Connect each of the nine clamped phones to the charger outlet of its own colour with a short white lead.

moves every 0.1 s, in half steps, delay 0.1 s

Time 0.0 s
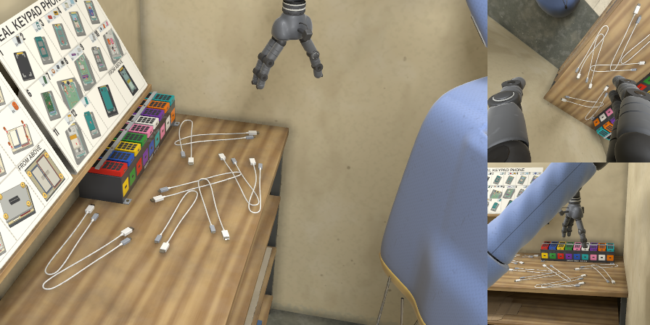C531 R541689672501600500409501460152t500408677i515590678m485590678e650581675

R498498498
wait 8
R500498496t500501500i500499500m500499500
R500496496t500509500i500491500m500491500
R500494496t500512500i500488500m500488500
Rt500511500i500489500m500489500
Rt500509499i500490499m500490499
Rt500507499i500489499m500489499
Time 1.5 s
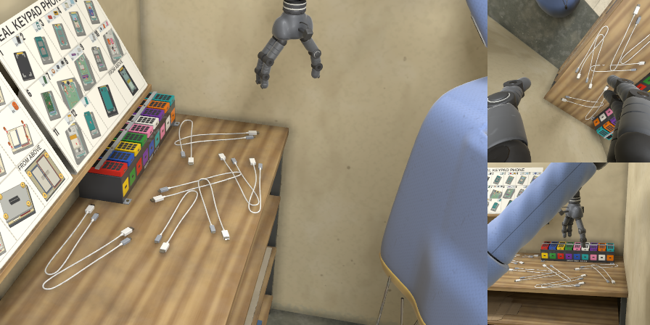C531 R542689672501600500409501460134t500421677i515577679m485577679e650581675

Rt500506500i500489500m500489500
Rt500506500i500488500m500488500
Rt500507500i500488500m500488500
R499496496t500508500i500488500m500488500
R499496494t500508500i500488500m500488500
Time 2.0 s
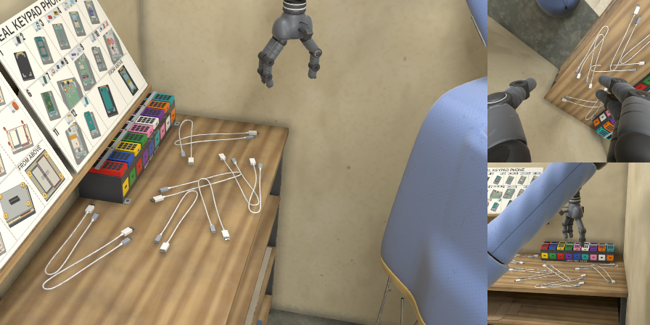C531 R542689672501600500409501460106t500431677i515560678m485560678e650581675

Rt500509500i500488499m500488499
Rt500509500i500488495m500488495
Rt500509500i500488489m500488489
Rt500509500i500487484m500487484
Rt500510500i500489487m500489487
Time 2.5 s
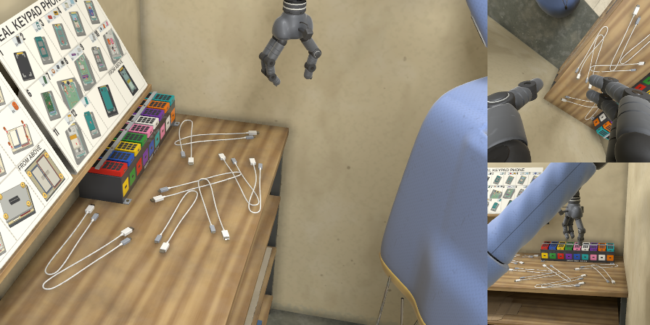C531 R542689672501600500409501460074t500444677i515540671m485540671e650581675

R498494498t500512493i500490492m500490492
R498484498t500512488i500491498m500491498e496490501
R499474496t500512483i500495499m500495499e496476501
R499462496t500512488i500496500m500496500e498466502
R499456496t500509493e498464502
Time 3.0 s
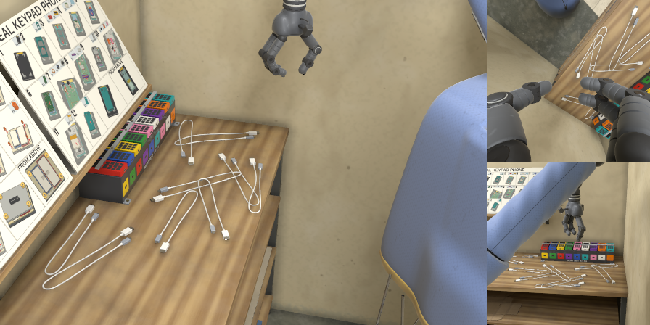C531 R541684672501600500409501460042t500463663i515527660m485527660e650575674

R498446498t500507498i500499500m500499500e498458500
R500448498t500501502e498458500
R500454498t500498502i500496498m500496498e498460502
R498456498t500503500i500500499m500500499e496462501
R498458498i500501500m500501500e496462501
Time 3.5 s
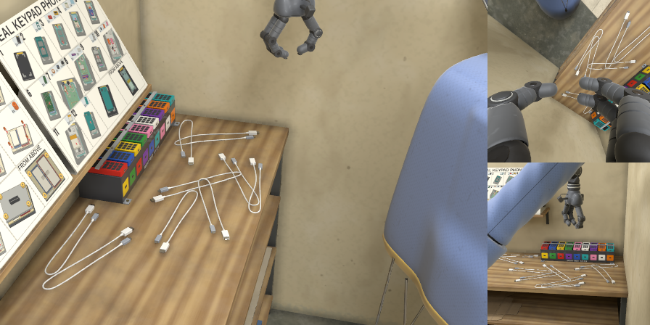C531 R542671672501600500409501460033t500469660i515524659m485524659e651563674

R499458496i500502501m500502501e496464501
R499456496e498464502
R499458496e498464502
R500460496e498464502
R500462496e498466504
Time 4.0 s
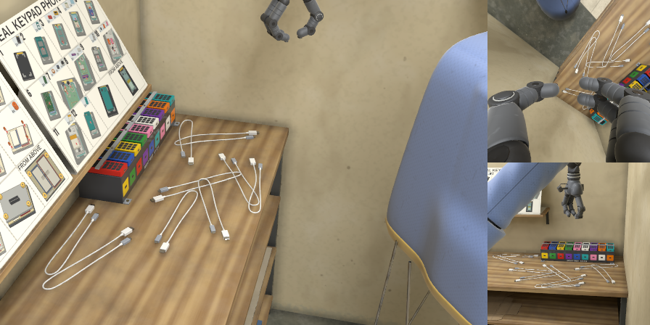C531 R541660672501600500409501460030t500473659i515526660m485526660e651552674

R498462498e496466503
R498458498e496464501
R499458496e496466501
R499460496e498466504
R499458496e496464503
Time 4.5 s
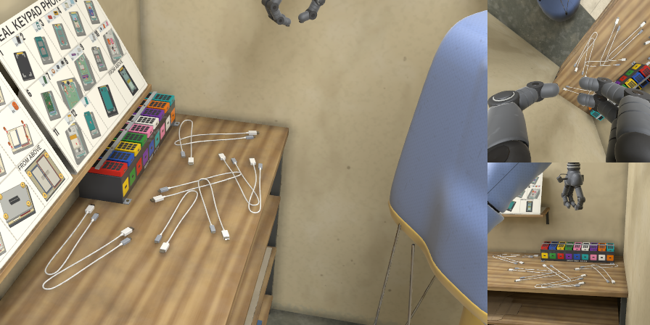C531 R541649672501600500409501460030t500473659i515526660m485526660e651542674

R498460498e496462503
R498466498e495466505
R499478496e495478505
hold
hold
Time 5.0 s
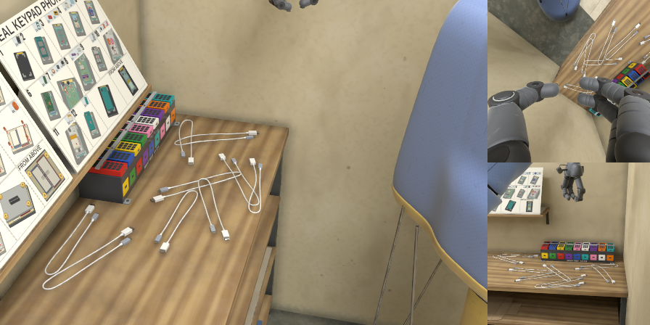C531 R541641672501600500409501460030t500473659i515526660m485526660e650533675

hold
hold
hold
hold
B500501504
B499504513
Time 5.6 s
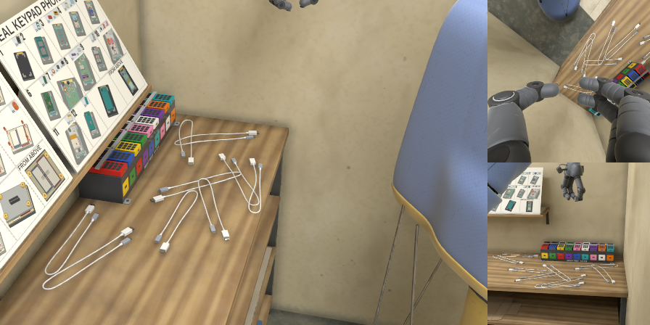C531 R541641671501600500409501459030t500473659i515526660m485526660e650534675

B499507523
B499510532
B498513541
B497515549
B496518556
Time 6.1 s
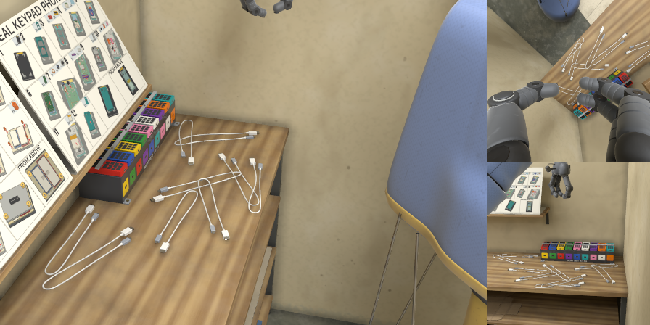C531 R518642652501600500415501447030t500473659i515526660m485526660e625534670

B496520563
B496521569
B495522573
B495524578
B495525580
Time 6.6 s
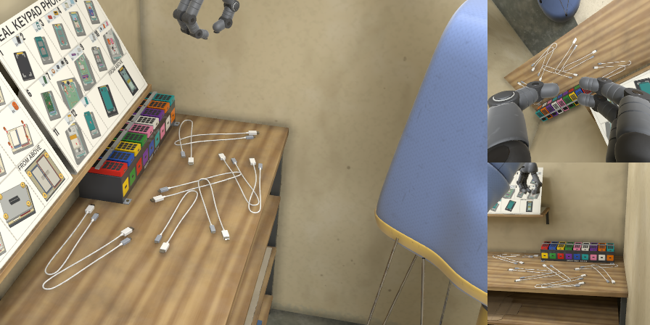C531 R482641607501600500432501427030t500473659i515526660m485526660e581534652

B495525579
B495525579
B495524577
B495523574
B495522570
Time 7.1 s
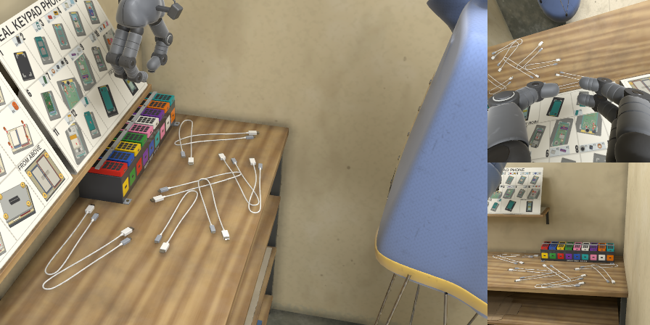C531 R458641546501600501457501410030t500473659i515526660m485526660e539533619

B496520566
B496519561
B497517553
R502498498 B497514543
B498511536
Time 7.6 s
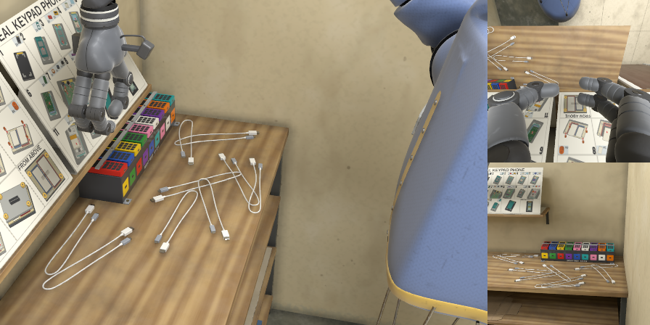C531 R451641499501600501477501403030t500473659i515526660m485526660e515533588

B499508526
B499505517
B499502508
hold
hold
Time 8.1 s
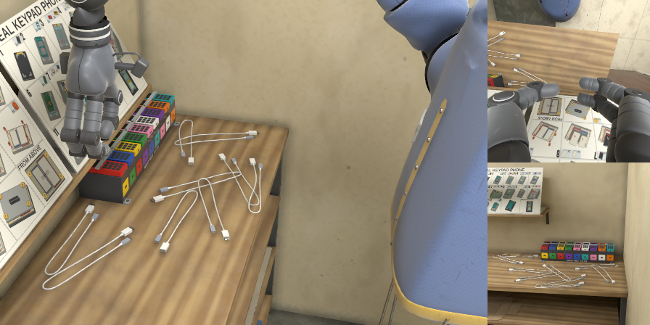C531 R452641487500600501483501402030t500473659i515526660m485526660e510533579

hold
hold
hold
R502498496
hold
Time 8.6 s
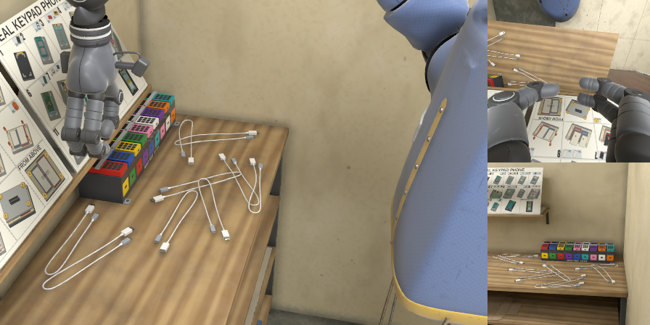C531 R452641487500600501483501402030t500473659i515526660m485526660e510534579

R501498504
R501500510
R502504514
R501506520
R501508526
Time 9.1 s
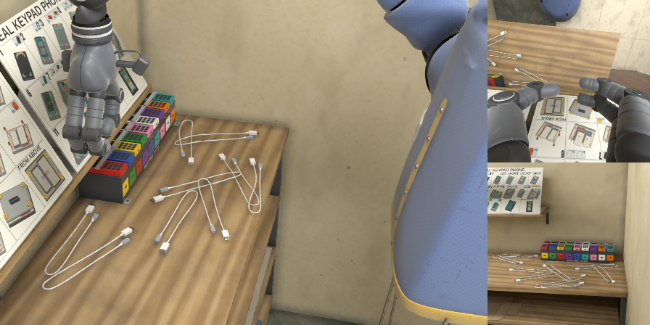C531 R452642491500600500483501402030t500473659i515526660m485526660e510534583

R500508534500502500500
R501510540500502502500
R502512545
R504514549
R503516553502502500500e500522548
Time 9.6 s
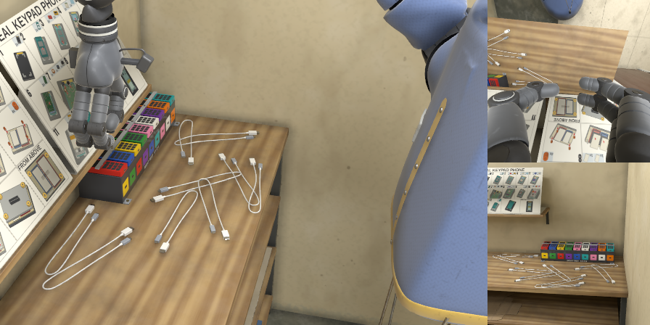C531 R451646503500600500482500402030t500473659i515526660m485526660e512537594

R505520559e499526554
R506522563
R510524566
R514526568
R515528570502502502500
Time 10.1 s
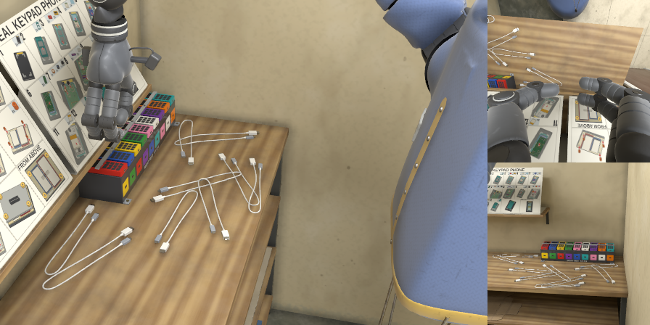C531 R453653522500600500481500402030t500473659i515526660m485526660e514542611

R517530575e515536572
R521532573
R525536576
R527536576
R531536574502502500500
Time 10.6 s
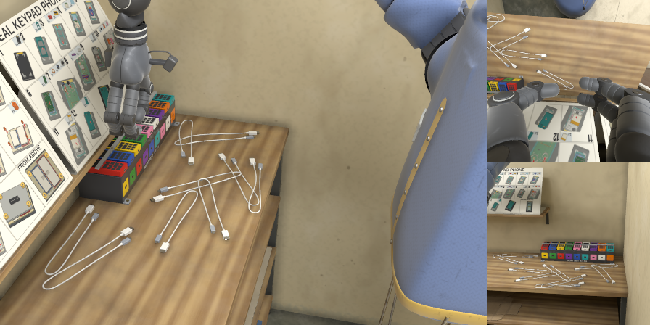C531 R459663543498600501480500402030t500473659i515526660m485526660e520551631

R535538573e527544572
R539542571
R541542572500500498500
R544540568
R546540564
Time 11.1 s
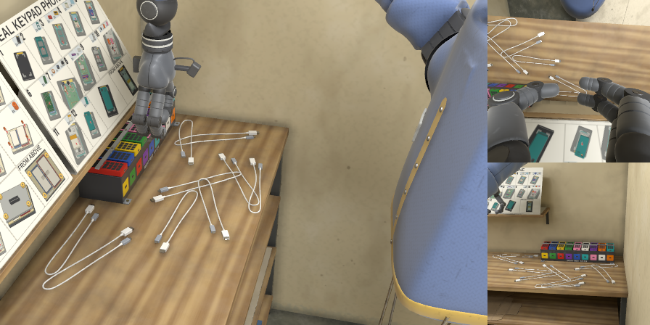C531 R469675564499600501479500402030t500473659i515526660m485526660e530562650

R549542561e540550566
R549540559e541550562
R550538555e543546556
R550538549
R553536545
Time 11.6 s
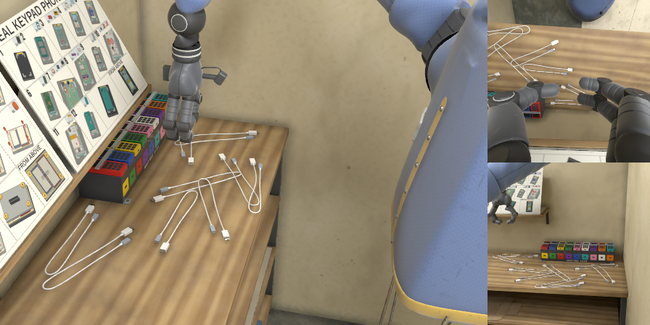C531 R482686580499600501480500402030t500473659i515526660m485526660e542574666

R553532541500500498500
R550532538
R550532535
R548530532
R547526528e544540536
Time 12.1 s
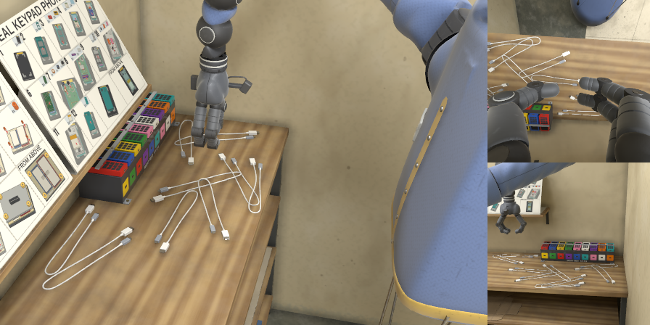C531 R496696591500600500480500402030t500473659i515526660m485526660e554583677

R543522524e542540534
R540520519
R538518517
R532516514
R529512510
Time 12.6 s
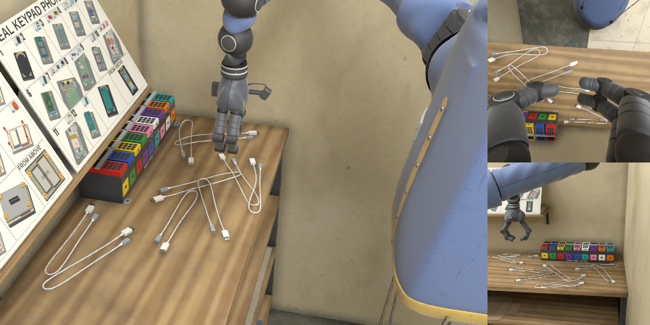C531 R506702598500600500480500402030t500473659i515526660m485526660e564590684

R525510507
R521508507
R518506504498498500500
R514504502
R510500501
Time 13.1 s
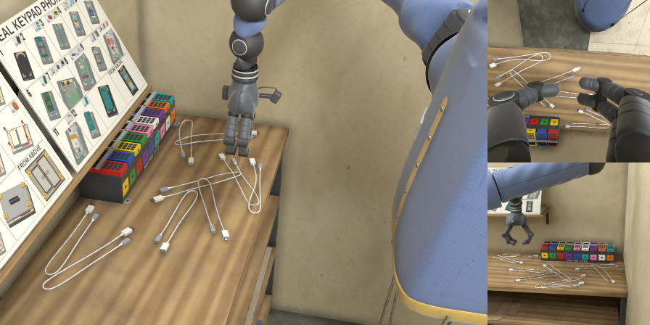C531 R511705600500600499481499402030t500473659i515526660m485526660e569594687

R504498499
hold
hold
hold
R486510512500492500500t500502499i500498500m500498500e504498499
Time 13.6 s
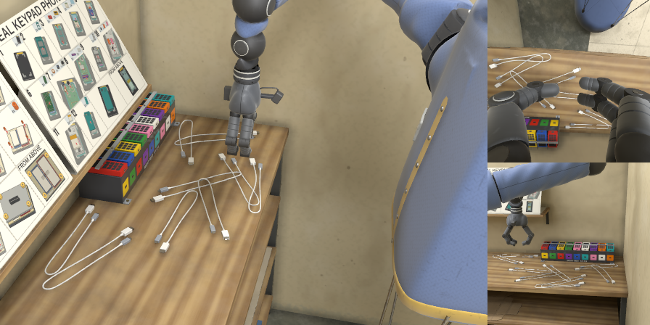C531 R512705600500600499481499402030t500473659i515526660m485526660e570594687

R468526528500484500500
R450540544500476502500
R438552559500468504500t500502499
R431558564498464504500t500499500e507534509
R429560566498464504500t500500501e498530504
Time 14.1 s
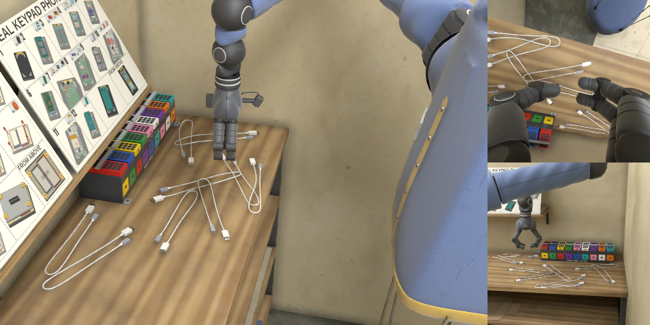C531 R497717613500600498505498400026t500475658i515524660m485524660e569599688

R427562567499462506500e492528501
R427562567499462506500e486526498
R427562567499462506500e480526496
R427560565501462508500e478526495
R429560568501464508500e469526490
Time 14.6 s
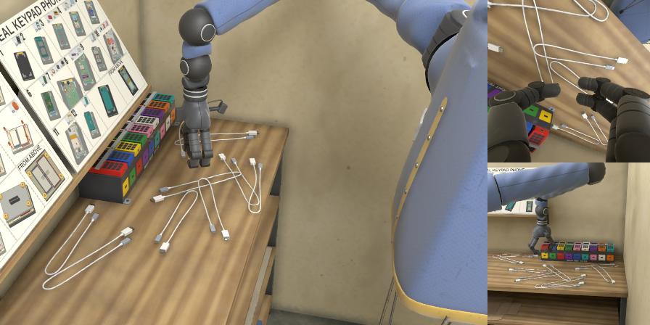C531 R476736632498600495541496409027t500475659i515524660m485524660e563605686

R432562562499466506500
R446568548499472506500
R462570531501480506500
R478560513
R492546501501496504500
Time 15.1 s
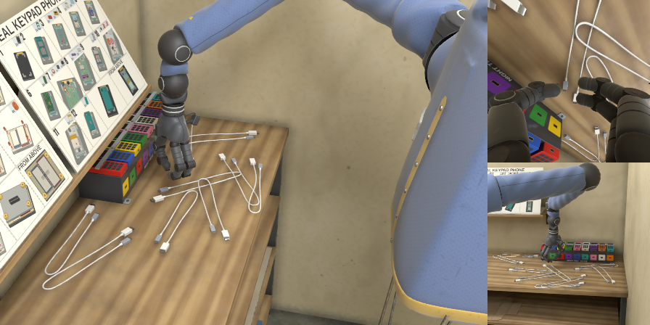C531 R463754644497600494560497420027t500475659i515524660m485524660e554613683

R500524496
R502506496
hold
R500496498
hold
hold
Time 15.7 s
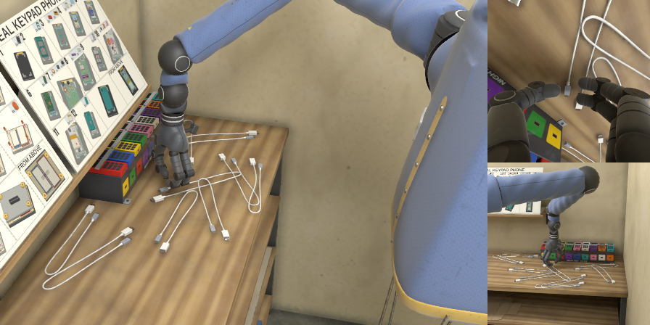C531 R462758643496600494561498421027t500475659i515524660m485524660e553615683

hold
hold
hold
R500494498
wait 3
R499514496498500498500
R497530494496500498500
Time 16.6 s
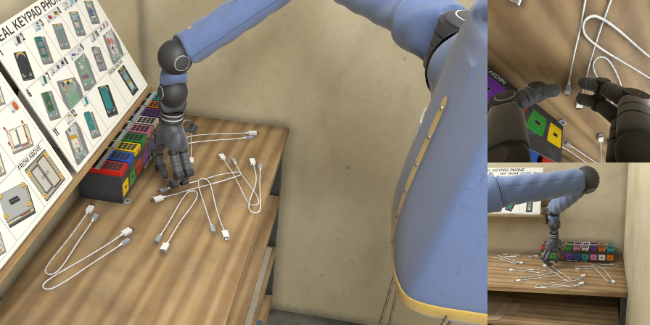C531 R462758643496600494561498421027t500475659i515524660m485524660e553616682

R497528494496500498500
R500516498
R502506498
hold
hold
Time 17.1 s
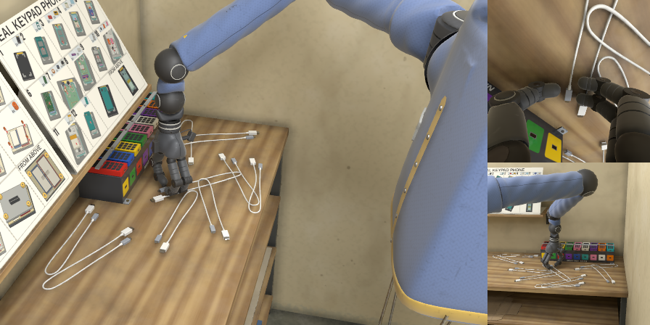C531 R462764643497600491561495421027t500475659i515524660m485524660e551618681

hold
hold
R500498498
R500500498
R502500498
Rt500499500
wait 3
R500498496t500504500i500495500m500495500
hold
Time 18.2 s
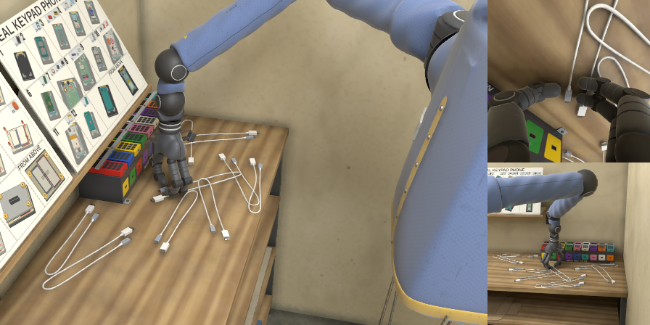C531 R461764643497600492561495421026t500475658i515524660m485524660e550619681

Rm500495500
Rt500503500i500495500m500495500
Rm500495500
Rt500503500i500496500m500495500
Rt500503500i500496500m500495500
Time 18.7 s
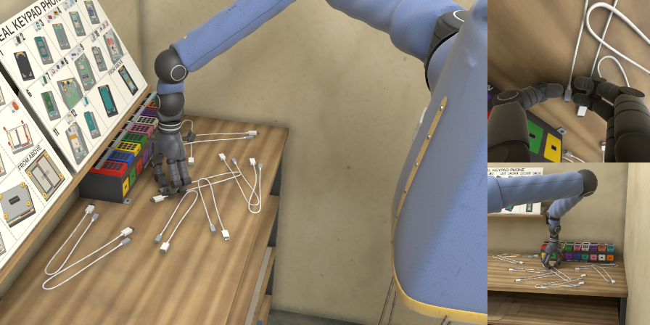C531 R461764643497600492561495421014t500480658i515516660m485516660e550619681

Rt500504500i500496500m500495500
Rt500504501i500496501m500495500
Rt500504501i500496501m500495500
Rt500498501i500496501m500501500
Rt500498500i500495500
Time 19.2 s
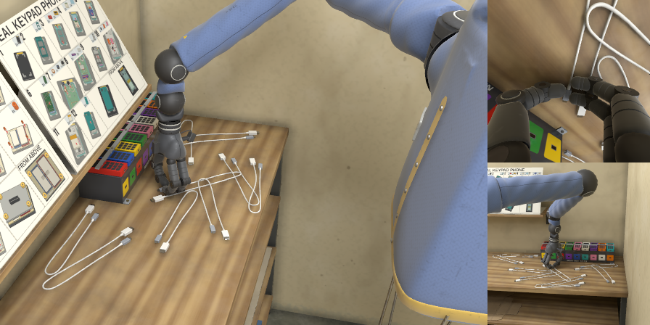C531 R461764643497600492561495421005t500484659i515512660m485511661e550619681

Ri500494499m500501499
Ri500495500
Ri500495500
Rt500502500i500499500m500499500
Rt500504499i500499499m500497499
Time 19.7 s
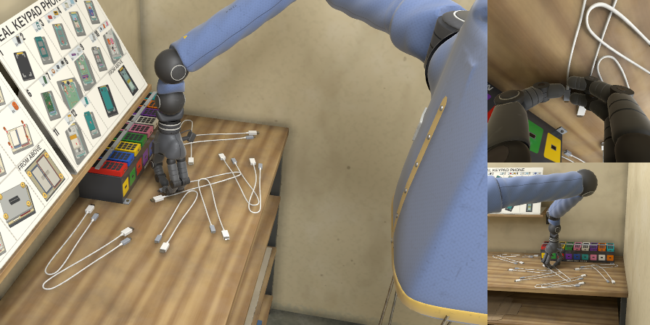C531 R461764643497600492561495421005t500482659i515506660m485513660e550619681

Rt500505498
hold
R502498496i500498499
R502492496
R502484498
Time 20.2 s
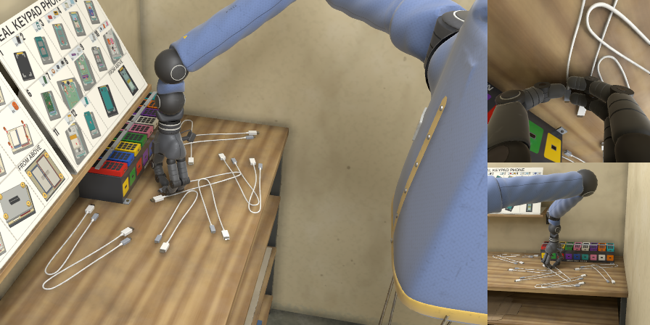C531 R461764642497600492561495421003t500484658i515506660m485512660e550618681

R502476500
R502470500t500504499m500497499
R500466500t500504498i500497498m500496498
R500468500t500505498i500496498
R502480498m500495498
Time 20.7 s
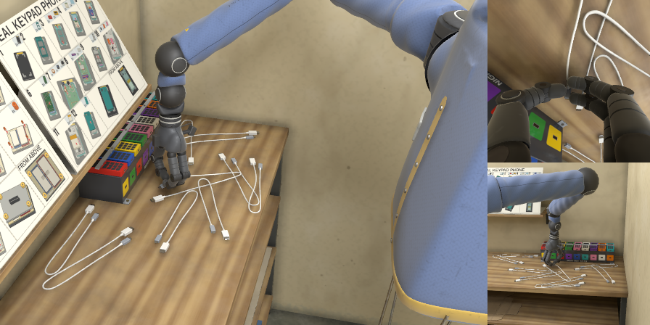C531 R461758643497600492561495421002t500484659i515506660m485512660e553616683

Ri500496498
Rt500505497
Ri500496498
Rt500506497
hold
R502496500500502500500
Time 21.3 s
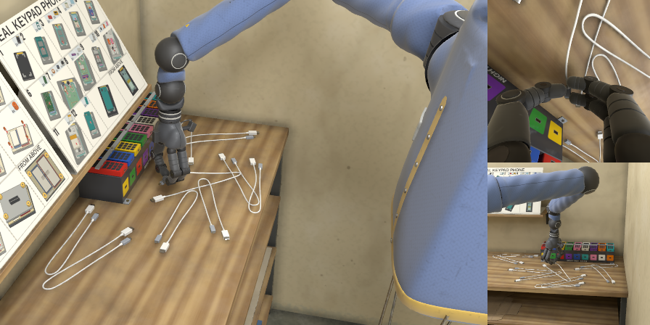C531 R462757643497600492561495421002t500485659i515506660m485512661e553615683

R505496509500514500500
R510496519502528500500
R515496526502536500500
R516494530500540500500
R514494530500540500500e527506513
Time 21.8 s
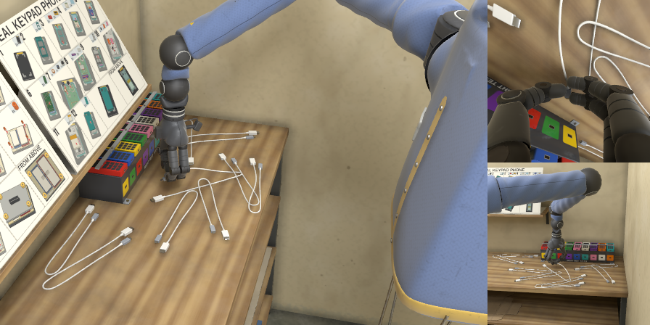C531 R464756649495600493538495408002t500485659i515506660m485512661e559617686

R514496530500540500500e523504511
R515496528500540500500
R516496530500540500500
R516496532500540500500
R514494530500540500500
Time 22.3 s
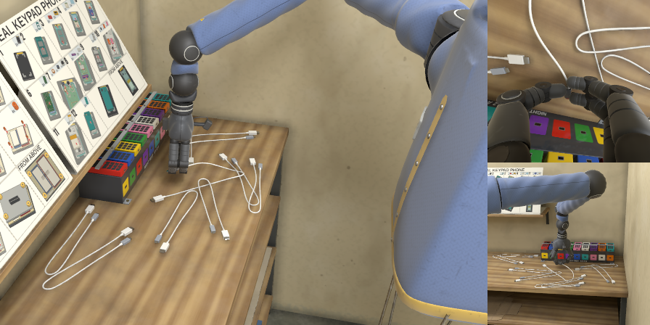C531 R467756658493600495501495400001t500485659i515506660m485512661e566619689

R516496530502540500500
R516496532502540500500
R514496530500540500500
R516496530500540500500
R516496532500542500500
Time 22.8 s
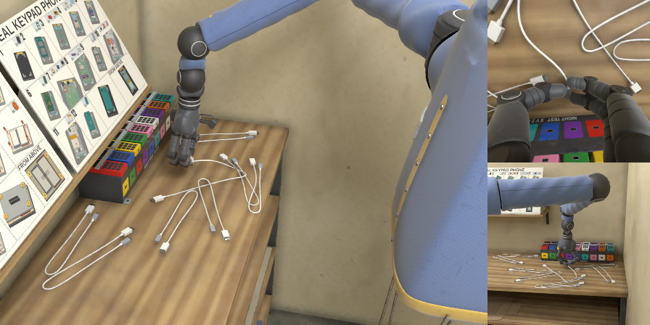C531 R471756667492600498463495407001t500485659i515506660m485512661e574621691

R514496532500540500500e513500506
R518498533500540500500e514500504
R518496533502540500500e516504504
R520496533502540500500
R522496535500540500500
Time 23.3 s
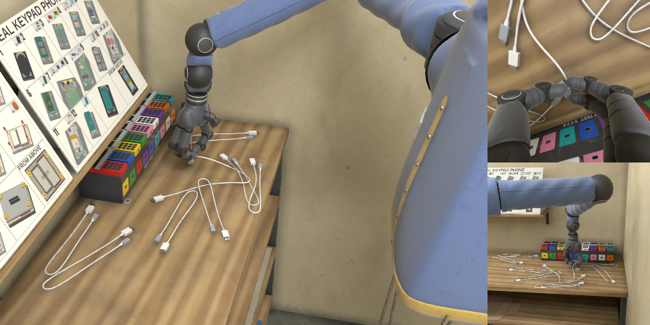C531 R476756677492600502430496429001t500485659i515506660m485512661e579621693

R524496537500540500500
R524496535500540500500
R524498533500540500500
R524500533500540500500
R522504531502536500500e510506503
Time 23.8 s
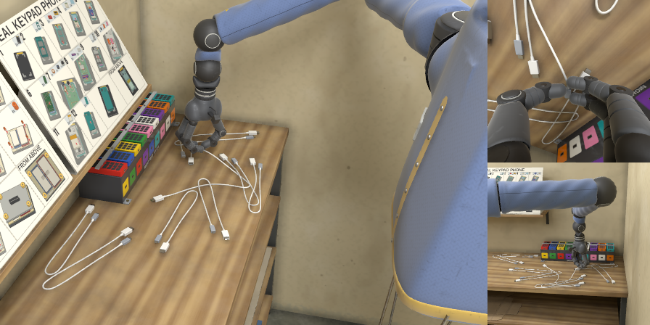C531 R482756687493600504408495461001t500485659i515506660m485512661e586623695

R523508529502534500500e508502501
R523514527500534500500
R523520523500530500500
R516526514502522500500
R509524507502510500500
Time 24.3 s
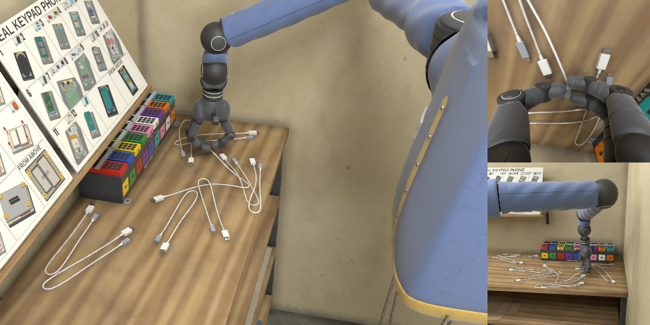C531 R487762695495600507401496488001t500485659i515506660m485512661e588625695

R504512500500504500500
R502502498
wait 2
Rt500504498i500498498m500495498
Rt500498499i500506499m500502499
Rt500492501i500514499m500509499
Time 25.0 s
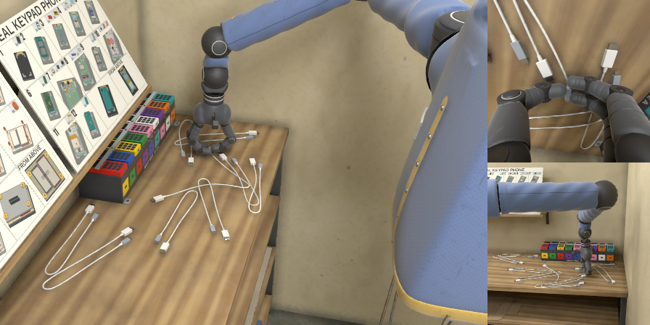C531 R487764695495600507401496490002t500485658i515506661m485512661e588626695

Rt500489502i500517500m500511500
Rt500491501m500510501
Rm500505500
hold
hold
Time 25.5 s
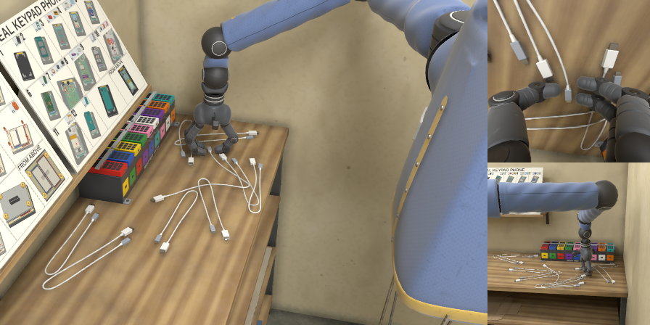C531 R487764695495600507401496490026t500475659i515524660m485523660e588626695

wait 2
Rt500501500
hold
R502484496
R503464494
R505452495
R505450495
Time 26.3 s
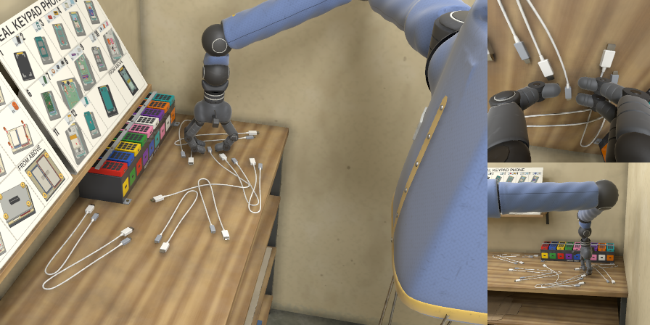C531 R488759695495600507401495490026t500475659i515524660m485523660e591624696

R504462497
R502480498
R500494498
hold
hold
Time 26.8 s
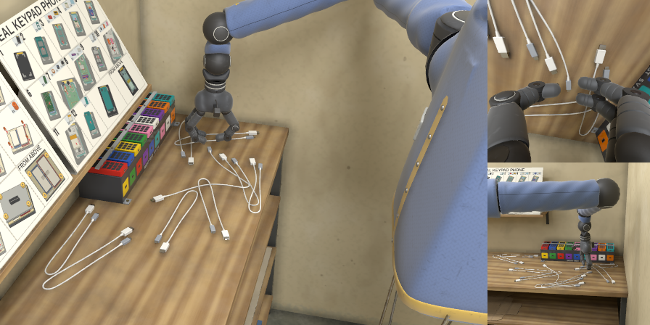C531 R488754694495600507401495490026t500475659i515524660m485523660e592623696

hold
Rt500503503i500497501m500497501
hold
Rt500503503
Rt500503503i500497501m500497501
Rt500503503i500497501m500497501
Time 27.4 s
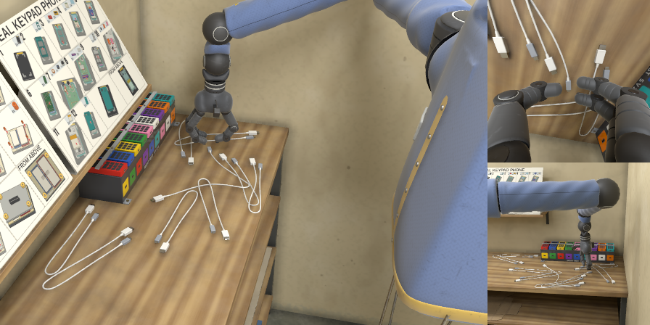C531 R488754694495600507401496490021t500478662i515521661m485521661e592623696

Rt500504502i500497501m500497501
Rt500505501i500498501m500499501
Rt500505501i500500502m500500502
Rt500505501
Rt500506500i500501502m500501502
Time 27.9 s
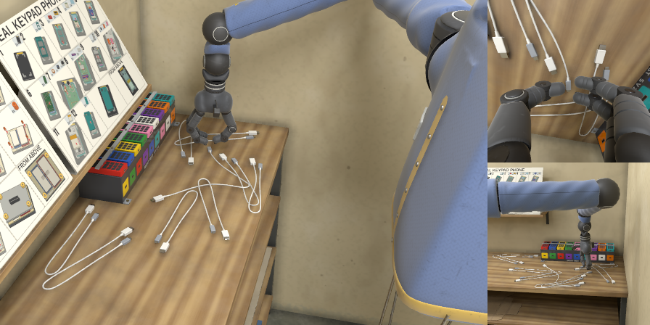C531 R488754694495600507401496490012t500484665i515519664m485519663e592623696

Rt500506500i500501502m500501502
Rt500506499i500502502m500501502
R502492496i500502502m500502502
R499476490500496502500t500502500i500502502m500502502
R495460479500490502500i500502502m500502502e502488502
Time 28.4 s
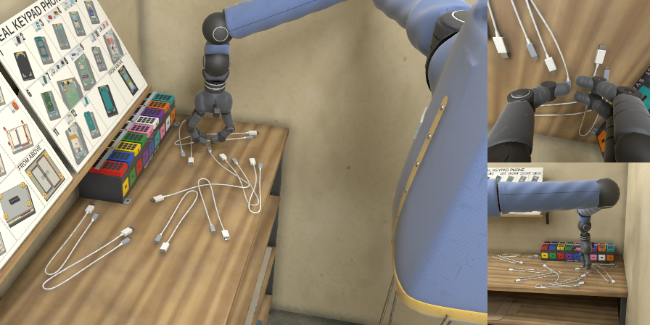C531 R488753694495600507401495490006t500492665i515521667m485521666e593623696

R482462453498472502500i500502502m500502502e488486497
R463474425498454504500i500502502m500502502e472490495
R451486407497444506500i500502502m500502502e463496493
R450494401497440506500i500502502m500502502e459498493
R450498401499438508500i500502502m500502502e457502491
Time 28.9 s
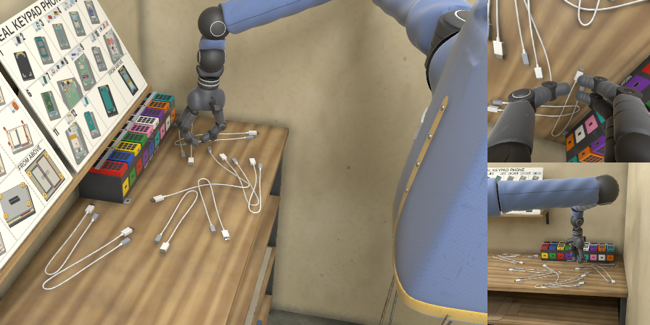C531 R479746677489599502411491455009t500492665i515524670m485524669e586620695

R450498401499438510500i500502502m500502502e455502488
R450496403499438510500i500502502m500502502e453498488
R450496403500438512500t500499502i500502502m500502502e451498486
R448498401502438514500t500498504i500502502m500502502
R450502403502440514500i500502502m500502502
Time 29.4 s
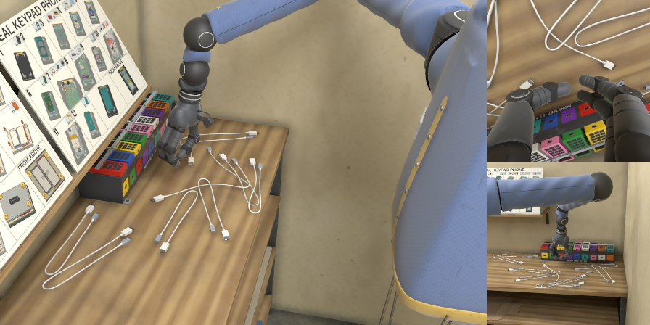C531 R465747650482598494453486413013t500492666i515528673m485527672e573619691

R456514414502448512500t500498504i500503502m500502502
R466530431502458512500t500498504m500503502
R481538457501474508500t500497503i500503501e469518490
R494538481500490504500t500496503i500503501m500503501e479514493
R500520496t500495503i500503501m500503501e494510497
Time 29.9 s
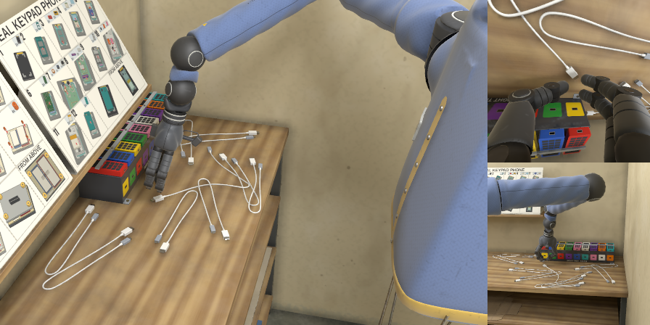C531 R455754632477596488491485401021t500488672i515531675m485531675e562622687

R504504500t500496503i500502501m500503501e500508502
R502496500t500496502i500502501m500502501e504508500
Rt500498501m500502501e498506500
Rt500499501i500502501m500502501
Rm500502501
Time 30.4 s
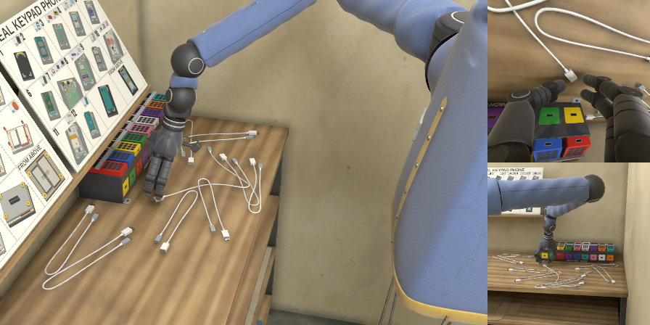C531 R455756632476596487491485402029t500483676i515534676m485534676e562623687

Ri500502501m500502501
Rm500502501
R500498498i500501501
R499506494
R495514491
R497514494
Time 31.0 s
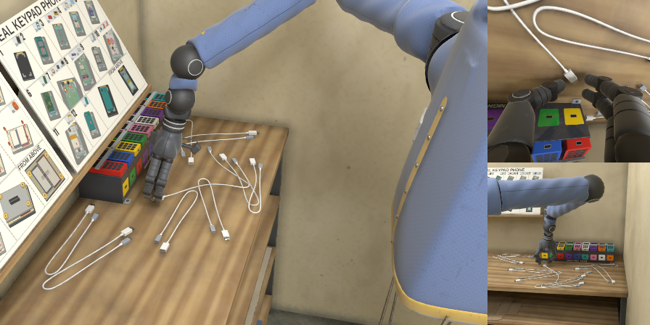C531 R454758631476596487491485402032t500482676i515537678m485536678e561624687

R500510498
R502504498
R502504496t500498501
Rt500496502
Rt500495502
hold
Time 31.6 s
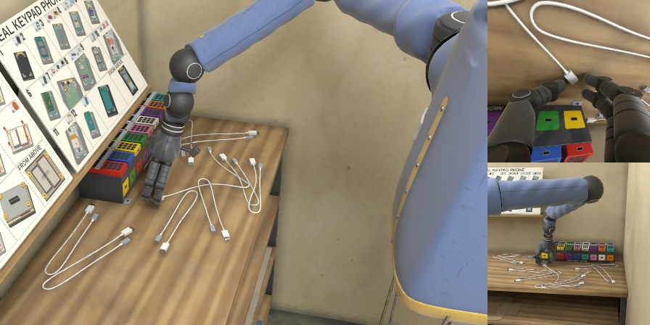C531 R454759631476596488491485402031t500483676i515537678m485536678e560624686

Rt500494502
Rt500494503
hold
hold
R502502496
R502500498
R502500498
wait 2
Ri500497501
Ri500495501
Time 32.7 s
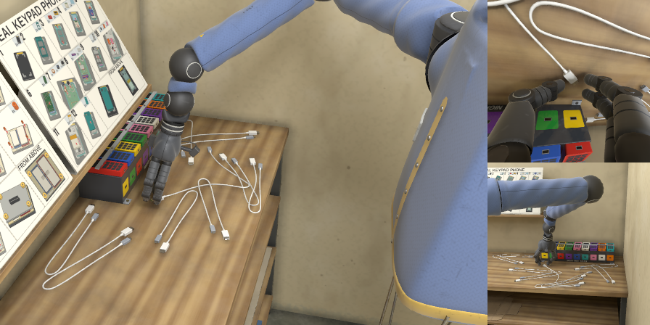C531 R454758631476596487491485402032t500482677i515536678m485536678e561624686

Ri500495500
Ri500494500
Ri500494499
Ri500494500
Ri500494499
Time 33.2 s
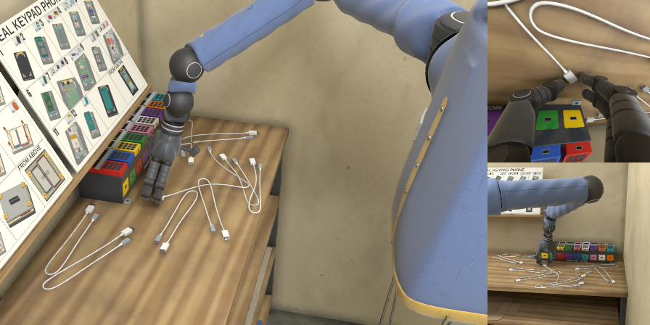C531 R454758631476596487491485402028t500482677i515528678m485536678e561624686

Ri500494499
Ri500494499
Ri500495499
Ri500495499
Ri500495499
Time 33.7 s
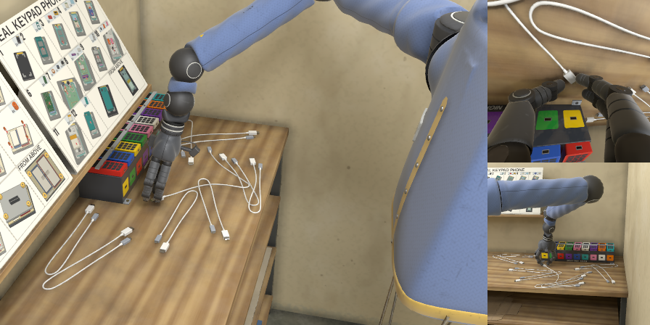C531 R454758631476596487491485402024t500482677i515520677m485536678e561624686

Ri500495500
Ri500495500
Ri500495499
Ri500494499
R504500500i500494498
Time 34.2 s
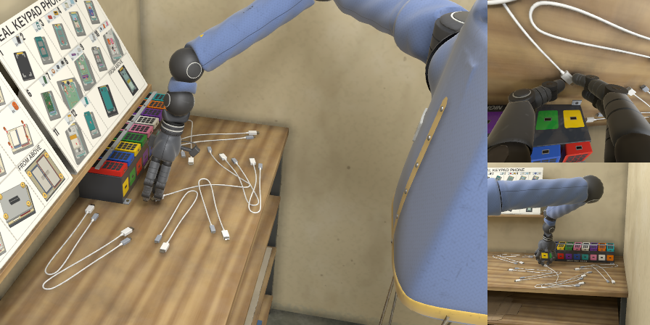C531 R454758631476596487491485402020t500482677i515513676m485536678e561624686

R508500515i500494499
R512502534i500494498
R516502548i500494498
R518502553i500494498
R514502546i500493497e519500508
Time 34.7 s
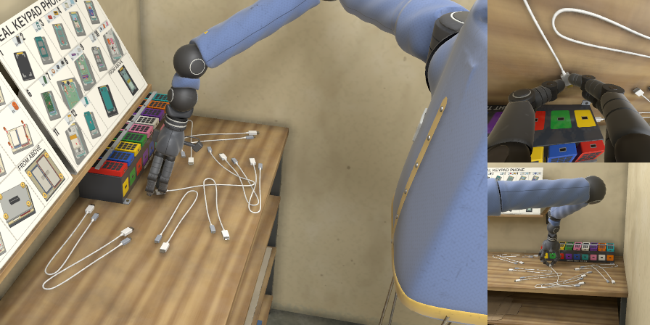C531 R456758640476596487491485402018t500481677i515507675m485536678e567625689

R511502538i500493497e513500506
R507502521e506504503
R505502507i500493496e502500500
Rt500495502e496504500
hold
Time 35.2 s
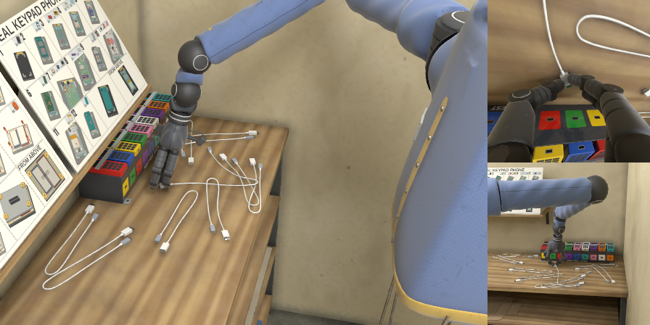C531 R457758645476596487491485402018t500481678i515506674m485536678e569624690

Ri500493497
R504502500t500474499i500528504m500504491
Rt500472499i500541504m500498482
Rm500497484
Rm500493490
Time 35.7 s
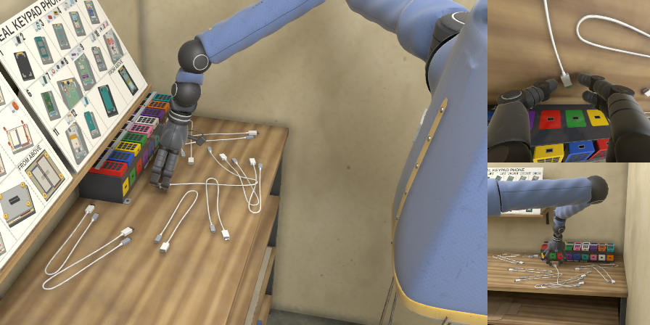C531 R457758646476596487491485402051t500462676i515538678m485534663e569624690

Rt500491500i500507499m500503501
Rt500498498i500498497m500501501
Rt500503497i500493497m500499500
Rt500505497i500492497m500496498
hold
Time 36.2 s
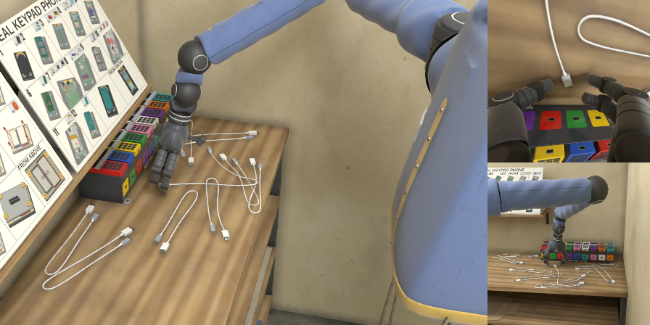C531 R458759646476596488491485401052t500461673i515540675m485532661e569624690

Rt500505495i500495495m500496497
Rm500496498
Rt500502495i500498495
Rt500492498i500507499m500501501
Rt500497494i500499490m500498501
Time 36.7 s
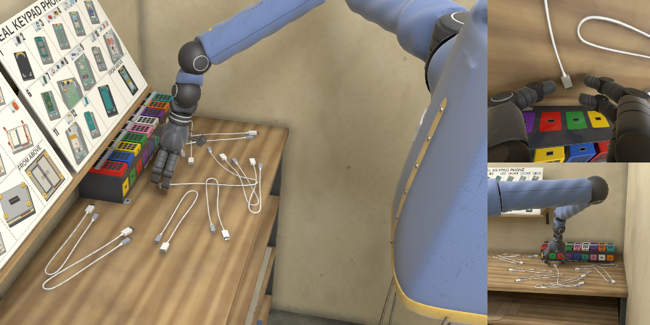C531 R458759646476596487491485402043t500466667i515535669m485528659e569624690

Rt500506492i500494491
Rt500510493i500491492
Rt500498499i500503501m500500501
Rt500503499i500495499m500499500
R502492498t500503499
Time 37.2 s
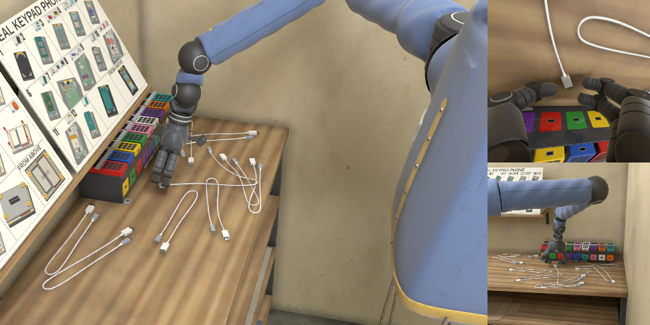C531 R458759646476596487491485402040t500467660i515532662m485527660e569624690

R502474498m500499500
R500460498
R500456496
R502462496
R500478498
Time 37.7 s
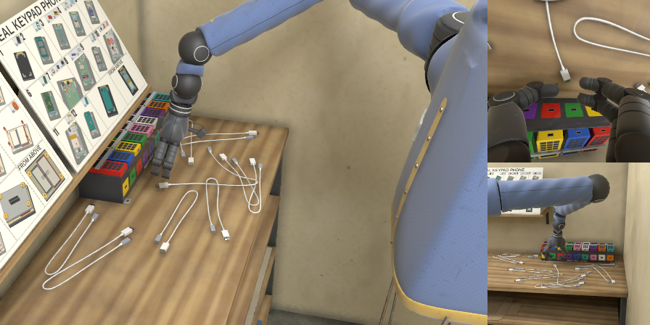C531 R458751646476596487491485402031t500473659i515526660m485526660e572621691

R500492498
hold
hold
R504504499506488497500
R506512499513476494500
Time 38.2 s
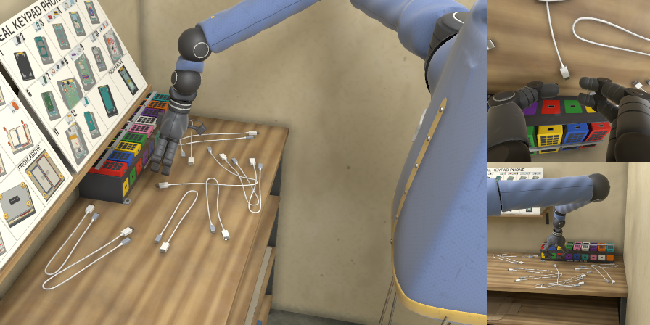C531 R458751646477597488495486401030t500473659i515526660m485526660e570621690

R506516499515470492500e458492485
R506518499515468490500e452488482
R506518499513468490500
R508518499513468490500
R508516501511470489500
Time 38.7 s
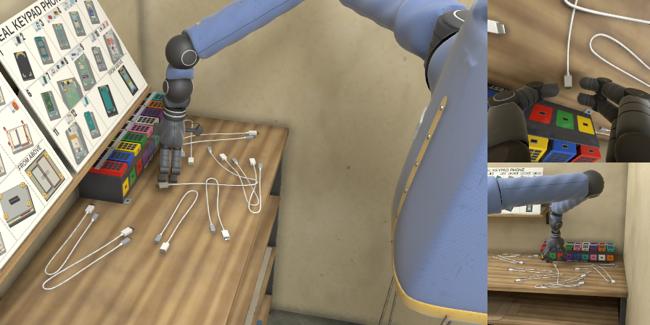C531 R460757647489599496524498403030t500473659i515526660m485526660e559618686

R504512499509476491500
R504506499507486495500
hold
hold
hold
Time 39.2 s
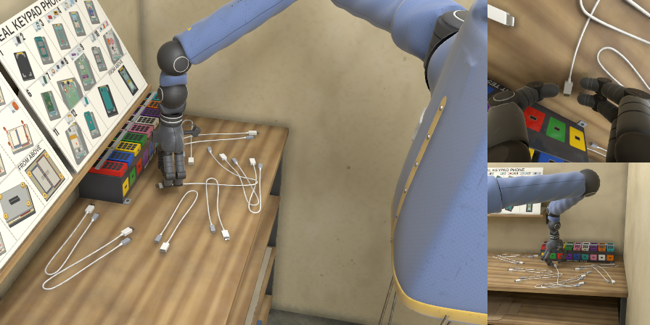C531 R461759647493600499536501407030t500473659i515526660m485526660e554618683

hold
R502512498
R502528498
R502528498
R500516498
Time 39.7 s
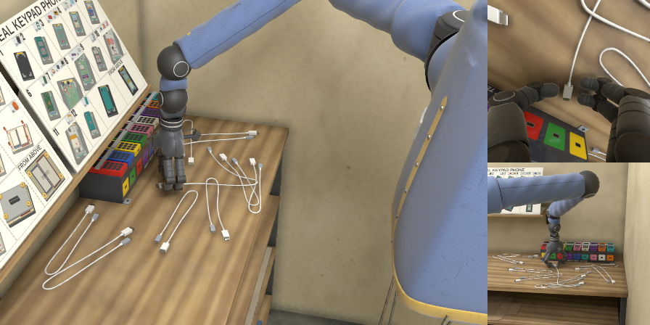C531 R461764647493600499535501407030t500473659i515526660m485526660e553621683

R502504498
hold
R502500498
hold
Ri500501502
R502500498i500502502
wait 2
R502498498t500504500i500498502m500496500
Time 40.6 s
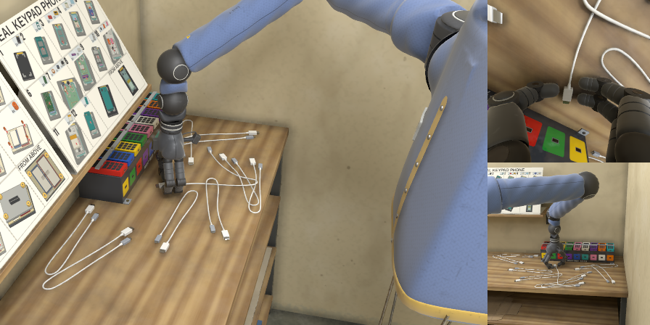C531 R461764647493600499535501406030t500473659i515525659m485526660e553621683

Rt500505500i500496501m500495500
R502498498m500495500
Rt500503500i500495501m500495500
Rt500503500i500496501m500495500
Ri500496501m500495500
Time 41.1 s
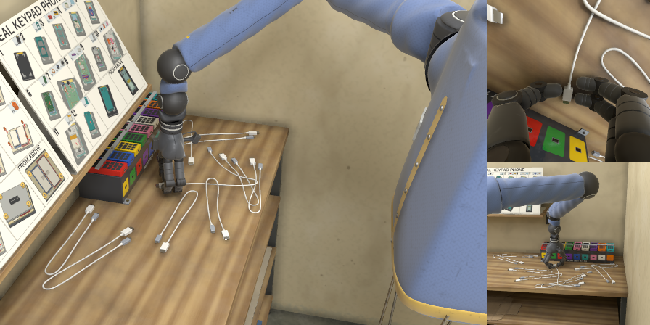C531 R461764647493600499535501406018t500479659i515520660m485519660e553621683

Rt500503500i500496501m500495500
Rt500504500i500495500m500495500
Rt500504500i500495500m500495500
Rt500499500i500495501m500499500
Ri500496501
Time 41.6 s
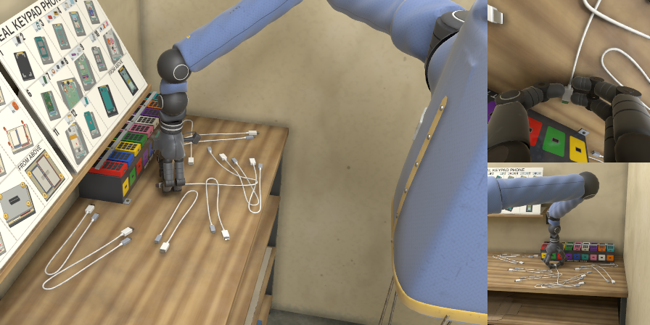C531 R461764647493600499535501406009t500482659i515513660m485514661e553621683

Ri500495500
Ri500495500m500500499
Ri500495500
Ri500495500
Ri500495500
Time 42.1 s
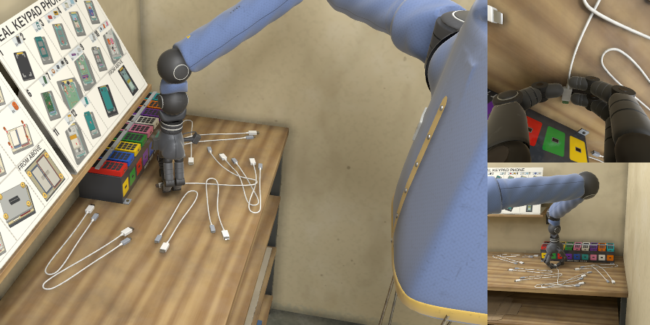C531 R461764647493600499535501406009t500480659i515508660m485514660e553621683

Rt500502499i500498500
Rt500505498i500499499m500498499
Rt500507498i500498498m500497499
Rt500507497i500497497m500496498
R502492498i500496498
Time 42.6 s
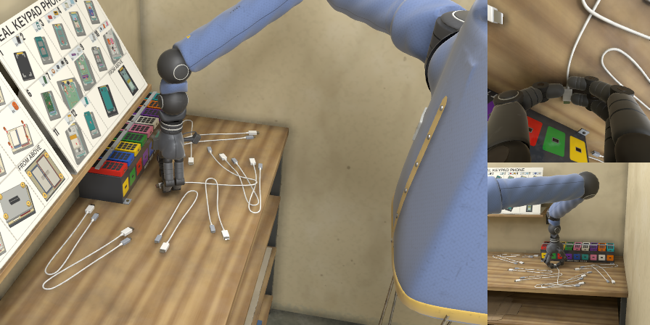C531 R461764647493600499535501406006t500482659i515507660m485514660e553621683

R502484498
R502476498t500504498i500496498m500496499e500486500
R502468498
R502466496t500505498
R504470497i500495498m500496498
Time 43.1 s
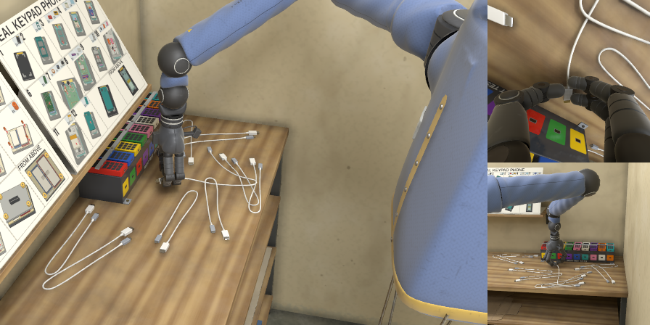C531 R461759647493600499535502407006t500482658i515507660m485514660e555617684

R502480498
Rt500506498m500495498
Ri500495497
hold
Ri500494497
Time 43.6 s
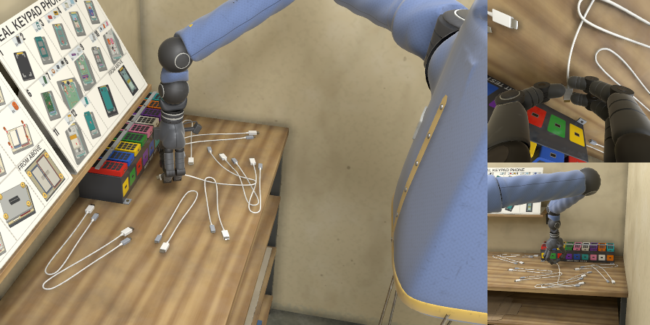C531 R461757647493600499535501406005t500483659i515507661m485514661e555617684

R502496498
Rt500506497
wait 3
R502474496500502500500
R507454493498506502500t500509495i500492495m500492496
R515452476490518503500t500511494i500491494m500491495
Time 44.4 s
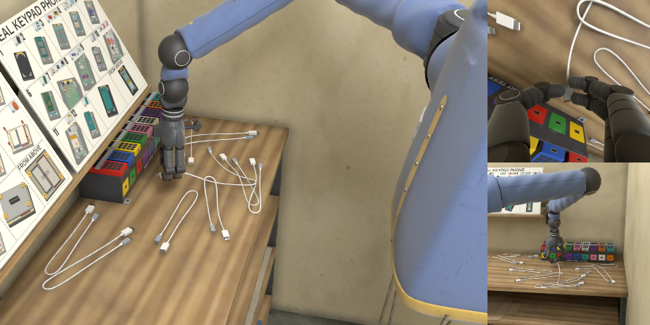C531 R462752647492600498533501406005t500483659i515507661m485514661e558615685

R522462456481532504500m500490495
R523480444477542505500i500491494
R520500440475548505500e544522520
R505512440473546505500
R486512448473540503500
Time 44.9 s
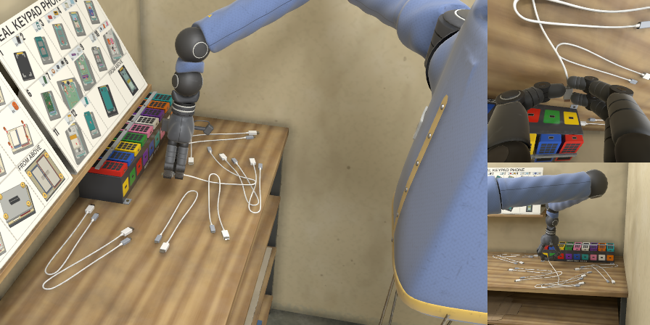C531 R466749632485597483496482402005t500483659i515507661m485514661e569619690

R466514465482526502500
R446512483492512501500
R440510493
R444508497e450502478
R456504498
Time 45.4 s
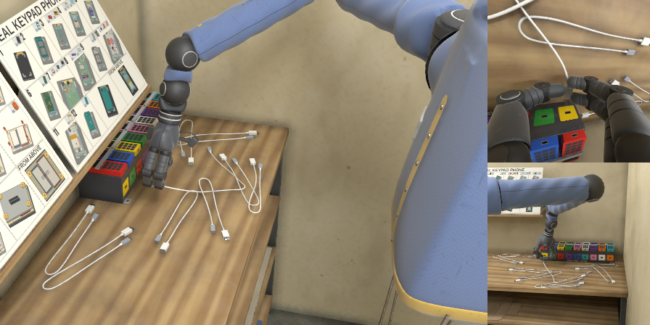C531 R452753628482596477484474405005t500483659i515506661m485514661e559622686

R466500500500500502500
R482496500
hold
hold
hold
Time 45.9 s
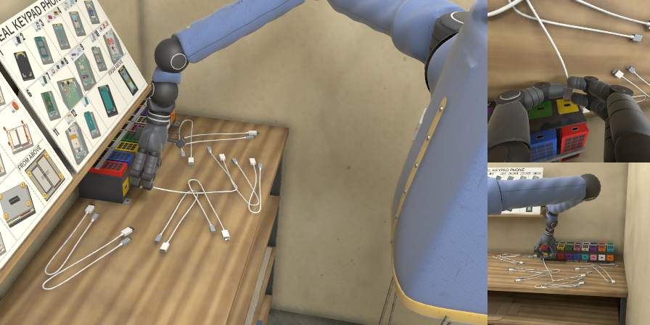C531 R448753628482595476484473405005t500483659i515506661m485514661e556623684

hold
R499500496502500502500
R497502496503500506500
R497502496505500507500
R495502495505502507500
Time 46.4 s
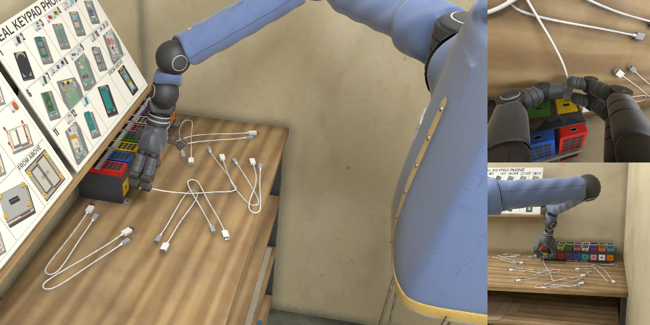C531 R447754628479595478485475404004t500483659i515506661m485514661e556623684

R495502493505502507500
R497502496505500507500
R498500498503500504500
hold
hold
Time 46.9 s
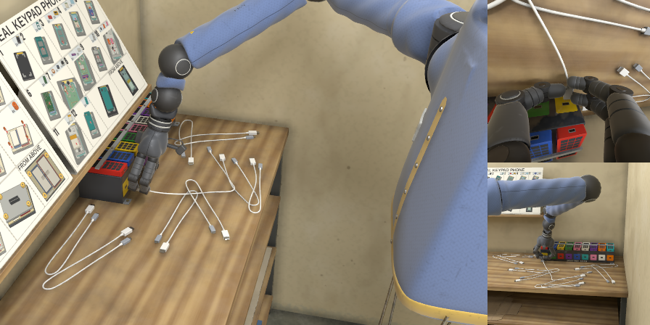C531 R445755627474595481485477404004t500483659i515506660m485514661e556624684

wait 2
R498494500
R494494503498500500500
R492496503
R496500500
R496500498
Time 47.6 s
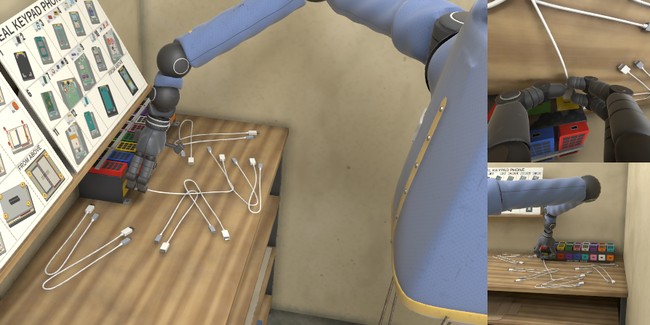C531 R444755628475595480485476404004t500483659i515506660m485514661e556624684

R496500498
R496498498
R498498498
R498500498
R496500498
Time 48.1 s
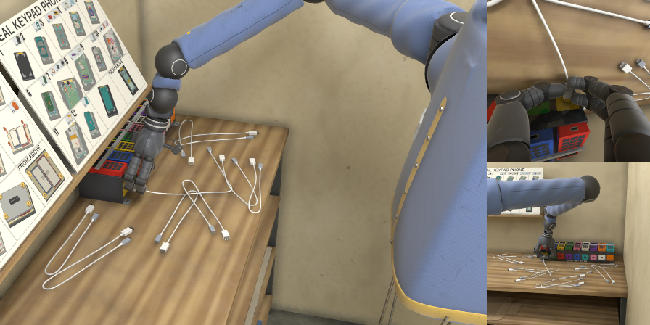C531 R442756628474595481485476404004t500483659i515506660m485514661e555625684

hold
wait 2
Rt500513492i500489494m500488494
Rt500514492m500487494
R498498500i500489493m500487493
Ri500489493
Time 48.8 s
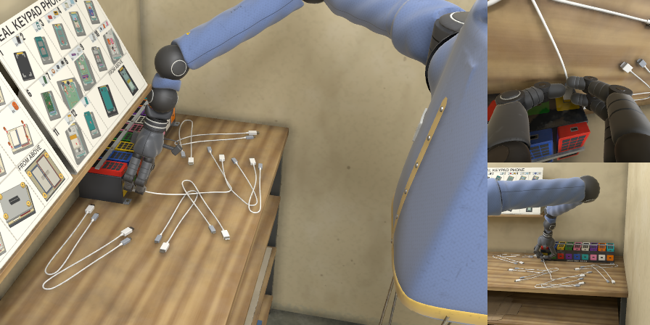C531 R442756628474595481485476404004t500483659i515505661m485514661e554625683

R496496500
R496494500
R494494501
R492494501
R492494501
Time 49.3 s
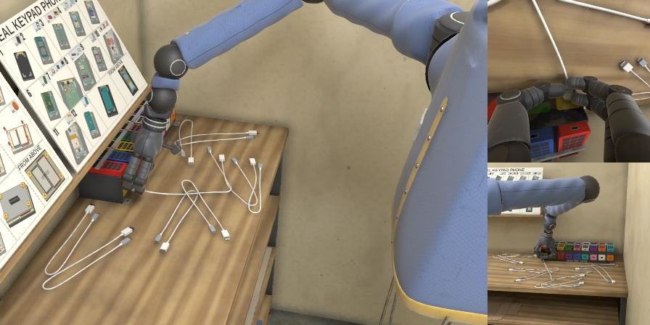C531 R442756628475595481485476404004t500484659i515505661m485515661e554625683

R490494501500500500500
R488494502
R488494502
hold
hold
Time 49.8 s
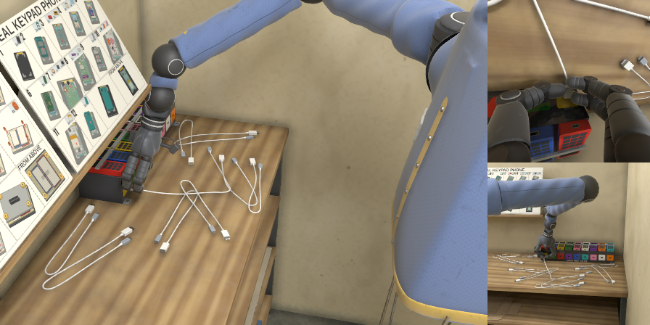C531 R441755628475595481485476404004t500484659i515505661m485515661e553625683

hold
hold
R492494501496500501500
R492494501494500503500
R492496501492500503500
R494494501490500503500
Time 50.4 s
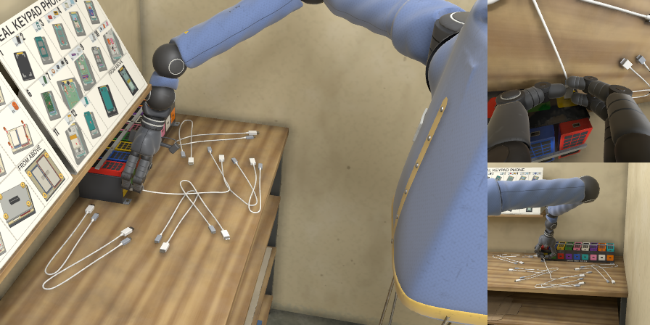C531 R440755628474594477485472405004t500484659i515505661m485515662e555626683

R494494501490500503500
R494496501492500503500
Re502502500
R492494499500500502500
R492494499506500501500
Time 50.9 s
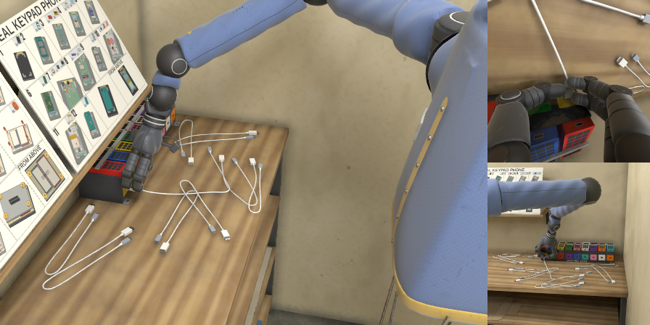C531 R440755628473592472486467407004t500484658i515506661m485515662e556626684

R492494499508500499500
R492494499510500497500
R494494497510502499500
R494494497510502499500
hold
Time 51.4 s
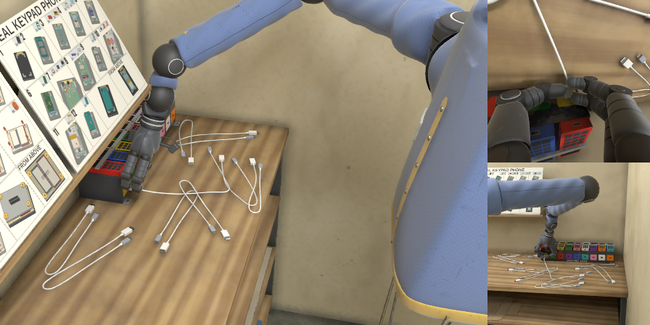C531 R440755629475595480485476404004t500484659i515506661m485515662e553625683

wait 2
R500496500t500512493i500491494m500488493
R502496498t500504497i500501497m500496496
Rt500494499i500513499m500505498
Rt500491500i500517499m500509498
Rt500490501i500517500m500510499
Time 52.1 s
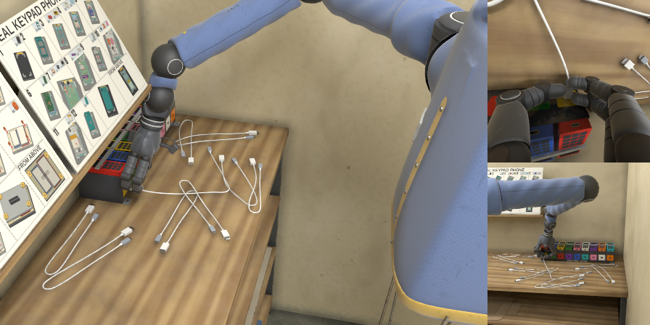C531 R440755628475595481485476404009t500482658i515512660m485516660e553625683

R502496498500498500500i500509500m500506500
R504498499503494506500t500498500i500503500
R506500497506490513500
R508500497506490515500
R508500497508490517500
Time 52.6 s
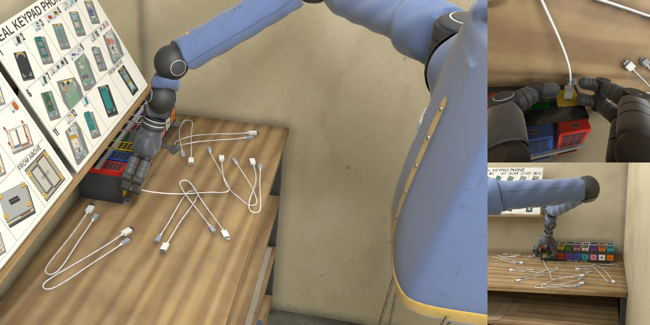C531 R441756628470594482491478403027t500475658i515524660m485524660e557625685

R508502497508488515500e519506508
R508502497510488513500e517500508
R507500495513486512500
R507502495515486506500
R505498495518488502500
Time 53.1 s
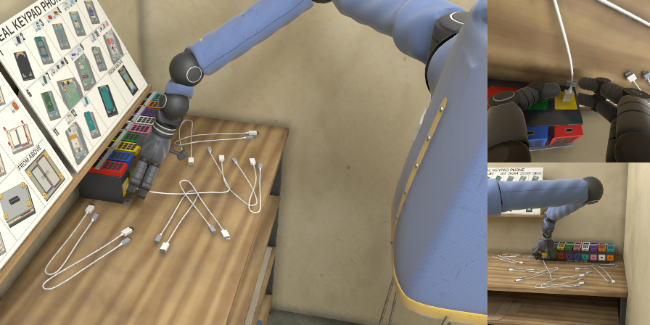C531 R442757628461591487505488401027t500475658i515524660m485524660e560625686

R505500495518488500500
R507500495518488498500
R506502497516490498500
R504500497510494499500
hold
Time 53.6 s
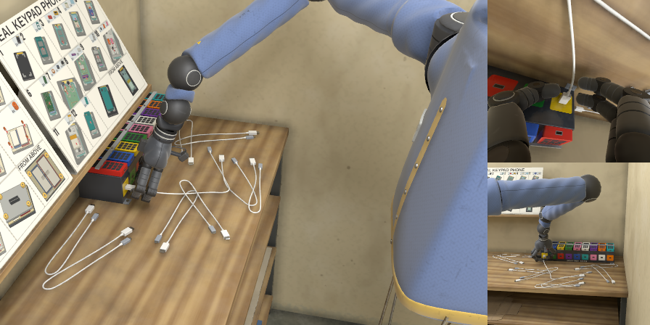C531 R443758628462592497516503401027t500475658i515524660m485524660e555624684

hold
hold
Rt500498500i500502500m500502500
hold
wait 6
R510490497
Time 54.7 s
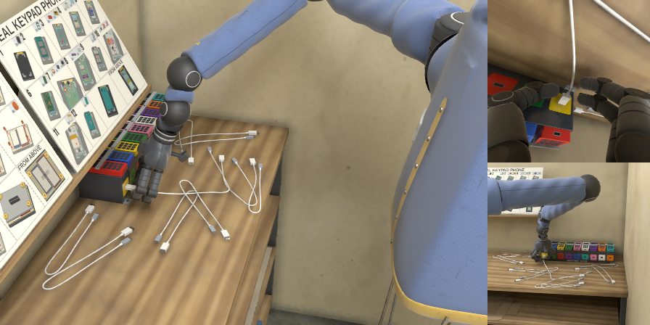C531 R443758628462592497516504401030t500473658i515526660m485526660e555624684

R527478497
R545468498e536486519
R559464495
R572468487502494498500
R584476476506484497500
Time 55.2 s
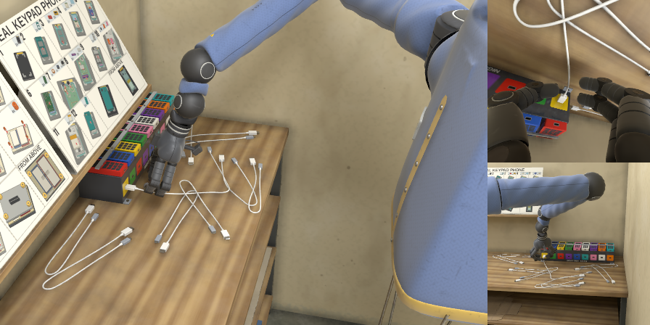C531 R457751627462592497518504402030t500473658i515526660m485526660e566621689

R579480466513470494500e525484509
R566488458520452488500
R552494454522440485500
R548498454522436483500
R548498456522436485500e458482483
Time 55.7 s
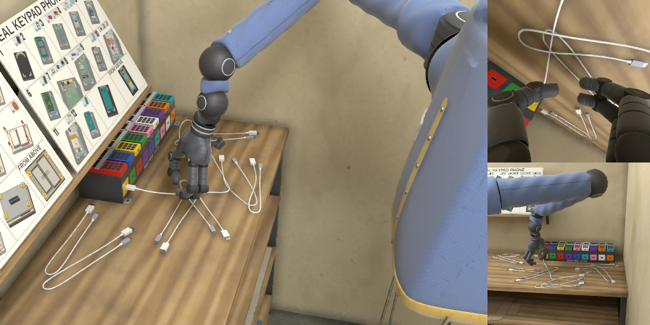C531 R474748617472596498560516422030t500473658i515526660m485526660e566616688

R548496456520436484500e466492486
R548496456516434484500e471510488
R548498456514434482500e468504486
R546496455512434483500e456490478
R546496453512434483500
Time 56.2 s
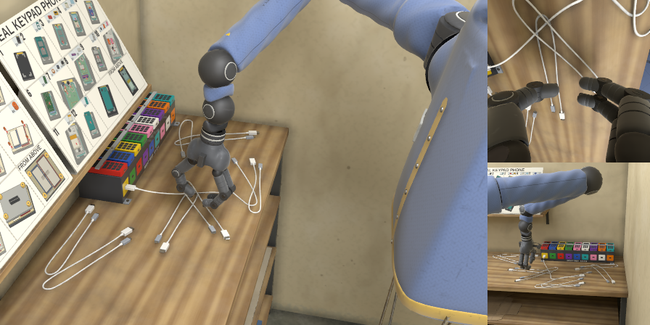C531 R488748606486599500596513475030t500473658i515526660m485526660e556614684

R546496453508434483500
R548496454506434483500
R543508459504440484500e459496477
R538532467504448486500e455510474
R529546475501462490500e464522479
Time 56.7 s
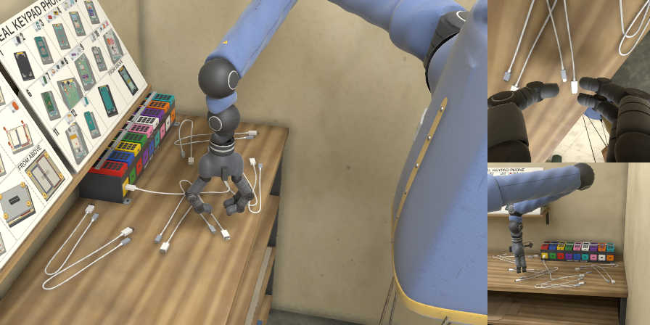C531 R500751595500600502594500533030t500473658i515526660m485526660e543613677

R516548488501482494500e487540494
R504532497e503538504
R504514499
hold
hold
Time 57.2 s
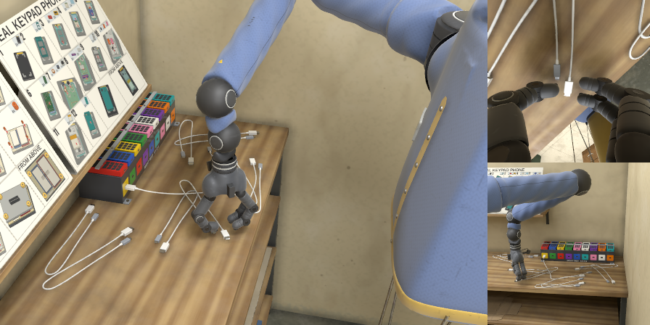C531 R502759594502600502591497541030t500473658i515526660m485526660e541619676

hold
hold
hold
R505512491
R508526483
R503526492
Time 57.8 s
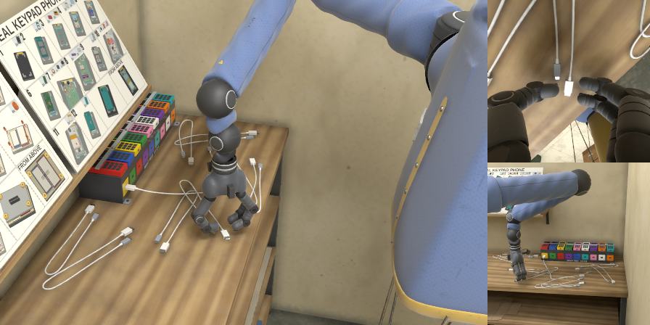C531 R503761592502600502591497541030t500473658i515526660m485526660e539621675

R497516508
R496506518
R496502518
R497502512
Rt500499502m500500501
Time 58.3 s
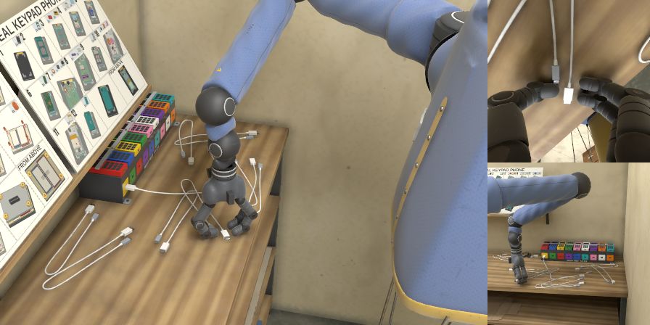C531 R501764595502600502591497541030t500474657i515526660m485526659e541623676

hold
Ri500500501
Rt500498502
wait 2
R502500500500496500500t500504501i500495500m500495500
R502498500500492500500
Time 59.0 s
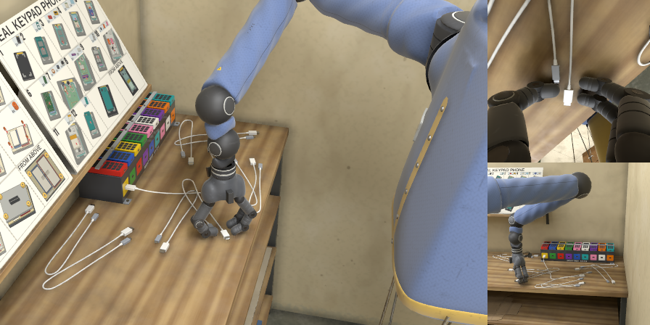C531 R501764595502600502591498542028t500474658i515525660m485525660e542623676

Ri500495500m500495500
Rt500503500i500495500m500495500
Ri500495500m500495500
R504498499t500503500i500495500m500495500
Rt500503500i500495500m500495500
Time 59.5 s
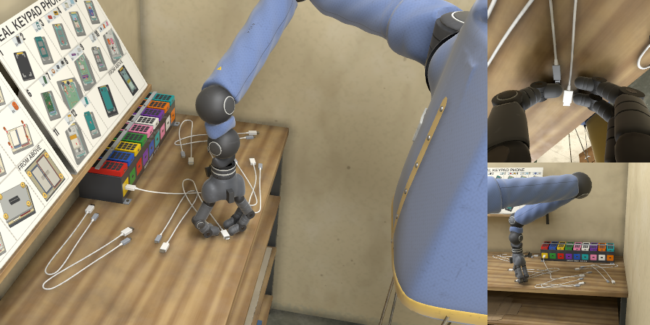C531 R501764596502600502590498544015t500479658i515517660m485517660e542623677

Rt500504500i500495500m500495500
Rt500504500i500495500m500495500
Rt500499500i500495500m500501500
Rt500498500i500495500
Ri500495500
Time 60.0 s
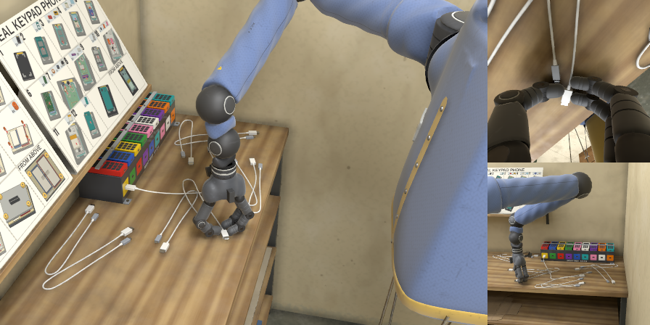C531 R502764596502600502590497544010t500480658i515510660m485515660e542622677

Ri500495500
Ri500494500
Rt500502500i500499499m500499499
Rt500504499i500499498m500497499
Rt500506498i500498497m500496498
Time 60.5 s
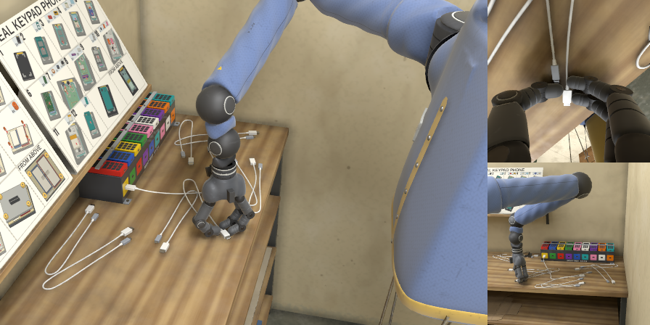C531 R501764596502600502590497544009t500480658i515507660m485516660e542622676

Rt500507498i500496498m500495498
hold
Rt500505498
R502492498m500495498
R500484498t500505498
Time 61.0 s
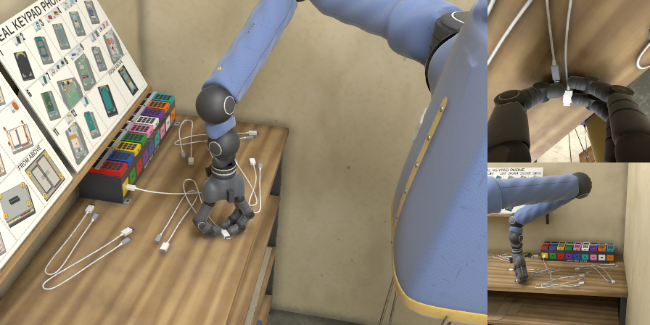C531 R502764596502600502590497544006t500482658i515507660m485515660e542622677

R500476496
R500470496e506480503
R500468496i500495497m500495498
R500470498
R502482498
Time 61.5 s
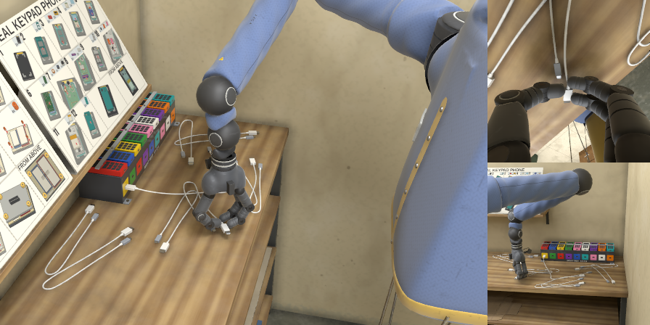C531 R501757595502600502590498544005t500483658i515506660m485514660e543618677

Rt500505498
Rm500495498
R500496498
hold
hold
R500474498500502500500t500507497i500494497m500494497
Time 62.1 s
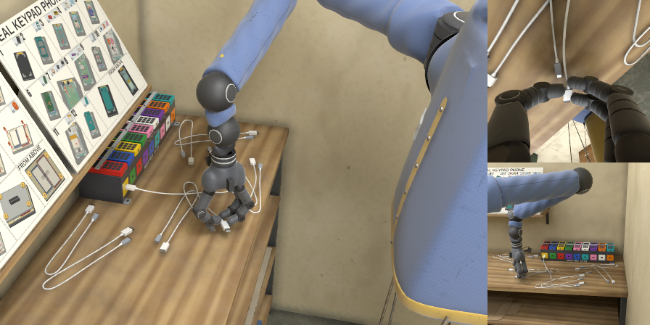C531 R501756596502600502590497544005t500483659i515506660m485514660e543617677

R496452503500510500500t500510495i500492496m500491496
R486454516500530504500i500491495
R478468531497548506500t500511494
R472484543495560505500i500491495m500490495e549500526
R470496545495564505500e545506524
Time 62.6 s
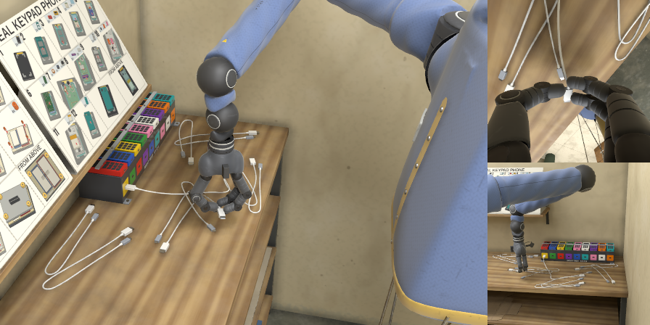C531 R497748601500600500598500518004t500483659i515505660m485514661e552614682

R470500543495564505500e545512524
R470500543493564505500e546514522
R470500545493564505500e546514522
R474500545493562505500e544516520
R472500545491564505500e540510517
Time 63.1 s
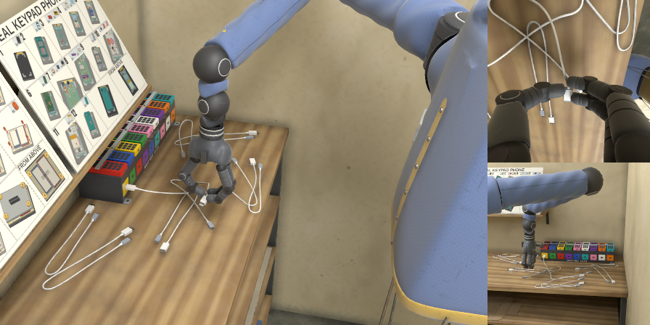C531 R488748613494600496591504458004t500483659i515505661m485514661e563617687

R470500543489564505500
R470500543490564503500
R472502545490564503500
R470500543488562502500
R472500545488562500500e529512510
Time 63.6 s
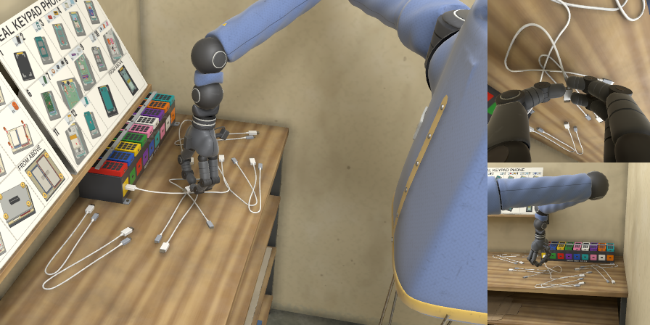C531 R480749626488599491549498413004t500483659i515505661m485514661e572621691

R470498543486562500500e523508509
R468500542486562500500e517510508
R461502541486558500500e505512505
R449506536488550500500
R441508523492532499500
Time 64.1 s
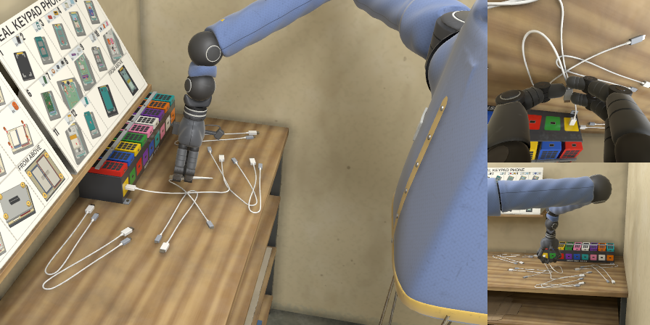C531 R469751638483598487494485401004t500483659i515505661m485514661e574623691

R434508510498516500500
R436508500500506500500
R442508499
R454502498e456504482
R466500498e466502486
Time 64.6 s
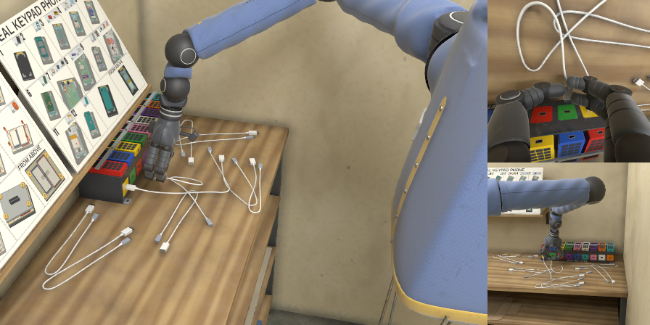C531 R452754640482597486482483403004t500483659i515505660m485514661e560625686

R482498500e481504492
Re492506497
hold
R502498496500500502500
hold
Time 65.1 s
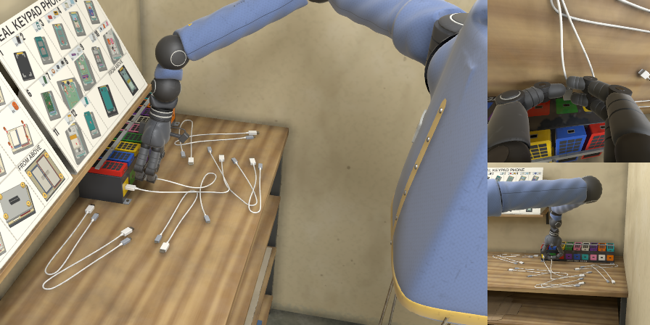C531 R448754640482597486483483403004t500483659i515505660m485514661e559625685

hold
hold
R496494500504500500500
R492494501506500499500
R492496501
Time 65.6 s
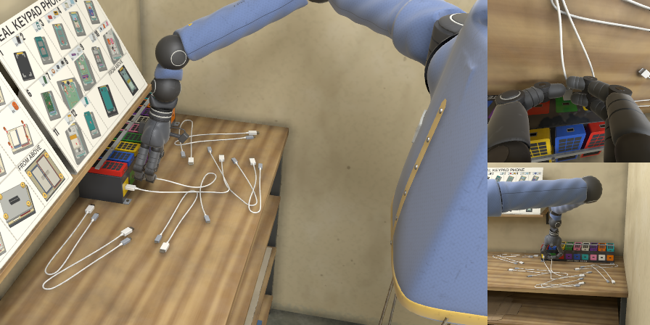C531 R447754641481597488483485403004t500483659i515505660m485514661e557625685

R496500500
R498502498
R498500498
R498500498
R498500498
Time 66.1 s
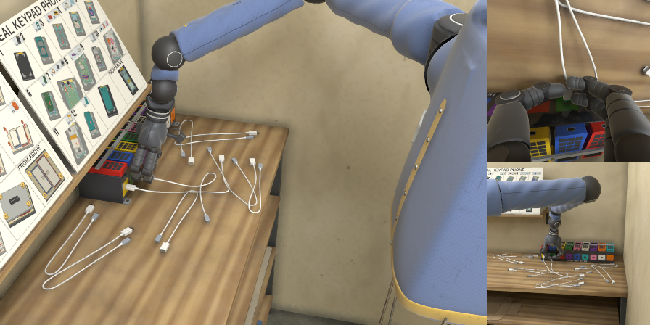C531 R446755641482598488482485403004t500483659i515505660m485514661e556625684

R496500498
R496500500
hold
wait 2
Rt500514492i500489493m500487494
R500498500
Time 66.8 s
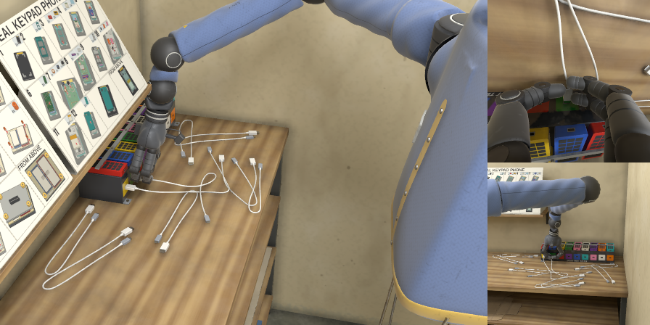C531 R445756641481598488483485403004t500483659i515505661m485514661e555626684

R498498500
R496496501t500514492i500489493m500486493
hold
R494494501
R492494501
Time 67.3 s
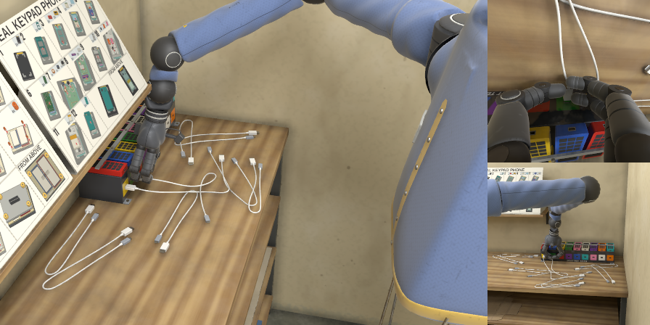C531 R445755641482598488483485403003t500484659i515504661m485515661e555625684

R490496501
R490496501
R488496502
R486496502
R488496502
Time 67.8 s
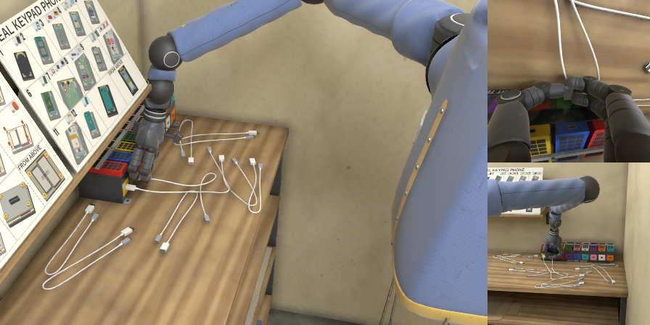C531 R443755642482598488483485403003t500484659i515505661m485515661e553626683

hold
hold
hold
R496498500t500512493i500491493m500488493
R500496498t500503497i500503497m500497496
R500496498500500500500t500492499i500516499m500507498
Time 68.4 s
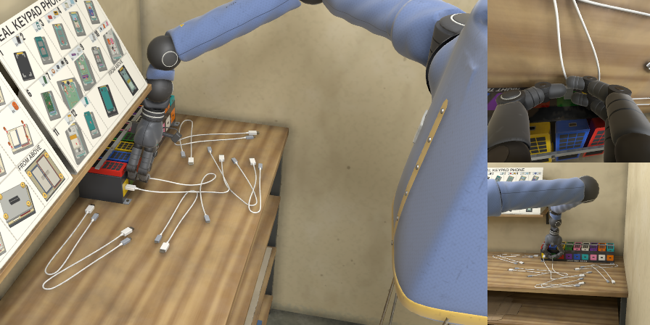C531 R443755642482598488483485403003t500484659i515505661m485515661e554626683

Rt500489500i500520499m500511499
Rt500487502i500520500m500512500
R506492497t500493501i500510501m500507501
R520484499t500498500i500503500m500502500
R536474501
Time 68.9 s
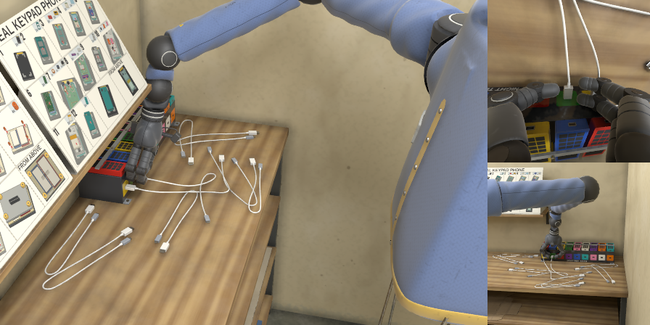C531 R444755642482598488483485403032t500472659i515526660m485526660e555625684

R551466496e542488521
R562466490500498500500e548484522
R570470473504488500500
R570478452506476499500
R549490428510458497500
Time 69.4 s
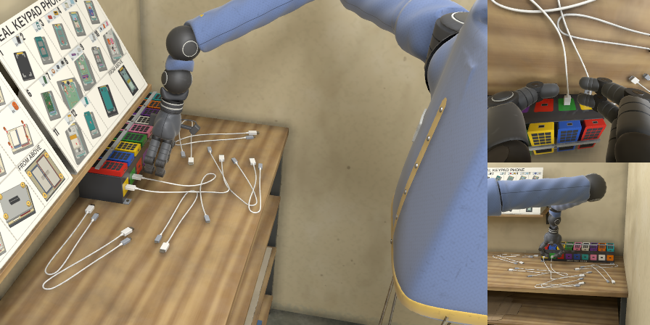C531 R459747638481598489489487401031t500473659i515526660m485526660e568621689

R519496412514442498500
R506500404517434496500e425482468
R502500402515432496500e418480461
R504498404513432496500e419486458
R506498404513432496500e417488453
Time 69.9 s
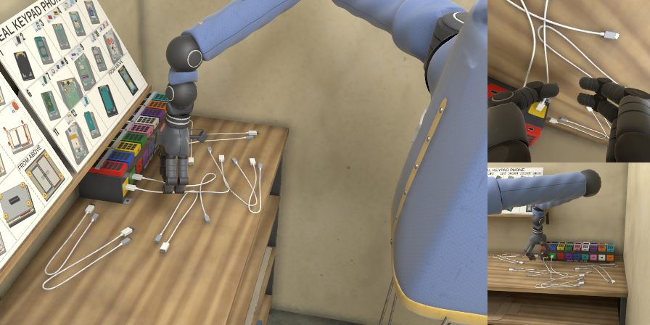C531 R465747615489599494544499410031t500473659i515526660m485526660e550617681

R504498404511432495500e414486447
R504500404511432493500
R504500406509434493500
R504506406507434493500
R504524420507444493500e427502440
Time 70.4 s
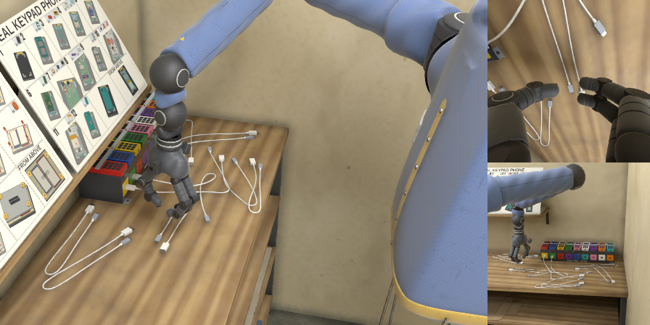C531 R466747589496600499590503456031t500473659i515526660m485526660e527614665

R504544438505456495500e438516446
R503548464502474498500e464526467
R502542486
R502522496500498500500
hold
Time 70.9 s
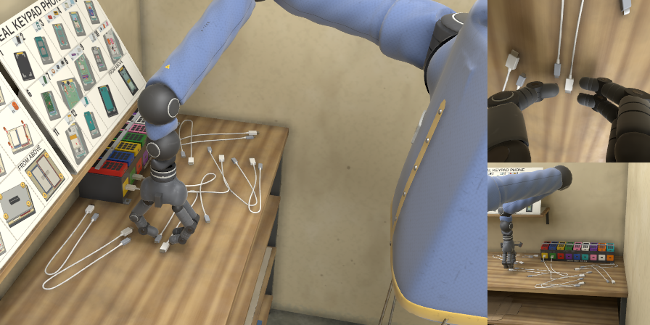C531 R466759578500600501598501483031t500473659i515526660m485526660e517618656

hold
hold
hold
hold
R499514492
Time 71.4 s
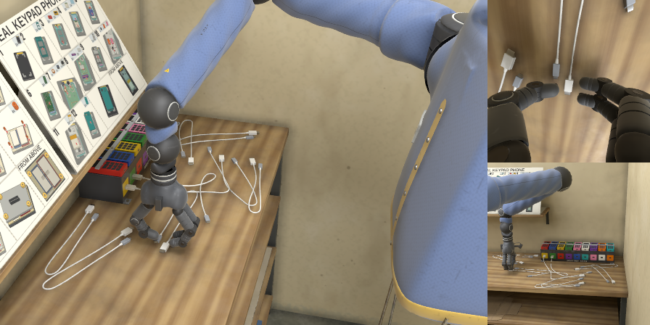C531 R466759578500600501599501483031t500473659i515526660m485526660e517618656

R498528486
R500524496
R505514511
R508506517
R508502517
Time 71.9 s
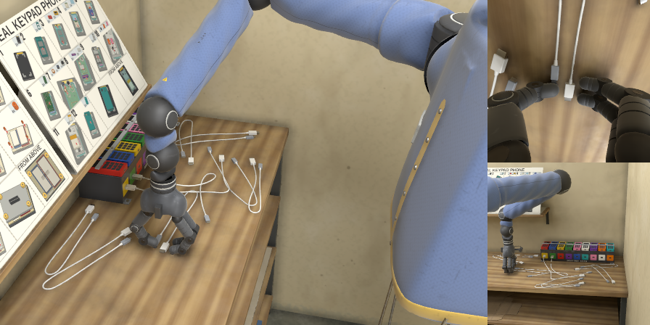C531 R466764579500600501599500483030t500473659i515526660m485525659e516622656

R507502511
Rm500501501
Ri500501501
hold
Rm500502502
hold
Ri500501502
Rt500500501
Rt500504500i500497501m500498501
R502500500t500505500i500496501m500496501
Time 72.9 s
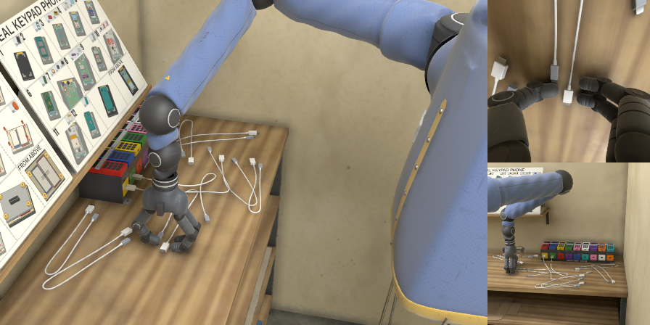C531 R467764581500600501599500483030t500473659i515525660m485525659e518622657

R502498500t500505500i500495500
Rt500504500i500495500m500495500
Ri500495500m500495500
Rt500503500i500495500m500495500
R502498496t500503500i500495500m500496500
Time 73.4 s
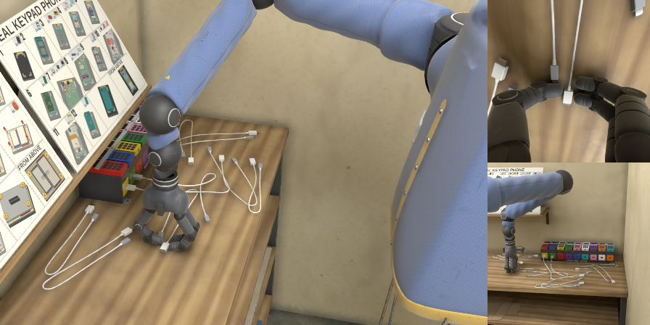C531 R467764581500600501599500483017t500479659i515518660m485519660e518622657

Rt500503500i500495500m500496500
Rt500504500i500495500m500496500
Rt500499500i500495500m500501500
Ri500495500
Ri500495500
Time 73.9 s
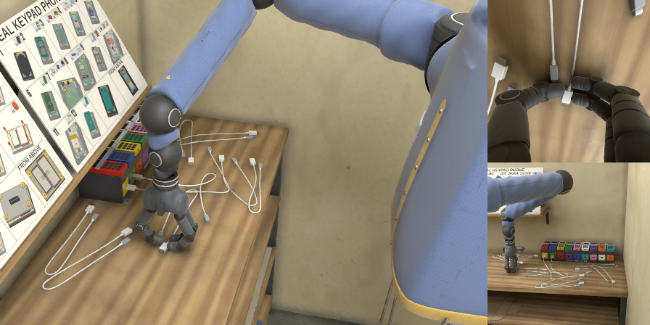C531 R467764581500600501599501483010t500481659i515512660m485516660e518622657

Ri500495500
Ri500495500
Ri500495500
Rt500502500i500500499
Rt500504499i500499499m500498500
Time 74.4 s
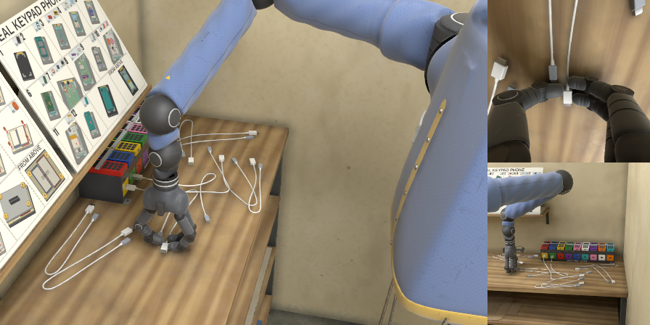C531 R467764581500600501599501483009t500480659i515506660m485517660e518622657

Rt500506498i500498498m500497499
Rt500506498i500496498m500496499
hold
Rt500505498
R502492498
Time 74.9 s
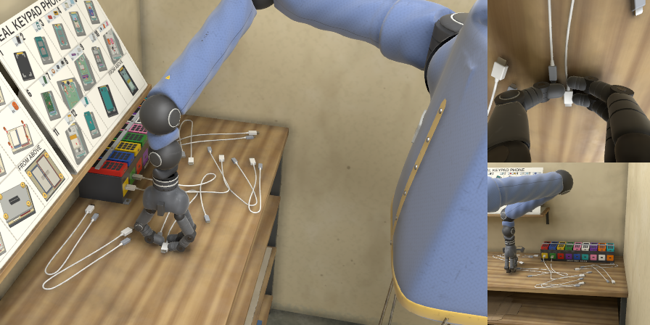C531 R467764581500600501599501483006t500483658i515506660m485517660e518622657

R502484498m500495499
R500476498t500503499i500497499m500496499
R500470498e504484502
R502470498t500504498e504482502
R502470498i500496498m500497498e505486505
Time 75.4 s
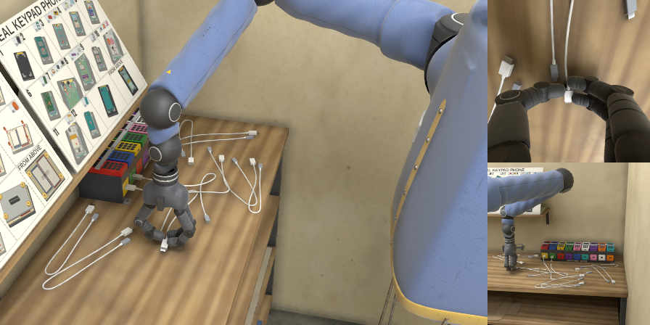C531 R467760581499600501599501483006t500483659i515506660m485516660e519618658

R500480496e503490504
R502494496m500496498
Rt500505498
hold
Ri500496498
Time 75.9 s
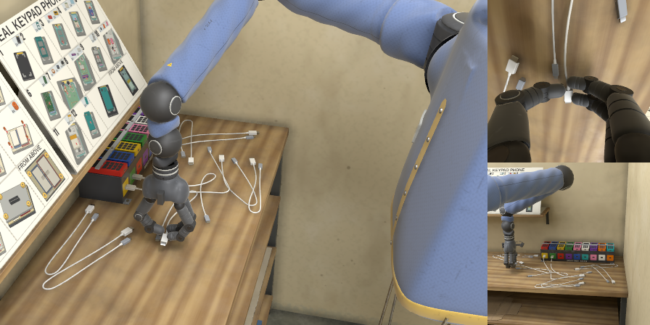C531 R467757581500600501599501483005t500483659i515506660m485516660e519616658

hold
R502492498t500506497i500494497m500495498
R502474502500502500500t500510494i500491495m500491496
R501456508500508500500t500514492i500488493m500488494
R504454535498526500500t500515491i500488493
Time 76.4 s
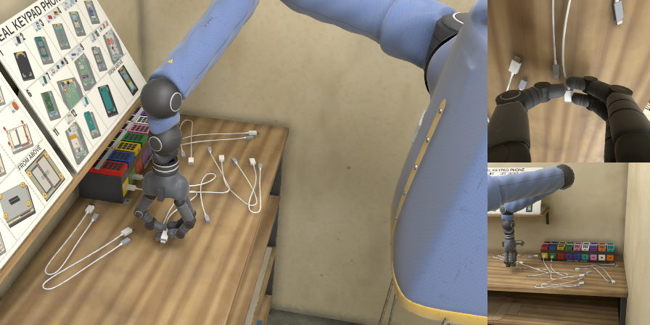C531 R467752582500600501598501480004t500484659i515505660m485515660e521614660

R506464563496544500500m500488494
R508482582496558500500t500516490i500489493m500487493e566500555
R509496588496562500500i500489494
R507502592496564498500t500517489m500486494
R507502592496564498500
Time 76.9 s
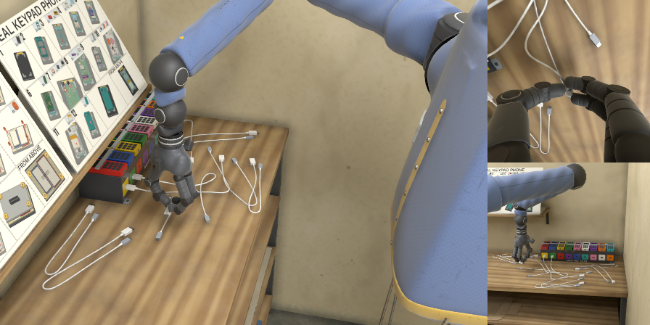C531 R468748604500600497575498434001t500483661i515500658m485514659e538615674

R509502588496564498500t500518488i500491495e563516540
R509502588498562498500e562512538
R509500590498562498500e555514529
R509502590497562496500e555516529
R507502590497564496500e549514524
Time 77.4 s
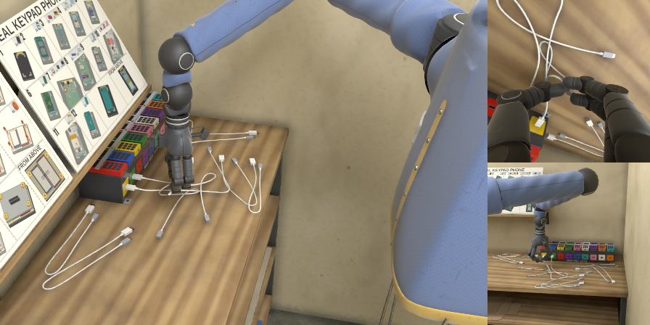C531 R470749629501600493523493403001t500483662i515499659m485513659e555618684

R505502587497562496500
R493504584499556496500
R478504576499548496500
R459508551499532496500
R446510529500516498500
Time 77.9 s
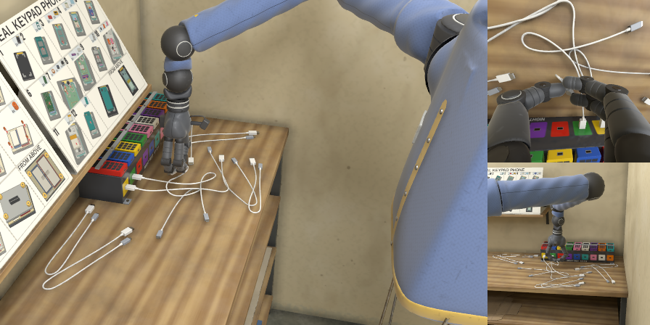C531 R466752650501599490475490404001t500483662i515500659m485513659e560622686

R441508517e446504477
R444506509e447504475
R455504506e454504478
R467504506e464508483
R482498502
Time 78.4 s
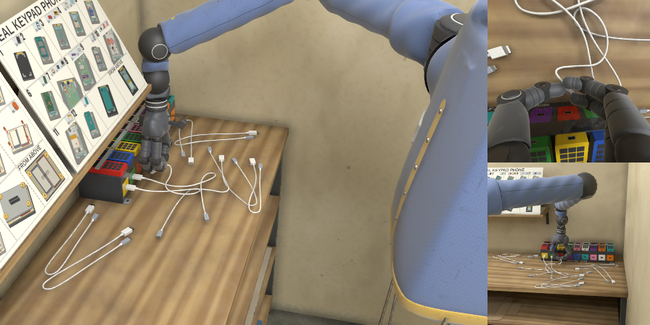C531 R452754654502599490473491404001t500483662i515500659m485513659e549622680

hold
hold
hold
hold
R500496498500500504500
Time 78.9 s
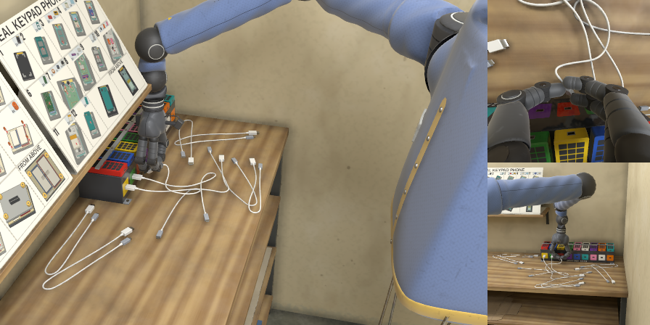C531 R451754654501600490473491404001t500483662i515500659m485513659e548622680

R502496498499498508500
R504496499501498510500
R504498499501498510500
R500498498501498510500
R500498498499498508500
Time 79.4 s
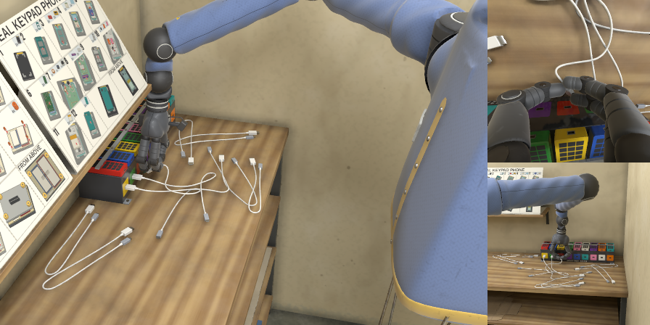C531 R451755654493599490476489404001t500483662i515500659m485513659e554623683

R502496498499498508500
R502496498501498510500
R502498498501498510500
R502498498501500508500
R502498498501498508500
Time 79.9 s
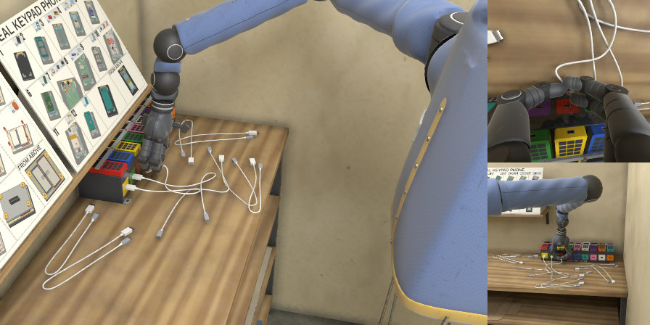C531 R451755654486599490478487403001t500483662i515500659m485513659e560624686

R500498496501498510500
R502498498499498510500
R502496498499498510500
R502496498501498510500
R502496498501498508500
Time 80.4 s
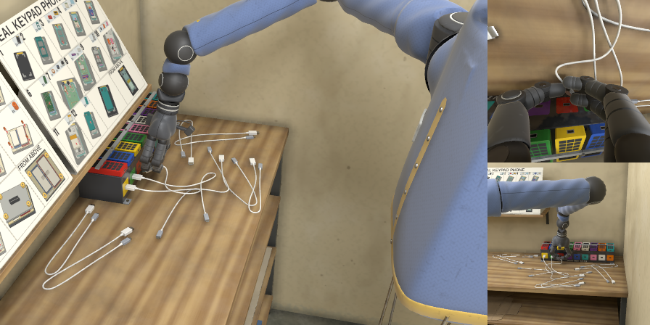C531 R450755654477597490481486403001t500483662i515500659m485513659e566625689

R502498498501498508500
R500498498501498510500
R502498498501498510500
R502498498501498510500
R502498498501498510500
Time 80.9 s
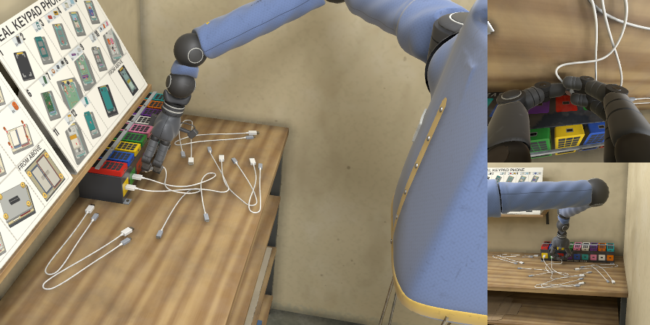C531 R450755654469595490484485402001t500483662i515500659m485513659e571626691

R502498496501498508500
R502496498501500508500
R502496498501500510500
R502498498501498510500
R502498498501498510500
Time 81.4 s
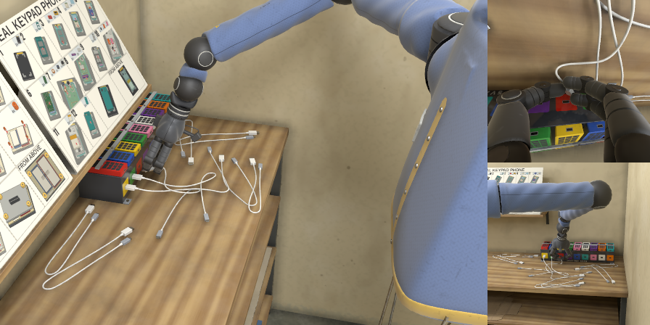C531 R450756654462592490487484402001t500483662i515500659m485513659e577628692

R500498498501498510500
R502498498501498508500
R502496498501498508500
R500496498501498510500
R500498498501498510500
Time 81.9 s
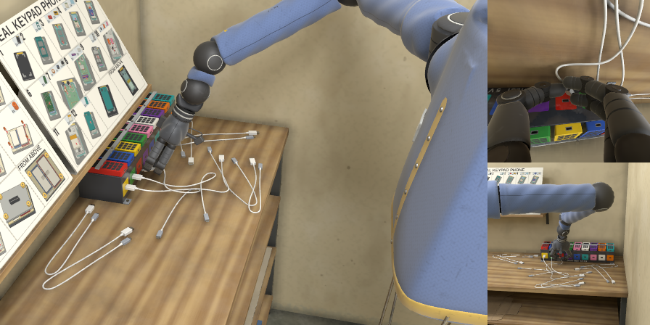C531 R450756654455589490490484402001t500483662i515500659m485513659e582629694

R502498498501498510500
R502498498501498508500
R502498498501498508500
hold
hold
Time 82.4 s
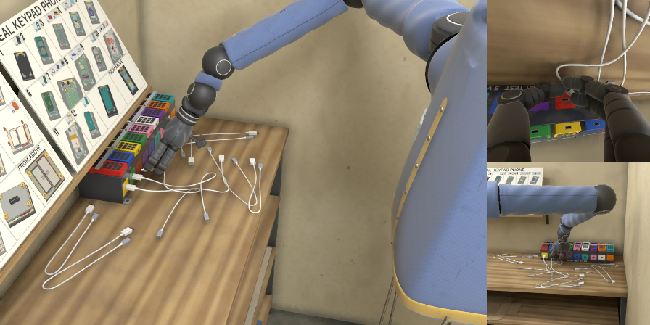C531 R450756654449585490493484402001t500483662i515500659m485513659e586631694

hold
hold
hold
Rt500517488m500490496
Rt500517488m500496499
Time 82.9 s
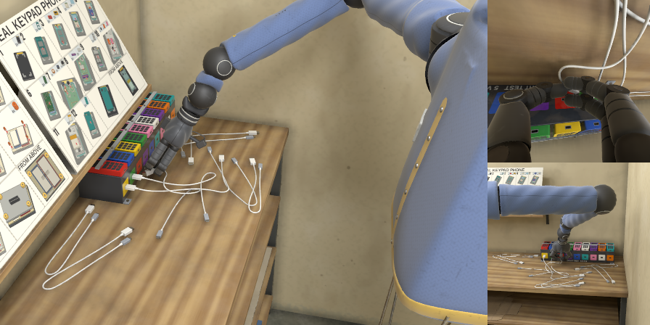C531 R450756654449585490493484402000t500487660i515502658m485502654e586631694

hold
hold
Rm500497499
hold
hold
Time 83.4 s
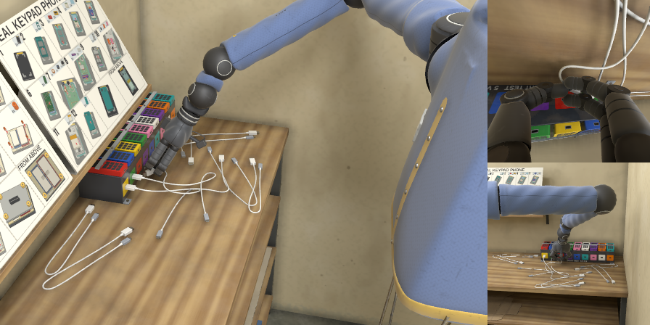C531 R450756654449585490493484402000t500488660i515502658m485501655e586631694

R502496496504500500500t500516489
R500496496508500501500
R500496496510500499500e482496496
R500496496510500499500t500517488
R500498496510500499500
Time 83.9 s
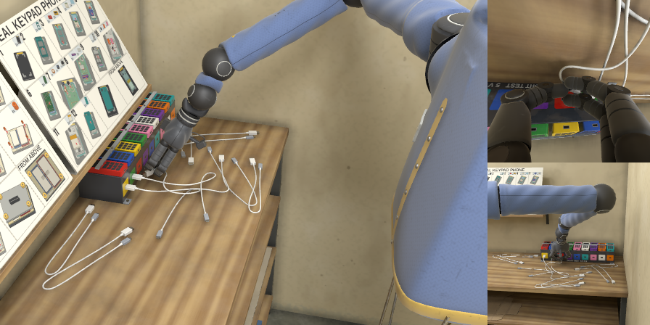C531 R450756654449586495493490401000t500488660i515502659m485501655e584630694

R500498498510500499500
R500496498510500499500m500497498
R502496496510500499500
R500496496510500499500
R500496496512500500500
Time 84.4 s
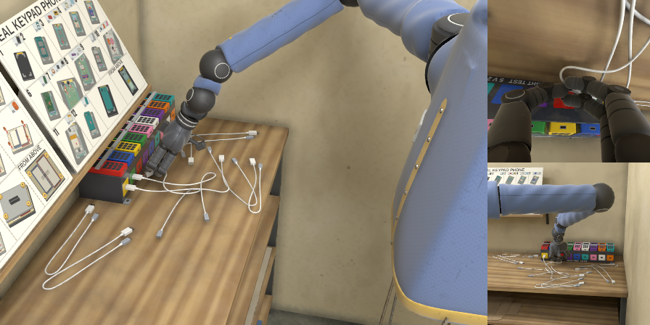C531 R449756654449586503493500400000t500488660i515503659m485501656e581629693

R500498496512500500500
R500498496510500499500
R500498496510500499500
R502496496510502499500
R502496496510502497500
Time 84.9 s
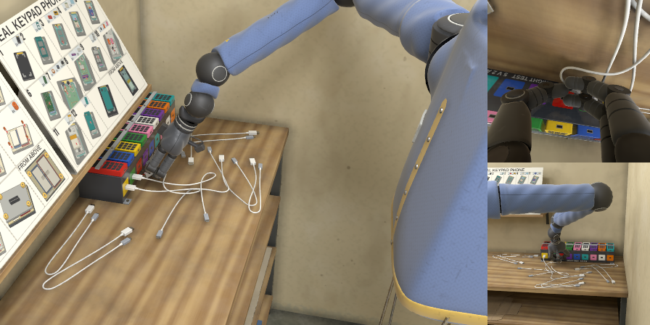C531 R449756653450586512493510401000t500488660i515503659m485501656e577629692

R500498496510500497500
R500498496510500499500
R502498496510500499500
R500496496510500499500e480496496
R500496496510500499500
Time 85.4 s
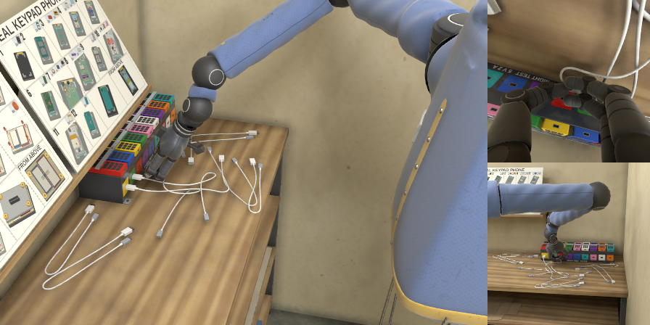C531 R449756653451585520493519402000t500488660i515503659m485501656e572629691

R500496496510500499500
R500498496510500497500
R500498496510500497500
R500496496510500499500
R500496496510500499500
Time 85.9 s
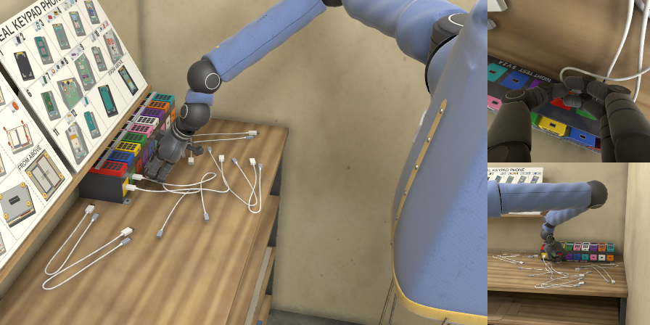C531 R449756653452583527494528404000t500488660i515503659m485501656e567629689

R500496496510500499500
R500498496510500497500
R500498496510500497500
R500496496510502499500
R500496496510502499500
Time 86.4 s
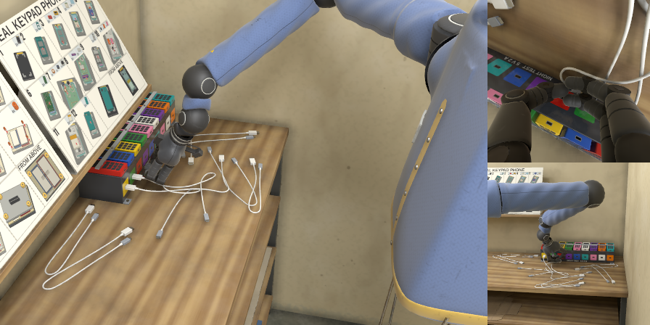C531 R449757653453581535494537407000t500488660i515503659m485501656e562629687

R500498496510500499500
R500498496510500497500
R500498496512500498500
R500498496512500500500e473502487
R500498496510500499500
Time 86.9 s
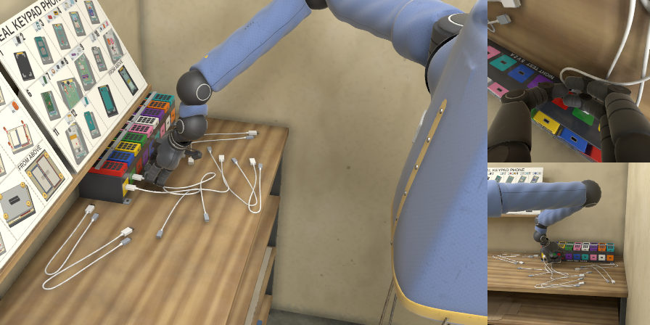C531 R449757653453578543495546411000t500488660i515503659m485501655e556629684

R500498496510500497500
R502500498510502497500
R502502498510502497500
R500502496512500498500
R500502496512500498500
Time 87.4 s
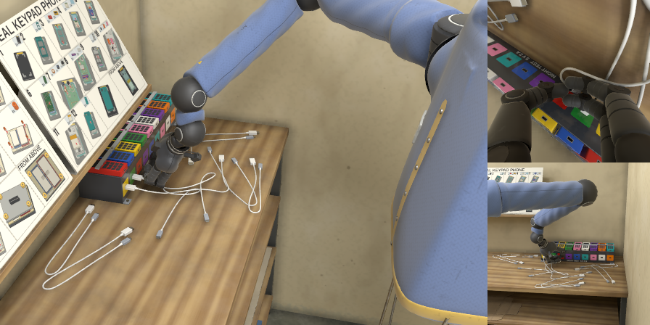C531 R448756653455574549496553416000t500488660i515503659m485500655e549630681

R500502498512502498500
R502502498512502498500
R502504498512502498500
R500504498512502498500
R500504498513500496500e465506477
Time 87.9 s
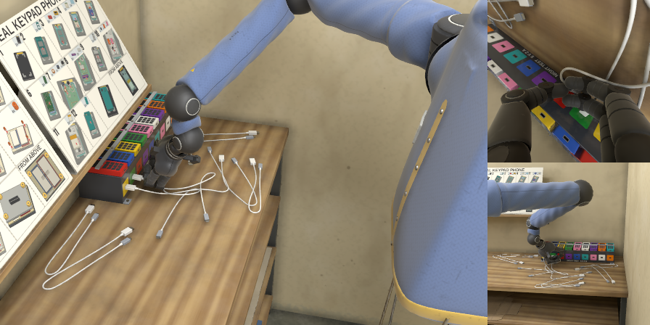C531 R448756652456570556496561420000t500488661i515503659m485500655e543631677

R500506498513500496500m500498499
R500506498512502498500
R502506498512502498500
R502506500
hold
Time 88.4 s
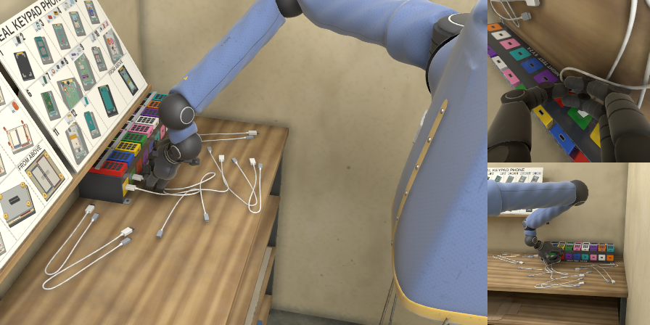C531 R448756652457567561497566425000t500488661i515503659m485499655e537632673

hold
hold
hold
R504496499502500496500
R506486499500500496500
R508482497499500496500
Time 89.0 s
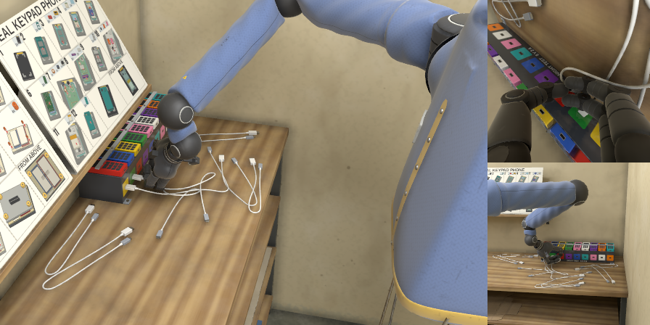C531 R449755652458568560498565424000t500488661i515503659m485500655e538631674

R511478495494500497500
R515478496488504497500
R518480500484506496500t500514491i500491496m500499500
R520484501482508496500t500512491i500492496m500501500
R522486501480508496500
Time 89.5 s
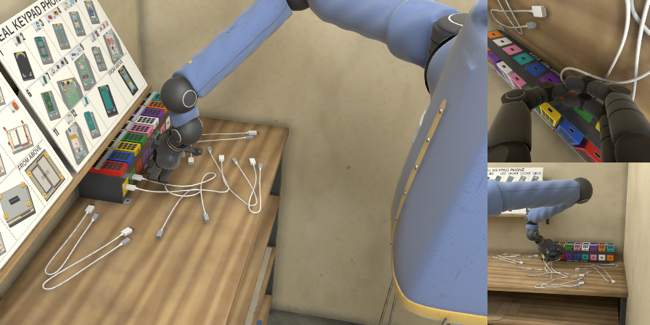C531 R453751652463576553497556417000t500489661i515503659m485501656e545628679

R520486501480508496500m500499500e537486523
R520488502480510496500t500514490i500490496m500498499
R520488502480512496500
R520490504480512496500
R518494504480512496500t500514489i500489495m500497499
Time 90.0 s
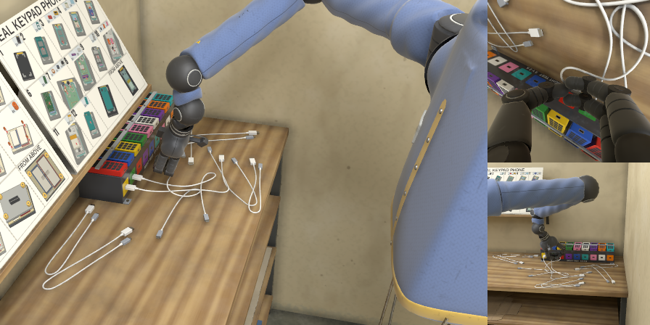C531 R458749653471586541490540409000t500489661i515503659m485501656e555625684

R516496504480516496500
R514498504480518498500
R513500506482518498500
R513500506482518496500
R514498504482518496500
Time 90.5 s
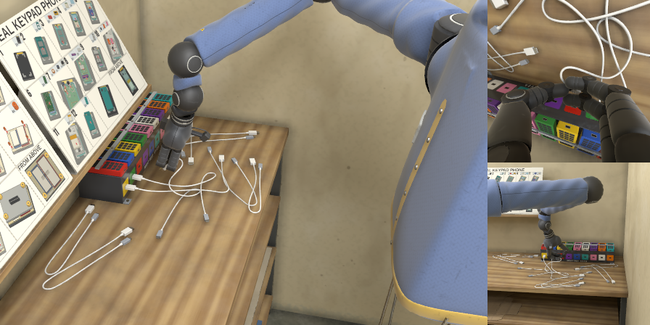C531 R462749655479593529476524406000t500489661i515503659m485501656e561625687

R516500504482518496500
R515500506483520494500
R513500506483520494500
R514500504483518494500
R514500504483518492500e506500503
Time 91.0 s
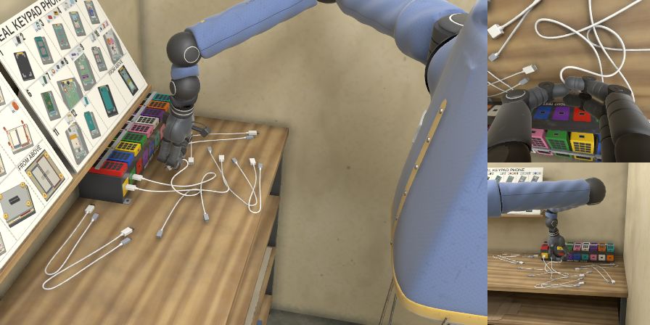C531 R466750656489598516460510409000t500489661i515503659m485501656e565626688

R513500506485520492500e500500500
R513500506485520492500
R514500504485520492500
R513500506487518492500
R512500503489516493500
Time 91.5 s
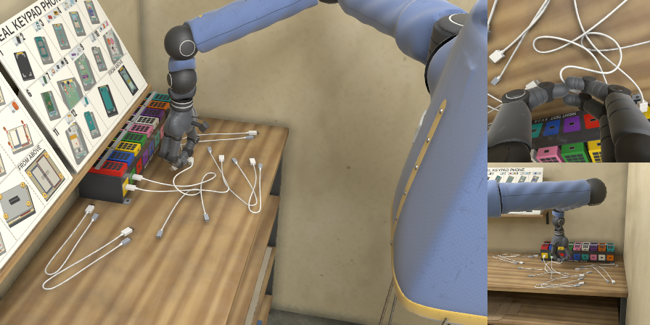C531 R469751658498600503444502417000t500489661i515503659m485501656e566627689

R508498501493510495500
hold
R500496498
hold
hold
hold
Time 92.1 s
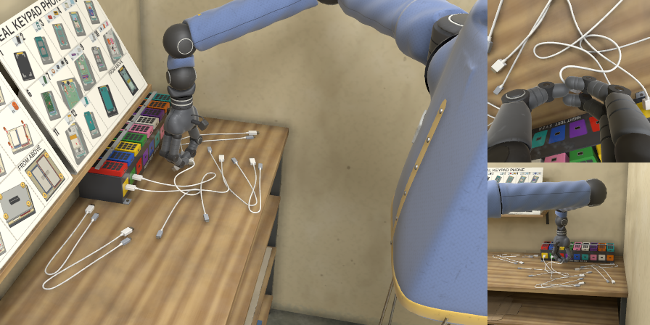C531 R470752658501600500441500420000t500489661i515503659m485501656e566627689

R502500500502512500500
R502502502502526500500
R502502502500532500500
R501504504500534500500t500516488i500488494m500497498
R501506504500536500500e496506498
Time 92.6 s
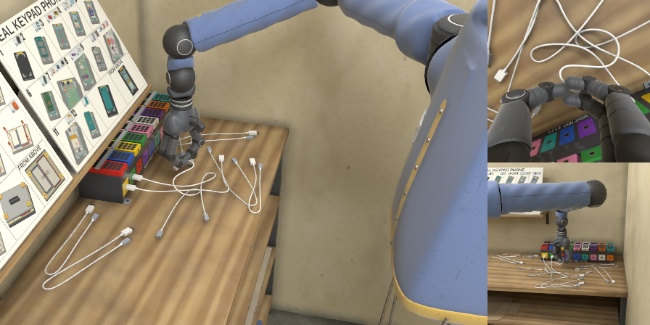C531 R470753659501600500424501435000t500489661i515503659m485501656e566629689

R502504502500536500500m500496498
R500502502500536500500
R501506504500536500500
R501504504500536502500
R503502504500534502500
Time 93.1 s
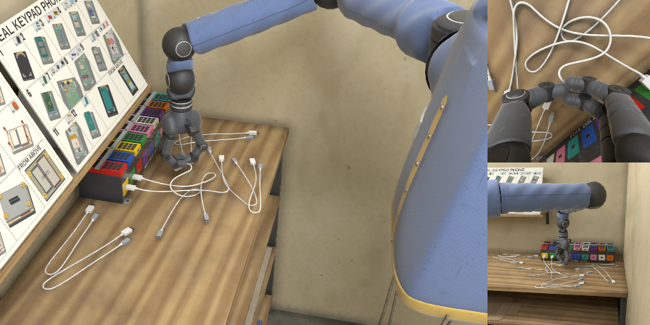C531 R470755661501600500406501465000t500489661i515503659m485501656e567630689

R501502504500534500500
R502504502500536500500
R500506502500534500500e494506499
R501506504502530500500
R502506502502522500500
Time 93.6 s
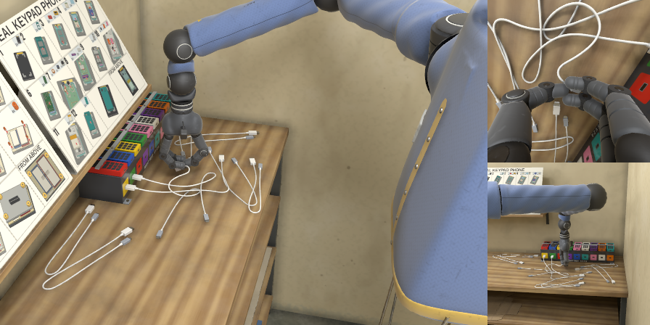C531 R470758662501600500400501496000t500489661i515503659m485501656e567632689

R502508502500518500500
R502512502500516500500
R502510502500516500500
R502510502500516500500
R500508502500514500500
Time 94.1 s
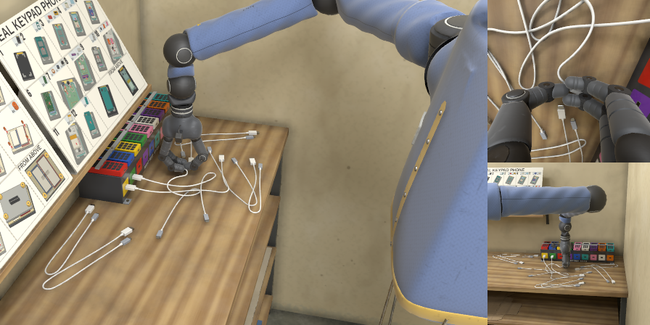C531 R470761664501600500401501513000t500489661i515503659m485501656e567634688

R500502500
hold
hold
Rt500513490i500490496m500499499
Rt500511491i500492496m500500499
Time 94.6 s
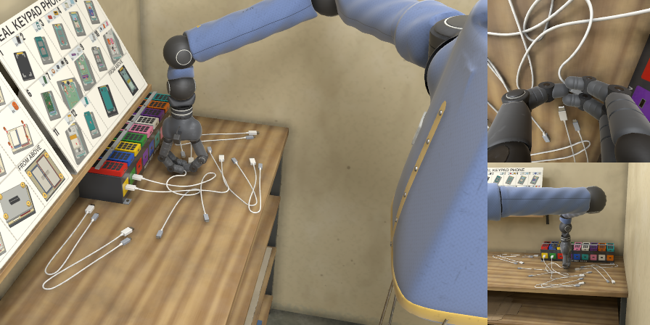C531 R470762664501600500401501516000t500489661i515503659m485501656e567635688

Rt500503495i500501499m500508502
Rt500491497i500515501m500518503
Rt500484500i500521502m500522504
Rt500482501i500524503m500520503
Rt500489501i500514501
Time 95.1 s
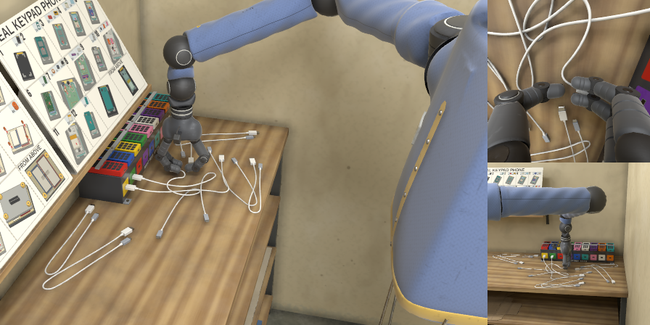C531 R470762664501600500401501516022t500476660i515521660m485521660e567635688

Rt500497499i500506500m500505500
Ri500501500m500501500
hold
hold
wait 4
R502490498
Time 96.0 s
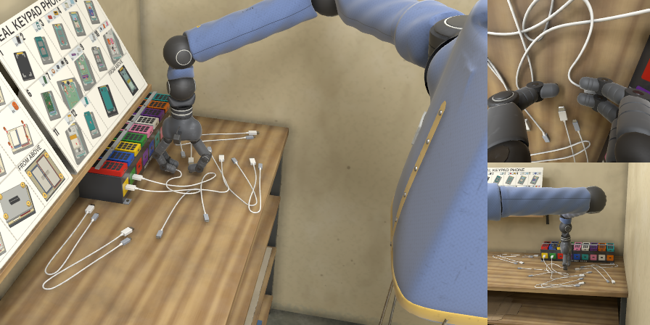C531 R470762664501600500401501516031t500473659i515526660m485526660e567635688

R502470498
R502452498
R500446496500502500500
R500454496e498482500
R500474498
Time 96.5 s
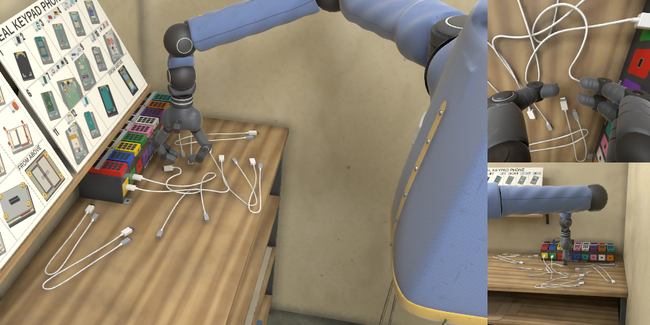C531 R470752664501600500401501517031t500473659i515526660m485526660e569631689

hold
hold
hold
hold
R500482498500488500500
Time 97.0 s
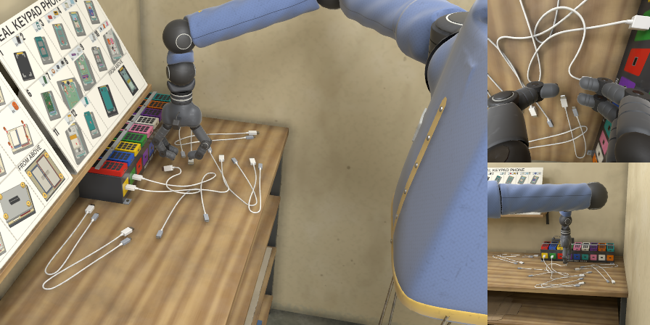C531 R469751664501600499401501517031t500473659i515526660m485526660e568630689

R498470498500474500500
R494476499500456500500
R492490501500440500500
R492498503498434502500
R490498503498430502500e484494496
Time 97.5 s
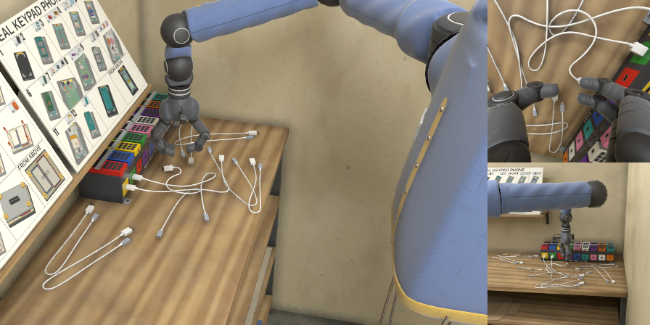C531 R467747665501600499404500472031t500473659i515526660m485526660e568628689

R490496503500428500500e485488492
R490496501500428502500e482492496
R492498501500428502500e489492495
R492498503500428502500e484498496
R489492505498428502500
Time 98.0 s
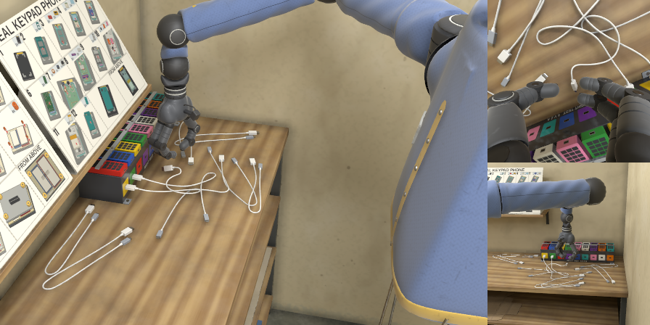C531 R464747666501600498444499417031t500473659i515526660m485526660e564625688

R490502503498430502500
R492522501500438502500
R492540499500448502500
R496548500500468502500
R500544498502488502500e483516494
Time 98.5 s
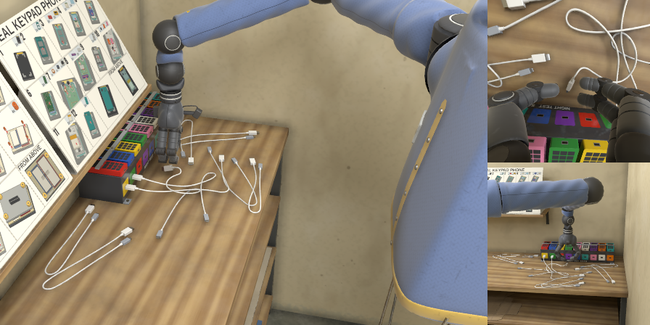C531 R461755667501600497493497400031t500473659i515526660m485526660e560627686

R504524497
hold
hold
hold
R500498498
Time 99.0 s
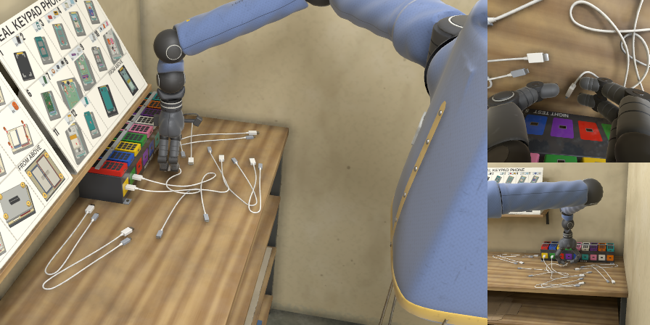C531 R462759667500600497494497400031t500473659i515526660m485526660e560627686

hold
hold
hold
R501494494500508500500t500505500i500495500m500495500
R499492490502514500500
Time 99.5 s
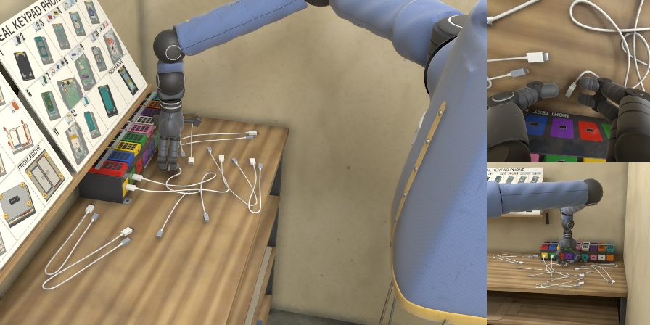C531 R462759666500600497491497400029t500474659i515526660m485525660e559628686

R500492488502518500500t500505500i500495500m500495500
R500494488502518498500t500503500i500495500m500495500
R500494488502518498500t500502500i500495500m500495500
R498492488502518500500t500502500
R500492488502518500500t500503500
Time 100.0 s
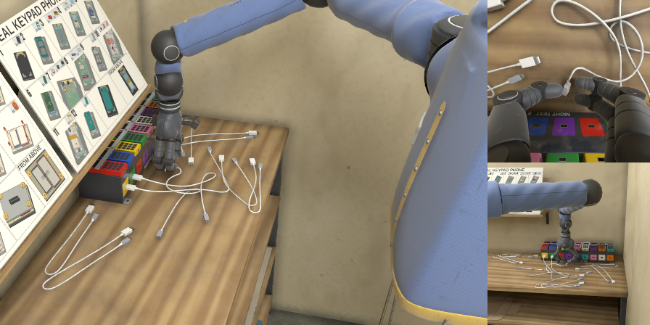C531 R461758664501600499474499403016t500479659i515518660m485517660e558628685

R499492490502516500500t500500499m500499499
R499500492502512500500t500502500m500499500
R501508494502506500500t500500499i500499500m500498500
Rt500502500m500500501
hold
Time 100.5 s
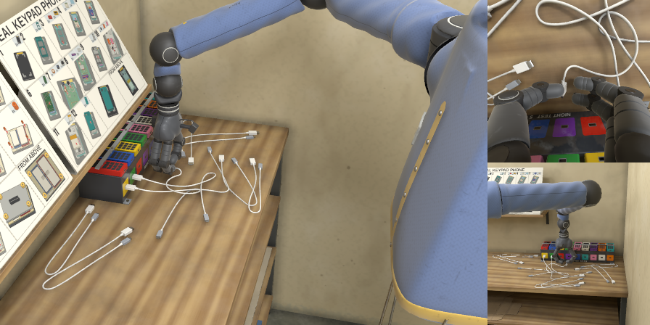C531 R460759662501600501466501406012t500481658i515517660m485516660e557629685

Rm500501500
hold
hold
hold
hold
R502502498
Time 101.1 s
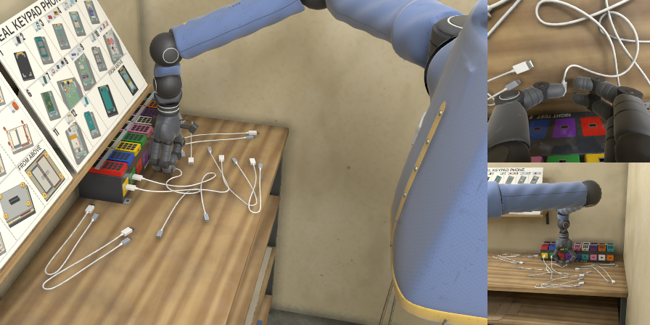C531 R460759662500600501466501406012t500482658i515516660m485517660e557629685

R502508500
R504506502
R503500506
R505500509t500500501
R507500509
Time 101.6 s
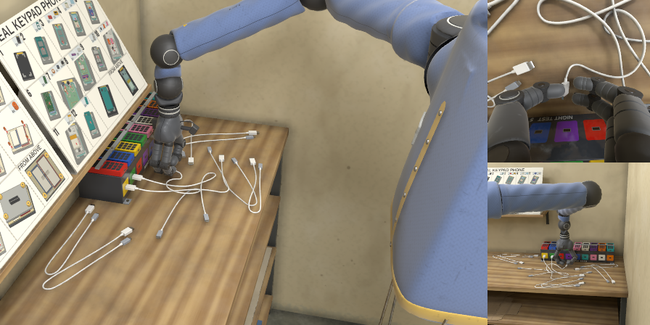C531 R461761664501600501466501406012t500482658i515516660m485517660e558630685

R507502509
R505502507
R503504504
R503502504
hold
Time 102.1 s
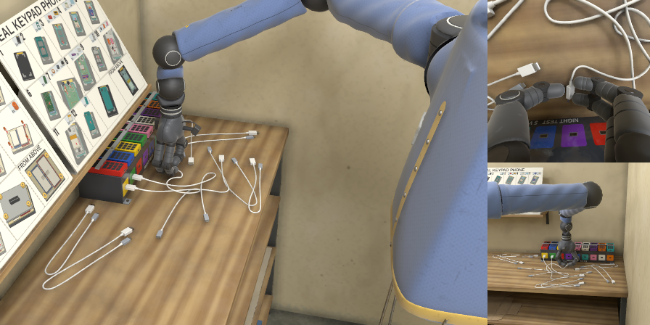C531 R462763666501600501466501406012t500482659i515516660m485517660e559631685

R502494500
R502494502
R503496504502502500500
R504498502504502499500
R502500498504500499500
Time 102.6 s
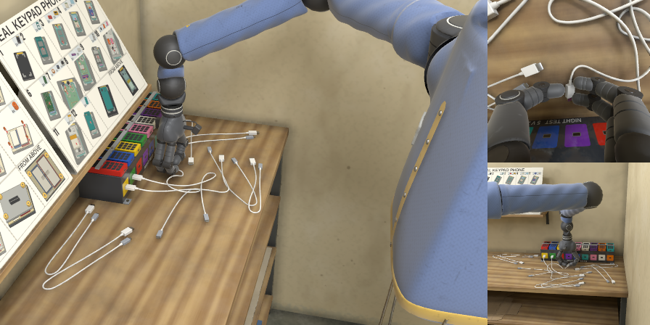C531 R462762668501600502465502406012t500482659i515516660m485516660e559631686

R500502496504500499500
R502502498506500499500
R502504498506500497500
R502504498504500497500m500502502
R502506498504500497500m500503503e479498489
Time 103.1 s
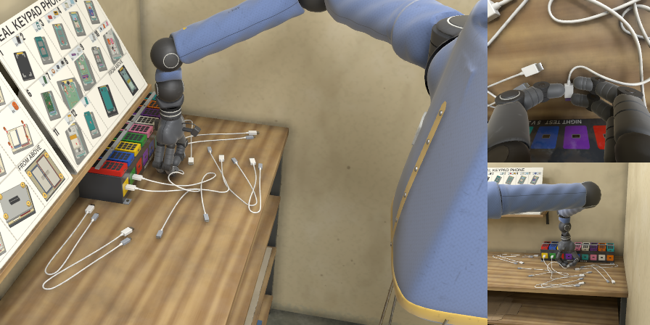C531 R462763667502600506465507406010t500482659i515516660m485514657e556631684

R502506498506500499500m500504504e483502492
R502504496504500499500m500505505e485506492
Rm500506506
Rt500500499m500507506
Rm500508506
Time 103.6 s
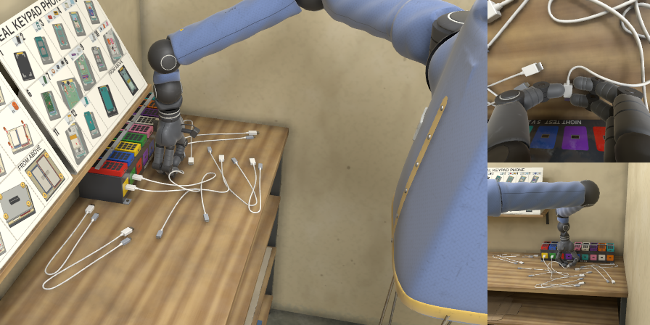C531 R462763667503600509465509407010t500482659i515516660m485513657e555630683

Rm500509507
Rm500509508
Rm500510508
hold
Rm500511508
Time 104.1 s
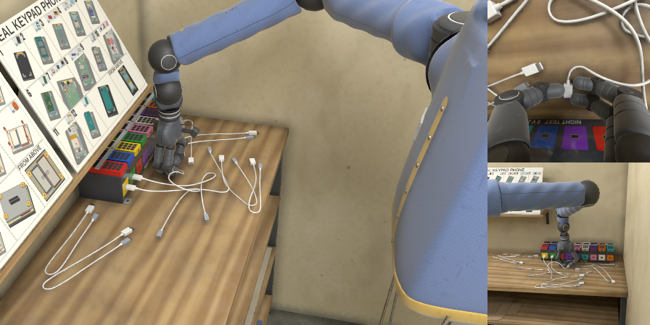C531 R462763667503600509465509407011t500482658i515516660m485514658e555630683

Rt500498500i500502500m500513508
R504506500498498500500m500514509
R504508499496496500500m500515509
R506508501496498500500m500510506
R506502499496498500500m500502501
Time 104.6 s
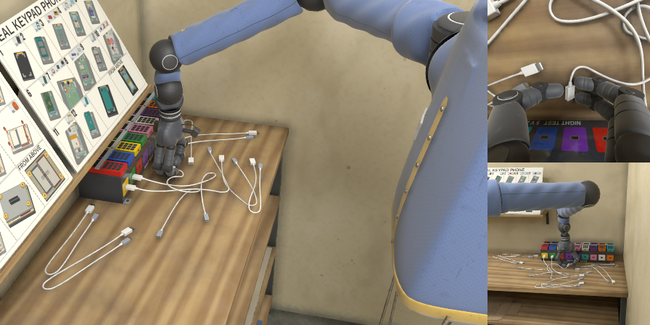C531 R462764667502600506467507406017t500480658i515518660m485522663e556630684

R506502497496496500500m500501500
R506502497498496500500m500499500
R506502497498496500500m500499500
R506500499496496500500m500499500
R506500499496498501500m500499500
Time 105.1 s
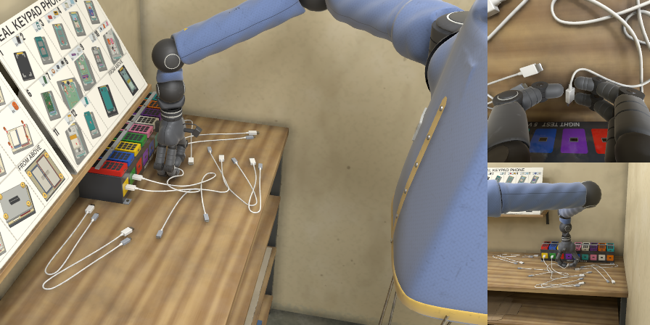C531 R463764667502600503470503405017t500480658i515518660m485521661e558631685

R506500499496498501500m500498500
R506498499496496500500m500498500
R504498499498496500500
R502498498498498502500
R504498499496496501500
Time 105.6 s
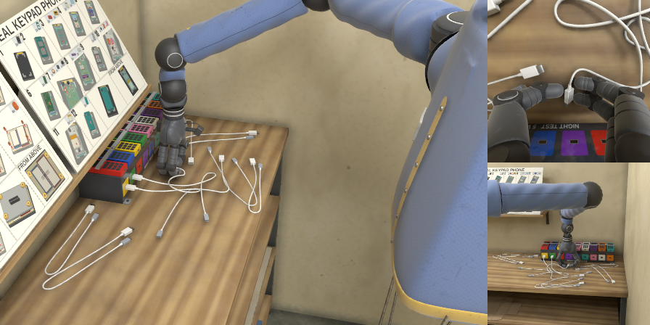C531 R464764667501600500473500404016t500480658i515518660m485519661e560631686

R504498499496496501500m500499499
R502498496496498501500
hold
R502496498
Rt500501501
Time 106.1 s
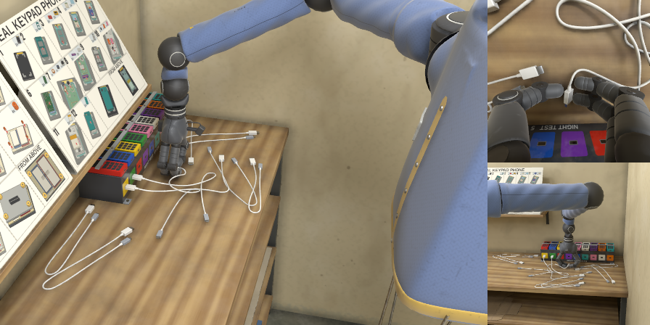C531 R464765667500600497475497403015t500480658i515518660m485518660e561631686

hold
hold
hold
Rt500505500i500495500m500495500
hold
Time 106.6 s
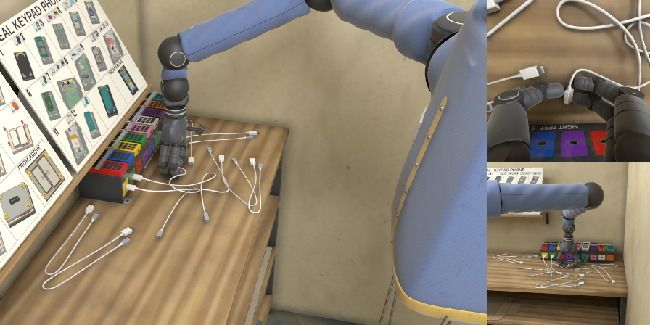C531 R464764667500600497475497403013t500482659i515517660m485517660e561631686

Rm500495500
Rt500504500i500495500m500495500
Rt500498500i500495500m500499500
Rt500498500i500495500
Ri500495500m500501499
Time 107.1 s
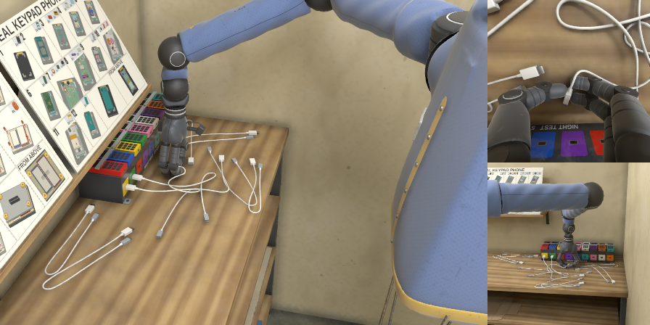C531 R464764667500600497475497403005t500484659i515510660m485513661e561631686

Ri500495500
Ri500495500
Ri500495500
Rt500502500i500499499m500498500
Rt500505498i500499498m500496499
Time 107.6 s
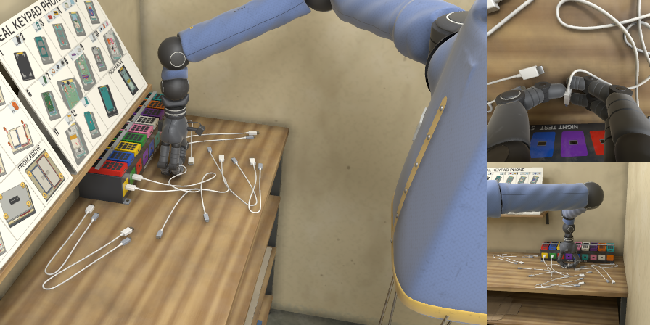C531 R464764667500600497475497403003t500484658i515505661m485514660e561631686

Rt500506497i500498497m500495498
hold
hold
hold
Rt500503499
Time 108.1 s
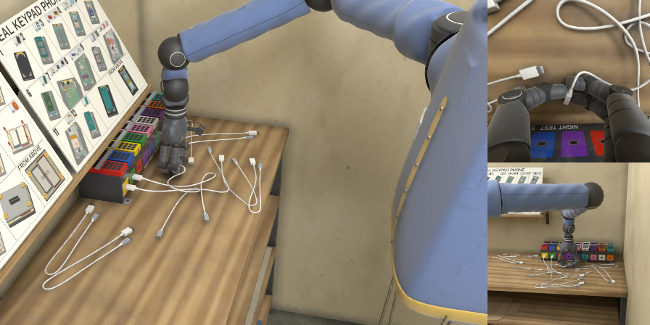C531 R464765667500600497475497403000t500487657i515505659m485512660e561631686

hold
hold
hold
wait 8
R502494498
R502488498
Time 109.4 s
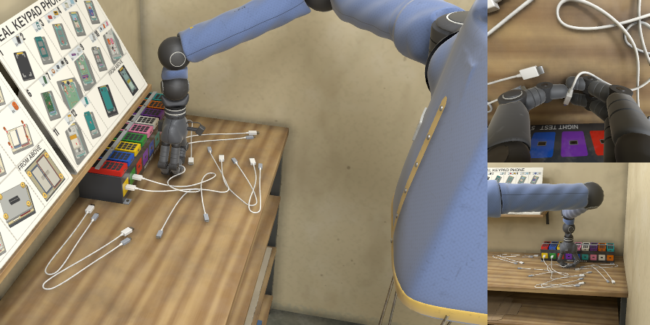C531 R464764667500600497475497403000t500487657i515504659m485512660e562631686

R500478498
R500470498i500498500m500496499
R502468498
R502468498
R502476498t500503499m500496498
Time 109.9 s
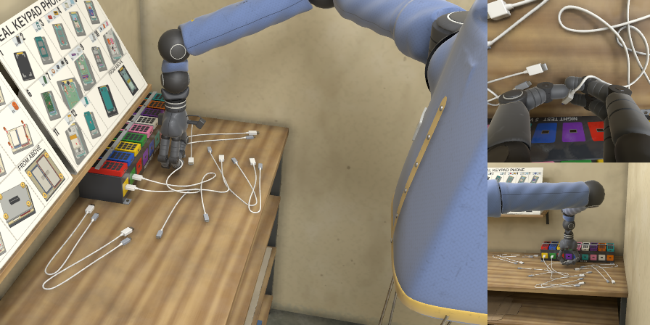C531 R464758667500600497475497403000t500488657i515503659m485511660e563629687

R500486498
hold
Ri500498499
hold
hold
R514482482502488500500
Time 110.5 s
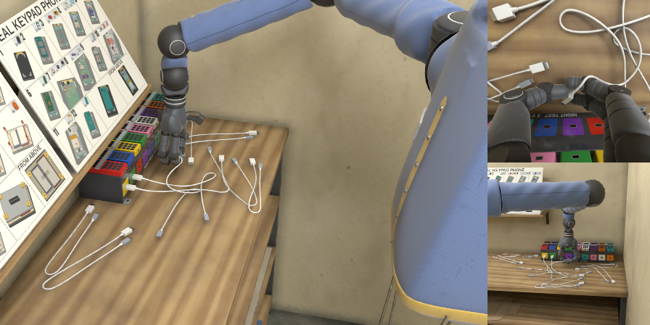C531 R464756668500600497475497403000t500488657i515503658m485511660e563628687

R527464465504474500500
R537452448504464500500e517476508
R540450437504456500500e515476508
R536456426504448500500e508478503
R529464417502442498500
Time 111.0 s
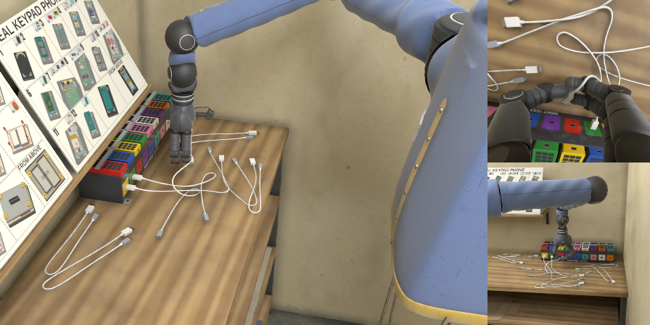C531 R472747656499600500505500400000t500488657i515502658m485511660e568622690

R519476412500440498500
R509484410500442498500
R506492406500442498500
R504496404500444498500e454496482
R500504403498450500500e450498478
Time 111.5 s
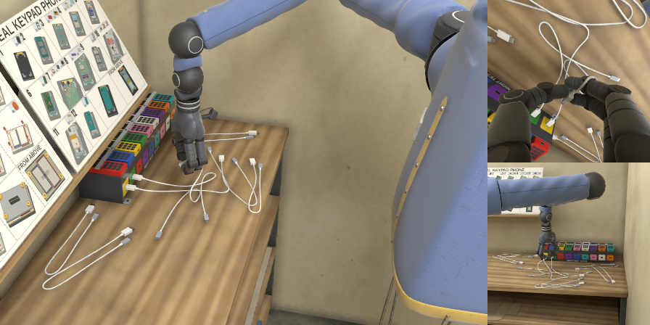C531 R476742631500600501558501419000t500488657i515502658m485511660e559620686

R496510407498456500500e447502475
R491516408500462500500
R487520412500466500500
R487526414498468500500
R487524414498468500500
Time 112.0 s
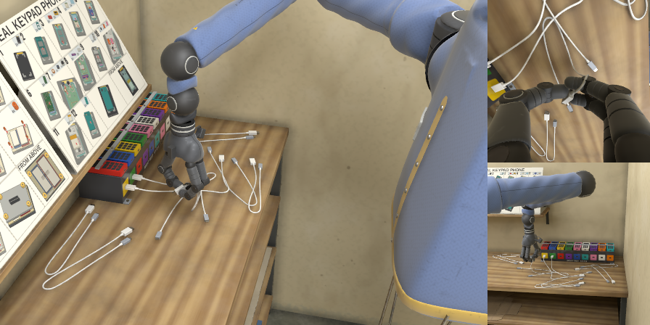C531 R474747607500600501585501447000t500488657i515502658m485511660e542622677

R486524416500470500500e437510458
R486524416500472500500
R488526422500476502500
R490526436500484502500
R492526449500490500500
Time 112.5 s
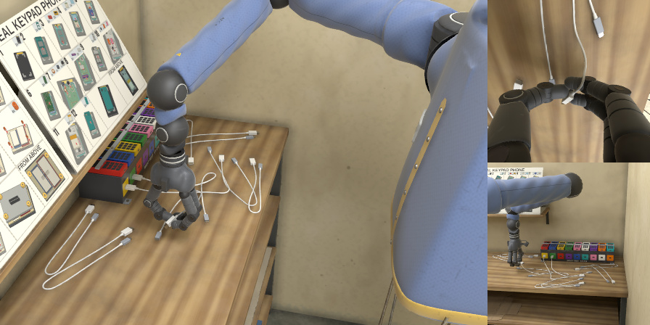C531 R470755585499600501596501470000t500489657i515502658m485511660e526626664

R495526459
R494524465
R496518469
R498510482
hold
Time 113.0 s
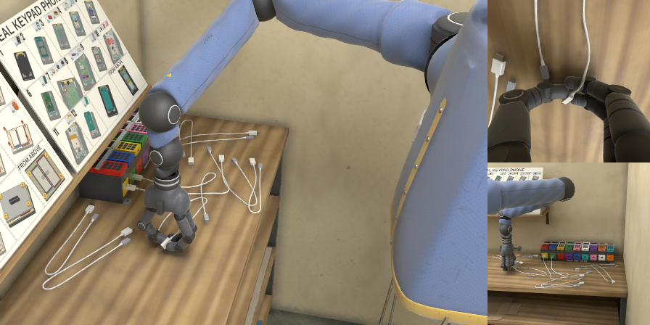C531 R468762575500600501596500473000t500489657i515502658m485511660e519631658

hold
hold
hold
Rt500501500i500502501m500498499
Rt500493502i500512502m500506500
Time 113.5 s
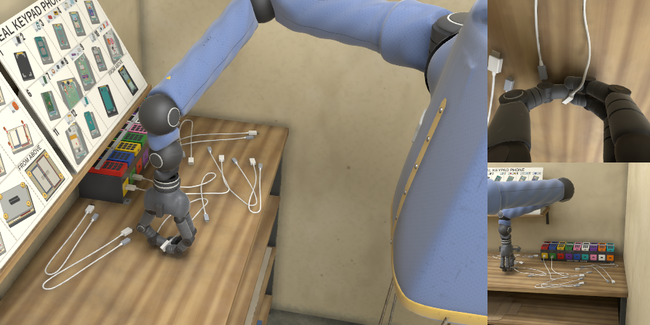C531 R468762575500600501596500473000t500488657i515503659m485511660e519631658

Rt500486503i500521502m500513500
Rt500484503i500521501m500513500
Rt500489501m500510500
Rt500496499
hold
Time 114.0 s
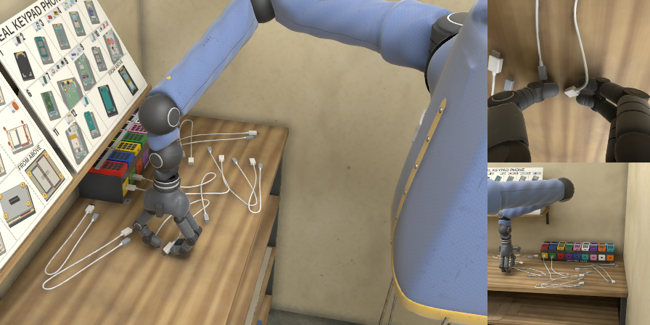C531 R468762575500600501596501473029t500473660i515524660m485525660e519631658

hold
hold
hold
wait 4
R502486498
R502472498
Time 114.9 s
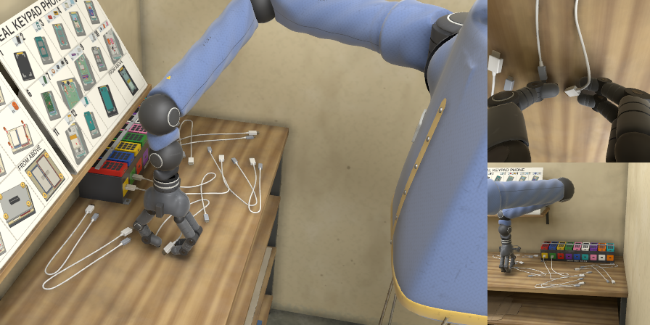C531 R468762575500600501596500473030t500473658i515526660m485526660e520630659

R502464498e505478507
R502464496e503480504
R502474496500500500500e503484504
Re502494502
hold
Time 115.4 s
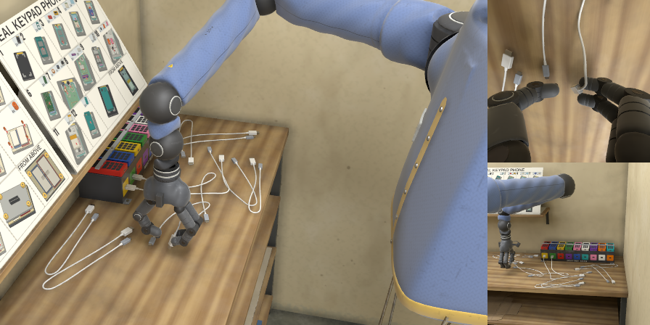C531 R468755575499600500596501473030t500473658i515526660m485526660e520626659

R500496498
hold
hold
R504506500t500499500i500501500m500501500
R506514503t500491501i500509501m500509501
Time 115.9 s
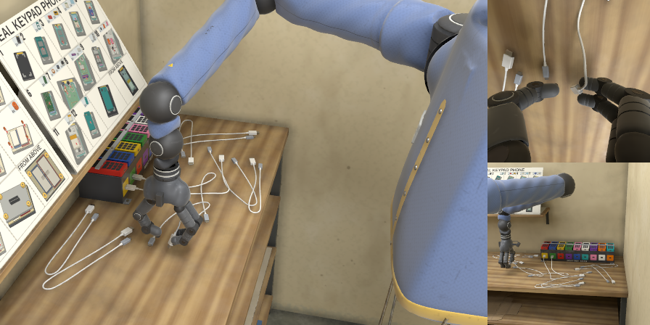C531 R468755575499600500596501473030t500473658i515526660m485526660e520626659

R509518505t500488508i500518514m500518514
R511514505t500479518i500523518m500523518
R515506508t500483515i500517514
R517500510
R519500510t500496502
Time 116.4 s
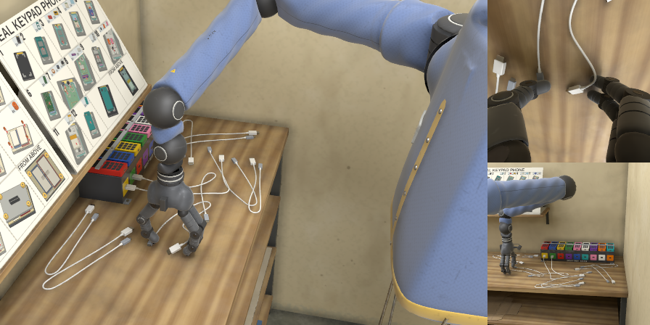C531 R471759578499600500596501473076t500452675i515550677m485550678e523628662

R517500510t500498500
R511500507t500498500
hold
hold
hold
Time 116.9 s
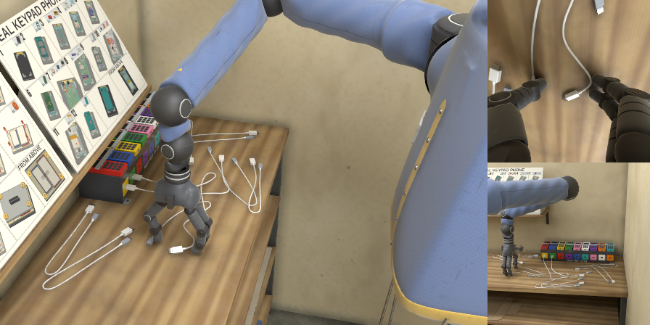C531 R474759580499600500596501473080t500448676i515551678m485551678e525628664

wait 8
Rm500499499
hold
hold
R500472498t500509494i500492494m500492494
R500450496500504500500t500512488i500488488m500488487
R501440490500522500500t500512487i500487485m500485484e503470504
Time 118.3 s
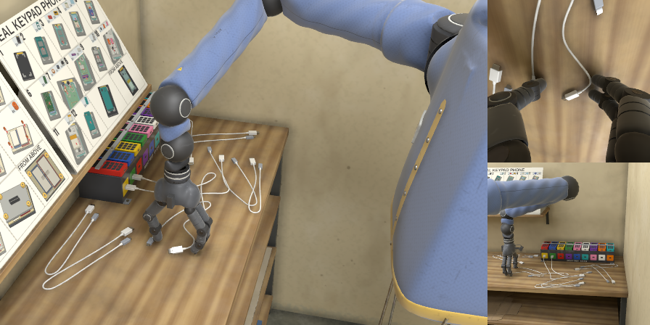C531 R473756580499600500596501473071t500452674i515546675m485545675e526626664

R502448486498540498500t500512487i500488487m500488488e502476502
R496468481498556498500t500509492i500489493m500489494
R497490479498568498500i500491497
R497500479499570496500t500503499i500496500
R497502479499570496500t500502500i500497500e489516491
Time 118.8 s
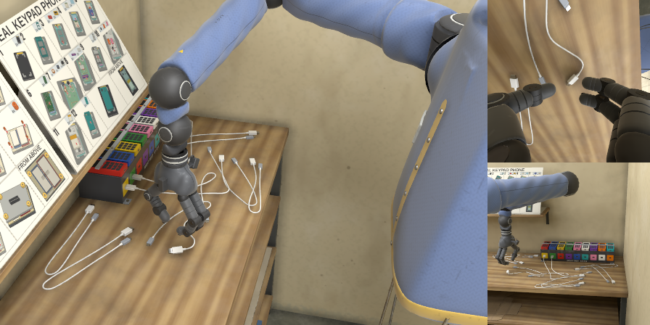C531 R473747576500600499573499431037t500469658i515528660m485527660e524625663

R497520479498562498500t500496504e493524493
R498542482498552498500t500501499i500496499m500497499e491536491
R501550488500532500500t500504500i500499500m500499500e493538491
R503544494500512500500t500505497i500498499m500498499
R502522496t500504500i500501500m500501500
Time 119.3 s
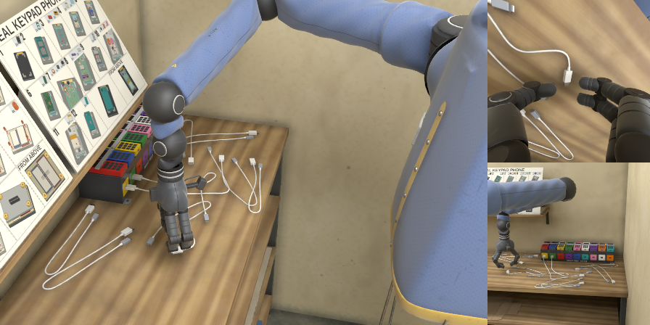C531 R472757572502600498535497406032t500470659i515525660m485525660e521632660

R502506498
hold
hold
hold
R504498499506500503500t500504500i500496500m500496500
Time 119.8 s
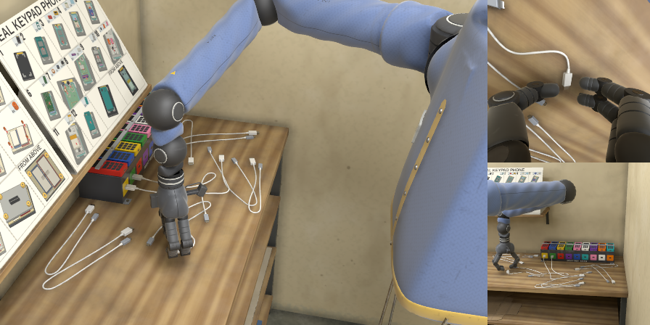C531 R472759572502600497534497406030t500473659i515526660m485526660e522633660

R506498497510502503500i500495500
R509496495512504503500t500504499m500496500e480490481
R509496495512504503500t500503499i500495500m500496500e475478477
R507496495512502503500t500503500i500495500m500496500e473476474
R506496497512502503500m500496500e476478479
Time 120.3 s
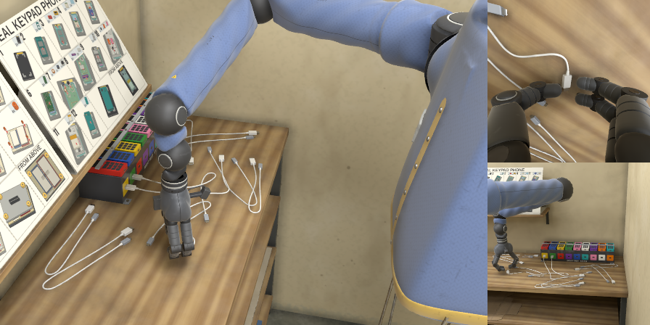C531 R473759572499600506532506405020t500478658i515520660m485521660e516629655

R508496497512502503500t500503500m500496500e475478475
R508498497512504503500t500499500m500500501e473478472
R506496497512504503500t500501499i500498500m500499500e471476470
R506498497512502503500i500499500
R508498497512502503500t500502499i500498499m500498499e474486468
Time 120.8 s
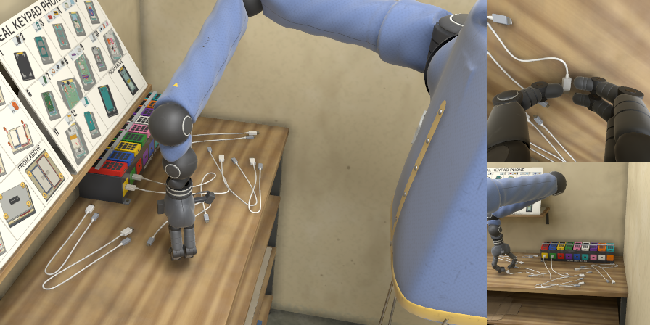C531 R475758572496599516529517406015t500480658i515516660m485518660e508623647

R510500497512504503500t500501500i500499500m500499500e473488472
R509496495512504503500t500502500m500498500
R507496495510502503500t500501501i500501501m500500501e476482467
R504504497508502503500e478482469
R502508498e486486480
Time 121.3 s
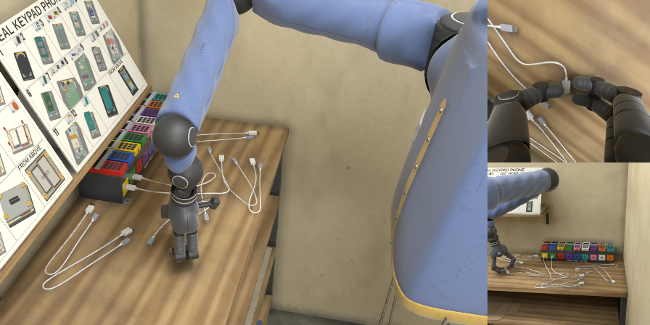C531 R477759572493596526526527407012t500482658i515516660m485516660e502618638

Re493494489
R502502498
R502496498
hold
hold
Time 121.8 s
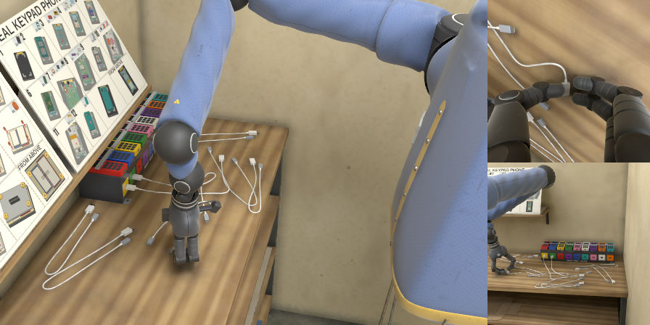C531 R477760572493596527525528407012t500482659i515516660m485516660e501617636

hold
hold
R500504498
R500508498
R502508502
R501506506
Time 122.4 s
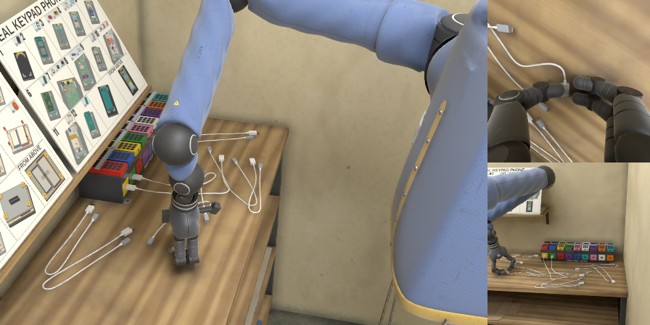C531 R477762572493596527525528407012t500482659i515516660m485516660e501618636

R499506506
R499504506
R499500506
R499498506
R499498506
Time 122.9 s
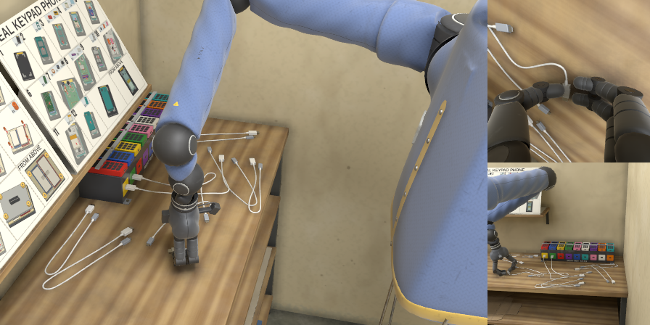C531 R476763574493596526525527407012t500482659i515516660m485517660e502619638

R499498508500500500500
R500498504498500500500
R500498500496500500500m500500499
R500498498496500500500
R502498500496500500500
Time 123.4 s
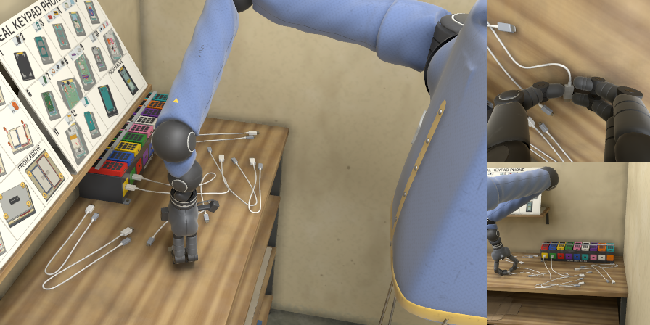C531 R476763576493597524525525407012t500482659i515516660m485516660e504619641

R502498500496500498500
R502498498494500497500m500500501
R500500498494500499500
R500500498494500499500
R502498498494500499500
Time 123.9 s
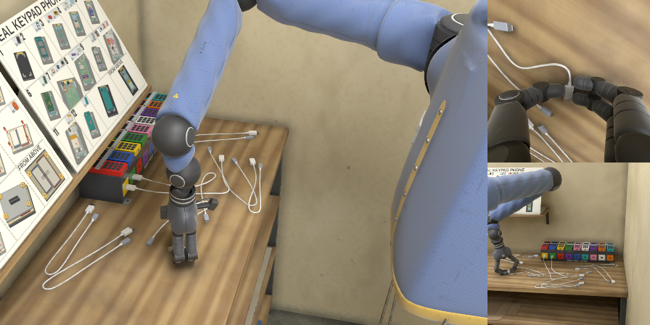C531 R476763576495598520526520406012t500482659i515516660m485517660e507620645

R502498500496500500500
R502500498496500500500
R500500498494500499500
R500500498494500499500
R502500500494500497500
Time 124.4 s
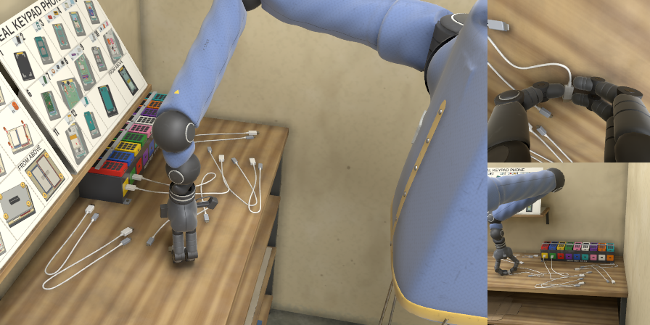C531 R476764576496599515526515405012t500482659i515516660m485516660e510620649

hold
R500500498496500500500i500501500m500501500
R500500498494500499500t500501500
R502500498494500499500
hold
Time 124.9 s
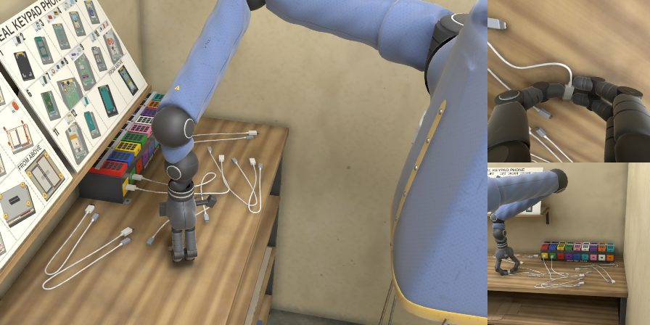C531 R476764576497599510526510404012t500482659i515516660m485516660e513621652

hold
hold
hold
R502498498i500501501
hold
hold
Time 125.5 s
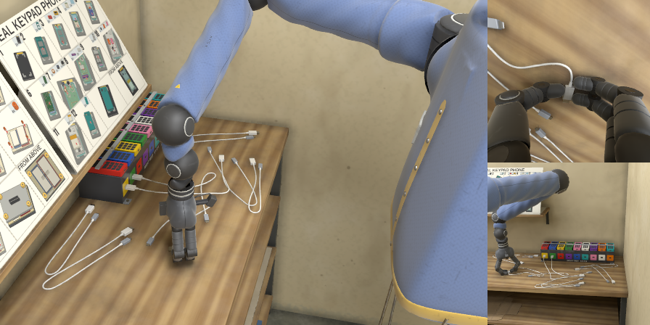C531 R476764576497600509526509404012t500482659i515516660m485517660e514621653

R502498498500502500500i500501501
R502500498498502500500
R502500498496502500500
R504498499496504500500e505502507
R504498499496504500500
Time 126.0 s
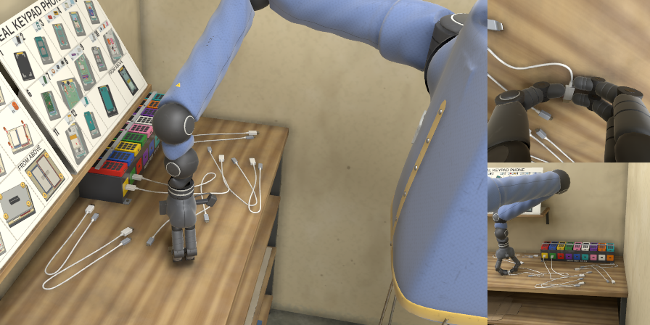C531 R476764576498600506524507403012t500482659i515516660m485517660e515621654

R502500498496504500500
Rt500499500
R504498499498504500500m500499500
R504498499496504500500i500502501
R502498498496504500500
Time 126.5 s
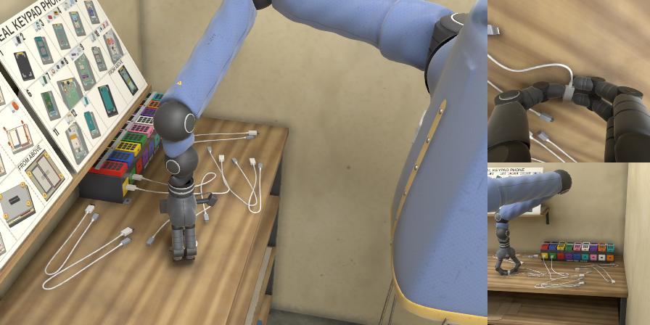C531 R477764576499600503521503402013t500481659i515516660m485517660e517622656

R502498498
R502498498498504500500t500501500
R502498498496504498500
R502498498496504498500
R502498498496504500500
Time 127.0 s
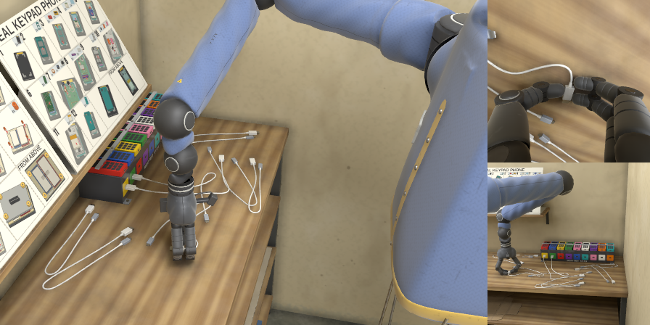C531 R477764576501600500517500401012t500482659i515517660m485516660e519623658

R504498499
R504498499498502500500
R502500498496504500500i500499500
hold
hold
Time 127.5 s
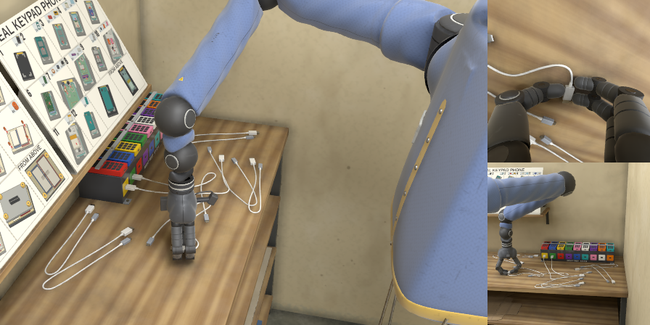C531 R477764576501600497515497401012t500482658i515517661m485516660e521623660

hold
Ri500494499
hold
hold
Ri500495500
Ri500495500
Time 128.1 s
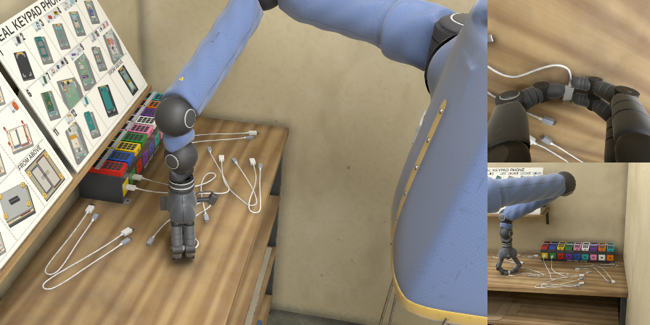C531 R477764576501600497514497401010t500482658i515512660m485516660e521623660

Ri500495500
Ri500494499
R502500498i500494499
Ri500494499
Rt500502500i500498499
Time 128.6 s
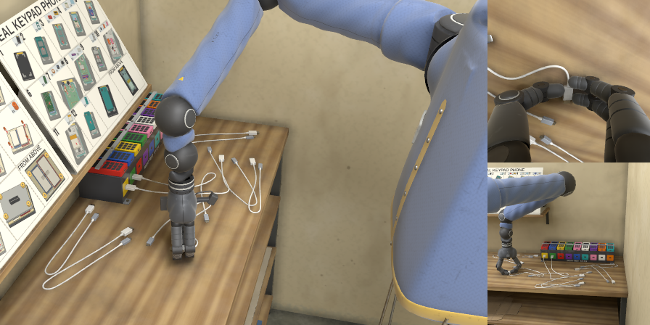C531 R477764576501600497514497401008t500481659i515508661m485517660e521623660

Rt500504499i500497498m500497499
Rt500506497i500496497m500496498
Rm500495498
hold
Rt500505498
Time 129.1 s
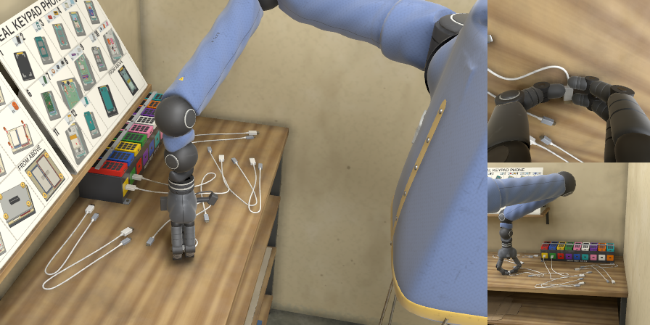C531 R477764576501600497514497401006t500483658i515507661m485516660e521623660

hold
hold
hold
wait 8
R502496498
R502490498
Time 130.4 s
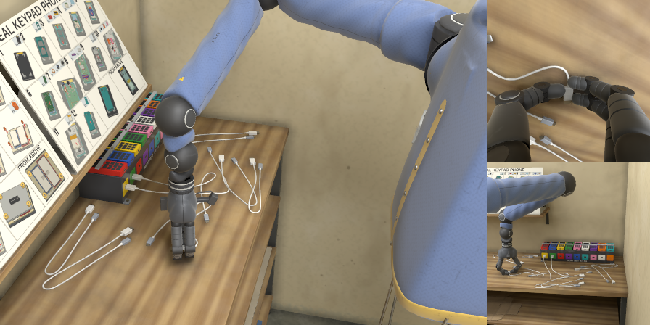C531 R477764576501600497515497401006t500483658i515507660m485516660e521623660

R502480498
R502472500t500503499m500497499
R500468500
R500468498t500503499m500497499e502482500
R500476498i500495497m500496498e500486498
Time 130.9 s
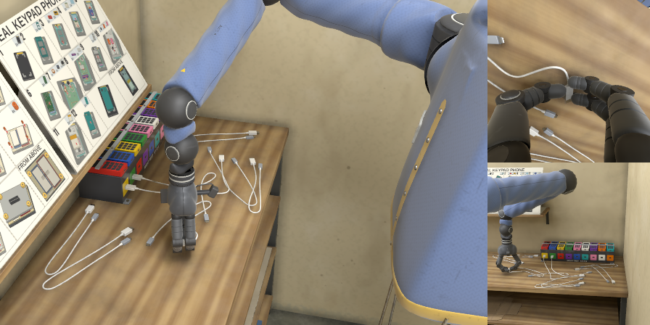C531 R477758576501600497515497401005t500484658i515508661m485515660e522619661

Rt500504498e500494500
R502496498
hold
hold
Rt500504499
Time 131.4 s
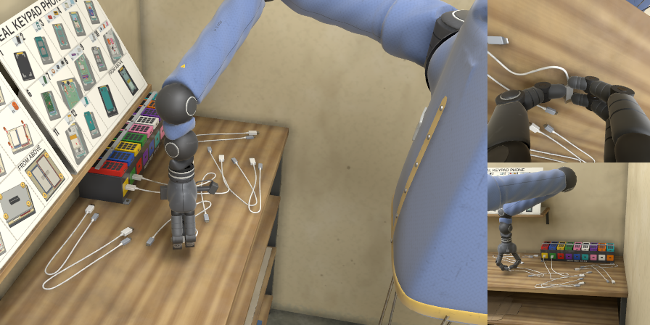C531 R477757576501600497515497401004t500484657i515508661m485515660e522618661

hold
R500494502500508500500
R497492508500520500500
R496492514500530502500
R496492516500538502500
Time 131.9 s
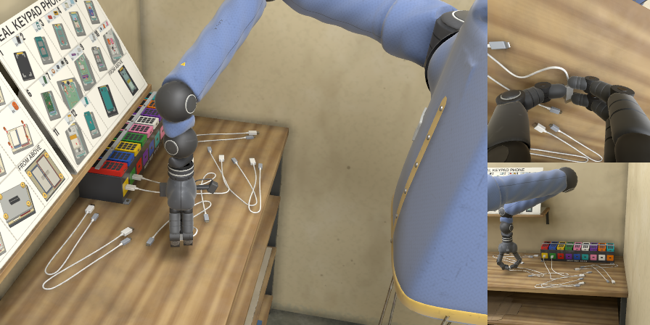C531 R476756578500600497501497400004t500485658i515508661m485515660e524619663

R496492518498540502500
R494492517498540502500
R494492517498540502500
R494490517498540502500
R494490517498540504500e522498515
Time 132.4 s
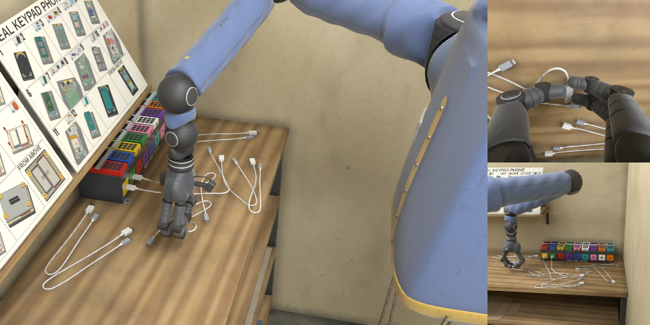C531 R474754583497600495463495407004t500485658i515508661m485515660e530621668

R494490517498540504500
R494490519496540501500
R495492522496540501500
R496490532496540503500
R500490548496542503500e550504535
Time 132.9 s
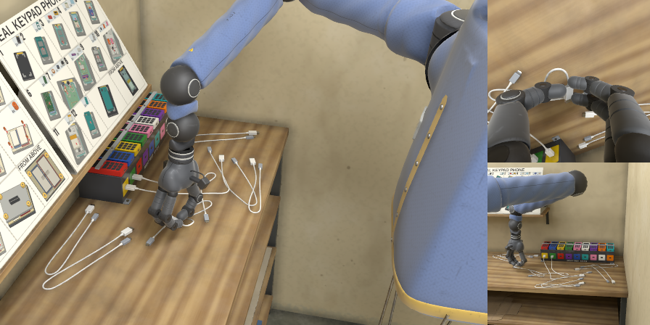C531 R472752590493600494431490428004t500485658i515508661m485515660e538621674

R502488563495540505500e561500540
R505488573495534507500e575502546
R506488579495526507500
R506490583497522508500
R504494581497518508500
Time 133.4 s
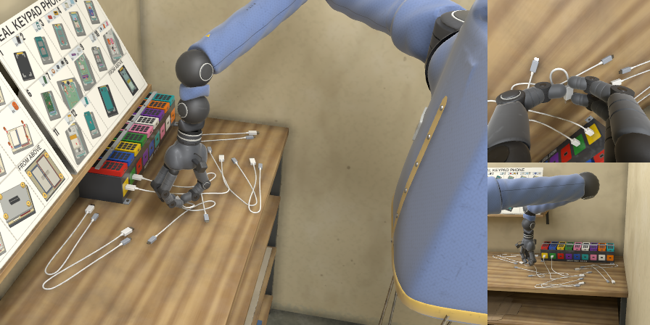C531 R473750611485599492413483453004t500485658i515508661m485515660e558622685

R500498577497512508500e569502531
R500500577497506506500
R496500576498502504500
R499504574498498504500
R497506574500494504500
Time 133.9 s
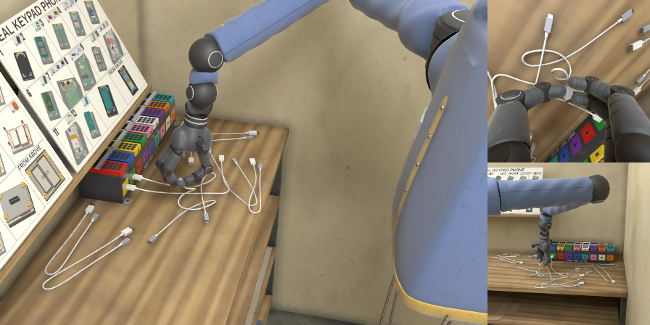C531 R472751633480597490412478458004t500485658i515508661m485515660e575623692

R495508570500490504500e535502510
R494510566500490504500e523502507
R495512560500490504500e515504506
R494514550500488502500
R491516541502486502500
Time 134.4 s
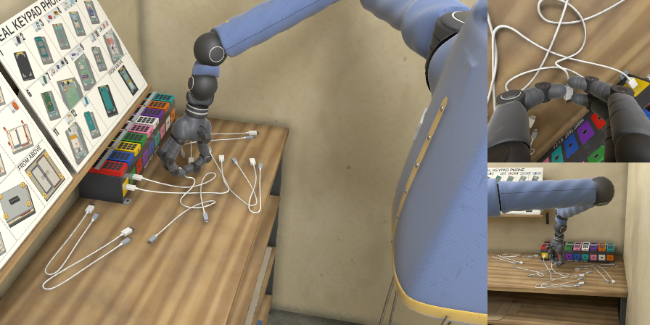C531 R470755650479597486417475450004t500485658i515508661m485515660e581623693

R492520535502484500500
R495522528500488500500
R498522514500494500500
R501516504
hold
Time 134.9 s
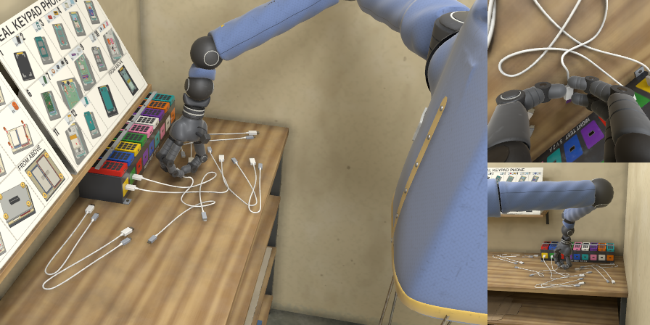C531 R468761657480597484422475443004t500485658i515508661m485515660e579625693

hold
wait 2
Ri500495497
Rt500500499i500500498m500499498
Rt500493500i500511499m500505499
Rt500489501i500517499m500510499
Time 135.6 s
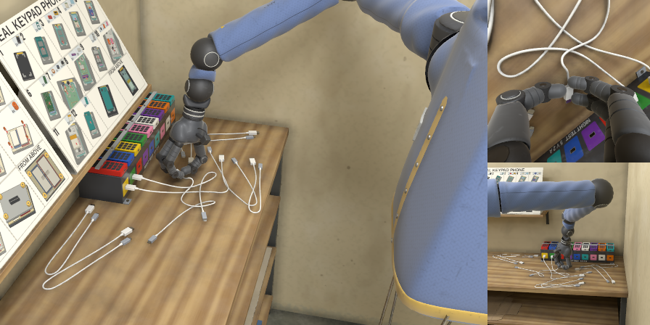C531 R468761657480597485422475443005t500484658i515508660m485515660e579625693

Rt500488502i500517500m500510501
Rt500493501m500507501
Ri500505500
Ri500501500
hold
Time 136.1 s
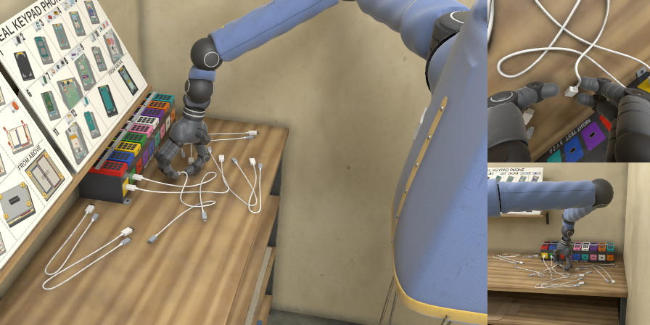C531 R468761657480597485422475443031t500472659i515526660m485525660e579625693

hold
Rt500501500
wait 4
R502490498502498498500
R502484496504496497500
R501486494507496493500
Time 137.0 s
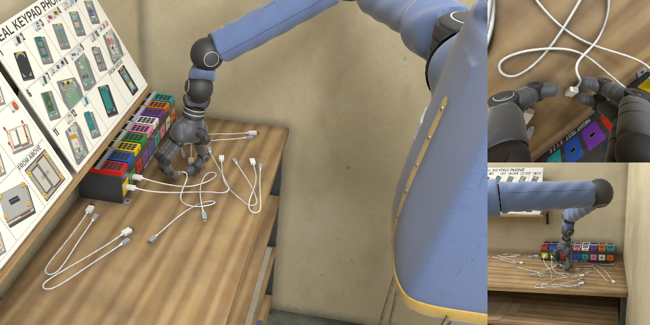C531 R468761657481597485422476442030t500473659i515526660m485526660e578625693

R501492492507496489500
R499494492507496489500
R501494494509496489500
R500494496509496489500
R501494494509496489500
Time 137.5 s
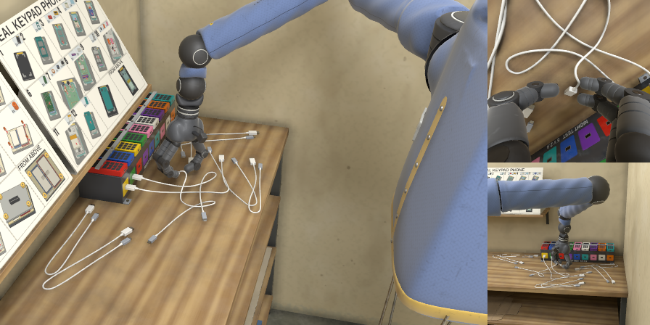C531 R468759656491599492423488437030t500473659i515526660m485526660e568623690

R501494494507496489500
R501496494507498491500
R502496496505498495500
R502496496
hold
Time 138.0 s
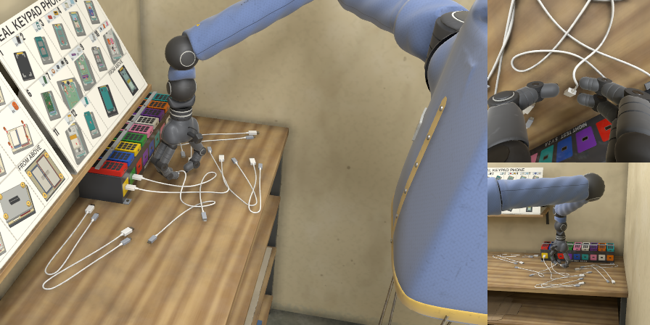C531 R468759655498600497424497435030t500473659i515526660m485526660e562622687

hold
hold
R500496498496504498500
R500496500490506497500
R500496500488506497500e496504500
R500496500488506497500
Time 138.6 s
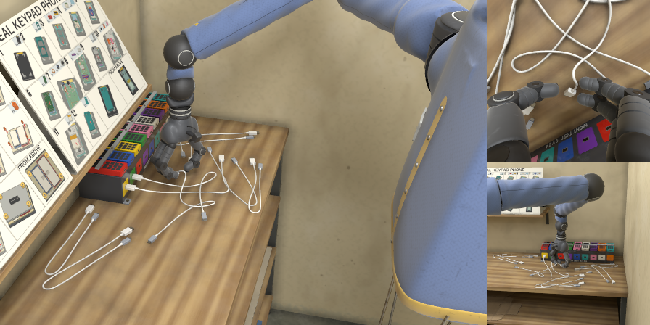C531 R468759655500600493422495437030t500473659i515526660m485526660e562622687

R498494500488506497500
R500496500488506497500
R498494500488506497500
R500496500489506495500
R500496500489506495500
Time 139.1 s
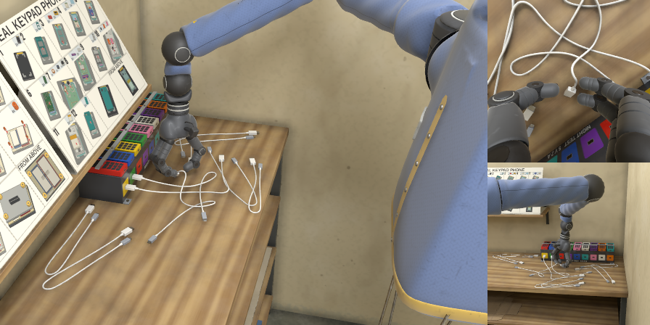C531 R468758655503598482419492443030t500473659i515526660m485526660e561623687

R500496498488506497500
R500496500488506497500
R500496500489506495500
R498496500489506495500
R498496498489506495500
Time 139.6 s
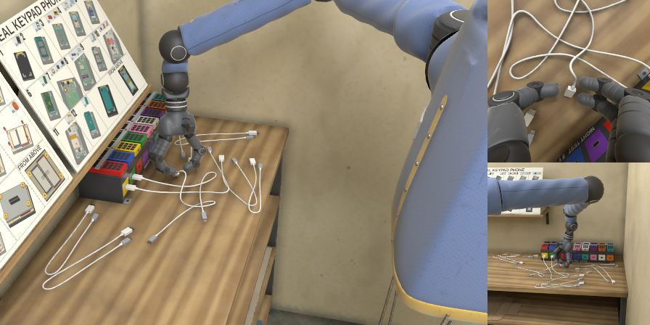C531 R467758656506596472415490448030t500473659i515526660m485526660e561625686

R500496498491506495500
R500496500491506495500
R500496500489506495500
R500496500489506495500
R500496498489506495500
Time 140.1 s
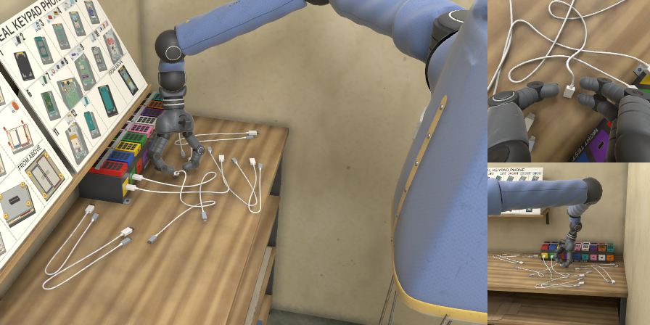C531 R467758656509591461412490455030t500473659i515526660m485526660e558627685

R500496500489506495500
R500496500489506493500
R500496498489504493500
R498498498491504495500
R500496500491506495500e471508486
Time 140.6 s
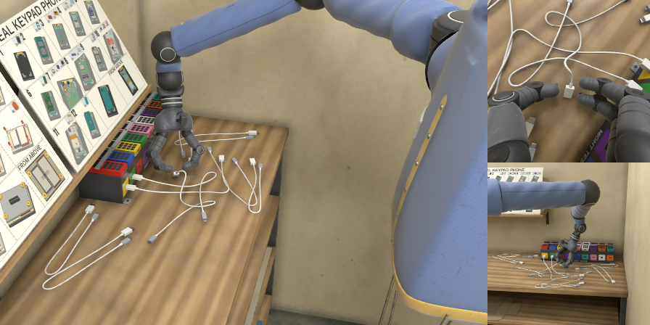C531 R466758656513586450409491460030t500473659i515526660m485526660e554630683

R502496500489506493500
R500498498489506493500
R500502496491504493500
R500498498491504495500
R503502492
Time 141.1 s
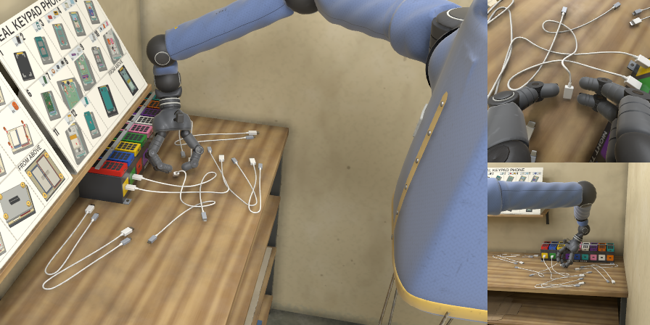C531 R466758656515580442406493466030t500473659i515526660m485526660e548632680

R505506489498502498500
R503504490
hold
hold
hold
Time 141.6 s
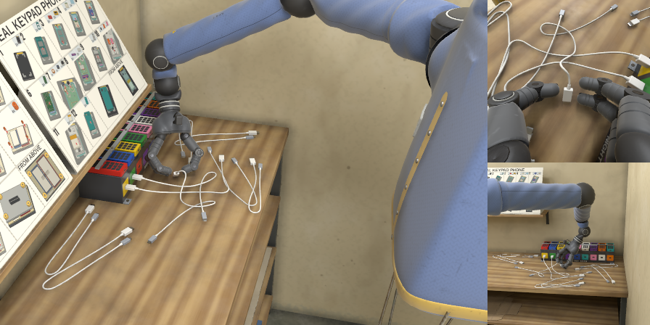C531 R466759655516578440406494467030t500473659i515526660m485526660e548633679

hold
R504496499
R504494497
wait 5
Rt500505500i500495500m500495500
hold
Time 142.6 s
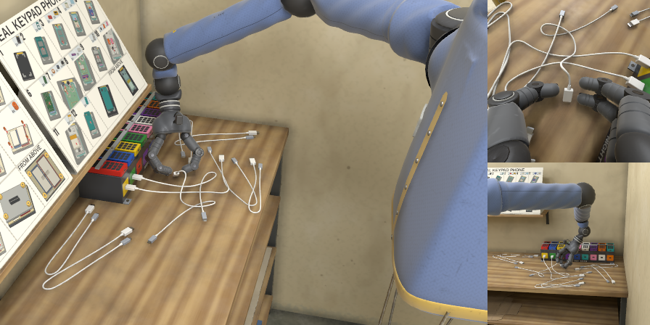C531 R466759655516578440406494467030t500473659i515526660m485526660e548633679

Rm500495500
Rt500503500i500495500m500495500
Ri500495500m500495500
Rt500503500i500495500m500495500
Rt500503500i500495500m500495500
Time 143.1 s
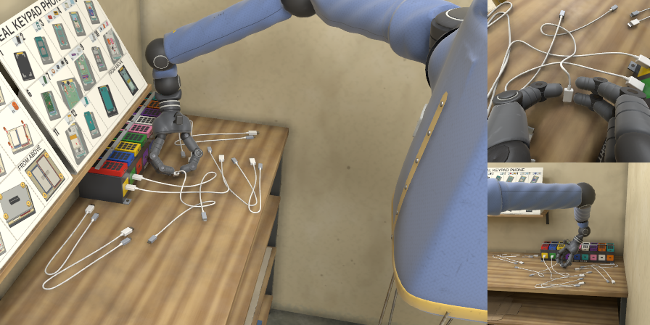C531 R466759655516578440406494467016t500479659i515518660m485518660e548633679

Rt500504500i500495500m500495500
Rt500504500i500495500m500495500
Rt500499499i500495500m500500499
Rt500498499i500495500m500501499
Ri500495500
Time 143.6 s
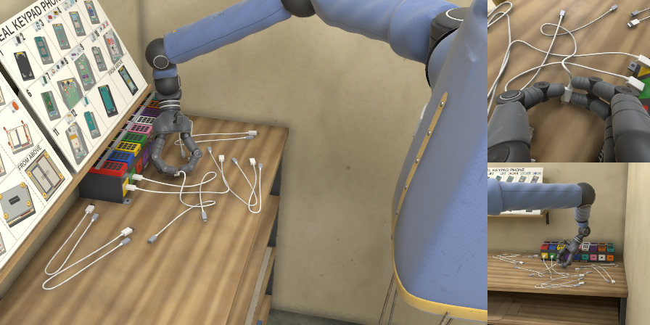C531 R466759655516578440406494467009t500481659i515511660m485514661e548633679

Rt500502499i500500499m500498499
Rt500505499i500500499m500496499
Rt500506498i500500498m500495498
Rt500504499i500500499m500497499
Ri500498499m500496499
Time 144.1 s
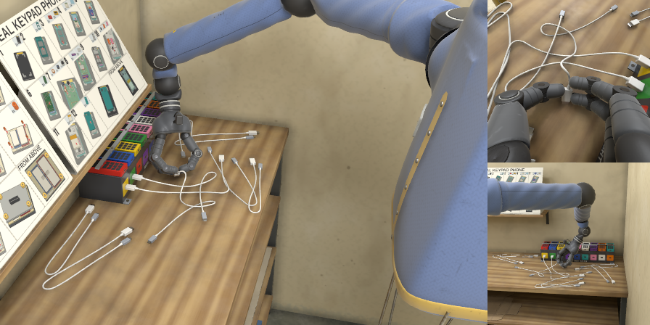C531 R466759655516578440406494467007t500482658i515510659m485514660e548633679

Rt500504498
Rt500505498m500495498
Ri500497499
hold
hold
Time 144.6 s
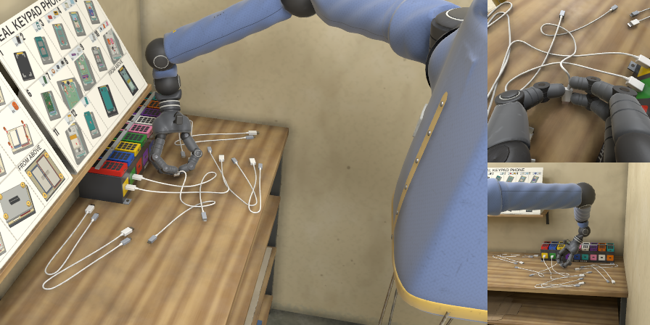C531 R466759655516579440406494467006t500483659i515509660m485514660e548633679

hold
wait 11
R502494496
R502488498
R502480502
R499476510
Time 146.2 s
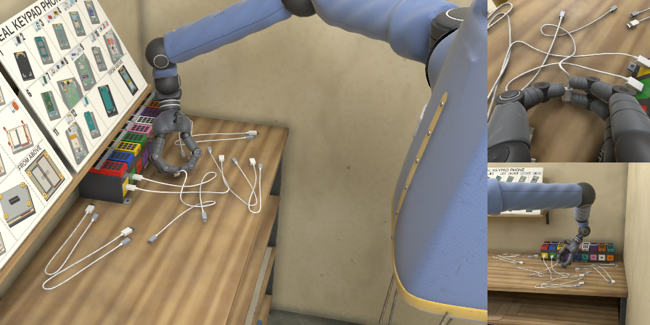C531 R466758655516579440406494467006t500483659i515509660m485514660e549632680

R498476516
R496476520
R496482514
R500490504
hold
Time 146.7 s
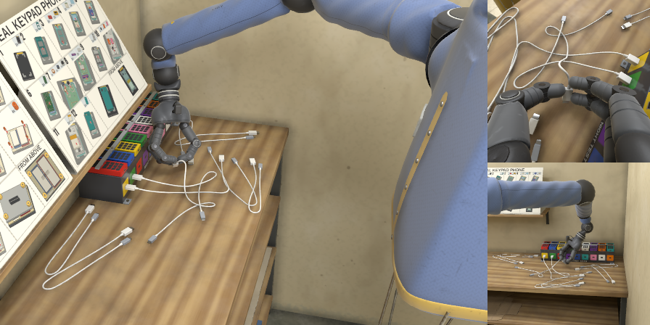C531 R465753659515578440406494467006t500483659i515509660m485514660e547630679

hold
hold
hold
R501480506503494506500t500507497i500496498m500493497
R500468512506486515500t500510495i500494497m500491496
R506472503511474528500i500494496m500490495
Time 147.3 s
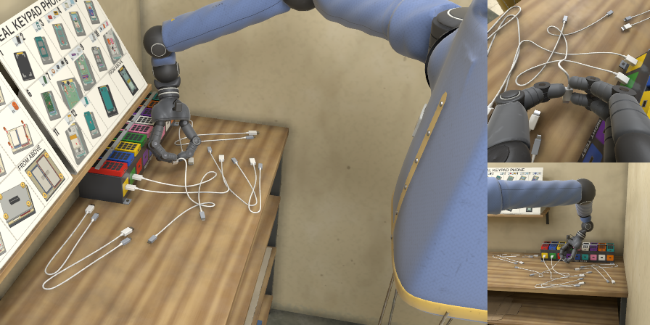C531 R465750661514581442408489462005t500484659i515508659m485515661e549627681

R512486485516464536500t500510495i500494497m500489495
R515494478519458541500
R513496475521456541500t500510494m500488494e557480527
R513498475524456537500i500494497e548478522
R513498473526456535500e546482518
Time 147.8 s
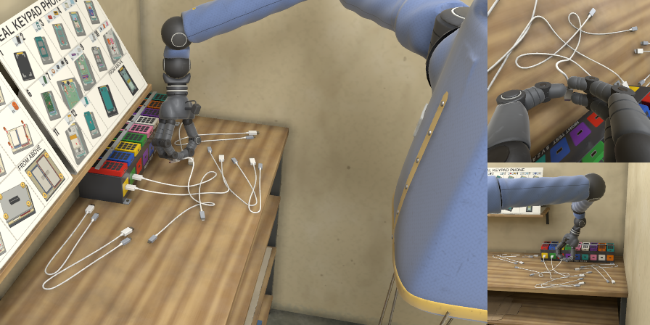C531 R468749657502592461438471427004t500484659i515507659m485515662e566620689

R515498474526454534500
R513498475526454532500
R507500479527454528500
R496504481525456523500
R471508490520468517500e479498493
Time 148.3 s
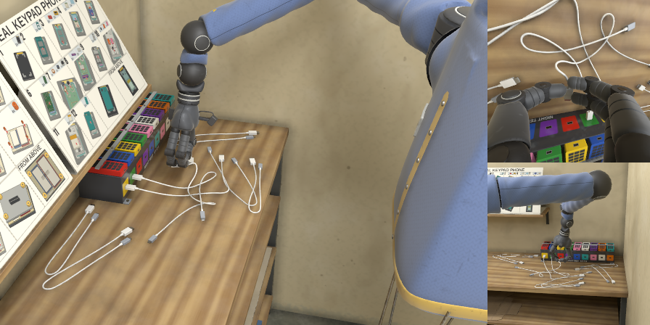C531 R469750652488598482484481403004t500484659i515507659m485515662e574618692

R445510501513482510500e452500484
R435510508507492505500e440502478
R440508509
R453504508
R463500505
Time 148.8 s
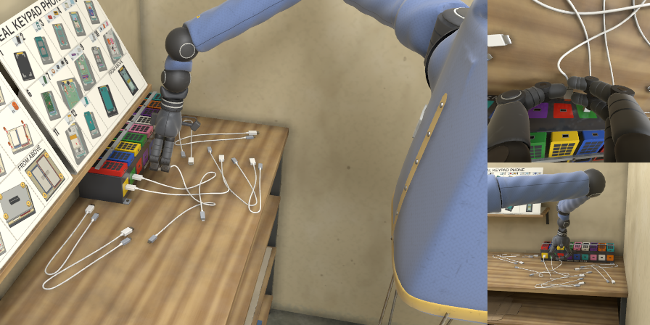C531 R453754654485598487493486401004t500484659i515507659m485515662e561618687

R482498502
hold
hold
hold
R500498498
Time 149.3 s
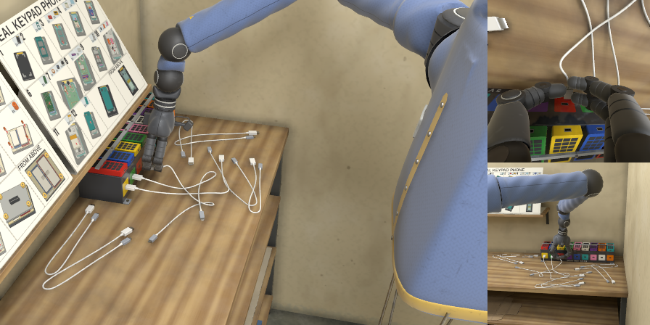C531 R451754654484598487493486401004t500484659i515507659m485515662e559618686

hold
hold
hold
R500496498502500496500
R500496496503502494500
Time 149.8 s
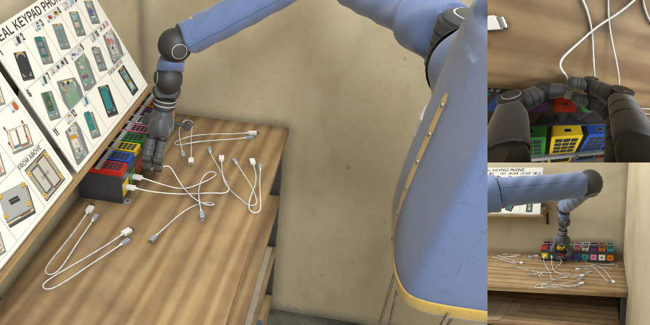C531 R450754654485598488493487401004t500484659i515507659m485515662e558618685

R499496496503504492500
R498496498505504493500
R498496498505504493500
R500498498505504491500
R498496498505504491500
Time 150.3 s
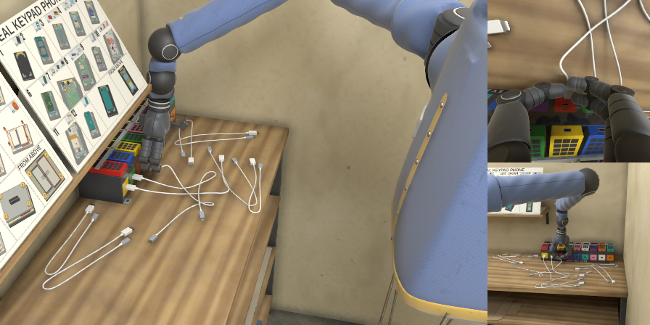C531 R450755654492599492488491401004t500484659i515507659m485515662e552617682

R499496496505504493500
R499496496505504493500
R499498496505504493500
R498498498505504493500
R500498500505504493500
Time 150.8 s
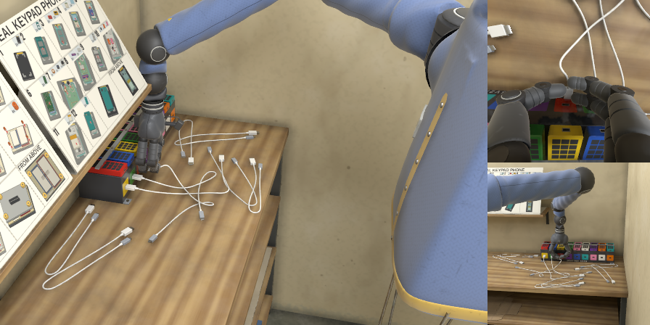C531 R449755654499600496484496401004t500484659i515507659m485515662e545616678

R499496496505502493500
R500496496505502493500
R500496498
R500496498502502498500
hold
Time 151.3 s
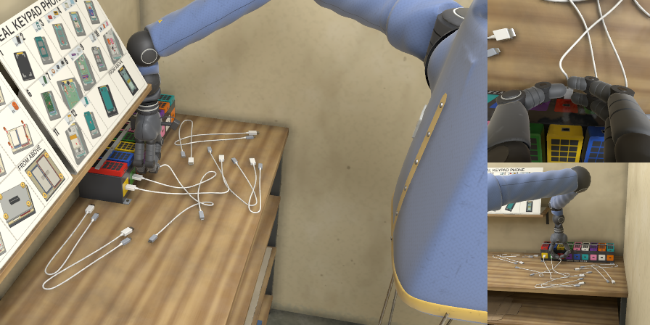C531 R449755654504600499481500402004t500484659i515507659m485515662e540616675

hold
hold
R500496498500500502500
R498496500501500504500
R498496502501500506500e504498502
R496496501501500506500
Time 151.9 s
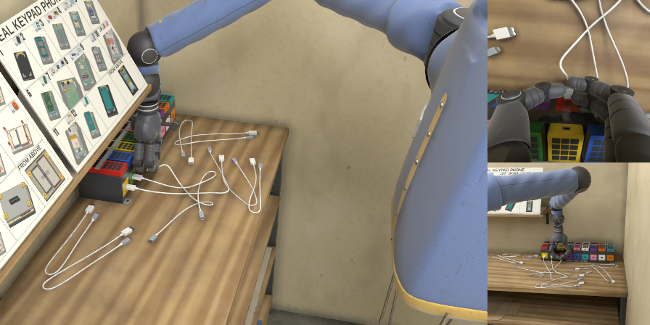C531 R448755655502600500481500402004t500484659i515507659m485515662e541615676

R496498500501502504500
R496502500
R494502499
R494502499
hold
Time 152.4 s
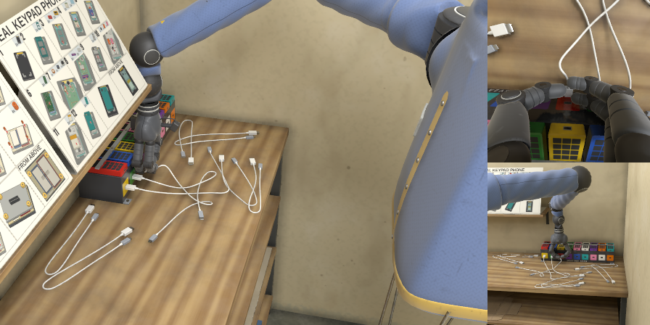C531 R447756655500600500480500402004t500484659i515506659m485515662e541616676

hold
Rt500508496i500495498m500491496
Rt500504499m500496499
Rt500504499i500496499
Rt500505498i500495498m500496499
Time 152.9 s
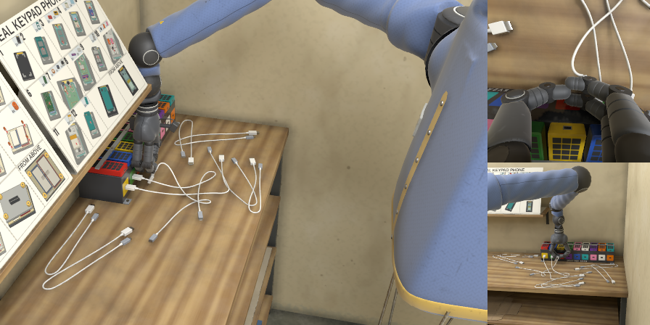C531 R447756655500600501480500402000t500492655i515503658m485504657e541616676

Rm500496499
Rt500505498
R504494499
R510484497t500498500i500503500m500503500
R521476497t500488502i500515502m500514502
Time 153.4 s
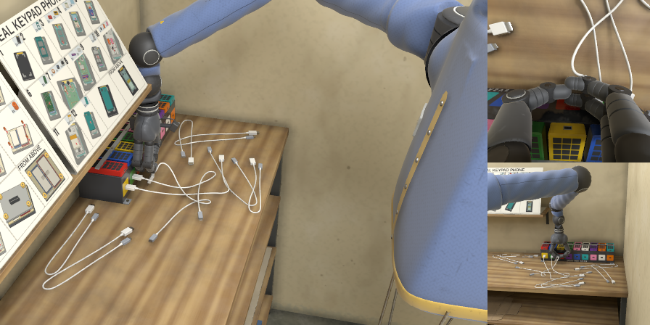C531 R448755655500600501480501402000t500492656i515503658m485504658e542615676

R531476498t500481504i500518501m500521502
R537482497t500483503i500519502m500519502
R537486495i500512501
R533490496
R521494497498500500500
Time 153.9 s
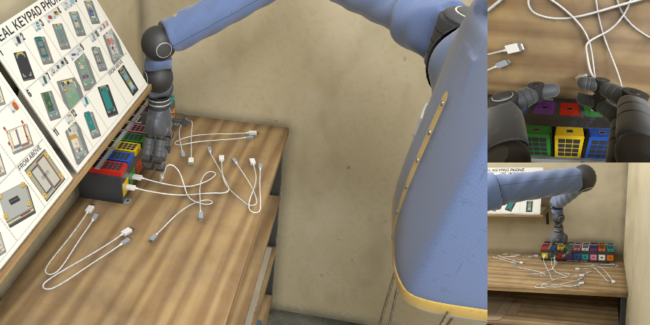C531 R456751655499600501480501402030t500473659i515525660m485525660e550614681

hold
hold
hold
hold
hold
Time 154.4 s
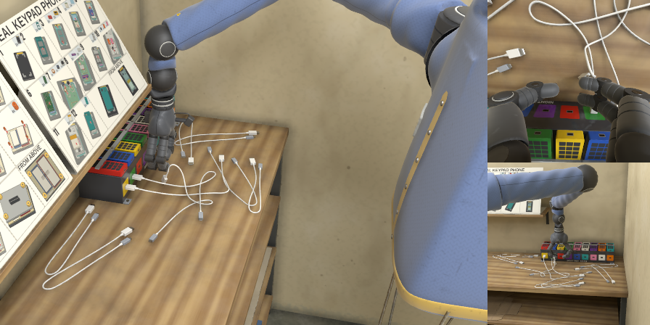C531 R457751655500600500480500402031t500472659i515525660m485526660e551614681

hold
R502496498
hold
hold
R508482497
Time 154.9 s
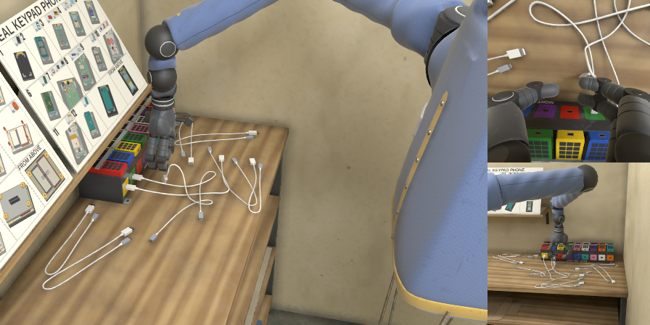C531 R457751655500600500480500402031t500472659i515525660m485526660e551614682

R513470496
R517466490e508486503
R522470485
R525478479
R527486475
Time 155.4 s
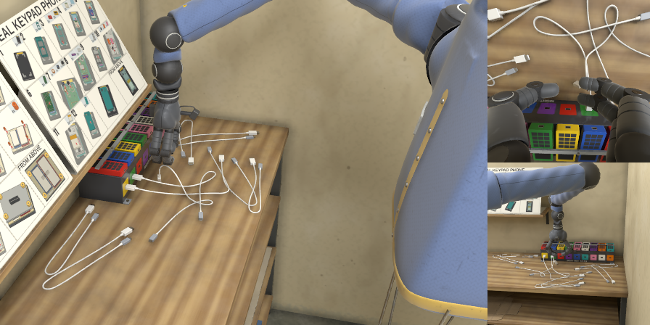C531 R462744652499600500480500402031t500472659i515525660m485526660e556610684

R525488475
R523490477
R514492486
hold
R502498496
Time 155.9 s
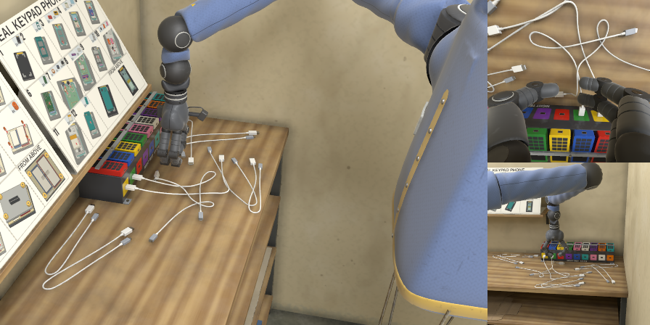C531 R467743648499600500480500402031t500472659i515525660m485526660e558610685

hold
R502496498
hold
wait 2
Rt500503503i500497501m500497501
hold
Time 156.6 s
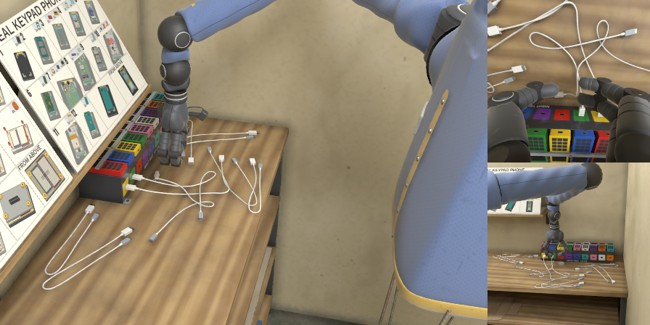C531 R467743648500600500480500402030t500473660i515525660m485526660e558610685

Rt500504502
Rt500502501i500497501m500497501
Ri500497501m500497501
Ri500497501m500497501
Rt500500501i500497501m500497501
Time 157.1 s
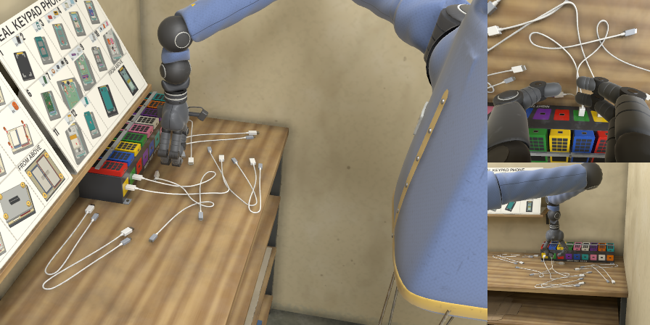C531 R467743648500600500480500402022t500476662i515521662m485521662e558610685

Ri500497501m500497501
Ri500497501m500498501
Rt500500501i500497501m500500502
Ri500497501
Ri500497501m500501502
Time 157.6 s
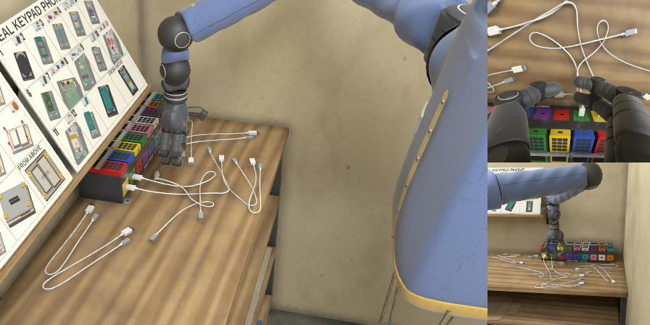C531 R467743648500600500480500402020t500476664i515517664m485519664e558610685

R500498500i500497501m500501502
R495500507503500508500i500497501m500501502
R488504515504500517500t500500501i500497501m500502502
R485506520505500523500i500497501m500502502
R483508522505500525500i500497501m500502502
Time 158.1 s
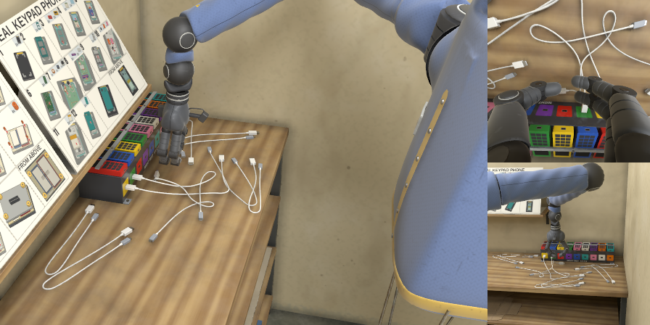C531 R464744651489599502480500402019t500476665i515513665m485522667e564612688

R483510524505500525500t500499500i500497501m500502502
R481510524505500525500i500497501m500502502e540516515
R481510524507500527500i500497501m500502502e542518515
R481508524507500527500i500497501m500502502e544524516
R481510524505500527500i500497501m500502502e540524515
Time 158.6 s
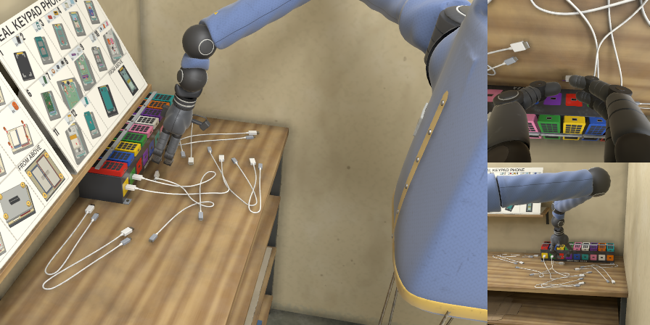C531 R457748658467594507480500402019t500475665i515509667m485525670e575616692

R479512522505500525500i500497501m500502502
R478520515504500519500i500497501m500502502
R475528509502500512500i500497501m500503502
R475528503t500500501i500497501
R478524501t500499502i500497501m500503502
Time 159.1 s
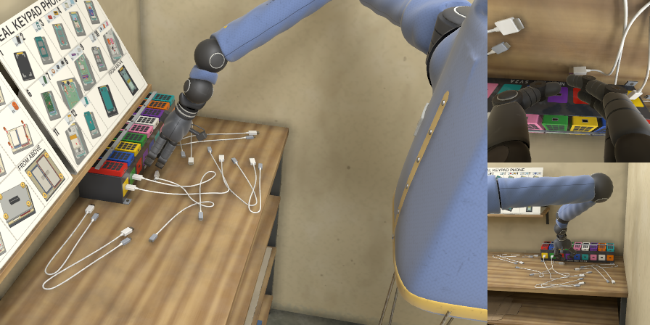C531 R450754663455589509480500402019t500475665i515504669m485528673e576621692

R488512499t500498503i500497500
Rt500498504i500498501m500503502
R502496498t500498503
Rt500498503m500503501
Rt500497503i500501501m500503501
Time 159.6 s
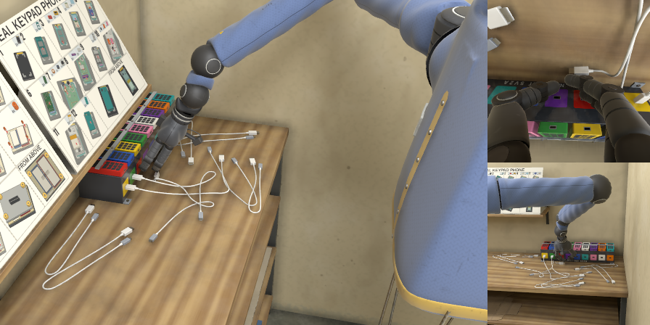C531 R449756663454588509480500402023t500472670i515502670m485532676e574622692

Rt500497503i500502502
Rt500496503m500502501
Rt500496503i500502502m500502501
Rt500496503i500502502
R502496496500498502500t500496502m500502501
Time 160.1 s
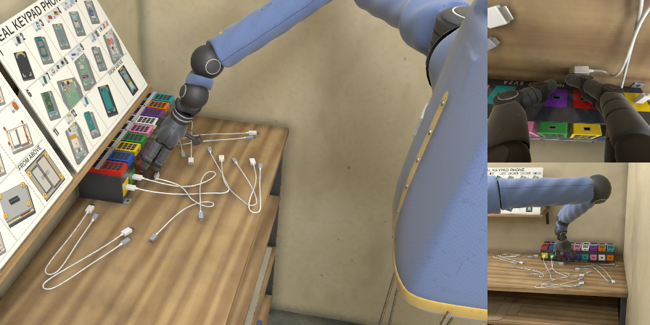C531 R448756663454588509480500402031t500466675i515503672m485535677e574622692

R503496494498492502500t500496502i500502502
R501496494498486502500i500503502m500501501
R501496494498484502500
R501496492496484501500i500504502
R501496492496484501500i500504502
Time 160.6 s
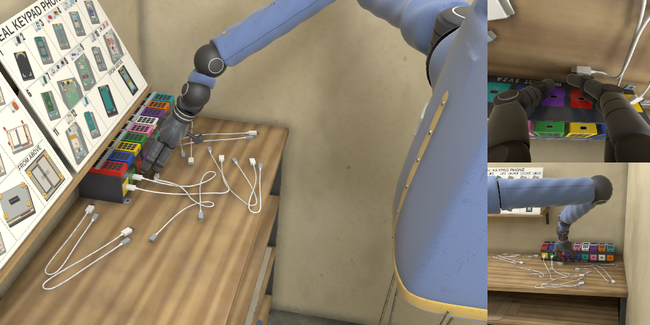C531 R448756661452588501492497400037t500462677i515506674m485537678e577622693

R501496492496484501500i500503502e506498503
R501498492496484503500e502498500
R501498492498484504500i500500501e504504500
R501496494498486504500i500500501
R503496494496486503500
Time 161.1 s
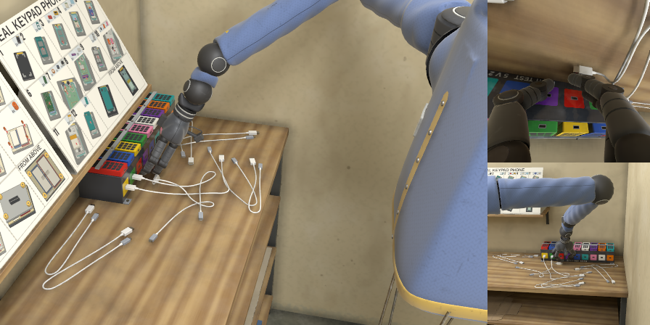C531 R448756659451587491507494400038t500462677i515507675m485537678e580622693

R501496492496484503500i500500501
R499496492498484504500i500502502e506516501
R501498492497484506500i500503502e510520503
R501500492497486506500i500505502e508518501
R499502494498490504500i500508503
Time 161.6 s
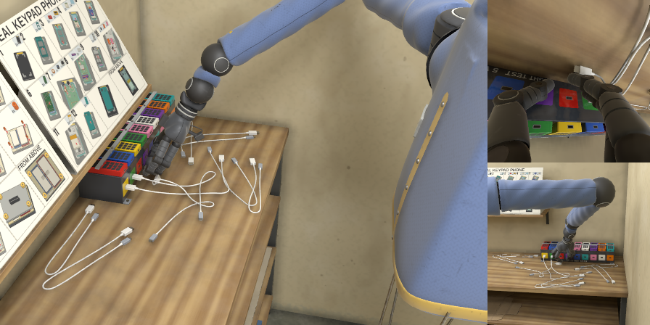C531 R448756658450585482521491403037t500462677i515507677m485537678e583625694

R499506496498494502500t500500499
R499512496500496502500i500507502
R500510496500496502500t500497500i500504501
R508506499500494500500t500495501i500500501
R516504502500490500500t500494502i500498500
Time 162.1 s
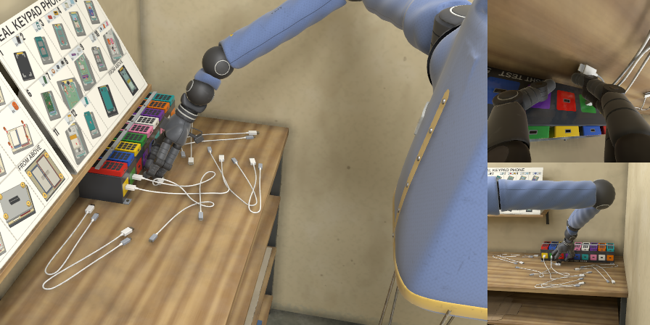C531 R448758657450584478526491404039t500463676i515513678m485537678e583626694

R522504503500490498500t500495502i500496500
R524504505500490498500t500498501i500496500
R522504505502488500500t500502500i500499500
R524504503502488500500t500503499
R524504503500490498500t500503499
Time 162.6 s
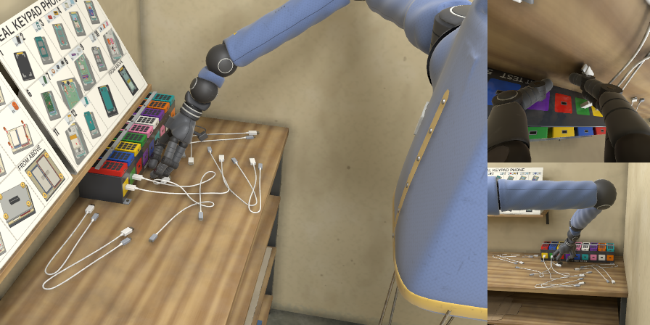C531 R453758658452584473536491407040t500460677i515509678m485537678e586625695

R522504503500490498500
R522504503502490500500
R522504503502490500500i500501501
R522502503500490498500
R522502503500490498500i500502501
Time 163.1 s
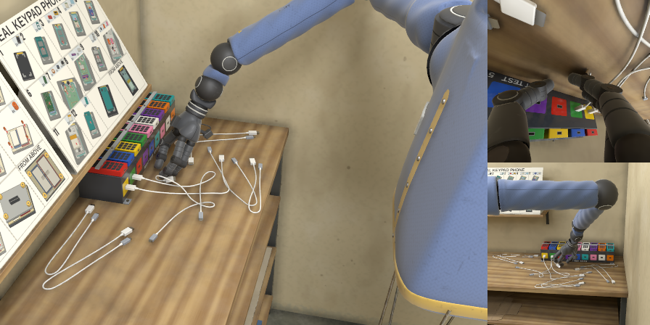C531 R458758659455584469544491411038t500462676i515507677m485537678e589625695

R522502503500490500500
R520502502500490500500
hold
R506502499
hold
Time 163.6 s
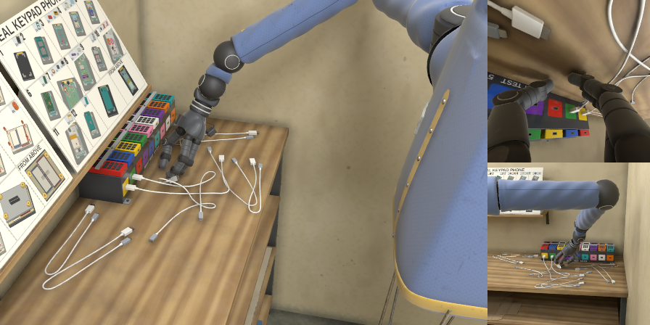C531 R461758660457584466550490414038t500462676i515507677m485537678e591625696

hold
hold
hold
hold
R504488499
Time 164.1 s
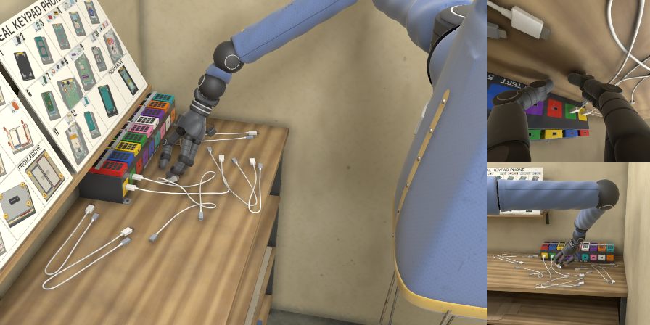C531 R461758660457584466550490414038t500462676i515507677m485537678e591625696

R504472499
R502460498502502496500
R504458497503506492500
R503464492506510487500e482478498
R503472490508514481500
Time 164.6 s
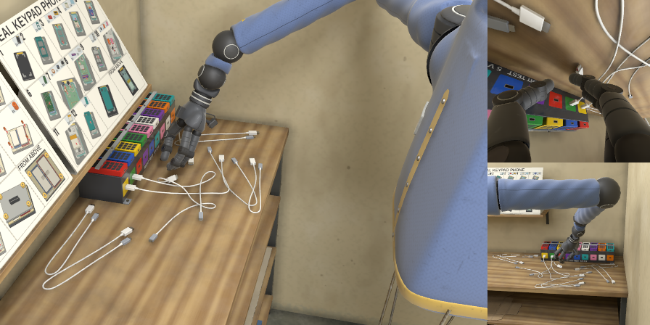C531 R462750660461587469546490412039t500462676i515509678m485537678e592621696

R503478490511516477500
R505480491511516477500
R505478491513516479500
R505478491513516479500
R505480491512514481500
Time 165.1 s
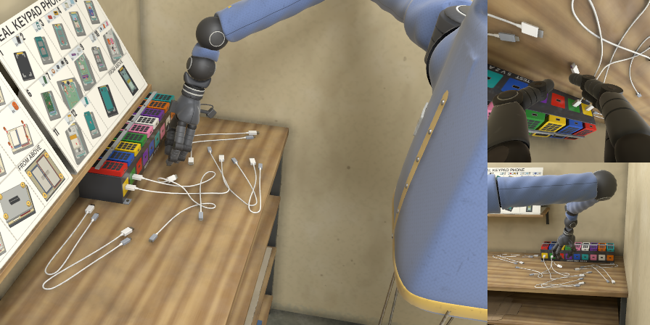C531 R463745658474595484530492405039t500462676i515509678m485537678e582616694

R503484492510512485500
R503490494
R502494498502502496500
hold
hold
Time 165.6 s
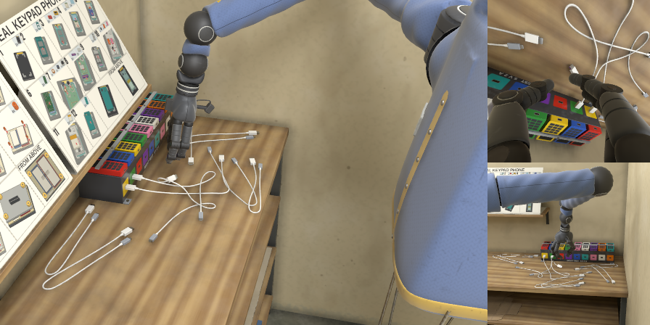C531 R464743658480597490524495403039t500462676i515509678m485537678e577614692

hold
hold
R500498496
hold
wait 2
Rt500497491i500527491m500502487
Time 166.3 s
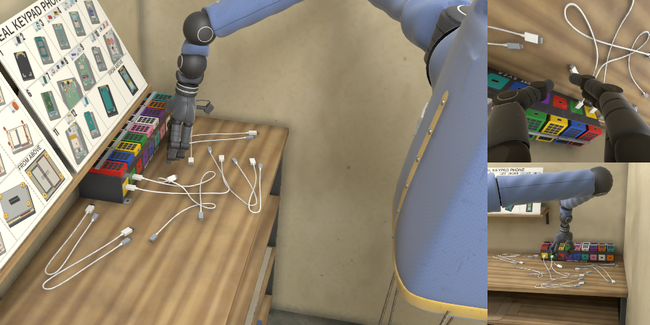C531 R464743658480598490524495403039t500462676i515509678m485537678e577614692

Rt500501486i500525482m500498482
Rt500503483m500497484
Rt500507489i500506490m500493492
Ri500496497m500492498
Rm500495500
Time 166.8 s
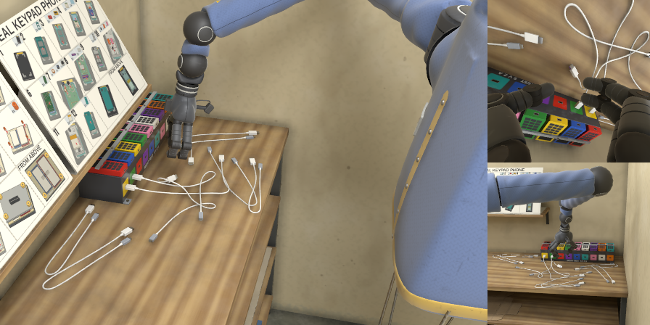C531 R464743658480598490524495403040t500468659i515531660m485530660e577614692

Rt500503500m500496500
Rt500495504i500499500m500499500
R500496496500502500500t500501499i500497499m500497499
R500498496498514498500t500502499i500499500m500499500
R501498494495530495500t500506497i500498499m500497499
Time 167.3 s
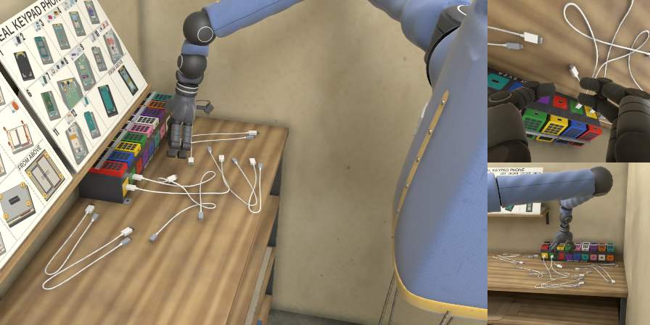C531 R463743658481598490520494402034t500468659i515525660m485525660e576614692

R501500494493546493500t500507498i500496499m500496499e488506497
R501500494491560493500t500501500i500500501m500499500
R499500492489566491500t500501501i500501501m500502501
R499500492489570491500m500503501e484510496
R499502494491570491500e482506496
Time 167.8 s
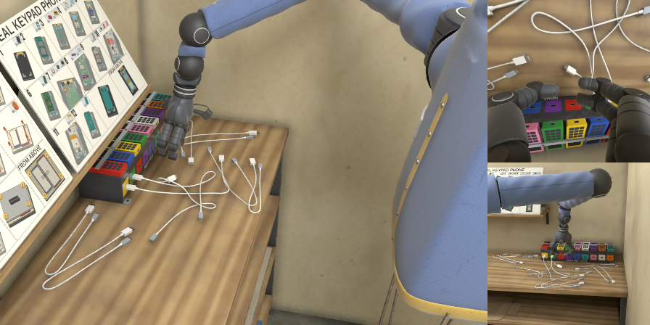C531 R463744656483598492464486408030t500473658i515525660m485525660e574616691

R497500494491570491500
R499502492491572491500
R499502492491572491500e484514496
R499500492491570493500e486508496
R499498492493570493500e486510496
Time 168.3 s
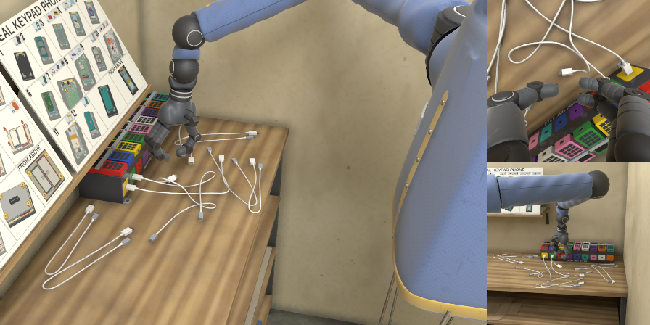C531 R462746655487599494413485452030t500473659i515525660m485526660e570618690

R499500492493570493500e484512496
R499502492493570493500e484514496
R499502492495570493500e483512494
R499500492495572493500e485514494
R499500492495572493500e481512494
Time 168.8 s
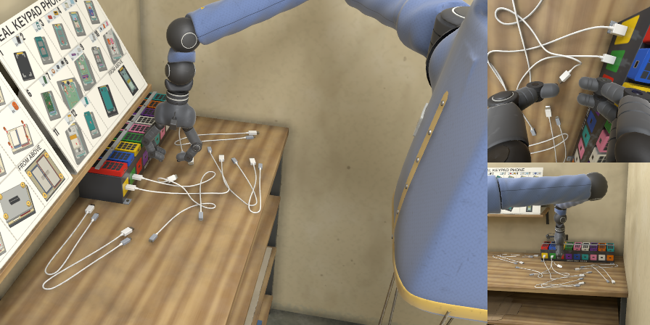C531 R462747654490599496402491518030t500473659i515525660m485526660e567621689

R501506494495570493500
R497524494497562496500
R497544494499552496500
R497550494498532498500
R499542496500512500500
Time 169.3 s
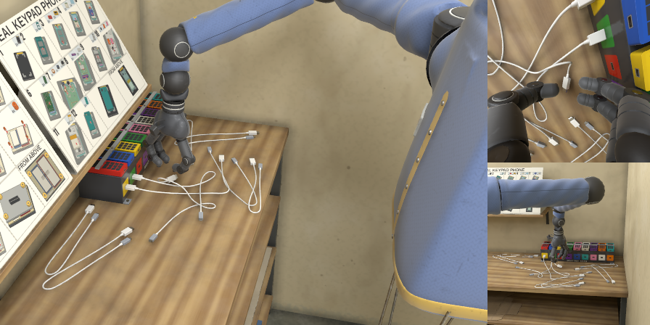C531 R461756652493600497424496565030t500473659i515525660m485526660e562627687

R500522498
hold
hold
R502496496500500500500
hold
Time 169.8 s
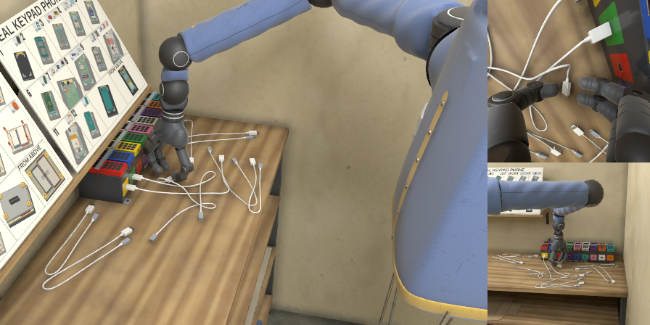C531 R461759652493600498425496566030t500473659i515525660m485526660e561628686

hold
hold
R502496496504502502500t500506500i500495500m500495500e498498500
R505494493509502505500e498492500
R507494491511504505500i500495500m500495500e500496500
R505494491511504507500t500503500i500495500m500495500e502504500
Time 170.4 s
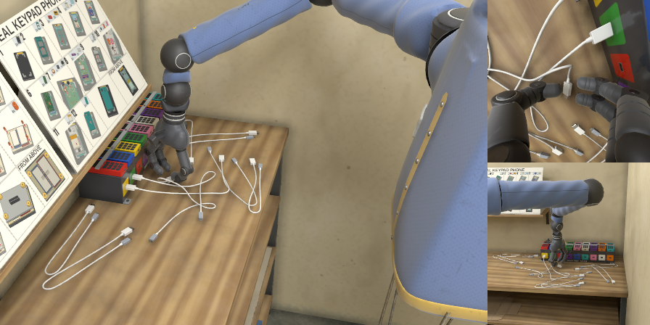C531 R461759651490599503426490567020t500478659i515521660m485521660e561627686

R505498491511504507500t500502500i500496500m500495500
R505496493511504505500t500502500
R507496493511504505500t500499500i500499500m500499500
R507494493511504507500t500501499i500498499m500498499
R507494491509504507500t500500499i500499500m500499500
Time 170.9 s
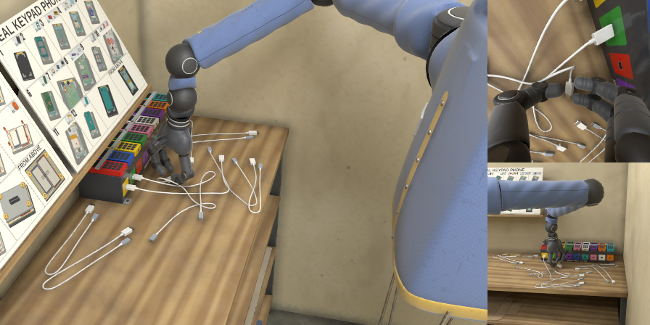C531 R462758650484598514430479568015t500480659i515517660m485517660e562628687

R505496491509504505500t500502499i500498499m500498499
R505504493507502505500t500502500i500500501m500500501
R502508496506502503500i500499500m500499500
R502506498t500501501i500501501m500501501
Rm500501500
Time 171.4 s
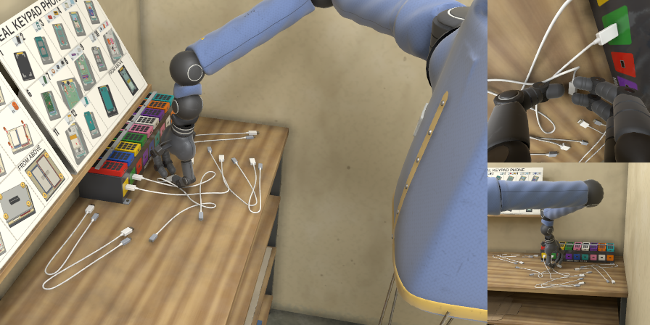C531 R463760649481596520432473568011t500482658i515516660m485516660e561629686

Rm500501500
hold
hold
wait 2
R500502496
R500506498
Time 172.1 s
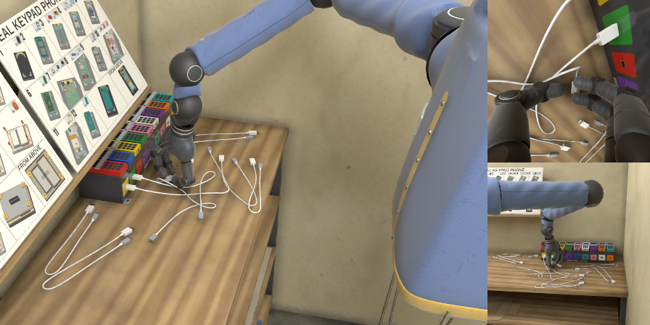C531 R463760649481596520432473568012t500482659i515517660m485517660e561629686

R498506502
R495504505
R495504505
R495504505
R495508505m500502502
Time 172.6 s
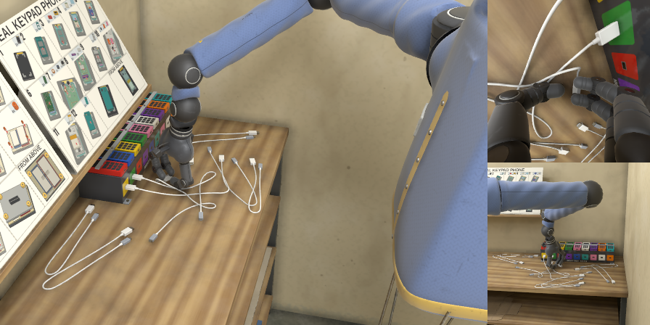C531 R461762651481596520432472568011t500482659i515517660m485514658e560630686

R495510505m500503503
R496506503
R498502504m500505505
R495502505m500506506
R495504505498500500500m500506506
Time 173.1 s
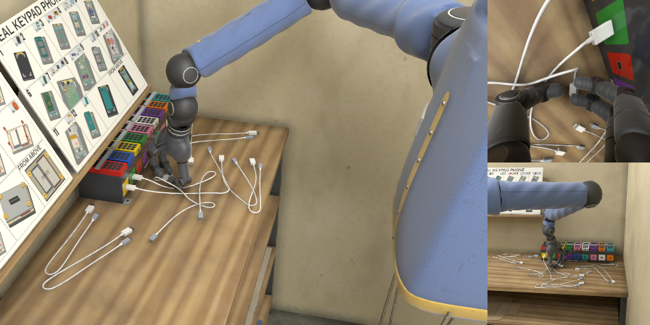C531 R459762652481596520432472568012t500482659i515517660m485516660e559630685

R498500502496500498500m500502502
R500500500496500498500
R502500498496500498500m500498499
R502500498496500498500m500498499e494498497
R502500498497500496500
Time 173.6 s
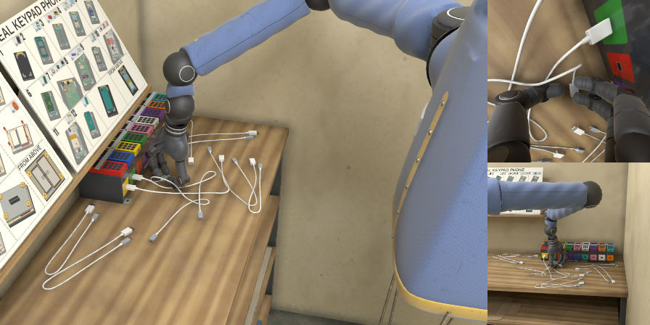C531 R459763653484597516431477569013t500482659i515517660m485517661e559630685

R502500498m500499499
R502500498496500498500
R502500498496500498500
R502500498497500496500
R502500498497500496500m500500501
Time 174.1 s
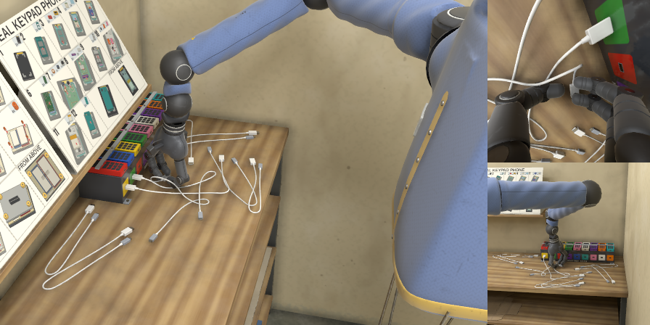C531 R459763653487598513430482569012t500482659i515517660m485516659e557630685

R502500498497500496500
R502502498496500498500m500500502
R502502498496500498500
R502502498495500495500m500501503
R502504498495500495500
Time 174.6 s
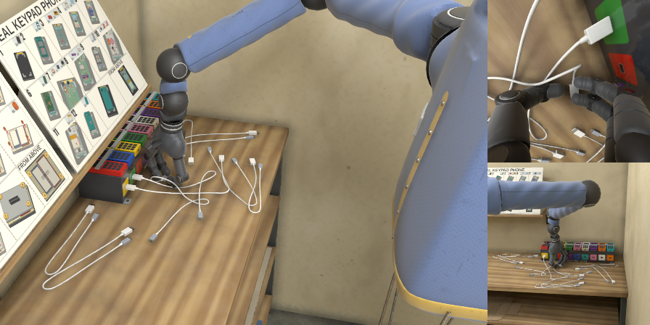C531 R459763653491599509430487570011t500482659i515517660m485515658e556630684

R502504496497500496500
R504504497497500496500m500502504
R502504496496500498500
Rm500503505
R504506497
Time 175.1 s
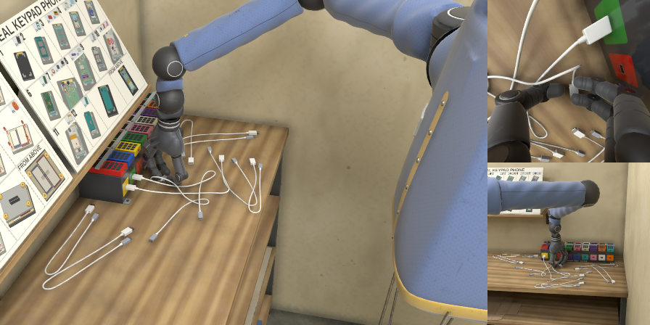C531 R459763653493600507429490570011t500482659i515517660m485515658e555630683

R504506497498500500500
Rm500504506
Rm500505506
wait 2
R506504499498498500500m500506507
R508502503498494500500
R511502507500490500500
R515504508500490500500m500507506
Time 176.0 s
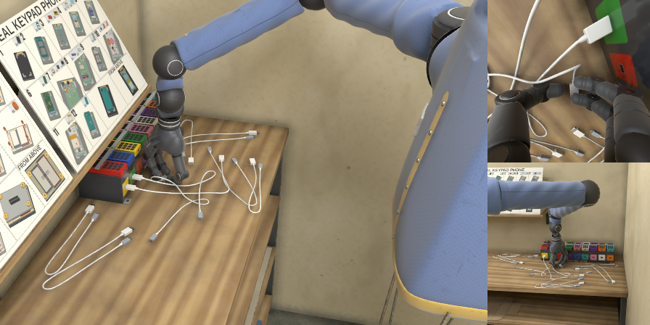C531 R459763654494600506427491568011t500482659i515517660m485515660e556629684

R517504510500488500500
R515504510498488500500m500507505
R515506510498488500500
R515506510500488500500
R515504508500488498500m500503502
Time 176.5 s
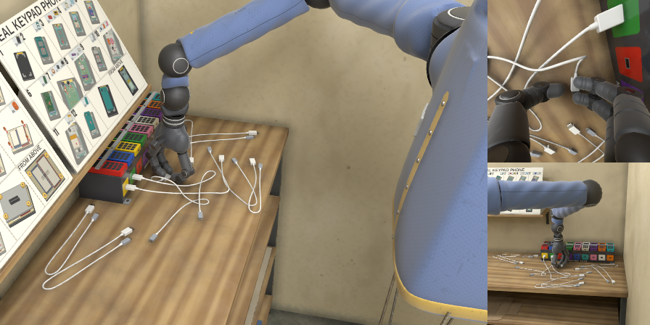C531 R462763656493600505420491559013t500482659i515516660m485518662e560629686

R513504506500488498500m500502501
R511504505500488500500e506496503
R513502506500488500500m500498498
R514500504500488500500m500497497
R514500504500488498500m500497497
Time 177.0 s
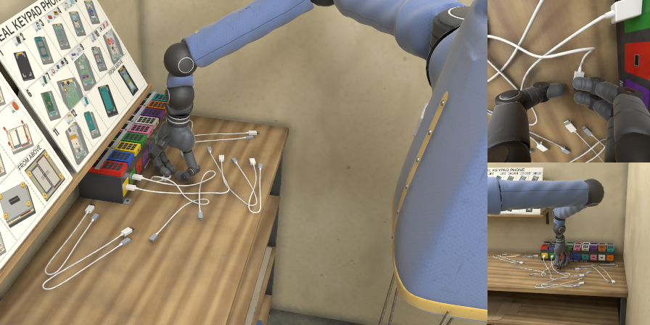C531 R464763658492600504414491550013t500482659i515515658m485519662e563628687

R514500504500486498500i500502503
R512500503500486500500
R512500503500488500500i500502503m500499500
R512502503500490498500i500502503
R508502503500494498500i500503503
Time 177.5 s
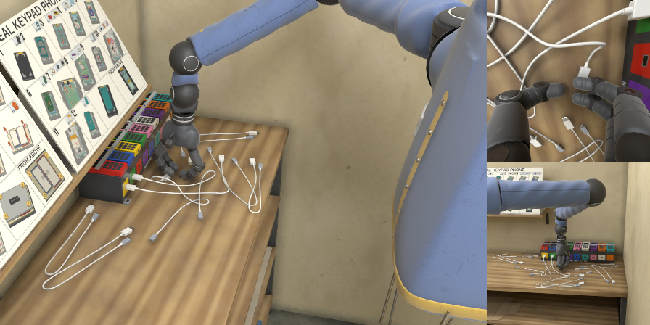C531 R467763660492600503409491539012t500482659i515516659m485517660e566627688

hold
hold
hold
R500488496500502500500t500498500i500506504m500501500
R497476494502504502500t500494500i500511503m500505500
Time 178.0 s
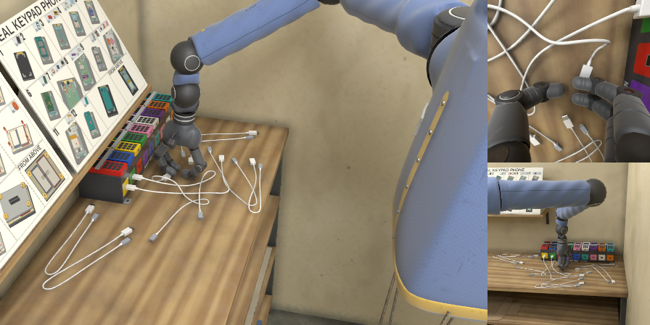C531 R467763660492600503408491538012t500482659i515516660m485517660e566627689

R489478491501512506500
R481488488501520510500i500503498
R478496485499524510500t500499500i500499498m500502500
R476498485499524512500i500497498
R478500485499524512500e494506497
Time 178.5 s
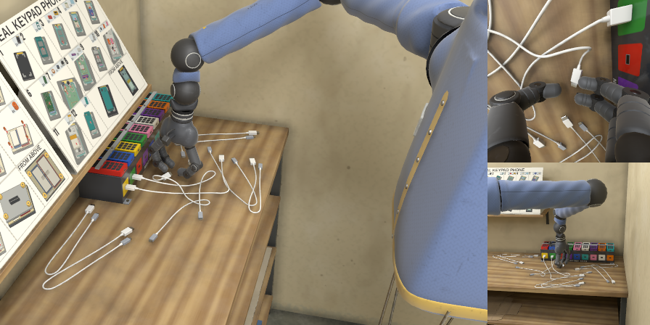C531 R462760658485599505416485552024t500476659i515524661m485521660e567628689

R479500487499522512500
R485504492499514508500
R497512496500506504500
R500512498
R502510498
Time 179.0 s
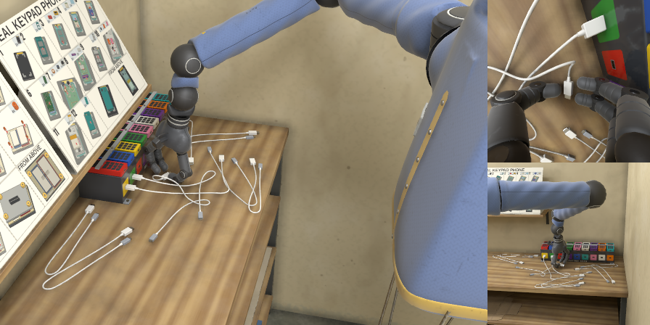C531 R458763656480598506425480563023t500476659i515522660m485522660e566629688

R502506498
hold
hold
Rt500504501i500495500m500495500
hold
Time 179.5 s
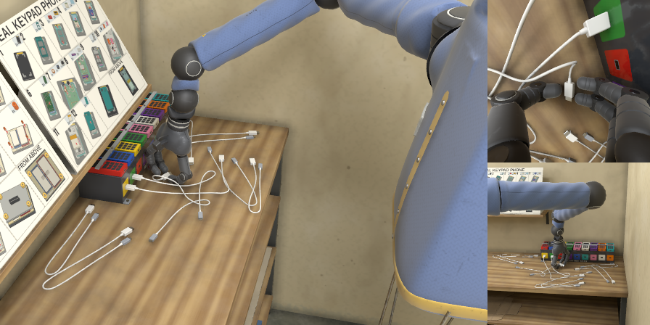C531 R458764656480598506425481563021t500478658i515521660m485521660e566630688

Ri500495500m500495500
Rt500503500i500495500m500495500
Rt500503500i500495500m500495500
Rt500499500i500495500m500499500
Rt500500499i500499499m500499499
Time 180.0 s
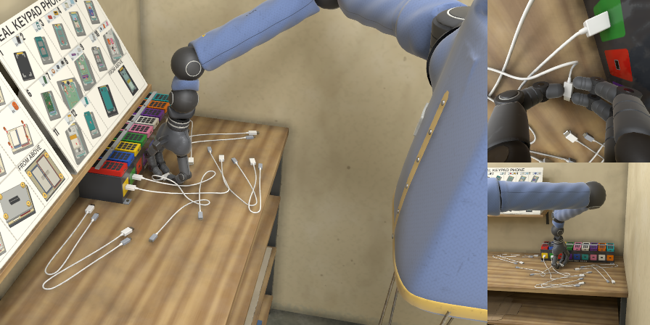C531 R458764656480598506425480563012t500481659i515515661m485516661e566630688

Rt500502499i500499498m500497498
R502500496
Ri500498499
hold
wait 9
R504496499
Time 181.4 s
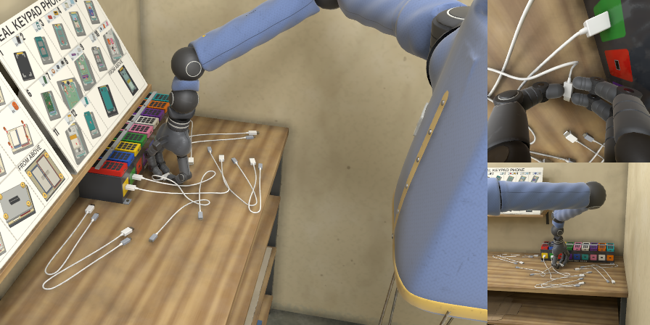C531 R458764656479598506425480563012t500481658i515515660m485516660e566630688

R508490501500498500500
R511488505500492496500
R511490507501488492500t500502499i500498499m500497499
R509494507501484490500t500503498i500497499
R509496507501482488500t500504498m500497499
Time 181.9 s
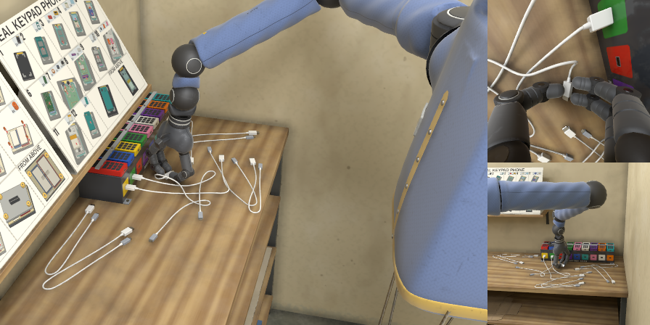C531 R460762657483598505420483558010t500482658i515514659m485514660e566629688

R509494507501482488500t500505498i500497499m500497499
R509494507499482490500i500497499
R509496505499484490500m500497499
R507496505499484490500t500505497
R507496505499484490500e477496491
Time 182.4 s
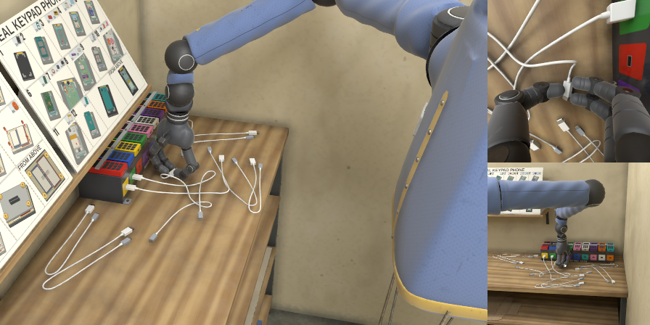C531 R462762660492600503410492543009t500482659i515513659m485513659e562628687

R509498507499486490500e479496491
R507496507499488492500e481496492
R505496505499488492500
R507500505499488492500
R507502505499488494500
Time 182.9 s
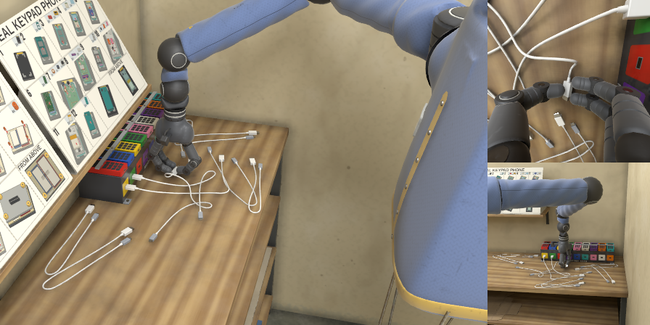C531 R464762662500600501405500531009t500482659i515513659m485513659e558626685

R507498505499488494500
R507498505499488494500
R505498505499488494500
R505498505499488494500
R505500505499490494500
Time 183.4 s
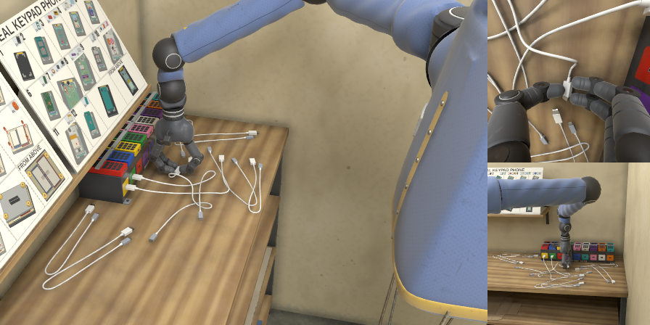C531 R466763664506600499402506520009t500482659i515513659m485513659e555626684

R507500507499490492500
R507500505499490494500
hold
hold
hold
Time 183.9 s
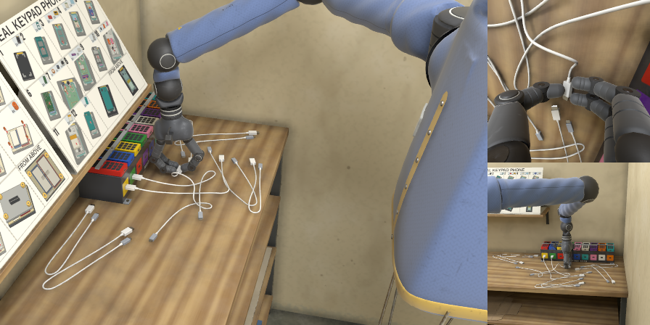C531 R467763665510599499401511513009t500482659i515513659m485513660e553626683

R504502499t500503498i500499500m500499500
Rt500499500i500499500m500499500
R502502498t500498500i500501500m500501500
Rt500497500i500503500m500503500
Rt500496500i500505500m500505500
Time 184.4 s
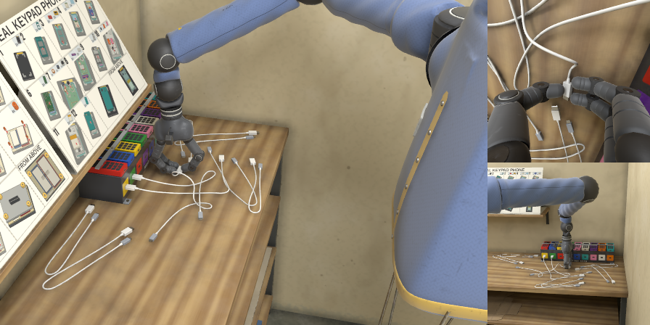C531 R467764665511599499401511513010t500481658i515514659m485514660e553626682

Rt500492501i500510501m500510500
Rt500492500i500510501m500510500
Rt500495500
Rm500506501
Rm500504501
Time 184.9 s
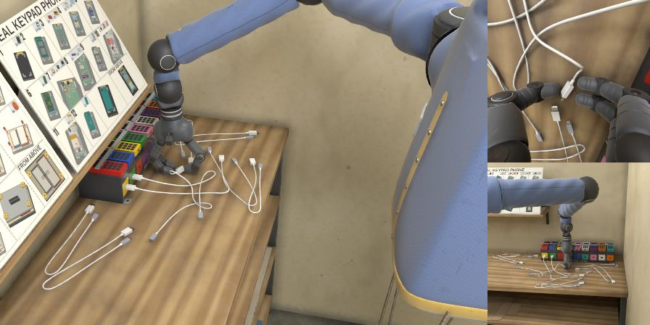C531 R467764665510599499401511513030t500472659i515525660m485525660e553626683

Rt500501500
R502498498
R502496498
R502488498
R500480496
R501480494499498506500m500499500
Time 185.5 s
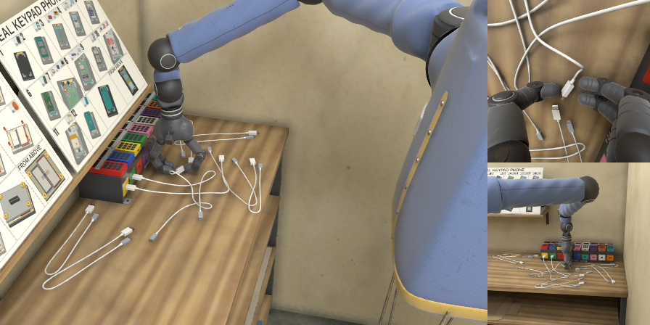C531 R467762665510599499401510513031t500473659i515526660m485528660e553625683

R503484492501494510500
R505488491500494512500
R501490488500494514500m500499500
R501492490500494512500
R501492490501494510500
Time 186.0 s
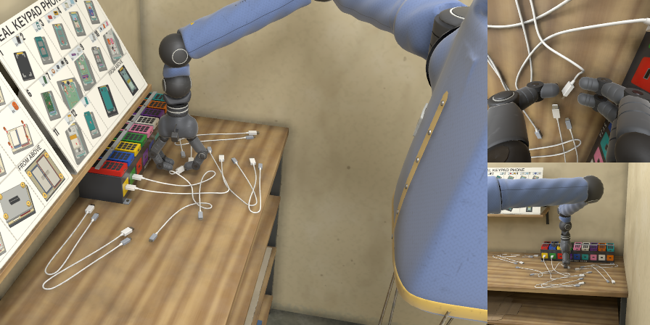C531 R467760663500600500400500507030t500473659i515526660m485526660e562624687

hold
hold
R500496496500500502500
Re496500500
R502496498
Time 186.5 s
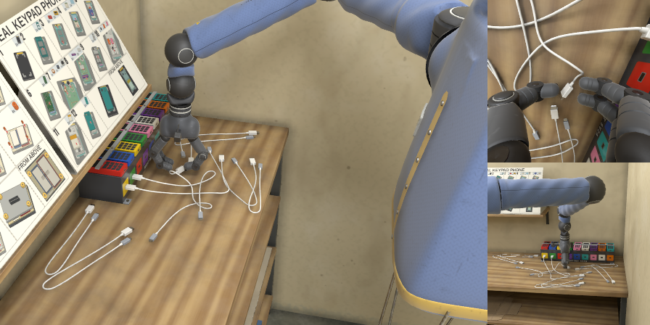C531 R467760663496600500400496506030t500473659i515526660m485526660e564624688

hold
hold
hold
R502496496502508502500t500505500i500495500m500495500
R504496497503516504500
R504494497505518507500m500495500
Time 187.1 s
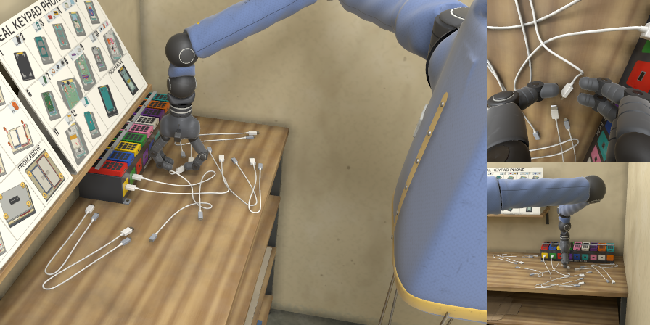C531 R467760663495600500401495510026t500475659i515524660m485524660e565624688

R504494497505518507500t500503500i500495500m500495500
R506494497505518507500i500495500m500495500
R506496497505520507500t500503500
R504496497503520508500t500503500
R504494497503518508500t500501499m500498499e510500503
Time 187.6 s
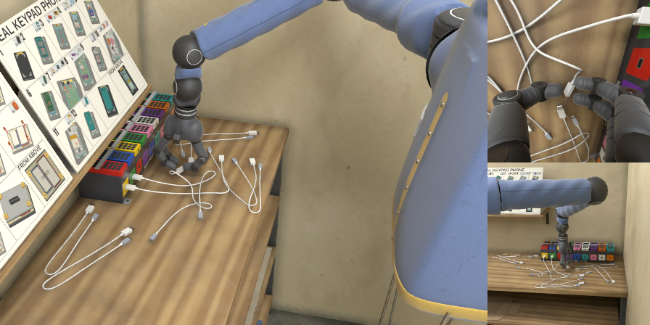C531 R468759662490599506404488527015t500480659i515517660m485517660e569625690

R504494497503518508500t500502500m500499500
R503494494503518508500t500500499i500499500m500498499
R506496497503518508500t500499500i500500501m500500501
R504494497503518508500t500501500m500501500
R504494497503518508500m500501500
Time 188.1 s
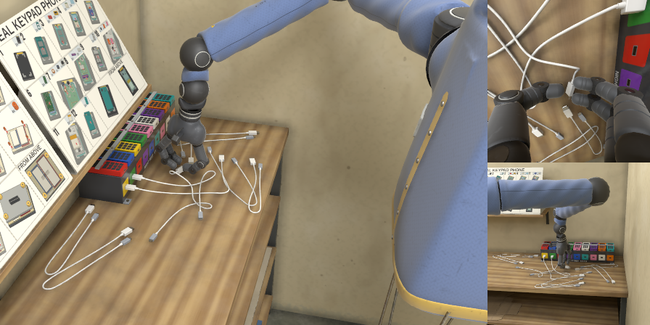C531 R468758662483598511412480543013t500481658i515516660m485516660e573625691

R504496497503518508500
R505498495501518508500
R504498497501516508500
R504504499501510506500
R502510498
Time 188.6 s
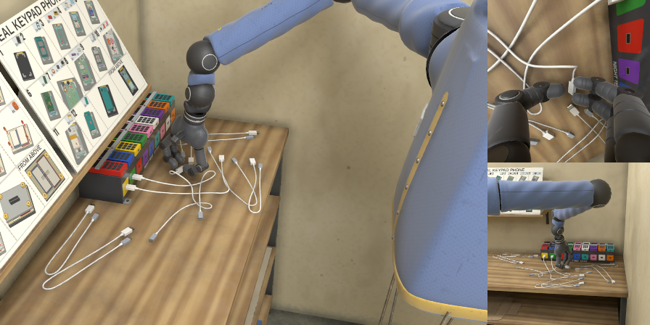C531 R469759662478596516422473556012t500482658i515517661m485517660e575627692

hold
R500500496
hold
hold
hold
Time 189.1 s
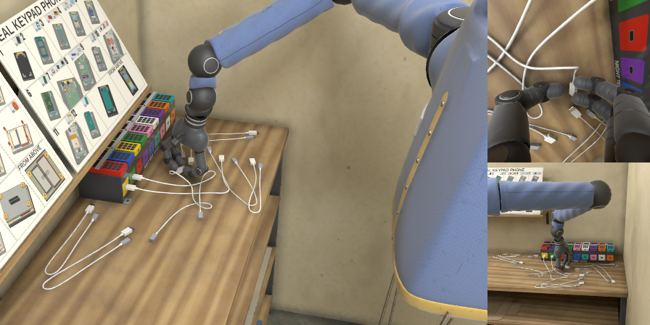C531 R469760662478596516422473556012t500482658i515517661m485517660e575627692

hold
R502502498
R502506498
R498504502
R493500505
R491500505
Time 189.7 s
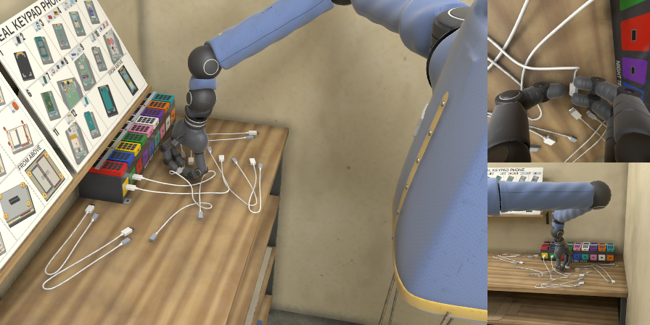C531 R468761662478596516422472556011t500482658i515517661m485516659e574628691

R491502505m500501502
R493504505m500501502e487500494
R493504505
R494502503
R496504501m500499499
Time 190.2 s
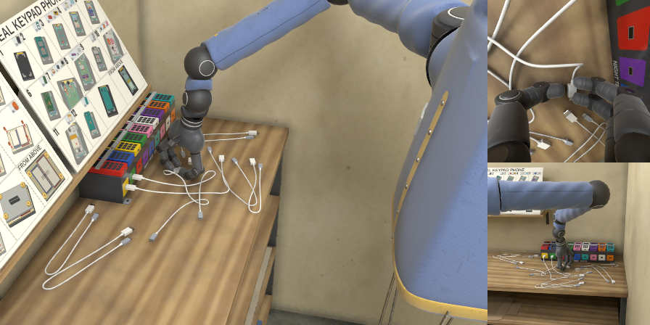C531 R466763664478596516422473556012t500482658i515517661m485517661e572628691

hold
Rt500499501
hold
hold
R498498498
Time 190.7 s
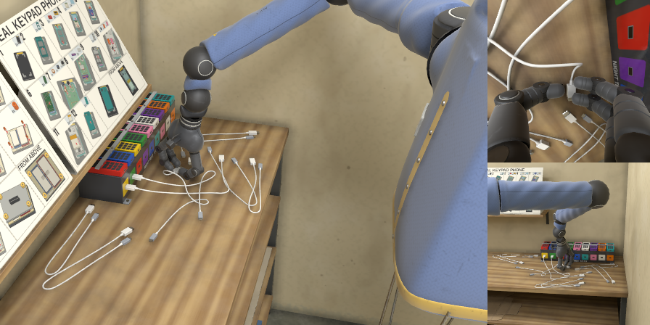C531 R466763664479596515422474556012t500482658i515517661m485516660e572628690

R498494498
R500494498
hold
R498494498
R496496501
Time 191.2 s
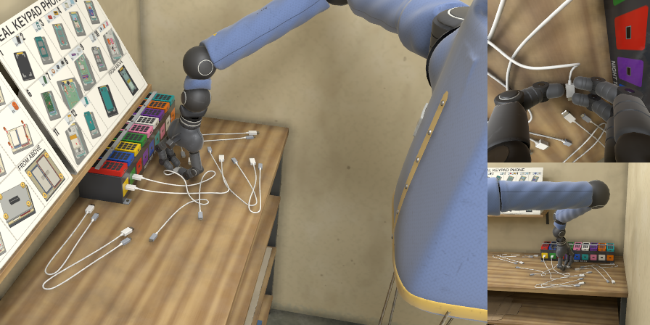C531 R465763665478596516422473556013t500481659i515517661m485516660e572628691

R496496501t500501500
R496496501500500500500
R496498501497500496500
R498500500493500489500
R500502500490500487500
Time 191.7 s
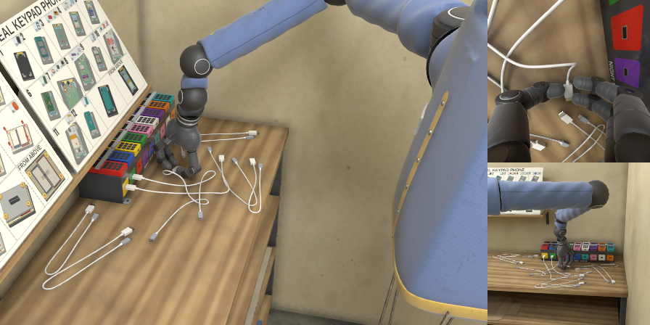C531 R464763665482597513421477557012t500482659i515517661m485516660e569628690

R500502500490500487500
R502504498490500485500
R500504498492500487500m500501502
R502504498495500491500t500500499m500502503
hold
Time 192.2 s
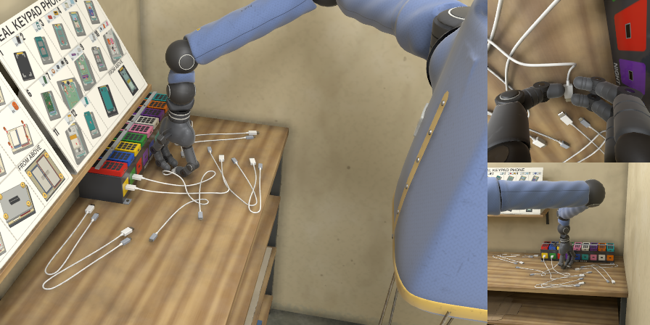C531 R463763665493600506419491558011t500482659i515517661m485515657e563628687

Rm500503504
Rm500503505
Rm500504505
Rm500504506
Rm500505506
R502502498
R502498498m500506506
R504496499m500506506
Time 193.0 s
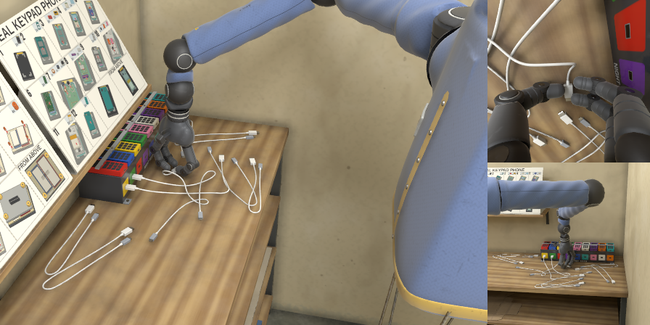C531 R463763665493600506419491558011t500482658i515517661m485515659e563628687

R502496498m500507505
R502498498
hold
R502500496500490500500
R500498496500480500500m500499499e494496497
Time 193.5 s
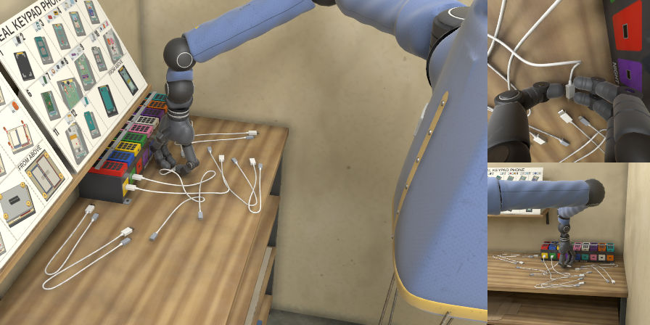C531 R464763666493600505419491557014t500482658i515517661m485521664e563628687

R500496498500478500500m500496497
R500496496500480500500m500496496
R502500496500486500500m500497497
R500500498t500500501
R502502498
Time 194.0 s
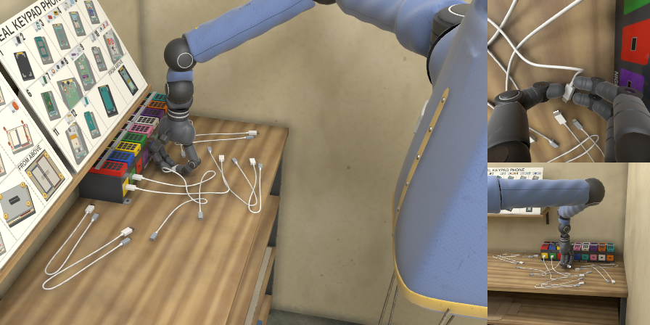C531 R463763665493600504410492543012t500482658i515517661m485517660e563627687

R502502498m500499500
R502502498
R500502498
hold
Ri500500499
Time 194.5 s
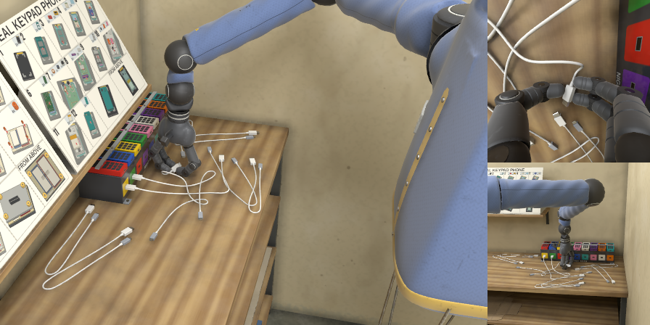C531 R463764665493600504410492543012t500482659i515517661m485517660e563627687

hold
R502498498
hold
hold
Rt500498500i500502500m500502500
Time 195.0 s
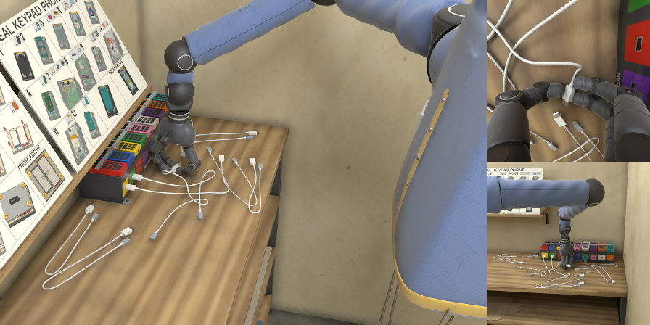C531 R463764665493600504410492543012t500482659i515516660m485516660e563627687

Rt500493500i500505501m500505500
Rt500492500
Rt500493500
Rt500495501i500502500
hold
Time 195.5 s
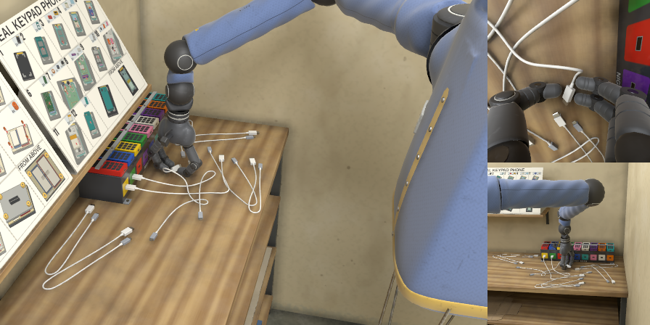C531 R463764665493600504410492543023t500476658i515521660m485521660e563627687

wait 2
Rt500499502
R500490496t500500502
R502482496
R502478498501502504500t500502500
R504478497503504508500
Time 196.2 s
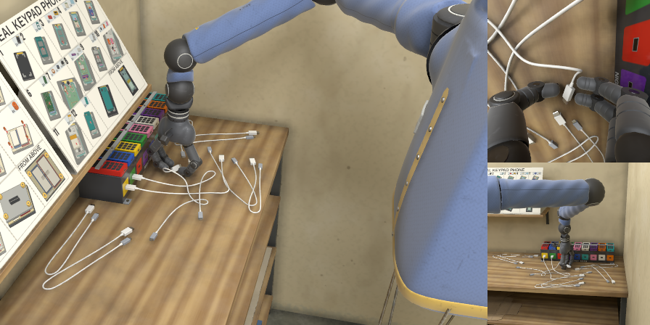C531 R463762665492600504410491543025t500474660i515522660m485521660e565626688

R504480497507504509500t500502499
R504484497507504509500
R503486494507504511500
R505486495507504511500
R504488497503504506500
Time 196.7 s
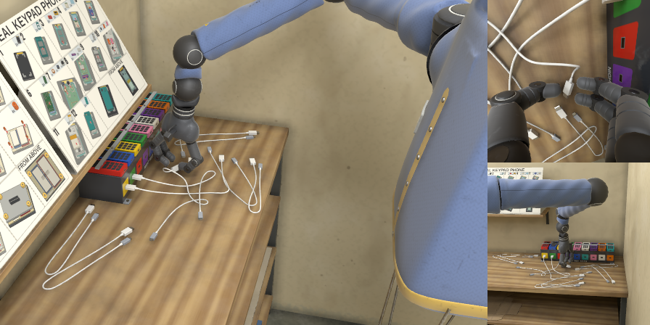C531 R464758665483598510413481546023t500476659i515522660m485521660e571626690

hold
hold
hold
hold
R503498492503506504500t500505500i500495500m500495500
R504500486505512509500
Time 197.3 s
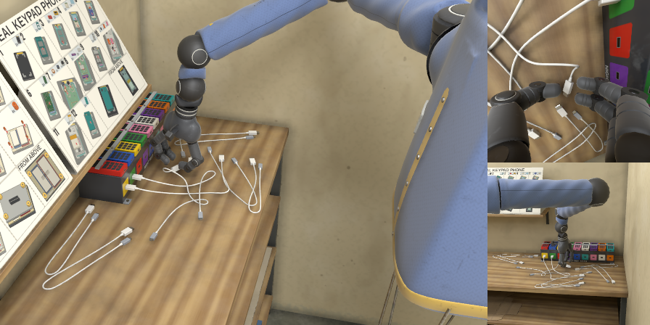C531 R464758665481598511415478548022t500477659i515522660m485521660e572626691

R506504485503512508500
R503506488503510506500t500500499i500499499m500499499
R501510492501506504500t500502499i500498499m500498499
R500510496t500499500i500499500m500499500
R500508500t500501500i500498500m500498500
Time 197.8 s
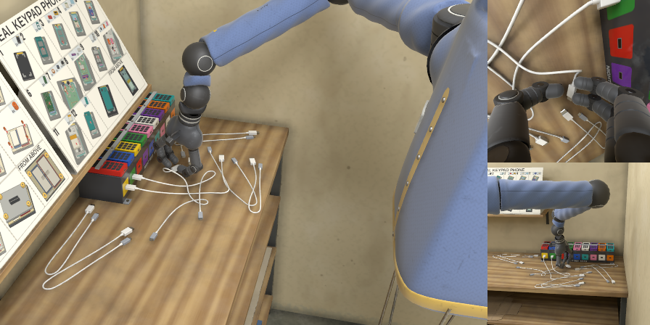C531 R464760662477596515421472554013t500481658i515517660m485516660e572628691

R498504502t500499500i500501500m500501500
R496502501t500501500i500501500m500501500
R494502503i500501500
R494502503e487502494
R494504503e487502494
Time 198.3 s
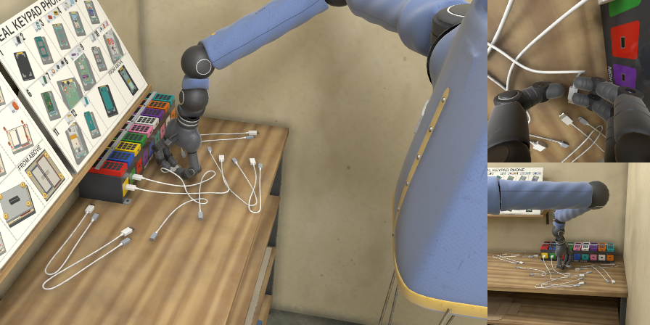C531 R463762663477596515421473554012t500482658i515517660m485516660e571628690

R494504503e489506495
R496504503e494508497
Re494506497
Rt500500501
hold
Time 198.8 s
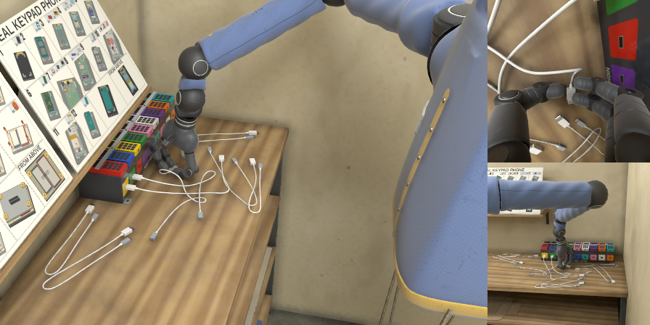C531 R462763664478596515420473554012t500482658i515517660m485516660e569628689

hold
R502500500502494502500
R504496500502488502500
R506496501502486500500
R506494499502488500500t500500501
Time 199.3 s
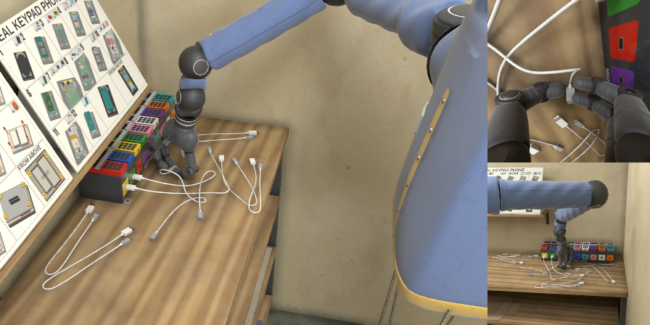C531 R462763664477596514417473550012t500482659i515517660m485516660e571628690

R502494496502492498500
R500496498500496498500
R498496498499500496500t500500499
R498496502
R494496501499500496500
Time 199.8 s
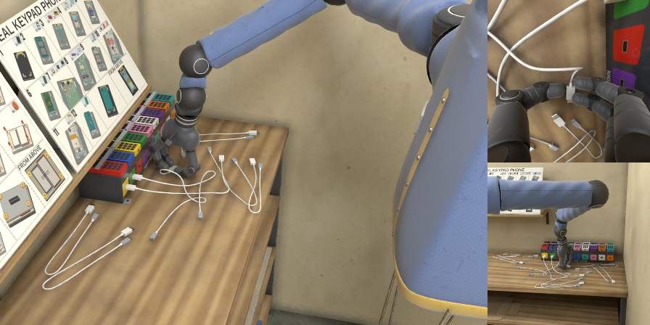C531 R462763664479597513415475546012t500482659i515517660m485516660e569628690

R496498501497500496500
R496500500497500496500
R498504498497500494500
R500502498495500491500
R502500498495500491500
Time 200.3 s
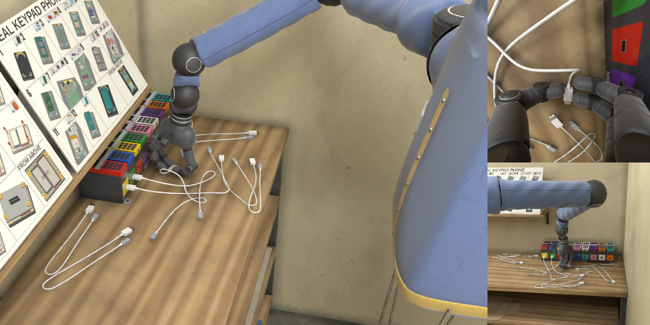C531 R461764665484598510413481546012t500482658i515517660m485517660e565628688

R504498497497500494500t500500501
R507496493497500494500
R509496493495498491500t500499501
R511498491495496491500t500499501m500500501
R511498491497498492500
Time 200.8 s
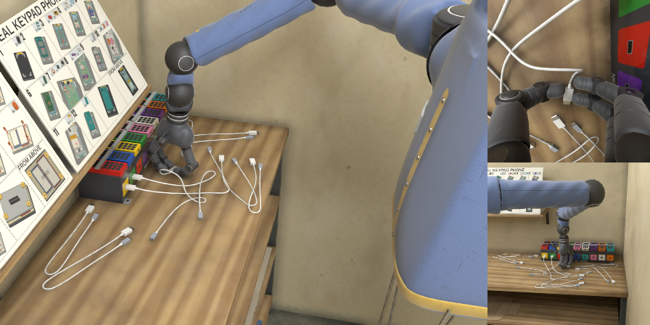C531 R462764664491600505412490546012t500482659i515517660m485517660e563628687

R511496493497500494500
R509496495497500496500m500499500
hold
hold
Rt500500499
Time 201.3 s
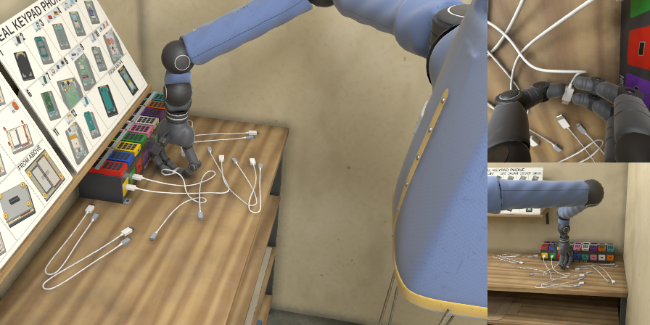C531 R464764663496600502411495546012t500482659i515517660m485516660e562628686

hold
R500498496500504500500
R499496496498510498500
R499498496498510498500e489502495
hold
R502500496
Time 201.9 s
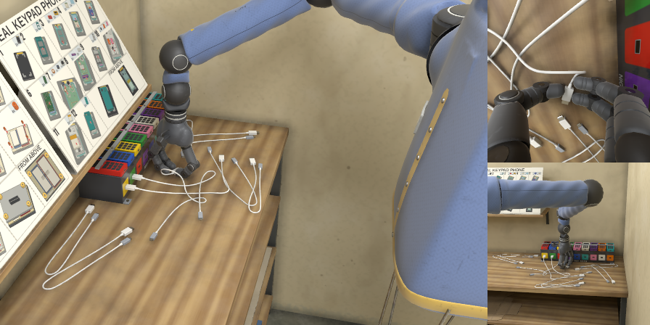C531 R464765663497600502414496551012t500482658i515517660m485516660e560628686

R502500498
R502500498t500500501
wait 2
Rm500500499
hold
Ri500499500
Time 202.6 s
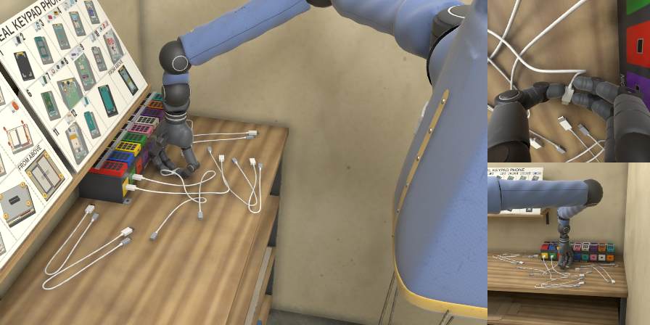C531 R464765663497600501414497551012t500482658i515517660m485516660e560628686

Ri500499501
Rt500499501i500498501m500499500
Ri500495500m500496500
Ri500494500
Rm500501500
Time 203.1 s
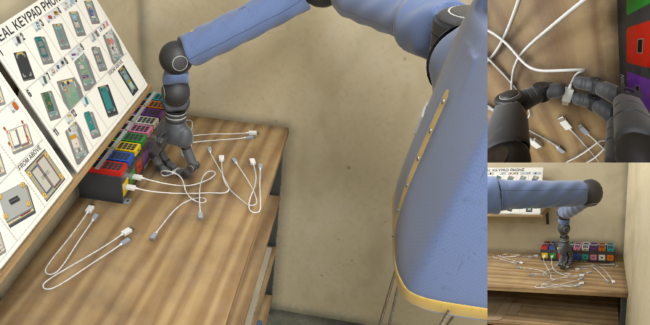C531 R464765663497600501414497551010t500482658i515515660m485515660e560628686

Ri500494500
Ri500494500
Ri500494499
Ri500494499
Ri500494499
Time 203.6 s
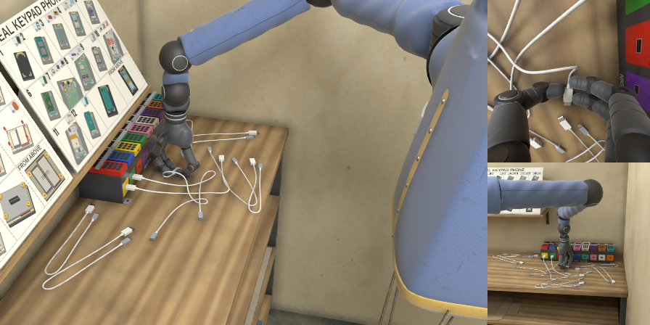C531 R464764663497600501414497551009t500482658i515509661m485517660e560628686

Rt500501500i500499499
Rt500503499i500498498m500497499
Rt500505498i500497497m500496498
Rt500505498i500496497m500495498
hold
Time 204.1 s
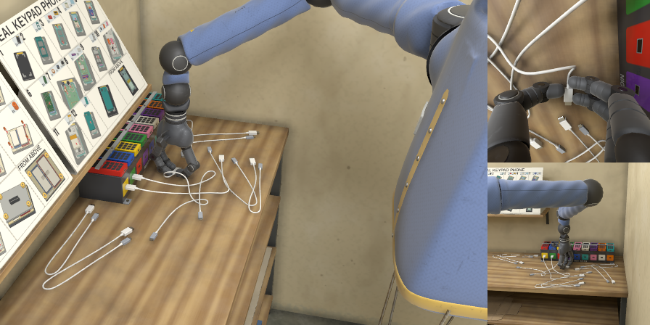C531 R464765663497600501414497551008t500482658i515508660m485517660e560628686

hold
hold
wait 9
R500494498
R500488498
R502480496
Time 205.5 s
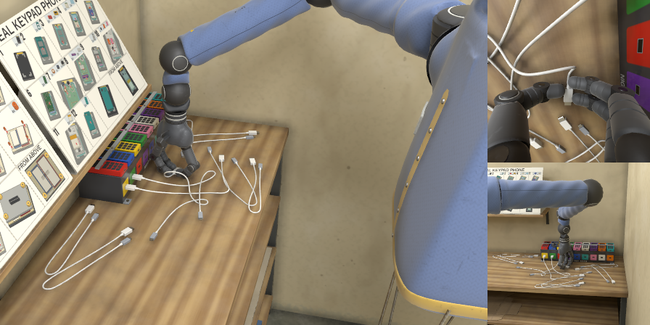C531 R464764663497600502414497551007t500483658i515508660m485517660e560628686

R502470496
R502466498
R504468499
R504478497
hold
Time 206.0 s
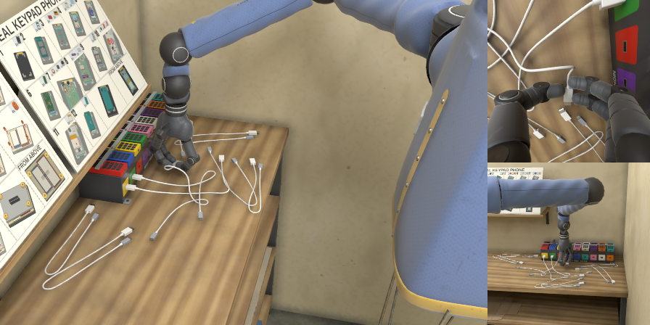C531 R464757663497600502414496551007t500483658i515508660m485517660e563625687

R500496498
hold
hold
R502492496500486500500e492492497
R504488497500472498500t500508496i500493496m500493497
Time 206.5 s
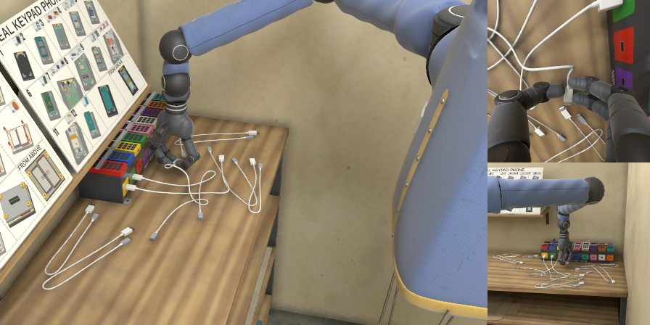C531 R464757663497600502413497549007t500483658i515508660m485517660e562624687

R504486497500462498500t500513494i500489494m500489495
R507488495500458498500t500514492i500488493m500488494
R507486495500456498500i500487493
R507486495500454496500t500514492m500488494
R505486495500454496500
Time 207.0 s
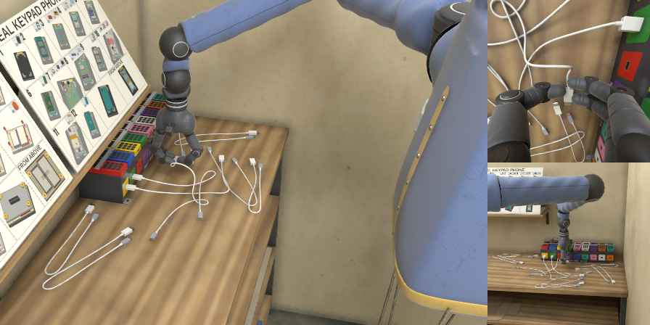C531 R465754662499600501401498513005t500484658i515506660m485516660e562622687

R503486494500456498500e488488497
R501490494500458498500e488488499
R499490492500458500500m500487494e490494497
R497492492500458500500t500514492e488496497
R495496489500460500500e483494494
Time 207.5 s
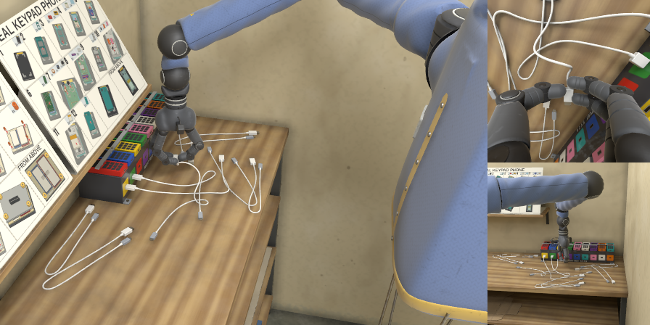C531 R465752661500600500404500471004t500484658i515506660m485516660e560618686

R498502488500460500500i500488493
R493496489500460500500
R495494491500462500500t500515492
R495494491500462500500
R497496490502460500500i500487493
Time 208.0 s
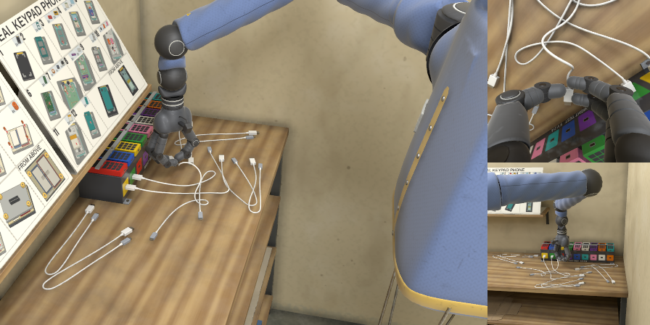C531 R463752659500600500422500438004t500484658i515506660m485516660e557617685

R495498489502460500500t500515491e485494494
R493500489500464500500i500487492e481490492
R489498489498466500500e479496489
R485500490498466500500
R485504490498468500500
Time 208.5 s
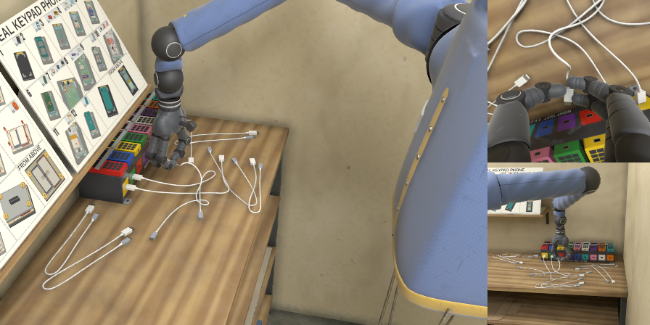C531 R461753656500600499449499414004t500484658i515506661m485516660e553615683

R483502490496470500500
R481502490496472500500
R477504491498474502500
R475504493498478502500
R472500497498486500500
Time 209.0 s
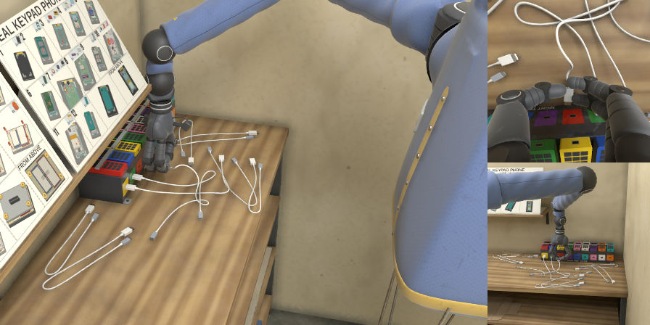C531 R455755654501600496474497403004t500484658i515505660m485516660e547616679

R474500499
R486498498
hold
R502496498502500502500
hold
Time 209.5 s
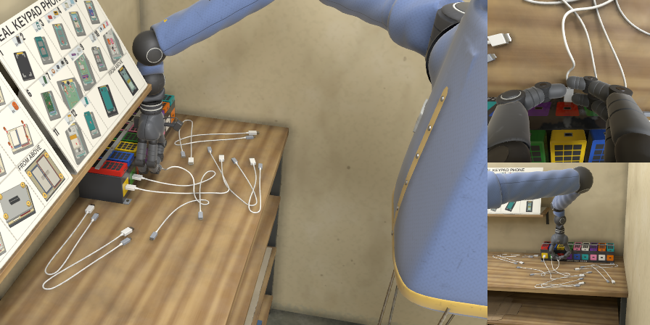C531 R450755654501600496478496402004t500484658i515505660m485516660e544616678

hold
R498496498502498498500
R496496500504498497500
R496494500504498497500
R498494500506498497500
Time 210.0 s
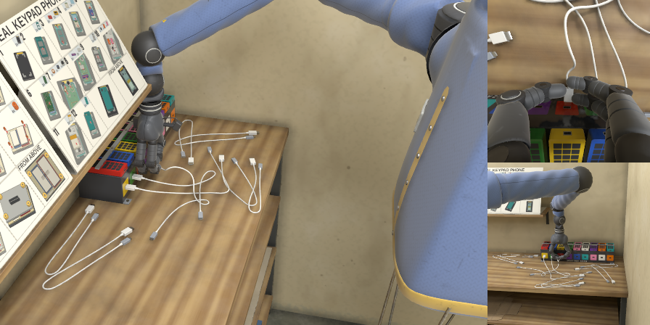C531 R450755654503600498479499402004t500484658i515505660m485516660e541616676

R498494500506496497500
R496496498504496497500
R496498498504498497500e476498485
R496500500e479498487
R496500500
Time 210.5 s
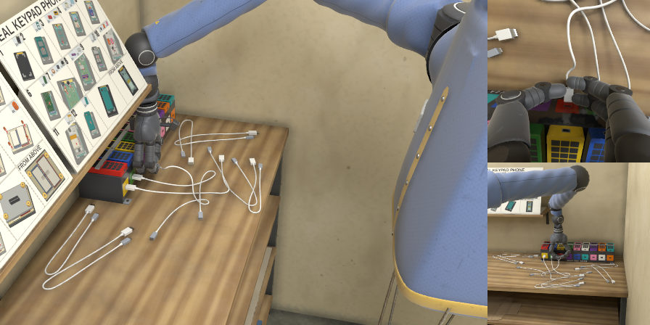C531 R449755655505600502482503402004t500484658i515505660m485516660e537614673

R498502498
R500502498
hold
hold
hold
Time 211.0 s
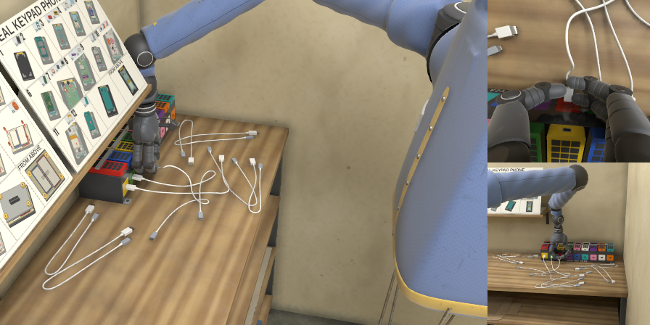C531 R448756655505600502482503402004t500485658i515506661m485516660e536615673

hold
R498500498
R496500498
R494498497
R492498499
R492498499
R490498501
R490500501
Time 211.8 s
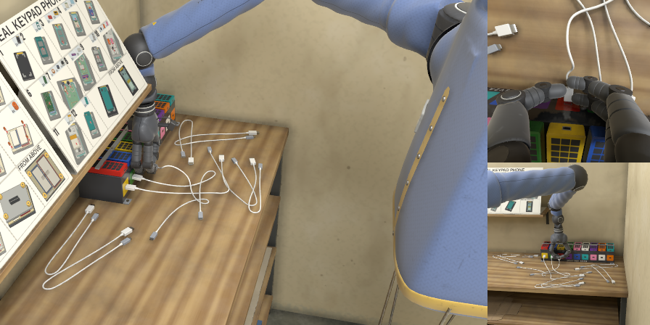C531 R447756655505600502482503402003t500485658i515506661m485516660e536615672

R488500500
hold
hold
R492500501
hold
hold
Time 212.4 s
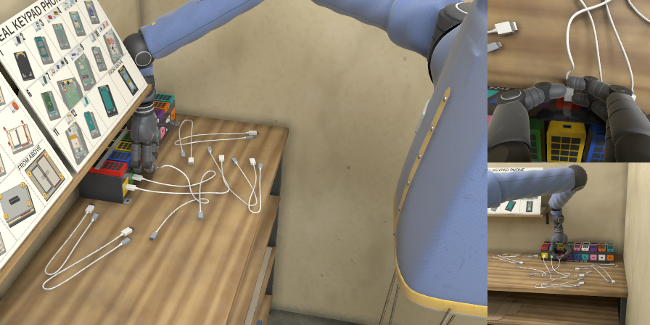C531 R447756655505600502483503402003t500485658i515506661m485516660e535615672

R496498500t500513492i500489492m500488494
R500496498t500506496i500499496m500494497
Rt500497499i500510498m500501499
Rt500494501i500513499m500504500
Rt500493501i500512499
Ri500507501m500505501
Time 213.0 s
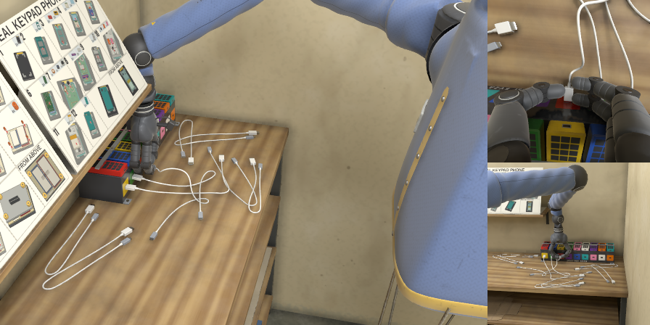C531 R447756655505600502482503402015t500480658i515517660m485517659e536615672

R502498496500496502500t500498500
R504498497499490506500m500505501
R508500497499488506500t500501500
R509500495499488506500
R506502497499488506500
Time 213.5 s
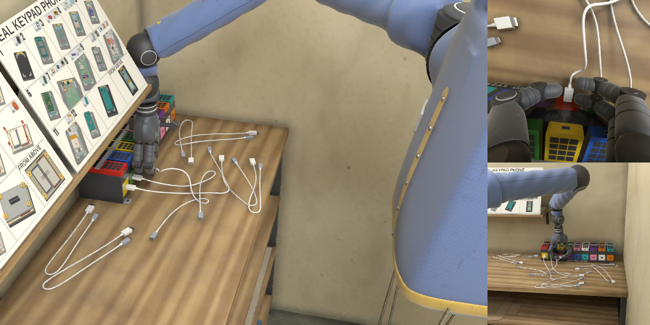C531 R447756655500600501491501400019t500478658i515520660m485521660e540614675

R506502497499488508500
R508502497499488508500m500501501
R508502499501486508500
R508502499501486506500m500500501
R506502499501488506500m500499501
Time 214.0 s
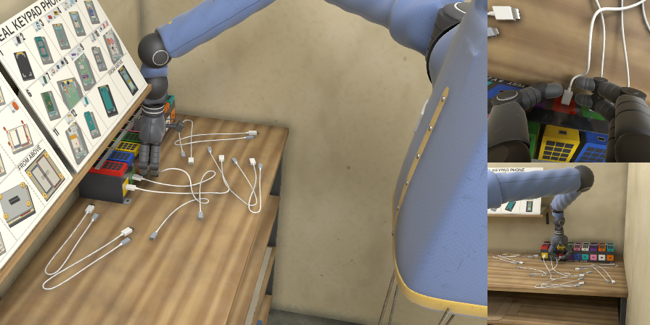C531 R449757655494600500503500400020t500479658i515520660m485522660e546615679

R506500497501488508500
R508500497501488508500m500498500
R508500497501488508500
R506498497499488506500m500499499
R504498499500492504500
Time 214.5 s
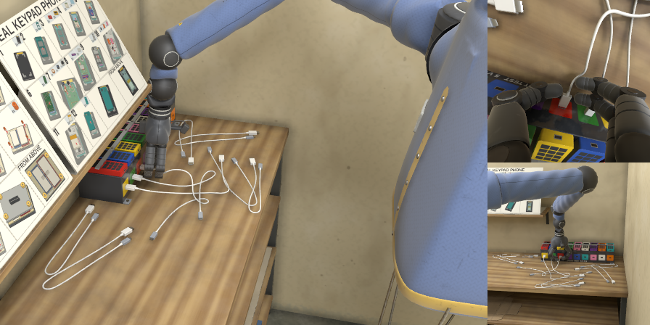C531 R450757655487599499514501401019t500479658i515520660m485520661e551615682

hold
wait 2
R502496498
hold
R502496500e494498497
hold
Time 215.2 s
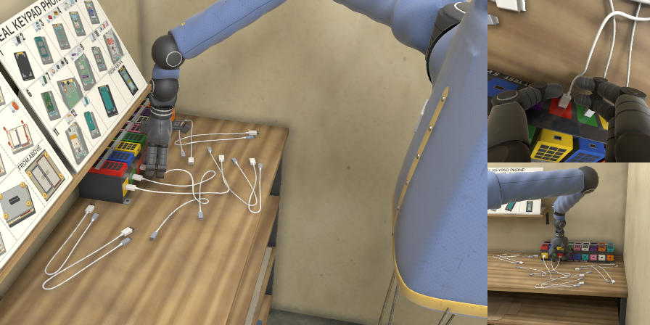C531 R450758655486599498515500401019t500479658i515520660m485520660e552615682

R502496498
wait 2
Rt500504500i500496500m500496500
Rt500505500i500495500m500495500
Ri500495500m500495500
Rt500504500i500495500m500495500
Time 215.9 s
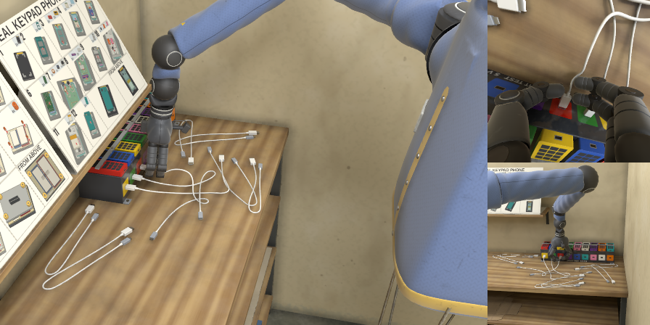C531 R450758655487599498515501401010t500483658i515516660m485516660e552614682

Rt500503500i500495500m500495500
Rt500503500i500495500m500495500
Rt500504500i500494500m500501500
Rt500504500i500494500
Rt500505499i500494499m500501499
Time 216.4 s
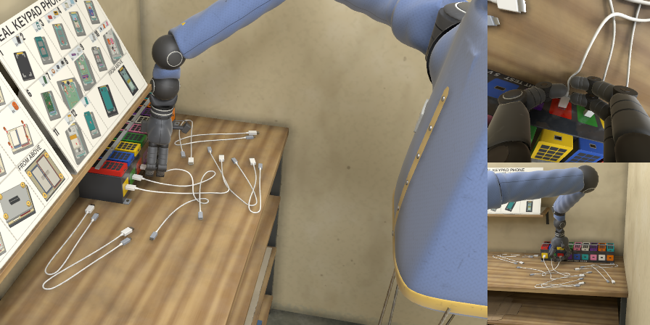C531 R450758655486599499515501401003t500487659i515510661m485514661e552614682

Rt500505499i500494499
Rt500505499i500494499
Rt500505499
Rt500503498i500496498m500497499
Rt500508494i500492494m500492496
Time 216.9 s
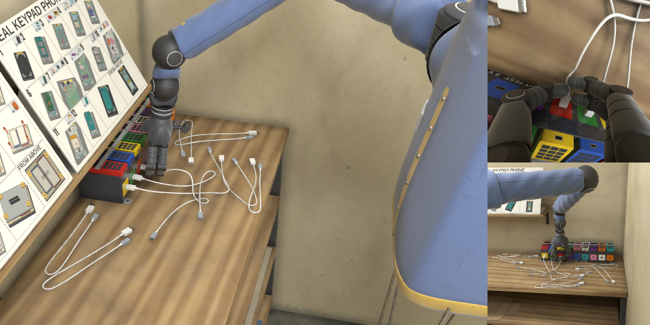C531 R450757655486599498515501401000t500489660i515507662m485515661e552614682

Rt500514490i500488491m500487493
Rt500515489i500487491m500487493
Rt500513492i500488493m500490495
R496496498t500512492i500488493m500489495
R492496497500500502500
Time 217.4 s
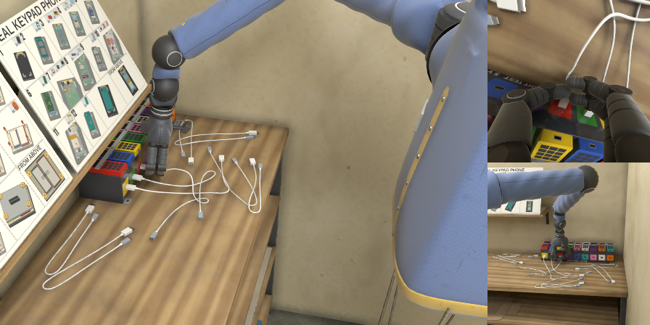C531 R450758655486599498515501401000t500492657i515505659m485512659e551614682

R488496497
R486498498
R484498500t500512492
R484496502
R484496500i500489494
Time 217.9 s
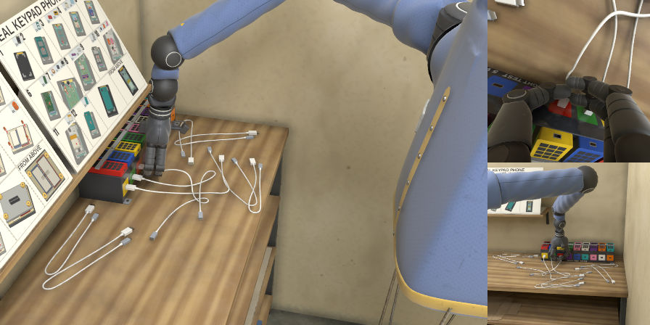C531 R449758655486599498515501401000t500493657i515504659m485512659e551615682

hold
hold
R494496499t500509494i500491495m500491496
R502496498t500500498i500501498m500497498
Rt500490502i500512501m500505501
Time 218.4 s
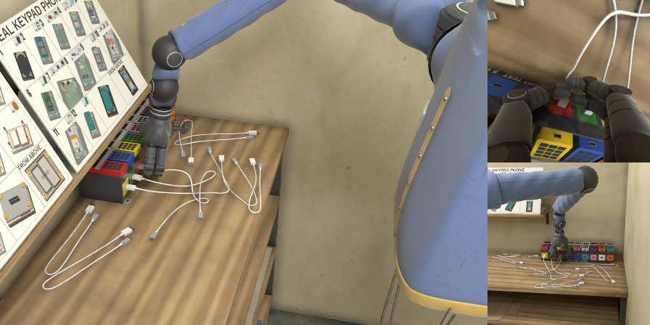C531 R449758655485599498515501401000t500492657i515504659m485512659e552615682

R502496498t500487502i500516501m500508501
R515492496t500485503i500516502m500508502
R527488491t500487503e521510511
R537480491t500495501i500504501m500502501
R535472492t500501500i500499500e534510516
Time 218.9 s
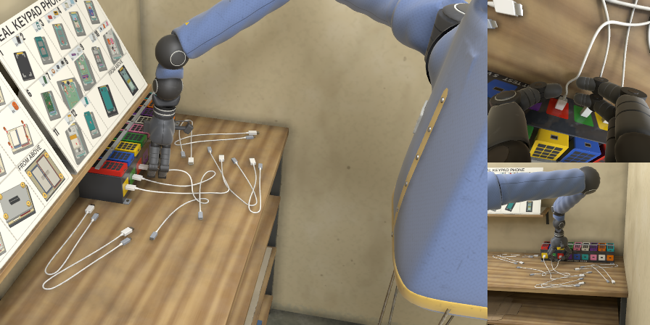C531 R454756654485599498515501401023t500476659i515522660m485520660e557615685

R519478494
R508494497
hold
R500498498
Rt500505505i500493502m500493502
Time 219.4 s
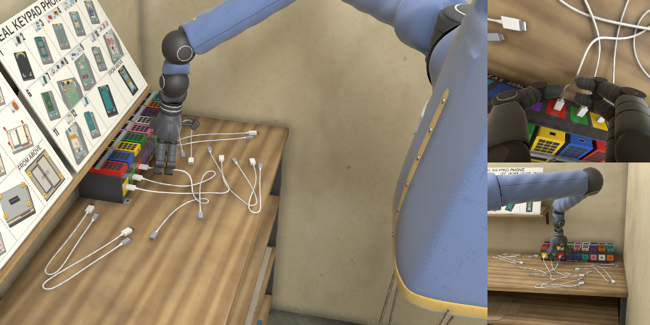C531 R456754653486599498515501401019t500478659i515520660m485520661e559616686

Rt500506507i500499503m500499503
Rt500507507i500500504m500500504
Rt500510503i500504504m500504504
Rt500512500i500504504m500504504
Rt500510500i500504504m500504504
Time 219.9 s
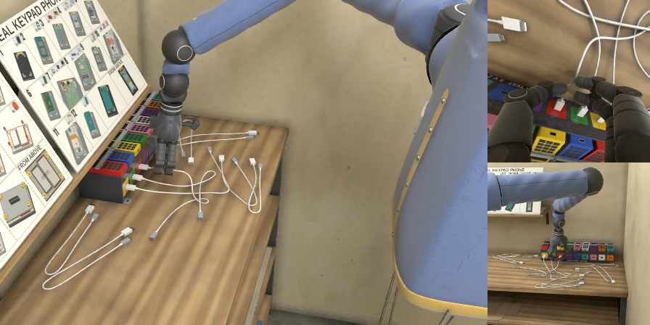C531 R456754653486599498515500401008t500490666i515520666m485520666e560616686

Ri500504504m500504504
Rt500502501i500504504m500504504
Ri500505504m500505504
Ri500505504m500505504
Ri500505503m500505503
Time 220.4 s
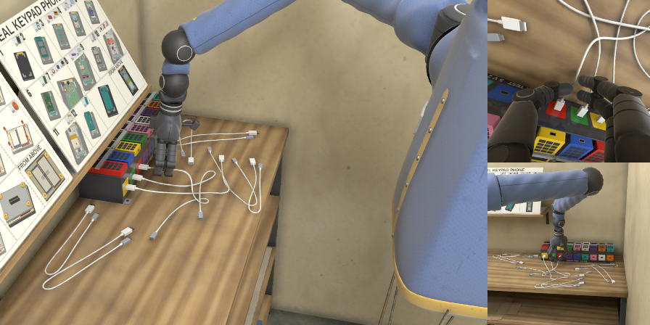C531 R456754653486599498515500401009t500496667i515527672m485527672e560616686

Rt500498502i500505503m500505503
Rt500493507i500505503m500505503
Rt500492508i500504503m500505503
Rt500493507i500504503m500505503
Ri500504503
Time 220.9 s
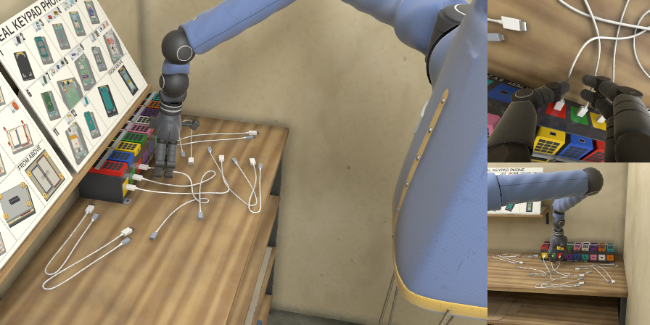C531 R456754653486599498515500401023t500489675i515534676m485535677e560616686

R505488495t500497502i500502501
R510470487498498500500i500501501
R518462468494494501500
R528470435490488503500i500501500
R538482410488482502500e519498508
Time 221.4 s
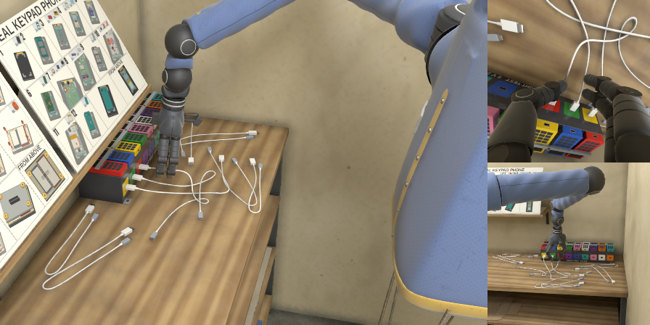C531 R460748646485599493520496402028t500486677i515536678m485537678e564615688

R539490396486480502500
R538494392483480504500
R540498390481478506500
R540498394481478506500e513512506
R542498392483478506500
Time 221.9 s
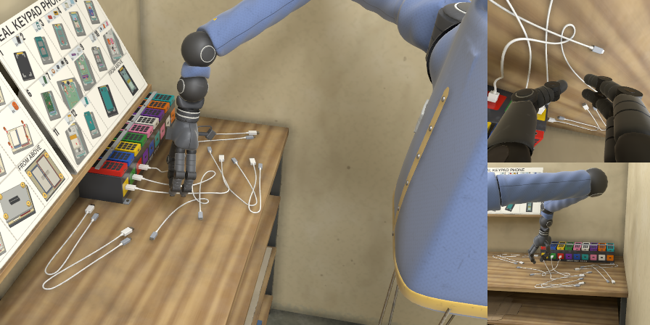C531 R471747617484596476539484409028t500486677i515537678m485537678e568616689

R540496390483480508500
R540498392483480508500
R527502399483480510500e494520499
R499510413481482510500
R467518441483486508500
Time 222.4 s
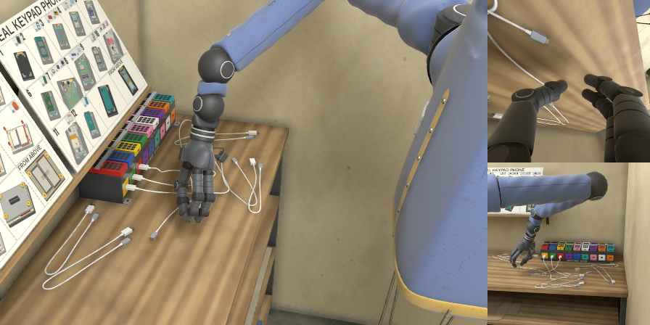C531 R478748589483590459556475421028t500486677i515537678m485537678e566621689

R444522477487492506500
R433522502491496505500
R434522512496498503500e466516484
R438518512496500503500e466512484
R450514510498500504500e473512487
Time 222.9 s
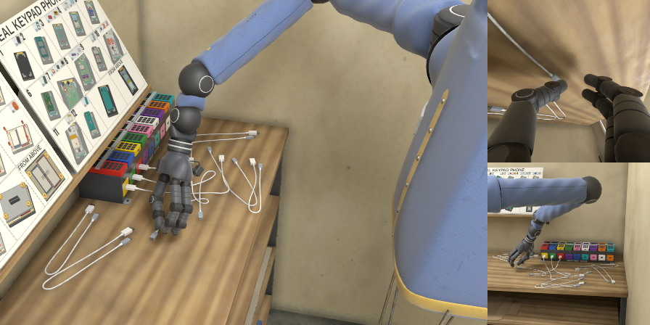C531 R461754588482585451561471426028t500486677i515537678m485537678e556626684

R467510506498500504500e479508489
R486502502e491502495
Re502508500
hold
hold
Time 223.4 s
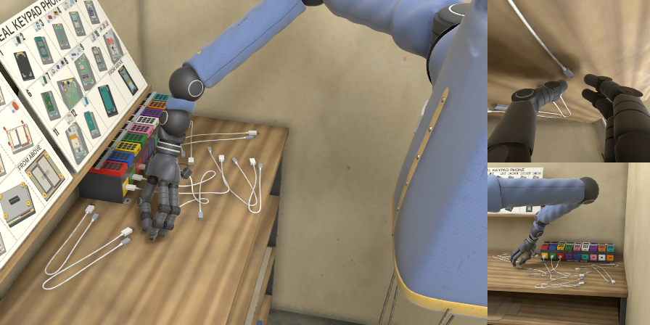C531 R456756589481585450561471427028t500486677i515537678m485537678e554627683

hold
R500498498
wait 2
R500506496
R500516496
R500516496
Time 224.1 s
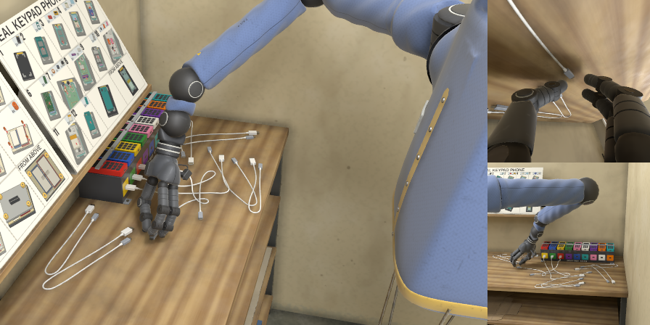C531 R456758589481585450561471426028t500486677i515537678m485537678e553628682

R500510496
hold
R502504496t500496501
Rt500494502
Rt500492503
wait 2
Ri500497501
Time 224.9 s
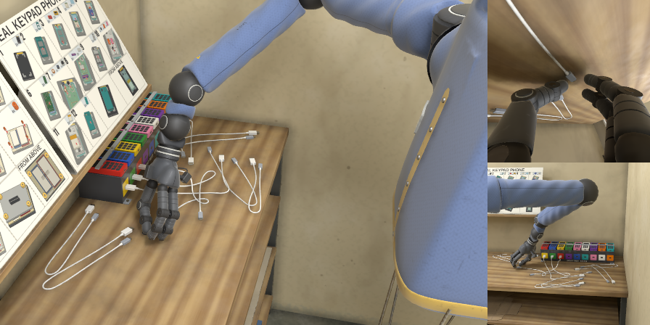C531 R456759589480585450561471426026t500488676i515536678m485537678e553629682

Rt500492503i500495500
hold
Ri500494500
Ri500495500
Ri500495500
Ri500494499
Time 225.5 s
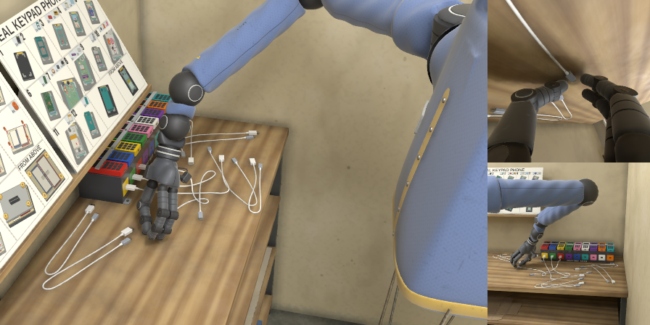C531 R456759589480585450561471426023t500487676i515529678m485537678e553629682

Rt500493503i500494499
Ri500495499
Ri500495500
Ri500495500
Rt500494503i500495500
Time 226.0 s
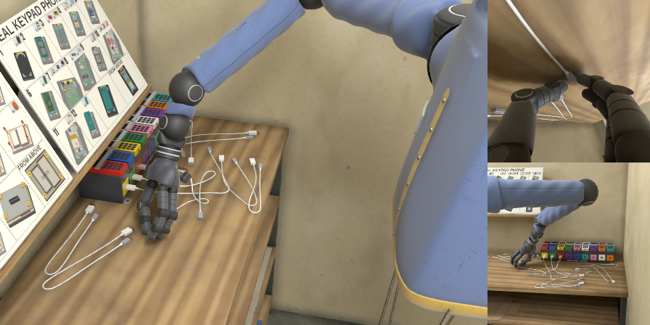C531 R456759589480585450561471426019t500487676i515521677m485537678e553629682

Ri500494499
R502500496i500494499
Rt500493503i500494499
R502500496t500493503i500494499
R505500495502500498500t500492503i500494498
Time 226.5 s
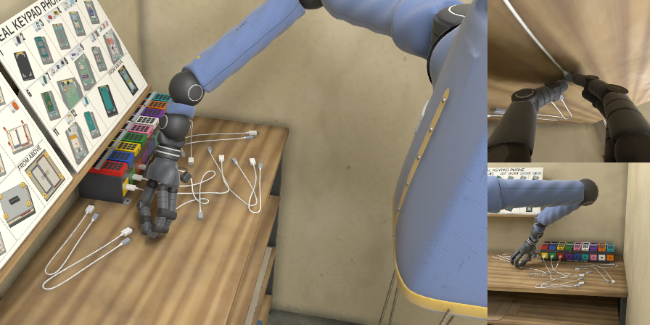C531 R456759589480585450561471426015t500487676i515513676m485537678e553629682

R521500491506502497500i500494498
R540500487513502494500i500494498
R546504490517502490500t500496502i500495499e489486495
R537504495515502490500t500500501i500496499e483486492
R525504497509502493500t500503499e483492492
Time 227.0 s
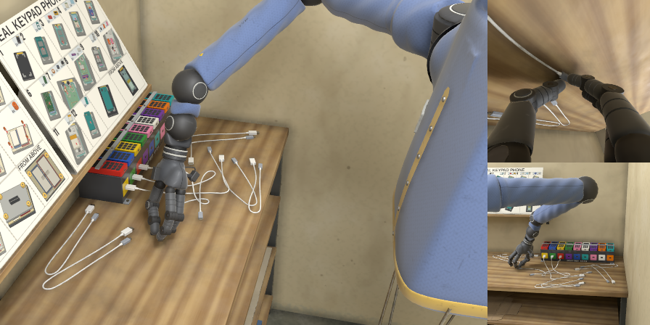C531 R463758588484590460559477423016t500483678i515505674m485537678e551625682

Rt500506498
R506504499t500507497i500498500
R504502499500500498500t500507497i500497500
hold
Rt500473501i500534504m500503490
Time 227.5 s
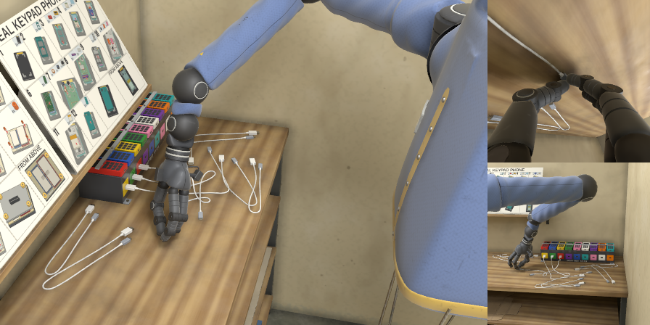C531 R464758588485591462558477422009t500489675i515505674m485537678e550624681

Rt500463501i500542504m500498482
R502502498m500497484
Rm500493491
Rm500491497
Rt500491499i500499498m500501499
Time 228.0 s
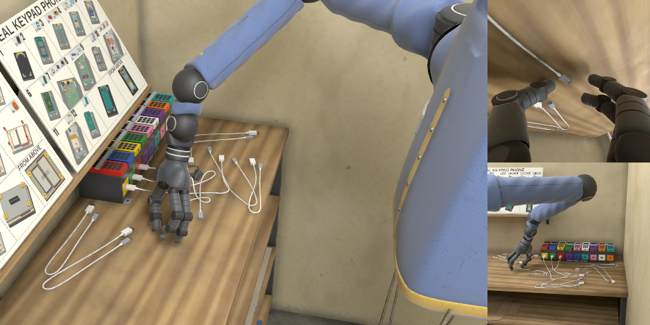C531 R465758587485591462558477422051t500464674i515546678m485530661e550624681

Rt500496498i500494497m500501499
Rt500500497i500491496m500501499
Rt500503496i500492495m500496498
hold
Rt500502497i500497496
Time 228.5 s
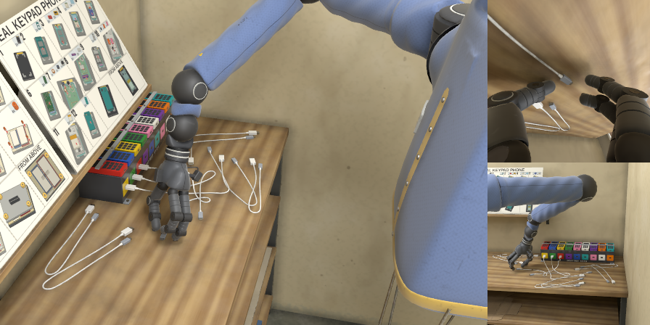C531 R464759588485591462558477422043t500466669i515536673m485528659e550625681

Rt500501497i500498497m500498500
Rt500493498i500506498m500500502
Rt500500493i500498490m500497502
Rt500507492i500494490
Rt500510494i500492492
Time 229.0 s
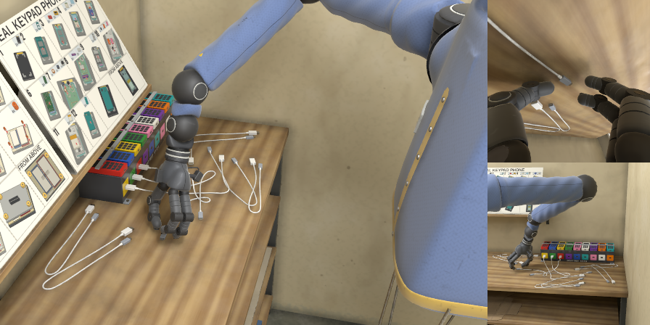C531 R465759588485591462558477422040t500467661i515533663m485525660e550625681

Rt500508497i500492497
hold
Rt500499500i500499500
Rt500501499i500499499m500497499
Rt500498500i500499500m500499500
Rt500502499i500497499m500498499
R502490498t500500501i500499500m500501500
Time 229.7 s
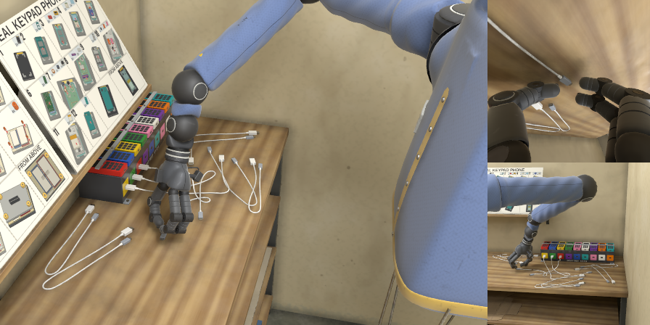C531 R465759588485591462558477422028t500473658i515525660m485523660e550625681

R502474498t500503499i500498499m500499499
R500460496t500501500i500499500m500501500
R500456496
R500464498i500500501m500501501
R502480498
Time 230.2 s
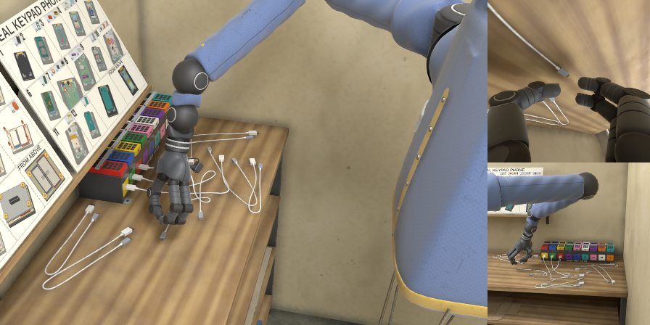C531 R465751588485591462558477422026t500475658i515524660m485523660e552621682

hold
hold
hold
hold
R504488502506492503500
R503480506511480505500
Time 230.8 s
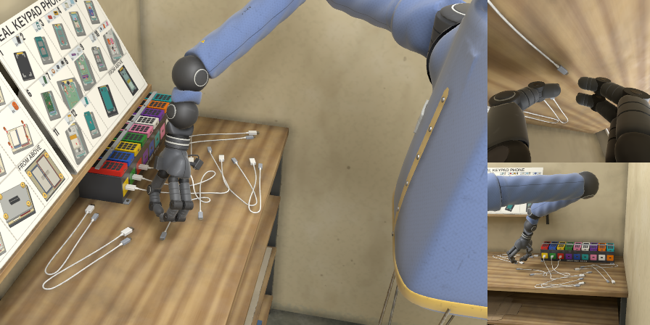C531 R465749588485592463560478423026t500475658i515524660m485524660e552620682

R503482506519466508500e475470487
R503492504525456509500e459466477
R500494502527448509500
R500496502529446508500
R501496504530444506500
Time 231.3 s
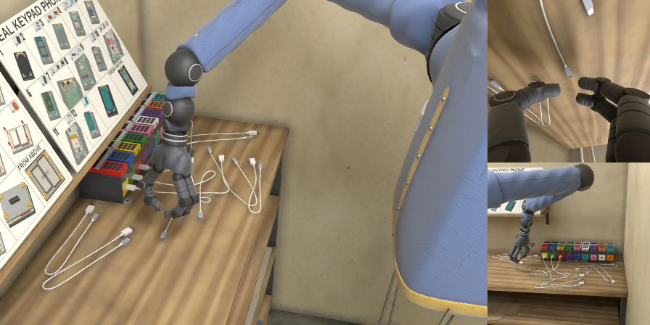C531 R465747591490597478588499453026t500475658i515524660m485524660e542612677

R502500502528444503500
R502522500524450501500e450504465
R498542500520460501500e459532473
R498546498512478500500e470536480
R500540496506492501500e480528485
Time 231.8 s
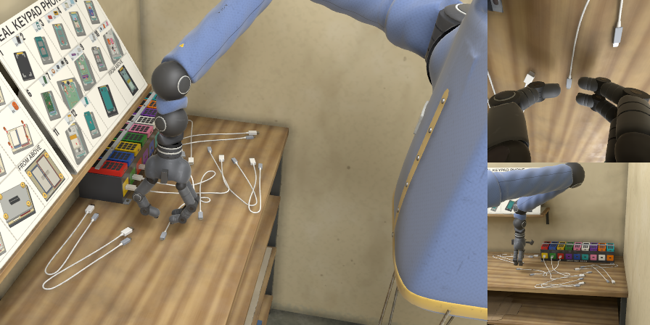C531 R465755592494600493600506492026t500475658i515524660m485524660e531613669

R500522496e493516495
R502506496500500500500e496506498
Re500502500
hold
hold
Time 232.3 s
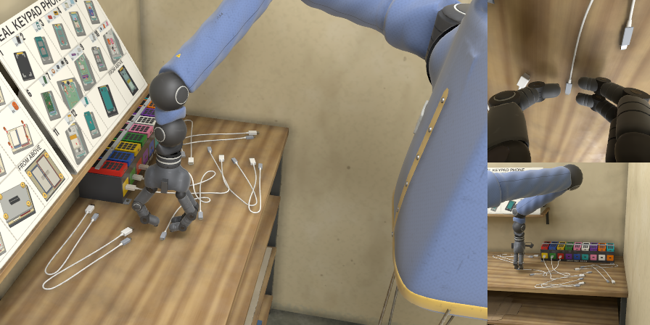C531 R465759592494600494600506493026t500475658i515524660m485524660e530615668

hold
hold
R500512498
R498528498
R500526498
R502518498
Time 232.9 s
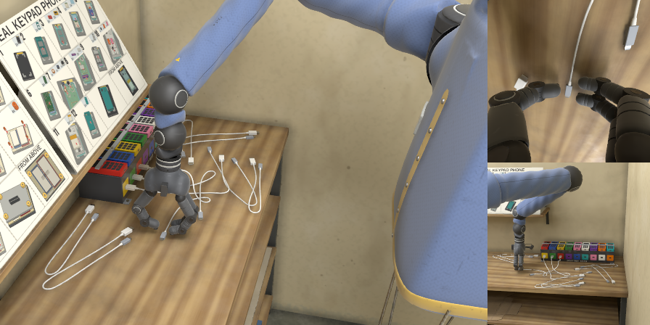C531 R464763592494600494600506493026t500475658i515524660m485524660e528618667

hold
hold
R500500498
hold
hold
R500498496t500505500i500496501m500495500
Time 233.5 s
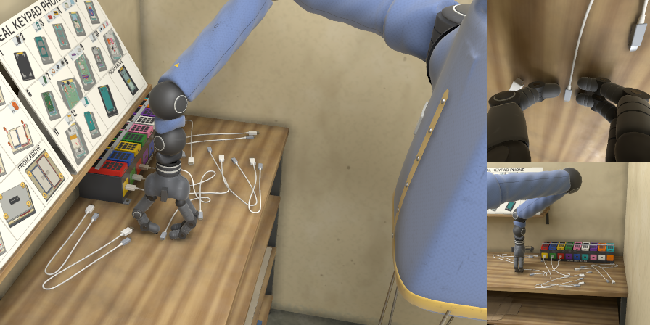C531 R464764592494600494600506493026t500475658i515523659m485524660e528619667

hold
Ri500496501m500495500
Rt500503501i500496501m500495500
Ri500496501m500495500
Rt500503501i500496501m500495500
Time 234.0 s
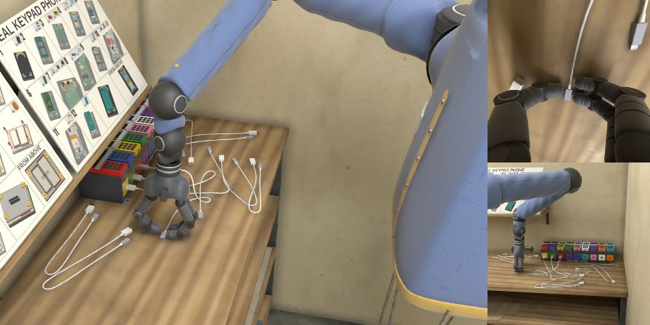C531 R464764592494600494600506493014t500481659i515518660m485516660e528619667

Rt500504500i500495501m500495500
Rt500504499i500495500m500495500
Rt500504499i500495500m500495500
Rt500499499i500495500m500500499
Ri500496500m500500499
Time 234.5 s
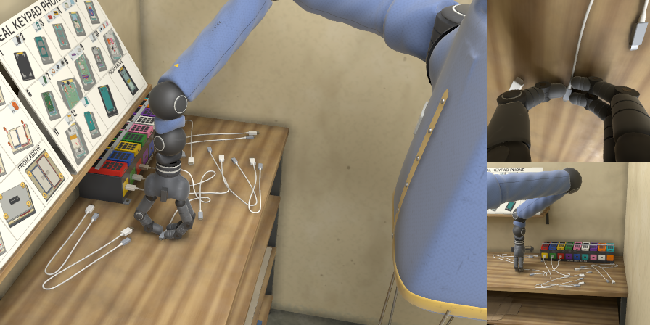C531 R464764592494600494600506493005t500484659i515512660m485512661e528619667

Ri500495500
Ri500495500
Ri500495500
Ri500495500
Rt500502500i500500499
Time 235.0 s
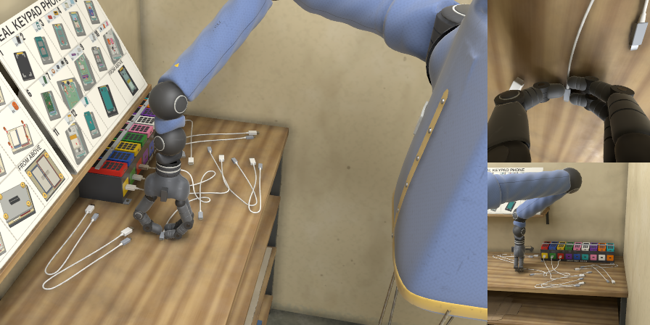C531 R464764592494600494600506493004t500482659i515506660m485512660e528619667

Rt500504499i500499499m500498499
Rt500505498m500497499
Ri500498499
hold
R502492498
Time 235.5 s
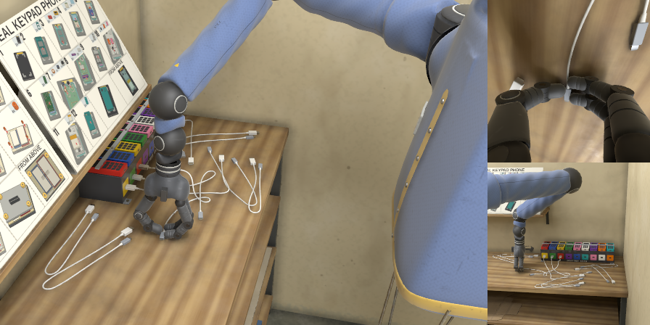C531 R464764592494600494600506493003t500484658i515507660m485512660e528619667

R502484498
R502476498i500497498
R504470499t500504498m500496498
R504468500i500496498
R504472500t500505498e504480502
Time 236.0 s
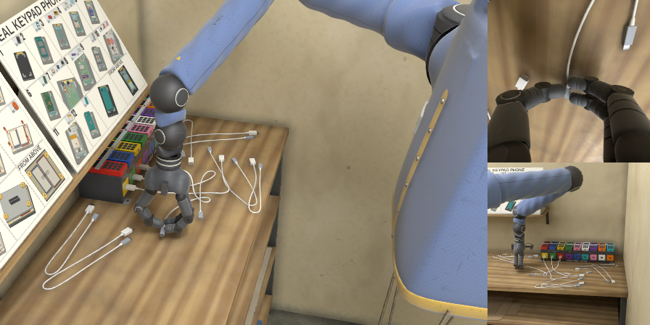C531 R465758592494600494600506493002t500484658i515506660m485512660e530616668

R502482498m500495498e498488498
hold
Ri500496498
hold
hold
R502500498500510498500
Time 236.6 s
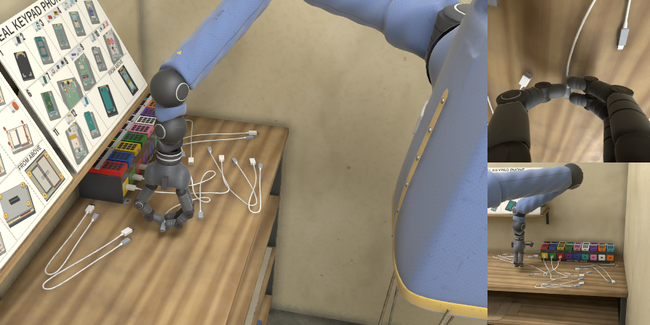C531 R465756592494600494600506493002t500484659i515506660m485512660e530613668

R504504499502522496500
R504506499503528494500
R502506500503530494500
R502506500502530496500
R504508500502530496500
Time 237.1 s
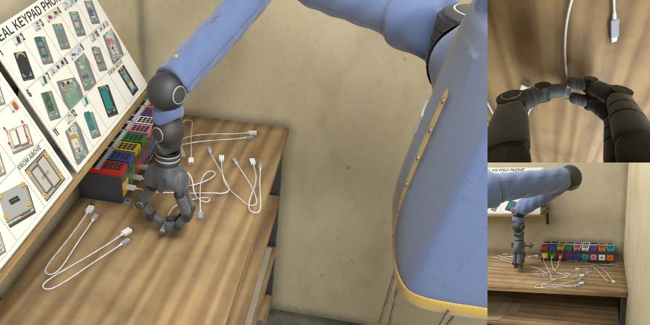C531 R465758592497600496596502471002t500484659i515506660m485512660e528616666

R504508500504530497500
R502508500504528497500
R502512498502520496500e485510488
R502518498502512498500
R502512498
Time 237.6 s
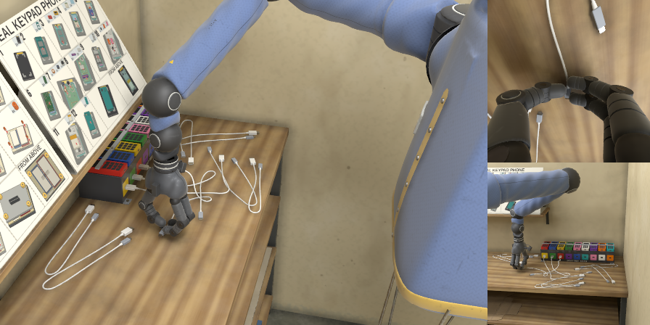C531 R466762593500600500586500449002t500484659i515506660m485512660e525619664

hold
hold
Rt500504498i500498498m500496498
Rt500499499i500506499m500503499
Rt500492501i500514500m500510500
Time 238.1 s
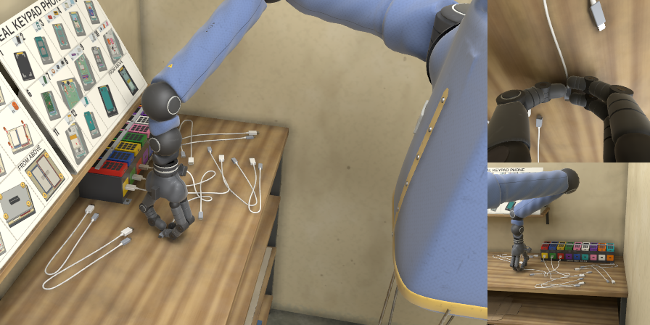C531 R466763593499600500585500448003t500485658i515507660m485512660e525620664

Rt500490502i500516500m500512500
Rt500491500i500513500
Rt500496500
Rt500499499
Ri500501500
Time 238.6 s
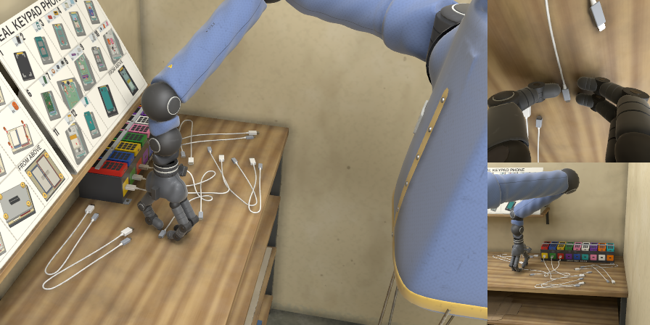C531 R466763593500600500585500448026t500475658i515524660m485524660e525620664

hold
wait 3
R502486498
R502466498
R502452498
R500450496
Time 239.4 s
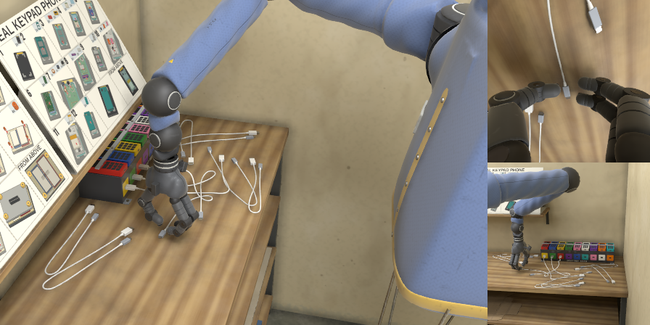C531 R466758593499600500585501448026t500475658i515524660m485524660e526617665

R500460496
hold
R500494498
hold
hold
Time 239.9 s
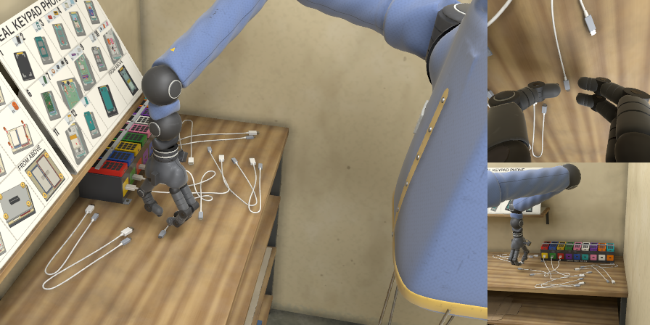C531 R466753593500600500585500448026t500475658i515524660m485524660e527614666

hold
R499508494500490502500
R497522492500478504500
R495530491501472506500e491512493
R495532493503472508500
R497530494501478506500
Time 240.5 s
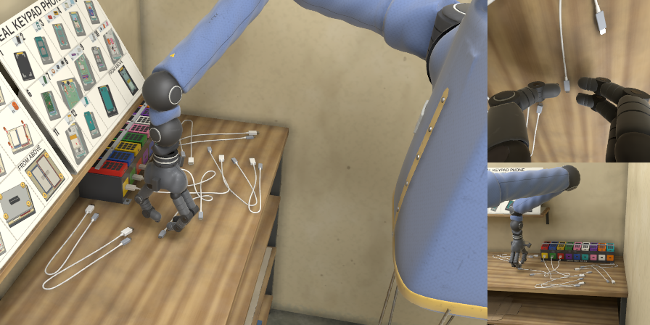C531 R464758592496600500593503463026t500475658i515524660m485524660e525616664

R501526494500488504500
R509516495
R519508494500502500500
R525502491499504496500
R526500489499506496500
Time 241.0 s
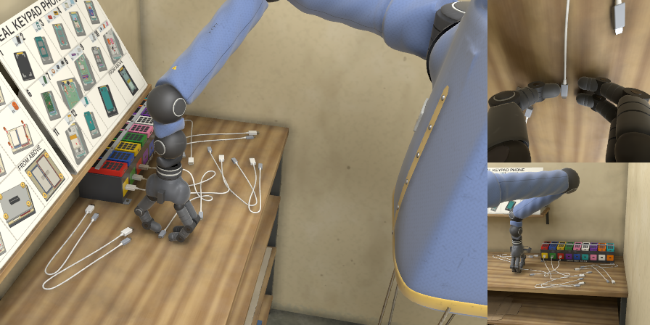C531 R467764591495600500595505469026t500475658i515524660m485524660e526620664

R528498489499506496500
R527498491499504496500
R521494497496500498500
R510488501494498499500
R501482506494494501500
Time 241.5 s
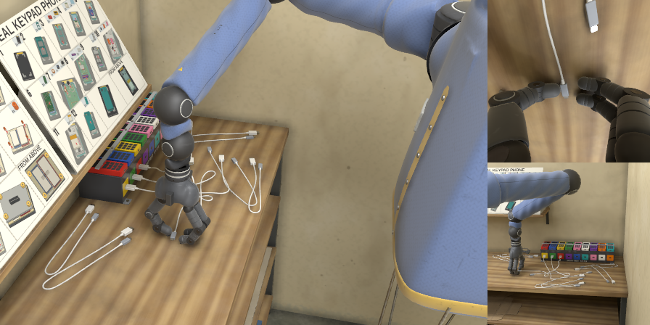C531 R473764589498600497594501467026t500475658i515524660m485524660e529620667

R499482510494490501500e520488517
R499488506
R500494500
hold
hold
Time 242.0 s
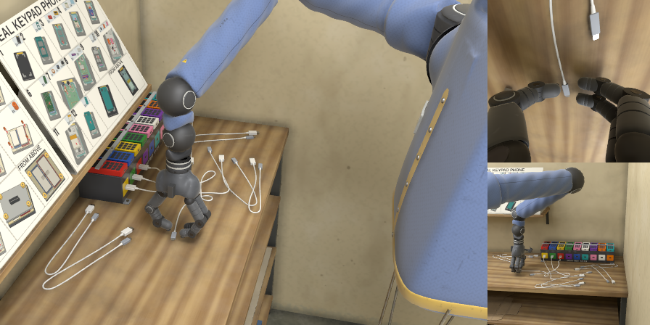C531 R472761591498600493596500471026t500475658i515524660m485524660e531618669

hold
R500498500500488500500
R498500502500476500500
R496502501500472500500
R494502501500470500500
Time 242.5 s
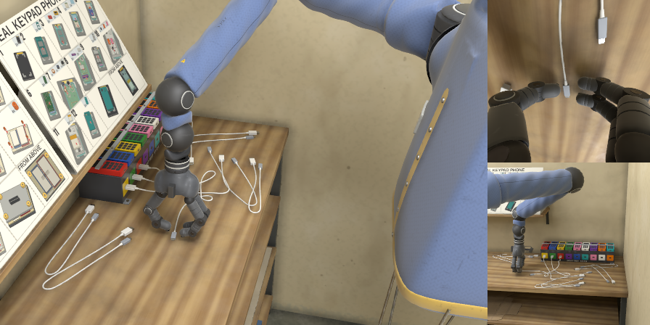C531 R472762591499600493599500485026t500475658i515524660m485524660e531618669

R494502501500470500500
R496504501500472498500
R498508500500480500500
R500512498500490500500
hold
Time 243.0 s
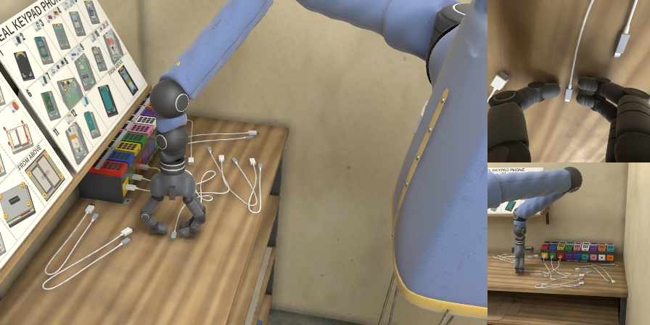C531 R470764592501600493600499507026t500475658i515524659m485524660e529618667

R500500498
hold
Ri500500502
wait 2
Rt500505500i500496501m500495500
R502498498500502502500
Ri500496501m500495500
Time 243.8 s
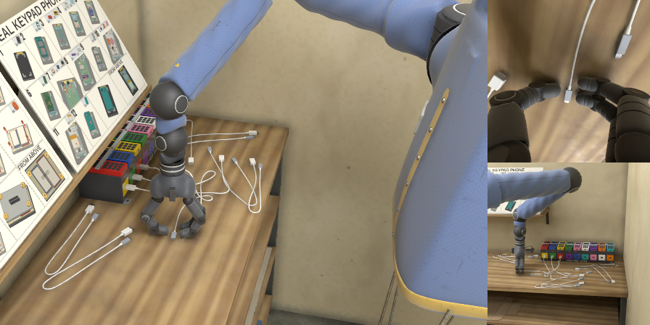C531 R470764592501600493600499506020t500478658i515521659m485521660e528618667

Rt500503500i500496501m500495500
Ri500496501m500495500
Rt500503500i500496501m500495500
Rt500503500i500496501m500495500
Rt500504500i500496501m500495500
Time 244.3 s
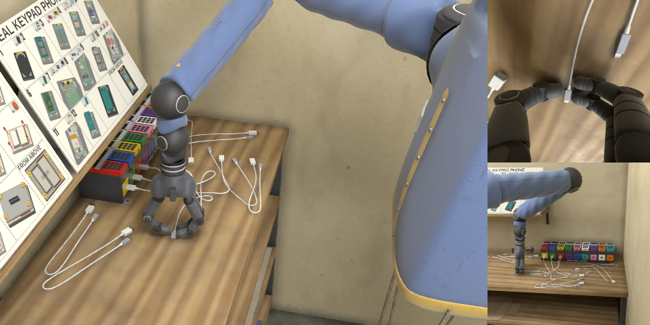C531 R471764592501600493600500506010t500482659i515516660m485514660e529618667

Rt500504500i500496501m500495500
Rt500499500i500496501m500499500
Ri500495501
R500500498i500495500
Ri500495500
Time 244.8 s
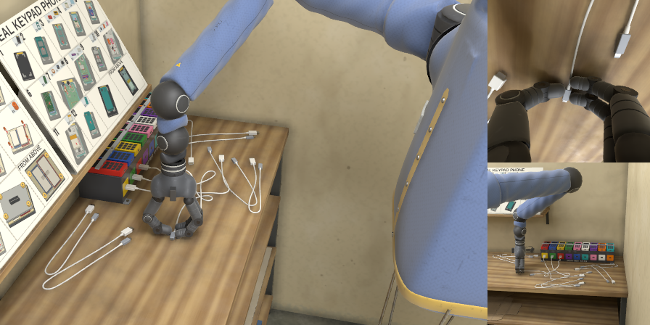C531 R471764592501600493600500506006t500482659i515510660m485512660e529618667

Ri500495500
hold
Ri500495501
Rt500503499i500499500m500498499
Rt500505498i500499499m500497498
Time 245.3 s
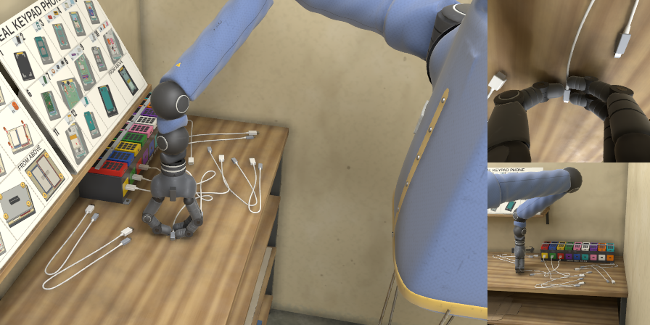C531 R471764592501600493600500506005t500482659i515505660m485512660e529618667

Rm500496498
R500498498i500499499
R502492498
R502486498i500498499e502492500
R500476498e502482502
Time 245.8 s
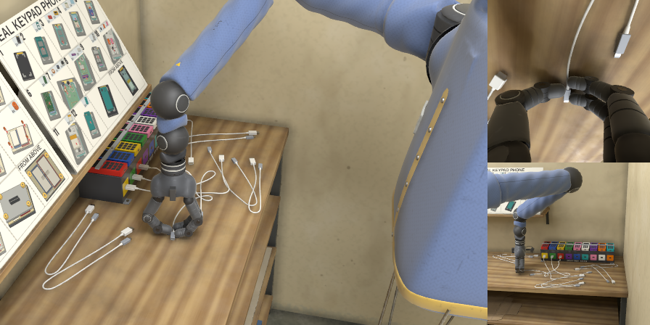C531 R470763592501600493600500506003t500483658i515507660m485511660e529617667

R500470500e504482502
R502468500t500504498i500497498e507488505
R504472500t500505498m500496498
R502480500i500496498
R500492498t500505498m500495498
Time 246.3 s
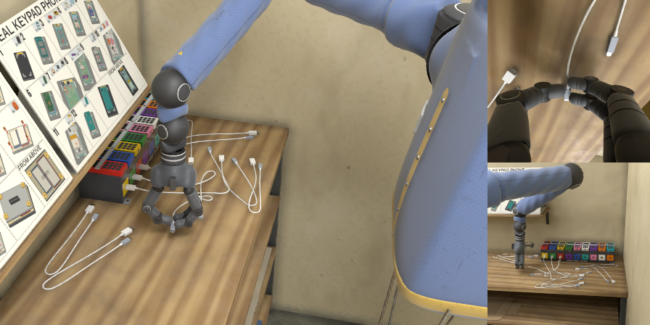C531 R471757593500600493600500506002t500484658i515506660m485511660e531613668

hold
hold
Rt500506497
Ri500496498
hold
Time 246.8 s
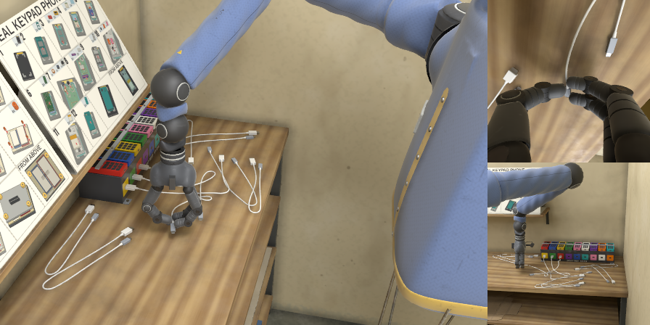C531 R470757593501600493600500506002t500484659i515505659m485511661e530613668

R502500498
R502512496
R502524496
R500528496
R500522496
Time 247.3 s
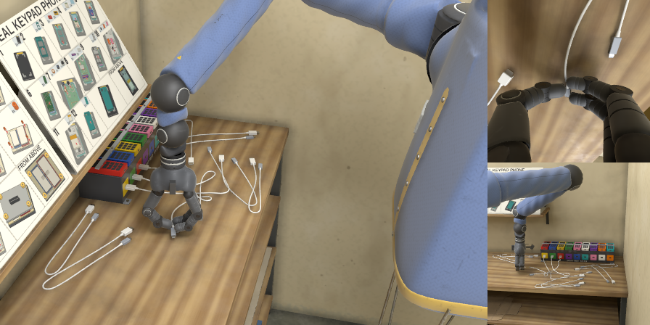C531 R470761592501600493600500506002t500484659i515505659m485511661e529616667

R502510496
hold
hold
Rt500505498i500497498
Rt500501499i500503499m500500498
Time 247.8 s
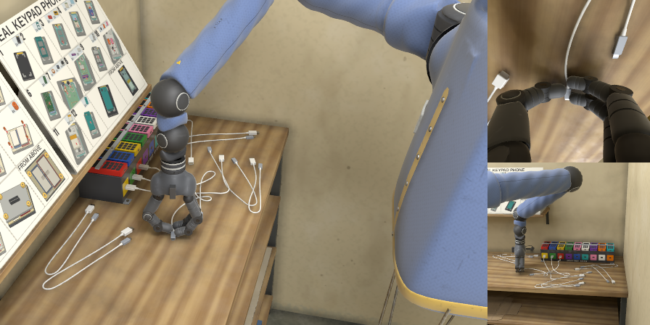C531 R470763592501600493600500506002t500485658i515506660m485512661e529617667

Rt500494500i500512500m500508499
Rt500490500i500517499m500512499
Ri500515500
hold
hold
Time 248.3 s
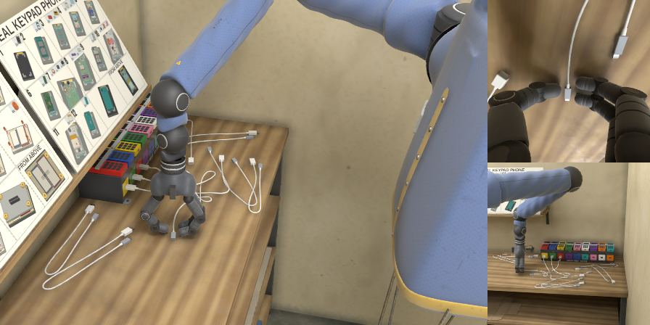C531 R470763592501600493600500506025t500475658i515523660m485523660e529617667

hold
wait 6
R502494498
R502484500
R502478500
R502484498
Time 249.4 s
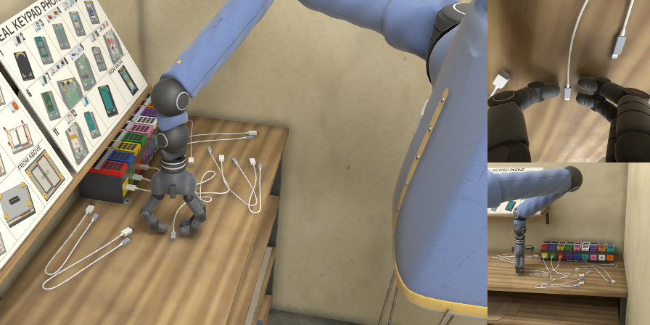C531 R470761593501600493600500506027t500474658i515524660m485524660e530616668

hold
hold
hold
hold
R500500496501494504500
R500504496503490510500
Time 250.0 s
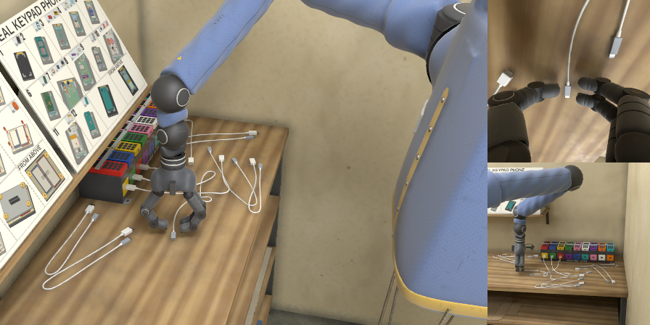C531 R470760592500600493600500506027t500474658i515524660m485524660e530616668

R500508498502488512500
R500510498502488512500e516522514
R502512498501492508500e518530514
R502512498e515530512
R500506498e507516507
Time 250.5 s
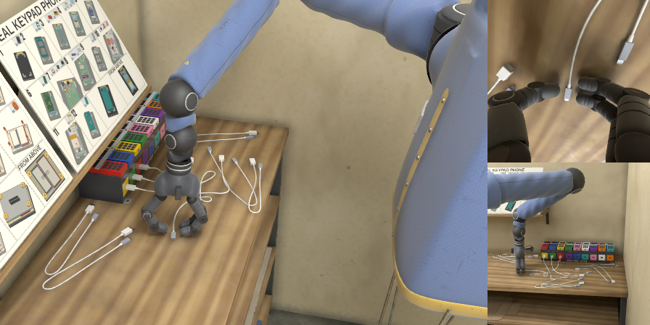C531 R470764592492600494598509516027t500474658i515524660m485524660e533621670

Re502506502
hold
hold
Ri500500502
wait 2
R502500496t500505500i500496501m500495500
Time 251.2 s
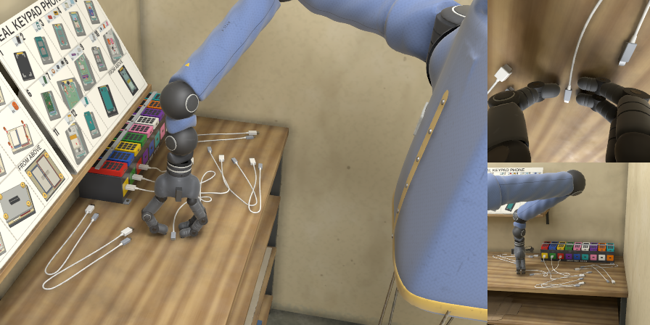C531 R470764592492600494598509516026t500474658i515523659m485524660e533621670

R502500496500498502500
Ri500496500
R502500496500500500500t500503500i500496500m500495500
Rt500503500i500496500m500495500
Ri500496501m500495500
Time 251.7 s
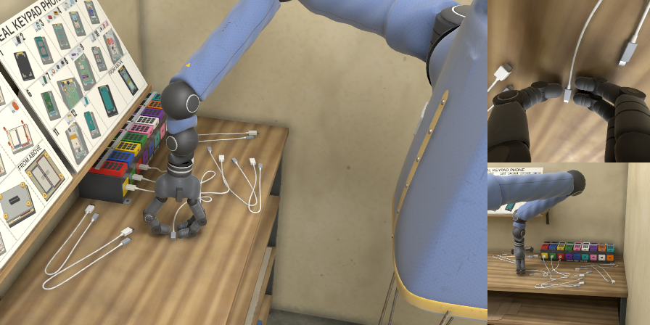C531 R470764592492599494598509516014t500480658i515517659m485517660e533621670

R500498498t500503500i500496501m500495500
Rt500504500i500496501m500495500
Ri500496501m500495500
Rt500504500i500496501m500495500
Rt500499500i500496501m500501500
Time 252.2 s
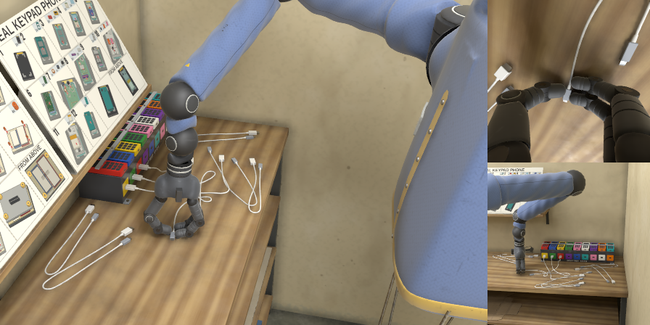C531 R470764592492599494598509516005t500484659i515512660m485512661e533621670

Ri500495500m500501499
Ri500495500
Ri500495500
Ri500495500
Rt500502499i500499499m500499500
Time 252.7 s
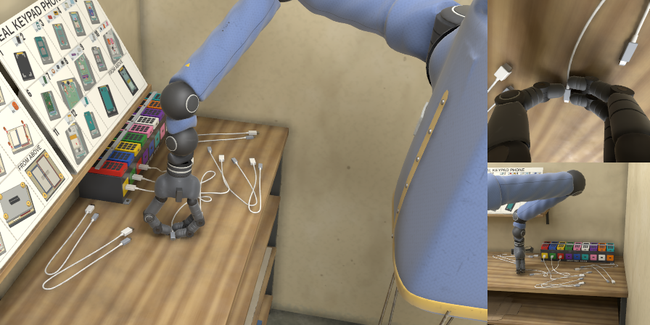C531 R470764592492599494598509516005t500482659i515506660m485513660e533621670

Rt500505498i500499498m500497499
Ri500499498
hold
hold
R502492498
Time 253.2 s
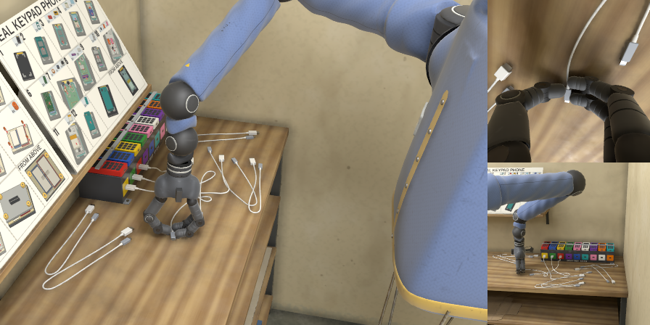C531 R470764592492599494598509516003t500484658i515507660m485512660e533621670

R502484498
R502476498
R504470499t500504499i500497499m500497499
R504468499t500504498
R504470499t500505498i500496498m500496498
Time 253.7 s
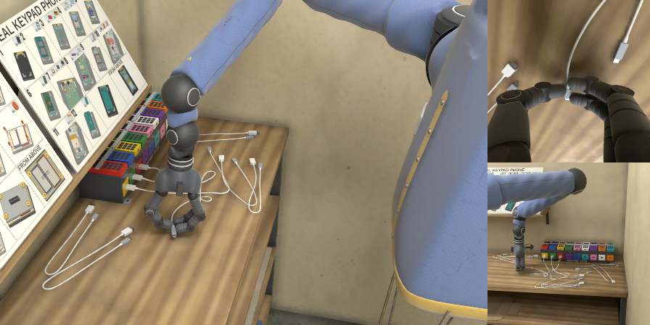C531 R471758592492599494598509516002t500485659i515507660m485512660e535618672

R502480500m500495498
Ri500496498
Rt500505497
Ri500496498
hold
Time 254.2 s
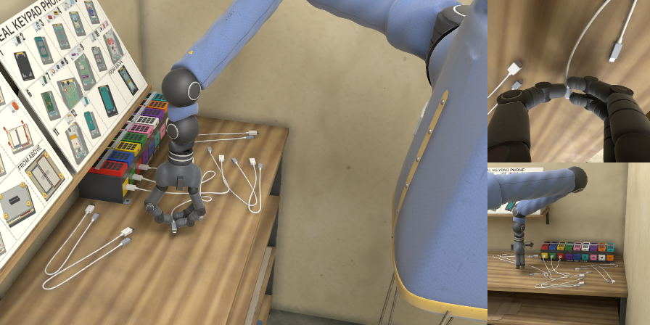C531 R471756592492599494598509516002t500485659i515506660m485512660e536617672

hold
R502496500496512501500
R503494504492522503500
R503492508489528505500
R501490508487530504500
R501490506486530502500
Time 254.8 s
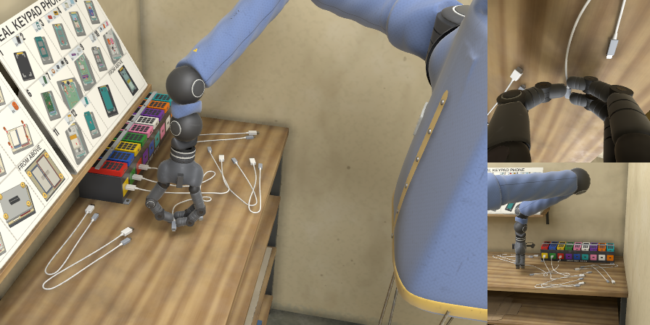C531 R471755594488599489599512499002t500485659i515506660m485512660e543619677

R503492508486530502500e545512526
R503492506486528502500e543510524
R503492506486528502500e542510521
R503492510486530500500
R502488512488532500500
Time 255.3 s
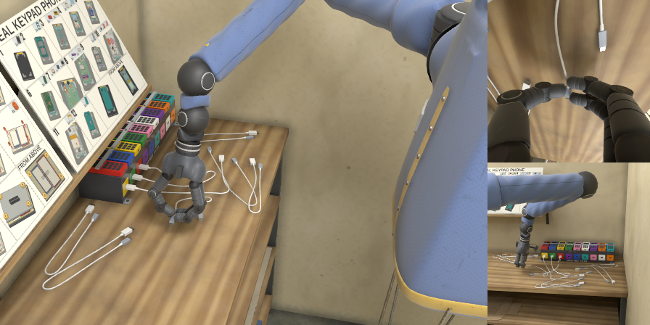C531 R471754596483597480595511469002t500485659i515506660m485512660e554622683

R502486516492534501500
R501484520496536500500
R501484526498536500500
R501482526500536500500
R501482526500536500500e517494506
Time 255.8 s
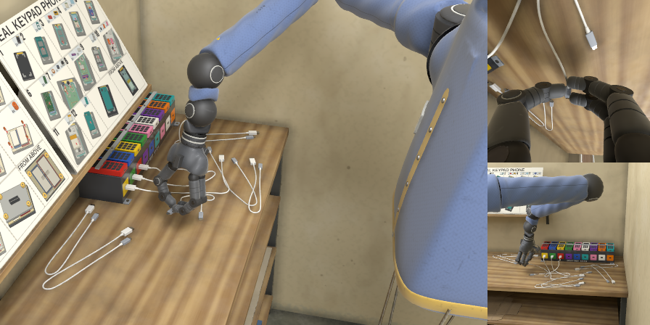C531 R471751602476595482579508439002t500485659i515506660m485512660e562622687

R501482526500538500500
R501482526502538500500
R499482526502536500500
R495482528500536500500
R495486526500536500500
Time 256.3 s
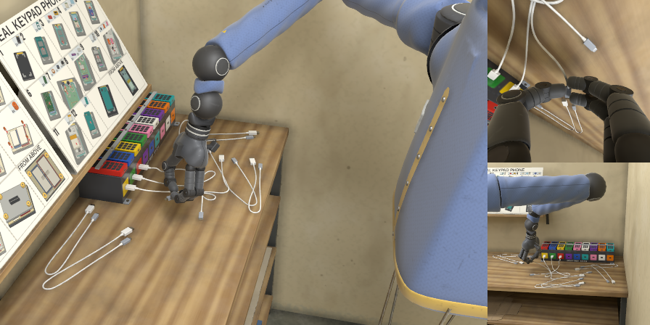C531 R470746610471595491553508416002t500485659i515506660m485512660e566621688

R491486525500534500500e498494500
R487486523500534500500e490490497
R487484523502536498500
R487486523502534498500
R485486522502534500500
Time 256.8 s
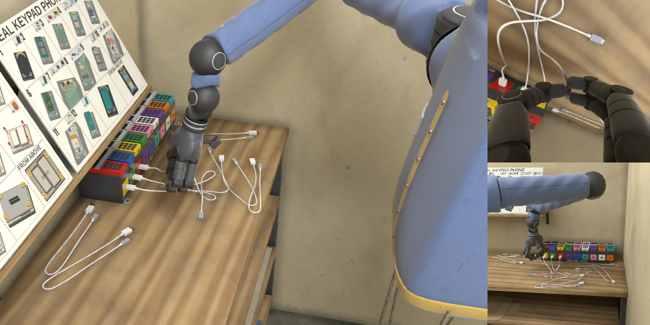C531 R466743618471596501522508403002t500485659i515506660m485512660e563619687

R485488522502534500500
R483488522502534502500
R479488522501532504500
R468492516501528506500
R460496511501522506500e471498486
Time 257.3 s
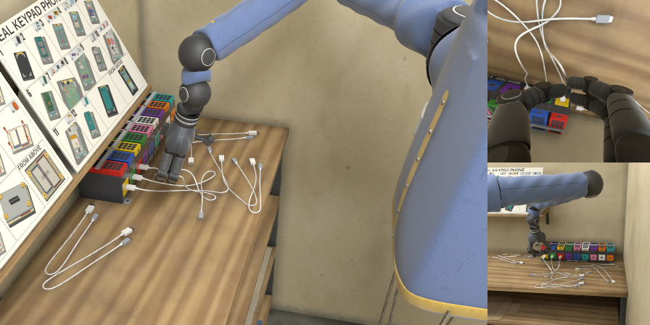C531 R461741625471595511491508401002t500485659i515506660m485512660e558619685

R457500505503514508500
R457500503503510508500
R462500501501508508500
R464500501501506506500
R469502502501504504500
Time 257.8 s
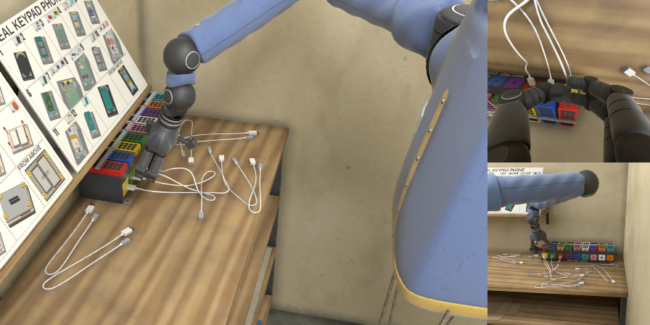C531 R449742627466593516478508403002t500485659i515506660m485512660e551620682

R476500499
R486496500
hold
hold
hold
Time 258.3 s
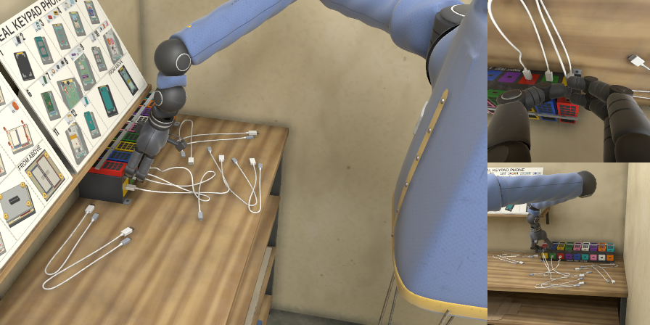C531 R444742628465592516477508403002t500485659i515506660m485512660e549620681

hold
hold
hold
R499498496502502500500
R495498495502504498500
R493498495502504498500
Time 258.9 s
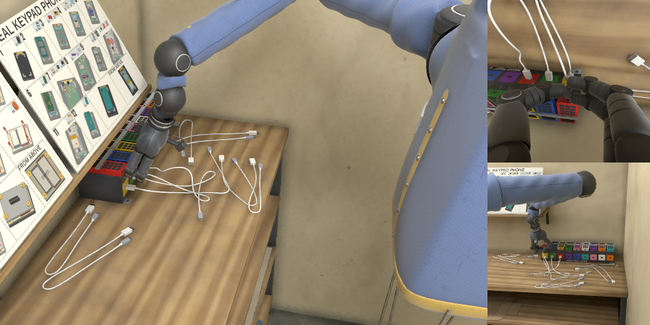C531 R443742627466592518476509403002t500485659i515506660m485512660e547620680

R492498497
R496498500
R498498500
R496500500
R496500500
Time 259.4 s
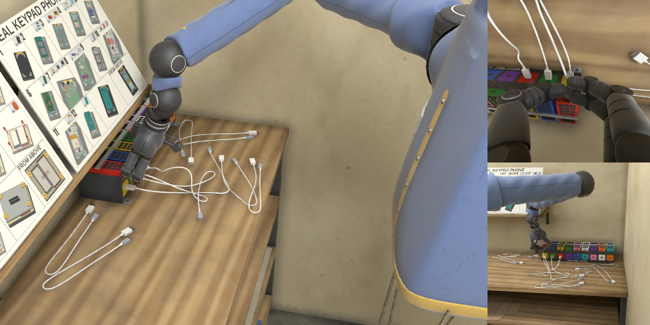C531 R442743628466592518475510404002t500485659i515506660m485512660e546621679

R496500500
R496500500
hold
hold
hold
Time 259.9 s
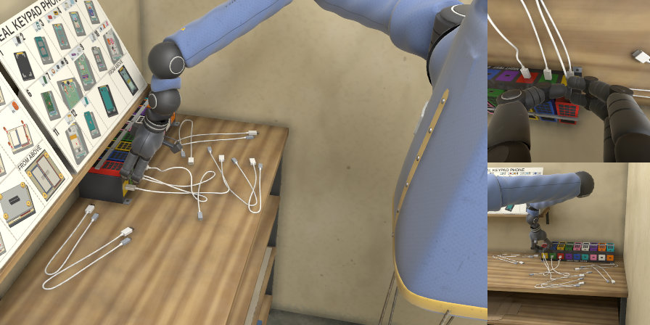C531 R441743628466592518475510404002t500485659i515506660m485512660e545621679

hold
Rt500506497i500495497m500494497
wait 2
R496496500
R496494500
R494494499
R494492499
R494492499
R492492499
R492494501
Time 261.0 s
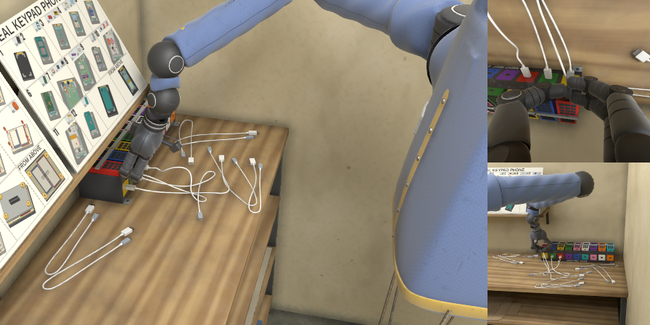C531 R441743628466592518475510404001t500485659i515506660m485512661e545621678

R490494501
Re496498498
hold
hold
hold
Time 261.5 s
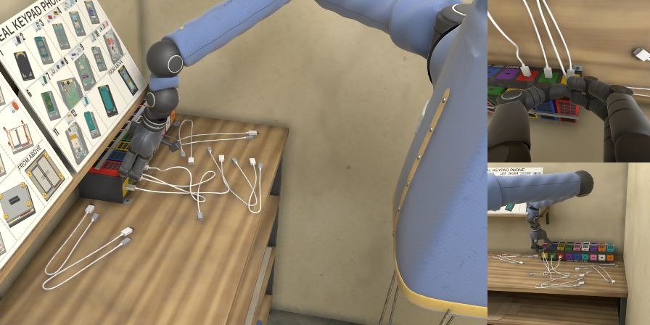C531 R440743628466592518475510404001t500485659i515506660m485513661e545620678

R492494501
R492494501500498500500
R490494501498498502500
R490494501496498501500
R492494501494500503500
R492492503492502503500
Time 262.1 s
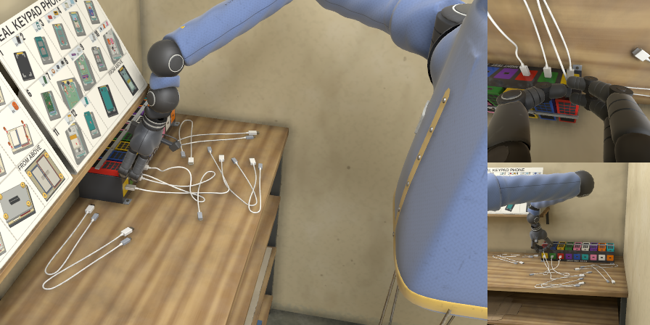C531 R440743628466593516477508403002t500484659i515506660m485511660e547621679

R492494503490500503500i500496498
R491494505490500503500
R489492507492500503500
R489494507
R489492509502502502500
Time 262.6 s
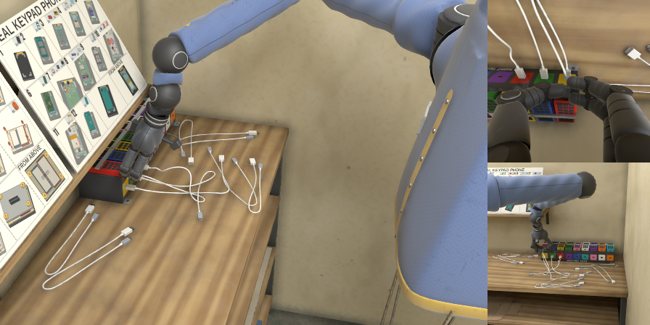C531 R440743627465593509477500403002t500484659i515506660m485511660e550622681

R498500500500500500500
hold
hold
hold
hold
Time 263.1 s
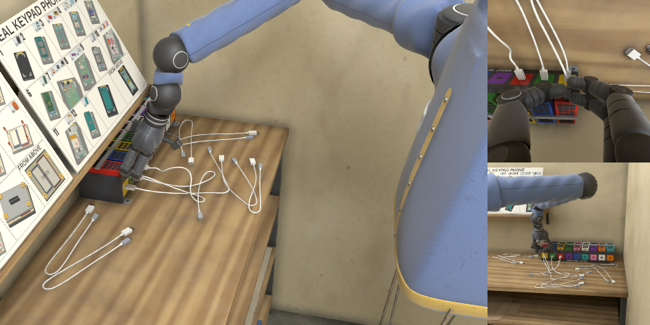C531 R441743628465593508477500403002t500485659i515506661m485512660e550622681

R500496498500498500500
hold
R498496498500498500500
R496496498500496500500
hold
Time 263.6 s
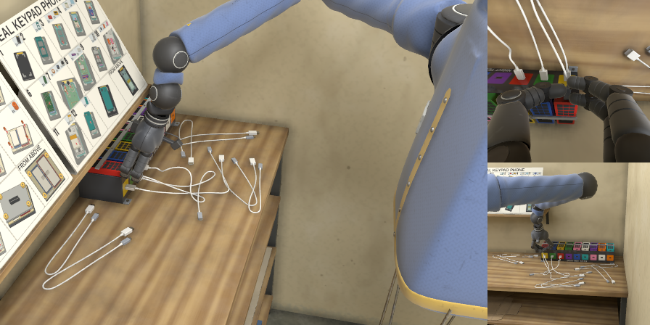C531 R441743627465594508479500402002t500484659i515506661m485511660e551622681

R494494501500496502500
hold
R494494499500498502500
R494494499496498501500
R494494499492498503500
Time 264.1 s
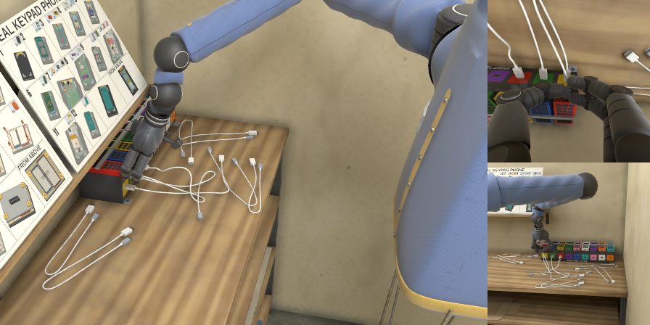C531 R440743627465593506482500402002t500484659i515506661m485511660e552622682

R494492501490500503500
R494494503489500505500
R494494503490500503500
R496494501492500503500
R494494501500500502500
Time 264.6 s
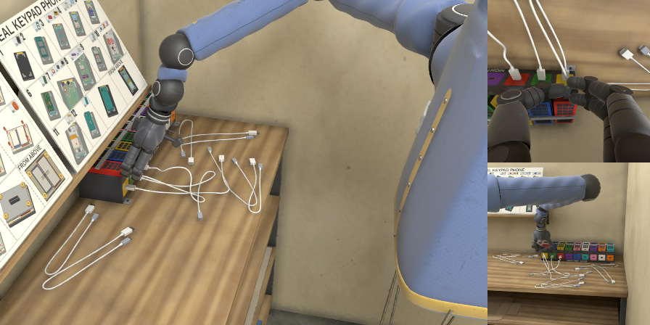C531 R441743627463593498482491402002t500484659i515506660m485511660e557624685

R494496499506500499500
R495496495510500497500
R495494493512500498500
R493492491512500500500
R495494493510500499500
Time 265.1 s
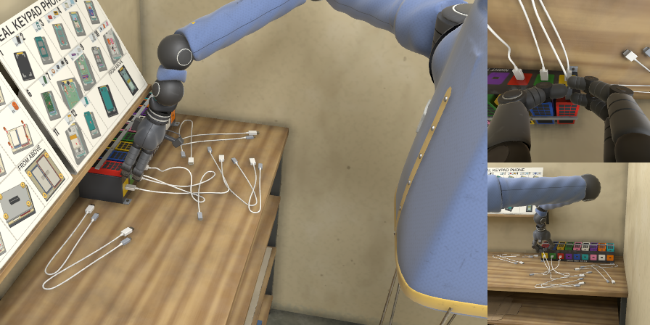C531 R441743628464593504481497402001t500486658i515506661m485513661e553623683

R495494493
R495494493500500500500
hold
hold
hold
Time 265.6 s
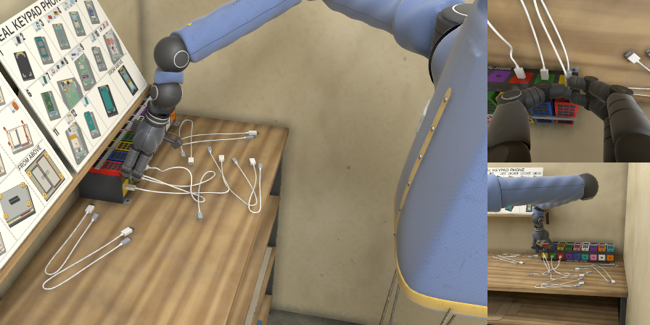C531 R441744628465594507481500402002t500485658i515506661m485512661e551623682

hold
hold
hold
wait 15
R491492495500498502500
R488490497500496502500
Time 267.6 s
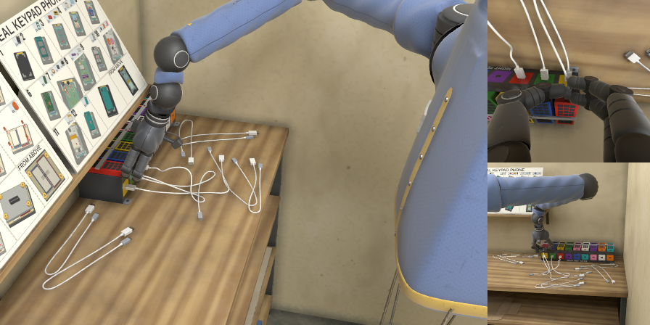C531 R441743628465593507482500402002t500485659i515506661m485512660e551623682

R488490499496498501500
R488490499492500503500
R487490504489500505500
R487490508487500504500
R489490509489500505500e523498511
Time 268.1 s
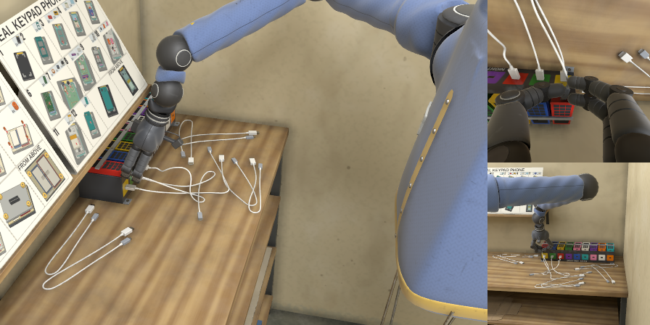C531 R441743626464593500483493402003t500483660i515506661m485510659e555624684

R489492509492500503500e519496510
R490492503498500502500e504494502
R489492505506500501500t500508496e491496495
R490490499510500499500
R491490495512500500500
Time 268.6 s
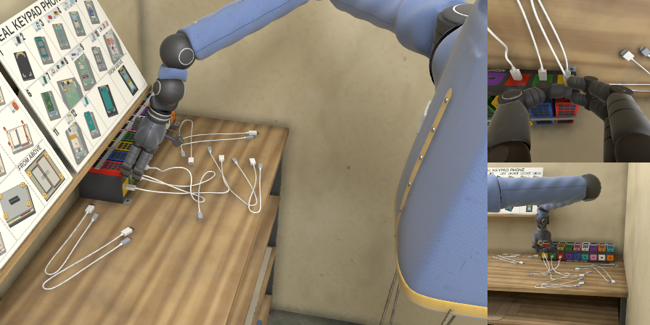C531 R441744629464593500483494402001t500487658i515506661m485514661e555623684

R489490493512500500500
R489490493510500499500
hold
hold
hold
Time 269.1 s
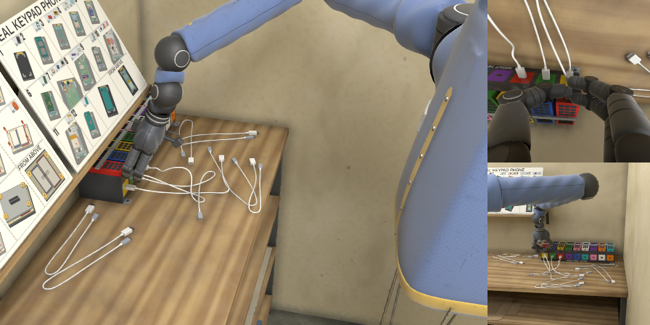C531 R441744629465594507483501401001t500486658i515507661m485514661e551622682

hold
hold
R495494493501502504500
R501500494505502505500
R502502496507502505500
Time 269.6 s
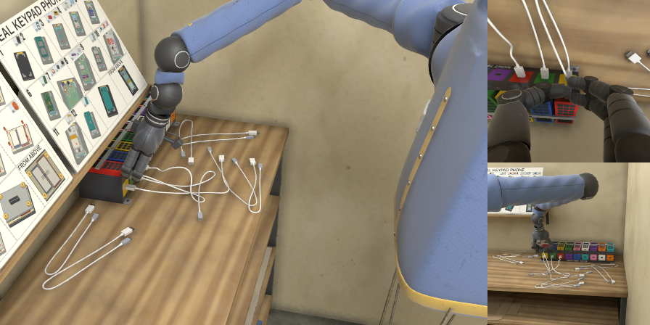C531 R440744628464593509482503402002t500485659i515506661m485512660e551622682

R500498496505504507500
R500496496
hold
hold
hold
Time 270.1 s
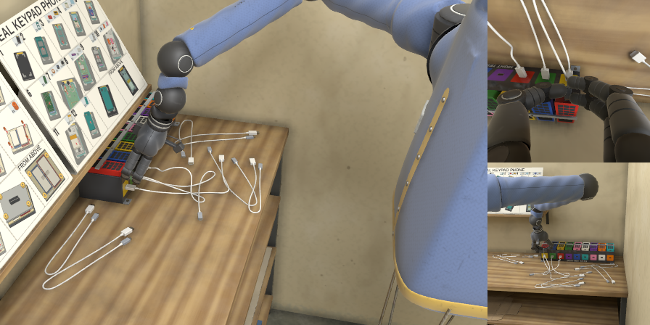C531 R441744628461591512480504402001t500485659i515506661m485512660e552623682

R499496496
R498494498
R498492498
R500490496
R500488496
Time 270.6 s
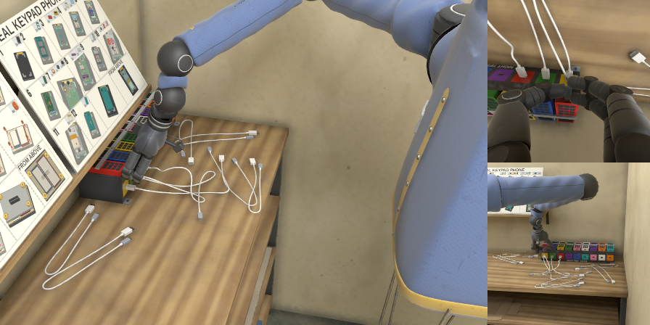C531 R441744628461592512480504402001t500485659i515506661m485512661e552623682

R500488496
Ri500495497
R498492498
Rm500494497
hold
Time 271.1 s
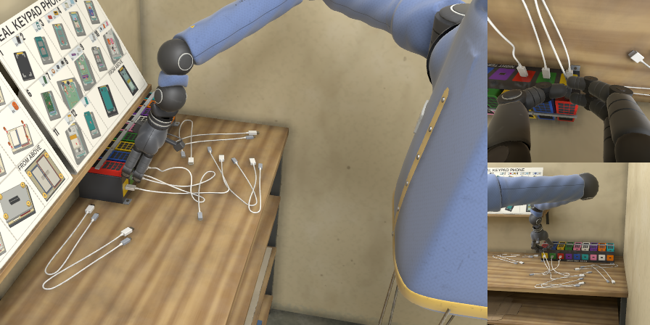C531 R441743628462592512480504402001t500485659i515506660m485512661e552622682

hold
R496494498t500508496i500494497m500493497
R492494497i500494496m500492496
R490494499502500502500t500508495
R490494499
hold
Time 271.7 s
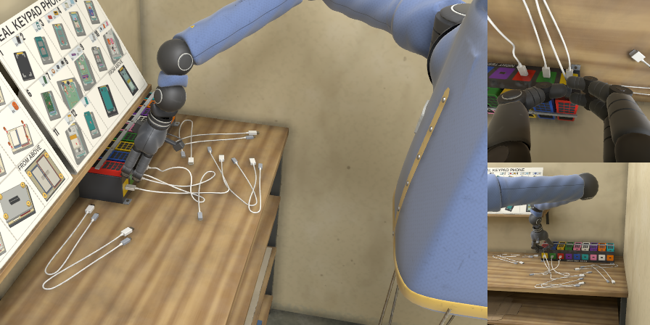C531 R441743628461591512480505402001t500485659i515505660m485512661e552622682

hold
hold
hold
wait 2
R494494497
R494492497
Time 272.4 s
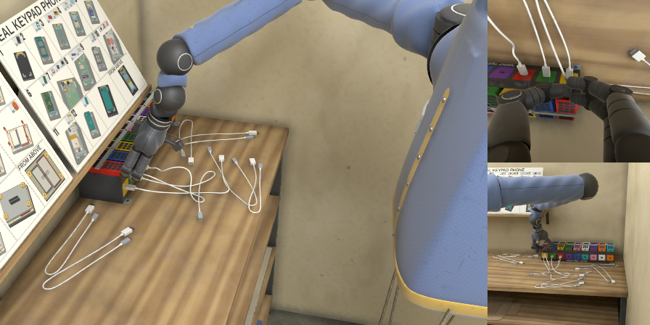C531 R440743628461591512480505402001t500485659i515505660m485512661e552622682

R496490498
R496490498
hold
R497492496
hold
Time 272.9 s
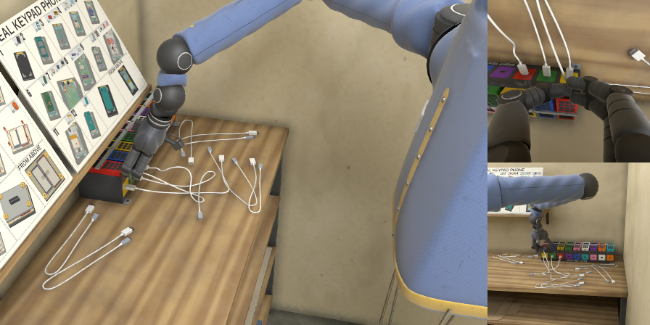C531 R440742628461591512480505402001t500485659i515505659m485512661e552622682

R494494497
hold
R492494497
hold
R494494497
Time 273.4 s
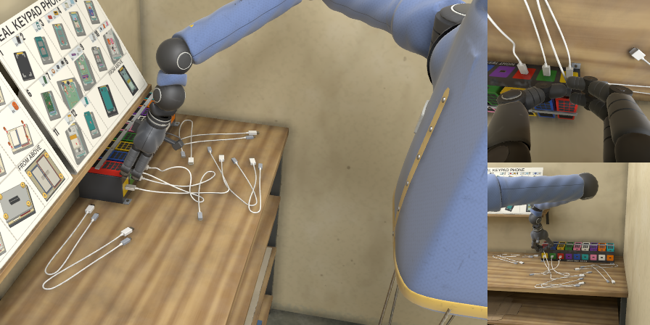C531 R440742628461591512480505402001t500485659i515505659m485512661e552622682

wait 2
R499496496t500507496i500496498m500494496
R500498496t500501498i500504500m500500498
Rt500494500i500513501m500507499
Rt500492500i500516501m500509500
Rt500492501i500515501m500509501
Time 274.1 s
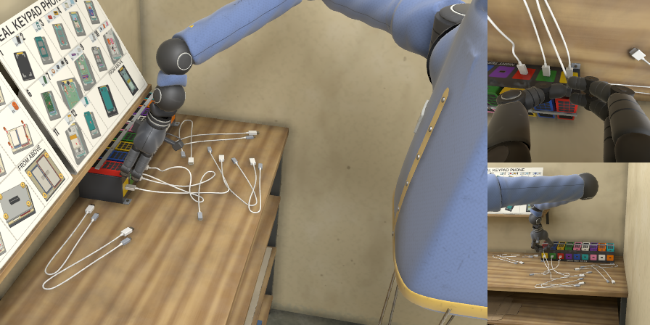C531 R440742628461591512480505402008t500483658i515512660m485515660e552622682

R502496496500498500500t500496500i500507500m500505500
R502496496500492500500
R504498499502488498500
R504500499502486498500
R504500499502486498500e506498503
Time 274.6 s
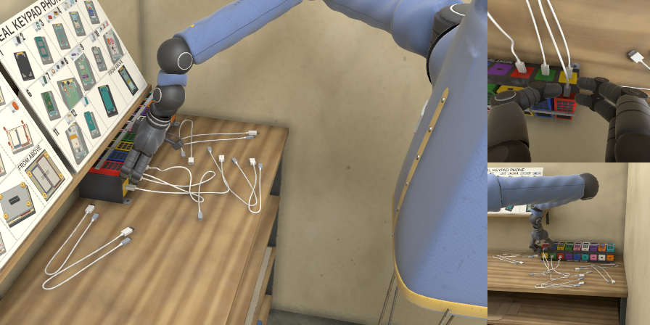C531 R440743628461591510486506401022t500477658i515522660m485521660e553622683

R506502499502486498500
R506500499500484498500
R506502499500484496500
R504500500502484498500
R504502497502486498500
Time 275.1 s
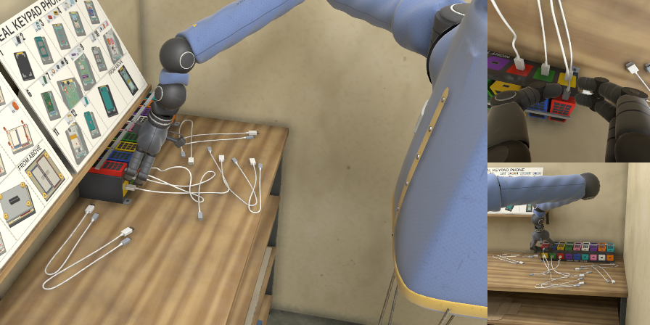C531 R441744628462592506501507400022t500477659i515522660m485521660e555622684

R506502497502486498500
R504500499502484498500
R504498499500486498500
R504498499500492500500
R502498498
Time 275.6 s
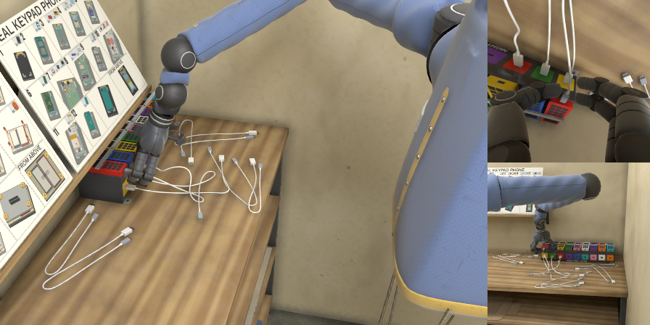C531 R442745628463593502514508401022t500477659i515522660m485521660e557622684

hold
hold
hold
Rt500506500i500495500m500495500
hold
Ri500495500m500495500
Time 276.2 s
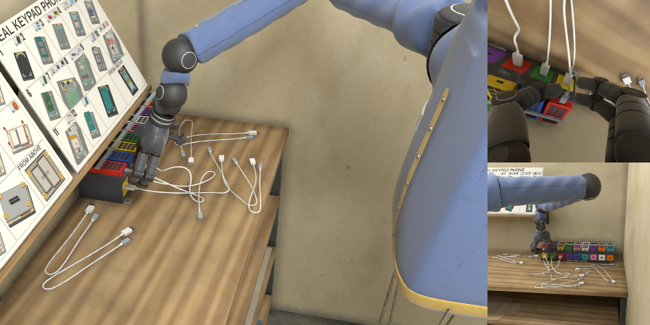C531 R442745628462593502515508401015t500481659i515519660m485518660e557622684

Rt500503500i500495500m500495500
Rt500503500i500495500m500495500
Rt500503500i500495500m500495500
Rt500504500i500495500m500495500
Rt500499500i500495500m500495500
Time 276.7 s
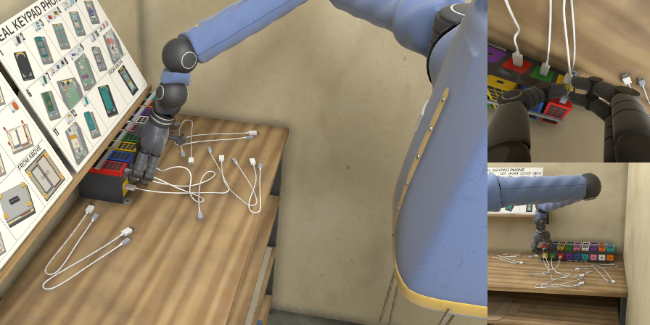C531 R442745628462593502515508401005t500485659i515513660m485512660e557622684

Ri500495500m500500499
Ri500494499m500501499
Ri500494500
Ri500494500
Rt500506498i500497498m500496499
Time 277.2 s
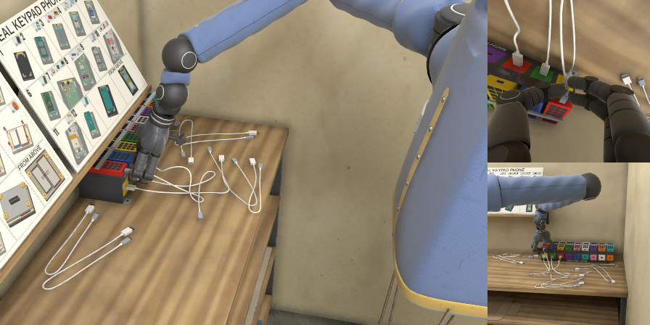C531 R442745628462593502515508401003t500483659i515506661m485512660e557622684

Rt500511494i500494494m500491496
R498496498t500516491i500490492m500487494
R496496498500500498500
R492494499
R488494499t500511494i500492496m500489495e489496495
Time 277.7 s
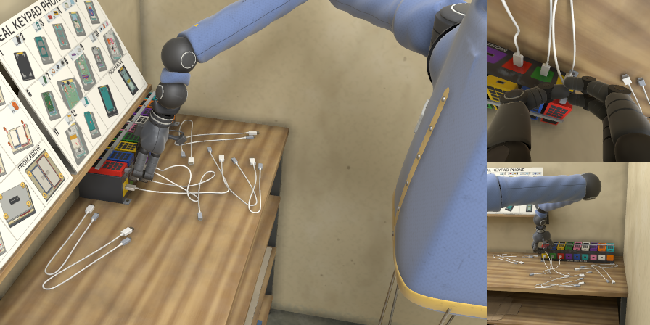C531 R442745628463593502515508401000t500490656i515502657m485509659e556622684

R484496498e488496497
R482496500
R480494499
hold
hold
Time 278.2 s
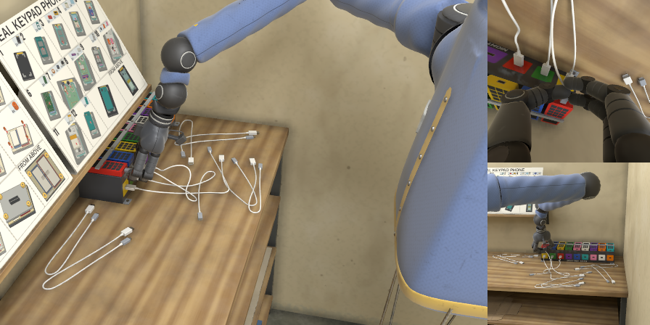C531 R442745628463593502514508401000t500491655i515501657m485510659e555621684

hold
R490496499t500507496i500496498m500490495
R498496498t500497500i500507501m500500498
R500496500t500486503i500518503m500511501
Rt500482504i500524503m500515501
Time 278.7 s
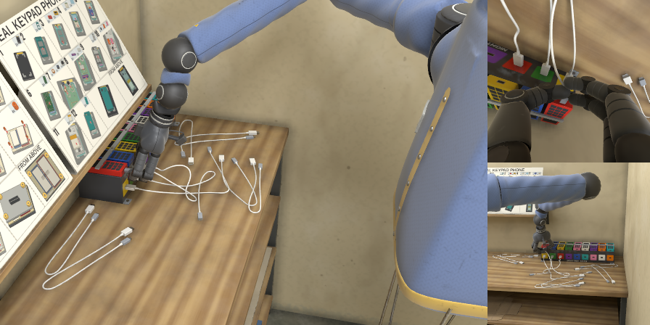C531 R442745628463593502514508401000t500488655i515505657m485513659e556621684

Rt500481504i500524503m500516501
R504494497t500490502i500514502m500509501
R521484497t500497500i500505500m500503500
R538472499i500499500
R555464497t500502500m500499500
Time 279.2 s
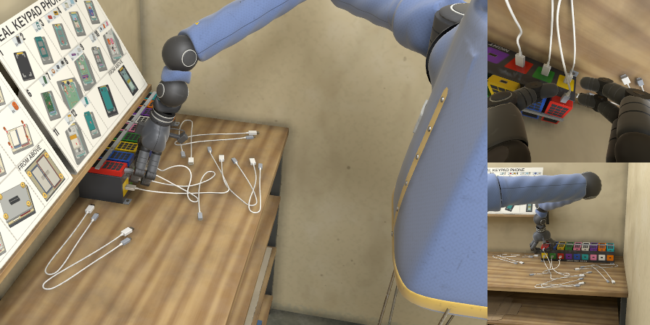C531 R446742629463593502515508401033t500472659i515527660m485527660e559620686

R567464494500502500500t500501500i500499500e552488523
R580474502496512498500e560490522
R587486515489526495500e569498527
R577500542483544490500e565504524
R565510563479558487500e559508515
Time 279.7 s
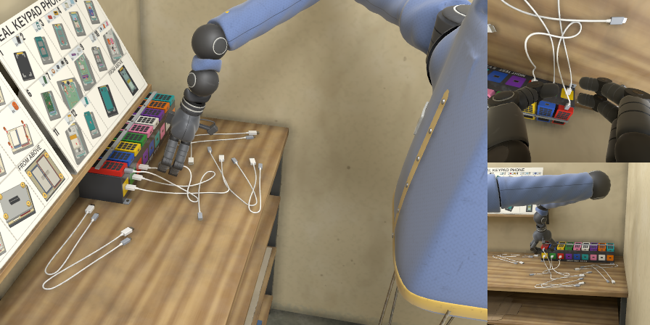C531 R466737633467594502495501400031t500473659i515526660m485526660e577618692

R555516573478564485500e551508512
R553516575478566485500e549504512
R553514575482566486500
R553512575484568486500
R553514573486568484500
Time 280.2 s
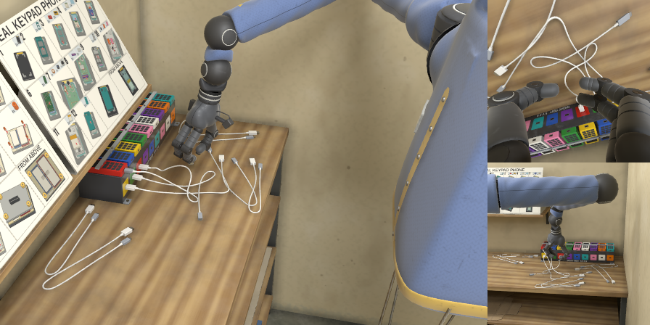C531 R481742654480598500437488424031t500473659i515526660m485526660e591620696

R555516573488568484500
R553516573490568485500
R551518573492566485500
R545536562496556487500e508508501
R532552546497544490500e490508499
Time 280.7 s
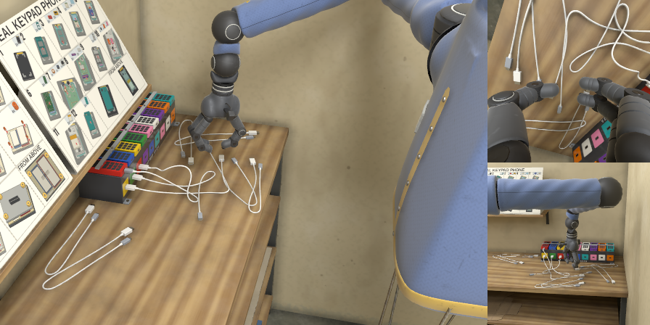C531 R495749674494600499403494476031t500473659i515526660m485526660e598622697

R517552524499526494500
R507542507
R502524498502502500500
hold
R502496498
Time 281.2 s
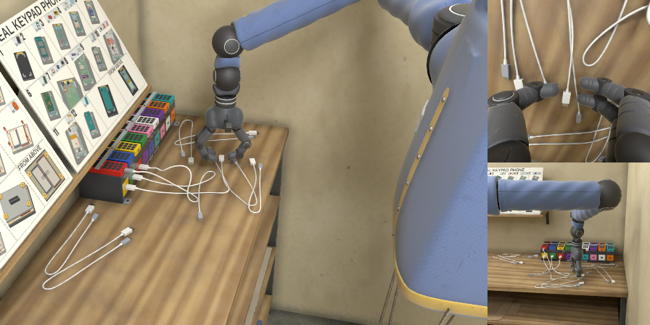C531 R497759678497600499401497488031t500473659i515526660m485526660e596624696

hold
hold
hold
R502510484
R503522474
R502522486
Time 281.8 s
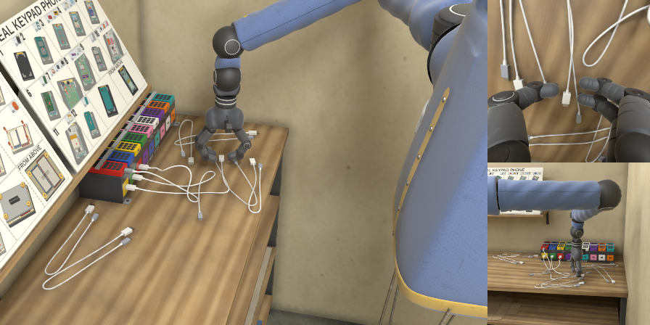C531 R497761676497600499401497488031t500473659i515526660m485526660e595625696

R500514504
R499506520
R500500528
R502500529
R501502524
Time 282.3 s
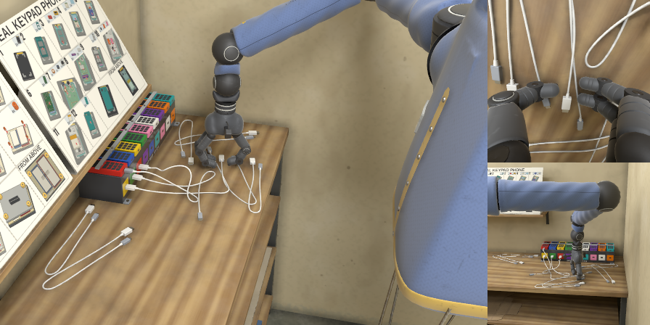C531 R497764680497600499401497488030t500473658i515526660m485526660e595626696

hold
R501500504
hold
hold
hold
R500498500500502500500t500498502
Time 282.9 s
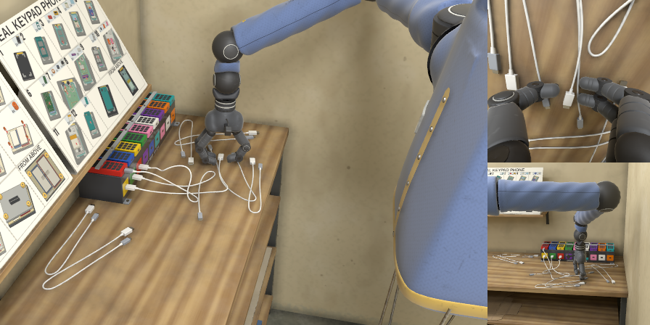C531 R497765682497600499401497488030t500474658i515526660m485526660e595626696

R500494502500508500500
R498494502500512502500
R498496504500512502500
R498500504500510500500
R498502502500510500500
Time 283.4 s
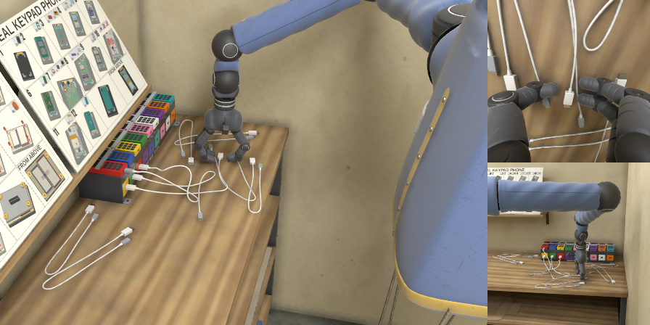C531 R496764684497600499400497497031t500472659i515526660m485526660e594626696

hold
hold
Rt500501501
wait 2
R498500502
R497500506
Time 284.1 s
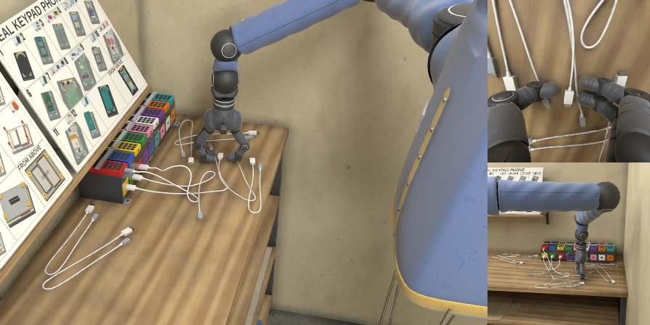C531 R496764684497600499400497500031t500472659i515526660m485526660e594627696

R498500504t500501500
hold
hold
hold
hold
Rt500504500i500495500m500495500
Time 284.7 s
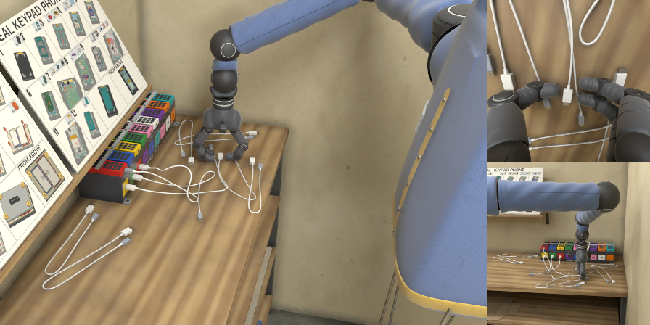C531 R495764685497600499400497500030t500473658i515526660m485526660e594627696

R502500498
Rt500504500i500495500m500495500
Rt500503500i500495500m500495500
R500498498i500495500m500495500
Rt500502500i500495500m500495500
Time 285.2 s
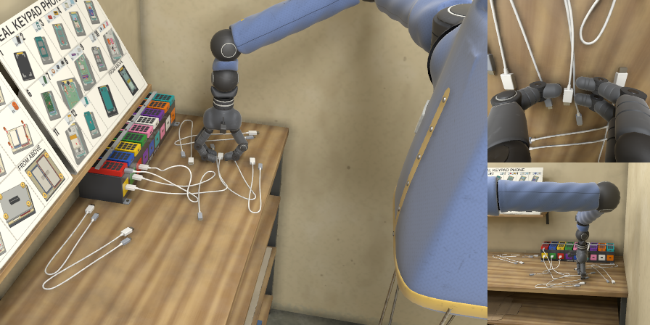C531 R495765685497600499400497500018t500478658i515519660m485519660e594627696

Rt500503501i500495500m500495500
Rt500504501i500495500m500495500
Ri500495500m500495500
Rt500498500i500495500m500495500
Ri500495500m500500499
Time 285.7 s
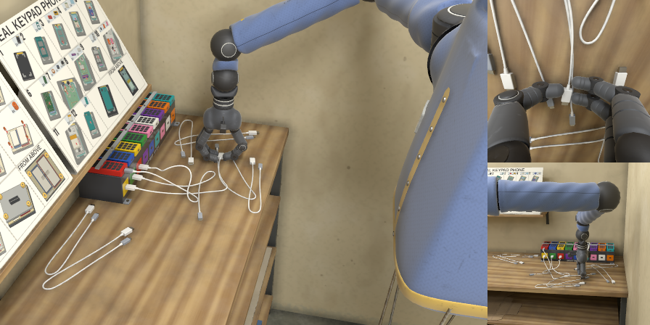C531 R495764686497600499400497500010t500480659i515513661m485514661e594627696

Rt500498500i500494499
Ri500494499
Ri500494500
hold
Rt500502500i500499499
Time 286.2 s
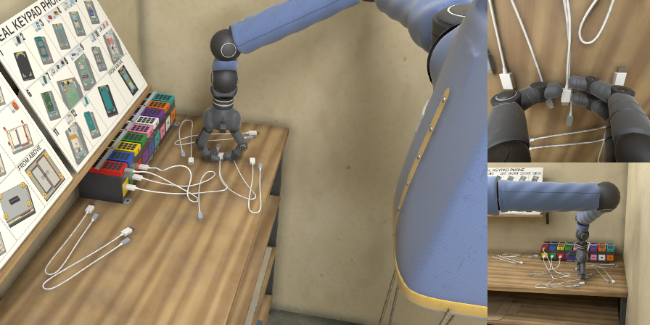C531 R495764686497600499400497500010t500478658i515507661m485515660e594627696

Rt500504499i500498498m500498499
Rt500506499i500497498m500497499
Rt500506498i500495497m500496498
hold
Rt500505498m500496498
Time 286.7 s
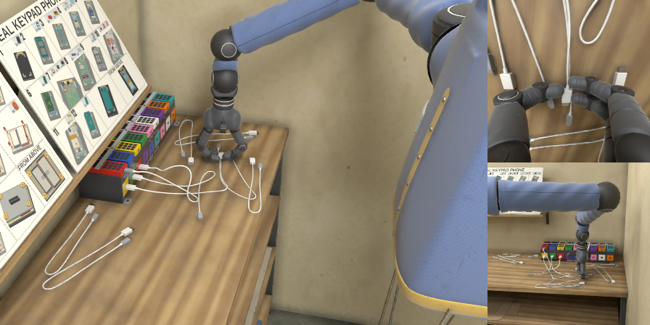C531 R495764686497600499400497500007t500482658i515508660m485515660e594627696

hold
hold
hold
hold
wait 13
R500496496
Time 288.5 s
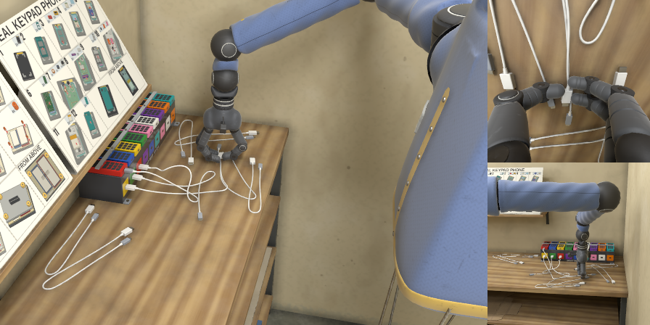C531 R495765686497600499400497500006t500482657i515508660m485515660e594627696

R500490496
R502480496
R502470496i500495498m500496499e502490500
R502468498t500502500e504488500
R502468498t500503500m500496499e506490501
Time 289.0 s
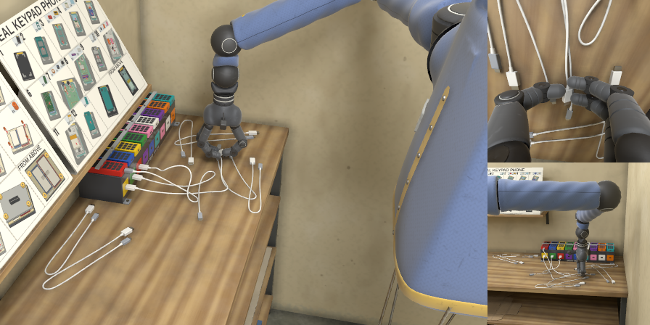C531 R495759685496600499400496500004t500483657i515506660m485514660e596624696

R504476499t500504499i500495497m500495498
hold
R500494498
hold
hold
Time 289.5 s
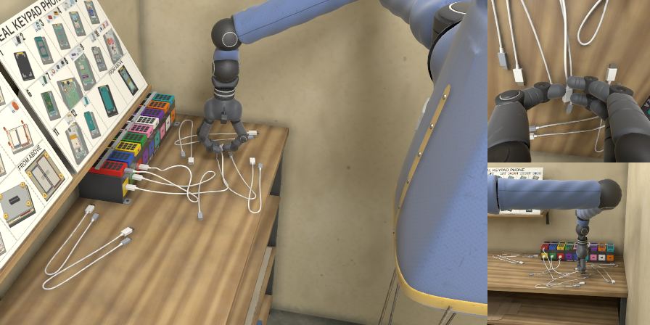C531 R496757686497600499400497500004t500484657i515506660m485514661e596624697

hold
R500470496500496500500
R497448492498490502500
R488452482489472505500
R479470475483456506500
R470486470481446510500
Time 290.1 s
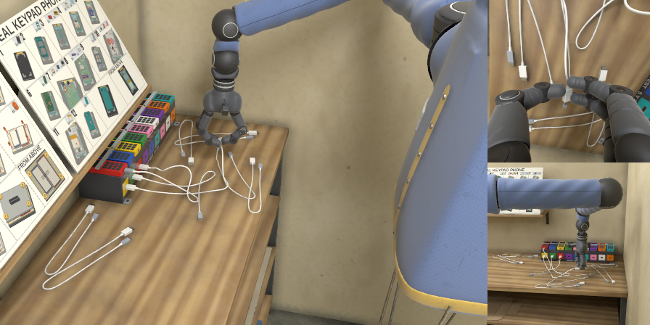C531 R494749683495600493401494485004t500484657i515506660m485514661e598622697

R468498468480444514500
R470504468480444516500e480504496
R470502466481442520500e476502497
R470500468483444524500e480506498
R470502466483446526500e476508497
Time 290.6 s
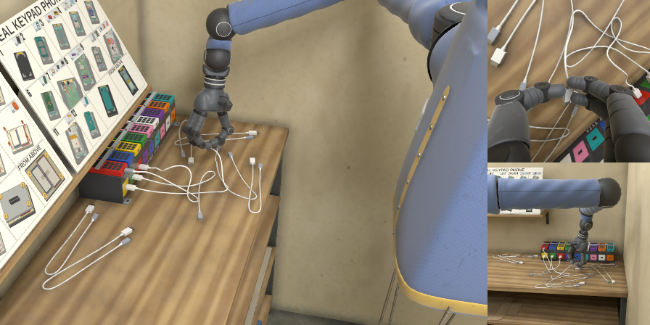C531 R485749674490595471425474439004t500484657i515506661m485514661e594623696

R470504466483448526500
R468502466482448528500
R461506471484450530500
R453506476486456531500
R441508487491470523500
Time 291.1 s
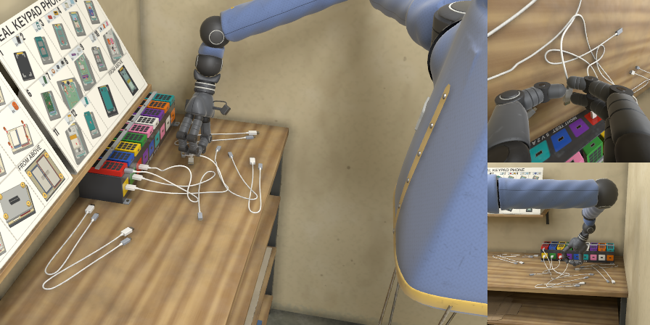C531 R474751665486586450471449419004t500484657i515506661m485514661e584626694

R434510498494484513500
R433510506497494506500
R438510508e427512475
R451506508502500502500e438508478
R465500508
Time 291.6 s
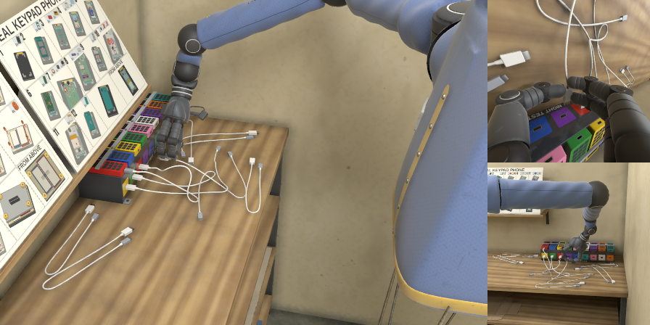C531 R457755666485582445485443419004t500484657i515506661m485514661e567629688

R481498504
R496498500
hold
hold
hold
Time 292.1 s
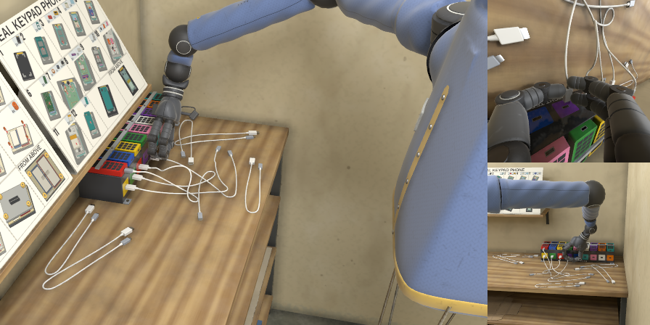C531 R453755667485582445486443419004t500484657i515506661m485514661e564629687

R500496498498500500500
R500494500496498500500
R500494500496498500500
R500494502496498498500
R502496502494498497500
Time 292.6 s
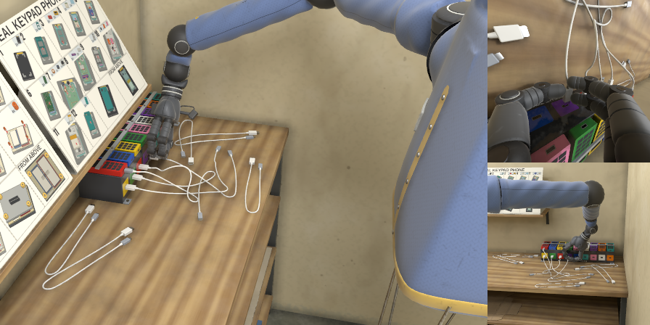C531 R452755667486581443486441420004t500484657i515506661m485514661e562629686

R500494500494498499500
R500494500494498499500
R498494500
R498498498498500500500
R499500496
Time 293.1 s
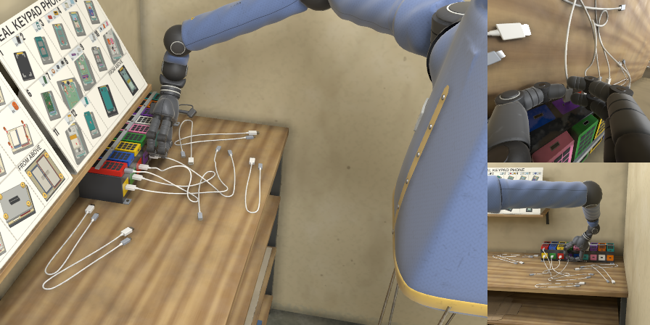C531 R452754668488578439486438423004t500484657i515506661m485514661e559630685

R499500496
R497500496
R497500496
R499500496
hold
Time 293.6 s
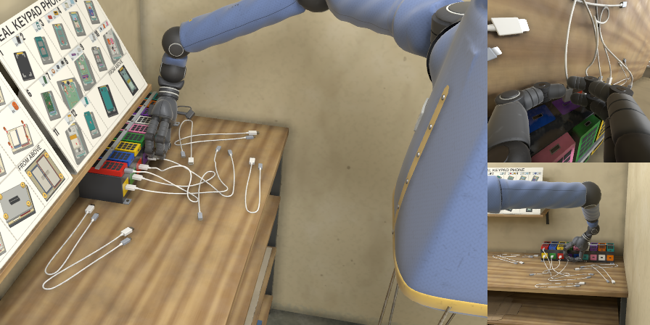C531 R451755667488578439486438423004t500484657i515506661m485514661e557631684

hold
hold
hold
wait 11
Rt500505498i500494497m500494497
R502496498t500506497i500493496m500493496
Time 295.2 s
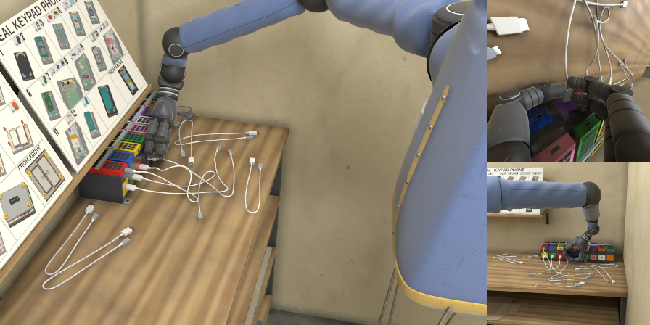C531 R451755667487578439486438423004t500484657i515506661m485514661e557631684

hold
Rm500492496
R500494500t500507498i500493496
R498494500
R496494500i500492496
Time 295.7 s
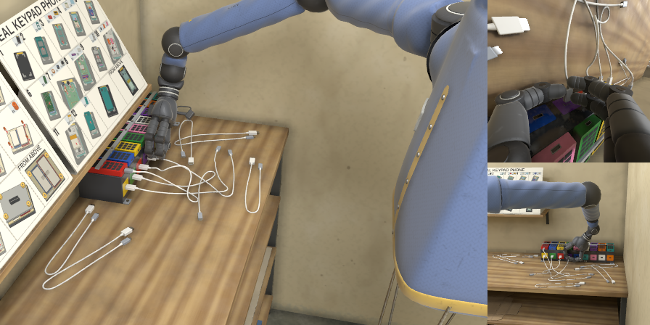C531 R450755668488578439486438423003t500484658i515506661m485514662e557631684

R494494499t500507497
R494494501
R492496501
R490496501500500500500
R490494501
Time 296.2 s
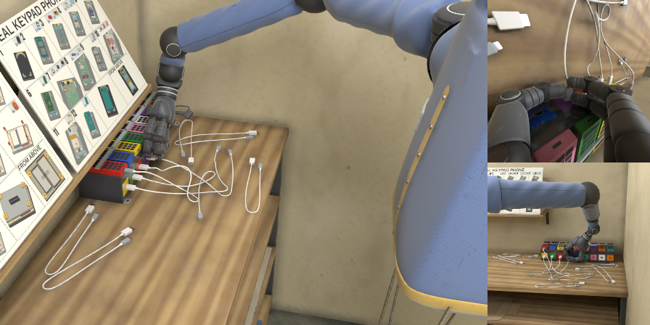C531 R449755668488578438486437423003t500484658i515506662m485514662e555631683

R490494501
R492494501
hold
hold
hold
R496496500t500506497i500494495m500492495
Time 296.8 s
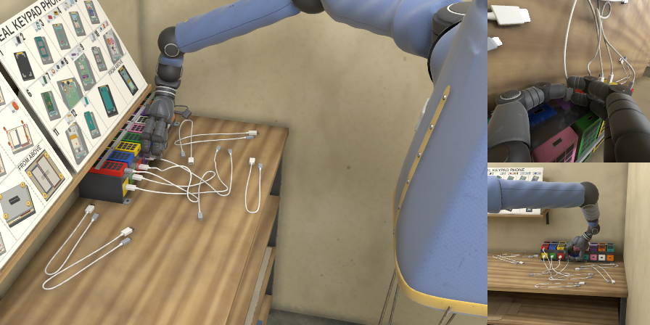C531 R448755668488578439486437423003t500484658i515506662m485514662e554632682

R500496498t500500499i500504498m500499497
Rt500493501i500514498m500507498
Rt500490502i500517499m500509498
Rt500489503i500515500m500510499
R502490496t500495500i500508500m500510500
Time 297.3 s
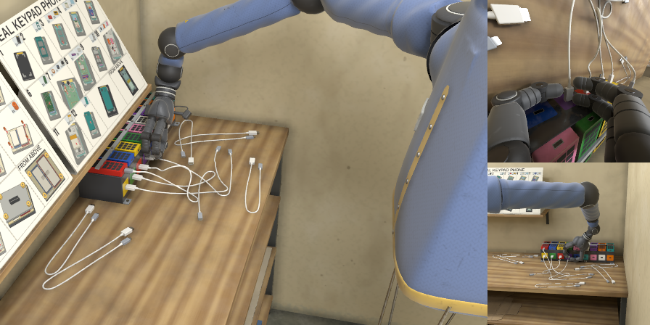C531 R448756668488578439487437423022t500476659i515521660m485520659e554632683

R515478494i500503500
R531468492t500501499m500506501
R550462490m500500501
R562458488500498500500m500498500
R574464489505490507500m500496500
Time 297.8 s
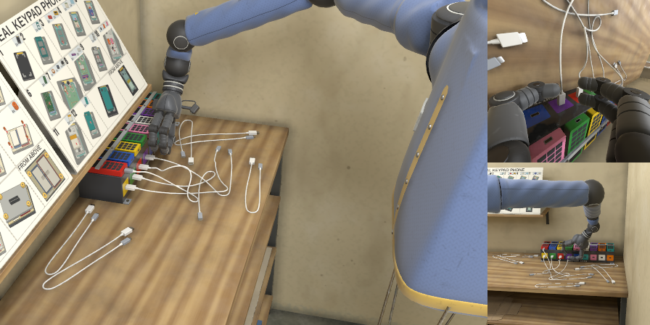C531 R458748667488578439487438423028t500475659i515524660m485526660e567627689

R573476495510478513500e560472520
R547486508518464520500
R516494520525452527500
R499500524529446528500
R499500526529444526500
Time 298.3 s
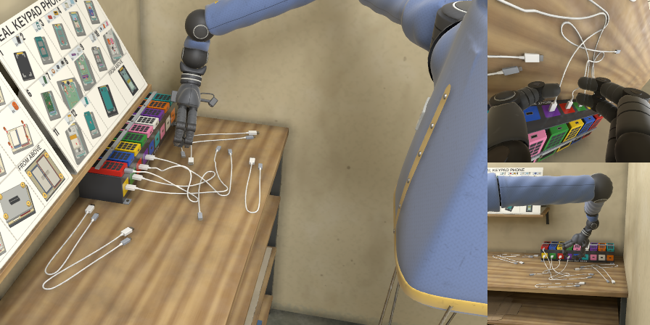C531 R468746670490586450528455416026t500475659i515524660m485524660e576619692

R500498528529442524500
R502498529528442522500
R501498526528440520500e475488493
R499498526528440518500e477492493
R499500526526440515500e477498491
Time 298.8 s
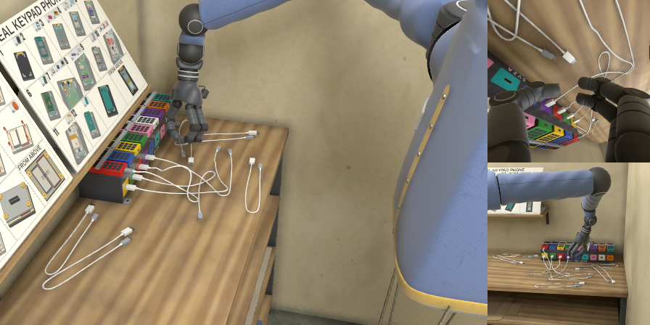C531 R468746680494595469578485439026t500475659i515524660m485524660e572614691

R499500526527438513500e477502493
R501500526525436509500e475498491
R503502527525436507500e479504491
R501500526526438505500e479504491
R499498526524438503500
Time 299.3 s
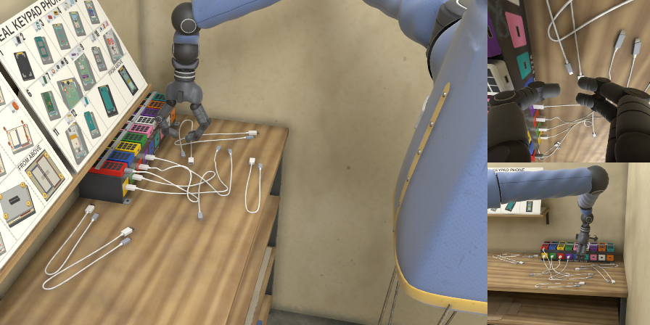C531 R467748688498599489600502494026t500475659i515524660m485524660e569613690

R499520522520444501500
R502546518518452498500e467530488
R500550512512472500500e475540491
R501544504504490499500e481532492
R502522498502498500500
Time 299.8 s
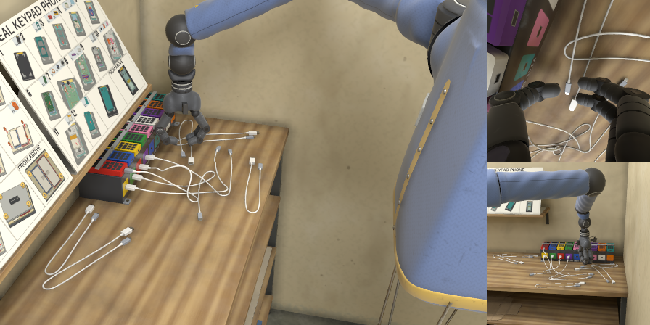C531 R467758693500600500596500529026t500475659i515524660m485524660e562617687

R504506497
hold
hold
hold
hold
R501508490500504496500
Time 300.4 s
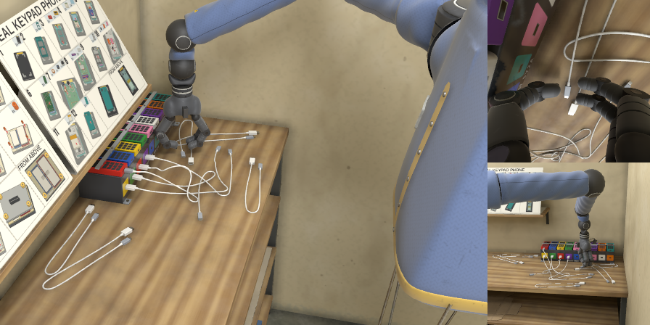C531 R467759693500600501596500529026t500475659i515524660m485524660e562618687

R500518484499506494500t500502499i500498499m500498499
R500520488499504496500t500499500i500499500m500499500
R501516494500502498500t500502499i500498499m500498499
Rt500503499i500497499m500497499
Rt500501500i500500501m500500501
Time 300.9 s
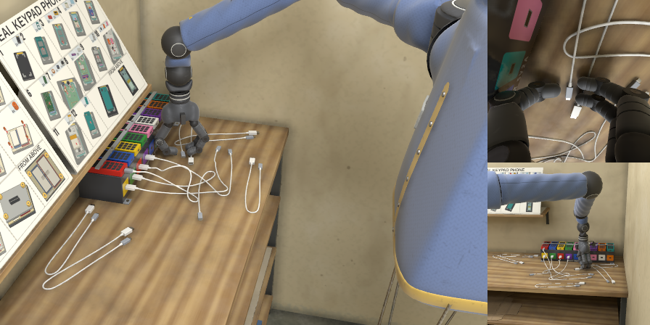C531 R467764691504600500597497526024t500476658i515522659m485522659e558620685

Rt500501500i500499500m500499500
Rt500499501i500500501m500500501
Rt500502500i500498500m500498500
Rt500500501i500499500m500499500
Rt500502499i500498499m500498499
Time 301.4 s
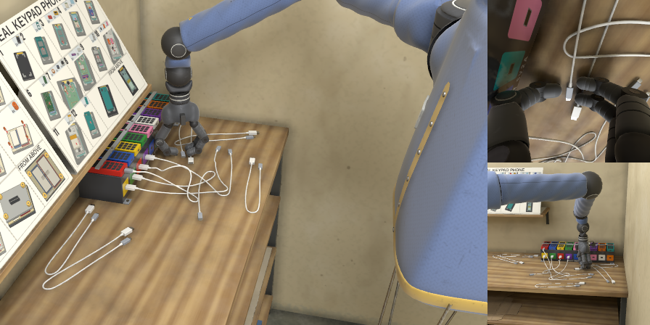C531 R467764691503600500597497526021t500478658i515521660m485521660e558620685

Rt500501500i500499500m500499500
Rt500503499i500498499m500498499
Rt500504501i500496501m500496501
hold
Rt500503501i500496501m500496501
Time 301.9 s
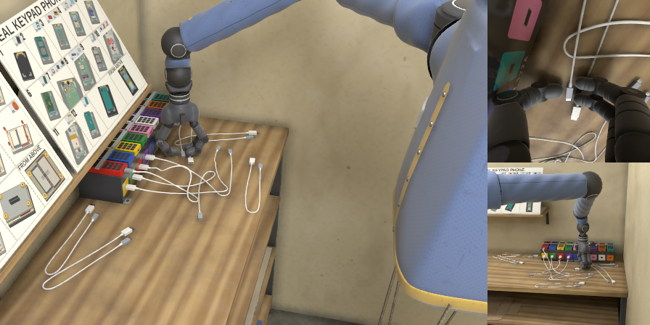C531 R467764691503600500597497526015t500481658i515518660m485518660e558620685

Rt500503500i500495500m500495500
Rt500504500i500495500m500495500
Rt500504500i500495500m500495500
Rt500504500i500495500m500495500
Rt500498500i500495500m500500499
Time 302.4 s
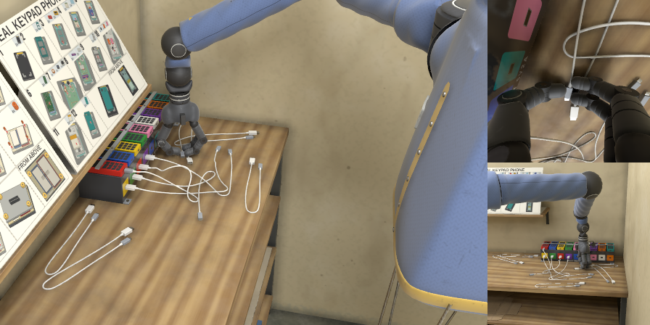C531 R467764691503600500596497526005t500485659i515512661m485513660e558620685

Ri500494499m500500499
Ri500493499
Ri500494499
Rt500503499i500499499m500499500
Rt500505497i500498497m500497499
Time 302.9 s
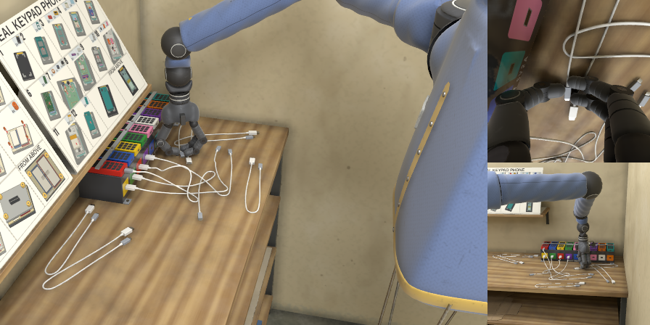C531 R467764691503600500597497526005t500482659i515506661m485514660e558620685

hold
Rt500504498
hold
hold
hold
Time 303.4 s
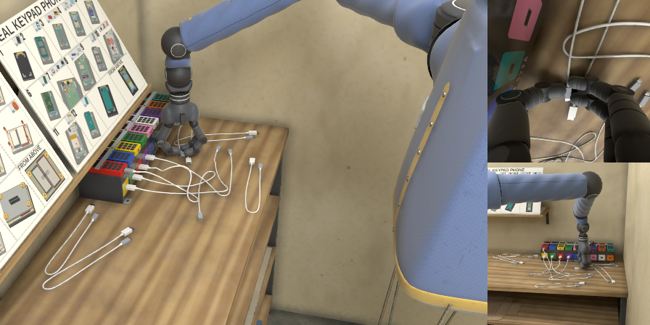C531 R467764691503600500597497526004t500484658i515507660m485513660e558620685

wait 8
R502494498
R502484498
R506472499
R520464502500492500500
R539464507500484502500t500504498
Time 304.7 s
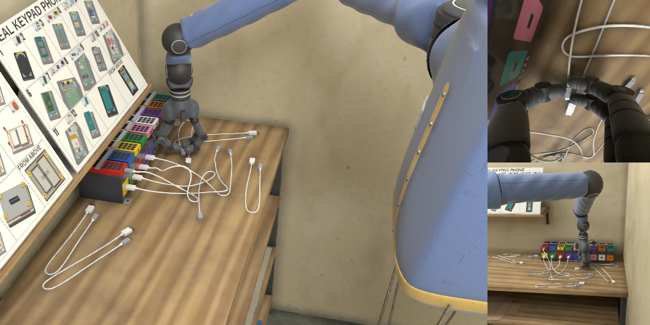C531 R469759692503600501596497528003t500485658i515508660m485513660e561618687

R559476511500476502500
R572488519500468502500
R574496521498466502500
R574496523498468502500e576512522
R573498529500468502500
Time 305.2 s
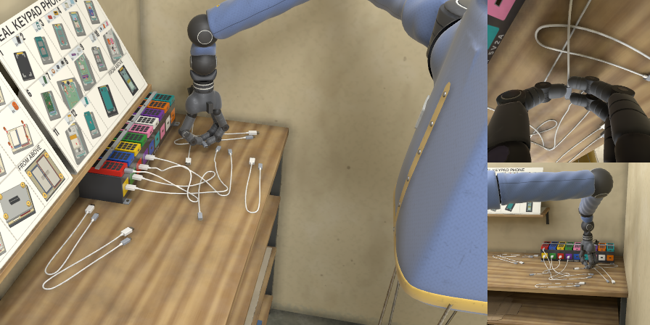C531 R486757697501600500584500554003t500485658i515508660m485513660e581616694

R574500534500468500500
R568496535500470500500
R566502535500472500500
R559510532500476500500e536500504
R547520526500480498500e520504502
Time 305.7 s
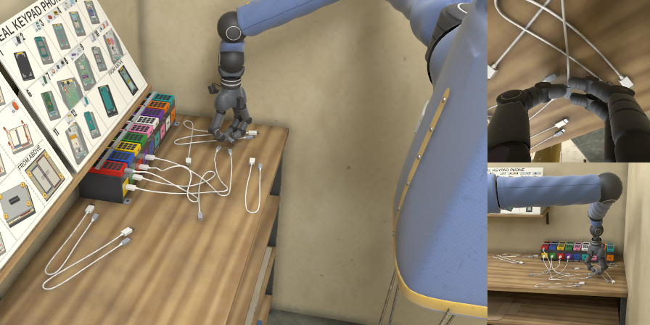C531 R505758707500600500566500575003t500485658i515508660m485513660e599617697

R525526513500488500500e498510500
R512526503
R504512500
hold
Rt500503499i500497498
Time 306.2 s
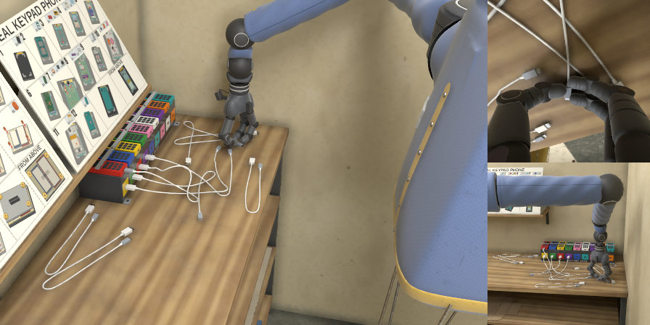C531 R508764709500600500562500579003t500485658i515508661m485513659e600618697

hold
hold
Rt500500499i500502499m500502500
Rt500494501i500510500m500508501
Rt500491500i500515499m500511501
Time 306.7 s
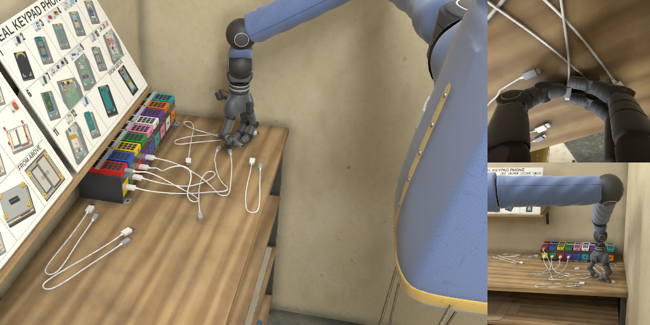C531 R508764710500600500562500578006t500484658i515510660m485514659e600619697

Rt500491501i500514500
hold
hold
Rt500499500
hold
hold
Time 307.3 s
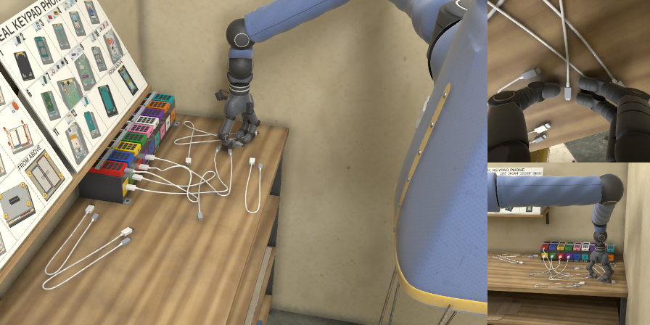C531 R508764709500600500562500578027t500475659i515524660m485523660e600618697

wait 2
R502490496
R502472496
R500456498
R502450498
R500454496
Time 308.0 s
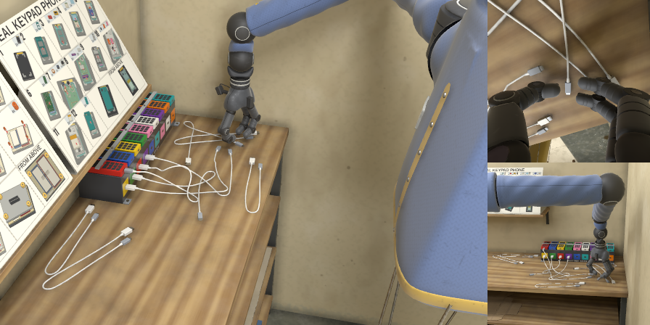C531 R508756709500600500562500578027t500475659i515524660m485523660e604617698

R502472496
hold
hold
hold
hold
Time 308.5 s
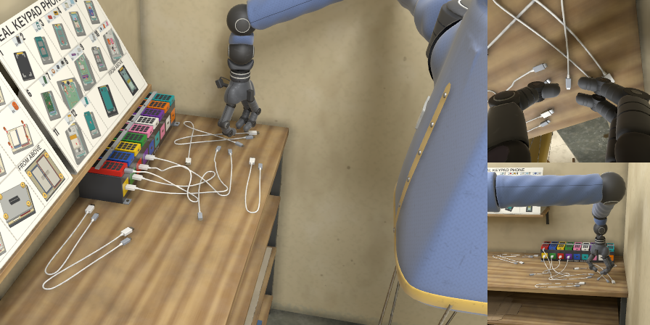C531 R508753709500600500562500578027t500475659i515524660m485523660e605617698

R500492496m500501500
R493478493500504500500t500498500i500502500m500502500
R482464484500512500500
R456468466500528498500
R432482449500542496500m500501500
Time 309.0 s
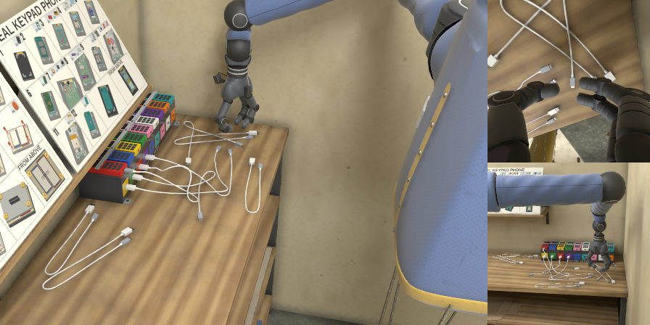C531 R503748706500600500570500571030t500473659i515526660m485525660e601615697

R415492437502552498500
R412496432502556498500e400494479
R413498435500556498500
R415502437502554498500
R434524447502544498500
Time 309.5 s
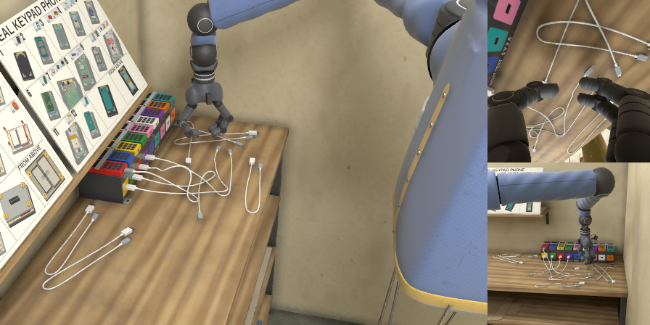C531 R479748689503600501596497527031t500473659i515526660m485526660e576615692

R451542460502534500500
R472546478500520500500
R493538491
R502520496
hold
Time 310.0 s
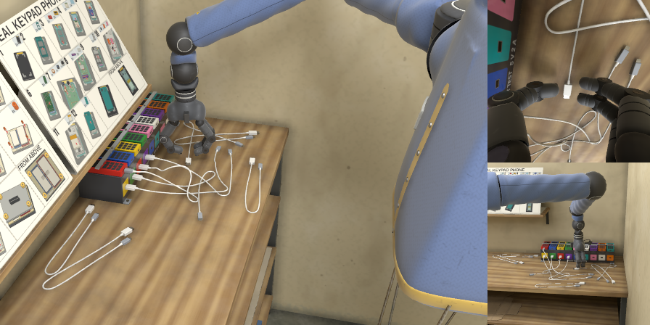C531 R472759684504600501599496511031t500473659i515526660m485526660e565620688

R502496498
hold
hold
hold
R500512498
R502526496
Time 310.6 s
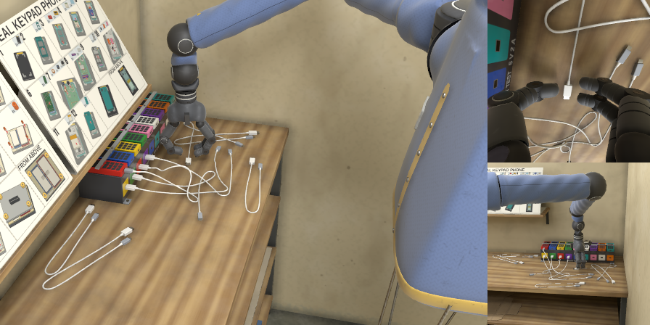C531 R472760684504600501599496511031t500473659i515526660m485526660e565621688

R502524496
R500514498
R500504498
hold
R504500499
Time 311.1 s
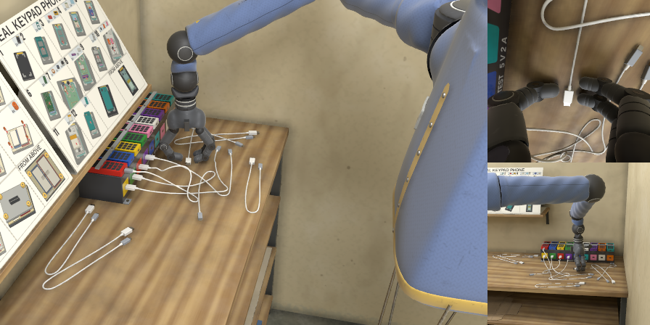C531 R472765683504600500599496511030t500473658i515526660m485526660e564623688

hold
hold
R504500497t500505501i500495500m500495500
R504498497
Ri500495500m500495500
Rt500503500i500495500m500495500
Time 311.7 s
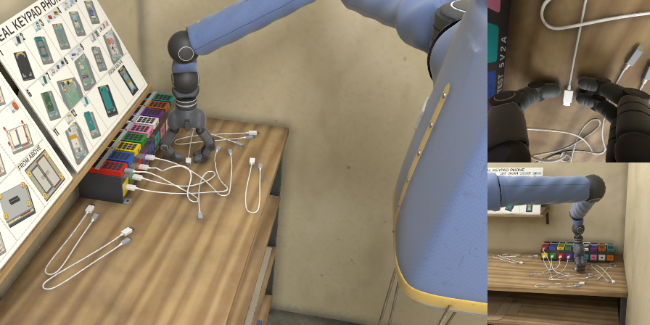C531 R472764683503600500599497511023t500477658i515522660m485522660e564623688

Rt500502500i500495500m500495500
Rt500502500i500495500m500495500
R504498497t500503500i500495500m500495500
Rt500503501i500495500m500495500
Rt500504501i500495500m500495500
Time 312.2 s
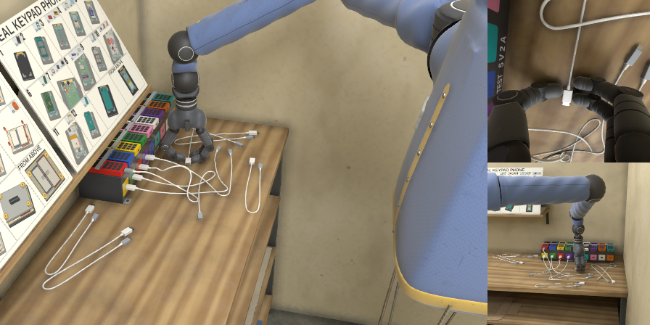C531 R472765683503600500599496511013t500480658i515515660m485515660e564623688

Rt500499501i500495500m500500499
Rt500498500i500495500m500501499
Ri500495500
Ri500495500
Ri500495500
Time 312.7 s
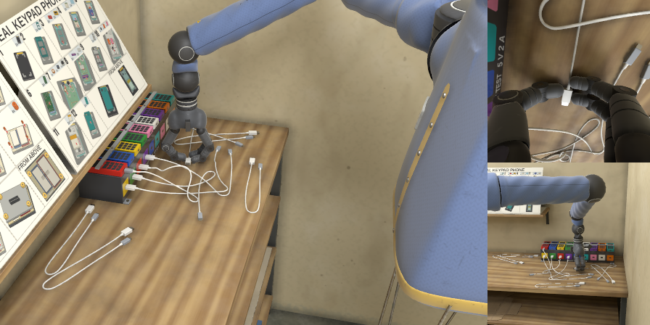C531 R473765683504600500599496511010t500480658i515509660m485515660e564623688

Ri500495499
Rt500503500i500499499m500499500
Rt500505499i500498498m500497499
Rt500507498i500497497m500496498
Rm500495498
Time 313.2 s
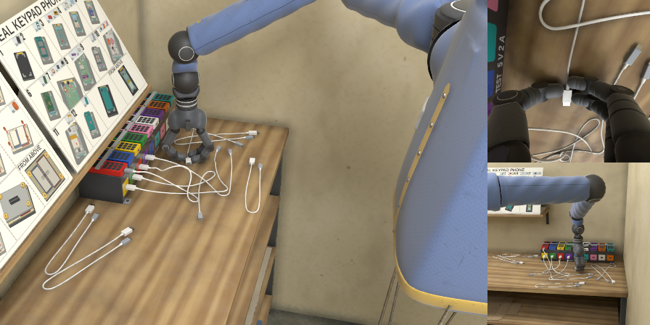C531 R473765683504600501599496511007t500481658i515507660m485515660e564623688

Ri500496498
R502492498
R502484498
R500474498t500505498
R500468498
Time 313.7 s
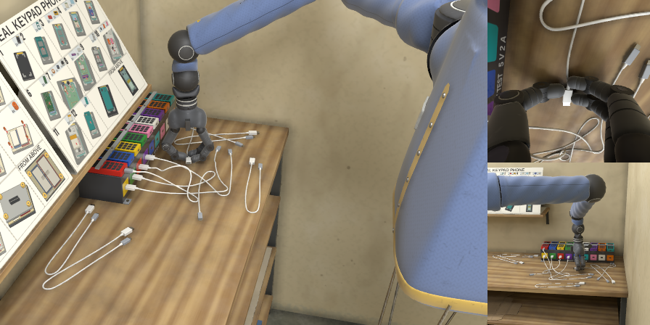C531 R473763683504600500599496511006t500482658i515507660m485515660e565622688

R500466498
R500470496m500495498
R500480496
Re493492495
hold
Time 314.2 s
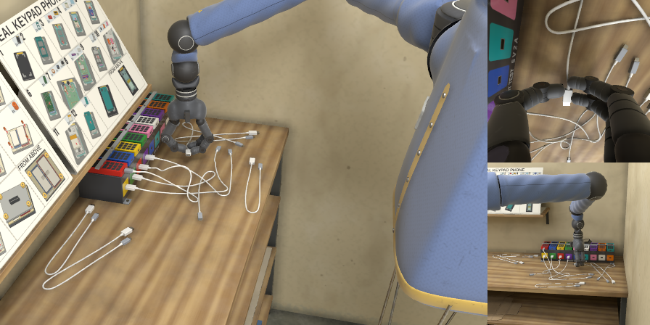C531 R472757683504600501599496511006t500482658i515507660m485515660e566619689

hold
hold
R502472498500504500500t500506497i500494497m500494497
R500452498502510500500t500510495i500491495m500491495
R499456496502522502500t500513493i500489493m500489494
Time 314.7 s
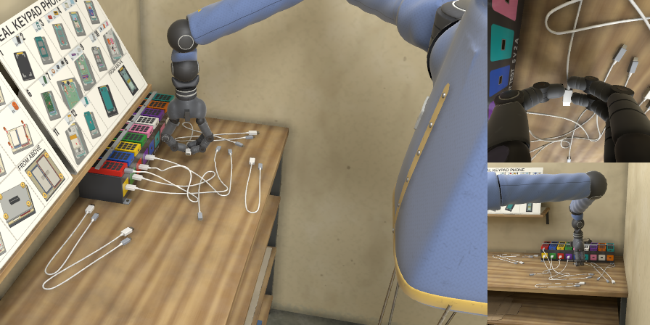C531 R472753683503600501600497509006t500482658i515507660m485515660e568617689

R499472494500532502500m500488494
R497488496500538502500
R496502498500542500500
R498506498500542500500
R500506496502540502500
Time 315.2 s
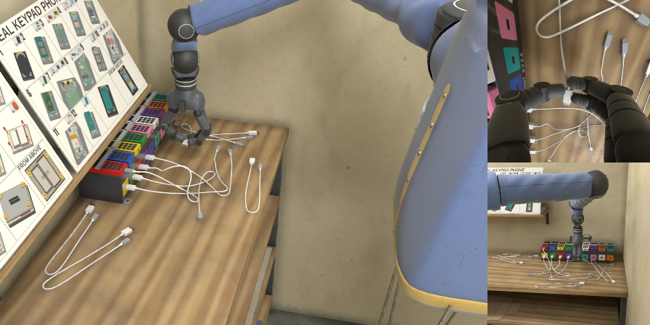C531 R471750683502600500597498476005t500483658i515506660m485515660e569619690

R500504496502538502500t500513493e496502498
R500504496500540502500
R499504496500542502500
R502504496500546502500
R505502493500550504500
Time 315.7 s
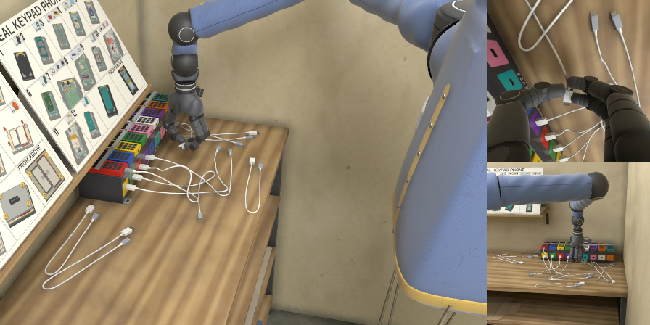C531 R471752682501600500580499440004t500483658i515506660m485515660e570621690

R507500489498552504500
R510498487498558504500
R514496486496562503500
R516494484496564503500
R516494484496566503500
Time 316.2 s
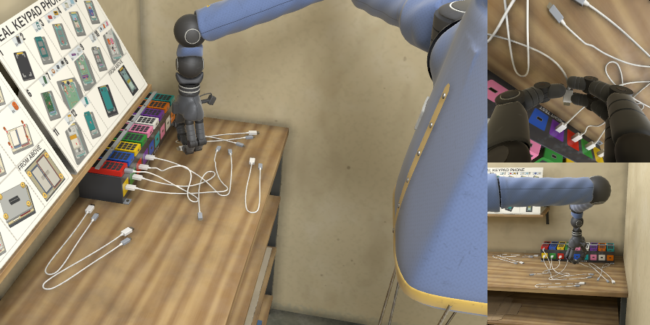C531 R473753680497600498537499407004t500483658i515506660m485515660e576624692

R508494483494564503500e514502504
R498496486494560503500
R470502494494542501500
R447508503496526500500
R436508510
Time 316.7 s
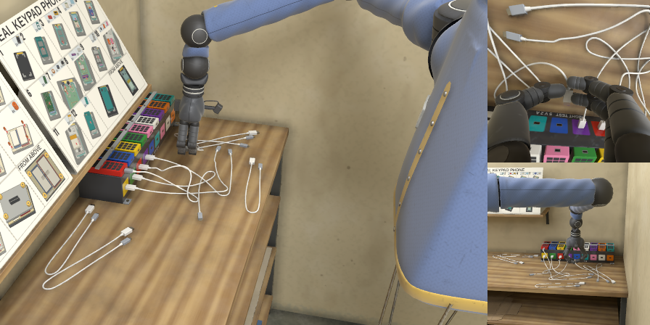C531 R470753677494600495488495401004t500483658i515506660m485515660e573626691

R440508511
R451504508
R465500504502500502500
R482498502
hold
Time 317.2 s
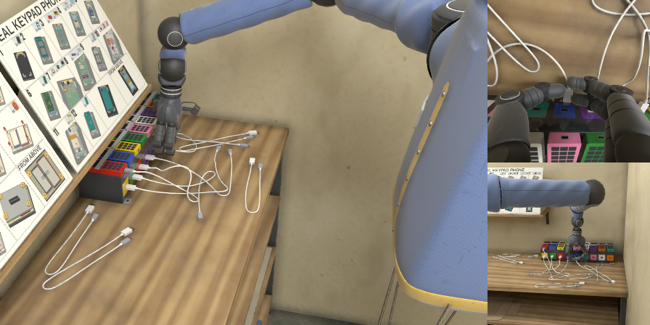C531 R456756680494600495484494401004t500483658i515506660m485515660e563628687

hold
hold
hold
hold
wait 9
R500496500502500498500e481496492
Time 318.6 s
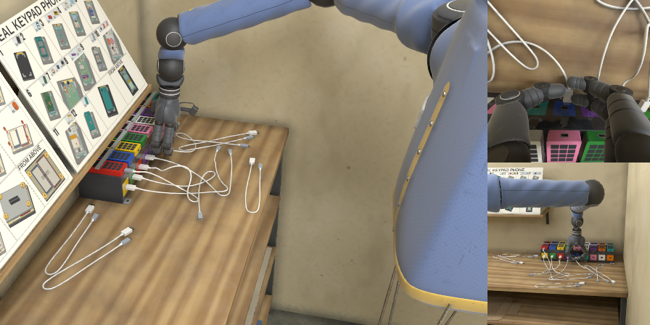C531 R456756680493600496484495401004t500483658i515506660m485515660e563628687

R498494502503500494500e471496488
R496494500503500494500
R498496500503500494500
R494490501503498494500
R498496502505498495500
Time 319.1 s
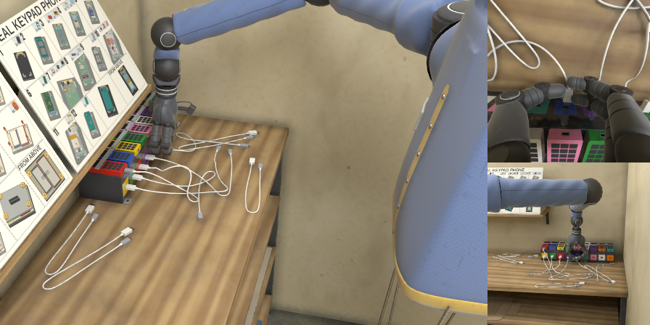C531 R455755681498600498484497401004t500483658i515506660m485515660e557627684

R496498500
R496500498
R498502498
R498502500
hold
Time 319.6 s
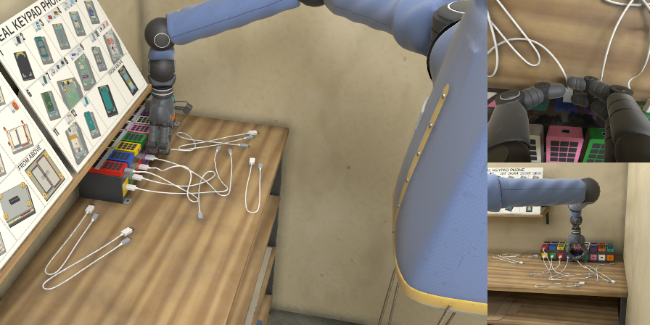C531 R454756681500600499485499401004t500483658i515506660m485515660e555627683

hold
hold
hold
R500498496
R499498496
R497498496
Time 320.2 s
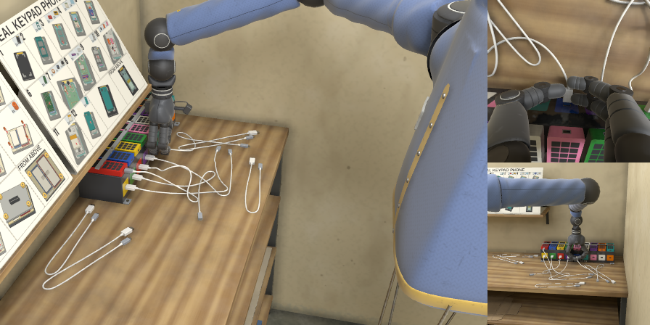C531 R453756681499600499485499401004t500483658i515506660m485514660e555627683

R494496497
R492496497
R490496499
R490496499
R488498500
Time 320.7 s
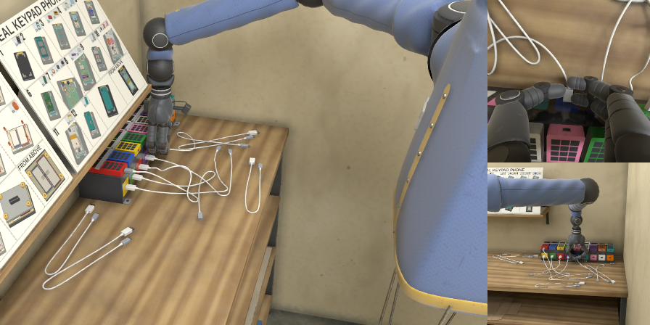C531 R452756681500600499485499401004t500483658i515506660m485515660e554627683

R488498500
R486496500
R484496500
R484498500
hold
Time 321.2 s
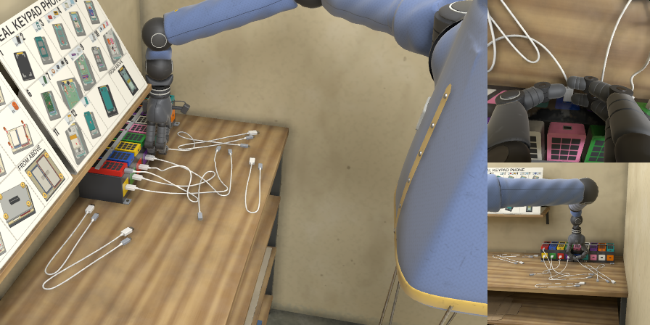C531 R451756682499600499485499401004t500484658i515506660m485515660e552628682

hold
hold
R490496499500502498500t500514492i500487493m500486494
R488496499500504498500t500517489i500485490m500483491
Rt500518489i500484490
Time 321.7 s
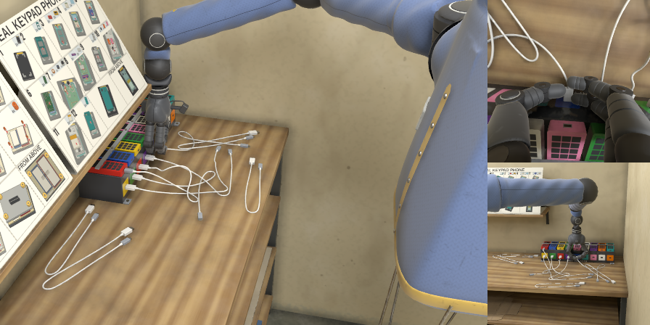C531 R451756682500600499484499401004t500484658i515505660m485515660e552628682

R486498498502504500500
hold
hold
hold
R494496499t500516490i500488491m500485492
R498496498t500506495i500500496m500494496
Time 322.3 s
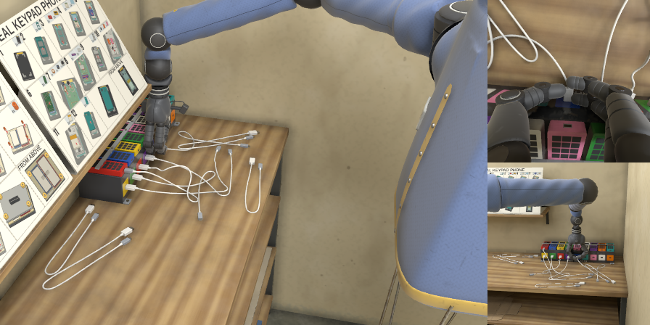C531 R451756682499600499484499401003t500484658i515505660m485515660e552628682

R500496496500502498500t500495500i500514499m500505499
Rt500491502i500518500m500509500
Rt500490502i500518500m500510500
R500494496t500493501i500510501m500510502
R513482492t500498499i500503500m500509502
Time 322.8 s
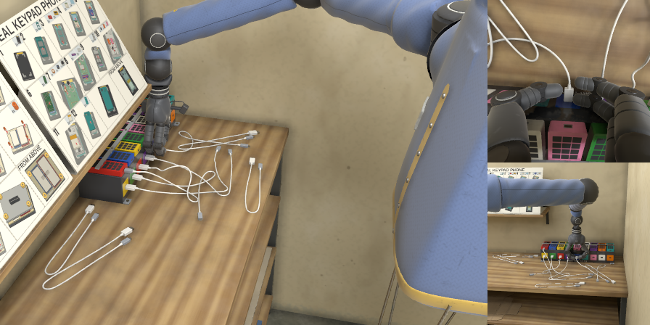C531 R451756682499600499483499401024t500475659i515523660m485520659e553628682

R530468490m500506502
R550458488m500501500
R564458486500498500500m500498500
R578464488500488500500m500497499e563482528
R586474493500474498500m500497500e567482527
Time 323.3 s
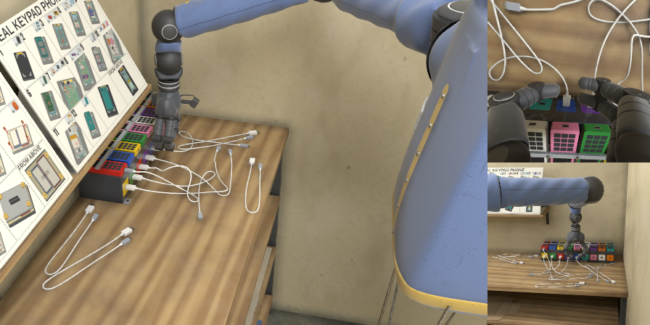C531 R463748679499600500485500401028t500474658i515524660m485526660e568623689

R572486503500454498500e556490519
R553496515500436498500m500499500e539494513
R540498519500428498500e525490507
R540502519500426498500e527500507
R540496521500428500500e529492508
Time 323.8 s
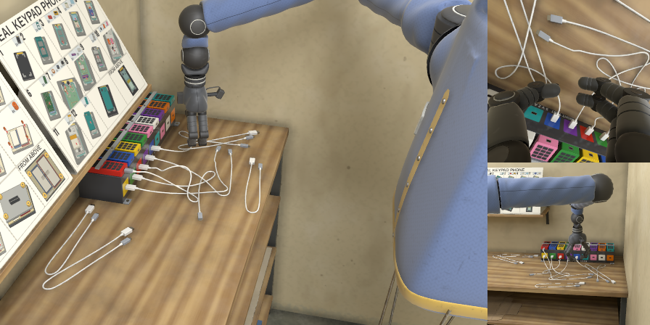C531 R479746683500600500537500407027t500474658i515524660m485524660e581620693

R540500519502428500500
R540498521502426500500
R540500521502428500500
R538498521502428500500
R538498519502428498500
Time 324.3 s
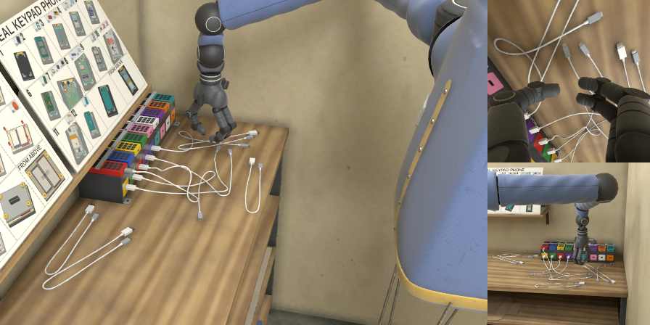C531 R489747689499600501588501452027t500474658i515524660m485524660e591618696

R538498519502426498500
R538498519502428498500e528494505
R540498521502428498500e528492503
R540496521500426498500
R540498519500426498500
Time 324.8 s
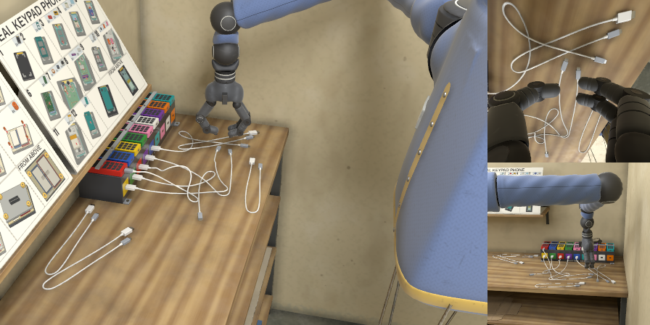C531 R499747695500600502598500520027t500474658i515524660m485524660e601617697

R540500519502428498500
R538498519502428498500
R538498521502428498500
R538500521502428498500
R538502521502430498500
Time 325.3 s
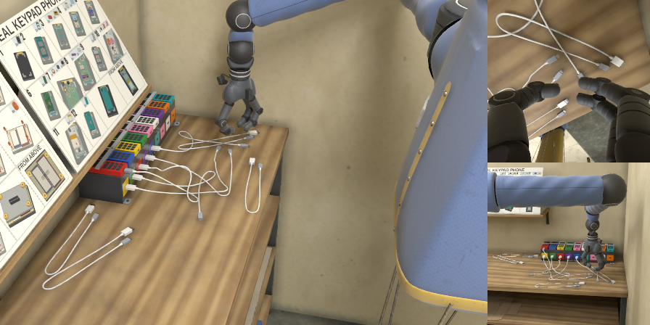C531 R510747702500600503562498579027t500474658i515524660m485524660e611618698

R534520518500438498500
R529542514500448498500e500504502
R517550508502468498500e486502500
R505540505502488500500
R504522500
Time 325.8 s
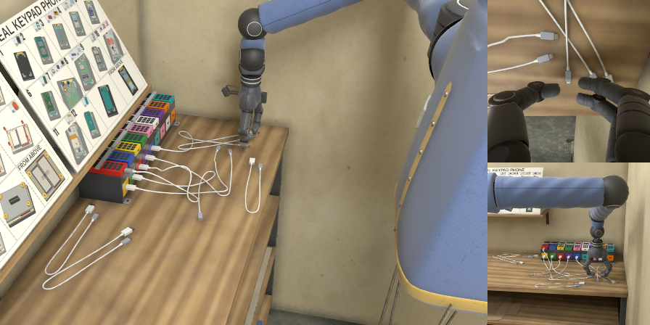C531 R516757706500600503521497598027t500474658i515524660m485524660e612619698

hold
R502496496
hold
hold
hold
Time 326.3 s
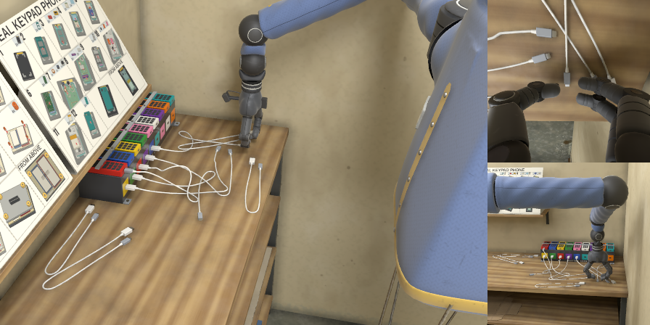C531 R517759706500600503521497598027t500474658i515524660m485524660e612619698

R517506494500498500500
R533514492
R535518492
R523518495
R500514498
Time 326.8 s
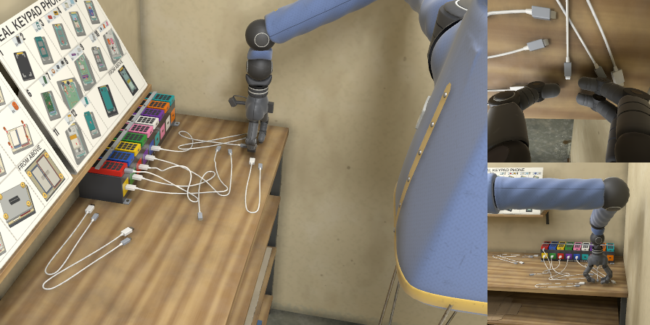C531 R522763705500600503520497598027t500474658i515524660m485524660e616620698

R480506501
R469498502
R469498502t500500501
R469498502
R469498502
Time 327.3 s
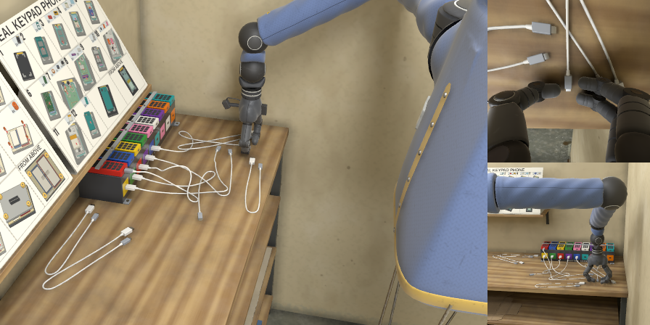C531 R515765706500600503520497598026t500475658i515524660m485524660e608620698

R473500503
R480500501
R490500499t500498502
R496500498
R500500498
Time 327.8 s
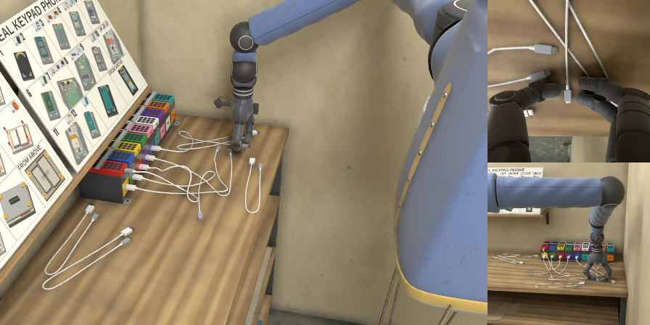C531 R511765707500600503520497598025t500476658i515524660m485524660e603620698

hold
hold
R500500498502496500500t500503501i500495500m500495500
R500500498502492500500
Rt500503501i500495500
Rt500503501i500495500m500495500
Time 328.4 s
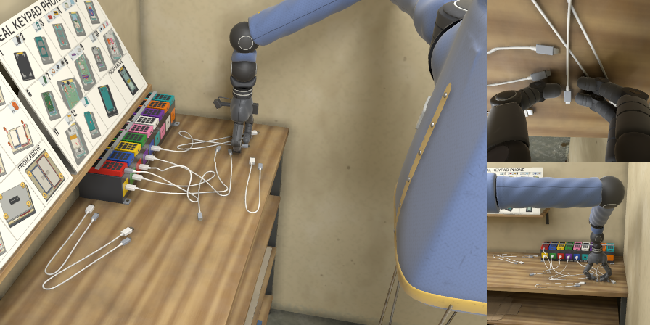C531 R510765707500600503516497599019t500478658i515520660m485520660e603620698

Ri500495500m500495500
Rt500502501i500495500
Rt500503501i500495500m500495500
Rt500503501i500495500m500495500
Rt500504501i500495500m500495500
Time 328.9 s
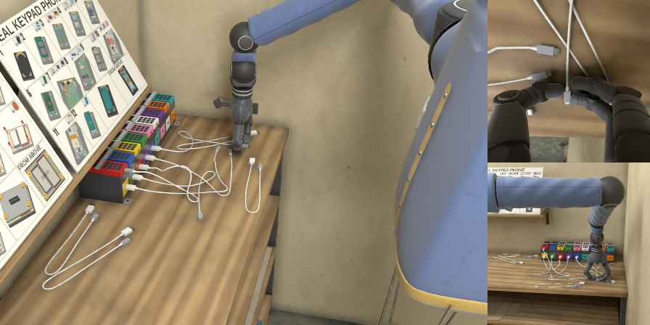C531 R510765707499600503516497599010t500481658i515514660m485514660e603620697

Rt500499500i500495500m500501500
Rt500499500i500498500m500499500
Rt500501499i500499499m500498499
Rt500504499i500498498m500496499
Rt500505498m500495498
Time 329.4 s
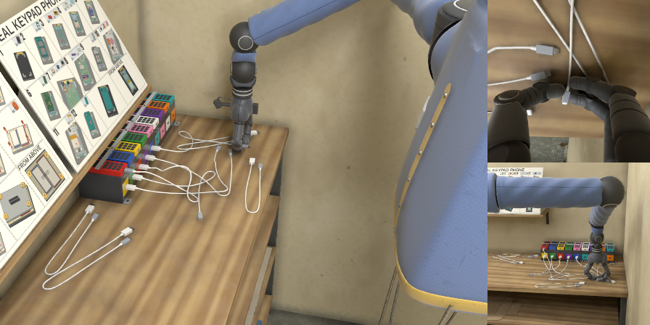C531 R510765707500600504516497599006t500482657i515509660m485512660e603620698

Rt500505499
Ri500497499
hold
hold
hold
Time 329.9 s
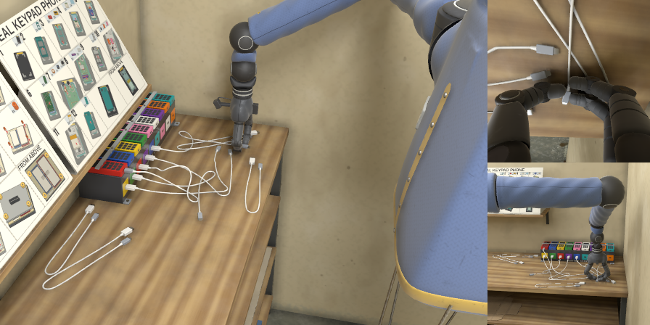C531 R510765707500600504516497599004t500484658i515509660m485511660e603620698

R504498499
R504494499500500500500
R502486496
R502476496
R502468496
R502466496
R500470496
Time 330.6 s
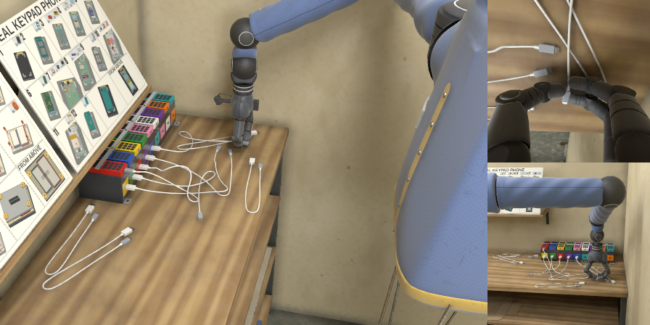C531 R511760707499600503516497599004t500484658i515509660m485511660e606619698

R500480496
R500492498
hold
hold
hold
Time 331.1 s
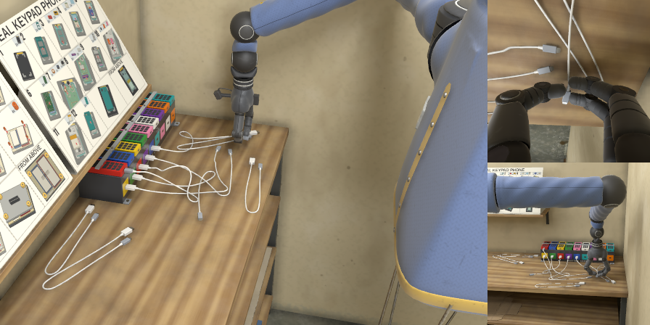C531 R510757707500600503516497599004t500484658i515509660m485511660e607619698

R503472492500502500500
R500450486500508500500e508486501
R496448471498524500500
R491460457498540500500
R491478446498548500500
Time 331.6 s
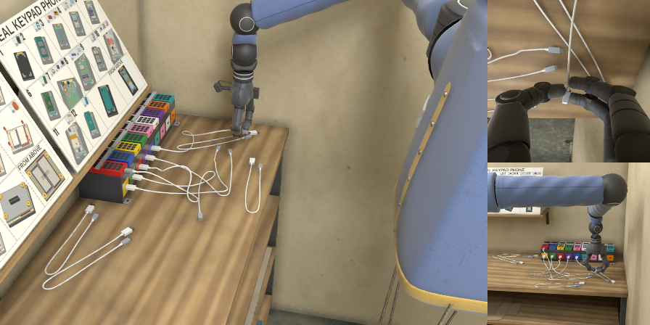C531 R510749702500600503529497596004t500484658i515509660m485511660e609617698

R489492442498552502500
R489496442496552501500
R489494442496550500500
R487494444498552500500
R485494442498552500500
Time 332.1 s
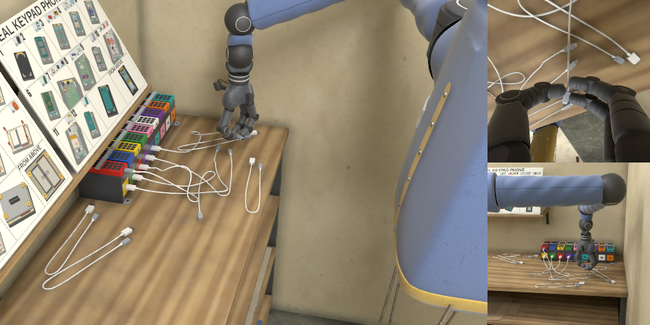C531 R506747687500600501570499571004t500484658i515509660m485511660e605617698

R487492442498552500500
R485490444498552500500e472494498
R483488443498552502500e472492497
R483486443498552500500
R487490446500552500500
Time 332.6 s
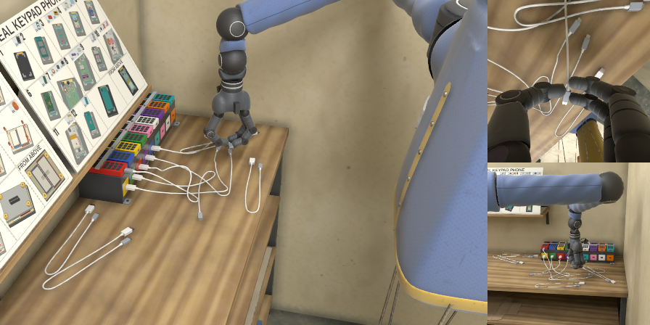C531 R502745672500600500596500529004t500484658i515509660m485511660e598616697

R483490443500552500500
R483488443498552500500
R483488445498552500500
R482488447500552500500
R484490450500552500500
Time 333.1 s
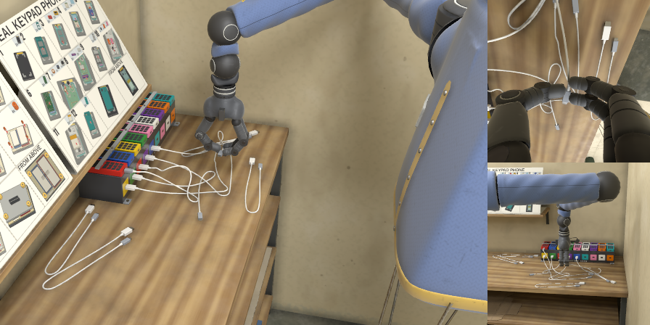C531 R497743658500600500598500480004t500484658i515509660m485511660e589617695

R482490451500552500500e465496494
R479490457500552500500e461492493
R479488459500552500500
R481490459498552500500
R483492462498552500500
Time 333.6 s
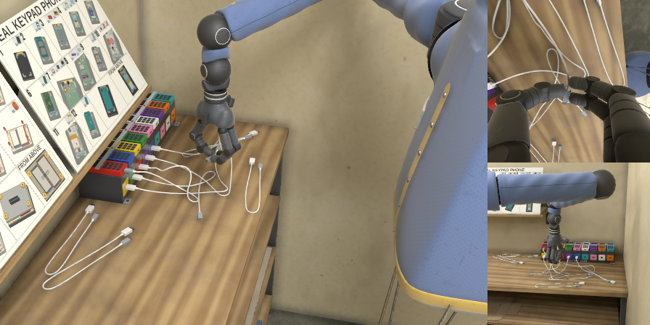C531 R491741646500600500576500435004t500484658i515509660m485511660e580617693

R480492465500552500500
R474490466500554500500
R469492472498556500500
R454490482494558499500
R438490496490558501500
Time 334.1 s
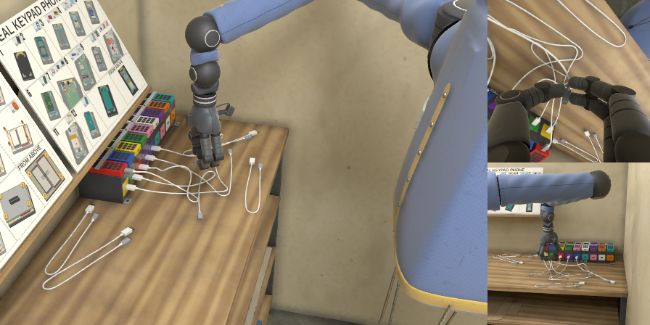C531 R484739638500600499534499406004t500484658i515508660m485511660e571618690

R420494508490550501500
R413498515490540499500e446498479
R414502511494524499500
R425504505498510502500
R436508500500504502500
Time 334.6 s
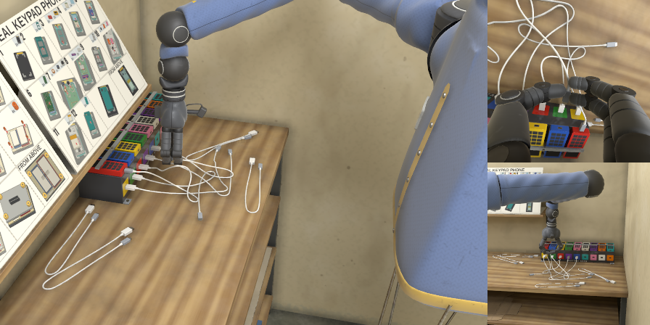C531 R461740640500600491498491400004t500484658i515508660m485511660e556619684

R441508501
R450506498
R462502497
R480498499
hold
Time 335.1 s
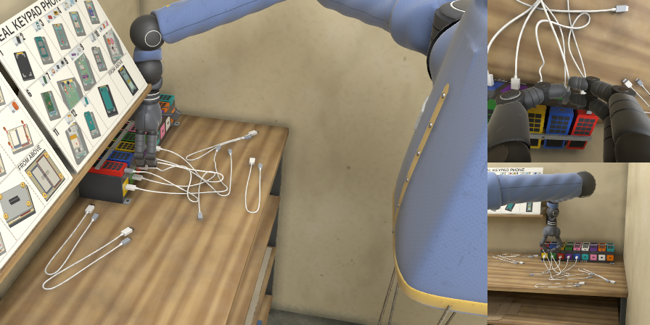C531 R448742640499600490497490401004t500484658i515509660m485511660e546621679

hold
hold
hold
R496496498502502500500
R494496499504504500500
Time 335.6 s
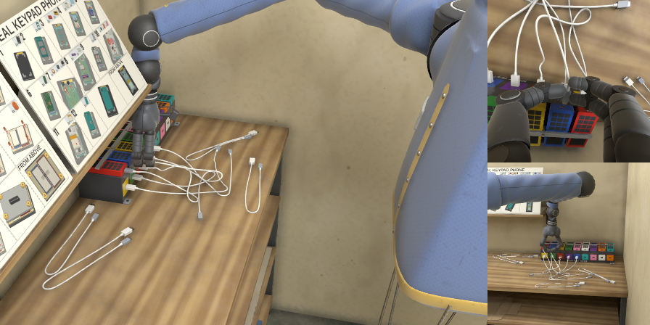C531 R447742640499600491497491400004t500484658i515508660m485511660e546621679

R494496501504502500500
R496498501504502499500
R498498500
R499500496
R499500496
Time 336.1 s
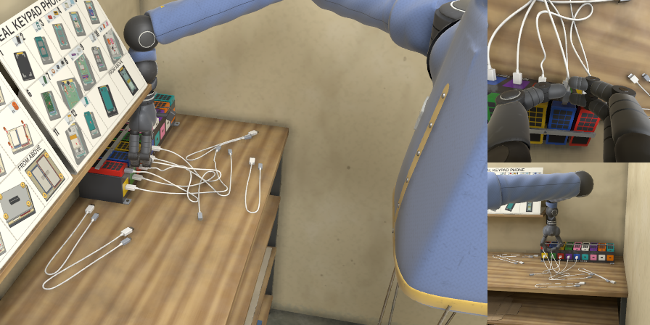C531 R445742641499600494494494400003t500484658i515507659m485511660e544621678

R498500498t500505498i500498499m500494498
hold
hold
hold
R517496496
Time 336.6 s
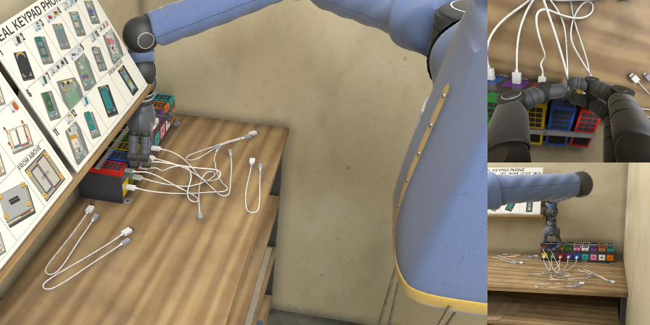C531 R445743641499600494494494400002t500485658i515507659m485512661e544621677

R533494496
R541492497500500502500e530494518
R538490499
R529492498501504506500
R517496496502508512500
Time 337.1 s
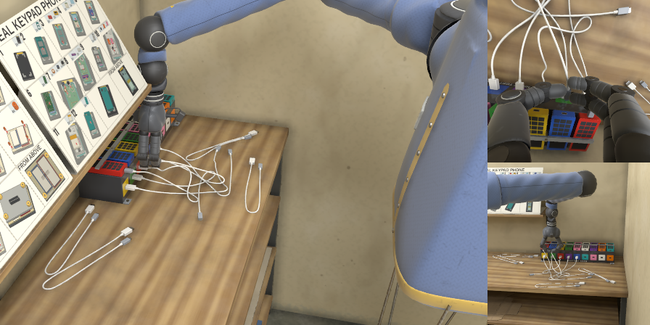C531 R453742641498600494494494400002t500485658i515507659m485512661e552620682

R511496495502508514500
R508494497502508514500
R506494497502508514500
R506494497502508514500
R507496495502506514500
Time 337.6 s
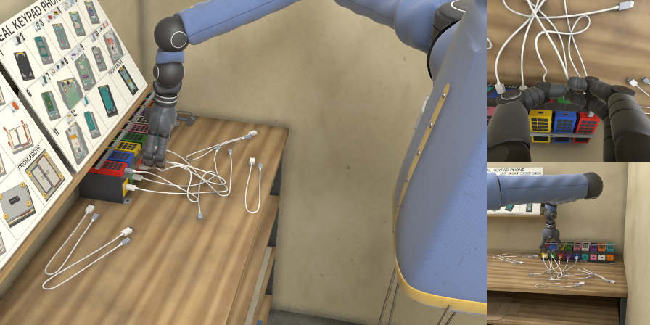C531 R455742640484599497487495401002t500485658i515507659m485512661e562621687

R506496497502506514500
R499496496500506512500
R490498499501506508500
R480500498
R472500498500500502500
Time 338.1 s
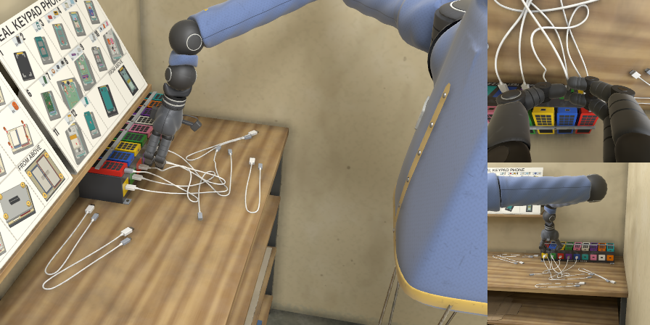C531 R453742640474597500482495402002t500485658i515507659m485512661e566623688

R472500498500500502500
R476498499e481500492
R486496496e485498494
R496496498
hold
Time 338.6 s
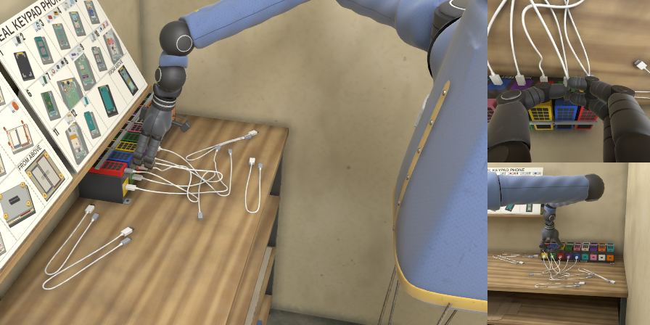C531 R447743640474596500482495402002t500485658i515507659m485512661e562623687

hold
hold
hold
hold
R496494498500500498500
R492492499499500496500
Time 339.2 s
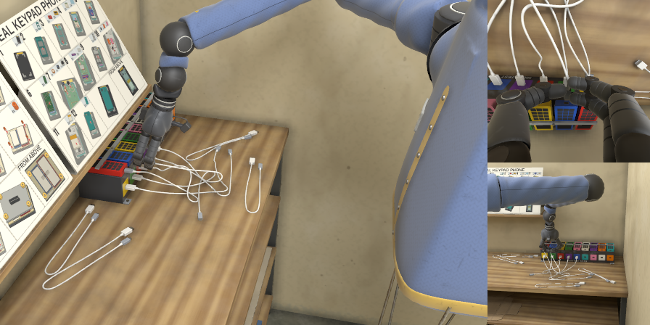C531 R447742640474596500482495402002t500485658i515507659m485512661e561622687

R492496499
R494500499
R496500500
R498498498
R496500498
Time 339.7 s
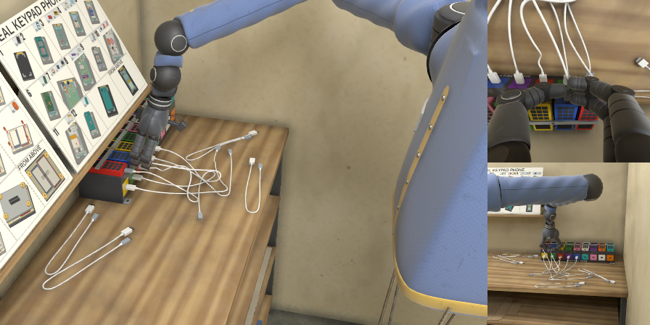C531 R445742641475597499482494402002t500485658i515507659m485512661e559622686

R496502498
hold
hold
R500496498
hold
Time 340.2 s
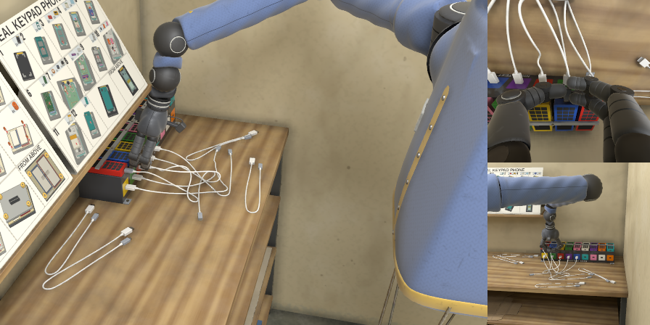C531 R445743641475597499482494402001t500485658i515506658m485512661e559623685

hold
R500494498499500496500
R500494498497498494500
R498494498497498494500
R500494500497498494500
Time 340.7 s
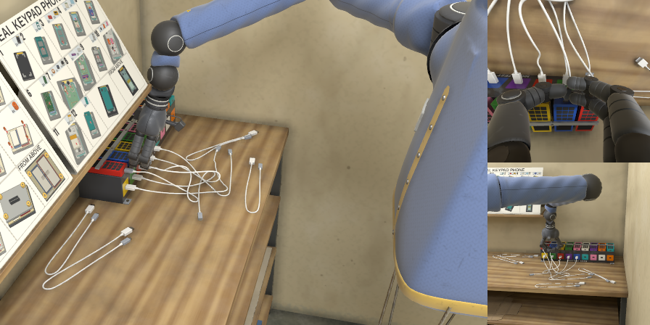C531 R444743641478598497483493402001t500485658i515506658m485512662e557623685

R502492498497498494500
R502494498497498492500
R500494498497498492500
R500494498497498494500
R502494500497498494500t500502499i500498500m500497499
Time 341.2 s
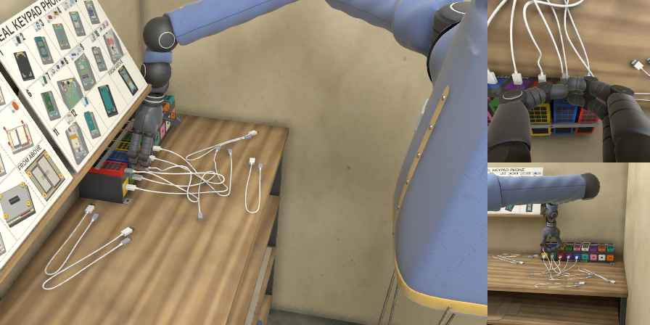C531 R444742641485599494484491402000t500489656i515506658m485507659e553622683

R502494498497498494500t500502500
R500494498497498494500i500498500m500498500
R500496498497498494500t500502500i500498500m500498500
R500496498499500496500
hold
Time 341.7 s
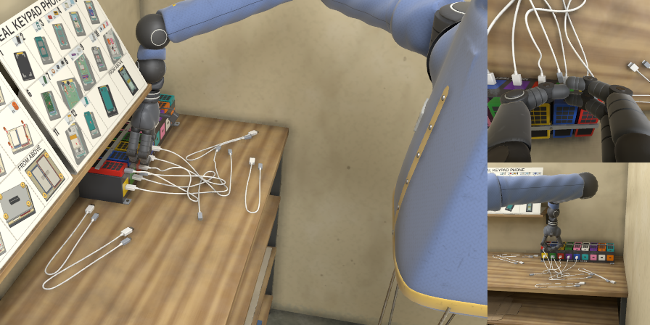C531 R444742641491599490485489402000t500490657i515504659m485504659e550622681

Rt500499501i500501501m500501501
hold
Ri500501500
Rt500502499i500499499m500499499
Rt500503498i500498498m500498498
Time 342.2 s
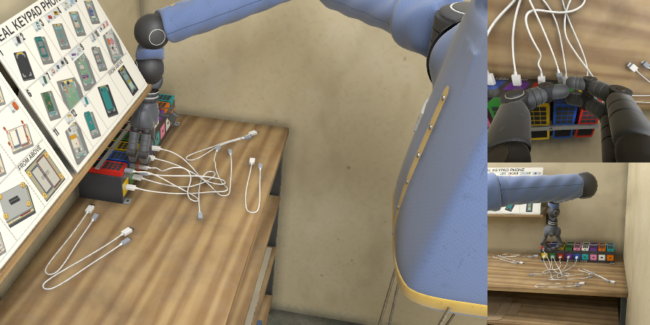C531 R444742641491599490485489402000t500489658i515505659m485505659e550622681

hold
R515492494t500500499i500501500m500500499
R535484490t500493501i500509501m500509501
R554478489t500486503i500517502m500517502
R562474486t500485502i500518501m500518501
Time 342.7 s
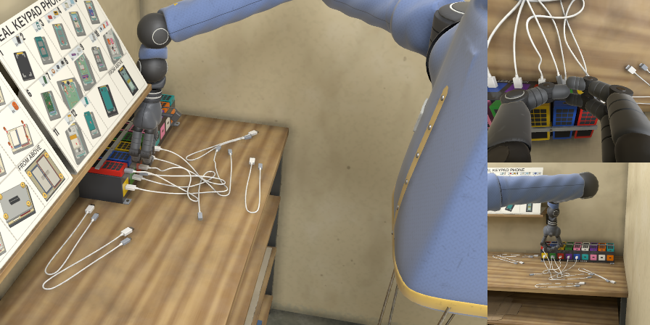C531 R449740640491599490485489402000t500487657i515508659m485508659e556621684

R560476485t500490501m500512501
R550480486i500506500
R532486490
R513492496m500501500
hold
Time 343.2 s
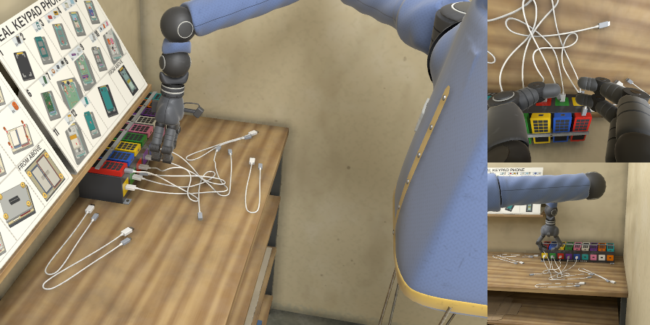C531 R461735637491599490485489402026t500475658i515523660m485523660e565620688

hold
R502498498500498500500t500502500i500499500m500499500
R501506508504488499500t500506500i500495500m500495500e484496496
R498516520509478495500t500505500
R495522526511472493500t500500499i500499500m500499500
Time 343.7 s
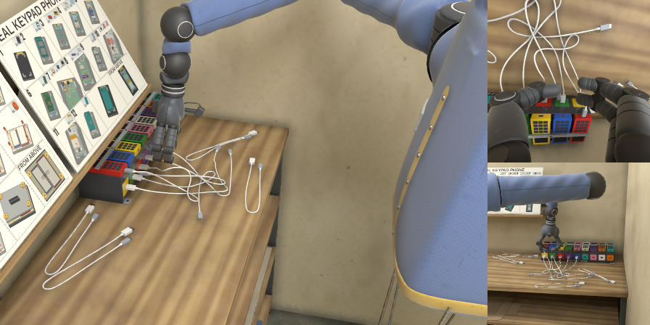C531 R462737639493599492491491401021t500478658i515521660m485521660e562619687

R494528530511468493500t500501499i500499499m500499499
R497536528511470493500t500499500i500499500m500499500
R499542520509478495500t500502499i500497499m500497499
R501540510506488497500t500504499i500496499m500496499
R502534502t500501501i500499501m500499501
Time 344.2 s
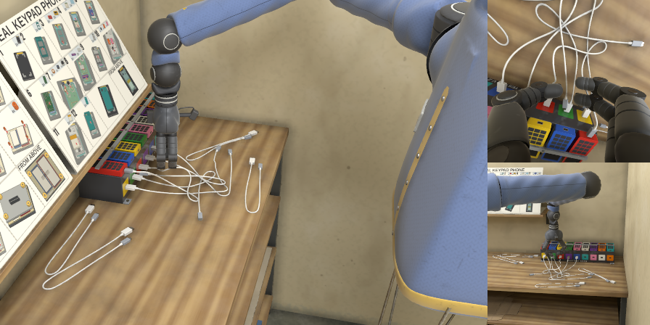C531 R460747647500600499515499401016t500479658i515518659m485518659e555622684

R500516498502498500500t500501500i500499500m500499500
R502502498t500499501i500501501m500501501
R502496498
hold
hold
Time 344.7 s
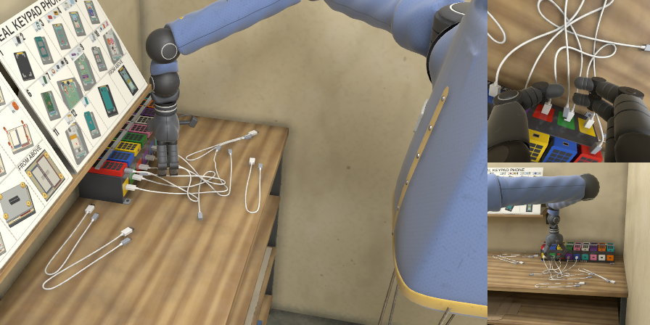C531 R460751647500600500517500401014t500481658i515518660m485517660e554623683

R502506498
R502514498
R502516498e491504495
R500516498e493506495
R500514496e494512497
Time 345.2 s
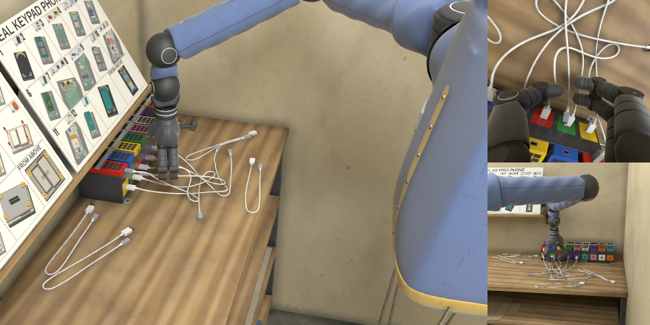C531 R460755647500600500517500401015t500481658i515518660m485518660e553624682

R502516496e498512498
R502506498
hold
hold
hold
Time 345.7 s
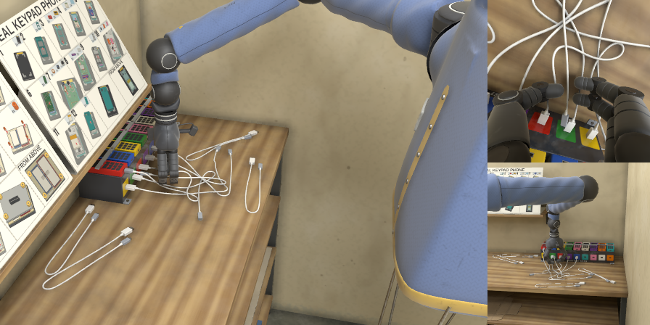C531 R460757647500600500517500401015t500480658i515518660m485518660e552625682

hold
Rt500504500i500496500m500496500
Rt500505500i500495500m500495500
hold
Rt500504500i500495500m500495500
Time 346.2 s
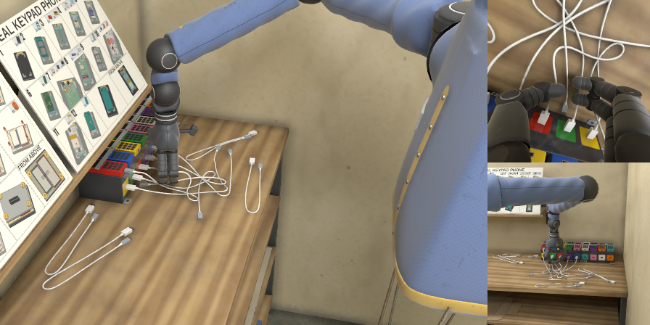C531 R460757647500600500517500401006t500485658i515514660m485514660e552625682

Rt500503500i500495500m500495500
Rt500503500i500495500m500495500
Rt500504500i500495500m500495500
Rt500504500i500495500m500495500
Rt500504500i500495500m500495500
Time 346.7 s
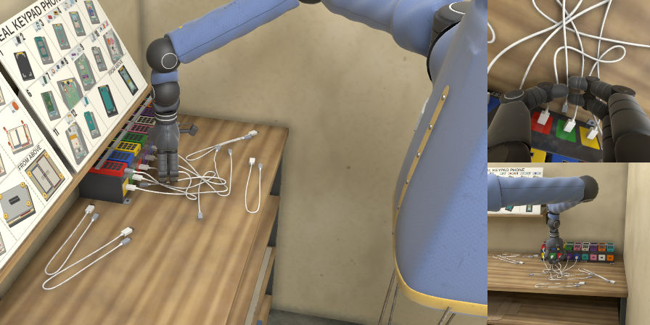C531 R460757647500600500517500401000t500490658i515507660m485507660e552625682

Rt500504500i500496500m500496500
Rt500504500
Rt500505500
Rt500501499i500498499m500498499
Rt500504497i500495497m500495497
Rt500507495i500492496m500492496
Rt500508495i500492496m500492496
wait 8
R502494498
R512488500
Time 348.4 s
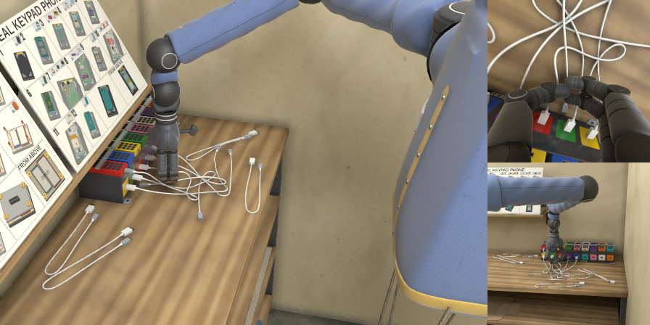C531 R460757647500600500517500401000t500493659i515503660m485503660e552625682

R524478501
R532472500500498500500
R536468499500494500500
R543464491500488500500
R550462486500480500500
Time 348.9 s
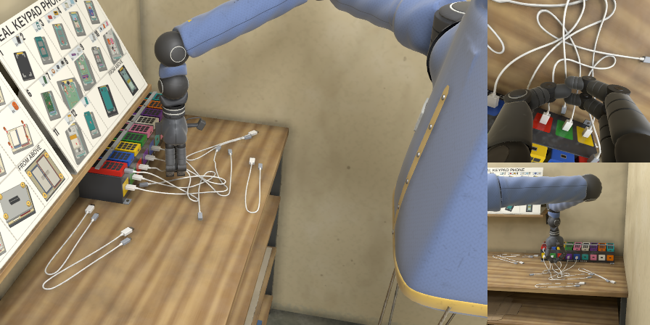C531 R468751647500600500520500402000t500493659i515503660m485503660e561622687

R549468476500468500500t500499500i500503500m500503500
R545478465500462500500i500504500m500504500
R534492458500460498500e502494502
R524502457500458498500t500501499i500501499m500501499e488494497
R518506456500458498500
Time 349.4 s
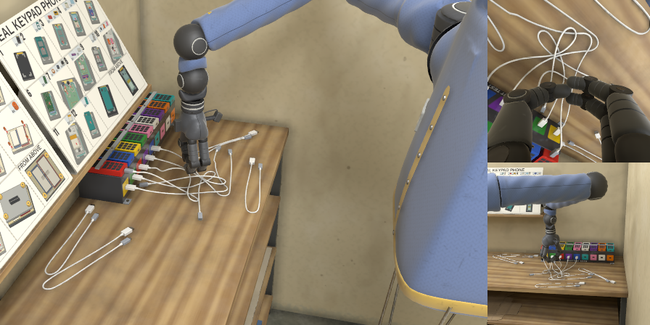C531 R479747639499600500551501414000t500492659i515506660m485506660e566619689

R517512458500462500500
R514528466500470500500
R509536477498478500500t500501500i500499500m500499500
R503540488498486500500
R503538494500494500500
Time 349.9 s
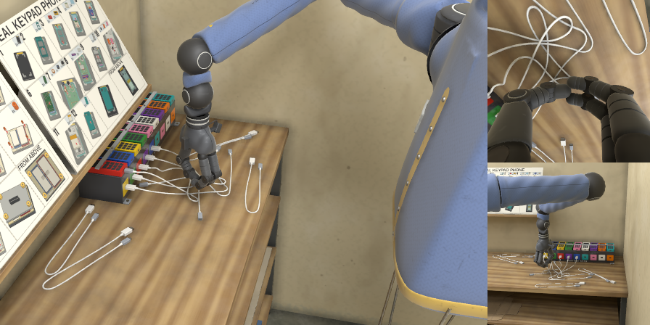C531 R482754631500600500573500432000t500492658i515506660m485506660e563622687

R502536496
R500528496500498502500
R502516498
hold
hold
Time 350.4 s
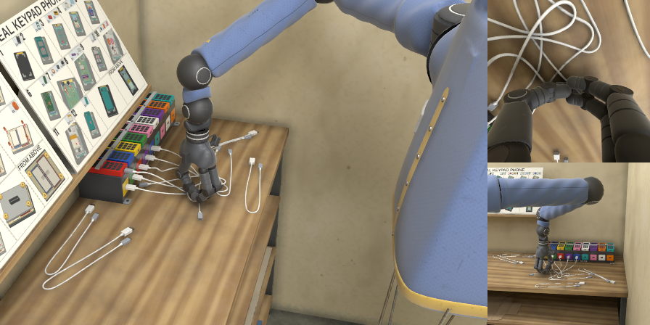C531 R482762631500600500575500434000t500492658i515506660m485506660e561626687

R502496496
hold
hold
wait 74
R500492498
R500472498t500499500i500501500m500501500e500488500
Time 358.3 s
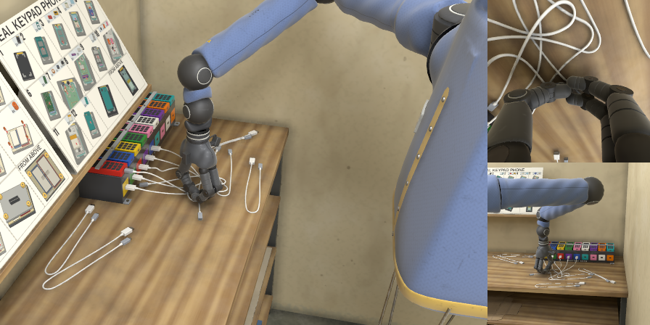C531 R482761631500600500575500434000t500492658i515506660m485506660e562626687

R498448500500502500500t500494500i500506500m500506500e506478503
R486436514500514500500t500489501i500511500m500511500
R470440530500530498500t500489500i500511500m500511500
R450456546500546498500i500508500m500508500
R436478557500556500500e477496491
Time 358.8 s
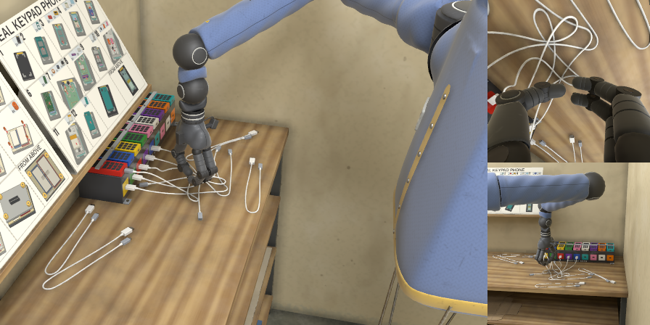C531 R475748637500600499559500420013t500481659i515517660m485517660e562620687

R438500559500558500500e471504488
R445510554502552500500
R465524534502532500500
R486534512502514500500
R500524502502504502500
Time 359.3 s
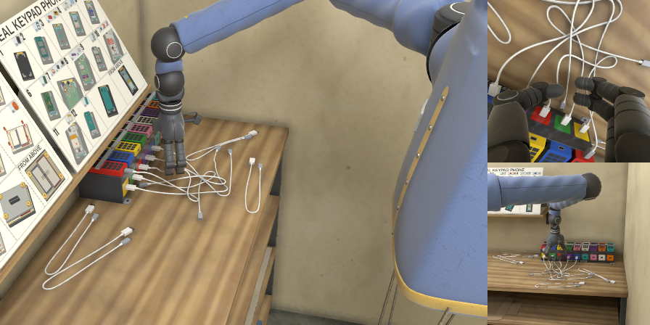C531 R463753649501600499525499403016t500480658i515518660m485518660e556623684

hold
hold
hold
hold
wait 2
R500508498
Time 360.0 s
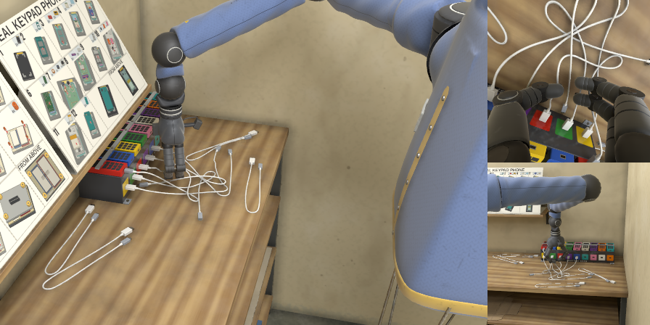C531 R463754649500600500525500403016t500480658i515518660m485518660e556624684

R500520498
R502526496
R502526496
R502526496
R502522498
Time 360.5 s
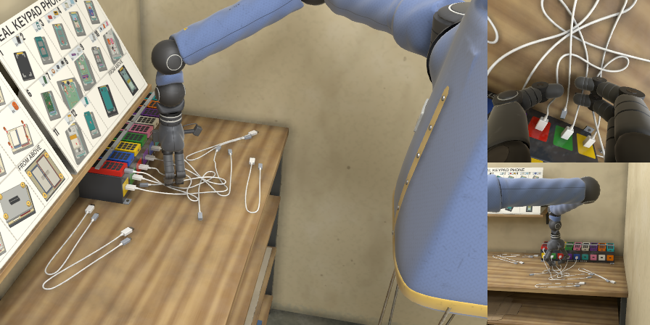C531 R463761649500600500525500403016t500480658i515518660m485518660e555627683

R502512498
hold
hold
hold
Rt500506500i500495500m500495500
hold
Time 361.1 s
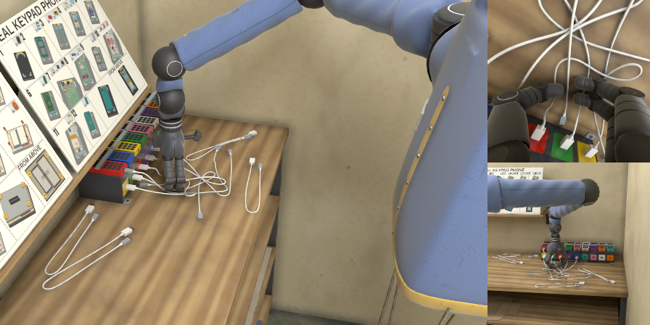C531 R463764649500600500525500403015t500480658i515518660m485518660e554628683

Rt500506500i500495500
Rt500504500i500495500m500495500
Rt500503500i500495500m500495500
Rt500503500i500495500
Rt500504500i500495500m500495500
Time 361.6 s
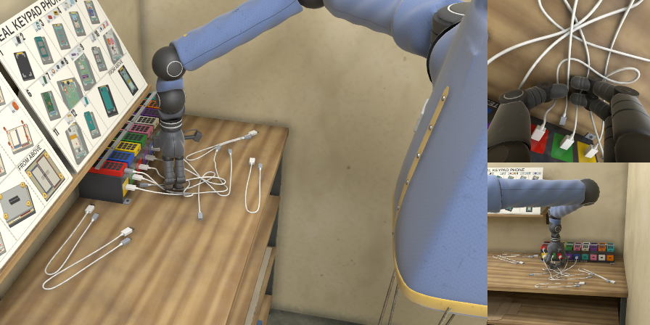C531 R463764649500600500525500403000t500488659i515511660m485511660e554628683

Rt500504500i500495500m500495500
Rt500504500i500495500m500495500
Rt500504500i500495500m500495500
Rt500505500
Rt500503498i500497498m500498499
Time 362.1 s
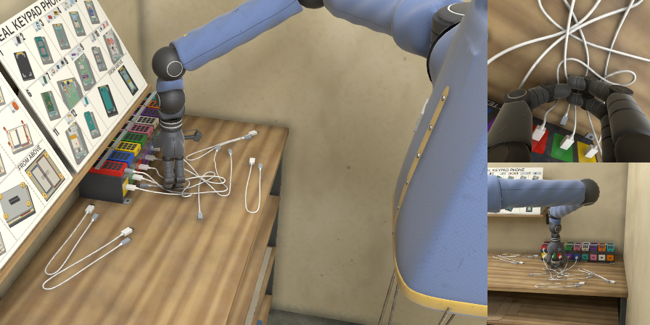C531 R463764649500600500525500403000t500492659i515506661m485505660e554628683

Rt500506496i500494496m500495497
Rt500508494i500491495m500493496
hold
hold
hold
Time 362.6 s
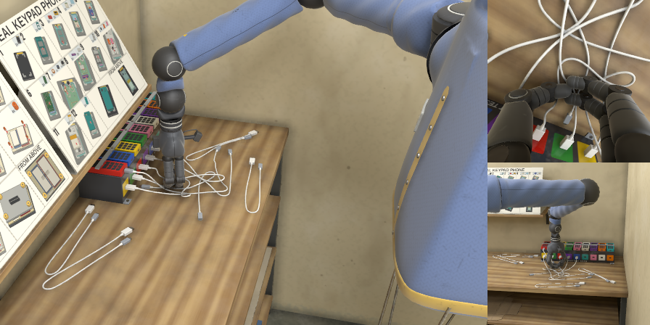C531 R463764649500600500525500403000t500493659i515505661m485503660e554628683

hold
hold
hold
hold
hold
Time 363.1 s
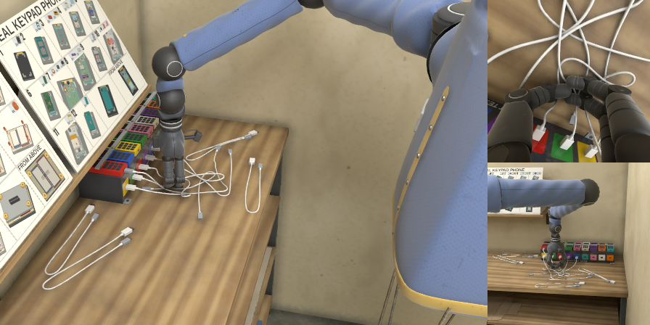C531 R463764649500600500525500403000t500493659i515505661m485503660e554628683

hold
hold
R502492498
R506482499
R510474499e507490505
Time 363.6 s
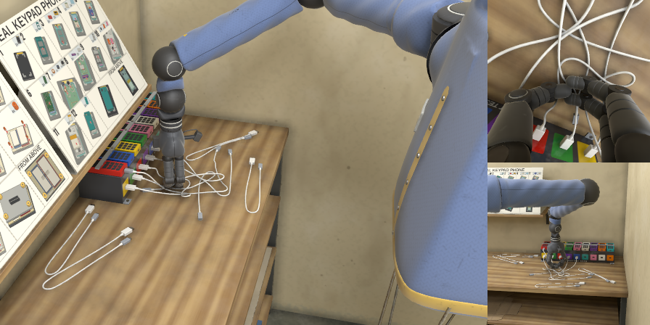C531 R463763649500600500525500403000t500493659i515504661m485503660e555628684

R516472500e509488505
R520472502e515488508
R522476503i500494496
R520482501
hold
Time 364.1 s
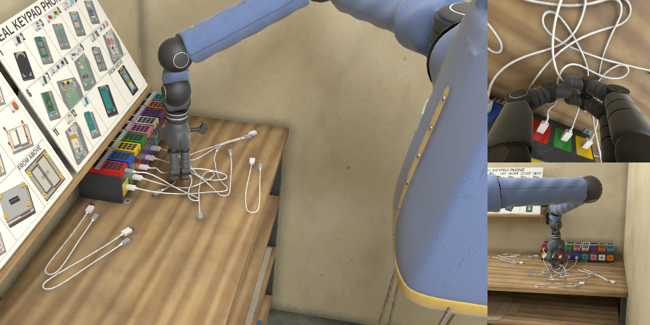C531 R468757650500600500525500403000t500494658i515502660m485503660e560624686

hold
hold
hold
R502496498
hold
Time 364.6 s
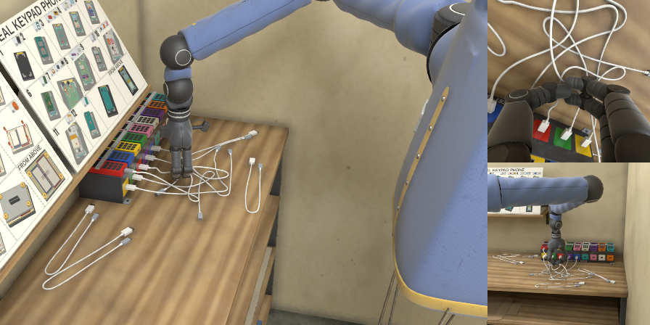C531 R468756650500600500525500403000t500494658i515502660m485503660e560624686

R507496505
R514498514
R522498519
R524496521
R522494521
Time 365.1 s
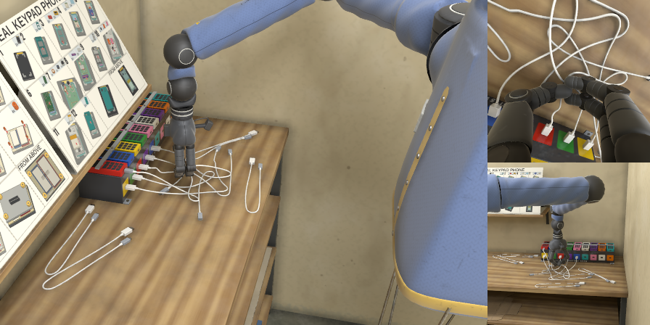C531 R472756653500600500525500403000t500494658i515502660m485503660e565624688

R522494521
R524492521
R524490521
R524484521
R524478519
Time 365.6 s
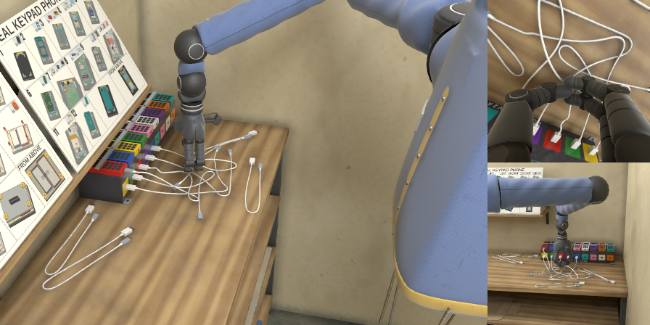C531 R477755660500600500525500403000t500494658i515502660m485503660e573623691

R521468513
R517458508e519482506
R513454506
R511458505
R508470503
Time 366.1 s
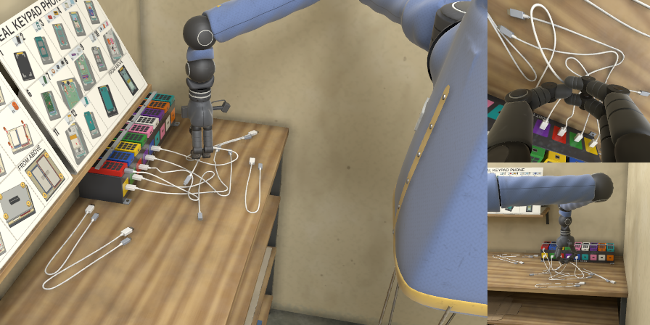C531 R482746663499600500525500403000t500494658i515502660m485503660e580619693

hold
R502496498
hold
hold
hold
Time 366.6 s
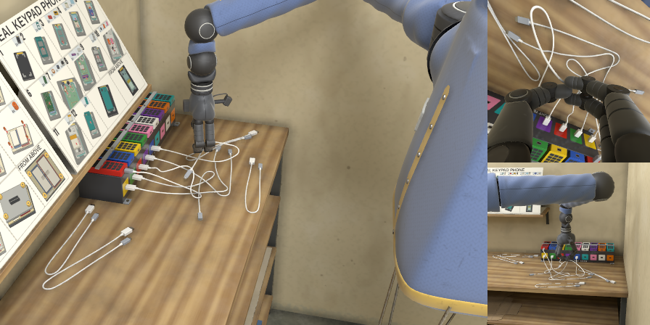C531 R482743664500600500525500403000t500494658i515502660m485503660e580619693

hold
hold
R499496474
R499494447500498500500
R497494429500496500500
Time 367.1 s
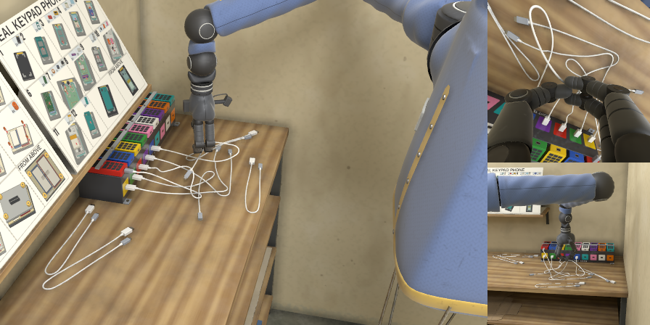C531 R482743660500600500526500403000t500494658i515502660m485503660e578619693

R494496419500494500500
R493498414500494500500e455500486
R492500420500494500500e456498484
R490502422500494500500e456504484
R492508422500494500500e456508482
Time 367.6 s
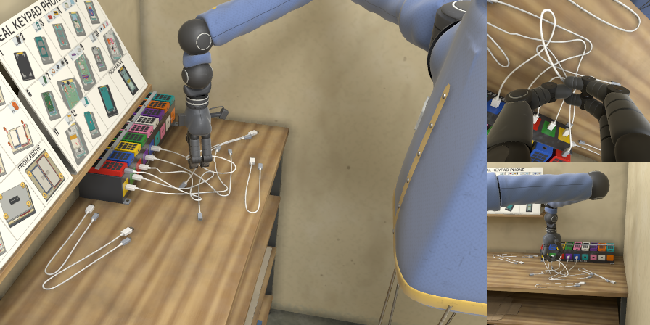C531 R480743639500600500531500405000t500494658i515502660m485503660e567619689

R493514429500494500500e458514483
R492514438498494500500m500495497
R503532464
R509536493500498500500
R515536510t500498500i500504500m500503500
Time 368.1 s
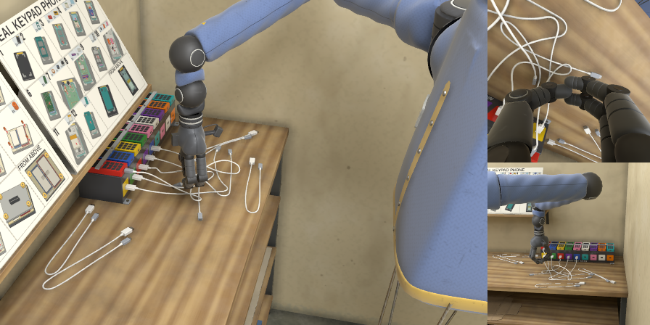C531 R479750625501600500535500406000t500494658i515502660m485503660e558623685

R514530514
R514528514
R513524512t500500499
R513522512t500501500
R515520512
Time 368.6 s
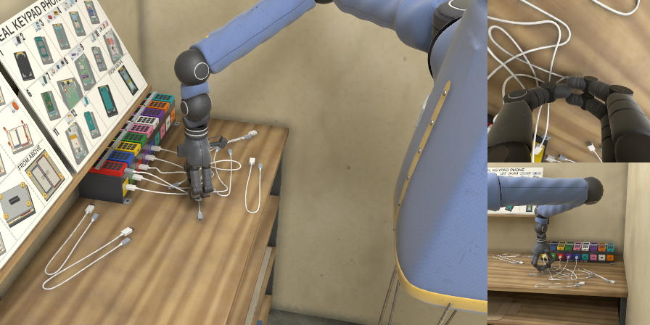C531 R482759629500600500535500406000t500493658i515506660m485506659e562627686

R509512507
R504502500t500502499i500496499m500496500
Rt500505498i500494498m500494499
Rt500507496i500492497m500493497
Ri500493497m500494497
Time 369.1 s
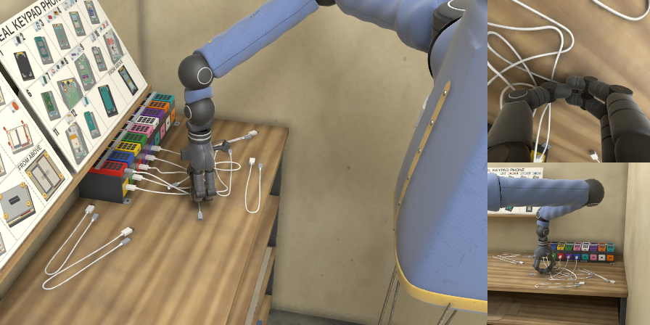C531 R484761630500600500535500406000t500493658i515504660m485504660e563627687

Rm500494497
Rt500507496
hold
hold
hold
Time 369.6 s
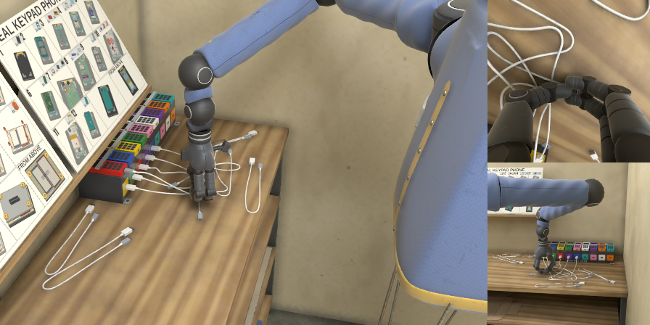C531 R484761630500600500535500406000t500494658i515503660m485504660e563627687

hold
hold
hold
hold
hold
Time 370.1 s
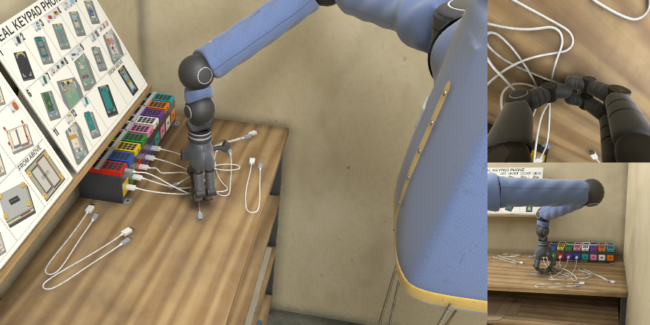C531 R484761630500600500535500406000t500494658i515503660m485504660e563627687

hold
hold
hold
hold
hold
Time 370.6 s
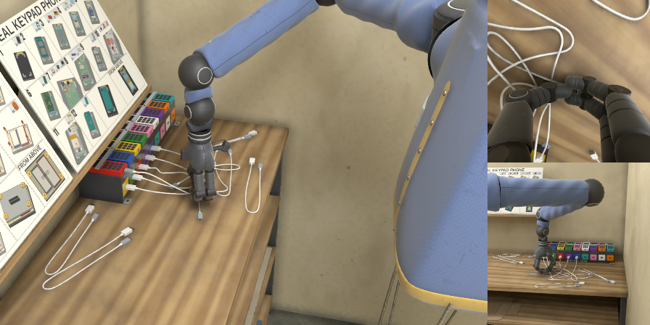C531 R484761630500600500535500406000t500494658i515503660m485504660e563627687

hold
hold
hold
hold
hold
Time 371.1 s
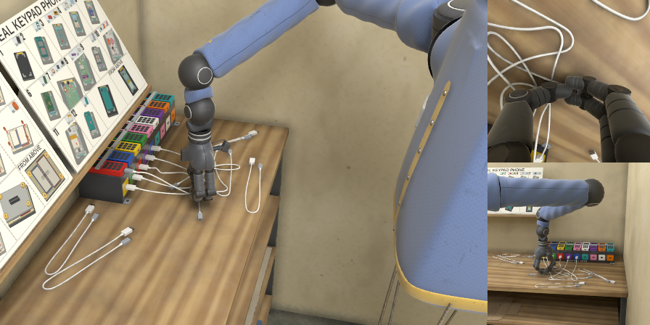C531 R484761630500600500535500406000t500494658i515503660m485504660e563627687

hold
hold
hold
hold
hold
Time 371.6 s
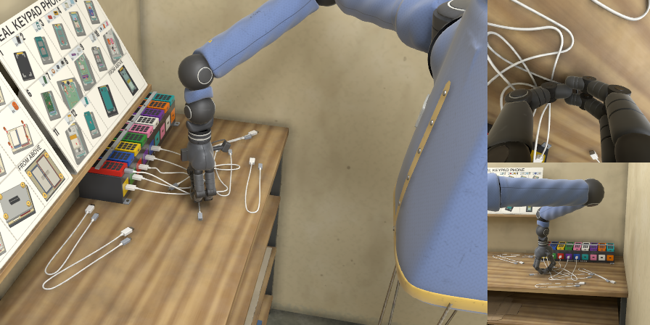C531 R484761630500600500535500406000t500494658i515503660m485504660e563627687

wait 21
R502474498t500506496i500495497m500496497
R500450500500498500500t500498498i500502499m500503499
R491438509500490500500t500488501i500512500m500513500
R481440522498480500500t500484502i500517500m500517501
R465460542498466498500
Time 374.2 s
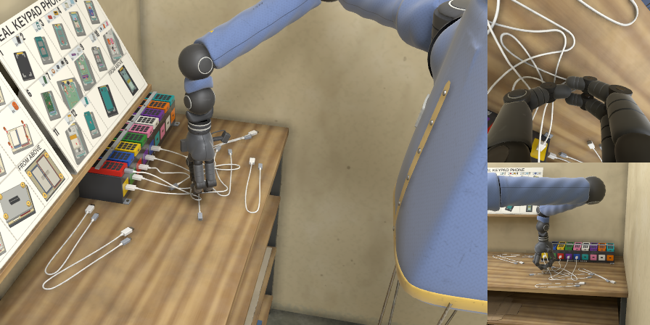C531 R482752632500600500540500409000t500488658i515509660m485510659e565623688

R453482557499456496500t500493500e479484491
R449502556499456496500m500503500e469492488
R452514546498464500500e469500488
R468526528500478500500
R480522514502490500500
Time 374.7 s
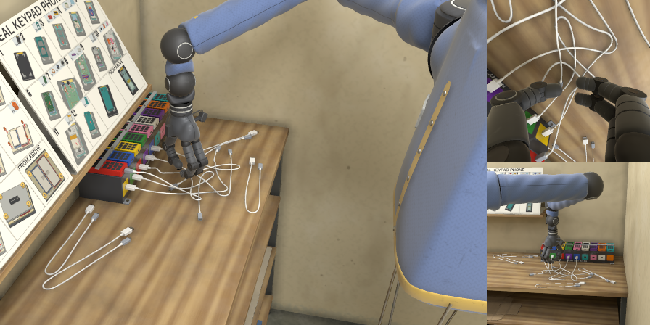C531 R470751646503600497570496428020t500478659i515521660m485521660e559621685

R492516503
hold
R502498496500500502500
hold
hold
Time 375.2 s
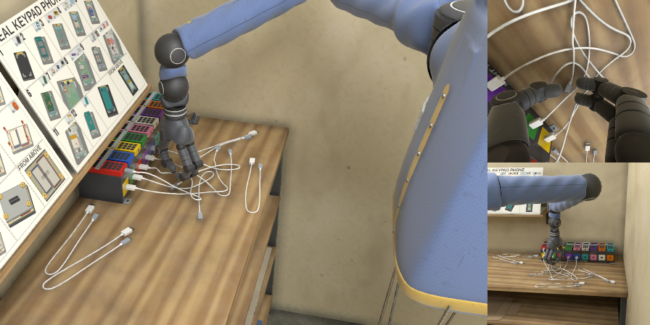C531 R468754647503600498572496430021t500478659i515521660m485521660e557622685

hold
R502492498500514502500t500503499i500499499m500499499
R504490499500532502500t500505498i500498499m500497499
R508486501500550504500t500502500i500499500m500499500
R510484499499564506500t500503499i500498499m500498499
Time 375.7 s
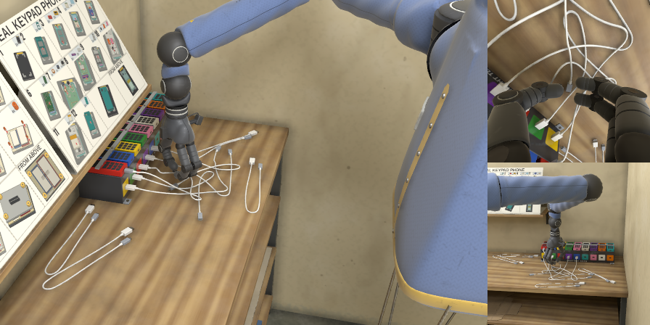C531 R468753647500600497554497416016t500481658i515520659m485519660e561623686

R510482499499572506500t500504499i500497499m500497499
R508484501498578504500t500505497i500496498m500496498
R504490499496582501500t500498501i500500501m500500501e515504506
R502494498496586500500t500496502e508502503
R502496498496586498500
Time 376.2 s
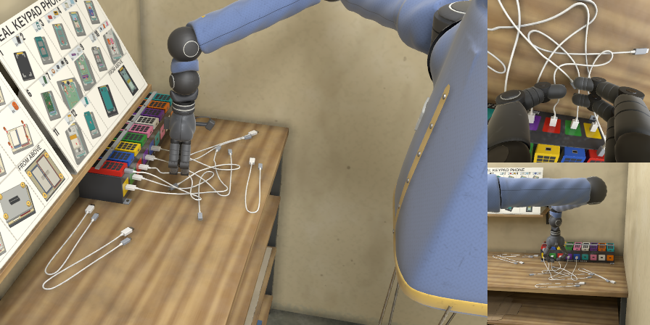C531 R469751647495600497482496402013t500482658i515518659m485517659e567625689

R502496498496586498500
R502496498496586498500
R502498496496586498500e498514498
R502498496496588498500
R502496498496586498500
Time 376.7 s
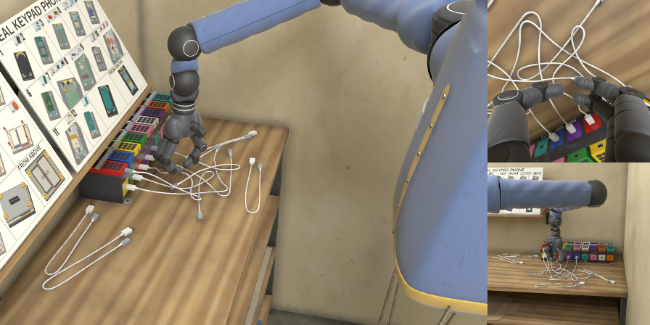C531 R470751647496600497416495446015t500481658i515518660m485518660e568628689

R502498498496586498500e502510500
R502498498496586498500
R502496498496586498500
R502496498496584498500e504510500
R500500498496578500500
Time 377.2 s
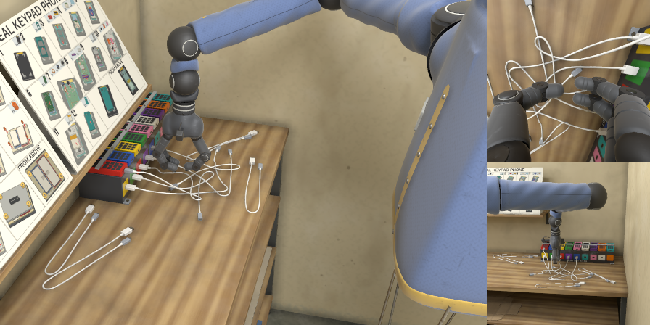C531 R470751648496600497403497526015t500481658i515518660m485518660e569631689

R500502498496570500500
R500506498496562498500
R499508496498554498500e496506498
R499506496498542500500
R500504496498532500500
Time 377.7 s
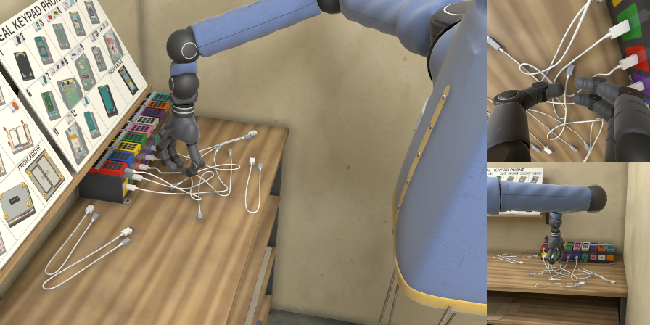C531 R469753647496600497432499573015t500481658i515518660m485518660e568633689

R502502498500518500500
hold
hold
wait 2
R500514496
R499532496
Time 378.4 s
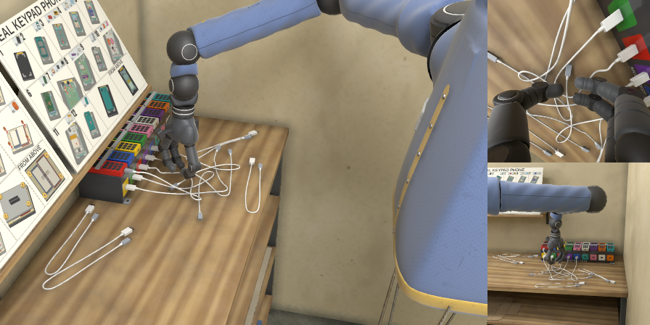C531 R469754647495600497438499578015t500481658i515518660m485518660e568634688

R498538498
R498532500
R502526498
R502518496
R502508496
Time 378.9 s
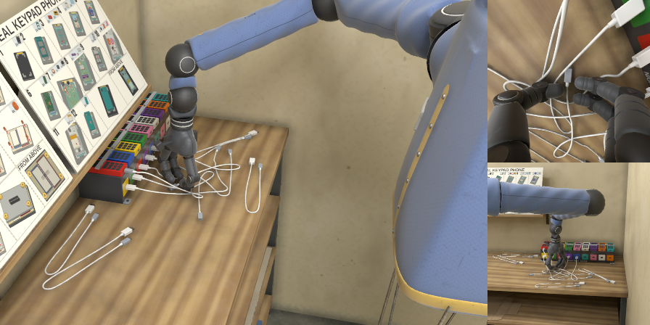C531 R469764647496600497438500578015t500481658i515519660m485518660e566639687

hold
Rt500499500
hold
hold
R501500492t500497500i500502500m500503501
R498502486t500497501i500503501
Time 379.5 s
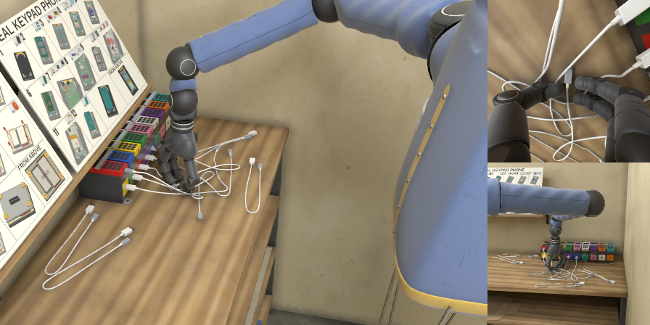C531 R469764647495600498438499578016t500480658i515519660m485519659e566639687

R492502485t500496501m500504502
R490502487m500503502
Ri500501500
R497500496
hold
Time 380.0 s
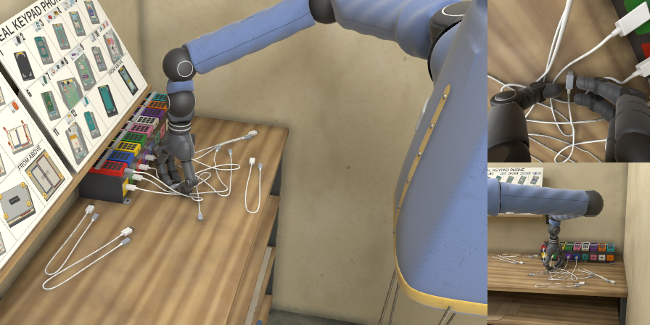C531 R467764645496600498438499578021t500477658i515521660m485520659e564639686

Rt500500501m500504503
Ri500499500
hold
Rt500501500
Rm500504503
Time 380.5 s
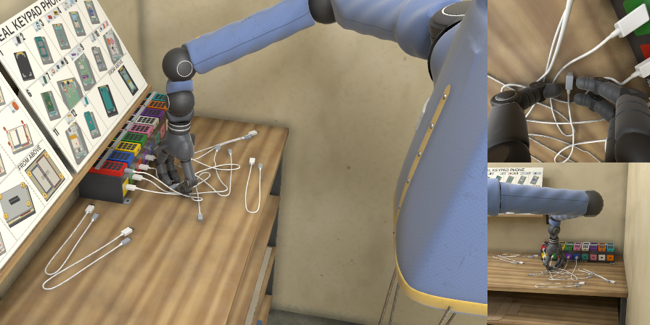C531 R467764645496600498438499578021t500477659i515521660m485520659e564639686

hold
Rt500501500
Rt500503500i500497500m500501503
R499502496t500505500i500495500m500496501
R497500494t500505500i500495500
R497500494t500505500i500495500m500495500
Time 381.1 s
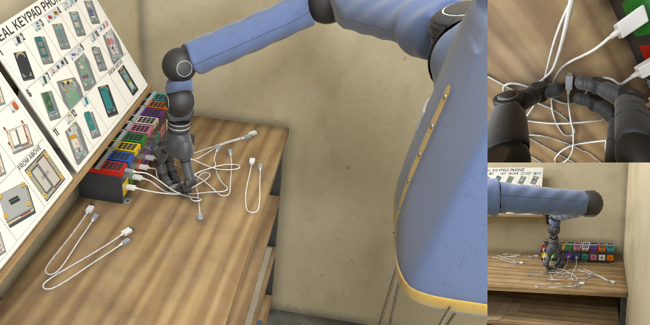C531 R466764645496600498438499578014t500481659i515517660m485518660e564639686

Ri500494500m500495500
Rt500504500m500495500
R502500496t500504499i500498499m500495500
Rt500499499i500500499m500495500
Rm500494499
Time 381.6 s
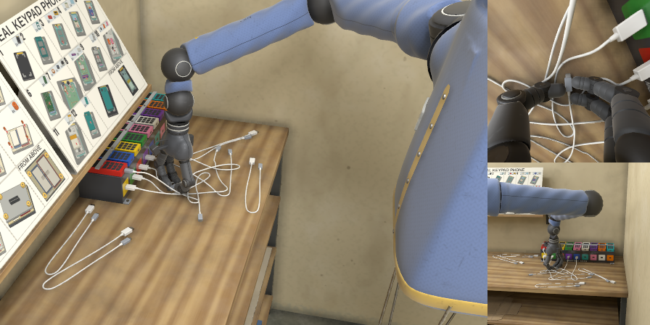C531 R466764645495600497438499578007t500484659i515514661m485513661e563639686

Rt500502499i500497499m500498499
Rt500505498i500496498m500498498
Rt500507497i500494497m500497497
hold
hold
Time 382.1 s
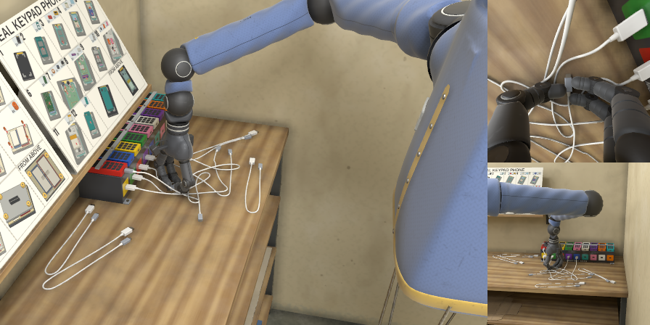C531 R466764645495600497438499578004t500485658i515513660m485511659e563640686

Rt500505498
hold
R502498496
R502492496i500494498
R502486496
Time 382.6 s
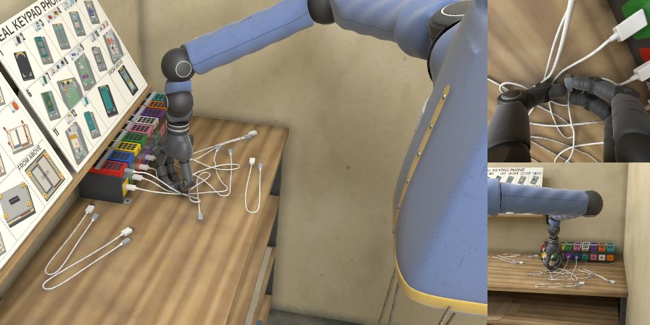C531 R466764644495600497438499578004t500486658i515513660m485511659e564639686

R504476499e500488502
R506466499m500496499
R506462499
R506466499t500505498m500495498
R504476499i500494498
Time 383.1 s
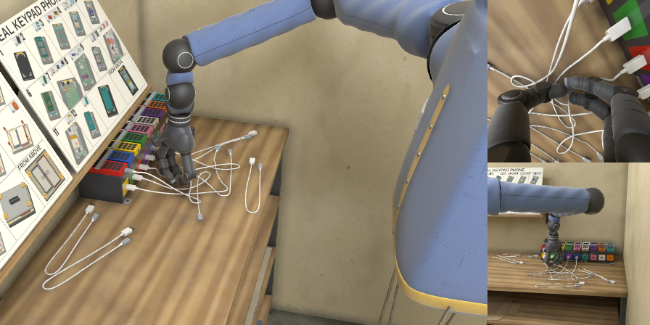C531 R467757645495600497438499578003t500486658i515512660m485511660e566636687

Ri500494497
hold
Rm500495497
hold
hold
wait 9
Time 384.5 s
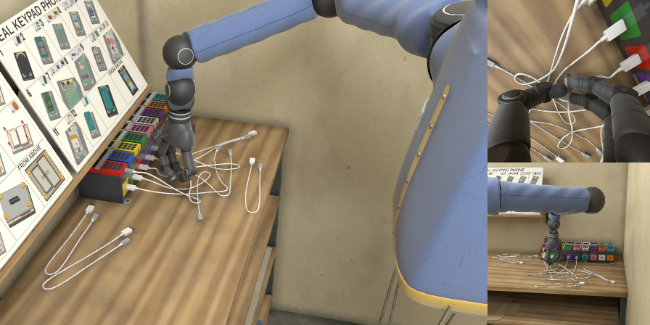C531 R467756645496600497438499578003t500486658i515512661m485511660e566635687

hold
hold
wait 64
R516480488502498500500
R530466473504494500500
R528468451504490502500
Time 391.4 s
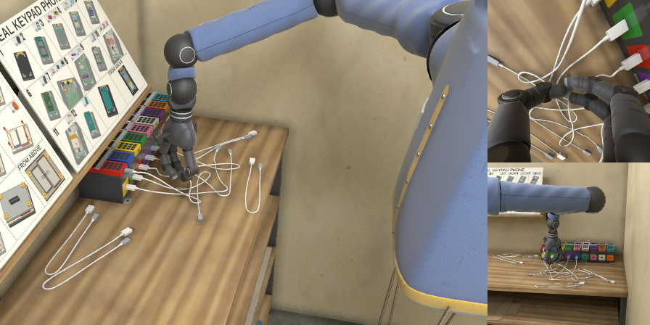C531 R470752642495600498436498577003t500486658i515512661m485511660e567634688

R523480430504490500500
R512494417504490500500e466504486
R503506414502490500500e456508480
R500520423502490498500e456518478
R500532437502492498500e462524479
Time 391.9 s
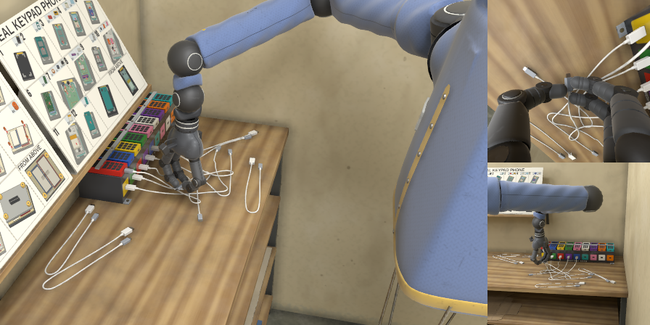C531 R473752622494600501429495570003t500486658i515512661m485511660e559636684

R501540462500496500500e478524485
R502544482
R502538496
R502526498
R502512498
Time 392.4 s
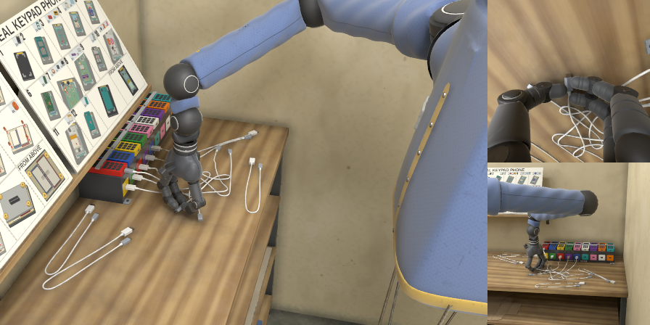C531 R473763617495600501427495569003t500486658i515512660m485511660e555641681

hold
Rt500504499i500495498m500496498
Rt500502500i500496499m500497499
hold
hold
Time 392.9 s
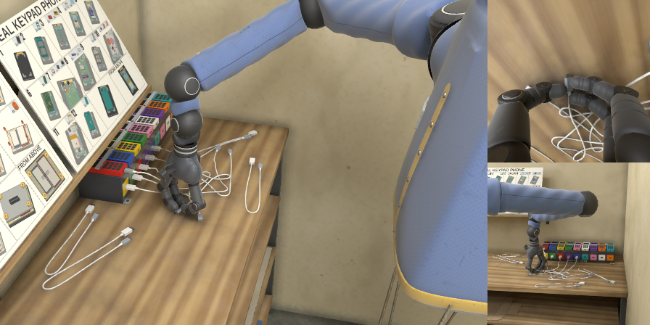C531 R473763617494600501427495569003t500486658i515512660m485512661e556641682

Rm500497498
Rt500501500i500498499m500499498
Rt500495501i500504500m500504499
Rt500490502i500510500m500510499
Rt500489502i500511500m500511500
Rt500493500i500509500
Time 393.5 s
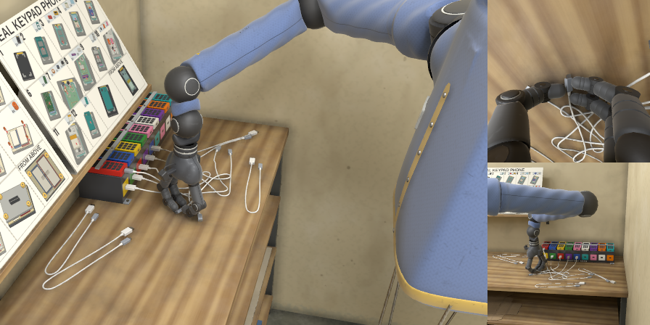C531 R473764617494600501427495569015t500480659i515517660m485517660e556642682

Rt500496500
hold
Rt500499500
hold
hold
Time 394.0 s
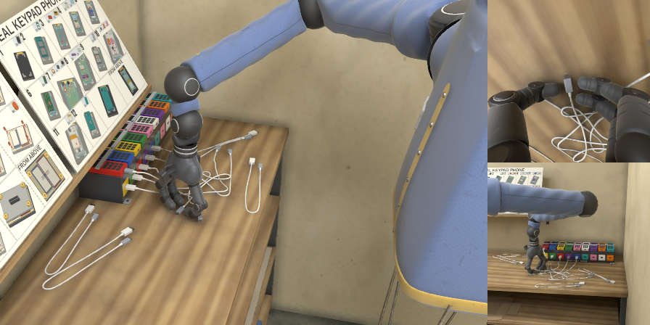C531 R473764617494600501427495569027t500475659i515524660m485523660e556641682

hold
hold
R502484496
R504464497
R504452497502492500500
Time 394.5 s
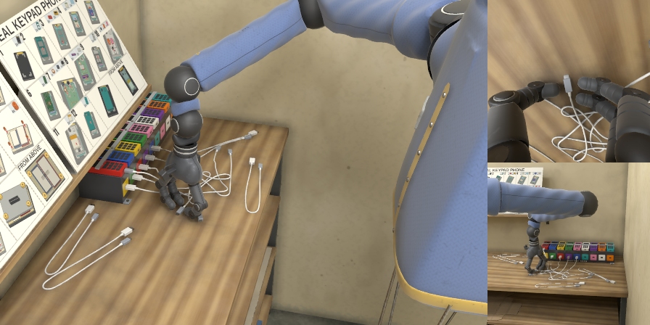C531 R473762617494600501428495569027t500474659i515524660m485523660e556640682

R504456497502478500500
R502468498502458498500e500480504
R502484498504436499500e496482501
R502494498504422499500
R502496498504416497500
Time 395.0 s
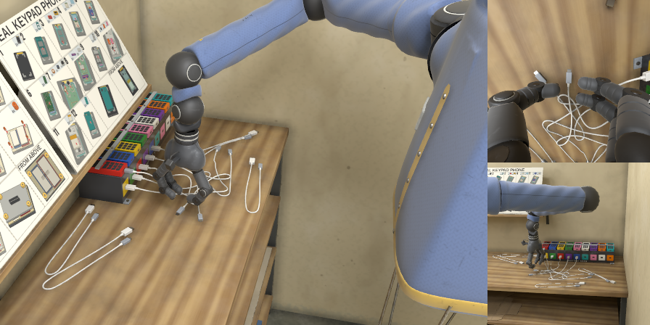C531 R474754617494600501407494536027t500474659i515524660m485523660e556635683

R502496498506412497500
R502494498506410499500e496488500
R502494498504412499500
R502496498504412499500
R502496498504412499500e498490500
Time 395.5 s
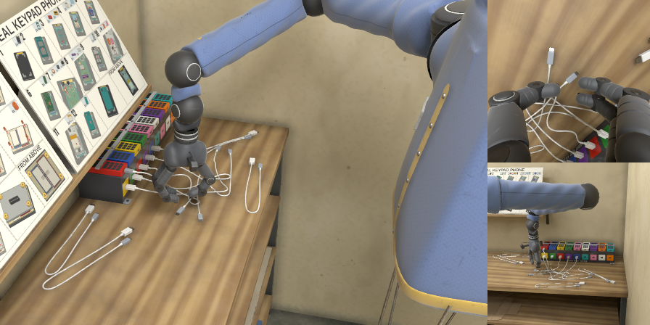C531 R474754617495600501411496454027t500474659i515524660m485523660e555633683

R502494500504412499500
R502496500504412499500
R504498499504412499500e496490500
R502494498504412499500
R502494498504414499500
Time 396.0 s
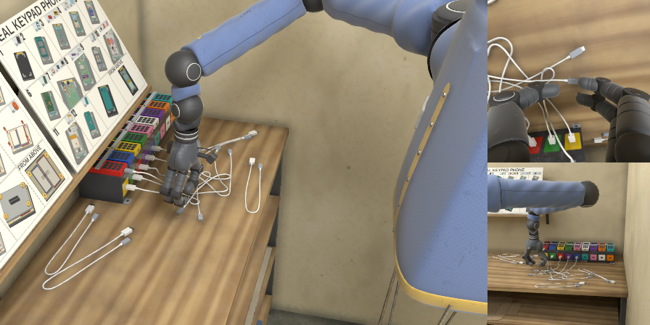C531 R474754617496600501475500403027t500474659i515524660m485523660e554629683

R502498498502416498500e496490500
R502502498502420498500
R500504500502432498500
R502510500502442496500
R502514500502448496500
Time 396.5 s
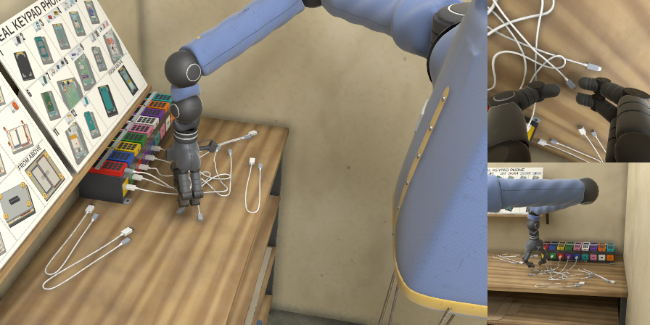C531 R474755618497600500546501411027t500474659i515524660m485523660e552628682

R502516500502450496500e487500492
R502514500500458496500e487496492
R500510498500466498500
R502506498500478500500
R502500498500490500500
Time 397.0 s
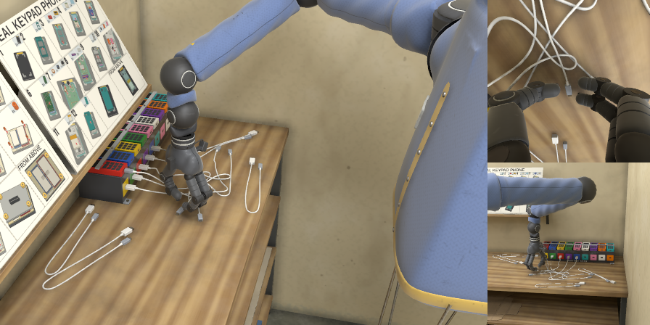C531 R474759618500600500577500436027t500474659i515524660m485523660e550627680

hold
hold
hold
R500504498500492500500
R500512498500482500500
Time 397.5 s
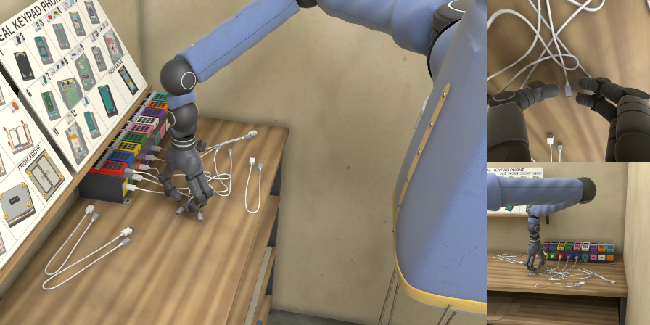C531 R474760618501600500580500440027t500474659i515524660m485523660e549627680

R500518498500480500500
R500518498500482500500
R500514498502488500500
R500510498
R500504498500500502500
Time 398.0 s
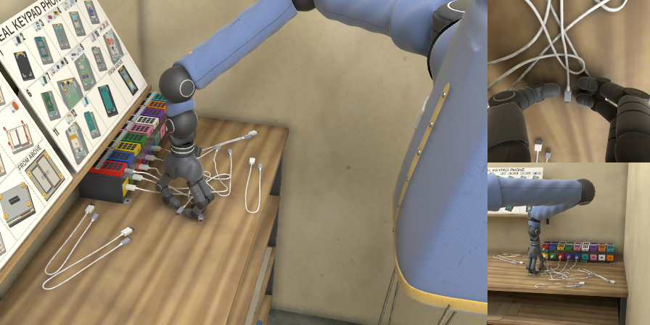C531 R474764618501600501587500451027t500475658i515524660m485523660e548629679

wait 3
Rm500501501
hold
hold
R502500498t500505500i500495500m500496500
R502498498
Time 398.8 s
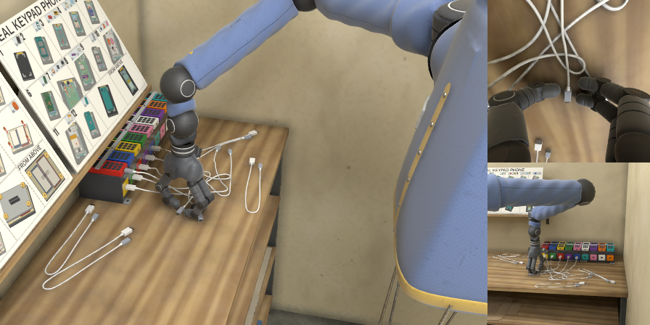C531 R474765618500600500587500451025t500475658i515524660m485523660e548629680

Rm500495500
Rt500503500i500496500m500496500
Ri500496501m500496501
Rt500503501i500496501m500496501
Rt500503500i500496500m500496500
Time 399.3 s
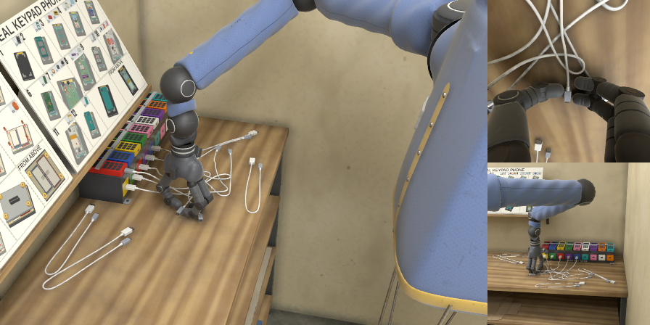C531 R474764618500600500587500451013t500481658i515517660m485517660e548629680

Rt500504500i500495500m500495500
Rt500504500i500495500m500495500
Rt500499500i500495500m500501500
Ri500495500m500501500
Ri500495500
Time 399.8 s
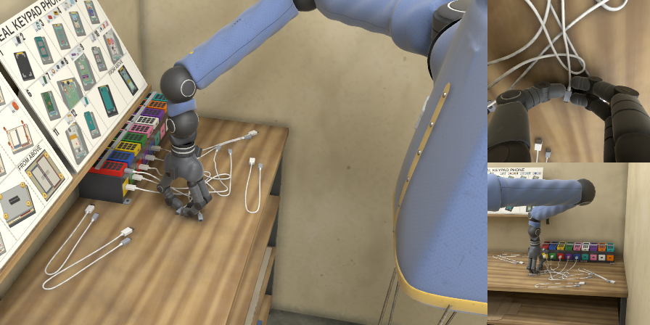C531 R474764618500600500587500451007t500483659i515512660m485514660e548629680

Ri500495500
Ri500495500
Ri500495500
Rt500501500i500498500
Rt500503499i500499499m500498499
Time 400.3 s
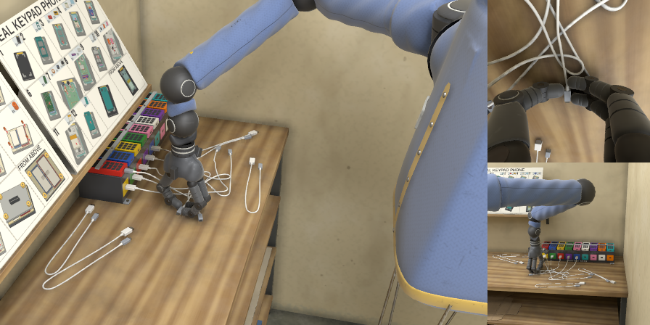C531 R474764618500600500587500451007t500481659i515506660m485515660e548629680

Rt500505498i500498498m500497499
Rt500507497i500497497m500496498
Rt500506498i500497498
R500492498
R500484498
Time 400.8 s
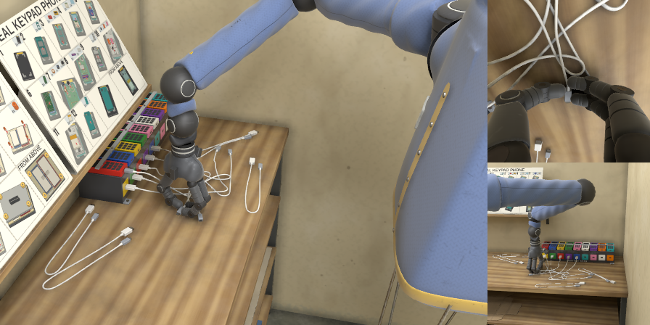C531 R474764618500600500587500451004t500484658i515507660m485514660e548629680

R502474498i500496498m500496498
R502468498
R502468496
R502472498
R500482498
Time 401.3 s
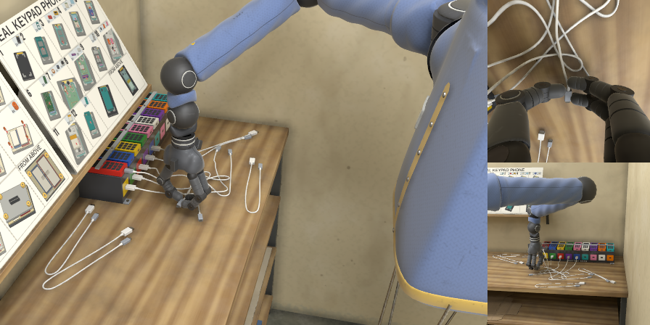C531 R474757618500600500587500451004t500484658i515507660m485514660e550626681

hold
hold
hold
R502472498500504500500t500505497i500495498m500495498e504486502
R504450500500508500500t500506497e509476507
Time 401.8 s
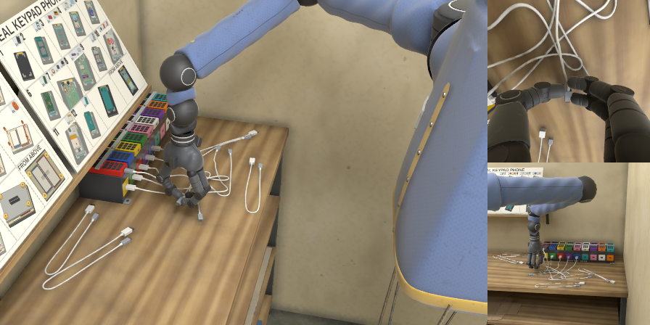C531 R474755618500600500587500450004t500484658i515507660m485514660e550625681

R509450509500522500500m500494498e521480513
R516466516500536500500e525492513
R514478518500544500500
R514492520500546500500i500495497
R507494523498548502500
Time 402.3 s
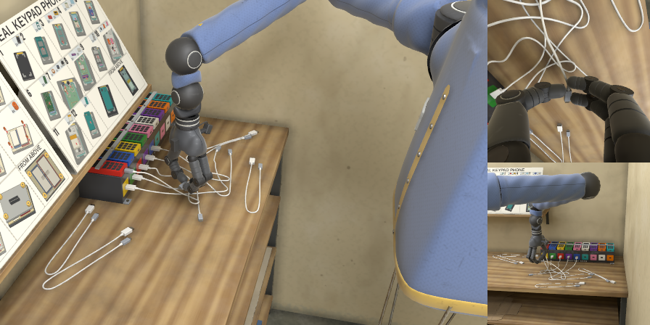C531 R477747623500600500566500424003t500484658i515506660m485514660e557622684

R505492527498552504500
R498486532495556505500
R488480533493556507500
R481476540491560509500e544496518
R473474541491562511500
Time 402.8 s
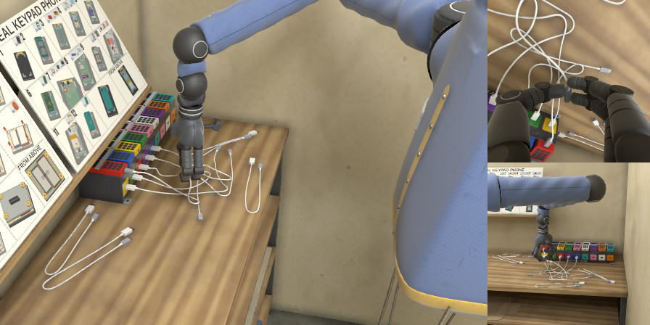C531 R474744632493600496518497402003t500484658i515506660m485514660e567622689

R461476539489560511500
R449482534489552511500
R438492525493534507500
R434502510496518503500
R433506502e448508479
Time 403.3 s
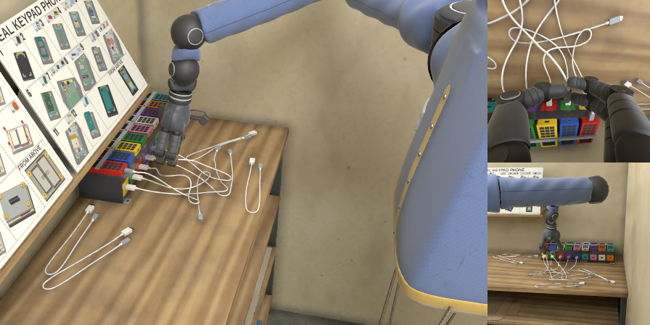C531 R459741640485599492478489403003t500484658i515506660m485514660e567624689

R440506498e450502480
R452504498502500502500
R464502499
R480498499
hold
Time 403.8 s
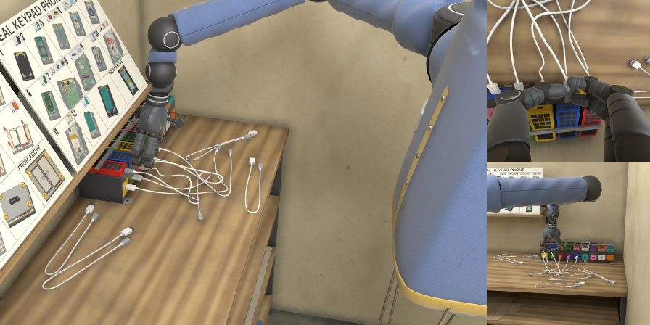C531 R447743641484598492477489403003t500484658i515506660m485514660e557624685

hold
hold
hold
hold
R498496498498498502500
R496494500496494501500
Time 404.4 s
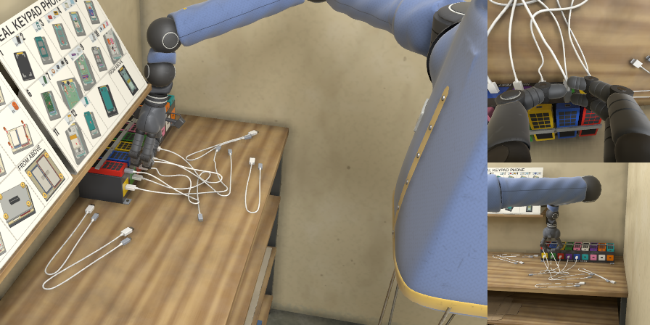C531 R446743641484598492478488403003t500484658i515506660m485514660e557625685

R496494500496494501500
R494494499496494501500
hold
hold
hold
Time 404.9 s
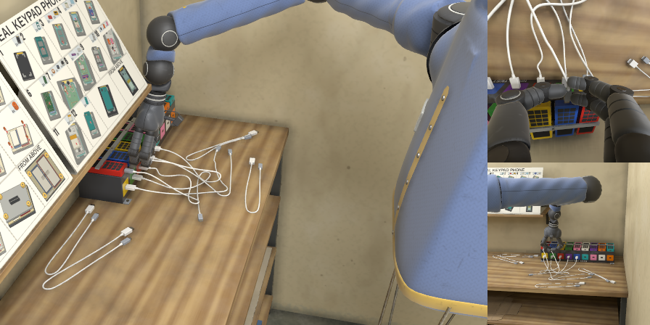C531 R445742641483598488482485403003t500484658i515506660m485514660e558625685

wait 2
R500498498
R498500498498500500500
R498500498
R498500498498498500500
R498500498498498502500
R498498498498500502500t500505498
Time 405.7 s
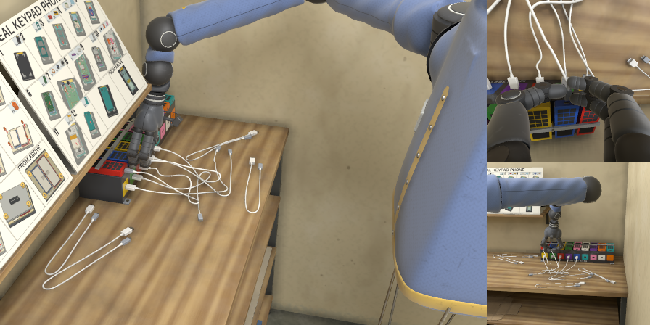C531 R444743641484598486483484403002t500485657i515506660m485513660e557625685

hold
R498496500
Ri500494497
hold
Rt500505498
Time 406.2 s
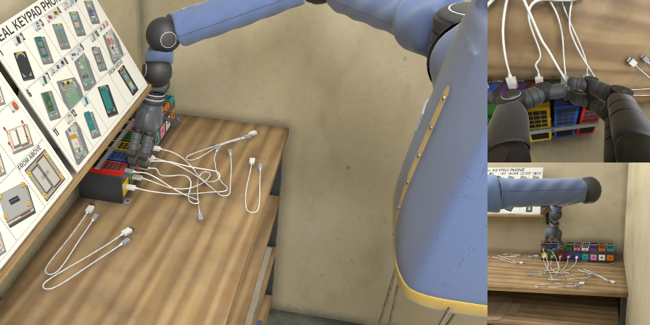C531 R444744641483598486483483403002t500485657i515507660m485513660e557626685

hold
hold
R504494499
R508494497498500502500
R508496497494500503500
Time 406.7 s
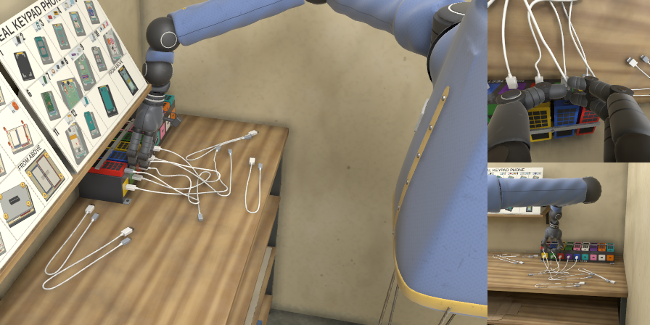C531 R444743641483597485483482403002t500485657i515507661m485513660e559626685

R504496499489500505500
R502496498487500506500m500494498
R504496499487502506500
R504496499487502506500
R502494498487500506500m500495497
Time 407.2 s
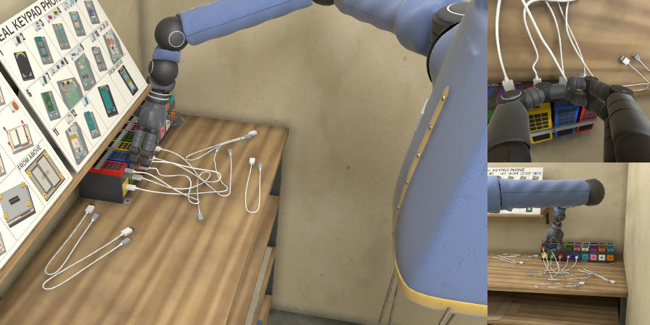C531 R445743641478595476483472406002t500485657i515507661m485512661e565628688

R502496500487500506500t500506498
R502496500487500506500
R502496500487500506500
R502496498485502508500
R504496500485502508500e521506507
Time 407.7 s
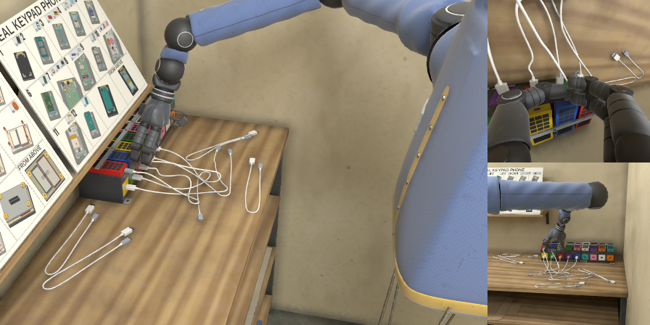C531 R445743641473589464485459410001t500486658i515507661m485513661e572630690

R504496500487500506500
R502496498489500507500
R502498498489502507500
hold
R502496498498500502500
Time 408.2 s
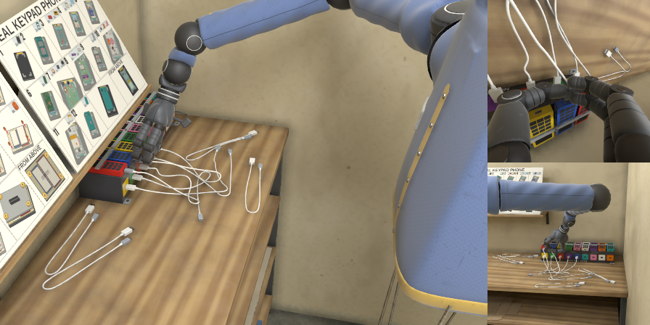C531 R445743641468583455486449415002t500486658i515507661m485513661e577631691

hold
hold
hold
R500496498498498500500
R498496498496498500500
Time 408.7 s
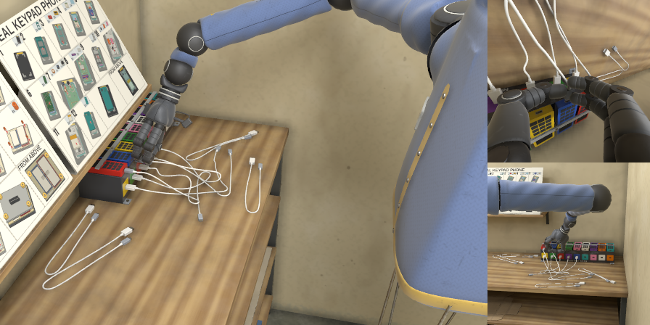C531 R445743641468583454487448416002t500486658i515507661m485513661e576631691

R499496496496498500500
R499498496
R498498498
R498498498498500498500
R498498498i500493496m500494497
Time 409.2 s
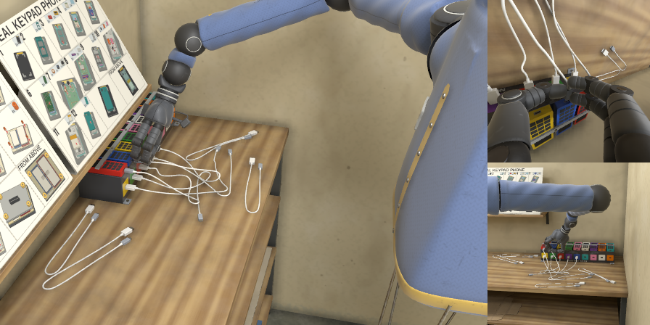C531 R444743641469582451487446417002t500486658i515507661m485513661e575632691

hold
hold
R502496498
R504496499
R504494497
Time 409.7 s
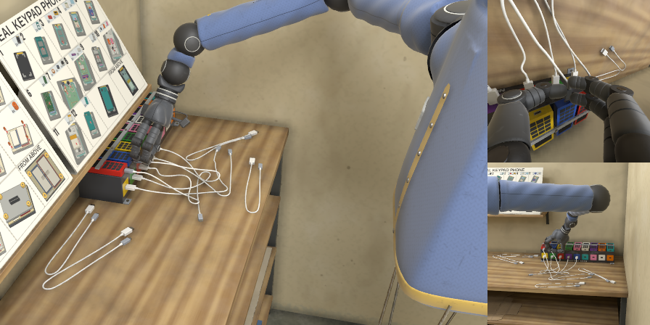C531 R444743641469582451487445417002t500486658i515507662m485513661e575632691

hold
hold
hold
R500496498
R498496500
hold
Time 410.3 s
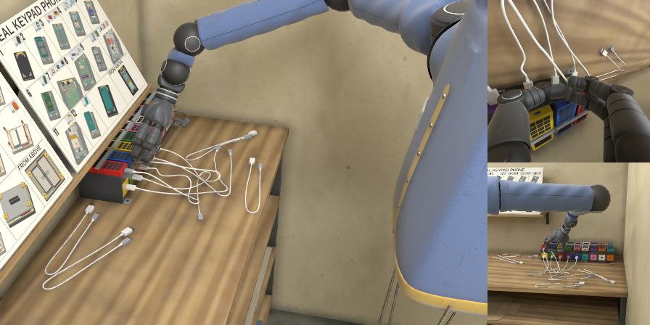C531 R444743641469582451487445417001t500486658i515507662m485512661e575632691

R498496498
R498496498
R498496500
hold
hold
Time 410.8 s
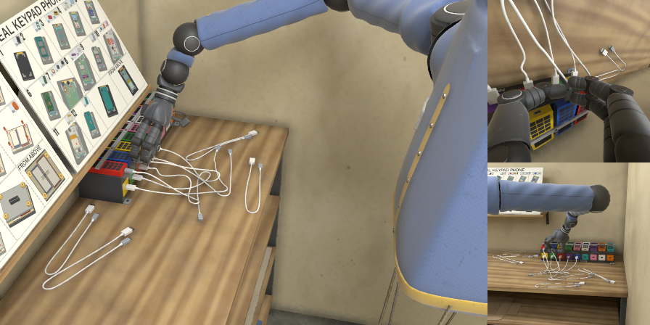C531 R444743641469582451487445417001t500486658i515507662m485512661e574632691

hold
R500496498
R502496496
R504494499498500502500
R504494499494498503500
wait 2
R498496498
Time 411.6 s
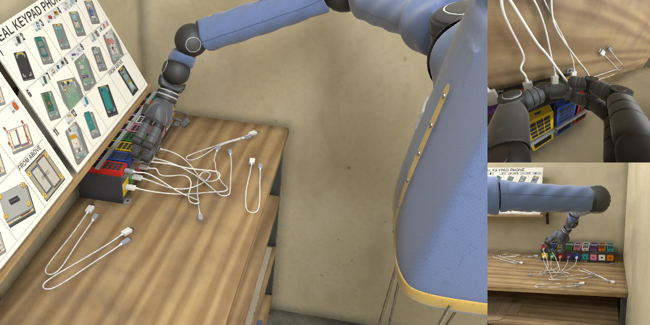C531 R444742641469580448488443419001t500486658i515507662m485512661e575632691

hold
R496496498
R496496500i500492495
hold
R496496500
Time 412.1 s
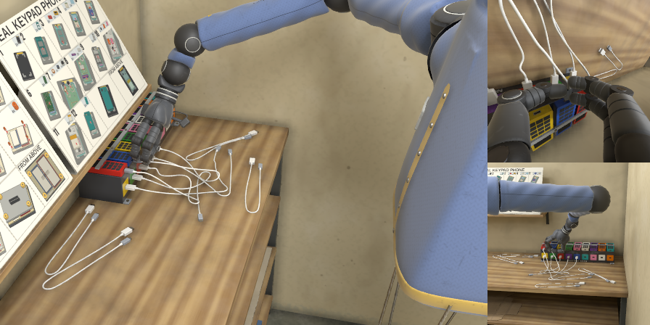C531 R444742641469580448488443419001t500486658i515507662m485512661e575633691

hold
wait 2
R500496498
R504496499
R504496499504502499500
R504496499508502497500
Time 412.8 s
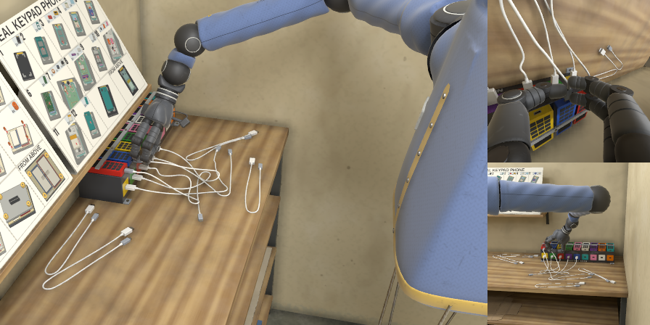C531 R444743641469580449488444418001t500486658i515507662m485512661e575632691

R502494498506500499500
hold
R500496498
R498496498
hold
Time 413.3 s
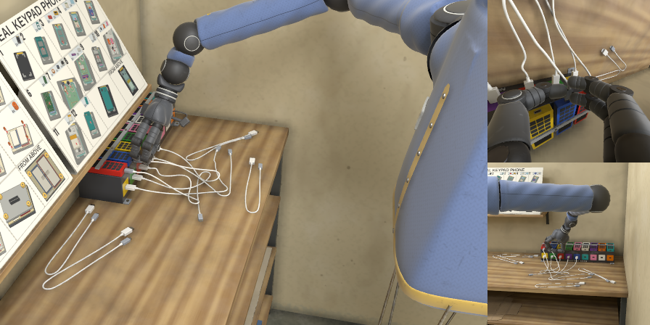C531 R444742641469582452487446417001t500486658i515507662m485512661e574632691

R496496498
R496496500
R496496500
hold
hold
hold
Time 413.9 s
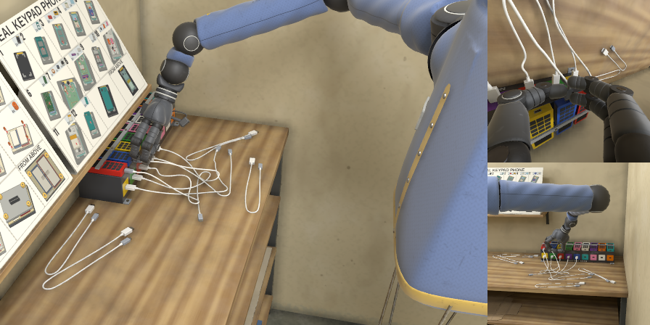C531 R444743641469582452487446417001t500486658i515507662m485512661e574632691

R498496498t500508496i500491494m500492495
R502496496
R502496496502500502500
R502498496501500504500
R502496496501500504500
R502496498
R500496498
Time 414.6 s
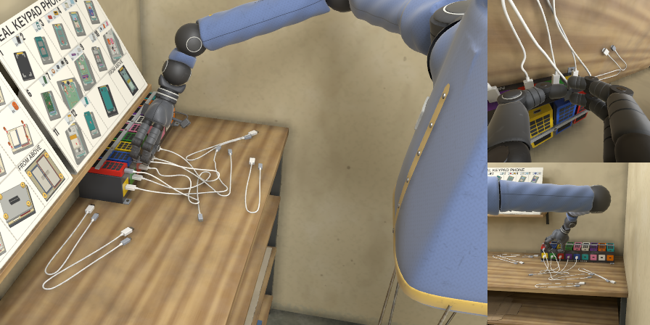C531 R444743641467582452488447416001t500486658i515507661m485512661e576632691

R498496498
R496496500496500501500
R496496500494500503500
R496496500502500500500
R494496499510500497500
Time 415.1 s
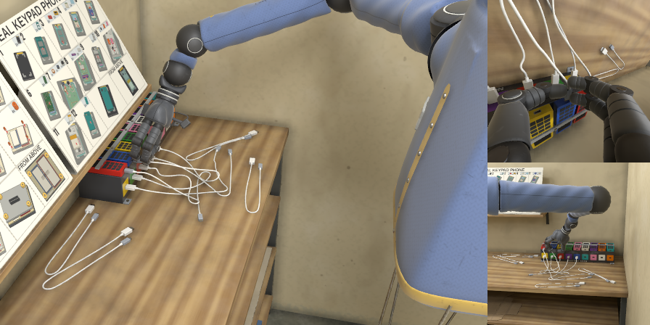C531 R444743641467581451489445417001t500486658i515507661m485512661e576633691

hold
R494494499498500502500
hold
hold
hold
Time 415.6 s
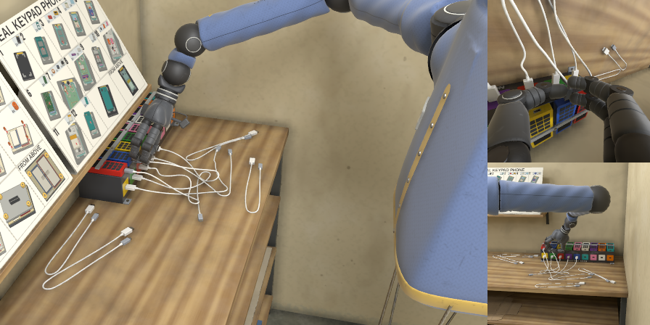C531 R443743641467581452489446416001t500486658i515507661m485512661e575633691

R496496500500496500500i500490494
R496496501500492500500t500509495m500491495
R494496501496494501500
R494496501494498501500
R492494501504498500500
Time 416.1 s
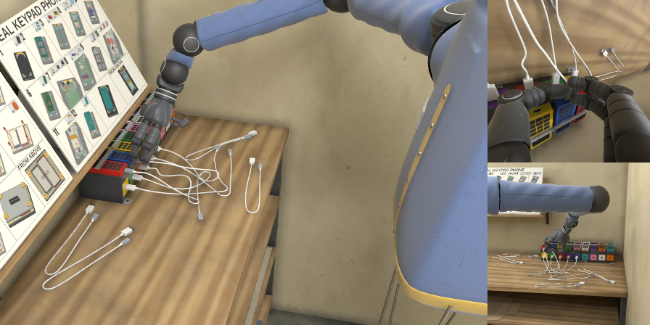C531 R443743641469580449492444418001t500486657i515507662m485513661e574633690

R492494499512500500500
R490494499506500499500
R490494499498500500500
hold
hold
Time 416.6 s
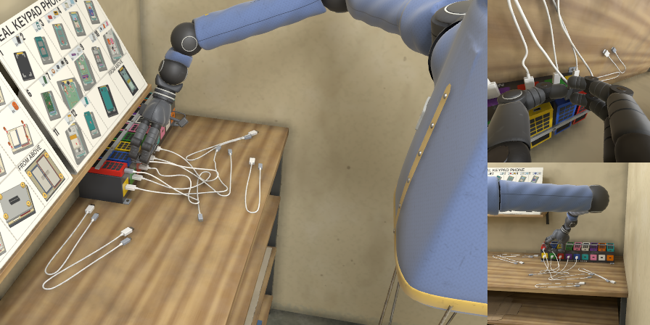C531 R443743641470582451492447416001t500487657i515507662m485513661e573633690

hold
hold
R490494499
hold
hold
hold
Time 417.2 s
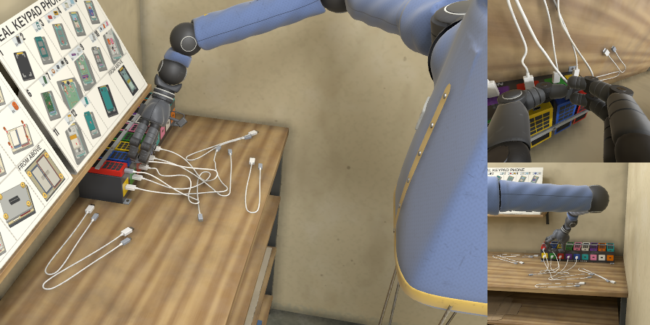C531 R442743641470582451492447416001t500486657i515507662m485513661e572633690

R494494499t500509495i500489493
Rt500510495m500490495
R492494499
R490494501
R488494500500500502500
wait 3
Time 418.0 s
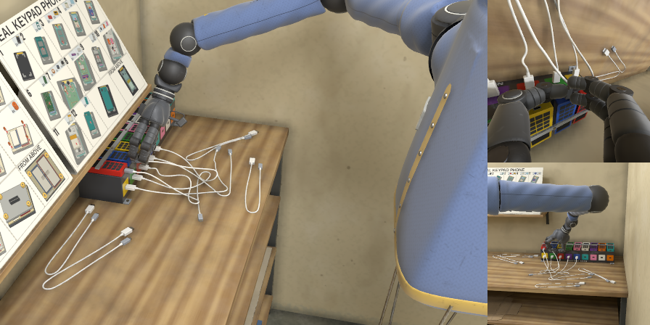C531 R442743641470582451492446416001t500487657i515507661m485513661e572633690

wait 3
R494496499t500508496i500491494m500491495
R500496498t500501498i500500496m500498497e496496500
Rt500493501i500511498m500506499
Rt500490501i500514499m500509499
Rt500489502i500514499m500510500
R502490498t500494501i500509500m500509501
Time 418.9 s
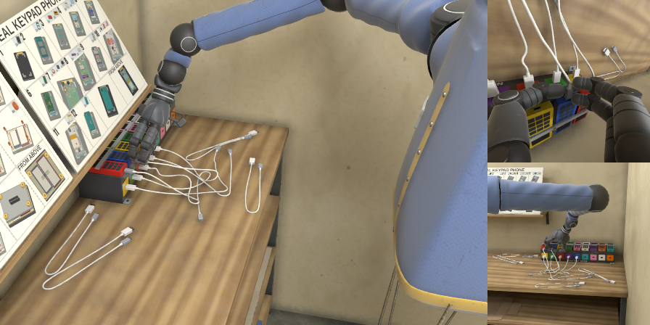C531 R442743642469582451492446416018t500478658i515520660m485519659e572632690

R512480503t500498500i500503500m500507501
R527470511t500501500i500499501m500501501
R551466508m500499500
R574472505500502498500i500499500m500498500
R587484515500516486500m500498500
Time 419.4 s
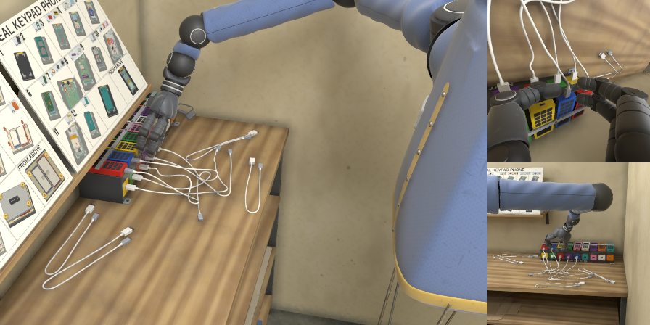C531 R452737644469582452491447416023t500477658i515522660m485523660e584629694

R583496533501532474500
R568506551502544468500
R553512561503552464500
R546514564505556462500e504492502
R544512564506556465500e500492500
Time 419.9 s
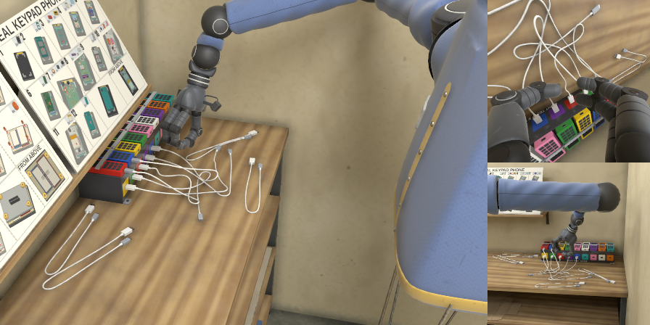C531 R470740658476591465444458429022t500477659i515522660m485522660e594626696

R546508566508560467500e502494500
R550510567510562469500
R548516567512562471500
R546514566513562475500
R546516566515562478500
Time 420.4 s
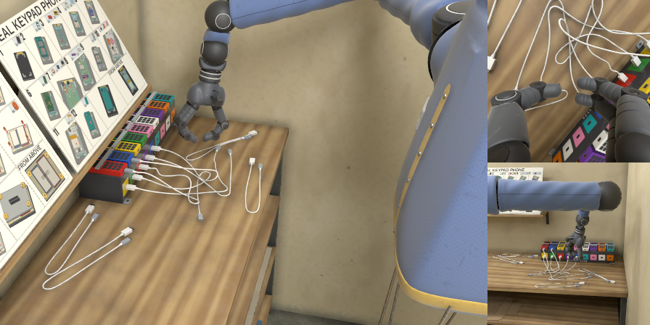C531 R483744678487598484406483471022t500477659i515522660m485522660e597625697

R546518564517562480500
R540534553516554484500
R531552542514544488500
R519556525509526493500e478514495
R507544509e482510496
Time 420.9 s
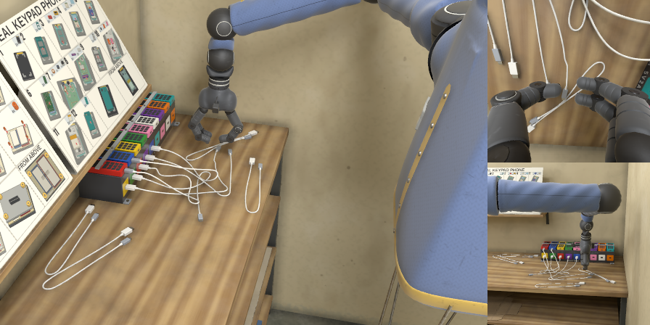C531 R492755692497600499401497514022t500477659i515522660m485522660e596628696

R502524500
R502506496502500500500
R502496496
hold
hold
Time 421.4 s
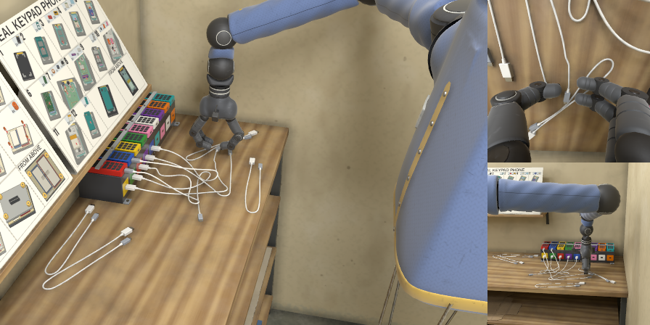C531 R492759692497600500401497514022t500477659i515522660m485522660e595629696

hold
hold
hold
R500496496
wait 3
R494508483500504500500
R490520470500508500500
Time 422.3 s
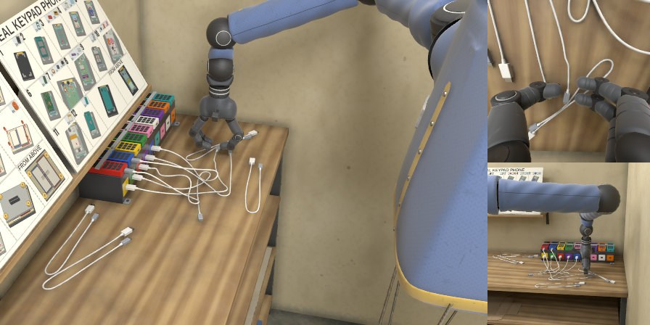C531 R492759692497600500401497515022t500477659i515522660m485522660e594629696

R491526475
R497522490500504500500
R505510511
R511500528
R516498536
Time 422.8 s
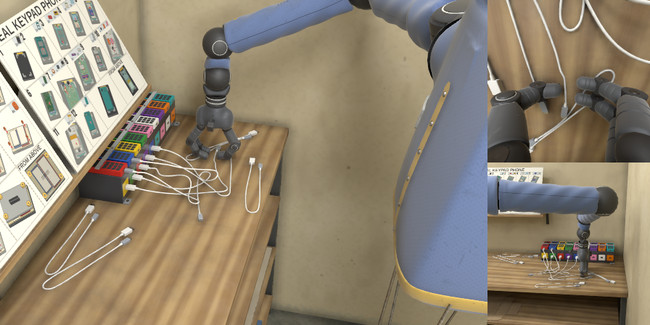C531 R490764690497600500402497519022t500477659i515522660m485521660e592631695

R514498536
R509500525m500501501
R506500515
R503500506
hold
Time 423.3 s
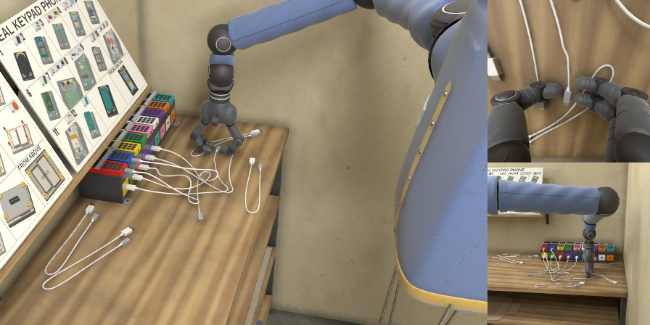C531 R493764697497600500402497519022t500477658i515522660m485521659e594631695

hold
Rt500499501m500502502
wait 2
Rt500504500i500495500m500496501
R502498498
Rt500504500i500495500
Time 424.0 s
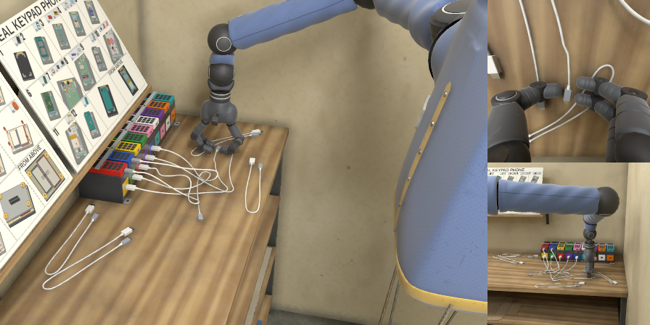C531 R493764697497600500402497519017t500480658i515519660m485520660e594631696

R502500498500500500500t500504500i500495500m500500501
Ri500495500m500501500
Rt500503500i500495500
Rt500503500i500495500
Rt500503500i500495500
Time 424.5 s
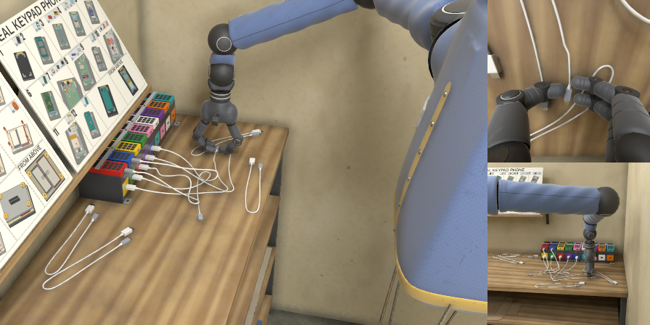C531 R493764697497600500402497519009t500484658i515512660m485520659e594631696

Rt500504500i500495500
Ri500495500m500501501
Rt500499500i500495500
Ri500494499
Rt500500499i500498499m500500501
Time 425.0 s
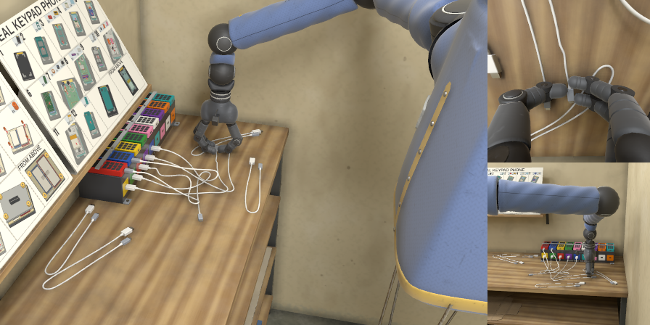C531 R493764697497600500402497519005t500485659i515507661m485520659e594631696

Rt500503499i500498498m500499500
R502498496m500498500
hold
Rt500503499
hold
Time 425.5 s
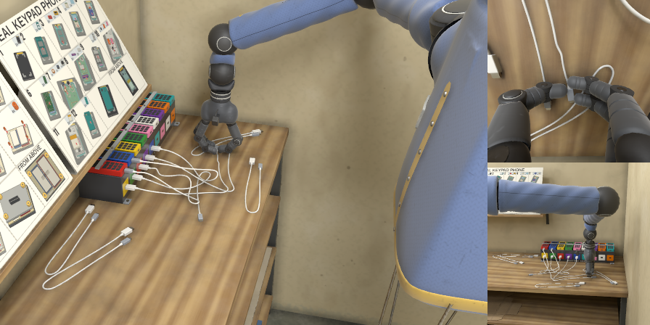C531 R493764697497600500402497519004t500486658i515507660m485520659e594631696

hold
hold
R500492496
R500486496
R500476496
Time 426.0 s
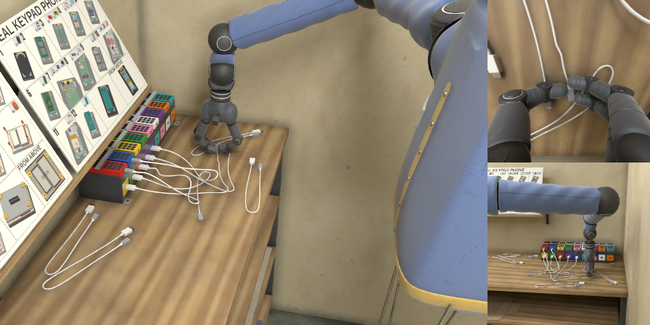C531 R493764697497600500402497519004t500487658i515507660m485520660e595631696

R502468496i500497498
R502466498t500503498m500498499
R502470498t500504498i500496498m500497499e500488502
R502480498
hold
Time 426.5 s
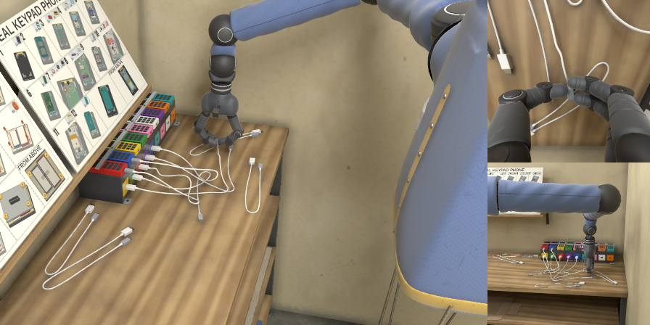C531 R493757697496600500402496519003t500487658i515507661m485519660e596628696

hold
hold
hold
hold
Rt500504498
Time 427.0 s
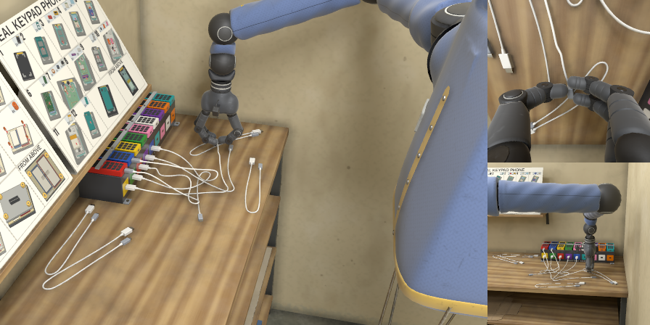C531 R493757697497600500402497519003t500487658i515507660m485518660e596628696

hold
Rm500497499
Ri500495498
Rt500504498i500496498
Ri500497499m500498499
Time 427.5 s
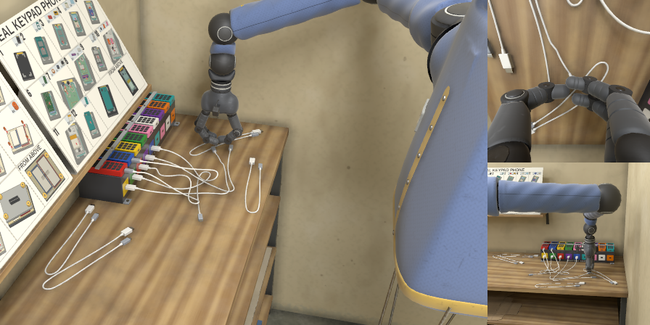C531 R493757697497600500402497519000t500490657i515504659m485516659e596628696

Rt500503499
Ri500499499
Rm500499500
R500496496
R498498488500498500500t500497500i500504500m500502501
R492500481500496500500t500488503i500513501m500507502
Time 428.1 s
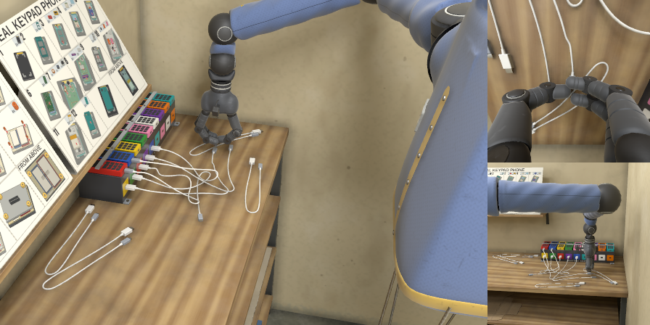C531 R493757696497600500402497518000t500491657i515505659m485514658e596628696

R491502479500496500500t500484502i500518501m500509502
R491502479500496500500t500486502i500516501
R491502477t500492500
R493500479500496500500m500502500
R496498487
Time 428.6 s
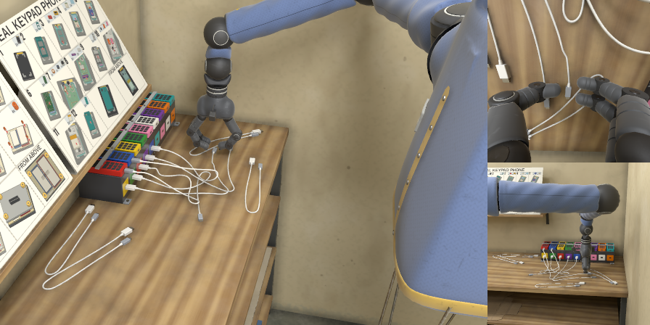C531 R490758691497600500401497515026t500475659i515523660m485523660e593629696

hold
hold
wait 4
R498510482500496502500
R496524467500492502500
R497526475502494500500
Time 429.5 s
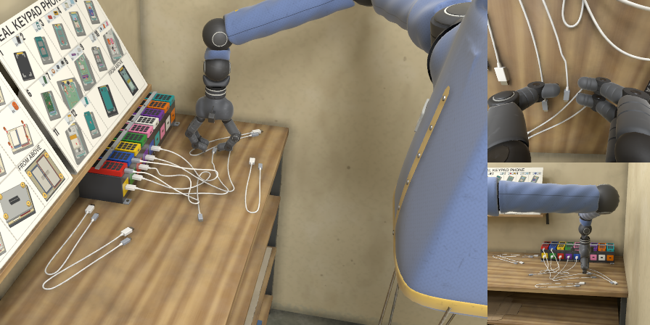C531 R489760688496600499401497512027t500474659i515524660m485524660e591630695

R502520496
R506510517
R508500531
R509498539
R509498537
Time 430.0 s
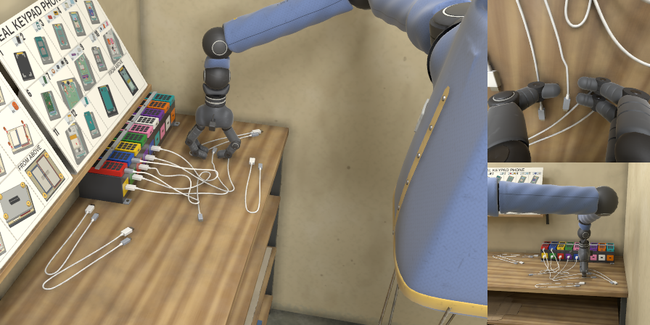C531 R490764692497600500401497510026t500475658i515524660m485524660e592631695

R504500515
R501500494
R500500488
hold
Rt500499502
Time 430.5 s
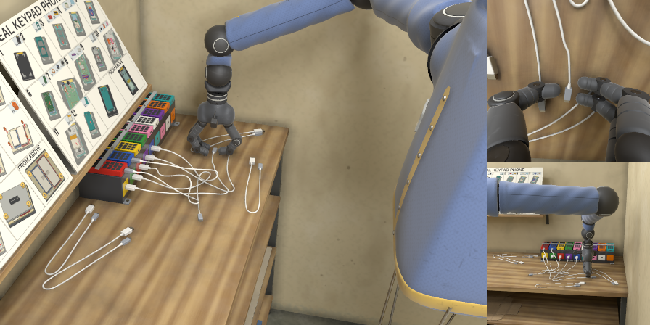C531 R490765694497600500401497510026t500475658i515524660m485524660e592631695

hold
hold
Rt500501502i500498500m500498500
R501500494t500504501i500495500m500495500
hold
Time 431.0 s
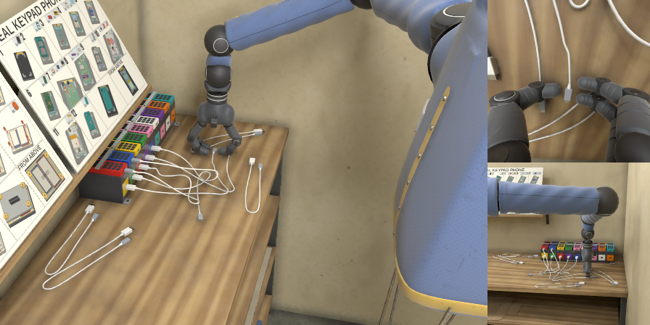C531 R491764694497600500401497510025t500476658i515523660m485523660e592631695

Rt500504500i500495500m500495500
Rt500503500i500495500m500495500
Ri500495500m500495500
Rt500503500i500495500m500495500
Rt500503501i500495500m500495500
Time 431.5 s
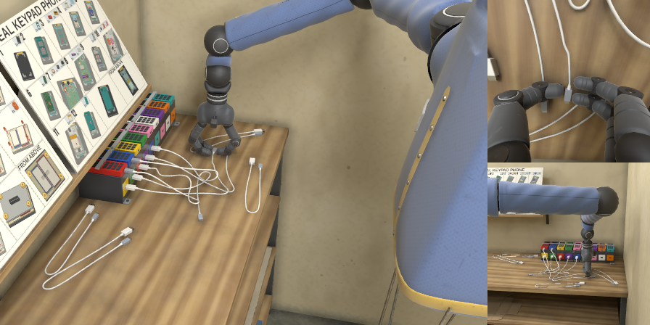C531 R490765694497600500401497510012t500481658i515516660m485515660e592631695

Rt500503501i500495500m500495500
Rt500503501i500495500m500495500
Rt500498501i500495500m500500499
Rt500498500i500495499m500501499
R500500498i500494499
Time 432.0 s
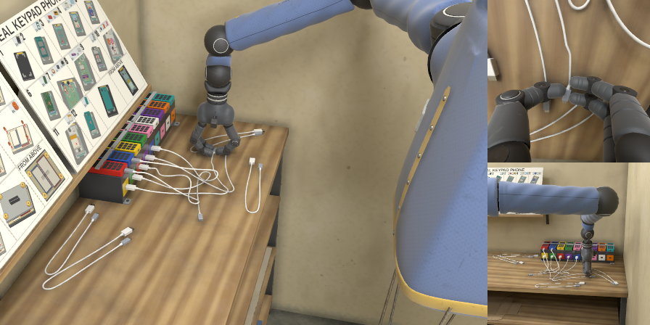C531 R490764694497600500401497510005t500483658i515509661m485512660e592631695

Ri500494499
Rt500501501i500500499
Rt500503500i500499499m500498500
Rt500505499i500498498m500496499
Rt500506498m500495498
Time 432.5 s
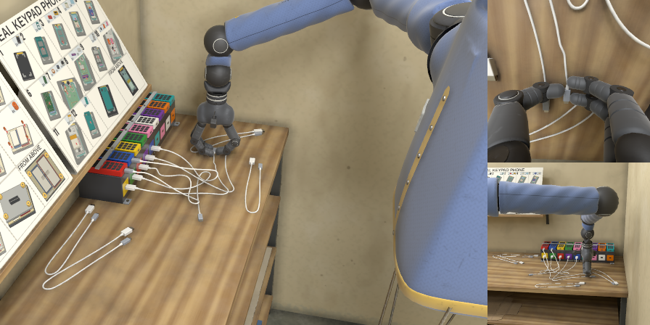C531 R490765694497600500401497510005t500483658i515507660m485513660e592631695

Ri500496498
R502498496
R502492496
R502484496t500503499m500496499e498494500
R502474498e500492500
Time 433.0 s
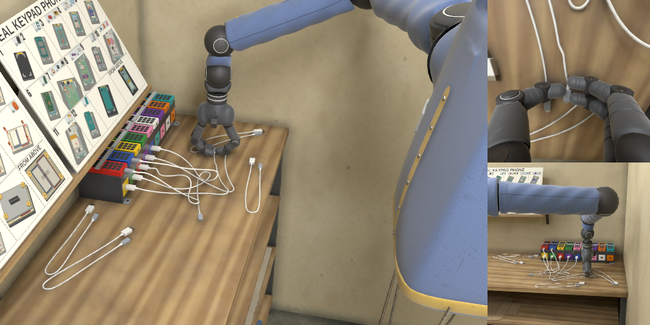C531 R490764694497600500401497510003t500484658i515507660m485512660e592631695

R502468498i500497499e502490502
R502468496
R502470496
R502480498
Rt500504499
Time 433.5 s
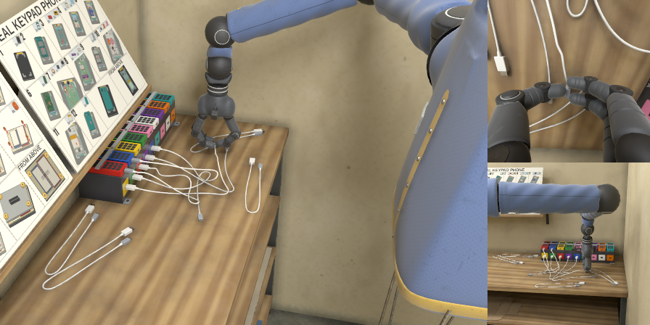C531 R491757694496600500401496510002t500484658i515506660m485511660e594628696

hold
hold
Ri500497499
hold
R500498498
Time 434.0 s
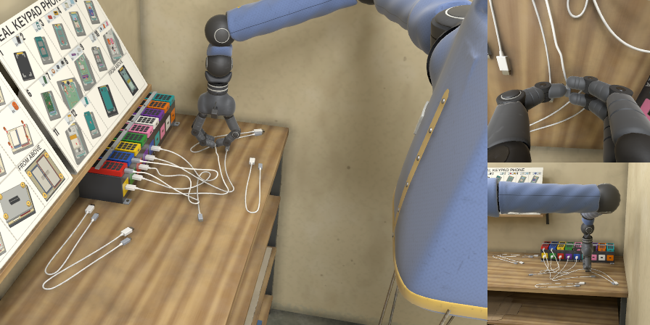C531 R491757694496600500401496510002t500484659i515505660m485511660e594628696

R500510498
R500522498
R500526498
R500520498
R502510496
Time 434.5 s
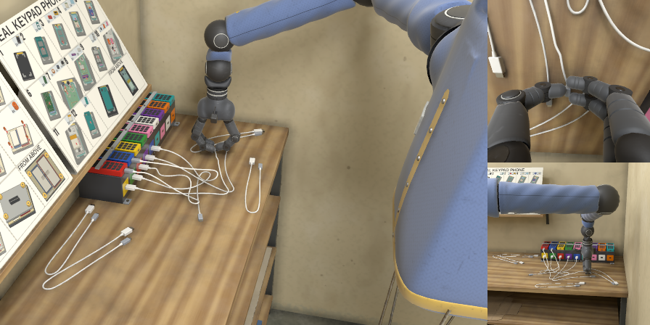C531 R490762694497600500401497510002t500484659i515505661m485511660e592630696

hold
hold
R502498498m500496498
Rt500502499i500499498m500498499
Rt500497499i500507498m500504499
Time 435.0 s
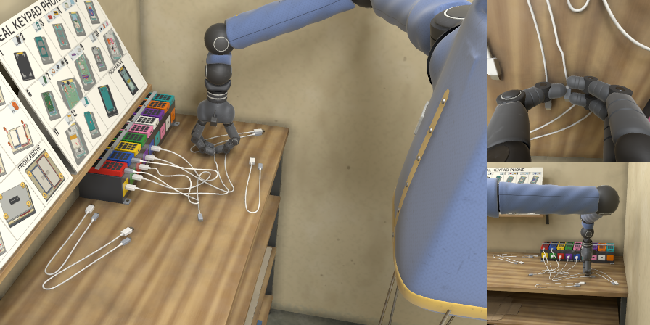C531 R490763694497600500401497510002t500485659i515506661m485512661e592630696

Rt500492500i500515499m500510500
Rt500490501i500517500m500511500
Ri500513500m500509500
hold
Rt500499500
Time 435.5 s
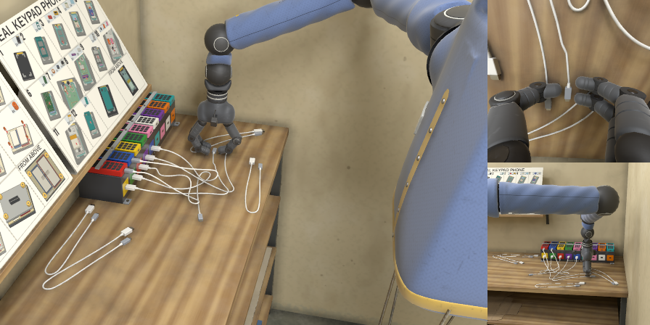C531 R490763694497600500401497510025t500475659i515523660m485522660e592630696

hold
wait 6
R502488498
R502478498
R502478498
hold
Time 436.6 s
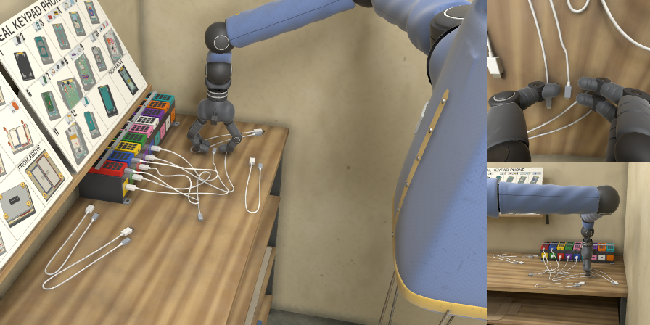C531 R490761694496600500401496510026t500475659i515524660m485524660e593630696

hold
hold
R500500498506496499500
R502504498512492498500
R500508498514492498500
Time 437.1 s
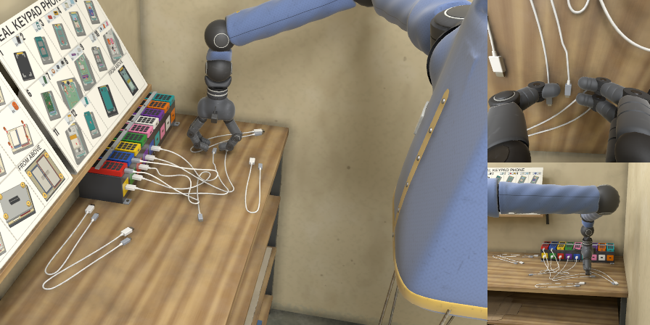C531 R490761694497600503400497508026t500475659i515524660m485524660e592630696

R500512498512494498500
R502512498508496499500
R502510498
R502504498
R502500498
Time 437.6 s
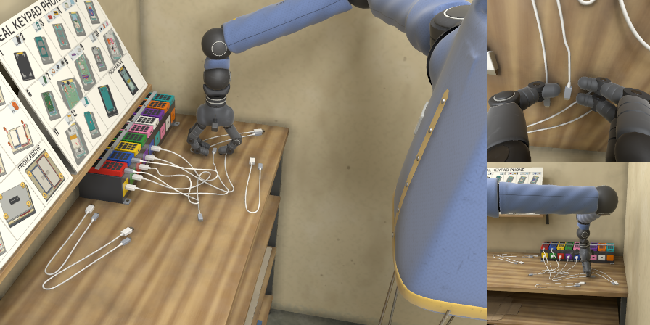C531 R490764695498599510400497504026t500475659i515524659m485524660e590631695

Ri500500501
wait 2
R502498496t500505500i500496501m500495500
R503496494
Ri500495500m500495500
Rt500503500i500495500m500495500
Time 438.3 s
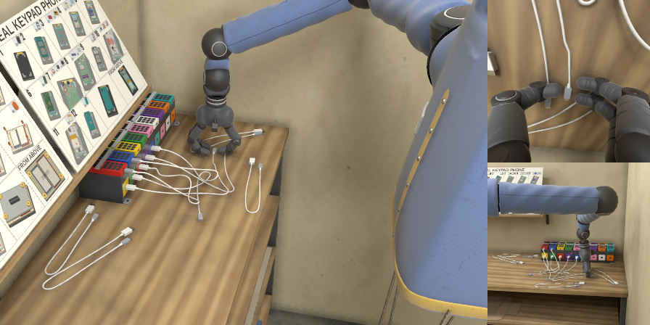C531 R490764694498599510400497504019t500479659i515521660m485520660e590631695

Rt500503500i500495500m500495500
Ri500495500m500495500
Rt500503500i500495500m500495500
Rt500504500i500495500m500495500
Rt500504500i500495500m500495500
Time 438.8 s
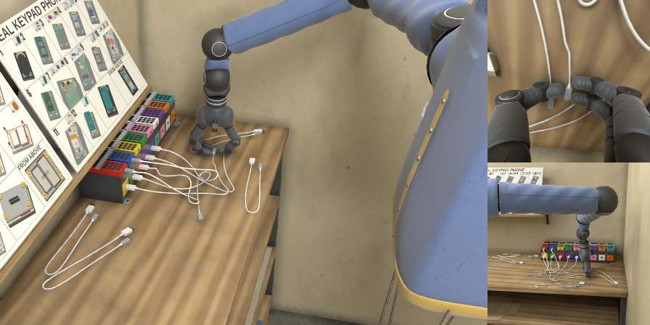C531 R491764694498599510400497504009t500482659i515514660m485513660e590631695

Rt500504500i500496500m500495500
Rt500499500i500495501m500501500
Ri500495500m500501499
Ri500494500
Ri500494499
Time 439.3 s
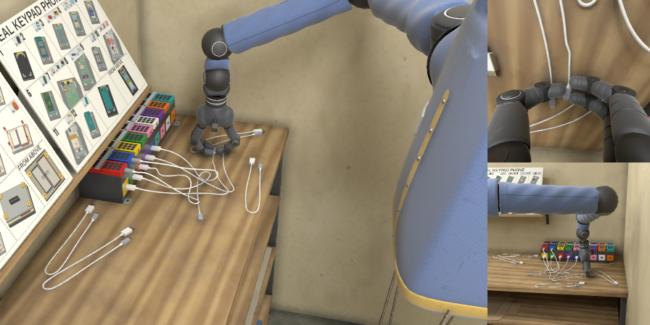C531 R490764694498599510400497504005t500483659i515508660m485512660e590631695

R502498498t500503499i500499499m500499500
Rt500505498i500499498m500497499
hold
hold
hold
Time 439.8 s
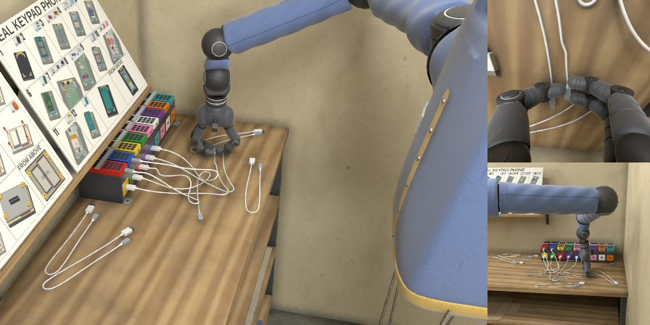C531 R491764694498599511400497504003t500484659i515507660m485512660e590631695

R502492498
R502484498
R500476496
R501468494t500504498i500497498m500496498
R503466494i500496498
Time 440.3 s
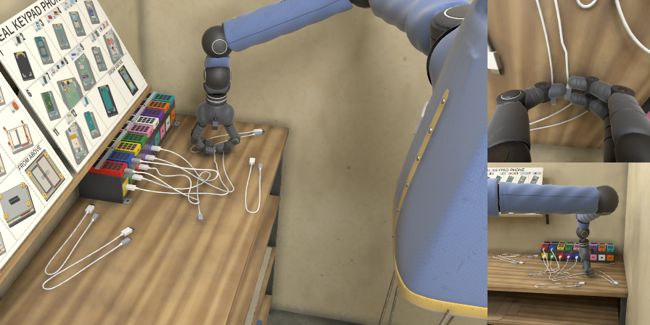C531 R491761694498599511400497504003t500484659i515508660m485512660e591630695

R503470494t500505498
R500480496t500505497i500495498m500495498
Rt500506497
Rm500494497
Rt500507497i500494497
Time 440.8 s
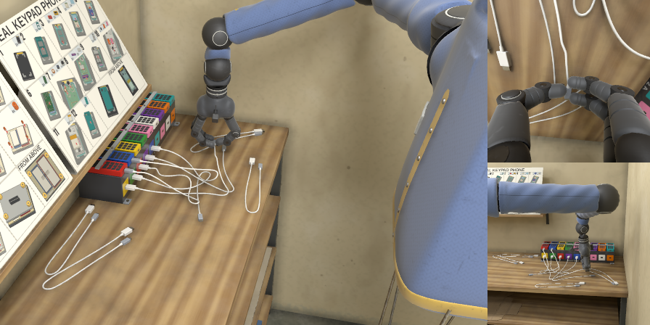C531 R491756694498599511400497504003t500485659i515507660m485512660e592629696

hold
hold
R503474492500498500500t500507496e498490500
R502452484500492498500m500493497e502482502
R500448470498478498500
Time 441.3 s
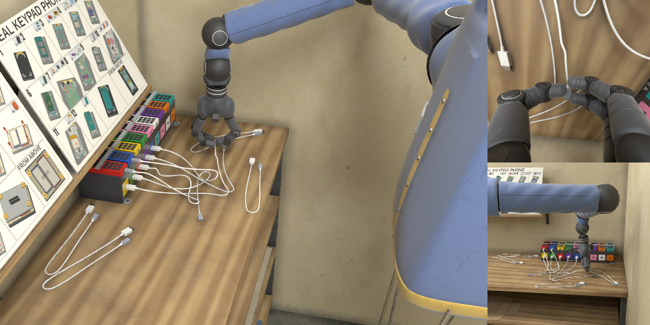C531 R491753693498599510400498503002t500485659i515507661m485512660e593626696

R500456456495466495500
R498466449493456495500
R497482445493452495500
R493486443492450497500
R489484444492448499500
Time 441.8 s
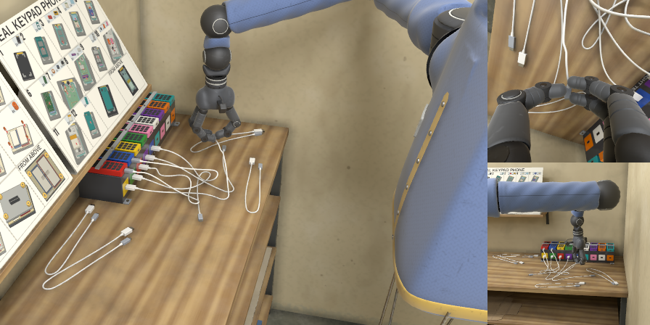C531 R490745680498600505406500466002t500485659i515507661m485512661e592625696

R481484443492446501500e482496496
R473484440492444503500e480496496
R463484439491444509500e476494497
R457482440493442511500
R449478439494440515500
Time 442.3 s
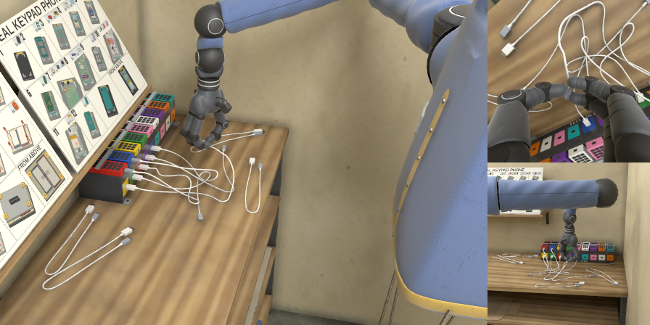C531 R483742665494600496436493423002t500485659i515507661m485512661e587623695

R447482441494442515500
R440486448496448516500
R433490459498458514500
R434498480499474510500
R436506498499488506500
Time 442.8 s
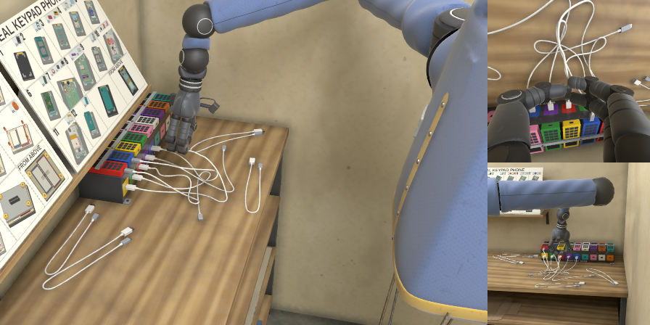C531 R465738651486598487481485403002t500485659i515507661m485512661e576624692

R441508507e446506483
R445508507e448502481
R455504506
R467502506
R484498502
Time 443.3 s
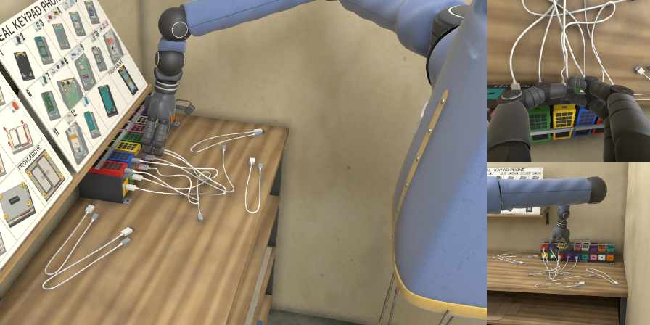C531 R450741653485598486484484403002t500485659i515507661m485512661e564625688

hold
hold
hold
hold
R496494501
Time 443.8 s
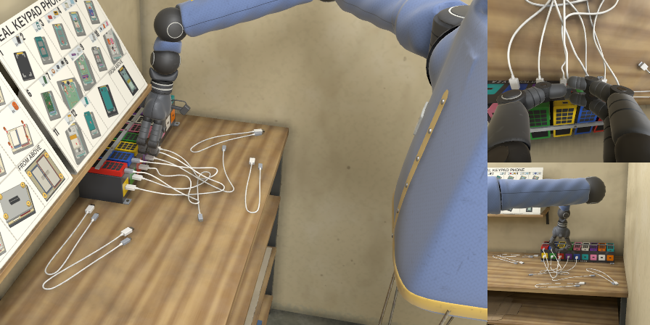C531 R449741654485598486484484403002t500485659i515507661m485512661e564625688

R494494503
R494496503
R494498501
hold
hold
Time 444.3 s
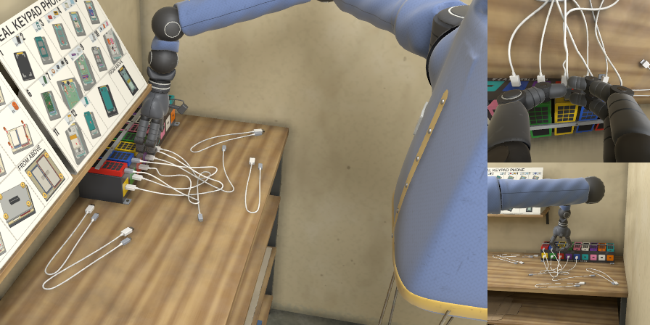C531 R447741655485598486484484403002t500485659i515507661m485512661e562625687

hold
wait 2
R502498498
R500500498
R500500498
hold
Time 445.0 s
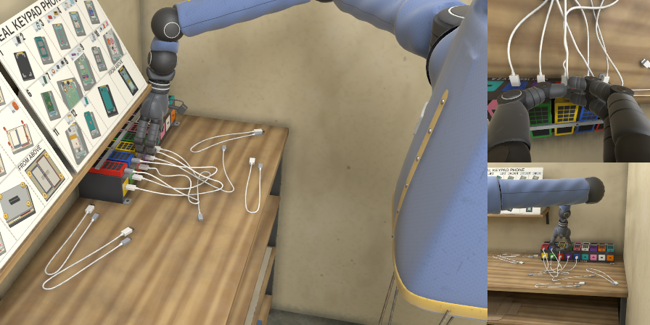C531 R447742655485598486484484403002t500485659i515507661m485512661e562625687

hold
hold
R500498498
hold
R498498498
hold
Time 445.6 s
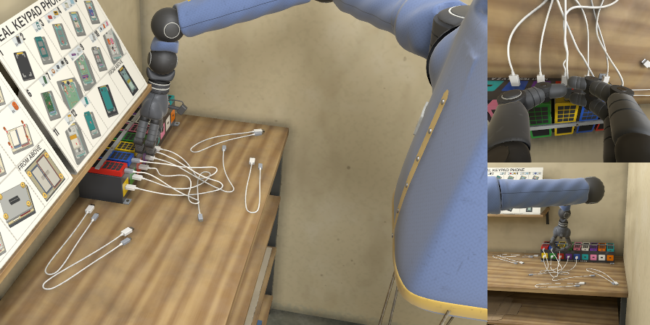C531 R446742655485598487484484403002t500485659i515507661m485512661e562625687

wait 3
Rt500510495i500492495m500491495
R500496498t500511494i500491494m500490495
hold
hold
R498496498i500491494
hold
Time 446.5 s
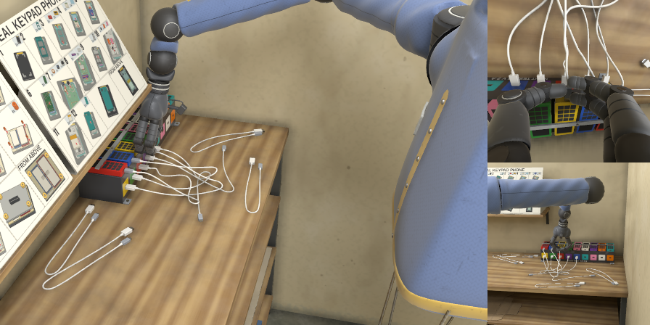C531 R446742655485598487484484403002t500485659i515507661m485512661e562625687

R496496500496500501500
R494496499494500501500
R494498499502500500500
R494498497510500499500
R494496497504500500500
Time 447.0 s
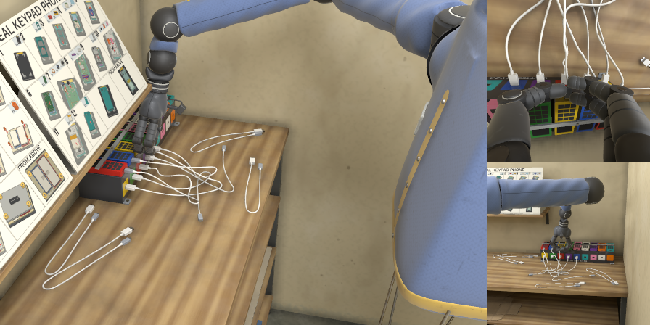C531 R446742655484598487484485403002t500486659i515507661m485512661e561625687

R494496499494500501500
R496498500496500501500
R494498499502500500500
hold
hold
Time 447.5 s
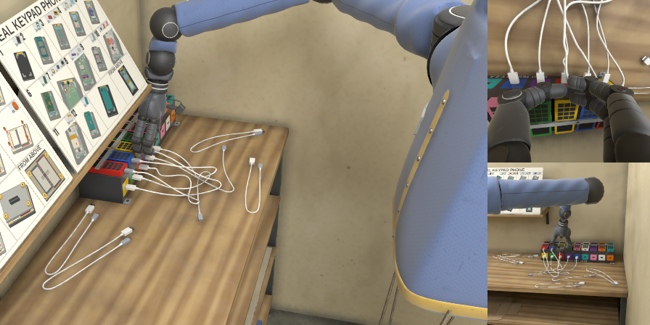C531 R445742655484598486483484403001t500486659i515507661m485512661e561626687

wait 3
Rt500512493i500490494m500488494
R494496499
hold
R492496499
R490498499
hold
hold
R490496501
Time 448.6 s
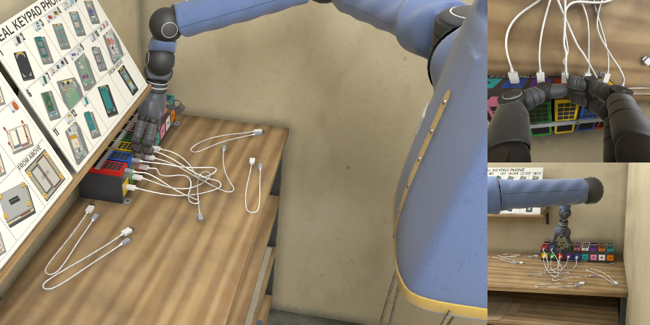C531 R445742655484598486484484403001t500486659i515506661m485512661e561626686

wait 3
R496496498t500511494i500492495m500490494
R500496498t500505496i500500497m500496496
Rt500498499i500508499m500503498
R500496498t500495500i500511499m500505499
Rt500494501i500510500m500506500
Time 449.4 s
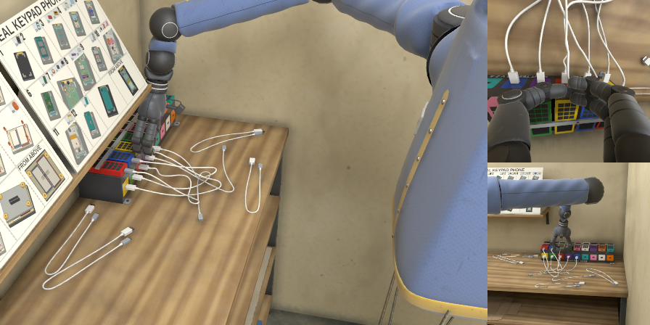C531 R445742655484598486484484403004t500485658i515510659m485513660e561626687

R502496496t500496501i500506501m500506501
R504498497504494500500
R506500497506488501500
R506500497508486501500m500499500
R506500497508486501500t500501500
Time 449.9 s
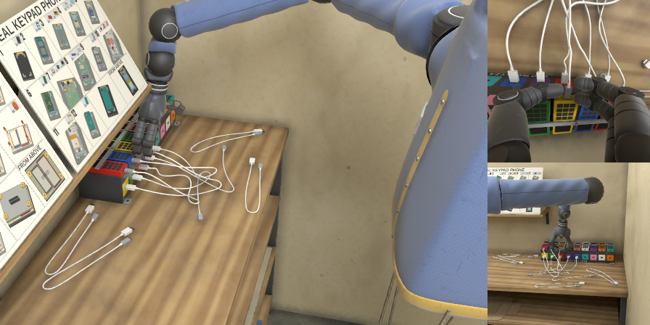C531 R445742655484598488488486402016t500480659i515518660m485519660e561625687

R506500497508486499500
R506500497508486499500
R505500495508486501500e488496497
R507500495508486501500
R506500497506486501500
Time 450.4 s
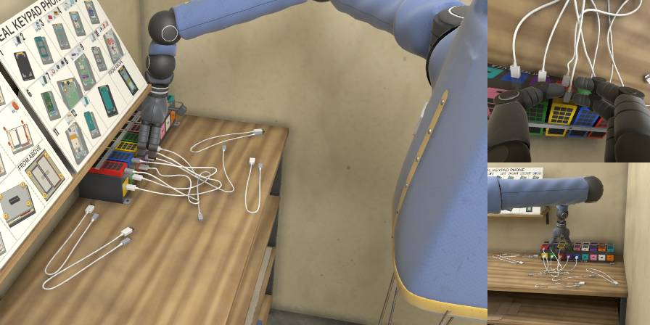C531 R447744655485599493503494400014t500481659i515518660m485518660e560624686

R506500497506486499500
R506502497508486499500
R505500495508488501500
R502498496504494500500
hold
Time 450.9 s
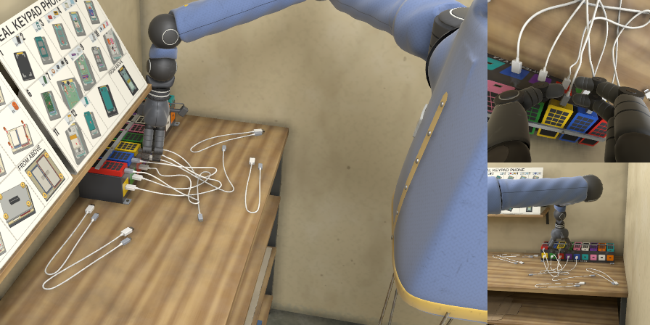C531 R448744654486599498515500401014t500481659i515518660m485518660e559623686

R502498498
hold
hold
hold
Rt500505500i500495500m500495500
hold
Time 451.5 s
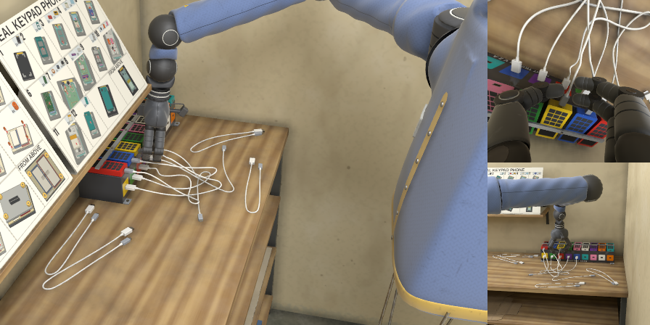C531 R448745655486599498515500401013t500482659i515518660m485517660e559623686

Ri500495500m500495500
Rt500499500i500494500m500495500
Ri500494500m500495500
Ri500494500m500499500
Ri500494499
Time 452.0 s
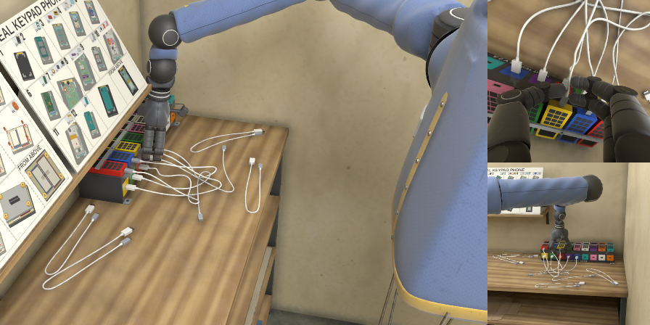C531 R448745655486599498515500401005t500483659i515510661m485511660e559623686

Ri500494499
Rt500501499i500499499m500499499
Rt500506497i500497498m500495498
Rt500510495i500494496m500492496
Rt500512494i500492495m500491496
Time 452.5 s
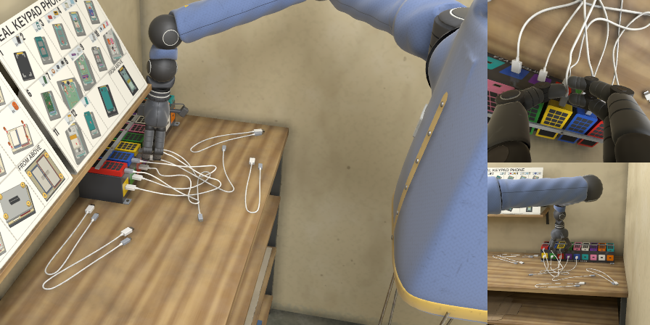C531 R448745655486599498515500401000t500485658i515506659m485509659e559623686

R498496498t500509496i500494497m500493497
R496496498500498500500t500509495i500494496m500492496
R492496497t500510494i500493496m500490495
R488496499t500512493i500491495m500489494
R486496498t500513493i500491495m500488494
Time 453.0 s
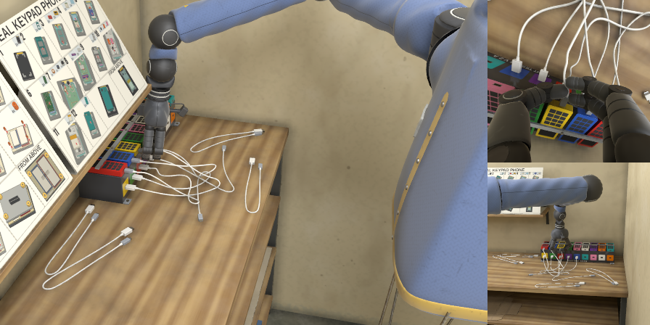C531 R448745655486599498516500401000t500488657i515503658m485510659e558624685

R484494498m500487494
R482494498
Ri500491495m500486493
hold
hold
R494494499t500510494i500494496m500487493
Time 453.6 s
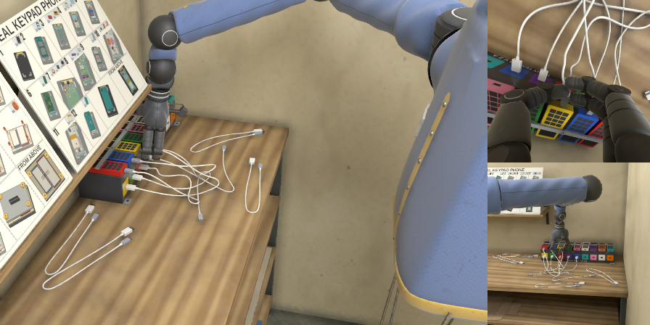C531 R447745655486599498515500401000t500490657i515502658m485511660e558624685

R502496498500500498500t500502498i500502500m500495497
Rt500494501i500512502m500504499
R502494498t500491502i500516502m500507500
R513492494t500491502i500516502m500508500
R529488492t500493502i500511501m500506501
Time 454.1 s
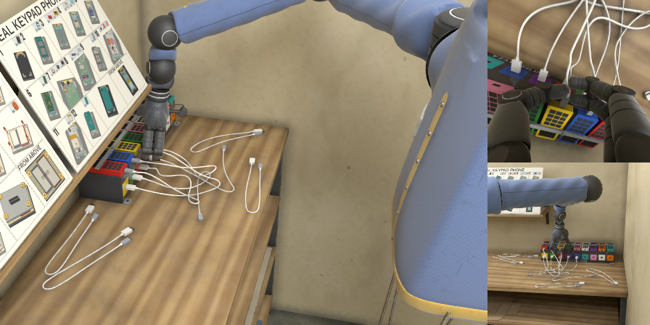C531 R448745655486599498515500401008t500483658i515513659m485515659e559624686

R537478493t500498501i500503501m500502501
R535472492i500499500
R521480493t500502500m500499500
hold
hold
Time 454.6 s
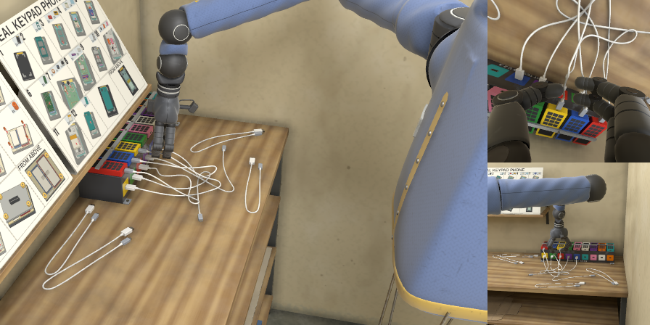C531 R455741654486599498516500401015t500480659i515518660m485518660e565623688

hold
hold
hold
R502494498
R502494498
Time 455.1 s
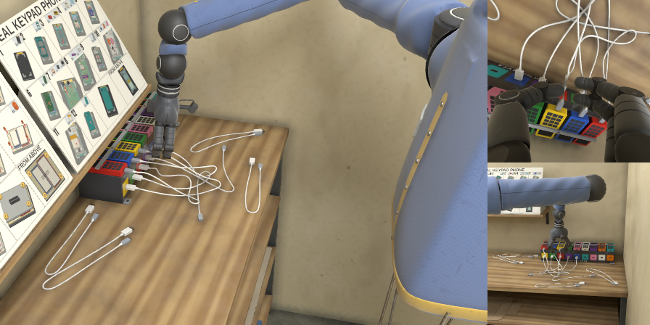C531 R455741654487599498516500401015t500481659i515518660m485518660e565623688

R502496498
hold
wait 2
R512498487502486498500t500494500i500506500m500506500
R522500472502470498500
R530502457504454497500i500505500
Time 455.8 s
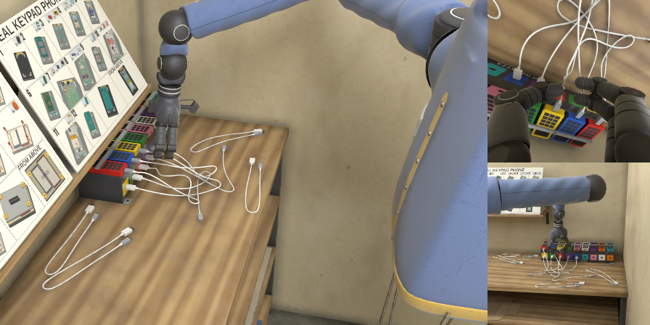C531 R457741651488599497526500404022t500477659i515522660m485522660e565622688

R536504450504440497500e492492499
R541506443503434494500e490492497
R544506441503432494500e488494499
R544508441500430496500e492498499
R544506439499430496500e490498499
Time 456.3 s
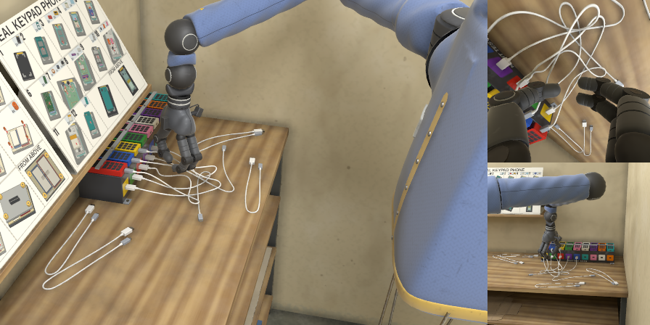C531 R468744636494600494578501437026t500475659i515524660m485524660e564620688

R546508439499430496500
R544506439499430496500
R544508439496430498500
R541512443496432498500e483498494
R537530448496442498500
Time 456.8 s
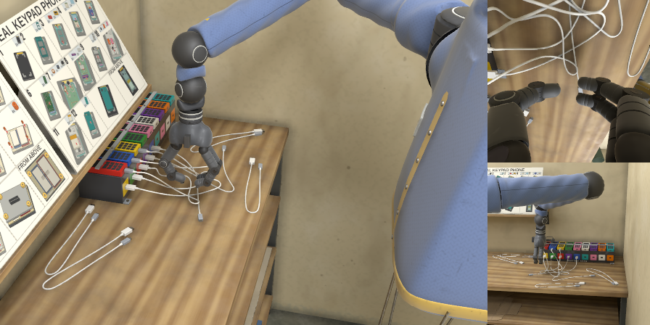C531 R481747620502600491600498499026t500475659i515524660m485524660e560620686

R530546455496454500500
R522552472496474500500
R510542487498490500500
R503522494
hold
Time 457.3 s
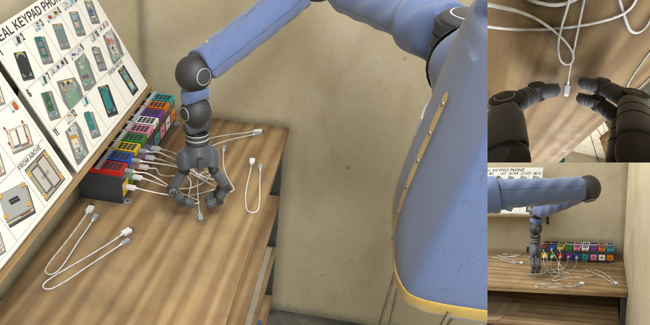C531 R485759614505599490597497522026t500475659i515524660m485524660e556625684

hold
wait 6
R500498498
hold
hold
hold
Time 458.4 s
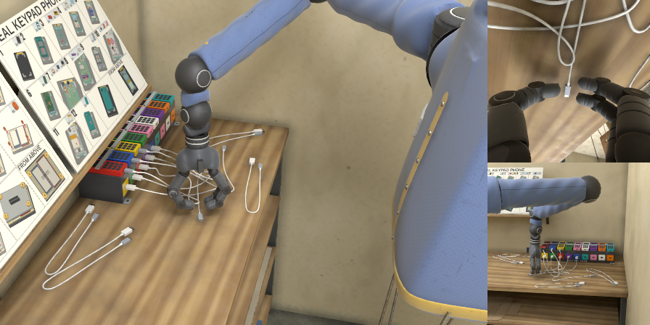C531 R485759614505599490598498522026t500475659i515524660m485524660e556625684

R503512490500498500500
R504526486
R501526488500498500500
R501518494
R502508498
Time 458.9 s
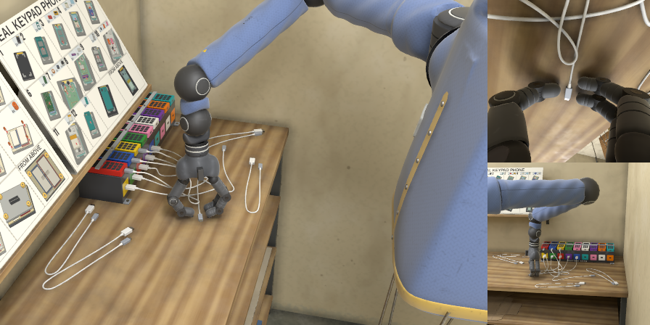C531 R485764612505599490597497524026t500475659i515524659m485524660e554628683

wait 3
Ri500501502
Rt500499500
hold
hold
R502498498500500500500t500505500i500496501m500495499
R502496498m500495500
Ri500496501m500495500
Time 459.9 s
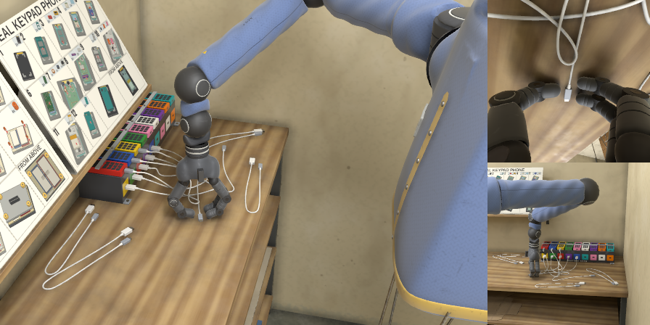C531 R486764612505599490597497523020t500478658i515521659m485521660e554628683

Rt500503500i500496500m500495500
Rt500503500i500496500m500495500
Ri500496500m500495500
Rt500503500i500496501m500495500
Rt500504500i500496501m500495500
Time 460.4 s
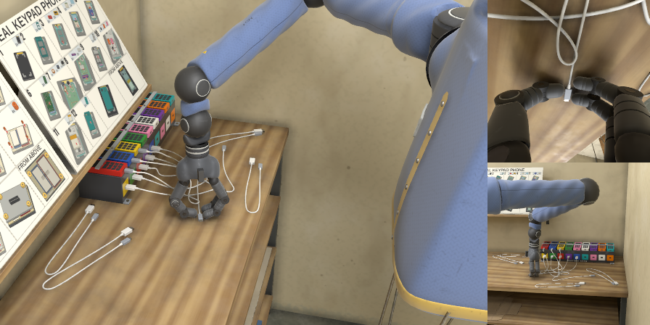C531 R485764612505599490597497523010t500482659i515515659m485514660e554628683

Rt500504500i500496501m500495500
Rt500504500i500495500m500495500
Rt500499500i500495500m500500499
Ri500495500m500500499
Ri500495500
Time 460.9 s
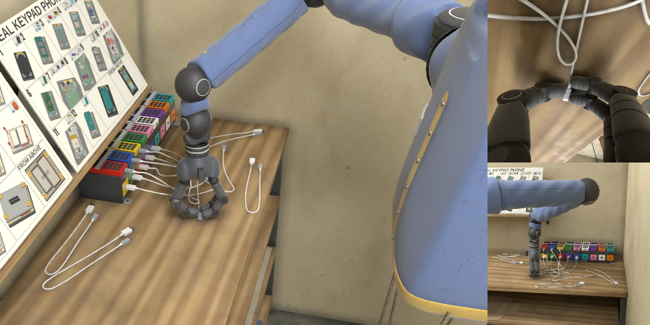C531 R486764612505599490597498523005t500483659i515510660m485512660e554628683

Ri500495500
Ri500495500
Rt500502499i500499499m500499500
Rt500505498i500498498m500497499
hold
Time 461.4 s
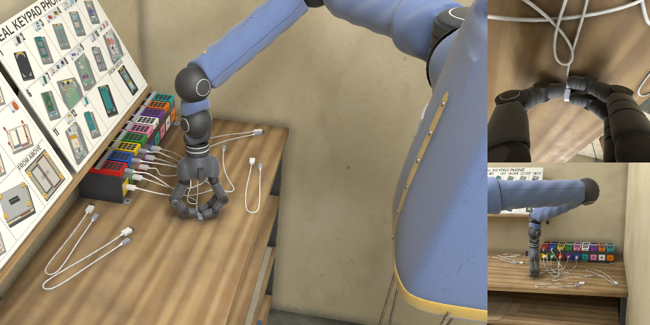C531 R485764612505599490597498523004t500483659i515507660m485512660e554628683

hold
R502492498
R502484498
R500476500
R500470500t500504498i500497498m500496498
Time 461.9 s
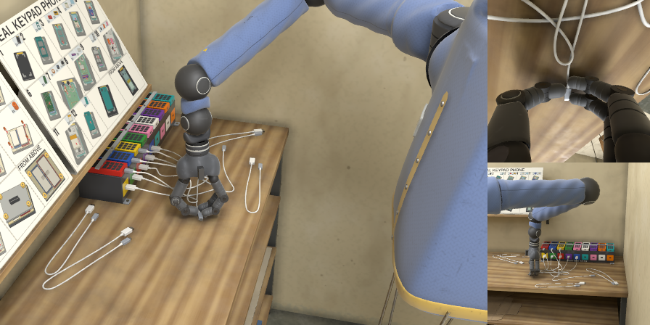C531 R485761612505599490597498523003t500484659i515507660m485512660e555627684

R500468500t500505498i500496498e504482502
R500470500
R500480500m500495498
Rt500506497i500495497m500494497
Rt500507496i500494497
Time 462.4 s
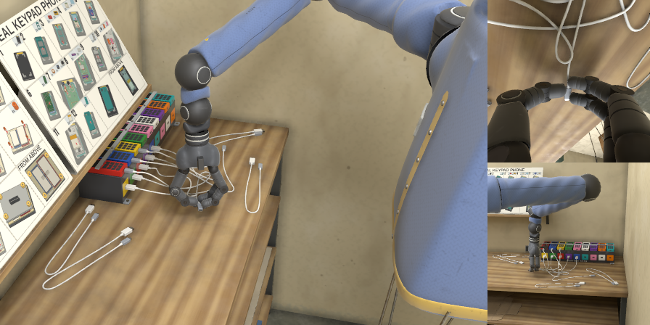C531 R485756613505599490597498523002t500485659i515507660m485512661e556623684

hold
hold
R504476499502500500500
R510458501504502500500
R528468502508506503500
R544492500511512505500
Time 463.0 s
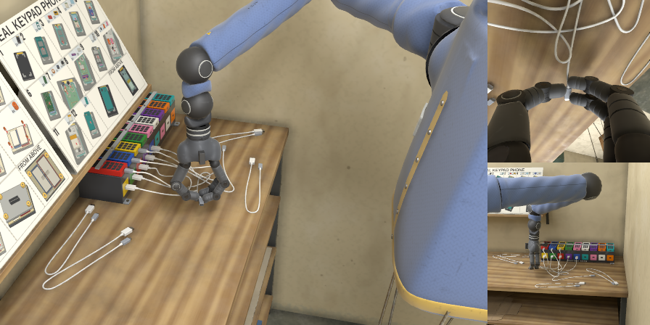C531 R488751614504600493598498521002t500485659i515507661m485512661e559621686

R546500500512522503500
R536494503510530503500
R515478506506538503500e513490508
R501466510504542500500
R490460513502544498500
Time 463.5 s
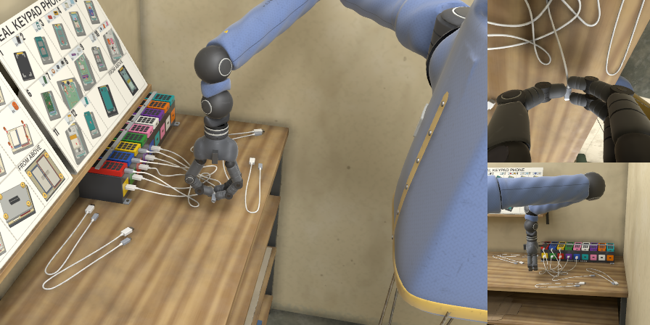C531 R494747616499600500600501491002t500485659i515507660m485512661e564620688

R484462518500546498500
R479468524500548500500
R478472530500550500500
R474478533500550500500
R471482535500552500500e504494500
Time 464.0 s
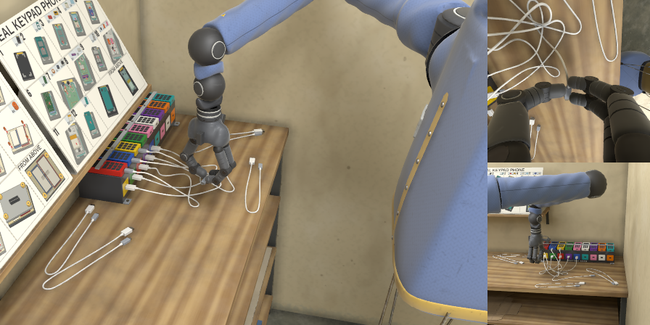C531 R488740623500600499585500447002t500485659i515507660m485512661e566618689

R471482537500552500500e500492498
R471482539502552500500
R472486543500554502500
R472488549498554504500
R474490559495554505500
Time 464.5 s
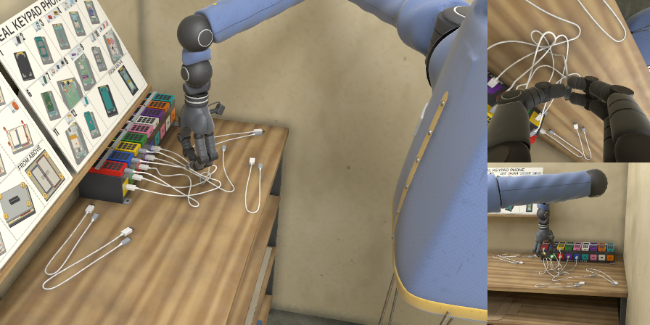C531 R480736635499600499548499412002t500485659i515507660m485512661e569617690

R477492568491556507500
R482496578487558508500
R483502585485556510500e562510520
R475504584485552510500
R462506574487544510500
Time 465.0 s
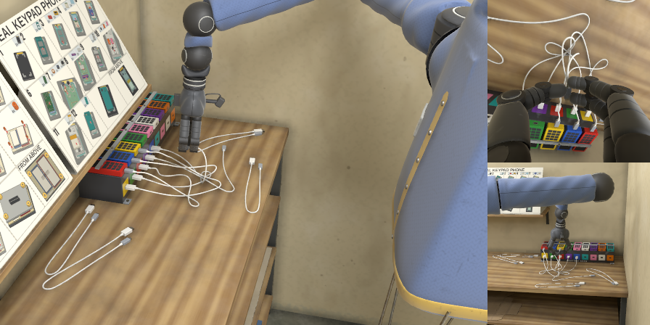C531 R472737657489599489497489401002t500485659i515507660m485512661e582620694

R451508552491528507500
R444510531496514503500
R440508515
R440506511e442502483
R453504508
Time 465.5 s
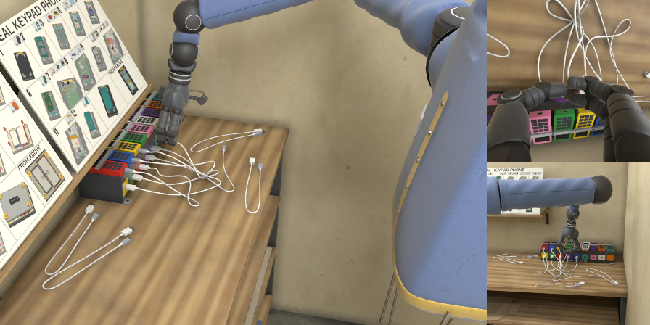C531 R457740666485598486483483403002t500485659i515507660m485512661e573622691

R465502504
R482498500
hold
hold
hold
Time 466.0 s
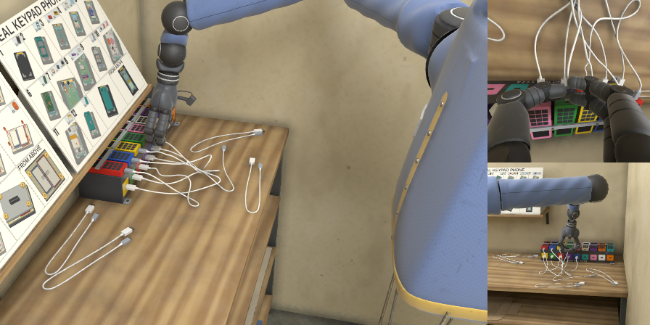C531 R452741667485598486484484403002t500485659i515507660m485512661e569622690

hold
hold
R496498500
R490500501
R490500501502500498500
R494500499
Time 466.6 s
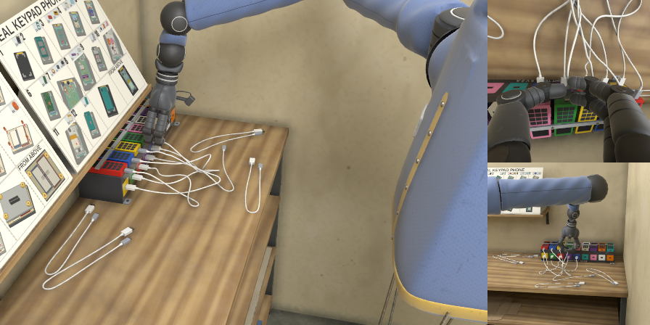C531 R450742668485598486484484403002t500485659i515507661m485512661e567622689

R498500498
R500498498
hold
hold
hold
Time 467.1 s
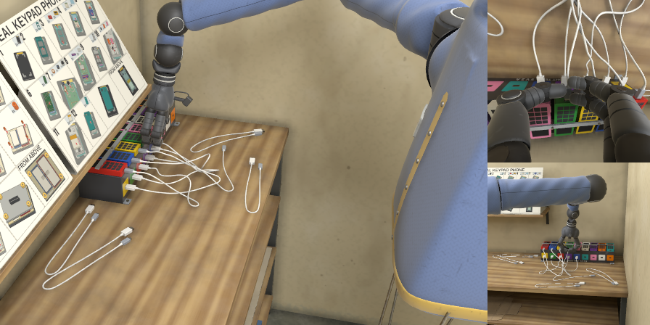C531 R449742668485598487483485403002t500485659i515507661m485512661e566622689

R502496498t500510495i500492495m500491495
Rt500511494i500491495m500490495
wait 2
R500496498
hold
R498496498
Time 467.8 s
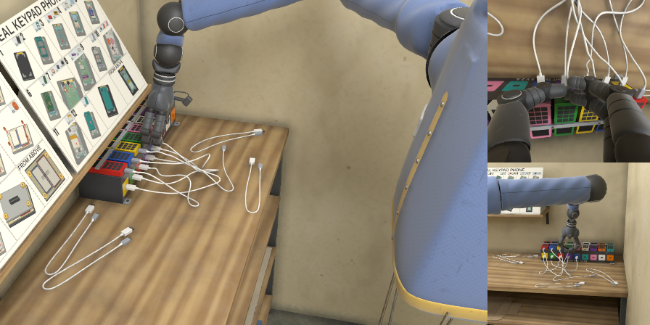C531 R449742668485598487483485403002t500485659i515506661m485512661e566622689

R496496500
R496496500496500501500
R496496500494500501500
R494496499502500500500
R492496497510500499500
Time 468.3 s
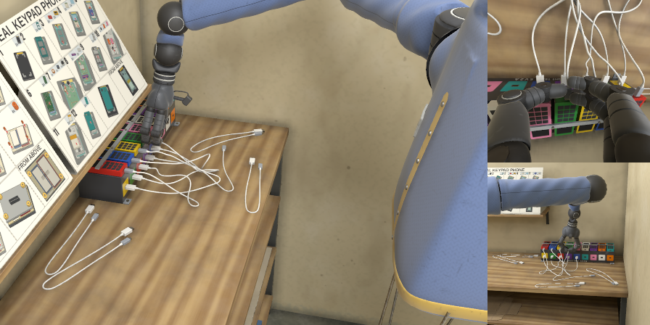C531 R449742668485598486484483403001t500485659i515506661m485512661e565623688

R492496497504500499500
R494496499494500501500
R494496501496500501500
R494496499502500500500
R490496499
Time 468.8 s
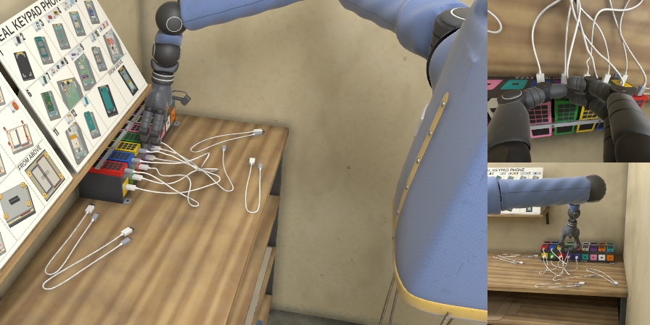C531 R448742668485598486483484403001t500486659i515506661m485512661e564623688

hold
hold
hold
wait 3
R494498499501500504500t500512493i500490494m500488494
R492498499501500506500
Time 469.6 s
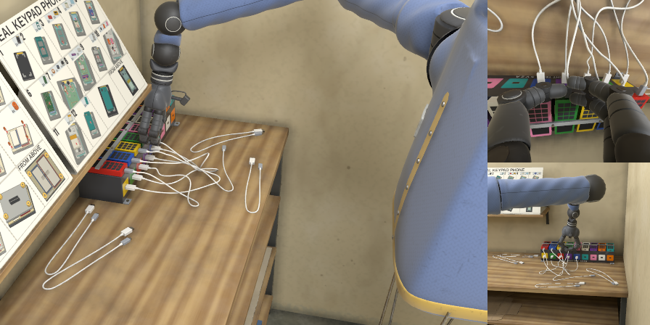C531 R448742668485598487484484403001t500486659i515506661m485512661e565623688

R492496499501500508500
R492496499501500508500
R492496499503500508500
R490496499503502506500
R490496499501502504500
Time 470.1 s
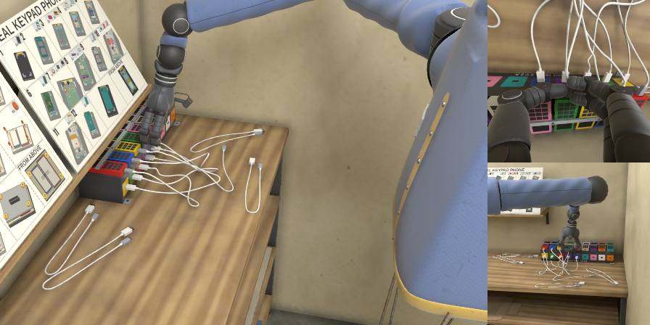C531 R448742669478597488485485402001t500486659i515506661m485513661e569624690

hold
hold
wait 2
R496496498t500510494i500492495m500490494
R500496498t500503497i500502497m500497496
Rt500494500i500512499m500506498
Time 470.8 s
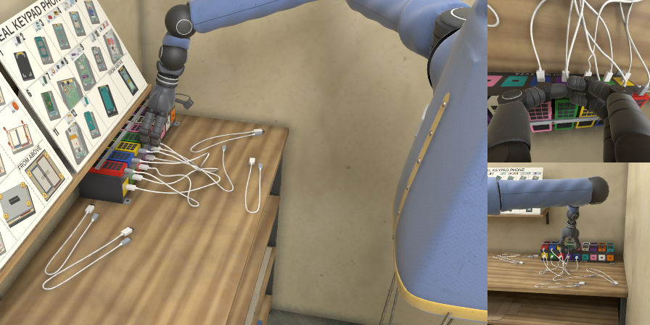C531 R448742668477597489485485402001t500486659i515506661m485512661e571624690

Rt500491501i500515499m500509499
Rt500490502i500514500m500510500
R502492496t500495500i500507500m500509501
R512480498i500502501m500507501
R527468497m500502501
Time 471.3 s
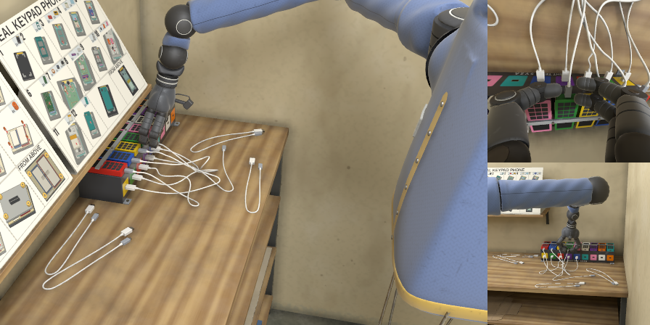C531 R448742668477597489485485402023t500477659i515522660m485523660e572624691

R549464492m500499500
R571472493500504500500
R584488505499520494500m500498500e563494516
R586500521495538489500e553494515
R574510538496552487500
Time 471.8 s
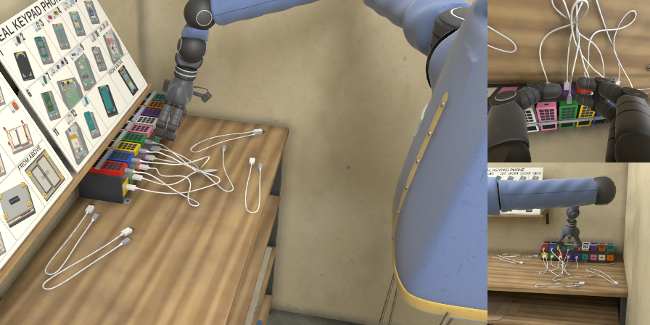C531 R465736669478597491474485405023t500477658i515522660m485523660e588621695

R564518548498560486500
R558520550500564486500
R558518550500566486500
R560518550501566488500
R558518552503566490500
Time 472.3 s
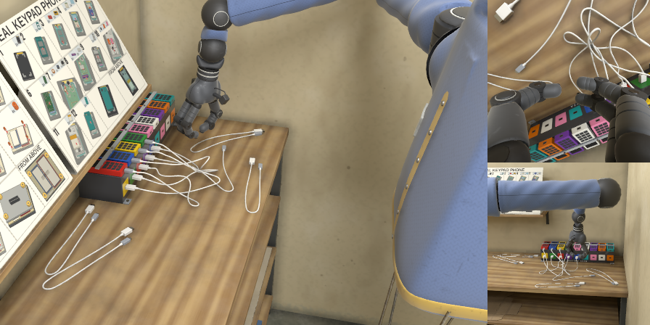C531 R482742683487599500424490436023t500477658i515522660m485522660e597623697

R558520550505564493500e514502504
R556524549507562493500
R547538540507554495500
R536554531506542497500
R522556517504522499500
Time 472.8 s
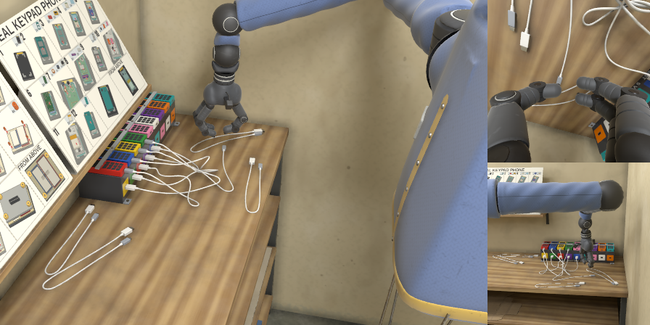C531 R496751697496599509401497487023t500477658i515522660m485522660e601625697

R509542505502508498500
R502520498
hold
R502496496
hold
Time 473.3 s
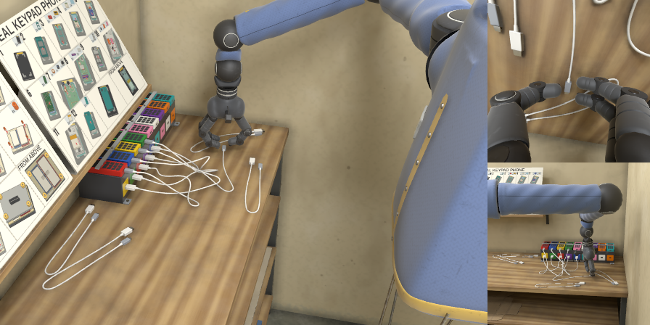C531 R498759699497599511400498494023t500477658i515522660m485522660e599627697

hold
hold
R499514492
R500528488
R501526494
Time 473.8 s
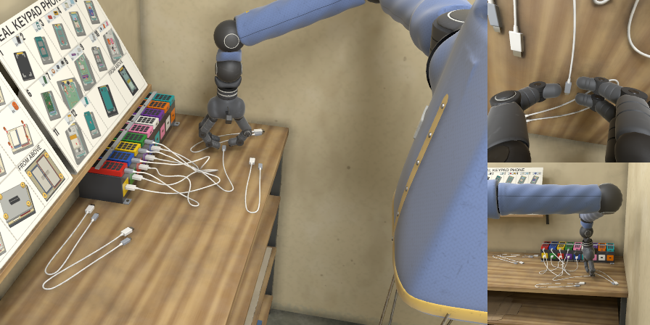C531 R498761698497599511400498493023t500477658i515522660m485522660e598628697

R501514504
R501502506
R504500502
Ri500502501
hold
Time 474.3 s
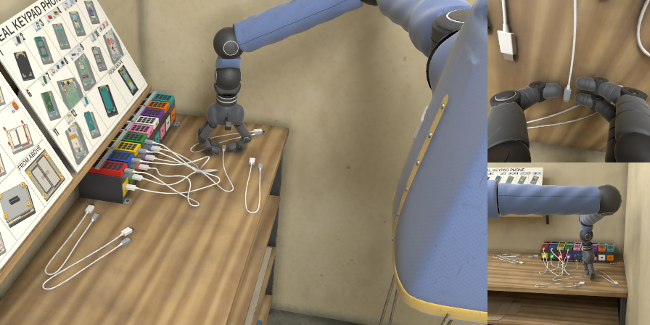C531 R498764698497599511400498493022t500477658i515521659m485522660e597629697

hold
R504498500t500505501i500497502m500495500
R504496502
Ri500496501m500495500
Rt500504500i500496501m500495500
Ri500496501m500495500
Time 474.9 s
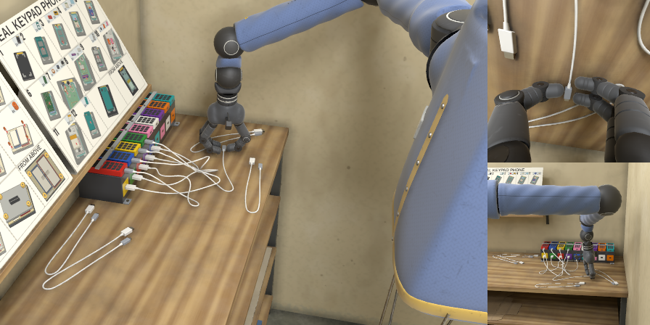C531 R498764699497599511400498493013t500481659i515518660m485517660e598629697

Rt500503500i500496501m500495500
Rt500504500i500496501m500495500
Rt500504500i500495501m500495500
Rt500499499i500495500m500500499
Ri500495500
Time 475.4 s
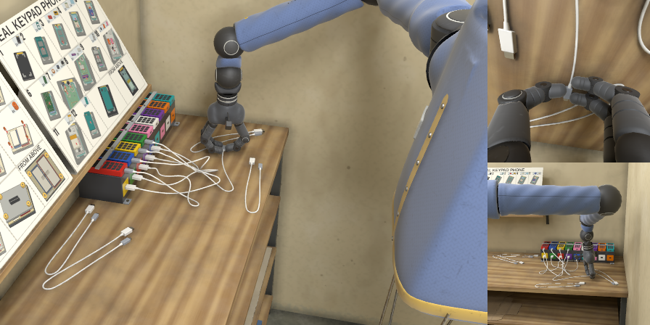C531 R498764699497599511400498493005t500485660i515512660m485512661e598629697

Ri500495500
Ri500495500
Ri500495500
Ri500495500
Rt500502500i500499500
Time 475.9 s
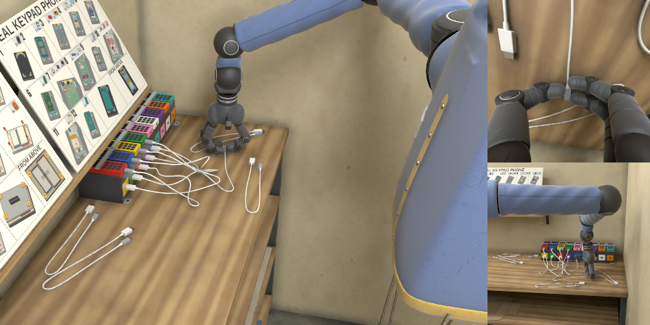C531 R498764699497599511400498493005t500483659i515507660m485513660e597629697

Rt500505498i500499499m500498499
Ri500499499
Rm500497499
hold
R502492498
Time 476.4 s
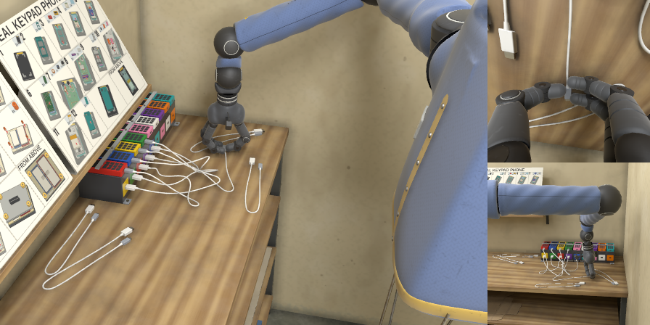C531 R498764699497599511400498493003t500484658i515507660m485513660e598629697

R502484498
R500474496
R501468494t500504498i500496498m500497499
R503466492e506490501
R503470494t500505498m500496499e504490500
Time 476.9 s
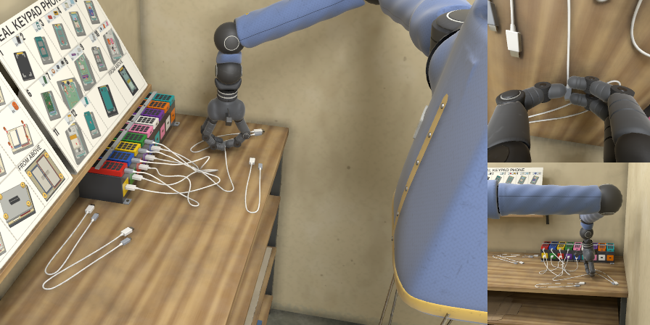C531 R498759698497599511400498493003t500484658i515507660m485512660e600627697

R502482496t500506497i500495497m500496498e500496500
Rm500495498e496502500
R502496498t500507497i500494497
hold
hold
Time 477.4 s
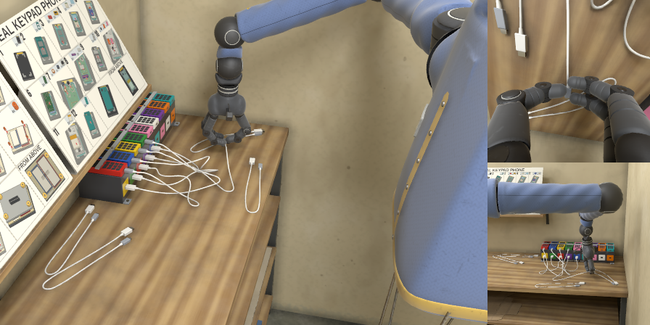C531 R498757698497599511400498493002t500485658i515507660m485512660e600626697

Ri500494497m500494497
hold
hold
Rt500507496
hold
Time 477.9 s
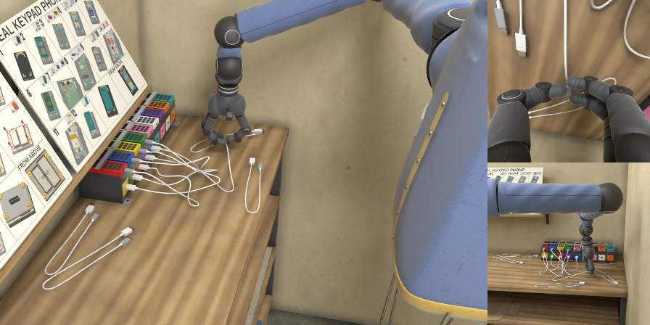C531 R498756698497599511400498493002t500485659i515506660m485512660e600626697

R503496494500502500500
R511500477500504500500
R522504456500508500500
R525506443500510500500
R526506437500510500500
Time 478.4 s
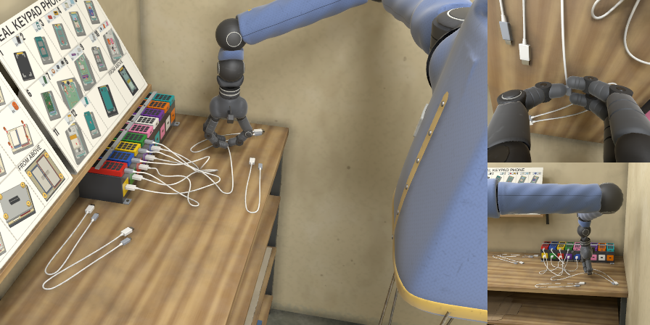C531 R501757692498599511400498498002t500485659i515506660m485512660e602627697

R522506434500508500500
R518504434500508500500
R515504431500508500500e484500498
R511502431498508500500
R509502429498508500500
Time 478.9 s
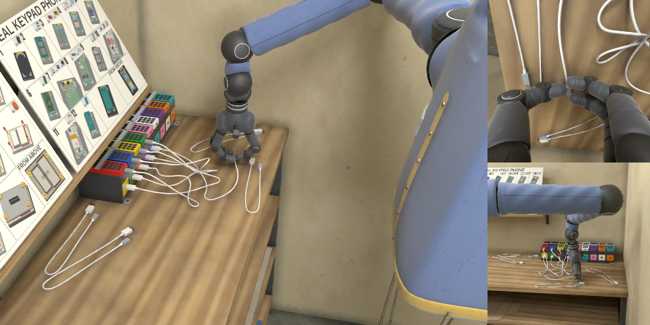C531 R506760674498599512400498506002t500485659i515506660m485512660e600628697

R510504435500506500500
R508510451500504500500
R506516468
R504510486
hold
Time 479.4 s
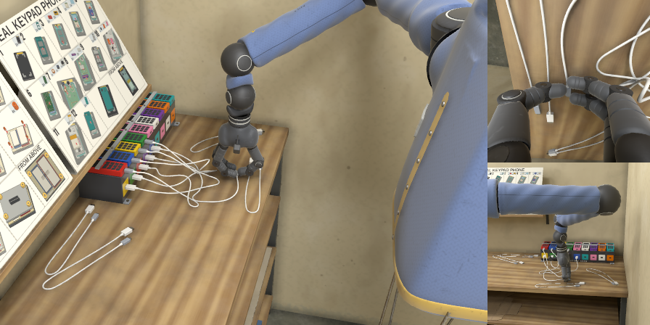C531 R508763661499599512401498510002t500485659i515506661m485512660e596630696

R502500498
hold
hold
Rt500504497i500499497m500497499
Rt500498499i500507499m500503500
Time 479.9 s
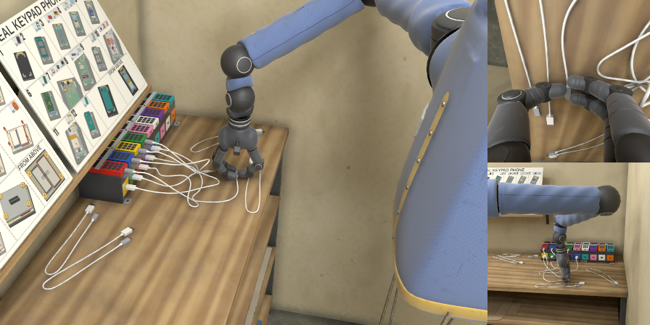C531 R508763661499599511401498510002t500485659i515506661m485512660e595630696

Rt500494500i500513499m500507500
Rt500493500i500513499m500508500
Ri500509500m500506500
hold
hold
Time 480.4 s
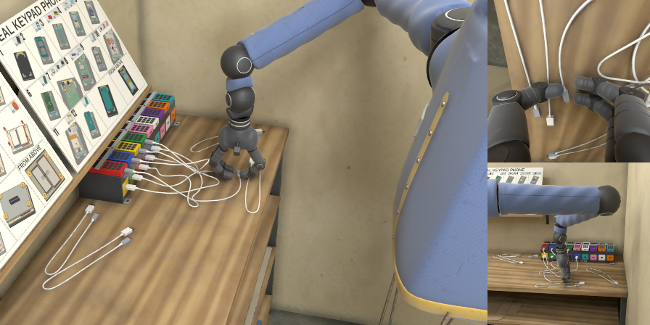C531 R508763661499599511401498510018t500479659i515519660m485520660e596630696

hold
R500496498500502500500
R500492498
R502474496
R502454498500502500500
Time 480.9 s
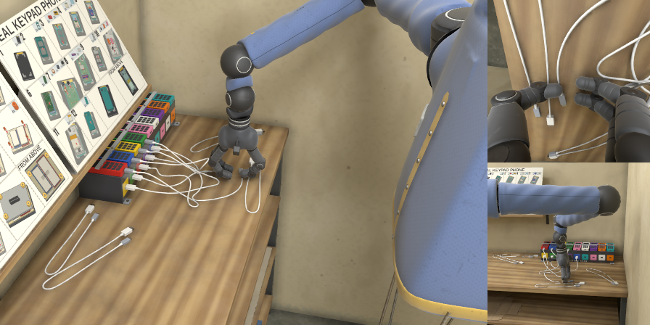C531 R508762661499599511401498511020t500478658i515520660m485520660e596629696

R501446522500516502500
R502450551498532504500
R501468585496548503500
R500486609496560503500e532490504
R499496617496564503500e522490503
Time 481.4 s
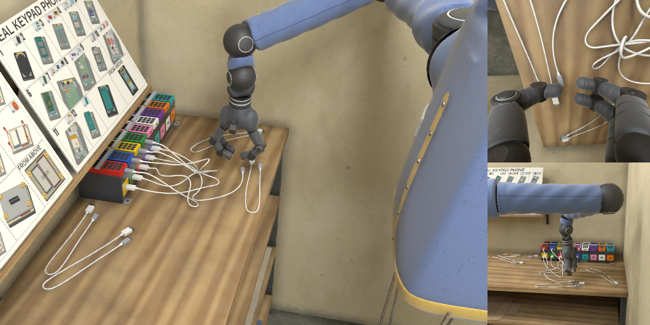C531 R508752675499600509408496539020t500478658i515520660m485520660e605626698

R499494619496564503500
R502494615498564504500
R502494613498564504500
R500500609498560504500
R500506597500552502500
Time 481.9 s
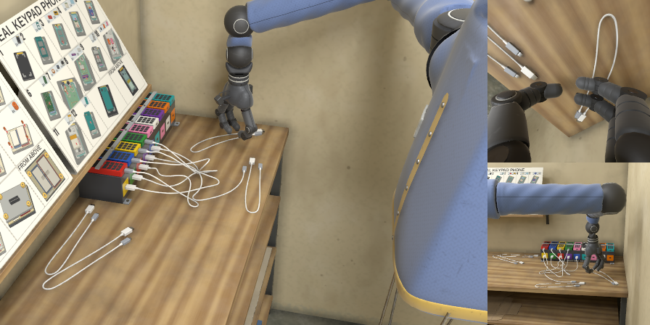C531 R507751708501600504448497585020t500478658i515520660m485520660e608626698

R500520563502534500500
R501532526502516500500
R501522504
hold
hold
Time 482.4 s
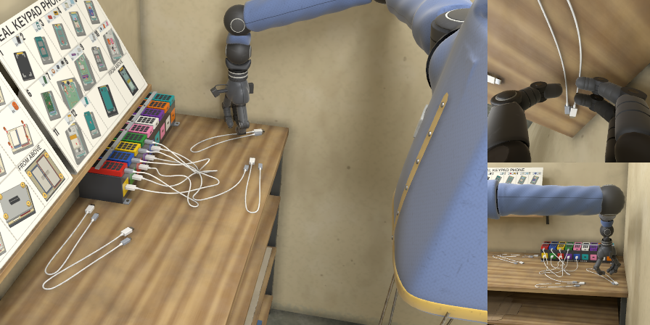C531 R507757720501600503468498595020t500478658i515520660m485520660e605628698

hold
hold
hold
hold
R502496498
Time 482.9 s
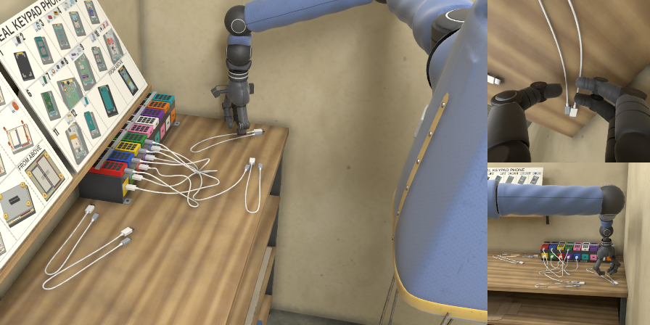C531 R507757720501600503468497595020t500478658i515520660m485520660e605628698

hold
R500500502
R494508515498502502500
R493516525496502501500e470502496
R493518527496500501500e468506496
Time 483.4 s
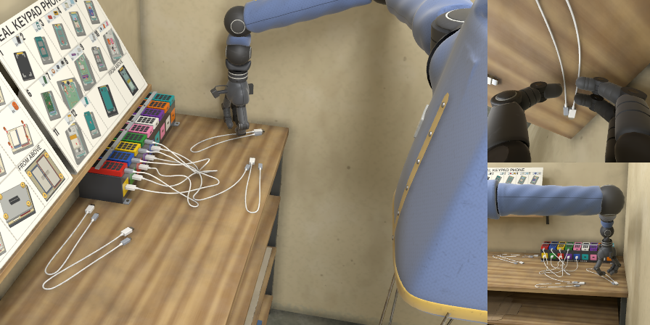C531 R506759723501600502468498595020t500478658i515520660m485520660e602628697

R491518523
R499520512
R500512502500500502500
R502504496
R502498496500500500500
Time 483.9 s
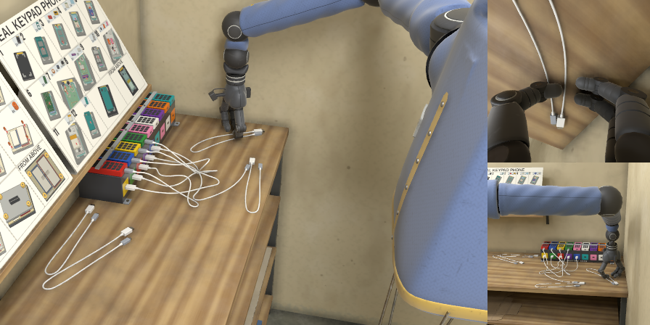C531 R505765727500600500468500595020t500478658i515520660m485520660e599630697

hold
hold
R508498487500496500500t500498500i500502500m500502500
R513498475500494500500t500494500i500506500m500505500
R516498472500492500500t500492500i500507500m500506500
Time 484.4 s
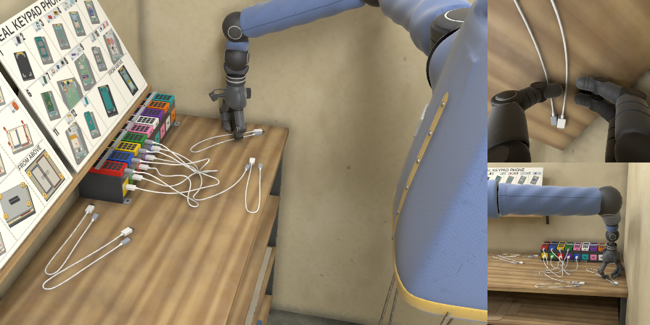C531 R506765725500600500466500594021t500478658i515521660m485521660e601630697

R518498472500492500500t500493501i500506501m500505501
R518498470500492500500i500504501m500504501
R516498470500488500500
R516498470500486500500
R516498468500486500500
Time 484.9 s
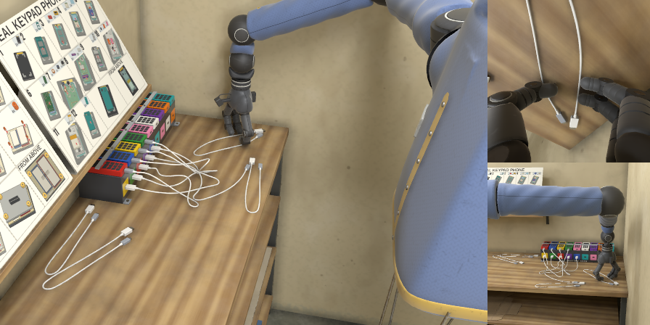C531 R510765718500600500458500591035t500470659i515528660m485528660e606629698

R516498466500484500500t500504499i500499499m500499499
R516498466500484500500t500507499i500497499m500496499
R516498468498484500500t500508497i500495498m500494498
R514496469498484500500
R511486475500488500500t500503499
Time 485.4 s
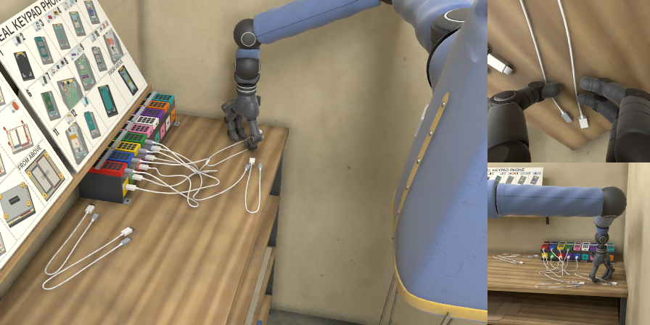C531 R514765710500600500445500583025t500477656i515525659m485524659e611628698

R508472485500492500500m500499500
R503464492t500494503i500502502m500503502
R502464498
R502476500
hold
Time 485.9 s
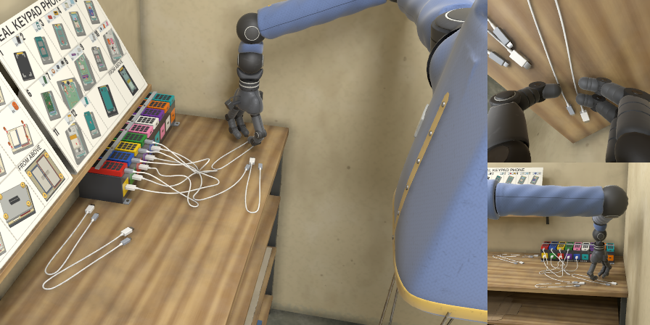C531 R515758707500600500441500580028t500474658i515525660m485525660e615627698

R500496498m500501500
hold
hold
hold
R501500504502486500500
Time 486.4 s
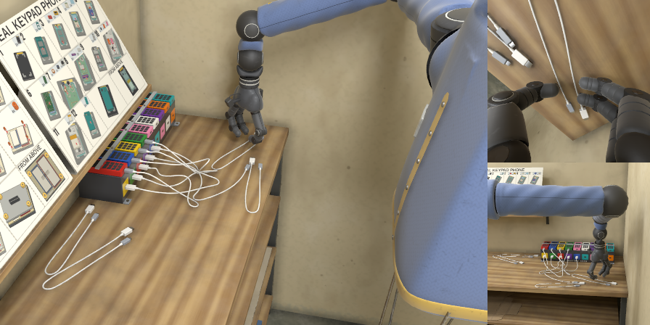C531 R515758707500600500441500580031t500472659i515526660m485526660e614627698

R500504514502472502500
R500506518502466502500e496494500
R501506520502464502500
R500504518502462502500
R502506516502464502500
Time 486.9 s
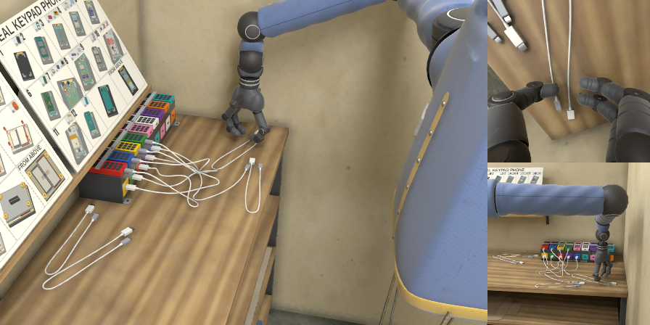C531 R515760712498600501418498558031t500472659i515526660m485526660e614626698

R502510514502472502500
R503516510502482502500
R508514503502490502500
R516508500
R522502499
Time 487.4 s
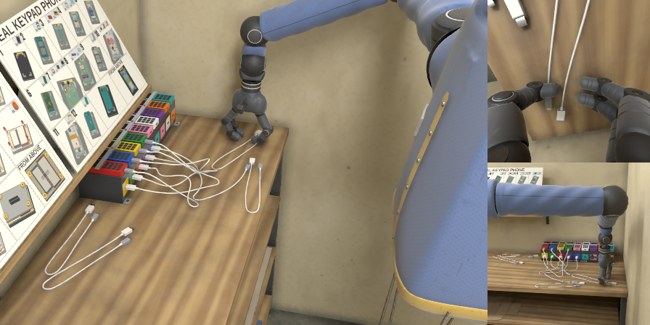C531 R516764715497600501410497544030t500473659i515526660m485526660e615627698

R526498501
R525498511
R521498523
R516498530
R512498530
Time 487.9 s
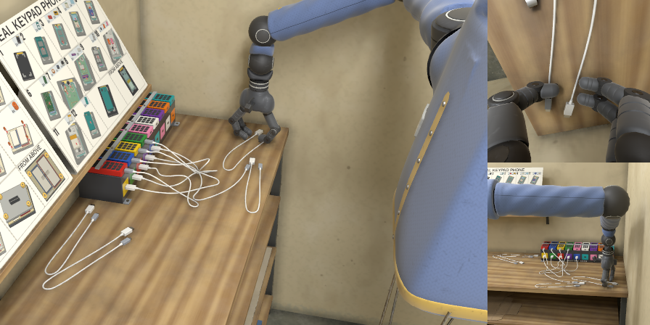C531 R522764720497600501410497544030t500473658i515526660m485526660e619627698

R509500525
R508502517
R505500509t500499501
hold
hold
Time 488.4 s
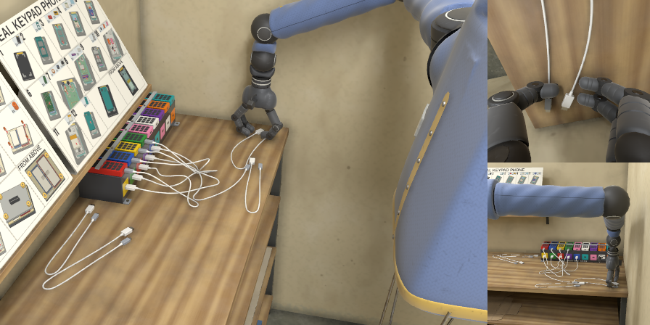C531 R523764724497600501410497544030t500473658i515526660m485526660e619627698

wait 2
R500496500502502500500
R500494502502506500500
R501496504502512498500t500499501
R503496504502514498500
R503496504502514498500
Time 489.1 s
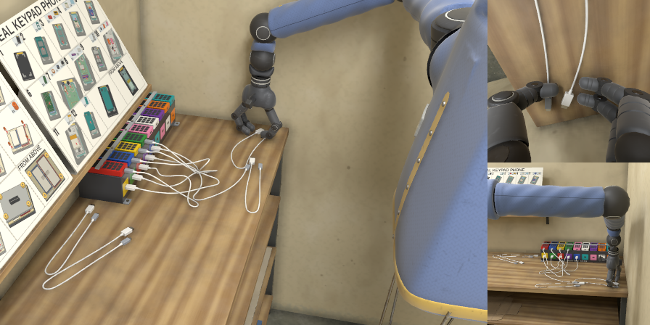C531 R523764726498600502414497551031t500472659i515526660m485526660e618627698

R503496506502514498500
R503500504502514500500
R503502504502512500500
Rt500501500
hold
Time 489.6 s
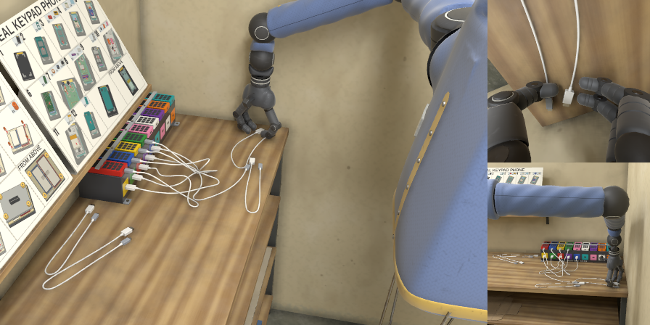C531 R523764727500600504420498560031t500472659i515526660m485526660e617627698

R500500500502500500500
hold
hold
hold
R502498500
R502496502502502500500t500501500
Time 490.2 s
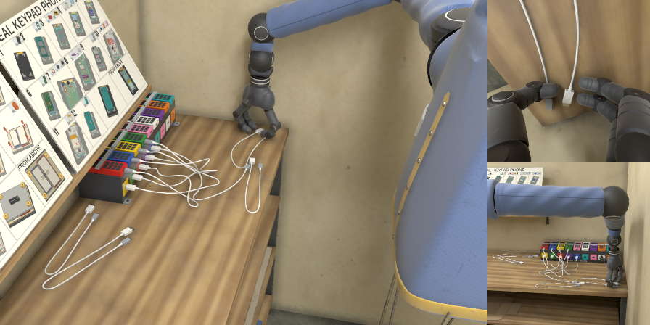C531 R523764728500600504420498560031t500472659i515526660m485526660e617627698

R501498504502504500500t500501500
hold
R502498500502502500500
hold
Rt500501501
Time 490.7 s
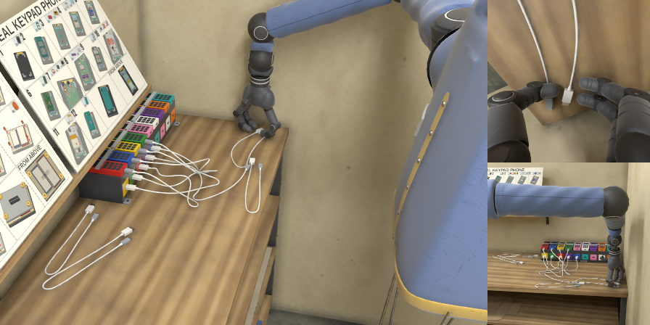C531 R524764729501600505422497562030t500473658i515526660m485526660e617627698

hold
hold
Rt500505500i500495500m500495500
hold
Ri500495500m500495500
Rt500503500i500495500m500495500
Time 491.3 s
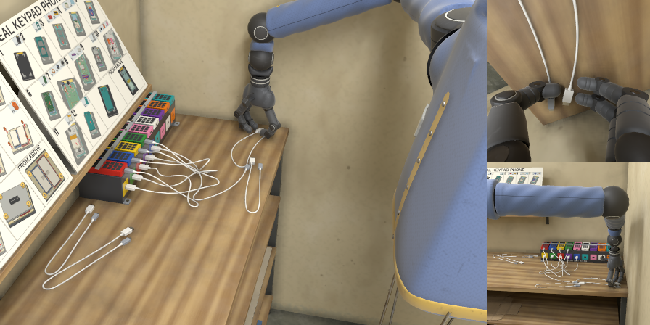C531 R524764729501600505422497563022t500477659i515521660m485521660e617627698

Ri500495500m500495500
Rt500503500i500495500m500495500
Rt500504500i500495500m500495500
Rt500504500i500495500m500495500
Rt500504500i500495500m500495500
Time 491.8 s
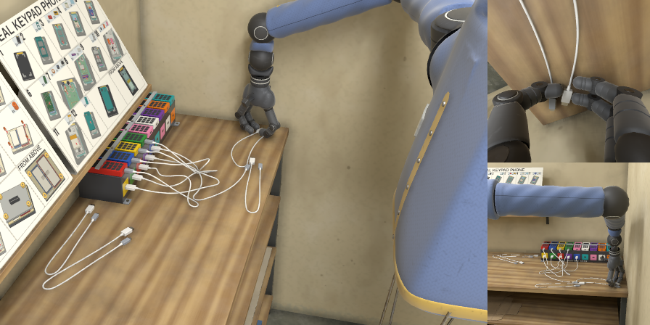C531 R524764729501600505422497562011t500481659i515514660m485515660e617627698

Rt500501500i500495500m500499500
Rt500499500i500495500
Ri500495500
Ri500494499
hold
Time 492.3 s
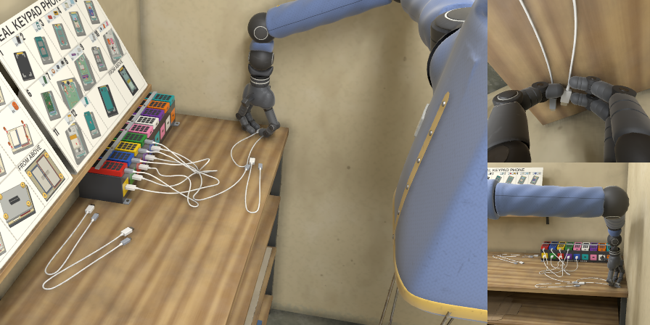C531 R524764729500600505422497562009t500480658i515508660m485514661e617627698

Ri500494499
Rt500503500i500499499m500498499
Rt500505499i500498499m500496499
Rt500507498i500497498m500495498
hold
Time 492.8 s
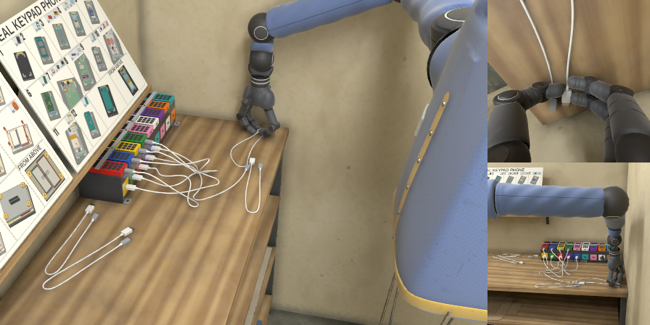C531 R524764729500600505422497562006t500481658i515507660m485514661e617627698

Rm500495498
Ri500496498
Rm500494497
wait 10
R500496496
R500490496
R500480496
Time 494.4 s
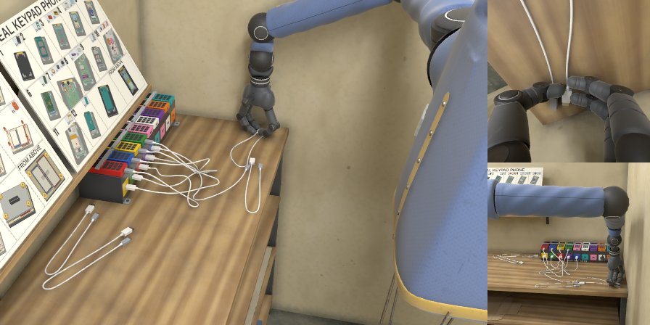C531 R524764729501600505422497562006t500482659i515507660m485514661e617627698

R500470496
R500466496
R502468496
R502476496
R500486496t500506497i500496498
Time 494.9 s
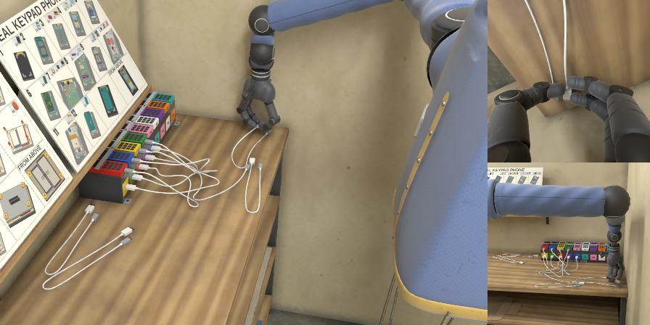C531 R524757728500600505422497562005t500482659i515506660m485513660e620626698

hold
hold
hold
hold
hold
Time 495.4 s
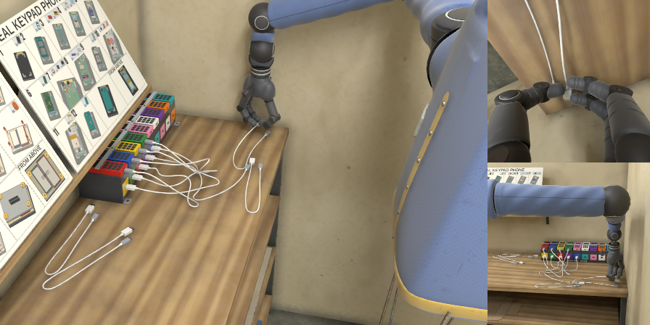C531 R524757728500600505422497562004t500482659i515505660m485513660e620626698

R487498492498486500500
R471500488496474501500
R462502485496468501500
R461502487496464501500e456500500
R460502485496464501500
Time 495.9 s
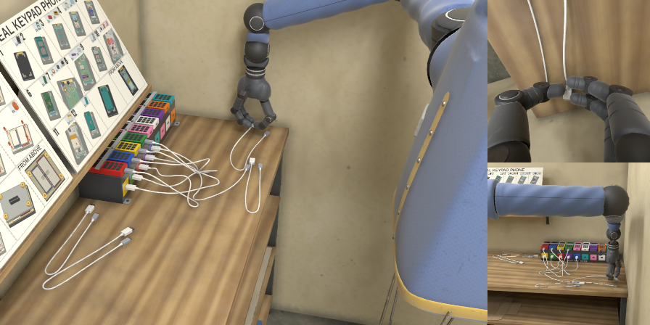C531 R517758726499600502411498546004t500482659i515505660m485513660e613626698

R460498485496464501500
R462500485498464502500
R460500485500464504500
R460502483500464502500
R462500485500464502500
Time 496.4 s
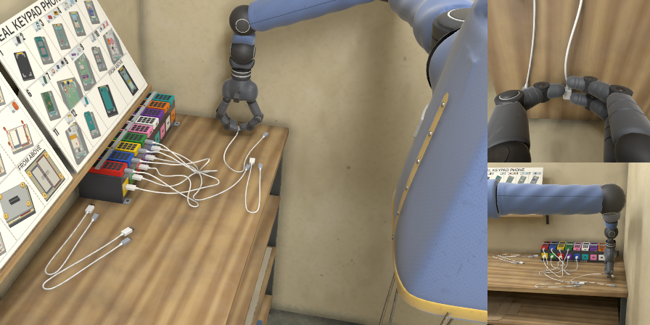C531 R506759722497600499401497512004t500482659i515505660m485513660e603627697

R460500485500462502500
R460500483502462500500
R462500483502464500500
R460500483502464502500
R462500485502464502500
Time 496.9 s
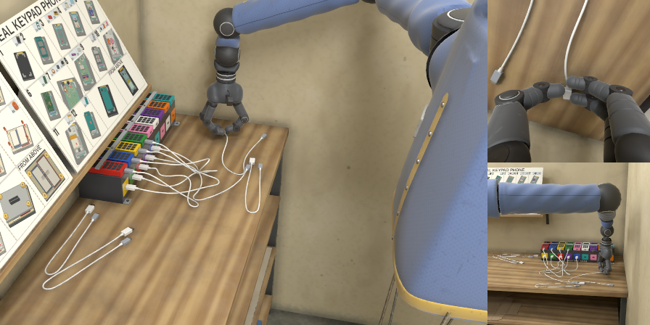C531 R494760719497600498403497477004t500482659i515505660m485513660e593628696

R462500485502464500500e447502489
R471508488502474500500e453502490
R481514490502484502500
R497510496
R500500498500498500500
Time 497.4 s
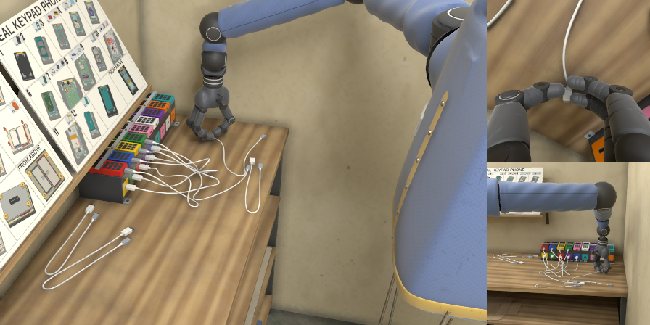C531 R486763716497600498411497454005t500482659i515505660m485513660e585628694

hold
hold
hold
Rt500505498i500498498m500496499
Rt500499499i500507499m500502499
Rt500493500i500517500m500510500
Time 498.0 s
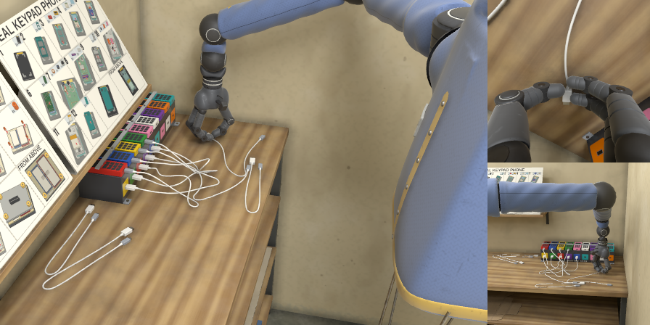C531 R486763716497600498412497453005t500482659i515506661m485513660e585628694

Rt500490501i500519500m500512500
Rt500491501
Rt500496500
Ri500503500
hold
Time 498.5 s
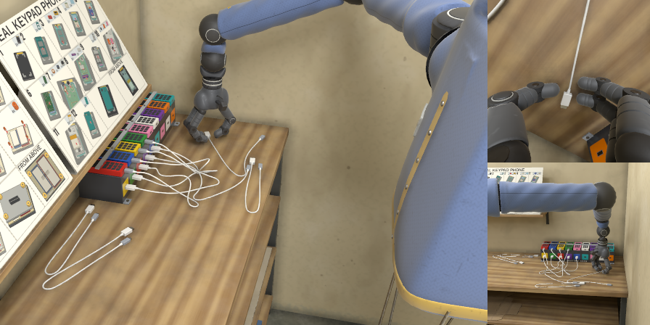C531 R486763716497600498412497454030t500473659i515525660m485525660e584628694

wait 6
R502492498
R502484498
R502478496
R502476496
R502480498
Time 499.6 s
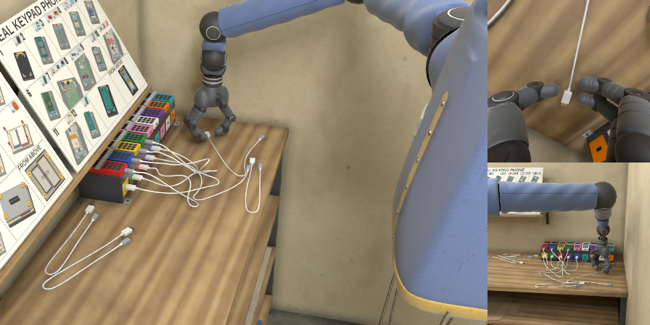C531 R486760716497600498412497454030t500473659i515526660m485525660e586627695

hold
hold
hold
R495496509
R489496521
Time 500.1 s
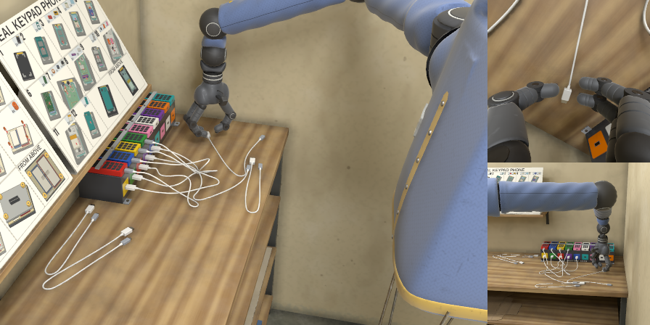C531 R486759716497600498412497454030t500473659i515526660m485525660e585627694

R492496515
hold
hold
hold
hold
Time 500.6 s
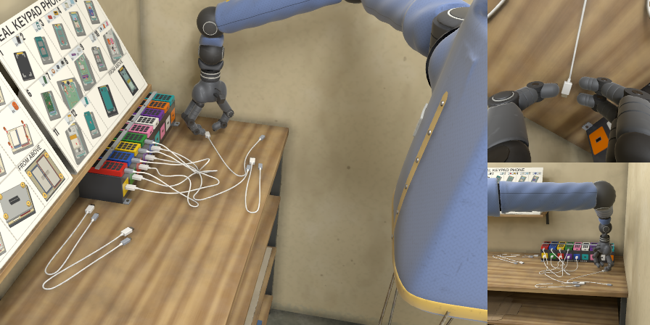C531 R485759719497600498411497454030t500473659i515526660m485525660e584627694

hold
R500506496500508500500
R503514494500518500500
R503516494500520500500
R502516496500518502500
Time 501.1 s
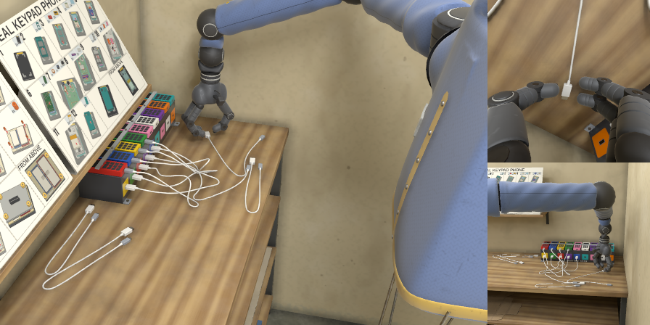C531 R485762719497600498408497461030t500473659i515526660m485525660e583629694

R502514496
R502510496500504500500
hold
hold
R502502498t500499501
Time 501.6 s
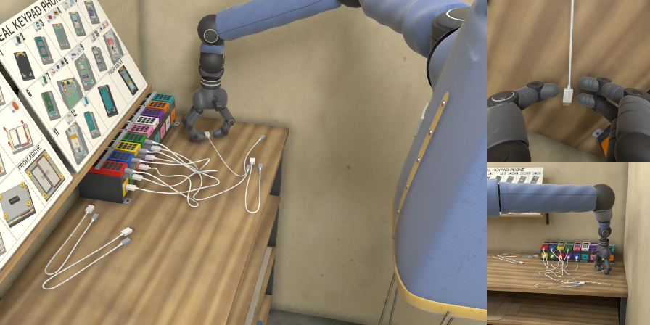C531 R485765718497600498405497468030t500473658i515526660m485525660e583630694

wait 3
R500500498t500504501i500495500m500495500
hold
Ri500495500m500495500
Rt500503501i500495500m500495500
Ri500495500m500495500
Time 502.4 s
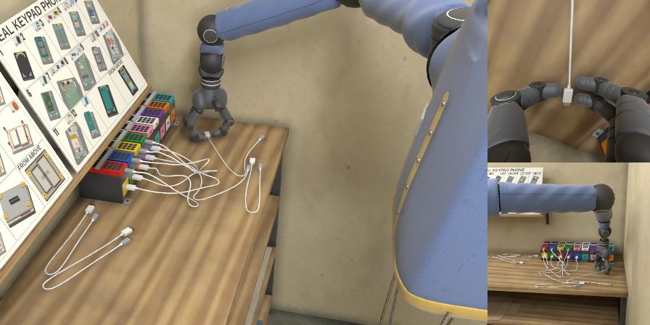C531 R485765719497600498405497468020t500477658i515520660m485520660e582630694

Rt500502501i500495500m500495500
Rt500503501i500495500m500495500
Rt500503501i500495500m500495500
Rt500504501i500495500m500495500
Rt500499501i500495500m500500499
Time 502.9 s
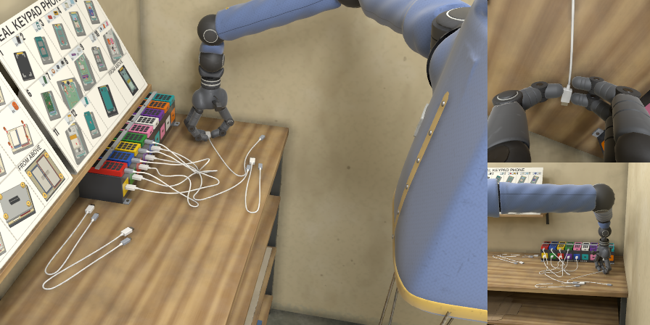C531 R485765719497600498405497468010t500480658i515513660m485513660e582630694

Ri500495500m500501500
Rt500500501i500500499m500499499
Rt500502500i500500499m500497499
Rt500504499i500499498m500495498
Rt500505498i500497498m500495498
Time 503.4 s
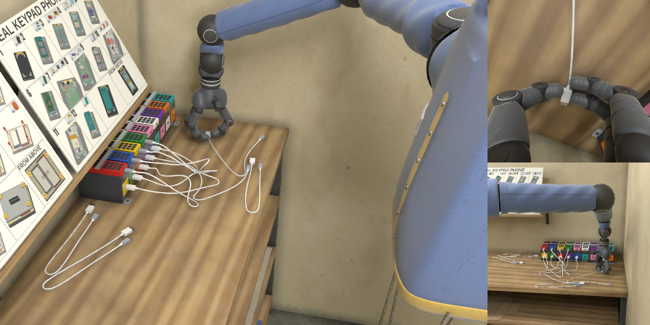C531 R485765719497600498405497468009t500481658i515510659m485513660e582630694

hold
Ri500497499
hold
hold
Rt500505499
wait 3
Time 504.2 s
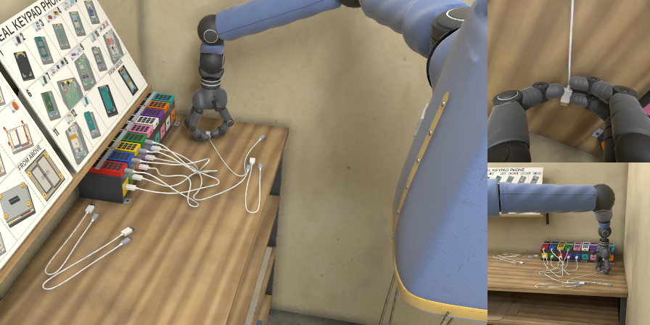C531 R485765719497600498405497468007t500481658i515510659m485513660e582630694

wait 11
R500496496
R502490496
R502480498
R502470498t500505498i500496499m500494498
R502466498
R504466499
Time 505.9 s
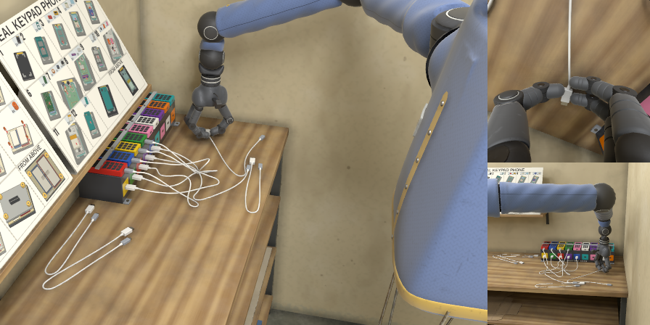C531 R485761719497600498405497468007t500482658i515509660m485513660e585628694

R502474498
Re488496497
hold
hold
hold
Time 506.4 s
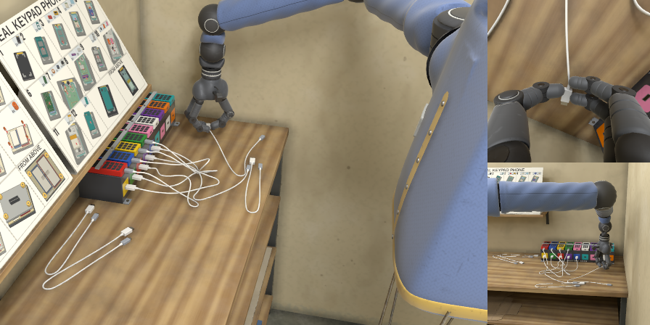C531 R485757719497600498405496468007t500482658i515509660m485513661e585627694

hold
R499492490502486500500t500509496i500494497m500491496
R492490481502472500500t500513493i500491494m500488494
R487488476502460500500m500487494
R485486472502454500500t500513493i500491495
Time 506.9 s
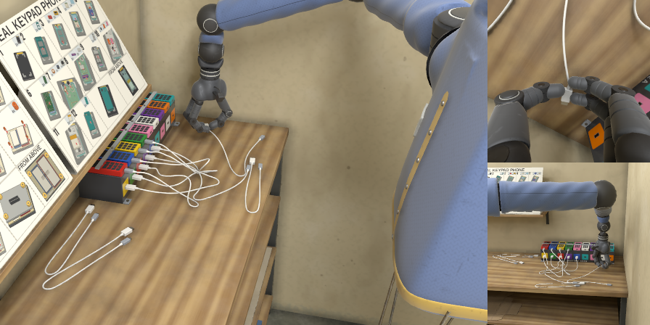C531 R483756716497600499413497451006t500482659i515508659m485513661e584626694

R485484472502452500500i500491495
R485484472502452498500e473492493
R485486472502452498500t500514492m500486493e471490492
R483486472500452500500e475494493
R481490471500454500500e471496492
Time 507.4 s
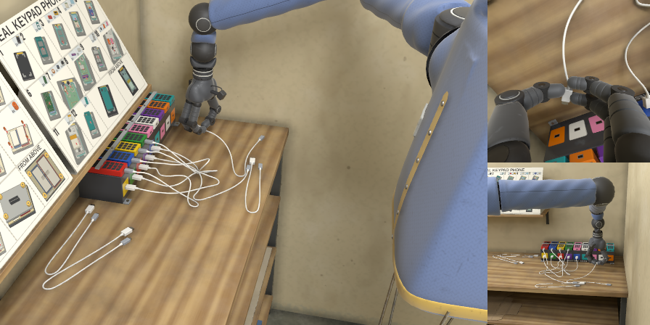C531 R479753709498600499445498417005t500483659i515507659m485513661e580623693

R476492469502458500500
R468496466502460500500
R464500463500462500500
R463502461500464500500
R462504463502468500500
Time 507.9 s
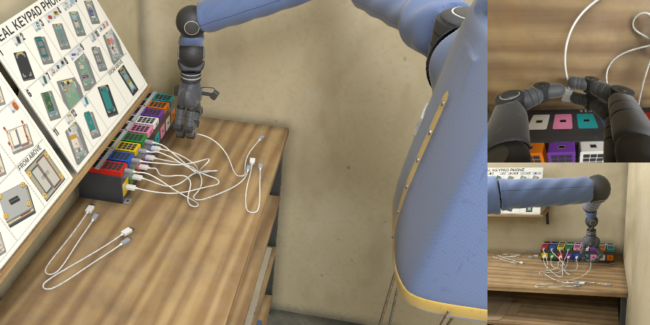C531 R470753700499600499480498402005t500483659i515507659m485513661e571622690

R460504465502470502500
R461504471500474502500
R466502482500484500500
R471500490
R483498494e471500486
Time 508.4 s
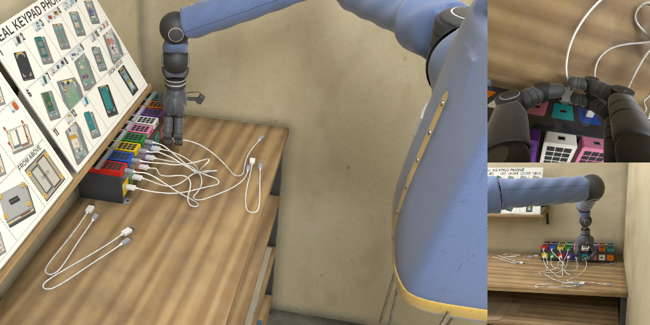C531 R459755694499600499499499400005t500483659i515507659m485513661e560623686

R496496498
hold
hold
hold
hold
R502496496500498500500
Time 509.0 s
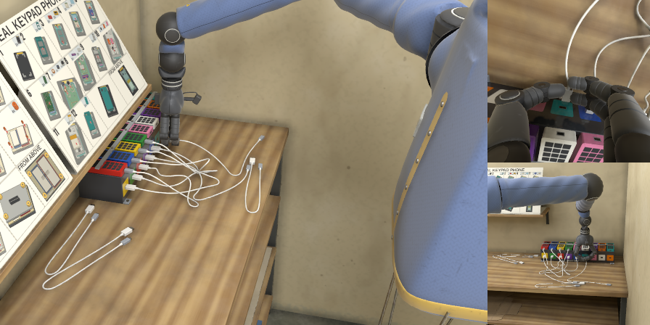C531 R459755694498600499498499400005t500483659i515507659m485513661e559622686

hold
hold
hold
R500496498
hold
hold
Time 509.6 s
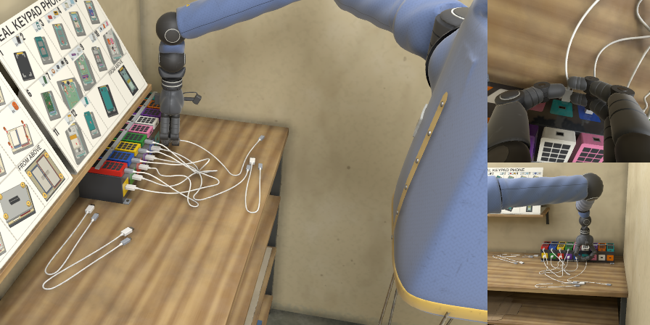C531 R459755694499600499499499400005t500483659i515507659m485513661e559622686

hold
hold
hold
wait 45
R500496498502502502500
R500496498503504504500
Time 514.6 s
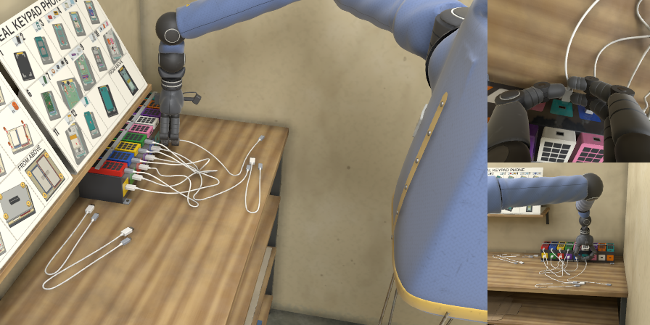C531 R458755694498600499499499400005t500483659i515507659m485513661e560622686

R500496500503502504500
R498496500503502504500
R496496500503504504500
R498496500504504502500
R498496498504502502500
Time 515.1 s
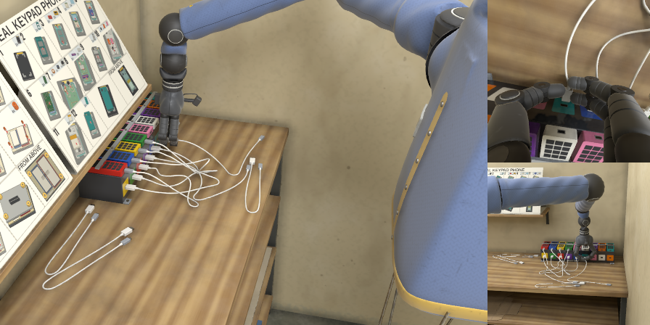C531 R457755694495600502496502400005t500483659i515507659m485513661e562622687

R496498498503502504500
R498500500
R498500500
hold
R496500498
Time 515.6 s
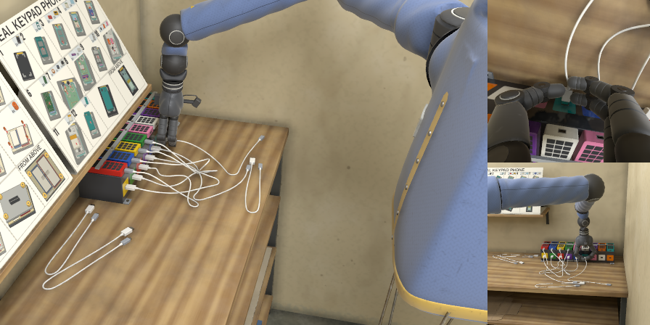C531 R456756695493600504495503400005t500483659i515507659m485513661e562623687

hold
R500500496
hold
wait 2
R499498494
hold
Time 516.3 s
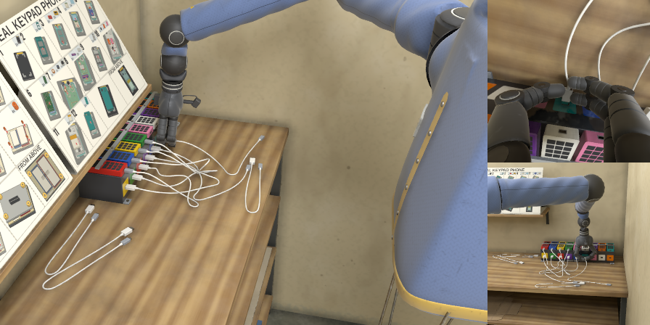C531 R456756695492600503495503400005t500483659i515507660m485513661e562623687

R497498496
R494498497
R492498497
R490498497
R488498499
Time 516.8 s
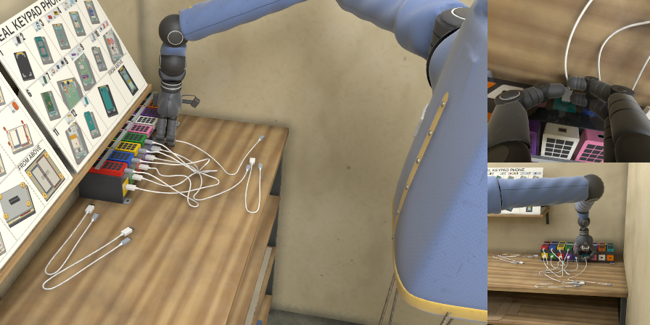C531 R455756695492600503495503400005t500483659i515507660m485513662e561623686

R488498499
R488498499
R486498500
R486498500
hold
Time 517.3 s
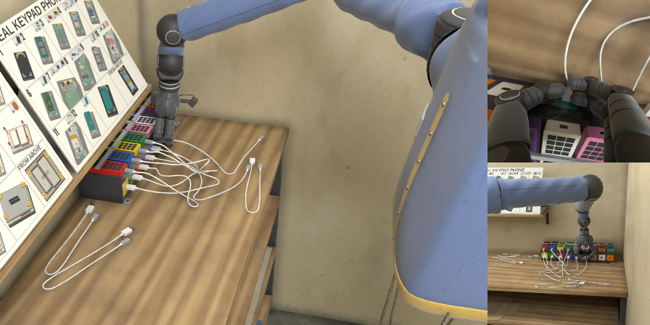C531 R454756695493600503495503400005t500483659i515507660m485514662e559623686

hold
hold
R496498498t500512493i500493495m500487493
R500496496t500504496i500502498m500496496
Rt500495500i500513500m500506498
Rt500492501i500516501m500510499
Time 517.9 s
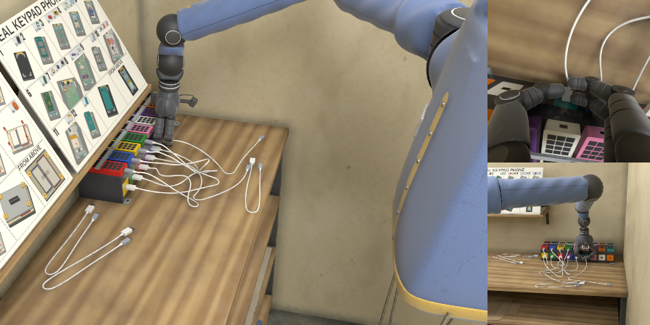C531 R454756695492600503495503400007t500482658i515510659m485514660e560623686

Rt500492501i500515501m500511499
R503494494i500508501m500510501
R517484494t500499499i500502500m500507500
R531470492m500504501
R546462490t500501500m500499501
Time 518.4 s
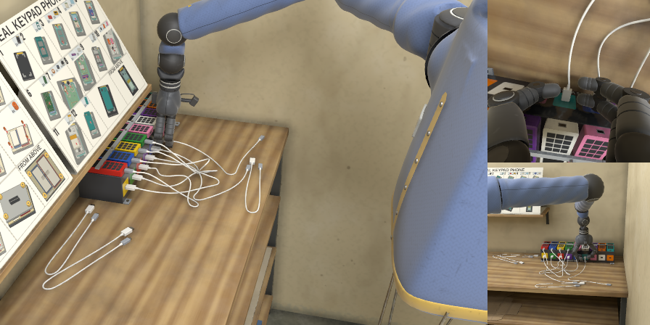C531 R457753694492600504495503400027t500475658i515523660m485526660e564622688

R558462487
R572466485500506500500m500497500
R585474480498516500500
R589486483496538500500
R584496486494558497500e561502516
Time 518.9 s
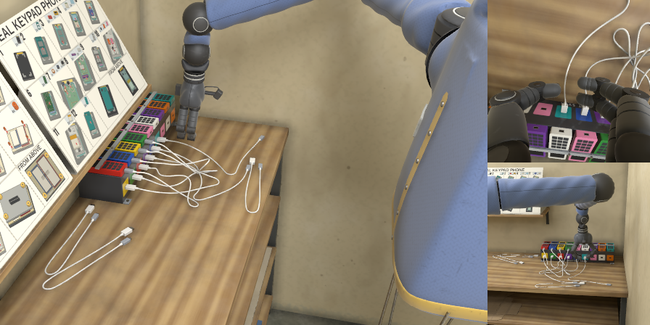C531 R477746691492600505480503402025t500476659i515523660m485524660e585620694

R576500489492566497500e551500512
R570500491492568499500e553506511
R570502491492570499500e553510511
R570504489494570499500
R568502490494568499500
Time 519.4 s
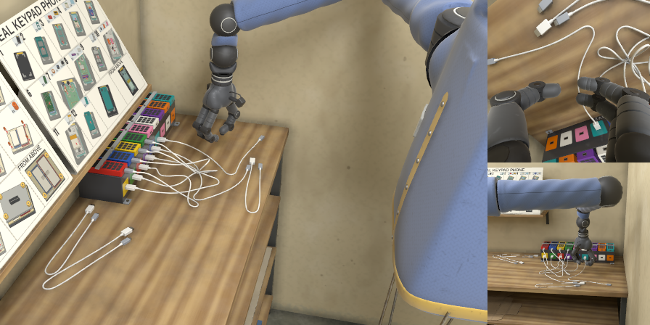C531 R497747688495600503424498435025t500476659i515523660m485524660e602621697

R568502490494568497500
R572504491494570497500
R568508490496568498500
R564526490496556498500
R552544490496542498500
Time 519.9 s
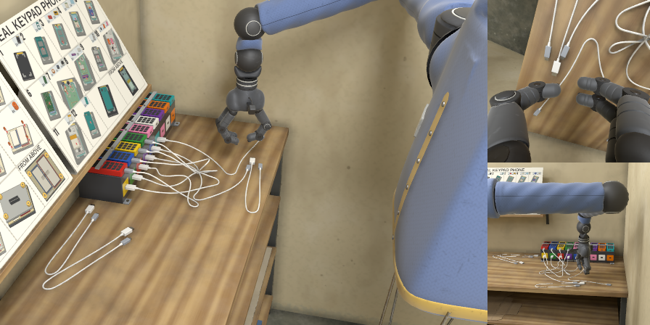C531 R515751686498600501400498491025t500476659i515523660m485524660e616624698

R535548494498524500500
R519540496500510500500
R509522495
hold
hold
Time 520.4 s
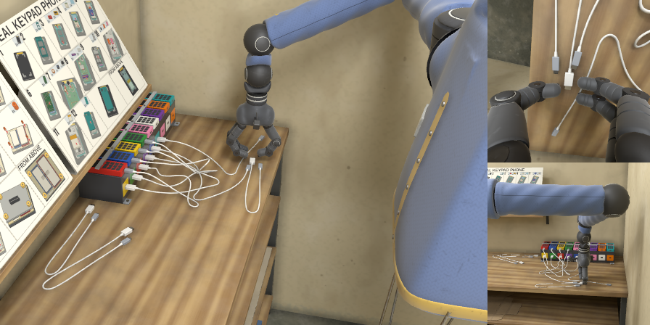C531 R520760685499600500400499503025t500476659i515523660m485524660e618625698

hold
R502496498
hold
hold
R502508498
R504520497500498500500
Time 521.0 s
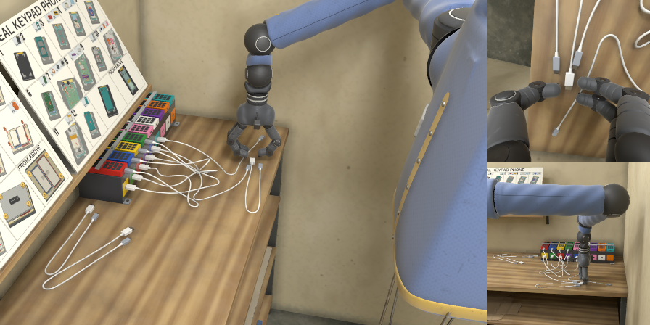C531 R520760686498600500400498503025t500476659i515523660m485524660e618625698

R504520497
R502512498e490498501
R502504498
R500498498m500499500
hold
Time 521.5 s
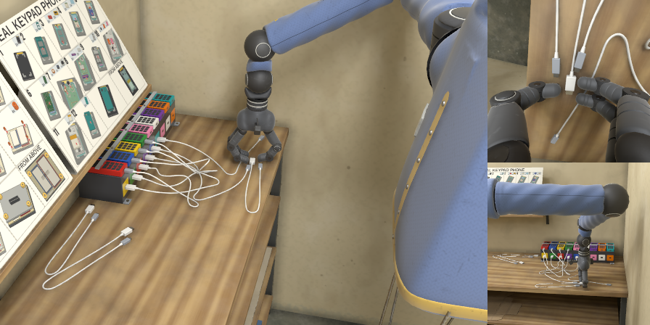C531 R520764685499600500400499502025t500476659i515523660m485523660e616625698

hold
Rt500505500i500495500m500495500
hold
Ri500495500
Rt500503500i500495500m500496500
Rt500503500i500495500m500496501
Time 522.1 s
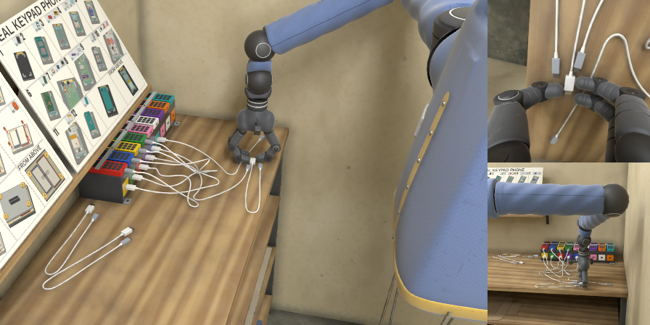C531 R520764685498600500400498502016t500480659i515518660m485520660e616625698

Rt500503500i500495500m500496501
Rt500498500i500501500m500495501
Rm500495500
Rm500495500
Rm500495500
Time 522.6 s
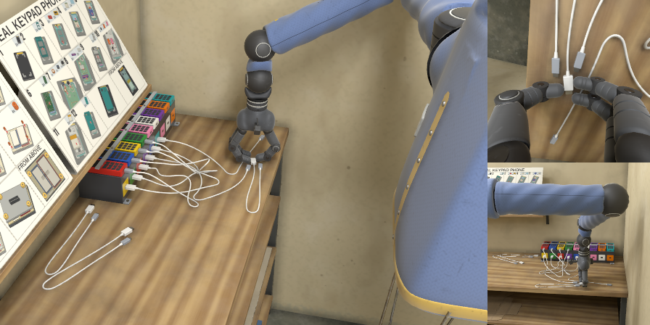C531 R520764685498600500400498502014t500480659i515517660m485515660e616625698

Rm500495500
Rm500495500
Rm500495500
Rt500502500m500499500
Rt500504498i500498499m500499499
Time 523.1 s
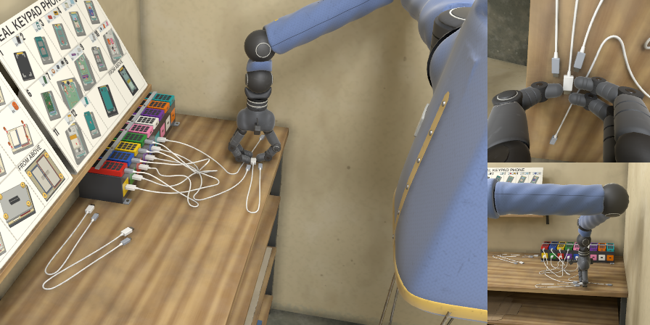C531 R520764685498600500400498502012t500479659i515517660m485510660e616625698

Rt500506497i500496498m500498498
Rt500505498
Ri500497499m500497499
hold
hold
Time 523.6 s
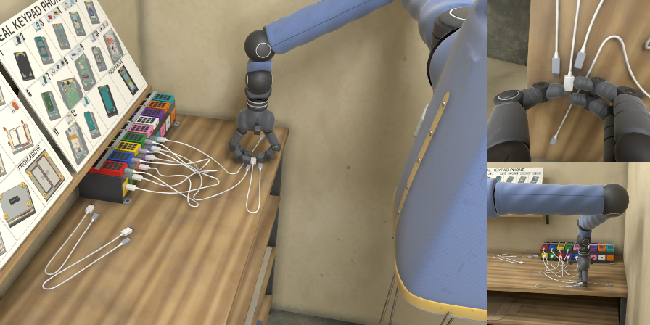C531 R520764685498600500400498502010t500482658i515516660m485511660e616625698

Ri500497499m500496499
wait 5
R506498503500504500500
R510494513500508500500
R517492526500514500500
R522494535500520500500
R526496537500522500500
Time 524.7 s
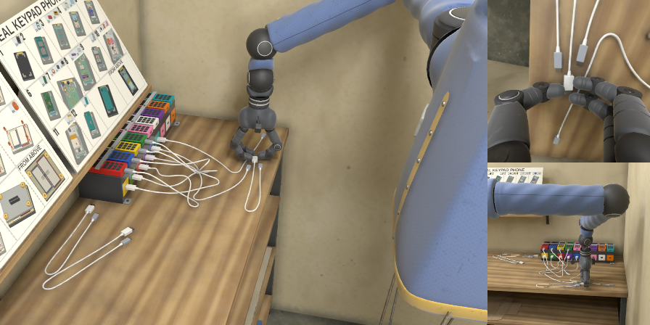C531 R523763690498600500400498510009t500482658i515516660m485511661e620625698

R524496537500520500500
R522498535500520500500
R519502529500516500500
R512502518502510500500
R507500507
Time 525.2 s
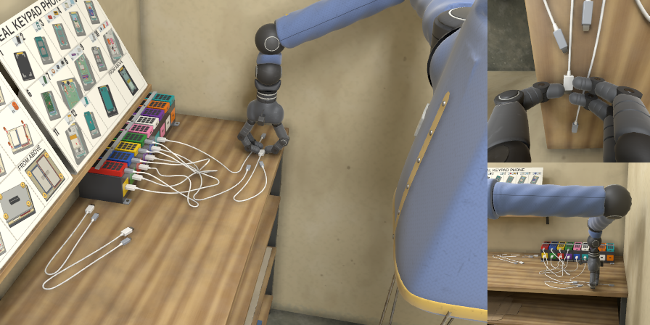C531 R528764699499600500404499527008t500482658i515515659m485510660e625625698

Rt500503499i500498500m500498499
R500498498500500500500
Rt500503499i500497500m500499500
Rm500498500
hold
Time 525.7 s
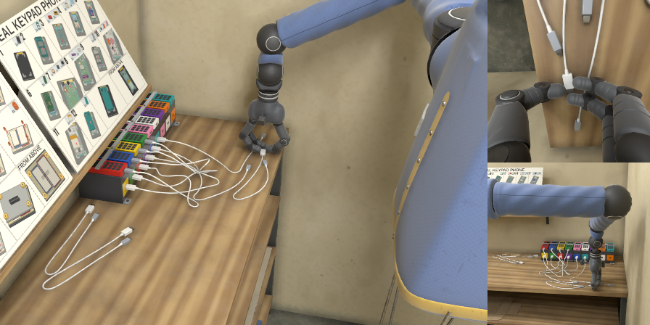C531 R528764700499600501404498528005t500484658i515515660m485507659e625625698

Rt500501500i500499500m500500499
Rt500499500i500501500m500501500
Rt500498500i500502500m500503500
Rt500496500i500504500m500504500
Rt500495500i500504500m500505500
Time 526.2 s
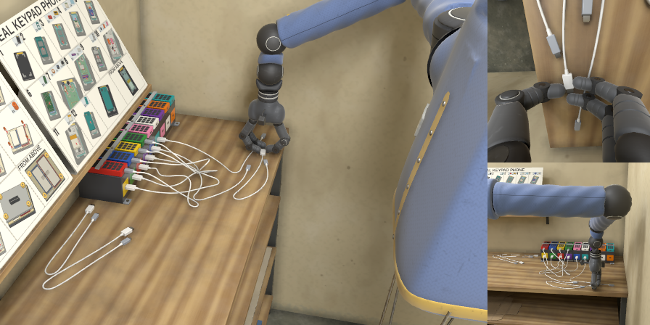C531 R528764700499600501404498528007t500482658i515516660m485508659e625625698

Rt500491500i500510500m500515500
Rt500491501i500508500m500515501
Rt500494500
Rt500497501i500502500m500506501
Rt500498500
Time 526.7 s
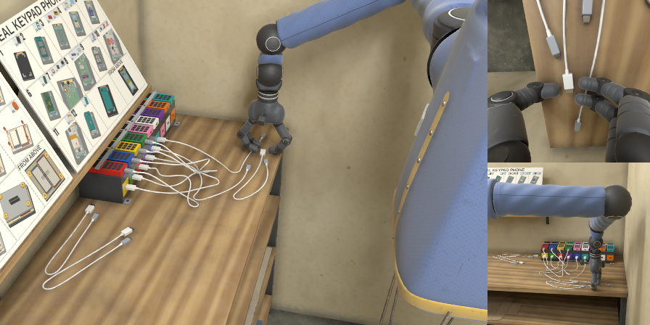C531 R528764700499600501404499528030t500472658i515526660m485524660e625625698

Rt500501500
Rt500501500m500501500
hold
hold
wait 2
R501486494500498500500
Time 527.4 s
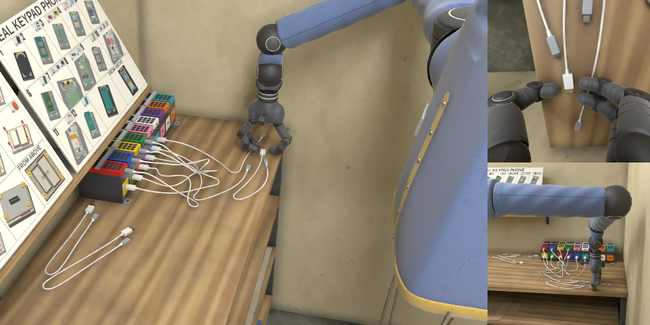C531 R528764700499600501404499528031t500473658i515526660m485526660e625625698

R500472488500496502500
R495468477500492502500
R492478469500486502500
R493488473500488502500
R498494488
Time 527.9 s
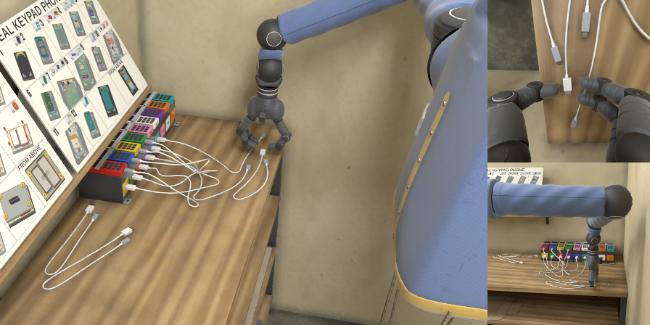C531 R527759695497600500402497520031t500473658i515526660m485526660e627625698

hold
hold
hold
R505504495500492500500
R505512493500482500500
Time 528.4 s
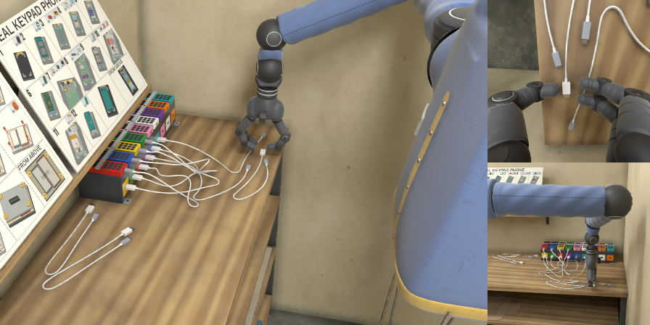C531 R527759694497600500402497519031t500473658i515526660m485526660e627625698

R505518493500480500500
R505518495500484500500
R503514494500490502500
R502510496
R502504498502498500500
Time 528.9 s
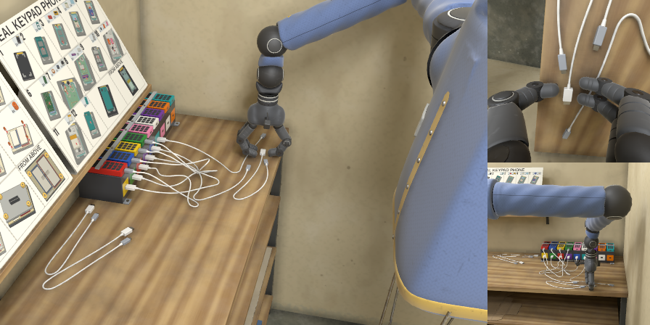C531 R527764693497600499400497505030t500473658i515526660m485526660e626625698

hold
hold
Rt500499502
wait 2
R500500500t500504501i500495500m500495500
R498498500
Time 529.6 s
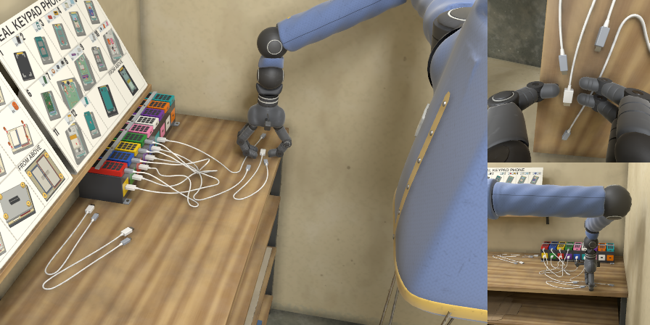C531 R528765693497600500400497504030t500473658i515526660m485526660e625625698

Rm500495500
Rt500503501i500495500m500495500
Ri500495500m500495500
Rm500495500
Rt500503500i500495500m500495500
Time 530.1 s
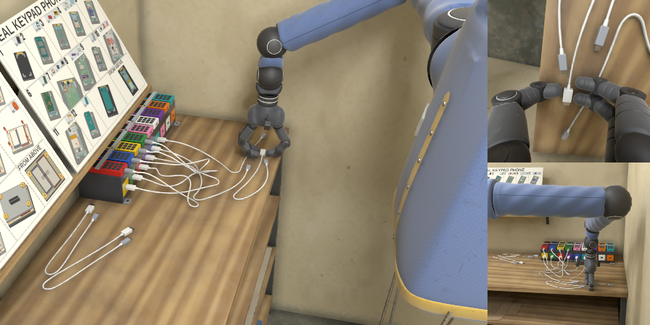C531 R527764693497600500400497504017t500478658i515518660m485518660e625625698

Rt500504500i500495500m500495500
Ri500495500m500495500
Rt500499501i500495500m500501500
Ri500495501m500501500
Ri500495500
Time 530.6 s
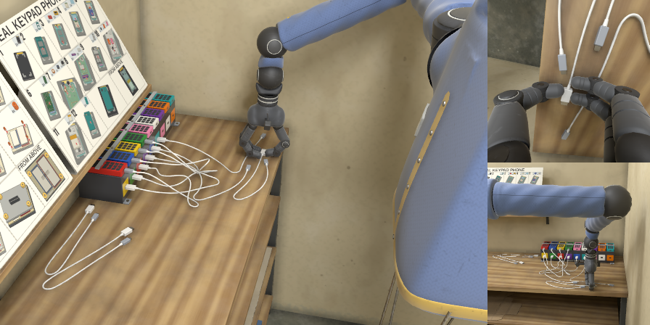C531 R527764693497600500400497504010t500481658i515511660m485514660e625625698

Ri500495500
Ri500494500
hold
Rt500502500i500499499m500499499
Rt500505499i500498498m500497499
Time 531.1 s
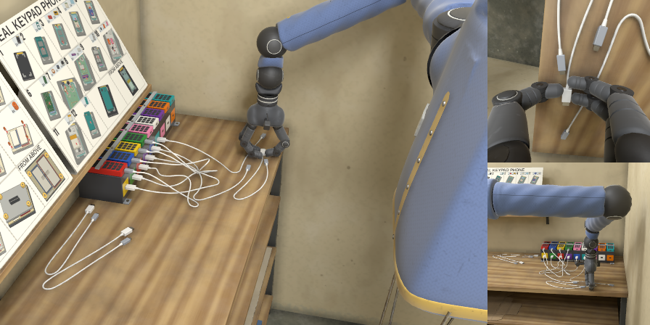C531 R527764693497600500400497504009t500480658i515506661m485515660e625625698

Rt500506498i500497497m500495498
Rt500506498
hold
R500492498i500496498
R500486498m500495498
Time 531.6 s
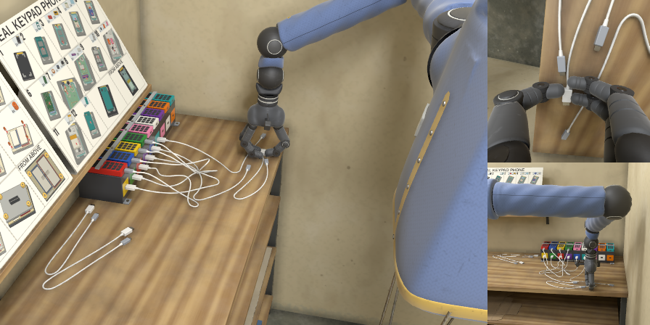C531 R527764693497600500400497504006t500482658i515507660m485514660e626625698

R502476498t500505498
R504468499
R504466499
R502470498
R500482498
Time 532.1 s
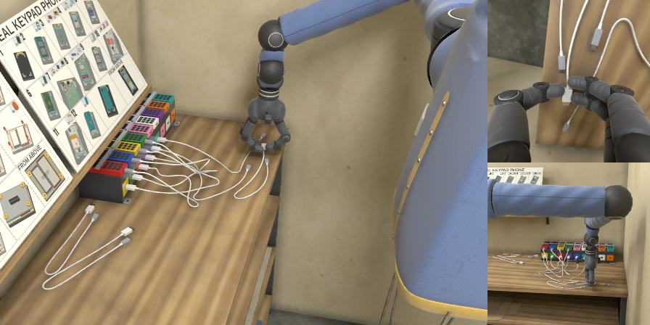C531 R528758694496600500400496504006t500482658i515507660m485514660e629624698

hold
hold
hold
R502496496
hold
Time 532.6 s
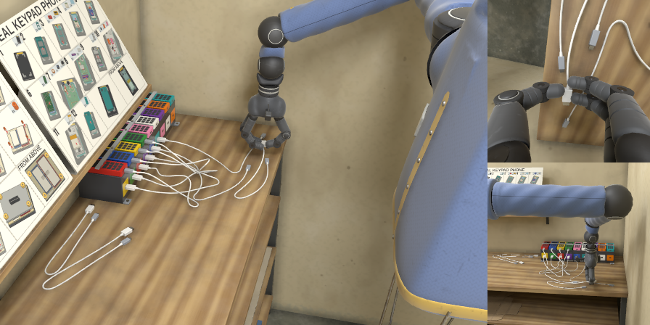C531 R527757694497600500400497504006t500482658i515507660m485514660e629624698

hold
hold
R496480514498494500500t500508496i500493496m500492496
R492460531496486500500t500513494i500489494m500489495
R488444547494478497500t500513493m500489494
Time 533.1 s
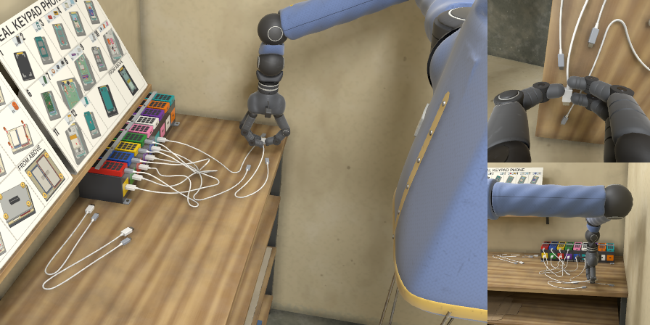C531 R526753697497600498400497499005t500482658i515506660m485514660e629624698

R479436556494470497500m500488494
R463438558494460497500t500513493i500489494
R445446556496450500500
R428468541498444500500e411488503
R418488526500442502500i500489493e399486499
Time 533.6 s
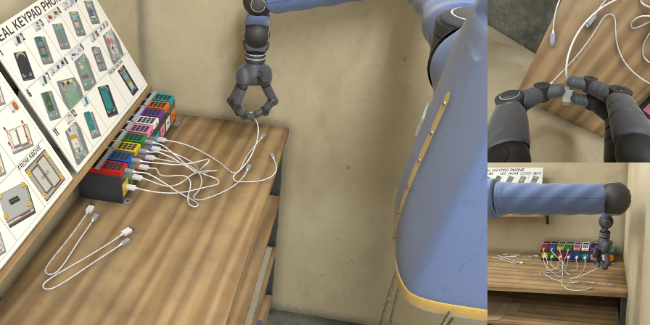C531 R514740712500600492409497460005t500483658i515506661m485514660e616622698

R409500515501442504500e394492497
R412512507501442504500e394500491
R413518501501444504500e393504487
R418520496503450504500e401504484
R425520489503454504500
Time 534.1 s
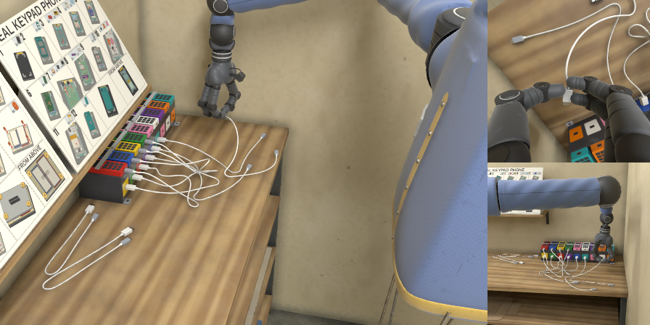C531 R490744714501600492442494419004t500483658i515506661m485514660e589621695

R435520486501460504500
R444520483501466504500
R450520484501470504500
R452520482501472504500
R454520480501474504500
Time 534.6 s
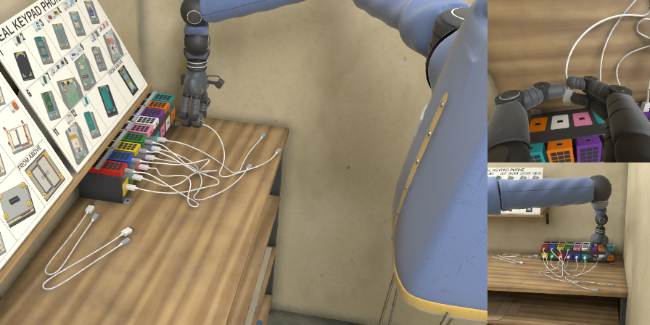C531 R473751710501600492472492404004t500483658i515505661m485514660e571623691

R456516480502478502500
R456514484502480502500
R459510487500488502500e445510475
R471504492500496502500e456504480
R484498496e471506488
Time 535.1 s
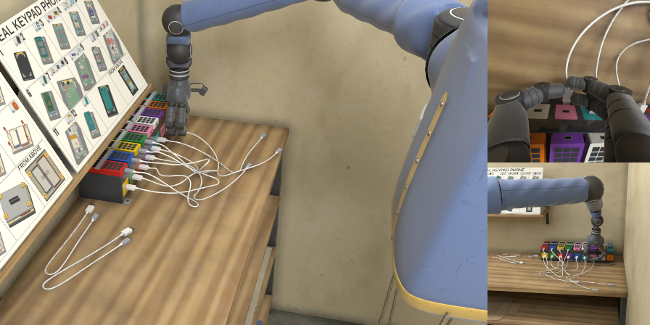C531 R462755707500600492486492401004t500483658i515505661m485514660e559624686

R496496498e487510492
hold
hold
hold
R500496498502498498500
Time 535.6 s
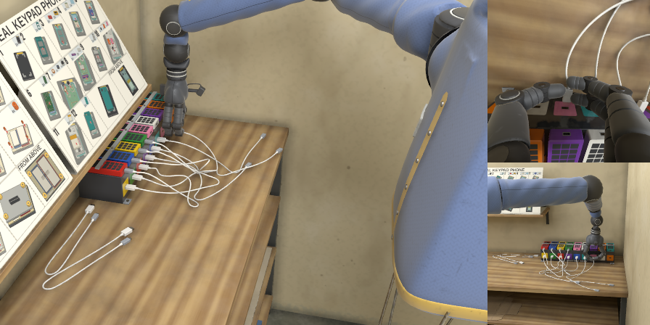C531 R461755707500600492486492401004t500483658i515505661m485514660e559624686

R498496500504498497500
R496494500506500497500
R496494500506500499500
R496494498504500499500
R498496498504500499500
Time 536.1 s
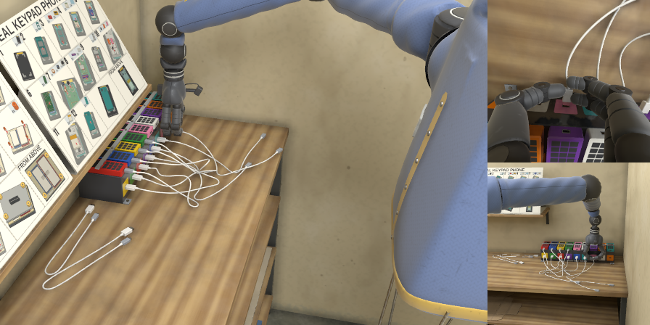C531 R460755708502600496487497401004t500483658i515505661m485514660e556624684

R498498498504500499500
R498500498
R498500498
R498500498
hold
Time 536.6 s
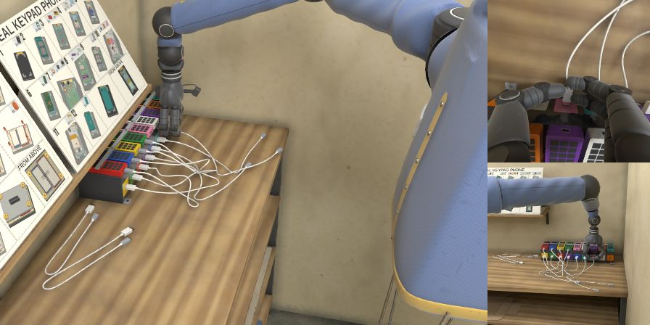C531 R459756708503600498487498401004t500483658i515505661m485514660e554624683

R502498498
hold
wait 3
R500496498
R498496498
R496496498
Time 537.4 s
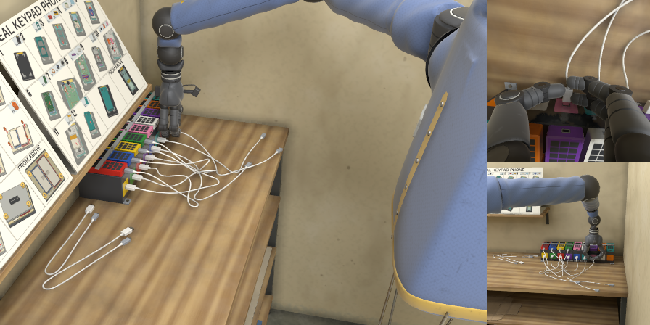C531 R459756708503600498487498401004t500483658i515505661m485514660e554624683

R494494499
R492496499
R492496499
R492496501
R490496501
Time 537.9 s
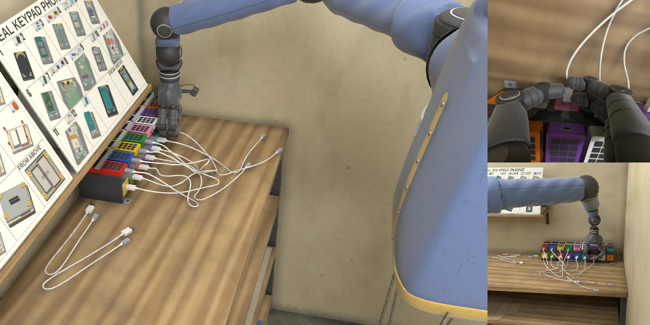C531 R458756708503600498487498401004t500483658i515505661m485514660e552625682

R488496500
R488496500
hold
hold
hold
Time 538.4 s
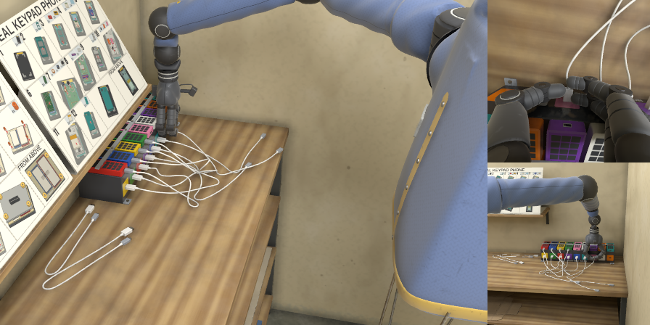C531 R456756709503600498487498401004t500483658i515505661m485515660e551625682

R496496498t500511494i500492494m500489495
R500496498t500503497i500503497m500497497
R500496498t500495499i500514499m500506499
Rt500491501i500517500m500509500
Rt500491501i500516500m500510500
R503492494t500494501i500509501m500509501
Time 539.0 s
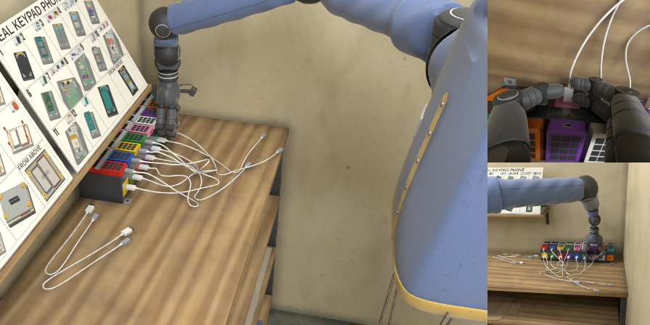C531 R456756709503600498487498401018t500478658i515519660m485519659e551625682

R517482492t500498500i500503500m500507501
R533468492
R550460488t500501500m500499500
R560458485500502500500
R579466484500510500500m500497500
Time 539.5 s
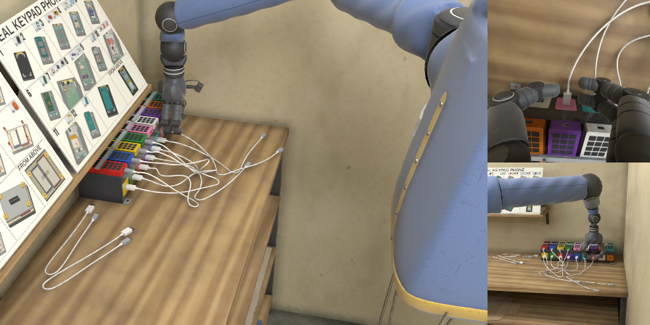C531 R464750707502600499487499401028t500474658i515524660m485526660e564620688

R593476481500520498500
R597486482502542498500e587496527
R591494483504562499500
R586498487504570499500
R586502487504572499500
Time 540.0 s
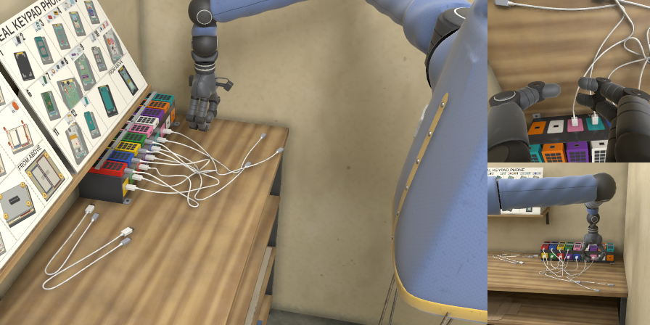C531 R488745703502600501451502413026t500475659i515524660m485524660e590620696

R580502488504572500500
R580500488506572501500
R584500486506572503500e571506509
R582500486506572503500e572502505
R580500488506570503500e568504501
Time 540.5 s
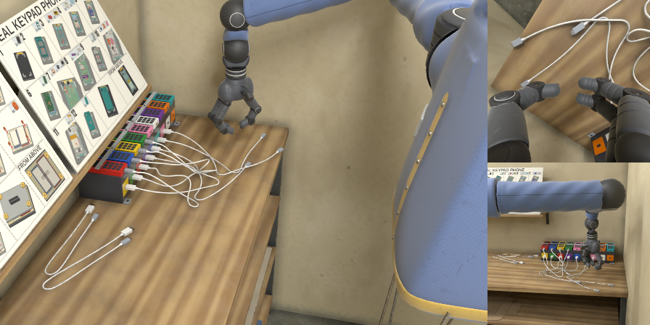C531 R511746700502600505407504464026t500475659i515524660m485524660e612622698

R582502488505572505500
R582502488505572505500
R578504488505570505500
R570522491505560505500
R557542495503550504500
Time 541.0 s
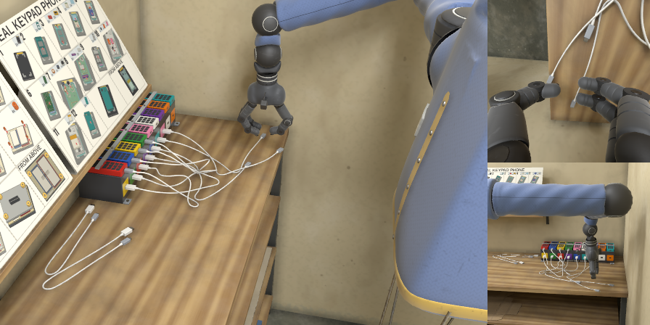C531 R533748698503599510405500530026t500475659i515524660m485524660e632624697

R536550499502530502500
R514542502502510500500
R504524500500502500500
hold
hold
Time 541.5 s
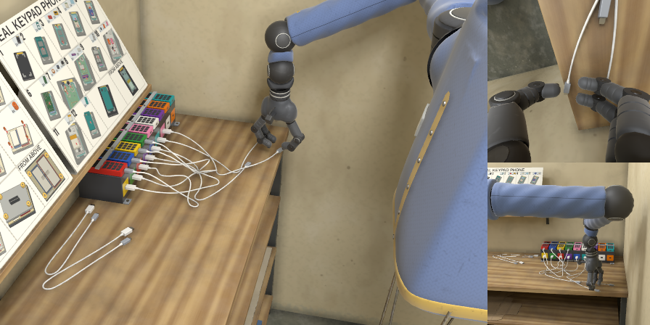C531 R539759698504599511412498548026t500475659i515524660m485524660e633624697

hold
hold
hold
hold
R507510509500502502500
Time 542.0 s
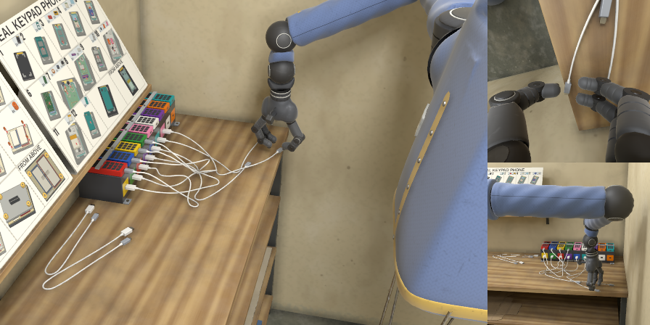C531 R539759698503599510412498547026t500475659i515524660m485524660e633624697

R510524517498504502500
R504522515498500502500
R491514507500494502500
R481504506500490500500
R475498507500490500500
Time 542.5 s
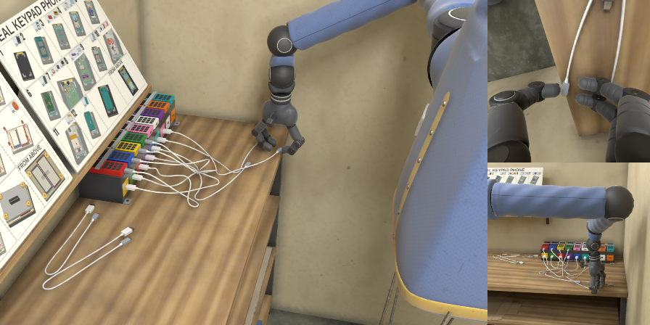C531 R539764702502600509411498546026t500475659i515523659m485524660e631625697

R473496507500488498500
R475496505500488498500
R484498502
hold
Ri500501501
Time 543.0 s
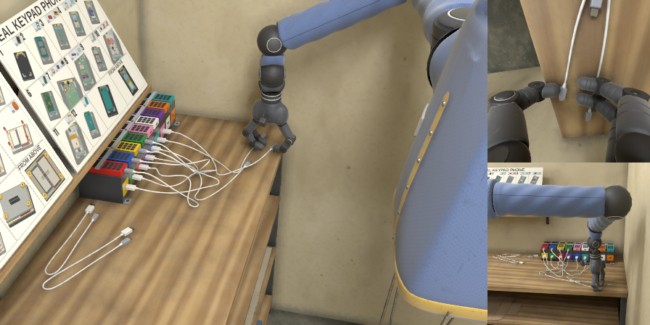C531 R532764703503600509408499539026t500475659i515523659m485524660e626625698

hold
hold
R507496495502504500500
R511494491504508500500i500502501
R511498493504508500500i500501501
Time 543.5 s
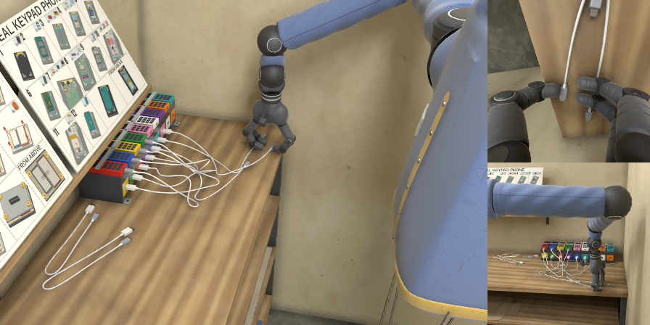C531 R533764703503599510409498541026t500475659i515523660m485524660e627625698

R507502495
R504502497500502500500
hold
hold
hold
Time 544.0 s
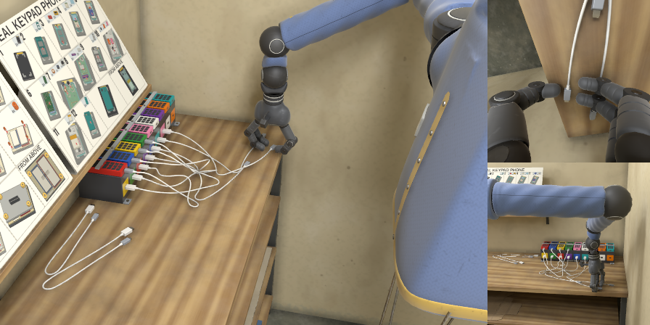C531 R534764702502599511410497543026t500475659i515524659m485524660e627625698

hold
R504498500500494500500t500505500i500496501m500495500
R506496501500490500500
R506496499502492498500i500496500m500495500
Rt500503500i500495500m500495500
Rt500502500i500495500m500495500
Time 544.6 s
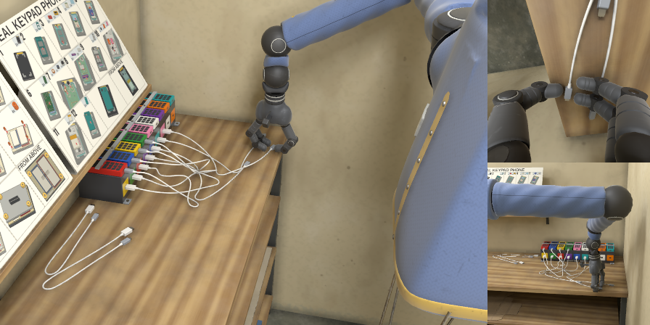C531 R535764703502599511408497539017t500480659i515520660m485519660e628625698

Rt500503500m500495500
Rt500503500i500496501m500495500
Rt500504500i500496501m500495500
Rt500504500i500495500m500495500
Rt500504500i500495500m500495500
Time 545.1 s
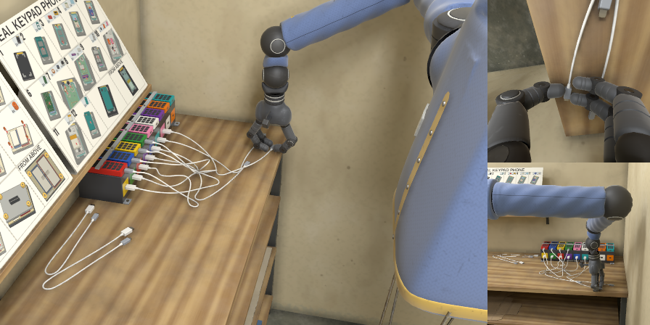C531 R535764703502599511408498539007t500484659i515514660m485512660e628625698

R500498498t500499500i500495500m500500499
Ri500495500m500500499
Ri500495500
Ri500495500
Ri500495500
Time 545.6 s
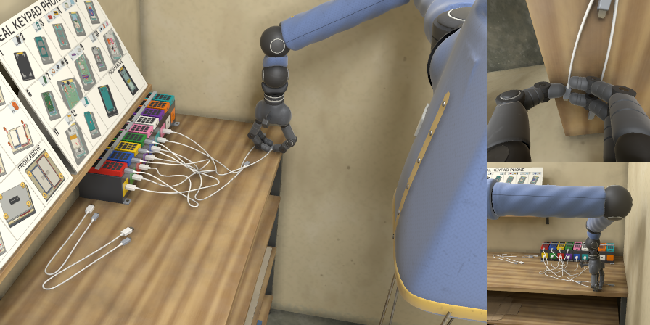C531 R534764703502599511408498539005t500483659i515508660m485512660e628625698

Rt500502499i500499500
Rt500504498i500498499m500498499
Rt500505498m500497499
hold
R502492498
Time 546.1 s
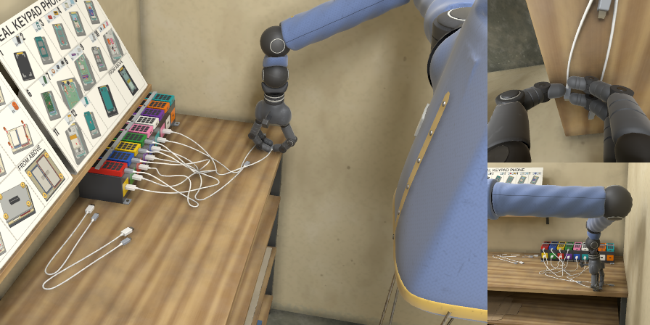C531 R535764703502599511408498539003t500484659i515507660m485512660e628625698

R502486498
R502476496t500504498i500497498
R501468494m500496498
R501466492t500505498i500496498
R501472494i500496497m500495497
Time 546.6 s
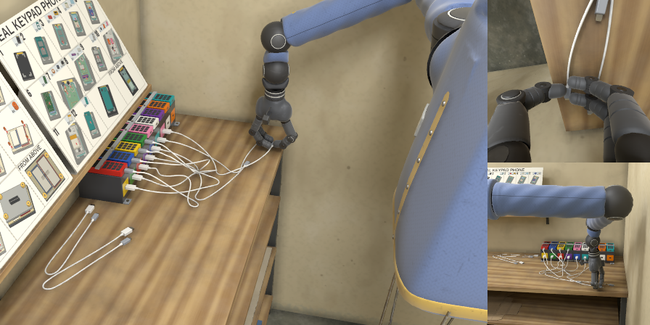C531 R535759702502599511408497539002t500485659i515507661m485512660e630624698

R500482496t500506497i500495497
Rm500494497
Rt500507496
Ri500494497
hold
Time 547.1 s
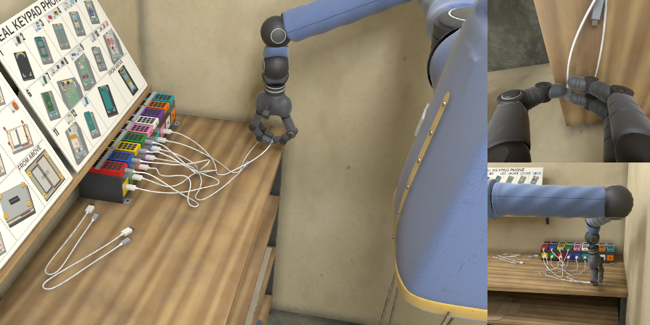C531 R535756702502599511408498539002t500485659i515507661m485512661e631624698

hold
R482490512496492501500
R463486526490484503500
R452484532487478504500
R446484531489474507500
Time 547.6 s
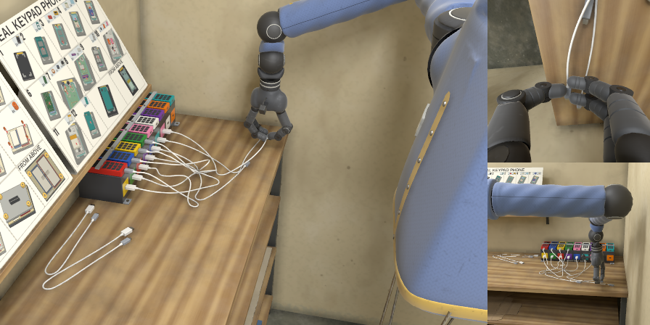C531 R528755706500600505404498529002t500485659i515507661m485512661e627624698

R442480527491470507500
R441480521493466507500
R436480512495460507500
R435480506499458506500
R434480496501456506500
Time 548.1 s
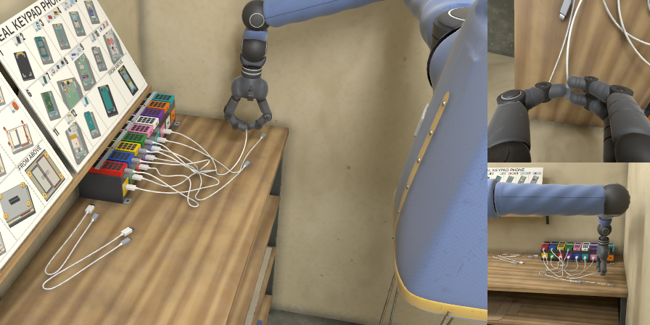C531 R510750712494600497400494495002t500485659i515507661m485512661e616625698

R439480490501456506500
R441480485503456506500
R440480478503454506500
R443480473503454504500e442470497
R443480469505456505500
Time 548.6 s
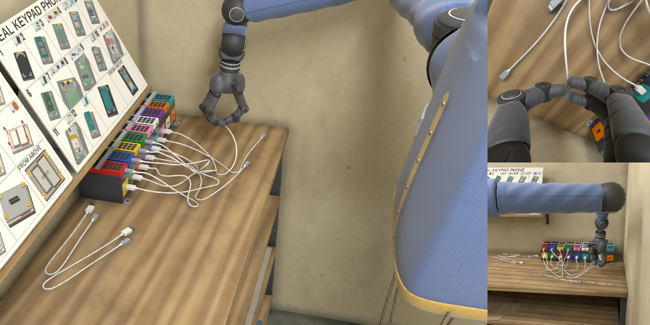C531 R494747708491599495411489455002t500485659i515507661m485512661e604623698

R437474460505450507500
R439476456505452507500
R447480459505456507500
R447480457503456506500
R449484455503458504500
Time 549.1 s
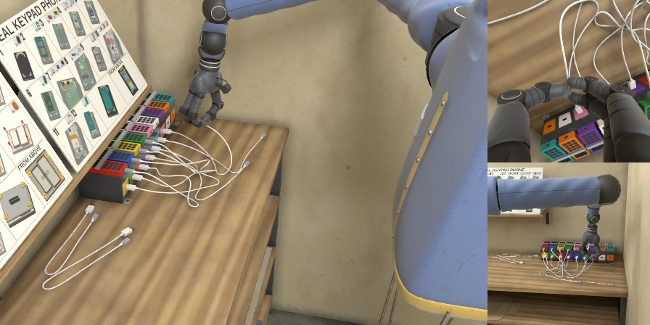C531 R477741697487599494441488420002t500485659i515507661m485512661e591619696

R451486458505462505500
R453490458503466504500e453492490
R459494461503470504500e455492488
R464496463504474502500
R466498465504476502500
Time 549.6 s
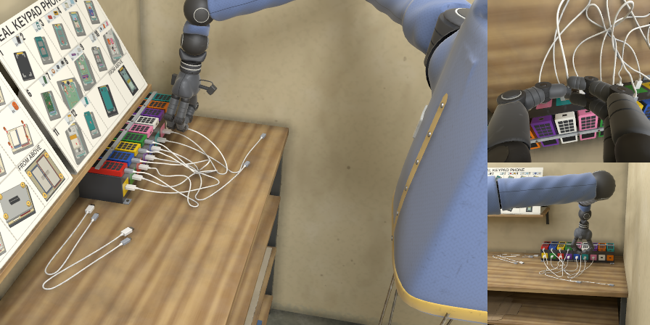C531 R465740686486599494469489406002t500485659i515507661m485512661e580617693

R464498467504478502500
R467500474502482500500
R468500482502490500500
R473500491
R486498496
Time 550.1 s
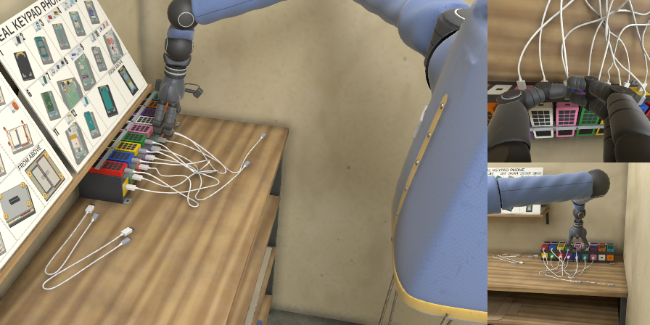C531 R455741681486599494482491402002t500485659i515507661m485512661e570617690

R496496498500500502500
hold
hold
R502496498
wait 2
R496496500500500498500
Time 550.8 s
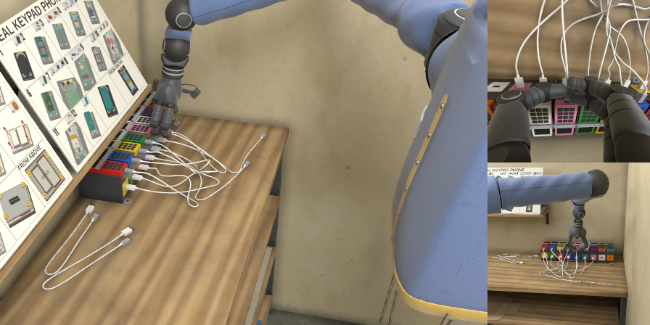C531 R454741681485599494482491402002t500485659i515507661m485512661e570617690

R490498501502500496500
R488500499
R492500497
hold
hold
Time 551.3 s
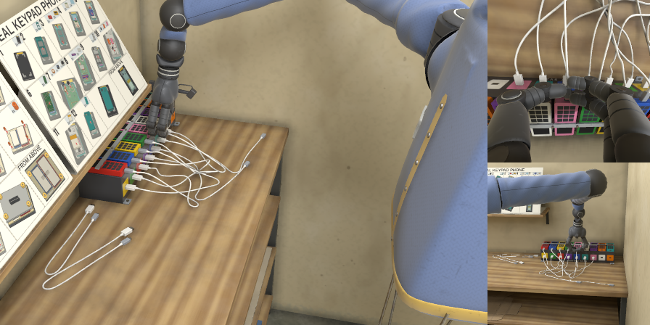C531 R452742681487599494482492402002t500485659i515507661m485512661e566617689

R502498498500500498500
hold
R500496498
hold
hold
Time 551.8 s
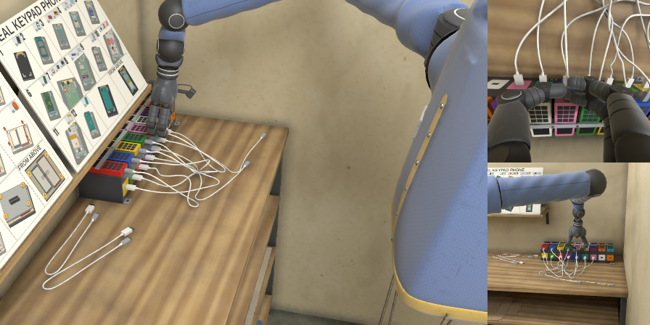C531 R452742681488599495482492402002t500485659i515507661m485512661e565617688

R500496500
hold
hold
R500496498
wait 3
R500496498t500510495i500492495m500491496
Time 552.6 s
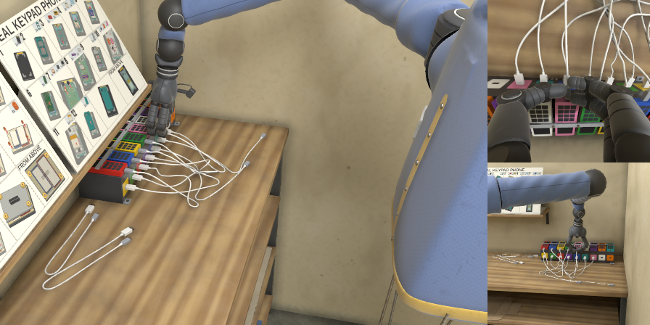C531 R452742682488599495482492402002t500485659i515507661m485512661e565617688

Rt500511494i500491494m500490495
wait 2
Rm500489494
R498496498
R496496498
R496496498
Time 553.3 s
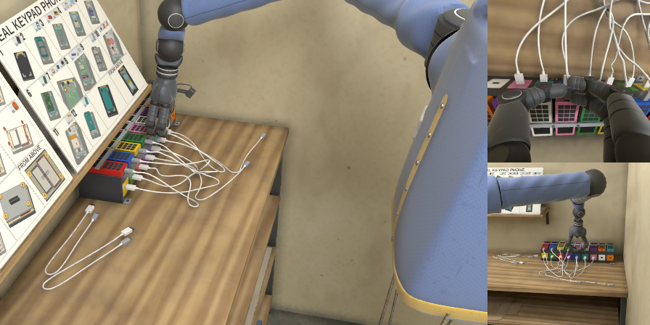C531 R452742682488599495482492402001t500485659i515506661m485512661e565617688

R496496500496500501500
R494496499
R494496499504500500500
R494496497510500499500
R492496497504500500500e485496494
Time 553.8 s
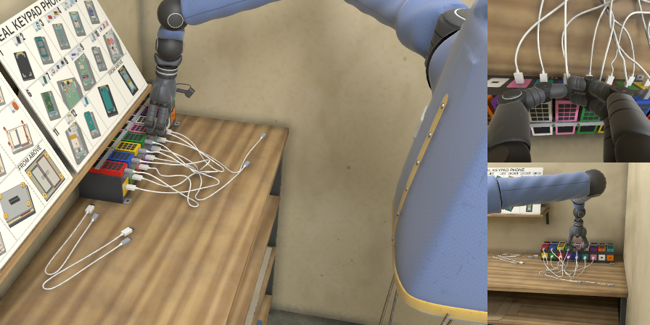C531 R451741682488599496482494402001t500486659i515506661m485513661e564617688

R492496499494500501500
R492496501
R492496499500500500500
R492496499504500500500
R490496499
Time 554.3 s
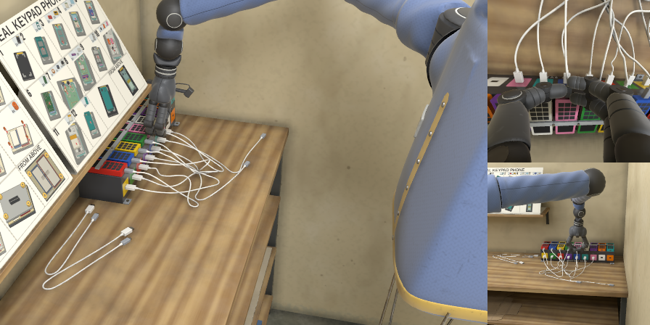C531 R450741682488599494482492402001t500486658i515506661m485513661e563616687

hold
R490496499500500500500
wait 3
R496496500t500509495i500493495m500490495
R502498498t500504497i500500497m500496496
Rt500497499i500508499m500503498
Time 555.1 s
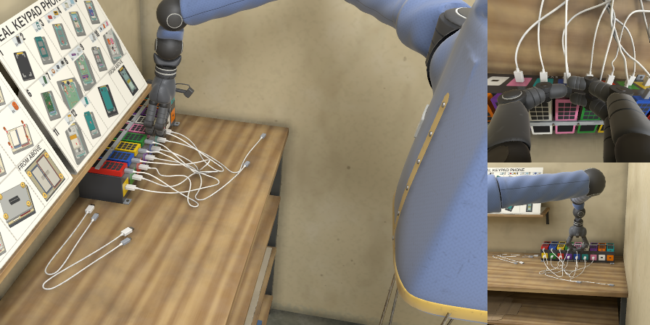C531 R450742682487599495482492402002t500486658i515507661m485513661e564617688

Rt500495500i500511499m500505499
Rt500494501i500511500m500505500
R502494496500498500500t500496501i500506500m500506501
R505498495502492500500t500499500i500502500m500505501
R506502497504486500500m500502500
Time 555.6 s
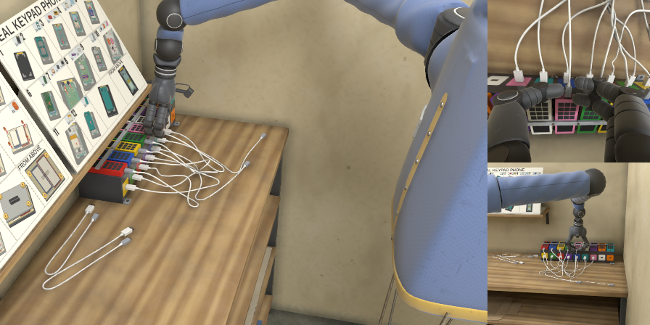C531 R450742682487599495485493401016t500480658i515518660m485519660e564616688

R508502497504484500500m500499500
R508500497504482502500
R506502497504482502500
R506502497504482502500
R506502497506482501500
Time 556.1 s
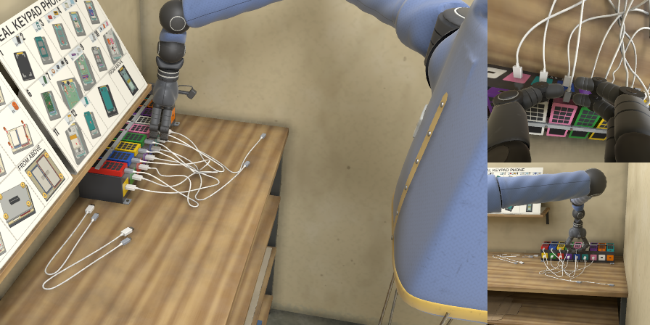C531 R452743682487599496502496400015t500481658i515518660m485518660e565616688

R508502497506484501500
R509502495504484500500
R508502497504484502500
R504498499502490502500
hold
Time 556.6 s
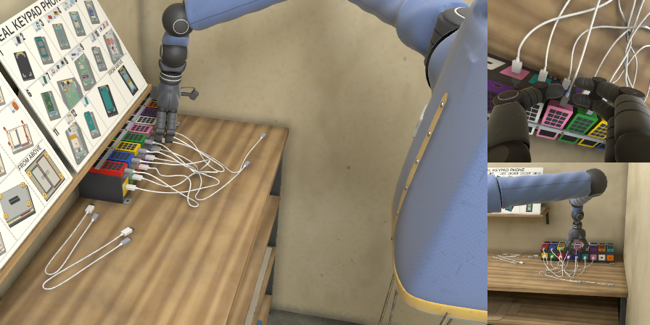C531 R454745682486599498516500401015t500481658i515518660m485518660e567616689

hold
hold
Rt500504500i500495500m500495500
hold
Rt500504500m500495500
Rt500503500i500495500m500495500
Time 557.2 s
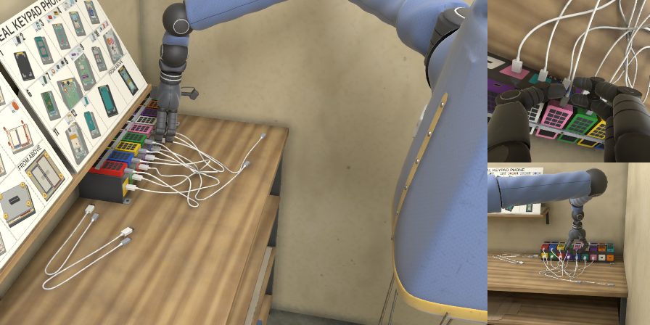C531 R454745682486599497516500401007t500484658i515514660m485514660e567616689

Rt500503500i500495500m500495500
Rt500498500i500495500m500499500
Rt500498500i500495500m500501500
Ri500494500
Ri500494499
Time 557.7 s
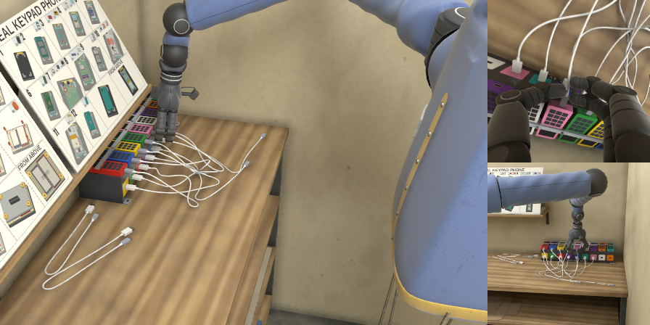C531 R454745682486599497515500401005t500483658i515509661m485512660e567616689

Ri500494499
R498496498t500504499i500498498m500497499
R496496498t500510496i500494496m500492496
R492496497502498500500t500515492i500491493m500488493
R490494497t500514491i500489493m500488493
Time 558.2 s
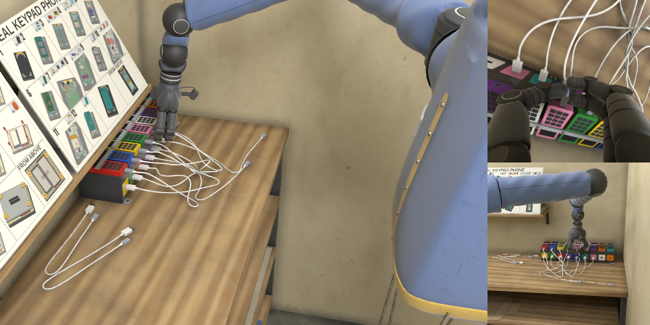C531 R453745682486599498516500401000t500487657i515504659m485511659e566616689

R488494497t500513492
R486494496t500512493i500491495e475494489
R484494498e477494491
Rm500487494e481504492
hold
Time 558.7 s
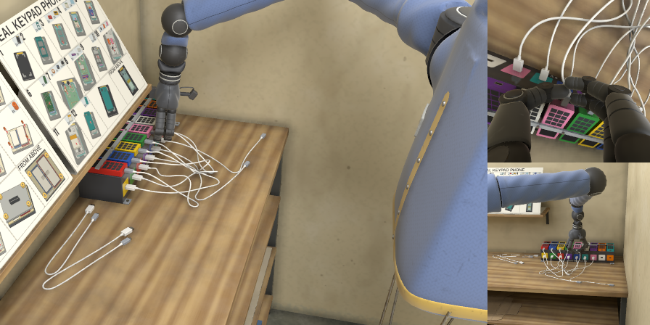C531 R453745682486599498516500401000t500489657i515502658m485512660e565615688

hold
R486492496
hold
hold
R494494497t500510494i500494496m500487494
R500496498t500503498i500502499m500495497
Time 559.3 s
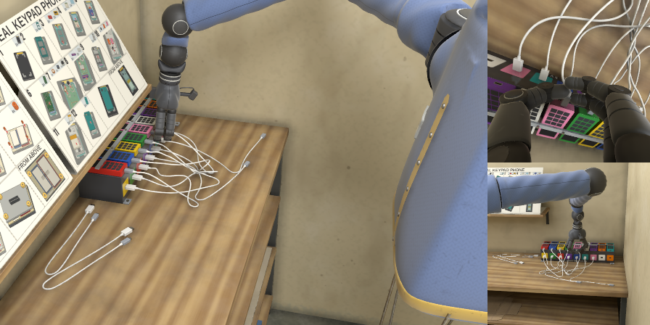C531 R453745682486599498516501401000t500489656i515502658m485512660e565616688

R502496500t500495501i500512502m500503500
R502496498t500492502i500515502m500506500
R513492494t500491502i500514502m500506500
R529488492500500498500t500493502i500511501
R537480493t500497501i500503501
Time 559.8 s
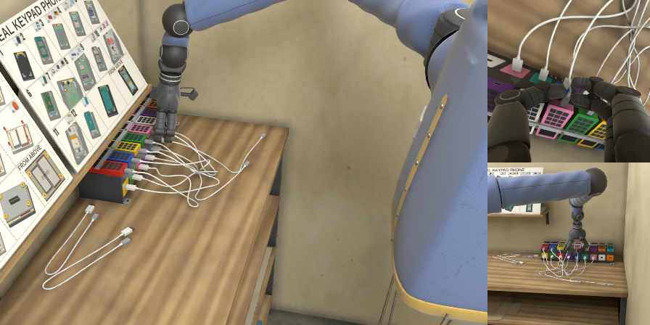C531 R454745682486599498516501401013t500481658i515517660m485517660e569616690

R533472492t500500501m500500501
R521480493t500501500i500498500m500499500
hold
Ri500499500
hold
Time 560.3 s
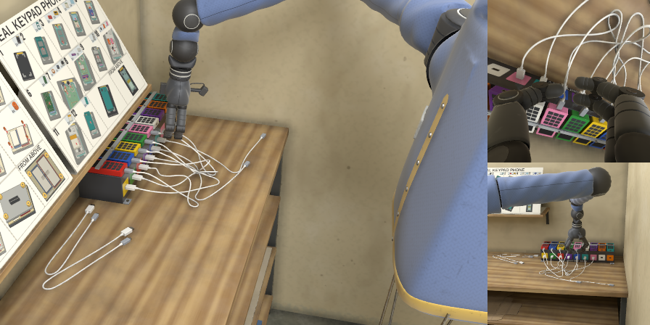C531 R460741681486599498516501401015t500480659i515519660m485518660e573615691

Rt500505505i500493502m500493502
Rt500507506i500501504m500501504
Rt500508505i500502504
Rt500509503i500506505m500506505
Ri500505504m500505504
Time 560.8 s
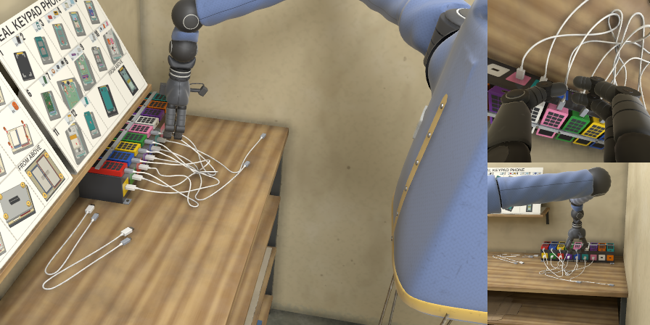C531 R460741681486599498516500401008t500487665i515518664m485518664e573615691

Rt500503501i500505504m500505504
Rt500501501i500505504m500505504
Rt500500501i500505504m500505504
Ri500504504m500504504
Ri500505503m500504503
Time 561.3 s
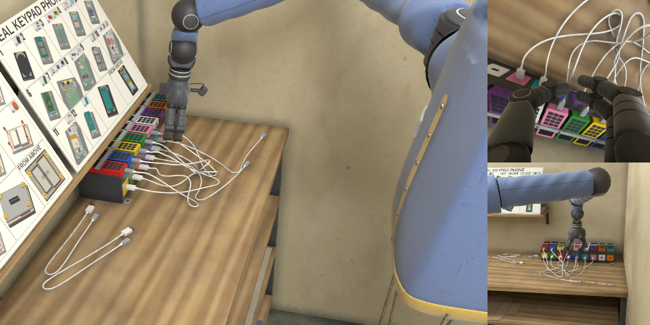C531 R460741681486599498516500401012t500491667i515526671m485525670e573615691

Ri500505503m500505503
Rt500498502i500505503m500505503
Rt500492508i500504503m500505503
Rt500493507i500504503m500504503
Rt500493506i500504503m500504503
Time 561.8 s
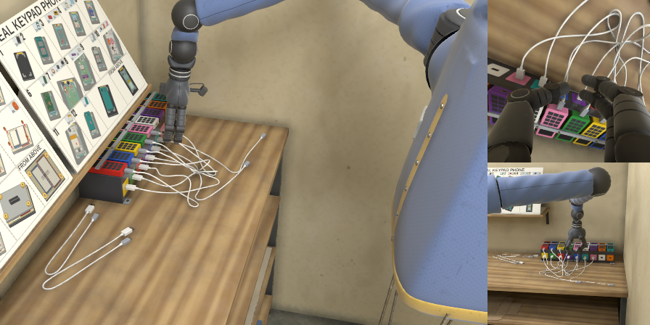C531 R460741681486599498516500401022t500487672i515533676m485532675e573615691

R503496494i500502501m500502501
R503498476498498502500t500497502i500502501m500502501
R506498452494496503500m500502501
R507500424491496505500e506506503
R508502402489494509500e510504503
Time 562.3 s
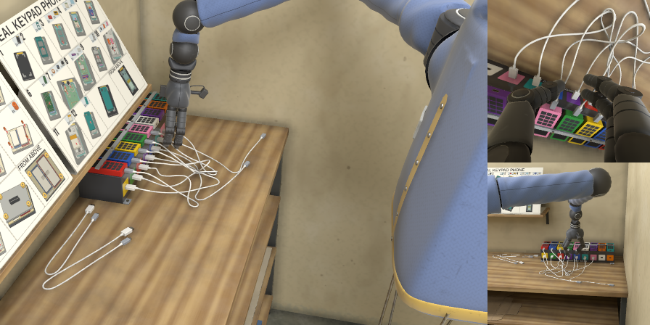C531 R461741674485599495518498402032t500481677i515536678m485535677e575615692

R508504388487492510500
R511506382487492510500
R511504382487492510500
R509504380485492510500e504516500
R509506384485492510500e498514498
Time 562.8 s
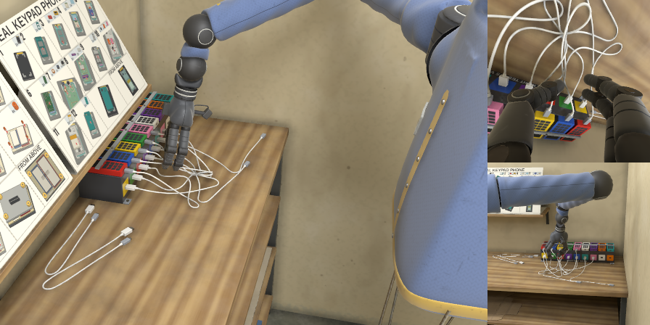C531 R463743643477596483525489404033t500481677i515536678m485536678e577618692

R509504382485492510500e496518500
R511504382487494510500e492520499
R509504380487494510500e488524497
R509506382486492512500e485524494
R506506386486492512500e483522494
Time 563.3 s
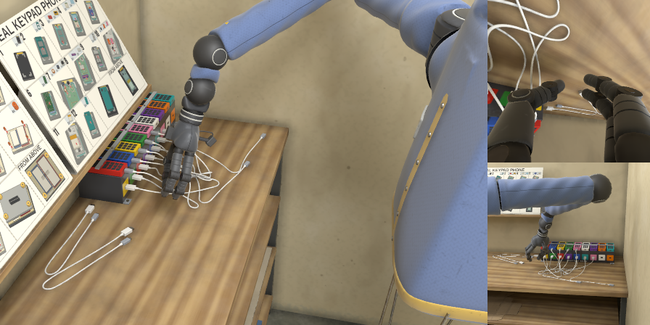C531 R465745610470591470532480408032t500481677i515536678m485536678e573623691

R486512402484492514500e475524491
R466522419484494514500e469536488
R443522459486496512500
R433524492489496511500
R430524511491498511500
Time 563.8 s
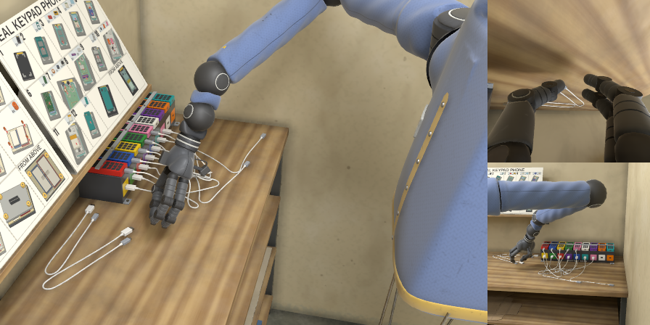C531 R456750590463582457540473412032t500482677i515536678m485537678e564630688

R432522516493498511500
R442518515495498509500e473520487
R454512512495500507500e479514489
R473506507
hold
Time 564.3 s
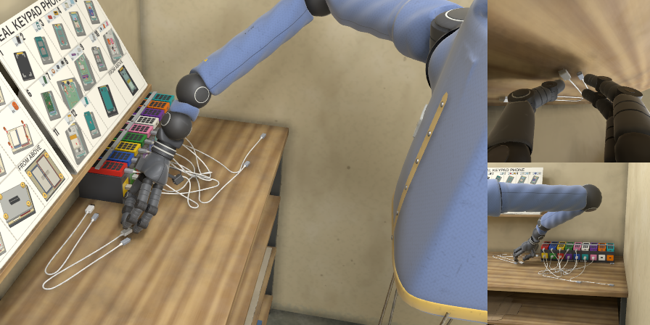C531 R440756593458577451543470415032t500482677i515536678m485536678e558635685

hold
hold
hold
R500508498
R500516500
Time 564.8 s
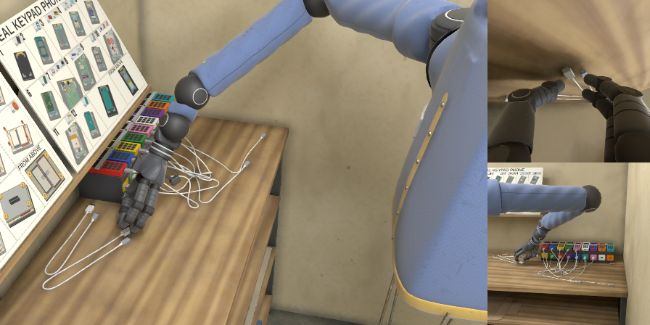C531 R440756593458577452543470415032t500482677i515536678m485537678e558635684

R502516500
R502510498
Rt500499501
Rt500497502
hold
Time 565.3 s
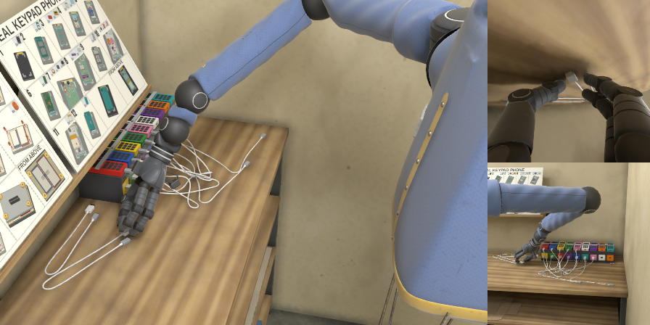C531 R440759594457576452543471415030t500484676i515536678m485537678e558636684

Rt500495502
Rt500494502
hold
hold
R504504497
R504500497
hold
Rt500495502
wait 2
Rt500495502i500497501
Ri500496500
Ri500495500
Rt500495502i500494500
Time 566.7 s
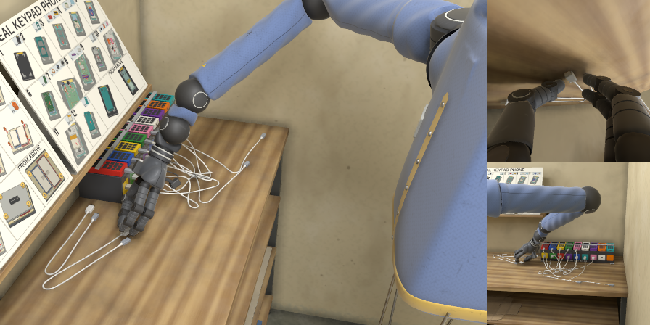C531 R440758594457576452543470415031t500482677i515533678m485537678e558636684

Ri500495500
Rt500494502i500495500
Ri500494499
Ri500494499
Ri500494499
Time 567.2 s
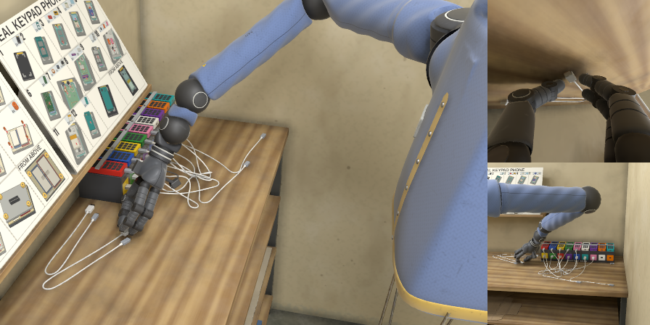C531 R440758594457576452543470415027t500481677i515525678m485537678e558636684

Ri500495499
Ri500495499
Ri500495499
Ri500495499
Ri500495499
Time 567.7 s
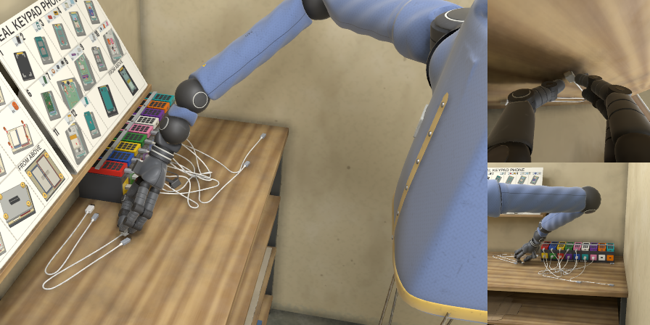C531 R440758594457576452543470415023t500481677i515518676m485537678e558636684

Ri500495499
Ri500496499
R504502497i500496499
R523502493i500496499
R544502487t500495502i500496500
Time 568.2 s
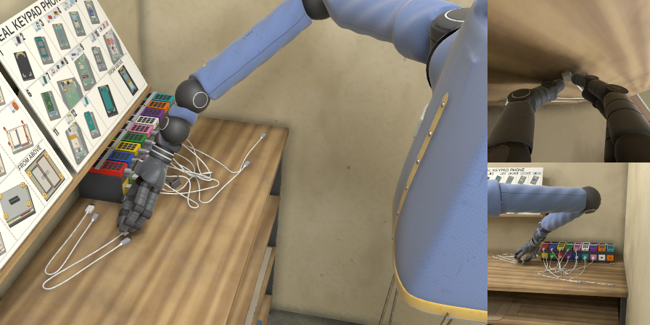C531 R441758593457576452543471415022t500479678i515512675m485537678e559636685

R563504484t500496502i500496500
R567506480t500496502i500496499e534500514
R569506476500500496500i500495498e529498512
R570506474503500494500i500495498e523498509
R567508476503500494500i500496499
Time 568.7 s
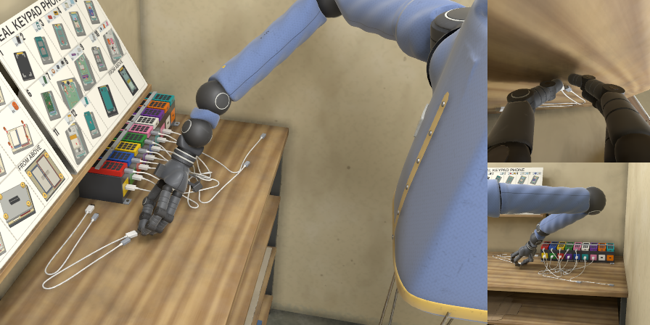C531 R457757589457577453543472414022t500477679i515506674m485537678e568635689

R569508476503500492500i500498500
R570508474505500491500
R570508474505500491500t500498501
R571508483503500490500e519496506
R574508491505500489500e519492506
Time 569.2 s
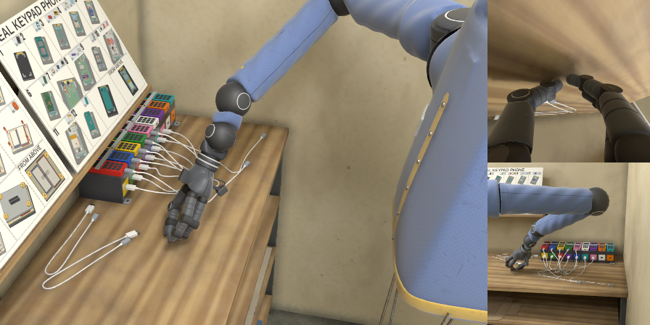C531 R474757584460581457541474413020t500478679i515504674m485537678e574635691

R573508497505500489500e525492509
R570508503505502489500
R569506509508502487500t500497501
R569506515508502487500
R565506524505502489500
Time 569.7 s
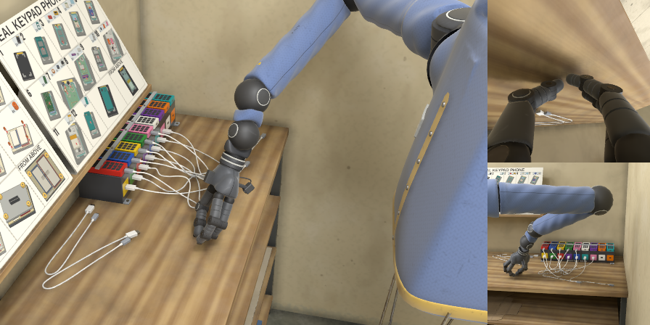C531 R492758586466587464537477410018t500480678i515504674m485537678e582632693

R561506532505502491500
R558506537505502491500
R555506541505502491500e549488510
R549506546e555488509
R542506552503500494500e559488509
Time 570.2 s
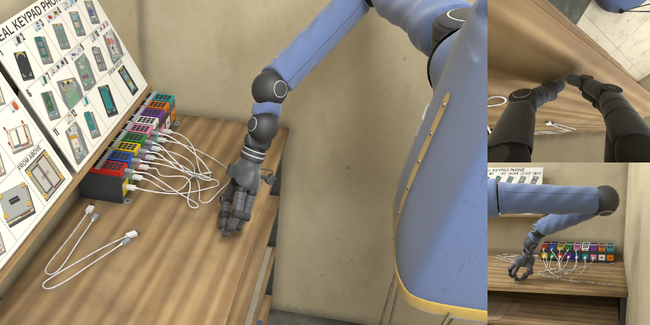C531 R506758597470590468535479409016t500482677i515504674m485537678e597629696

R537504557
R533504559502502496500
R531504560
R528504562500502496500
R525504562500500496500
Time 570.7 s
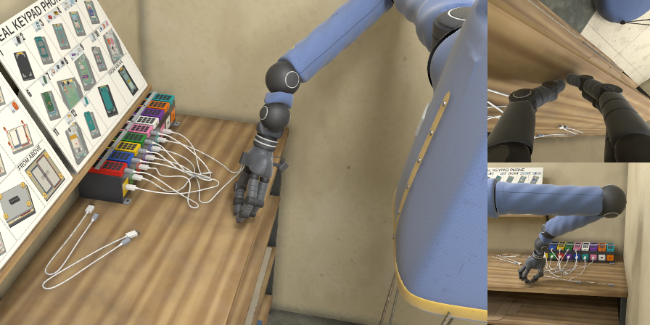C531 R514758613472591469534479408016t500482677i515504674m485537678e614627698

R522504563
R520504565
R518504567
R516504565
R516502565
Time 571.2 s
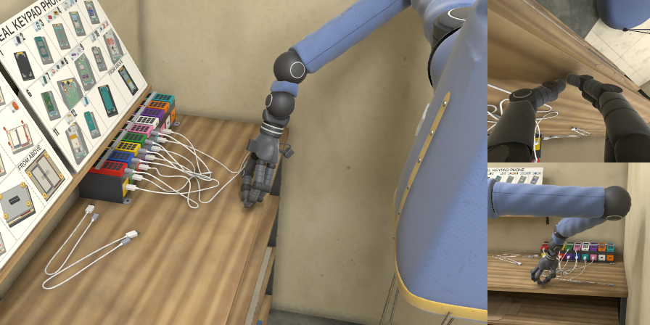C531 R518758631473591469534479408015t500483677i515504674m485537678e627626698

R516502563
R514502564
R514502566
R514502562
R513502556
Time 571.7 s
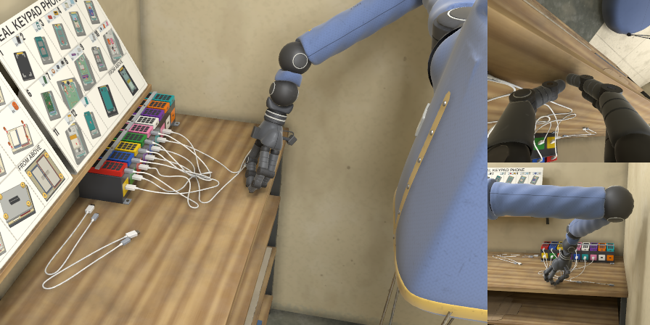C531 R521758648473591469534479408015t500482677i515504674m485537678e636625697

R510502546
R507502527
hold
hold
hold
Rt500479494i500532495m500502488
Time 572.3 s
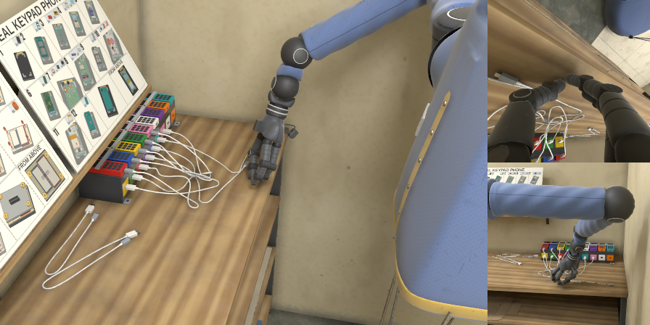C531 R522758655473591469534479408015t500482677i515504674m485537678e639624697

Rt500481487i500530486m500498482
R502502498t500484482m500497484
Rt500497487i500507491m500493492
Rt500502493i500496498m500492498
Rt500503498i500495500m500494500
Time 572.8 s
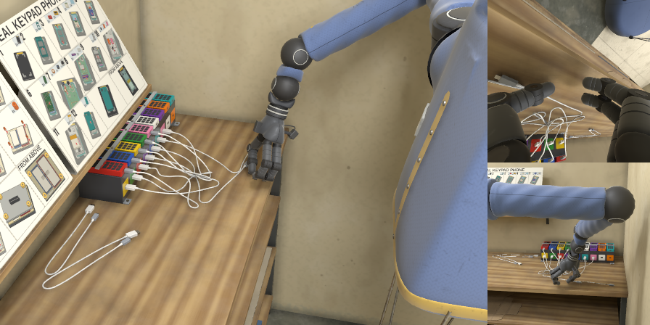C531 R522759655473591469534479408043t500466660i515532660m485531660e638624697

Rt500502499i500495500m500496500
Rt500499502i500499500m500499500
Rt500505500i500499500m500499500
hold
R502488498
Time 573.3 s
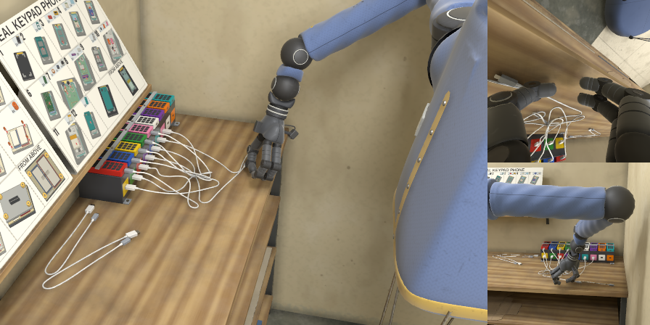C531 R522759655473591469534479408034t500470660i515526660m485526660e638624697

R502470498e514502498
R502458498e519502496
R502456496e517502494
R500466496
R500484498
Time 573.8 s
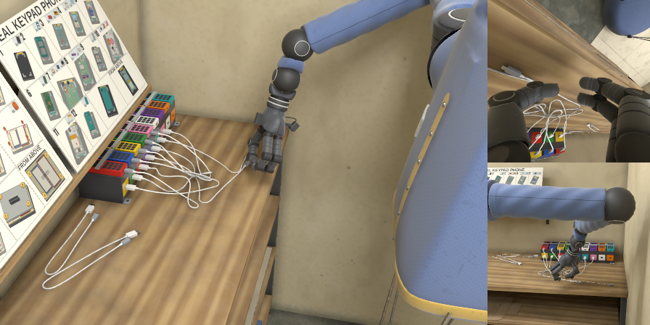C531 R522750655473591469534479408030t500473659i515526660m485526660e643624696

hold
hold
R491490477t500495500i500504500m500505500
R480482453500502500500t500489503i500513506m500513506
R466476431502506500500t500485512i500517516m500517516
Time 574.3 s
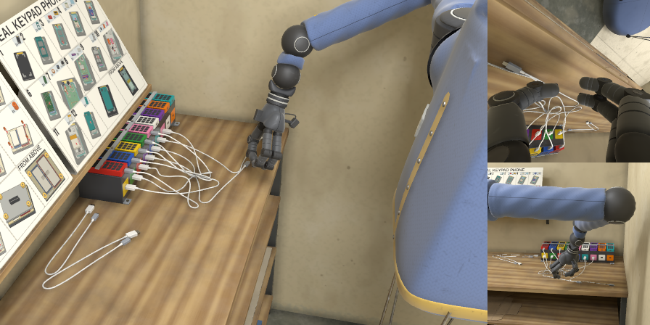C531 R520749652473591469533479408034t500471659i515528661m485528661e640624696

R452474415504510502500t500476517i500525516m500525516
R443478404508518503500t500475513i500527511m500527511
R440486404509526505500t500473507i500525504m500525504
R432490401511532507500t500478502i500522501m500522501e390500506
R432492403511534509500t500484500e375502500
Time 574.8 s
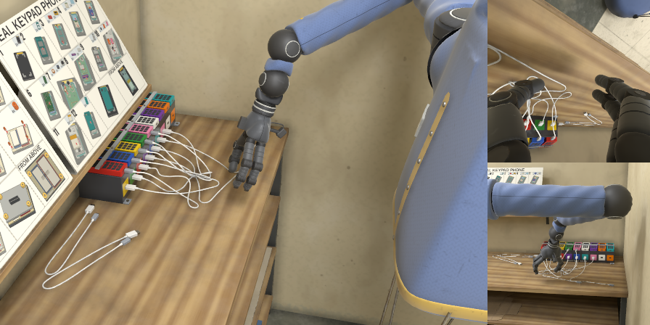C531 R506744629466592480518486403106t500435677i515564678m485564678e617625698

R435494409509532511500e373502496
R442496416507530511500e371504486
R444494418507528511500
R445494421506528513500
R449496425506526513500e374538462
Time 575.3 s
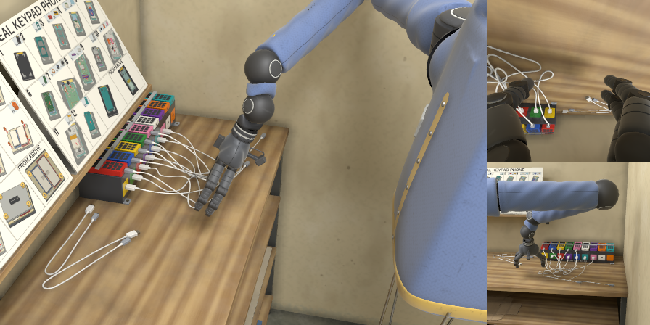C531 R488743606454589499489493401128t500424677i515574678m485574678e578626693

R450496429504524513500e390560458
R456498436504522513500e399566453
R455498440504522513500
R445500441504522513500
R434502445506520515500
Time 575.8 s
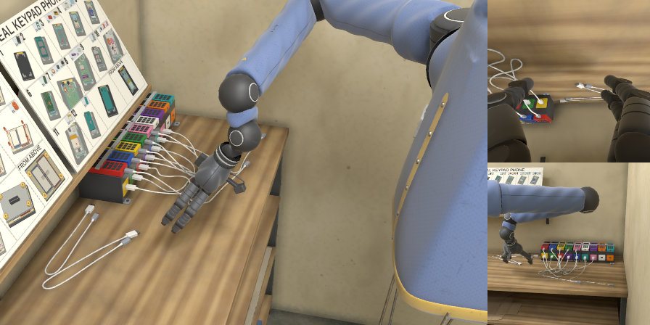C531 R474743589445583513469494405128t500424677i515574678m485574678e544639677

R428508451506520515500e383518417
R418512461506518515500e384480413
R414514475506514513500e397452419
R417516490506510513500e431466439
R418516496505510511500e457496456
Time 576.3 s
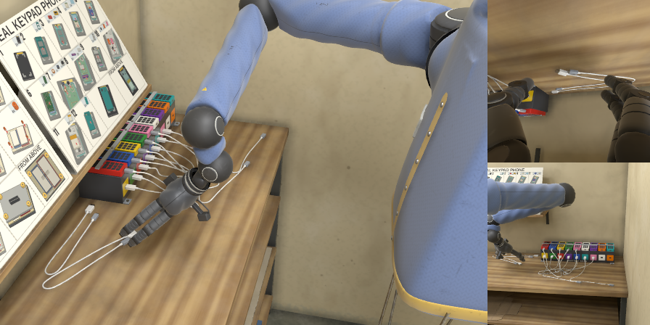C531 R452747579438574526455493411128t500424677i515574678m485574678e516634654

R420518498505508511500e472516466
R422518496505506511500e485534478
R428518499505506509500e490538483
R439516502e493520489
R453514504e498504498
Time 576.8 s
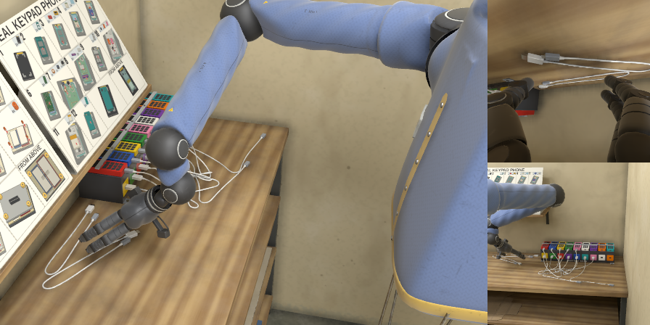C531 R430753578434568533449493414128t500424677i515574678m485574678e509641645

R471508506500500502500e502496502
R490500503e503494506
Re505498507
hold
hold
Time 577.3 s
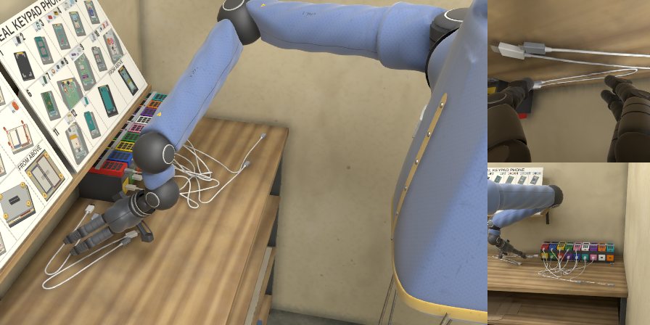C531 R424755579434567533449492414128t500424677i515574678m485574678e509641645

hold
R501504508
R500510518
R500512518
R500512512
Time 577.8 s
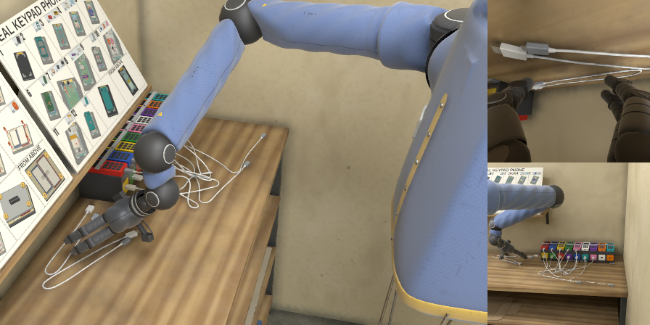C531 R424756582434567533449492414128t500424677i515574678m485574678e511641647

R500510504
R500508498
R502504498
hold
hold
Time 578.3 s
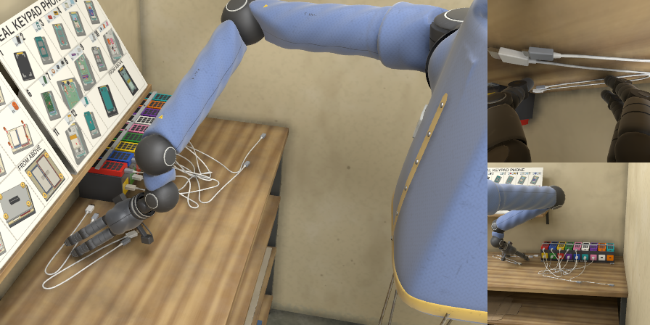C531 R423759583434567534449493414128t500424677i515574678m485574678e511642648

hold
hold
R510500483
R518500468e490508487
R521500458496500500500
R524500455t500501500
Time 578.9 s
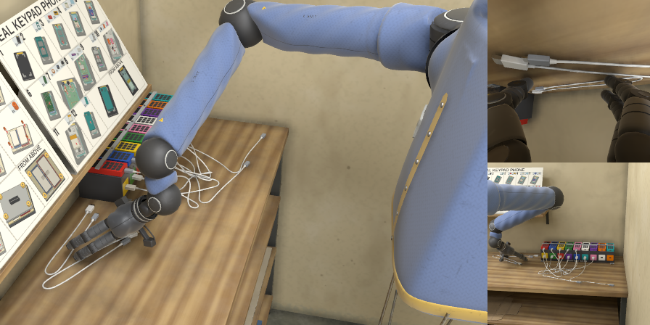C531 R426759578434567533450493414129t500423676i515575678m485574678e509643645

R532500458496500498500t500502500
R539500465497498496500
R548500474497496496500t500502500e505504507
R557500481495494493500e514496518
R560500485495492493500e521492529
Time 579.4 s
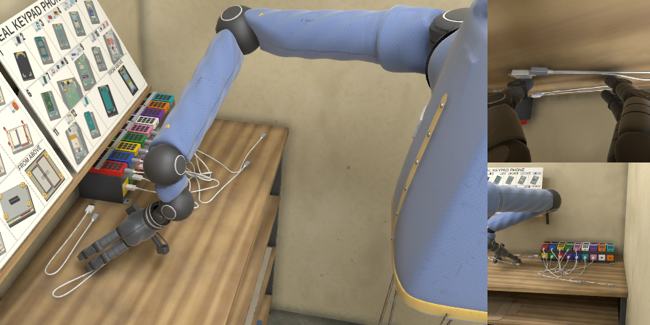C531 R437759571436571529453493412127t500425676i515575678m485574678e509646644

R560500487495490493500
R560500485495490493500
R558500485495492493500
R552500486495494493500t500499501e521496527
R544500489495494493500e522494521
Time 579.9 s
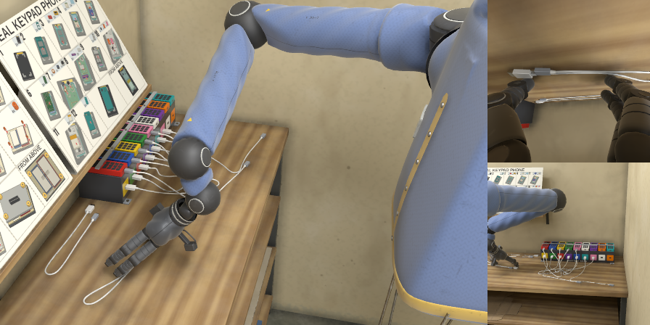C531 R451759568438575522461494408127t500425676i515575678m485574678e513645650

R527500491
R513502496
hold
hold
hold
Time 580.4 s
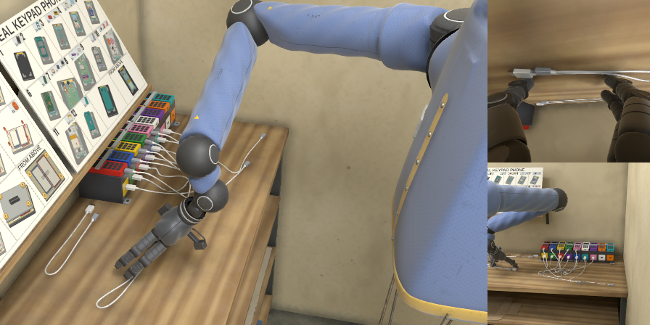C531 R454759567439576520462494408128t500424677i515575678m485574678e514644650

hold
R527502495497498496500t500499499
R551500494495494491500
R567500494495492489500i500499500e530494534
R571500493495492489500e529494530
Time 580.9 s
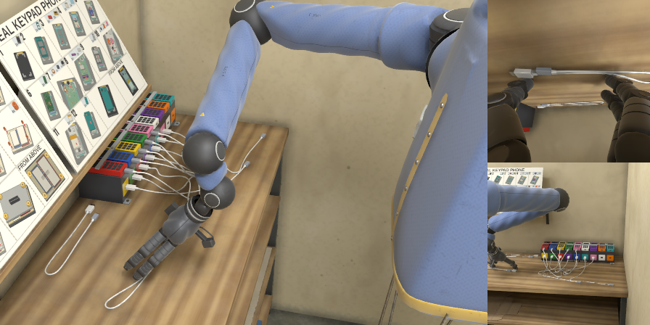C531 R463759566442580516466494406129t500424676i515576678m485574678e517643654

R571500493496492487500i500498500e530496530
R571500493496492487500e532498532
R572500491496490487500e534498533
R572500491496490487500
R563500494495492489500
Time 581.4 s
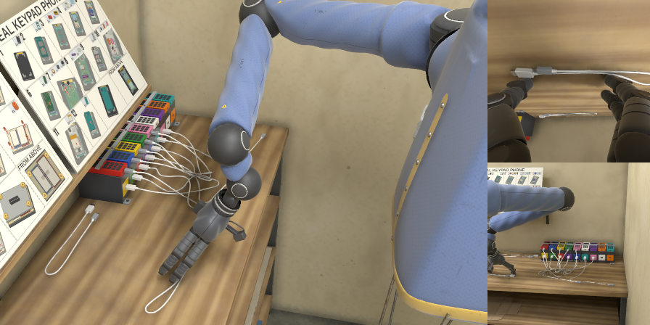C531 R482759565450586509474495404129t500423676i515574678m485574678e523642660

R553500495497494490500t500501501
R533500494
Ri500501500
hold
hold
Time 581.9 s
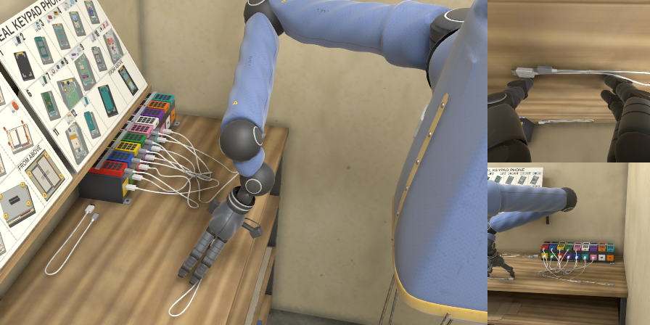C531 R488759565453588507476495403129t500423677i515574678m485574678e525642661

R502482498498500500500t500509500i500491500m500492500
R500464500496502500500t500512500i500487500m500488500e516474518
R501460504491514495500t500511500i500487500m500488500e515466522
R503470510485526490500t500507500i500487500m500488500e521470523
R506482515481536488500t500504500i500487500m500488500
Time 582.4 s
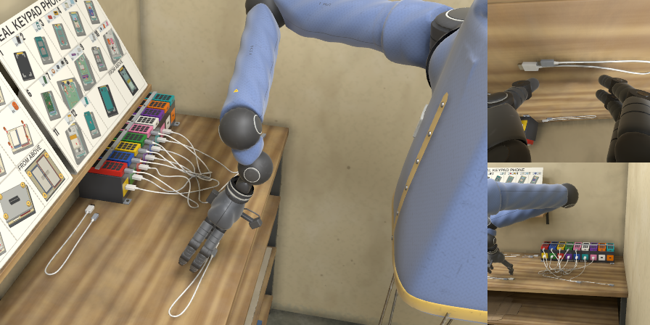C531 R489752566457590506466490406103t500435677i515561678m485562678e526636664

R508490519481540488500t500504500i500487500m500488500
R510496519482542486500t500506500i500488497m500488499
R510498519482544486500t500509500i500488491m500488494
R510496519484544486500t500510500i500487486m500488489
R510496519484544486500t500509500i500488486m500487484e528488520
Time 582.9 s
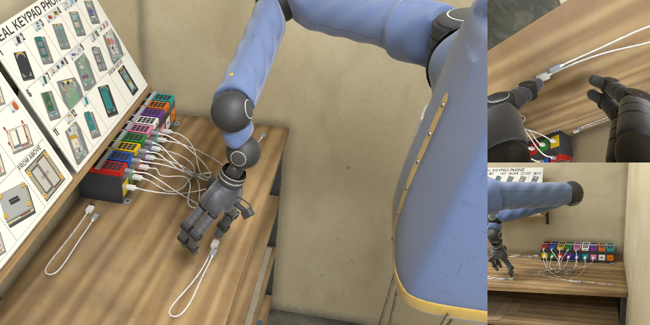C531 R491751572471596504430482430073t500445677i515540670m485542673e533633669

R510496517486544484500t500511494i500489490m500489487
R510496519488544484500t500512489i500490495m500490492
R510496519490544485500t500512485i500491499m500491498
R510498519492544485500t500512487i500495500m500494500
R510496519492546485500t500509492i500496500m500495500
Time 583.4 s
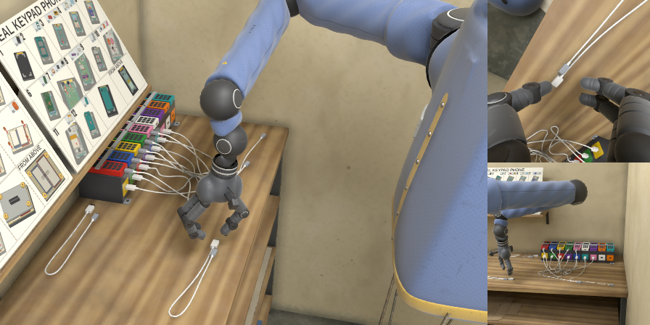C531 R494751578487599502406488468040t500463662i515525660m485527660e537631673

R510498519494546485500t500507497m500496500e515492512
R509512521496542485500t500506499
R508524519497538490500t500505500
R506534517499530494500
R504534513500518498500t500504499i500498499m500498499
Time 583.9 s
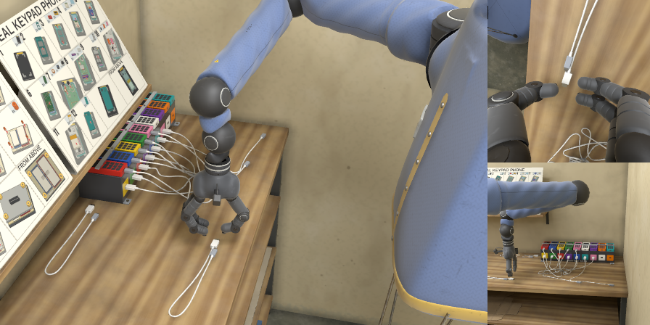C531 R496756584498600500400498506028t500473659i515524660m485523660e540633675

R503520504500508500500t500503500i500499500m500500499
Rt500501499i500498499m500499499
Rt500501500i500501500m500501500
Ri500501500
R502498498
hold
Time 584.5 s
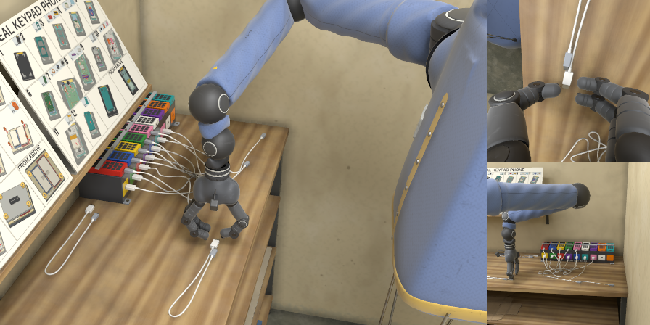C531 R496759585499600500400499509025t500475658i515523660m485523660e541635675

hold
hold
R505506495500512500500
R507518493500520500500
R507522495500516500500
R504520499500510500500
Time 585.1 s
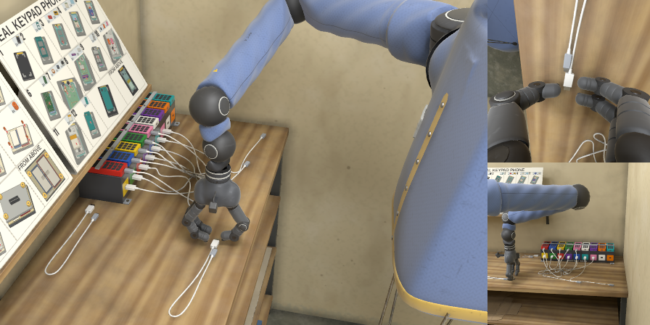C531 R497762584499600500402499518025t500476658i515523660m485523660e541638674

R502510498
hold
hold
hold
Rt500505500i500495500m500496500
hold
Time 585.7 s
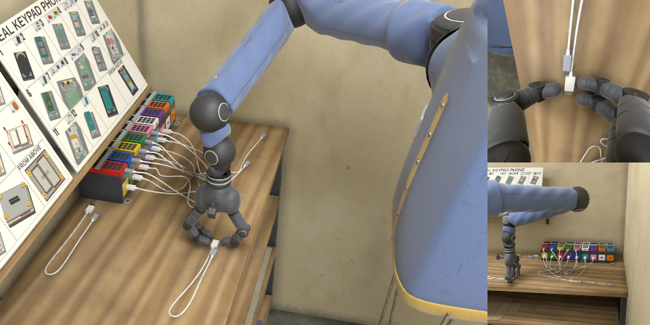C531 R497764584499600500402499521023t500476658i515523660m485522660e541639674

Rm500496500
Rt500503500i500495500m500496500
Ri500495500m500496500
Rt500503500m500496500
Rt500498500i500501500m500496500
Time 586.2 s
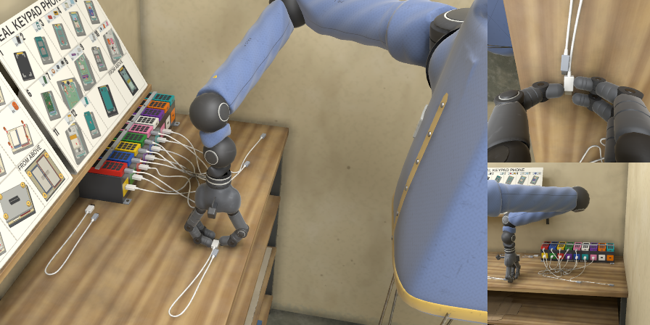C531 R497764584499600500402499521012t500481659i515516660m485516660e541639674

Rm500496501
Rm500496501
Rm500495500
Rm500495500
Rt500502500i500499500m500499500
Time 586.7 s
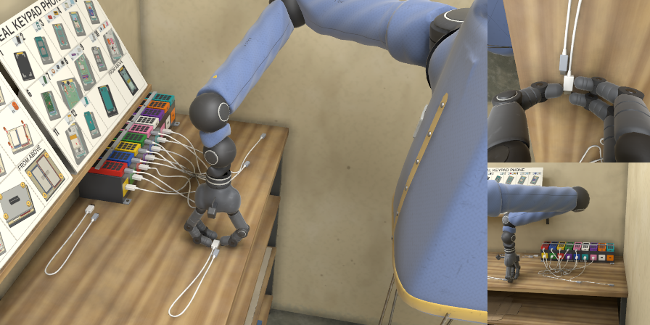C531 R497764584499600500402499521012t500479658i515518660m485510660e541639674

Rt500504499i500498499m500499499
hold
Rt500504499i500497499m500498499
Rm500498499
hold
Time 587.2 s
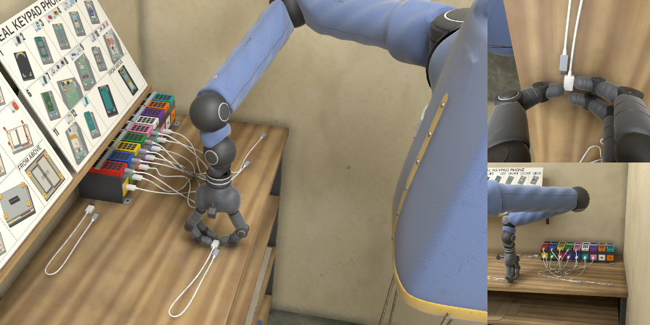C531 R497764584499600500402499521009t500481658i515517660m485510660e541639674

hold
hold
Rm500498499
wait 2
Rt500504498i500497499m500498499
hold
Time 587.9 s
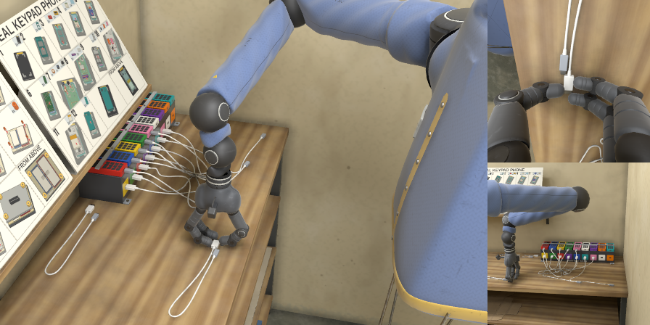C531 R497764584499600500402499521009t500481659i515516660m485510660e541639674

R497496506
R494492517500496500500e513486510
R490492531500494500500i500497499m500498500e522488515
R485494540500494502500e532490520
R484496544500492502500t500503499
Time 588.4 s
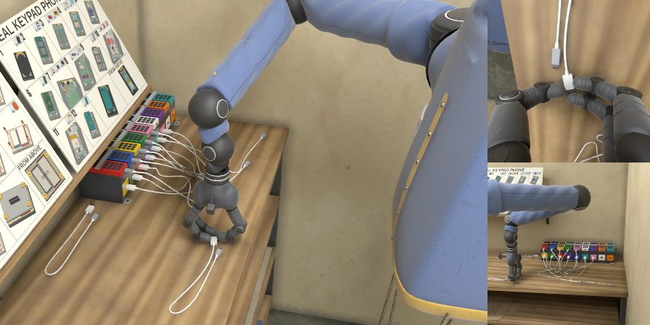C531 R495764589499600500402499518006t500483658i515515660m485508659e545636677

R482494544500492500500i500497499m500498499
R483498542502492500500
R486502534502494500500t500503499i500496499
R493504521500496500500m500498499
hold
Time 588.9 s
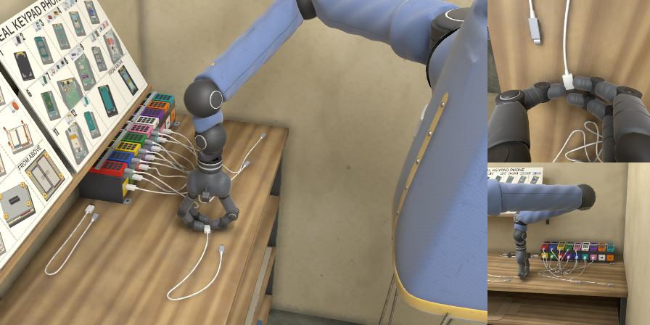C531 R491764601499600500401499511005t500484658i515515660m485508659e550635680

hold
R500498498
hold
hold
Rt500502500i500498500m500499500
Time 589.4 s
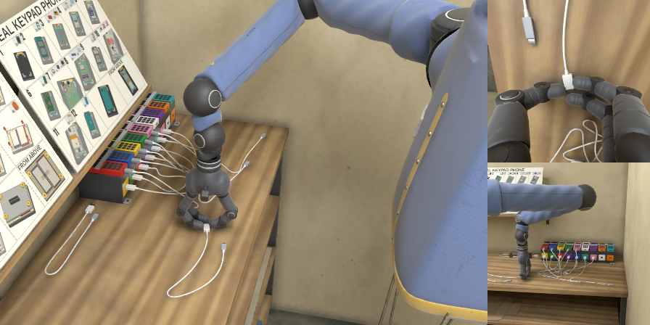C531 R490764601499600500401499511005t500484658i515515660m485507659e550635681

Rt500499500i500501500m500501500
Rt500498500i500502500m500502500
Rt500497500i500503500m500504500
Rt500496500i500504500m500505500
Rt500492500i500509500m500514501
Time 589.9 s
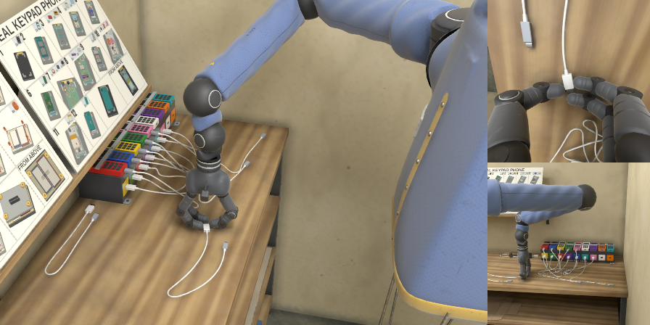C531 R490764601499600500401499511009t500481658i515517660m485509659e550635681

Rt500489501m500515501
Rt500489501
Rt500491500
Rm500503500
hold
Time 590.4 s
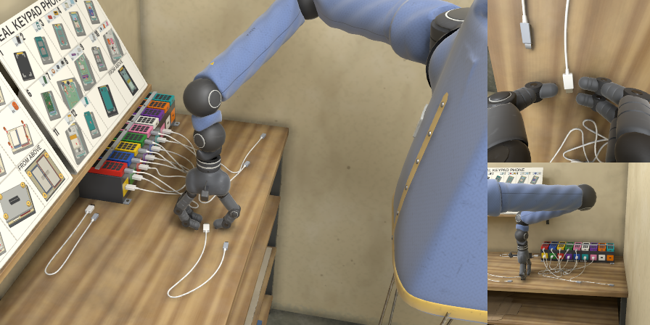C531 R490764601499600500401499511034t500468658i515525660m485525660e550635681

Rt500502500
Rt500504500
Rt500505500
hold
hold
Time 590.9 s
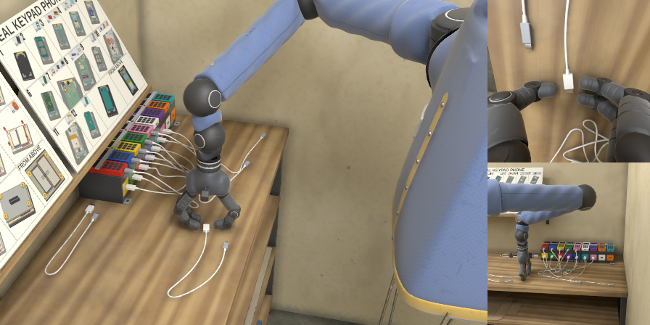C531 R490764601499600500401499511032t500471658i515525660m485526660e550635681

Rt500501500
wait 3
R501488494500498500500
R501472490500494502500
R499470480500488502500
R500478468500482502500
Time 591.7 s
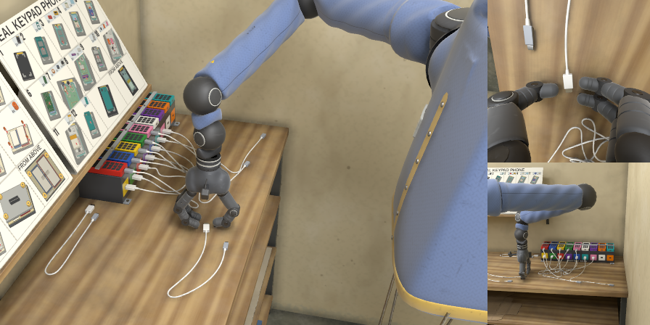C531 R490761600498600500400498508031t500472658i515525660m485526660e550633681

R498488469500484502500
R500494484
R503496494500498500500
hold
hold
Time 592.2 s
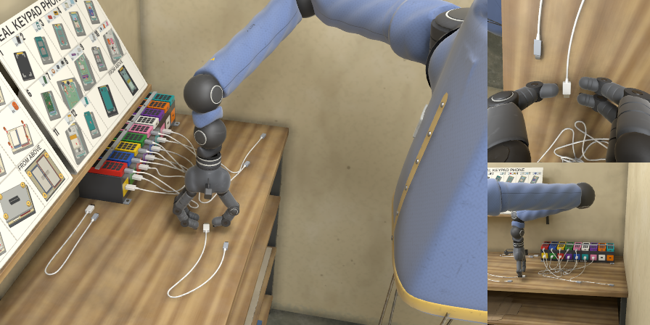C531 R490759596497600499400497499031t500472658i515525660m485526660e548633680

R500498498
Re500496500
hold
hold
R502500498500498500500
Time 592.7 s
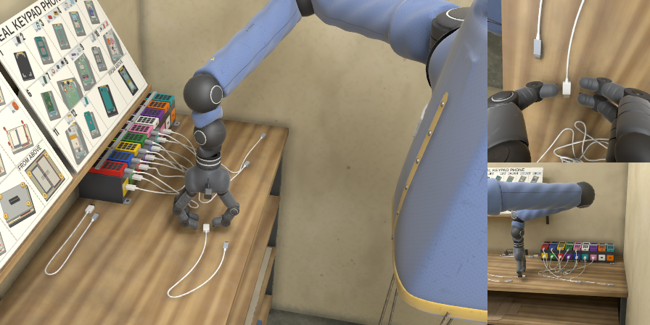C531 R490759596497600499400497499031t500472658i515525660m485526660e548633679

R505512495500490500500
R507524491500482500500
R505524493500486500500
R502518496502494502500
R502508498
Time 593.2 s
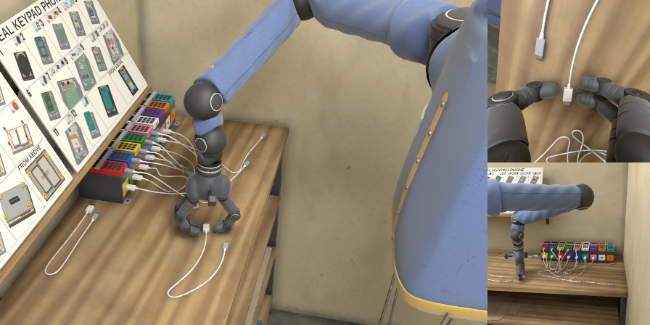C531 R491764595497600499401497489031t500472657i515525660m485526660e547636678

R500502498500500500500
Rt500500502
hold
hold
R500500498t500504501i500495500m500495500
R500500500
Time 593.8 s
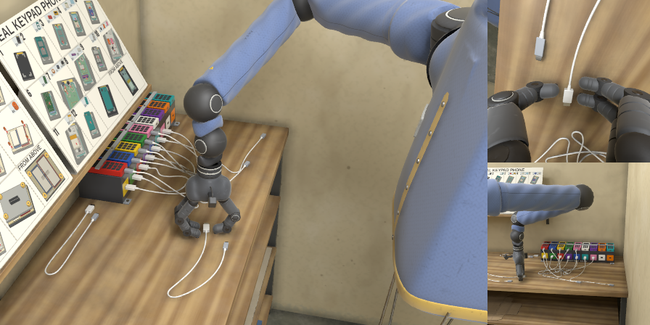C531 R491764595497600499401497489029t500473658i515525660m485525660e547636678

Rt500504501i500495500
Rt500503501i500495500m500495500
R500500498i500495500m500495500
Rt500503501i500495500
Rt500503501i500495500m500495500
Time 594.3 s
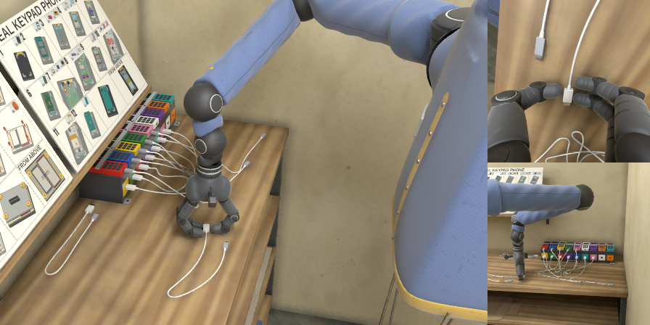C531 R491764595497600499401497489017t500478658i515517660m485517660e547636678

Rt500503501i500495500m500495500
Rt500504500i500495500m500495500
Rt500504501i500495500m500495500
Rt500499501i500495500m500501500
Ri500495500
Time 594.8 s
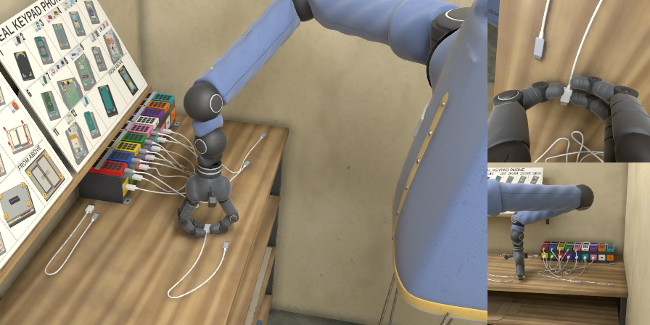C531 R490764595497600499401497489009t500481658i515511661m485513661e547636678

Rt500498500i500494499
Ri500494500
R502500498i500495500
Rt500503500i500499499m500499499
Rt500505499i500499498m500497499
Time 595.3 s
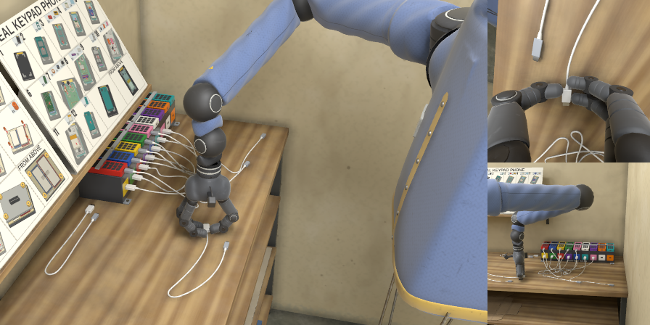C531 R490764595497600499401497489009t500479658i515506661m485515660e547636678

Rt500507498i500497497m500495498
hold
hold
R500494498
R500486498
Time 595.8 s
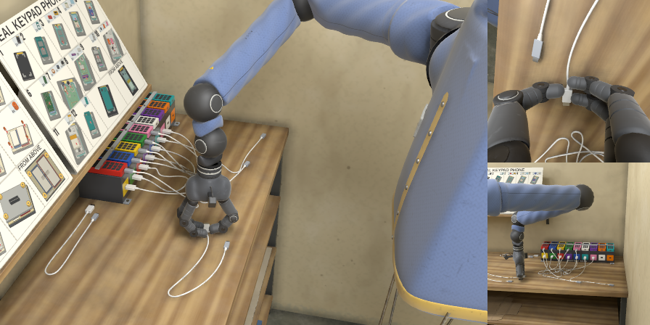C531 R490764594497600499401497489007t500482658i515507660m485515660e547636678

R502476500
R502468498
R502468498e505484505
R504472499e505484505
R502480498e505490505
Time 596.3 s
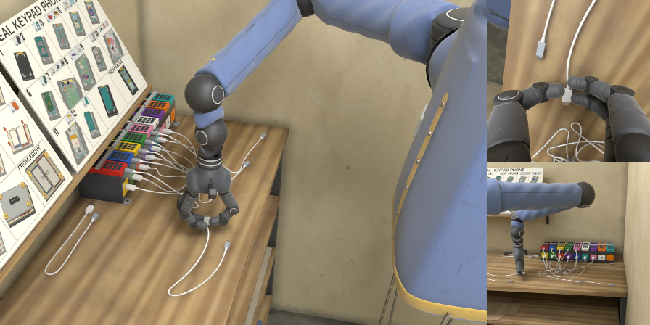C531 R491757595497600499401497489007t500482658i515507660m485515660e548632680

hold
hold
hold
R502474502500502500500t500506497i500495497m500494497
R501446510500504500500t500510496i500492496m500491496
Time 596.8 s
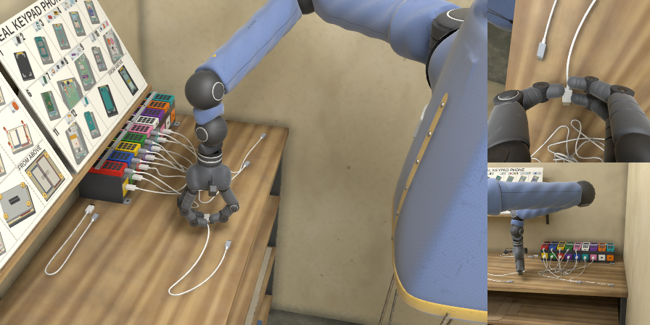C531 R490755595497600499401497489006t500482658i515507660m485515660e549630680

R498418516500506498500t500512494i500490494m500489494
R499402522500506496500e524450515
R499394526500508496500t500512493i500489494m500488494
R500390530500508498500
R507392541498510498500e554454523
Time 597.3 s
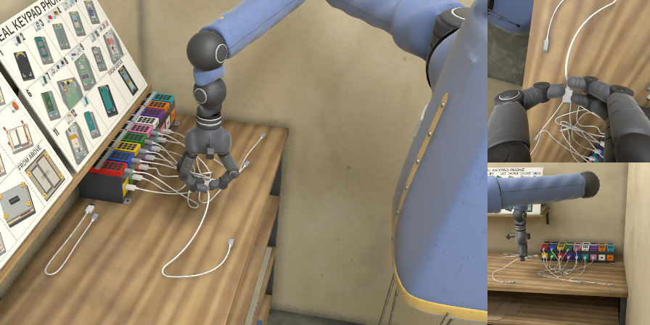C531 R490729602498600499400498496005t500483658i515506660m485514660e557618685

R514396552499510496500e561452526
R521412559500510498500
R522426565500508498500
R526440568500508498500e574476523
R528450566500508498500e576464522
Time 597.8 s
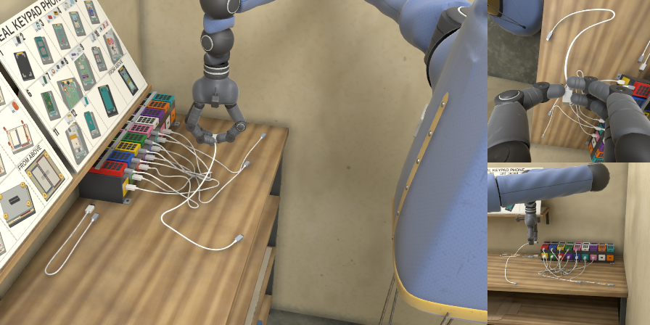C531 R495707619499600498400499505005t500483658i515506660m485514660e575608691

R530454566500508498500e574466517
R528460564500506500500e571472513
R529470560500504500500e567476510
R529478558500504498500e561484510
R529480558500504498500e558490507
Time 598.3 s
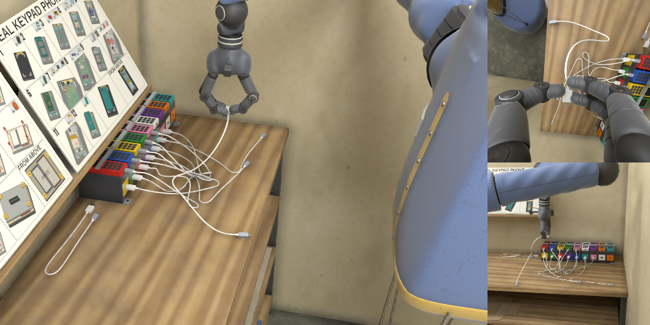C531 R502698637499600496401499510005t500483658i515506660m485514660e595600695

R527484556502504500500e560490507
R528490550e552494504
R528492546e548498504
R527492546500502500500e544500502
R526492548e546500502
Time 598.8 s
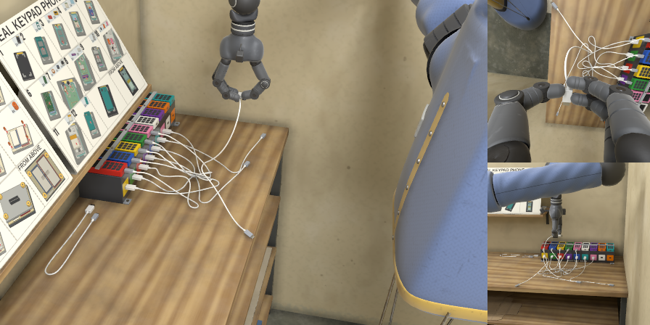C531 R509696652499600496401499512005t500483658i515506660m485514660e609599696

R527494546e542500501
R523496541502502498500e536500503
R516498530e524500501
R508498513e510498499
R502496502
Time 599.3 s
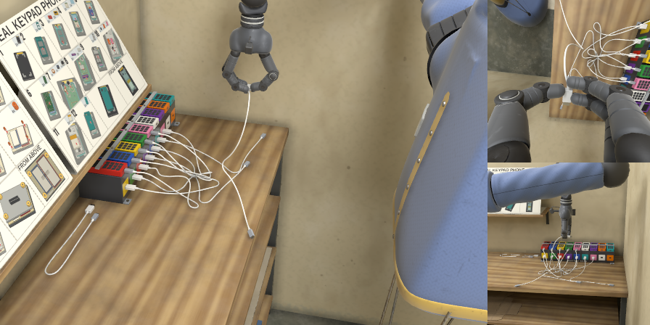C531 R514696662499600496401499514005t500483658i515506660m485514660e617598696

hold
hold
hold
hold
hold
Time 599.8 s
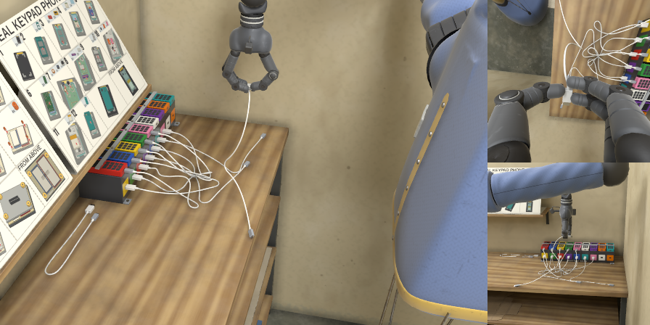C531 R514696663499600497401500514005t500483658i515506660m485514660e617598696

hold
hold
hold
hold
hold
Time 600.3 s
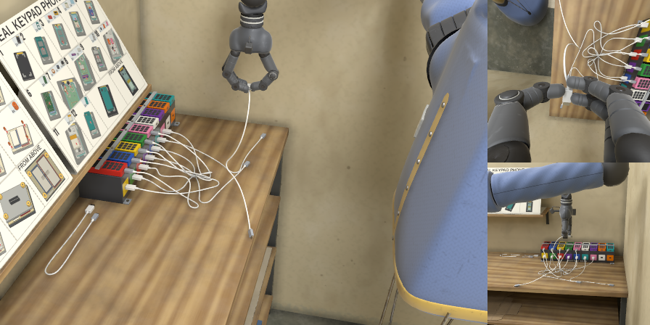C531 R514696663499600497401500514005t500483658i515505660m485514660e617598696

hold
hold
hold
hold
hold
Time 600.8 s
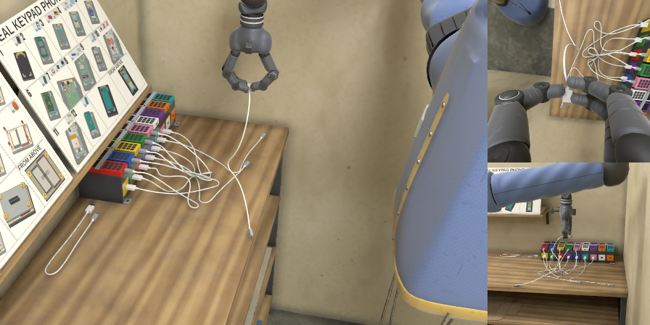C531 R514696663499600497401500514005t500483658i515505660m485514660e617598696

hold
hold
hold
hold
hold
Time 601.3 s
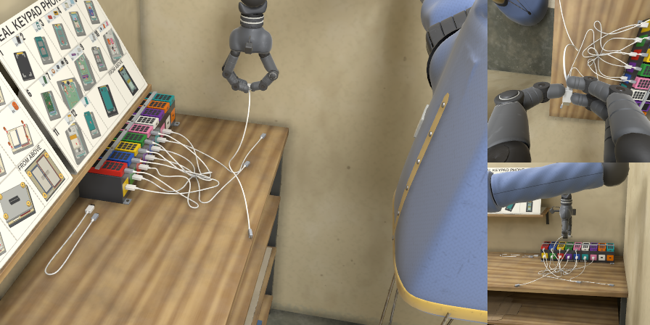C531 R514696663499600497401500514005t500483658i515505660m485514660e617598696

hold
hold
hold
hold
hold
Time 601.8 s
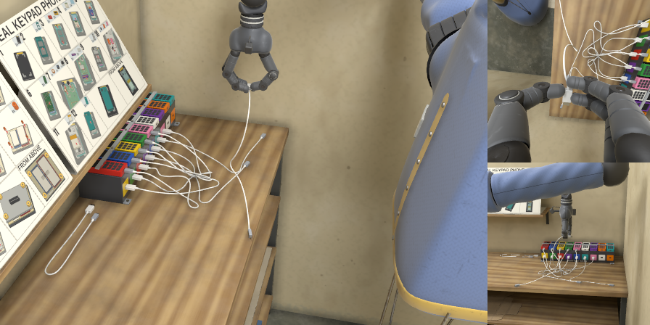C531 R514696663499600497401500514004t500483658i515505660m485514660e617598696

hold
hold
hold
R502500498
R502514512
R504532529500502502500
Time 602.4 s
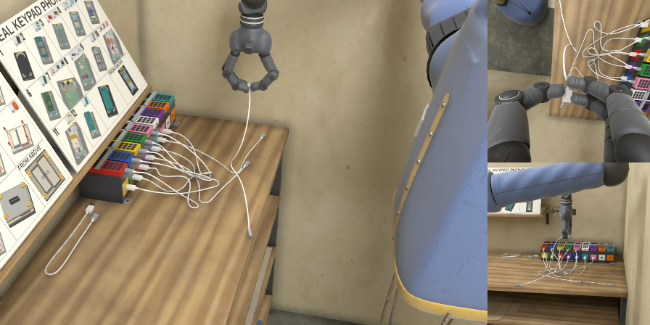C531 R514696663499600497401500514004t500483658i515505660m485514660e617598696

R505548543e517550506
R506560551502502500500
R508564562
R507564573
R512560584500498502500
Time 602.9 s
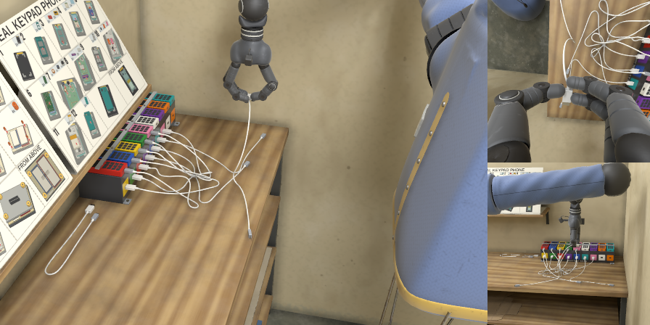C531 R515712678499600497401500515004t500483658i515505660m485514660e621609698

R512548594502494502500
R516536601502490502500
R514528600500488502500
R499526601500478504500e486490498
R480526596501466504500e454474500
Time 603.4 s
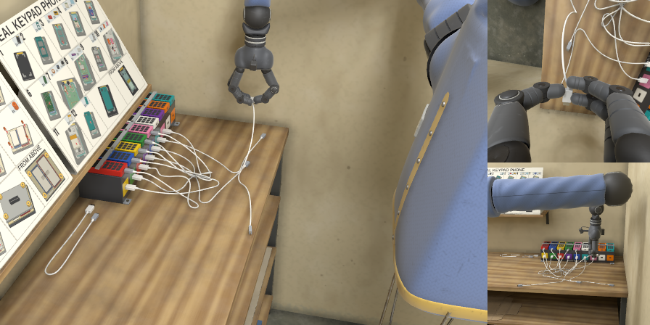C531 R518725705499600494400499506004t500483658i515505660m485514660e623613698

R456526577503454504500e424458496
R434530556503442504500e396454493
R417522534503436506500e382464489
R415520518501436506500e385476486
R418520510501438506500e389484482
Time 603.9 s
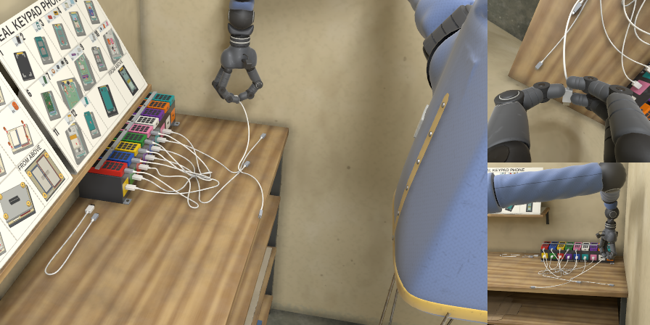C531 R502733722498600493409496458004t500483658i515505660m485514660e597603696

R425522505503442506500e396492479
R429524501503446506500e410510481
R438526498501450506500e427532485
R448528496501456506500e439536486
R459528493501462504500e449534488
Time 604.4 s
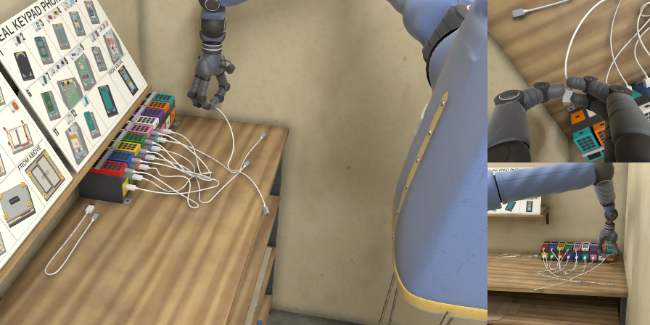C531 R483742723498600492442493419004t500483658i515505660m485514660e575605691

R463524489501466504500e453536488
R469524490501470504500e459536489
R471526490501472504500e461536489
R471526488502472502500e459542489
R471524490502472502500e457542487
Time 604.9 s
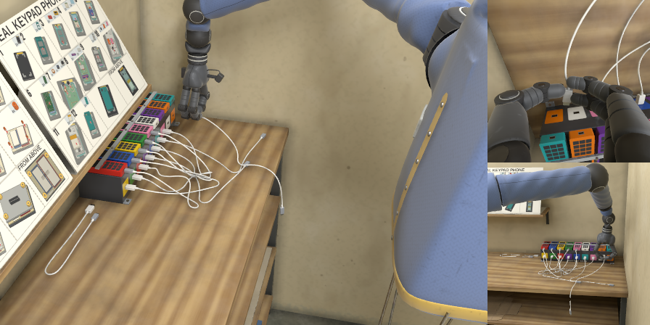C531 R473750722498600492470492405004t500483658i515505660m485514660e566614688

R471522492502476502500e458542485
R471514492502484502500e462540485
R474508495502492502500e468538486
R482500498e473526487
R492496497e481514490
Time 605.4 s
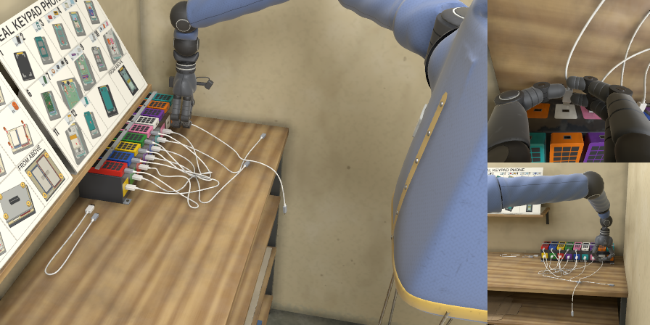C531 R465755720498600492486492401004t500483658i515505660m485514660e559621686

Re487512494
hold
R502496498
hold
hold
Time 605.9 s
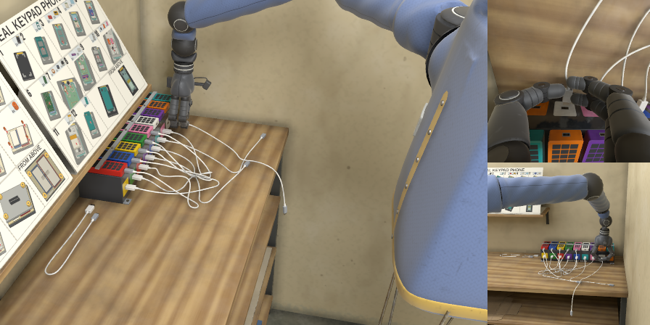C531 R464755720497600493485492401004t500483658i515505660m485514660e559621686

hold
hold
hold
hold
hold
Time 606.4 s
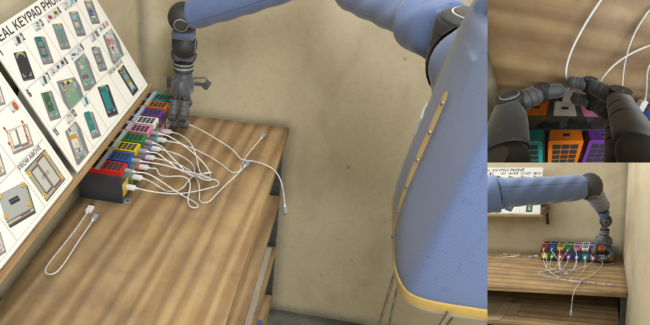C531 R464755720497600493485492401004t500483658i515505660m485514660e559621686

R500496498502500498500
R498496500504498499500
R496494500506498499500
R498494498506500497500
R498494498506500497500
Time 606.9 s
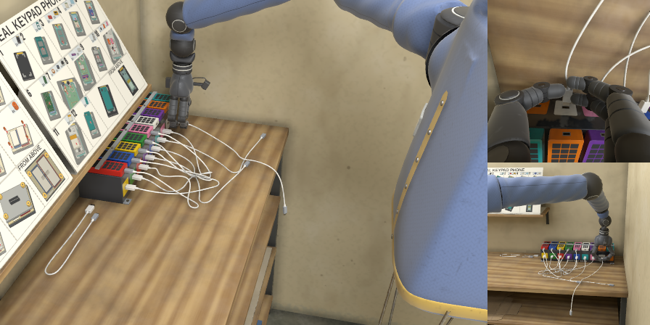C531 R463755721499600496486496401004t500483658i515505660m485514660e557621685

R496496500506498499500
R496498498
R496500498
R498502498
R498500498
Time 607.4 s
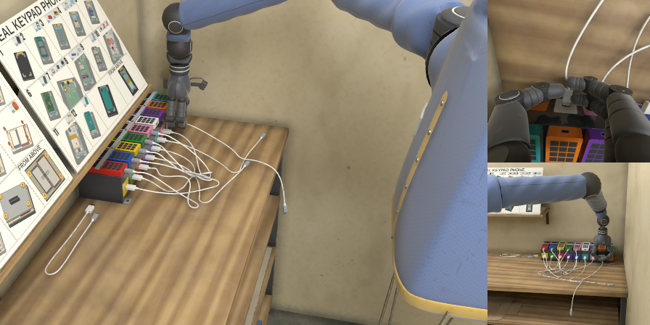C531 R462756721500600499487499401004t500483658i515505660m485514660e555621684

R500498498
hold
hold
hold
hold
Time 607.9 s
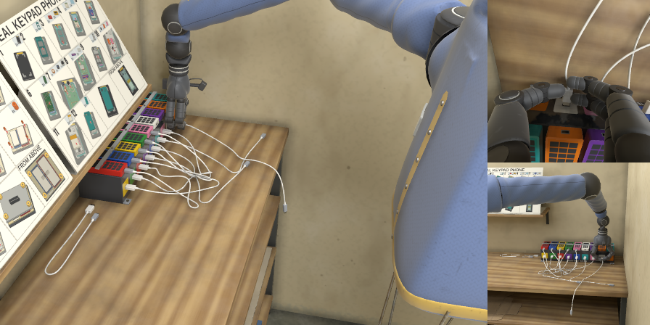C531 R462756721500600499487499401004t500483658i515505660m485514660e555621684

hold
R500496498
R498496498
R496496498
R494496499
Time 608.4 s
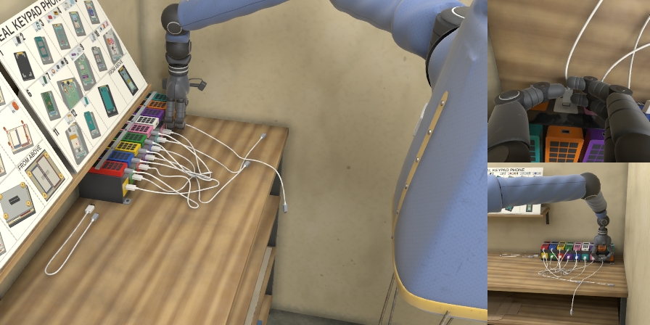C531 R461756721500600499487499401004t500483658i515505660m485514660e554622683

R492496499
R492496499
R490496499502500500500
R488496500
R486496500
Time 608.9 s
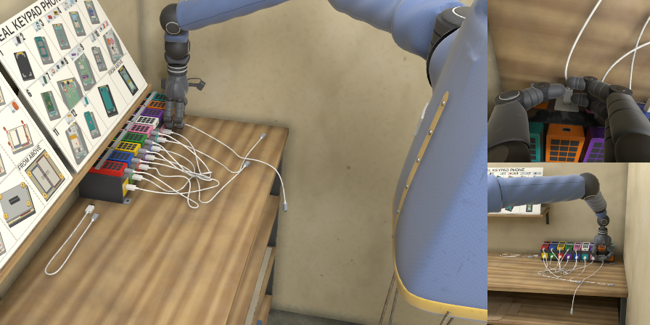C531 R460756722500600499487499401004t500483658i515505660m485514660e553622683

R486496500
hold
R492496499
hold
hold
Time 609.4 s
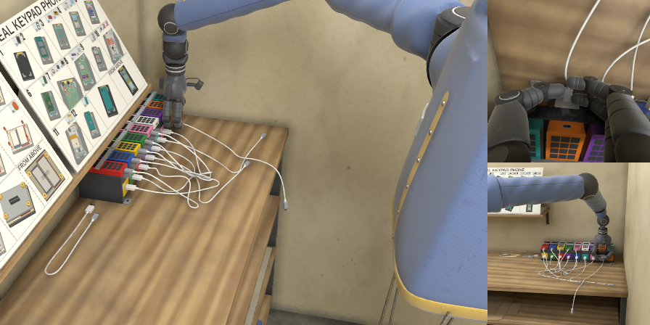C531 R459756722500600499487499401004t500483658i515505660m485514660e552622682

hold
R496496498t500512494
R500496498t500510495i500494495m500491495
Rt500502498i500505498m500499498
Rt500494501i500516500m500507500
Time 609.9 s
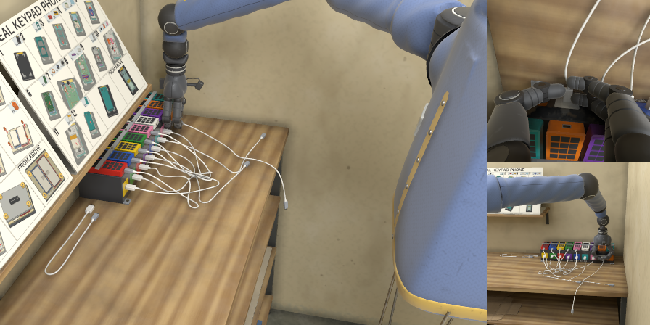C531 R459756722499600499487499401005t500483658i515506660m485515660e552622682

Rt500492502i500517500m500509500
R502494496t500491502i500515501m500509500
R519482492t500495500i500507500m500508500
R536466488t500499499i500502500m500504500
R552456486m500500501
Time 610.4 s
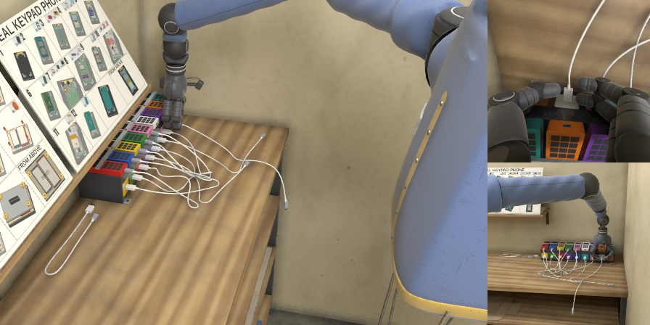C531 R461754721500600500487500401028t500474659i515524660m485525660e557620685

R566456484t500501500
R584466474498502500500m500498500
R594478461498506498500e589490529
R600488446498512498500e594492526
R599494432498518500500
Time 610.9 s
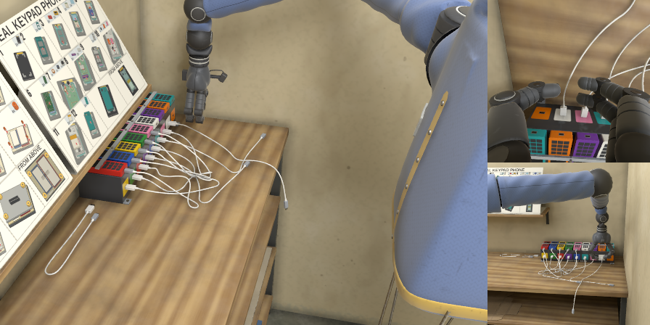C531 R482746714499600500484500401026t500475658i515524660m485524660e585615694

R598498426496520500500
R601498420496520500500
R599498420496520500500
R599500420496522498500
R597500419496522498500
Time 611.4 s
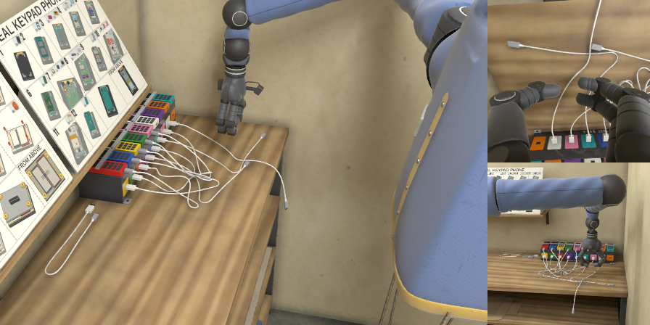C531 R509745694498600499465499406026t500475658i515524660m485524660e614620698

R592506423496520500500
R578526437496516500500
R561548451496512498500
R534554472
R511548489498502500500
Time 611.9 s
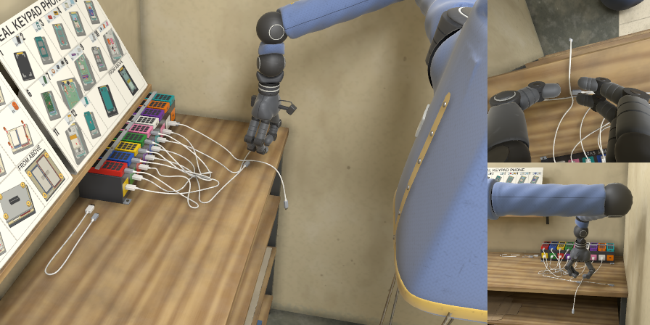C531 R530753677499600498452497413026t500475658i515524660m485524660e628624698

R502526496
hold
hold
hold
hold
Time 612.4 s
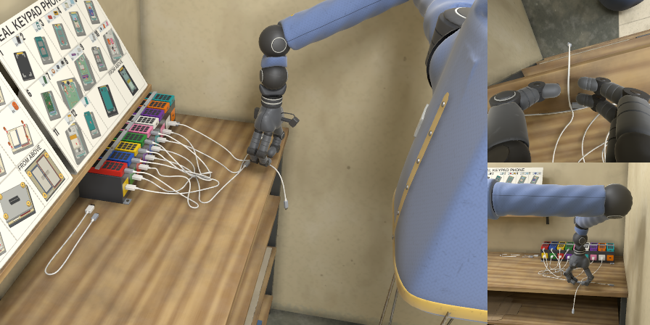C531 R531758677499600497451497413026t500475658i515524660m485524660e627624698

hold
R502502498505498507500
R504506497508496513500
R506508497510494517500
R504508497510494517500
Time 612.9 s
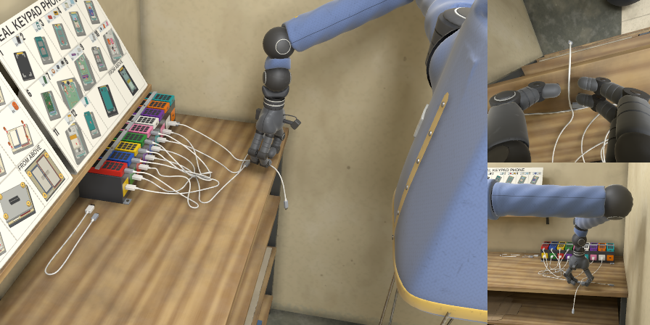C531 R530759677492600501453497412026t500475658i515524660m485524660e633625697

R504512497506496513500
R502516498505498509500
hold
R500500498
R502496496500500502500
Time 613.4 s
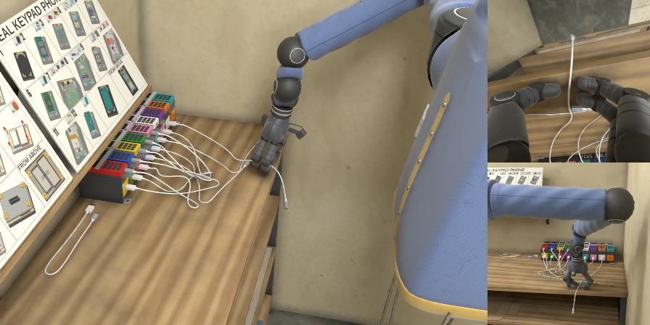C531 R531763677484599505456497410026t500475658i515524660m485524660e637625697

R502496496
hold
hold
hold
hold
R498498498
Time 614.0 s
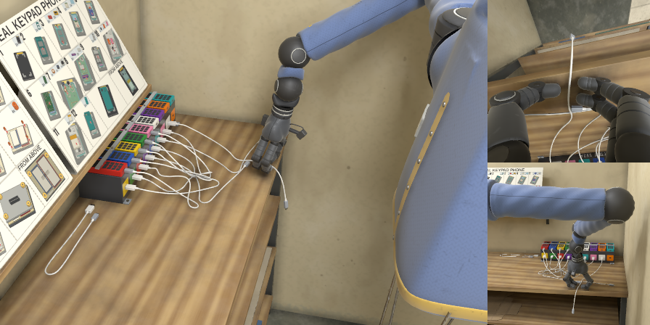C531 R531763677483599505456497410026t500475658i515524660m485524660e638625697

hold
hold
hold
Rt500504500i500495500m500495500
hold
Rt500504500i500495500
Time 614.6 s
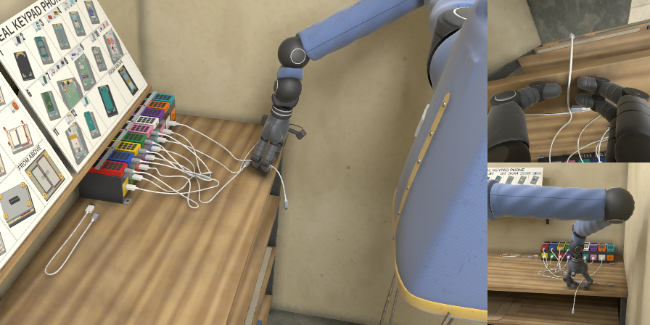C531 R530763677483598505456497410020t500478658i515521660m485521660e637625697

Rt500503500i500495500m500495500
Rt500503500i500495500m500495500
Rt500503500i500495500m500495500
Rt500503500i500495500m500495500
Rt500504500i500495500m500495500
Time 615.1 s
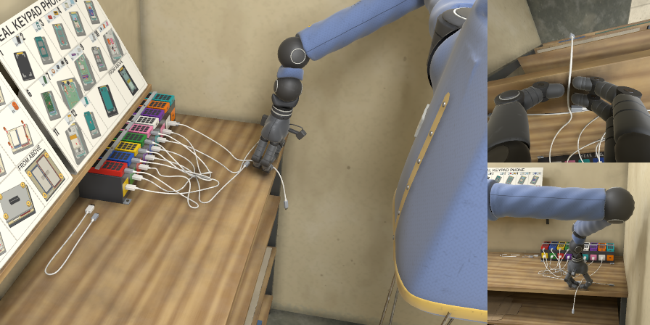C531 R530763677483598505456497410009t500482659i515514660m485514660e637625697

Rt500504500i500495500m500495500
Rt500504500i500495500m500495500
Rt500504500i500495500m500495500
Rt500504500i500495500m500495500
Rt500505500i500495500m500495500
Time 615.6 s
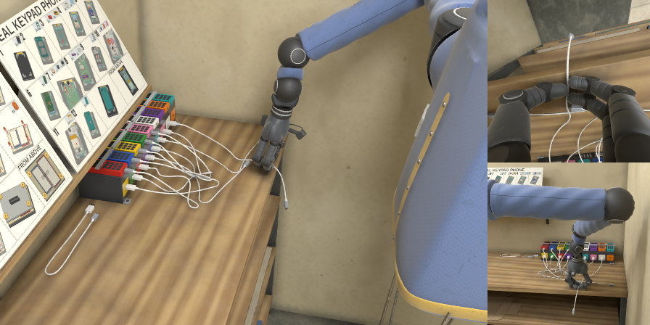C531 R530763677483598505456497410000t500487659i515507661m485508660e637625697

Rt500505500i500495500m500495500
Rt500503499i500496499
Rt500504497i500496498m500497498
Rt500507495i500494496m500495496
Rt500506496i500495497m500495497
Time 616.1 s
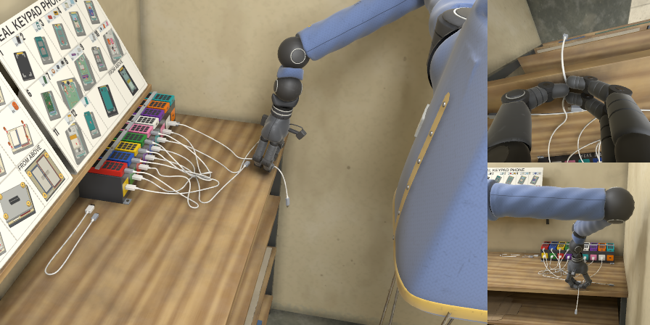C531 R530763677483599505456497410000t500489660i515505661m485505660e637625697

hold
hold
Rt500506496i500495497
hold
hold
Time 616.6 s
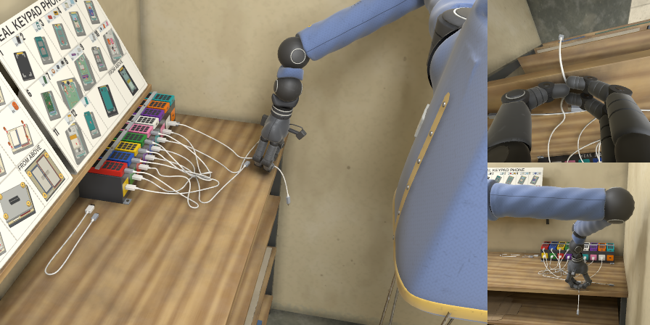C531 R530763677483599505456497410000t500489660i515505661m485504660e637625697

hold
Rt500507496i500494497
hold
hold
hold
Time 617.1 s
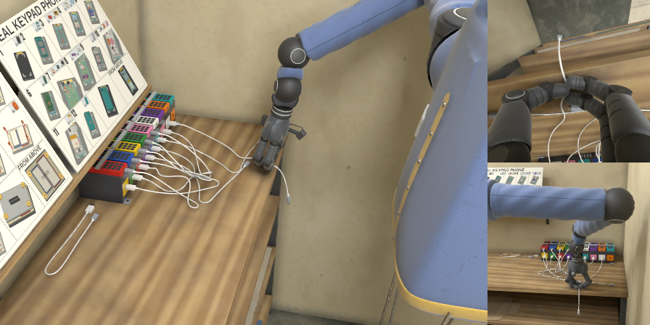C531 R530763677483598505456497410000t500489660i515505661m485504660e637625697

hold
Rm500495497
R500490498
R498480498
R496468500t500508495
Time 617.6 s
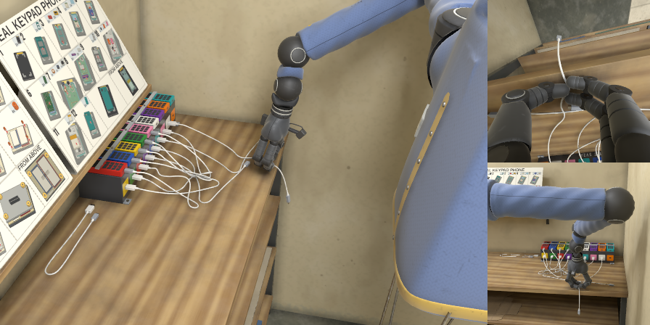C531 R530762677483598505456497410000t500489660i515505661m485504660e638625697

R494460501i500493496
R492458501
R492460501
R494470501
hold
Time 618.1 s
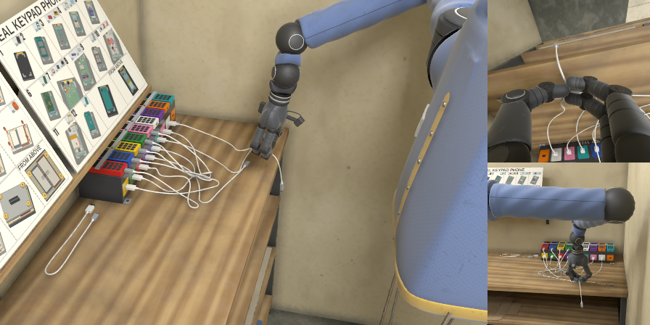C531 R528752678483598505456497410000t500489660i515505661m485504660e640625696

Rm500494497
hold
Rt500509495
hold
hold
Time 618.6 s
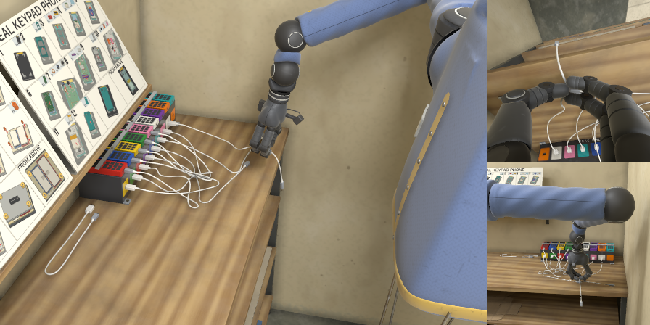C531 R528752678483598505456497410000t500490660i515505661m485504660e639625696

R502496498
hold
hold
R500470500500490496500
R498444502501482494500
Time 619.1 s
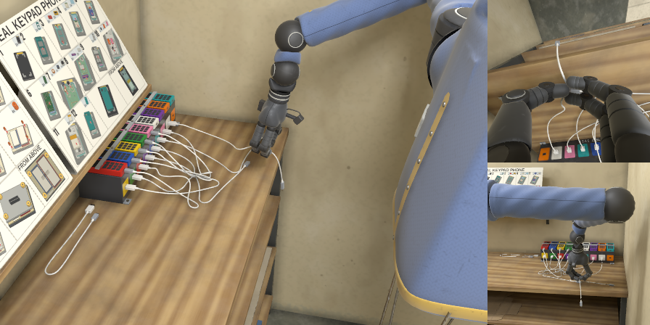C531 R528750678484599504459498409000t500490660i515505661m485504660e640625696

R494424503501474492500
R491420507501468488500
R486430514501458488500
R483448520503448488500
R481472524505444491500
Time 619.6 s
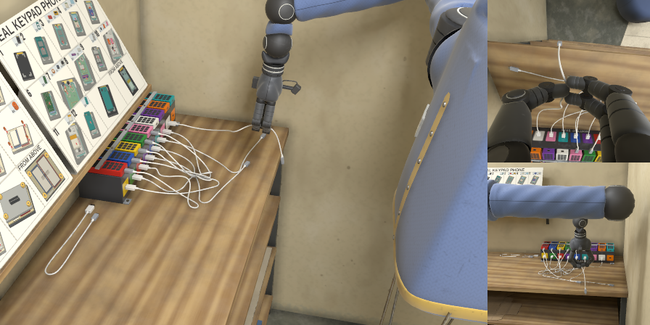C531 R525732682492600502493501400000t500490660i515505661m485504660e636623697

R478488528505442495500
R482496528503440494500
R482496528503438494500
R480498528504440497500
R482498528504440497500e473492503
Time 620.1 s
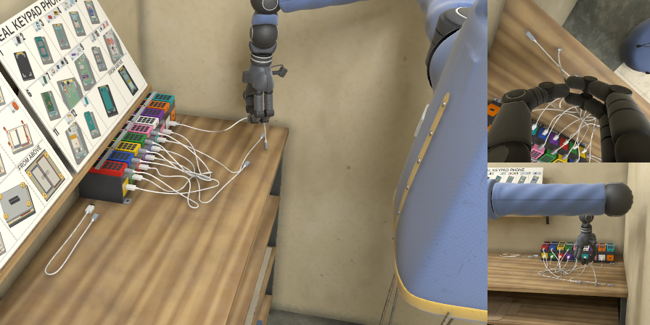C531 R519731690496600501548503412000t500490660i515505661m485504660e628622698

R483496526502440496500e471490502
R481496526502440496500e469492502
R480498528502440496500e469494502
R482498528500442496500e470494500
R483506524500442498500e472494498
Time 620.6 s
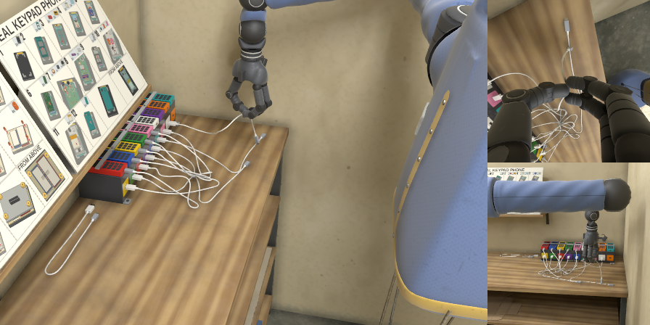C531 R514732699499600500588500453000t500490660i515505661m485504660e619619698

R486518516500446498500
R492538501502460498500
R498556484502478500500
R501560474500490500500
R503556472
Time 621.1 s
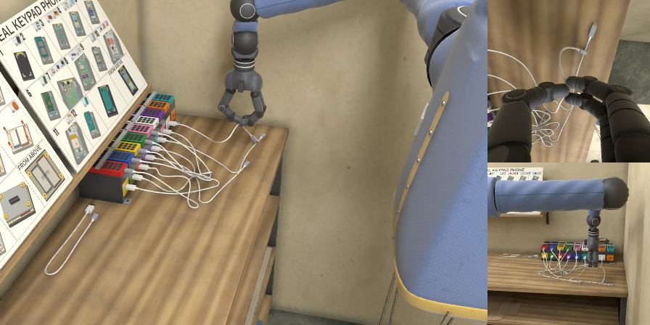C531 R511744698501600500599499483000t500490660i515505661m485504660e612620698

R503550472
R503546472502500502500
R503540472
R503536472500498502500
R503532474
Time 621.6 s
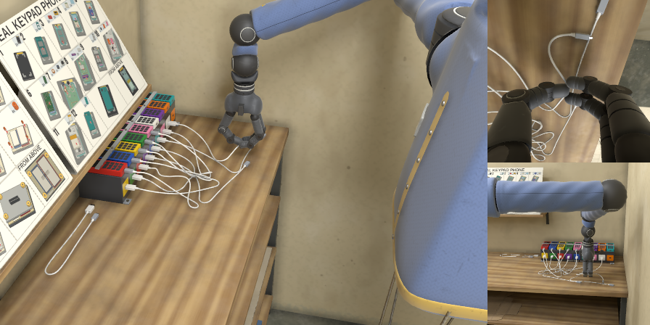C531 R512757691501600500599499484000t500490660i515505661m485504660e609623698

R503526478e484502500
R504514486
R501502492
hold
hold
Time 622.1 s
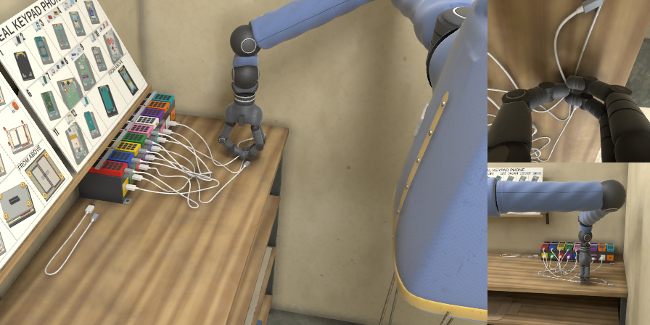C531 R512762688500600500599500484000t500490660i515505661m485504660e607623698

hold
hold
hold
hold
hold
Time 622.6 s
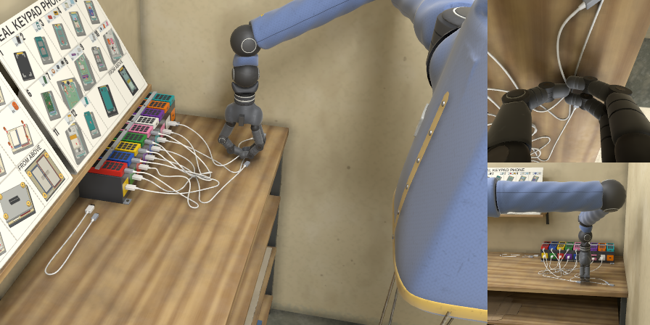C531 R512762688500600500599500484000t500490660i515505661m485504660e607623698

hold
hold
hold
R495492495500490500500
R487488492500480500500
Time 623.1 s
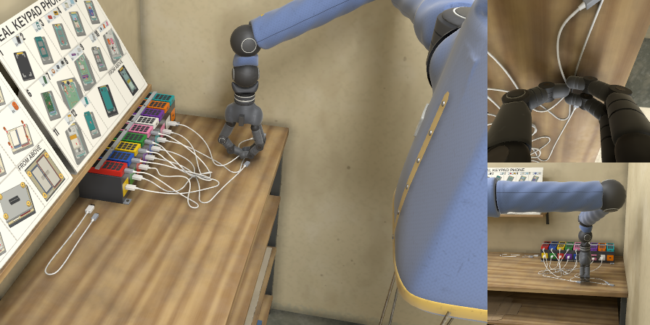C531 R512761688500600500599500487000t500490660i515505661m485504660e607623698

R485486492500474500500
R485486490500472500500
R485488492500472500500
R485492492502472500500
R487498494502474500500
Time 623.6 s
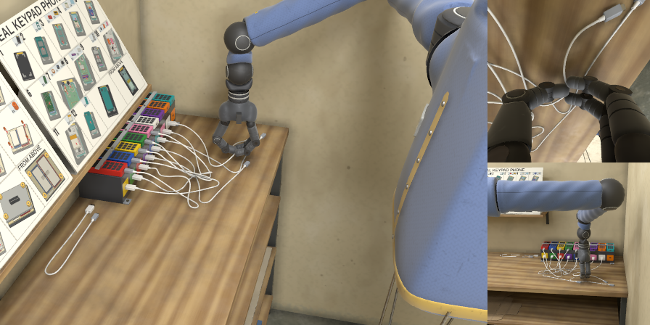C531 R507759686500600500599500513000t500490660i515505661m485504660e603622697

R488504497500474500500
R488506499500474500500
R488506499500474500500
R490504499500476500500e480498498
R490504497500480502500e478496499
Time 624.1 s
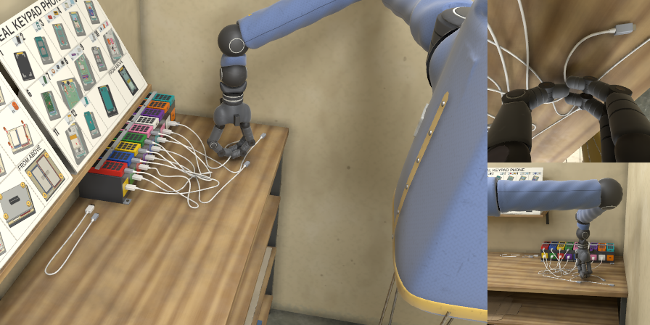C531 R503761686501600500593499537000t500490660i515505661m485504660e598622697

R494500497502488502500e486500500
hold
R502496498500500500500
hold
hold
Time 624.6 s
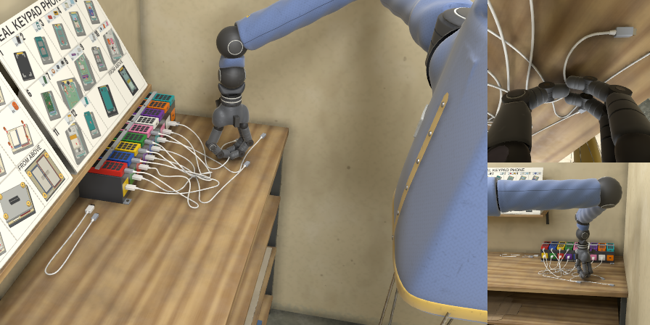C531 R503762686500600500591500542000t500490660i515505661m485504660e597622697

hold
hold
Rt500504496i500497497m500499498
Rt500495498i500508499m500509499
Rt500487499i500517499m500518500
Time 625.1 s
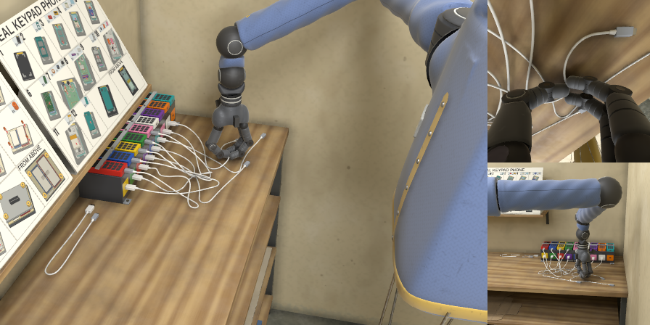C531 R503762686500600500591500542000t500489659i515506660m485505659e597622697

Rt500485500i500518500m500520501
Ri500514501m500514501
Ri500506500m500506500
Ri500502500
hold
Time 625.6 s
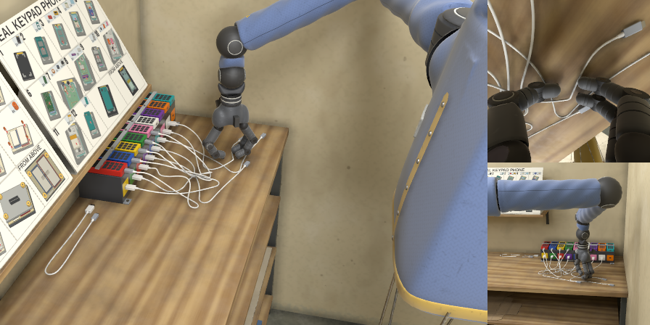C531 R503762686500600500591500542027t500475658i515524660m485524660e597622697

hold
hold
hold
hold
hold
R500494498
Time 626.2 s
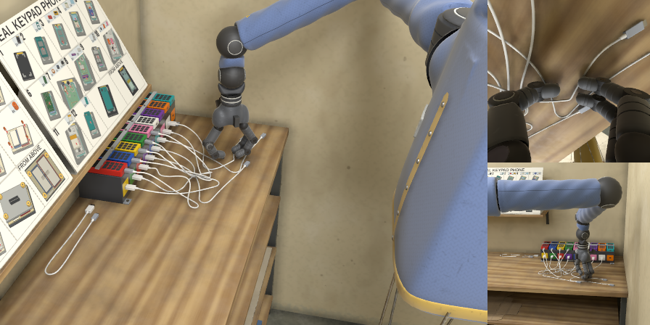C531 R503762686500600500591500542027t500474658i515524660m485524660e597622697

R500478498
R502460496500502500500
R504454500500518500500
R505458505500540500500
R505466511500560500500
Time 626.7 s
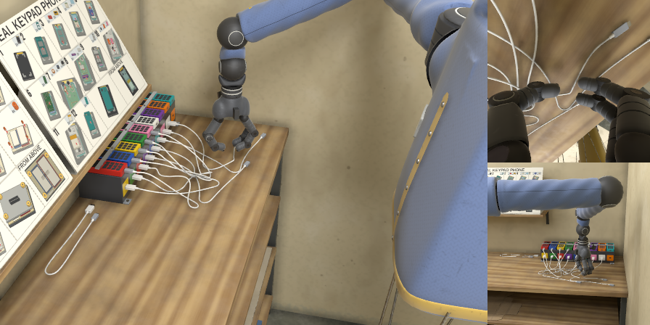C531 R503753687500600500596500528027t500474658i515524660m485524660e601620697

R504472513500572500500
R506474513500574498500e504496500
R504474513500576500500e506494503
R506478513500578500500
R508482515500578498500
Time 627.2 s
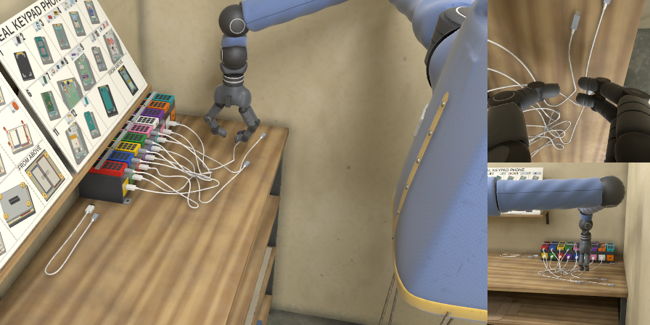C531 R504747691500600500591500458027t500474658i515524660m485524660e604620698

R506488515500578498500
R502494514502578498500
R502498514504578499500
R504498513504580500500
R504498513504580500500e494500501
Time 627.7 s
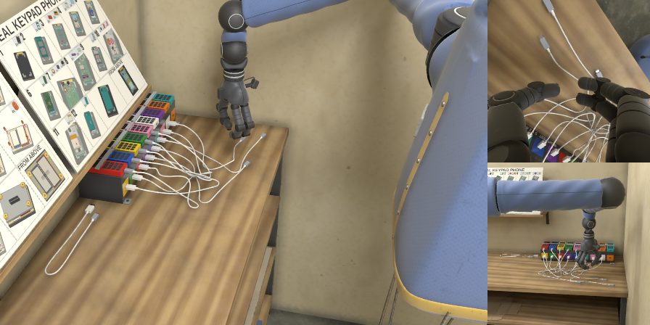C531 R505746696502600501537501407027t500474658i515524660m485524660e605621698

R504496513502580500500e492496501
R502496512504580500500
R504498515504580500500
R504498515504578500500
R504498515504580500500
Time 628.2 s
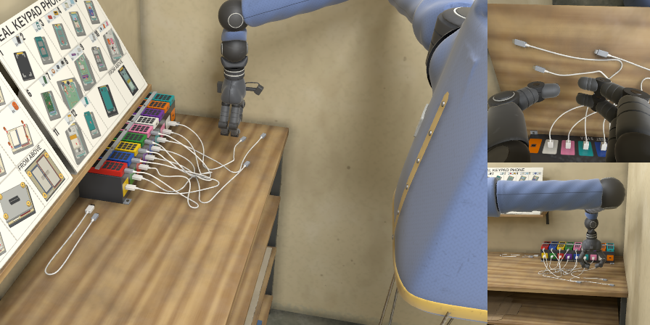C531 R505747700503600503463504407027t500474658i515524660m485524660e604622698

R506498513506580501500
R504498515506580501500e492498499
R504498515506580503500
R502496514506578503500
R504498513506578503500
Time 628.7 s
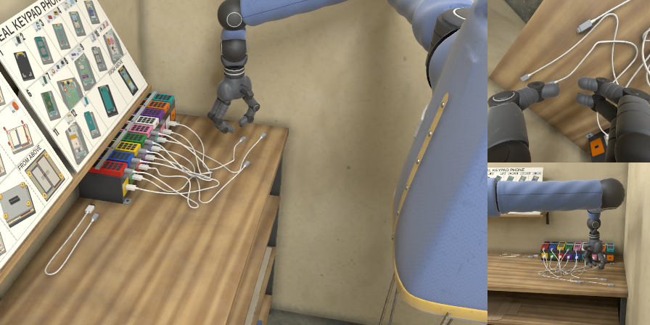C531 R506747705505600505409506459027t500474658i515524660m485524660e604622698

R504498513508578503500
R504498513508580503500
R504498513508578503500e490500499
R502502512508574503500e484500498
R503508510505568505500e490506499
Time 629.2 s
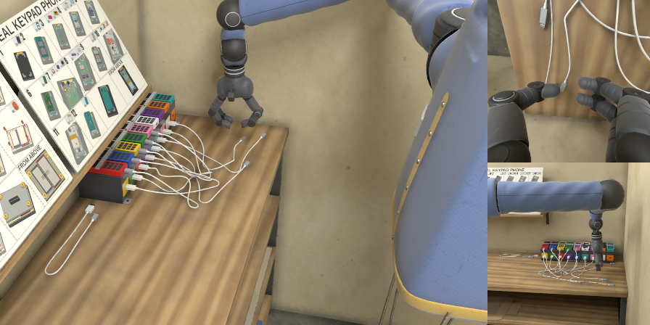C531 R507748709507599508405504532027t500474658i515524660m485524660e602623697

R505518509505560505500e490510499
R505522509505554505500
R503526506503548504500
R503530504503542504500
R501526504504536502500
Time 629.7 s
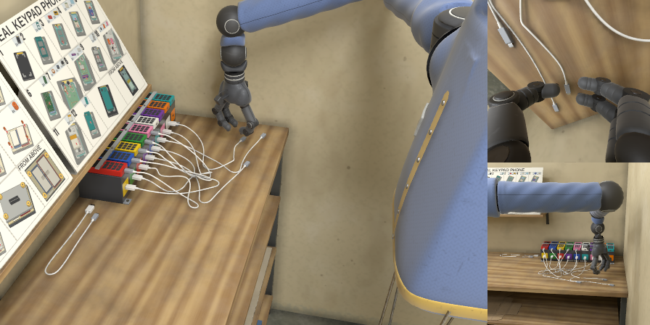C531 R507755712507599508432499574027t500474658i515524660m485524660e601626697

R502520502504530502500
R502510500502518502500
hold
R502496498
hold
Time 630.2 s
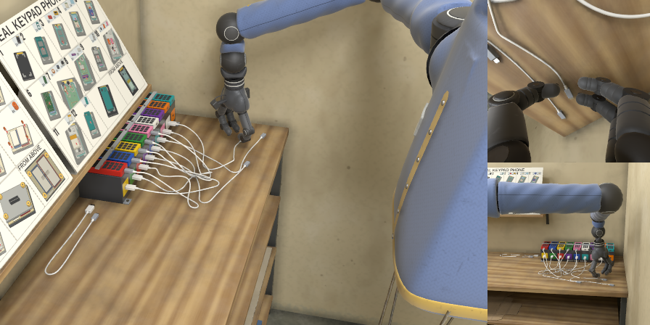C531 R508759713507599508444497583027t500474658i515524660m485524660e600627697

hold
R504498499500488500500
R508498499500476500500
R510498501500470502500
R510500501500466502500
R508500499500464500500
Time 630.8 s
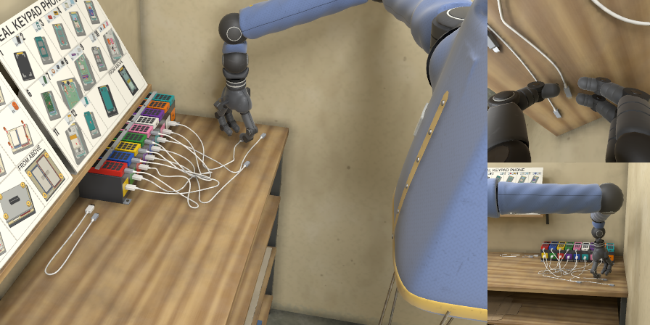C531 R509759714505599509430497571027t500474658i515524660m485524660e603627697

R508500499500466500500e506496501
R510500501500466500500e508494501
R510502501502466500500
R508510499502474500500
R506518499500482500500
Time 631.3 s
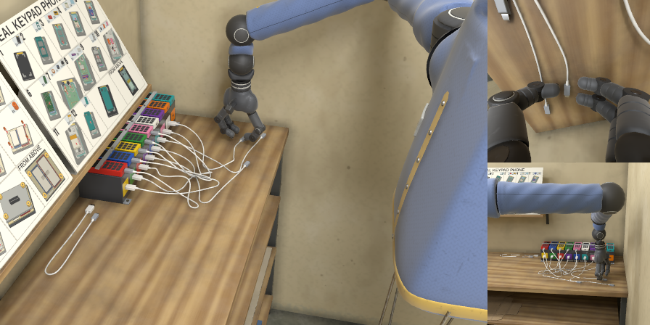C531 R511761714502599511411497545027t500474658i515524660m485524660e606626698

R502516498500490500500
R502510498
hold
hold
Ri500500501
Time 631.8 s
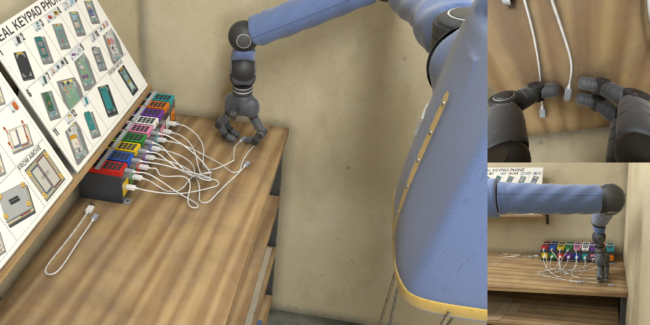C531 R511764714502599511408497539027t500475658i515524659m485524660e606627698

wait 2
R502498498500502500500t500505500i500496501m500495500
R500496498
Ri500496501m500495500
Rt500503500i500496500m500495500
Rt500503500i500495500m500495500
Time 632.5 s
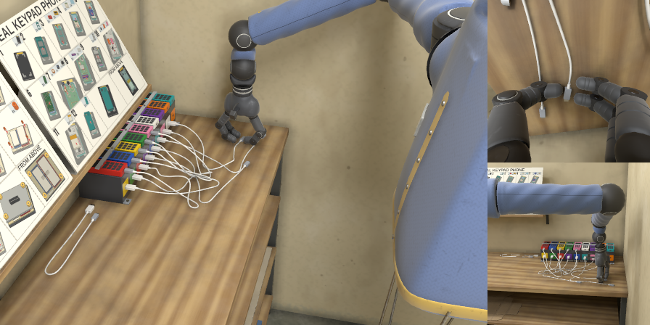C531 R511764714501599511408497540018t500479658i515520660m485519660e606627698

Rm500495500
Rt500503500i500496500m500495500
Rt500503500i500496501m500495500
Rt500504500i500496501m500495500
Rt500501500i500496501m500498500
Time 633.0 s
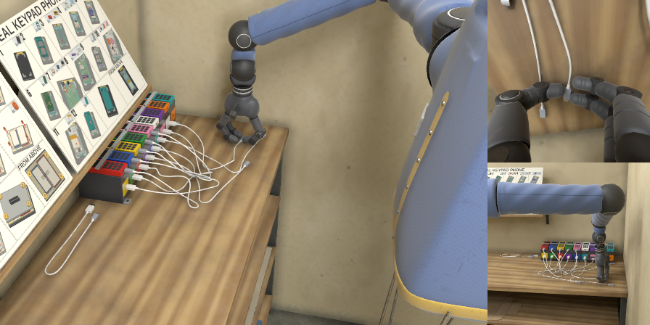C531 R511764714502599511408497540007t500483659i515514660m485512660e606627698

Rt500499500i500495500m500501500
Ri500495500
Rt500499500i500495500
Ri500495500
Ri500495500
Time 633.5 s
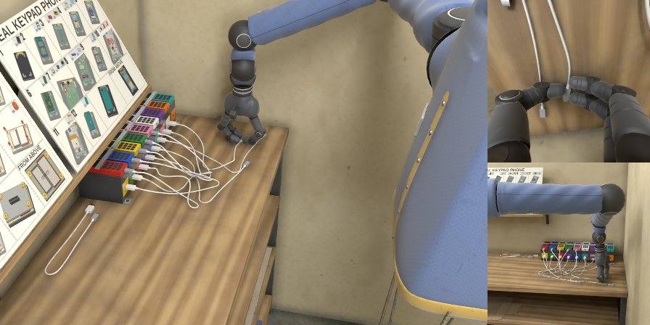C531 R511764714502599511408497540005t500482659i515508660m485512660e606627698

Ri500495500
Rt500504499i500499499m500497499
Rt500505498i500499499
R502496498m500496499
R502490498t500505498
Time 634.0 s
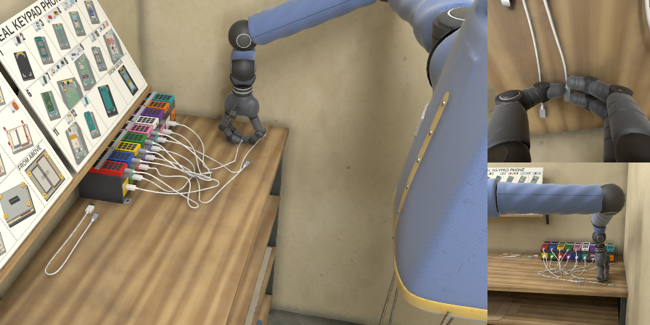C531 R511764714502599511408497540003t500483659i515506660m485512660e606627698

R502484496m500496498
R500476496
R501468494t500505498i500497498m500496498
R501466494
R501470494t500506497i500496497m500495497
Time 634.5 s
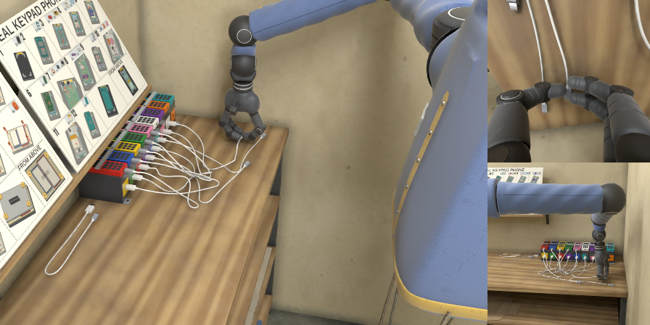C531 R511759714501599511408497540002t500484659i515507660m485512661e608625698

R501482494
Rt500506497i500495497m500494497
hold
R502496498
hold
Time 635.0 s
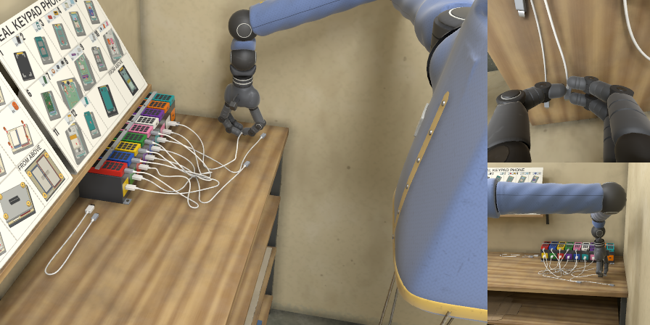C531 R511756713502599511408497540002t500484659i515506660m485512661e609625698

hold
R492492501496490501500
R481486504494476501500
R475484503492468503500
R473484503490466503500
R473482505491464505500
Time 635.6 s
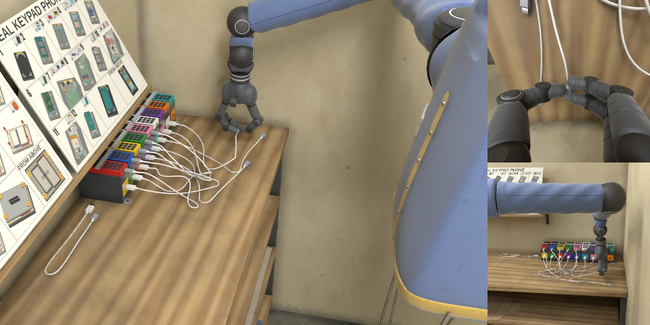C531 R507754714499600505403498523002t500484659i515506660m485512661e607625698

R473482505491464505500
R473482503491466505500e478494497
R469482502491464507500e472490498
R470480500493462507500e474494497
R468480496495462507500e474500497
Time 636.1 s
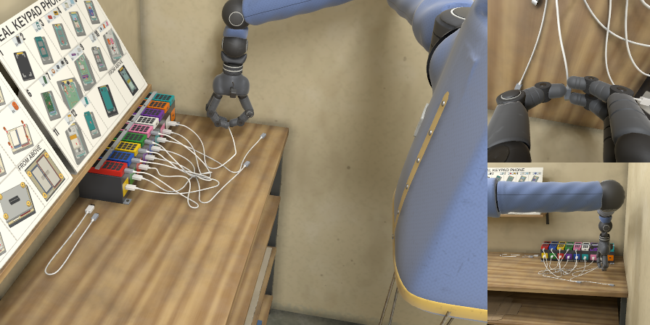C531 R498751715494600495401493489002t500484659i515506660m485512661e602623697

R467480490497462508500
R464480485497460508500
R462478479499458510500
R459476477501458510500
R459476475501458510500
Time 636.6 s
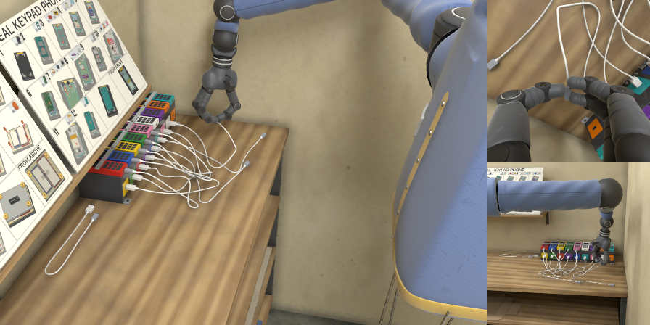C531 R488746712489599489413485453002t500484659i515506660m485512661e597622697

R459478475501456510500
R461480475503458508500
R461480475503460508500
R459482473503460510500
R463486473503464508500e463490493
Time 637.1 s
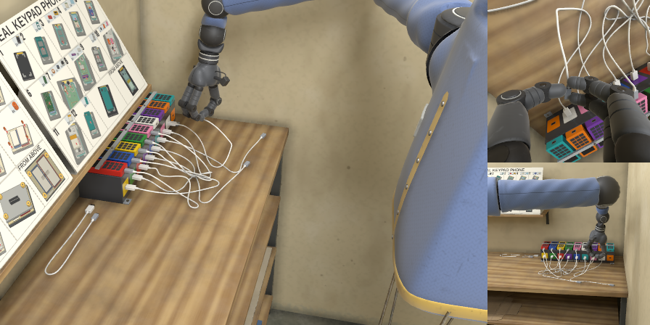C531 R476741705486598485441480422002t500484659i515506660m485512661e590621696

R465490471503466506500
R466494469503468506500
R468498470503470506500
R470498470505472507500
R469500472505474505500
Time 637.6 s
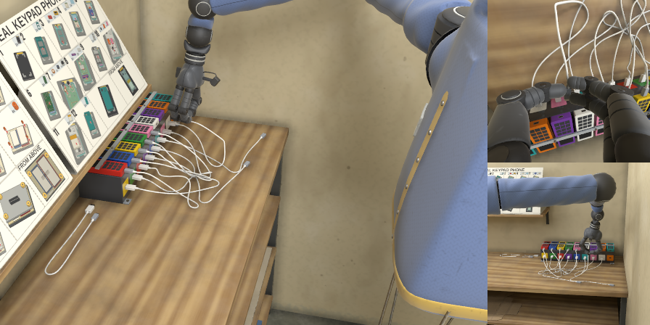C531 R466740698485597483469479407002t500484659i515506660m485512661e581619694

R469500476503478504500
R468500484502488502500
R475500493502496500500
R484498496
hold
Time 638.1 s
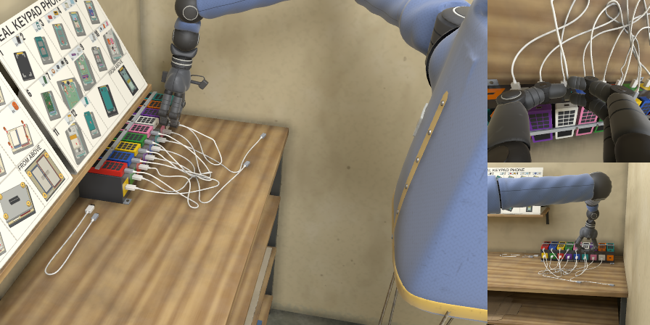C531 R458741694485598484483481403002t500484659i515506660m485512661e573619691

hold
hold
hold
R494498497
R486498498502498500500
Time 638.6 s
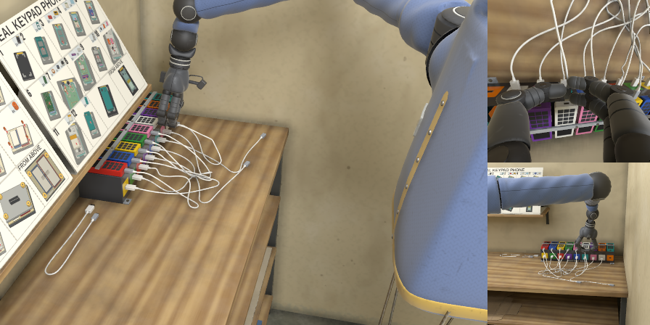C531 R457741694485598484482481403002t500484659i515506660m485512661e573619691

R488498499
R494498499502500498500
hold
Rt500507496i500494497
hold
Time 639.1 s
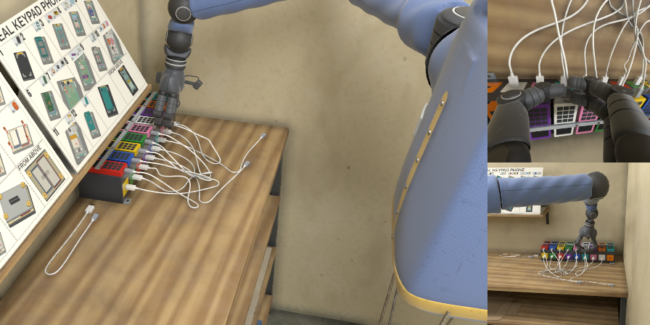C531 R455742694486598485483483403002t500485659i515507660m485512661e570619690

hold
Rm500493497
hold
hold
R500496498
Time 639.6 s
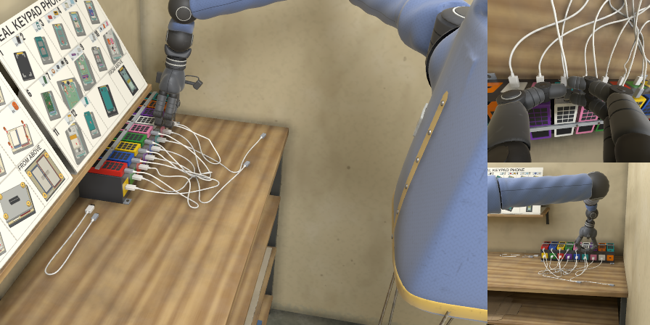C531 R455742694486598485483483403002t500485659i515506661m485512661e570619690

R498496498
hold
R500496498
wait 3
Rt500510495i500492495m500491495
Rt500511494i500491495m500490495
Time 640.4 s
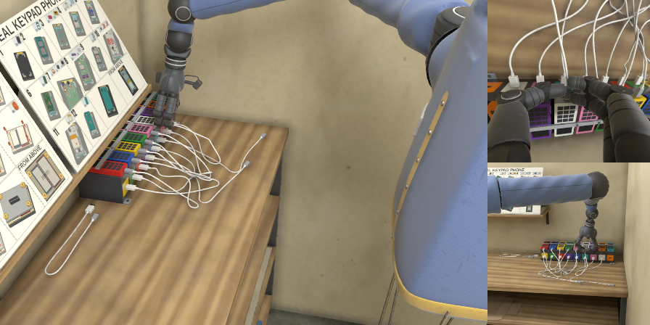C531 R455742695486598485483483403002t500485659i515506661m485512661e570619690

hold
R500496498
Rt500511493m500489494
R498496498
R496496500
R496496500
R496496500496500501500
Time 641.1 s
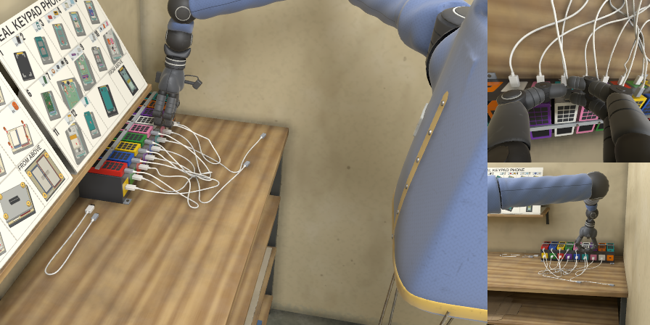C531 R454742695486598485483483403001t500485659i515506661m485512661e569619690

R494496499
R494496499502500500500
R492496497510500499500
R492496497504500500500e483494494
R492496499494500501500e482502496
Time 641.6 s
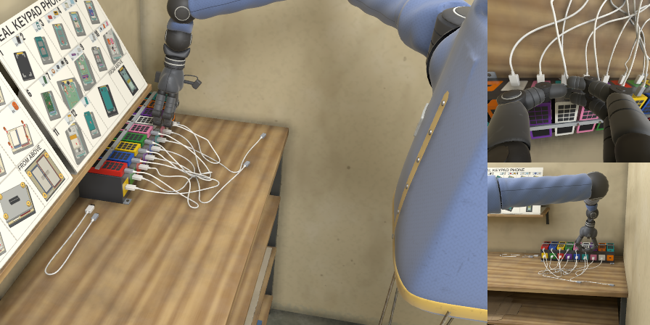C531 R454742695486598487483484403001t500485659i515506661m485512661e568619690

R492496499e483508494
R492496499502500500500e485506494
R490494499e482500496
R488496499
hold
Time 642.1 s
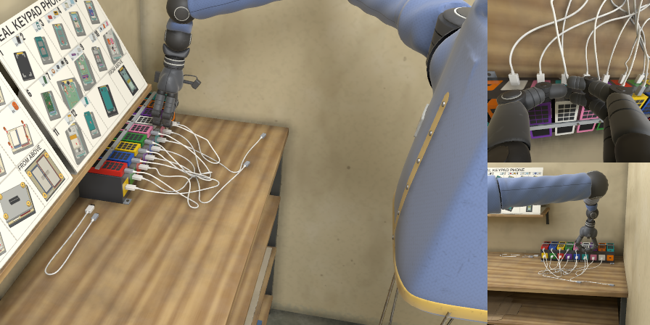C531 R454742695486598485483483403001t500485658i515506661m485512661e567619689

hold
hold
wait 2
R498496498t500510495i500493495m500490495
R502496496t500504497i500500497m500496496
Rt500498500i500509499m500503498
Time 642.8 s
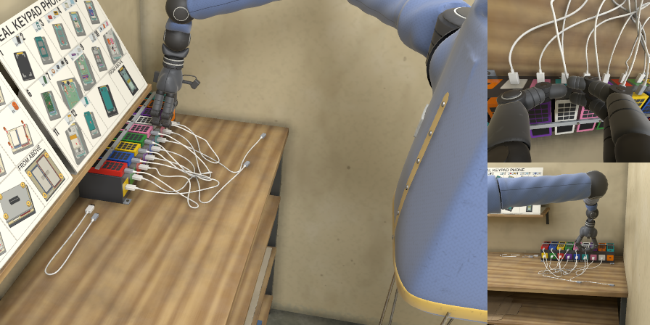C531 R453742695485598485483483403001t500485658i515506661m485512661e568619689

Rt500495500i500511499m500505499
Ri500511500m500506500
Ri500506500m500504500
R504496497504494500500i500502500
R506500497506488501500
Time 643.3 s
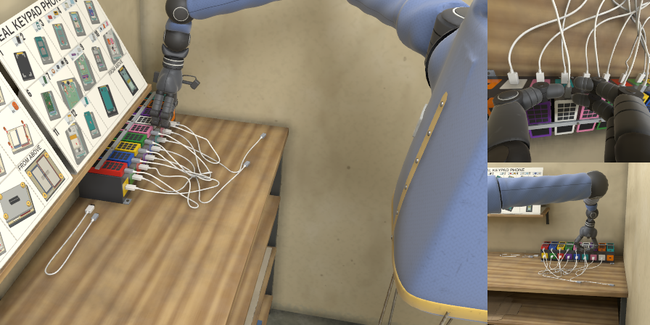C531 R453742695486598485484483403015t500481658i515518660m485518660e568618689

R506500497508486501500
R504500497508486501500
R506502497508486501500
R506502497508486501500
R507500495508486501500
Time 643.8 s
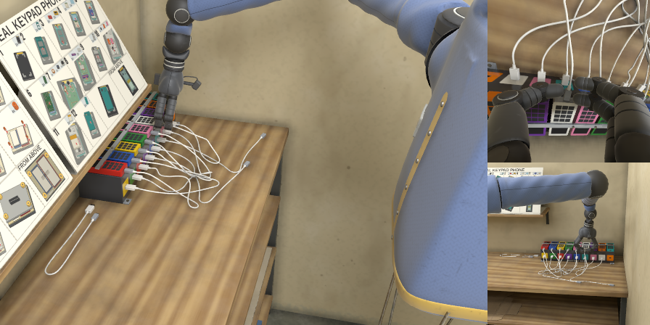C531 R454743695486599490497490401015t500480658i515518660m485518660e568618690

R507500495508486501500
R506502497508486501500
R506500497508486501500
R506500497508486501500
R506500497506486501500
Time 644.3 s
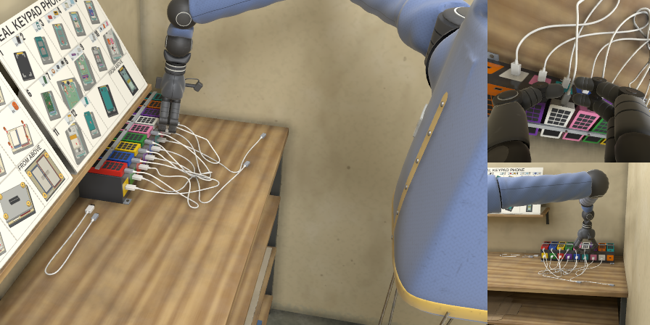C531 R456744695486599496511497401015t500480658i515518660m485518660e569617690

R504498497504492500500
hold
hold
R502496498
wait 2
Rt500505500i500496500m500496500
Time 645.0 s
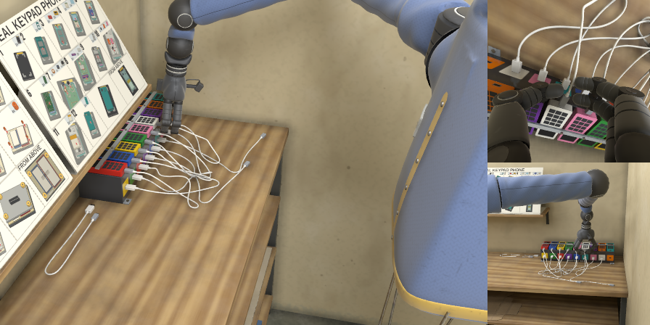C531 R456745695486599497515499401015t500480658i515518660m485518660e570617690

Rt500506500i500495500
Rm500495500
Rt500504500i500495500m500495500
Rt500498500i500495500m500495500
Ri500495500m500495500
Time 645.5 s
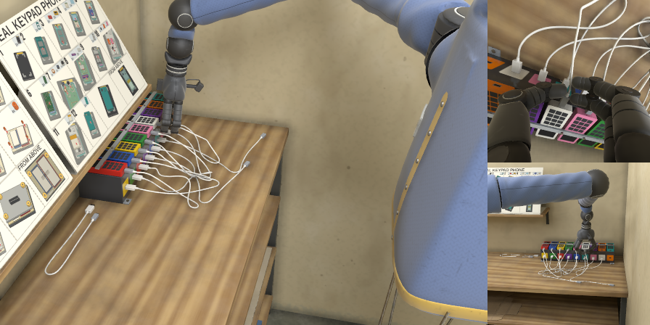C531 R456745695486599497515499401004t500486659i515512660m485512660e570617690

Ri500495500m500501500
Ri500494500
Ri500494500
Ri500494499
Rt500506498i500496497m500495498
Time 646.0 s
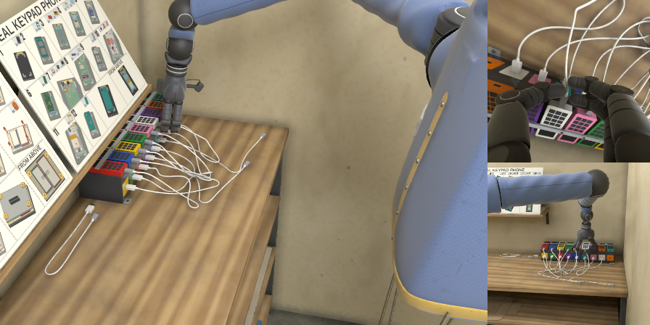C531 R456745695486599497515499401004t500483658i515506661m485513660e570617690

R496496498t500512494i500493494m500490495
R494496499t500516491i500490492m500487493
R490496499
R488496499i500491495
R486494498502500500500t500511494m500488495
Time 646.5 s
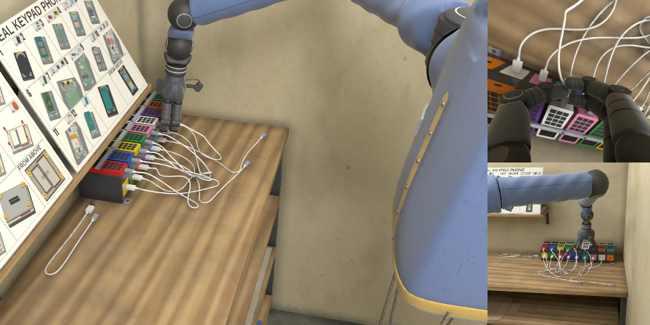C531 R456745695486599497515499401000t500489656i515503657m485510659e569617690

R482494498
hold
Rt500511493i500491495
hold
hold
R494496499t500510494i500493496m500488494
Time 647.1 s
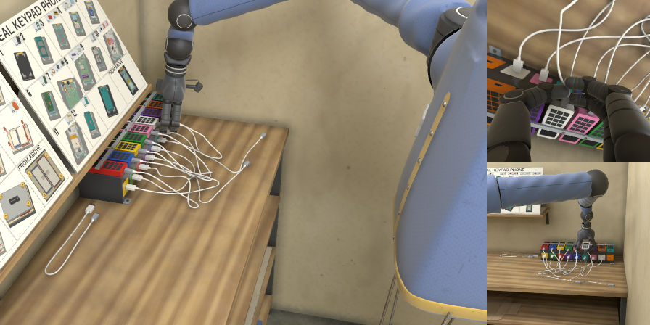C531 R455745695486599498515500401000t500489656i515503658m485511659e568617689

R502496500t500503498i500502499m500496497
R502496500t500495501i500511502m500504500
R502496498t500492502i500515502m500507501
R513492494t500491502i500515502m500507501e498494498
R529488492t500493503i500511502
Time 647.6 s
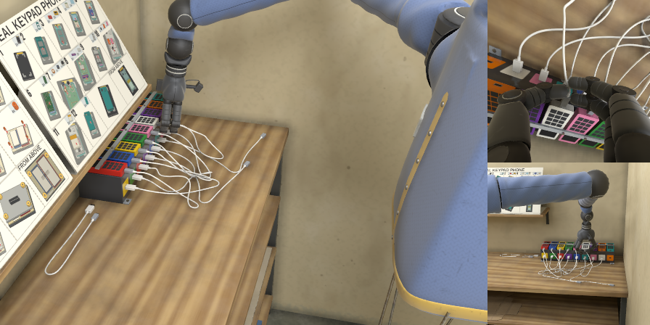C531 R456745695486599498515500401008t500484657i515514659m485515660e570617690

R537478491t500497501i500503501m500502500
R535474492t500500501i500499500
R521480495t500501500m500499500
hold
Rt500501499
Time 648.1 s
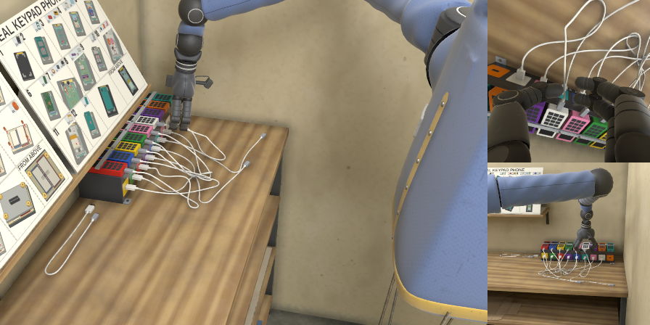C531 R463741694486599498515500401016t500480659i515518660m485518660e577615692

hold
R504494497t500496500i500504500m500505500
R522484487t500487500i500513500m500513500
R541474475t500481504i500521507m500521507
R560464459t500480512i500521516m500521516
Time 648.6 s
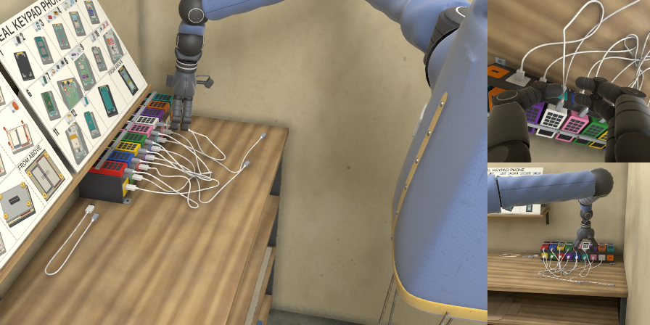C531 R466740692486599498515500401029t500473659i515525660m485525660e582615694

R566460442500504502500t500476517i500527517m500527517
R555468416499510506500t500471514i500528511m500528511e561502512
R536478394499514510500t500469507i500526504m500526504e543504507
R513484381499516512500t500479501i500521500m500521500e516504502
R504492373499518512500t500487499e498504500
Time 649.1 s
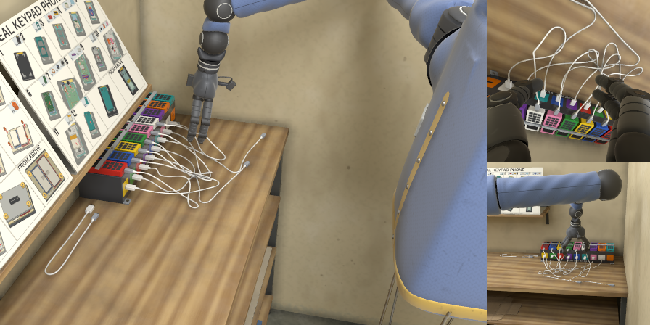C531 R479732671480598500507501400110t500432678i515565679m485565679e596615697

R500496369498520514500e488506499
R500494371496520516500m500503500e482506498
R500494371496520516500e470504494
R500496371496518516500e453506492
R494498374496516518500e443506489
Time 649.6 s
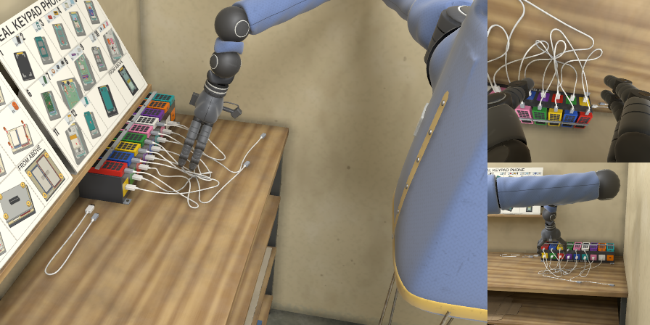C531 R479731636467594504487500401127t500424676i515574678m485575678e587616695

R483504375496516520500e428508483
R471516381497512522500e416516475
R455522394499508526500e414526475
R443532406500504528500e419538470
R434538419502500529500
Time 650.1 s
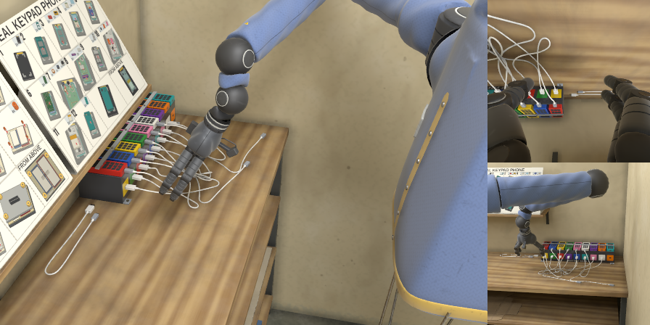C531 R470735605449586507476494403128t500424676i515574678m485575678e562620687

R426542428504498529500
R423542440504498529500
R421538456505498527500e463558473
R417534471505498525500e467544478
R417526490503498521500e476532483
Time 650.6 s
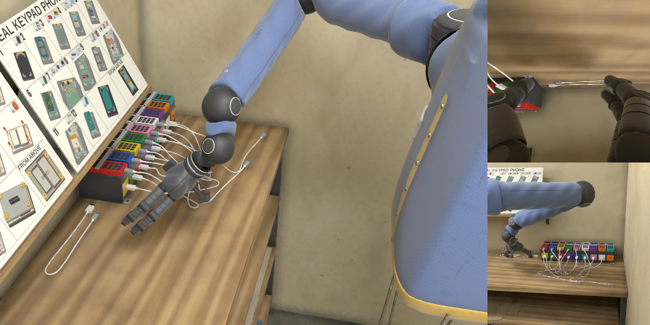C531 R448746588430570510478492403128t500424676i515574678m485575678e544634677

R423522504502498516500e480522483
R424514513502498514500e480516483
R424514515502498512500e476512483
R427512517503498510500e476508483
R427510517503500510500e474510481
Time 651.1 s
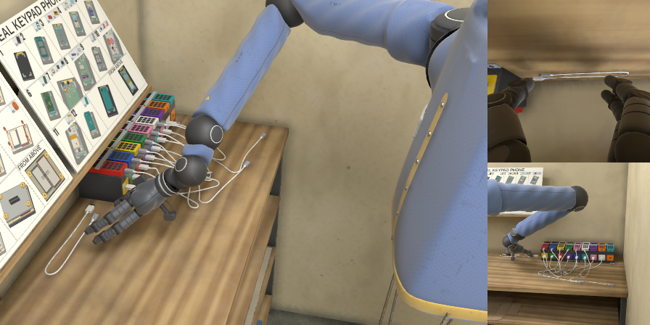C531 R427752589421561511479491403128t500424676i515574678m485575678e536639671

R437508516e478508483
R448506514501498504500e480506483
R456502513
R465500510
R481498504500500500500
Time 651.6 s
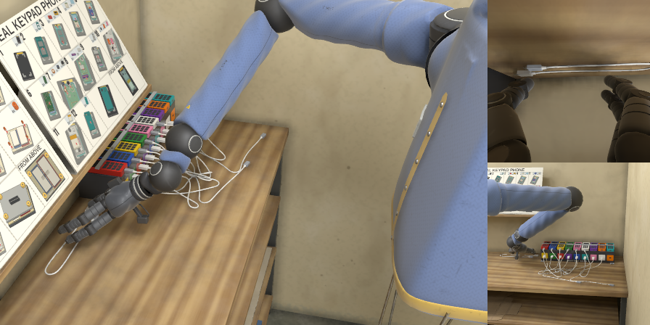C531 R411755592419558511480491402128t500424676i515574678m485575678e531640667

hold
hold
R500496500
hold
hold
hold
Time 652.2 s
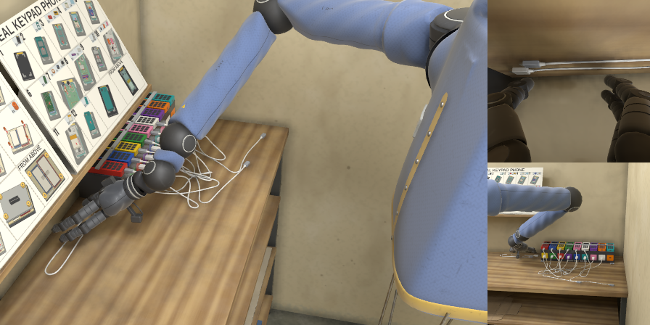C531 R409755593419558511480491403128t500424676i515574678m485575678e531641667

R493498495
R483502494
R481504494
R484506496
R493508495
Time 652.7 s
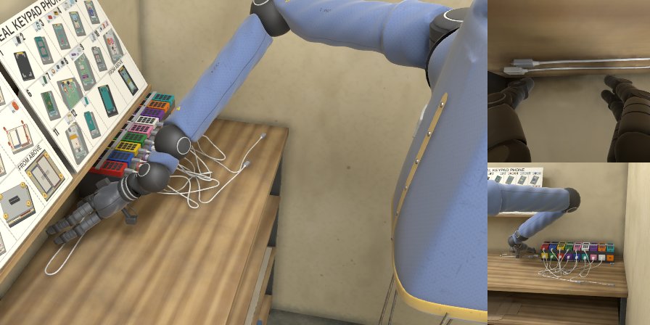C531 R405757592419558511480491403128t500424676i515574678m485575678e528642665

R499510496e489502491
R500510498e493504493
R500506498
hold
R502502498
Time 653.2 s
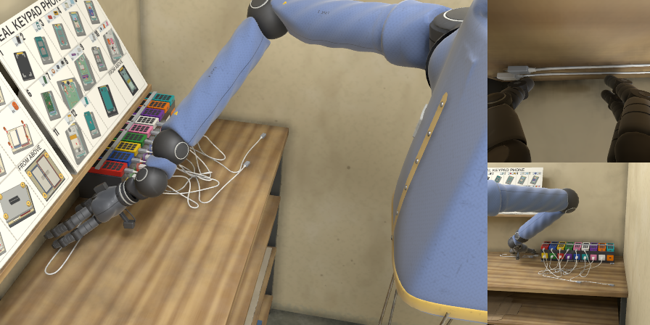C531 R405759592419557511480491402128t500424676i515574678m485575678e527643663

R502502498500500500500
hold
hold
R517500496
R531500494
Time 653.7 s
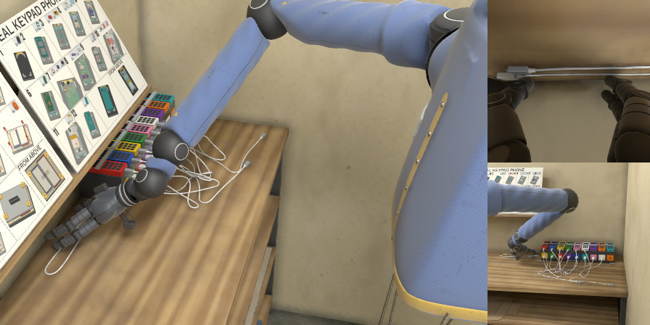C531 R406759592419557512480492402128t500424676i515574678m485575678e527643663

R539500493
R539500491i500501500e515502512
R544500487498500498500t500499501e513496512
R550500486497500496500e516496514
R556500487495502491500
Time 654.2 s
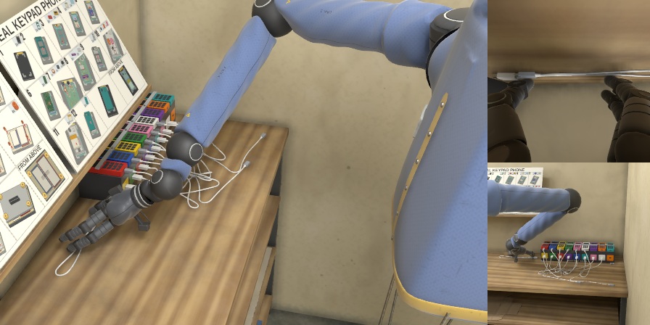C531 R417759590420558511480492402129t500424677i515574678m485575678e531642666

R562500486495502489500
R566500484496500487500
R564500486496500487500e522496517
R556500489495502489500t500501499
R548500488495502491500
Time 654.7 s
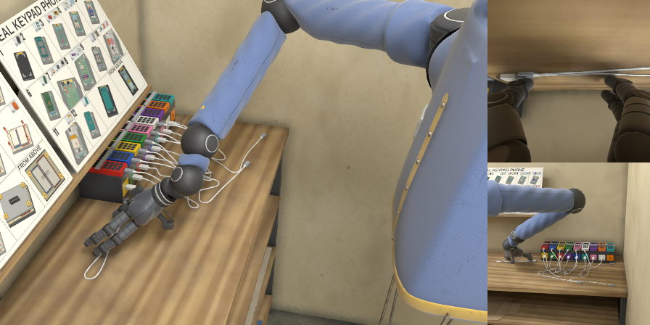C531 R433759587426566511479493402129t500423677i515575678m485575678e536641671

R530500490497502494500
hold
hold
hold
R524500489497500496500
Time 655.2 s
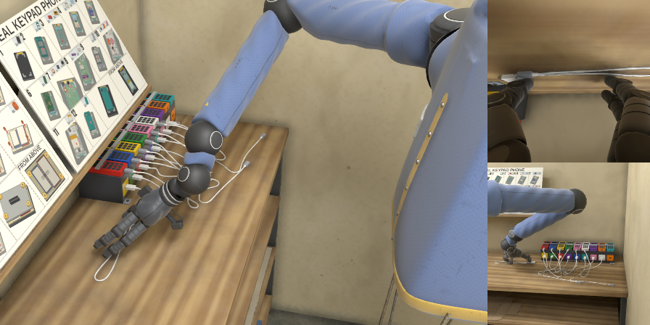C531 R436759586427568511479493403128t500424676i515575678m485575678e537642671

R543500479497500492500
R554500471495502489500e500502500
R558498469495502489500t500501501e498500498
R561500467496502487500e498506498
R561500467496502487500e497508496
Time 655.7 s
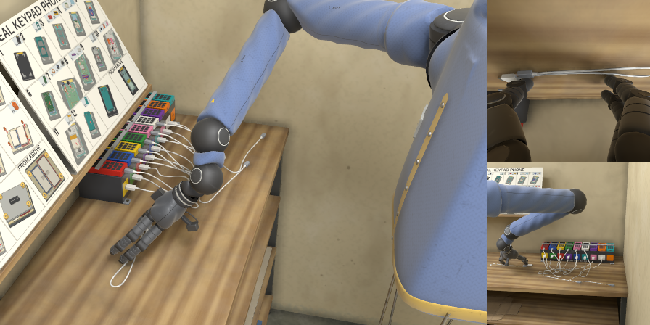C531 R450759579434574509478493403129t500423676i515575678m485575678e537642671

R561500467496502487500e493506493
R561500467496502487500e489504491
R561500465496502485500e483502490
R561500465496502485500t500502500e482502486
R561500467496502485500e482502486
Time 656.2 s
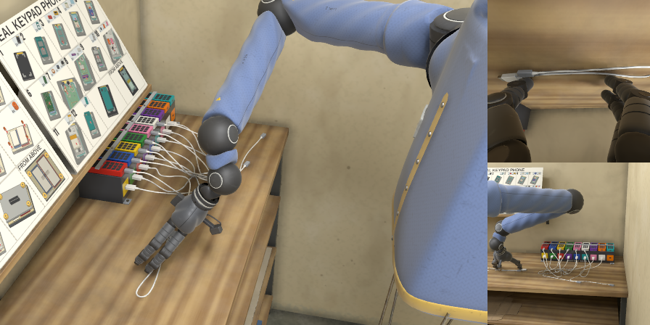C531 R466758571442581508477494403129t500423677i515575678m485575678e532643667

R558500469496502485500e480498483
R554500471496502487500
R543500475497502490500t500502501
R526500483
hold
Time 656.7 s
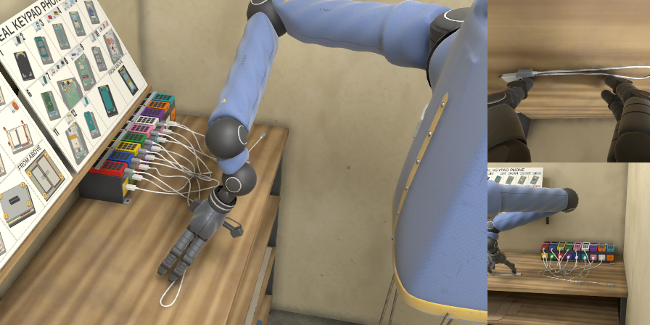C531 R477759565450586507476495403128t500424677i515575678m485575678e526642662

R504500497
hold
hold
R500482496t500508500i500491500m500492500
R500464502496502500500t500512500i500487500m500488500
R509454521491510495500i500487500m500488500
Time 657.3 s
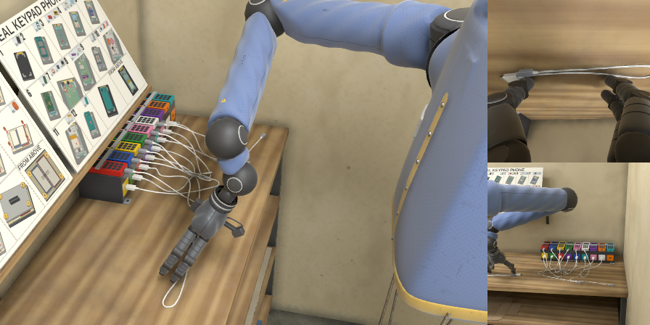C531 R477757565451587507476495403125t500426677i515573678m485574678e525642662

R526454548485520488500t500506499i500487500m500488500e563458556
R541462576480530481500t500504500i500487500m500488500e595456576
R553470595477538477500t500504500i500487500m500488500e624464588
R557476606477542475500t500506500i500488497m500488500e635468583
R557480610479544473500t500508500i500488491m500488494e632472571
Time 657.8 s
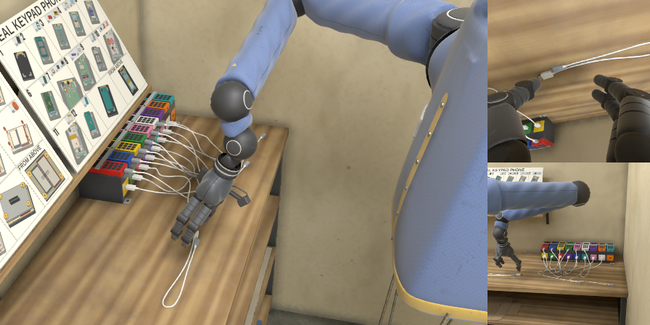C531 R487747584465594503451484414091t500438677i515551678m485553678e551630682

R550482613483544476500t500509500i500487486m500488489e627474560
R546486615487544478500t500509500i500488485m500487483e617480545
R542490616492544483500t500511494i500489490m500489487e608484538
R538496616496544487500t500512490i500490496m500489493
R535500619500544488500t500512485i500494499m500490498
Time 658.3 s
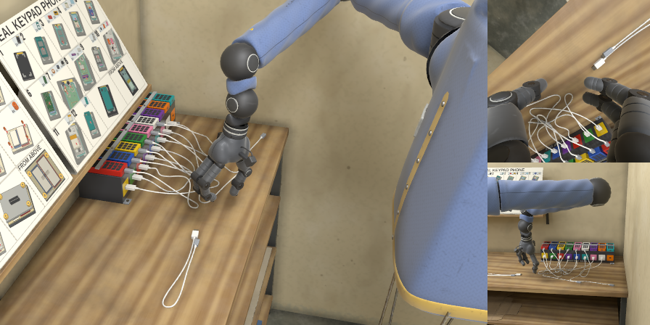C531 R500744616484599500418487444057t500453674i515532660m485533661e583624694

R531500619501544490500t500512487i500495500m500494500
R531502619503544492500t500510491i500496499m500495499
R532502615503544494500t500508496i500497500e569494511
R532502617505544495500t500506499m500498500e560490507
R532500617505542493500t500505500m500499500
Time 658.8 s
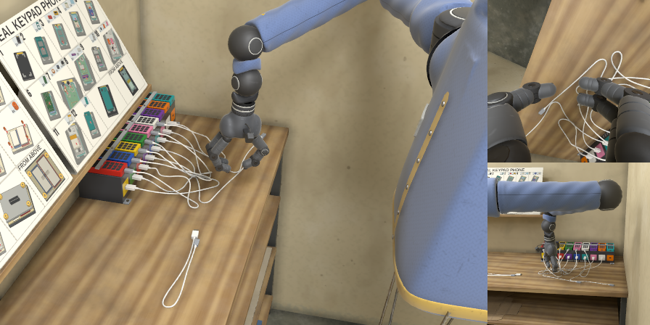C531 R508745649493600505402494483032t500470658i515524660m485524660e603623697

R532504617507544493500m500501500
R530512611507544495500t500504499i500498499m500499499
R525530590506540499500t500502500i500499500m500499500
R518546567504534500500t500501499i500498499m500498499
R511548542504526500500t500500501i500501500m500500501
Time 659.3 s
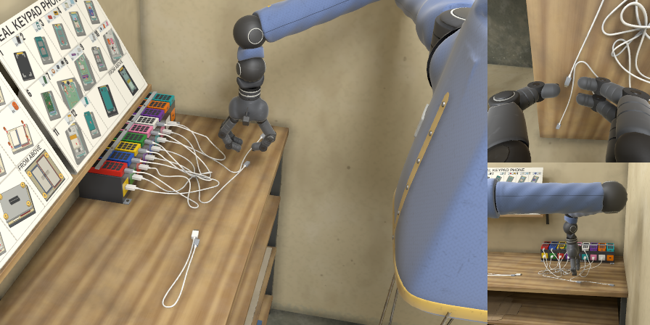C531 R516751678500600510402498522026t500475658i515523660m485523660e612625698

R506540519504518502500
R501520504
hold
R500496496500500500500
hold
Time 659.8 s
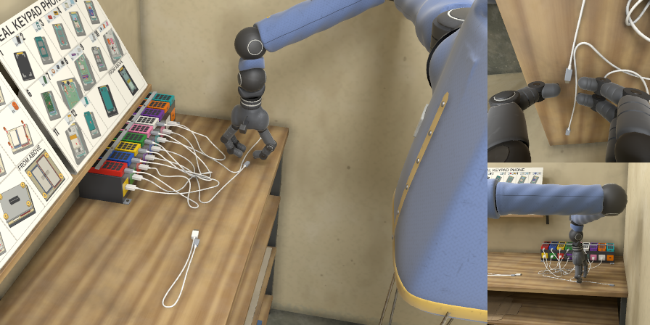C531 R517758682501599511406497533027t500475659i515524660m485524660e611626698

hold
R519504508
R536512521500502500500
R539518523
R534520520502502500500
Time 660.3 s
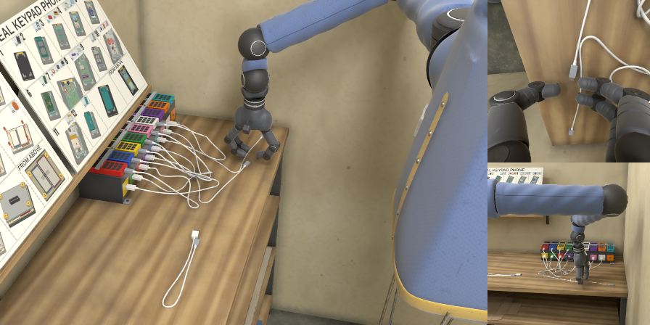C531 R521761685501599510406498534027t500475659i515524660m485524660e616626698

R513516512502502500500
R490508503
R475502491
R470498482e464500499
R471498472e464498499
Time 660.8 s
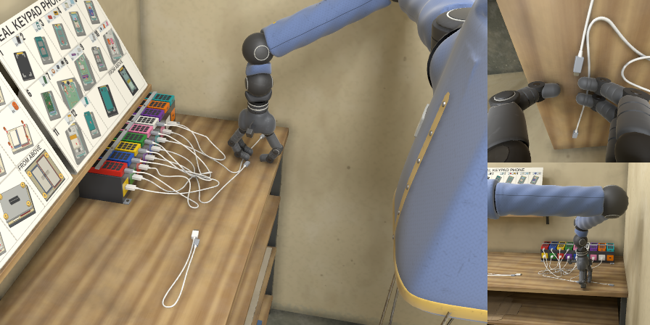C531 R520764687501599511406497535026t500475659i515524659m485524660e612627698

R474498466i500500501e464504497
R479498461e466506498
R483498460e472502498
R488496466
R497496477
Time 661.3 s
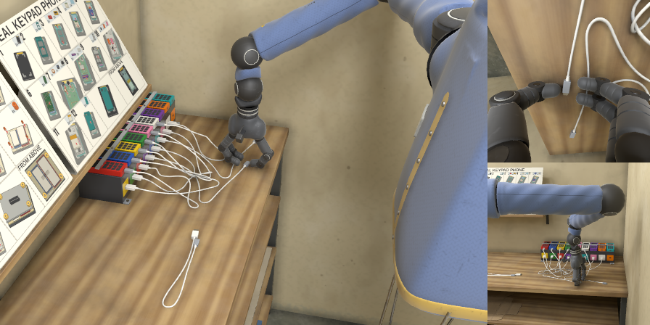C531 R514764678501599511406497535026t500475659i515523660m485524660e604627697

R503500488
R507502495
hold
hold
hold
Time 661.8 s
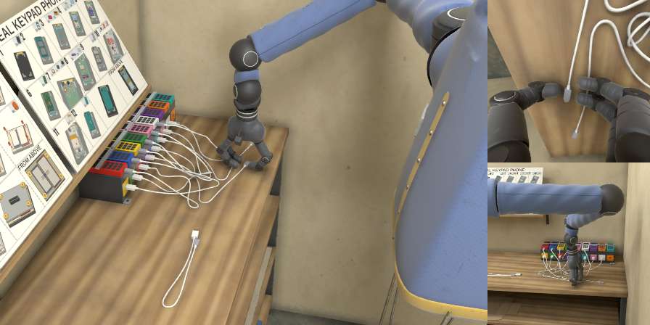C531 R514764676501599511406497535027t500475659i515524660m485524660e604627697

Rt500499500i500500502
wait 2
R504500500t500505500i500495501m500494500
R504496500
Ri500495500
R504498500500498500500t500503500i500495500m500494500
Rt500503500i500495500m500494500
Ri500495500
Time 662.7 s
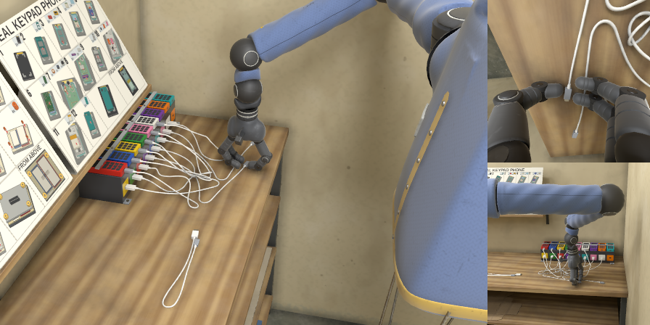C531 R515764676501599511406497534015t500480659i515518660m485517661e605627698

Rt500504500i500495500m500494499
Rt500504500i500495500m500494499
Rt500504500i500495500
Rt500499500i500495500m500501500
Ri500495500m500500499
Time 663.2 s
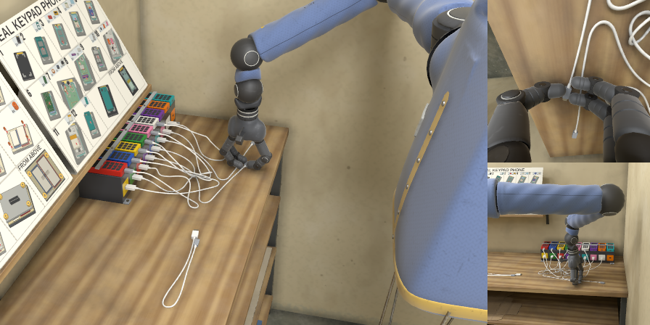C531 R515764676501599511406497534005t500484659i515512660m485511661e605627698

R500498498i500495500
Ri500495500
Ri500495500
Ri500495500
Rt500504499i500499499m500499500
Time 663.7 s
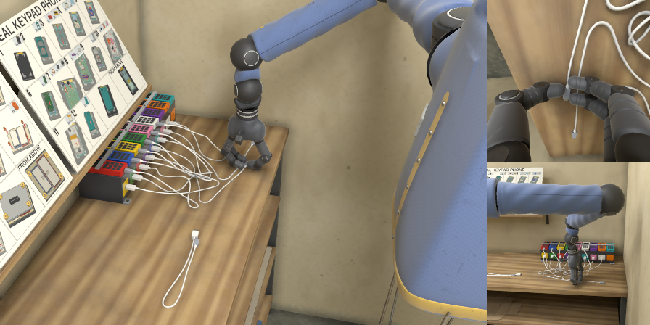C531 R514764676501599511406497534004t500482659i515507661m485511660e605627698

Rt500505498i500498498m500497499
Rt500506498
hold
R502492498t500504498
R502486498
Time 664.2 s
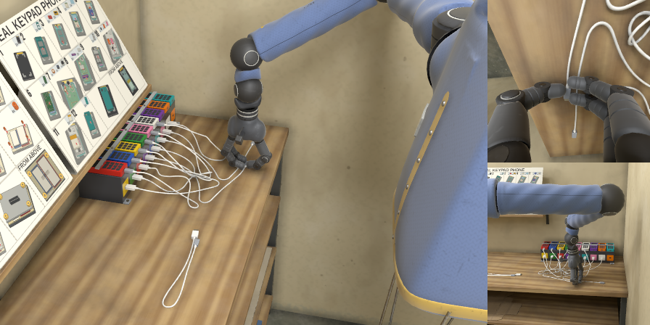C531 R515764676501599511406497534003t500484659i515507660m485511660e605627698

R500476496t500504498
R501468494
R501466492t500505498i500496498m500495498
R501472492
R500482496t500506497i500495497
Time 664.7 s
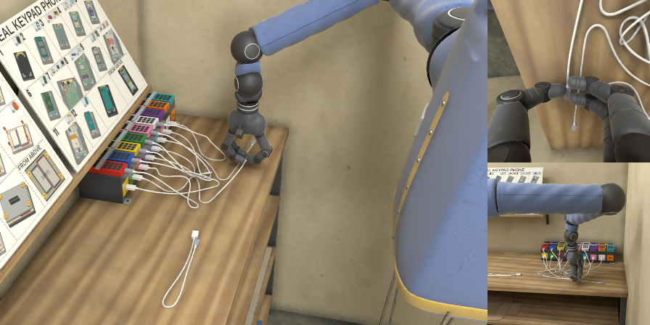C531 R515757676501599511406497534003t500484659i515507660m485512661e607626698

Rt500507496m500494497
Ri500494497
hold
Rm500493497
hold
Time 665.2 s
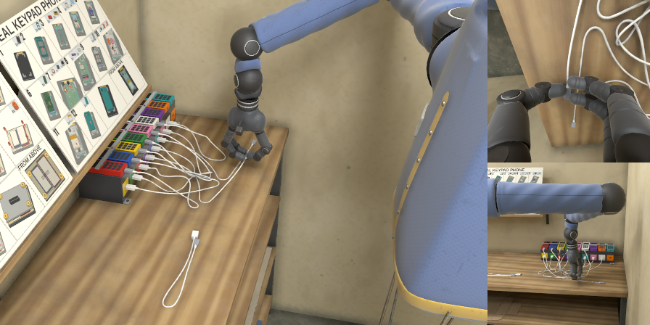C531 R514756676501599511406497534002t500484659i515507661m485512661e607626698

R504496500
R510492517498500502500
R517490538494500503500
R522488553492500503500
R523488557489500505500
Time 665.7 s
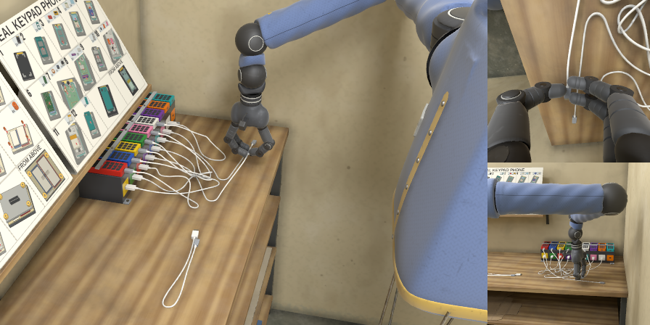C531 R517755683499600507406497534002t500484659i515507661m485512661e615625698

R525486560489498505500
R523486559491498505500
R517486559491494505500
R510486562491488505500
R495482560493480505500
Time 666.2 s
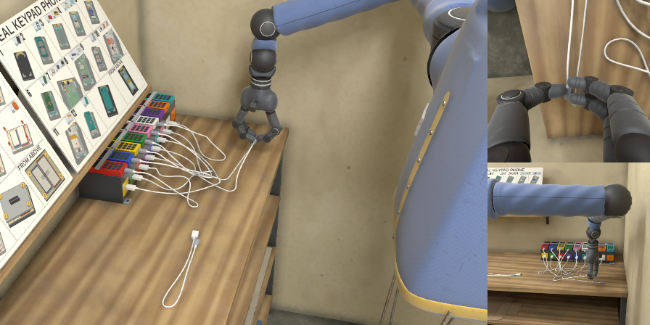C531 R522752700495600497404496529002t500484659i515507661m485512661e626624698

R479480556495472505500
R464482546497464506500
R455482537499462508500
R448482530499460508500e451498502
R451482524501460508500e447494503
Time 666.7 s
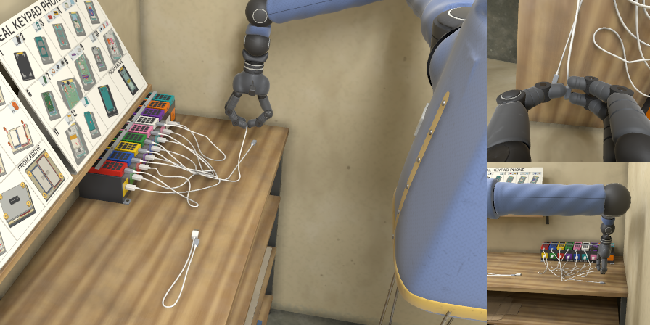C531 R511748713491599490400491497002t500484659i515507661m485512661e619624698

R447480518503458508500
R450482512503460508500
R449482506501460506500
R449482502501460506500
R448482497503460508500
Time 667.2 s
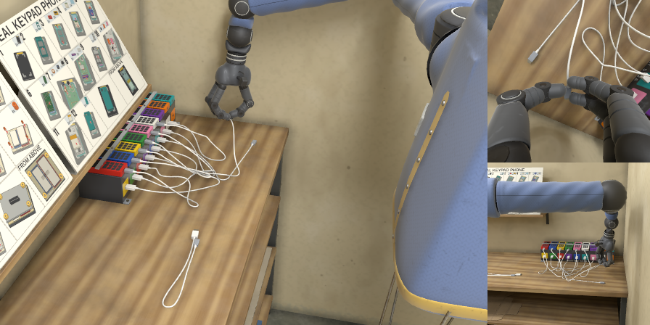C531 R496744716489599487410484459002t500484659i515507661m485512661e606623698

R448482494503460510500
R449480492505460511500
R447482489505460509500
R449484490503460508500e443492491
R453486488503462508500
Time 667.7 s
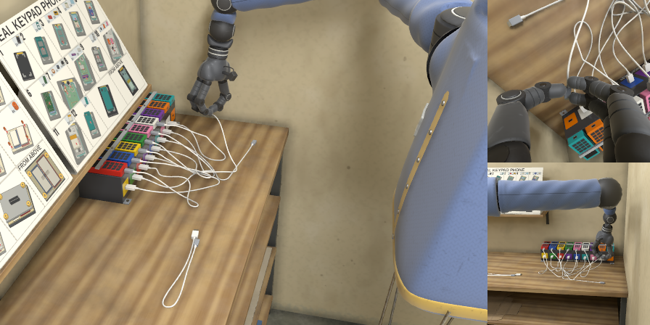C531 R481741715486598484435479427002t500484659i515507661m485512661e593621696

R459488487505466509500
R464492485505468507500
R468494484505468507500
R468496482503470506500
R470498482503472504500
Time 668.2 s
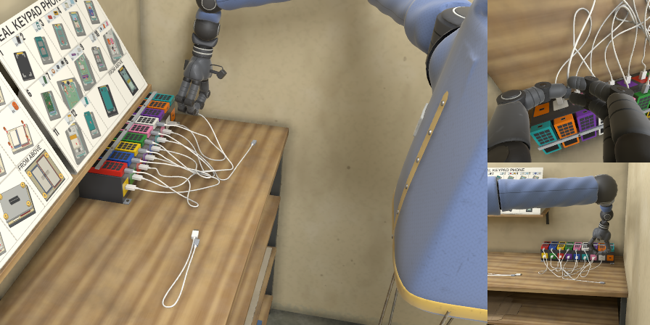C531 R471740711485597483462478410002t500484659i515507661m485512661e585620694

R470500482505472505500
R472500482505474505500
R472500484503476504500
R471500490504486502500
R474500495502494502500e459500489
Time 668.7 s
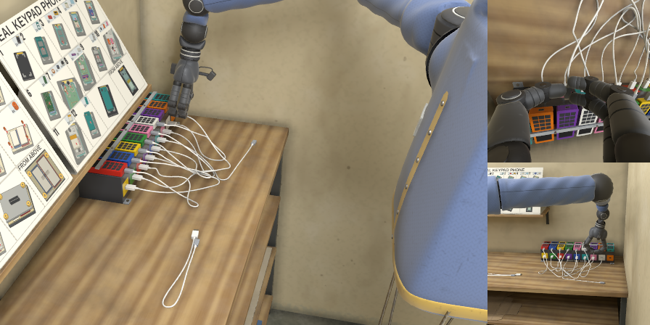C531 R462741708485597483483481403002t500484659i515507661m485512661e576620692

R484498496
hold
hold
hold
hold
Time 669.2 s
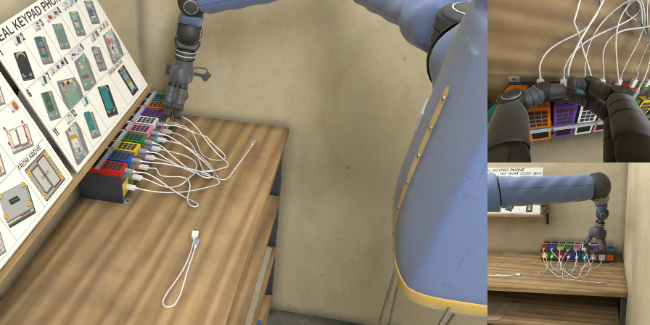C531 R460741708485597483485481403002t500484659i515507661m485512661e573619691

hold
R494496499
R490494501500500498500
R490496499
R492498499
R498498500502500500500
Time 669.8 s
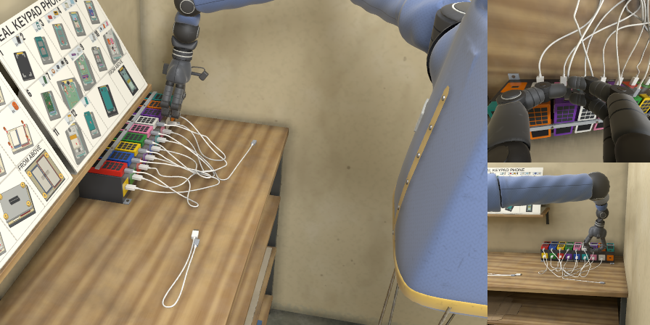C531 R458741708486597483484481403002t500484659i515507661m485512661e570620690

R498496498
hold
hold
R502496498
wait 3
R502498498
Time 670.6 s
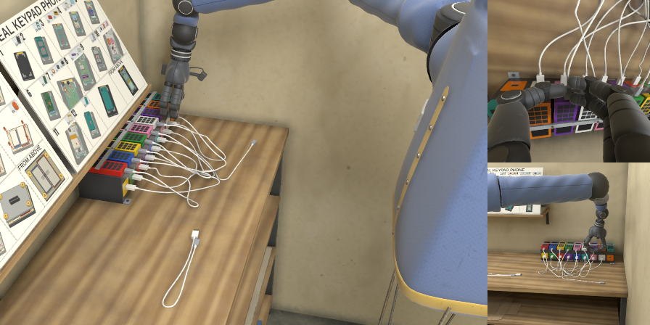C531 R457741708486598483484481403002t500484659i515507661m485512661e569620690

hold
R500498498
hold
hold
R500496498
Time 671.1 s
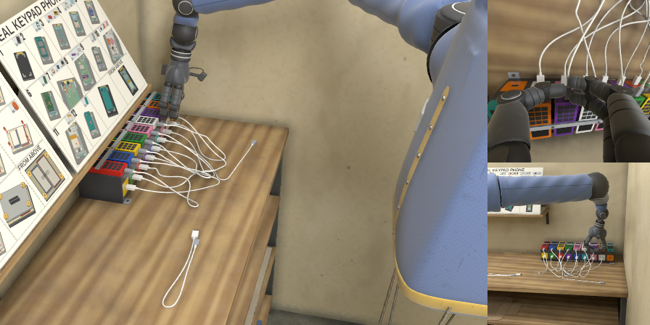C531 R457742708486598483484481403002t500485659i515507661m485512661e569620690

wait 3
Rt500510495i500492495m500491495
Rt500511494i500491495m500490494
hold
R500496496
Rm500489494
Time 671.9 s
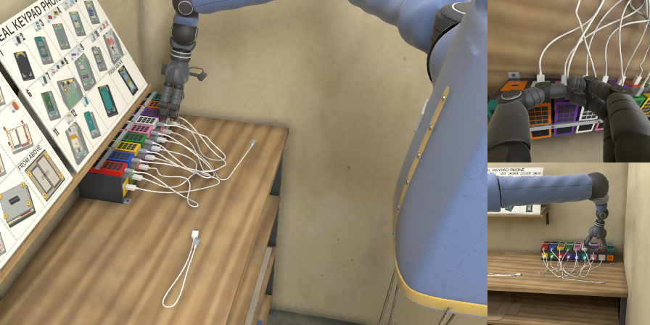C531 R457742708486598484484481403002t500485659i515506661m485512661e569620690

R498496498t500512493i500491494
R496496498
R496496498
R496496500496500500500
R496496500494500501500
R494496497502500500500
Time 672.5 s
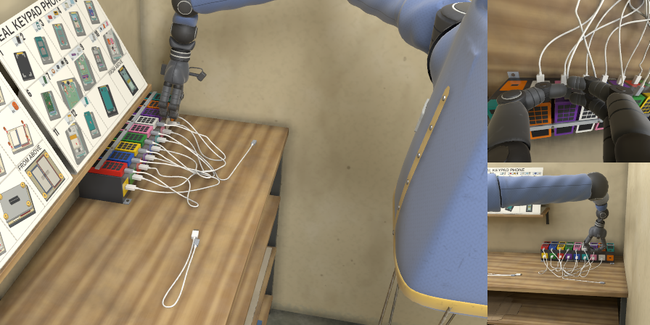C531 R456741709486597482484479403001t500485659i515506661m485512662e568620689

R495496495510500497500
R494496497504500499500
R494496497494500501500
R494496499496500501500
R492496499502500500500
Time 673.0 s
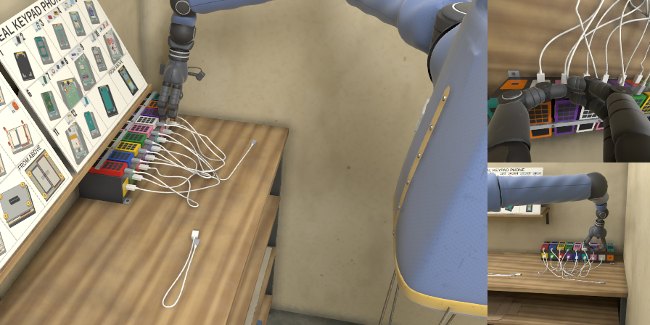C531 R456741709486597482484480403001t500486658i515506661m485512662e567620689

hold
R492496497
hold
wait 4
R498496498t500509495i500493495m500490494
R502496498t500504497i500500497m500496496
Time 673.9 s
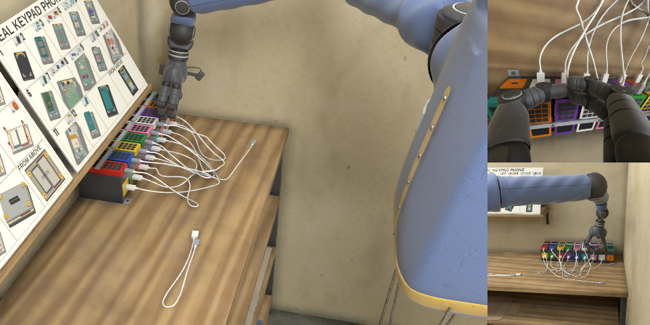C531 R456741709486598483484481403001t500486658i515506661m485512662e567620689

Rt500497500i500508499m500503498
Rt500495500i500510499m500505498
Rt500494501i500510500m500506499
Rt500497501i500506501m500506500
R505496495504494500500t500499500i500502500
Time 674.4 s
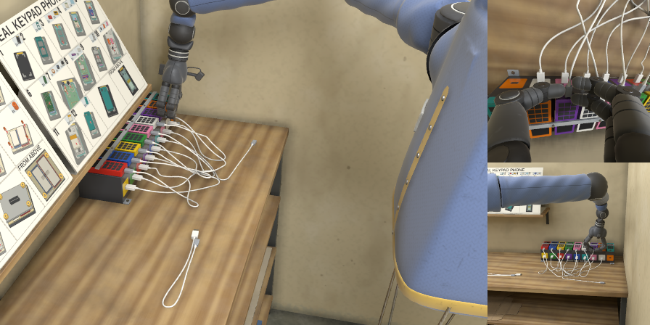C531 R455742709486598483484481403013t500481659i515517660m485517660e567620689

R507500495508488501500m500503500
R507502495508488501500m500499500
R506502497508488503500
R506500497508486503500
R507500495508486501500
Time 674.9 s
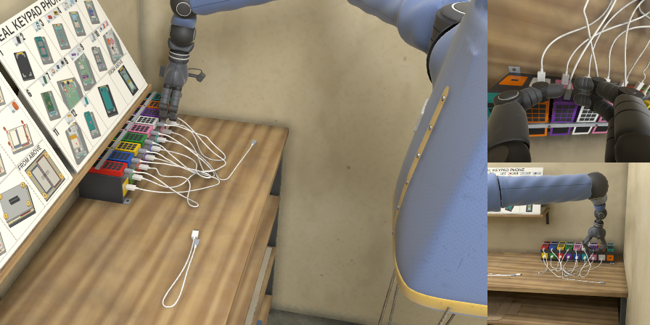C531 R457743709486598488495487401015t500481658i515518660m485519660e569619690

R506500497510486501500
R506502497508486501500
R508502497508486501500
R509502495508486501500
R509500495508488499500
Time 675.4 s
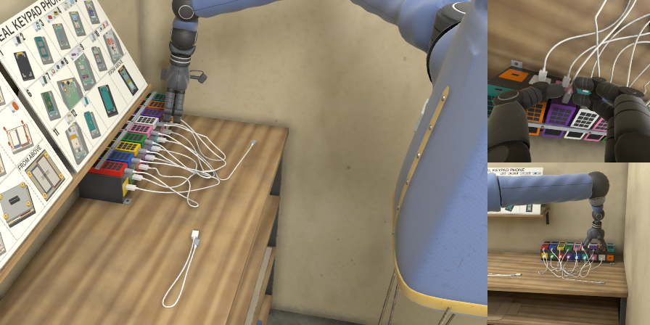C531 R458744708486599494508495400015t500481658i515518660m485518660e571619690

R506500497508488499500
hold
R502496496502498500500
hold
hold
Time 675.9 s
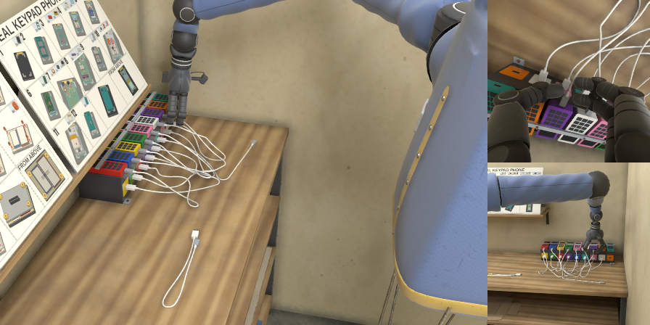C531 R459745708487599497515499401015t500481658i515518660m485518660e571618690

hold
Rt500505500i500495500m500495500
hold
hold
Rt500499500i500495500m500495500
R500496498t500498500i500495500m500495500
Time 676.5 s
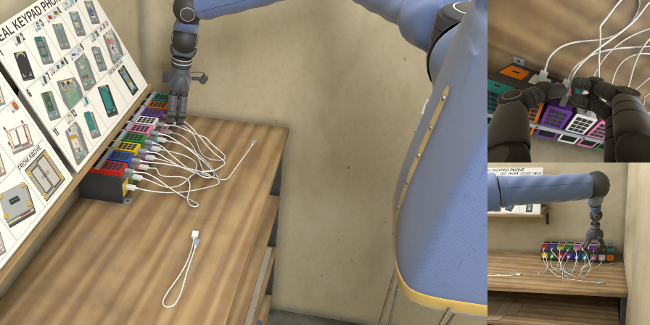C531 R459745708487599497515499401006t500485659i515513660m485513660e571618690

Ri500495500
Ri500494499m500495500
Ri500494499m500501500
Ri500494500
Ri500495500
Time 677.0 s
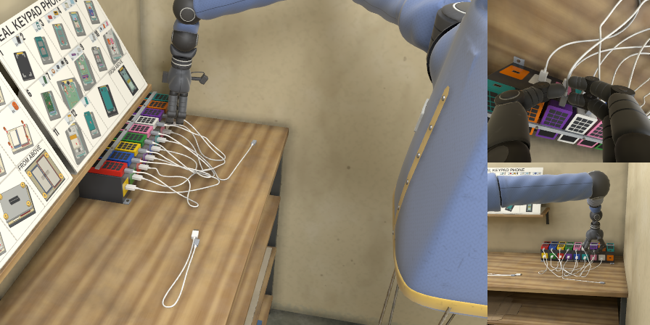C531 R459745708487599497515499401004t500482659i515507661m485510660e571618690

Rt500506497i500497497m500494497
Rt500510495i500494495m500490496
R499496496t500514492i500492493m500488494
R494496497502500502500t500514492i500491494m500488494e486498496
R492496497t500513493i500491495m500488494
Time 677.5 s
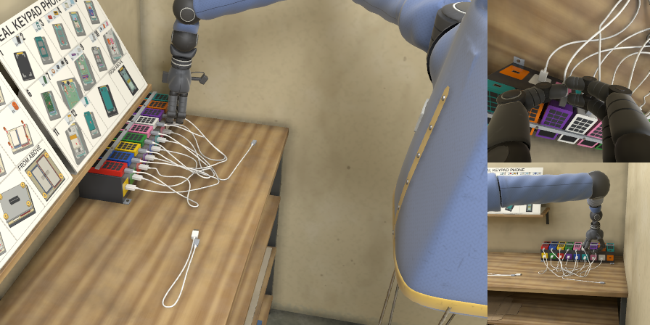C531 R459745708486599498515500401000t500487657i515503658m485508659e571618690

R488494497
R486496498m500487494
R482494498t500513493
R482494498
hold
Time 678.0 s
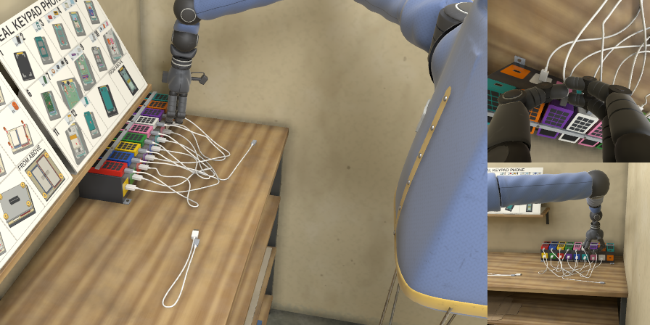C531 R458745709486599498515500401000t500488657i515504658m485509660e570618690

hold
hold
R482496496
R481496494
hold
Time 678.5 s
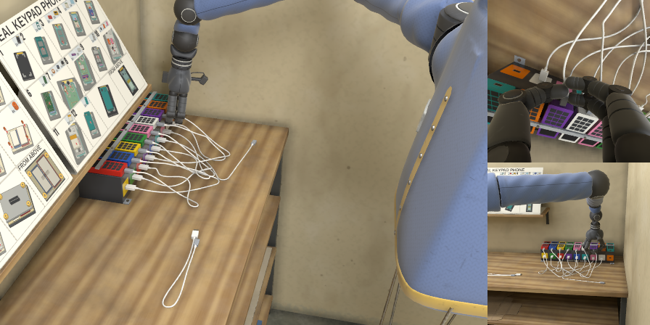C531 R458745708485599498514500401000t500488657i515504658m485509660e570618690

hold
hold
R492496497t500511494i500492496m500488494
R500496500t500504498i500501499m500496497
R500496502t500496500i500510501m500505499
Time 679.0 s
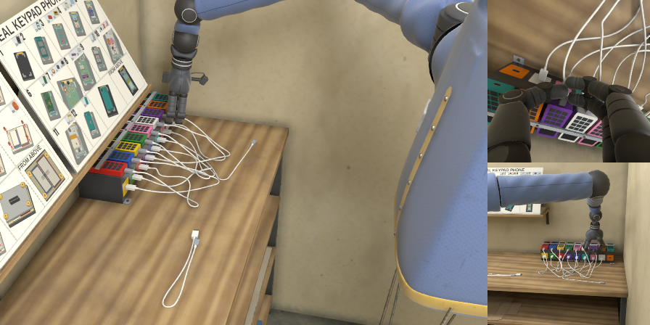C531 R458745708485599498515500401000t500488657i515504658m485509660e571618691

R500496498t500493502i500514502m500509500
R513492494t500492502i500514502m500509500
R529488492t500494502i500510501
R537478491i500503500m500502500
R535472492t500501500i500499500
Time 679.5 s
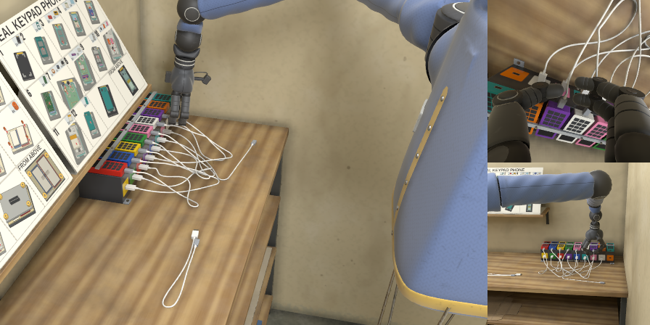C531 R463743707486599498515500401018t500479659i515520660m485519660e577617692

R521480493t500501500m500499500
R506492497
hold
hold
R522484489500502500500t500496500i500505500m500504501
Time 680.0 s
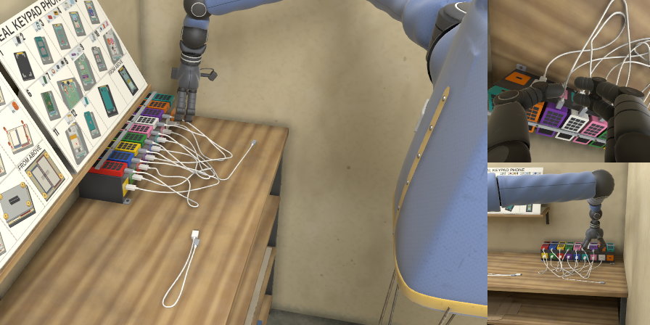C531 R465741707486599498515500401015t500480659i515518660m485518660e579616693

R543472475500508500500t500495500m500505501
R562464455498518500500m500505500
R567464432494528497500e559496511
R552476406493542495500e532496504
R535492383493554491500e500500500
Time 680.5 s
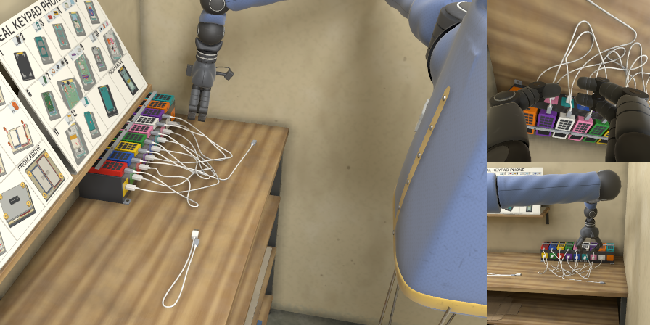C531 R480733692486599499493498400025t500475659i515523660m485523660e595615696

R522502372493560491500e482504498
R517506365491564491500e468504494
R516508369493562491500
R516506369495562491500
R516506369495562491500
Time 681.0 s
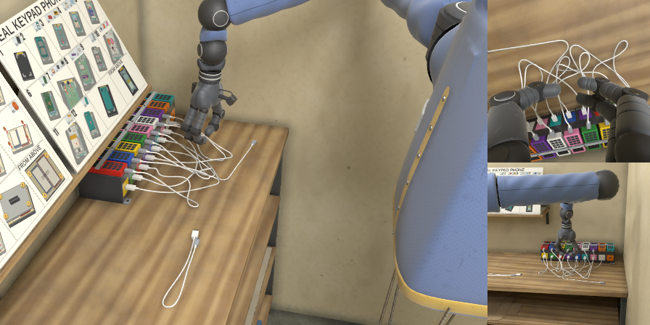C531 R485735658493600500438496421025t500475659i515523660m485523660e587616695

R514508371495560491500e435506486
R508510372495556493500
R504514370497554494500e420510476
R500522371499550496500e415512471
R493526376498544498500e415518467
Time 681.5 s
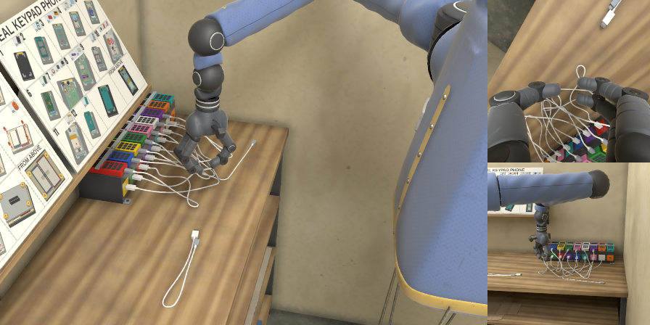C531 R487740623499600500407499463025t500475659i515523660m485523660e566618688

R491530382498540500500e416524463
R488534388498536502500
R488546402498530502500
R489558426498526502500
R494556453498518502500
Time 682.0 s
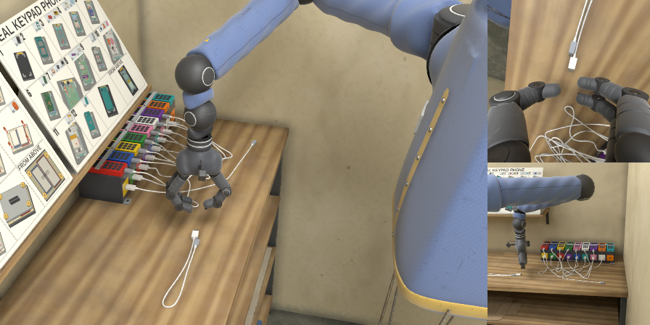C531 R484752595498600500400498495025t500475659i515523660m485523660e544627677

R499546476500512502500
R501526490e495512495
Re502504500
R500496498
hold
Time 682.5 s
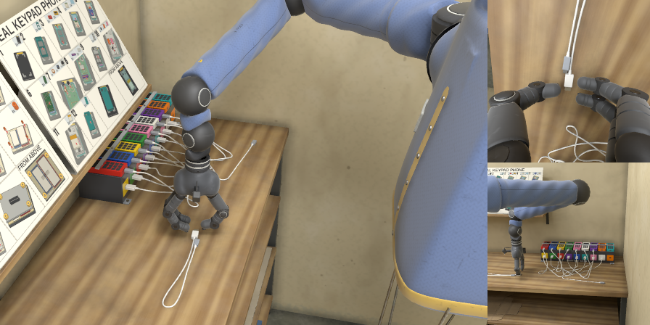C531 R484759592498600500400498500025t500475659i515523660m485523660e541631675

hold
hold
R500510500500502500500
R502522502
R502524502500502500500
R502516500
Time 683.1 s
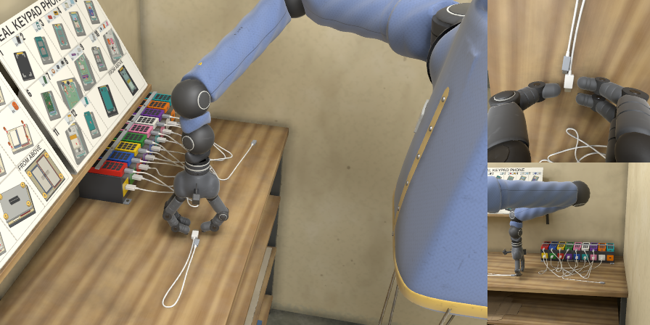C531 R484762593498600500400498501025t500475659i515523660m485523660e541634675

R502508498
hold
hold
Rt500506500i500495500m500495500
hold
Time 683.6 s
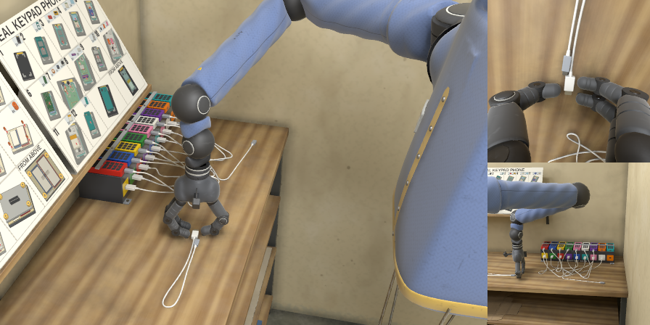C531 R484764593498600500400498502024t500476658i515522660m485523660e541634675

Ri500495500m500495500
Rt500503500i500495500m500495500
Rt500502500i500495500m500495500
Rt500498500i500500499m500495500
Rm500495500
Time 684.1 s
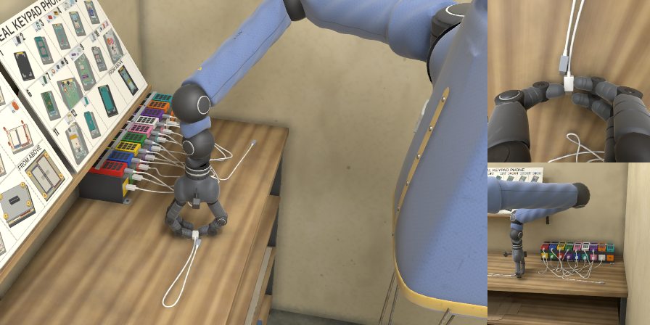C531 R484764593498600500400498502012t500481658i515516661m485515660e541634675

Rm500495500
Rm500495500
Rt500501500i500499500m500500499
Rt500504499i500498500m500500499
Ri500497500m500500499
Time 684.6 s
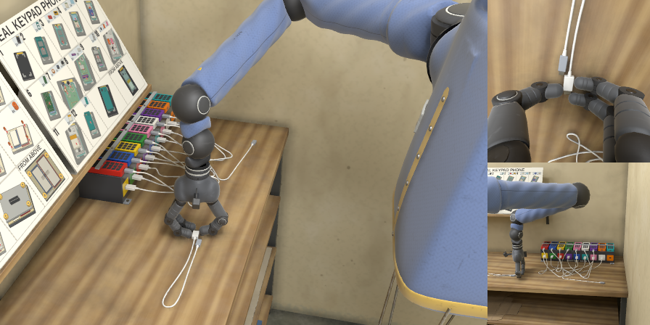C531 R484764593498600500400498502011t500480658i515517660m485511660e541634675

Rt500504499i500497499m500498499
Ri500497499
Rt500503499i500497499m500497499
hold
Ri500497499
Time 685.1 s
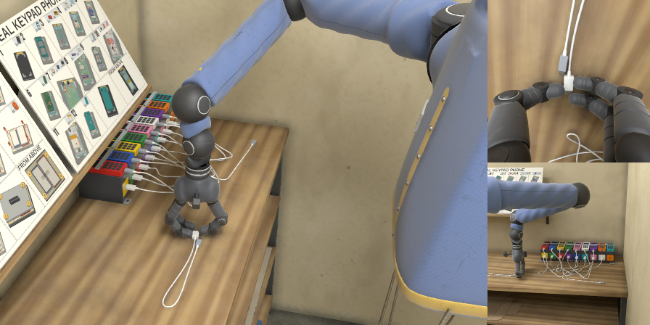C531 R484764593498600500400498502009t500482658i515516660m485511659e541634675

Rt500504499
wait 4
R497496506
R494492519
R490490533500502500500i500496498m500498500e519490512
R487492543t500503499m500498500e522490515
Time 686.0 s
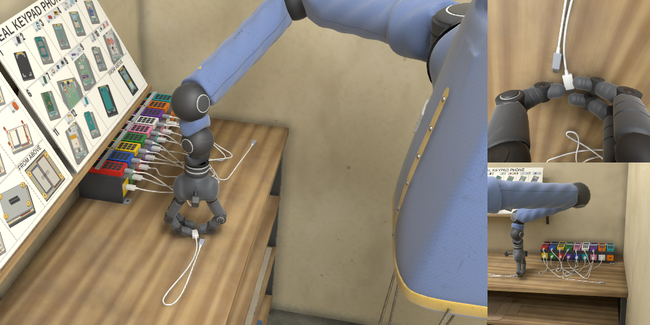C531 R483764596498600500400498502006t500484658i515515660m485510659e543633676

R486498545500502500500e521494513
R489502539500502500500t500503498e517496510
R491502523t500504498i500495499m500498499e513502508
R497500510e506502503
Re502504500
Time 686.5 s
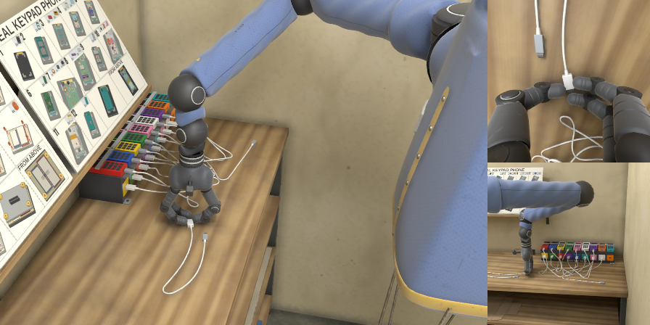C531 R479764606498600500400498504005t500484658i515515660m485508659e547632678

hold
hold
Rt500502499i500498499m500499500
Rt500499500i500499500m500501500
Rt500498500i500502500m500502500
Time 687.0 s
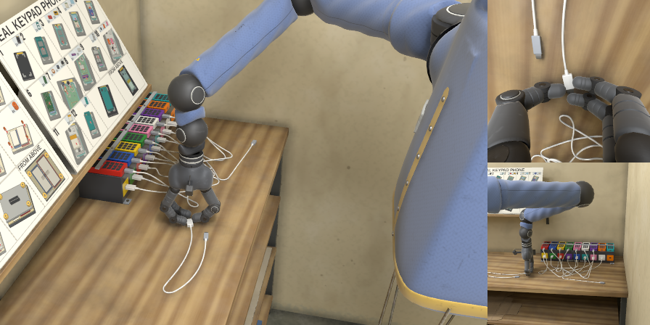C531 R479764606498600500400498504005t500484658i515515660m485508659e547632679

Rt500497500i500503500m500503500
Rt500496500i500505500m500504500
Rt500493500i500508500m500512500
Rt500492500i500508500m500515501
hold
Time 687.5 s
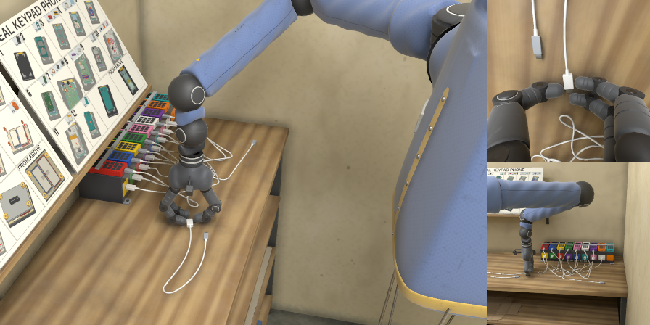C531 R479764606498600500400498504018t500478659i515521660m485516659e547632679

hold
hold
hold
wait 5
R500490496
R501476494500498500500
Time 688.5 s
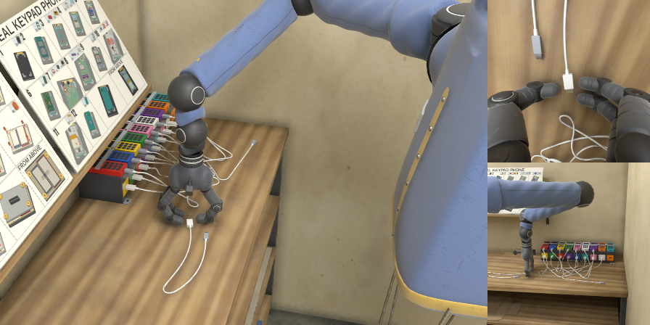C531 R479764606498600500400498504030t500473659i515526660m485526660e547632679

R502472486500490502500
R503480476500480502500
R504486470500476502500
R502490470500476502500
R501492478500482502500
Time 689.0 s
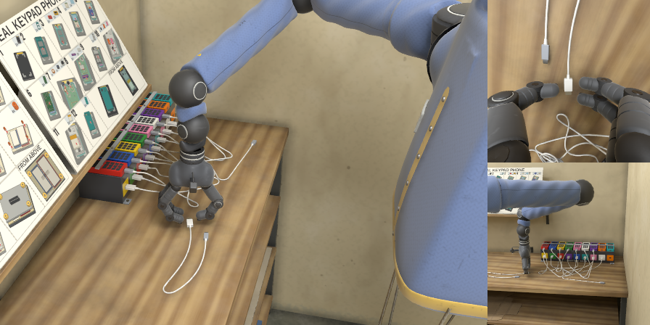C531 R480759601496600499401496489030t500473659i515526660m485526660e545630678

hold
hold
hold
hold
hold
R504514499500496500500e498504498
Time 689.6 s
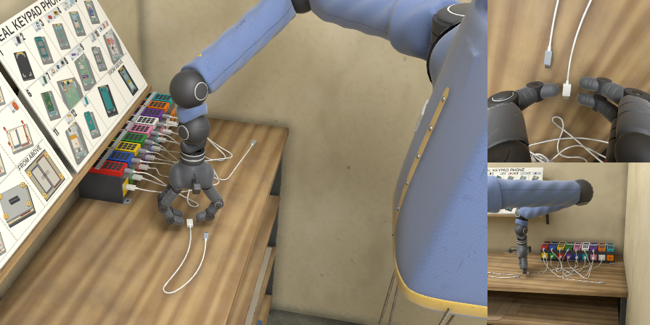C531 R479759599496600498402496483030t500473659i515526660m485526660e545630678

R506528499500494500500
R504528500500496500500
R502518500
hold
R500502496
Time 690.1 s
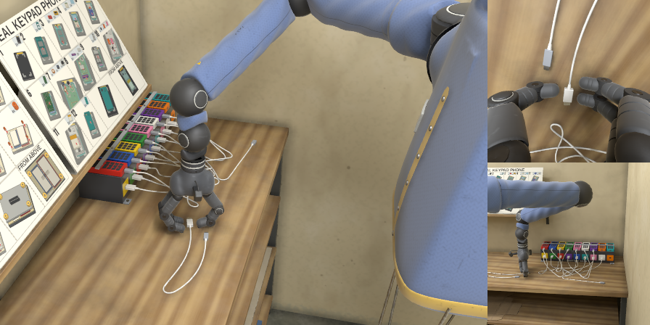C531 R480764600496600498402496480030t500473658i515526660m485526660e544632677

hold
hold
Rt500500502
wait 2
Rt500505501i500495500m500495500
R500500496
Ri500495500m500495500
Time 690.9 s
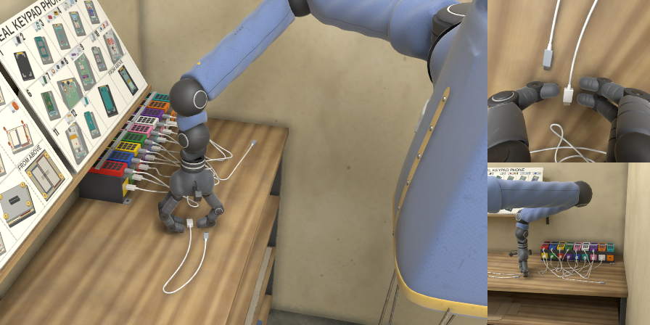C531 R480764599497600498402497480026t500475658i515524660m485524660e544632677

Rt500503501i500495500m500495500
Ri500495500m500495500
Rt500502501i500495500m500495500
Rt500503500i500495500m500495500
Rt500504500i500495500m500495500
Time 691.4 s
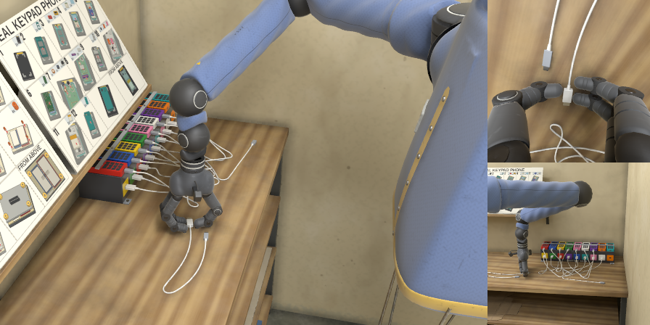C531 R480764599497600498402496480015t500479658i515516660m485516660e544632677

Rt500504500i500495500m500495500
Rt500499501i500495500m500500499
Ri500495499
Rt500498500i500494499m500501499
Ri500494500
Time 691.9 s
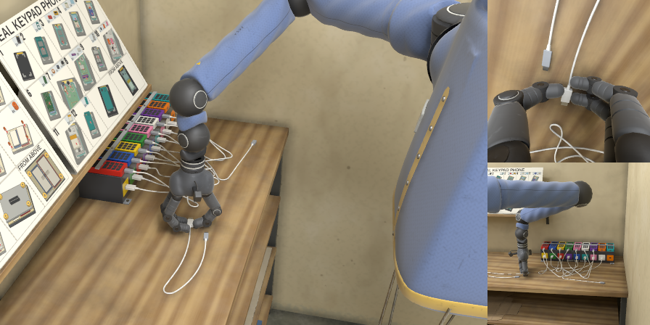C531 R480764599496600498402496480009t500481658i515510660m485515660e544632677

hold
Ri500495500
Rt500503500i500499499m500498500
Rt500506499i500498498m500497499
Rt500507498i500497497m500495498
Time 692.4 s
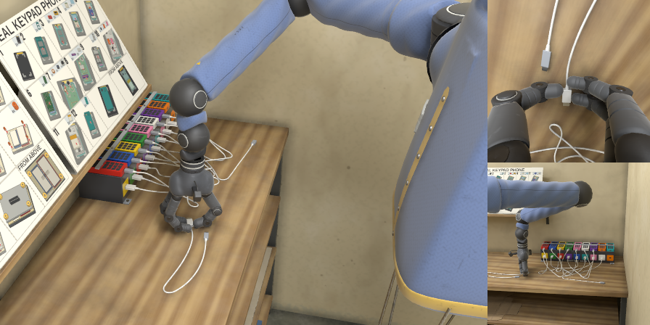C531 R480764599496600498402496480008t500480658i515506661m485515660e544632677

hold
hold
R502494498
R502486498
R502476496t500505498i500496498
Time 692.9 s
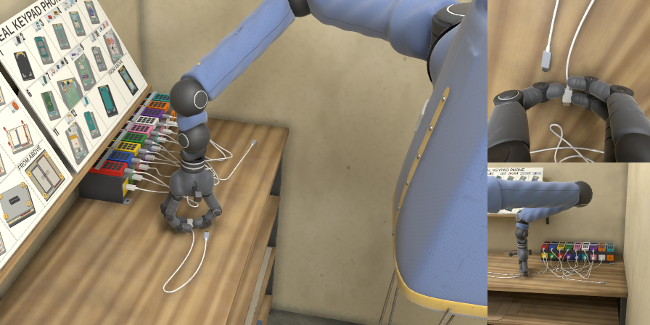C531 R480764599496600498402496480006t500482658i515507660m485515660e545632677

R502468496
R502468498
R502470498
R502482498
hold
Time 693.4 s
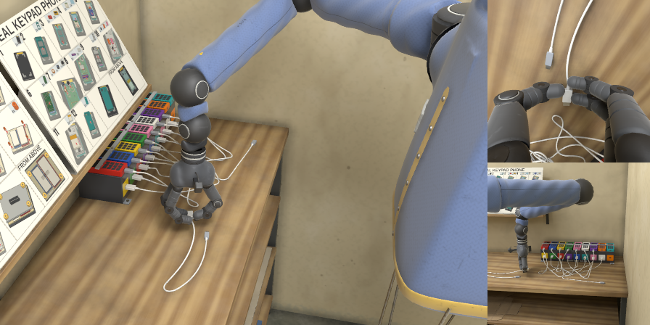C531 R480757599496600498402496480006t500482658i515507661m485515660e546629678

hold
R502496498
hold
hold
R501474506t500506497i500494496m500494497e507484505
R500446514500502498500t500510495i500491495m500491496e513468510
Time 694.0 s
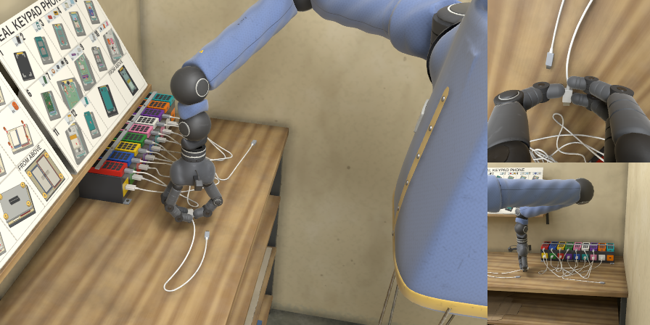C531 R480756600496600498402496480006t500482658i515507661m485515660e546627679

R497420522500506498500t500513494i500489494m500489495e522462515
R499404526500508498500i500489494e528456518
R500396534500508496500t500513493m500488494
R502398545500508496500i500489493
R506410561500510496500
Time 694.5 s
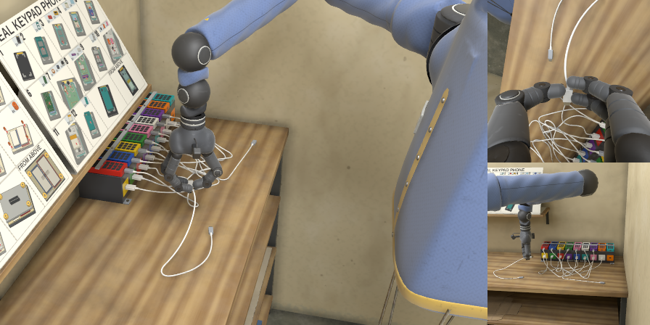C531 R480733608498600498401497486004t500483658i515506661m485515660e555615684

R514422582500514496500e565466528
R519442603500516498500e581476532
R522460614500514500500e587492531
R525474618500512500500e587500529
R525480620502512498500
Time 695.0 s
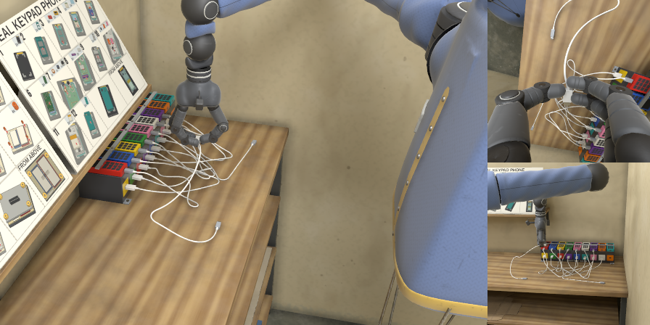C531 R484717634499600498400498498004t500483658i515505661m485515660e577610692

R525486620502510498500
R523494618
R525500618
R526506616502500500500e555508511
R525508618502498502500e548502506
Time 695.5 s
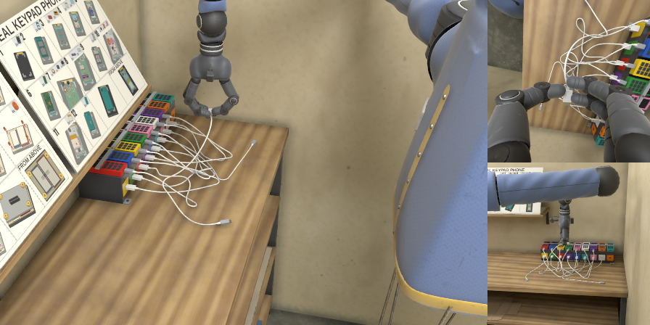C531 R490716668499600497400499504004t500483658i515505661m485515660e595612696

R522510616502494502500
R514514613502486500500
R504522611502478500500
R491532606502464502500
R480538598504452502500
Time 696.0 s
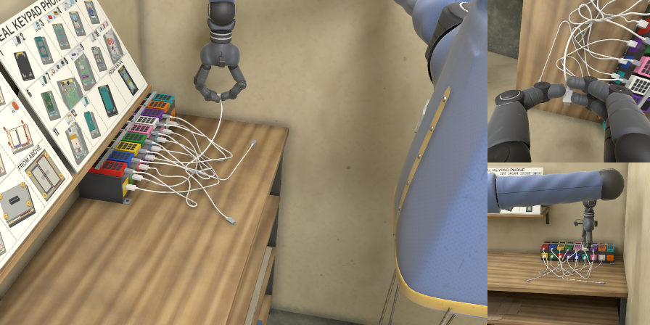C531 R493721700499600496400499490004t500483658i515505660m485515660e599614697

R471542589504442502500e444502493
R464548580503436504500e431500487
R463550566503436504500e429506487
R465550550503438504500e431516487
R467552534503440504500
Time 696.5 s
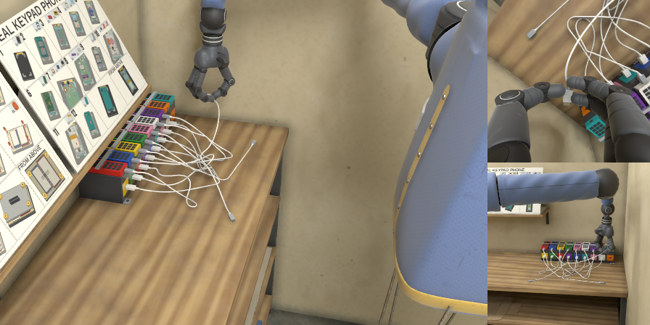C531 R484735723499600495421496439004t500483658i515505660m485515660e583615694

R469552522503442504500
R470552516503446504500
R468548514503448504500
R470538510504456502500
R473528509504464502500
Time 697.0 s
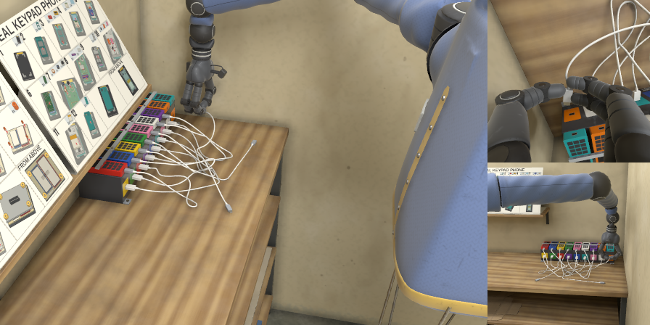C531 R476749730499600495461495408004t500483658i515505660m485515660e568620689

R475520509502468502500
R475516509502472502500
R471510506502482502500
R475504505
R486498502
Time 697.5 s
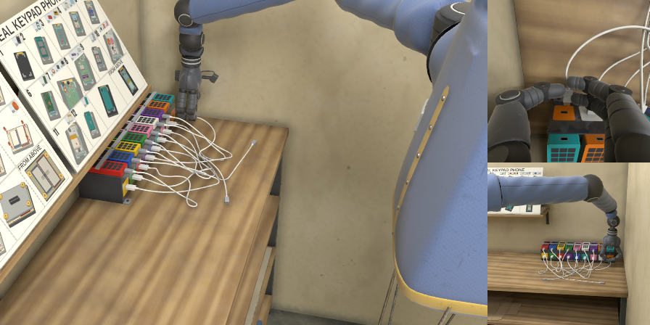C531 R469755733499600495484495401004t500483658i515505660m485515660e558623685

R496496500502500500500
hold
hold
hold
hold
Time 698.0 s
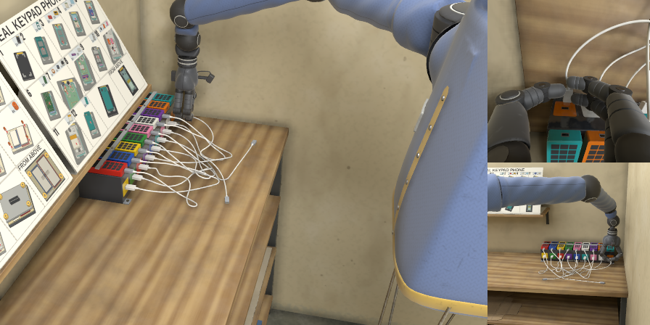C531 R466755734499600496485496401004t500483658i515505660m485515660e556624684

R496496500502500500500
R492494501504500499500
R492496501
R496498500502500498500
R500502498
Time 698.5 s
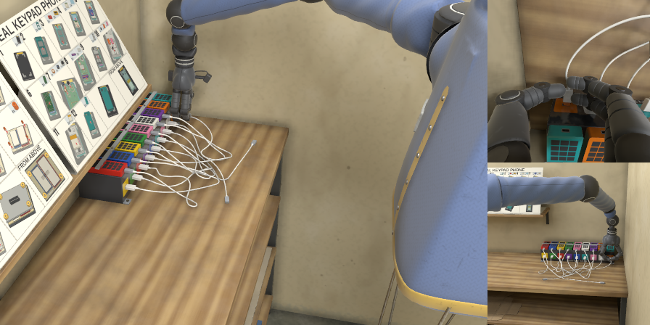C531 R464755734500600498485498401004t500483658i515505660m485515660e552625682

R500500496
R500498498
hold
hold
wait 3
R500496496
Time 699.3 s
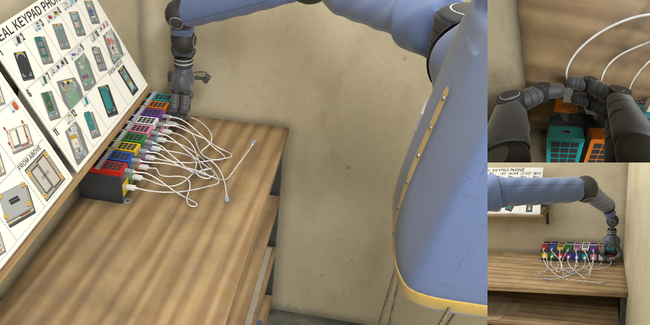C531 R464756735500600498485498401004t500483658i515505660m485514660e552625682

R498496498
R496496498
R494496497
R494496499
R492496499
R492496499
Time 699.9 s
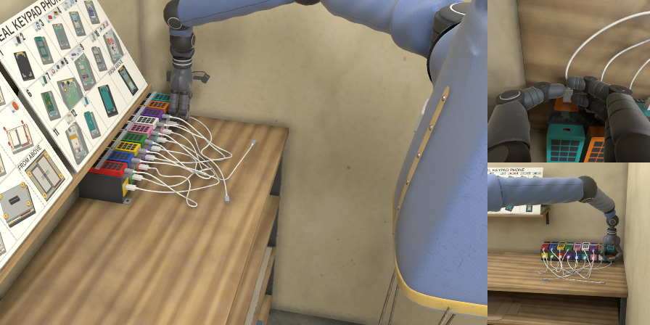C531 R463756735500600498485498401004t500483658i515505660m485515660e550626681

R490496499
R488496500
R486496500
hold
hold
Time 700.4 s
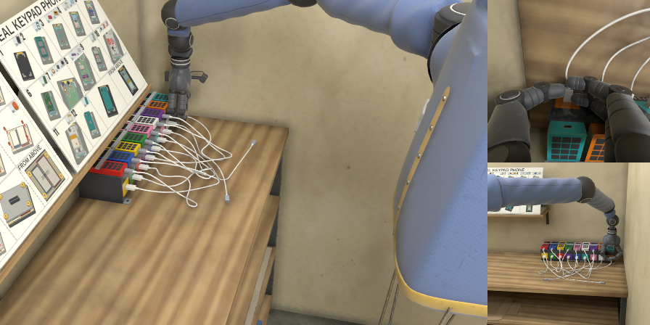C531 R462756735500600498485498401004t500483658i515505660m485515660e547627679

hold
R498496498t500511494i500492494m500489495
R500496496t500503497i500502497m500497497
Rt500494500i500514499m500506499
Rt500491502i500517500m500509500
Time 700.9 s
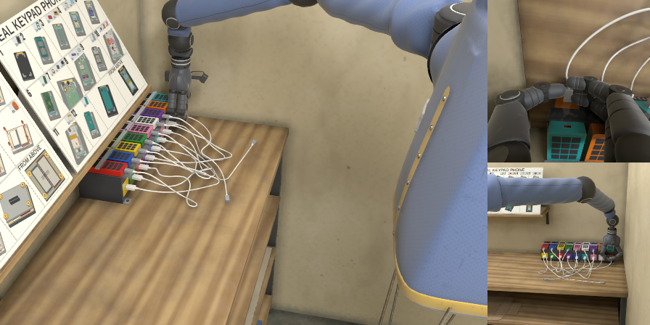C531 R462756735500600498485498401006t500483658i515508660m485515660e548626680

Rt500491502i500517501m500509501
R505492495t500495501i500509501m500509502
R516482488i500503500m500509502e504490502
R529468481t500500499m500505501
R541456477500498500500m500499500
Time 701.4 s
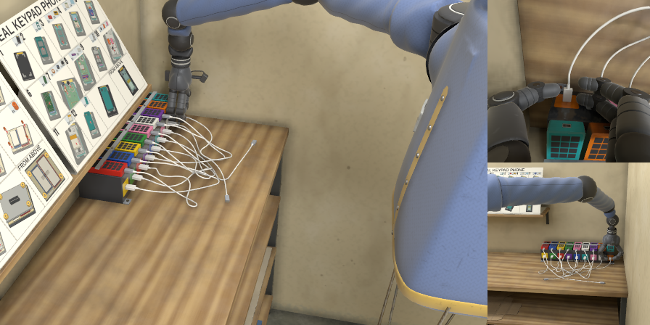C531 R463754734500600498485498401028t500474659i515524660m485526660e553622683

R552450472500494500500
R563444468500486500500
R571440461500478500500
R577442447500470498500
R573450433500460498500
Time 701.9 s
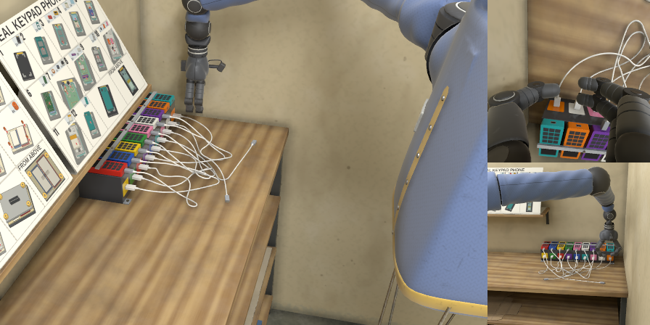C531 R479740726499600500498500400027t500474658i515524660m485524660e580612693

R564464409500450498500e569482515
R552482390498442498500
R542494376498434498500
R536500377498434498500
R534502373498432498500
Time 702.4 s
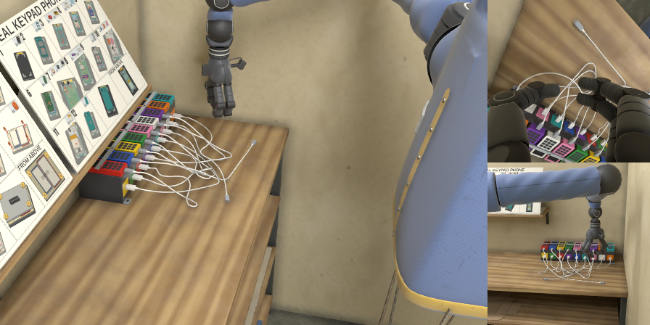C531 R494734699499600501548501412027t500474658i515524660m485524660e597610697

R536504372498432498500e506498501
R532508373498434498500e494496499
R528510373496434498500e484498498
R521520378492434497500e472504497
R513530383490436497500e460502495
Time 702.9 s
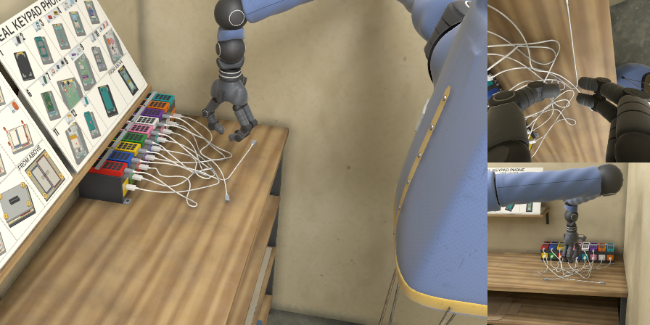C531 R503737665501600500591500458027t500474658i515524660m485524660e596610696

R504542392488440499500e449506492
R496550401486444498500e437506488
R494558421488454499500
R495564441490466501500
R499556464494480501500e472534495
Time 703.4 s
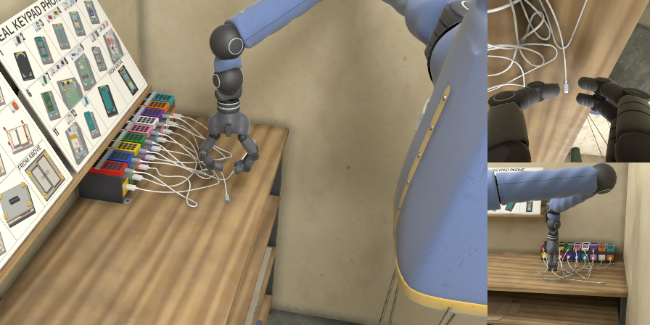C531 R503751639505600492600496508027t500474658i515524660m485524660e580612693

R500542482498490502500e488538499
R501524492498496502500e500528500
R500506496
hold
hold
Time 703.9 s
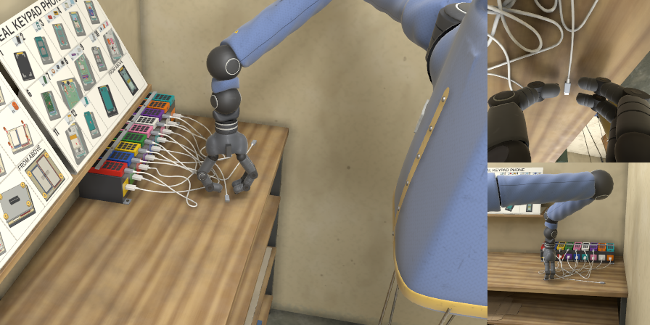C531 R503759635505599490599497515027t500474658i515524660m485524660e578617693

hold
R500514498500496500500e496520500
R500528498500494500500
R502528498
R500518498
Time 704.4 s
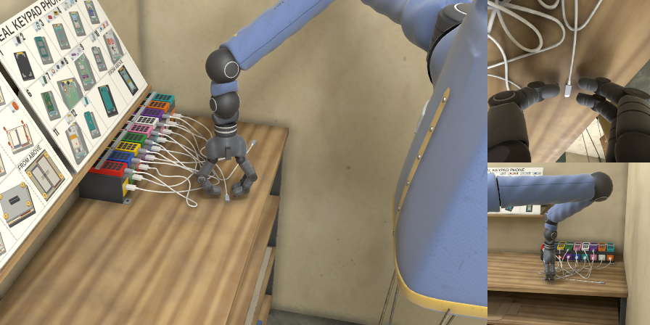C531 R502763635505599490598497518027t500474658i515524660m485524660e576620692

Re504516500
hold
R502502498500498500500
Ri500500502
Rt500500501
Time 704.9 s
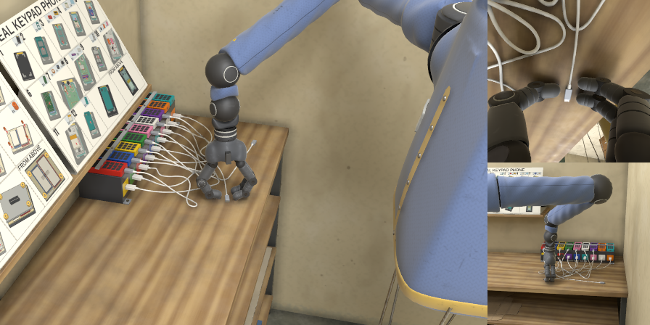C531 R502764635505599490598497518027t500475658i515524659m485524660e577622692

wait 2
R500500498t500504501i500496502m500495500
R502498498i500496501
Rt500504500i500496501m500495500
Rt500504500i500495501m500495500
R500500496500502500500m500495500
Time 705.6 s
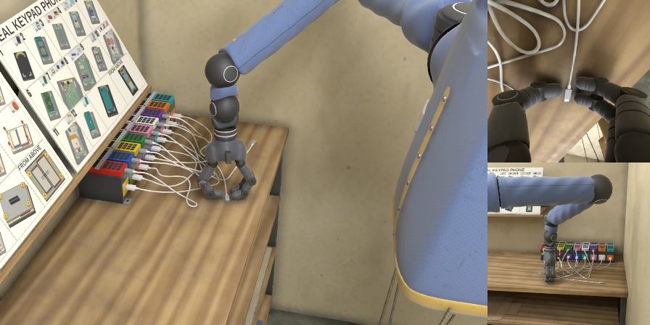C531 R502764635505599490598497518018t500479659i515520659m485519660e577622692

Rt500503500i500496501m500495500
Rt500503500i500496501m500495500
R502498498t500503500i500496501m500495500
Rt500504500i500496501m500495500
Rt500504500i500496501m500495500
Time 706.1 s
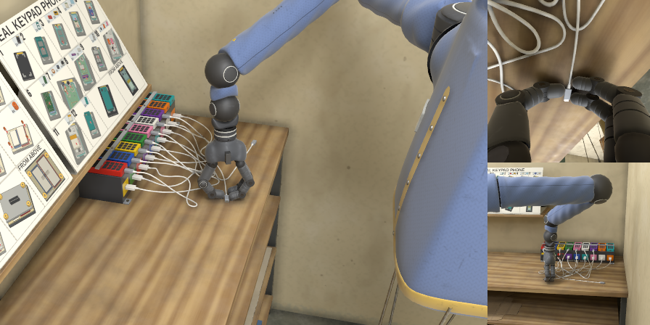C531 R502764635505599490598497517007t500483659i515514660m485512660e577622692

Rt500499500i500496501m500500499
Ri500495500
Ri500495500
Ri500495500
Ri500495500
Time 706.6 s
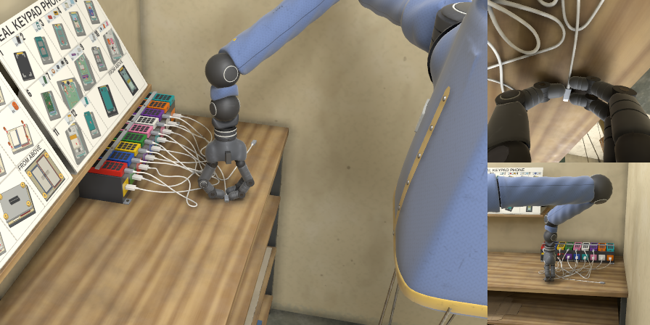C531 R502764635505599490598497517005t500483659i515508660m485512660e577622692

Ri500495500
Rt500502499i500500501
Rt500505498i500499499m500498499
Ri500499499
R502494498
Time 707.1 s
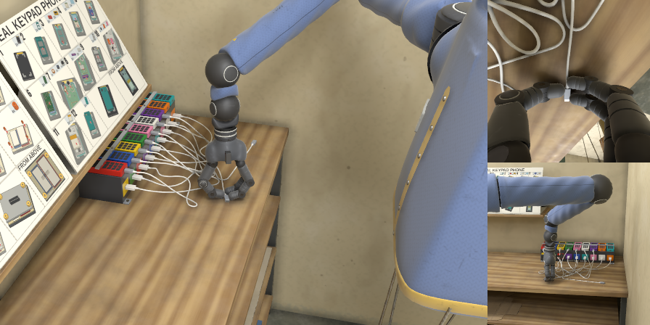C531 R502764635505599490598497518004t500483659i515506660m485512660e577622692

R502486498
R500476498
R500470500t500504498i500497498m500497499
R500468500i500496498
R502470500t500505498m500496499
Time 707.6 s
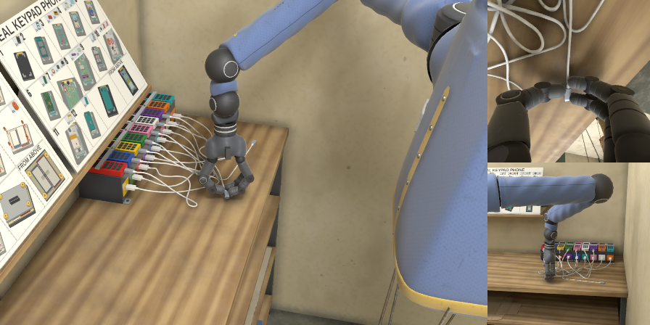C531 R502759636505599490598497518003t500484658i515507660m485512660e579620693

R500480500
Rt500506497i500495497m500495498
Rt500506497i500494497m500494497
R502498498t500506497
hold
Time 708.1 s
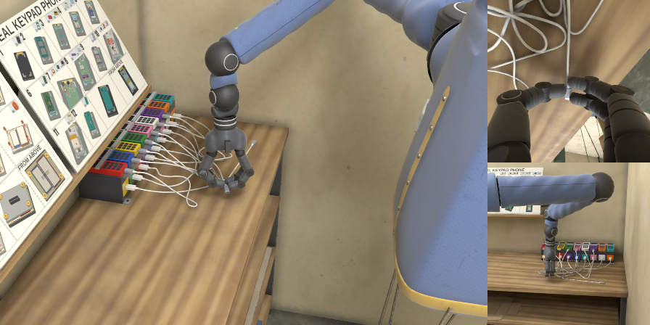C531 R502756636505599490598497518002t500485659i515507660m485512660e580619693

Rt500507497
hold
Rt500507496i500495497
Rm500493497
hold
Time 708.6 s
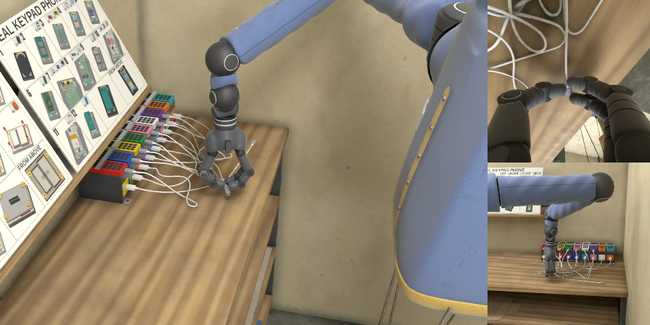C531 R502756636505599490598497518001t500485660i515505660m485512660e580619693

hold
R502510496
R503524494
R501528494
R502524496
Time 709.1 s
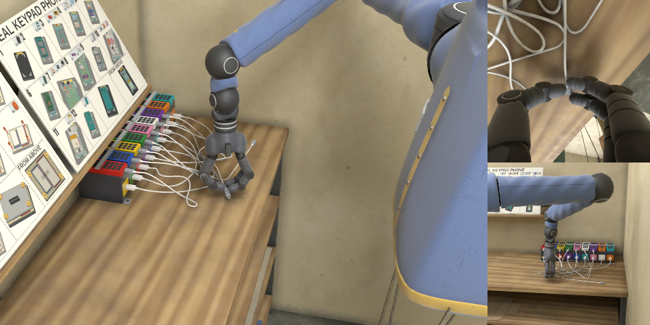C531 R502760635505599490598497518001t500485660i515505660m485512660e578621693

R502514496
R502504496
hold
hold
Rt500506497i500496497m500495498
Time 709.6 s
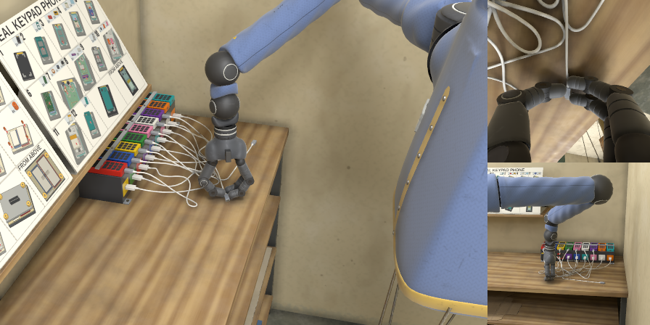C531 R502763635505599490598497518002t500485659i515506661m485512660e578622693

Rt500500498i500505498m500502498
Rt500492500i500514499m500509499
Rt500489501i500516499m500511499
Rt500491501i500514501m500510501
hold
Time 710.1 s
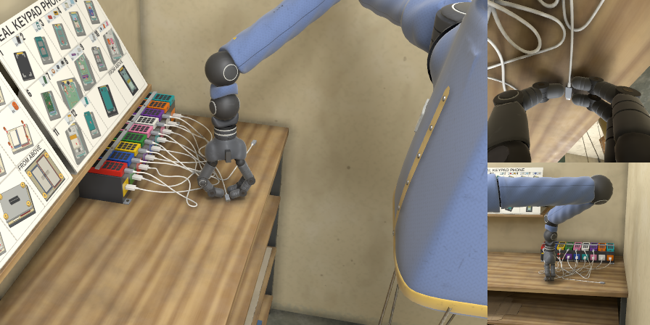C531 R502763635505599490598497518020t500477659i515519660m485520659e578622692

Ri500503500
hold
hold
hold
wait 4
R502492498
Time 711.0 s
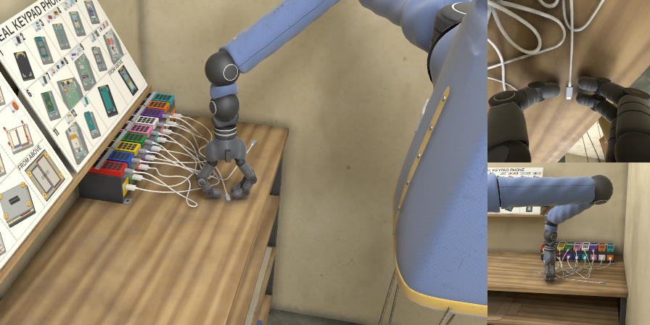C531 R502763635505599490598497518027t500475659i515524660m485524660e578622693

R500480500
R500478500
R502486498
R502494498
hold
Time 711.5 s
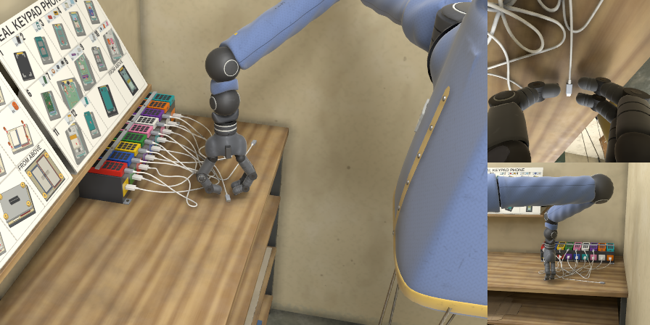C531 R502760635505599490598497518027t500475659i515524660m485524660e579621693

hold
hold
R502508498502490500500e488500497
R504518499504482500500e484500496
R502520498502486500500
R502516498
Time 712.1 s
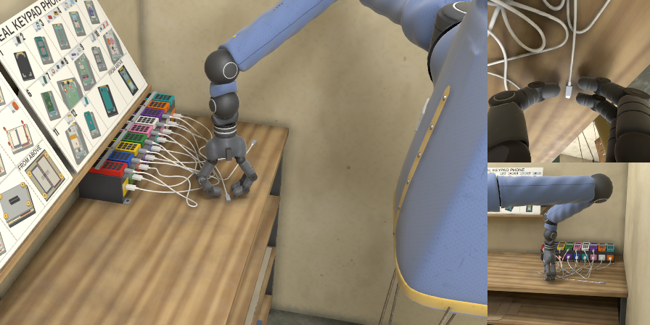C531 R503763636506600492597497525027t500475659i515524660m485524660e576621692

hold
hold
R502502498i500500501
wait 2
R504500499t500505500i500496501m500495500
R504498499
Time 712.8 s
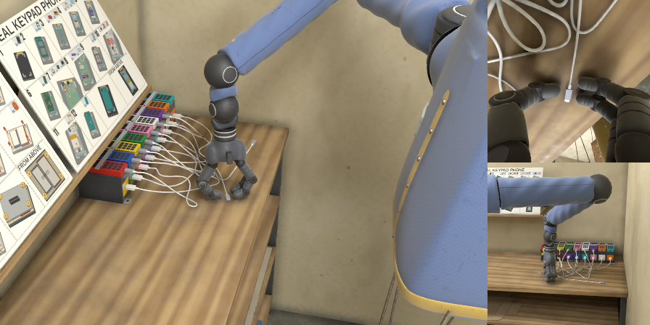C531 R502764636506600492596497527026t500475658i515524659m485524660e576622692

Ri500496501m500495500
Rt500503500i500496501m500495500
Rt500502500i500496500m500495500
Rt500503500i500496500m500495500
Rt500503500i500496500m500495500
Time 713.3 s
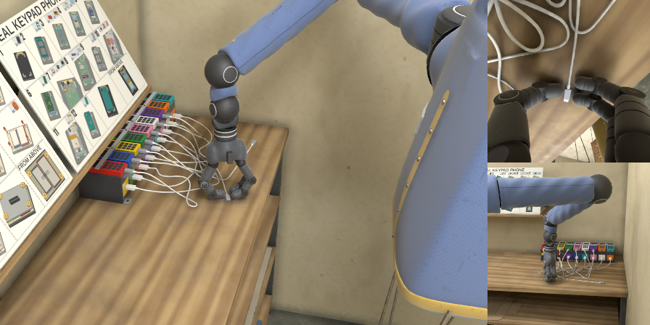C531 R503764636506600492596496527013t500481658i515518659m485516660e576622692

Rt500503500i500496501m500495500
Rt500504500i500496501m500495500
Rt500499500i500496501m500499500
Ri500496501m500501500
Ri500495500
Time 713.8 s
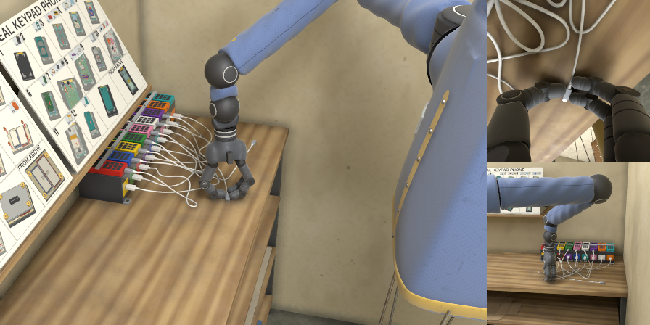C531 R503764636506600492596497526006t500483659i515512660m485512661e576622692

Ri500495500
Ri500495500
Ri500496500
Ri500496500
Rt500501500i500501500m500499499
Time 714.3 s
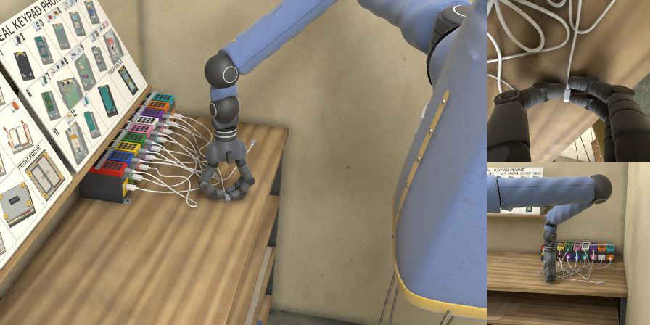C531 R503764636506600492596497526005t500482659i515507660m485513661e576622692

Rt500504499i500499500m500497499
R502498498i500499499m500496498
R502492498
R502484498t500504498i500498499
R500476500
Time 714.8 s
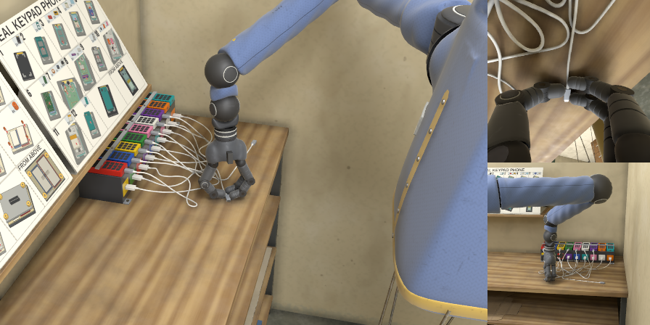C531 R503763636506599492596497526003t500483659i515507660m485511660e577621692

R500470500i500497499m500497499
R500468500t500504498
R500470500t500505498i500496498m500496498
R500480500
R500492498502500500500t500506497i500495497m500495497
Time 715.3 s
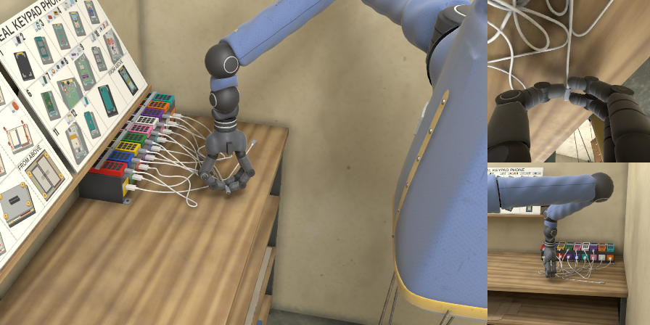C531 R503756636506600492596497526003t500484659i515507660m485511660e579619693

Rt500507497
Rm500494497
Ri500495497
hold
R500494498500502500500i500494497
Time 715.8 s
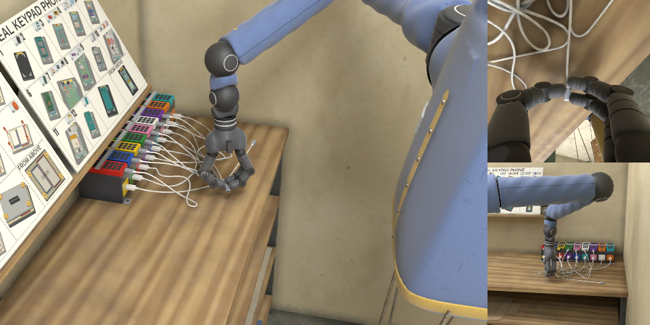C531 R502756636506600493596497526002t500484659i515507660m485512660e579619693

R494484499500514502500t500507496
R486474500502526502500
R480468499504534502500
R476466497504538502500e498490500
R476464499502540502500e500488500
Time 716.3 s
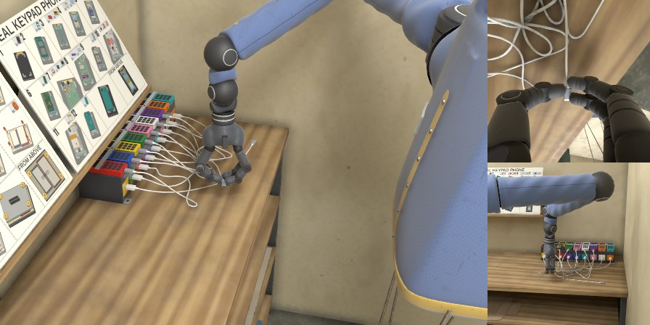C531 R498751637502600493600498506002t500484659i515506660m485512660e580617693

R478462499502540502500e502492500
R477464503502540502500e502494500
R477466507502542502500e502496500
R474468515500544502500e504498500
R473470521498546502500e506498501
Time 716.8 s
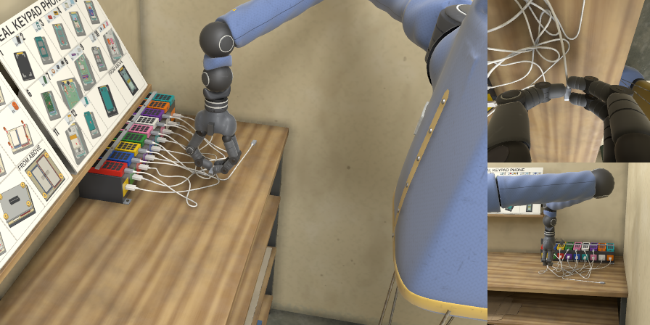C531 R491742638498600494594500467002t500484659i515506660m485512660e580615693

R472474531498546500500e506494503
R471474537496546500500
R471476539496548500500
R473478541496548500500
R472478543494548499500
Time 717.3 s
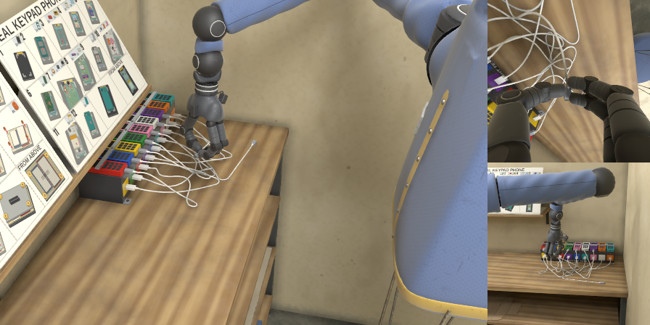C531 R483736648495600493570498428002t500484659i515506660m485512660e582614694

R474478547494548499500
R479480558496548500500
R482482566496546500500e508496501
R489486571494542499500
R494490576494536499500
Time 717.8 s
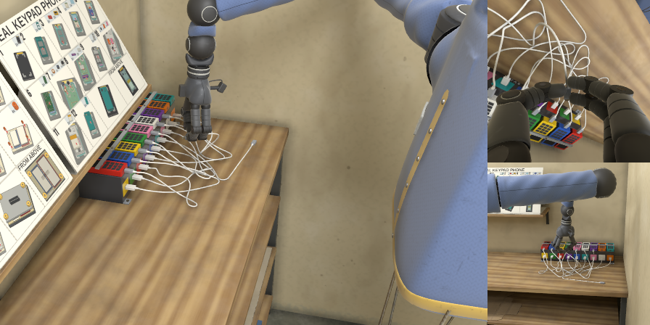C531 R476732664493599490531492405002t500484659i515506660m485512660e585614694

R500494579496530500500
R502494579498526500500
R506496579496524500500
R506496577496524500500
R505498575496524500500e498502498
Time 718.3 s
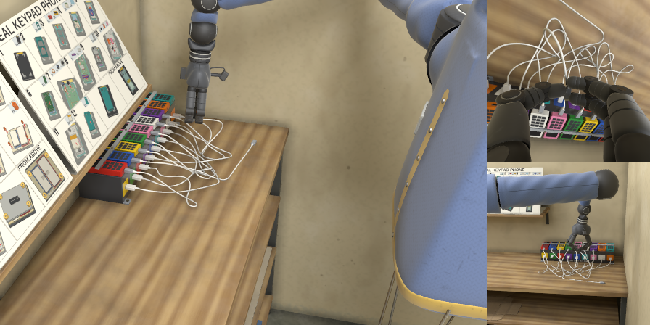C531 R476731687491599487505487401002t500484659i515506660m485512660e590616695

R503500575496522500500e492498499
R499502574496520500500
R497508570498516502500
R492514565498512502500
R486518561496508503500
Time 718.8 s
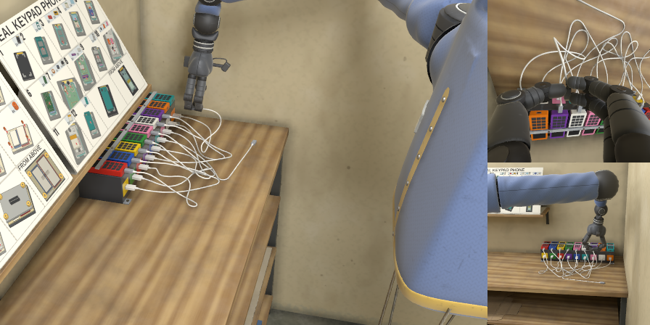C531 R475733708488598484486482403002t500484659i515506660m485512660e587617695

R479522552496504503500
R476522545498502504500
R470520529
R466516516
R467508504
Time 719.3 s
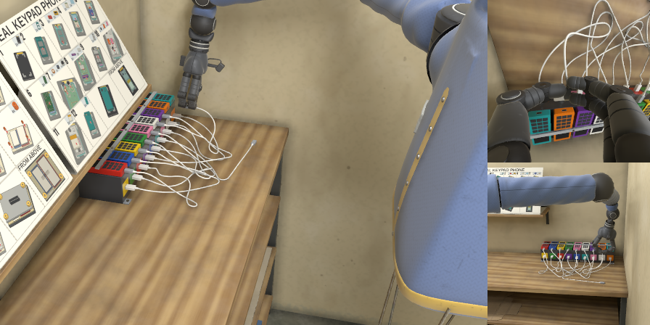C531 R468740720486597480484478404002t500484659i515506660m485512660e575620692

R470502500
R484498498
hold
hold
hold
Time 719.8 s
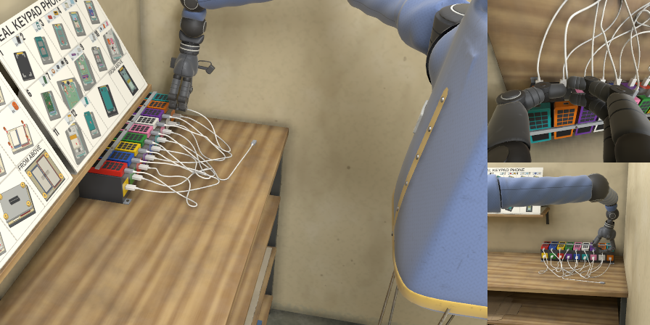C531 R463741721486597481484479404002t500484659i515506660m485512660e570621690

hold
R494496497
R490498499504500500500
R490498499e475500493
R494498499
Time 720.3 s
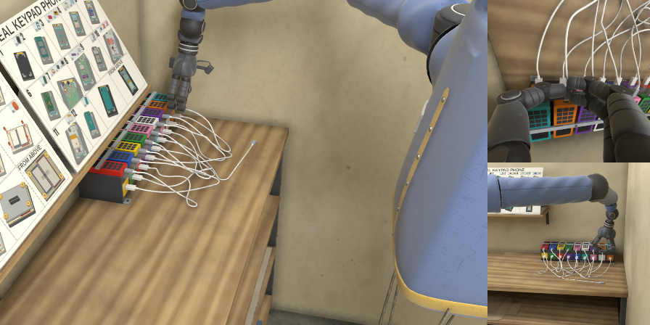C531 R461742721486597482484480403002t500484659i515506660m485512660e568621689

R496496500
R498496498
hold
hold
hold
hold
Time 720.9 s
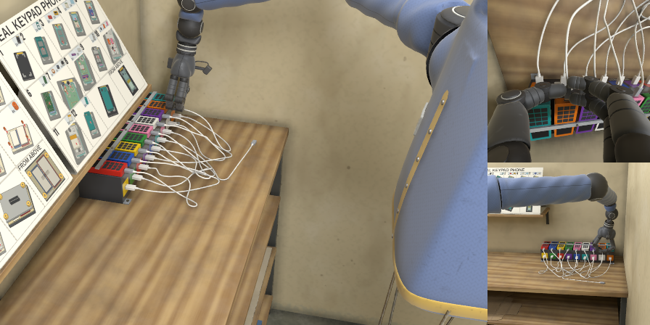C531 R460742721485597483484480403002t500484659i515506660m485512660e567621689

hold
R500496496506502499500
R500496496513502496500
R501496494517502496500
R501494494517504496500
R503494494515504496500
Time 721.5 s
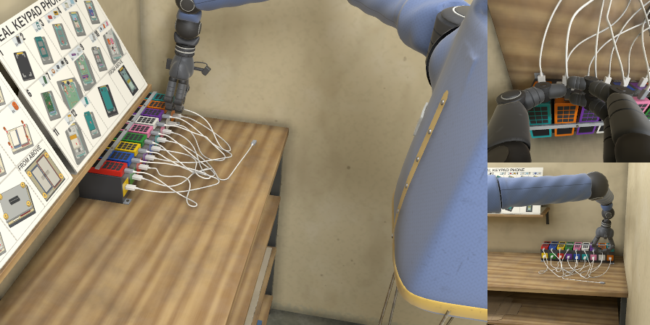C531 R460742721488599493481491402002t500484659i515506660m485512660e569619690

R503496494514502498500
R500496496514502498500
R500496496512502498500
hold
R498498498
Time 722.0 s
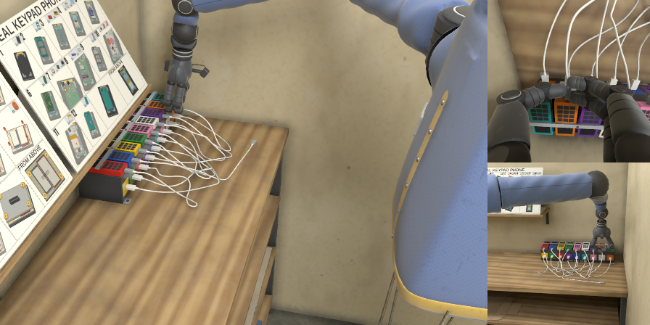C531 R460742721490599504479502402002t500484659i515506660m485512660e569618690

hold
hold
hold
R498496500
hold
R498496500
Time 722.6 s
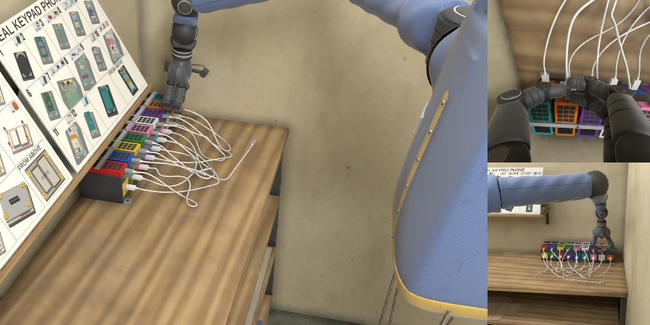C531 R460742721490599504479502402002t500485659i515506660m485512660e568618690

hold
hold
Rt500509495i500492496m500491496
Rt500510494i500491495m500490495
hold
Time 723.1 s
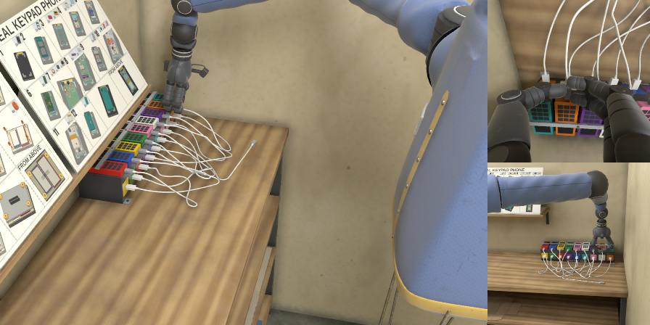C531 R460742721490599504480502402001t500485659i515505660m485512660e568618689

Rt500511494
R496496500
hold
R494496499
hold
R494496499498500502500
R492496499496500501500
R492496499502500498500
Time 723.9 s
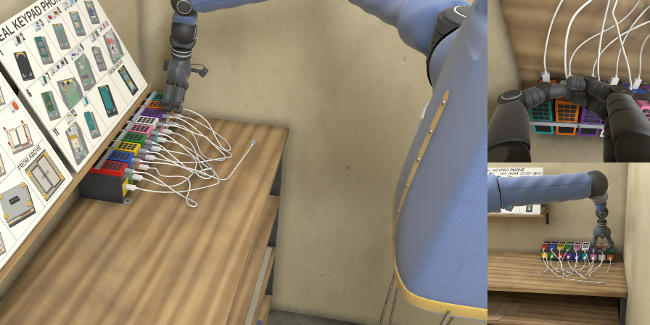C531 R459742722489599503479501402001t500485659i515505660m485512661e568619689

R490498497510500497500
R490498497504500500500
R490496499494500503500
R490496501496500501500
hold
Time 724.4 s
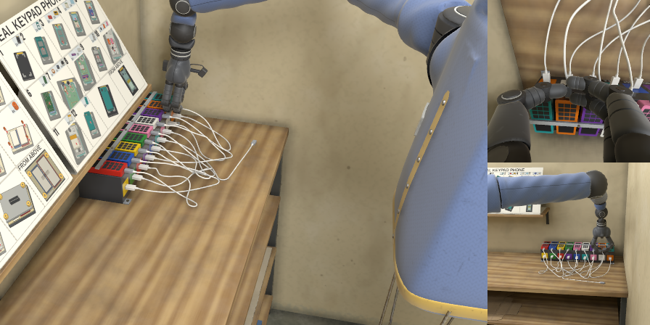C531 R459742722490599504479502402001t500485658i515505661m485513661e567619689

R488496499502500500500
R488496499
hold
hold
R488498499
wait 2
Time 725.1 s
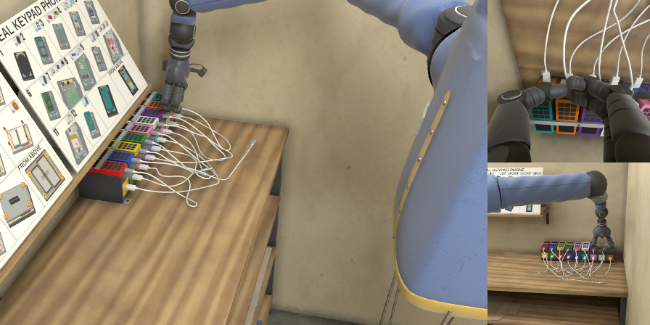C531 R458741722490599505479503402001t500485658i515505661m485513661e566619689

R488496499504500499500
R486496496510500499500
R486498496512500500500
R486498496512500498500
R486498496510502497500
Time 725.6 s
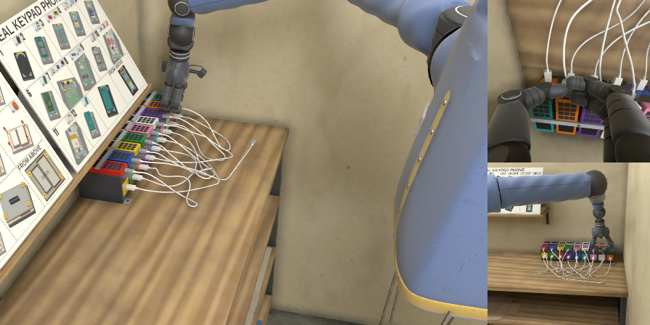C531 R458741722491599513480511403001t500485659i515505660m485512661e566618689

R486498496508502499500
R486498498506500499500
hold
hold
R494496497t500509494i500494495m500490495
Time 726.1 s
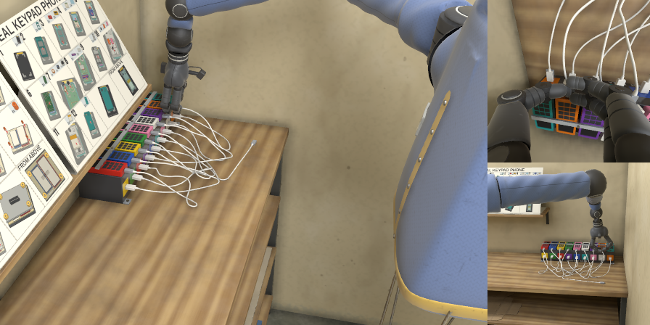C531 R458741722492598517480515403001t500485659i515505660m485512660e565618688

R500496498t500504497i500501498m500496498
Rt500498499i500510499m500503499
Rt500496500i500512500m500506500
Rt500496500i500512500m500507500
R499494496i500506501m500507502
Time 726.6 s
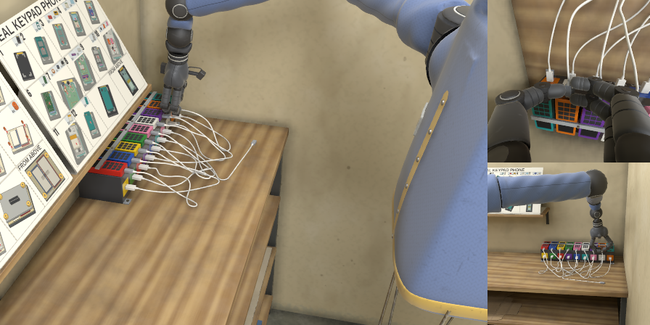C531 R458741722492598517480515403010t500482658i515516660m485514658e566618689

R502496496498494500500m500507502
R504500497494488499500
R506502499494488499500m500505502e492500499
R506500499496486501500
R506500497496486501500m500502501
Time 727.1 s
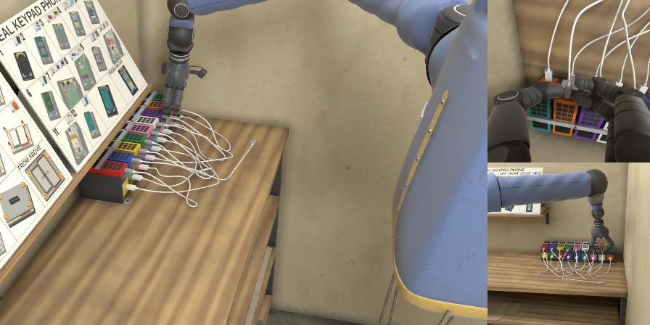C531 R459742722490599512489511401017t500480658i515518660m485521661e567617689

R510502497494486499500m500498500
R508502499494486499500
R506502499496486501500m500497500
R506502497496486501500m500497500
R506500497496486501500
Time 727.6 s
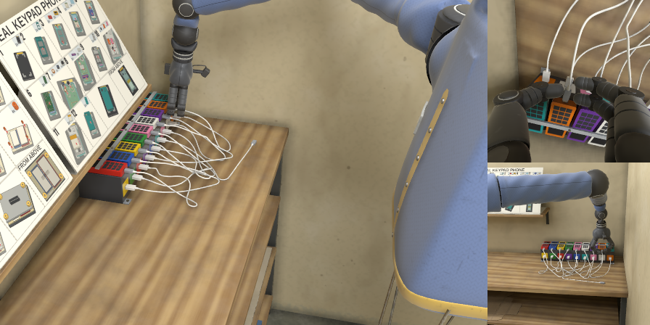C531 R460743722489599505502506400015t500480658i515518660m485518660e569617690

R506500499496486501500
R508500499496486501500
R506500499496486501500
R506498499496488501500m500501500
hold
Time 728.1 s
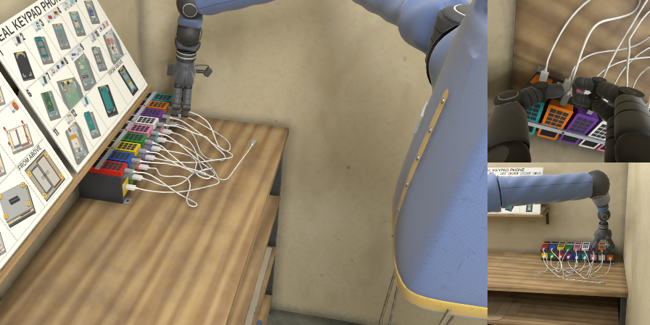C531 R462744722488599499515501401015t500480658i515518660m485517660e571618690

R502496498500498502500
hold
hold
hold
Rt500505500i500495500m500494500
R502496496
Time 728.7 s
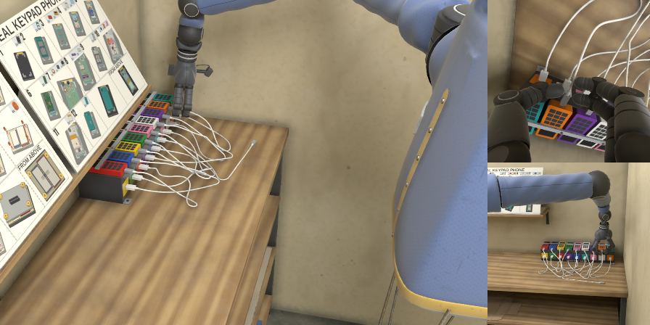C531 R462744722487599499516501401014t500481658i515517660m485517660e571618691

Ri500495500
Rt500499500i500495500m500494500
Ri500495500m500494500
Ri500494500m500500499
Ri500494499m500501499
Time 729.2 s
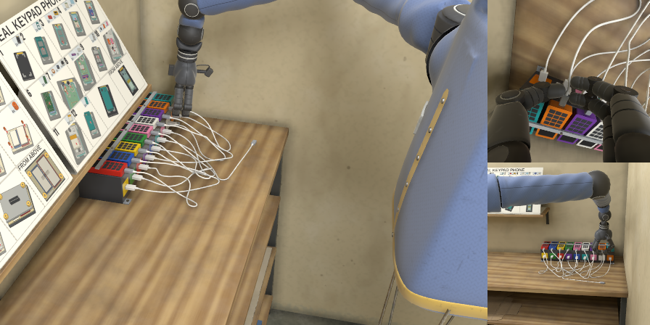C531 R462744722487599499516501401005t500482659i515510661m485510661e572618691

Ri500494499
Ri500494499
Rt500504498i500498498m500497498
R499496496t500510495i500494495m500492496
R494498497498500502500t500515492i500490493m500488494
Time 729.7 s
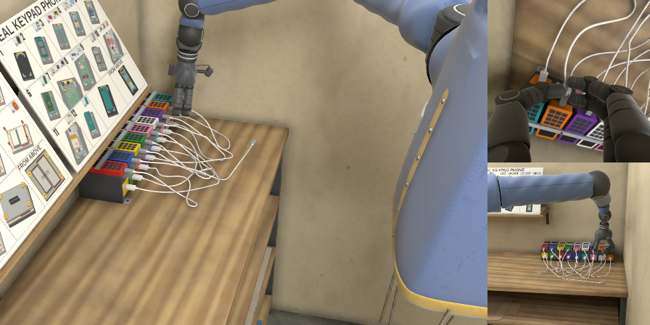C531 R462744722487599499516501401001t500484658i515506659m485510659e571618691

R490498497t500515492m500488494
R488496497
R484496496500500500500i500491495
R480496496
R480496496m500487494
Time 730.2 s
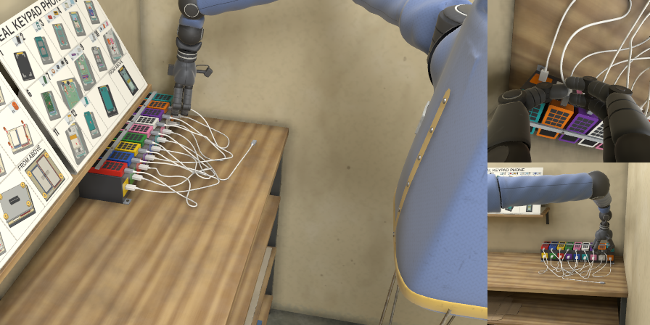C531 R460745722486599498515500401000t500487657i515504658m485511659e570619690

hold
hold
hold
R496496498t500511494i500492496m500488494
R502496498t500504498i500501499m500496497
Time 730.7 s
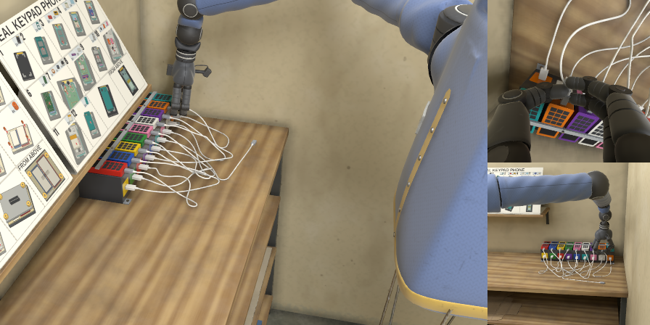C531 R460745722485599498515500401000t500487657i515504658m485511660e570619690

R502496498t500496501i500510501m500504500
R502496496t500494502i500513502m500507501
R513494492t500493502i500513501m500507500
R530488490t500494501i500510501m500505500
R537478491t500497501i500503500m500502500
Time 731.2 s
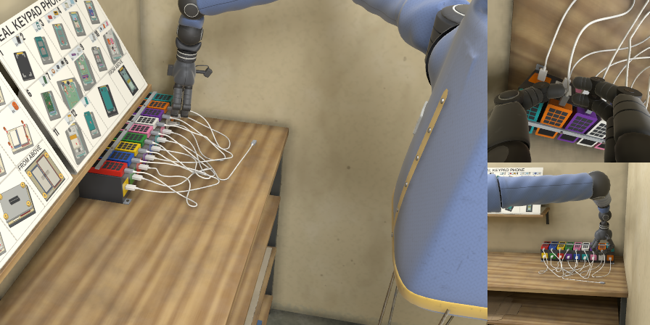C531 R463744721486599498516500401015t500480659i515518660m485518660e574618691

R533472492t500500501
R521478495t500501500i500498500m500499500
hold
Rt500501499
hold
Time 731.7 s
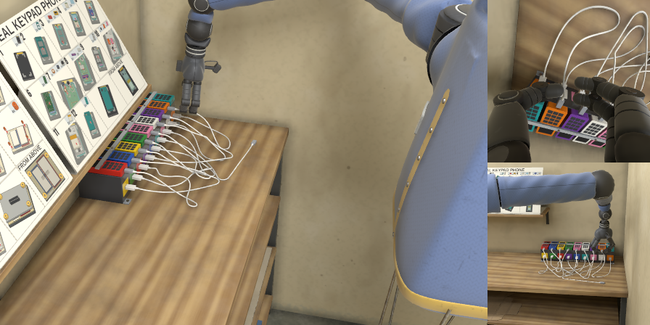C531 R467741720486599498516500401015t500480659i515518660m485518660e579617693

R504494497t500496500i500504500m500505500
R513476496500504500500t500494500i500506500m500506500e504490502
R523458495498512500500t500495500
R537458491496528500500i500503500
R552472488497546496500
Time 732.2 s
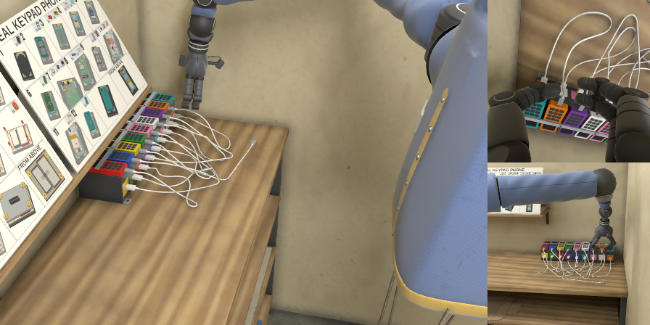C531 R472735720486599498505499400026t500475658i515523660m485523660e586615695

R560482487497560496500
R564492488497568494500
R568496488495572495500
R564498486497572496500
R564506486499570496500
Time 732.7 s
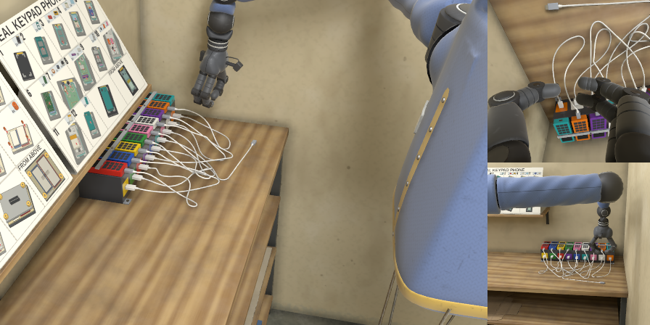C531 R490733717491600503444497417026t500475658i515524660m485524660e602617697

R559514483498568498500
R557522483498564498500
R555530483498562498500
R553534482500560498500e522506503
R551538482500558500500e520504502
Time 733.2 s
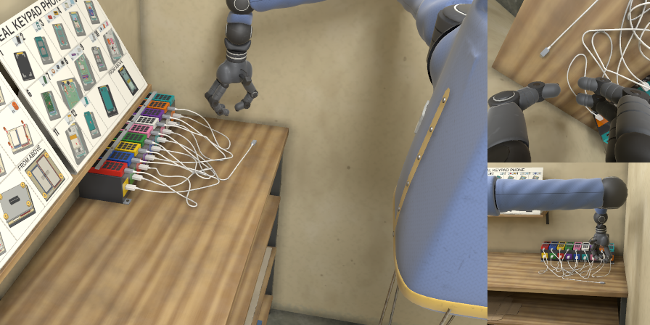C531 R505740713495600507406498465026t500475658i515524660m485524660e612620698

R549538482500560500500
R551538482502560500500
R549542482502556502500
R544546483502550502500
R532544490502530500500
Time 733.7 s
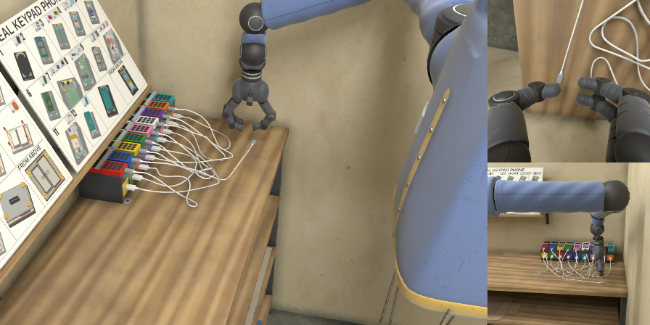C531 R518753709499599510402497518026t500475658i515524660m485524660e618622698

R517538494502512500500
R507522495
hold
R502496498
hold
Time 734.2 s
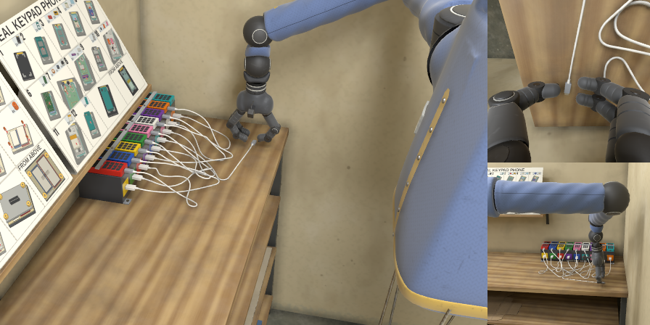C531 R520759708500599511403497523026t500475658i515524660m485524660e618623698

hold
R502512500498502498500
R502526502499502496500
R500526500
R500516498
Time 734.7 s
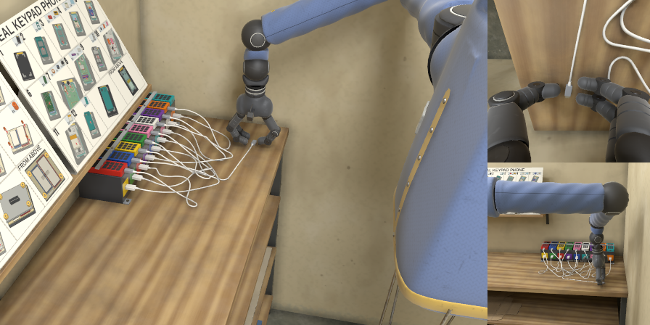C531 R520764709502599510403499524026t500475658i515524660m485524660e614624698

R502504496500500500500
R504500497
hold
hold
Ri500501502
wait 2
R504498499t500505500i500496501m500495500
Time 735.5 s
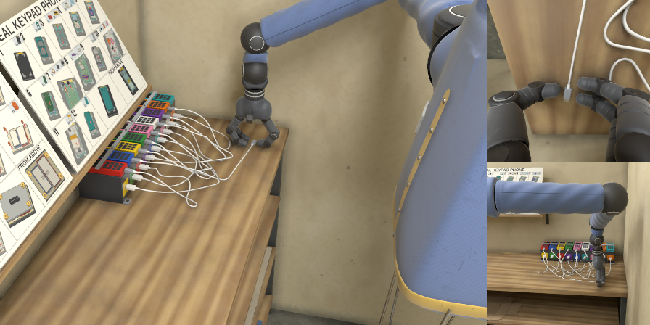C531 R520764709501600510403499524026t500475658i515523659m485524660e614625698

R504496499
Ri500496501m500495500
Rt500503500i500496501m500495500
Rt500503500i500496501m500495500
Ri500496500m500495500
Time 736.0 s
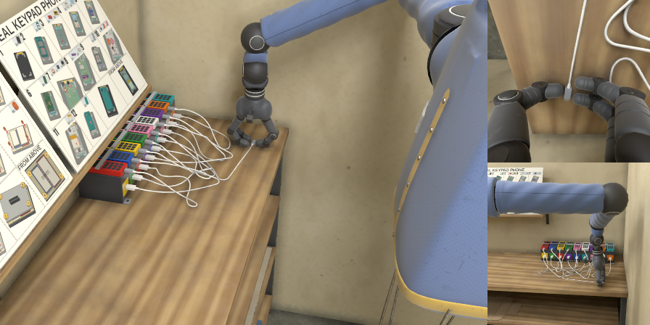C531 R520764709502599510403499524014t500481659i515518660m485517660e614625698

Rt500503500i500495500m500495500
Rt500504500i500495500m500495500
Rt500504500m500495500
Rt500499500i500496501m500499500
Ri500496501m500501500
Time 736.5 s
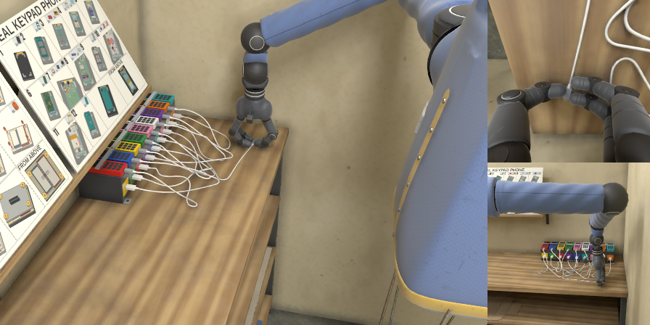C531 R520764709502599510403499524005t500484659i515512660m485512661e614625698

Ri500495500
Ri500495500
Ri500495500
Ri500495500
Rt500502499i500500499m500499499
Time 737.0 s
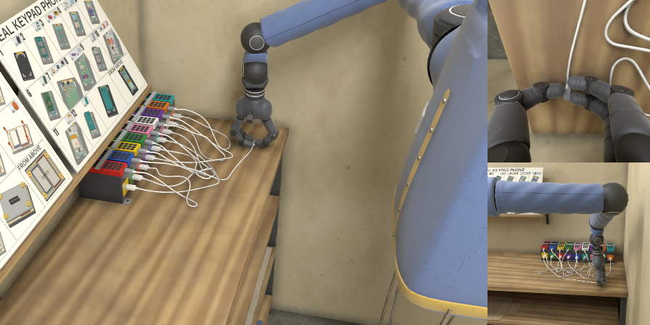C531 R520764709502599510403499524005t500482659i515506660m485513660e614625698

Rt500505498i500499499m500496498
hold
hold
R500490498
R500484496
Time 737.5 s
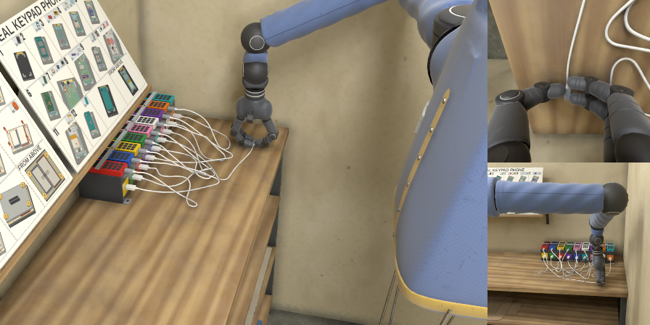C531 R520764709502599510403499524003t500484658i515507660m485512660e614624698

R500476496
R501470494t500504498i500497498
R501466494t500505498i500496498m500496499
R501470494
R499480496t500506498m500495498
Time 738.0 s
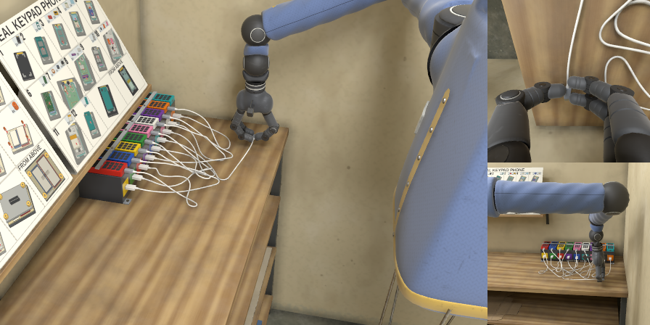C531 R520757708502599510403499524003t500484658i515507660m485512660e617623698

Rt500506497i500495497
Rt500507497i500494497m500494497
hold
R502496496
Rt500507496
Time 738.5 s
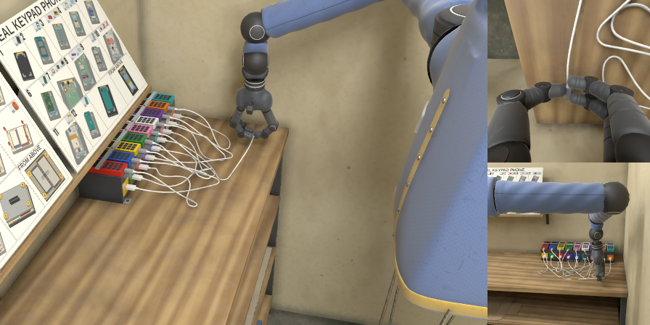C531 R520756708502599510403499524002t500484659i515507661m485512661e617623698

hold
R500494500498496500500
R501482510494488501500
R497470522487476504500
R492458529485462506500
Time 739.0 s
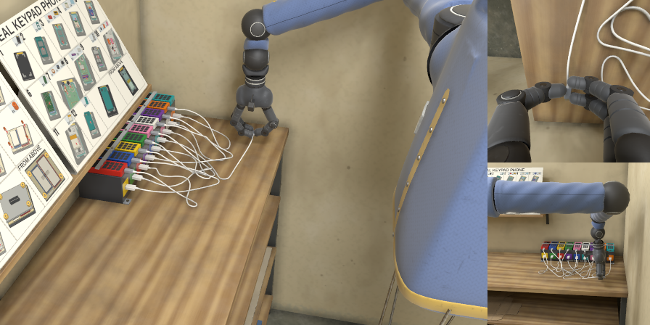C531 R519753711500600505401499514002t500484659i515507661m485512661e619623698

R484452534485450506500
R471452535491442505500e482490502
R462454533495436505500e466488502
R458456531499434506500e462490499
R456460529501434506500e456490500
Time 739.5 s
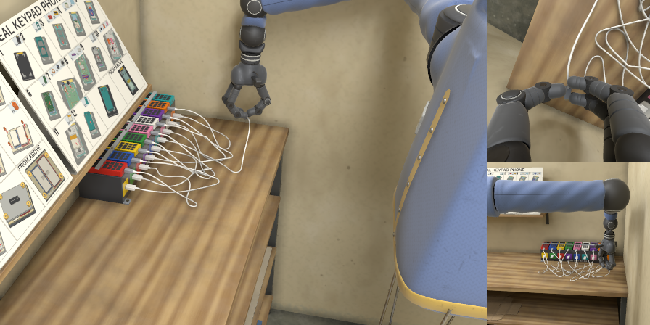C531 R511742720495600495409493460002t500484659i515507661m485512661e616620698

R450468526503436506500
R442474525503438506500
R433482522501440506500
R427488519503442508500
R423494519503446508500
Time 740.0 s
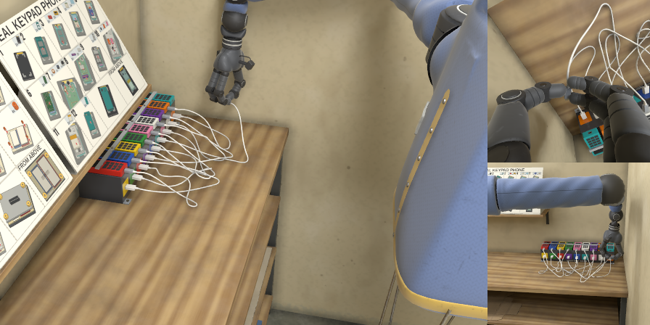C531 R493736727492599492447489416002t500484659i515507661m485512661e599618697

R425498517503452508500e409496487
R434502514503464508500e418496482
R444502513503474506500
R455506508501482504500
R457508507501486504500
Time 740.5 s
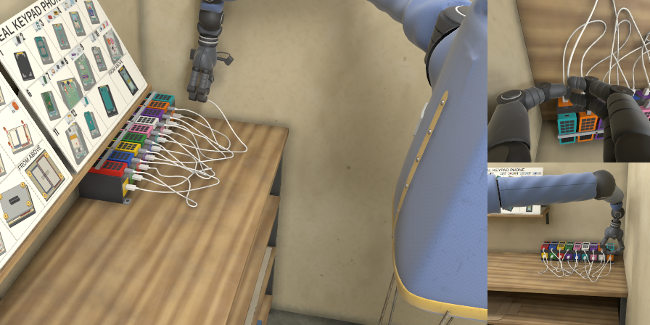C531 R475738732489599489478487403002t500484659i515507661m485512661e579617693

R461510507501490504500
R465506506502494502500
R469504504
R474500501
R488498499
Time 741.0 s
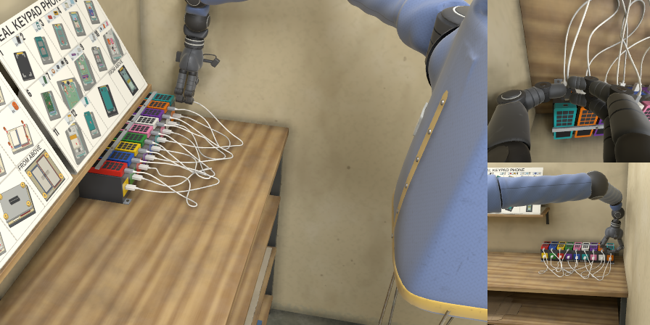C531 R465741734489599489483487402002t500484659i515507661m485512661e566619689

hold
hold
hold
hold
R494496499502498500500
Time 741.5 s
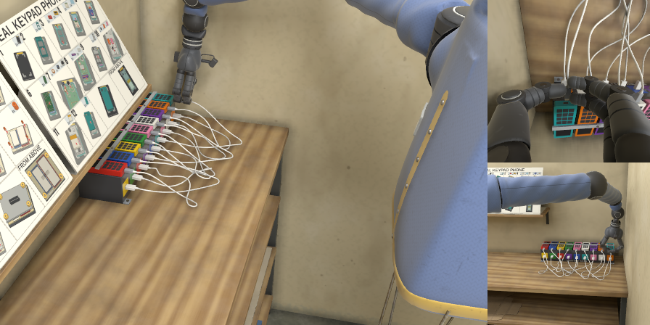C531 R465741734488599489483487402002t500484659i515507661m485512661e566619689

R488496502
R490498501
R496498500
R500498498
hold
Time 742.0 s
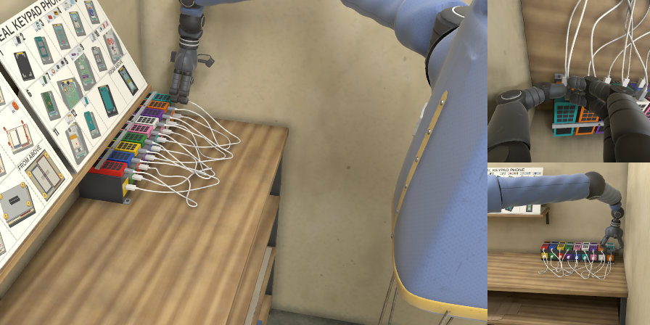C531 R463741735488599490484488402002t500484659i515507661m485512661e563620687

hold
hold
hold
R502494496
hold
hold
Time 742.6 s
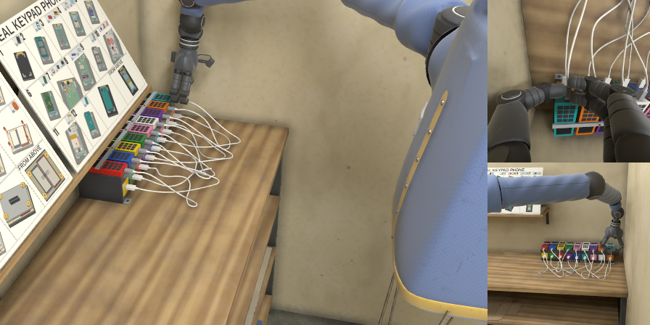C531 R463741735488599490484488402002t500485659i515507661m485512661e563620687

R502494496
hold
R500494498
hold
hold
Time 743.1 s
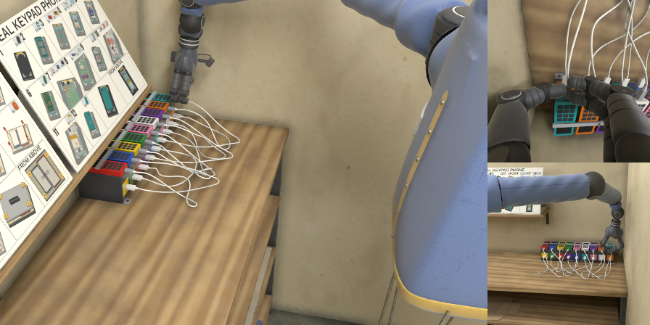C531 R462741735488599490484488402002t500485659i515507661m485512661e563620687

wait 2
R504496497
R504496497504500500500
R504494497510500503500
R504494497511500505500
R504494497511500505500
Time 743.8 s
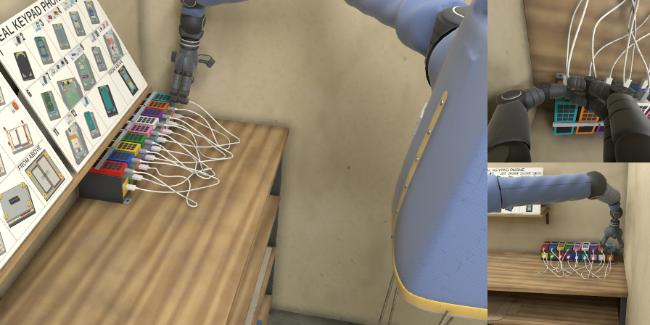C531 R463741735486599495484493402002t500485659i515507661m485512661e568619689

hold
hold
hold
hold
hold
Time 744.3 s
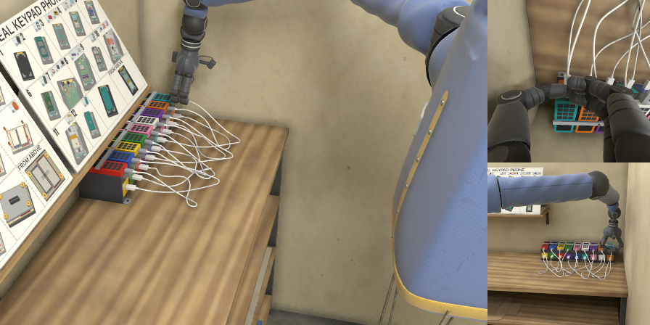C531 R463741735485599498484496401002t500485659i515507661m485512661e570619690

R504496497
R506498497
R506496497
R507496495
hold
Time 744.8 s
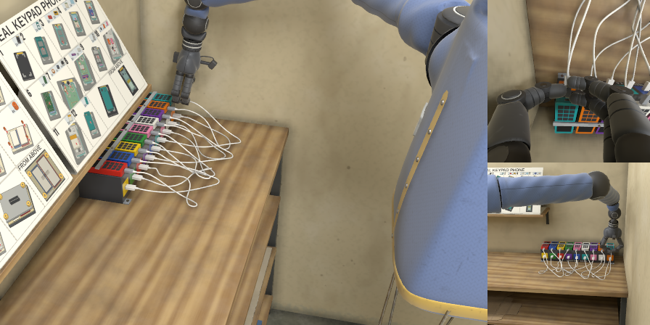C531 R464741735485599498484496401002t500485659i515507661m485512661e571619691

hold
hold
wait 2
R502494498504500502500
R502494496506502503500
R502494496506502503500
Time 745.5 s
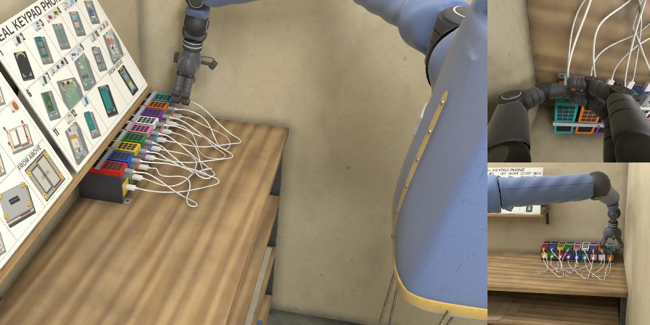C531 R464741735484599500484498401002t500485659i515507661m485512661e573618691

R500494496506500503500
R500494498505500505500
R502496496505502505500
R502496496506502503500
R500494496508500503500
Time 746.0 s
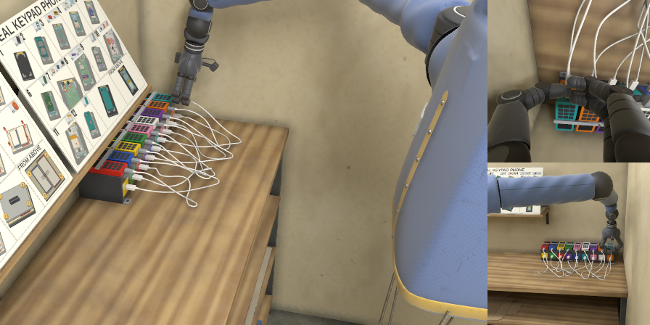C531 R464741735481598505483502402002t500485659i515507661m485512661e577618692

R500494498506500503500
R500496498504502502500
hold
hold
hold
R502496498
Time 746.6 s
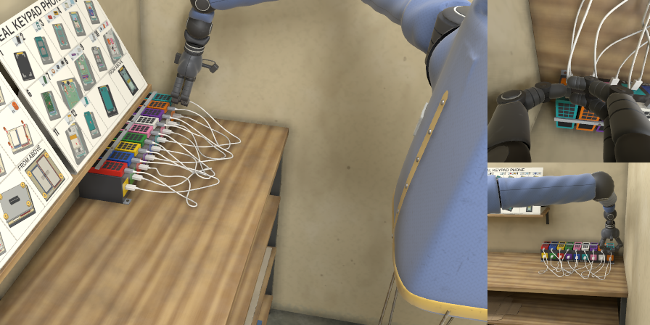C531 R463741735480598509482505402002t500485659i515507661m485512661e579618693

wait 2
R500496498
R498498498
R498498498
R498496498
hold
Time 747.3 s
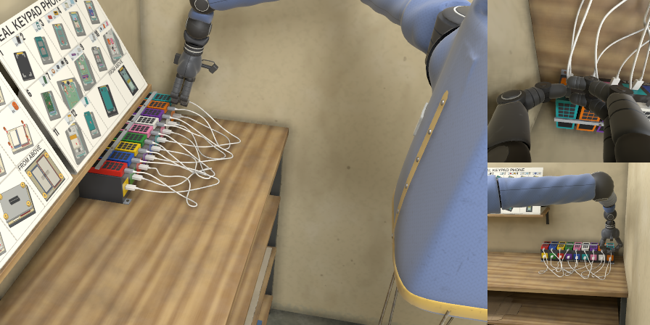C531 R463741735480598509482505402002t500485659i515506661m485512661e578619693

hold
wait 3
R502496498
R504496497
R506494497
hold
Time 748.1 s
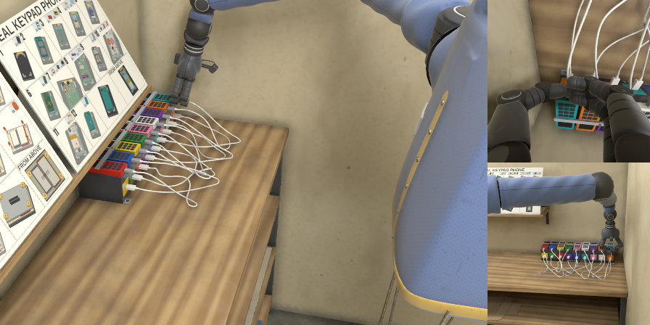C531 R463741735480598509482505402002t500485659i515506661m485512661e578619693

R502494498
R498496498
R498496498
R498496498
hold
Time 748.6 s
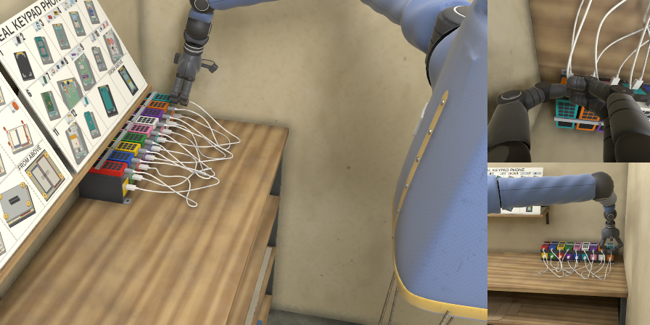C531 R463741735480598509482505402002t500485659i515506661m485512661e578619693

hold
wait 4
R500498498
hold
R498498498
hold
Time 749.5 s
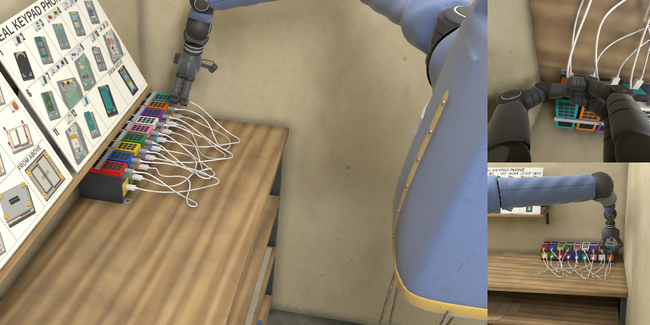C531 R462741735480597509482505402002t500485659i515506661m485512661e578619693

R496498498
hold
hold
hold
hold
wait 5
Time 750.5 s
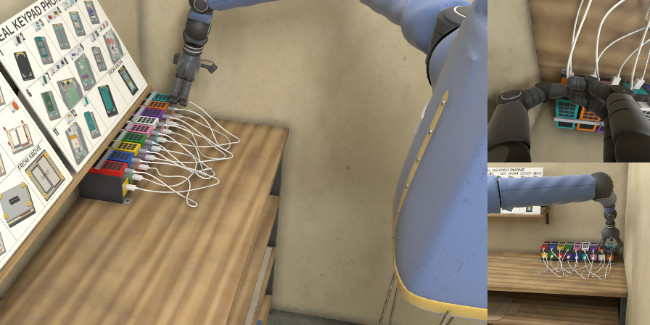C531 R462741735480598509482505402002t500485659i515506660m485512661e577619693

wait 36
Rt500508495i500493496m500492496
Rt500511494i500491495m500490495
Rt500512493
Rm500489494
R499496496506500499500i500491495
R499496496510500499500
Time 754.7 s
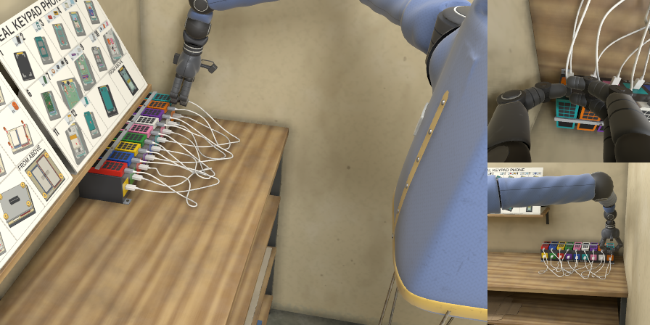C531 R462741735480597510482507402001t500485659i515505660m485512660e577619693

R497496496510498499500m500489495e484494496
R496496498508498499500
R494496497502500500500
R494500497496500500500
R494498497500500500500
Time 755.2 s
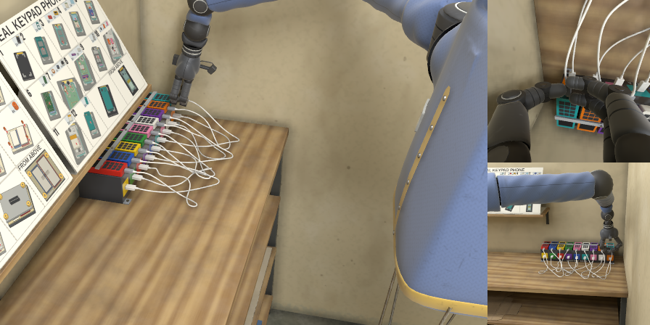C531 R462741735480597514482511402001t500484660i515504660m485511660e577617692

R492498497506500499500
R492498497502500498500
R490498497498500500500
hold
R488498499
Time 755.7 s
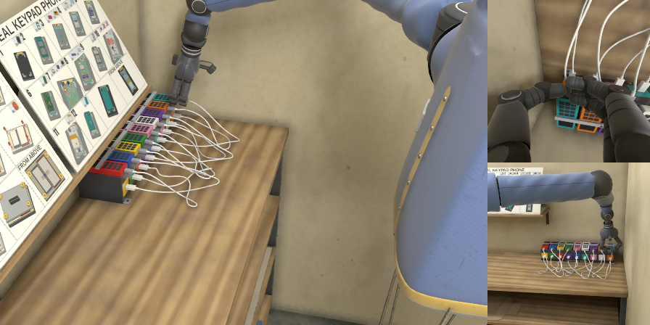C531 R462741735481597515482512402001t500484660i515504660m485511660e576617692

hold
hold
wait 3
R496498498
R502496496
R509496495
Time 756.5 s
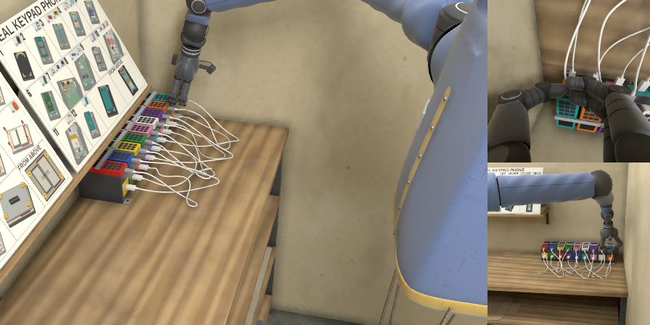C531 R461741735481597515482512402001t500484660i515503660m485511660e576617692

R515496494
R527492491498502498500
R541488491496506498500
R558482491494512497500
R570482489492518497500
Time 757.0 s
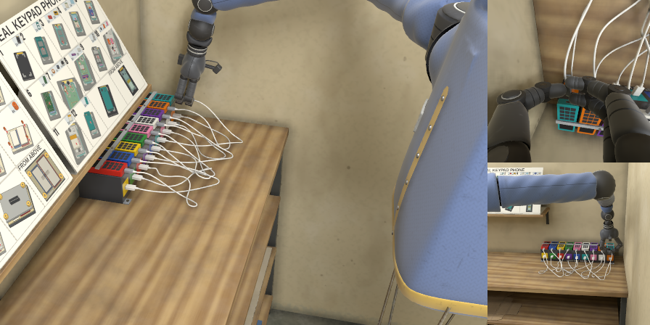C531 R470739734483598514477510403001t500484660i515503660m485511660e585617695

R577490483490530497500
R581500480488542499500
R581508480490550499500e549506508
R577514479490554499500e543506507
R571520477492552497500e534508502
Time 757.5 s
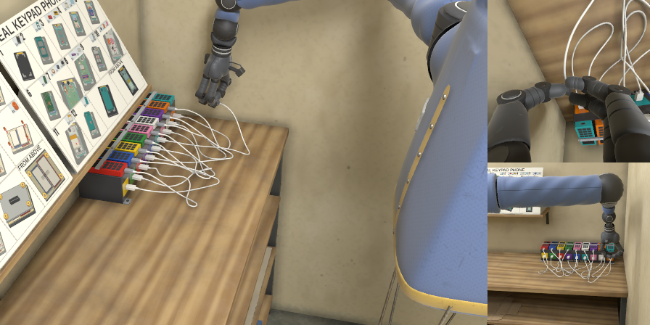C531 R492740729489599511441502419001t500484660i515503660m485511660e602618697

R569528478497550496500
R561536477500546496500
R556544475502542496500
R549546476504538497500
R543546479504532497500
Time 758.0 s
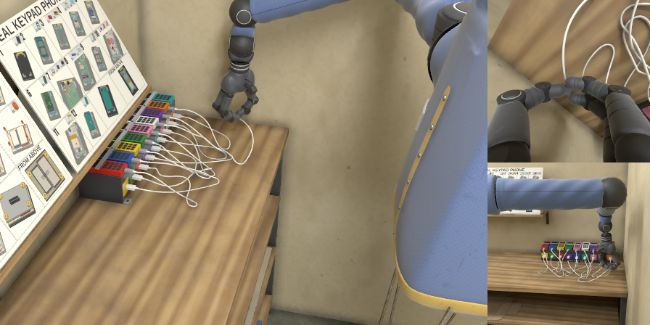C531 R508752724497599515413505451001t500484660i515503660m485511660e609621698

R528538485504520499500
R517532490502510500500
R507526493
R505522495
R502510496
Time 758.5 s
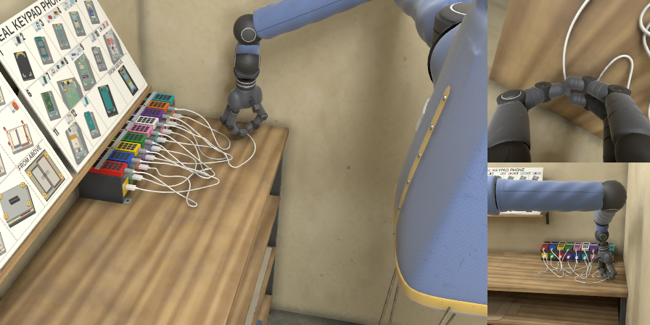C531 R512761722499599517408506460001t500484660i515503660m485511660e608623698

hold
hold
R502498498
R502502498
hold
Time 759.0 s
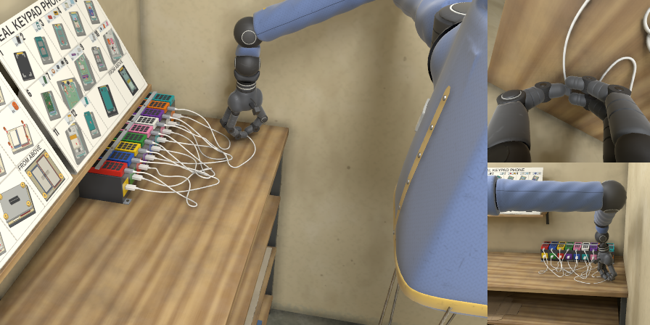C531 R512762722499599517409506460001t500484660i515503660m485511660e608624698

hold
Rt500512493i500495496m500491496
Rt500503496i500505498m500500498
Rt500494500i500516500m500509500
Rt500491499i500519500m500513500
Rt500489500i500517501m500513501
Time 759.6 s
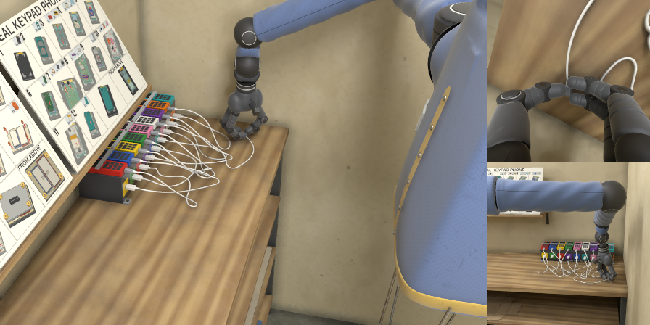C531 R513763722499599517409506460008t500483659i515512659m485515659e608624698

Rt500494500i500509501m500507501
hold
hold
hold
hold
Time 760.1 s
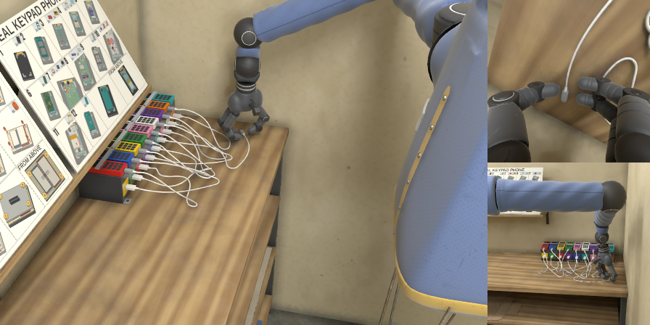C531 R513763722499599517409506460027t500474659i515524660m485524660e608624698

hold
hold
hold
hold
R500496498500498500500
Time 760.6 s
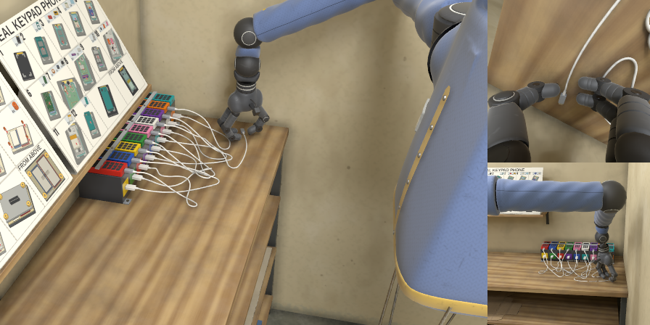C531 R513763722499599517409506460027t500474659i515524660m485524660e608624698

R500494496498496502500
R502492496496494501500
R502492496496492503500
R500492496496492503500
R500492498496492503500
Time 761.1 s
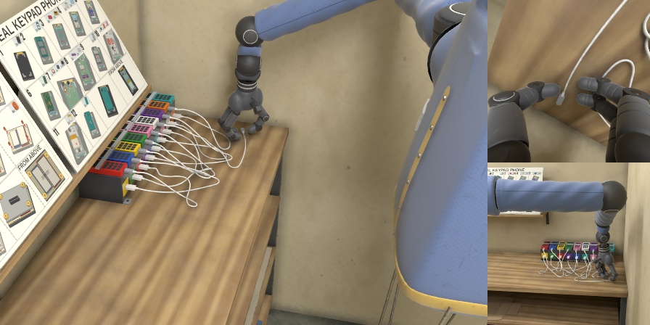C531 R513762721497599514411503455027t500474659i515524660m485524660e611623698

R500492498496492503500
R502494496494492501500
R502494496496494501500
R500492498496494503500
R502492498496494503500
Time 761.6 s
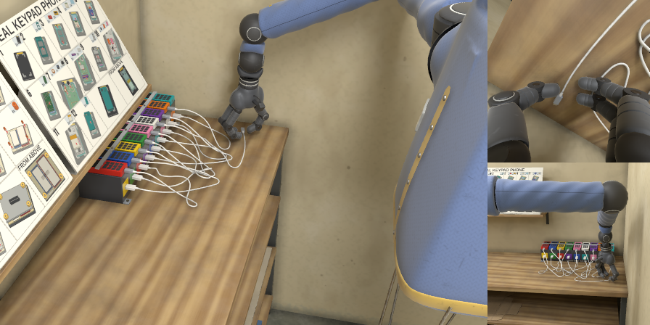C531 R512761721494599509414500449027t500474659i515524660m485524660e613623698

R502494498
hold
hold
hold
R501498506500512500500
R500500514500524498500
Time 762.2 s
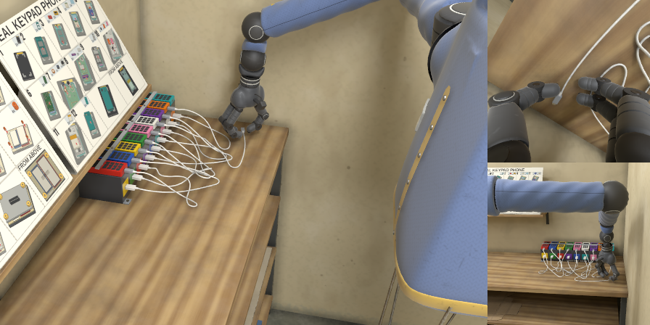C531 R512761721493599507414498448027t500474659i515524660m485524660e614623698

R500502518500530498500e468500500
R499502520502532498500
R499500522502532498500
R502504518500530498500
R502508512500520498500
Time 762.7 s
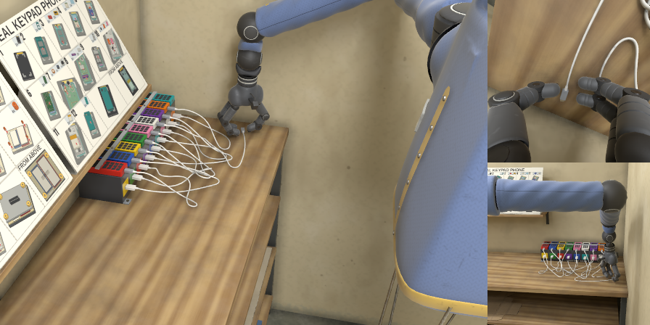C531 R512762727497600509403500475027t500474659i515524660m485524660e608623698

R501510504502510500500
R500506500502504500500
Ri500500501
R502500498
Rt500501499
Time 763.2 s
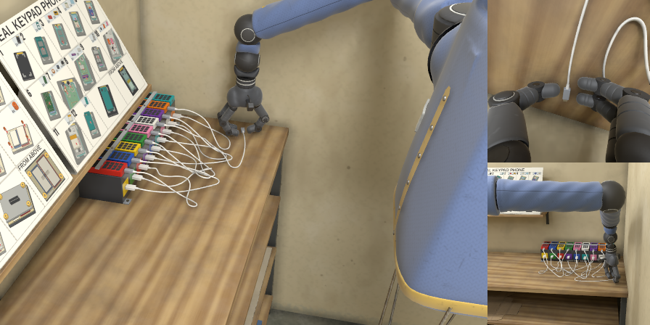C531 R512764729498600510402500482026t500475658i515523659m485524660e606624698

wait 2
R506498499t500505500i500496501m500495500
hold
R506498499i500496501m500495500
Rt500503501i500496501m500495500
Ri500496501m500495500
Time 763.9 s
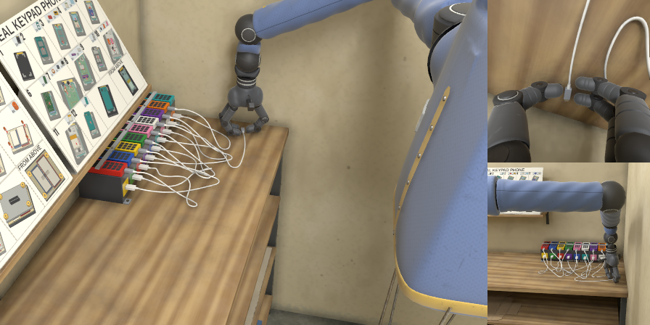C531 R512764729498600510402500482016t500480659i515519659m485519660e607624698

Rt500503500i500496501m500495500
Rt500504500i500496501m500494500
Rt500504500i500496501m500495500
Rt500504500i500496501m500494500
Rt500499499i500496500m500499499
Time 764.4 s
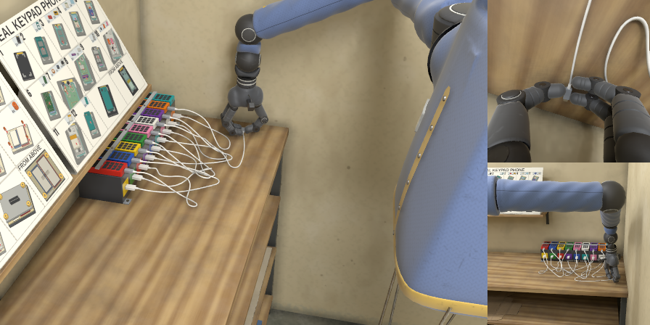C531 R512764729498599510402500482005t500484659i515513660m485512661e607624698

Ri500495500m500500499
R502498498t500499499i500495500
hold
Ri500496501
Ri500495500
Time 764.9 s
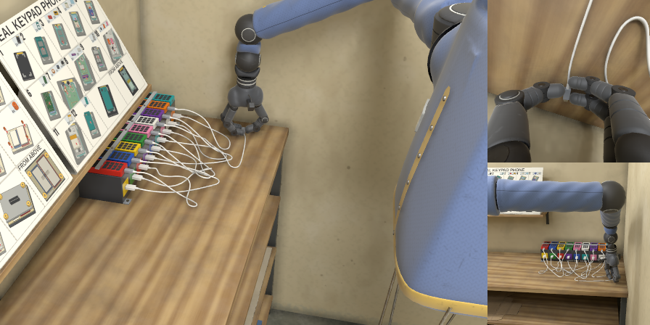C531 R512764729498599510402500482005t500482659i515508660m485512660e607624698

hold
Rt500503499i500499499m500498499
Rt500505499i500499499m500497499
Rt500505498
R502492496
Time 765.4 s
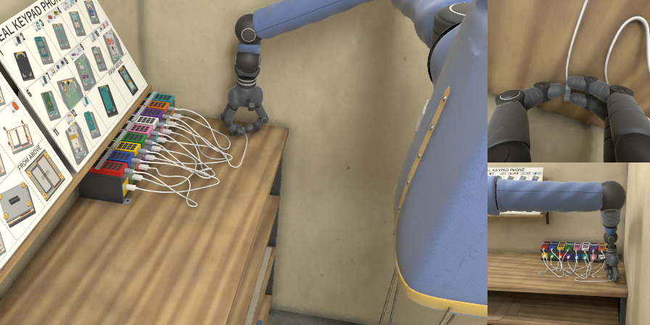C531 R512764729498599510402500482003t500484659i515506660m485512660e607624698

R502484496i500498499
R502476496m500497499
R501468494t500504498i500497498m500496498
R501466494t500505498i500496498
R503470494
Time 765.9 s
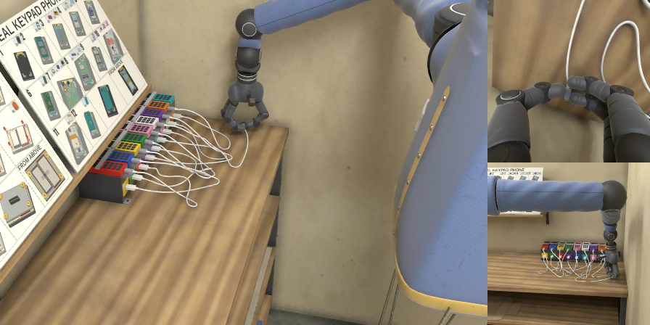C531 R513758728498599510402500482003t500484658i515507660m485512660e610623698

R502480496m500495498
Rt500506497i500495497
Rt500507497m500494497
Ri500494497
R500496496
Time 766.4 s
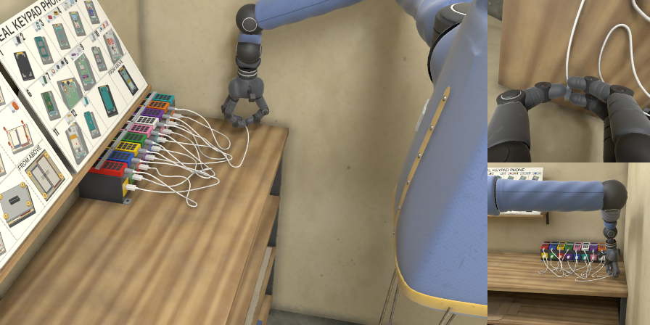C531 R513757728498599510402500482002t500485659i515507661m485512661e610622698

Rt500507496m500493497
hold
hold
R496476500494488501500
R490452501488474500500
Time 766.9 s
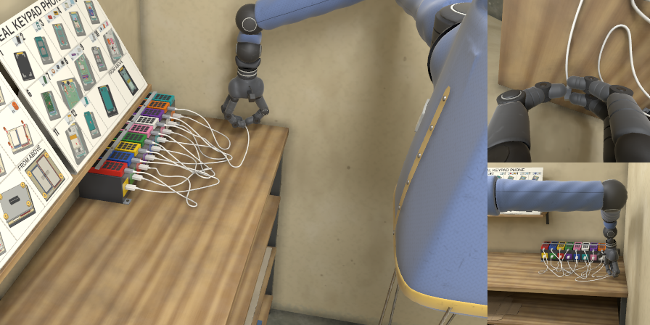C531 R512755728498600508402500478002t500485659i515506661m485512661e611622698

R482436500486462502500
R472434498485452504500
R457446503489446505500e458484499
R443460503495442505500
R433468504499438506500
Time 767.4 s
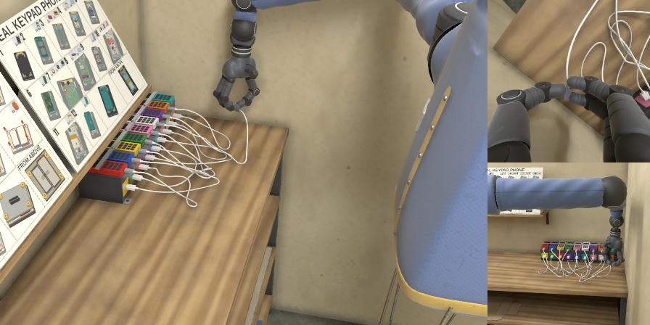C531 R502741729494600495422492437002t500485659i515506661m485512661e605618698

R433476504501438508500
R433482506501444508500
R433488508501450508500
R435496506503460508500
R443504507503470506500e427502485
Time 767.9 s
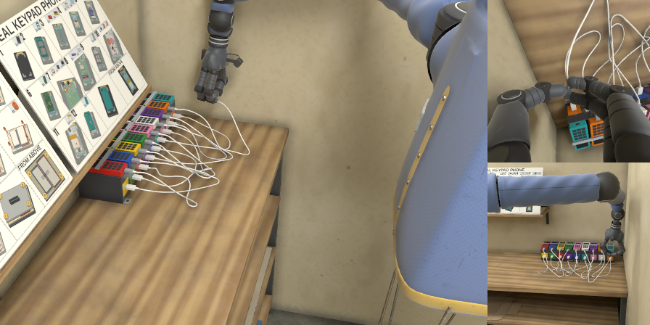C531 R483738731490599491463488408002t500485659i515506661m485512661e588617695

R449506508501476506500e428502483
R451504506501480506500
R457506505501484504500
R459506505503488504500
R463504505501492504500
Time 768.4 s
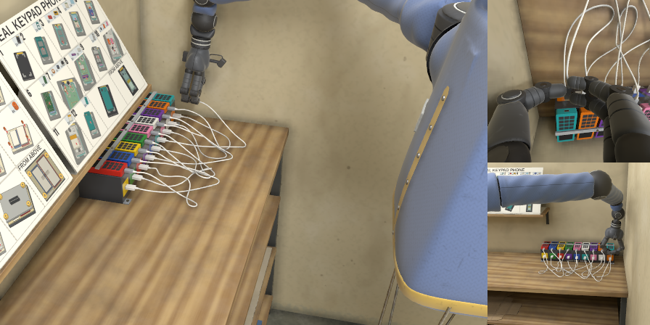C531 R469741733487599490481487403002t500485659i515506661m485512661e572618691

R473502505
R486498500502500500500
R496496498
hold
hold
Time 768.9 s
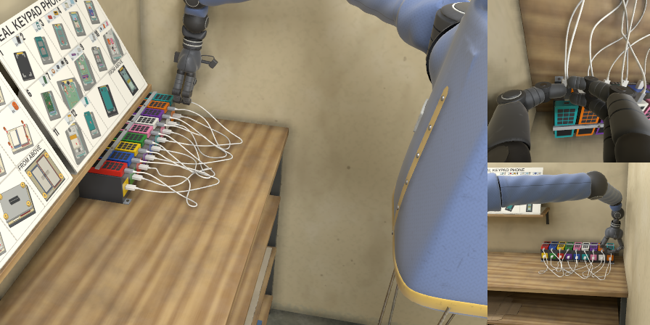C531 R465741734487599490482488402002t500485659i515506661m485512661e567619689

hold
R496498498
R490500499500498502500
R492498499
R498496500500500500500
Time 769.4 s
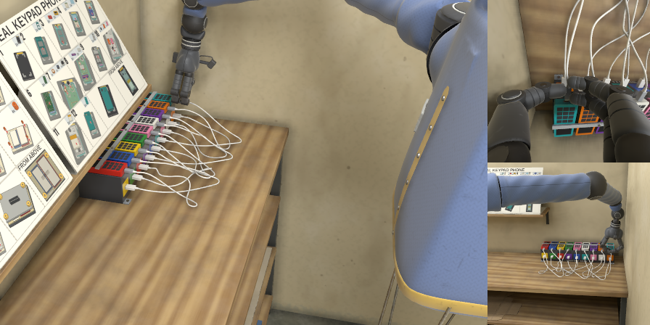C531 R463742735487599490483487402002t500485659i515506661m485512661e565620688

R500496498
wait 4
Rt500510494i500492495m500491495
Rt500511494i500491495m500490495
Ri500491494
hold
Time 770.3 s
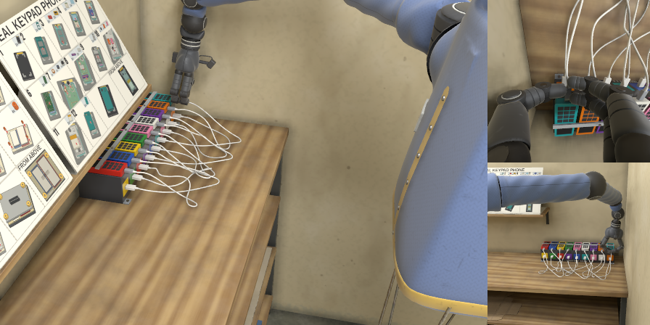C531 R463742735487599490483487402002t500485659i515506661m485512661e565620688

R500498498i500491494
R498498498
R496496498
hold
R496498498498500500500
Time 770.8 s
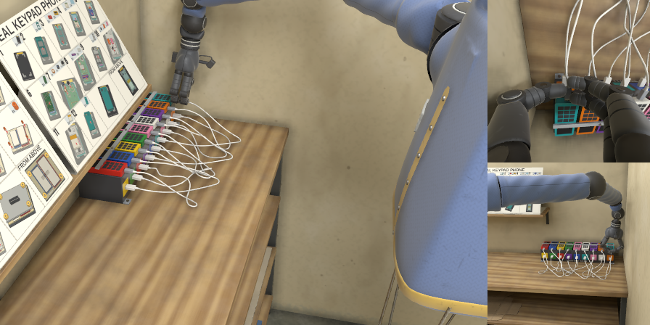C531 R463742735487599490483487402002t500485659i515506661m485512661e564620688

R494498497
R494496497502500500500
R494496497504500500500
R494496497502500500500
R492498499498500500500
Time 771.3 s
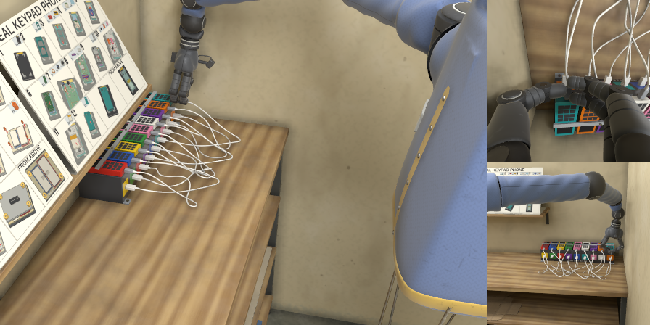C531 R462742735486599490483488402001t500485659i515506661m485512661e563620688

R490498499
hold
R492496499
R490496499
hold
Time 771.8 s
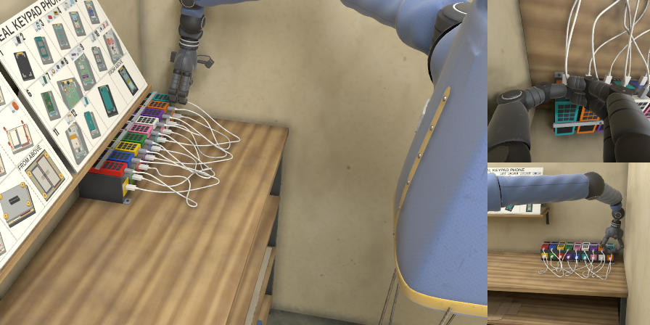C531 R461742735487598489483487402001t500485659i515506661m485512661e561620687

hold
hold
hold
hold
R498496498502500500500t500510494i500493495m500490495
R500496496t500504497i500500497m500496497
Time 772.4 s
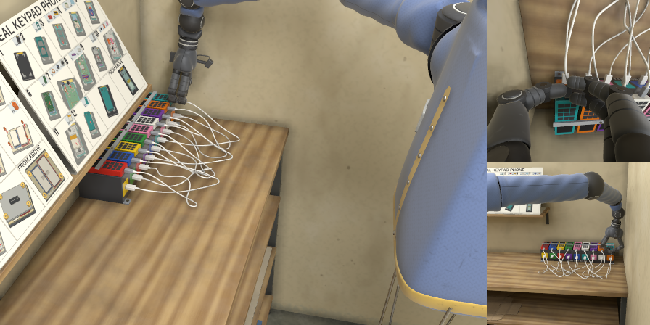C531 R461742735486599490483487402001t500485659i515506661m485512661e562620687

R502496496504500499500t500498499i500509499m500503498
R500496496506500499500t500496500i500511499m500506499
R499494496506500499500t500495501i500511500m500506500
R502494496506500499500t500496501i500506501m500506501
R504498497504494499500t500499500m500505501
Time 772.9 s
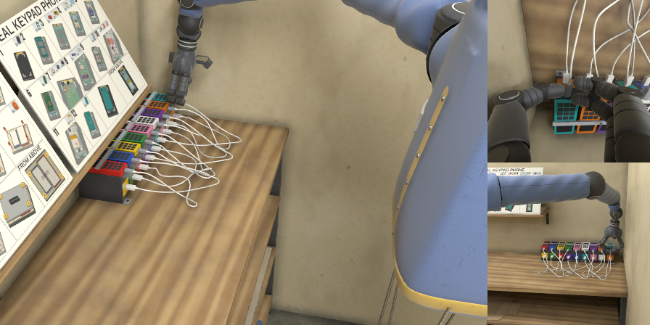C531 R461742735487599494483492402014t500481659i515518660m485517660e564619688

R508500497504486500500m500503501
R509502495504482502500i500499500m500499500
R511502495504482502500
R508500497504484500500
R508500497504484500500
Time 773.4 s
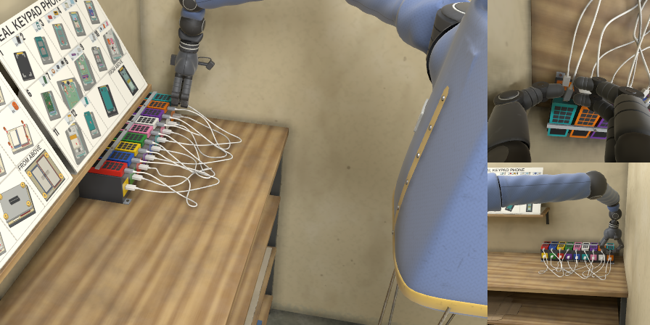C531 R463743735487599496498495400014t500481659i515518660m485518660e566619689

R508500497504482500500
R508500497506482501500
R508500497506484503500
R508500497504486502500
R506500497502490500500e485500494
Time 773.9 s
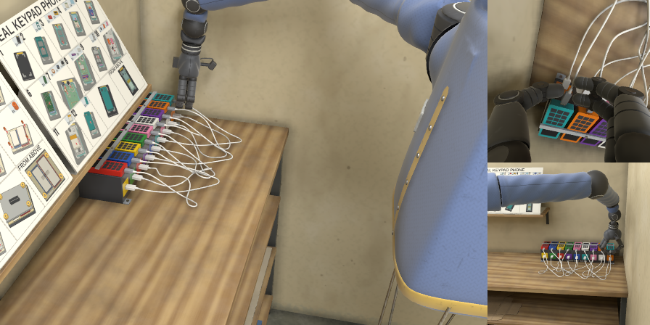C531 R464744735486599498514499401014t500481659i515518660m485518660e569618690

R502498496
R500494496500500500500
hold
hold
hold
R503502494
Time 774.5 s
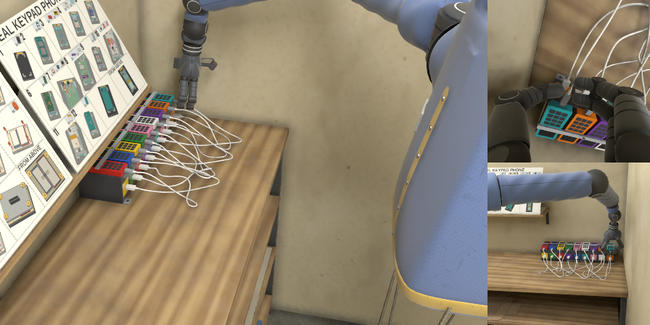C531 R464745735487599497516500401014t500481659i515518660m485518660e568617689

R503506490
hold
hold
hold
Ri500499500m500501501
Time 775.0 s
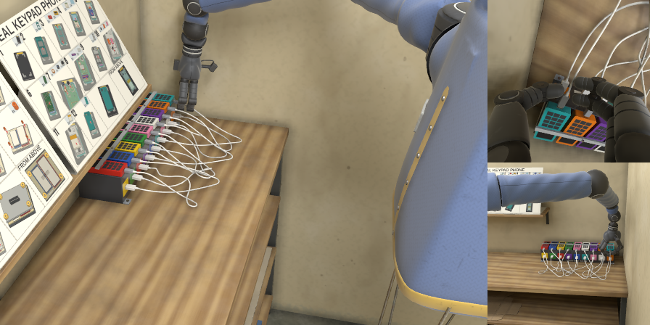C531 R464746734487599497515499401013t500481659i515518660m485517659e568617690

Rt500505500i500495500m500496501
hold
Ri500495500m500496500
Rt500498500i500494500m500495500
Ri500494500m500495500
Ri500494499m500495500
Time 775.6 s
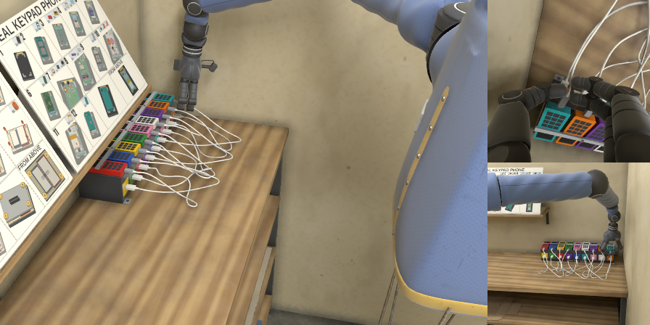C531 R465746734487599497515499401005t500484659i515512661m485512660e568617690

Ri500494499m500499500
Ri500494499
Rt500502499i500499499m500499499
Rt500507497i500497497m500495497
Rt500509496i500495496m500493496
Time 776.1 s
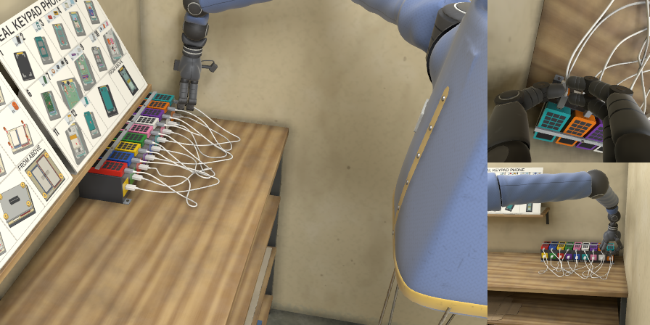C531 R465746734487599497515500401003t500482659i515507661m485510660e569617690

Rm500493497
Rt500507497m500493497
Rt500508496i500495497m500492496
Rt500510495i500494497m500490496
Rt500511494i500492496m500489495
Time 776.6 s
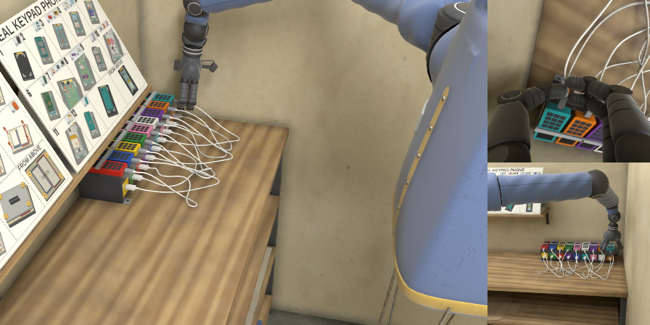C531 R465746734487599497515500401000t500486658i515504658m485508660e569617690

R498494498t500512493i500492496m500488494
R496490500t500513492i500490495m500487493
R494488499
R490488501500500502500t500513492
R486490500m500486493
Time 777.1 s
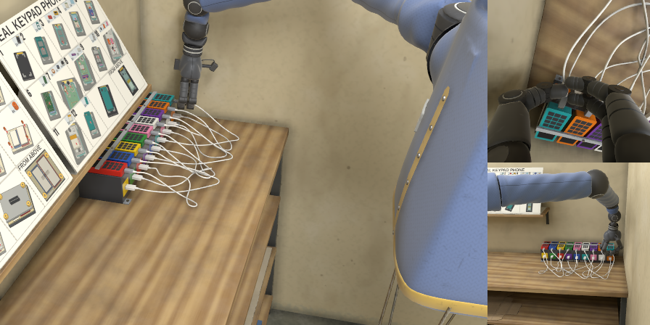C531 R465745735487599497515499401000t500487658i515503658m485508660e569617690

R484492500
R480492498t500514492m500486492
R478492497
R478494497
hold
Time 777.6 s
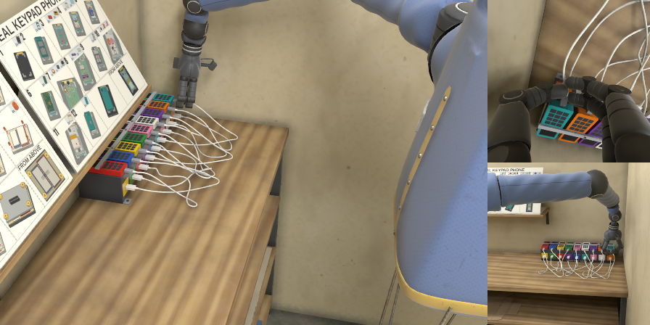C531 R464745735486599497515499401000t500488658i515503659m485509661e567618689

hold
R483494494
R481494492
hold
hold
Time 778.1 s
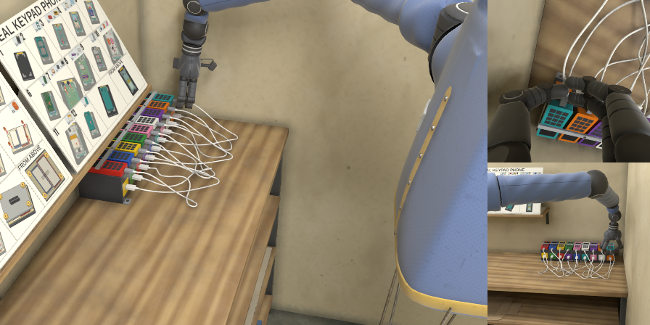C531 R464745735485599497514499401000t500488658i515503659m485509661e567618689

hold
R492494497t500511493i500492495m500487492
R500496498t500504497i500501499m500495496
R500496498t500496500i500511501m500506498
R500494496t500493501i500514502m500509499
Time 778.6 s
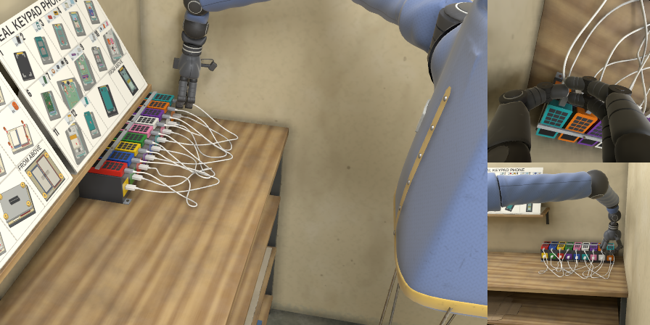C531 R464745735485599497515500401000t500488657i515504658m485509661e568618690

R511492493t500492502i500515502m500509500
R527488491t500493501
R539478491t500497500i500503500m500502500
R537472493t500500501i500499500
R523480495t500502500
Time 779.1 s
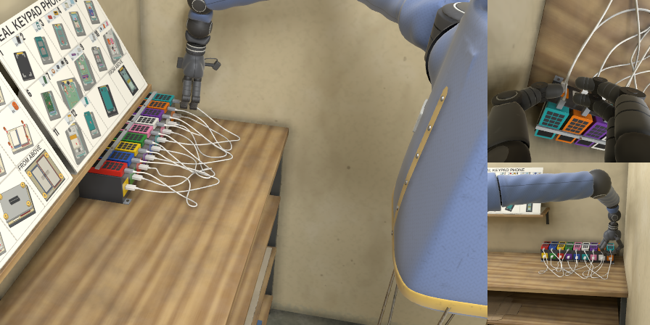C531 R469742734485599498515500401017t500479658i515519660m485518660e577616692

hold
R500496496500500498500
hold
R502492496t500495500i500505500m500504500
R513476496500504498500t500492500i500508500m500508500
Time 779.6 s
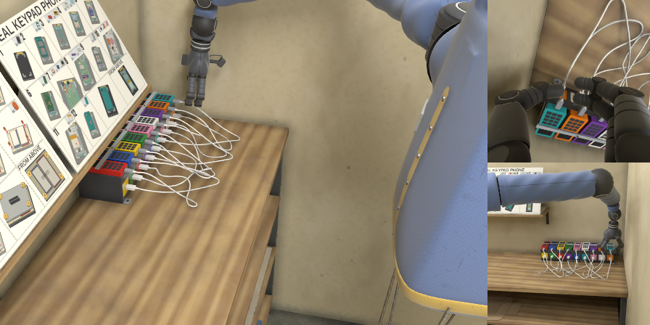C531 R471741733486599498515500401015t500481658i515518660m485518660e578615693

R526458489500510498500
R545452477500514496500
R563452466499516494500e549486510
R578462453499518492500e563488512
R590470445497520490500
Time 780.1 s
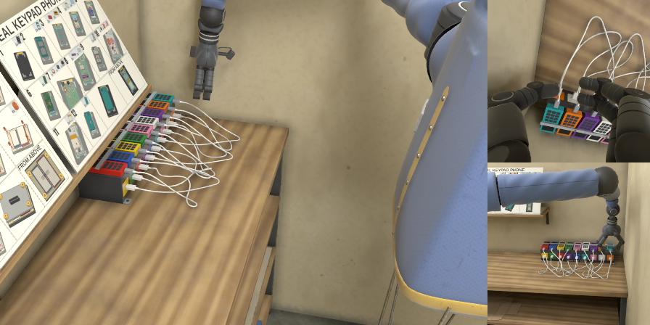C531 R482731728489599499504500400030t500473658i515526660m485526660e594611696

R594474443497520490500
R596476443497518490500
R592476445497518490500
R583476448497516492500
R566482458497512492500
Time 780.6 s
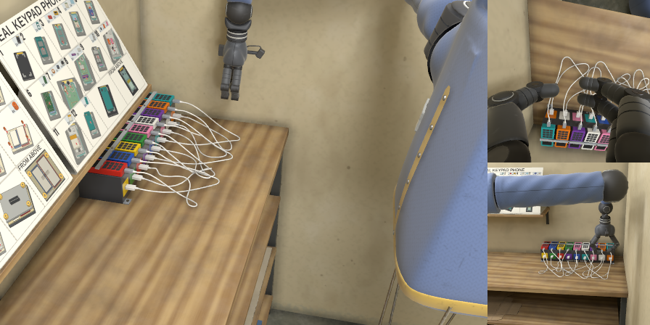C531 R507724714497600500486500401031t500473658i515526660m485526660e617615698

R546488472499508494500
R522494483499504496500
R507496493498502498500
hold
hold
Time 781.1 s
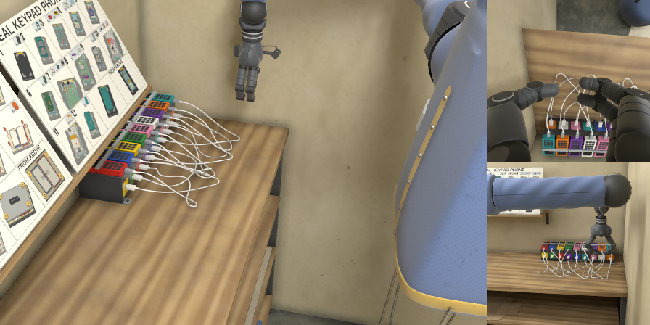C531 R515722709500600500480500402031t500473658i515526660m485526660e621616698

R486500480500498502500t500505500i500496500m500496500
R469504462501498504500t500506500i500495500m500495500
R446506445503496506500t500505500i500495500
R432508431505496509500t500500499i500499500m500499500e450486498
R423512422505496511500t500504497i500496498m500496498
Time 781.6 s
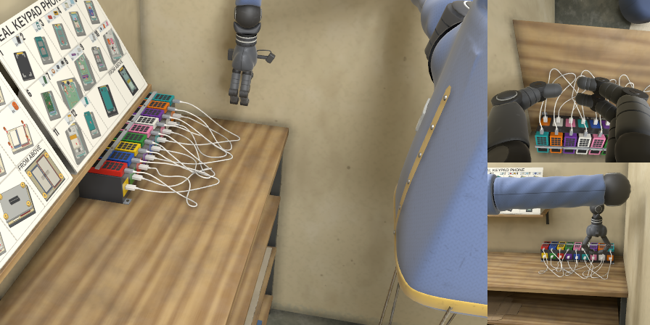C531 R506724700496600501482501402021t500478658i515521660m485522660e613614698

R421512420505494511500t500499499i500498499m500498499
R422512418505494511500t500505498i500494498m500494498
R421512422505494511500t500500501i500499500m500500501e427488491
R418516429505494511500t500505499i500496499m500496499e421488488
R417516437507494509500t500498502i500503501m500503501e417498486
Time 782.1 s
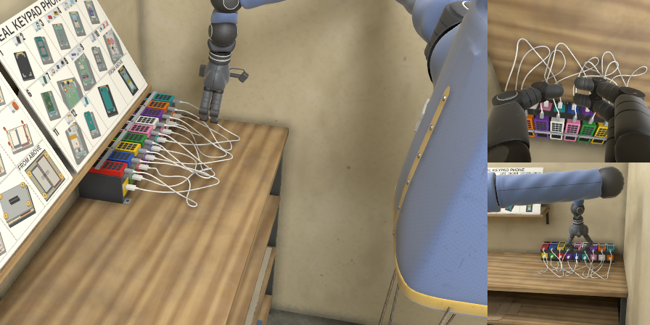C531 R484729679488599506487504401014t500481657i515517659m485518659e593610696

R418520449509492507500e417500484
R420524462509492507500m500503502e414504479
R423524472509494505500i500502501m500501501e418506478
R428522479509494505500e421506474
R439518484510494503500
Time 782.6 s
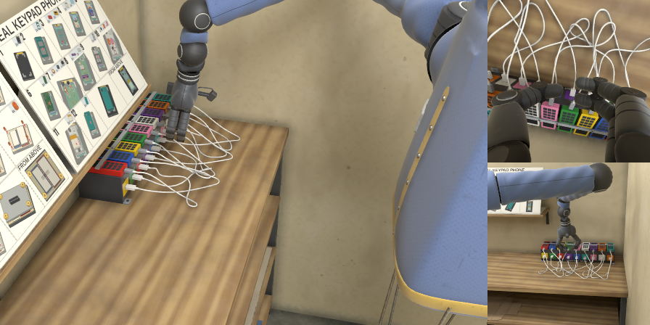C531 R462735668483598513493512401019t500479658i515520660m485520660e569610690

R457512491508496503500
R478502495
R497500496
hold
hold
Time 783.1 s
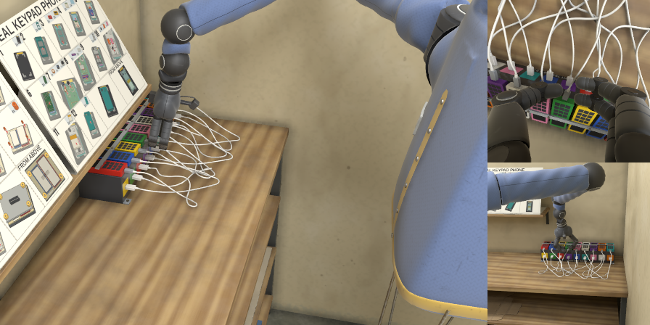C531 R453739667481597516495516401019t500479658i515520660m485520660e563611687

hold
R498506498502504500500
R496514498502506500500
R496516498502502500500
R498514500502494500500
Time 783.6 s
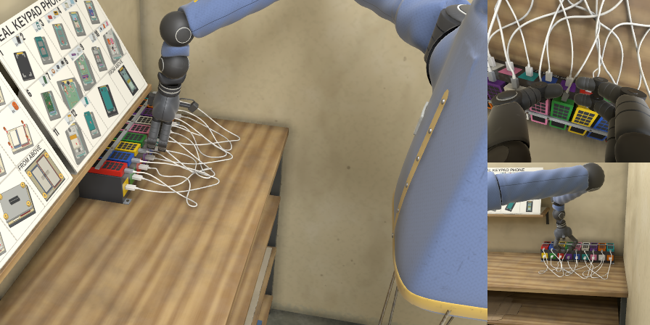C531 R452741667481597518493517402019t500479658i515520660m485520660e561612686

R498510500500482500500
R498504502500472500500
R498502504500470500500
R498502504500470500500
R500502504500474500500
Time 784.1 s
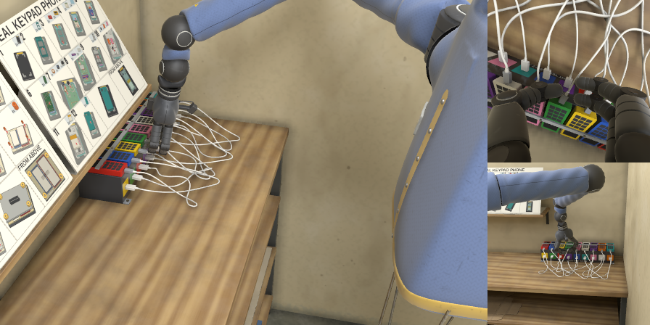C531 R451744667478597513513516402019t500479658i515520660m485520660e563613687

R500500504500482502500e508498503
R502498500500490502500
R502496498
hold
R502496498502500500500i500499500
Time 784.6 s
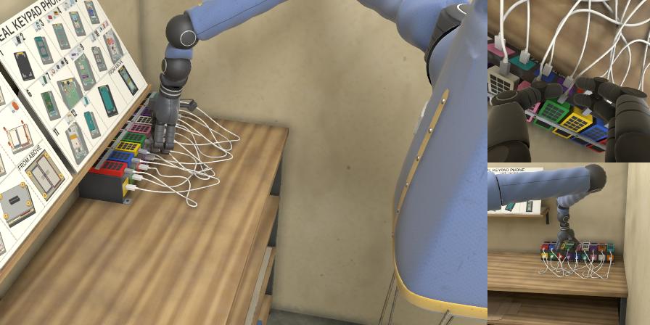C531 R451744668476597510524516404019t500479658i515520660m485520660e565612688

Rm500501501
hold
R500498498t500504500i500496500m500496500
Rt500505500i500495500m500495500
R502498500i500495500m500495500
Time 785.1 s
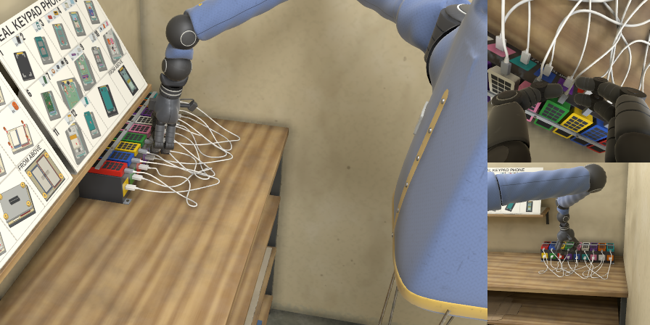C531 R451744668476597511524517404016t500480658i515519660m485519660e565612688

Rt500503500i500495500m500495500
R500498498t500503500i500495500m500495500
R496496498t500503500i500495500m500495500
R490496499t500498500i500494499m500495499
R488496499i500494499m500495500
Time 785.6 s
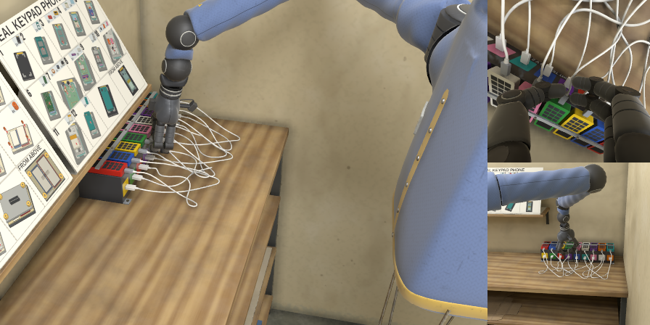C531 R450744669476597511524517404005t500485658i515513661m485512661e564612688

R486494498i500494499m500500499
R490494499i500494500
R496494500500500500500i500494499
Rt500502500i500499499m500499500
Rt500507497i500495496m500495498
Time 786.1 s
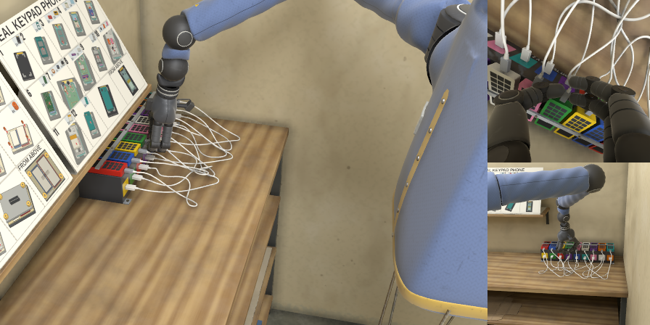C531 R449745669477597511524516404006t500482659i515508661m485512660e563612687

R496494498t500513494i500491494m500490496
Rt500516491i500487492m500488493
hold
Ri500489494m500488494
hold
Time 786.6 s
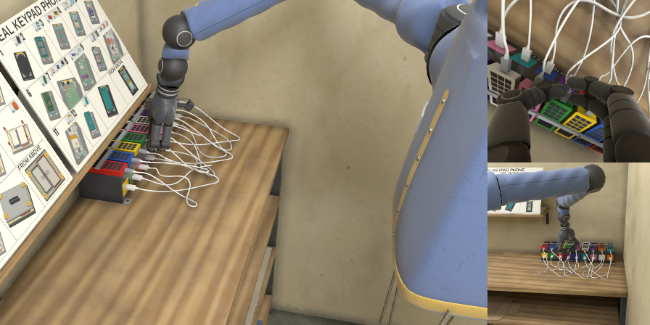C531 R449745669476597511524516404000t500486658i515505658m485510659e563612687

Rt500514491i500489494m500487493
R496496498t500517490i500488493m500485492
R494496497
R494494497t500517490i500488493m500484492
R492494497
R492496497i500488493
hold
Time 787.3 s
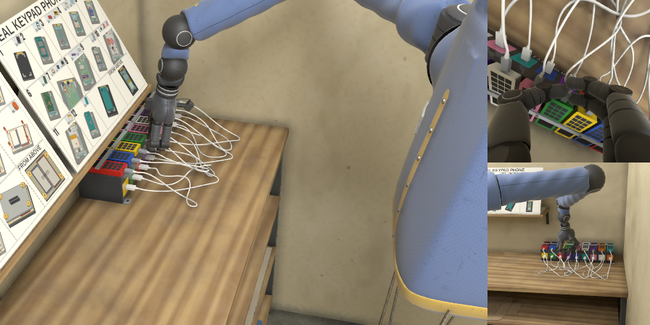C531 R448745669476597511524516404000t500486657i515504658m485510660e563613687

hold
R496496498t500516490i500489494m500485492
R500498498t500509494i500498497m500492495
R502498498t500499499i500509501m500503499
R500496498t500494501i500514502m500508501
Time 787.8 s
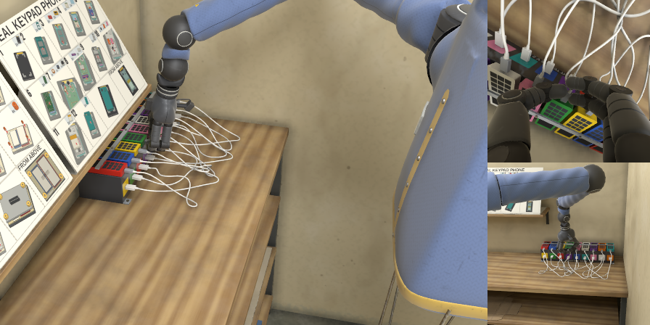C531 R449745669476597510524516404001t500486657i515507658m485511659e563613687

Rt500494501i500513502m500509501
R500494496t500494501i500511501m500508501
R511490495500504500500t500495502i500507501m500506501
R521488495498510500500t500496502i500501500
R523480493498516500500t500500501i500498500
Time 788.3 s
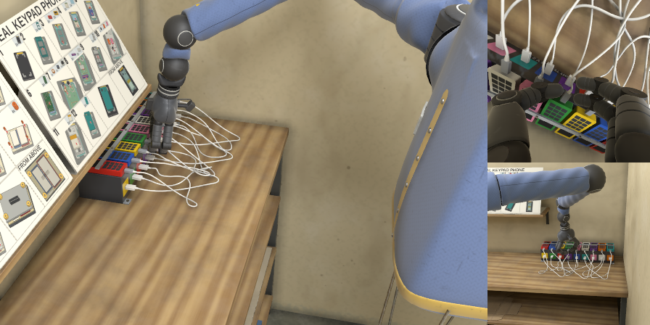C531 R451744669477597511521516403020t500478659i515522660m485520660e565613688

R521474493498522500500t500501500i500497500
R519474494500522500500t500502499m500499500
R515478496500518500500m500497500
R508486497
R504492497
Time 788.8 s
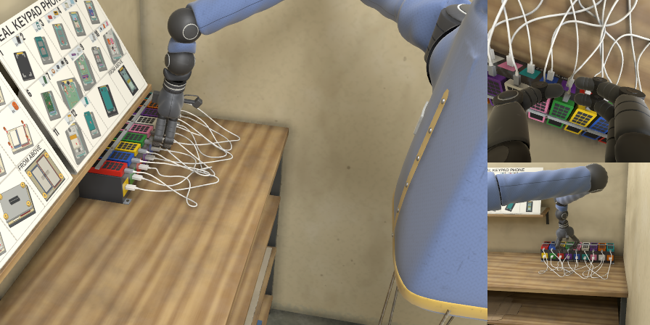C531 R455739668478597514505515401017t500480659i515519660m485519660e568612689

R502496498500502500500
hold
hold
R502496496
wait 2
R518482500499502496500t500493500i500507500m500507500
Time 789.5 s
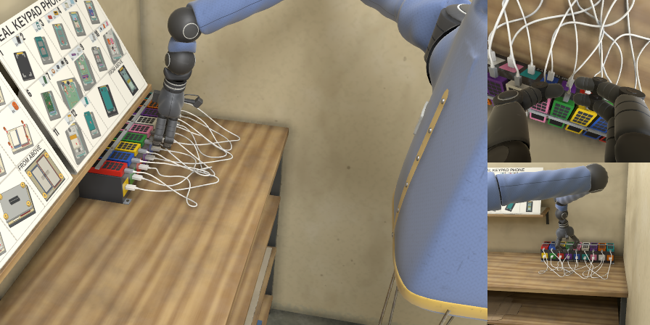C531 R455739668478597514504515401017t500480659i515519660m485519660e568612689

R538468505495506493500e521488507
R557462513493510493500e543486513
R575462526491510493500e564496520
R588466539491510491500e576500522
R596474550491512491500
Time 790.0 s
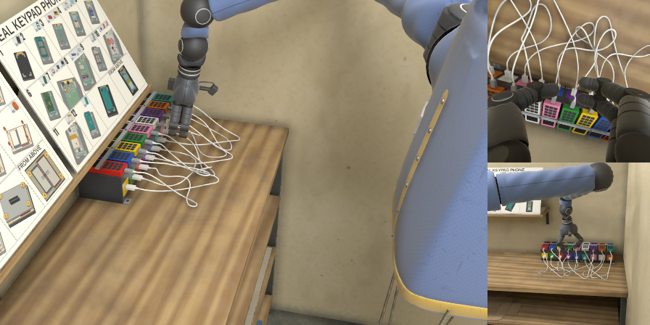C531 R472730674486599509497508400030t500473658i515526660m485525661e583609694

R596478552493512491500
R596476552493512489500
R596476552493510489500
R598478553493510489500
R594478552493512489500
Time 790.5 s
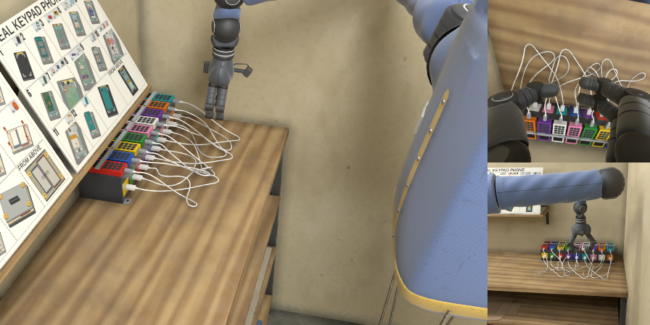C531 R498725689494600503487502401030t500473659i515526660m485526661e608613698

R585480547493510491500
R562486534497508494500
R544490522499506494500
R521492509
R506494501
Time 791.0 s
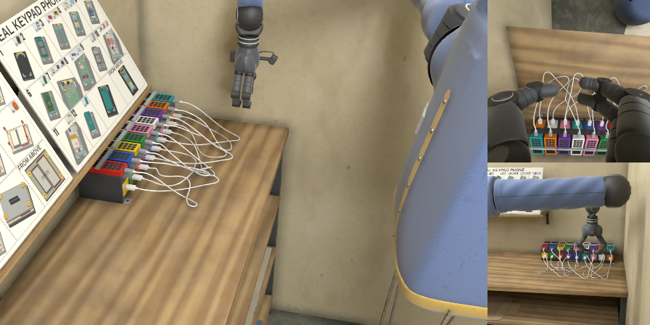C531 R513722698499600499480499402030t500473659i515526660m485526661e620616698

hold
hold
hold
hold
hold
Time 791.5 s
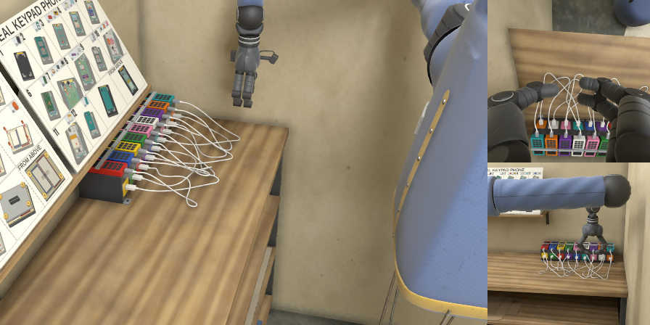C531 R513722698500600500480500402030t500473659i515526660m485526661e620616698

hold
hold
hold
hold
hold
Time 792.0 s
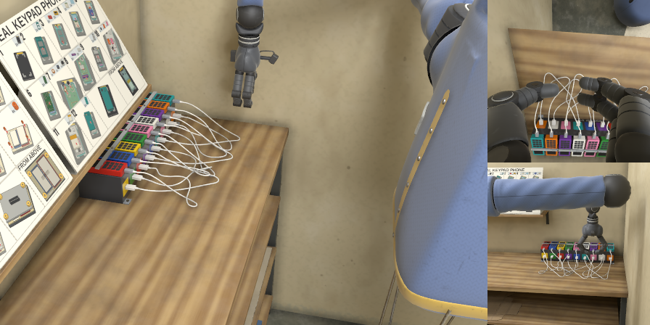C531 R513722698500600500480500402030t500473659i515526660m485526661e620616698

done
